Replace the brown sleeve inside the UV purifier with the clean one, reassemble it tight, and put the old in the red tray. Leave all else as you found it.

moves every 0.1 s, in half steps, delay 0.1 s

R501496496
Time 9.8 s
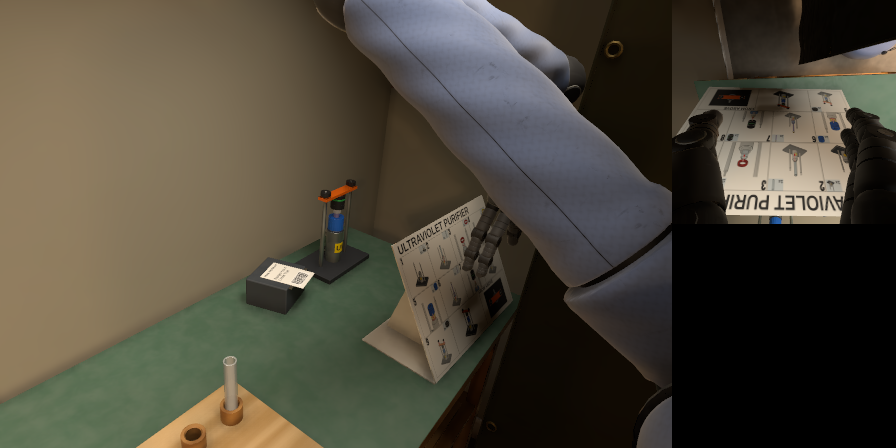C527 R593616453500600500432500427152t500408677i515590678m485590678e507497392

R500492498
R500482498e503490507
R501468496e503474507
R499454496e503462507
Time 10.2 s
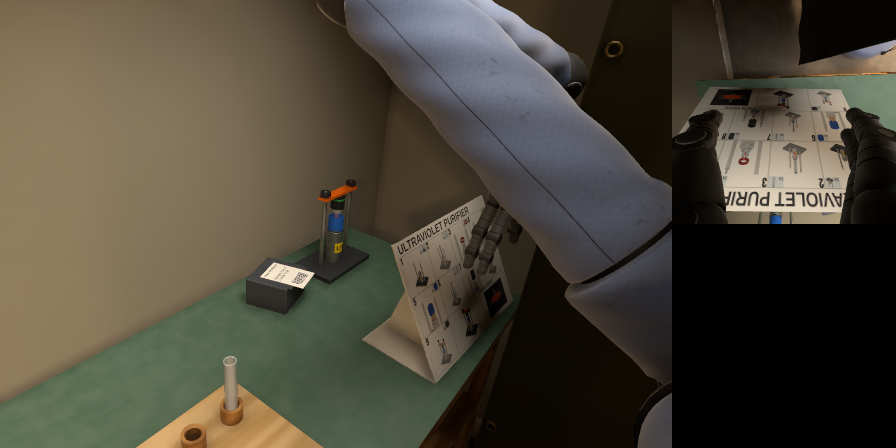C527 R593613453500600500432500427152t500408677i515590678m485590678e507496392

R499444496e503458505
R500444498e503458505
R500452498e505462507
R501458496e505464507
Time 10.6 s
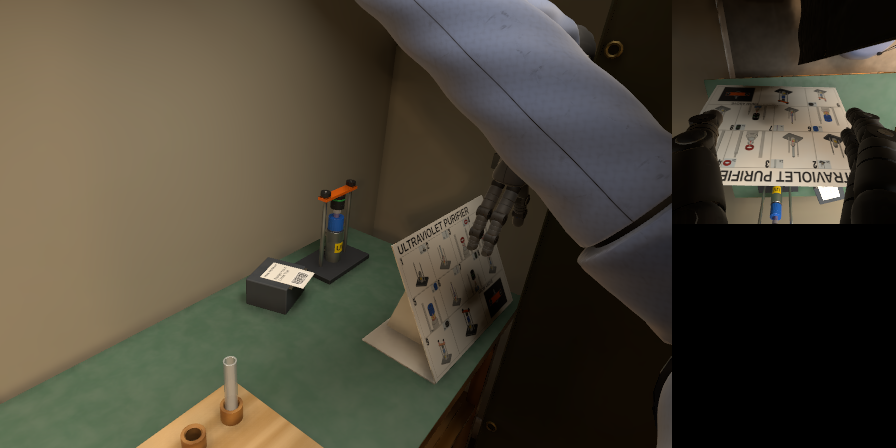C527 R593603453500600500432500427152t500408677i515590678m485590678e507486392

R501460496e503466507
R501458496e503466507
R501460496e502466509
R499458496e502464509
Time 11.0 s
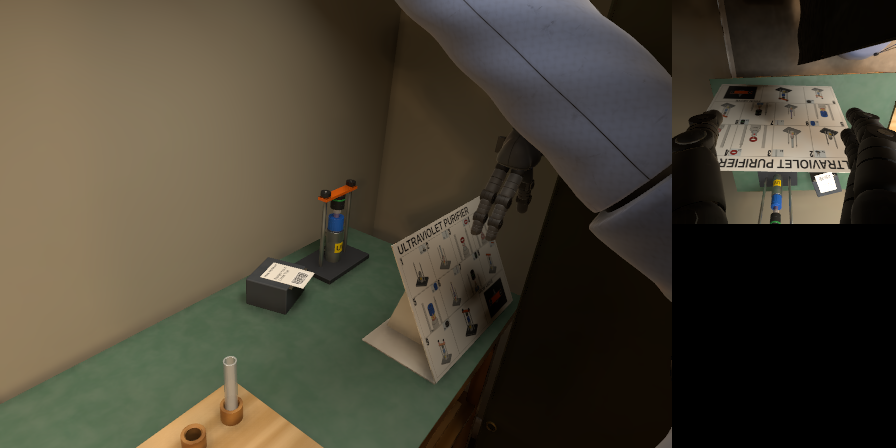C527 R593594453500600500432500427152t500408677i515590678m485590678e507478391

R498454498e502462509
R500458498e502464509
R501470496e504474513
Re502490511
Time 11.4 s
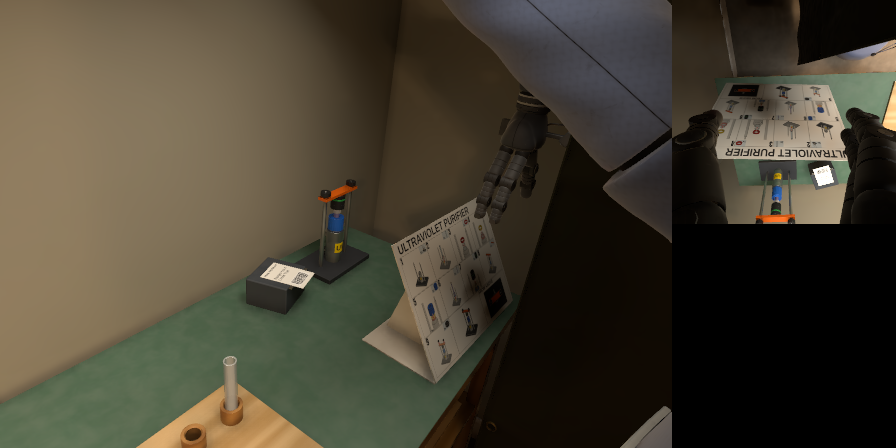C527 R593586453500600500432500427152t500408677i515590678m485590678e507469392

hold
hold
hold
hold
hold
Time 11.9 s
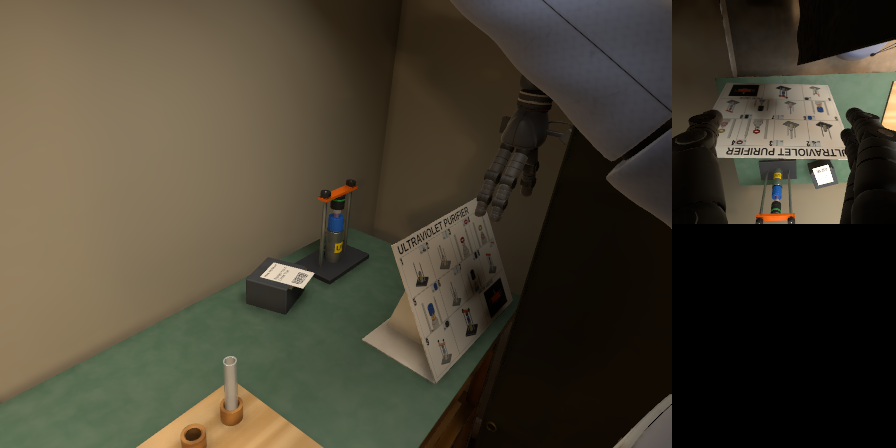C527 R593586453500600500432500427152t500408677i515590678m485590678e507467392

B499500506
B498501517
B497501528
B496501539
B494501550
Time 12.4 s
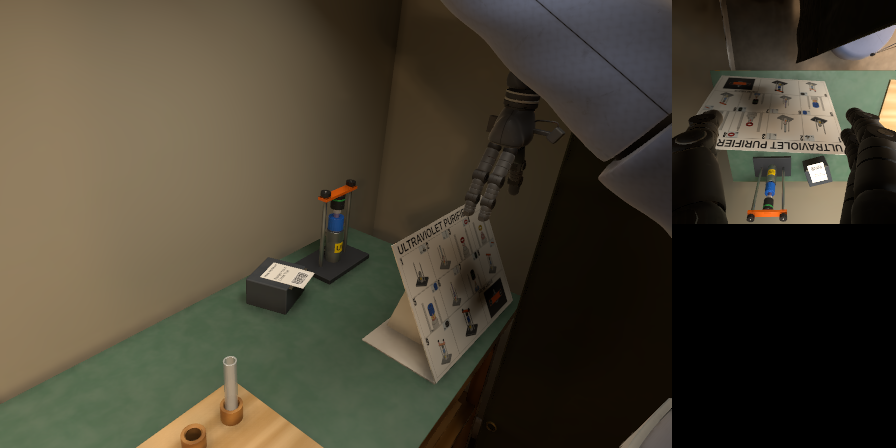C527 R584586453500600499435499424152t500408677i515590678m485590678e501467388

B493502559
B492502566
B492502572
B491502576
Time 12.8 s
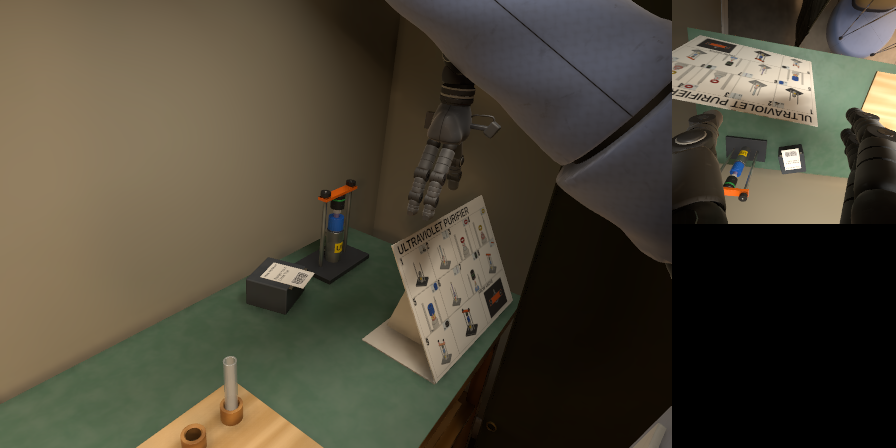C527 R552585451500600499449500414152t500408677i515590678m485590678e481467373

B491502578
B491502580
B491502578
B492502574
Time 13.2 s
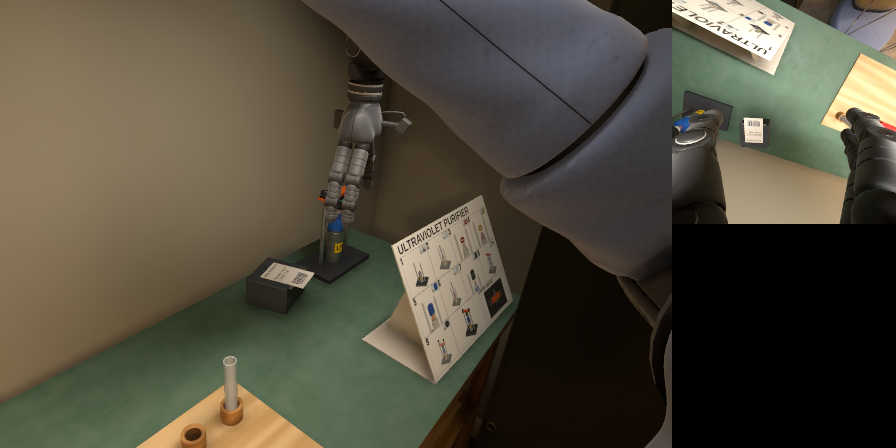C527 R510585439500600499470500405152t500408677i515590678m485590678e458467347

B492502569
B493502561
B494502553
B495501543
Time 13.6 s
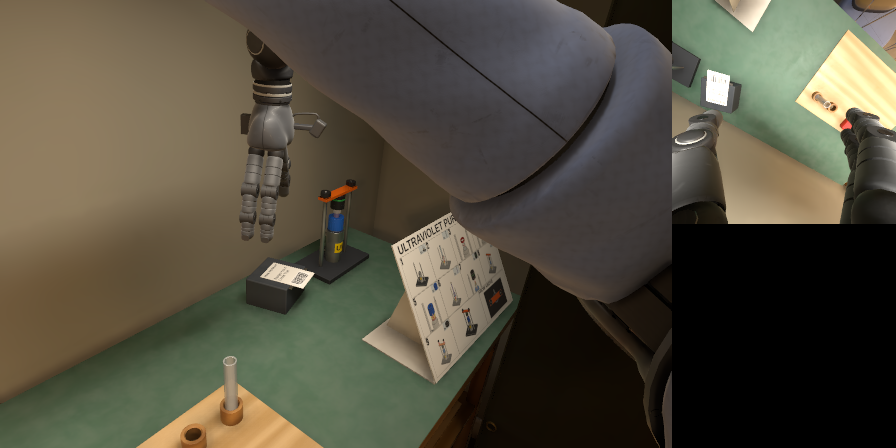C527 R475585421501600500490500401152t500408677i515590678m485590678e444467320

B496501532
B498501520
B499500508
hold
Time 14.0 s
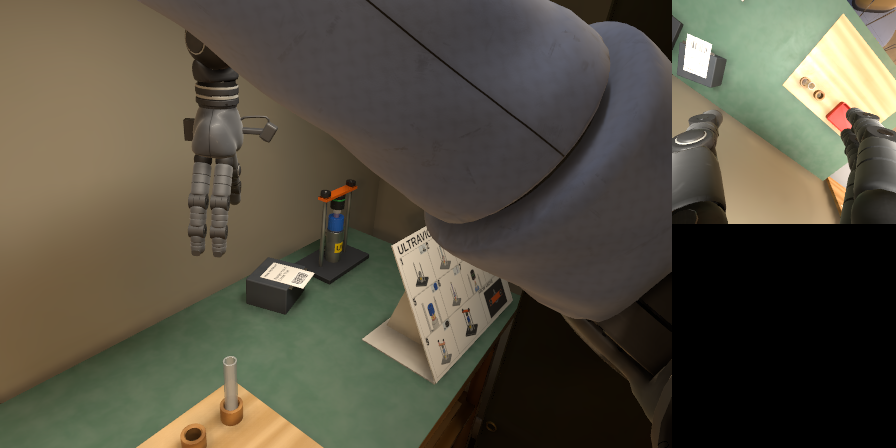C527 R460585409501600500500500400152t500408677i515590678m485590678e438467306

hold
hold
hold
R502496496 E498501
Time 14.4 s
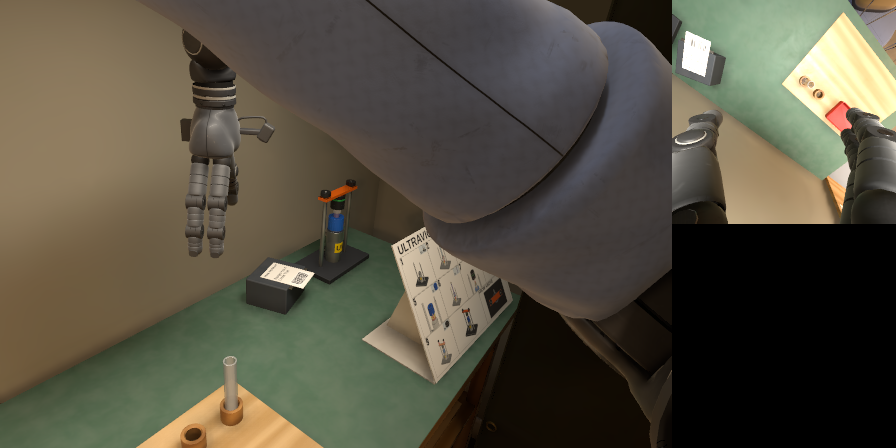C527 R459586409500600500500500400152t500408677i515590678m485590678e438467306

E482505
E452512
E419520
E394526
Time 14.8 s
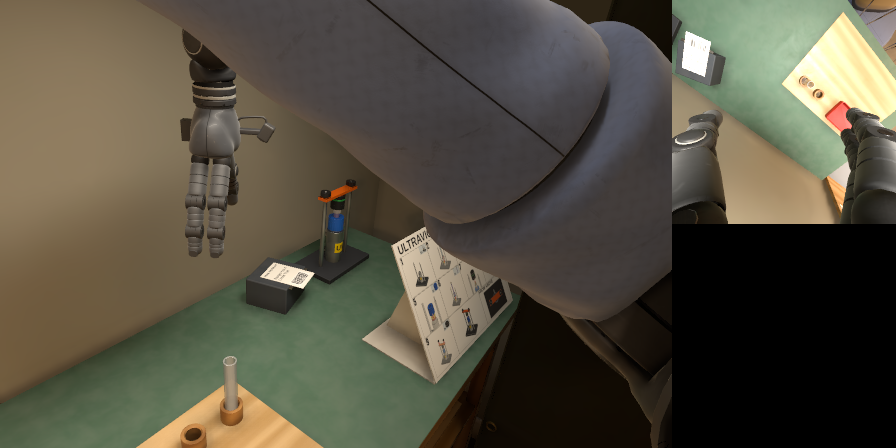C527 R459585409500600500500500400152t500408677i515590678m485590678e438467306

E385528
E396525
E425518
hold
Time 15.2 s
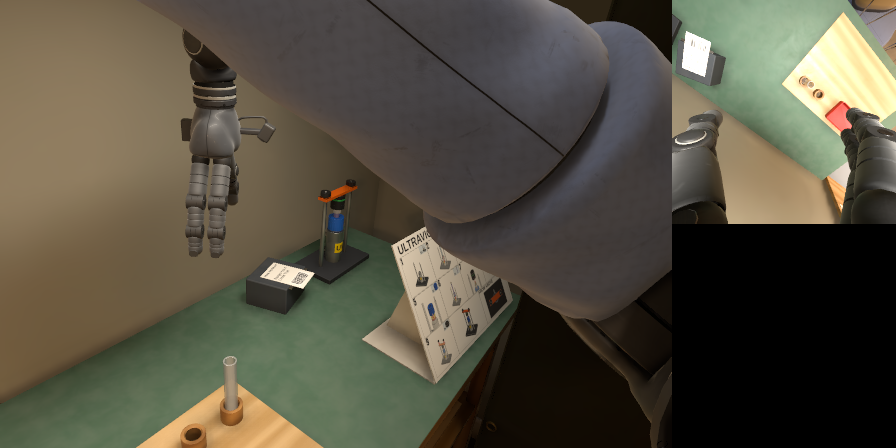C527 R460585409500600500500500400152t500408677i515590678m485590678e438467306

hold
hold
hold
hold
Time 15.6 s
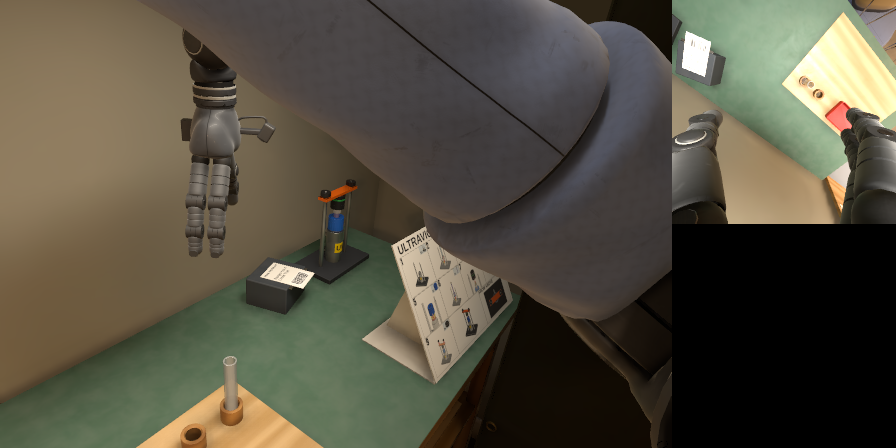C527 R459585409500600500500500400152t500408677i515590678m485590678e438467306

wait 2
R505482504500496500500t500508500i500492500m500492500
R509468511500492500500t500512500i500488500m500488500
R516470525500490500500t500511500i500489500m500489500
R522484540500488500500t500509499i500490499m500490499
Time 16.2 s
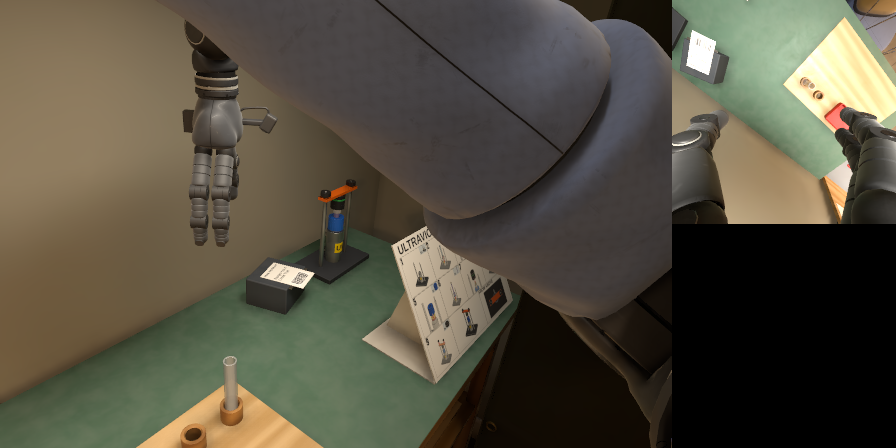C527 R460582411500600500504500400140t500418677i515580679m485580679e439466307

R526496560500486500500t500507499i500489499m500489499
R533500574500484500500t500506500i500489500m500489500
R541500589500482500500t500506500i500489500m500489500e512504603
R546500601502480501500t500507500i500495500m500495500e538476613
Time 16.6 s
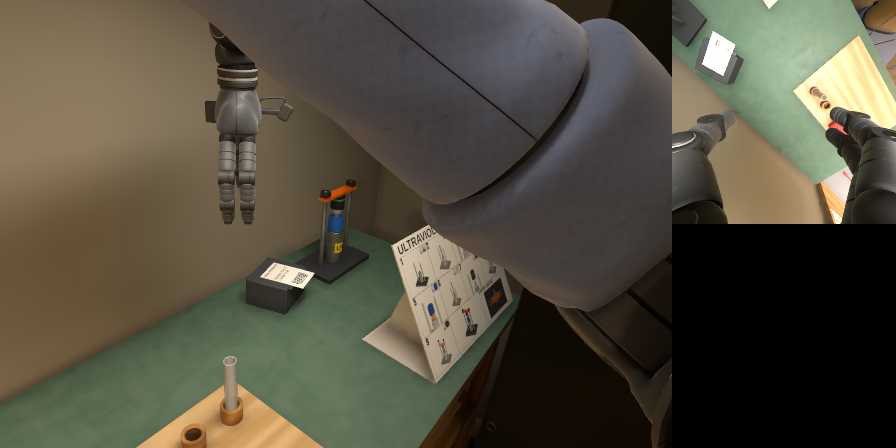C527 R466581425501600499515499401118t500427677i515567678m485567678e440466320

R549500606502478501500t500508500i500495500m500495500e545476617
R550500606502478501500i500499500m500499500e535500616
R549500610502478501500t500506501i500490500m500490500
R545500609504478501500t500499500i500499500m500499500
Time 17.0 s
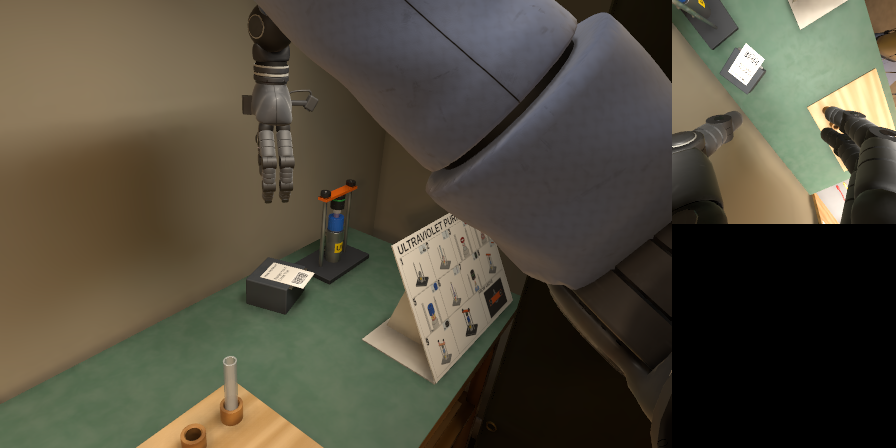C527 R476582449501600499531499405104t500435677i515562678m485562678e448462344

R546500607504478501500t500503500i500497500m500497500
R548500608502478501500t500502499i500503500m500503500
R550500608502478501500
R552500609502478501500
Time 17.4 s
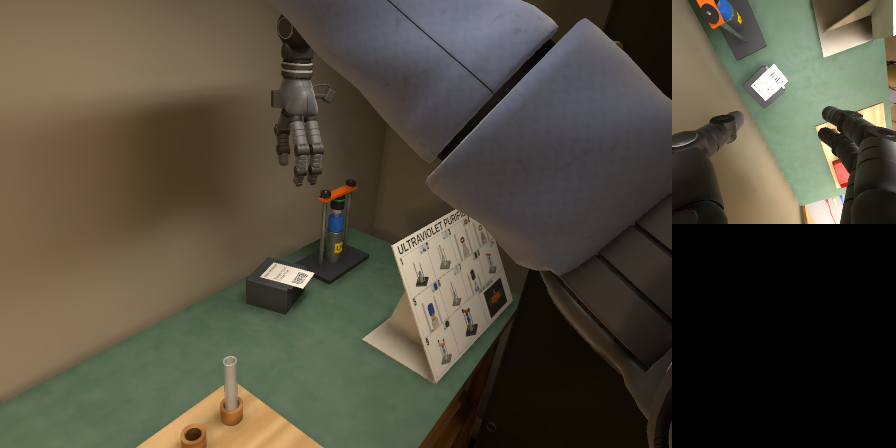C527 R485583473501600499547499411098t500438677i515559678m485559678e456467367

R550500608503478503500
R548502608503478503500
R548502608502478501500
R546500607502478501500e587528602
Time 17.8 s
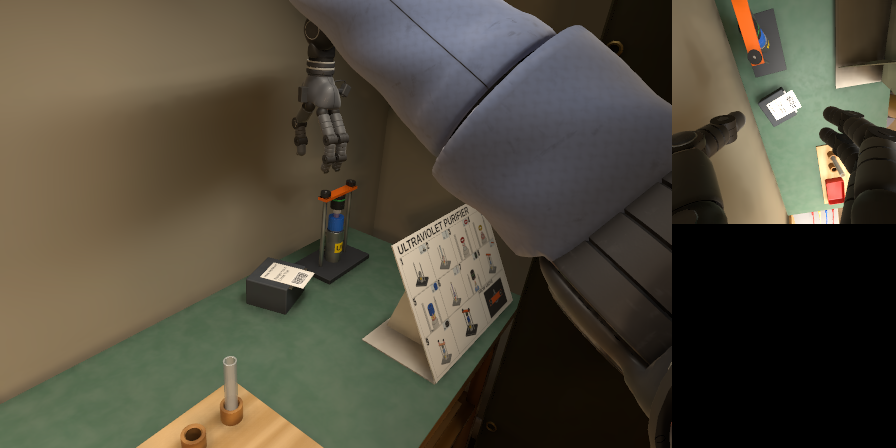C527 R496584497500600499561499421099t500439676i515560678m485560678e469472389

R545500603504480501500e604510595
R544500594503480503500e602514586
R536498577503484503500
R529498565502486501500
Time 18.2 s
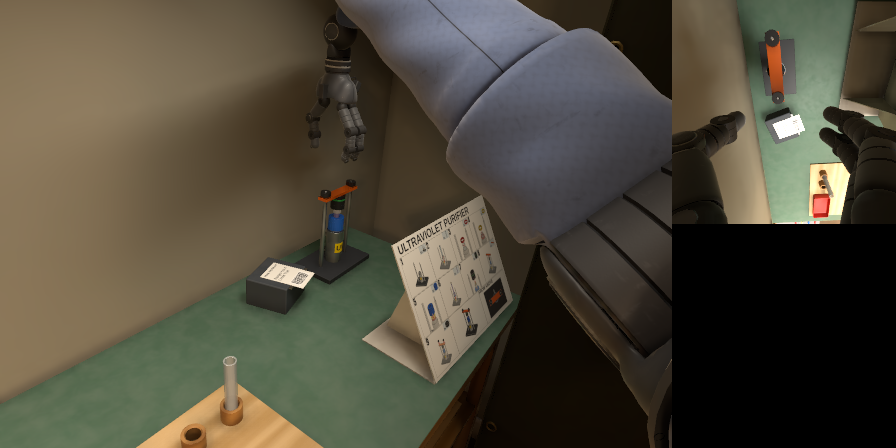C527 R505585519500600499572499431099t500438676i515560678m485560678e489474408

R522504552502488501500
R519512541502488501500
R513520527504490501500
R509522511504492501500
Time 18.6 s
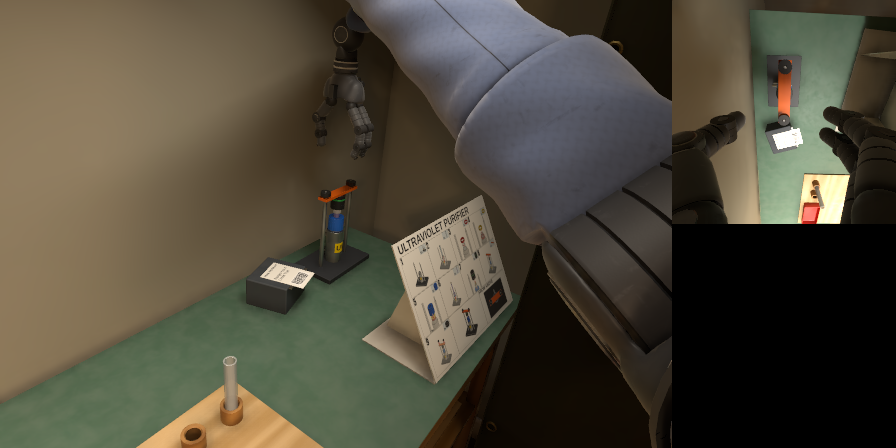C527 R509587530500600499578499438099t500438676i515560678m485560678e500480418

R504512501502496501500
hold
hold
hold
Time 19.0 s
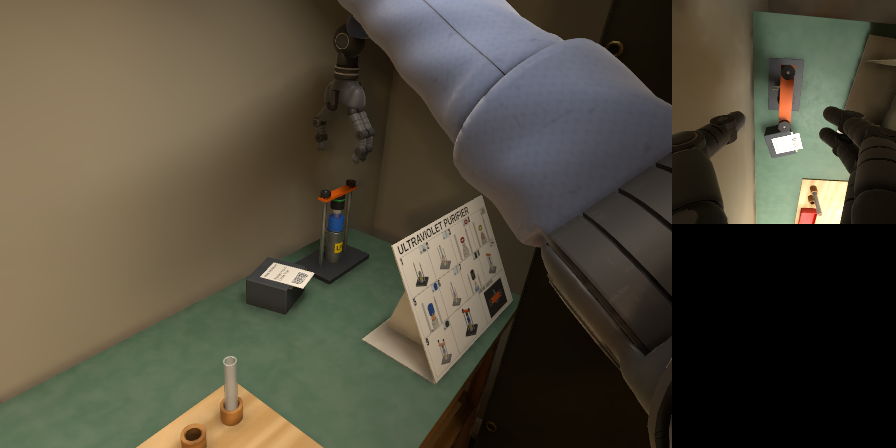C527 R510590532500600500580500440099t500438676i515560678m485560678e501483420

R503498497
hold
R502496494
hold
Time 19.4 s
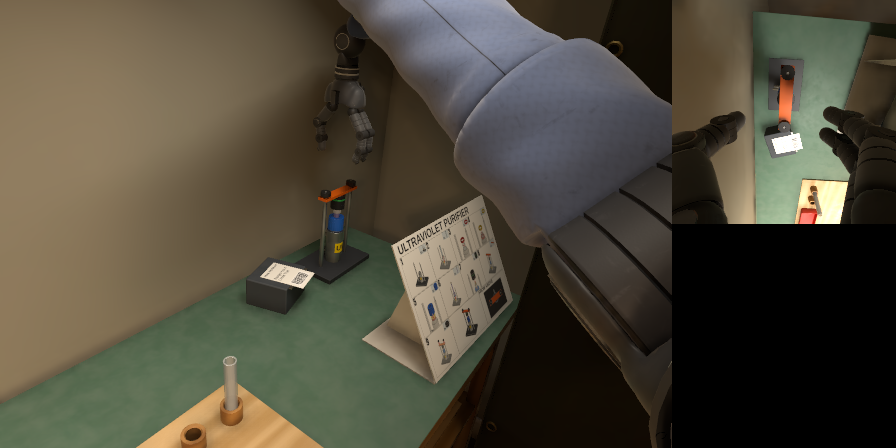C527 R510590532500600500580500440099t500438676i515560678m485560678e501483420

R502494492
R502496494
hold
hold
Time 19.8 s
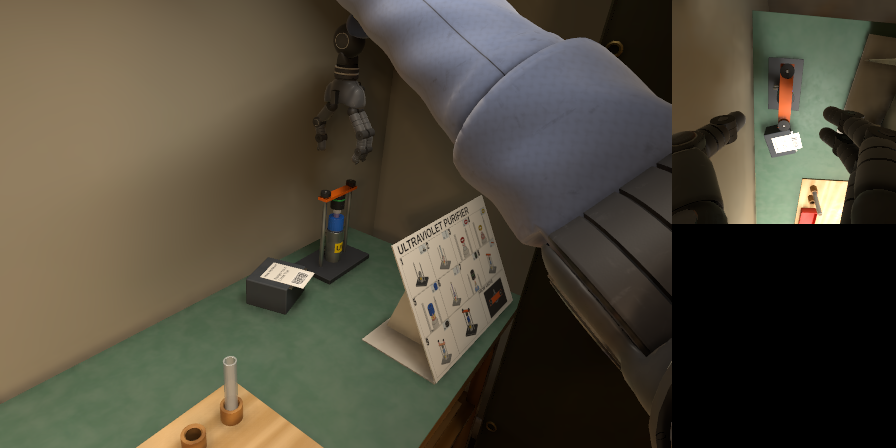C527 R510590531500600500580500440099t500438676i515560678m485560678e500483419

R504500499500520500500t500507500i500493500m500493500
R508502502500542500500t500513500i500488500m500488500
R511506505500564500500i500488500m500488500
R513508506500582500500i500488500m500488500
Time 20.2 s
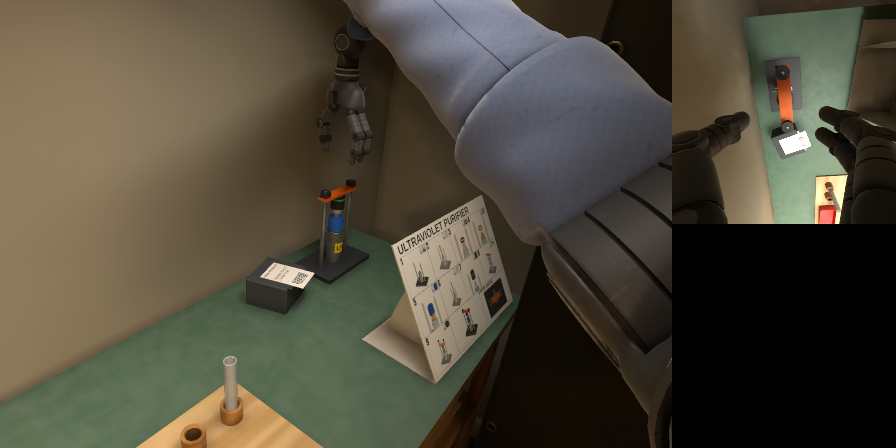C527 R510590532500600500566500425082t500447676i515552678m485552678e502482420

R511510505502590501500t500511500i500488500m500488500
R510510507502592501500t500511500i500488500m500488500
R510510507500594500500t500511500i500488500m500488500
R512510508500594500500t500512500i500488500m500488500
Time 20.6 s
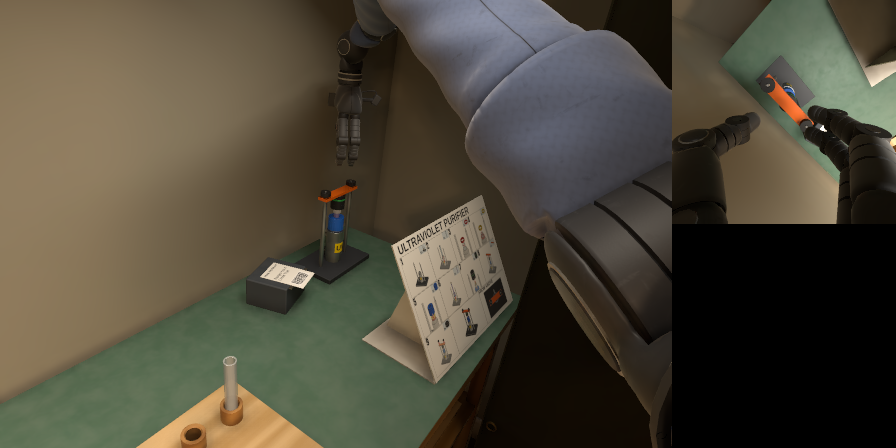C527 R512593534500600500504500400056t500459676i515538678m485538678e509477421

R512510508502594499500t500503500i500497500m500497500
R512508508502594499500t500516496i500488497m500488497
R510508507502592499500t500504500i500497500m500497500
R510510507500594500500t500512497i500490498m500490498
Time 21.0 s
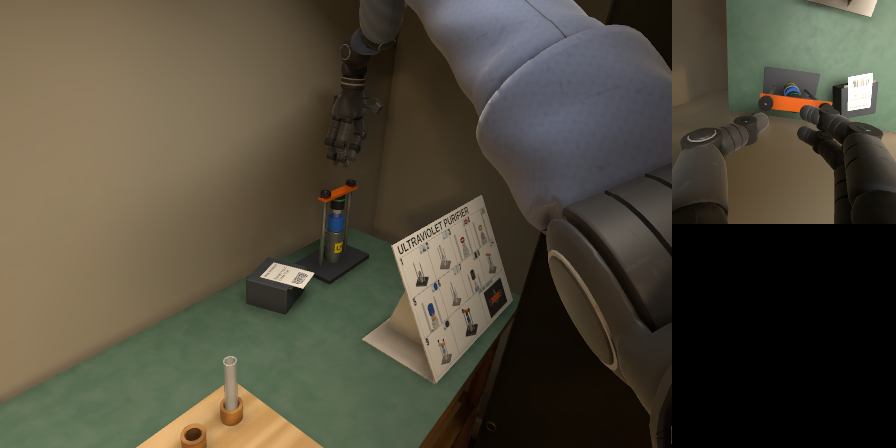C527 R515596537500600500438500421032t500472675i515527677m485527677e518473422

R510510509500594500500t500497502i500502501m500502501
R512510510502594499500
R512510508502592499500
R510508507502592501500
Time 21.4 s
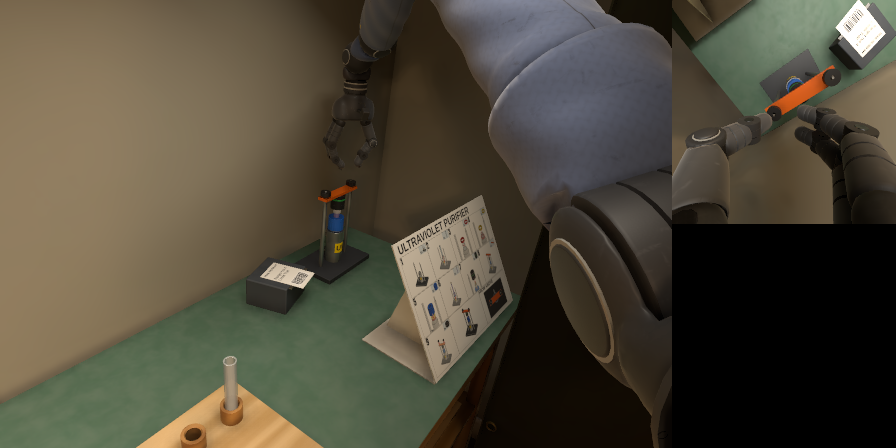C527 R517599539500600500402500480032t500472676i515526678m485526678e527471424

R512508508500594500500
R512508508501592498500
R510510507501586498500
R507508504502574499500
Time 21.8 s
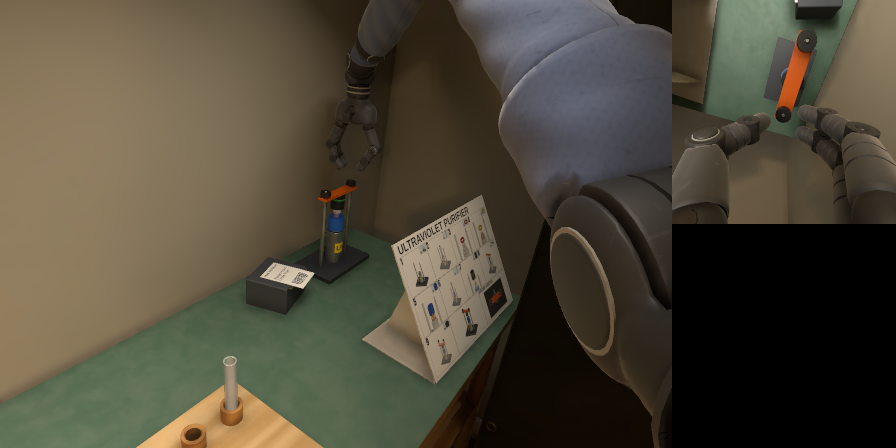C527 R519602542500600500412500547034t500471677i515527678m485527678e535472426

R508504502502558499500
R506502502500540500500
R506500500500522500500
hold
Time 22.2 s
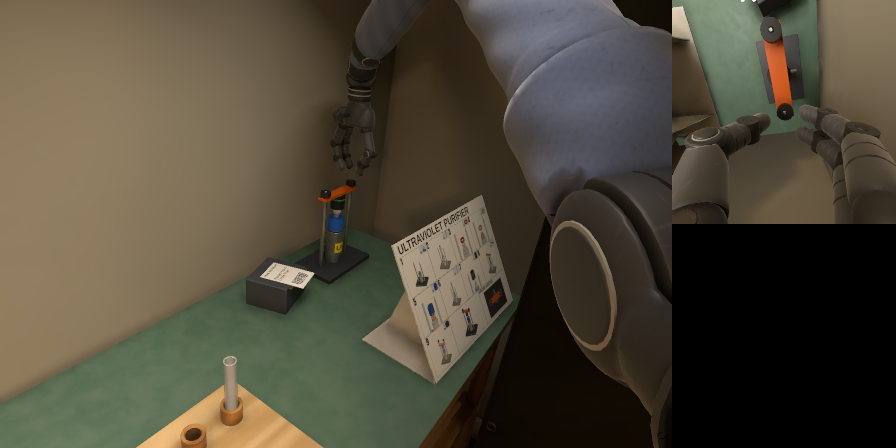C527 R520603543500600500437500577034t500471677i515527678m485527678e540474428

R501494498
hold
hold
hold
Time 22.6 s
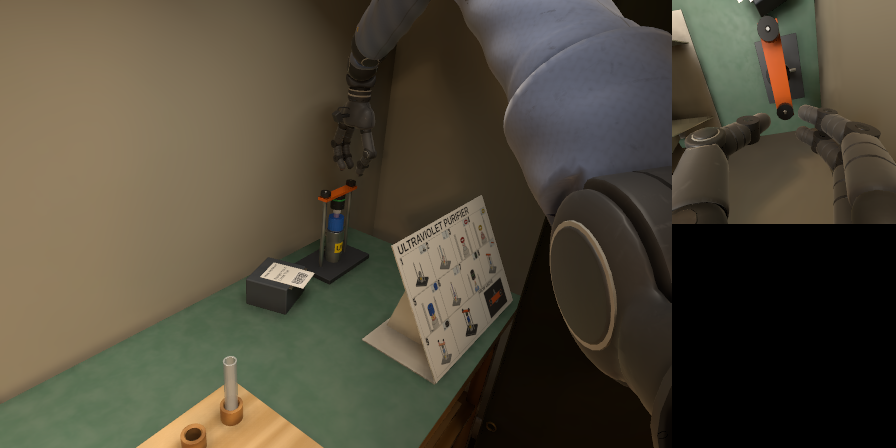C527 R520603543500600500438500578034t500471677i515527678m485527678e540474428

hold
R502494499
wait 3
R503510497
R503522497
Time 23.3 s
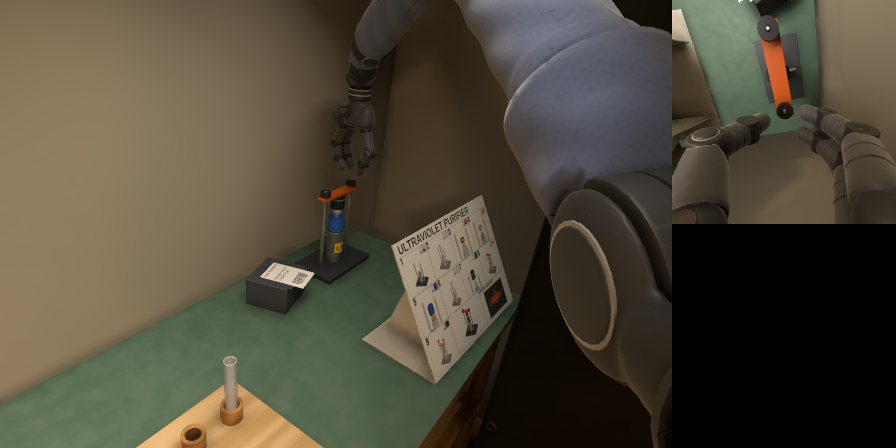C527 R520603543500600500437500578034t500471677i515527678m485527678e540474428

R501526498
R501522498
R501518496
R503516497
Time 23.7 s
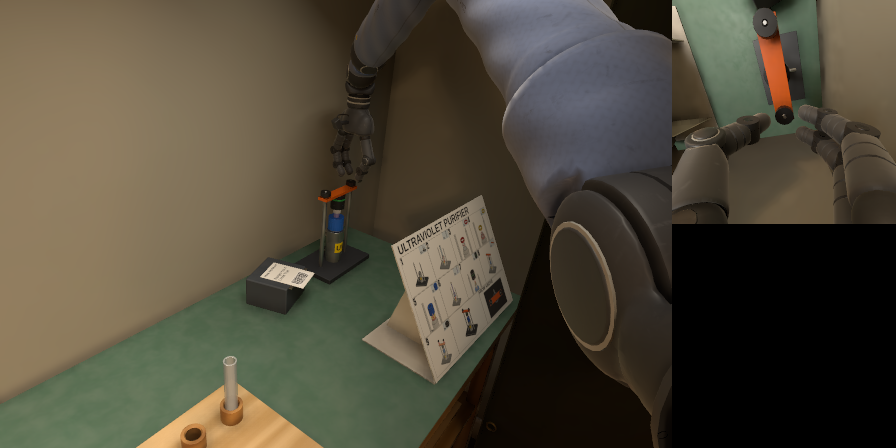C527 R520609543500600500437500578034t500471677i515527678m485527678e540477429

R503516497
R503514497
R501506496
hold
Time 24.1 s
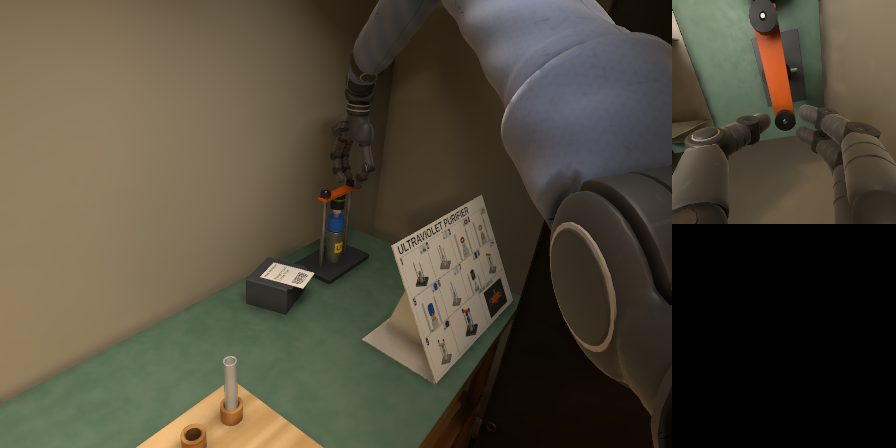C527 R520613543500600500437500578034t500471677i515527678m485527678e540479430

R503496497
hold
Rt500504500i500497500m500497500
Rt500505500i500496500m500496500
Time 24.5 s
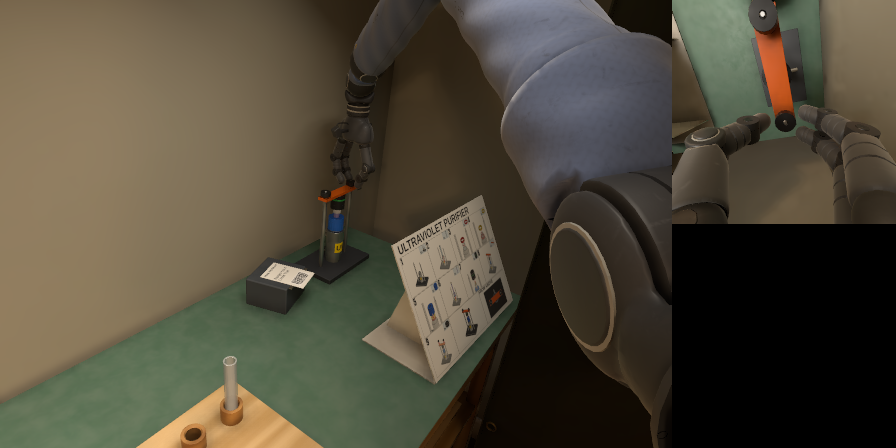C527 R520613543500600500437500578034t500471677i515527678m485527678e540479430

R502496499500498500500t500505500i500496500m500496500
R502496499500496500500t500505500i500496500m500496500
Rt500504500i500496500m500496500
R501496496500496500500t500501500i500496500m500496500
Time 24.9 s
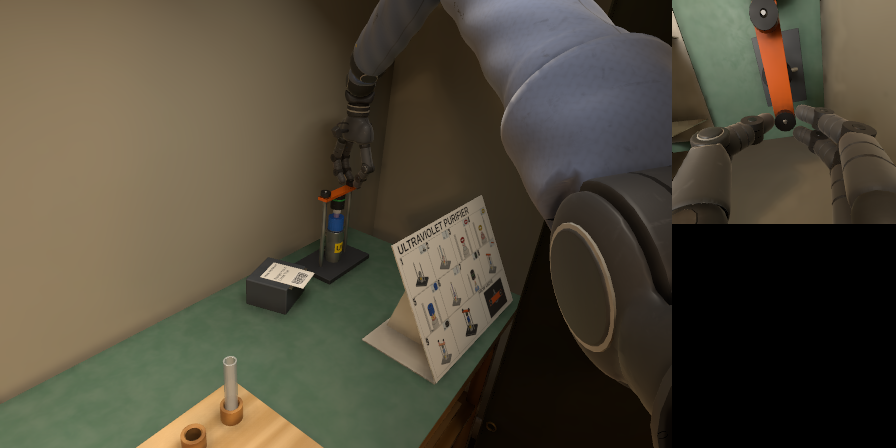C527 R520613543500600500436500577024t500477677i515523678m485523678e540479431

R501496498502486501500t500503499i500499500m500499500
R501496498502456501500t500510496i500495498m500495498
R502496499500424500500t500511496i500495498m500495498
R502496501500398500500t500512496i500494498m500494498
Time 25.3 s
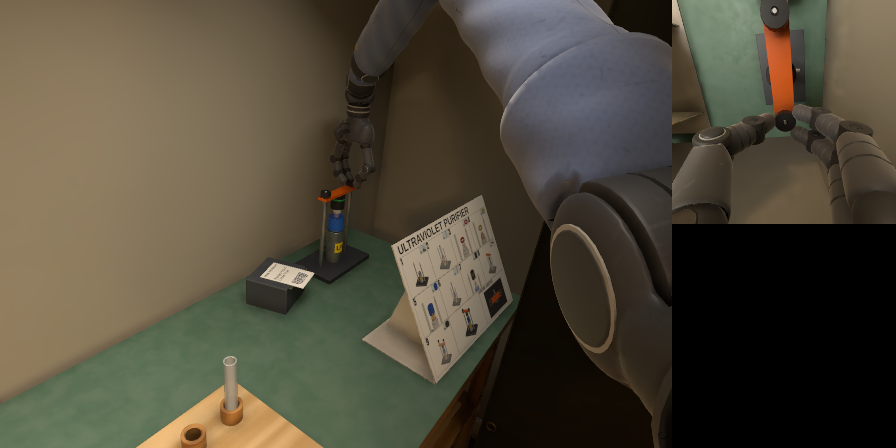C527 R520613543500600500425500567019t500478676i515520677m485519677e538479430

R503496503500384500500t500513495i500492497m500492497
R501494502499380502500t500515494i500491497m500492497
R502494501499380502500t500516493i500490496m500492497
R502494501500378500500t500518493i500488496m500490497
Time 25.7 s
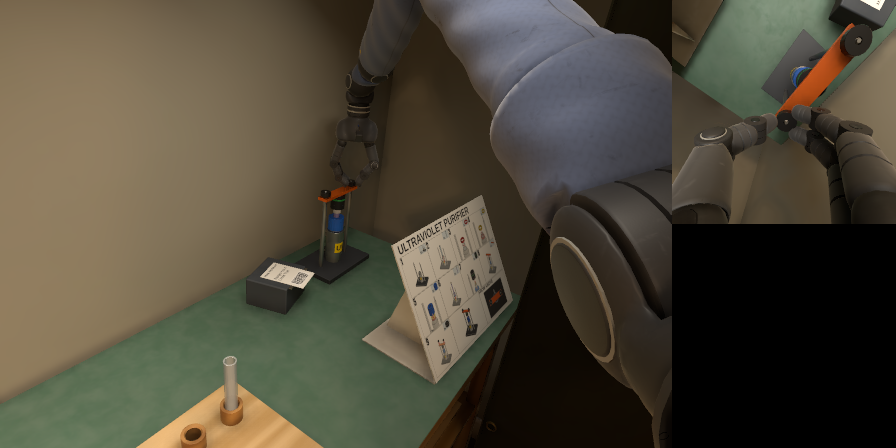C527 R520614544500600500400500492016t500480676i515519677m485517676e531481430

R500494500500378500500t500516494e468560518
R500494500500380500500
R500494500500380500500
R501494498499380502500t500513495i500490497m500492497
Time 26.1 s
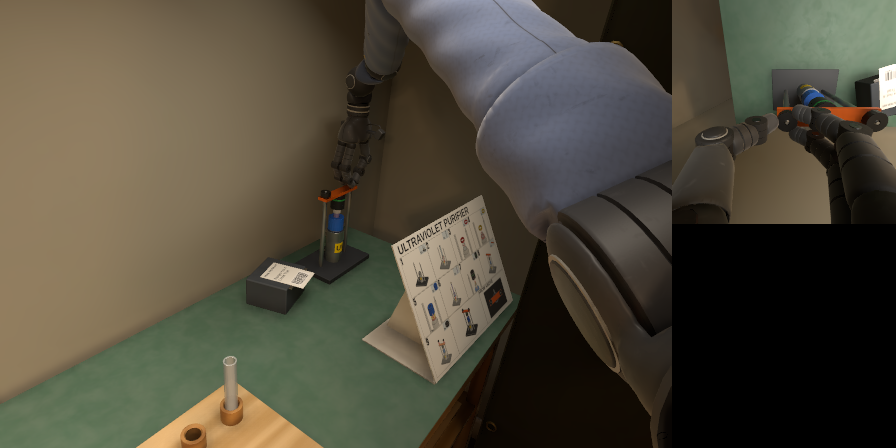C527 R520614544500600501444501417015t500482676i515519677m485518677e521488430

R501494498499380502500t500511495i500491497m500493497
R502494499500380500500t500510496m500494498
R501494496500380500500t500509497i500491497
R503494497500380500500t500508497
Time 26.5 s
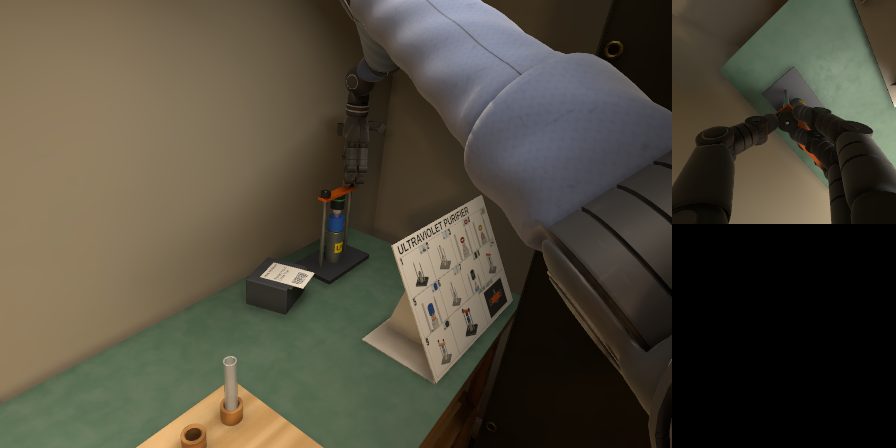C527 R519614544500600501529501404015t500482676i515520678m485519677e515497431

R503494497500380500500
R505494497500384500500t500507497i500492497m500494498
R505496497500388500500t500506497m500495498
R505496497500390500500t500506498i500493498m500494498
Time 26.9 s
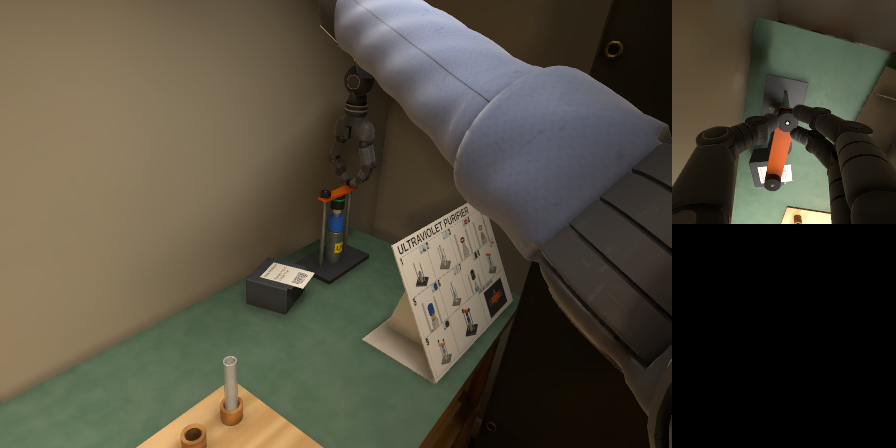C527 R519613543500600501592500462015t500482676i515519678m485519678e510507432

R505496497500390500500i500494498
R506496500500394500500t500508497i500494498m500493498
R506496500500400500500i500495498
R506496500500402500500i500496499m500495498e530530517
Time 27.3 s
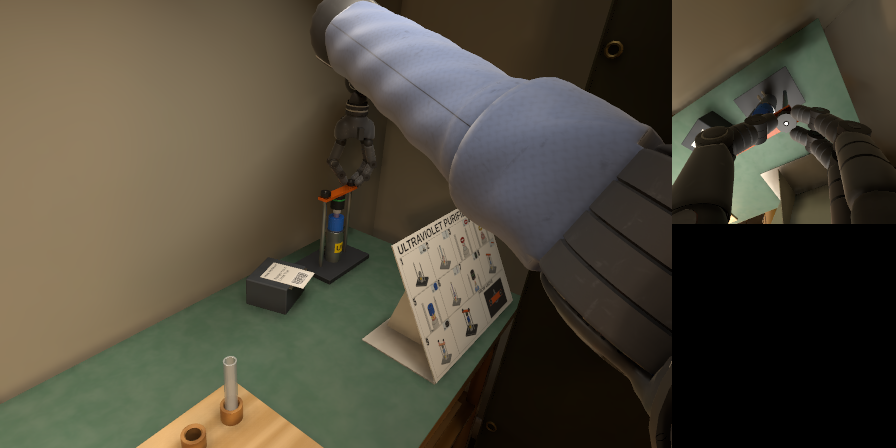C527 R519613543500600500592500540015t500480676i515517677m485518677e507515433

R504496499500404500500t500509497i500498499m500496498e533518516
R506496500500404500500t500508497e532514513
R506496500501404498500m500497499e528512512
R506496502502404499500e527512514
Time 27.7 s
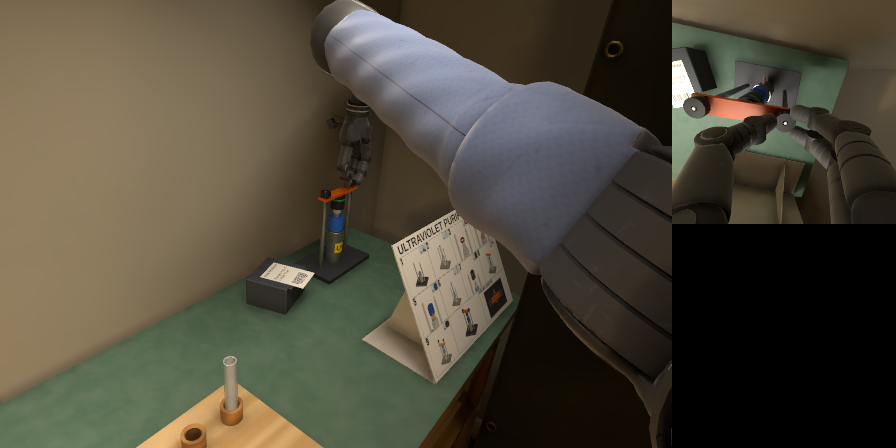C527 R519613543500600500543500591016t500479676i515517677m485518677e507517434

R506496500502404501500t500510496m500496499e529510515
R506496500500404500500t500512495i500497499e530514513
R506498502500404500500t500513495m500496498e533514514
R506496502502404501500m500495498e531514515
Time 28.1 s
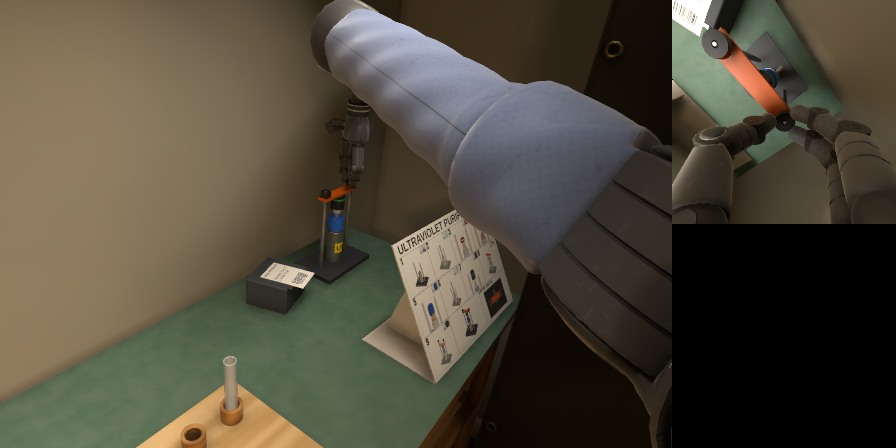C527 R520613543500600500473500596016t500479676i515517677m485517677e507517434

R506496502502406501500i500496499e528512512
R504498501502430499500t500513495
R504498501501468498500
R504498501500492500500
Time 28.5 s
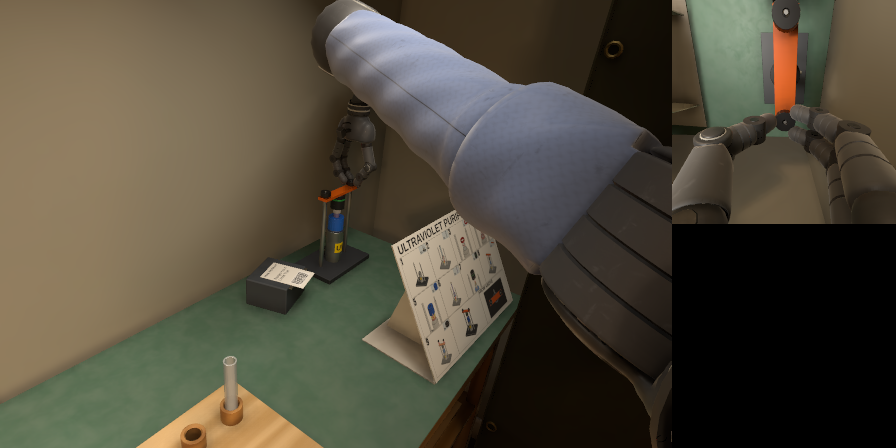C527 R520613543500600500421500561015t500479676i515517677m485517677e507517434

hold
hold
R502496499t500506498i500498499m500498499e524500509
R502496499502506501500t500499500i500501500m500501500e522496509
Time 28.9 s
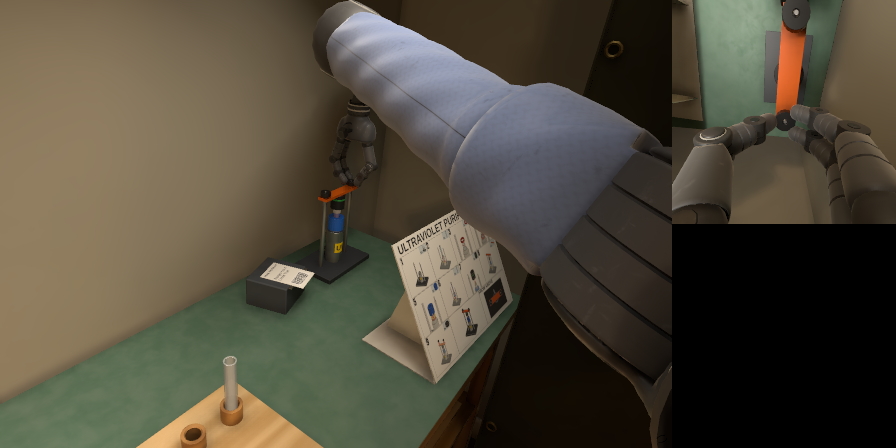C527 R520613543500600500418500557015t500479676i515517677m485517677e508518434

R503496497502520501500t500498500i500502500m500502500e521496508
R503496497500538500500t500498500i500503500m500503500
R501494496500564500500t500497500i500504500m500504500
R501494496500590500500t500497500
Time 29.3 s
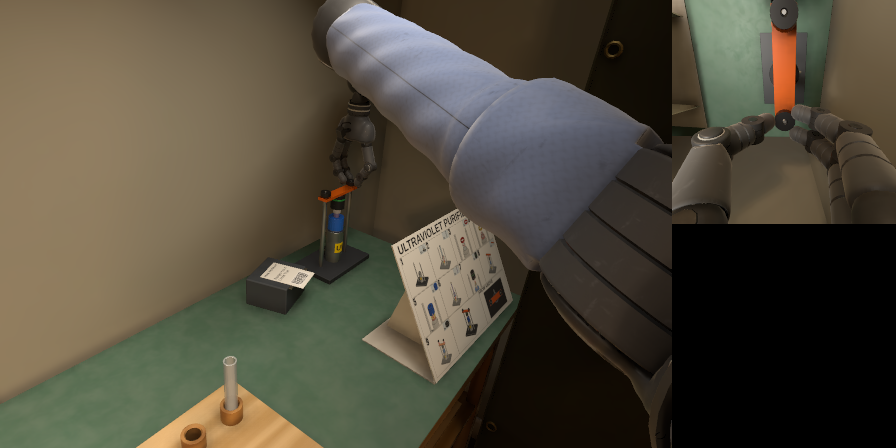C527 R520613543500600500427500569020t500477677i515519677m485519677e508514434

R500496494500606500500i500503500
R502498494500610500500t500499499i500501500e530478504
R502496494501610498500i500501500m500502500
R501496496500610500500t500499500i500502501m500503501
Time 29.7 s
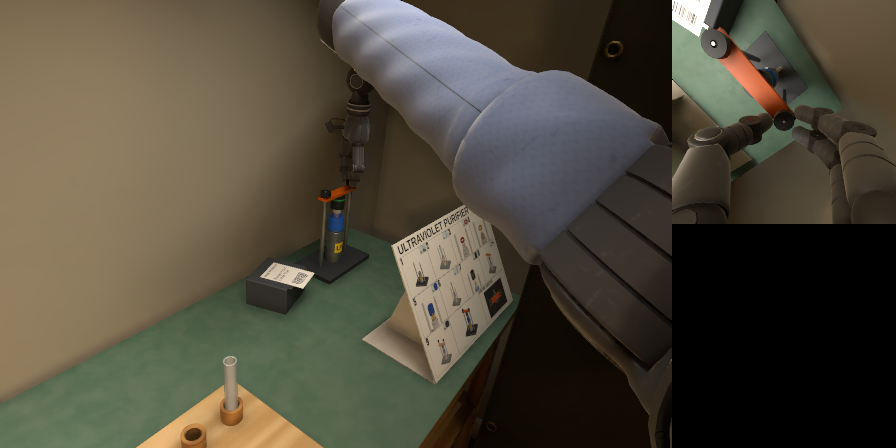C527 R519613543500600500492500600026t500474676i515523677m485522677e510508433

R499496498502612501500m500503501e536472506
R501498496502616501500i500502501
R499496496501620498500
R501498498501620498500i500501500m500501500
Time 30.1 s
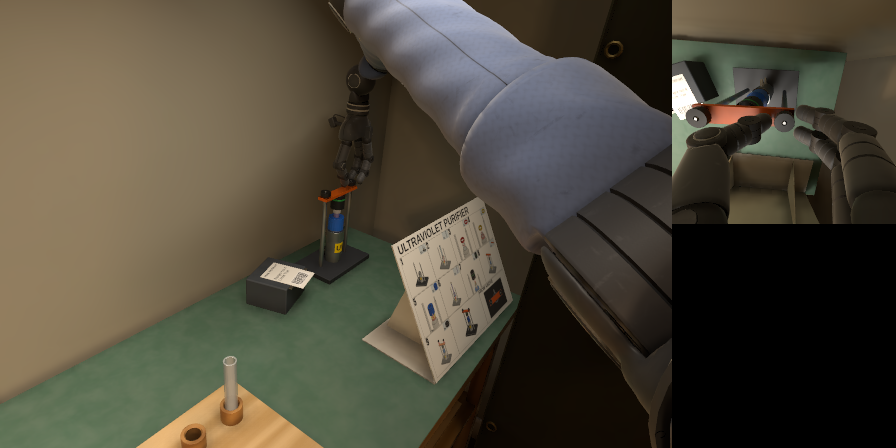C527 R519613543499600500569501572029t500473676i515524678m485524678e514498431

R500498500502620501500i500501500
R502496499502620501500e544476505
R502496499501620498500
R503494497501620498500
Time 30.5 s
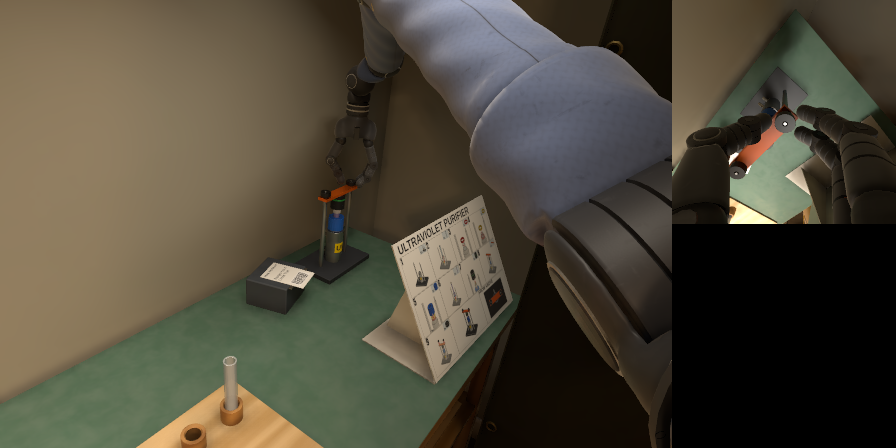C527 R519613544499600500600501491030t500473676i515525678m485525678e520489431

R501496498502618499500
R501496498502618499500
R502496499501618498500
R505496497500618500500
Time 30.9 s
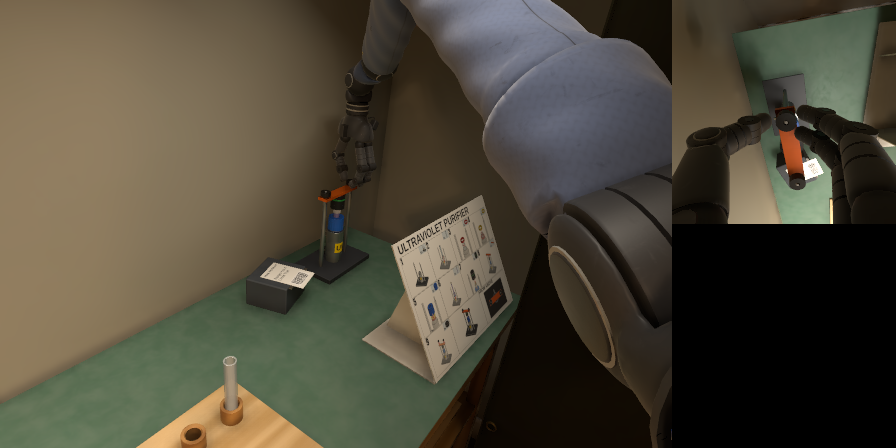C527 R519613544500600500555500417030t500473676i515525678m485525678e528483430

R505498497502618499500
R503496497502620499500
R503496497501618498500e541520516
R503496497501618498500
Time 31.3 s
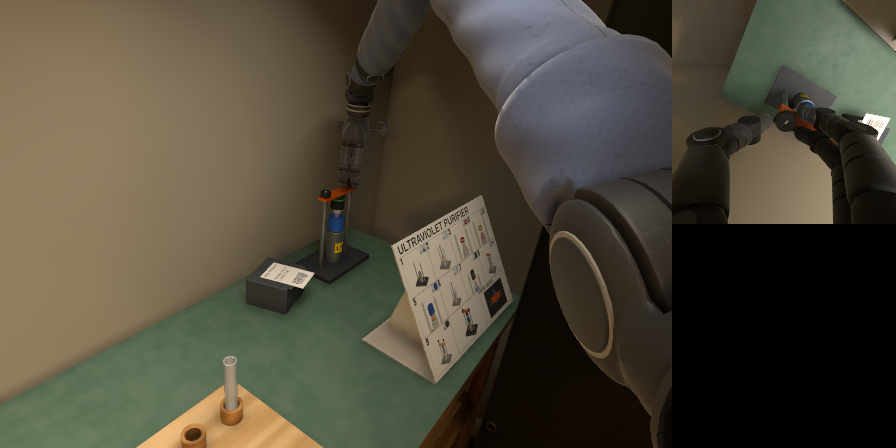C527 R520613544499600500469500405030t500473676i515525678m485525678e537480430

R503496497501616498500
R504498495501606498500
R502498494500598500500e508530515
R501496496500596500500e493524510
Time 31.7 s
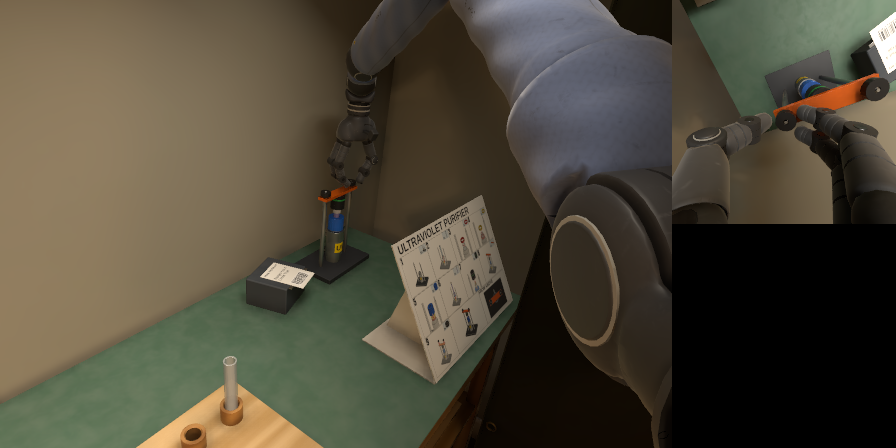C527 R520613544500600500408500460030t500473676i515525678m485525678e546481432

R501494496501594498500e489524509
R501494496501596498500e491524508
R502496494500596500500e493524508
R502498494500596500500e491522508
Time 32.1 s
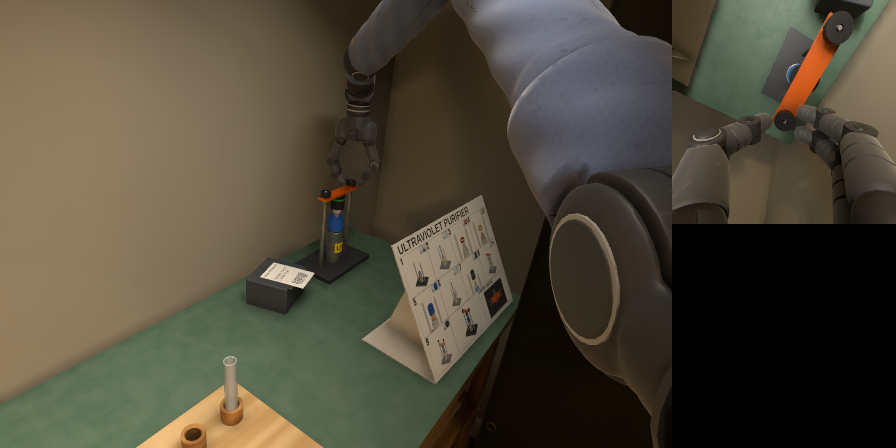C527 R520613543500600500405500531030t500473676i515525678m485525678e546481432

R501498496502594501500e495524511
R501498498502594501500e497526512
R501498496499580502500e495526511
R501498496500544500500
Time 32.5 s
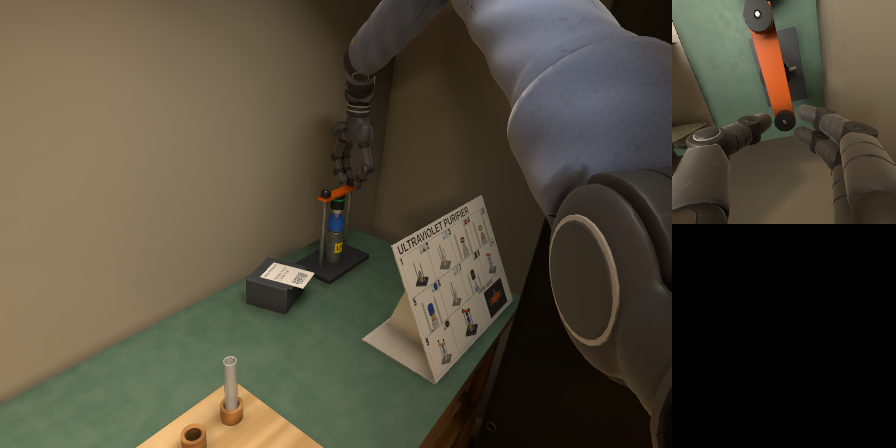C527 R520613543500600500448500585030t500473676i515525678m485525678e546481432

hold
hold
Rt500502500i500498500m500498500
Rt500504500i500495500m500496500
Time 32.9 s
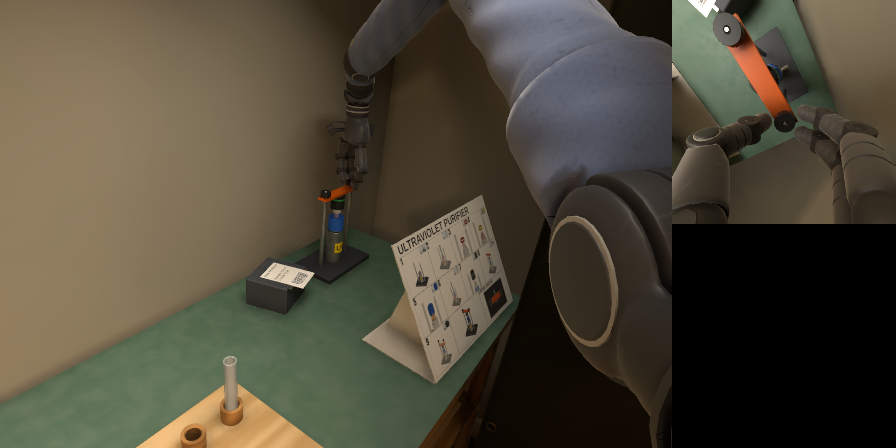C527 R520613543500600500465500594030t500473676i515525678m485525678e545481432

R503496497499498502500t500504500
R501496496499496502500t500504500i500495500m500496500
R501496498500494500500t500501500i500499500m500500501
R502496499500488500500t500507497i500495498m500495498
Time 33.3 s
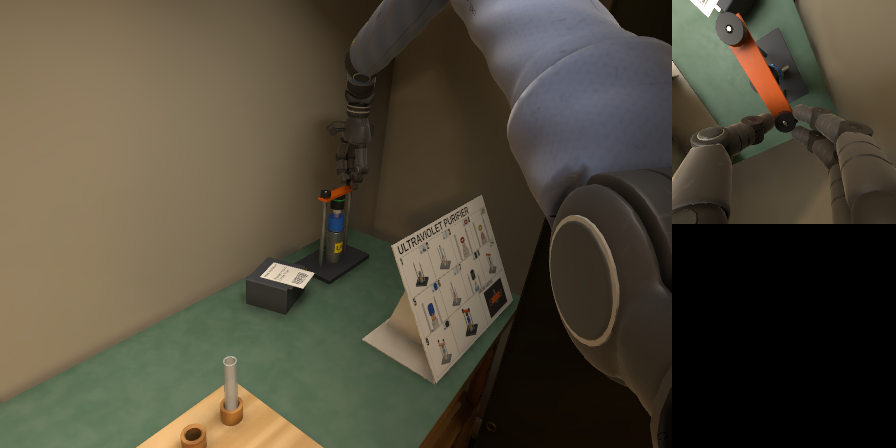C527 R520613543500600500463500593021t500477676i515520678m485521678e546481432

R502496499502460501500t500515494i500489496m500489496
R502496499502428501500t500517493i500488495m500488495
R504494499500402500500t500520492i500487495m500488496
R504494501500388500500t500522491i500485494m500486495
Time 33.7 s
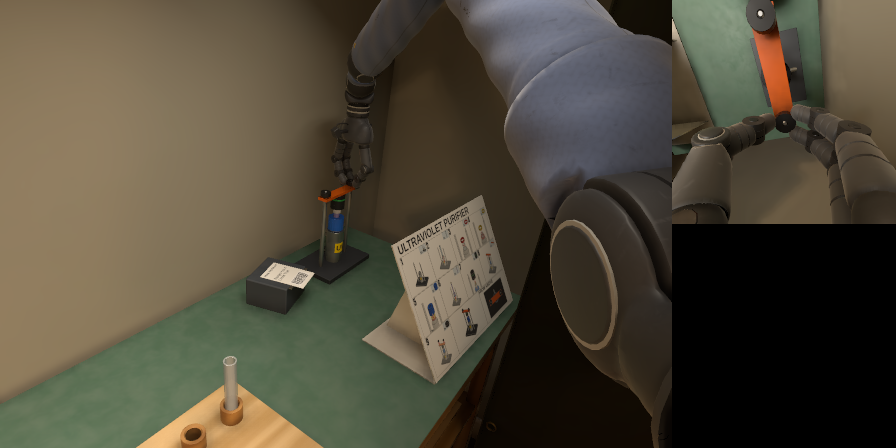C527 R520614543500600500432500573017t500479675i515518677m485518677e543480431

R504494501500382500500t500522490m500486494
R502494501499382502500t500520491m500488495
R502494501499382502500
R502492501500380500500t500518492i500486495m500489496
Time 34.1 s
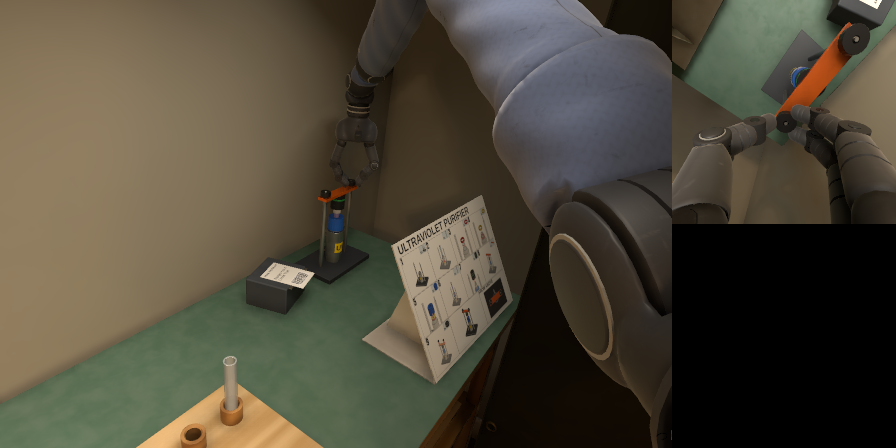C527 R520614543500600500400500494015t500480675i515518677m485517676e534480430

R502492501502380501500
R500494500499380502500i500487495m500490496
R500494500499382502500t500517493
R502494501500382500500
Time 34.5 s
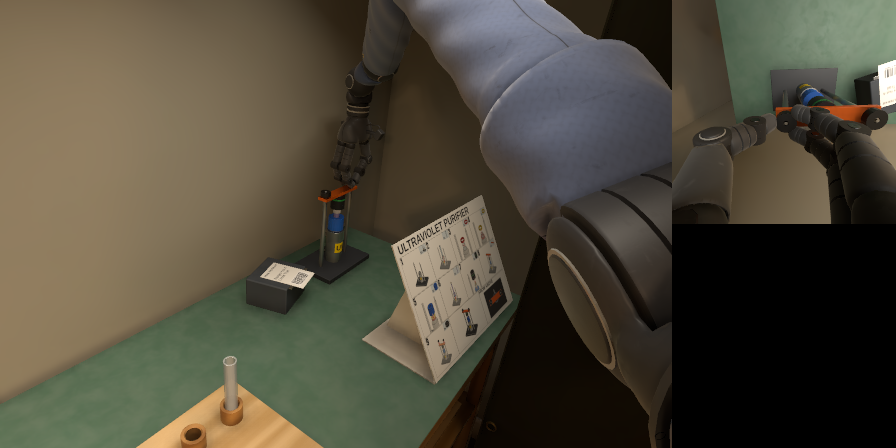C527 R520614544500600500442500419015t500480675i515518677m485517677e526485430

R501492498500382500500
R501492498500380500500t500515493
R501494498499380502500
R501492496499382502500
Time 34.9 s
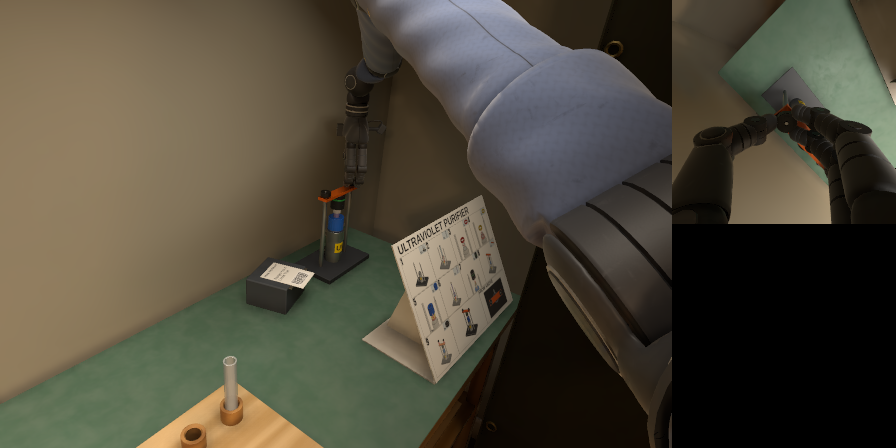C527 R519614544501600500526500404015t500481675i515518677m485518677e518492431

R503492497499382502500
R503492497500382500500
R503492497500384500500
R503492497500384500500
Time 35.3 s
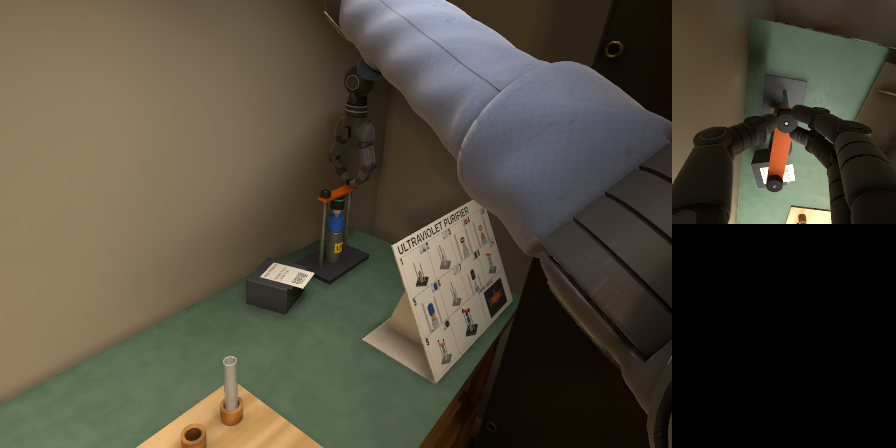C527 R519614543501600500591500459015t500481675i515518677m485518677e512502432

R503492497499388502500
R505492497499390502500
R505492497500394500500
R505492497500396500500
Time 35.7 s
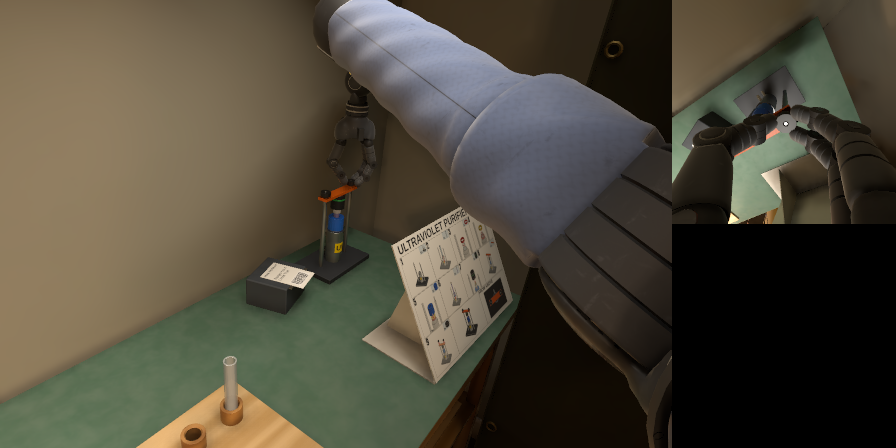C527 R519614543500600500592500540015t500480675i515517677m485518677e508511433

R503492497500398500500
R505492497500402500500e529528517
R505492497500404500500e531516515
R504492499499404502500e535512514
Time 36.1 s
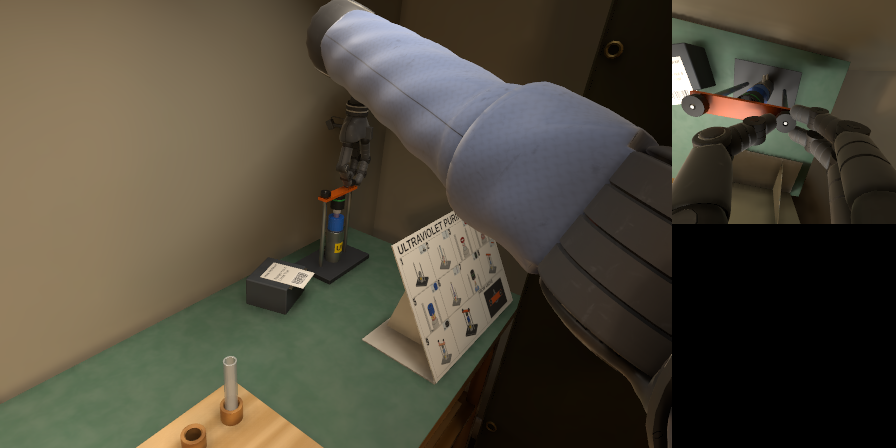C527 R519614542500600500541500591015t500480675i515517677m485517677e506517433

R504492499500404500500e533510514
R504492499502406501500e531512515
R504492499502406501500e529514515
R504492499500406500500e533510514
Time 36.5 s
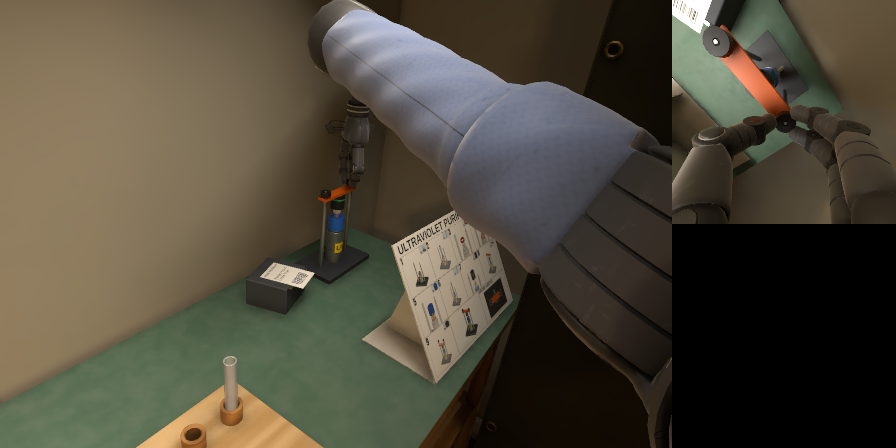C527 R520614542500600500471500596015t500480675i515517677m485517677e506517433

R504492499500410500500e536498512
R504494499502416501500e537490515
R502492499502446501500e532492511
Re532504513
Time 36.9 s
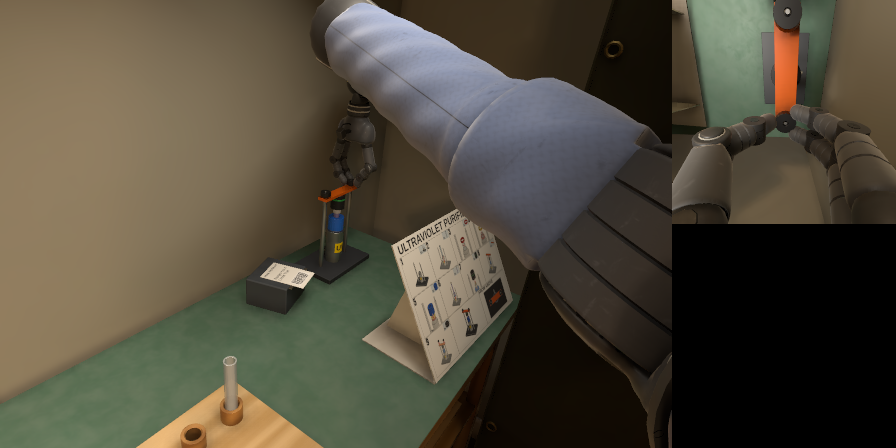C527 R520614543500600500419500559015t500480675i515517677m485517676e507514433

hold
hold
Rt500510496i500493497m500494498
R501492496500508500500t500501500i500499500m500499500e532498511
R501492496500528500500t500499500i500501500m500501500e537484511
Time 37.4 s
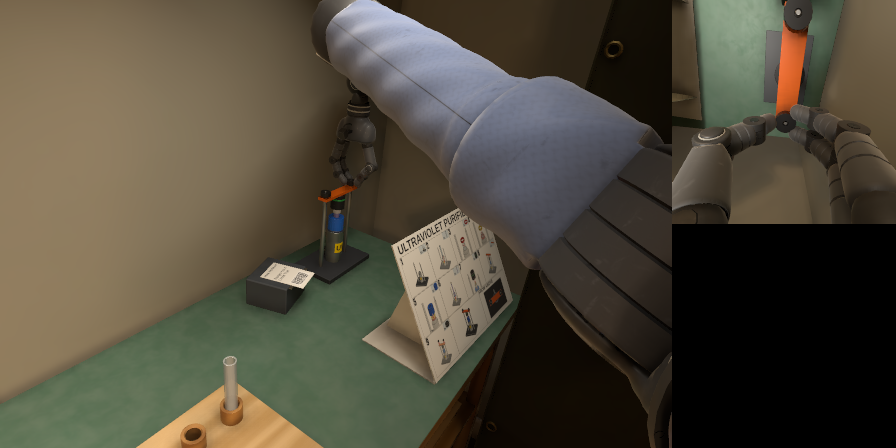C527 R520614543500600500418500557016t500479675i515517677m485518677e507513433

R501492496502550501500t500498500i500503500m500502500e533482509
R502494494502578501500t500497500i500504500m500503500e531482509
R501494496500600500500i500503500m500503500
R501496496500612500500
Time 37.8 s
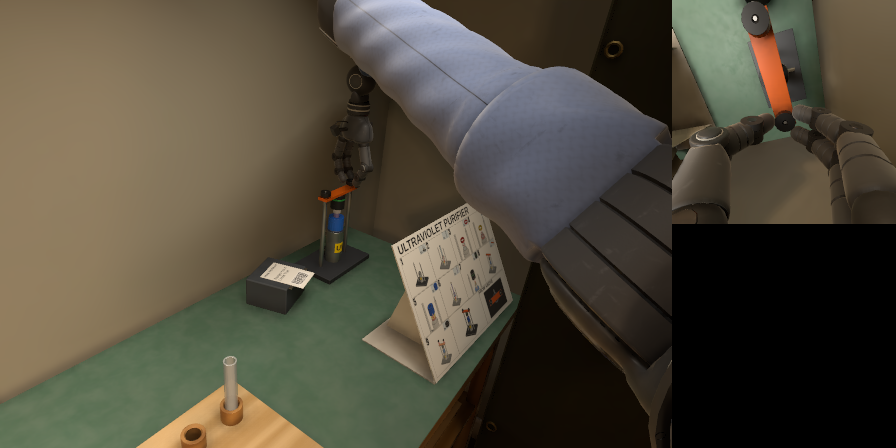C527 R520613542500600500451500587022t500476676i515520677m485520677e509506432

R501500496500618500500i500503500m500502500
R499498496500620500500t500499500i500503500m500503500e539470503
R499496496502618501500i500503501m500503501
R499494496502606499500t500498501i500502501
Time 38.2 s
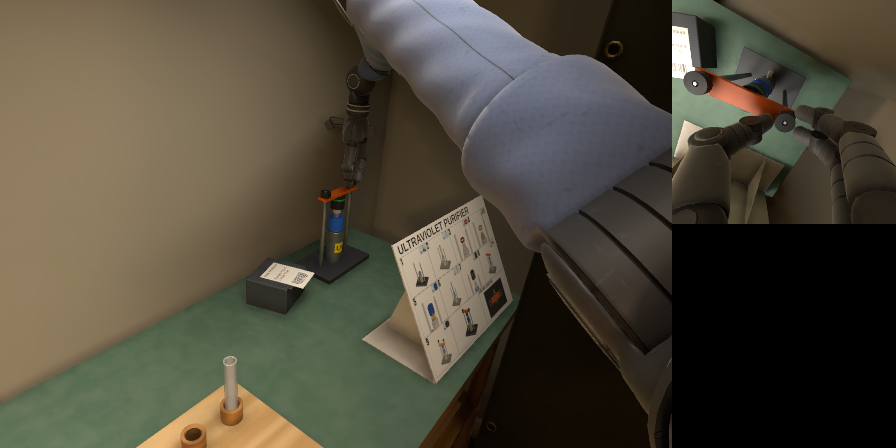C527 R519613543499600499536501593026t500475676i515523677m485523677e514497431

R501496498501594498500
R501496498500590500500i500501500m500501500
R502498499502600501500
R502496499502612499500
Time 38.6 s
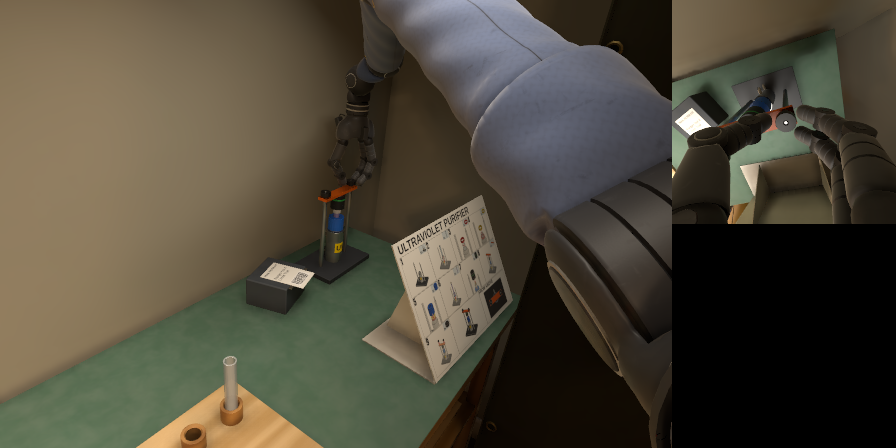C527 R519613543499600499589501546030t500473677i515525678m485525678e520490430

R501496498501618498500
R501496498500618500500
R502496501502618501500
R504496499502618499500
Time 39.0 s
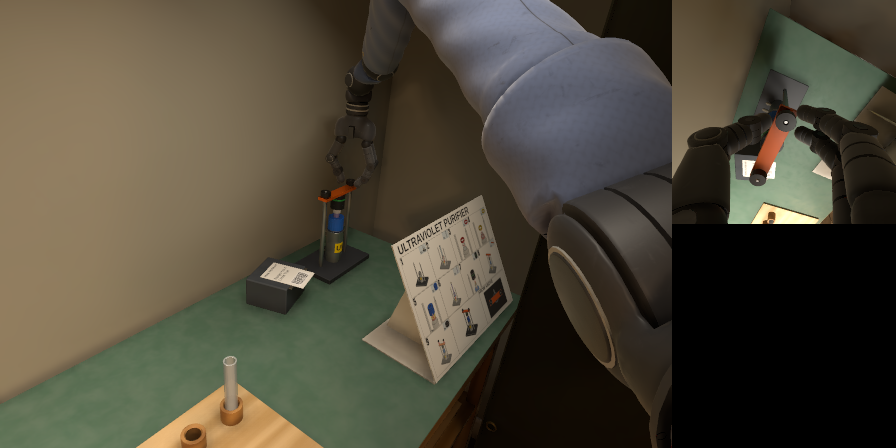C527 R519613543499600500592501461030t500473677i515525678m485525678e527484430

R502496499501620498500
R502496499501620498500e544512515
R503498497501620498500
R503496497501620498500
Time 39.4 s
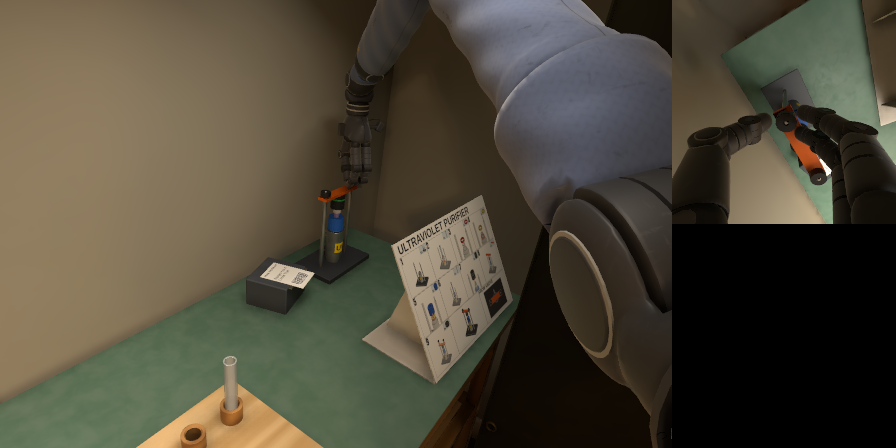C527 R519613544499600500527500404030t500473677i515525678m485525678e536480430

R503496497501618498500
R503496497501616498500
R503498497501606498500
R503496497501600498500e507530512
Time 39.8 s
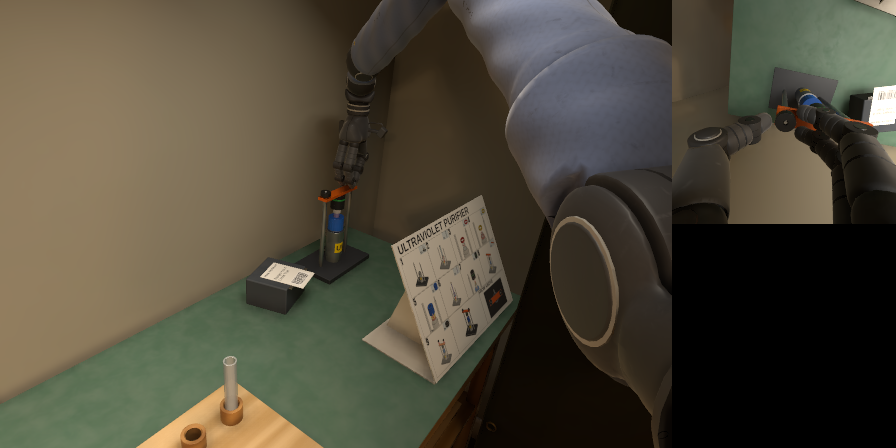C527 R520613544500600500443500418030t500473677i515525678m485525678e544480432

R501496496500596500500e494522507
R504494495501594498500e490520507
R504496495501594498500e491524510
R501496496502596501500e495522509
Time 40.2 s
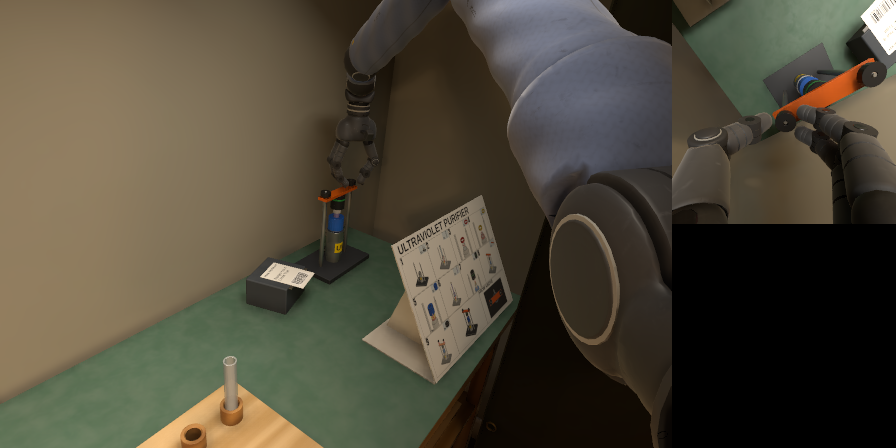C527 R520613544500600500403500476030t500473677i515525678m485525678e546481432

R501498496502596501500e493524510
R501494496500594500500e491522508
R502496494500596500500e493524510
R501498496500596500500e493526510
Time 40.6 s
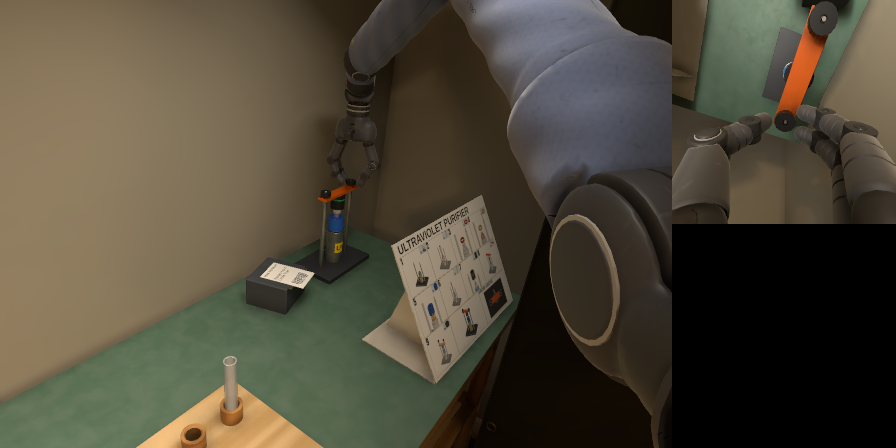C527 R520613543500600500411500545030t500473677i515525678m485525678e545481432

R501498496501594502500e497524512
R501498496502594501500e497524512
R501498496500570500500e495526511
R501498496500532500500
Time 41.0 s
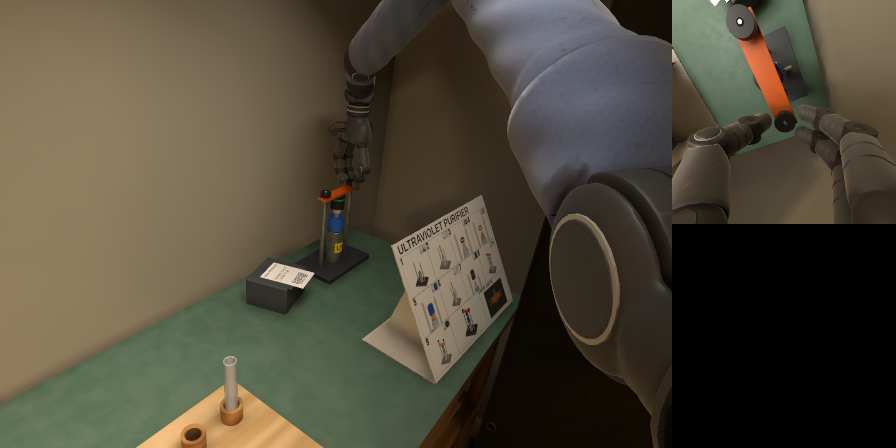C527 R520613543500600500460500592030t500473677i515525678m485525678e546480432

R503496497500508500500
R501494498
Rt500501500i500499500
Rt500506500i500495500m500496500
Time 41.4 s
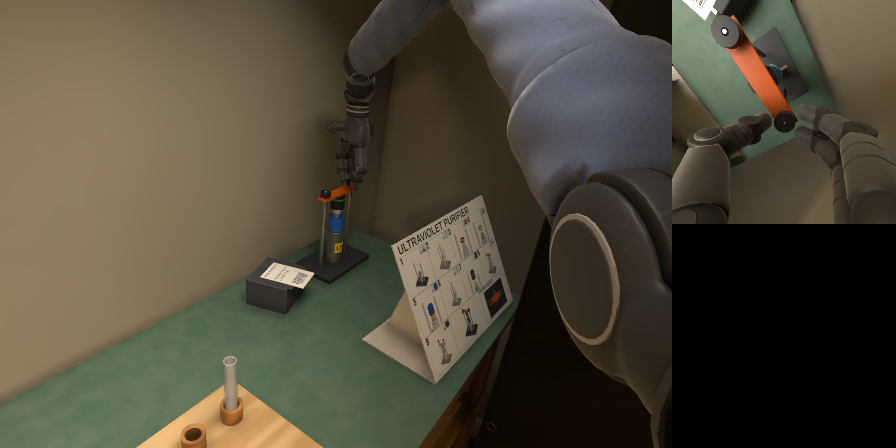C527 R520613543500600500468500595030t500473677i515525678m485525678e546481432

R503496497500498500500
R503496497500496500500t500505500i500495500m500496500
Rt500501499i500499500m500499500
R501496498502496501500t500507498i500496499m500497499
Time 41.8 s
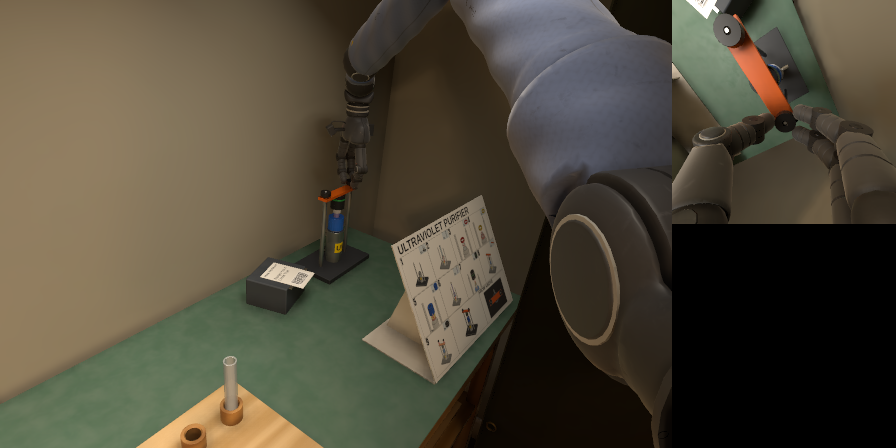C527 R520613543500600500466500594021t500477677i515520678m485522678e545481432

R501496498502492501500t500514495i500492497m500492497
R502496499499472502500t500520492i500487495m500487496
R502496499499442502500m500489496
R504496501500412500500t500519492i500487495m500489496
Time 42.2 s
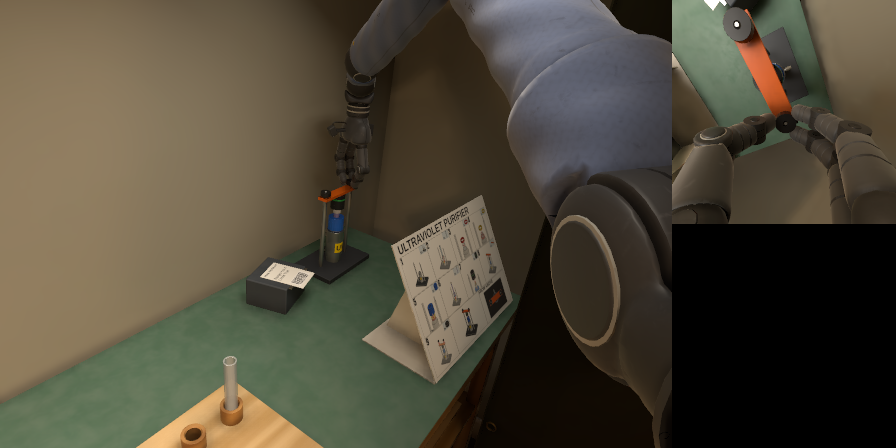C527 R520614543500600500452500588017t500479676i515518677m485518677e545480432

R504494501500392500500t500517493i500488496m500490497
R502494501500382500500i500489496m500491497
R504494501502378501500
R502494501501378502500t500516494
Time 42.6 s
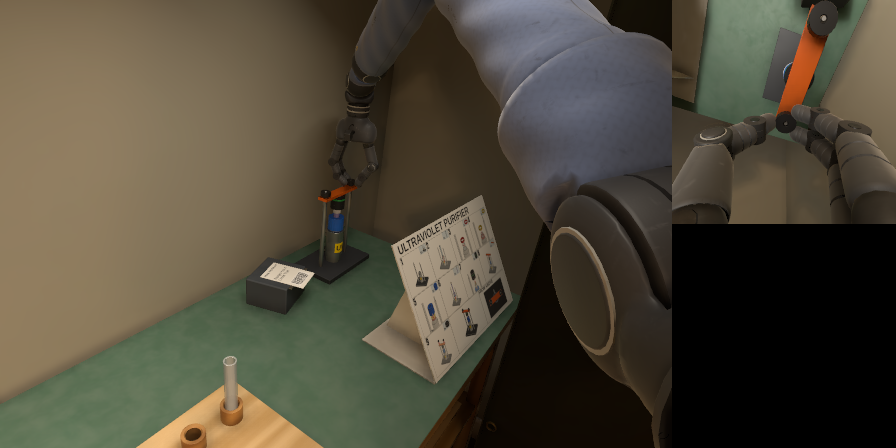C527 R520614543501600500404501528017t500479676i515518677m485518677e537480430

R501494502499378502500
R501494502500378500500i500490497
R500494500500378500500t500515494m500492497
R500494500500380500500
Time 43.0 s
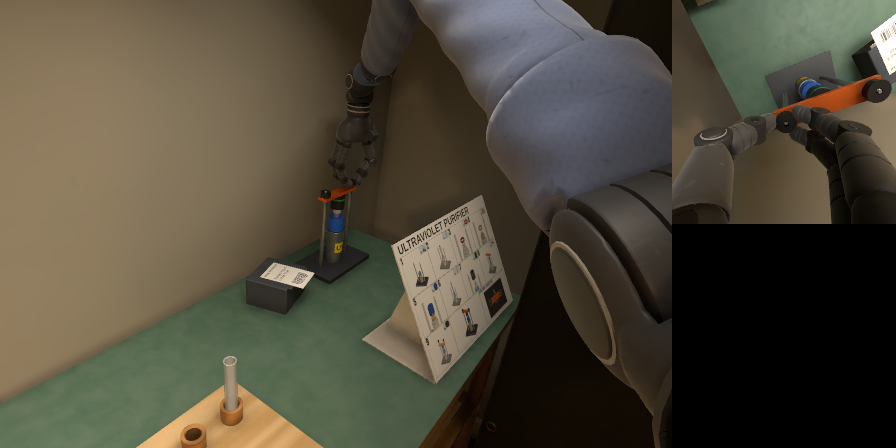C527 R520613544500600500418500442017t500480676i515519678m485519677e529482430

R500494500499380502500
R501494498499380502500
R501494498500380500500t500513495m500492498
R499494498500380500500
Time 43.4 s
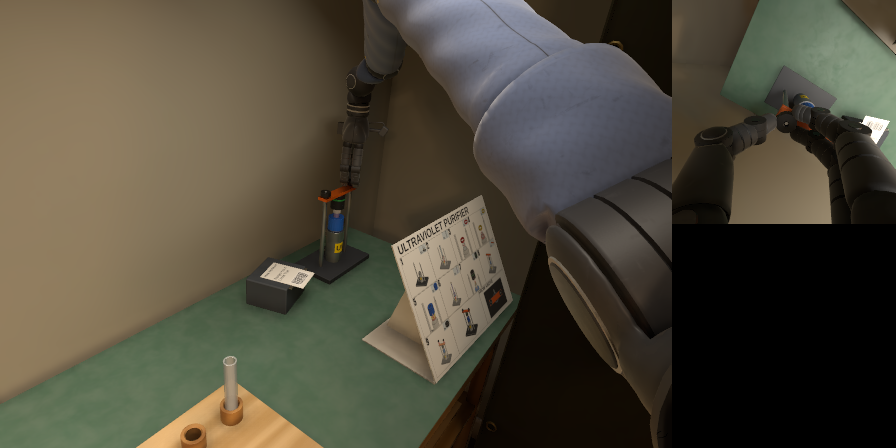C527 R520614544500600500494500400017t500480676i515519678m485519677e521489430

R499494496500380500500i500490496
R501494496499380502500t500512495
R501494496499380502500t500511496
R502494494500382500500i500491497m500492497
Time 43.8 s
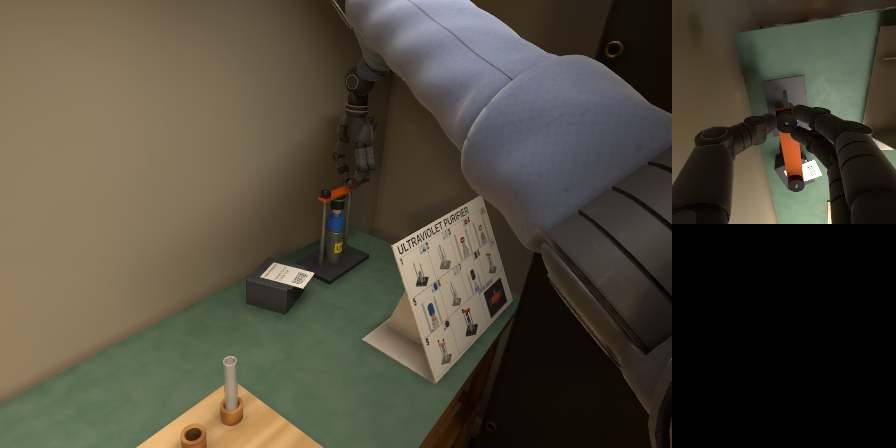C527 R519614544500600500574500433017t500480676i515519678m485520678e514498431

R502494494500386500500
R502494494500388500500
R506494495500390500500
R504494495500392500500t500510496i500492497m500493497
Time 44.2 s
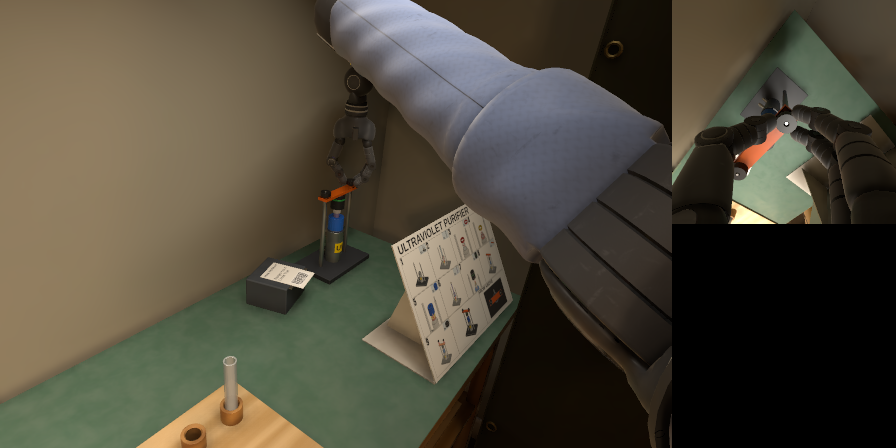C527 R519614543500600501599500511017t500480676i515519678m485520677e508507432

R506494495499394502500
R506494495498396499500i500493498m500493498
R505494497500400500500m500494498
R505494497500402500500e532524518
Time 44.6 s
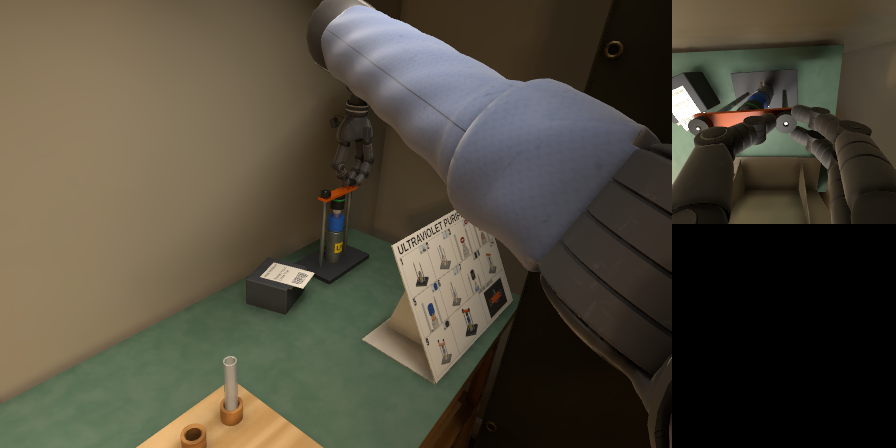C527 R519614543500600500562500578017t500479677i515518677m485519677e506515433

R505494497500404500500e535512516
R507494498500406500500e535510516
R505494497500406500500e533512516
R505494497500404500500e533512516
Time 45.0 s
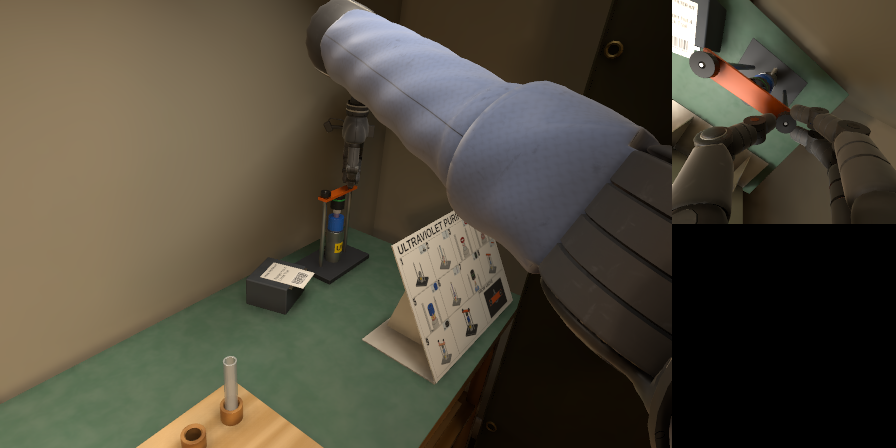C527 R519614542500600500496500600017t500479677i515517677m485519677e506517433

R504494499500404500500i500496498e533510514
R504494499500408500500t500510496e535506514
R504494499500410500500e538492513
R504496499502432501500t500511496e534488512
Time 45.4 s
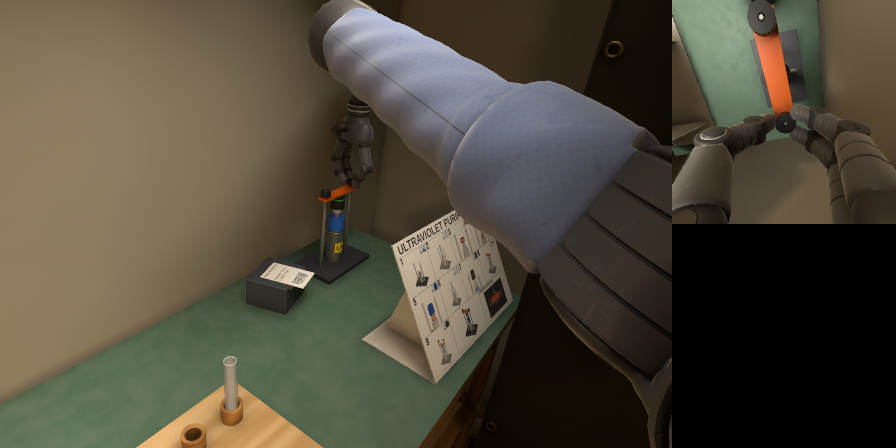C527 R520614542500600500432500574017t500479677i515517677m485519677e506516433

R502494499502468501500t500512495i500495498m500494498
R502494499i500494498
hold
Rt500513495m500493498
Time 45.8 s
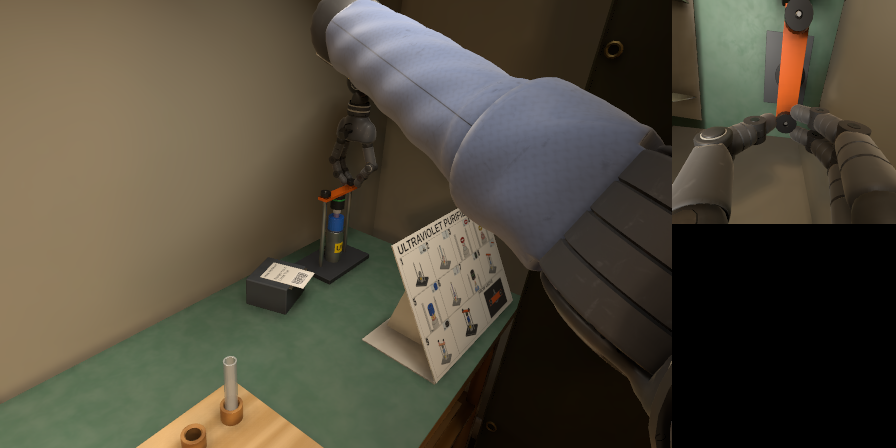C527 R520614542500600500417500556016t500479676i515517677m485519677e507513433

Rt500506498i500497499m500497499
R501494496500504500500t500499500i500501500m500501500e530502513
R501494496500518500500t500498500i500502500m500502500e534488512
R501494496500536500500t500498500i500503500m500503500
R501494496500560500500t500497500i500504500m500504500
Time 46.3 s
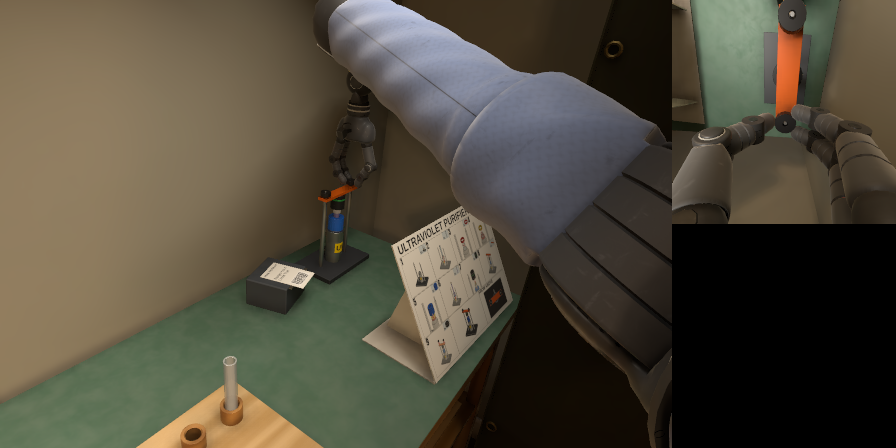C527 R520613542500600500423500563021t500477677i515519677m485521677e508510433

R501494496500584500500e532482505
R501496496502602501500t500497500i500503500
R502496494502610501500i500503501
R501496496500612500500m500501501e540476507
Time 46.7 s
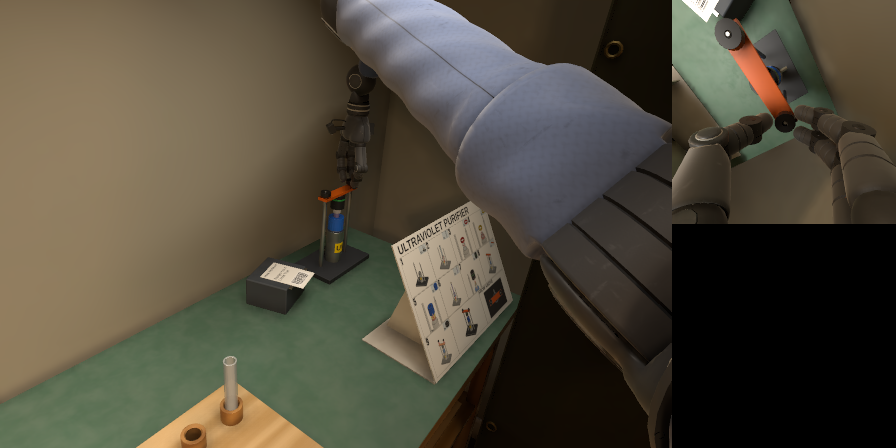C527 R519613543499600500476500597027t500474677i515523677m485524677e510503432

R501498496500616500500i500502501
R501498496500618500500
R499498498501620498500i500501500m500501500e541474503
R499496498501614498500
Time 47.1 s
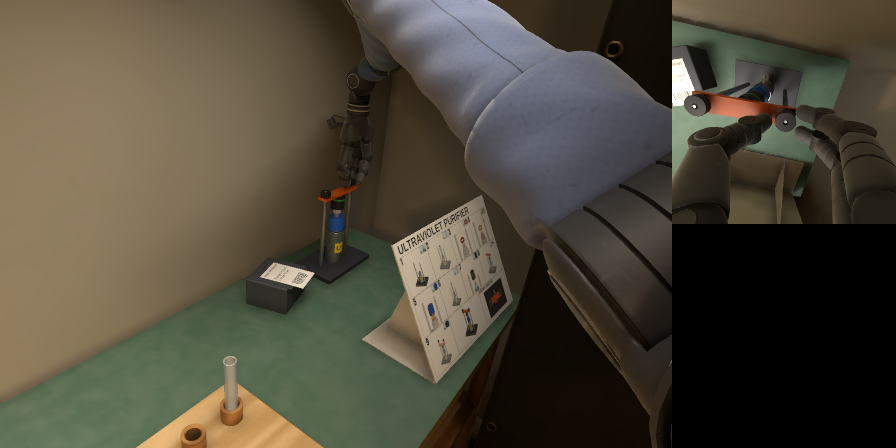C527 R519613543500600500560501580029t500473677i515525678m485525678e516494431

R499494498502600501500
R501496498502588499500
R501496498502594499500
R502496499501608498500
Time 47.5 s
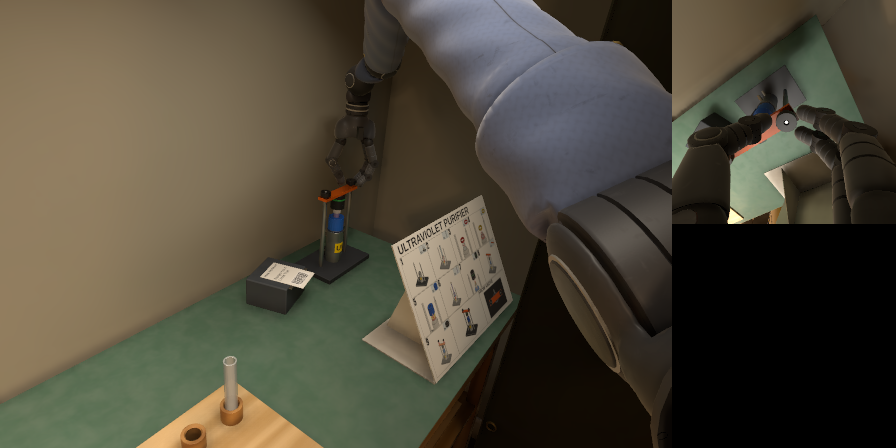C527 R519613543500600500598500519030t500473677i515525678m485526678e522487430

R502496501500616500500
R504498499502618501500
R504498499502618499500
R502494499501618498500
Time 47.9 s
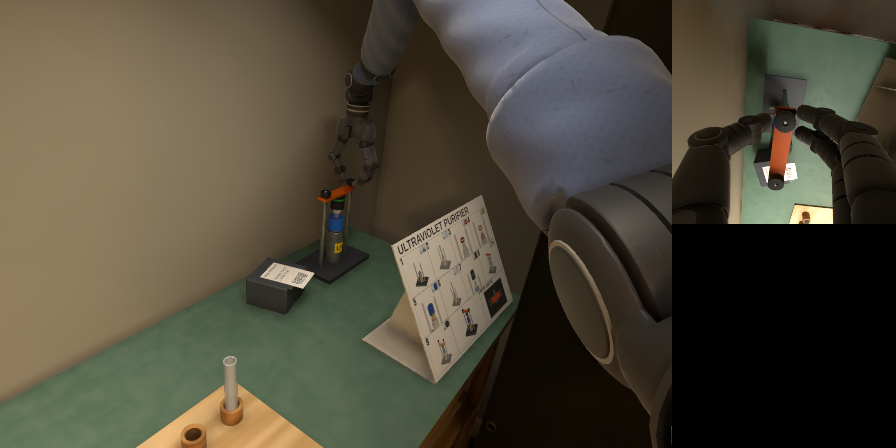C527 R519613544499600500578501438030t500473677i515525678m485526678e530482430

R502496499501620498500
R502498499501620498500
R503496497501620498500
R503496497501618498500
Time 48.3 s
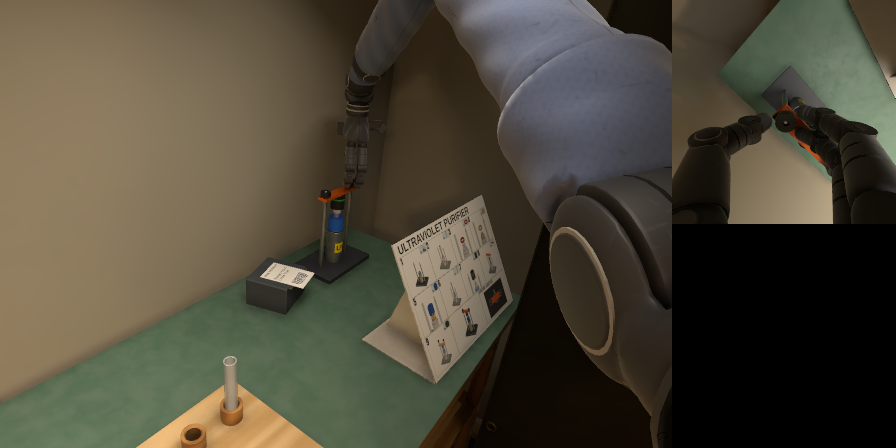C527 R520613544500600500500500400030t500473677i515525678m485526678e538480431

R503496497502612499500
R504496495501602498500
R504496495500596500500e508530515
R501496496500596500500e497526512
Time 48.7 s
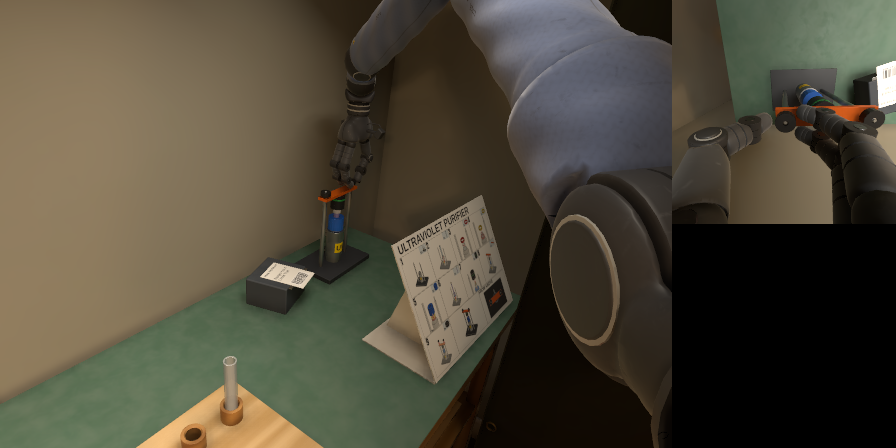C527 R520613544500600500427500432030t500473677i515525678m485526678e546481432

R501496496501594498500e489524509
R501496496501594498500e491524510
R503496497500596500500e493524510
R503496497502596501500e493522508
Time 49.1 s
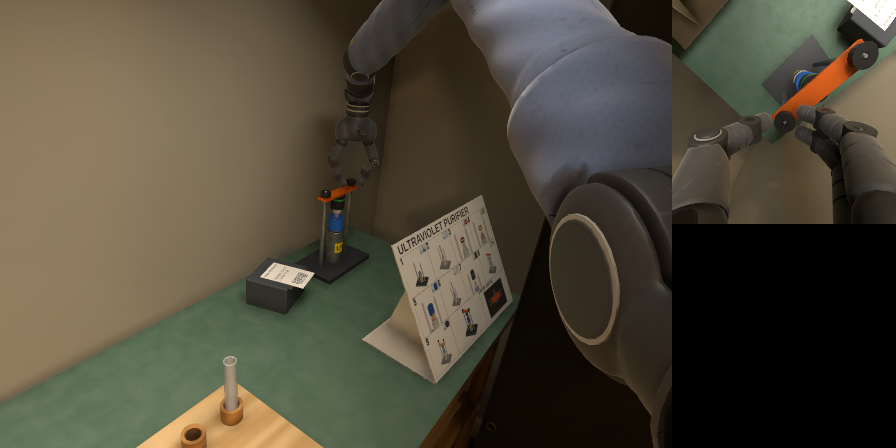C527 R520613543500600500400500496030t500473677i515525678m485526678e546481432

R504496495502596501500e493522508
R502496494500594500500e493524510
R501496496500596500500e495526511
R499500498500598500500e493526508
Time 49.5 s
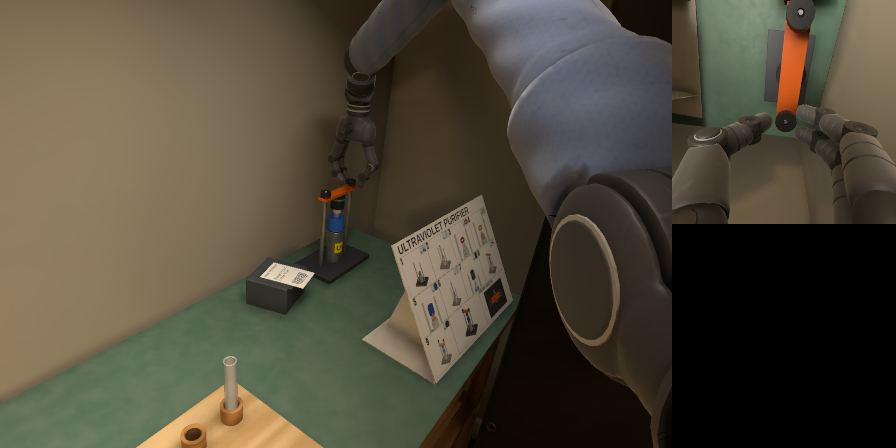C527 R520613543501600500422500563030t500473677i515525678m485526678e546480432

R501500496501576502500
R503496497502536501500
R503496497
R501496498500500500500
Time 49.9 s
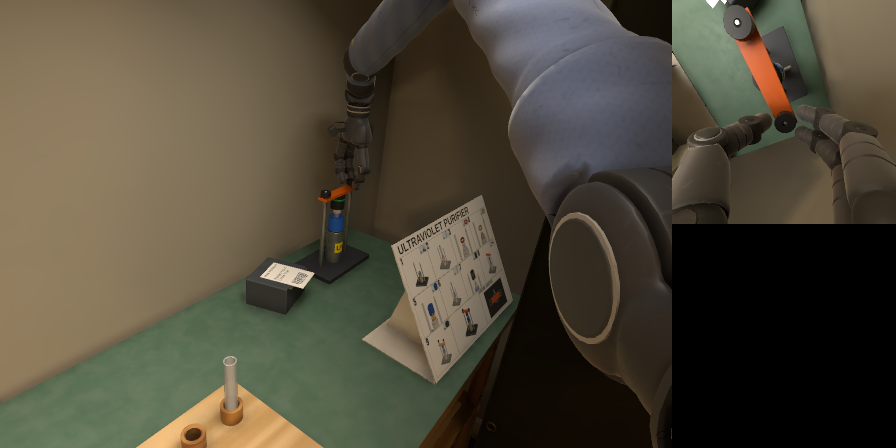C527 R520613543500600500456500590030t500473677i515525678m485526678e547481432

hold
Rt500506500i500495500m500495500
R503496497500498500500
R503496497500496500500t500506500i500495500m500495500
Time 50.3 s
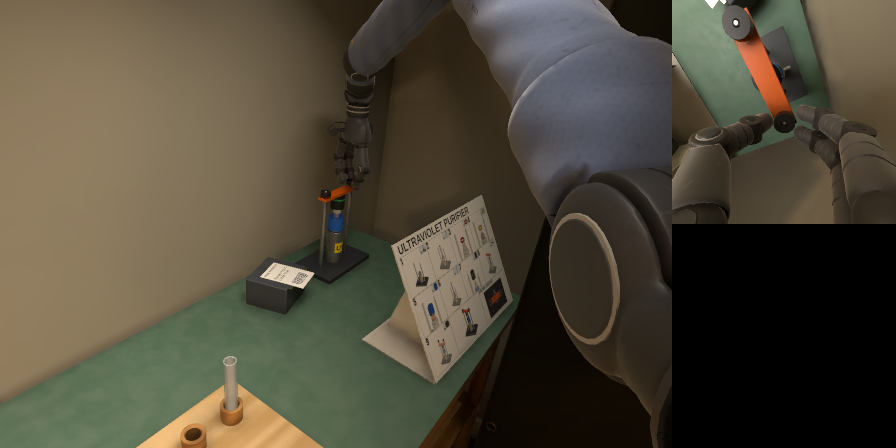C527 R520614543500600500456500590025t500476677i515523678m485524678e546481432

Rt500503498i500498499m500499499
R501496496500496500500t500509496i500495498m500495498
R501496498500494500500t500511495i500493497m500493497
R502494499500476500500t500515494i500490497m500490497
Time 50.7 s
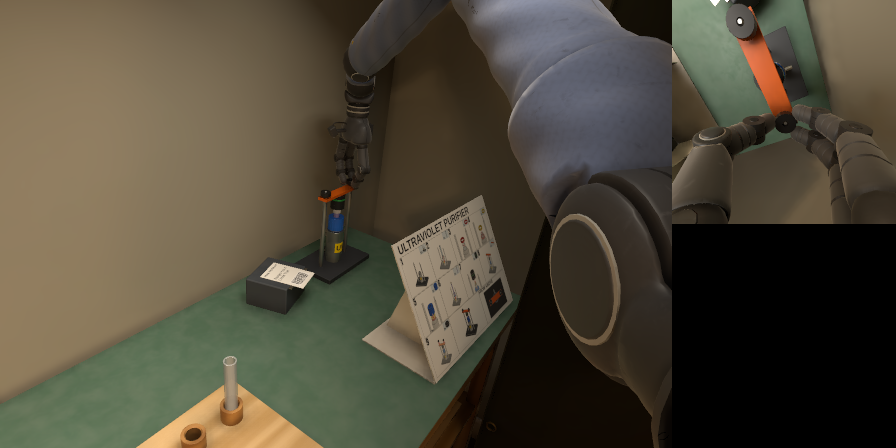C527 R520614543500600500453500588017t500479676i515519677m485519677e546481432

R502494499500446500500t500519492i500488495m500489496
R502494501499416502500t500519492i500488495
R502494501499396502500t500519492i500487495m500489496
R502494501502386501500i500488496m500490497
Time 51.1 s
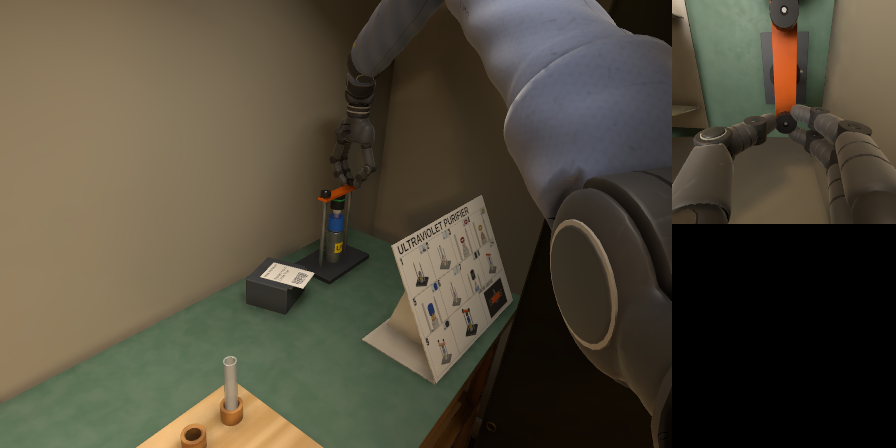C527 R520614543500600499419500559014t500481676i515517677m485517676e543480431

R502492501502382501500t500517493i500489496m500491497
R502492501499382502500
R502494501499384502500t500516494m500491497e461542512
R502494501500384500500t500515494i500490496m500492497
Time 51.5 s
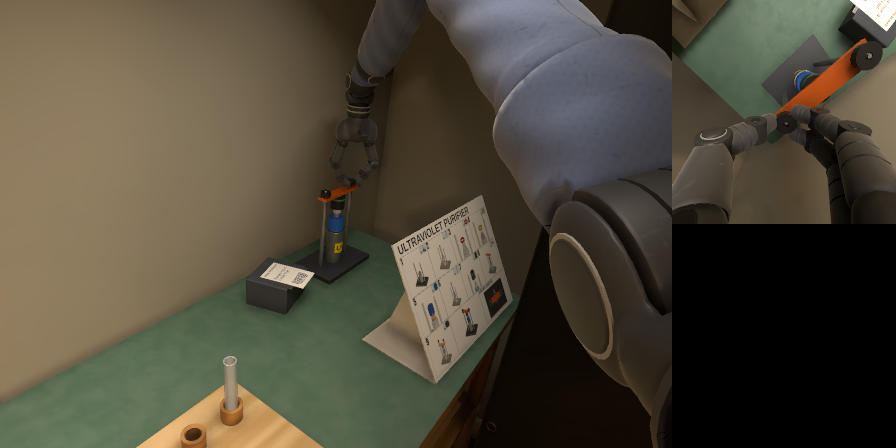C527 R520614544500600500403500475014t500481676i515518677m485517676e534480430

R500494500500384500500
R501494498499384502500t500514495i500490497
R501494498499382502500t500513495i500491497m500493498
R501494498500384500500
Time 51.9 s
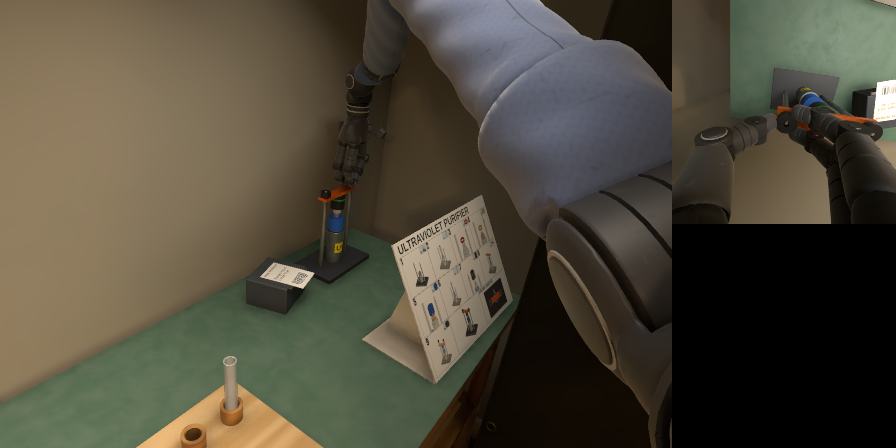C527 R520614544500600500456500410014t500481676i515518677m485517677e524485430

R501494496500384500500t500512495m500494498
R501494496499384502500t500511496i500492497
R501494496499384502500t500510496i500493498m500495498
R501494496500384500500t500509496
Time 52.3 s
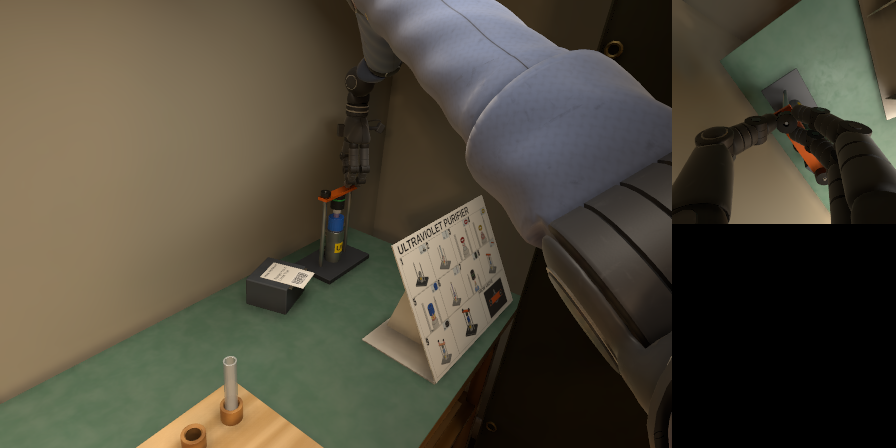C527 R519614544500600500541500409015t500481676i515519677m485518677e517493431

R502494494500384500500
R502494494500384500500t500508497
R504494495500384500500
R504494495498386499500
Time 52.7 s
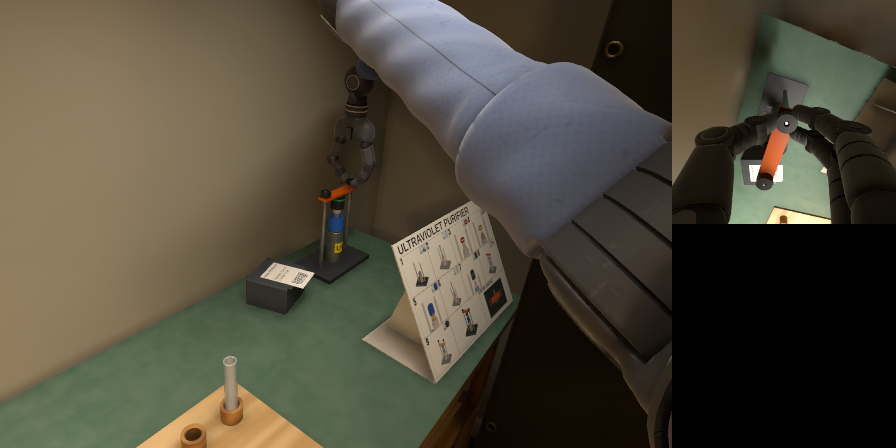C527 R519614543500600501596500472015t500481676i515519678m485518677e510503431

R506494495498388499500
R506494495499390502500i500494498m500495499
R505494497499392502500t500508497
R505494497500394500500t500507497i500495498m500496499
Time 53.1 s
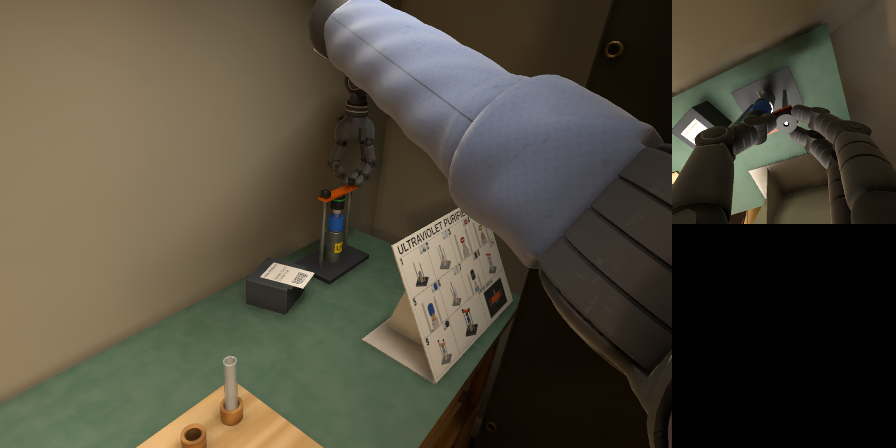C527 R519614542500600500585500553015t500480676i515518678m485518677e507512432

R505494497500400500500e525534515
R503498497500402500500t500506498i500496499m500497499e529524517
R505498497500402500500e532518518
R505498497500402500500t500507497i500495498e531514515
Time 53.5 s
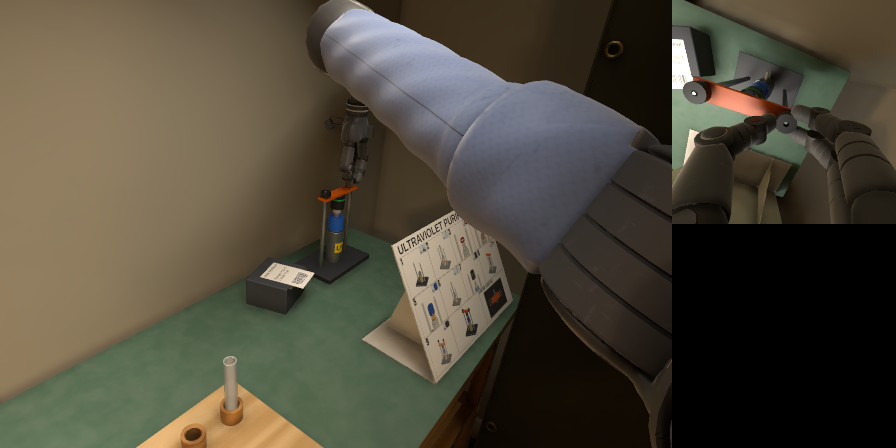C527 R519613542500600500526500596016t500480676i515518678m485518677e505516433

R505498497500402500500e531512515
R505496497500404500500e531512515
R505496497500404500500t500508497m500496498e528510512
R503498497500410500500t500510497i500494498m500495498e530496511
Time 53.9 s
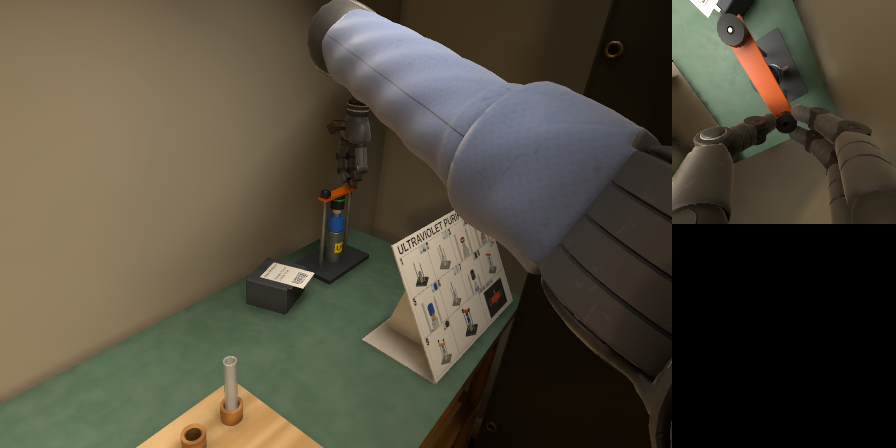C527 R520613542500600500456500590016t500480676i515518677m485518677e506517433

R503498497500420500500m500494498e533484509
R503494497500450500500t500511496i500493498e533486509
R501492496
R501490496t500509497m500495498e526500510
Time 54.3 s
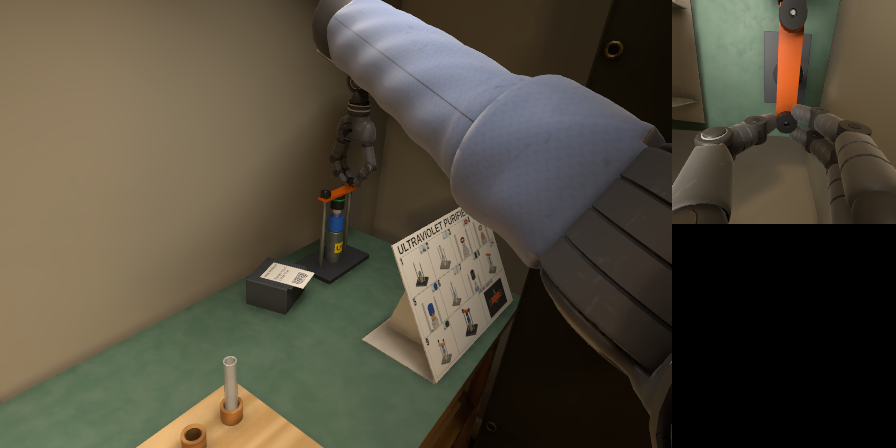C527 R520613543500600500420500559015t500481676i515518677m485518677e507512433

R502490494i500494498e526496510
Rt500508497m500496498
R501494496t500507497i500495498m500496499
R501496496
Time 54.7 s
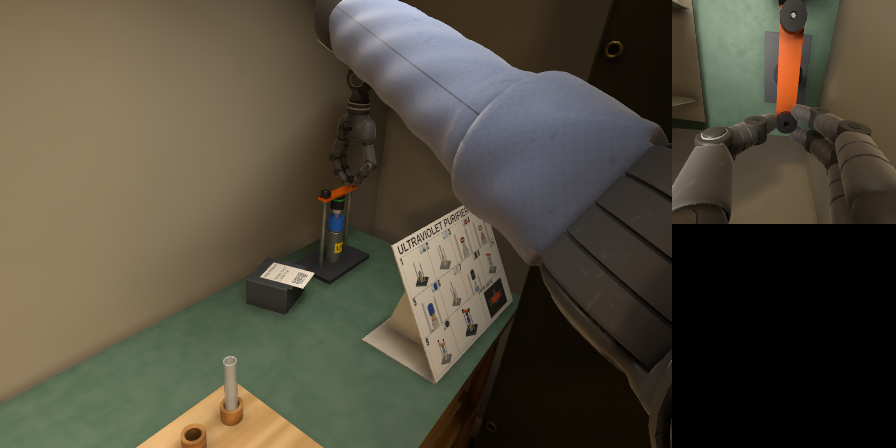C527 R520612543500600500420500560015t500481676i515518677m485518677e508509432

Rm500496499
R501494496t500508497
R502480494500504500500i500494498m500495498e530496511
R504466495500512500500t500509497e537478509
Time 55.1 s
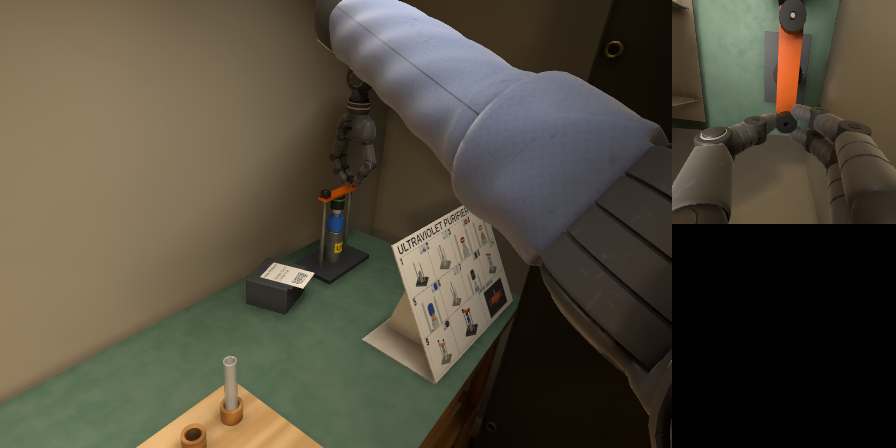C527 R520611543500600500420500560015t500480676i515518677m485518677e508509432

R510454495499536502500e542470506
R518454495500562500500e545470509
R532476497500580500500e549476510
R544502498500588500500
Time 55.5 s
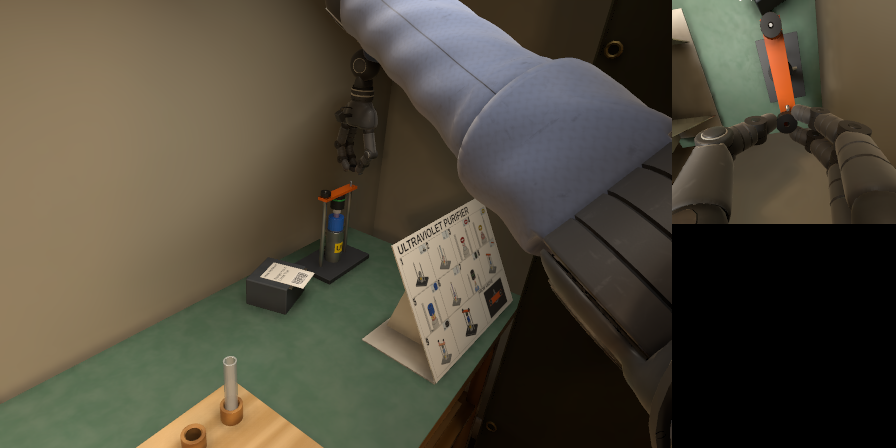C527 R522603543500600500444500583015t500481676i515518677m485518677e512499431

R556530500500586500500
R565548500500584500500
R571558500500586500500
R573560498502590499500
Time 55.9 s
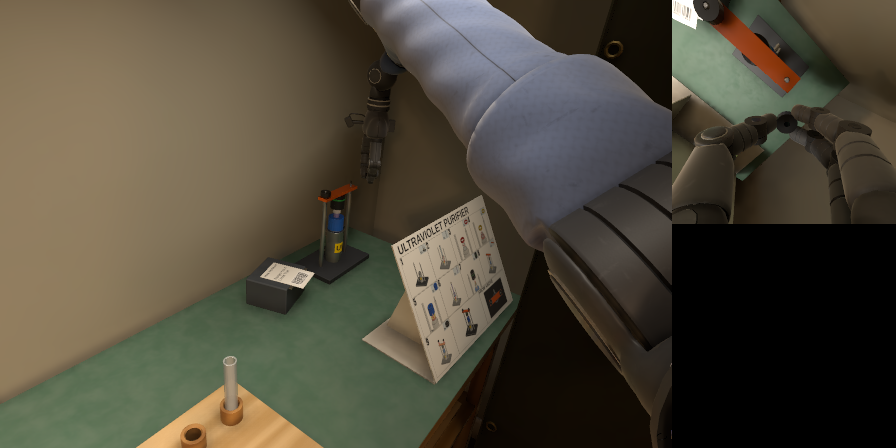C527 R534611543500600499506501600015t500481676i515518677m485518677e519496433

R573562498502590499500
R571562498502590499500
R569566499501592498500
R563568499502592499500
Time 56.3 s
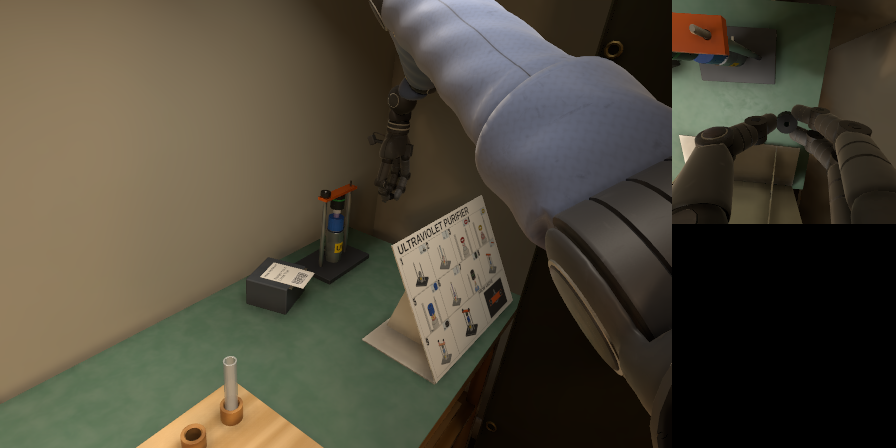C527 R549625544500600499567500574015t500481676i515519677m485518677e529498436

R554572499502592501500
R546574499502590499500
R540580497502592499500e560548522
R532578499502590499500e555550518
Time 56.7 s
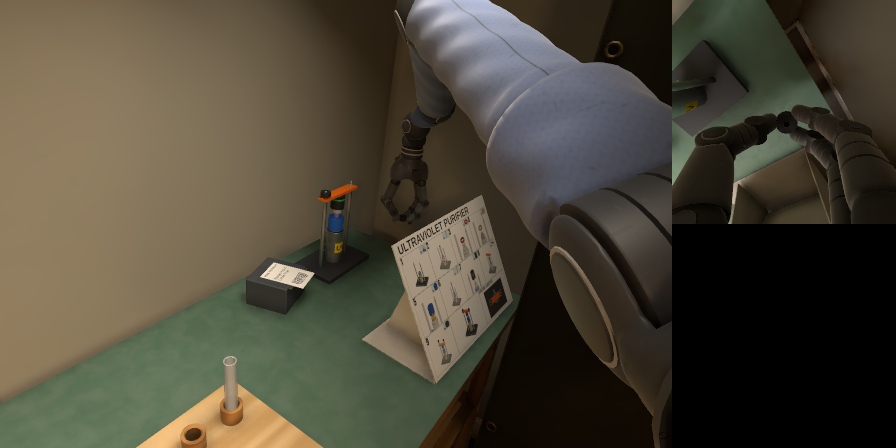C527 R560642544500600499599500515015t500481676i515519677m485518677e540504440

R524576497502584499500e536570521
R519570499502576499500t500507497e516580517
R513560500502564499500e510580515
R507550498502552501500e516564511
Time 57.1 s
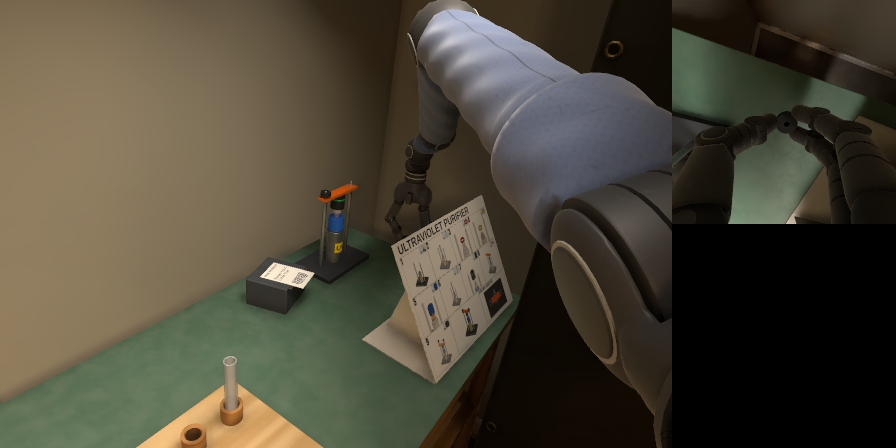C527 R565658545500600499590500455015t500481676i515518677m485518677e546513443

R505536497502542501500e522548509
R503524497502530501500t500509497i500493498m500494498
R503512497500516500500
Rm500493498
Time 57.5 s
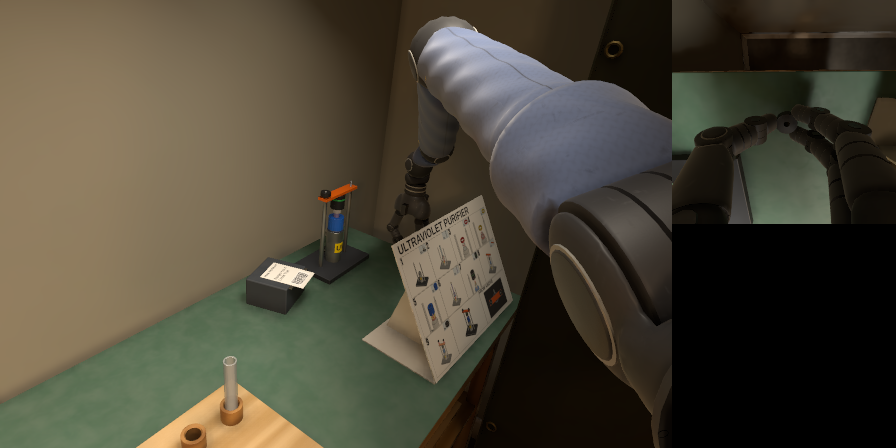C527 R566666545500600500574500432015t500481676i515519677m485518677e548520444

Ri500492497
hold
hold
Rt500508497i500494498m500495498
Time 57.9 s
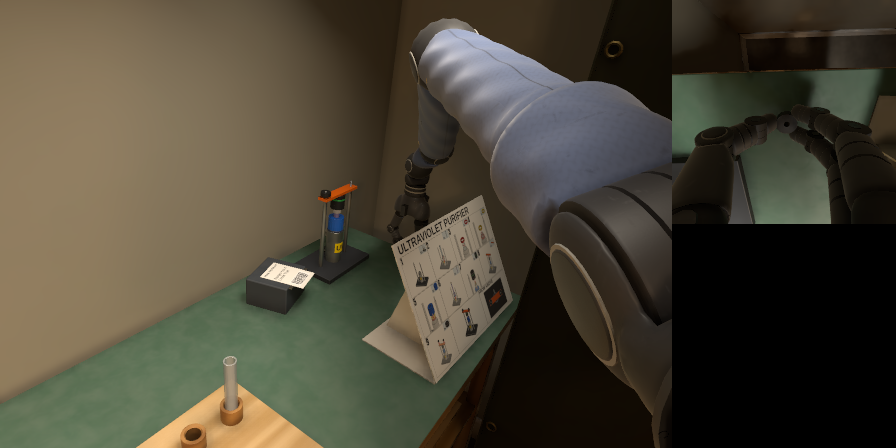C527 R566667545500600500573500432015t500481676i515518677m485518677e549521444

R499502498t500507497
R499512498
R499516498
R501514498t500508497
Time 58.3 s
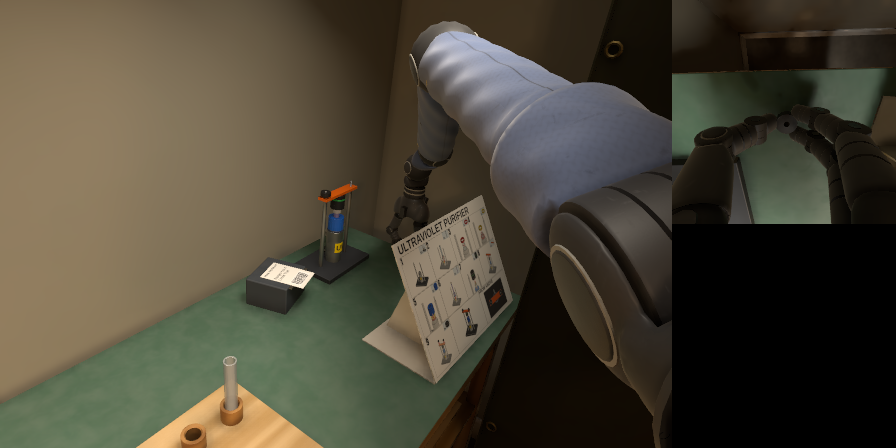C527 R565669545500600500573500432015t500481676i515518677m485518677e549522444

R501510498t500509497i500493498m500494498
R501510496
R501506496
Ri500492497
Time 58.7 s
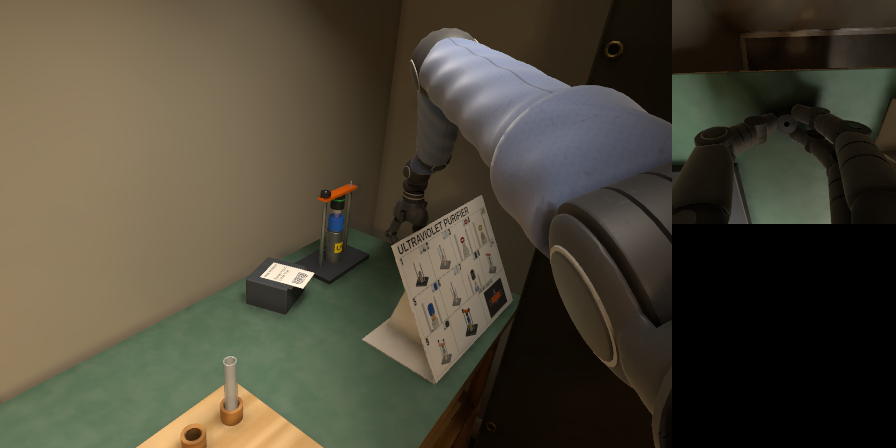C527 R565671545500600500573500432015t500481676i515519677m485518677e549524444

hold
hold
R501500496t500504499i500496499m500497499
R501498496t500499500i500500501m500499500
Rt500498500i500502500m500501500
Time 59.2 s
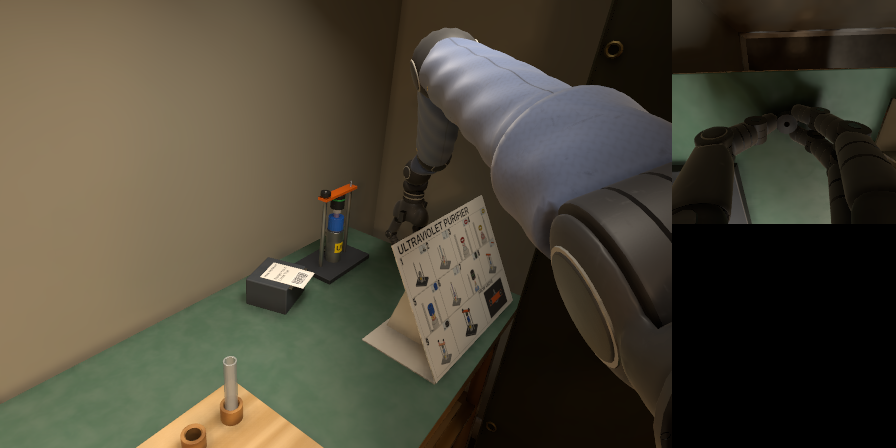C527 R565671545499600500573500432015t500481676i515519677m485518677e549524444

R501494496t500497500i500503500m500503500
R501482496t500497500i500505500m500504500
R501464498500502500500t500494500i500507500m500507500
R501450496500512500500t500494500
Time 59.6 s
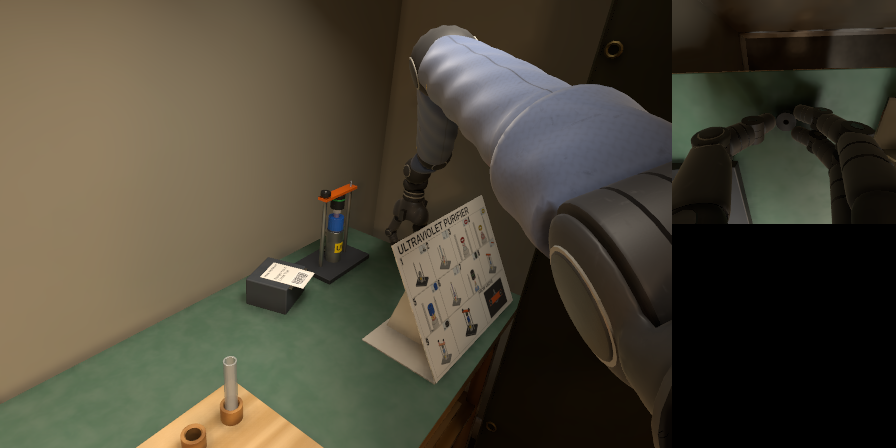C527 R565669545500600500573500432023t500477676i515522678m485522677e549523444

R500444494500526500500e494492498
R493436488500546500500m500502501e485482496
R485430481500560500500e482462491
R475430470500564500500e485446487
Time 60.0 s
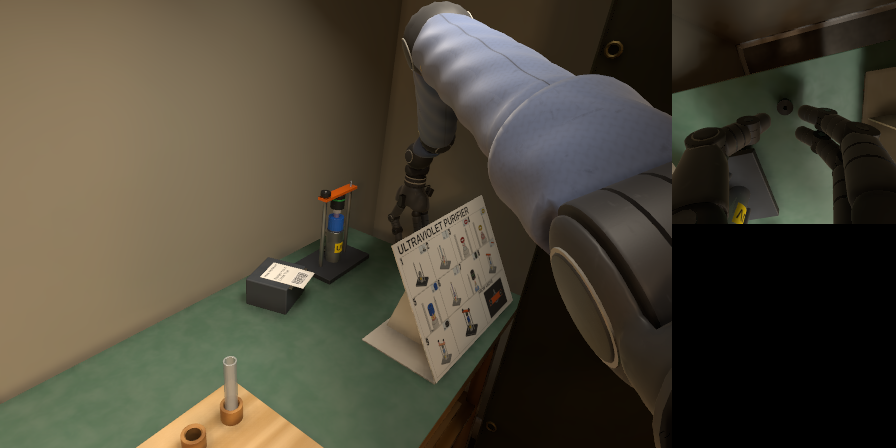C527 R564657543500600501554501416033t500472676i515527678m485527678e544515443

R470432460498566499500e475448485
R461434449498570499500t500499501e471440479
R452432442498576499500e464434473
R443426438499584502500e470424466
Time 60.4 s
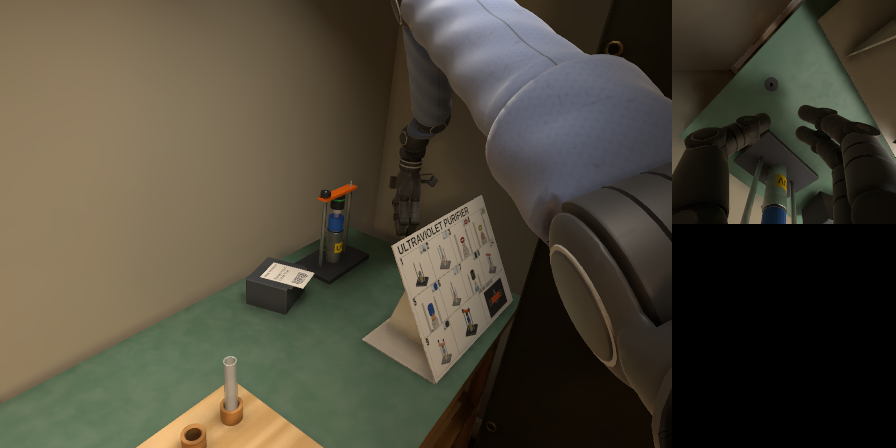C527 R557644534500600501505501400034t500471677i515527678m485527678e536497437

R437422436498590499500e484416462
R434420441498594499500
R428418452498596501500
R423420463498596501500
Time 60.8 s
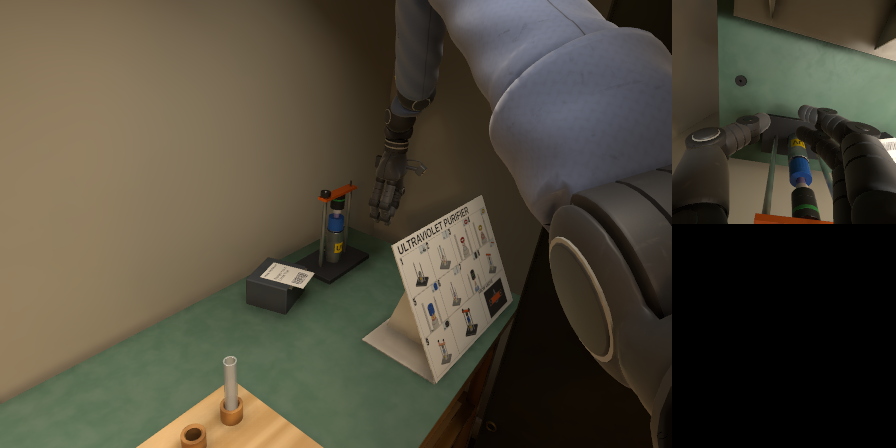C527 R543627522500600501441501419034t500471677i515527678m485527678e531475427

R418420474498594499500
R414420488498594499500
R412420495498594499500
R418426501498586499500e498488491
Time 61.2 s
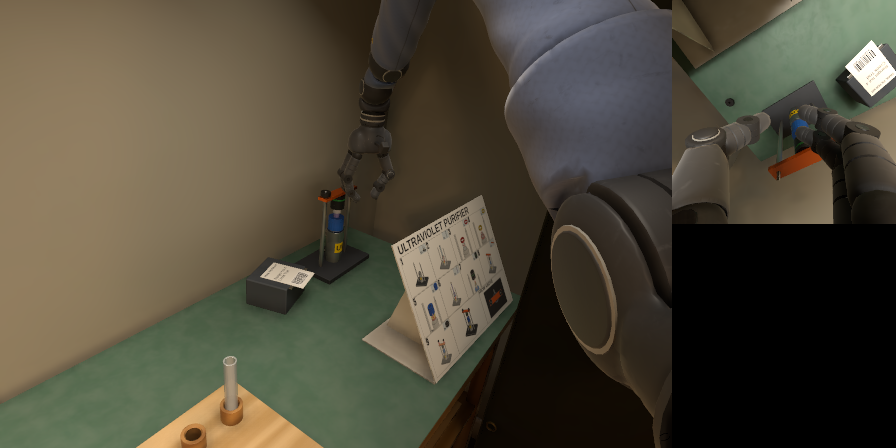C527 R525611518500600501403500477034t500471677i515527678m485527678e535459418

R426434504500578500500e473498492
R432446505500574500500e462508495
R439462503499574502500e480514505
R455488504499572502500e489524516
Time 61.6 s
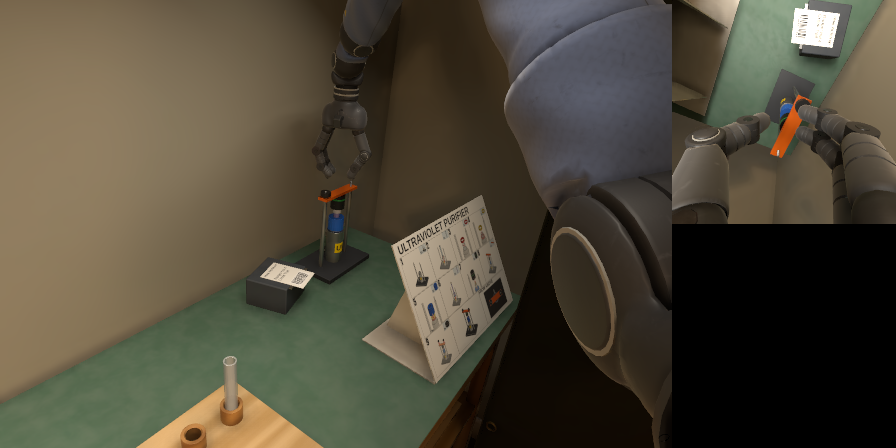C527 R509598519501600500406501535034t500471677i515527678m485527678e531455413

R470514502499568502500e497534524
R485528500500552500500e506538529
R496526499502534501500e511532526
R501516496501518502500e507526521
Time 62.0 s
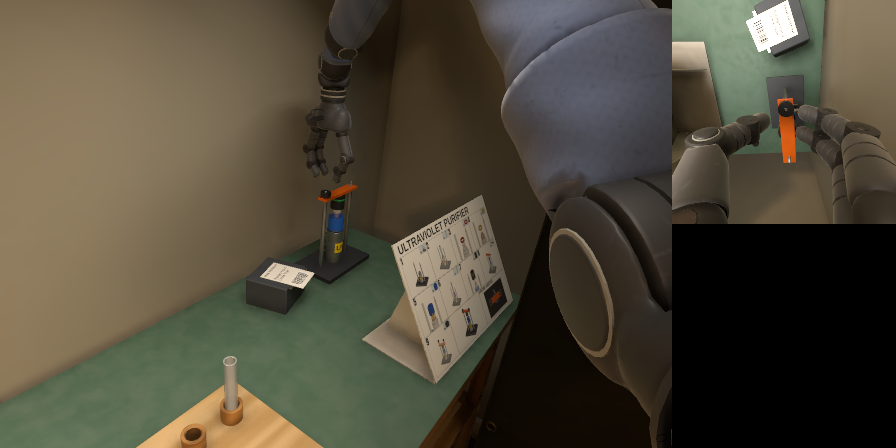C527 R503602520500600500431501572034t500471677i515527678m485527678e530458415

Re500520515
R501494496500500500500
hold
hold
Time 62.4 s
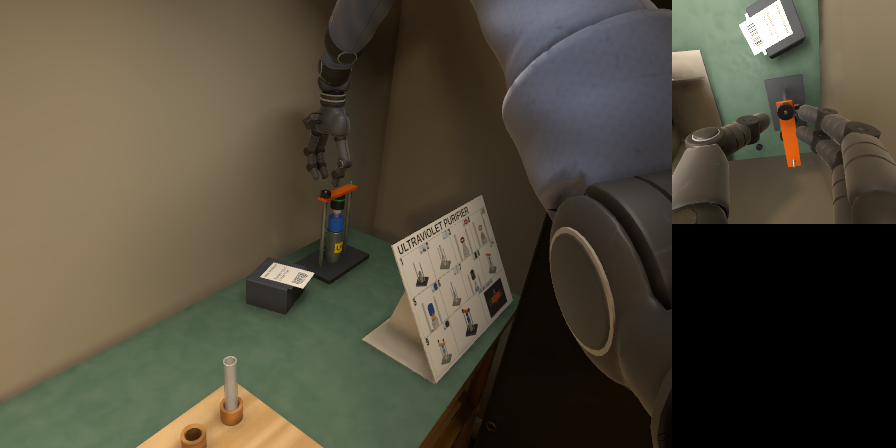C527 R502603519500600500435500576034t500471677i515527678m485527678e531458416

hold
hold
hold
R503496497
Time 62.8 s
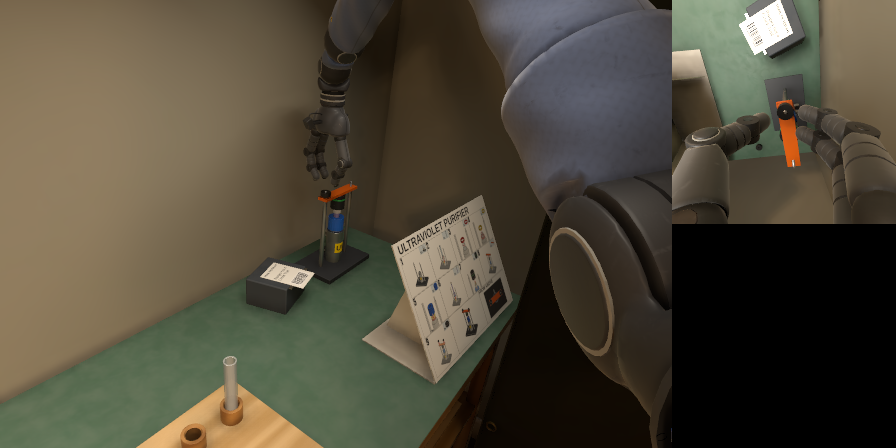C527 R502603519500600500434500576034t500471677i515527678m485527678e531459416

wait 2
R502510499
R502522501
R504526501
R502522499
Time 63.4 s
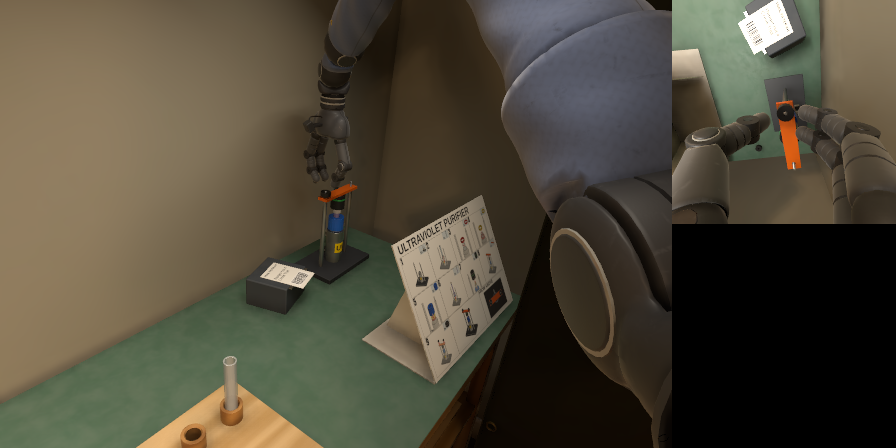C527 R502606520500600500434500575034t500471677i515527678m485527678e530460417

R503518497
R503514497
R501514496
R501514496
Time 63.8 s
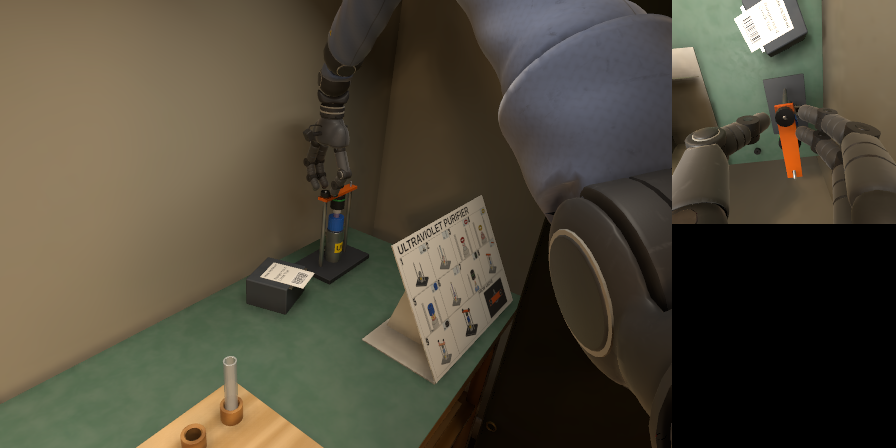C527 R503611520500600500434500576034t500471677i515527678m485527678e530463419

R503508497
R503502497
hold
hold
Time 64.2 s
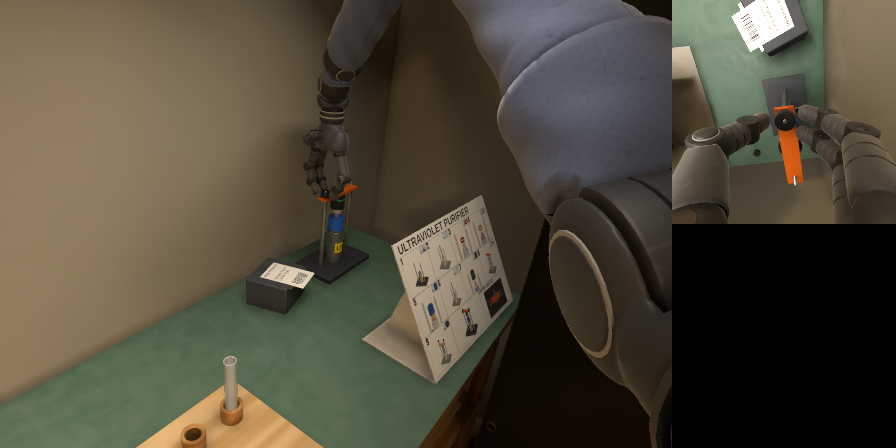C527 R503614520500600500434500575034t500471677i515527678m485527678e530464420

hold
R501496498
hold
R499496498
hold
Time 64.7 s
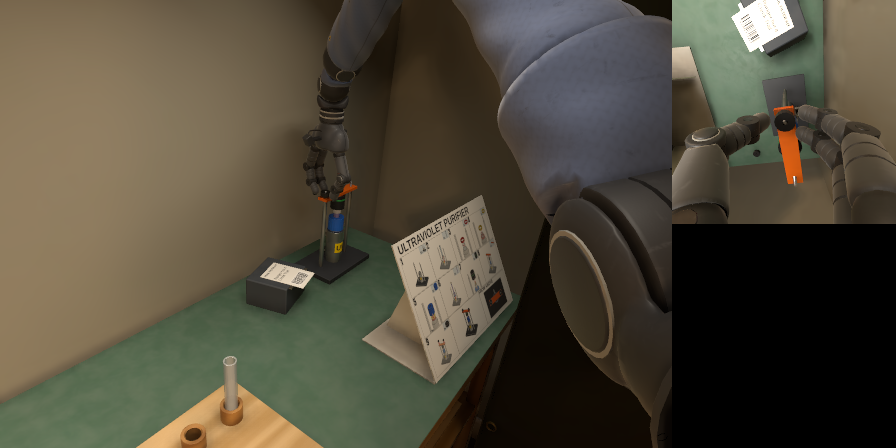C527 R503614520500600500434500575034t500471677i515527678m485527678e530464420

hold
hold
Rt500506500i500496501m500495500
R502496499500498500500
Rt500506500i500495500m500495500
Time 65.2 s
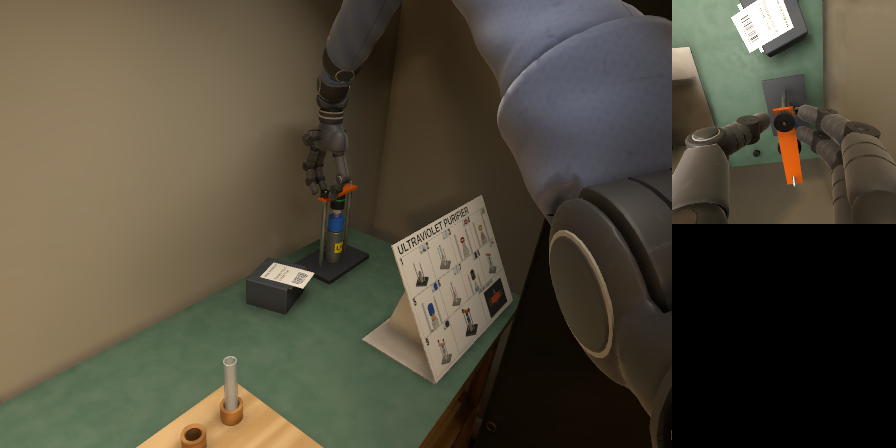C527 R502613520500600500434500575032t500472677i515527678m485526678e530464420

R503496497500496500500t500505500i500494500m500495500
R501496496502494501500t500508497i500494498m500495498
R501496498502488501500t500516493i500489496m500489496
R502496499500460500500t500518492i500489495m500489495
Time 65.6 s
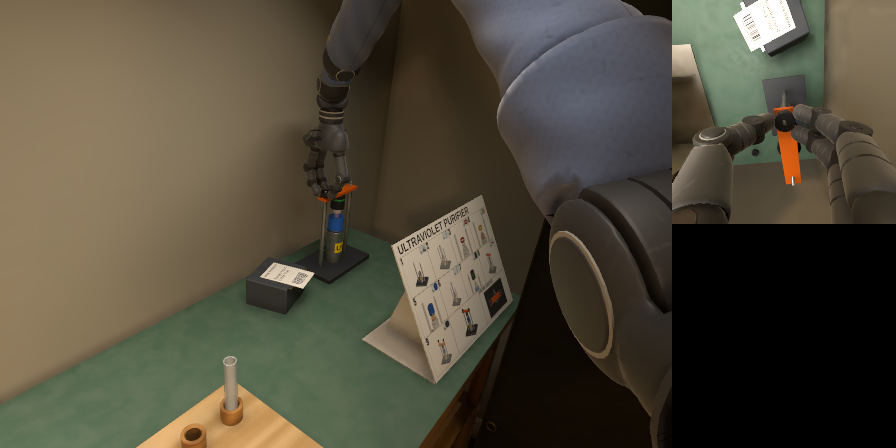C527 R502613520500600500432500574020t500478677i515520678m485520678e529464420

R502494501500430500500t500511496i500495498m500493498
R501494502500404500500t500514494i500493497m500492497
R501492502500388500500t500516494i500492497m500491497
R499492502500382500500t500516493
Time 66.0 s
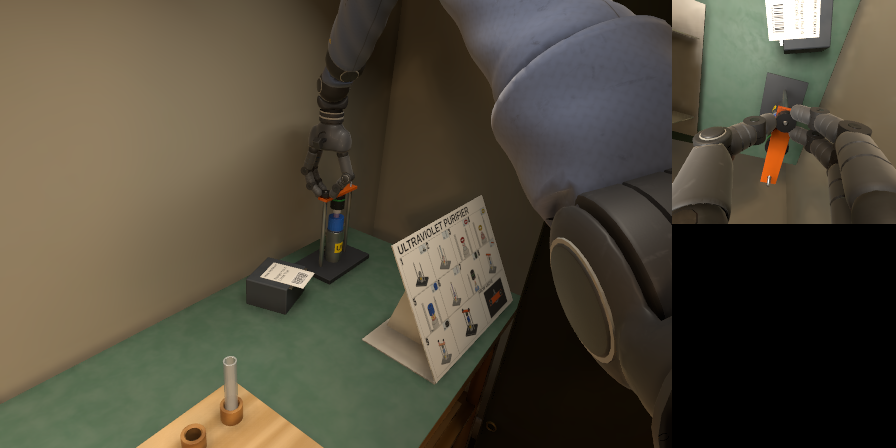C527 R503614520500600500406500535016t500479676i515517676m485518677e522465418

R499492502499380502500t500518493i500490496m500489496
R499492502499380502500t500517493
R499492502499382502500
R498492499500380500500
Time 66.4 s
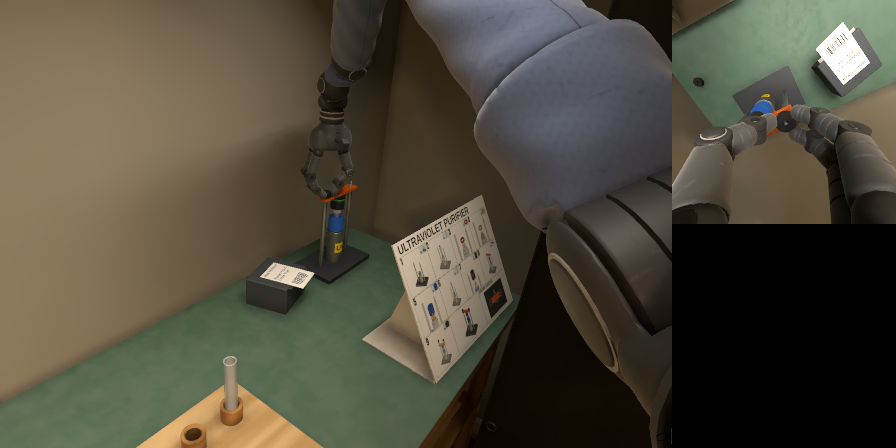C527 R503614520500600500413500451015t500480676i515517676m485517677e509469416

R498492499502380501500
R498492499499380502500
R498492499499382502500t500515494i500490497m500490497
R499492498500380500500
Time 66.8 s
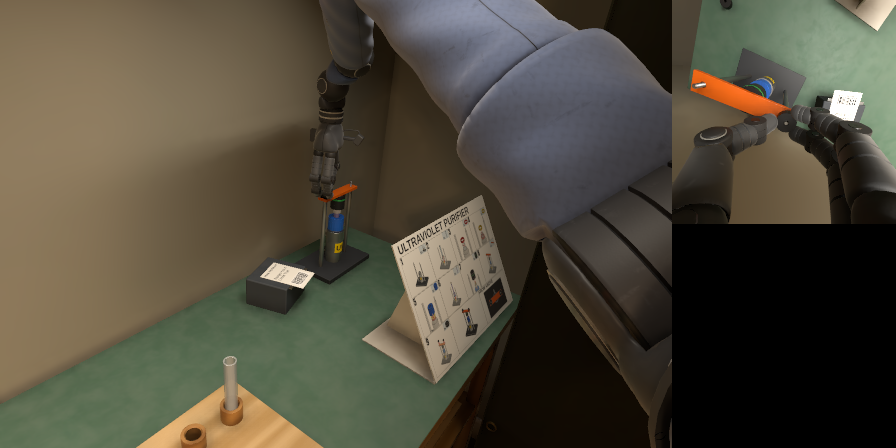C527 R502614521500600500482500402015t500480676i515518676m485517677e497477415

R499492498500382500500
R499492496500384500500t500513495
R499492496499386502500t500512496i500490497m500491497
R499492496499390502500t500511496i500491497e485554515
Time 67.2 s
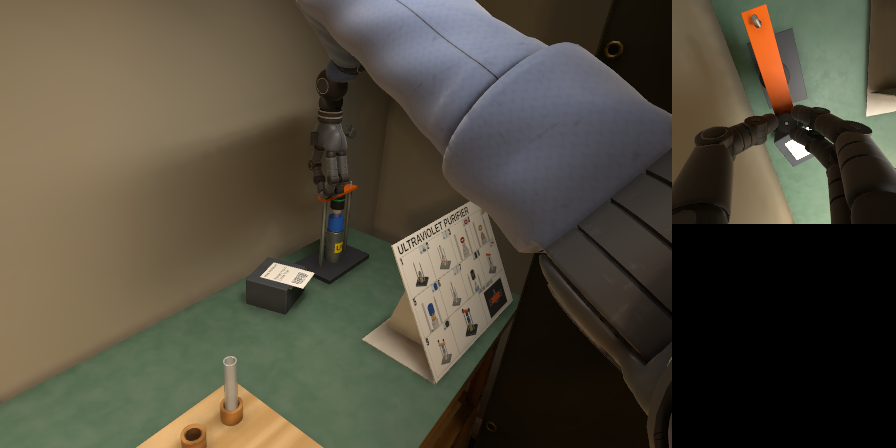C527 R502614520501600500564500424015t500481676i515518677m485518677e486488414

R501492496500392500500t500509496i500492497m500492497e488550513
R501492496500392500500t500508497i500494498m500494498
R501492496500392500500t500507497
R503492497500394500500
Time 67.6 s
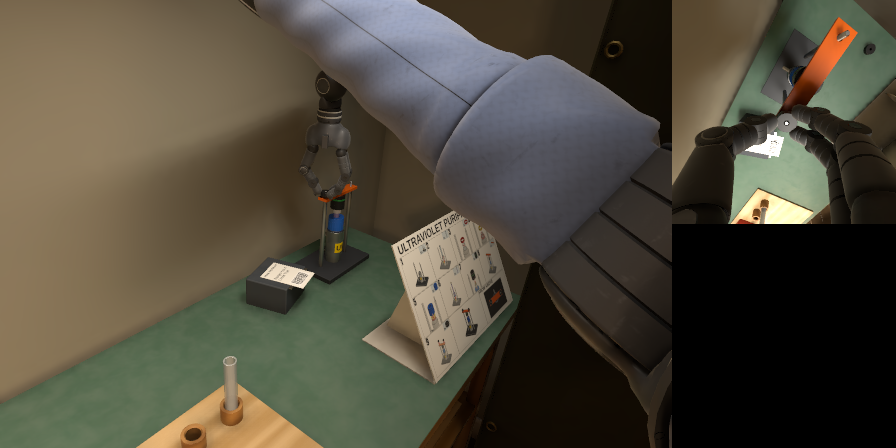C527 R501614520500600500600500494016t500481676i515519677m485519678e480498413

R503494497499394502500t500506498
R503494497499396502500m500494498
R503494497500398500500
R502492499500398500500t500505498i500495498e506538514
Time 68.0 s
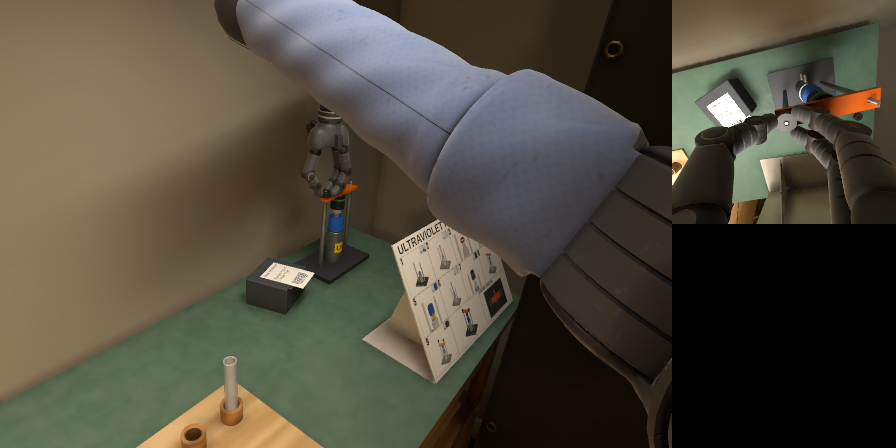C527 R501614519500600500574500567016t500481676i515519677m485519678e475507413

R502494499500400500500m500495498e508536515
R502494499500404500500i500496499
R502494499500406500500e511524513
R502494499500406500500e516508515
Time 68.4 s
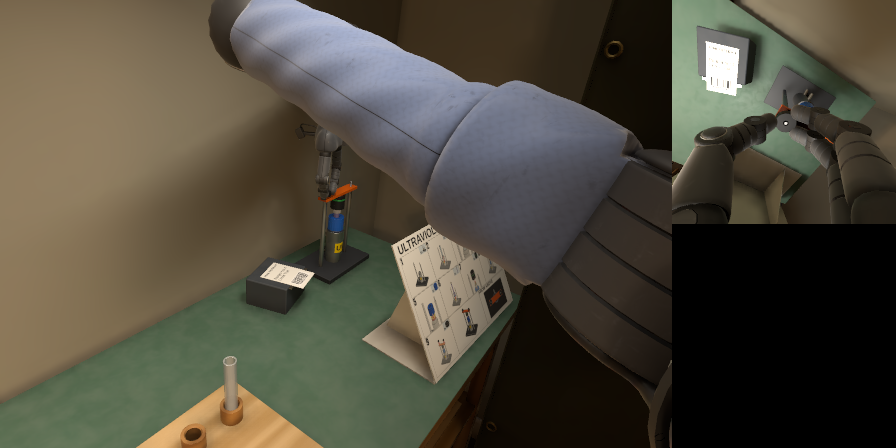C527 R502614519500600500510500600016t500480676i515518677m485519678e473515413

R502492499500406500500e517500513
R502494499500410500500e523478513
R501494498500416500500e528456510
R501494498500446500500e528466512
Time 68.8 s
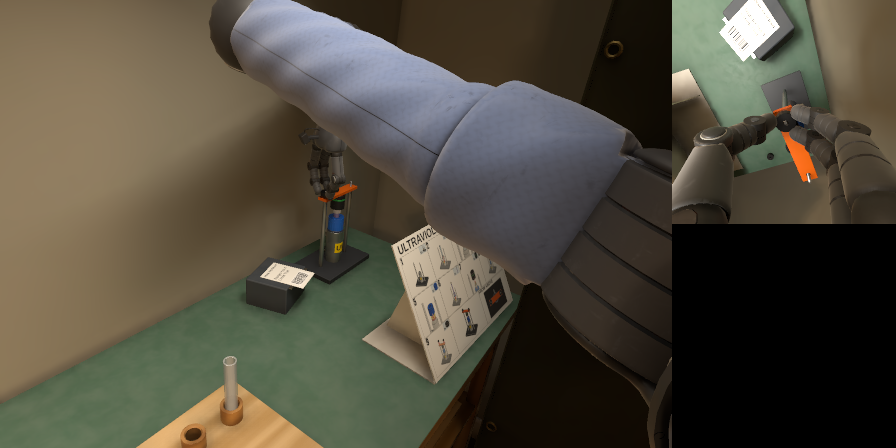C527 R502614519500600500444500583016t500479676i515518677m485518677e474513414

hold
hold
R499494498502500501500
hold
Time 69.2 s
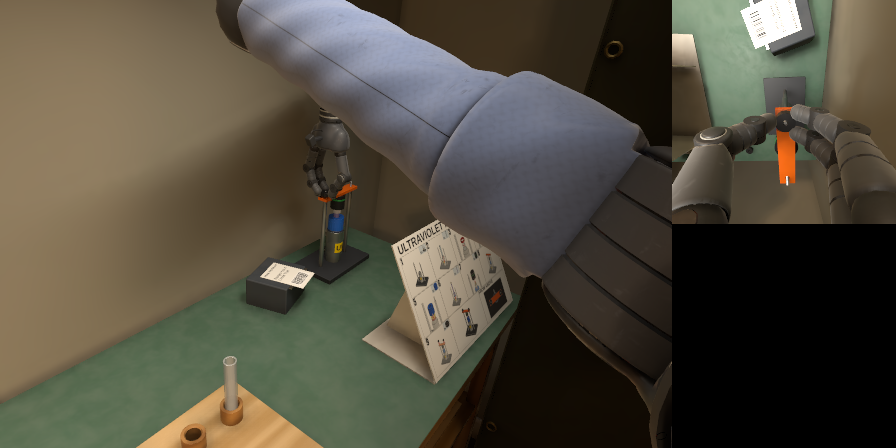C527 R502614519500600500426500567016t500479677i515517677m485518677e476508414

Rt500508497i500497498
Rt500506498i500497499m500497499
R501494498500504500500t500502500i500499500m500499500e519498514
R501494498500508500500t500499500i500501500m500501500e523486513
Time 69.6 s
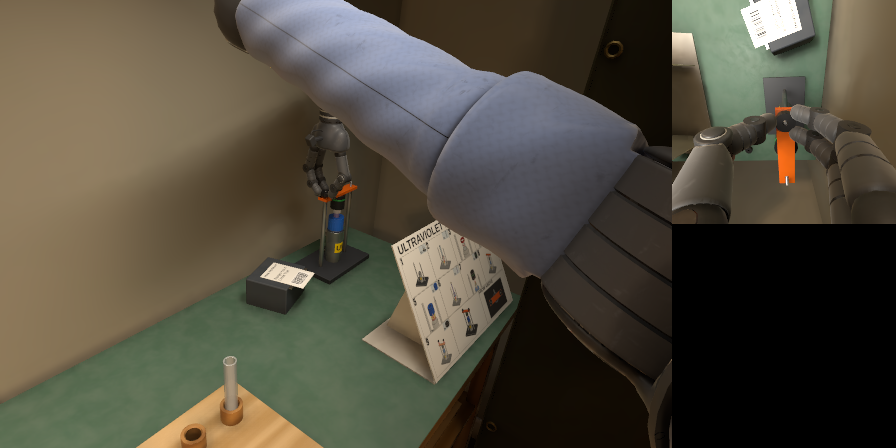C527 R502614519500600500426500567016t500479677i515518677m485518677e475508413

R501494498500524500500t500498500i500502500m500502500e530472513
R501492496499544502500t500497500i500504500m500503500
R501494496501564502500t500496500i500505500m500504500
R503496497502578501500i500505500m500505500e524474509
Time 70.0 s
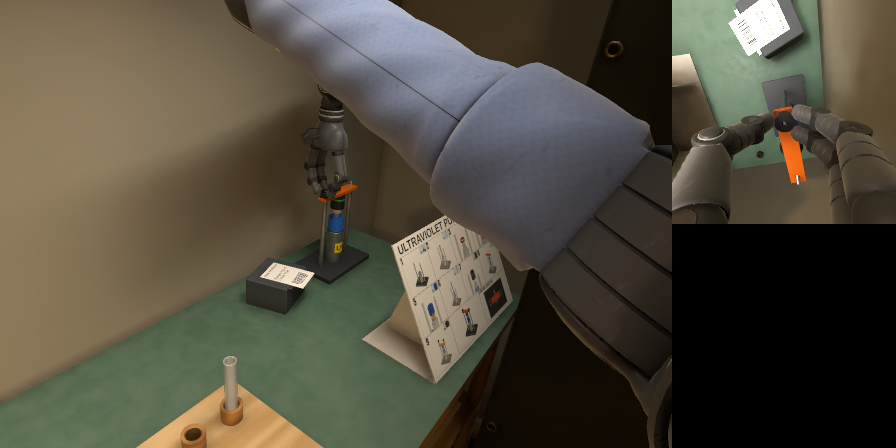C527 R502613519500600500443500582022t500476677i515520677m485521678e478501414

R499496498500592500500
R499496498500602500500i500503501
R502496499501606498500e538466511
R501496496500608500500
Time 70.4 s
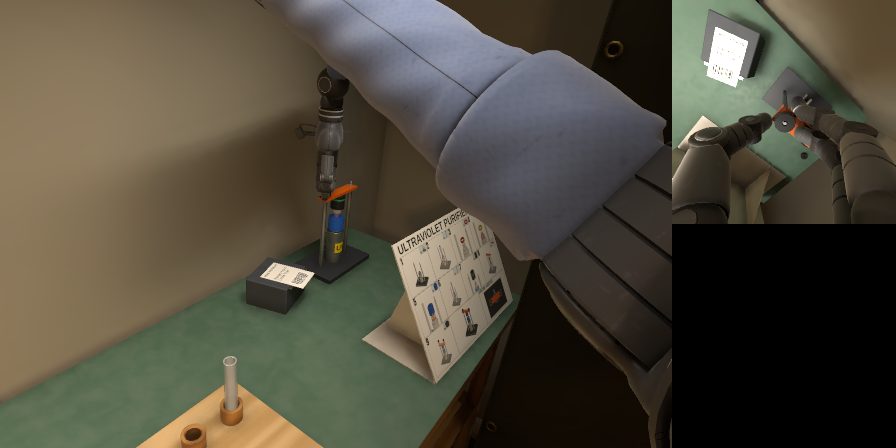C527 R502613519500600500510500600029t500473677i515525678m485525678e482493414

R501496496500612500500
R501496498502614501500e546466513
R501496498502606499500
R501496498501594498500
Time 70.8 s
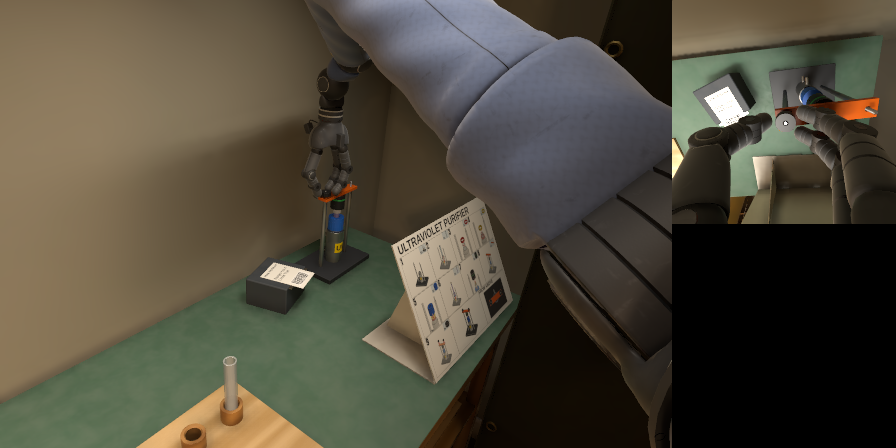C527 R501613520499600500580501560030t500473677i515525678m485525678e491483414

R500496500500586500500
R502496501502594501500
R504496499502606501500
R503496497500614500500
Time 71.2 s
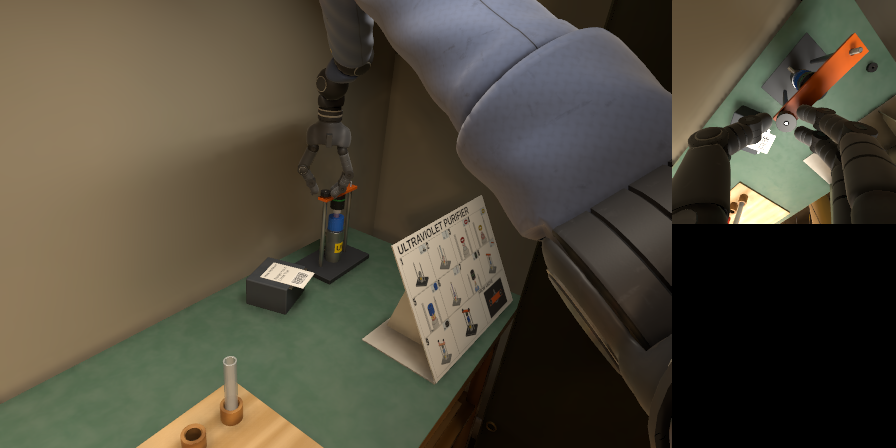C527 R501613520500600500600500494030t500473677i515525678m485525678e498476415

R502496499501616498500
R502498501501616498500
R502498499502616499500e563490520
R503496497502616501500
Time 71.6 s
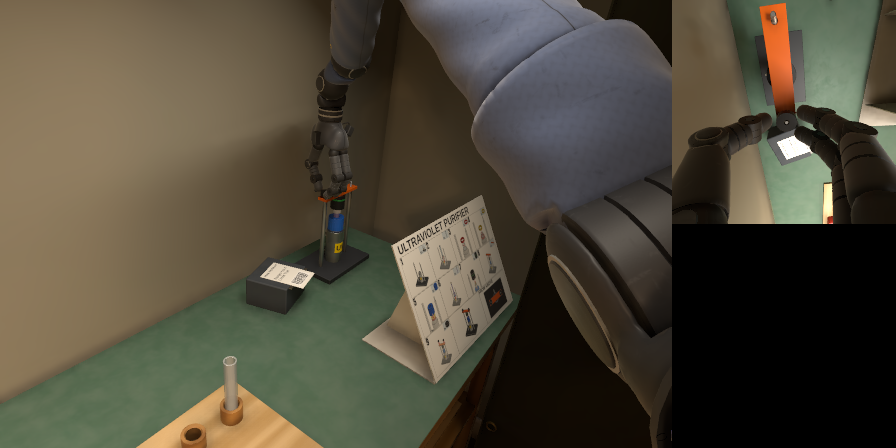C527 R502613521500600500560500420030t500473677i515525678m485525678e509469416

R503494497502616501500
R505496497501616498500
R503498497501616498500
R503496497501616498500
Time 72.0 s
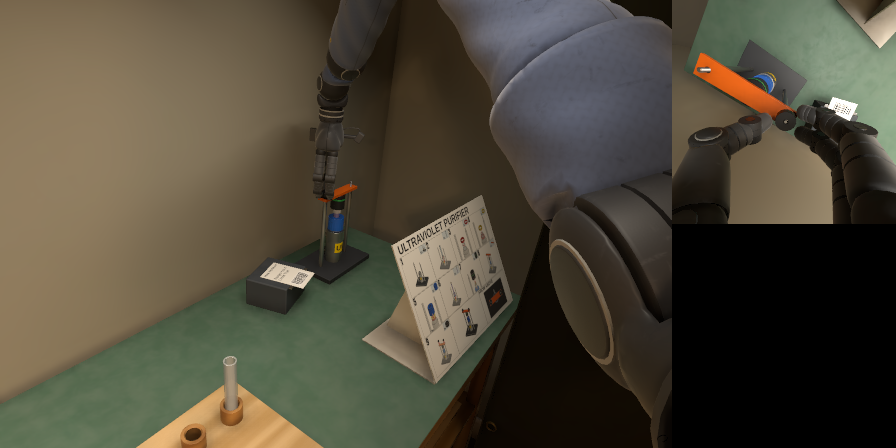C527 R502613521500600500477500403030t500473677i515525678m485525678e523465418

R503496497500616500500
R503496497500614500500e558524529
R503498497500614500500
R502496494501608498500
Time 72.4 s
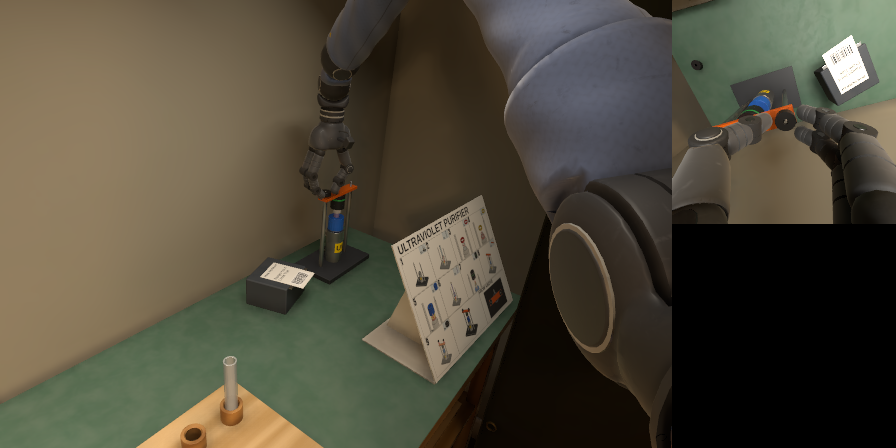C527 R502613521499600500411499455030t500473677i515525678m485525678e536465422

R502498494501600498500e513526518
R499496496501594498500e495520511
R501498496500590500500e491520510
R501498498500568500500
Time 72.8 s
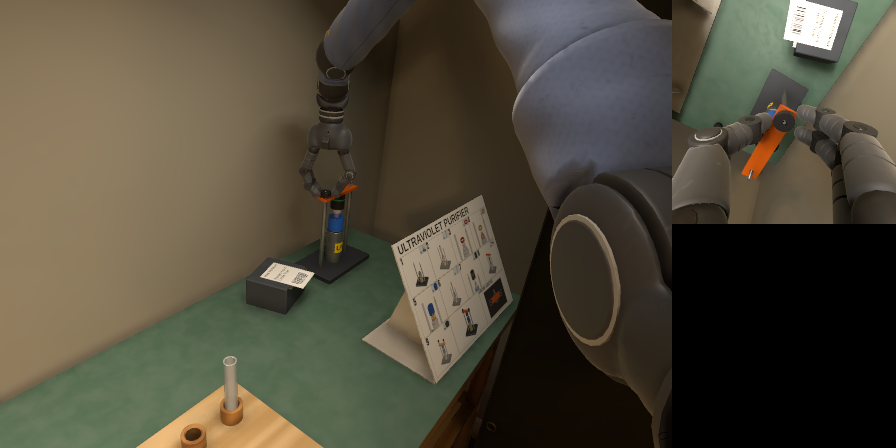C527 R502613520500600500404500528030t500473677i515525678m485525678e542466424

R502498499500534500500e493518510
hold
hold
hold
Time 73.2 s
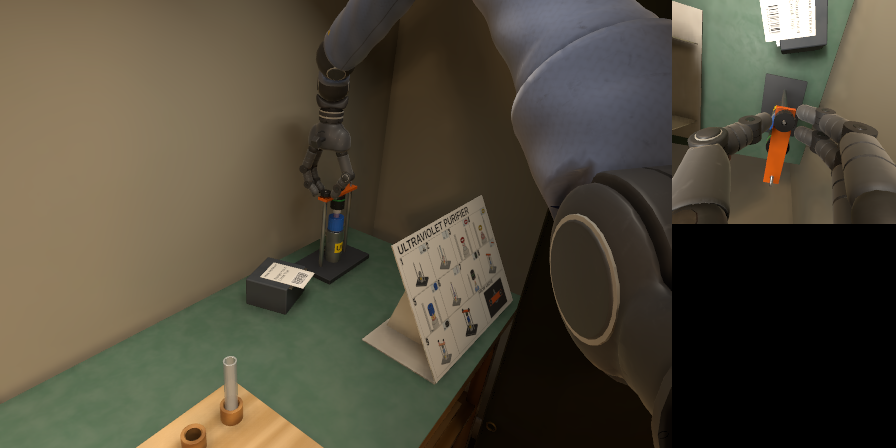C527 R502614520500600500413500549030t500473677i515525678m485525678e542467424

Rt500506500i500495500m500496501
R503494497500498500500e484514506
R503496497500496500500t500506500i500495500m500495500e479512502
R501496498502496501500t500504498i500498499m500498499e478514504
R501496498502494501500t500509496i500495498m500495498e480514505
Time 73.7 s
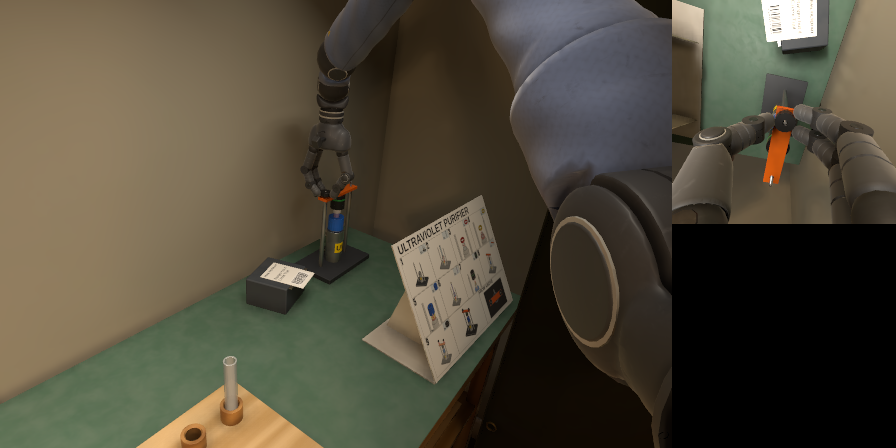C527 R503613520500600500412500548022t500477678i515521678m485522679e540466423

R502496499500488500500t500510496i500495498m500495498e474514505
R502496501500464500500t500514494i500492497m500492497e460512501
R502494501499438502500t500518493i500489496m500490496
R500494500499416502500
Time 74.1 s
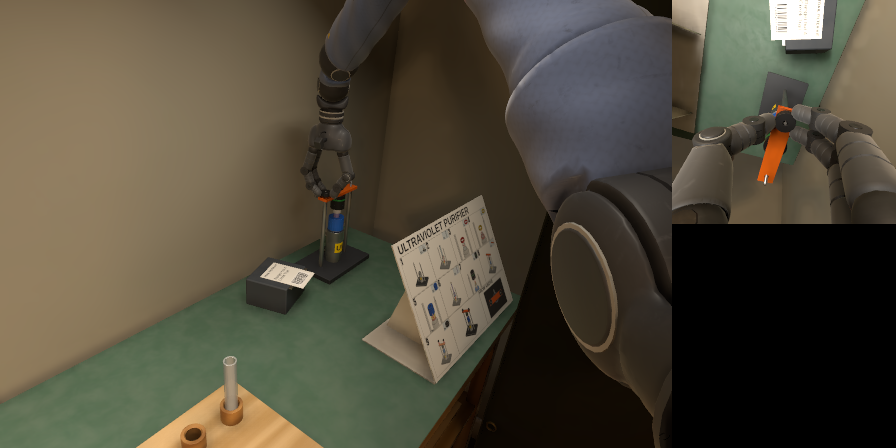C527 R503614520500600500407500536018t500478676i515519677m485518677e534465421

R502494501500396500500t500519492i500487496m500489496
R500494500500382500500t500519492
R500494500500378500500
R500494500499378502500
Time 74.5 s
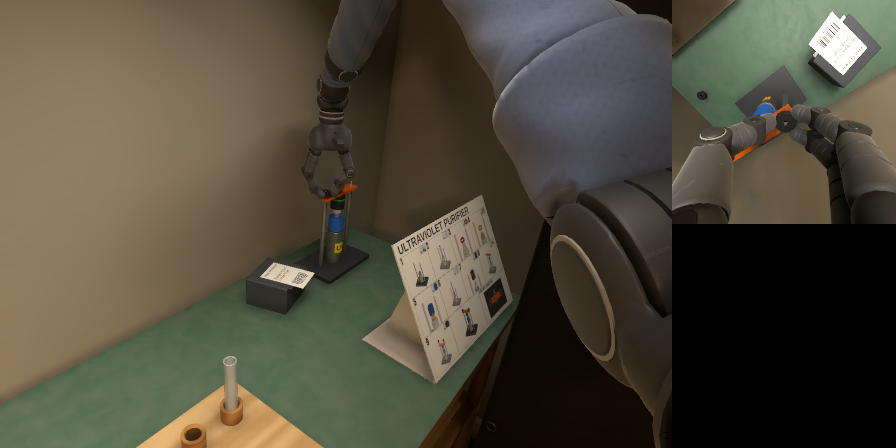C527 R503614520501600500406500465016t500479676i515518677m485518677e523465419

R500494500499380502500
R500492500499380502500t500517493i500488496m500490497
R498492499500380500500
R499494498500390500500t500516494i500488496m500491497
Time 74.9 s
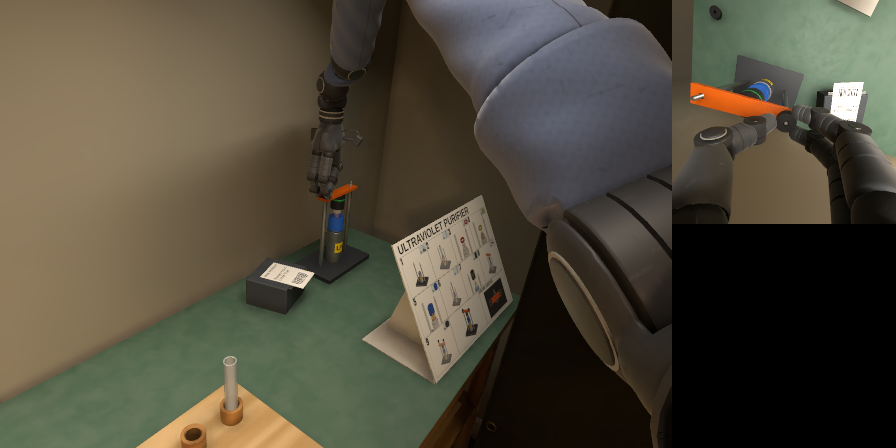C527 R502614521500600500469500405016t500480676i515519677m485518677e510469416

R499494498501404502500t500515494i500489496e472538509
R501494498499414502500t500514495m500492497
R501494496499406502500t500513495i500490496
R501494496500392500500t500512495e466550509
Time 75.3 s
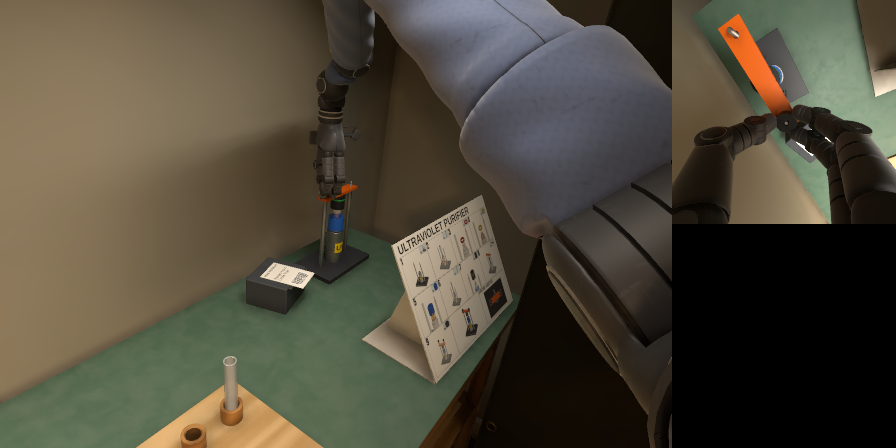C527 R502614520500600500542500409017t500480676i515519678m485519677e500475415

R501494496500384500500m500492497
R501492496500386500500
R501492496499388502500
R503492497499390502500
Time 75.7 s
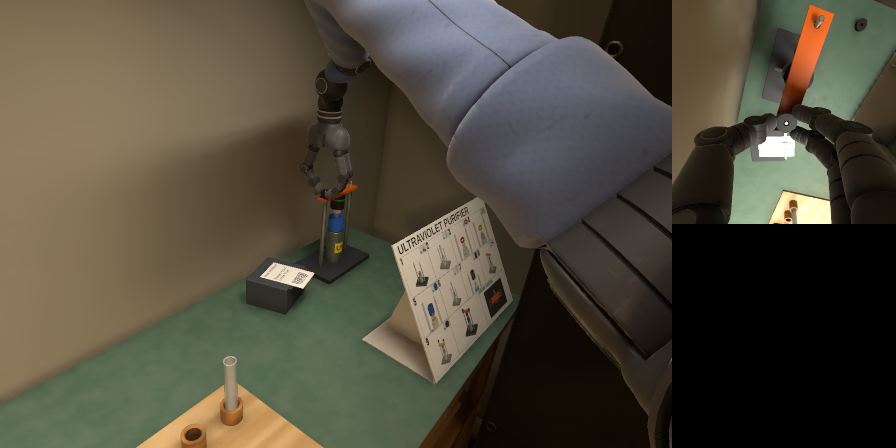C527 R501614520501600500595499470017t500480676i515520677m485519677e489484414

R503492497499390502500e483556514
R503492497500392500500e486552513
R503492497500392500500e488554513
R503492497500392500500e490554514
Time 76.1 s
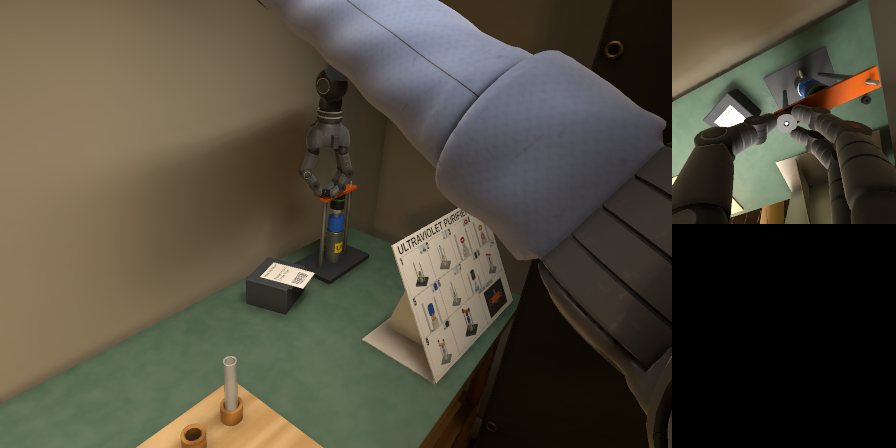C527 R501614519500600500587500549016t500480676i515519677m485519677e482494413

R505492497499396502500t500513495i500490497m500490497
R504492499499396502500
R504492499500396500500
R504492499500396500500
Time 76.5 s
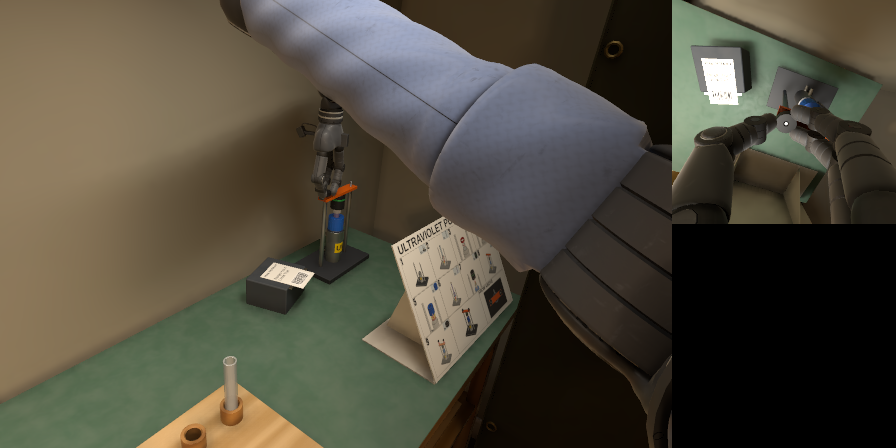C527 R502614519500600500527500596016t500480676i515518677m485519677e477504413

R502492499500398500500t500512496i500494498m500493498e508538517
R504492499500402500500t500510496i500495498m500494498e512526516
R502492499500408500500i500496498m500495498e522496517
R502494499500420500500t500509497i500497499e523490515
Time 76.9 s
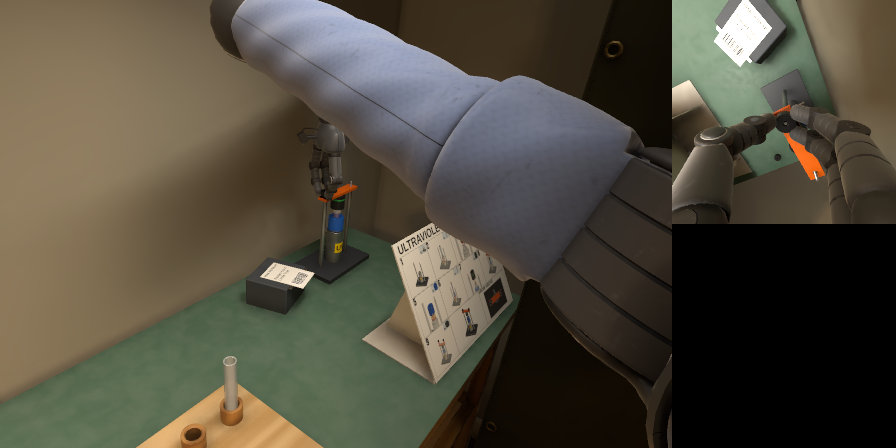C527 R502614519500600500453500588016t500479677i515517677m485518677e474511413

R502494499500452500500t500508497m500496499
hold
R500494500
Rm500496498
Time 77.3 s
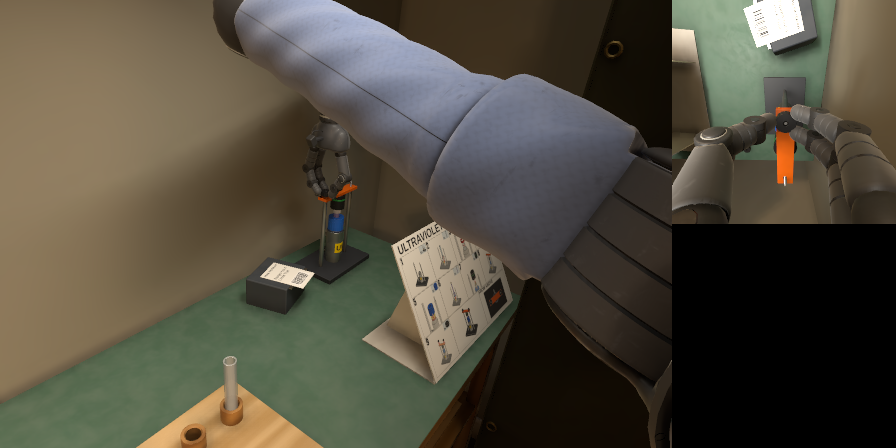C527 R502614519500600500423500564017t500479677i515518677m485519678e475509413

Rt500506498i500498499m500497499
R501494498500504500500t500502500i500499500m500499500
R501494496500510500500t500499500i500501500m500501500e519488512
R501492496502528501500t500498499i500503500m500503500
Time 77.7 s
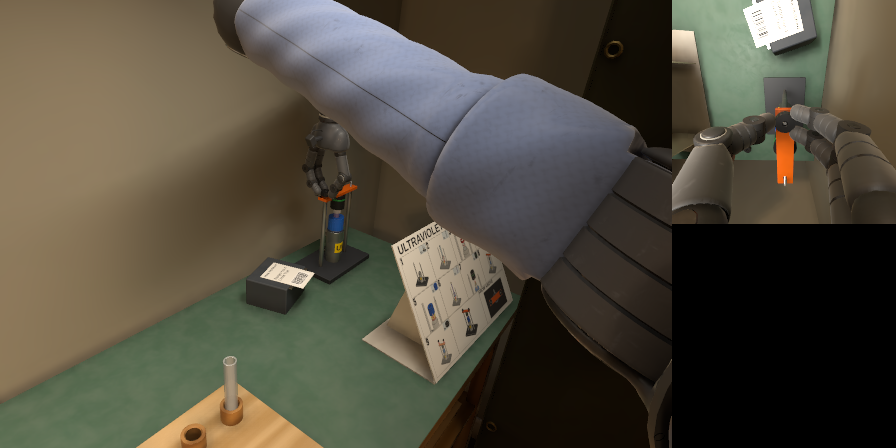C527 R502614519501600500424501566018t500478677i515517677m485519678e475509414

R501492496501548502500t500497499i500504500m500504500
R503494497500568500500t500496499i500505500m500504500
R504496499500582500500t500497500i500505501m500504500e530476513
R502496499500592500500
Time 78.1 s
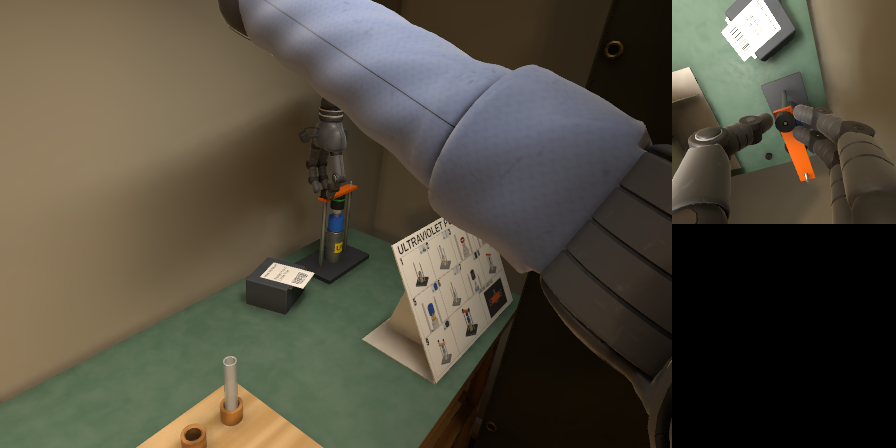C527 R502613519500600500456500590027t500474676i515522677m485523678e477504413

R501496496500602500500i500503501
R501496496500606500500e536464512
R499496498502608501500
R501496498502608501500
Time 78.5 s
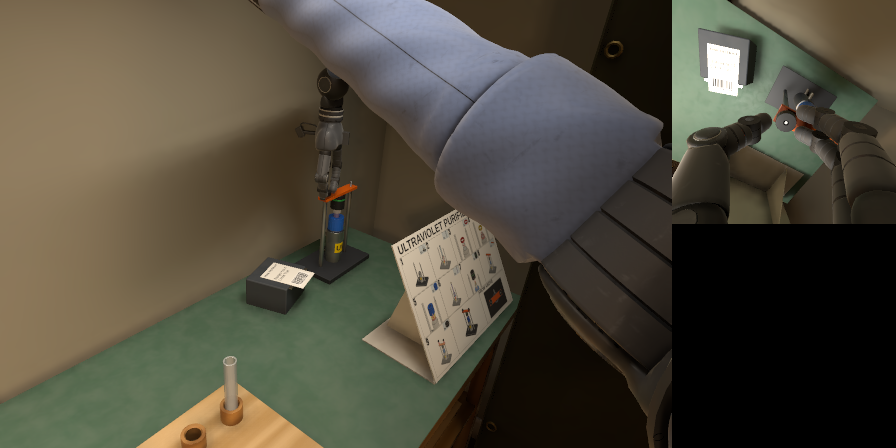C527 R502613519500600499529501596030t500473677i515525678m485525678e482495413

R501496498500610500500e544466513
R500496500500612500500
R500496500500614500500e552466515
R502498499502616499500
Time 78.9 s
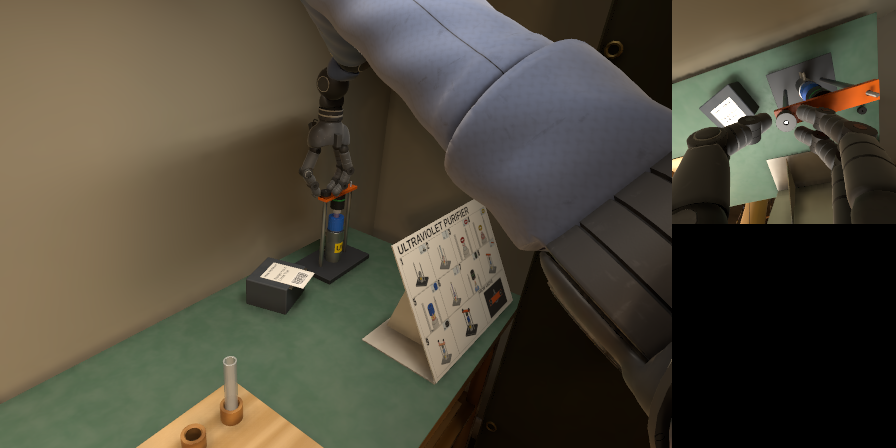C527 R501613520499600499590501543030t500473677i515525678m485525678e489485414

R502496499502616499500e552470515
R500496500501616498500
R502496499500616500500
R504498499502616501500
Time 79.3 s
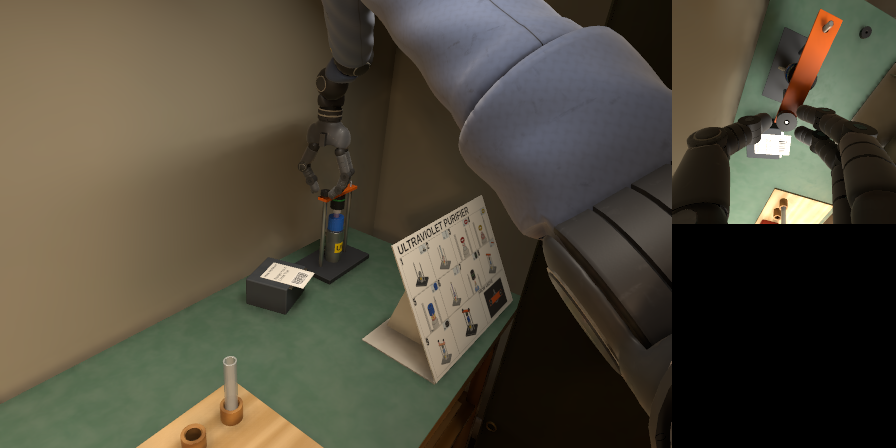C527 R501613520500600499591500458030t500473677i515525678m485525678e500475415

R504496499502616499500e561484520
R504496499501616498500
R503496497501616498500
R503496497501618498500
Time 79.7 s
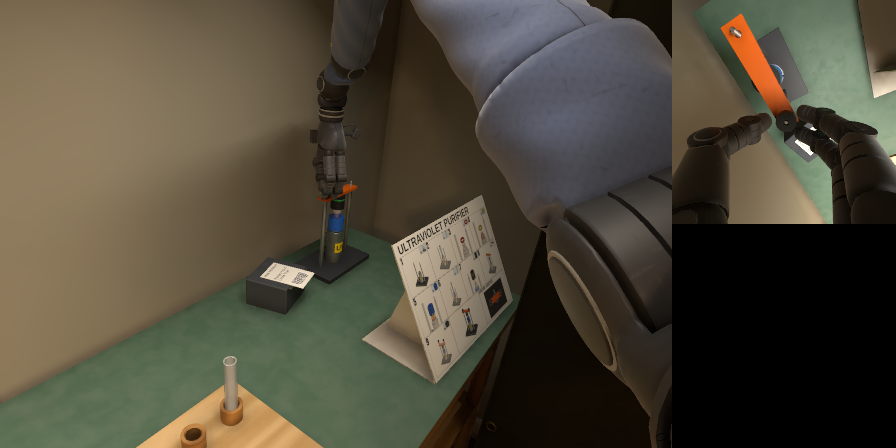C527 R502613521500600500527500404030t500473677i515525678m485525678e513468417

R503496497502616499500
R503496497502616501500
R503496497500616500500e561514526
R503496497500616500500
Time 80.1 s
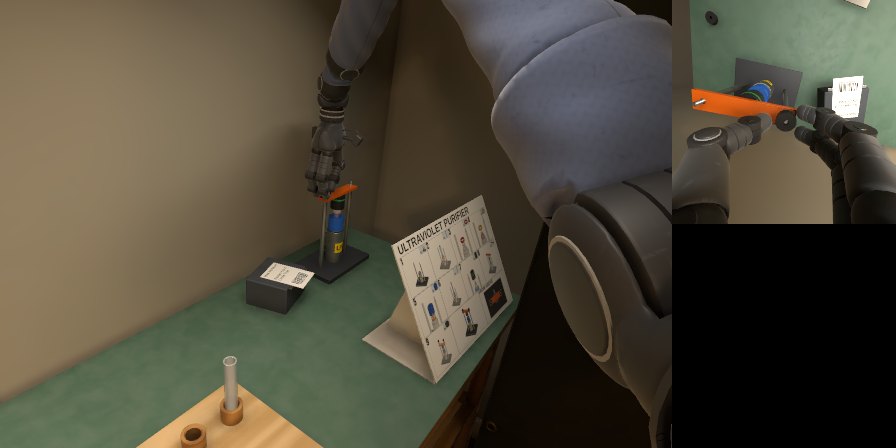C527 R502613521499600500443500418030t500473677i515525678m485525678e525464419

R503498497501616498500
R502498494501612498500
R502498494501604498500
R501498496500596500500e527528522
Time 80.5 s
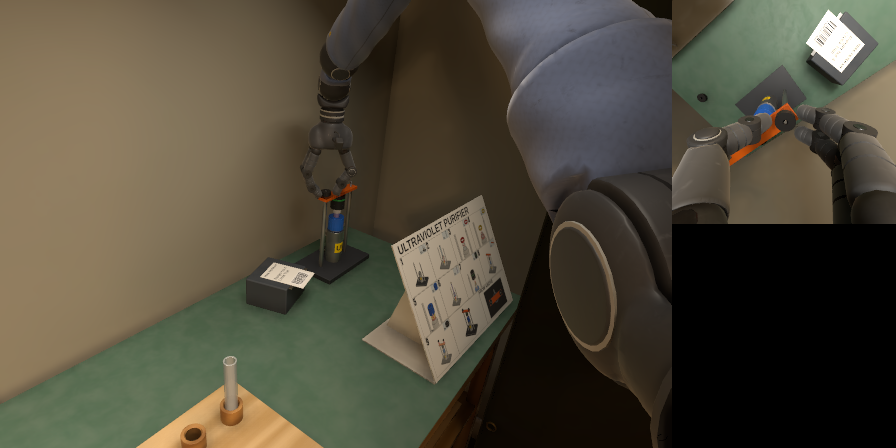C527 R503613520500600500401500489030t500473677i515525678m485525678e538465422

R501498496500590500500e510524517
R501496496500574500500e497520512
R501496496501542498500
hold
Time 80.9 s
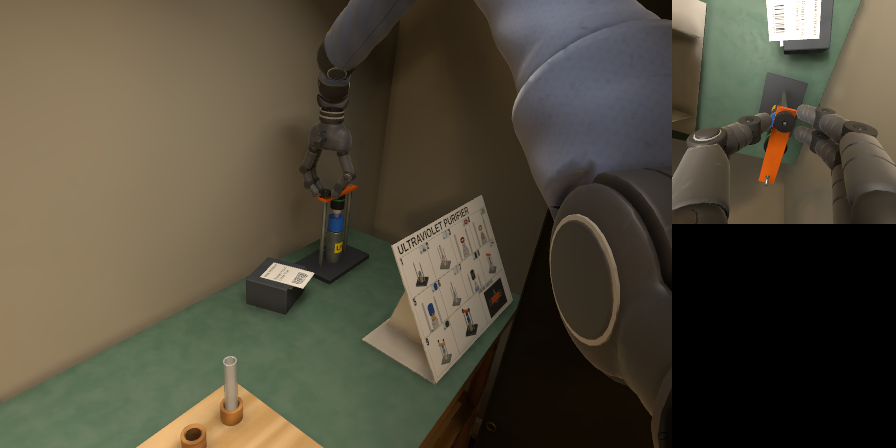C527 R503613520500600500412500547030t500473677i515525678m485525678e542466424

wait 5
R503496497
hold
hold
Rt500502500i500498500m500499500e489516509
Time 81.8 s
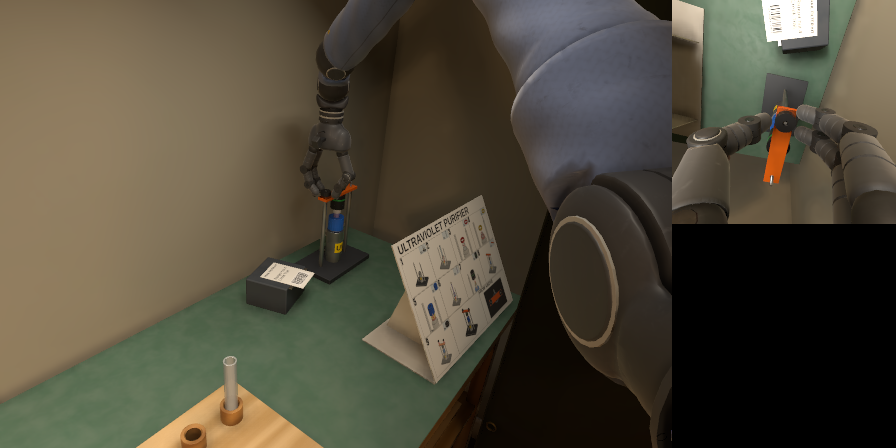C527 R503613520500600500412500548030t500473677i515525678m485525678e542466424

R502498499499498502500t500505500i500495500m500496500e484514506
Rt500505500i500495500e480514505
R503496497500496500500t500505500i500495500m500496500
R501494496500494500500t500501500i500499500m500499500
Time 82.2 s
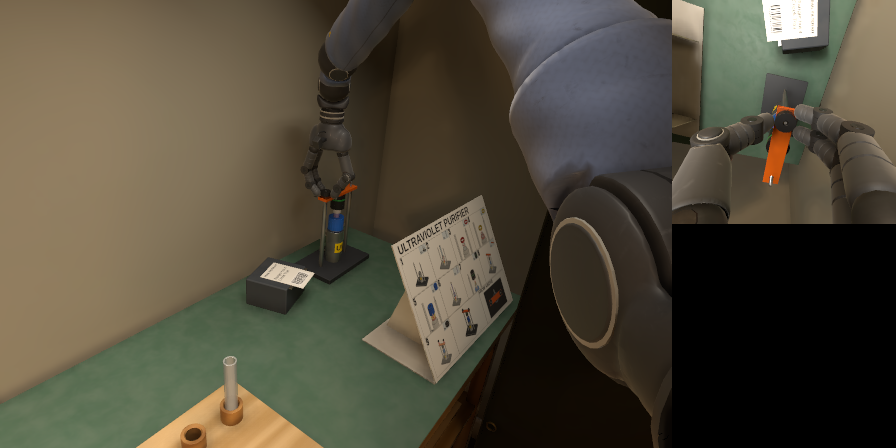C527 R503614520500600500412500547023t500477677i515522678m485523678e540466423

R503496497502488501500t500506498i500495499m500496499e476512503
R502496499502466501500t500512495i500491496m500492497e455510497
R502496499500440500500t500516493i500488495m500489496
R500496500500416500500t500513495i500489496m500492497
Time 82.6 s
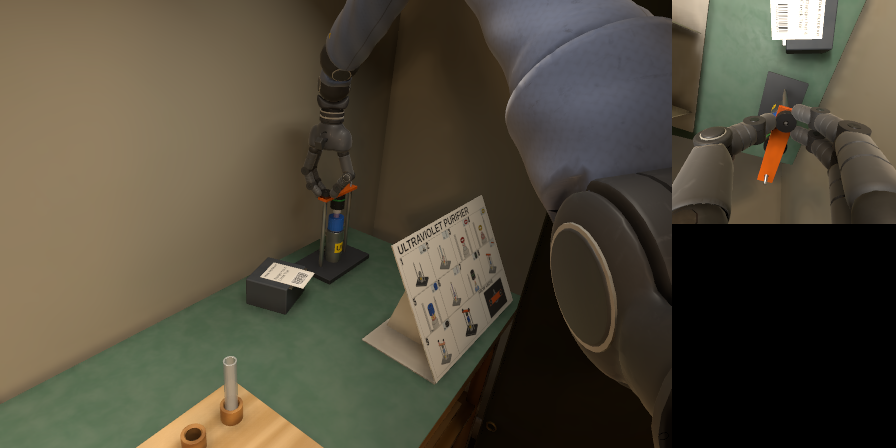C527 R503613520500600500406500535017t500480676i515519678m485519677e534464421

R502494501499396502500t500514495m500492498
R502494501499384502500i500489497
R502494501500380500500
R501494498500380500500t500513495i500489496
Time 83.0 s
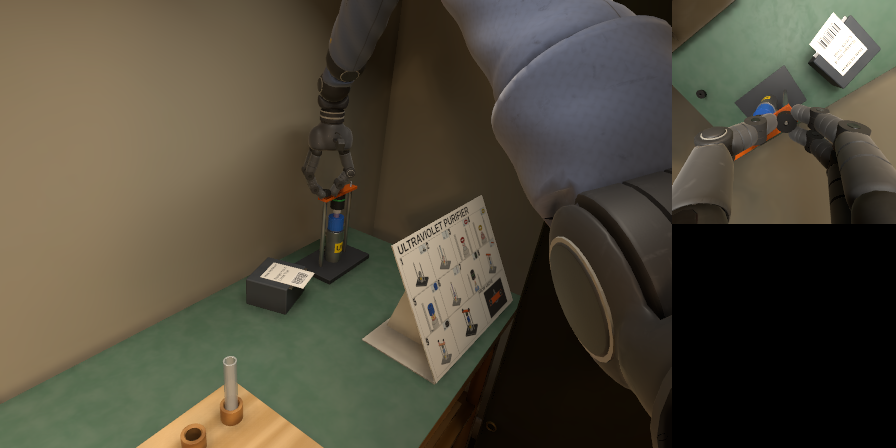C527 R503614520500600500407500464015t500481676i515518678m485518677e523465418

R501494498500380500500t500511496i500491497m500494498
R501494498499382502500t500510496i500492497m500495498
R501494498499382502500t500508497i500493498m500496499
R501494496500390500500t500507497i500494498m500497499
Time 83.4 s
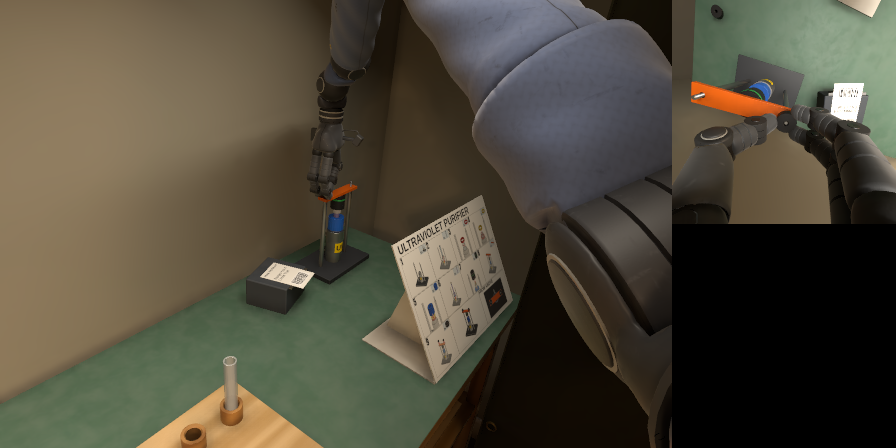C527 R502614521500600500470500405015t500480676i515518678m485517677e509469416

R501494496500404500500t500507498i500494498m500497499e472538509
R501496496500414500500t500506498i500495498m500498499
R503494497499408502500
R501494496500392500500e469550512
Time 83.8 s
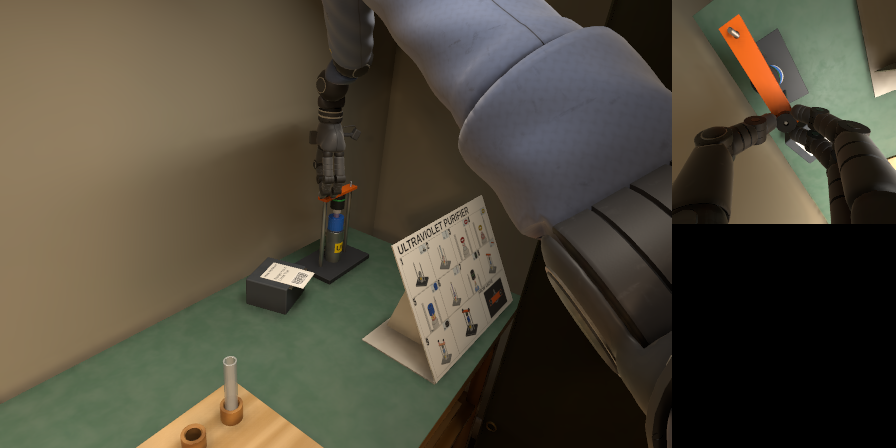C527 R502614520500600500543500410016t500480676i515518678m485518677e499475414

R501496496500386500500t500506498
R502494494500386500500i500495498
R504494495500386500500
R504494495498388499500
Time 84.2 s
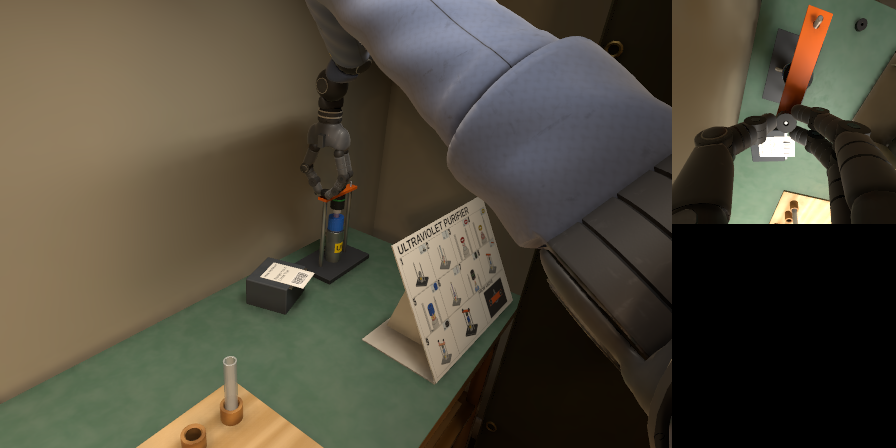C527 R501614520500600501595500470016t500480676i515518678m485518677e489484413

R504494495498390499500
R504494495499392502500e487554515
R506494495499392502500
R506494495500394500500
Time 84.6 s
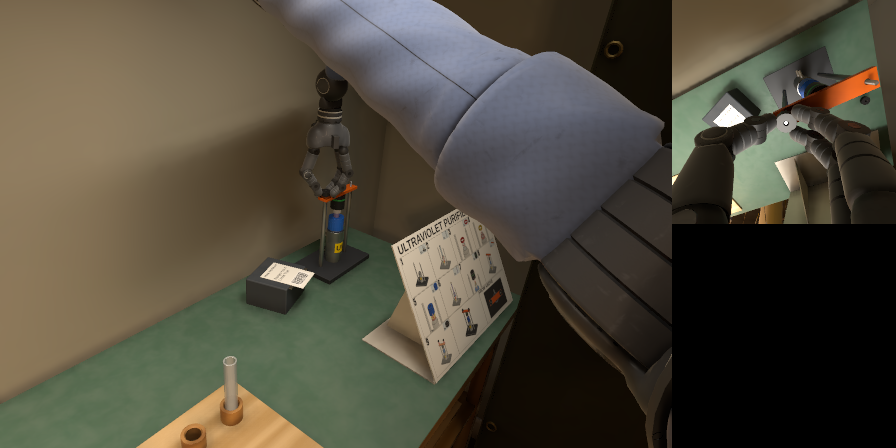C527 R501614519500600501587500550016t500480676i515518678m485518677e481494413

R505494497500394500500e496552515
R503494497498396499500
R505494497498396499500
R505494497500398500500
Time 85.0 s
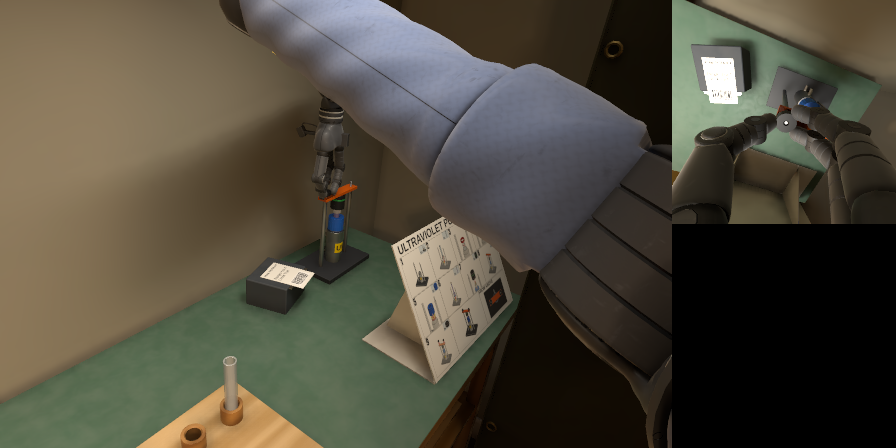C527 R502614519500600500526500597016t500480676i515518678m485518677e477504413

R503494497500398500500e502540513
R503494497500402500500e512522516
R502494499500408500500e522496517
R503494497500420500500e525484515
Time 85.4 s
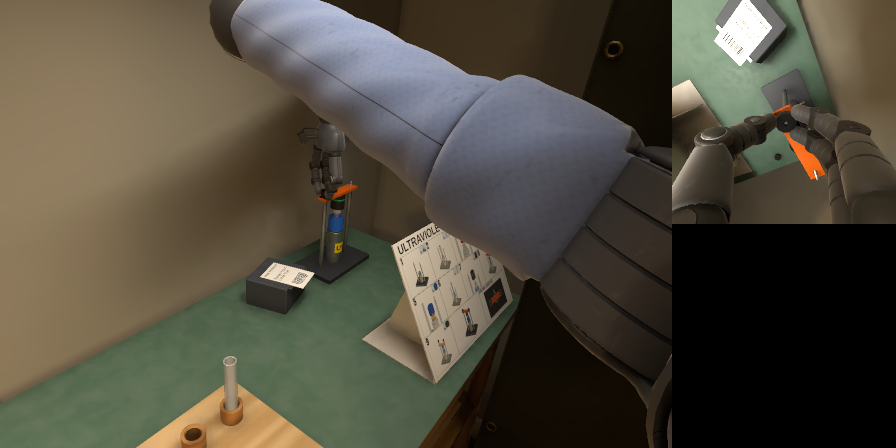C527 R502614519500600500453500588016t500480676i515518678m485518677e474511413

R503494497500452500500
R501496496500484500500
hold
R501494496t500504498i500496499
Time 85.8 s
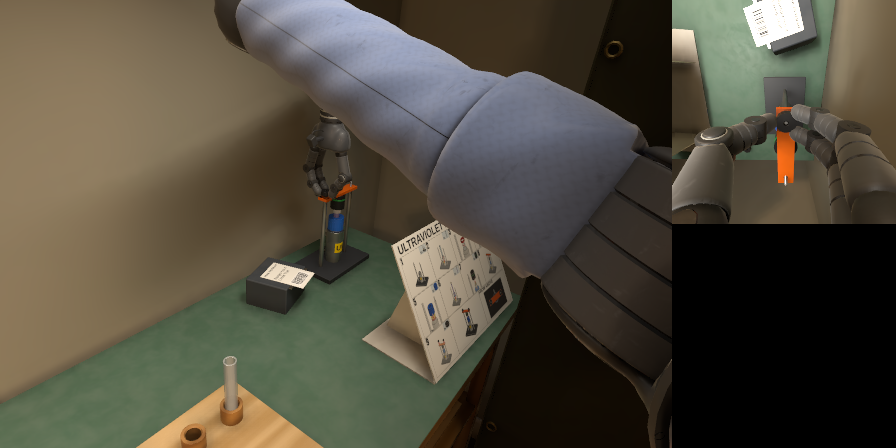C527 R503614519500600500424500565016t500480676i515518678m485519677e475508413

Rt500503499i500497500m500498500
R501494496500502500500t500501500i500499500m500499500e519496514
R503494497500510500500t500499500i500501500m500501500e525480514
R503494497500528500500t500498500i500502500m500503500e530470513
R501494496500548500500t500497500i500504500m500504500
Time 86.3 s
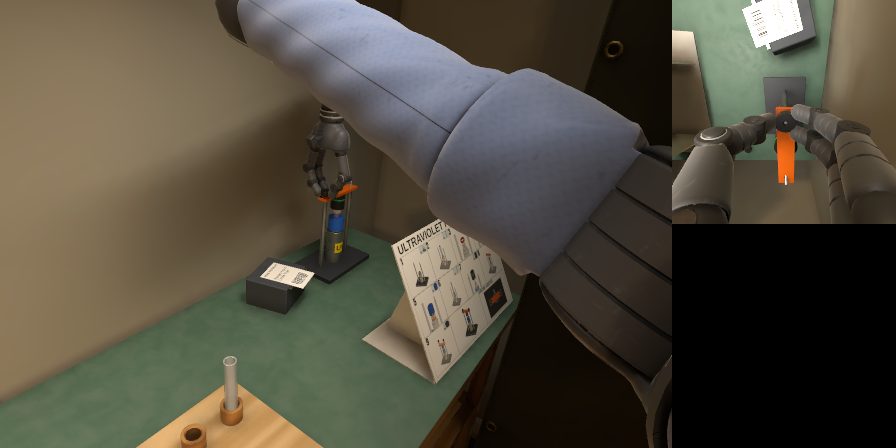C527 R503613519500600500426500567018t500479677i515519678m485519678e477505413

R501494496500572500500t500495500i500505500m500505500
R501496496500590500500i500505500m500504500e532470511
R501498496502600501500
R501496496502606501500
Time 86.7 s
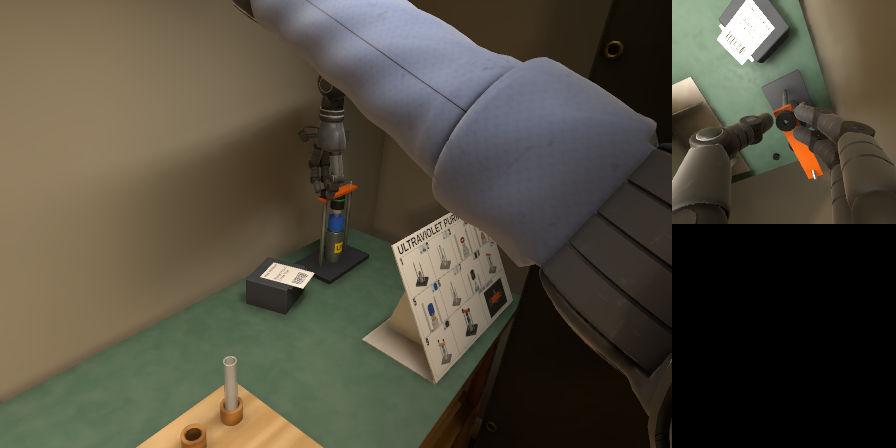C527 R502613519500600500467500594028t500474677i515524678m485524678e481497413

R501494498500608500500e542464512
R501496498500608500500
R501498498500610500500
R501498498502612501500e548466514
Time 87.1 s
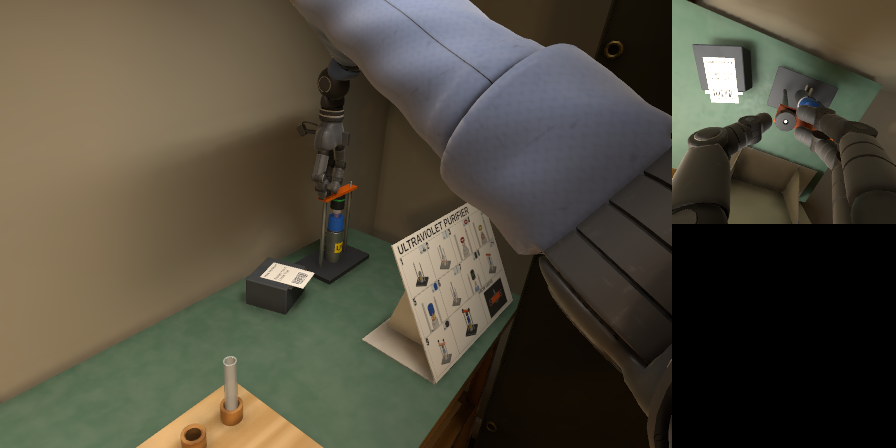C527 R502613519500600500545501590030t500473677i515525678m485525678e487487414

R500496500502614499500
R500494500501618498500
R501496498500608500500
R502498499502594501500
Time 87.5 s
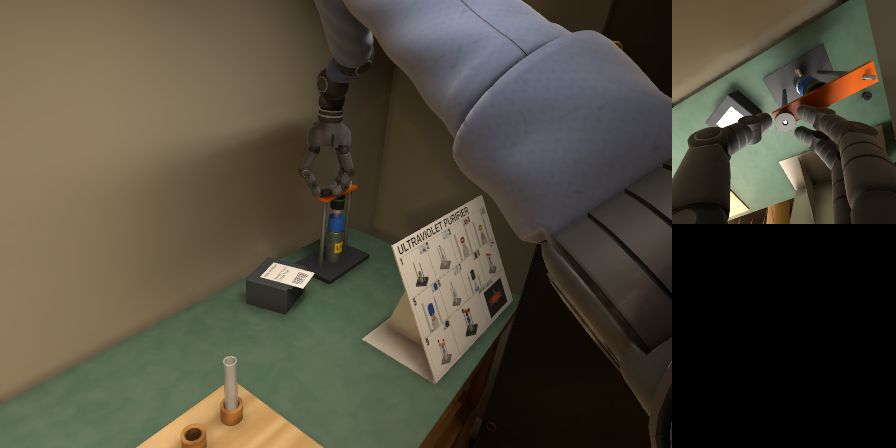C527 R502613520500600500597500525030t500473677i515525678m485525678e497477414

R502498499502586499500
R502496499501594498500
R501496498500608500500
R504496499502616501500
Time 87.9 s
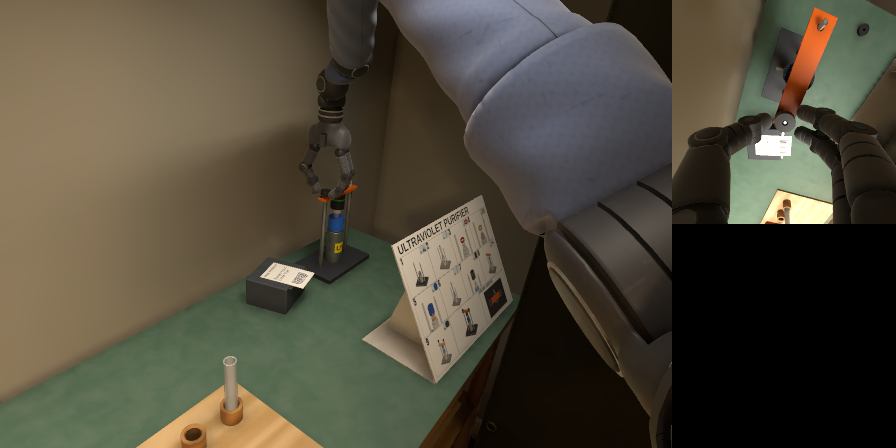C527 R502613520500600500590500456030t500473677i515525678m485525678e505471415

R504496499502618501500e563492520
R503496497501618498500
R502496499501618498500
R502496499501620498500e561508526
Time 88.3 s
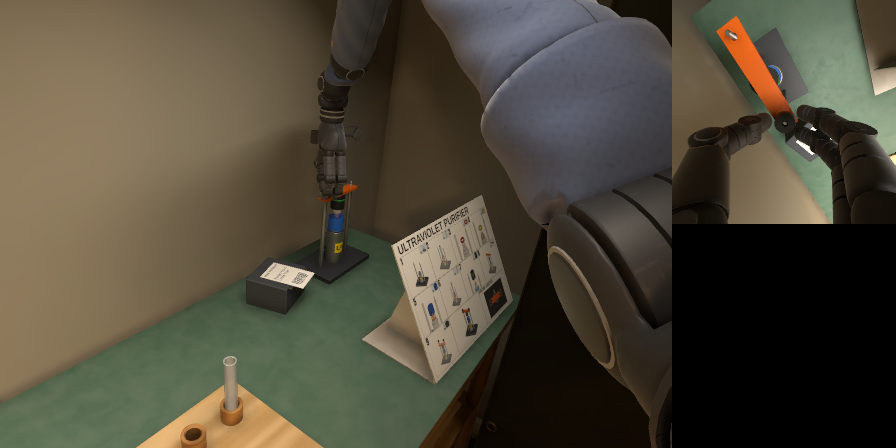C527 R502613520499600500524500403030t500473677i515525678m485525678e518466417

R503496497500620500500
R503496497502620501500
R504496495501618498500
R502496494501610498500
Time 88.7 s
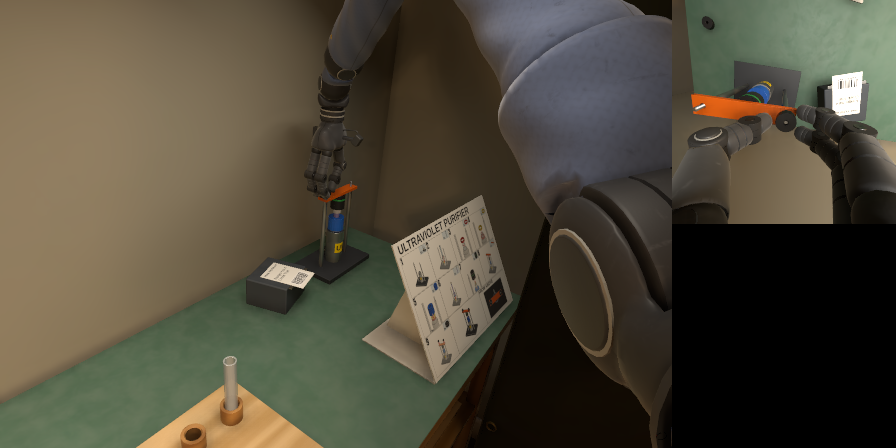C527 R503613521499600500438500421030t500473677i515525678m485525678e532464421

R501496496501602498500
R501498496500598500500
R503498497500596500500e512524516
R501496496500594500500e489518509
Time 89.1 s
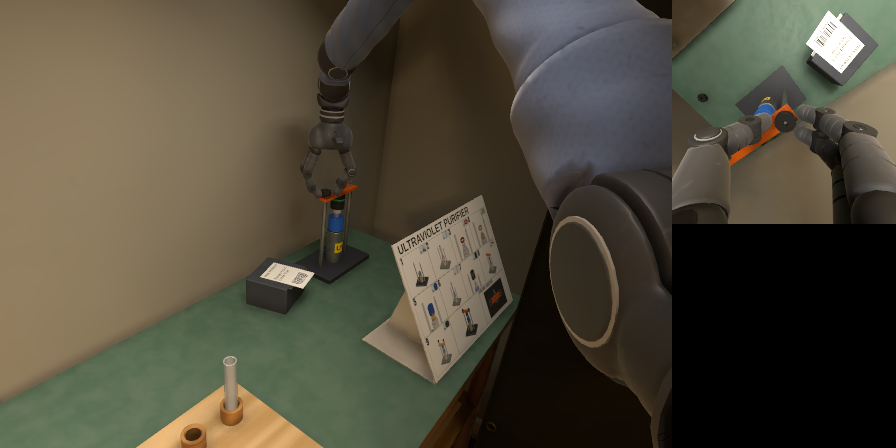C527 R503613520500600500401500488030t500473677i515525678m485525678e543466424

R501496496501594498500e485516508
R499496496500596500500e493518510
R501496496500596500500e495520511
R503498497500596500500e495520511
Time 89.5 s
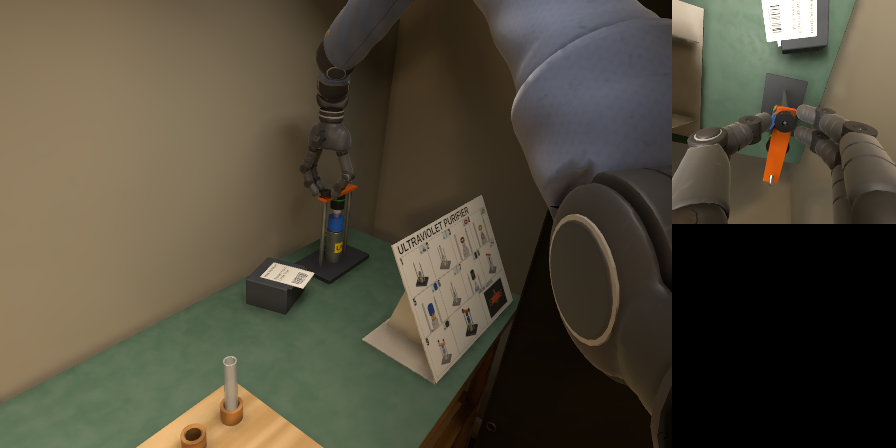C527 R502613520500600500417500556030t500473677i515525678m485525678e542466424

R502498499502582501500e495520511
R501498498502546501500
R501496496500514500500
R501496496500502500500
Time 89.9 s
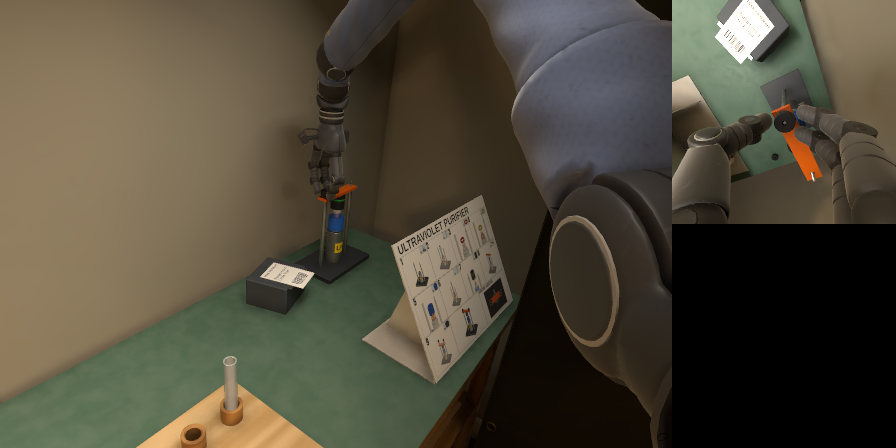C527 R502613520500600500459500591030t500473677i515525678m485525678e542466424

hold
hold
Rt500506500i500495500m500496501
R503496497500498500500
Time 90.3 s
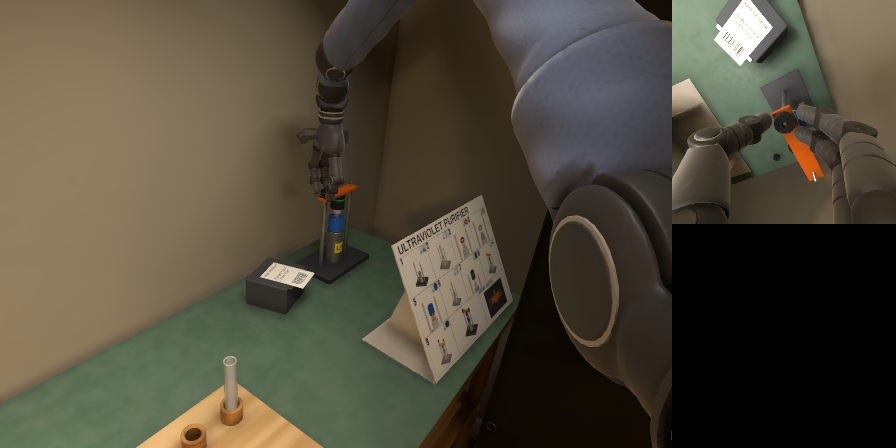C527 R502613520500600500460500592030t500473677i515525678m485525678e542467424

R503496497500496500500t500506500i500495500m500496500
R502496499500496500500t500503499i500498499m500498499
R502496499500496500500t500509497i500495498m500494498
R502496499500486500500t500512495i500492497m500493497
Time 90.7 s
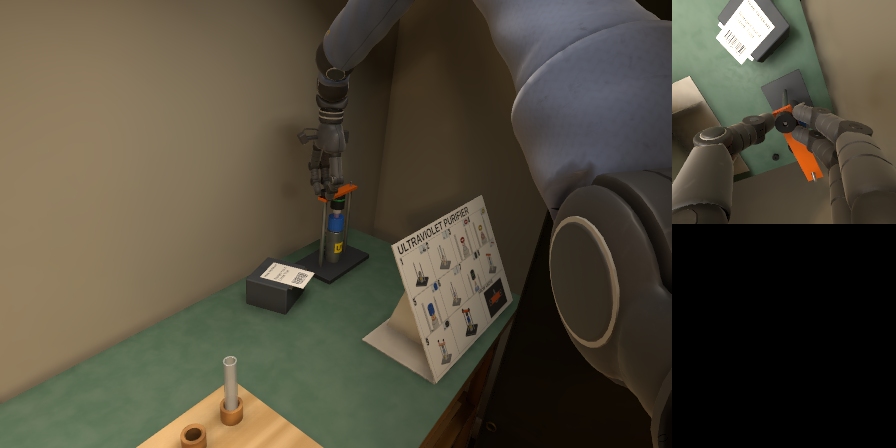C527 R502613520500600500458500591021t500478677i515520678m485521678e542466424

R502496501499448502500t500514494i500491497m500492497
R504494501499408502500
R504494501502386501500t500514494i500491497m500492498
R502494501502380501500t500515493m500492497
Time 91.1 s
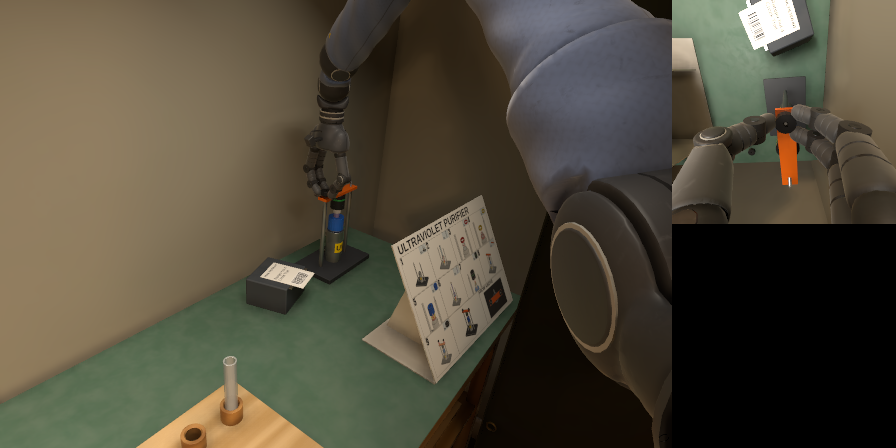C527 R503614520500600500422500562017t500479676i515519677m485519677e537465422

R502494501500378500500t500517493i500489496m500490497
R501494502500378500500
R501492502499378502500
R502492501499378502500i500489496
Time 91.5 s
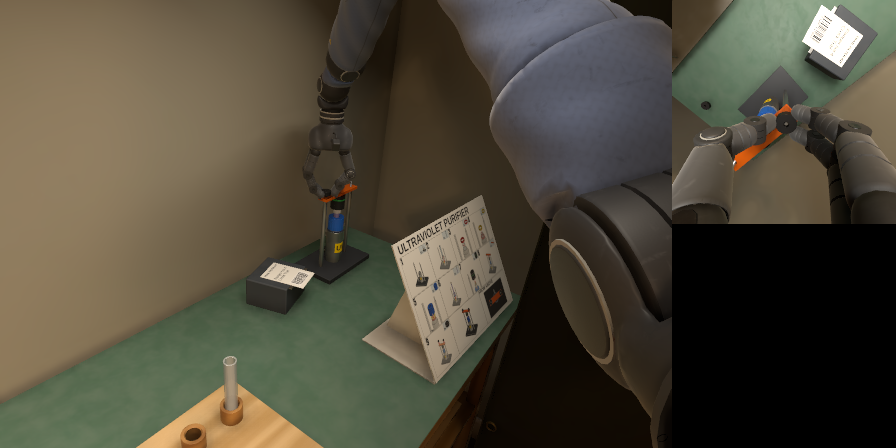C527 R503614520500600500403500477016t500480676i515518677m485518677e523465418

R502494501500380500500
R500494500500380500500t500514495m500491497
R499492498500378500500
R501492498500380500500t500513495i500490497m500492497
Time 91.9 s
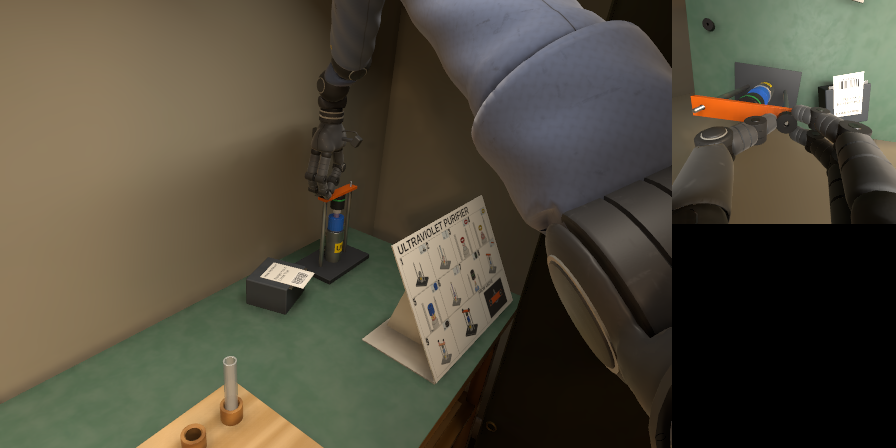C527 R502614521500600500457500410015t500481676i515518677m485518677e510469416

R499494498499380502500i500491497
R501494496499380502500t500511495m500493497
R501492496500380500500t500510496i500492497m500493498
R502494494500382500500m500494498
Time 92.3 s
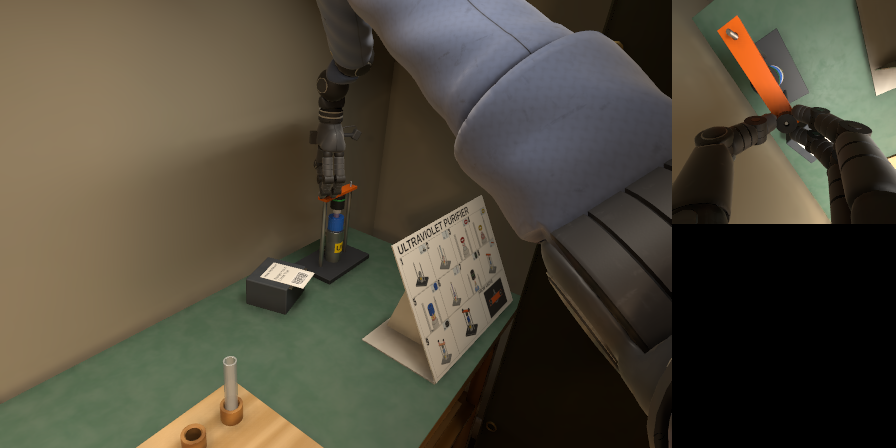C527 R502614520500600500544500410016t500480676i515519677m485518677e497477414

R502494494500382500500e473558515
R504492495500386500500i500493498
R504492495500388500500t500509497
R504494495498390499500
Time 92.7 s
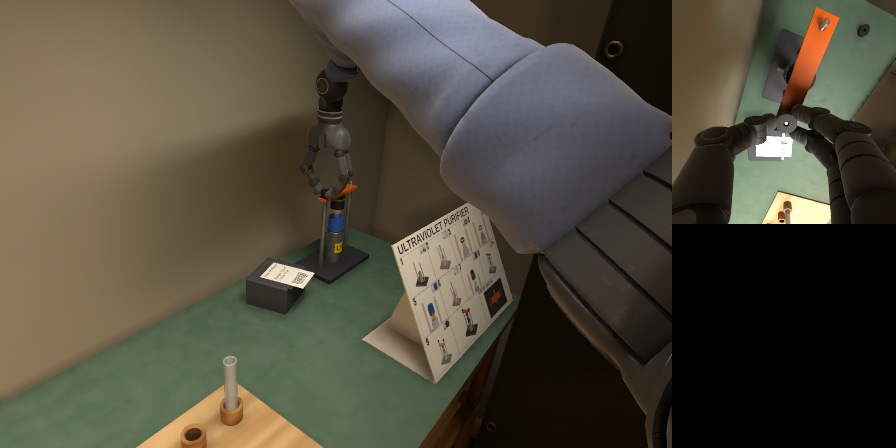C527 R501614520500600501597500475016t500480676i515519678m485518677e486487413

R504494495498392499500
R505494497499394502500t500508497m500495498
R505494497499396502500i500494498e497548516
R505492497500396500500t500507497m500496498
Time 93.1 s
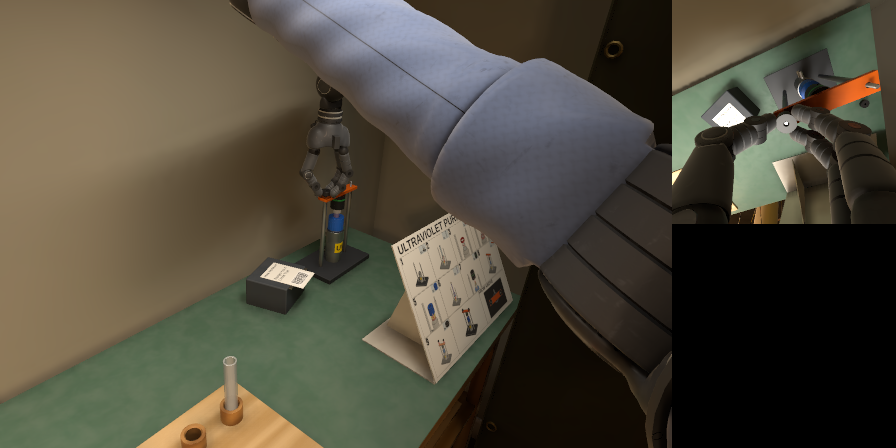C527 R501614519500600501585500552016t500480676i515518678m485518677e479498413

R505494497500396500500i500495498
R505494497500398500500
R505494497498400499500m500496499
R507494498500400500500t500509497i500495498m500495499e510536517
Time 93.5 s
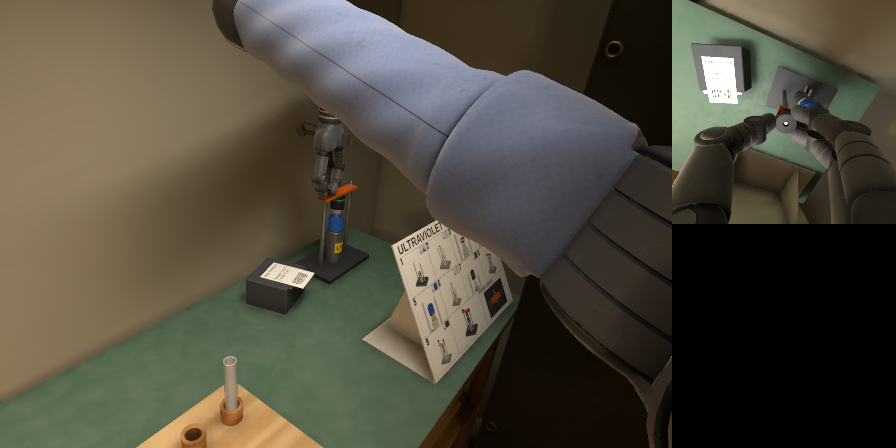C527 R502614519500600500525500597016t500480676i515518677m485518677e475507413

R507494498500402500500i500494498m500494498
R505494497500402500500t500510496
R504494499500402500500t500510497e514524517
R504494499500408500500t500509497e516510515
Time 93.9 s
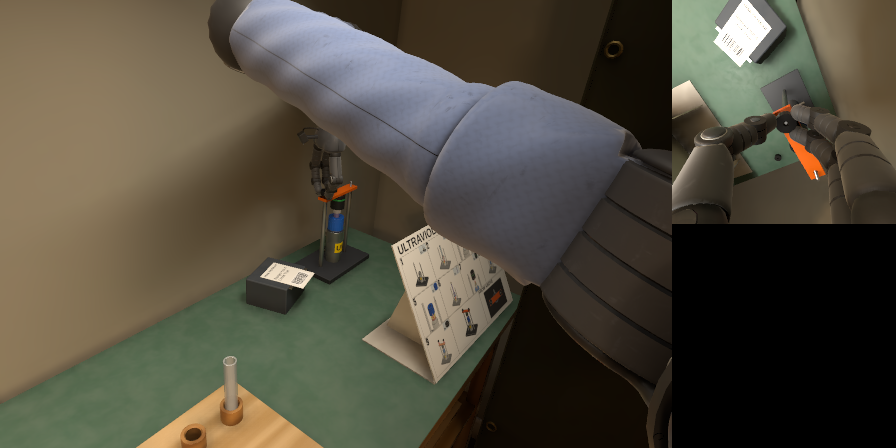C527 R502614519500600500453500588016t500480676i515518677m485518677e473514414

R504494499500442500500t500508497
R502494499500478500500i500495498m500496498
R503494497500496500500t500507498i500496499m500496499
Rm500497499
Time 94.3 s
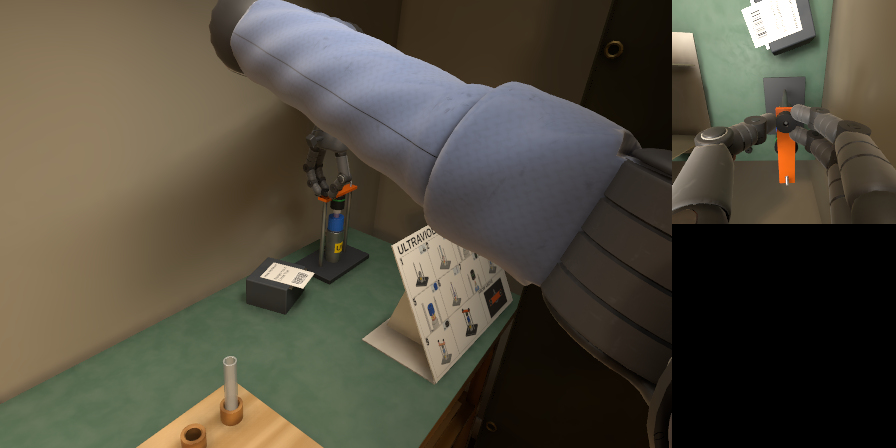C527 R503614519500600500425500566016t500480677i515518677m485518677e474515414

Rt500506498
hold
Rt500504498i500497499m500497499
Rm500498499
hold
Rm500497499
Rt500506498i500495498m500496499
Rt500507497m500495498
hold
R503492497t500504499i500497499m500497499e516498511
R503492497500502500500t500500501i500499500m500500501e519486512
R503492497500514500500t500498500i500502500m500502500e522476511
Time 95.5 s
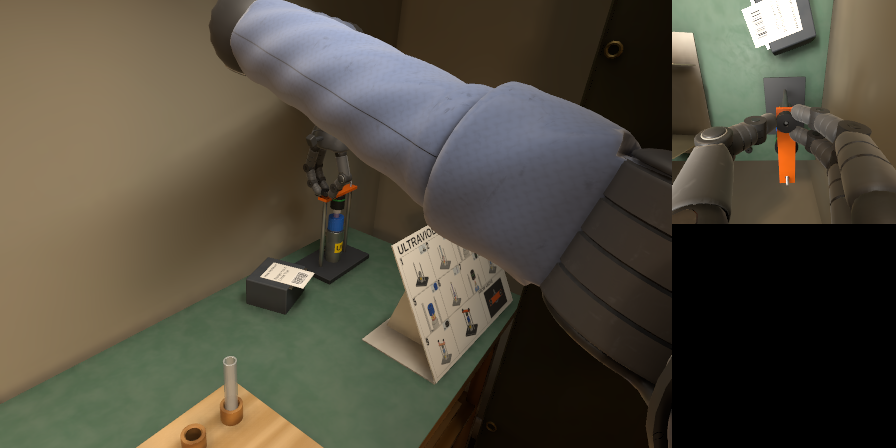C527 R503614519500600500425500566016t500480676i515518678m485519677e474515414

R503492497500534500500t500497500i500503500m500503500e518486509
R503494497500554500500t500496499i500504499m500504499
R501494496500570500500t500495500i500505500m500505500
R501496496500584500500i500504500
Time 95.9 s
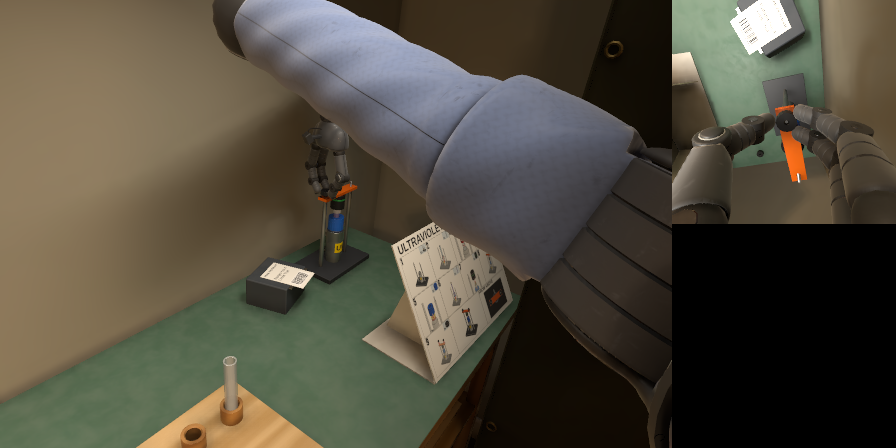C527 R503613519500600500443500582023t500476677i515522678m485522678e475510414

R501496498502594501500m500502501
R501496498502600501500e526468510
R499496498500602500500
R499496496500602500500
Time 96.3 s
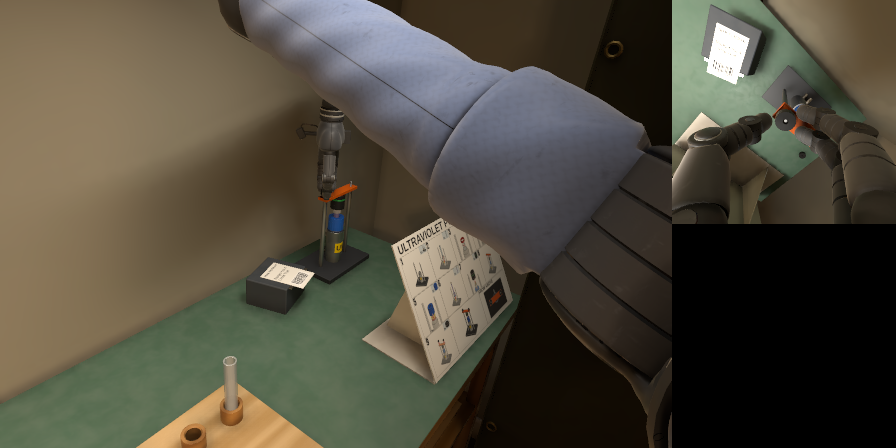C527 R502613519500600500507500600030t500473677i515525678m485526678e477503413

R501496498500604500500
R501496498500606500500e538464513
R502498499500608500500
R501496498502610501500
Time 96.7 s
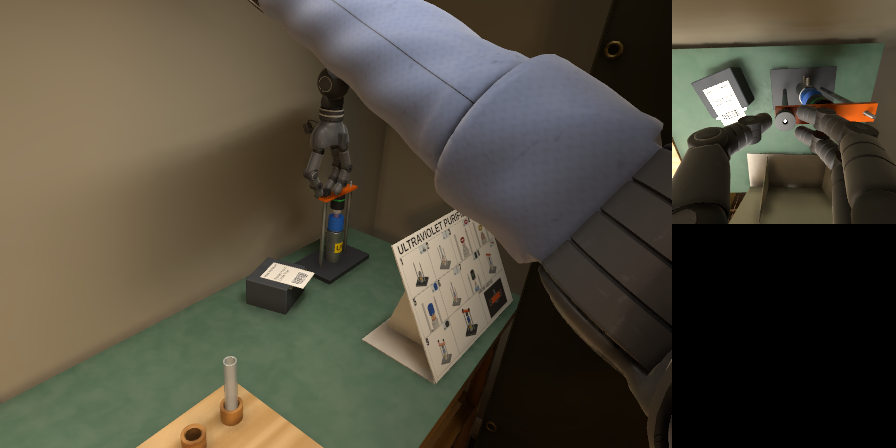C527 R502613519500600499575500566030t500473677i515526678m485526678e483493414

R502496499502612499500e543464510
R500496500501612498500
R502496499500612500500
R502496499502614501500
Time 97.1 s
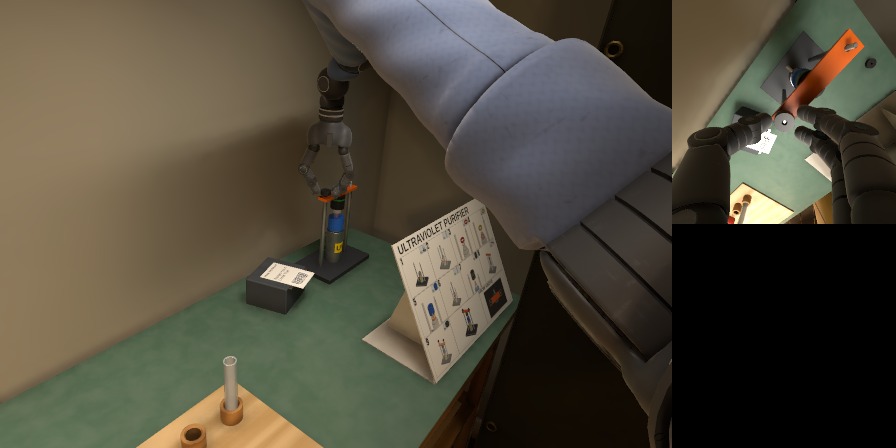C527 R502613520500600500599500489030t500473677i515526678m485526678e491483414

R502496499502616499500
R502496499501616498500e560474517
R502498499500618500500
R504498499502618501500
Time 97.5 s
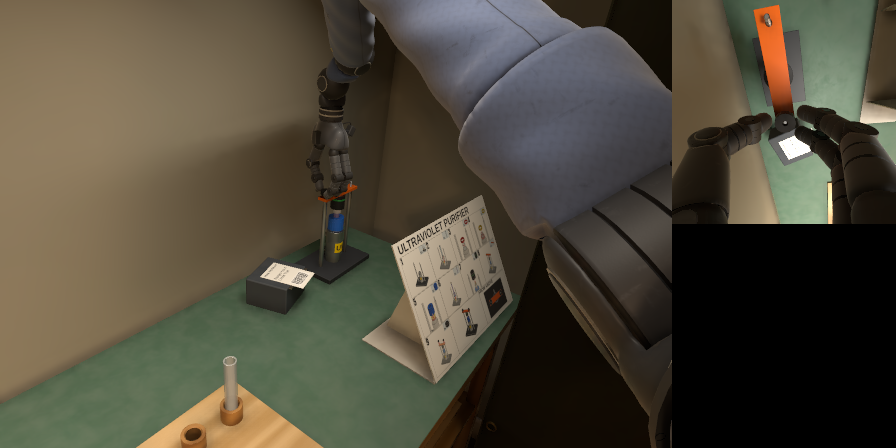C527 R502613520500600500556500417030t500473677i515526678m485526678e502474415

R505496497502616499500
R503494497501616498500
R501496496500618500500
R503496497500618500500
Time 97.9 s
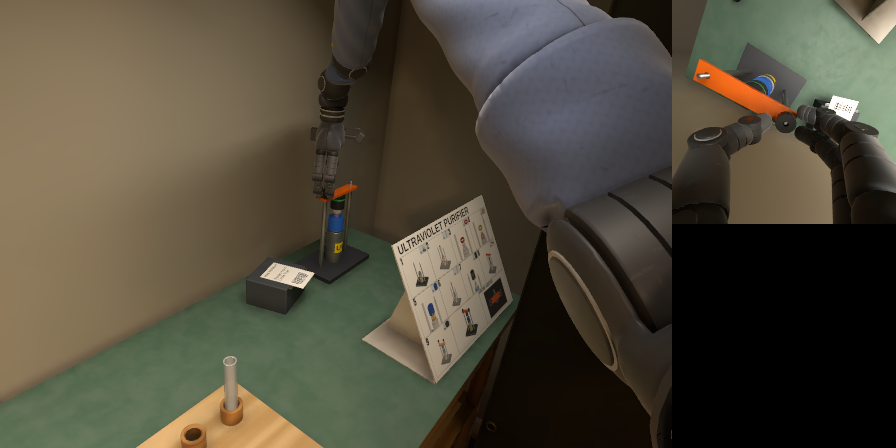C527 R503613520500600500472500404030t500473677i515526678m485526678e514467417

R505498497501616498500
R503498497501616498500e559512525
R502498494501610498500e544514521
R502498494500598500500e507518512
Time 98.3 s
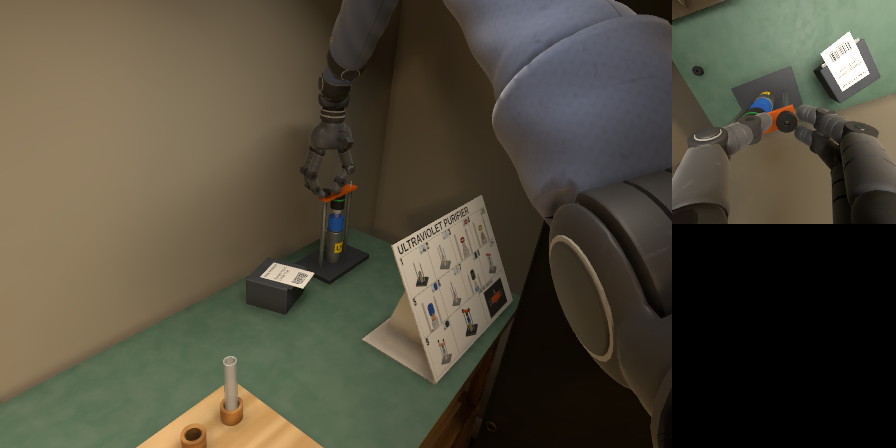C527 R503613521500600500408500460030t500473677i515526678m485526678e527464419

R501498496501572498500e483520508
R501498496501536498500
hold
hold
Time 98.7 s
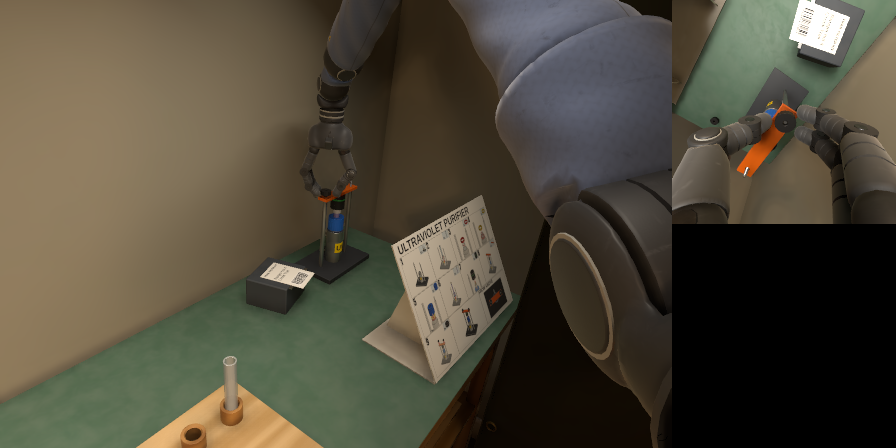C527 R503613520500600500401500512030t500473677i515526678m485526678e528464419

hold
hold
hold
R499498498
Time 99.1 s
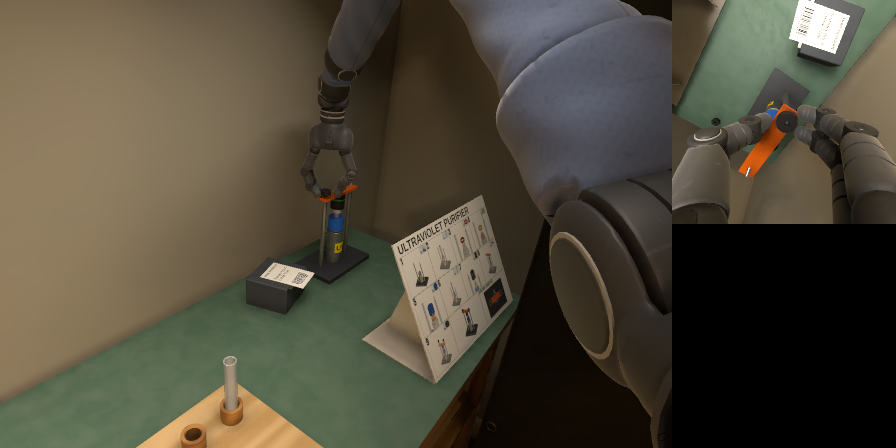C527 R503613520500600500401500512030t500473677i515526678m485526678e528464419

hold
hold
hold
Rt500505500i500496500m500494500e489518509
R503494497500498500500
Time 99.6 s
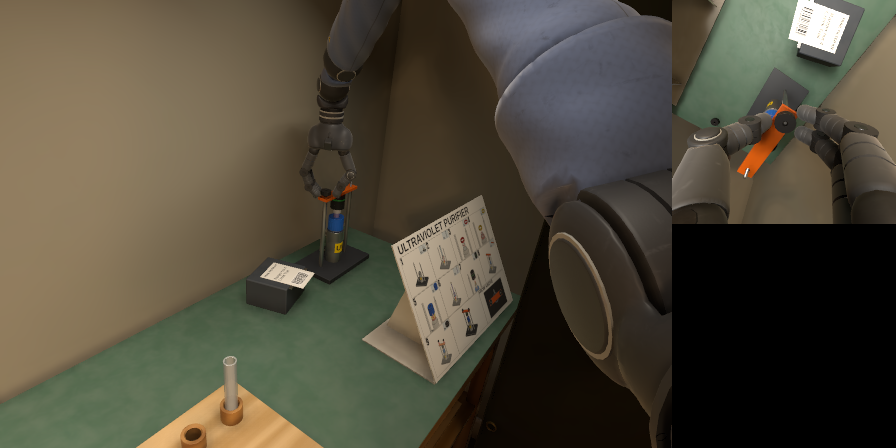C527 R503613520500600500401500512030t500473677i515526678m485526678e528464420

Rt500506500i500496500m500494500e483518508
R502496499501496502500i500496500
R502496499501494502500t500506498i500497499m500496498e487520509
R501496498500486500500t500511495i500493497m500492496e485522508
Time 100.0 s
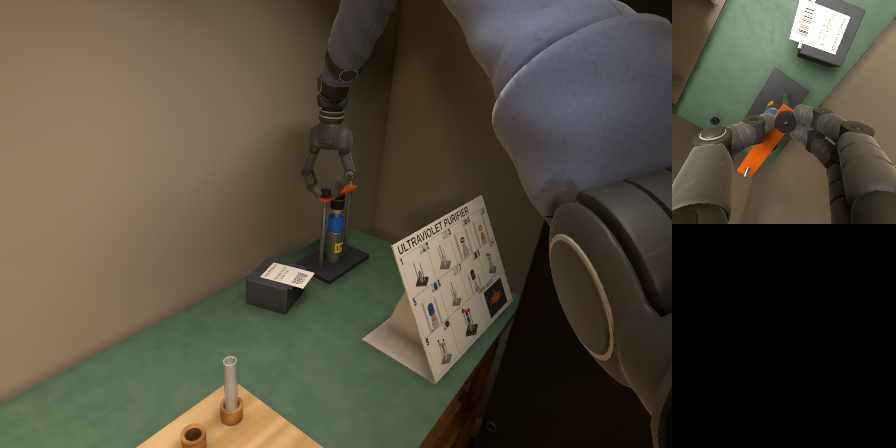C527 R503613520500600500401500510020t500478677i515521678m485520679e525464419

R501496498500454500500m500492497
R501494498500420500500t500510496i500493498
R500494500500396500500t500513496i500492498m500491498
R500494500500384500500t500516494i500489497m500488496
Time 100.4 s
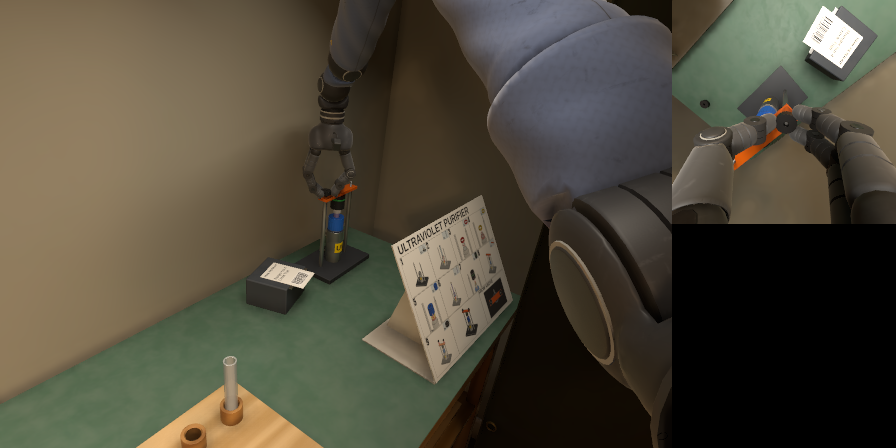C527 R503614520500600500403500478016t500480676i515519677m485518677e519465417

R501494498499380502500t500516493i500489496m500487495
R501494498499384502500t500514494i500490497m500489496
R502496499500396500500t500512495i500492497m500491496
R501496496500410500500t500510496i500493498m500491497e474538511
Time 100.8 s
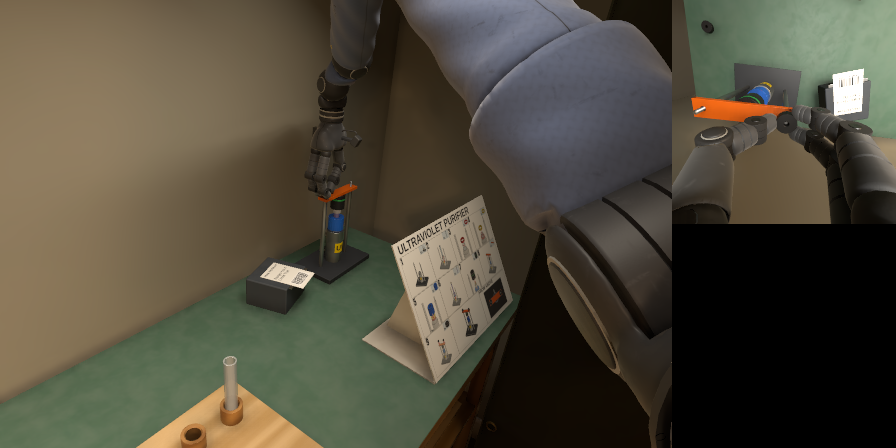C527 R502613521500600500454500411015t500481676i515519677m485517678e506471415

R501496496499414502500m500492497
R503496497499400502500t500509497i500494498
R503496497500388500500
R499498496500386500500
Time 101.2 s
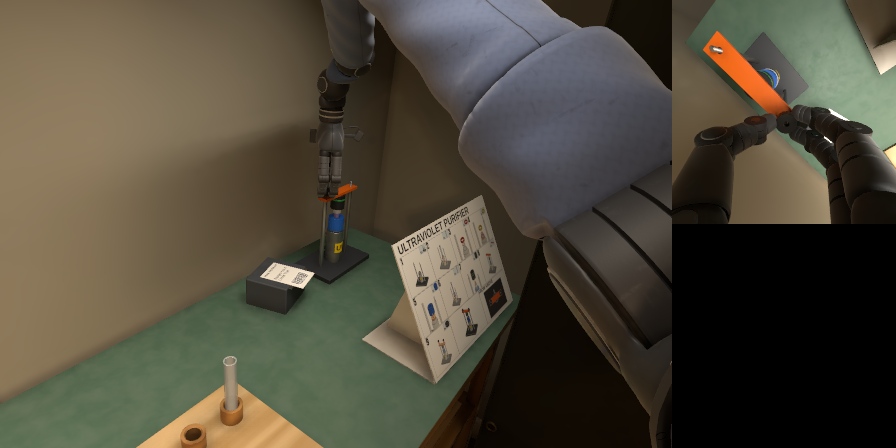C527 R502613520500600500523501403015t500481676i515519677m485518677e498476414

R501496496500386500500
R501496496500386500500m500493498e475558514
R504496495498386499500t500509497i500495498
R504496495498388499500
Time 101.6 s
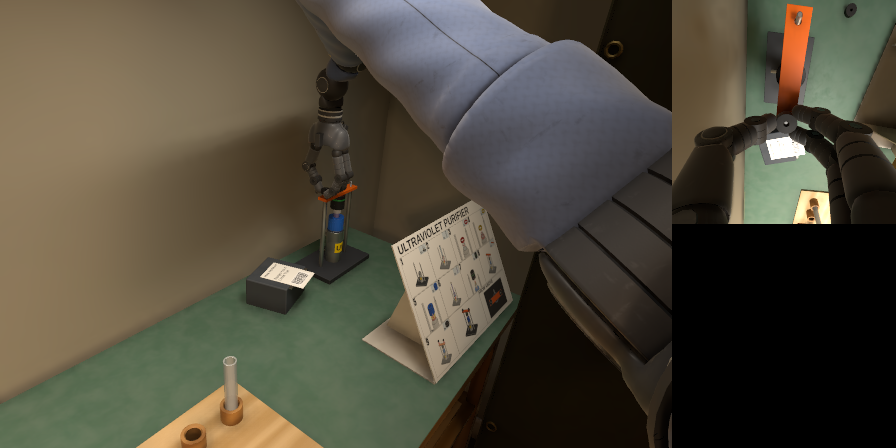C527 R501613520500600501589500454016t500480676i515519677m485518678e487486413

R504496495500390500500t500508497m500493498
R504496495499392502500m500494498
R504496495498396501500e496552515
R506498495498396499500i500495499
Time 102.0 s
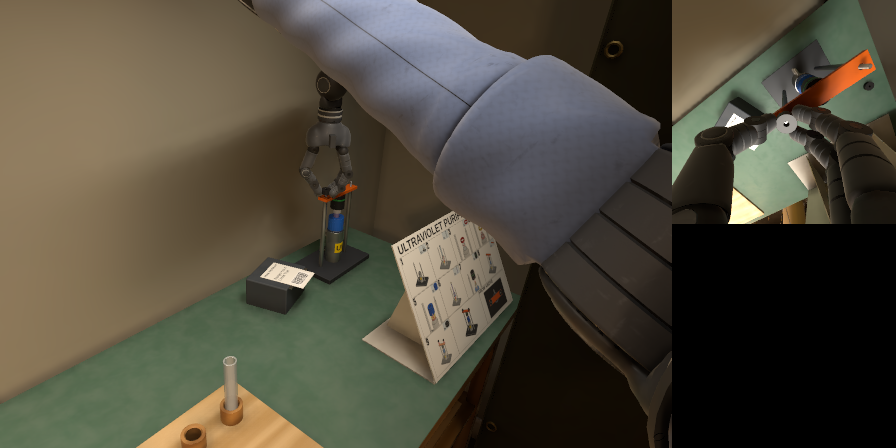C527 R501613519500600501594500534016t500480676i515519677m485518678e480497413

R506498495500396500500
R505496497500396500500e500544515
R503496497500398500500
R505496497500400500500t500507498
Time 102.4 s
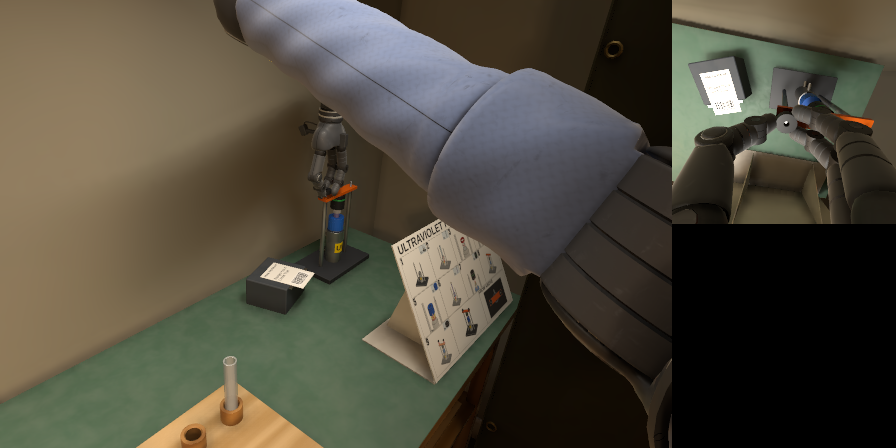C527 R502613519500600501543499590016t500480676i515519678m485518678e475506413

R505496497500402500500t500506498i500496498m500494498
R505498497498402499500m500495498
R505496497498404499500e514526517
R505496497500406500500i500496499e515512515
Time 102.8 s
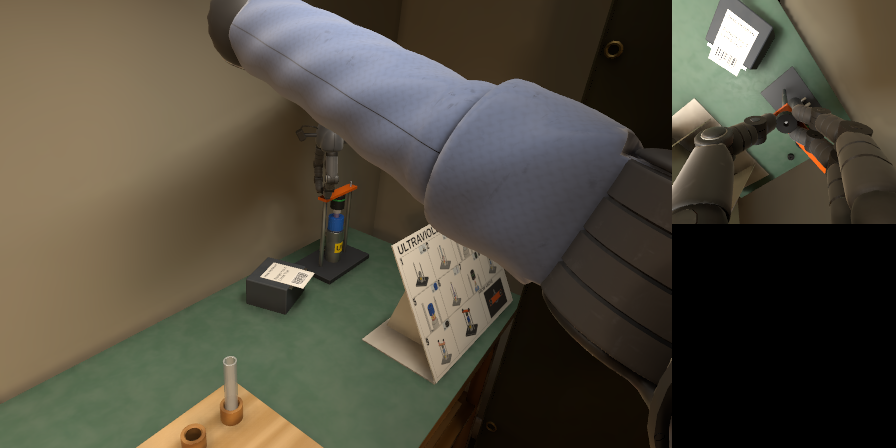C527 R502613519500600501471500596016t500480676i515519677m485518678e473514413

R503496497500416500500t500507497i500495499m500494498e515504513
R503494497500450500500t500508497m500493498e519494514
R503492497500482500500
R503490497e519486512
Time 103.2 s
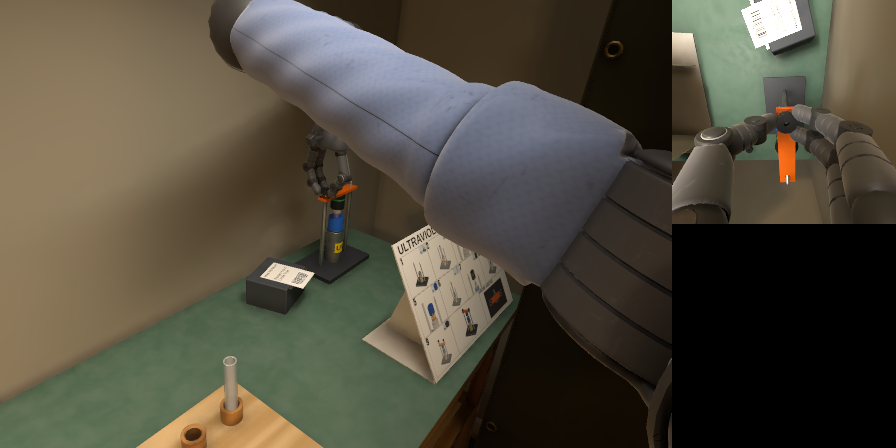C527 R503613519500600500424500565016t500480676i515519677m485518678e474513414

R501490496e519484512
hold
hold
Rt500505498i500496498m500495498
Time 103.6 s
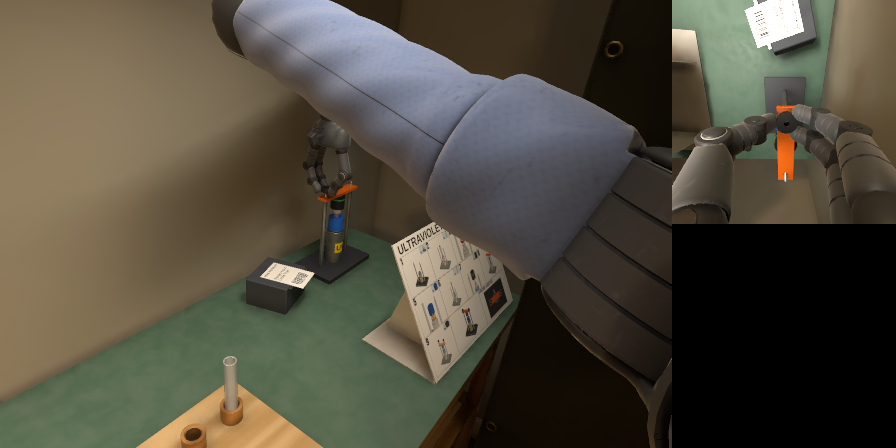C527 R503612519500600500424500564016t500480676i515520678m485518678e475510413

Rt500504499i500497499m500496499
R503492497
R503476497500502500500e522478511
R507462496500508500500t500505498e531452509
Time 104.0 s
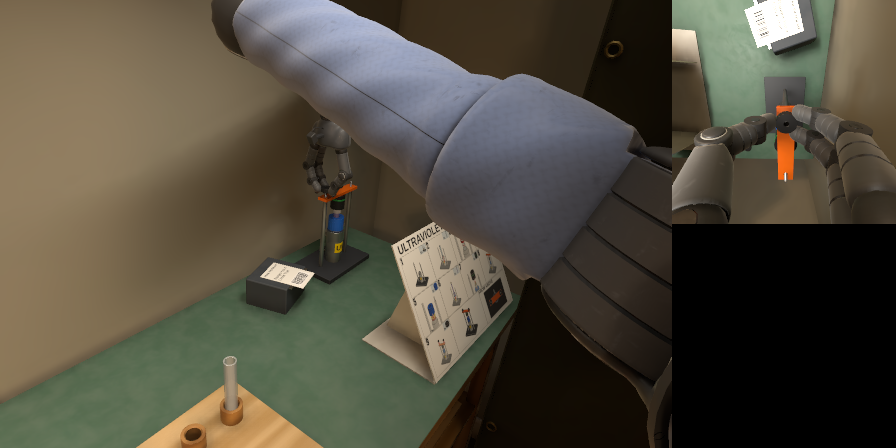C527 R503612519500600500424500565017t500480676i515519677m485518678e475510413

R522462496500518500500e540444512
R538472497500526500500e547448516
R556490500500530500500e555454520
R570504502500532500500e555472526
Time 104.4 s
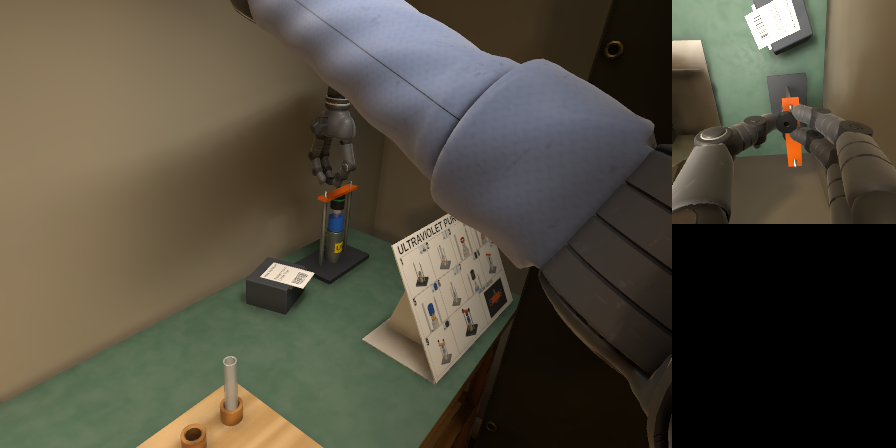C527 R507605519500600500432500573017t500480676i515520677m485518678e480497413

R589512501500536500500i500496499m500495498e551494531
R604516501500542500500t500506498m500494498e553506534
R611524499500550500500e558512538
R604536499501554498500t500507498i500495498m500494498e559518540
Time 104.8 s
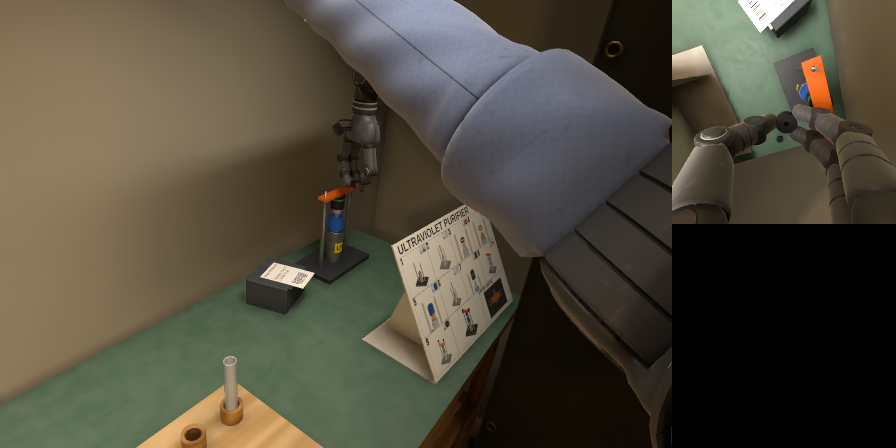C527 R525608520500600500454500589016t500480676i515520677m485518678e490491418

R592556500501556498500e557526541
R577578499500558500500e557534541
R552594499502558501500t500506498e549542539
R532604499502556499500e540546534
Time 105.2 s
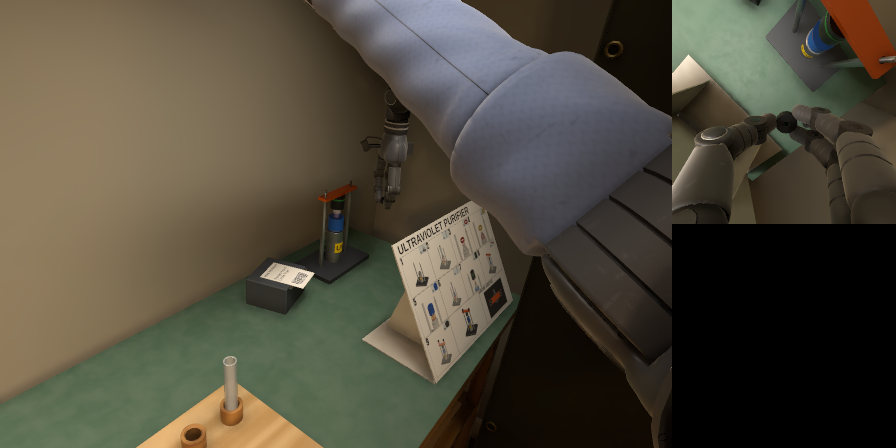C527 R544620520500600499495501600016t500480676i515519677m485518678e501494425

R513608498501552498500i500496499e535550531
R505610497502548499500t500505498m500495498e537552531
R501602498502544499500
R499592496502540501500
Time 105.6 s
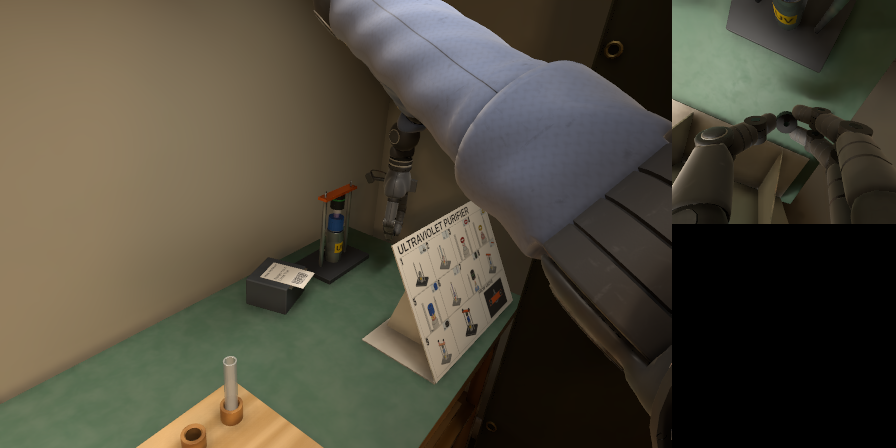C527 R548644521500600499533501594016t500480676i515519677m485518678e508503431

R501576496502534501500
R501562496502528499500
R501544498502520499500t500507497i500495498m500494498
R499528498502514501500
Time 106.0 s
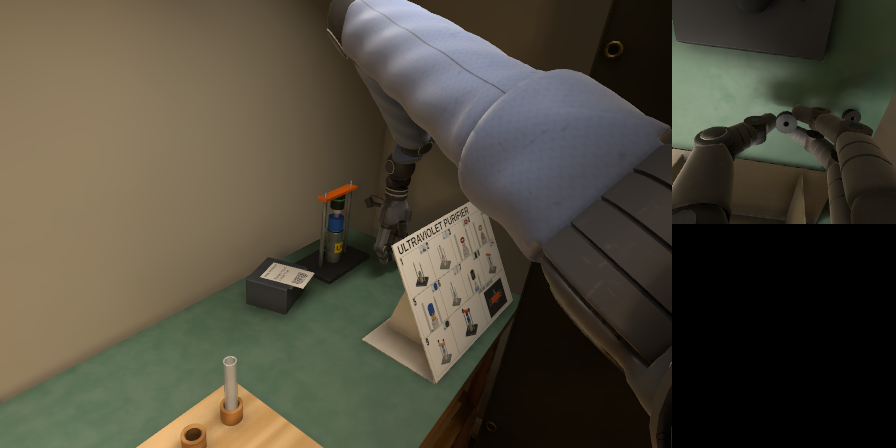C527 R548662520500600499557500582016t500480676i515519677m485518678e513510435

R501514498
Rt500508497i500494498m500493497
Rt500509497i500493498m500492497
Rt500510497
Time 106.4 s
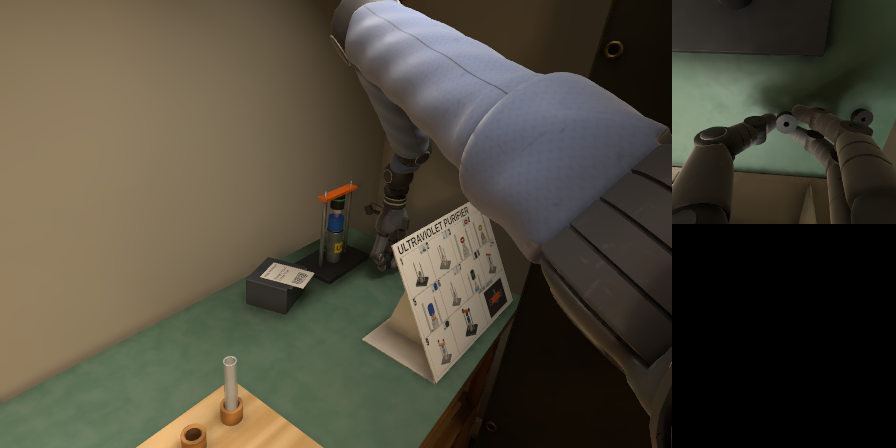C527 R548667521500600500562500578016t500480676i515519677m485518678e515512436

R501498496m500492497
R501506496
R501514496
R501516496t500508497i500494498m500493498
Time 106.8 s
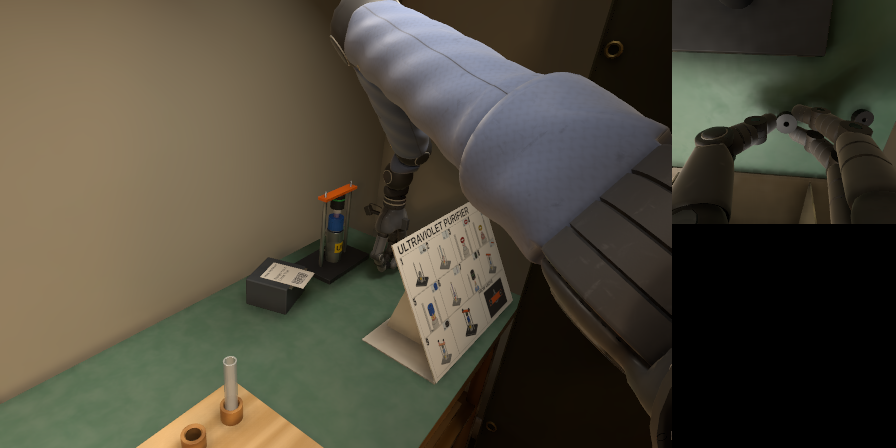C527 R548667520500600500562500578015t500481676i515519677m485518677e515513436

R501512496
R501508496t500507497i500495498m500494498
R501506496t500506498e524514511
R501504496m500494498e520516510
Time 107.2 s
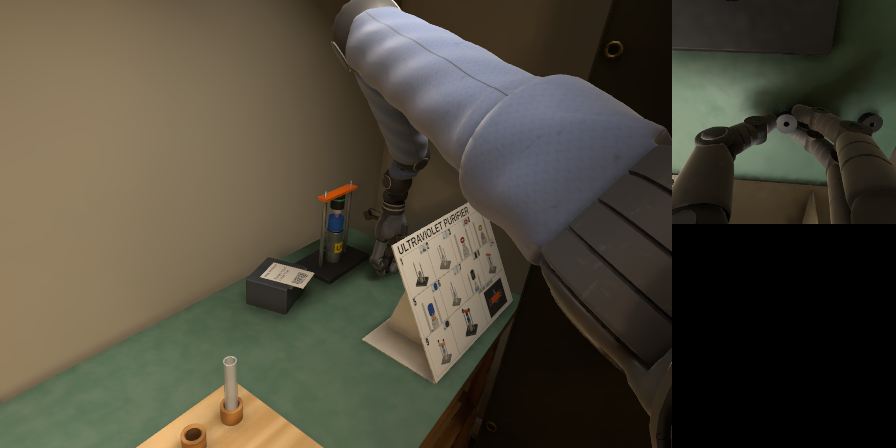C527 R548671520500600500562500578016t500480676i515519677m485518678e515515436

R503500497e514518508
Rt500507498e513512506
hold
hold
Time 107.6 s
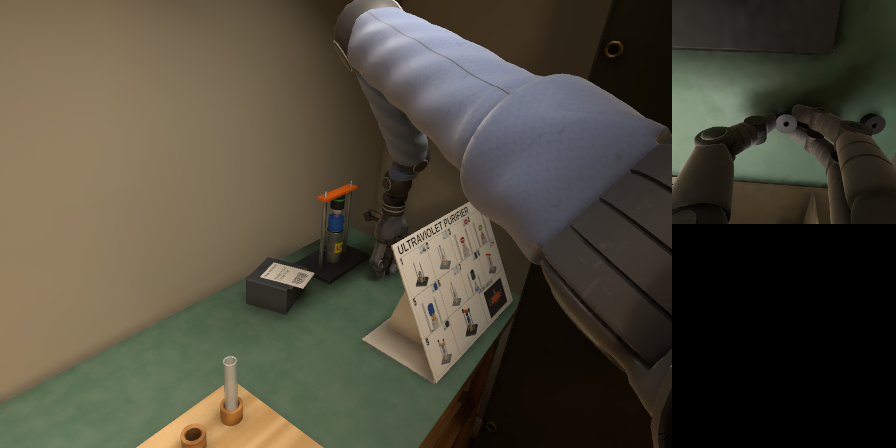C527 R548672520500600500562500578016t500480676i515519677m485518678e516514437

Rt500505498i500496499m500496499
R501496498t500501500i500499500m500499500
Rt500499500i500501500m500501500
R501492498t500498500i500502500m500502500
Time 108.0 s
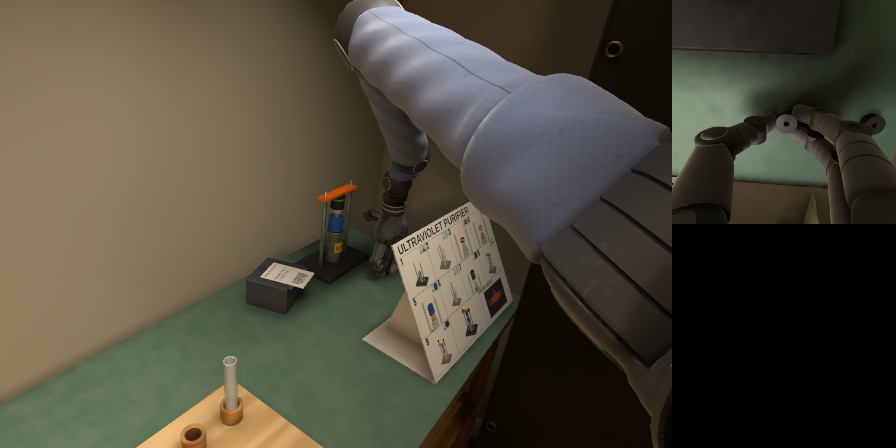C527 R548671520500600500562500578017t500480677i515520677m485519678e516514437

R503480497t500497500i500503500m500503500
R503464497500502500500t500495500i500505500m500505500
R501450498500508500500t500489500i500511500m500511500
R499442498500516500500t500491500i500508501
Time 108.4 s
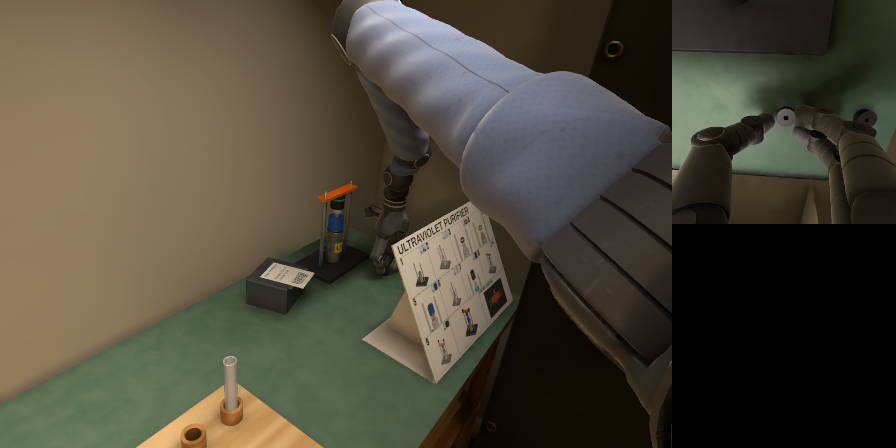C527 R548667520500600500563500578026t500475677i515524677m485523678e515512436

R503428497500526500500
R503410497500538500500
R501392498500548500500i500501500e517434486
R501380498500554500500e524422482
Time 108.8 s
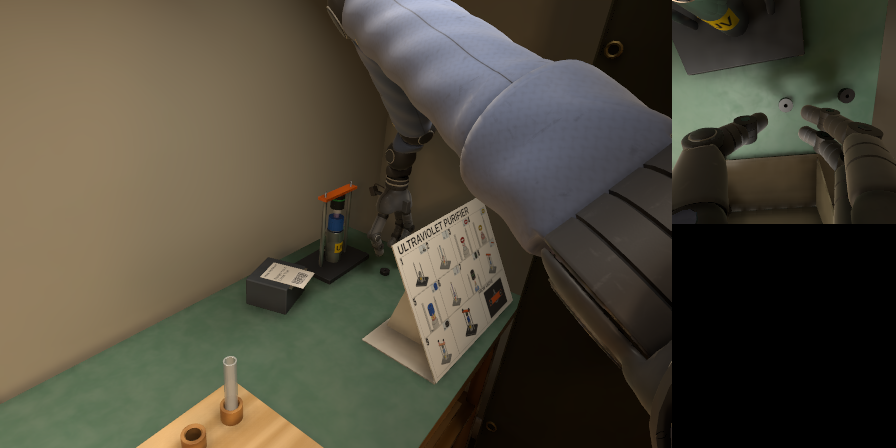C527 R548650520500600501579499561041t500467677i515531678m485531678e513502432

R501380498499552502500
R500384500498550501500
R490394505498552499500
R476402512498554499500
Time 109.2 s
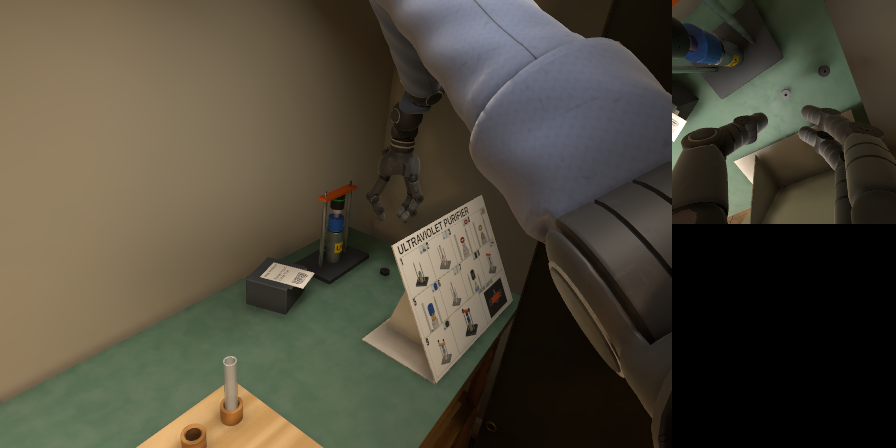C527 R547625520499600501596500526042t500467677i515531678m485531678e516483426

R458412523498554499500e536458490
R443424531500554500500e540470497
R429442538500552500500
R423456542500548500500
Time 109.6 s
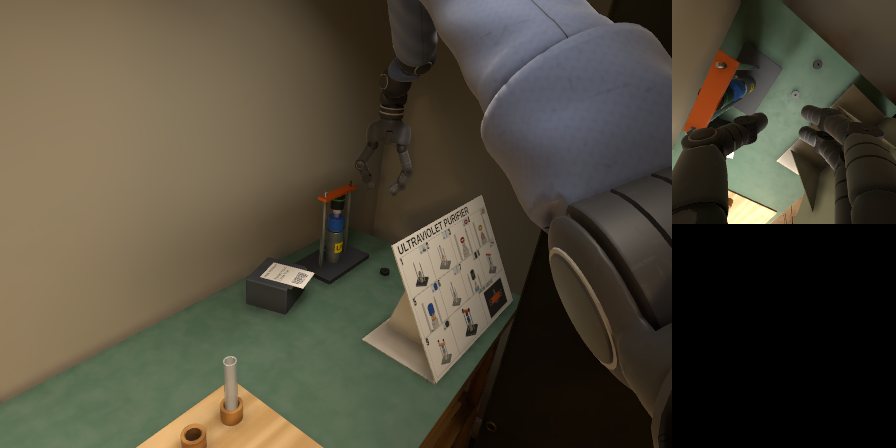C527 R537608526500600500599500486042t500467677i515531678m485531678e521470421

R426468541500544500500
R433476537500538500500
R444484529502532501500
R456492523502530501500
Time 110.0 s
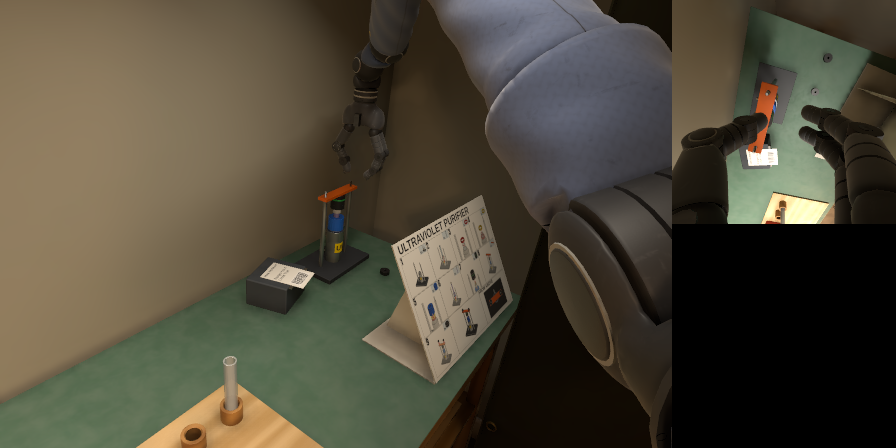C527 R521602535500600499590499456042t500467677i515531678m485531678e524470422

R474508511502526501500
R488518505502520501500
R498514499
R501502498
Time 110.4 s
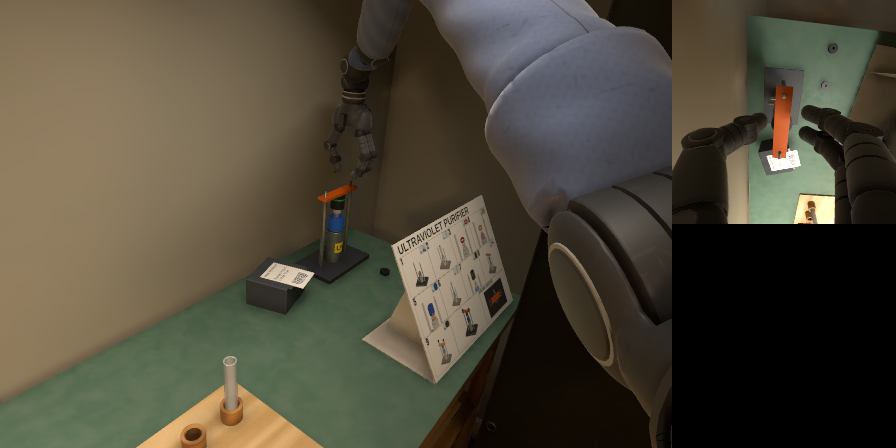C527 R516605538500600500581500441042t500467677i515531678m485531678e525474424

hold
R501496496
R503498497
R502510499500502500500
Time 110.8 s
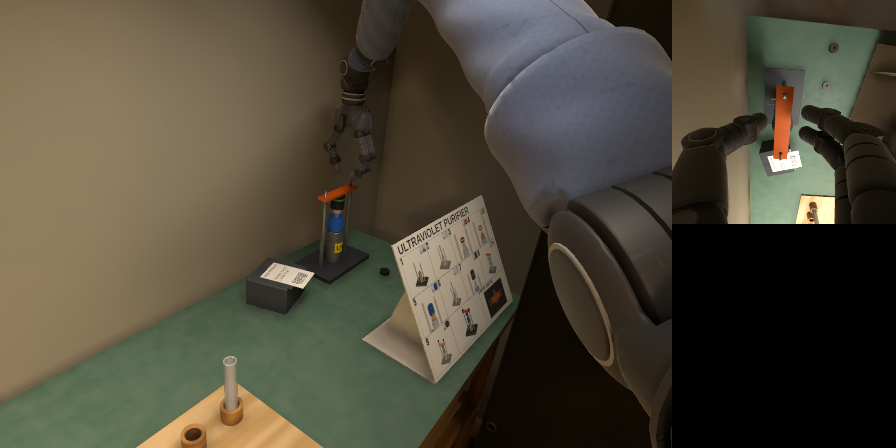C527 R516605538500600500581500441042t500467677i515531678m485531678e525474424

R502522499
R502532499
R502532499
R502530499
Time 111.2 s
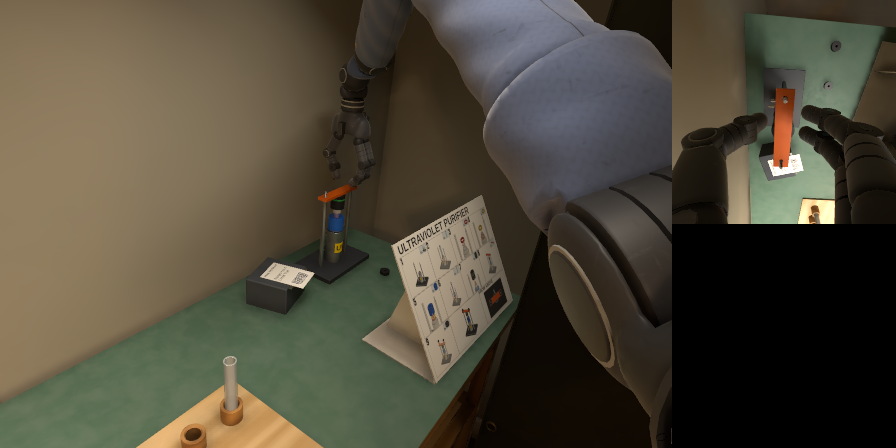C527 R516611538500600500580500440042t500467677i515531678m485531678e524477426

R503524497
R503520497
R503516497
R501510496
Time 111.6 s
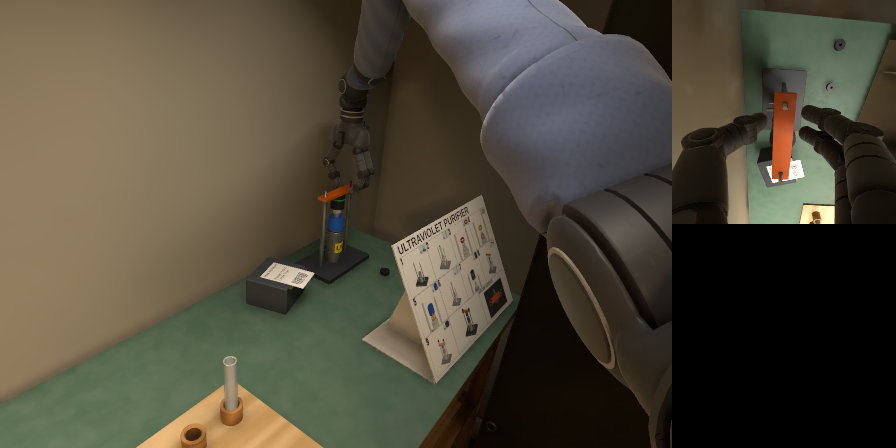C527 R516617538500600500580500440042t500467677i515531678m485531678e524480427

hold
hold
hold
Rt500505500i500491500m500495500
Ri500490500
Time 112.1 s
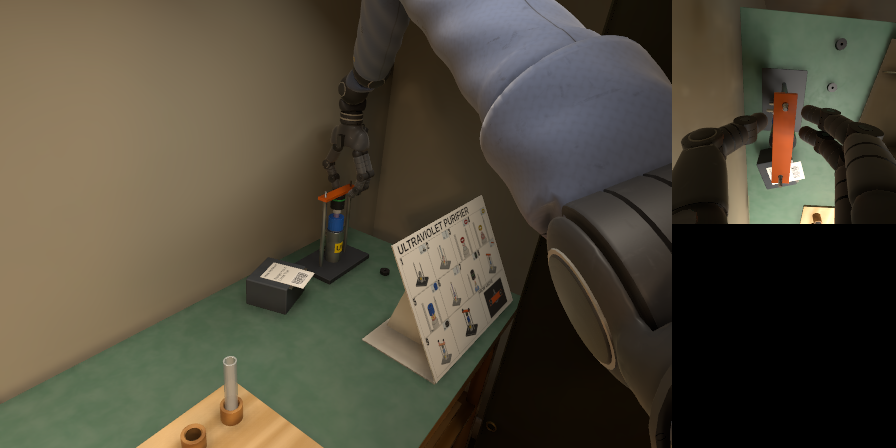C527 R516618538500600500580500440041t500467677i515531678m485531678e523481428

Rt500505500i500495500m500495500
Rt500505500i500496500m500495500
Rt500505500m500495500
Rt500503499i500496499m500497499
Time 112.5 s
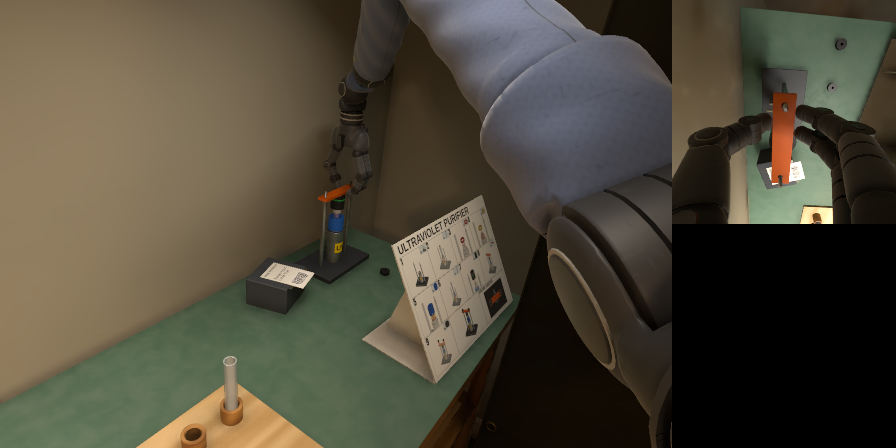C527 R516618538500600500580500440027t500474677i515523678m485525678e524481428

Rt500512496i500490497m500492497
Rt500520492i500483494m500486495
R502490499
R502482499m500486496
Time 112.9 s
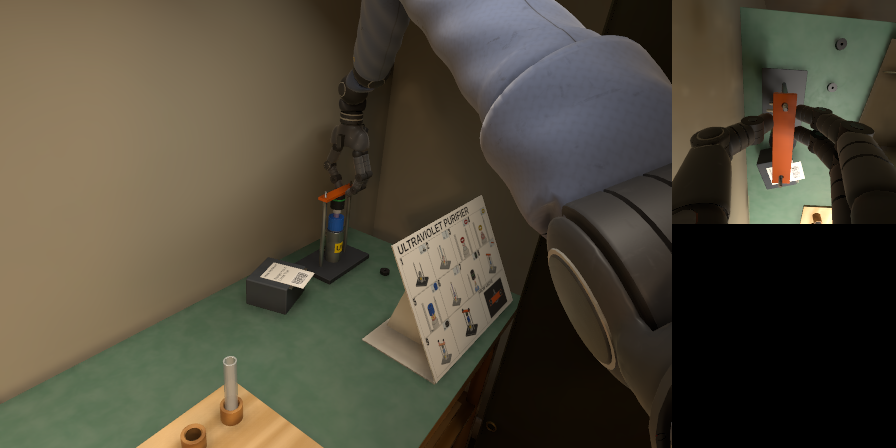C527 R516618538500600500580500440023t500477676i515521678m485522677e524481428

R503474497t500517494m500487496
R501472496t500516494i500485495m500488496
R501468496t500515494i500486495m500489496
R503464497t500514495i500487496e517500505
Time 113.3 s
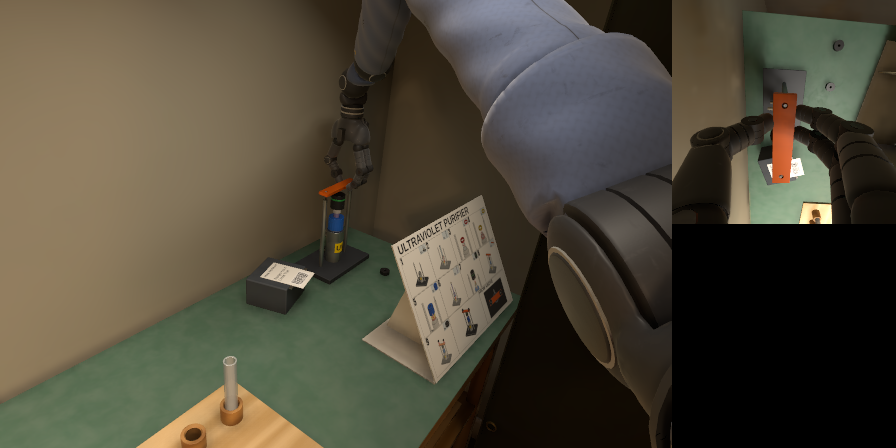C527 R516613538500600500580500440023t500477676i515521678m485522678e524479427

R513460489m500490497e522492504
R530458475t500513495e516482496
R544474463
R555502453
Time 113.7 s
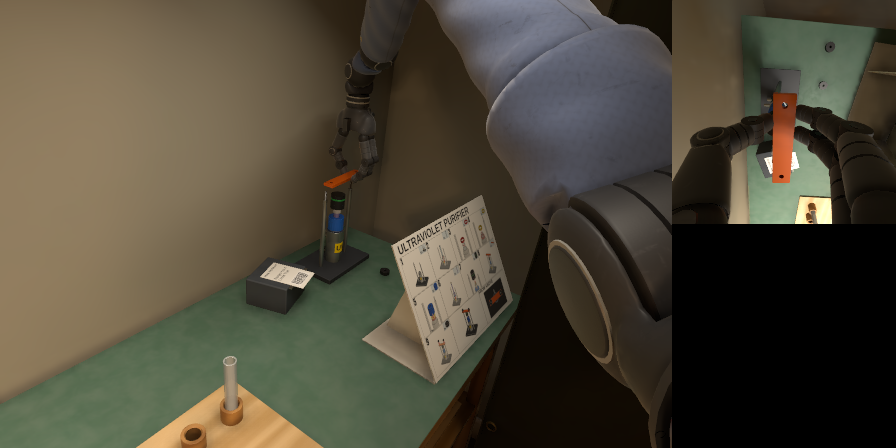C527 R520606535500600500580500440023t500477676i515521678m485522678e526472424

R564530452
R572544454e501518511
R580550463e497532518
R583550472t500513496i500488496e509542528
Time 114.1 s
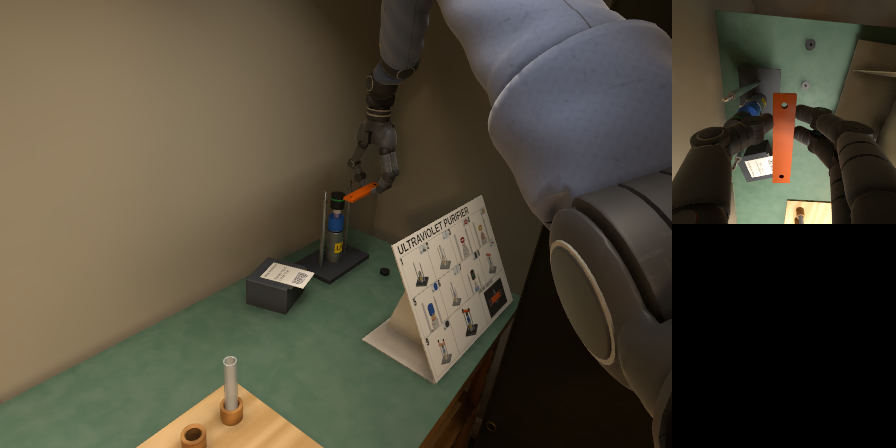C527 R534613526500600501580500440023t500477676i515521678m485522678e526468421

R584550489e525552536
R585550508m500491497e527572545
R585550524e533584551
R580552534500502500500e546586551
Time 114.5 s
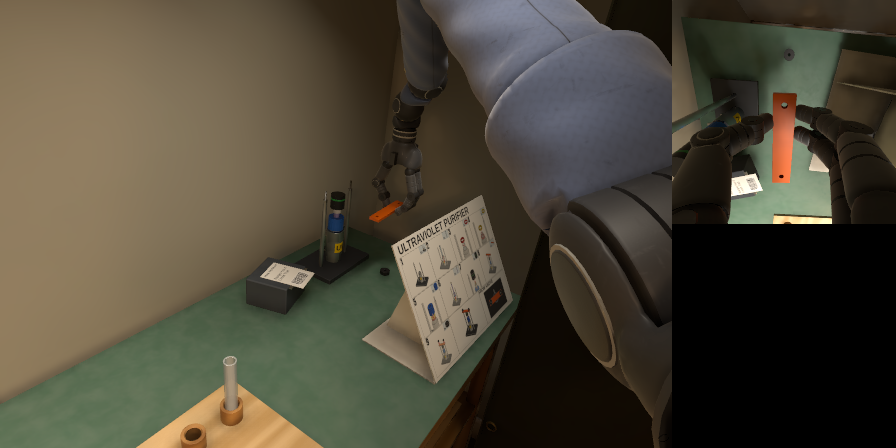C527 R552625526500600500580500440023t500476676i515521678m485522678e527476426

R570560533t500512496i500489497e541598552
R559572527t500511496m500492497e539602547
R546580522
R530586513
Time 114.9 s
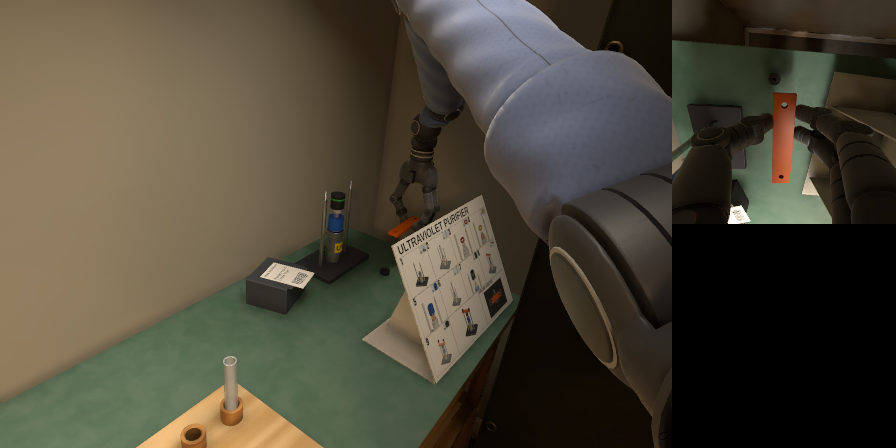C527 R565639533500600499580499440023t500476676i515521678m485522678e534493435

R517584505m500493498
R508576500
R500558500
R501542498t500510497i500490497
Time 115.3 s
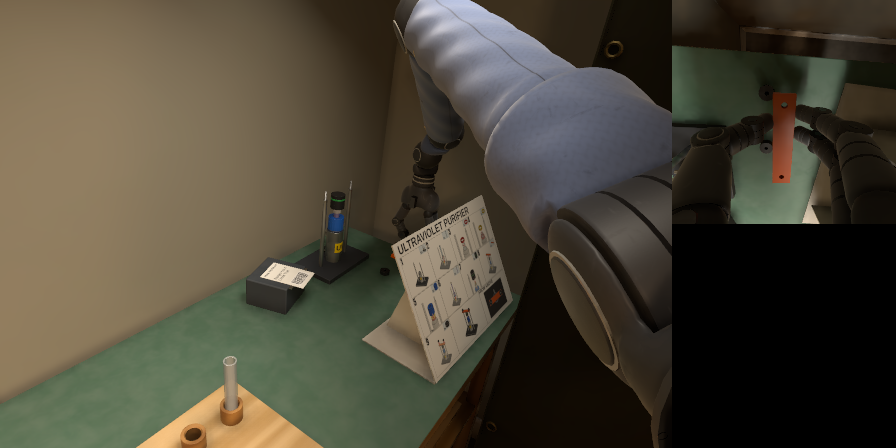C527 R568657535500600499580500440023t500476676i515521678m485522678e540507440

R501524496
R501508496
hold
hold
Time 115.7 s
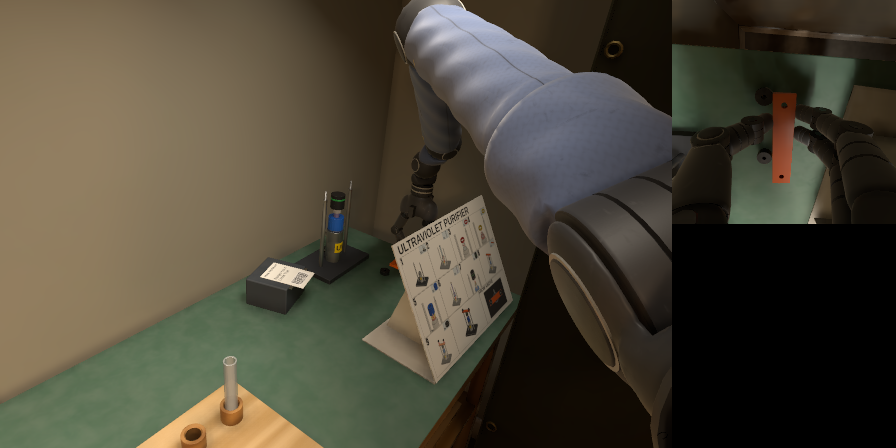C527 R568663535500600500580500439023t500476676i515521678m485522678e541512441

R501496498
Rt500509497i500491497m500494498
hold
R500496500
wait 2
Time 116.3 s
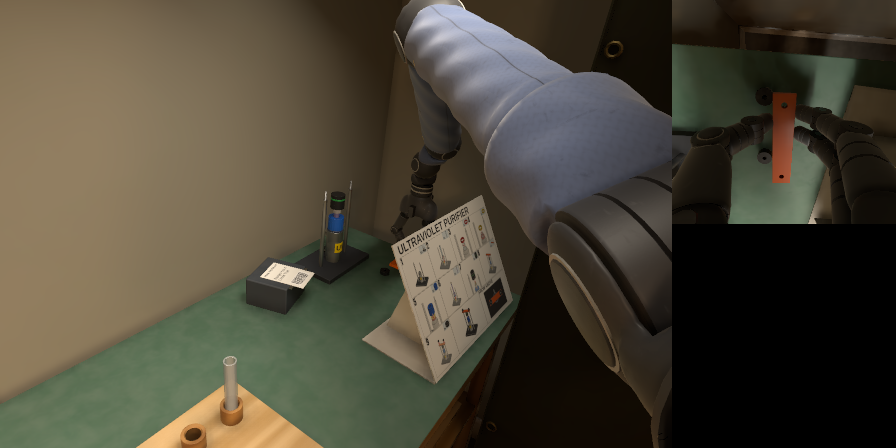C527 R568662535500600500580500439023t500476676i515521678m485522678e541512441

hold
R490504505
R477512514500502500500
R474516517500504500500
R479516515
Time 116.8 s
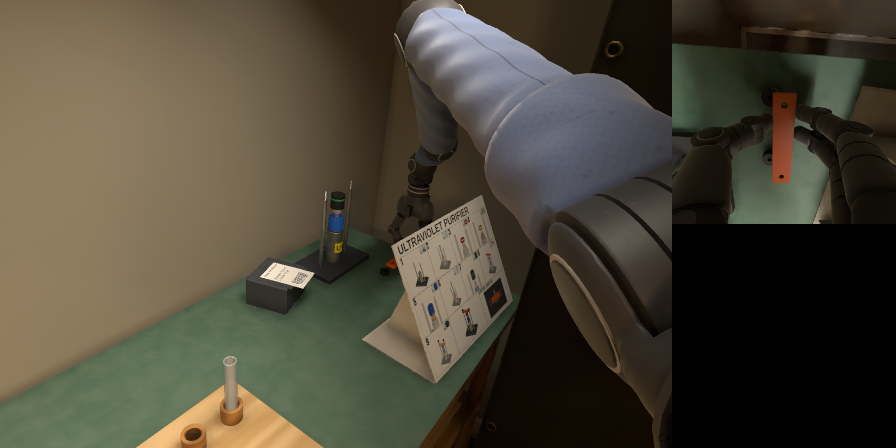C527 R565664537500600500579500439023t500476676i515521678m485522678e541513442

R486514506
R496512501
R501512498
R503510497
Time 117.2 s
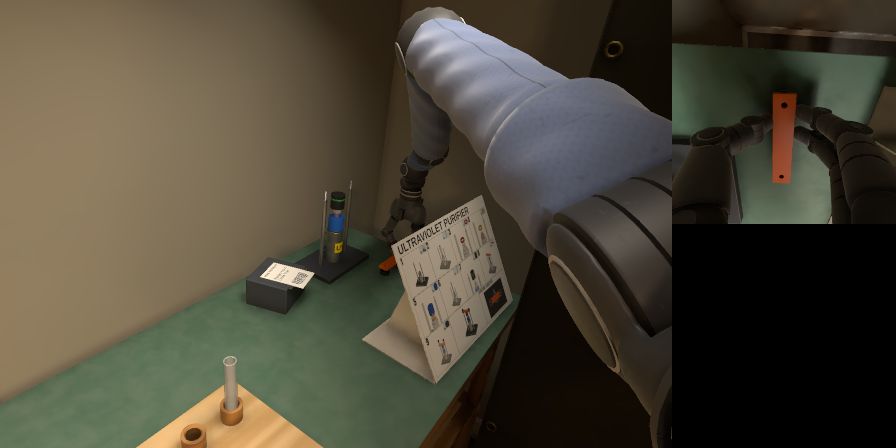C527 R562668539500600500579500438023t500476676i515521678m485522678e542517443

R501506496
R501500498
hold
hold
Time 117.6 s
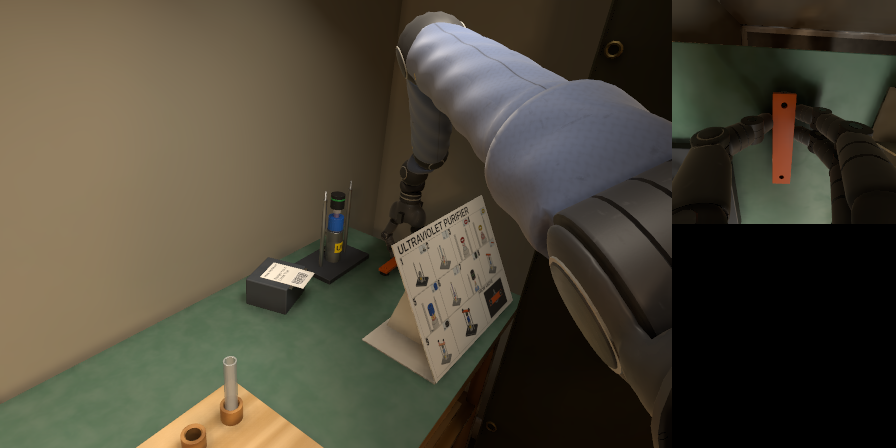C527 R562670539500600500579500438023t500476676i515521678m485522678e543518443

Rt500507498i500493498m500495499
Rt500503499i500497499m500498499
Rt500499500i500501500m500501500
Rt500498500i500502500m500502500
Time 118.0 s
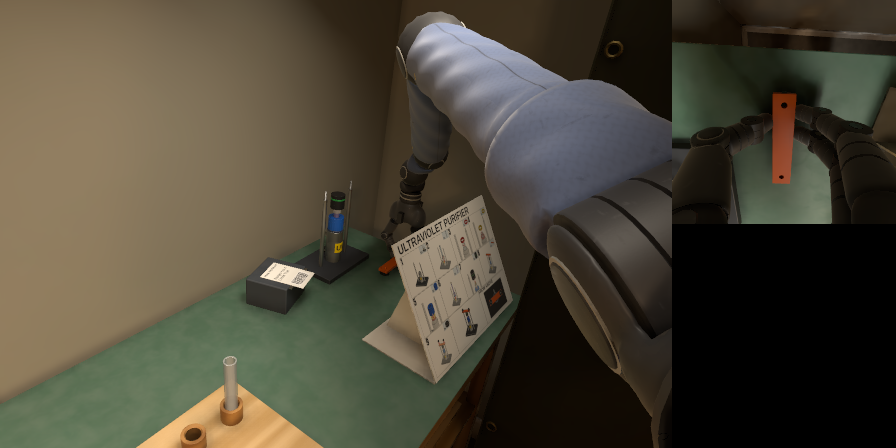C527 R562670539500600500579500438024t500476677i515521678m485523678e543519443

Rt500497500i500503500m500503500
Rt500496500i500504500m500504500
Rt500489500i500513500m500512500
Rt500488500i500514500m500512500
hold
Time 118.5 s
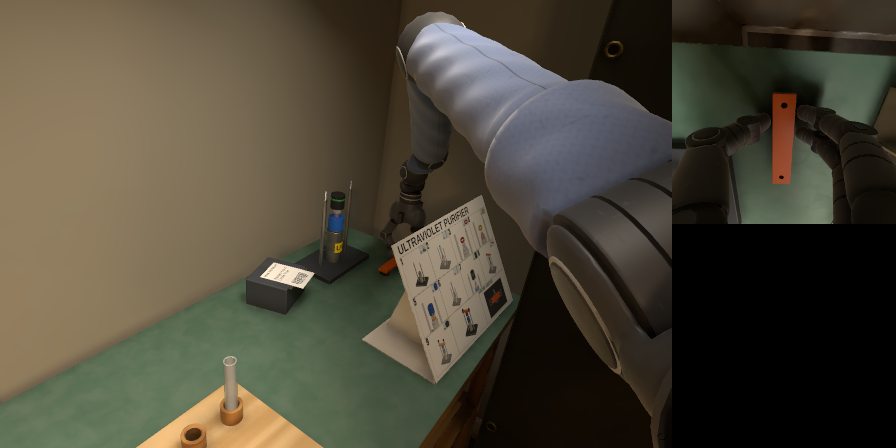C527 R562670539500600500579500438037t500469677i515528679m485529678e543519443

hold
Rm500502500
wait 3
R501494496
R501480496
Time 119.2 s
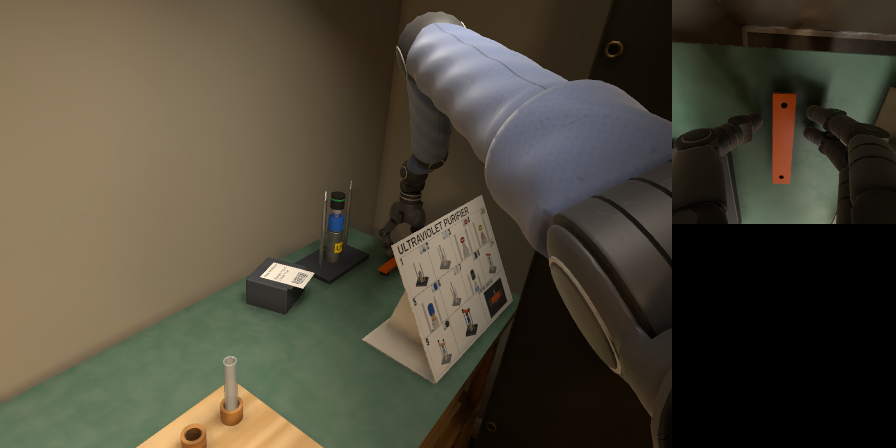C527 R562670539500600500579500438056t500460677i515539679m485538678e543519443

R501464498
R499452496
R498450491
R492450485
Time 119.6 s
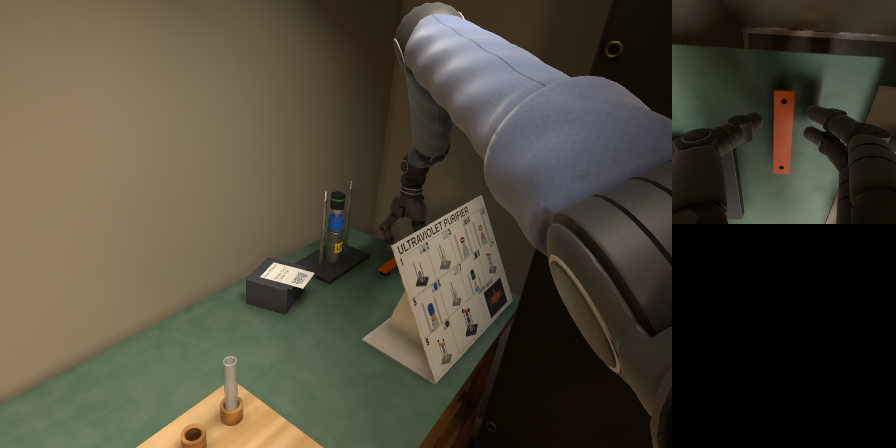C527 R562664539500600500579500438056t500460677i515539679m485538678e541514442

R486452475
R476448466e484462489
R470442458
R461432447
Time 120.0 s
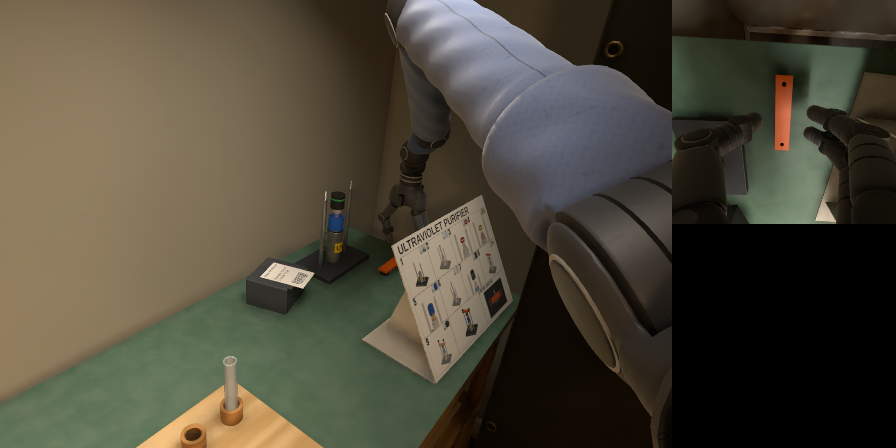C527 R559654534500600501579500438056t500460677i515539679m485538678e535504439

R457424440
R452418442498498499500
R451418453
R447416466
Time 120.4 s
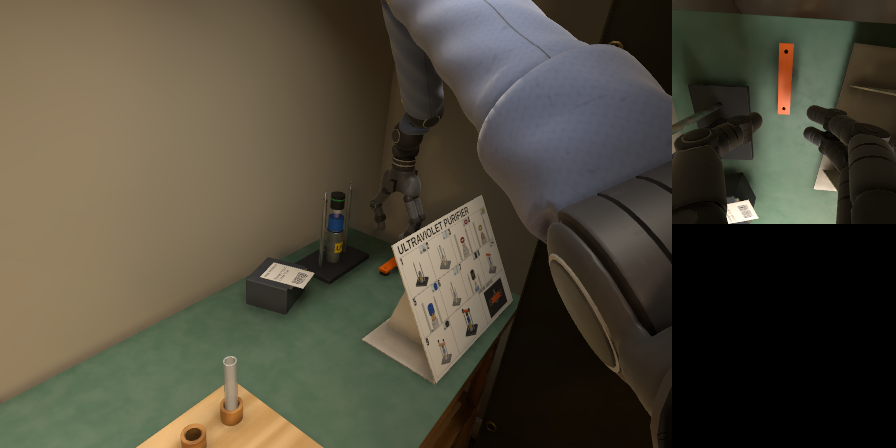C527 R550639523500600501579501439056t500460677i515539679m485538678e524486430

R445416480e483454472
R443416494498498501500e494460477
R442416506i500499500e499470483
R441418516e501480488
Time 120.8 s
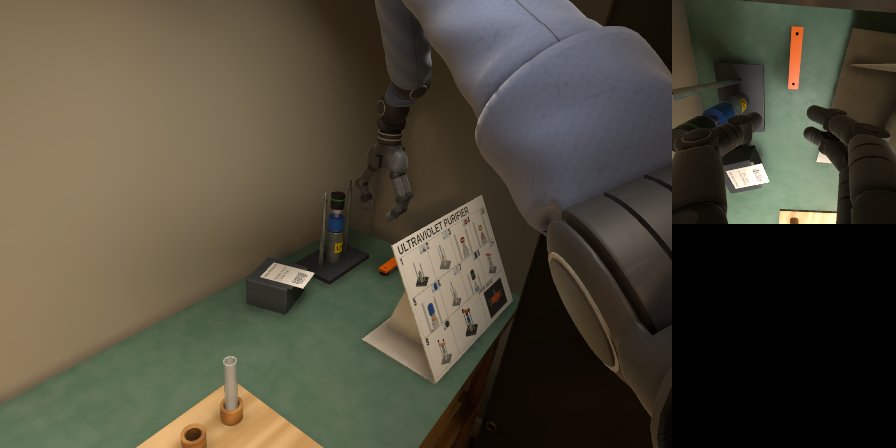C527 R537621518500600501579500439056t500460677i515539679m485538678e517473421

R444426521e506490495
R442438527e510502503
R441454533500498500500e511514513
R440472535e510528522
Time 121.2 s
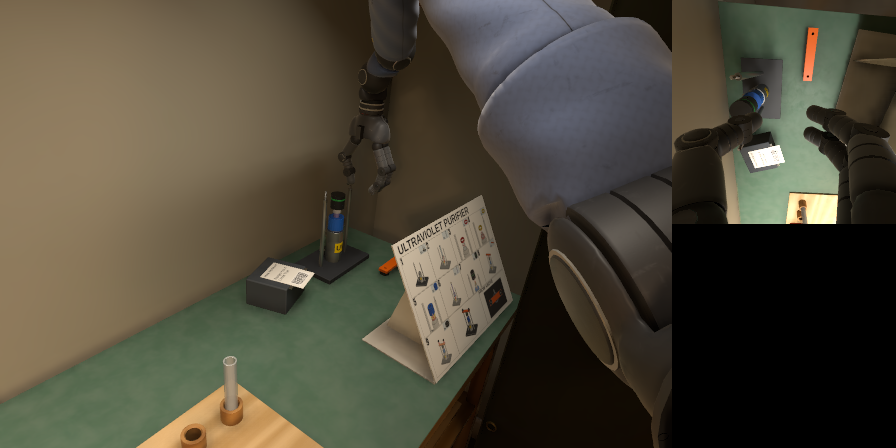C527 R525606523500600500580500439055t500460677i515538679m485538678e516467417

R444488534e509538528
R459502528e508544529
R469504520
R485502510
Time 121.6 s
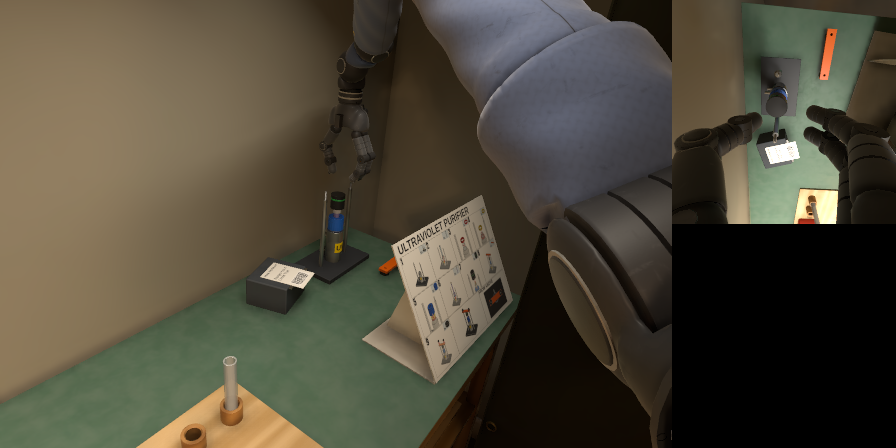C527 R513603531501600500580499440055t500460677i515538679m485538678e516471420

hold
R503496497
hold
hold
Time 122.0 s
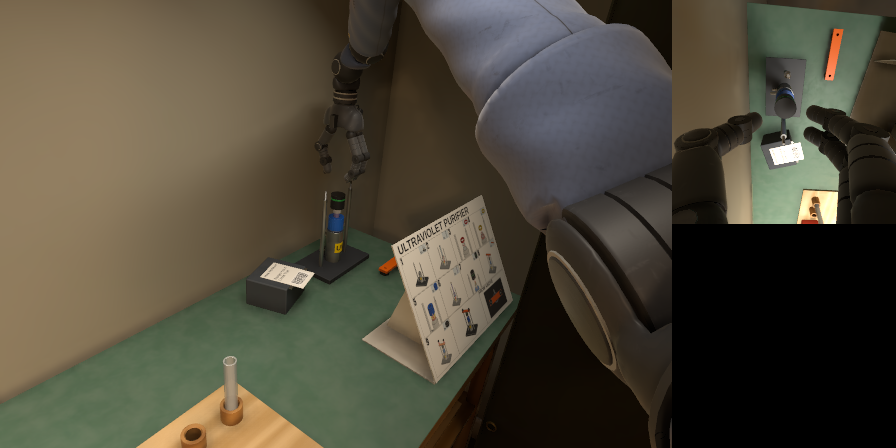C527 R510604532500600500580500440055t500460677i515538679m485538678e516472420

hold
R503498497
hold
hold
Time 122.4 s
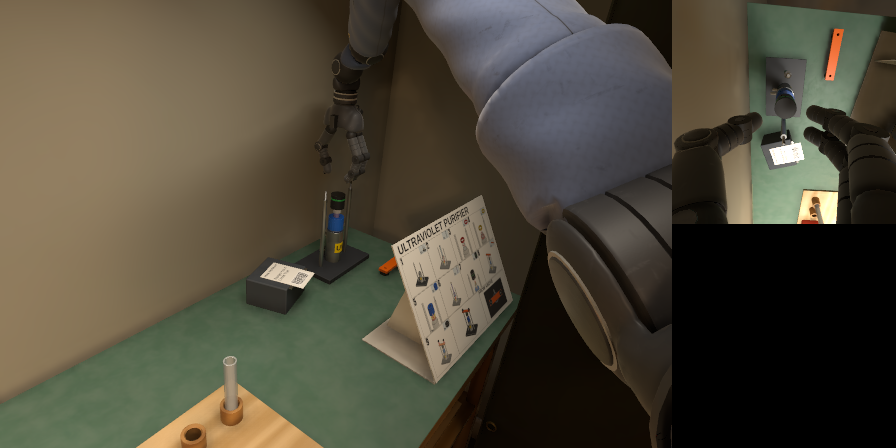C527 R510604532500600500580500440055t500460677i515538679m485538678e516472421

R503496497
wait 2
R502514499
R502532499
R502542499
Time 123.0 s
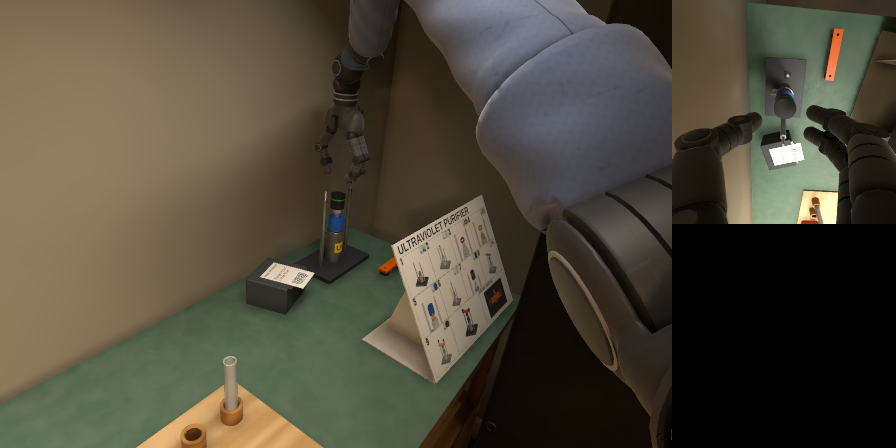C527 R511606532500600500580500440055t500460677i515538679m485538678e516473421

R501540498
R501540496
R503540497
R503534497
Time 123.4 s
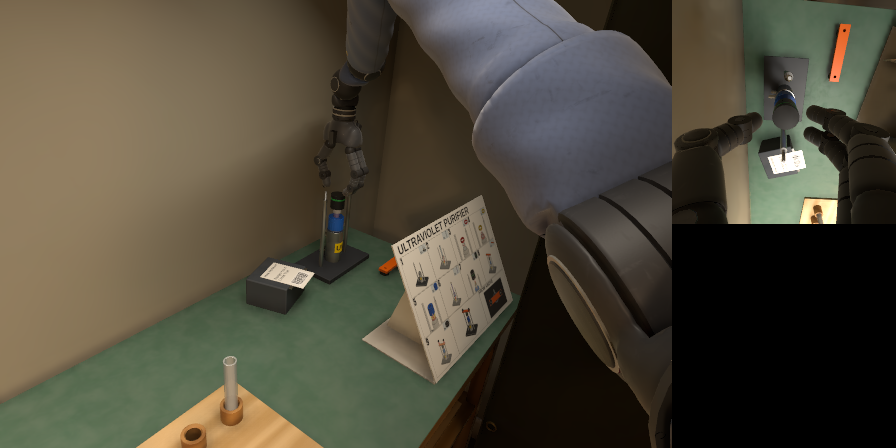C527 R510615532500600500580500440055t500460677i515538679m485538678e515478423

R501526496
R501512496
R503502497
hold
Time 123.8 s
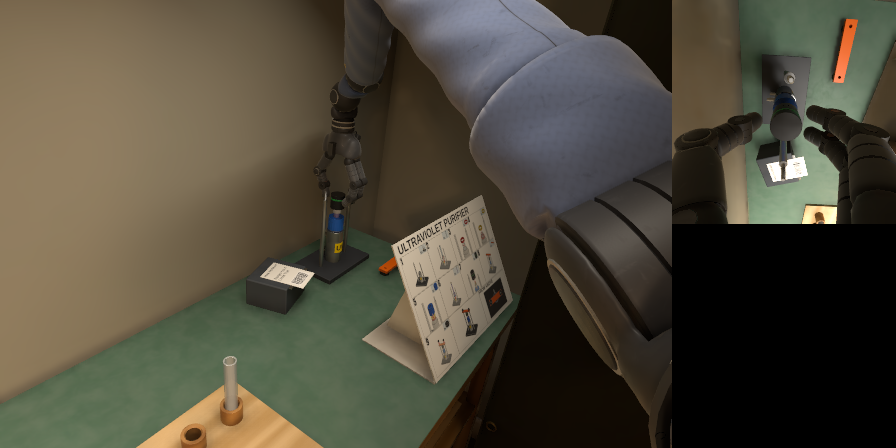C527 R511622532500600500580500440055t500460677i515538679m485538678e514482425

hold
hold
hold
Rt500509500i500491500m500492500
Rt500512500i500487500m500488500
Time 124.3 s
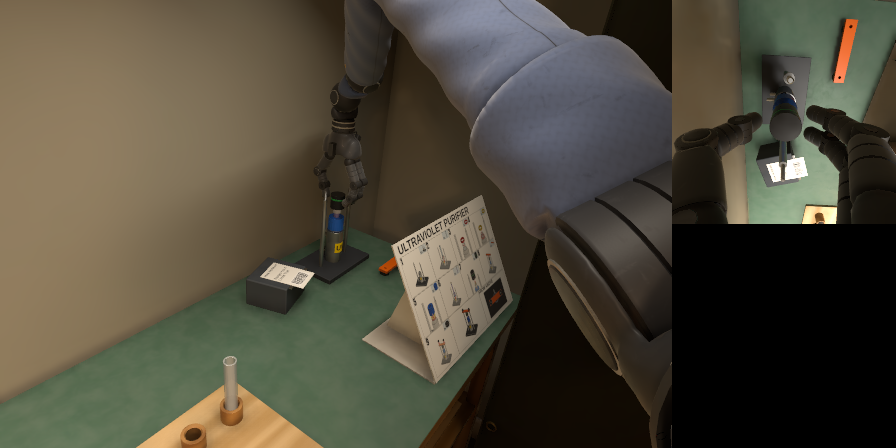C527 R511622532500600500580500440055t500460677i515538679m485538678e514482425

Rt500511500m500488500
Rt500510497i500492497m500493498
Rt500501500i500498500m500499500
Rt500506498i500495499m500496499
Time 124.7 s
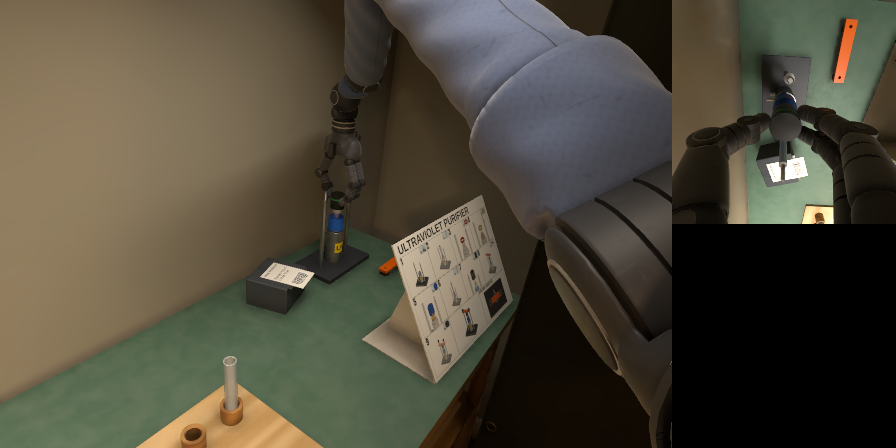C527 R511622532500600500580500440032t500472676i515526678m485528678e514482425

Rt500512497i500491498m500490498
Rt500519493i500485495m500485495
R501486496t500518494i500486496m500486496
R501470498t500515495i500488497m500487497
R501448498t500513496i500489497m500489497
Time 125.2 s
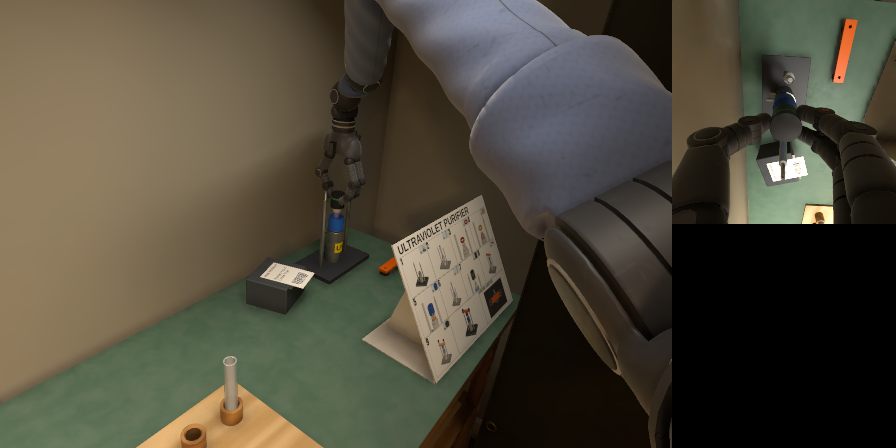C527 R510621532500600500580500440030t500474676i515524678m485527678e514482425

R503426497t500512496i500490497
R501408496t500511496i500491497m500491497
R503400497t500510497i500492498m500492498
R501398498t500509497i500493498
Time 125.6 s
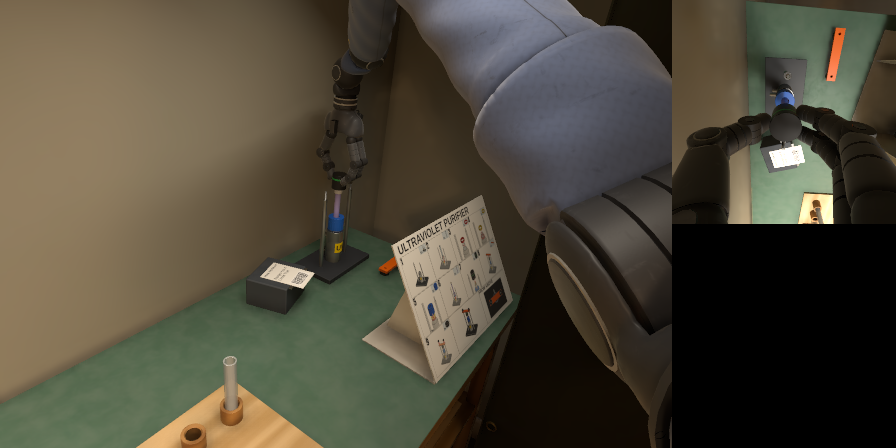C527 R510605532500600501580500440030t500473676i515524678m485526678e515474421

R501400498m500493498
R512412489e530468490
R528434469i500494498e523464484
R532456447t500509498e503466476
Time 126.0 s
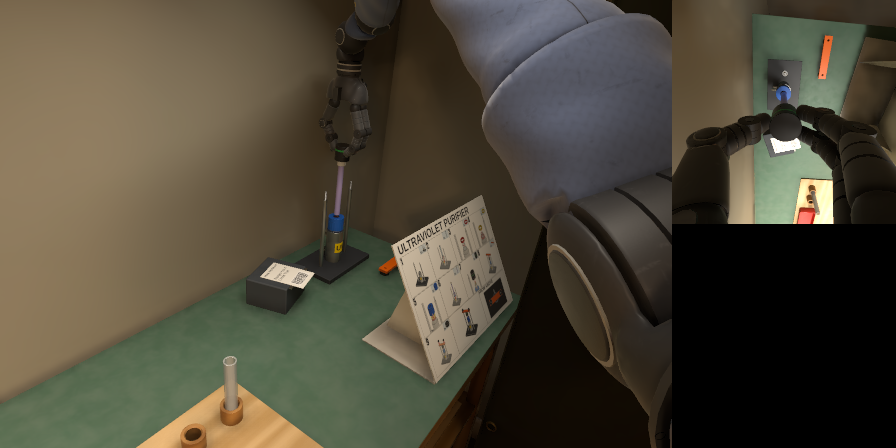C527 R512586531500600501580500440030t500473676i515524678m485527678e518463416

R521472429
R498486420
R473498421
R455506418t500508497
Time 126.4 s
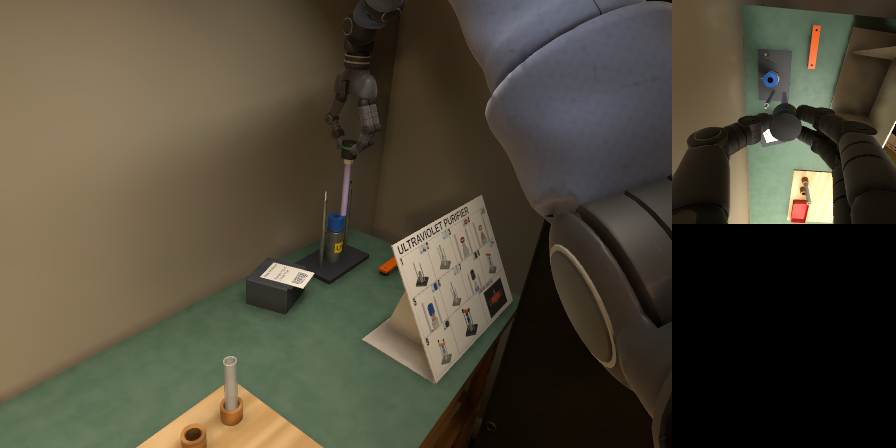C527 R514581516500600501580501440030t500473677i515525678m485527678e514452405

R442510412t500507498i500495499m500494499
R436510404e451480453
R433510399
R434508398m500494498
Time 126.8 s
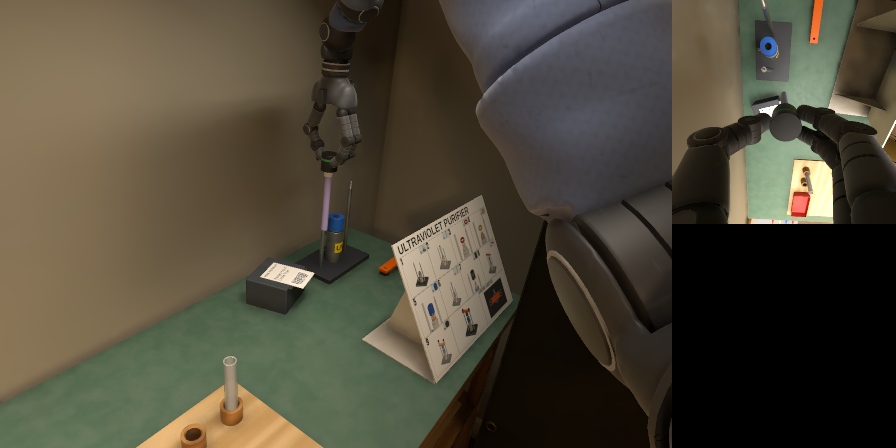C527 R501584497500600501580500440031t500473677i515525678m485527678e502445392

R432510397t500506498
R431510399i500496498m500495498e459488448
R434512398i500496499e463488448
R441512395e464488446
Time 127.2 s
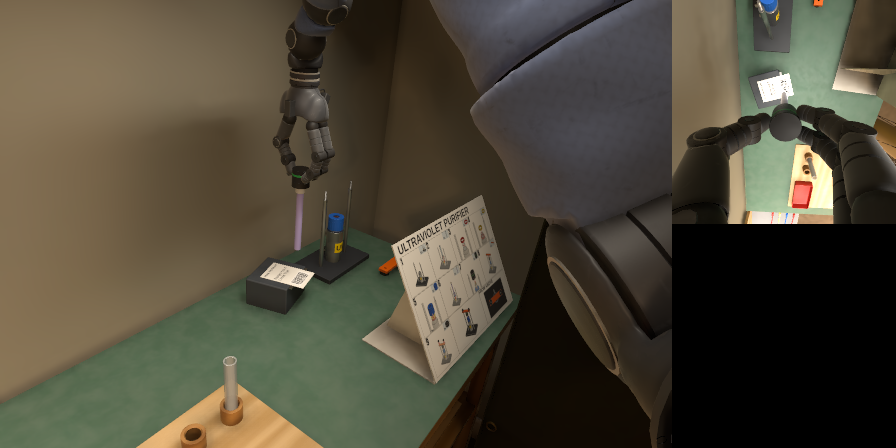C527 R486587475500600501580500440031t500473677i515525678m485527678e491440377

R444512392t500509497i500494498m500493498e464490444
R446510391i500493498m500492498
R451510388t500509497i500492498
R456512387t500510497m500491498e472490440
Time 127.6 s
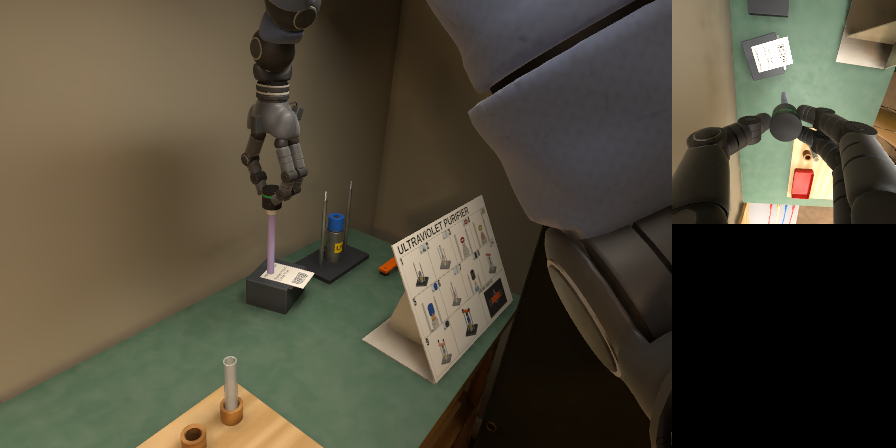C527 R473591453500600501580500440031t500473676i515525678m485527678e482436361

R461512384e477490441
R463512383e479490438
R467510382i500493498m500492498e477492435
R472510380t500509498e480494434
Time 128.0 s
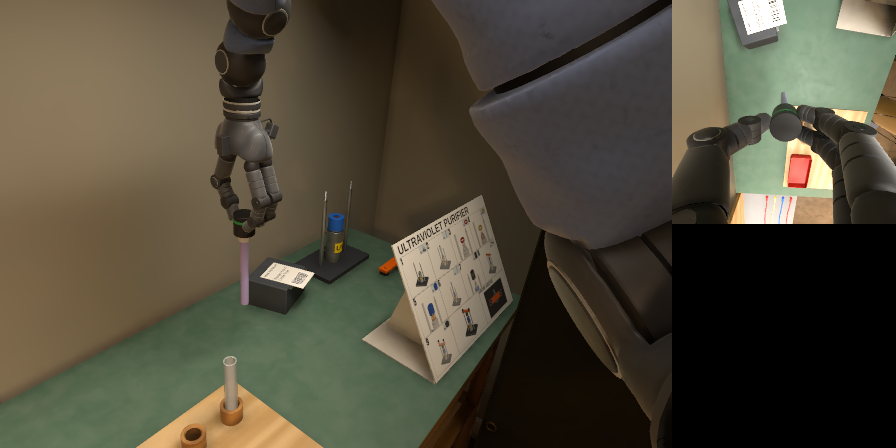C527 R464594428500600501580500440030t500473676i515525678m485527678e477433344

R476512381t500508498i500494498e482496432
R476512381m500493498e486498433
R477512379e486498432
R476512383t500507498i500495499m500494498e488498432
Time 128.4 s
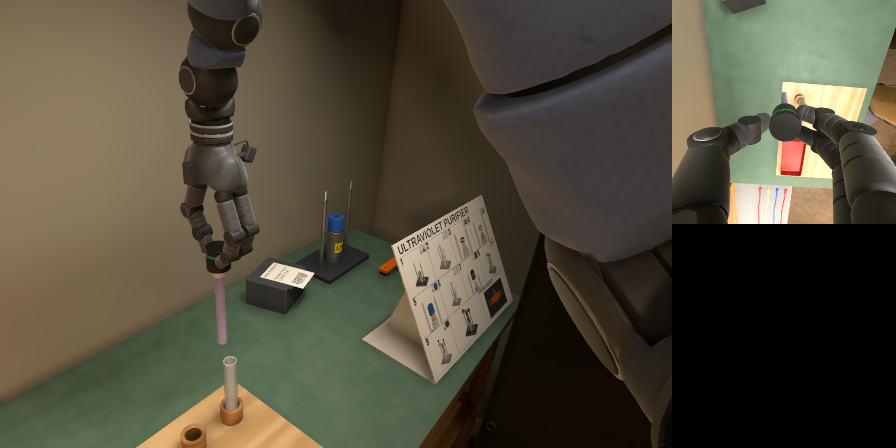C527 R458598402500600501580500440031t500473677i515524678m485527678e473430326

R478510389e489502436
R481508401e479512429
R485506416t500506498e465528421
R487510432e468528437
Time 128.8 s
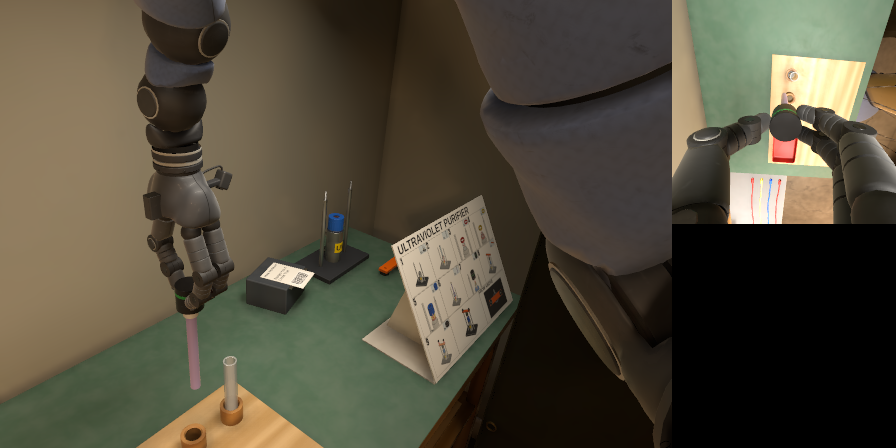C527 R453601380500600501580500440031t500473677i515525678m485527678e471430308

R489514443e481518465
R495518461t500507498
R500524479
R501522490t500508498
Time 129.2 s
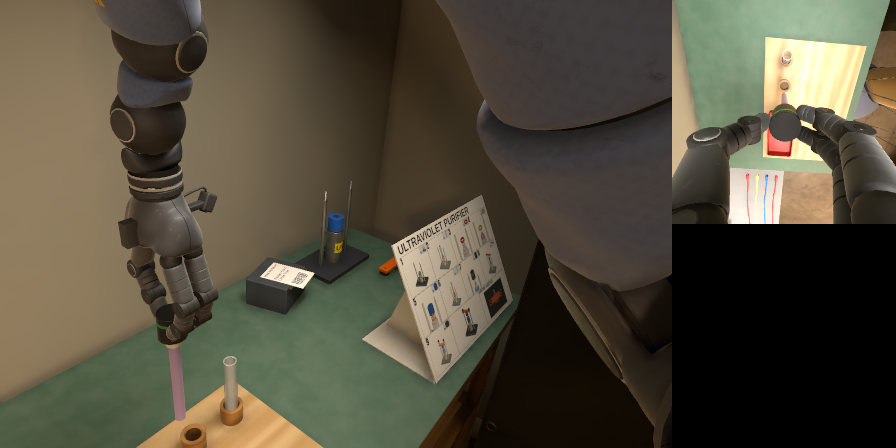C527 R451605370501600500580500440031t500472677i515525678m485527678e466434297

hold
R501498496
hold
hold
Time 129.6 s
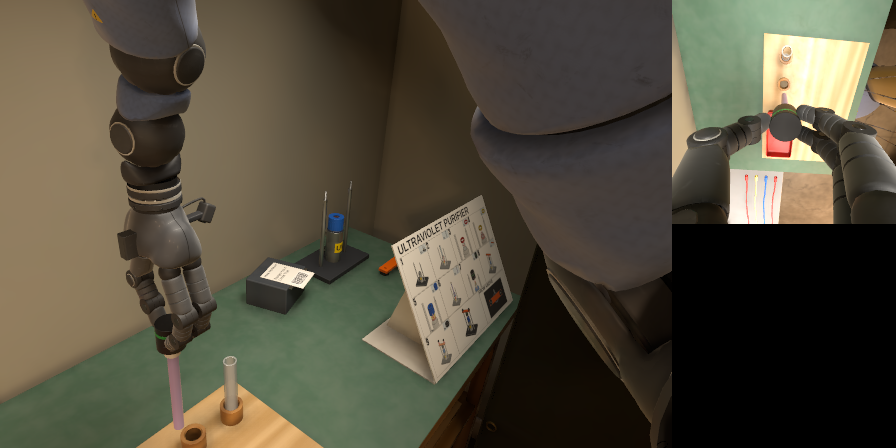C527 R451607369500600500580500440031t500473677i515525678m485527678e464436297

hold
Rt500506498
R505500504i500496498
R511510512e468530503
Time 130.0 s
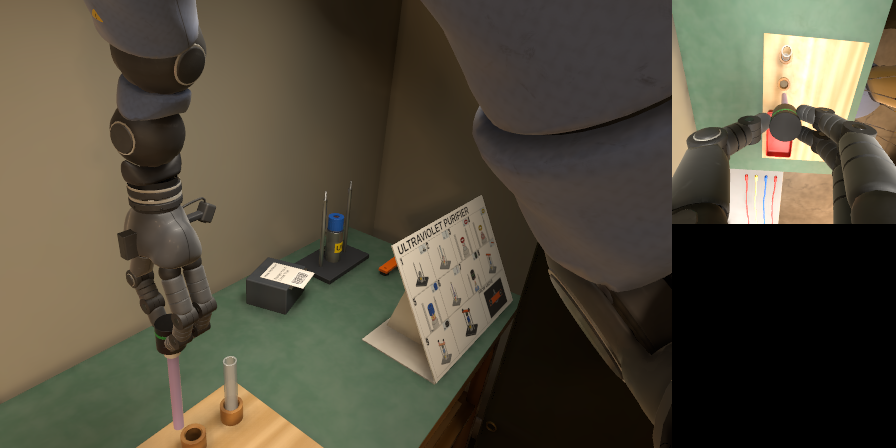C527 R451607369500600500580500440031t500472677i515525678m485527678e464436297

R515520519t500507498i500495499e451548504
R515526521t500509497i500494498m500493498
R513526518t500510497i500493498m500492498
R511524512
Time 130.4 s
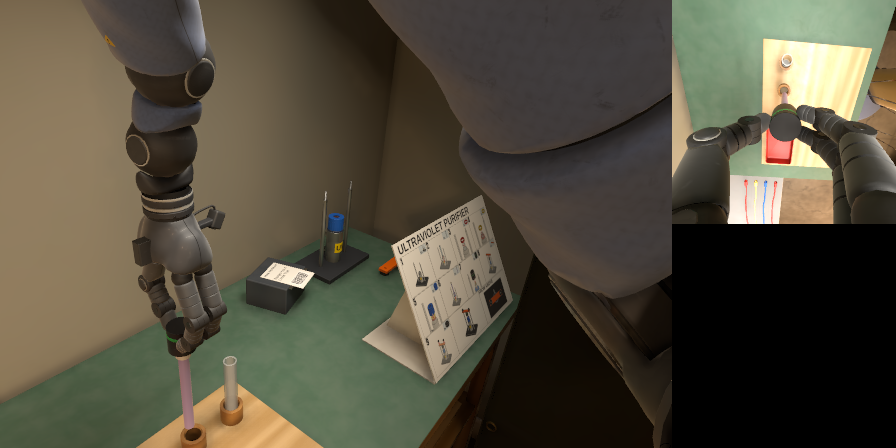C527 R453612373501600500580499440031t500473676i515524678m485527678e458443298

R507520504
R504514499
R501510496
R501510496
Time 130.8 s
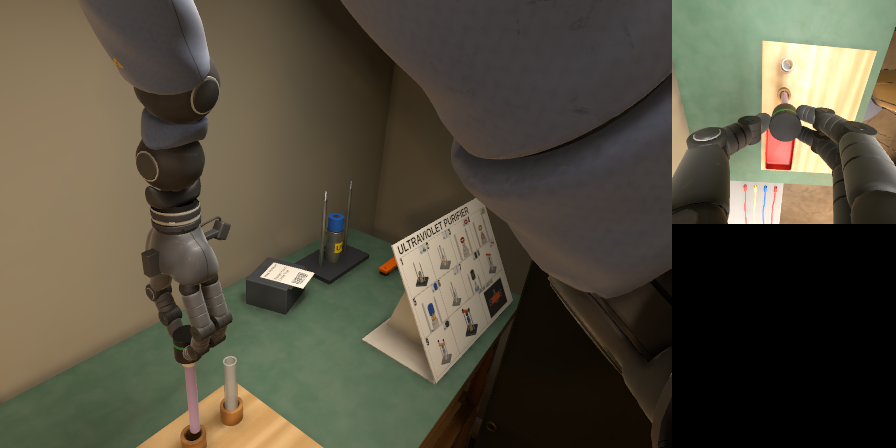C527 R454617375500600500580500440030t500473676i515524678m485527678e454446302

R502508499
hold
R502498499
hold
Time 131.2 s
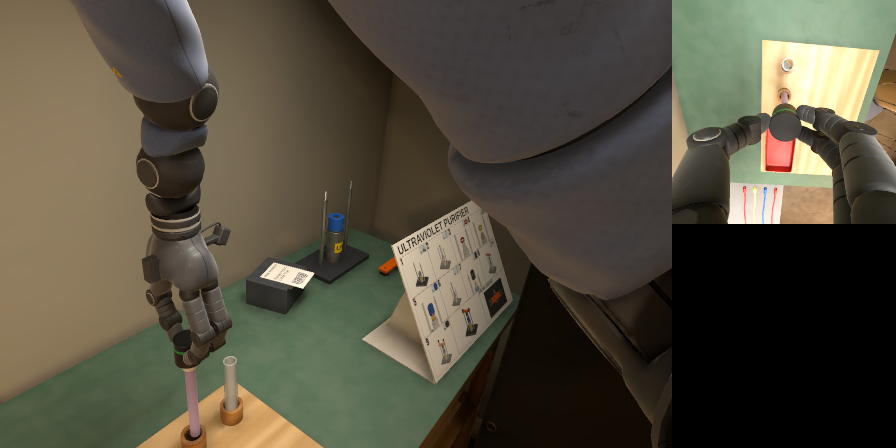C527 R454619375500600500580500440030t500473676i515524678m485527678e452448303

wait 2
R499510496502500501500
R498522493502500499500
R500522494
R501514496
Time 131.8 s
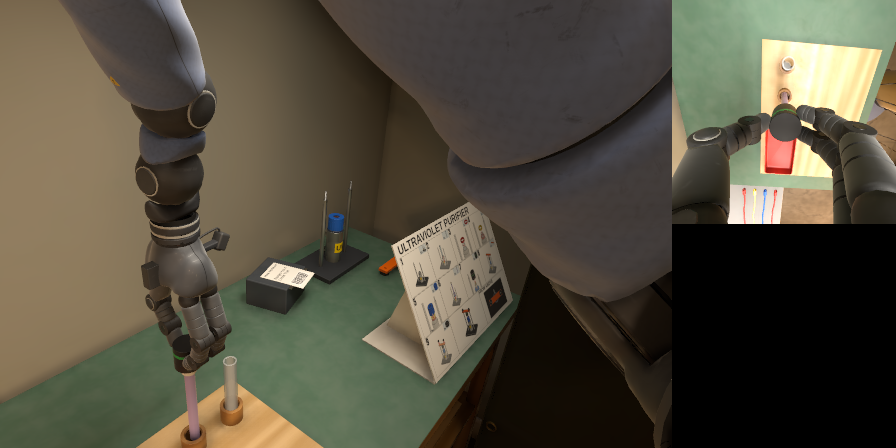C527 R454622374501600501580500440030t500473676i515524678m485527678e450450302

R502510499
R502510499e480526496
Re481524493
hold
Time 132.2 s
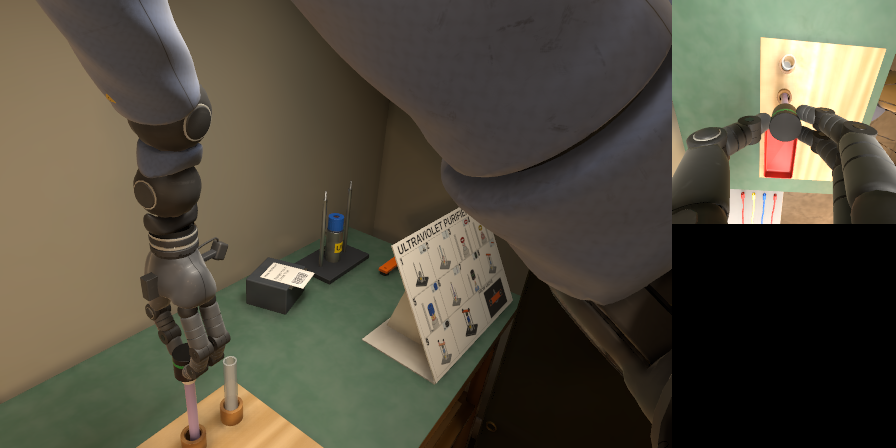C527 R454625374501600501580500440030t500473676i515524678m485527678e447454302

hold
hold
hold
hold
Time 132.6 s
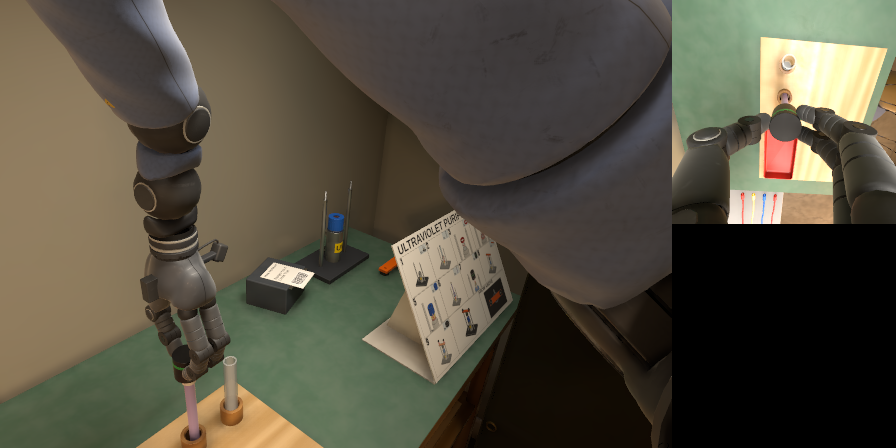C527 R454626374501600501580500440030t500473676i515524678m485527678e447455301

hold
R503496497
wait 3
Rt500505499i500497499m500496499
Rt500501500i500499500m500499500
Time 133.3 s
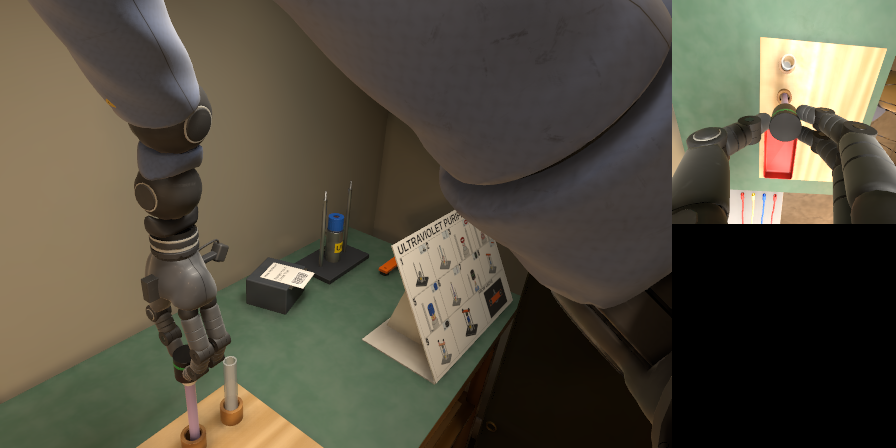C527 R454625374501600501580500440030t500473676i515524678m485527678e447455301

Rt500498500i500502500m500502500
Rt500497500i500503500m500503500
Rt500496500i500504500m500504500
Rt500493500i500509500m500508500
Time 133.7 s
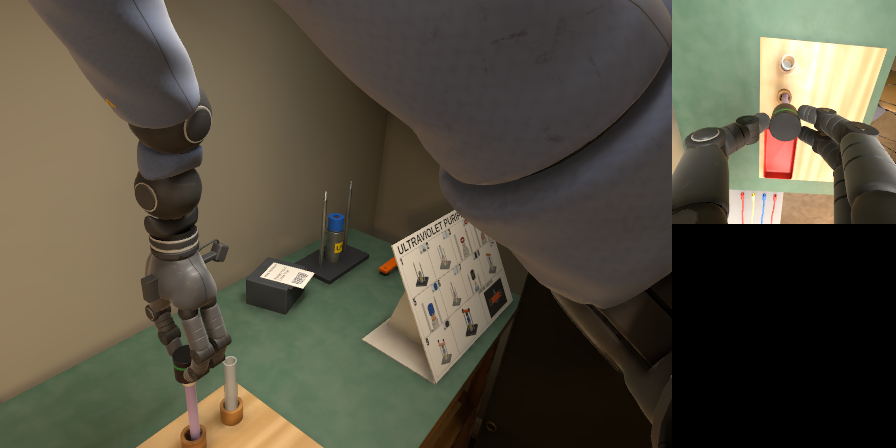C527 R454625374501600501580500440036t500470677i515527678m485529678e447455301

Rt500491500i500511500m500508500
Ri500508500
hold
hold
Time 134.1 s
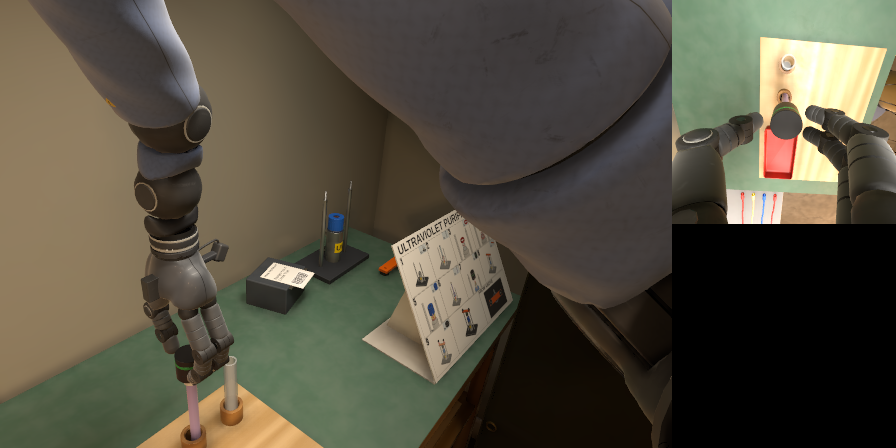C527 R454625374501600501580500440054t500461677i515537678m485537678e447455301

hold
hold
R502488499
R502474499
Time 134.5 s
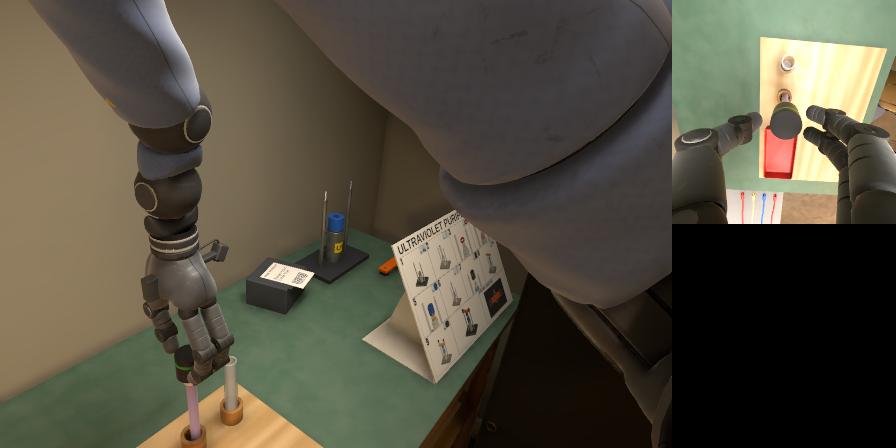C527 R454625374501600501580500440055t500460677i515538678m485538678e447455301

R503460497
R503454497e522472488
R505452506e524472497
R508456517e519476507
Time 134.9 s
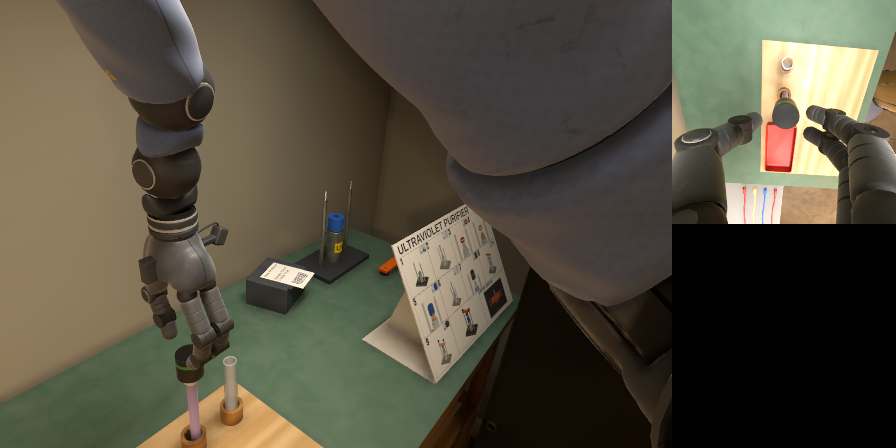C527 R454617374501600501580500440055t500460677i515538678m485538678e451450298

R514468531e511484526
R520482547e503494547
R525490565e498502564
R532488584e498504580
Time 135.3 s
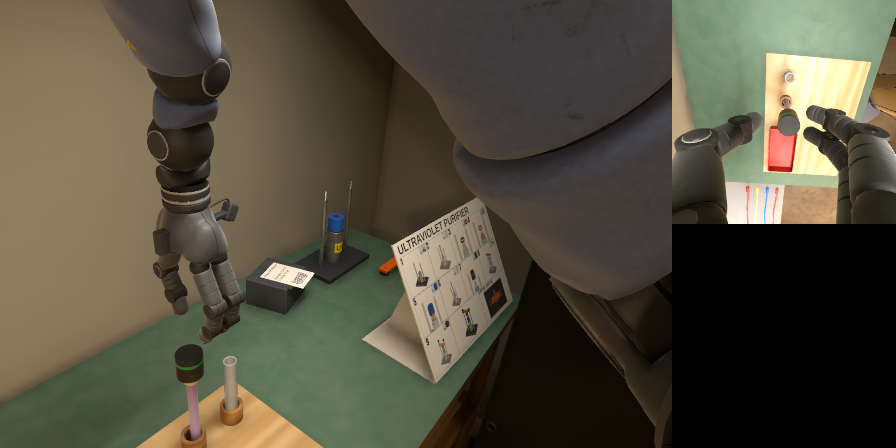C527 R457612382501600501580500440055t500460677i515538678m485538678e455446303

R539488597e502504594
R542488606e506508602
R545488611e508512602
R546486613e510514603
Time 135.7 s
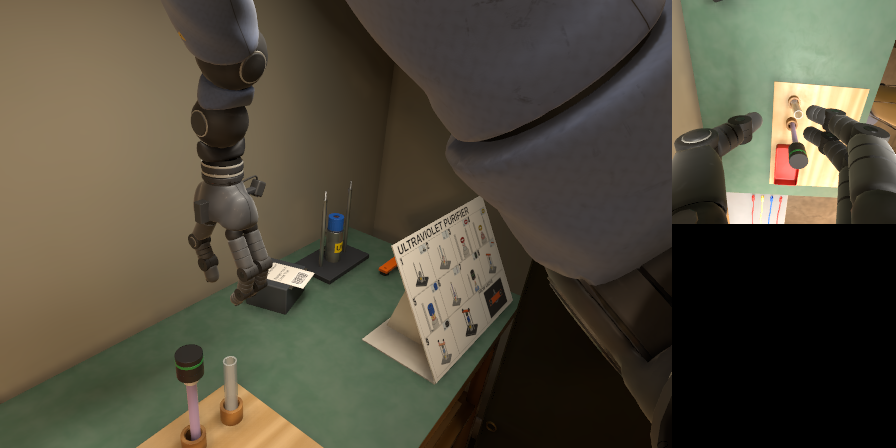C527 R465610405501600500580499440055t500460677i515538678m485538678e456446322

R544486613e514514602
R544486613502500501500e519516599
R544486613e521520600
R544486613e524522598
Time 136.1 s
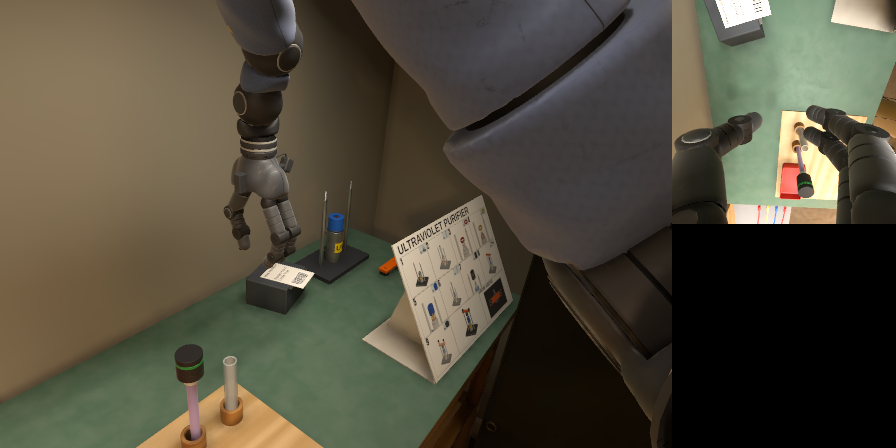C527 R474608430501600500580500440055t500460677i515538678m485538678e460447343

R544486613e528524598
R545488611e532526597
R544488613e537528596
R544486613502500501500e539530597
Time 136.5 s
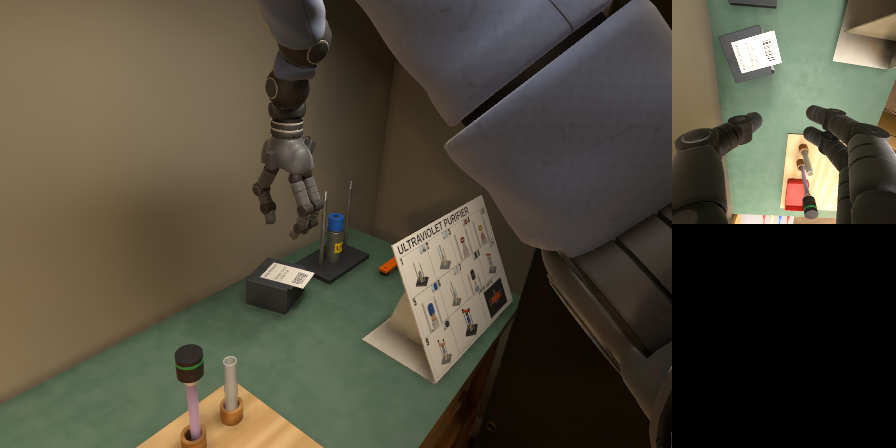C527 R483605455501600500580500440055t500460677i515538678m485538678e467450362

R544486613e543532596
R544486613e547532595
R544488613e554536595
R544486613
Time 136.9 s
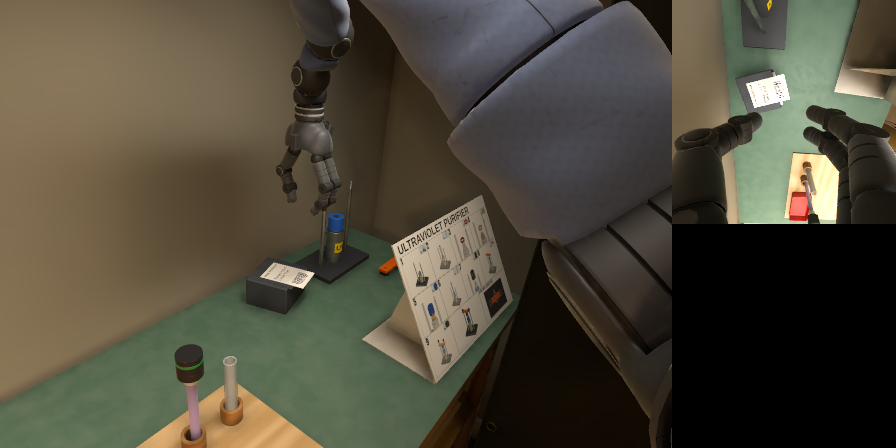C527 R492603480501600500580499440055t500460677i515538678m485538678e476455381

R544488613
R542486612
R544488608
R543488604501500502500
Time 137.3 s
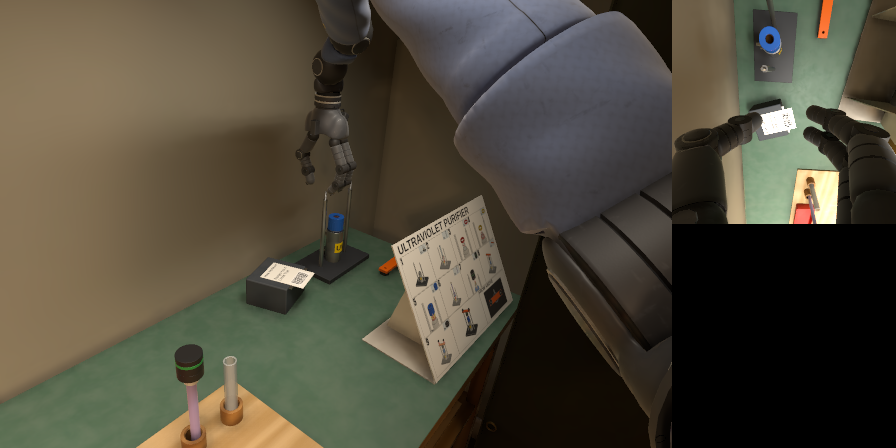C527 R501601505501600500580499440055t500460677i515538678m485538678e489462399

R538488592e579544579
R533488580e570544568
R527492566e558546558
R520500552e548546551
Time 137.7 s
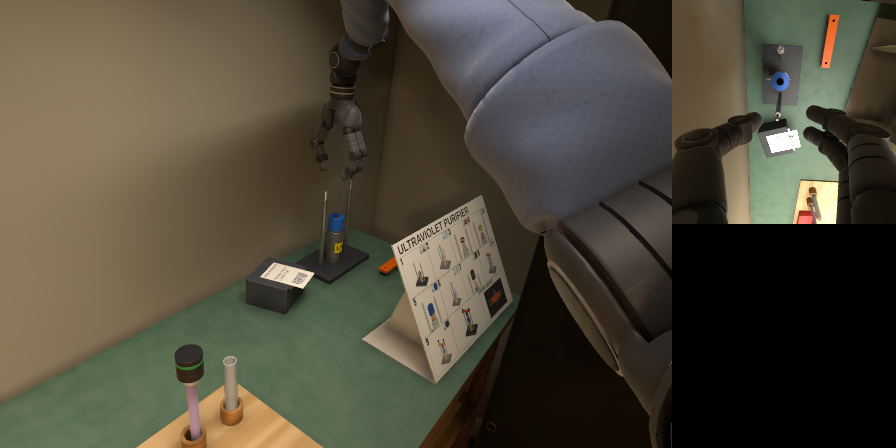C527 R508599525500600499580500440055t500460677i515538678m485538678e504469414

R514510537
R511520520
R506520508
R504508501
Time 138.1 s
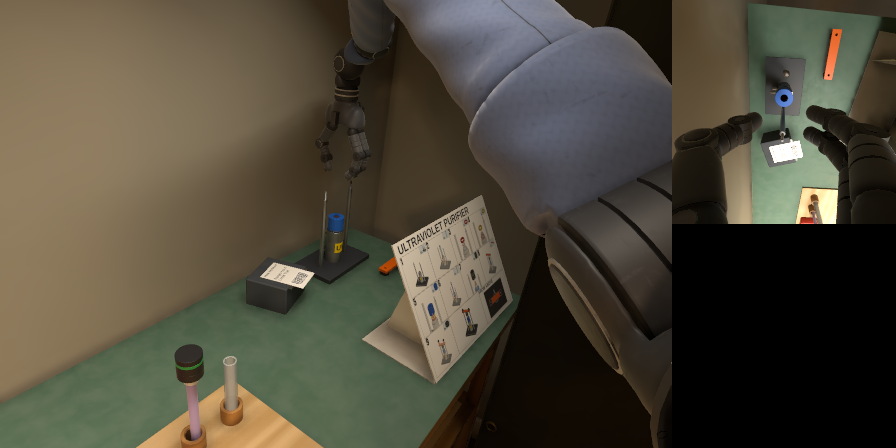C527 R511603532500600500580500440055t500460677i515538678m485538678e510475420

hold
hold
hold
hold
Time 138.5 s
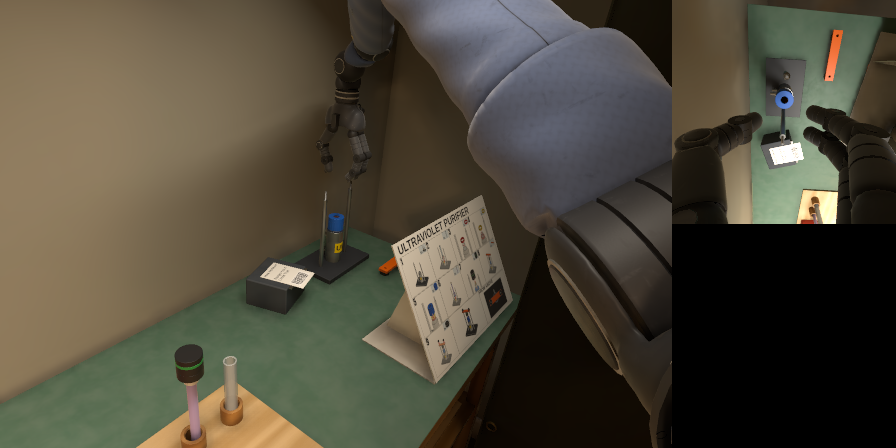C527 R511604532500600500580500440055t500460677i515538678m485538678e510476421

hold
R501498498
hold
R501496496
hold
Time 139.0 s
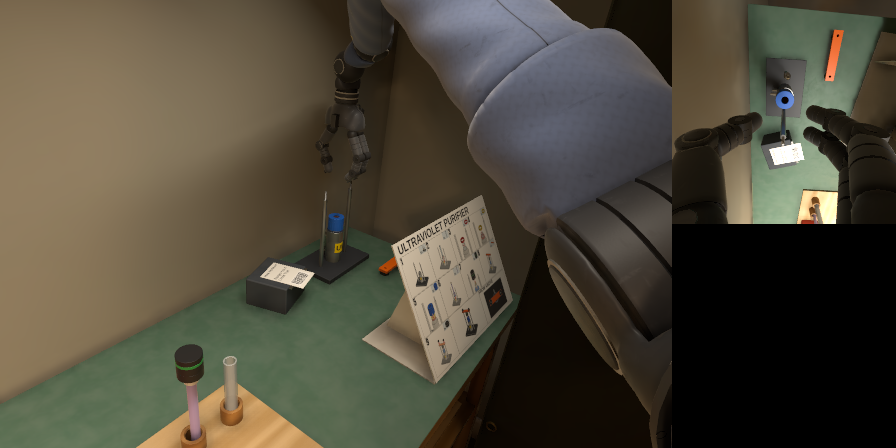C527 R511604532500600500580500440055t500460677i515538678m485538678e510477421

hold
R501514496t500504500i500496500m500496500
R501532496t500507498i500494499m500495499
R501548496t500503500i500497500m500497500
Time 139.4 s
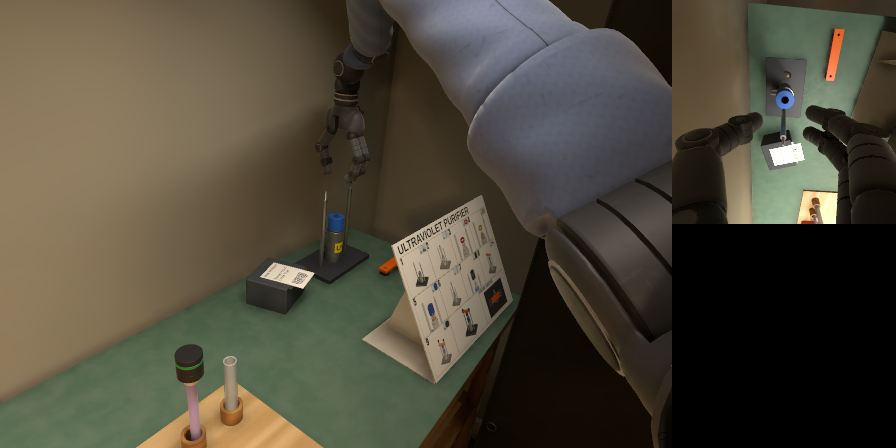C527 R511606532500600500580500440051t500462677i515536678m485536678e510477421

R501554496500504500500t500509498i500493499m500494499
R502556494500518500500t500499501i500501501m500500501
R504554495500534500500i500502500
R503552497502554501500t500496501
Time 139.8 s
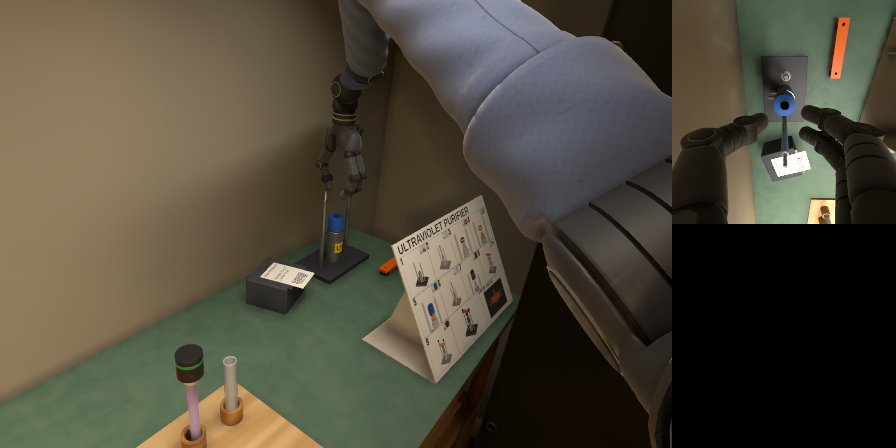C527 R511619532500600500574500433043t500467676i515532678m485532678e509483424

R503552497502570501500m500501500
R503548497502576501500
R503544497500572500500
R501534498500562500500
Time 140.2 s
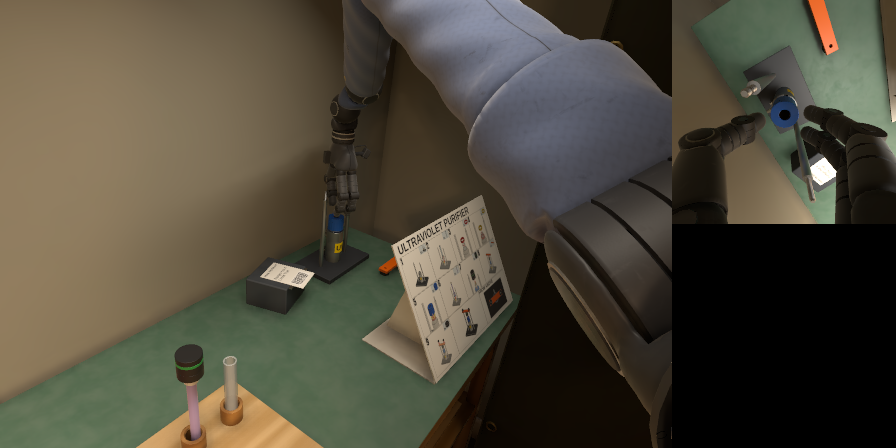C527 R511630532500600500532500405047t500465677i515534678m485534678e513486427

R503528497502548499500
R501520496502530499500
R501518496502514501500
hold
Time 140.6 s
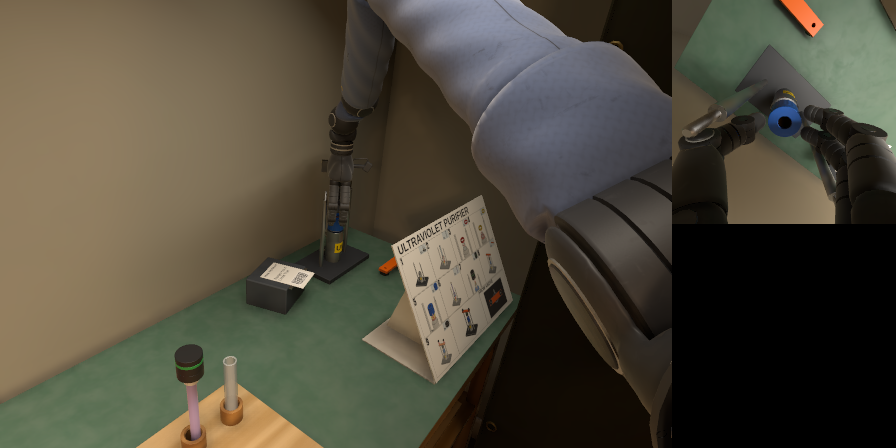C527 R511637532500600500502500400047t500465677i515534678m485534678e517488429

R503502497500500500500
hold
hold
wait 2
R501496498t500505500i500495500m500495500
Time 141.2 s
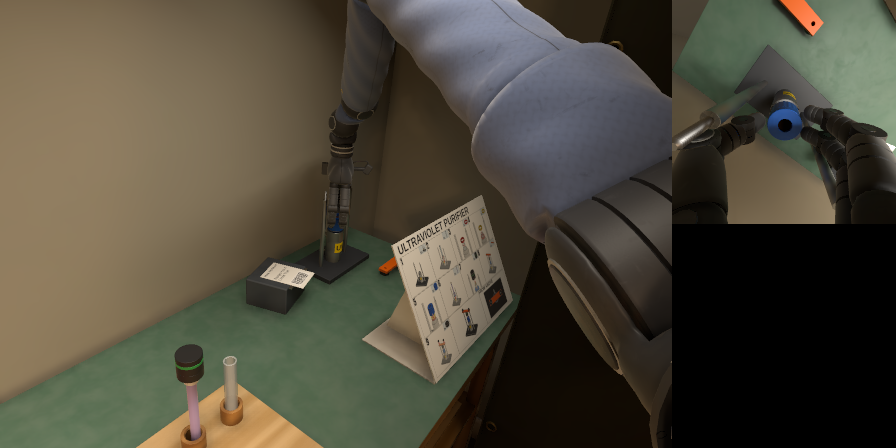C527 R511638532500600500501500400047t500465677i515534678m485534678e518489430

R501496498500498500500
R501496498500496500500t500505500m500495500
R502496499500494500500t500504500i500495500m500496500
R502494499500486500500t500505499m500496499e509522511
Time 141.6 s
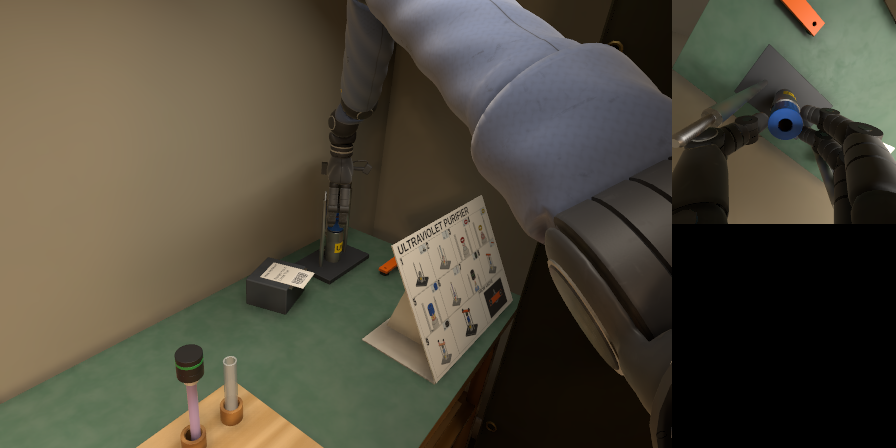C527 R511638532500600500503500400038t500469677i515530678m485529678e517490430

R501496496500472500500t500516495i500489497m500488496
R501496496500440500500t500525490i500482494m500480493
R501494498500408500500t500522492i500485495m500483495
R499494496500388500500
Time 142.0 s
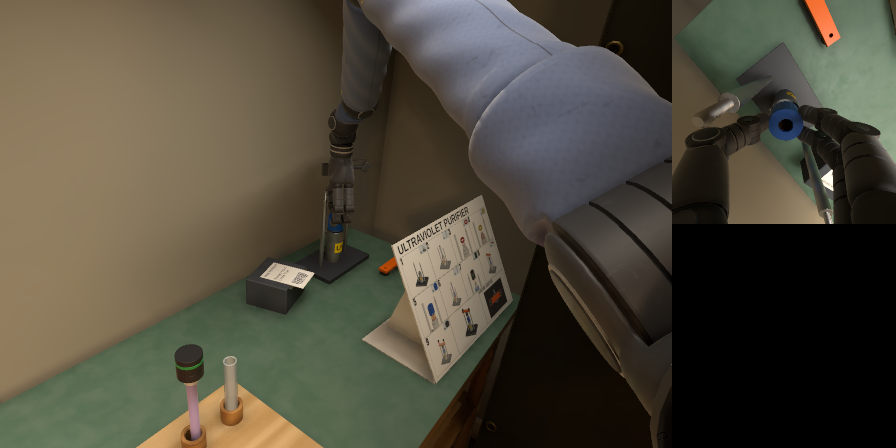C527 R511638532500600500535500406033t500472676i515527677m485527678e515491429

R501494496499382502500t500518493i500487496m500484495
R501494496499382502500t500517494i500488497m500485496
R504494495499382502500t500516495i500489497e472556504
R504494495500384500500m500486496
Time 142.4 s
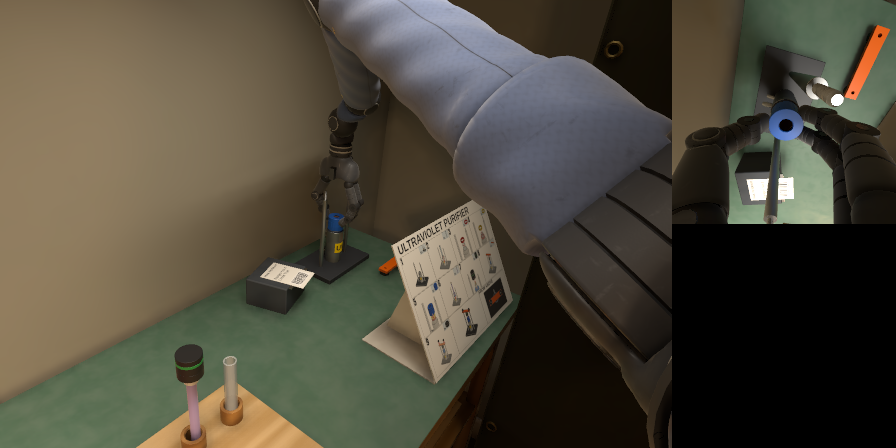C527 R510638532500600500594500467033t500472676i515527678m485528678e504499428

R503494497500394500500t500515495
R503494497499434502500i500490497m500487496
Rt500514496i500491498m500488497
Rt500512496i500493498m500490497
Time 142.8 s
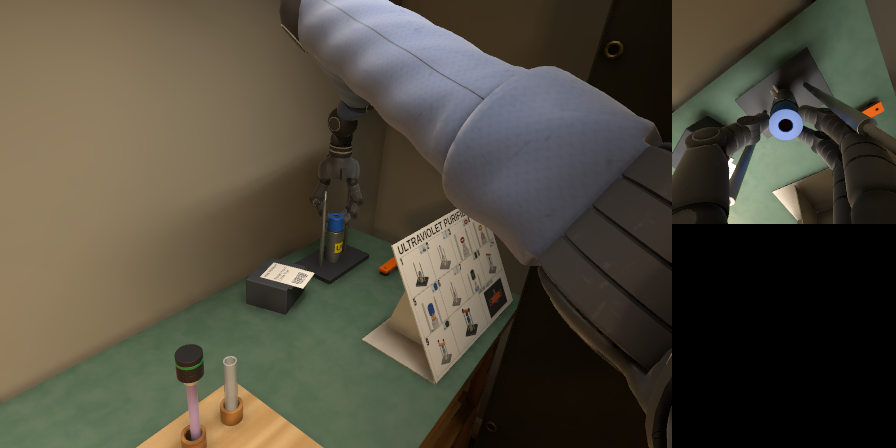C527 R510638531500600500596500528033t500472676i515526678m485527678e496507427

Rt500513496i500492498m500489497
Rt500510497i500494498m500491498
Rt500504499i500498499m500497499
R503494497500504500500t500499500i500501500m500501500
R503494497500514500500t500498500i500502500m500502500
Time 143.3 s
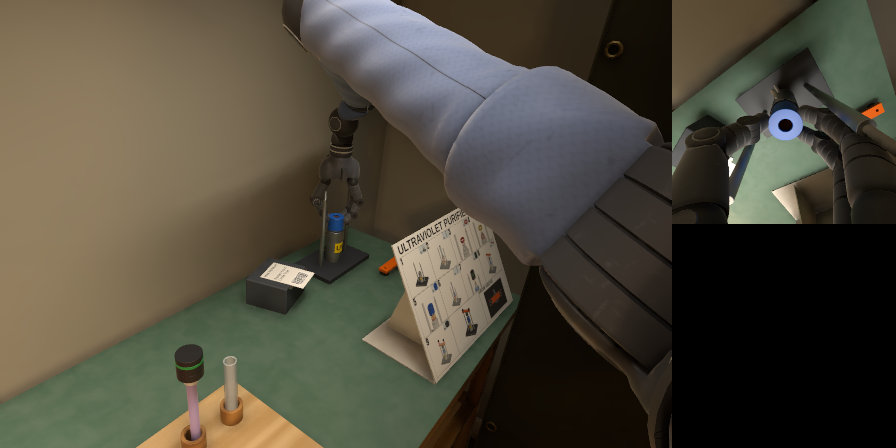C527 R510638531500600500596500528034t500471677i515527678m485528678e497507427

R501496498500528500500t500497500i500503500m500503500
R502496499500560500500t500496500i500505500m500504500e539488516
R502498499500594500500m500504500
R503498497500612500500
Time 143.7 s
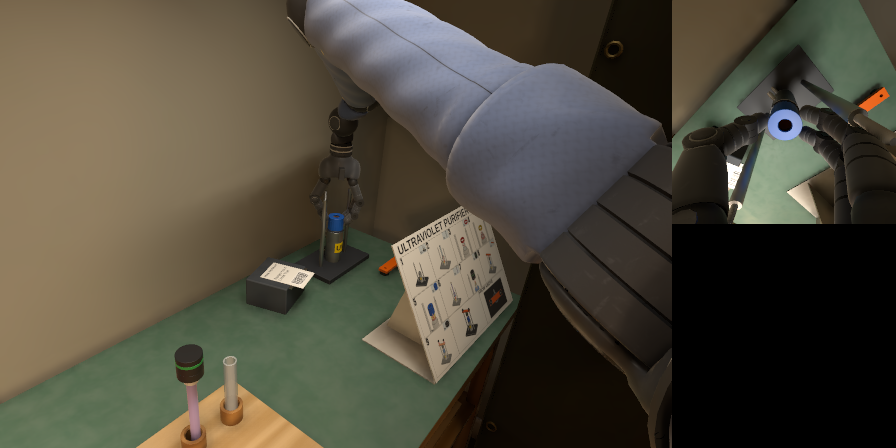C527 R510637532500600500600500504041t500467677i515530678m485531678e500504427

R503496497500618500500m500501500
R501496498502620501500
R501496498502620499500
R503496497501616498500i500501501e556484514
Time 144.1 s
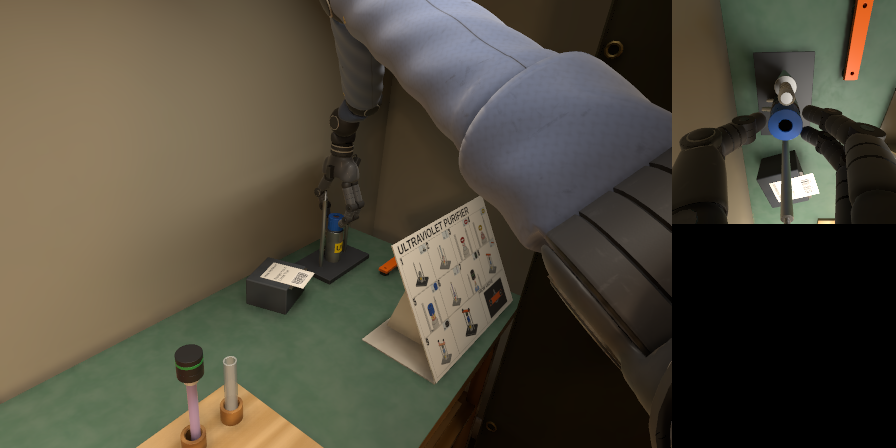C527 R510638532499600500567500426046t500465677i515533678m485534678e509495429

R503496497500604500500
R504498495500564500500i500501500
R503496497501524498500
hold
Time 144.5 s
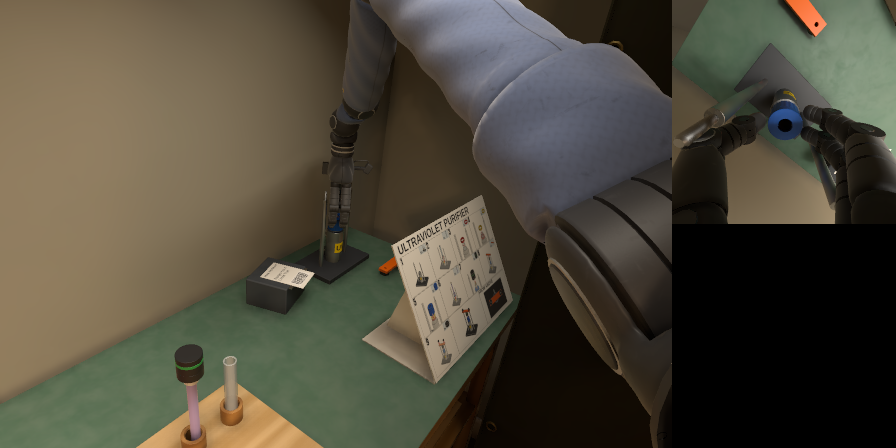C527 R511638532499600499503500400046t500465677i515534678m485534678e519489430

hold
hold
hold
hold
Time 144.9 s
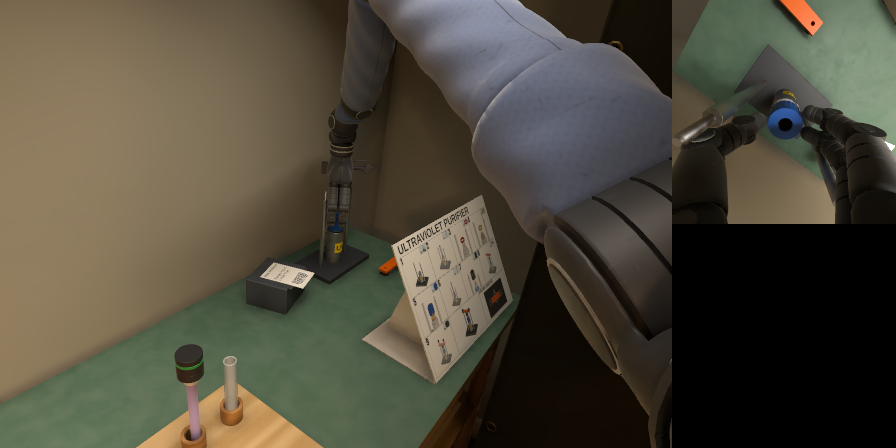C527 R511637532500600500501500400046t500465677i515534678m485534678e518489430

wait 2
R502496499502498501500t500506500i500495500m500494500
hold
R503496497500498500500i500495500
R501496496500496500500t500502499i500499500m500498499
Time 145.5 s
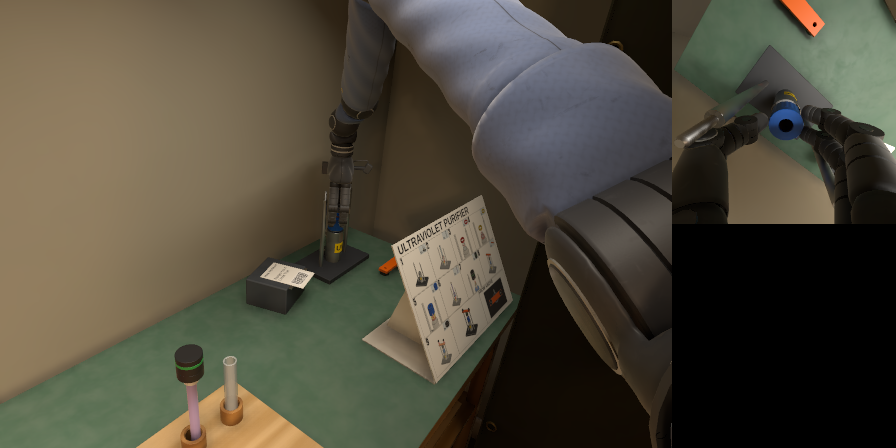C527 R511637532500600501502501400039t500470677i515530678m485531679e518489430

R501496498500486500500t500505498i500498499m500496498
R501496498500472500500t500503499i500500499m500497499
R501496496500440500500i500499499
R501494496500406500500t500505499i500497500m500495499
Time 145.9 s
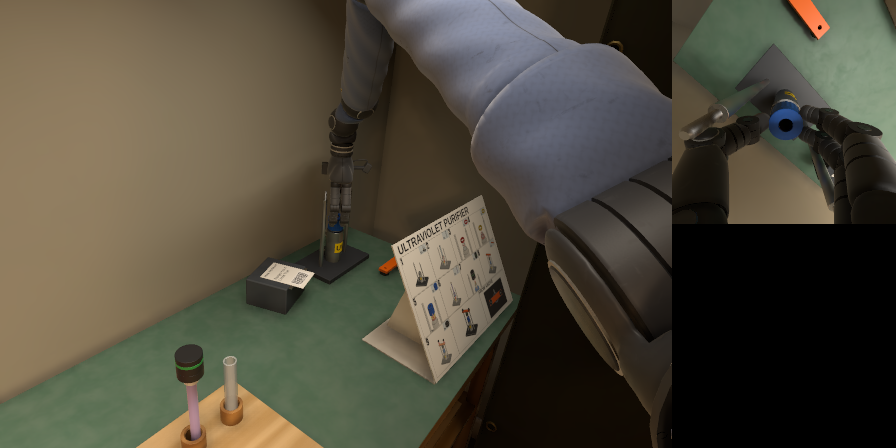C527 R511637532500600500513500401036t500471676i515529677m485530678e516490429

R501496496500388500500t500507498i500495499m500493498
R501496496499382502500t500509497i500494499m500492498
R501494496498382501500t500509497e475556507
R503494497498382499500t500511497i500493499m500490498
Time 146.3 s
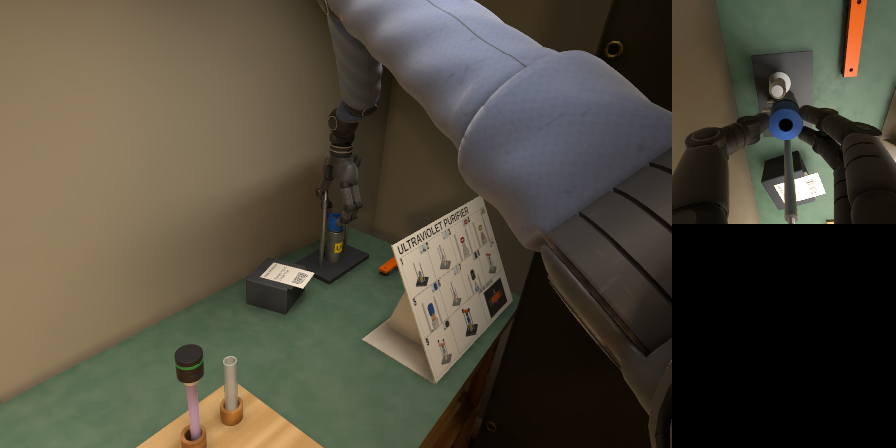C527 R510637532500600501579500438034t500472676i515528677m485529678e506496428

R504494495500384500500
R504494495500396500500t500510497
R503496497498436499500t500508498i500496499m500493498
R505496497498476501500t500506498i500497499m500494498
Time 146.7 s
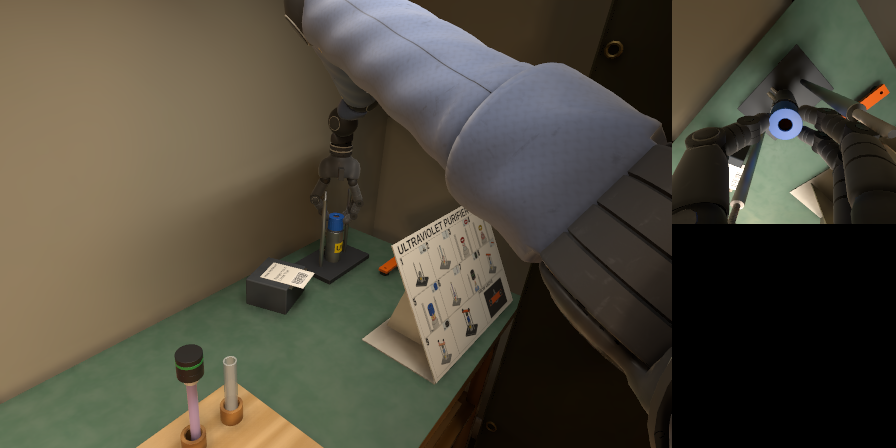C527 R510637531500600501598499517033t500472676i515527678m485528678e497506426

Rt500505499i500499499m500496499
Rt500504499
Rt500503499i500500499m500498499
Rt500501500i500500501m500499500
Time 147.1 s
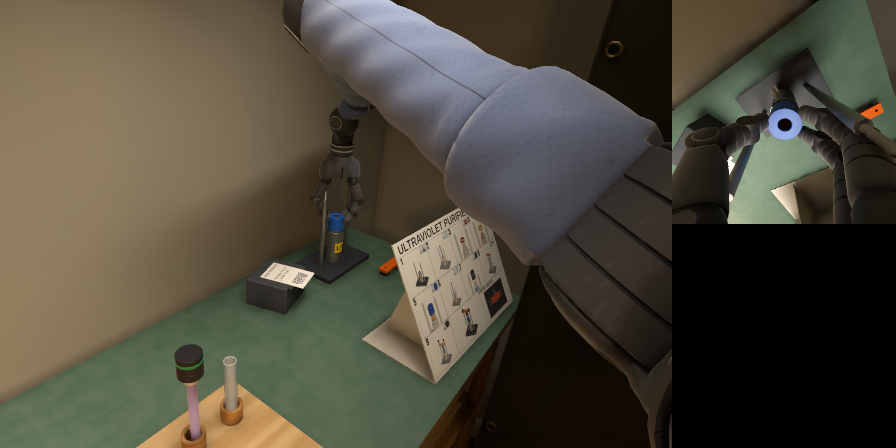C527 R510637531500600500596500528035t500471677i515527677m485528678e497507427

R503496497500504500500t500499500i500500501m500501500
R503496497500514500500t500498500i500502501m500502500
R502496499500528500500t500497500i500503500m500503500
R501498498500562500500t500497500i500504500m500504500e536486512
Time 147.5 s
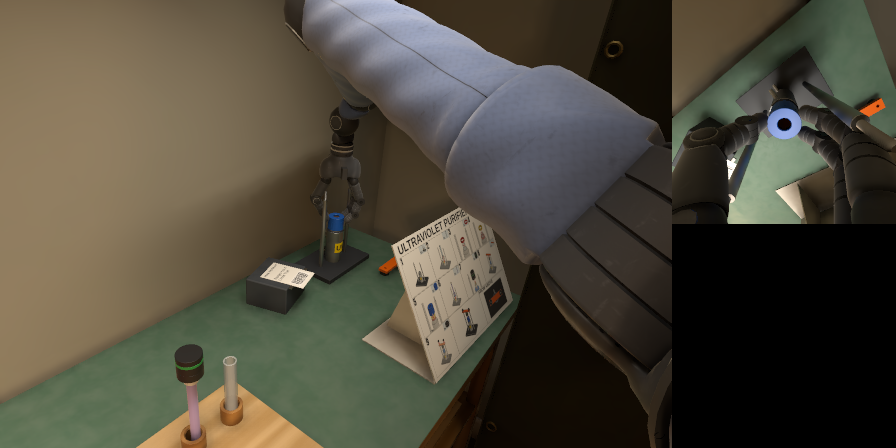C527 R511637531500600500598500521038t500469677i515528678m485530678e498507427

R502498499500594500500
R502496499502612501500i500502500
R503496497502616499500t500499500i500502500
R501496498501618498500
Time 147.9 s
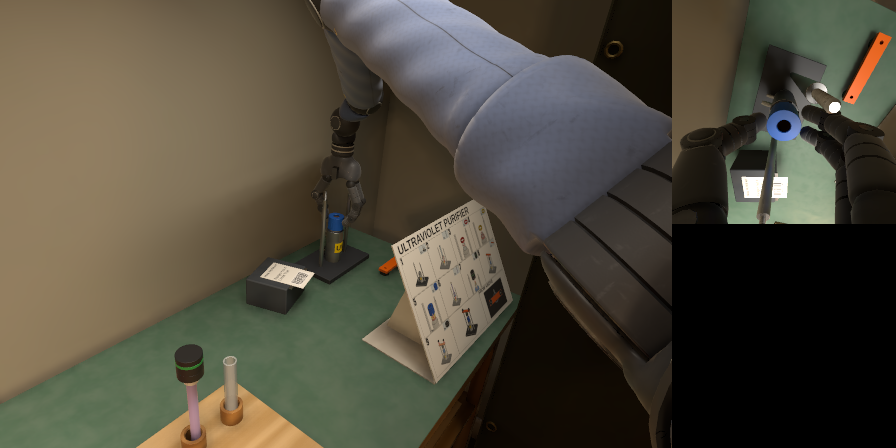C527 R511637532499600500588501453044t500466677i515532678m485533679e504499428

R501496498500620500500e561482518
R503496497500616500500
R504496495500606500500
R503496497501566498500
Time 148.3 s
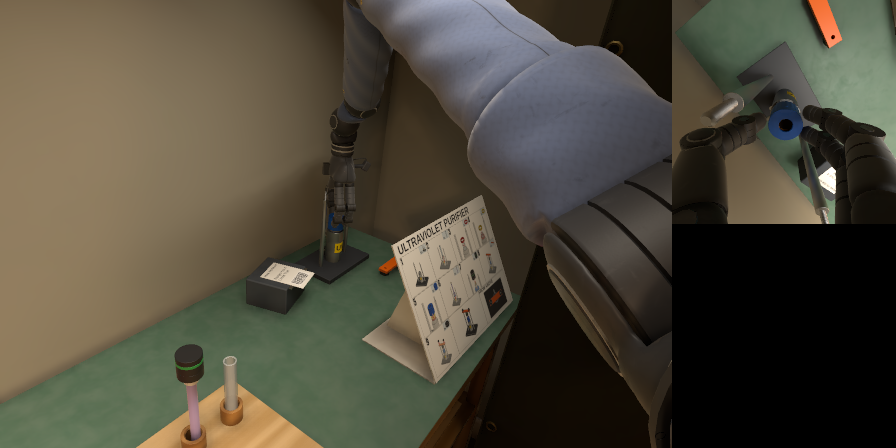C527 R511637532499600500521500402045t500466677i515533678m485533679e515491429

hold
R501496498502502499500
hold
hold
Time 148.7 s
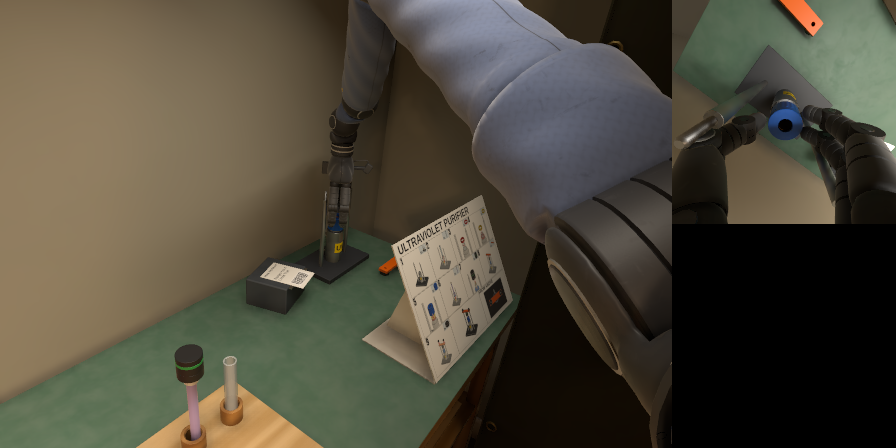C527 R511637532500600500501500400045t500466677i515533678m485533679e518489430

Rt500505500i500496500m500495500
R502496499500498500500i500495500m500494500
R501496498500496500500t500501500i500499500m500499500
R501496496500494500500t500507498i500495499m500494498
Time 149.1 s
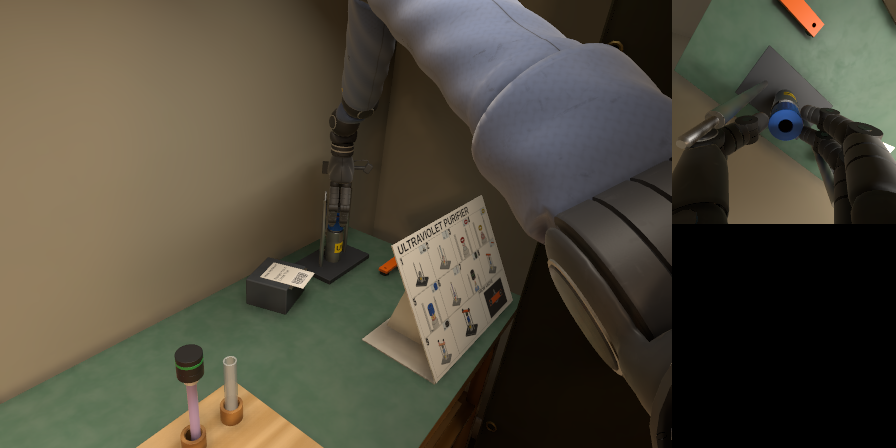C527 R511637532500600500502500400038t500469677i515530678m485530679e518489430

R501496496500486500500t500509497i500494498m500493497
R501496498500472500500t500508498m500493499
R501496498500440500500i500495499m500495499
R501494496500408500500t500508498i500494499m500494499
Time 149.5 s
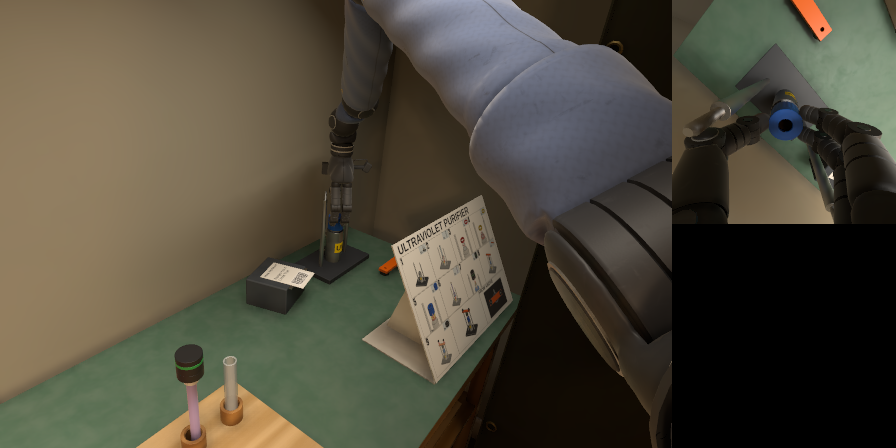C527 R511637532500600500519500402034t500472676i515528677m485528678e516490429

R501496496500388500500e469548506
R501496496500382500500t500509497i500493498m500493498
R501494496499382502500
R501494496499382502500t500509498
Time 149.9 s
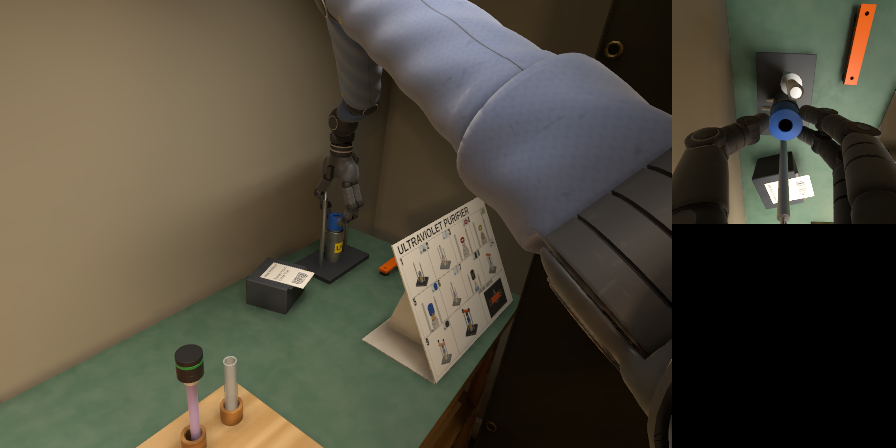C527 R510637532501600501585500448034t500471676i515528678m485527678e506496428

R504494495500384500500t500508498i500494499
R504494495500394500500m500494499
R504496495498436499500t500507498i500495499m500495499
Ri500496499m500496499
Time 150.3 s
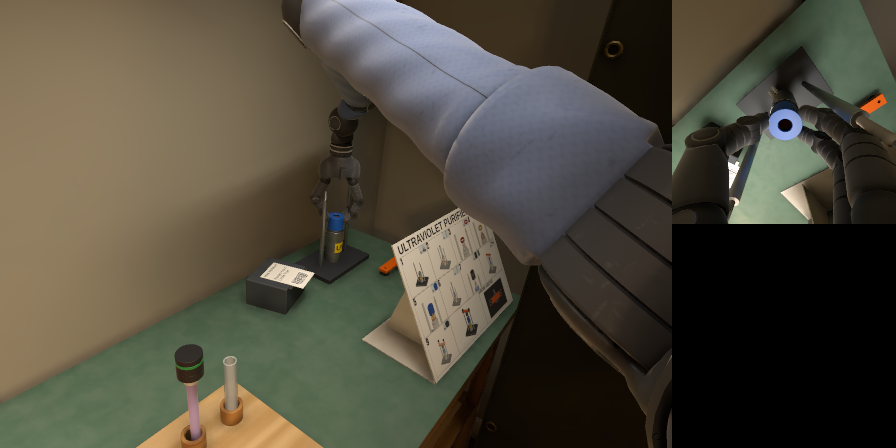C527 R510637532500600501597500524034t500471676i515527678m485527678e497506426

R505496497499498502500t500505499i500497499m500497499
Rt500504499i500498499
Rm500498499
R503496497t500503499i500499500m500499500
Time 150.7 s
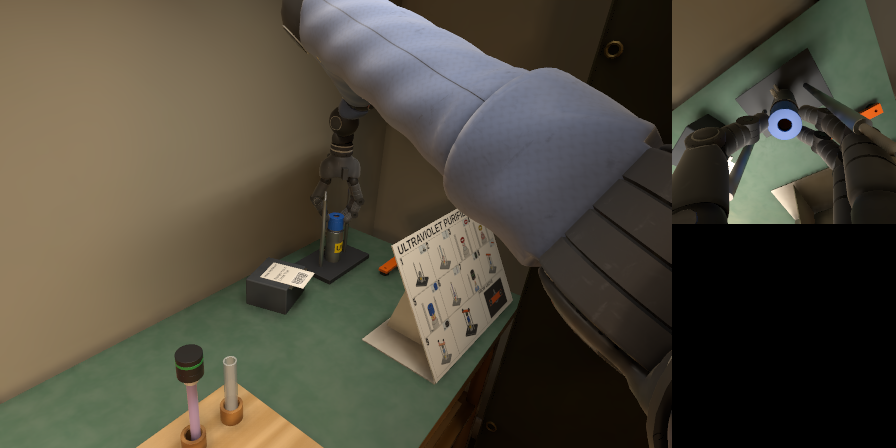C527 R510637531500600500596500528035t500470677i515528678m485527678e497507427

Rt500501500i500499500
R503496497500506500500t500499500i500501500m500501500
R503496497500514500500t500498500i500502500m500502500
R503496497500528500500t500497500i500503500m500504500
R502498499500562500500t500496500i500504500m500505500e537488515
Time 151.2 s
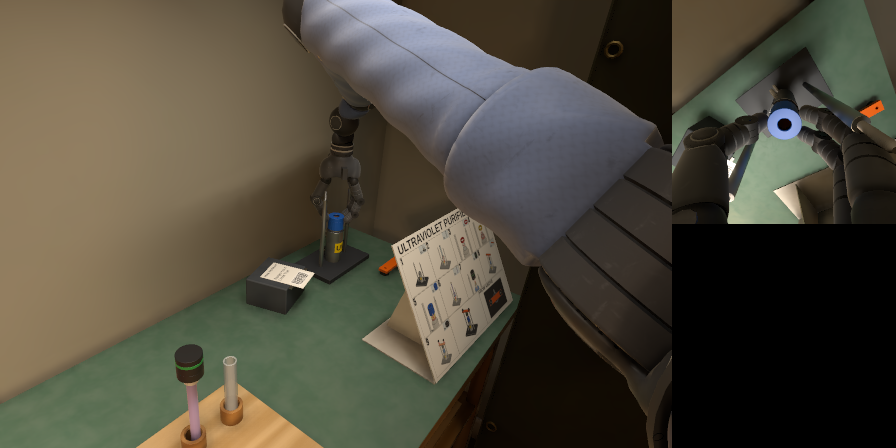C527 R511637531500600500597500524038t500469677i515529678m485528678e497507427

R502498499500594500500m500503500
R502496499500612500500m500502500
R501496498500618500500i500501500
R501496498502620499500e556472514
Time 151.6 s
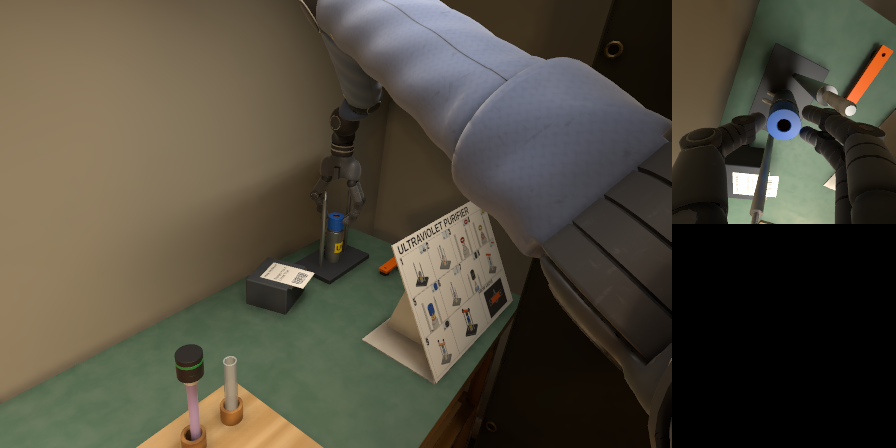C527 R511637532500600500593500463046t500465677i515533678m485533678e504500428

R501496498502618499500
R503496497500616500500
R503496497500606500500
R503498497501564498500
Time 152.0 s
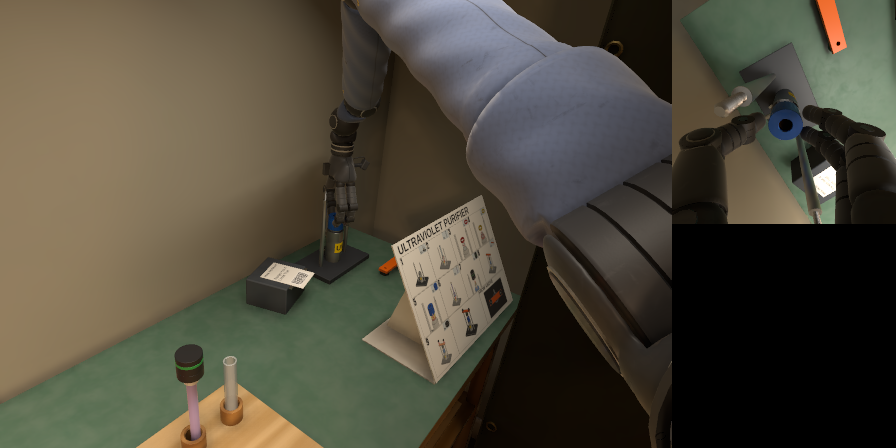C527 R511637532499600500530500405046t500465677i515533678m485533678e515491429

R501496496502524499500
hold
hold
R502496499500498500500t500505500i500496500m500496500
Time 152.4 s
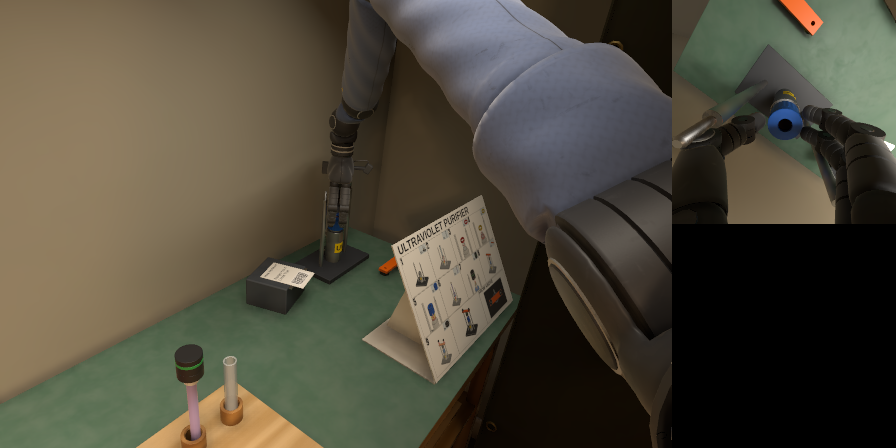C527 R511637532500600500501500400046t500465677i515533678m485533678e518489429

Rt500506500i500495500m500495500
R503496497500496500500t500502500i500499500m500499500
R503496497500494500500t500508498i500494499m500494499
R503496497500486500500t500514495i500490497m500489497
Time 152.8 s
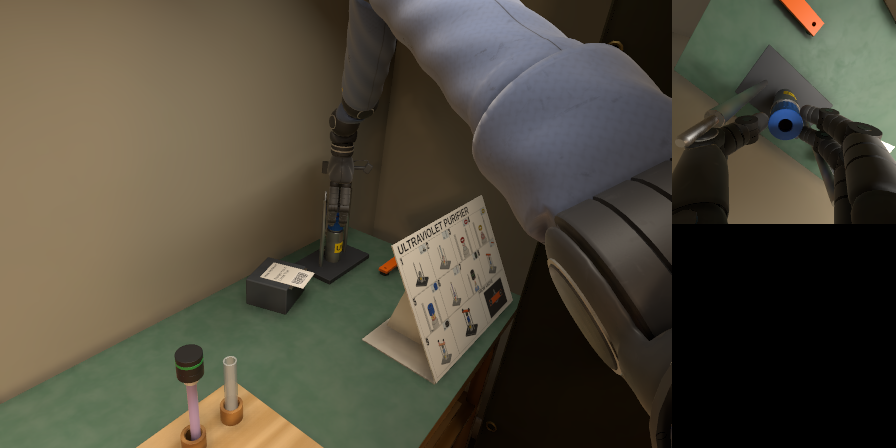C527 R511637532500600500502500400039t500469677i515530678m485530678e518489430

R501496498500472500500t500516495i500488497m500487497
R501496498500438500500i500491498
R501494496500406500500t500513496i500492498m500490497
R501494496500388500500t500511497i500493499m500491498
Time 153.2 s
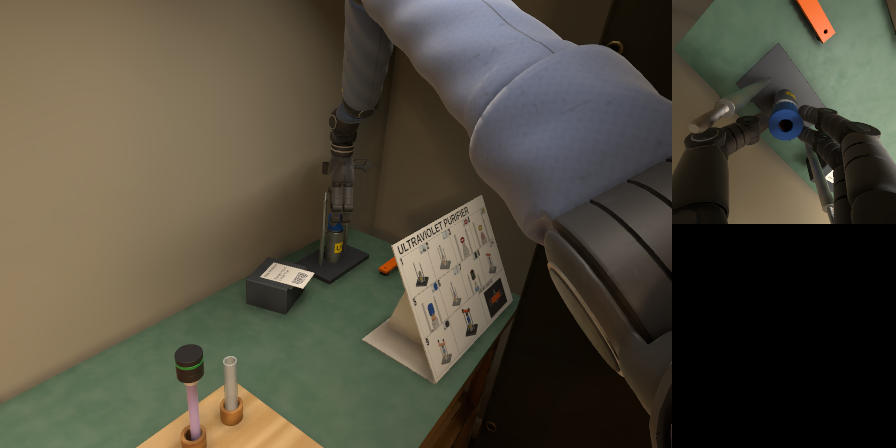C527 R511637532500600500527500404034t500471676i515527677m485528678e515491429

R499494496500384500500t500510497i500494499m500492498
R502494494500380500500t500509497i500495498
R502494494499380502500t500508498i500495499m500493499e475558507
R504494495499386502500t500507498i500496499m500494499
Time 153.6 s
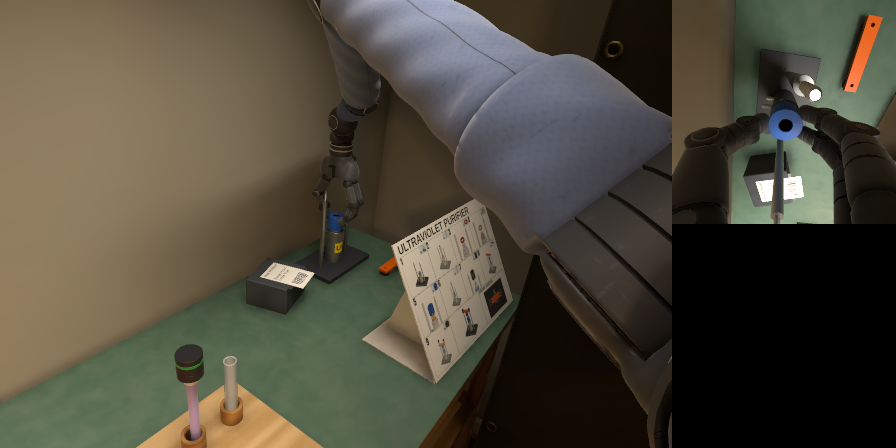C527 R510637532501600500591500458035t500471676i515527678m485528678e503499427

R506494495499396502500
R504496495500434500500t500507498i500497499m500495498
Rt500506498
Ri500498500m500496499
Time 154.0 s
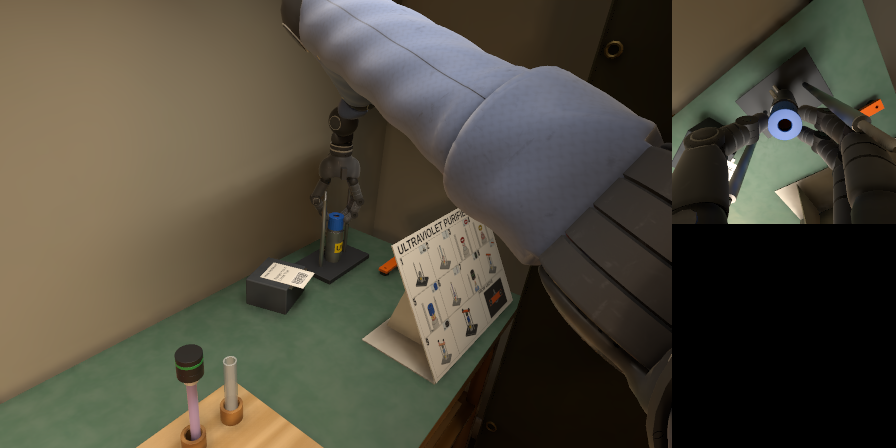C527 R510637532500600501596499527035t500470677i515527678m485528678e496507426

Rt500507498i500497499
Rt500506498i500498499m500497499
Rt500502500i500499500m500499500
R503494497500504500500t500499500i500501500m500501500
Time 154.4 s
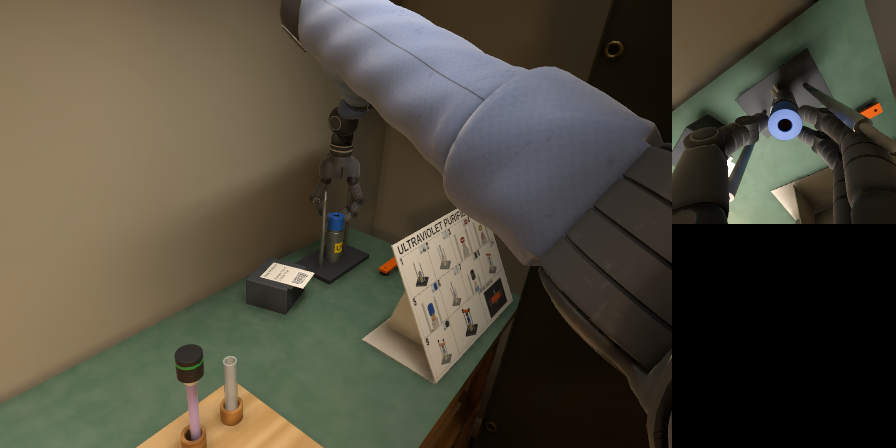C527 R510637532500600501596500528036t500470676i515527678m485528678e496507426

R503494497500514500500t500498500i500502500m500502500
R503496497499530502500t500497500i500504500m500504500
R502498499499562502500t500497500i500504500m500504500
R504498499500594500500t500498500i500504500e549476516
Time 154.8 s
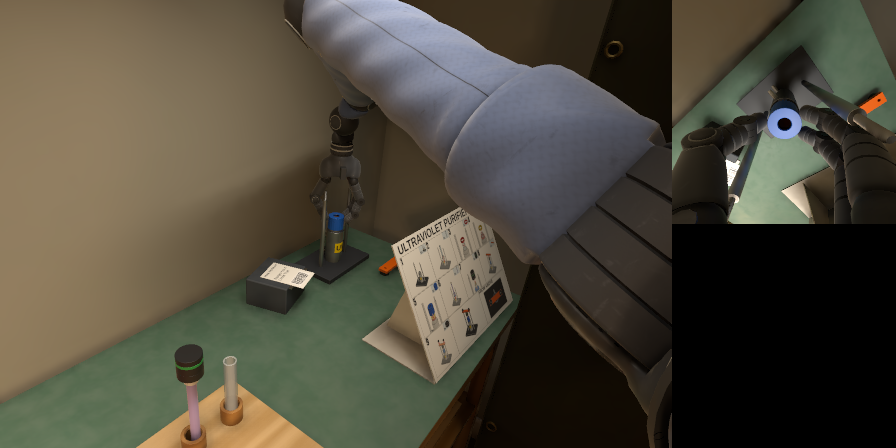C527 R511637531500600500599500512041t500467677i515530678m485531678e498506427

R502498499500612500500i500503500
R501496496500618500500m500501500
R502496499502620499500
R501496498502620499500
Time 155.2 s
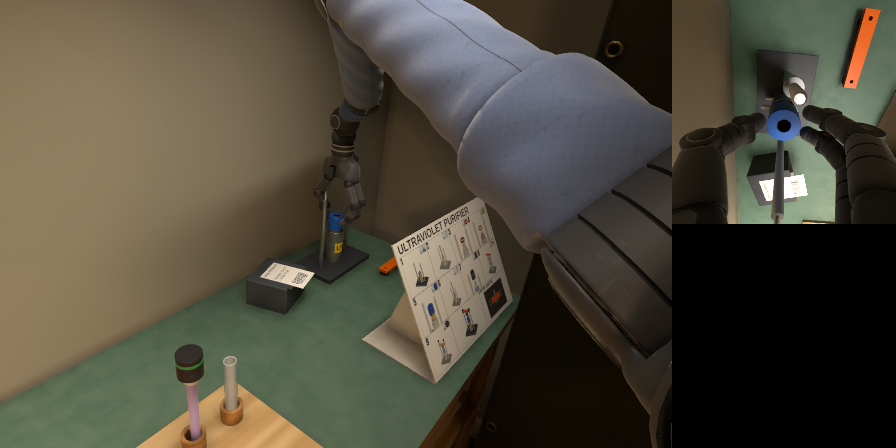C527 R511637532500600500575500434046t500465677i515533678m485533678e507497428

R501496496500616500500
R503496497500604500500e558492517
R503498497501564498500
R503496497501524498500
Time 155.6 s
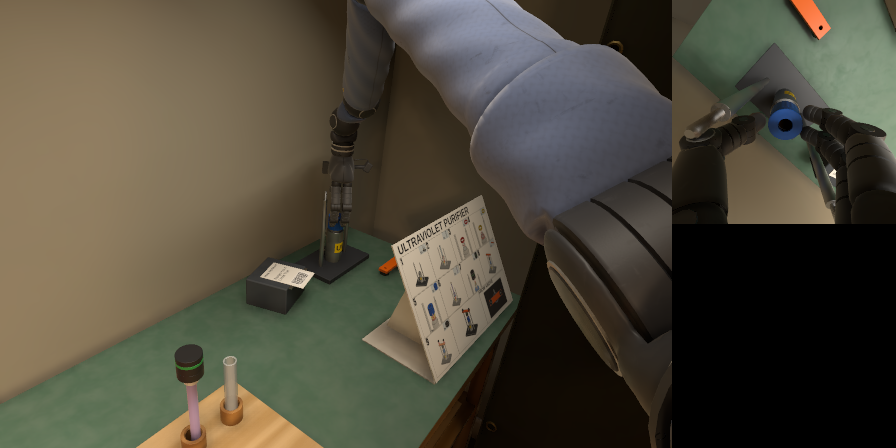C527 R511637532499600500505500400046t500465677i515533678m485533678e517490430

hold
hold
hold
hold
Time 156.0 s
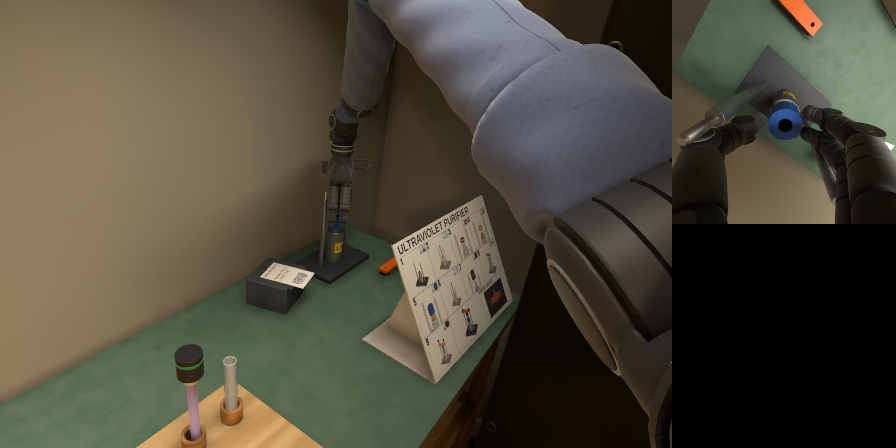C527 R511637532500600500501500400046t500465677i515533678m485533678e518489430

Rt500506500i500495500m500495500
R501498498502498501500
R501498498502496501500m500495500
R501496496500494500500t500506498i500496499m500495499
R503496497500486500500t500508497i500495498m500493498
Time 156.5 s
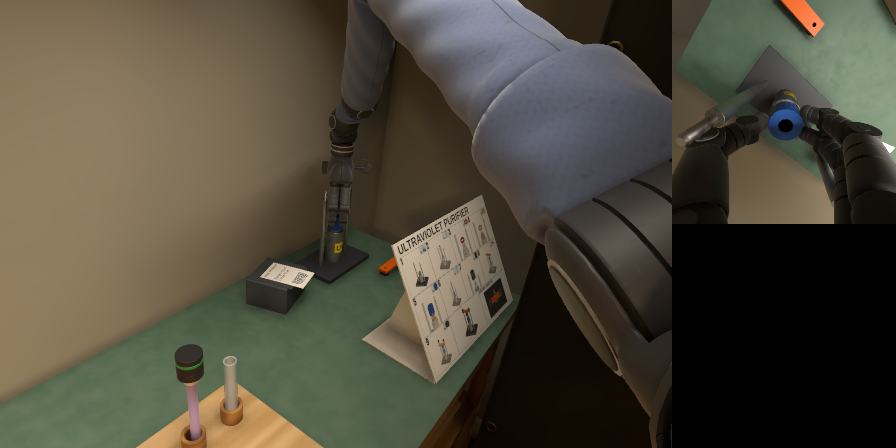C527 R511637532500600501502501400037t500470677i515529678m485530678e518489429

R502496499500472500500t500506498i500496499m500495499
R501494498500440500500t500507498i500496499m500494498
R501494496500408500500
R501494496500388500500
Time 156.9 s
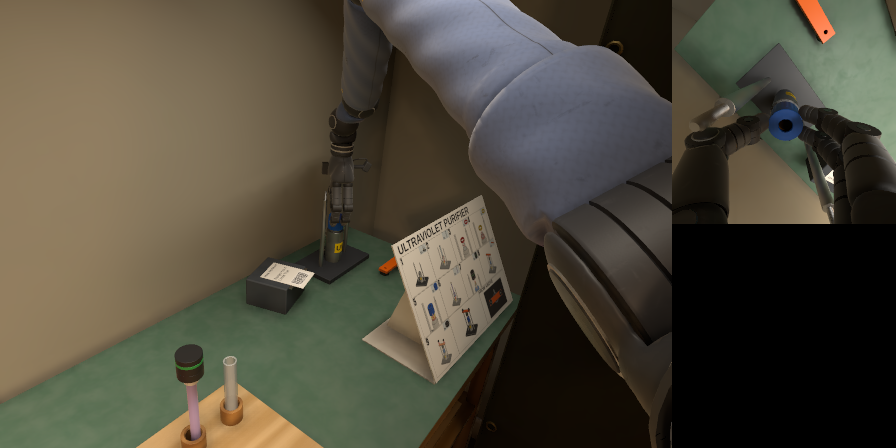C527 R511637532500600500527500404034t500472676i515527677m485529678e514491429

R501494496500382500500t500508498i500496499m500493498
R501494496499380502500i500495499e471556506
R502494494498380501500
R504494495498384499500
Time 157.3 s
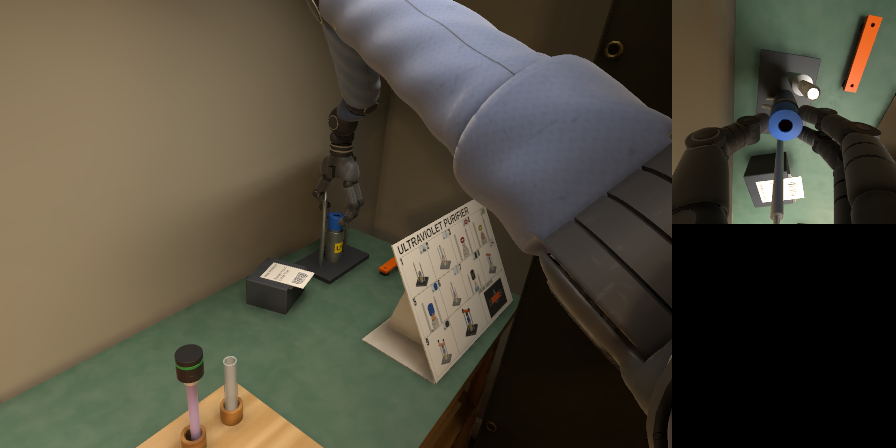C527 R510637532500600501590500457034t500472676i515527677m485528678e503499427

R504494495500396500500i500497500m500494499
R504494495499436502500t500507498
Ri500498500m500495499
Rt500505499m500496499
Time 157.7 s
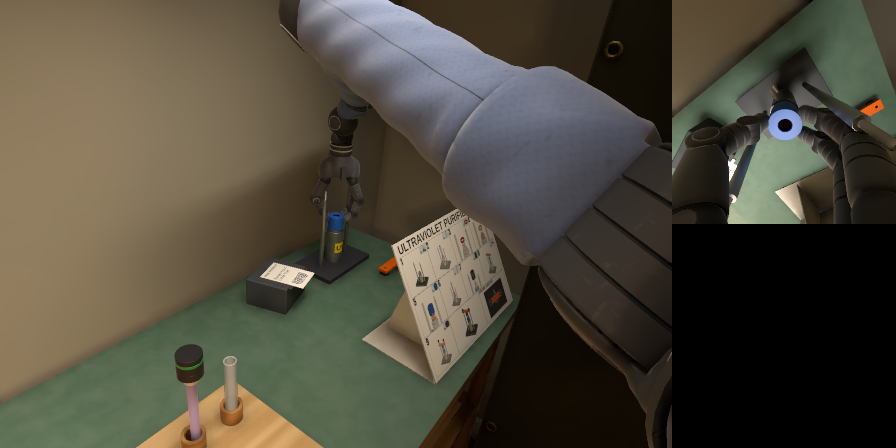C527 R510637532500600501596500526034t500471676i515526678m485528678e496507426

R505496497500500500500t500504499i500499500m500497499
Rt500503499i500501500
Rm500498499
Rt500502499m500499500
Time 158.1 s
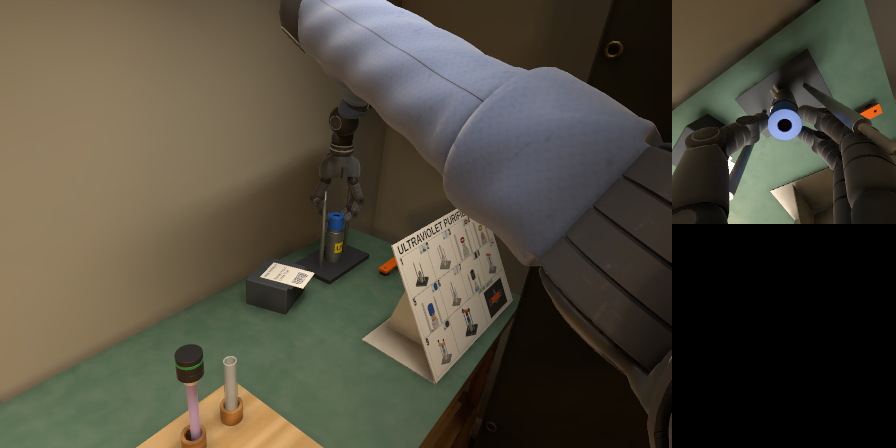C527 R510637532500600501596500529035t500470677i515526678m485528678e496508426

R503496497500504500500t500501500
R503496497500506500500t500499500m500501500
R503496497500514500500t500498500i500502500m500502500
R503496497500528500500t500497500i500503500m500504500e531498515
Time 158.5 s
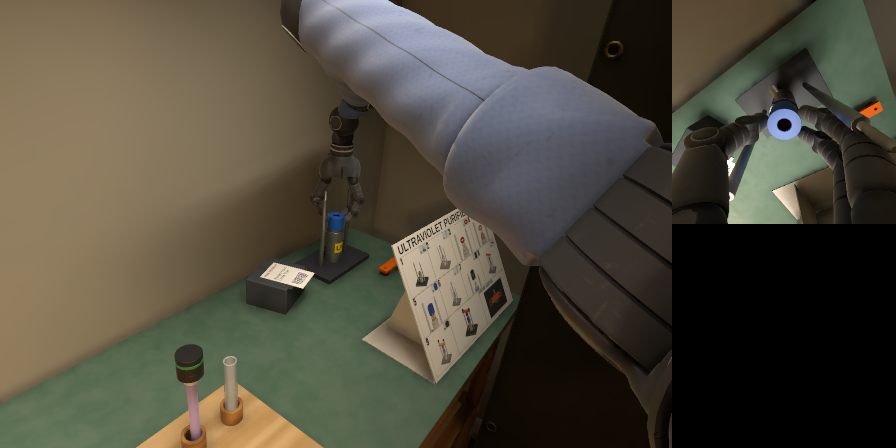C527 R511637532500600500597500525037t500469677i515527678m485529678e496507427

R501496498500560500500t500496500i500505500m500505500
R502496499500594500500m500503500
R502498499500612500500i500503500
R503498497502618501500
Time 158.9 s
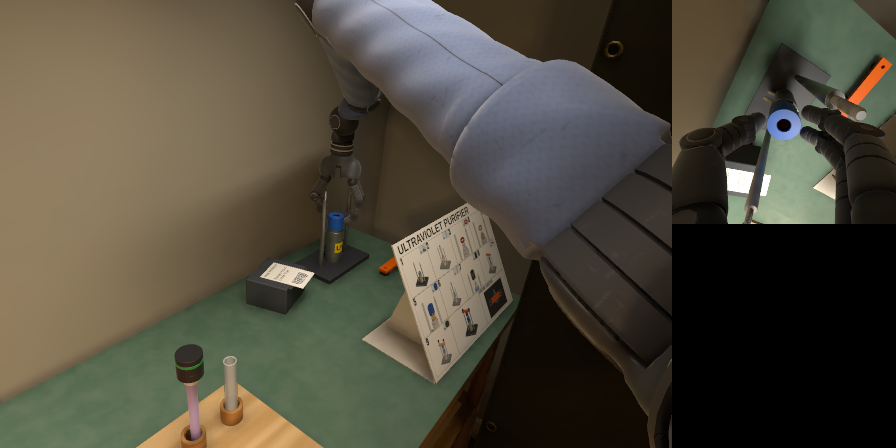C527 R511637532500600500596500473046t500465677i515532678m485533678e501502427

R502496499502620501500
R501496498502618501500t500501500e560478517
R503496497500616500500
R503496497501606498500
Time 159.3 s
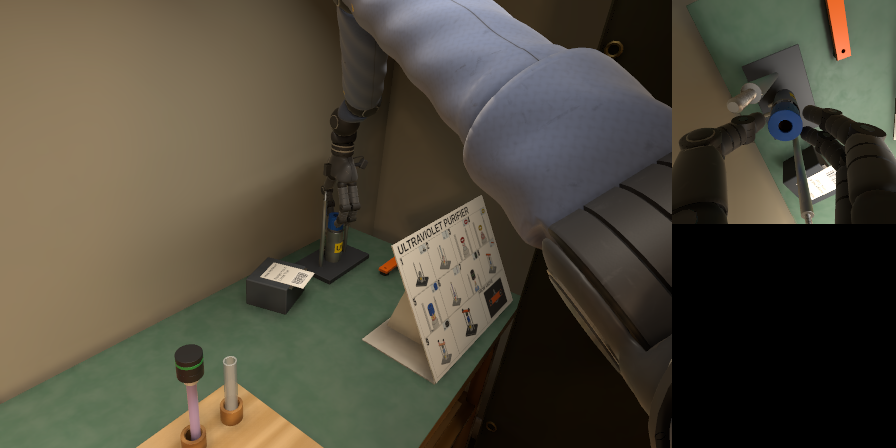C527 R511637532499600500540500408046t500465677i515533678m485533678e512493429

R503498497501564498500
R501496496501522498500
hold
hold
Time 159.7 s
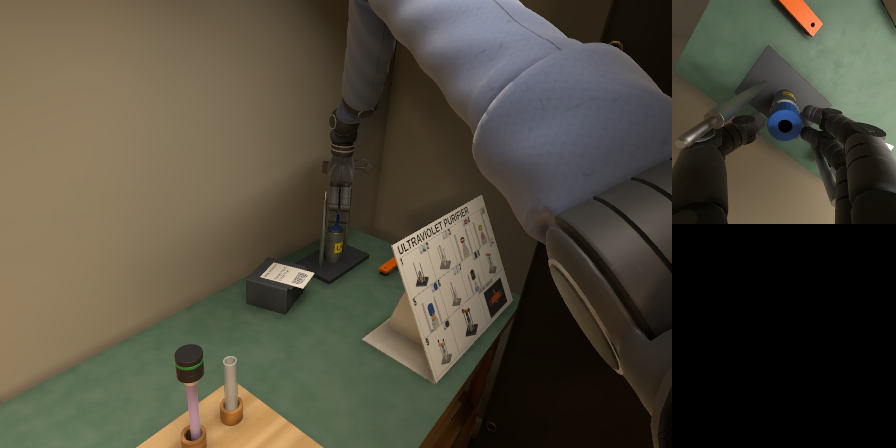C527 R511637532500600500501500400046t500465677i515533678m485533678e518489430

R501496498t500505500i500496501m500495500
R500496500t500506500i500495501
R500496500500498500500i500495500m500495500
R501496498500494500500t500507498i500495499m500495499
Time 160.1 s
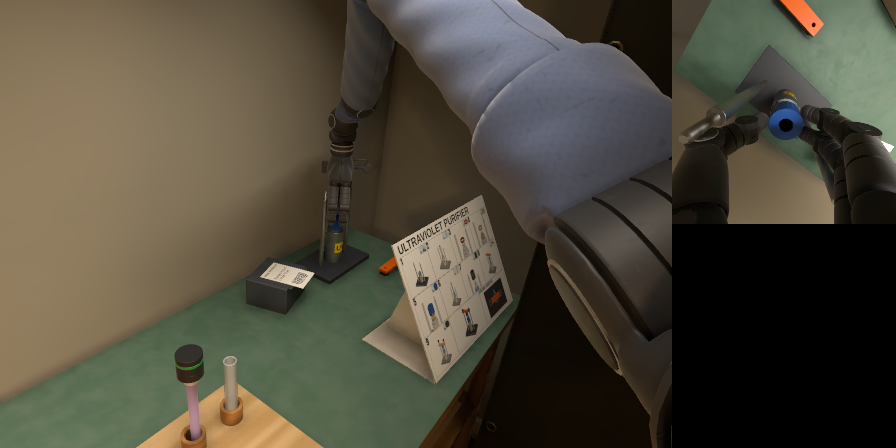C527 R511637532500600500502500400038t500470677i515530679m485530678e517489430

R501496498502486501500t500508497i500494498m500493498
R501496498501472502500t500506498i500495498m500495498
R501496498500440500500i500494499m500495499
R501496498500406500500
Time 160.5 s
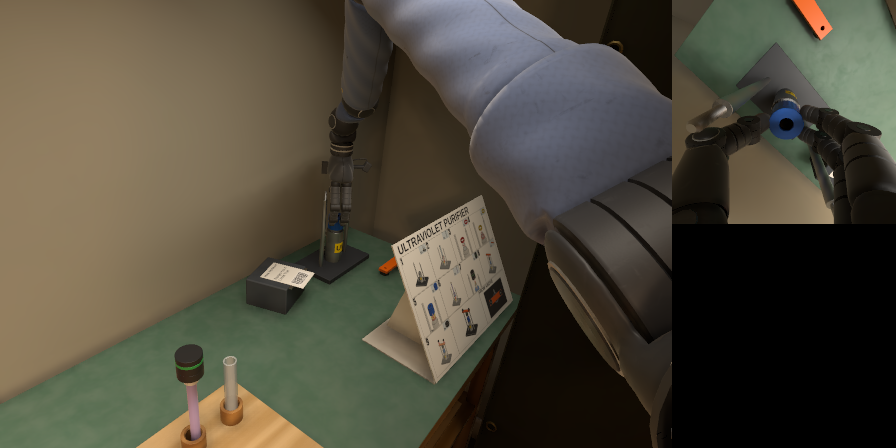C527 R511637532500600500518500402034t500472676i515529678m485529678e516490429

R501494496500388500500t500505499i500494499m500494499
R501494496500382500500
R502496499500380500500t500504499i500496499m500495499e474558509
R503494497498380499500t500503500m500496499
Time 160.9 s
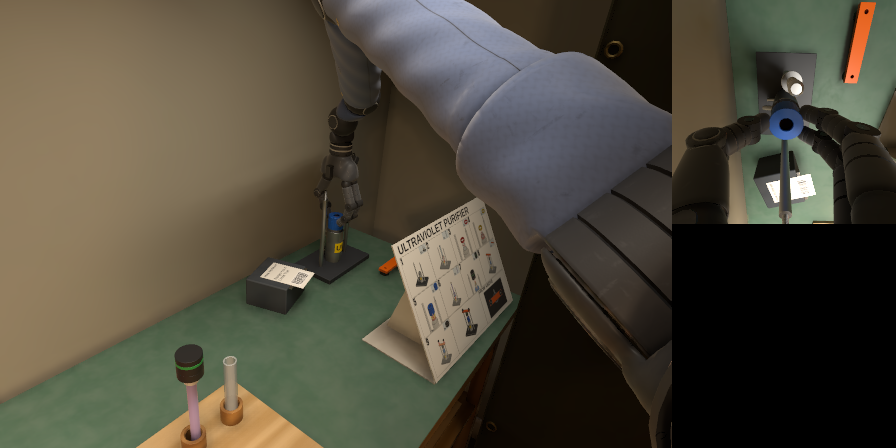C527 R510637532500600501585500447034t500472676i515529678m485529678e505497428

R503494497498384499500t500502500i500497499m500497499
R502496499499394502500t500501500i500498499
R502496499499434502500
R504496499500474500500m500498499
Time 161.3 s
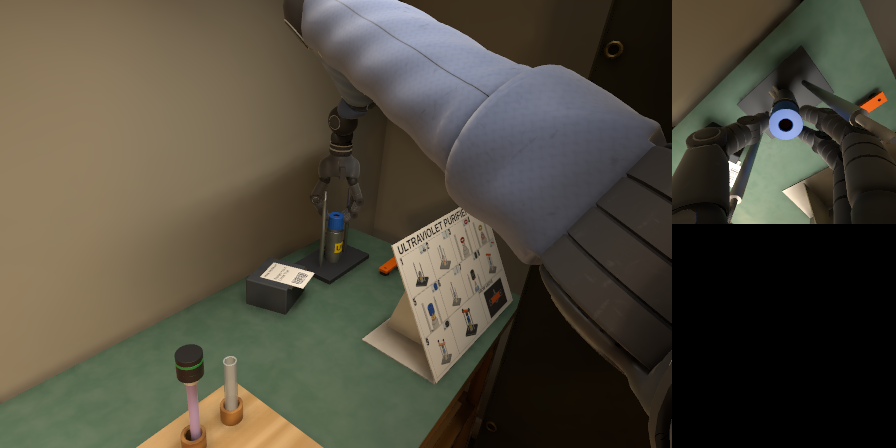C527 R510637531500600500597500523035t500471677i515528678m485529678e497506427

R502496499i500499500
hold
Rt500501500i500500501
R502496499500502500500i500499500m500499500
R502496499500506500500t500499500i500501500m500501500
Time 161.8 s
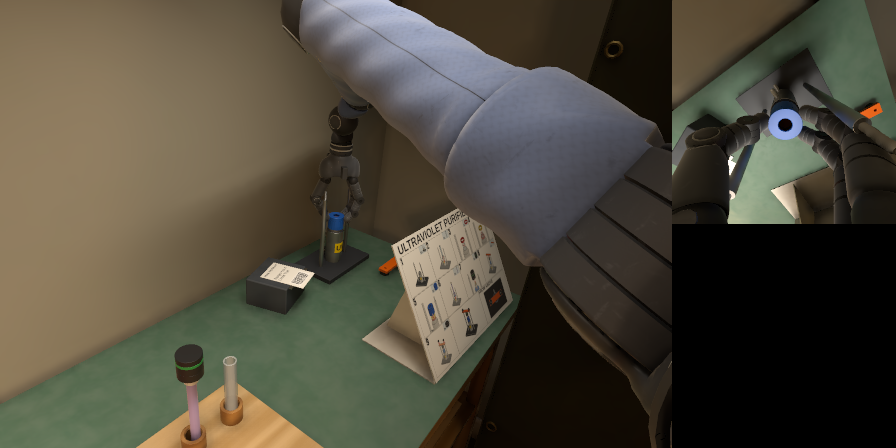C527 R510637531500600500596500528036t500471677i515528679m485529678e496507427

R502498499500514500500t500498500i500502499m500502500
R502498499500528500500t500496500i500504500m500503500
R502496499500562500500t500496500i500505500m500504500
R503496497502594501500t500496500i500503500e546474515
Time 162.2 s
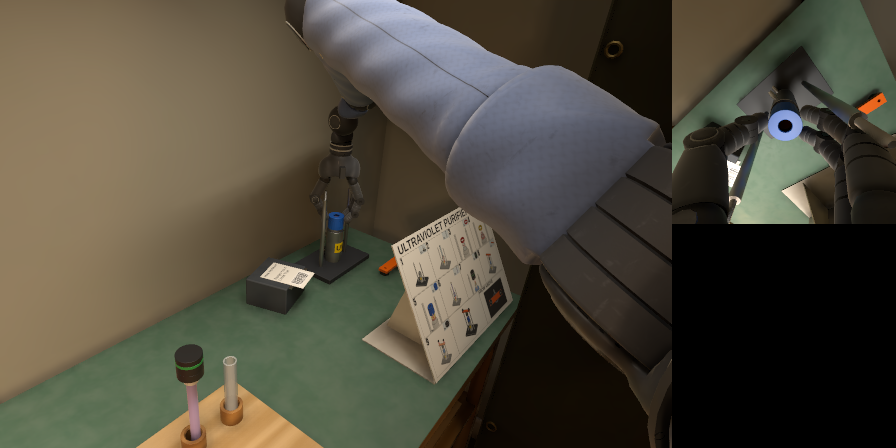C527 R510637532500600500599500512041t500467677i515531678m485531678e498506427

R503496497502612501500i500502500
R501496496502616501500
R502496499500618500500
R501496498500618500500t500501499
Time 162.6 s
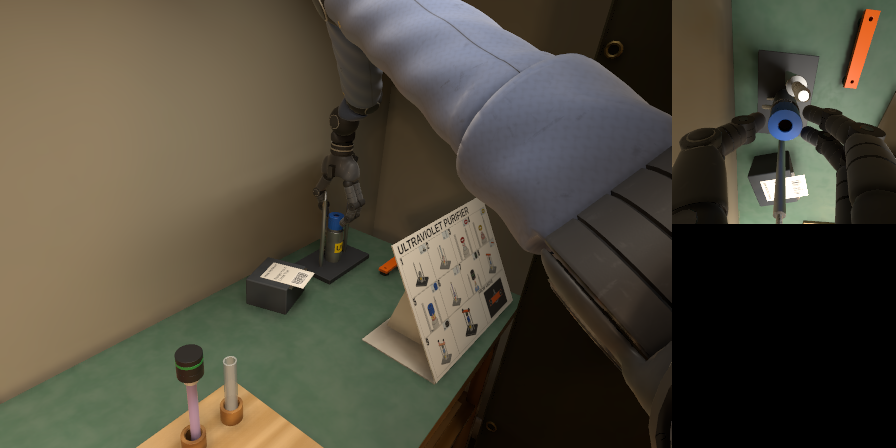C527 R511637532500600500576500435047t500464677i515533678m485534678e506497428

R502498499501616498500
R503496497501606498500
R501496496502566501500
Re522508511
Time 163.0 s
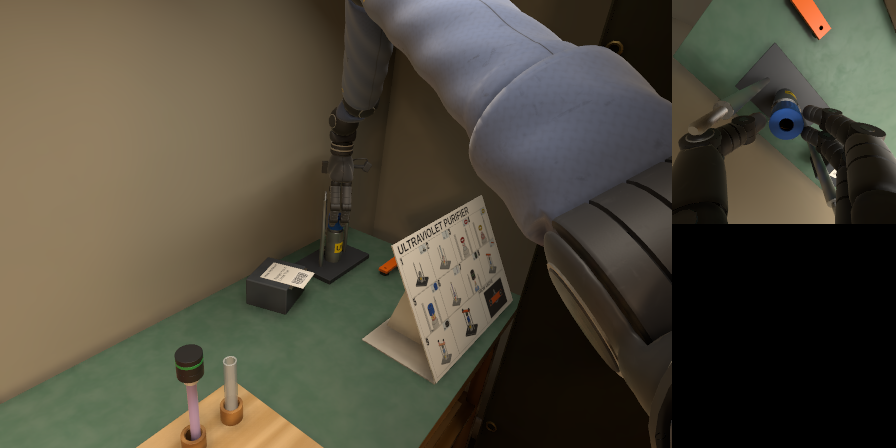C527 R511637532500600500505500400046t500465676i515533678m485534678e516491429

R501496496501502498500
hold
hold
R502496499t500504500i500496500m500495500
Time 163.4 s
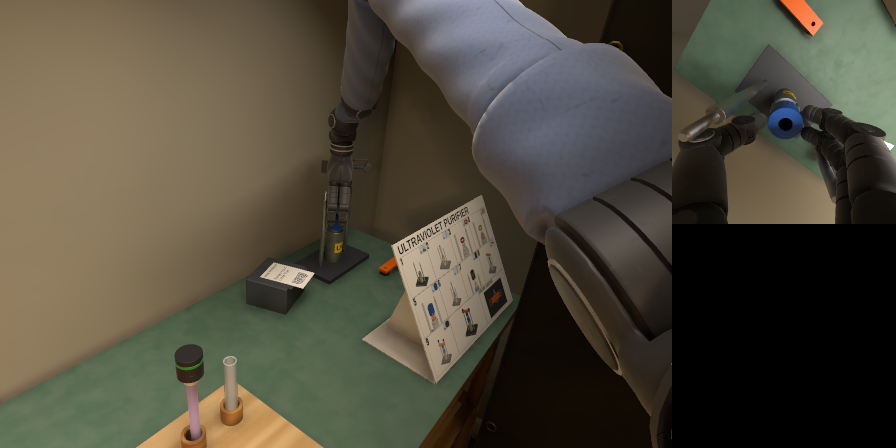C527 R511637532500600500501500400046t500465676i515533678m485534678e518489430

Ri500495500
R503496497500498500500t500504500i500495500m500495500
R501496496500494500500t500503499i500497499m500497499
R501496498502486501500t500510498i500492498m500492498
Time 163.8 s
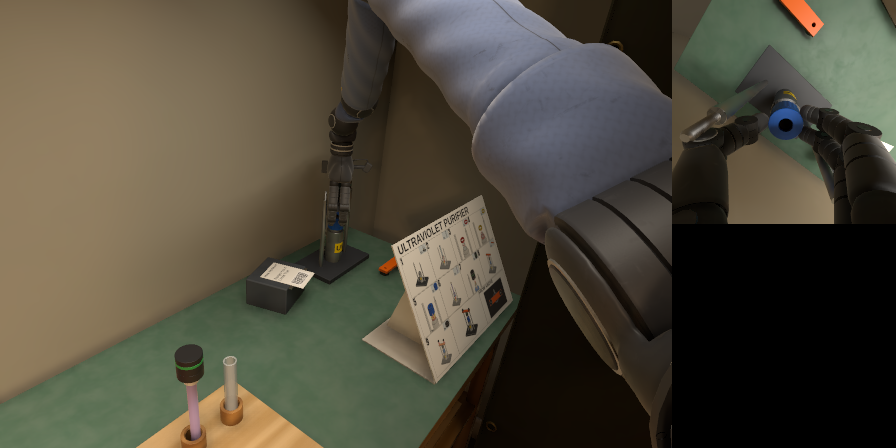C527 R511637532500600500503500400038t500469676i515529678m485530678e518489430

R501496498502472501500t500510497m500492498
R501496498500440500500i500492498m500492498
R501496498500406500500t500510498i500490498m500491498
R501496498500388500500t500509498
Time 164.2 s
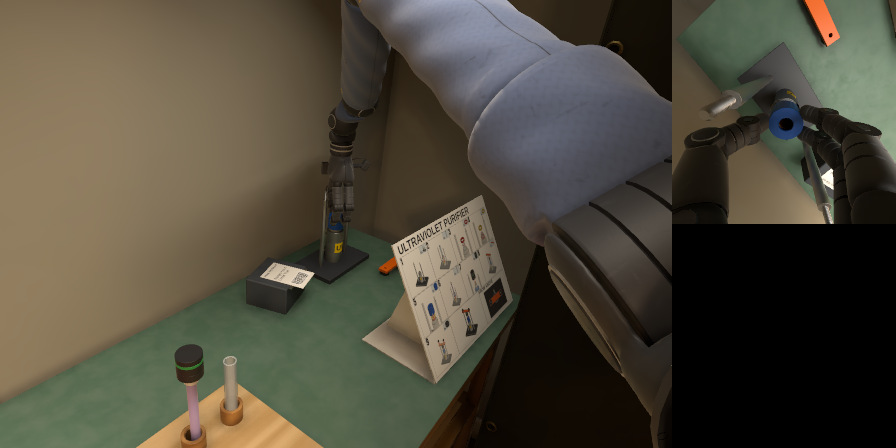C527 R510637532500600500535500406034t500472676i515529678m485528678e514491429

R501494498500382500500
R502496499500380500500i500491498m500492498
R503496497498380499500t500506498i500493498m500493498
R503494497498382499500t500504499i500494499m500495499e482562511
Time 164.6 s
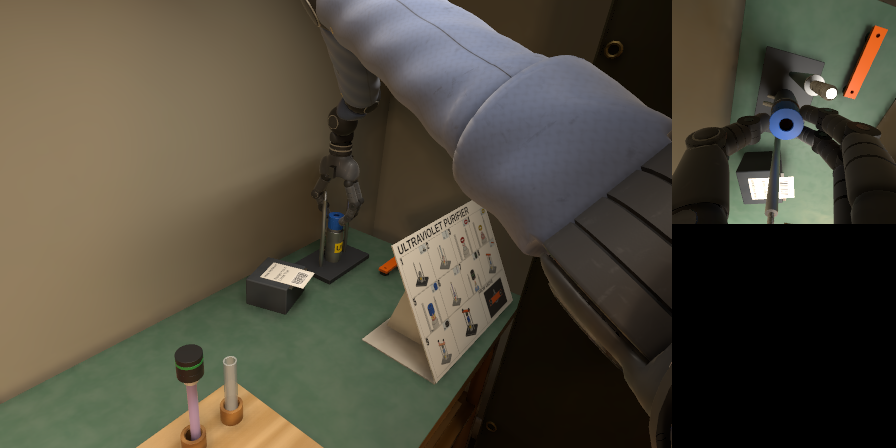C527 R510637532501600501594500467034t500472676i515529678m485528678e503499427

R502496499499394502500t500503499i500495499m500496499
R502496499499436502500m500497499
R502496499500476500500t500503499
hold
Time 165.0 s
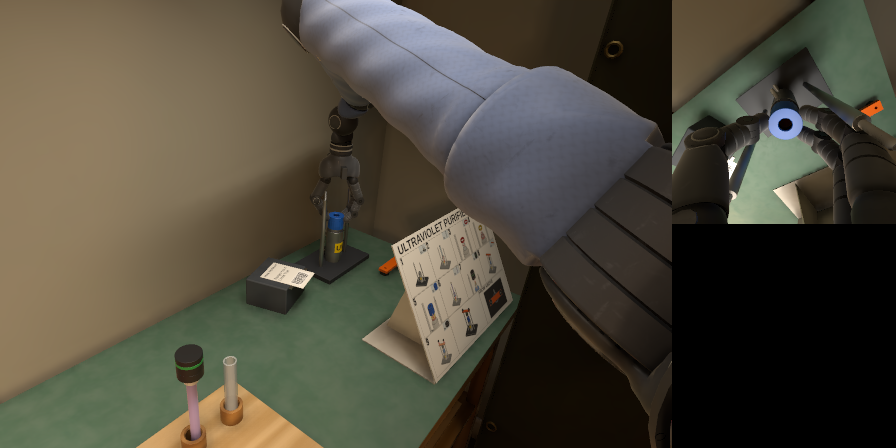C527 R510637531500600500596500527035t500471676i515528678m485528678e496507427

Rt500504499
Ri500496499m500498500
Rt500501500i500499500m500499500
R502496501500506500500t500499500i500501500m500501500
R502496501500514500500t500498500i500502500m500502500
R502496499501528502500t500497500i500504500m500504500
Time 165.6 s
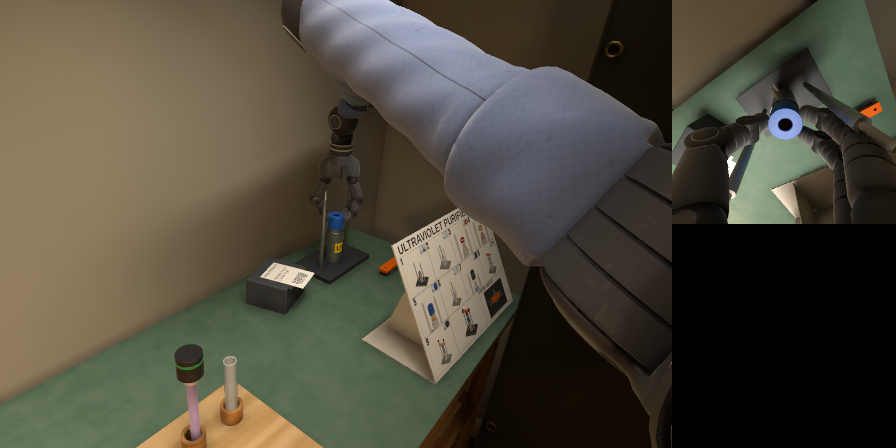C527 R510637531501600500596500527036t500470677i515529679m485528678e497507427

R502496499501562502500t500496500i500504500m500504500
R502498499500596500500t500497500
R502496499500612500500i500502500e554470516
R503496497502618501500
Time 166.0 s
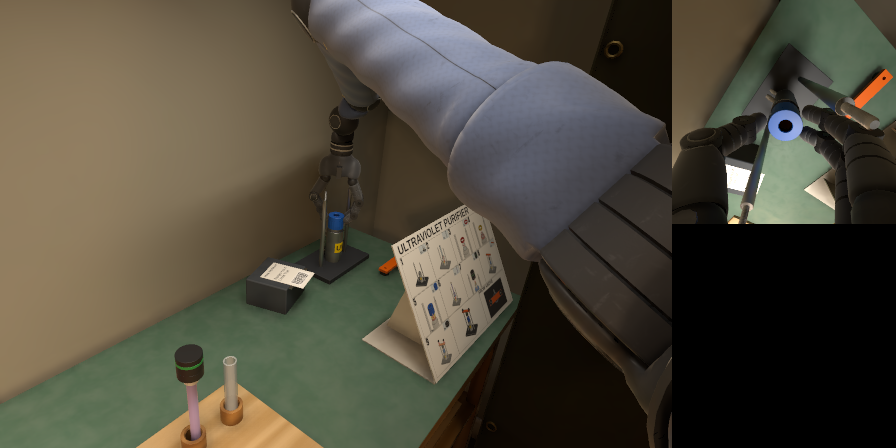C527 R510637532500600500599500484045t500466677i515533679m485532678e501503428

R501496496502620501500
R501496498501620498500
R502496499501616498500
R503496497500604500500
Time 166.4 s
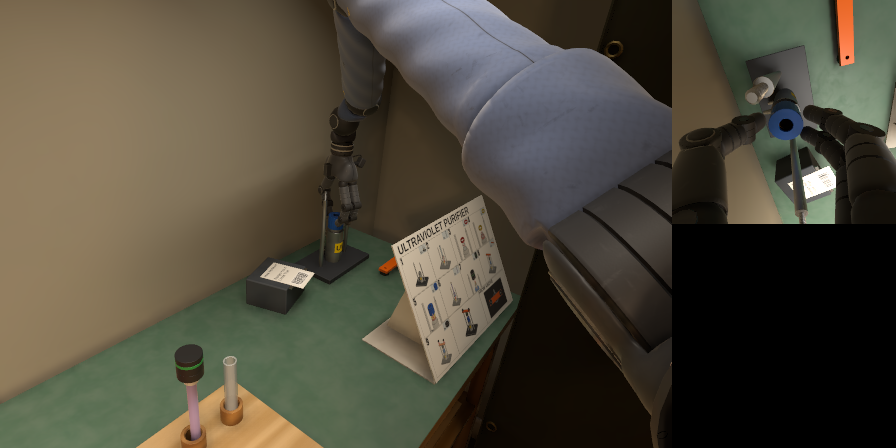C527 R511637532500600500550500413046t500465677i515534679m485533678e511493429

R503498497500566500500
hold
R501496496
hold
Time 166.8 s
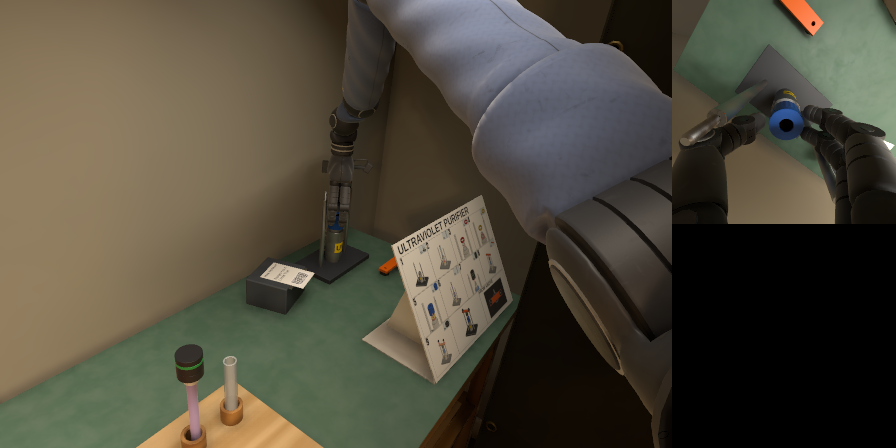C527 R511637532500600500501500400046t500465677i515534679m485533678e517490430

Rt500504500i500494499m500496500
Rt500505500m500495500
R502496499t500505500m500495500
R502496499500498500500t500508498i500494499m500494499
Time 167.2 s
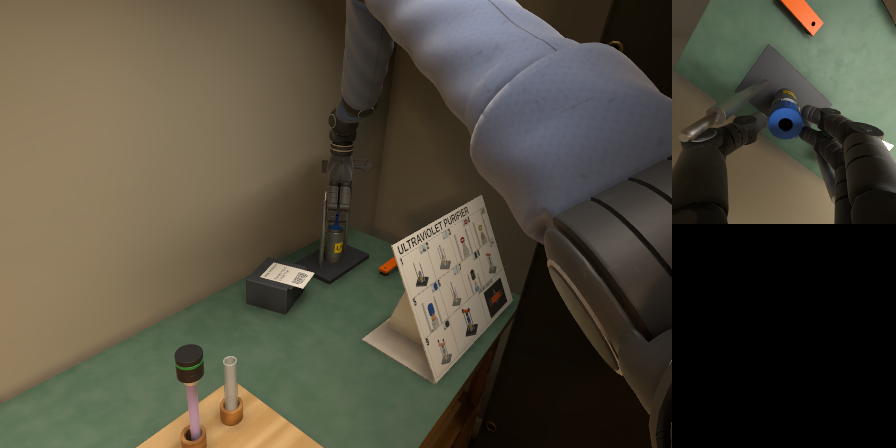C527 R511637532500600500501500400039t500468677i515530678m485530678e517489429

R502496499500494500500t500514495i500489497m500489497
R501496498502486501500t500516494i500487496m500487496
R501494496502472501500t500512496i500490497m500489497
R501494496500440500500t500511497i500490498e486532506
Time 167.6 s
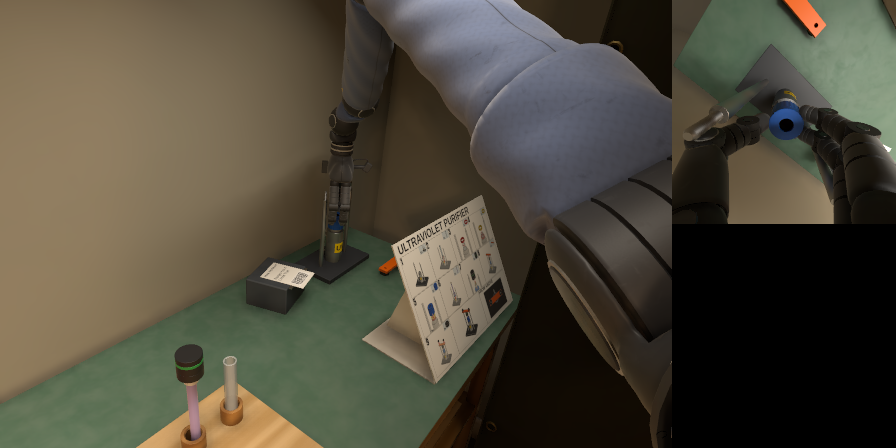C527 R511637532500600500507500400034t500472676i515528677m485528678e516490429

R501494498500406500500i500491498m500491497
R501494498500388500500t500510497i500492498m500491498
R501494498500382500500t500509498m500492498
R501494496500380500500t500508498i500493498m500493498
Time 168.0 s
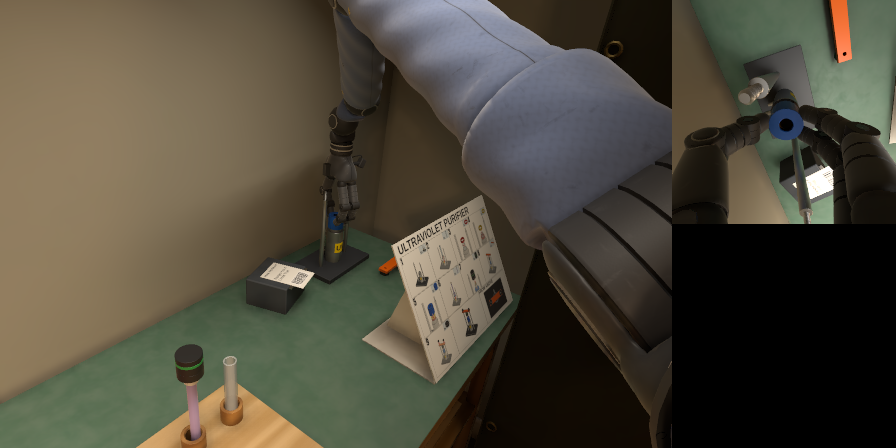C527 R510637532500600500563500422034t500471676i515527678m485528678e509495428

R501494496499380502500e477558508
R503494497499382502500t500507498i500494499m500493498
R505494497499396502500t500506498i500495499m500494498
R503494497500436500500i500496499
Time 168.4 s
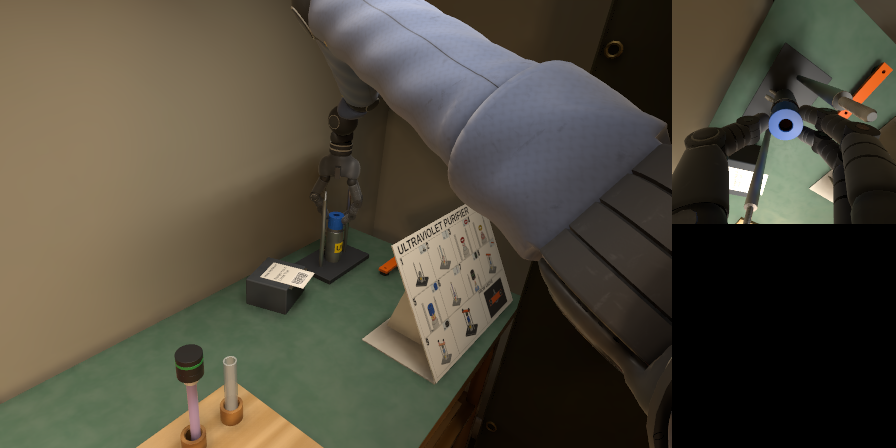C527 R510637532500600500600500499034t500471676i515527678m485528678e499504427

R502494499500476500500t500506499m500495499
hold
Rt500507498
Rt500505498i500498499m500497499
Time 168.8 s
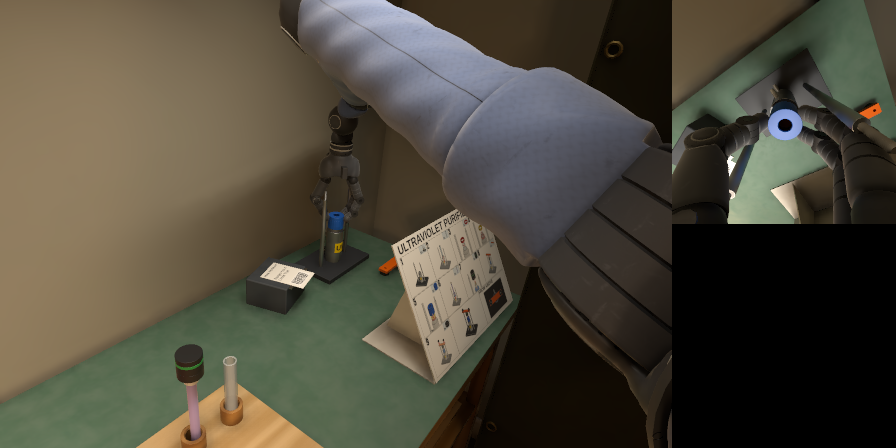C527 R510637532500600500596500529035t500470677i515527678m485527678e496508427

R502496499500504500500t500502500i500499500m500499500
R502496499500506500500t500499500i500501500m500501500
R501496498500514500500t500498500i500502500m500502500
R501496496499528502500t500497500i500504500m500503500
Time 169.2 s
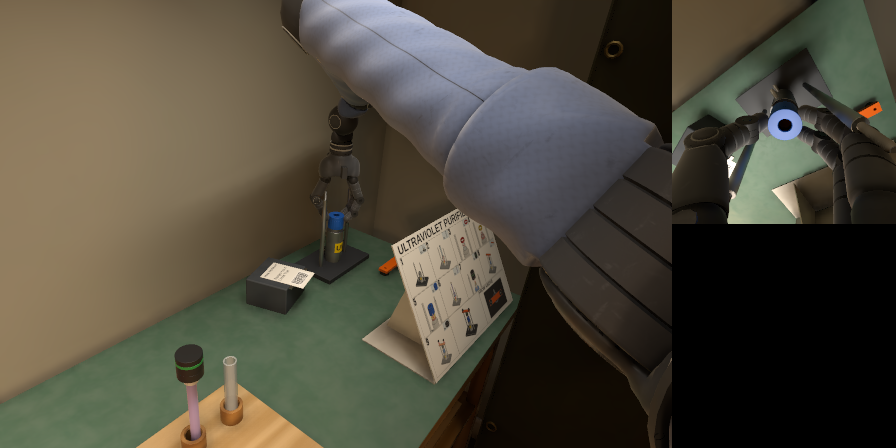C527 R510637532500600500596500527036t500469677i515527678m485528678e496507427

R503496497501562502500t500496500i500505500m500504500
R502498499502594501500e546474515
R502496499500612500500i500503500
R503496497500618500500
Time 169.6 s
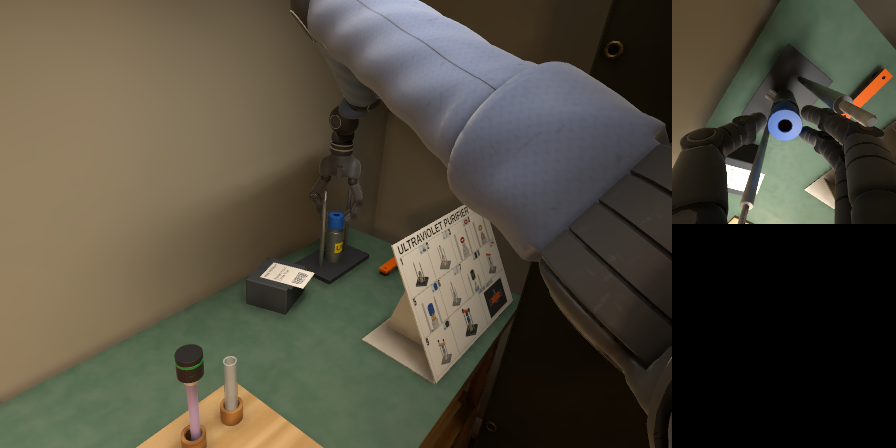C527 R510637532500600500599500484044t500465677i515532678m485532678e501502427

R502496499501618498500
R501496498501618498500
R503498497502616501500
R503496497502606501500
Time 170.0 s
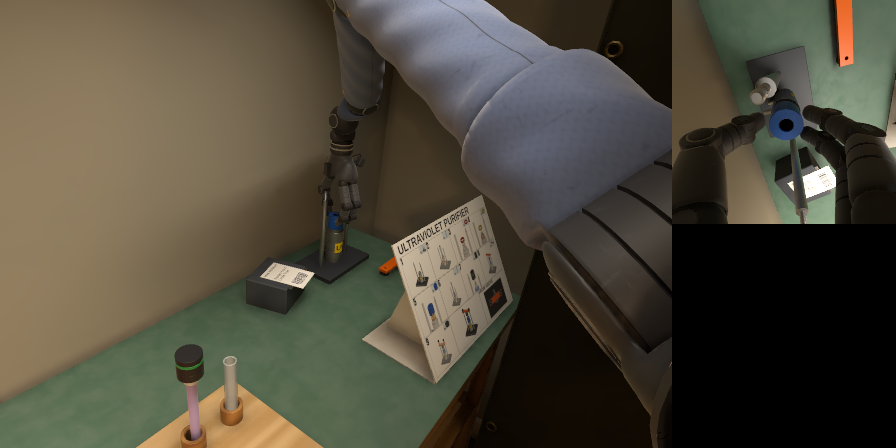C527 R511636532500600500550500413046t500465677i515533678m485533678e511493429

R501496496501566498500
R501496496501522498500
hold
hold
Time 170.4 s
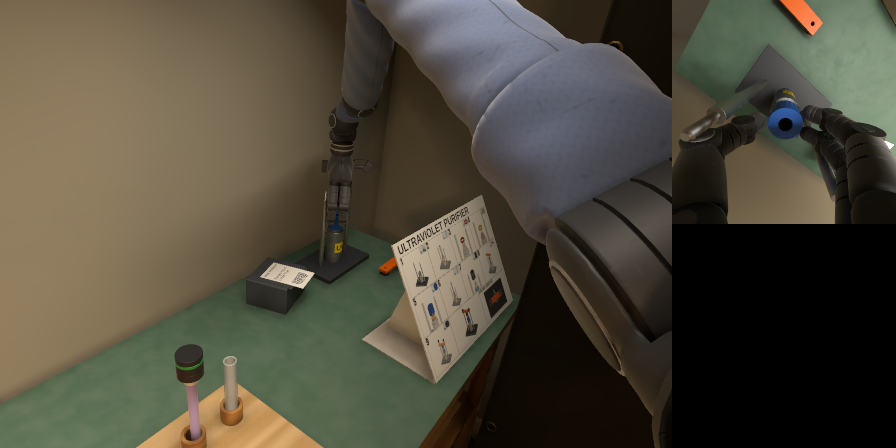C527 R511636532500600500501500400046t500465677i515533678m485533678e517489429

Rt500505500i500496501m500495500
R505496497500498500500t500506500
R503496497500496500500i500495500
R502496499500494500500t500506498i500495498m500495498
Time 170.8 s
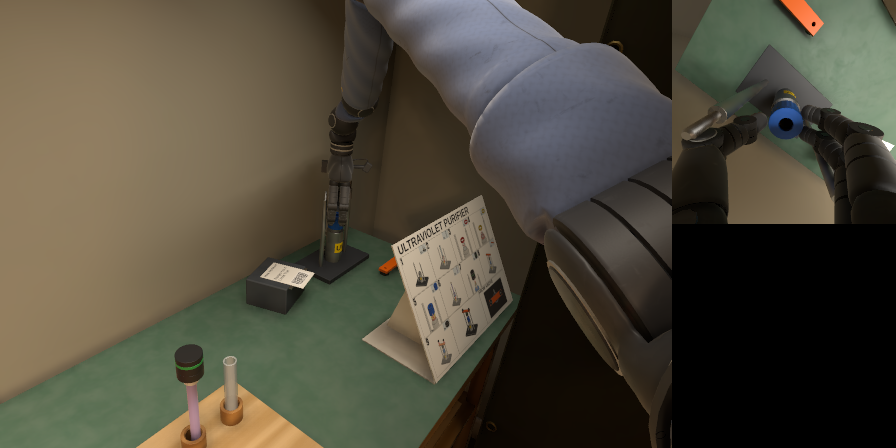C527 R511636532500600500502500400040t500468677i515531679m485530678e516489429

R502496499500486500500t500502500i500498500m500498500
R502496499500472500500t500501500i500498500m500498500e504524509
R501496498500440500500t500501500i500499500m500499500
R501496496500408500500t500505499i500496499m500495499
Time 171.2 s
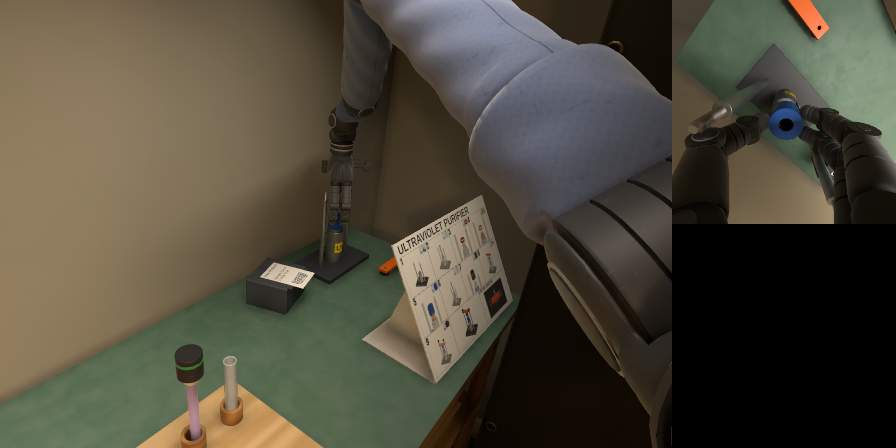C527 R511636532500600500513500401037t500471677i515530679m485530679e515490429

R501496496500388500500t500508498i500493498m500493498
R501496498499380502500t500506498i500494498m500494498
R501496498499378502500t500504499i500496499m500496499
R503496497500380500500t500503499i500498499m500497499
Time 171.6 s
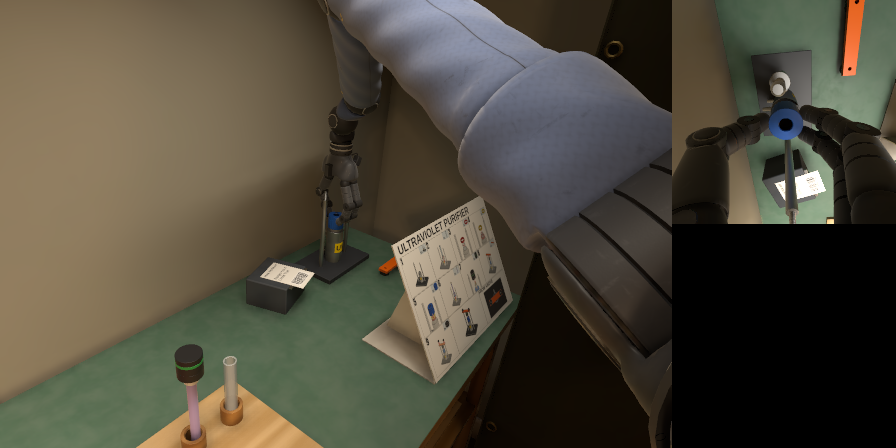C527 R510636532500600500578500438035t500472677i515528678m485529678e506497428

R503494497500384500500t500502499e477560508
R501496496500396500500
R504496495498434501500t500504499i500498500
Rt500507498i500497500m500495499
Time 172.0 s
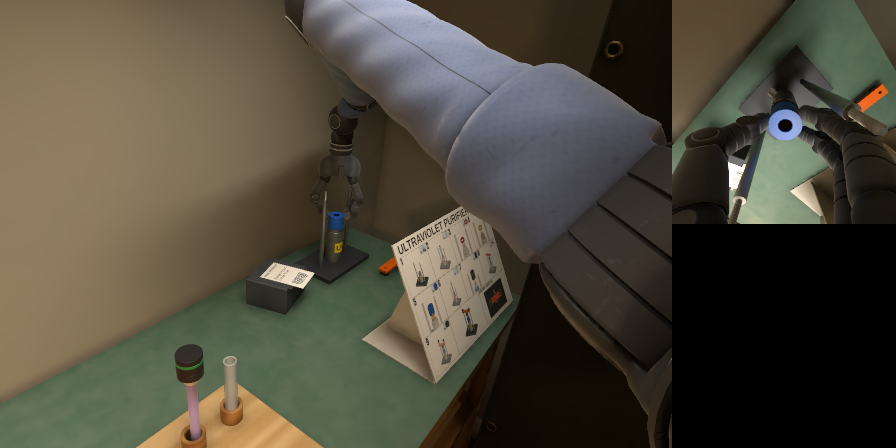C527 R510636532500600501598500517035t500471676i515527677m485529678e497506426

Rt500509497i500496499m500494498
R503496497500500500500t500508498
Rt500506498i500498499m500496499
hold
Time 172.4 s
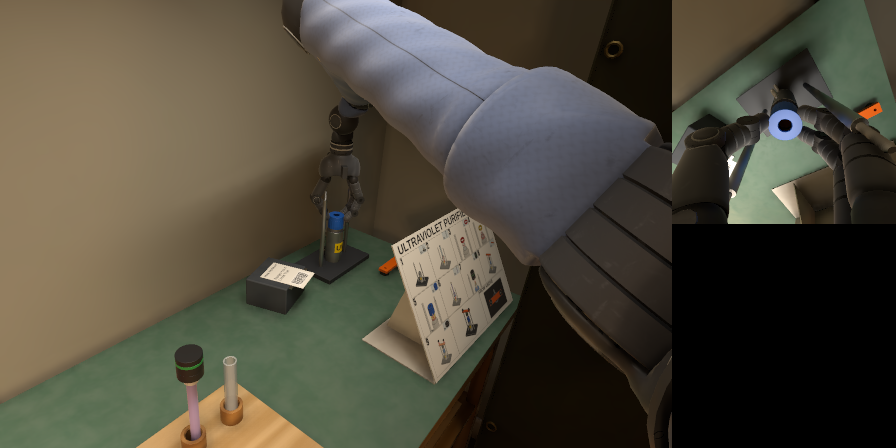C527 R510636532500600500596500528033t500471676i515526677m485528678e496507427

Rt500505499i500499500m500497500
R503496497500502500500t500502500i500499500m500499500
R503496497500504500500t500499500i500501500m500501500
R503498497502512501500t500498500i500502500m500502500
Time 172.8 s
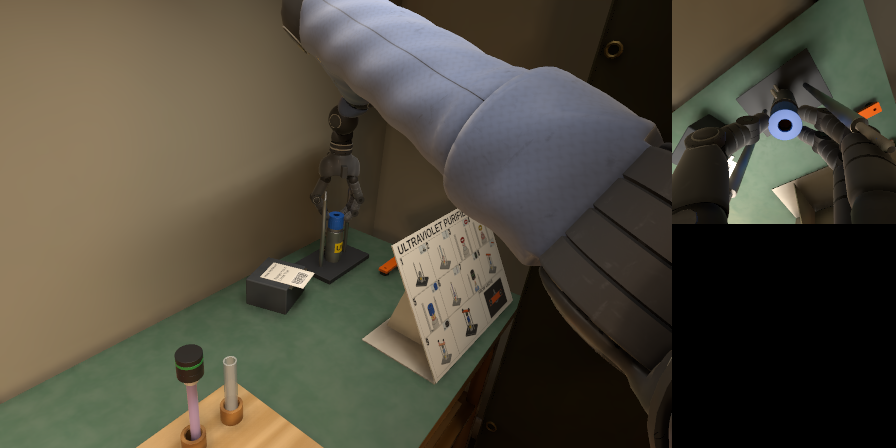C527 R510636532500600500596500527035t500470677i515526677m485529678e497507427

R501498496502528501500t500497500i500504500m500503500
R501496498500562500500t500497500i500504500m500503500
R501496498500594500500t500497500e549474516
R502498499500612500500i500503501
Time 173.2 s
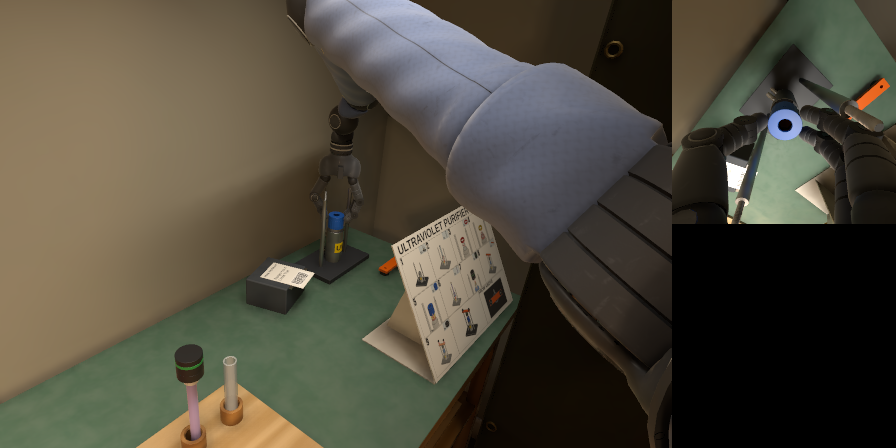C527 R510636532500600500600500493042t500467677i515530677m485532678e498505427

R503496497502616501500m500501500
R502496499502618501500
R501496498502618501500i500501500
R503498497500616500500i500501500
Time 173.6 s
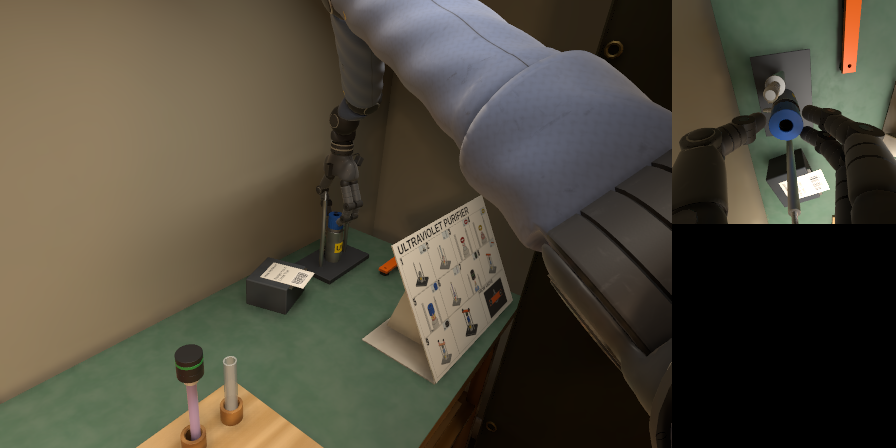C527 R511636532499600500559500419045t500465677i515532678m485533678e508495428

R503496497501606498500
R503496497501566498500
hold
hold
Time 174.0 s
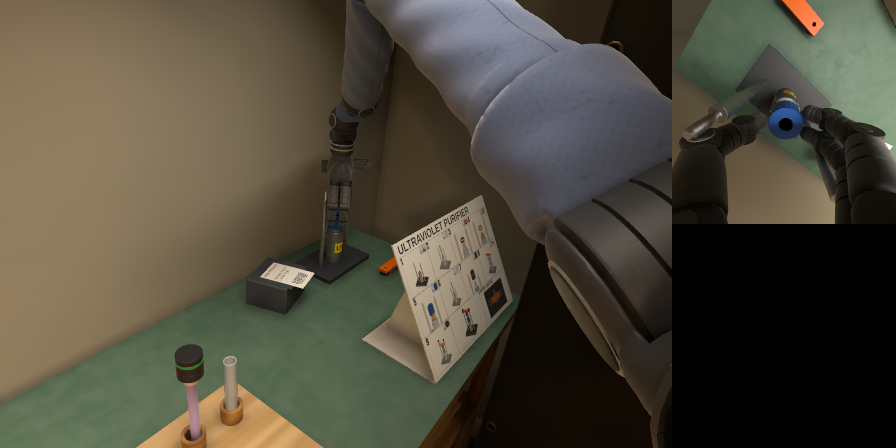C527 R511636532500600500501500400045t500465677i515533678m485533678e517489429

hold
Rt500505500i500495500m500495500
hold
R503496497500498500500t500501500i500499500m500499500
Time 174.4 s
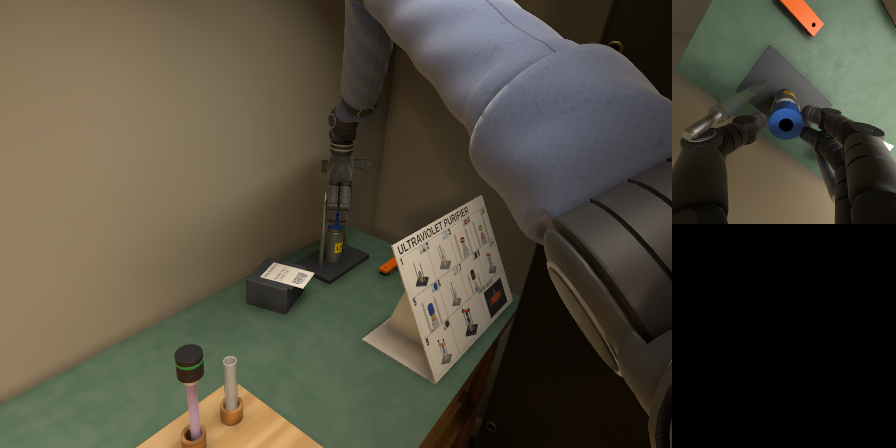C527 R511636532500600500502500400041t500468677i515531678m485531678e516489429

R501496498500494500500t500507498i500495498m500495498
R501496498500486500500t500509497i500492498m500492498
R502496499500472500500t500512496i500490497m500490497
R502496499500440500500t500511497
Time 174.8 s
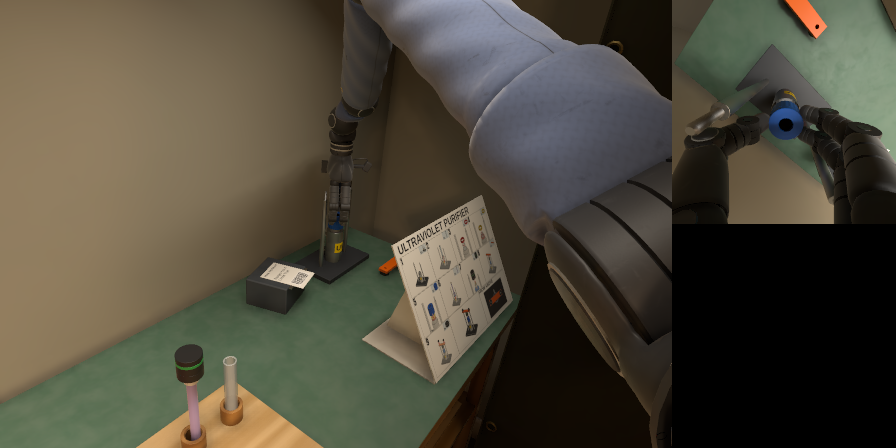C527 R511636532500600500509500400034t500472676i515528678m485528678e516490429

R501494498500408500500t500510497i500491498m500491498e477538506
R501494496499388502500t500510497i500490498m500490498
R501494496499380502500
R503494497500378500500i500491498m500491498
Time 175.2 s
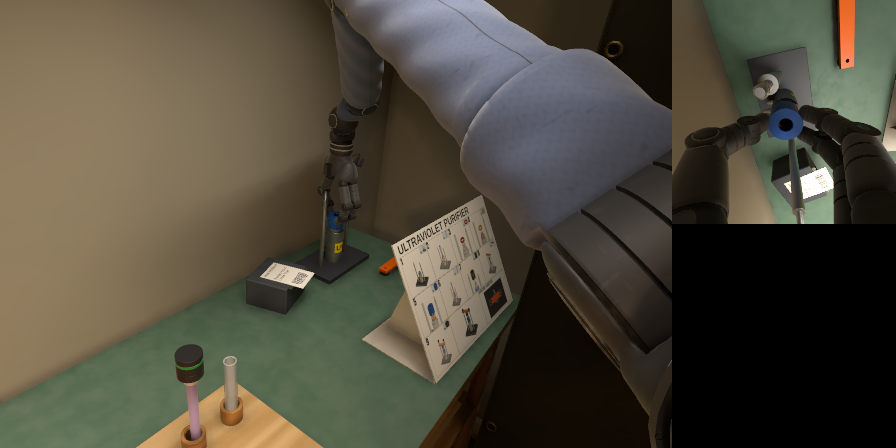C527 R510636532500600500571500429033t500472676i515527678m485527678e509494428

R501494496500380500500t500508498i500493498m500492498
R503494497500384500500t500507498i500494498m500494498
R503494497500394500500t500506499
R502494499499434502500t500505499i500496499m500495499
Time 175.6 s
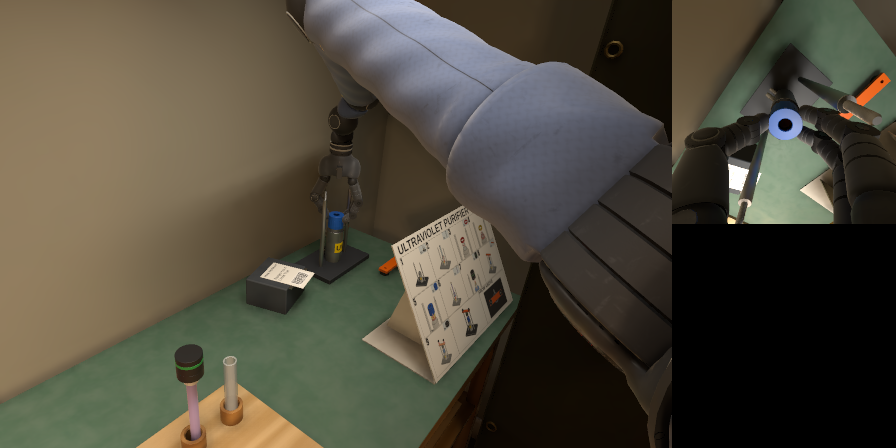C527 R510636531500600501600499508033t500472676i515527678m485527678e498504427

R502496499499476502500m500496499
Rt500505498i500497499m500497499
Ri500498499
Rt500503499i500499500m500498500
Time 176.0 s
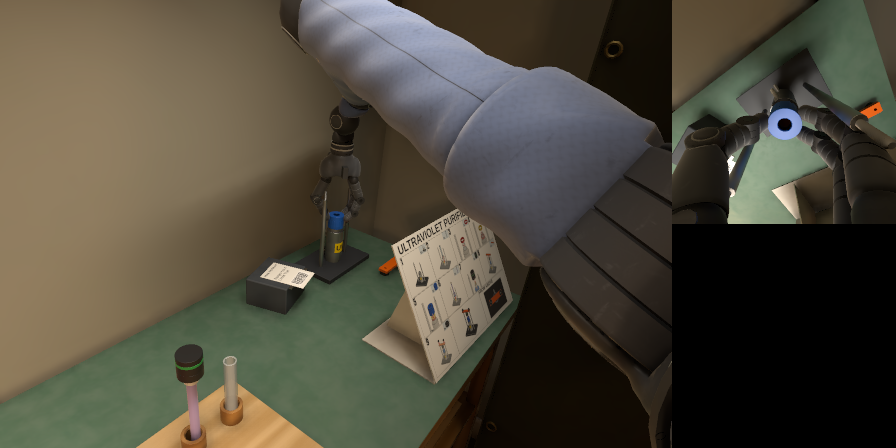C527 R510636531500600500596500527034t500471676i515527678m485527678e496508426

Rt500501500m500499500
R501494498500502500500t500499500i500501500m500501500
R501496498500512500500t500498500i500502500m500502500
R501496498500528500500t500497500i500503500m500503500
R502496499500562500500t500496500i500504500m500504500e537486515
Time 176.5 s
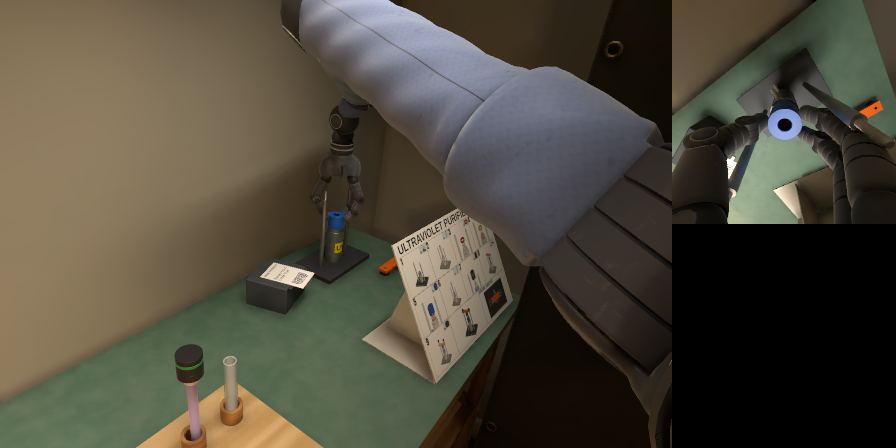C527 R510636532500600500597500524037t500469676i515528678m485529678e496507427

R502496499500594500500
R503496497500612500500i500503500
R503498497500618500500
R501498498502620501500m500501500
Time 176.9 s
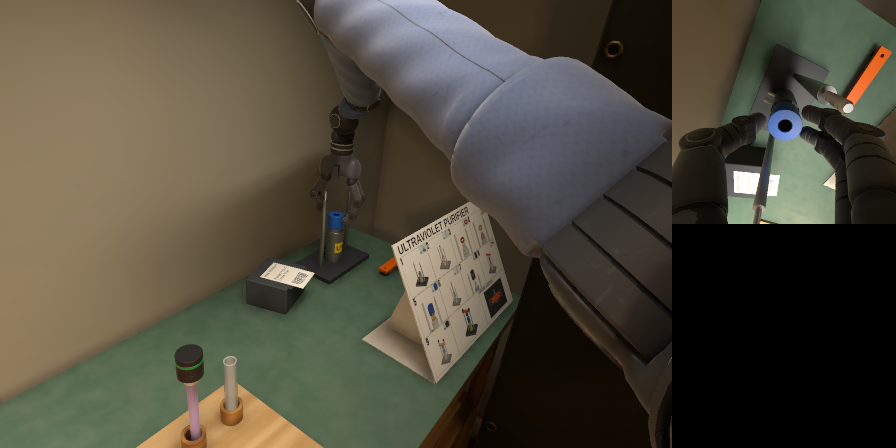C527 R511636532500600500593500463045t500465676i515532678m485533678e503500428

R502496499502620499500e556476514
R501496496501616498500
R503496497500604500500
R503496497500564500500
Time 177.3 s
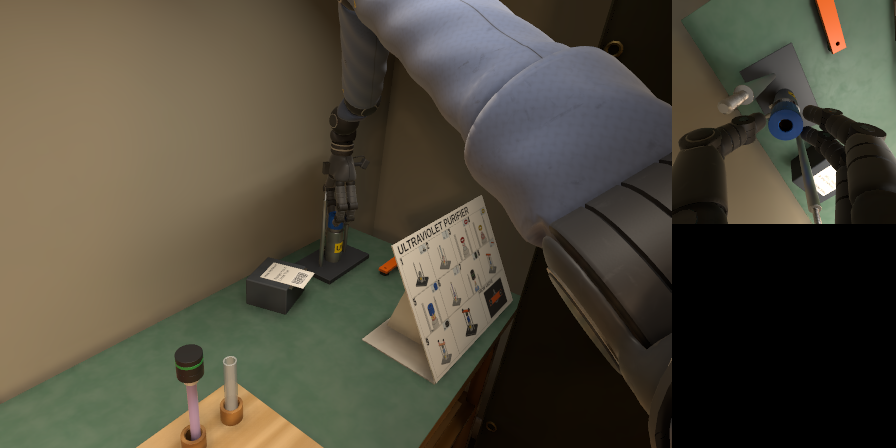C527 R511636532500600500530500405046t500465676i515533678m485533678e514491429

R503496497501524498500
hold
R501496498
Rt500504500i500496500m500495500
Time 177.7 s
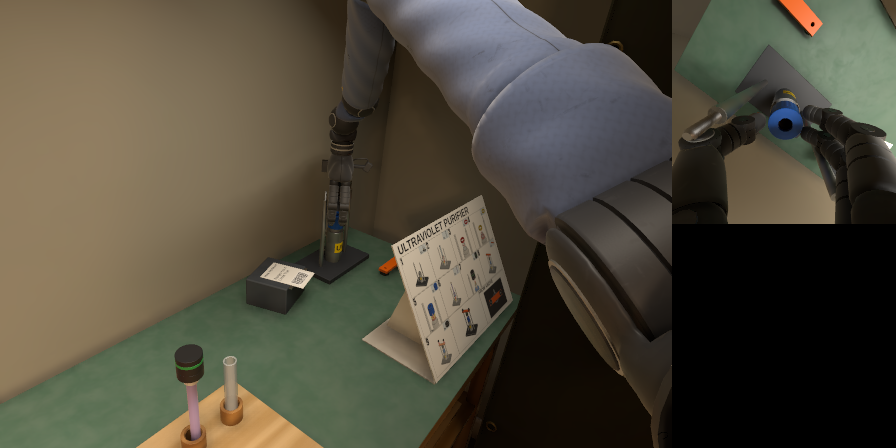C527 R511636532500600500501500400046t500465676i515533678m485533678e517489429

Rt500505500i500495500
Rm500495500
R503496497500498500500t500503499m500497499
R501496498500494500500t500509497i500493498m500492497
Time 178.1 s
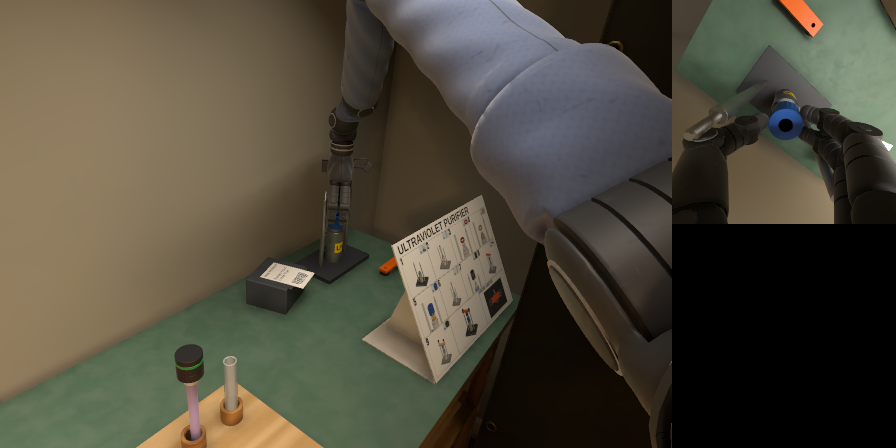C527 R511636532500600500502500400038t500469676i515529678m485529678e517489429

R501496498502486501500t500511497i500492498m500491498
R501496498502472501500m500492498
R501494498500440500500i500491498m500491498
R501494498500406500500i500492498m500492498
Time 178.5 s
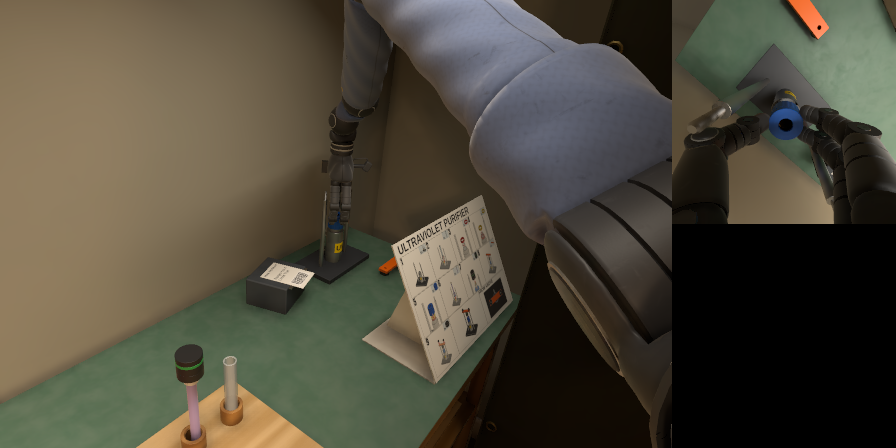C527 R511636532500600501513501401034t500472676i515528678m485528678e515490429

R501496496500388500500
R501494496500382500500
R501494496500380500500i500491498
R503494497499380502500e477560508
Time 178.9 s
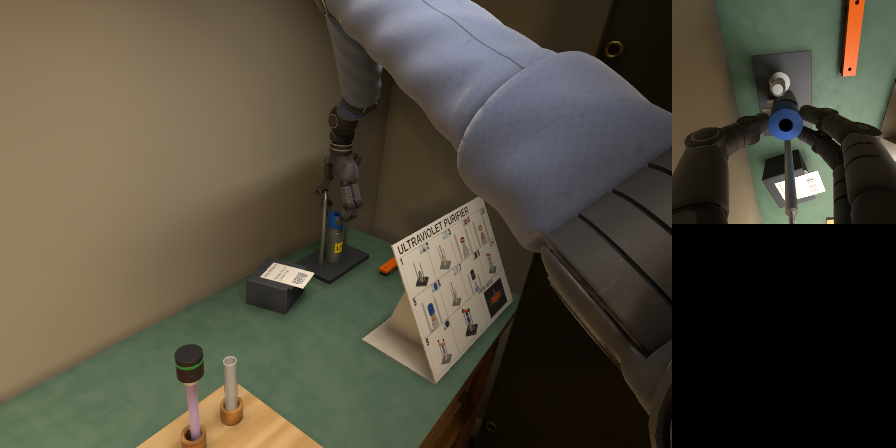C527 R510636532501600501578500438034t500472676i515528678m485528678e505497427

R503494497498384501500i500492498
R503496497498396499500t500508498
R503496497500434500500i500493498m500493498
R501492496t500507498
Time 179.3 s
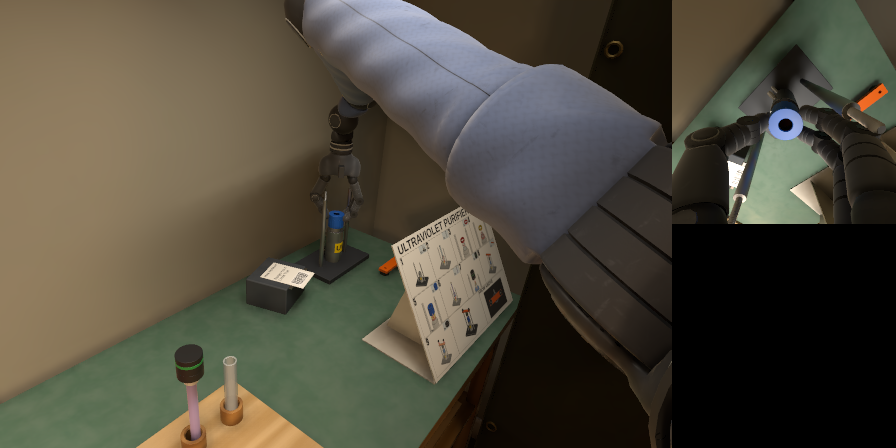C527 R510636532501600500598499517034t500471676i515528678m485527678e496507426

R503490497i500494498m500494499
R503488497t500507498m500495499
Ri500495499
Rt500504499i500497499m500497499
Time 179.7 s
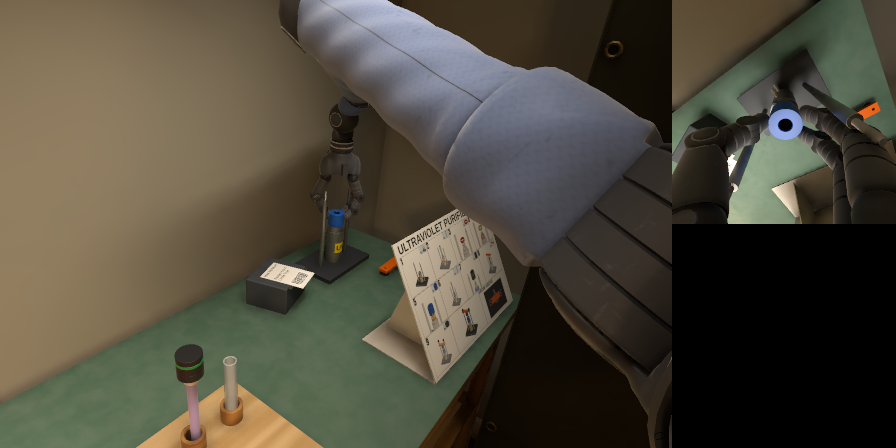C527 R510635532500600500596500528034t500471676i515528678m485528678e496507426

hold
hold
R503490497500518500500i500496499m500496499
R503484497500538500500t500505499i500495499e532488513
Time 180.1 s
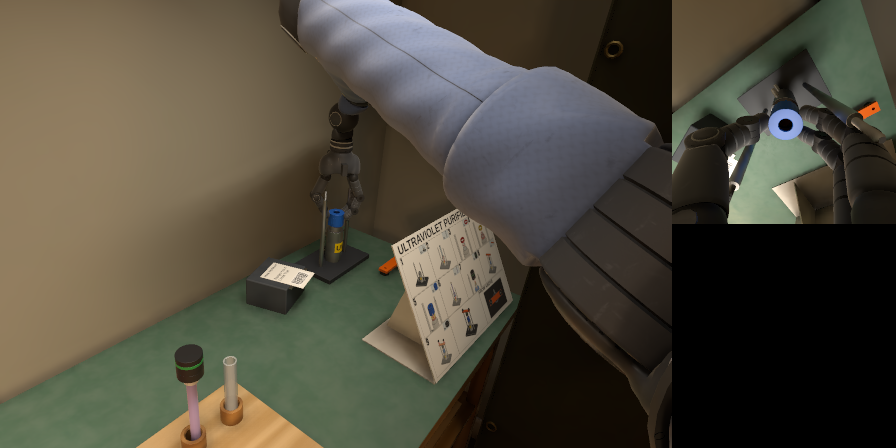C527 R510635532500600500596500528035t500471676i515529678m485528678e496507426

R502478499500560500500t500506499i500494499m500495499e540474512
R502474499500576500500t500507498m500494499
R501472496500586500500
R504472495500584500500
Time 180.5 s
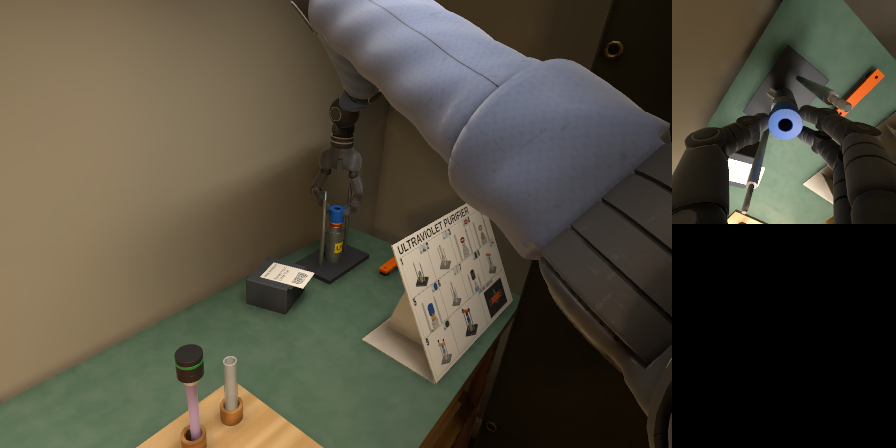C527 R510631532500600500599500486035t500471676i515528678m485528678e501499426

R520472483502562501500t500505499m500495499
R536476469502538501500i500496499m500496499
R549486452501518498500t500504499
R553502440t500503499i500497499m500498499
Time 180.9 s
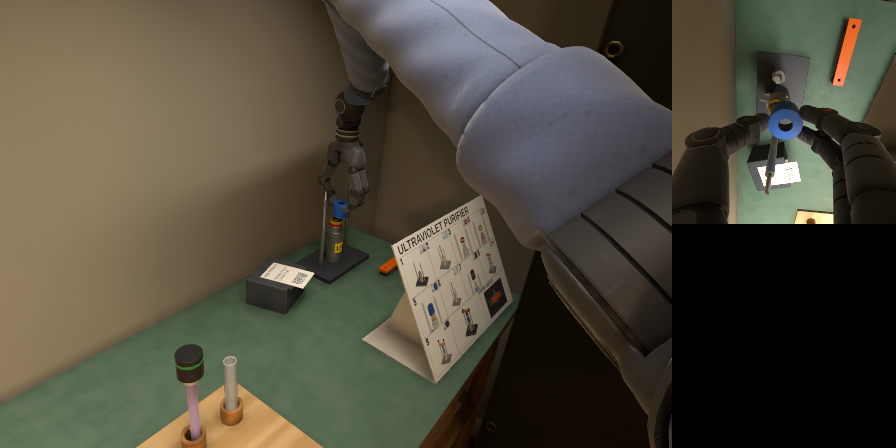C527 R514626529499600501582501442035t500471677i515528678m485528678e504489424

R547520439t500502499i500498499
R539536438
R535552435t500503499e489518503
R532560434t500506498i500496499m500496499e490524505
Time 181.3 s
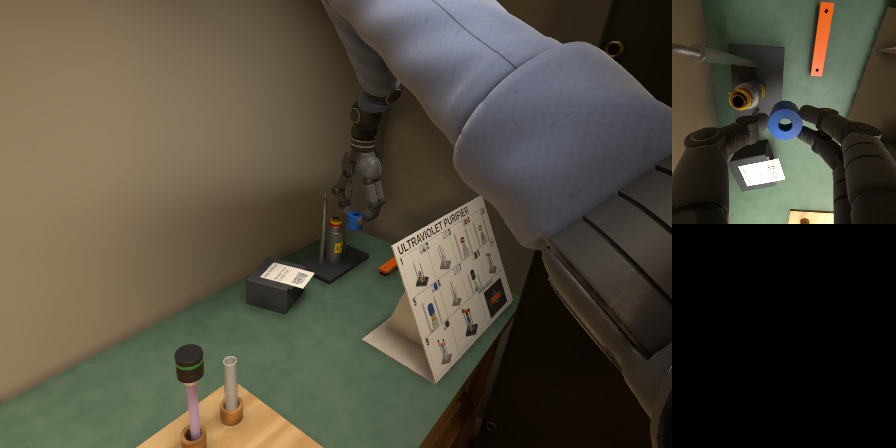C527 R524630516500600501580500441036t500470676i515528678m485528678e498487420

R531558436t500508498i500494499m500495499
R528554439t500509498i500493499m500493499
R523554448t500510497i500492498m500492498
R518556459t500508498i500493498m500494498
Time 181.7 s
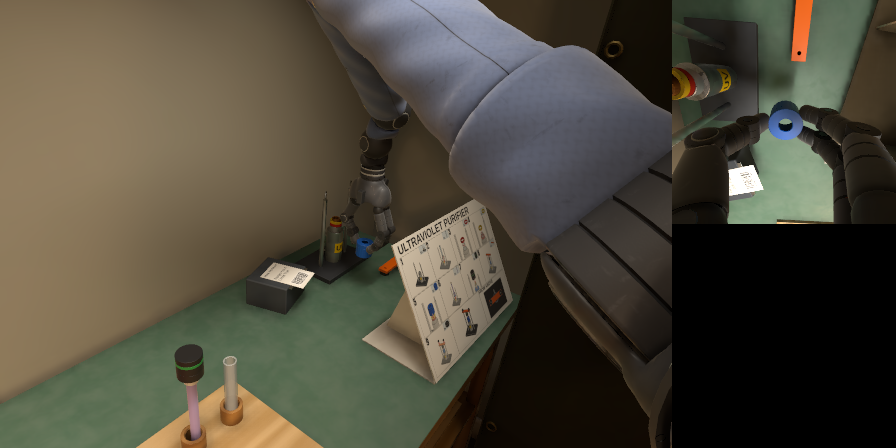C527 R530644503500600500580500441034t500471676i515528678m485528678e494490419

R515558471t500505499i500495499m500496499
R511558478
R508548486t500504499i500496499m500497499
R504532493
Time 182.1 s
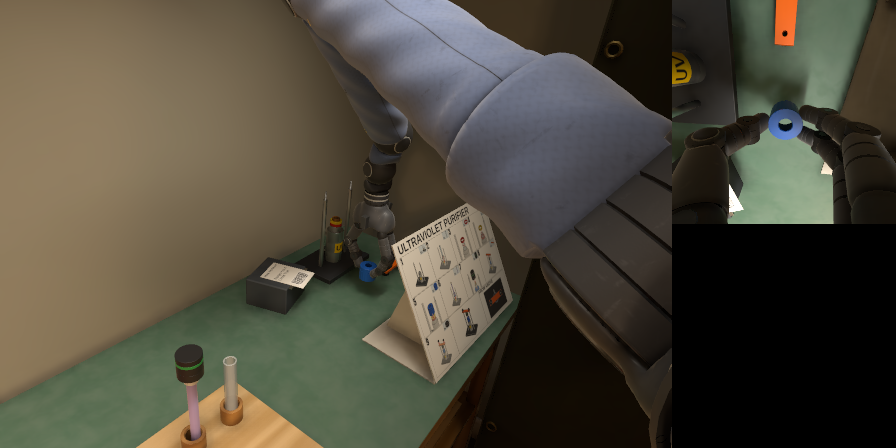C527 R533657497500600500580500441035t500471676i515528678m485528678e493497422

R501514496
R501502496t500503499i500497499m500498499
Rm500498500
hold
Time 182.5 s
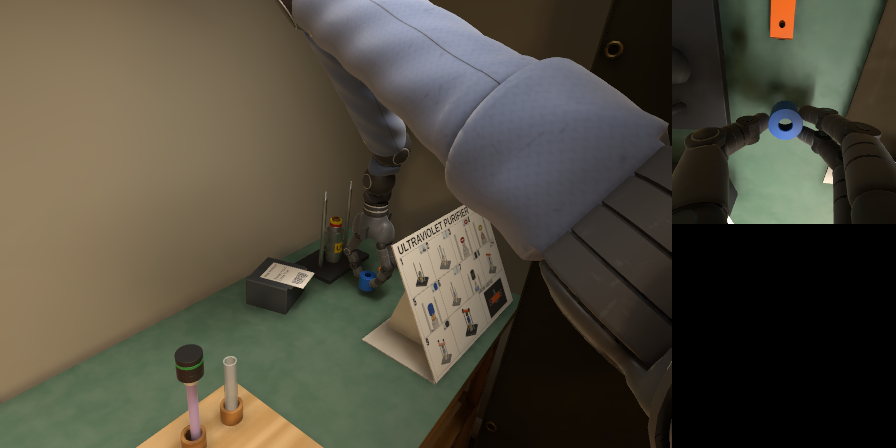C527 R533662496500600500580500441035t500471676i515528678m485528678e494500423

R502498499t500505499i500496499m500497500
R501508498m500496499
R500516500
R500516500t500504499
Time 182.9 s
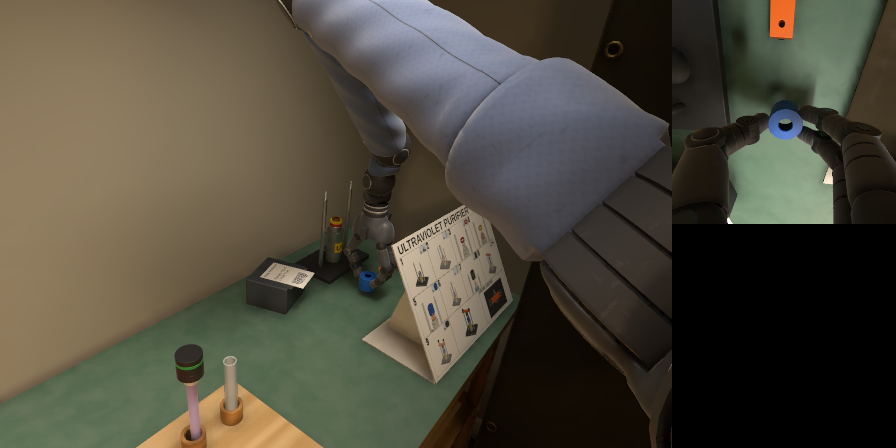C527 R533663496500600500580500441035t500471676i515528678m485528678e494500423

R501512498m500497499
R501510498t500503499i500497499m500498499
R501508498
hold
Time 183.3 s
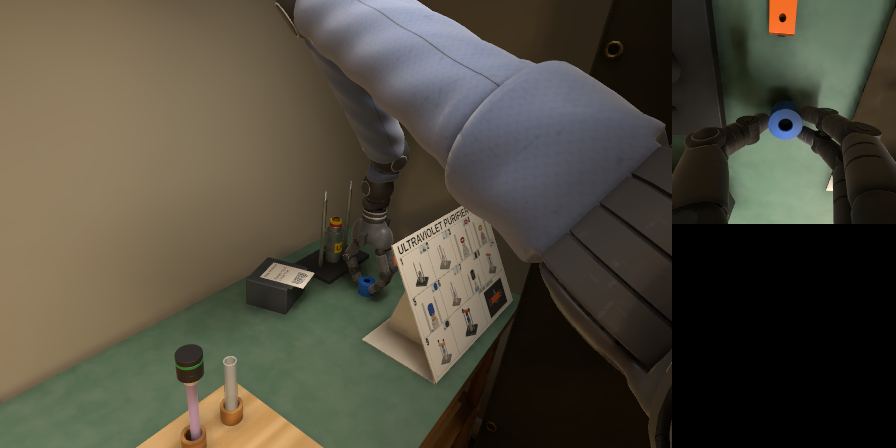C527 R533667496500600500580500441035t500471676i515528678m485528678e495503424

Rt500504499i500496499m500497500
R503498497t500505499i500495499m500496500
Rt500506499
Rt500504499i500496499m500497499
Rt500502500i500499500m500499500
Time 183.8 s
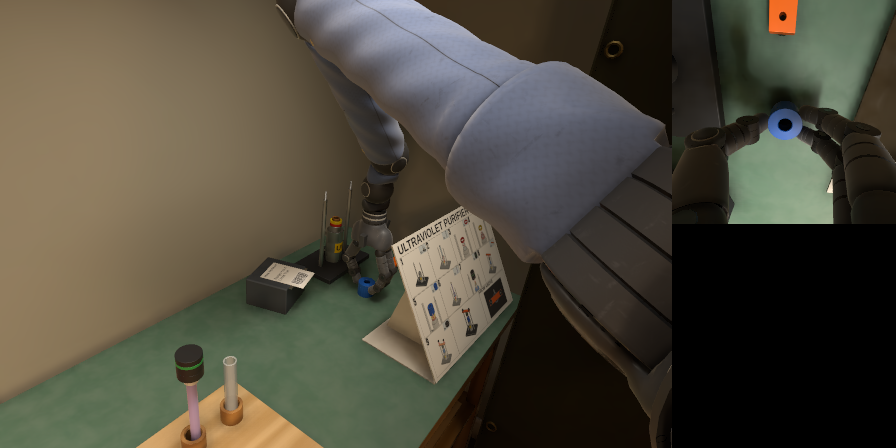C527 R533667496500600500580500441036t500470677i515528678m485528678e495503424

Rt500499500i500501500m500501500
Rt500498500i500503500m500503500
Rt500497500i500504500m500504500
Rt500496500i500505500m500505500
Ri500503500m500504500
hold
Rt500499500
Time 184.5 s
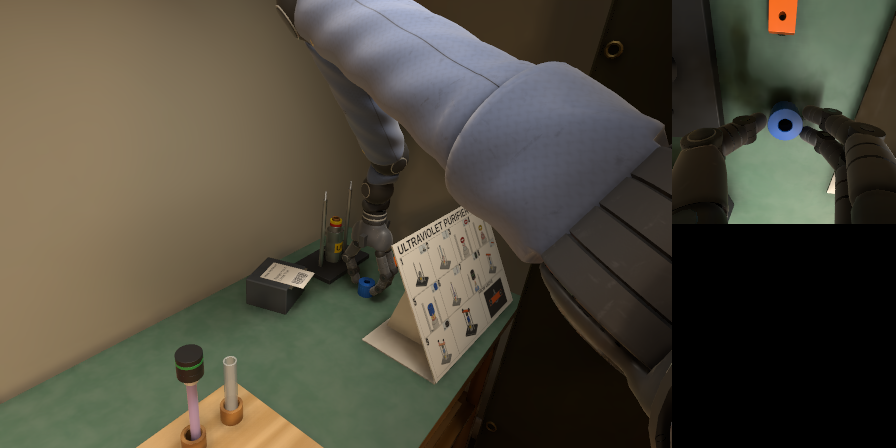C527 R533668496500600500580500441045t500466677i515533678m485533678e495503425

R501496498
R501494498e514502508
R501480498e513496506
R502466499
R502456499i500501500
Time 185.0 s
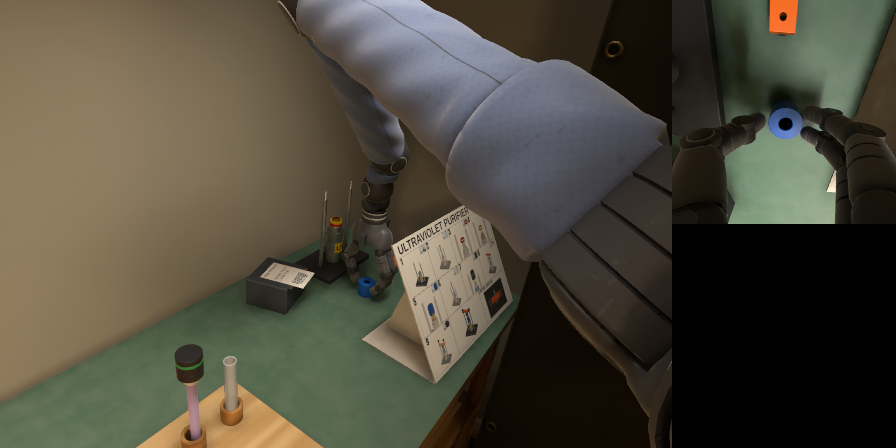C527 R533666496500600500580500441046t500465677i515533678m485534678e495501424

R501452498
R499450502
R498450508
R496450515
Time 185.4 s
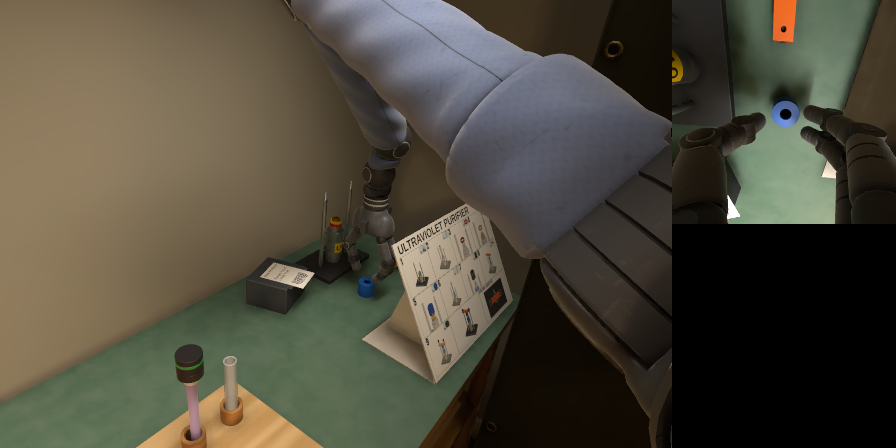C527 R532657497500600500580500441047t500465677i515534678m485534678e493496421

R492446521
R490434528
R486420535
R483406545e525468501
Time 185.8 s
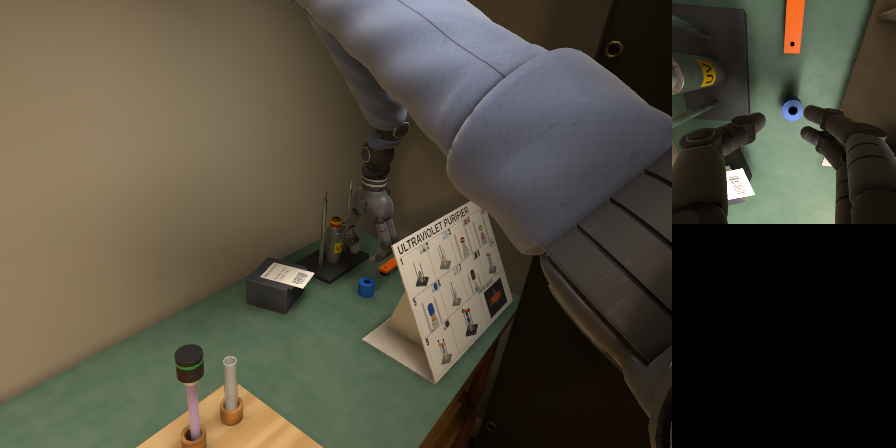C527 R530645501500600500580500441047t500465677i515534678m485534678e493491419

R480396548
R480394548
R480400546
R480406546
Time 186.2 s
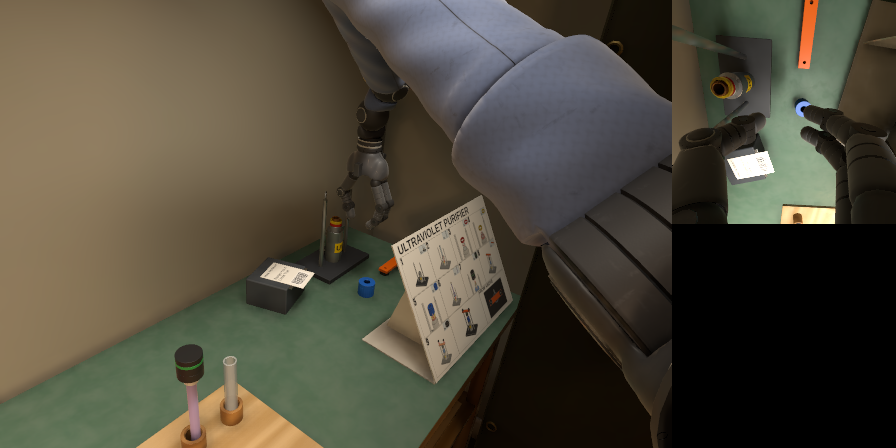C527 R526624512500600500580500441047t500465677i515534678m485534678e496481417

R481418543499500502500
R475432543
R469446543
R461468543
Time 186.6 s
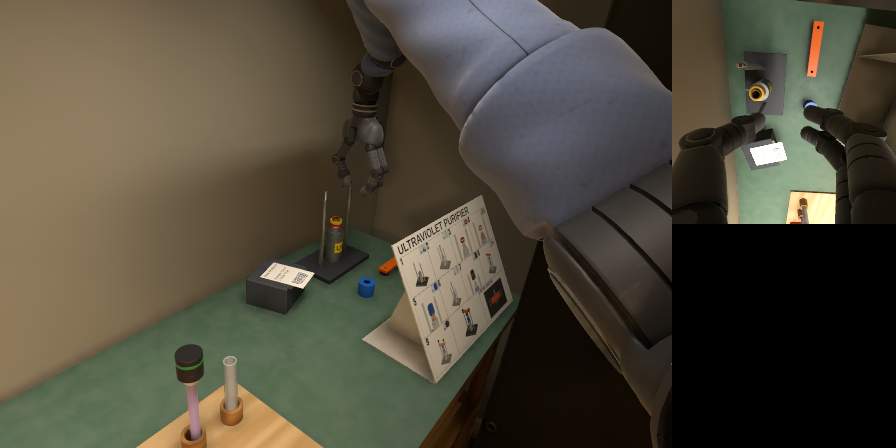C527 R521607522500600500580500441047t500465677i515534678m485534678e503475417

R457488540
R466500532
R473504521
R487502509
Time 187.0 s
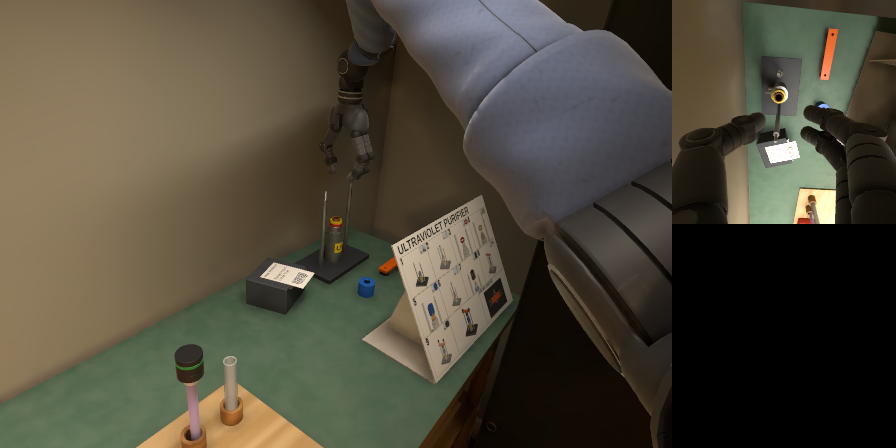C527 R512603531500600500580500441047t500465677i515534678m485534678e507478420

hold
hold
hold
hold
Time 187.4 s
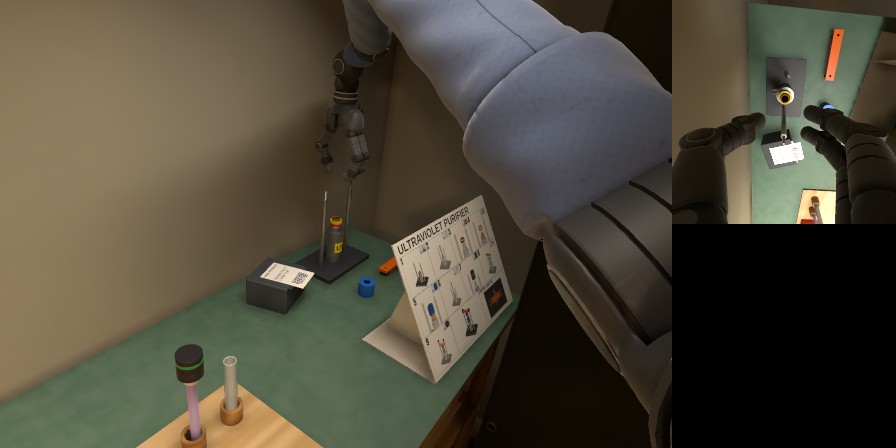C527 R510604532500600500580500440047t500465677i515534678m485534678e507479421

hold
hold
R501500496
hold
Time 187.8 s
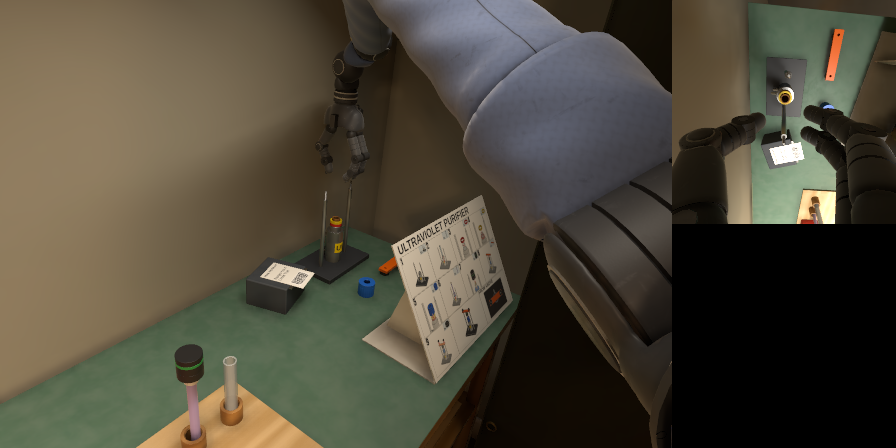C527 R510604532500600500580500441047t500465677i515534678m485534678e507479421

hold
hold
R503510497t500503500i500498500m500498500
R502528499t500510497i500493498m500492498
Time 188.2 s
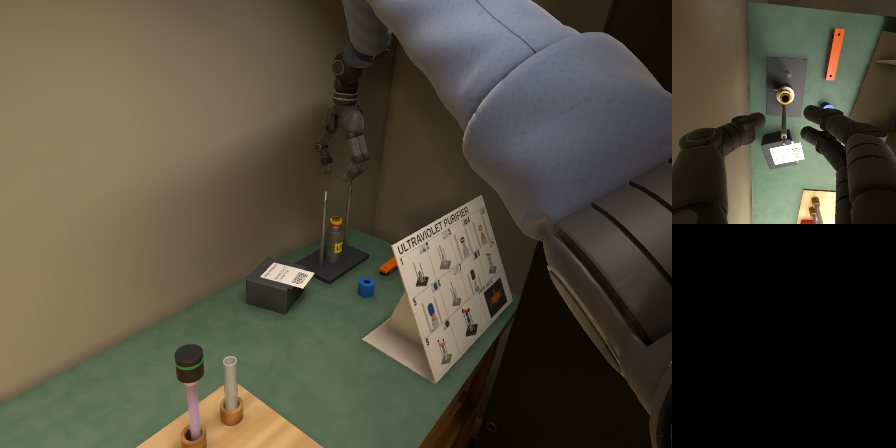C527 R510605532500600500580500441047t500465677i515534678m485534678e507480421

R502546499t500503499i500498499m500497499
R502554499t500510497i500492498m500491498
R503556497500496500500t500497501i500501501m500502501
R505554497502492501500e506548523
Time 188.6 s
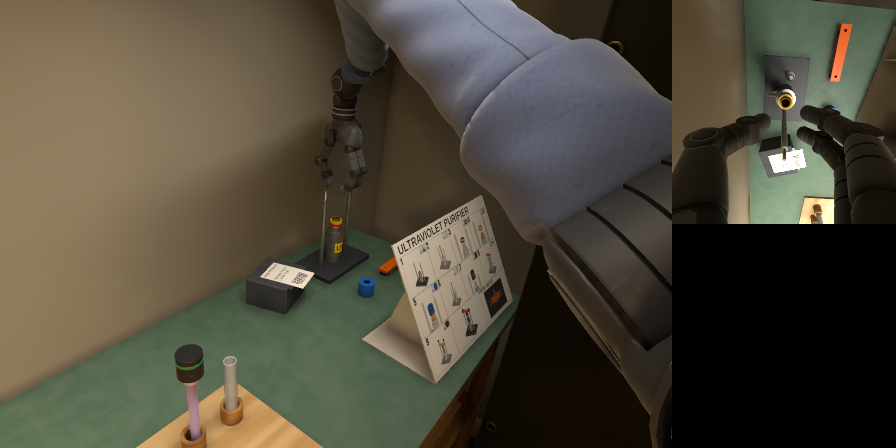C527 R510616532500600500581500441031t500474675i515528676m485527677e506485423

R503552497502488501500t500494502m500504501
R503552497500482500500i500501501
R501554496500476500500
R501556496502474501500
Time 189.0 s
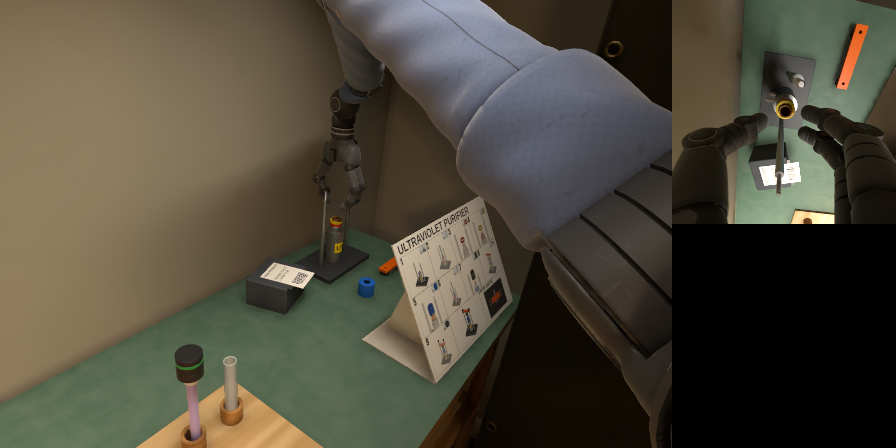C527 R510628532500600500587500450040t500468676i515531678m485530678e505493426

R501548496502476501500
R503540497500480500500
R503530497500486500500
R505520497
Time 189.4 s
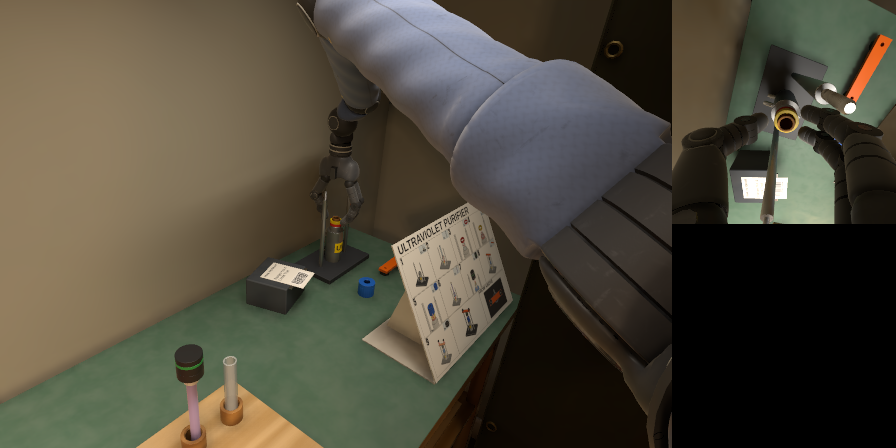C527 R510639532501600500594499465040t500468677i515531678m485530678e502502428

R501508496501498502500
hold
hold
hold
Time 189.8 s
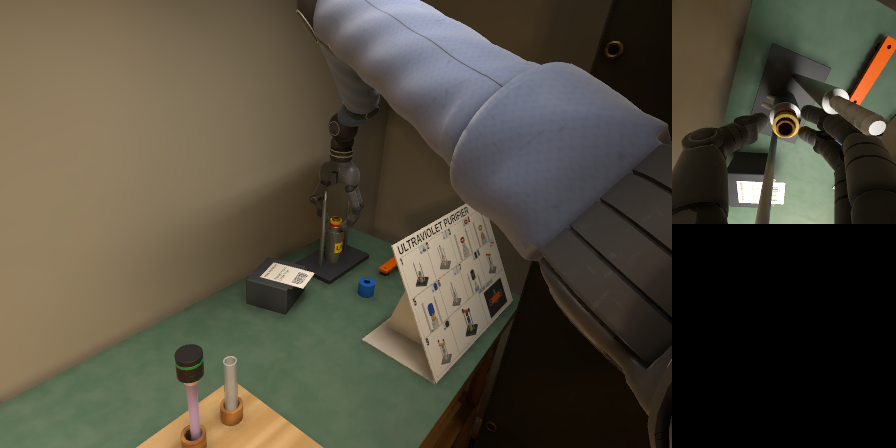C527 R510641532500600500594500467040t500468677i515531678m485530678e502504428

hold
R502498499
Rt500505500i500494500m500495500
hold
R501496496t500505500i500494500m500495500
Rt500501500i500499500m500499500
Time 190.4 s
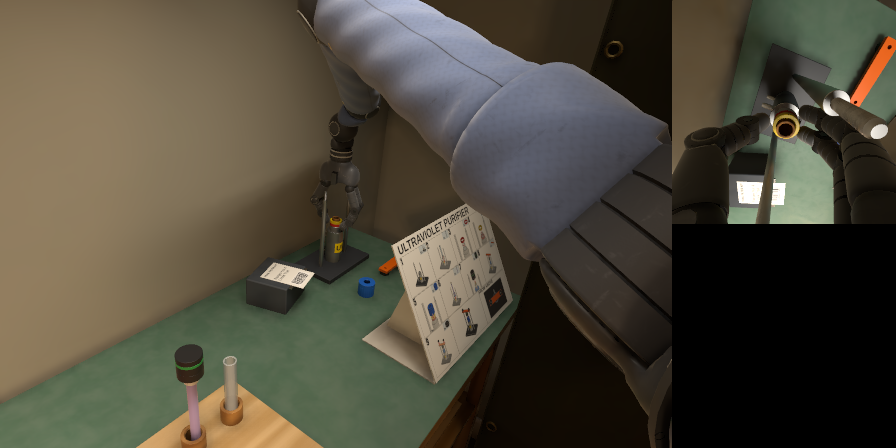C527 R510641532500600500594500467033t500472677i515527678m485527678e502504429

Rt500502500i500498500m500499500
Rt500502500m500498500
Ri500498500m500499500
Ri500499500m500498500
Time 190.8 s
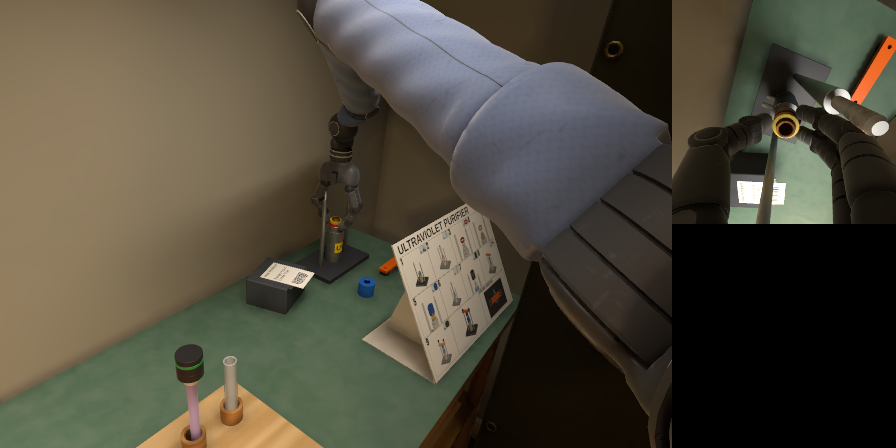C527 R510641532500600500594500467028t500474676i515524678m485525678e502504428

Rt500502500i500498500
Ri500498499
Ri500498499
Rt500502499
hold
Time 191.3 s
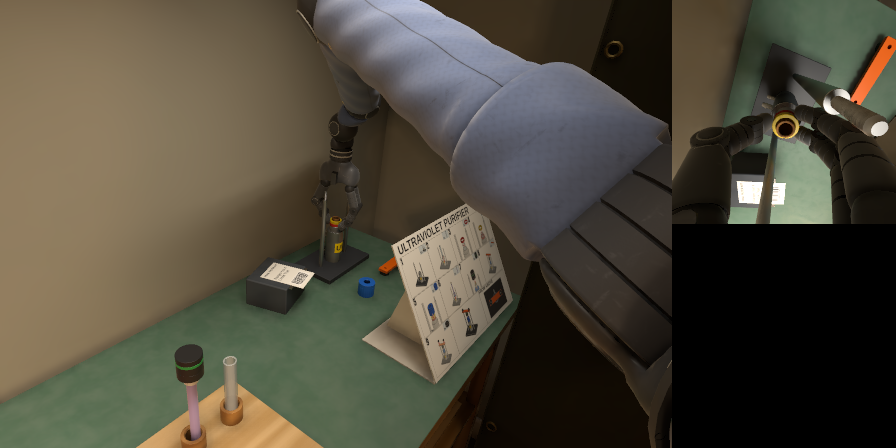C527 R510641532500600500594500467026t500475677i515522678m485524678e502504428

Ri500499500
hold
R501496496i500498500m500498500
hold
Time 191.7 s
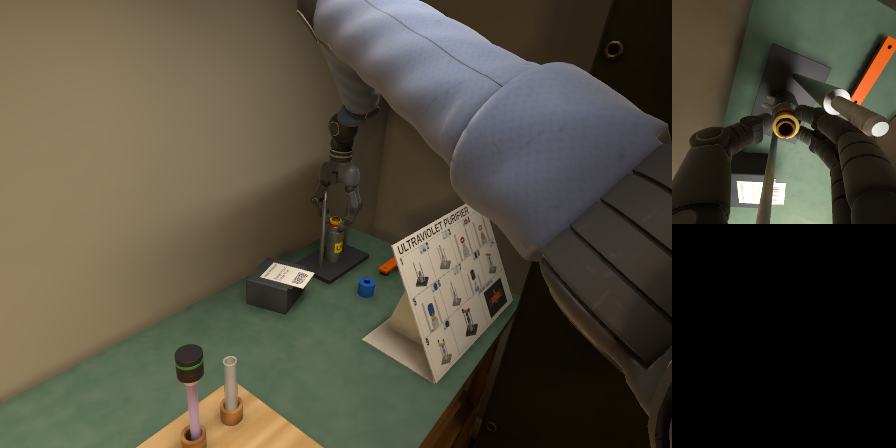C527 R510641532500600500594500467026t500476676i515523678m485524678e502504428

hold
Rm500498499
hold
R503494497t500501500m500499499
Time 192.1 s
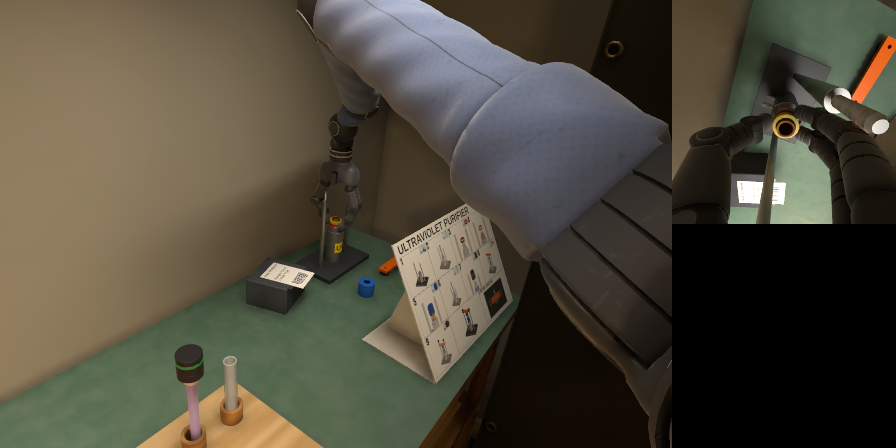C527 R510641532500600500594500467025t500475676i515522678m485524678e502504428

R503484497i500499500
R501476496
R501480496
hold
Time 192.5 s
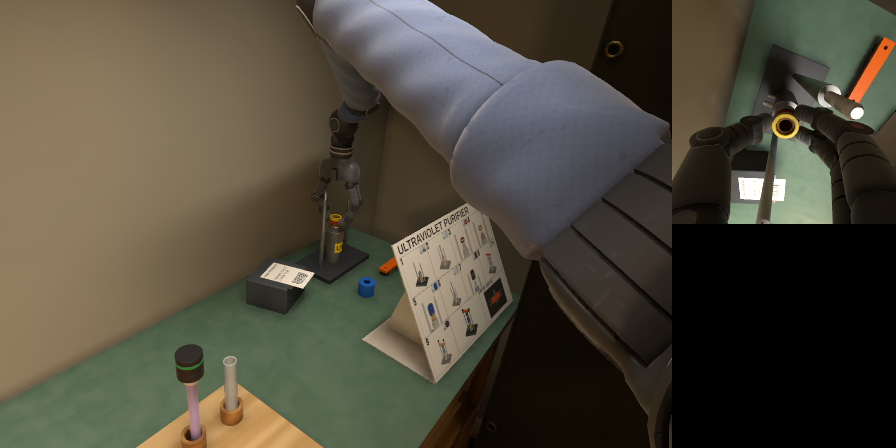C527 R510638532500600500594501467026t500475677i515522678m485524678e502503428

Rm500499500
hold
R501494496
R501480496
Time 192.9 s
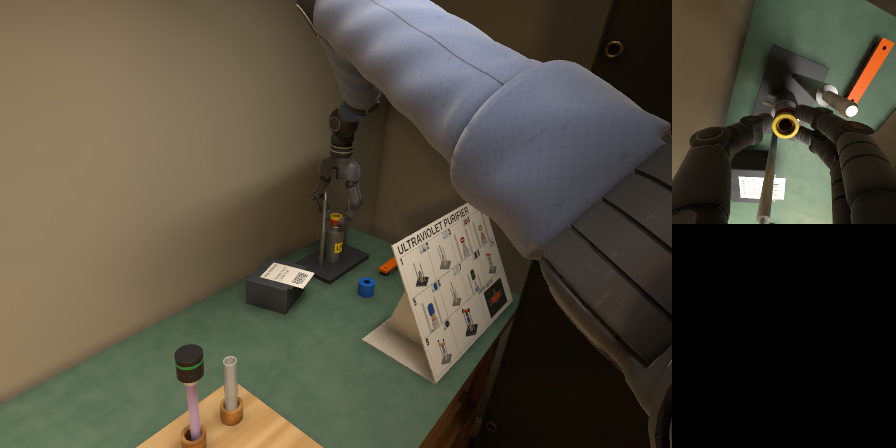C527 R510638532500600500594500467026t500475677i515522679m485524678e502502428

R504466495
R522468481500502500500
R542478469500506500500
R560484457500510500500
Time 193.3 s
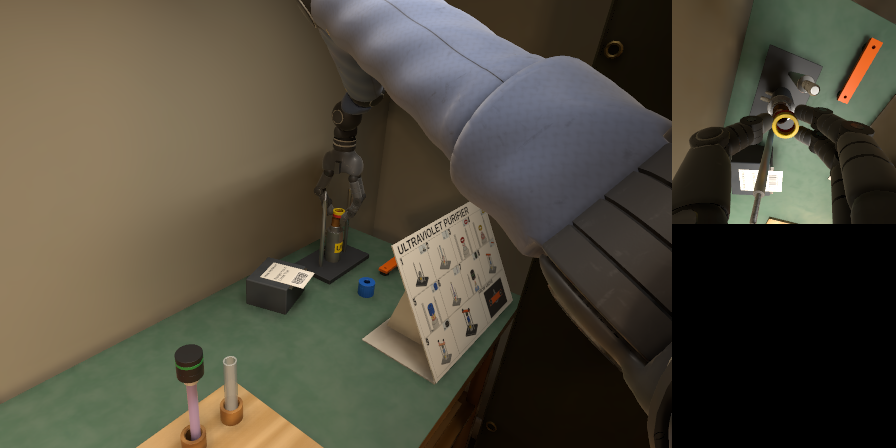C527 R513633530500600500594500466026t500475677i515522679m485524678e501499426

R578488452498512499500e511484499
R591502460498514499500e524496509
R593516473500516500500e535514523
R591536495498516499500e550536535
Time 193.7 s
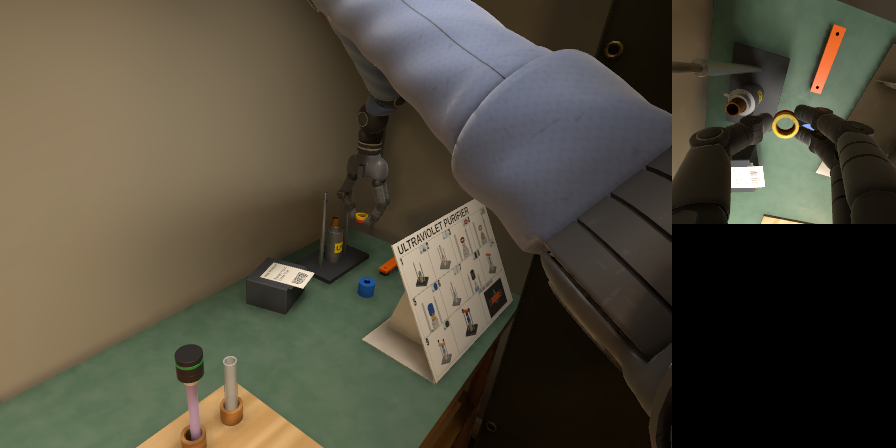C527 R530632522499600501590501457026t500475677i515522679m485524678e501493424

R585550514499514498500e564550546
R575560528501512498500e571562550
R561556534500512500500
R551550533500510500500
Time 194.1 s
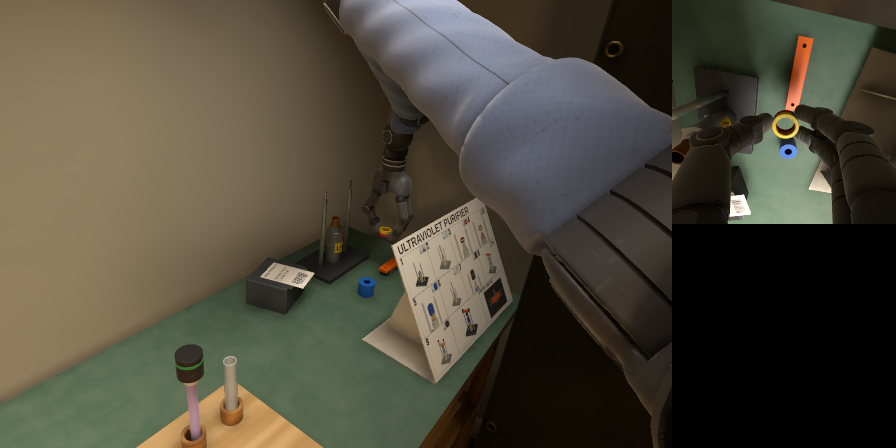C527 R547644526500600500585500448026t500475677i515522679m485524678e511500431

R544542527502508501500
R536538519502508499500
R527536514502508499500
R516534509502506501500
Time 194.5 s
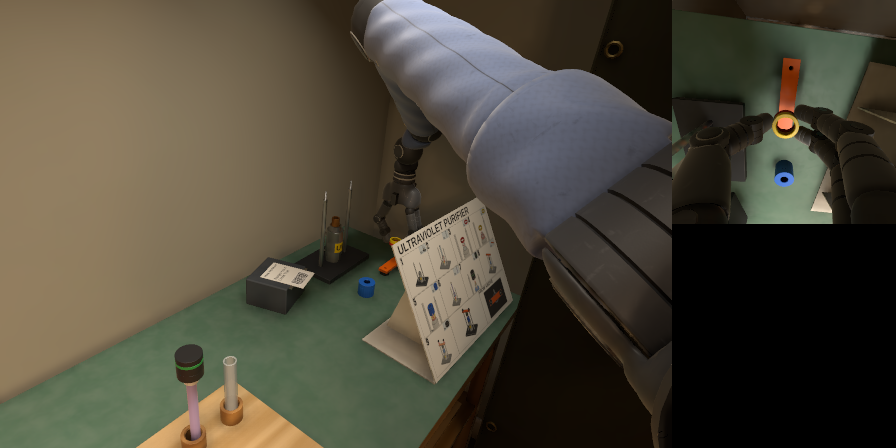C527 R555654532501600499582499442026t500475677i515522679m485524678e522510437

R510530503502504501500
R504516501
R501504498
hold
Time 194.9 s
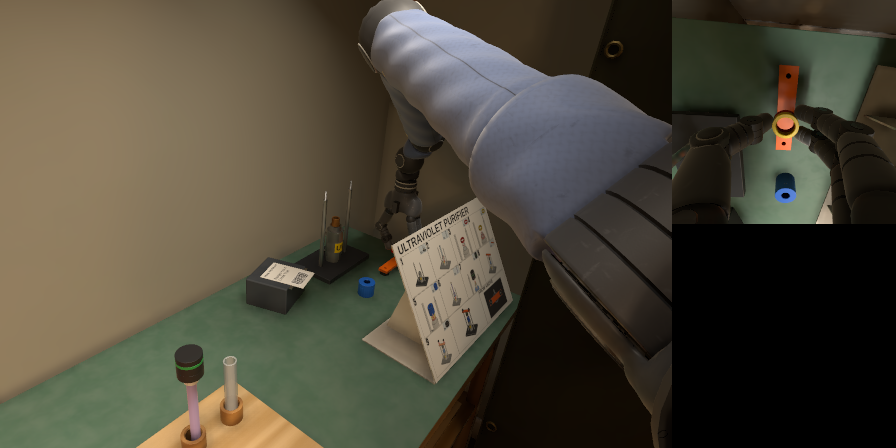C527 R556660533500600500580500440026t500475677i515522679m485524678e526515439

hold
R506508495
R508520494
R507522496
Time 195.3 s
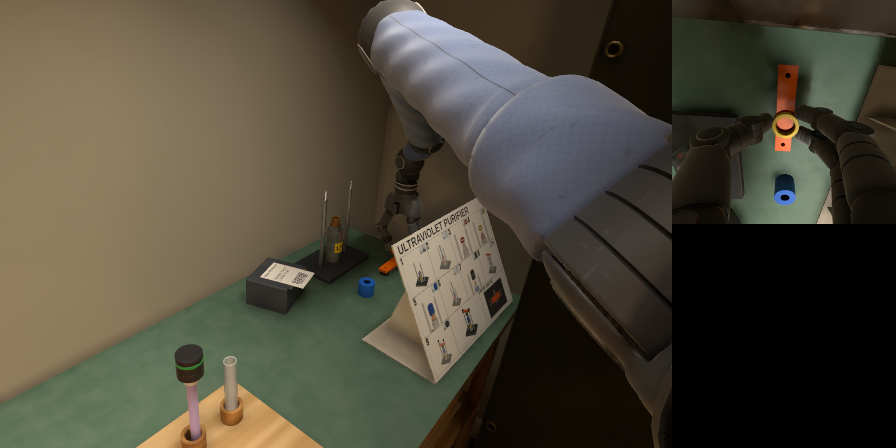C527 R557661533500600500580500440026t500475677i515522679m485524678e526515439

R503516497
R501510496
R501508496
R501508496
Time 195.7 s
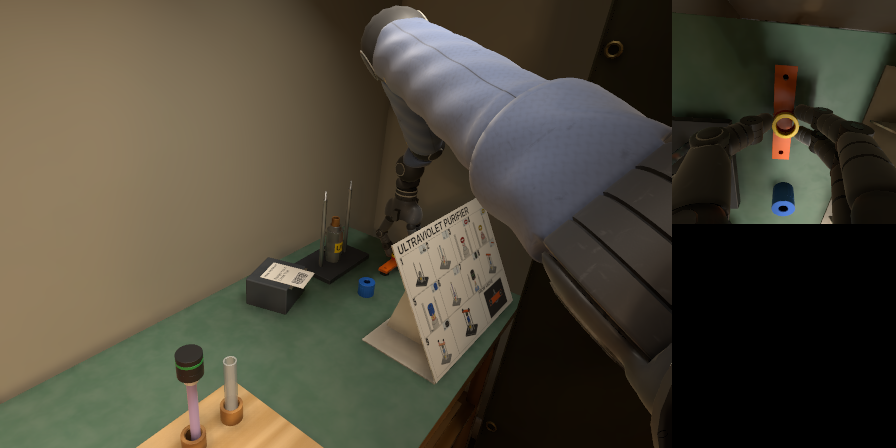C527 R557666533500600500580500440026t500475677i515522679m485524678e527518440

R503508497
R503504497
hold
hold
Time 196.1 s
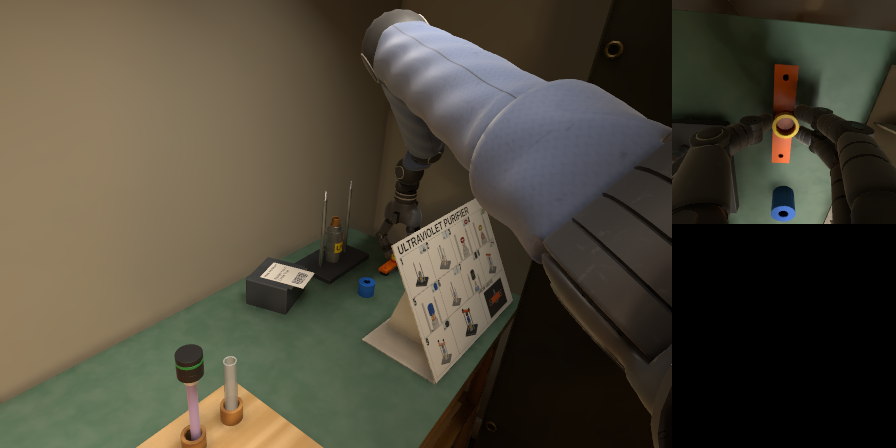C527 R557667533500600500580500440026t500475677i515522679m485524678e528519441

Rt500501500
Ri500499500m500499500
Rt500499500i500501500m500501500
Rt500498500i500503500m500503500
Rt500496500i500504500m500504500
Rt500495500i500505500m500505500
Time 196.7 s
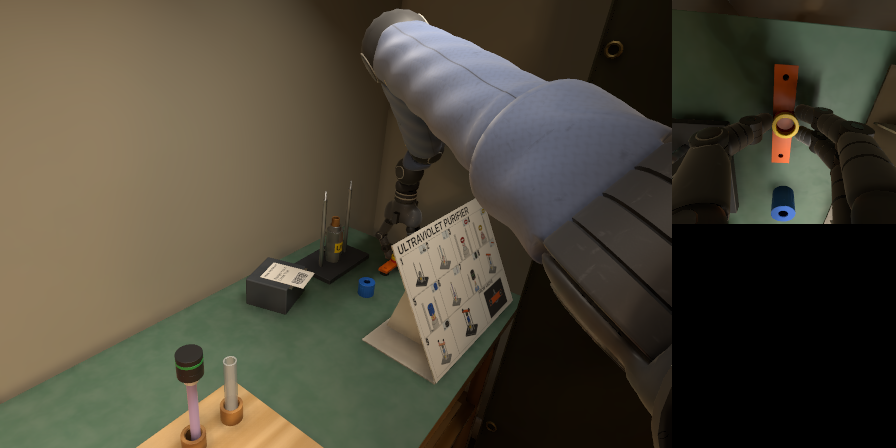C527 R557667533500600500580500440028t500474677i515523679m485525678e528519440

Rt500495500i500506500m500504500
hold
hold
hold
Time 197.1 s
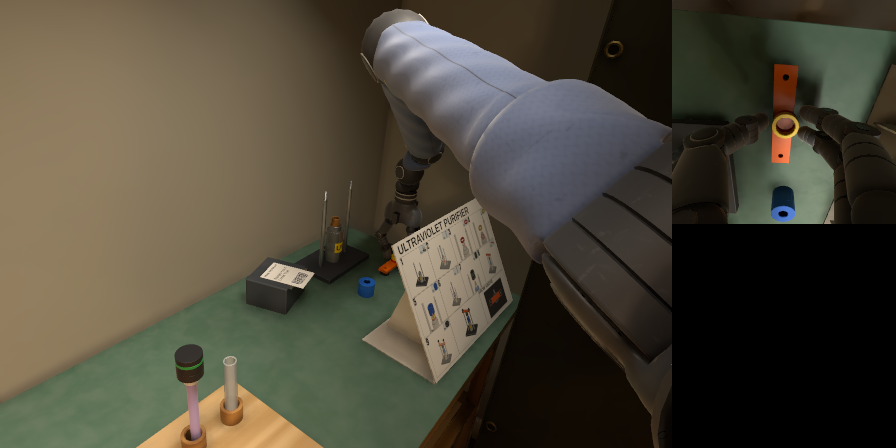C527 R557667533500600500580500440039t500468677i515530679m485530678e528519441

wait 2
R501492498
R501480498
R501466496
R501458496
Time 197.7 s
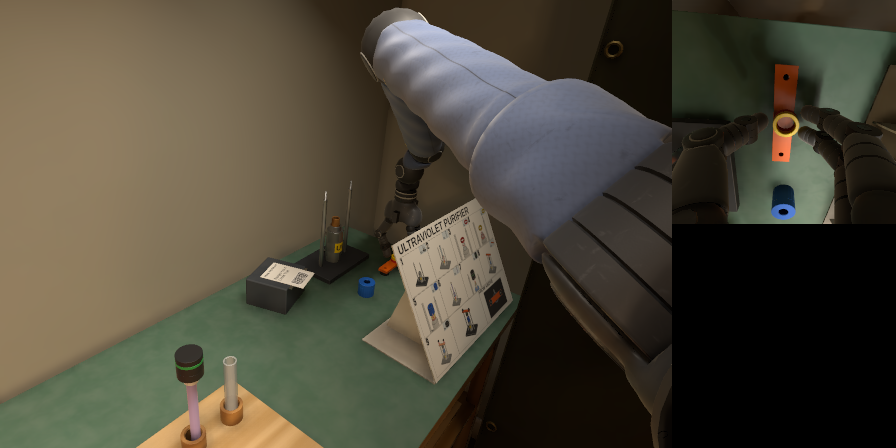C527 R557666533500600500580500440040t500468677i515531679m485530678e527518440

R501452498
R501442498
R499430498
R491412495
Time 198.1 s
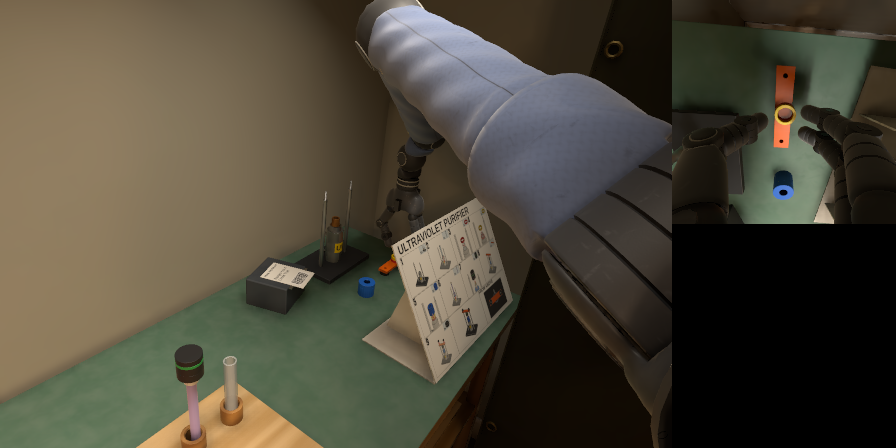C527 R557656533500600500580500440040t500468677i515531679m485530678e524512439

R483400493
R469394491
R460396488e489448480
R448402487
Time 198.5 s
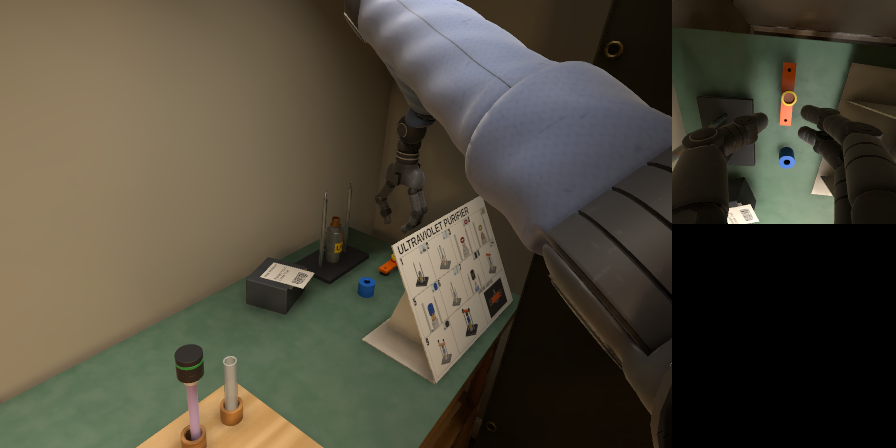C527 R553636532500600501580500440040t500468677i515531679m485530678e518501434

R440408485
R430416484
R426422483
R428432483
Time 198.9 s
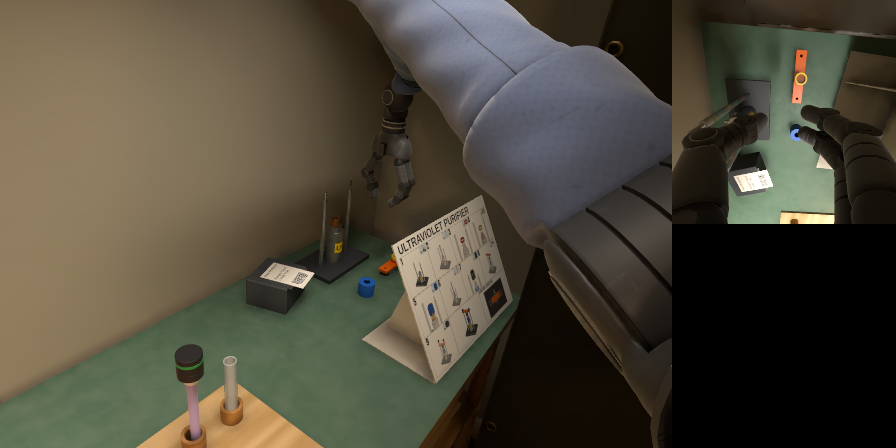C527 R540617529500600501580500440040t500468677i515531679m485530678e510487426

R433440487
R435452496499500502500
R432464503
R438482513
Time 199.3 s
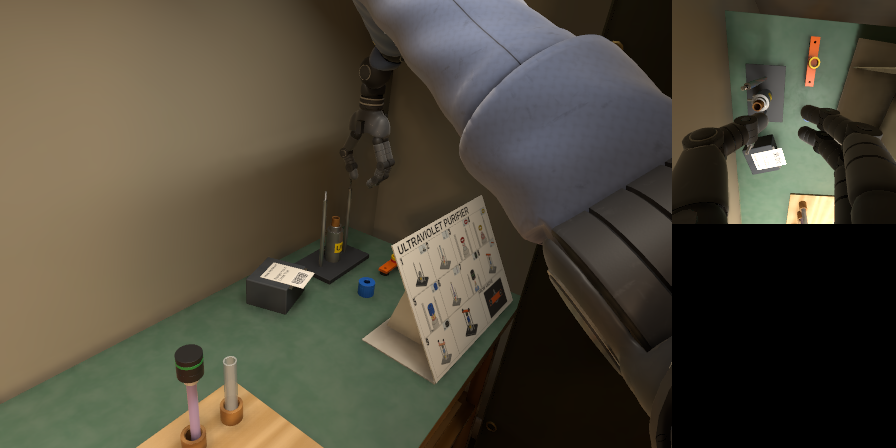C527 R525604527500600501580500440040t500468677i515531679m485530678e504479420

R442496521
R458504521
R472506517
R488502507
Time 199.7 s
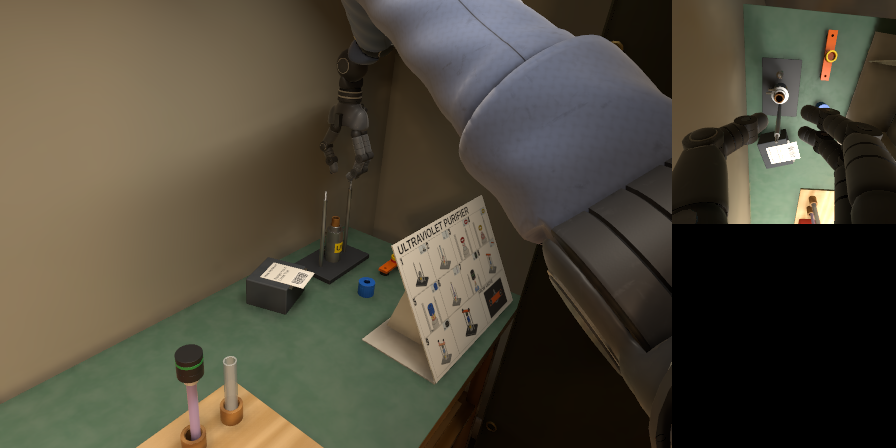C527 R512603531501600500580500440040t500468677i515531679m485530678e504481420

hold
hold
hold
R502516499t500504500i500496500m500496500
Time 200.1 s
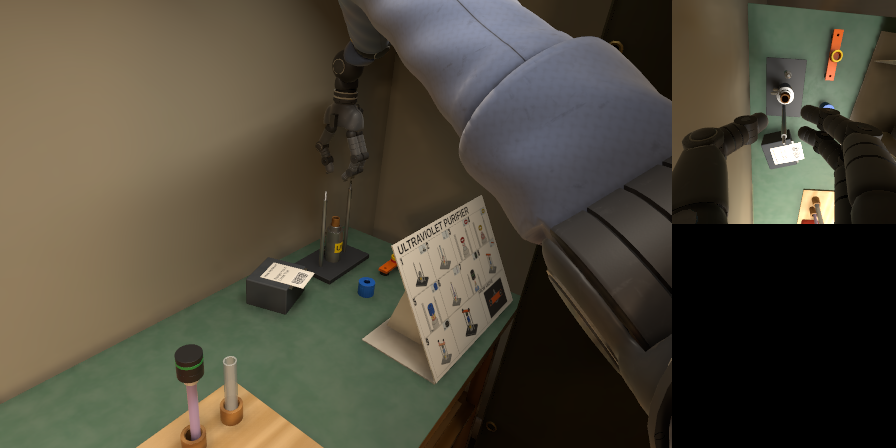C527 R510604532500600500580500440040t500468677i515531679m485530678e505482421

R502536499t500507498i500494498m500495499
R502552499t500503500i500497500m500497500
R501558498t500508498i500493498m500494499
R501560496t500499501i500500501m500500501
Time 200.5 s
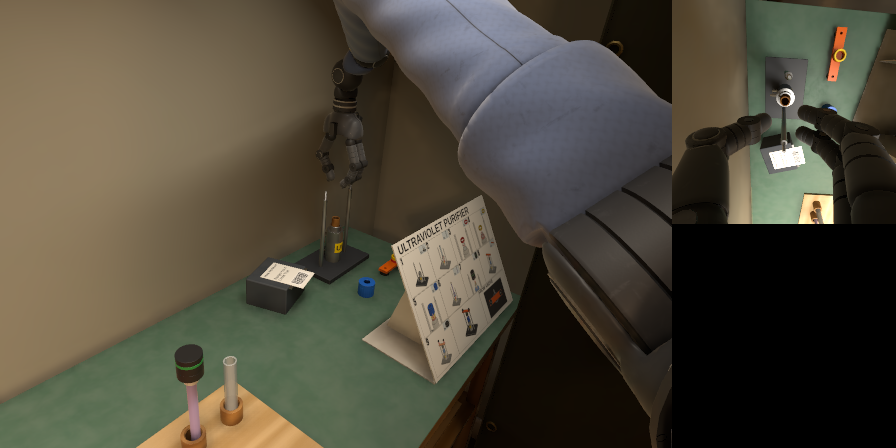C527 R510611532500600500580500440031t500473676i515526678m485526678e504486423

R501560496i500501500
R503558497
R503560497m500501500
R503558497
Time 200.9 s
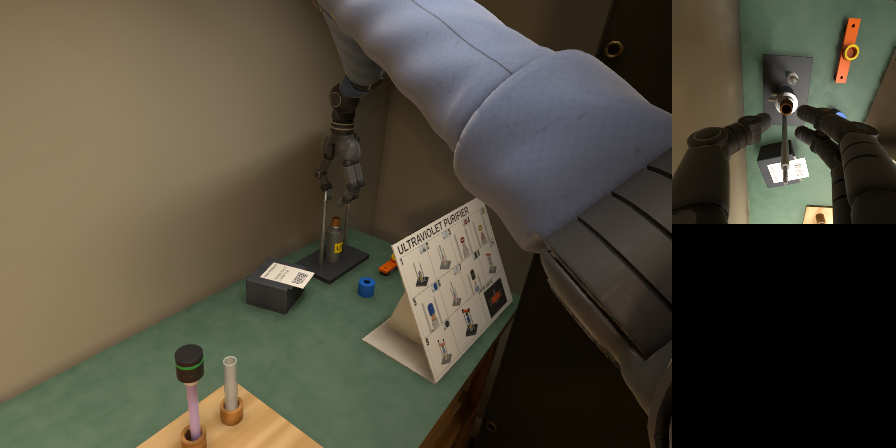C527 R510625532500600500580500440031t500473677i515526678m485526678e503494425

R503552497
R501540496
R503526497e518530518
R501510496
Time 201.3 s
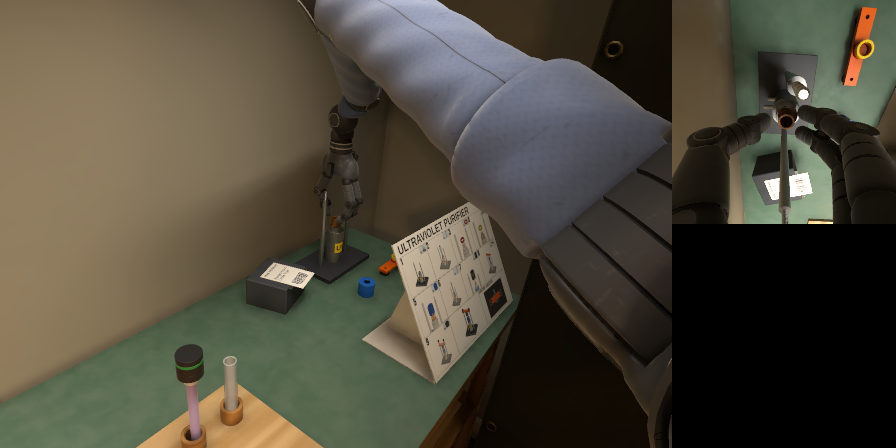C527 R510637532500600500580500440032t500472677i515526678m485526678e502501428

hold
R501496496
hold
Rt500505500i500496500m500495500
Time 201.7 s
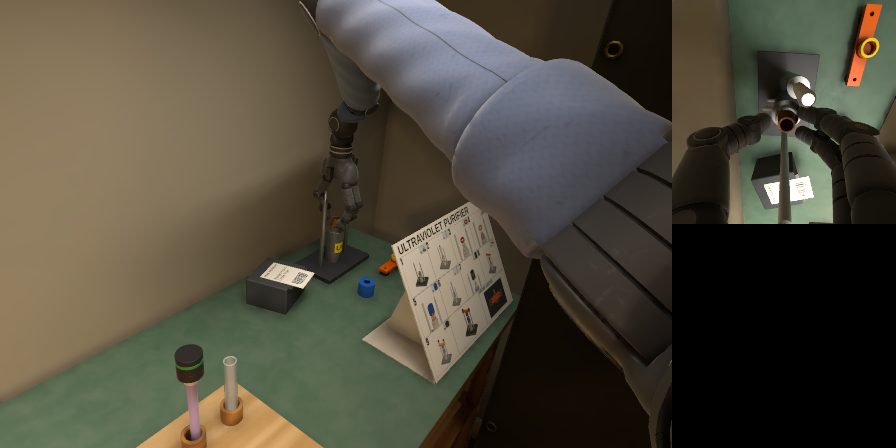C527 R510638532500600500580500440032t500472677i515526678m485526678e503502428

Ri500490500
Rt500506500i500496500m500494500
Rt500505500i500495500m500494500
Rt500504499i500498499m500497499
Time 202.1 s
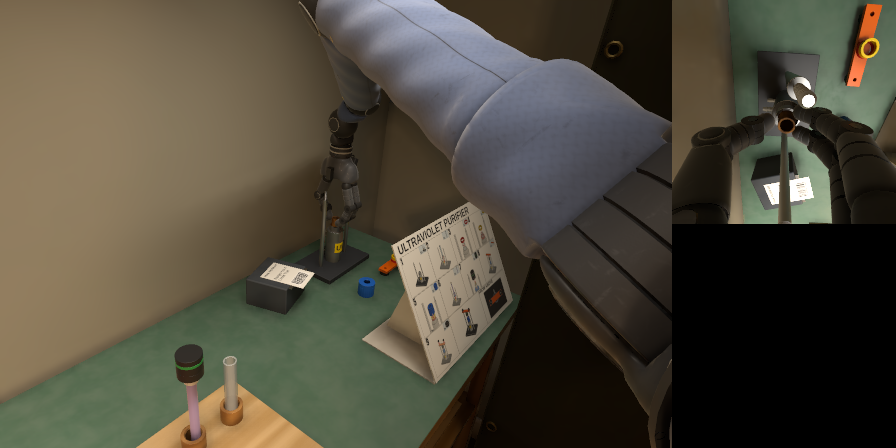C527 R510639532500600500580500440021t500477677i515520678m485522678e503502428

Rt500513495i500489497m500490496
Rt500516493i500487495m500488495
Rt500508497i500493498m500492498
R501494498t500509496i500494498m500491497
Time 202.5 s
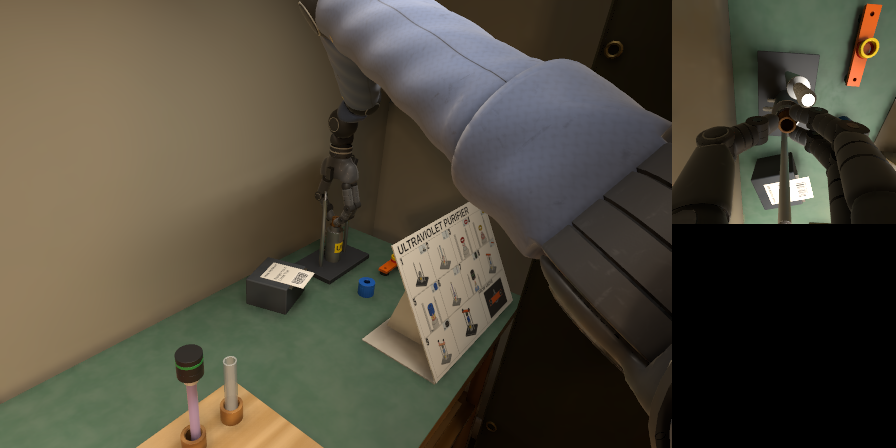C527 R510639532500600500580500440011t500483675i515515677m485518677e503502428

R501478496i500493498
R501458496t500510496
R501434496
R503418497
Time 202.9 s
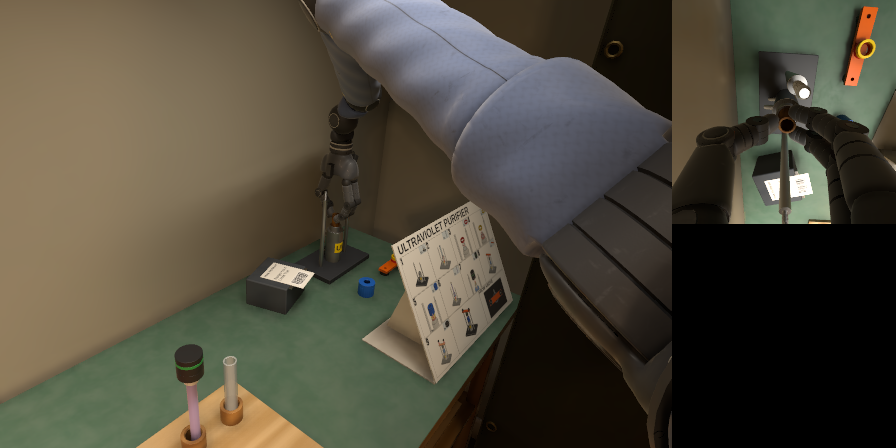C527 R510635532500600500580500440011t500483675i515515677m485517677e502499427

R502408499
R503406497t500511496i500492497m500490497
R509412490t500512495i500491497m500489496
R518422482t500513495i500490497m500488496
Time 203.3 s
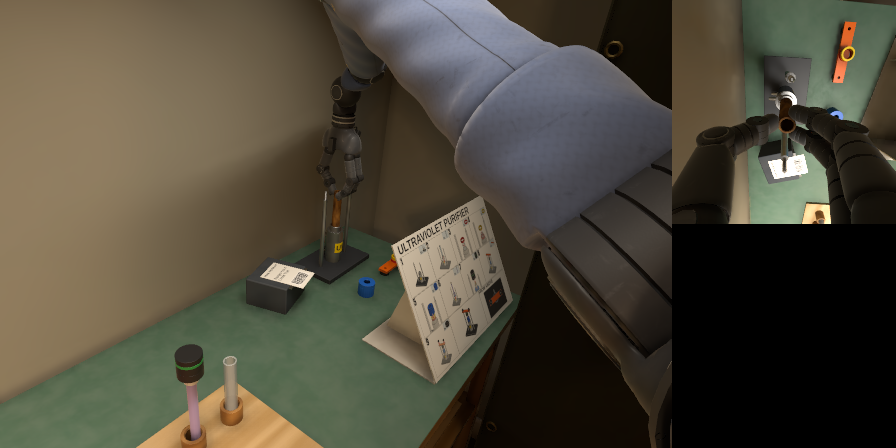C527 R510616532500600501580501440011t500483675i515515677m485517677e503489423

R529444458
R532466434t500512495i500491497m500489496
R515486419t500507498i500495498m500493498e464474467
R492500412e454482464
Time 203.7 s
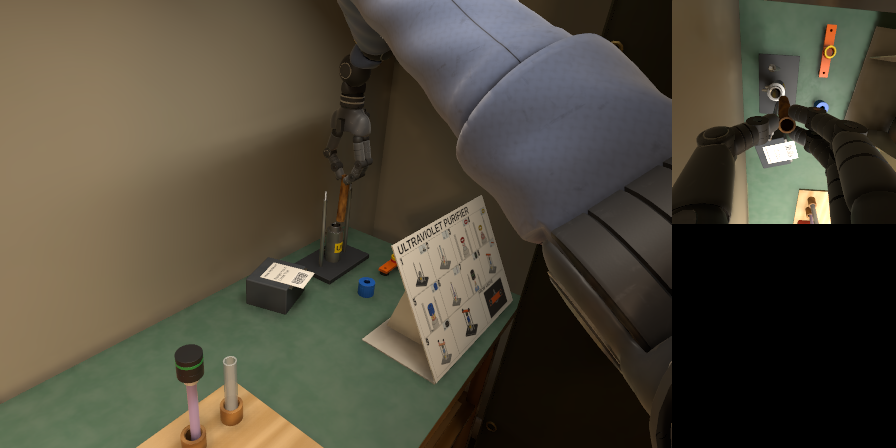C527 R515605524500600501580501440010t500483675i515514677m485517677e499478416

R470510408t500508497e443490459
R459516405t500510496i500494497m500491497e437494453
R448520398t500509497i500494498m500492497e433494445
R444520390t500507497i500495498
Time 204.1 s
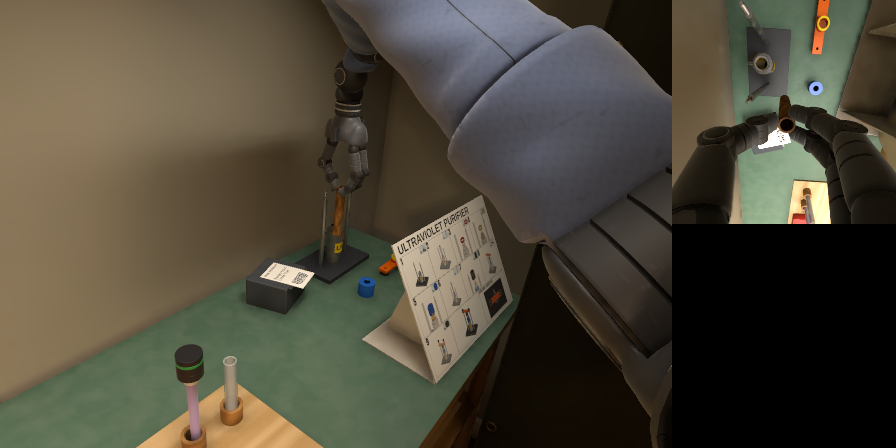C527 R510607505500600501580501440011t500483676i515515677m485517678e485473404

R444520386m500493498
R444520386t500507498
R445522388
R446522391e449498437
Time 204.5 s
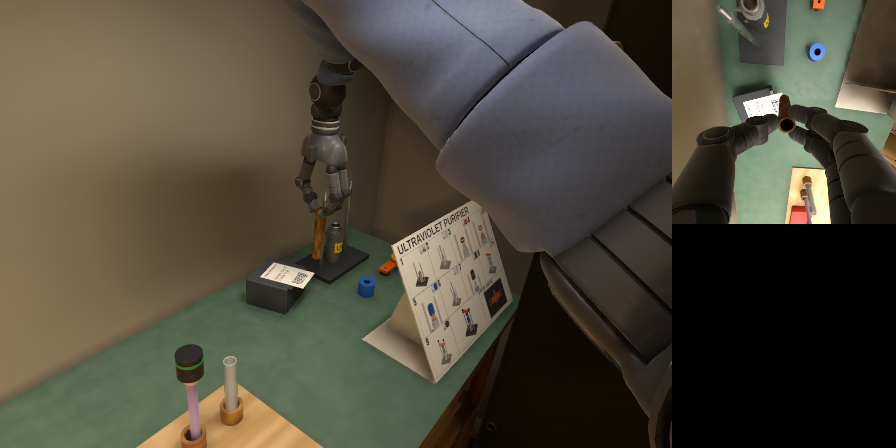C527 R497612482500600501580501440011t500483676i515515677m485517678e469470387

R450524400t500506498i500496499m500494498e456500444
R455528410t500505498i500497499m500495498e460508451
R462544422t500504498m500496498e462524466
R469560435t500503499i500498499m500497499e465536484
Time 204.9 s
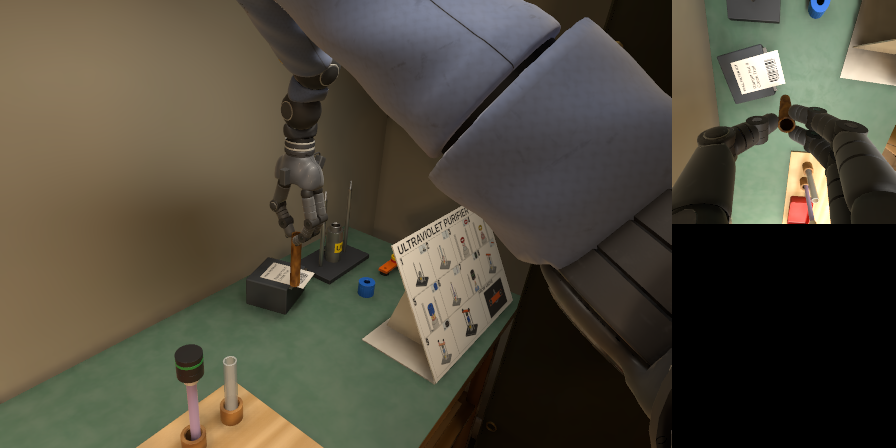C527 R486618460500600501580501440011t500482676i515515677m485517678e458469372

R480568455t500502499e472544502
R489564474t500504499e481546515
R498552487t500505498i500497499m500496498e489542522
R500536494t500506498i500496499m500495498e494534521
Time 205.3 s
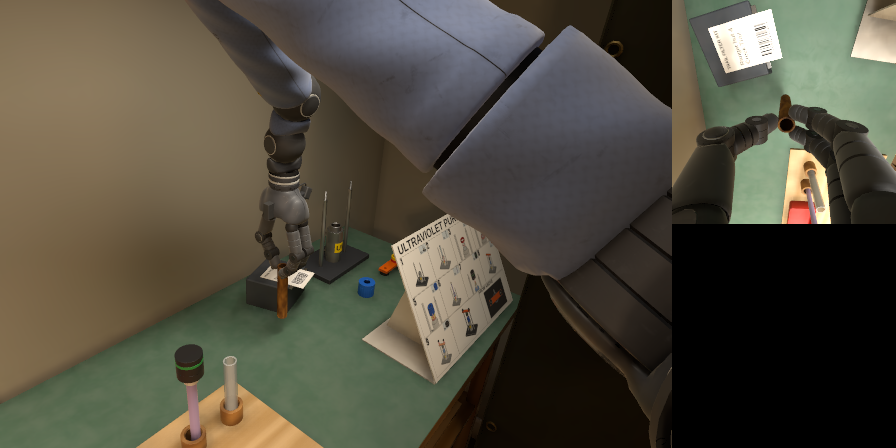C527 R481633450500600500580500440012t500482676i515515677m485517678e451476369

R501516496e497522516
R503502497t500504498i500497499m500496499e499512510
Rt500504499
Ri500498499
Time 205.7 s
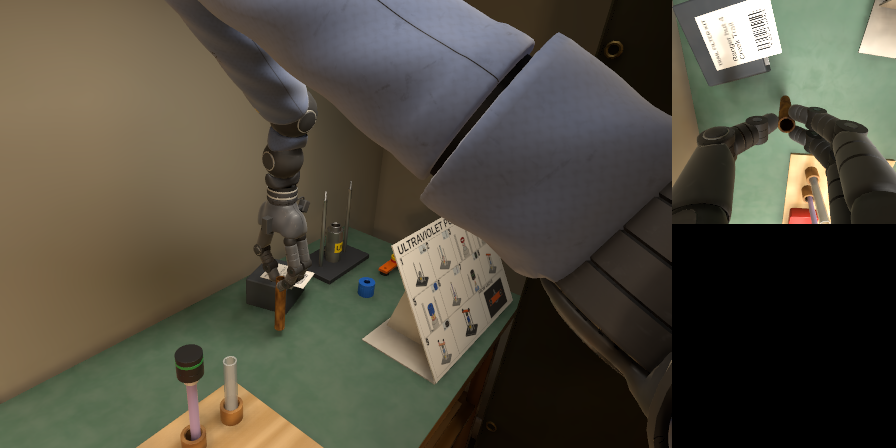C527 R480638450500600500580500440012t500482676i515515677m485517678e450480371

hold
hold
hold
R502496499t500503498m500497499
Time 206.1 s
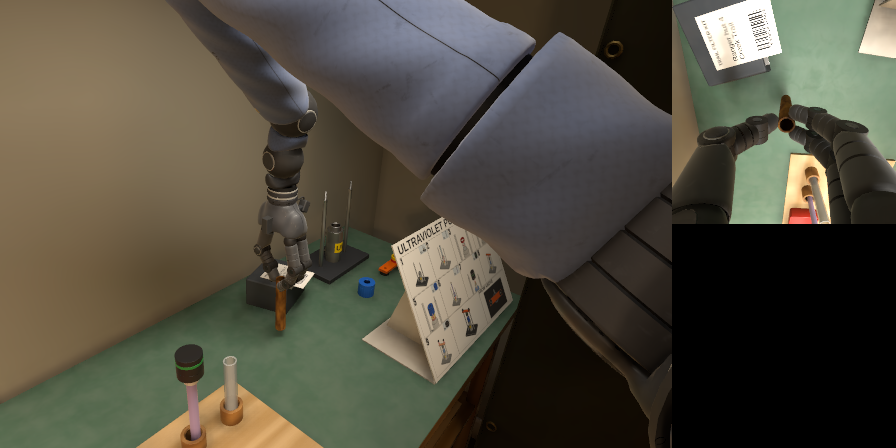C527 R480638450500600500580500440012t500482677i515515677m485518678e450480371

Rt500503499
R502496499
Rt500504499m500496499
R502498499i500497499
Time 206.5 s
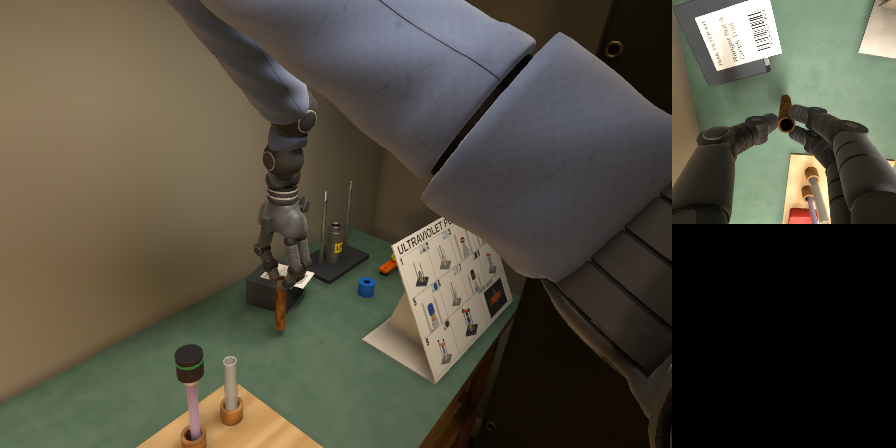C527 R480638450500600500580500440012t500482676i515515677m485518678e450480371

R503502497
R504512495
R504516495i500498500m500497499
R501514496t500503499
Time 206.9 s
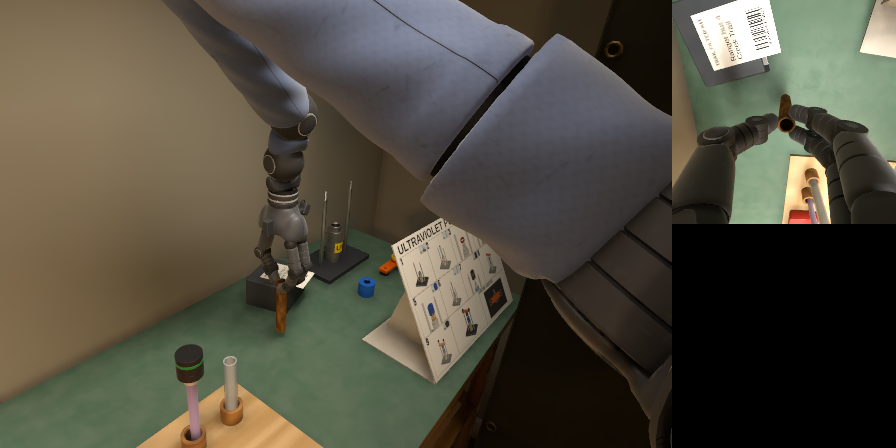C527 R481640450500600500580500440012t500482676i515515677m485517678e450481371

R501510498
R502508499i500498499
R502506499t500502499m500498499
R503502497502500501500i500499499
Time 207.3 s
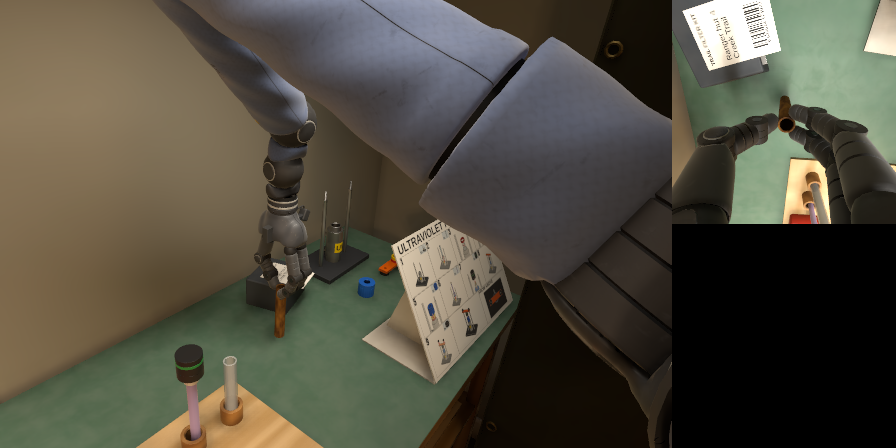C527 R481643450500600500580500440012t500482676i515515678m485517678e449483372

hold
R502498499t500505498i500498499m500497499
Rt500507497i500495498m500494498
Rt500504499i500498499m500497499
Rt500499500i500501500m500500501
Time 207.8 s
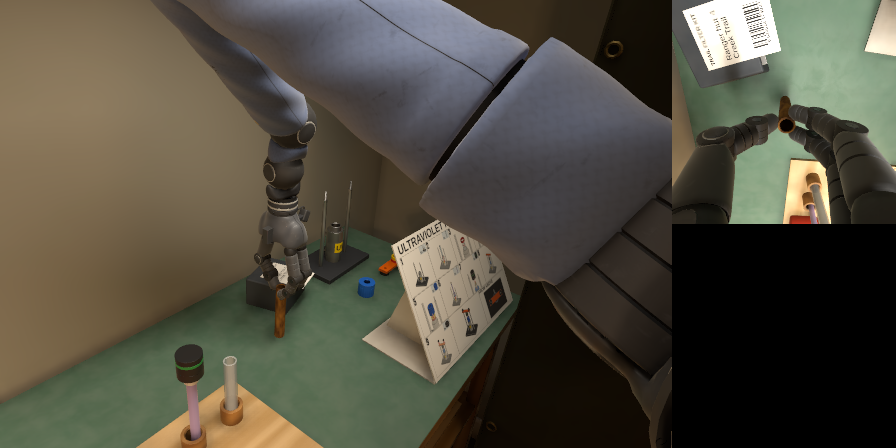C527 R481644450500600501580501440011t500482676i515515677m485517677e449484372

Rt500498500i500502500m500502500
Rt500497500i500503500m500503500
Rt500496500i500504500m500504499
Rt500492500i500509501m500508500
Rt500492500i500510501m500508500
hold
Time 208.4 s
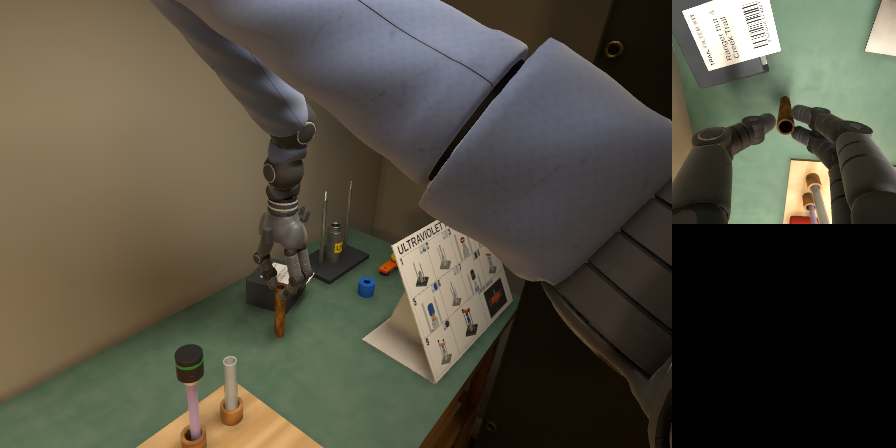C527 R481644450500600501580501440022t500476676i515520677m485522677e449484372

Rt500497500
Ri500502500
hold
hold
R501488498
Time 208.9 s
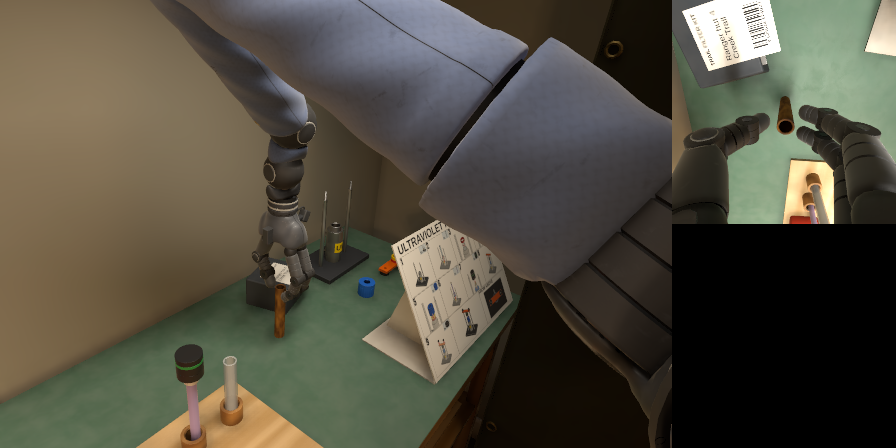C527 R481644450500600501580501440035t500470676i515528678m485528678e449484372

R501472498
R503460497
R504454495
R500456485e509474490
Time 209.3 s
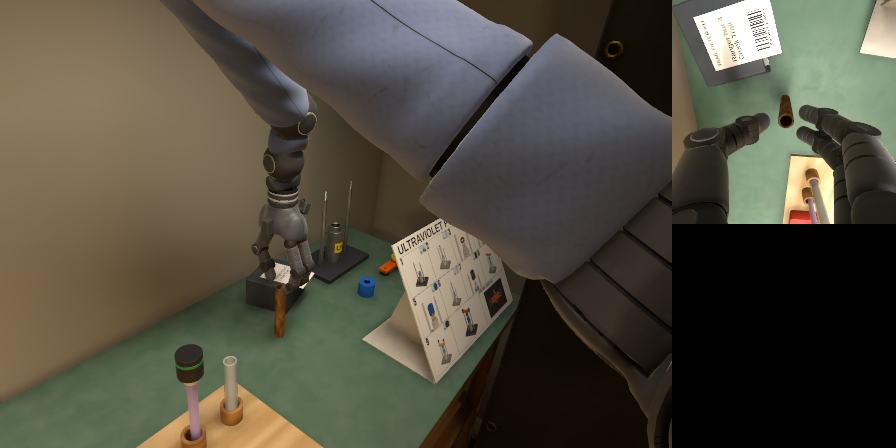C527 R481638450500600501580501440035t500470676i515528678m485528678e449481370

R495462474
R489472457
R488480442
R482486424
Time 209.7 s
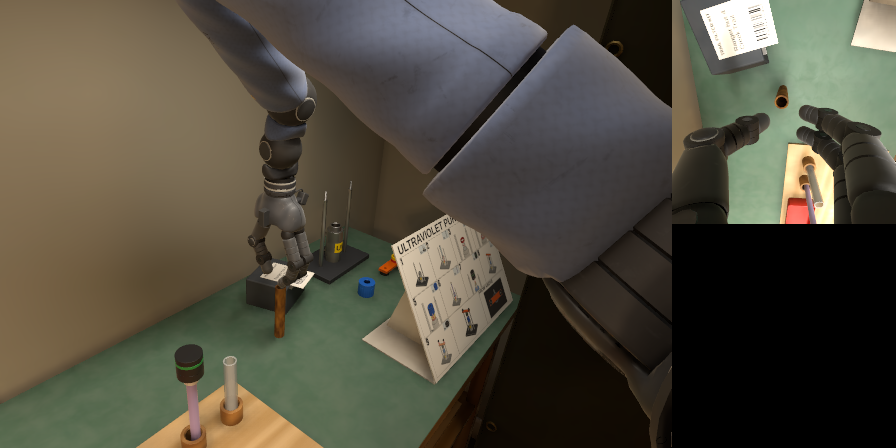C527 R479631443500600501580501440035t500470676i515528678m485528678e449474364

R479488408e479484436
R474486395e481480424
R475482386e481480413
R475482386e482482410
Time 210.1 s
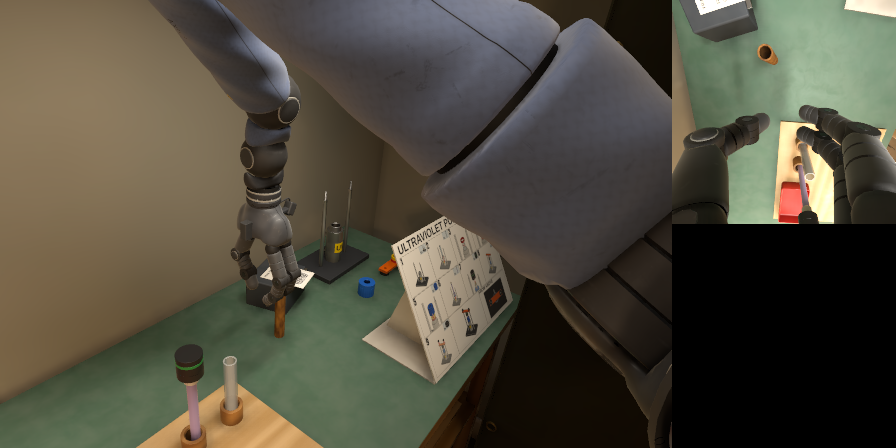C527 R474629423500600501580501440035t500470676i515528678m485528678e445469348

R475484391498500499500e486484413
R476488403e489488422
R480488417e493490431
R485492431e495494446
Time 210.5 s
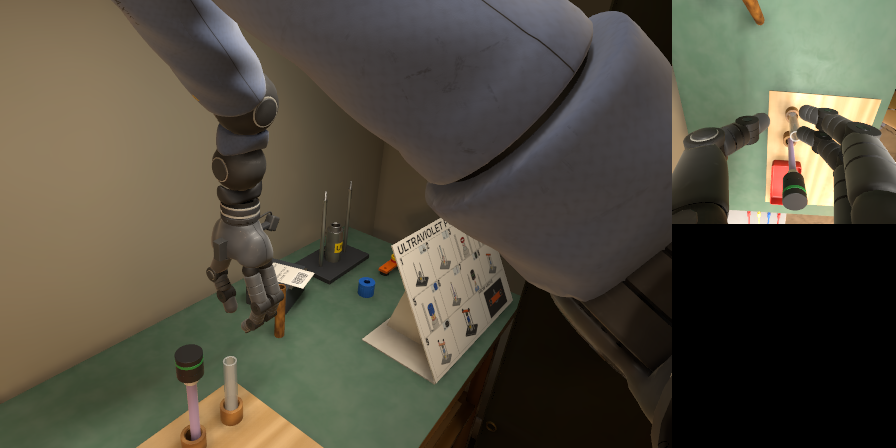C527 R468626401500600501580501440035t500470676i515528678m485528678e442465327

R489498443e495500461
R491510458
R497520476
R499520489
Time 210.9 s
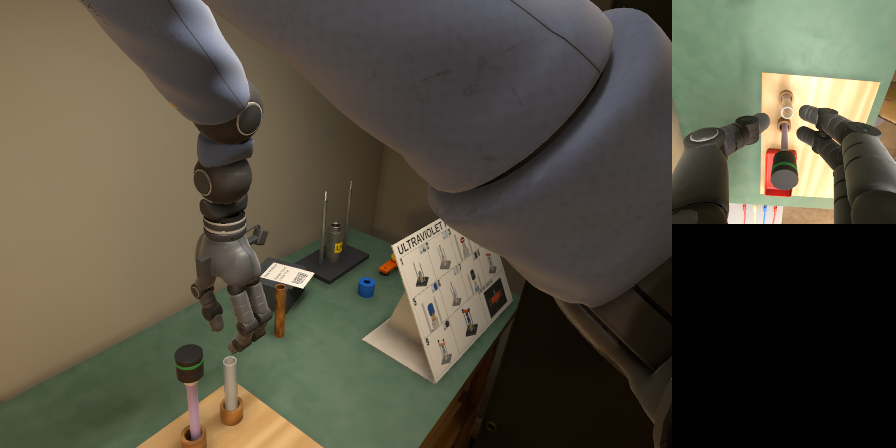C527 R465628391500600501580501440035t500470676i515528678m485528678e441464316

R501510496
hold
hold
hold
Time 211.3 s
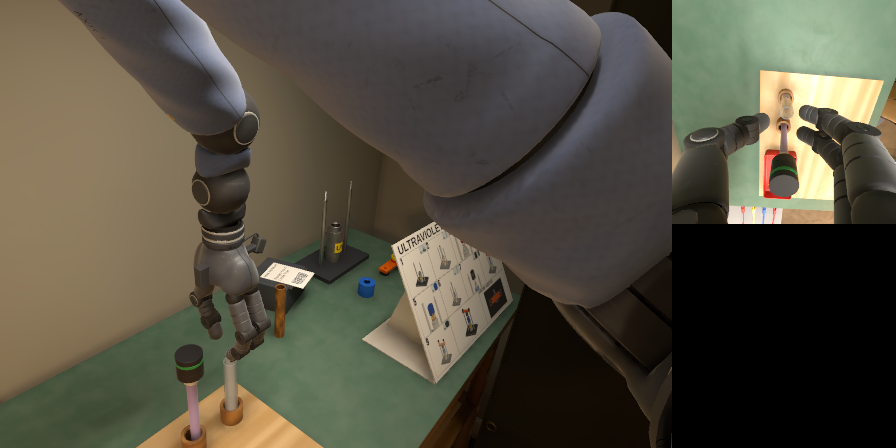C527 R465630390500600500580500440035t500470676i515528678m485528678e440466316

hold
R502512499
R502526499
R502530499
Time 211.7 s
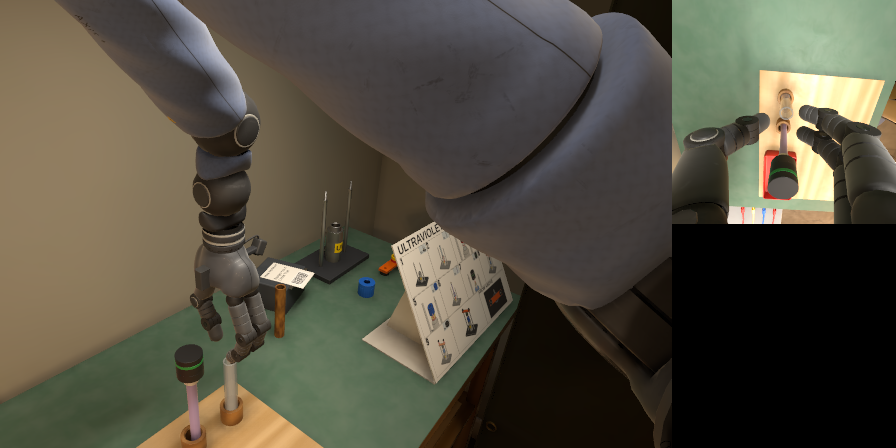C527 R465632390500600500580500440035t500470676i515528678m485528678e439467316

R502526499
R503520497
R503516497
R502516499e493518517
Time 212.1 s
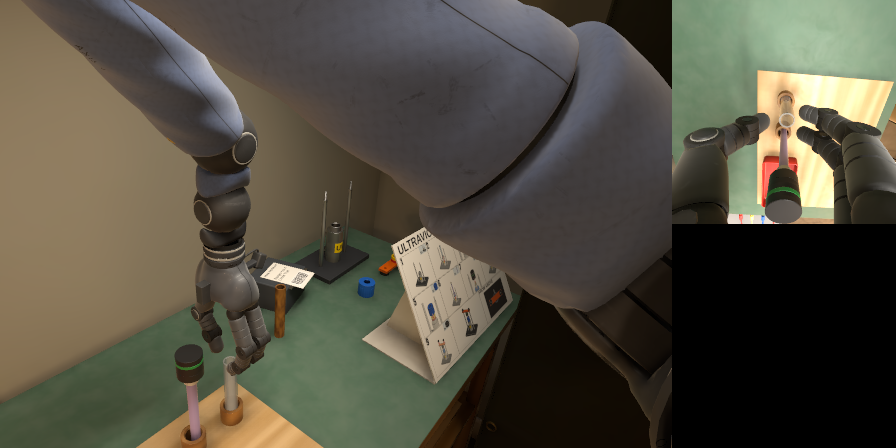C527 R465638390500600500580500440035t500470676i515528678m485528678e436472319

R502516499e493516517
R502508499
hold
hold
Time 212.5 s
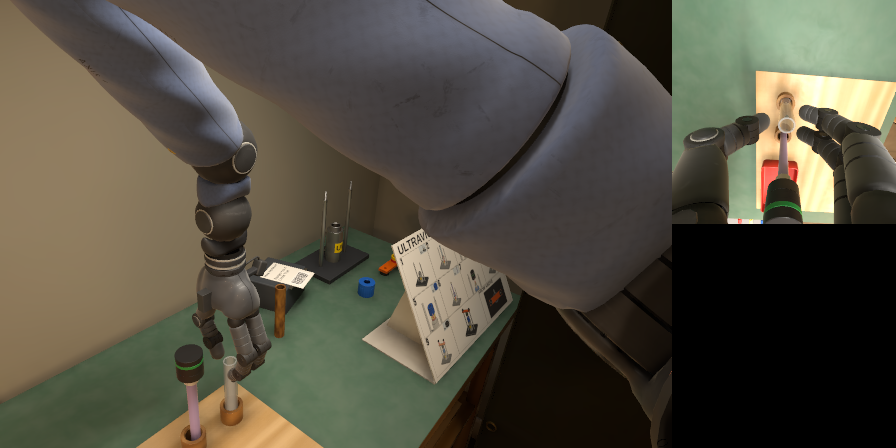C527 R465641390500600500580500440035t500470676i515528678m485528678e435475321

hold
hold
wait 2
R501498496
hold
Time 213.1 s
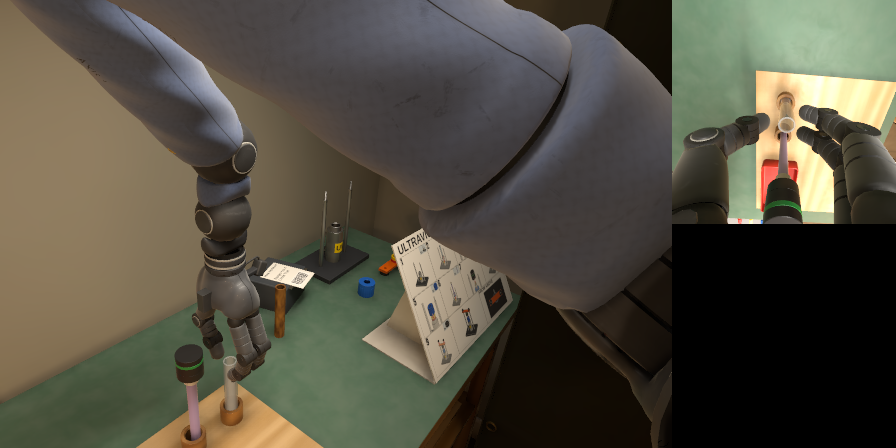C527 R465641390500600500580500440035t500470676i515528678m485528678e435475321

hold
R502496499
Rt500507500i500492500m500493500
Rt500511500i500488500m500489500
Rt500504500i500497500m500497500
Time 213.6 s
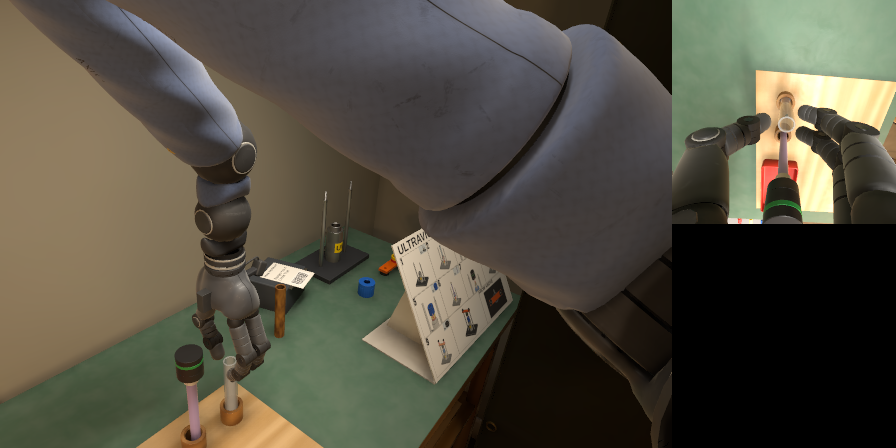C527 R465641390500600500580500440028t500474676i515525678m485525678e435475321

Rt500509497i500493498m500493498
Rt500502500i500497500m500497500
Rt500508497i500493498m500494498
Rt500519492i500485494m500485495
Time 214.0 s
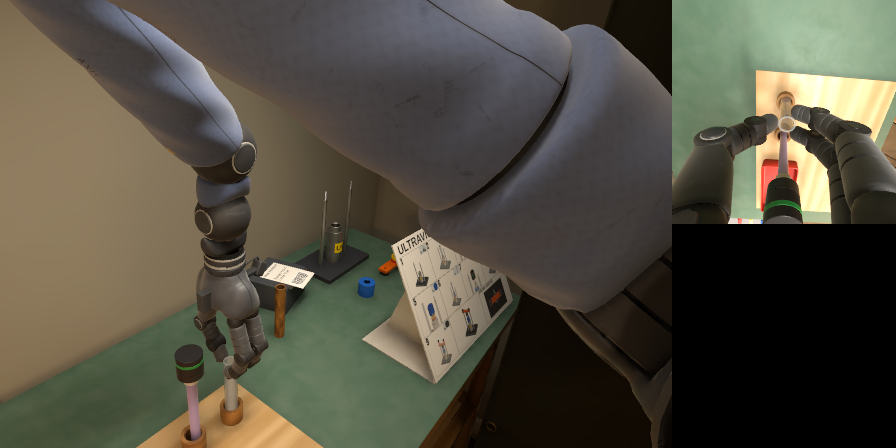C527 R465641390500600500580500440015t500481675i515518677m485519677e435475321

Rt500531483i500476489m500476489
R502488499t500526486i500479490m500479490
R502470499t500525487i500479491m500478491
R501454496t500520491i500483493m500482493
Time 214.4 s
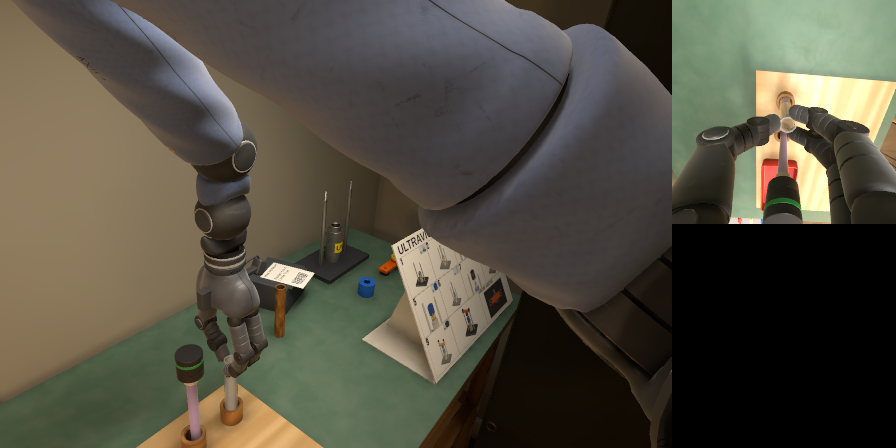C527 R465640390500600500580500440009t500485674i515515676m485517676e435474320

R503444497t500515494i500488496m500486495
R506444502t500513494i500489496m500487495
R510448509t500516493i500487495m500486495e522466502
R519458522t500517492i500486494m500485494e521472521
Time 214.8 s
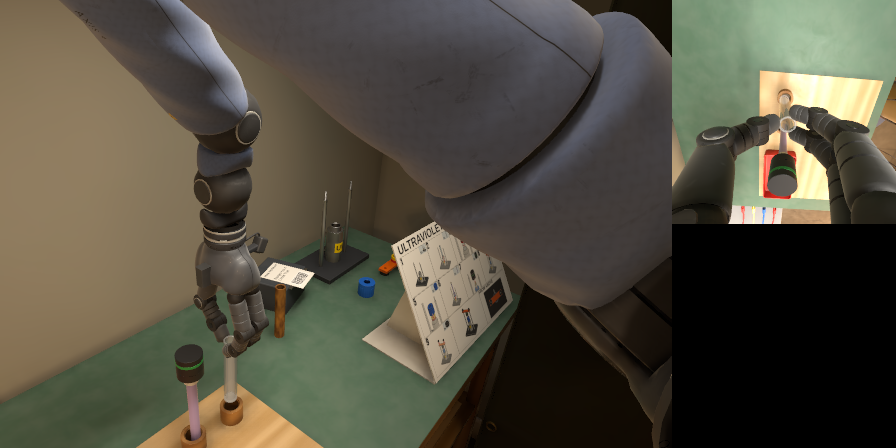C527 R466629390500600501580500440010t500484674i515516677m485517677e439466316

R529472537t500516493i500487495m500486495e514488539
R539480553t500511496i500490497m500489497e512498560
R551482567i500491497e513498577
R562480580e520498589
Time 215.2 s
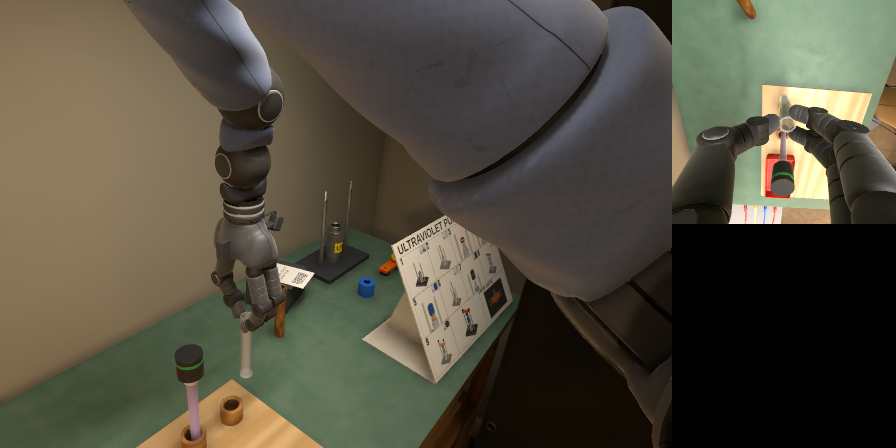C527 R472623400500600500580500440010t500484675i515515677m485517677e444461323

R571476591t500510496i500492497m500491496e525500599
R574474596t500509496i500493497e529502600
R575474599t500508497i500494498m500493497e533502601
R571474600m500492497e536506598
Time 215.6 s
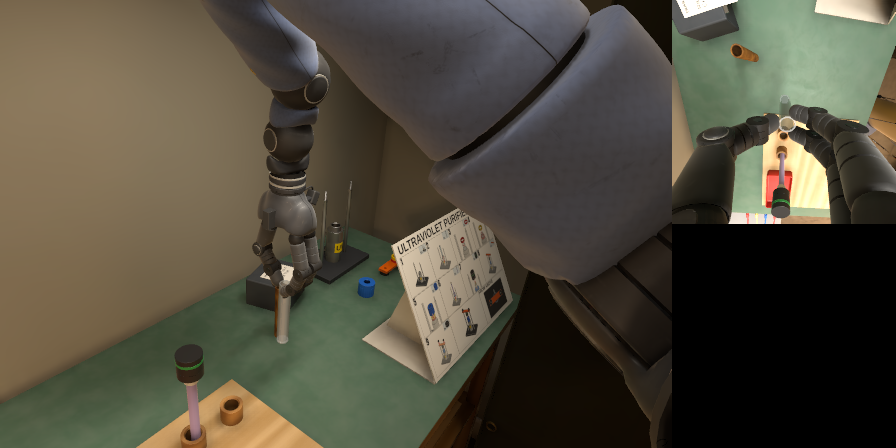C527 R487619420499600500580500440010t500483675i515516677m485517677e450460343

R568474603t500509496i500493497e539508597
R564474604t500510496m500491497e542510593
R559474607t500511496i500492497e544512592
R554474609e545514588
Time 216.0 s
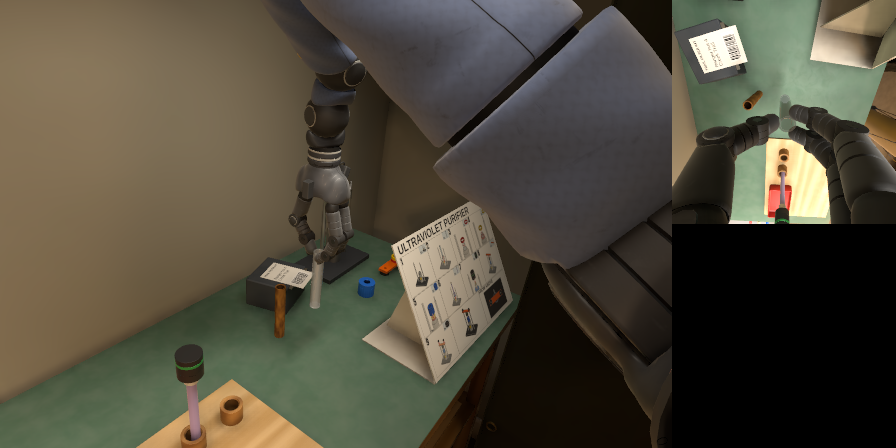C527 R501614443500600500580500440010t500484675i515516677m485517677e459460363

R549474612t500509496i500493498e550516587
R542474614t500508497i500494498m500492497e554518586
R537472617t500507497i500495498m500493497e557520585
R533472618e559522584
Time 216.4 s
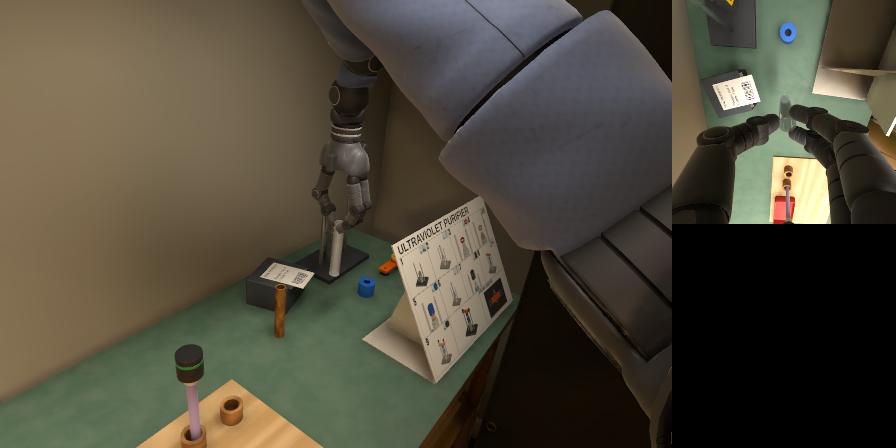C527 R510609468500600499580500440011t500484675i515516677m485517677e470461380

R526474618t500508497i500494498m500492497e563524583
R522474619t500510496i500492497m500491497e566526582
R520474618t500512495i500491497m500489496e570528581
R518476609e571530577
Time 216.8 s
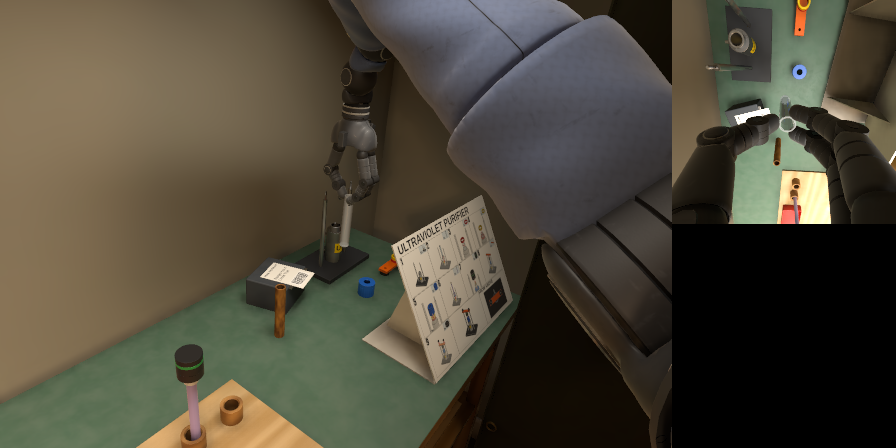C527 R516604494500600499580499440011t500484675i515516677m485517677e483465396

R517478599502500501500t500513495i500490497m500488496e571532572
R509482590e567534565
R496488584
R485498575t500511495i500491496m500489496
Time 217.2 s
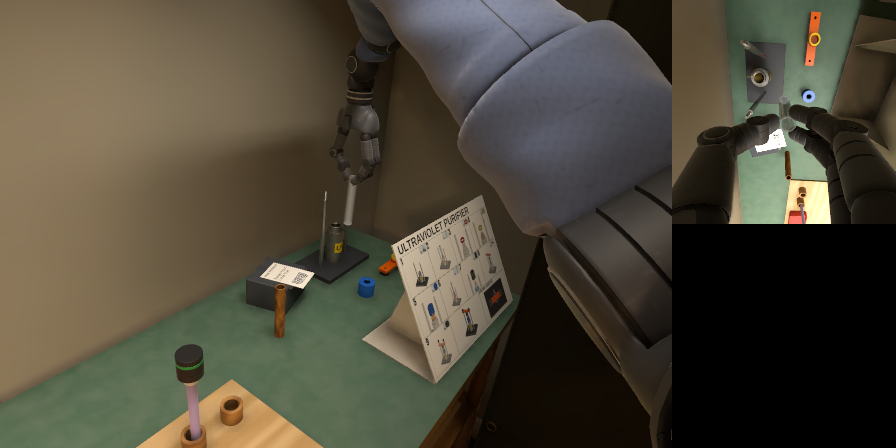C527 R518600516500600499580499440010t500484675i515515678m485517677e497469410

R473506565t500508497i500494498m500492497
R467512549
R470510533m500491497
R479506515m500492497
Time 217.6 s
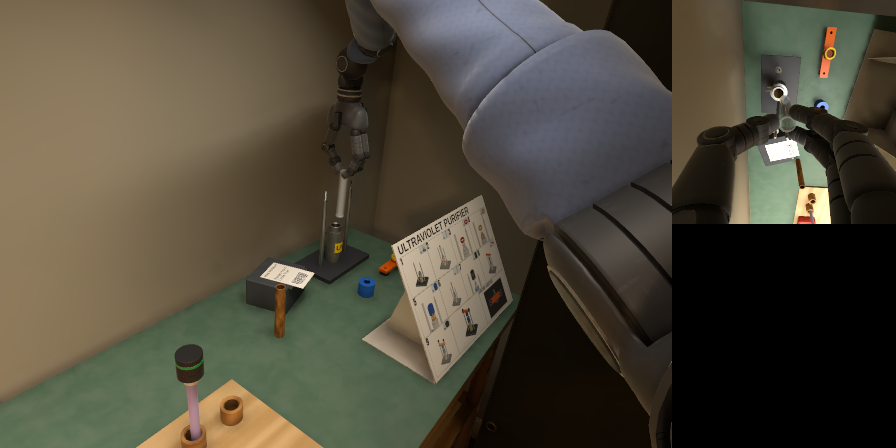C527 R512602530501600499580499440011t500483675i515516678m485517677e505477419

R493500504
R501496498
hold
Rt500507497i500495498m500493497
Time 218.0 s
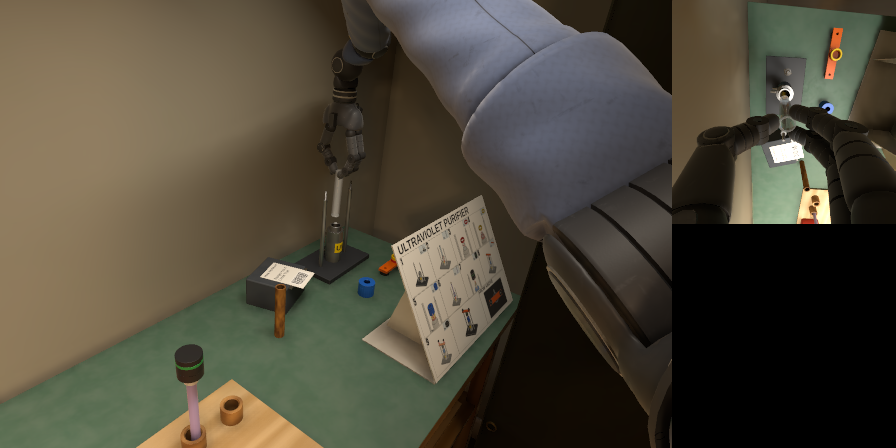C527 R510603531500600500580500440011t500483675i515516678m485517677e506479420

R502504499
R504516499
R506524500t500508497
R506524502t500509496i500494497m500492497
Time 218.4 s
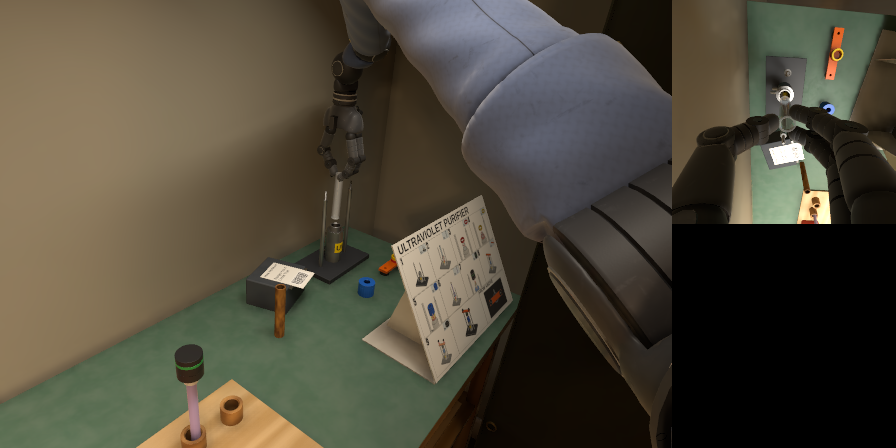C527 R510606531500600500580500440011t500483675i515516678m485517677e506480421

R506518500
R505512497m500491497
R501508496t500511496i500492498m500490497
R501508496t500512495i500491497m500489496
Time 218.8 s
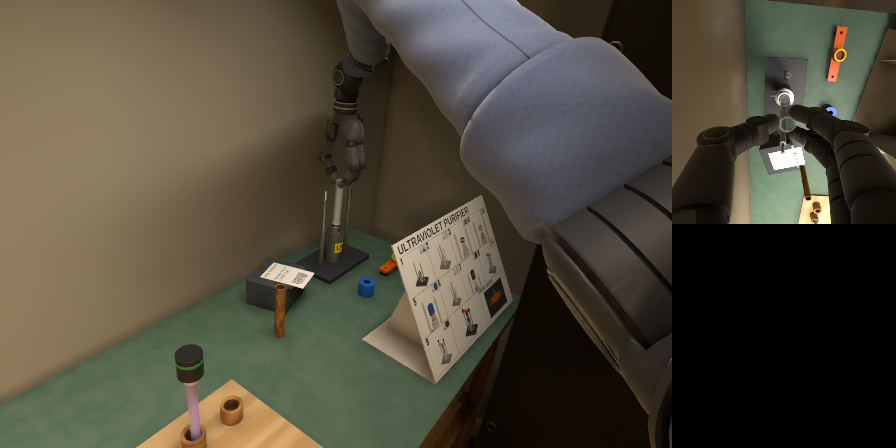C527 R511610532500600500580500440011t500484675i515516677m485517677e506483422

R503508497
R503510497
R503506497t500511496i500492497
Rt500508497i500494498m500492497
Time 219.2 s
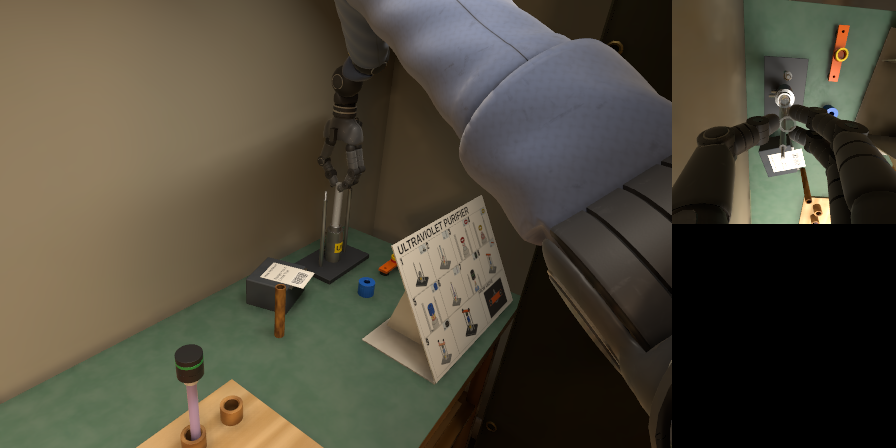C527 R511613532500600500580500440010t500484675i515516677m485517677e505484423

Rt500506498i500496499m500493498
R501496496
Rt500506498m500494498
Rt500505498
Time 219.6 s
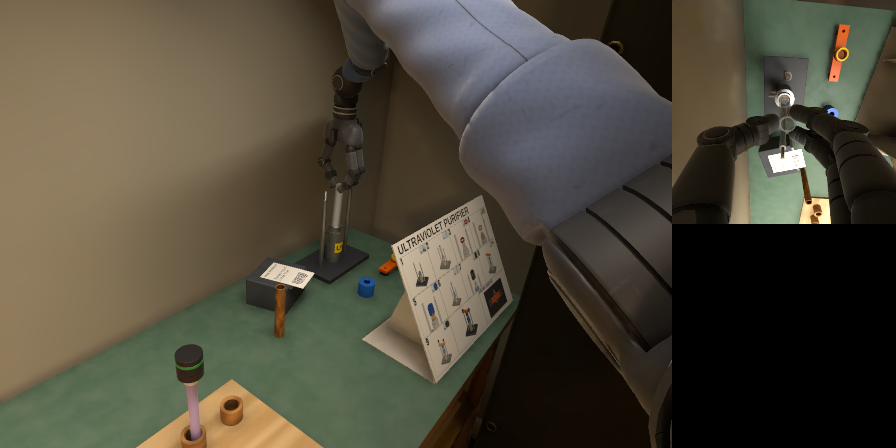C527 R511613532500600500580500440011t500483675i515516678m485517678e505485423

R502498499i500497499
R502512499m500495498
R501528496t500504498
R499546496501500498500
R499556498
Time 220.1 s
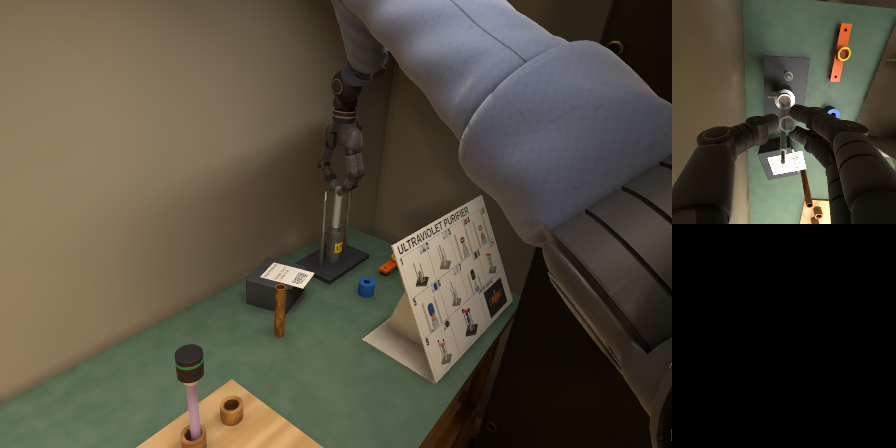C527 R510616532500600500580500440011t500483676i515516678m485517678e505487423

R499562498501500498500t500506498m500494498
R501560496502500499500t500508497i500495498m500493497
R501550496502500499500t500510497i500494498m500492497
R501538496t500510496i500493497m500491496
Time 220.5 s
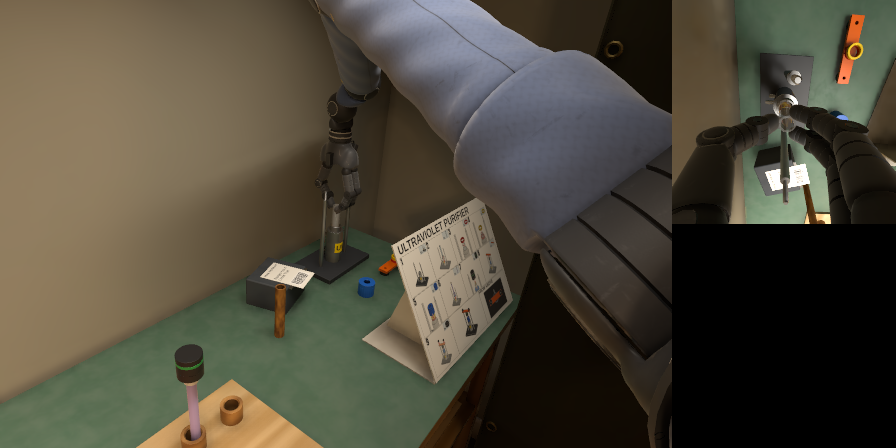C527 R510630532502600500580499440011t500483675i515516678m485517677e502495426

R501524496
R503516497m500491497
R501512496i500494498
R501510496
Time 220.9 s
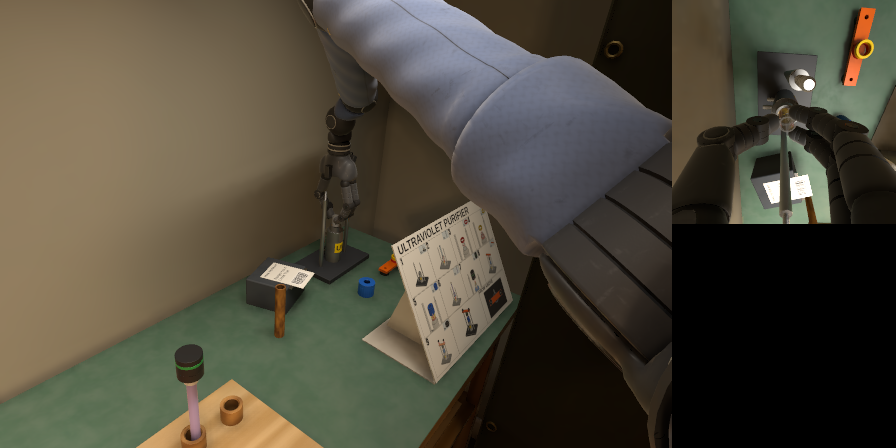C527 R510637532502600501580499440010t500484675i515516677m485517677e502499427

Rt500507497i500495498m500492497
R503502497t500508497i500494498m500491497
Rt500510496
Rt500511496i500493498m500490497
Rt500508497i500495498m500492497
R501500496t500503499i500498499m500497499
R501498496t500499500i500501500m500501500
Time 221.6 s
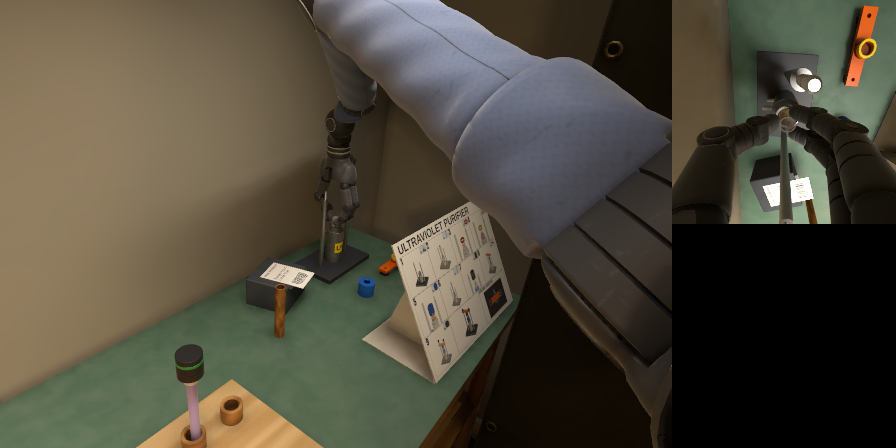C527 R510638532502600501580499440012t500483675i515516677m485518677e502501427

Rt500498500i500502500m500502500
R503494497t500496500i500503500m500503500
R503480497t500496500i500504500m500504500
R504464495t500488500i500513500m500512500
R514458487t500489501i500511501m500510501
R530462475e509482498
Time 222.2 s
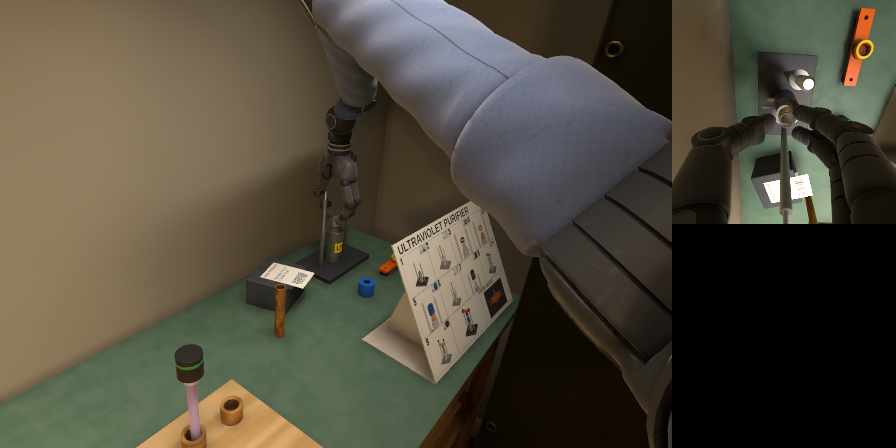C527 R510635532502600501580499440024t500477675i515522677m485524677e501498426

R551464461e508474494
R572466452
R590478455i500501500
R599496466
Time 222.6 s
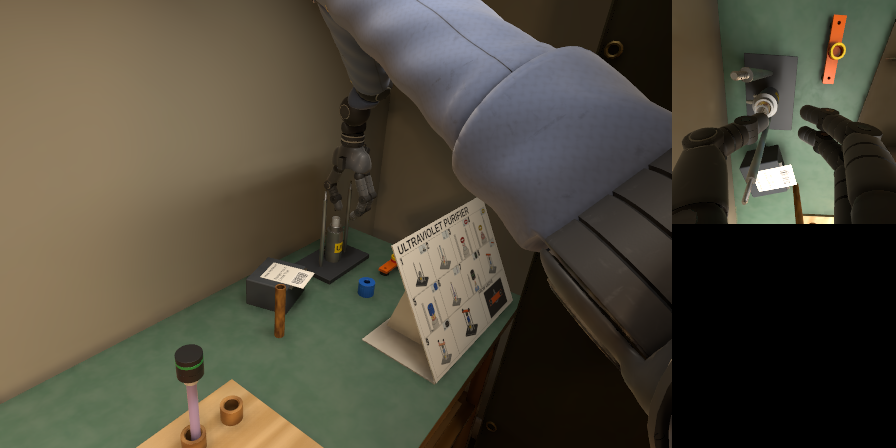C527 R520628525502600501580500440039t500469676i515530678m485530678e500489422

R599526487498500501500t500499500
R593548510
R583564528
R569568535499500502500
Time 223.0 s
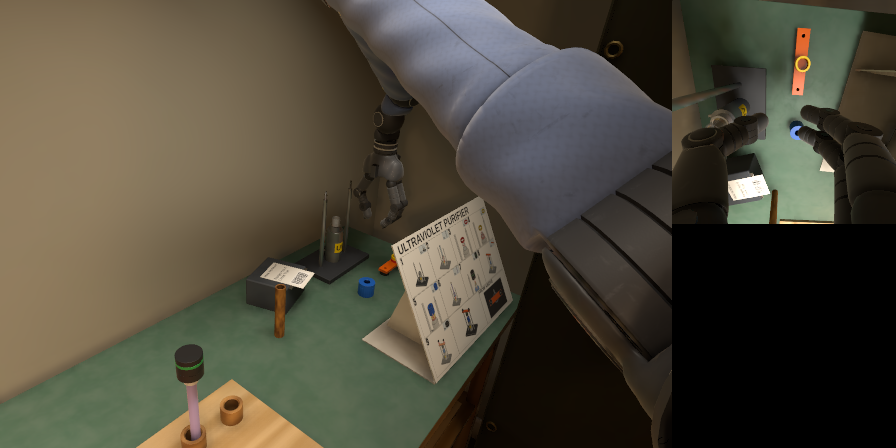C527 R540633522501600501580500440040t500468676i515530678m485530678e506493427

R558562531
R547550526
R536542521
R529540515
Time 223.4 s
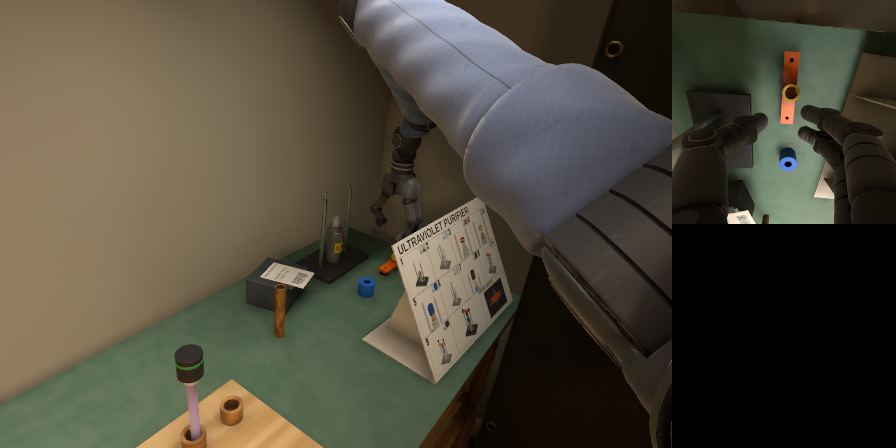C527 R553647530500600500580500440040t500468676i515530678m485530678e519505435

R518538509
R512534503
R504518499
hold
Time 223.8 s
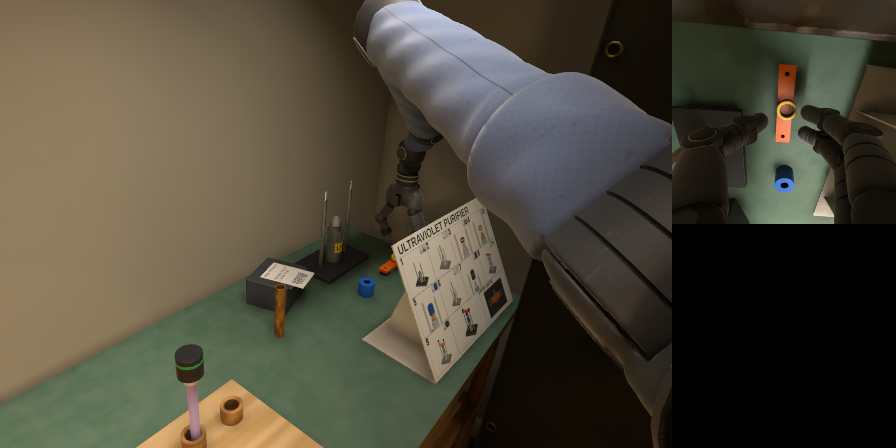C527 R557655533500600500580500440040t500468676i515530678m485530678e524512438

hold
R503496497
R502500499
R502514499
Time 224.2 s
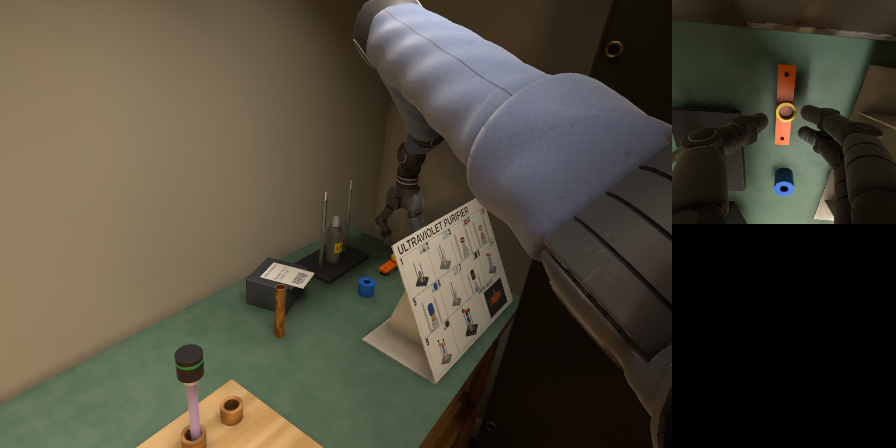C527 R557656532500600500580500440040t500468676i515530678m485530678e524513438

R503526497
R505528497
R503524497
R501520496
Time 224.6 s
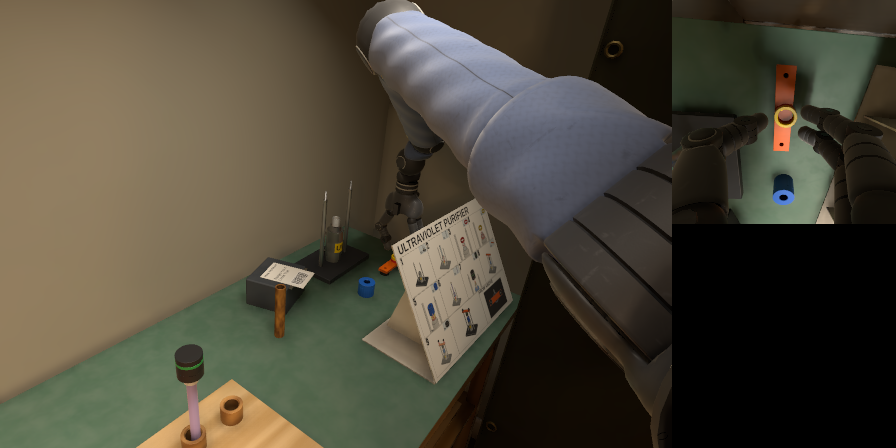C527 R557661533500600500580500440040t500468676i515530678m485530678e525516439

R501518496
R502516499
R501516498
R501508498
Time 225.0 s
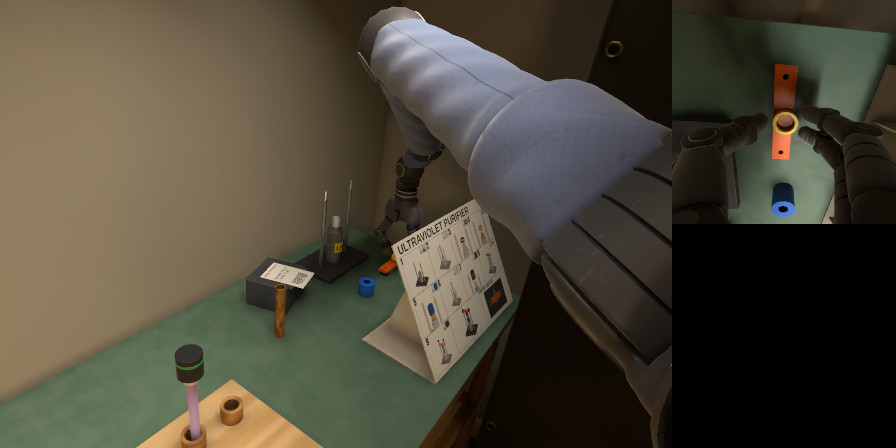C527 R557666533500600500580500440040t500468676i515530678m485530678e527518440

hold
hold
hold
R501498496
Rt500504500i500495500m500495500
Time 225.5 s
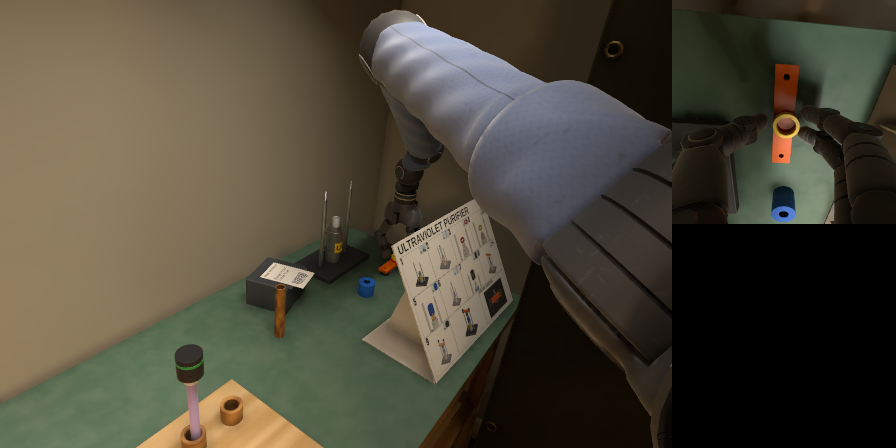C527 R557668533500600500580500440040t500468676i515530678m485530678e527519440

hold
Rt500504500i500495500m500495500
Rt500504500i500496500m500496500
Rt500501500i500498500m500498500
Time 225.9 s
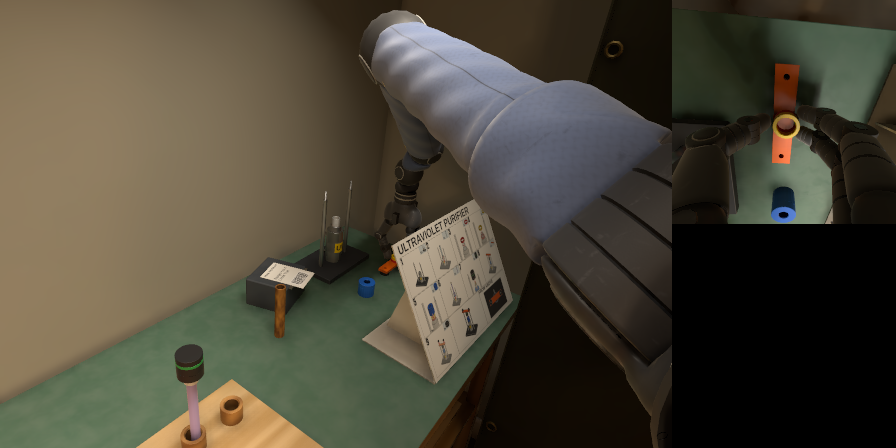C527 R557668533500600500580500440031t500472676i515525678m485525678e527519440

Rt500501500i500498500m500498500
hold
Rt500501500i500498500m500498500
hold
hold
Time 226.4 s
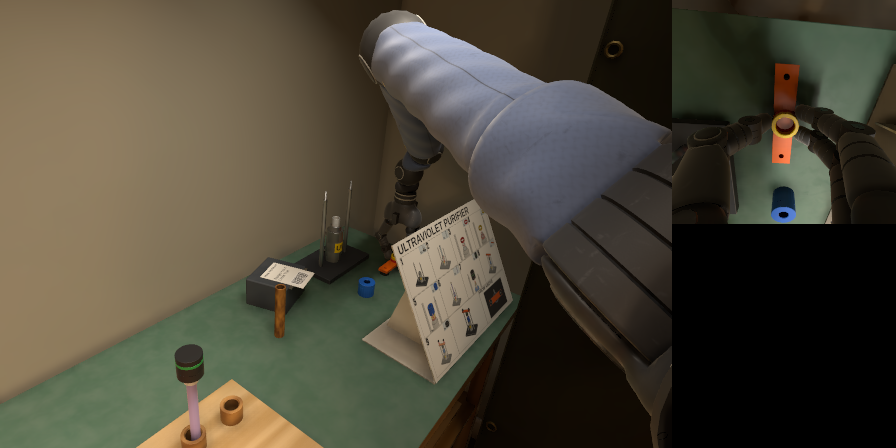C527 R557668533500600500580500440027t500474676i515523678m485523678e527519440

Rt500502499i500498499m500498499
hold
Rt500502500
Rt500501500m500499500
R501496498i500499500
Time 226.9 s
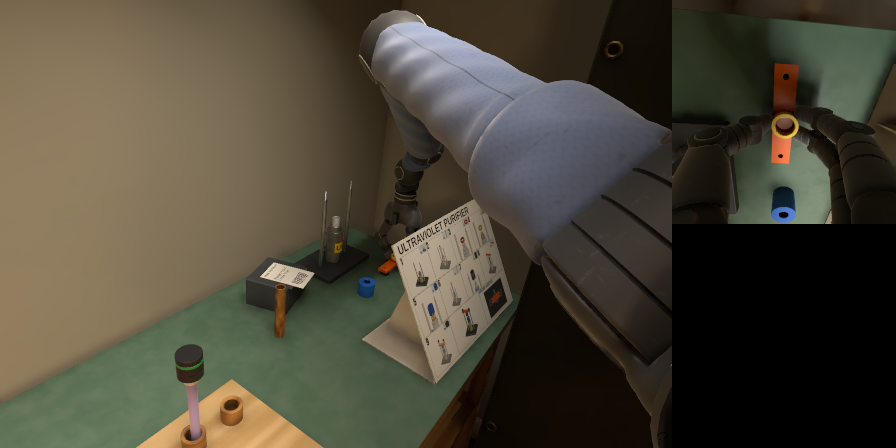C527 R557668533500600500580500440025t500474676i515522678m485522678e527519440

hold
hold
hold
R501490496
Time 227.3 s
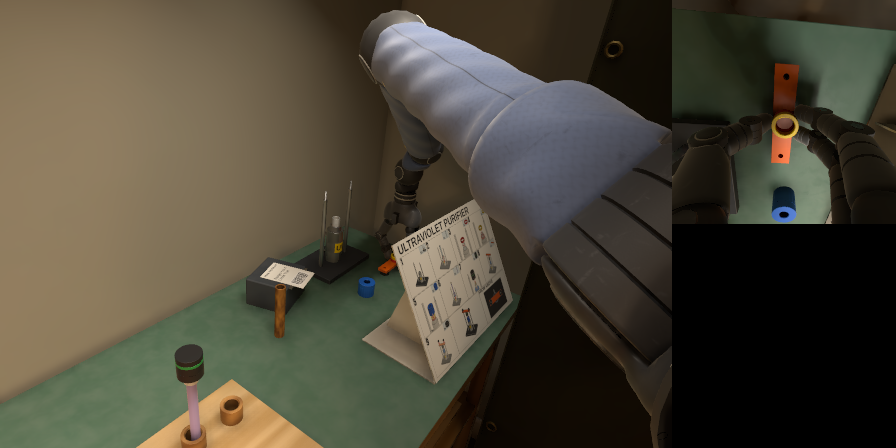C527 R557668533500600500580500440025t500474676i515522678m485522678e527519440

R501482496
hold
hold
hold
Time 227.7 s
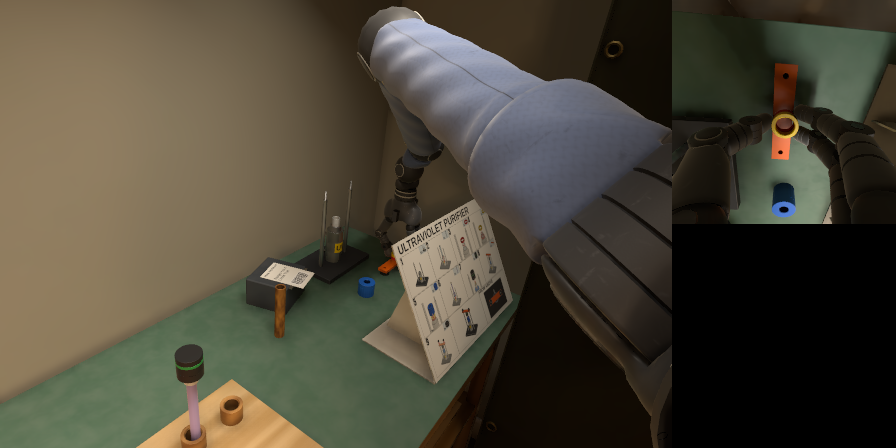C527 R557666532500600501580500440025t500474676i515522678m485522678e526518440

hold
R501478498
R501458498499498502500e514492502
R499436496499496502500e505480497
R500422494500492500500e497476495
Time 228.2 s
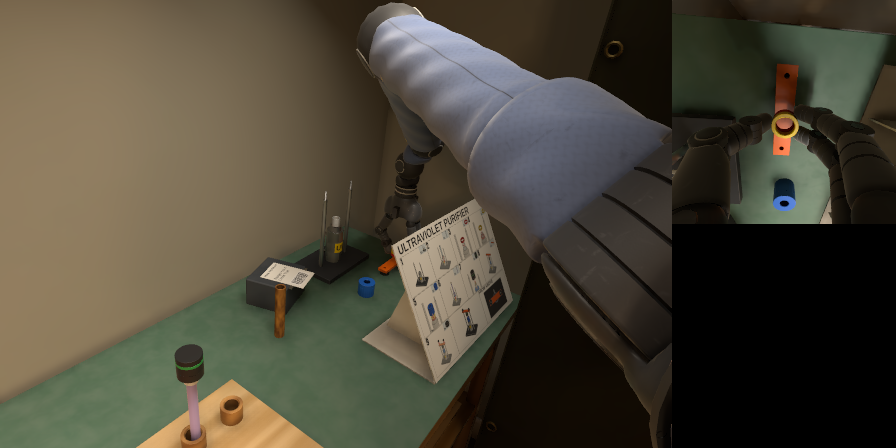C527 R557662533500600500581500441025t500474676i515522678m485522678e526515439

R488406492500490500500e487462488
R474398490498488499500
R458400486498488499500
R445410482498488499500
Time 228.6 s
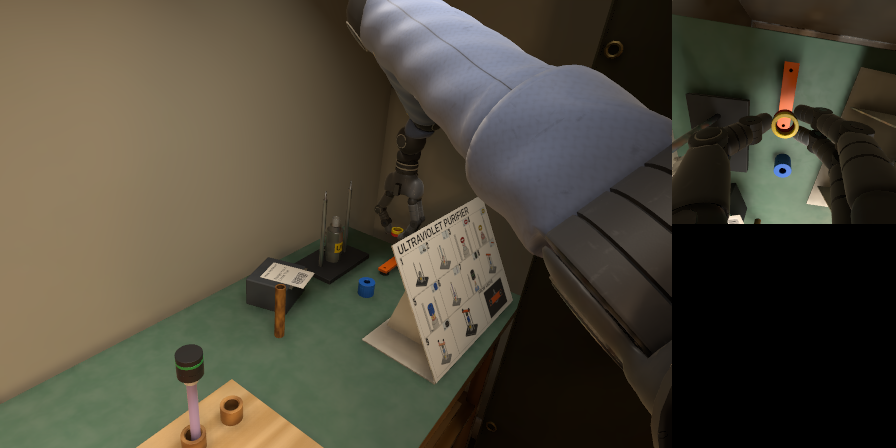C527 R554643531500600501584501446025t500474676i515522678m485522678e519504435

R429422479498488499500
R419434477498488499500
R414446475500488500500
R412456479499490502500
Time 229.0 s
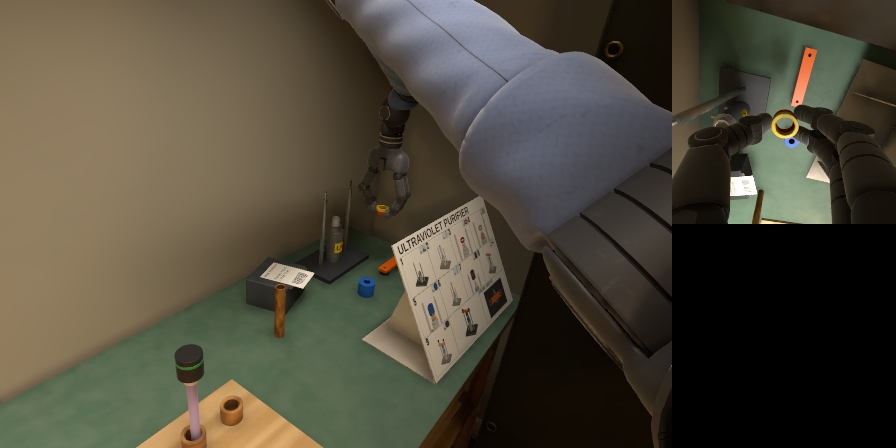C527 R539627527500600501589500454025t500474676i515522678m485522678e508494428

R412474487498490501500
R415492498498488499500
R426510510500488500500
R439522518499490502500
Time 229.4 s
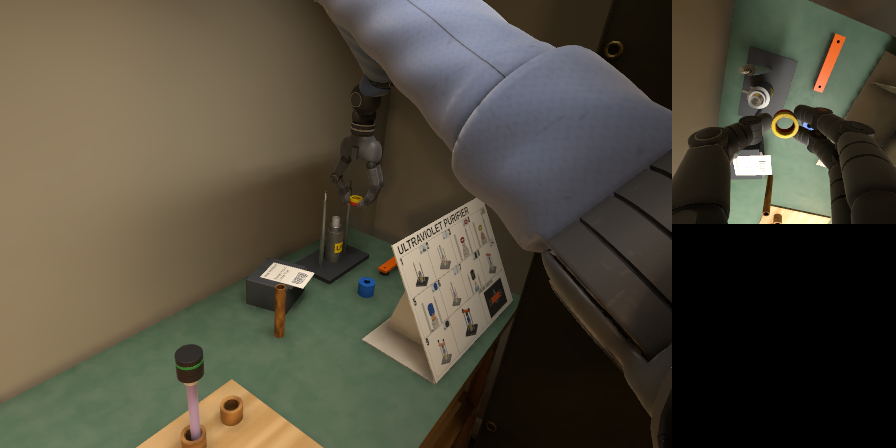C527 R520621525500600500592500462025t500474676i515522678m485522678e498490422

R460526517499494502500
R475520514
R490508505502498501500
R498498499t500502500
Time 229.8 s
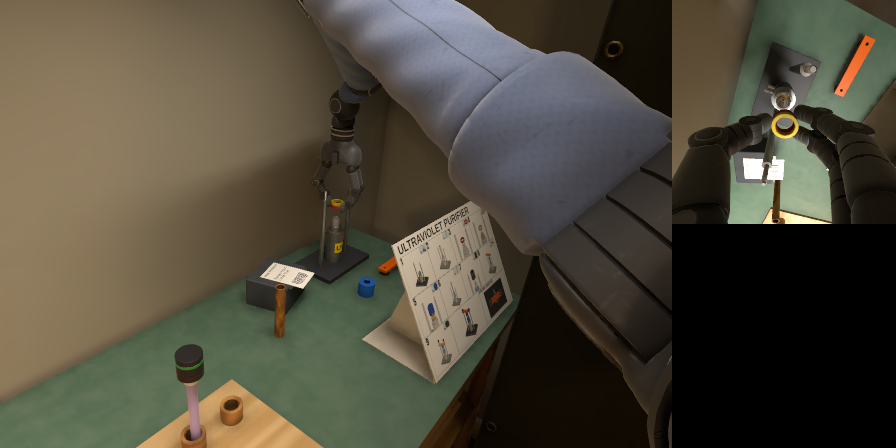C527 R510627529500600500594500466025t500474676i515522678m485522678e498496424

hold
R501496496
R502498499
R505506504t500501500
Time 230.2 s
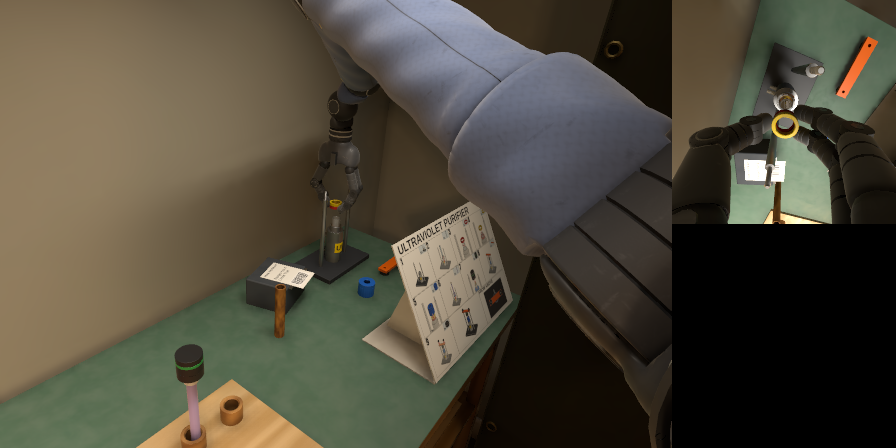C527 R509627529500600500594500467025t500475677i515522678m485522678e497496424

R508516509
R510520509
R508520507
R506514502t500501499
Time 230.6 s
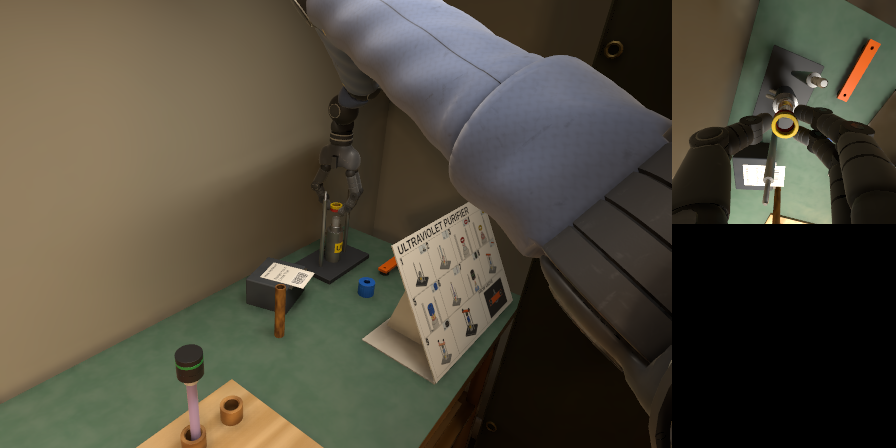C527 R510630531500600500594500467025t500475677i515522678m485522678e499499426

R502510499
R501508496
R501508496
hold
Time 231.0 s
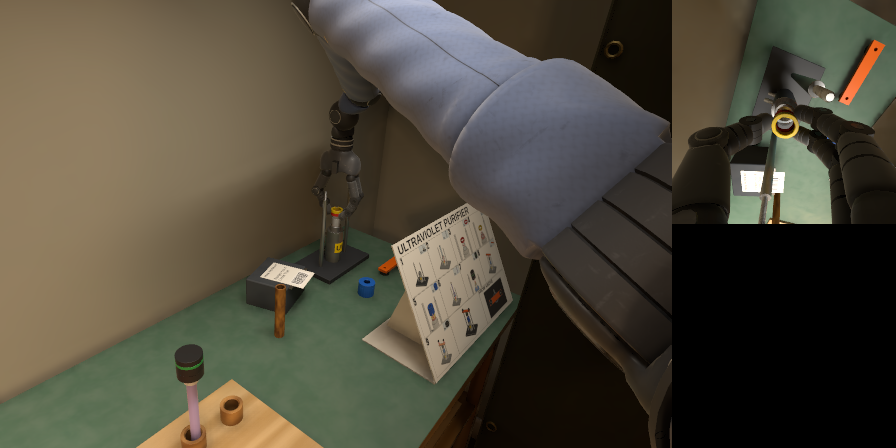C527 R510634532500600500594500467025t500475676i515522678m485522678e500501427

hold
hold
Rt500502500
R503498497
hold
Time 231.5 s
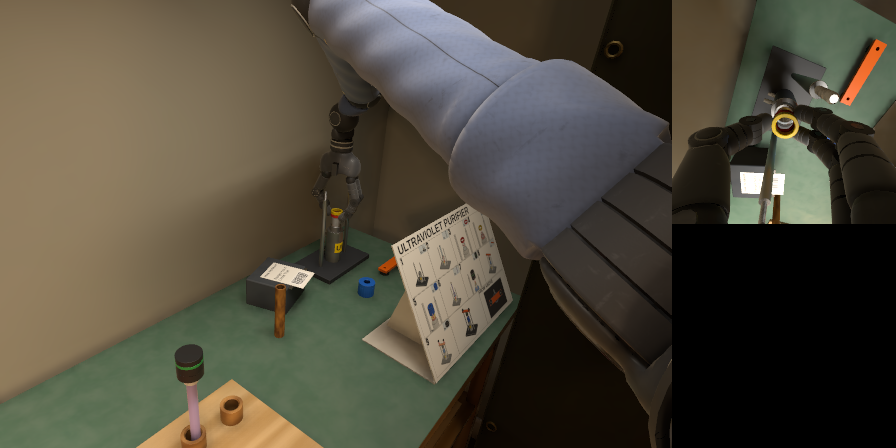C527 R510635532500600500594500467025t500475676i515522678m485522678e500502427

R503500497
R503502497t500501500
R503502497e521514514
R502502494
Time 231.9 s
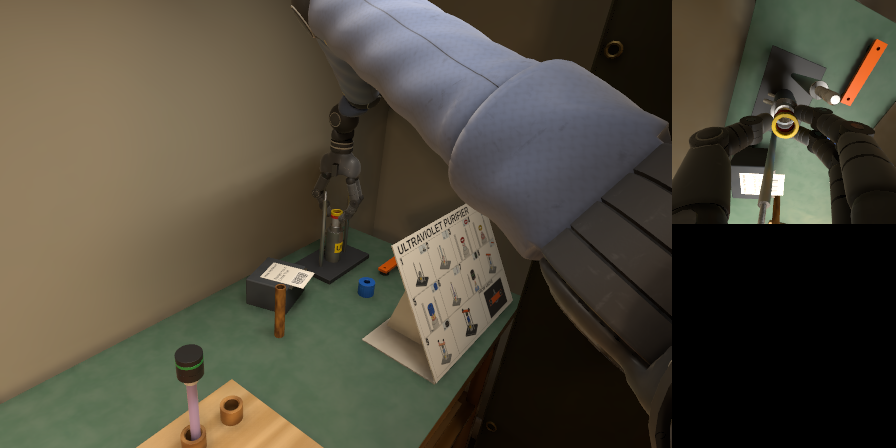C527 R511635532500600500594500467025t500475677i515522678m485522678e500502427

R500502494t500501500
R501502496
hold
R502500499
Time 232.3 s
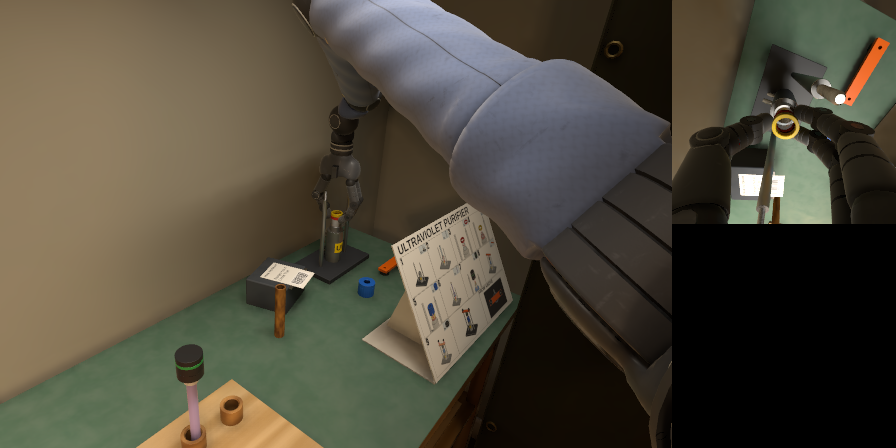C527 R511636532500600500594500467025t500475677i515522678m485522678e500502427

hold
Rt500500499
hold
hold
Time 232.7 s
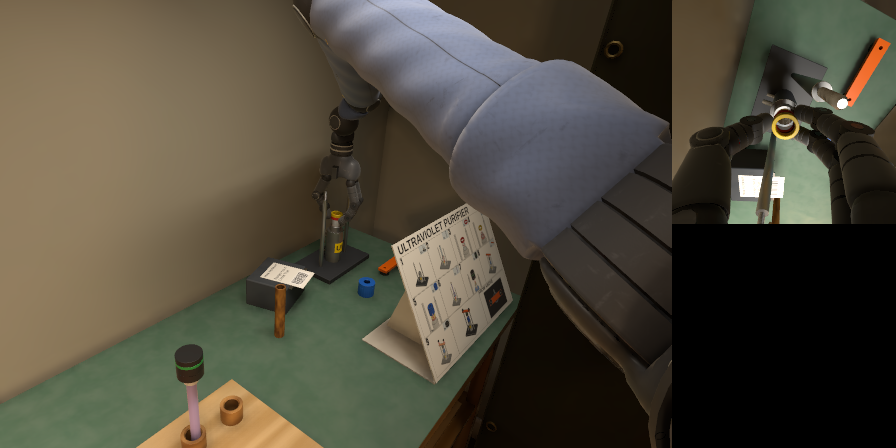C527 R511637532500600500594500467025t500475677i515522678m485522678e500502427

R501498496
R501502496t500502500
hold
hold
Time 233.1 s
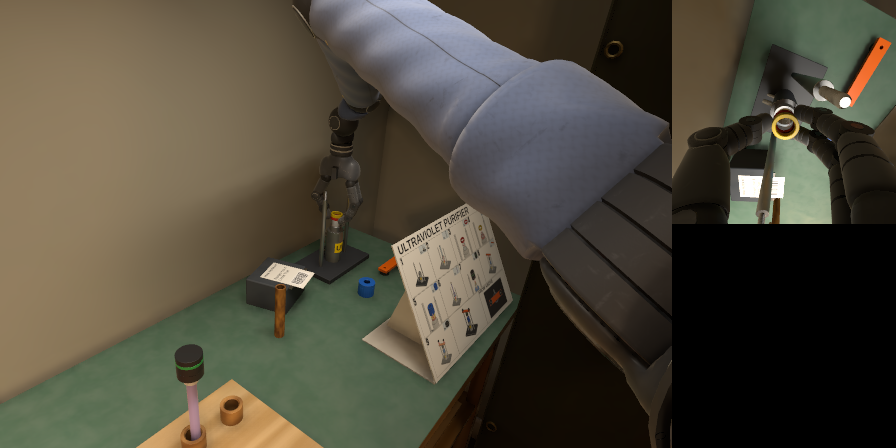C527 R510637532500600500594500467025t500474676i515522678m485522678e500502427

hold
R503500497t500501500
R503506497
R503510497
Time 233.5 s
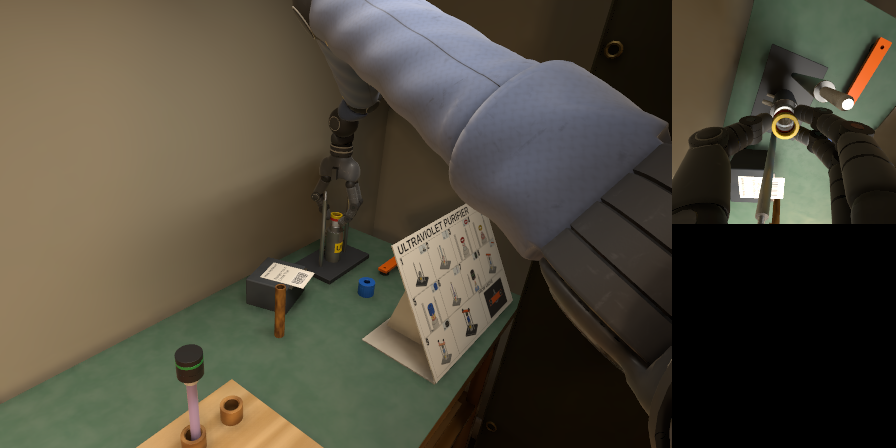C527 R510638532500600500594500467025t500474677i515522678m485522678e500503427

R502510499
R502508499
R501508496
hold
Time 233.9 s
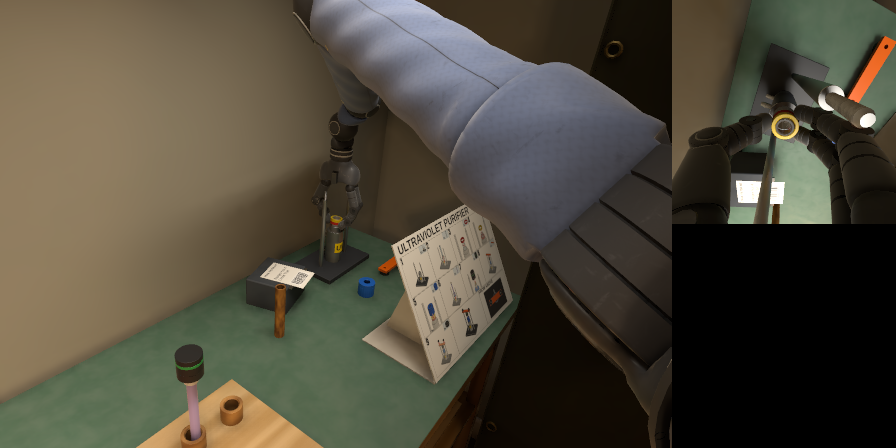C527 R511641532500600500594500467025t500474677i515522678m485522678e501505428

hold
hold
Rt500501500i500499500m500499500
Rt500499500i500499500m500499500
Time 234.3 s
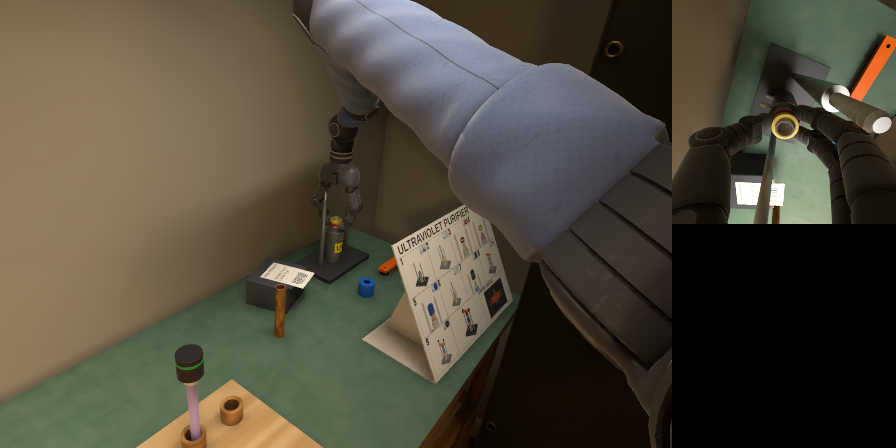C527 R511642532500600501594500467025t500474677i515522678m485522678e500505428

Rt500498500i500502500m500502500
Rt500497500i500503500m500503500
Rt500496500i500505500m500505500
Rt500493500i500509500m500509500
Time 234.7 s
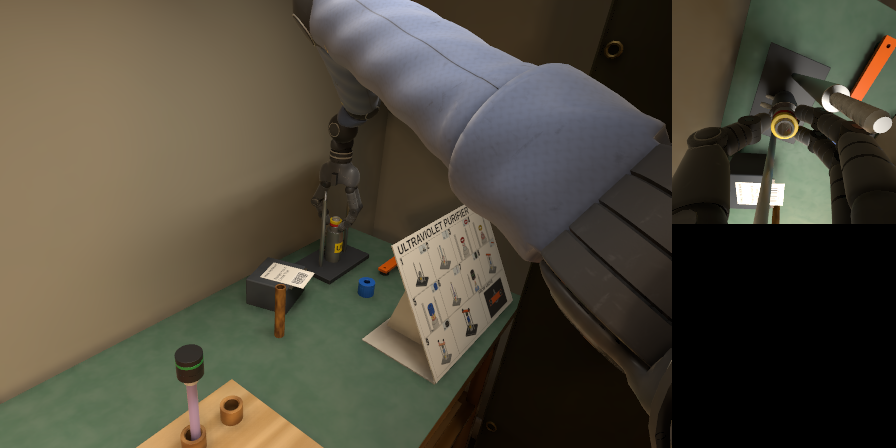C527 R511642532500600500594500467029t500472677i515523678m485523678e500505428

Rt500491500i500512500m500512500
hold
Ri500506500
hold
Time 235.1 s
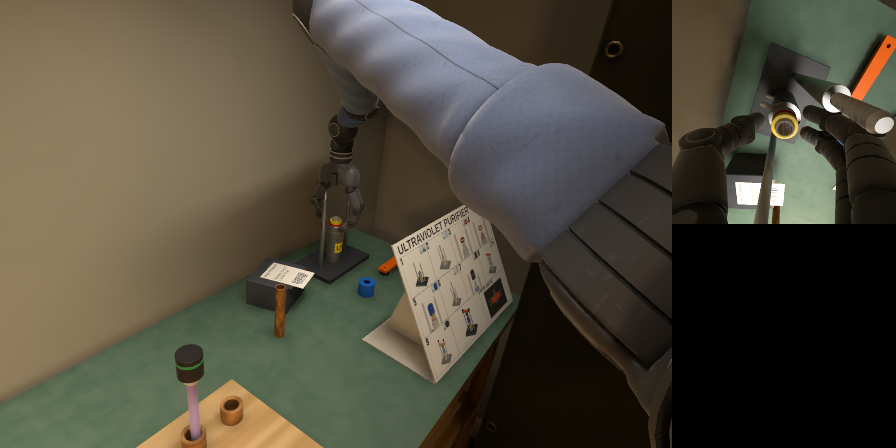C527 R510642532500600501594500467049t500463677i515535678m485535678e500505428

hold
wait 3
R503488497
R503472497
R504458495
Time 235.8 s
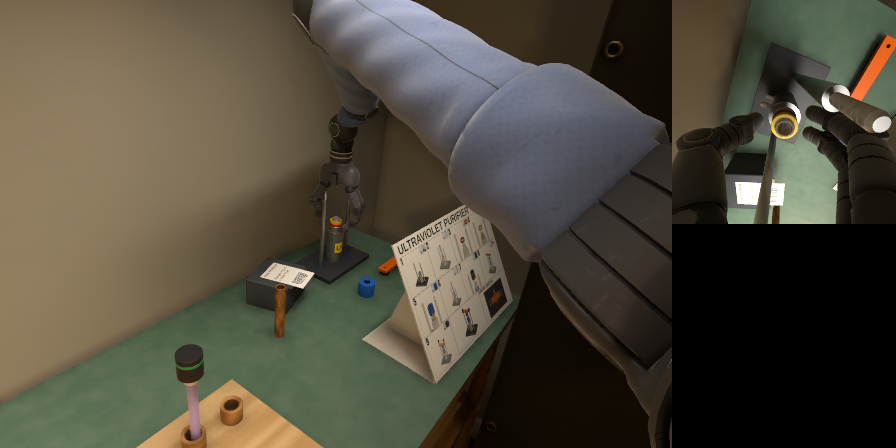C527 R511641532500600500594500467053t500462677i515537678m485537678e500505428

R509452492
R519450485500504500500
R535444473500506500500
R551436461498508499500
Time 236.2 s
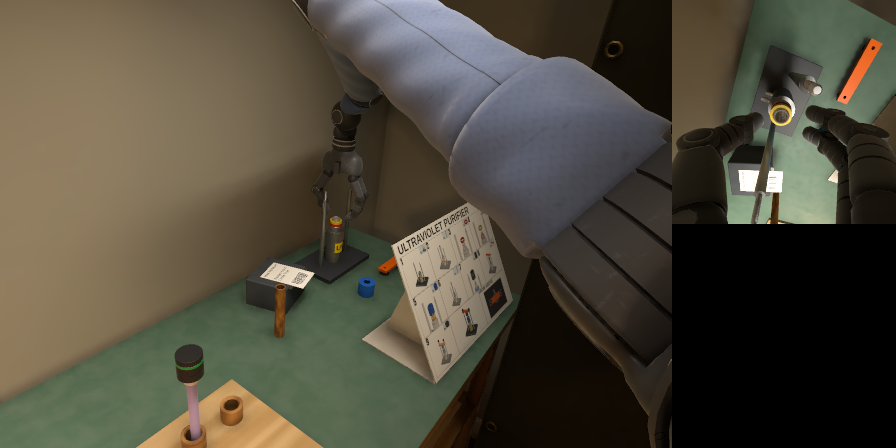C527 R512632530500600501594500466053t500462677i515537678m485537678e499498425

R563426449498510499500
R568440436500514500500
R568470422498516499500
R556516421498518499500e492492491
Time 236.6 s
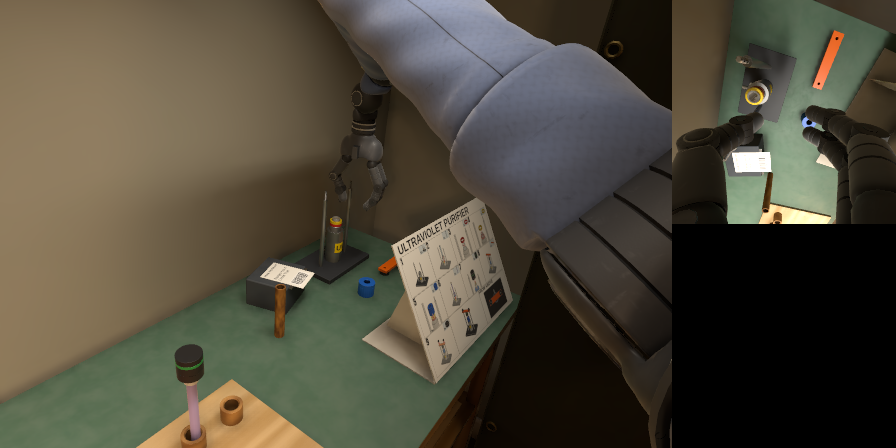C527 R524619520500600501591501459053t500462677i515537678m485537678e496486419

R535564429498516499500e491518504
R517592442498514499500
R508598452498512499500
R504588457499508498500
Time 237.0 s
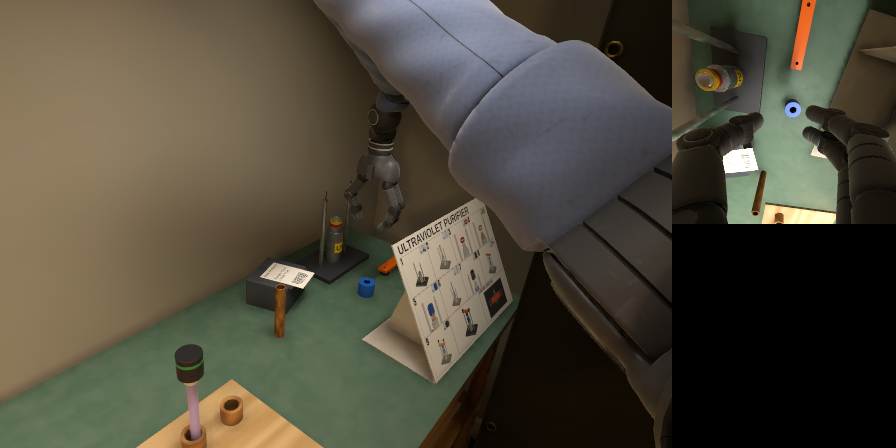C527 R532630506499600501585501448053t500462677i515537678m485537678e492487417

R502572463501506498500
R501558469500506500500
R503550476500506500500
R504546485500506500500
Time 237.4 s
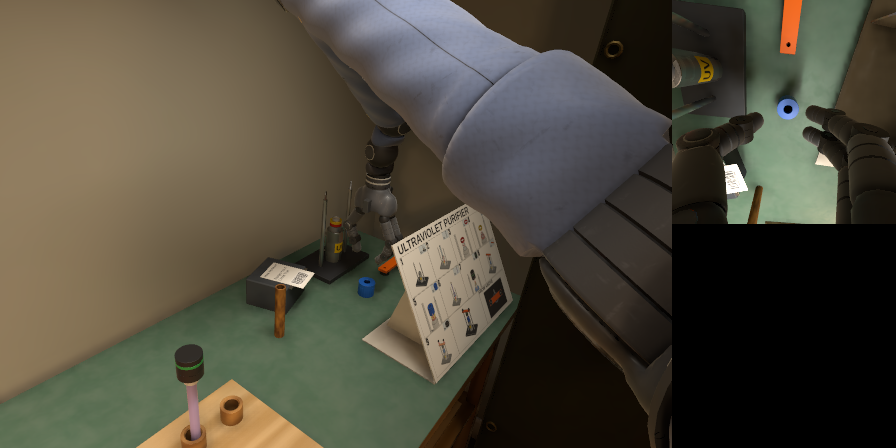C527 R532647498500600500582500443053t500462677i515537678m485537678e489494418

R502538492
R499526496502502501500
R501510496
hold
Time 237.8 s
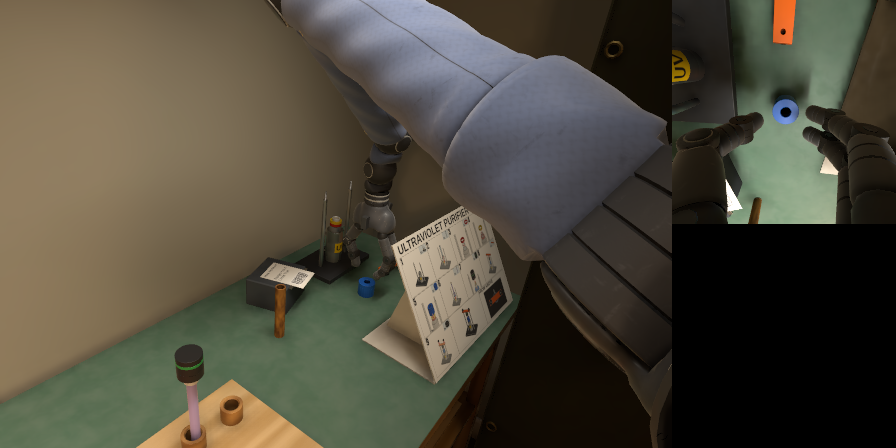C527 R533656497500600500581500441053t500462677i515537678m485537678e490499420

R503496497500500500500
hold
R502504499e517510513
R502518499
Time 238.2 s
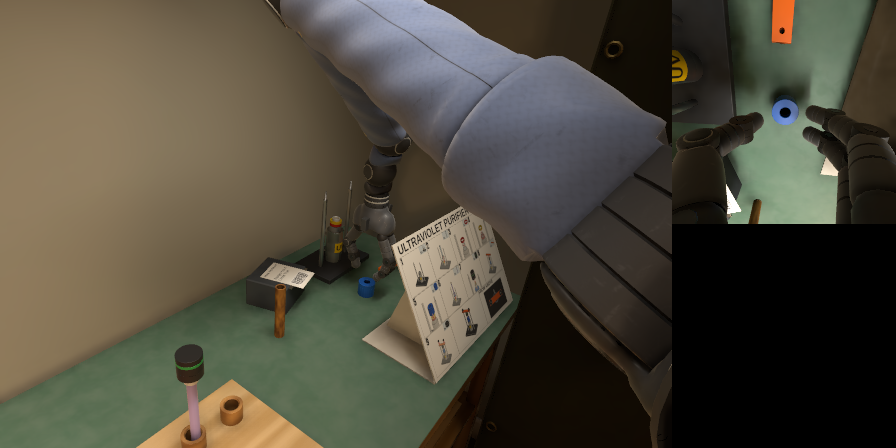C527 R533656496500600500580500441053t500462677i515537678m485537678e490499420

R503526497
R502526499
R501522498
R502518499
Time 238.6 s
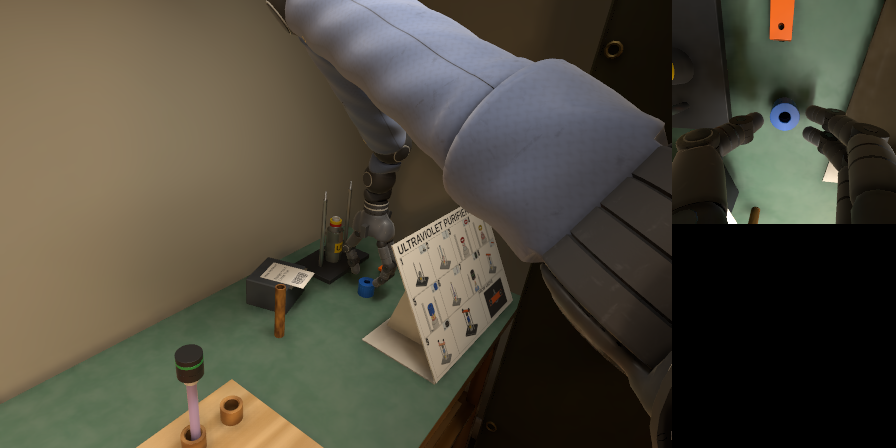C527 R533662496500600500580500441053t500462677i515537678m485537678e491502422

R503516497
R503518497
R501512498
hold
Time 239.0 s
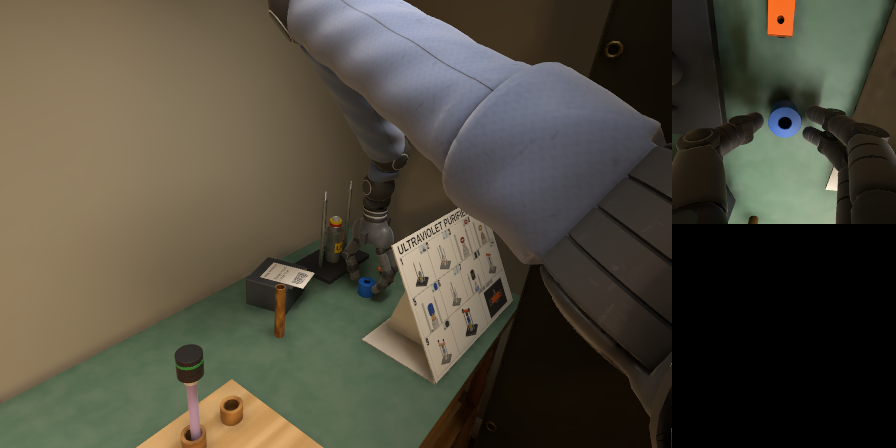C527 R533666496500600500580500441053t500462677i515537678m485537678e492505424

R501498498
hold
hold
Rt500506500i500495500m500495500
hold
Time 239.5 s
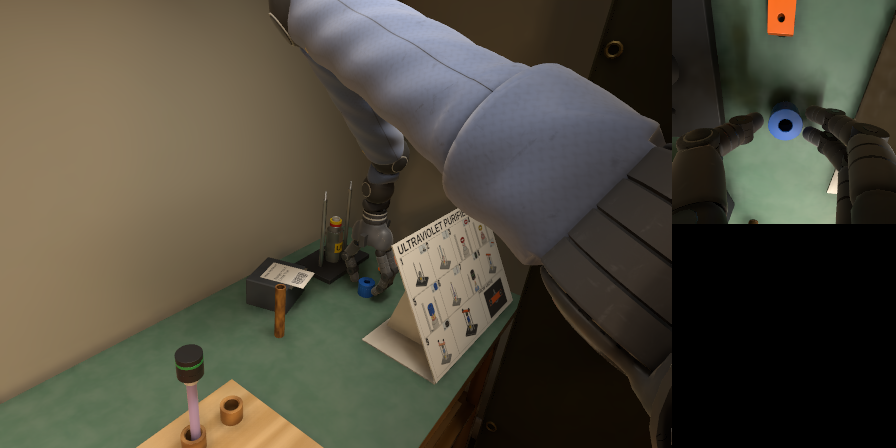C527 R533667497500600500580500441052t500462677i515537678m485537678e492505424

Rt500506500i500495500m500495500
Rt500505500i500495500m500495500
Rt500502500i500499500m500499500
Rt500508498i500494499m500494499
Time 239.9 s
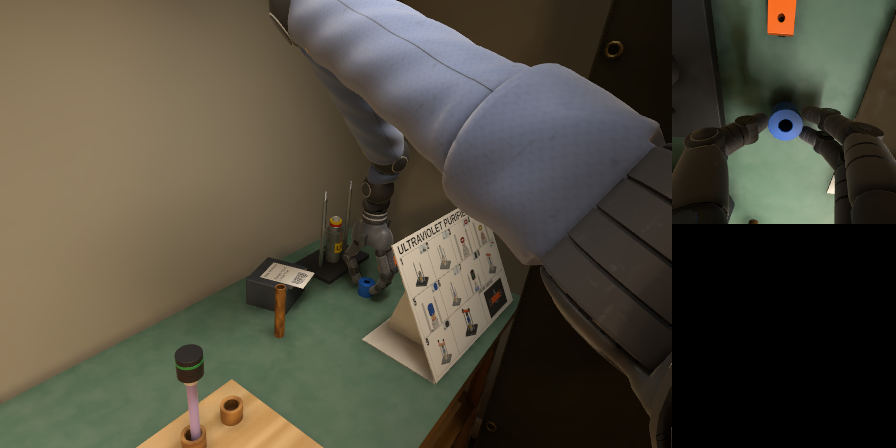C527 R533667497500600500580500441038t500470677i515530678m485530678e492505424

Rt500514495i500490497m500490497
Rt500509497i500493498m500493498
R503486497t500507498m500493498
R503470497
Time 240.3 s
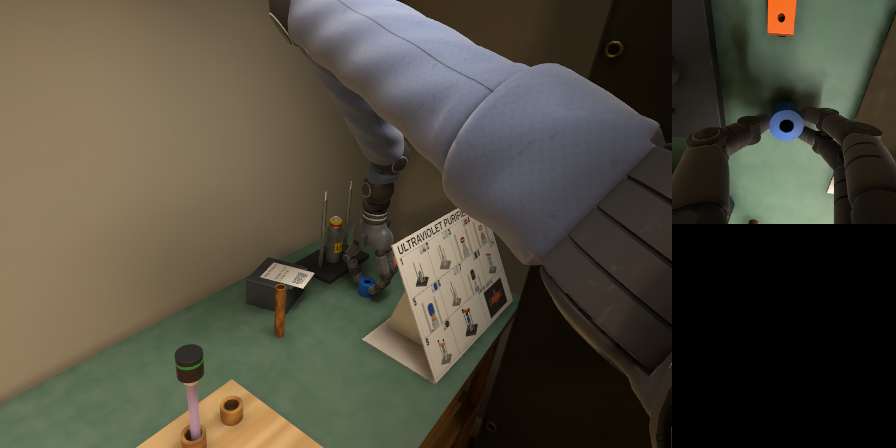C527 R533667496500600500580500441034t500473676i515529678m485529678e492505424

R500454500
R501446502i500494499
R502444507
R500444515
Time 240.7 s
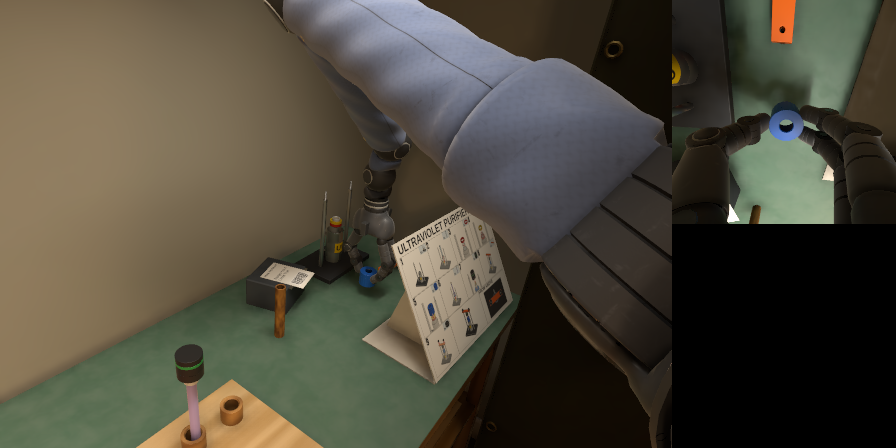C527 R533658497500600501580500440034t500472676i515529678m485529678e491501421

R500436523
R500420529e520472502
R496406536e525464501
R492396541e529464502
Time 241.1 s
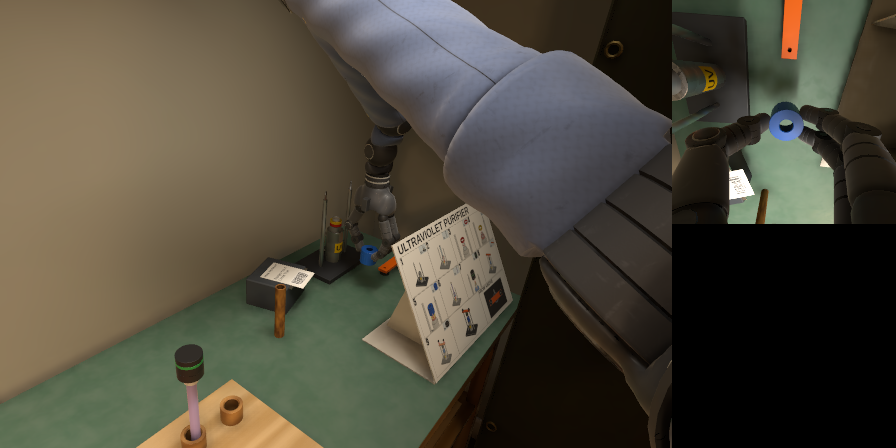C527 R532643503500600501580500441034t500472676i515529678m485529678e491494419

R482402549
R469412558
R450434565
R439460568
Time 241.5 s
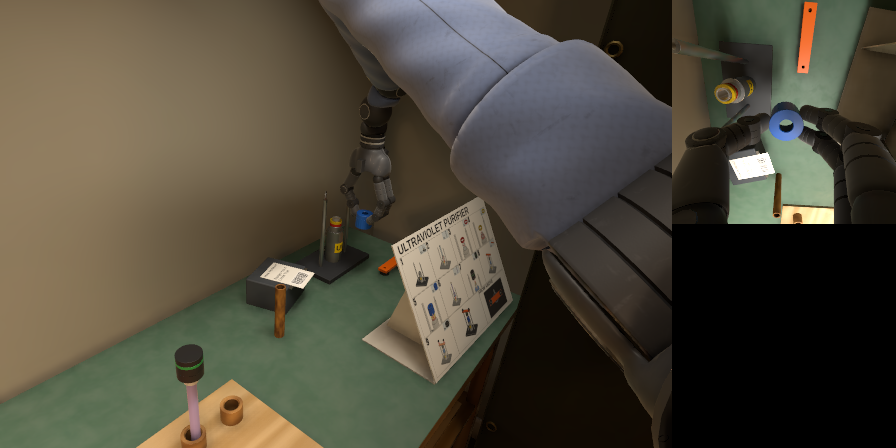C527 R527623514500600501580500441034t500472676i515529678m485529678e495485418

R435482560
R440496549
R452502536
R464502525501500502500
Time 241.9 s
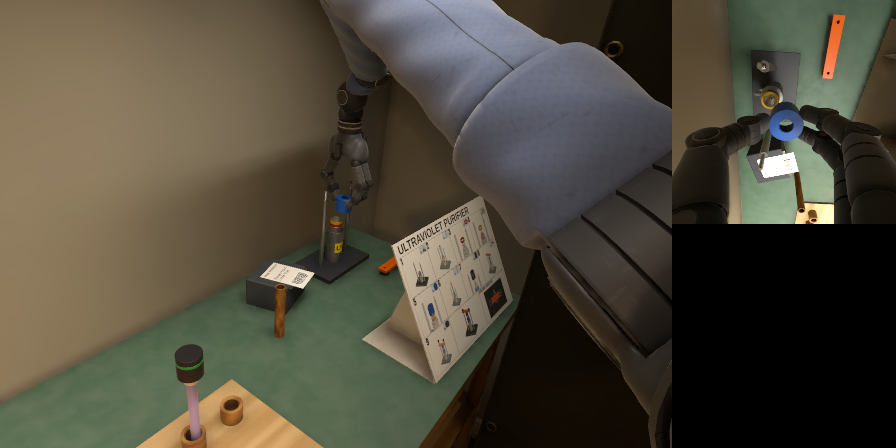C527 R513621527501600500580499441034t500472676i515529678m485529678e500487421

R480500513
R493498504
hold
hold
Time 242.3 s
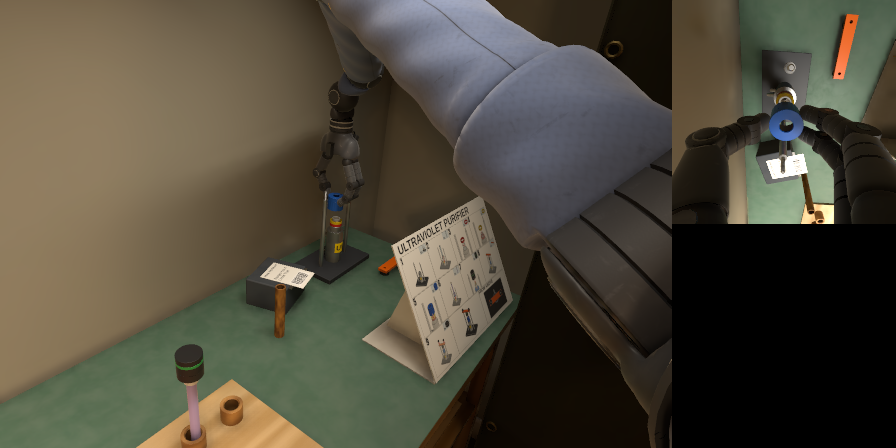C527 R509621530500600500580500441034t500472676i515529678m485529678e501490423

hold
R506510502
R508522507
R508528509
R505526506
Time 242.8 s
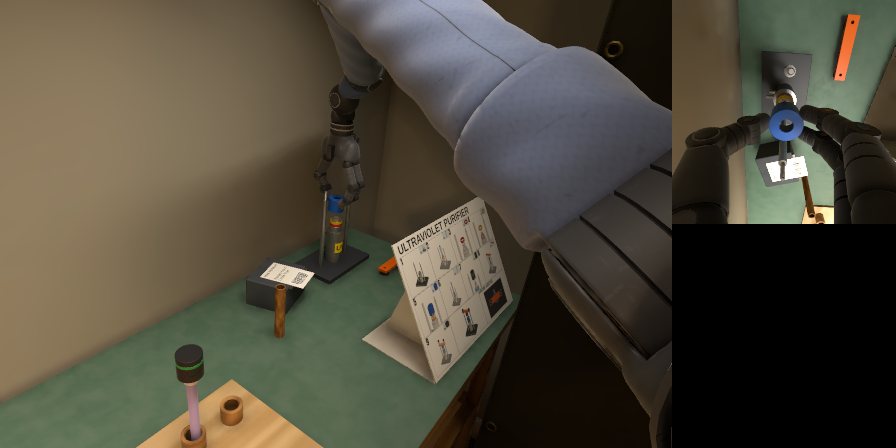C527 R510624531500600500580500440034t500472676i515529678m485529678e502492424

R506522502
R504516499
R501512496
R501510496
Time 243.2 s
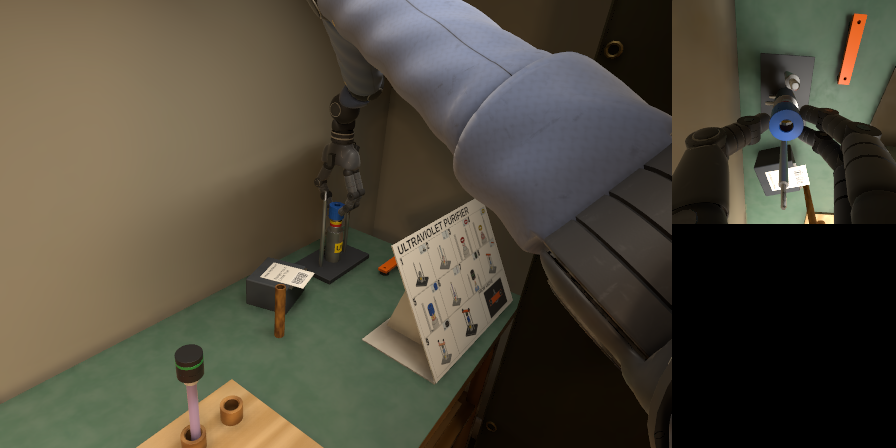C527 R510630532500600500580500441034t500472676i515529678m485529678e503496426

R503508497
R502508499
hold
hold
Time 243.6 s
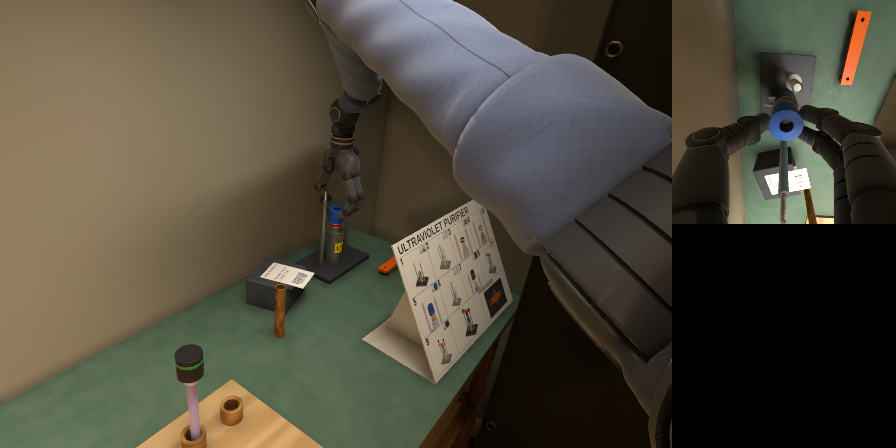C527 R510632532500600500580500441034t500472676i515529678m485529678e503498427

hold
hold
hold
R501500496500480500500
R501504496500458500500
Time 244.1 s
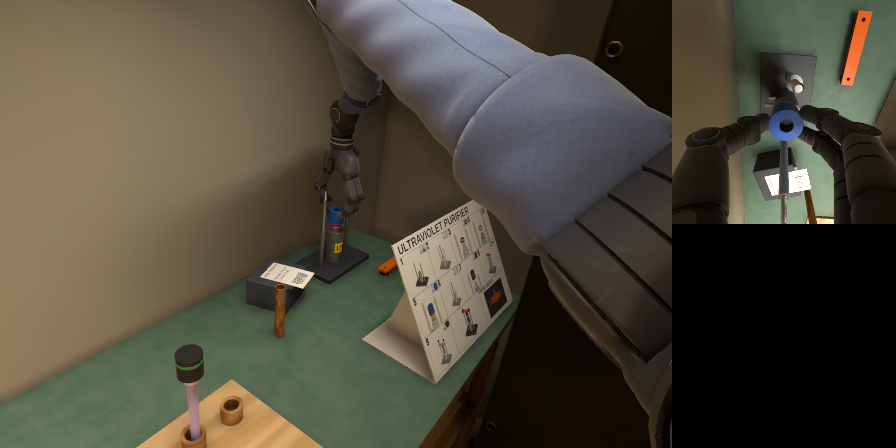C527 R510633532500600500580500441034t500472676i515529678m485529678e503498427

R501506496500436500500
R502508494500422500500
R502508494500420500500e491552510
R501508496500426500500e501546513
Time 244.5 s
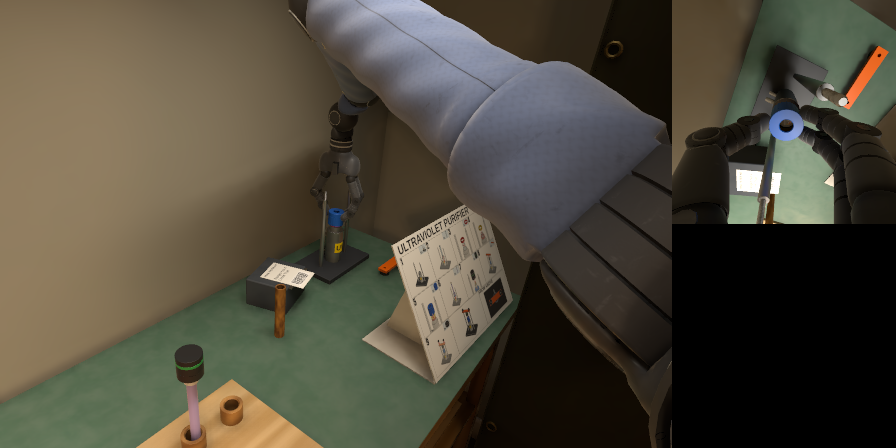C527 R510635532500600500598500480034t500472676i515529678m485529678e498504427

R503504497499440502500e505542512
R504502495499464502500
R501500496500510500500
R502498499500558500500
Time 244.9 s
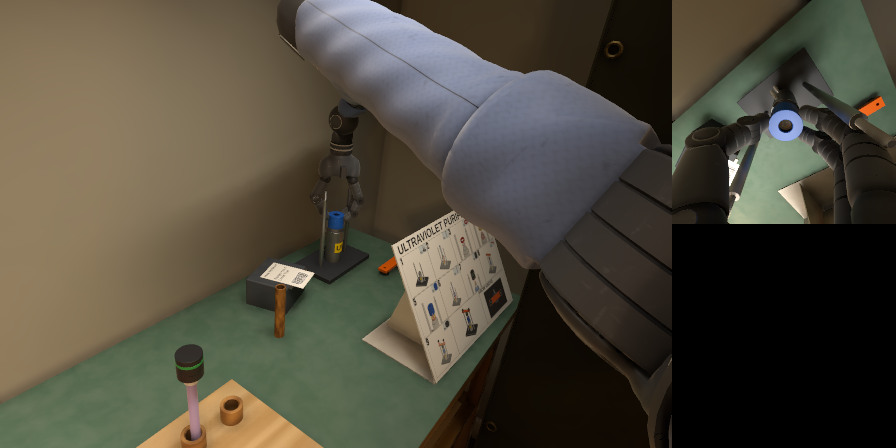C527 R510637532500600500597500523034t500472676i515528678m485528678e495510426

R502500499499590502500t500506498m500495499
R502500499499606502500
R502500499500610500500t500506499e552470515
R501500498500612500500t500507499m500494499
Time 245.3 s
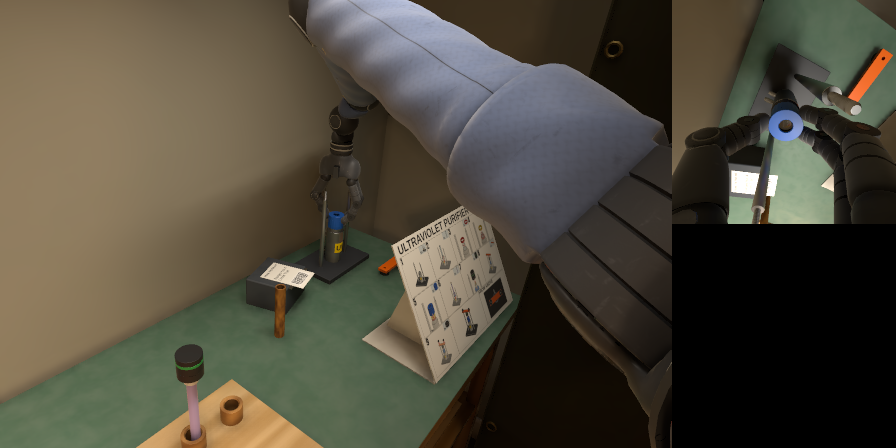C527 R510637532500600500594500466034t500472676i515528678m485529678e500504428

R501500498500612500500
R501500498502610501500t500507498
R501500496502598501500t500505498m500495499
R501500496500582500500t500503499i500496499m500496499
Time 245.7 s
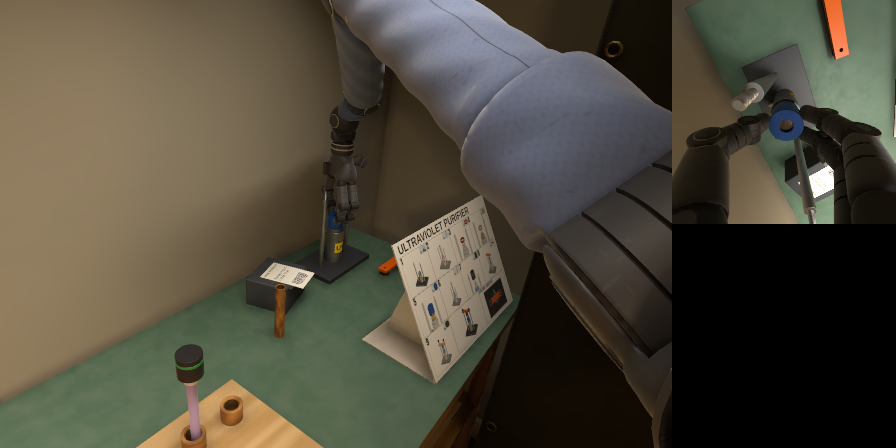C527 R511637532500600500539500408034t500472677i515529678m485529678e510495429

R499500498500548500500
R499500498t500505499m500496499
R499500498502502499500t500506499i500495499m500495499
Rt500507498i500494498m500494499
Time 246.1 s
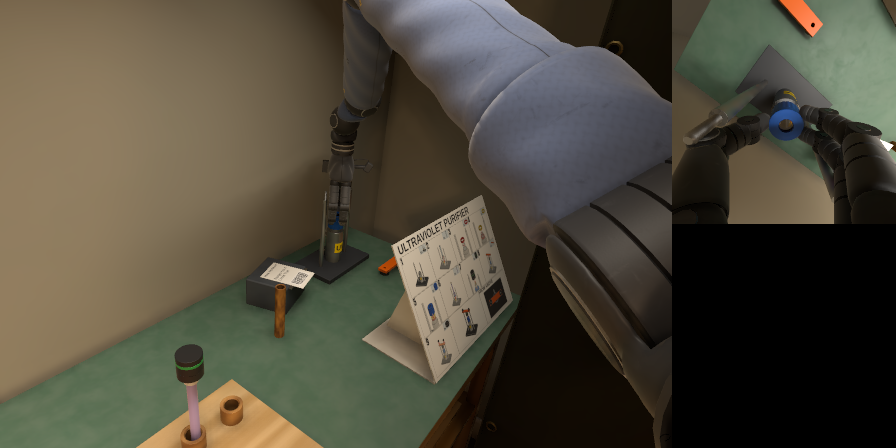C527 R511637532499600500501500400035t500472676i515528678m485529678e514492429

R499500498500500500500
R499500498t500506498
Ri500495499m500495499
Rt500504499i500496499m500496499
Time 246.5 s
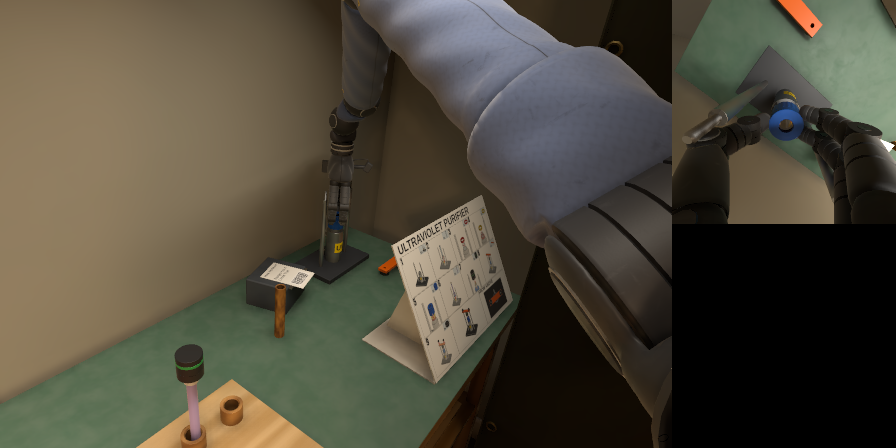C527 R511637532500600500501500400034t500472676i515528677m485529678e514492429

R499500498502498501500t500501500i500499500m500499500
R499500498502494501500t500499500i500501500m500501500
R499500498500486500500t500498500i500502500m500502500
R499498498500472500500t500497500i500503500m500503500
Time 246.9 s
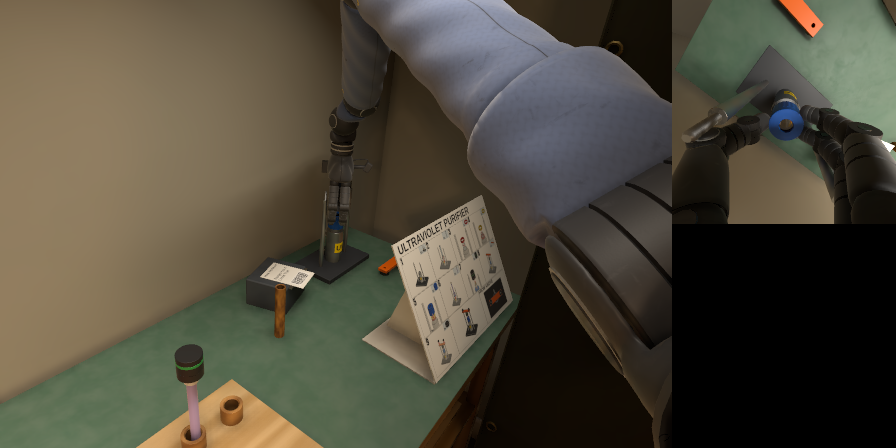C527 R511637532500600500502500400036t500471676i515530677m485529678e513492429

R501496498500444500500t500497500i500503500m500504500
R501494498500416500500m500502500
R503496497500396500500
R501496496499386502500t500498500e477554508
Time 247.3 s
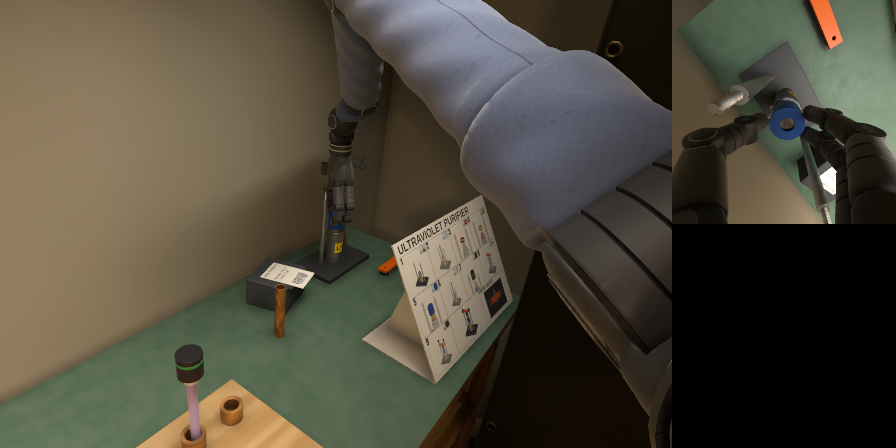C527 R510637532501600500540500409043t500468677i515533678m485533678e508495428

R502496494499382502500t500498500i500499500
R501496496500382500500
R503496497500390500500t500499500i500500501
R504496495498404499500m500501500
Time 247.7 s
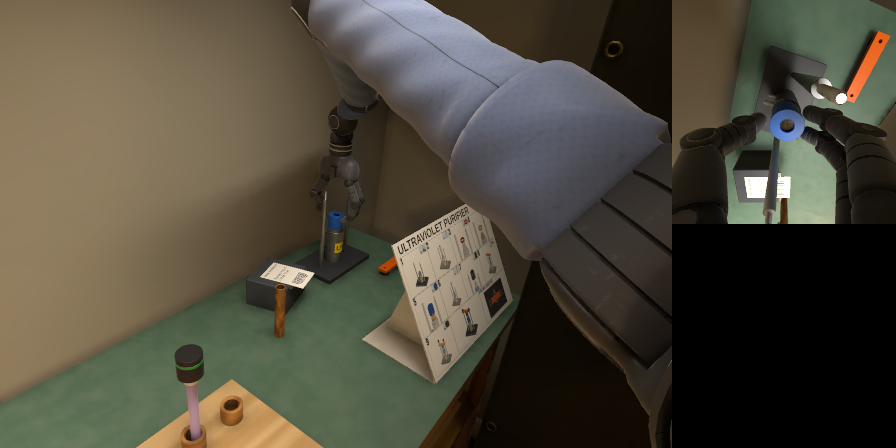C527 R510637532500600501596500471045t500466677i515533678m485533678e498504427

R503496497498444501500
R501498496499482502500
hold
R503496497500500500500
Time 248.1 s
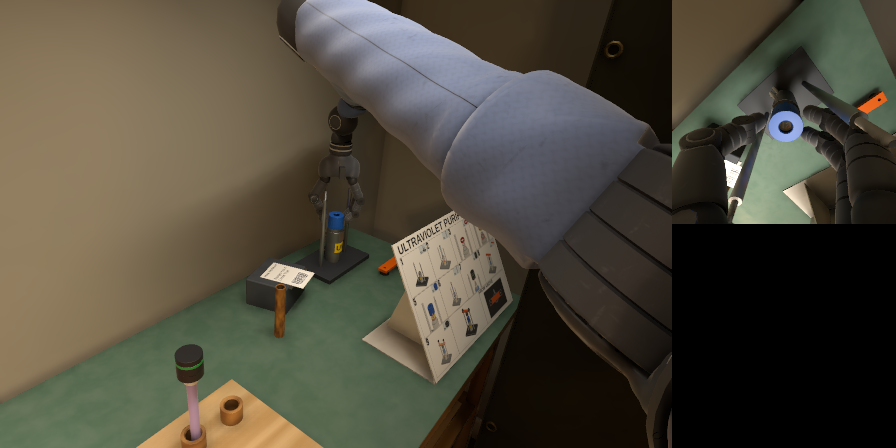C527 R510637532500600500599500517046t500465677i515534679m485534678e495510427

hold
Rt500504500i500495499m500497500
Rt500505500i500494499m500496500
R504496495500502500500t500505500i500495500m500496500
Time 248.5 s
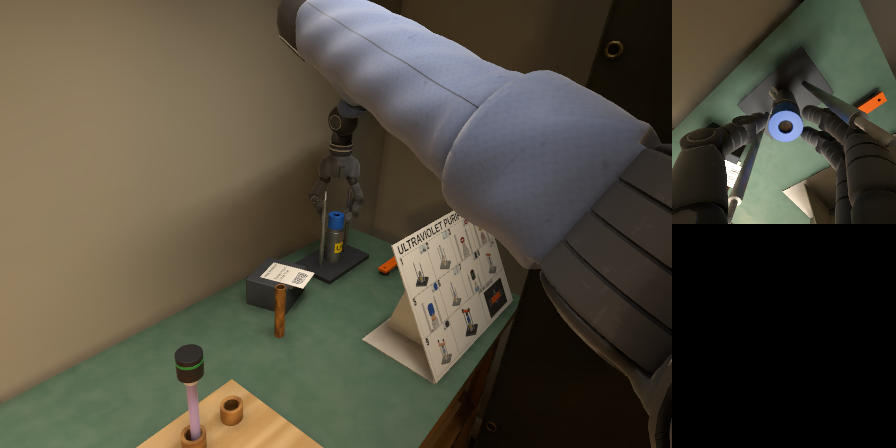C527 R510637532500600500599500517042t500467677i515531678m485532678e495510427

Rt500501500i500501500m500500501
R504496495500506500500t500505498i500497499m500497499
R503498497500514500500t500512496i500491497m500491497
R503498497500526500500t500517494i500487496m500487496
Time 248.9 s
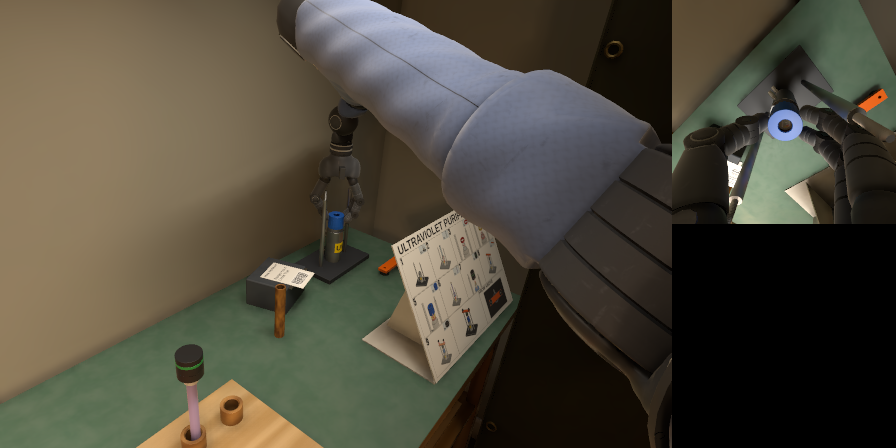C527 R510637532500600500599500513036t500471676i515528678m485530678e495510427

R503496497500554500500m500490497e535486514
R502496499502582501500t500516495i500488497m500489498
R504496499502604501500t500513496i500490498m500491498
R504496499500616500500t500514496m500490498
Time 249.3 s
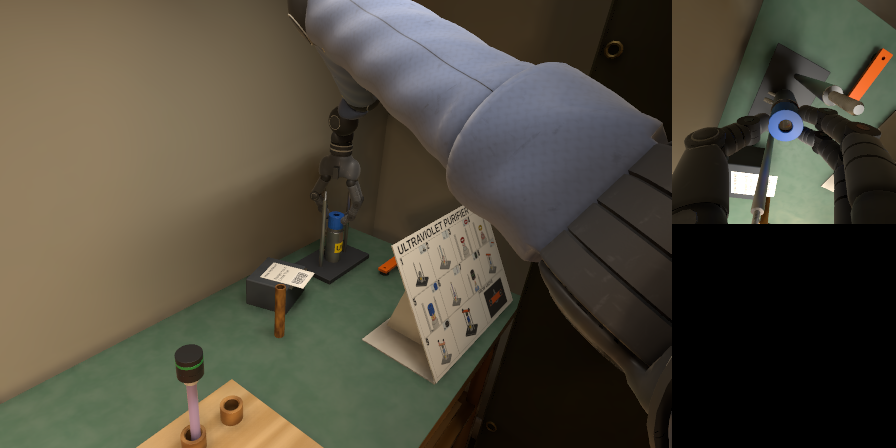C527 R510637532500600500594500467033t500472676i515527677m485528677e499504427

R503498497500618500500t500513496m500491498
R503498497502618501500t500512496i500491497m500492498
R503498497502610501500t500511497i500492498m500493499
R503498497500594500500t500510497i500493498m500494498
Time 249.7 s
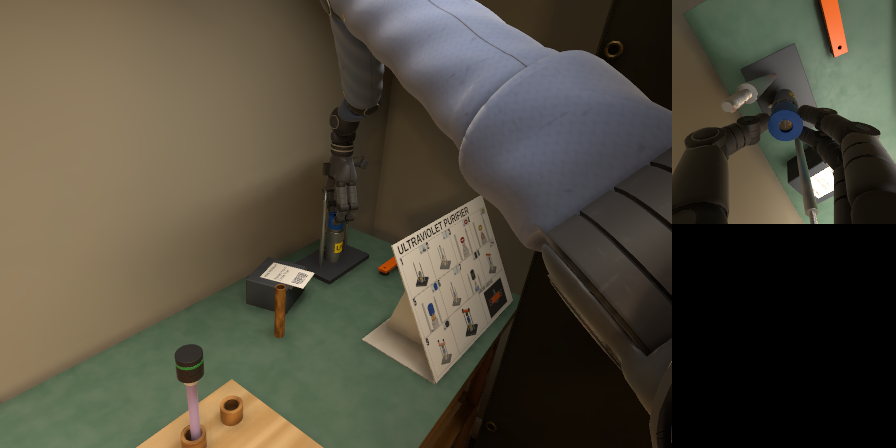C527 R511637532500600500535500406033t500472676i515527677m485528677e508495428

R502498499500556500500m500494499
R501498498t500509498i500494499m500495499
hold
hold
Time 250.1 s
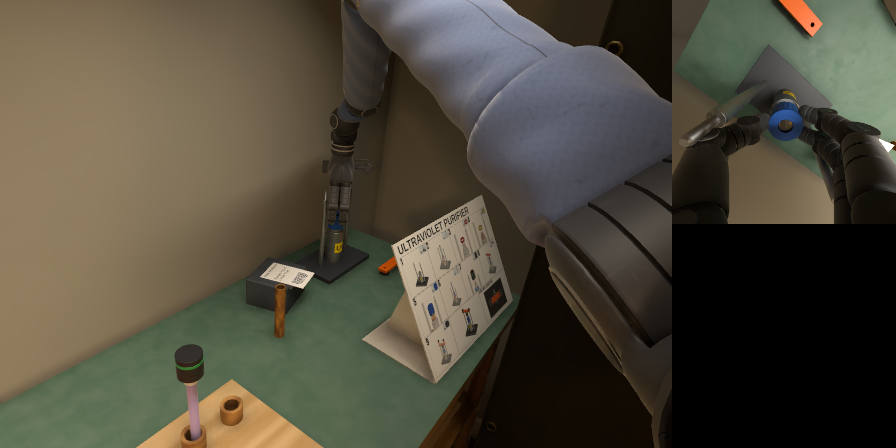C527 R511637532500600500501500400033t500472676i515527678m485528678e514492429

Rt500504499i500496499m500497499
R501498496500496500500t500500499i500499500m500499500
R501498496500486500500t500498500i500501500m500501500
R501498498502472501500t500498500i500503500m500503500
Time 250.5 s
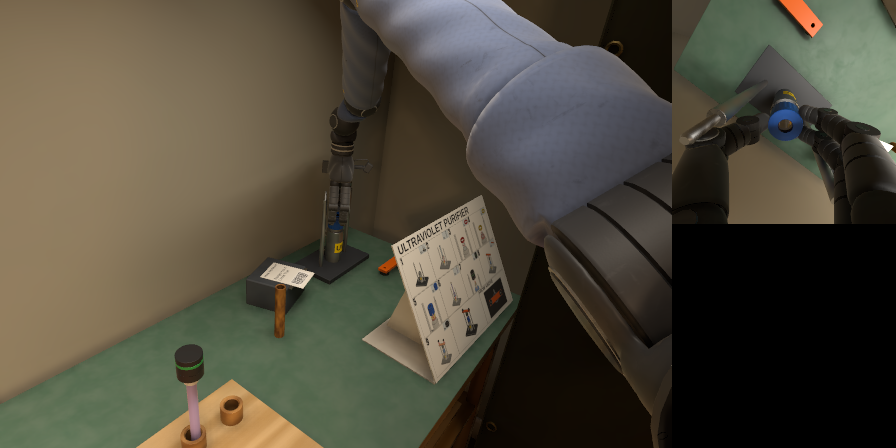C527 R511637532500600500503500400035t500471676i515528678m485529678e513492429

R501498498502444501500t500497500i500504500m500504500e490532507
R501496498500416500500
R501496498500396500500
R501494496500386500500t500498500i500502500
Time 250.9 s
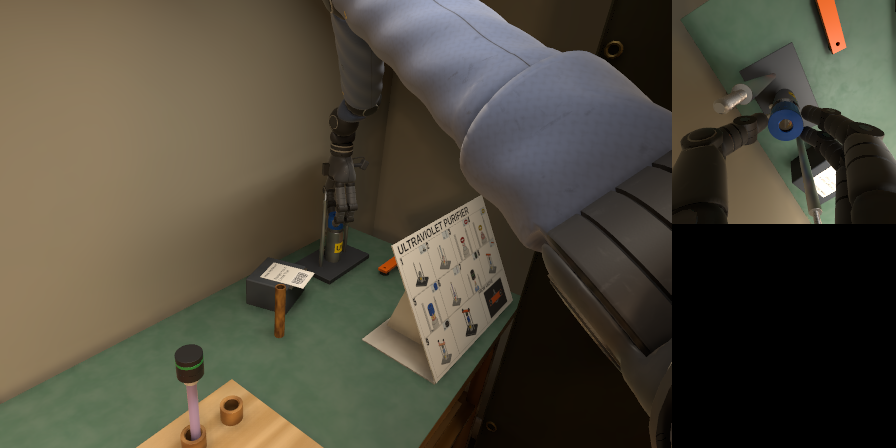C527 R510637532500600500549500413042t500468676i515531678m485532678e509495428

R502496494500382500500
R501496496500382500500m500501500
R503496497500390500500t500499500
R504496495498406499500e497550512
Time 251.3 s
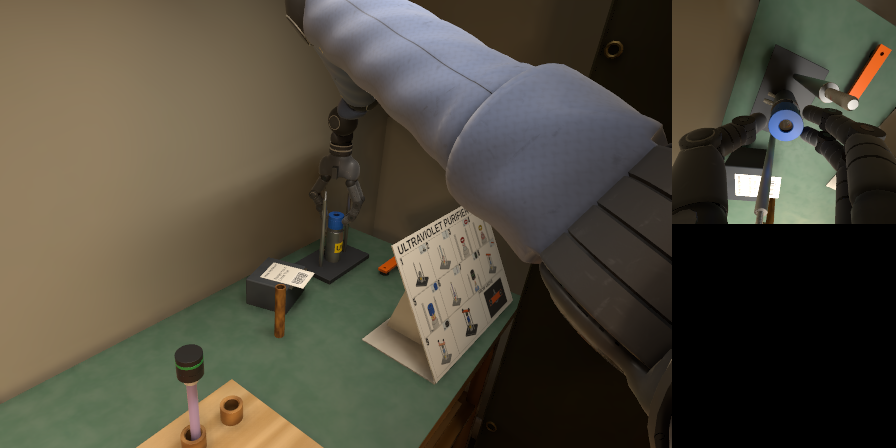C527 R510637532500600501598500481045t500466676i515533678m485533678e498505427

R504496495498442501500
hold
R503498497
hold
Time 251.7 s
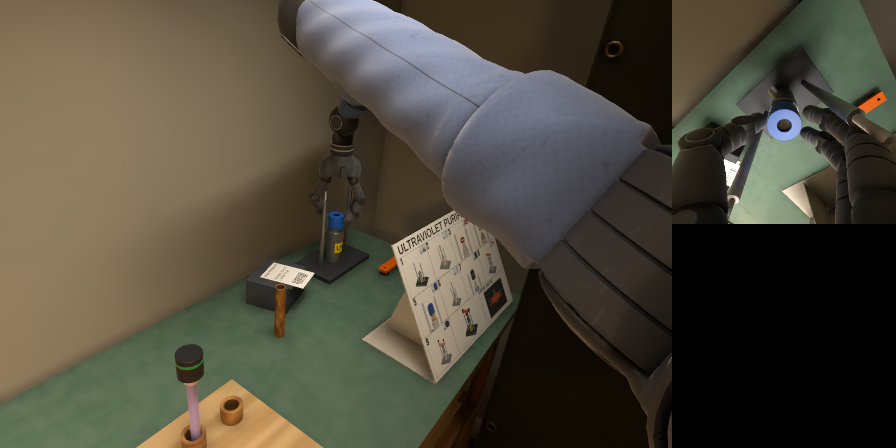C527 R511637532500600500599500517045t500465676i515533678m485533678e495509427

Rt500503500i500496500m500497500
Rt500504500i500495500m500496500
Rt500504500i500495500m500496500
R503496497500502500500t500499500i500499500m500501500
R503496497500506500500t500507498i500494498m500495499
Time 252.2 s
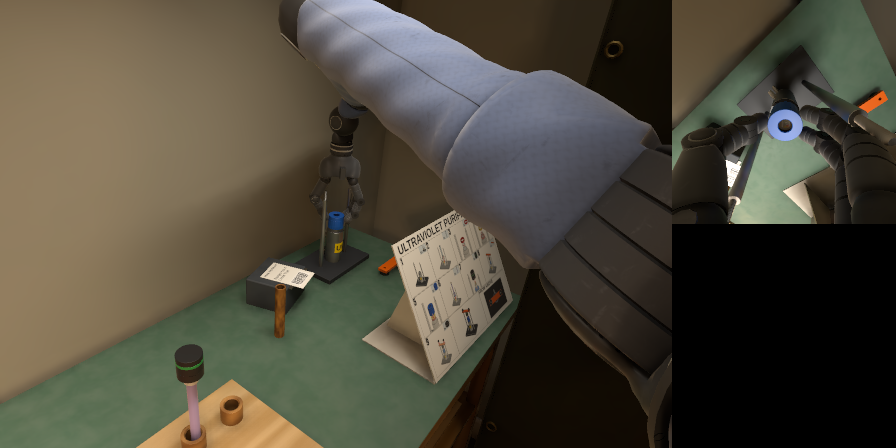C527 R510637531500600500599500516039t500469676i515529678m485530678e496509427

R501496496500514500500t500517495i500487496m500487497
R501496498502526501500t500526491i500481494m500480494
R502496499502554501500t500522492m500483495
R502498499500582500500t500520493i500484495m500485495
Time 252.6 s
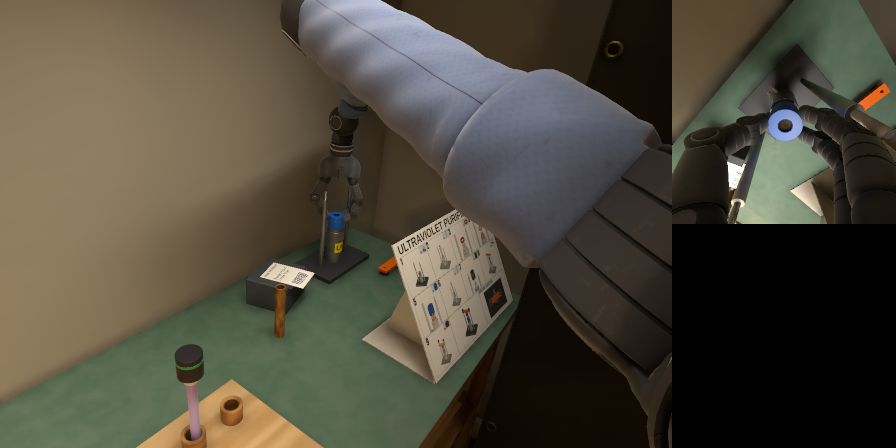C527 R510637532500600500600500505033t500472676i515526677m485527677e496508427

R502498499500602500500t500516495i500487497m500488497
R504498499500614500500t500514496i500489498m500489498
R502498499500620500500t500512497i500490498m500491498
R502498499500620500500t500510497i500492498m500492498e558476517
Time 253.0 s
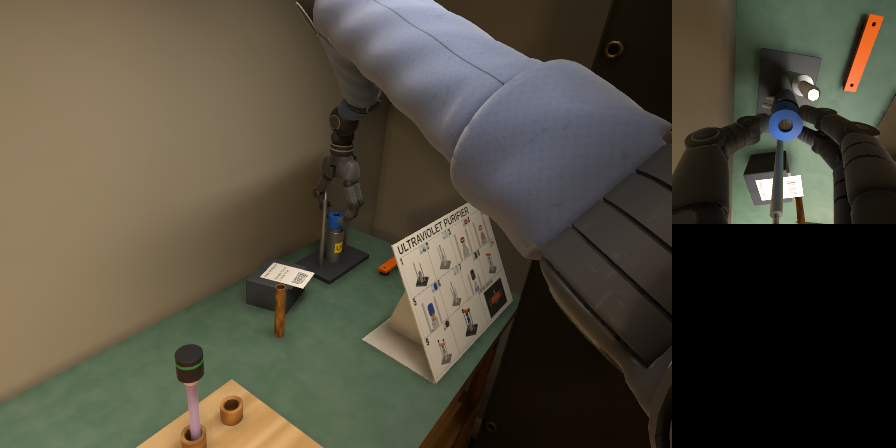C527 R510637532500600500579500439033t500472676i515527678m485527677e503500428

R502500499502610501500t500508498i500493498m500493498
R503500497502594499500t500506498i500494498m500495498
R503498497501556498500t500505499i500495499m500495499
Rm500496499
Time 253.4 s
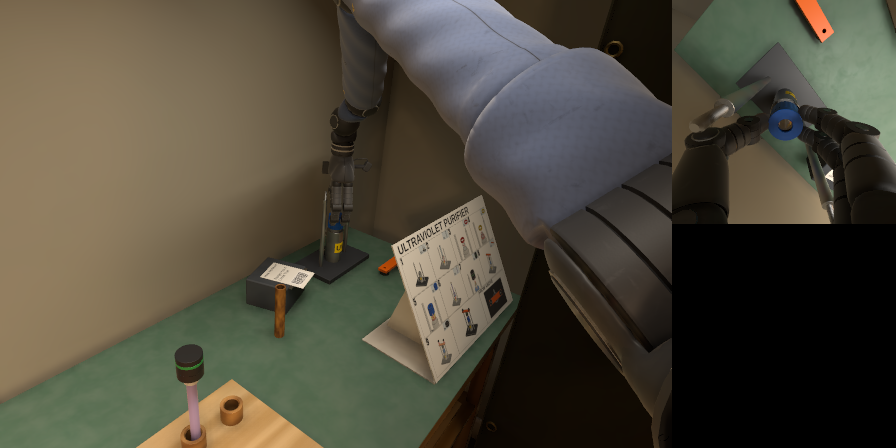C527 R511637532500600500510500400033t500472676i515527678m485528678e512492429

Rt500507498i500494499m500495499
hold
Rt500505499i500496499m500496499
Rt500501500i500499500m500499500
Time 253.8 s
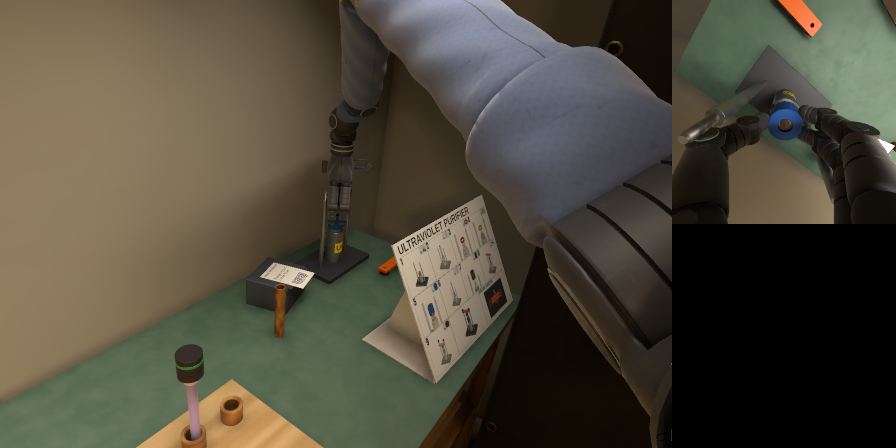C527 R511637532500600500501500400034t500471676i515527678m485528678e513492429

R502500499500496500500t500499500i500501500m500501500
R501500498500486500500t500498500i500502500m500502500
R501500498500472500500t500497500i500503500m500503500
R501498498502444501500t500496500i500503500m500504500
R501496498502416501500i500503500
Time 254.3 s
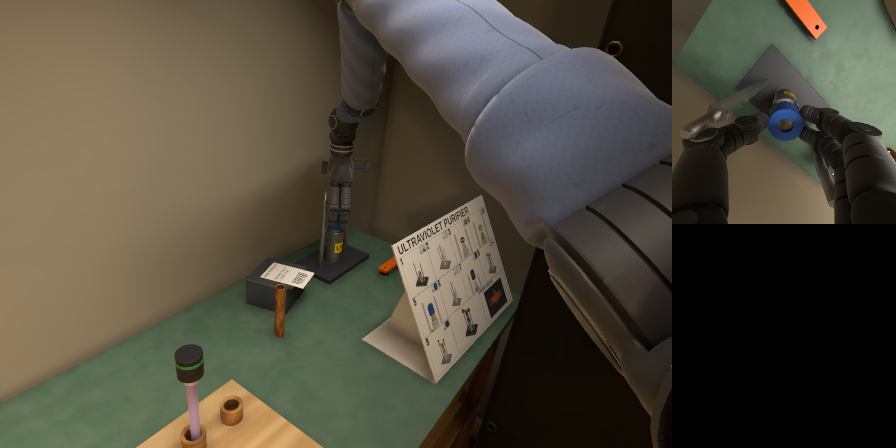C527 R511637532500600500511500401039t500469676i515530678m485530678e512493429

R501494496500394500500i500501500m500501500e475548507
R501494496498384499500i500502500
R501494496498382501500
R504496495499384502500
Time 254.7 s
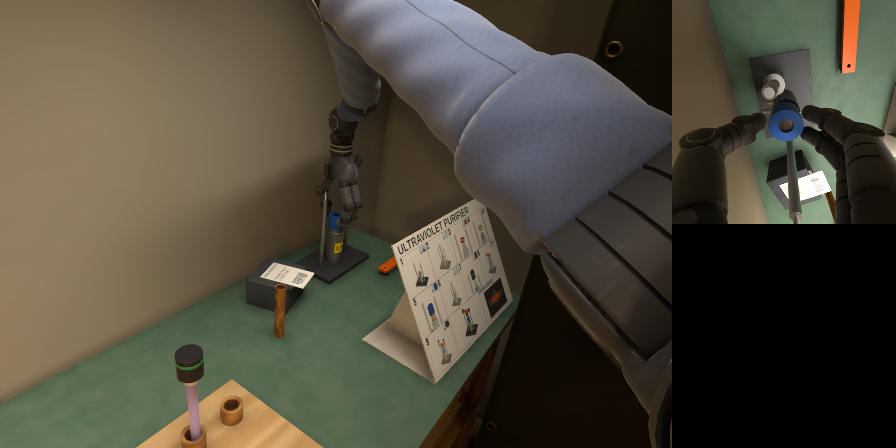C527 R510637532501600501575500434045t500466676i515532678m485533678e503499428

R504498495500390500500t500499500m500501500
R502498494500404500500
R501496496499442502500
R503496497499480502500
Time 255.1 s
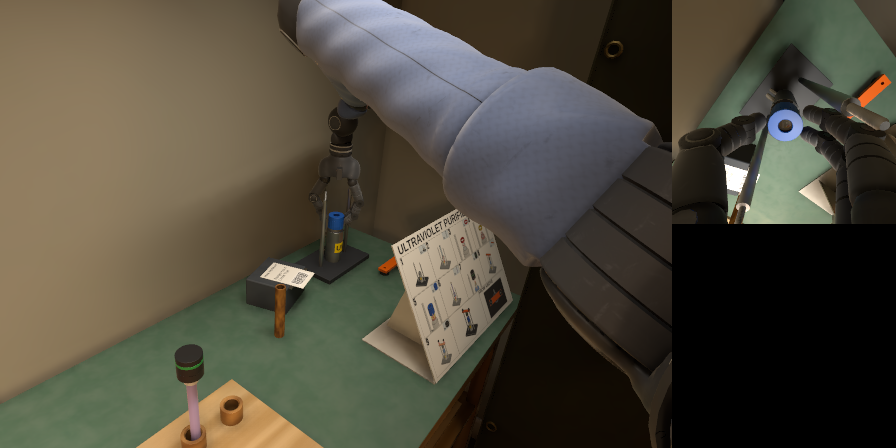C527 R510637532501600501600499508046t500465676i515533678m485533678e495509426

hold
hold
Rt500504500i500496500m500496500
Ri500495500m500495500
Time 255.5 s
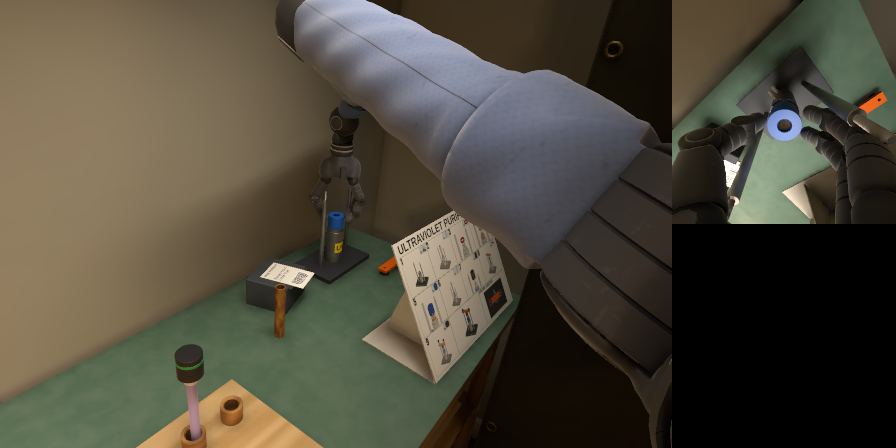C527 R510637532500600501599500517046t500465676i515533678m485534678e494510426

R501496496500502500500t500504500i500495500
R501496496500506500500t500503500
R503496497500514500500t500512497i500491498m500492498
R503498497500526500500t500519493i500485495m500485495
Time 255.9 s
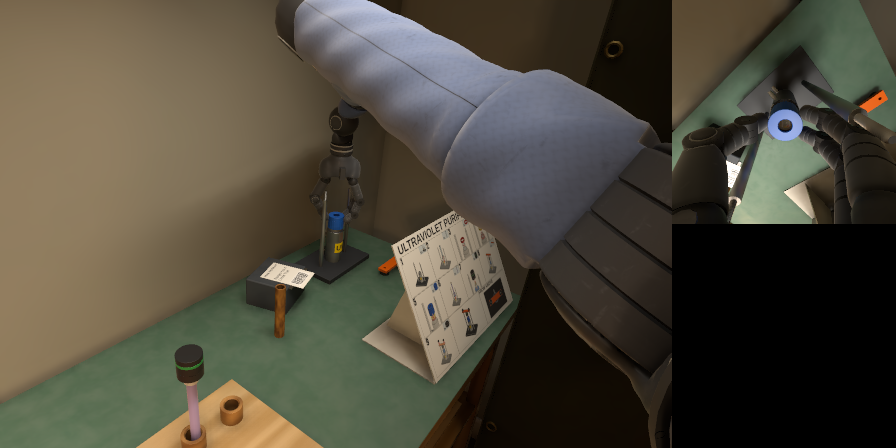C527 R510637532500600501599500514038t500469676i515529678m485530678e494510426

R502498499500554500500t500519493i500485495m500485495
R502496499500582500500t500517494i500487496m500486496e547478518
R502496499500604500500t500515496i500489497m500488497
R502498499500614500500t500514496
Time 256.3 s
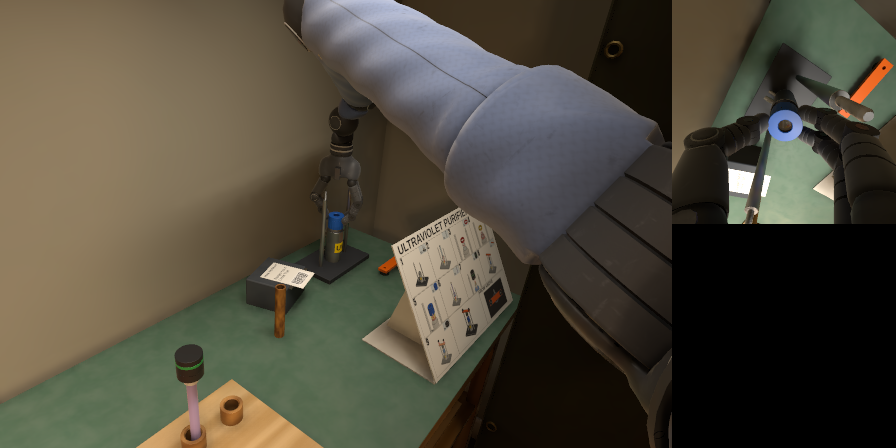C527 R510637532500600500597500476033t500472676i515527678m485528677e499505427

R502498499500618500500t500513496i500490497m500489497
R503498497502618501500t500512497i500491498m500489498
R503498497502610501500t500511497m500490498
R501498496500594500500t500510497i500492498
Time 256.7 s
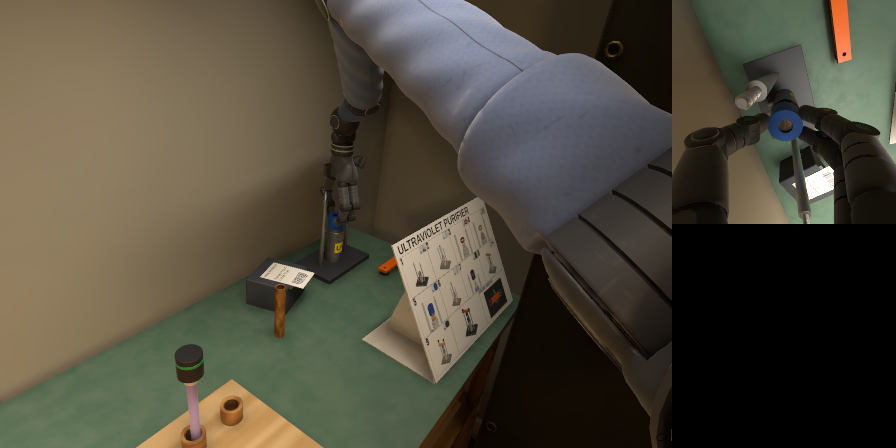C527 R511637532499600500545500410034t500472676i515527678m485529678e508496428

R501498498501556498500t500510497i500493498m500492498
Rt500508498i500494498m500493498
R501498498500502500500
R501498498t500507498
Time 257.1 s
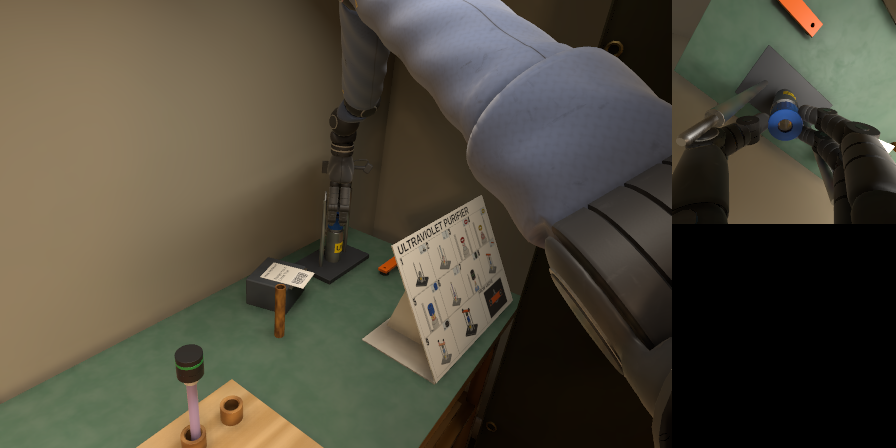C527 R511637532500600500501500400034t500471676i515527678m485529678e513492429

hold
Rt500506499i500495499m500495499
R501498498500496500500t500502500i500498500m500498500
R501498498500494500500t500499500i500501500m500501500
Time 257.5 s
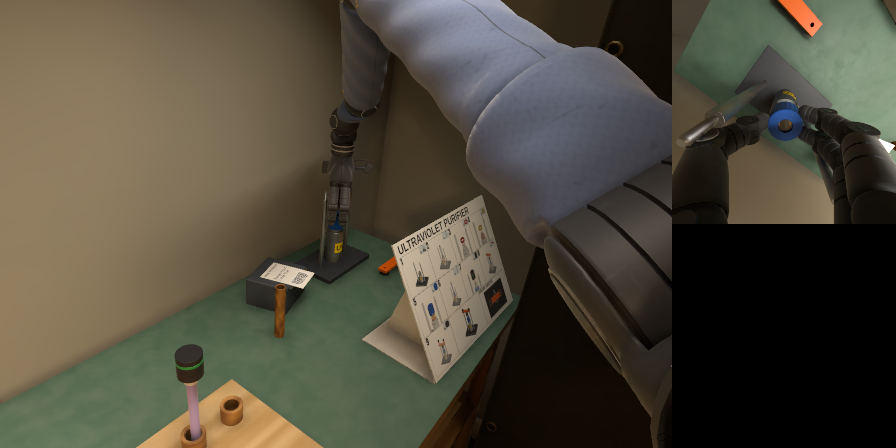C527 R511637532500600500501500400035t500471676i515527678m485529678e513492429

R501498498500486500500t500498500i500502500m500502500
R501498498500472500500t500497500i500503500m500503500
R501498498500444500500t500497500i500503500m500503500
R501496498502416501500e479540507
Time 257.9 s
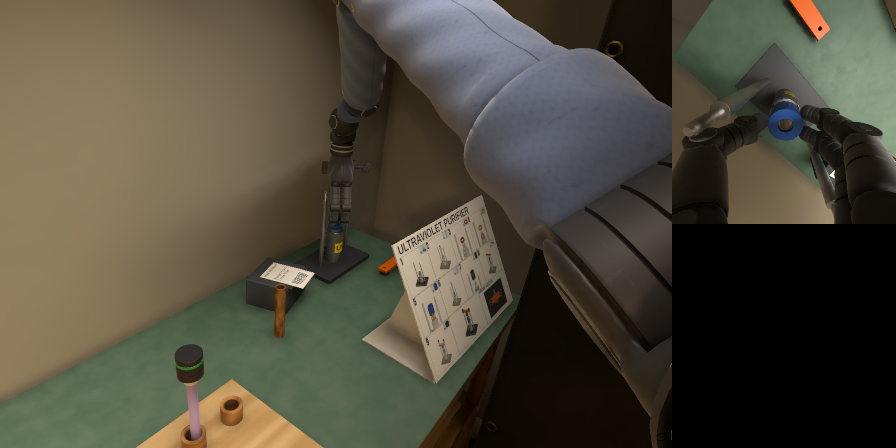C527 R511637532500600500516500401041t500468677i515530678m485531678e511493429

R501496496500396500500i500502500
R501494496500386500500t500499500
R501496496500380500500t500499500
R501496496500382500500i500501500
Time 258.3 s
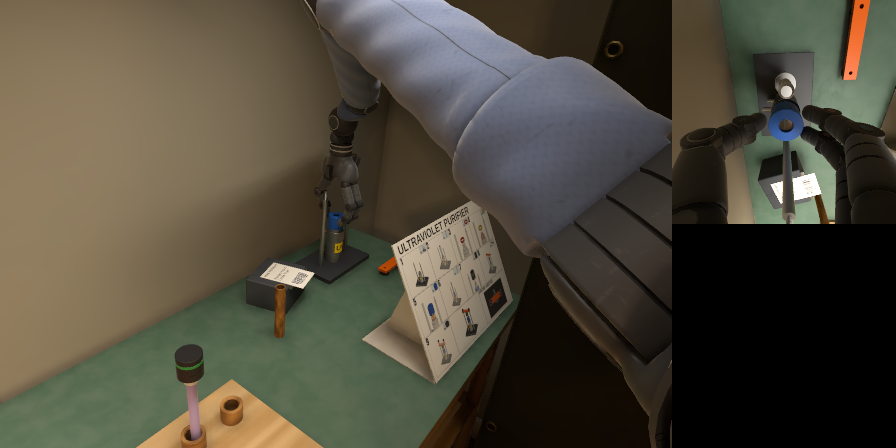C527 R510637532500600501582500442044t500466677i515532678m485533678e503500427

R504496495498392501500
R504496495498406501500
R503498497499442502500
hold
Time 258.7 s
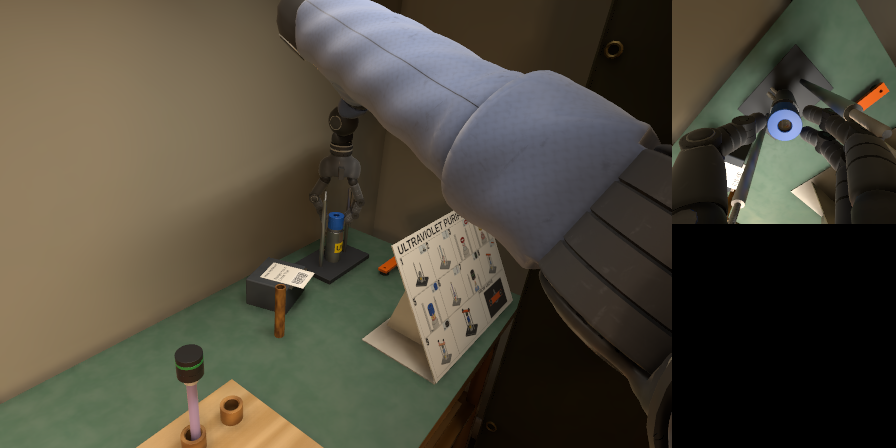C527 R510637532500600500599500513045t500466677i515533678m485533678e495510427

R503496497500498500500
hold
Rt500504500i500496500m500496500
Rt500505500i500495500m500495500
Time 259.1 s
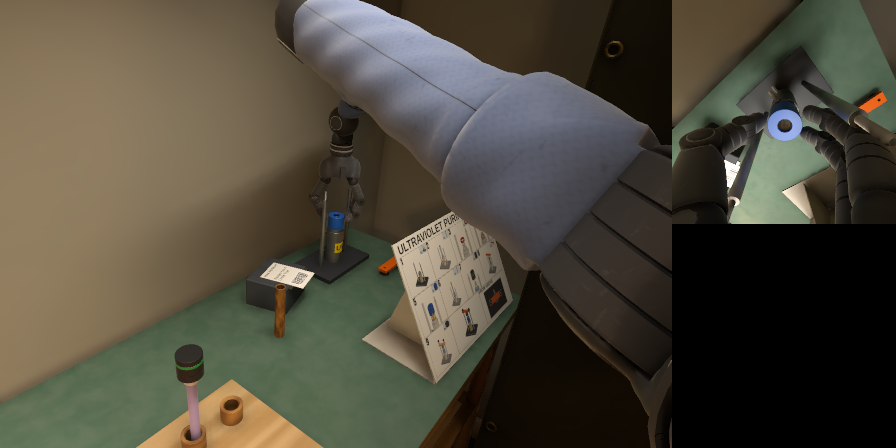C527 R510637532500600500599500517045t500466677i515533678m485533678e494511426

R501496496500502500500t500501500i500499500m500499500
R503496497500504500500t500508498i500494498m500494498
R503496497500506500500t500516496i500488497m500488497
R503496497500512500500t500520494i500485496m500484496e525502514
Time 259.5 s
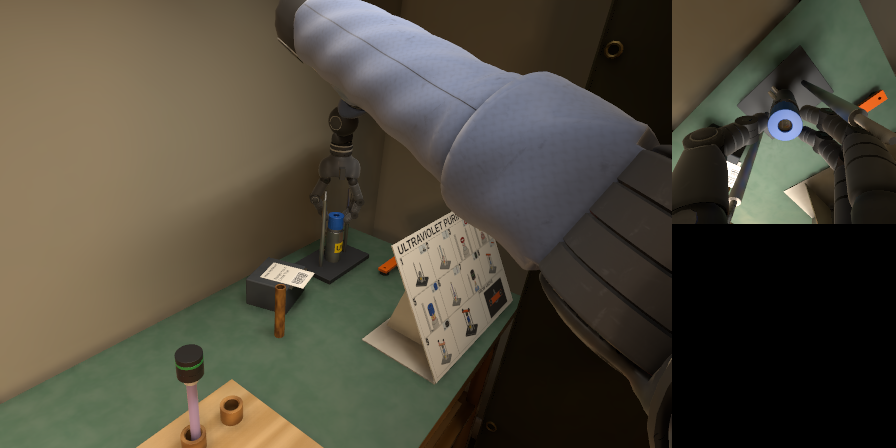C527 R510637532500600500599500515036t500470676i515528677m485528678e494511426

R503496497500526500500t500517494i500488497m500486496
R502498499499554502500t500515495i500490498m500488497
R502498499500582500500t500511497i500494499m500491498
R502498499500604500500t500507498i500497500m500494499
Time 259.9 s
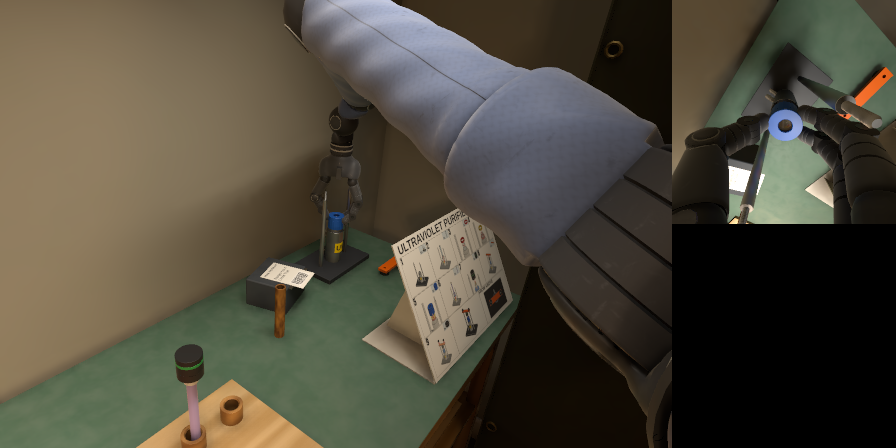C527 R510637532500600500599500485033t500472676i515526677m485528678e497507427

R502498499502616501500t500506498m500495499
R502498499502618501500i500497499
R503498497500618500500t500505499i500497499m500495499
R502498499500610500500i500498500m500496499
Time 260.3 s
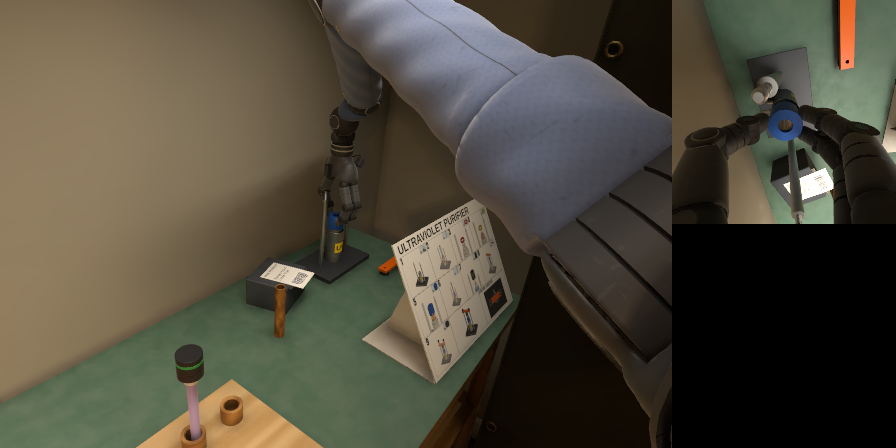C527 R511637532500600500554500416034t500471676i515527678m485528678e505498428

R503498497502594501500t500505499e548484514
R501498496502554499500m500495499
R501500496501520498500t500504499
Rt500504499i500498499m500496499
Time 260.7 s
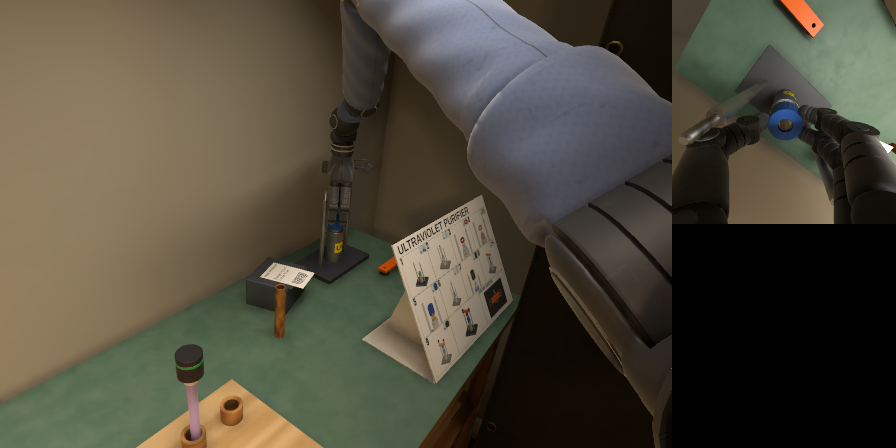C527 R511637532500600500501500400034t500471677i515527678m485528678e513492429

R501498498502498501500t500503499m500497499
Ri500499500
Rm500496499
Ri500498500
Rt500501500i500499500m500499500
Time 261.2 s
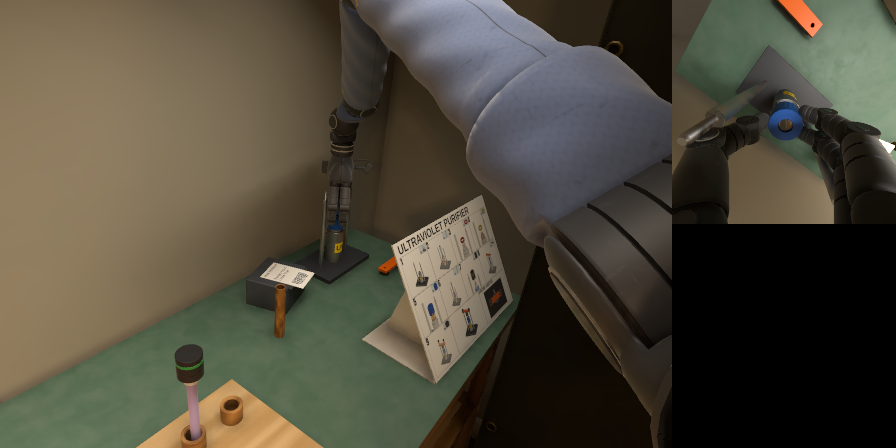C527 R511637532500600500501500400035t500471677i515527678m485529678e513492429

R501498498500494500500t500499500i500501500m500501500
R501498498500486500500t500498500i500502500m500502500
R501500498500472500500t500496500i500504500m500504500
R501498498500444500500t500496500i500504500m500504500
R501496498500416500500
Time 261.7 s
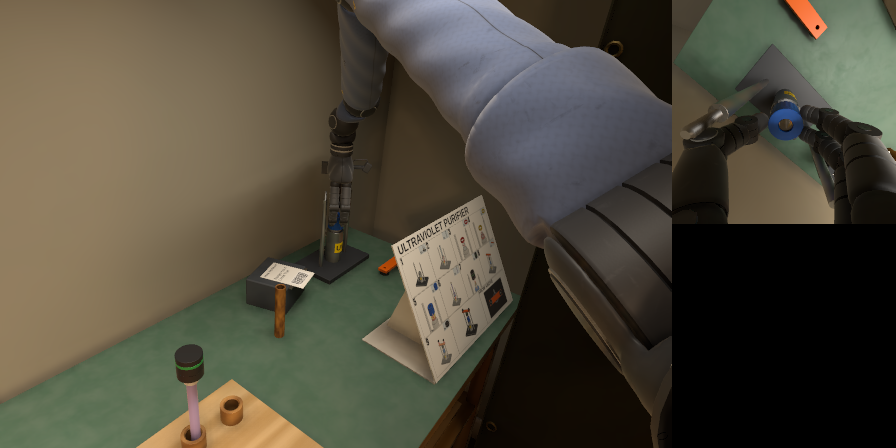C527 R511637532500600500511500401040t500468677i515530678m485531678e512493429

R501494496500396500500m500501500
R501494496499386502500i500501500
R502496494499380502500i500501500
R504496495500382500500
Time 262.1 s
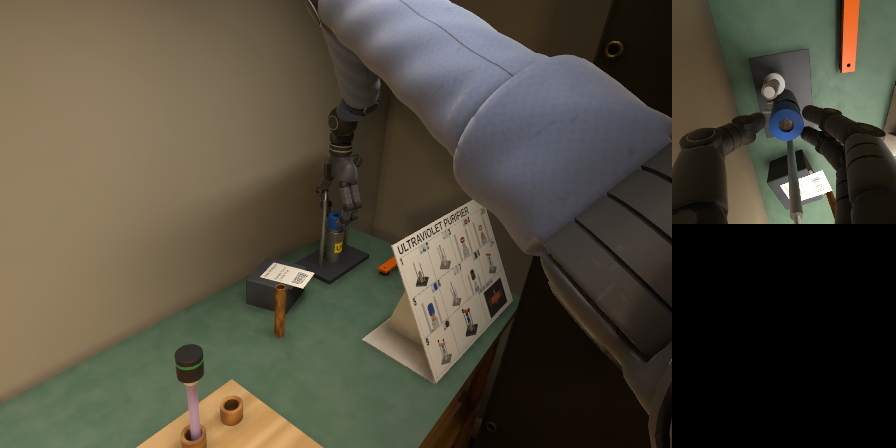C527 R510637532501600501574500433045t500465677i515532678m485533678e502500427

R503496497500392500500e490556512
R501496496498406501500
R503496497498444501500
R504498495500478500500
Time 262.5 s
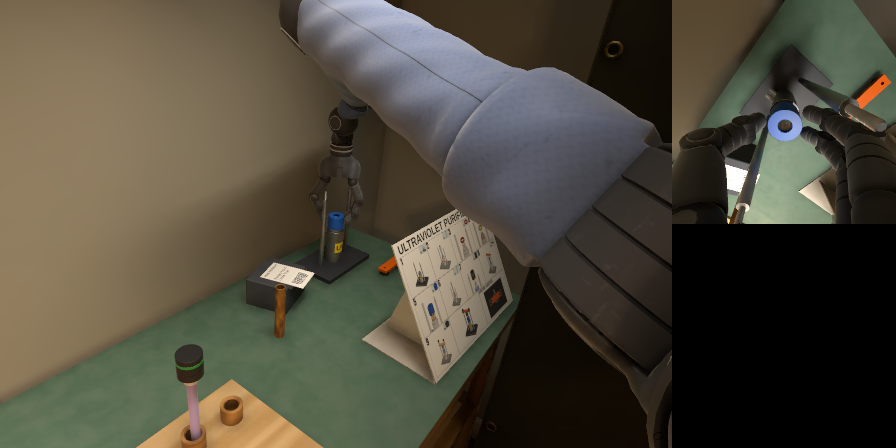C527 R510637532500600501600500507046t500465677i515533678m485533678e495509427

hold
hold
Rt500505500i500496500m500496500
R502496499499502502500m500495500
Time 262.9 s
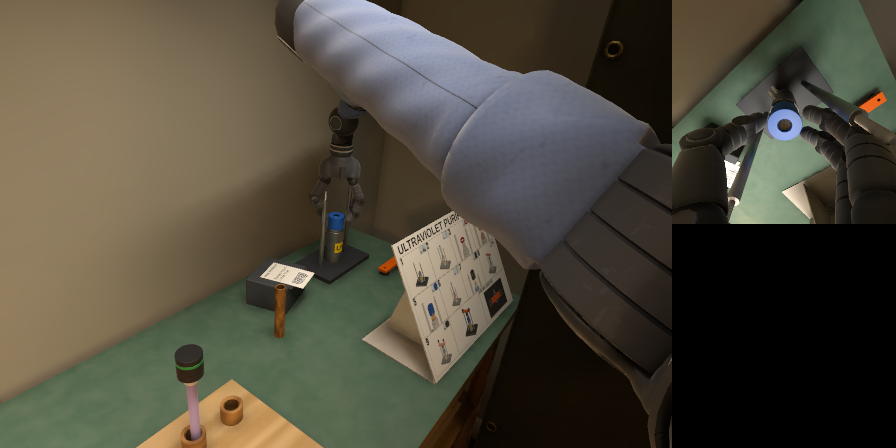C527 R510637531500600501599500517046t500465677i515533678m485533678e494510426

R502496499499504502500t500505500i500495500m500495500
R503498497500506500500t500503499i500499500m500499500
R501498496500514500500t500509497i500495498m500495498
R501496496500526500500t500514495i500492497m500490497
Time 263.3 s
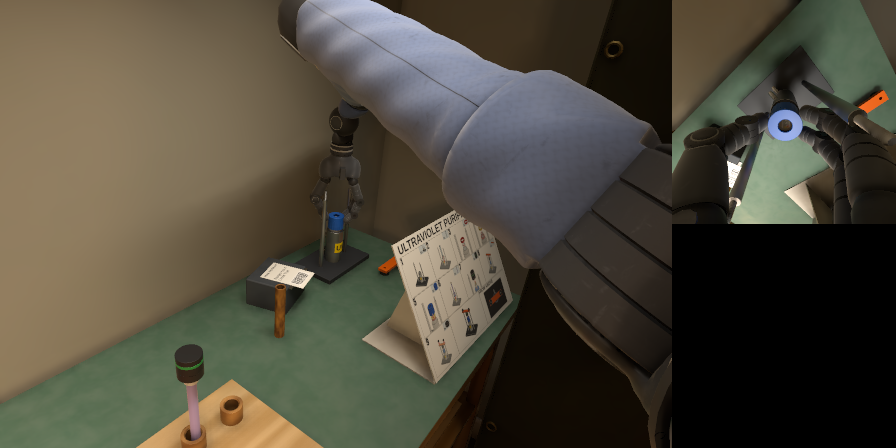C527 R510637532500600500599500514037t500469677i515529678m485529678e495510427

R502496499500554500500i500492498
R504496499500582500500t500514496i500491498m500489497
R504496499500604500500m500488497
R504496499502614501500
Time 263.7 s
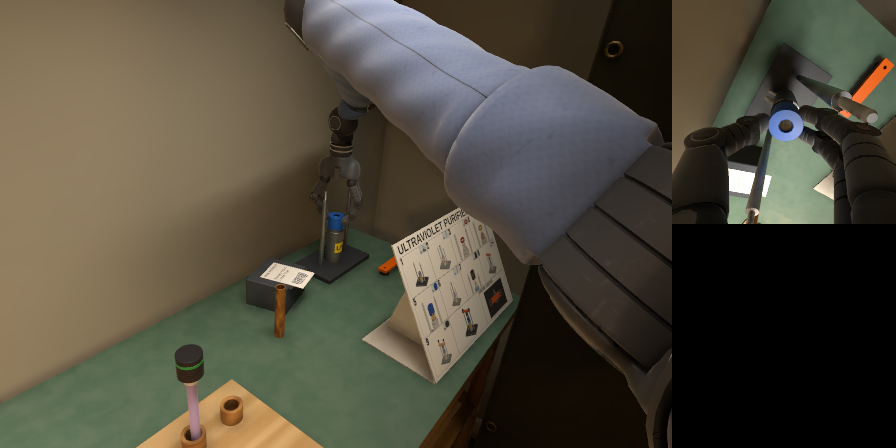C527 R510637532500600500597500476034t500472676i515527677m485528678e499506427

R503496497502618501500t500513496m500490497e554470516
R503498497500618500500t500512497i500493499
R503498497500610500500t500511497i500494499m500491498
R503496497501594498500t500510497
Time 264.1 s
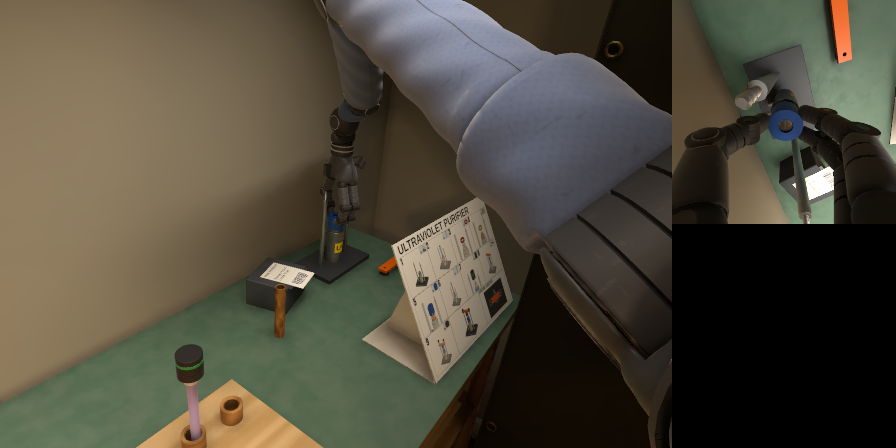C527 R511637532500600500545500411033t500472676i515527677m485528677e508496429

R501498496502556499500t500509497m500492498
R501498496502520501500t500509498i500495499
Rt500508498i500496499m500493498
hold
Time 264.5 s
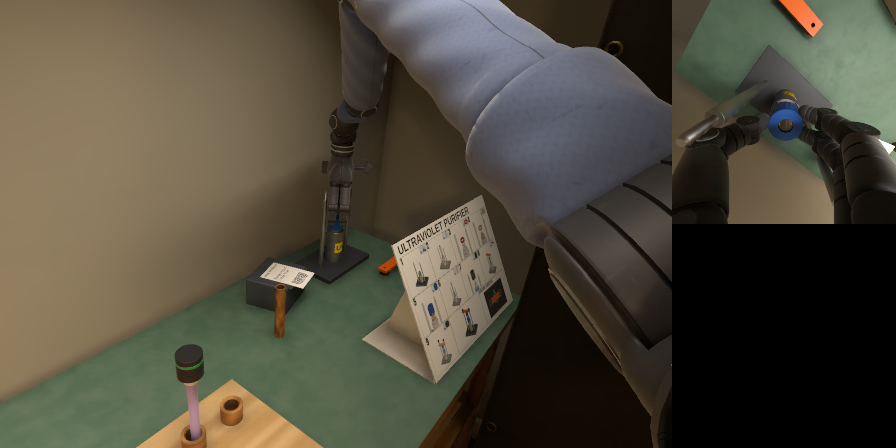C527 R511637532500600500501500400034t500471676i515527677m485528678e513492429

Rt500506498i500497499m500495499
R501498498500498500500t500502500i500499500m500498500
R501498498500496500500t500499500i500501500m500501500
R501498498500486500500t500498500i500502500m500502500
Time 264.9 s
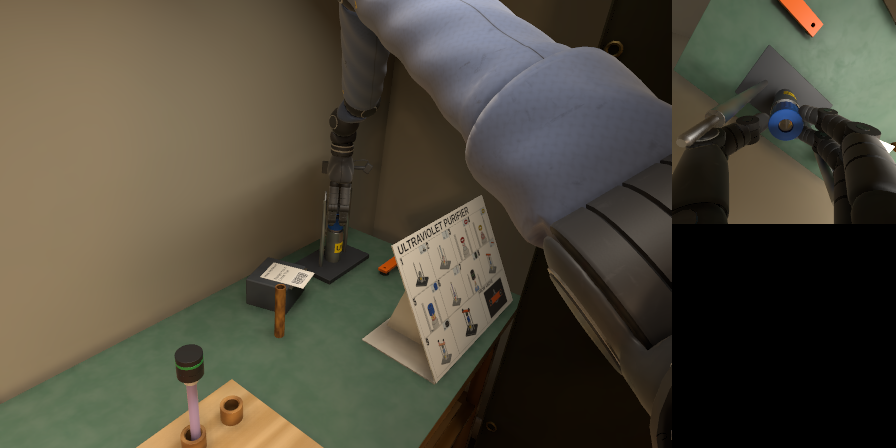C527 R511637532500600500502500400035t500470677i515527678m485529678e513492429

R501498498500472500500t500497500i500503500m500503500
R501498498502446501500t500497500i500503500m500504500
R501496498502418501500i500503500
R501494496500396500500
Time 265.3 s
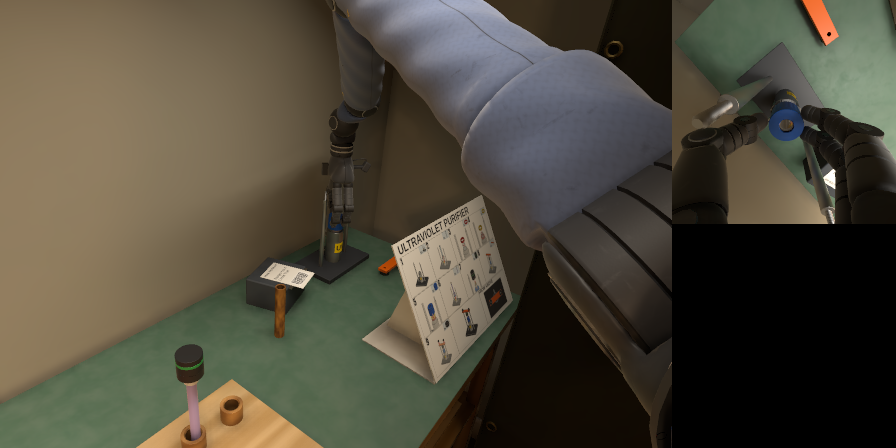C527 R511638532500600501531501405042t500467677i515531678m485532678e510494429

R501494496500386500500t500499500m500500499e475556507
R502496494500382500500i500501500m500499500
R501496496498382499500t500499500m500500501
R501496496498390499500m500501501
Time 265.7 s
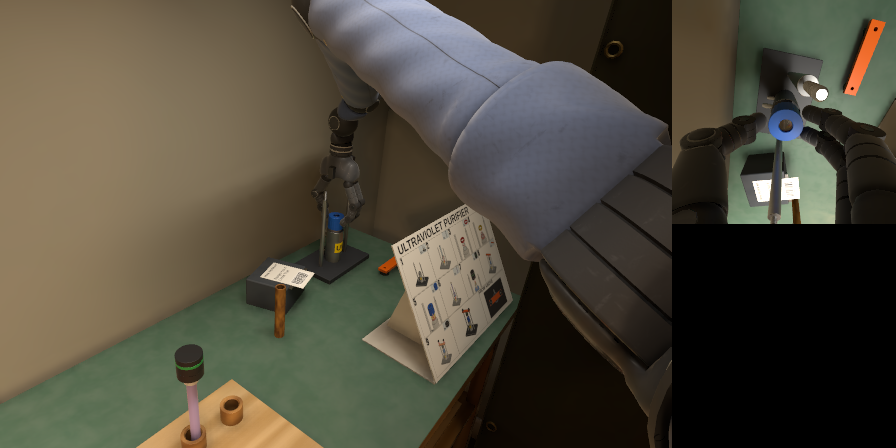C527 R510637532500600501592500461044t500466677i515533678m485533678e500502427

R504496495499406502500
R504496495499442502500
hold
hold
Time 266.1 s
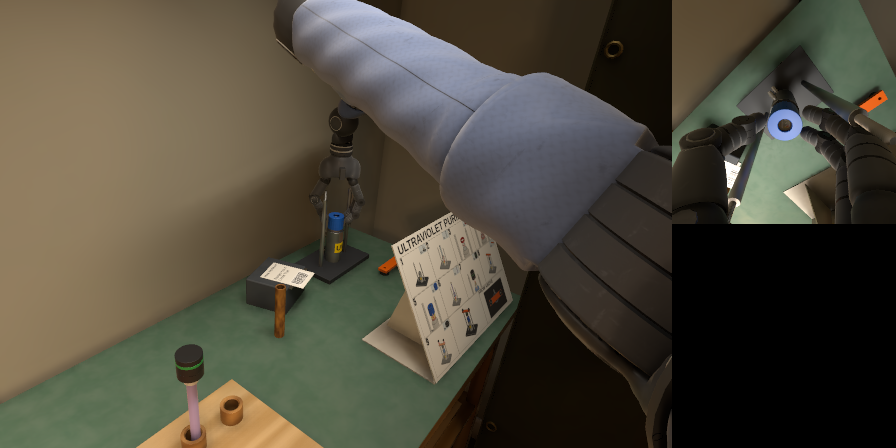C527 R510637532500600501599500517045t500465677i515533678m485533678e494511426

hold
Rt500504500i500497501m500495500
Rt500505500i500496501m500494500
R501498498500502500500t500505500i500495500
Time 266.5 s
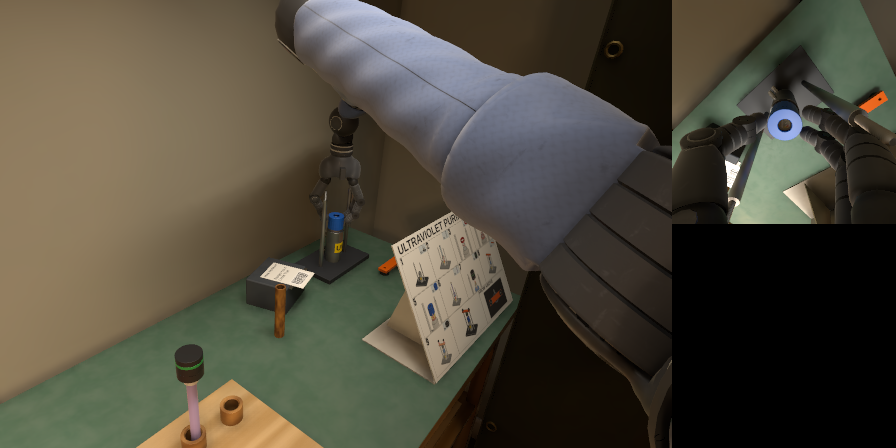C527 R510637532500600500599500516042t500467677i515532678m485531678e494511426

R501498498500504500500t500504499i500497499m500497499
R503496497500514500500t500507498i500495498m500494498
R503496497500528500500e527498514
R502498499500554500500t500505498i500498499m500495498
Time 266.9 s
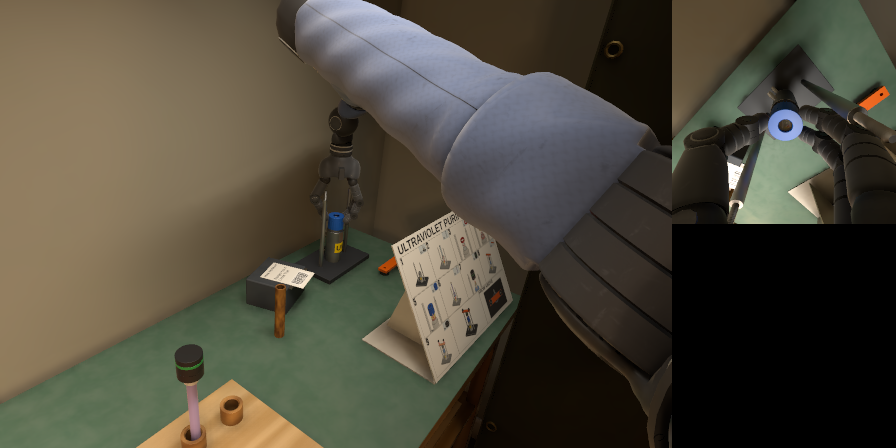C527 R510637532500600500600500508036t500470676i515528677m485529678e495511427

R502498499500582500500t500506498i500497499
R502496499502602501500t500507498m500494498
R504496499502614501500t500510497i500494499m500491498
R503496497500620500500t500514496i500491498m500489497e558466515
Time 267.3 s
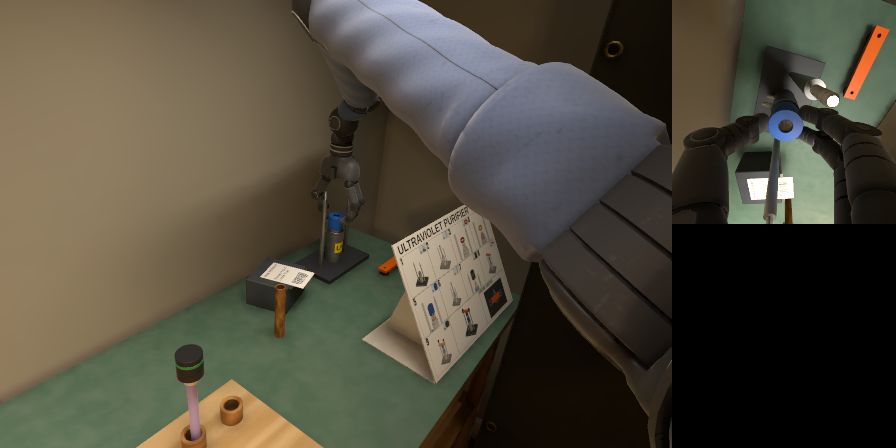C527 R510637532500600500585500447035t500471676i515528677m485529677e500504427

R503498497500618500500t500515495i500490497m500487497
R503498497502610501500t500514495m500488497
R503496497502592501500t500514496i500491498
R501496496501556498500t500513496
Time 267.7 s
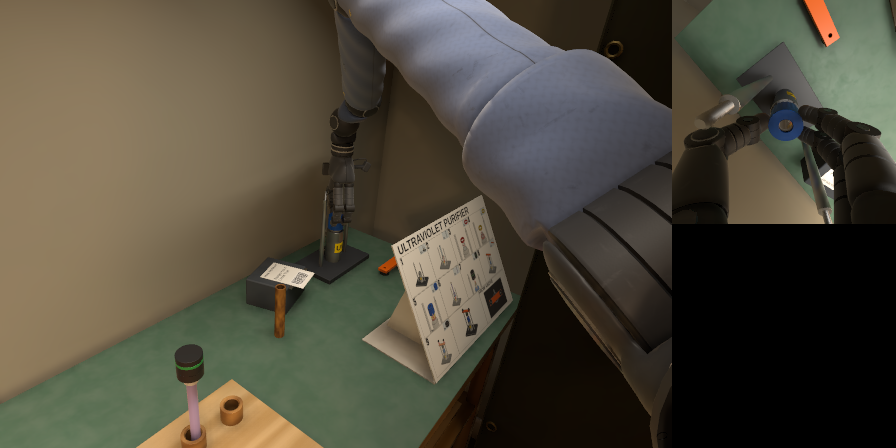C527 R511637532499600500518500402034t500471676i515527677m485528677e510494429

R501498498501520498500i500492498m500489497
Rt500512496m500490498
Rt500511497i500493498m500491498
Rt500508498i500495499m500493499
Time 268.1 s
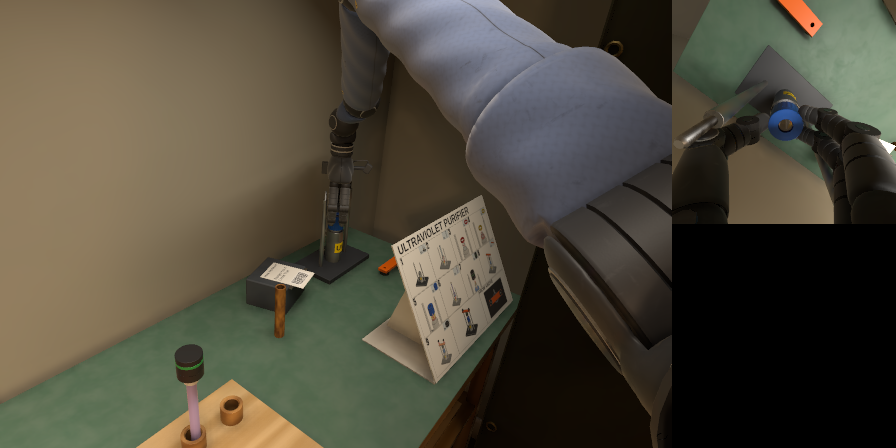C527 R511637532500600500501500400034t500471676i515527677m485528678e513492429

Rt500503499i500498499m500497499
R501496496502496501500t500499500i500501500m500501500
R501498498502486501500t500498500i500502500m500502500
R501498498500472500500t500497500i500503500m500503500
R501496498500444500500t500497500i500503500m500503500
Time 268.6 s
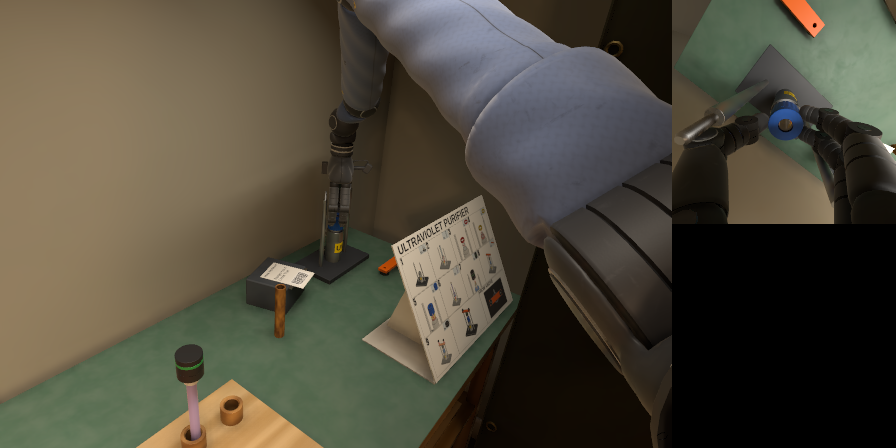C527 R511637532500600501505501400038t500469676i515529677m485529678e512492429

R502496499500416500500
R501496496500396500500
R501494496500386500500i500501500
R501494496499382502500t500499500m500501500
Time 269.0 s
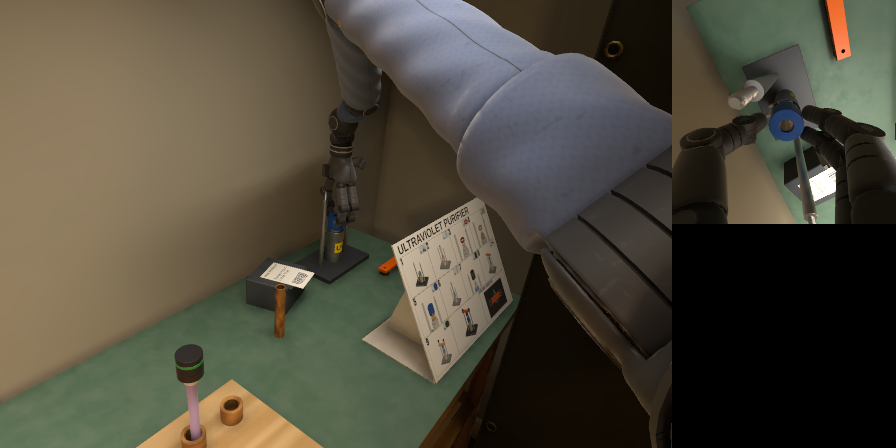C527 R510638532501600501558500419043t500467676i515532677m485532678e505498428

R502496494498382501500
R504498495498390499500i500501500e489556509
R503498497500404500500
R503496497499444502500
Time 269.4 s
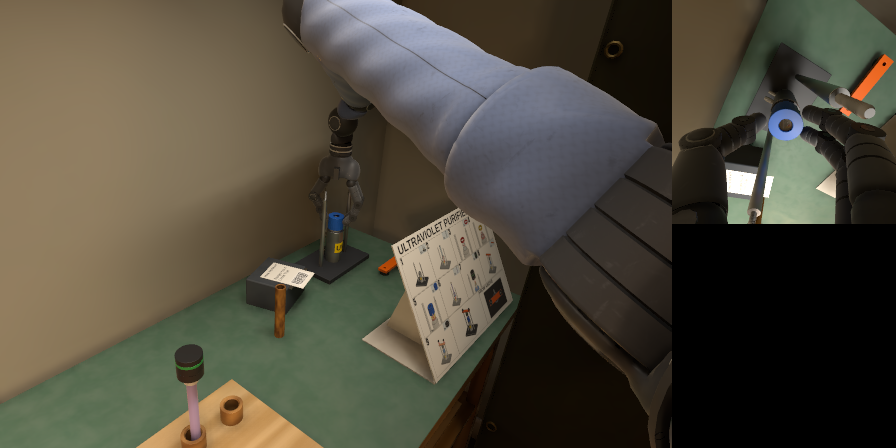C527 R510638532501600500600499491045t500466676i515533677m485533678e496508427

R501496496499480502500
R501496496
hold
R503498497500502500500t500504500i500497500m500496500
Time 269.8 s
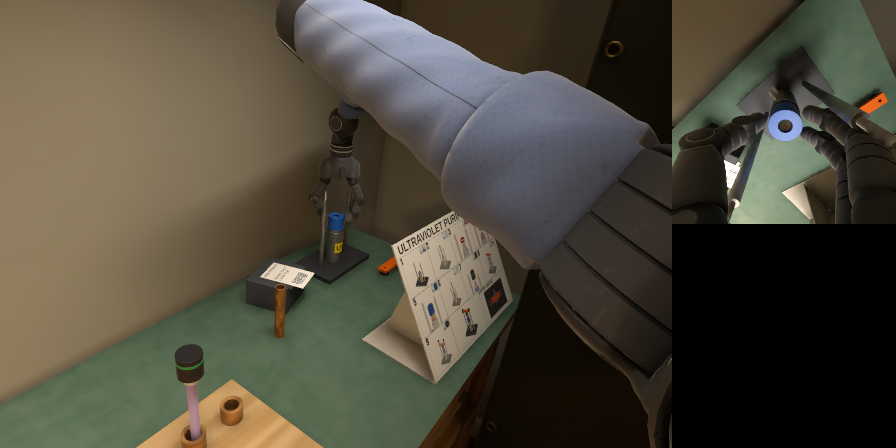C527 R510637532500600501599500517045t500466676i515533677m485533678e495511427

Ri500496500
R501496496500502500500t500504500m500495500
R501496496500502500500t500500501i500501500m500500501
R503496497500506500500t500510497i500494499m500493498
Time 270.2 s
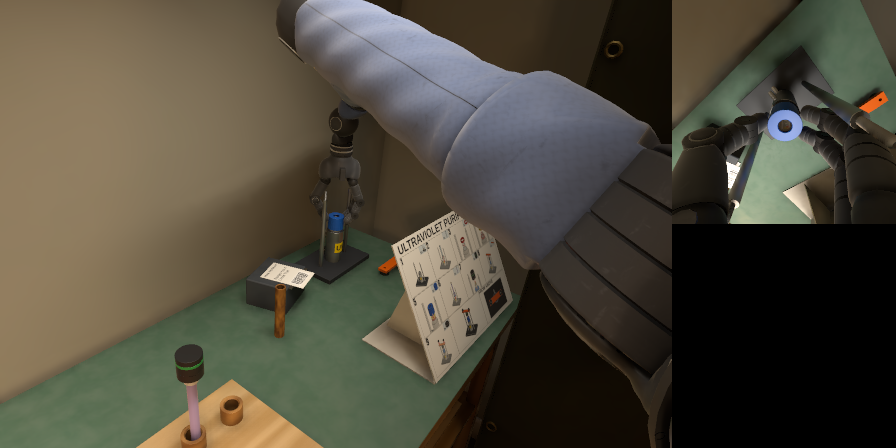C527 R510638532500600500599500516039t500469676i515530677m485530678e495510427

R503496497500514500500t500518494i500488497m500486496
R503498497500526500500t500512496i500492498m500490497
R502496499500554500500t500513496i500492498m500489497
R502496499500582500500
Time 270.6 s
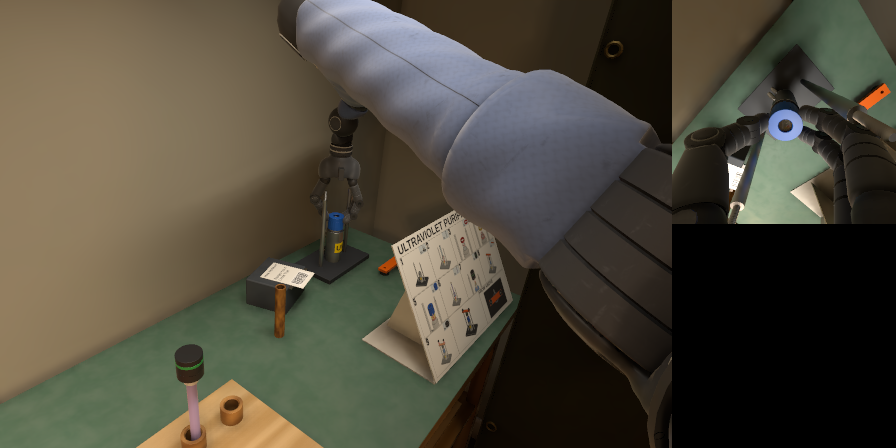C527 R510638532500600500600500505034t500471676i515528677m485528678e495509427

R502498499502602501500
R502498499502614501500
R502498499500618500500
R502498499500618500500
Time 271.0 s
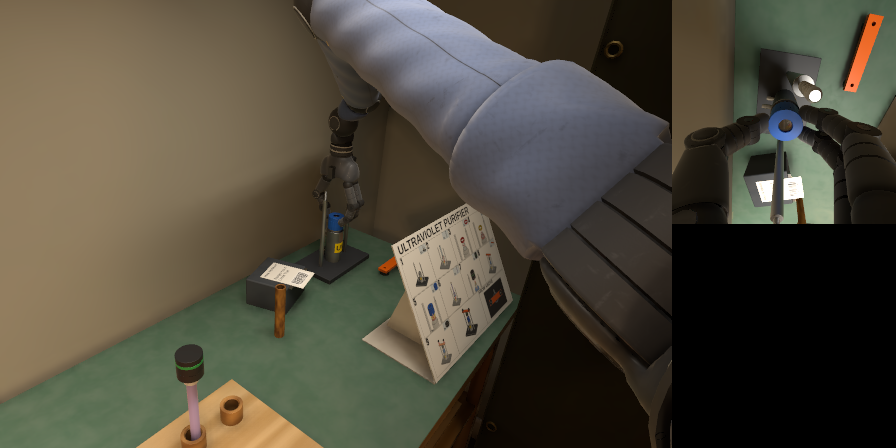C527 R510638532500600500579500438034t500472676i515528677m485528678e502501428

R503498497502610501500e556474514
R503498497502594501500
R501498496502556501500
R501498498500520500500
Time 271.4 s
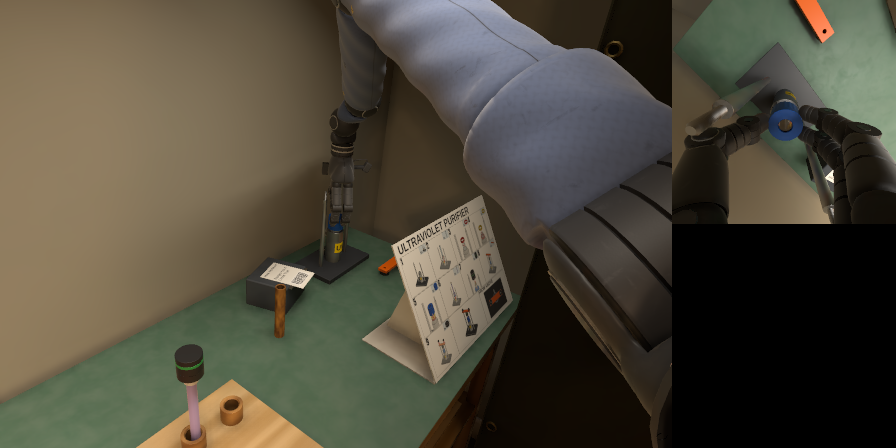C527 R511638532500600500510500401034t500472676i515528677m485528678e512493429

Rt500511497m500490498
hold
Rt500508498i500494499m500493499
Rt500503499i500498499m500497499
R501498498502494501500t500499500i500501500m500501500
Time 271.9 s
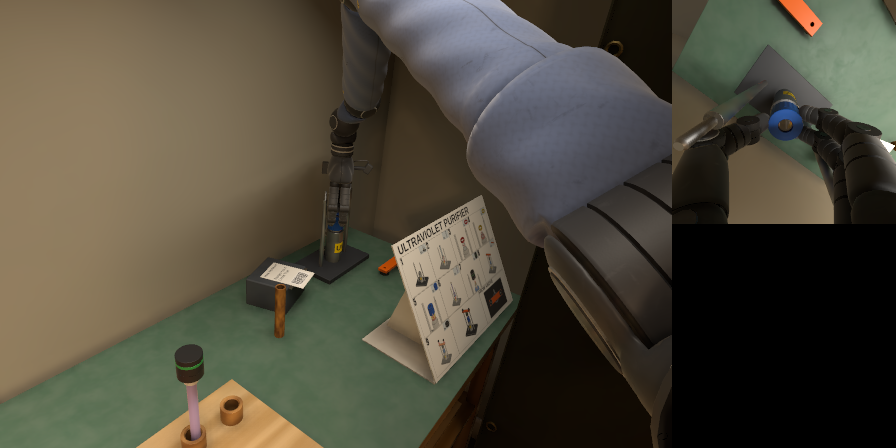C527 R511637532500600500501500400034t500472676i515528677m485529678e514492429

R501498498502486501500t500498500i500502500m500502500
R501498498502472501500t500497500i500503500m500503500
R501498498500444500500m500503500
R501496498500416500500t500498500i500502500
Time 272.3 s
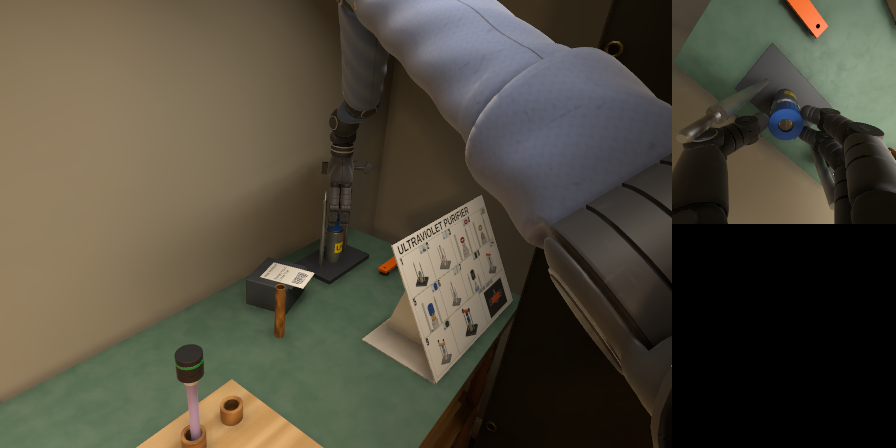C527 R511638532500600500511500401039t500469676i515530677m485531678e512493429

R501494496500396500500i500501500
R501494496500386500500t500498500
R501496496500380500500
R501496496500382500500i500501501
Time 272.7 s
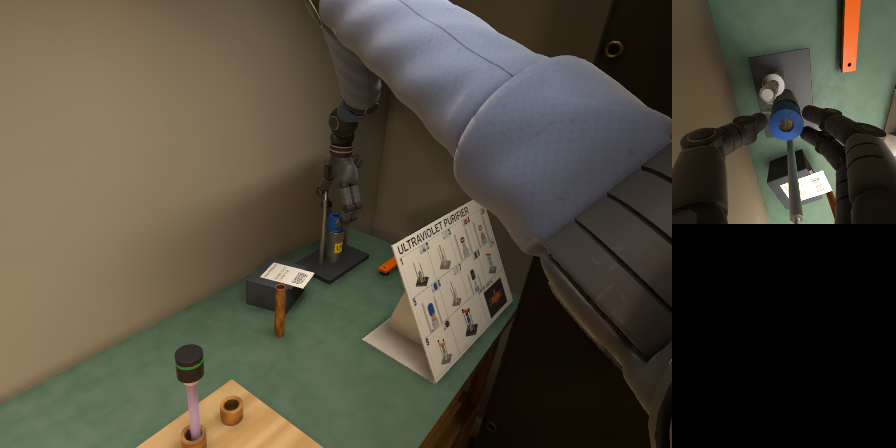C527 R510638532500600500574500433043t500467676i515532677m485533678e503500428

R504498495500392500500t500499500
R504496495499404502500
R503496497498442501500m500501500
hold
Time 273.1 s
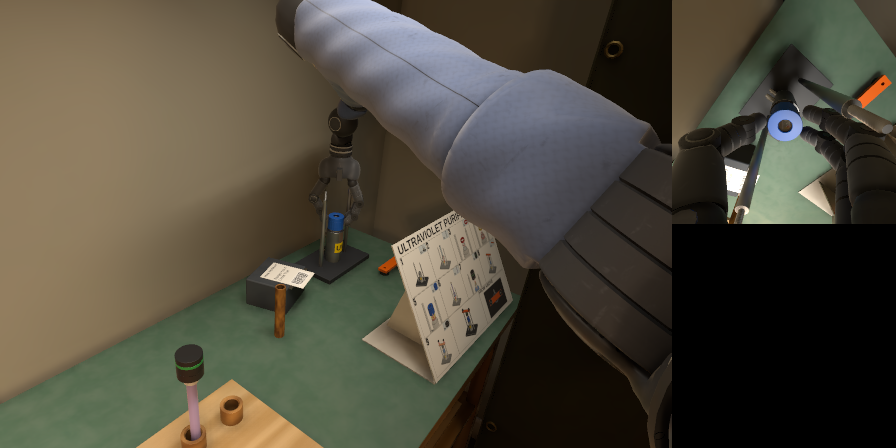C527 R510638532500600501600500508045t500465676i515533678m485533678e494511426

R503498497500498500500
hold
R501496496
Rt500503500i500496500m500496500
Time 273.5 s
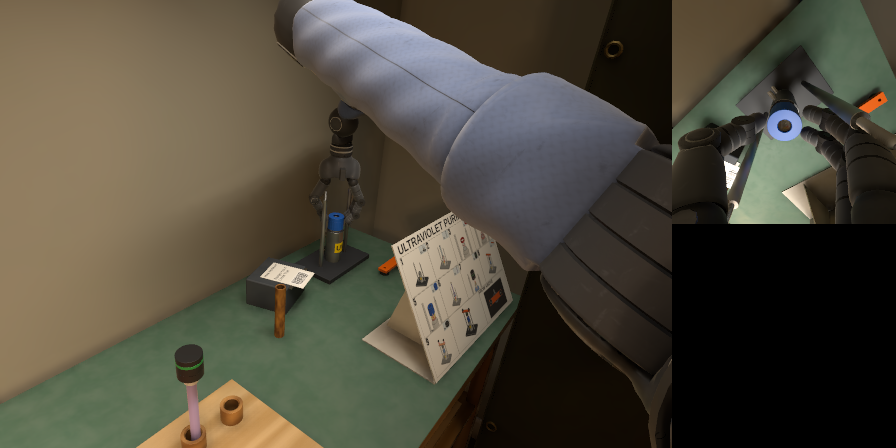C527 R510638532500600500599500517046t500465676i515533678m485534678e494512426

Rt500504500i500495500m500495500
R503496497500502500500i500495500m500495500
Rt500502500m500498500
R501496496500506500500t500511497i500491498m500492498
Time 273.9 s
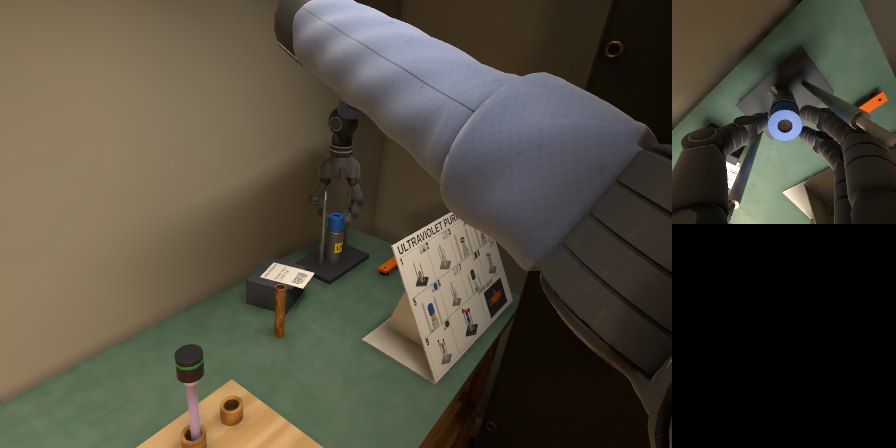C527 R510638532500600500599500516038t500468676i515529678m485530678e494512427

R501496496499514502500t500515495i500489496m500488496
R501496498499526502500t500513496i500490497m500490497e530496513
R502496499500554500500t500511497
R502496499500582500500t500510498i500492498m500491498
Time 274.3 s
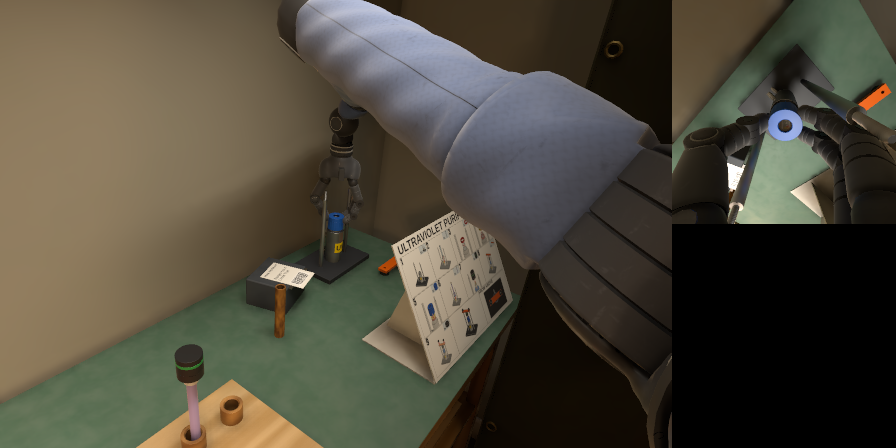C527 R510638532500600500600500505033t500471675i515526677m485528677e496510427

R502498499500604500500m500490498
R502498499502614501500t500511497i500491498
R502498499502620501500t500510497
R503498497500618500500t500508498i500493498m500492498e556474516
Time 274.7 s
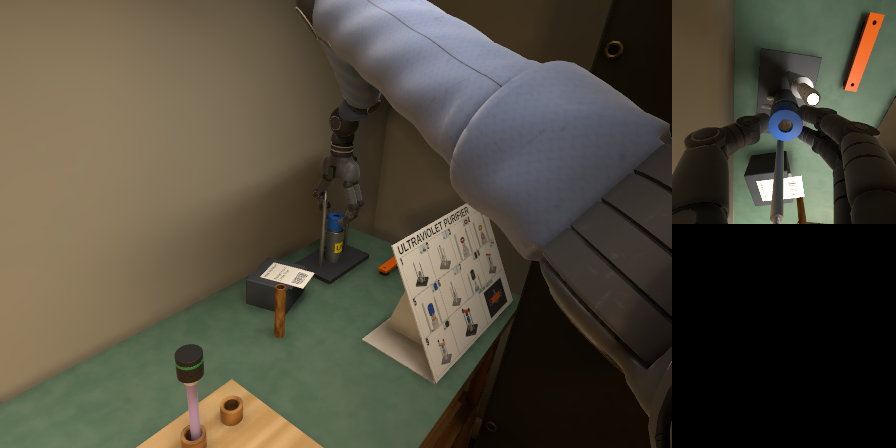C527 R511638532499600500578501438033t500472676i515527678m485528678e502502428

R502498499500610500500t500506498i500494498m500493498
R501498498501592498500t500505499i500495499m500494499
R501498498501556498500t500504499i500496499m500495499
Ri500495499m500494499
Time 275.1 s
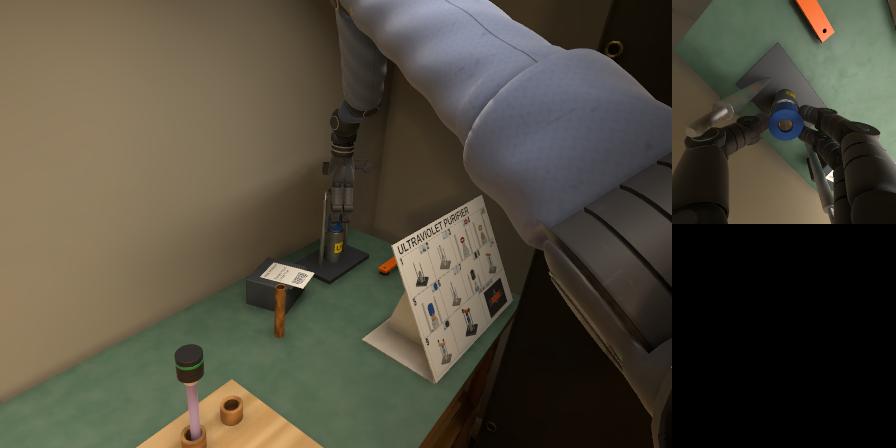C527 R511637532500600500510500400034t500472676i515527678m485529678e511493429

hold
Rt500504499
Rt500503499i500496499m500496499
Rt500501500i500499500m500499500
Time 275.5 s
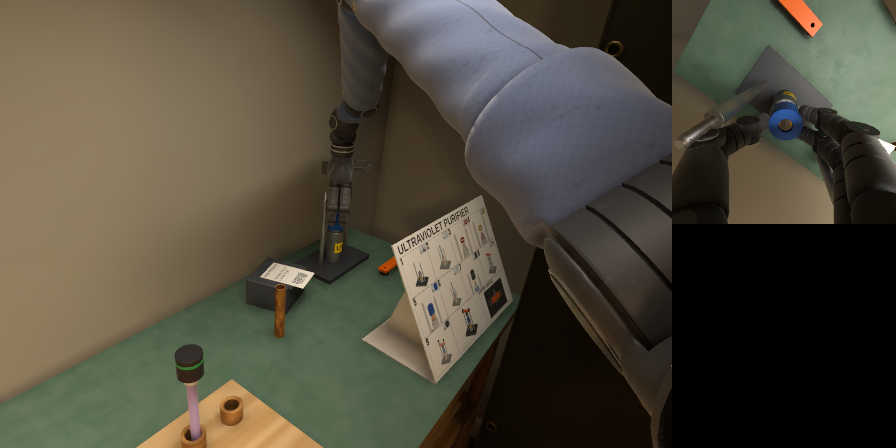C527 R511637532500600500501500400034t500471676i515527678m485529678e512493429

R501498498500494500500t500499500i500501500m500501500
R501498498500486500500t500498500i500502500m500502500
R501498498500472500500t500497500i500503500m500503500
R501498498502444501500t500496500i500504500m500504500
R501496496500416500500t500497500
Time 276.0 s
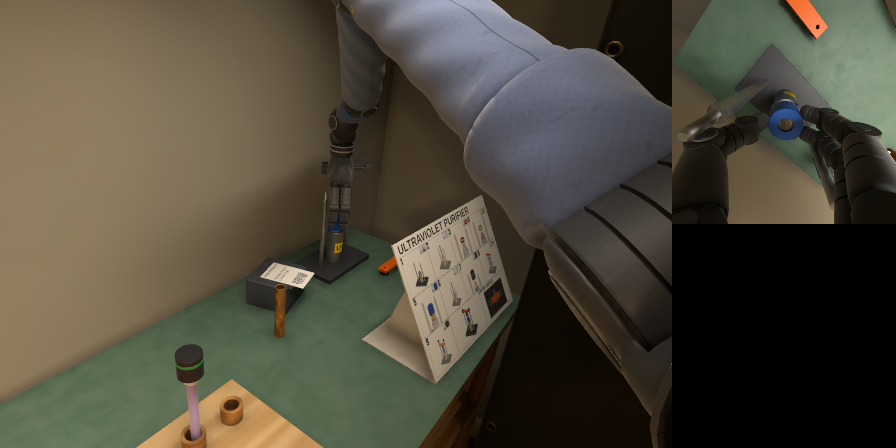C527 R511638532500600500511500401039t500469676i515530678m485531678e511494429

R501496496500396500500i500502500
R501496496499384502500t500499500e479556508
R501496496499382502500i500501500
R503496497500382500500t500499500
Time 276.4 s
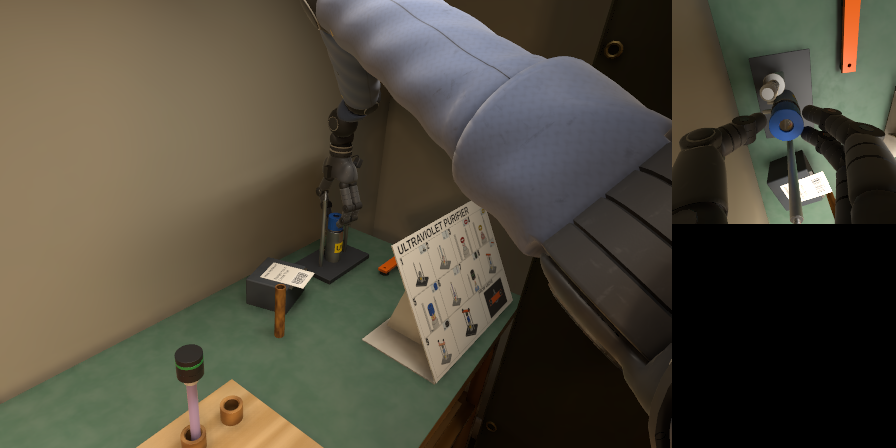C527 R510638532500600501574500433045t500466676i515533678m485534678e502501428

R504496495500390500500
R502496494498406499500
R501496496498444499500
R503498497499480502500
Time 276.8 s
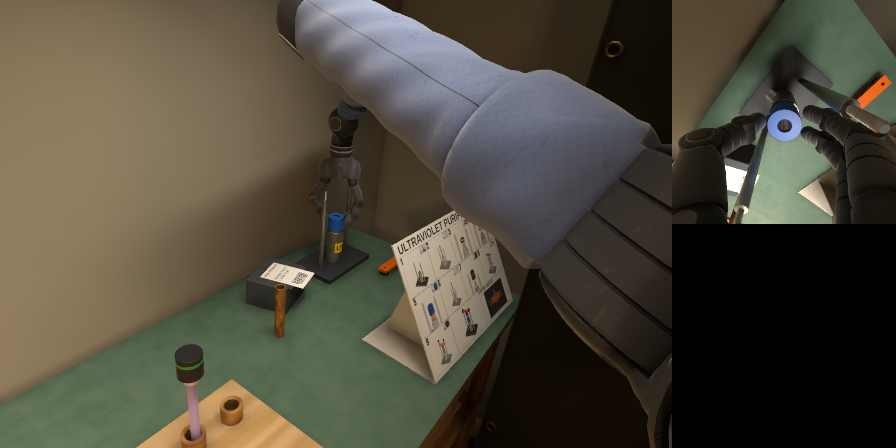C527 R510638532500600501600499508046t500465676i515533678m485534678e494511426

hold
hold
Rt500504500i500495500m500495500
R501496496500502500500
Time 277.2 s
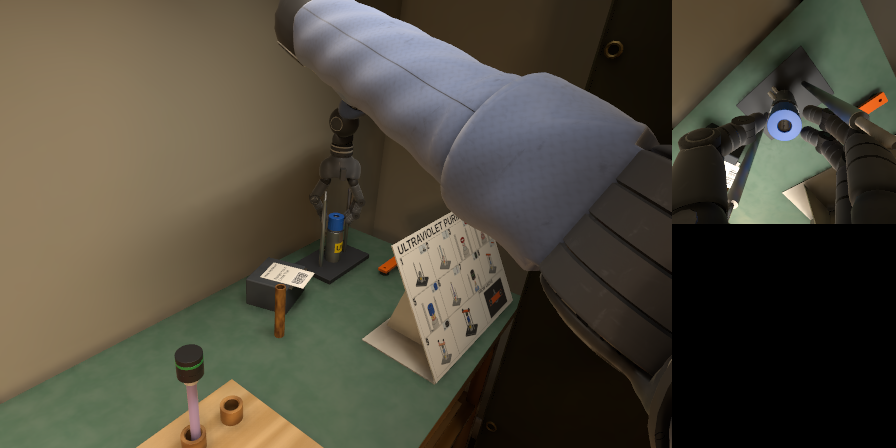C527 R510638532500600501599500517046t500465676i515533678m485534678e494512427

Rt500504500i500495500m500494500
R501498496500506500500t500503499i500497499m500497499
R501498496500514500500t500510498i500493498m500492498
R501496498500526500500i500493498
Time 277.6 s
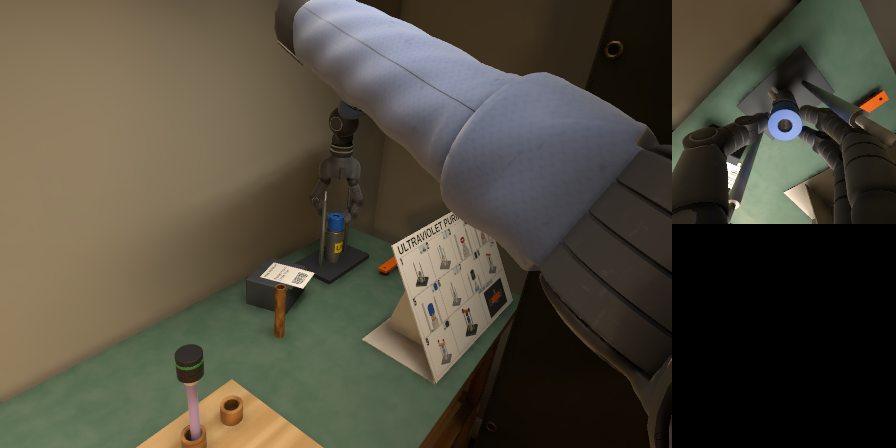C527 R510638532500600500599500514037t500470676i515528678m485530678e494511427

R502496499500554500500t500508498m500492498e535486514
R502498499500582500500t500508498i500493499m500491498
R502498499500604500500
R502498499500614500500
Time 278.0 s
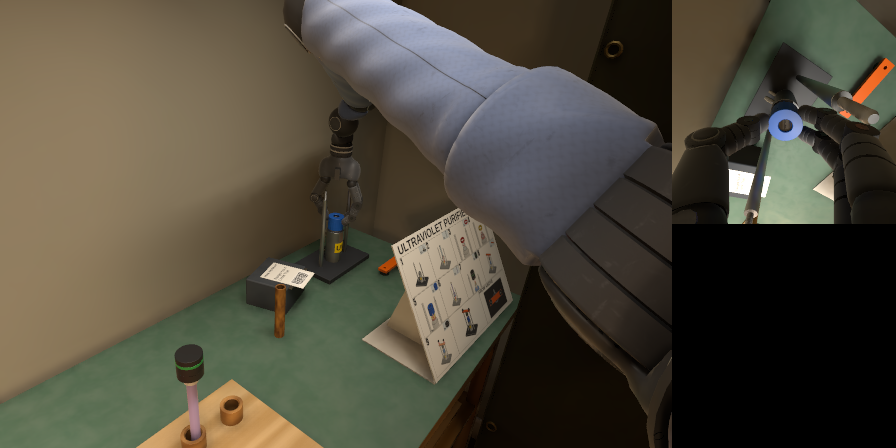C527 R510638532500600500597500476034t500472676i515526678m485529678e498506427

R502498499500618500500t500507498i500494498m500492498
R502498499502618501500t500505499i500496499m500493499
R502498499502610501500t500504499i500497499m500494499
R501498496500594500500t500503499m500495499
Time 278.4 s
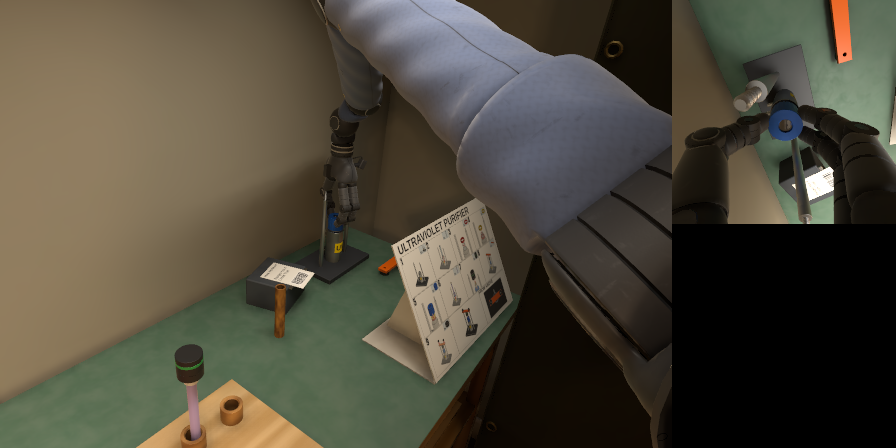C527 R511638532500600500545500411034t500472676i515527678m485529678e507497429

R501498498500556500500i500497499
R501498498501520498500t500503499
hold
Rt500504499i500496499m500494498
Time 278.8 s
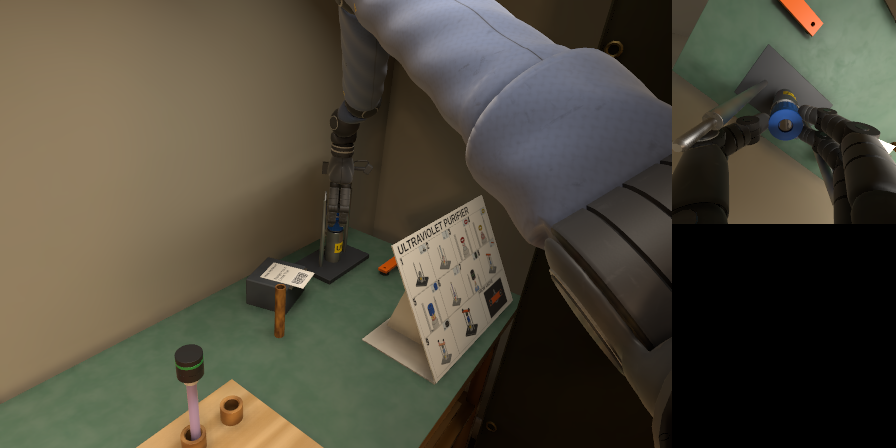C527 R511638532500600500501500400034t500471676i515527678m485529678e512493429

Ri500497500m500495499
Rt500501500i500499500m500498500
R501498498502494501500t500499500i500501500m500501500
R501498498502486501500t500498500i500502500m500502500
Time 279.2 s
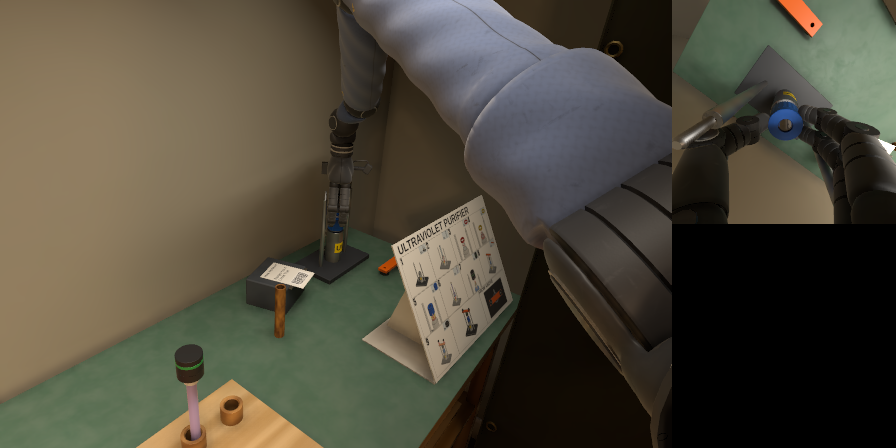C527 R511638532500600500501500400035t500471676i515527678m485529679e512493429

R501498498500472500500t500496500i500504500m500504500
R501498498500444500500t500496500i500504500m500504500
R501496498500416500500e485540508
R501494498500396500500t500499500
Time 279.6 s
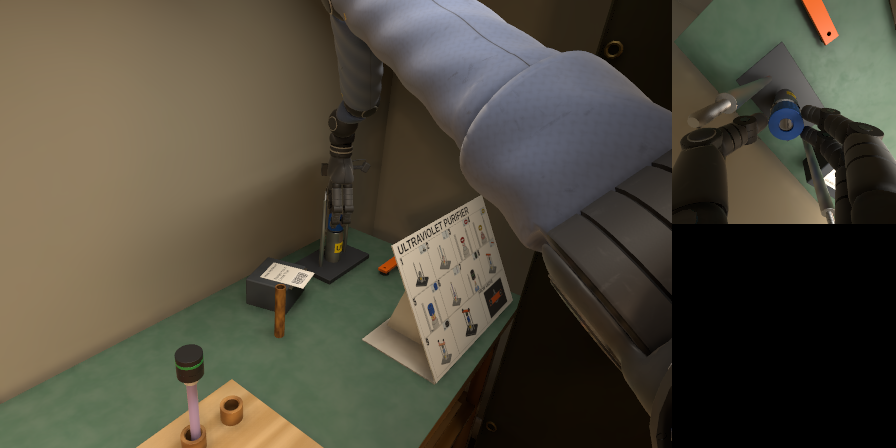C527 R510638532500600500532500405043t500467676i515531678m485533679e508495428

R501494496499386502500
R504496495499380502500
R504498495500382500500t500499500i500501500
R503498497500390500500
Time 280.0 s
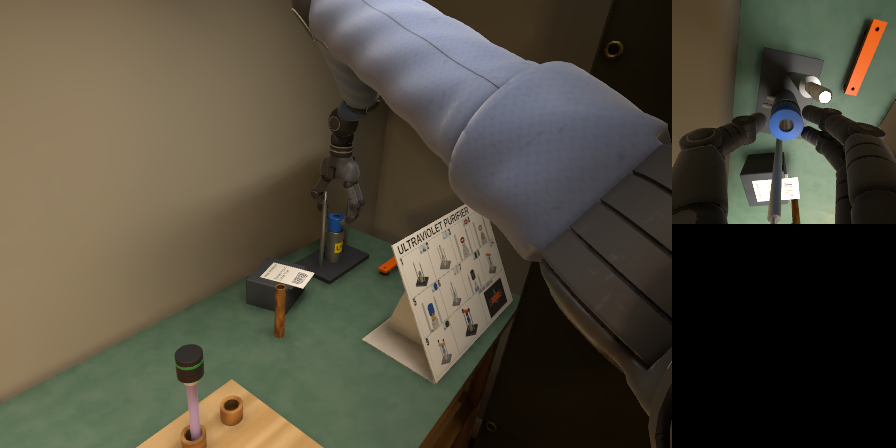C527 R510638532500600501592500461045t500466676i515532678m485534679e500503427

R501496496498404499500m500499499
R503496497498444499500
hold
R503496497499498502500
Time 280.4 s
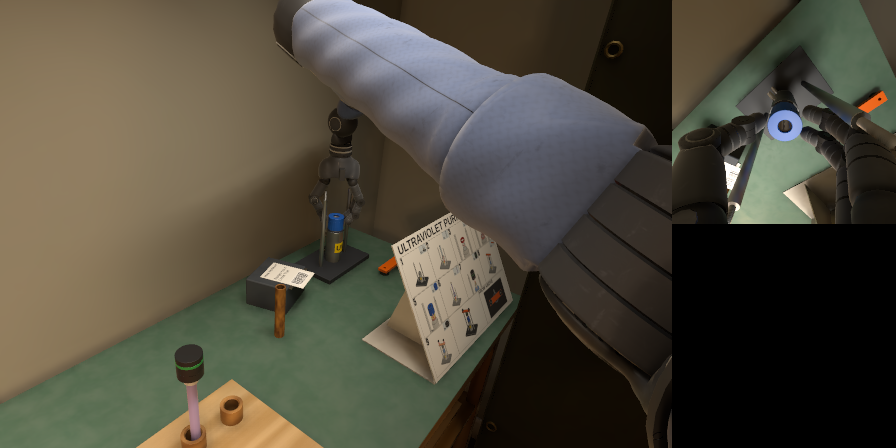C527 R510638532501600500599499516045t500465676i515533678m485533678e494512426

R501496496
hold
Rt500504500i500496500m500497500
Ri500495500m500496500
R503498497500502500500t500504500
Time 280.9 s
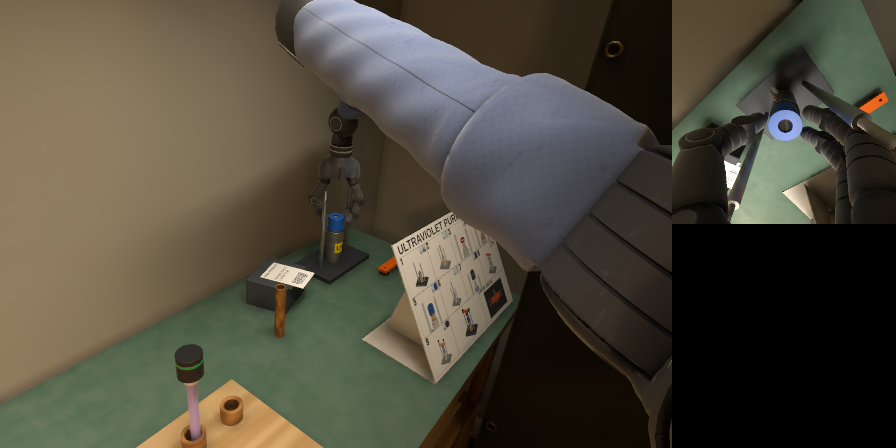C527 R510638532500600500599500517044t500466676i515532678m485533678e494512427

Rt500501500i500499500m500500501
R503496497500504500500t500506498i500496499m500496499
R501496496500514500500t500512496i500491497m500491497
R501498496500528500500t500514496i500490497m500490497
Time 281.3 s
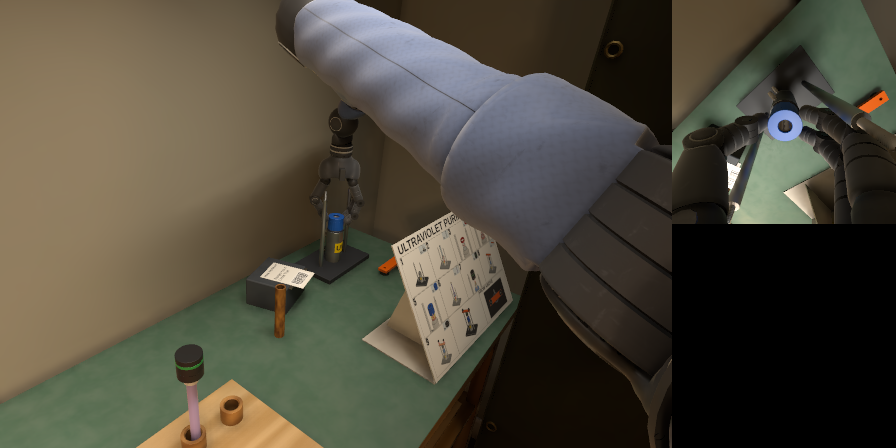C527 R510638532500600500599500515037t500470676i515528678m485530678e495512427

R503496497500554500500i500491498m500490498
R503496497502582501500t500511497e541476516
R502498499502604501500
R503498497500614500500t500511497
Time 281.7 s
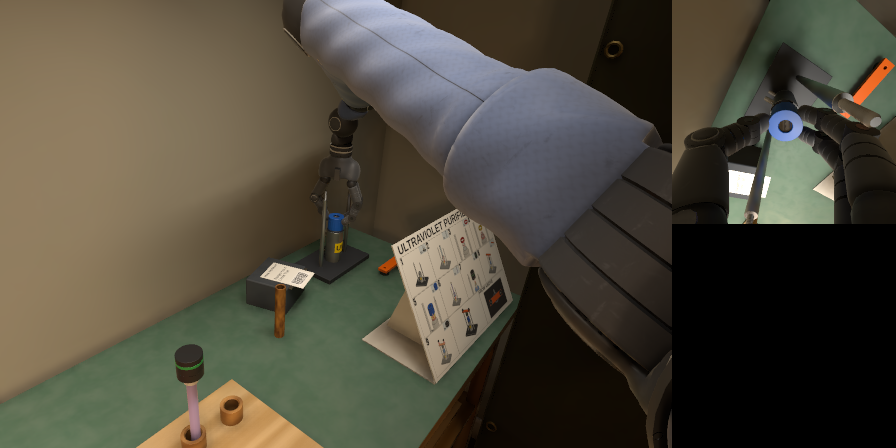C527 R510638532500600500597500476033t500472675i515526677m485529678e498507427

R503498497500620500500t500512497
R502498499502618501500t500511497
R501498498502610501500t500510497i500493498m500492498
R501498496500594500500t500508497i500494498m500492498
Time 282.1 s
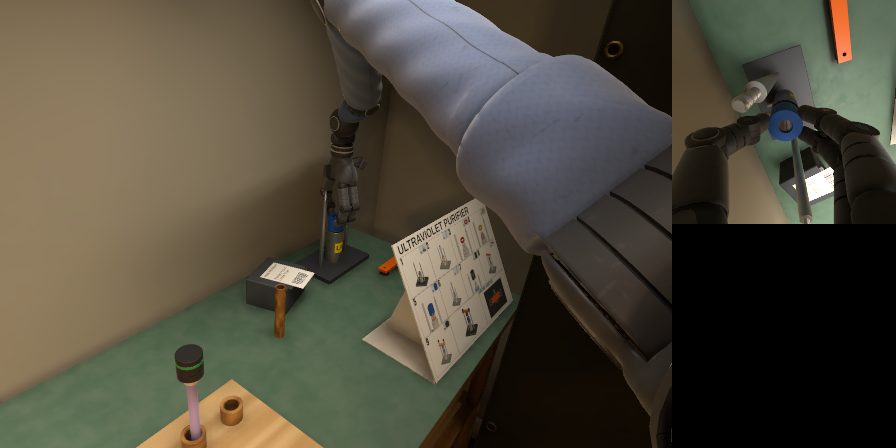C527 R511638532500600500545500410033t500472676i515526677m485529678e507497428

R501498498500556500500t500507498m500493498
Ri500495499m500494499
R499498498t500507498
hold
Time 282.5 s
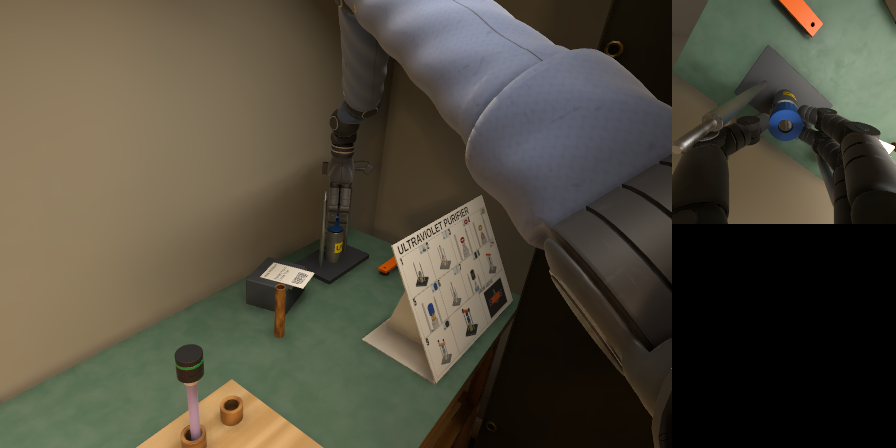C527 R511638532500600500501500400033t500472676i515526677m485529678e512493429

Rt500505499i500496499m500495499
Rt500502500i500499500m500498500
R501498498502496501500t500499500i500501500m500501500
R501498498502486501500t500498500i500502500m500502500
R499498498500472500500t500497500i500503500m500503500
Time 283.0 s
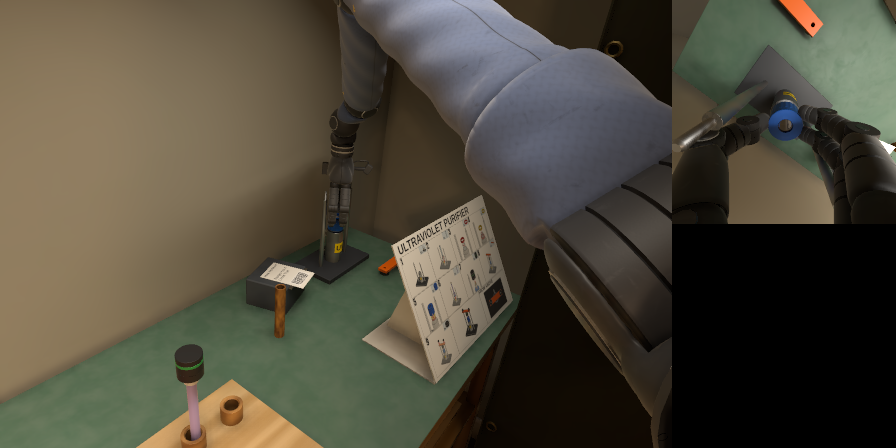C527 R511638532500600500502500400035t500471676i515527678m485530678e512493429

R501498498500444500500t500497500i500503500m500504500
R501496498500416500500i500503500m500502500
R501496498500396500500e477552508
R501496496500384500500
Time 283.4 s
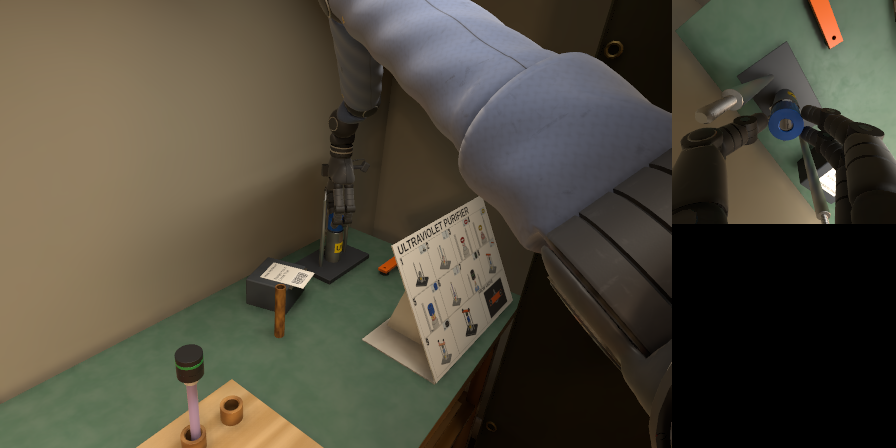C527 R510638532500600500540500408042t500468676i515531678m485533678e506497428

R503496497500382500500
R501496496500382500500t500499500i500501500
R504496495499390502500t500498500
R504496495498406501500
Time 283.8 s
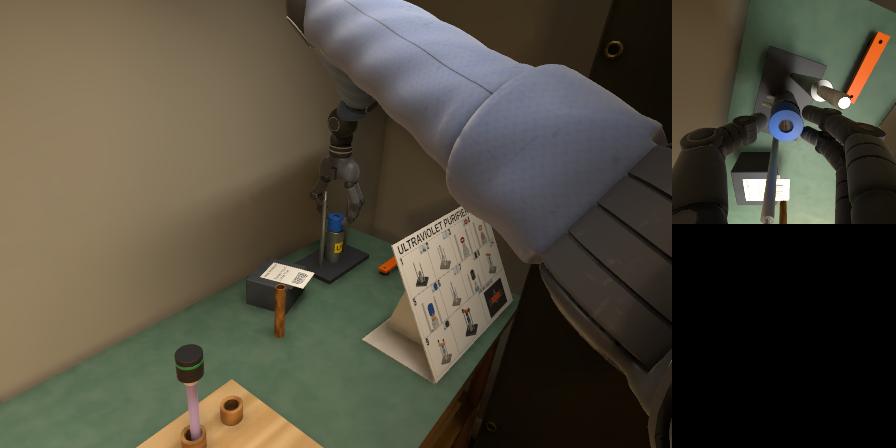C527 R510638532501600501596500472043t500467676i515532678m485533678e497507427

R503496497498444499500
Ri500501500
R501496496499498502500
hold
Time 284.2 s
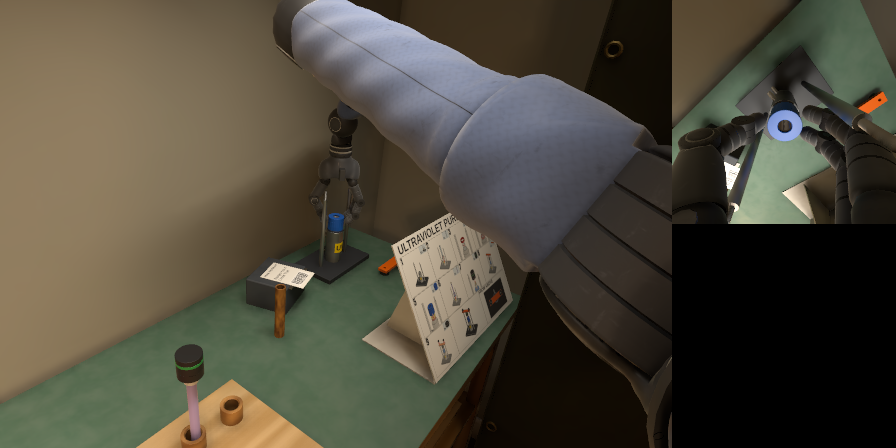C527 R510638532501600500599499516045t500465676i515533678m485533678e494513426

Rt500503500i500496500m500496500
Rt500504500m500495500
Rt500504500i500496500m500495500
R501498496500502500500t500504500i500496500m500496500
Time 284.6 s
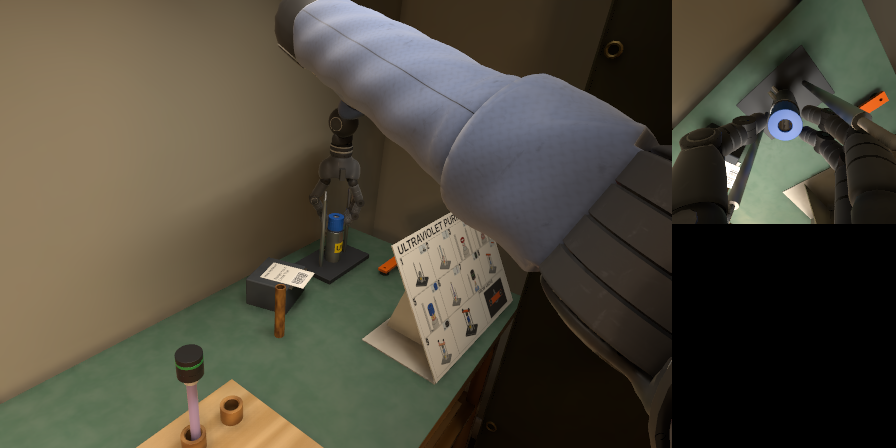C527 R510638532500600500599500516041t500468676i515531678m485530678e494513427

R501498496500506500500t500504499m500496499
R502496499500514500500t500513496i500491498m500488497e522502511
R502498499500526500500t500521492i500484495m500481494
R503498497500554500500t500520493i500486495m500482494
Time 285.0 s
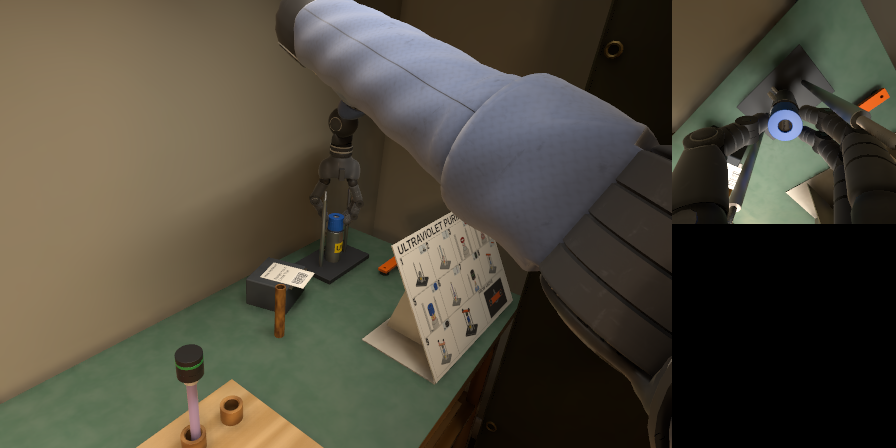C527 R510638532500600500599500511035t500471676i515527678m485529678e495511427

R503496497502582501500t500519494i500487496
R502496499502604501500m500483495
R502496499502614501500t500520493i500486496m500482494
R502498499499618502500t500521493m500481494e561470518
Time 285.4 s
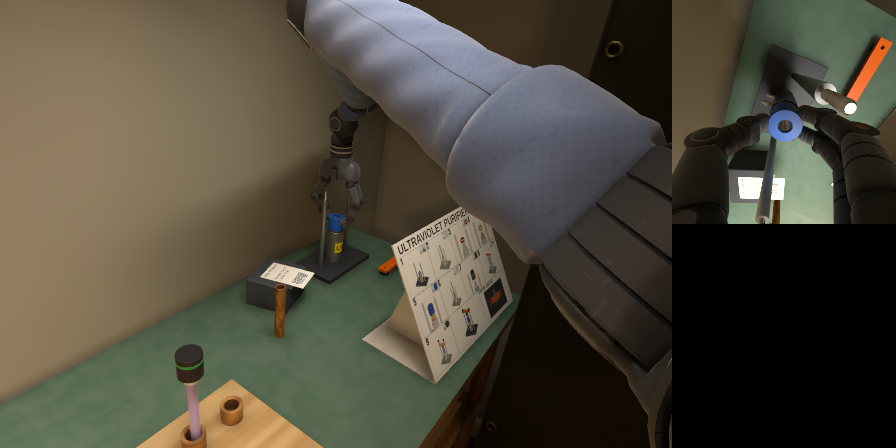C527 R511638532500600500590500457032t500472676i515526677m485528678e499505427

R502498499500618500500
R501498496502612501500t500519493i500487496
R499498496502596501500t500517494i500489496m500481494
R499500496500558500500t500515495i500491497m500481494
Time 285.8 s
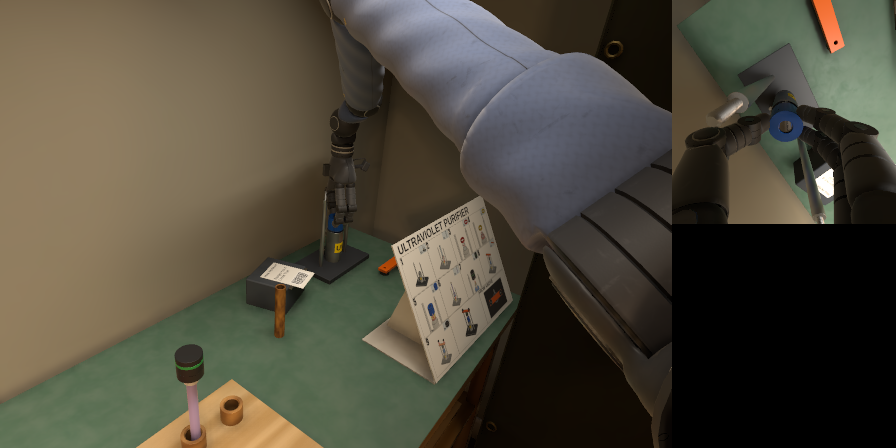C527 R511638532500600500527500404031t500473675i515524677m485529678e509496429

R495498496500522500500t500515495i500494498m500482494
Ri500495499m500482495
Rt500515495
Rt500511496i500496499m500486496
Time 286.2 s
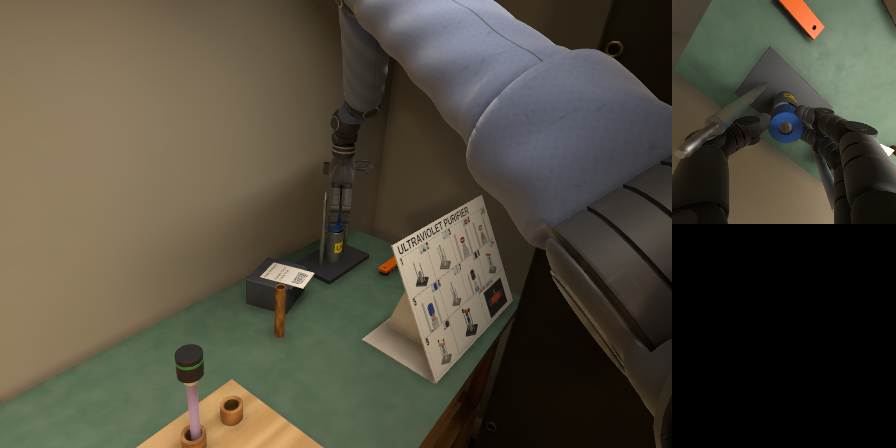C527 R512638532500600500503500400032t500472676i515523676m485530678e512494429

Rt500504499i500499499m500495499
Rt500499500i500501500m500501500
Rt500498500i500503500m500502500
Rt500497500i500504500m500503500
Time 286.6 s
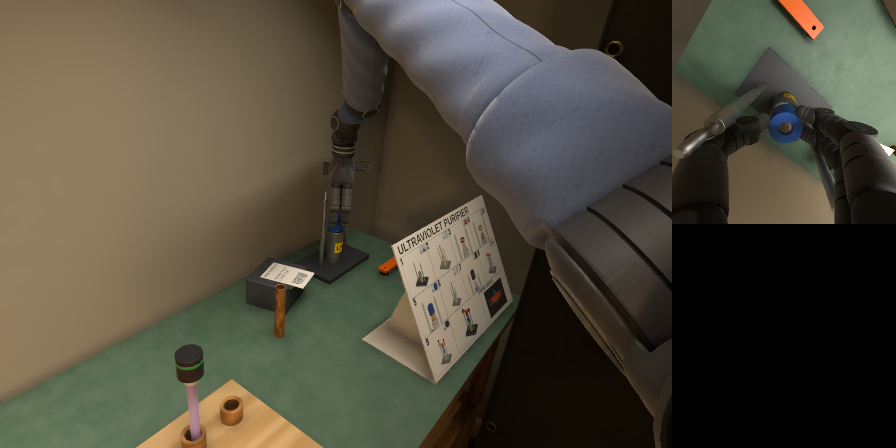C527 R512638532500600500502500400035t500470676i515523676m485531678e512494429

R494496498t500497500i500505500m500504500
Rt500491500i500512501m500507500
Rt500493501i500512501m500505500
Ri500511501
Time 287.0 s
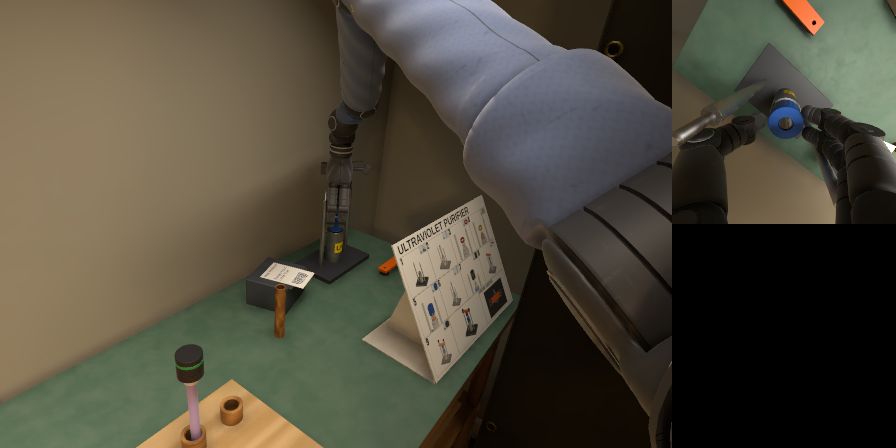C527 R510638532500600500502500400049t500464676i515533677m485537678e512493429

Ri500504501
Rt500499500i500499500
Ri500498500
R501496496
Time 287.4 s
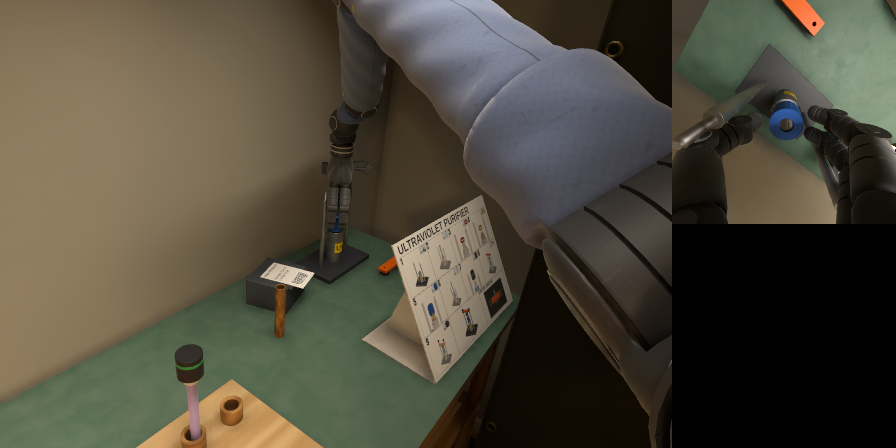C527 R511638532500600500502500400056t500461677i515539678m485538678e512493429

hold
R501494496500498500500
R501490496500482500500
R501484498500460500500
R501476498500436500500
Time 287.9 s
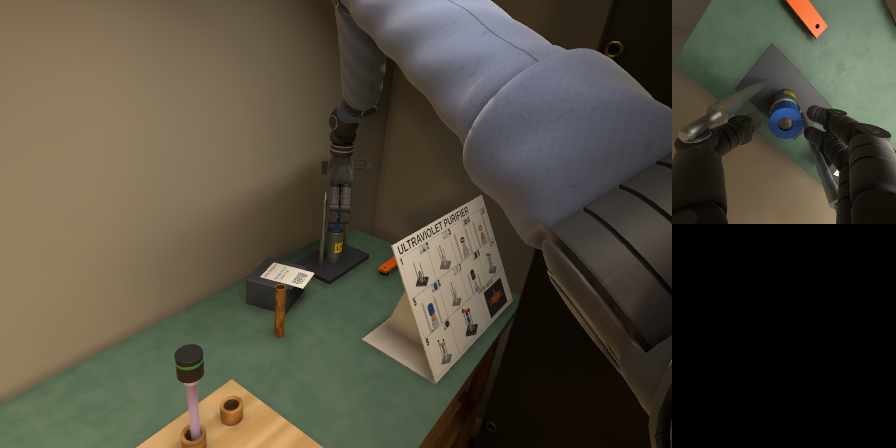C527 R511637532500600500511500401056t500460677i515538678m485538678e511493429

R501470498500420500500
R501466496500412500500
R502462494500412500500
R500442492499438502500
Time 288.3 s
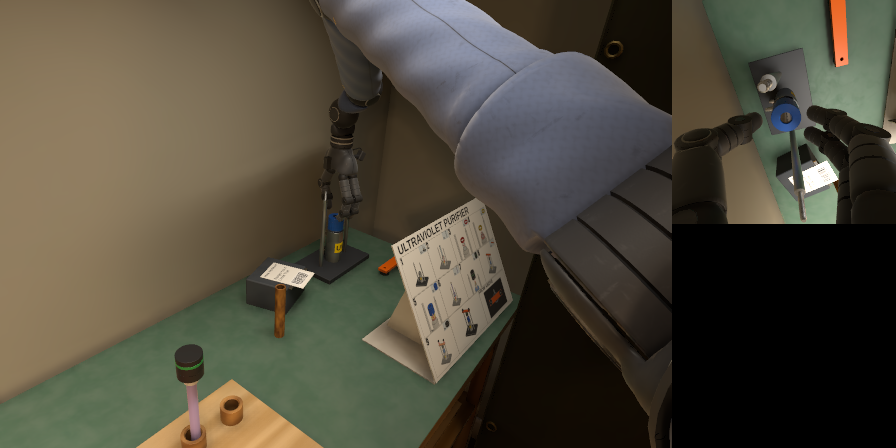C527 R510631532500600501565500424056t500460677i515538678m485538678e504495426

R498416487498468501500e507474492
R492398469e500450479
R484396447500498500500e482434461
R473416419e459436447
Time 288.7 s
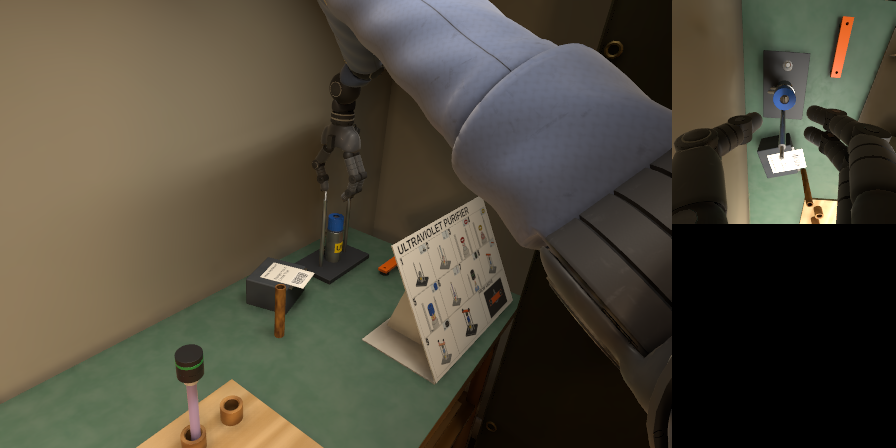C527 R509614528499600501580501441056t500460677i515538678m485538678e499488421

R466440401
R461468389
R461488384
R461500383
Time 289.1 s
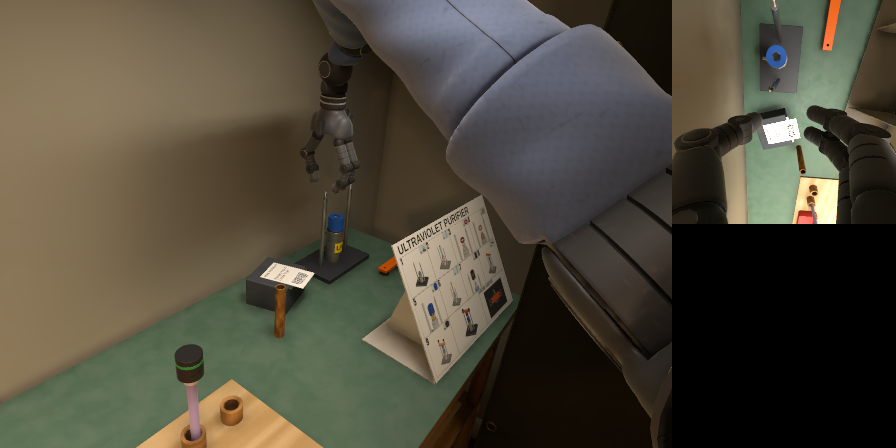C527 R501603507499600502580501441056t500460677i515538678m485538678e485473404

R460504380
R460504378e442484427
R460502378e447482424
R460502378e449486423
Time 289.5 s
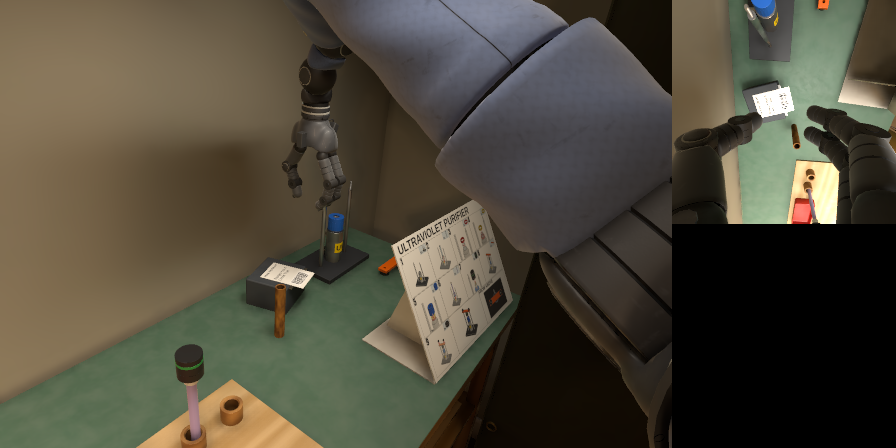C527 R492604481499600501580501440056t500460677i515538678m485538678e469467385

R460504380e450490421
R458504380e453492418
R460502380e457492417
R460502380e462492414
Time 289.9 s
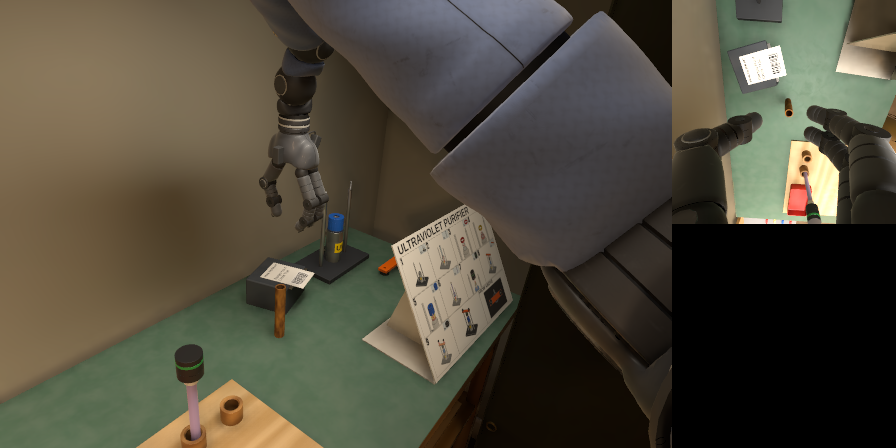C527 R483605456500600501580501440056t500460677i515538678m485538678e457463364

R460502380e465492413
R460502380e469494412
R459502382e472494409
R459504382e477496406
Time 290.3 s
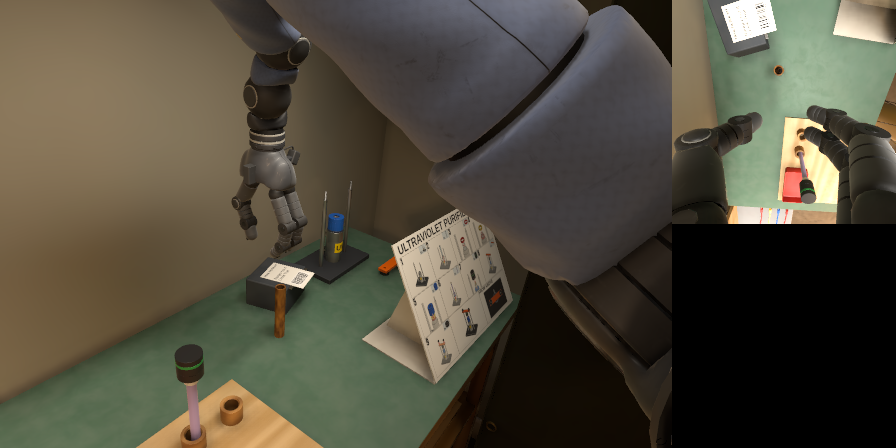C527 R474607430500600501580501440056t500460677i515538678m485538678e449460342

R460502380e480496403
R460502380e485498400
R460502380e490500399
R460502386e492502404
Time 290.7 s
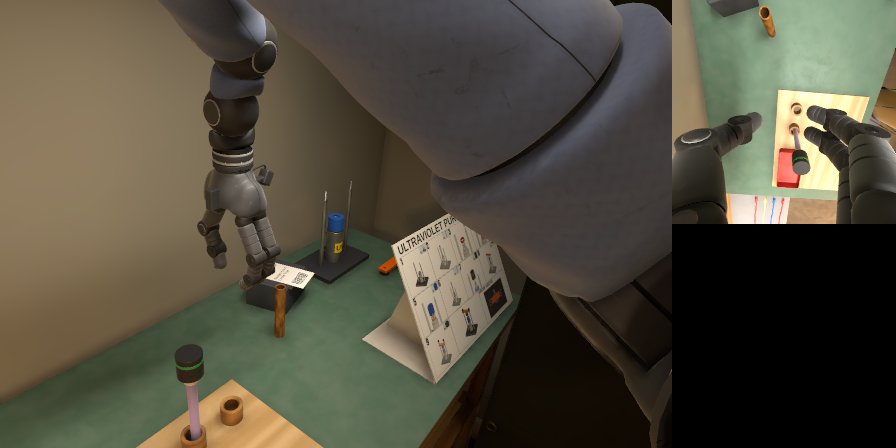C527 R465608405500600501580501440056t500460677i515538678m485538678e445458318

R464500394e497502410
R469502406e500504421
R473502419e502506434
R478506438e499508452
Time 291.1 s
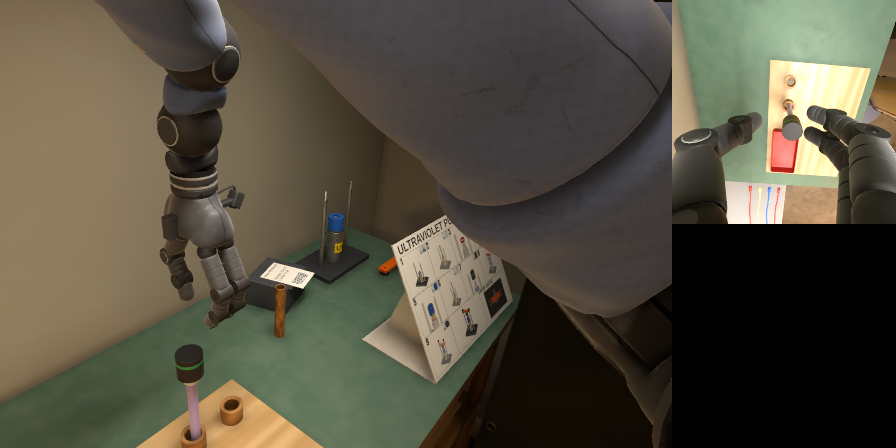C527 R457609383500600501580501440056t500460677i515538678m485538678e445458296

R485512450
R491520466
R495524482
R500516494
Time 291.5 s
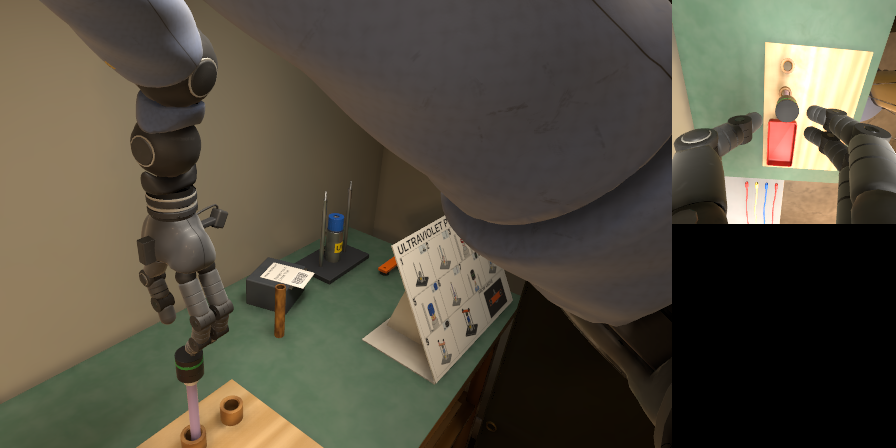C527 R453613374500600501580500440056t500460677i515538678m485538678e445460286

hold
hold
R503496497
hold
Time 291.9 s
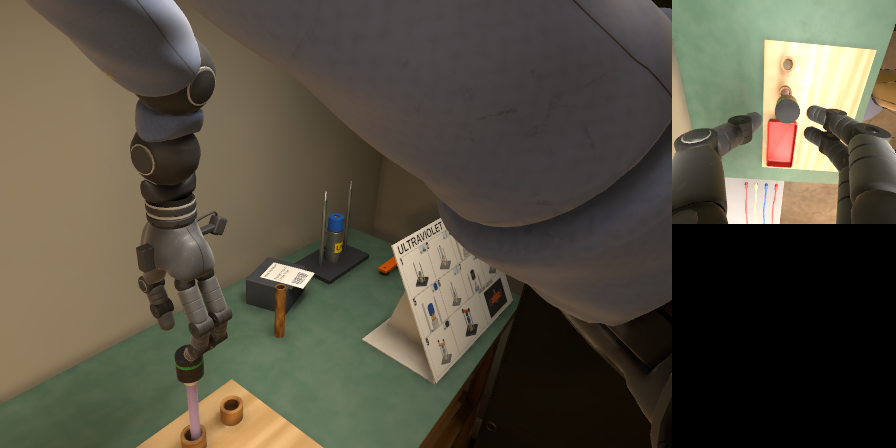C527 R453614374500600500580500440056t500460677i515538678m485538678e444462286

hold
hold
hold
R505498497
hold
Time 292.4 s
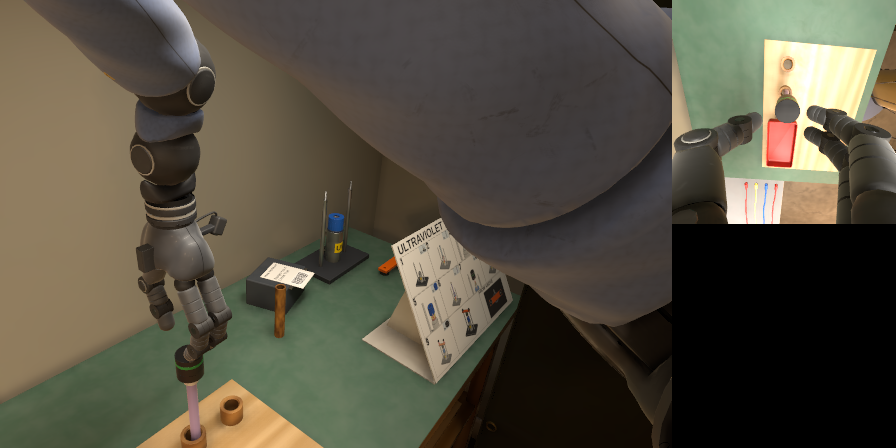C527 R453615374500600500580500440056t500460677i515538678m485538678e444462286

hold
hold
R502510499
R506524502
R505528504
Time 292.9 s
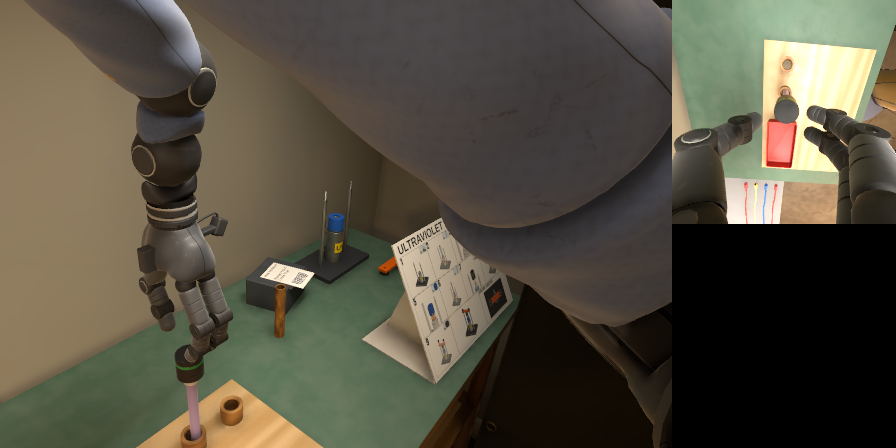C527 R454616374500600500580500440056t500460677i515538678m485538678e443462287

R504524501
R504520499e489516518
R503518497
R503516497
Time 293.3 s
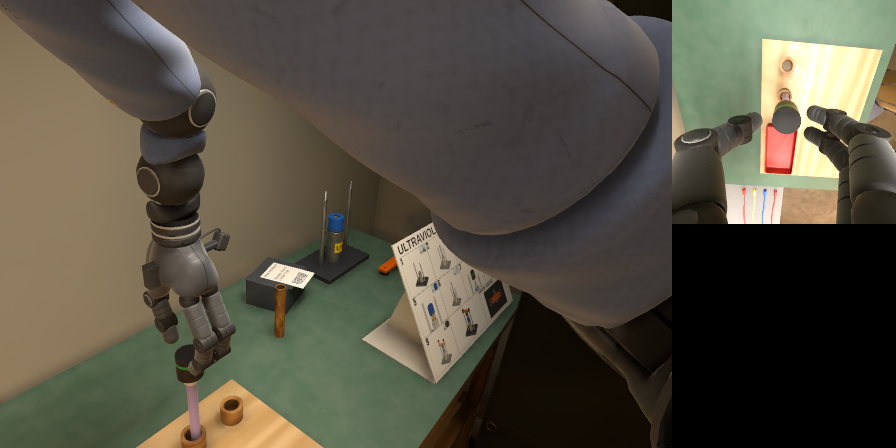C527 R454622375500600500580500440056t500460677i515538678m485538678e440467290

R502514499
R502508499
hold
hold
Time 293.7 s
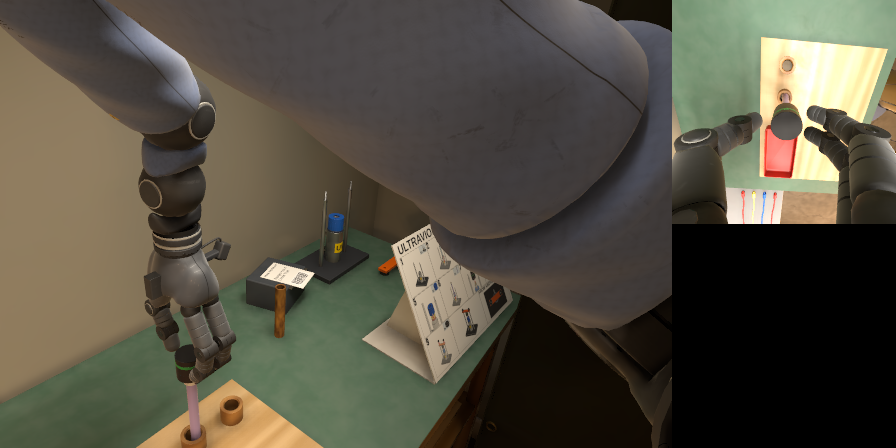C527 R454625375500600500580500440056t500460677i515538678m485538678e438469291

hold
hold
Rt500504500i500496500m500495500
Rt500512500i500488500m500488500
Rt500512500i500488500m500487500
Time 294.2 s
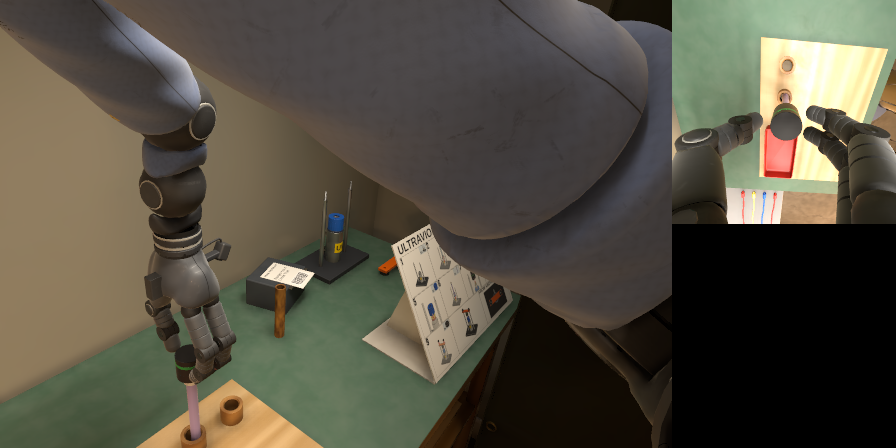C527 R454625375500600500580500440051t500462677i515536678m485536678e438469291

Rt500504499i500497499m500496499
Rt500516495i500488497m500487496
Rt500520493i500486496m500485495
R501494498t500514496i500490498m500488497
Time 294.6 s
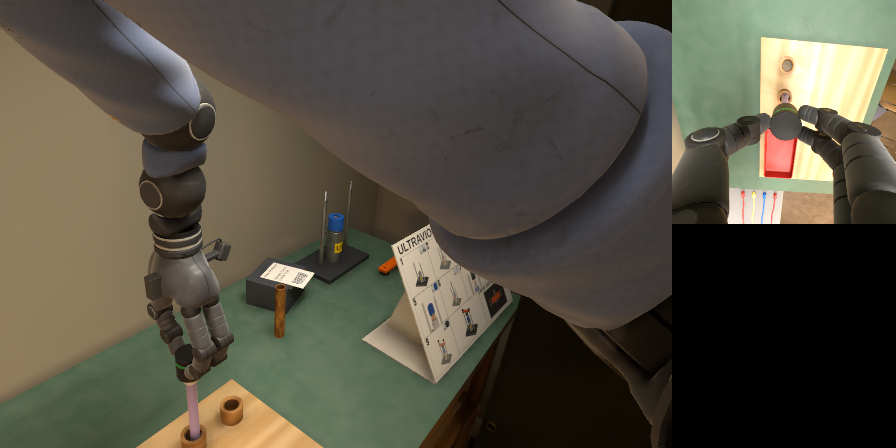C527 R454625375500600500580500440031t500474676i515526677m485527677e438469291

R501480498t500514495i500489497m500486496
R502462499
R503450497t500513495i500490497m500487496
R503444497e523464492
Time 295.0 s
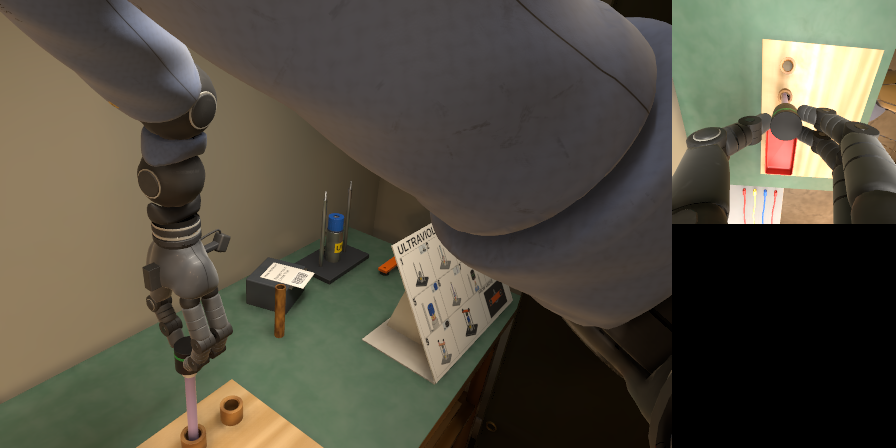C527 R454620375500600500580500440030t500474676i515525677m485527678e440467289

R507444504t500514495i500489497m500486496e523464498
R513452512t500516494i500488496m500485495e518472509
R522466525t500517494i500487496e509482526
R530474540i500488496e504488543
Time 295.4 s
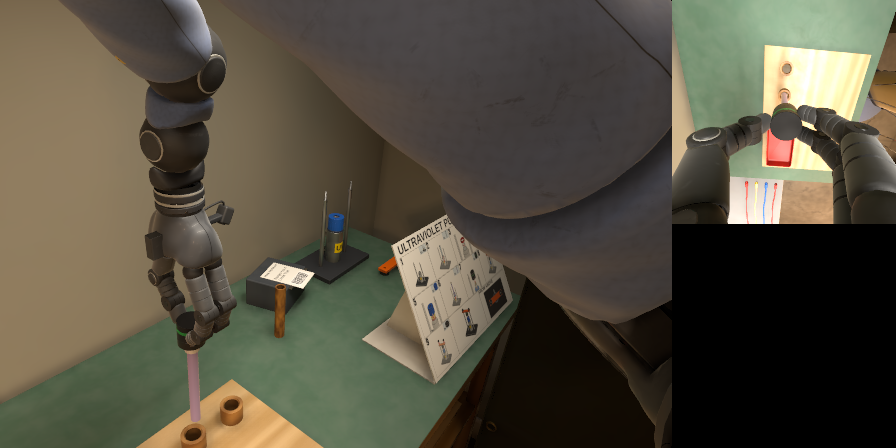C527 R456610377500600500580500440030t500474675i515525677m485527677e445459288

R543480554t500516494e501490563
R551478567e503490576
R562474580e505488591
R570472589e510490601
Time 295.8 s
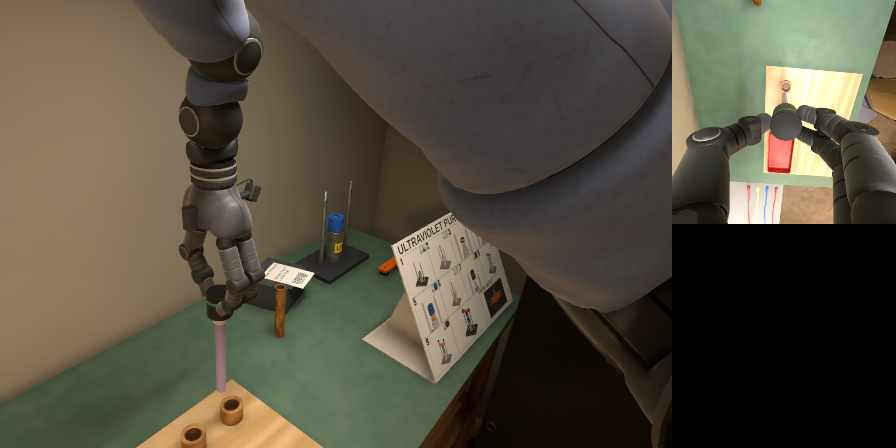C527 R465606390500600500580500440030t500474675i515525677m485526677e447455300

R571472593e514490604
R571472593e518494603
R573472594e520496602
R570472595e524498603
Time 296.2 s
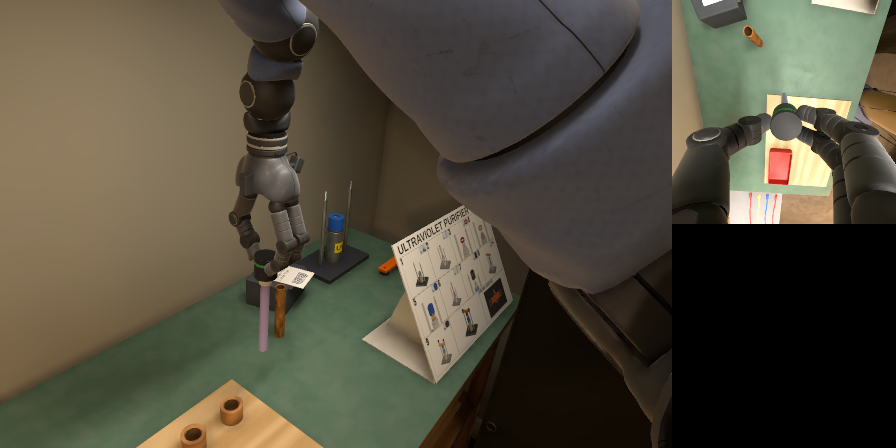C527 R480600411499600500580500440030t500474675i515525677m485526677e451451321

R568472597e527498601
R565472598e531500601
R562472601e534504597
R557470604e537506596
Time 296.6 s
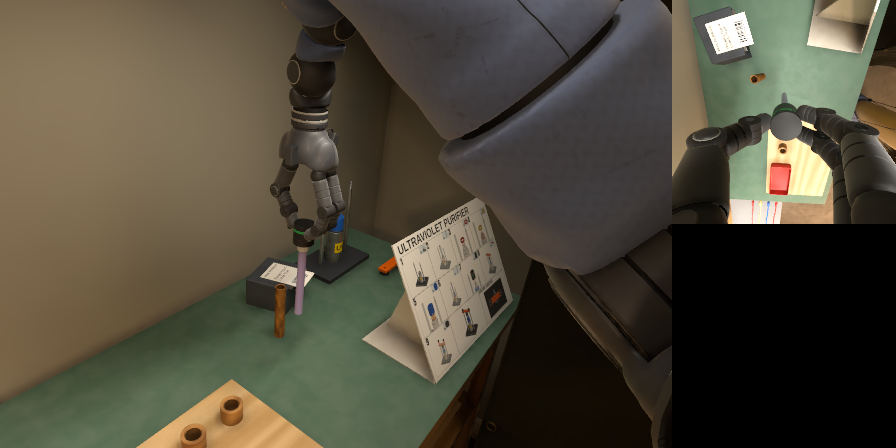C527 R494595432500600500580500440030t500474675i515525677m485526677e458450342

R550470606e541506595
R549470606e544508594
R544472608e548512593
R539470611e552514592
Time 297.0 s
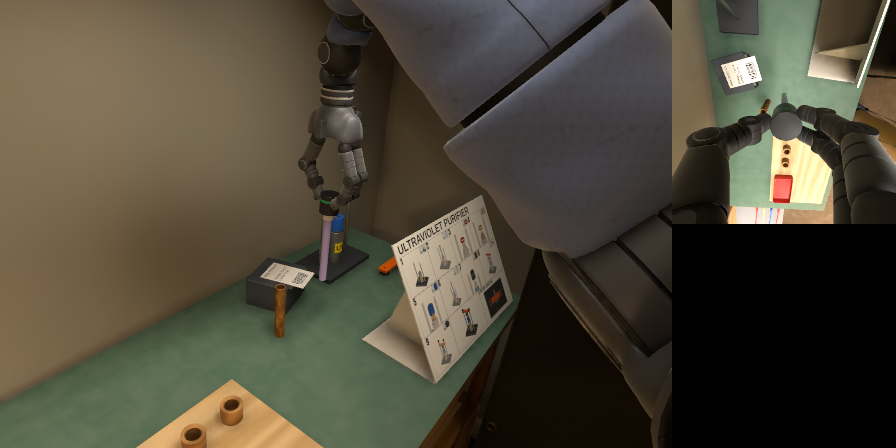C527 R505589456500600500580500440030t500474675i515525677m485526677e467449361

R534472612e555514589
R530470613e560516588
R527470614e564520589
R525472614e570522589
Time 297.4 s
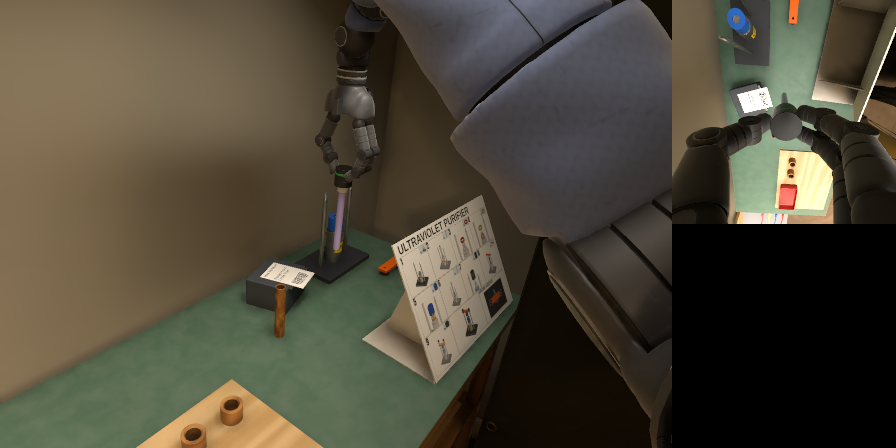C527 R511584481500600500580500440030t500474675i515525677m485526677e479451379

R526472612e574524588
R525472607e577528587
R522474598e575530580
R516478588502500501500e570532574
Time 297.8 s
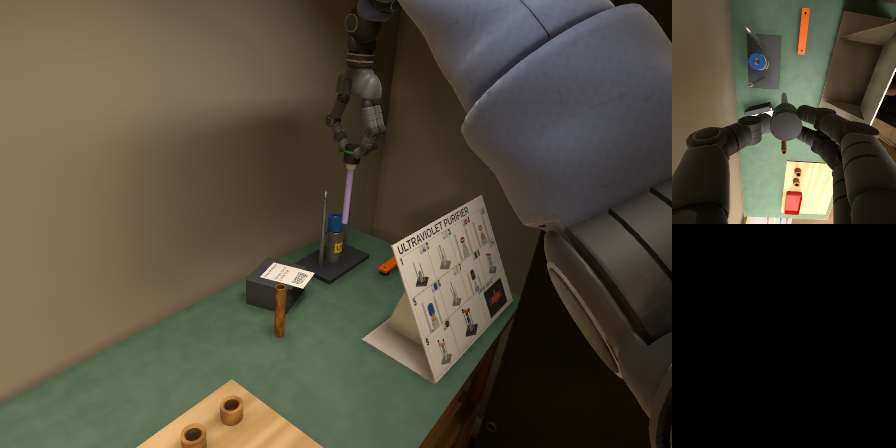C527 R516579506500600499580499440030t500474675i515525677m485526677e495454396

R506484581e565538571
R494492577e562544568
R481504567
R471508556
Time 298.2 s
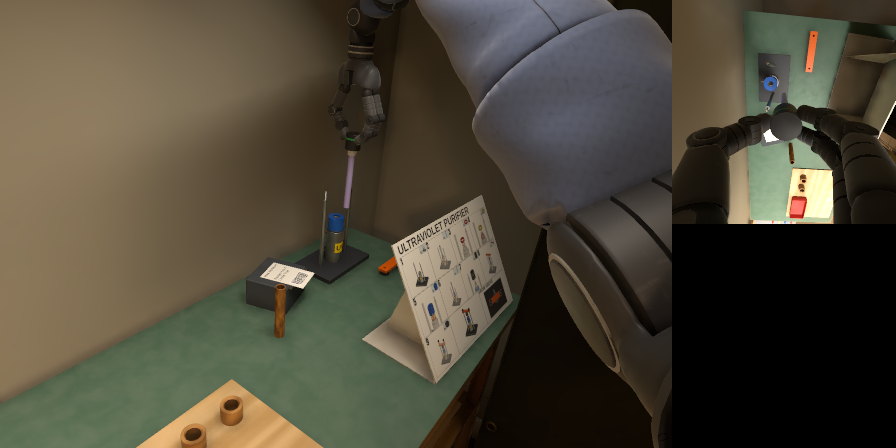C527 R516577524500600499580499440030t500474675i515525677m485526677e508460409

R470510537
R475508522
R485502508
hold
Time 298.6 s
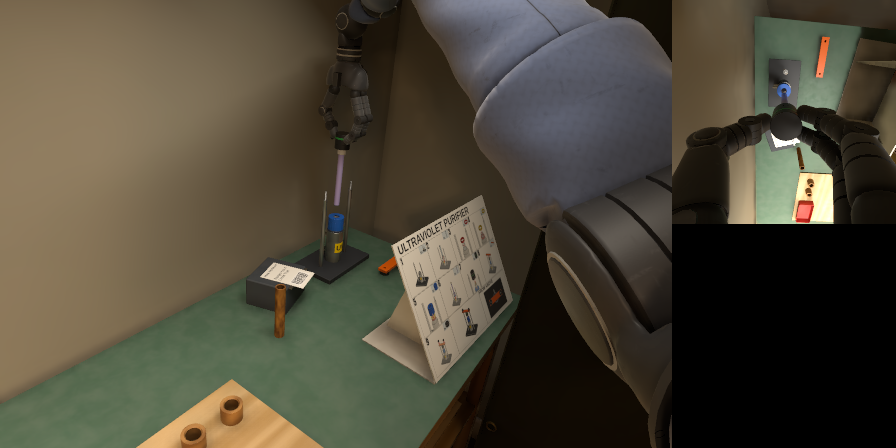C527 R510579532500600500580499440030t500474675i515525677m485526677e513466416

hold
hold
hold
R507512498
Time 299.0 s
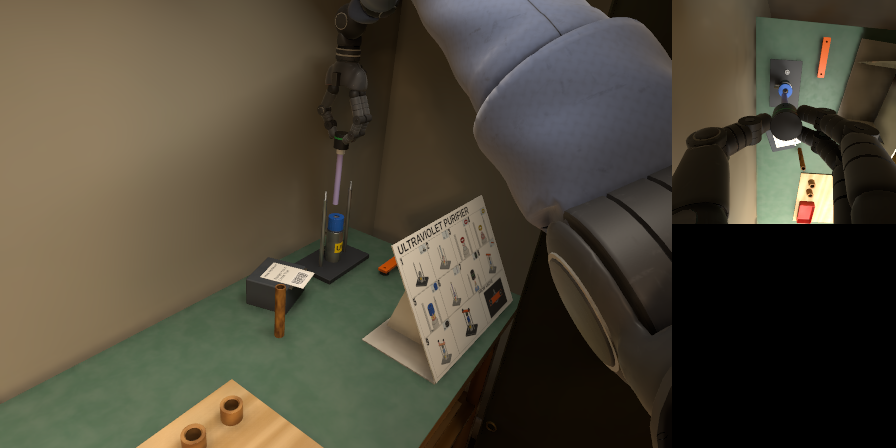C527 R510579532500600500580500440030t500474675i515525677m485526677e512467416

R509524498
R509528498
R506524500
R507518498
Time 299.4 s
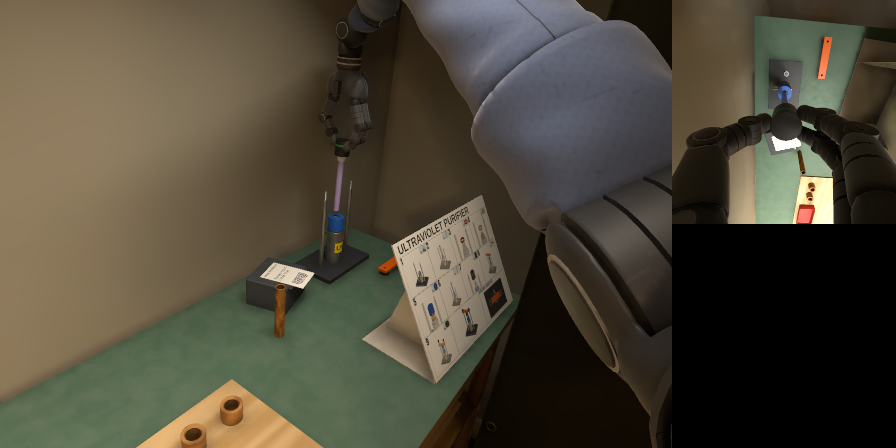C527 R511585532500600500580500440030t500474675i515525677m485526677e512469417

R505514497
R503512497
R501510496
R501508496
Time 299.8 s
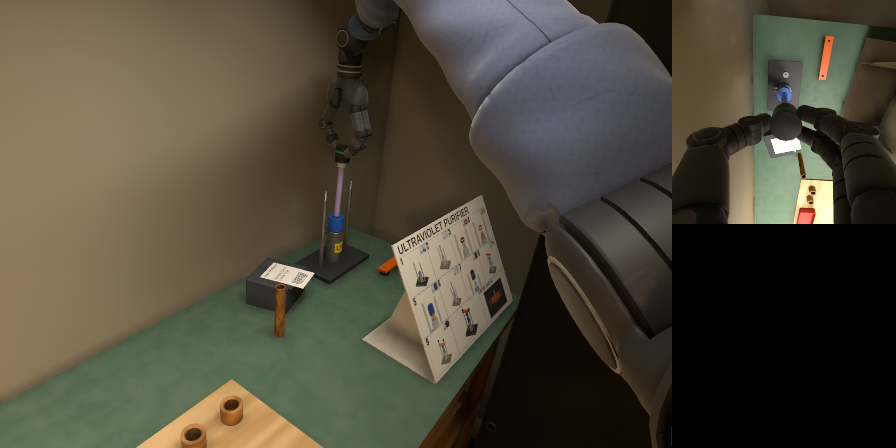C527 R511589532500600500580500440030t500474675i515525677m485526677e511471418

R503508497
R503508497
R503506497
R503502497
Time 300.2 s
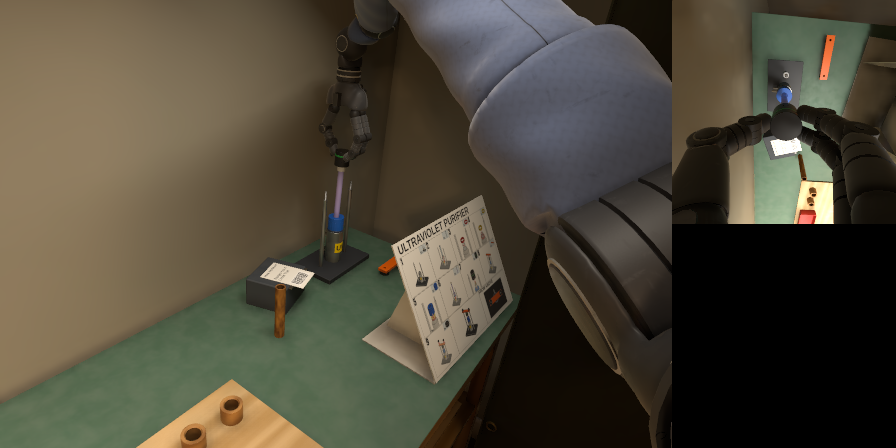C527 R511591532500600500580500440030t500474675i515525677m485526677e510473419

hold
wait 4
R501494496
hold
hold
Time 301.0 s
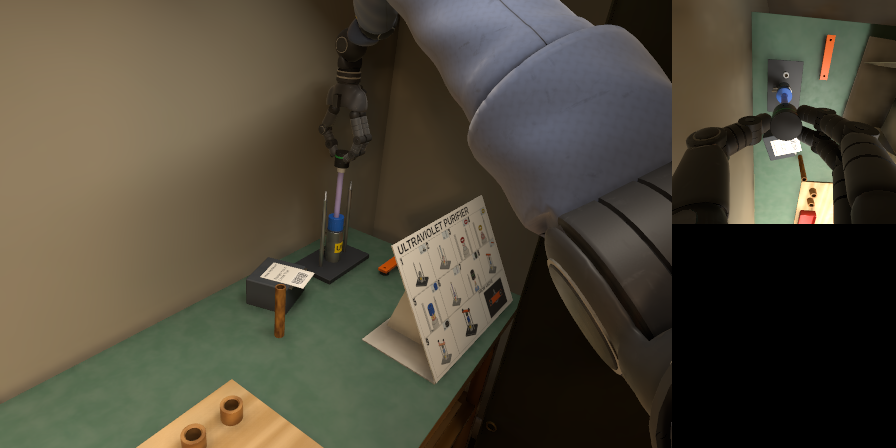C527 R511592532500600500580500440030t500474675i515525677m485526677e510473419

hold
R503514497t500515495i500487496m500485496
R501534496
R499554496
R499564498502500499500
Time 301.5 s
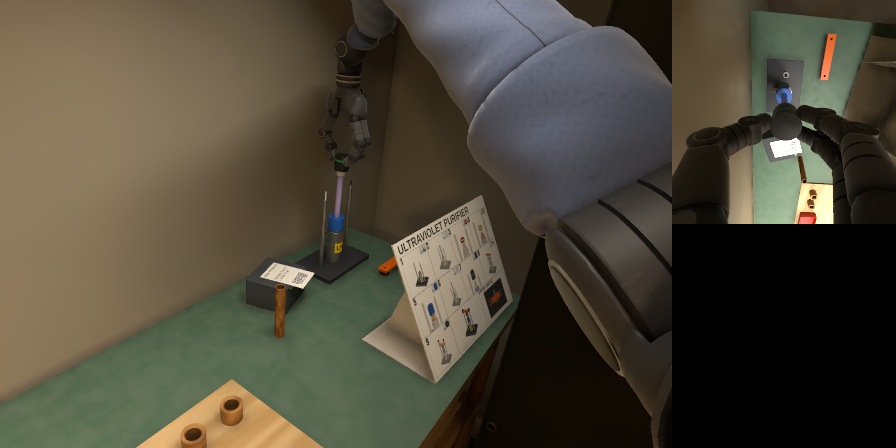C527 R511595532500600500580500440030t500474676i515525677m485526678e509475419

R501572496
R502572494t500514495i500489496m500487496
R502562494
R501548496
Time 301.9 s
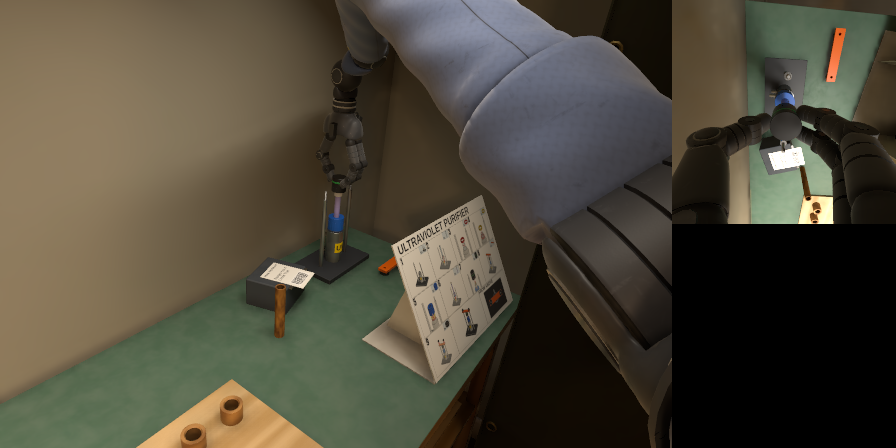C527 R511611532501600501580500440030t500474676i515525677m485526678e505484422

R503532497502500499500
R503522497
R501514496
R503512497500500500500
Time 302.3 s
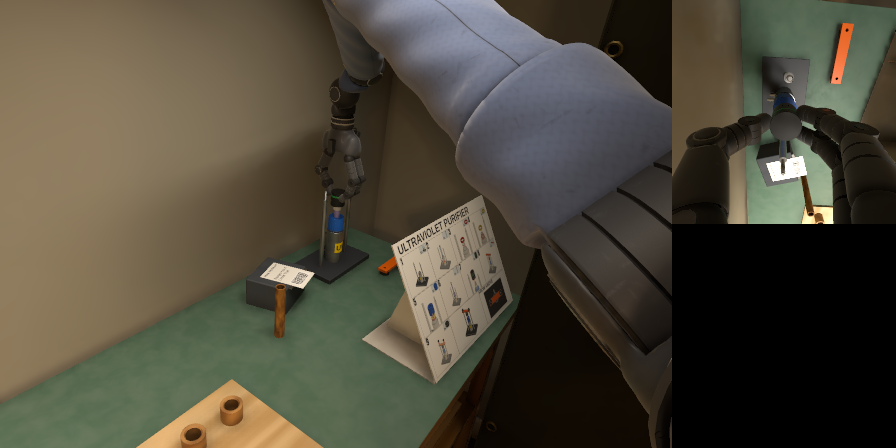C527 R510620532502600501580500440030t500474676i515525677m485526678e503489423

hold
hold
hold
Rt500511496i500491497m500490497
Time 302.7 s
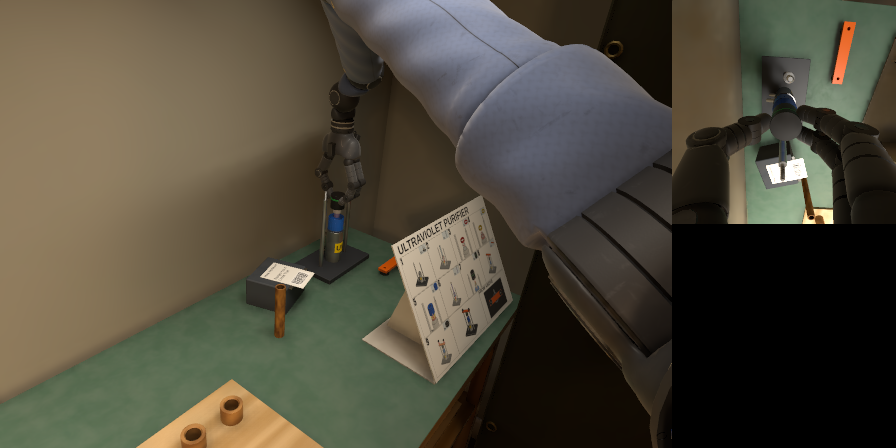C527 R510622532502600501580500440030t500473676i515525677m485526678e503490424

R501496498t500504499i500497499m500497499
Rt500499500i500501500m500501500
R501494496t500498500i500502500m500502500
R501480496t500497500i500503500m500503500
R503466497t500496500i500504500m500504500
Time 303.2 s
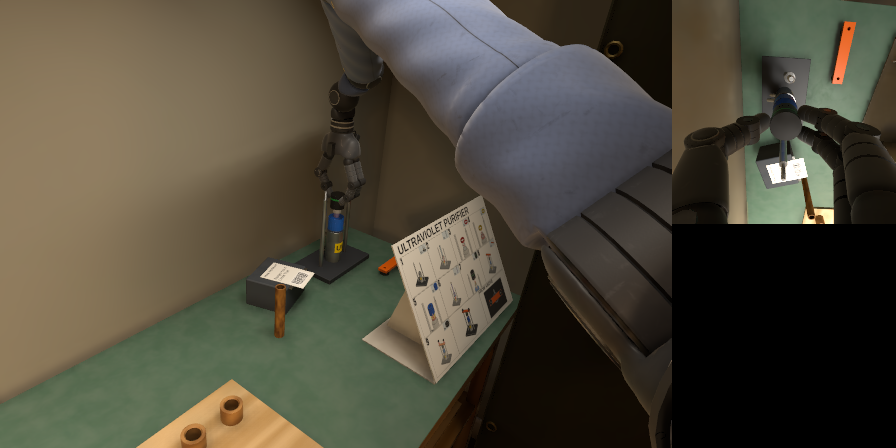C527 R510621532502600501580499440034t500471676i515527677m485528678e503490424

R506456493t500491500i500510500m500509500
R512456489i500509501
R529456477t500494501e517480499
R551460467i500503501
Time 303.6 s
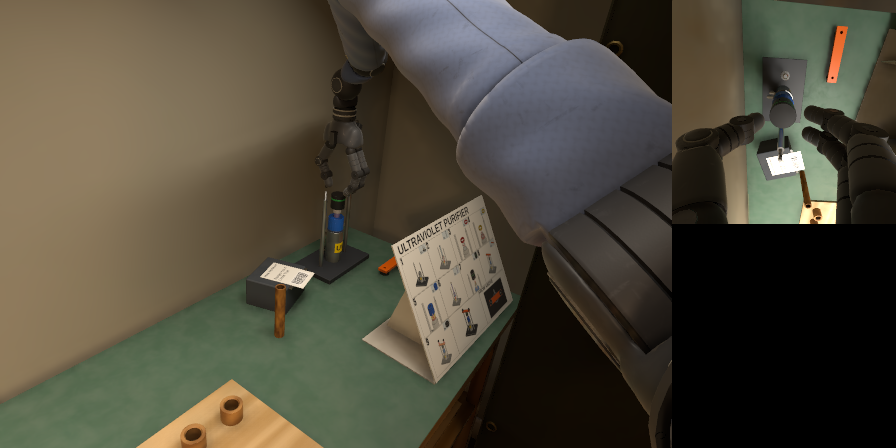C527 R512613531502600502580500440051t500463676i515536678m485536678e502485421

R567476457m500501500
R576494453i500501500
R577520458498500501500
R575542465
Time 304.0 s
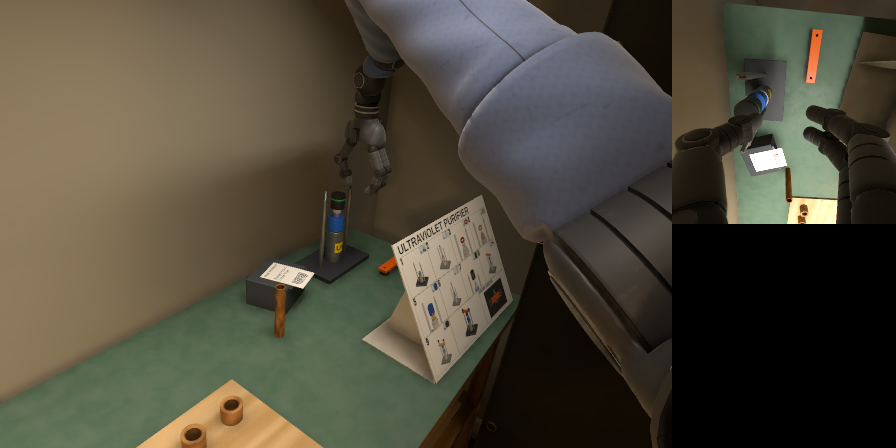C527 R526610522501600502580500440054t500461677i515538678m485538678e502478417

R573556477
R568560487
R566558502
R564558516
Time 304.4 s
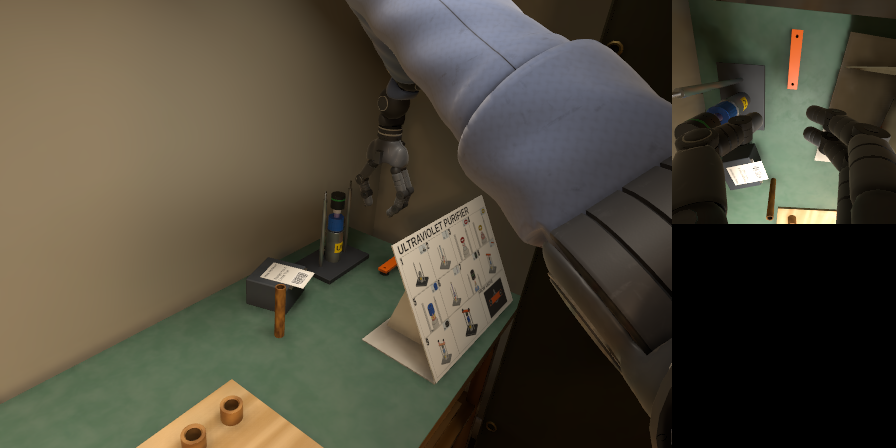C527 R541623519501600501580500440055t500461677i515538678m485538678e504484422

R559558534
R556556545
R550552552
R545548553
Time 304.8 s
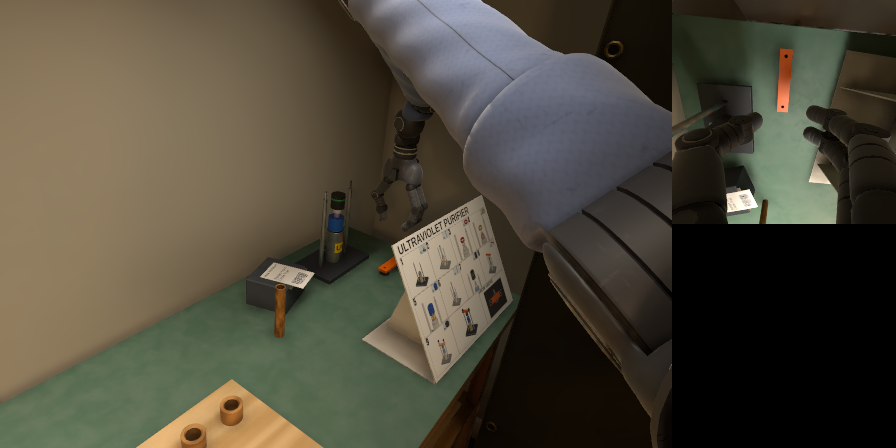C527 R553635527501600500580499440055t500461677i515538678m485538678e514495431

R538548548
R533552539501500502500
R523556528
R518556518
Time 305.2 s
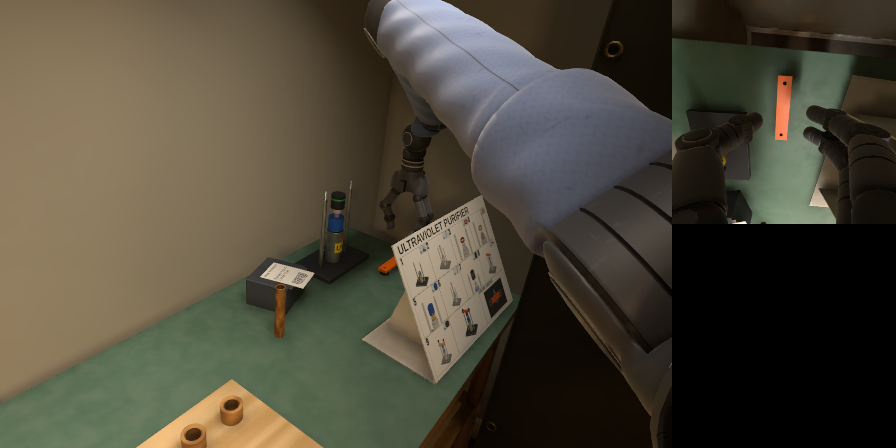C527 R560647537500600499580500440055t500461677i515538678m485538678e528508438

R508546509
R506534502
R502516499
hold
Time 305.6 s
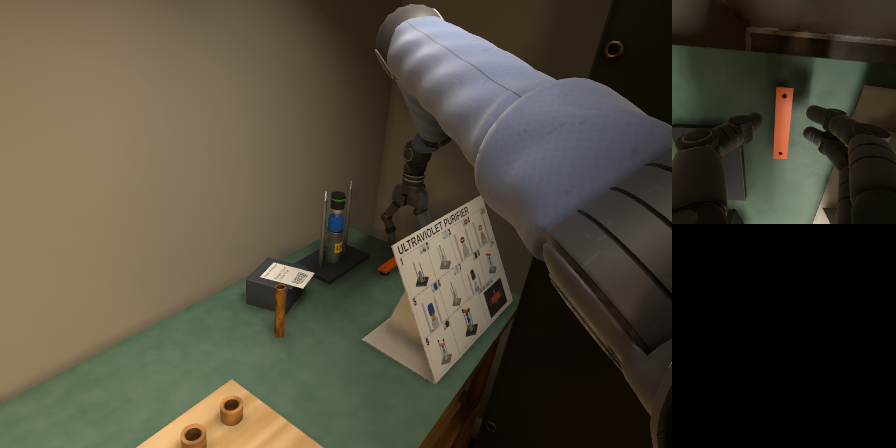C527 R562657539500600500580500440055t500461677i515538678m485538678e533516441

hold
hold
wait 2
R501498498
R501498498
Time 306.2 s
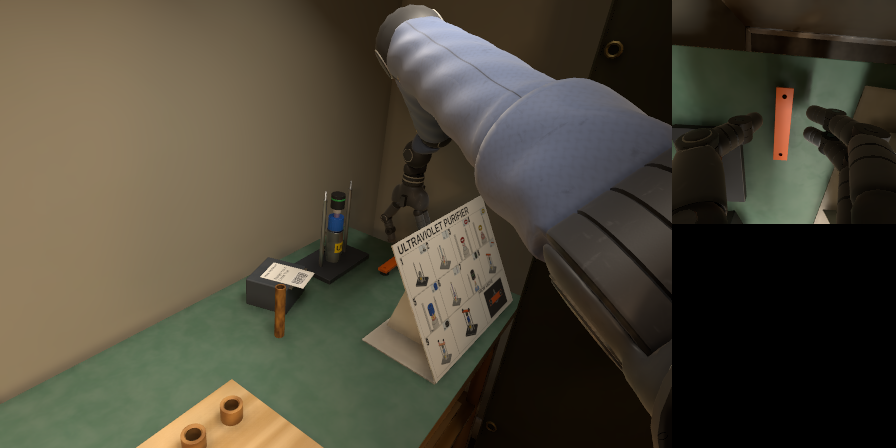C527 R562657539500600500580500440055t500461677i515538678m485538678e533517441

hold
hold
Rt500506500i500495500m500495500
hold
Ri500495500m500495500
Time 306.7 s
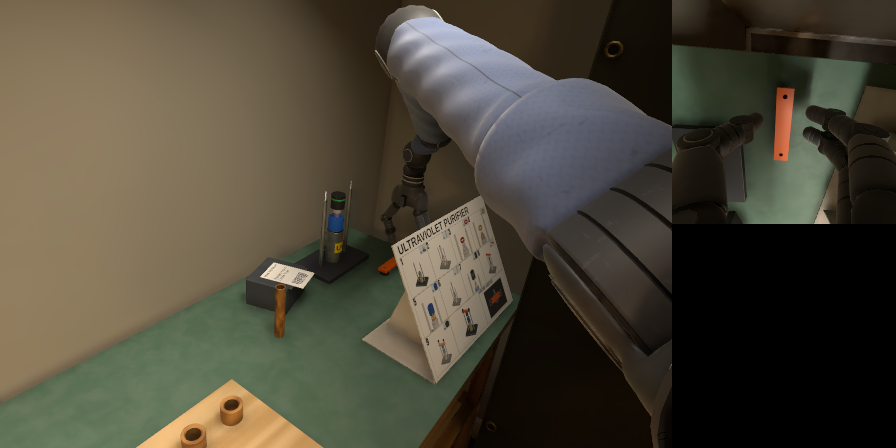C527 R562657539500600500580500440049t500464677i515536678m485535678e533517441

Rt500504499m500498500
Rt500509498i500494499m500494499
Rt500500499i500499500m500499500
Rt500497500
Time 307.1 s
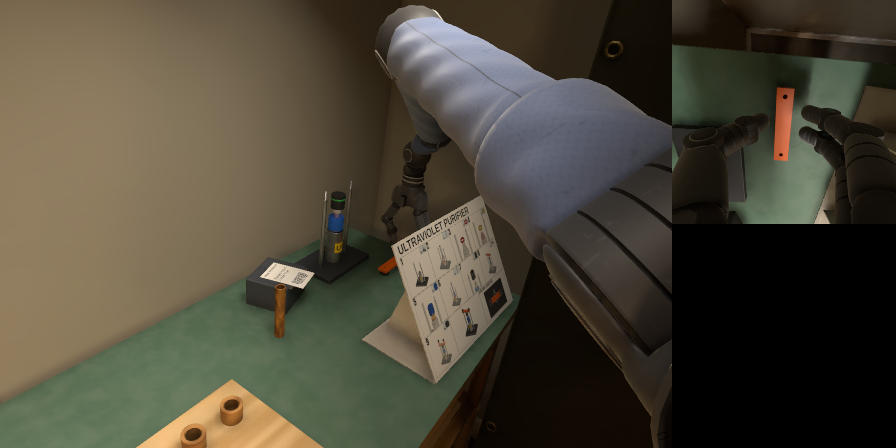C527 R562657539500600500580500440037t500471676i515530678m485530677e533517441

hold
Rt500498501
R501504498
R501516498
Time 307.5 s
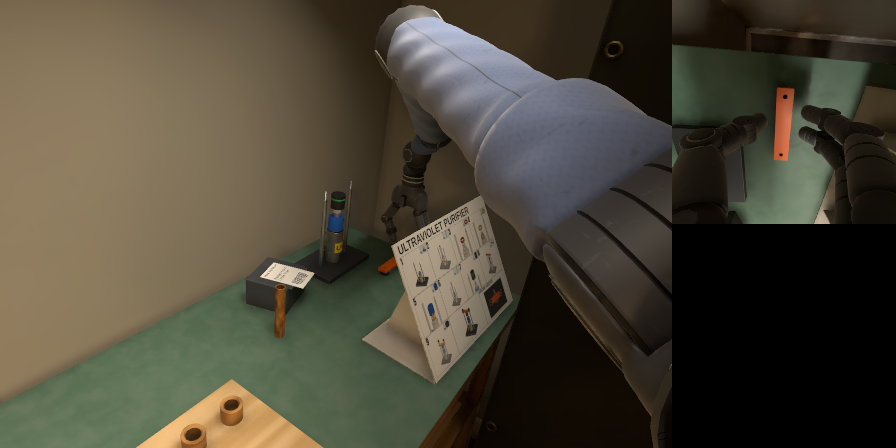C527 R562657540500600500580500440042t500467676i515531678m485531678e533517441

R503526497
R504530495
R502532494
R501528496
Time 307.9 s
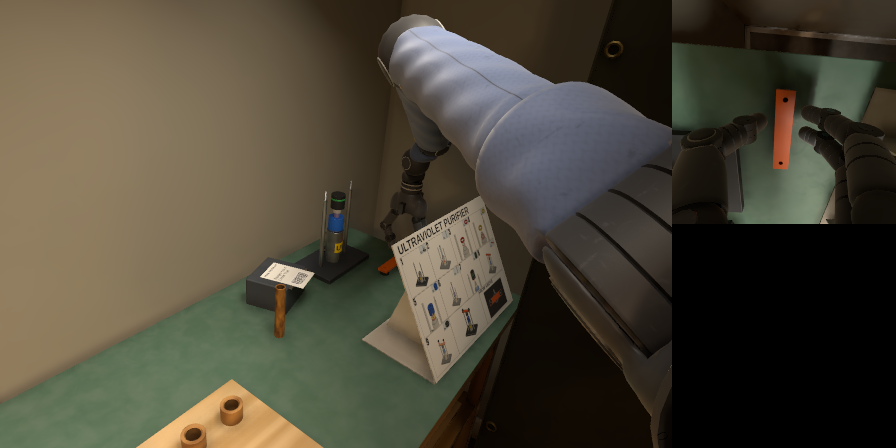C527 R562664539500600500580500440042t500467677i515531678m485531678e535520442

R501522498
R502518499
R503514497
hold
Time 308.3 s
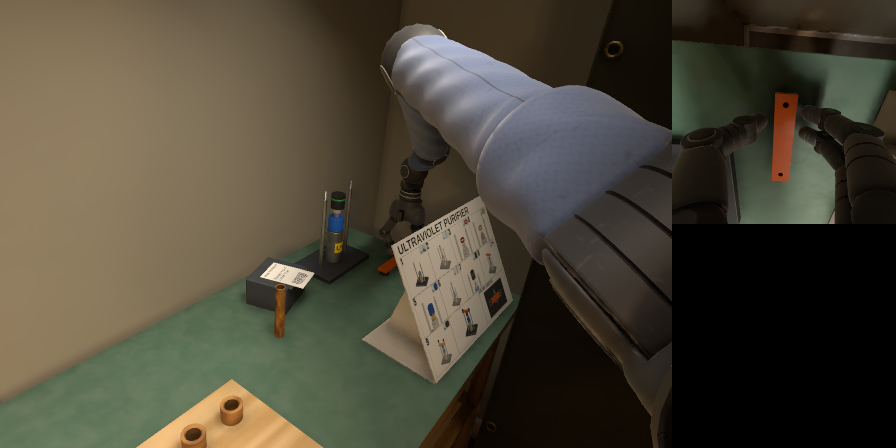C527 R562669540500600500580500440042t500467677i515531678m485531678e537524443

hold
hold
hold
Rt500504500i500496500m500497500
Rt500508500i500494500m500494500
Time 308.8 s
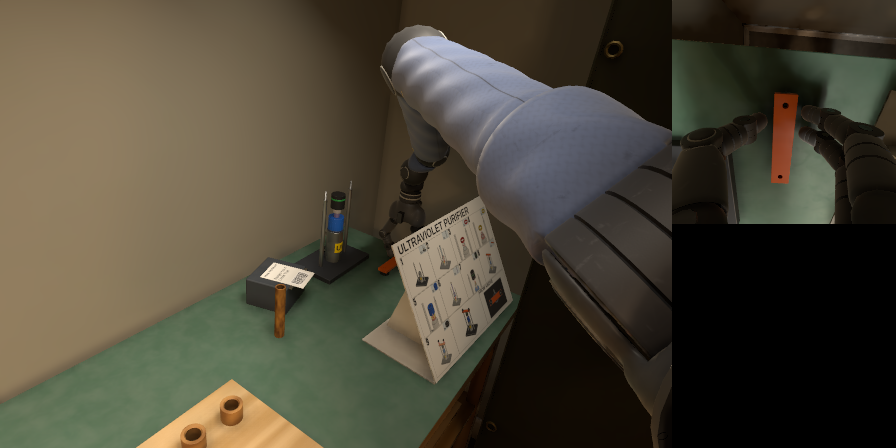C527 R562670539500600500580500440042t500467677i515531678m485531678e537524443

Rt500510497i500493498m500493498
Rt500502500i500498500m500498500
Rt500504501i500496501m500497501
Rt500502501i500498501
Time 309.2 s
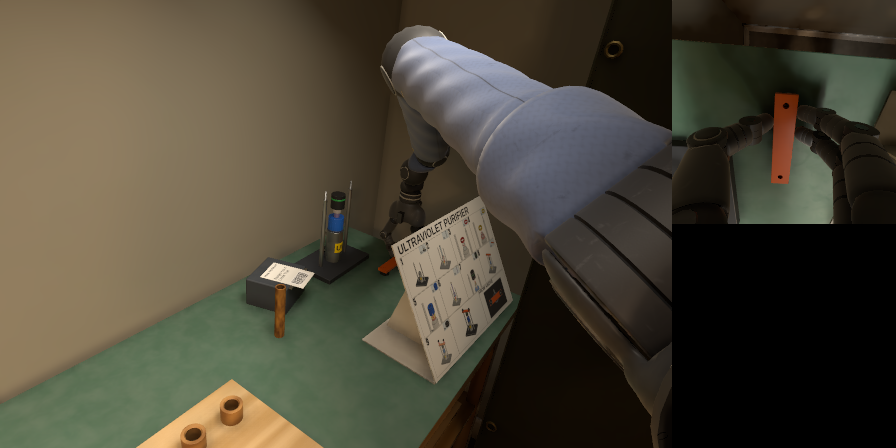C527 R562670539500600500580500440029t500474676i515525677m485526677e537524443

Ri500496500m500496500
Rt500509497i500492498m500493498
R501496498t500522491i500483494m500484494
R501486498t500527488i500480492m500481493
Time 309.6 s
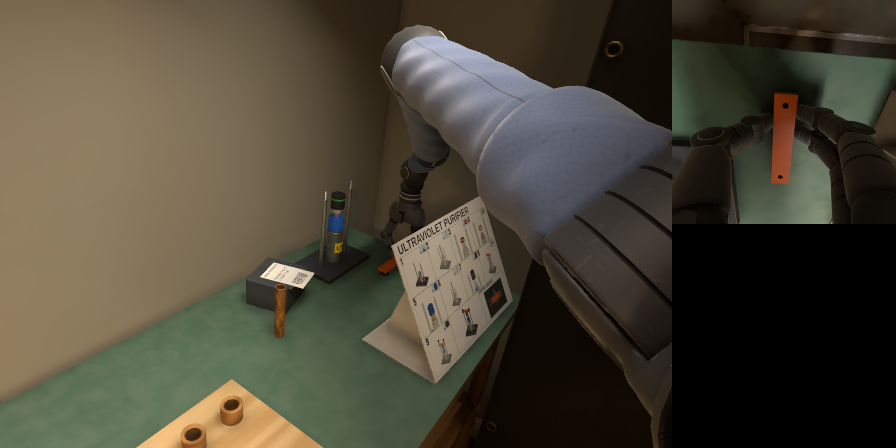C527 R562670539500600500580500440024t500477676i515523678m485523678e537524443

R501472496t500522491i500483494m500484494
R501458496t500519492e510492501
R501446496t500517493i500485495m500486495e510488501
R501426496t500516494i500486495m500487496e503476497
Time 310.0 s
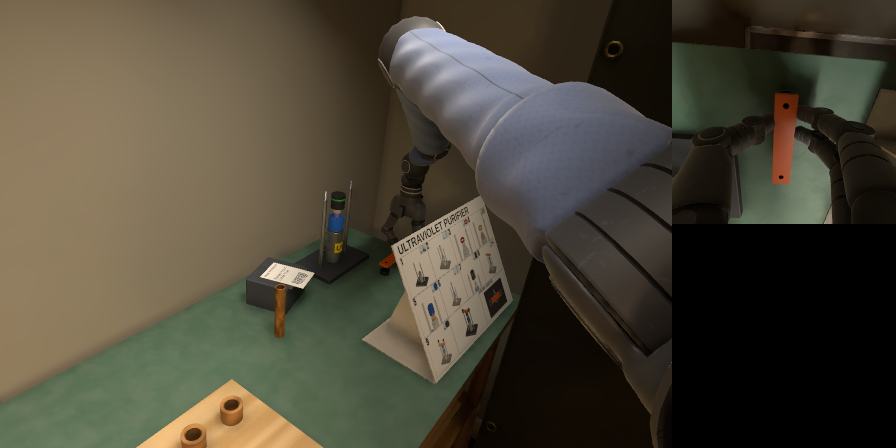C527 R562664540500600501580501440022t500478676i515523678m485523678e535521442

R501406496t500515494
R495390496i500487496m500488496
R487384494t500514495
R473384494i500488496m500489496
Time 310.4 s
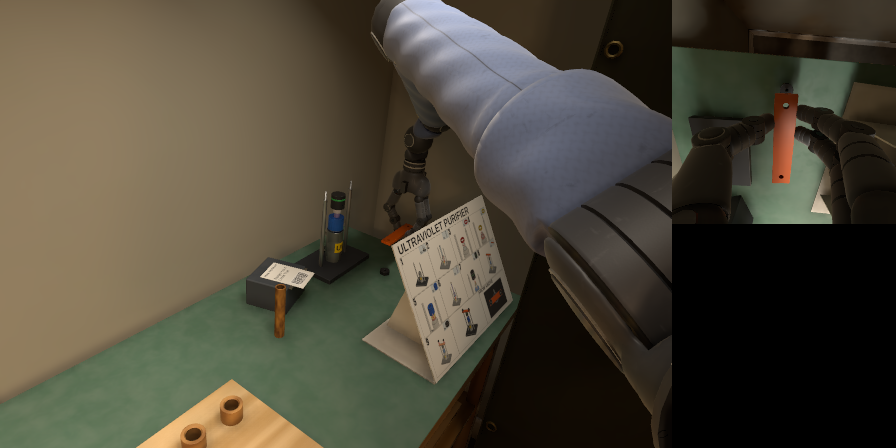C527 R561644539500600501580501440023t500478676i515523678m485523678e531510439

R459388492
R442398492
R428406490
R418418489
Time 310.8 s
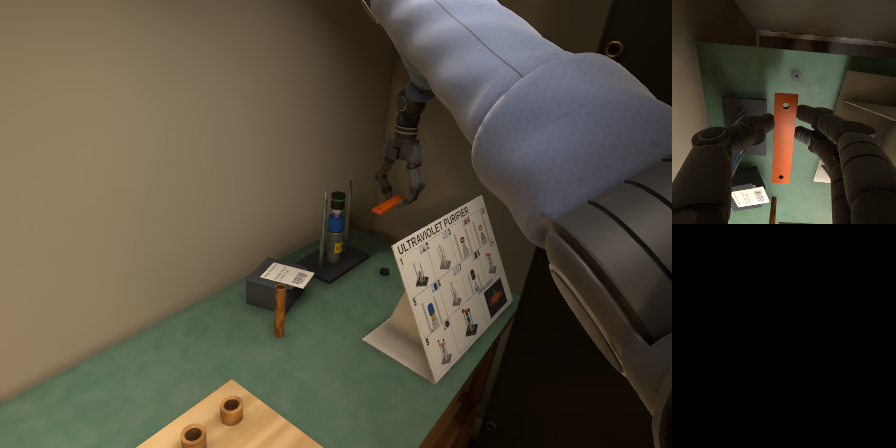C527 R550621538500600501580501440023t500478676i515523678m485523678e523496434

R410426486t500513495m500490497
R414436488
R424446488e493478488
R438456490
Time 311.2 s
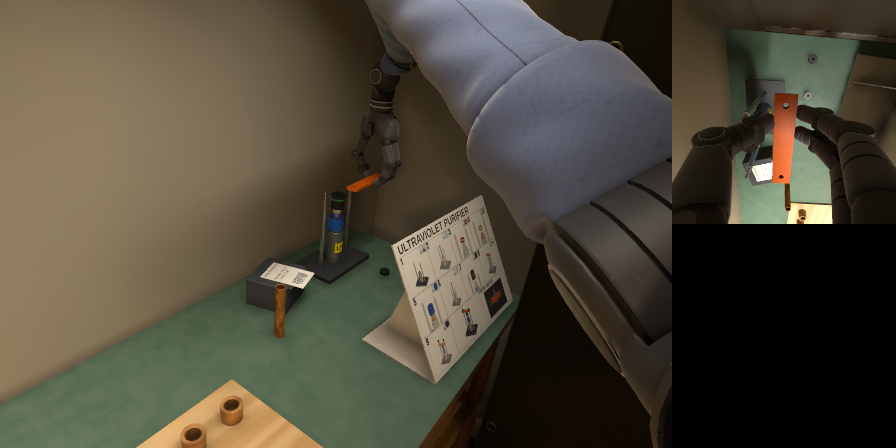C527 R532607536500600501580500440023t500478676i515523678m485523678e515485427

R451468490
R469492493
R481512494
R493516496
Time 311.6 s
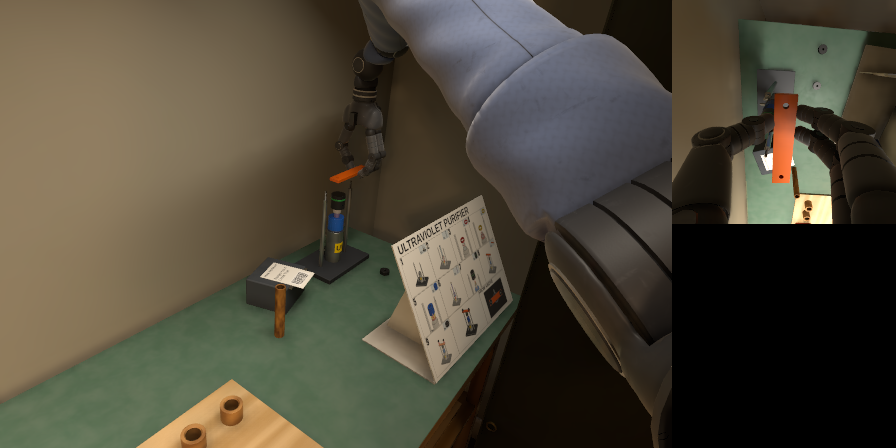C527 R522603534500600500580500440023t500478676i515523678m485523678e511481423

hold
hold
hold
hold
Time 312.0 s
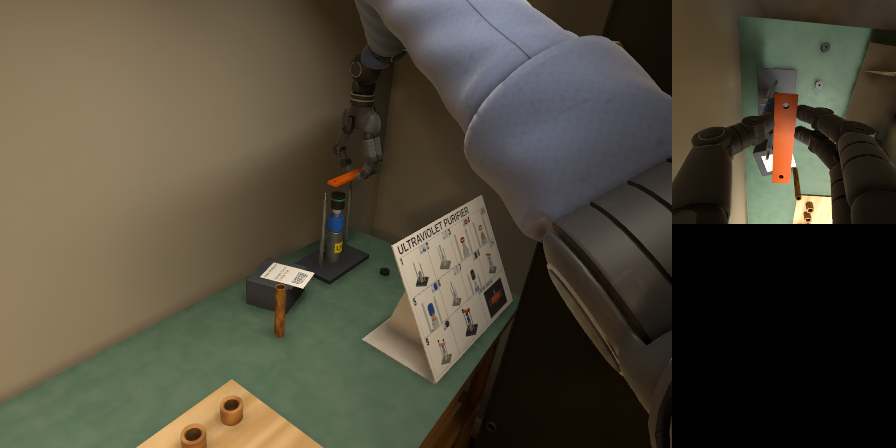C527 R521605534500600500580500440023t500478676i515523678m485523678e510482424

hold
R503496497
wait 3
R493504504
R484510512
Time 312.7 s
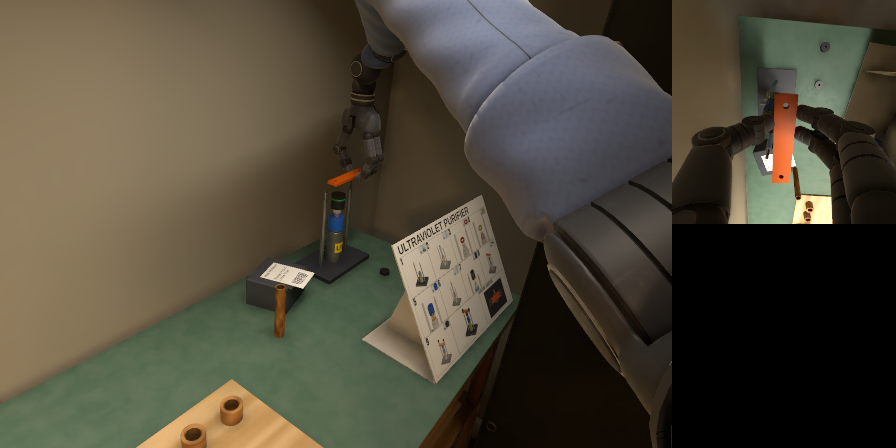C527 R521605534500600500580500440023t500478676i515523678m485523678e510482423

R481516515
R482514513
R487514509
R493512504
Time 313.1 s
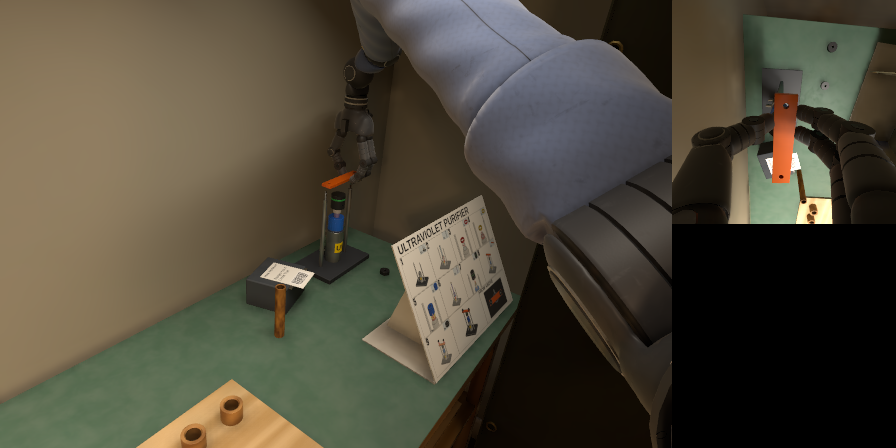C527 R517608538500600500580500440023t500478676i515523678m485523678e512486426

R500510500
R501510496
R504510495
R503508497
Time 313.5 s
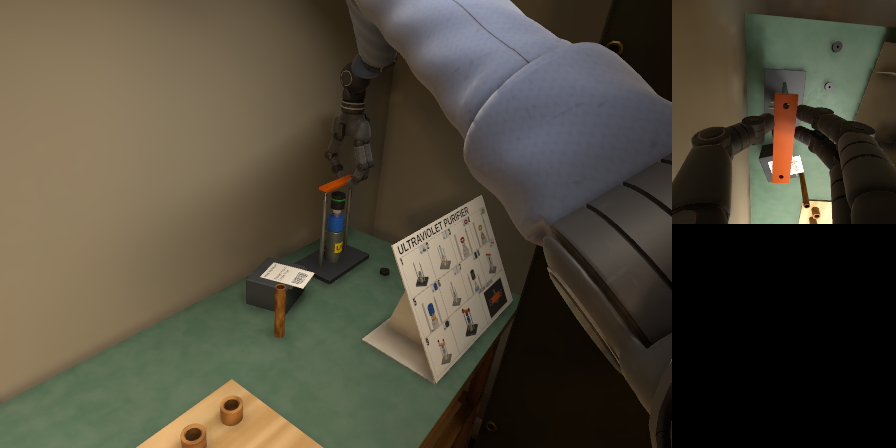C527 R516611539500600500580500440023t500478676i515523678m485523678e512488427

hold
hold
hold
R501504496
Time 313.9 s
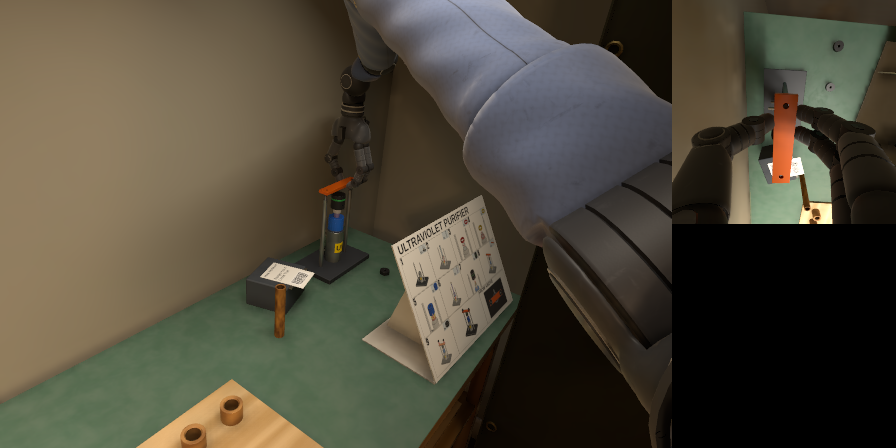C527 R516613539500600500580500440023t500478676i515523678m485523678e511489427

R501510496
R503514497
R503512497
R503512497
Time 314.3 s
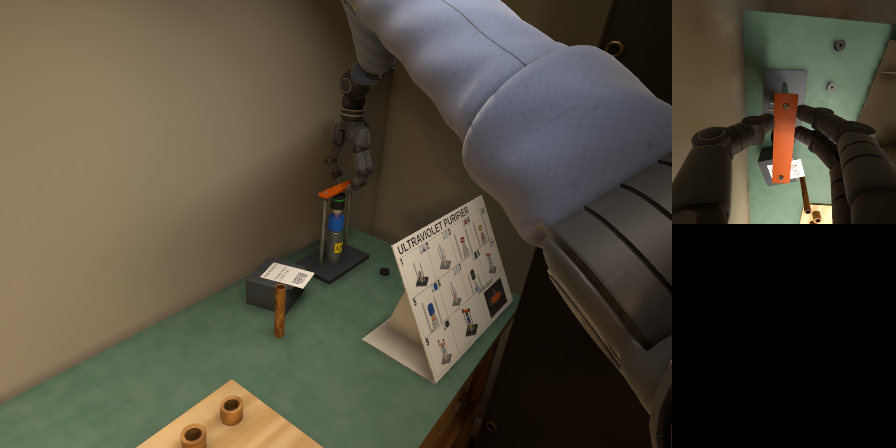C527 R516616539500600500580500440023t500478676i515523678m485523678e511490428

R501510496
R501504496
hold
R503496497
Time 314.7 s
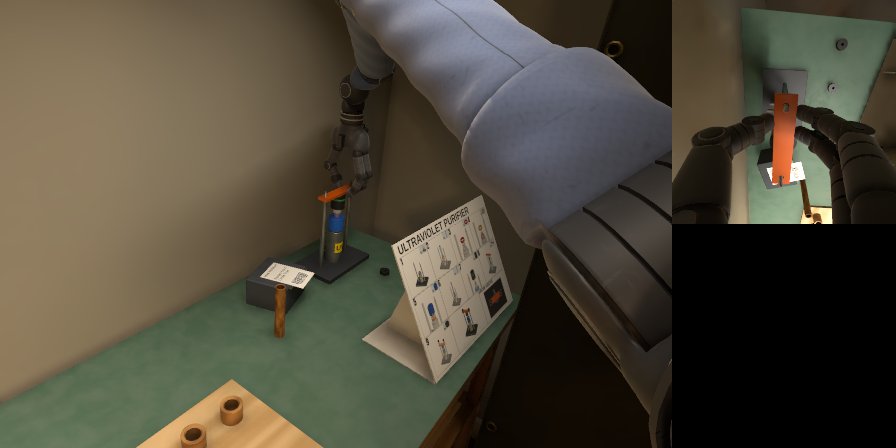C527 R516618538500600500580500440023t500478676i515523678m485523678e511492428

hold
Rt500510497i500491497m500492498
Rt500503499i500497499m500497499
Rt500499500i500501500m500501500
Rt500498500i500502500m500502500
Rt500497500i500503500m500503500
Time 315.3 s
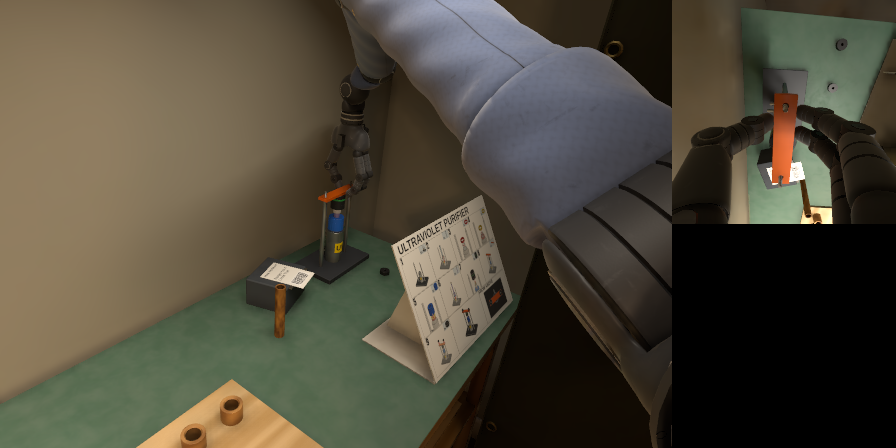C527 R516618538500600500580500440026t500476676i515524678m485524678e511492428

Rt500496500i500504500m500504500
Rt500493500i500506500m500506500
Rt500494500i500505500
hold
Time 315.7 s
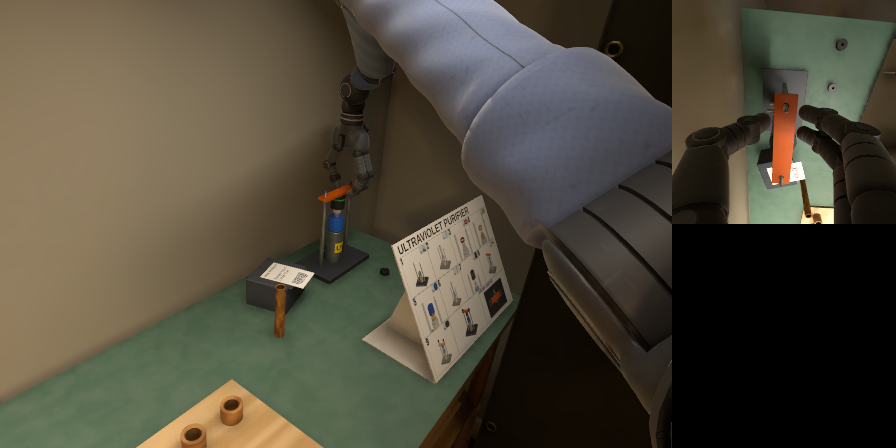C527 R516618538500600500580500440037t500470677i515529678m485529678e511492428

Rt500498500
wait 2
R501494496
R501480496
R503466497
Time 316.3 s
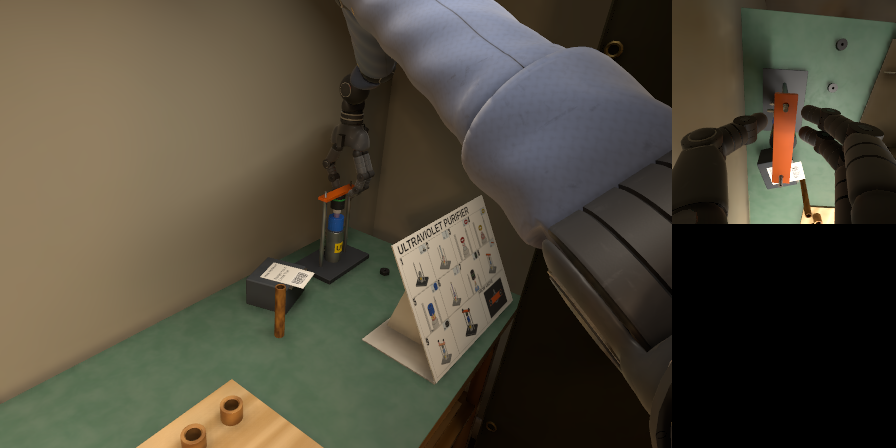C527 R516617538500600500580500440042t500467677i515531678m485531678e511492428

R503458497
R503454497
R507446498500490500500
R515442498500480500500
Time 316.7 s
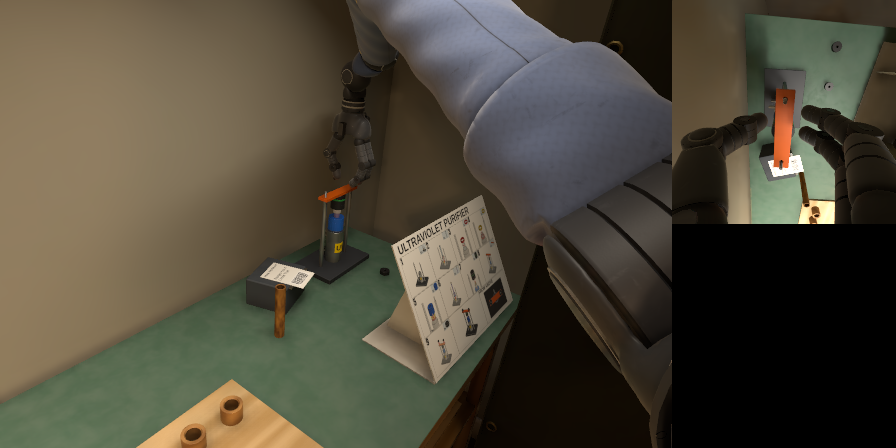C527 R516609538500600501581501441042t500467677i515531678m485531678e511487427

R537450500500474500500
R558462502500470500500
R576484505498470499500
R583500507498472499500
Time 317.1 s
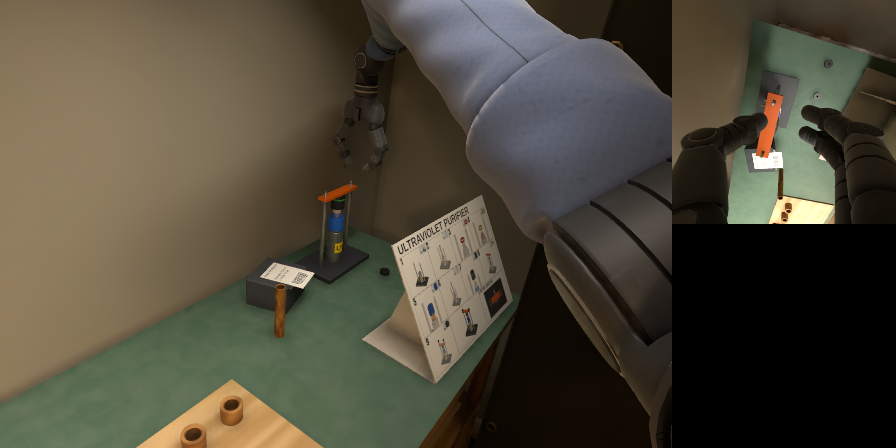C527 R525599539500600501591500458042t500467677i515531678m485531678e514484426

R597512509500472500500
R606518508500468500500
R608528506500464500500
R604540507500460500500
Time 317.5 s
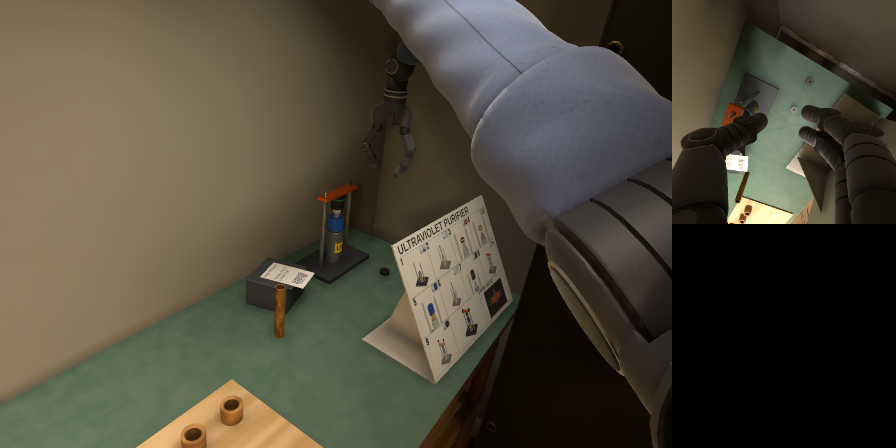C527 R545603542500600500598500480042t500467677i515531678m485531678e522490431

R590560505500458500500
R572578504500456500500
R549594502500458500500
R531602501502462499500
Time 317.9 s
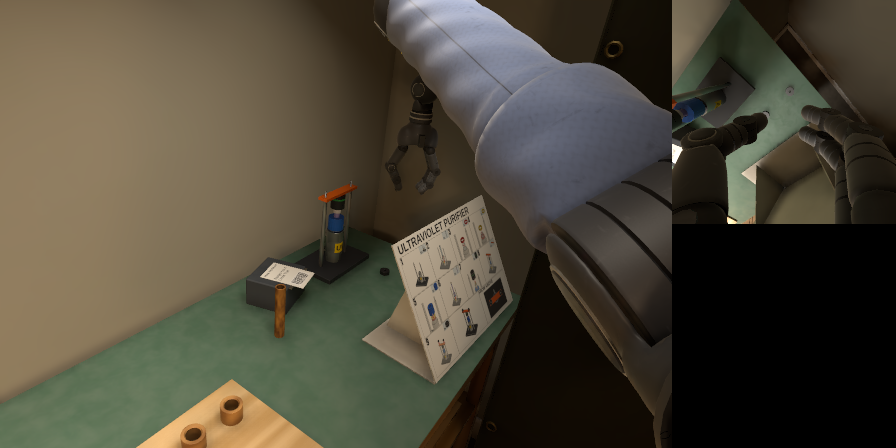C527 R563618544500600500599500512042t500467677i515531678m485531678e531503438

R518608497502464499500e524574519
R506604495502466501500
R501598496502468501500
R501588496502472501500
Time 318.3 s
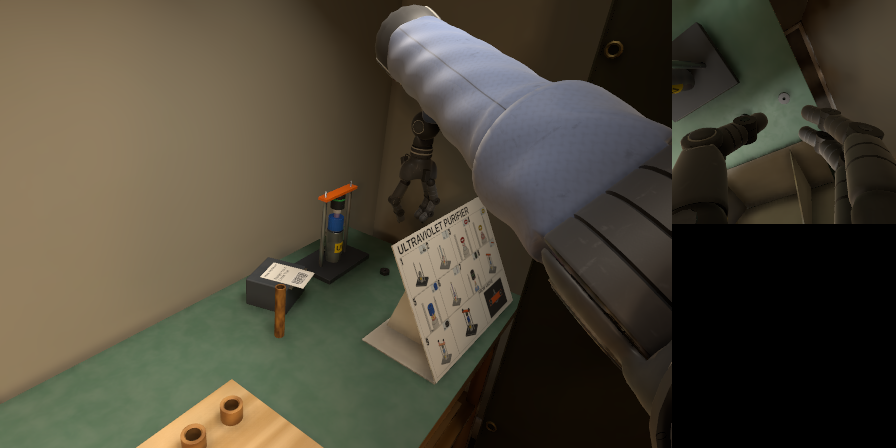C527 R566642544500600500593500538042t500467677i515531678m485531678e533517441

R501574496500478500500
R501558496500482500500
R501540496502486501500
R501528496502490501500
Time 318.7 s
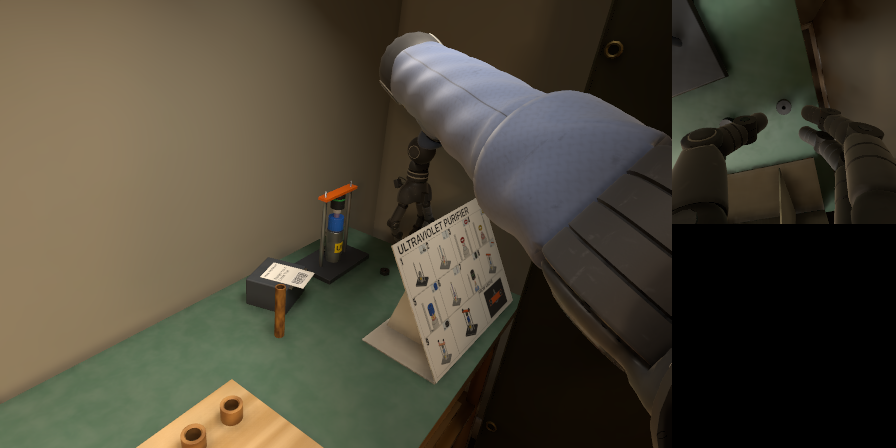C527 R566657544500600499585500552042t500467677i515531678m485531678e536527443

R501512498
R501502496
hold
hold
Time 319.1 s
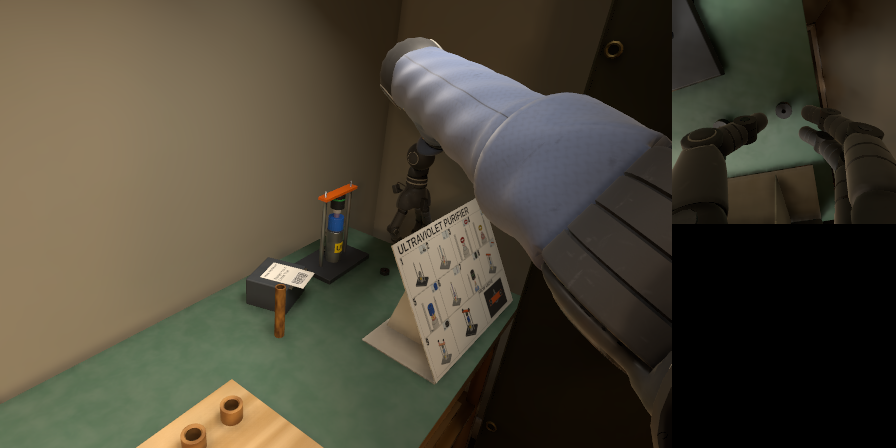C527 R566660544500600500584500555042t500467677i515531678m485531678e537529443

R499512498500498500500
R497526497
R499530496
R501524496
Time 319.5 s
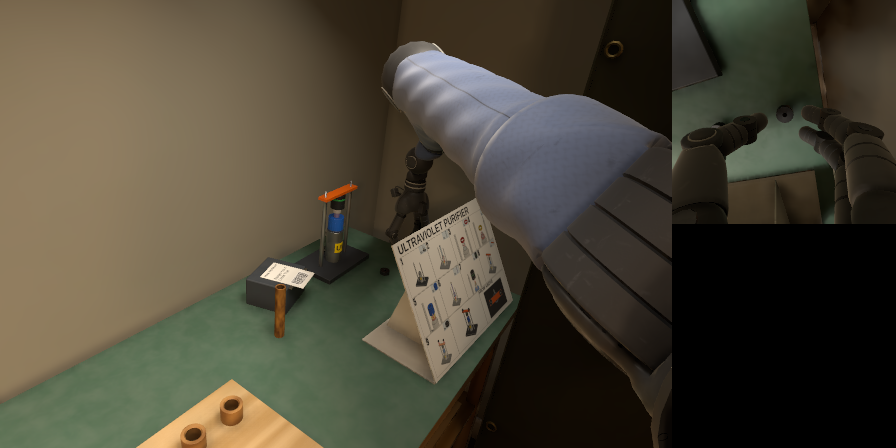C527 R565664544500600500583500556042t500467677i515531678m485531678e538530444

R501520496
R499518496
R501518496
R501516496
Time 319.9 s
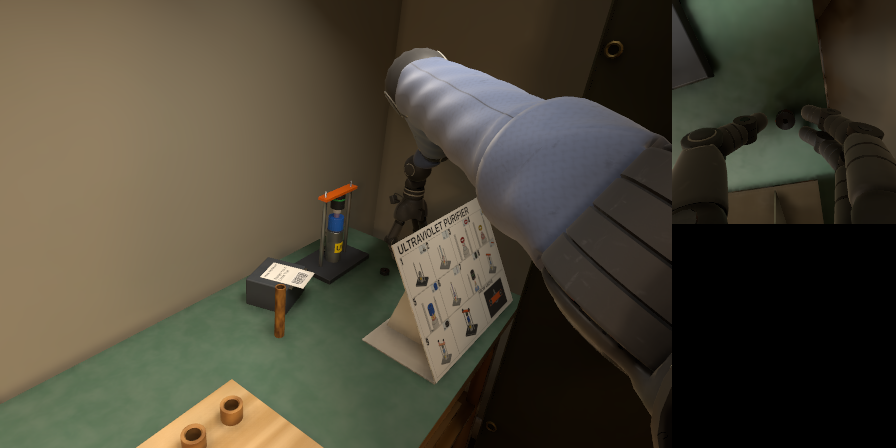C527 R565669544500600500583500556042t500467677i515531678m485531678e539532444

R501508496
hold
R502498494
hold
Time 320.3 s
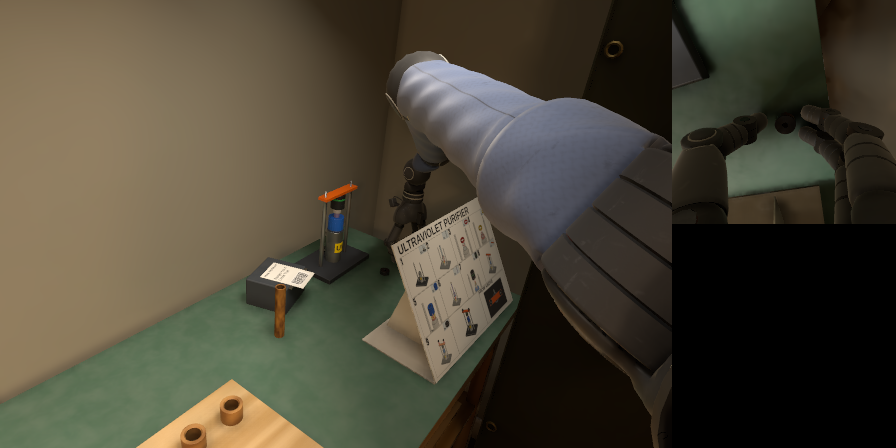C527 R565671544500600500583500556042t500467677i515531678m485531678e540534444

Rt500504500i500496500m500496500
Rt500512500i500488500m500488500
Rt500512500
Rt500508498i500494499m500494499
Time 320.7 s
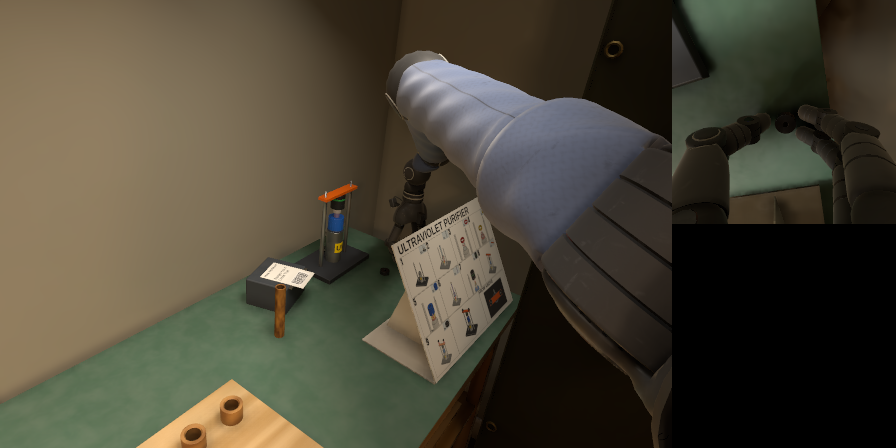C527 R565671544500600500583500556028t500474677i515525678m485524678e540534444

Rt500522491i500483494m500483494
Rt500523490i500482493m500481493
R501492496t500514495i500488496m500486495
R501478496t500511496i500490497
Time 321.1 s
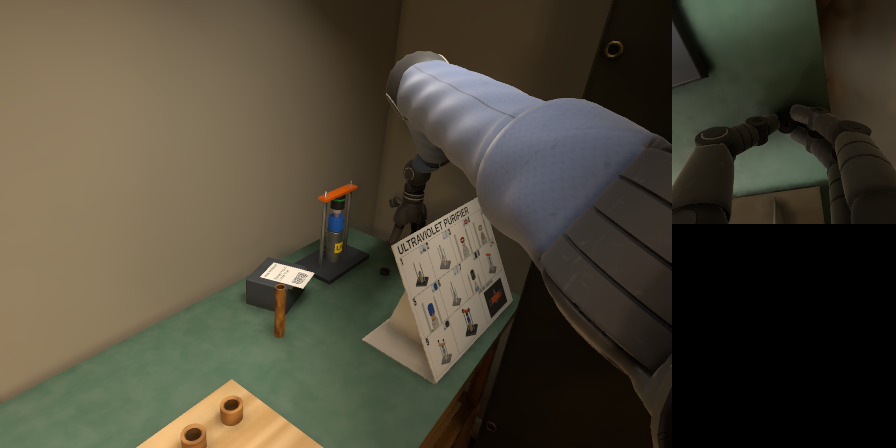C527 R565672544500600500583500556011t500484674i515516676m485518677e540534444

R501460496t500509497i500493498m500490497
R497440495500498500500t500508497
R493422496500492500500i500494498m500492497
R484402497500484500500t500507497i500495498m500493497
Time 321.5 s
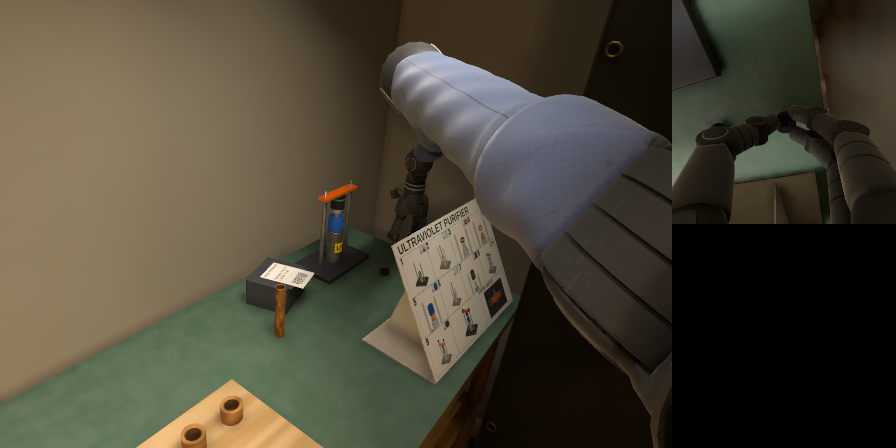C527 R564662544500600500582500557011t500483675i515516676m485517677e537530444

R478392496500474500500t500506498i500496499m500494498
R466388496498462499500t500504498i500497499m500495498
R456390495498452499500i500497499e489474495
R445394497498440499500t500504499i500497499m500496499e489478495
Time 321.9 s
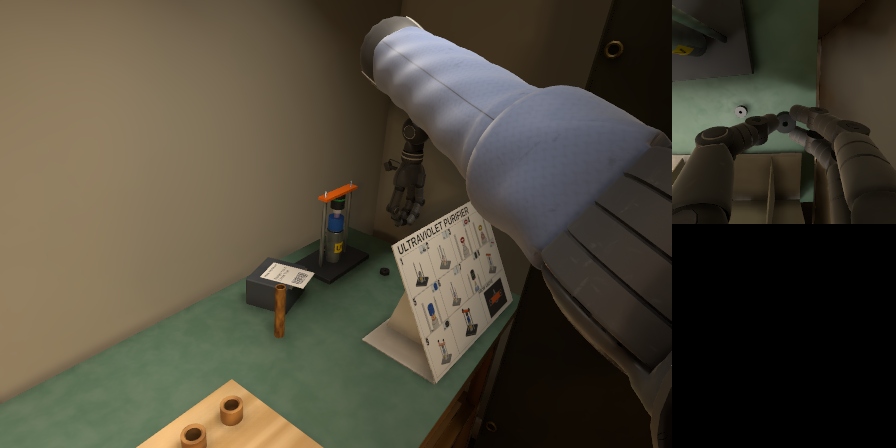C527 R558640544500600501568499574012t500482675i515516677m485517677e527521441

R435398496498430499500e489480495
R426406495498420499500t500505498i500496498e496466493
R422412496498416499500t500507498i500495499m500494499e509448492
R426416497498418499500t500506499i500496499m500495499e517446492
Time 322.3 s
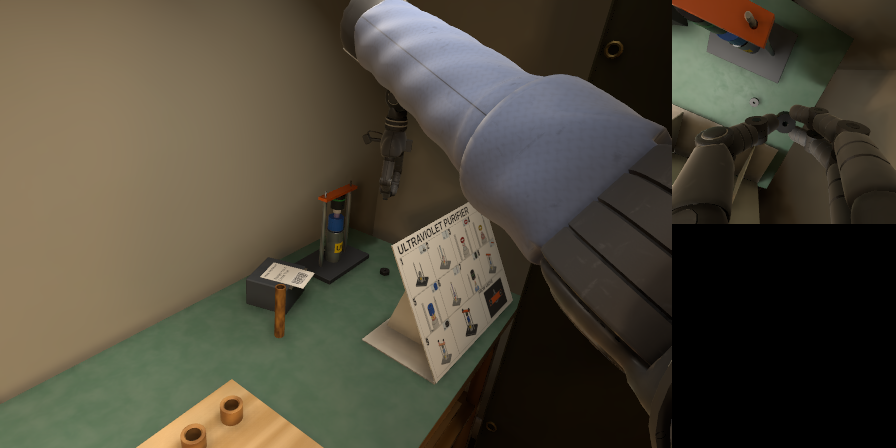C527 R544619544500600501520499598012t500482675i515516677m485517677e518512437

R430420496500424500500t500505499e520450495
R439430495500432500500t500503499i500497499m500497499e521466500
R447440495500440500500t500502499i500498499m500498499e518480501
R455452497500450500500t500501500i500499500m500499500e519496506
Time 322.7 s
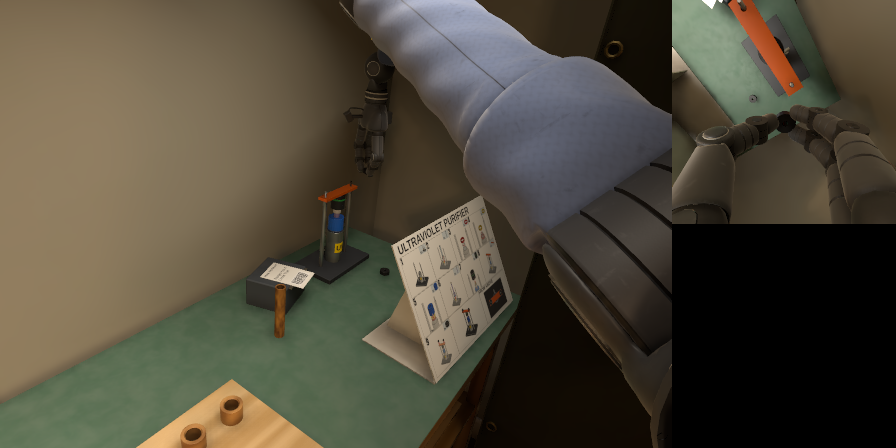C527 R529603544500600501466499594013t500482676i515516677m485517678e517498432

R463464498500458500500t500500499i500501500
R476490495500472500500t500499500m500500499
R487510494499484502500m500500499
R497512495t500501500
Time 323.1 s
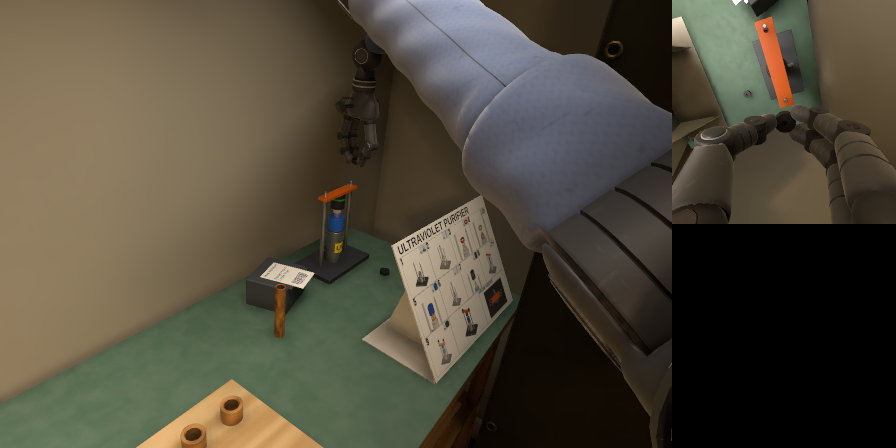C527 R522599544500600501442500582016t500480676i515518677m485518678e514495431

R501502496500498500500t500504499i500497499m500498500
Rt500507498i500495499m500495499
Ri500495498
hold
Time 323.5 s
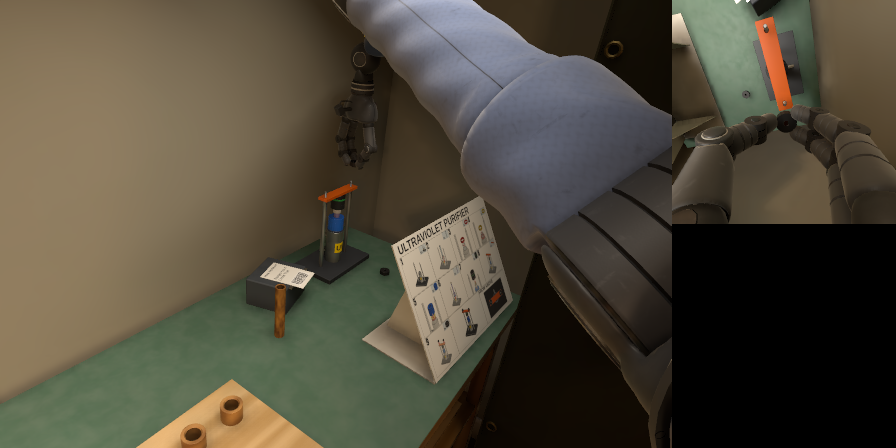C527 R521600544500600501441500581015t500481676i515518677m485519678e514497431

R503498497t500505499i500496499m500496499
Rt500504499i500496499m500497499
R503500497i500497499
Rt500503498m500498499
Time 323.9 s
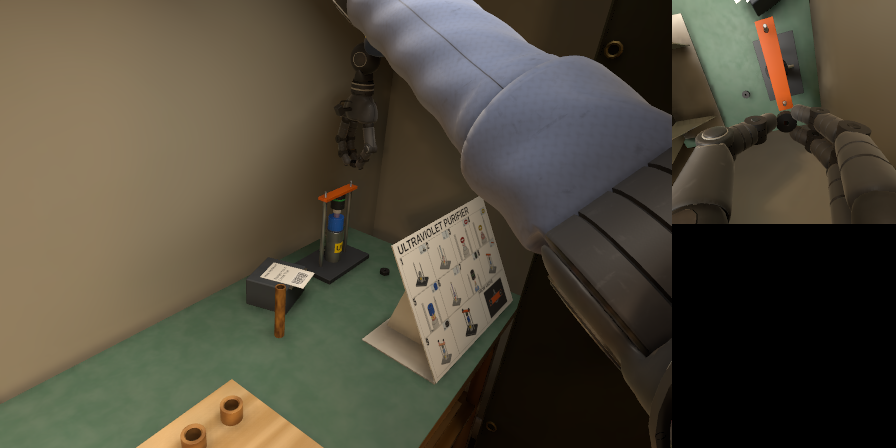C527 R521600544500600501441500581016t500480677i515518678m485519678e514497431

Rt500502499i500498499m500498500
R504496495m500499500
Rt500504499i500497499m500497499
R502504494t500505499i500496499m500496499
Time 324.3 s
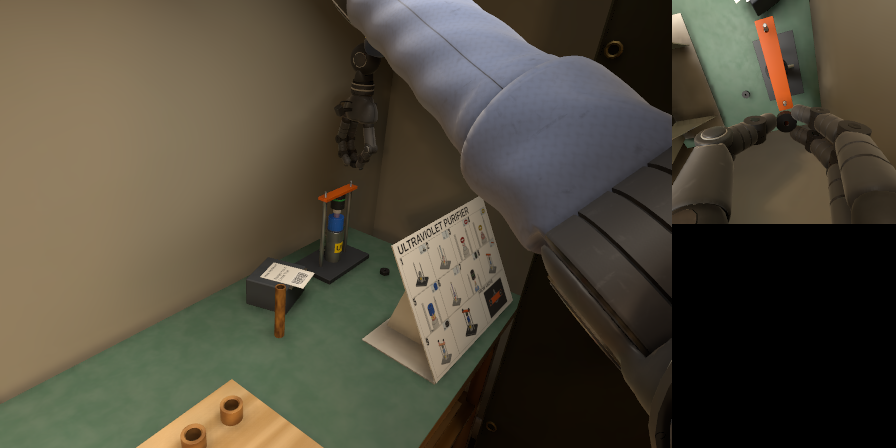C527 R521600544500600501441500581017t500480677i515518677m485519678e514497431

R496520491
R495530490
R496534491t500503499i500497499m500497499
R500528494t500502499m500498499
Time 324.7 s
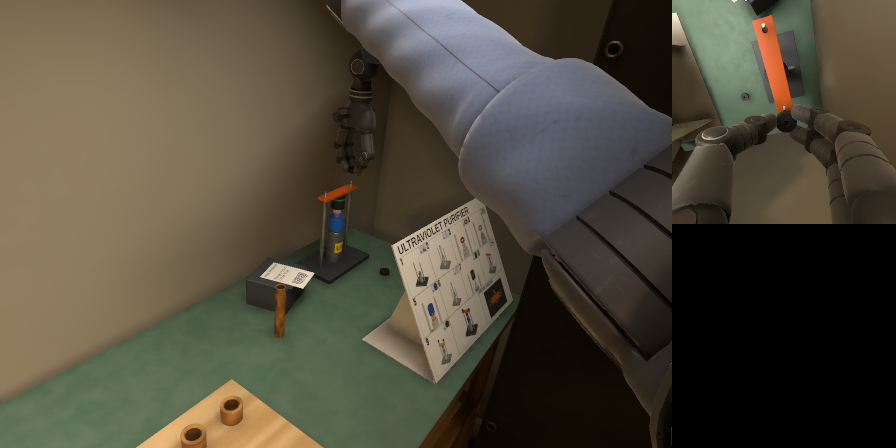C527 R520605543500600501441500581016t500480677i515518678m485519678e512499431

R502520494i500498499
R502512494t500502499i500499500m500499500
R504510495t500502499
R503508497
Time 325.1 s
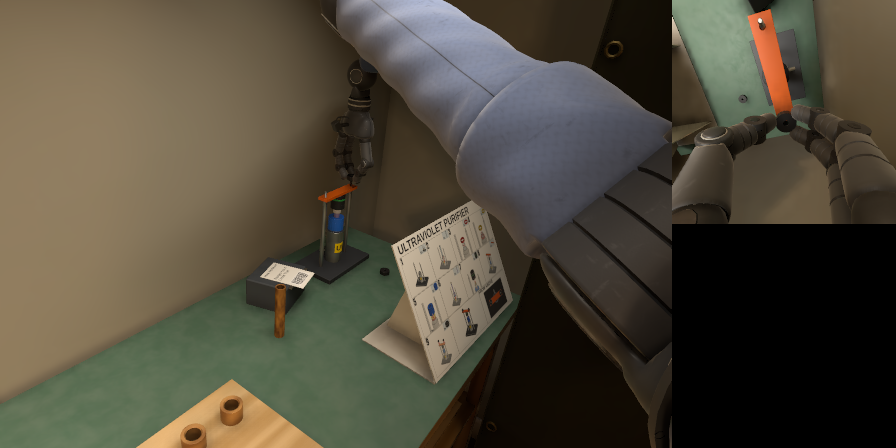C527 R520610543500600500441500581017t500480677i515518678m485519678e510502431

R503504497i500498499m500498499
hold
hold
R503502497t500505498i500497499m500497499
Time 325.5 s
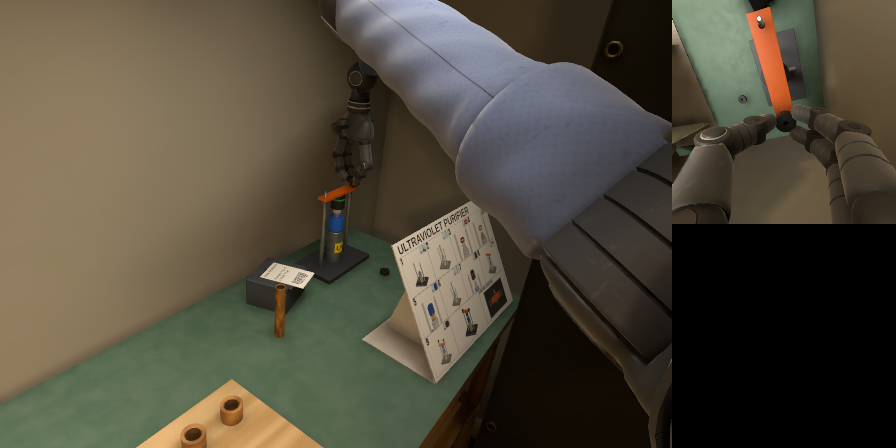C527 R520611543500600500441500581017t500479677i515518677m485519678e510503431

R503506497t500506498i500496499
R503508497t500506498m500496499
R503506497500506500500
R501504496500542500500t500507498i500495499
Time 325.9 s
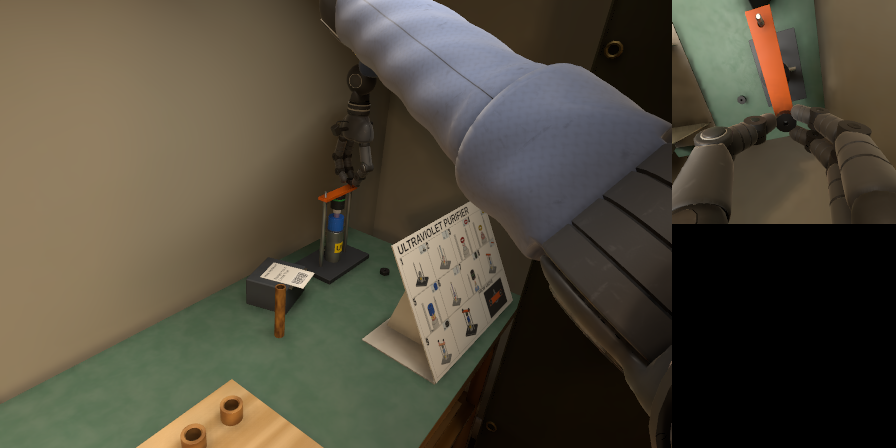C527 R520613543500600500441500581016t500480676i515518677m485518678e510503432

R501500496500584500500t500506498e537482509
R501500496499608502500i500497499
R501500496501618502500t500505498m500498499
R501500496500620500500
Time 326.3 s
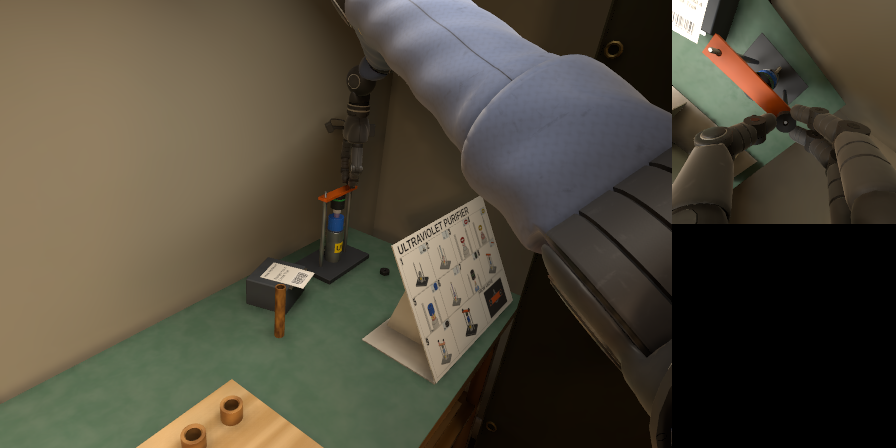C527 R520613543499600500499500600016t500480676i515517677m485518678e514498431

R501500498501622498500t500505499m500499500e542476506
R501500498501622498500t500506498i500496499m500497499
R501498496502622501500t500509497i500495499m500496499
R502500499502620501500i500495499
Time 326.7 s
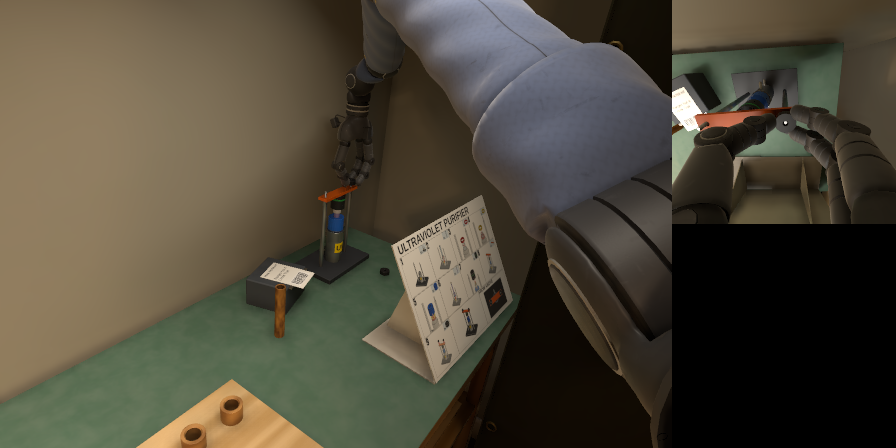C527 R519613543500600500578500563016t500479676i515517677m485518678e520489430

R502500499500620500500t500508498
R502500499501620498500t500507498i500496499m500497499e545496509
R502500499501620498500
R503500497500620500500t500506498i500497499m500498499
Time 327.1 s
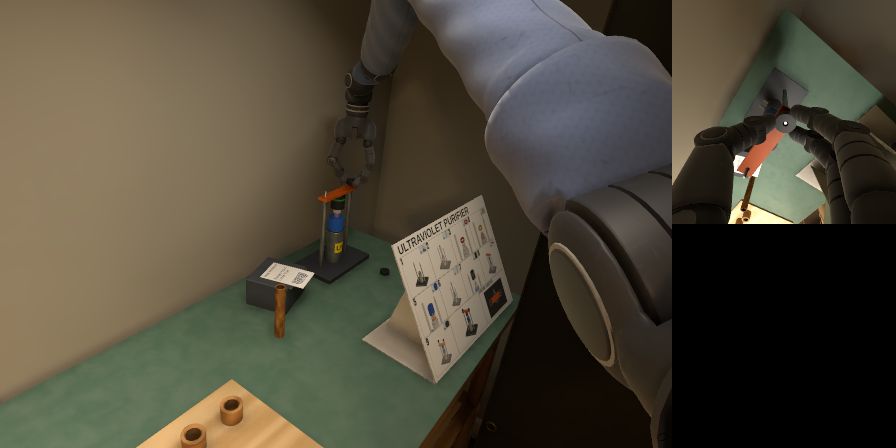C527 R519613543500600500598500479015t500480676i515517677m485518678e529482430

R505500497500622500500
R505500497501622498500t500505499i500498500m500498500
R503500497501620498500
R503500497501620498500i500497499
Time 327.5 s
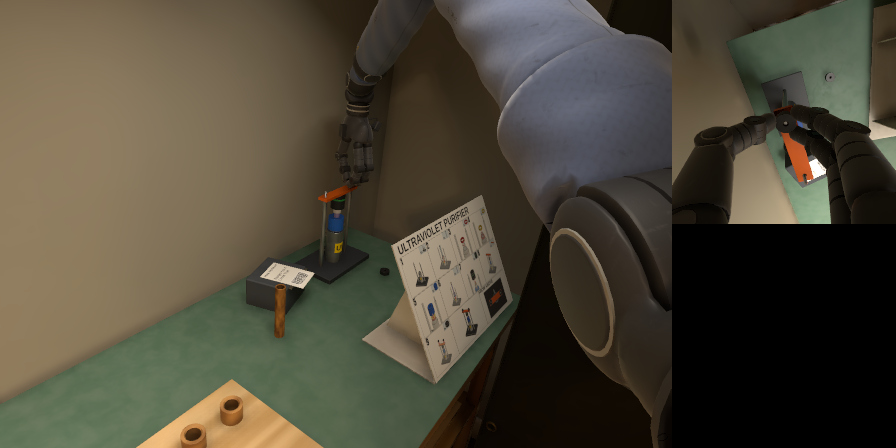C527 R519613544499600500545500410016t500480677i515517677m485518678e538480430

R506500495501618498500i500497499e538532519
R506500495501610498500t500503499i500498499m500499499e528532518
R504500495500602500500e506528514
R504500495500598500500t500502499i500499500e493524510
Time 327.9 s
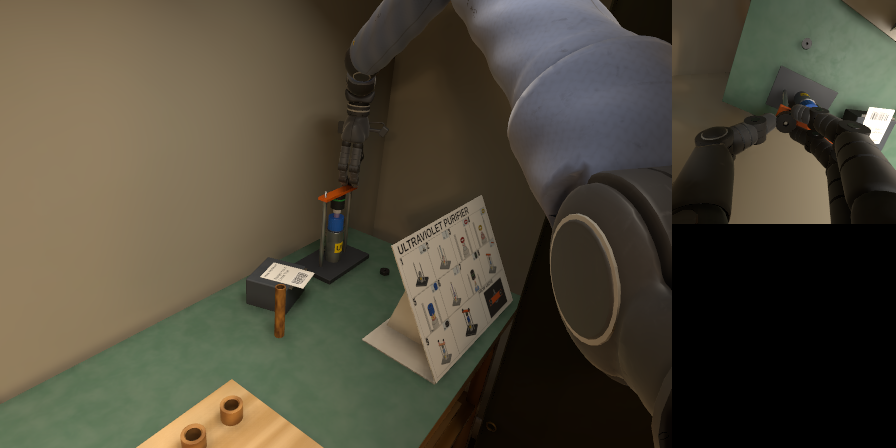C527 R520613544500600500463500407016t500480677i515518677m485518678e546481432

R504500493500598500500m500499500e491524510
R504500495500598500500t500504499i500498500m500498500e493524510
R504500495500596500500t500507498i500496499m500497499e493524510
R504498495500596500500m500496499e493522510
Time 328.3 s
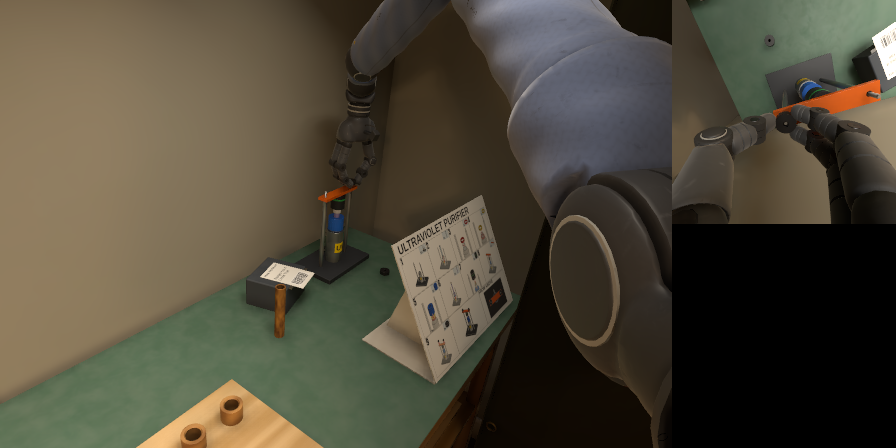C527 R520613544500600500411500455016t500479677i515518678m485519678e546481432

R502498494500596500500t500505498e493522510
R502498494500596500500i500497499m500497500e493522508
R502498494500598500500t500504499m500498500e493522508
R502498494500596500500e495524509
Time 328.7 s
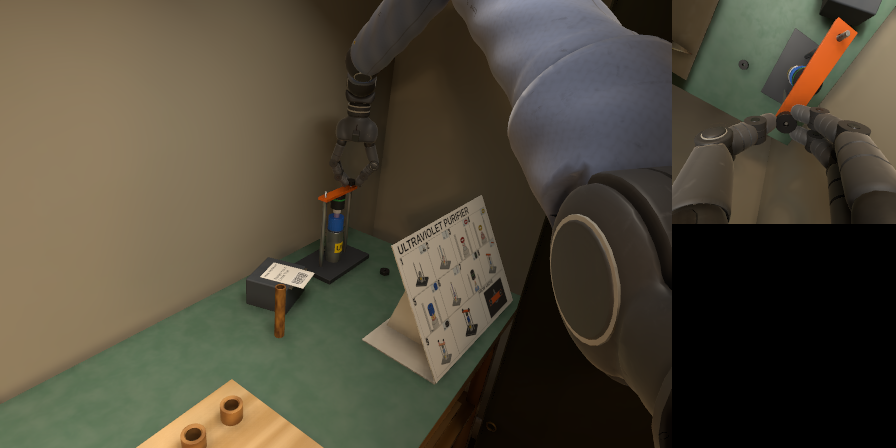C527 R520613543500600500403500524016t500480676i515518677m485519678e546480432

R502498494500596500500t500503499e495524511
R501498496500596500500i500498499e495524511
R501498496500596500500t500502499m500498499e493522508
R501498496502580501500i500498500
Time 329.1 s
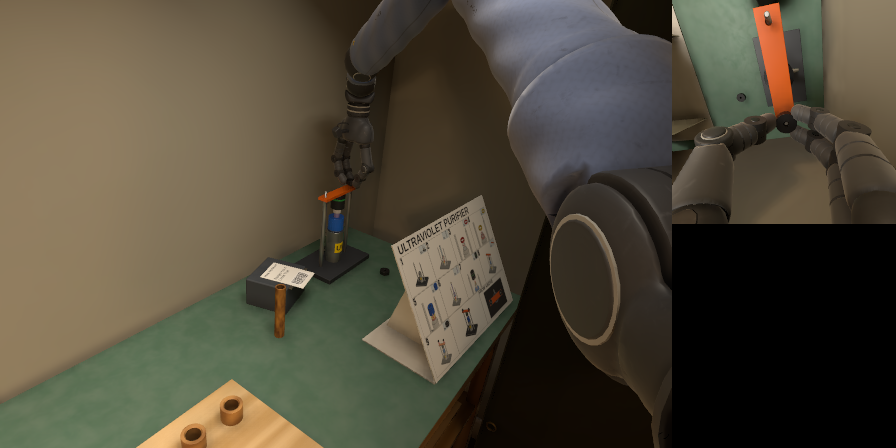C527 R520613543500600500442500582017t500480677i515518677m485519678e546480432

R501498496500544500500t500503499e495524509
Rt500505499i500496499m500496499
Rt500506498i500495498
hold
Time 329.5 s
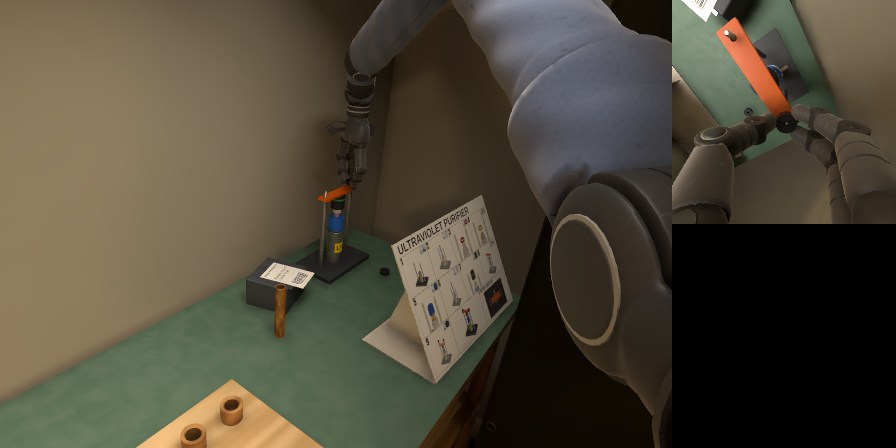C527 R520613543500600500468500595016t500480676i515518677m485519678e546480432

Rt500503499i500497499m500497499
R503498497500496500500t500501500i500499500m500499500
R503496497500486500500t500498500i500501500m500501500
R503496497500468500500t500497500i500503500m500503500
R503496497500446500500t500496500i500504500m500504500
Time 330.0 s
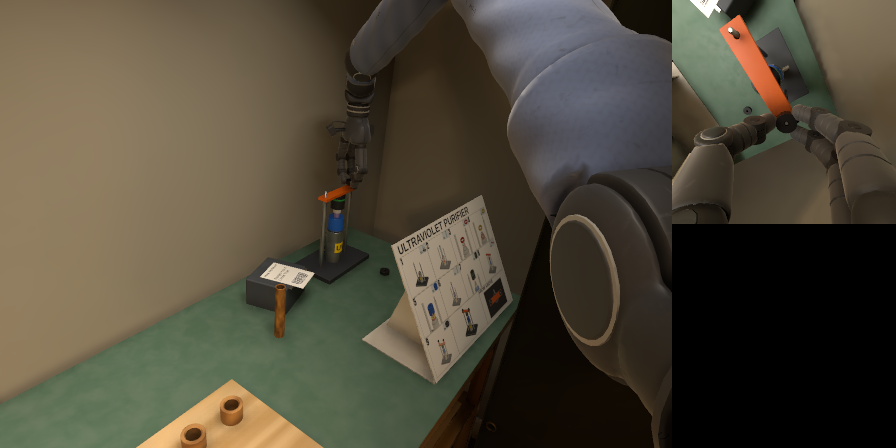C527 R520613543500600500461500592018t500479677i515519678m485520678e545480431

R505494497500428500500t500495500i500505500m500506500
R504492499500410500500i500504500m500505500
R504494499500394500500m500503500
R504496501499384502500t500499500m500501500
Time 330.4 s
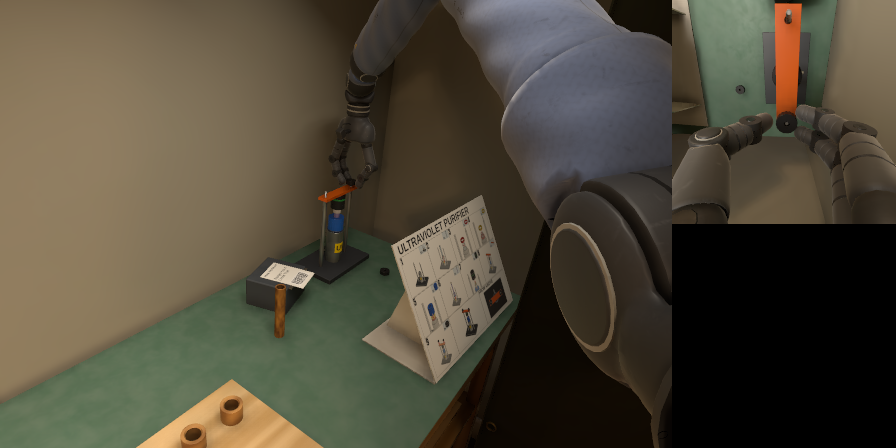C527 R520613543501600500417501555029t500474677i515524678m485526678e540479430

R502496501499382502500
R504496501499382502500
R502494501499380502500
R502496499499380502500
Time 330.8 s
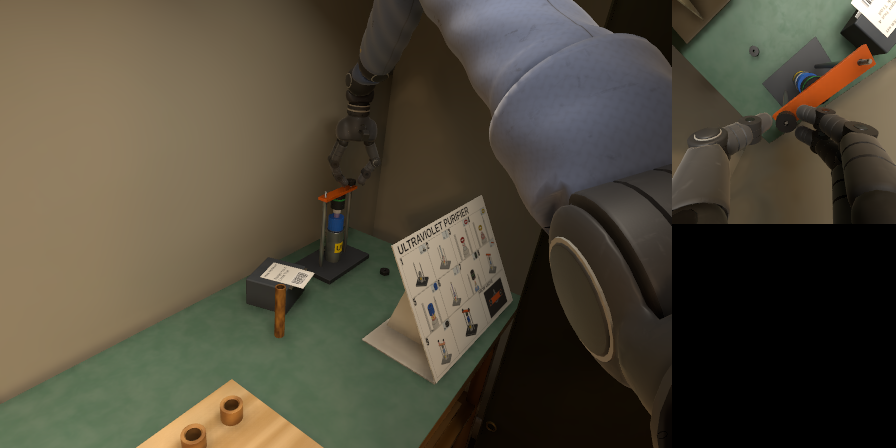C527 R520613543500600500405500470030t500473677i515525678m485526678e531480429

R502498499500382500500
R501496498500382500500
R501496498499382502500
R501496498499382502500
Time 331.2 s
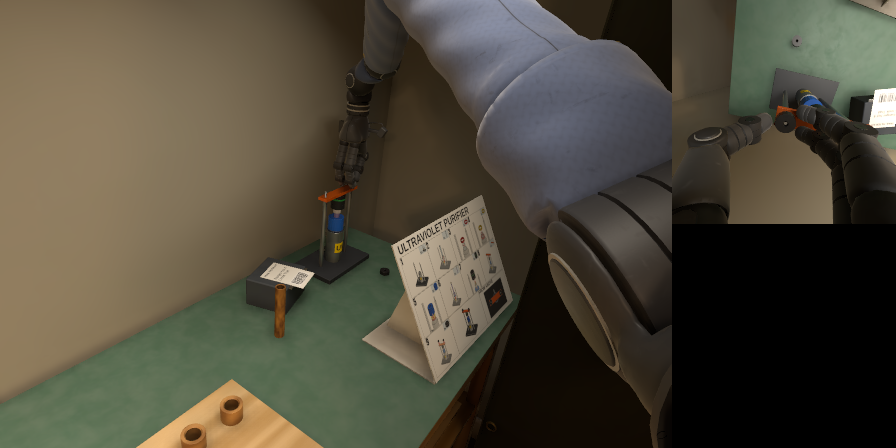C527 R520613543501600500463501407030t500473677i515525678m485526678e522486430

R502498499499382502500
R501496498500380500500
R501496496500380500500
R499496496500382500500
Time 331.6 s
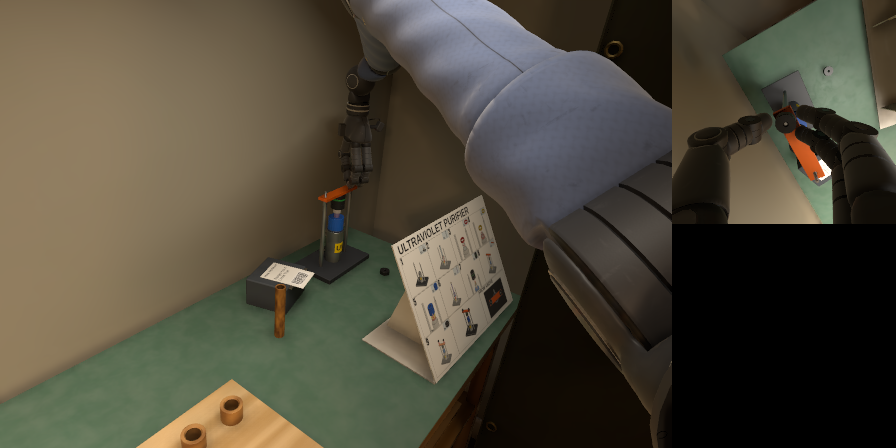C527 R519613544500600501550501413030t500473677i515525678m485526678e515495431

R502496494498384501500
R504496495498386499500
R504498495500390500500
R502498494499392502500
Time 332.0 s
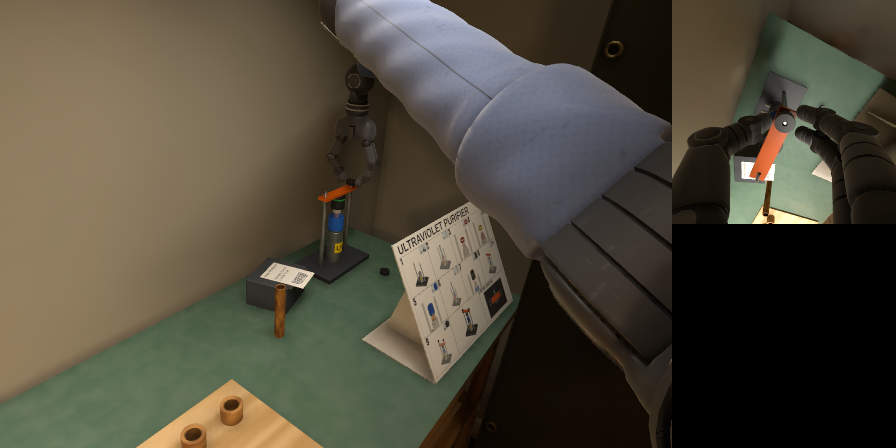C527 R519613544501600501598500481030t500473677i515525678m485526678e510504432

R502498492498394501500
R504498493498396499500
R504500495500402500500e521532514
R504500495500410500500e529512515
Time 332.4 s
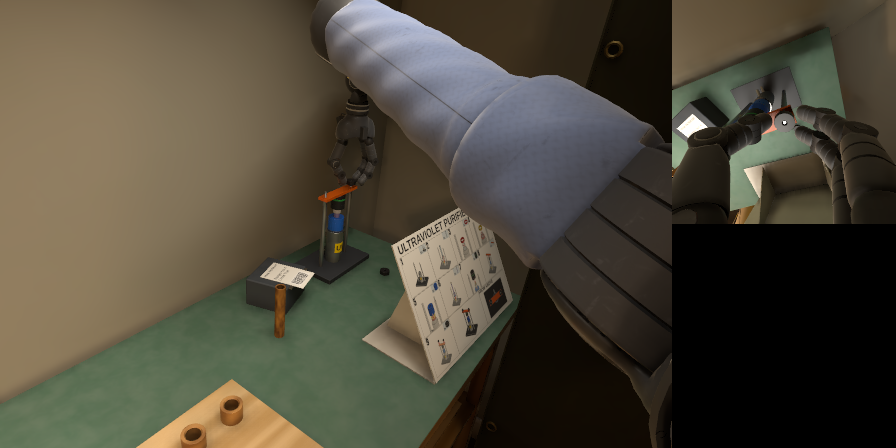C527 R519613543500600501583499556030t500473677i515525678m485526678e507512433

R504498495500436500500e533506516
R504498495500470500500
R502498494
hold
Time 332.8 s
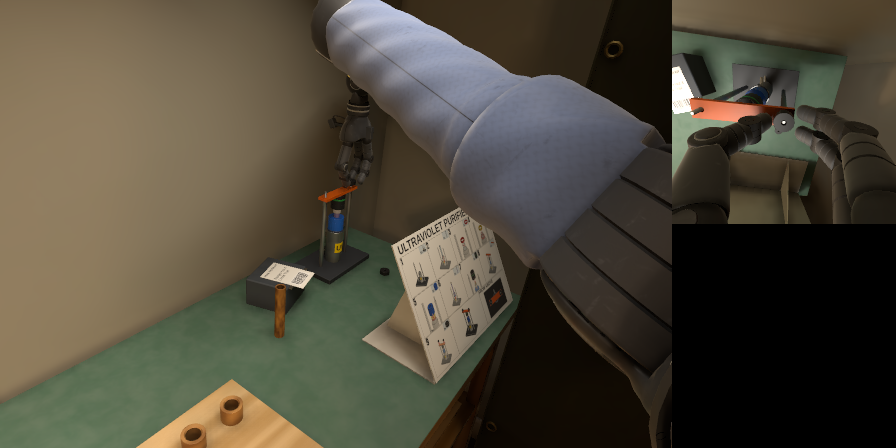C527 R520613543500600501555500583030t500473677i515525678m485526678e507512433

hold
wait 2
R502496494
hold
hold
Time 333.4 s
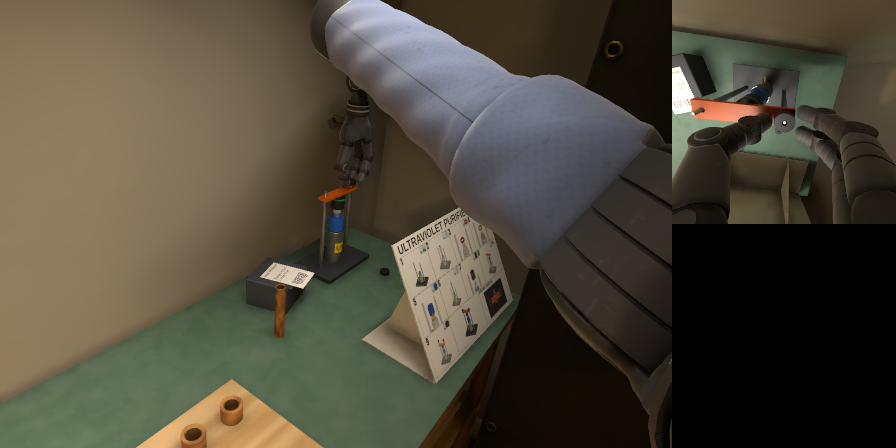C527 R519613543500600501556500583030t500473677i515525678m485526678e507512433

Rt500501500m500499500
R504496495500502500500t500505500i500496501m500495500e531506515
Re530502513
R504498495500502500500t500505500i500496500m500495500
R501498496500504500500t500503499i500498499m500498499e530506513
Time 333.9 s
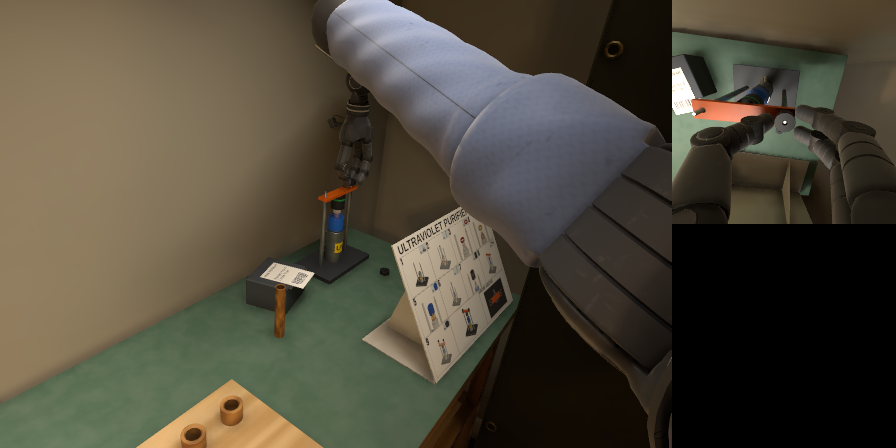C527 R519613543500600500557500582024t500477677i515523678m485523678e507510432

R503498497500506500500t500510496i500493497m500493497e528508512
R503498497500514500500t500514494i500491496m500491496e525516514
R502498499500548500500t500509496i500494498m500495498
R502496499500586500500t500512495i500492497m500494498
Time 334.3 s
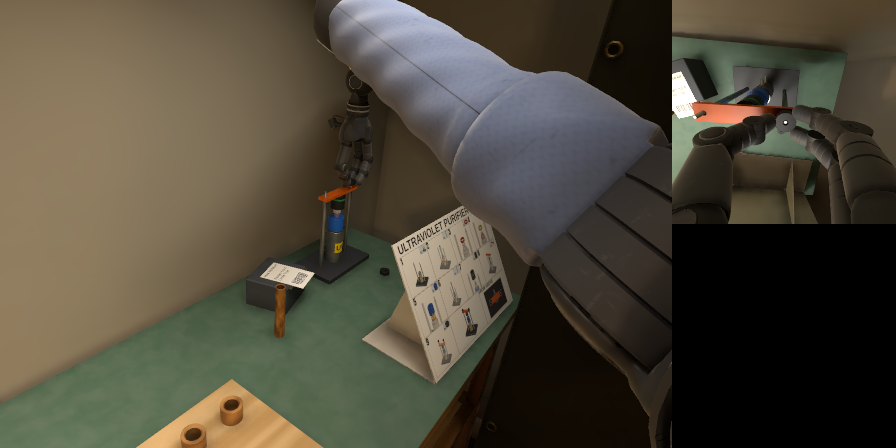C527 R519613542500600500561500579017t500479676i515519677m485518677e508509432

R502496499502608501500t500516494i500490497m500491497
R502496499502614501500t500521491i500486495m500487495
R502496499500616500500t500523489i500485494m500485494
R504496499500620500500t500521490i500486495m500486495
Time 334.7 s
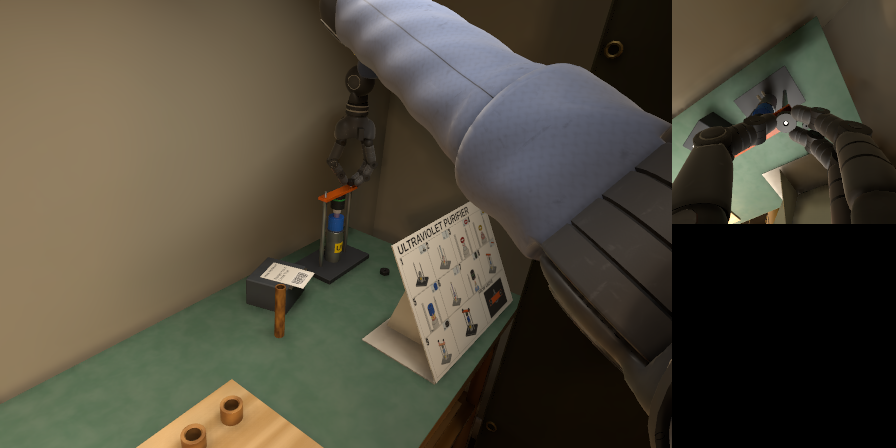C527 R519613543500600500598500519015t500480675i515518677m485518676e511503432

R505496497500622500500t500522491i500486495m500486495e544468505
R505496497502620501500t500521491
R505496497502618501500t500520491i500487495
R506496495501620498500t500519492i500488496m500487496
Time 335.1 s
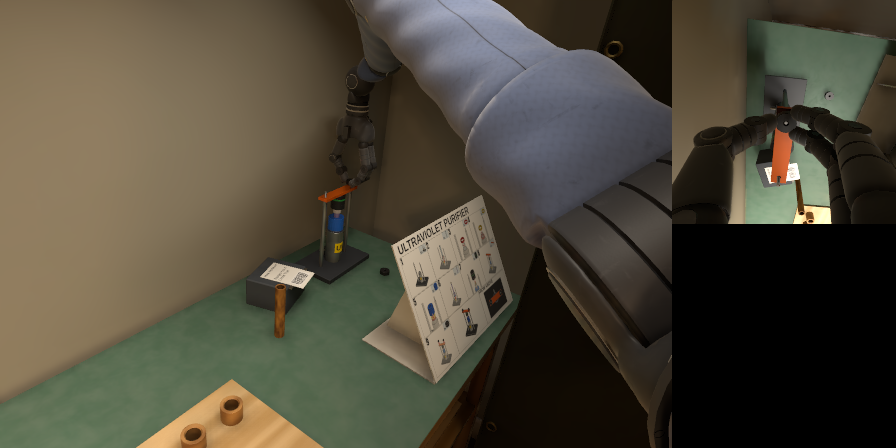C527 R519613544499600500576500435014t500481675i515517676m485517676e518493431

R506496495501620498500m500488496
R506498495500620500500t500518492i500489496
R506498493502620501500t500517493m500489496
R506498493501620498500i500490496
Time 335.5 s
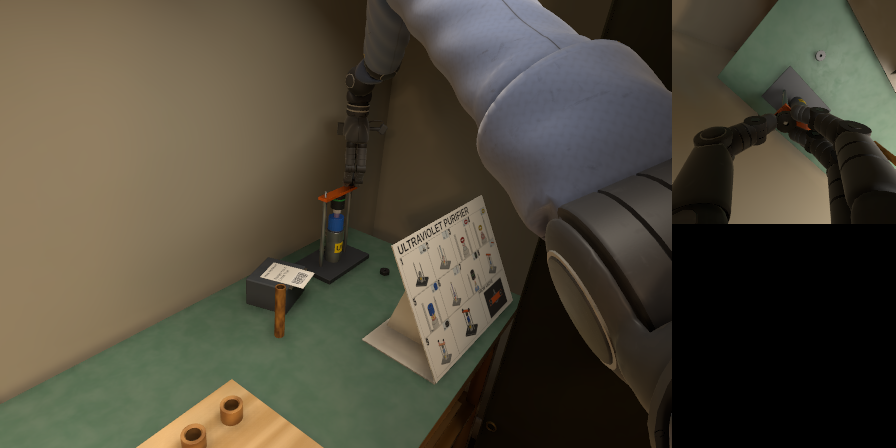C527 R520613544499600500497500400015t500480675i515517677m485517677e525485430

R504498493501618498500t500516494i500490497m500490497
R504498493501618498500i500491497
R504498493500620500500
R504498493500620500500t500515494i500491497
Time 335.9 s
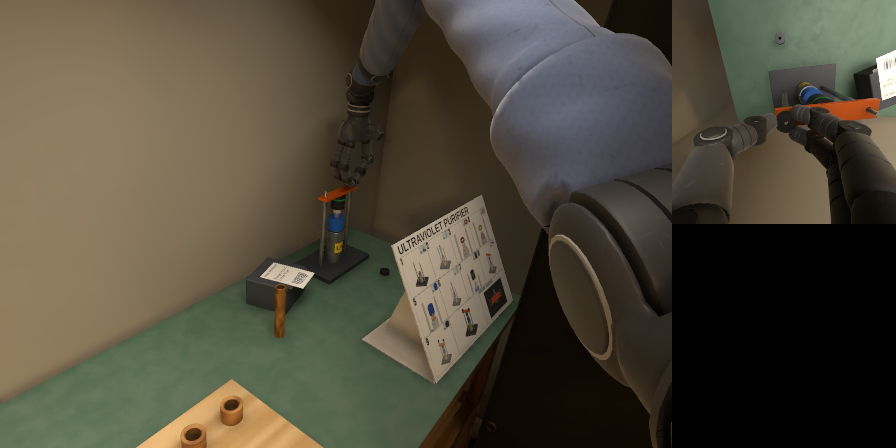C527 R520613544500600500420500439015t500480676i515518677m485518677e534480430

R502498492501620498500t500514494i500492497m500491496
R502498492501618498500t500513495m500491497
R500498492501610498500t500512495
R500498492501600498500e515530515
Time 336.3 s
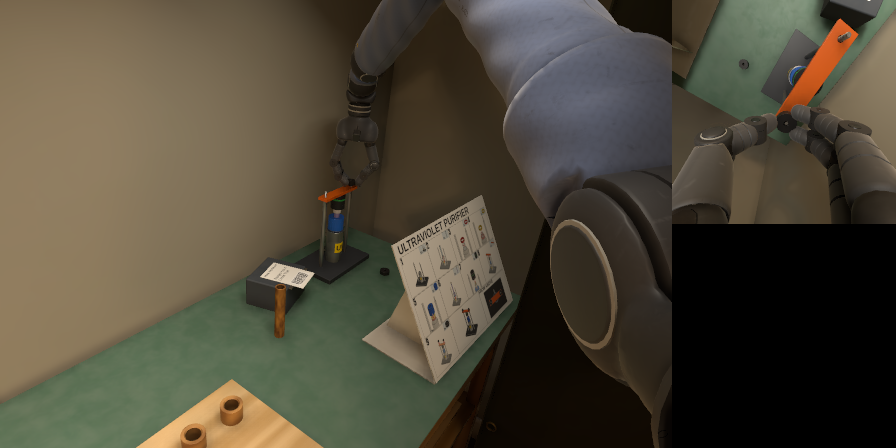C527 R520613543499600500403499524015t500481676i515518677m485518677e543479431

R500498494501596498500e499528512
R500498494500598500500e493526510
R502498494500586500500e490526512
R501498496500548500500
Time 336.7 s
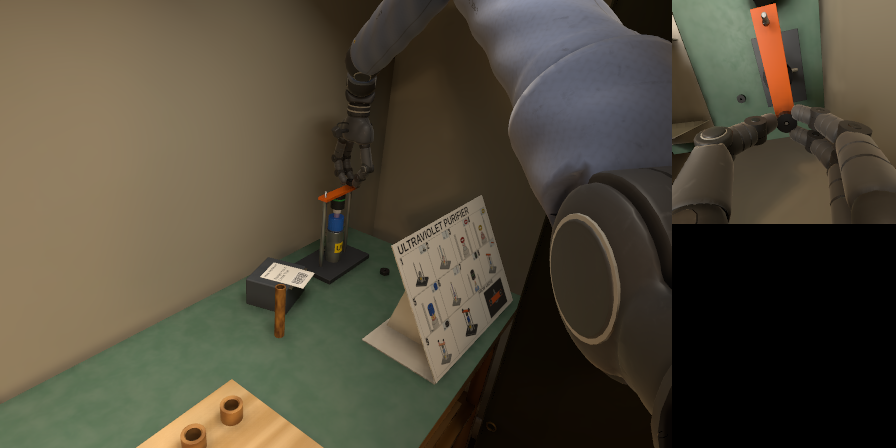C527 R520613543500600500445499584015t500481676i515518677m485518677e546479431

hold
hold
R503498497t500511496i500492498
R504498495500492500500t500505498i500496499m500496499
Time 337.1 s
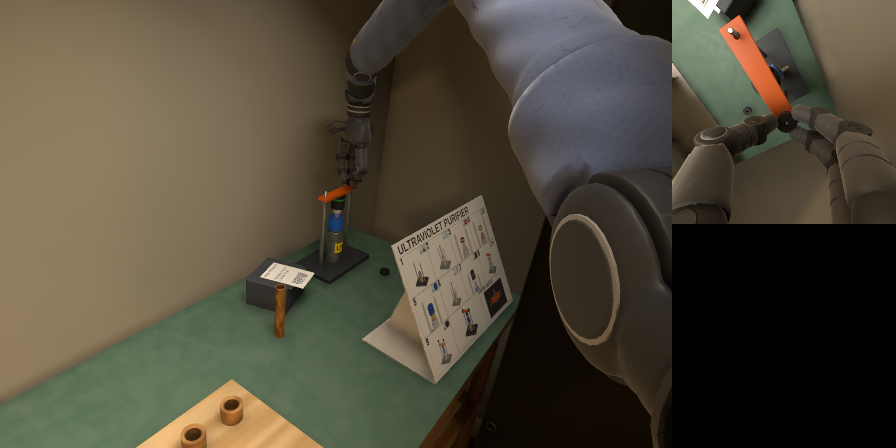C527 R520613542500600500465500594015t500481676i515519677m485518677e546480431

R504496495500472500500t500499500i500501500m500501500
R503496497500452500500t500498500i500501500m500502500
R503496497500432500500t500497500i500502500m500503500
R504496499500416500500t500496500i500503500m500503500
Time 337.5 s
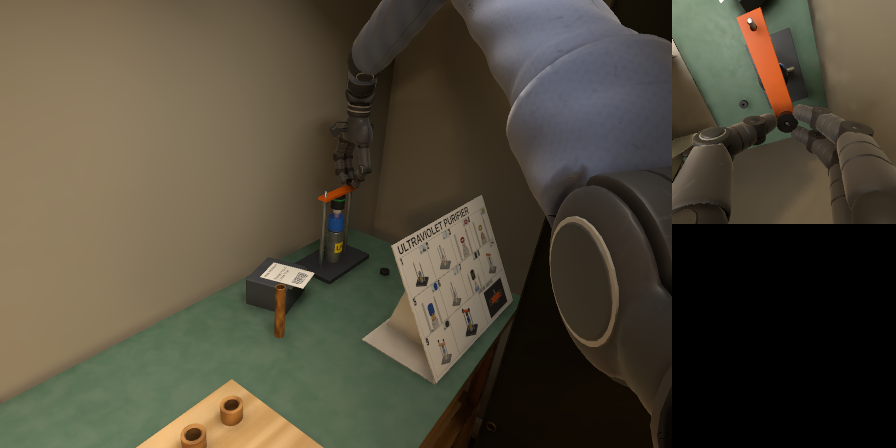C527 R520613542500600500443499582019t500479676i515521678m485521677e544479431

R504494499500400500500
R504496499500388500500
R502496501500382500500
R504496501500380500500t500498500i500501500m500501500
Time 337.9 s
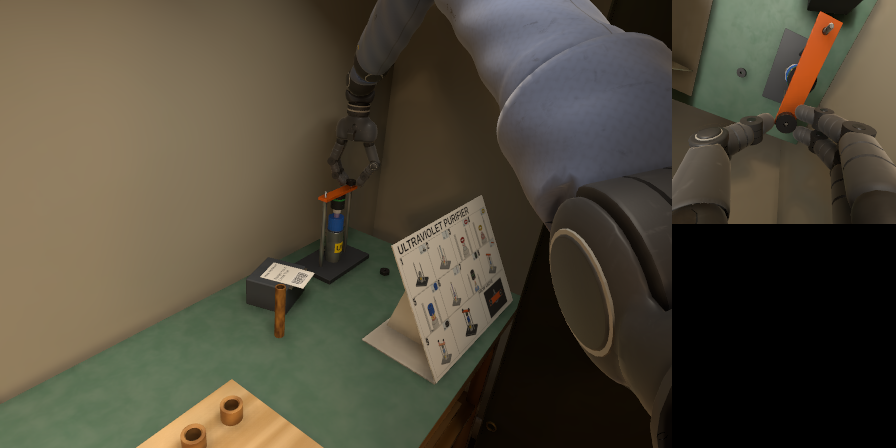C527 R520613543500600500402500520025t500476676i515523678m485523678e537478429

R502496501499380502500i500502500m500502500
R502496501499382502500
R502496499499382502500t500499501
R501496498500382500500t500499501
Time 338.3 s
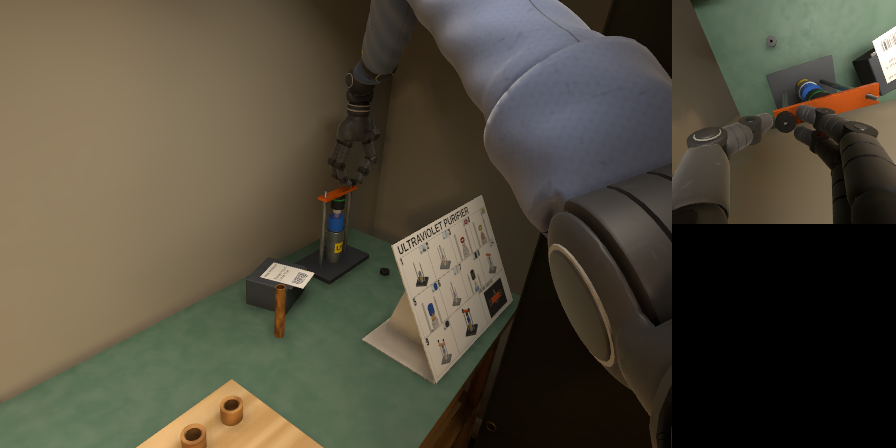C527 R520613543500600500423500436029t500474676i515525678m485525678e528482429

R502496499500382500500
R501496498499382502500
R502498499499382502500
R501498498500382500500
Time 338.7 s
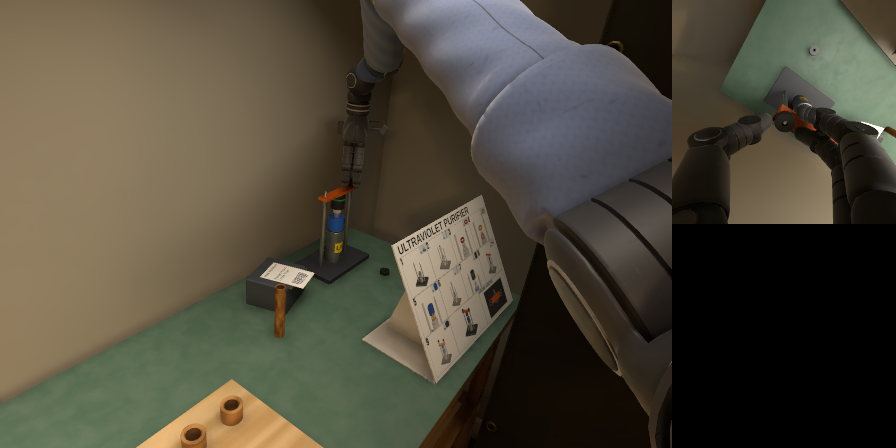C527 R520613543500600501501501400030t500473677i515525678m485525678e519489430

R501496498500382500500
R499494496498380501500
R502496494498380501500
R504498495500382500500
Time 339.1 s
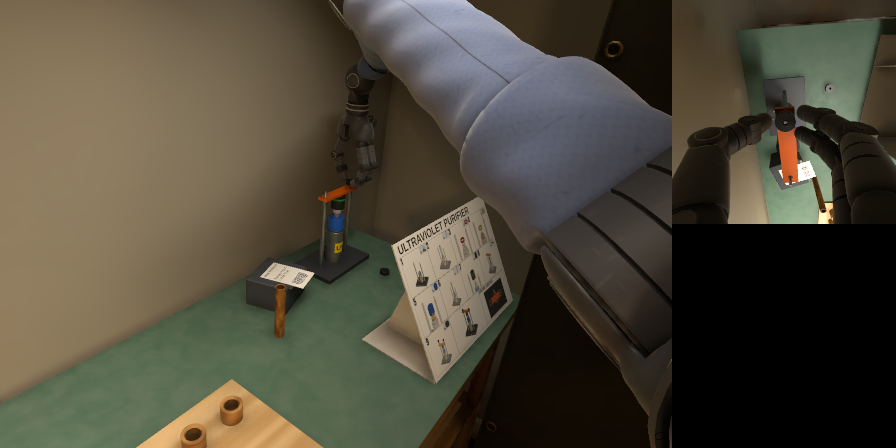C527 R519613543500600500579500438030t500473677i515525678m485525678e513498431

R502498494500388500500
R502496494498390499500
R504498495498392501500
R506498495499396502500
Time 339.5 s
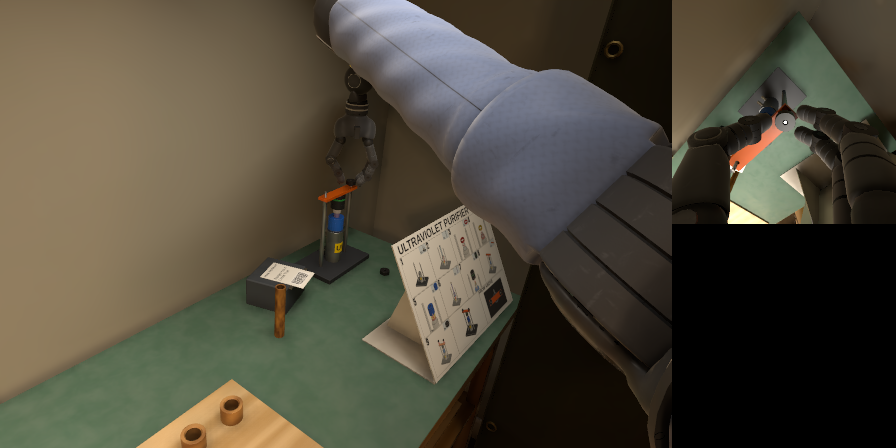C527 R519613543501600501598499518030t500473677i515525678m485525678e508508432

R504500493500402500500e518532516
R502500492500410500500e527510514
R502498494500432500500e533498514
R504496495500466500500
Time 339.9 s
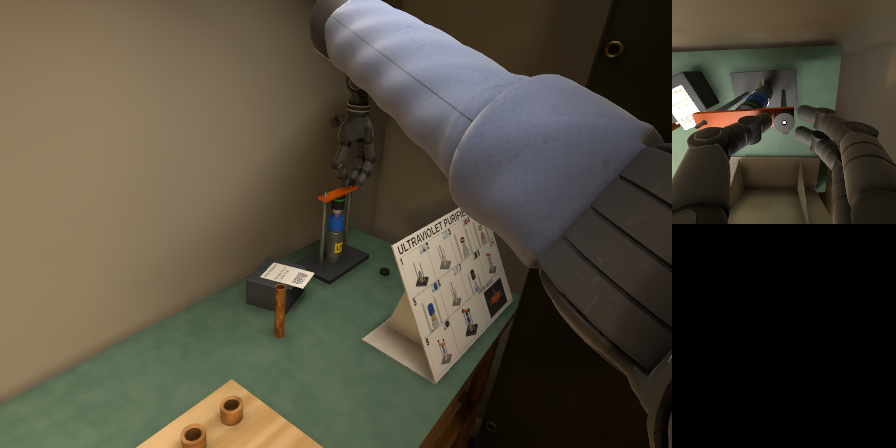C527 R519613543500600500564500577030t500473677i515525678m485525678e507512432

R502498494500490500500
hold
R501498496
Rt500505500i500496501m500496501
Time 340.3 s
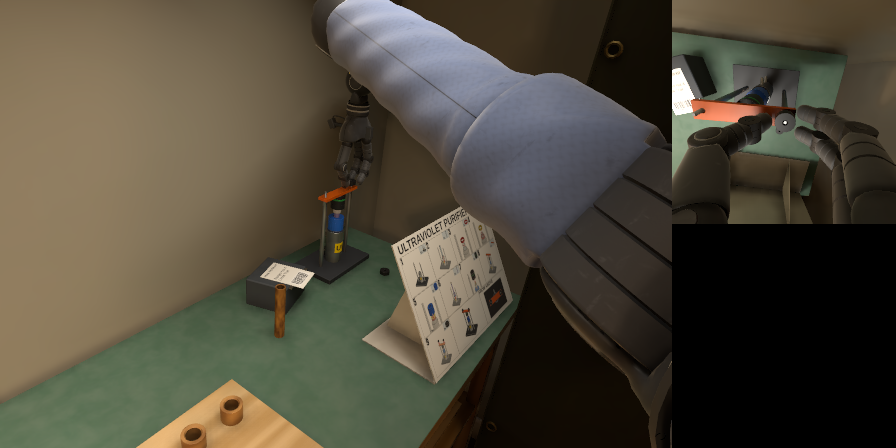C527 R519613543500600500557500582030t500473677i515525678m485525678e507510432

R501496498500502500500e532506513
R499496498t500505500i500495500m500496500e533502514
R501496496500504500500t500503499i500498499m500498499
R503498497500504500500t500509496i500494497m500494497
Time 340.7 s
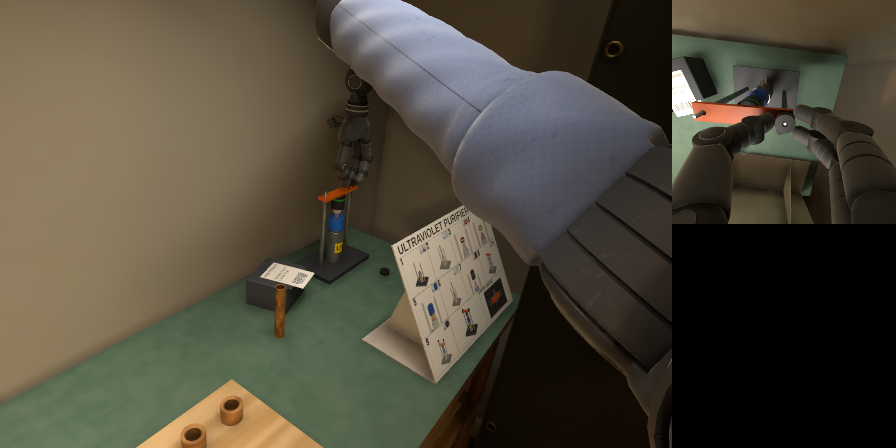C527 R519613543500600500558500582022t500477677i515521678m485522678e508509432

R501498496500506500500t500512495i500492497m500492497
R503498497500526500500t500510496i500494498m500493498
R503496497500566500500t500514494i500492497m500489496
R503496497500600500500t500517493i500491497m500487496
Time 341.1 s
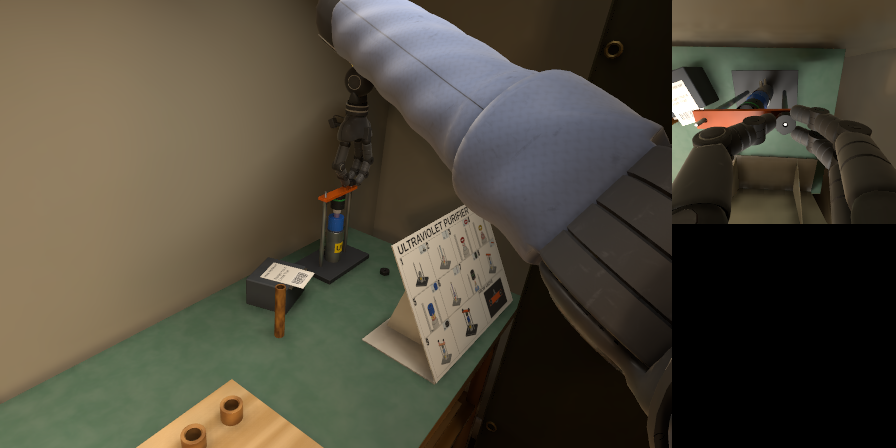C527 R519614543500600500570500572017t500479676i515517676m485520677e509508432

R501496496502616501500t500519492i500489496m500485495
R503496497502618501500t500521491i500488495m500483494
R501496496500620500500t500520491e546470507
R503496497500620500500m500484494
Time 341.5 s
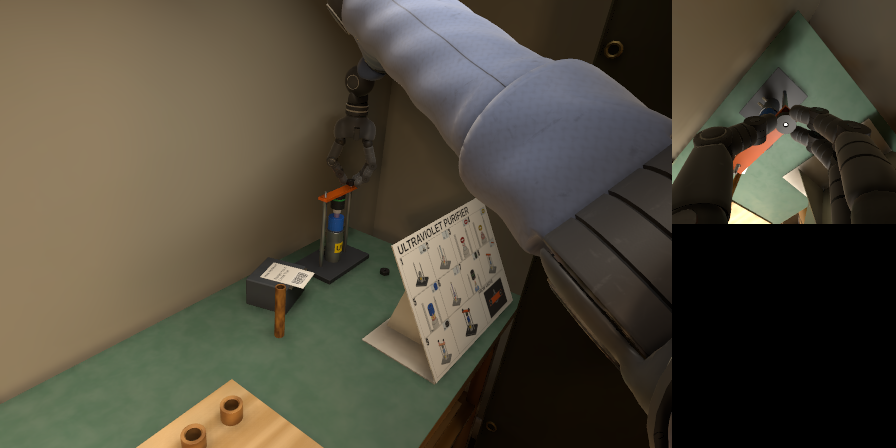C527 R519614544500600500600500495015t500480675i515516676m485520677e512500431

R504496495502620501500t500518492i500489496
R504496495502620501500
R502496494500620500500
R502496494500618500500
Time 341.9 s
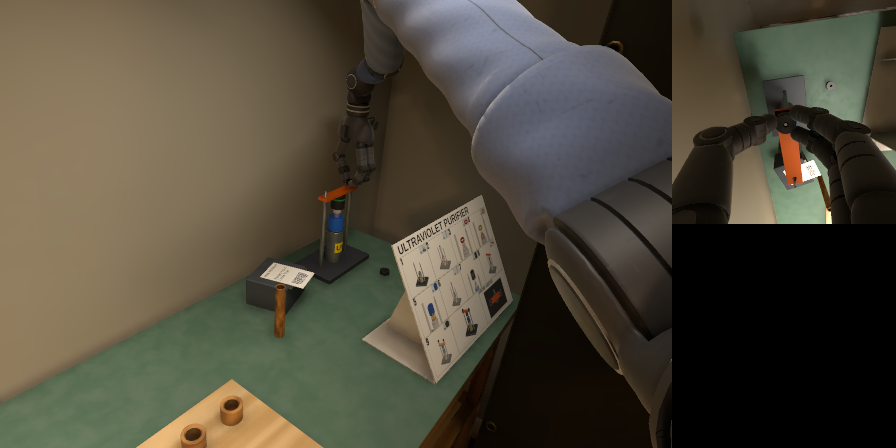C527 R520613544500600500558500418015t500480675i515516676m485519677e520490431

R502496494502618501500i500490496m500486494
R502496494502620499500
R502496494501620498500
R501496496500620500500
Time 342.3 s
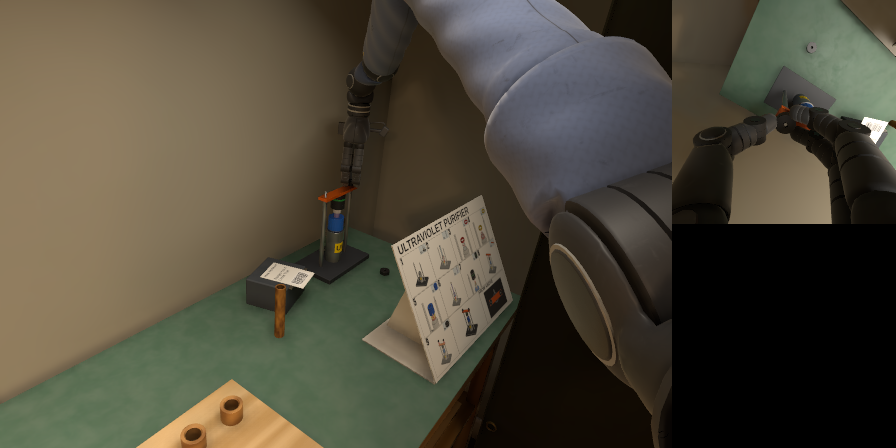C527 R520613544500600500473500404015t500480675i515516676m485519677e528483430

R502496494502620501500t500519492i500489496m500485495
R502496494502620499500
R501496496501620498500
R501496496500620500500
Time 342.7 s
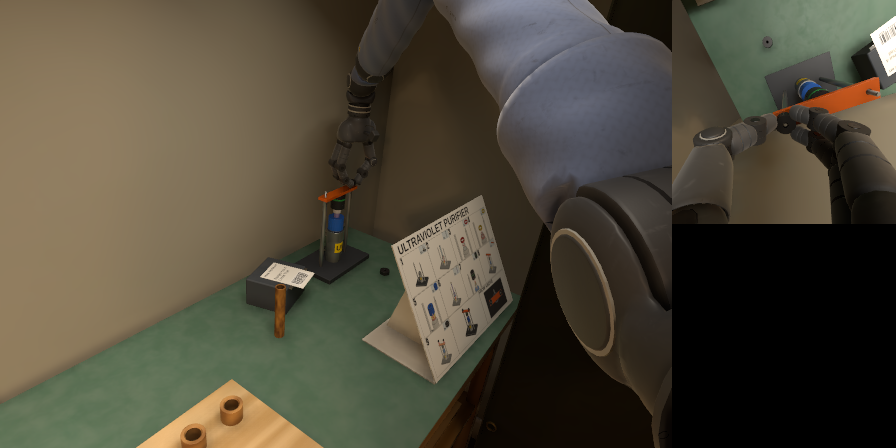C527 R520613543500600500408500461015t500480675i515516676m485520677e536479430

R501496496502620501500
R502498494501614498500
R502496494501604498500e508530515
R501496496501598498500t500517493i500490496e493524510
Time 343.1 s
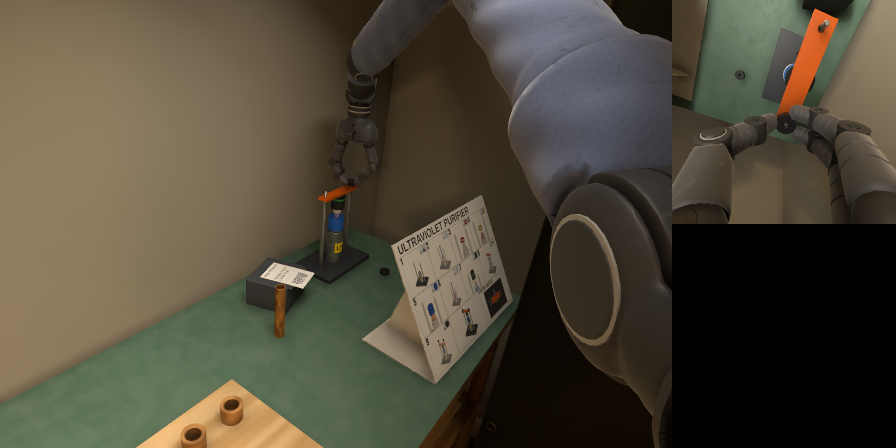C527 R520613543499600500410499544015t500481675i515516676m485520677e546480431

R501496496501596498500e489524509
R504496495500596500500e491524510
R504496495500572500500t500516493
R506498495500534500500m500485495
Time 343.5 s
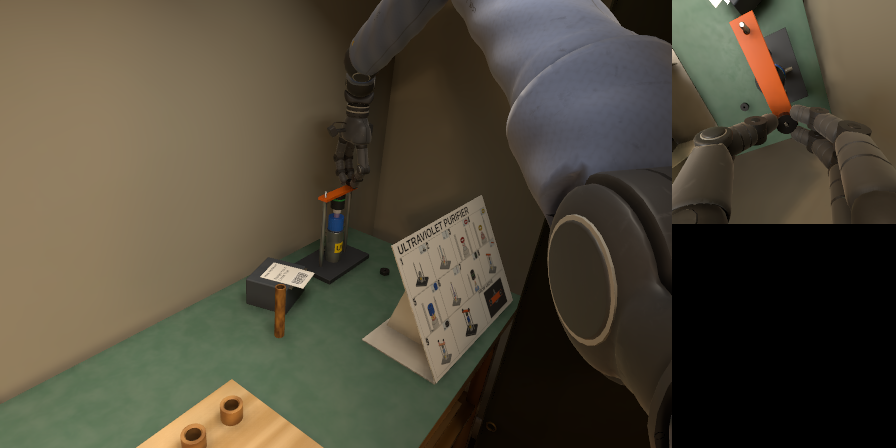C527 R520613542500600500460500592015t500481675i515517676m485520677e546480431

Rt500515494
hold
Rt500514494i500490496m500486495
R505496497500496500500t500507498i500495499m500493498
R503496497500494500500t500499500i500500501m500500501
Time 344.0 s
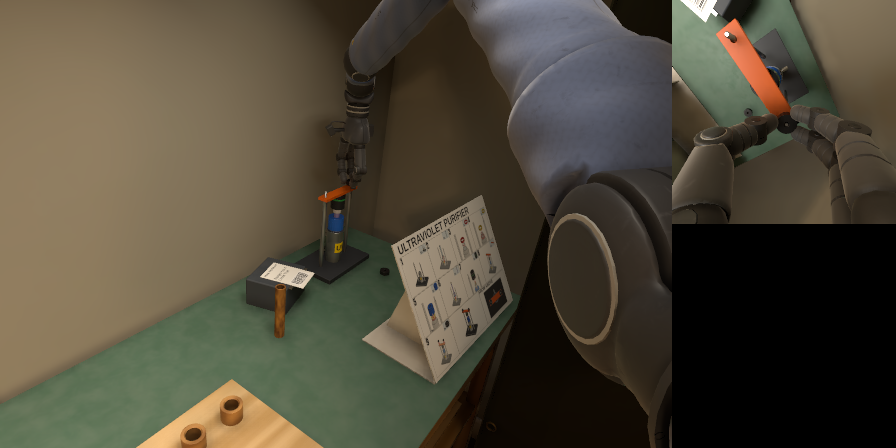C527 R520613542500600500468499595015t500481675i515517676m485521677e547480431

R504496495500482500500t500499500i500502500m500501500
R505496497500462500500t500498499i500502499m500502499
R505496497500440500500t500497499i500502499m500503499
R504496499500422500500
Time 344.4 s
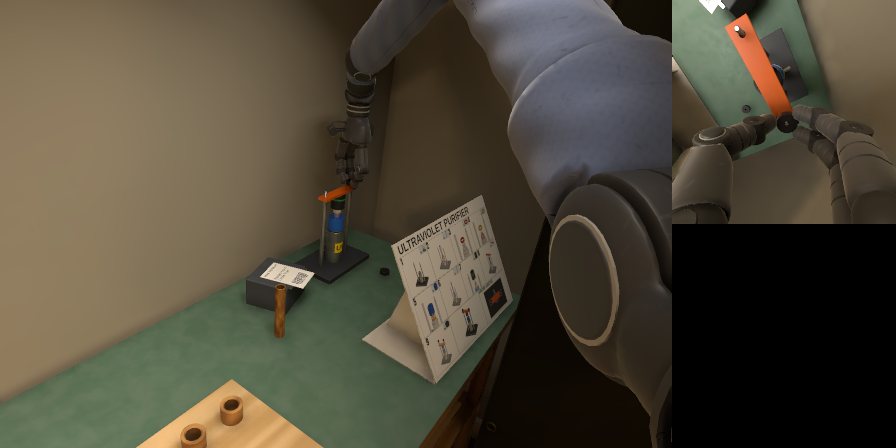C527 R520613542500600501455499589020t500479676i515520677m485523678e545479431

R504496499500406500500i500501500m500501500
R502494499500392500500
R502494499500382500500t500498501i500502501e452530507
R502496501500380500500t500497501i500503501m500501500
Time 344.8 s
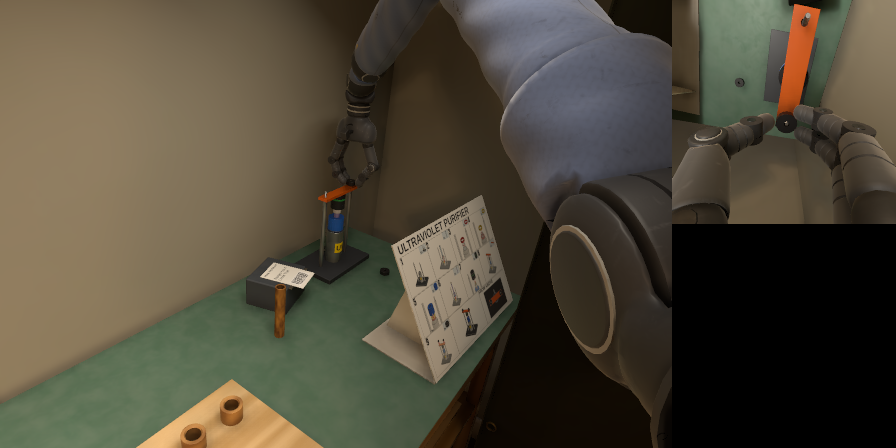C527 R520613543500600500409500541024t500476675i515522677m485525677e538478430

R504498501500380500500m500501501
R504496501499382502500t500498501i500502501
R502496501499382502500i500502501
R500496500499382502500
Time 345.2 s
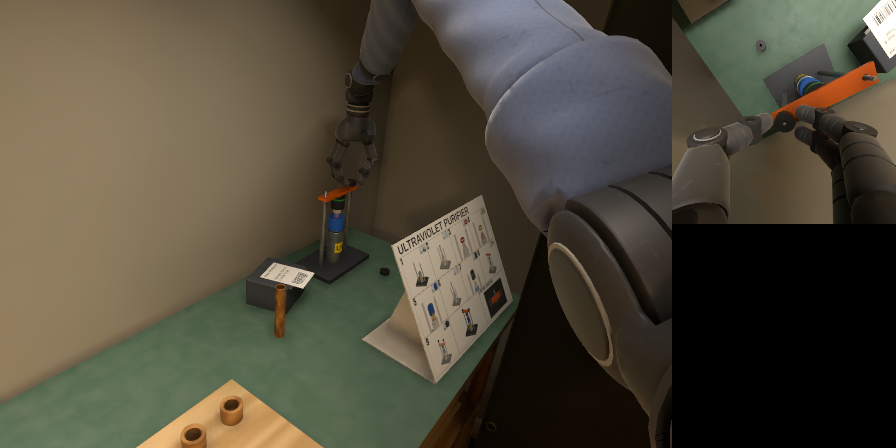C527 R520613543500600501411501455029t500474676i515524678m485526678e528482429

R501496498500380500500
R501496498500380500500
R501496498500382500500
R501498498498380501500
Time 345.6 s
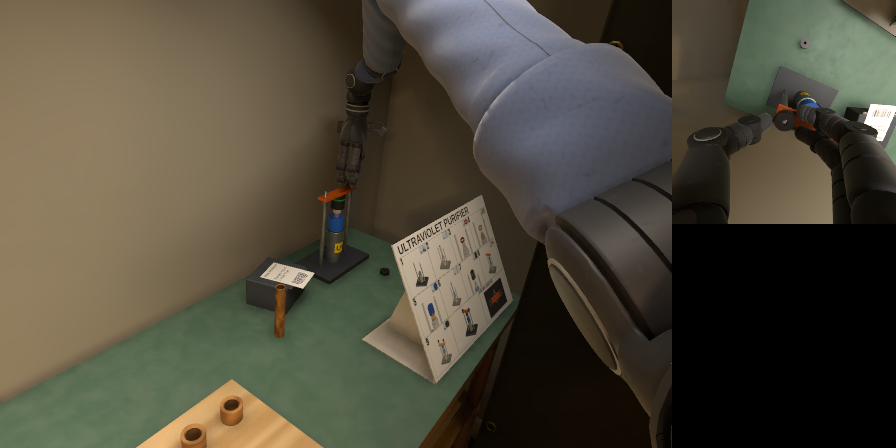C527 R519613544500600501479501402030t500473677i515525678m485526678e519488430

R501496498498380501500
R501496498500382500500
R501496496500382500500
R500496494499386502500
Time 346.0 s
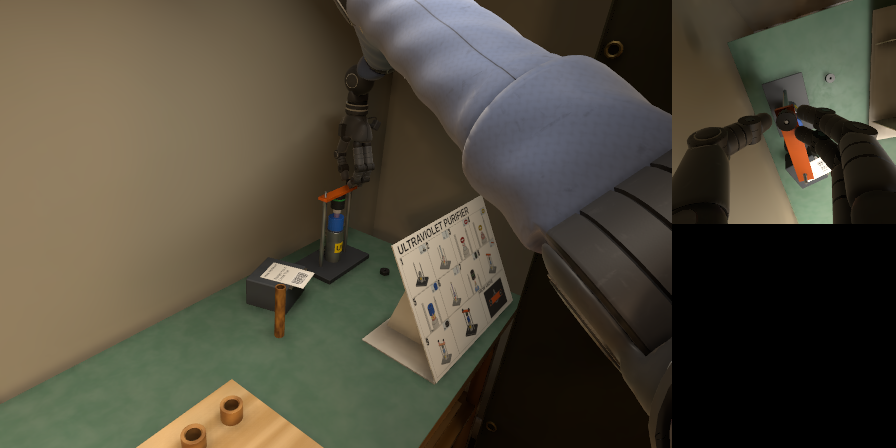C527 R519613544501600501563500423030t500473677i515525678m485526678e513498431

R504496495498388501500
R504498495498390499500
R504500495500392500500
R502498494499394502500
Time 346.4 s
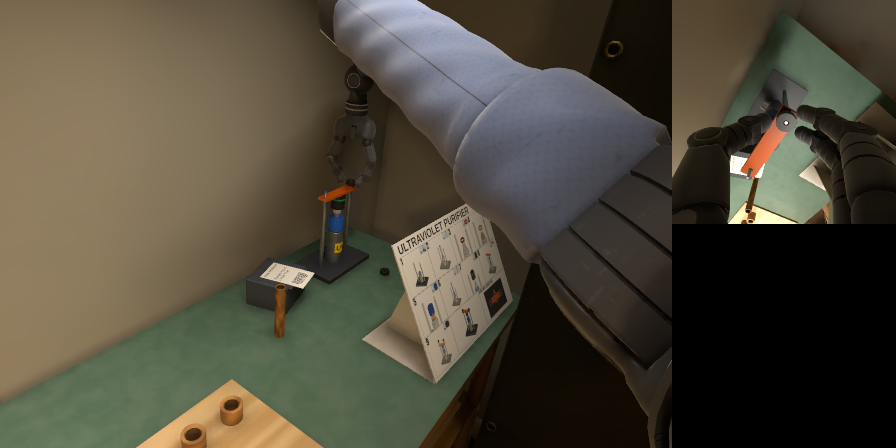C527 R519613543501600500600499496030t500473677i515525678m485526678e509508432

R502498492500396500500
R504500493500404500500e525520515
R504500495498418499500e538494513
R504498495498450501500
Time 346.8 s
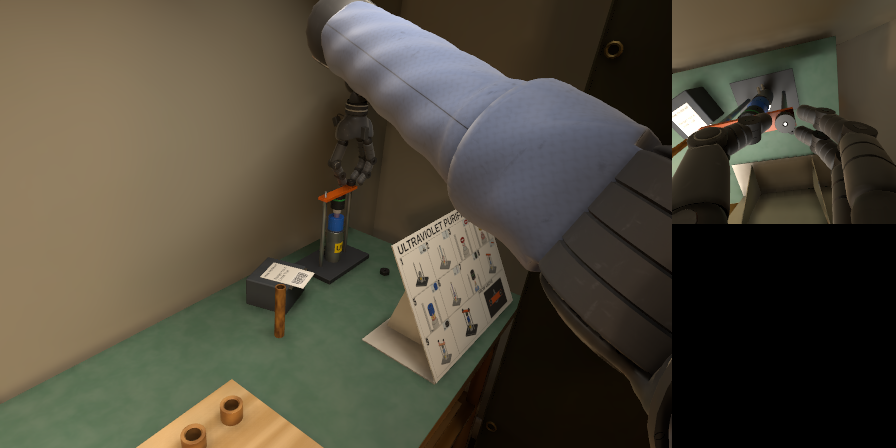C527 R519613543500600501575499566030t500473677i515525678m485526678e506513432

R502496494500480500500
R501498496
hold
hold
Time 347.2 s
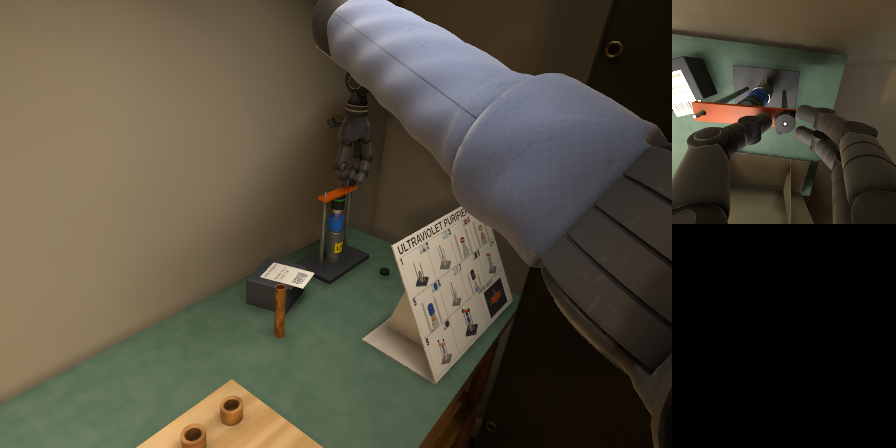C527 R519613543500600500557500582030t500473677i515525678m485526678e507511433

hold
R504496495500502500500t500505500i500495500m500495500e530504513
Re532500513
R502496494500502500500t500505500i500494500m500494500
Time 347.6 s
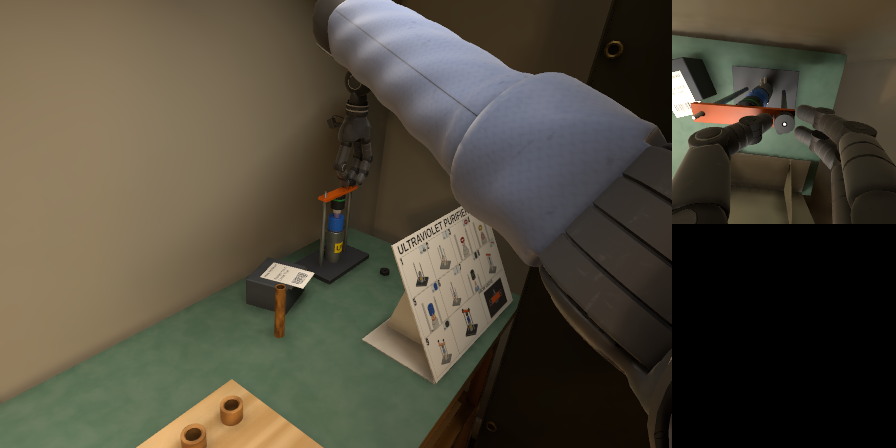C527 R519613543500600500558500581026t500475677i515523678m485524678e508510432

R503496497500504500500t500503499i500497499m500497499
R503498497500506500500t500511496i500492497m500491497
R503498497500514500500t500513495i500491496m500490496
R501496496500548500500t500509497i500495499m500494498
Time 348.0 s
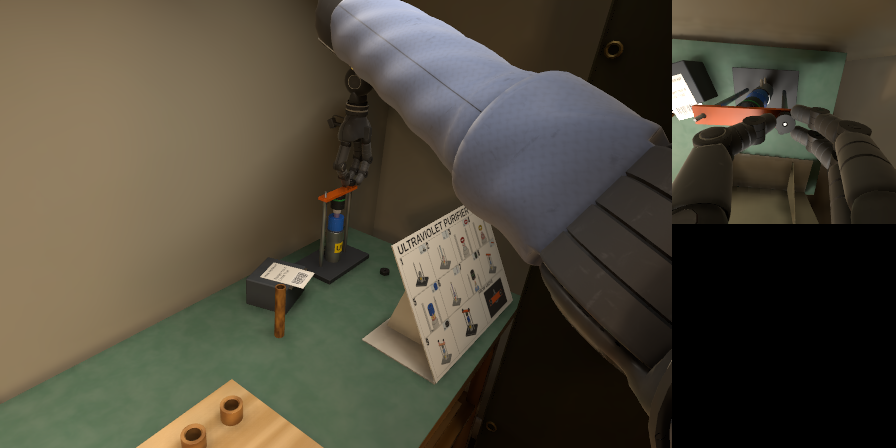C527 R519614543500600500561500579016t500479676i515516677m485519678e509509433

R501496496502584501500t500510497i500497499m500493498
R503496497502606501500t500511496i500495498m500492497
R501496496500614500500t500512496i500494498m500490497
R502498499500616500500t500513495i500492497m500489496e547474509
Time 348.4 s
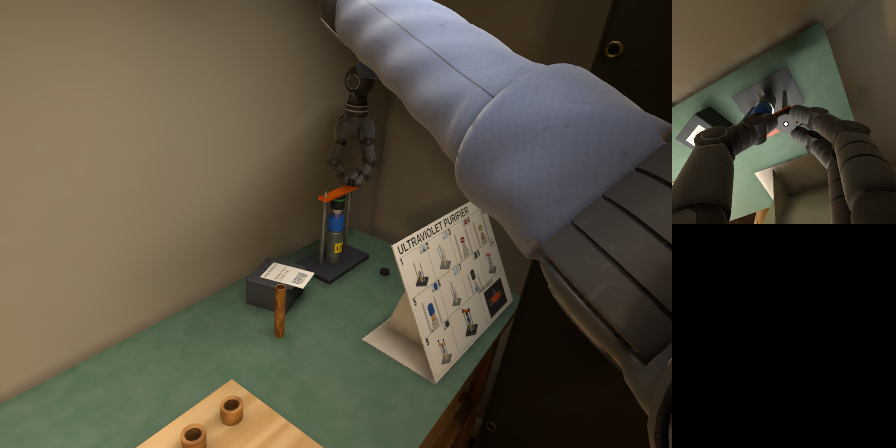C527 R519613543500600500596500527015t500480676i515516677m485519678e510504432

R503498497502618501500t500512496i500493498
R503496497502620501500t500510496m500490497
R503498497500618500500i500494498m500491497
R504498495500620500500t500509497m500492498
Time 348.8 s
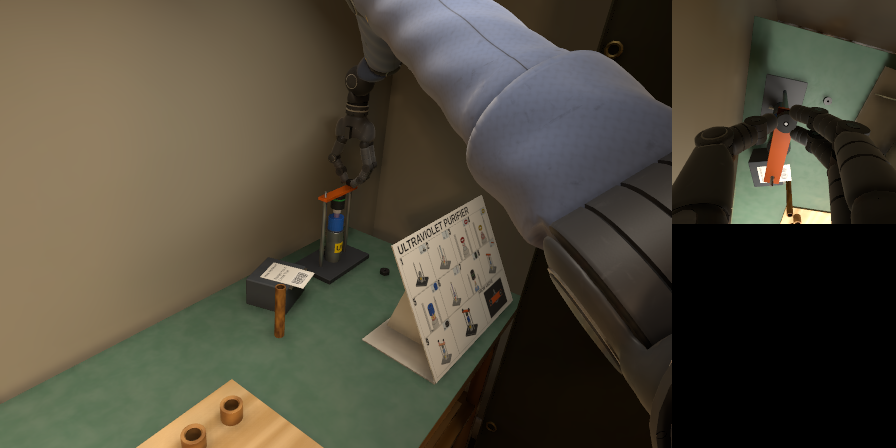C527 R519613544500600500582500443015t500481676i515516677m485519677e517494431

R504498495502620501500i500495499m500493498
R502498494502620501500t500508497
R502498494501620498500i500496499m500494498
R502498494501620498500t500507497i500497499m500495499
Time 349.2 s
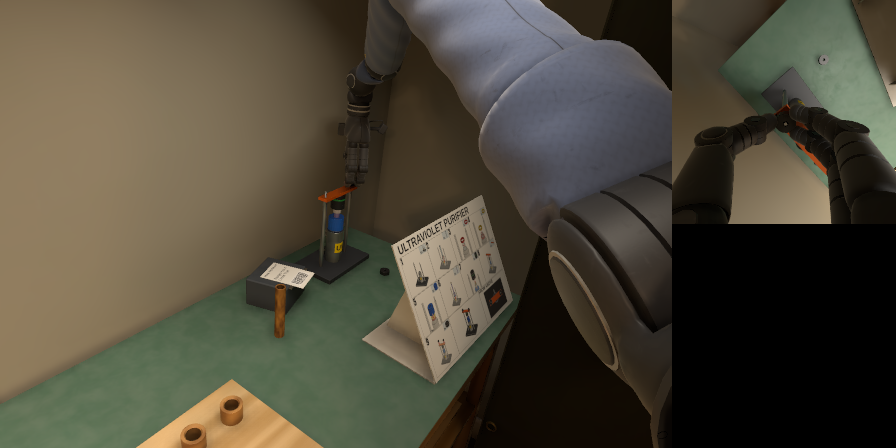C527 R520613544499600500507500400015t500480676i515516677m485519678e524486430

R502498494502618501500i500498499m500496499
R502498494502618501500t500507498
R502498494500620500500
R500498494501620498500t500508497i500497499m500495498
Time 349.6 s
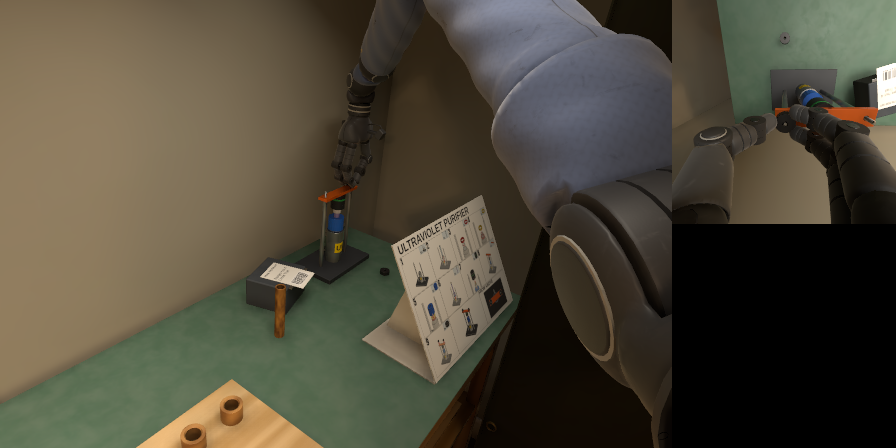C527 R520613543499600500427500432016t500479676i515516677m485519678e533480430

R500498494501620498500
R500498494501618498500
R502498494500618500500
R502498494502612501500t500509497i500497499
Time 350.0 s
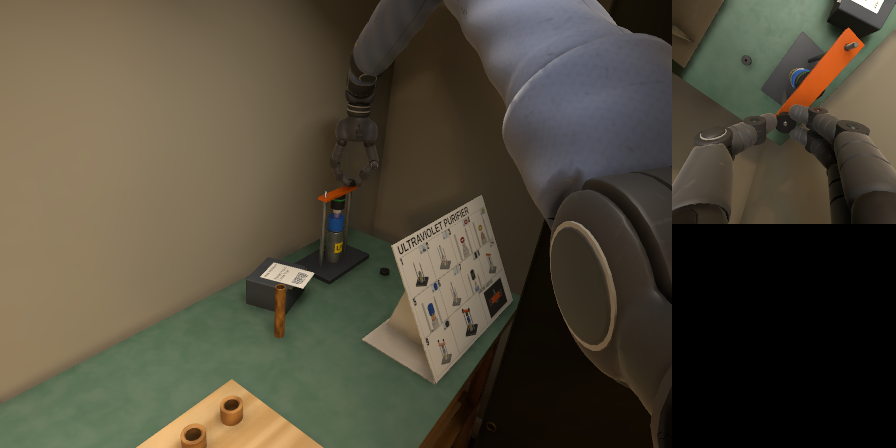C527 R520613543500600500401500514015t500480676i515516677m485519678e541479431

R502498494502602499500i500496499m500493498e508528515
R500498494501596498500t500510497e488526511
R499498496500594500500t500509497i500495498m500492498e485524510
R501498496500584500500t500507497m500493498
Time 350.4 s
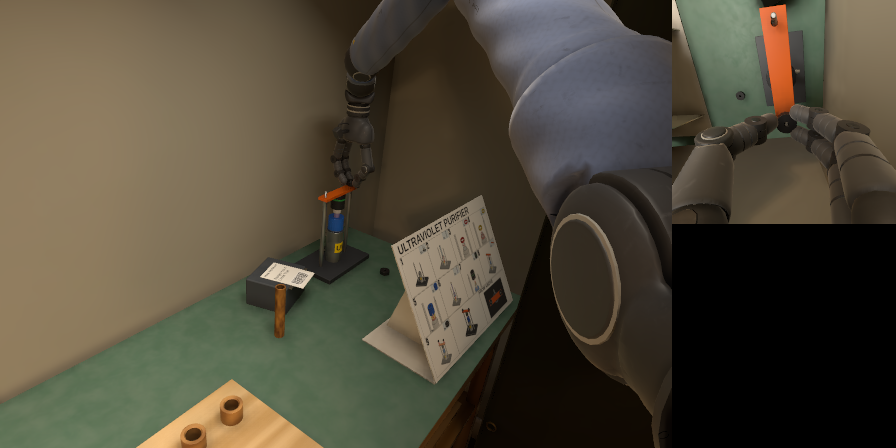C527 R520613542500600500439500579015t500481676i515516677m485520678e546479431

R503498497500548500500t500506498i500496499m500494499e492526512
R503498497500516500500t500505498
Rm500494498
Rt500504498i500496498m500495498
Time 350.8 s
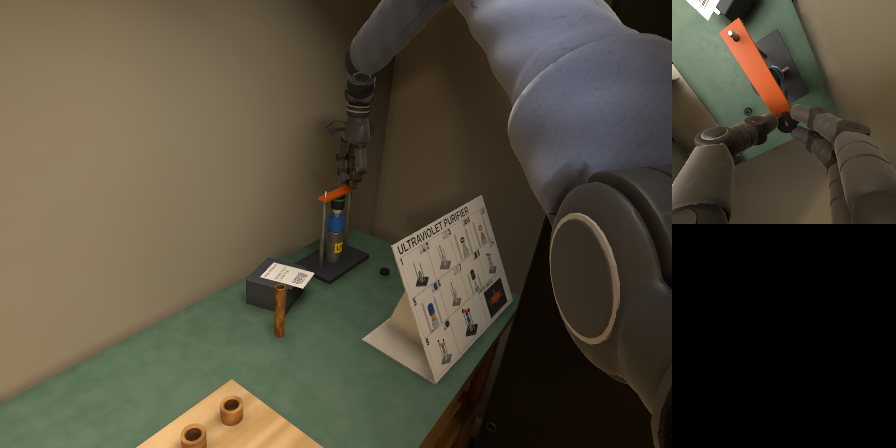C527 R520613542500600500466500594015t500481676i515517677m485521679e546479431

Rt500502499i500498499m500496499
R503498497500496500500t500501500i500499500m500499500
R504498495500488500500t500499500i500501500m500501500
R503498497500468500500t500498500i500502500m500502500
R503496497500448500500t500496500i500503500m500503500
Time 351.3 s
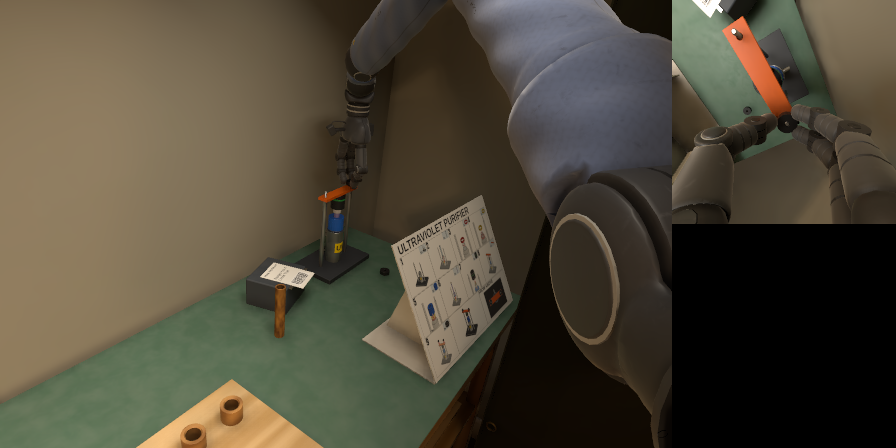C527 R520613542500600500460500592018t500480676i515519677m485522679e545479431

R504496499500430500500t500495500i500505500m500505500
R504496499500416500500t500495500i500506500
R504496501500398500500m500502499
R504494501502386501500m500500499
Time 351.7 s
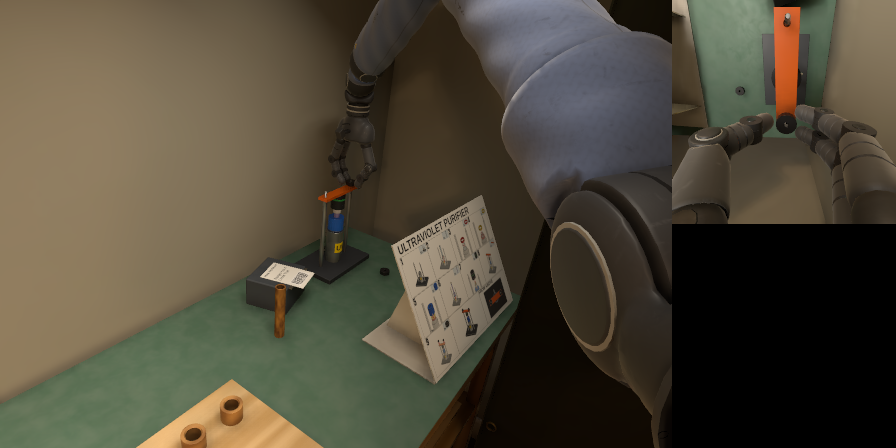C527 R520613542500600500418500557029t500474676i515524677m485527679e540478430

R504496501502382501500i500501501m500499500
R504496499500382500500
R502496499498382501500
R500496500499382502500
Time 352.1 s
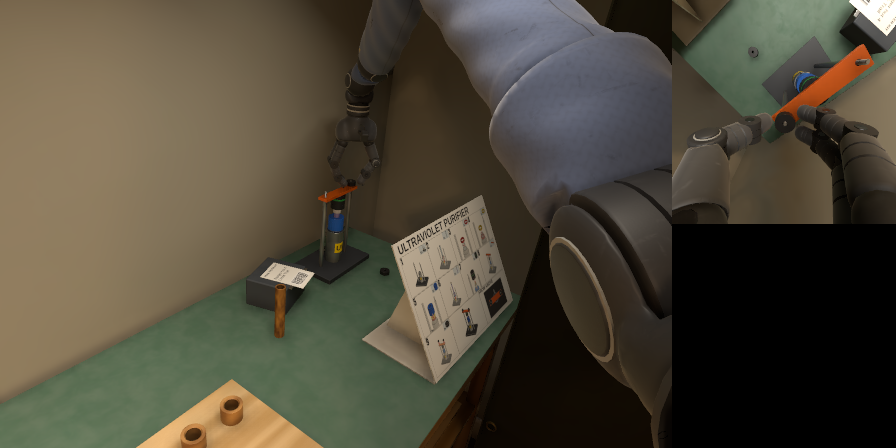C527 R520613543501600501404501473030t500473676i515526678m485526678e531480429

R502496501500382500500
R500496500500382500500
R500496500499382502500
R501498498499382502500
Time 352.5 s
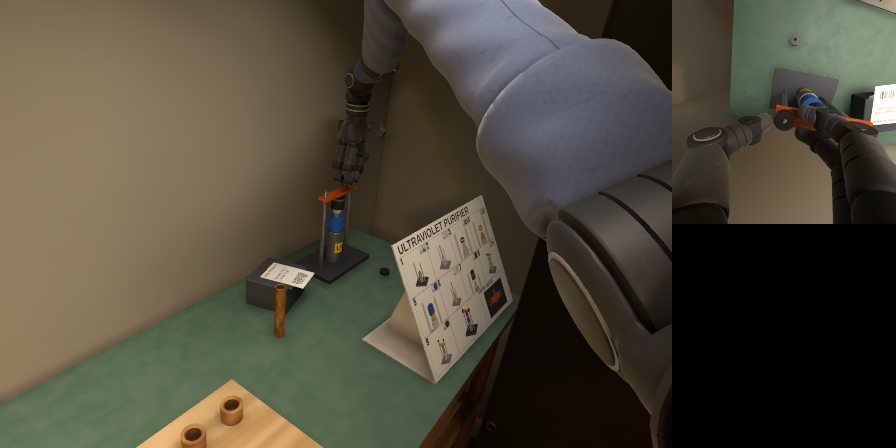C527 R519613543501600501460501408030t500473676i515526678m485526678e522485429

R502496499500382500500
R501496498500382500500
R501496498498382499500
R501496496498382499500
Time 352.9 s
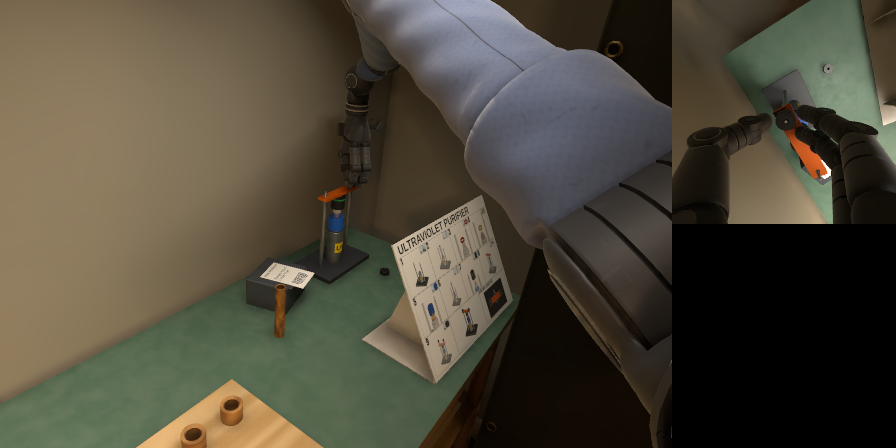C527 R519613544500600501546501411030t500473676i515526678m485526678e515494430

R502496494499382502500
R502496494499384502500
R502498494498386499500
R504498495498388499500
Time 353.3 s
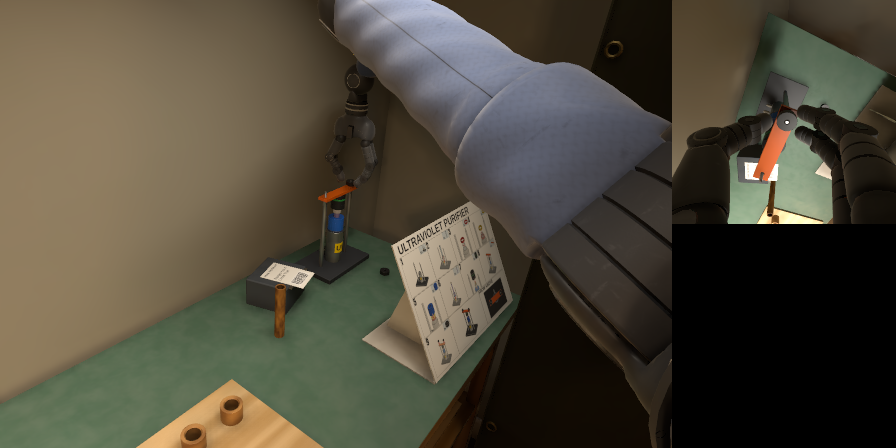C527 R519613543500600501598500478030t500473676i515526678m485526678e509504432

R504498495498388501500
R504498495499392502500
R502500494500402500500e523526515
R502500494500414500500e530498511
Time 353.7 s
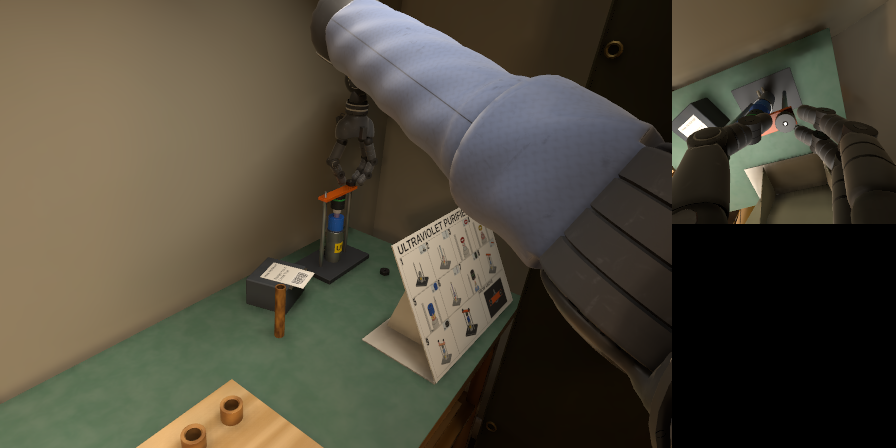C527 R519613543500600501583500556030t500473676i515526678m485526678e507512433

R504498493500446500500
R504496495500478500500
R501498496
hold
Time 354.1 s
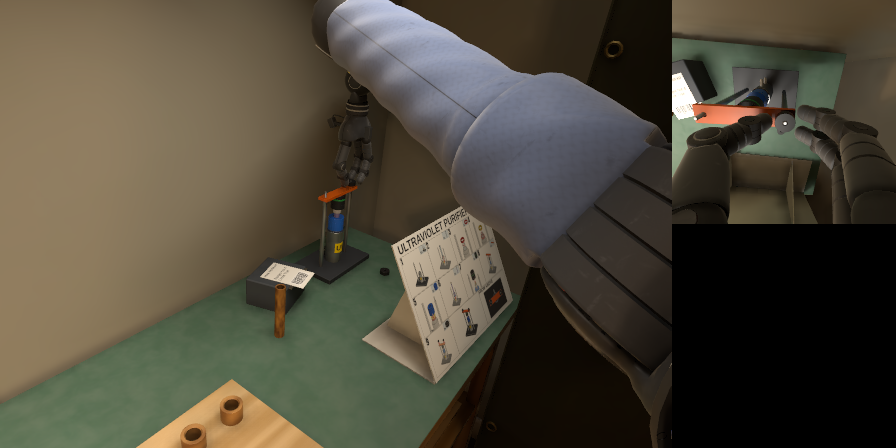C527 R519613543500600501559500580030t500473676i515526678m485526678e507511432

hold
hold
R502496494500502500500t500504501i500494500m500494500e530502513
Re530496511
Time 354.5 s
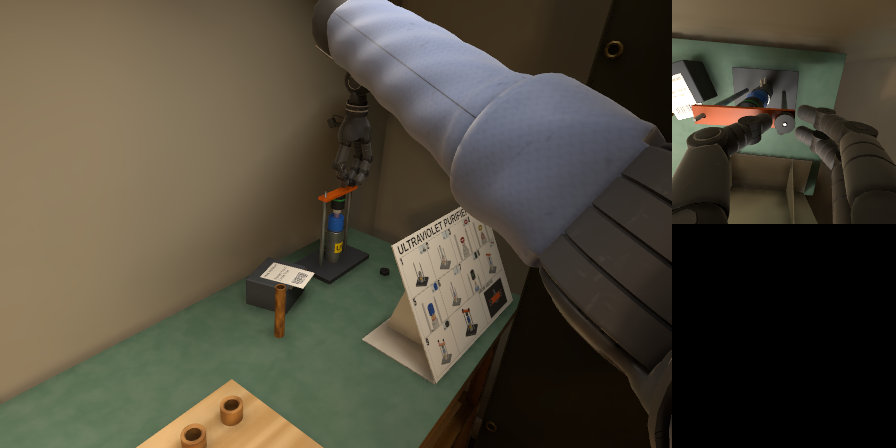C527 R519613543500600500560500580030t500474676i515526678m485526678e507511433

R502496494500502500500t500504500i500494500m500494500
R504496495500504500500t500504499i500497499m500497499
R503498497500506500500t500510496i500492497m500492497
R503498497500514500500t500511496m500492497
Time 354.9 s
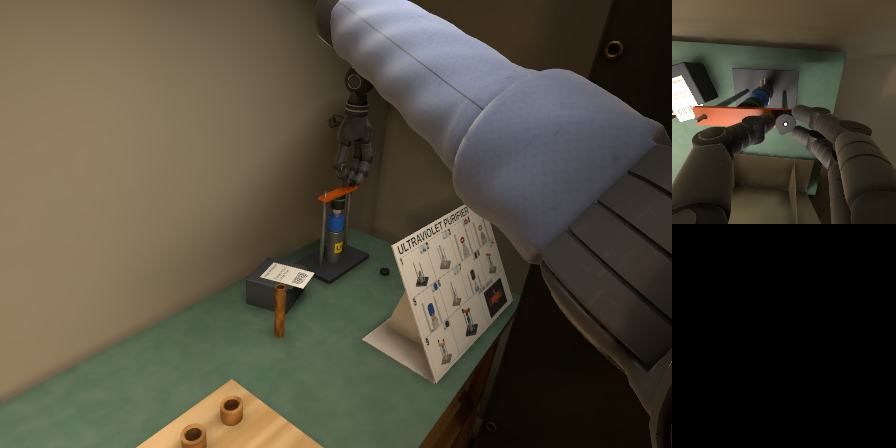C527 R519613543500600500562500578020t500478677i515519678m485521678e508508432

R501496496500546500500t500509497i500495499
R501496496500582500500t500510497i500496499m500492498
R501496496502606501500t500511496i500495498m500491497
R503496497502616501500t500511496m500489497
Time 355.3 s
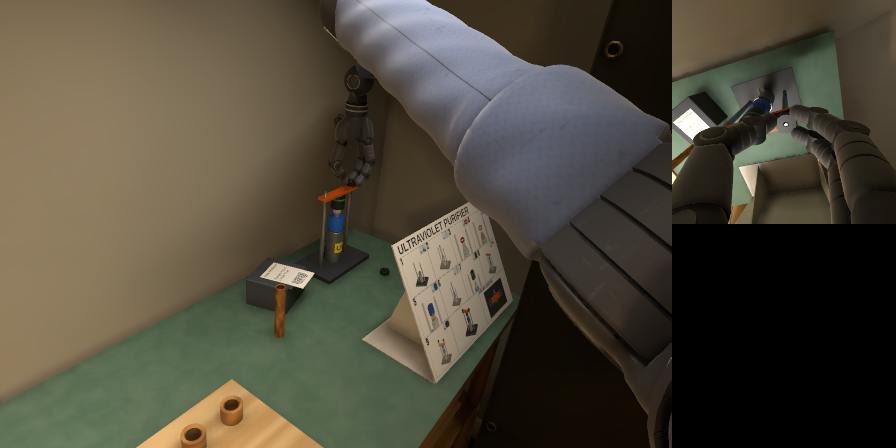C527 R519613543500600500589500546016t500480676i515517677m485520678e510505432

R503498497500620500500t500512496i500493498m500488496
R504498495500620500500
R504498495502620501500t500511496i500494498m500489496
R502498494502620501500t500510496e544472505
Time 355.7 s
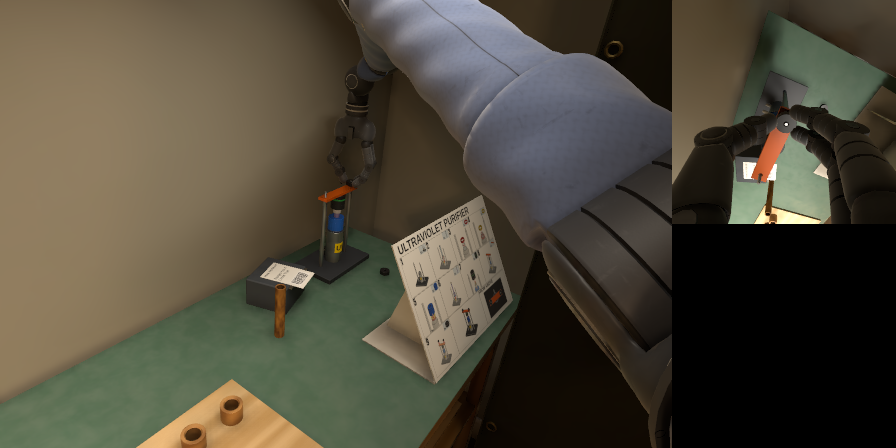C527 R519613544500600500591500459016t500480676i515516677m485520678e515496431

R502498494500620500500t500509497i500496499m500491497
R502498494500620500500t500508497
R500498494502618501500
R500498494502618501500m500492498
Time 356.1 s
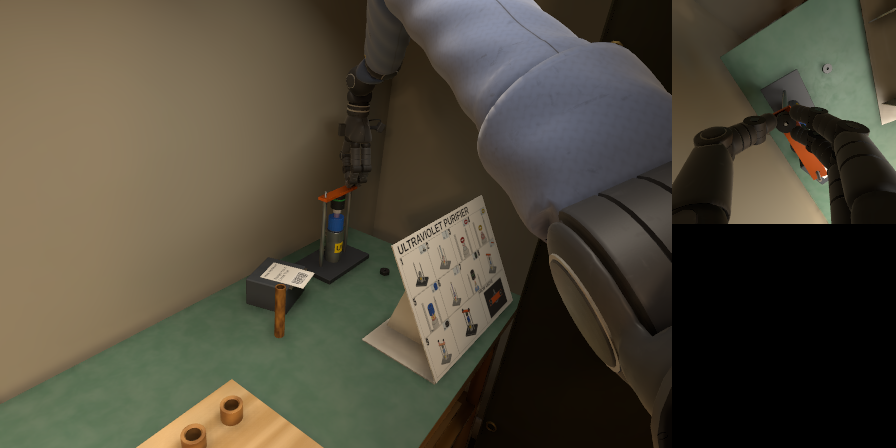C527 R520613544500600500525500403016t500479676i515516677m485520678e523487430

R500498494500620500500
R500498494500620500500i500497499
R500498494501620498500
R500498494501620498500m500493498
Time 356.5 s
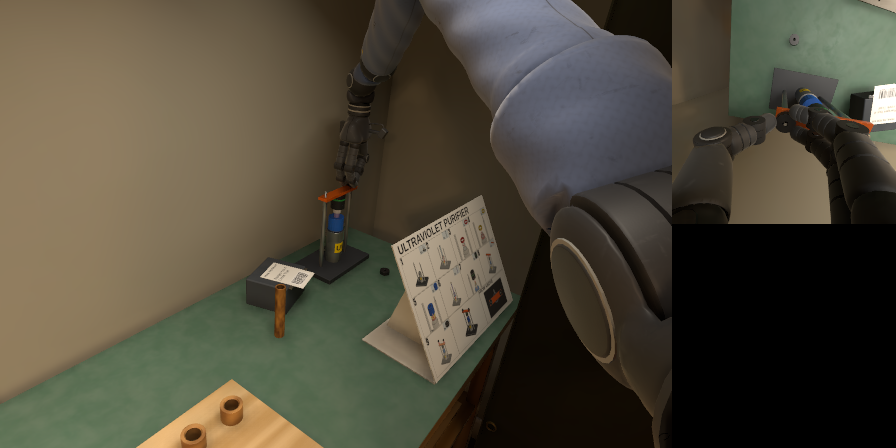C527 R520613543500600500440500420016t500479676i515516677m485519678e531481430

R500498494502618501500t500508497i500498499
R500498494502618501500
R499498496500620500500
R499498496500618500500t500509497i500499500
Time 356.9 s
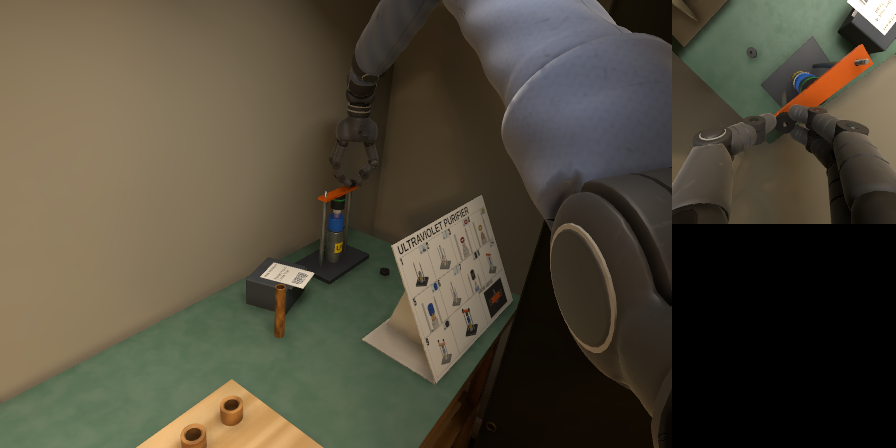C527 R520613542499600500400499496016t500479676i515515677m485520678e540479430

R502498494501610498500m500491497e518530518
R500498494501602498500m500493497e499526512
R500498494500598500500m500492497e491524510
R501498496500596500500t500507498i500501500e491524510
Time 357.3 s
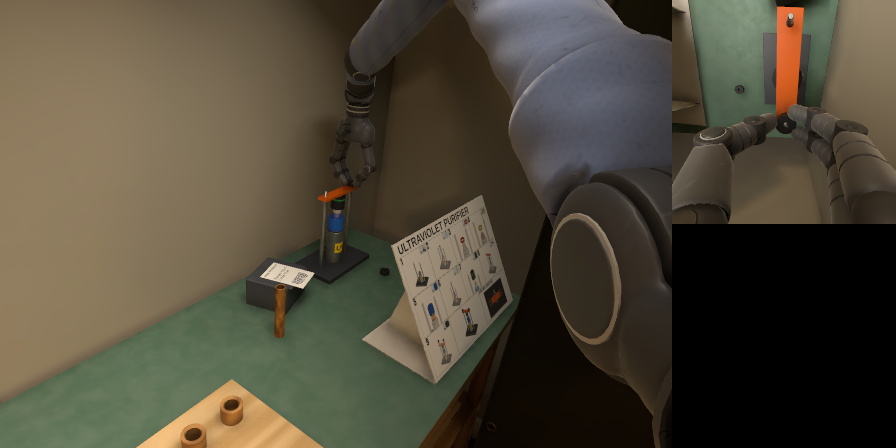C527 R519613542500600500427500569015t500480676i515514677m485521679e546479431

R505498497500580500500t500505498m500491497
R505500497500542500500t500504499i500502501e495526511
Rm500488496
Rt500505498i500498499m500487496
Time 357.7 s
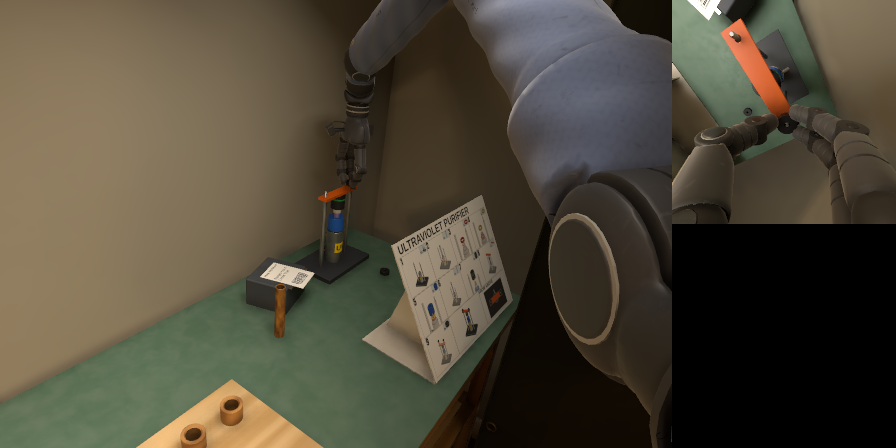C527 R519613542500600500465500594015t500481676i515516677m485522678e546479431

R503498497500500500500m500488496
Rt500503499i500498499m500494498
R504498495t500501500i500500501m500499500
R504498495500498500500t500499500i500502501m500502500
R504498495500496500500t500497500i500503500m500503500
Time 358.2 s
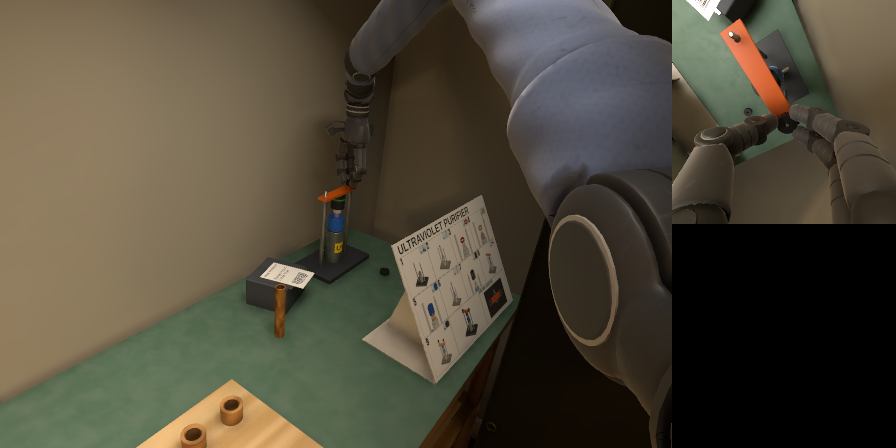C527 R519613542500600500465500594016t500481676i515516677m485522679e546479431

R503498497500484500500t500496500i500504500m500503500
R502496499500466500500t500495500i500507500m500504499
R504494499500446500500t500495500i500508500
R504494499500430500500t500496501i500505501m500501500
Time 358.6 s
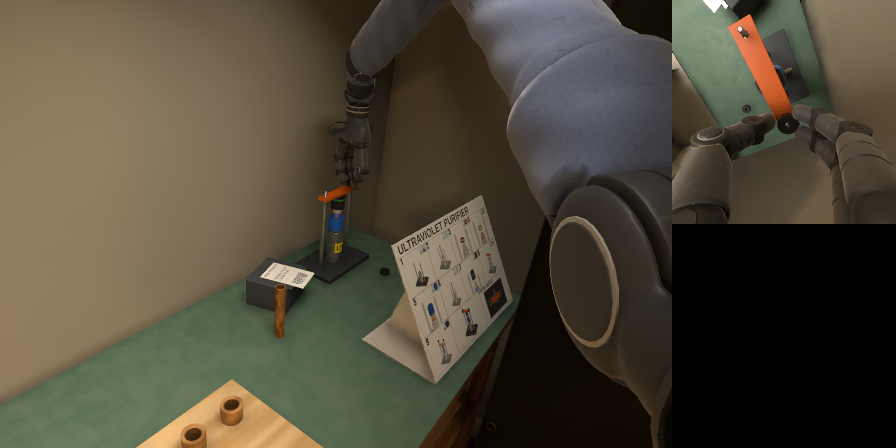C527 R519613542500600500454500589024t500477676i515521678m485526679e544479431

R502494499500412500500m500498500
R502494499502396501500m500498500
R504494501502386501500
R504496501499384502500
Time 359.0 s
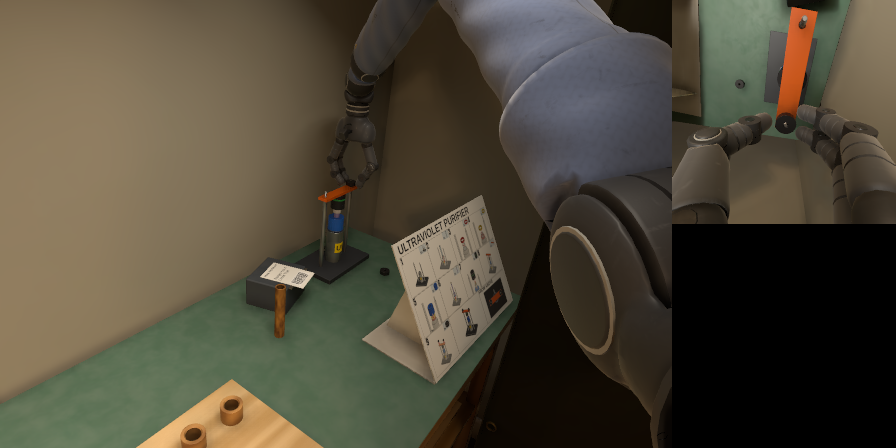C527 R520613542500600500410500543031t500473677i515526678m485526678e537478429

R502498501498384501500
R502498501500382500500
R502496501500384500500
R502496499500384500500
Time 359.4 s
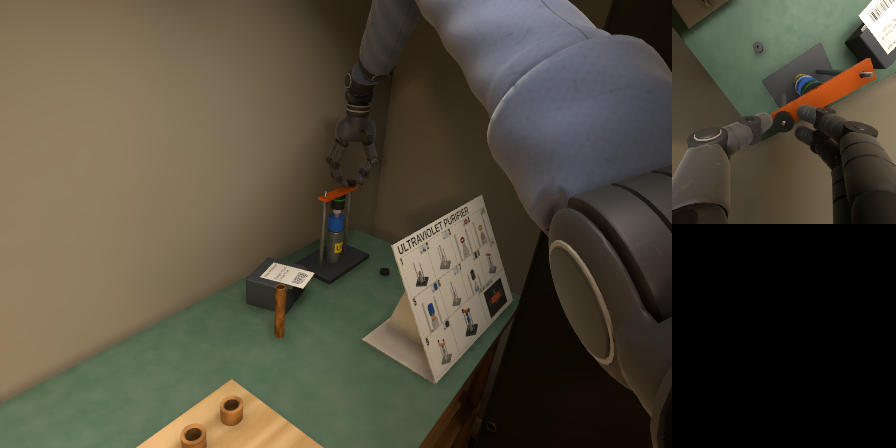C527 R520613543500600500409500458031t500473677i515526678m485526678e528481429

R501498498499390502500
R502498499499400502500
R502498499499428502500
R502498499500466500500
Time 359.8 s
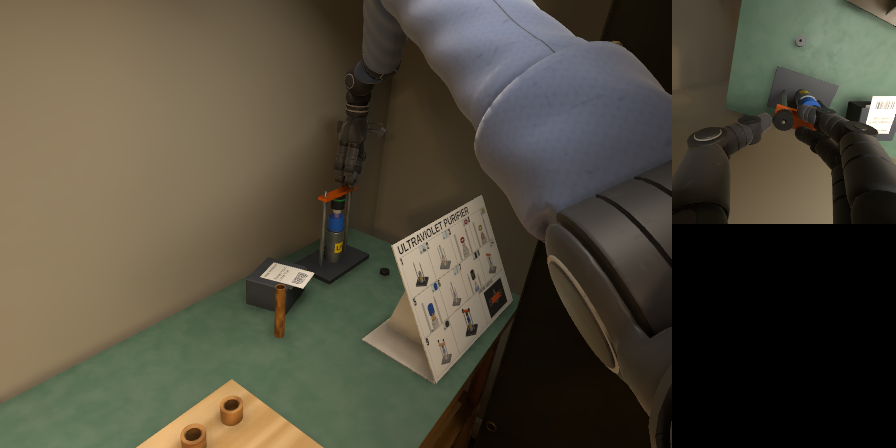C527 R519613543500600501469501405031t500473677i515526678m485526678e521487430

hold
R501496496499500502500
hold
hold
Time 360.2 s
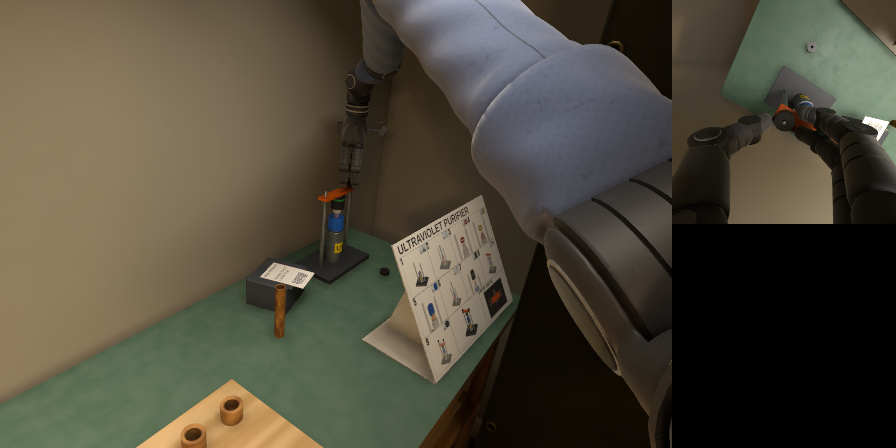C527 R519613543500600500484500401031t500473677i515526678m485526678e520489430

hold
hold
R501496498
hold
hold
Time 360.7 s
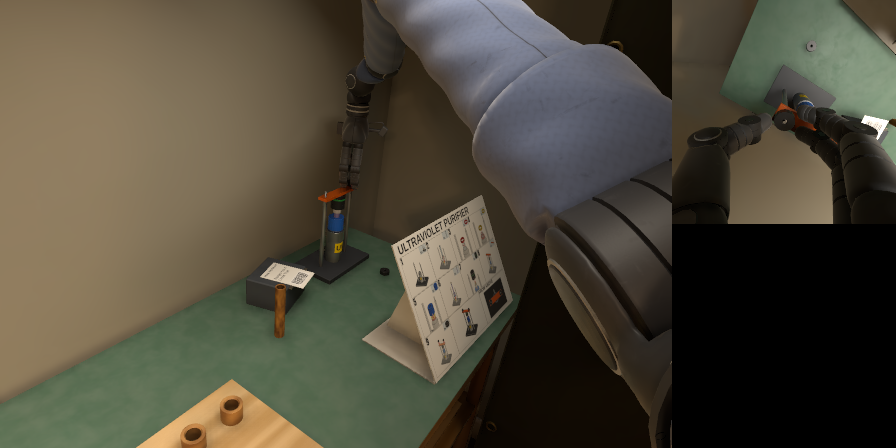C527 R519613543500600500483500401031t500473677i515526678m485526678e520489430

R504496499t500504500i500496500m500497500
R504496499500502500500t500505500i500494500m500495500
R505498497t500505500i500494500m500495500
R503496497500504500500t500504500i500496500m500495500
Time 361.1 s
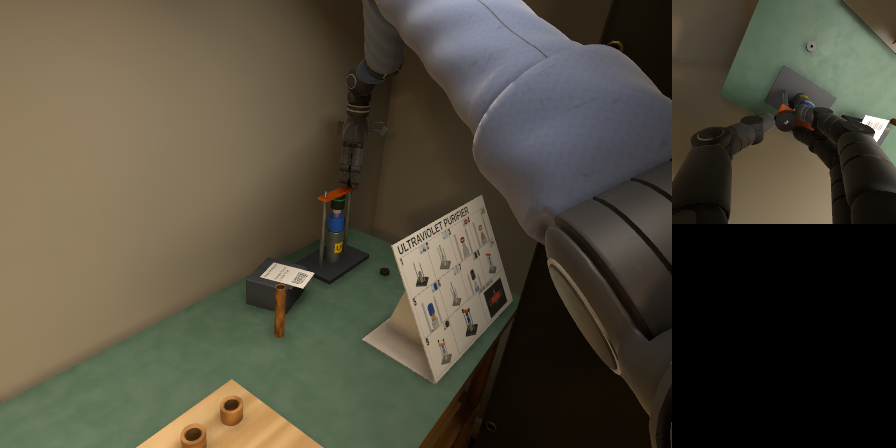C527 R520613544500600500482500402023t500477677i515522679m485523678e521489430

R503496497500506500500t500504499i500497499m500498499
R501496496500514500500t500509497i500493498m500494498
R503496497500546500500t500512495i500491496m500492497
R503496497500582500500t500510496i500492497
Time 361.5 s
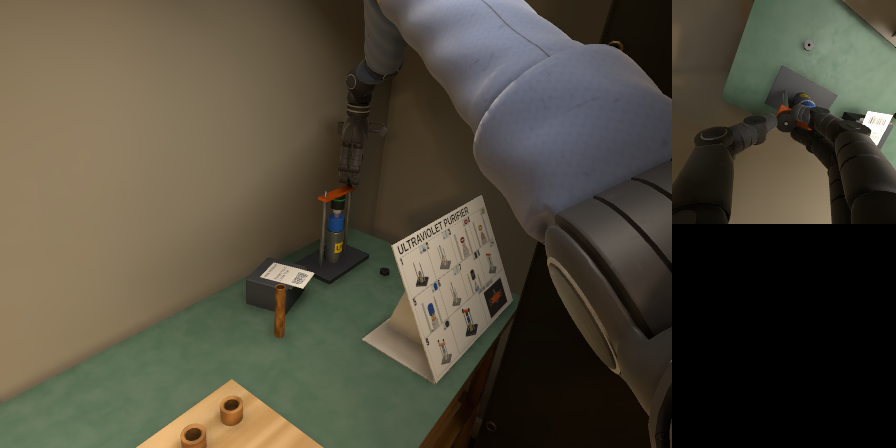C527 R520614544500600500473500404016t500480676i515518678m485519677e521489430

R504496495502606501500
R502494492502616501500t500508497i500494498
R500496494500620500500m500492498
R499496496501622498500t500510497i500496499
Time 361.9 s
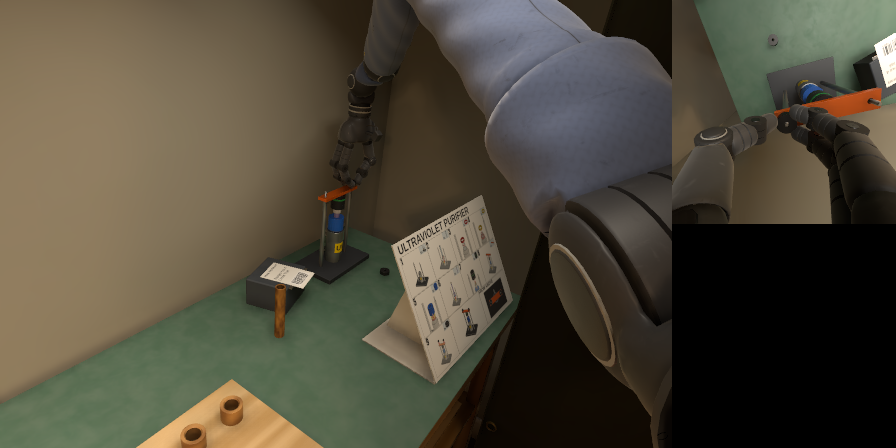C527 R521614543499600500413499451015t500481676i515515677m485522678e528483430

R499496498501622498500i500499500m500488496
R498496501501622498500t500508497i500503501m500490497
R499494502502622501500t500506498i500506502m500491497
R500496500502620499500t500504498i500506502m500493498
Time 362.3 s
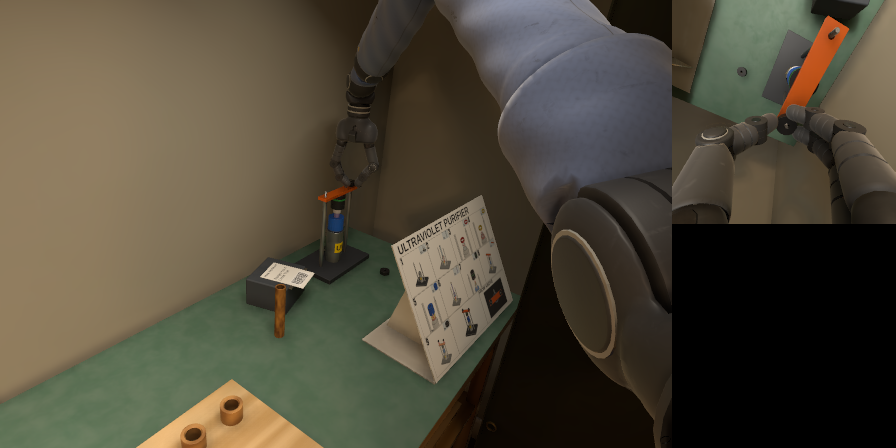C527 R520614542500600499407500537013t500481676i515511676m485522678e537479430

R502494501502616499500t500503499i500509503m500493498
R501494502501602498500t500502499m500493498e519528514
R504496501500562500500m500493498
R505496497500522500500t500504499i500500499m500492498
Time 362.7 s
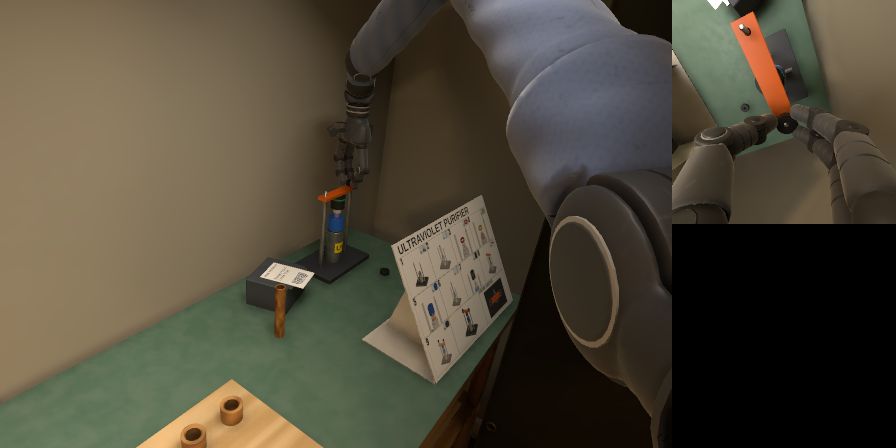C527 R519613542500600500460500592018t500480676i515518678m485522678e545480431

Rt500507498i500494498m500492498
Rt500508497i500492497m500492497
Rt500506498i500494498m500493498
R503496497t500502499i500498499m500498499
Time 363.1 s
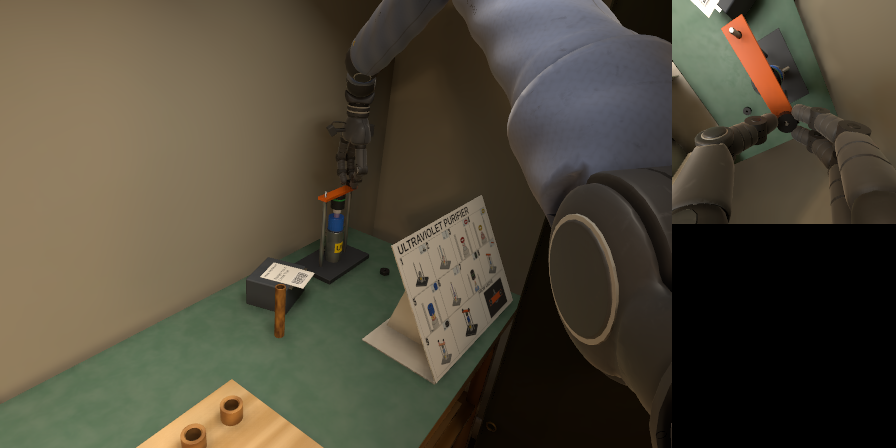C527 R520614542500600500464500593017t500481676i515519678m485521678e546480431

Rt500499500i500501500m500501500
R501496496500496500500t500497500i500503500m500502500
R501496496500492500500t500496500i500504500m500503500
R501494498500474500500t500495500i500504500m500504500
R502494499500454500500t500495500i500504500m500504500
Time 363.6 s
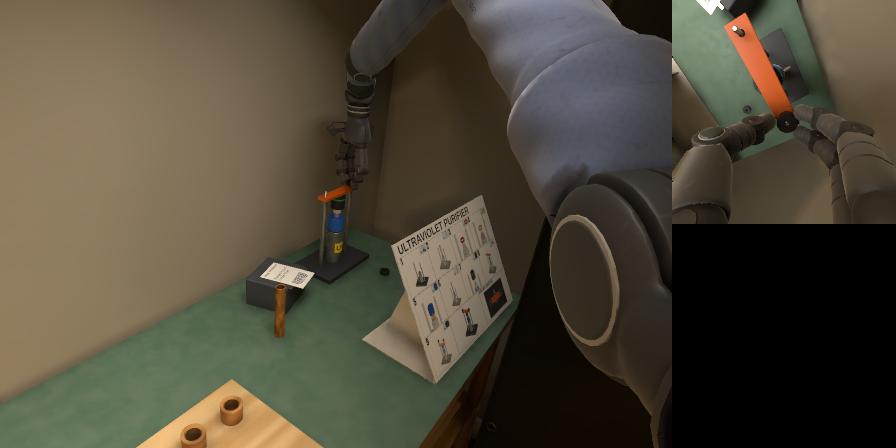C527 R520613542500600500459500591024t500477676i515523678m485524678e545480431

R504494499500436500500m500502500
R504496499500420500500m500499500
R502494499502404501500m500499500
R502494501502390501500
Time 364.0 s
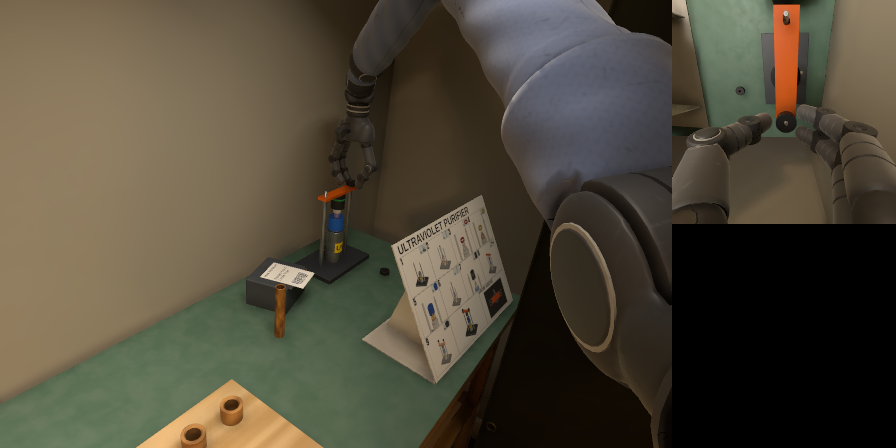C527 R520613543500600500419500558031t500473676i515526678m485526678e540479430

R502494501499384502500
R504498499498384499500
R504498501500384500500
R502496501499384502500
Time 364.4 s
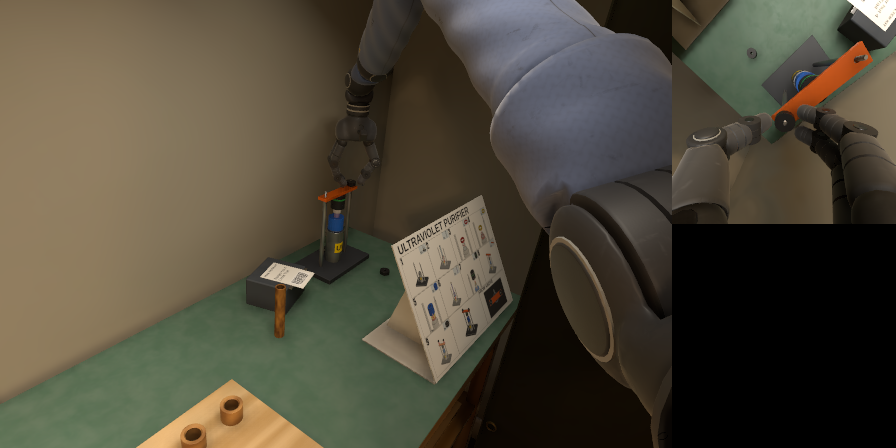C527 R520613543501600500403501476031t500473676i515526678m485526678e531480429

R502496499499384502500
R502498499499386502500
R500498500500396500500
R501500498500414500500
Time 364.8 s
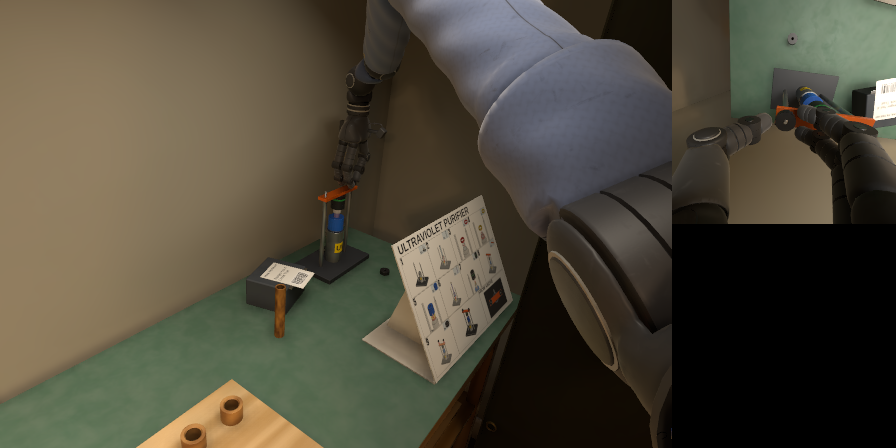C527 R520613544500600500454500411031t500473676i515526678m485526678e524485430

R502498499500450500500
R503496497499484502500
hold
hold
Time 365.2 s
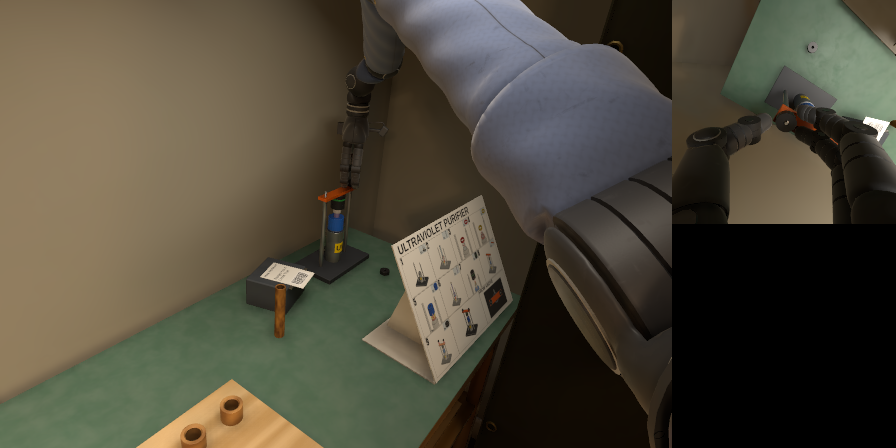C527 R520613544500600500484500401031t500473676i515526678m485526678e520489430

R501498498500502500500t500503501i500495500m500496500
R501498498t500504501i500494500m500495500
R501498498500504500500t500505500i500494500m500495500
Rt500504499i500497499m500497499
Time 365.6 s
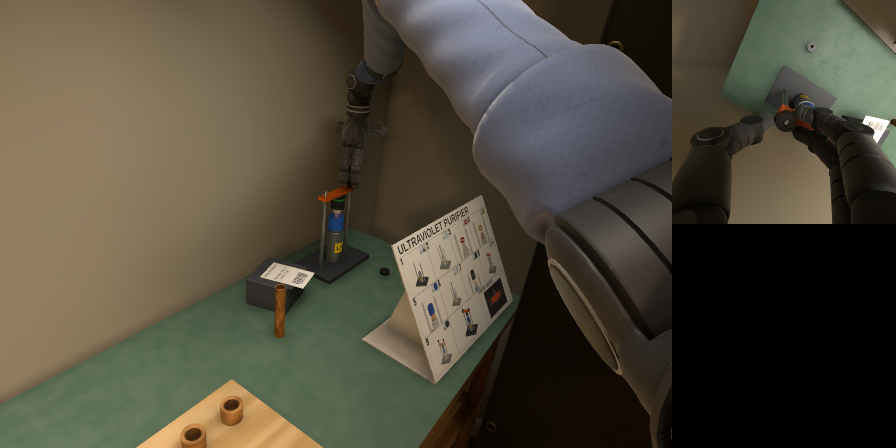C527 R520614544500600500483500402024t500476677i515522679m485522678e521489430

R503494497500504500500t500512495i500491496m500491497
R503496497500514500500t500512495i500490496
R503496497500548500500t500509497i500492498m500493498
R504494495502582501500t500511496i500490497m500491497
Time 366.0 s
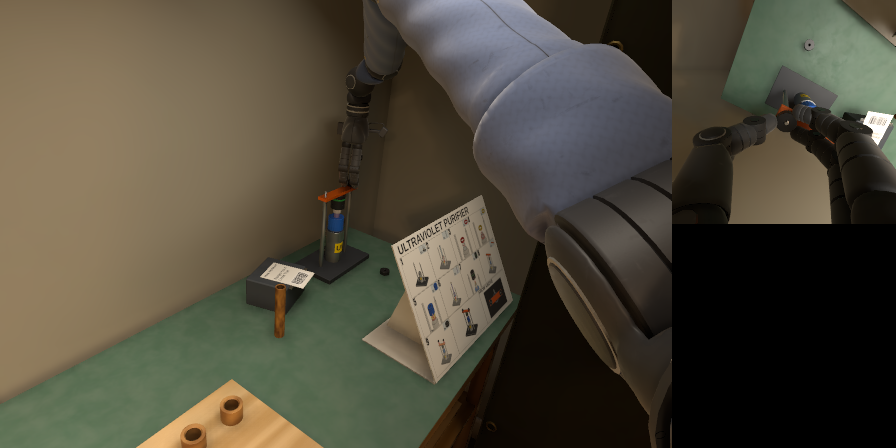C527 R520614544500600500473500404017t500480676i515520677m485519677e521489430

R504494493502606501500t500512496
R502494494500618500500t500512495i500491497m500489496
R500496494500620500500i500493497
R499496496502620501500i500495498m500487495
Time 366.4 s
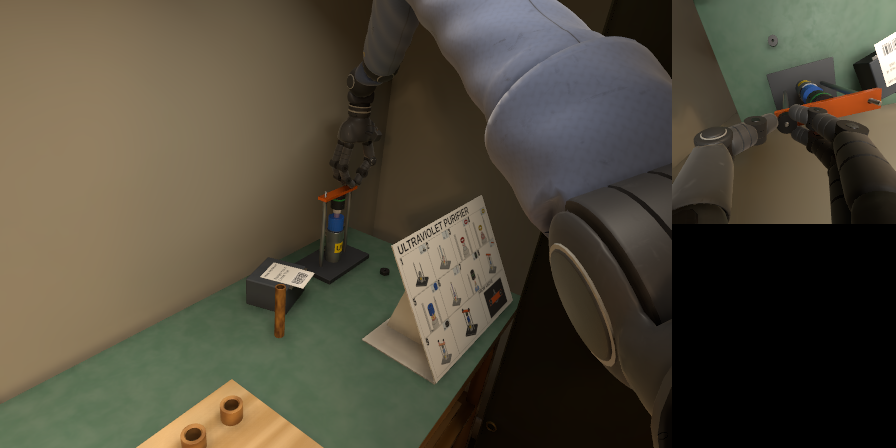C527 R521614543500600500413500451014t500481675i515514677m485521678e528483430

R496496499502622499500t500512496m500483495
R498494501501622498500t500511496i500502501m500482494
R499494502500624500500i500506502
R501494502502620501500t500509497i500508503m500486496
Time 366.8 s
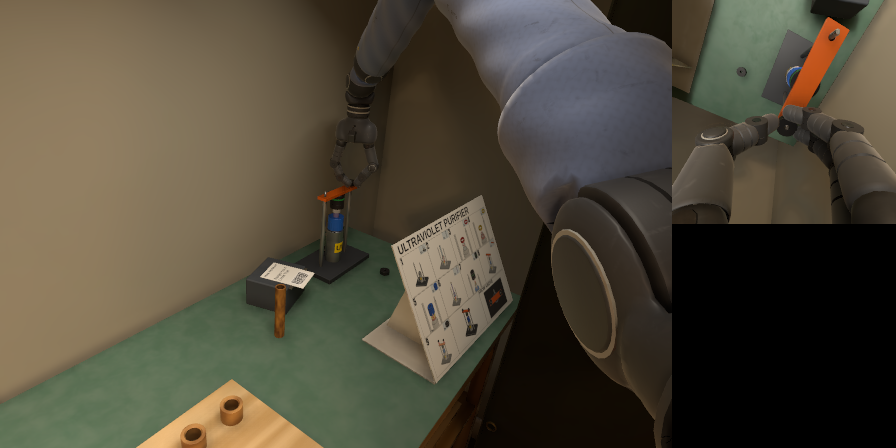C527 R520614542500600500407500537011t500482675i515509675m485522678e537479430

R502496501502614499500t500508497i500509503m500488496
R502496501501602498500t500506498i500513505m500489497e516530515
R503496503501564498500t500505498i500515505m500489496
R508496502501524498500t500503499m500489496
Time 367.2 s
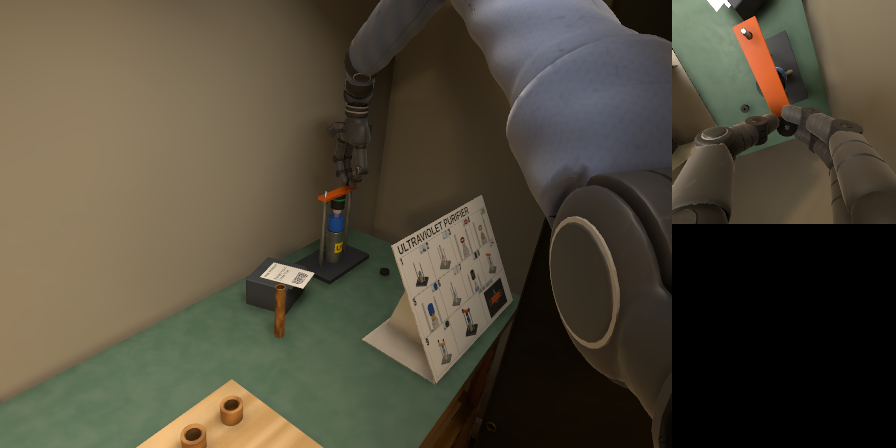C527 R519613542499600500459500591013t500482676i515510676m485524679e545480431

Rt500503499i500503501m500491497
Rt500505499i500494498m500489497
Rt500506498m500491497
R505498497t500502499i500499499m500497499
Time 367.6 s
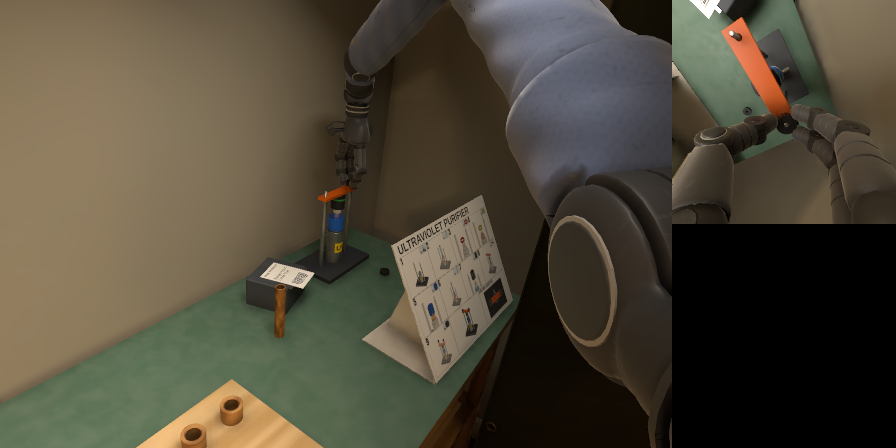C527 R519613542500600500464500593016t500480676i515517678m485522678e545480431

R503498497t500499500i500504501m500501500
R502498499500496500500t500498500i500506501m500502500
R502498499500492500500t500496500i500506501m500503500
R503496497500474500500t500496500i500506501m500504500
R503494497500454500500i500504500m500502500
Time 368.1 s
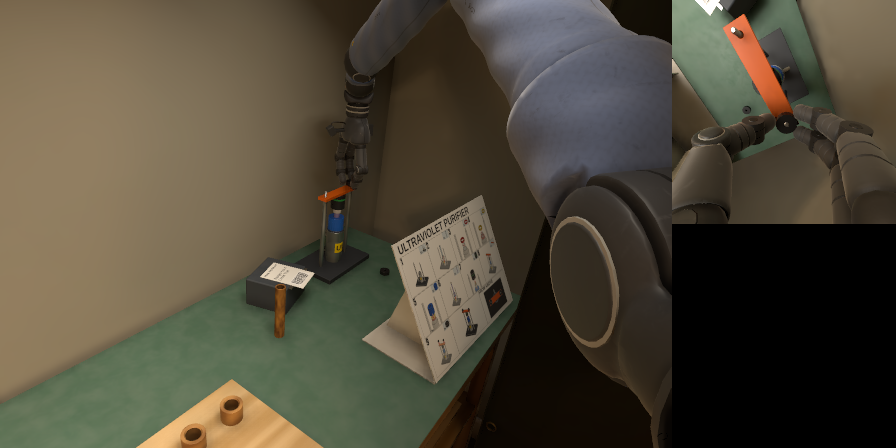C527 R519614542500600500459500591024t500477676i515522678m485524678e545480431

R502494499500434500500t500498500i500503500
R502494499500420500500t500498500
R502494499500404500500
R504494501499390502500
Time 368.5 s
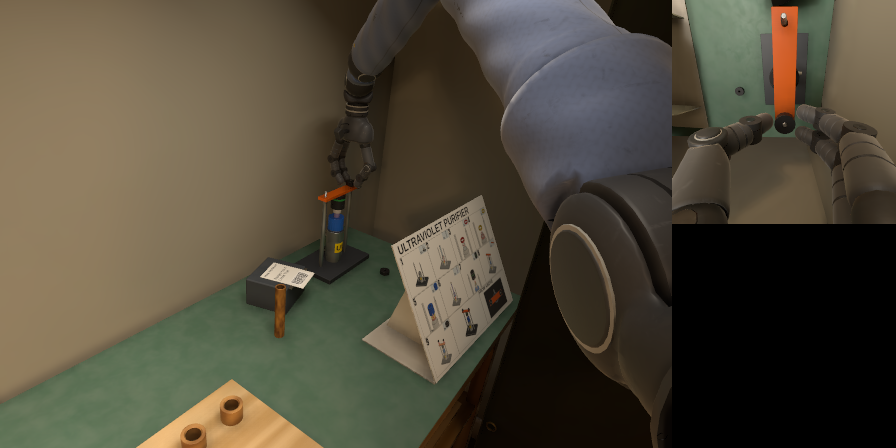C527 R519613542501600500419500559029t500474676i515525679m485526678e540479430

R504496501499384502500
R504498501499384502500
R502496501500384500500
R502496501500384500500
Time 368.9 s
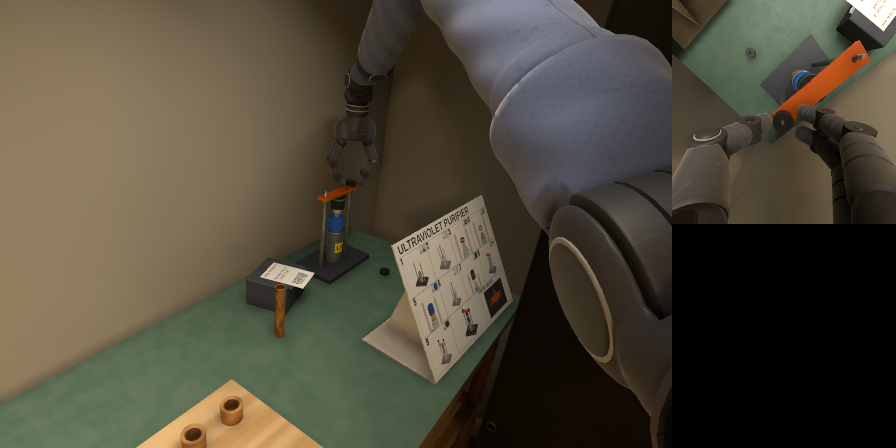C527 R519613543500600500403500477030t500474676i515526679m485526678e532480429

R501496498499382502500
R502498499499384502500
R502500499499398502500
R502500499499416502500
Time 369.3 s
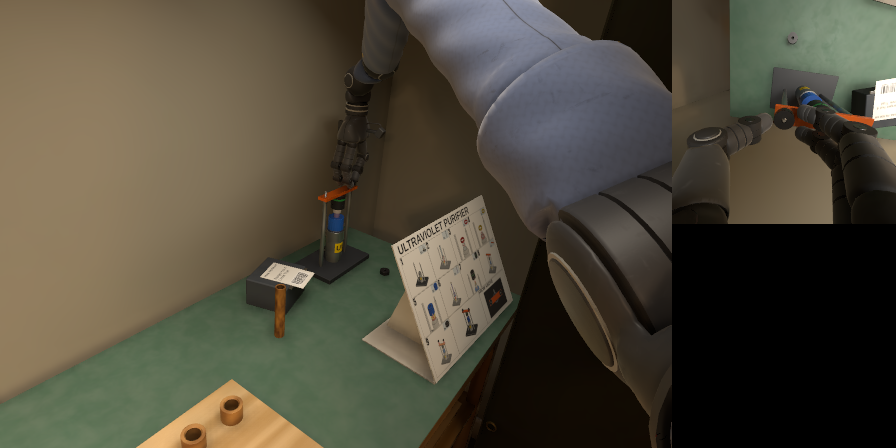C527 R519613544500600501455501411030t500474676i515526679m485526678e523485430

R502498499500452500500
R502496499500484500500
hold
R501496496
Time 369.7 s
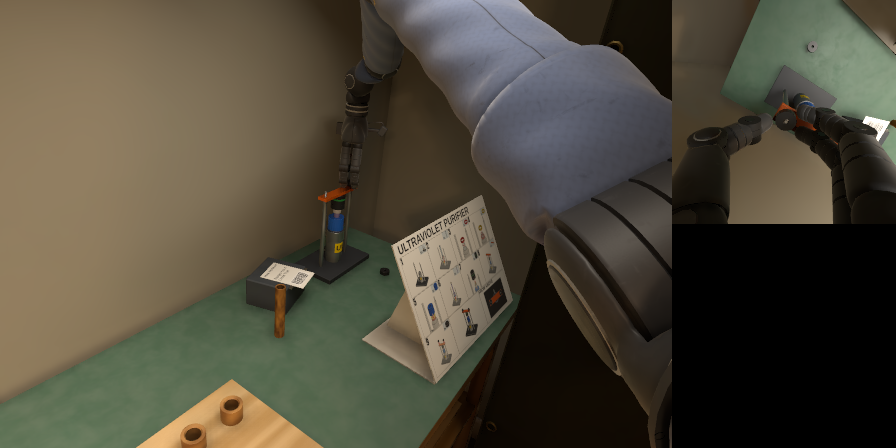C527 R519614544500600500484500401030t500474676i515526679m485526678e520489430

R501496496t500503501i500495500m500496500
R503496497t500504501i500494500m500495500
R505496497500502500500t500505500i500494499m500495500
R505496497500504500500t500504499m500497499
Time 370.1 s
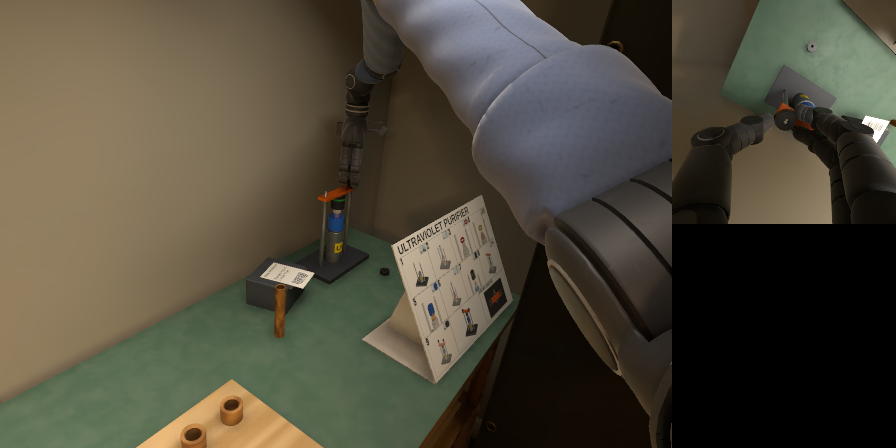C527 R519613544500600500483500401023t500476677i515522679m485522678e520489430

R503496497t500510496i500491497m500492497
R503496497500504500500t500510496i500491497
R501496496500514500500t500506498i500495498m500497499
R504496495502548501500t500507498i500495498m500497499
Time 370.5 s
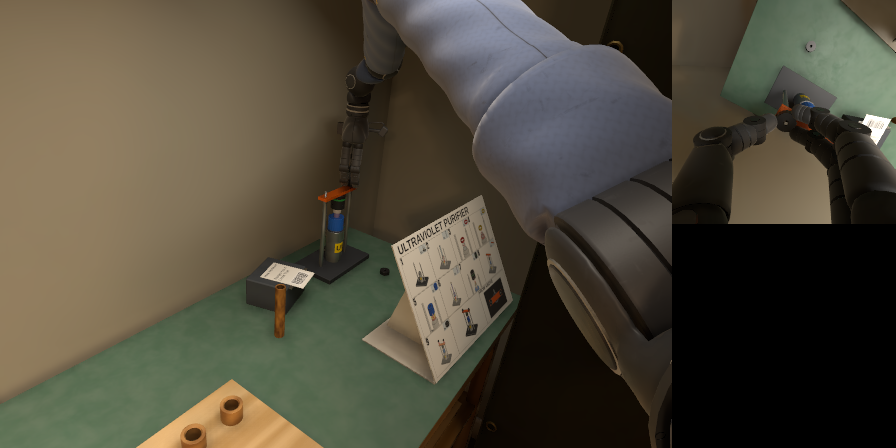C527 R520614544500600500480500402016t500480676i515519678m485518677e521489430

R504496495502584501500t500508497i500493498m500495499
R504496495500606500500t500511496i500492498m500492498
R502496494500616500500t500513495i500493497m500489496
R500496494500620500500i500493497m500488495
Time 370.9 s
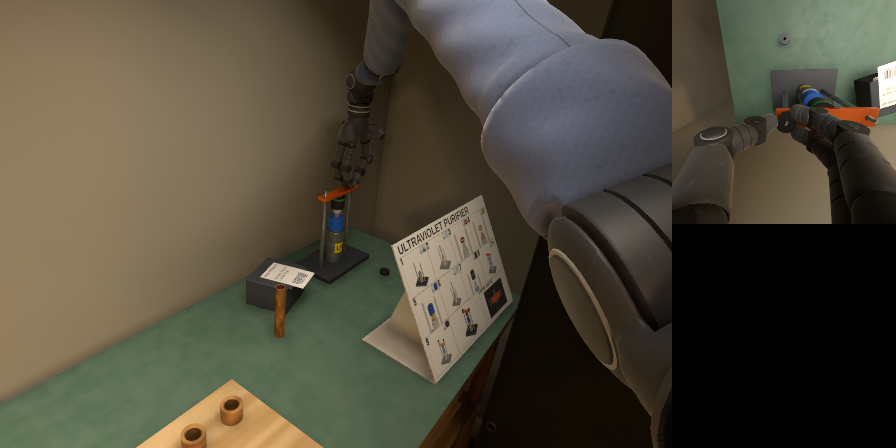C527 R520613543500600500426500433015t500481676i515516677m485520678e526484430

R500496494502622501500i500495498m500489496
R497496495502622501500t500511496i500499500
R498496499500622500500t500511496m500484495
R498496501500622500500t500510496i500506502m500484495
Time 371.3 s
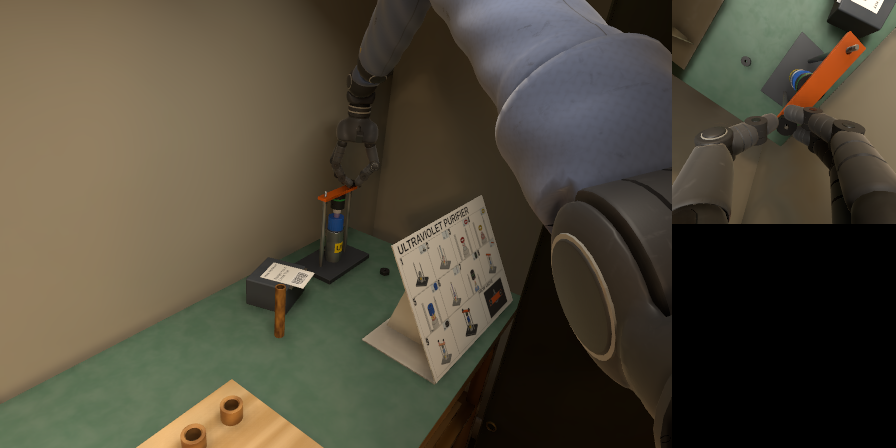C527 R520614542499600500401499515012t500482675i515508674m485523678e535479429

R499496502501622498500t500508497i500510504m500487496
R499496502501616498500t500507498i500510504m500489497
R502496499501602498500t500506498m500489497e519526514
R504496501502562499500t500506498i500513505
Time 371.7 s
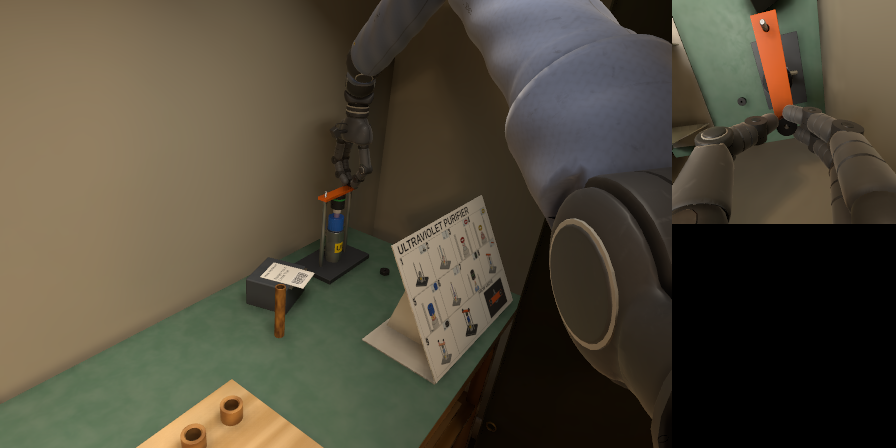C527 R519613542499600500446500584012t500481676i515507674m485524679e544479431

R506498500501524498500t500504499i500511504m500489497
Ri500501500
R505496497500502500500t500503499i500495498m500492497
hold
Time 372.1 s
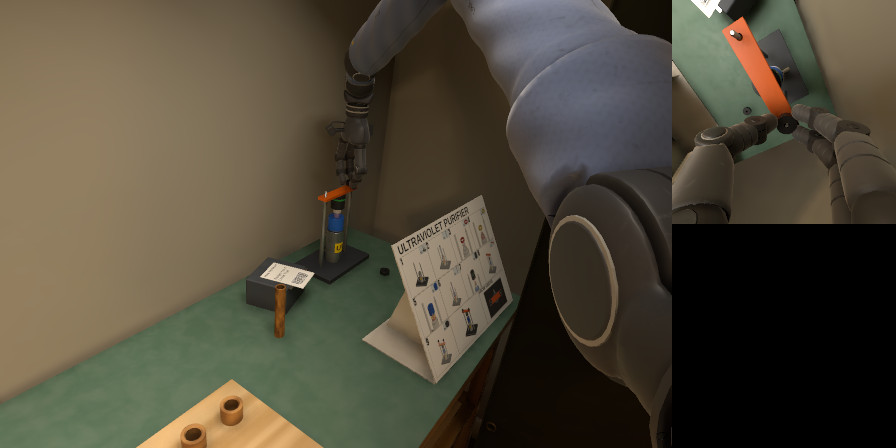C527 R519613542500600500463500593017t500480676i515518678m485522678e545480431

Ri500497499
Rt500503499i500499499m500494498
R505498497t500501500i500499500m500498500
R503498497500498500500t500499500i500501500m500501500
R503498497500496500500t500498500i500503500m500502500
R503498497500492500500t500497500i500504500m500503500
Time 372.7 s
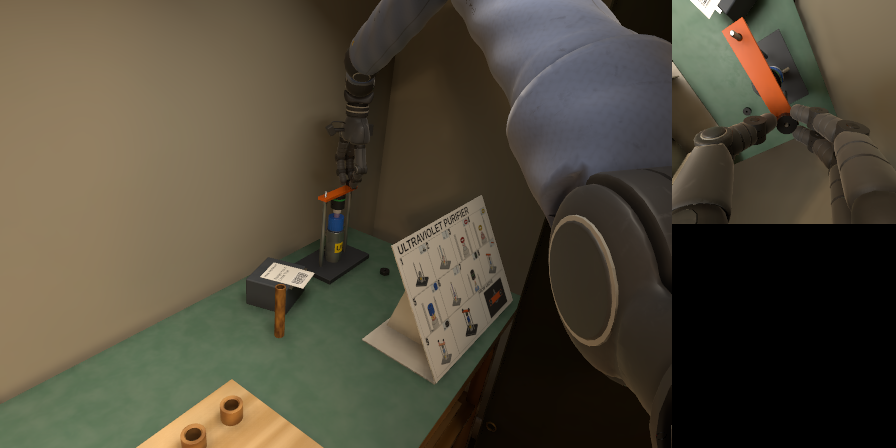C527 R519613542500600500463500593019t500479677i515518678m485523679e545480431

R502496499500474500500t500496500i500505500m500504500
R502494499500454500500t500495500i500508500m500505500
R502494499500436500500i500505500m500502499
R502494499500420500500m500499499
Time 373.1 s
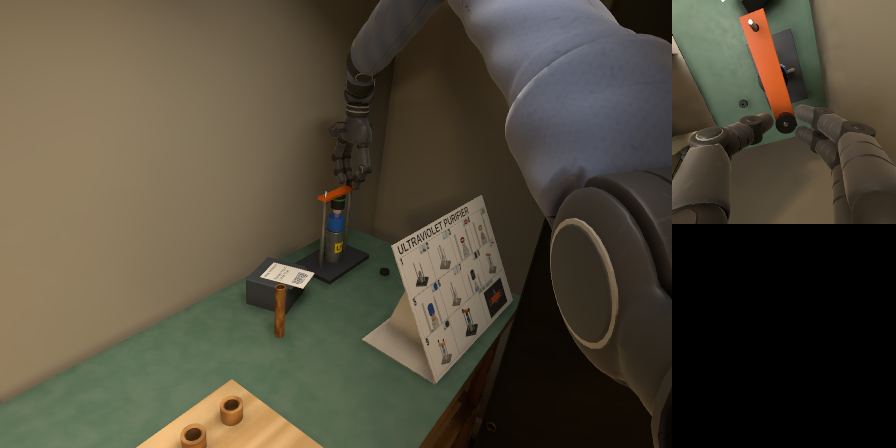C527 R519613542500600500442500581029t500474677i515524678m485527679e543479431

R504494499500402500500m500498500
R504494499502390501500
R504496501499386502500
R504496501499384502500
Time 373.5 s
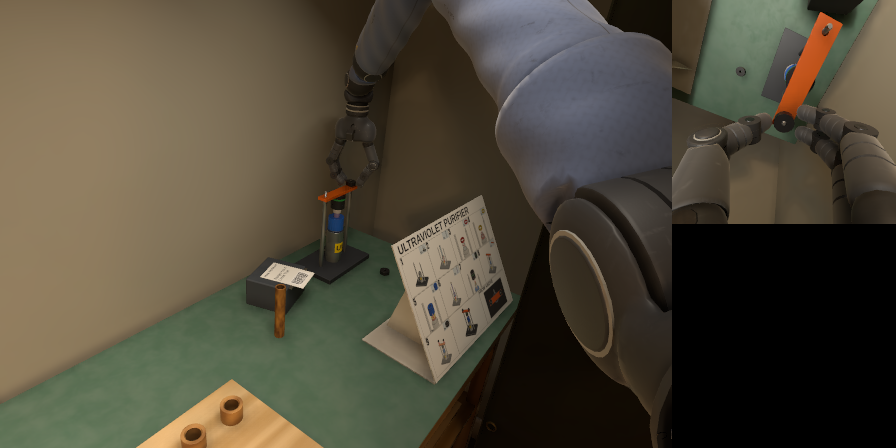C527 R519613543500600501402500519030t500473677i515525678m485526678e536479429

R502498501500384500500
R502496501500384500500
R501498498500382500500
R502498499499386502500
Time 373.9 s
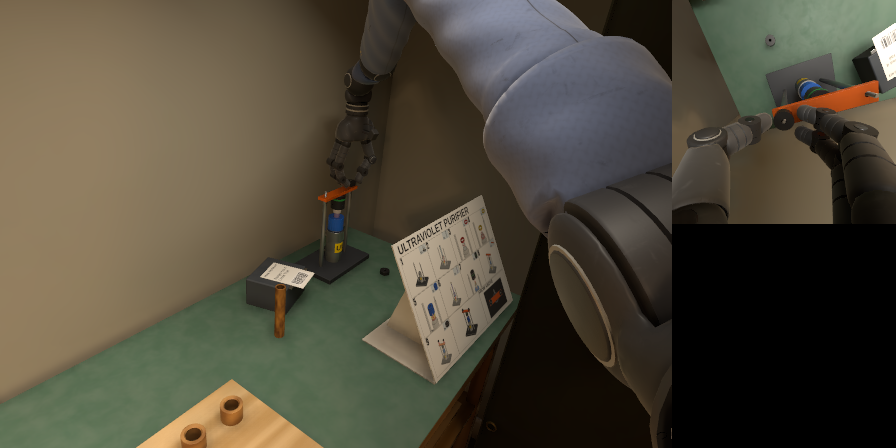C527 R520613543501600501422501437030t500473677i515525678m485526678e527482429

R502498499499398502500
R502500499499416502500
R502498499500450500500
hold
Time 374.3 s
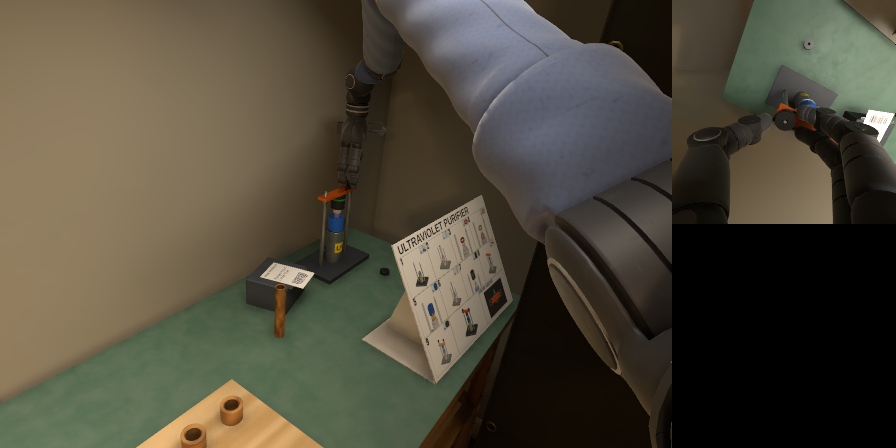C527 R519614544500600501481501402030t500473677i515525678m485526678e520488430

hold
R501496496
Rt500504500i500496500m500495500
Rt500505500
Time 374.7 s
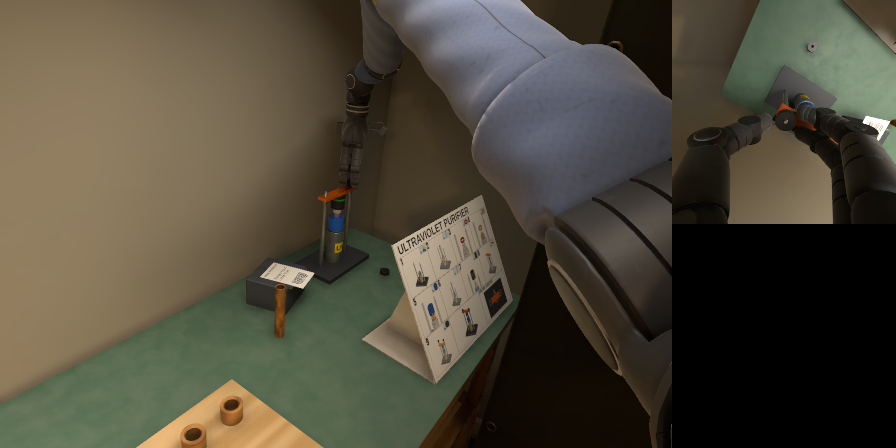C527 R519613544500600501483501401030t500473677i515525678m485525678e520489430

R501496498500502500500t500505500i500496500m500494500
Rt500504500i500496500
R503496497500504500500t500506498i500495499m500495498
R503496497500506500500t500512495i500490496m500491496
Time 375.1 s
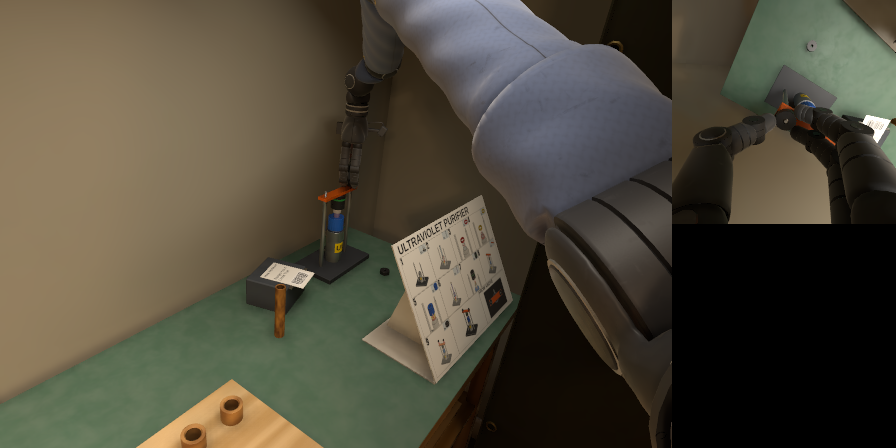C527 R519613544500600500482501402020t500479677i515522678m485519678e520489430

R501496496500514500500t500507497i500494498m500495498
R503496497500546500500m500497499
R504494495499582502500t500508497i500494498m500496499
R504496493502606501500t500510496i500492497m500494498
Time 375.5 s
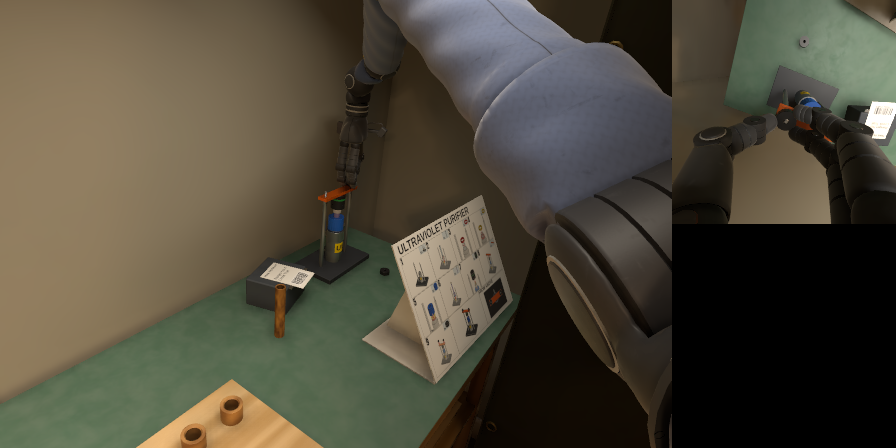C527 R519613544500600500459500409017t500480676i515520678m485517677e522488430

R505498491500616500500t500512495i500491497m500495498
R501496490500620500500t500514495i500491497m500494498
R500496492500622500500t500515494m500491497
R498496493501622498500t500516494m500488496
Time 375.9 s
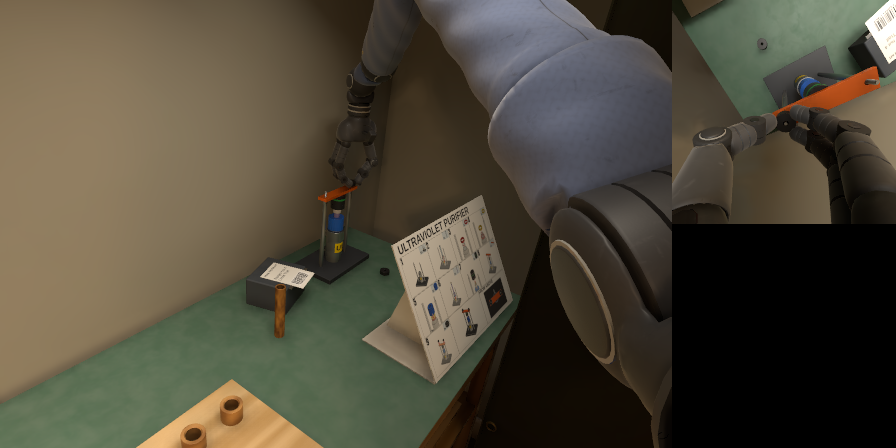C527 R520613543500600500404500471016t500479676i515516676m485519677e530482430

R497496497501622498500t500516494i500496499m500483495
R499500498500622500500i500498500m500485495
R497500495502620501500t500514494i500499500m500486495
R499500498502614499500t500512496i500504502m500488496
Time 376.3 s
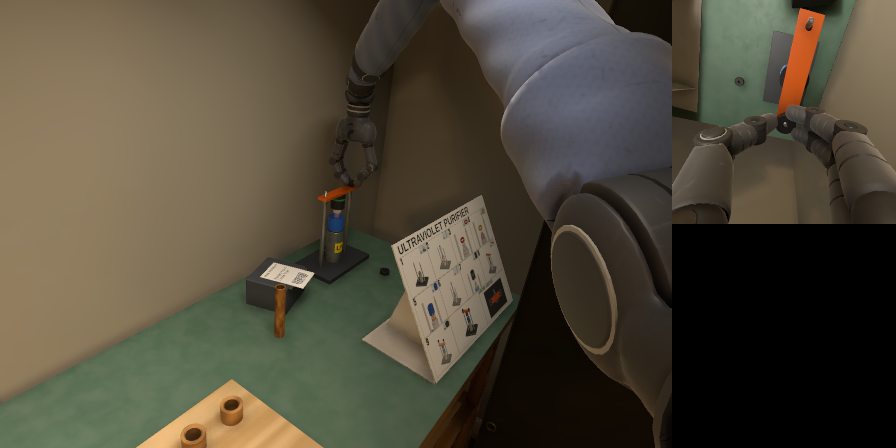C527 R520613542499600500418500557013t500481676i515511675m485521678e539479430

R501500498501600498500t500510497i500507503m500488496e520530516
R501500498500562500500t500509497i500509503m500488496
R502502499500524500500t500508497i500506502
Rt500506498i500503501m500490497
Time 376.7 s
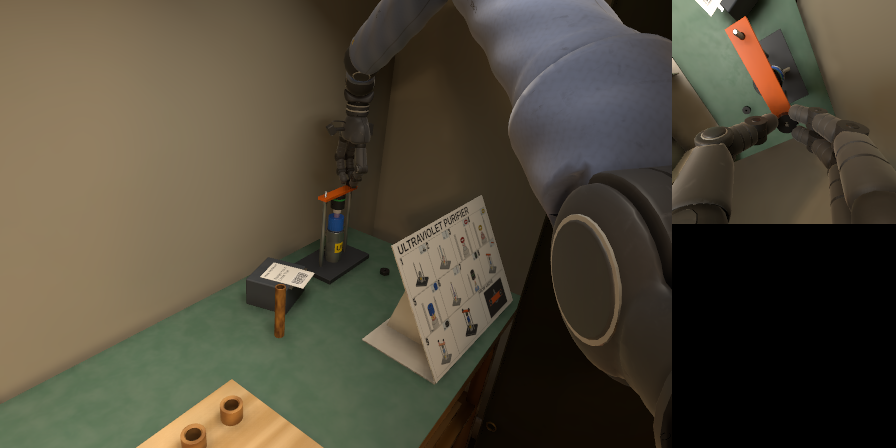C527 R519613542500600500462500593015t500481676i515516677m485521679e545480431

Ri500501500m500488496
Rt500505498i500499500m500490497
Rt500502499i500499500m500497499
R501500496500498500500t500499500i500501500m500501500
R503500497500496500500t500498500i500503500m500502500
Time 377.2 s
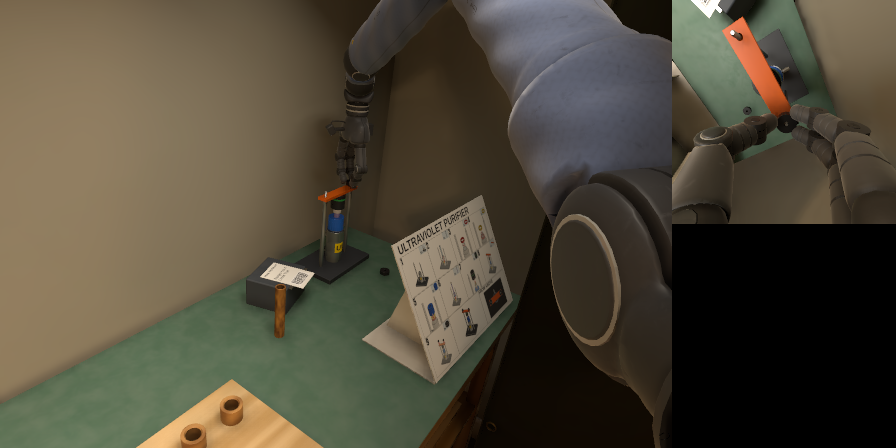C527 R519613542500600500463500593016t500480676i515517677m485521679e545480432

R503500497500492500500t500497500i500504500m500503500
R503498497500474500500t500496500i500505500m500504500
R502494499500454500500i500504500
R502494499500436500500i500503500
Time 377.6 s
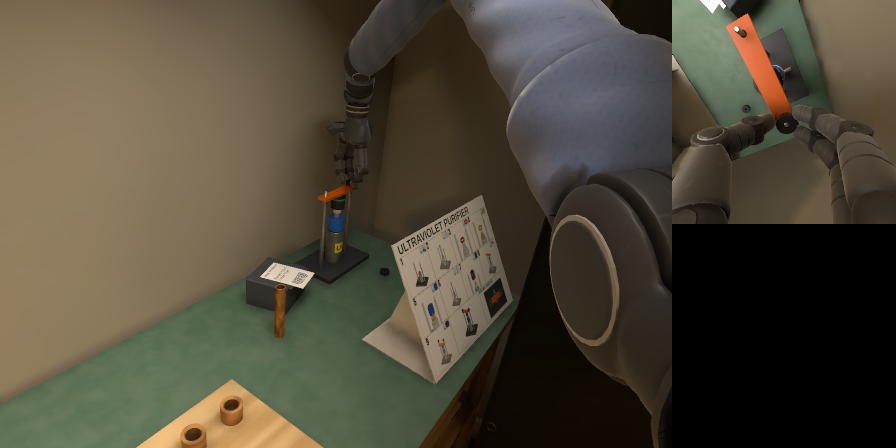C527 R519613542500600500455500589023t500477676i515520677m485524678e544479431

R504494499500422500500t500498501i500503501
R504494499500404500500m500500499
R504494499499390502500i500502501
R504496501499384502500t500499500m500499500
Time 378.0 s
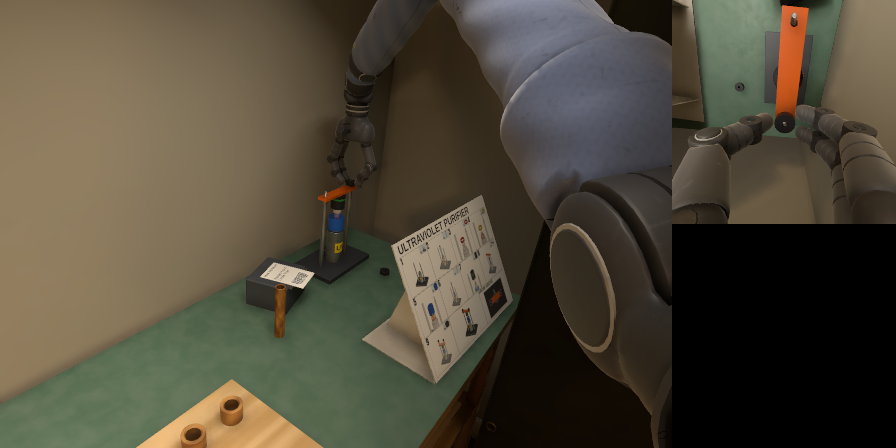C527 R519613543501600500413501550029t500474677i515524678m485526678e538479430

R504498501499384502500i500501500
R502496501500384500500
R502496501500384500500
R501498498499384502500
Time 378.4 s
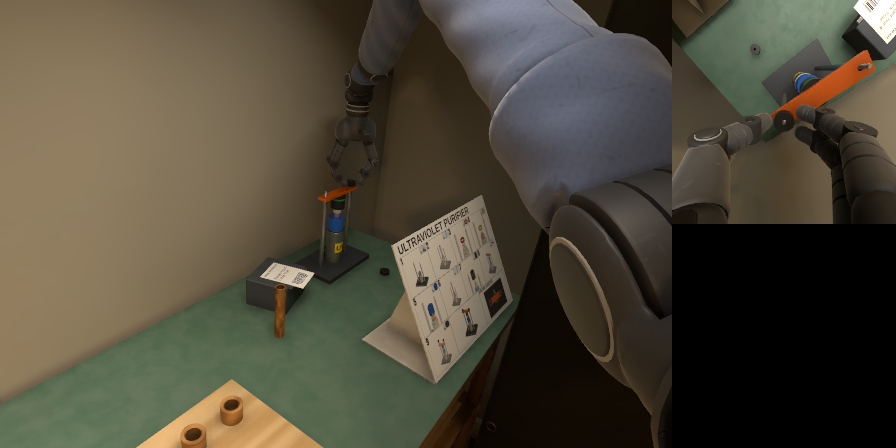C527 R520613543501600500406501466030t500473677i515525678m485526678e530481429

R502500499499388502500e476558518
R502498501499398502500
R502498499499416502500
R503498497499450502500
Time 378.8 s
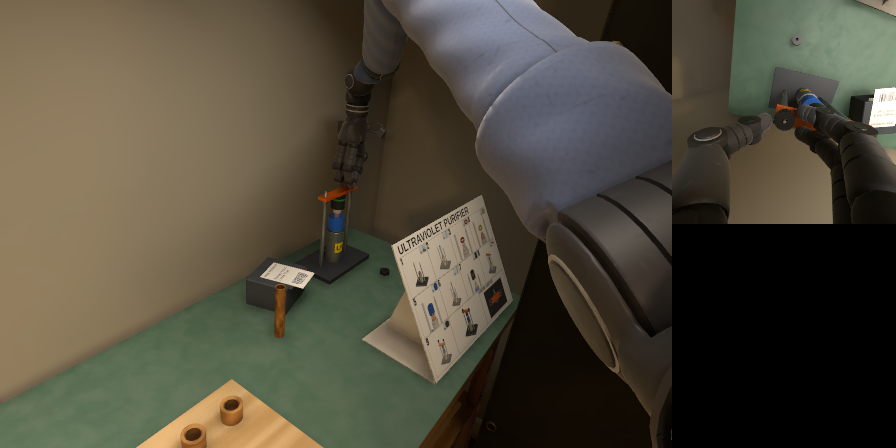C527 R519613544500600501461501408030t500473677i515525678m485526678e521487430

R501496496
R501496496500498500500
hold
R501496498
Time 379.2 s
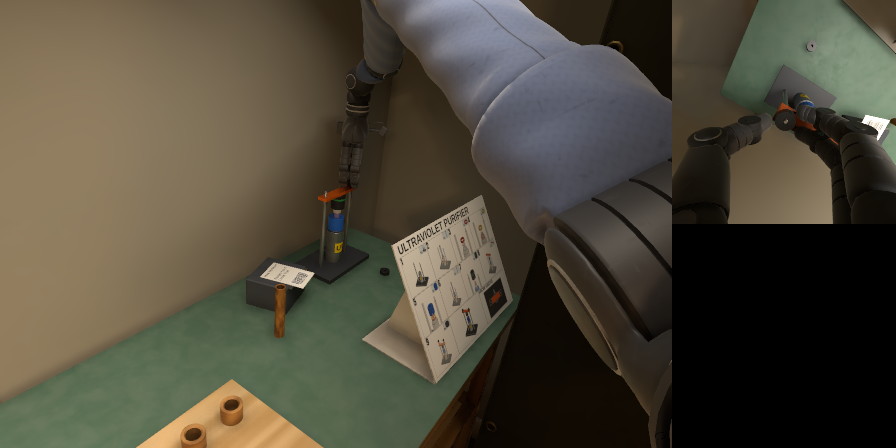C527 R519613544500600500483500401030t500473677i515525678m485525678e520489430

Rt500504500i500496500m500495500
R501496496500502500500t500505500m500494500
Rt500505500i500495500m500494500
R501496496500502500500t500501500i500499500m500498500
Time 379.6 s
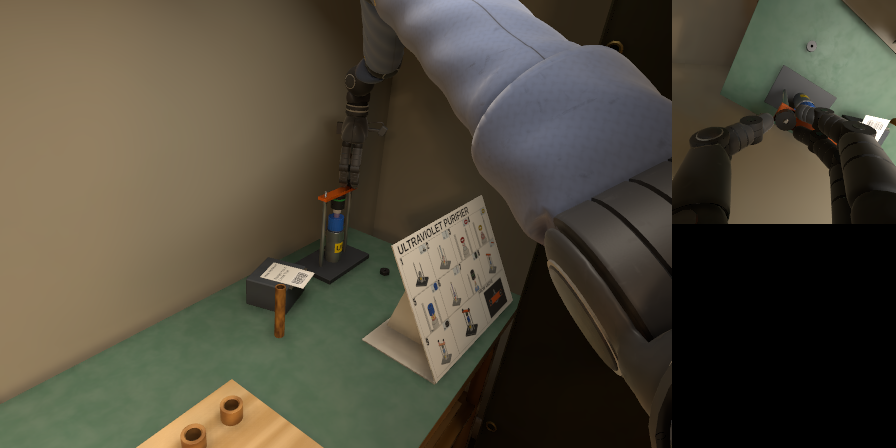C527 R519613544500600500482500402024t500476677i515523678m485522678e520489430

R502496499500504500500t500507498i500495499m500494498
R502496499500506500500t500514495i500490497m500489496
R503496497502512501500t500511496i500492497m500492497
R504496495502544501500i500491497m500493498
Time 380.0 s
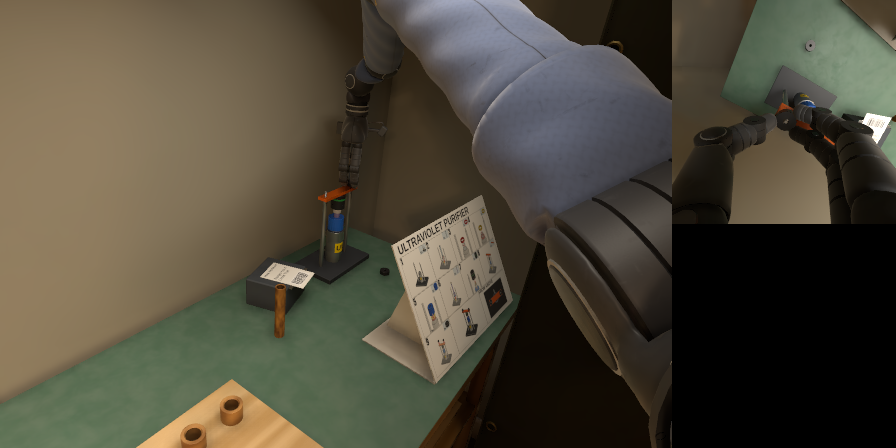C527 R519613544500600500479500402016t500480676i515520678m485517677e521489430

R504496495500582500500
R504496493499606502500t500510496
R507498492500616500500t500511496i500491497m500497499
R503496490500620500500i500493498
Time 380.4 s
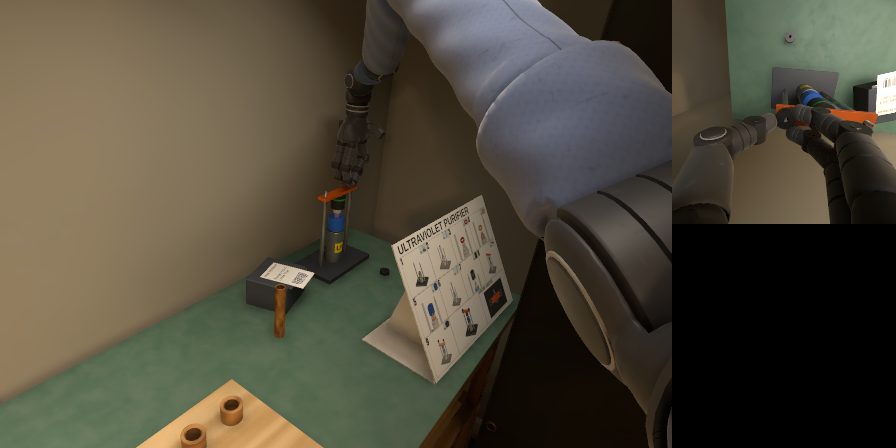C527 R519613544500600500433500425015t500479676i515519677m485514677e525485430

R500496492500622500500t500510497i500496499
R498498493500622500500t500509497i500499500m500492497
R499498498501622498500i500502500
R499500496501622498500t500508498
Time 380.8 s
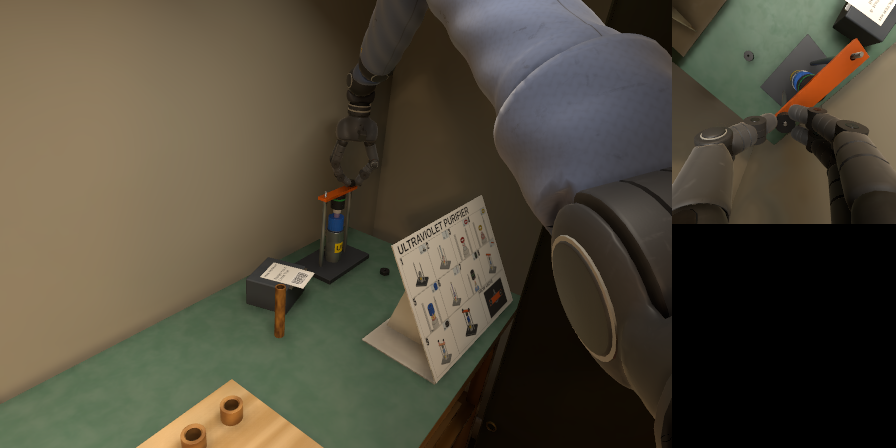C527 R520613543499600500400499504015t500480676i515515677m485520678e534479430

R498500493500620500500t500507498m500493498
R499498496500614500500t500509497i500502501m500490497
R501500496500598500500
R499498496501560498500t500507497i500499500
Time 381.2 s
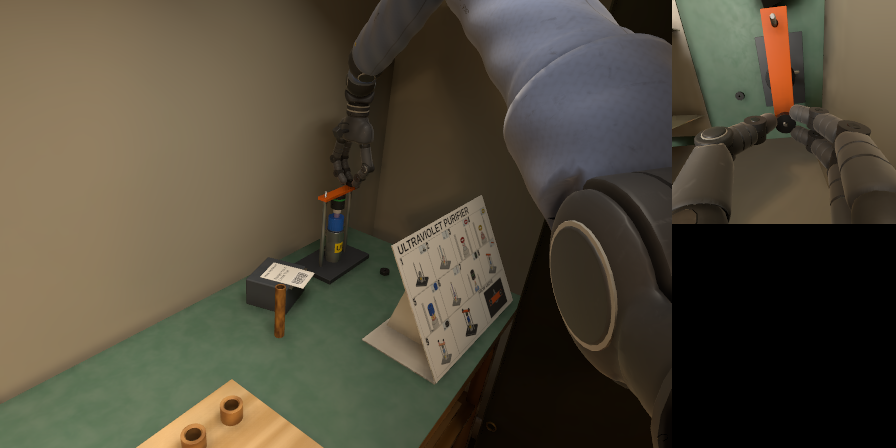C527 R520613543499600500439500579016t500480677i515517677m485519678e543479431

Ri500499500m500493498
R499498496500504500500t500506498i500500501m500493498
hold
Ri500501500m500492497
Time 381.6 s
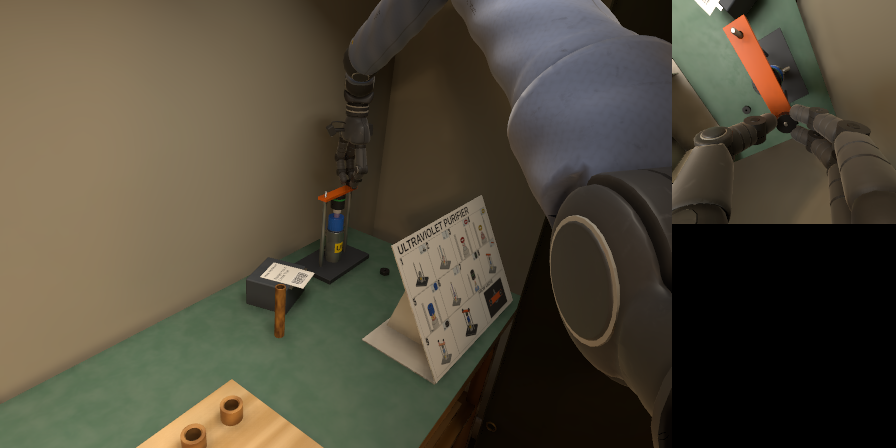C527 R519613542500600500462500592016t500480676i515517677m485520678e546480431

Rt500505498m500494498
Rt500502500i500501500m500498500
R501498498500498500500t500499500m500501500
Rt500498500i500502500m500502500
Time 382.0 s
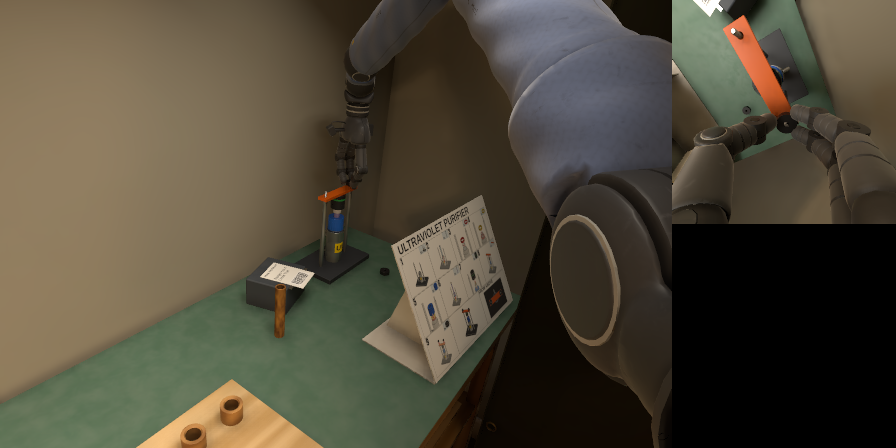C527 R519613542500600500462500592018t500479677i515517677m485521679e546480431

R503498497500492500500t500497500i500504501m500503500
R503496497500474500500t500496500i500505500m500504500
R502494499500454500500t500496500i500506501m500505500
R502492499500436500500
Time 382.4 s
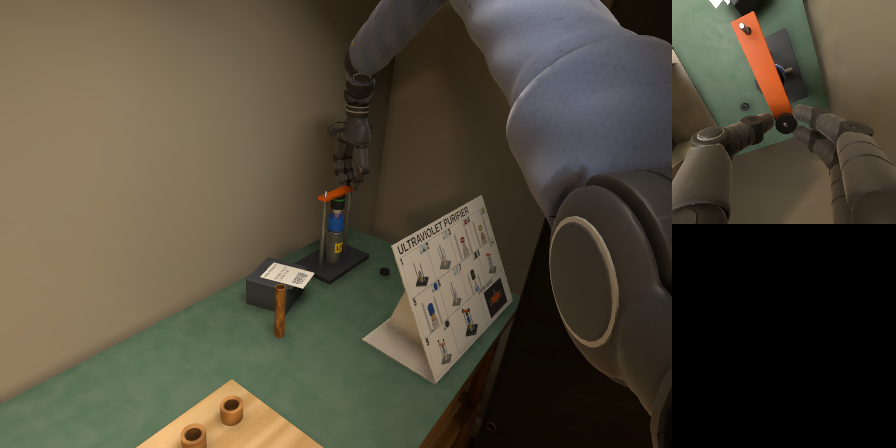C527 R519613542500600500449500586025t500475677i515521677m485524679e545480431

R504494499500422500500m500501500
R504494499500406500500i500502500
R504494501500392500500m500499500
R504494501499386502500
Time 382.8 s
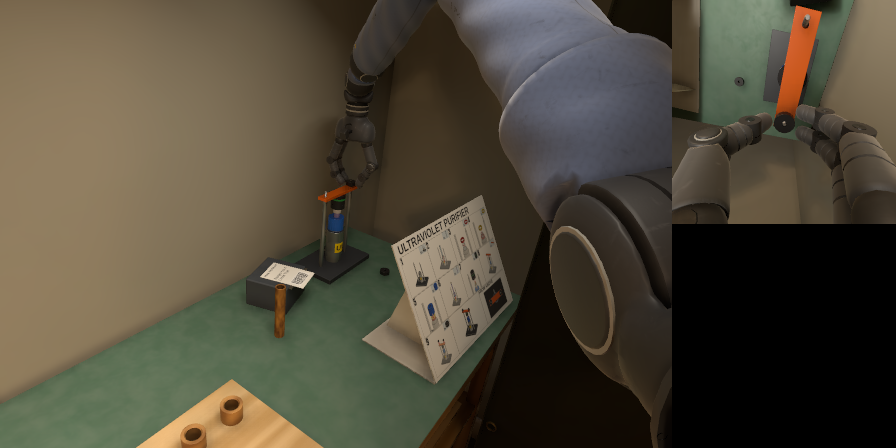C527 R520613543501600500408501540030t500473677i515525678m485526678e538479430

R502496501499384502500
R502498501499384502500e465544513
R502498501500386500500
R502498499500384500500
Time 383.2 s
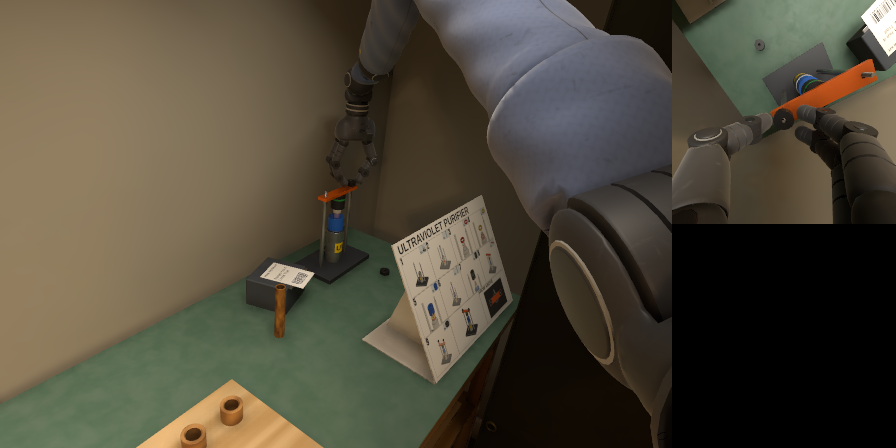C527 R519613544500600500410501456030t500473677i515525678m485526678e529481429

R502498499499386502500
R502498499499400502500
R502498499499418502500
R501498498499450502500
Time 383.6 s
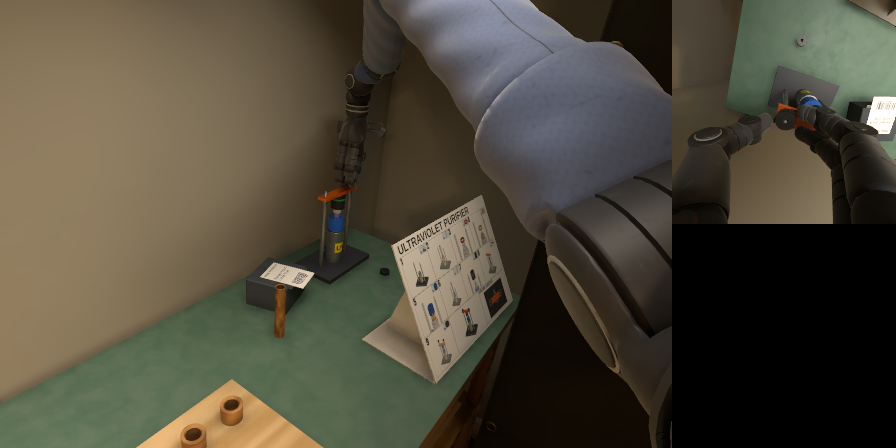C527 R519613544500600501469501405030t500473677i515525678m485526678e522487430

R501498496
hold
hold
R503496497500502500500t500505500i500496500m500495500
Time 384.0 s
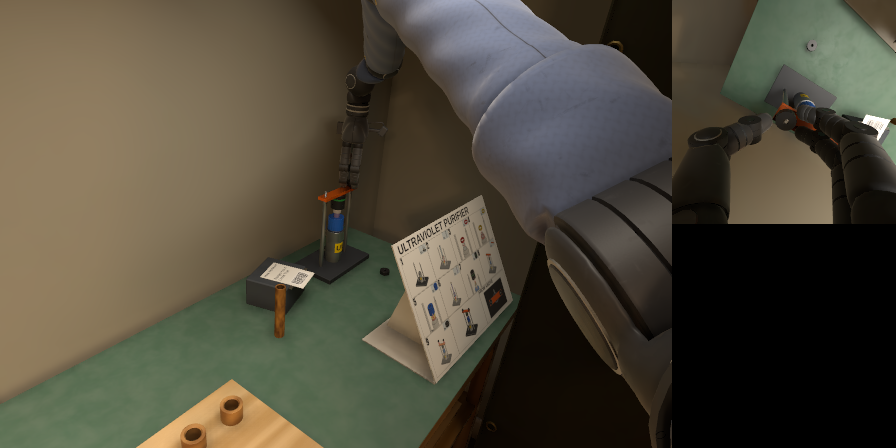C527 R519613544500600500483500402030t500473677i515525678m485526678e520489430

R506496495i500495500m500494500
R506496495500502500500t500505500i500495500m500494500
R503496497500504500500t500501500i500499500m500499500
R503496497500506500500t500506498i500496499m500496498
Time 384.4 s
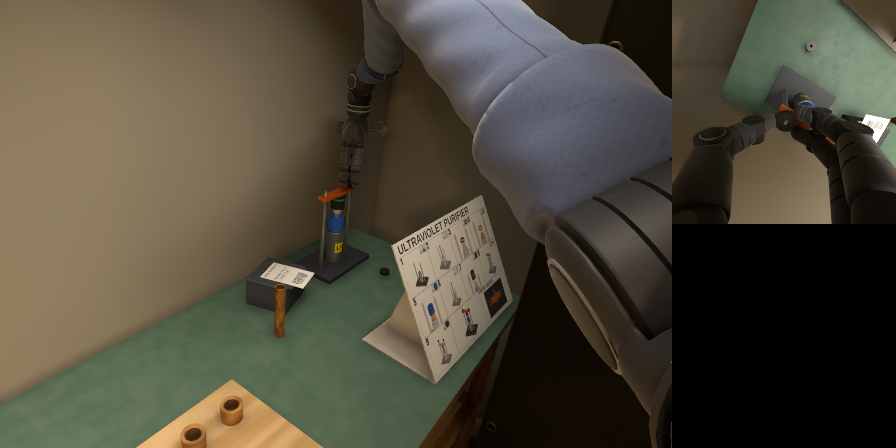C527 R520613544500600500481500402020t500478677i515521678m485520678e521489430

R503496497500514500500t500511496i500493498m500492497
R503496497500546500500t500513495i500491497m500491497
R504496495500582500500
R504496493500604500500i500494497
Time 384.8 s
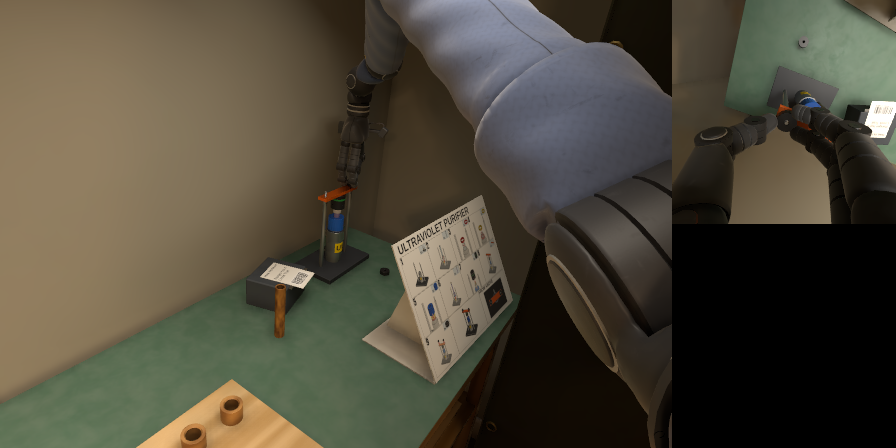C527 R520613544500600500458500409017t500480676i515518677m485519678e522488430

R502496494502616501500t500510496i500496498
R499496496501620498500m500488496
R500496494501622498500i500498500m500490497
R500498494502622501500
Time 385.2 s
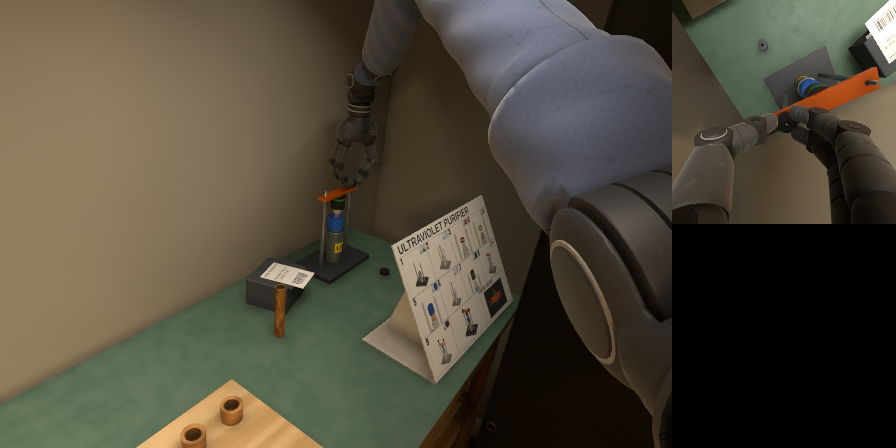C527 R521613543500600500404500471015t500481676i515514676m485521678e530481430

R501498498502622501500t500510496i500503501m500486495
R500498500500622500500
R499500498501620498500
R501500496501614498500
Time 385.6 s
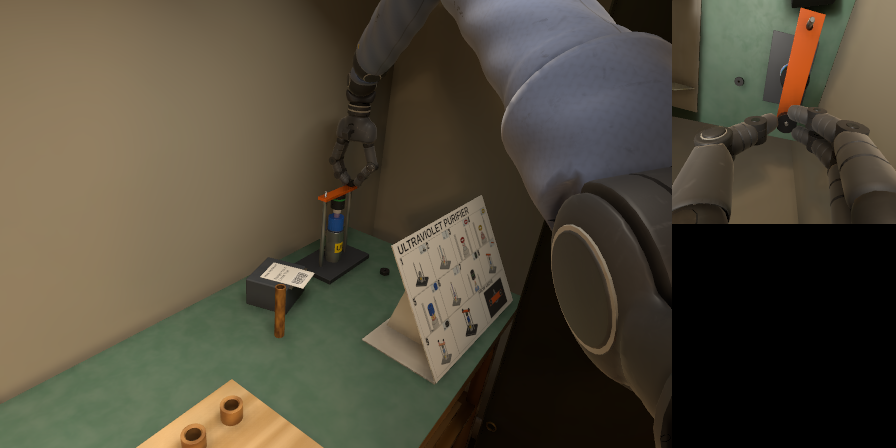C527 R520613542499600500418499557014t500481675i515514675m485521678e539479430

R503500497501600498500t500510497i500503502m500485495
R503502497500562500500t500511496i500499501m500486495
Rt500512496i500498500m500485495
Rt500511496
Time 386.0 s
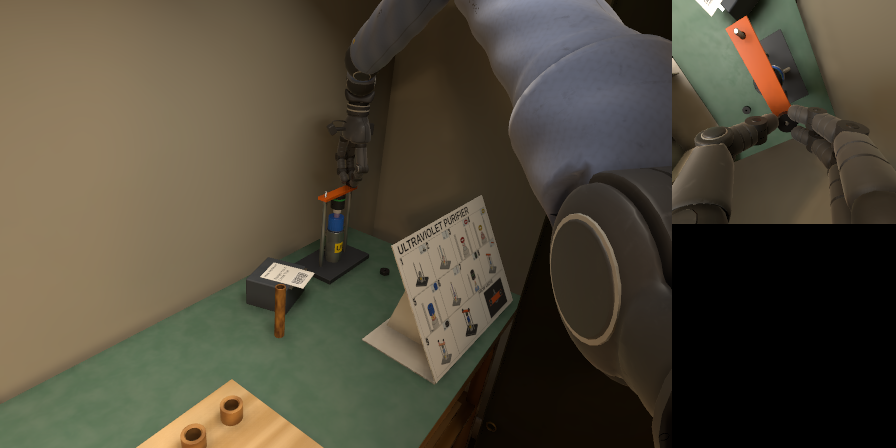C527 R520613542499600500462499592013t500482675i515514676m485521678e546480431

R505502497501502498500t500510497i500501501m500488496
Rt500509497i500502501
Rt500506498m500491497
R503502497500500500500t500502499i500501500m500497499
R502502499t500499500m500501500
R502502499500498500500t500498500i500502500m500501500
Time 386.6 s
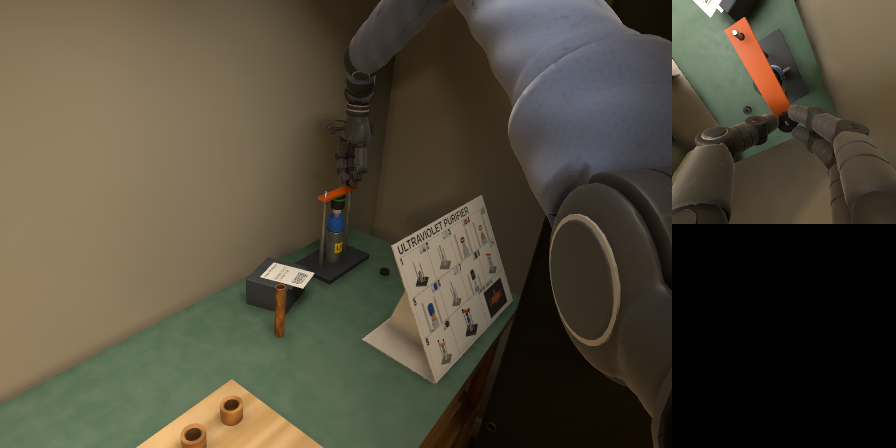C527 R519613542500600500462500593014t500482676i515514676m485522678e546480431

R504502499500492500500t500497500i500504500m500503500
R505500497500474500500t500496500i500506501m500504500
R505498497500454500500t500495500i500510502
R504496499500430500500t500495501i500511503m500501500
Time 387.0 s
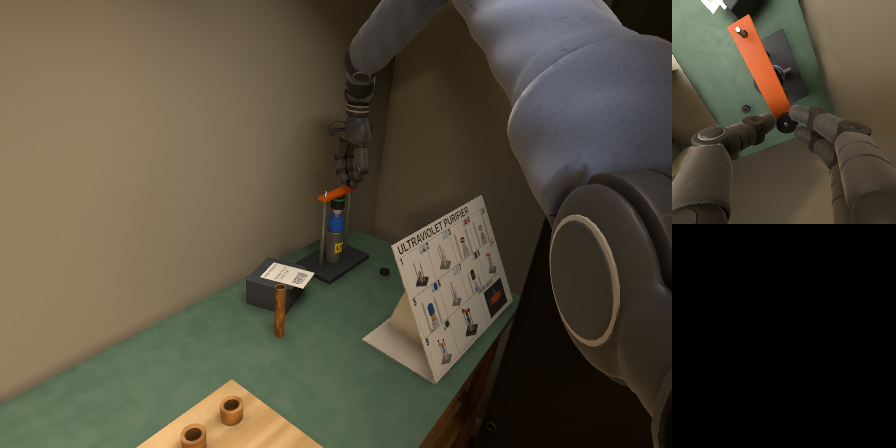C527 R519613542500600500455500589021t500478676i515517675m485525679e545480431

R504494499500412500500i500507502
R504494499502396501500i500502501e455520504
R504496501502388501500
R502498499500390500500
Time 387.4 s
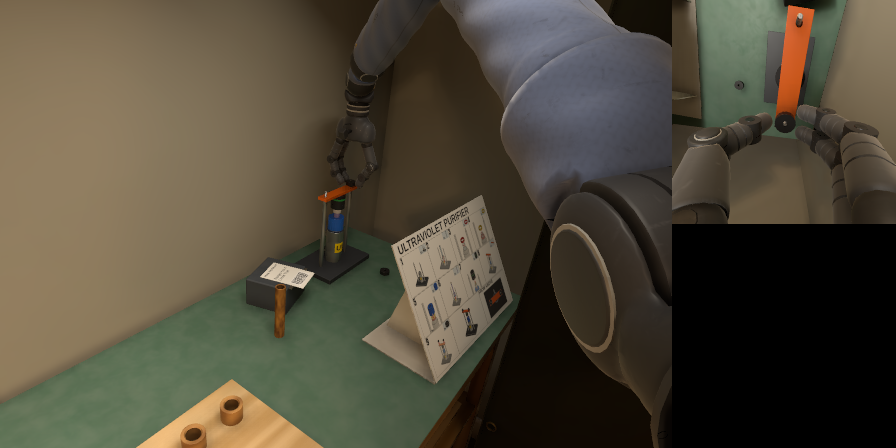C527 R520613543500600500411500546031t500473677i515526678m485526679e538478430

R502500499499406502500
R504498499499444502500
R504496499500480500500
hold
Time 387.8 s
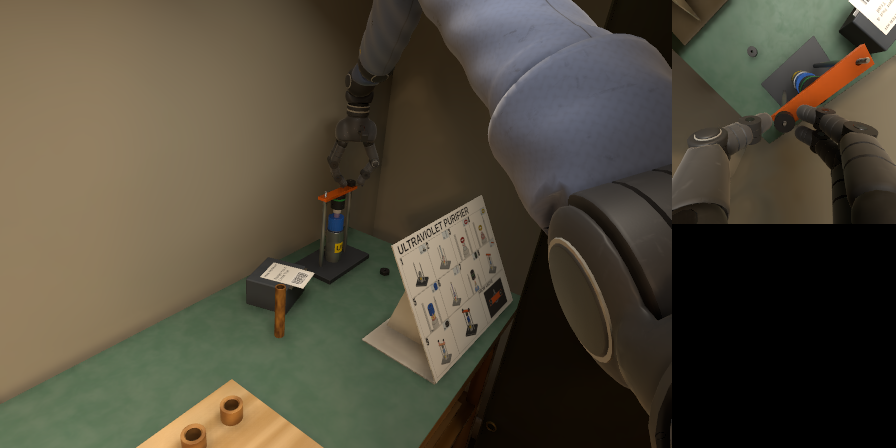C527 R520613543500600500402500481030t500473677i515525678m485526679e531480429

R501496496
Rt500505500i500496500m500495500
Ri500495500m500494500
R501498498499502502500t500505500i500495500m500494500
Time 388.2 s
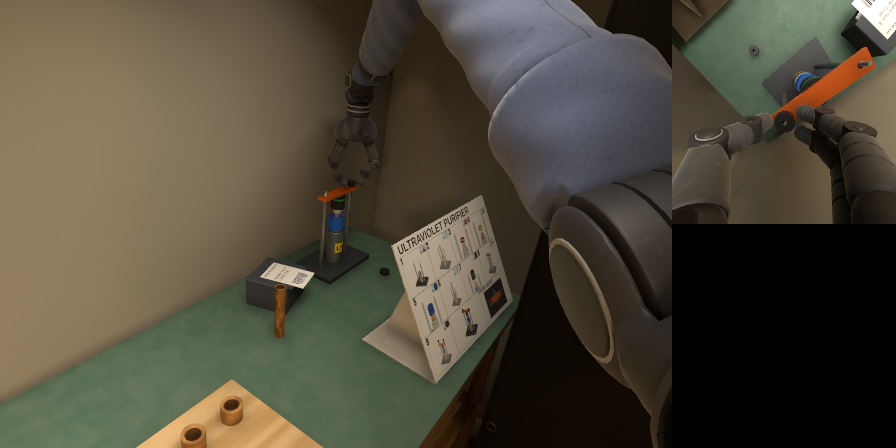C527 R520613543500600500402500480026t500475677i515524678m485524679e530480429

R501498498499504502500t500501500i500495500m500495500
R503496497500504500500t500507497i500496498m500495498
R501496496500504500500t500516493i500490496m500489495
R501496496500514500500t500518493i500490496m500488495
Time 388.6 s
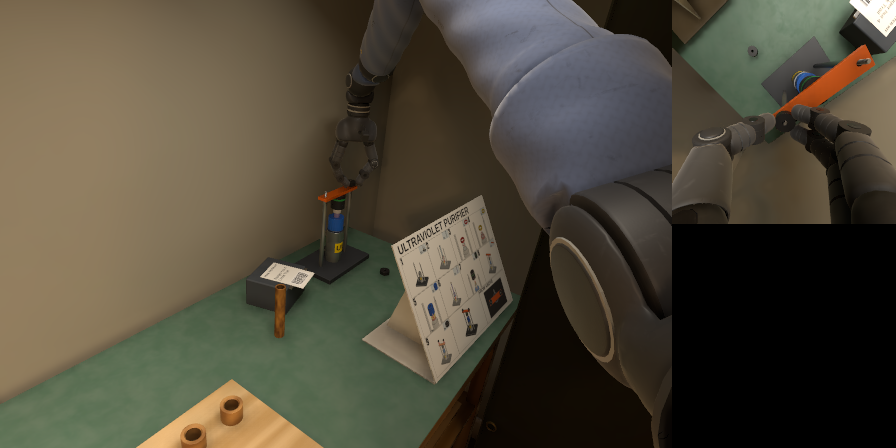C527 R520613543500600500402500483018t500478676i515518677m485519678e531481429

R501496496500550500500m500488495
R502496494502586501500t500520491i500488495m500485494
R500496494502608501500t500521490i500486494m500484493
R499494496500618500500i500489495m500483493
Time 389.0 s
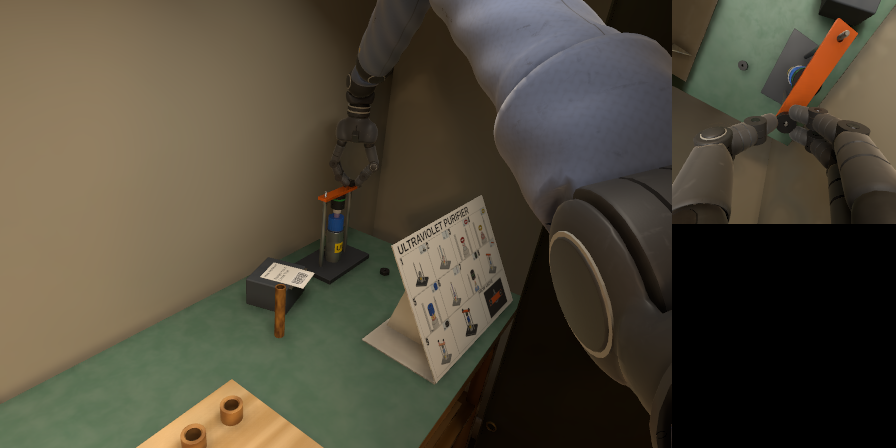C527 R520614543500600500403500526014t500481675i515515676m485519677e535479430

R497494495500618500500i500490496
R501494498501606498500t500521491i500493498m500477492
R502496499501568498500i500497500m500475491
Ri500501501m500473489
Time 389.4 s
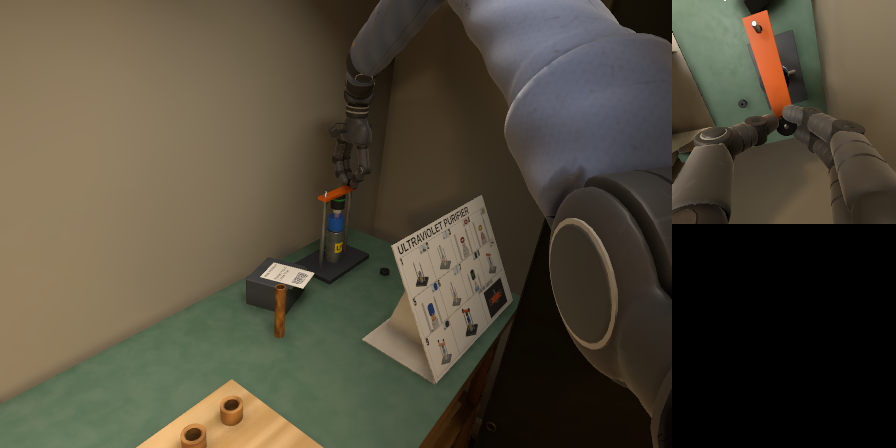C527 R519614542500600500449500586011t500482675i515507673m485524679e543479431

R506496502500508500500t500519492i500504501m500474490
Rt500517493i500505502m500478492
Rt500515494i500507502m500480492
Rt500511496i500505502m500485495
Rt500504499i500501501m500495499
Rt500499500i500501500m500501500
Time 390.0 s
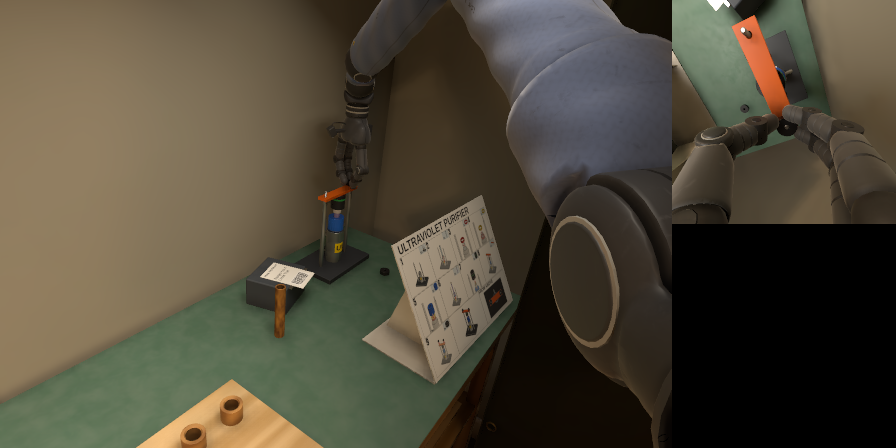C527 R519613542499600500454499589012t500482675i515507674m485524679e545479431

Rt500498500i500502500m500502500
Rt500497500i500504500m500504500
Rt500496500i500506501m500504500
Rt500488500i500524504m500508499
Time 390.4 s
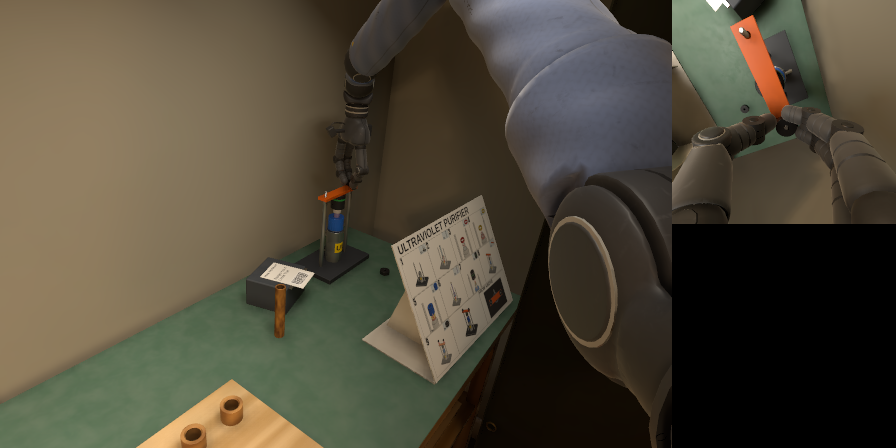C527 R519614542499600500454500589016t500478676i515506673m485527679e545480431

Ri500530505m500505499
Ri500534505m500503499
Rt500498501i500515502
Ri500500501m500499500
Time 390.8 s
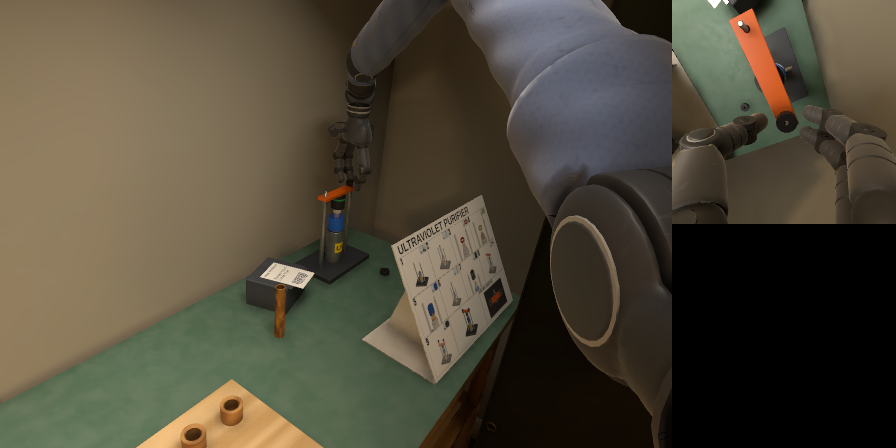C527 R520614543500600500455500589045t500467676i515536677m485532678e545480431

Rt500500501i500494501
R502492494
R503478497i500497500
R503464497500498500500
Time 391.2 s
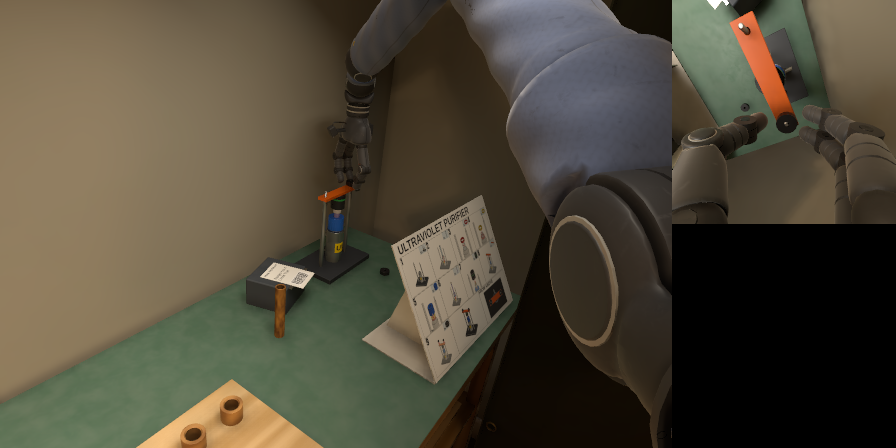C527 R520613542500600500455500589042t500467677i515532679m485532678e545479431

R504454495500486500500
R509454492500472500500
R521464483500458500500
R537480473500448500500e481484488
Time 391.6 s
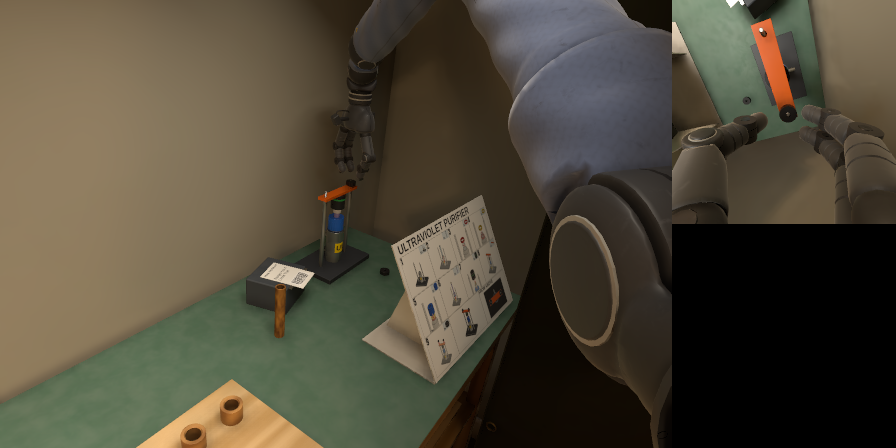C527 R521605541500600500443500582042t500467677i515532678m485532678e544474428

R552492463500440500500e465484486
R563500454500432500500e458490488
R574506446498422499500e465496492
R578512446498414501500e471506498
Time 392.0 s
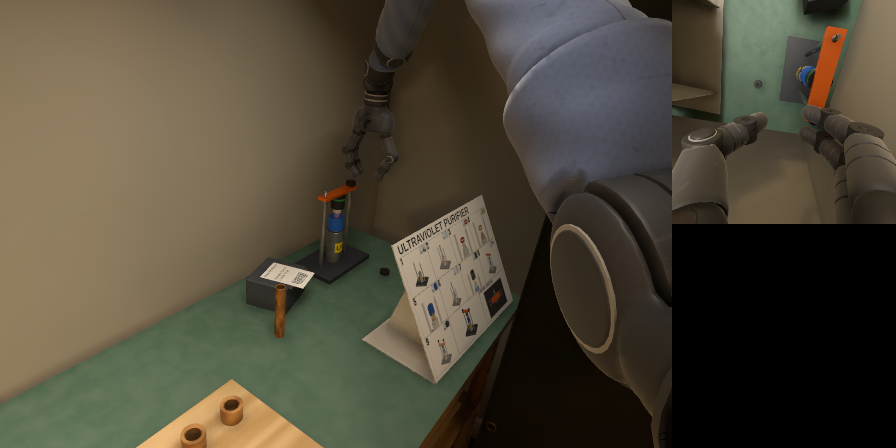C527 R532604533500600501411500546042t500467677i515532678m485531678e537466423

R573528450498408501500e471522506
R560544457500406500500
R544562469500406500500
R531576478498404499500
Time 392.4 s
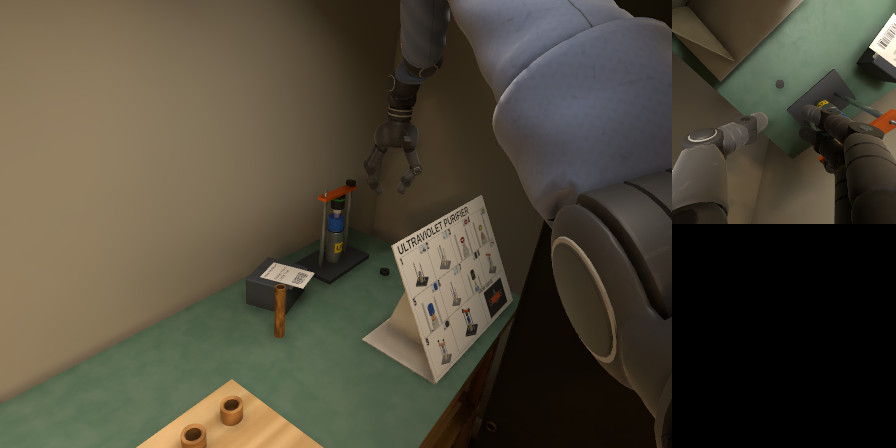C527 R545612524500600501402500480042t500467677i515532678m485531678e529466421

R518590489498404499500
R508600494500406500500
R505600497500410500500
R503596497500412500500
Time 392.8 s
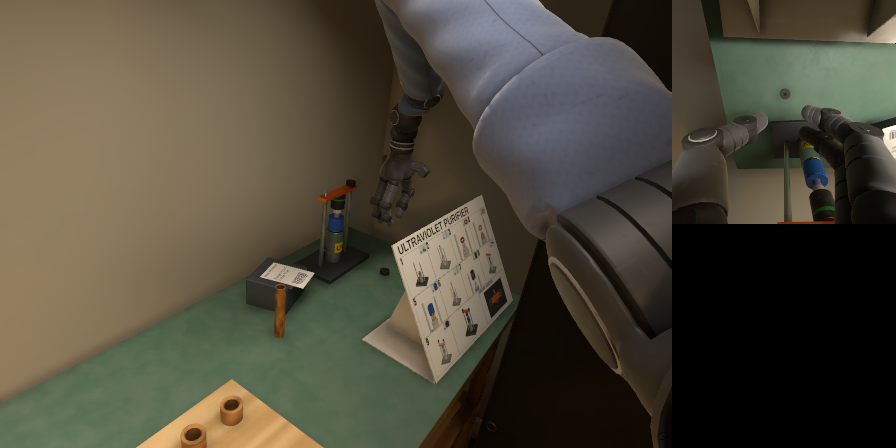C527 R548632522500600500439500421042t500467677i515532678m485531678e519483427

R503588497502420501500
R503580497502426501500
R503566497502438501500
R503554497499450502500
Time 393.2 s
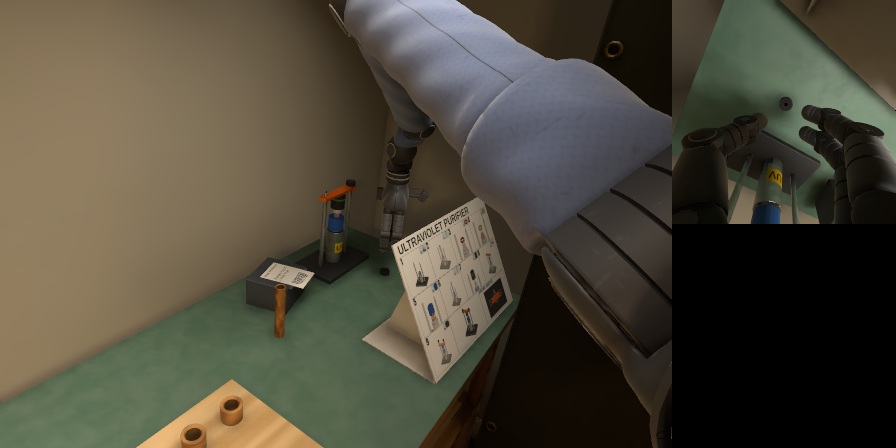C527 R548652522501600500493500400042t500467677i515532678m485531678e514501432

R502540499499462502500
R503528497502472501500
R499512498502484501500
hold
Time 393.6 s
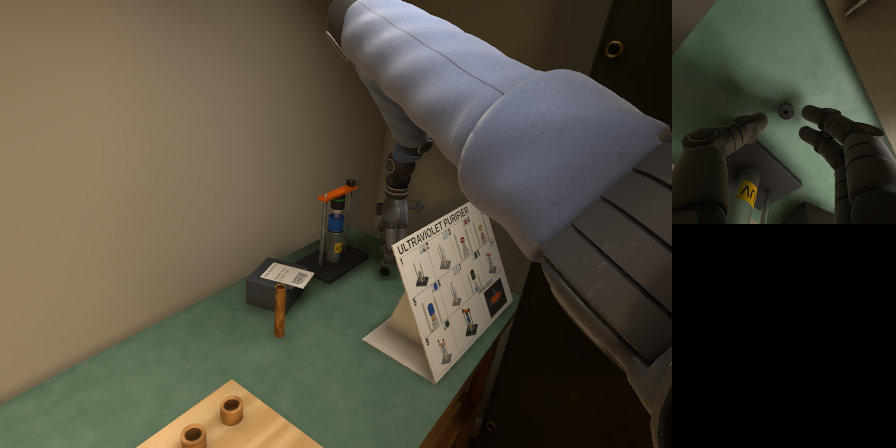C527 R548660522500600500519500402042t500467677i515532678m485531678e513510434

hold
hold
R503512497
R501526496
R503530497
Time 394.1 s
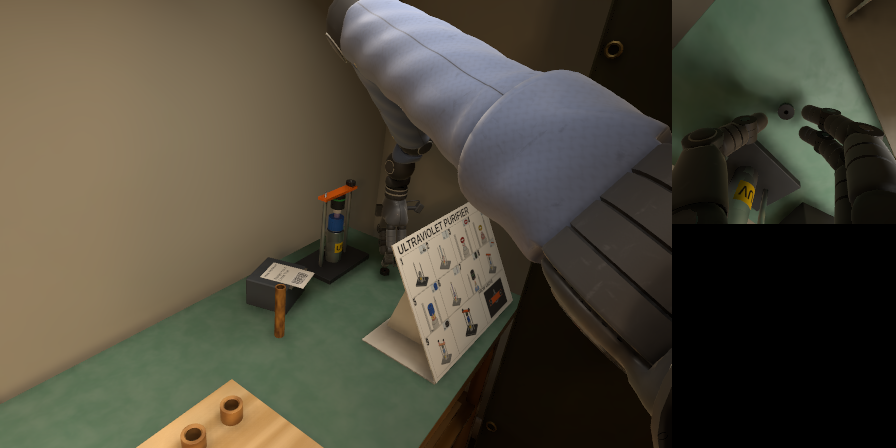C527 R548662522500600500520500402042t500467677i515532678m485531678e513511435

R503526497
R501522496
R501518496
R503516497
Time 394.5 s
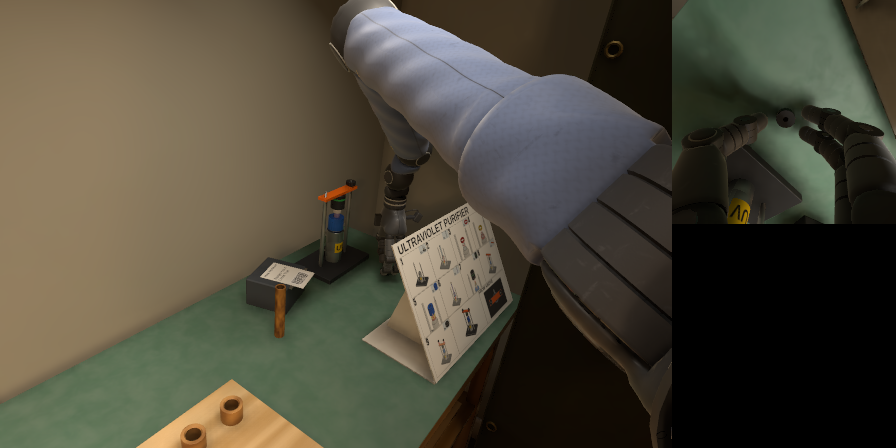C527 R548668522500600500520500402042t500467677i515532678m485531678e515515436

R502516499
R501510498
hold
hold
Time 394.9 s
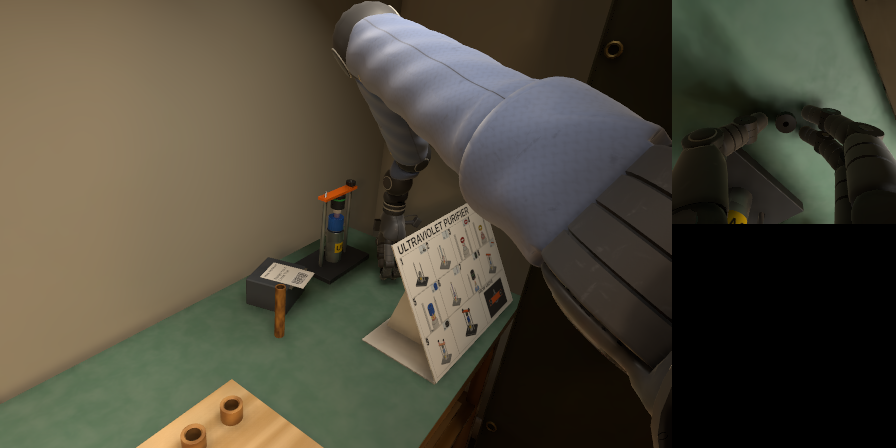C527 R548672522500600500520500402042t500467677i515532678m485531678e516517437

Rt500505500i500496500m500496500
Rt500513500i500488500m500488500
Ri500488500
Rt500509497i500494498m500494498
Rt500523490i500482493m500483493
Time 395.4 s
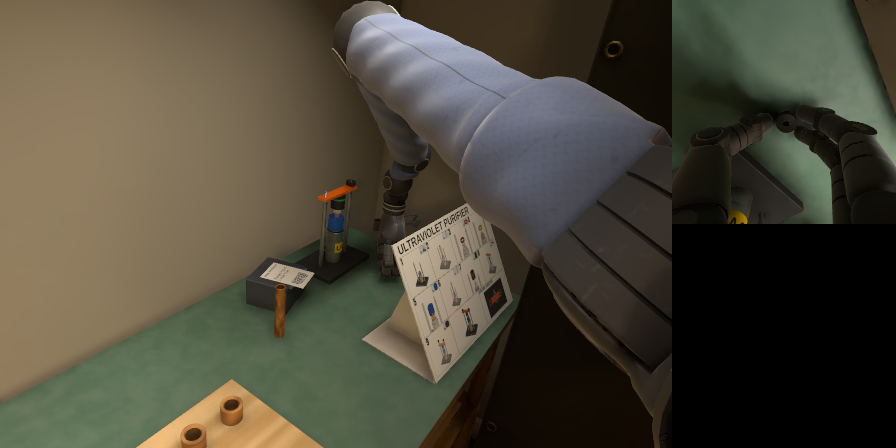C527 R548671522500600500520500402024t500476677i515523678m485523678e516517437

Rt500527487i500479492m500479492
R503494497t500522491i500482494m500482494
R501480496500496500500t500522490i500480493m500481493
R501464498500488500500t500521491i500482493m500482493
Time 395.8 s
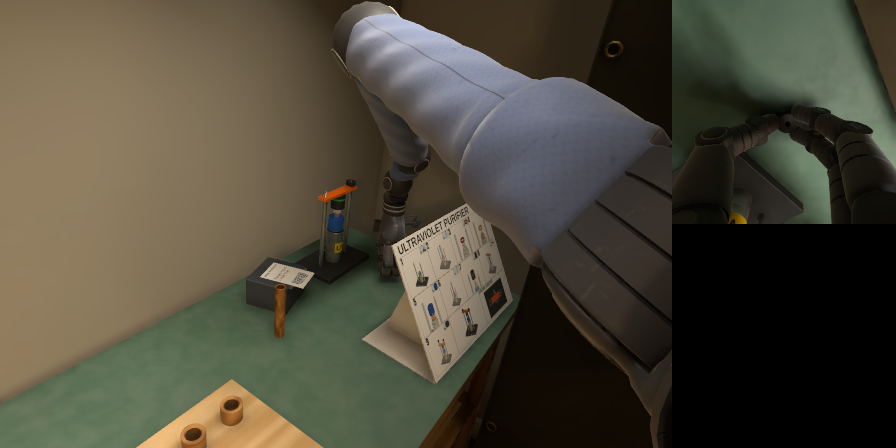C527 R548672522500600500519500402013t500483674i515519677m485519677e516517437

R501448498500470500500t500519492i500483494m500484494
R503438497500448500500t500517493i500485495m500485495
R501426498500430500500t500516493i500486495m500486495
R501418498500418500500t500515494i500487495m500488496
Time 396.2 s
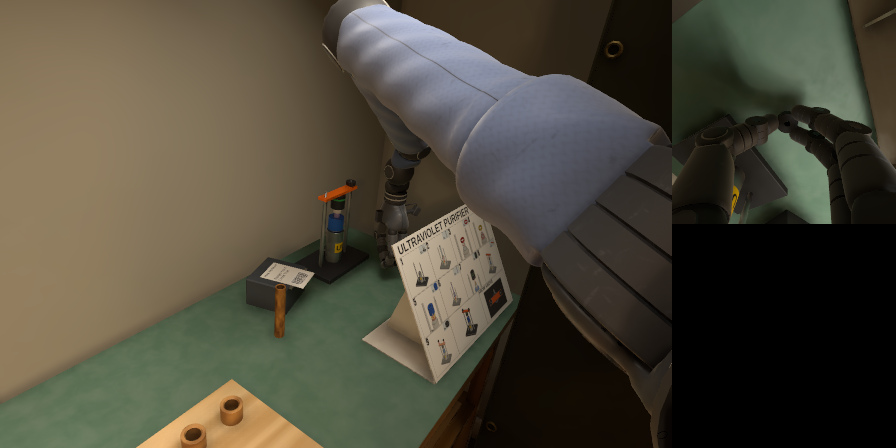C527 R548662522500600501541501409014t500482675i515518677m485518677e510514434

R494412498498412499500t500513495i500488496m500489497
R490414497498410499500t500512495i500489496m500490497
R486416498498410499500i500490497e483502493
R480418496498408501500t500511496i500491497m500491497
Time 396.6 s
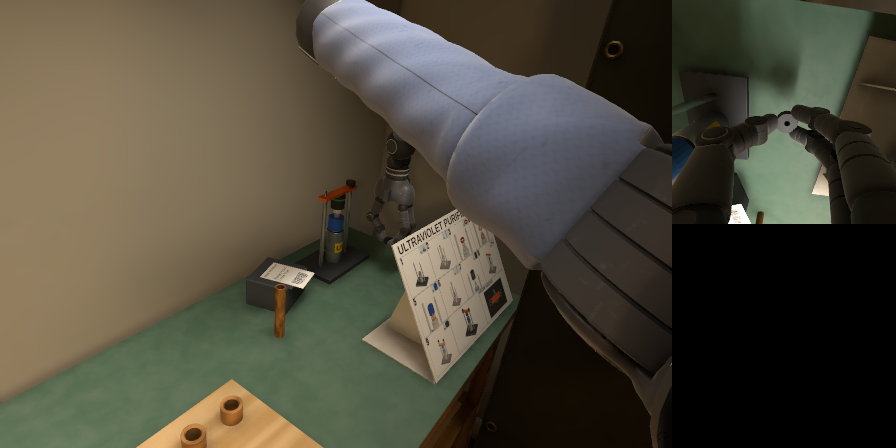C527 R547645522500600501587500450014t500482675i515518677m485518677e500513430

R474422497498408501500t500510496m500492497
R466426496500410500500t500509497i500492497e488490492
R459428497500410500500m500493497e501458490
R454430495498410499500t500508497e511442491
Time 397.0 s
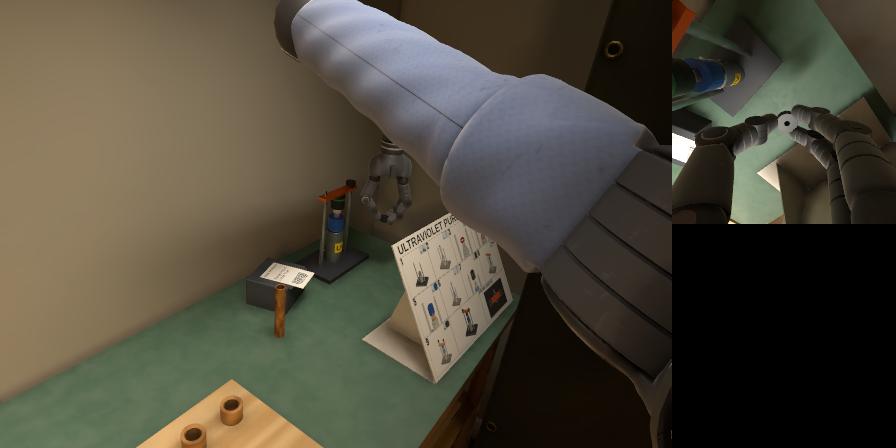C527 R541629521500600501599500516015t500482675i515519677m485519677e493510426

R449434496498410499500i500493498m500494498e503456488
R443438496500410500500e498464487
R437442496500410500500e502458486
R432442497498410499500e500464485
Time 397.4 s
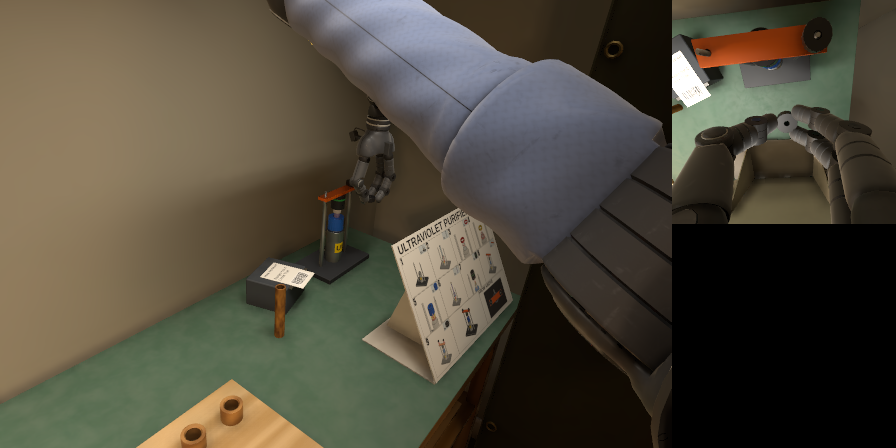C527 R530615521500600501567499574015t500481676i515519677m485519677e490498420

R433442495498412499500e499470487
R437446494500416500500t500507497e503472490
R443452494500426500500m500494498e504478493
R453460497500436500500i500494497e503492497
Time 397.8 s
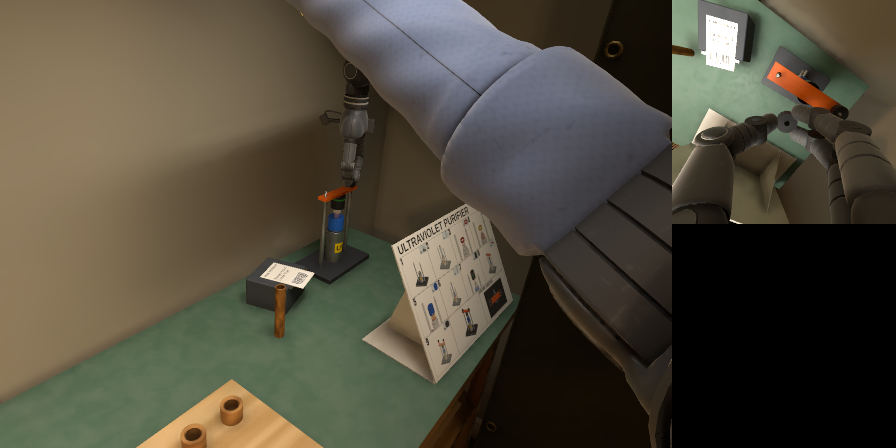C527 R515603520500600500508500600015t500481676i515519678m485519677e487488415

R461474497500438500500t500508497e508496502
R470490497500442500500e506506508
R484504497499452502500t500510496i500492497m500492497
R495512496500466500500t500511496i500491497m500491497
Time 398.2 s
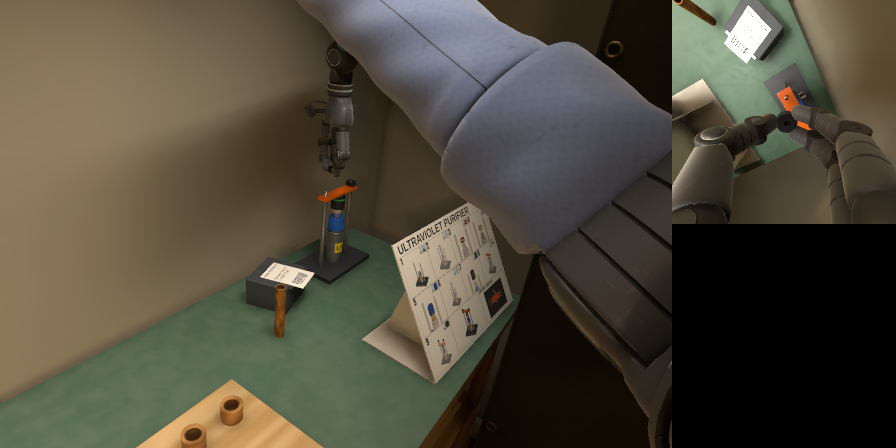C527 R506598520500600501462500593015t500481676i515519677m485519677e486485412

R501510496500482500500t500512496i500490497
hold
Rm500491497
Rt500511496i500491497
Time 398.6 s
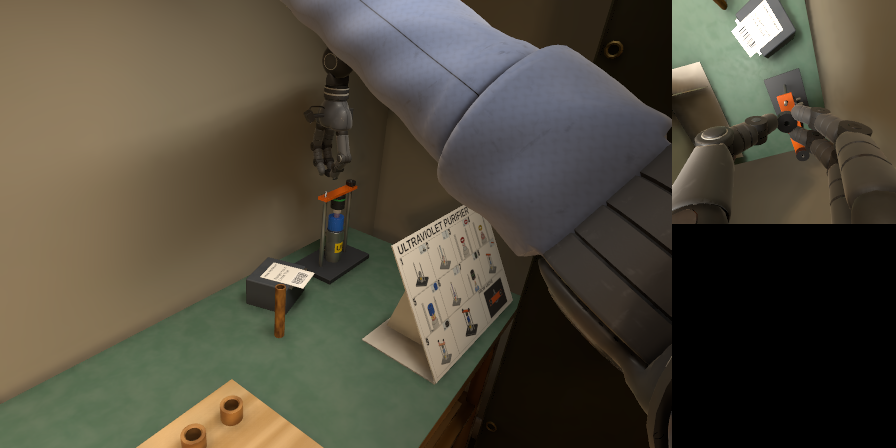C527 R504600520500600500447500585014t500482676i515518677m485518677e484488412

Rt500510496i500492497m500492497
Rt500509497m500493498
R499504496t500508497i500493498m500494498
R495516494
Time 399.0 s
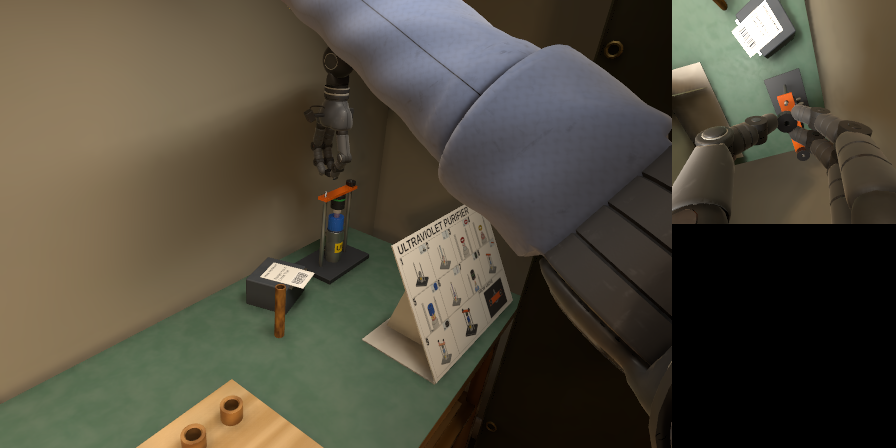C527 R504600520500600500447500585015t500481676i515518677m485519677e484488412

R495524494t500507497i500494498
R495528494
R496526493m500495498
R500520494
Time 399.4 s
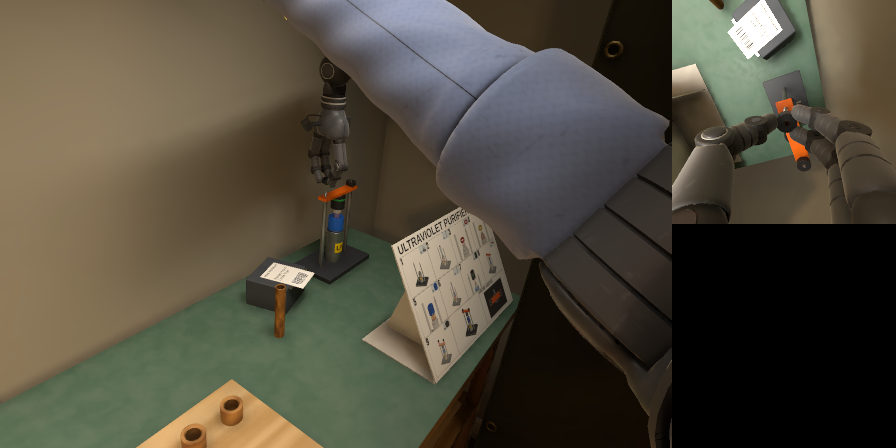C527 R503606519500600500448500585015t500481676i515519677m485519677e482491412

R503514497t500508497i500493498m500494498
R503510497m500493498
R503508497t500509497i500492497
R501508496
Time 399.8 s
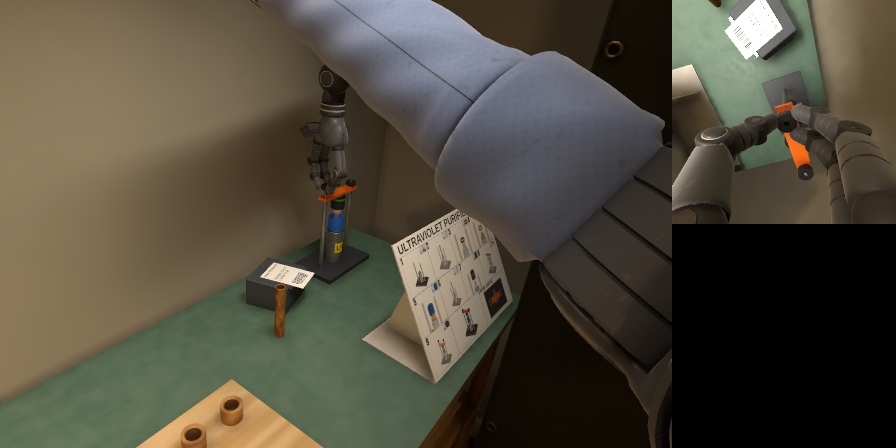C527 R503610519500600500448500585015t500481676i515519677m485519677e481494413

R501506496
hold
Rt500508497i500494498m500494498
hold
hold
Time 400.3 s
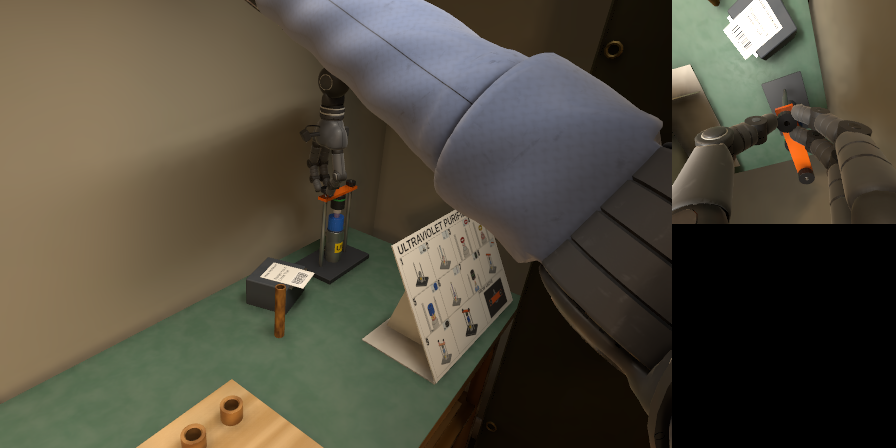C527 R502612519500600500448500585015t500481676i515518677m485519677e481495413

R502502499
R502506499
R503508497
R503506497500506500500e515508513
R501502496500534500500e523492513
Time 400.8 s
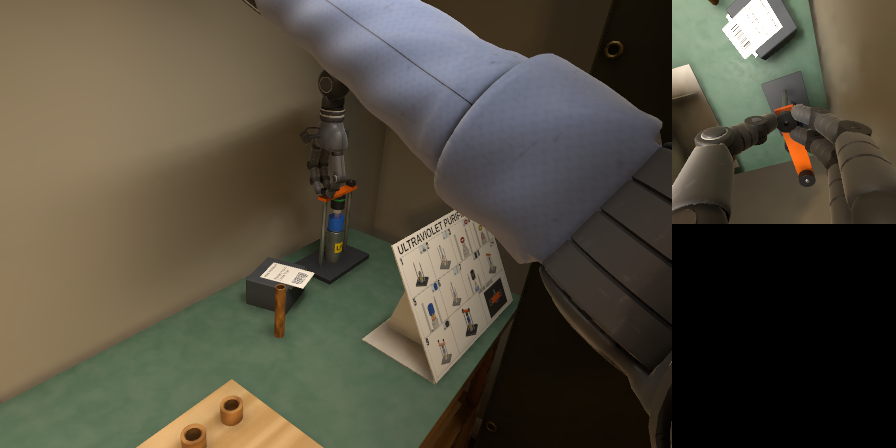C527 R503613519500600500448500585015t500481676i515518677m485518677e481496413

R501500496500568500500
R501500498500594500500
R501500498502606501500e542466512
R501500496502612501500
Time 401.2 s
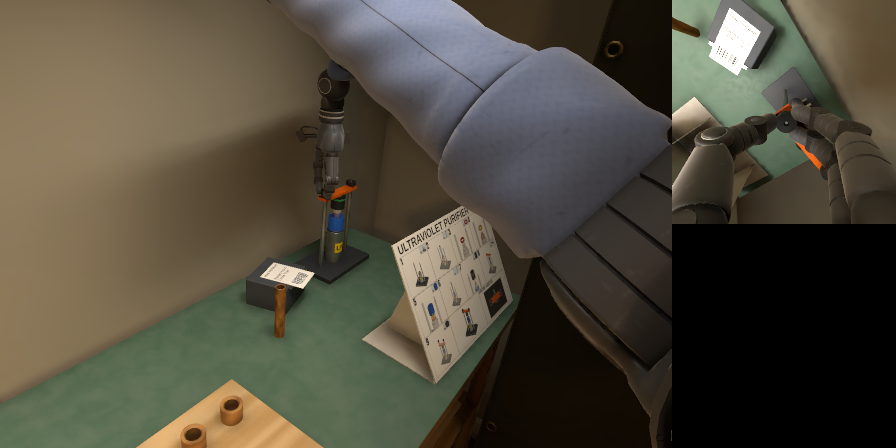C527 R502613519500600500488500599015t500481676i515518677m485518677e484490413

R501500496500614500500t500510496i500493498
R501500498500616500500m500494498e554466516
R503500497500620500500
R503500497502622501500t500511496m500493498
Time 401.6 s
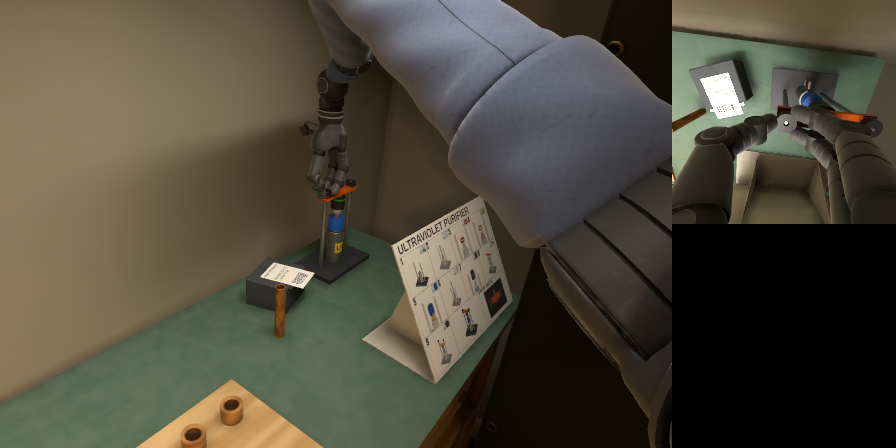C527 R502613519500600500566500576015t500481676i515518677m485518677e493480414

R503500497502622501500e560474517
R504500495500622500500i500492497
R506500495500622500500
R506500495500620500500m500494498
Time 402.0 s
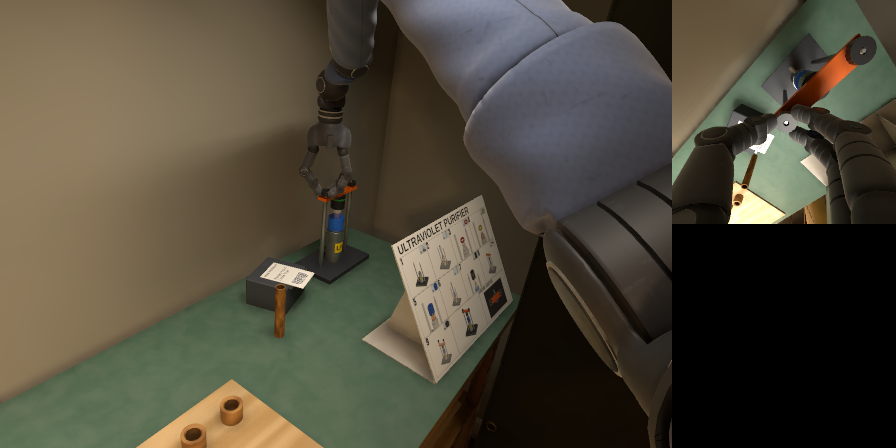C527 R501613520500600500600500496015t500481676i515518677m485518677e506471415

R504500493500622500500e566494523
R506500493500622500500i500494498e568498524
R507500492500620500500e564504525
R505502491501622498500e559510525
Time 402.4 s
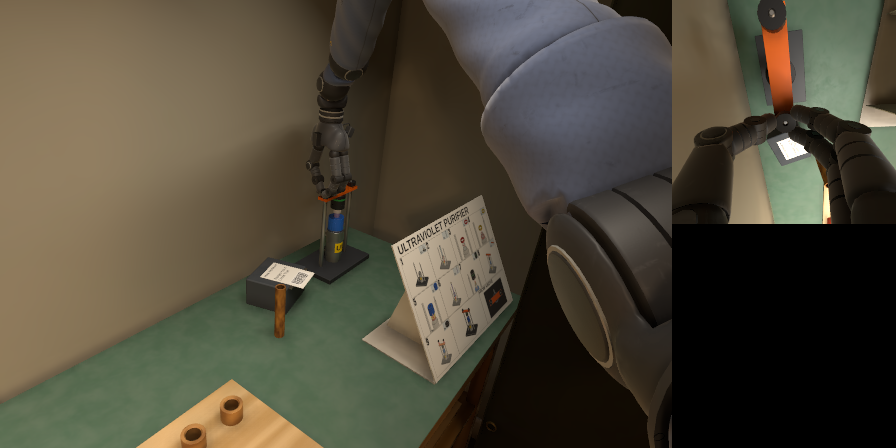C527 R502613520499600500560501420015t500480676i515517676m485517677e519465417

R505502491499622498500
R505500491498622499500
R505502489500620500500
R505502489500612500500
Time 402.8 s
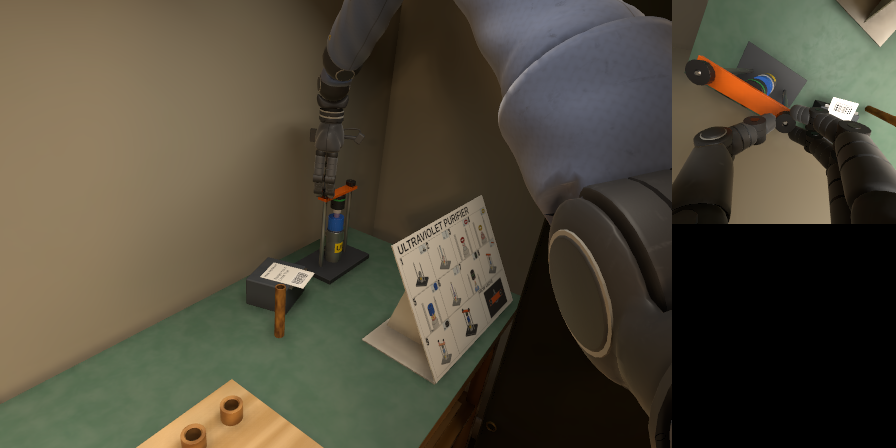C527 R502613520500600500475500403015t500480676i515516676m485517677e533464420

R503500488498604499500
R503502488498600499500e523528521
R504502487498596499500e504522516
R504500487500596500500t500513495e495518511
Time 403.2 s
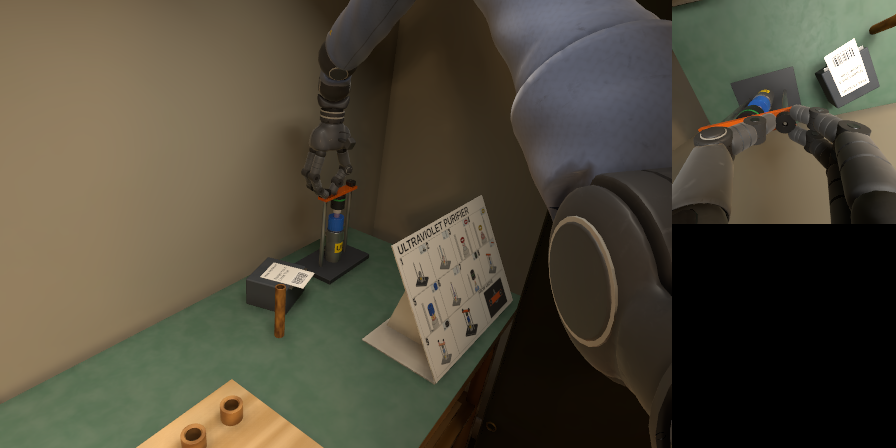C527 R503613520500600501414500450015t500480676i515516676m485517677e542466423

R502500486500596500500e493518510
R502500486498596499500e493520510
R501500488498598501500e492520512
R501500488499598502500i500493498m500491498e495520511
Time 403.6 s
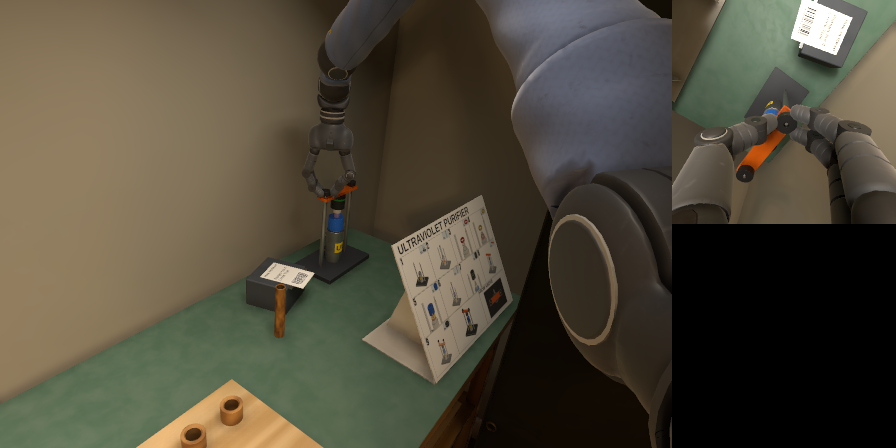C527 R503613520500600501402500518014t500481676i515517677m485519677e542465423

R499500487500596500500e495520511
R499500489500592500500e495520511
R499502489498588501500t500509496i500491497m500491497e492520512
R501500490498564501500t500508497i500492497e492520512
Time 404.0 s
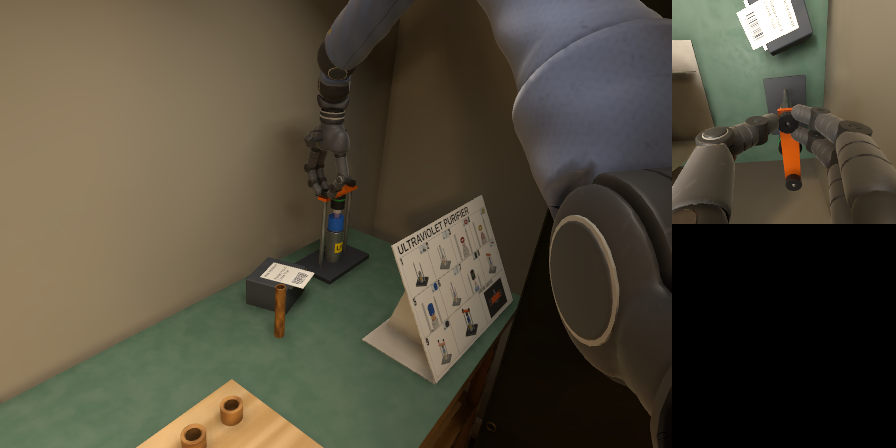C527 R503613519500600501437499577014t500483675i515519677m485520678e542465423

hold
R502500492500506500500
hold
Ri500490497m500489497
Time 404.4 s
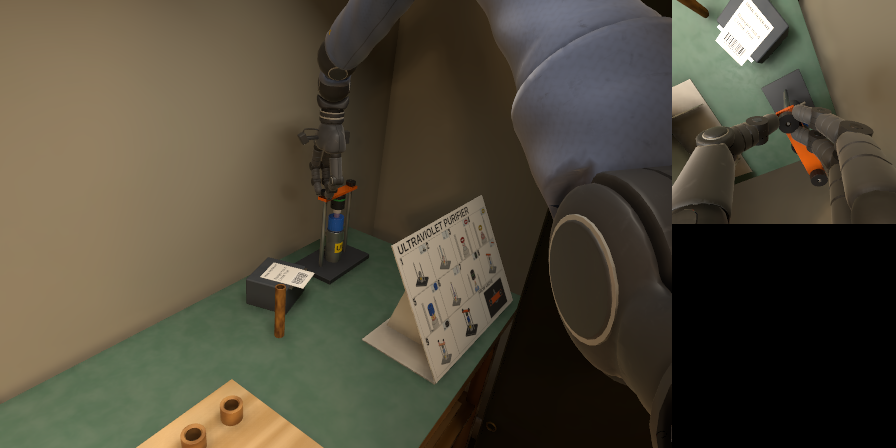C527 R503613519500600501461499592015t500483675i515520677m485521678e542464423

Rt500507497i500491497m500490497
R502500494498498499500t500503499i500496499m500496499
R501500496498496499500t500499500i500501500m500501500
R501500496498480499500t500498500i500502500m500502500
R503498497498460501500t500497500i500503500m500503500
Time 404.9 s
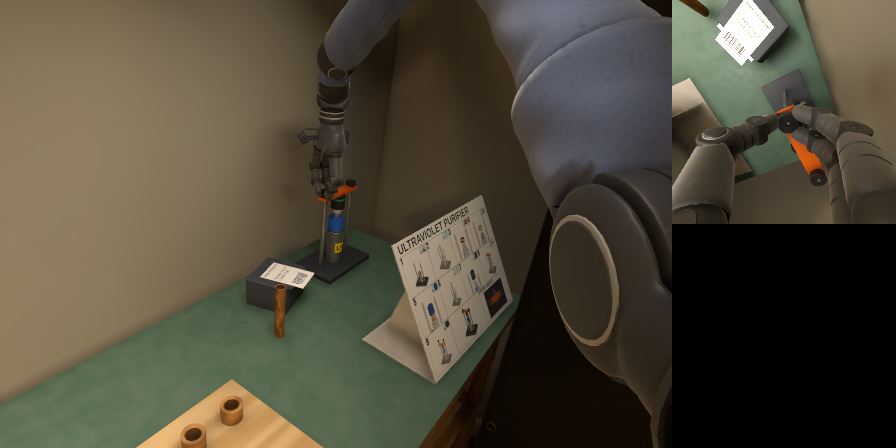C527 R503613519500600501460499592016t500482676i515520677m485521678e541465423

R502498499499444502500t500496500i500504500m500504500e449510496
R502496499500432500500
R502494499500418500500i500501500m500502500
R504494499500400500500i500499500
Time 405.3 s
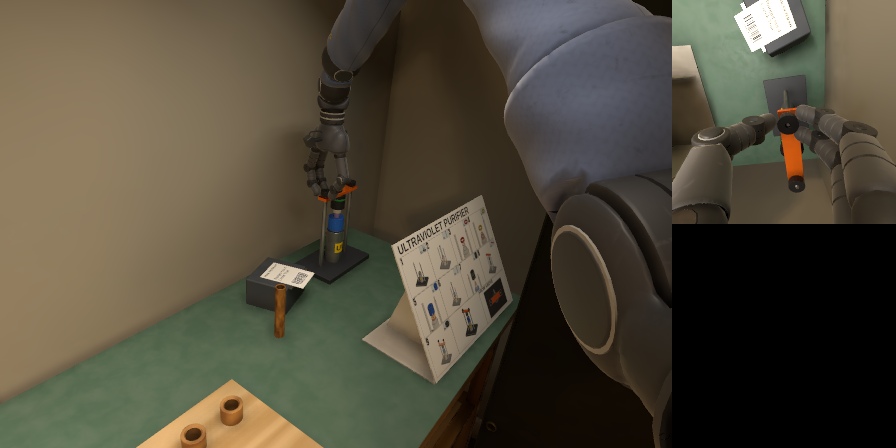C527 R503614519500600500428500570024t500478676i515524677m485525678e532463420

R506496500500388500500t500497500i500500501m500499500
R504496501500382500500t500496500m500499500
R502496501499382502500t500496501i500501500
R502496501499382502500
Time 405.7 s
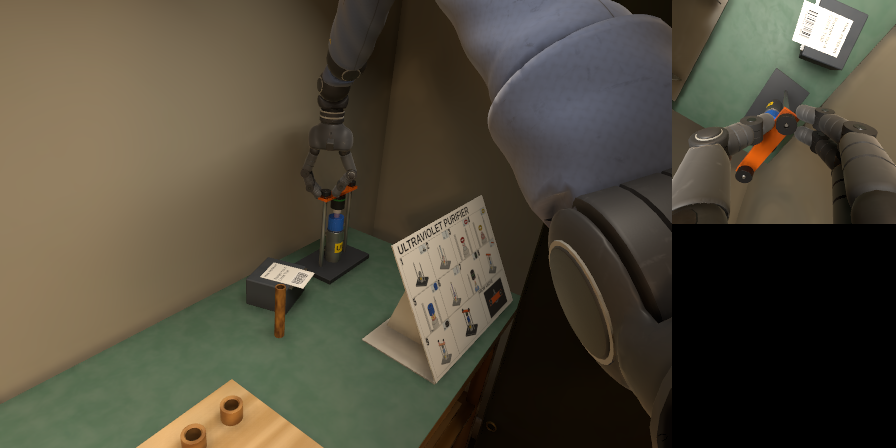C527 R503613519501600501400501496027t500475676i515525678m485525678e520464417

R502496501500382500500i500501500
R500496500500380500500m500501500
R500496500498386499500
R502496499498402499500e477540514
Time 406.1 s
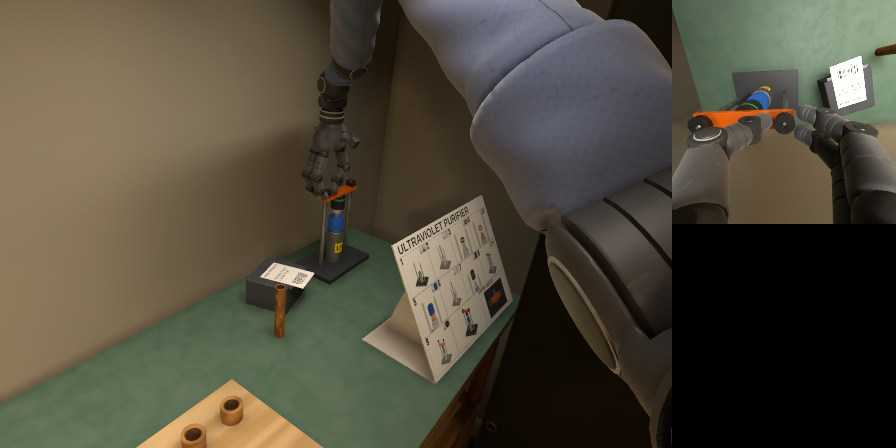C527 R503613520500600501441501420030t500473676i515525678m485525678e506470415

R502496499499414502500
R501496498499412502500
R501496496500396500500
R499496498500386500500
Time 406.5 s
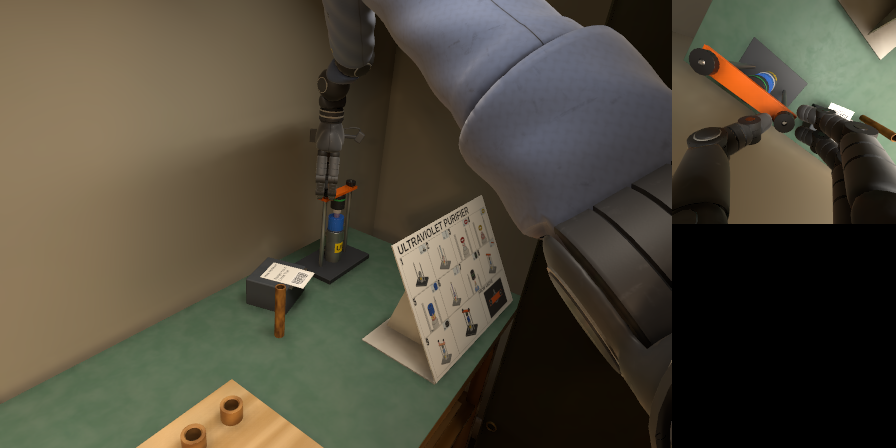C527 R502613520500600500507500400030t500473676i515525678m485526678e498475414

R501498498500384500500
R503498497500386500500
R503496497499386502500
R502496494498388501500e487556517
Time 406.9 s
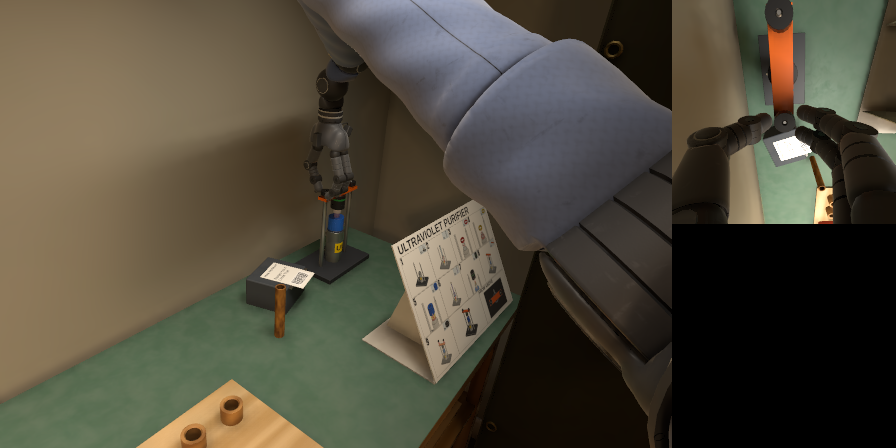C527 R502613520501600501580500440030t500473676i515525678m485526678e487486413

R504496495498390499500
R503496497500392500500
R503498497500392500500
R503498497500394500500
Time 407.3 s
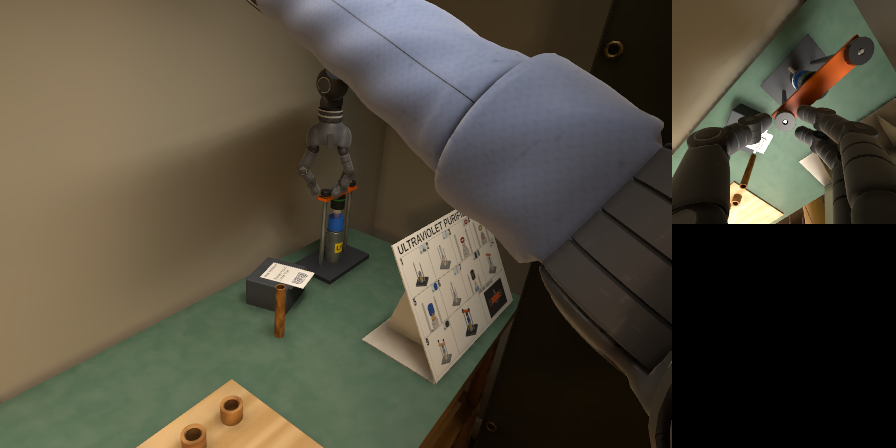C527 R502613519500600501598500518030t500473676i515525678m485526678e480496413

R503498497498400499500e501546517
R505498497498408499500
R505498497499436502500
hold
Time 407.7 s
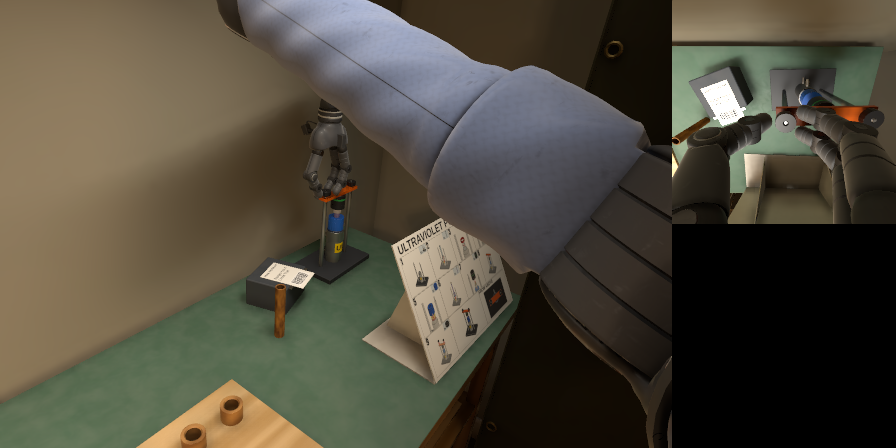C527 R502614519501600500560499580030t500473676i515526678m485526678e476505413

R503498497500494500500
R503496497500500500500
R501496496t500501500i500498500m500499500
Rt500505500i500495500m500496500
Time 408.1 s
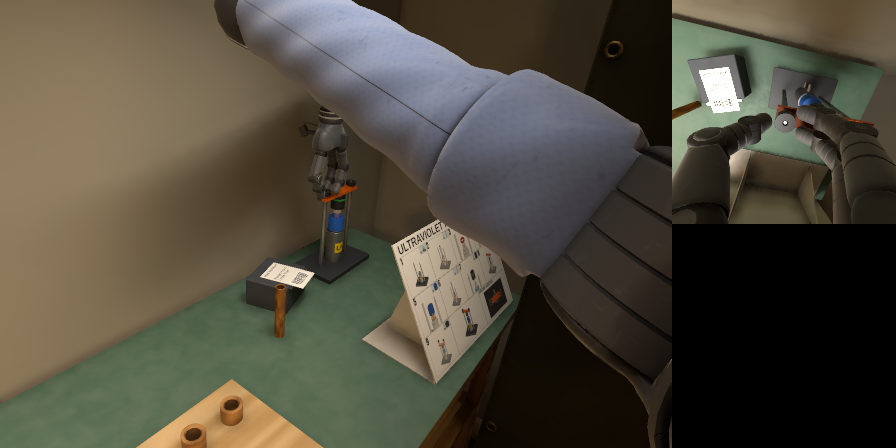C527 R502614519500600500549500587030t500473676i515526678m485526678e476506413

R500496500500502500500e521496514
R500496500500504500500t500505500i500495500m500496500e523492515
Rm500496500
R503496497500504500500t500504498i500498499m500498499
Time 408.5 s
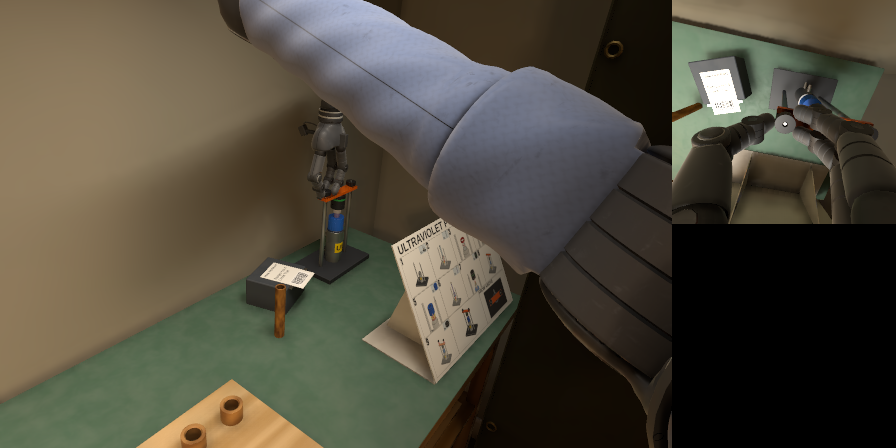C527 R502614519500600500551500586022t500477677i515521678m485522678e477504414

R502496499500508500500t500511495i500493497m500494497
R502496499500536500500t500516493i500489495m500490496
R502496499500574500500t500518493i500488496m500489496
R502494499502598501500t500521491i500487495m500486495
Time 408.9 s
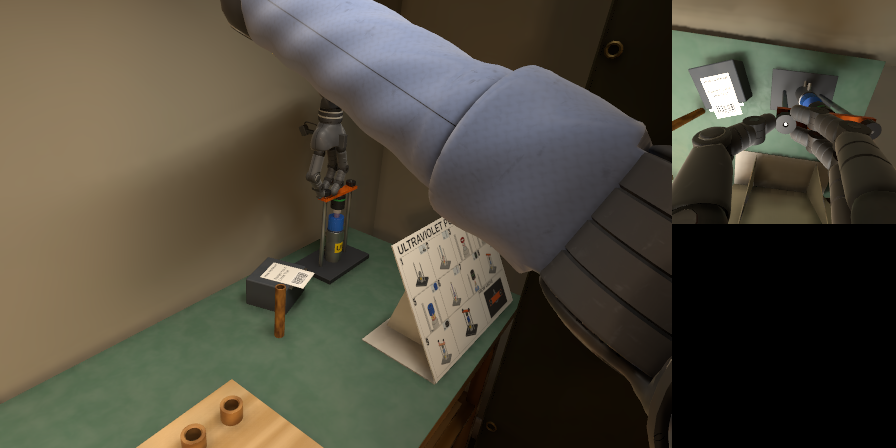C527 R501614519500600500561500580016t500479676i515517676m485519676e478503414

R502494499502606501500t500521491m500485495e536462512
R502494499500608500500t500521491
R505494497500610500500t500520491m500486495
R505496497502610501500t500519492i500488496
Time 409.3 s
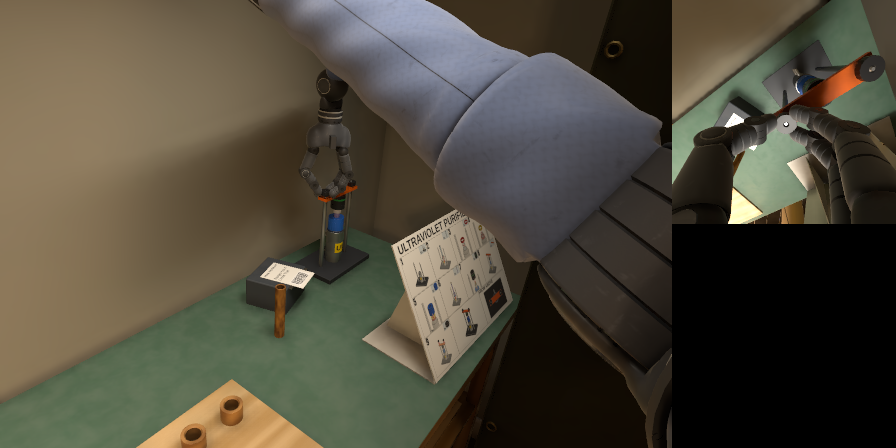C527 R501614520500600500599500516014t500481675i515516676m485518677e483493414

R503496497502610501500t500518493i500489497m500488496
R503494497500612500500t500517493i500490497e554462516
R506496495500616500500m500489496
R506496495500618500500t500516494i500491497
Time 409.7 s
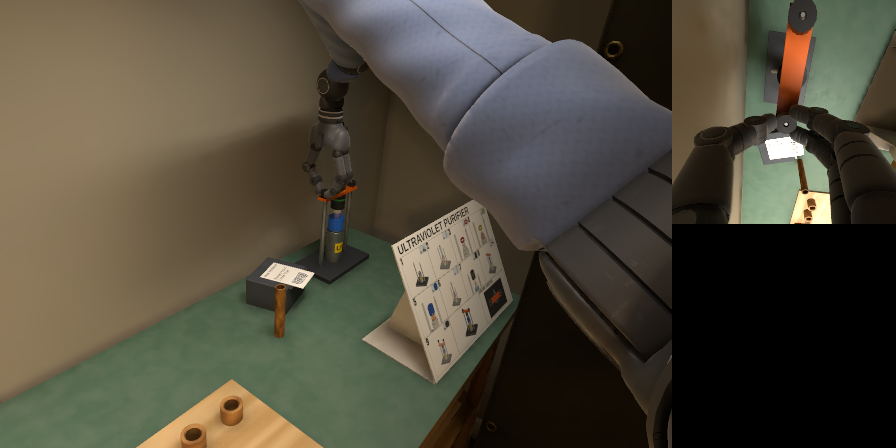C527 R502614520500600500578500437015t500480676i515516677m485519677e491483414

R504496495500620500500t500515494i500492497m500490497
R504496493502620501500t500514494i500493497m500491497
R504498493502622501500m500492497
R502498492500620500500t500513495i500494498
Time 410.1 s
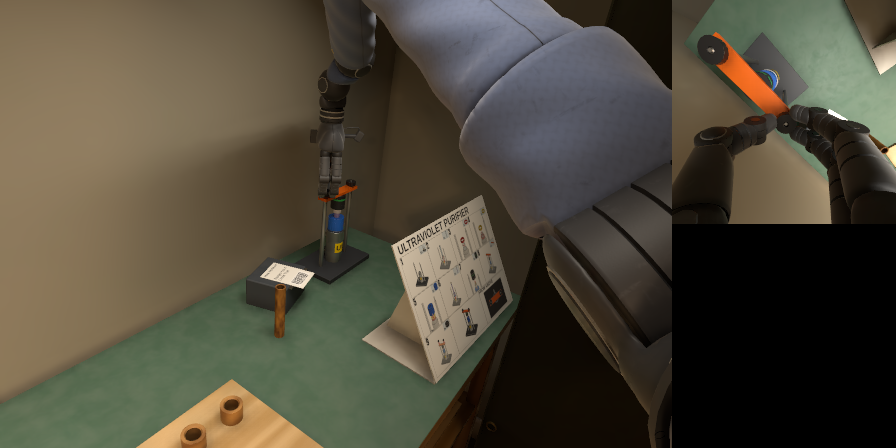C527 R502614520500600500501500400015t500480676i515516677m485518677e502474415

R502498492500620500500
R502498492500620500500e565488519
R502496492501618498500e567494521
R502498492501618498500e562500522
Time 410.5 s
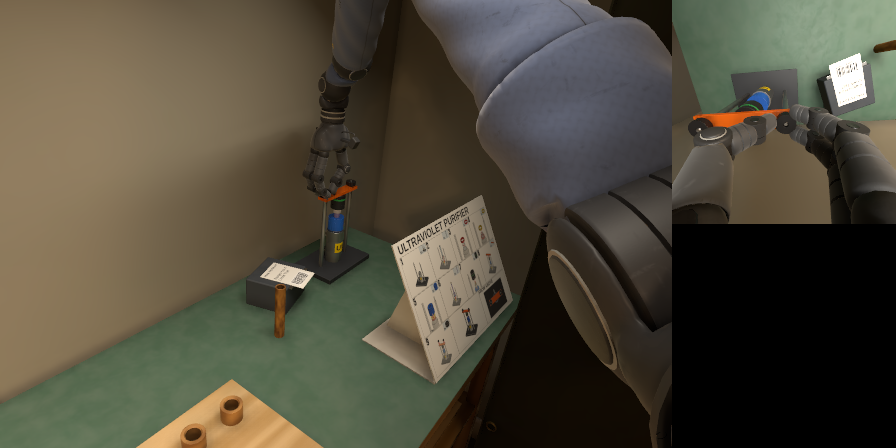C527 R503614520499600500422500437015t500480676i515516677m485519677e515467417

R502498492500620500500e560506524
R502498492502620501500e559512525
R500498492500620500500
R500498492500620500500
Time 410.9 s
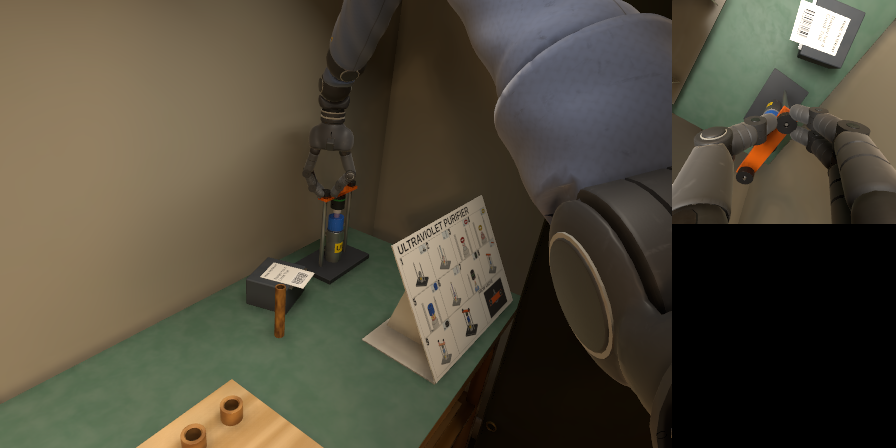C527 R503613519499600500402499520015t500481676i515516677m485519677e529464419

R500498494501612498500
R502498494501600498500
R502498494500568500500
R504498495500530500500
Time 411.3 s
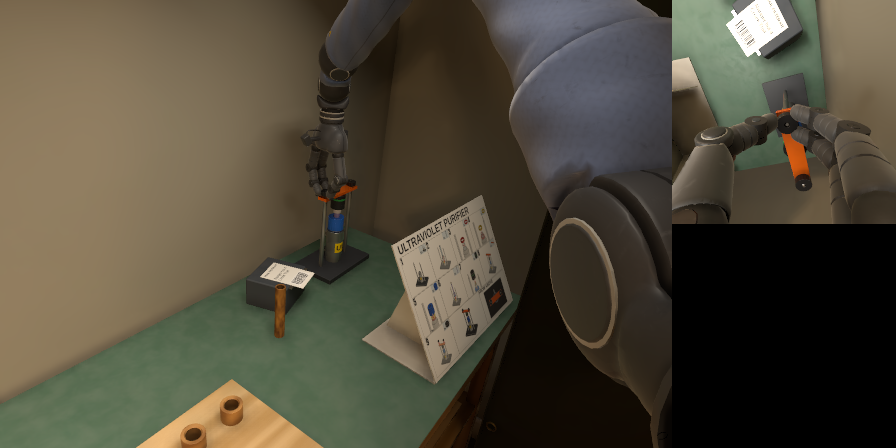C527 R503613519500600500449499586015t500482676i515517677m485520677e541465423

Rt500510496i500492497m500489497
hold
Rt500509497m500490497
R503498497t500504499i500496499m500495499
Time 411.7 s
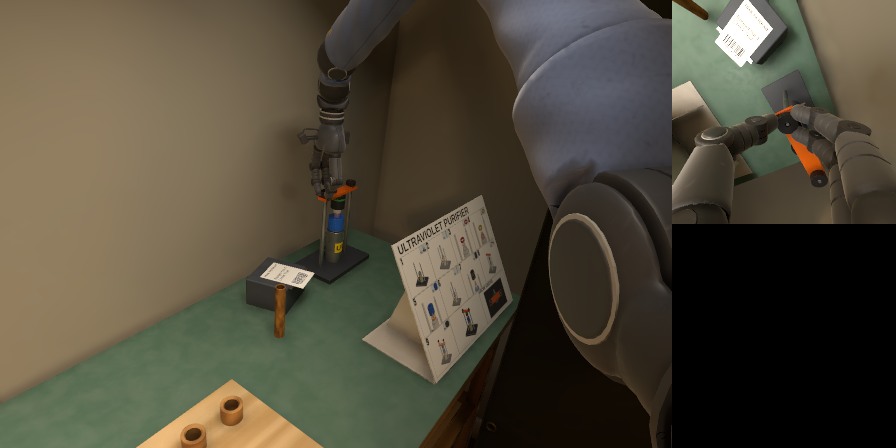C527 R502613519499600501462499592015t500482676i515518677m485521677e543465423

R502498499500494500500t500499500i500501500m500501500
R502496499500478500500t500498500i500502500m500502500
R502496499501460498500t500497500i500503500m500503500e458510500
R502496499500442500500t500497500i500504500m500504500e437508494
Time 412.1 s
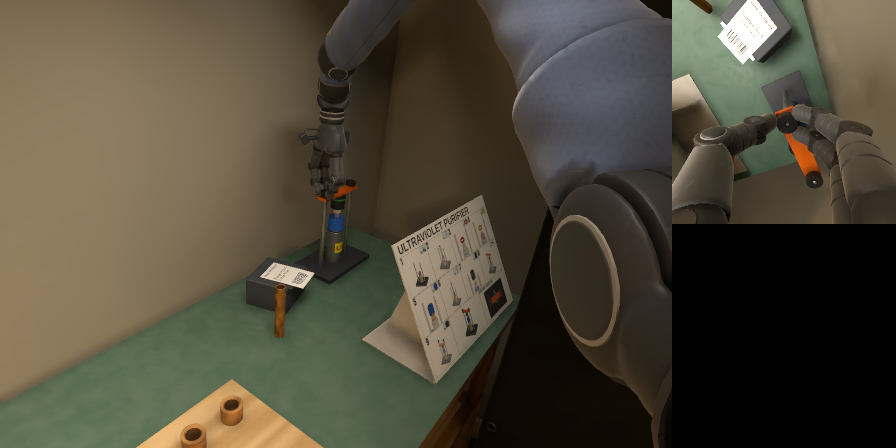C527 R503613519500600500452499588019t500480676i515520677m485522677e542465423

R502496499500430500500i500503500
R504494499500420500500
R506494502500402500500t500498500i500502500
R506496502500386500500t500497500m500499500
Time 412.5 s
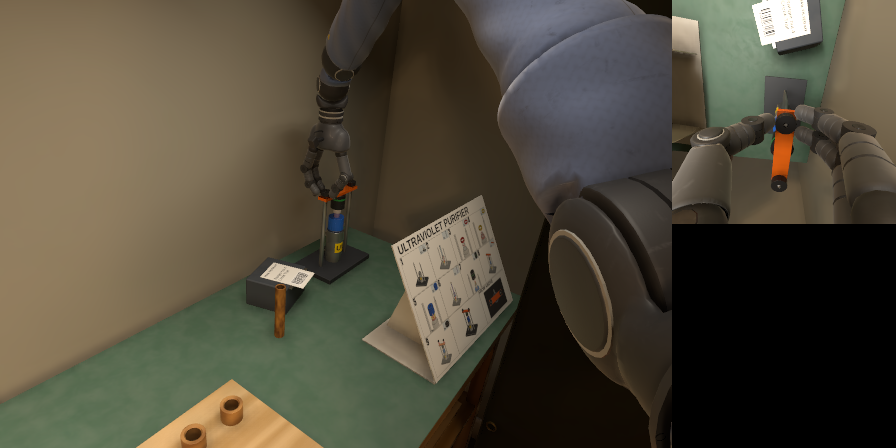C527 R502613519500600500413500550025t500477676i515523677m485526678e530463419

R504496501499380502500t500497500i500502500
R502496501499382502500
R502496501500380500500
R502496501500380500500i500501501m500501501
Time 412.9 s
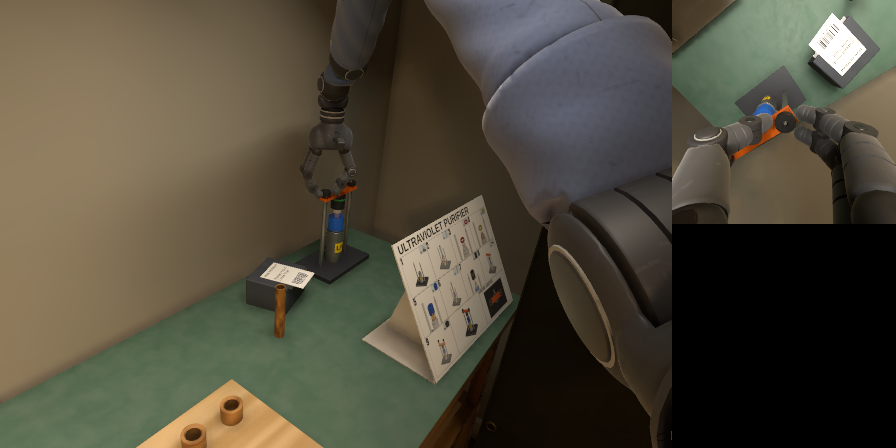C527 R503613520500600501407500464029t500474676i515525677m485525677e517465417

R502496499500380500500t500499501
R502496499499386502500
R501496498498400501500e476540512
R502496499500414500500
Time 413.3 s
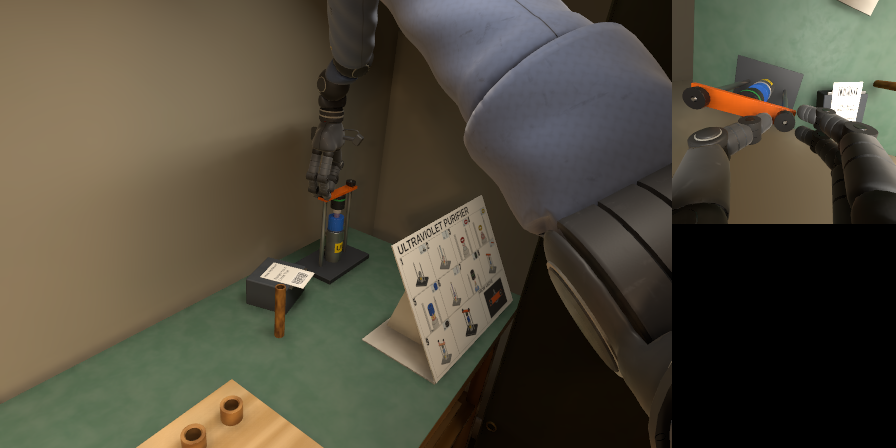C527 R502613520500600501467501406031t500473677i515526678m485526678e504471415

R501496498500412500500
R501496498500398500500
R499496498500386500500
R501498498500384500500
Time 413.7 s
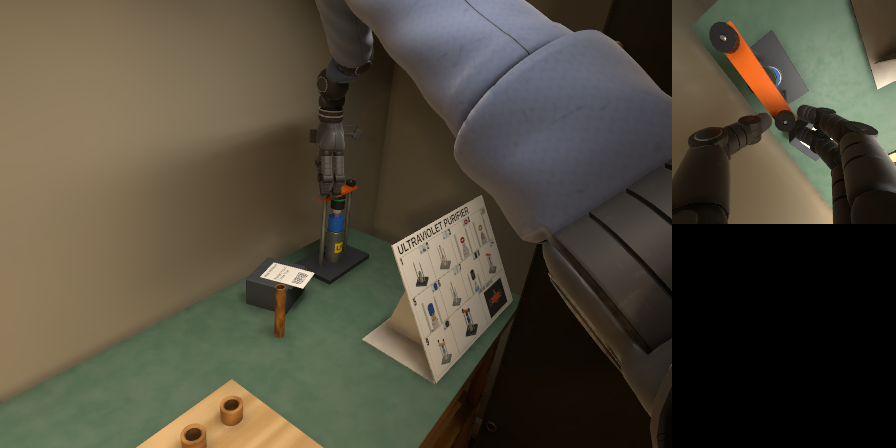C527 R502613520500600501537501407031t500473677i515526678m485526678e495478414

R501496498498384499500
R503496497498386499500e481558515
R504496495499388502500
R503496497499390502500
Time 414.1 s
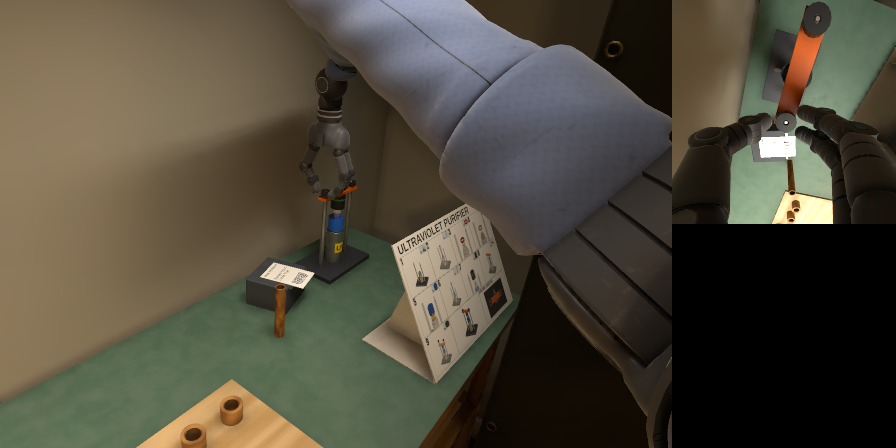C527 R502613520501600501595500467031t500473677i515526678m485526678e486488413

R501496496500390500500
R501498496498394499500
R504498495498394499500e497552518
R505500497500402500500
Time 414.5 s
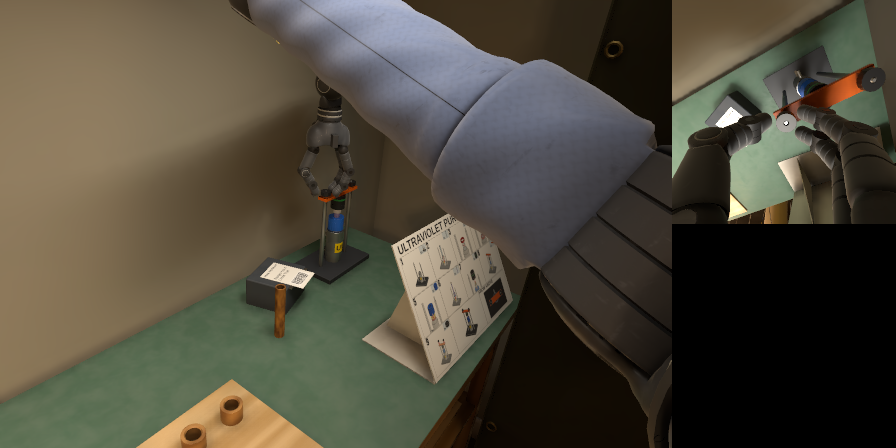C527 R501613520501600501589499546031t500473677i515526678m485526678e479499413

R505498497499410502500e504538516
R504498495499436502500e512520516
R504498495500470500500
hold
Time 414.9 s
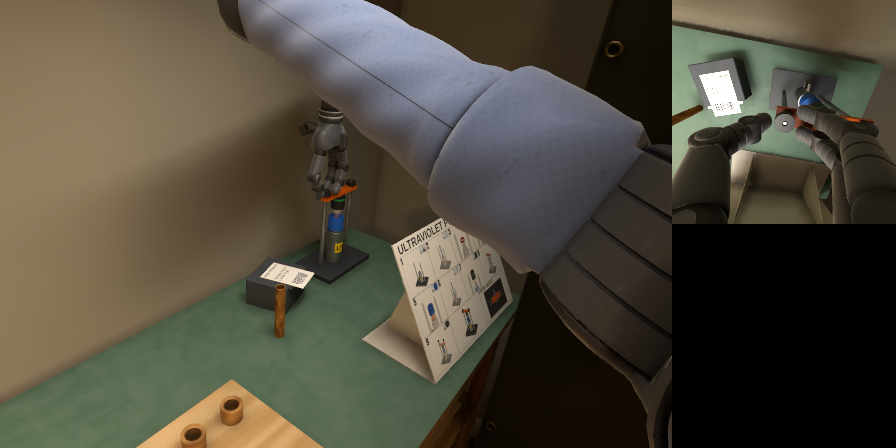C527 R502614519500600501551500586031t500473677i515526678m485526678e477505413

hold
Rt500502500i500498500m500498500
Rt500506500i500494500m500494500e522498517
R502496499500502500500t500506500e523492515
R503496497500504500500t500502500i500498500m500498500e522496517
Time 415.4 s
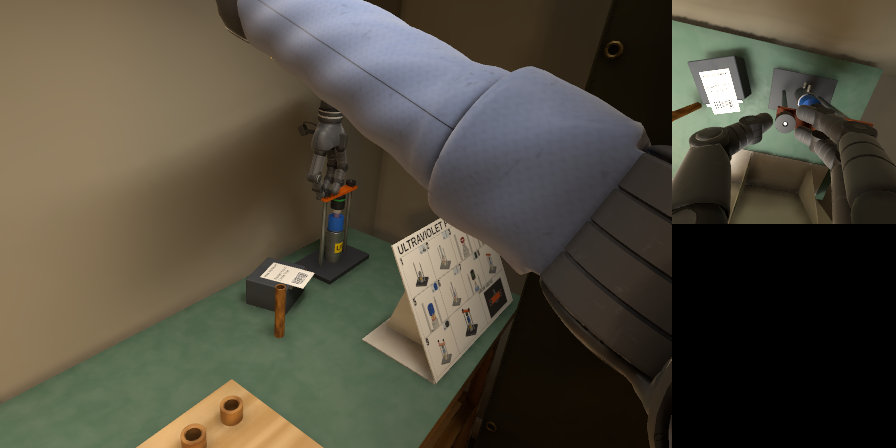C527 R502614519500600501550499587027t500475677i515524678m485524678e477504413

R503496497500504500500t500507497i500496498m500496498e517502513
R503496497500506500500t500511495i500493497m500493497
R502496499500514500500t500512495i500492497m500492497
R502496499500548500500t500515494i500491497m500489496
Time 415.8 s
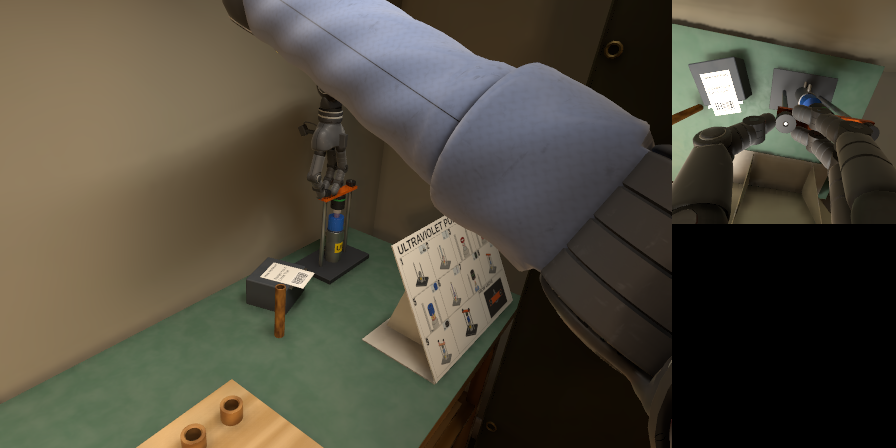C527 R502614519500600500553500585018t500479676i515519677m485520678e478502413

R502496499500584500500t500517493i500490497m500487496
R502494499502604501500t500518493
R502494499502608501500i500490497e540462514
R502496499500608500500
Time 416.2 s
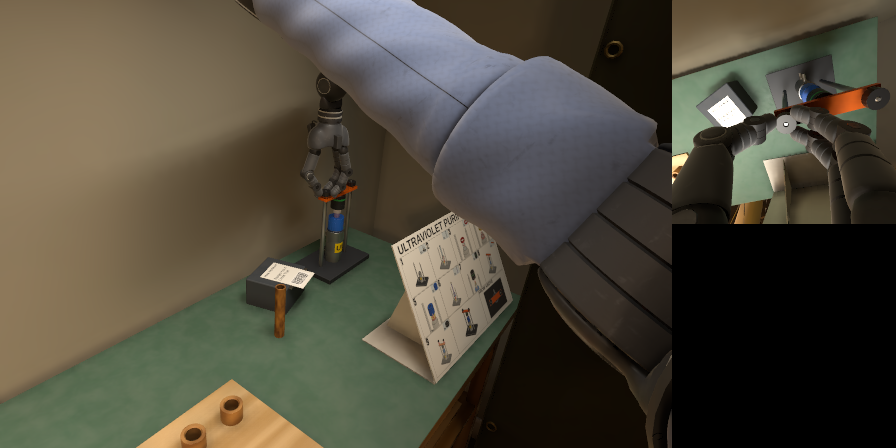C527 R501614520500600500589500547016t500480676i515517677m485519677e481496413

R505496497500610500500t500516494i500492497m500488496
R505496497502612501500t500514494m500489496
R503496497502614501500t500514495i500493498
R503496497500614500500t500513495i500494498m500491497e556466516
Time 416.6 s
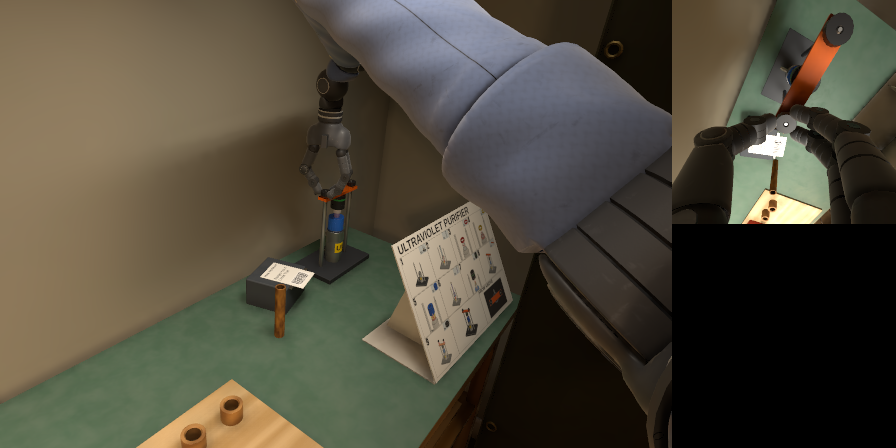C527 R502614520500600500594500467016t500480676i515517677m485519677e489486414

R504496495500616500500
R504496495502618501500t500512495i500495498
R504496495502620501500t500512496
R502496494500620500500m500492497
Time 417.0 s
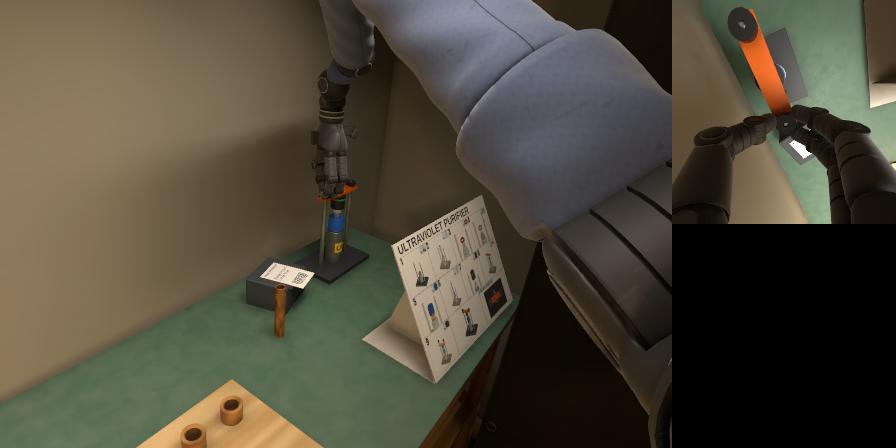C527 R502614521500600500536500407016t500480676i515517677m485519677e499476415

R502498494500620500500e565482519
R502498494500620500500
R502496494500620500500t500511496
R502498494501620498500
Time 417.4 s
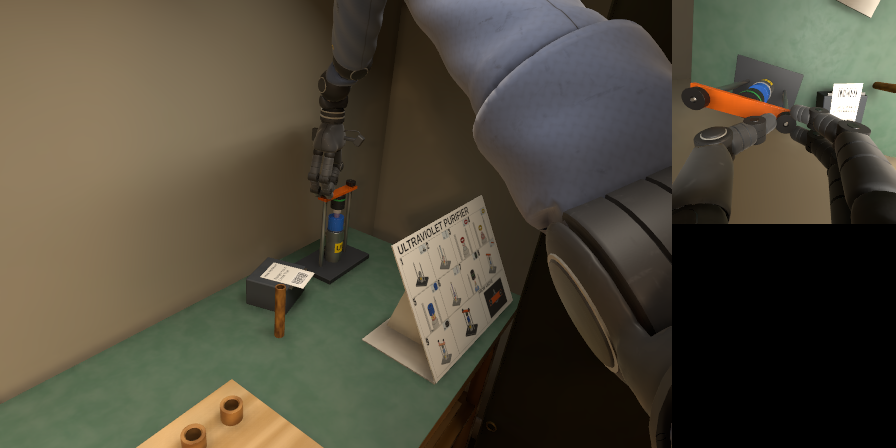C527 R503614520499600500450500414016t500479676i515517677m485519677e512468417

R500498494502620499500
R500498494502620501500
R500498494500620500500
R502498494500618500500
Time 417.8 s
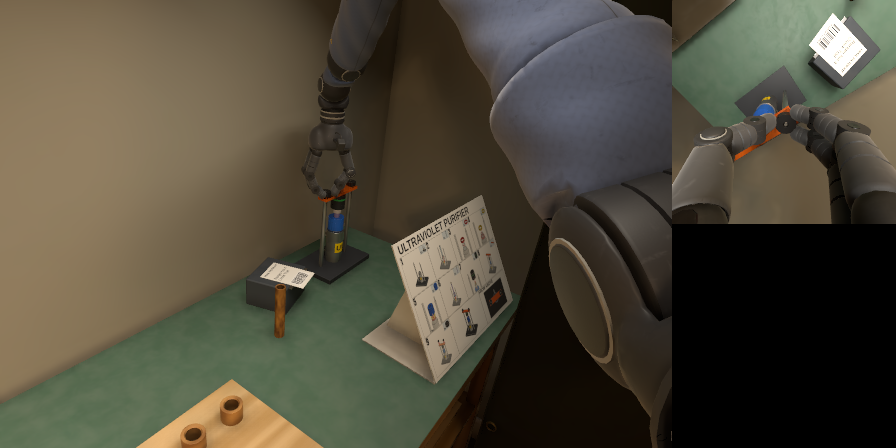C527 R503613520500600500401500485016t500479676i515517677m485519677e525464419

R500498494500618500500
R500498494500614500500
R499498496501606498500t500512495i500494498m500490497
R501498496501584498500e521526521
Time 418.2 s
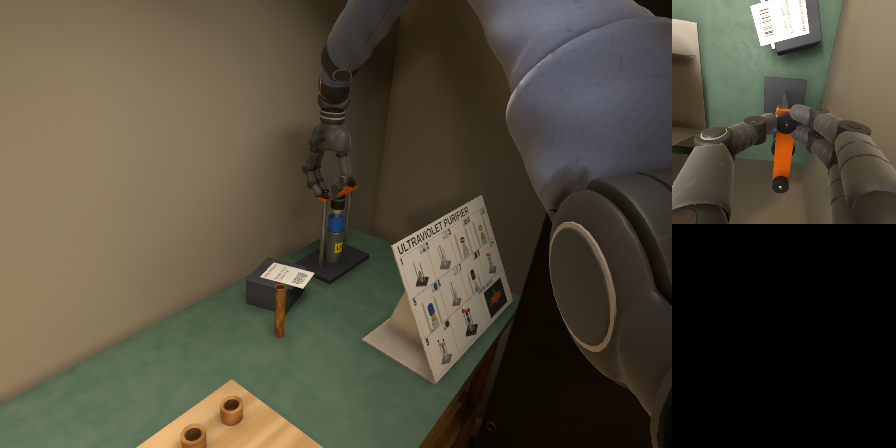C527 R503613519499600500425499567016t500480676i515517677m485520677e539465422

R501498496500544500500
Ri500493498m500488497
Rt500512495m500488496
hold
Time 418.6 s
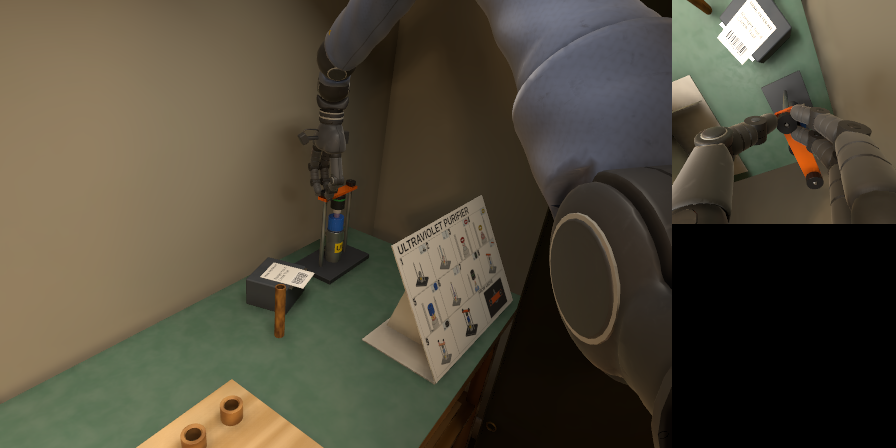C527 R502613519500600500456500590016t500481676i515517677m485520678e543466424

Rt500507498i500495499m500493498
R503496497500498500500t500501500i500499500m500499500
R502496499500488500500t500499500i500501500m500501500e478516504
R502496499500468500500t500498500i500502500m500503500e455510497
R502494499500448500500t500497500i500504500m500504500
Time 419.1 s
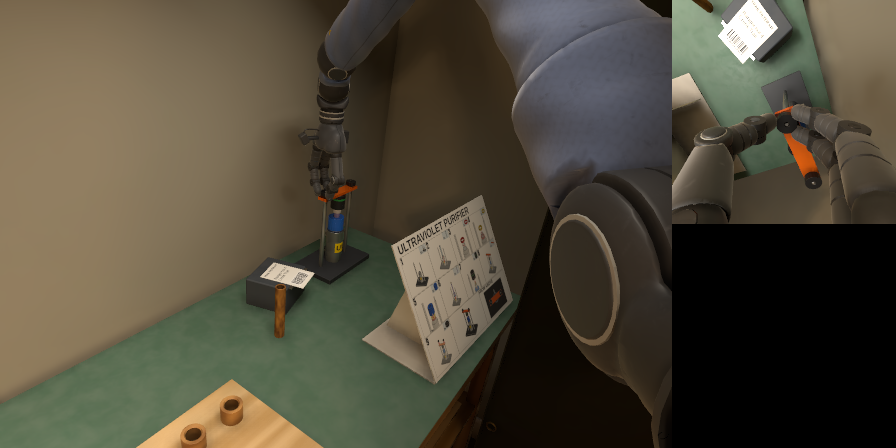C527 R502613519500600500453500588018t500479676i515519677m485521678e541465423

R502494499500430500500t500497500m500504500
R504494499500414500500t500496500i500504500m500502500
R504494501500396500500i500503500
R504496501500386500500t500498500
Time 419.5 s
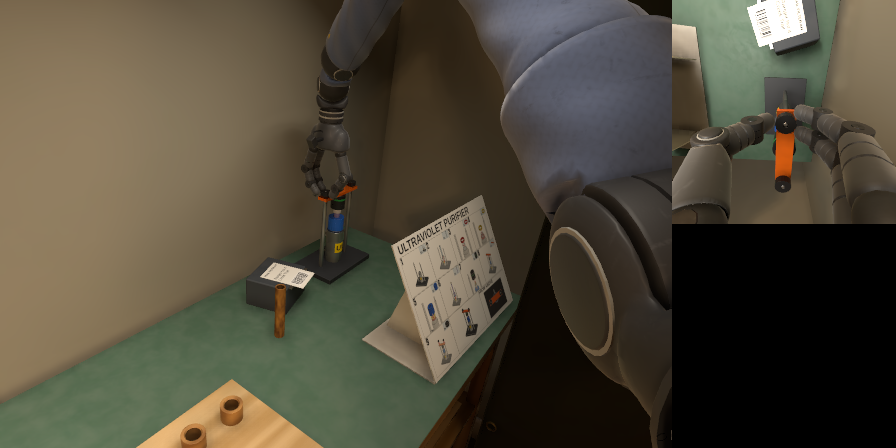C527 R502613519500600500416500555026t500476676i515522677m485525678e531464420

R502496501499382502500i500502500
R502496501499380502500t500499500
R502496501500380500500
R502496499500382500500
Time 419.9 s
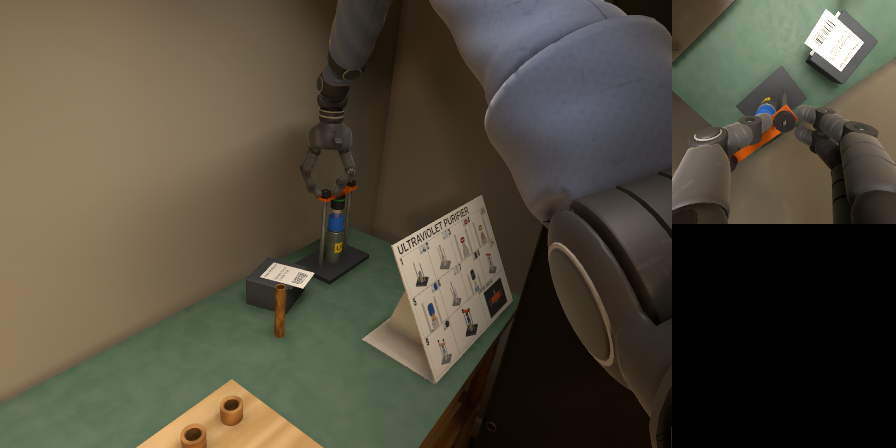C527 R502613520500600500404500471029t500474676i515525678m485525678e518465417

R502496499499382502500
R502496501499386502500
R502496501500400500500e469542512
R501496498500410500500
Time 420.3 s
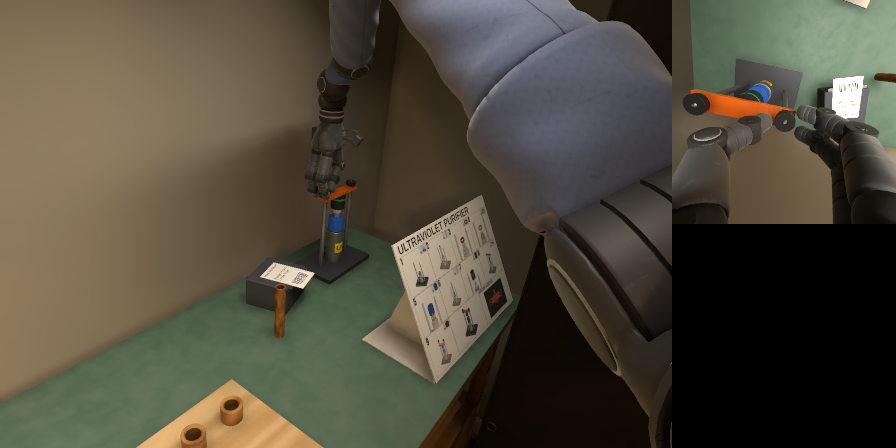C527 R502613520500600501461501408030t500473676i515525678m485525678e505471415

R501496498499406502500
R501496498500394500500
R501496498500388500500
R499496496498386499500
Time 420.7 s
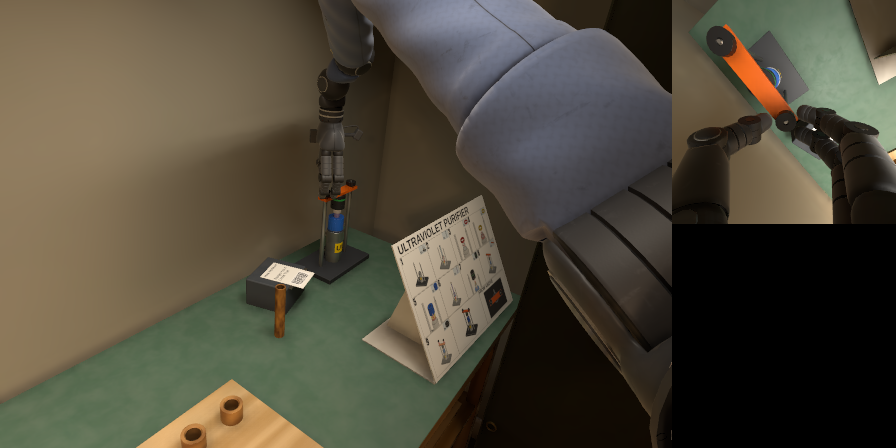C527 R502613520500600501533501406030t500473676i515525678m485525678e495478414

R501496496498386499500e475558514
R503496497500386500500
R503496497499388502500
R503496497499390502500
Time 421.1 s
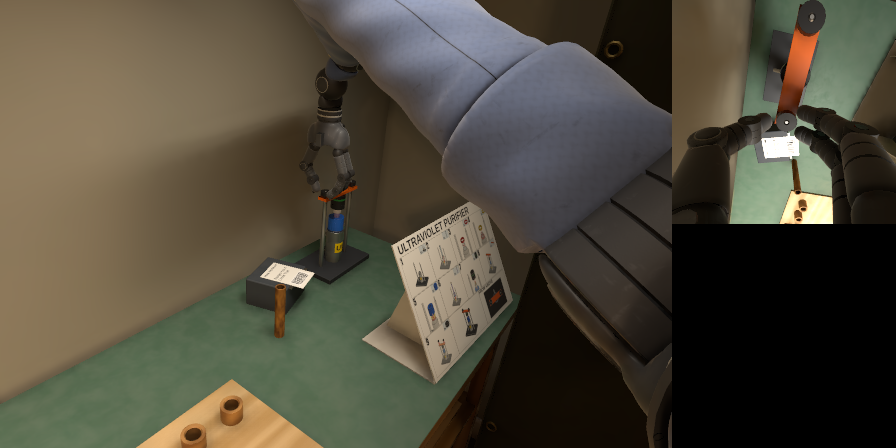C527 R501613520501600501593500463030t500473676i515525678m485525678e486488413

R504498495500392500500
R504498495500394500500e490552514
R501498496498396499500
R505498497498404499500e508532517
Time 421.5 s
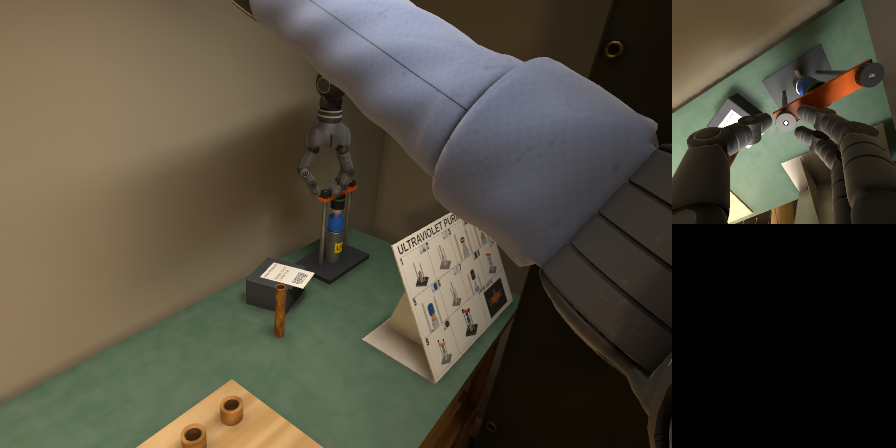C527 R501613520500600501591499542030t500473676i515525678m485525678e479498413

R506500495500414500500e516506515
R504498495499442502500
hold
R501496498500496500500
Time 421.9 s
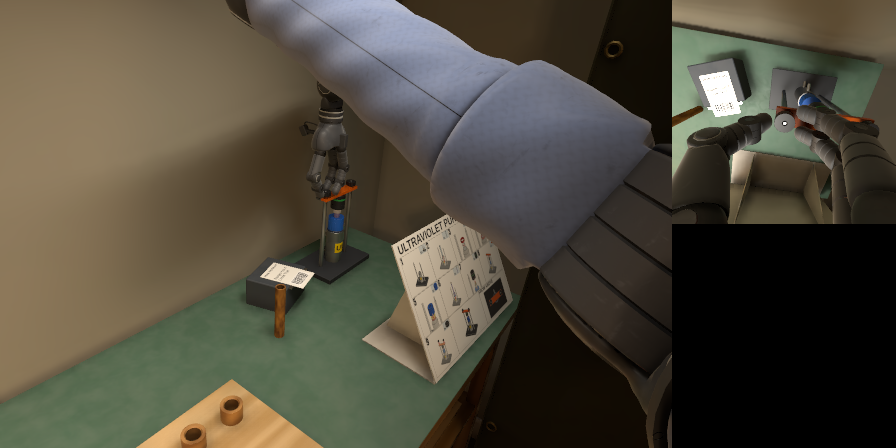C527 R502614519500600501551500586030t500473676i515525678m485525678e478500413

hold
Rt500501500m500499500
Rt500505500i500496500m500495500e519500514
R503496497500502500500
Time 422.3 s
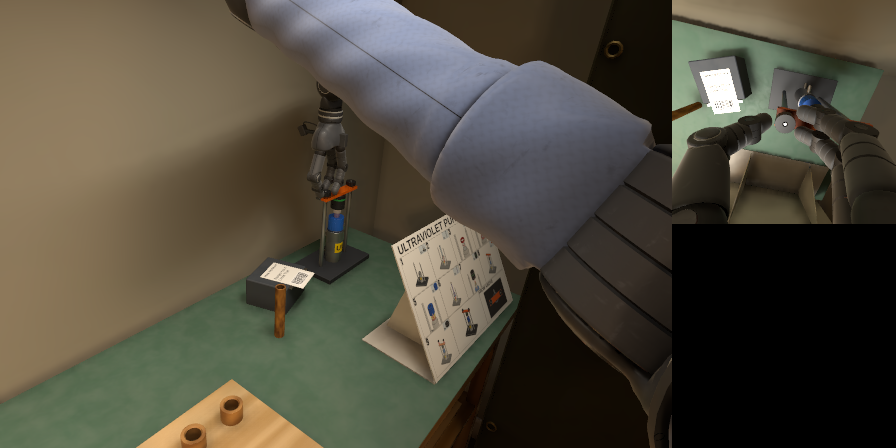C527 R501614520500600500549500587030t500473676i515525678m485525678e478501413

Rt500505500m500495500e519498514
R503498497500502500500t500500501i500496500
R503498497500504500500t500502499i500499500
R503496497500508500500t500514494i500492497m500490496
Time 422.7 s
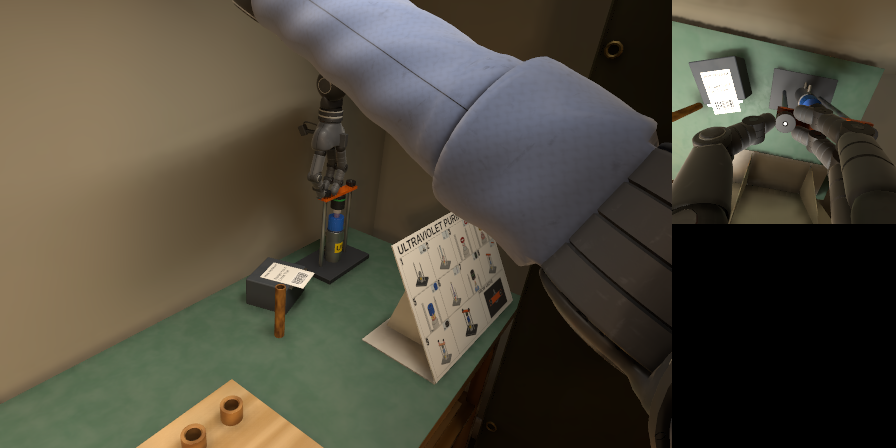C527 R502614519500600500550500586021t500477677i515521678m485521678e480498414

R501496498500538500500t500524489i500485494m500483493
R501496498500578500500m500483493
R502494499502604501500t500521491i500488496m500483494e540464514
R502494501502610501500t500519492i500489496m500484494
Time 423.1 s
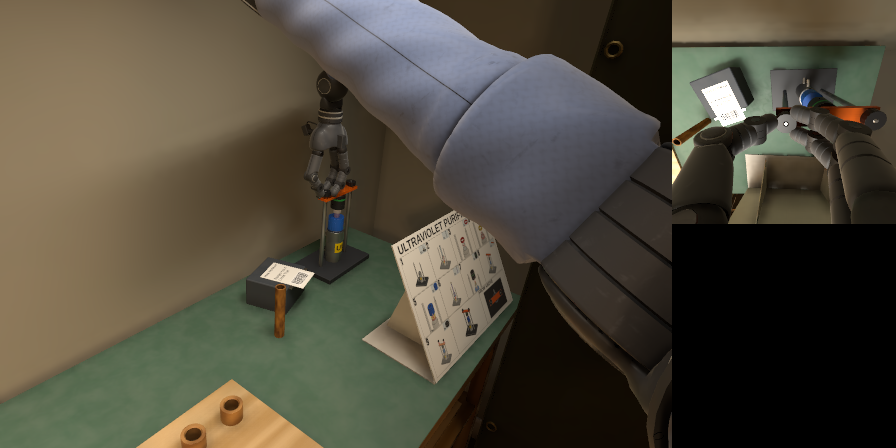C527 R501614519500600500573500568015t500481675i515517676m485519677e482495414

R502494499500610500500t500518493i500490497m500485495
R502496499500612500500t500517493m500486495
R502496499502614501500t500516494i500491497m500487496e554464516
R502496499502618501500t500515494i500492497m500488496
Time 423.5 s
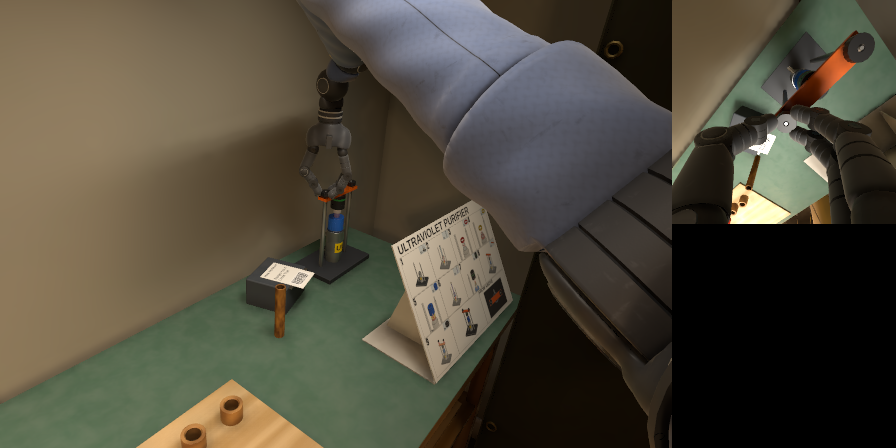C527 R501614520500600500600500492014t500481676i515517676m485518677e490485414

R503496497500620500500t500514494i500493497m500489496
R503496497500620500500t500513495i500494498m500490496
R503496497500620500500t500512495
R504496495502620501500e563478518
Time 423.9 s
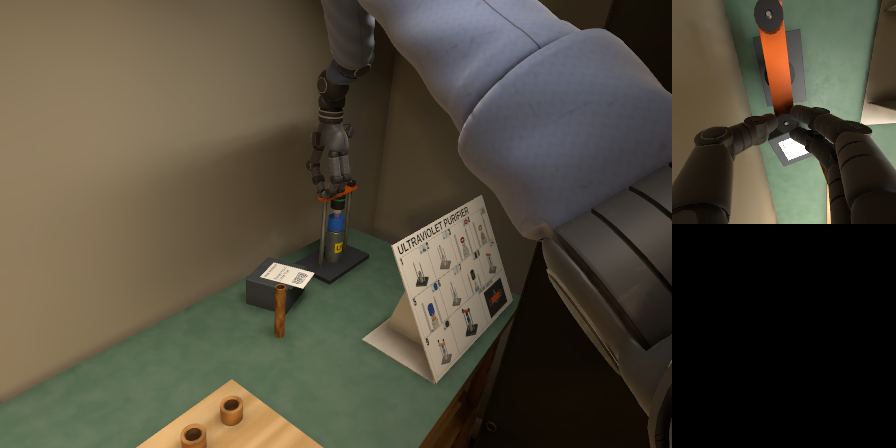C527 R502614521500600500557500418015t500481676i515517676m485518677e501475415

R504496495502620499500
R504496495501620498500m500490497
R502496494500620500500t500513495
R502498494502618501500
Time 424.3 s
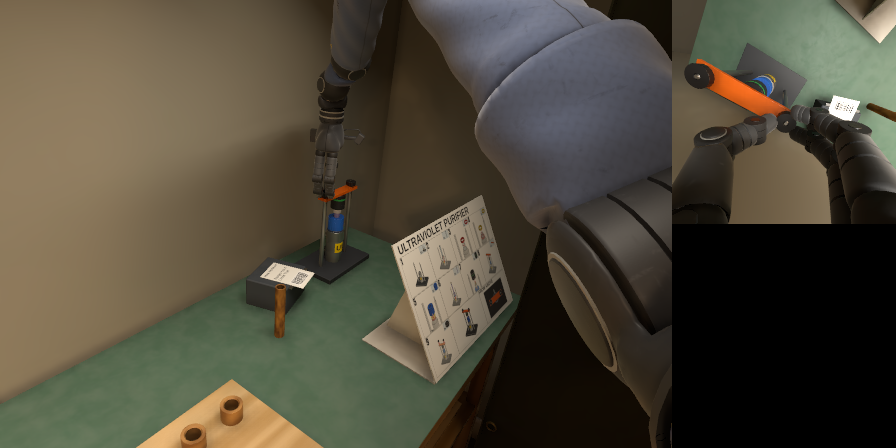C527 R502614520500600500472500404015t500480676i515517676m485518677e513468417

R502498494502620501500
R500496494500620500500
R500498494500620500500e564516529
R500498494500618500500
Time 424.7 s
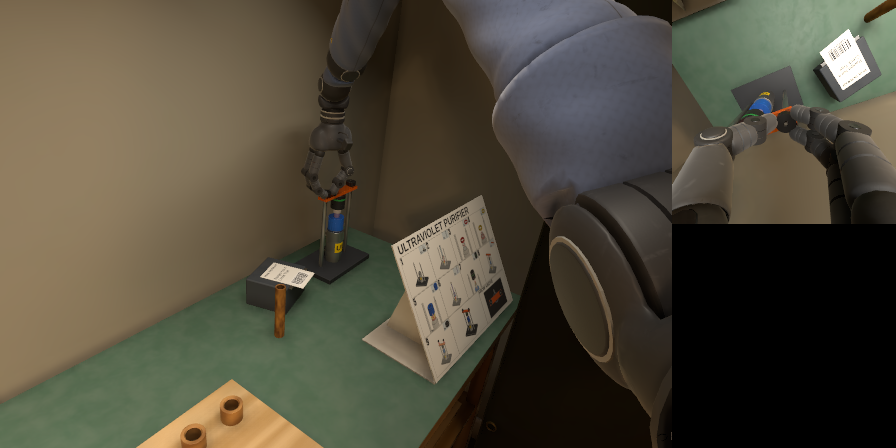C527 R503613520500600500407500462015t500480676i515517676m485518678e527464419

R500498494500616500500
R500498494501606498500
R498498493501598498500t500511496i500495499m500491497e531530523
R498498493500596500500e510524515
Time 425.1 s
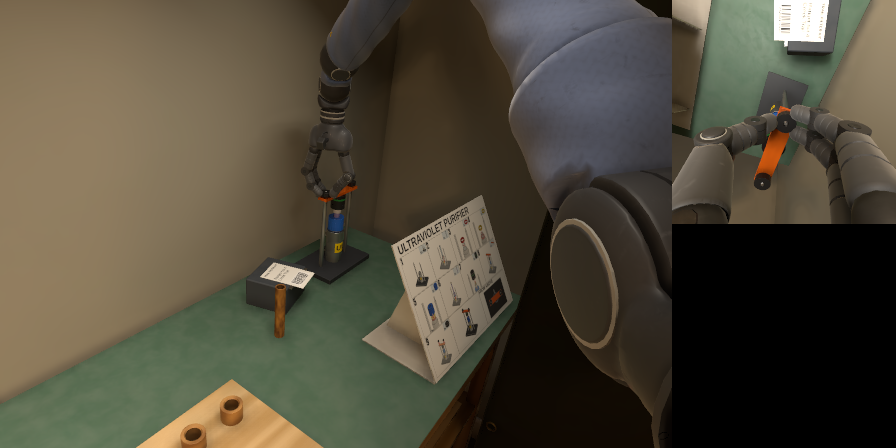C527 R503613520500600500410500545015t500480676i515517676m485518678e540465423

R500498494500596500500e495518509
R500498494500576500500m500491497e491518510
R499498496500540500500t500510496i500495498
Rt500509497m500491497
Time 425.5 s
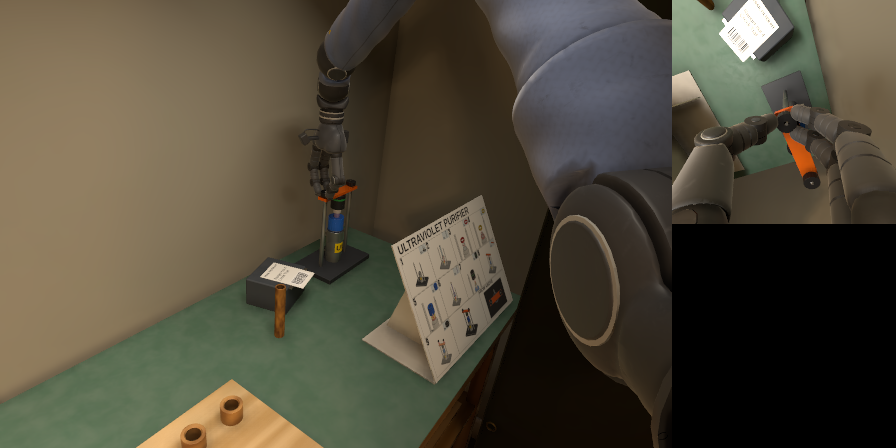C527 R502613519500600500457500590015t500481676i515518677m485519678e542466423

Rt500508497i500496498
hold
Rt500505498i500498499m500495498
R501498496500494500500t500501500i500499500m500499500
R502496499500484500500t500499500i500501500m500501500
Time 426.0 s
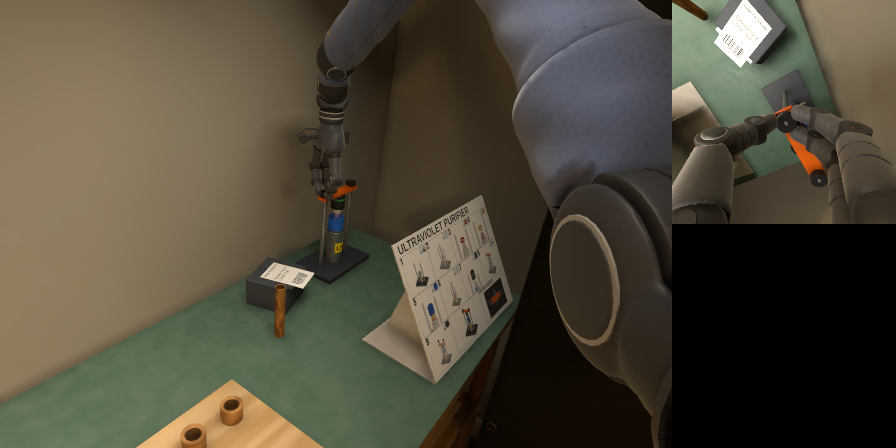C527 R502613519500600500462500593016t500481676i515518677m485520678e542466423

R502496499500464500500t500497500i500502500m500502500
R502496499500446500500t500496500i500504500m500504500e449508496
R502494499500432500500i500504500m500504500
R502494499500422500500t500498500i500502500m500503500
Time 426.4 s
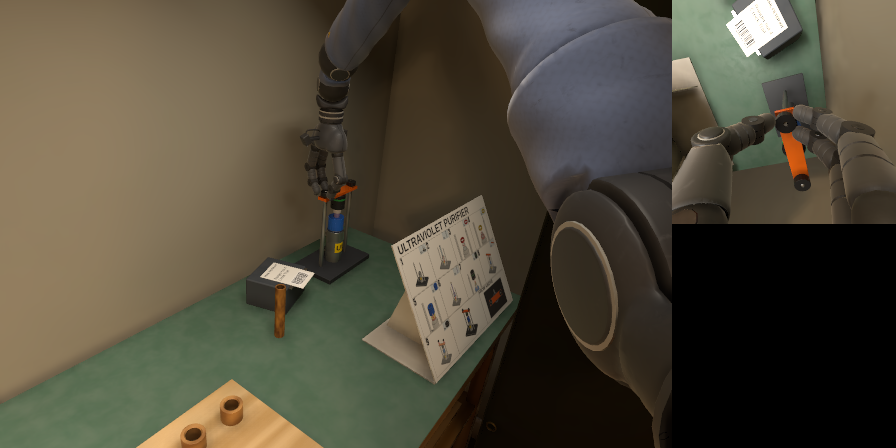C527 R502613519500600500437500577023t500477676i515521677m485523678e537465422

R504494501499406502500t500498500i500502501
R506496502499390502500t500498500
R506498500500382500500
R504496501500382500500t500499500i500501500
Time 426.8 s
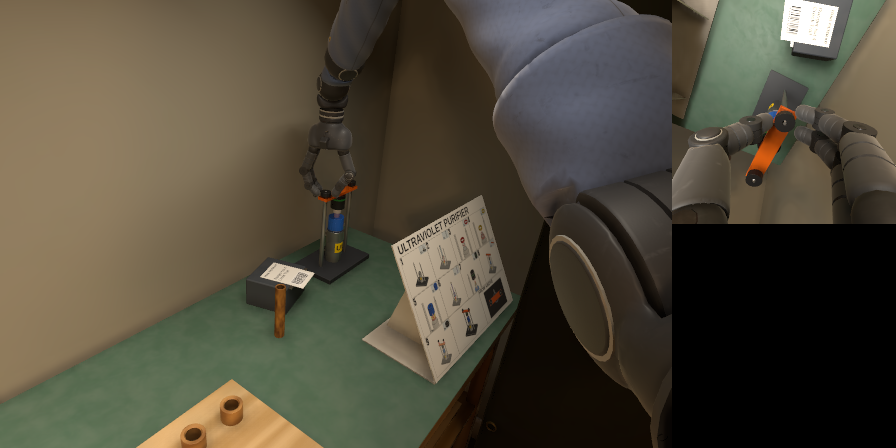C527 R503613520500600500401500515028t500474676i515524678m485525678e526464419

R500496500499380502500t500499500i500501500
R502496501499382502500
R502496501500380500500
R500494500500382500500
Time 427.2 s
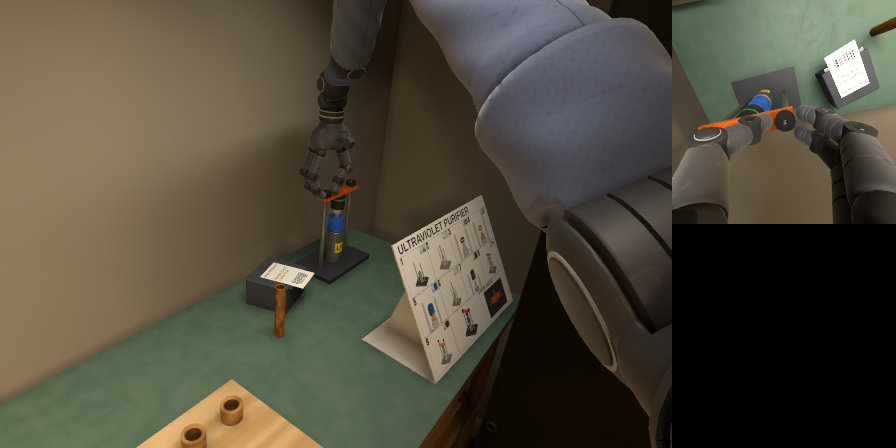C527 R502613520500600500427500432029t500473676i515525678m485525678e512468416

R501496498499396502500i500501500
R503498497499410502500e478538512
R502498499500414500500
R501496498500402500500
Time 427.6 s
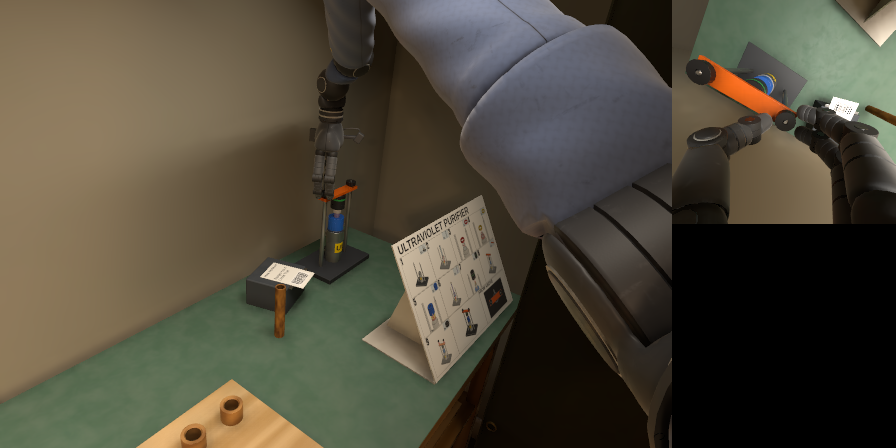C527 R502613520500600501493501400030t500473676i515525678m485525678e501473415

R501496498500390500500
R501496496500386500500
R501496496500386500500
R501496496498386501500
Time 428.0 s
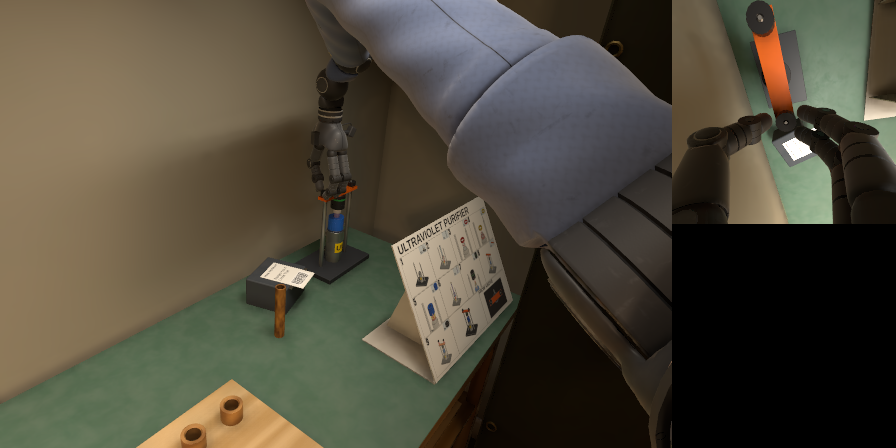C527 R502613520501600501568500427030t500473676i515526678m485525678e491482414

R501496496498386501500e485558516
R503496497500388500500
R501496496500390500500
R504496495498392499500
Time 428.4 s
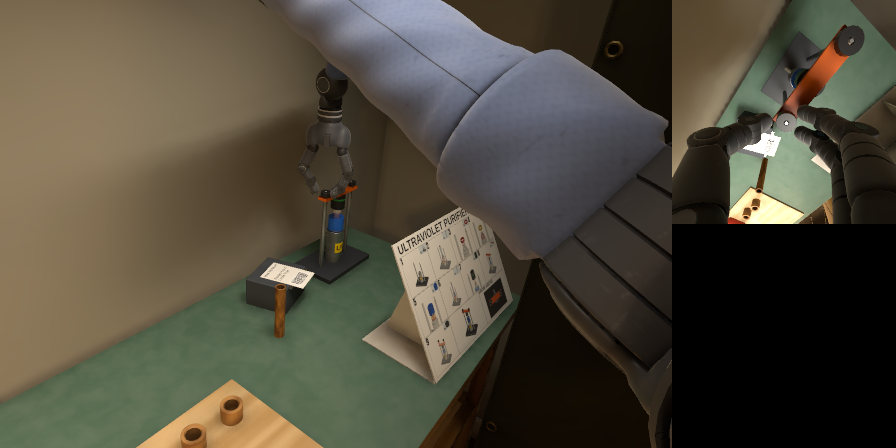C527 R501613520500600501600500502030t500473676i515526678m485525678e482493413

R506498495498394499500e497552518
R505500497499400502500
R503500497499404502500
R504498495500424500500
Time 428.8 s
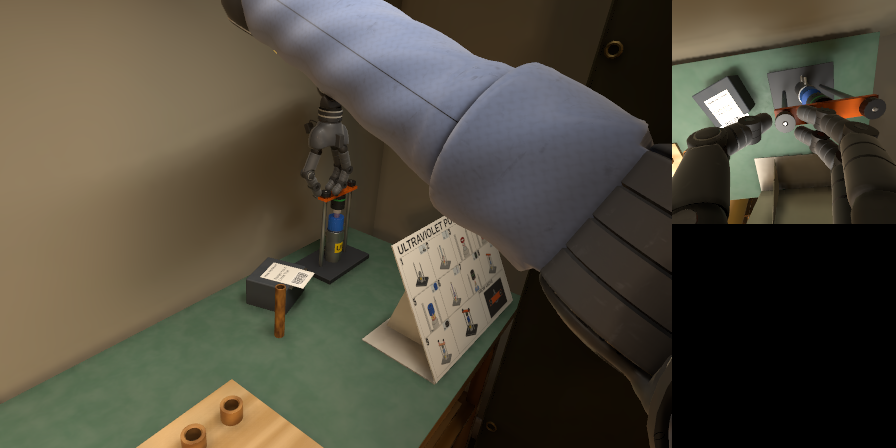C527 R502613520500600501570500571030t500473676i515526678m485525678e478502413

R502498494500460500500
R503496497
hold
hold
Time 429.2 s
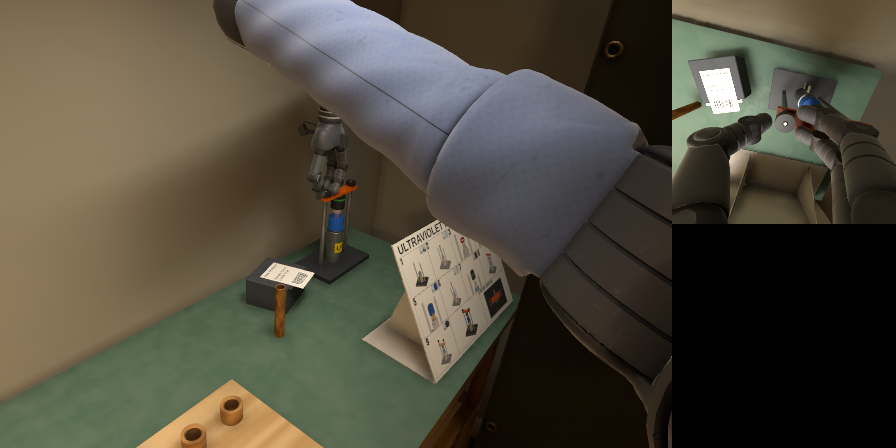C527 R502614519500600501549499587030t500473676i515526678m485525678e476507413

hold
R501498498500502500500t500503500i500497500m500496500e519498514
Rt500504500i500496500m500495500e521490512
R501496496500502500500t500504500i500496500m500495500
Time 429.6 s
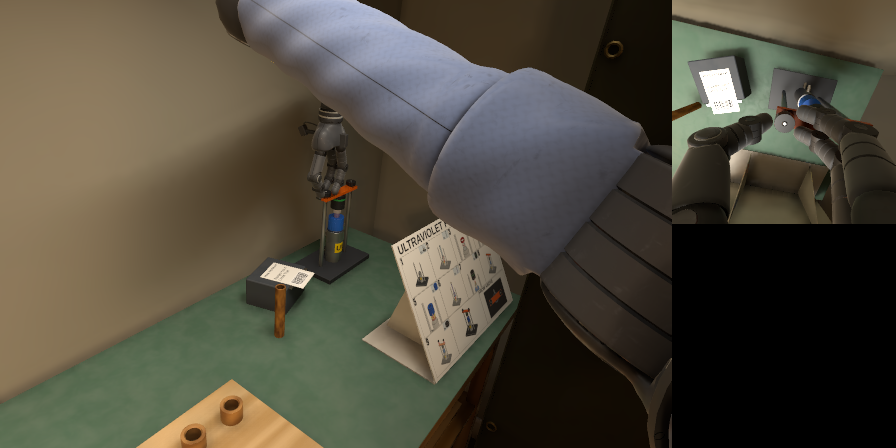C527 R502614520500600500550500587027t500475676i515524678m485523678e476506414

R503494497500504500500t500504500i500496500m500495500
R503496497500506500500t500504500i500496500
R503498497500514500500t500505498i500497499m500496498
R501498498500546500500t500515493i500490496m500488495
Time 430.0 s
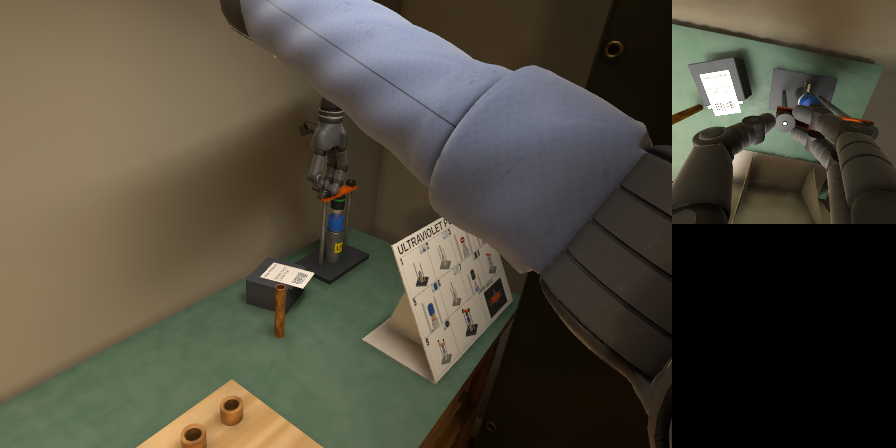C527 R502614519500600500553500585019t500478677i515520678m485519678e477504414

R501496498500582500500t500523490i500485494m500482493
R502496499500602500500t500523490i500486494m500481492
R502496499502608501500e538462513
R502494499502608501500t500520491
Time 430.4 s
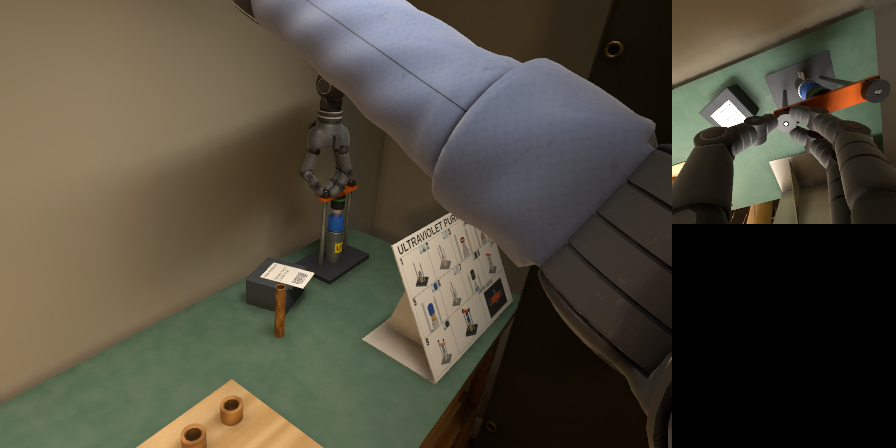C527 R501614520500600500592500539014t500481675i515516676m485518677e480498414

R502494499502608501500i500489496m500483493
R502496499500610500500t500519491
R502496499500612500500
R505496497502614501500e552462515
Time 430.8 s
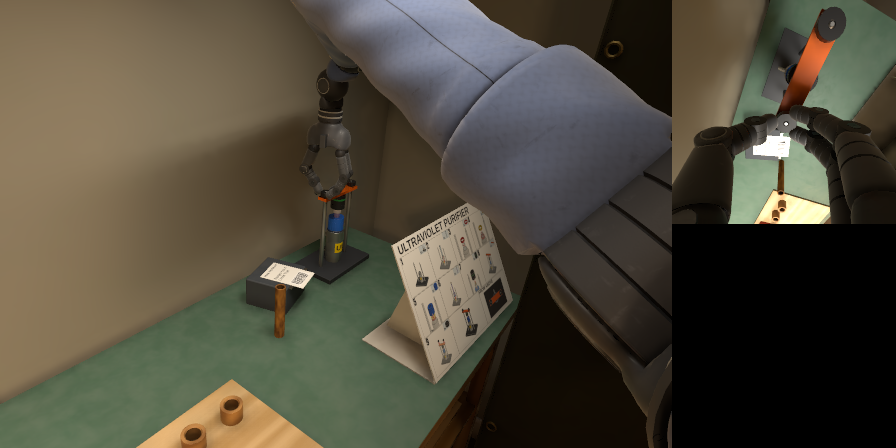C527 R502614520500600500592500460014t500481675i515516676m485518677e487488414

R503496497502618501500
R503496497500620500500
R503496497500620500500
R504496495502620501500
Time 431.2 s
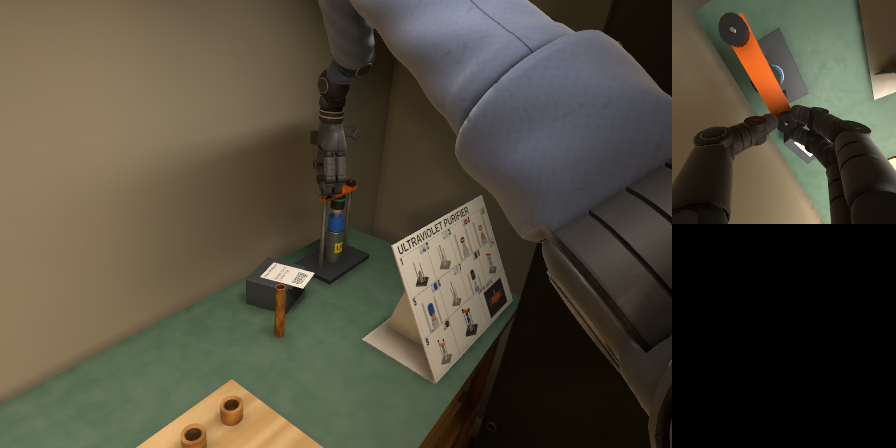C527 R502614521500600500528500404014t500481675i515516676m485518677e497477415

R502496494502620501500
R502496494500620500500
R502496494500618500500
R501496496500620500500
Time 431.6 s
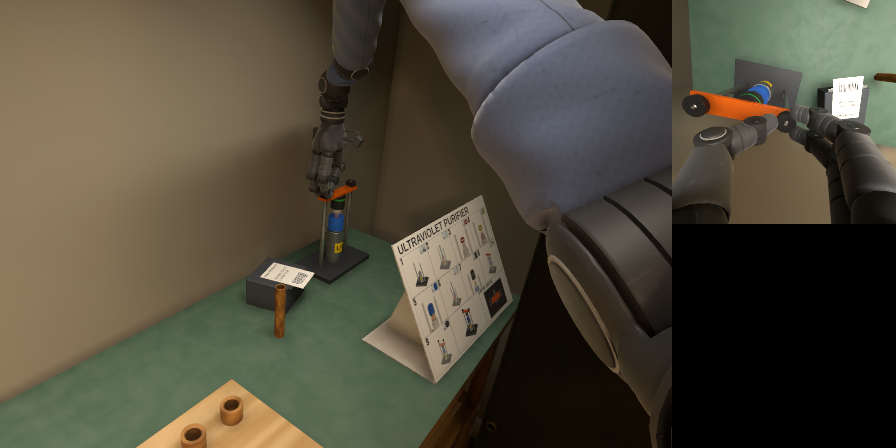C527 R503614520499600500442500418014t500481675i515516676m485518677e509469416

R502496494501620498500
R499496496501620498500
R499498496502620501500
R499496496502620501500e567512528
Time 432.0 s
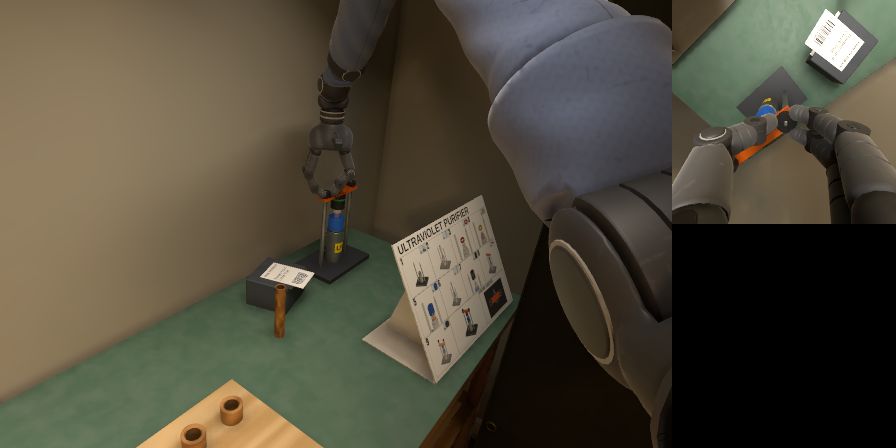C527 R503614520500600500400500494014t500480675i515516676m485518677e522465418

R499496496500620500500
R499498496500618500500
R499498496501614498500t500521491m500480492
R502498499501598498500t500521491m500476491
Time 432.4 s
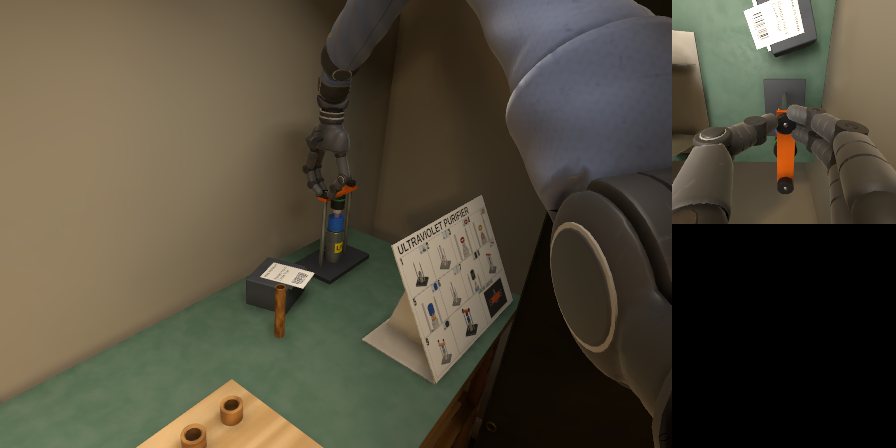C527 R502613519499600500431500572013t500482675i515512675m485521678e536464421

R504498501501556498500i500497499m500474490
R506498502502520501500t500519492i500499500
Rt500517493i500501501
Ri500502501m500475490
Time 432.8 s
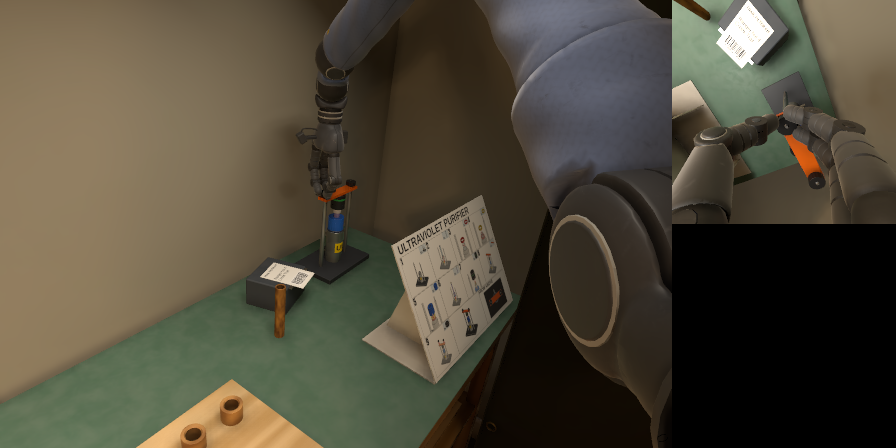C527 R501613519499600500460500592011t500482675i515508674m485522679e542466423

Rt500511496m500483494
R508500502501502498500t500503499i500501500m500496499
Rt500499500m500501500
Rt500498500i500503500m500502500
R510498503t500497500i500505501m500503500
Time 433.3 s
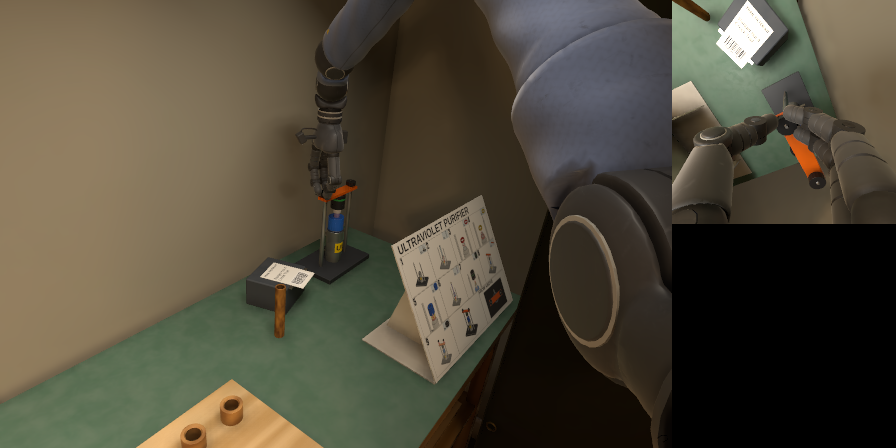C527 R501613519500600500461500592013t500481675i515508674m485524679e542466424

Rt500495500i500510502m500505500
Rt500492501i500518504
Rt500494501i500522504m500502499
Ri500519503m500499499
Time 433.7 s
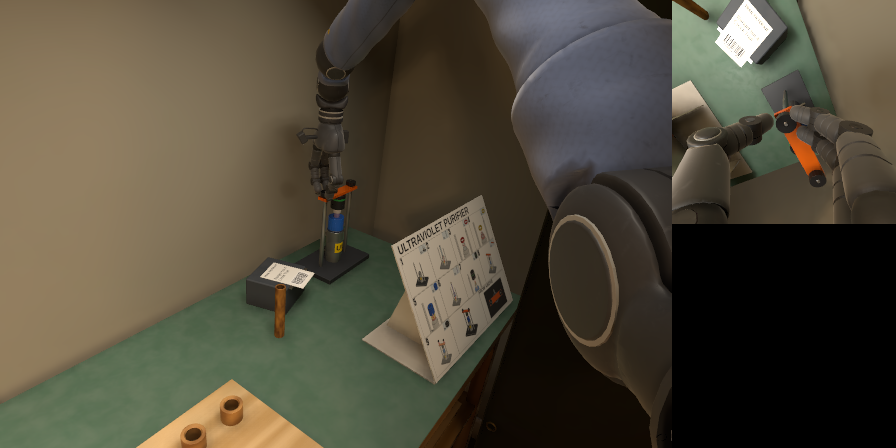C527 R502613519500600500461500592029t500474676i515520676m485529679e543466424

Ri500507502
Ri500499501
Ri500495500
R503492497
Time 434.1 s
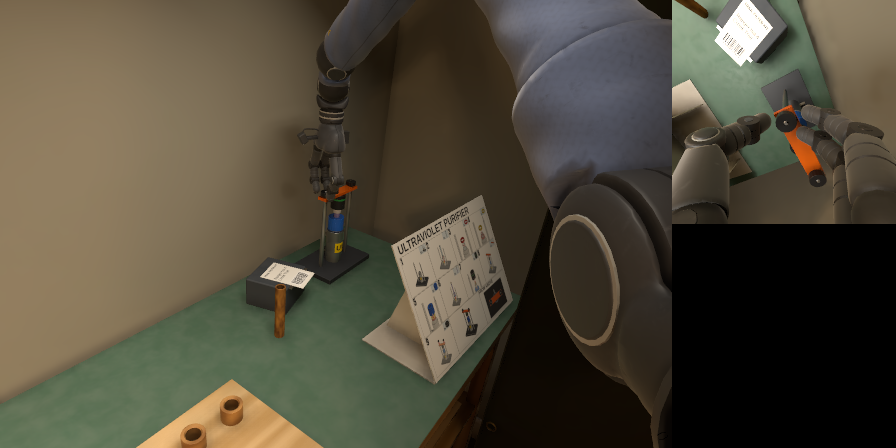C527 R502613519500600500461500592035t500472676i515530678m485528678e542466424

R503480497
R503468497500498500500
R501460496500492500500
R501456498500484500500
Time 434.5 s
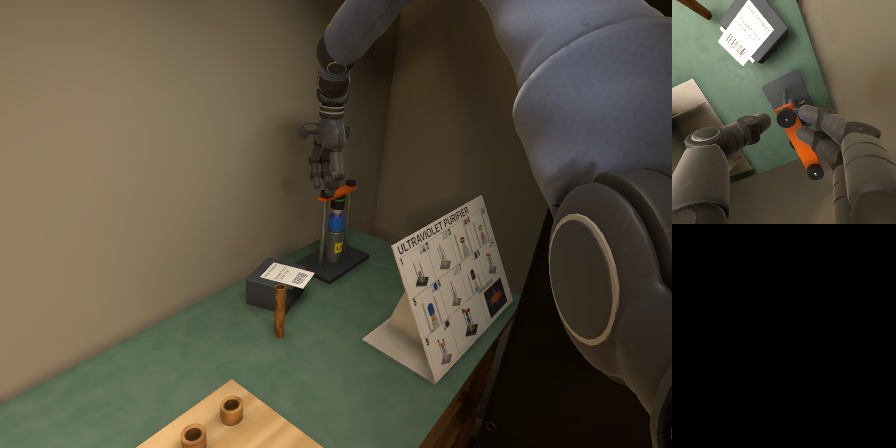C527 R502609519500600500460500592034t500472676i515528678m485528678e542464422

R502448499500474500500
R502444499500466500500
R503446497500464500500
R503452497500468500500
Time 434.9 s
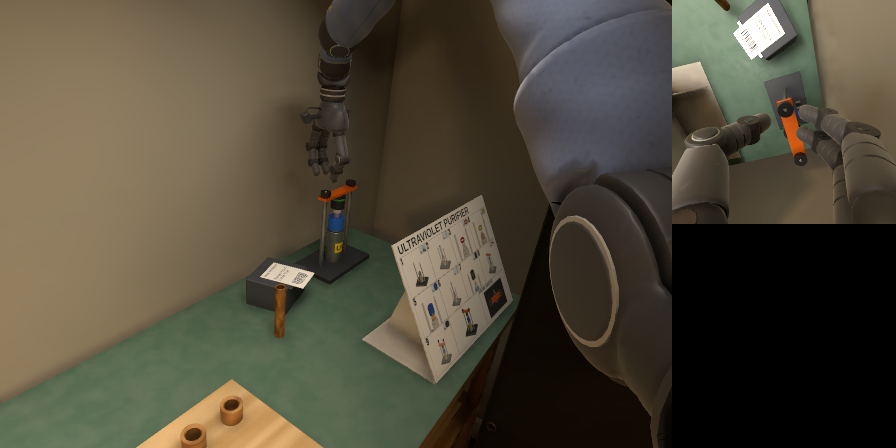C527 R502599519500600501442500581034t500472676i515528678m485528678e540458418

R502464499500476500500e474500495
R502474499500484500500e475506499
Re486512506
R502494499499498502500
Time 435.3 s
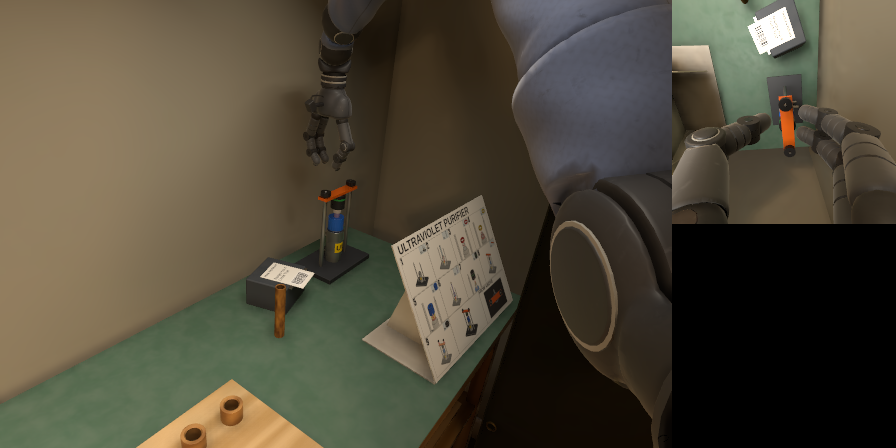C527 R502593519500600501430500571034t500472676i515528678m485528678e536454414

hold
hold
R501496496 B500502501
B500511500
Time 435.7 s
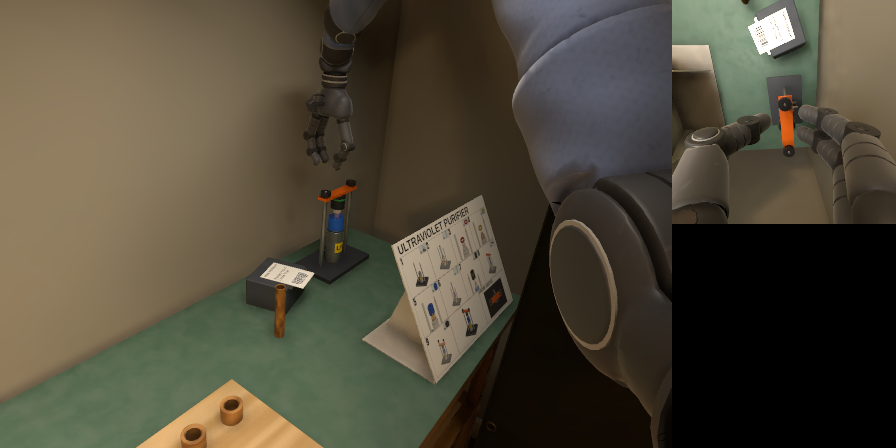C527 R502593519500600500429499571034t500472676i515528678m485528678e537453414

B501524500
B502539500
B502549499
B502556499
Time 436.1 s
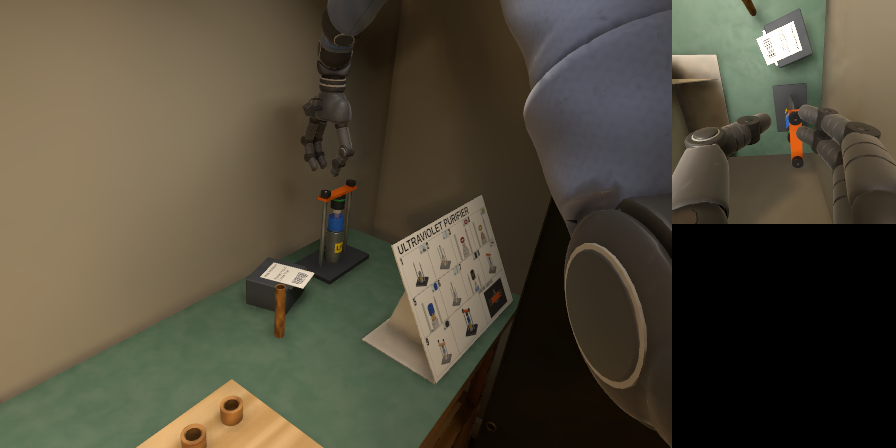C527 R502593507500600500429500571034t500472676i515528678m485528678e536452403

B502558499
B502555499
B501547500
B501535500
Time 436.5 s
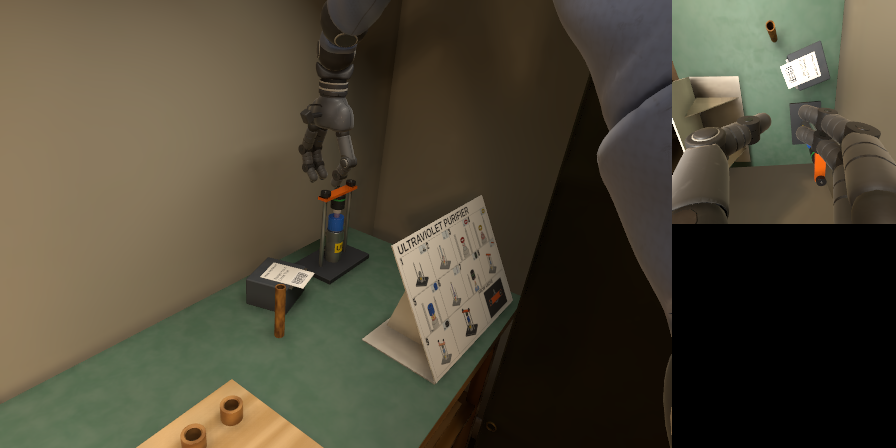C527 R502592483500600501430499571034t500472676i515528678m485528678e536453380

B501520500
hold
hold
hold
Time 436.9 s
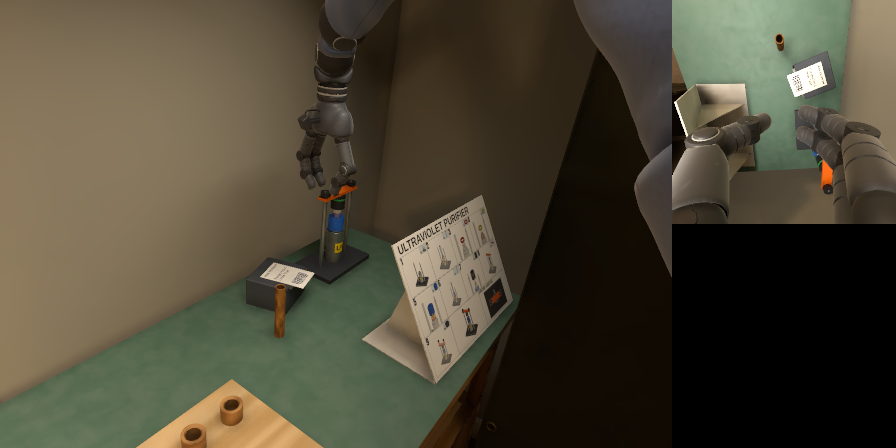C527 R501593477500600500430499571034t500472676i515528678m485528678e535455371

hold
hold
hold
hold
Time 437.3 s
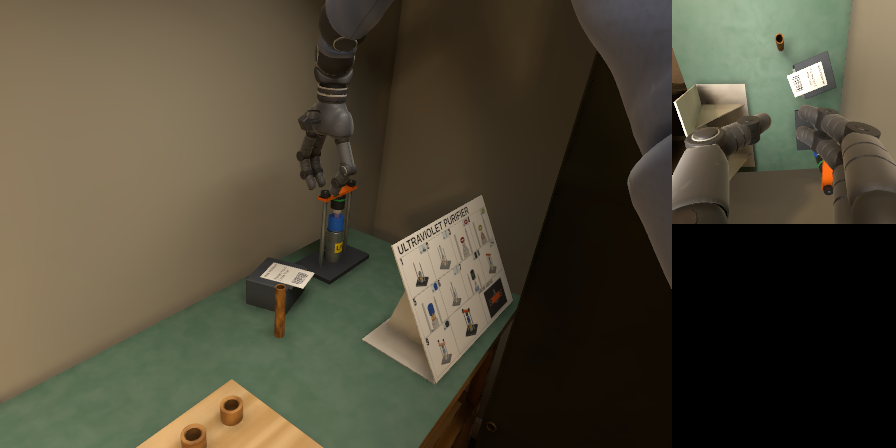C527 R501592476500600500430499571034t500472676i515528678m485528678e535453370

hold
hold
hold
R502484492506492495500t500491500i500508500m500508500
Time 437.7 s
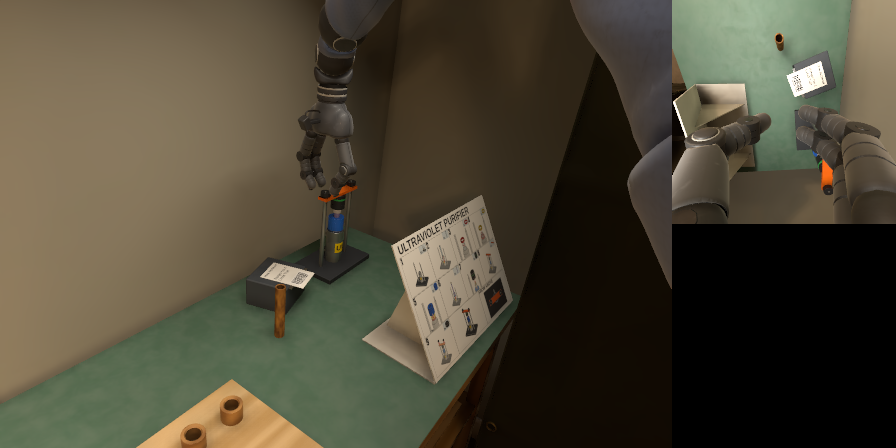C527 R501593477500600500430500571034t500472676i515528678m485528678e535454371

R499476487512484489500
R494488477517478486500e416486465
R493514467521474483500e398490458
R491536460526470482500e398496458
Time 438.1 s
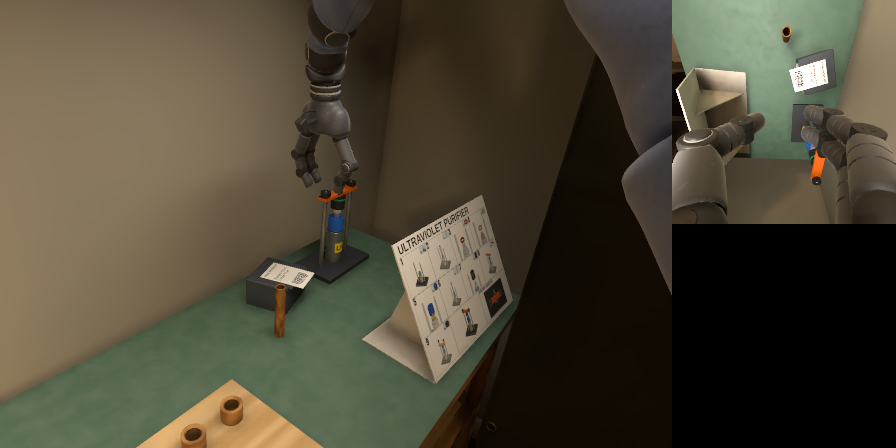C527 R501591474507599510421499561050t500463676i515535678m485535678e526449364

R489550453528468483500
R489562445530464484500
R490568441534462485500
R487570436537460486500
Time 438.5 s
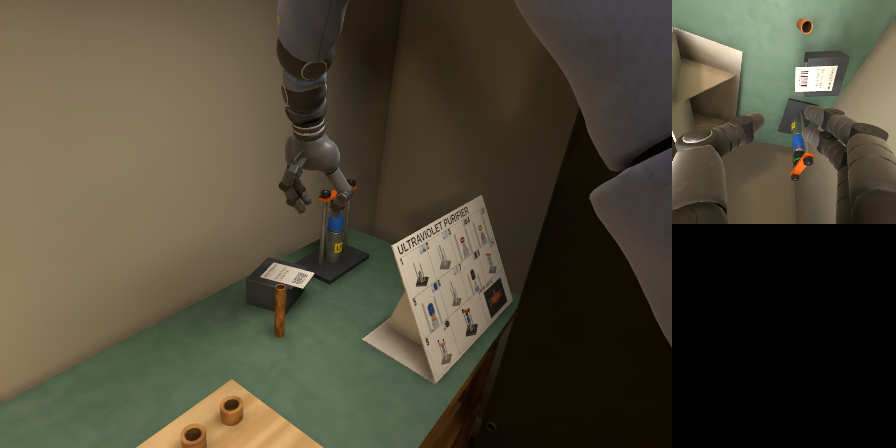C527 R498603464514593533408500540050t500463676i515536678m485536678e505446353

R487570436541458489500
R487572438541460493500e420554489
R489574438541460495500e427568506
R490572441538460498500e434582521
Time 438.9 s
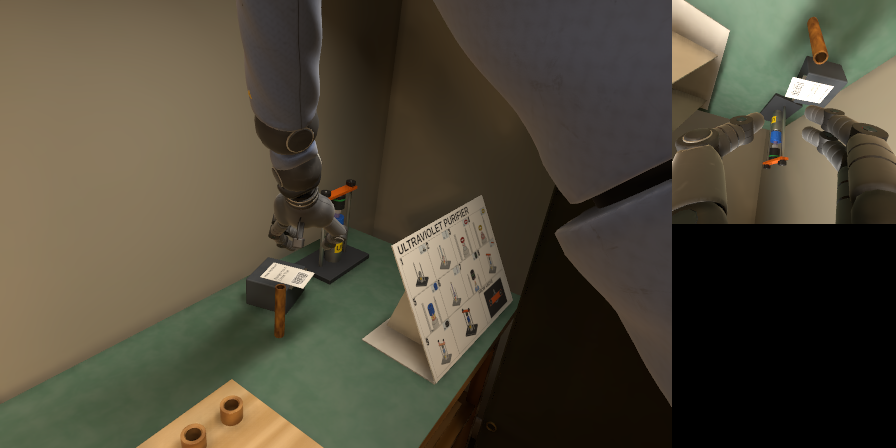C527 R494619452506578562401499511051t500463676i515536678m485536678e485453345

R491570443537460500500e437598532
R492568448536464504500e448610543
R493564452536464506500e460622553
R496564462533466507500
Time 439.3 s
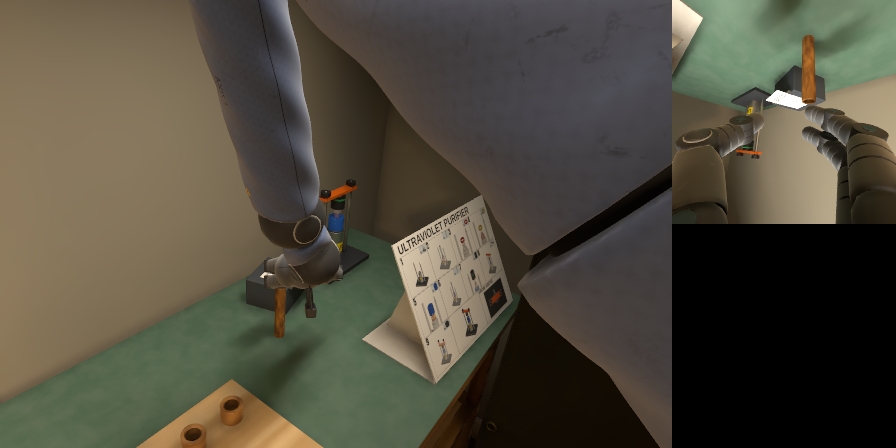C527 R491634441486559579401500483051t500463676i515536678m485536678e472470349

R498564470532466511500
R500560479528470512500
R503552488524474511500
R504540495518480509500
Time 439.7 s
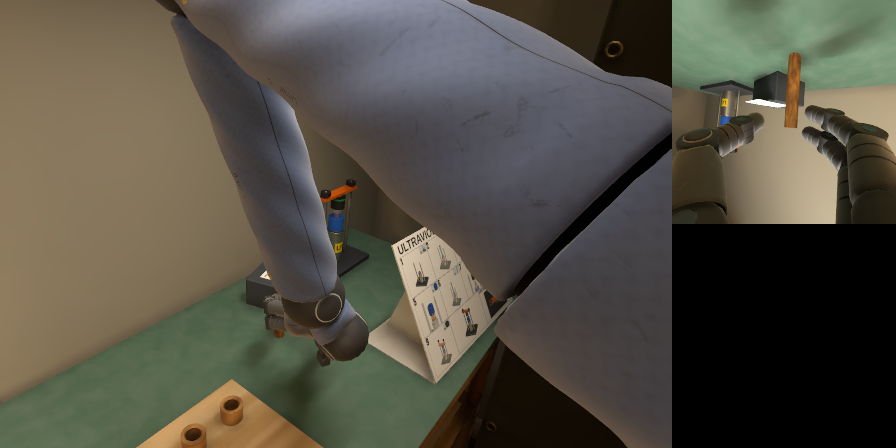C527 R489647436465540584408500461051t500463676i515536678m485536678e469496362

R503530497514486508500
R501514496509492505500
R504502499503496503500
hold
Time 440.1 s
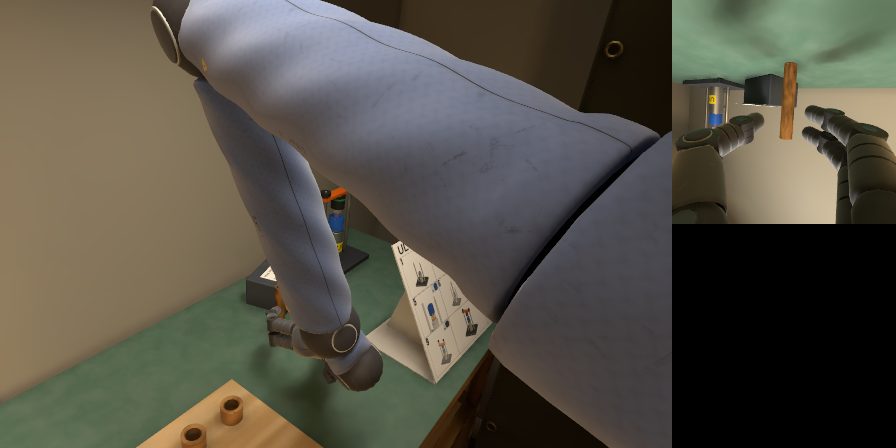C527 R489653435456531584411500454051t500463676i515536678m485536678e471511369

hold
hold
hold
R504498499
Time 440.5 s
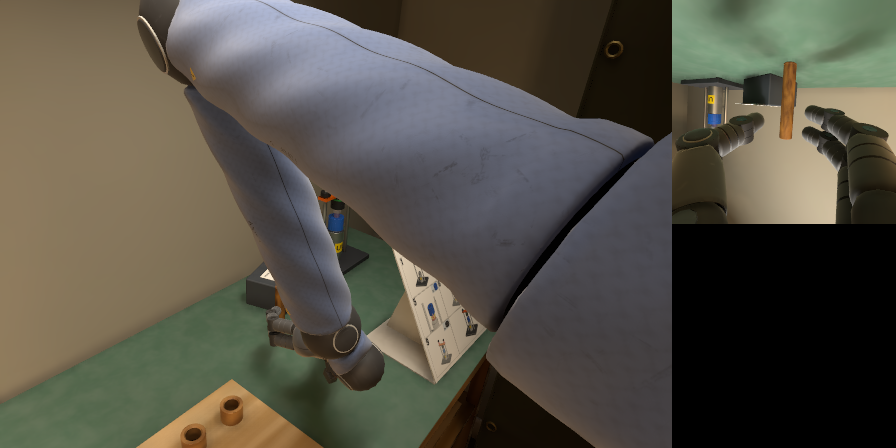C527 R490652436455531584412500453051t500463676i515536678m485536678e469512367

R504498499
hold
R502496499
hold
hold
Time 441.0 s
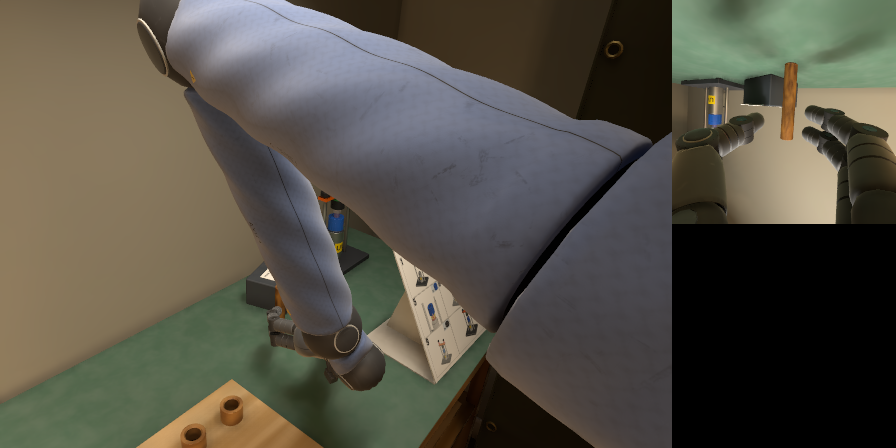C527 R490653436455531584412500453051t500463676i515536678m485536678e468513367

R494502507
R483506514
R479510521
R478512527
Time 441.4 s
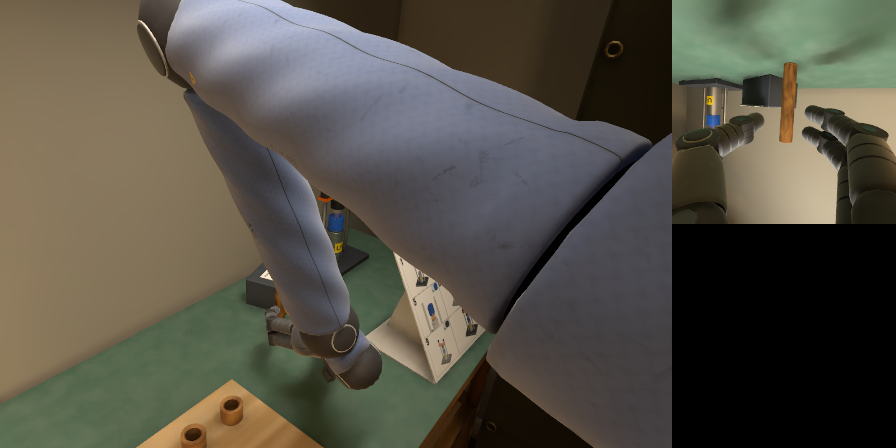C527 R488654437455531584412500453051t500463676i515536678m485536678e468513368

R479510529
R480508527
R485506523
R490504520
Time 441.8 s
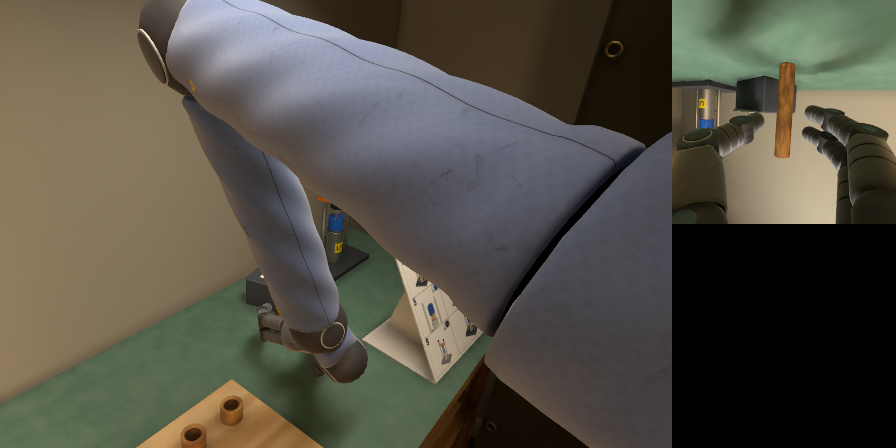C527 R483657444455531584412500453051t500463676i515536678m485536678e468515368

hold
R499498502
hold
hold
hold
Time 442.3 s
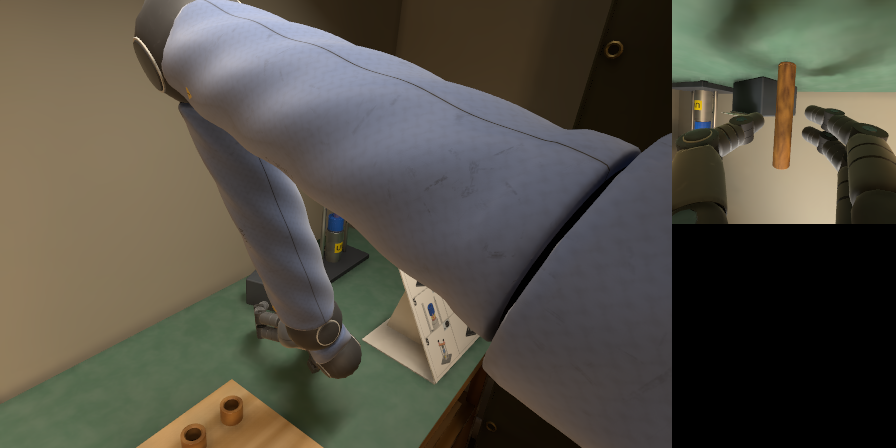C527 R482658447455531584412500453051t500463676i515536678m485536678e467517367

hold
R501496496
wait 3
Rt500508500i500492500m500492500
Rt500511500i500488500m500488500
Rt500511500i500488500m500488500
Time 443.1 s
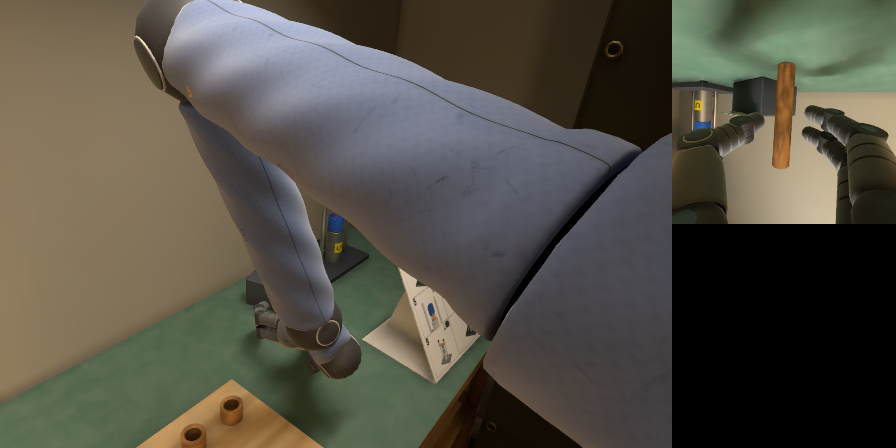C527 R482658447455531584412500453047t500465676i515534678m485534678e467516367

Rt500511500i500489500m500489500
Rt500509498i500493498m500493498
Rt500501500i500497500m500497500
Rt500503499i500497499m500496499
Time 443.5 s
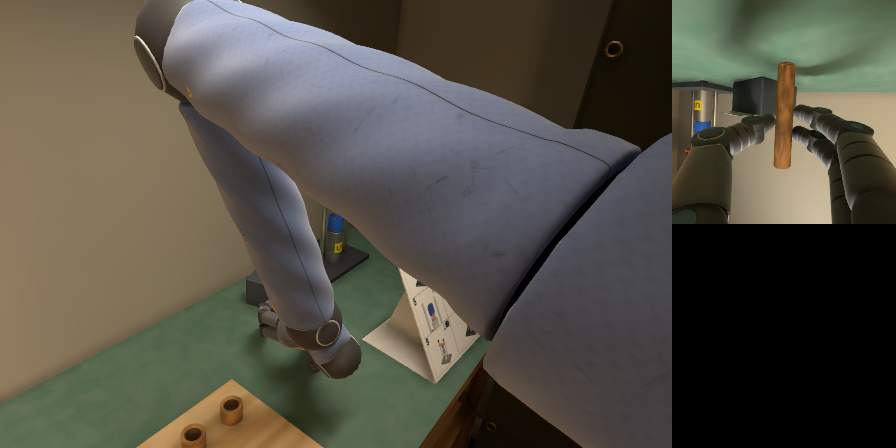C527 R482658447455531584412500453020t500478676i515521678m485521678e467516367

Rt500513496i500490497m500490497
Rt500523490i500483493m500483493
Rt500524489i500482493m500482493
R501486498t500521491
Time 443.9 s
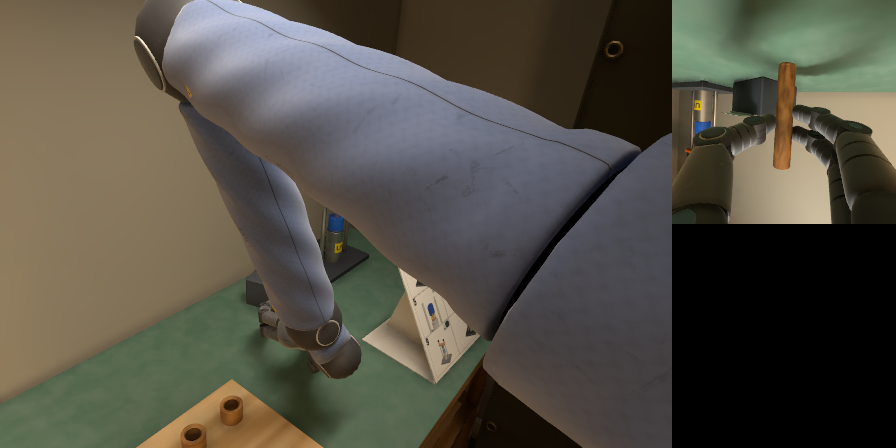C527 R482658447455531584412500453016t500480676i515519677m485519677e467516367

R501470498t500519491i500484494m500484494
R501458496497500497500t500518492i500485495m500485495
R500450492491500493500t500518493i500486495
R496446486486500492500t500517493m500486495e405496398
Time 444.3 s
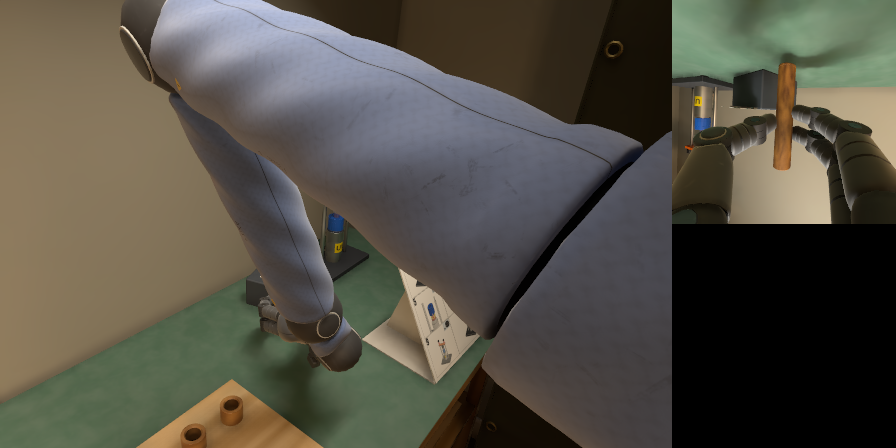C527 R481653447455532583412500453016t500480675i515518677m485519677e463513363

R492444483484500491500i500487495e408504392
R492446483482500491500t500516493m500487495e424506401
R490448478479498488500t500515494i500488496m500487496e445496418
R486452469475496487500m500488496e470472444
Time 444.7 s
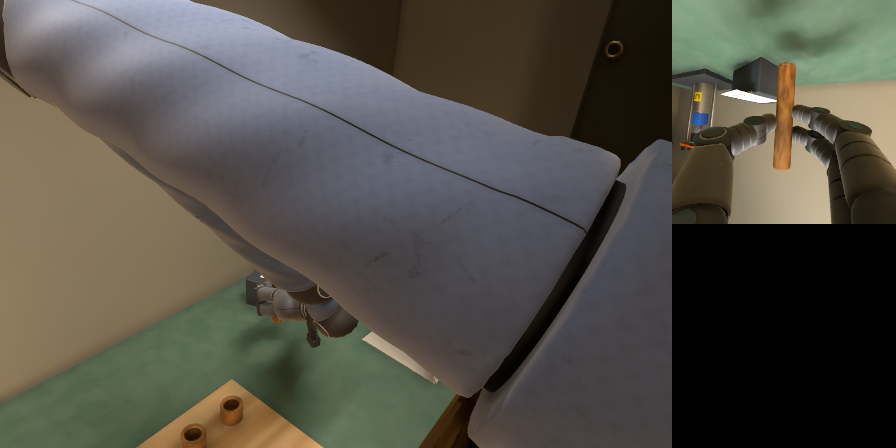C527 R480643443458545579412500453016t500480675i515518677m485519677e444513340

R481454457471494485500e485454456
R474464445468490482500e491452460
R465474432466486480500t500514495i500489496e492450456
R459480424465482477500e492450454
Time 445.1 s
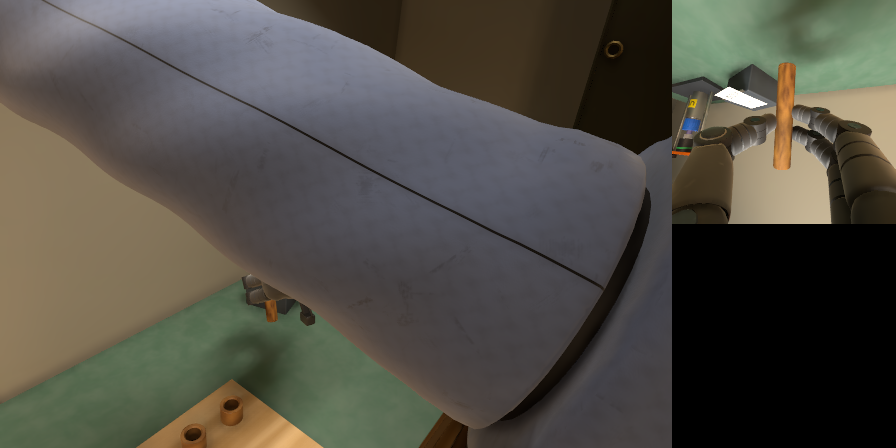C527 R475635434461564566414500449016t500480675i515518677m485519678e438504327

R453484416462480474500m500489496
R453488411462476472500
R452490407465472471500t500513495i500490497
R450494407467466470500m500490497
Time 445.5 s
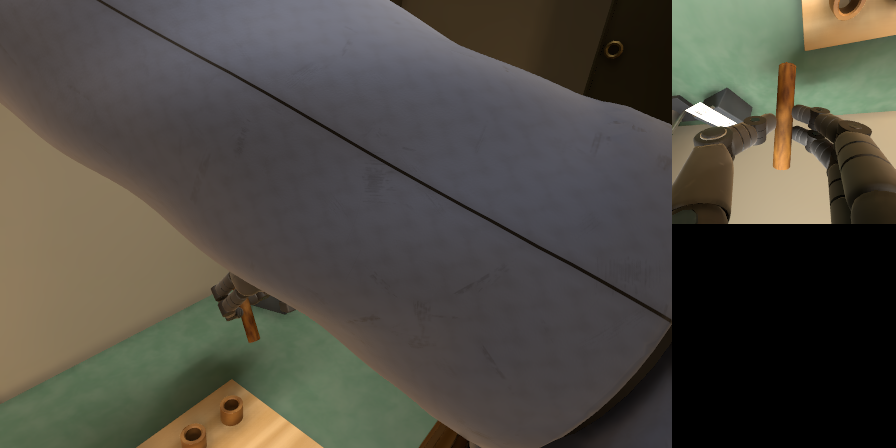C527 R466633416467585541422501437016t500480676i515518677m485519678e436493314

R448496404469460470500t500512495i500491497
R449500402475452470500
R449504402481444472500m500491497
R445508401486436475500t500511496
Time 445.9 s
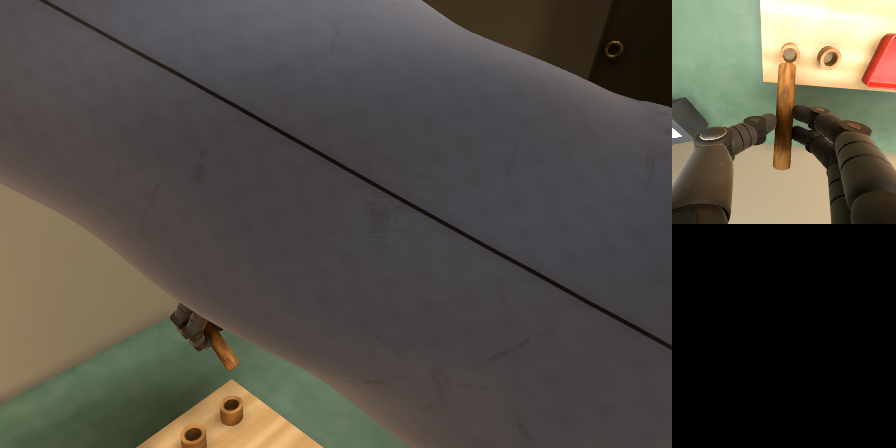C527 R455632395479597515444501417016t500480676i515519678m485519678e431491299

R446512399490430476500
R447514395495424476500i500492497e472538402
R445516393496420476500
R447514395500424479500
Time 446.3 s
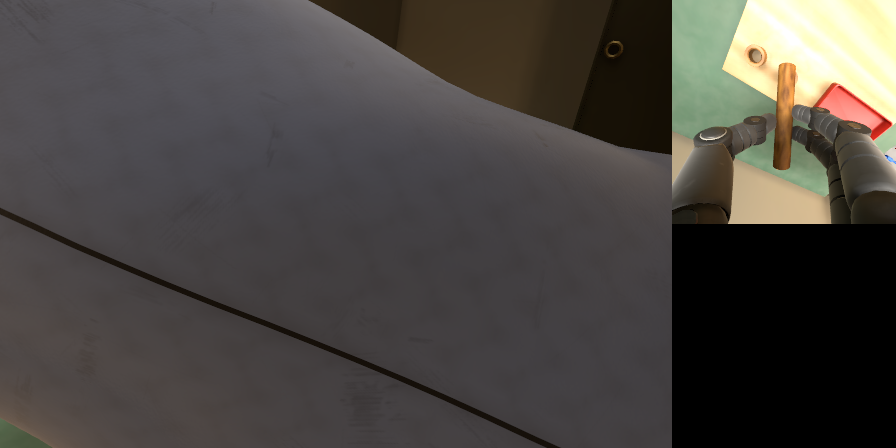C527 R443635373494600502492501400017t500480676i515519678m485519678e425497278

R451514403504430480500t500510496
R458512415505438483500
R462512422506444487500m500492497
R467516432505450489500
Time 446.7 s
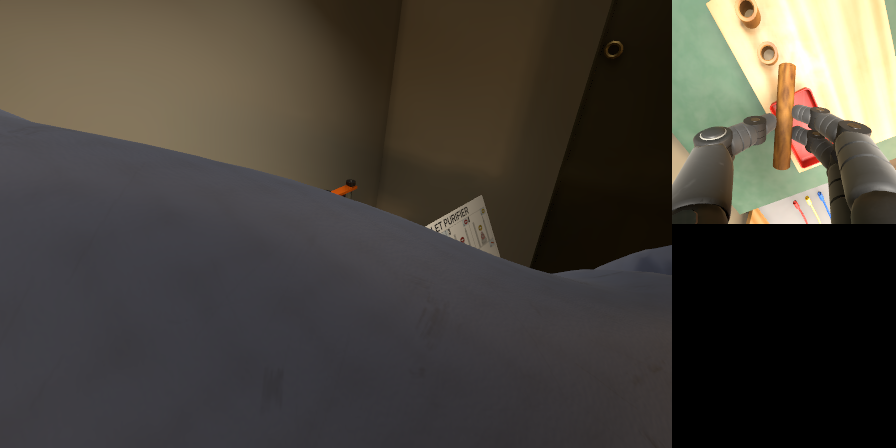C527 R433639352508600504543500410017t500480676i515519678m485519678e421507249

R471526440507456491500e506544412
R475532449506464493500
R481536457504470495500
R486532469502478499500t500511496m500491497
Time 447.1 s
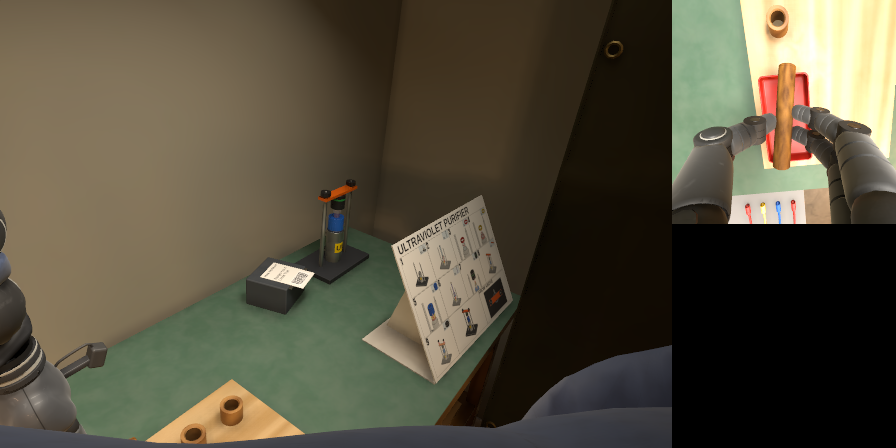C527 R427644339512599512571500429017t500480676i515518678m485519678e423516229

R492526479502486501500
R499514489502492501500
R502502494
hold
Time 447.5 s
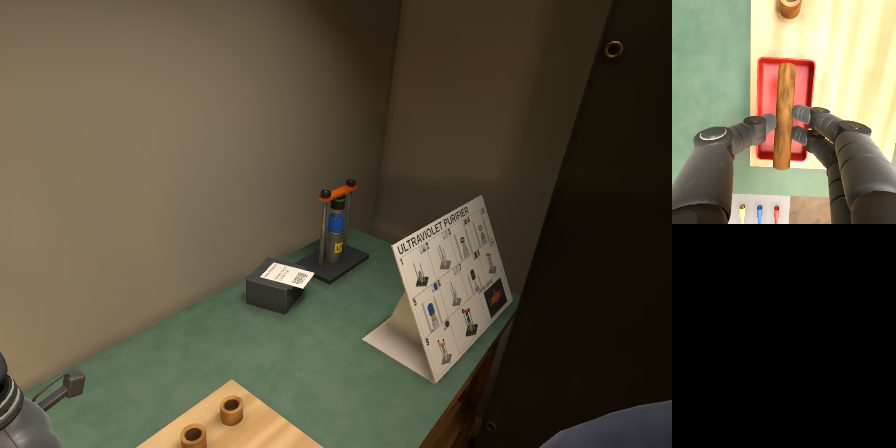C527 R424651335512598515579500439017t500480676i515518678m485519678e424522222

hold
R501512496
R500528494500502500500
R500536494
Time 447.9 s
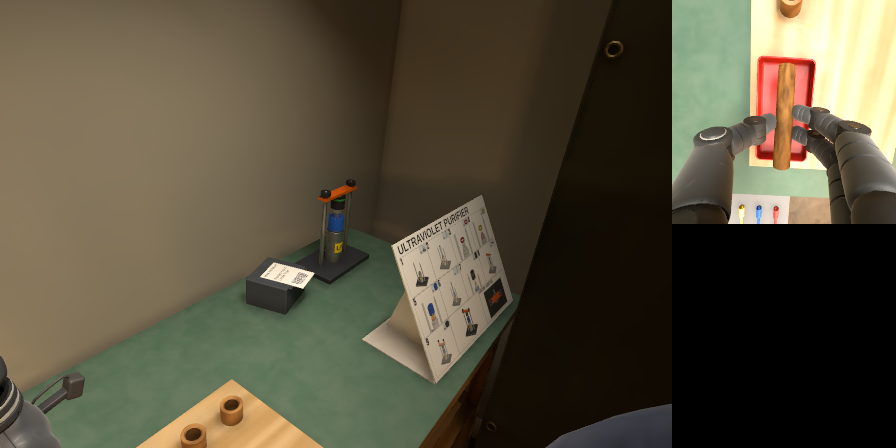C527 R424652334511598515579500439017t500480676i515518678m485519678e424523222

R499536496
R499534496
R501530496
R501522496
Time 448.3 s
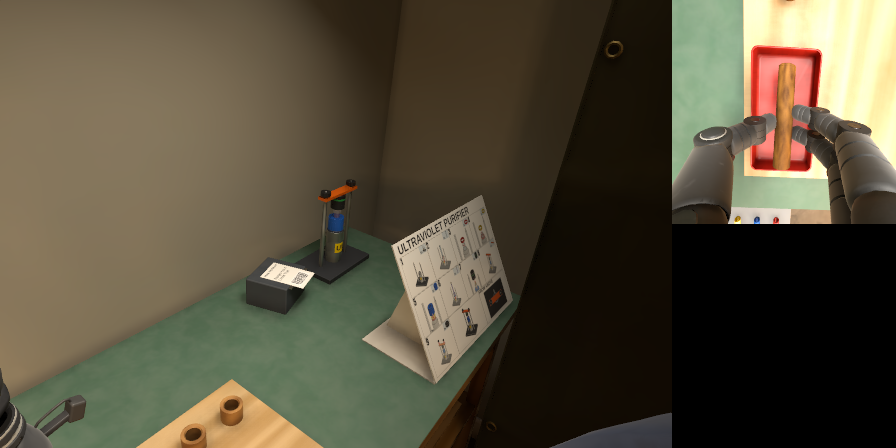C527 R424660334512598515578500438017t500480676i515518678m485519678e423529223

R503516497e497512512
R503514497
R502514499
R502514499
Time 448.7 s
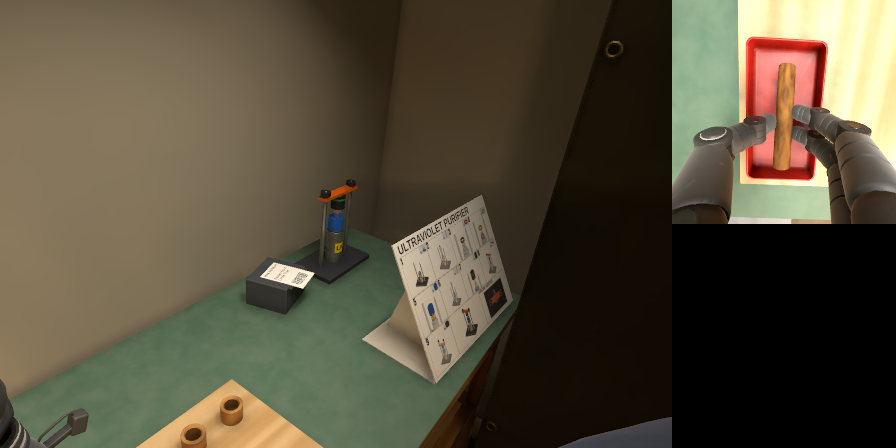C527 R424665333512598515578500438017t500480676i515518678m485519678e423531224

R501512498
hold
hold
hold
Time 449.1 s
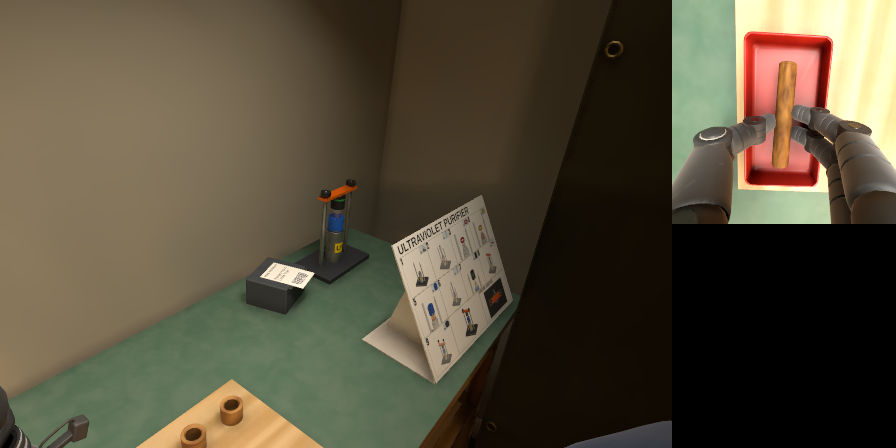C527 R423668334512598515578500438017t500479676i515518677m485518678e422533224

Rt500509496i500494498m500495498
R504496499t500503499i500498500m500498500
Rt500499500i500501500m500501500
R502494499t500498500i500502500m500502500
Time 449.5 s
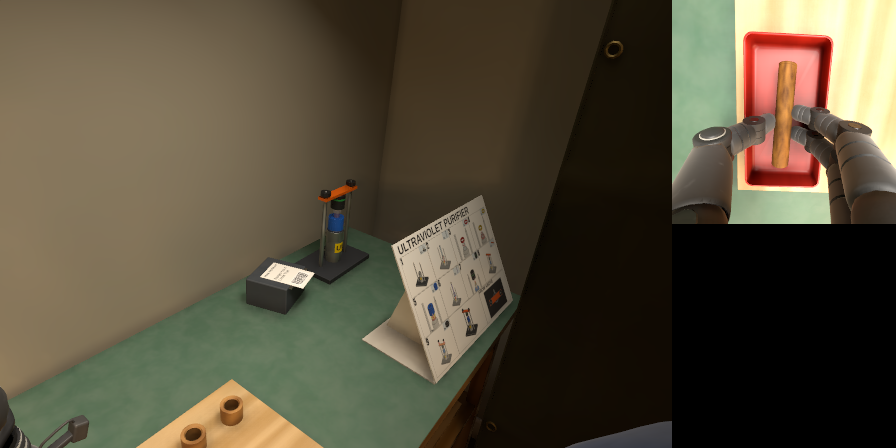C527 R423668334512598515578500438017t500478676i515518677m485518678e422533224

R503492497t500498500i500503500m500503500
R501488498
R501484498m500502500
R502480499m500502500
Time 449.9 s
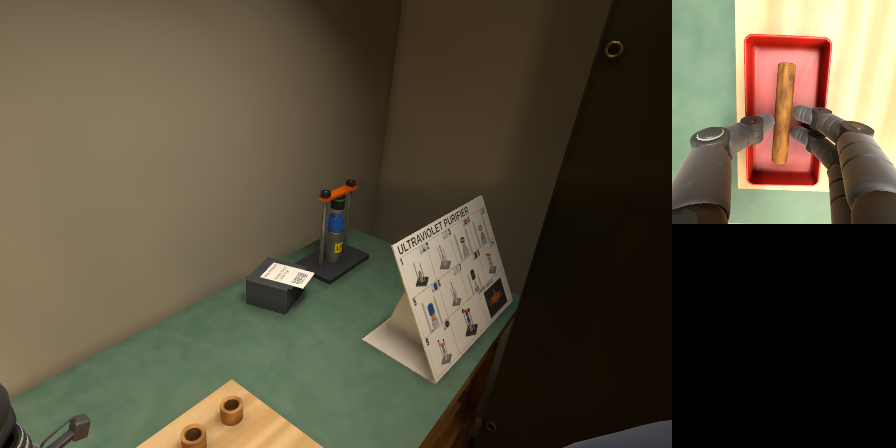C527 R424667334512598515578500438023t500476677i515521677m485521678e422533224

R502474499i500501501m500502500
R502468499i500502501
R503466497
R503466497t500499500m500501500
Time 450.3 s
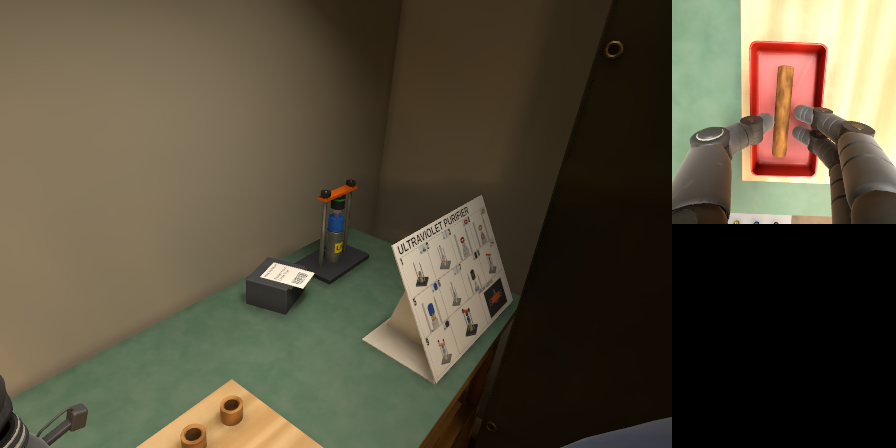C527 R423662334512598515578500438024t500476677i515522678m485523678e423530223

R501476498
hold
hold
hold
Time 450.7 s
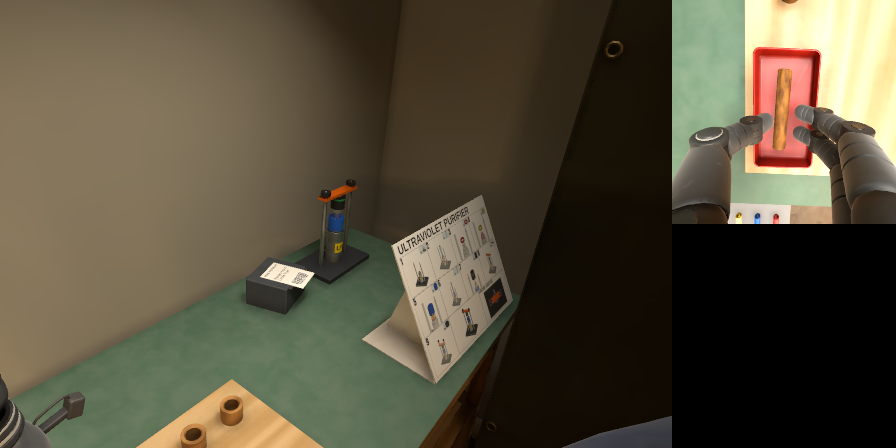C527 R424658334512598515579500438026t500475677i515523678m485524678e423527222

R502480499498500501500t500496500i500505500m500504500
R503460497496500505500t500488500i500513500m500513500e499466516
R502438499494500507500t500480500i500521500m500520500
R504424499490500507500t500478500i500523500m500523500
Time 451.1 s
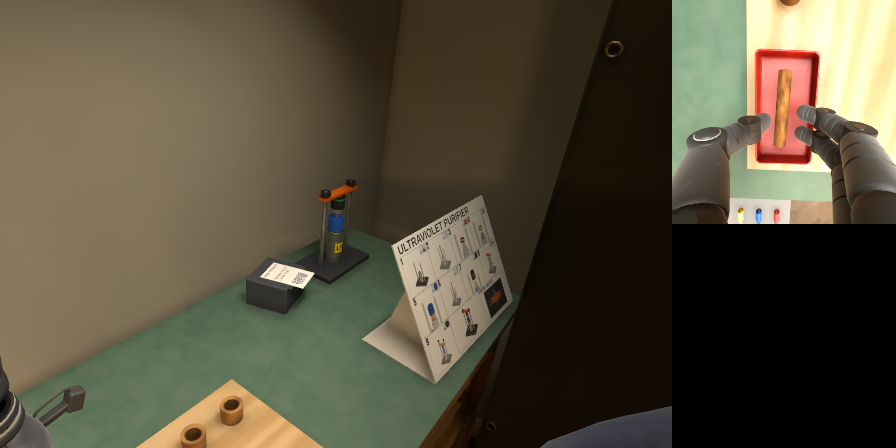C527 R423654334510599513578500438035t500470677i515528678m485528678e423523223

R504414499487502509500m500516500
R504410501487502509500
R502418501490500507500e508430536
R502432499492500506500
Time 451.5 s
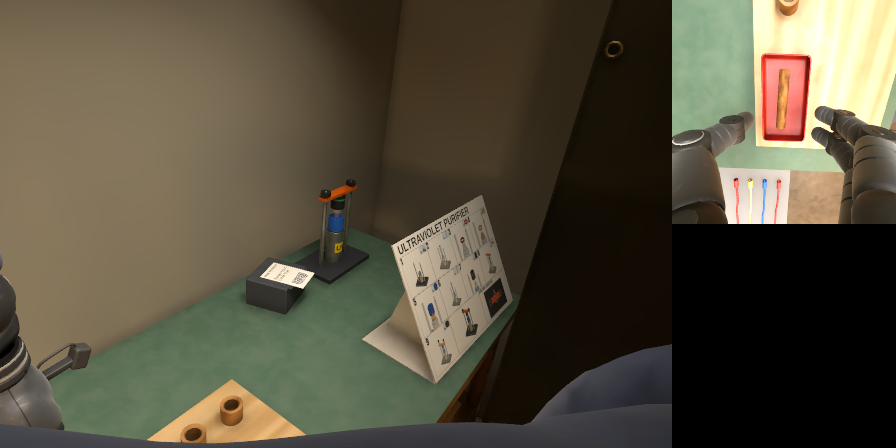C527 R424637334504600506578501437078t500449677i515550678m485550678e425508228

R503448497493500504500
R502462499495500503500
R502480499
R502492499498500501500
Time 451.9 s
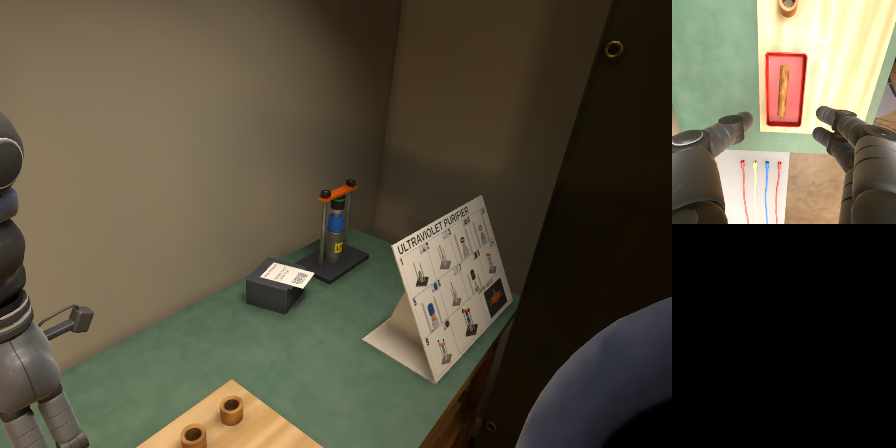C527 R424626334500600501578500438079t500449677i515550678m485550678e427498232

hold
R502498499500500500500
hold
hold
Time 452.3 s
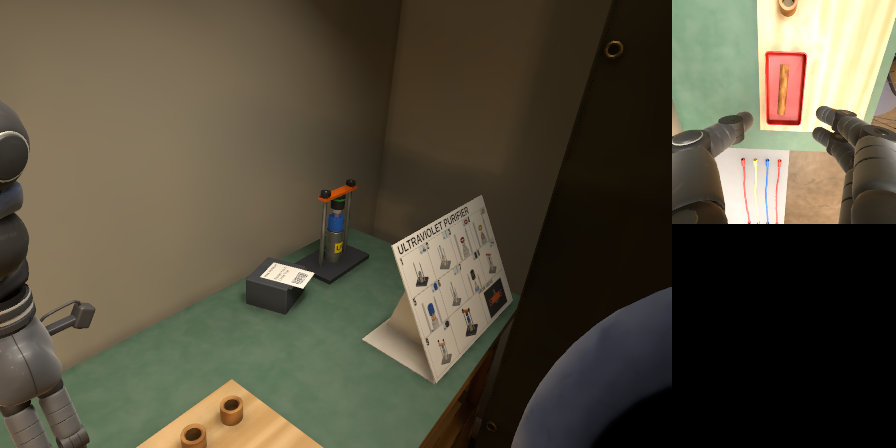C527 R424625334500600500578500438079t500449677i515550678m485550678e427497233

hold
hold
hold
hold
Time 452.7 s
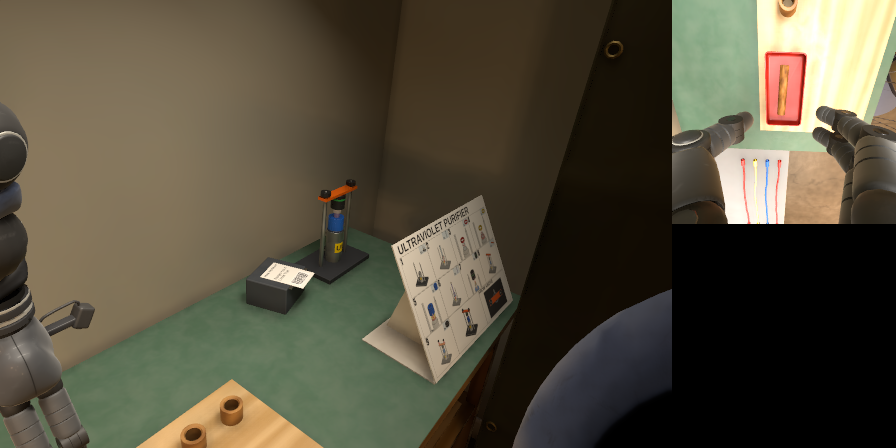C527 R424625334500600500578500438079t500449677i515550678m485550678e427497232

hold
hold
hold
hold
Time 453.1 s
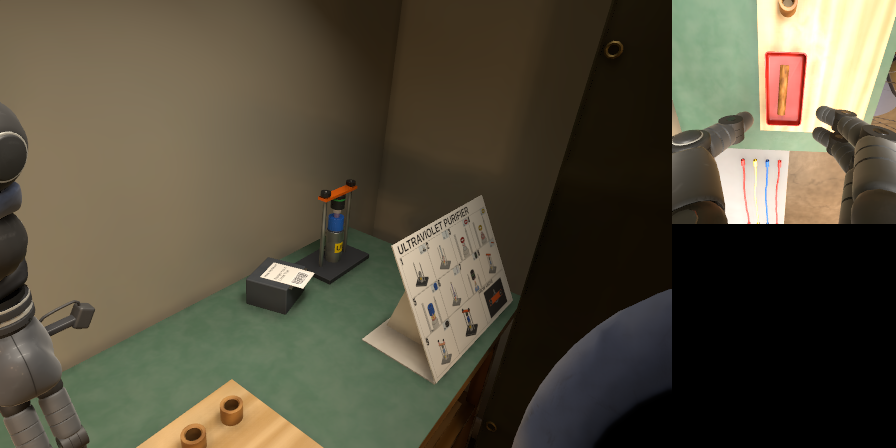C527 R424625334500600500578500438079t500449677i515550678m485550678e427497232

done
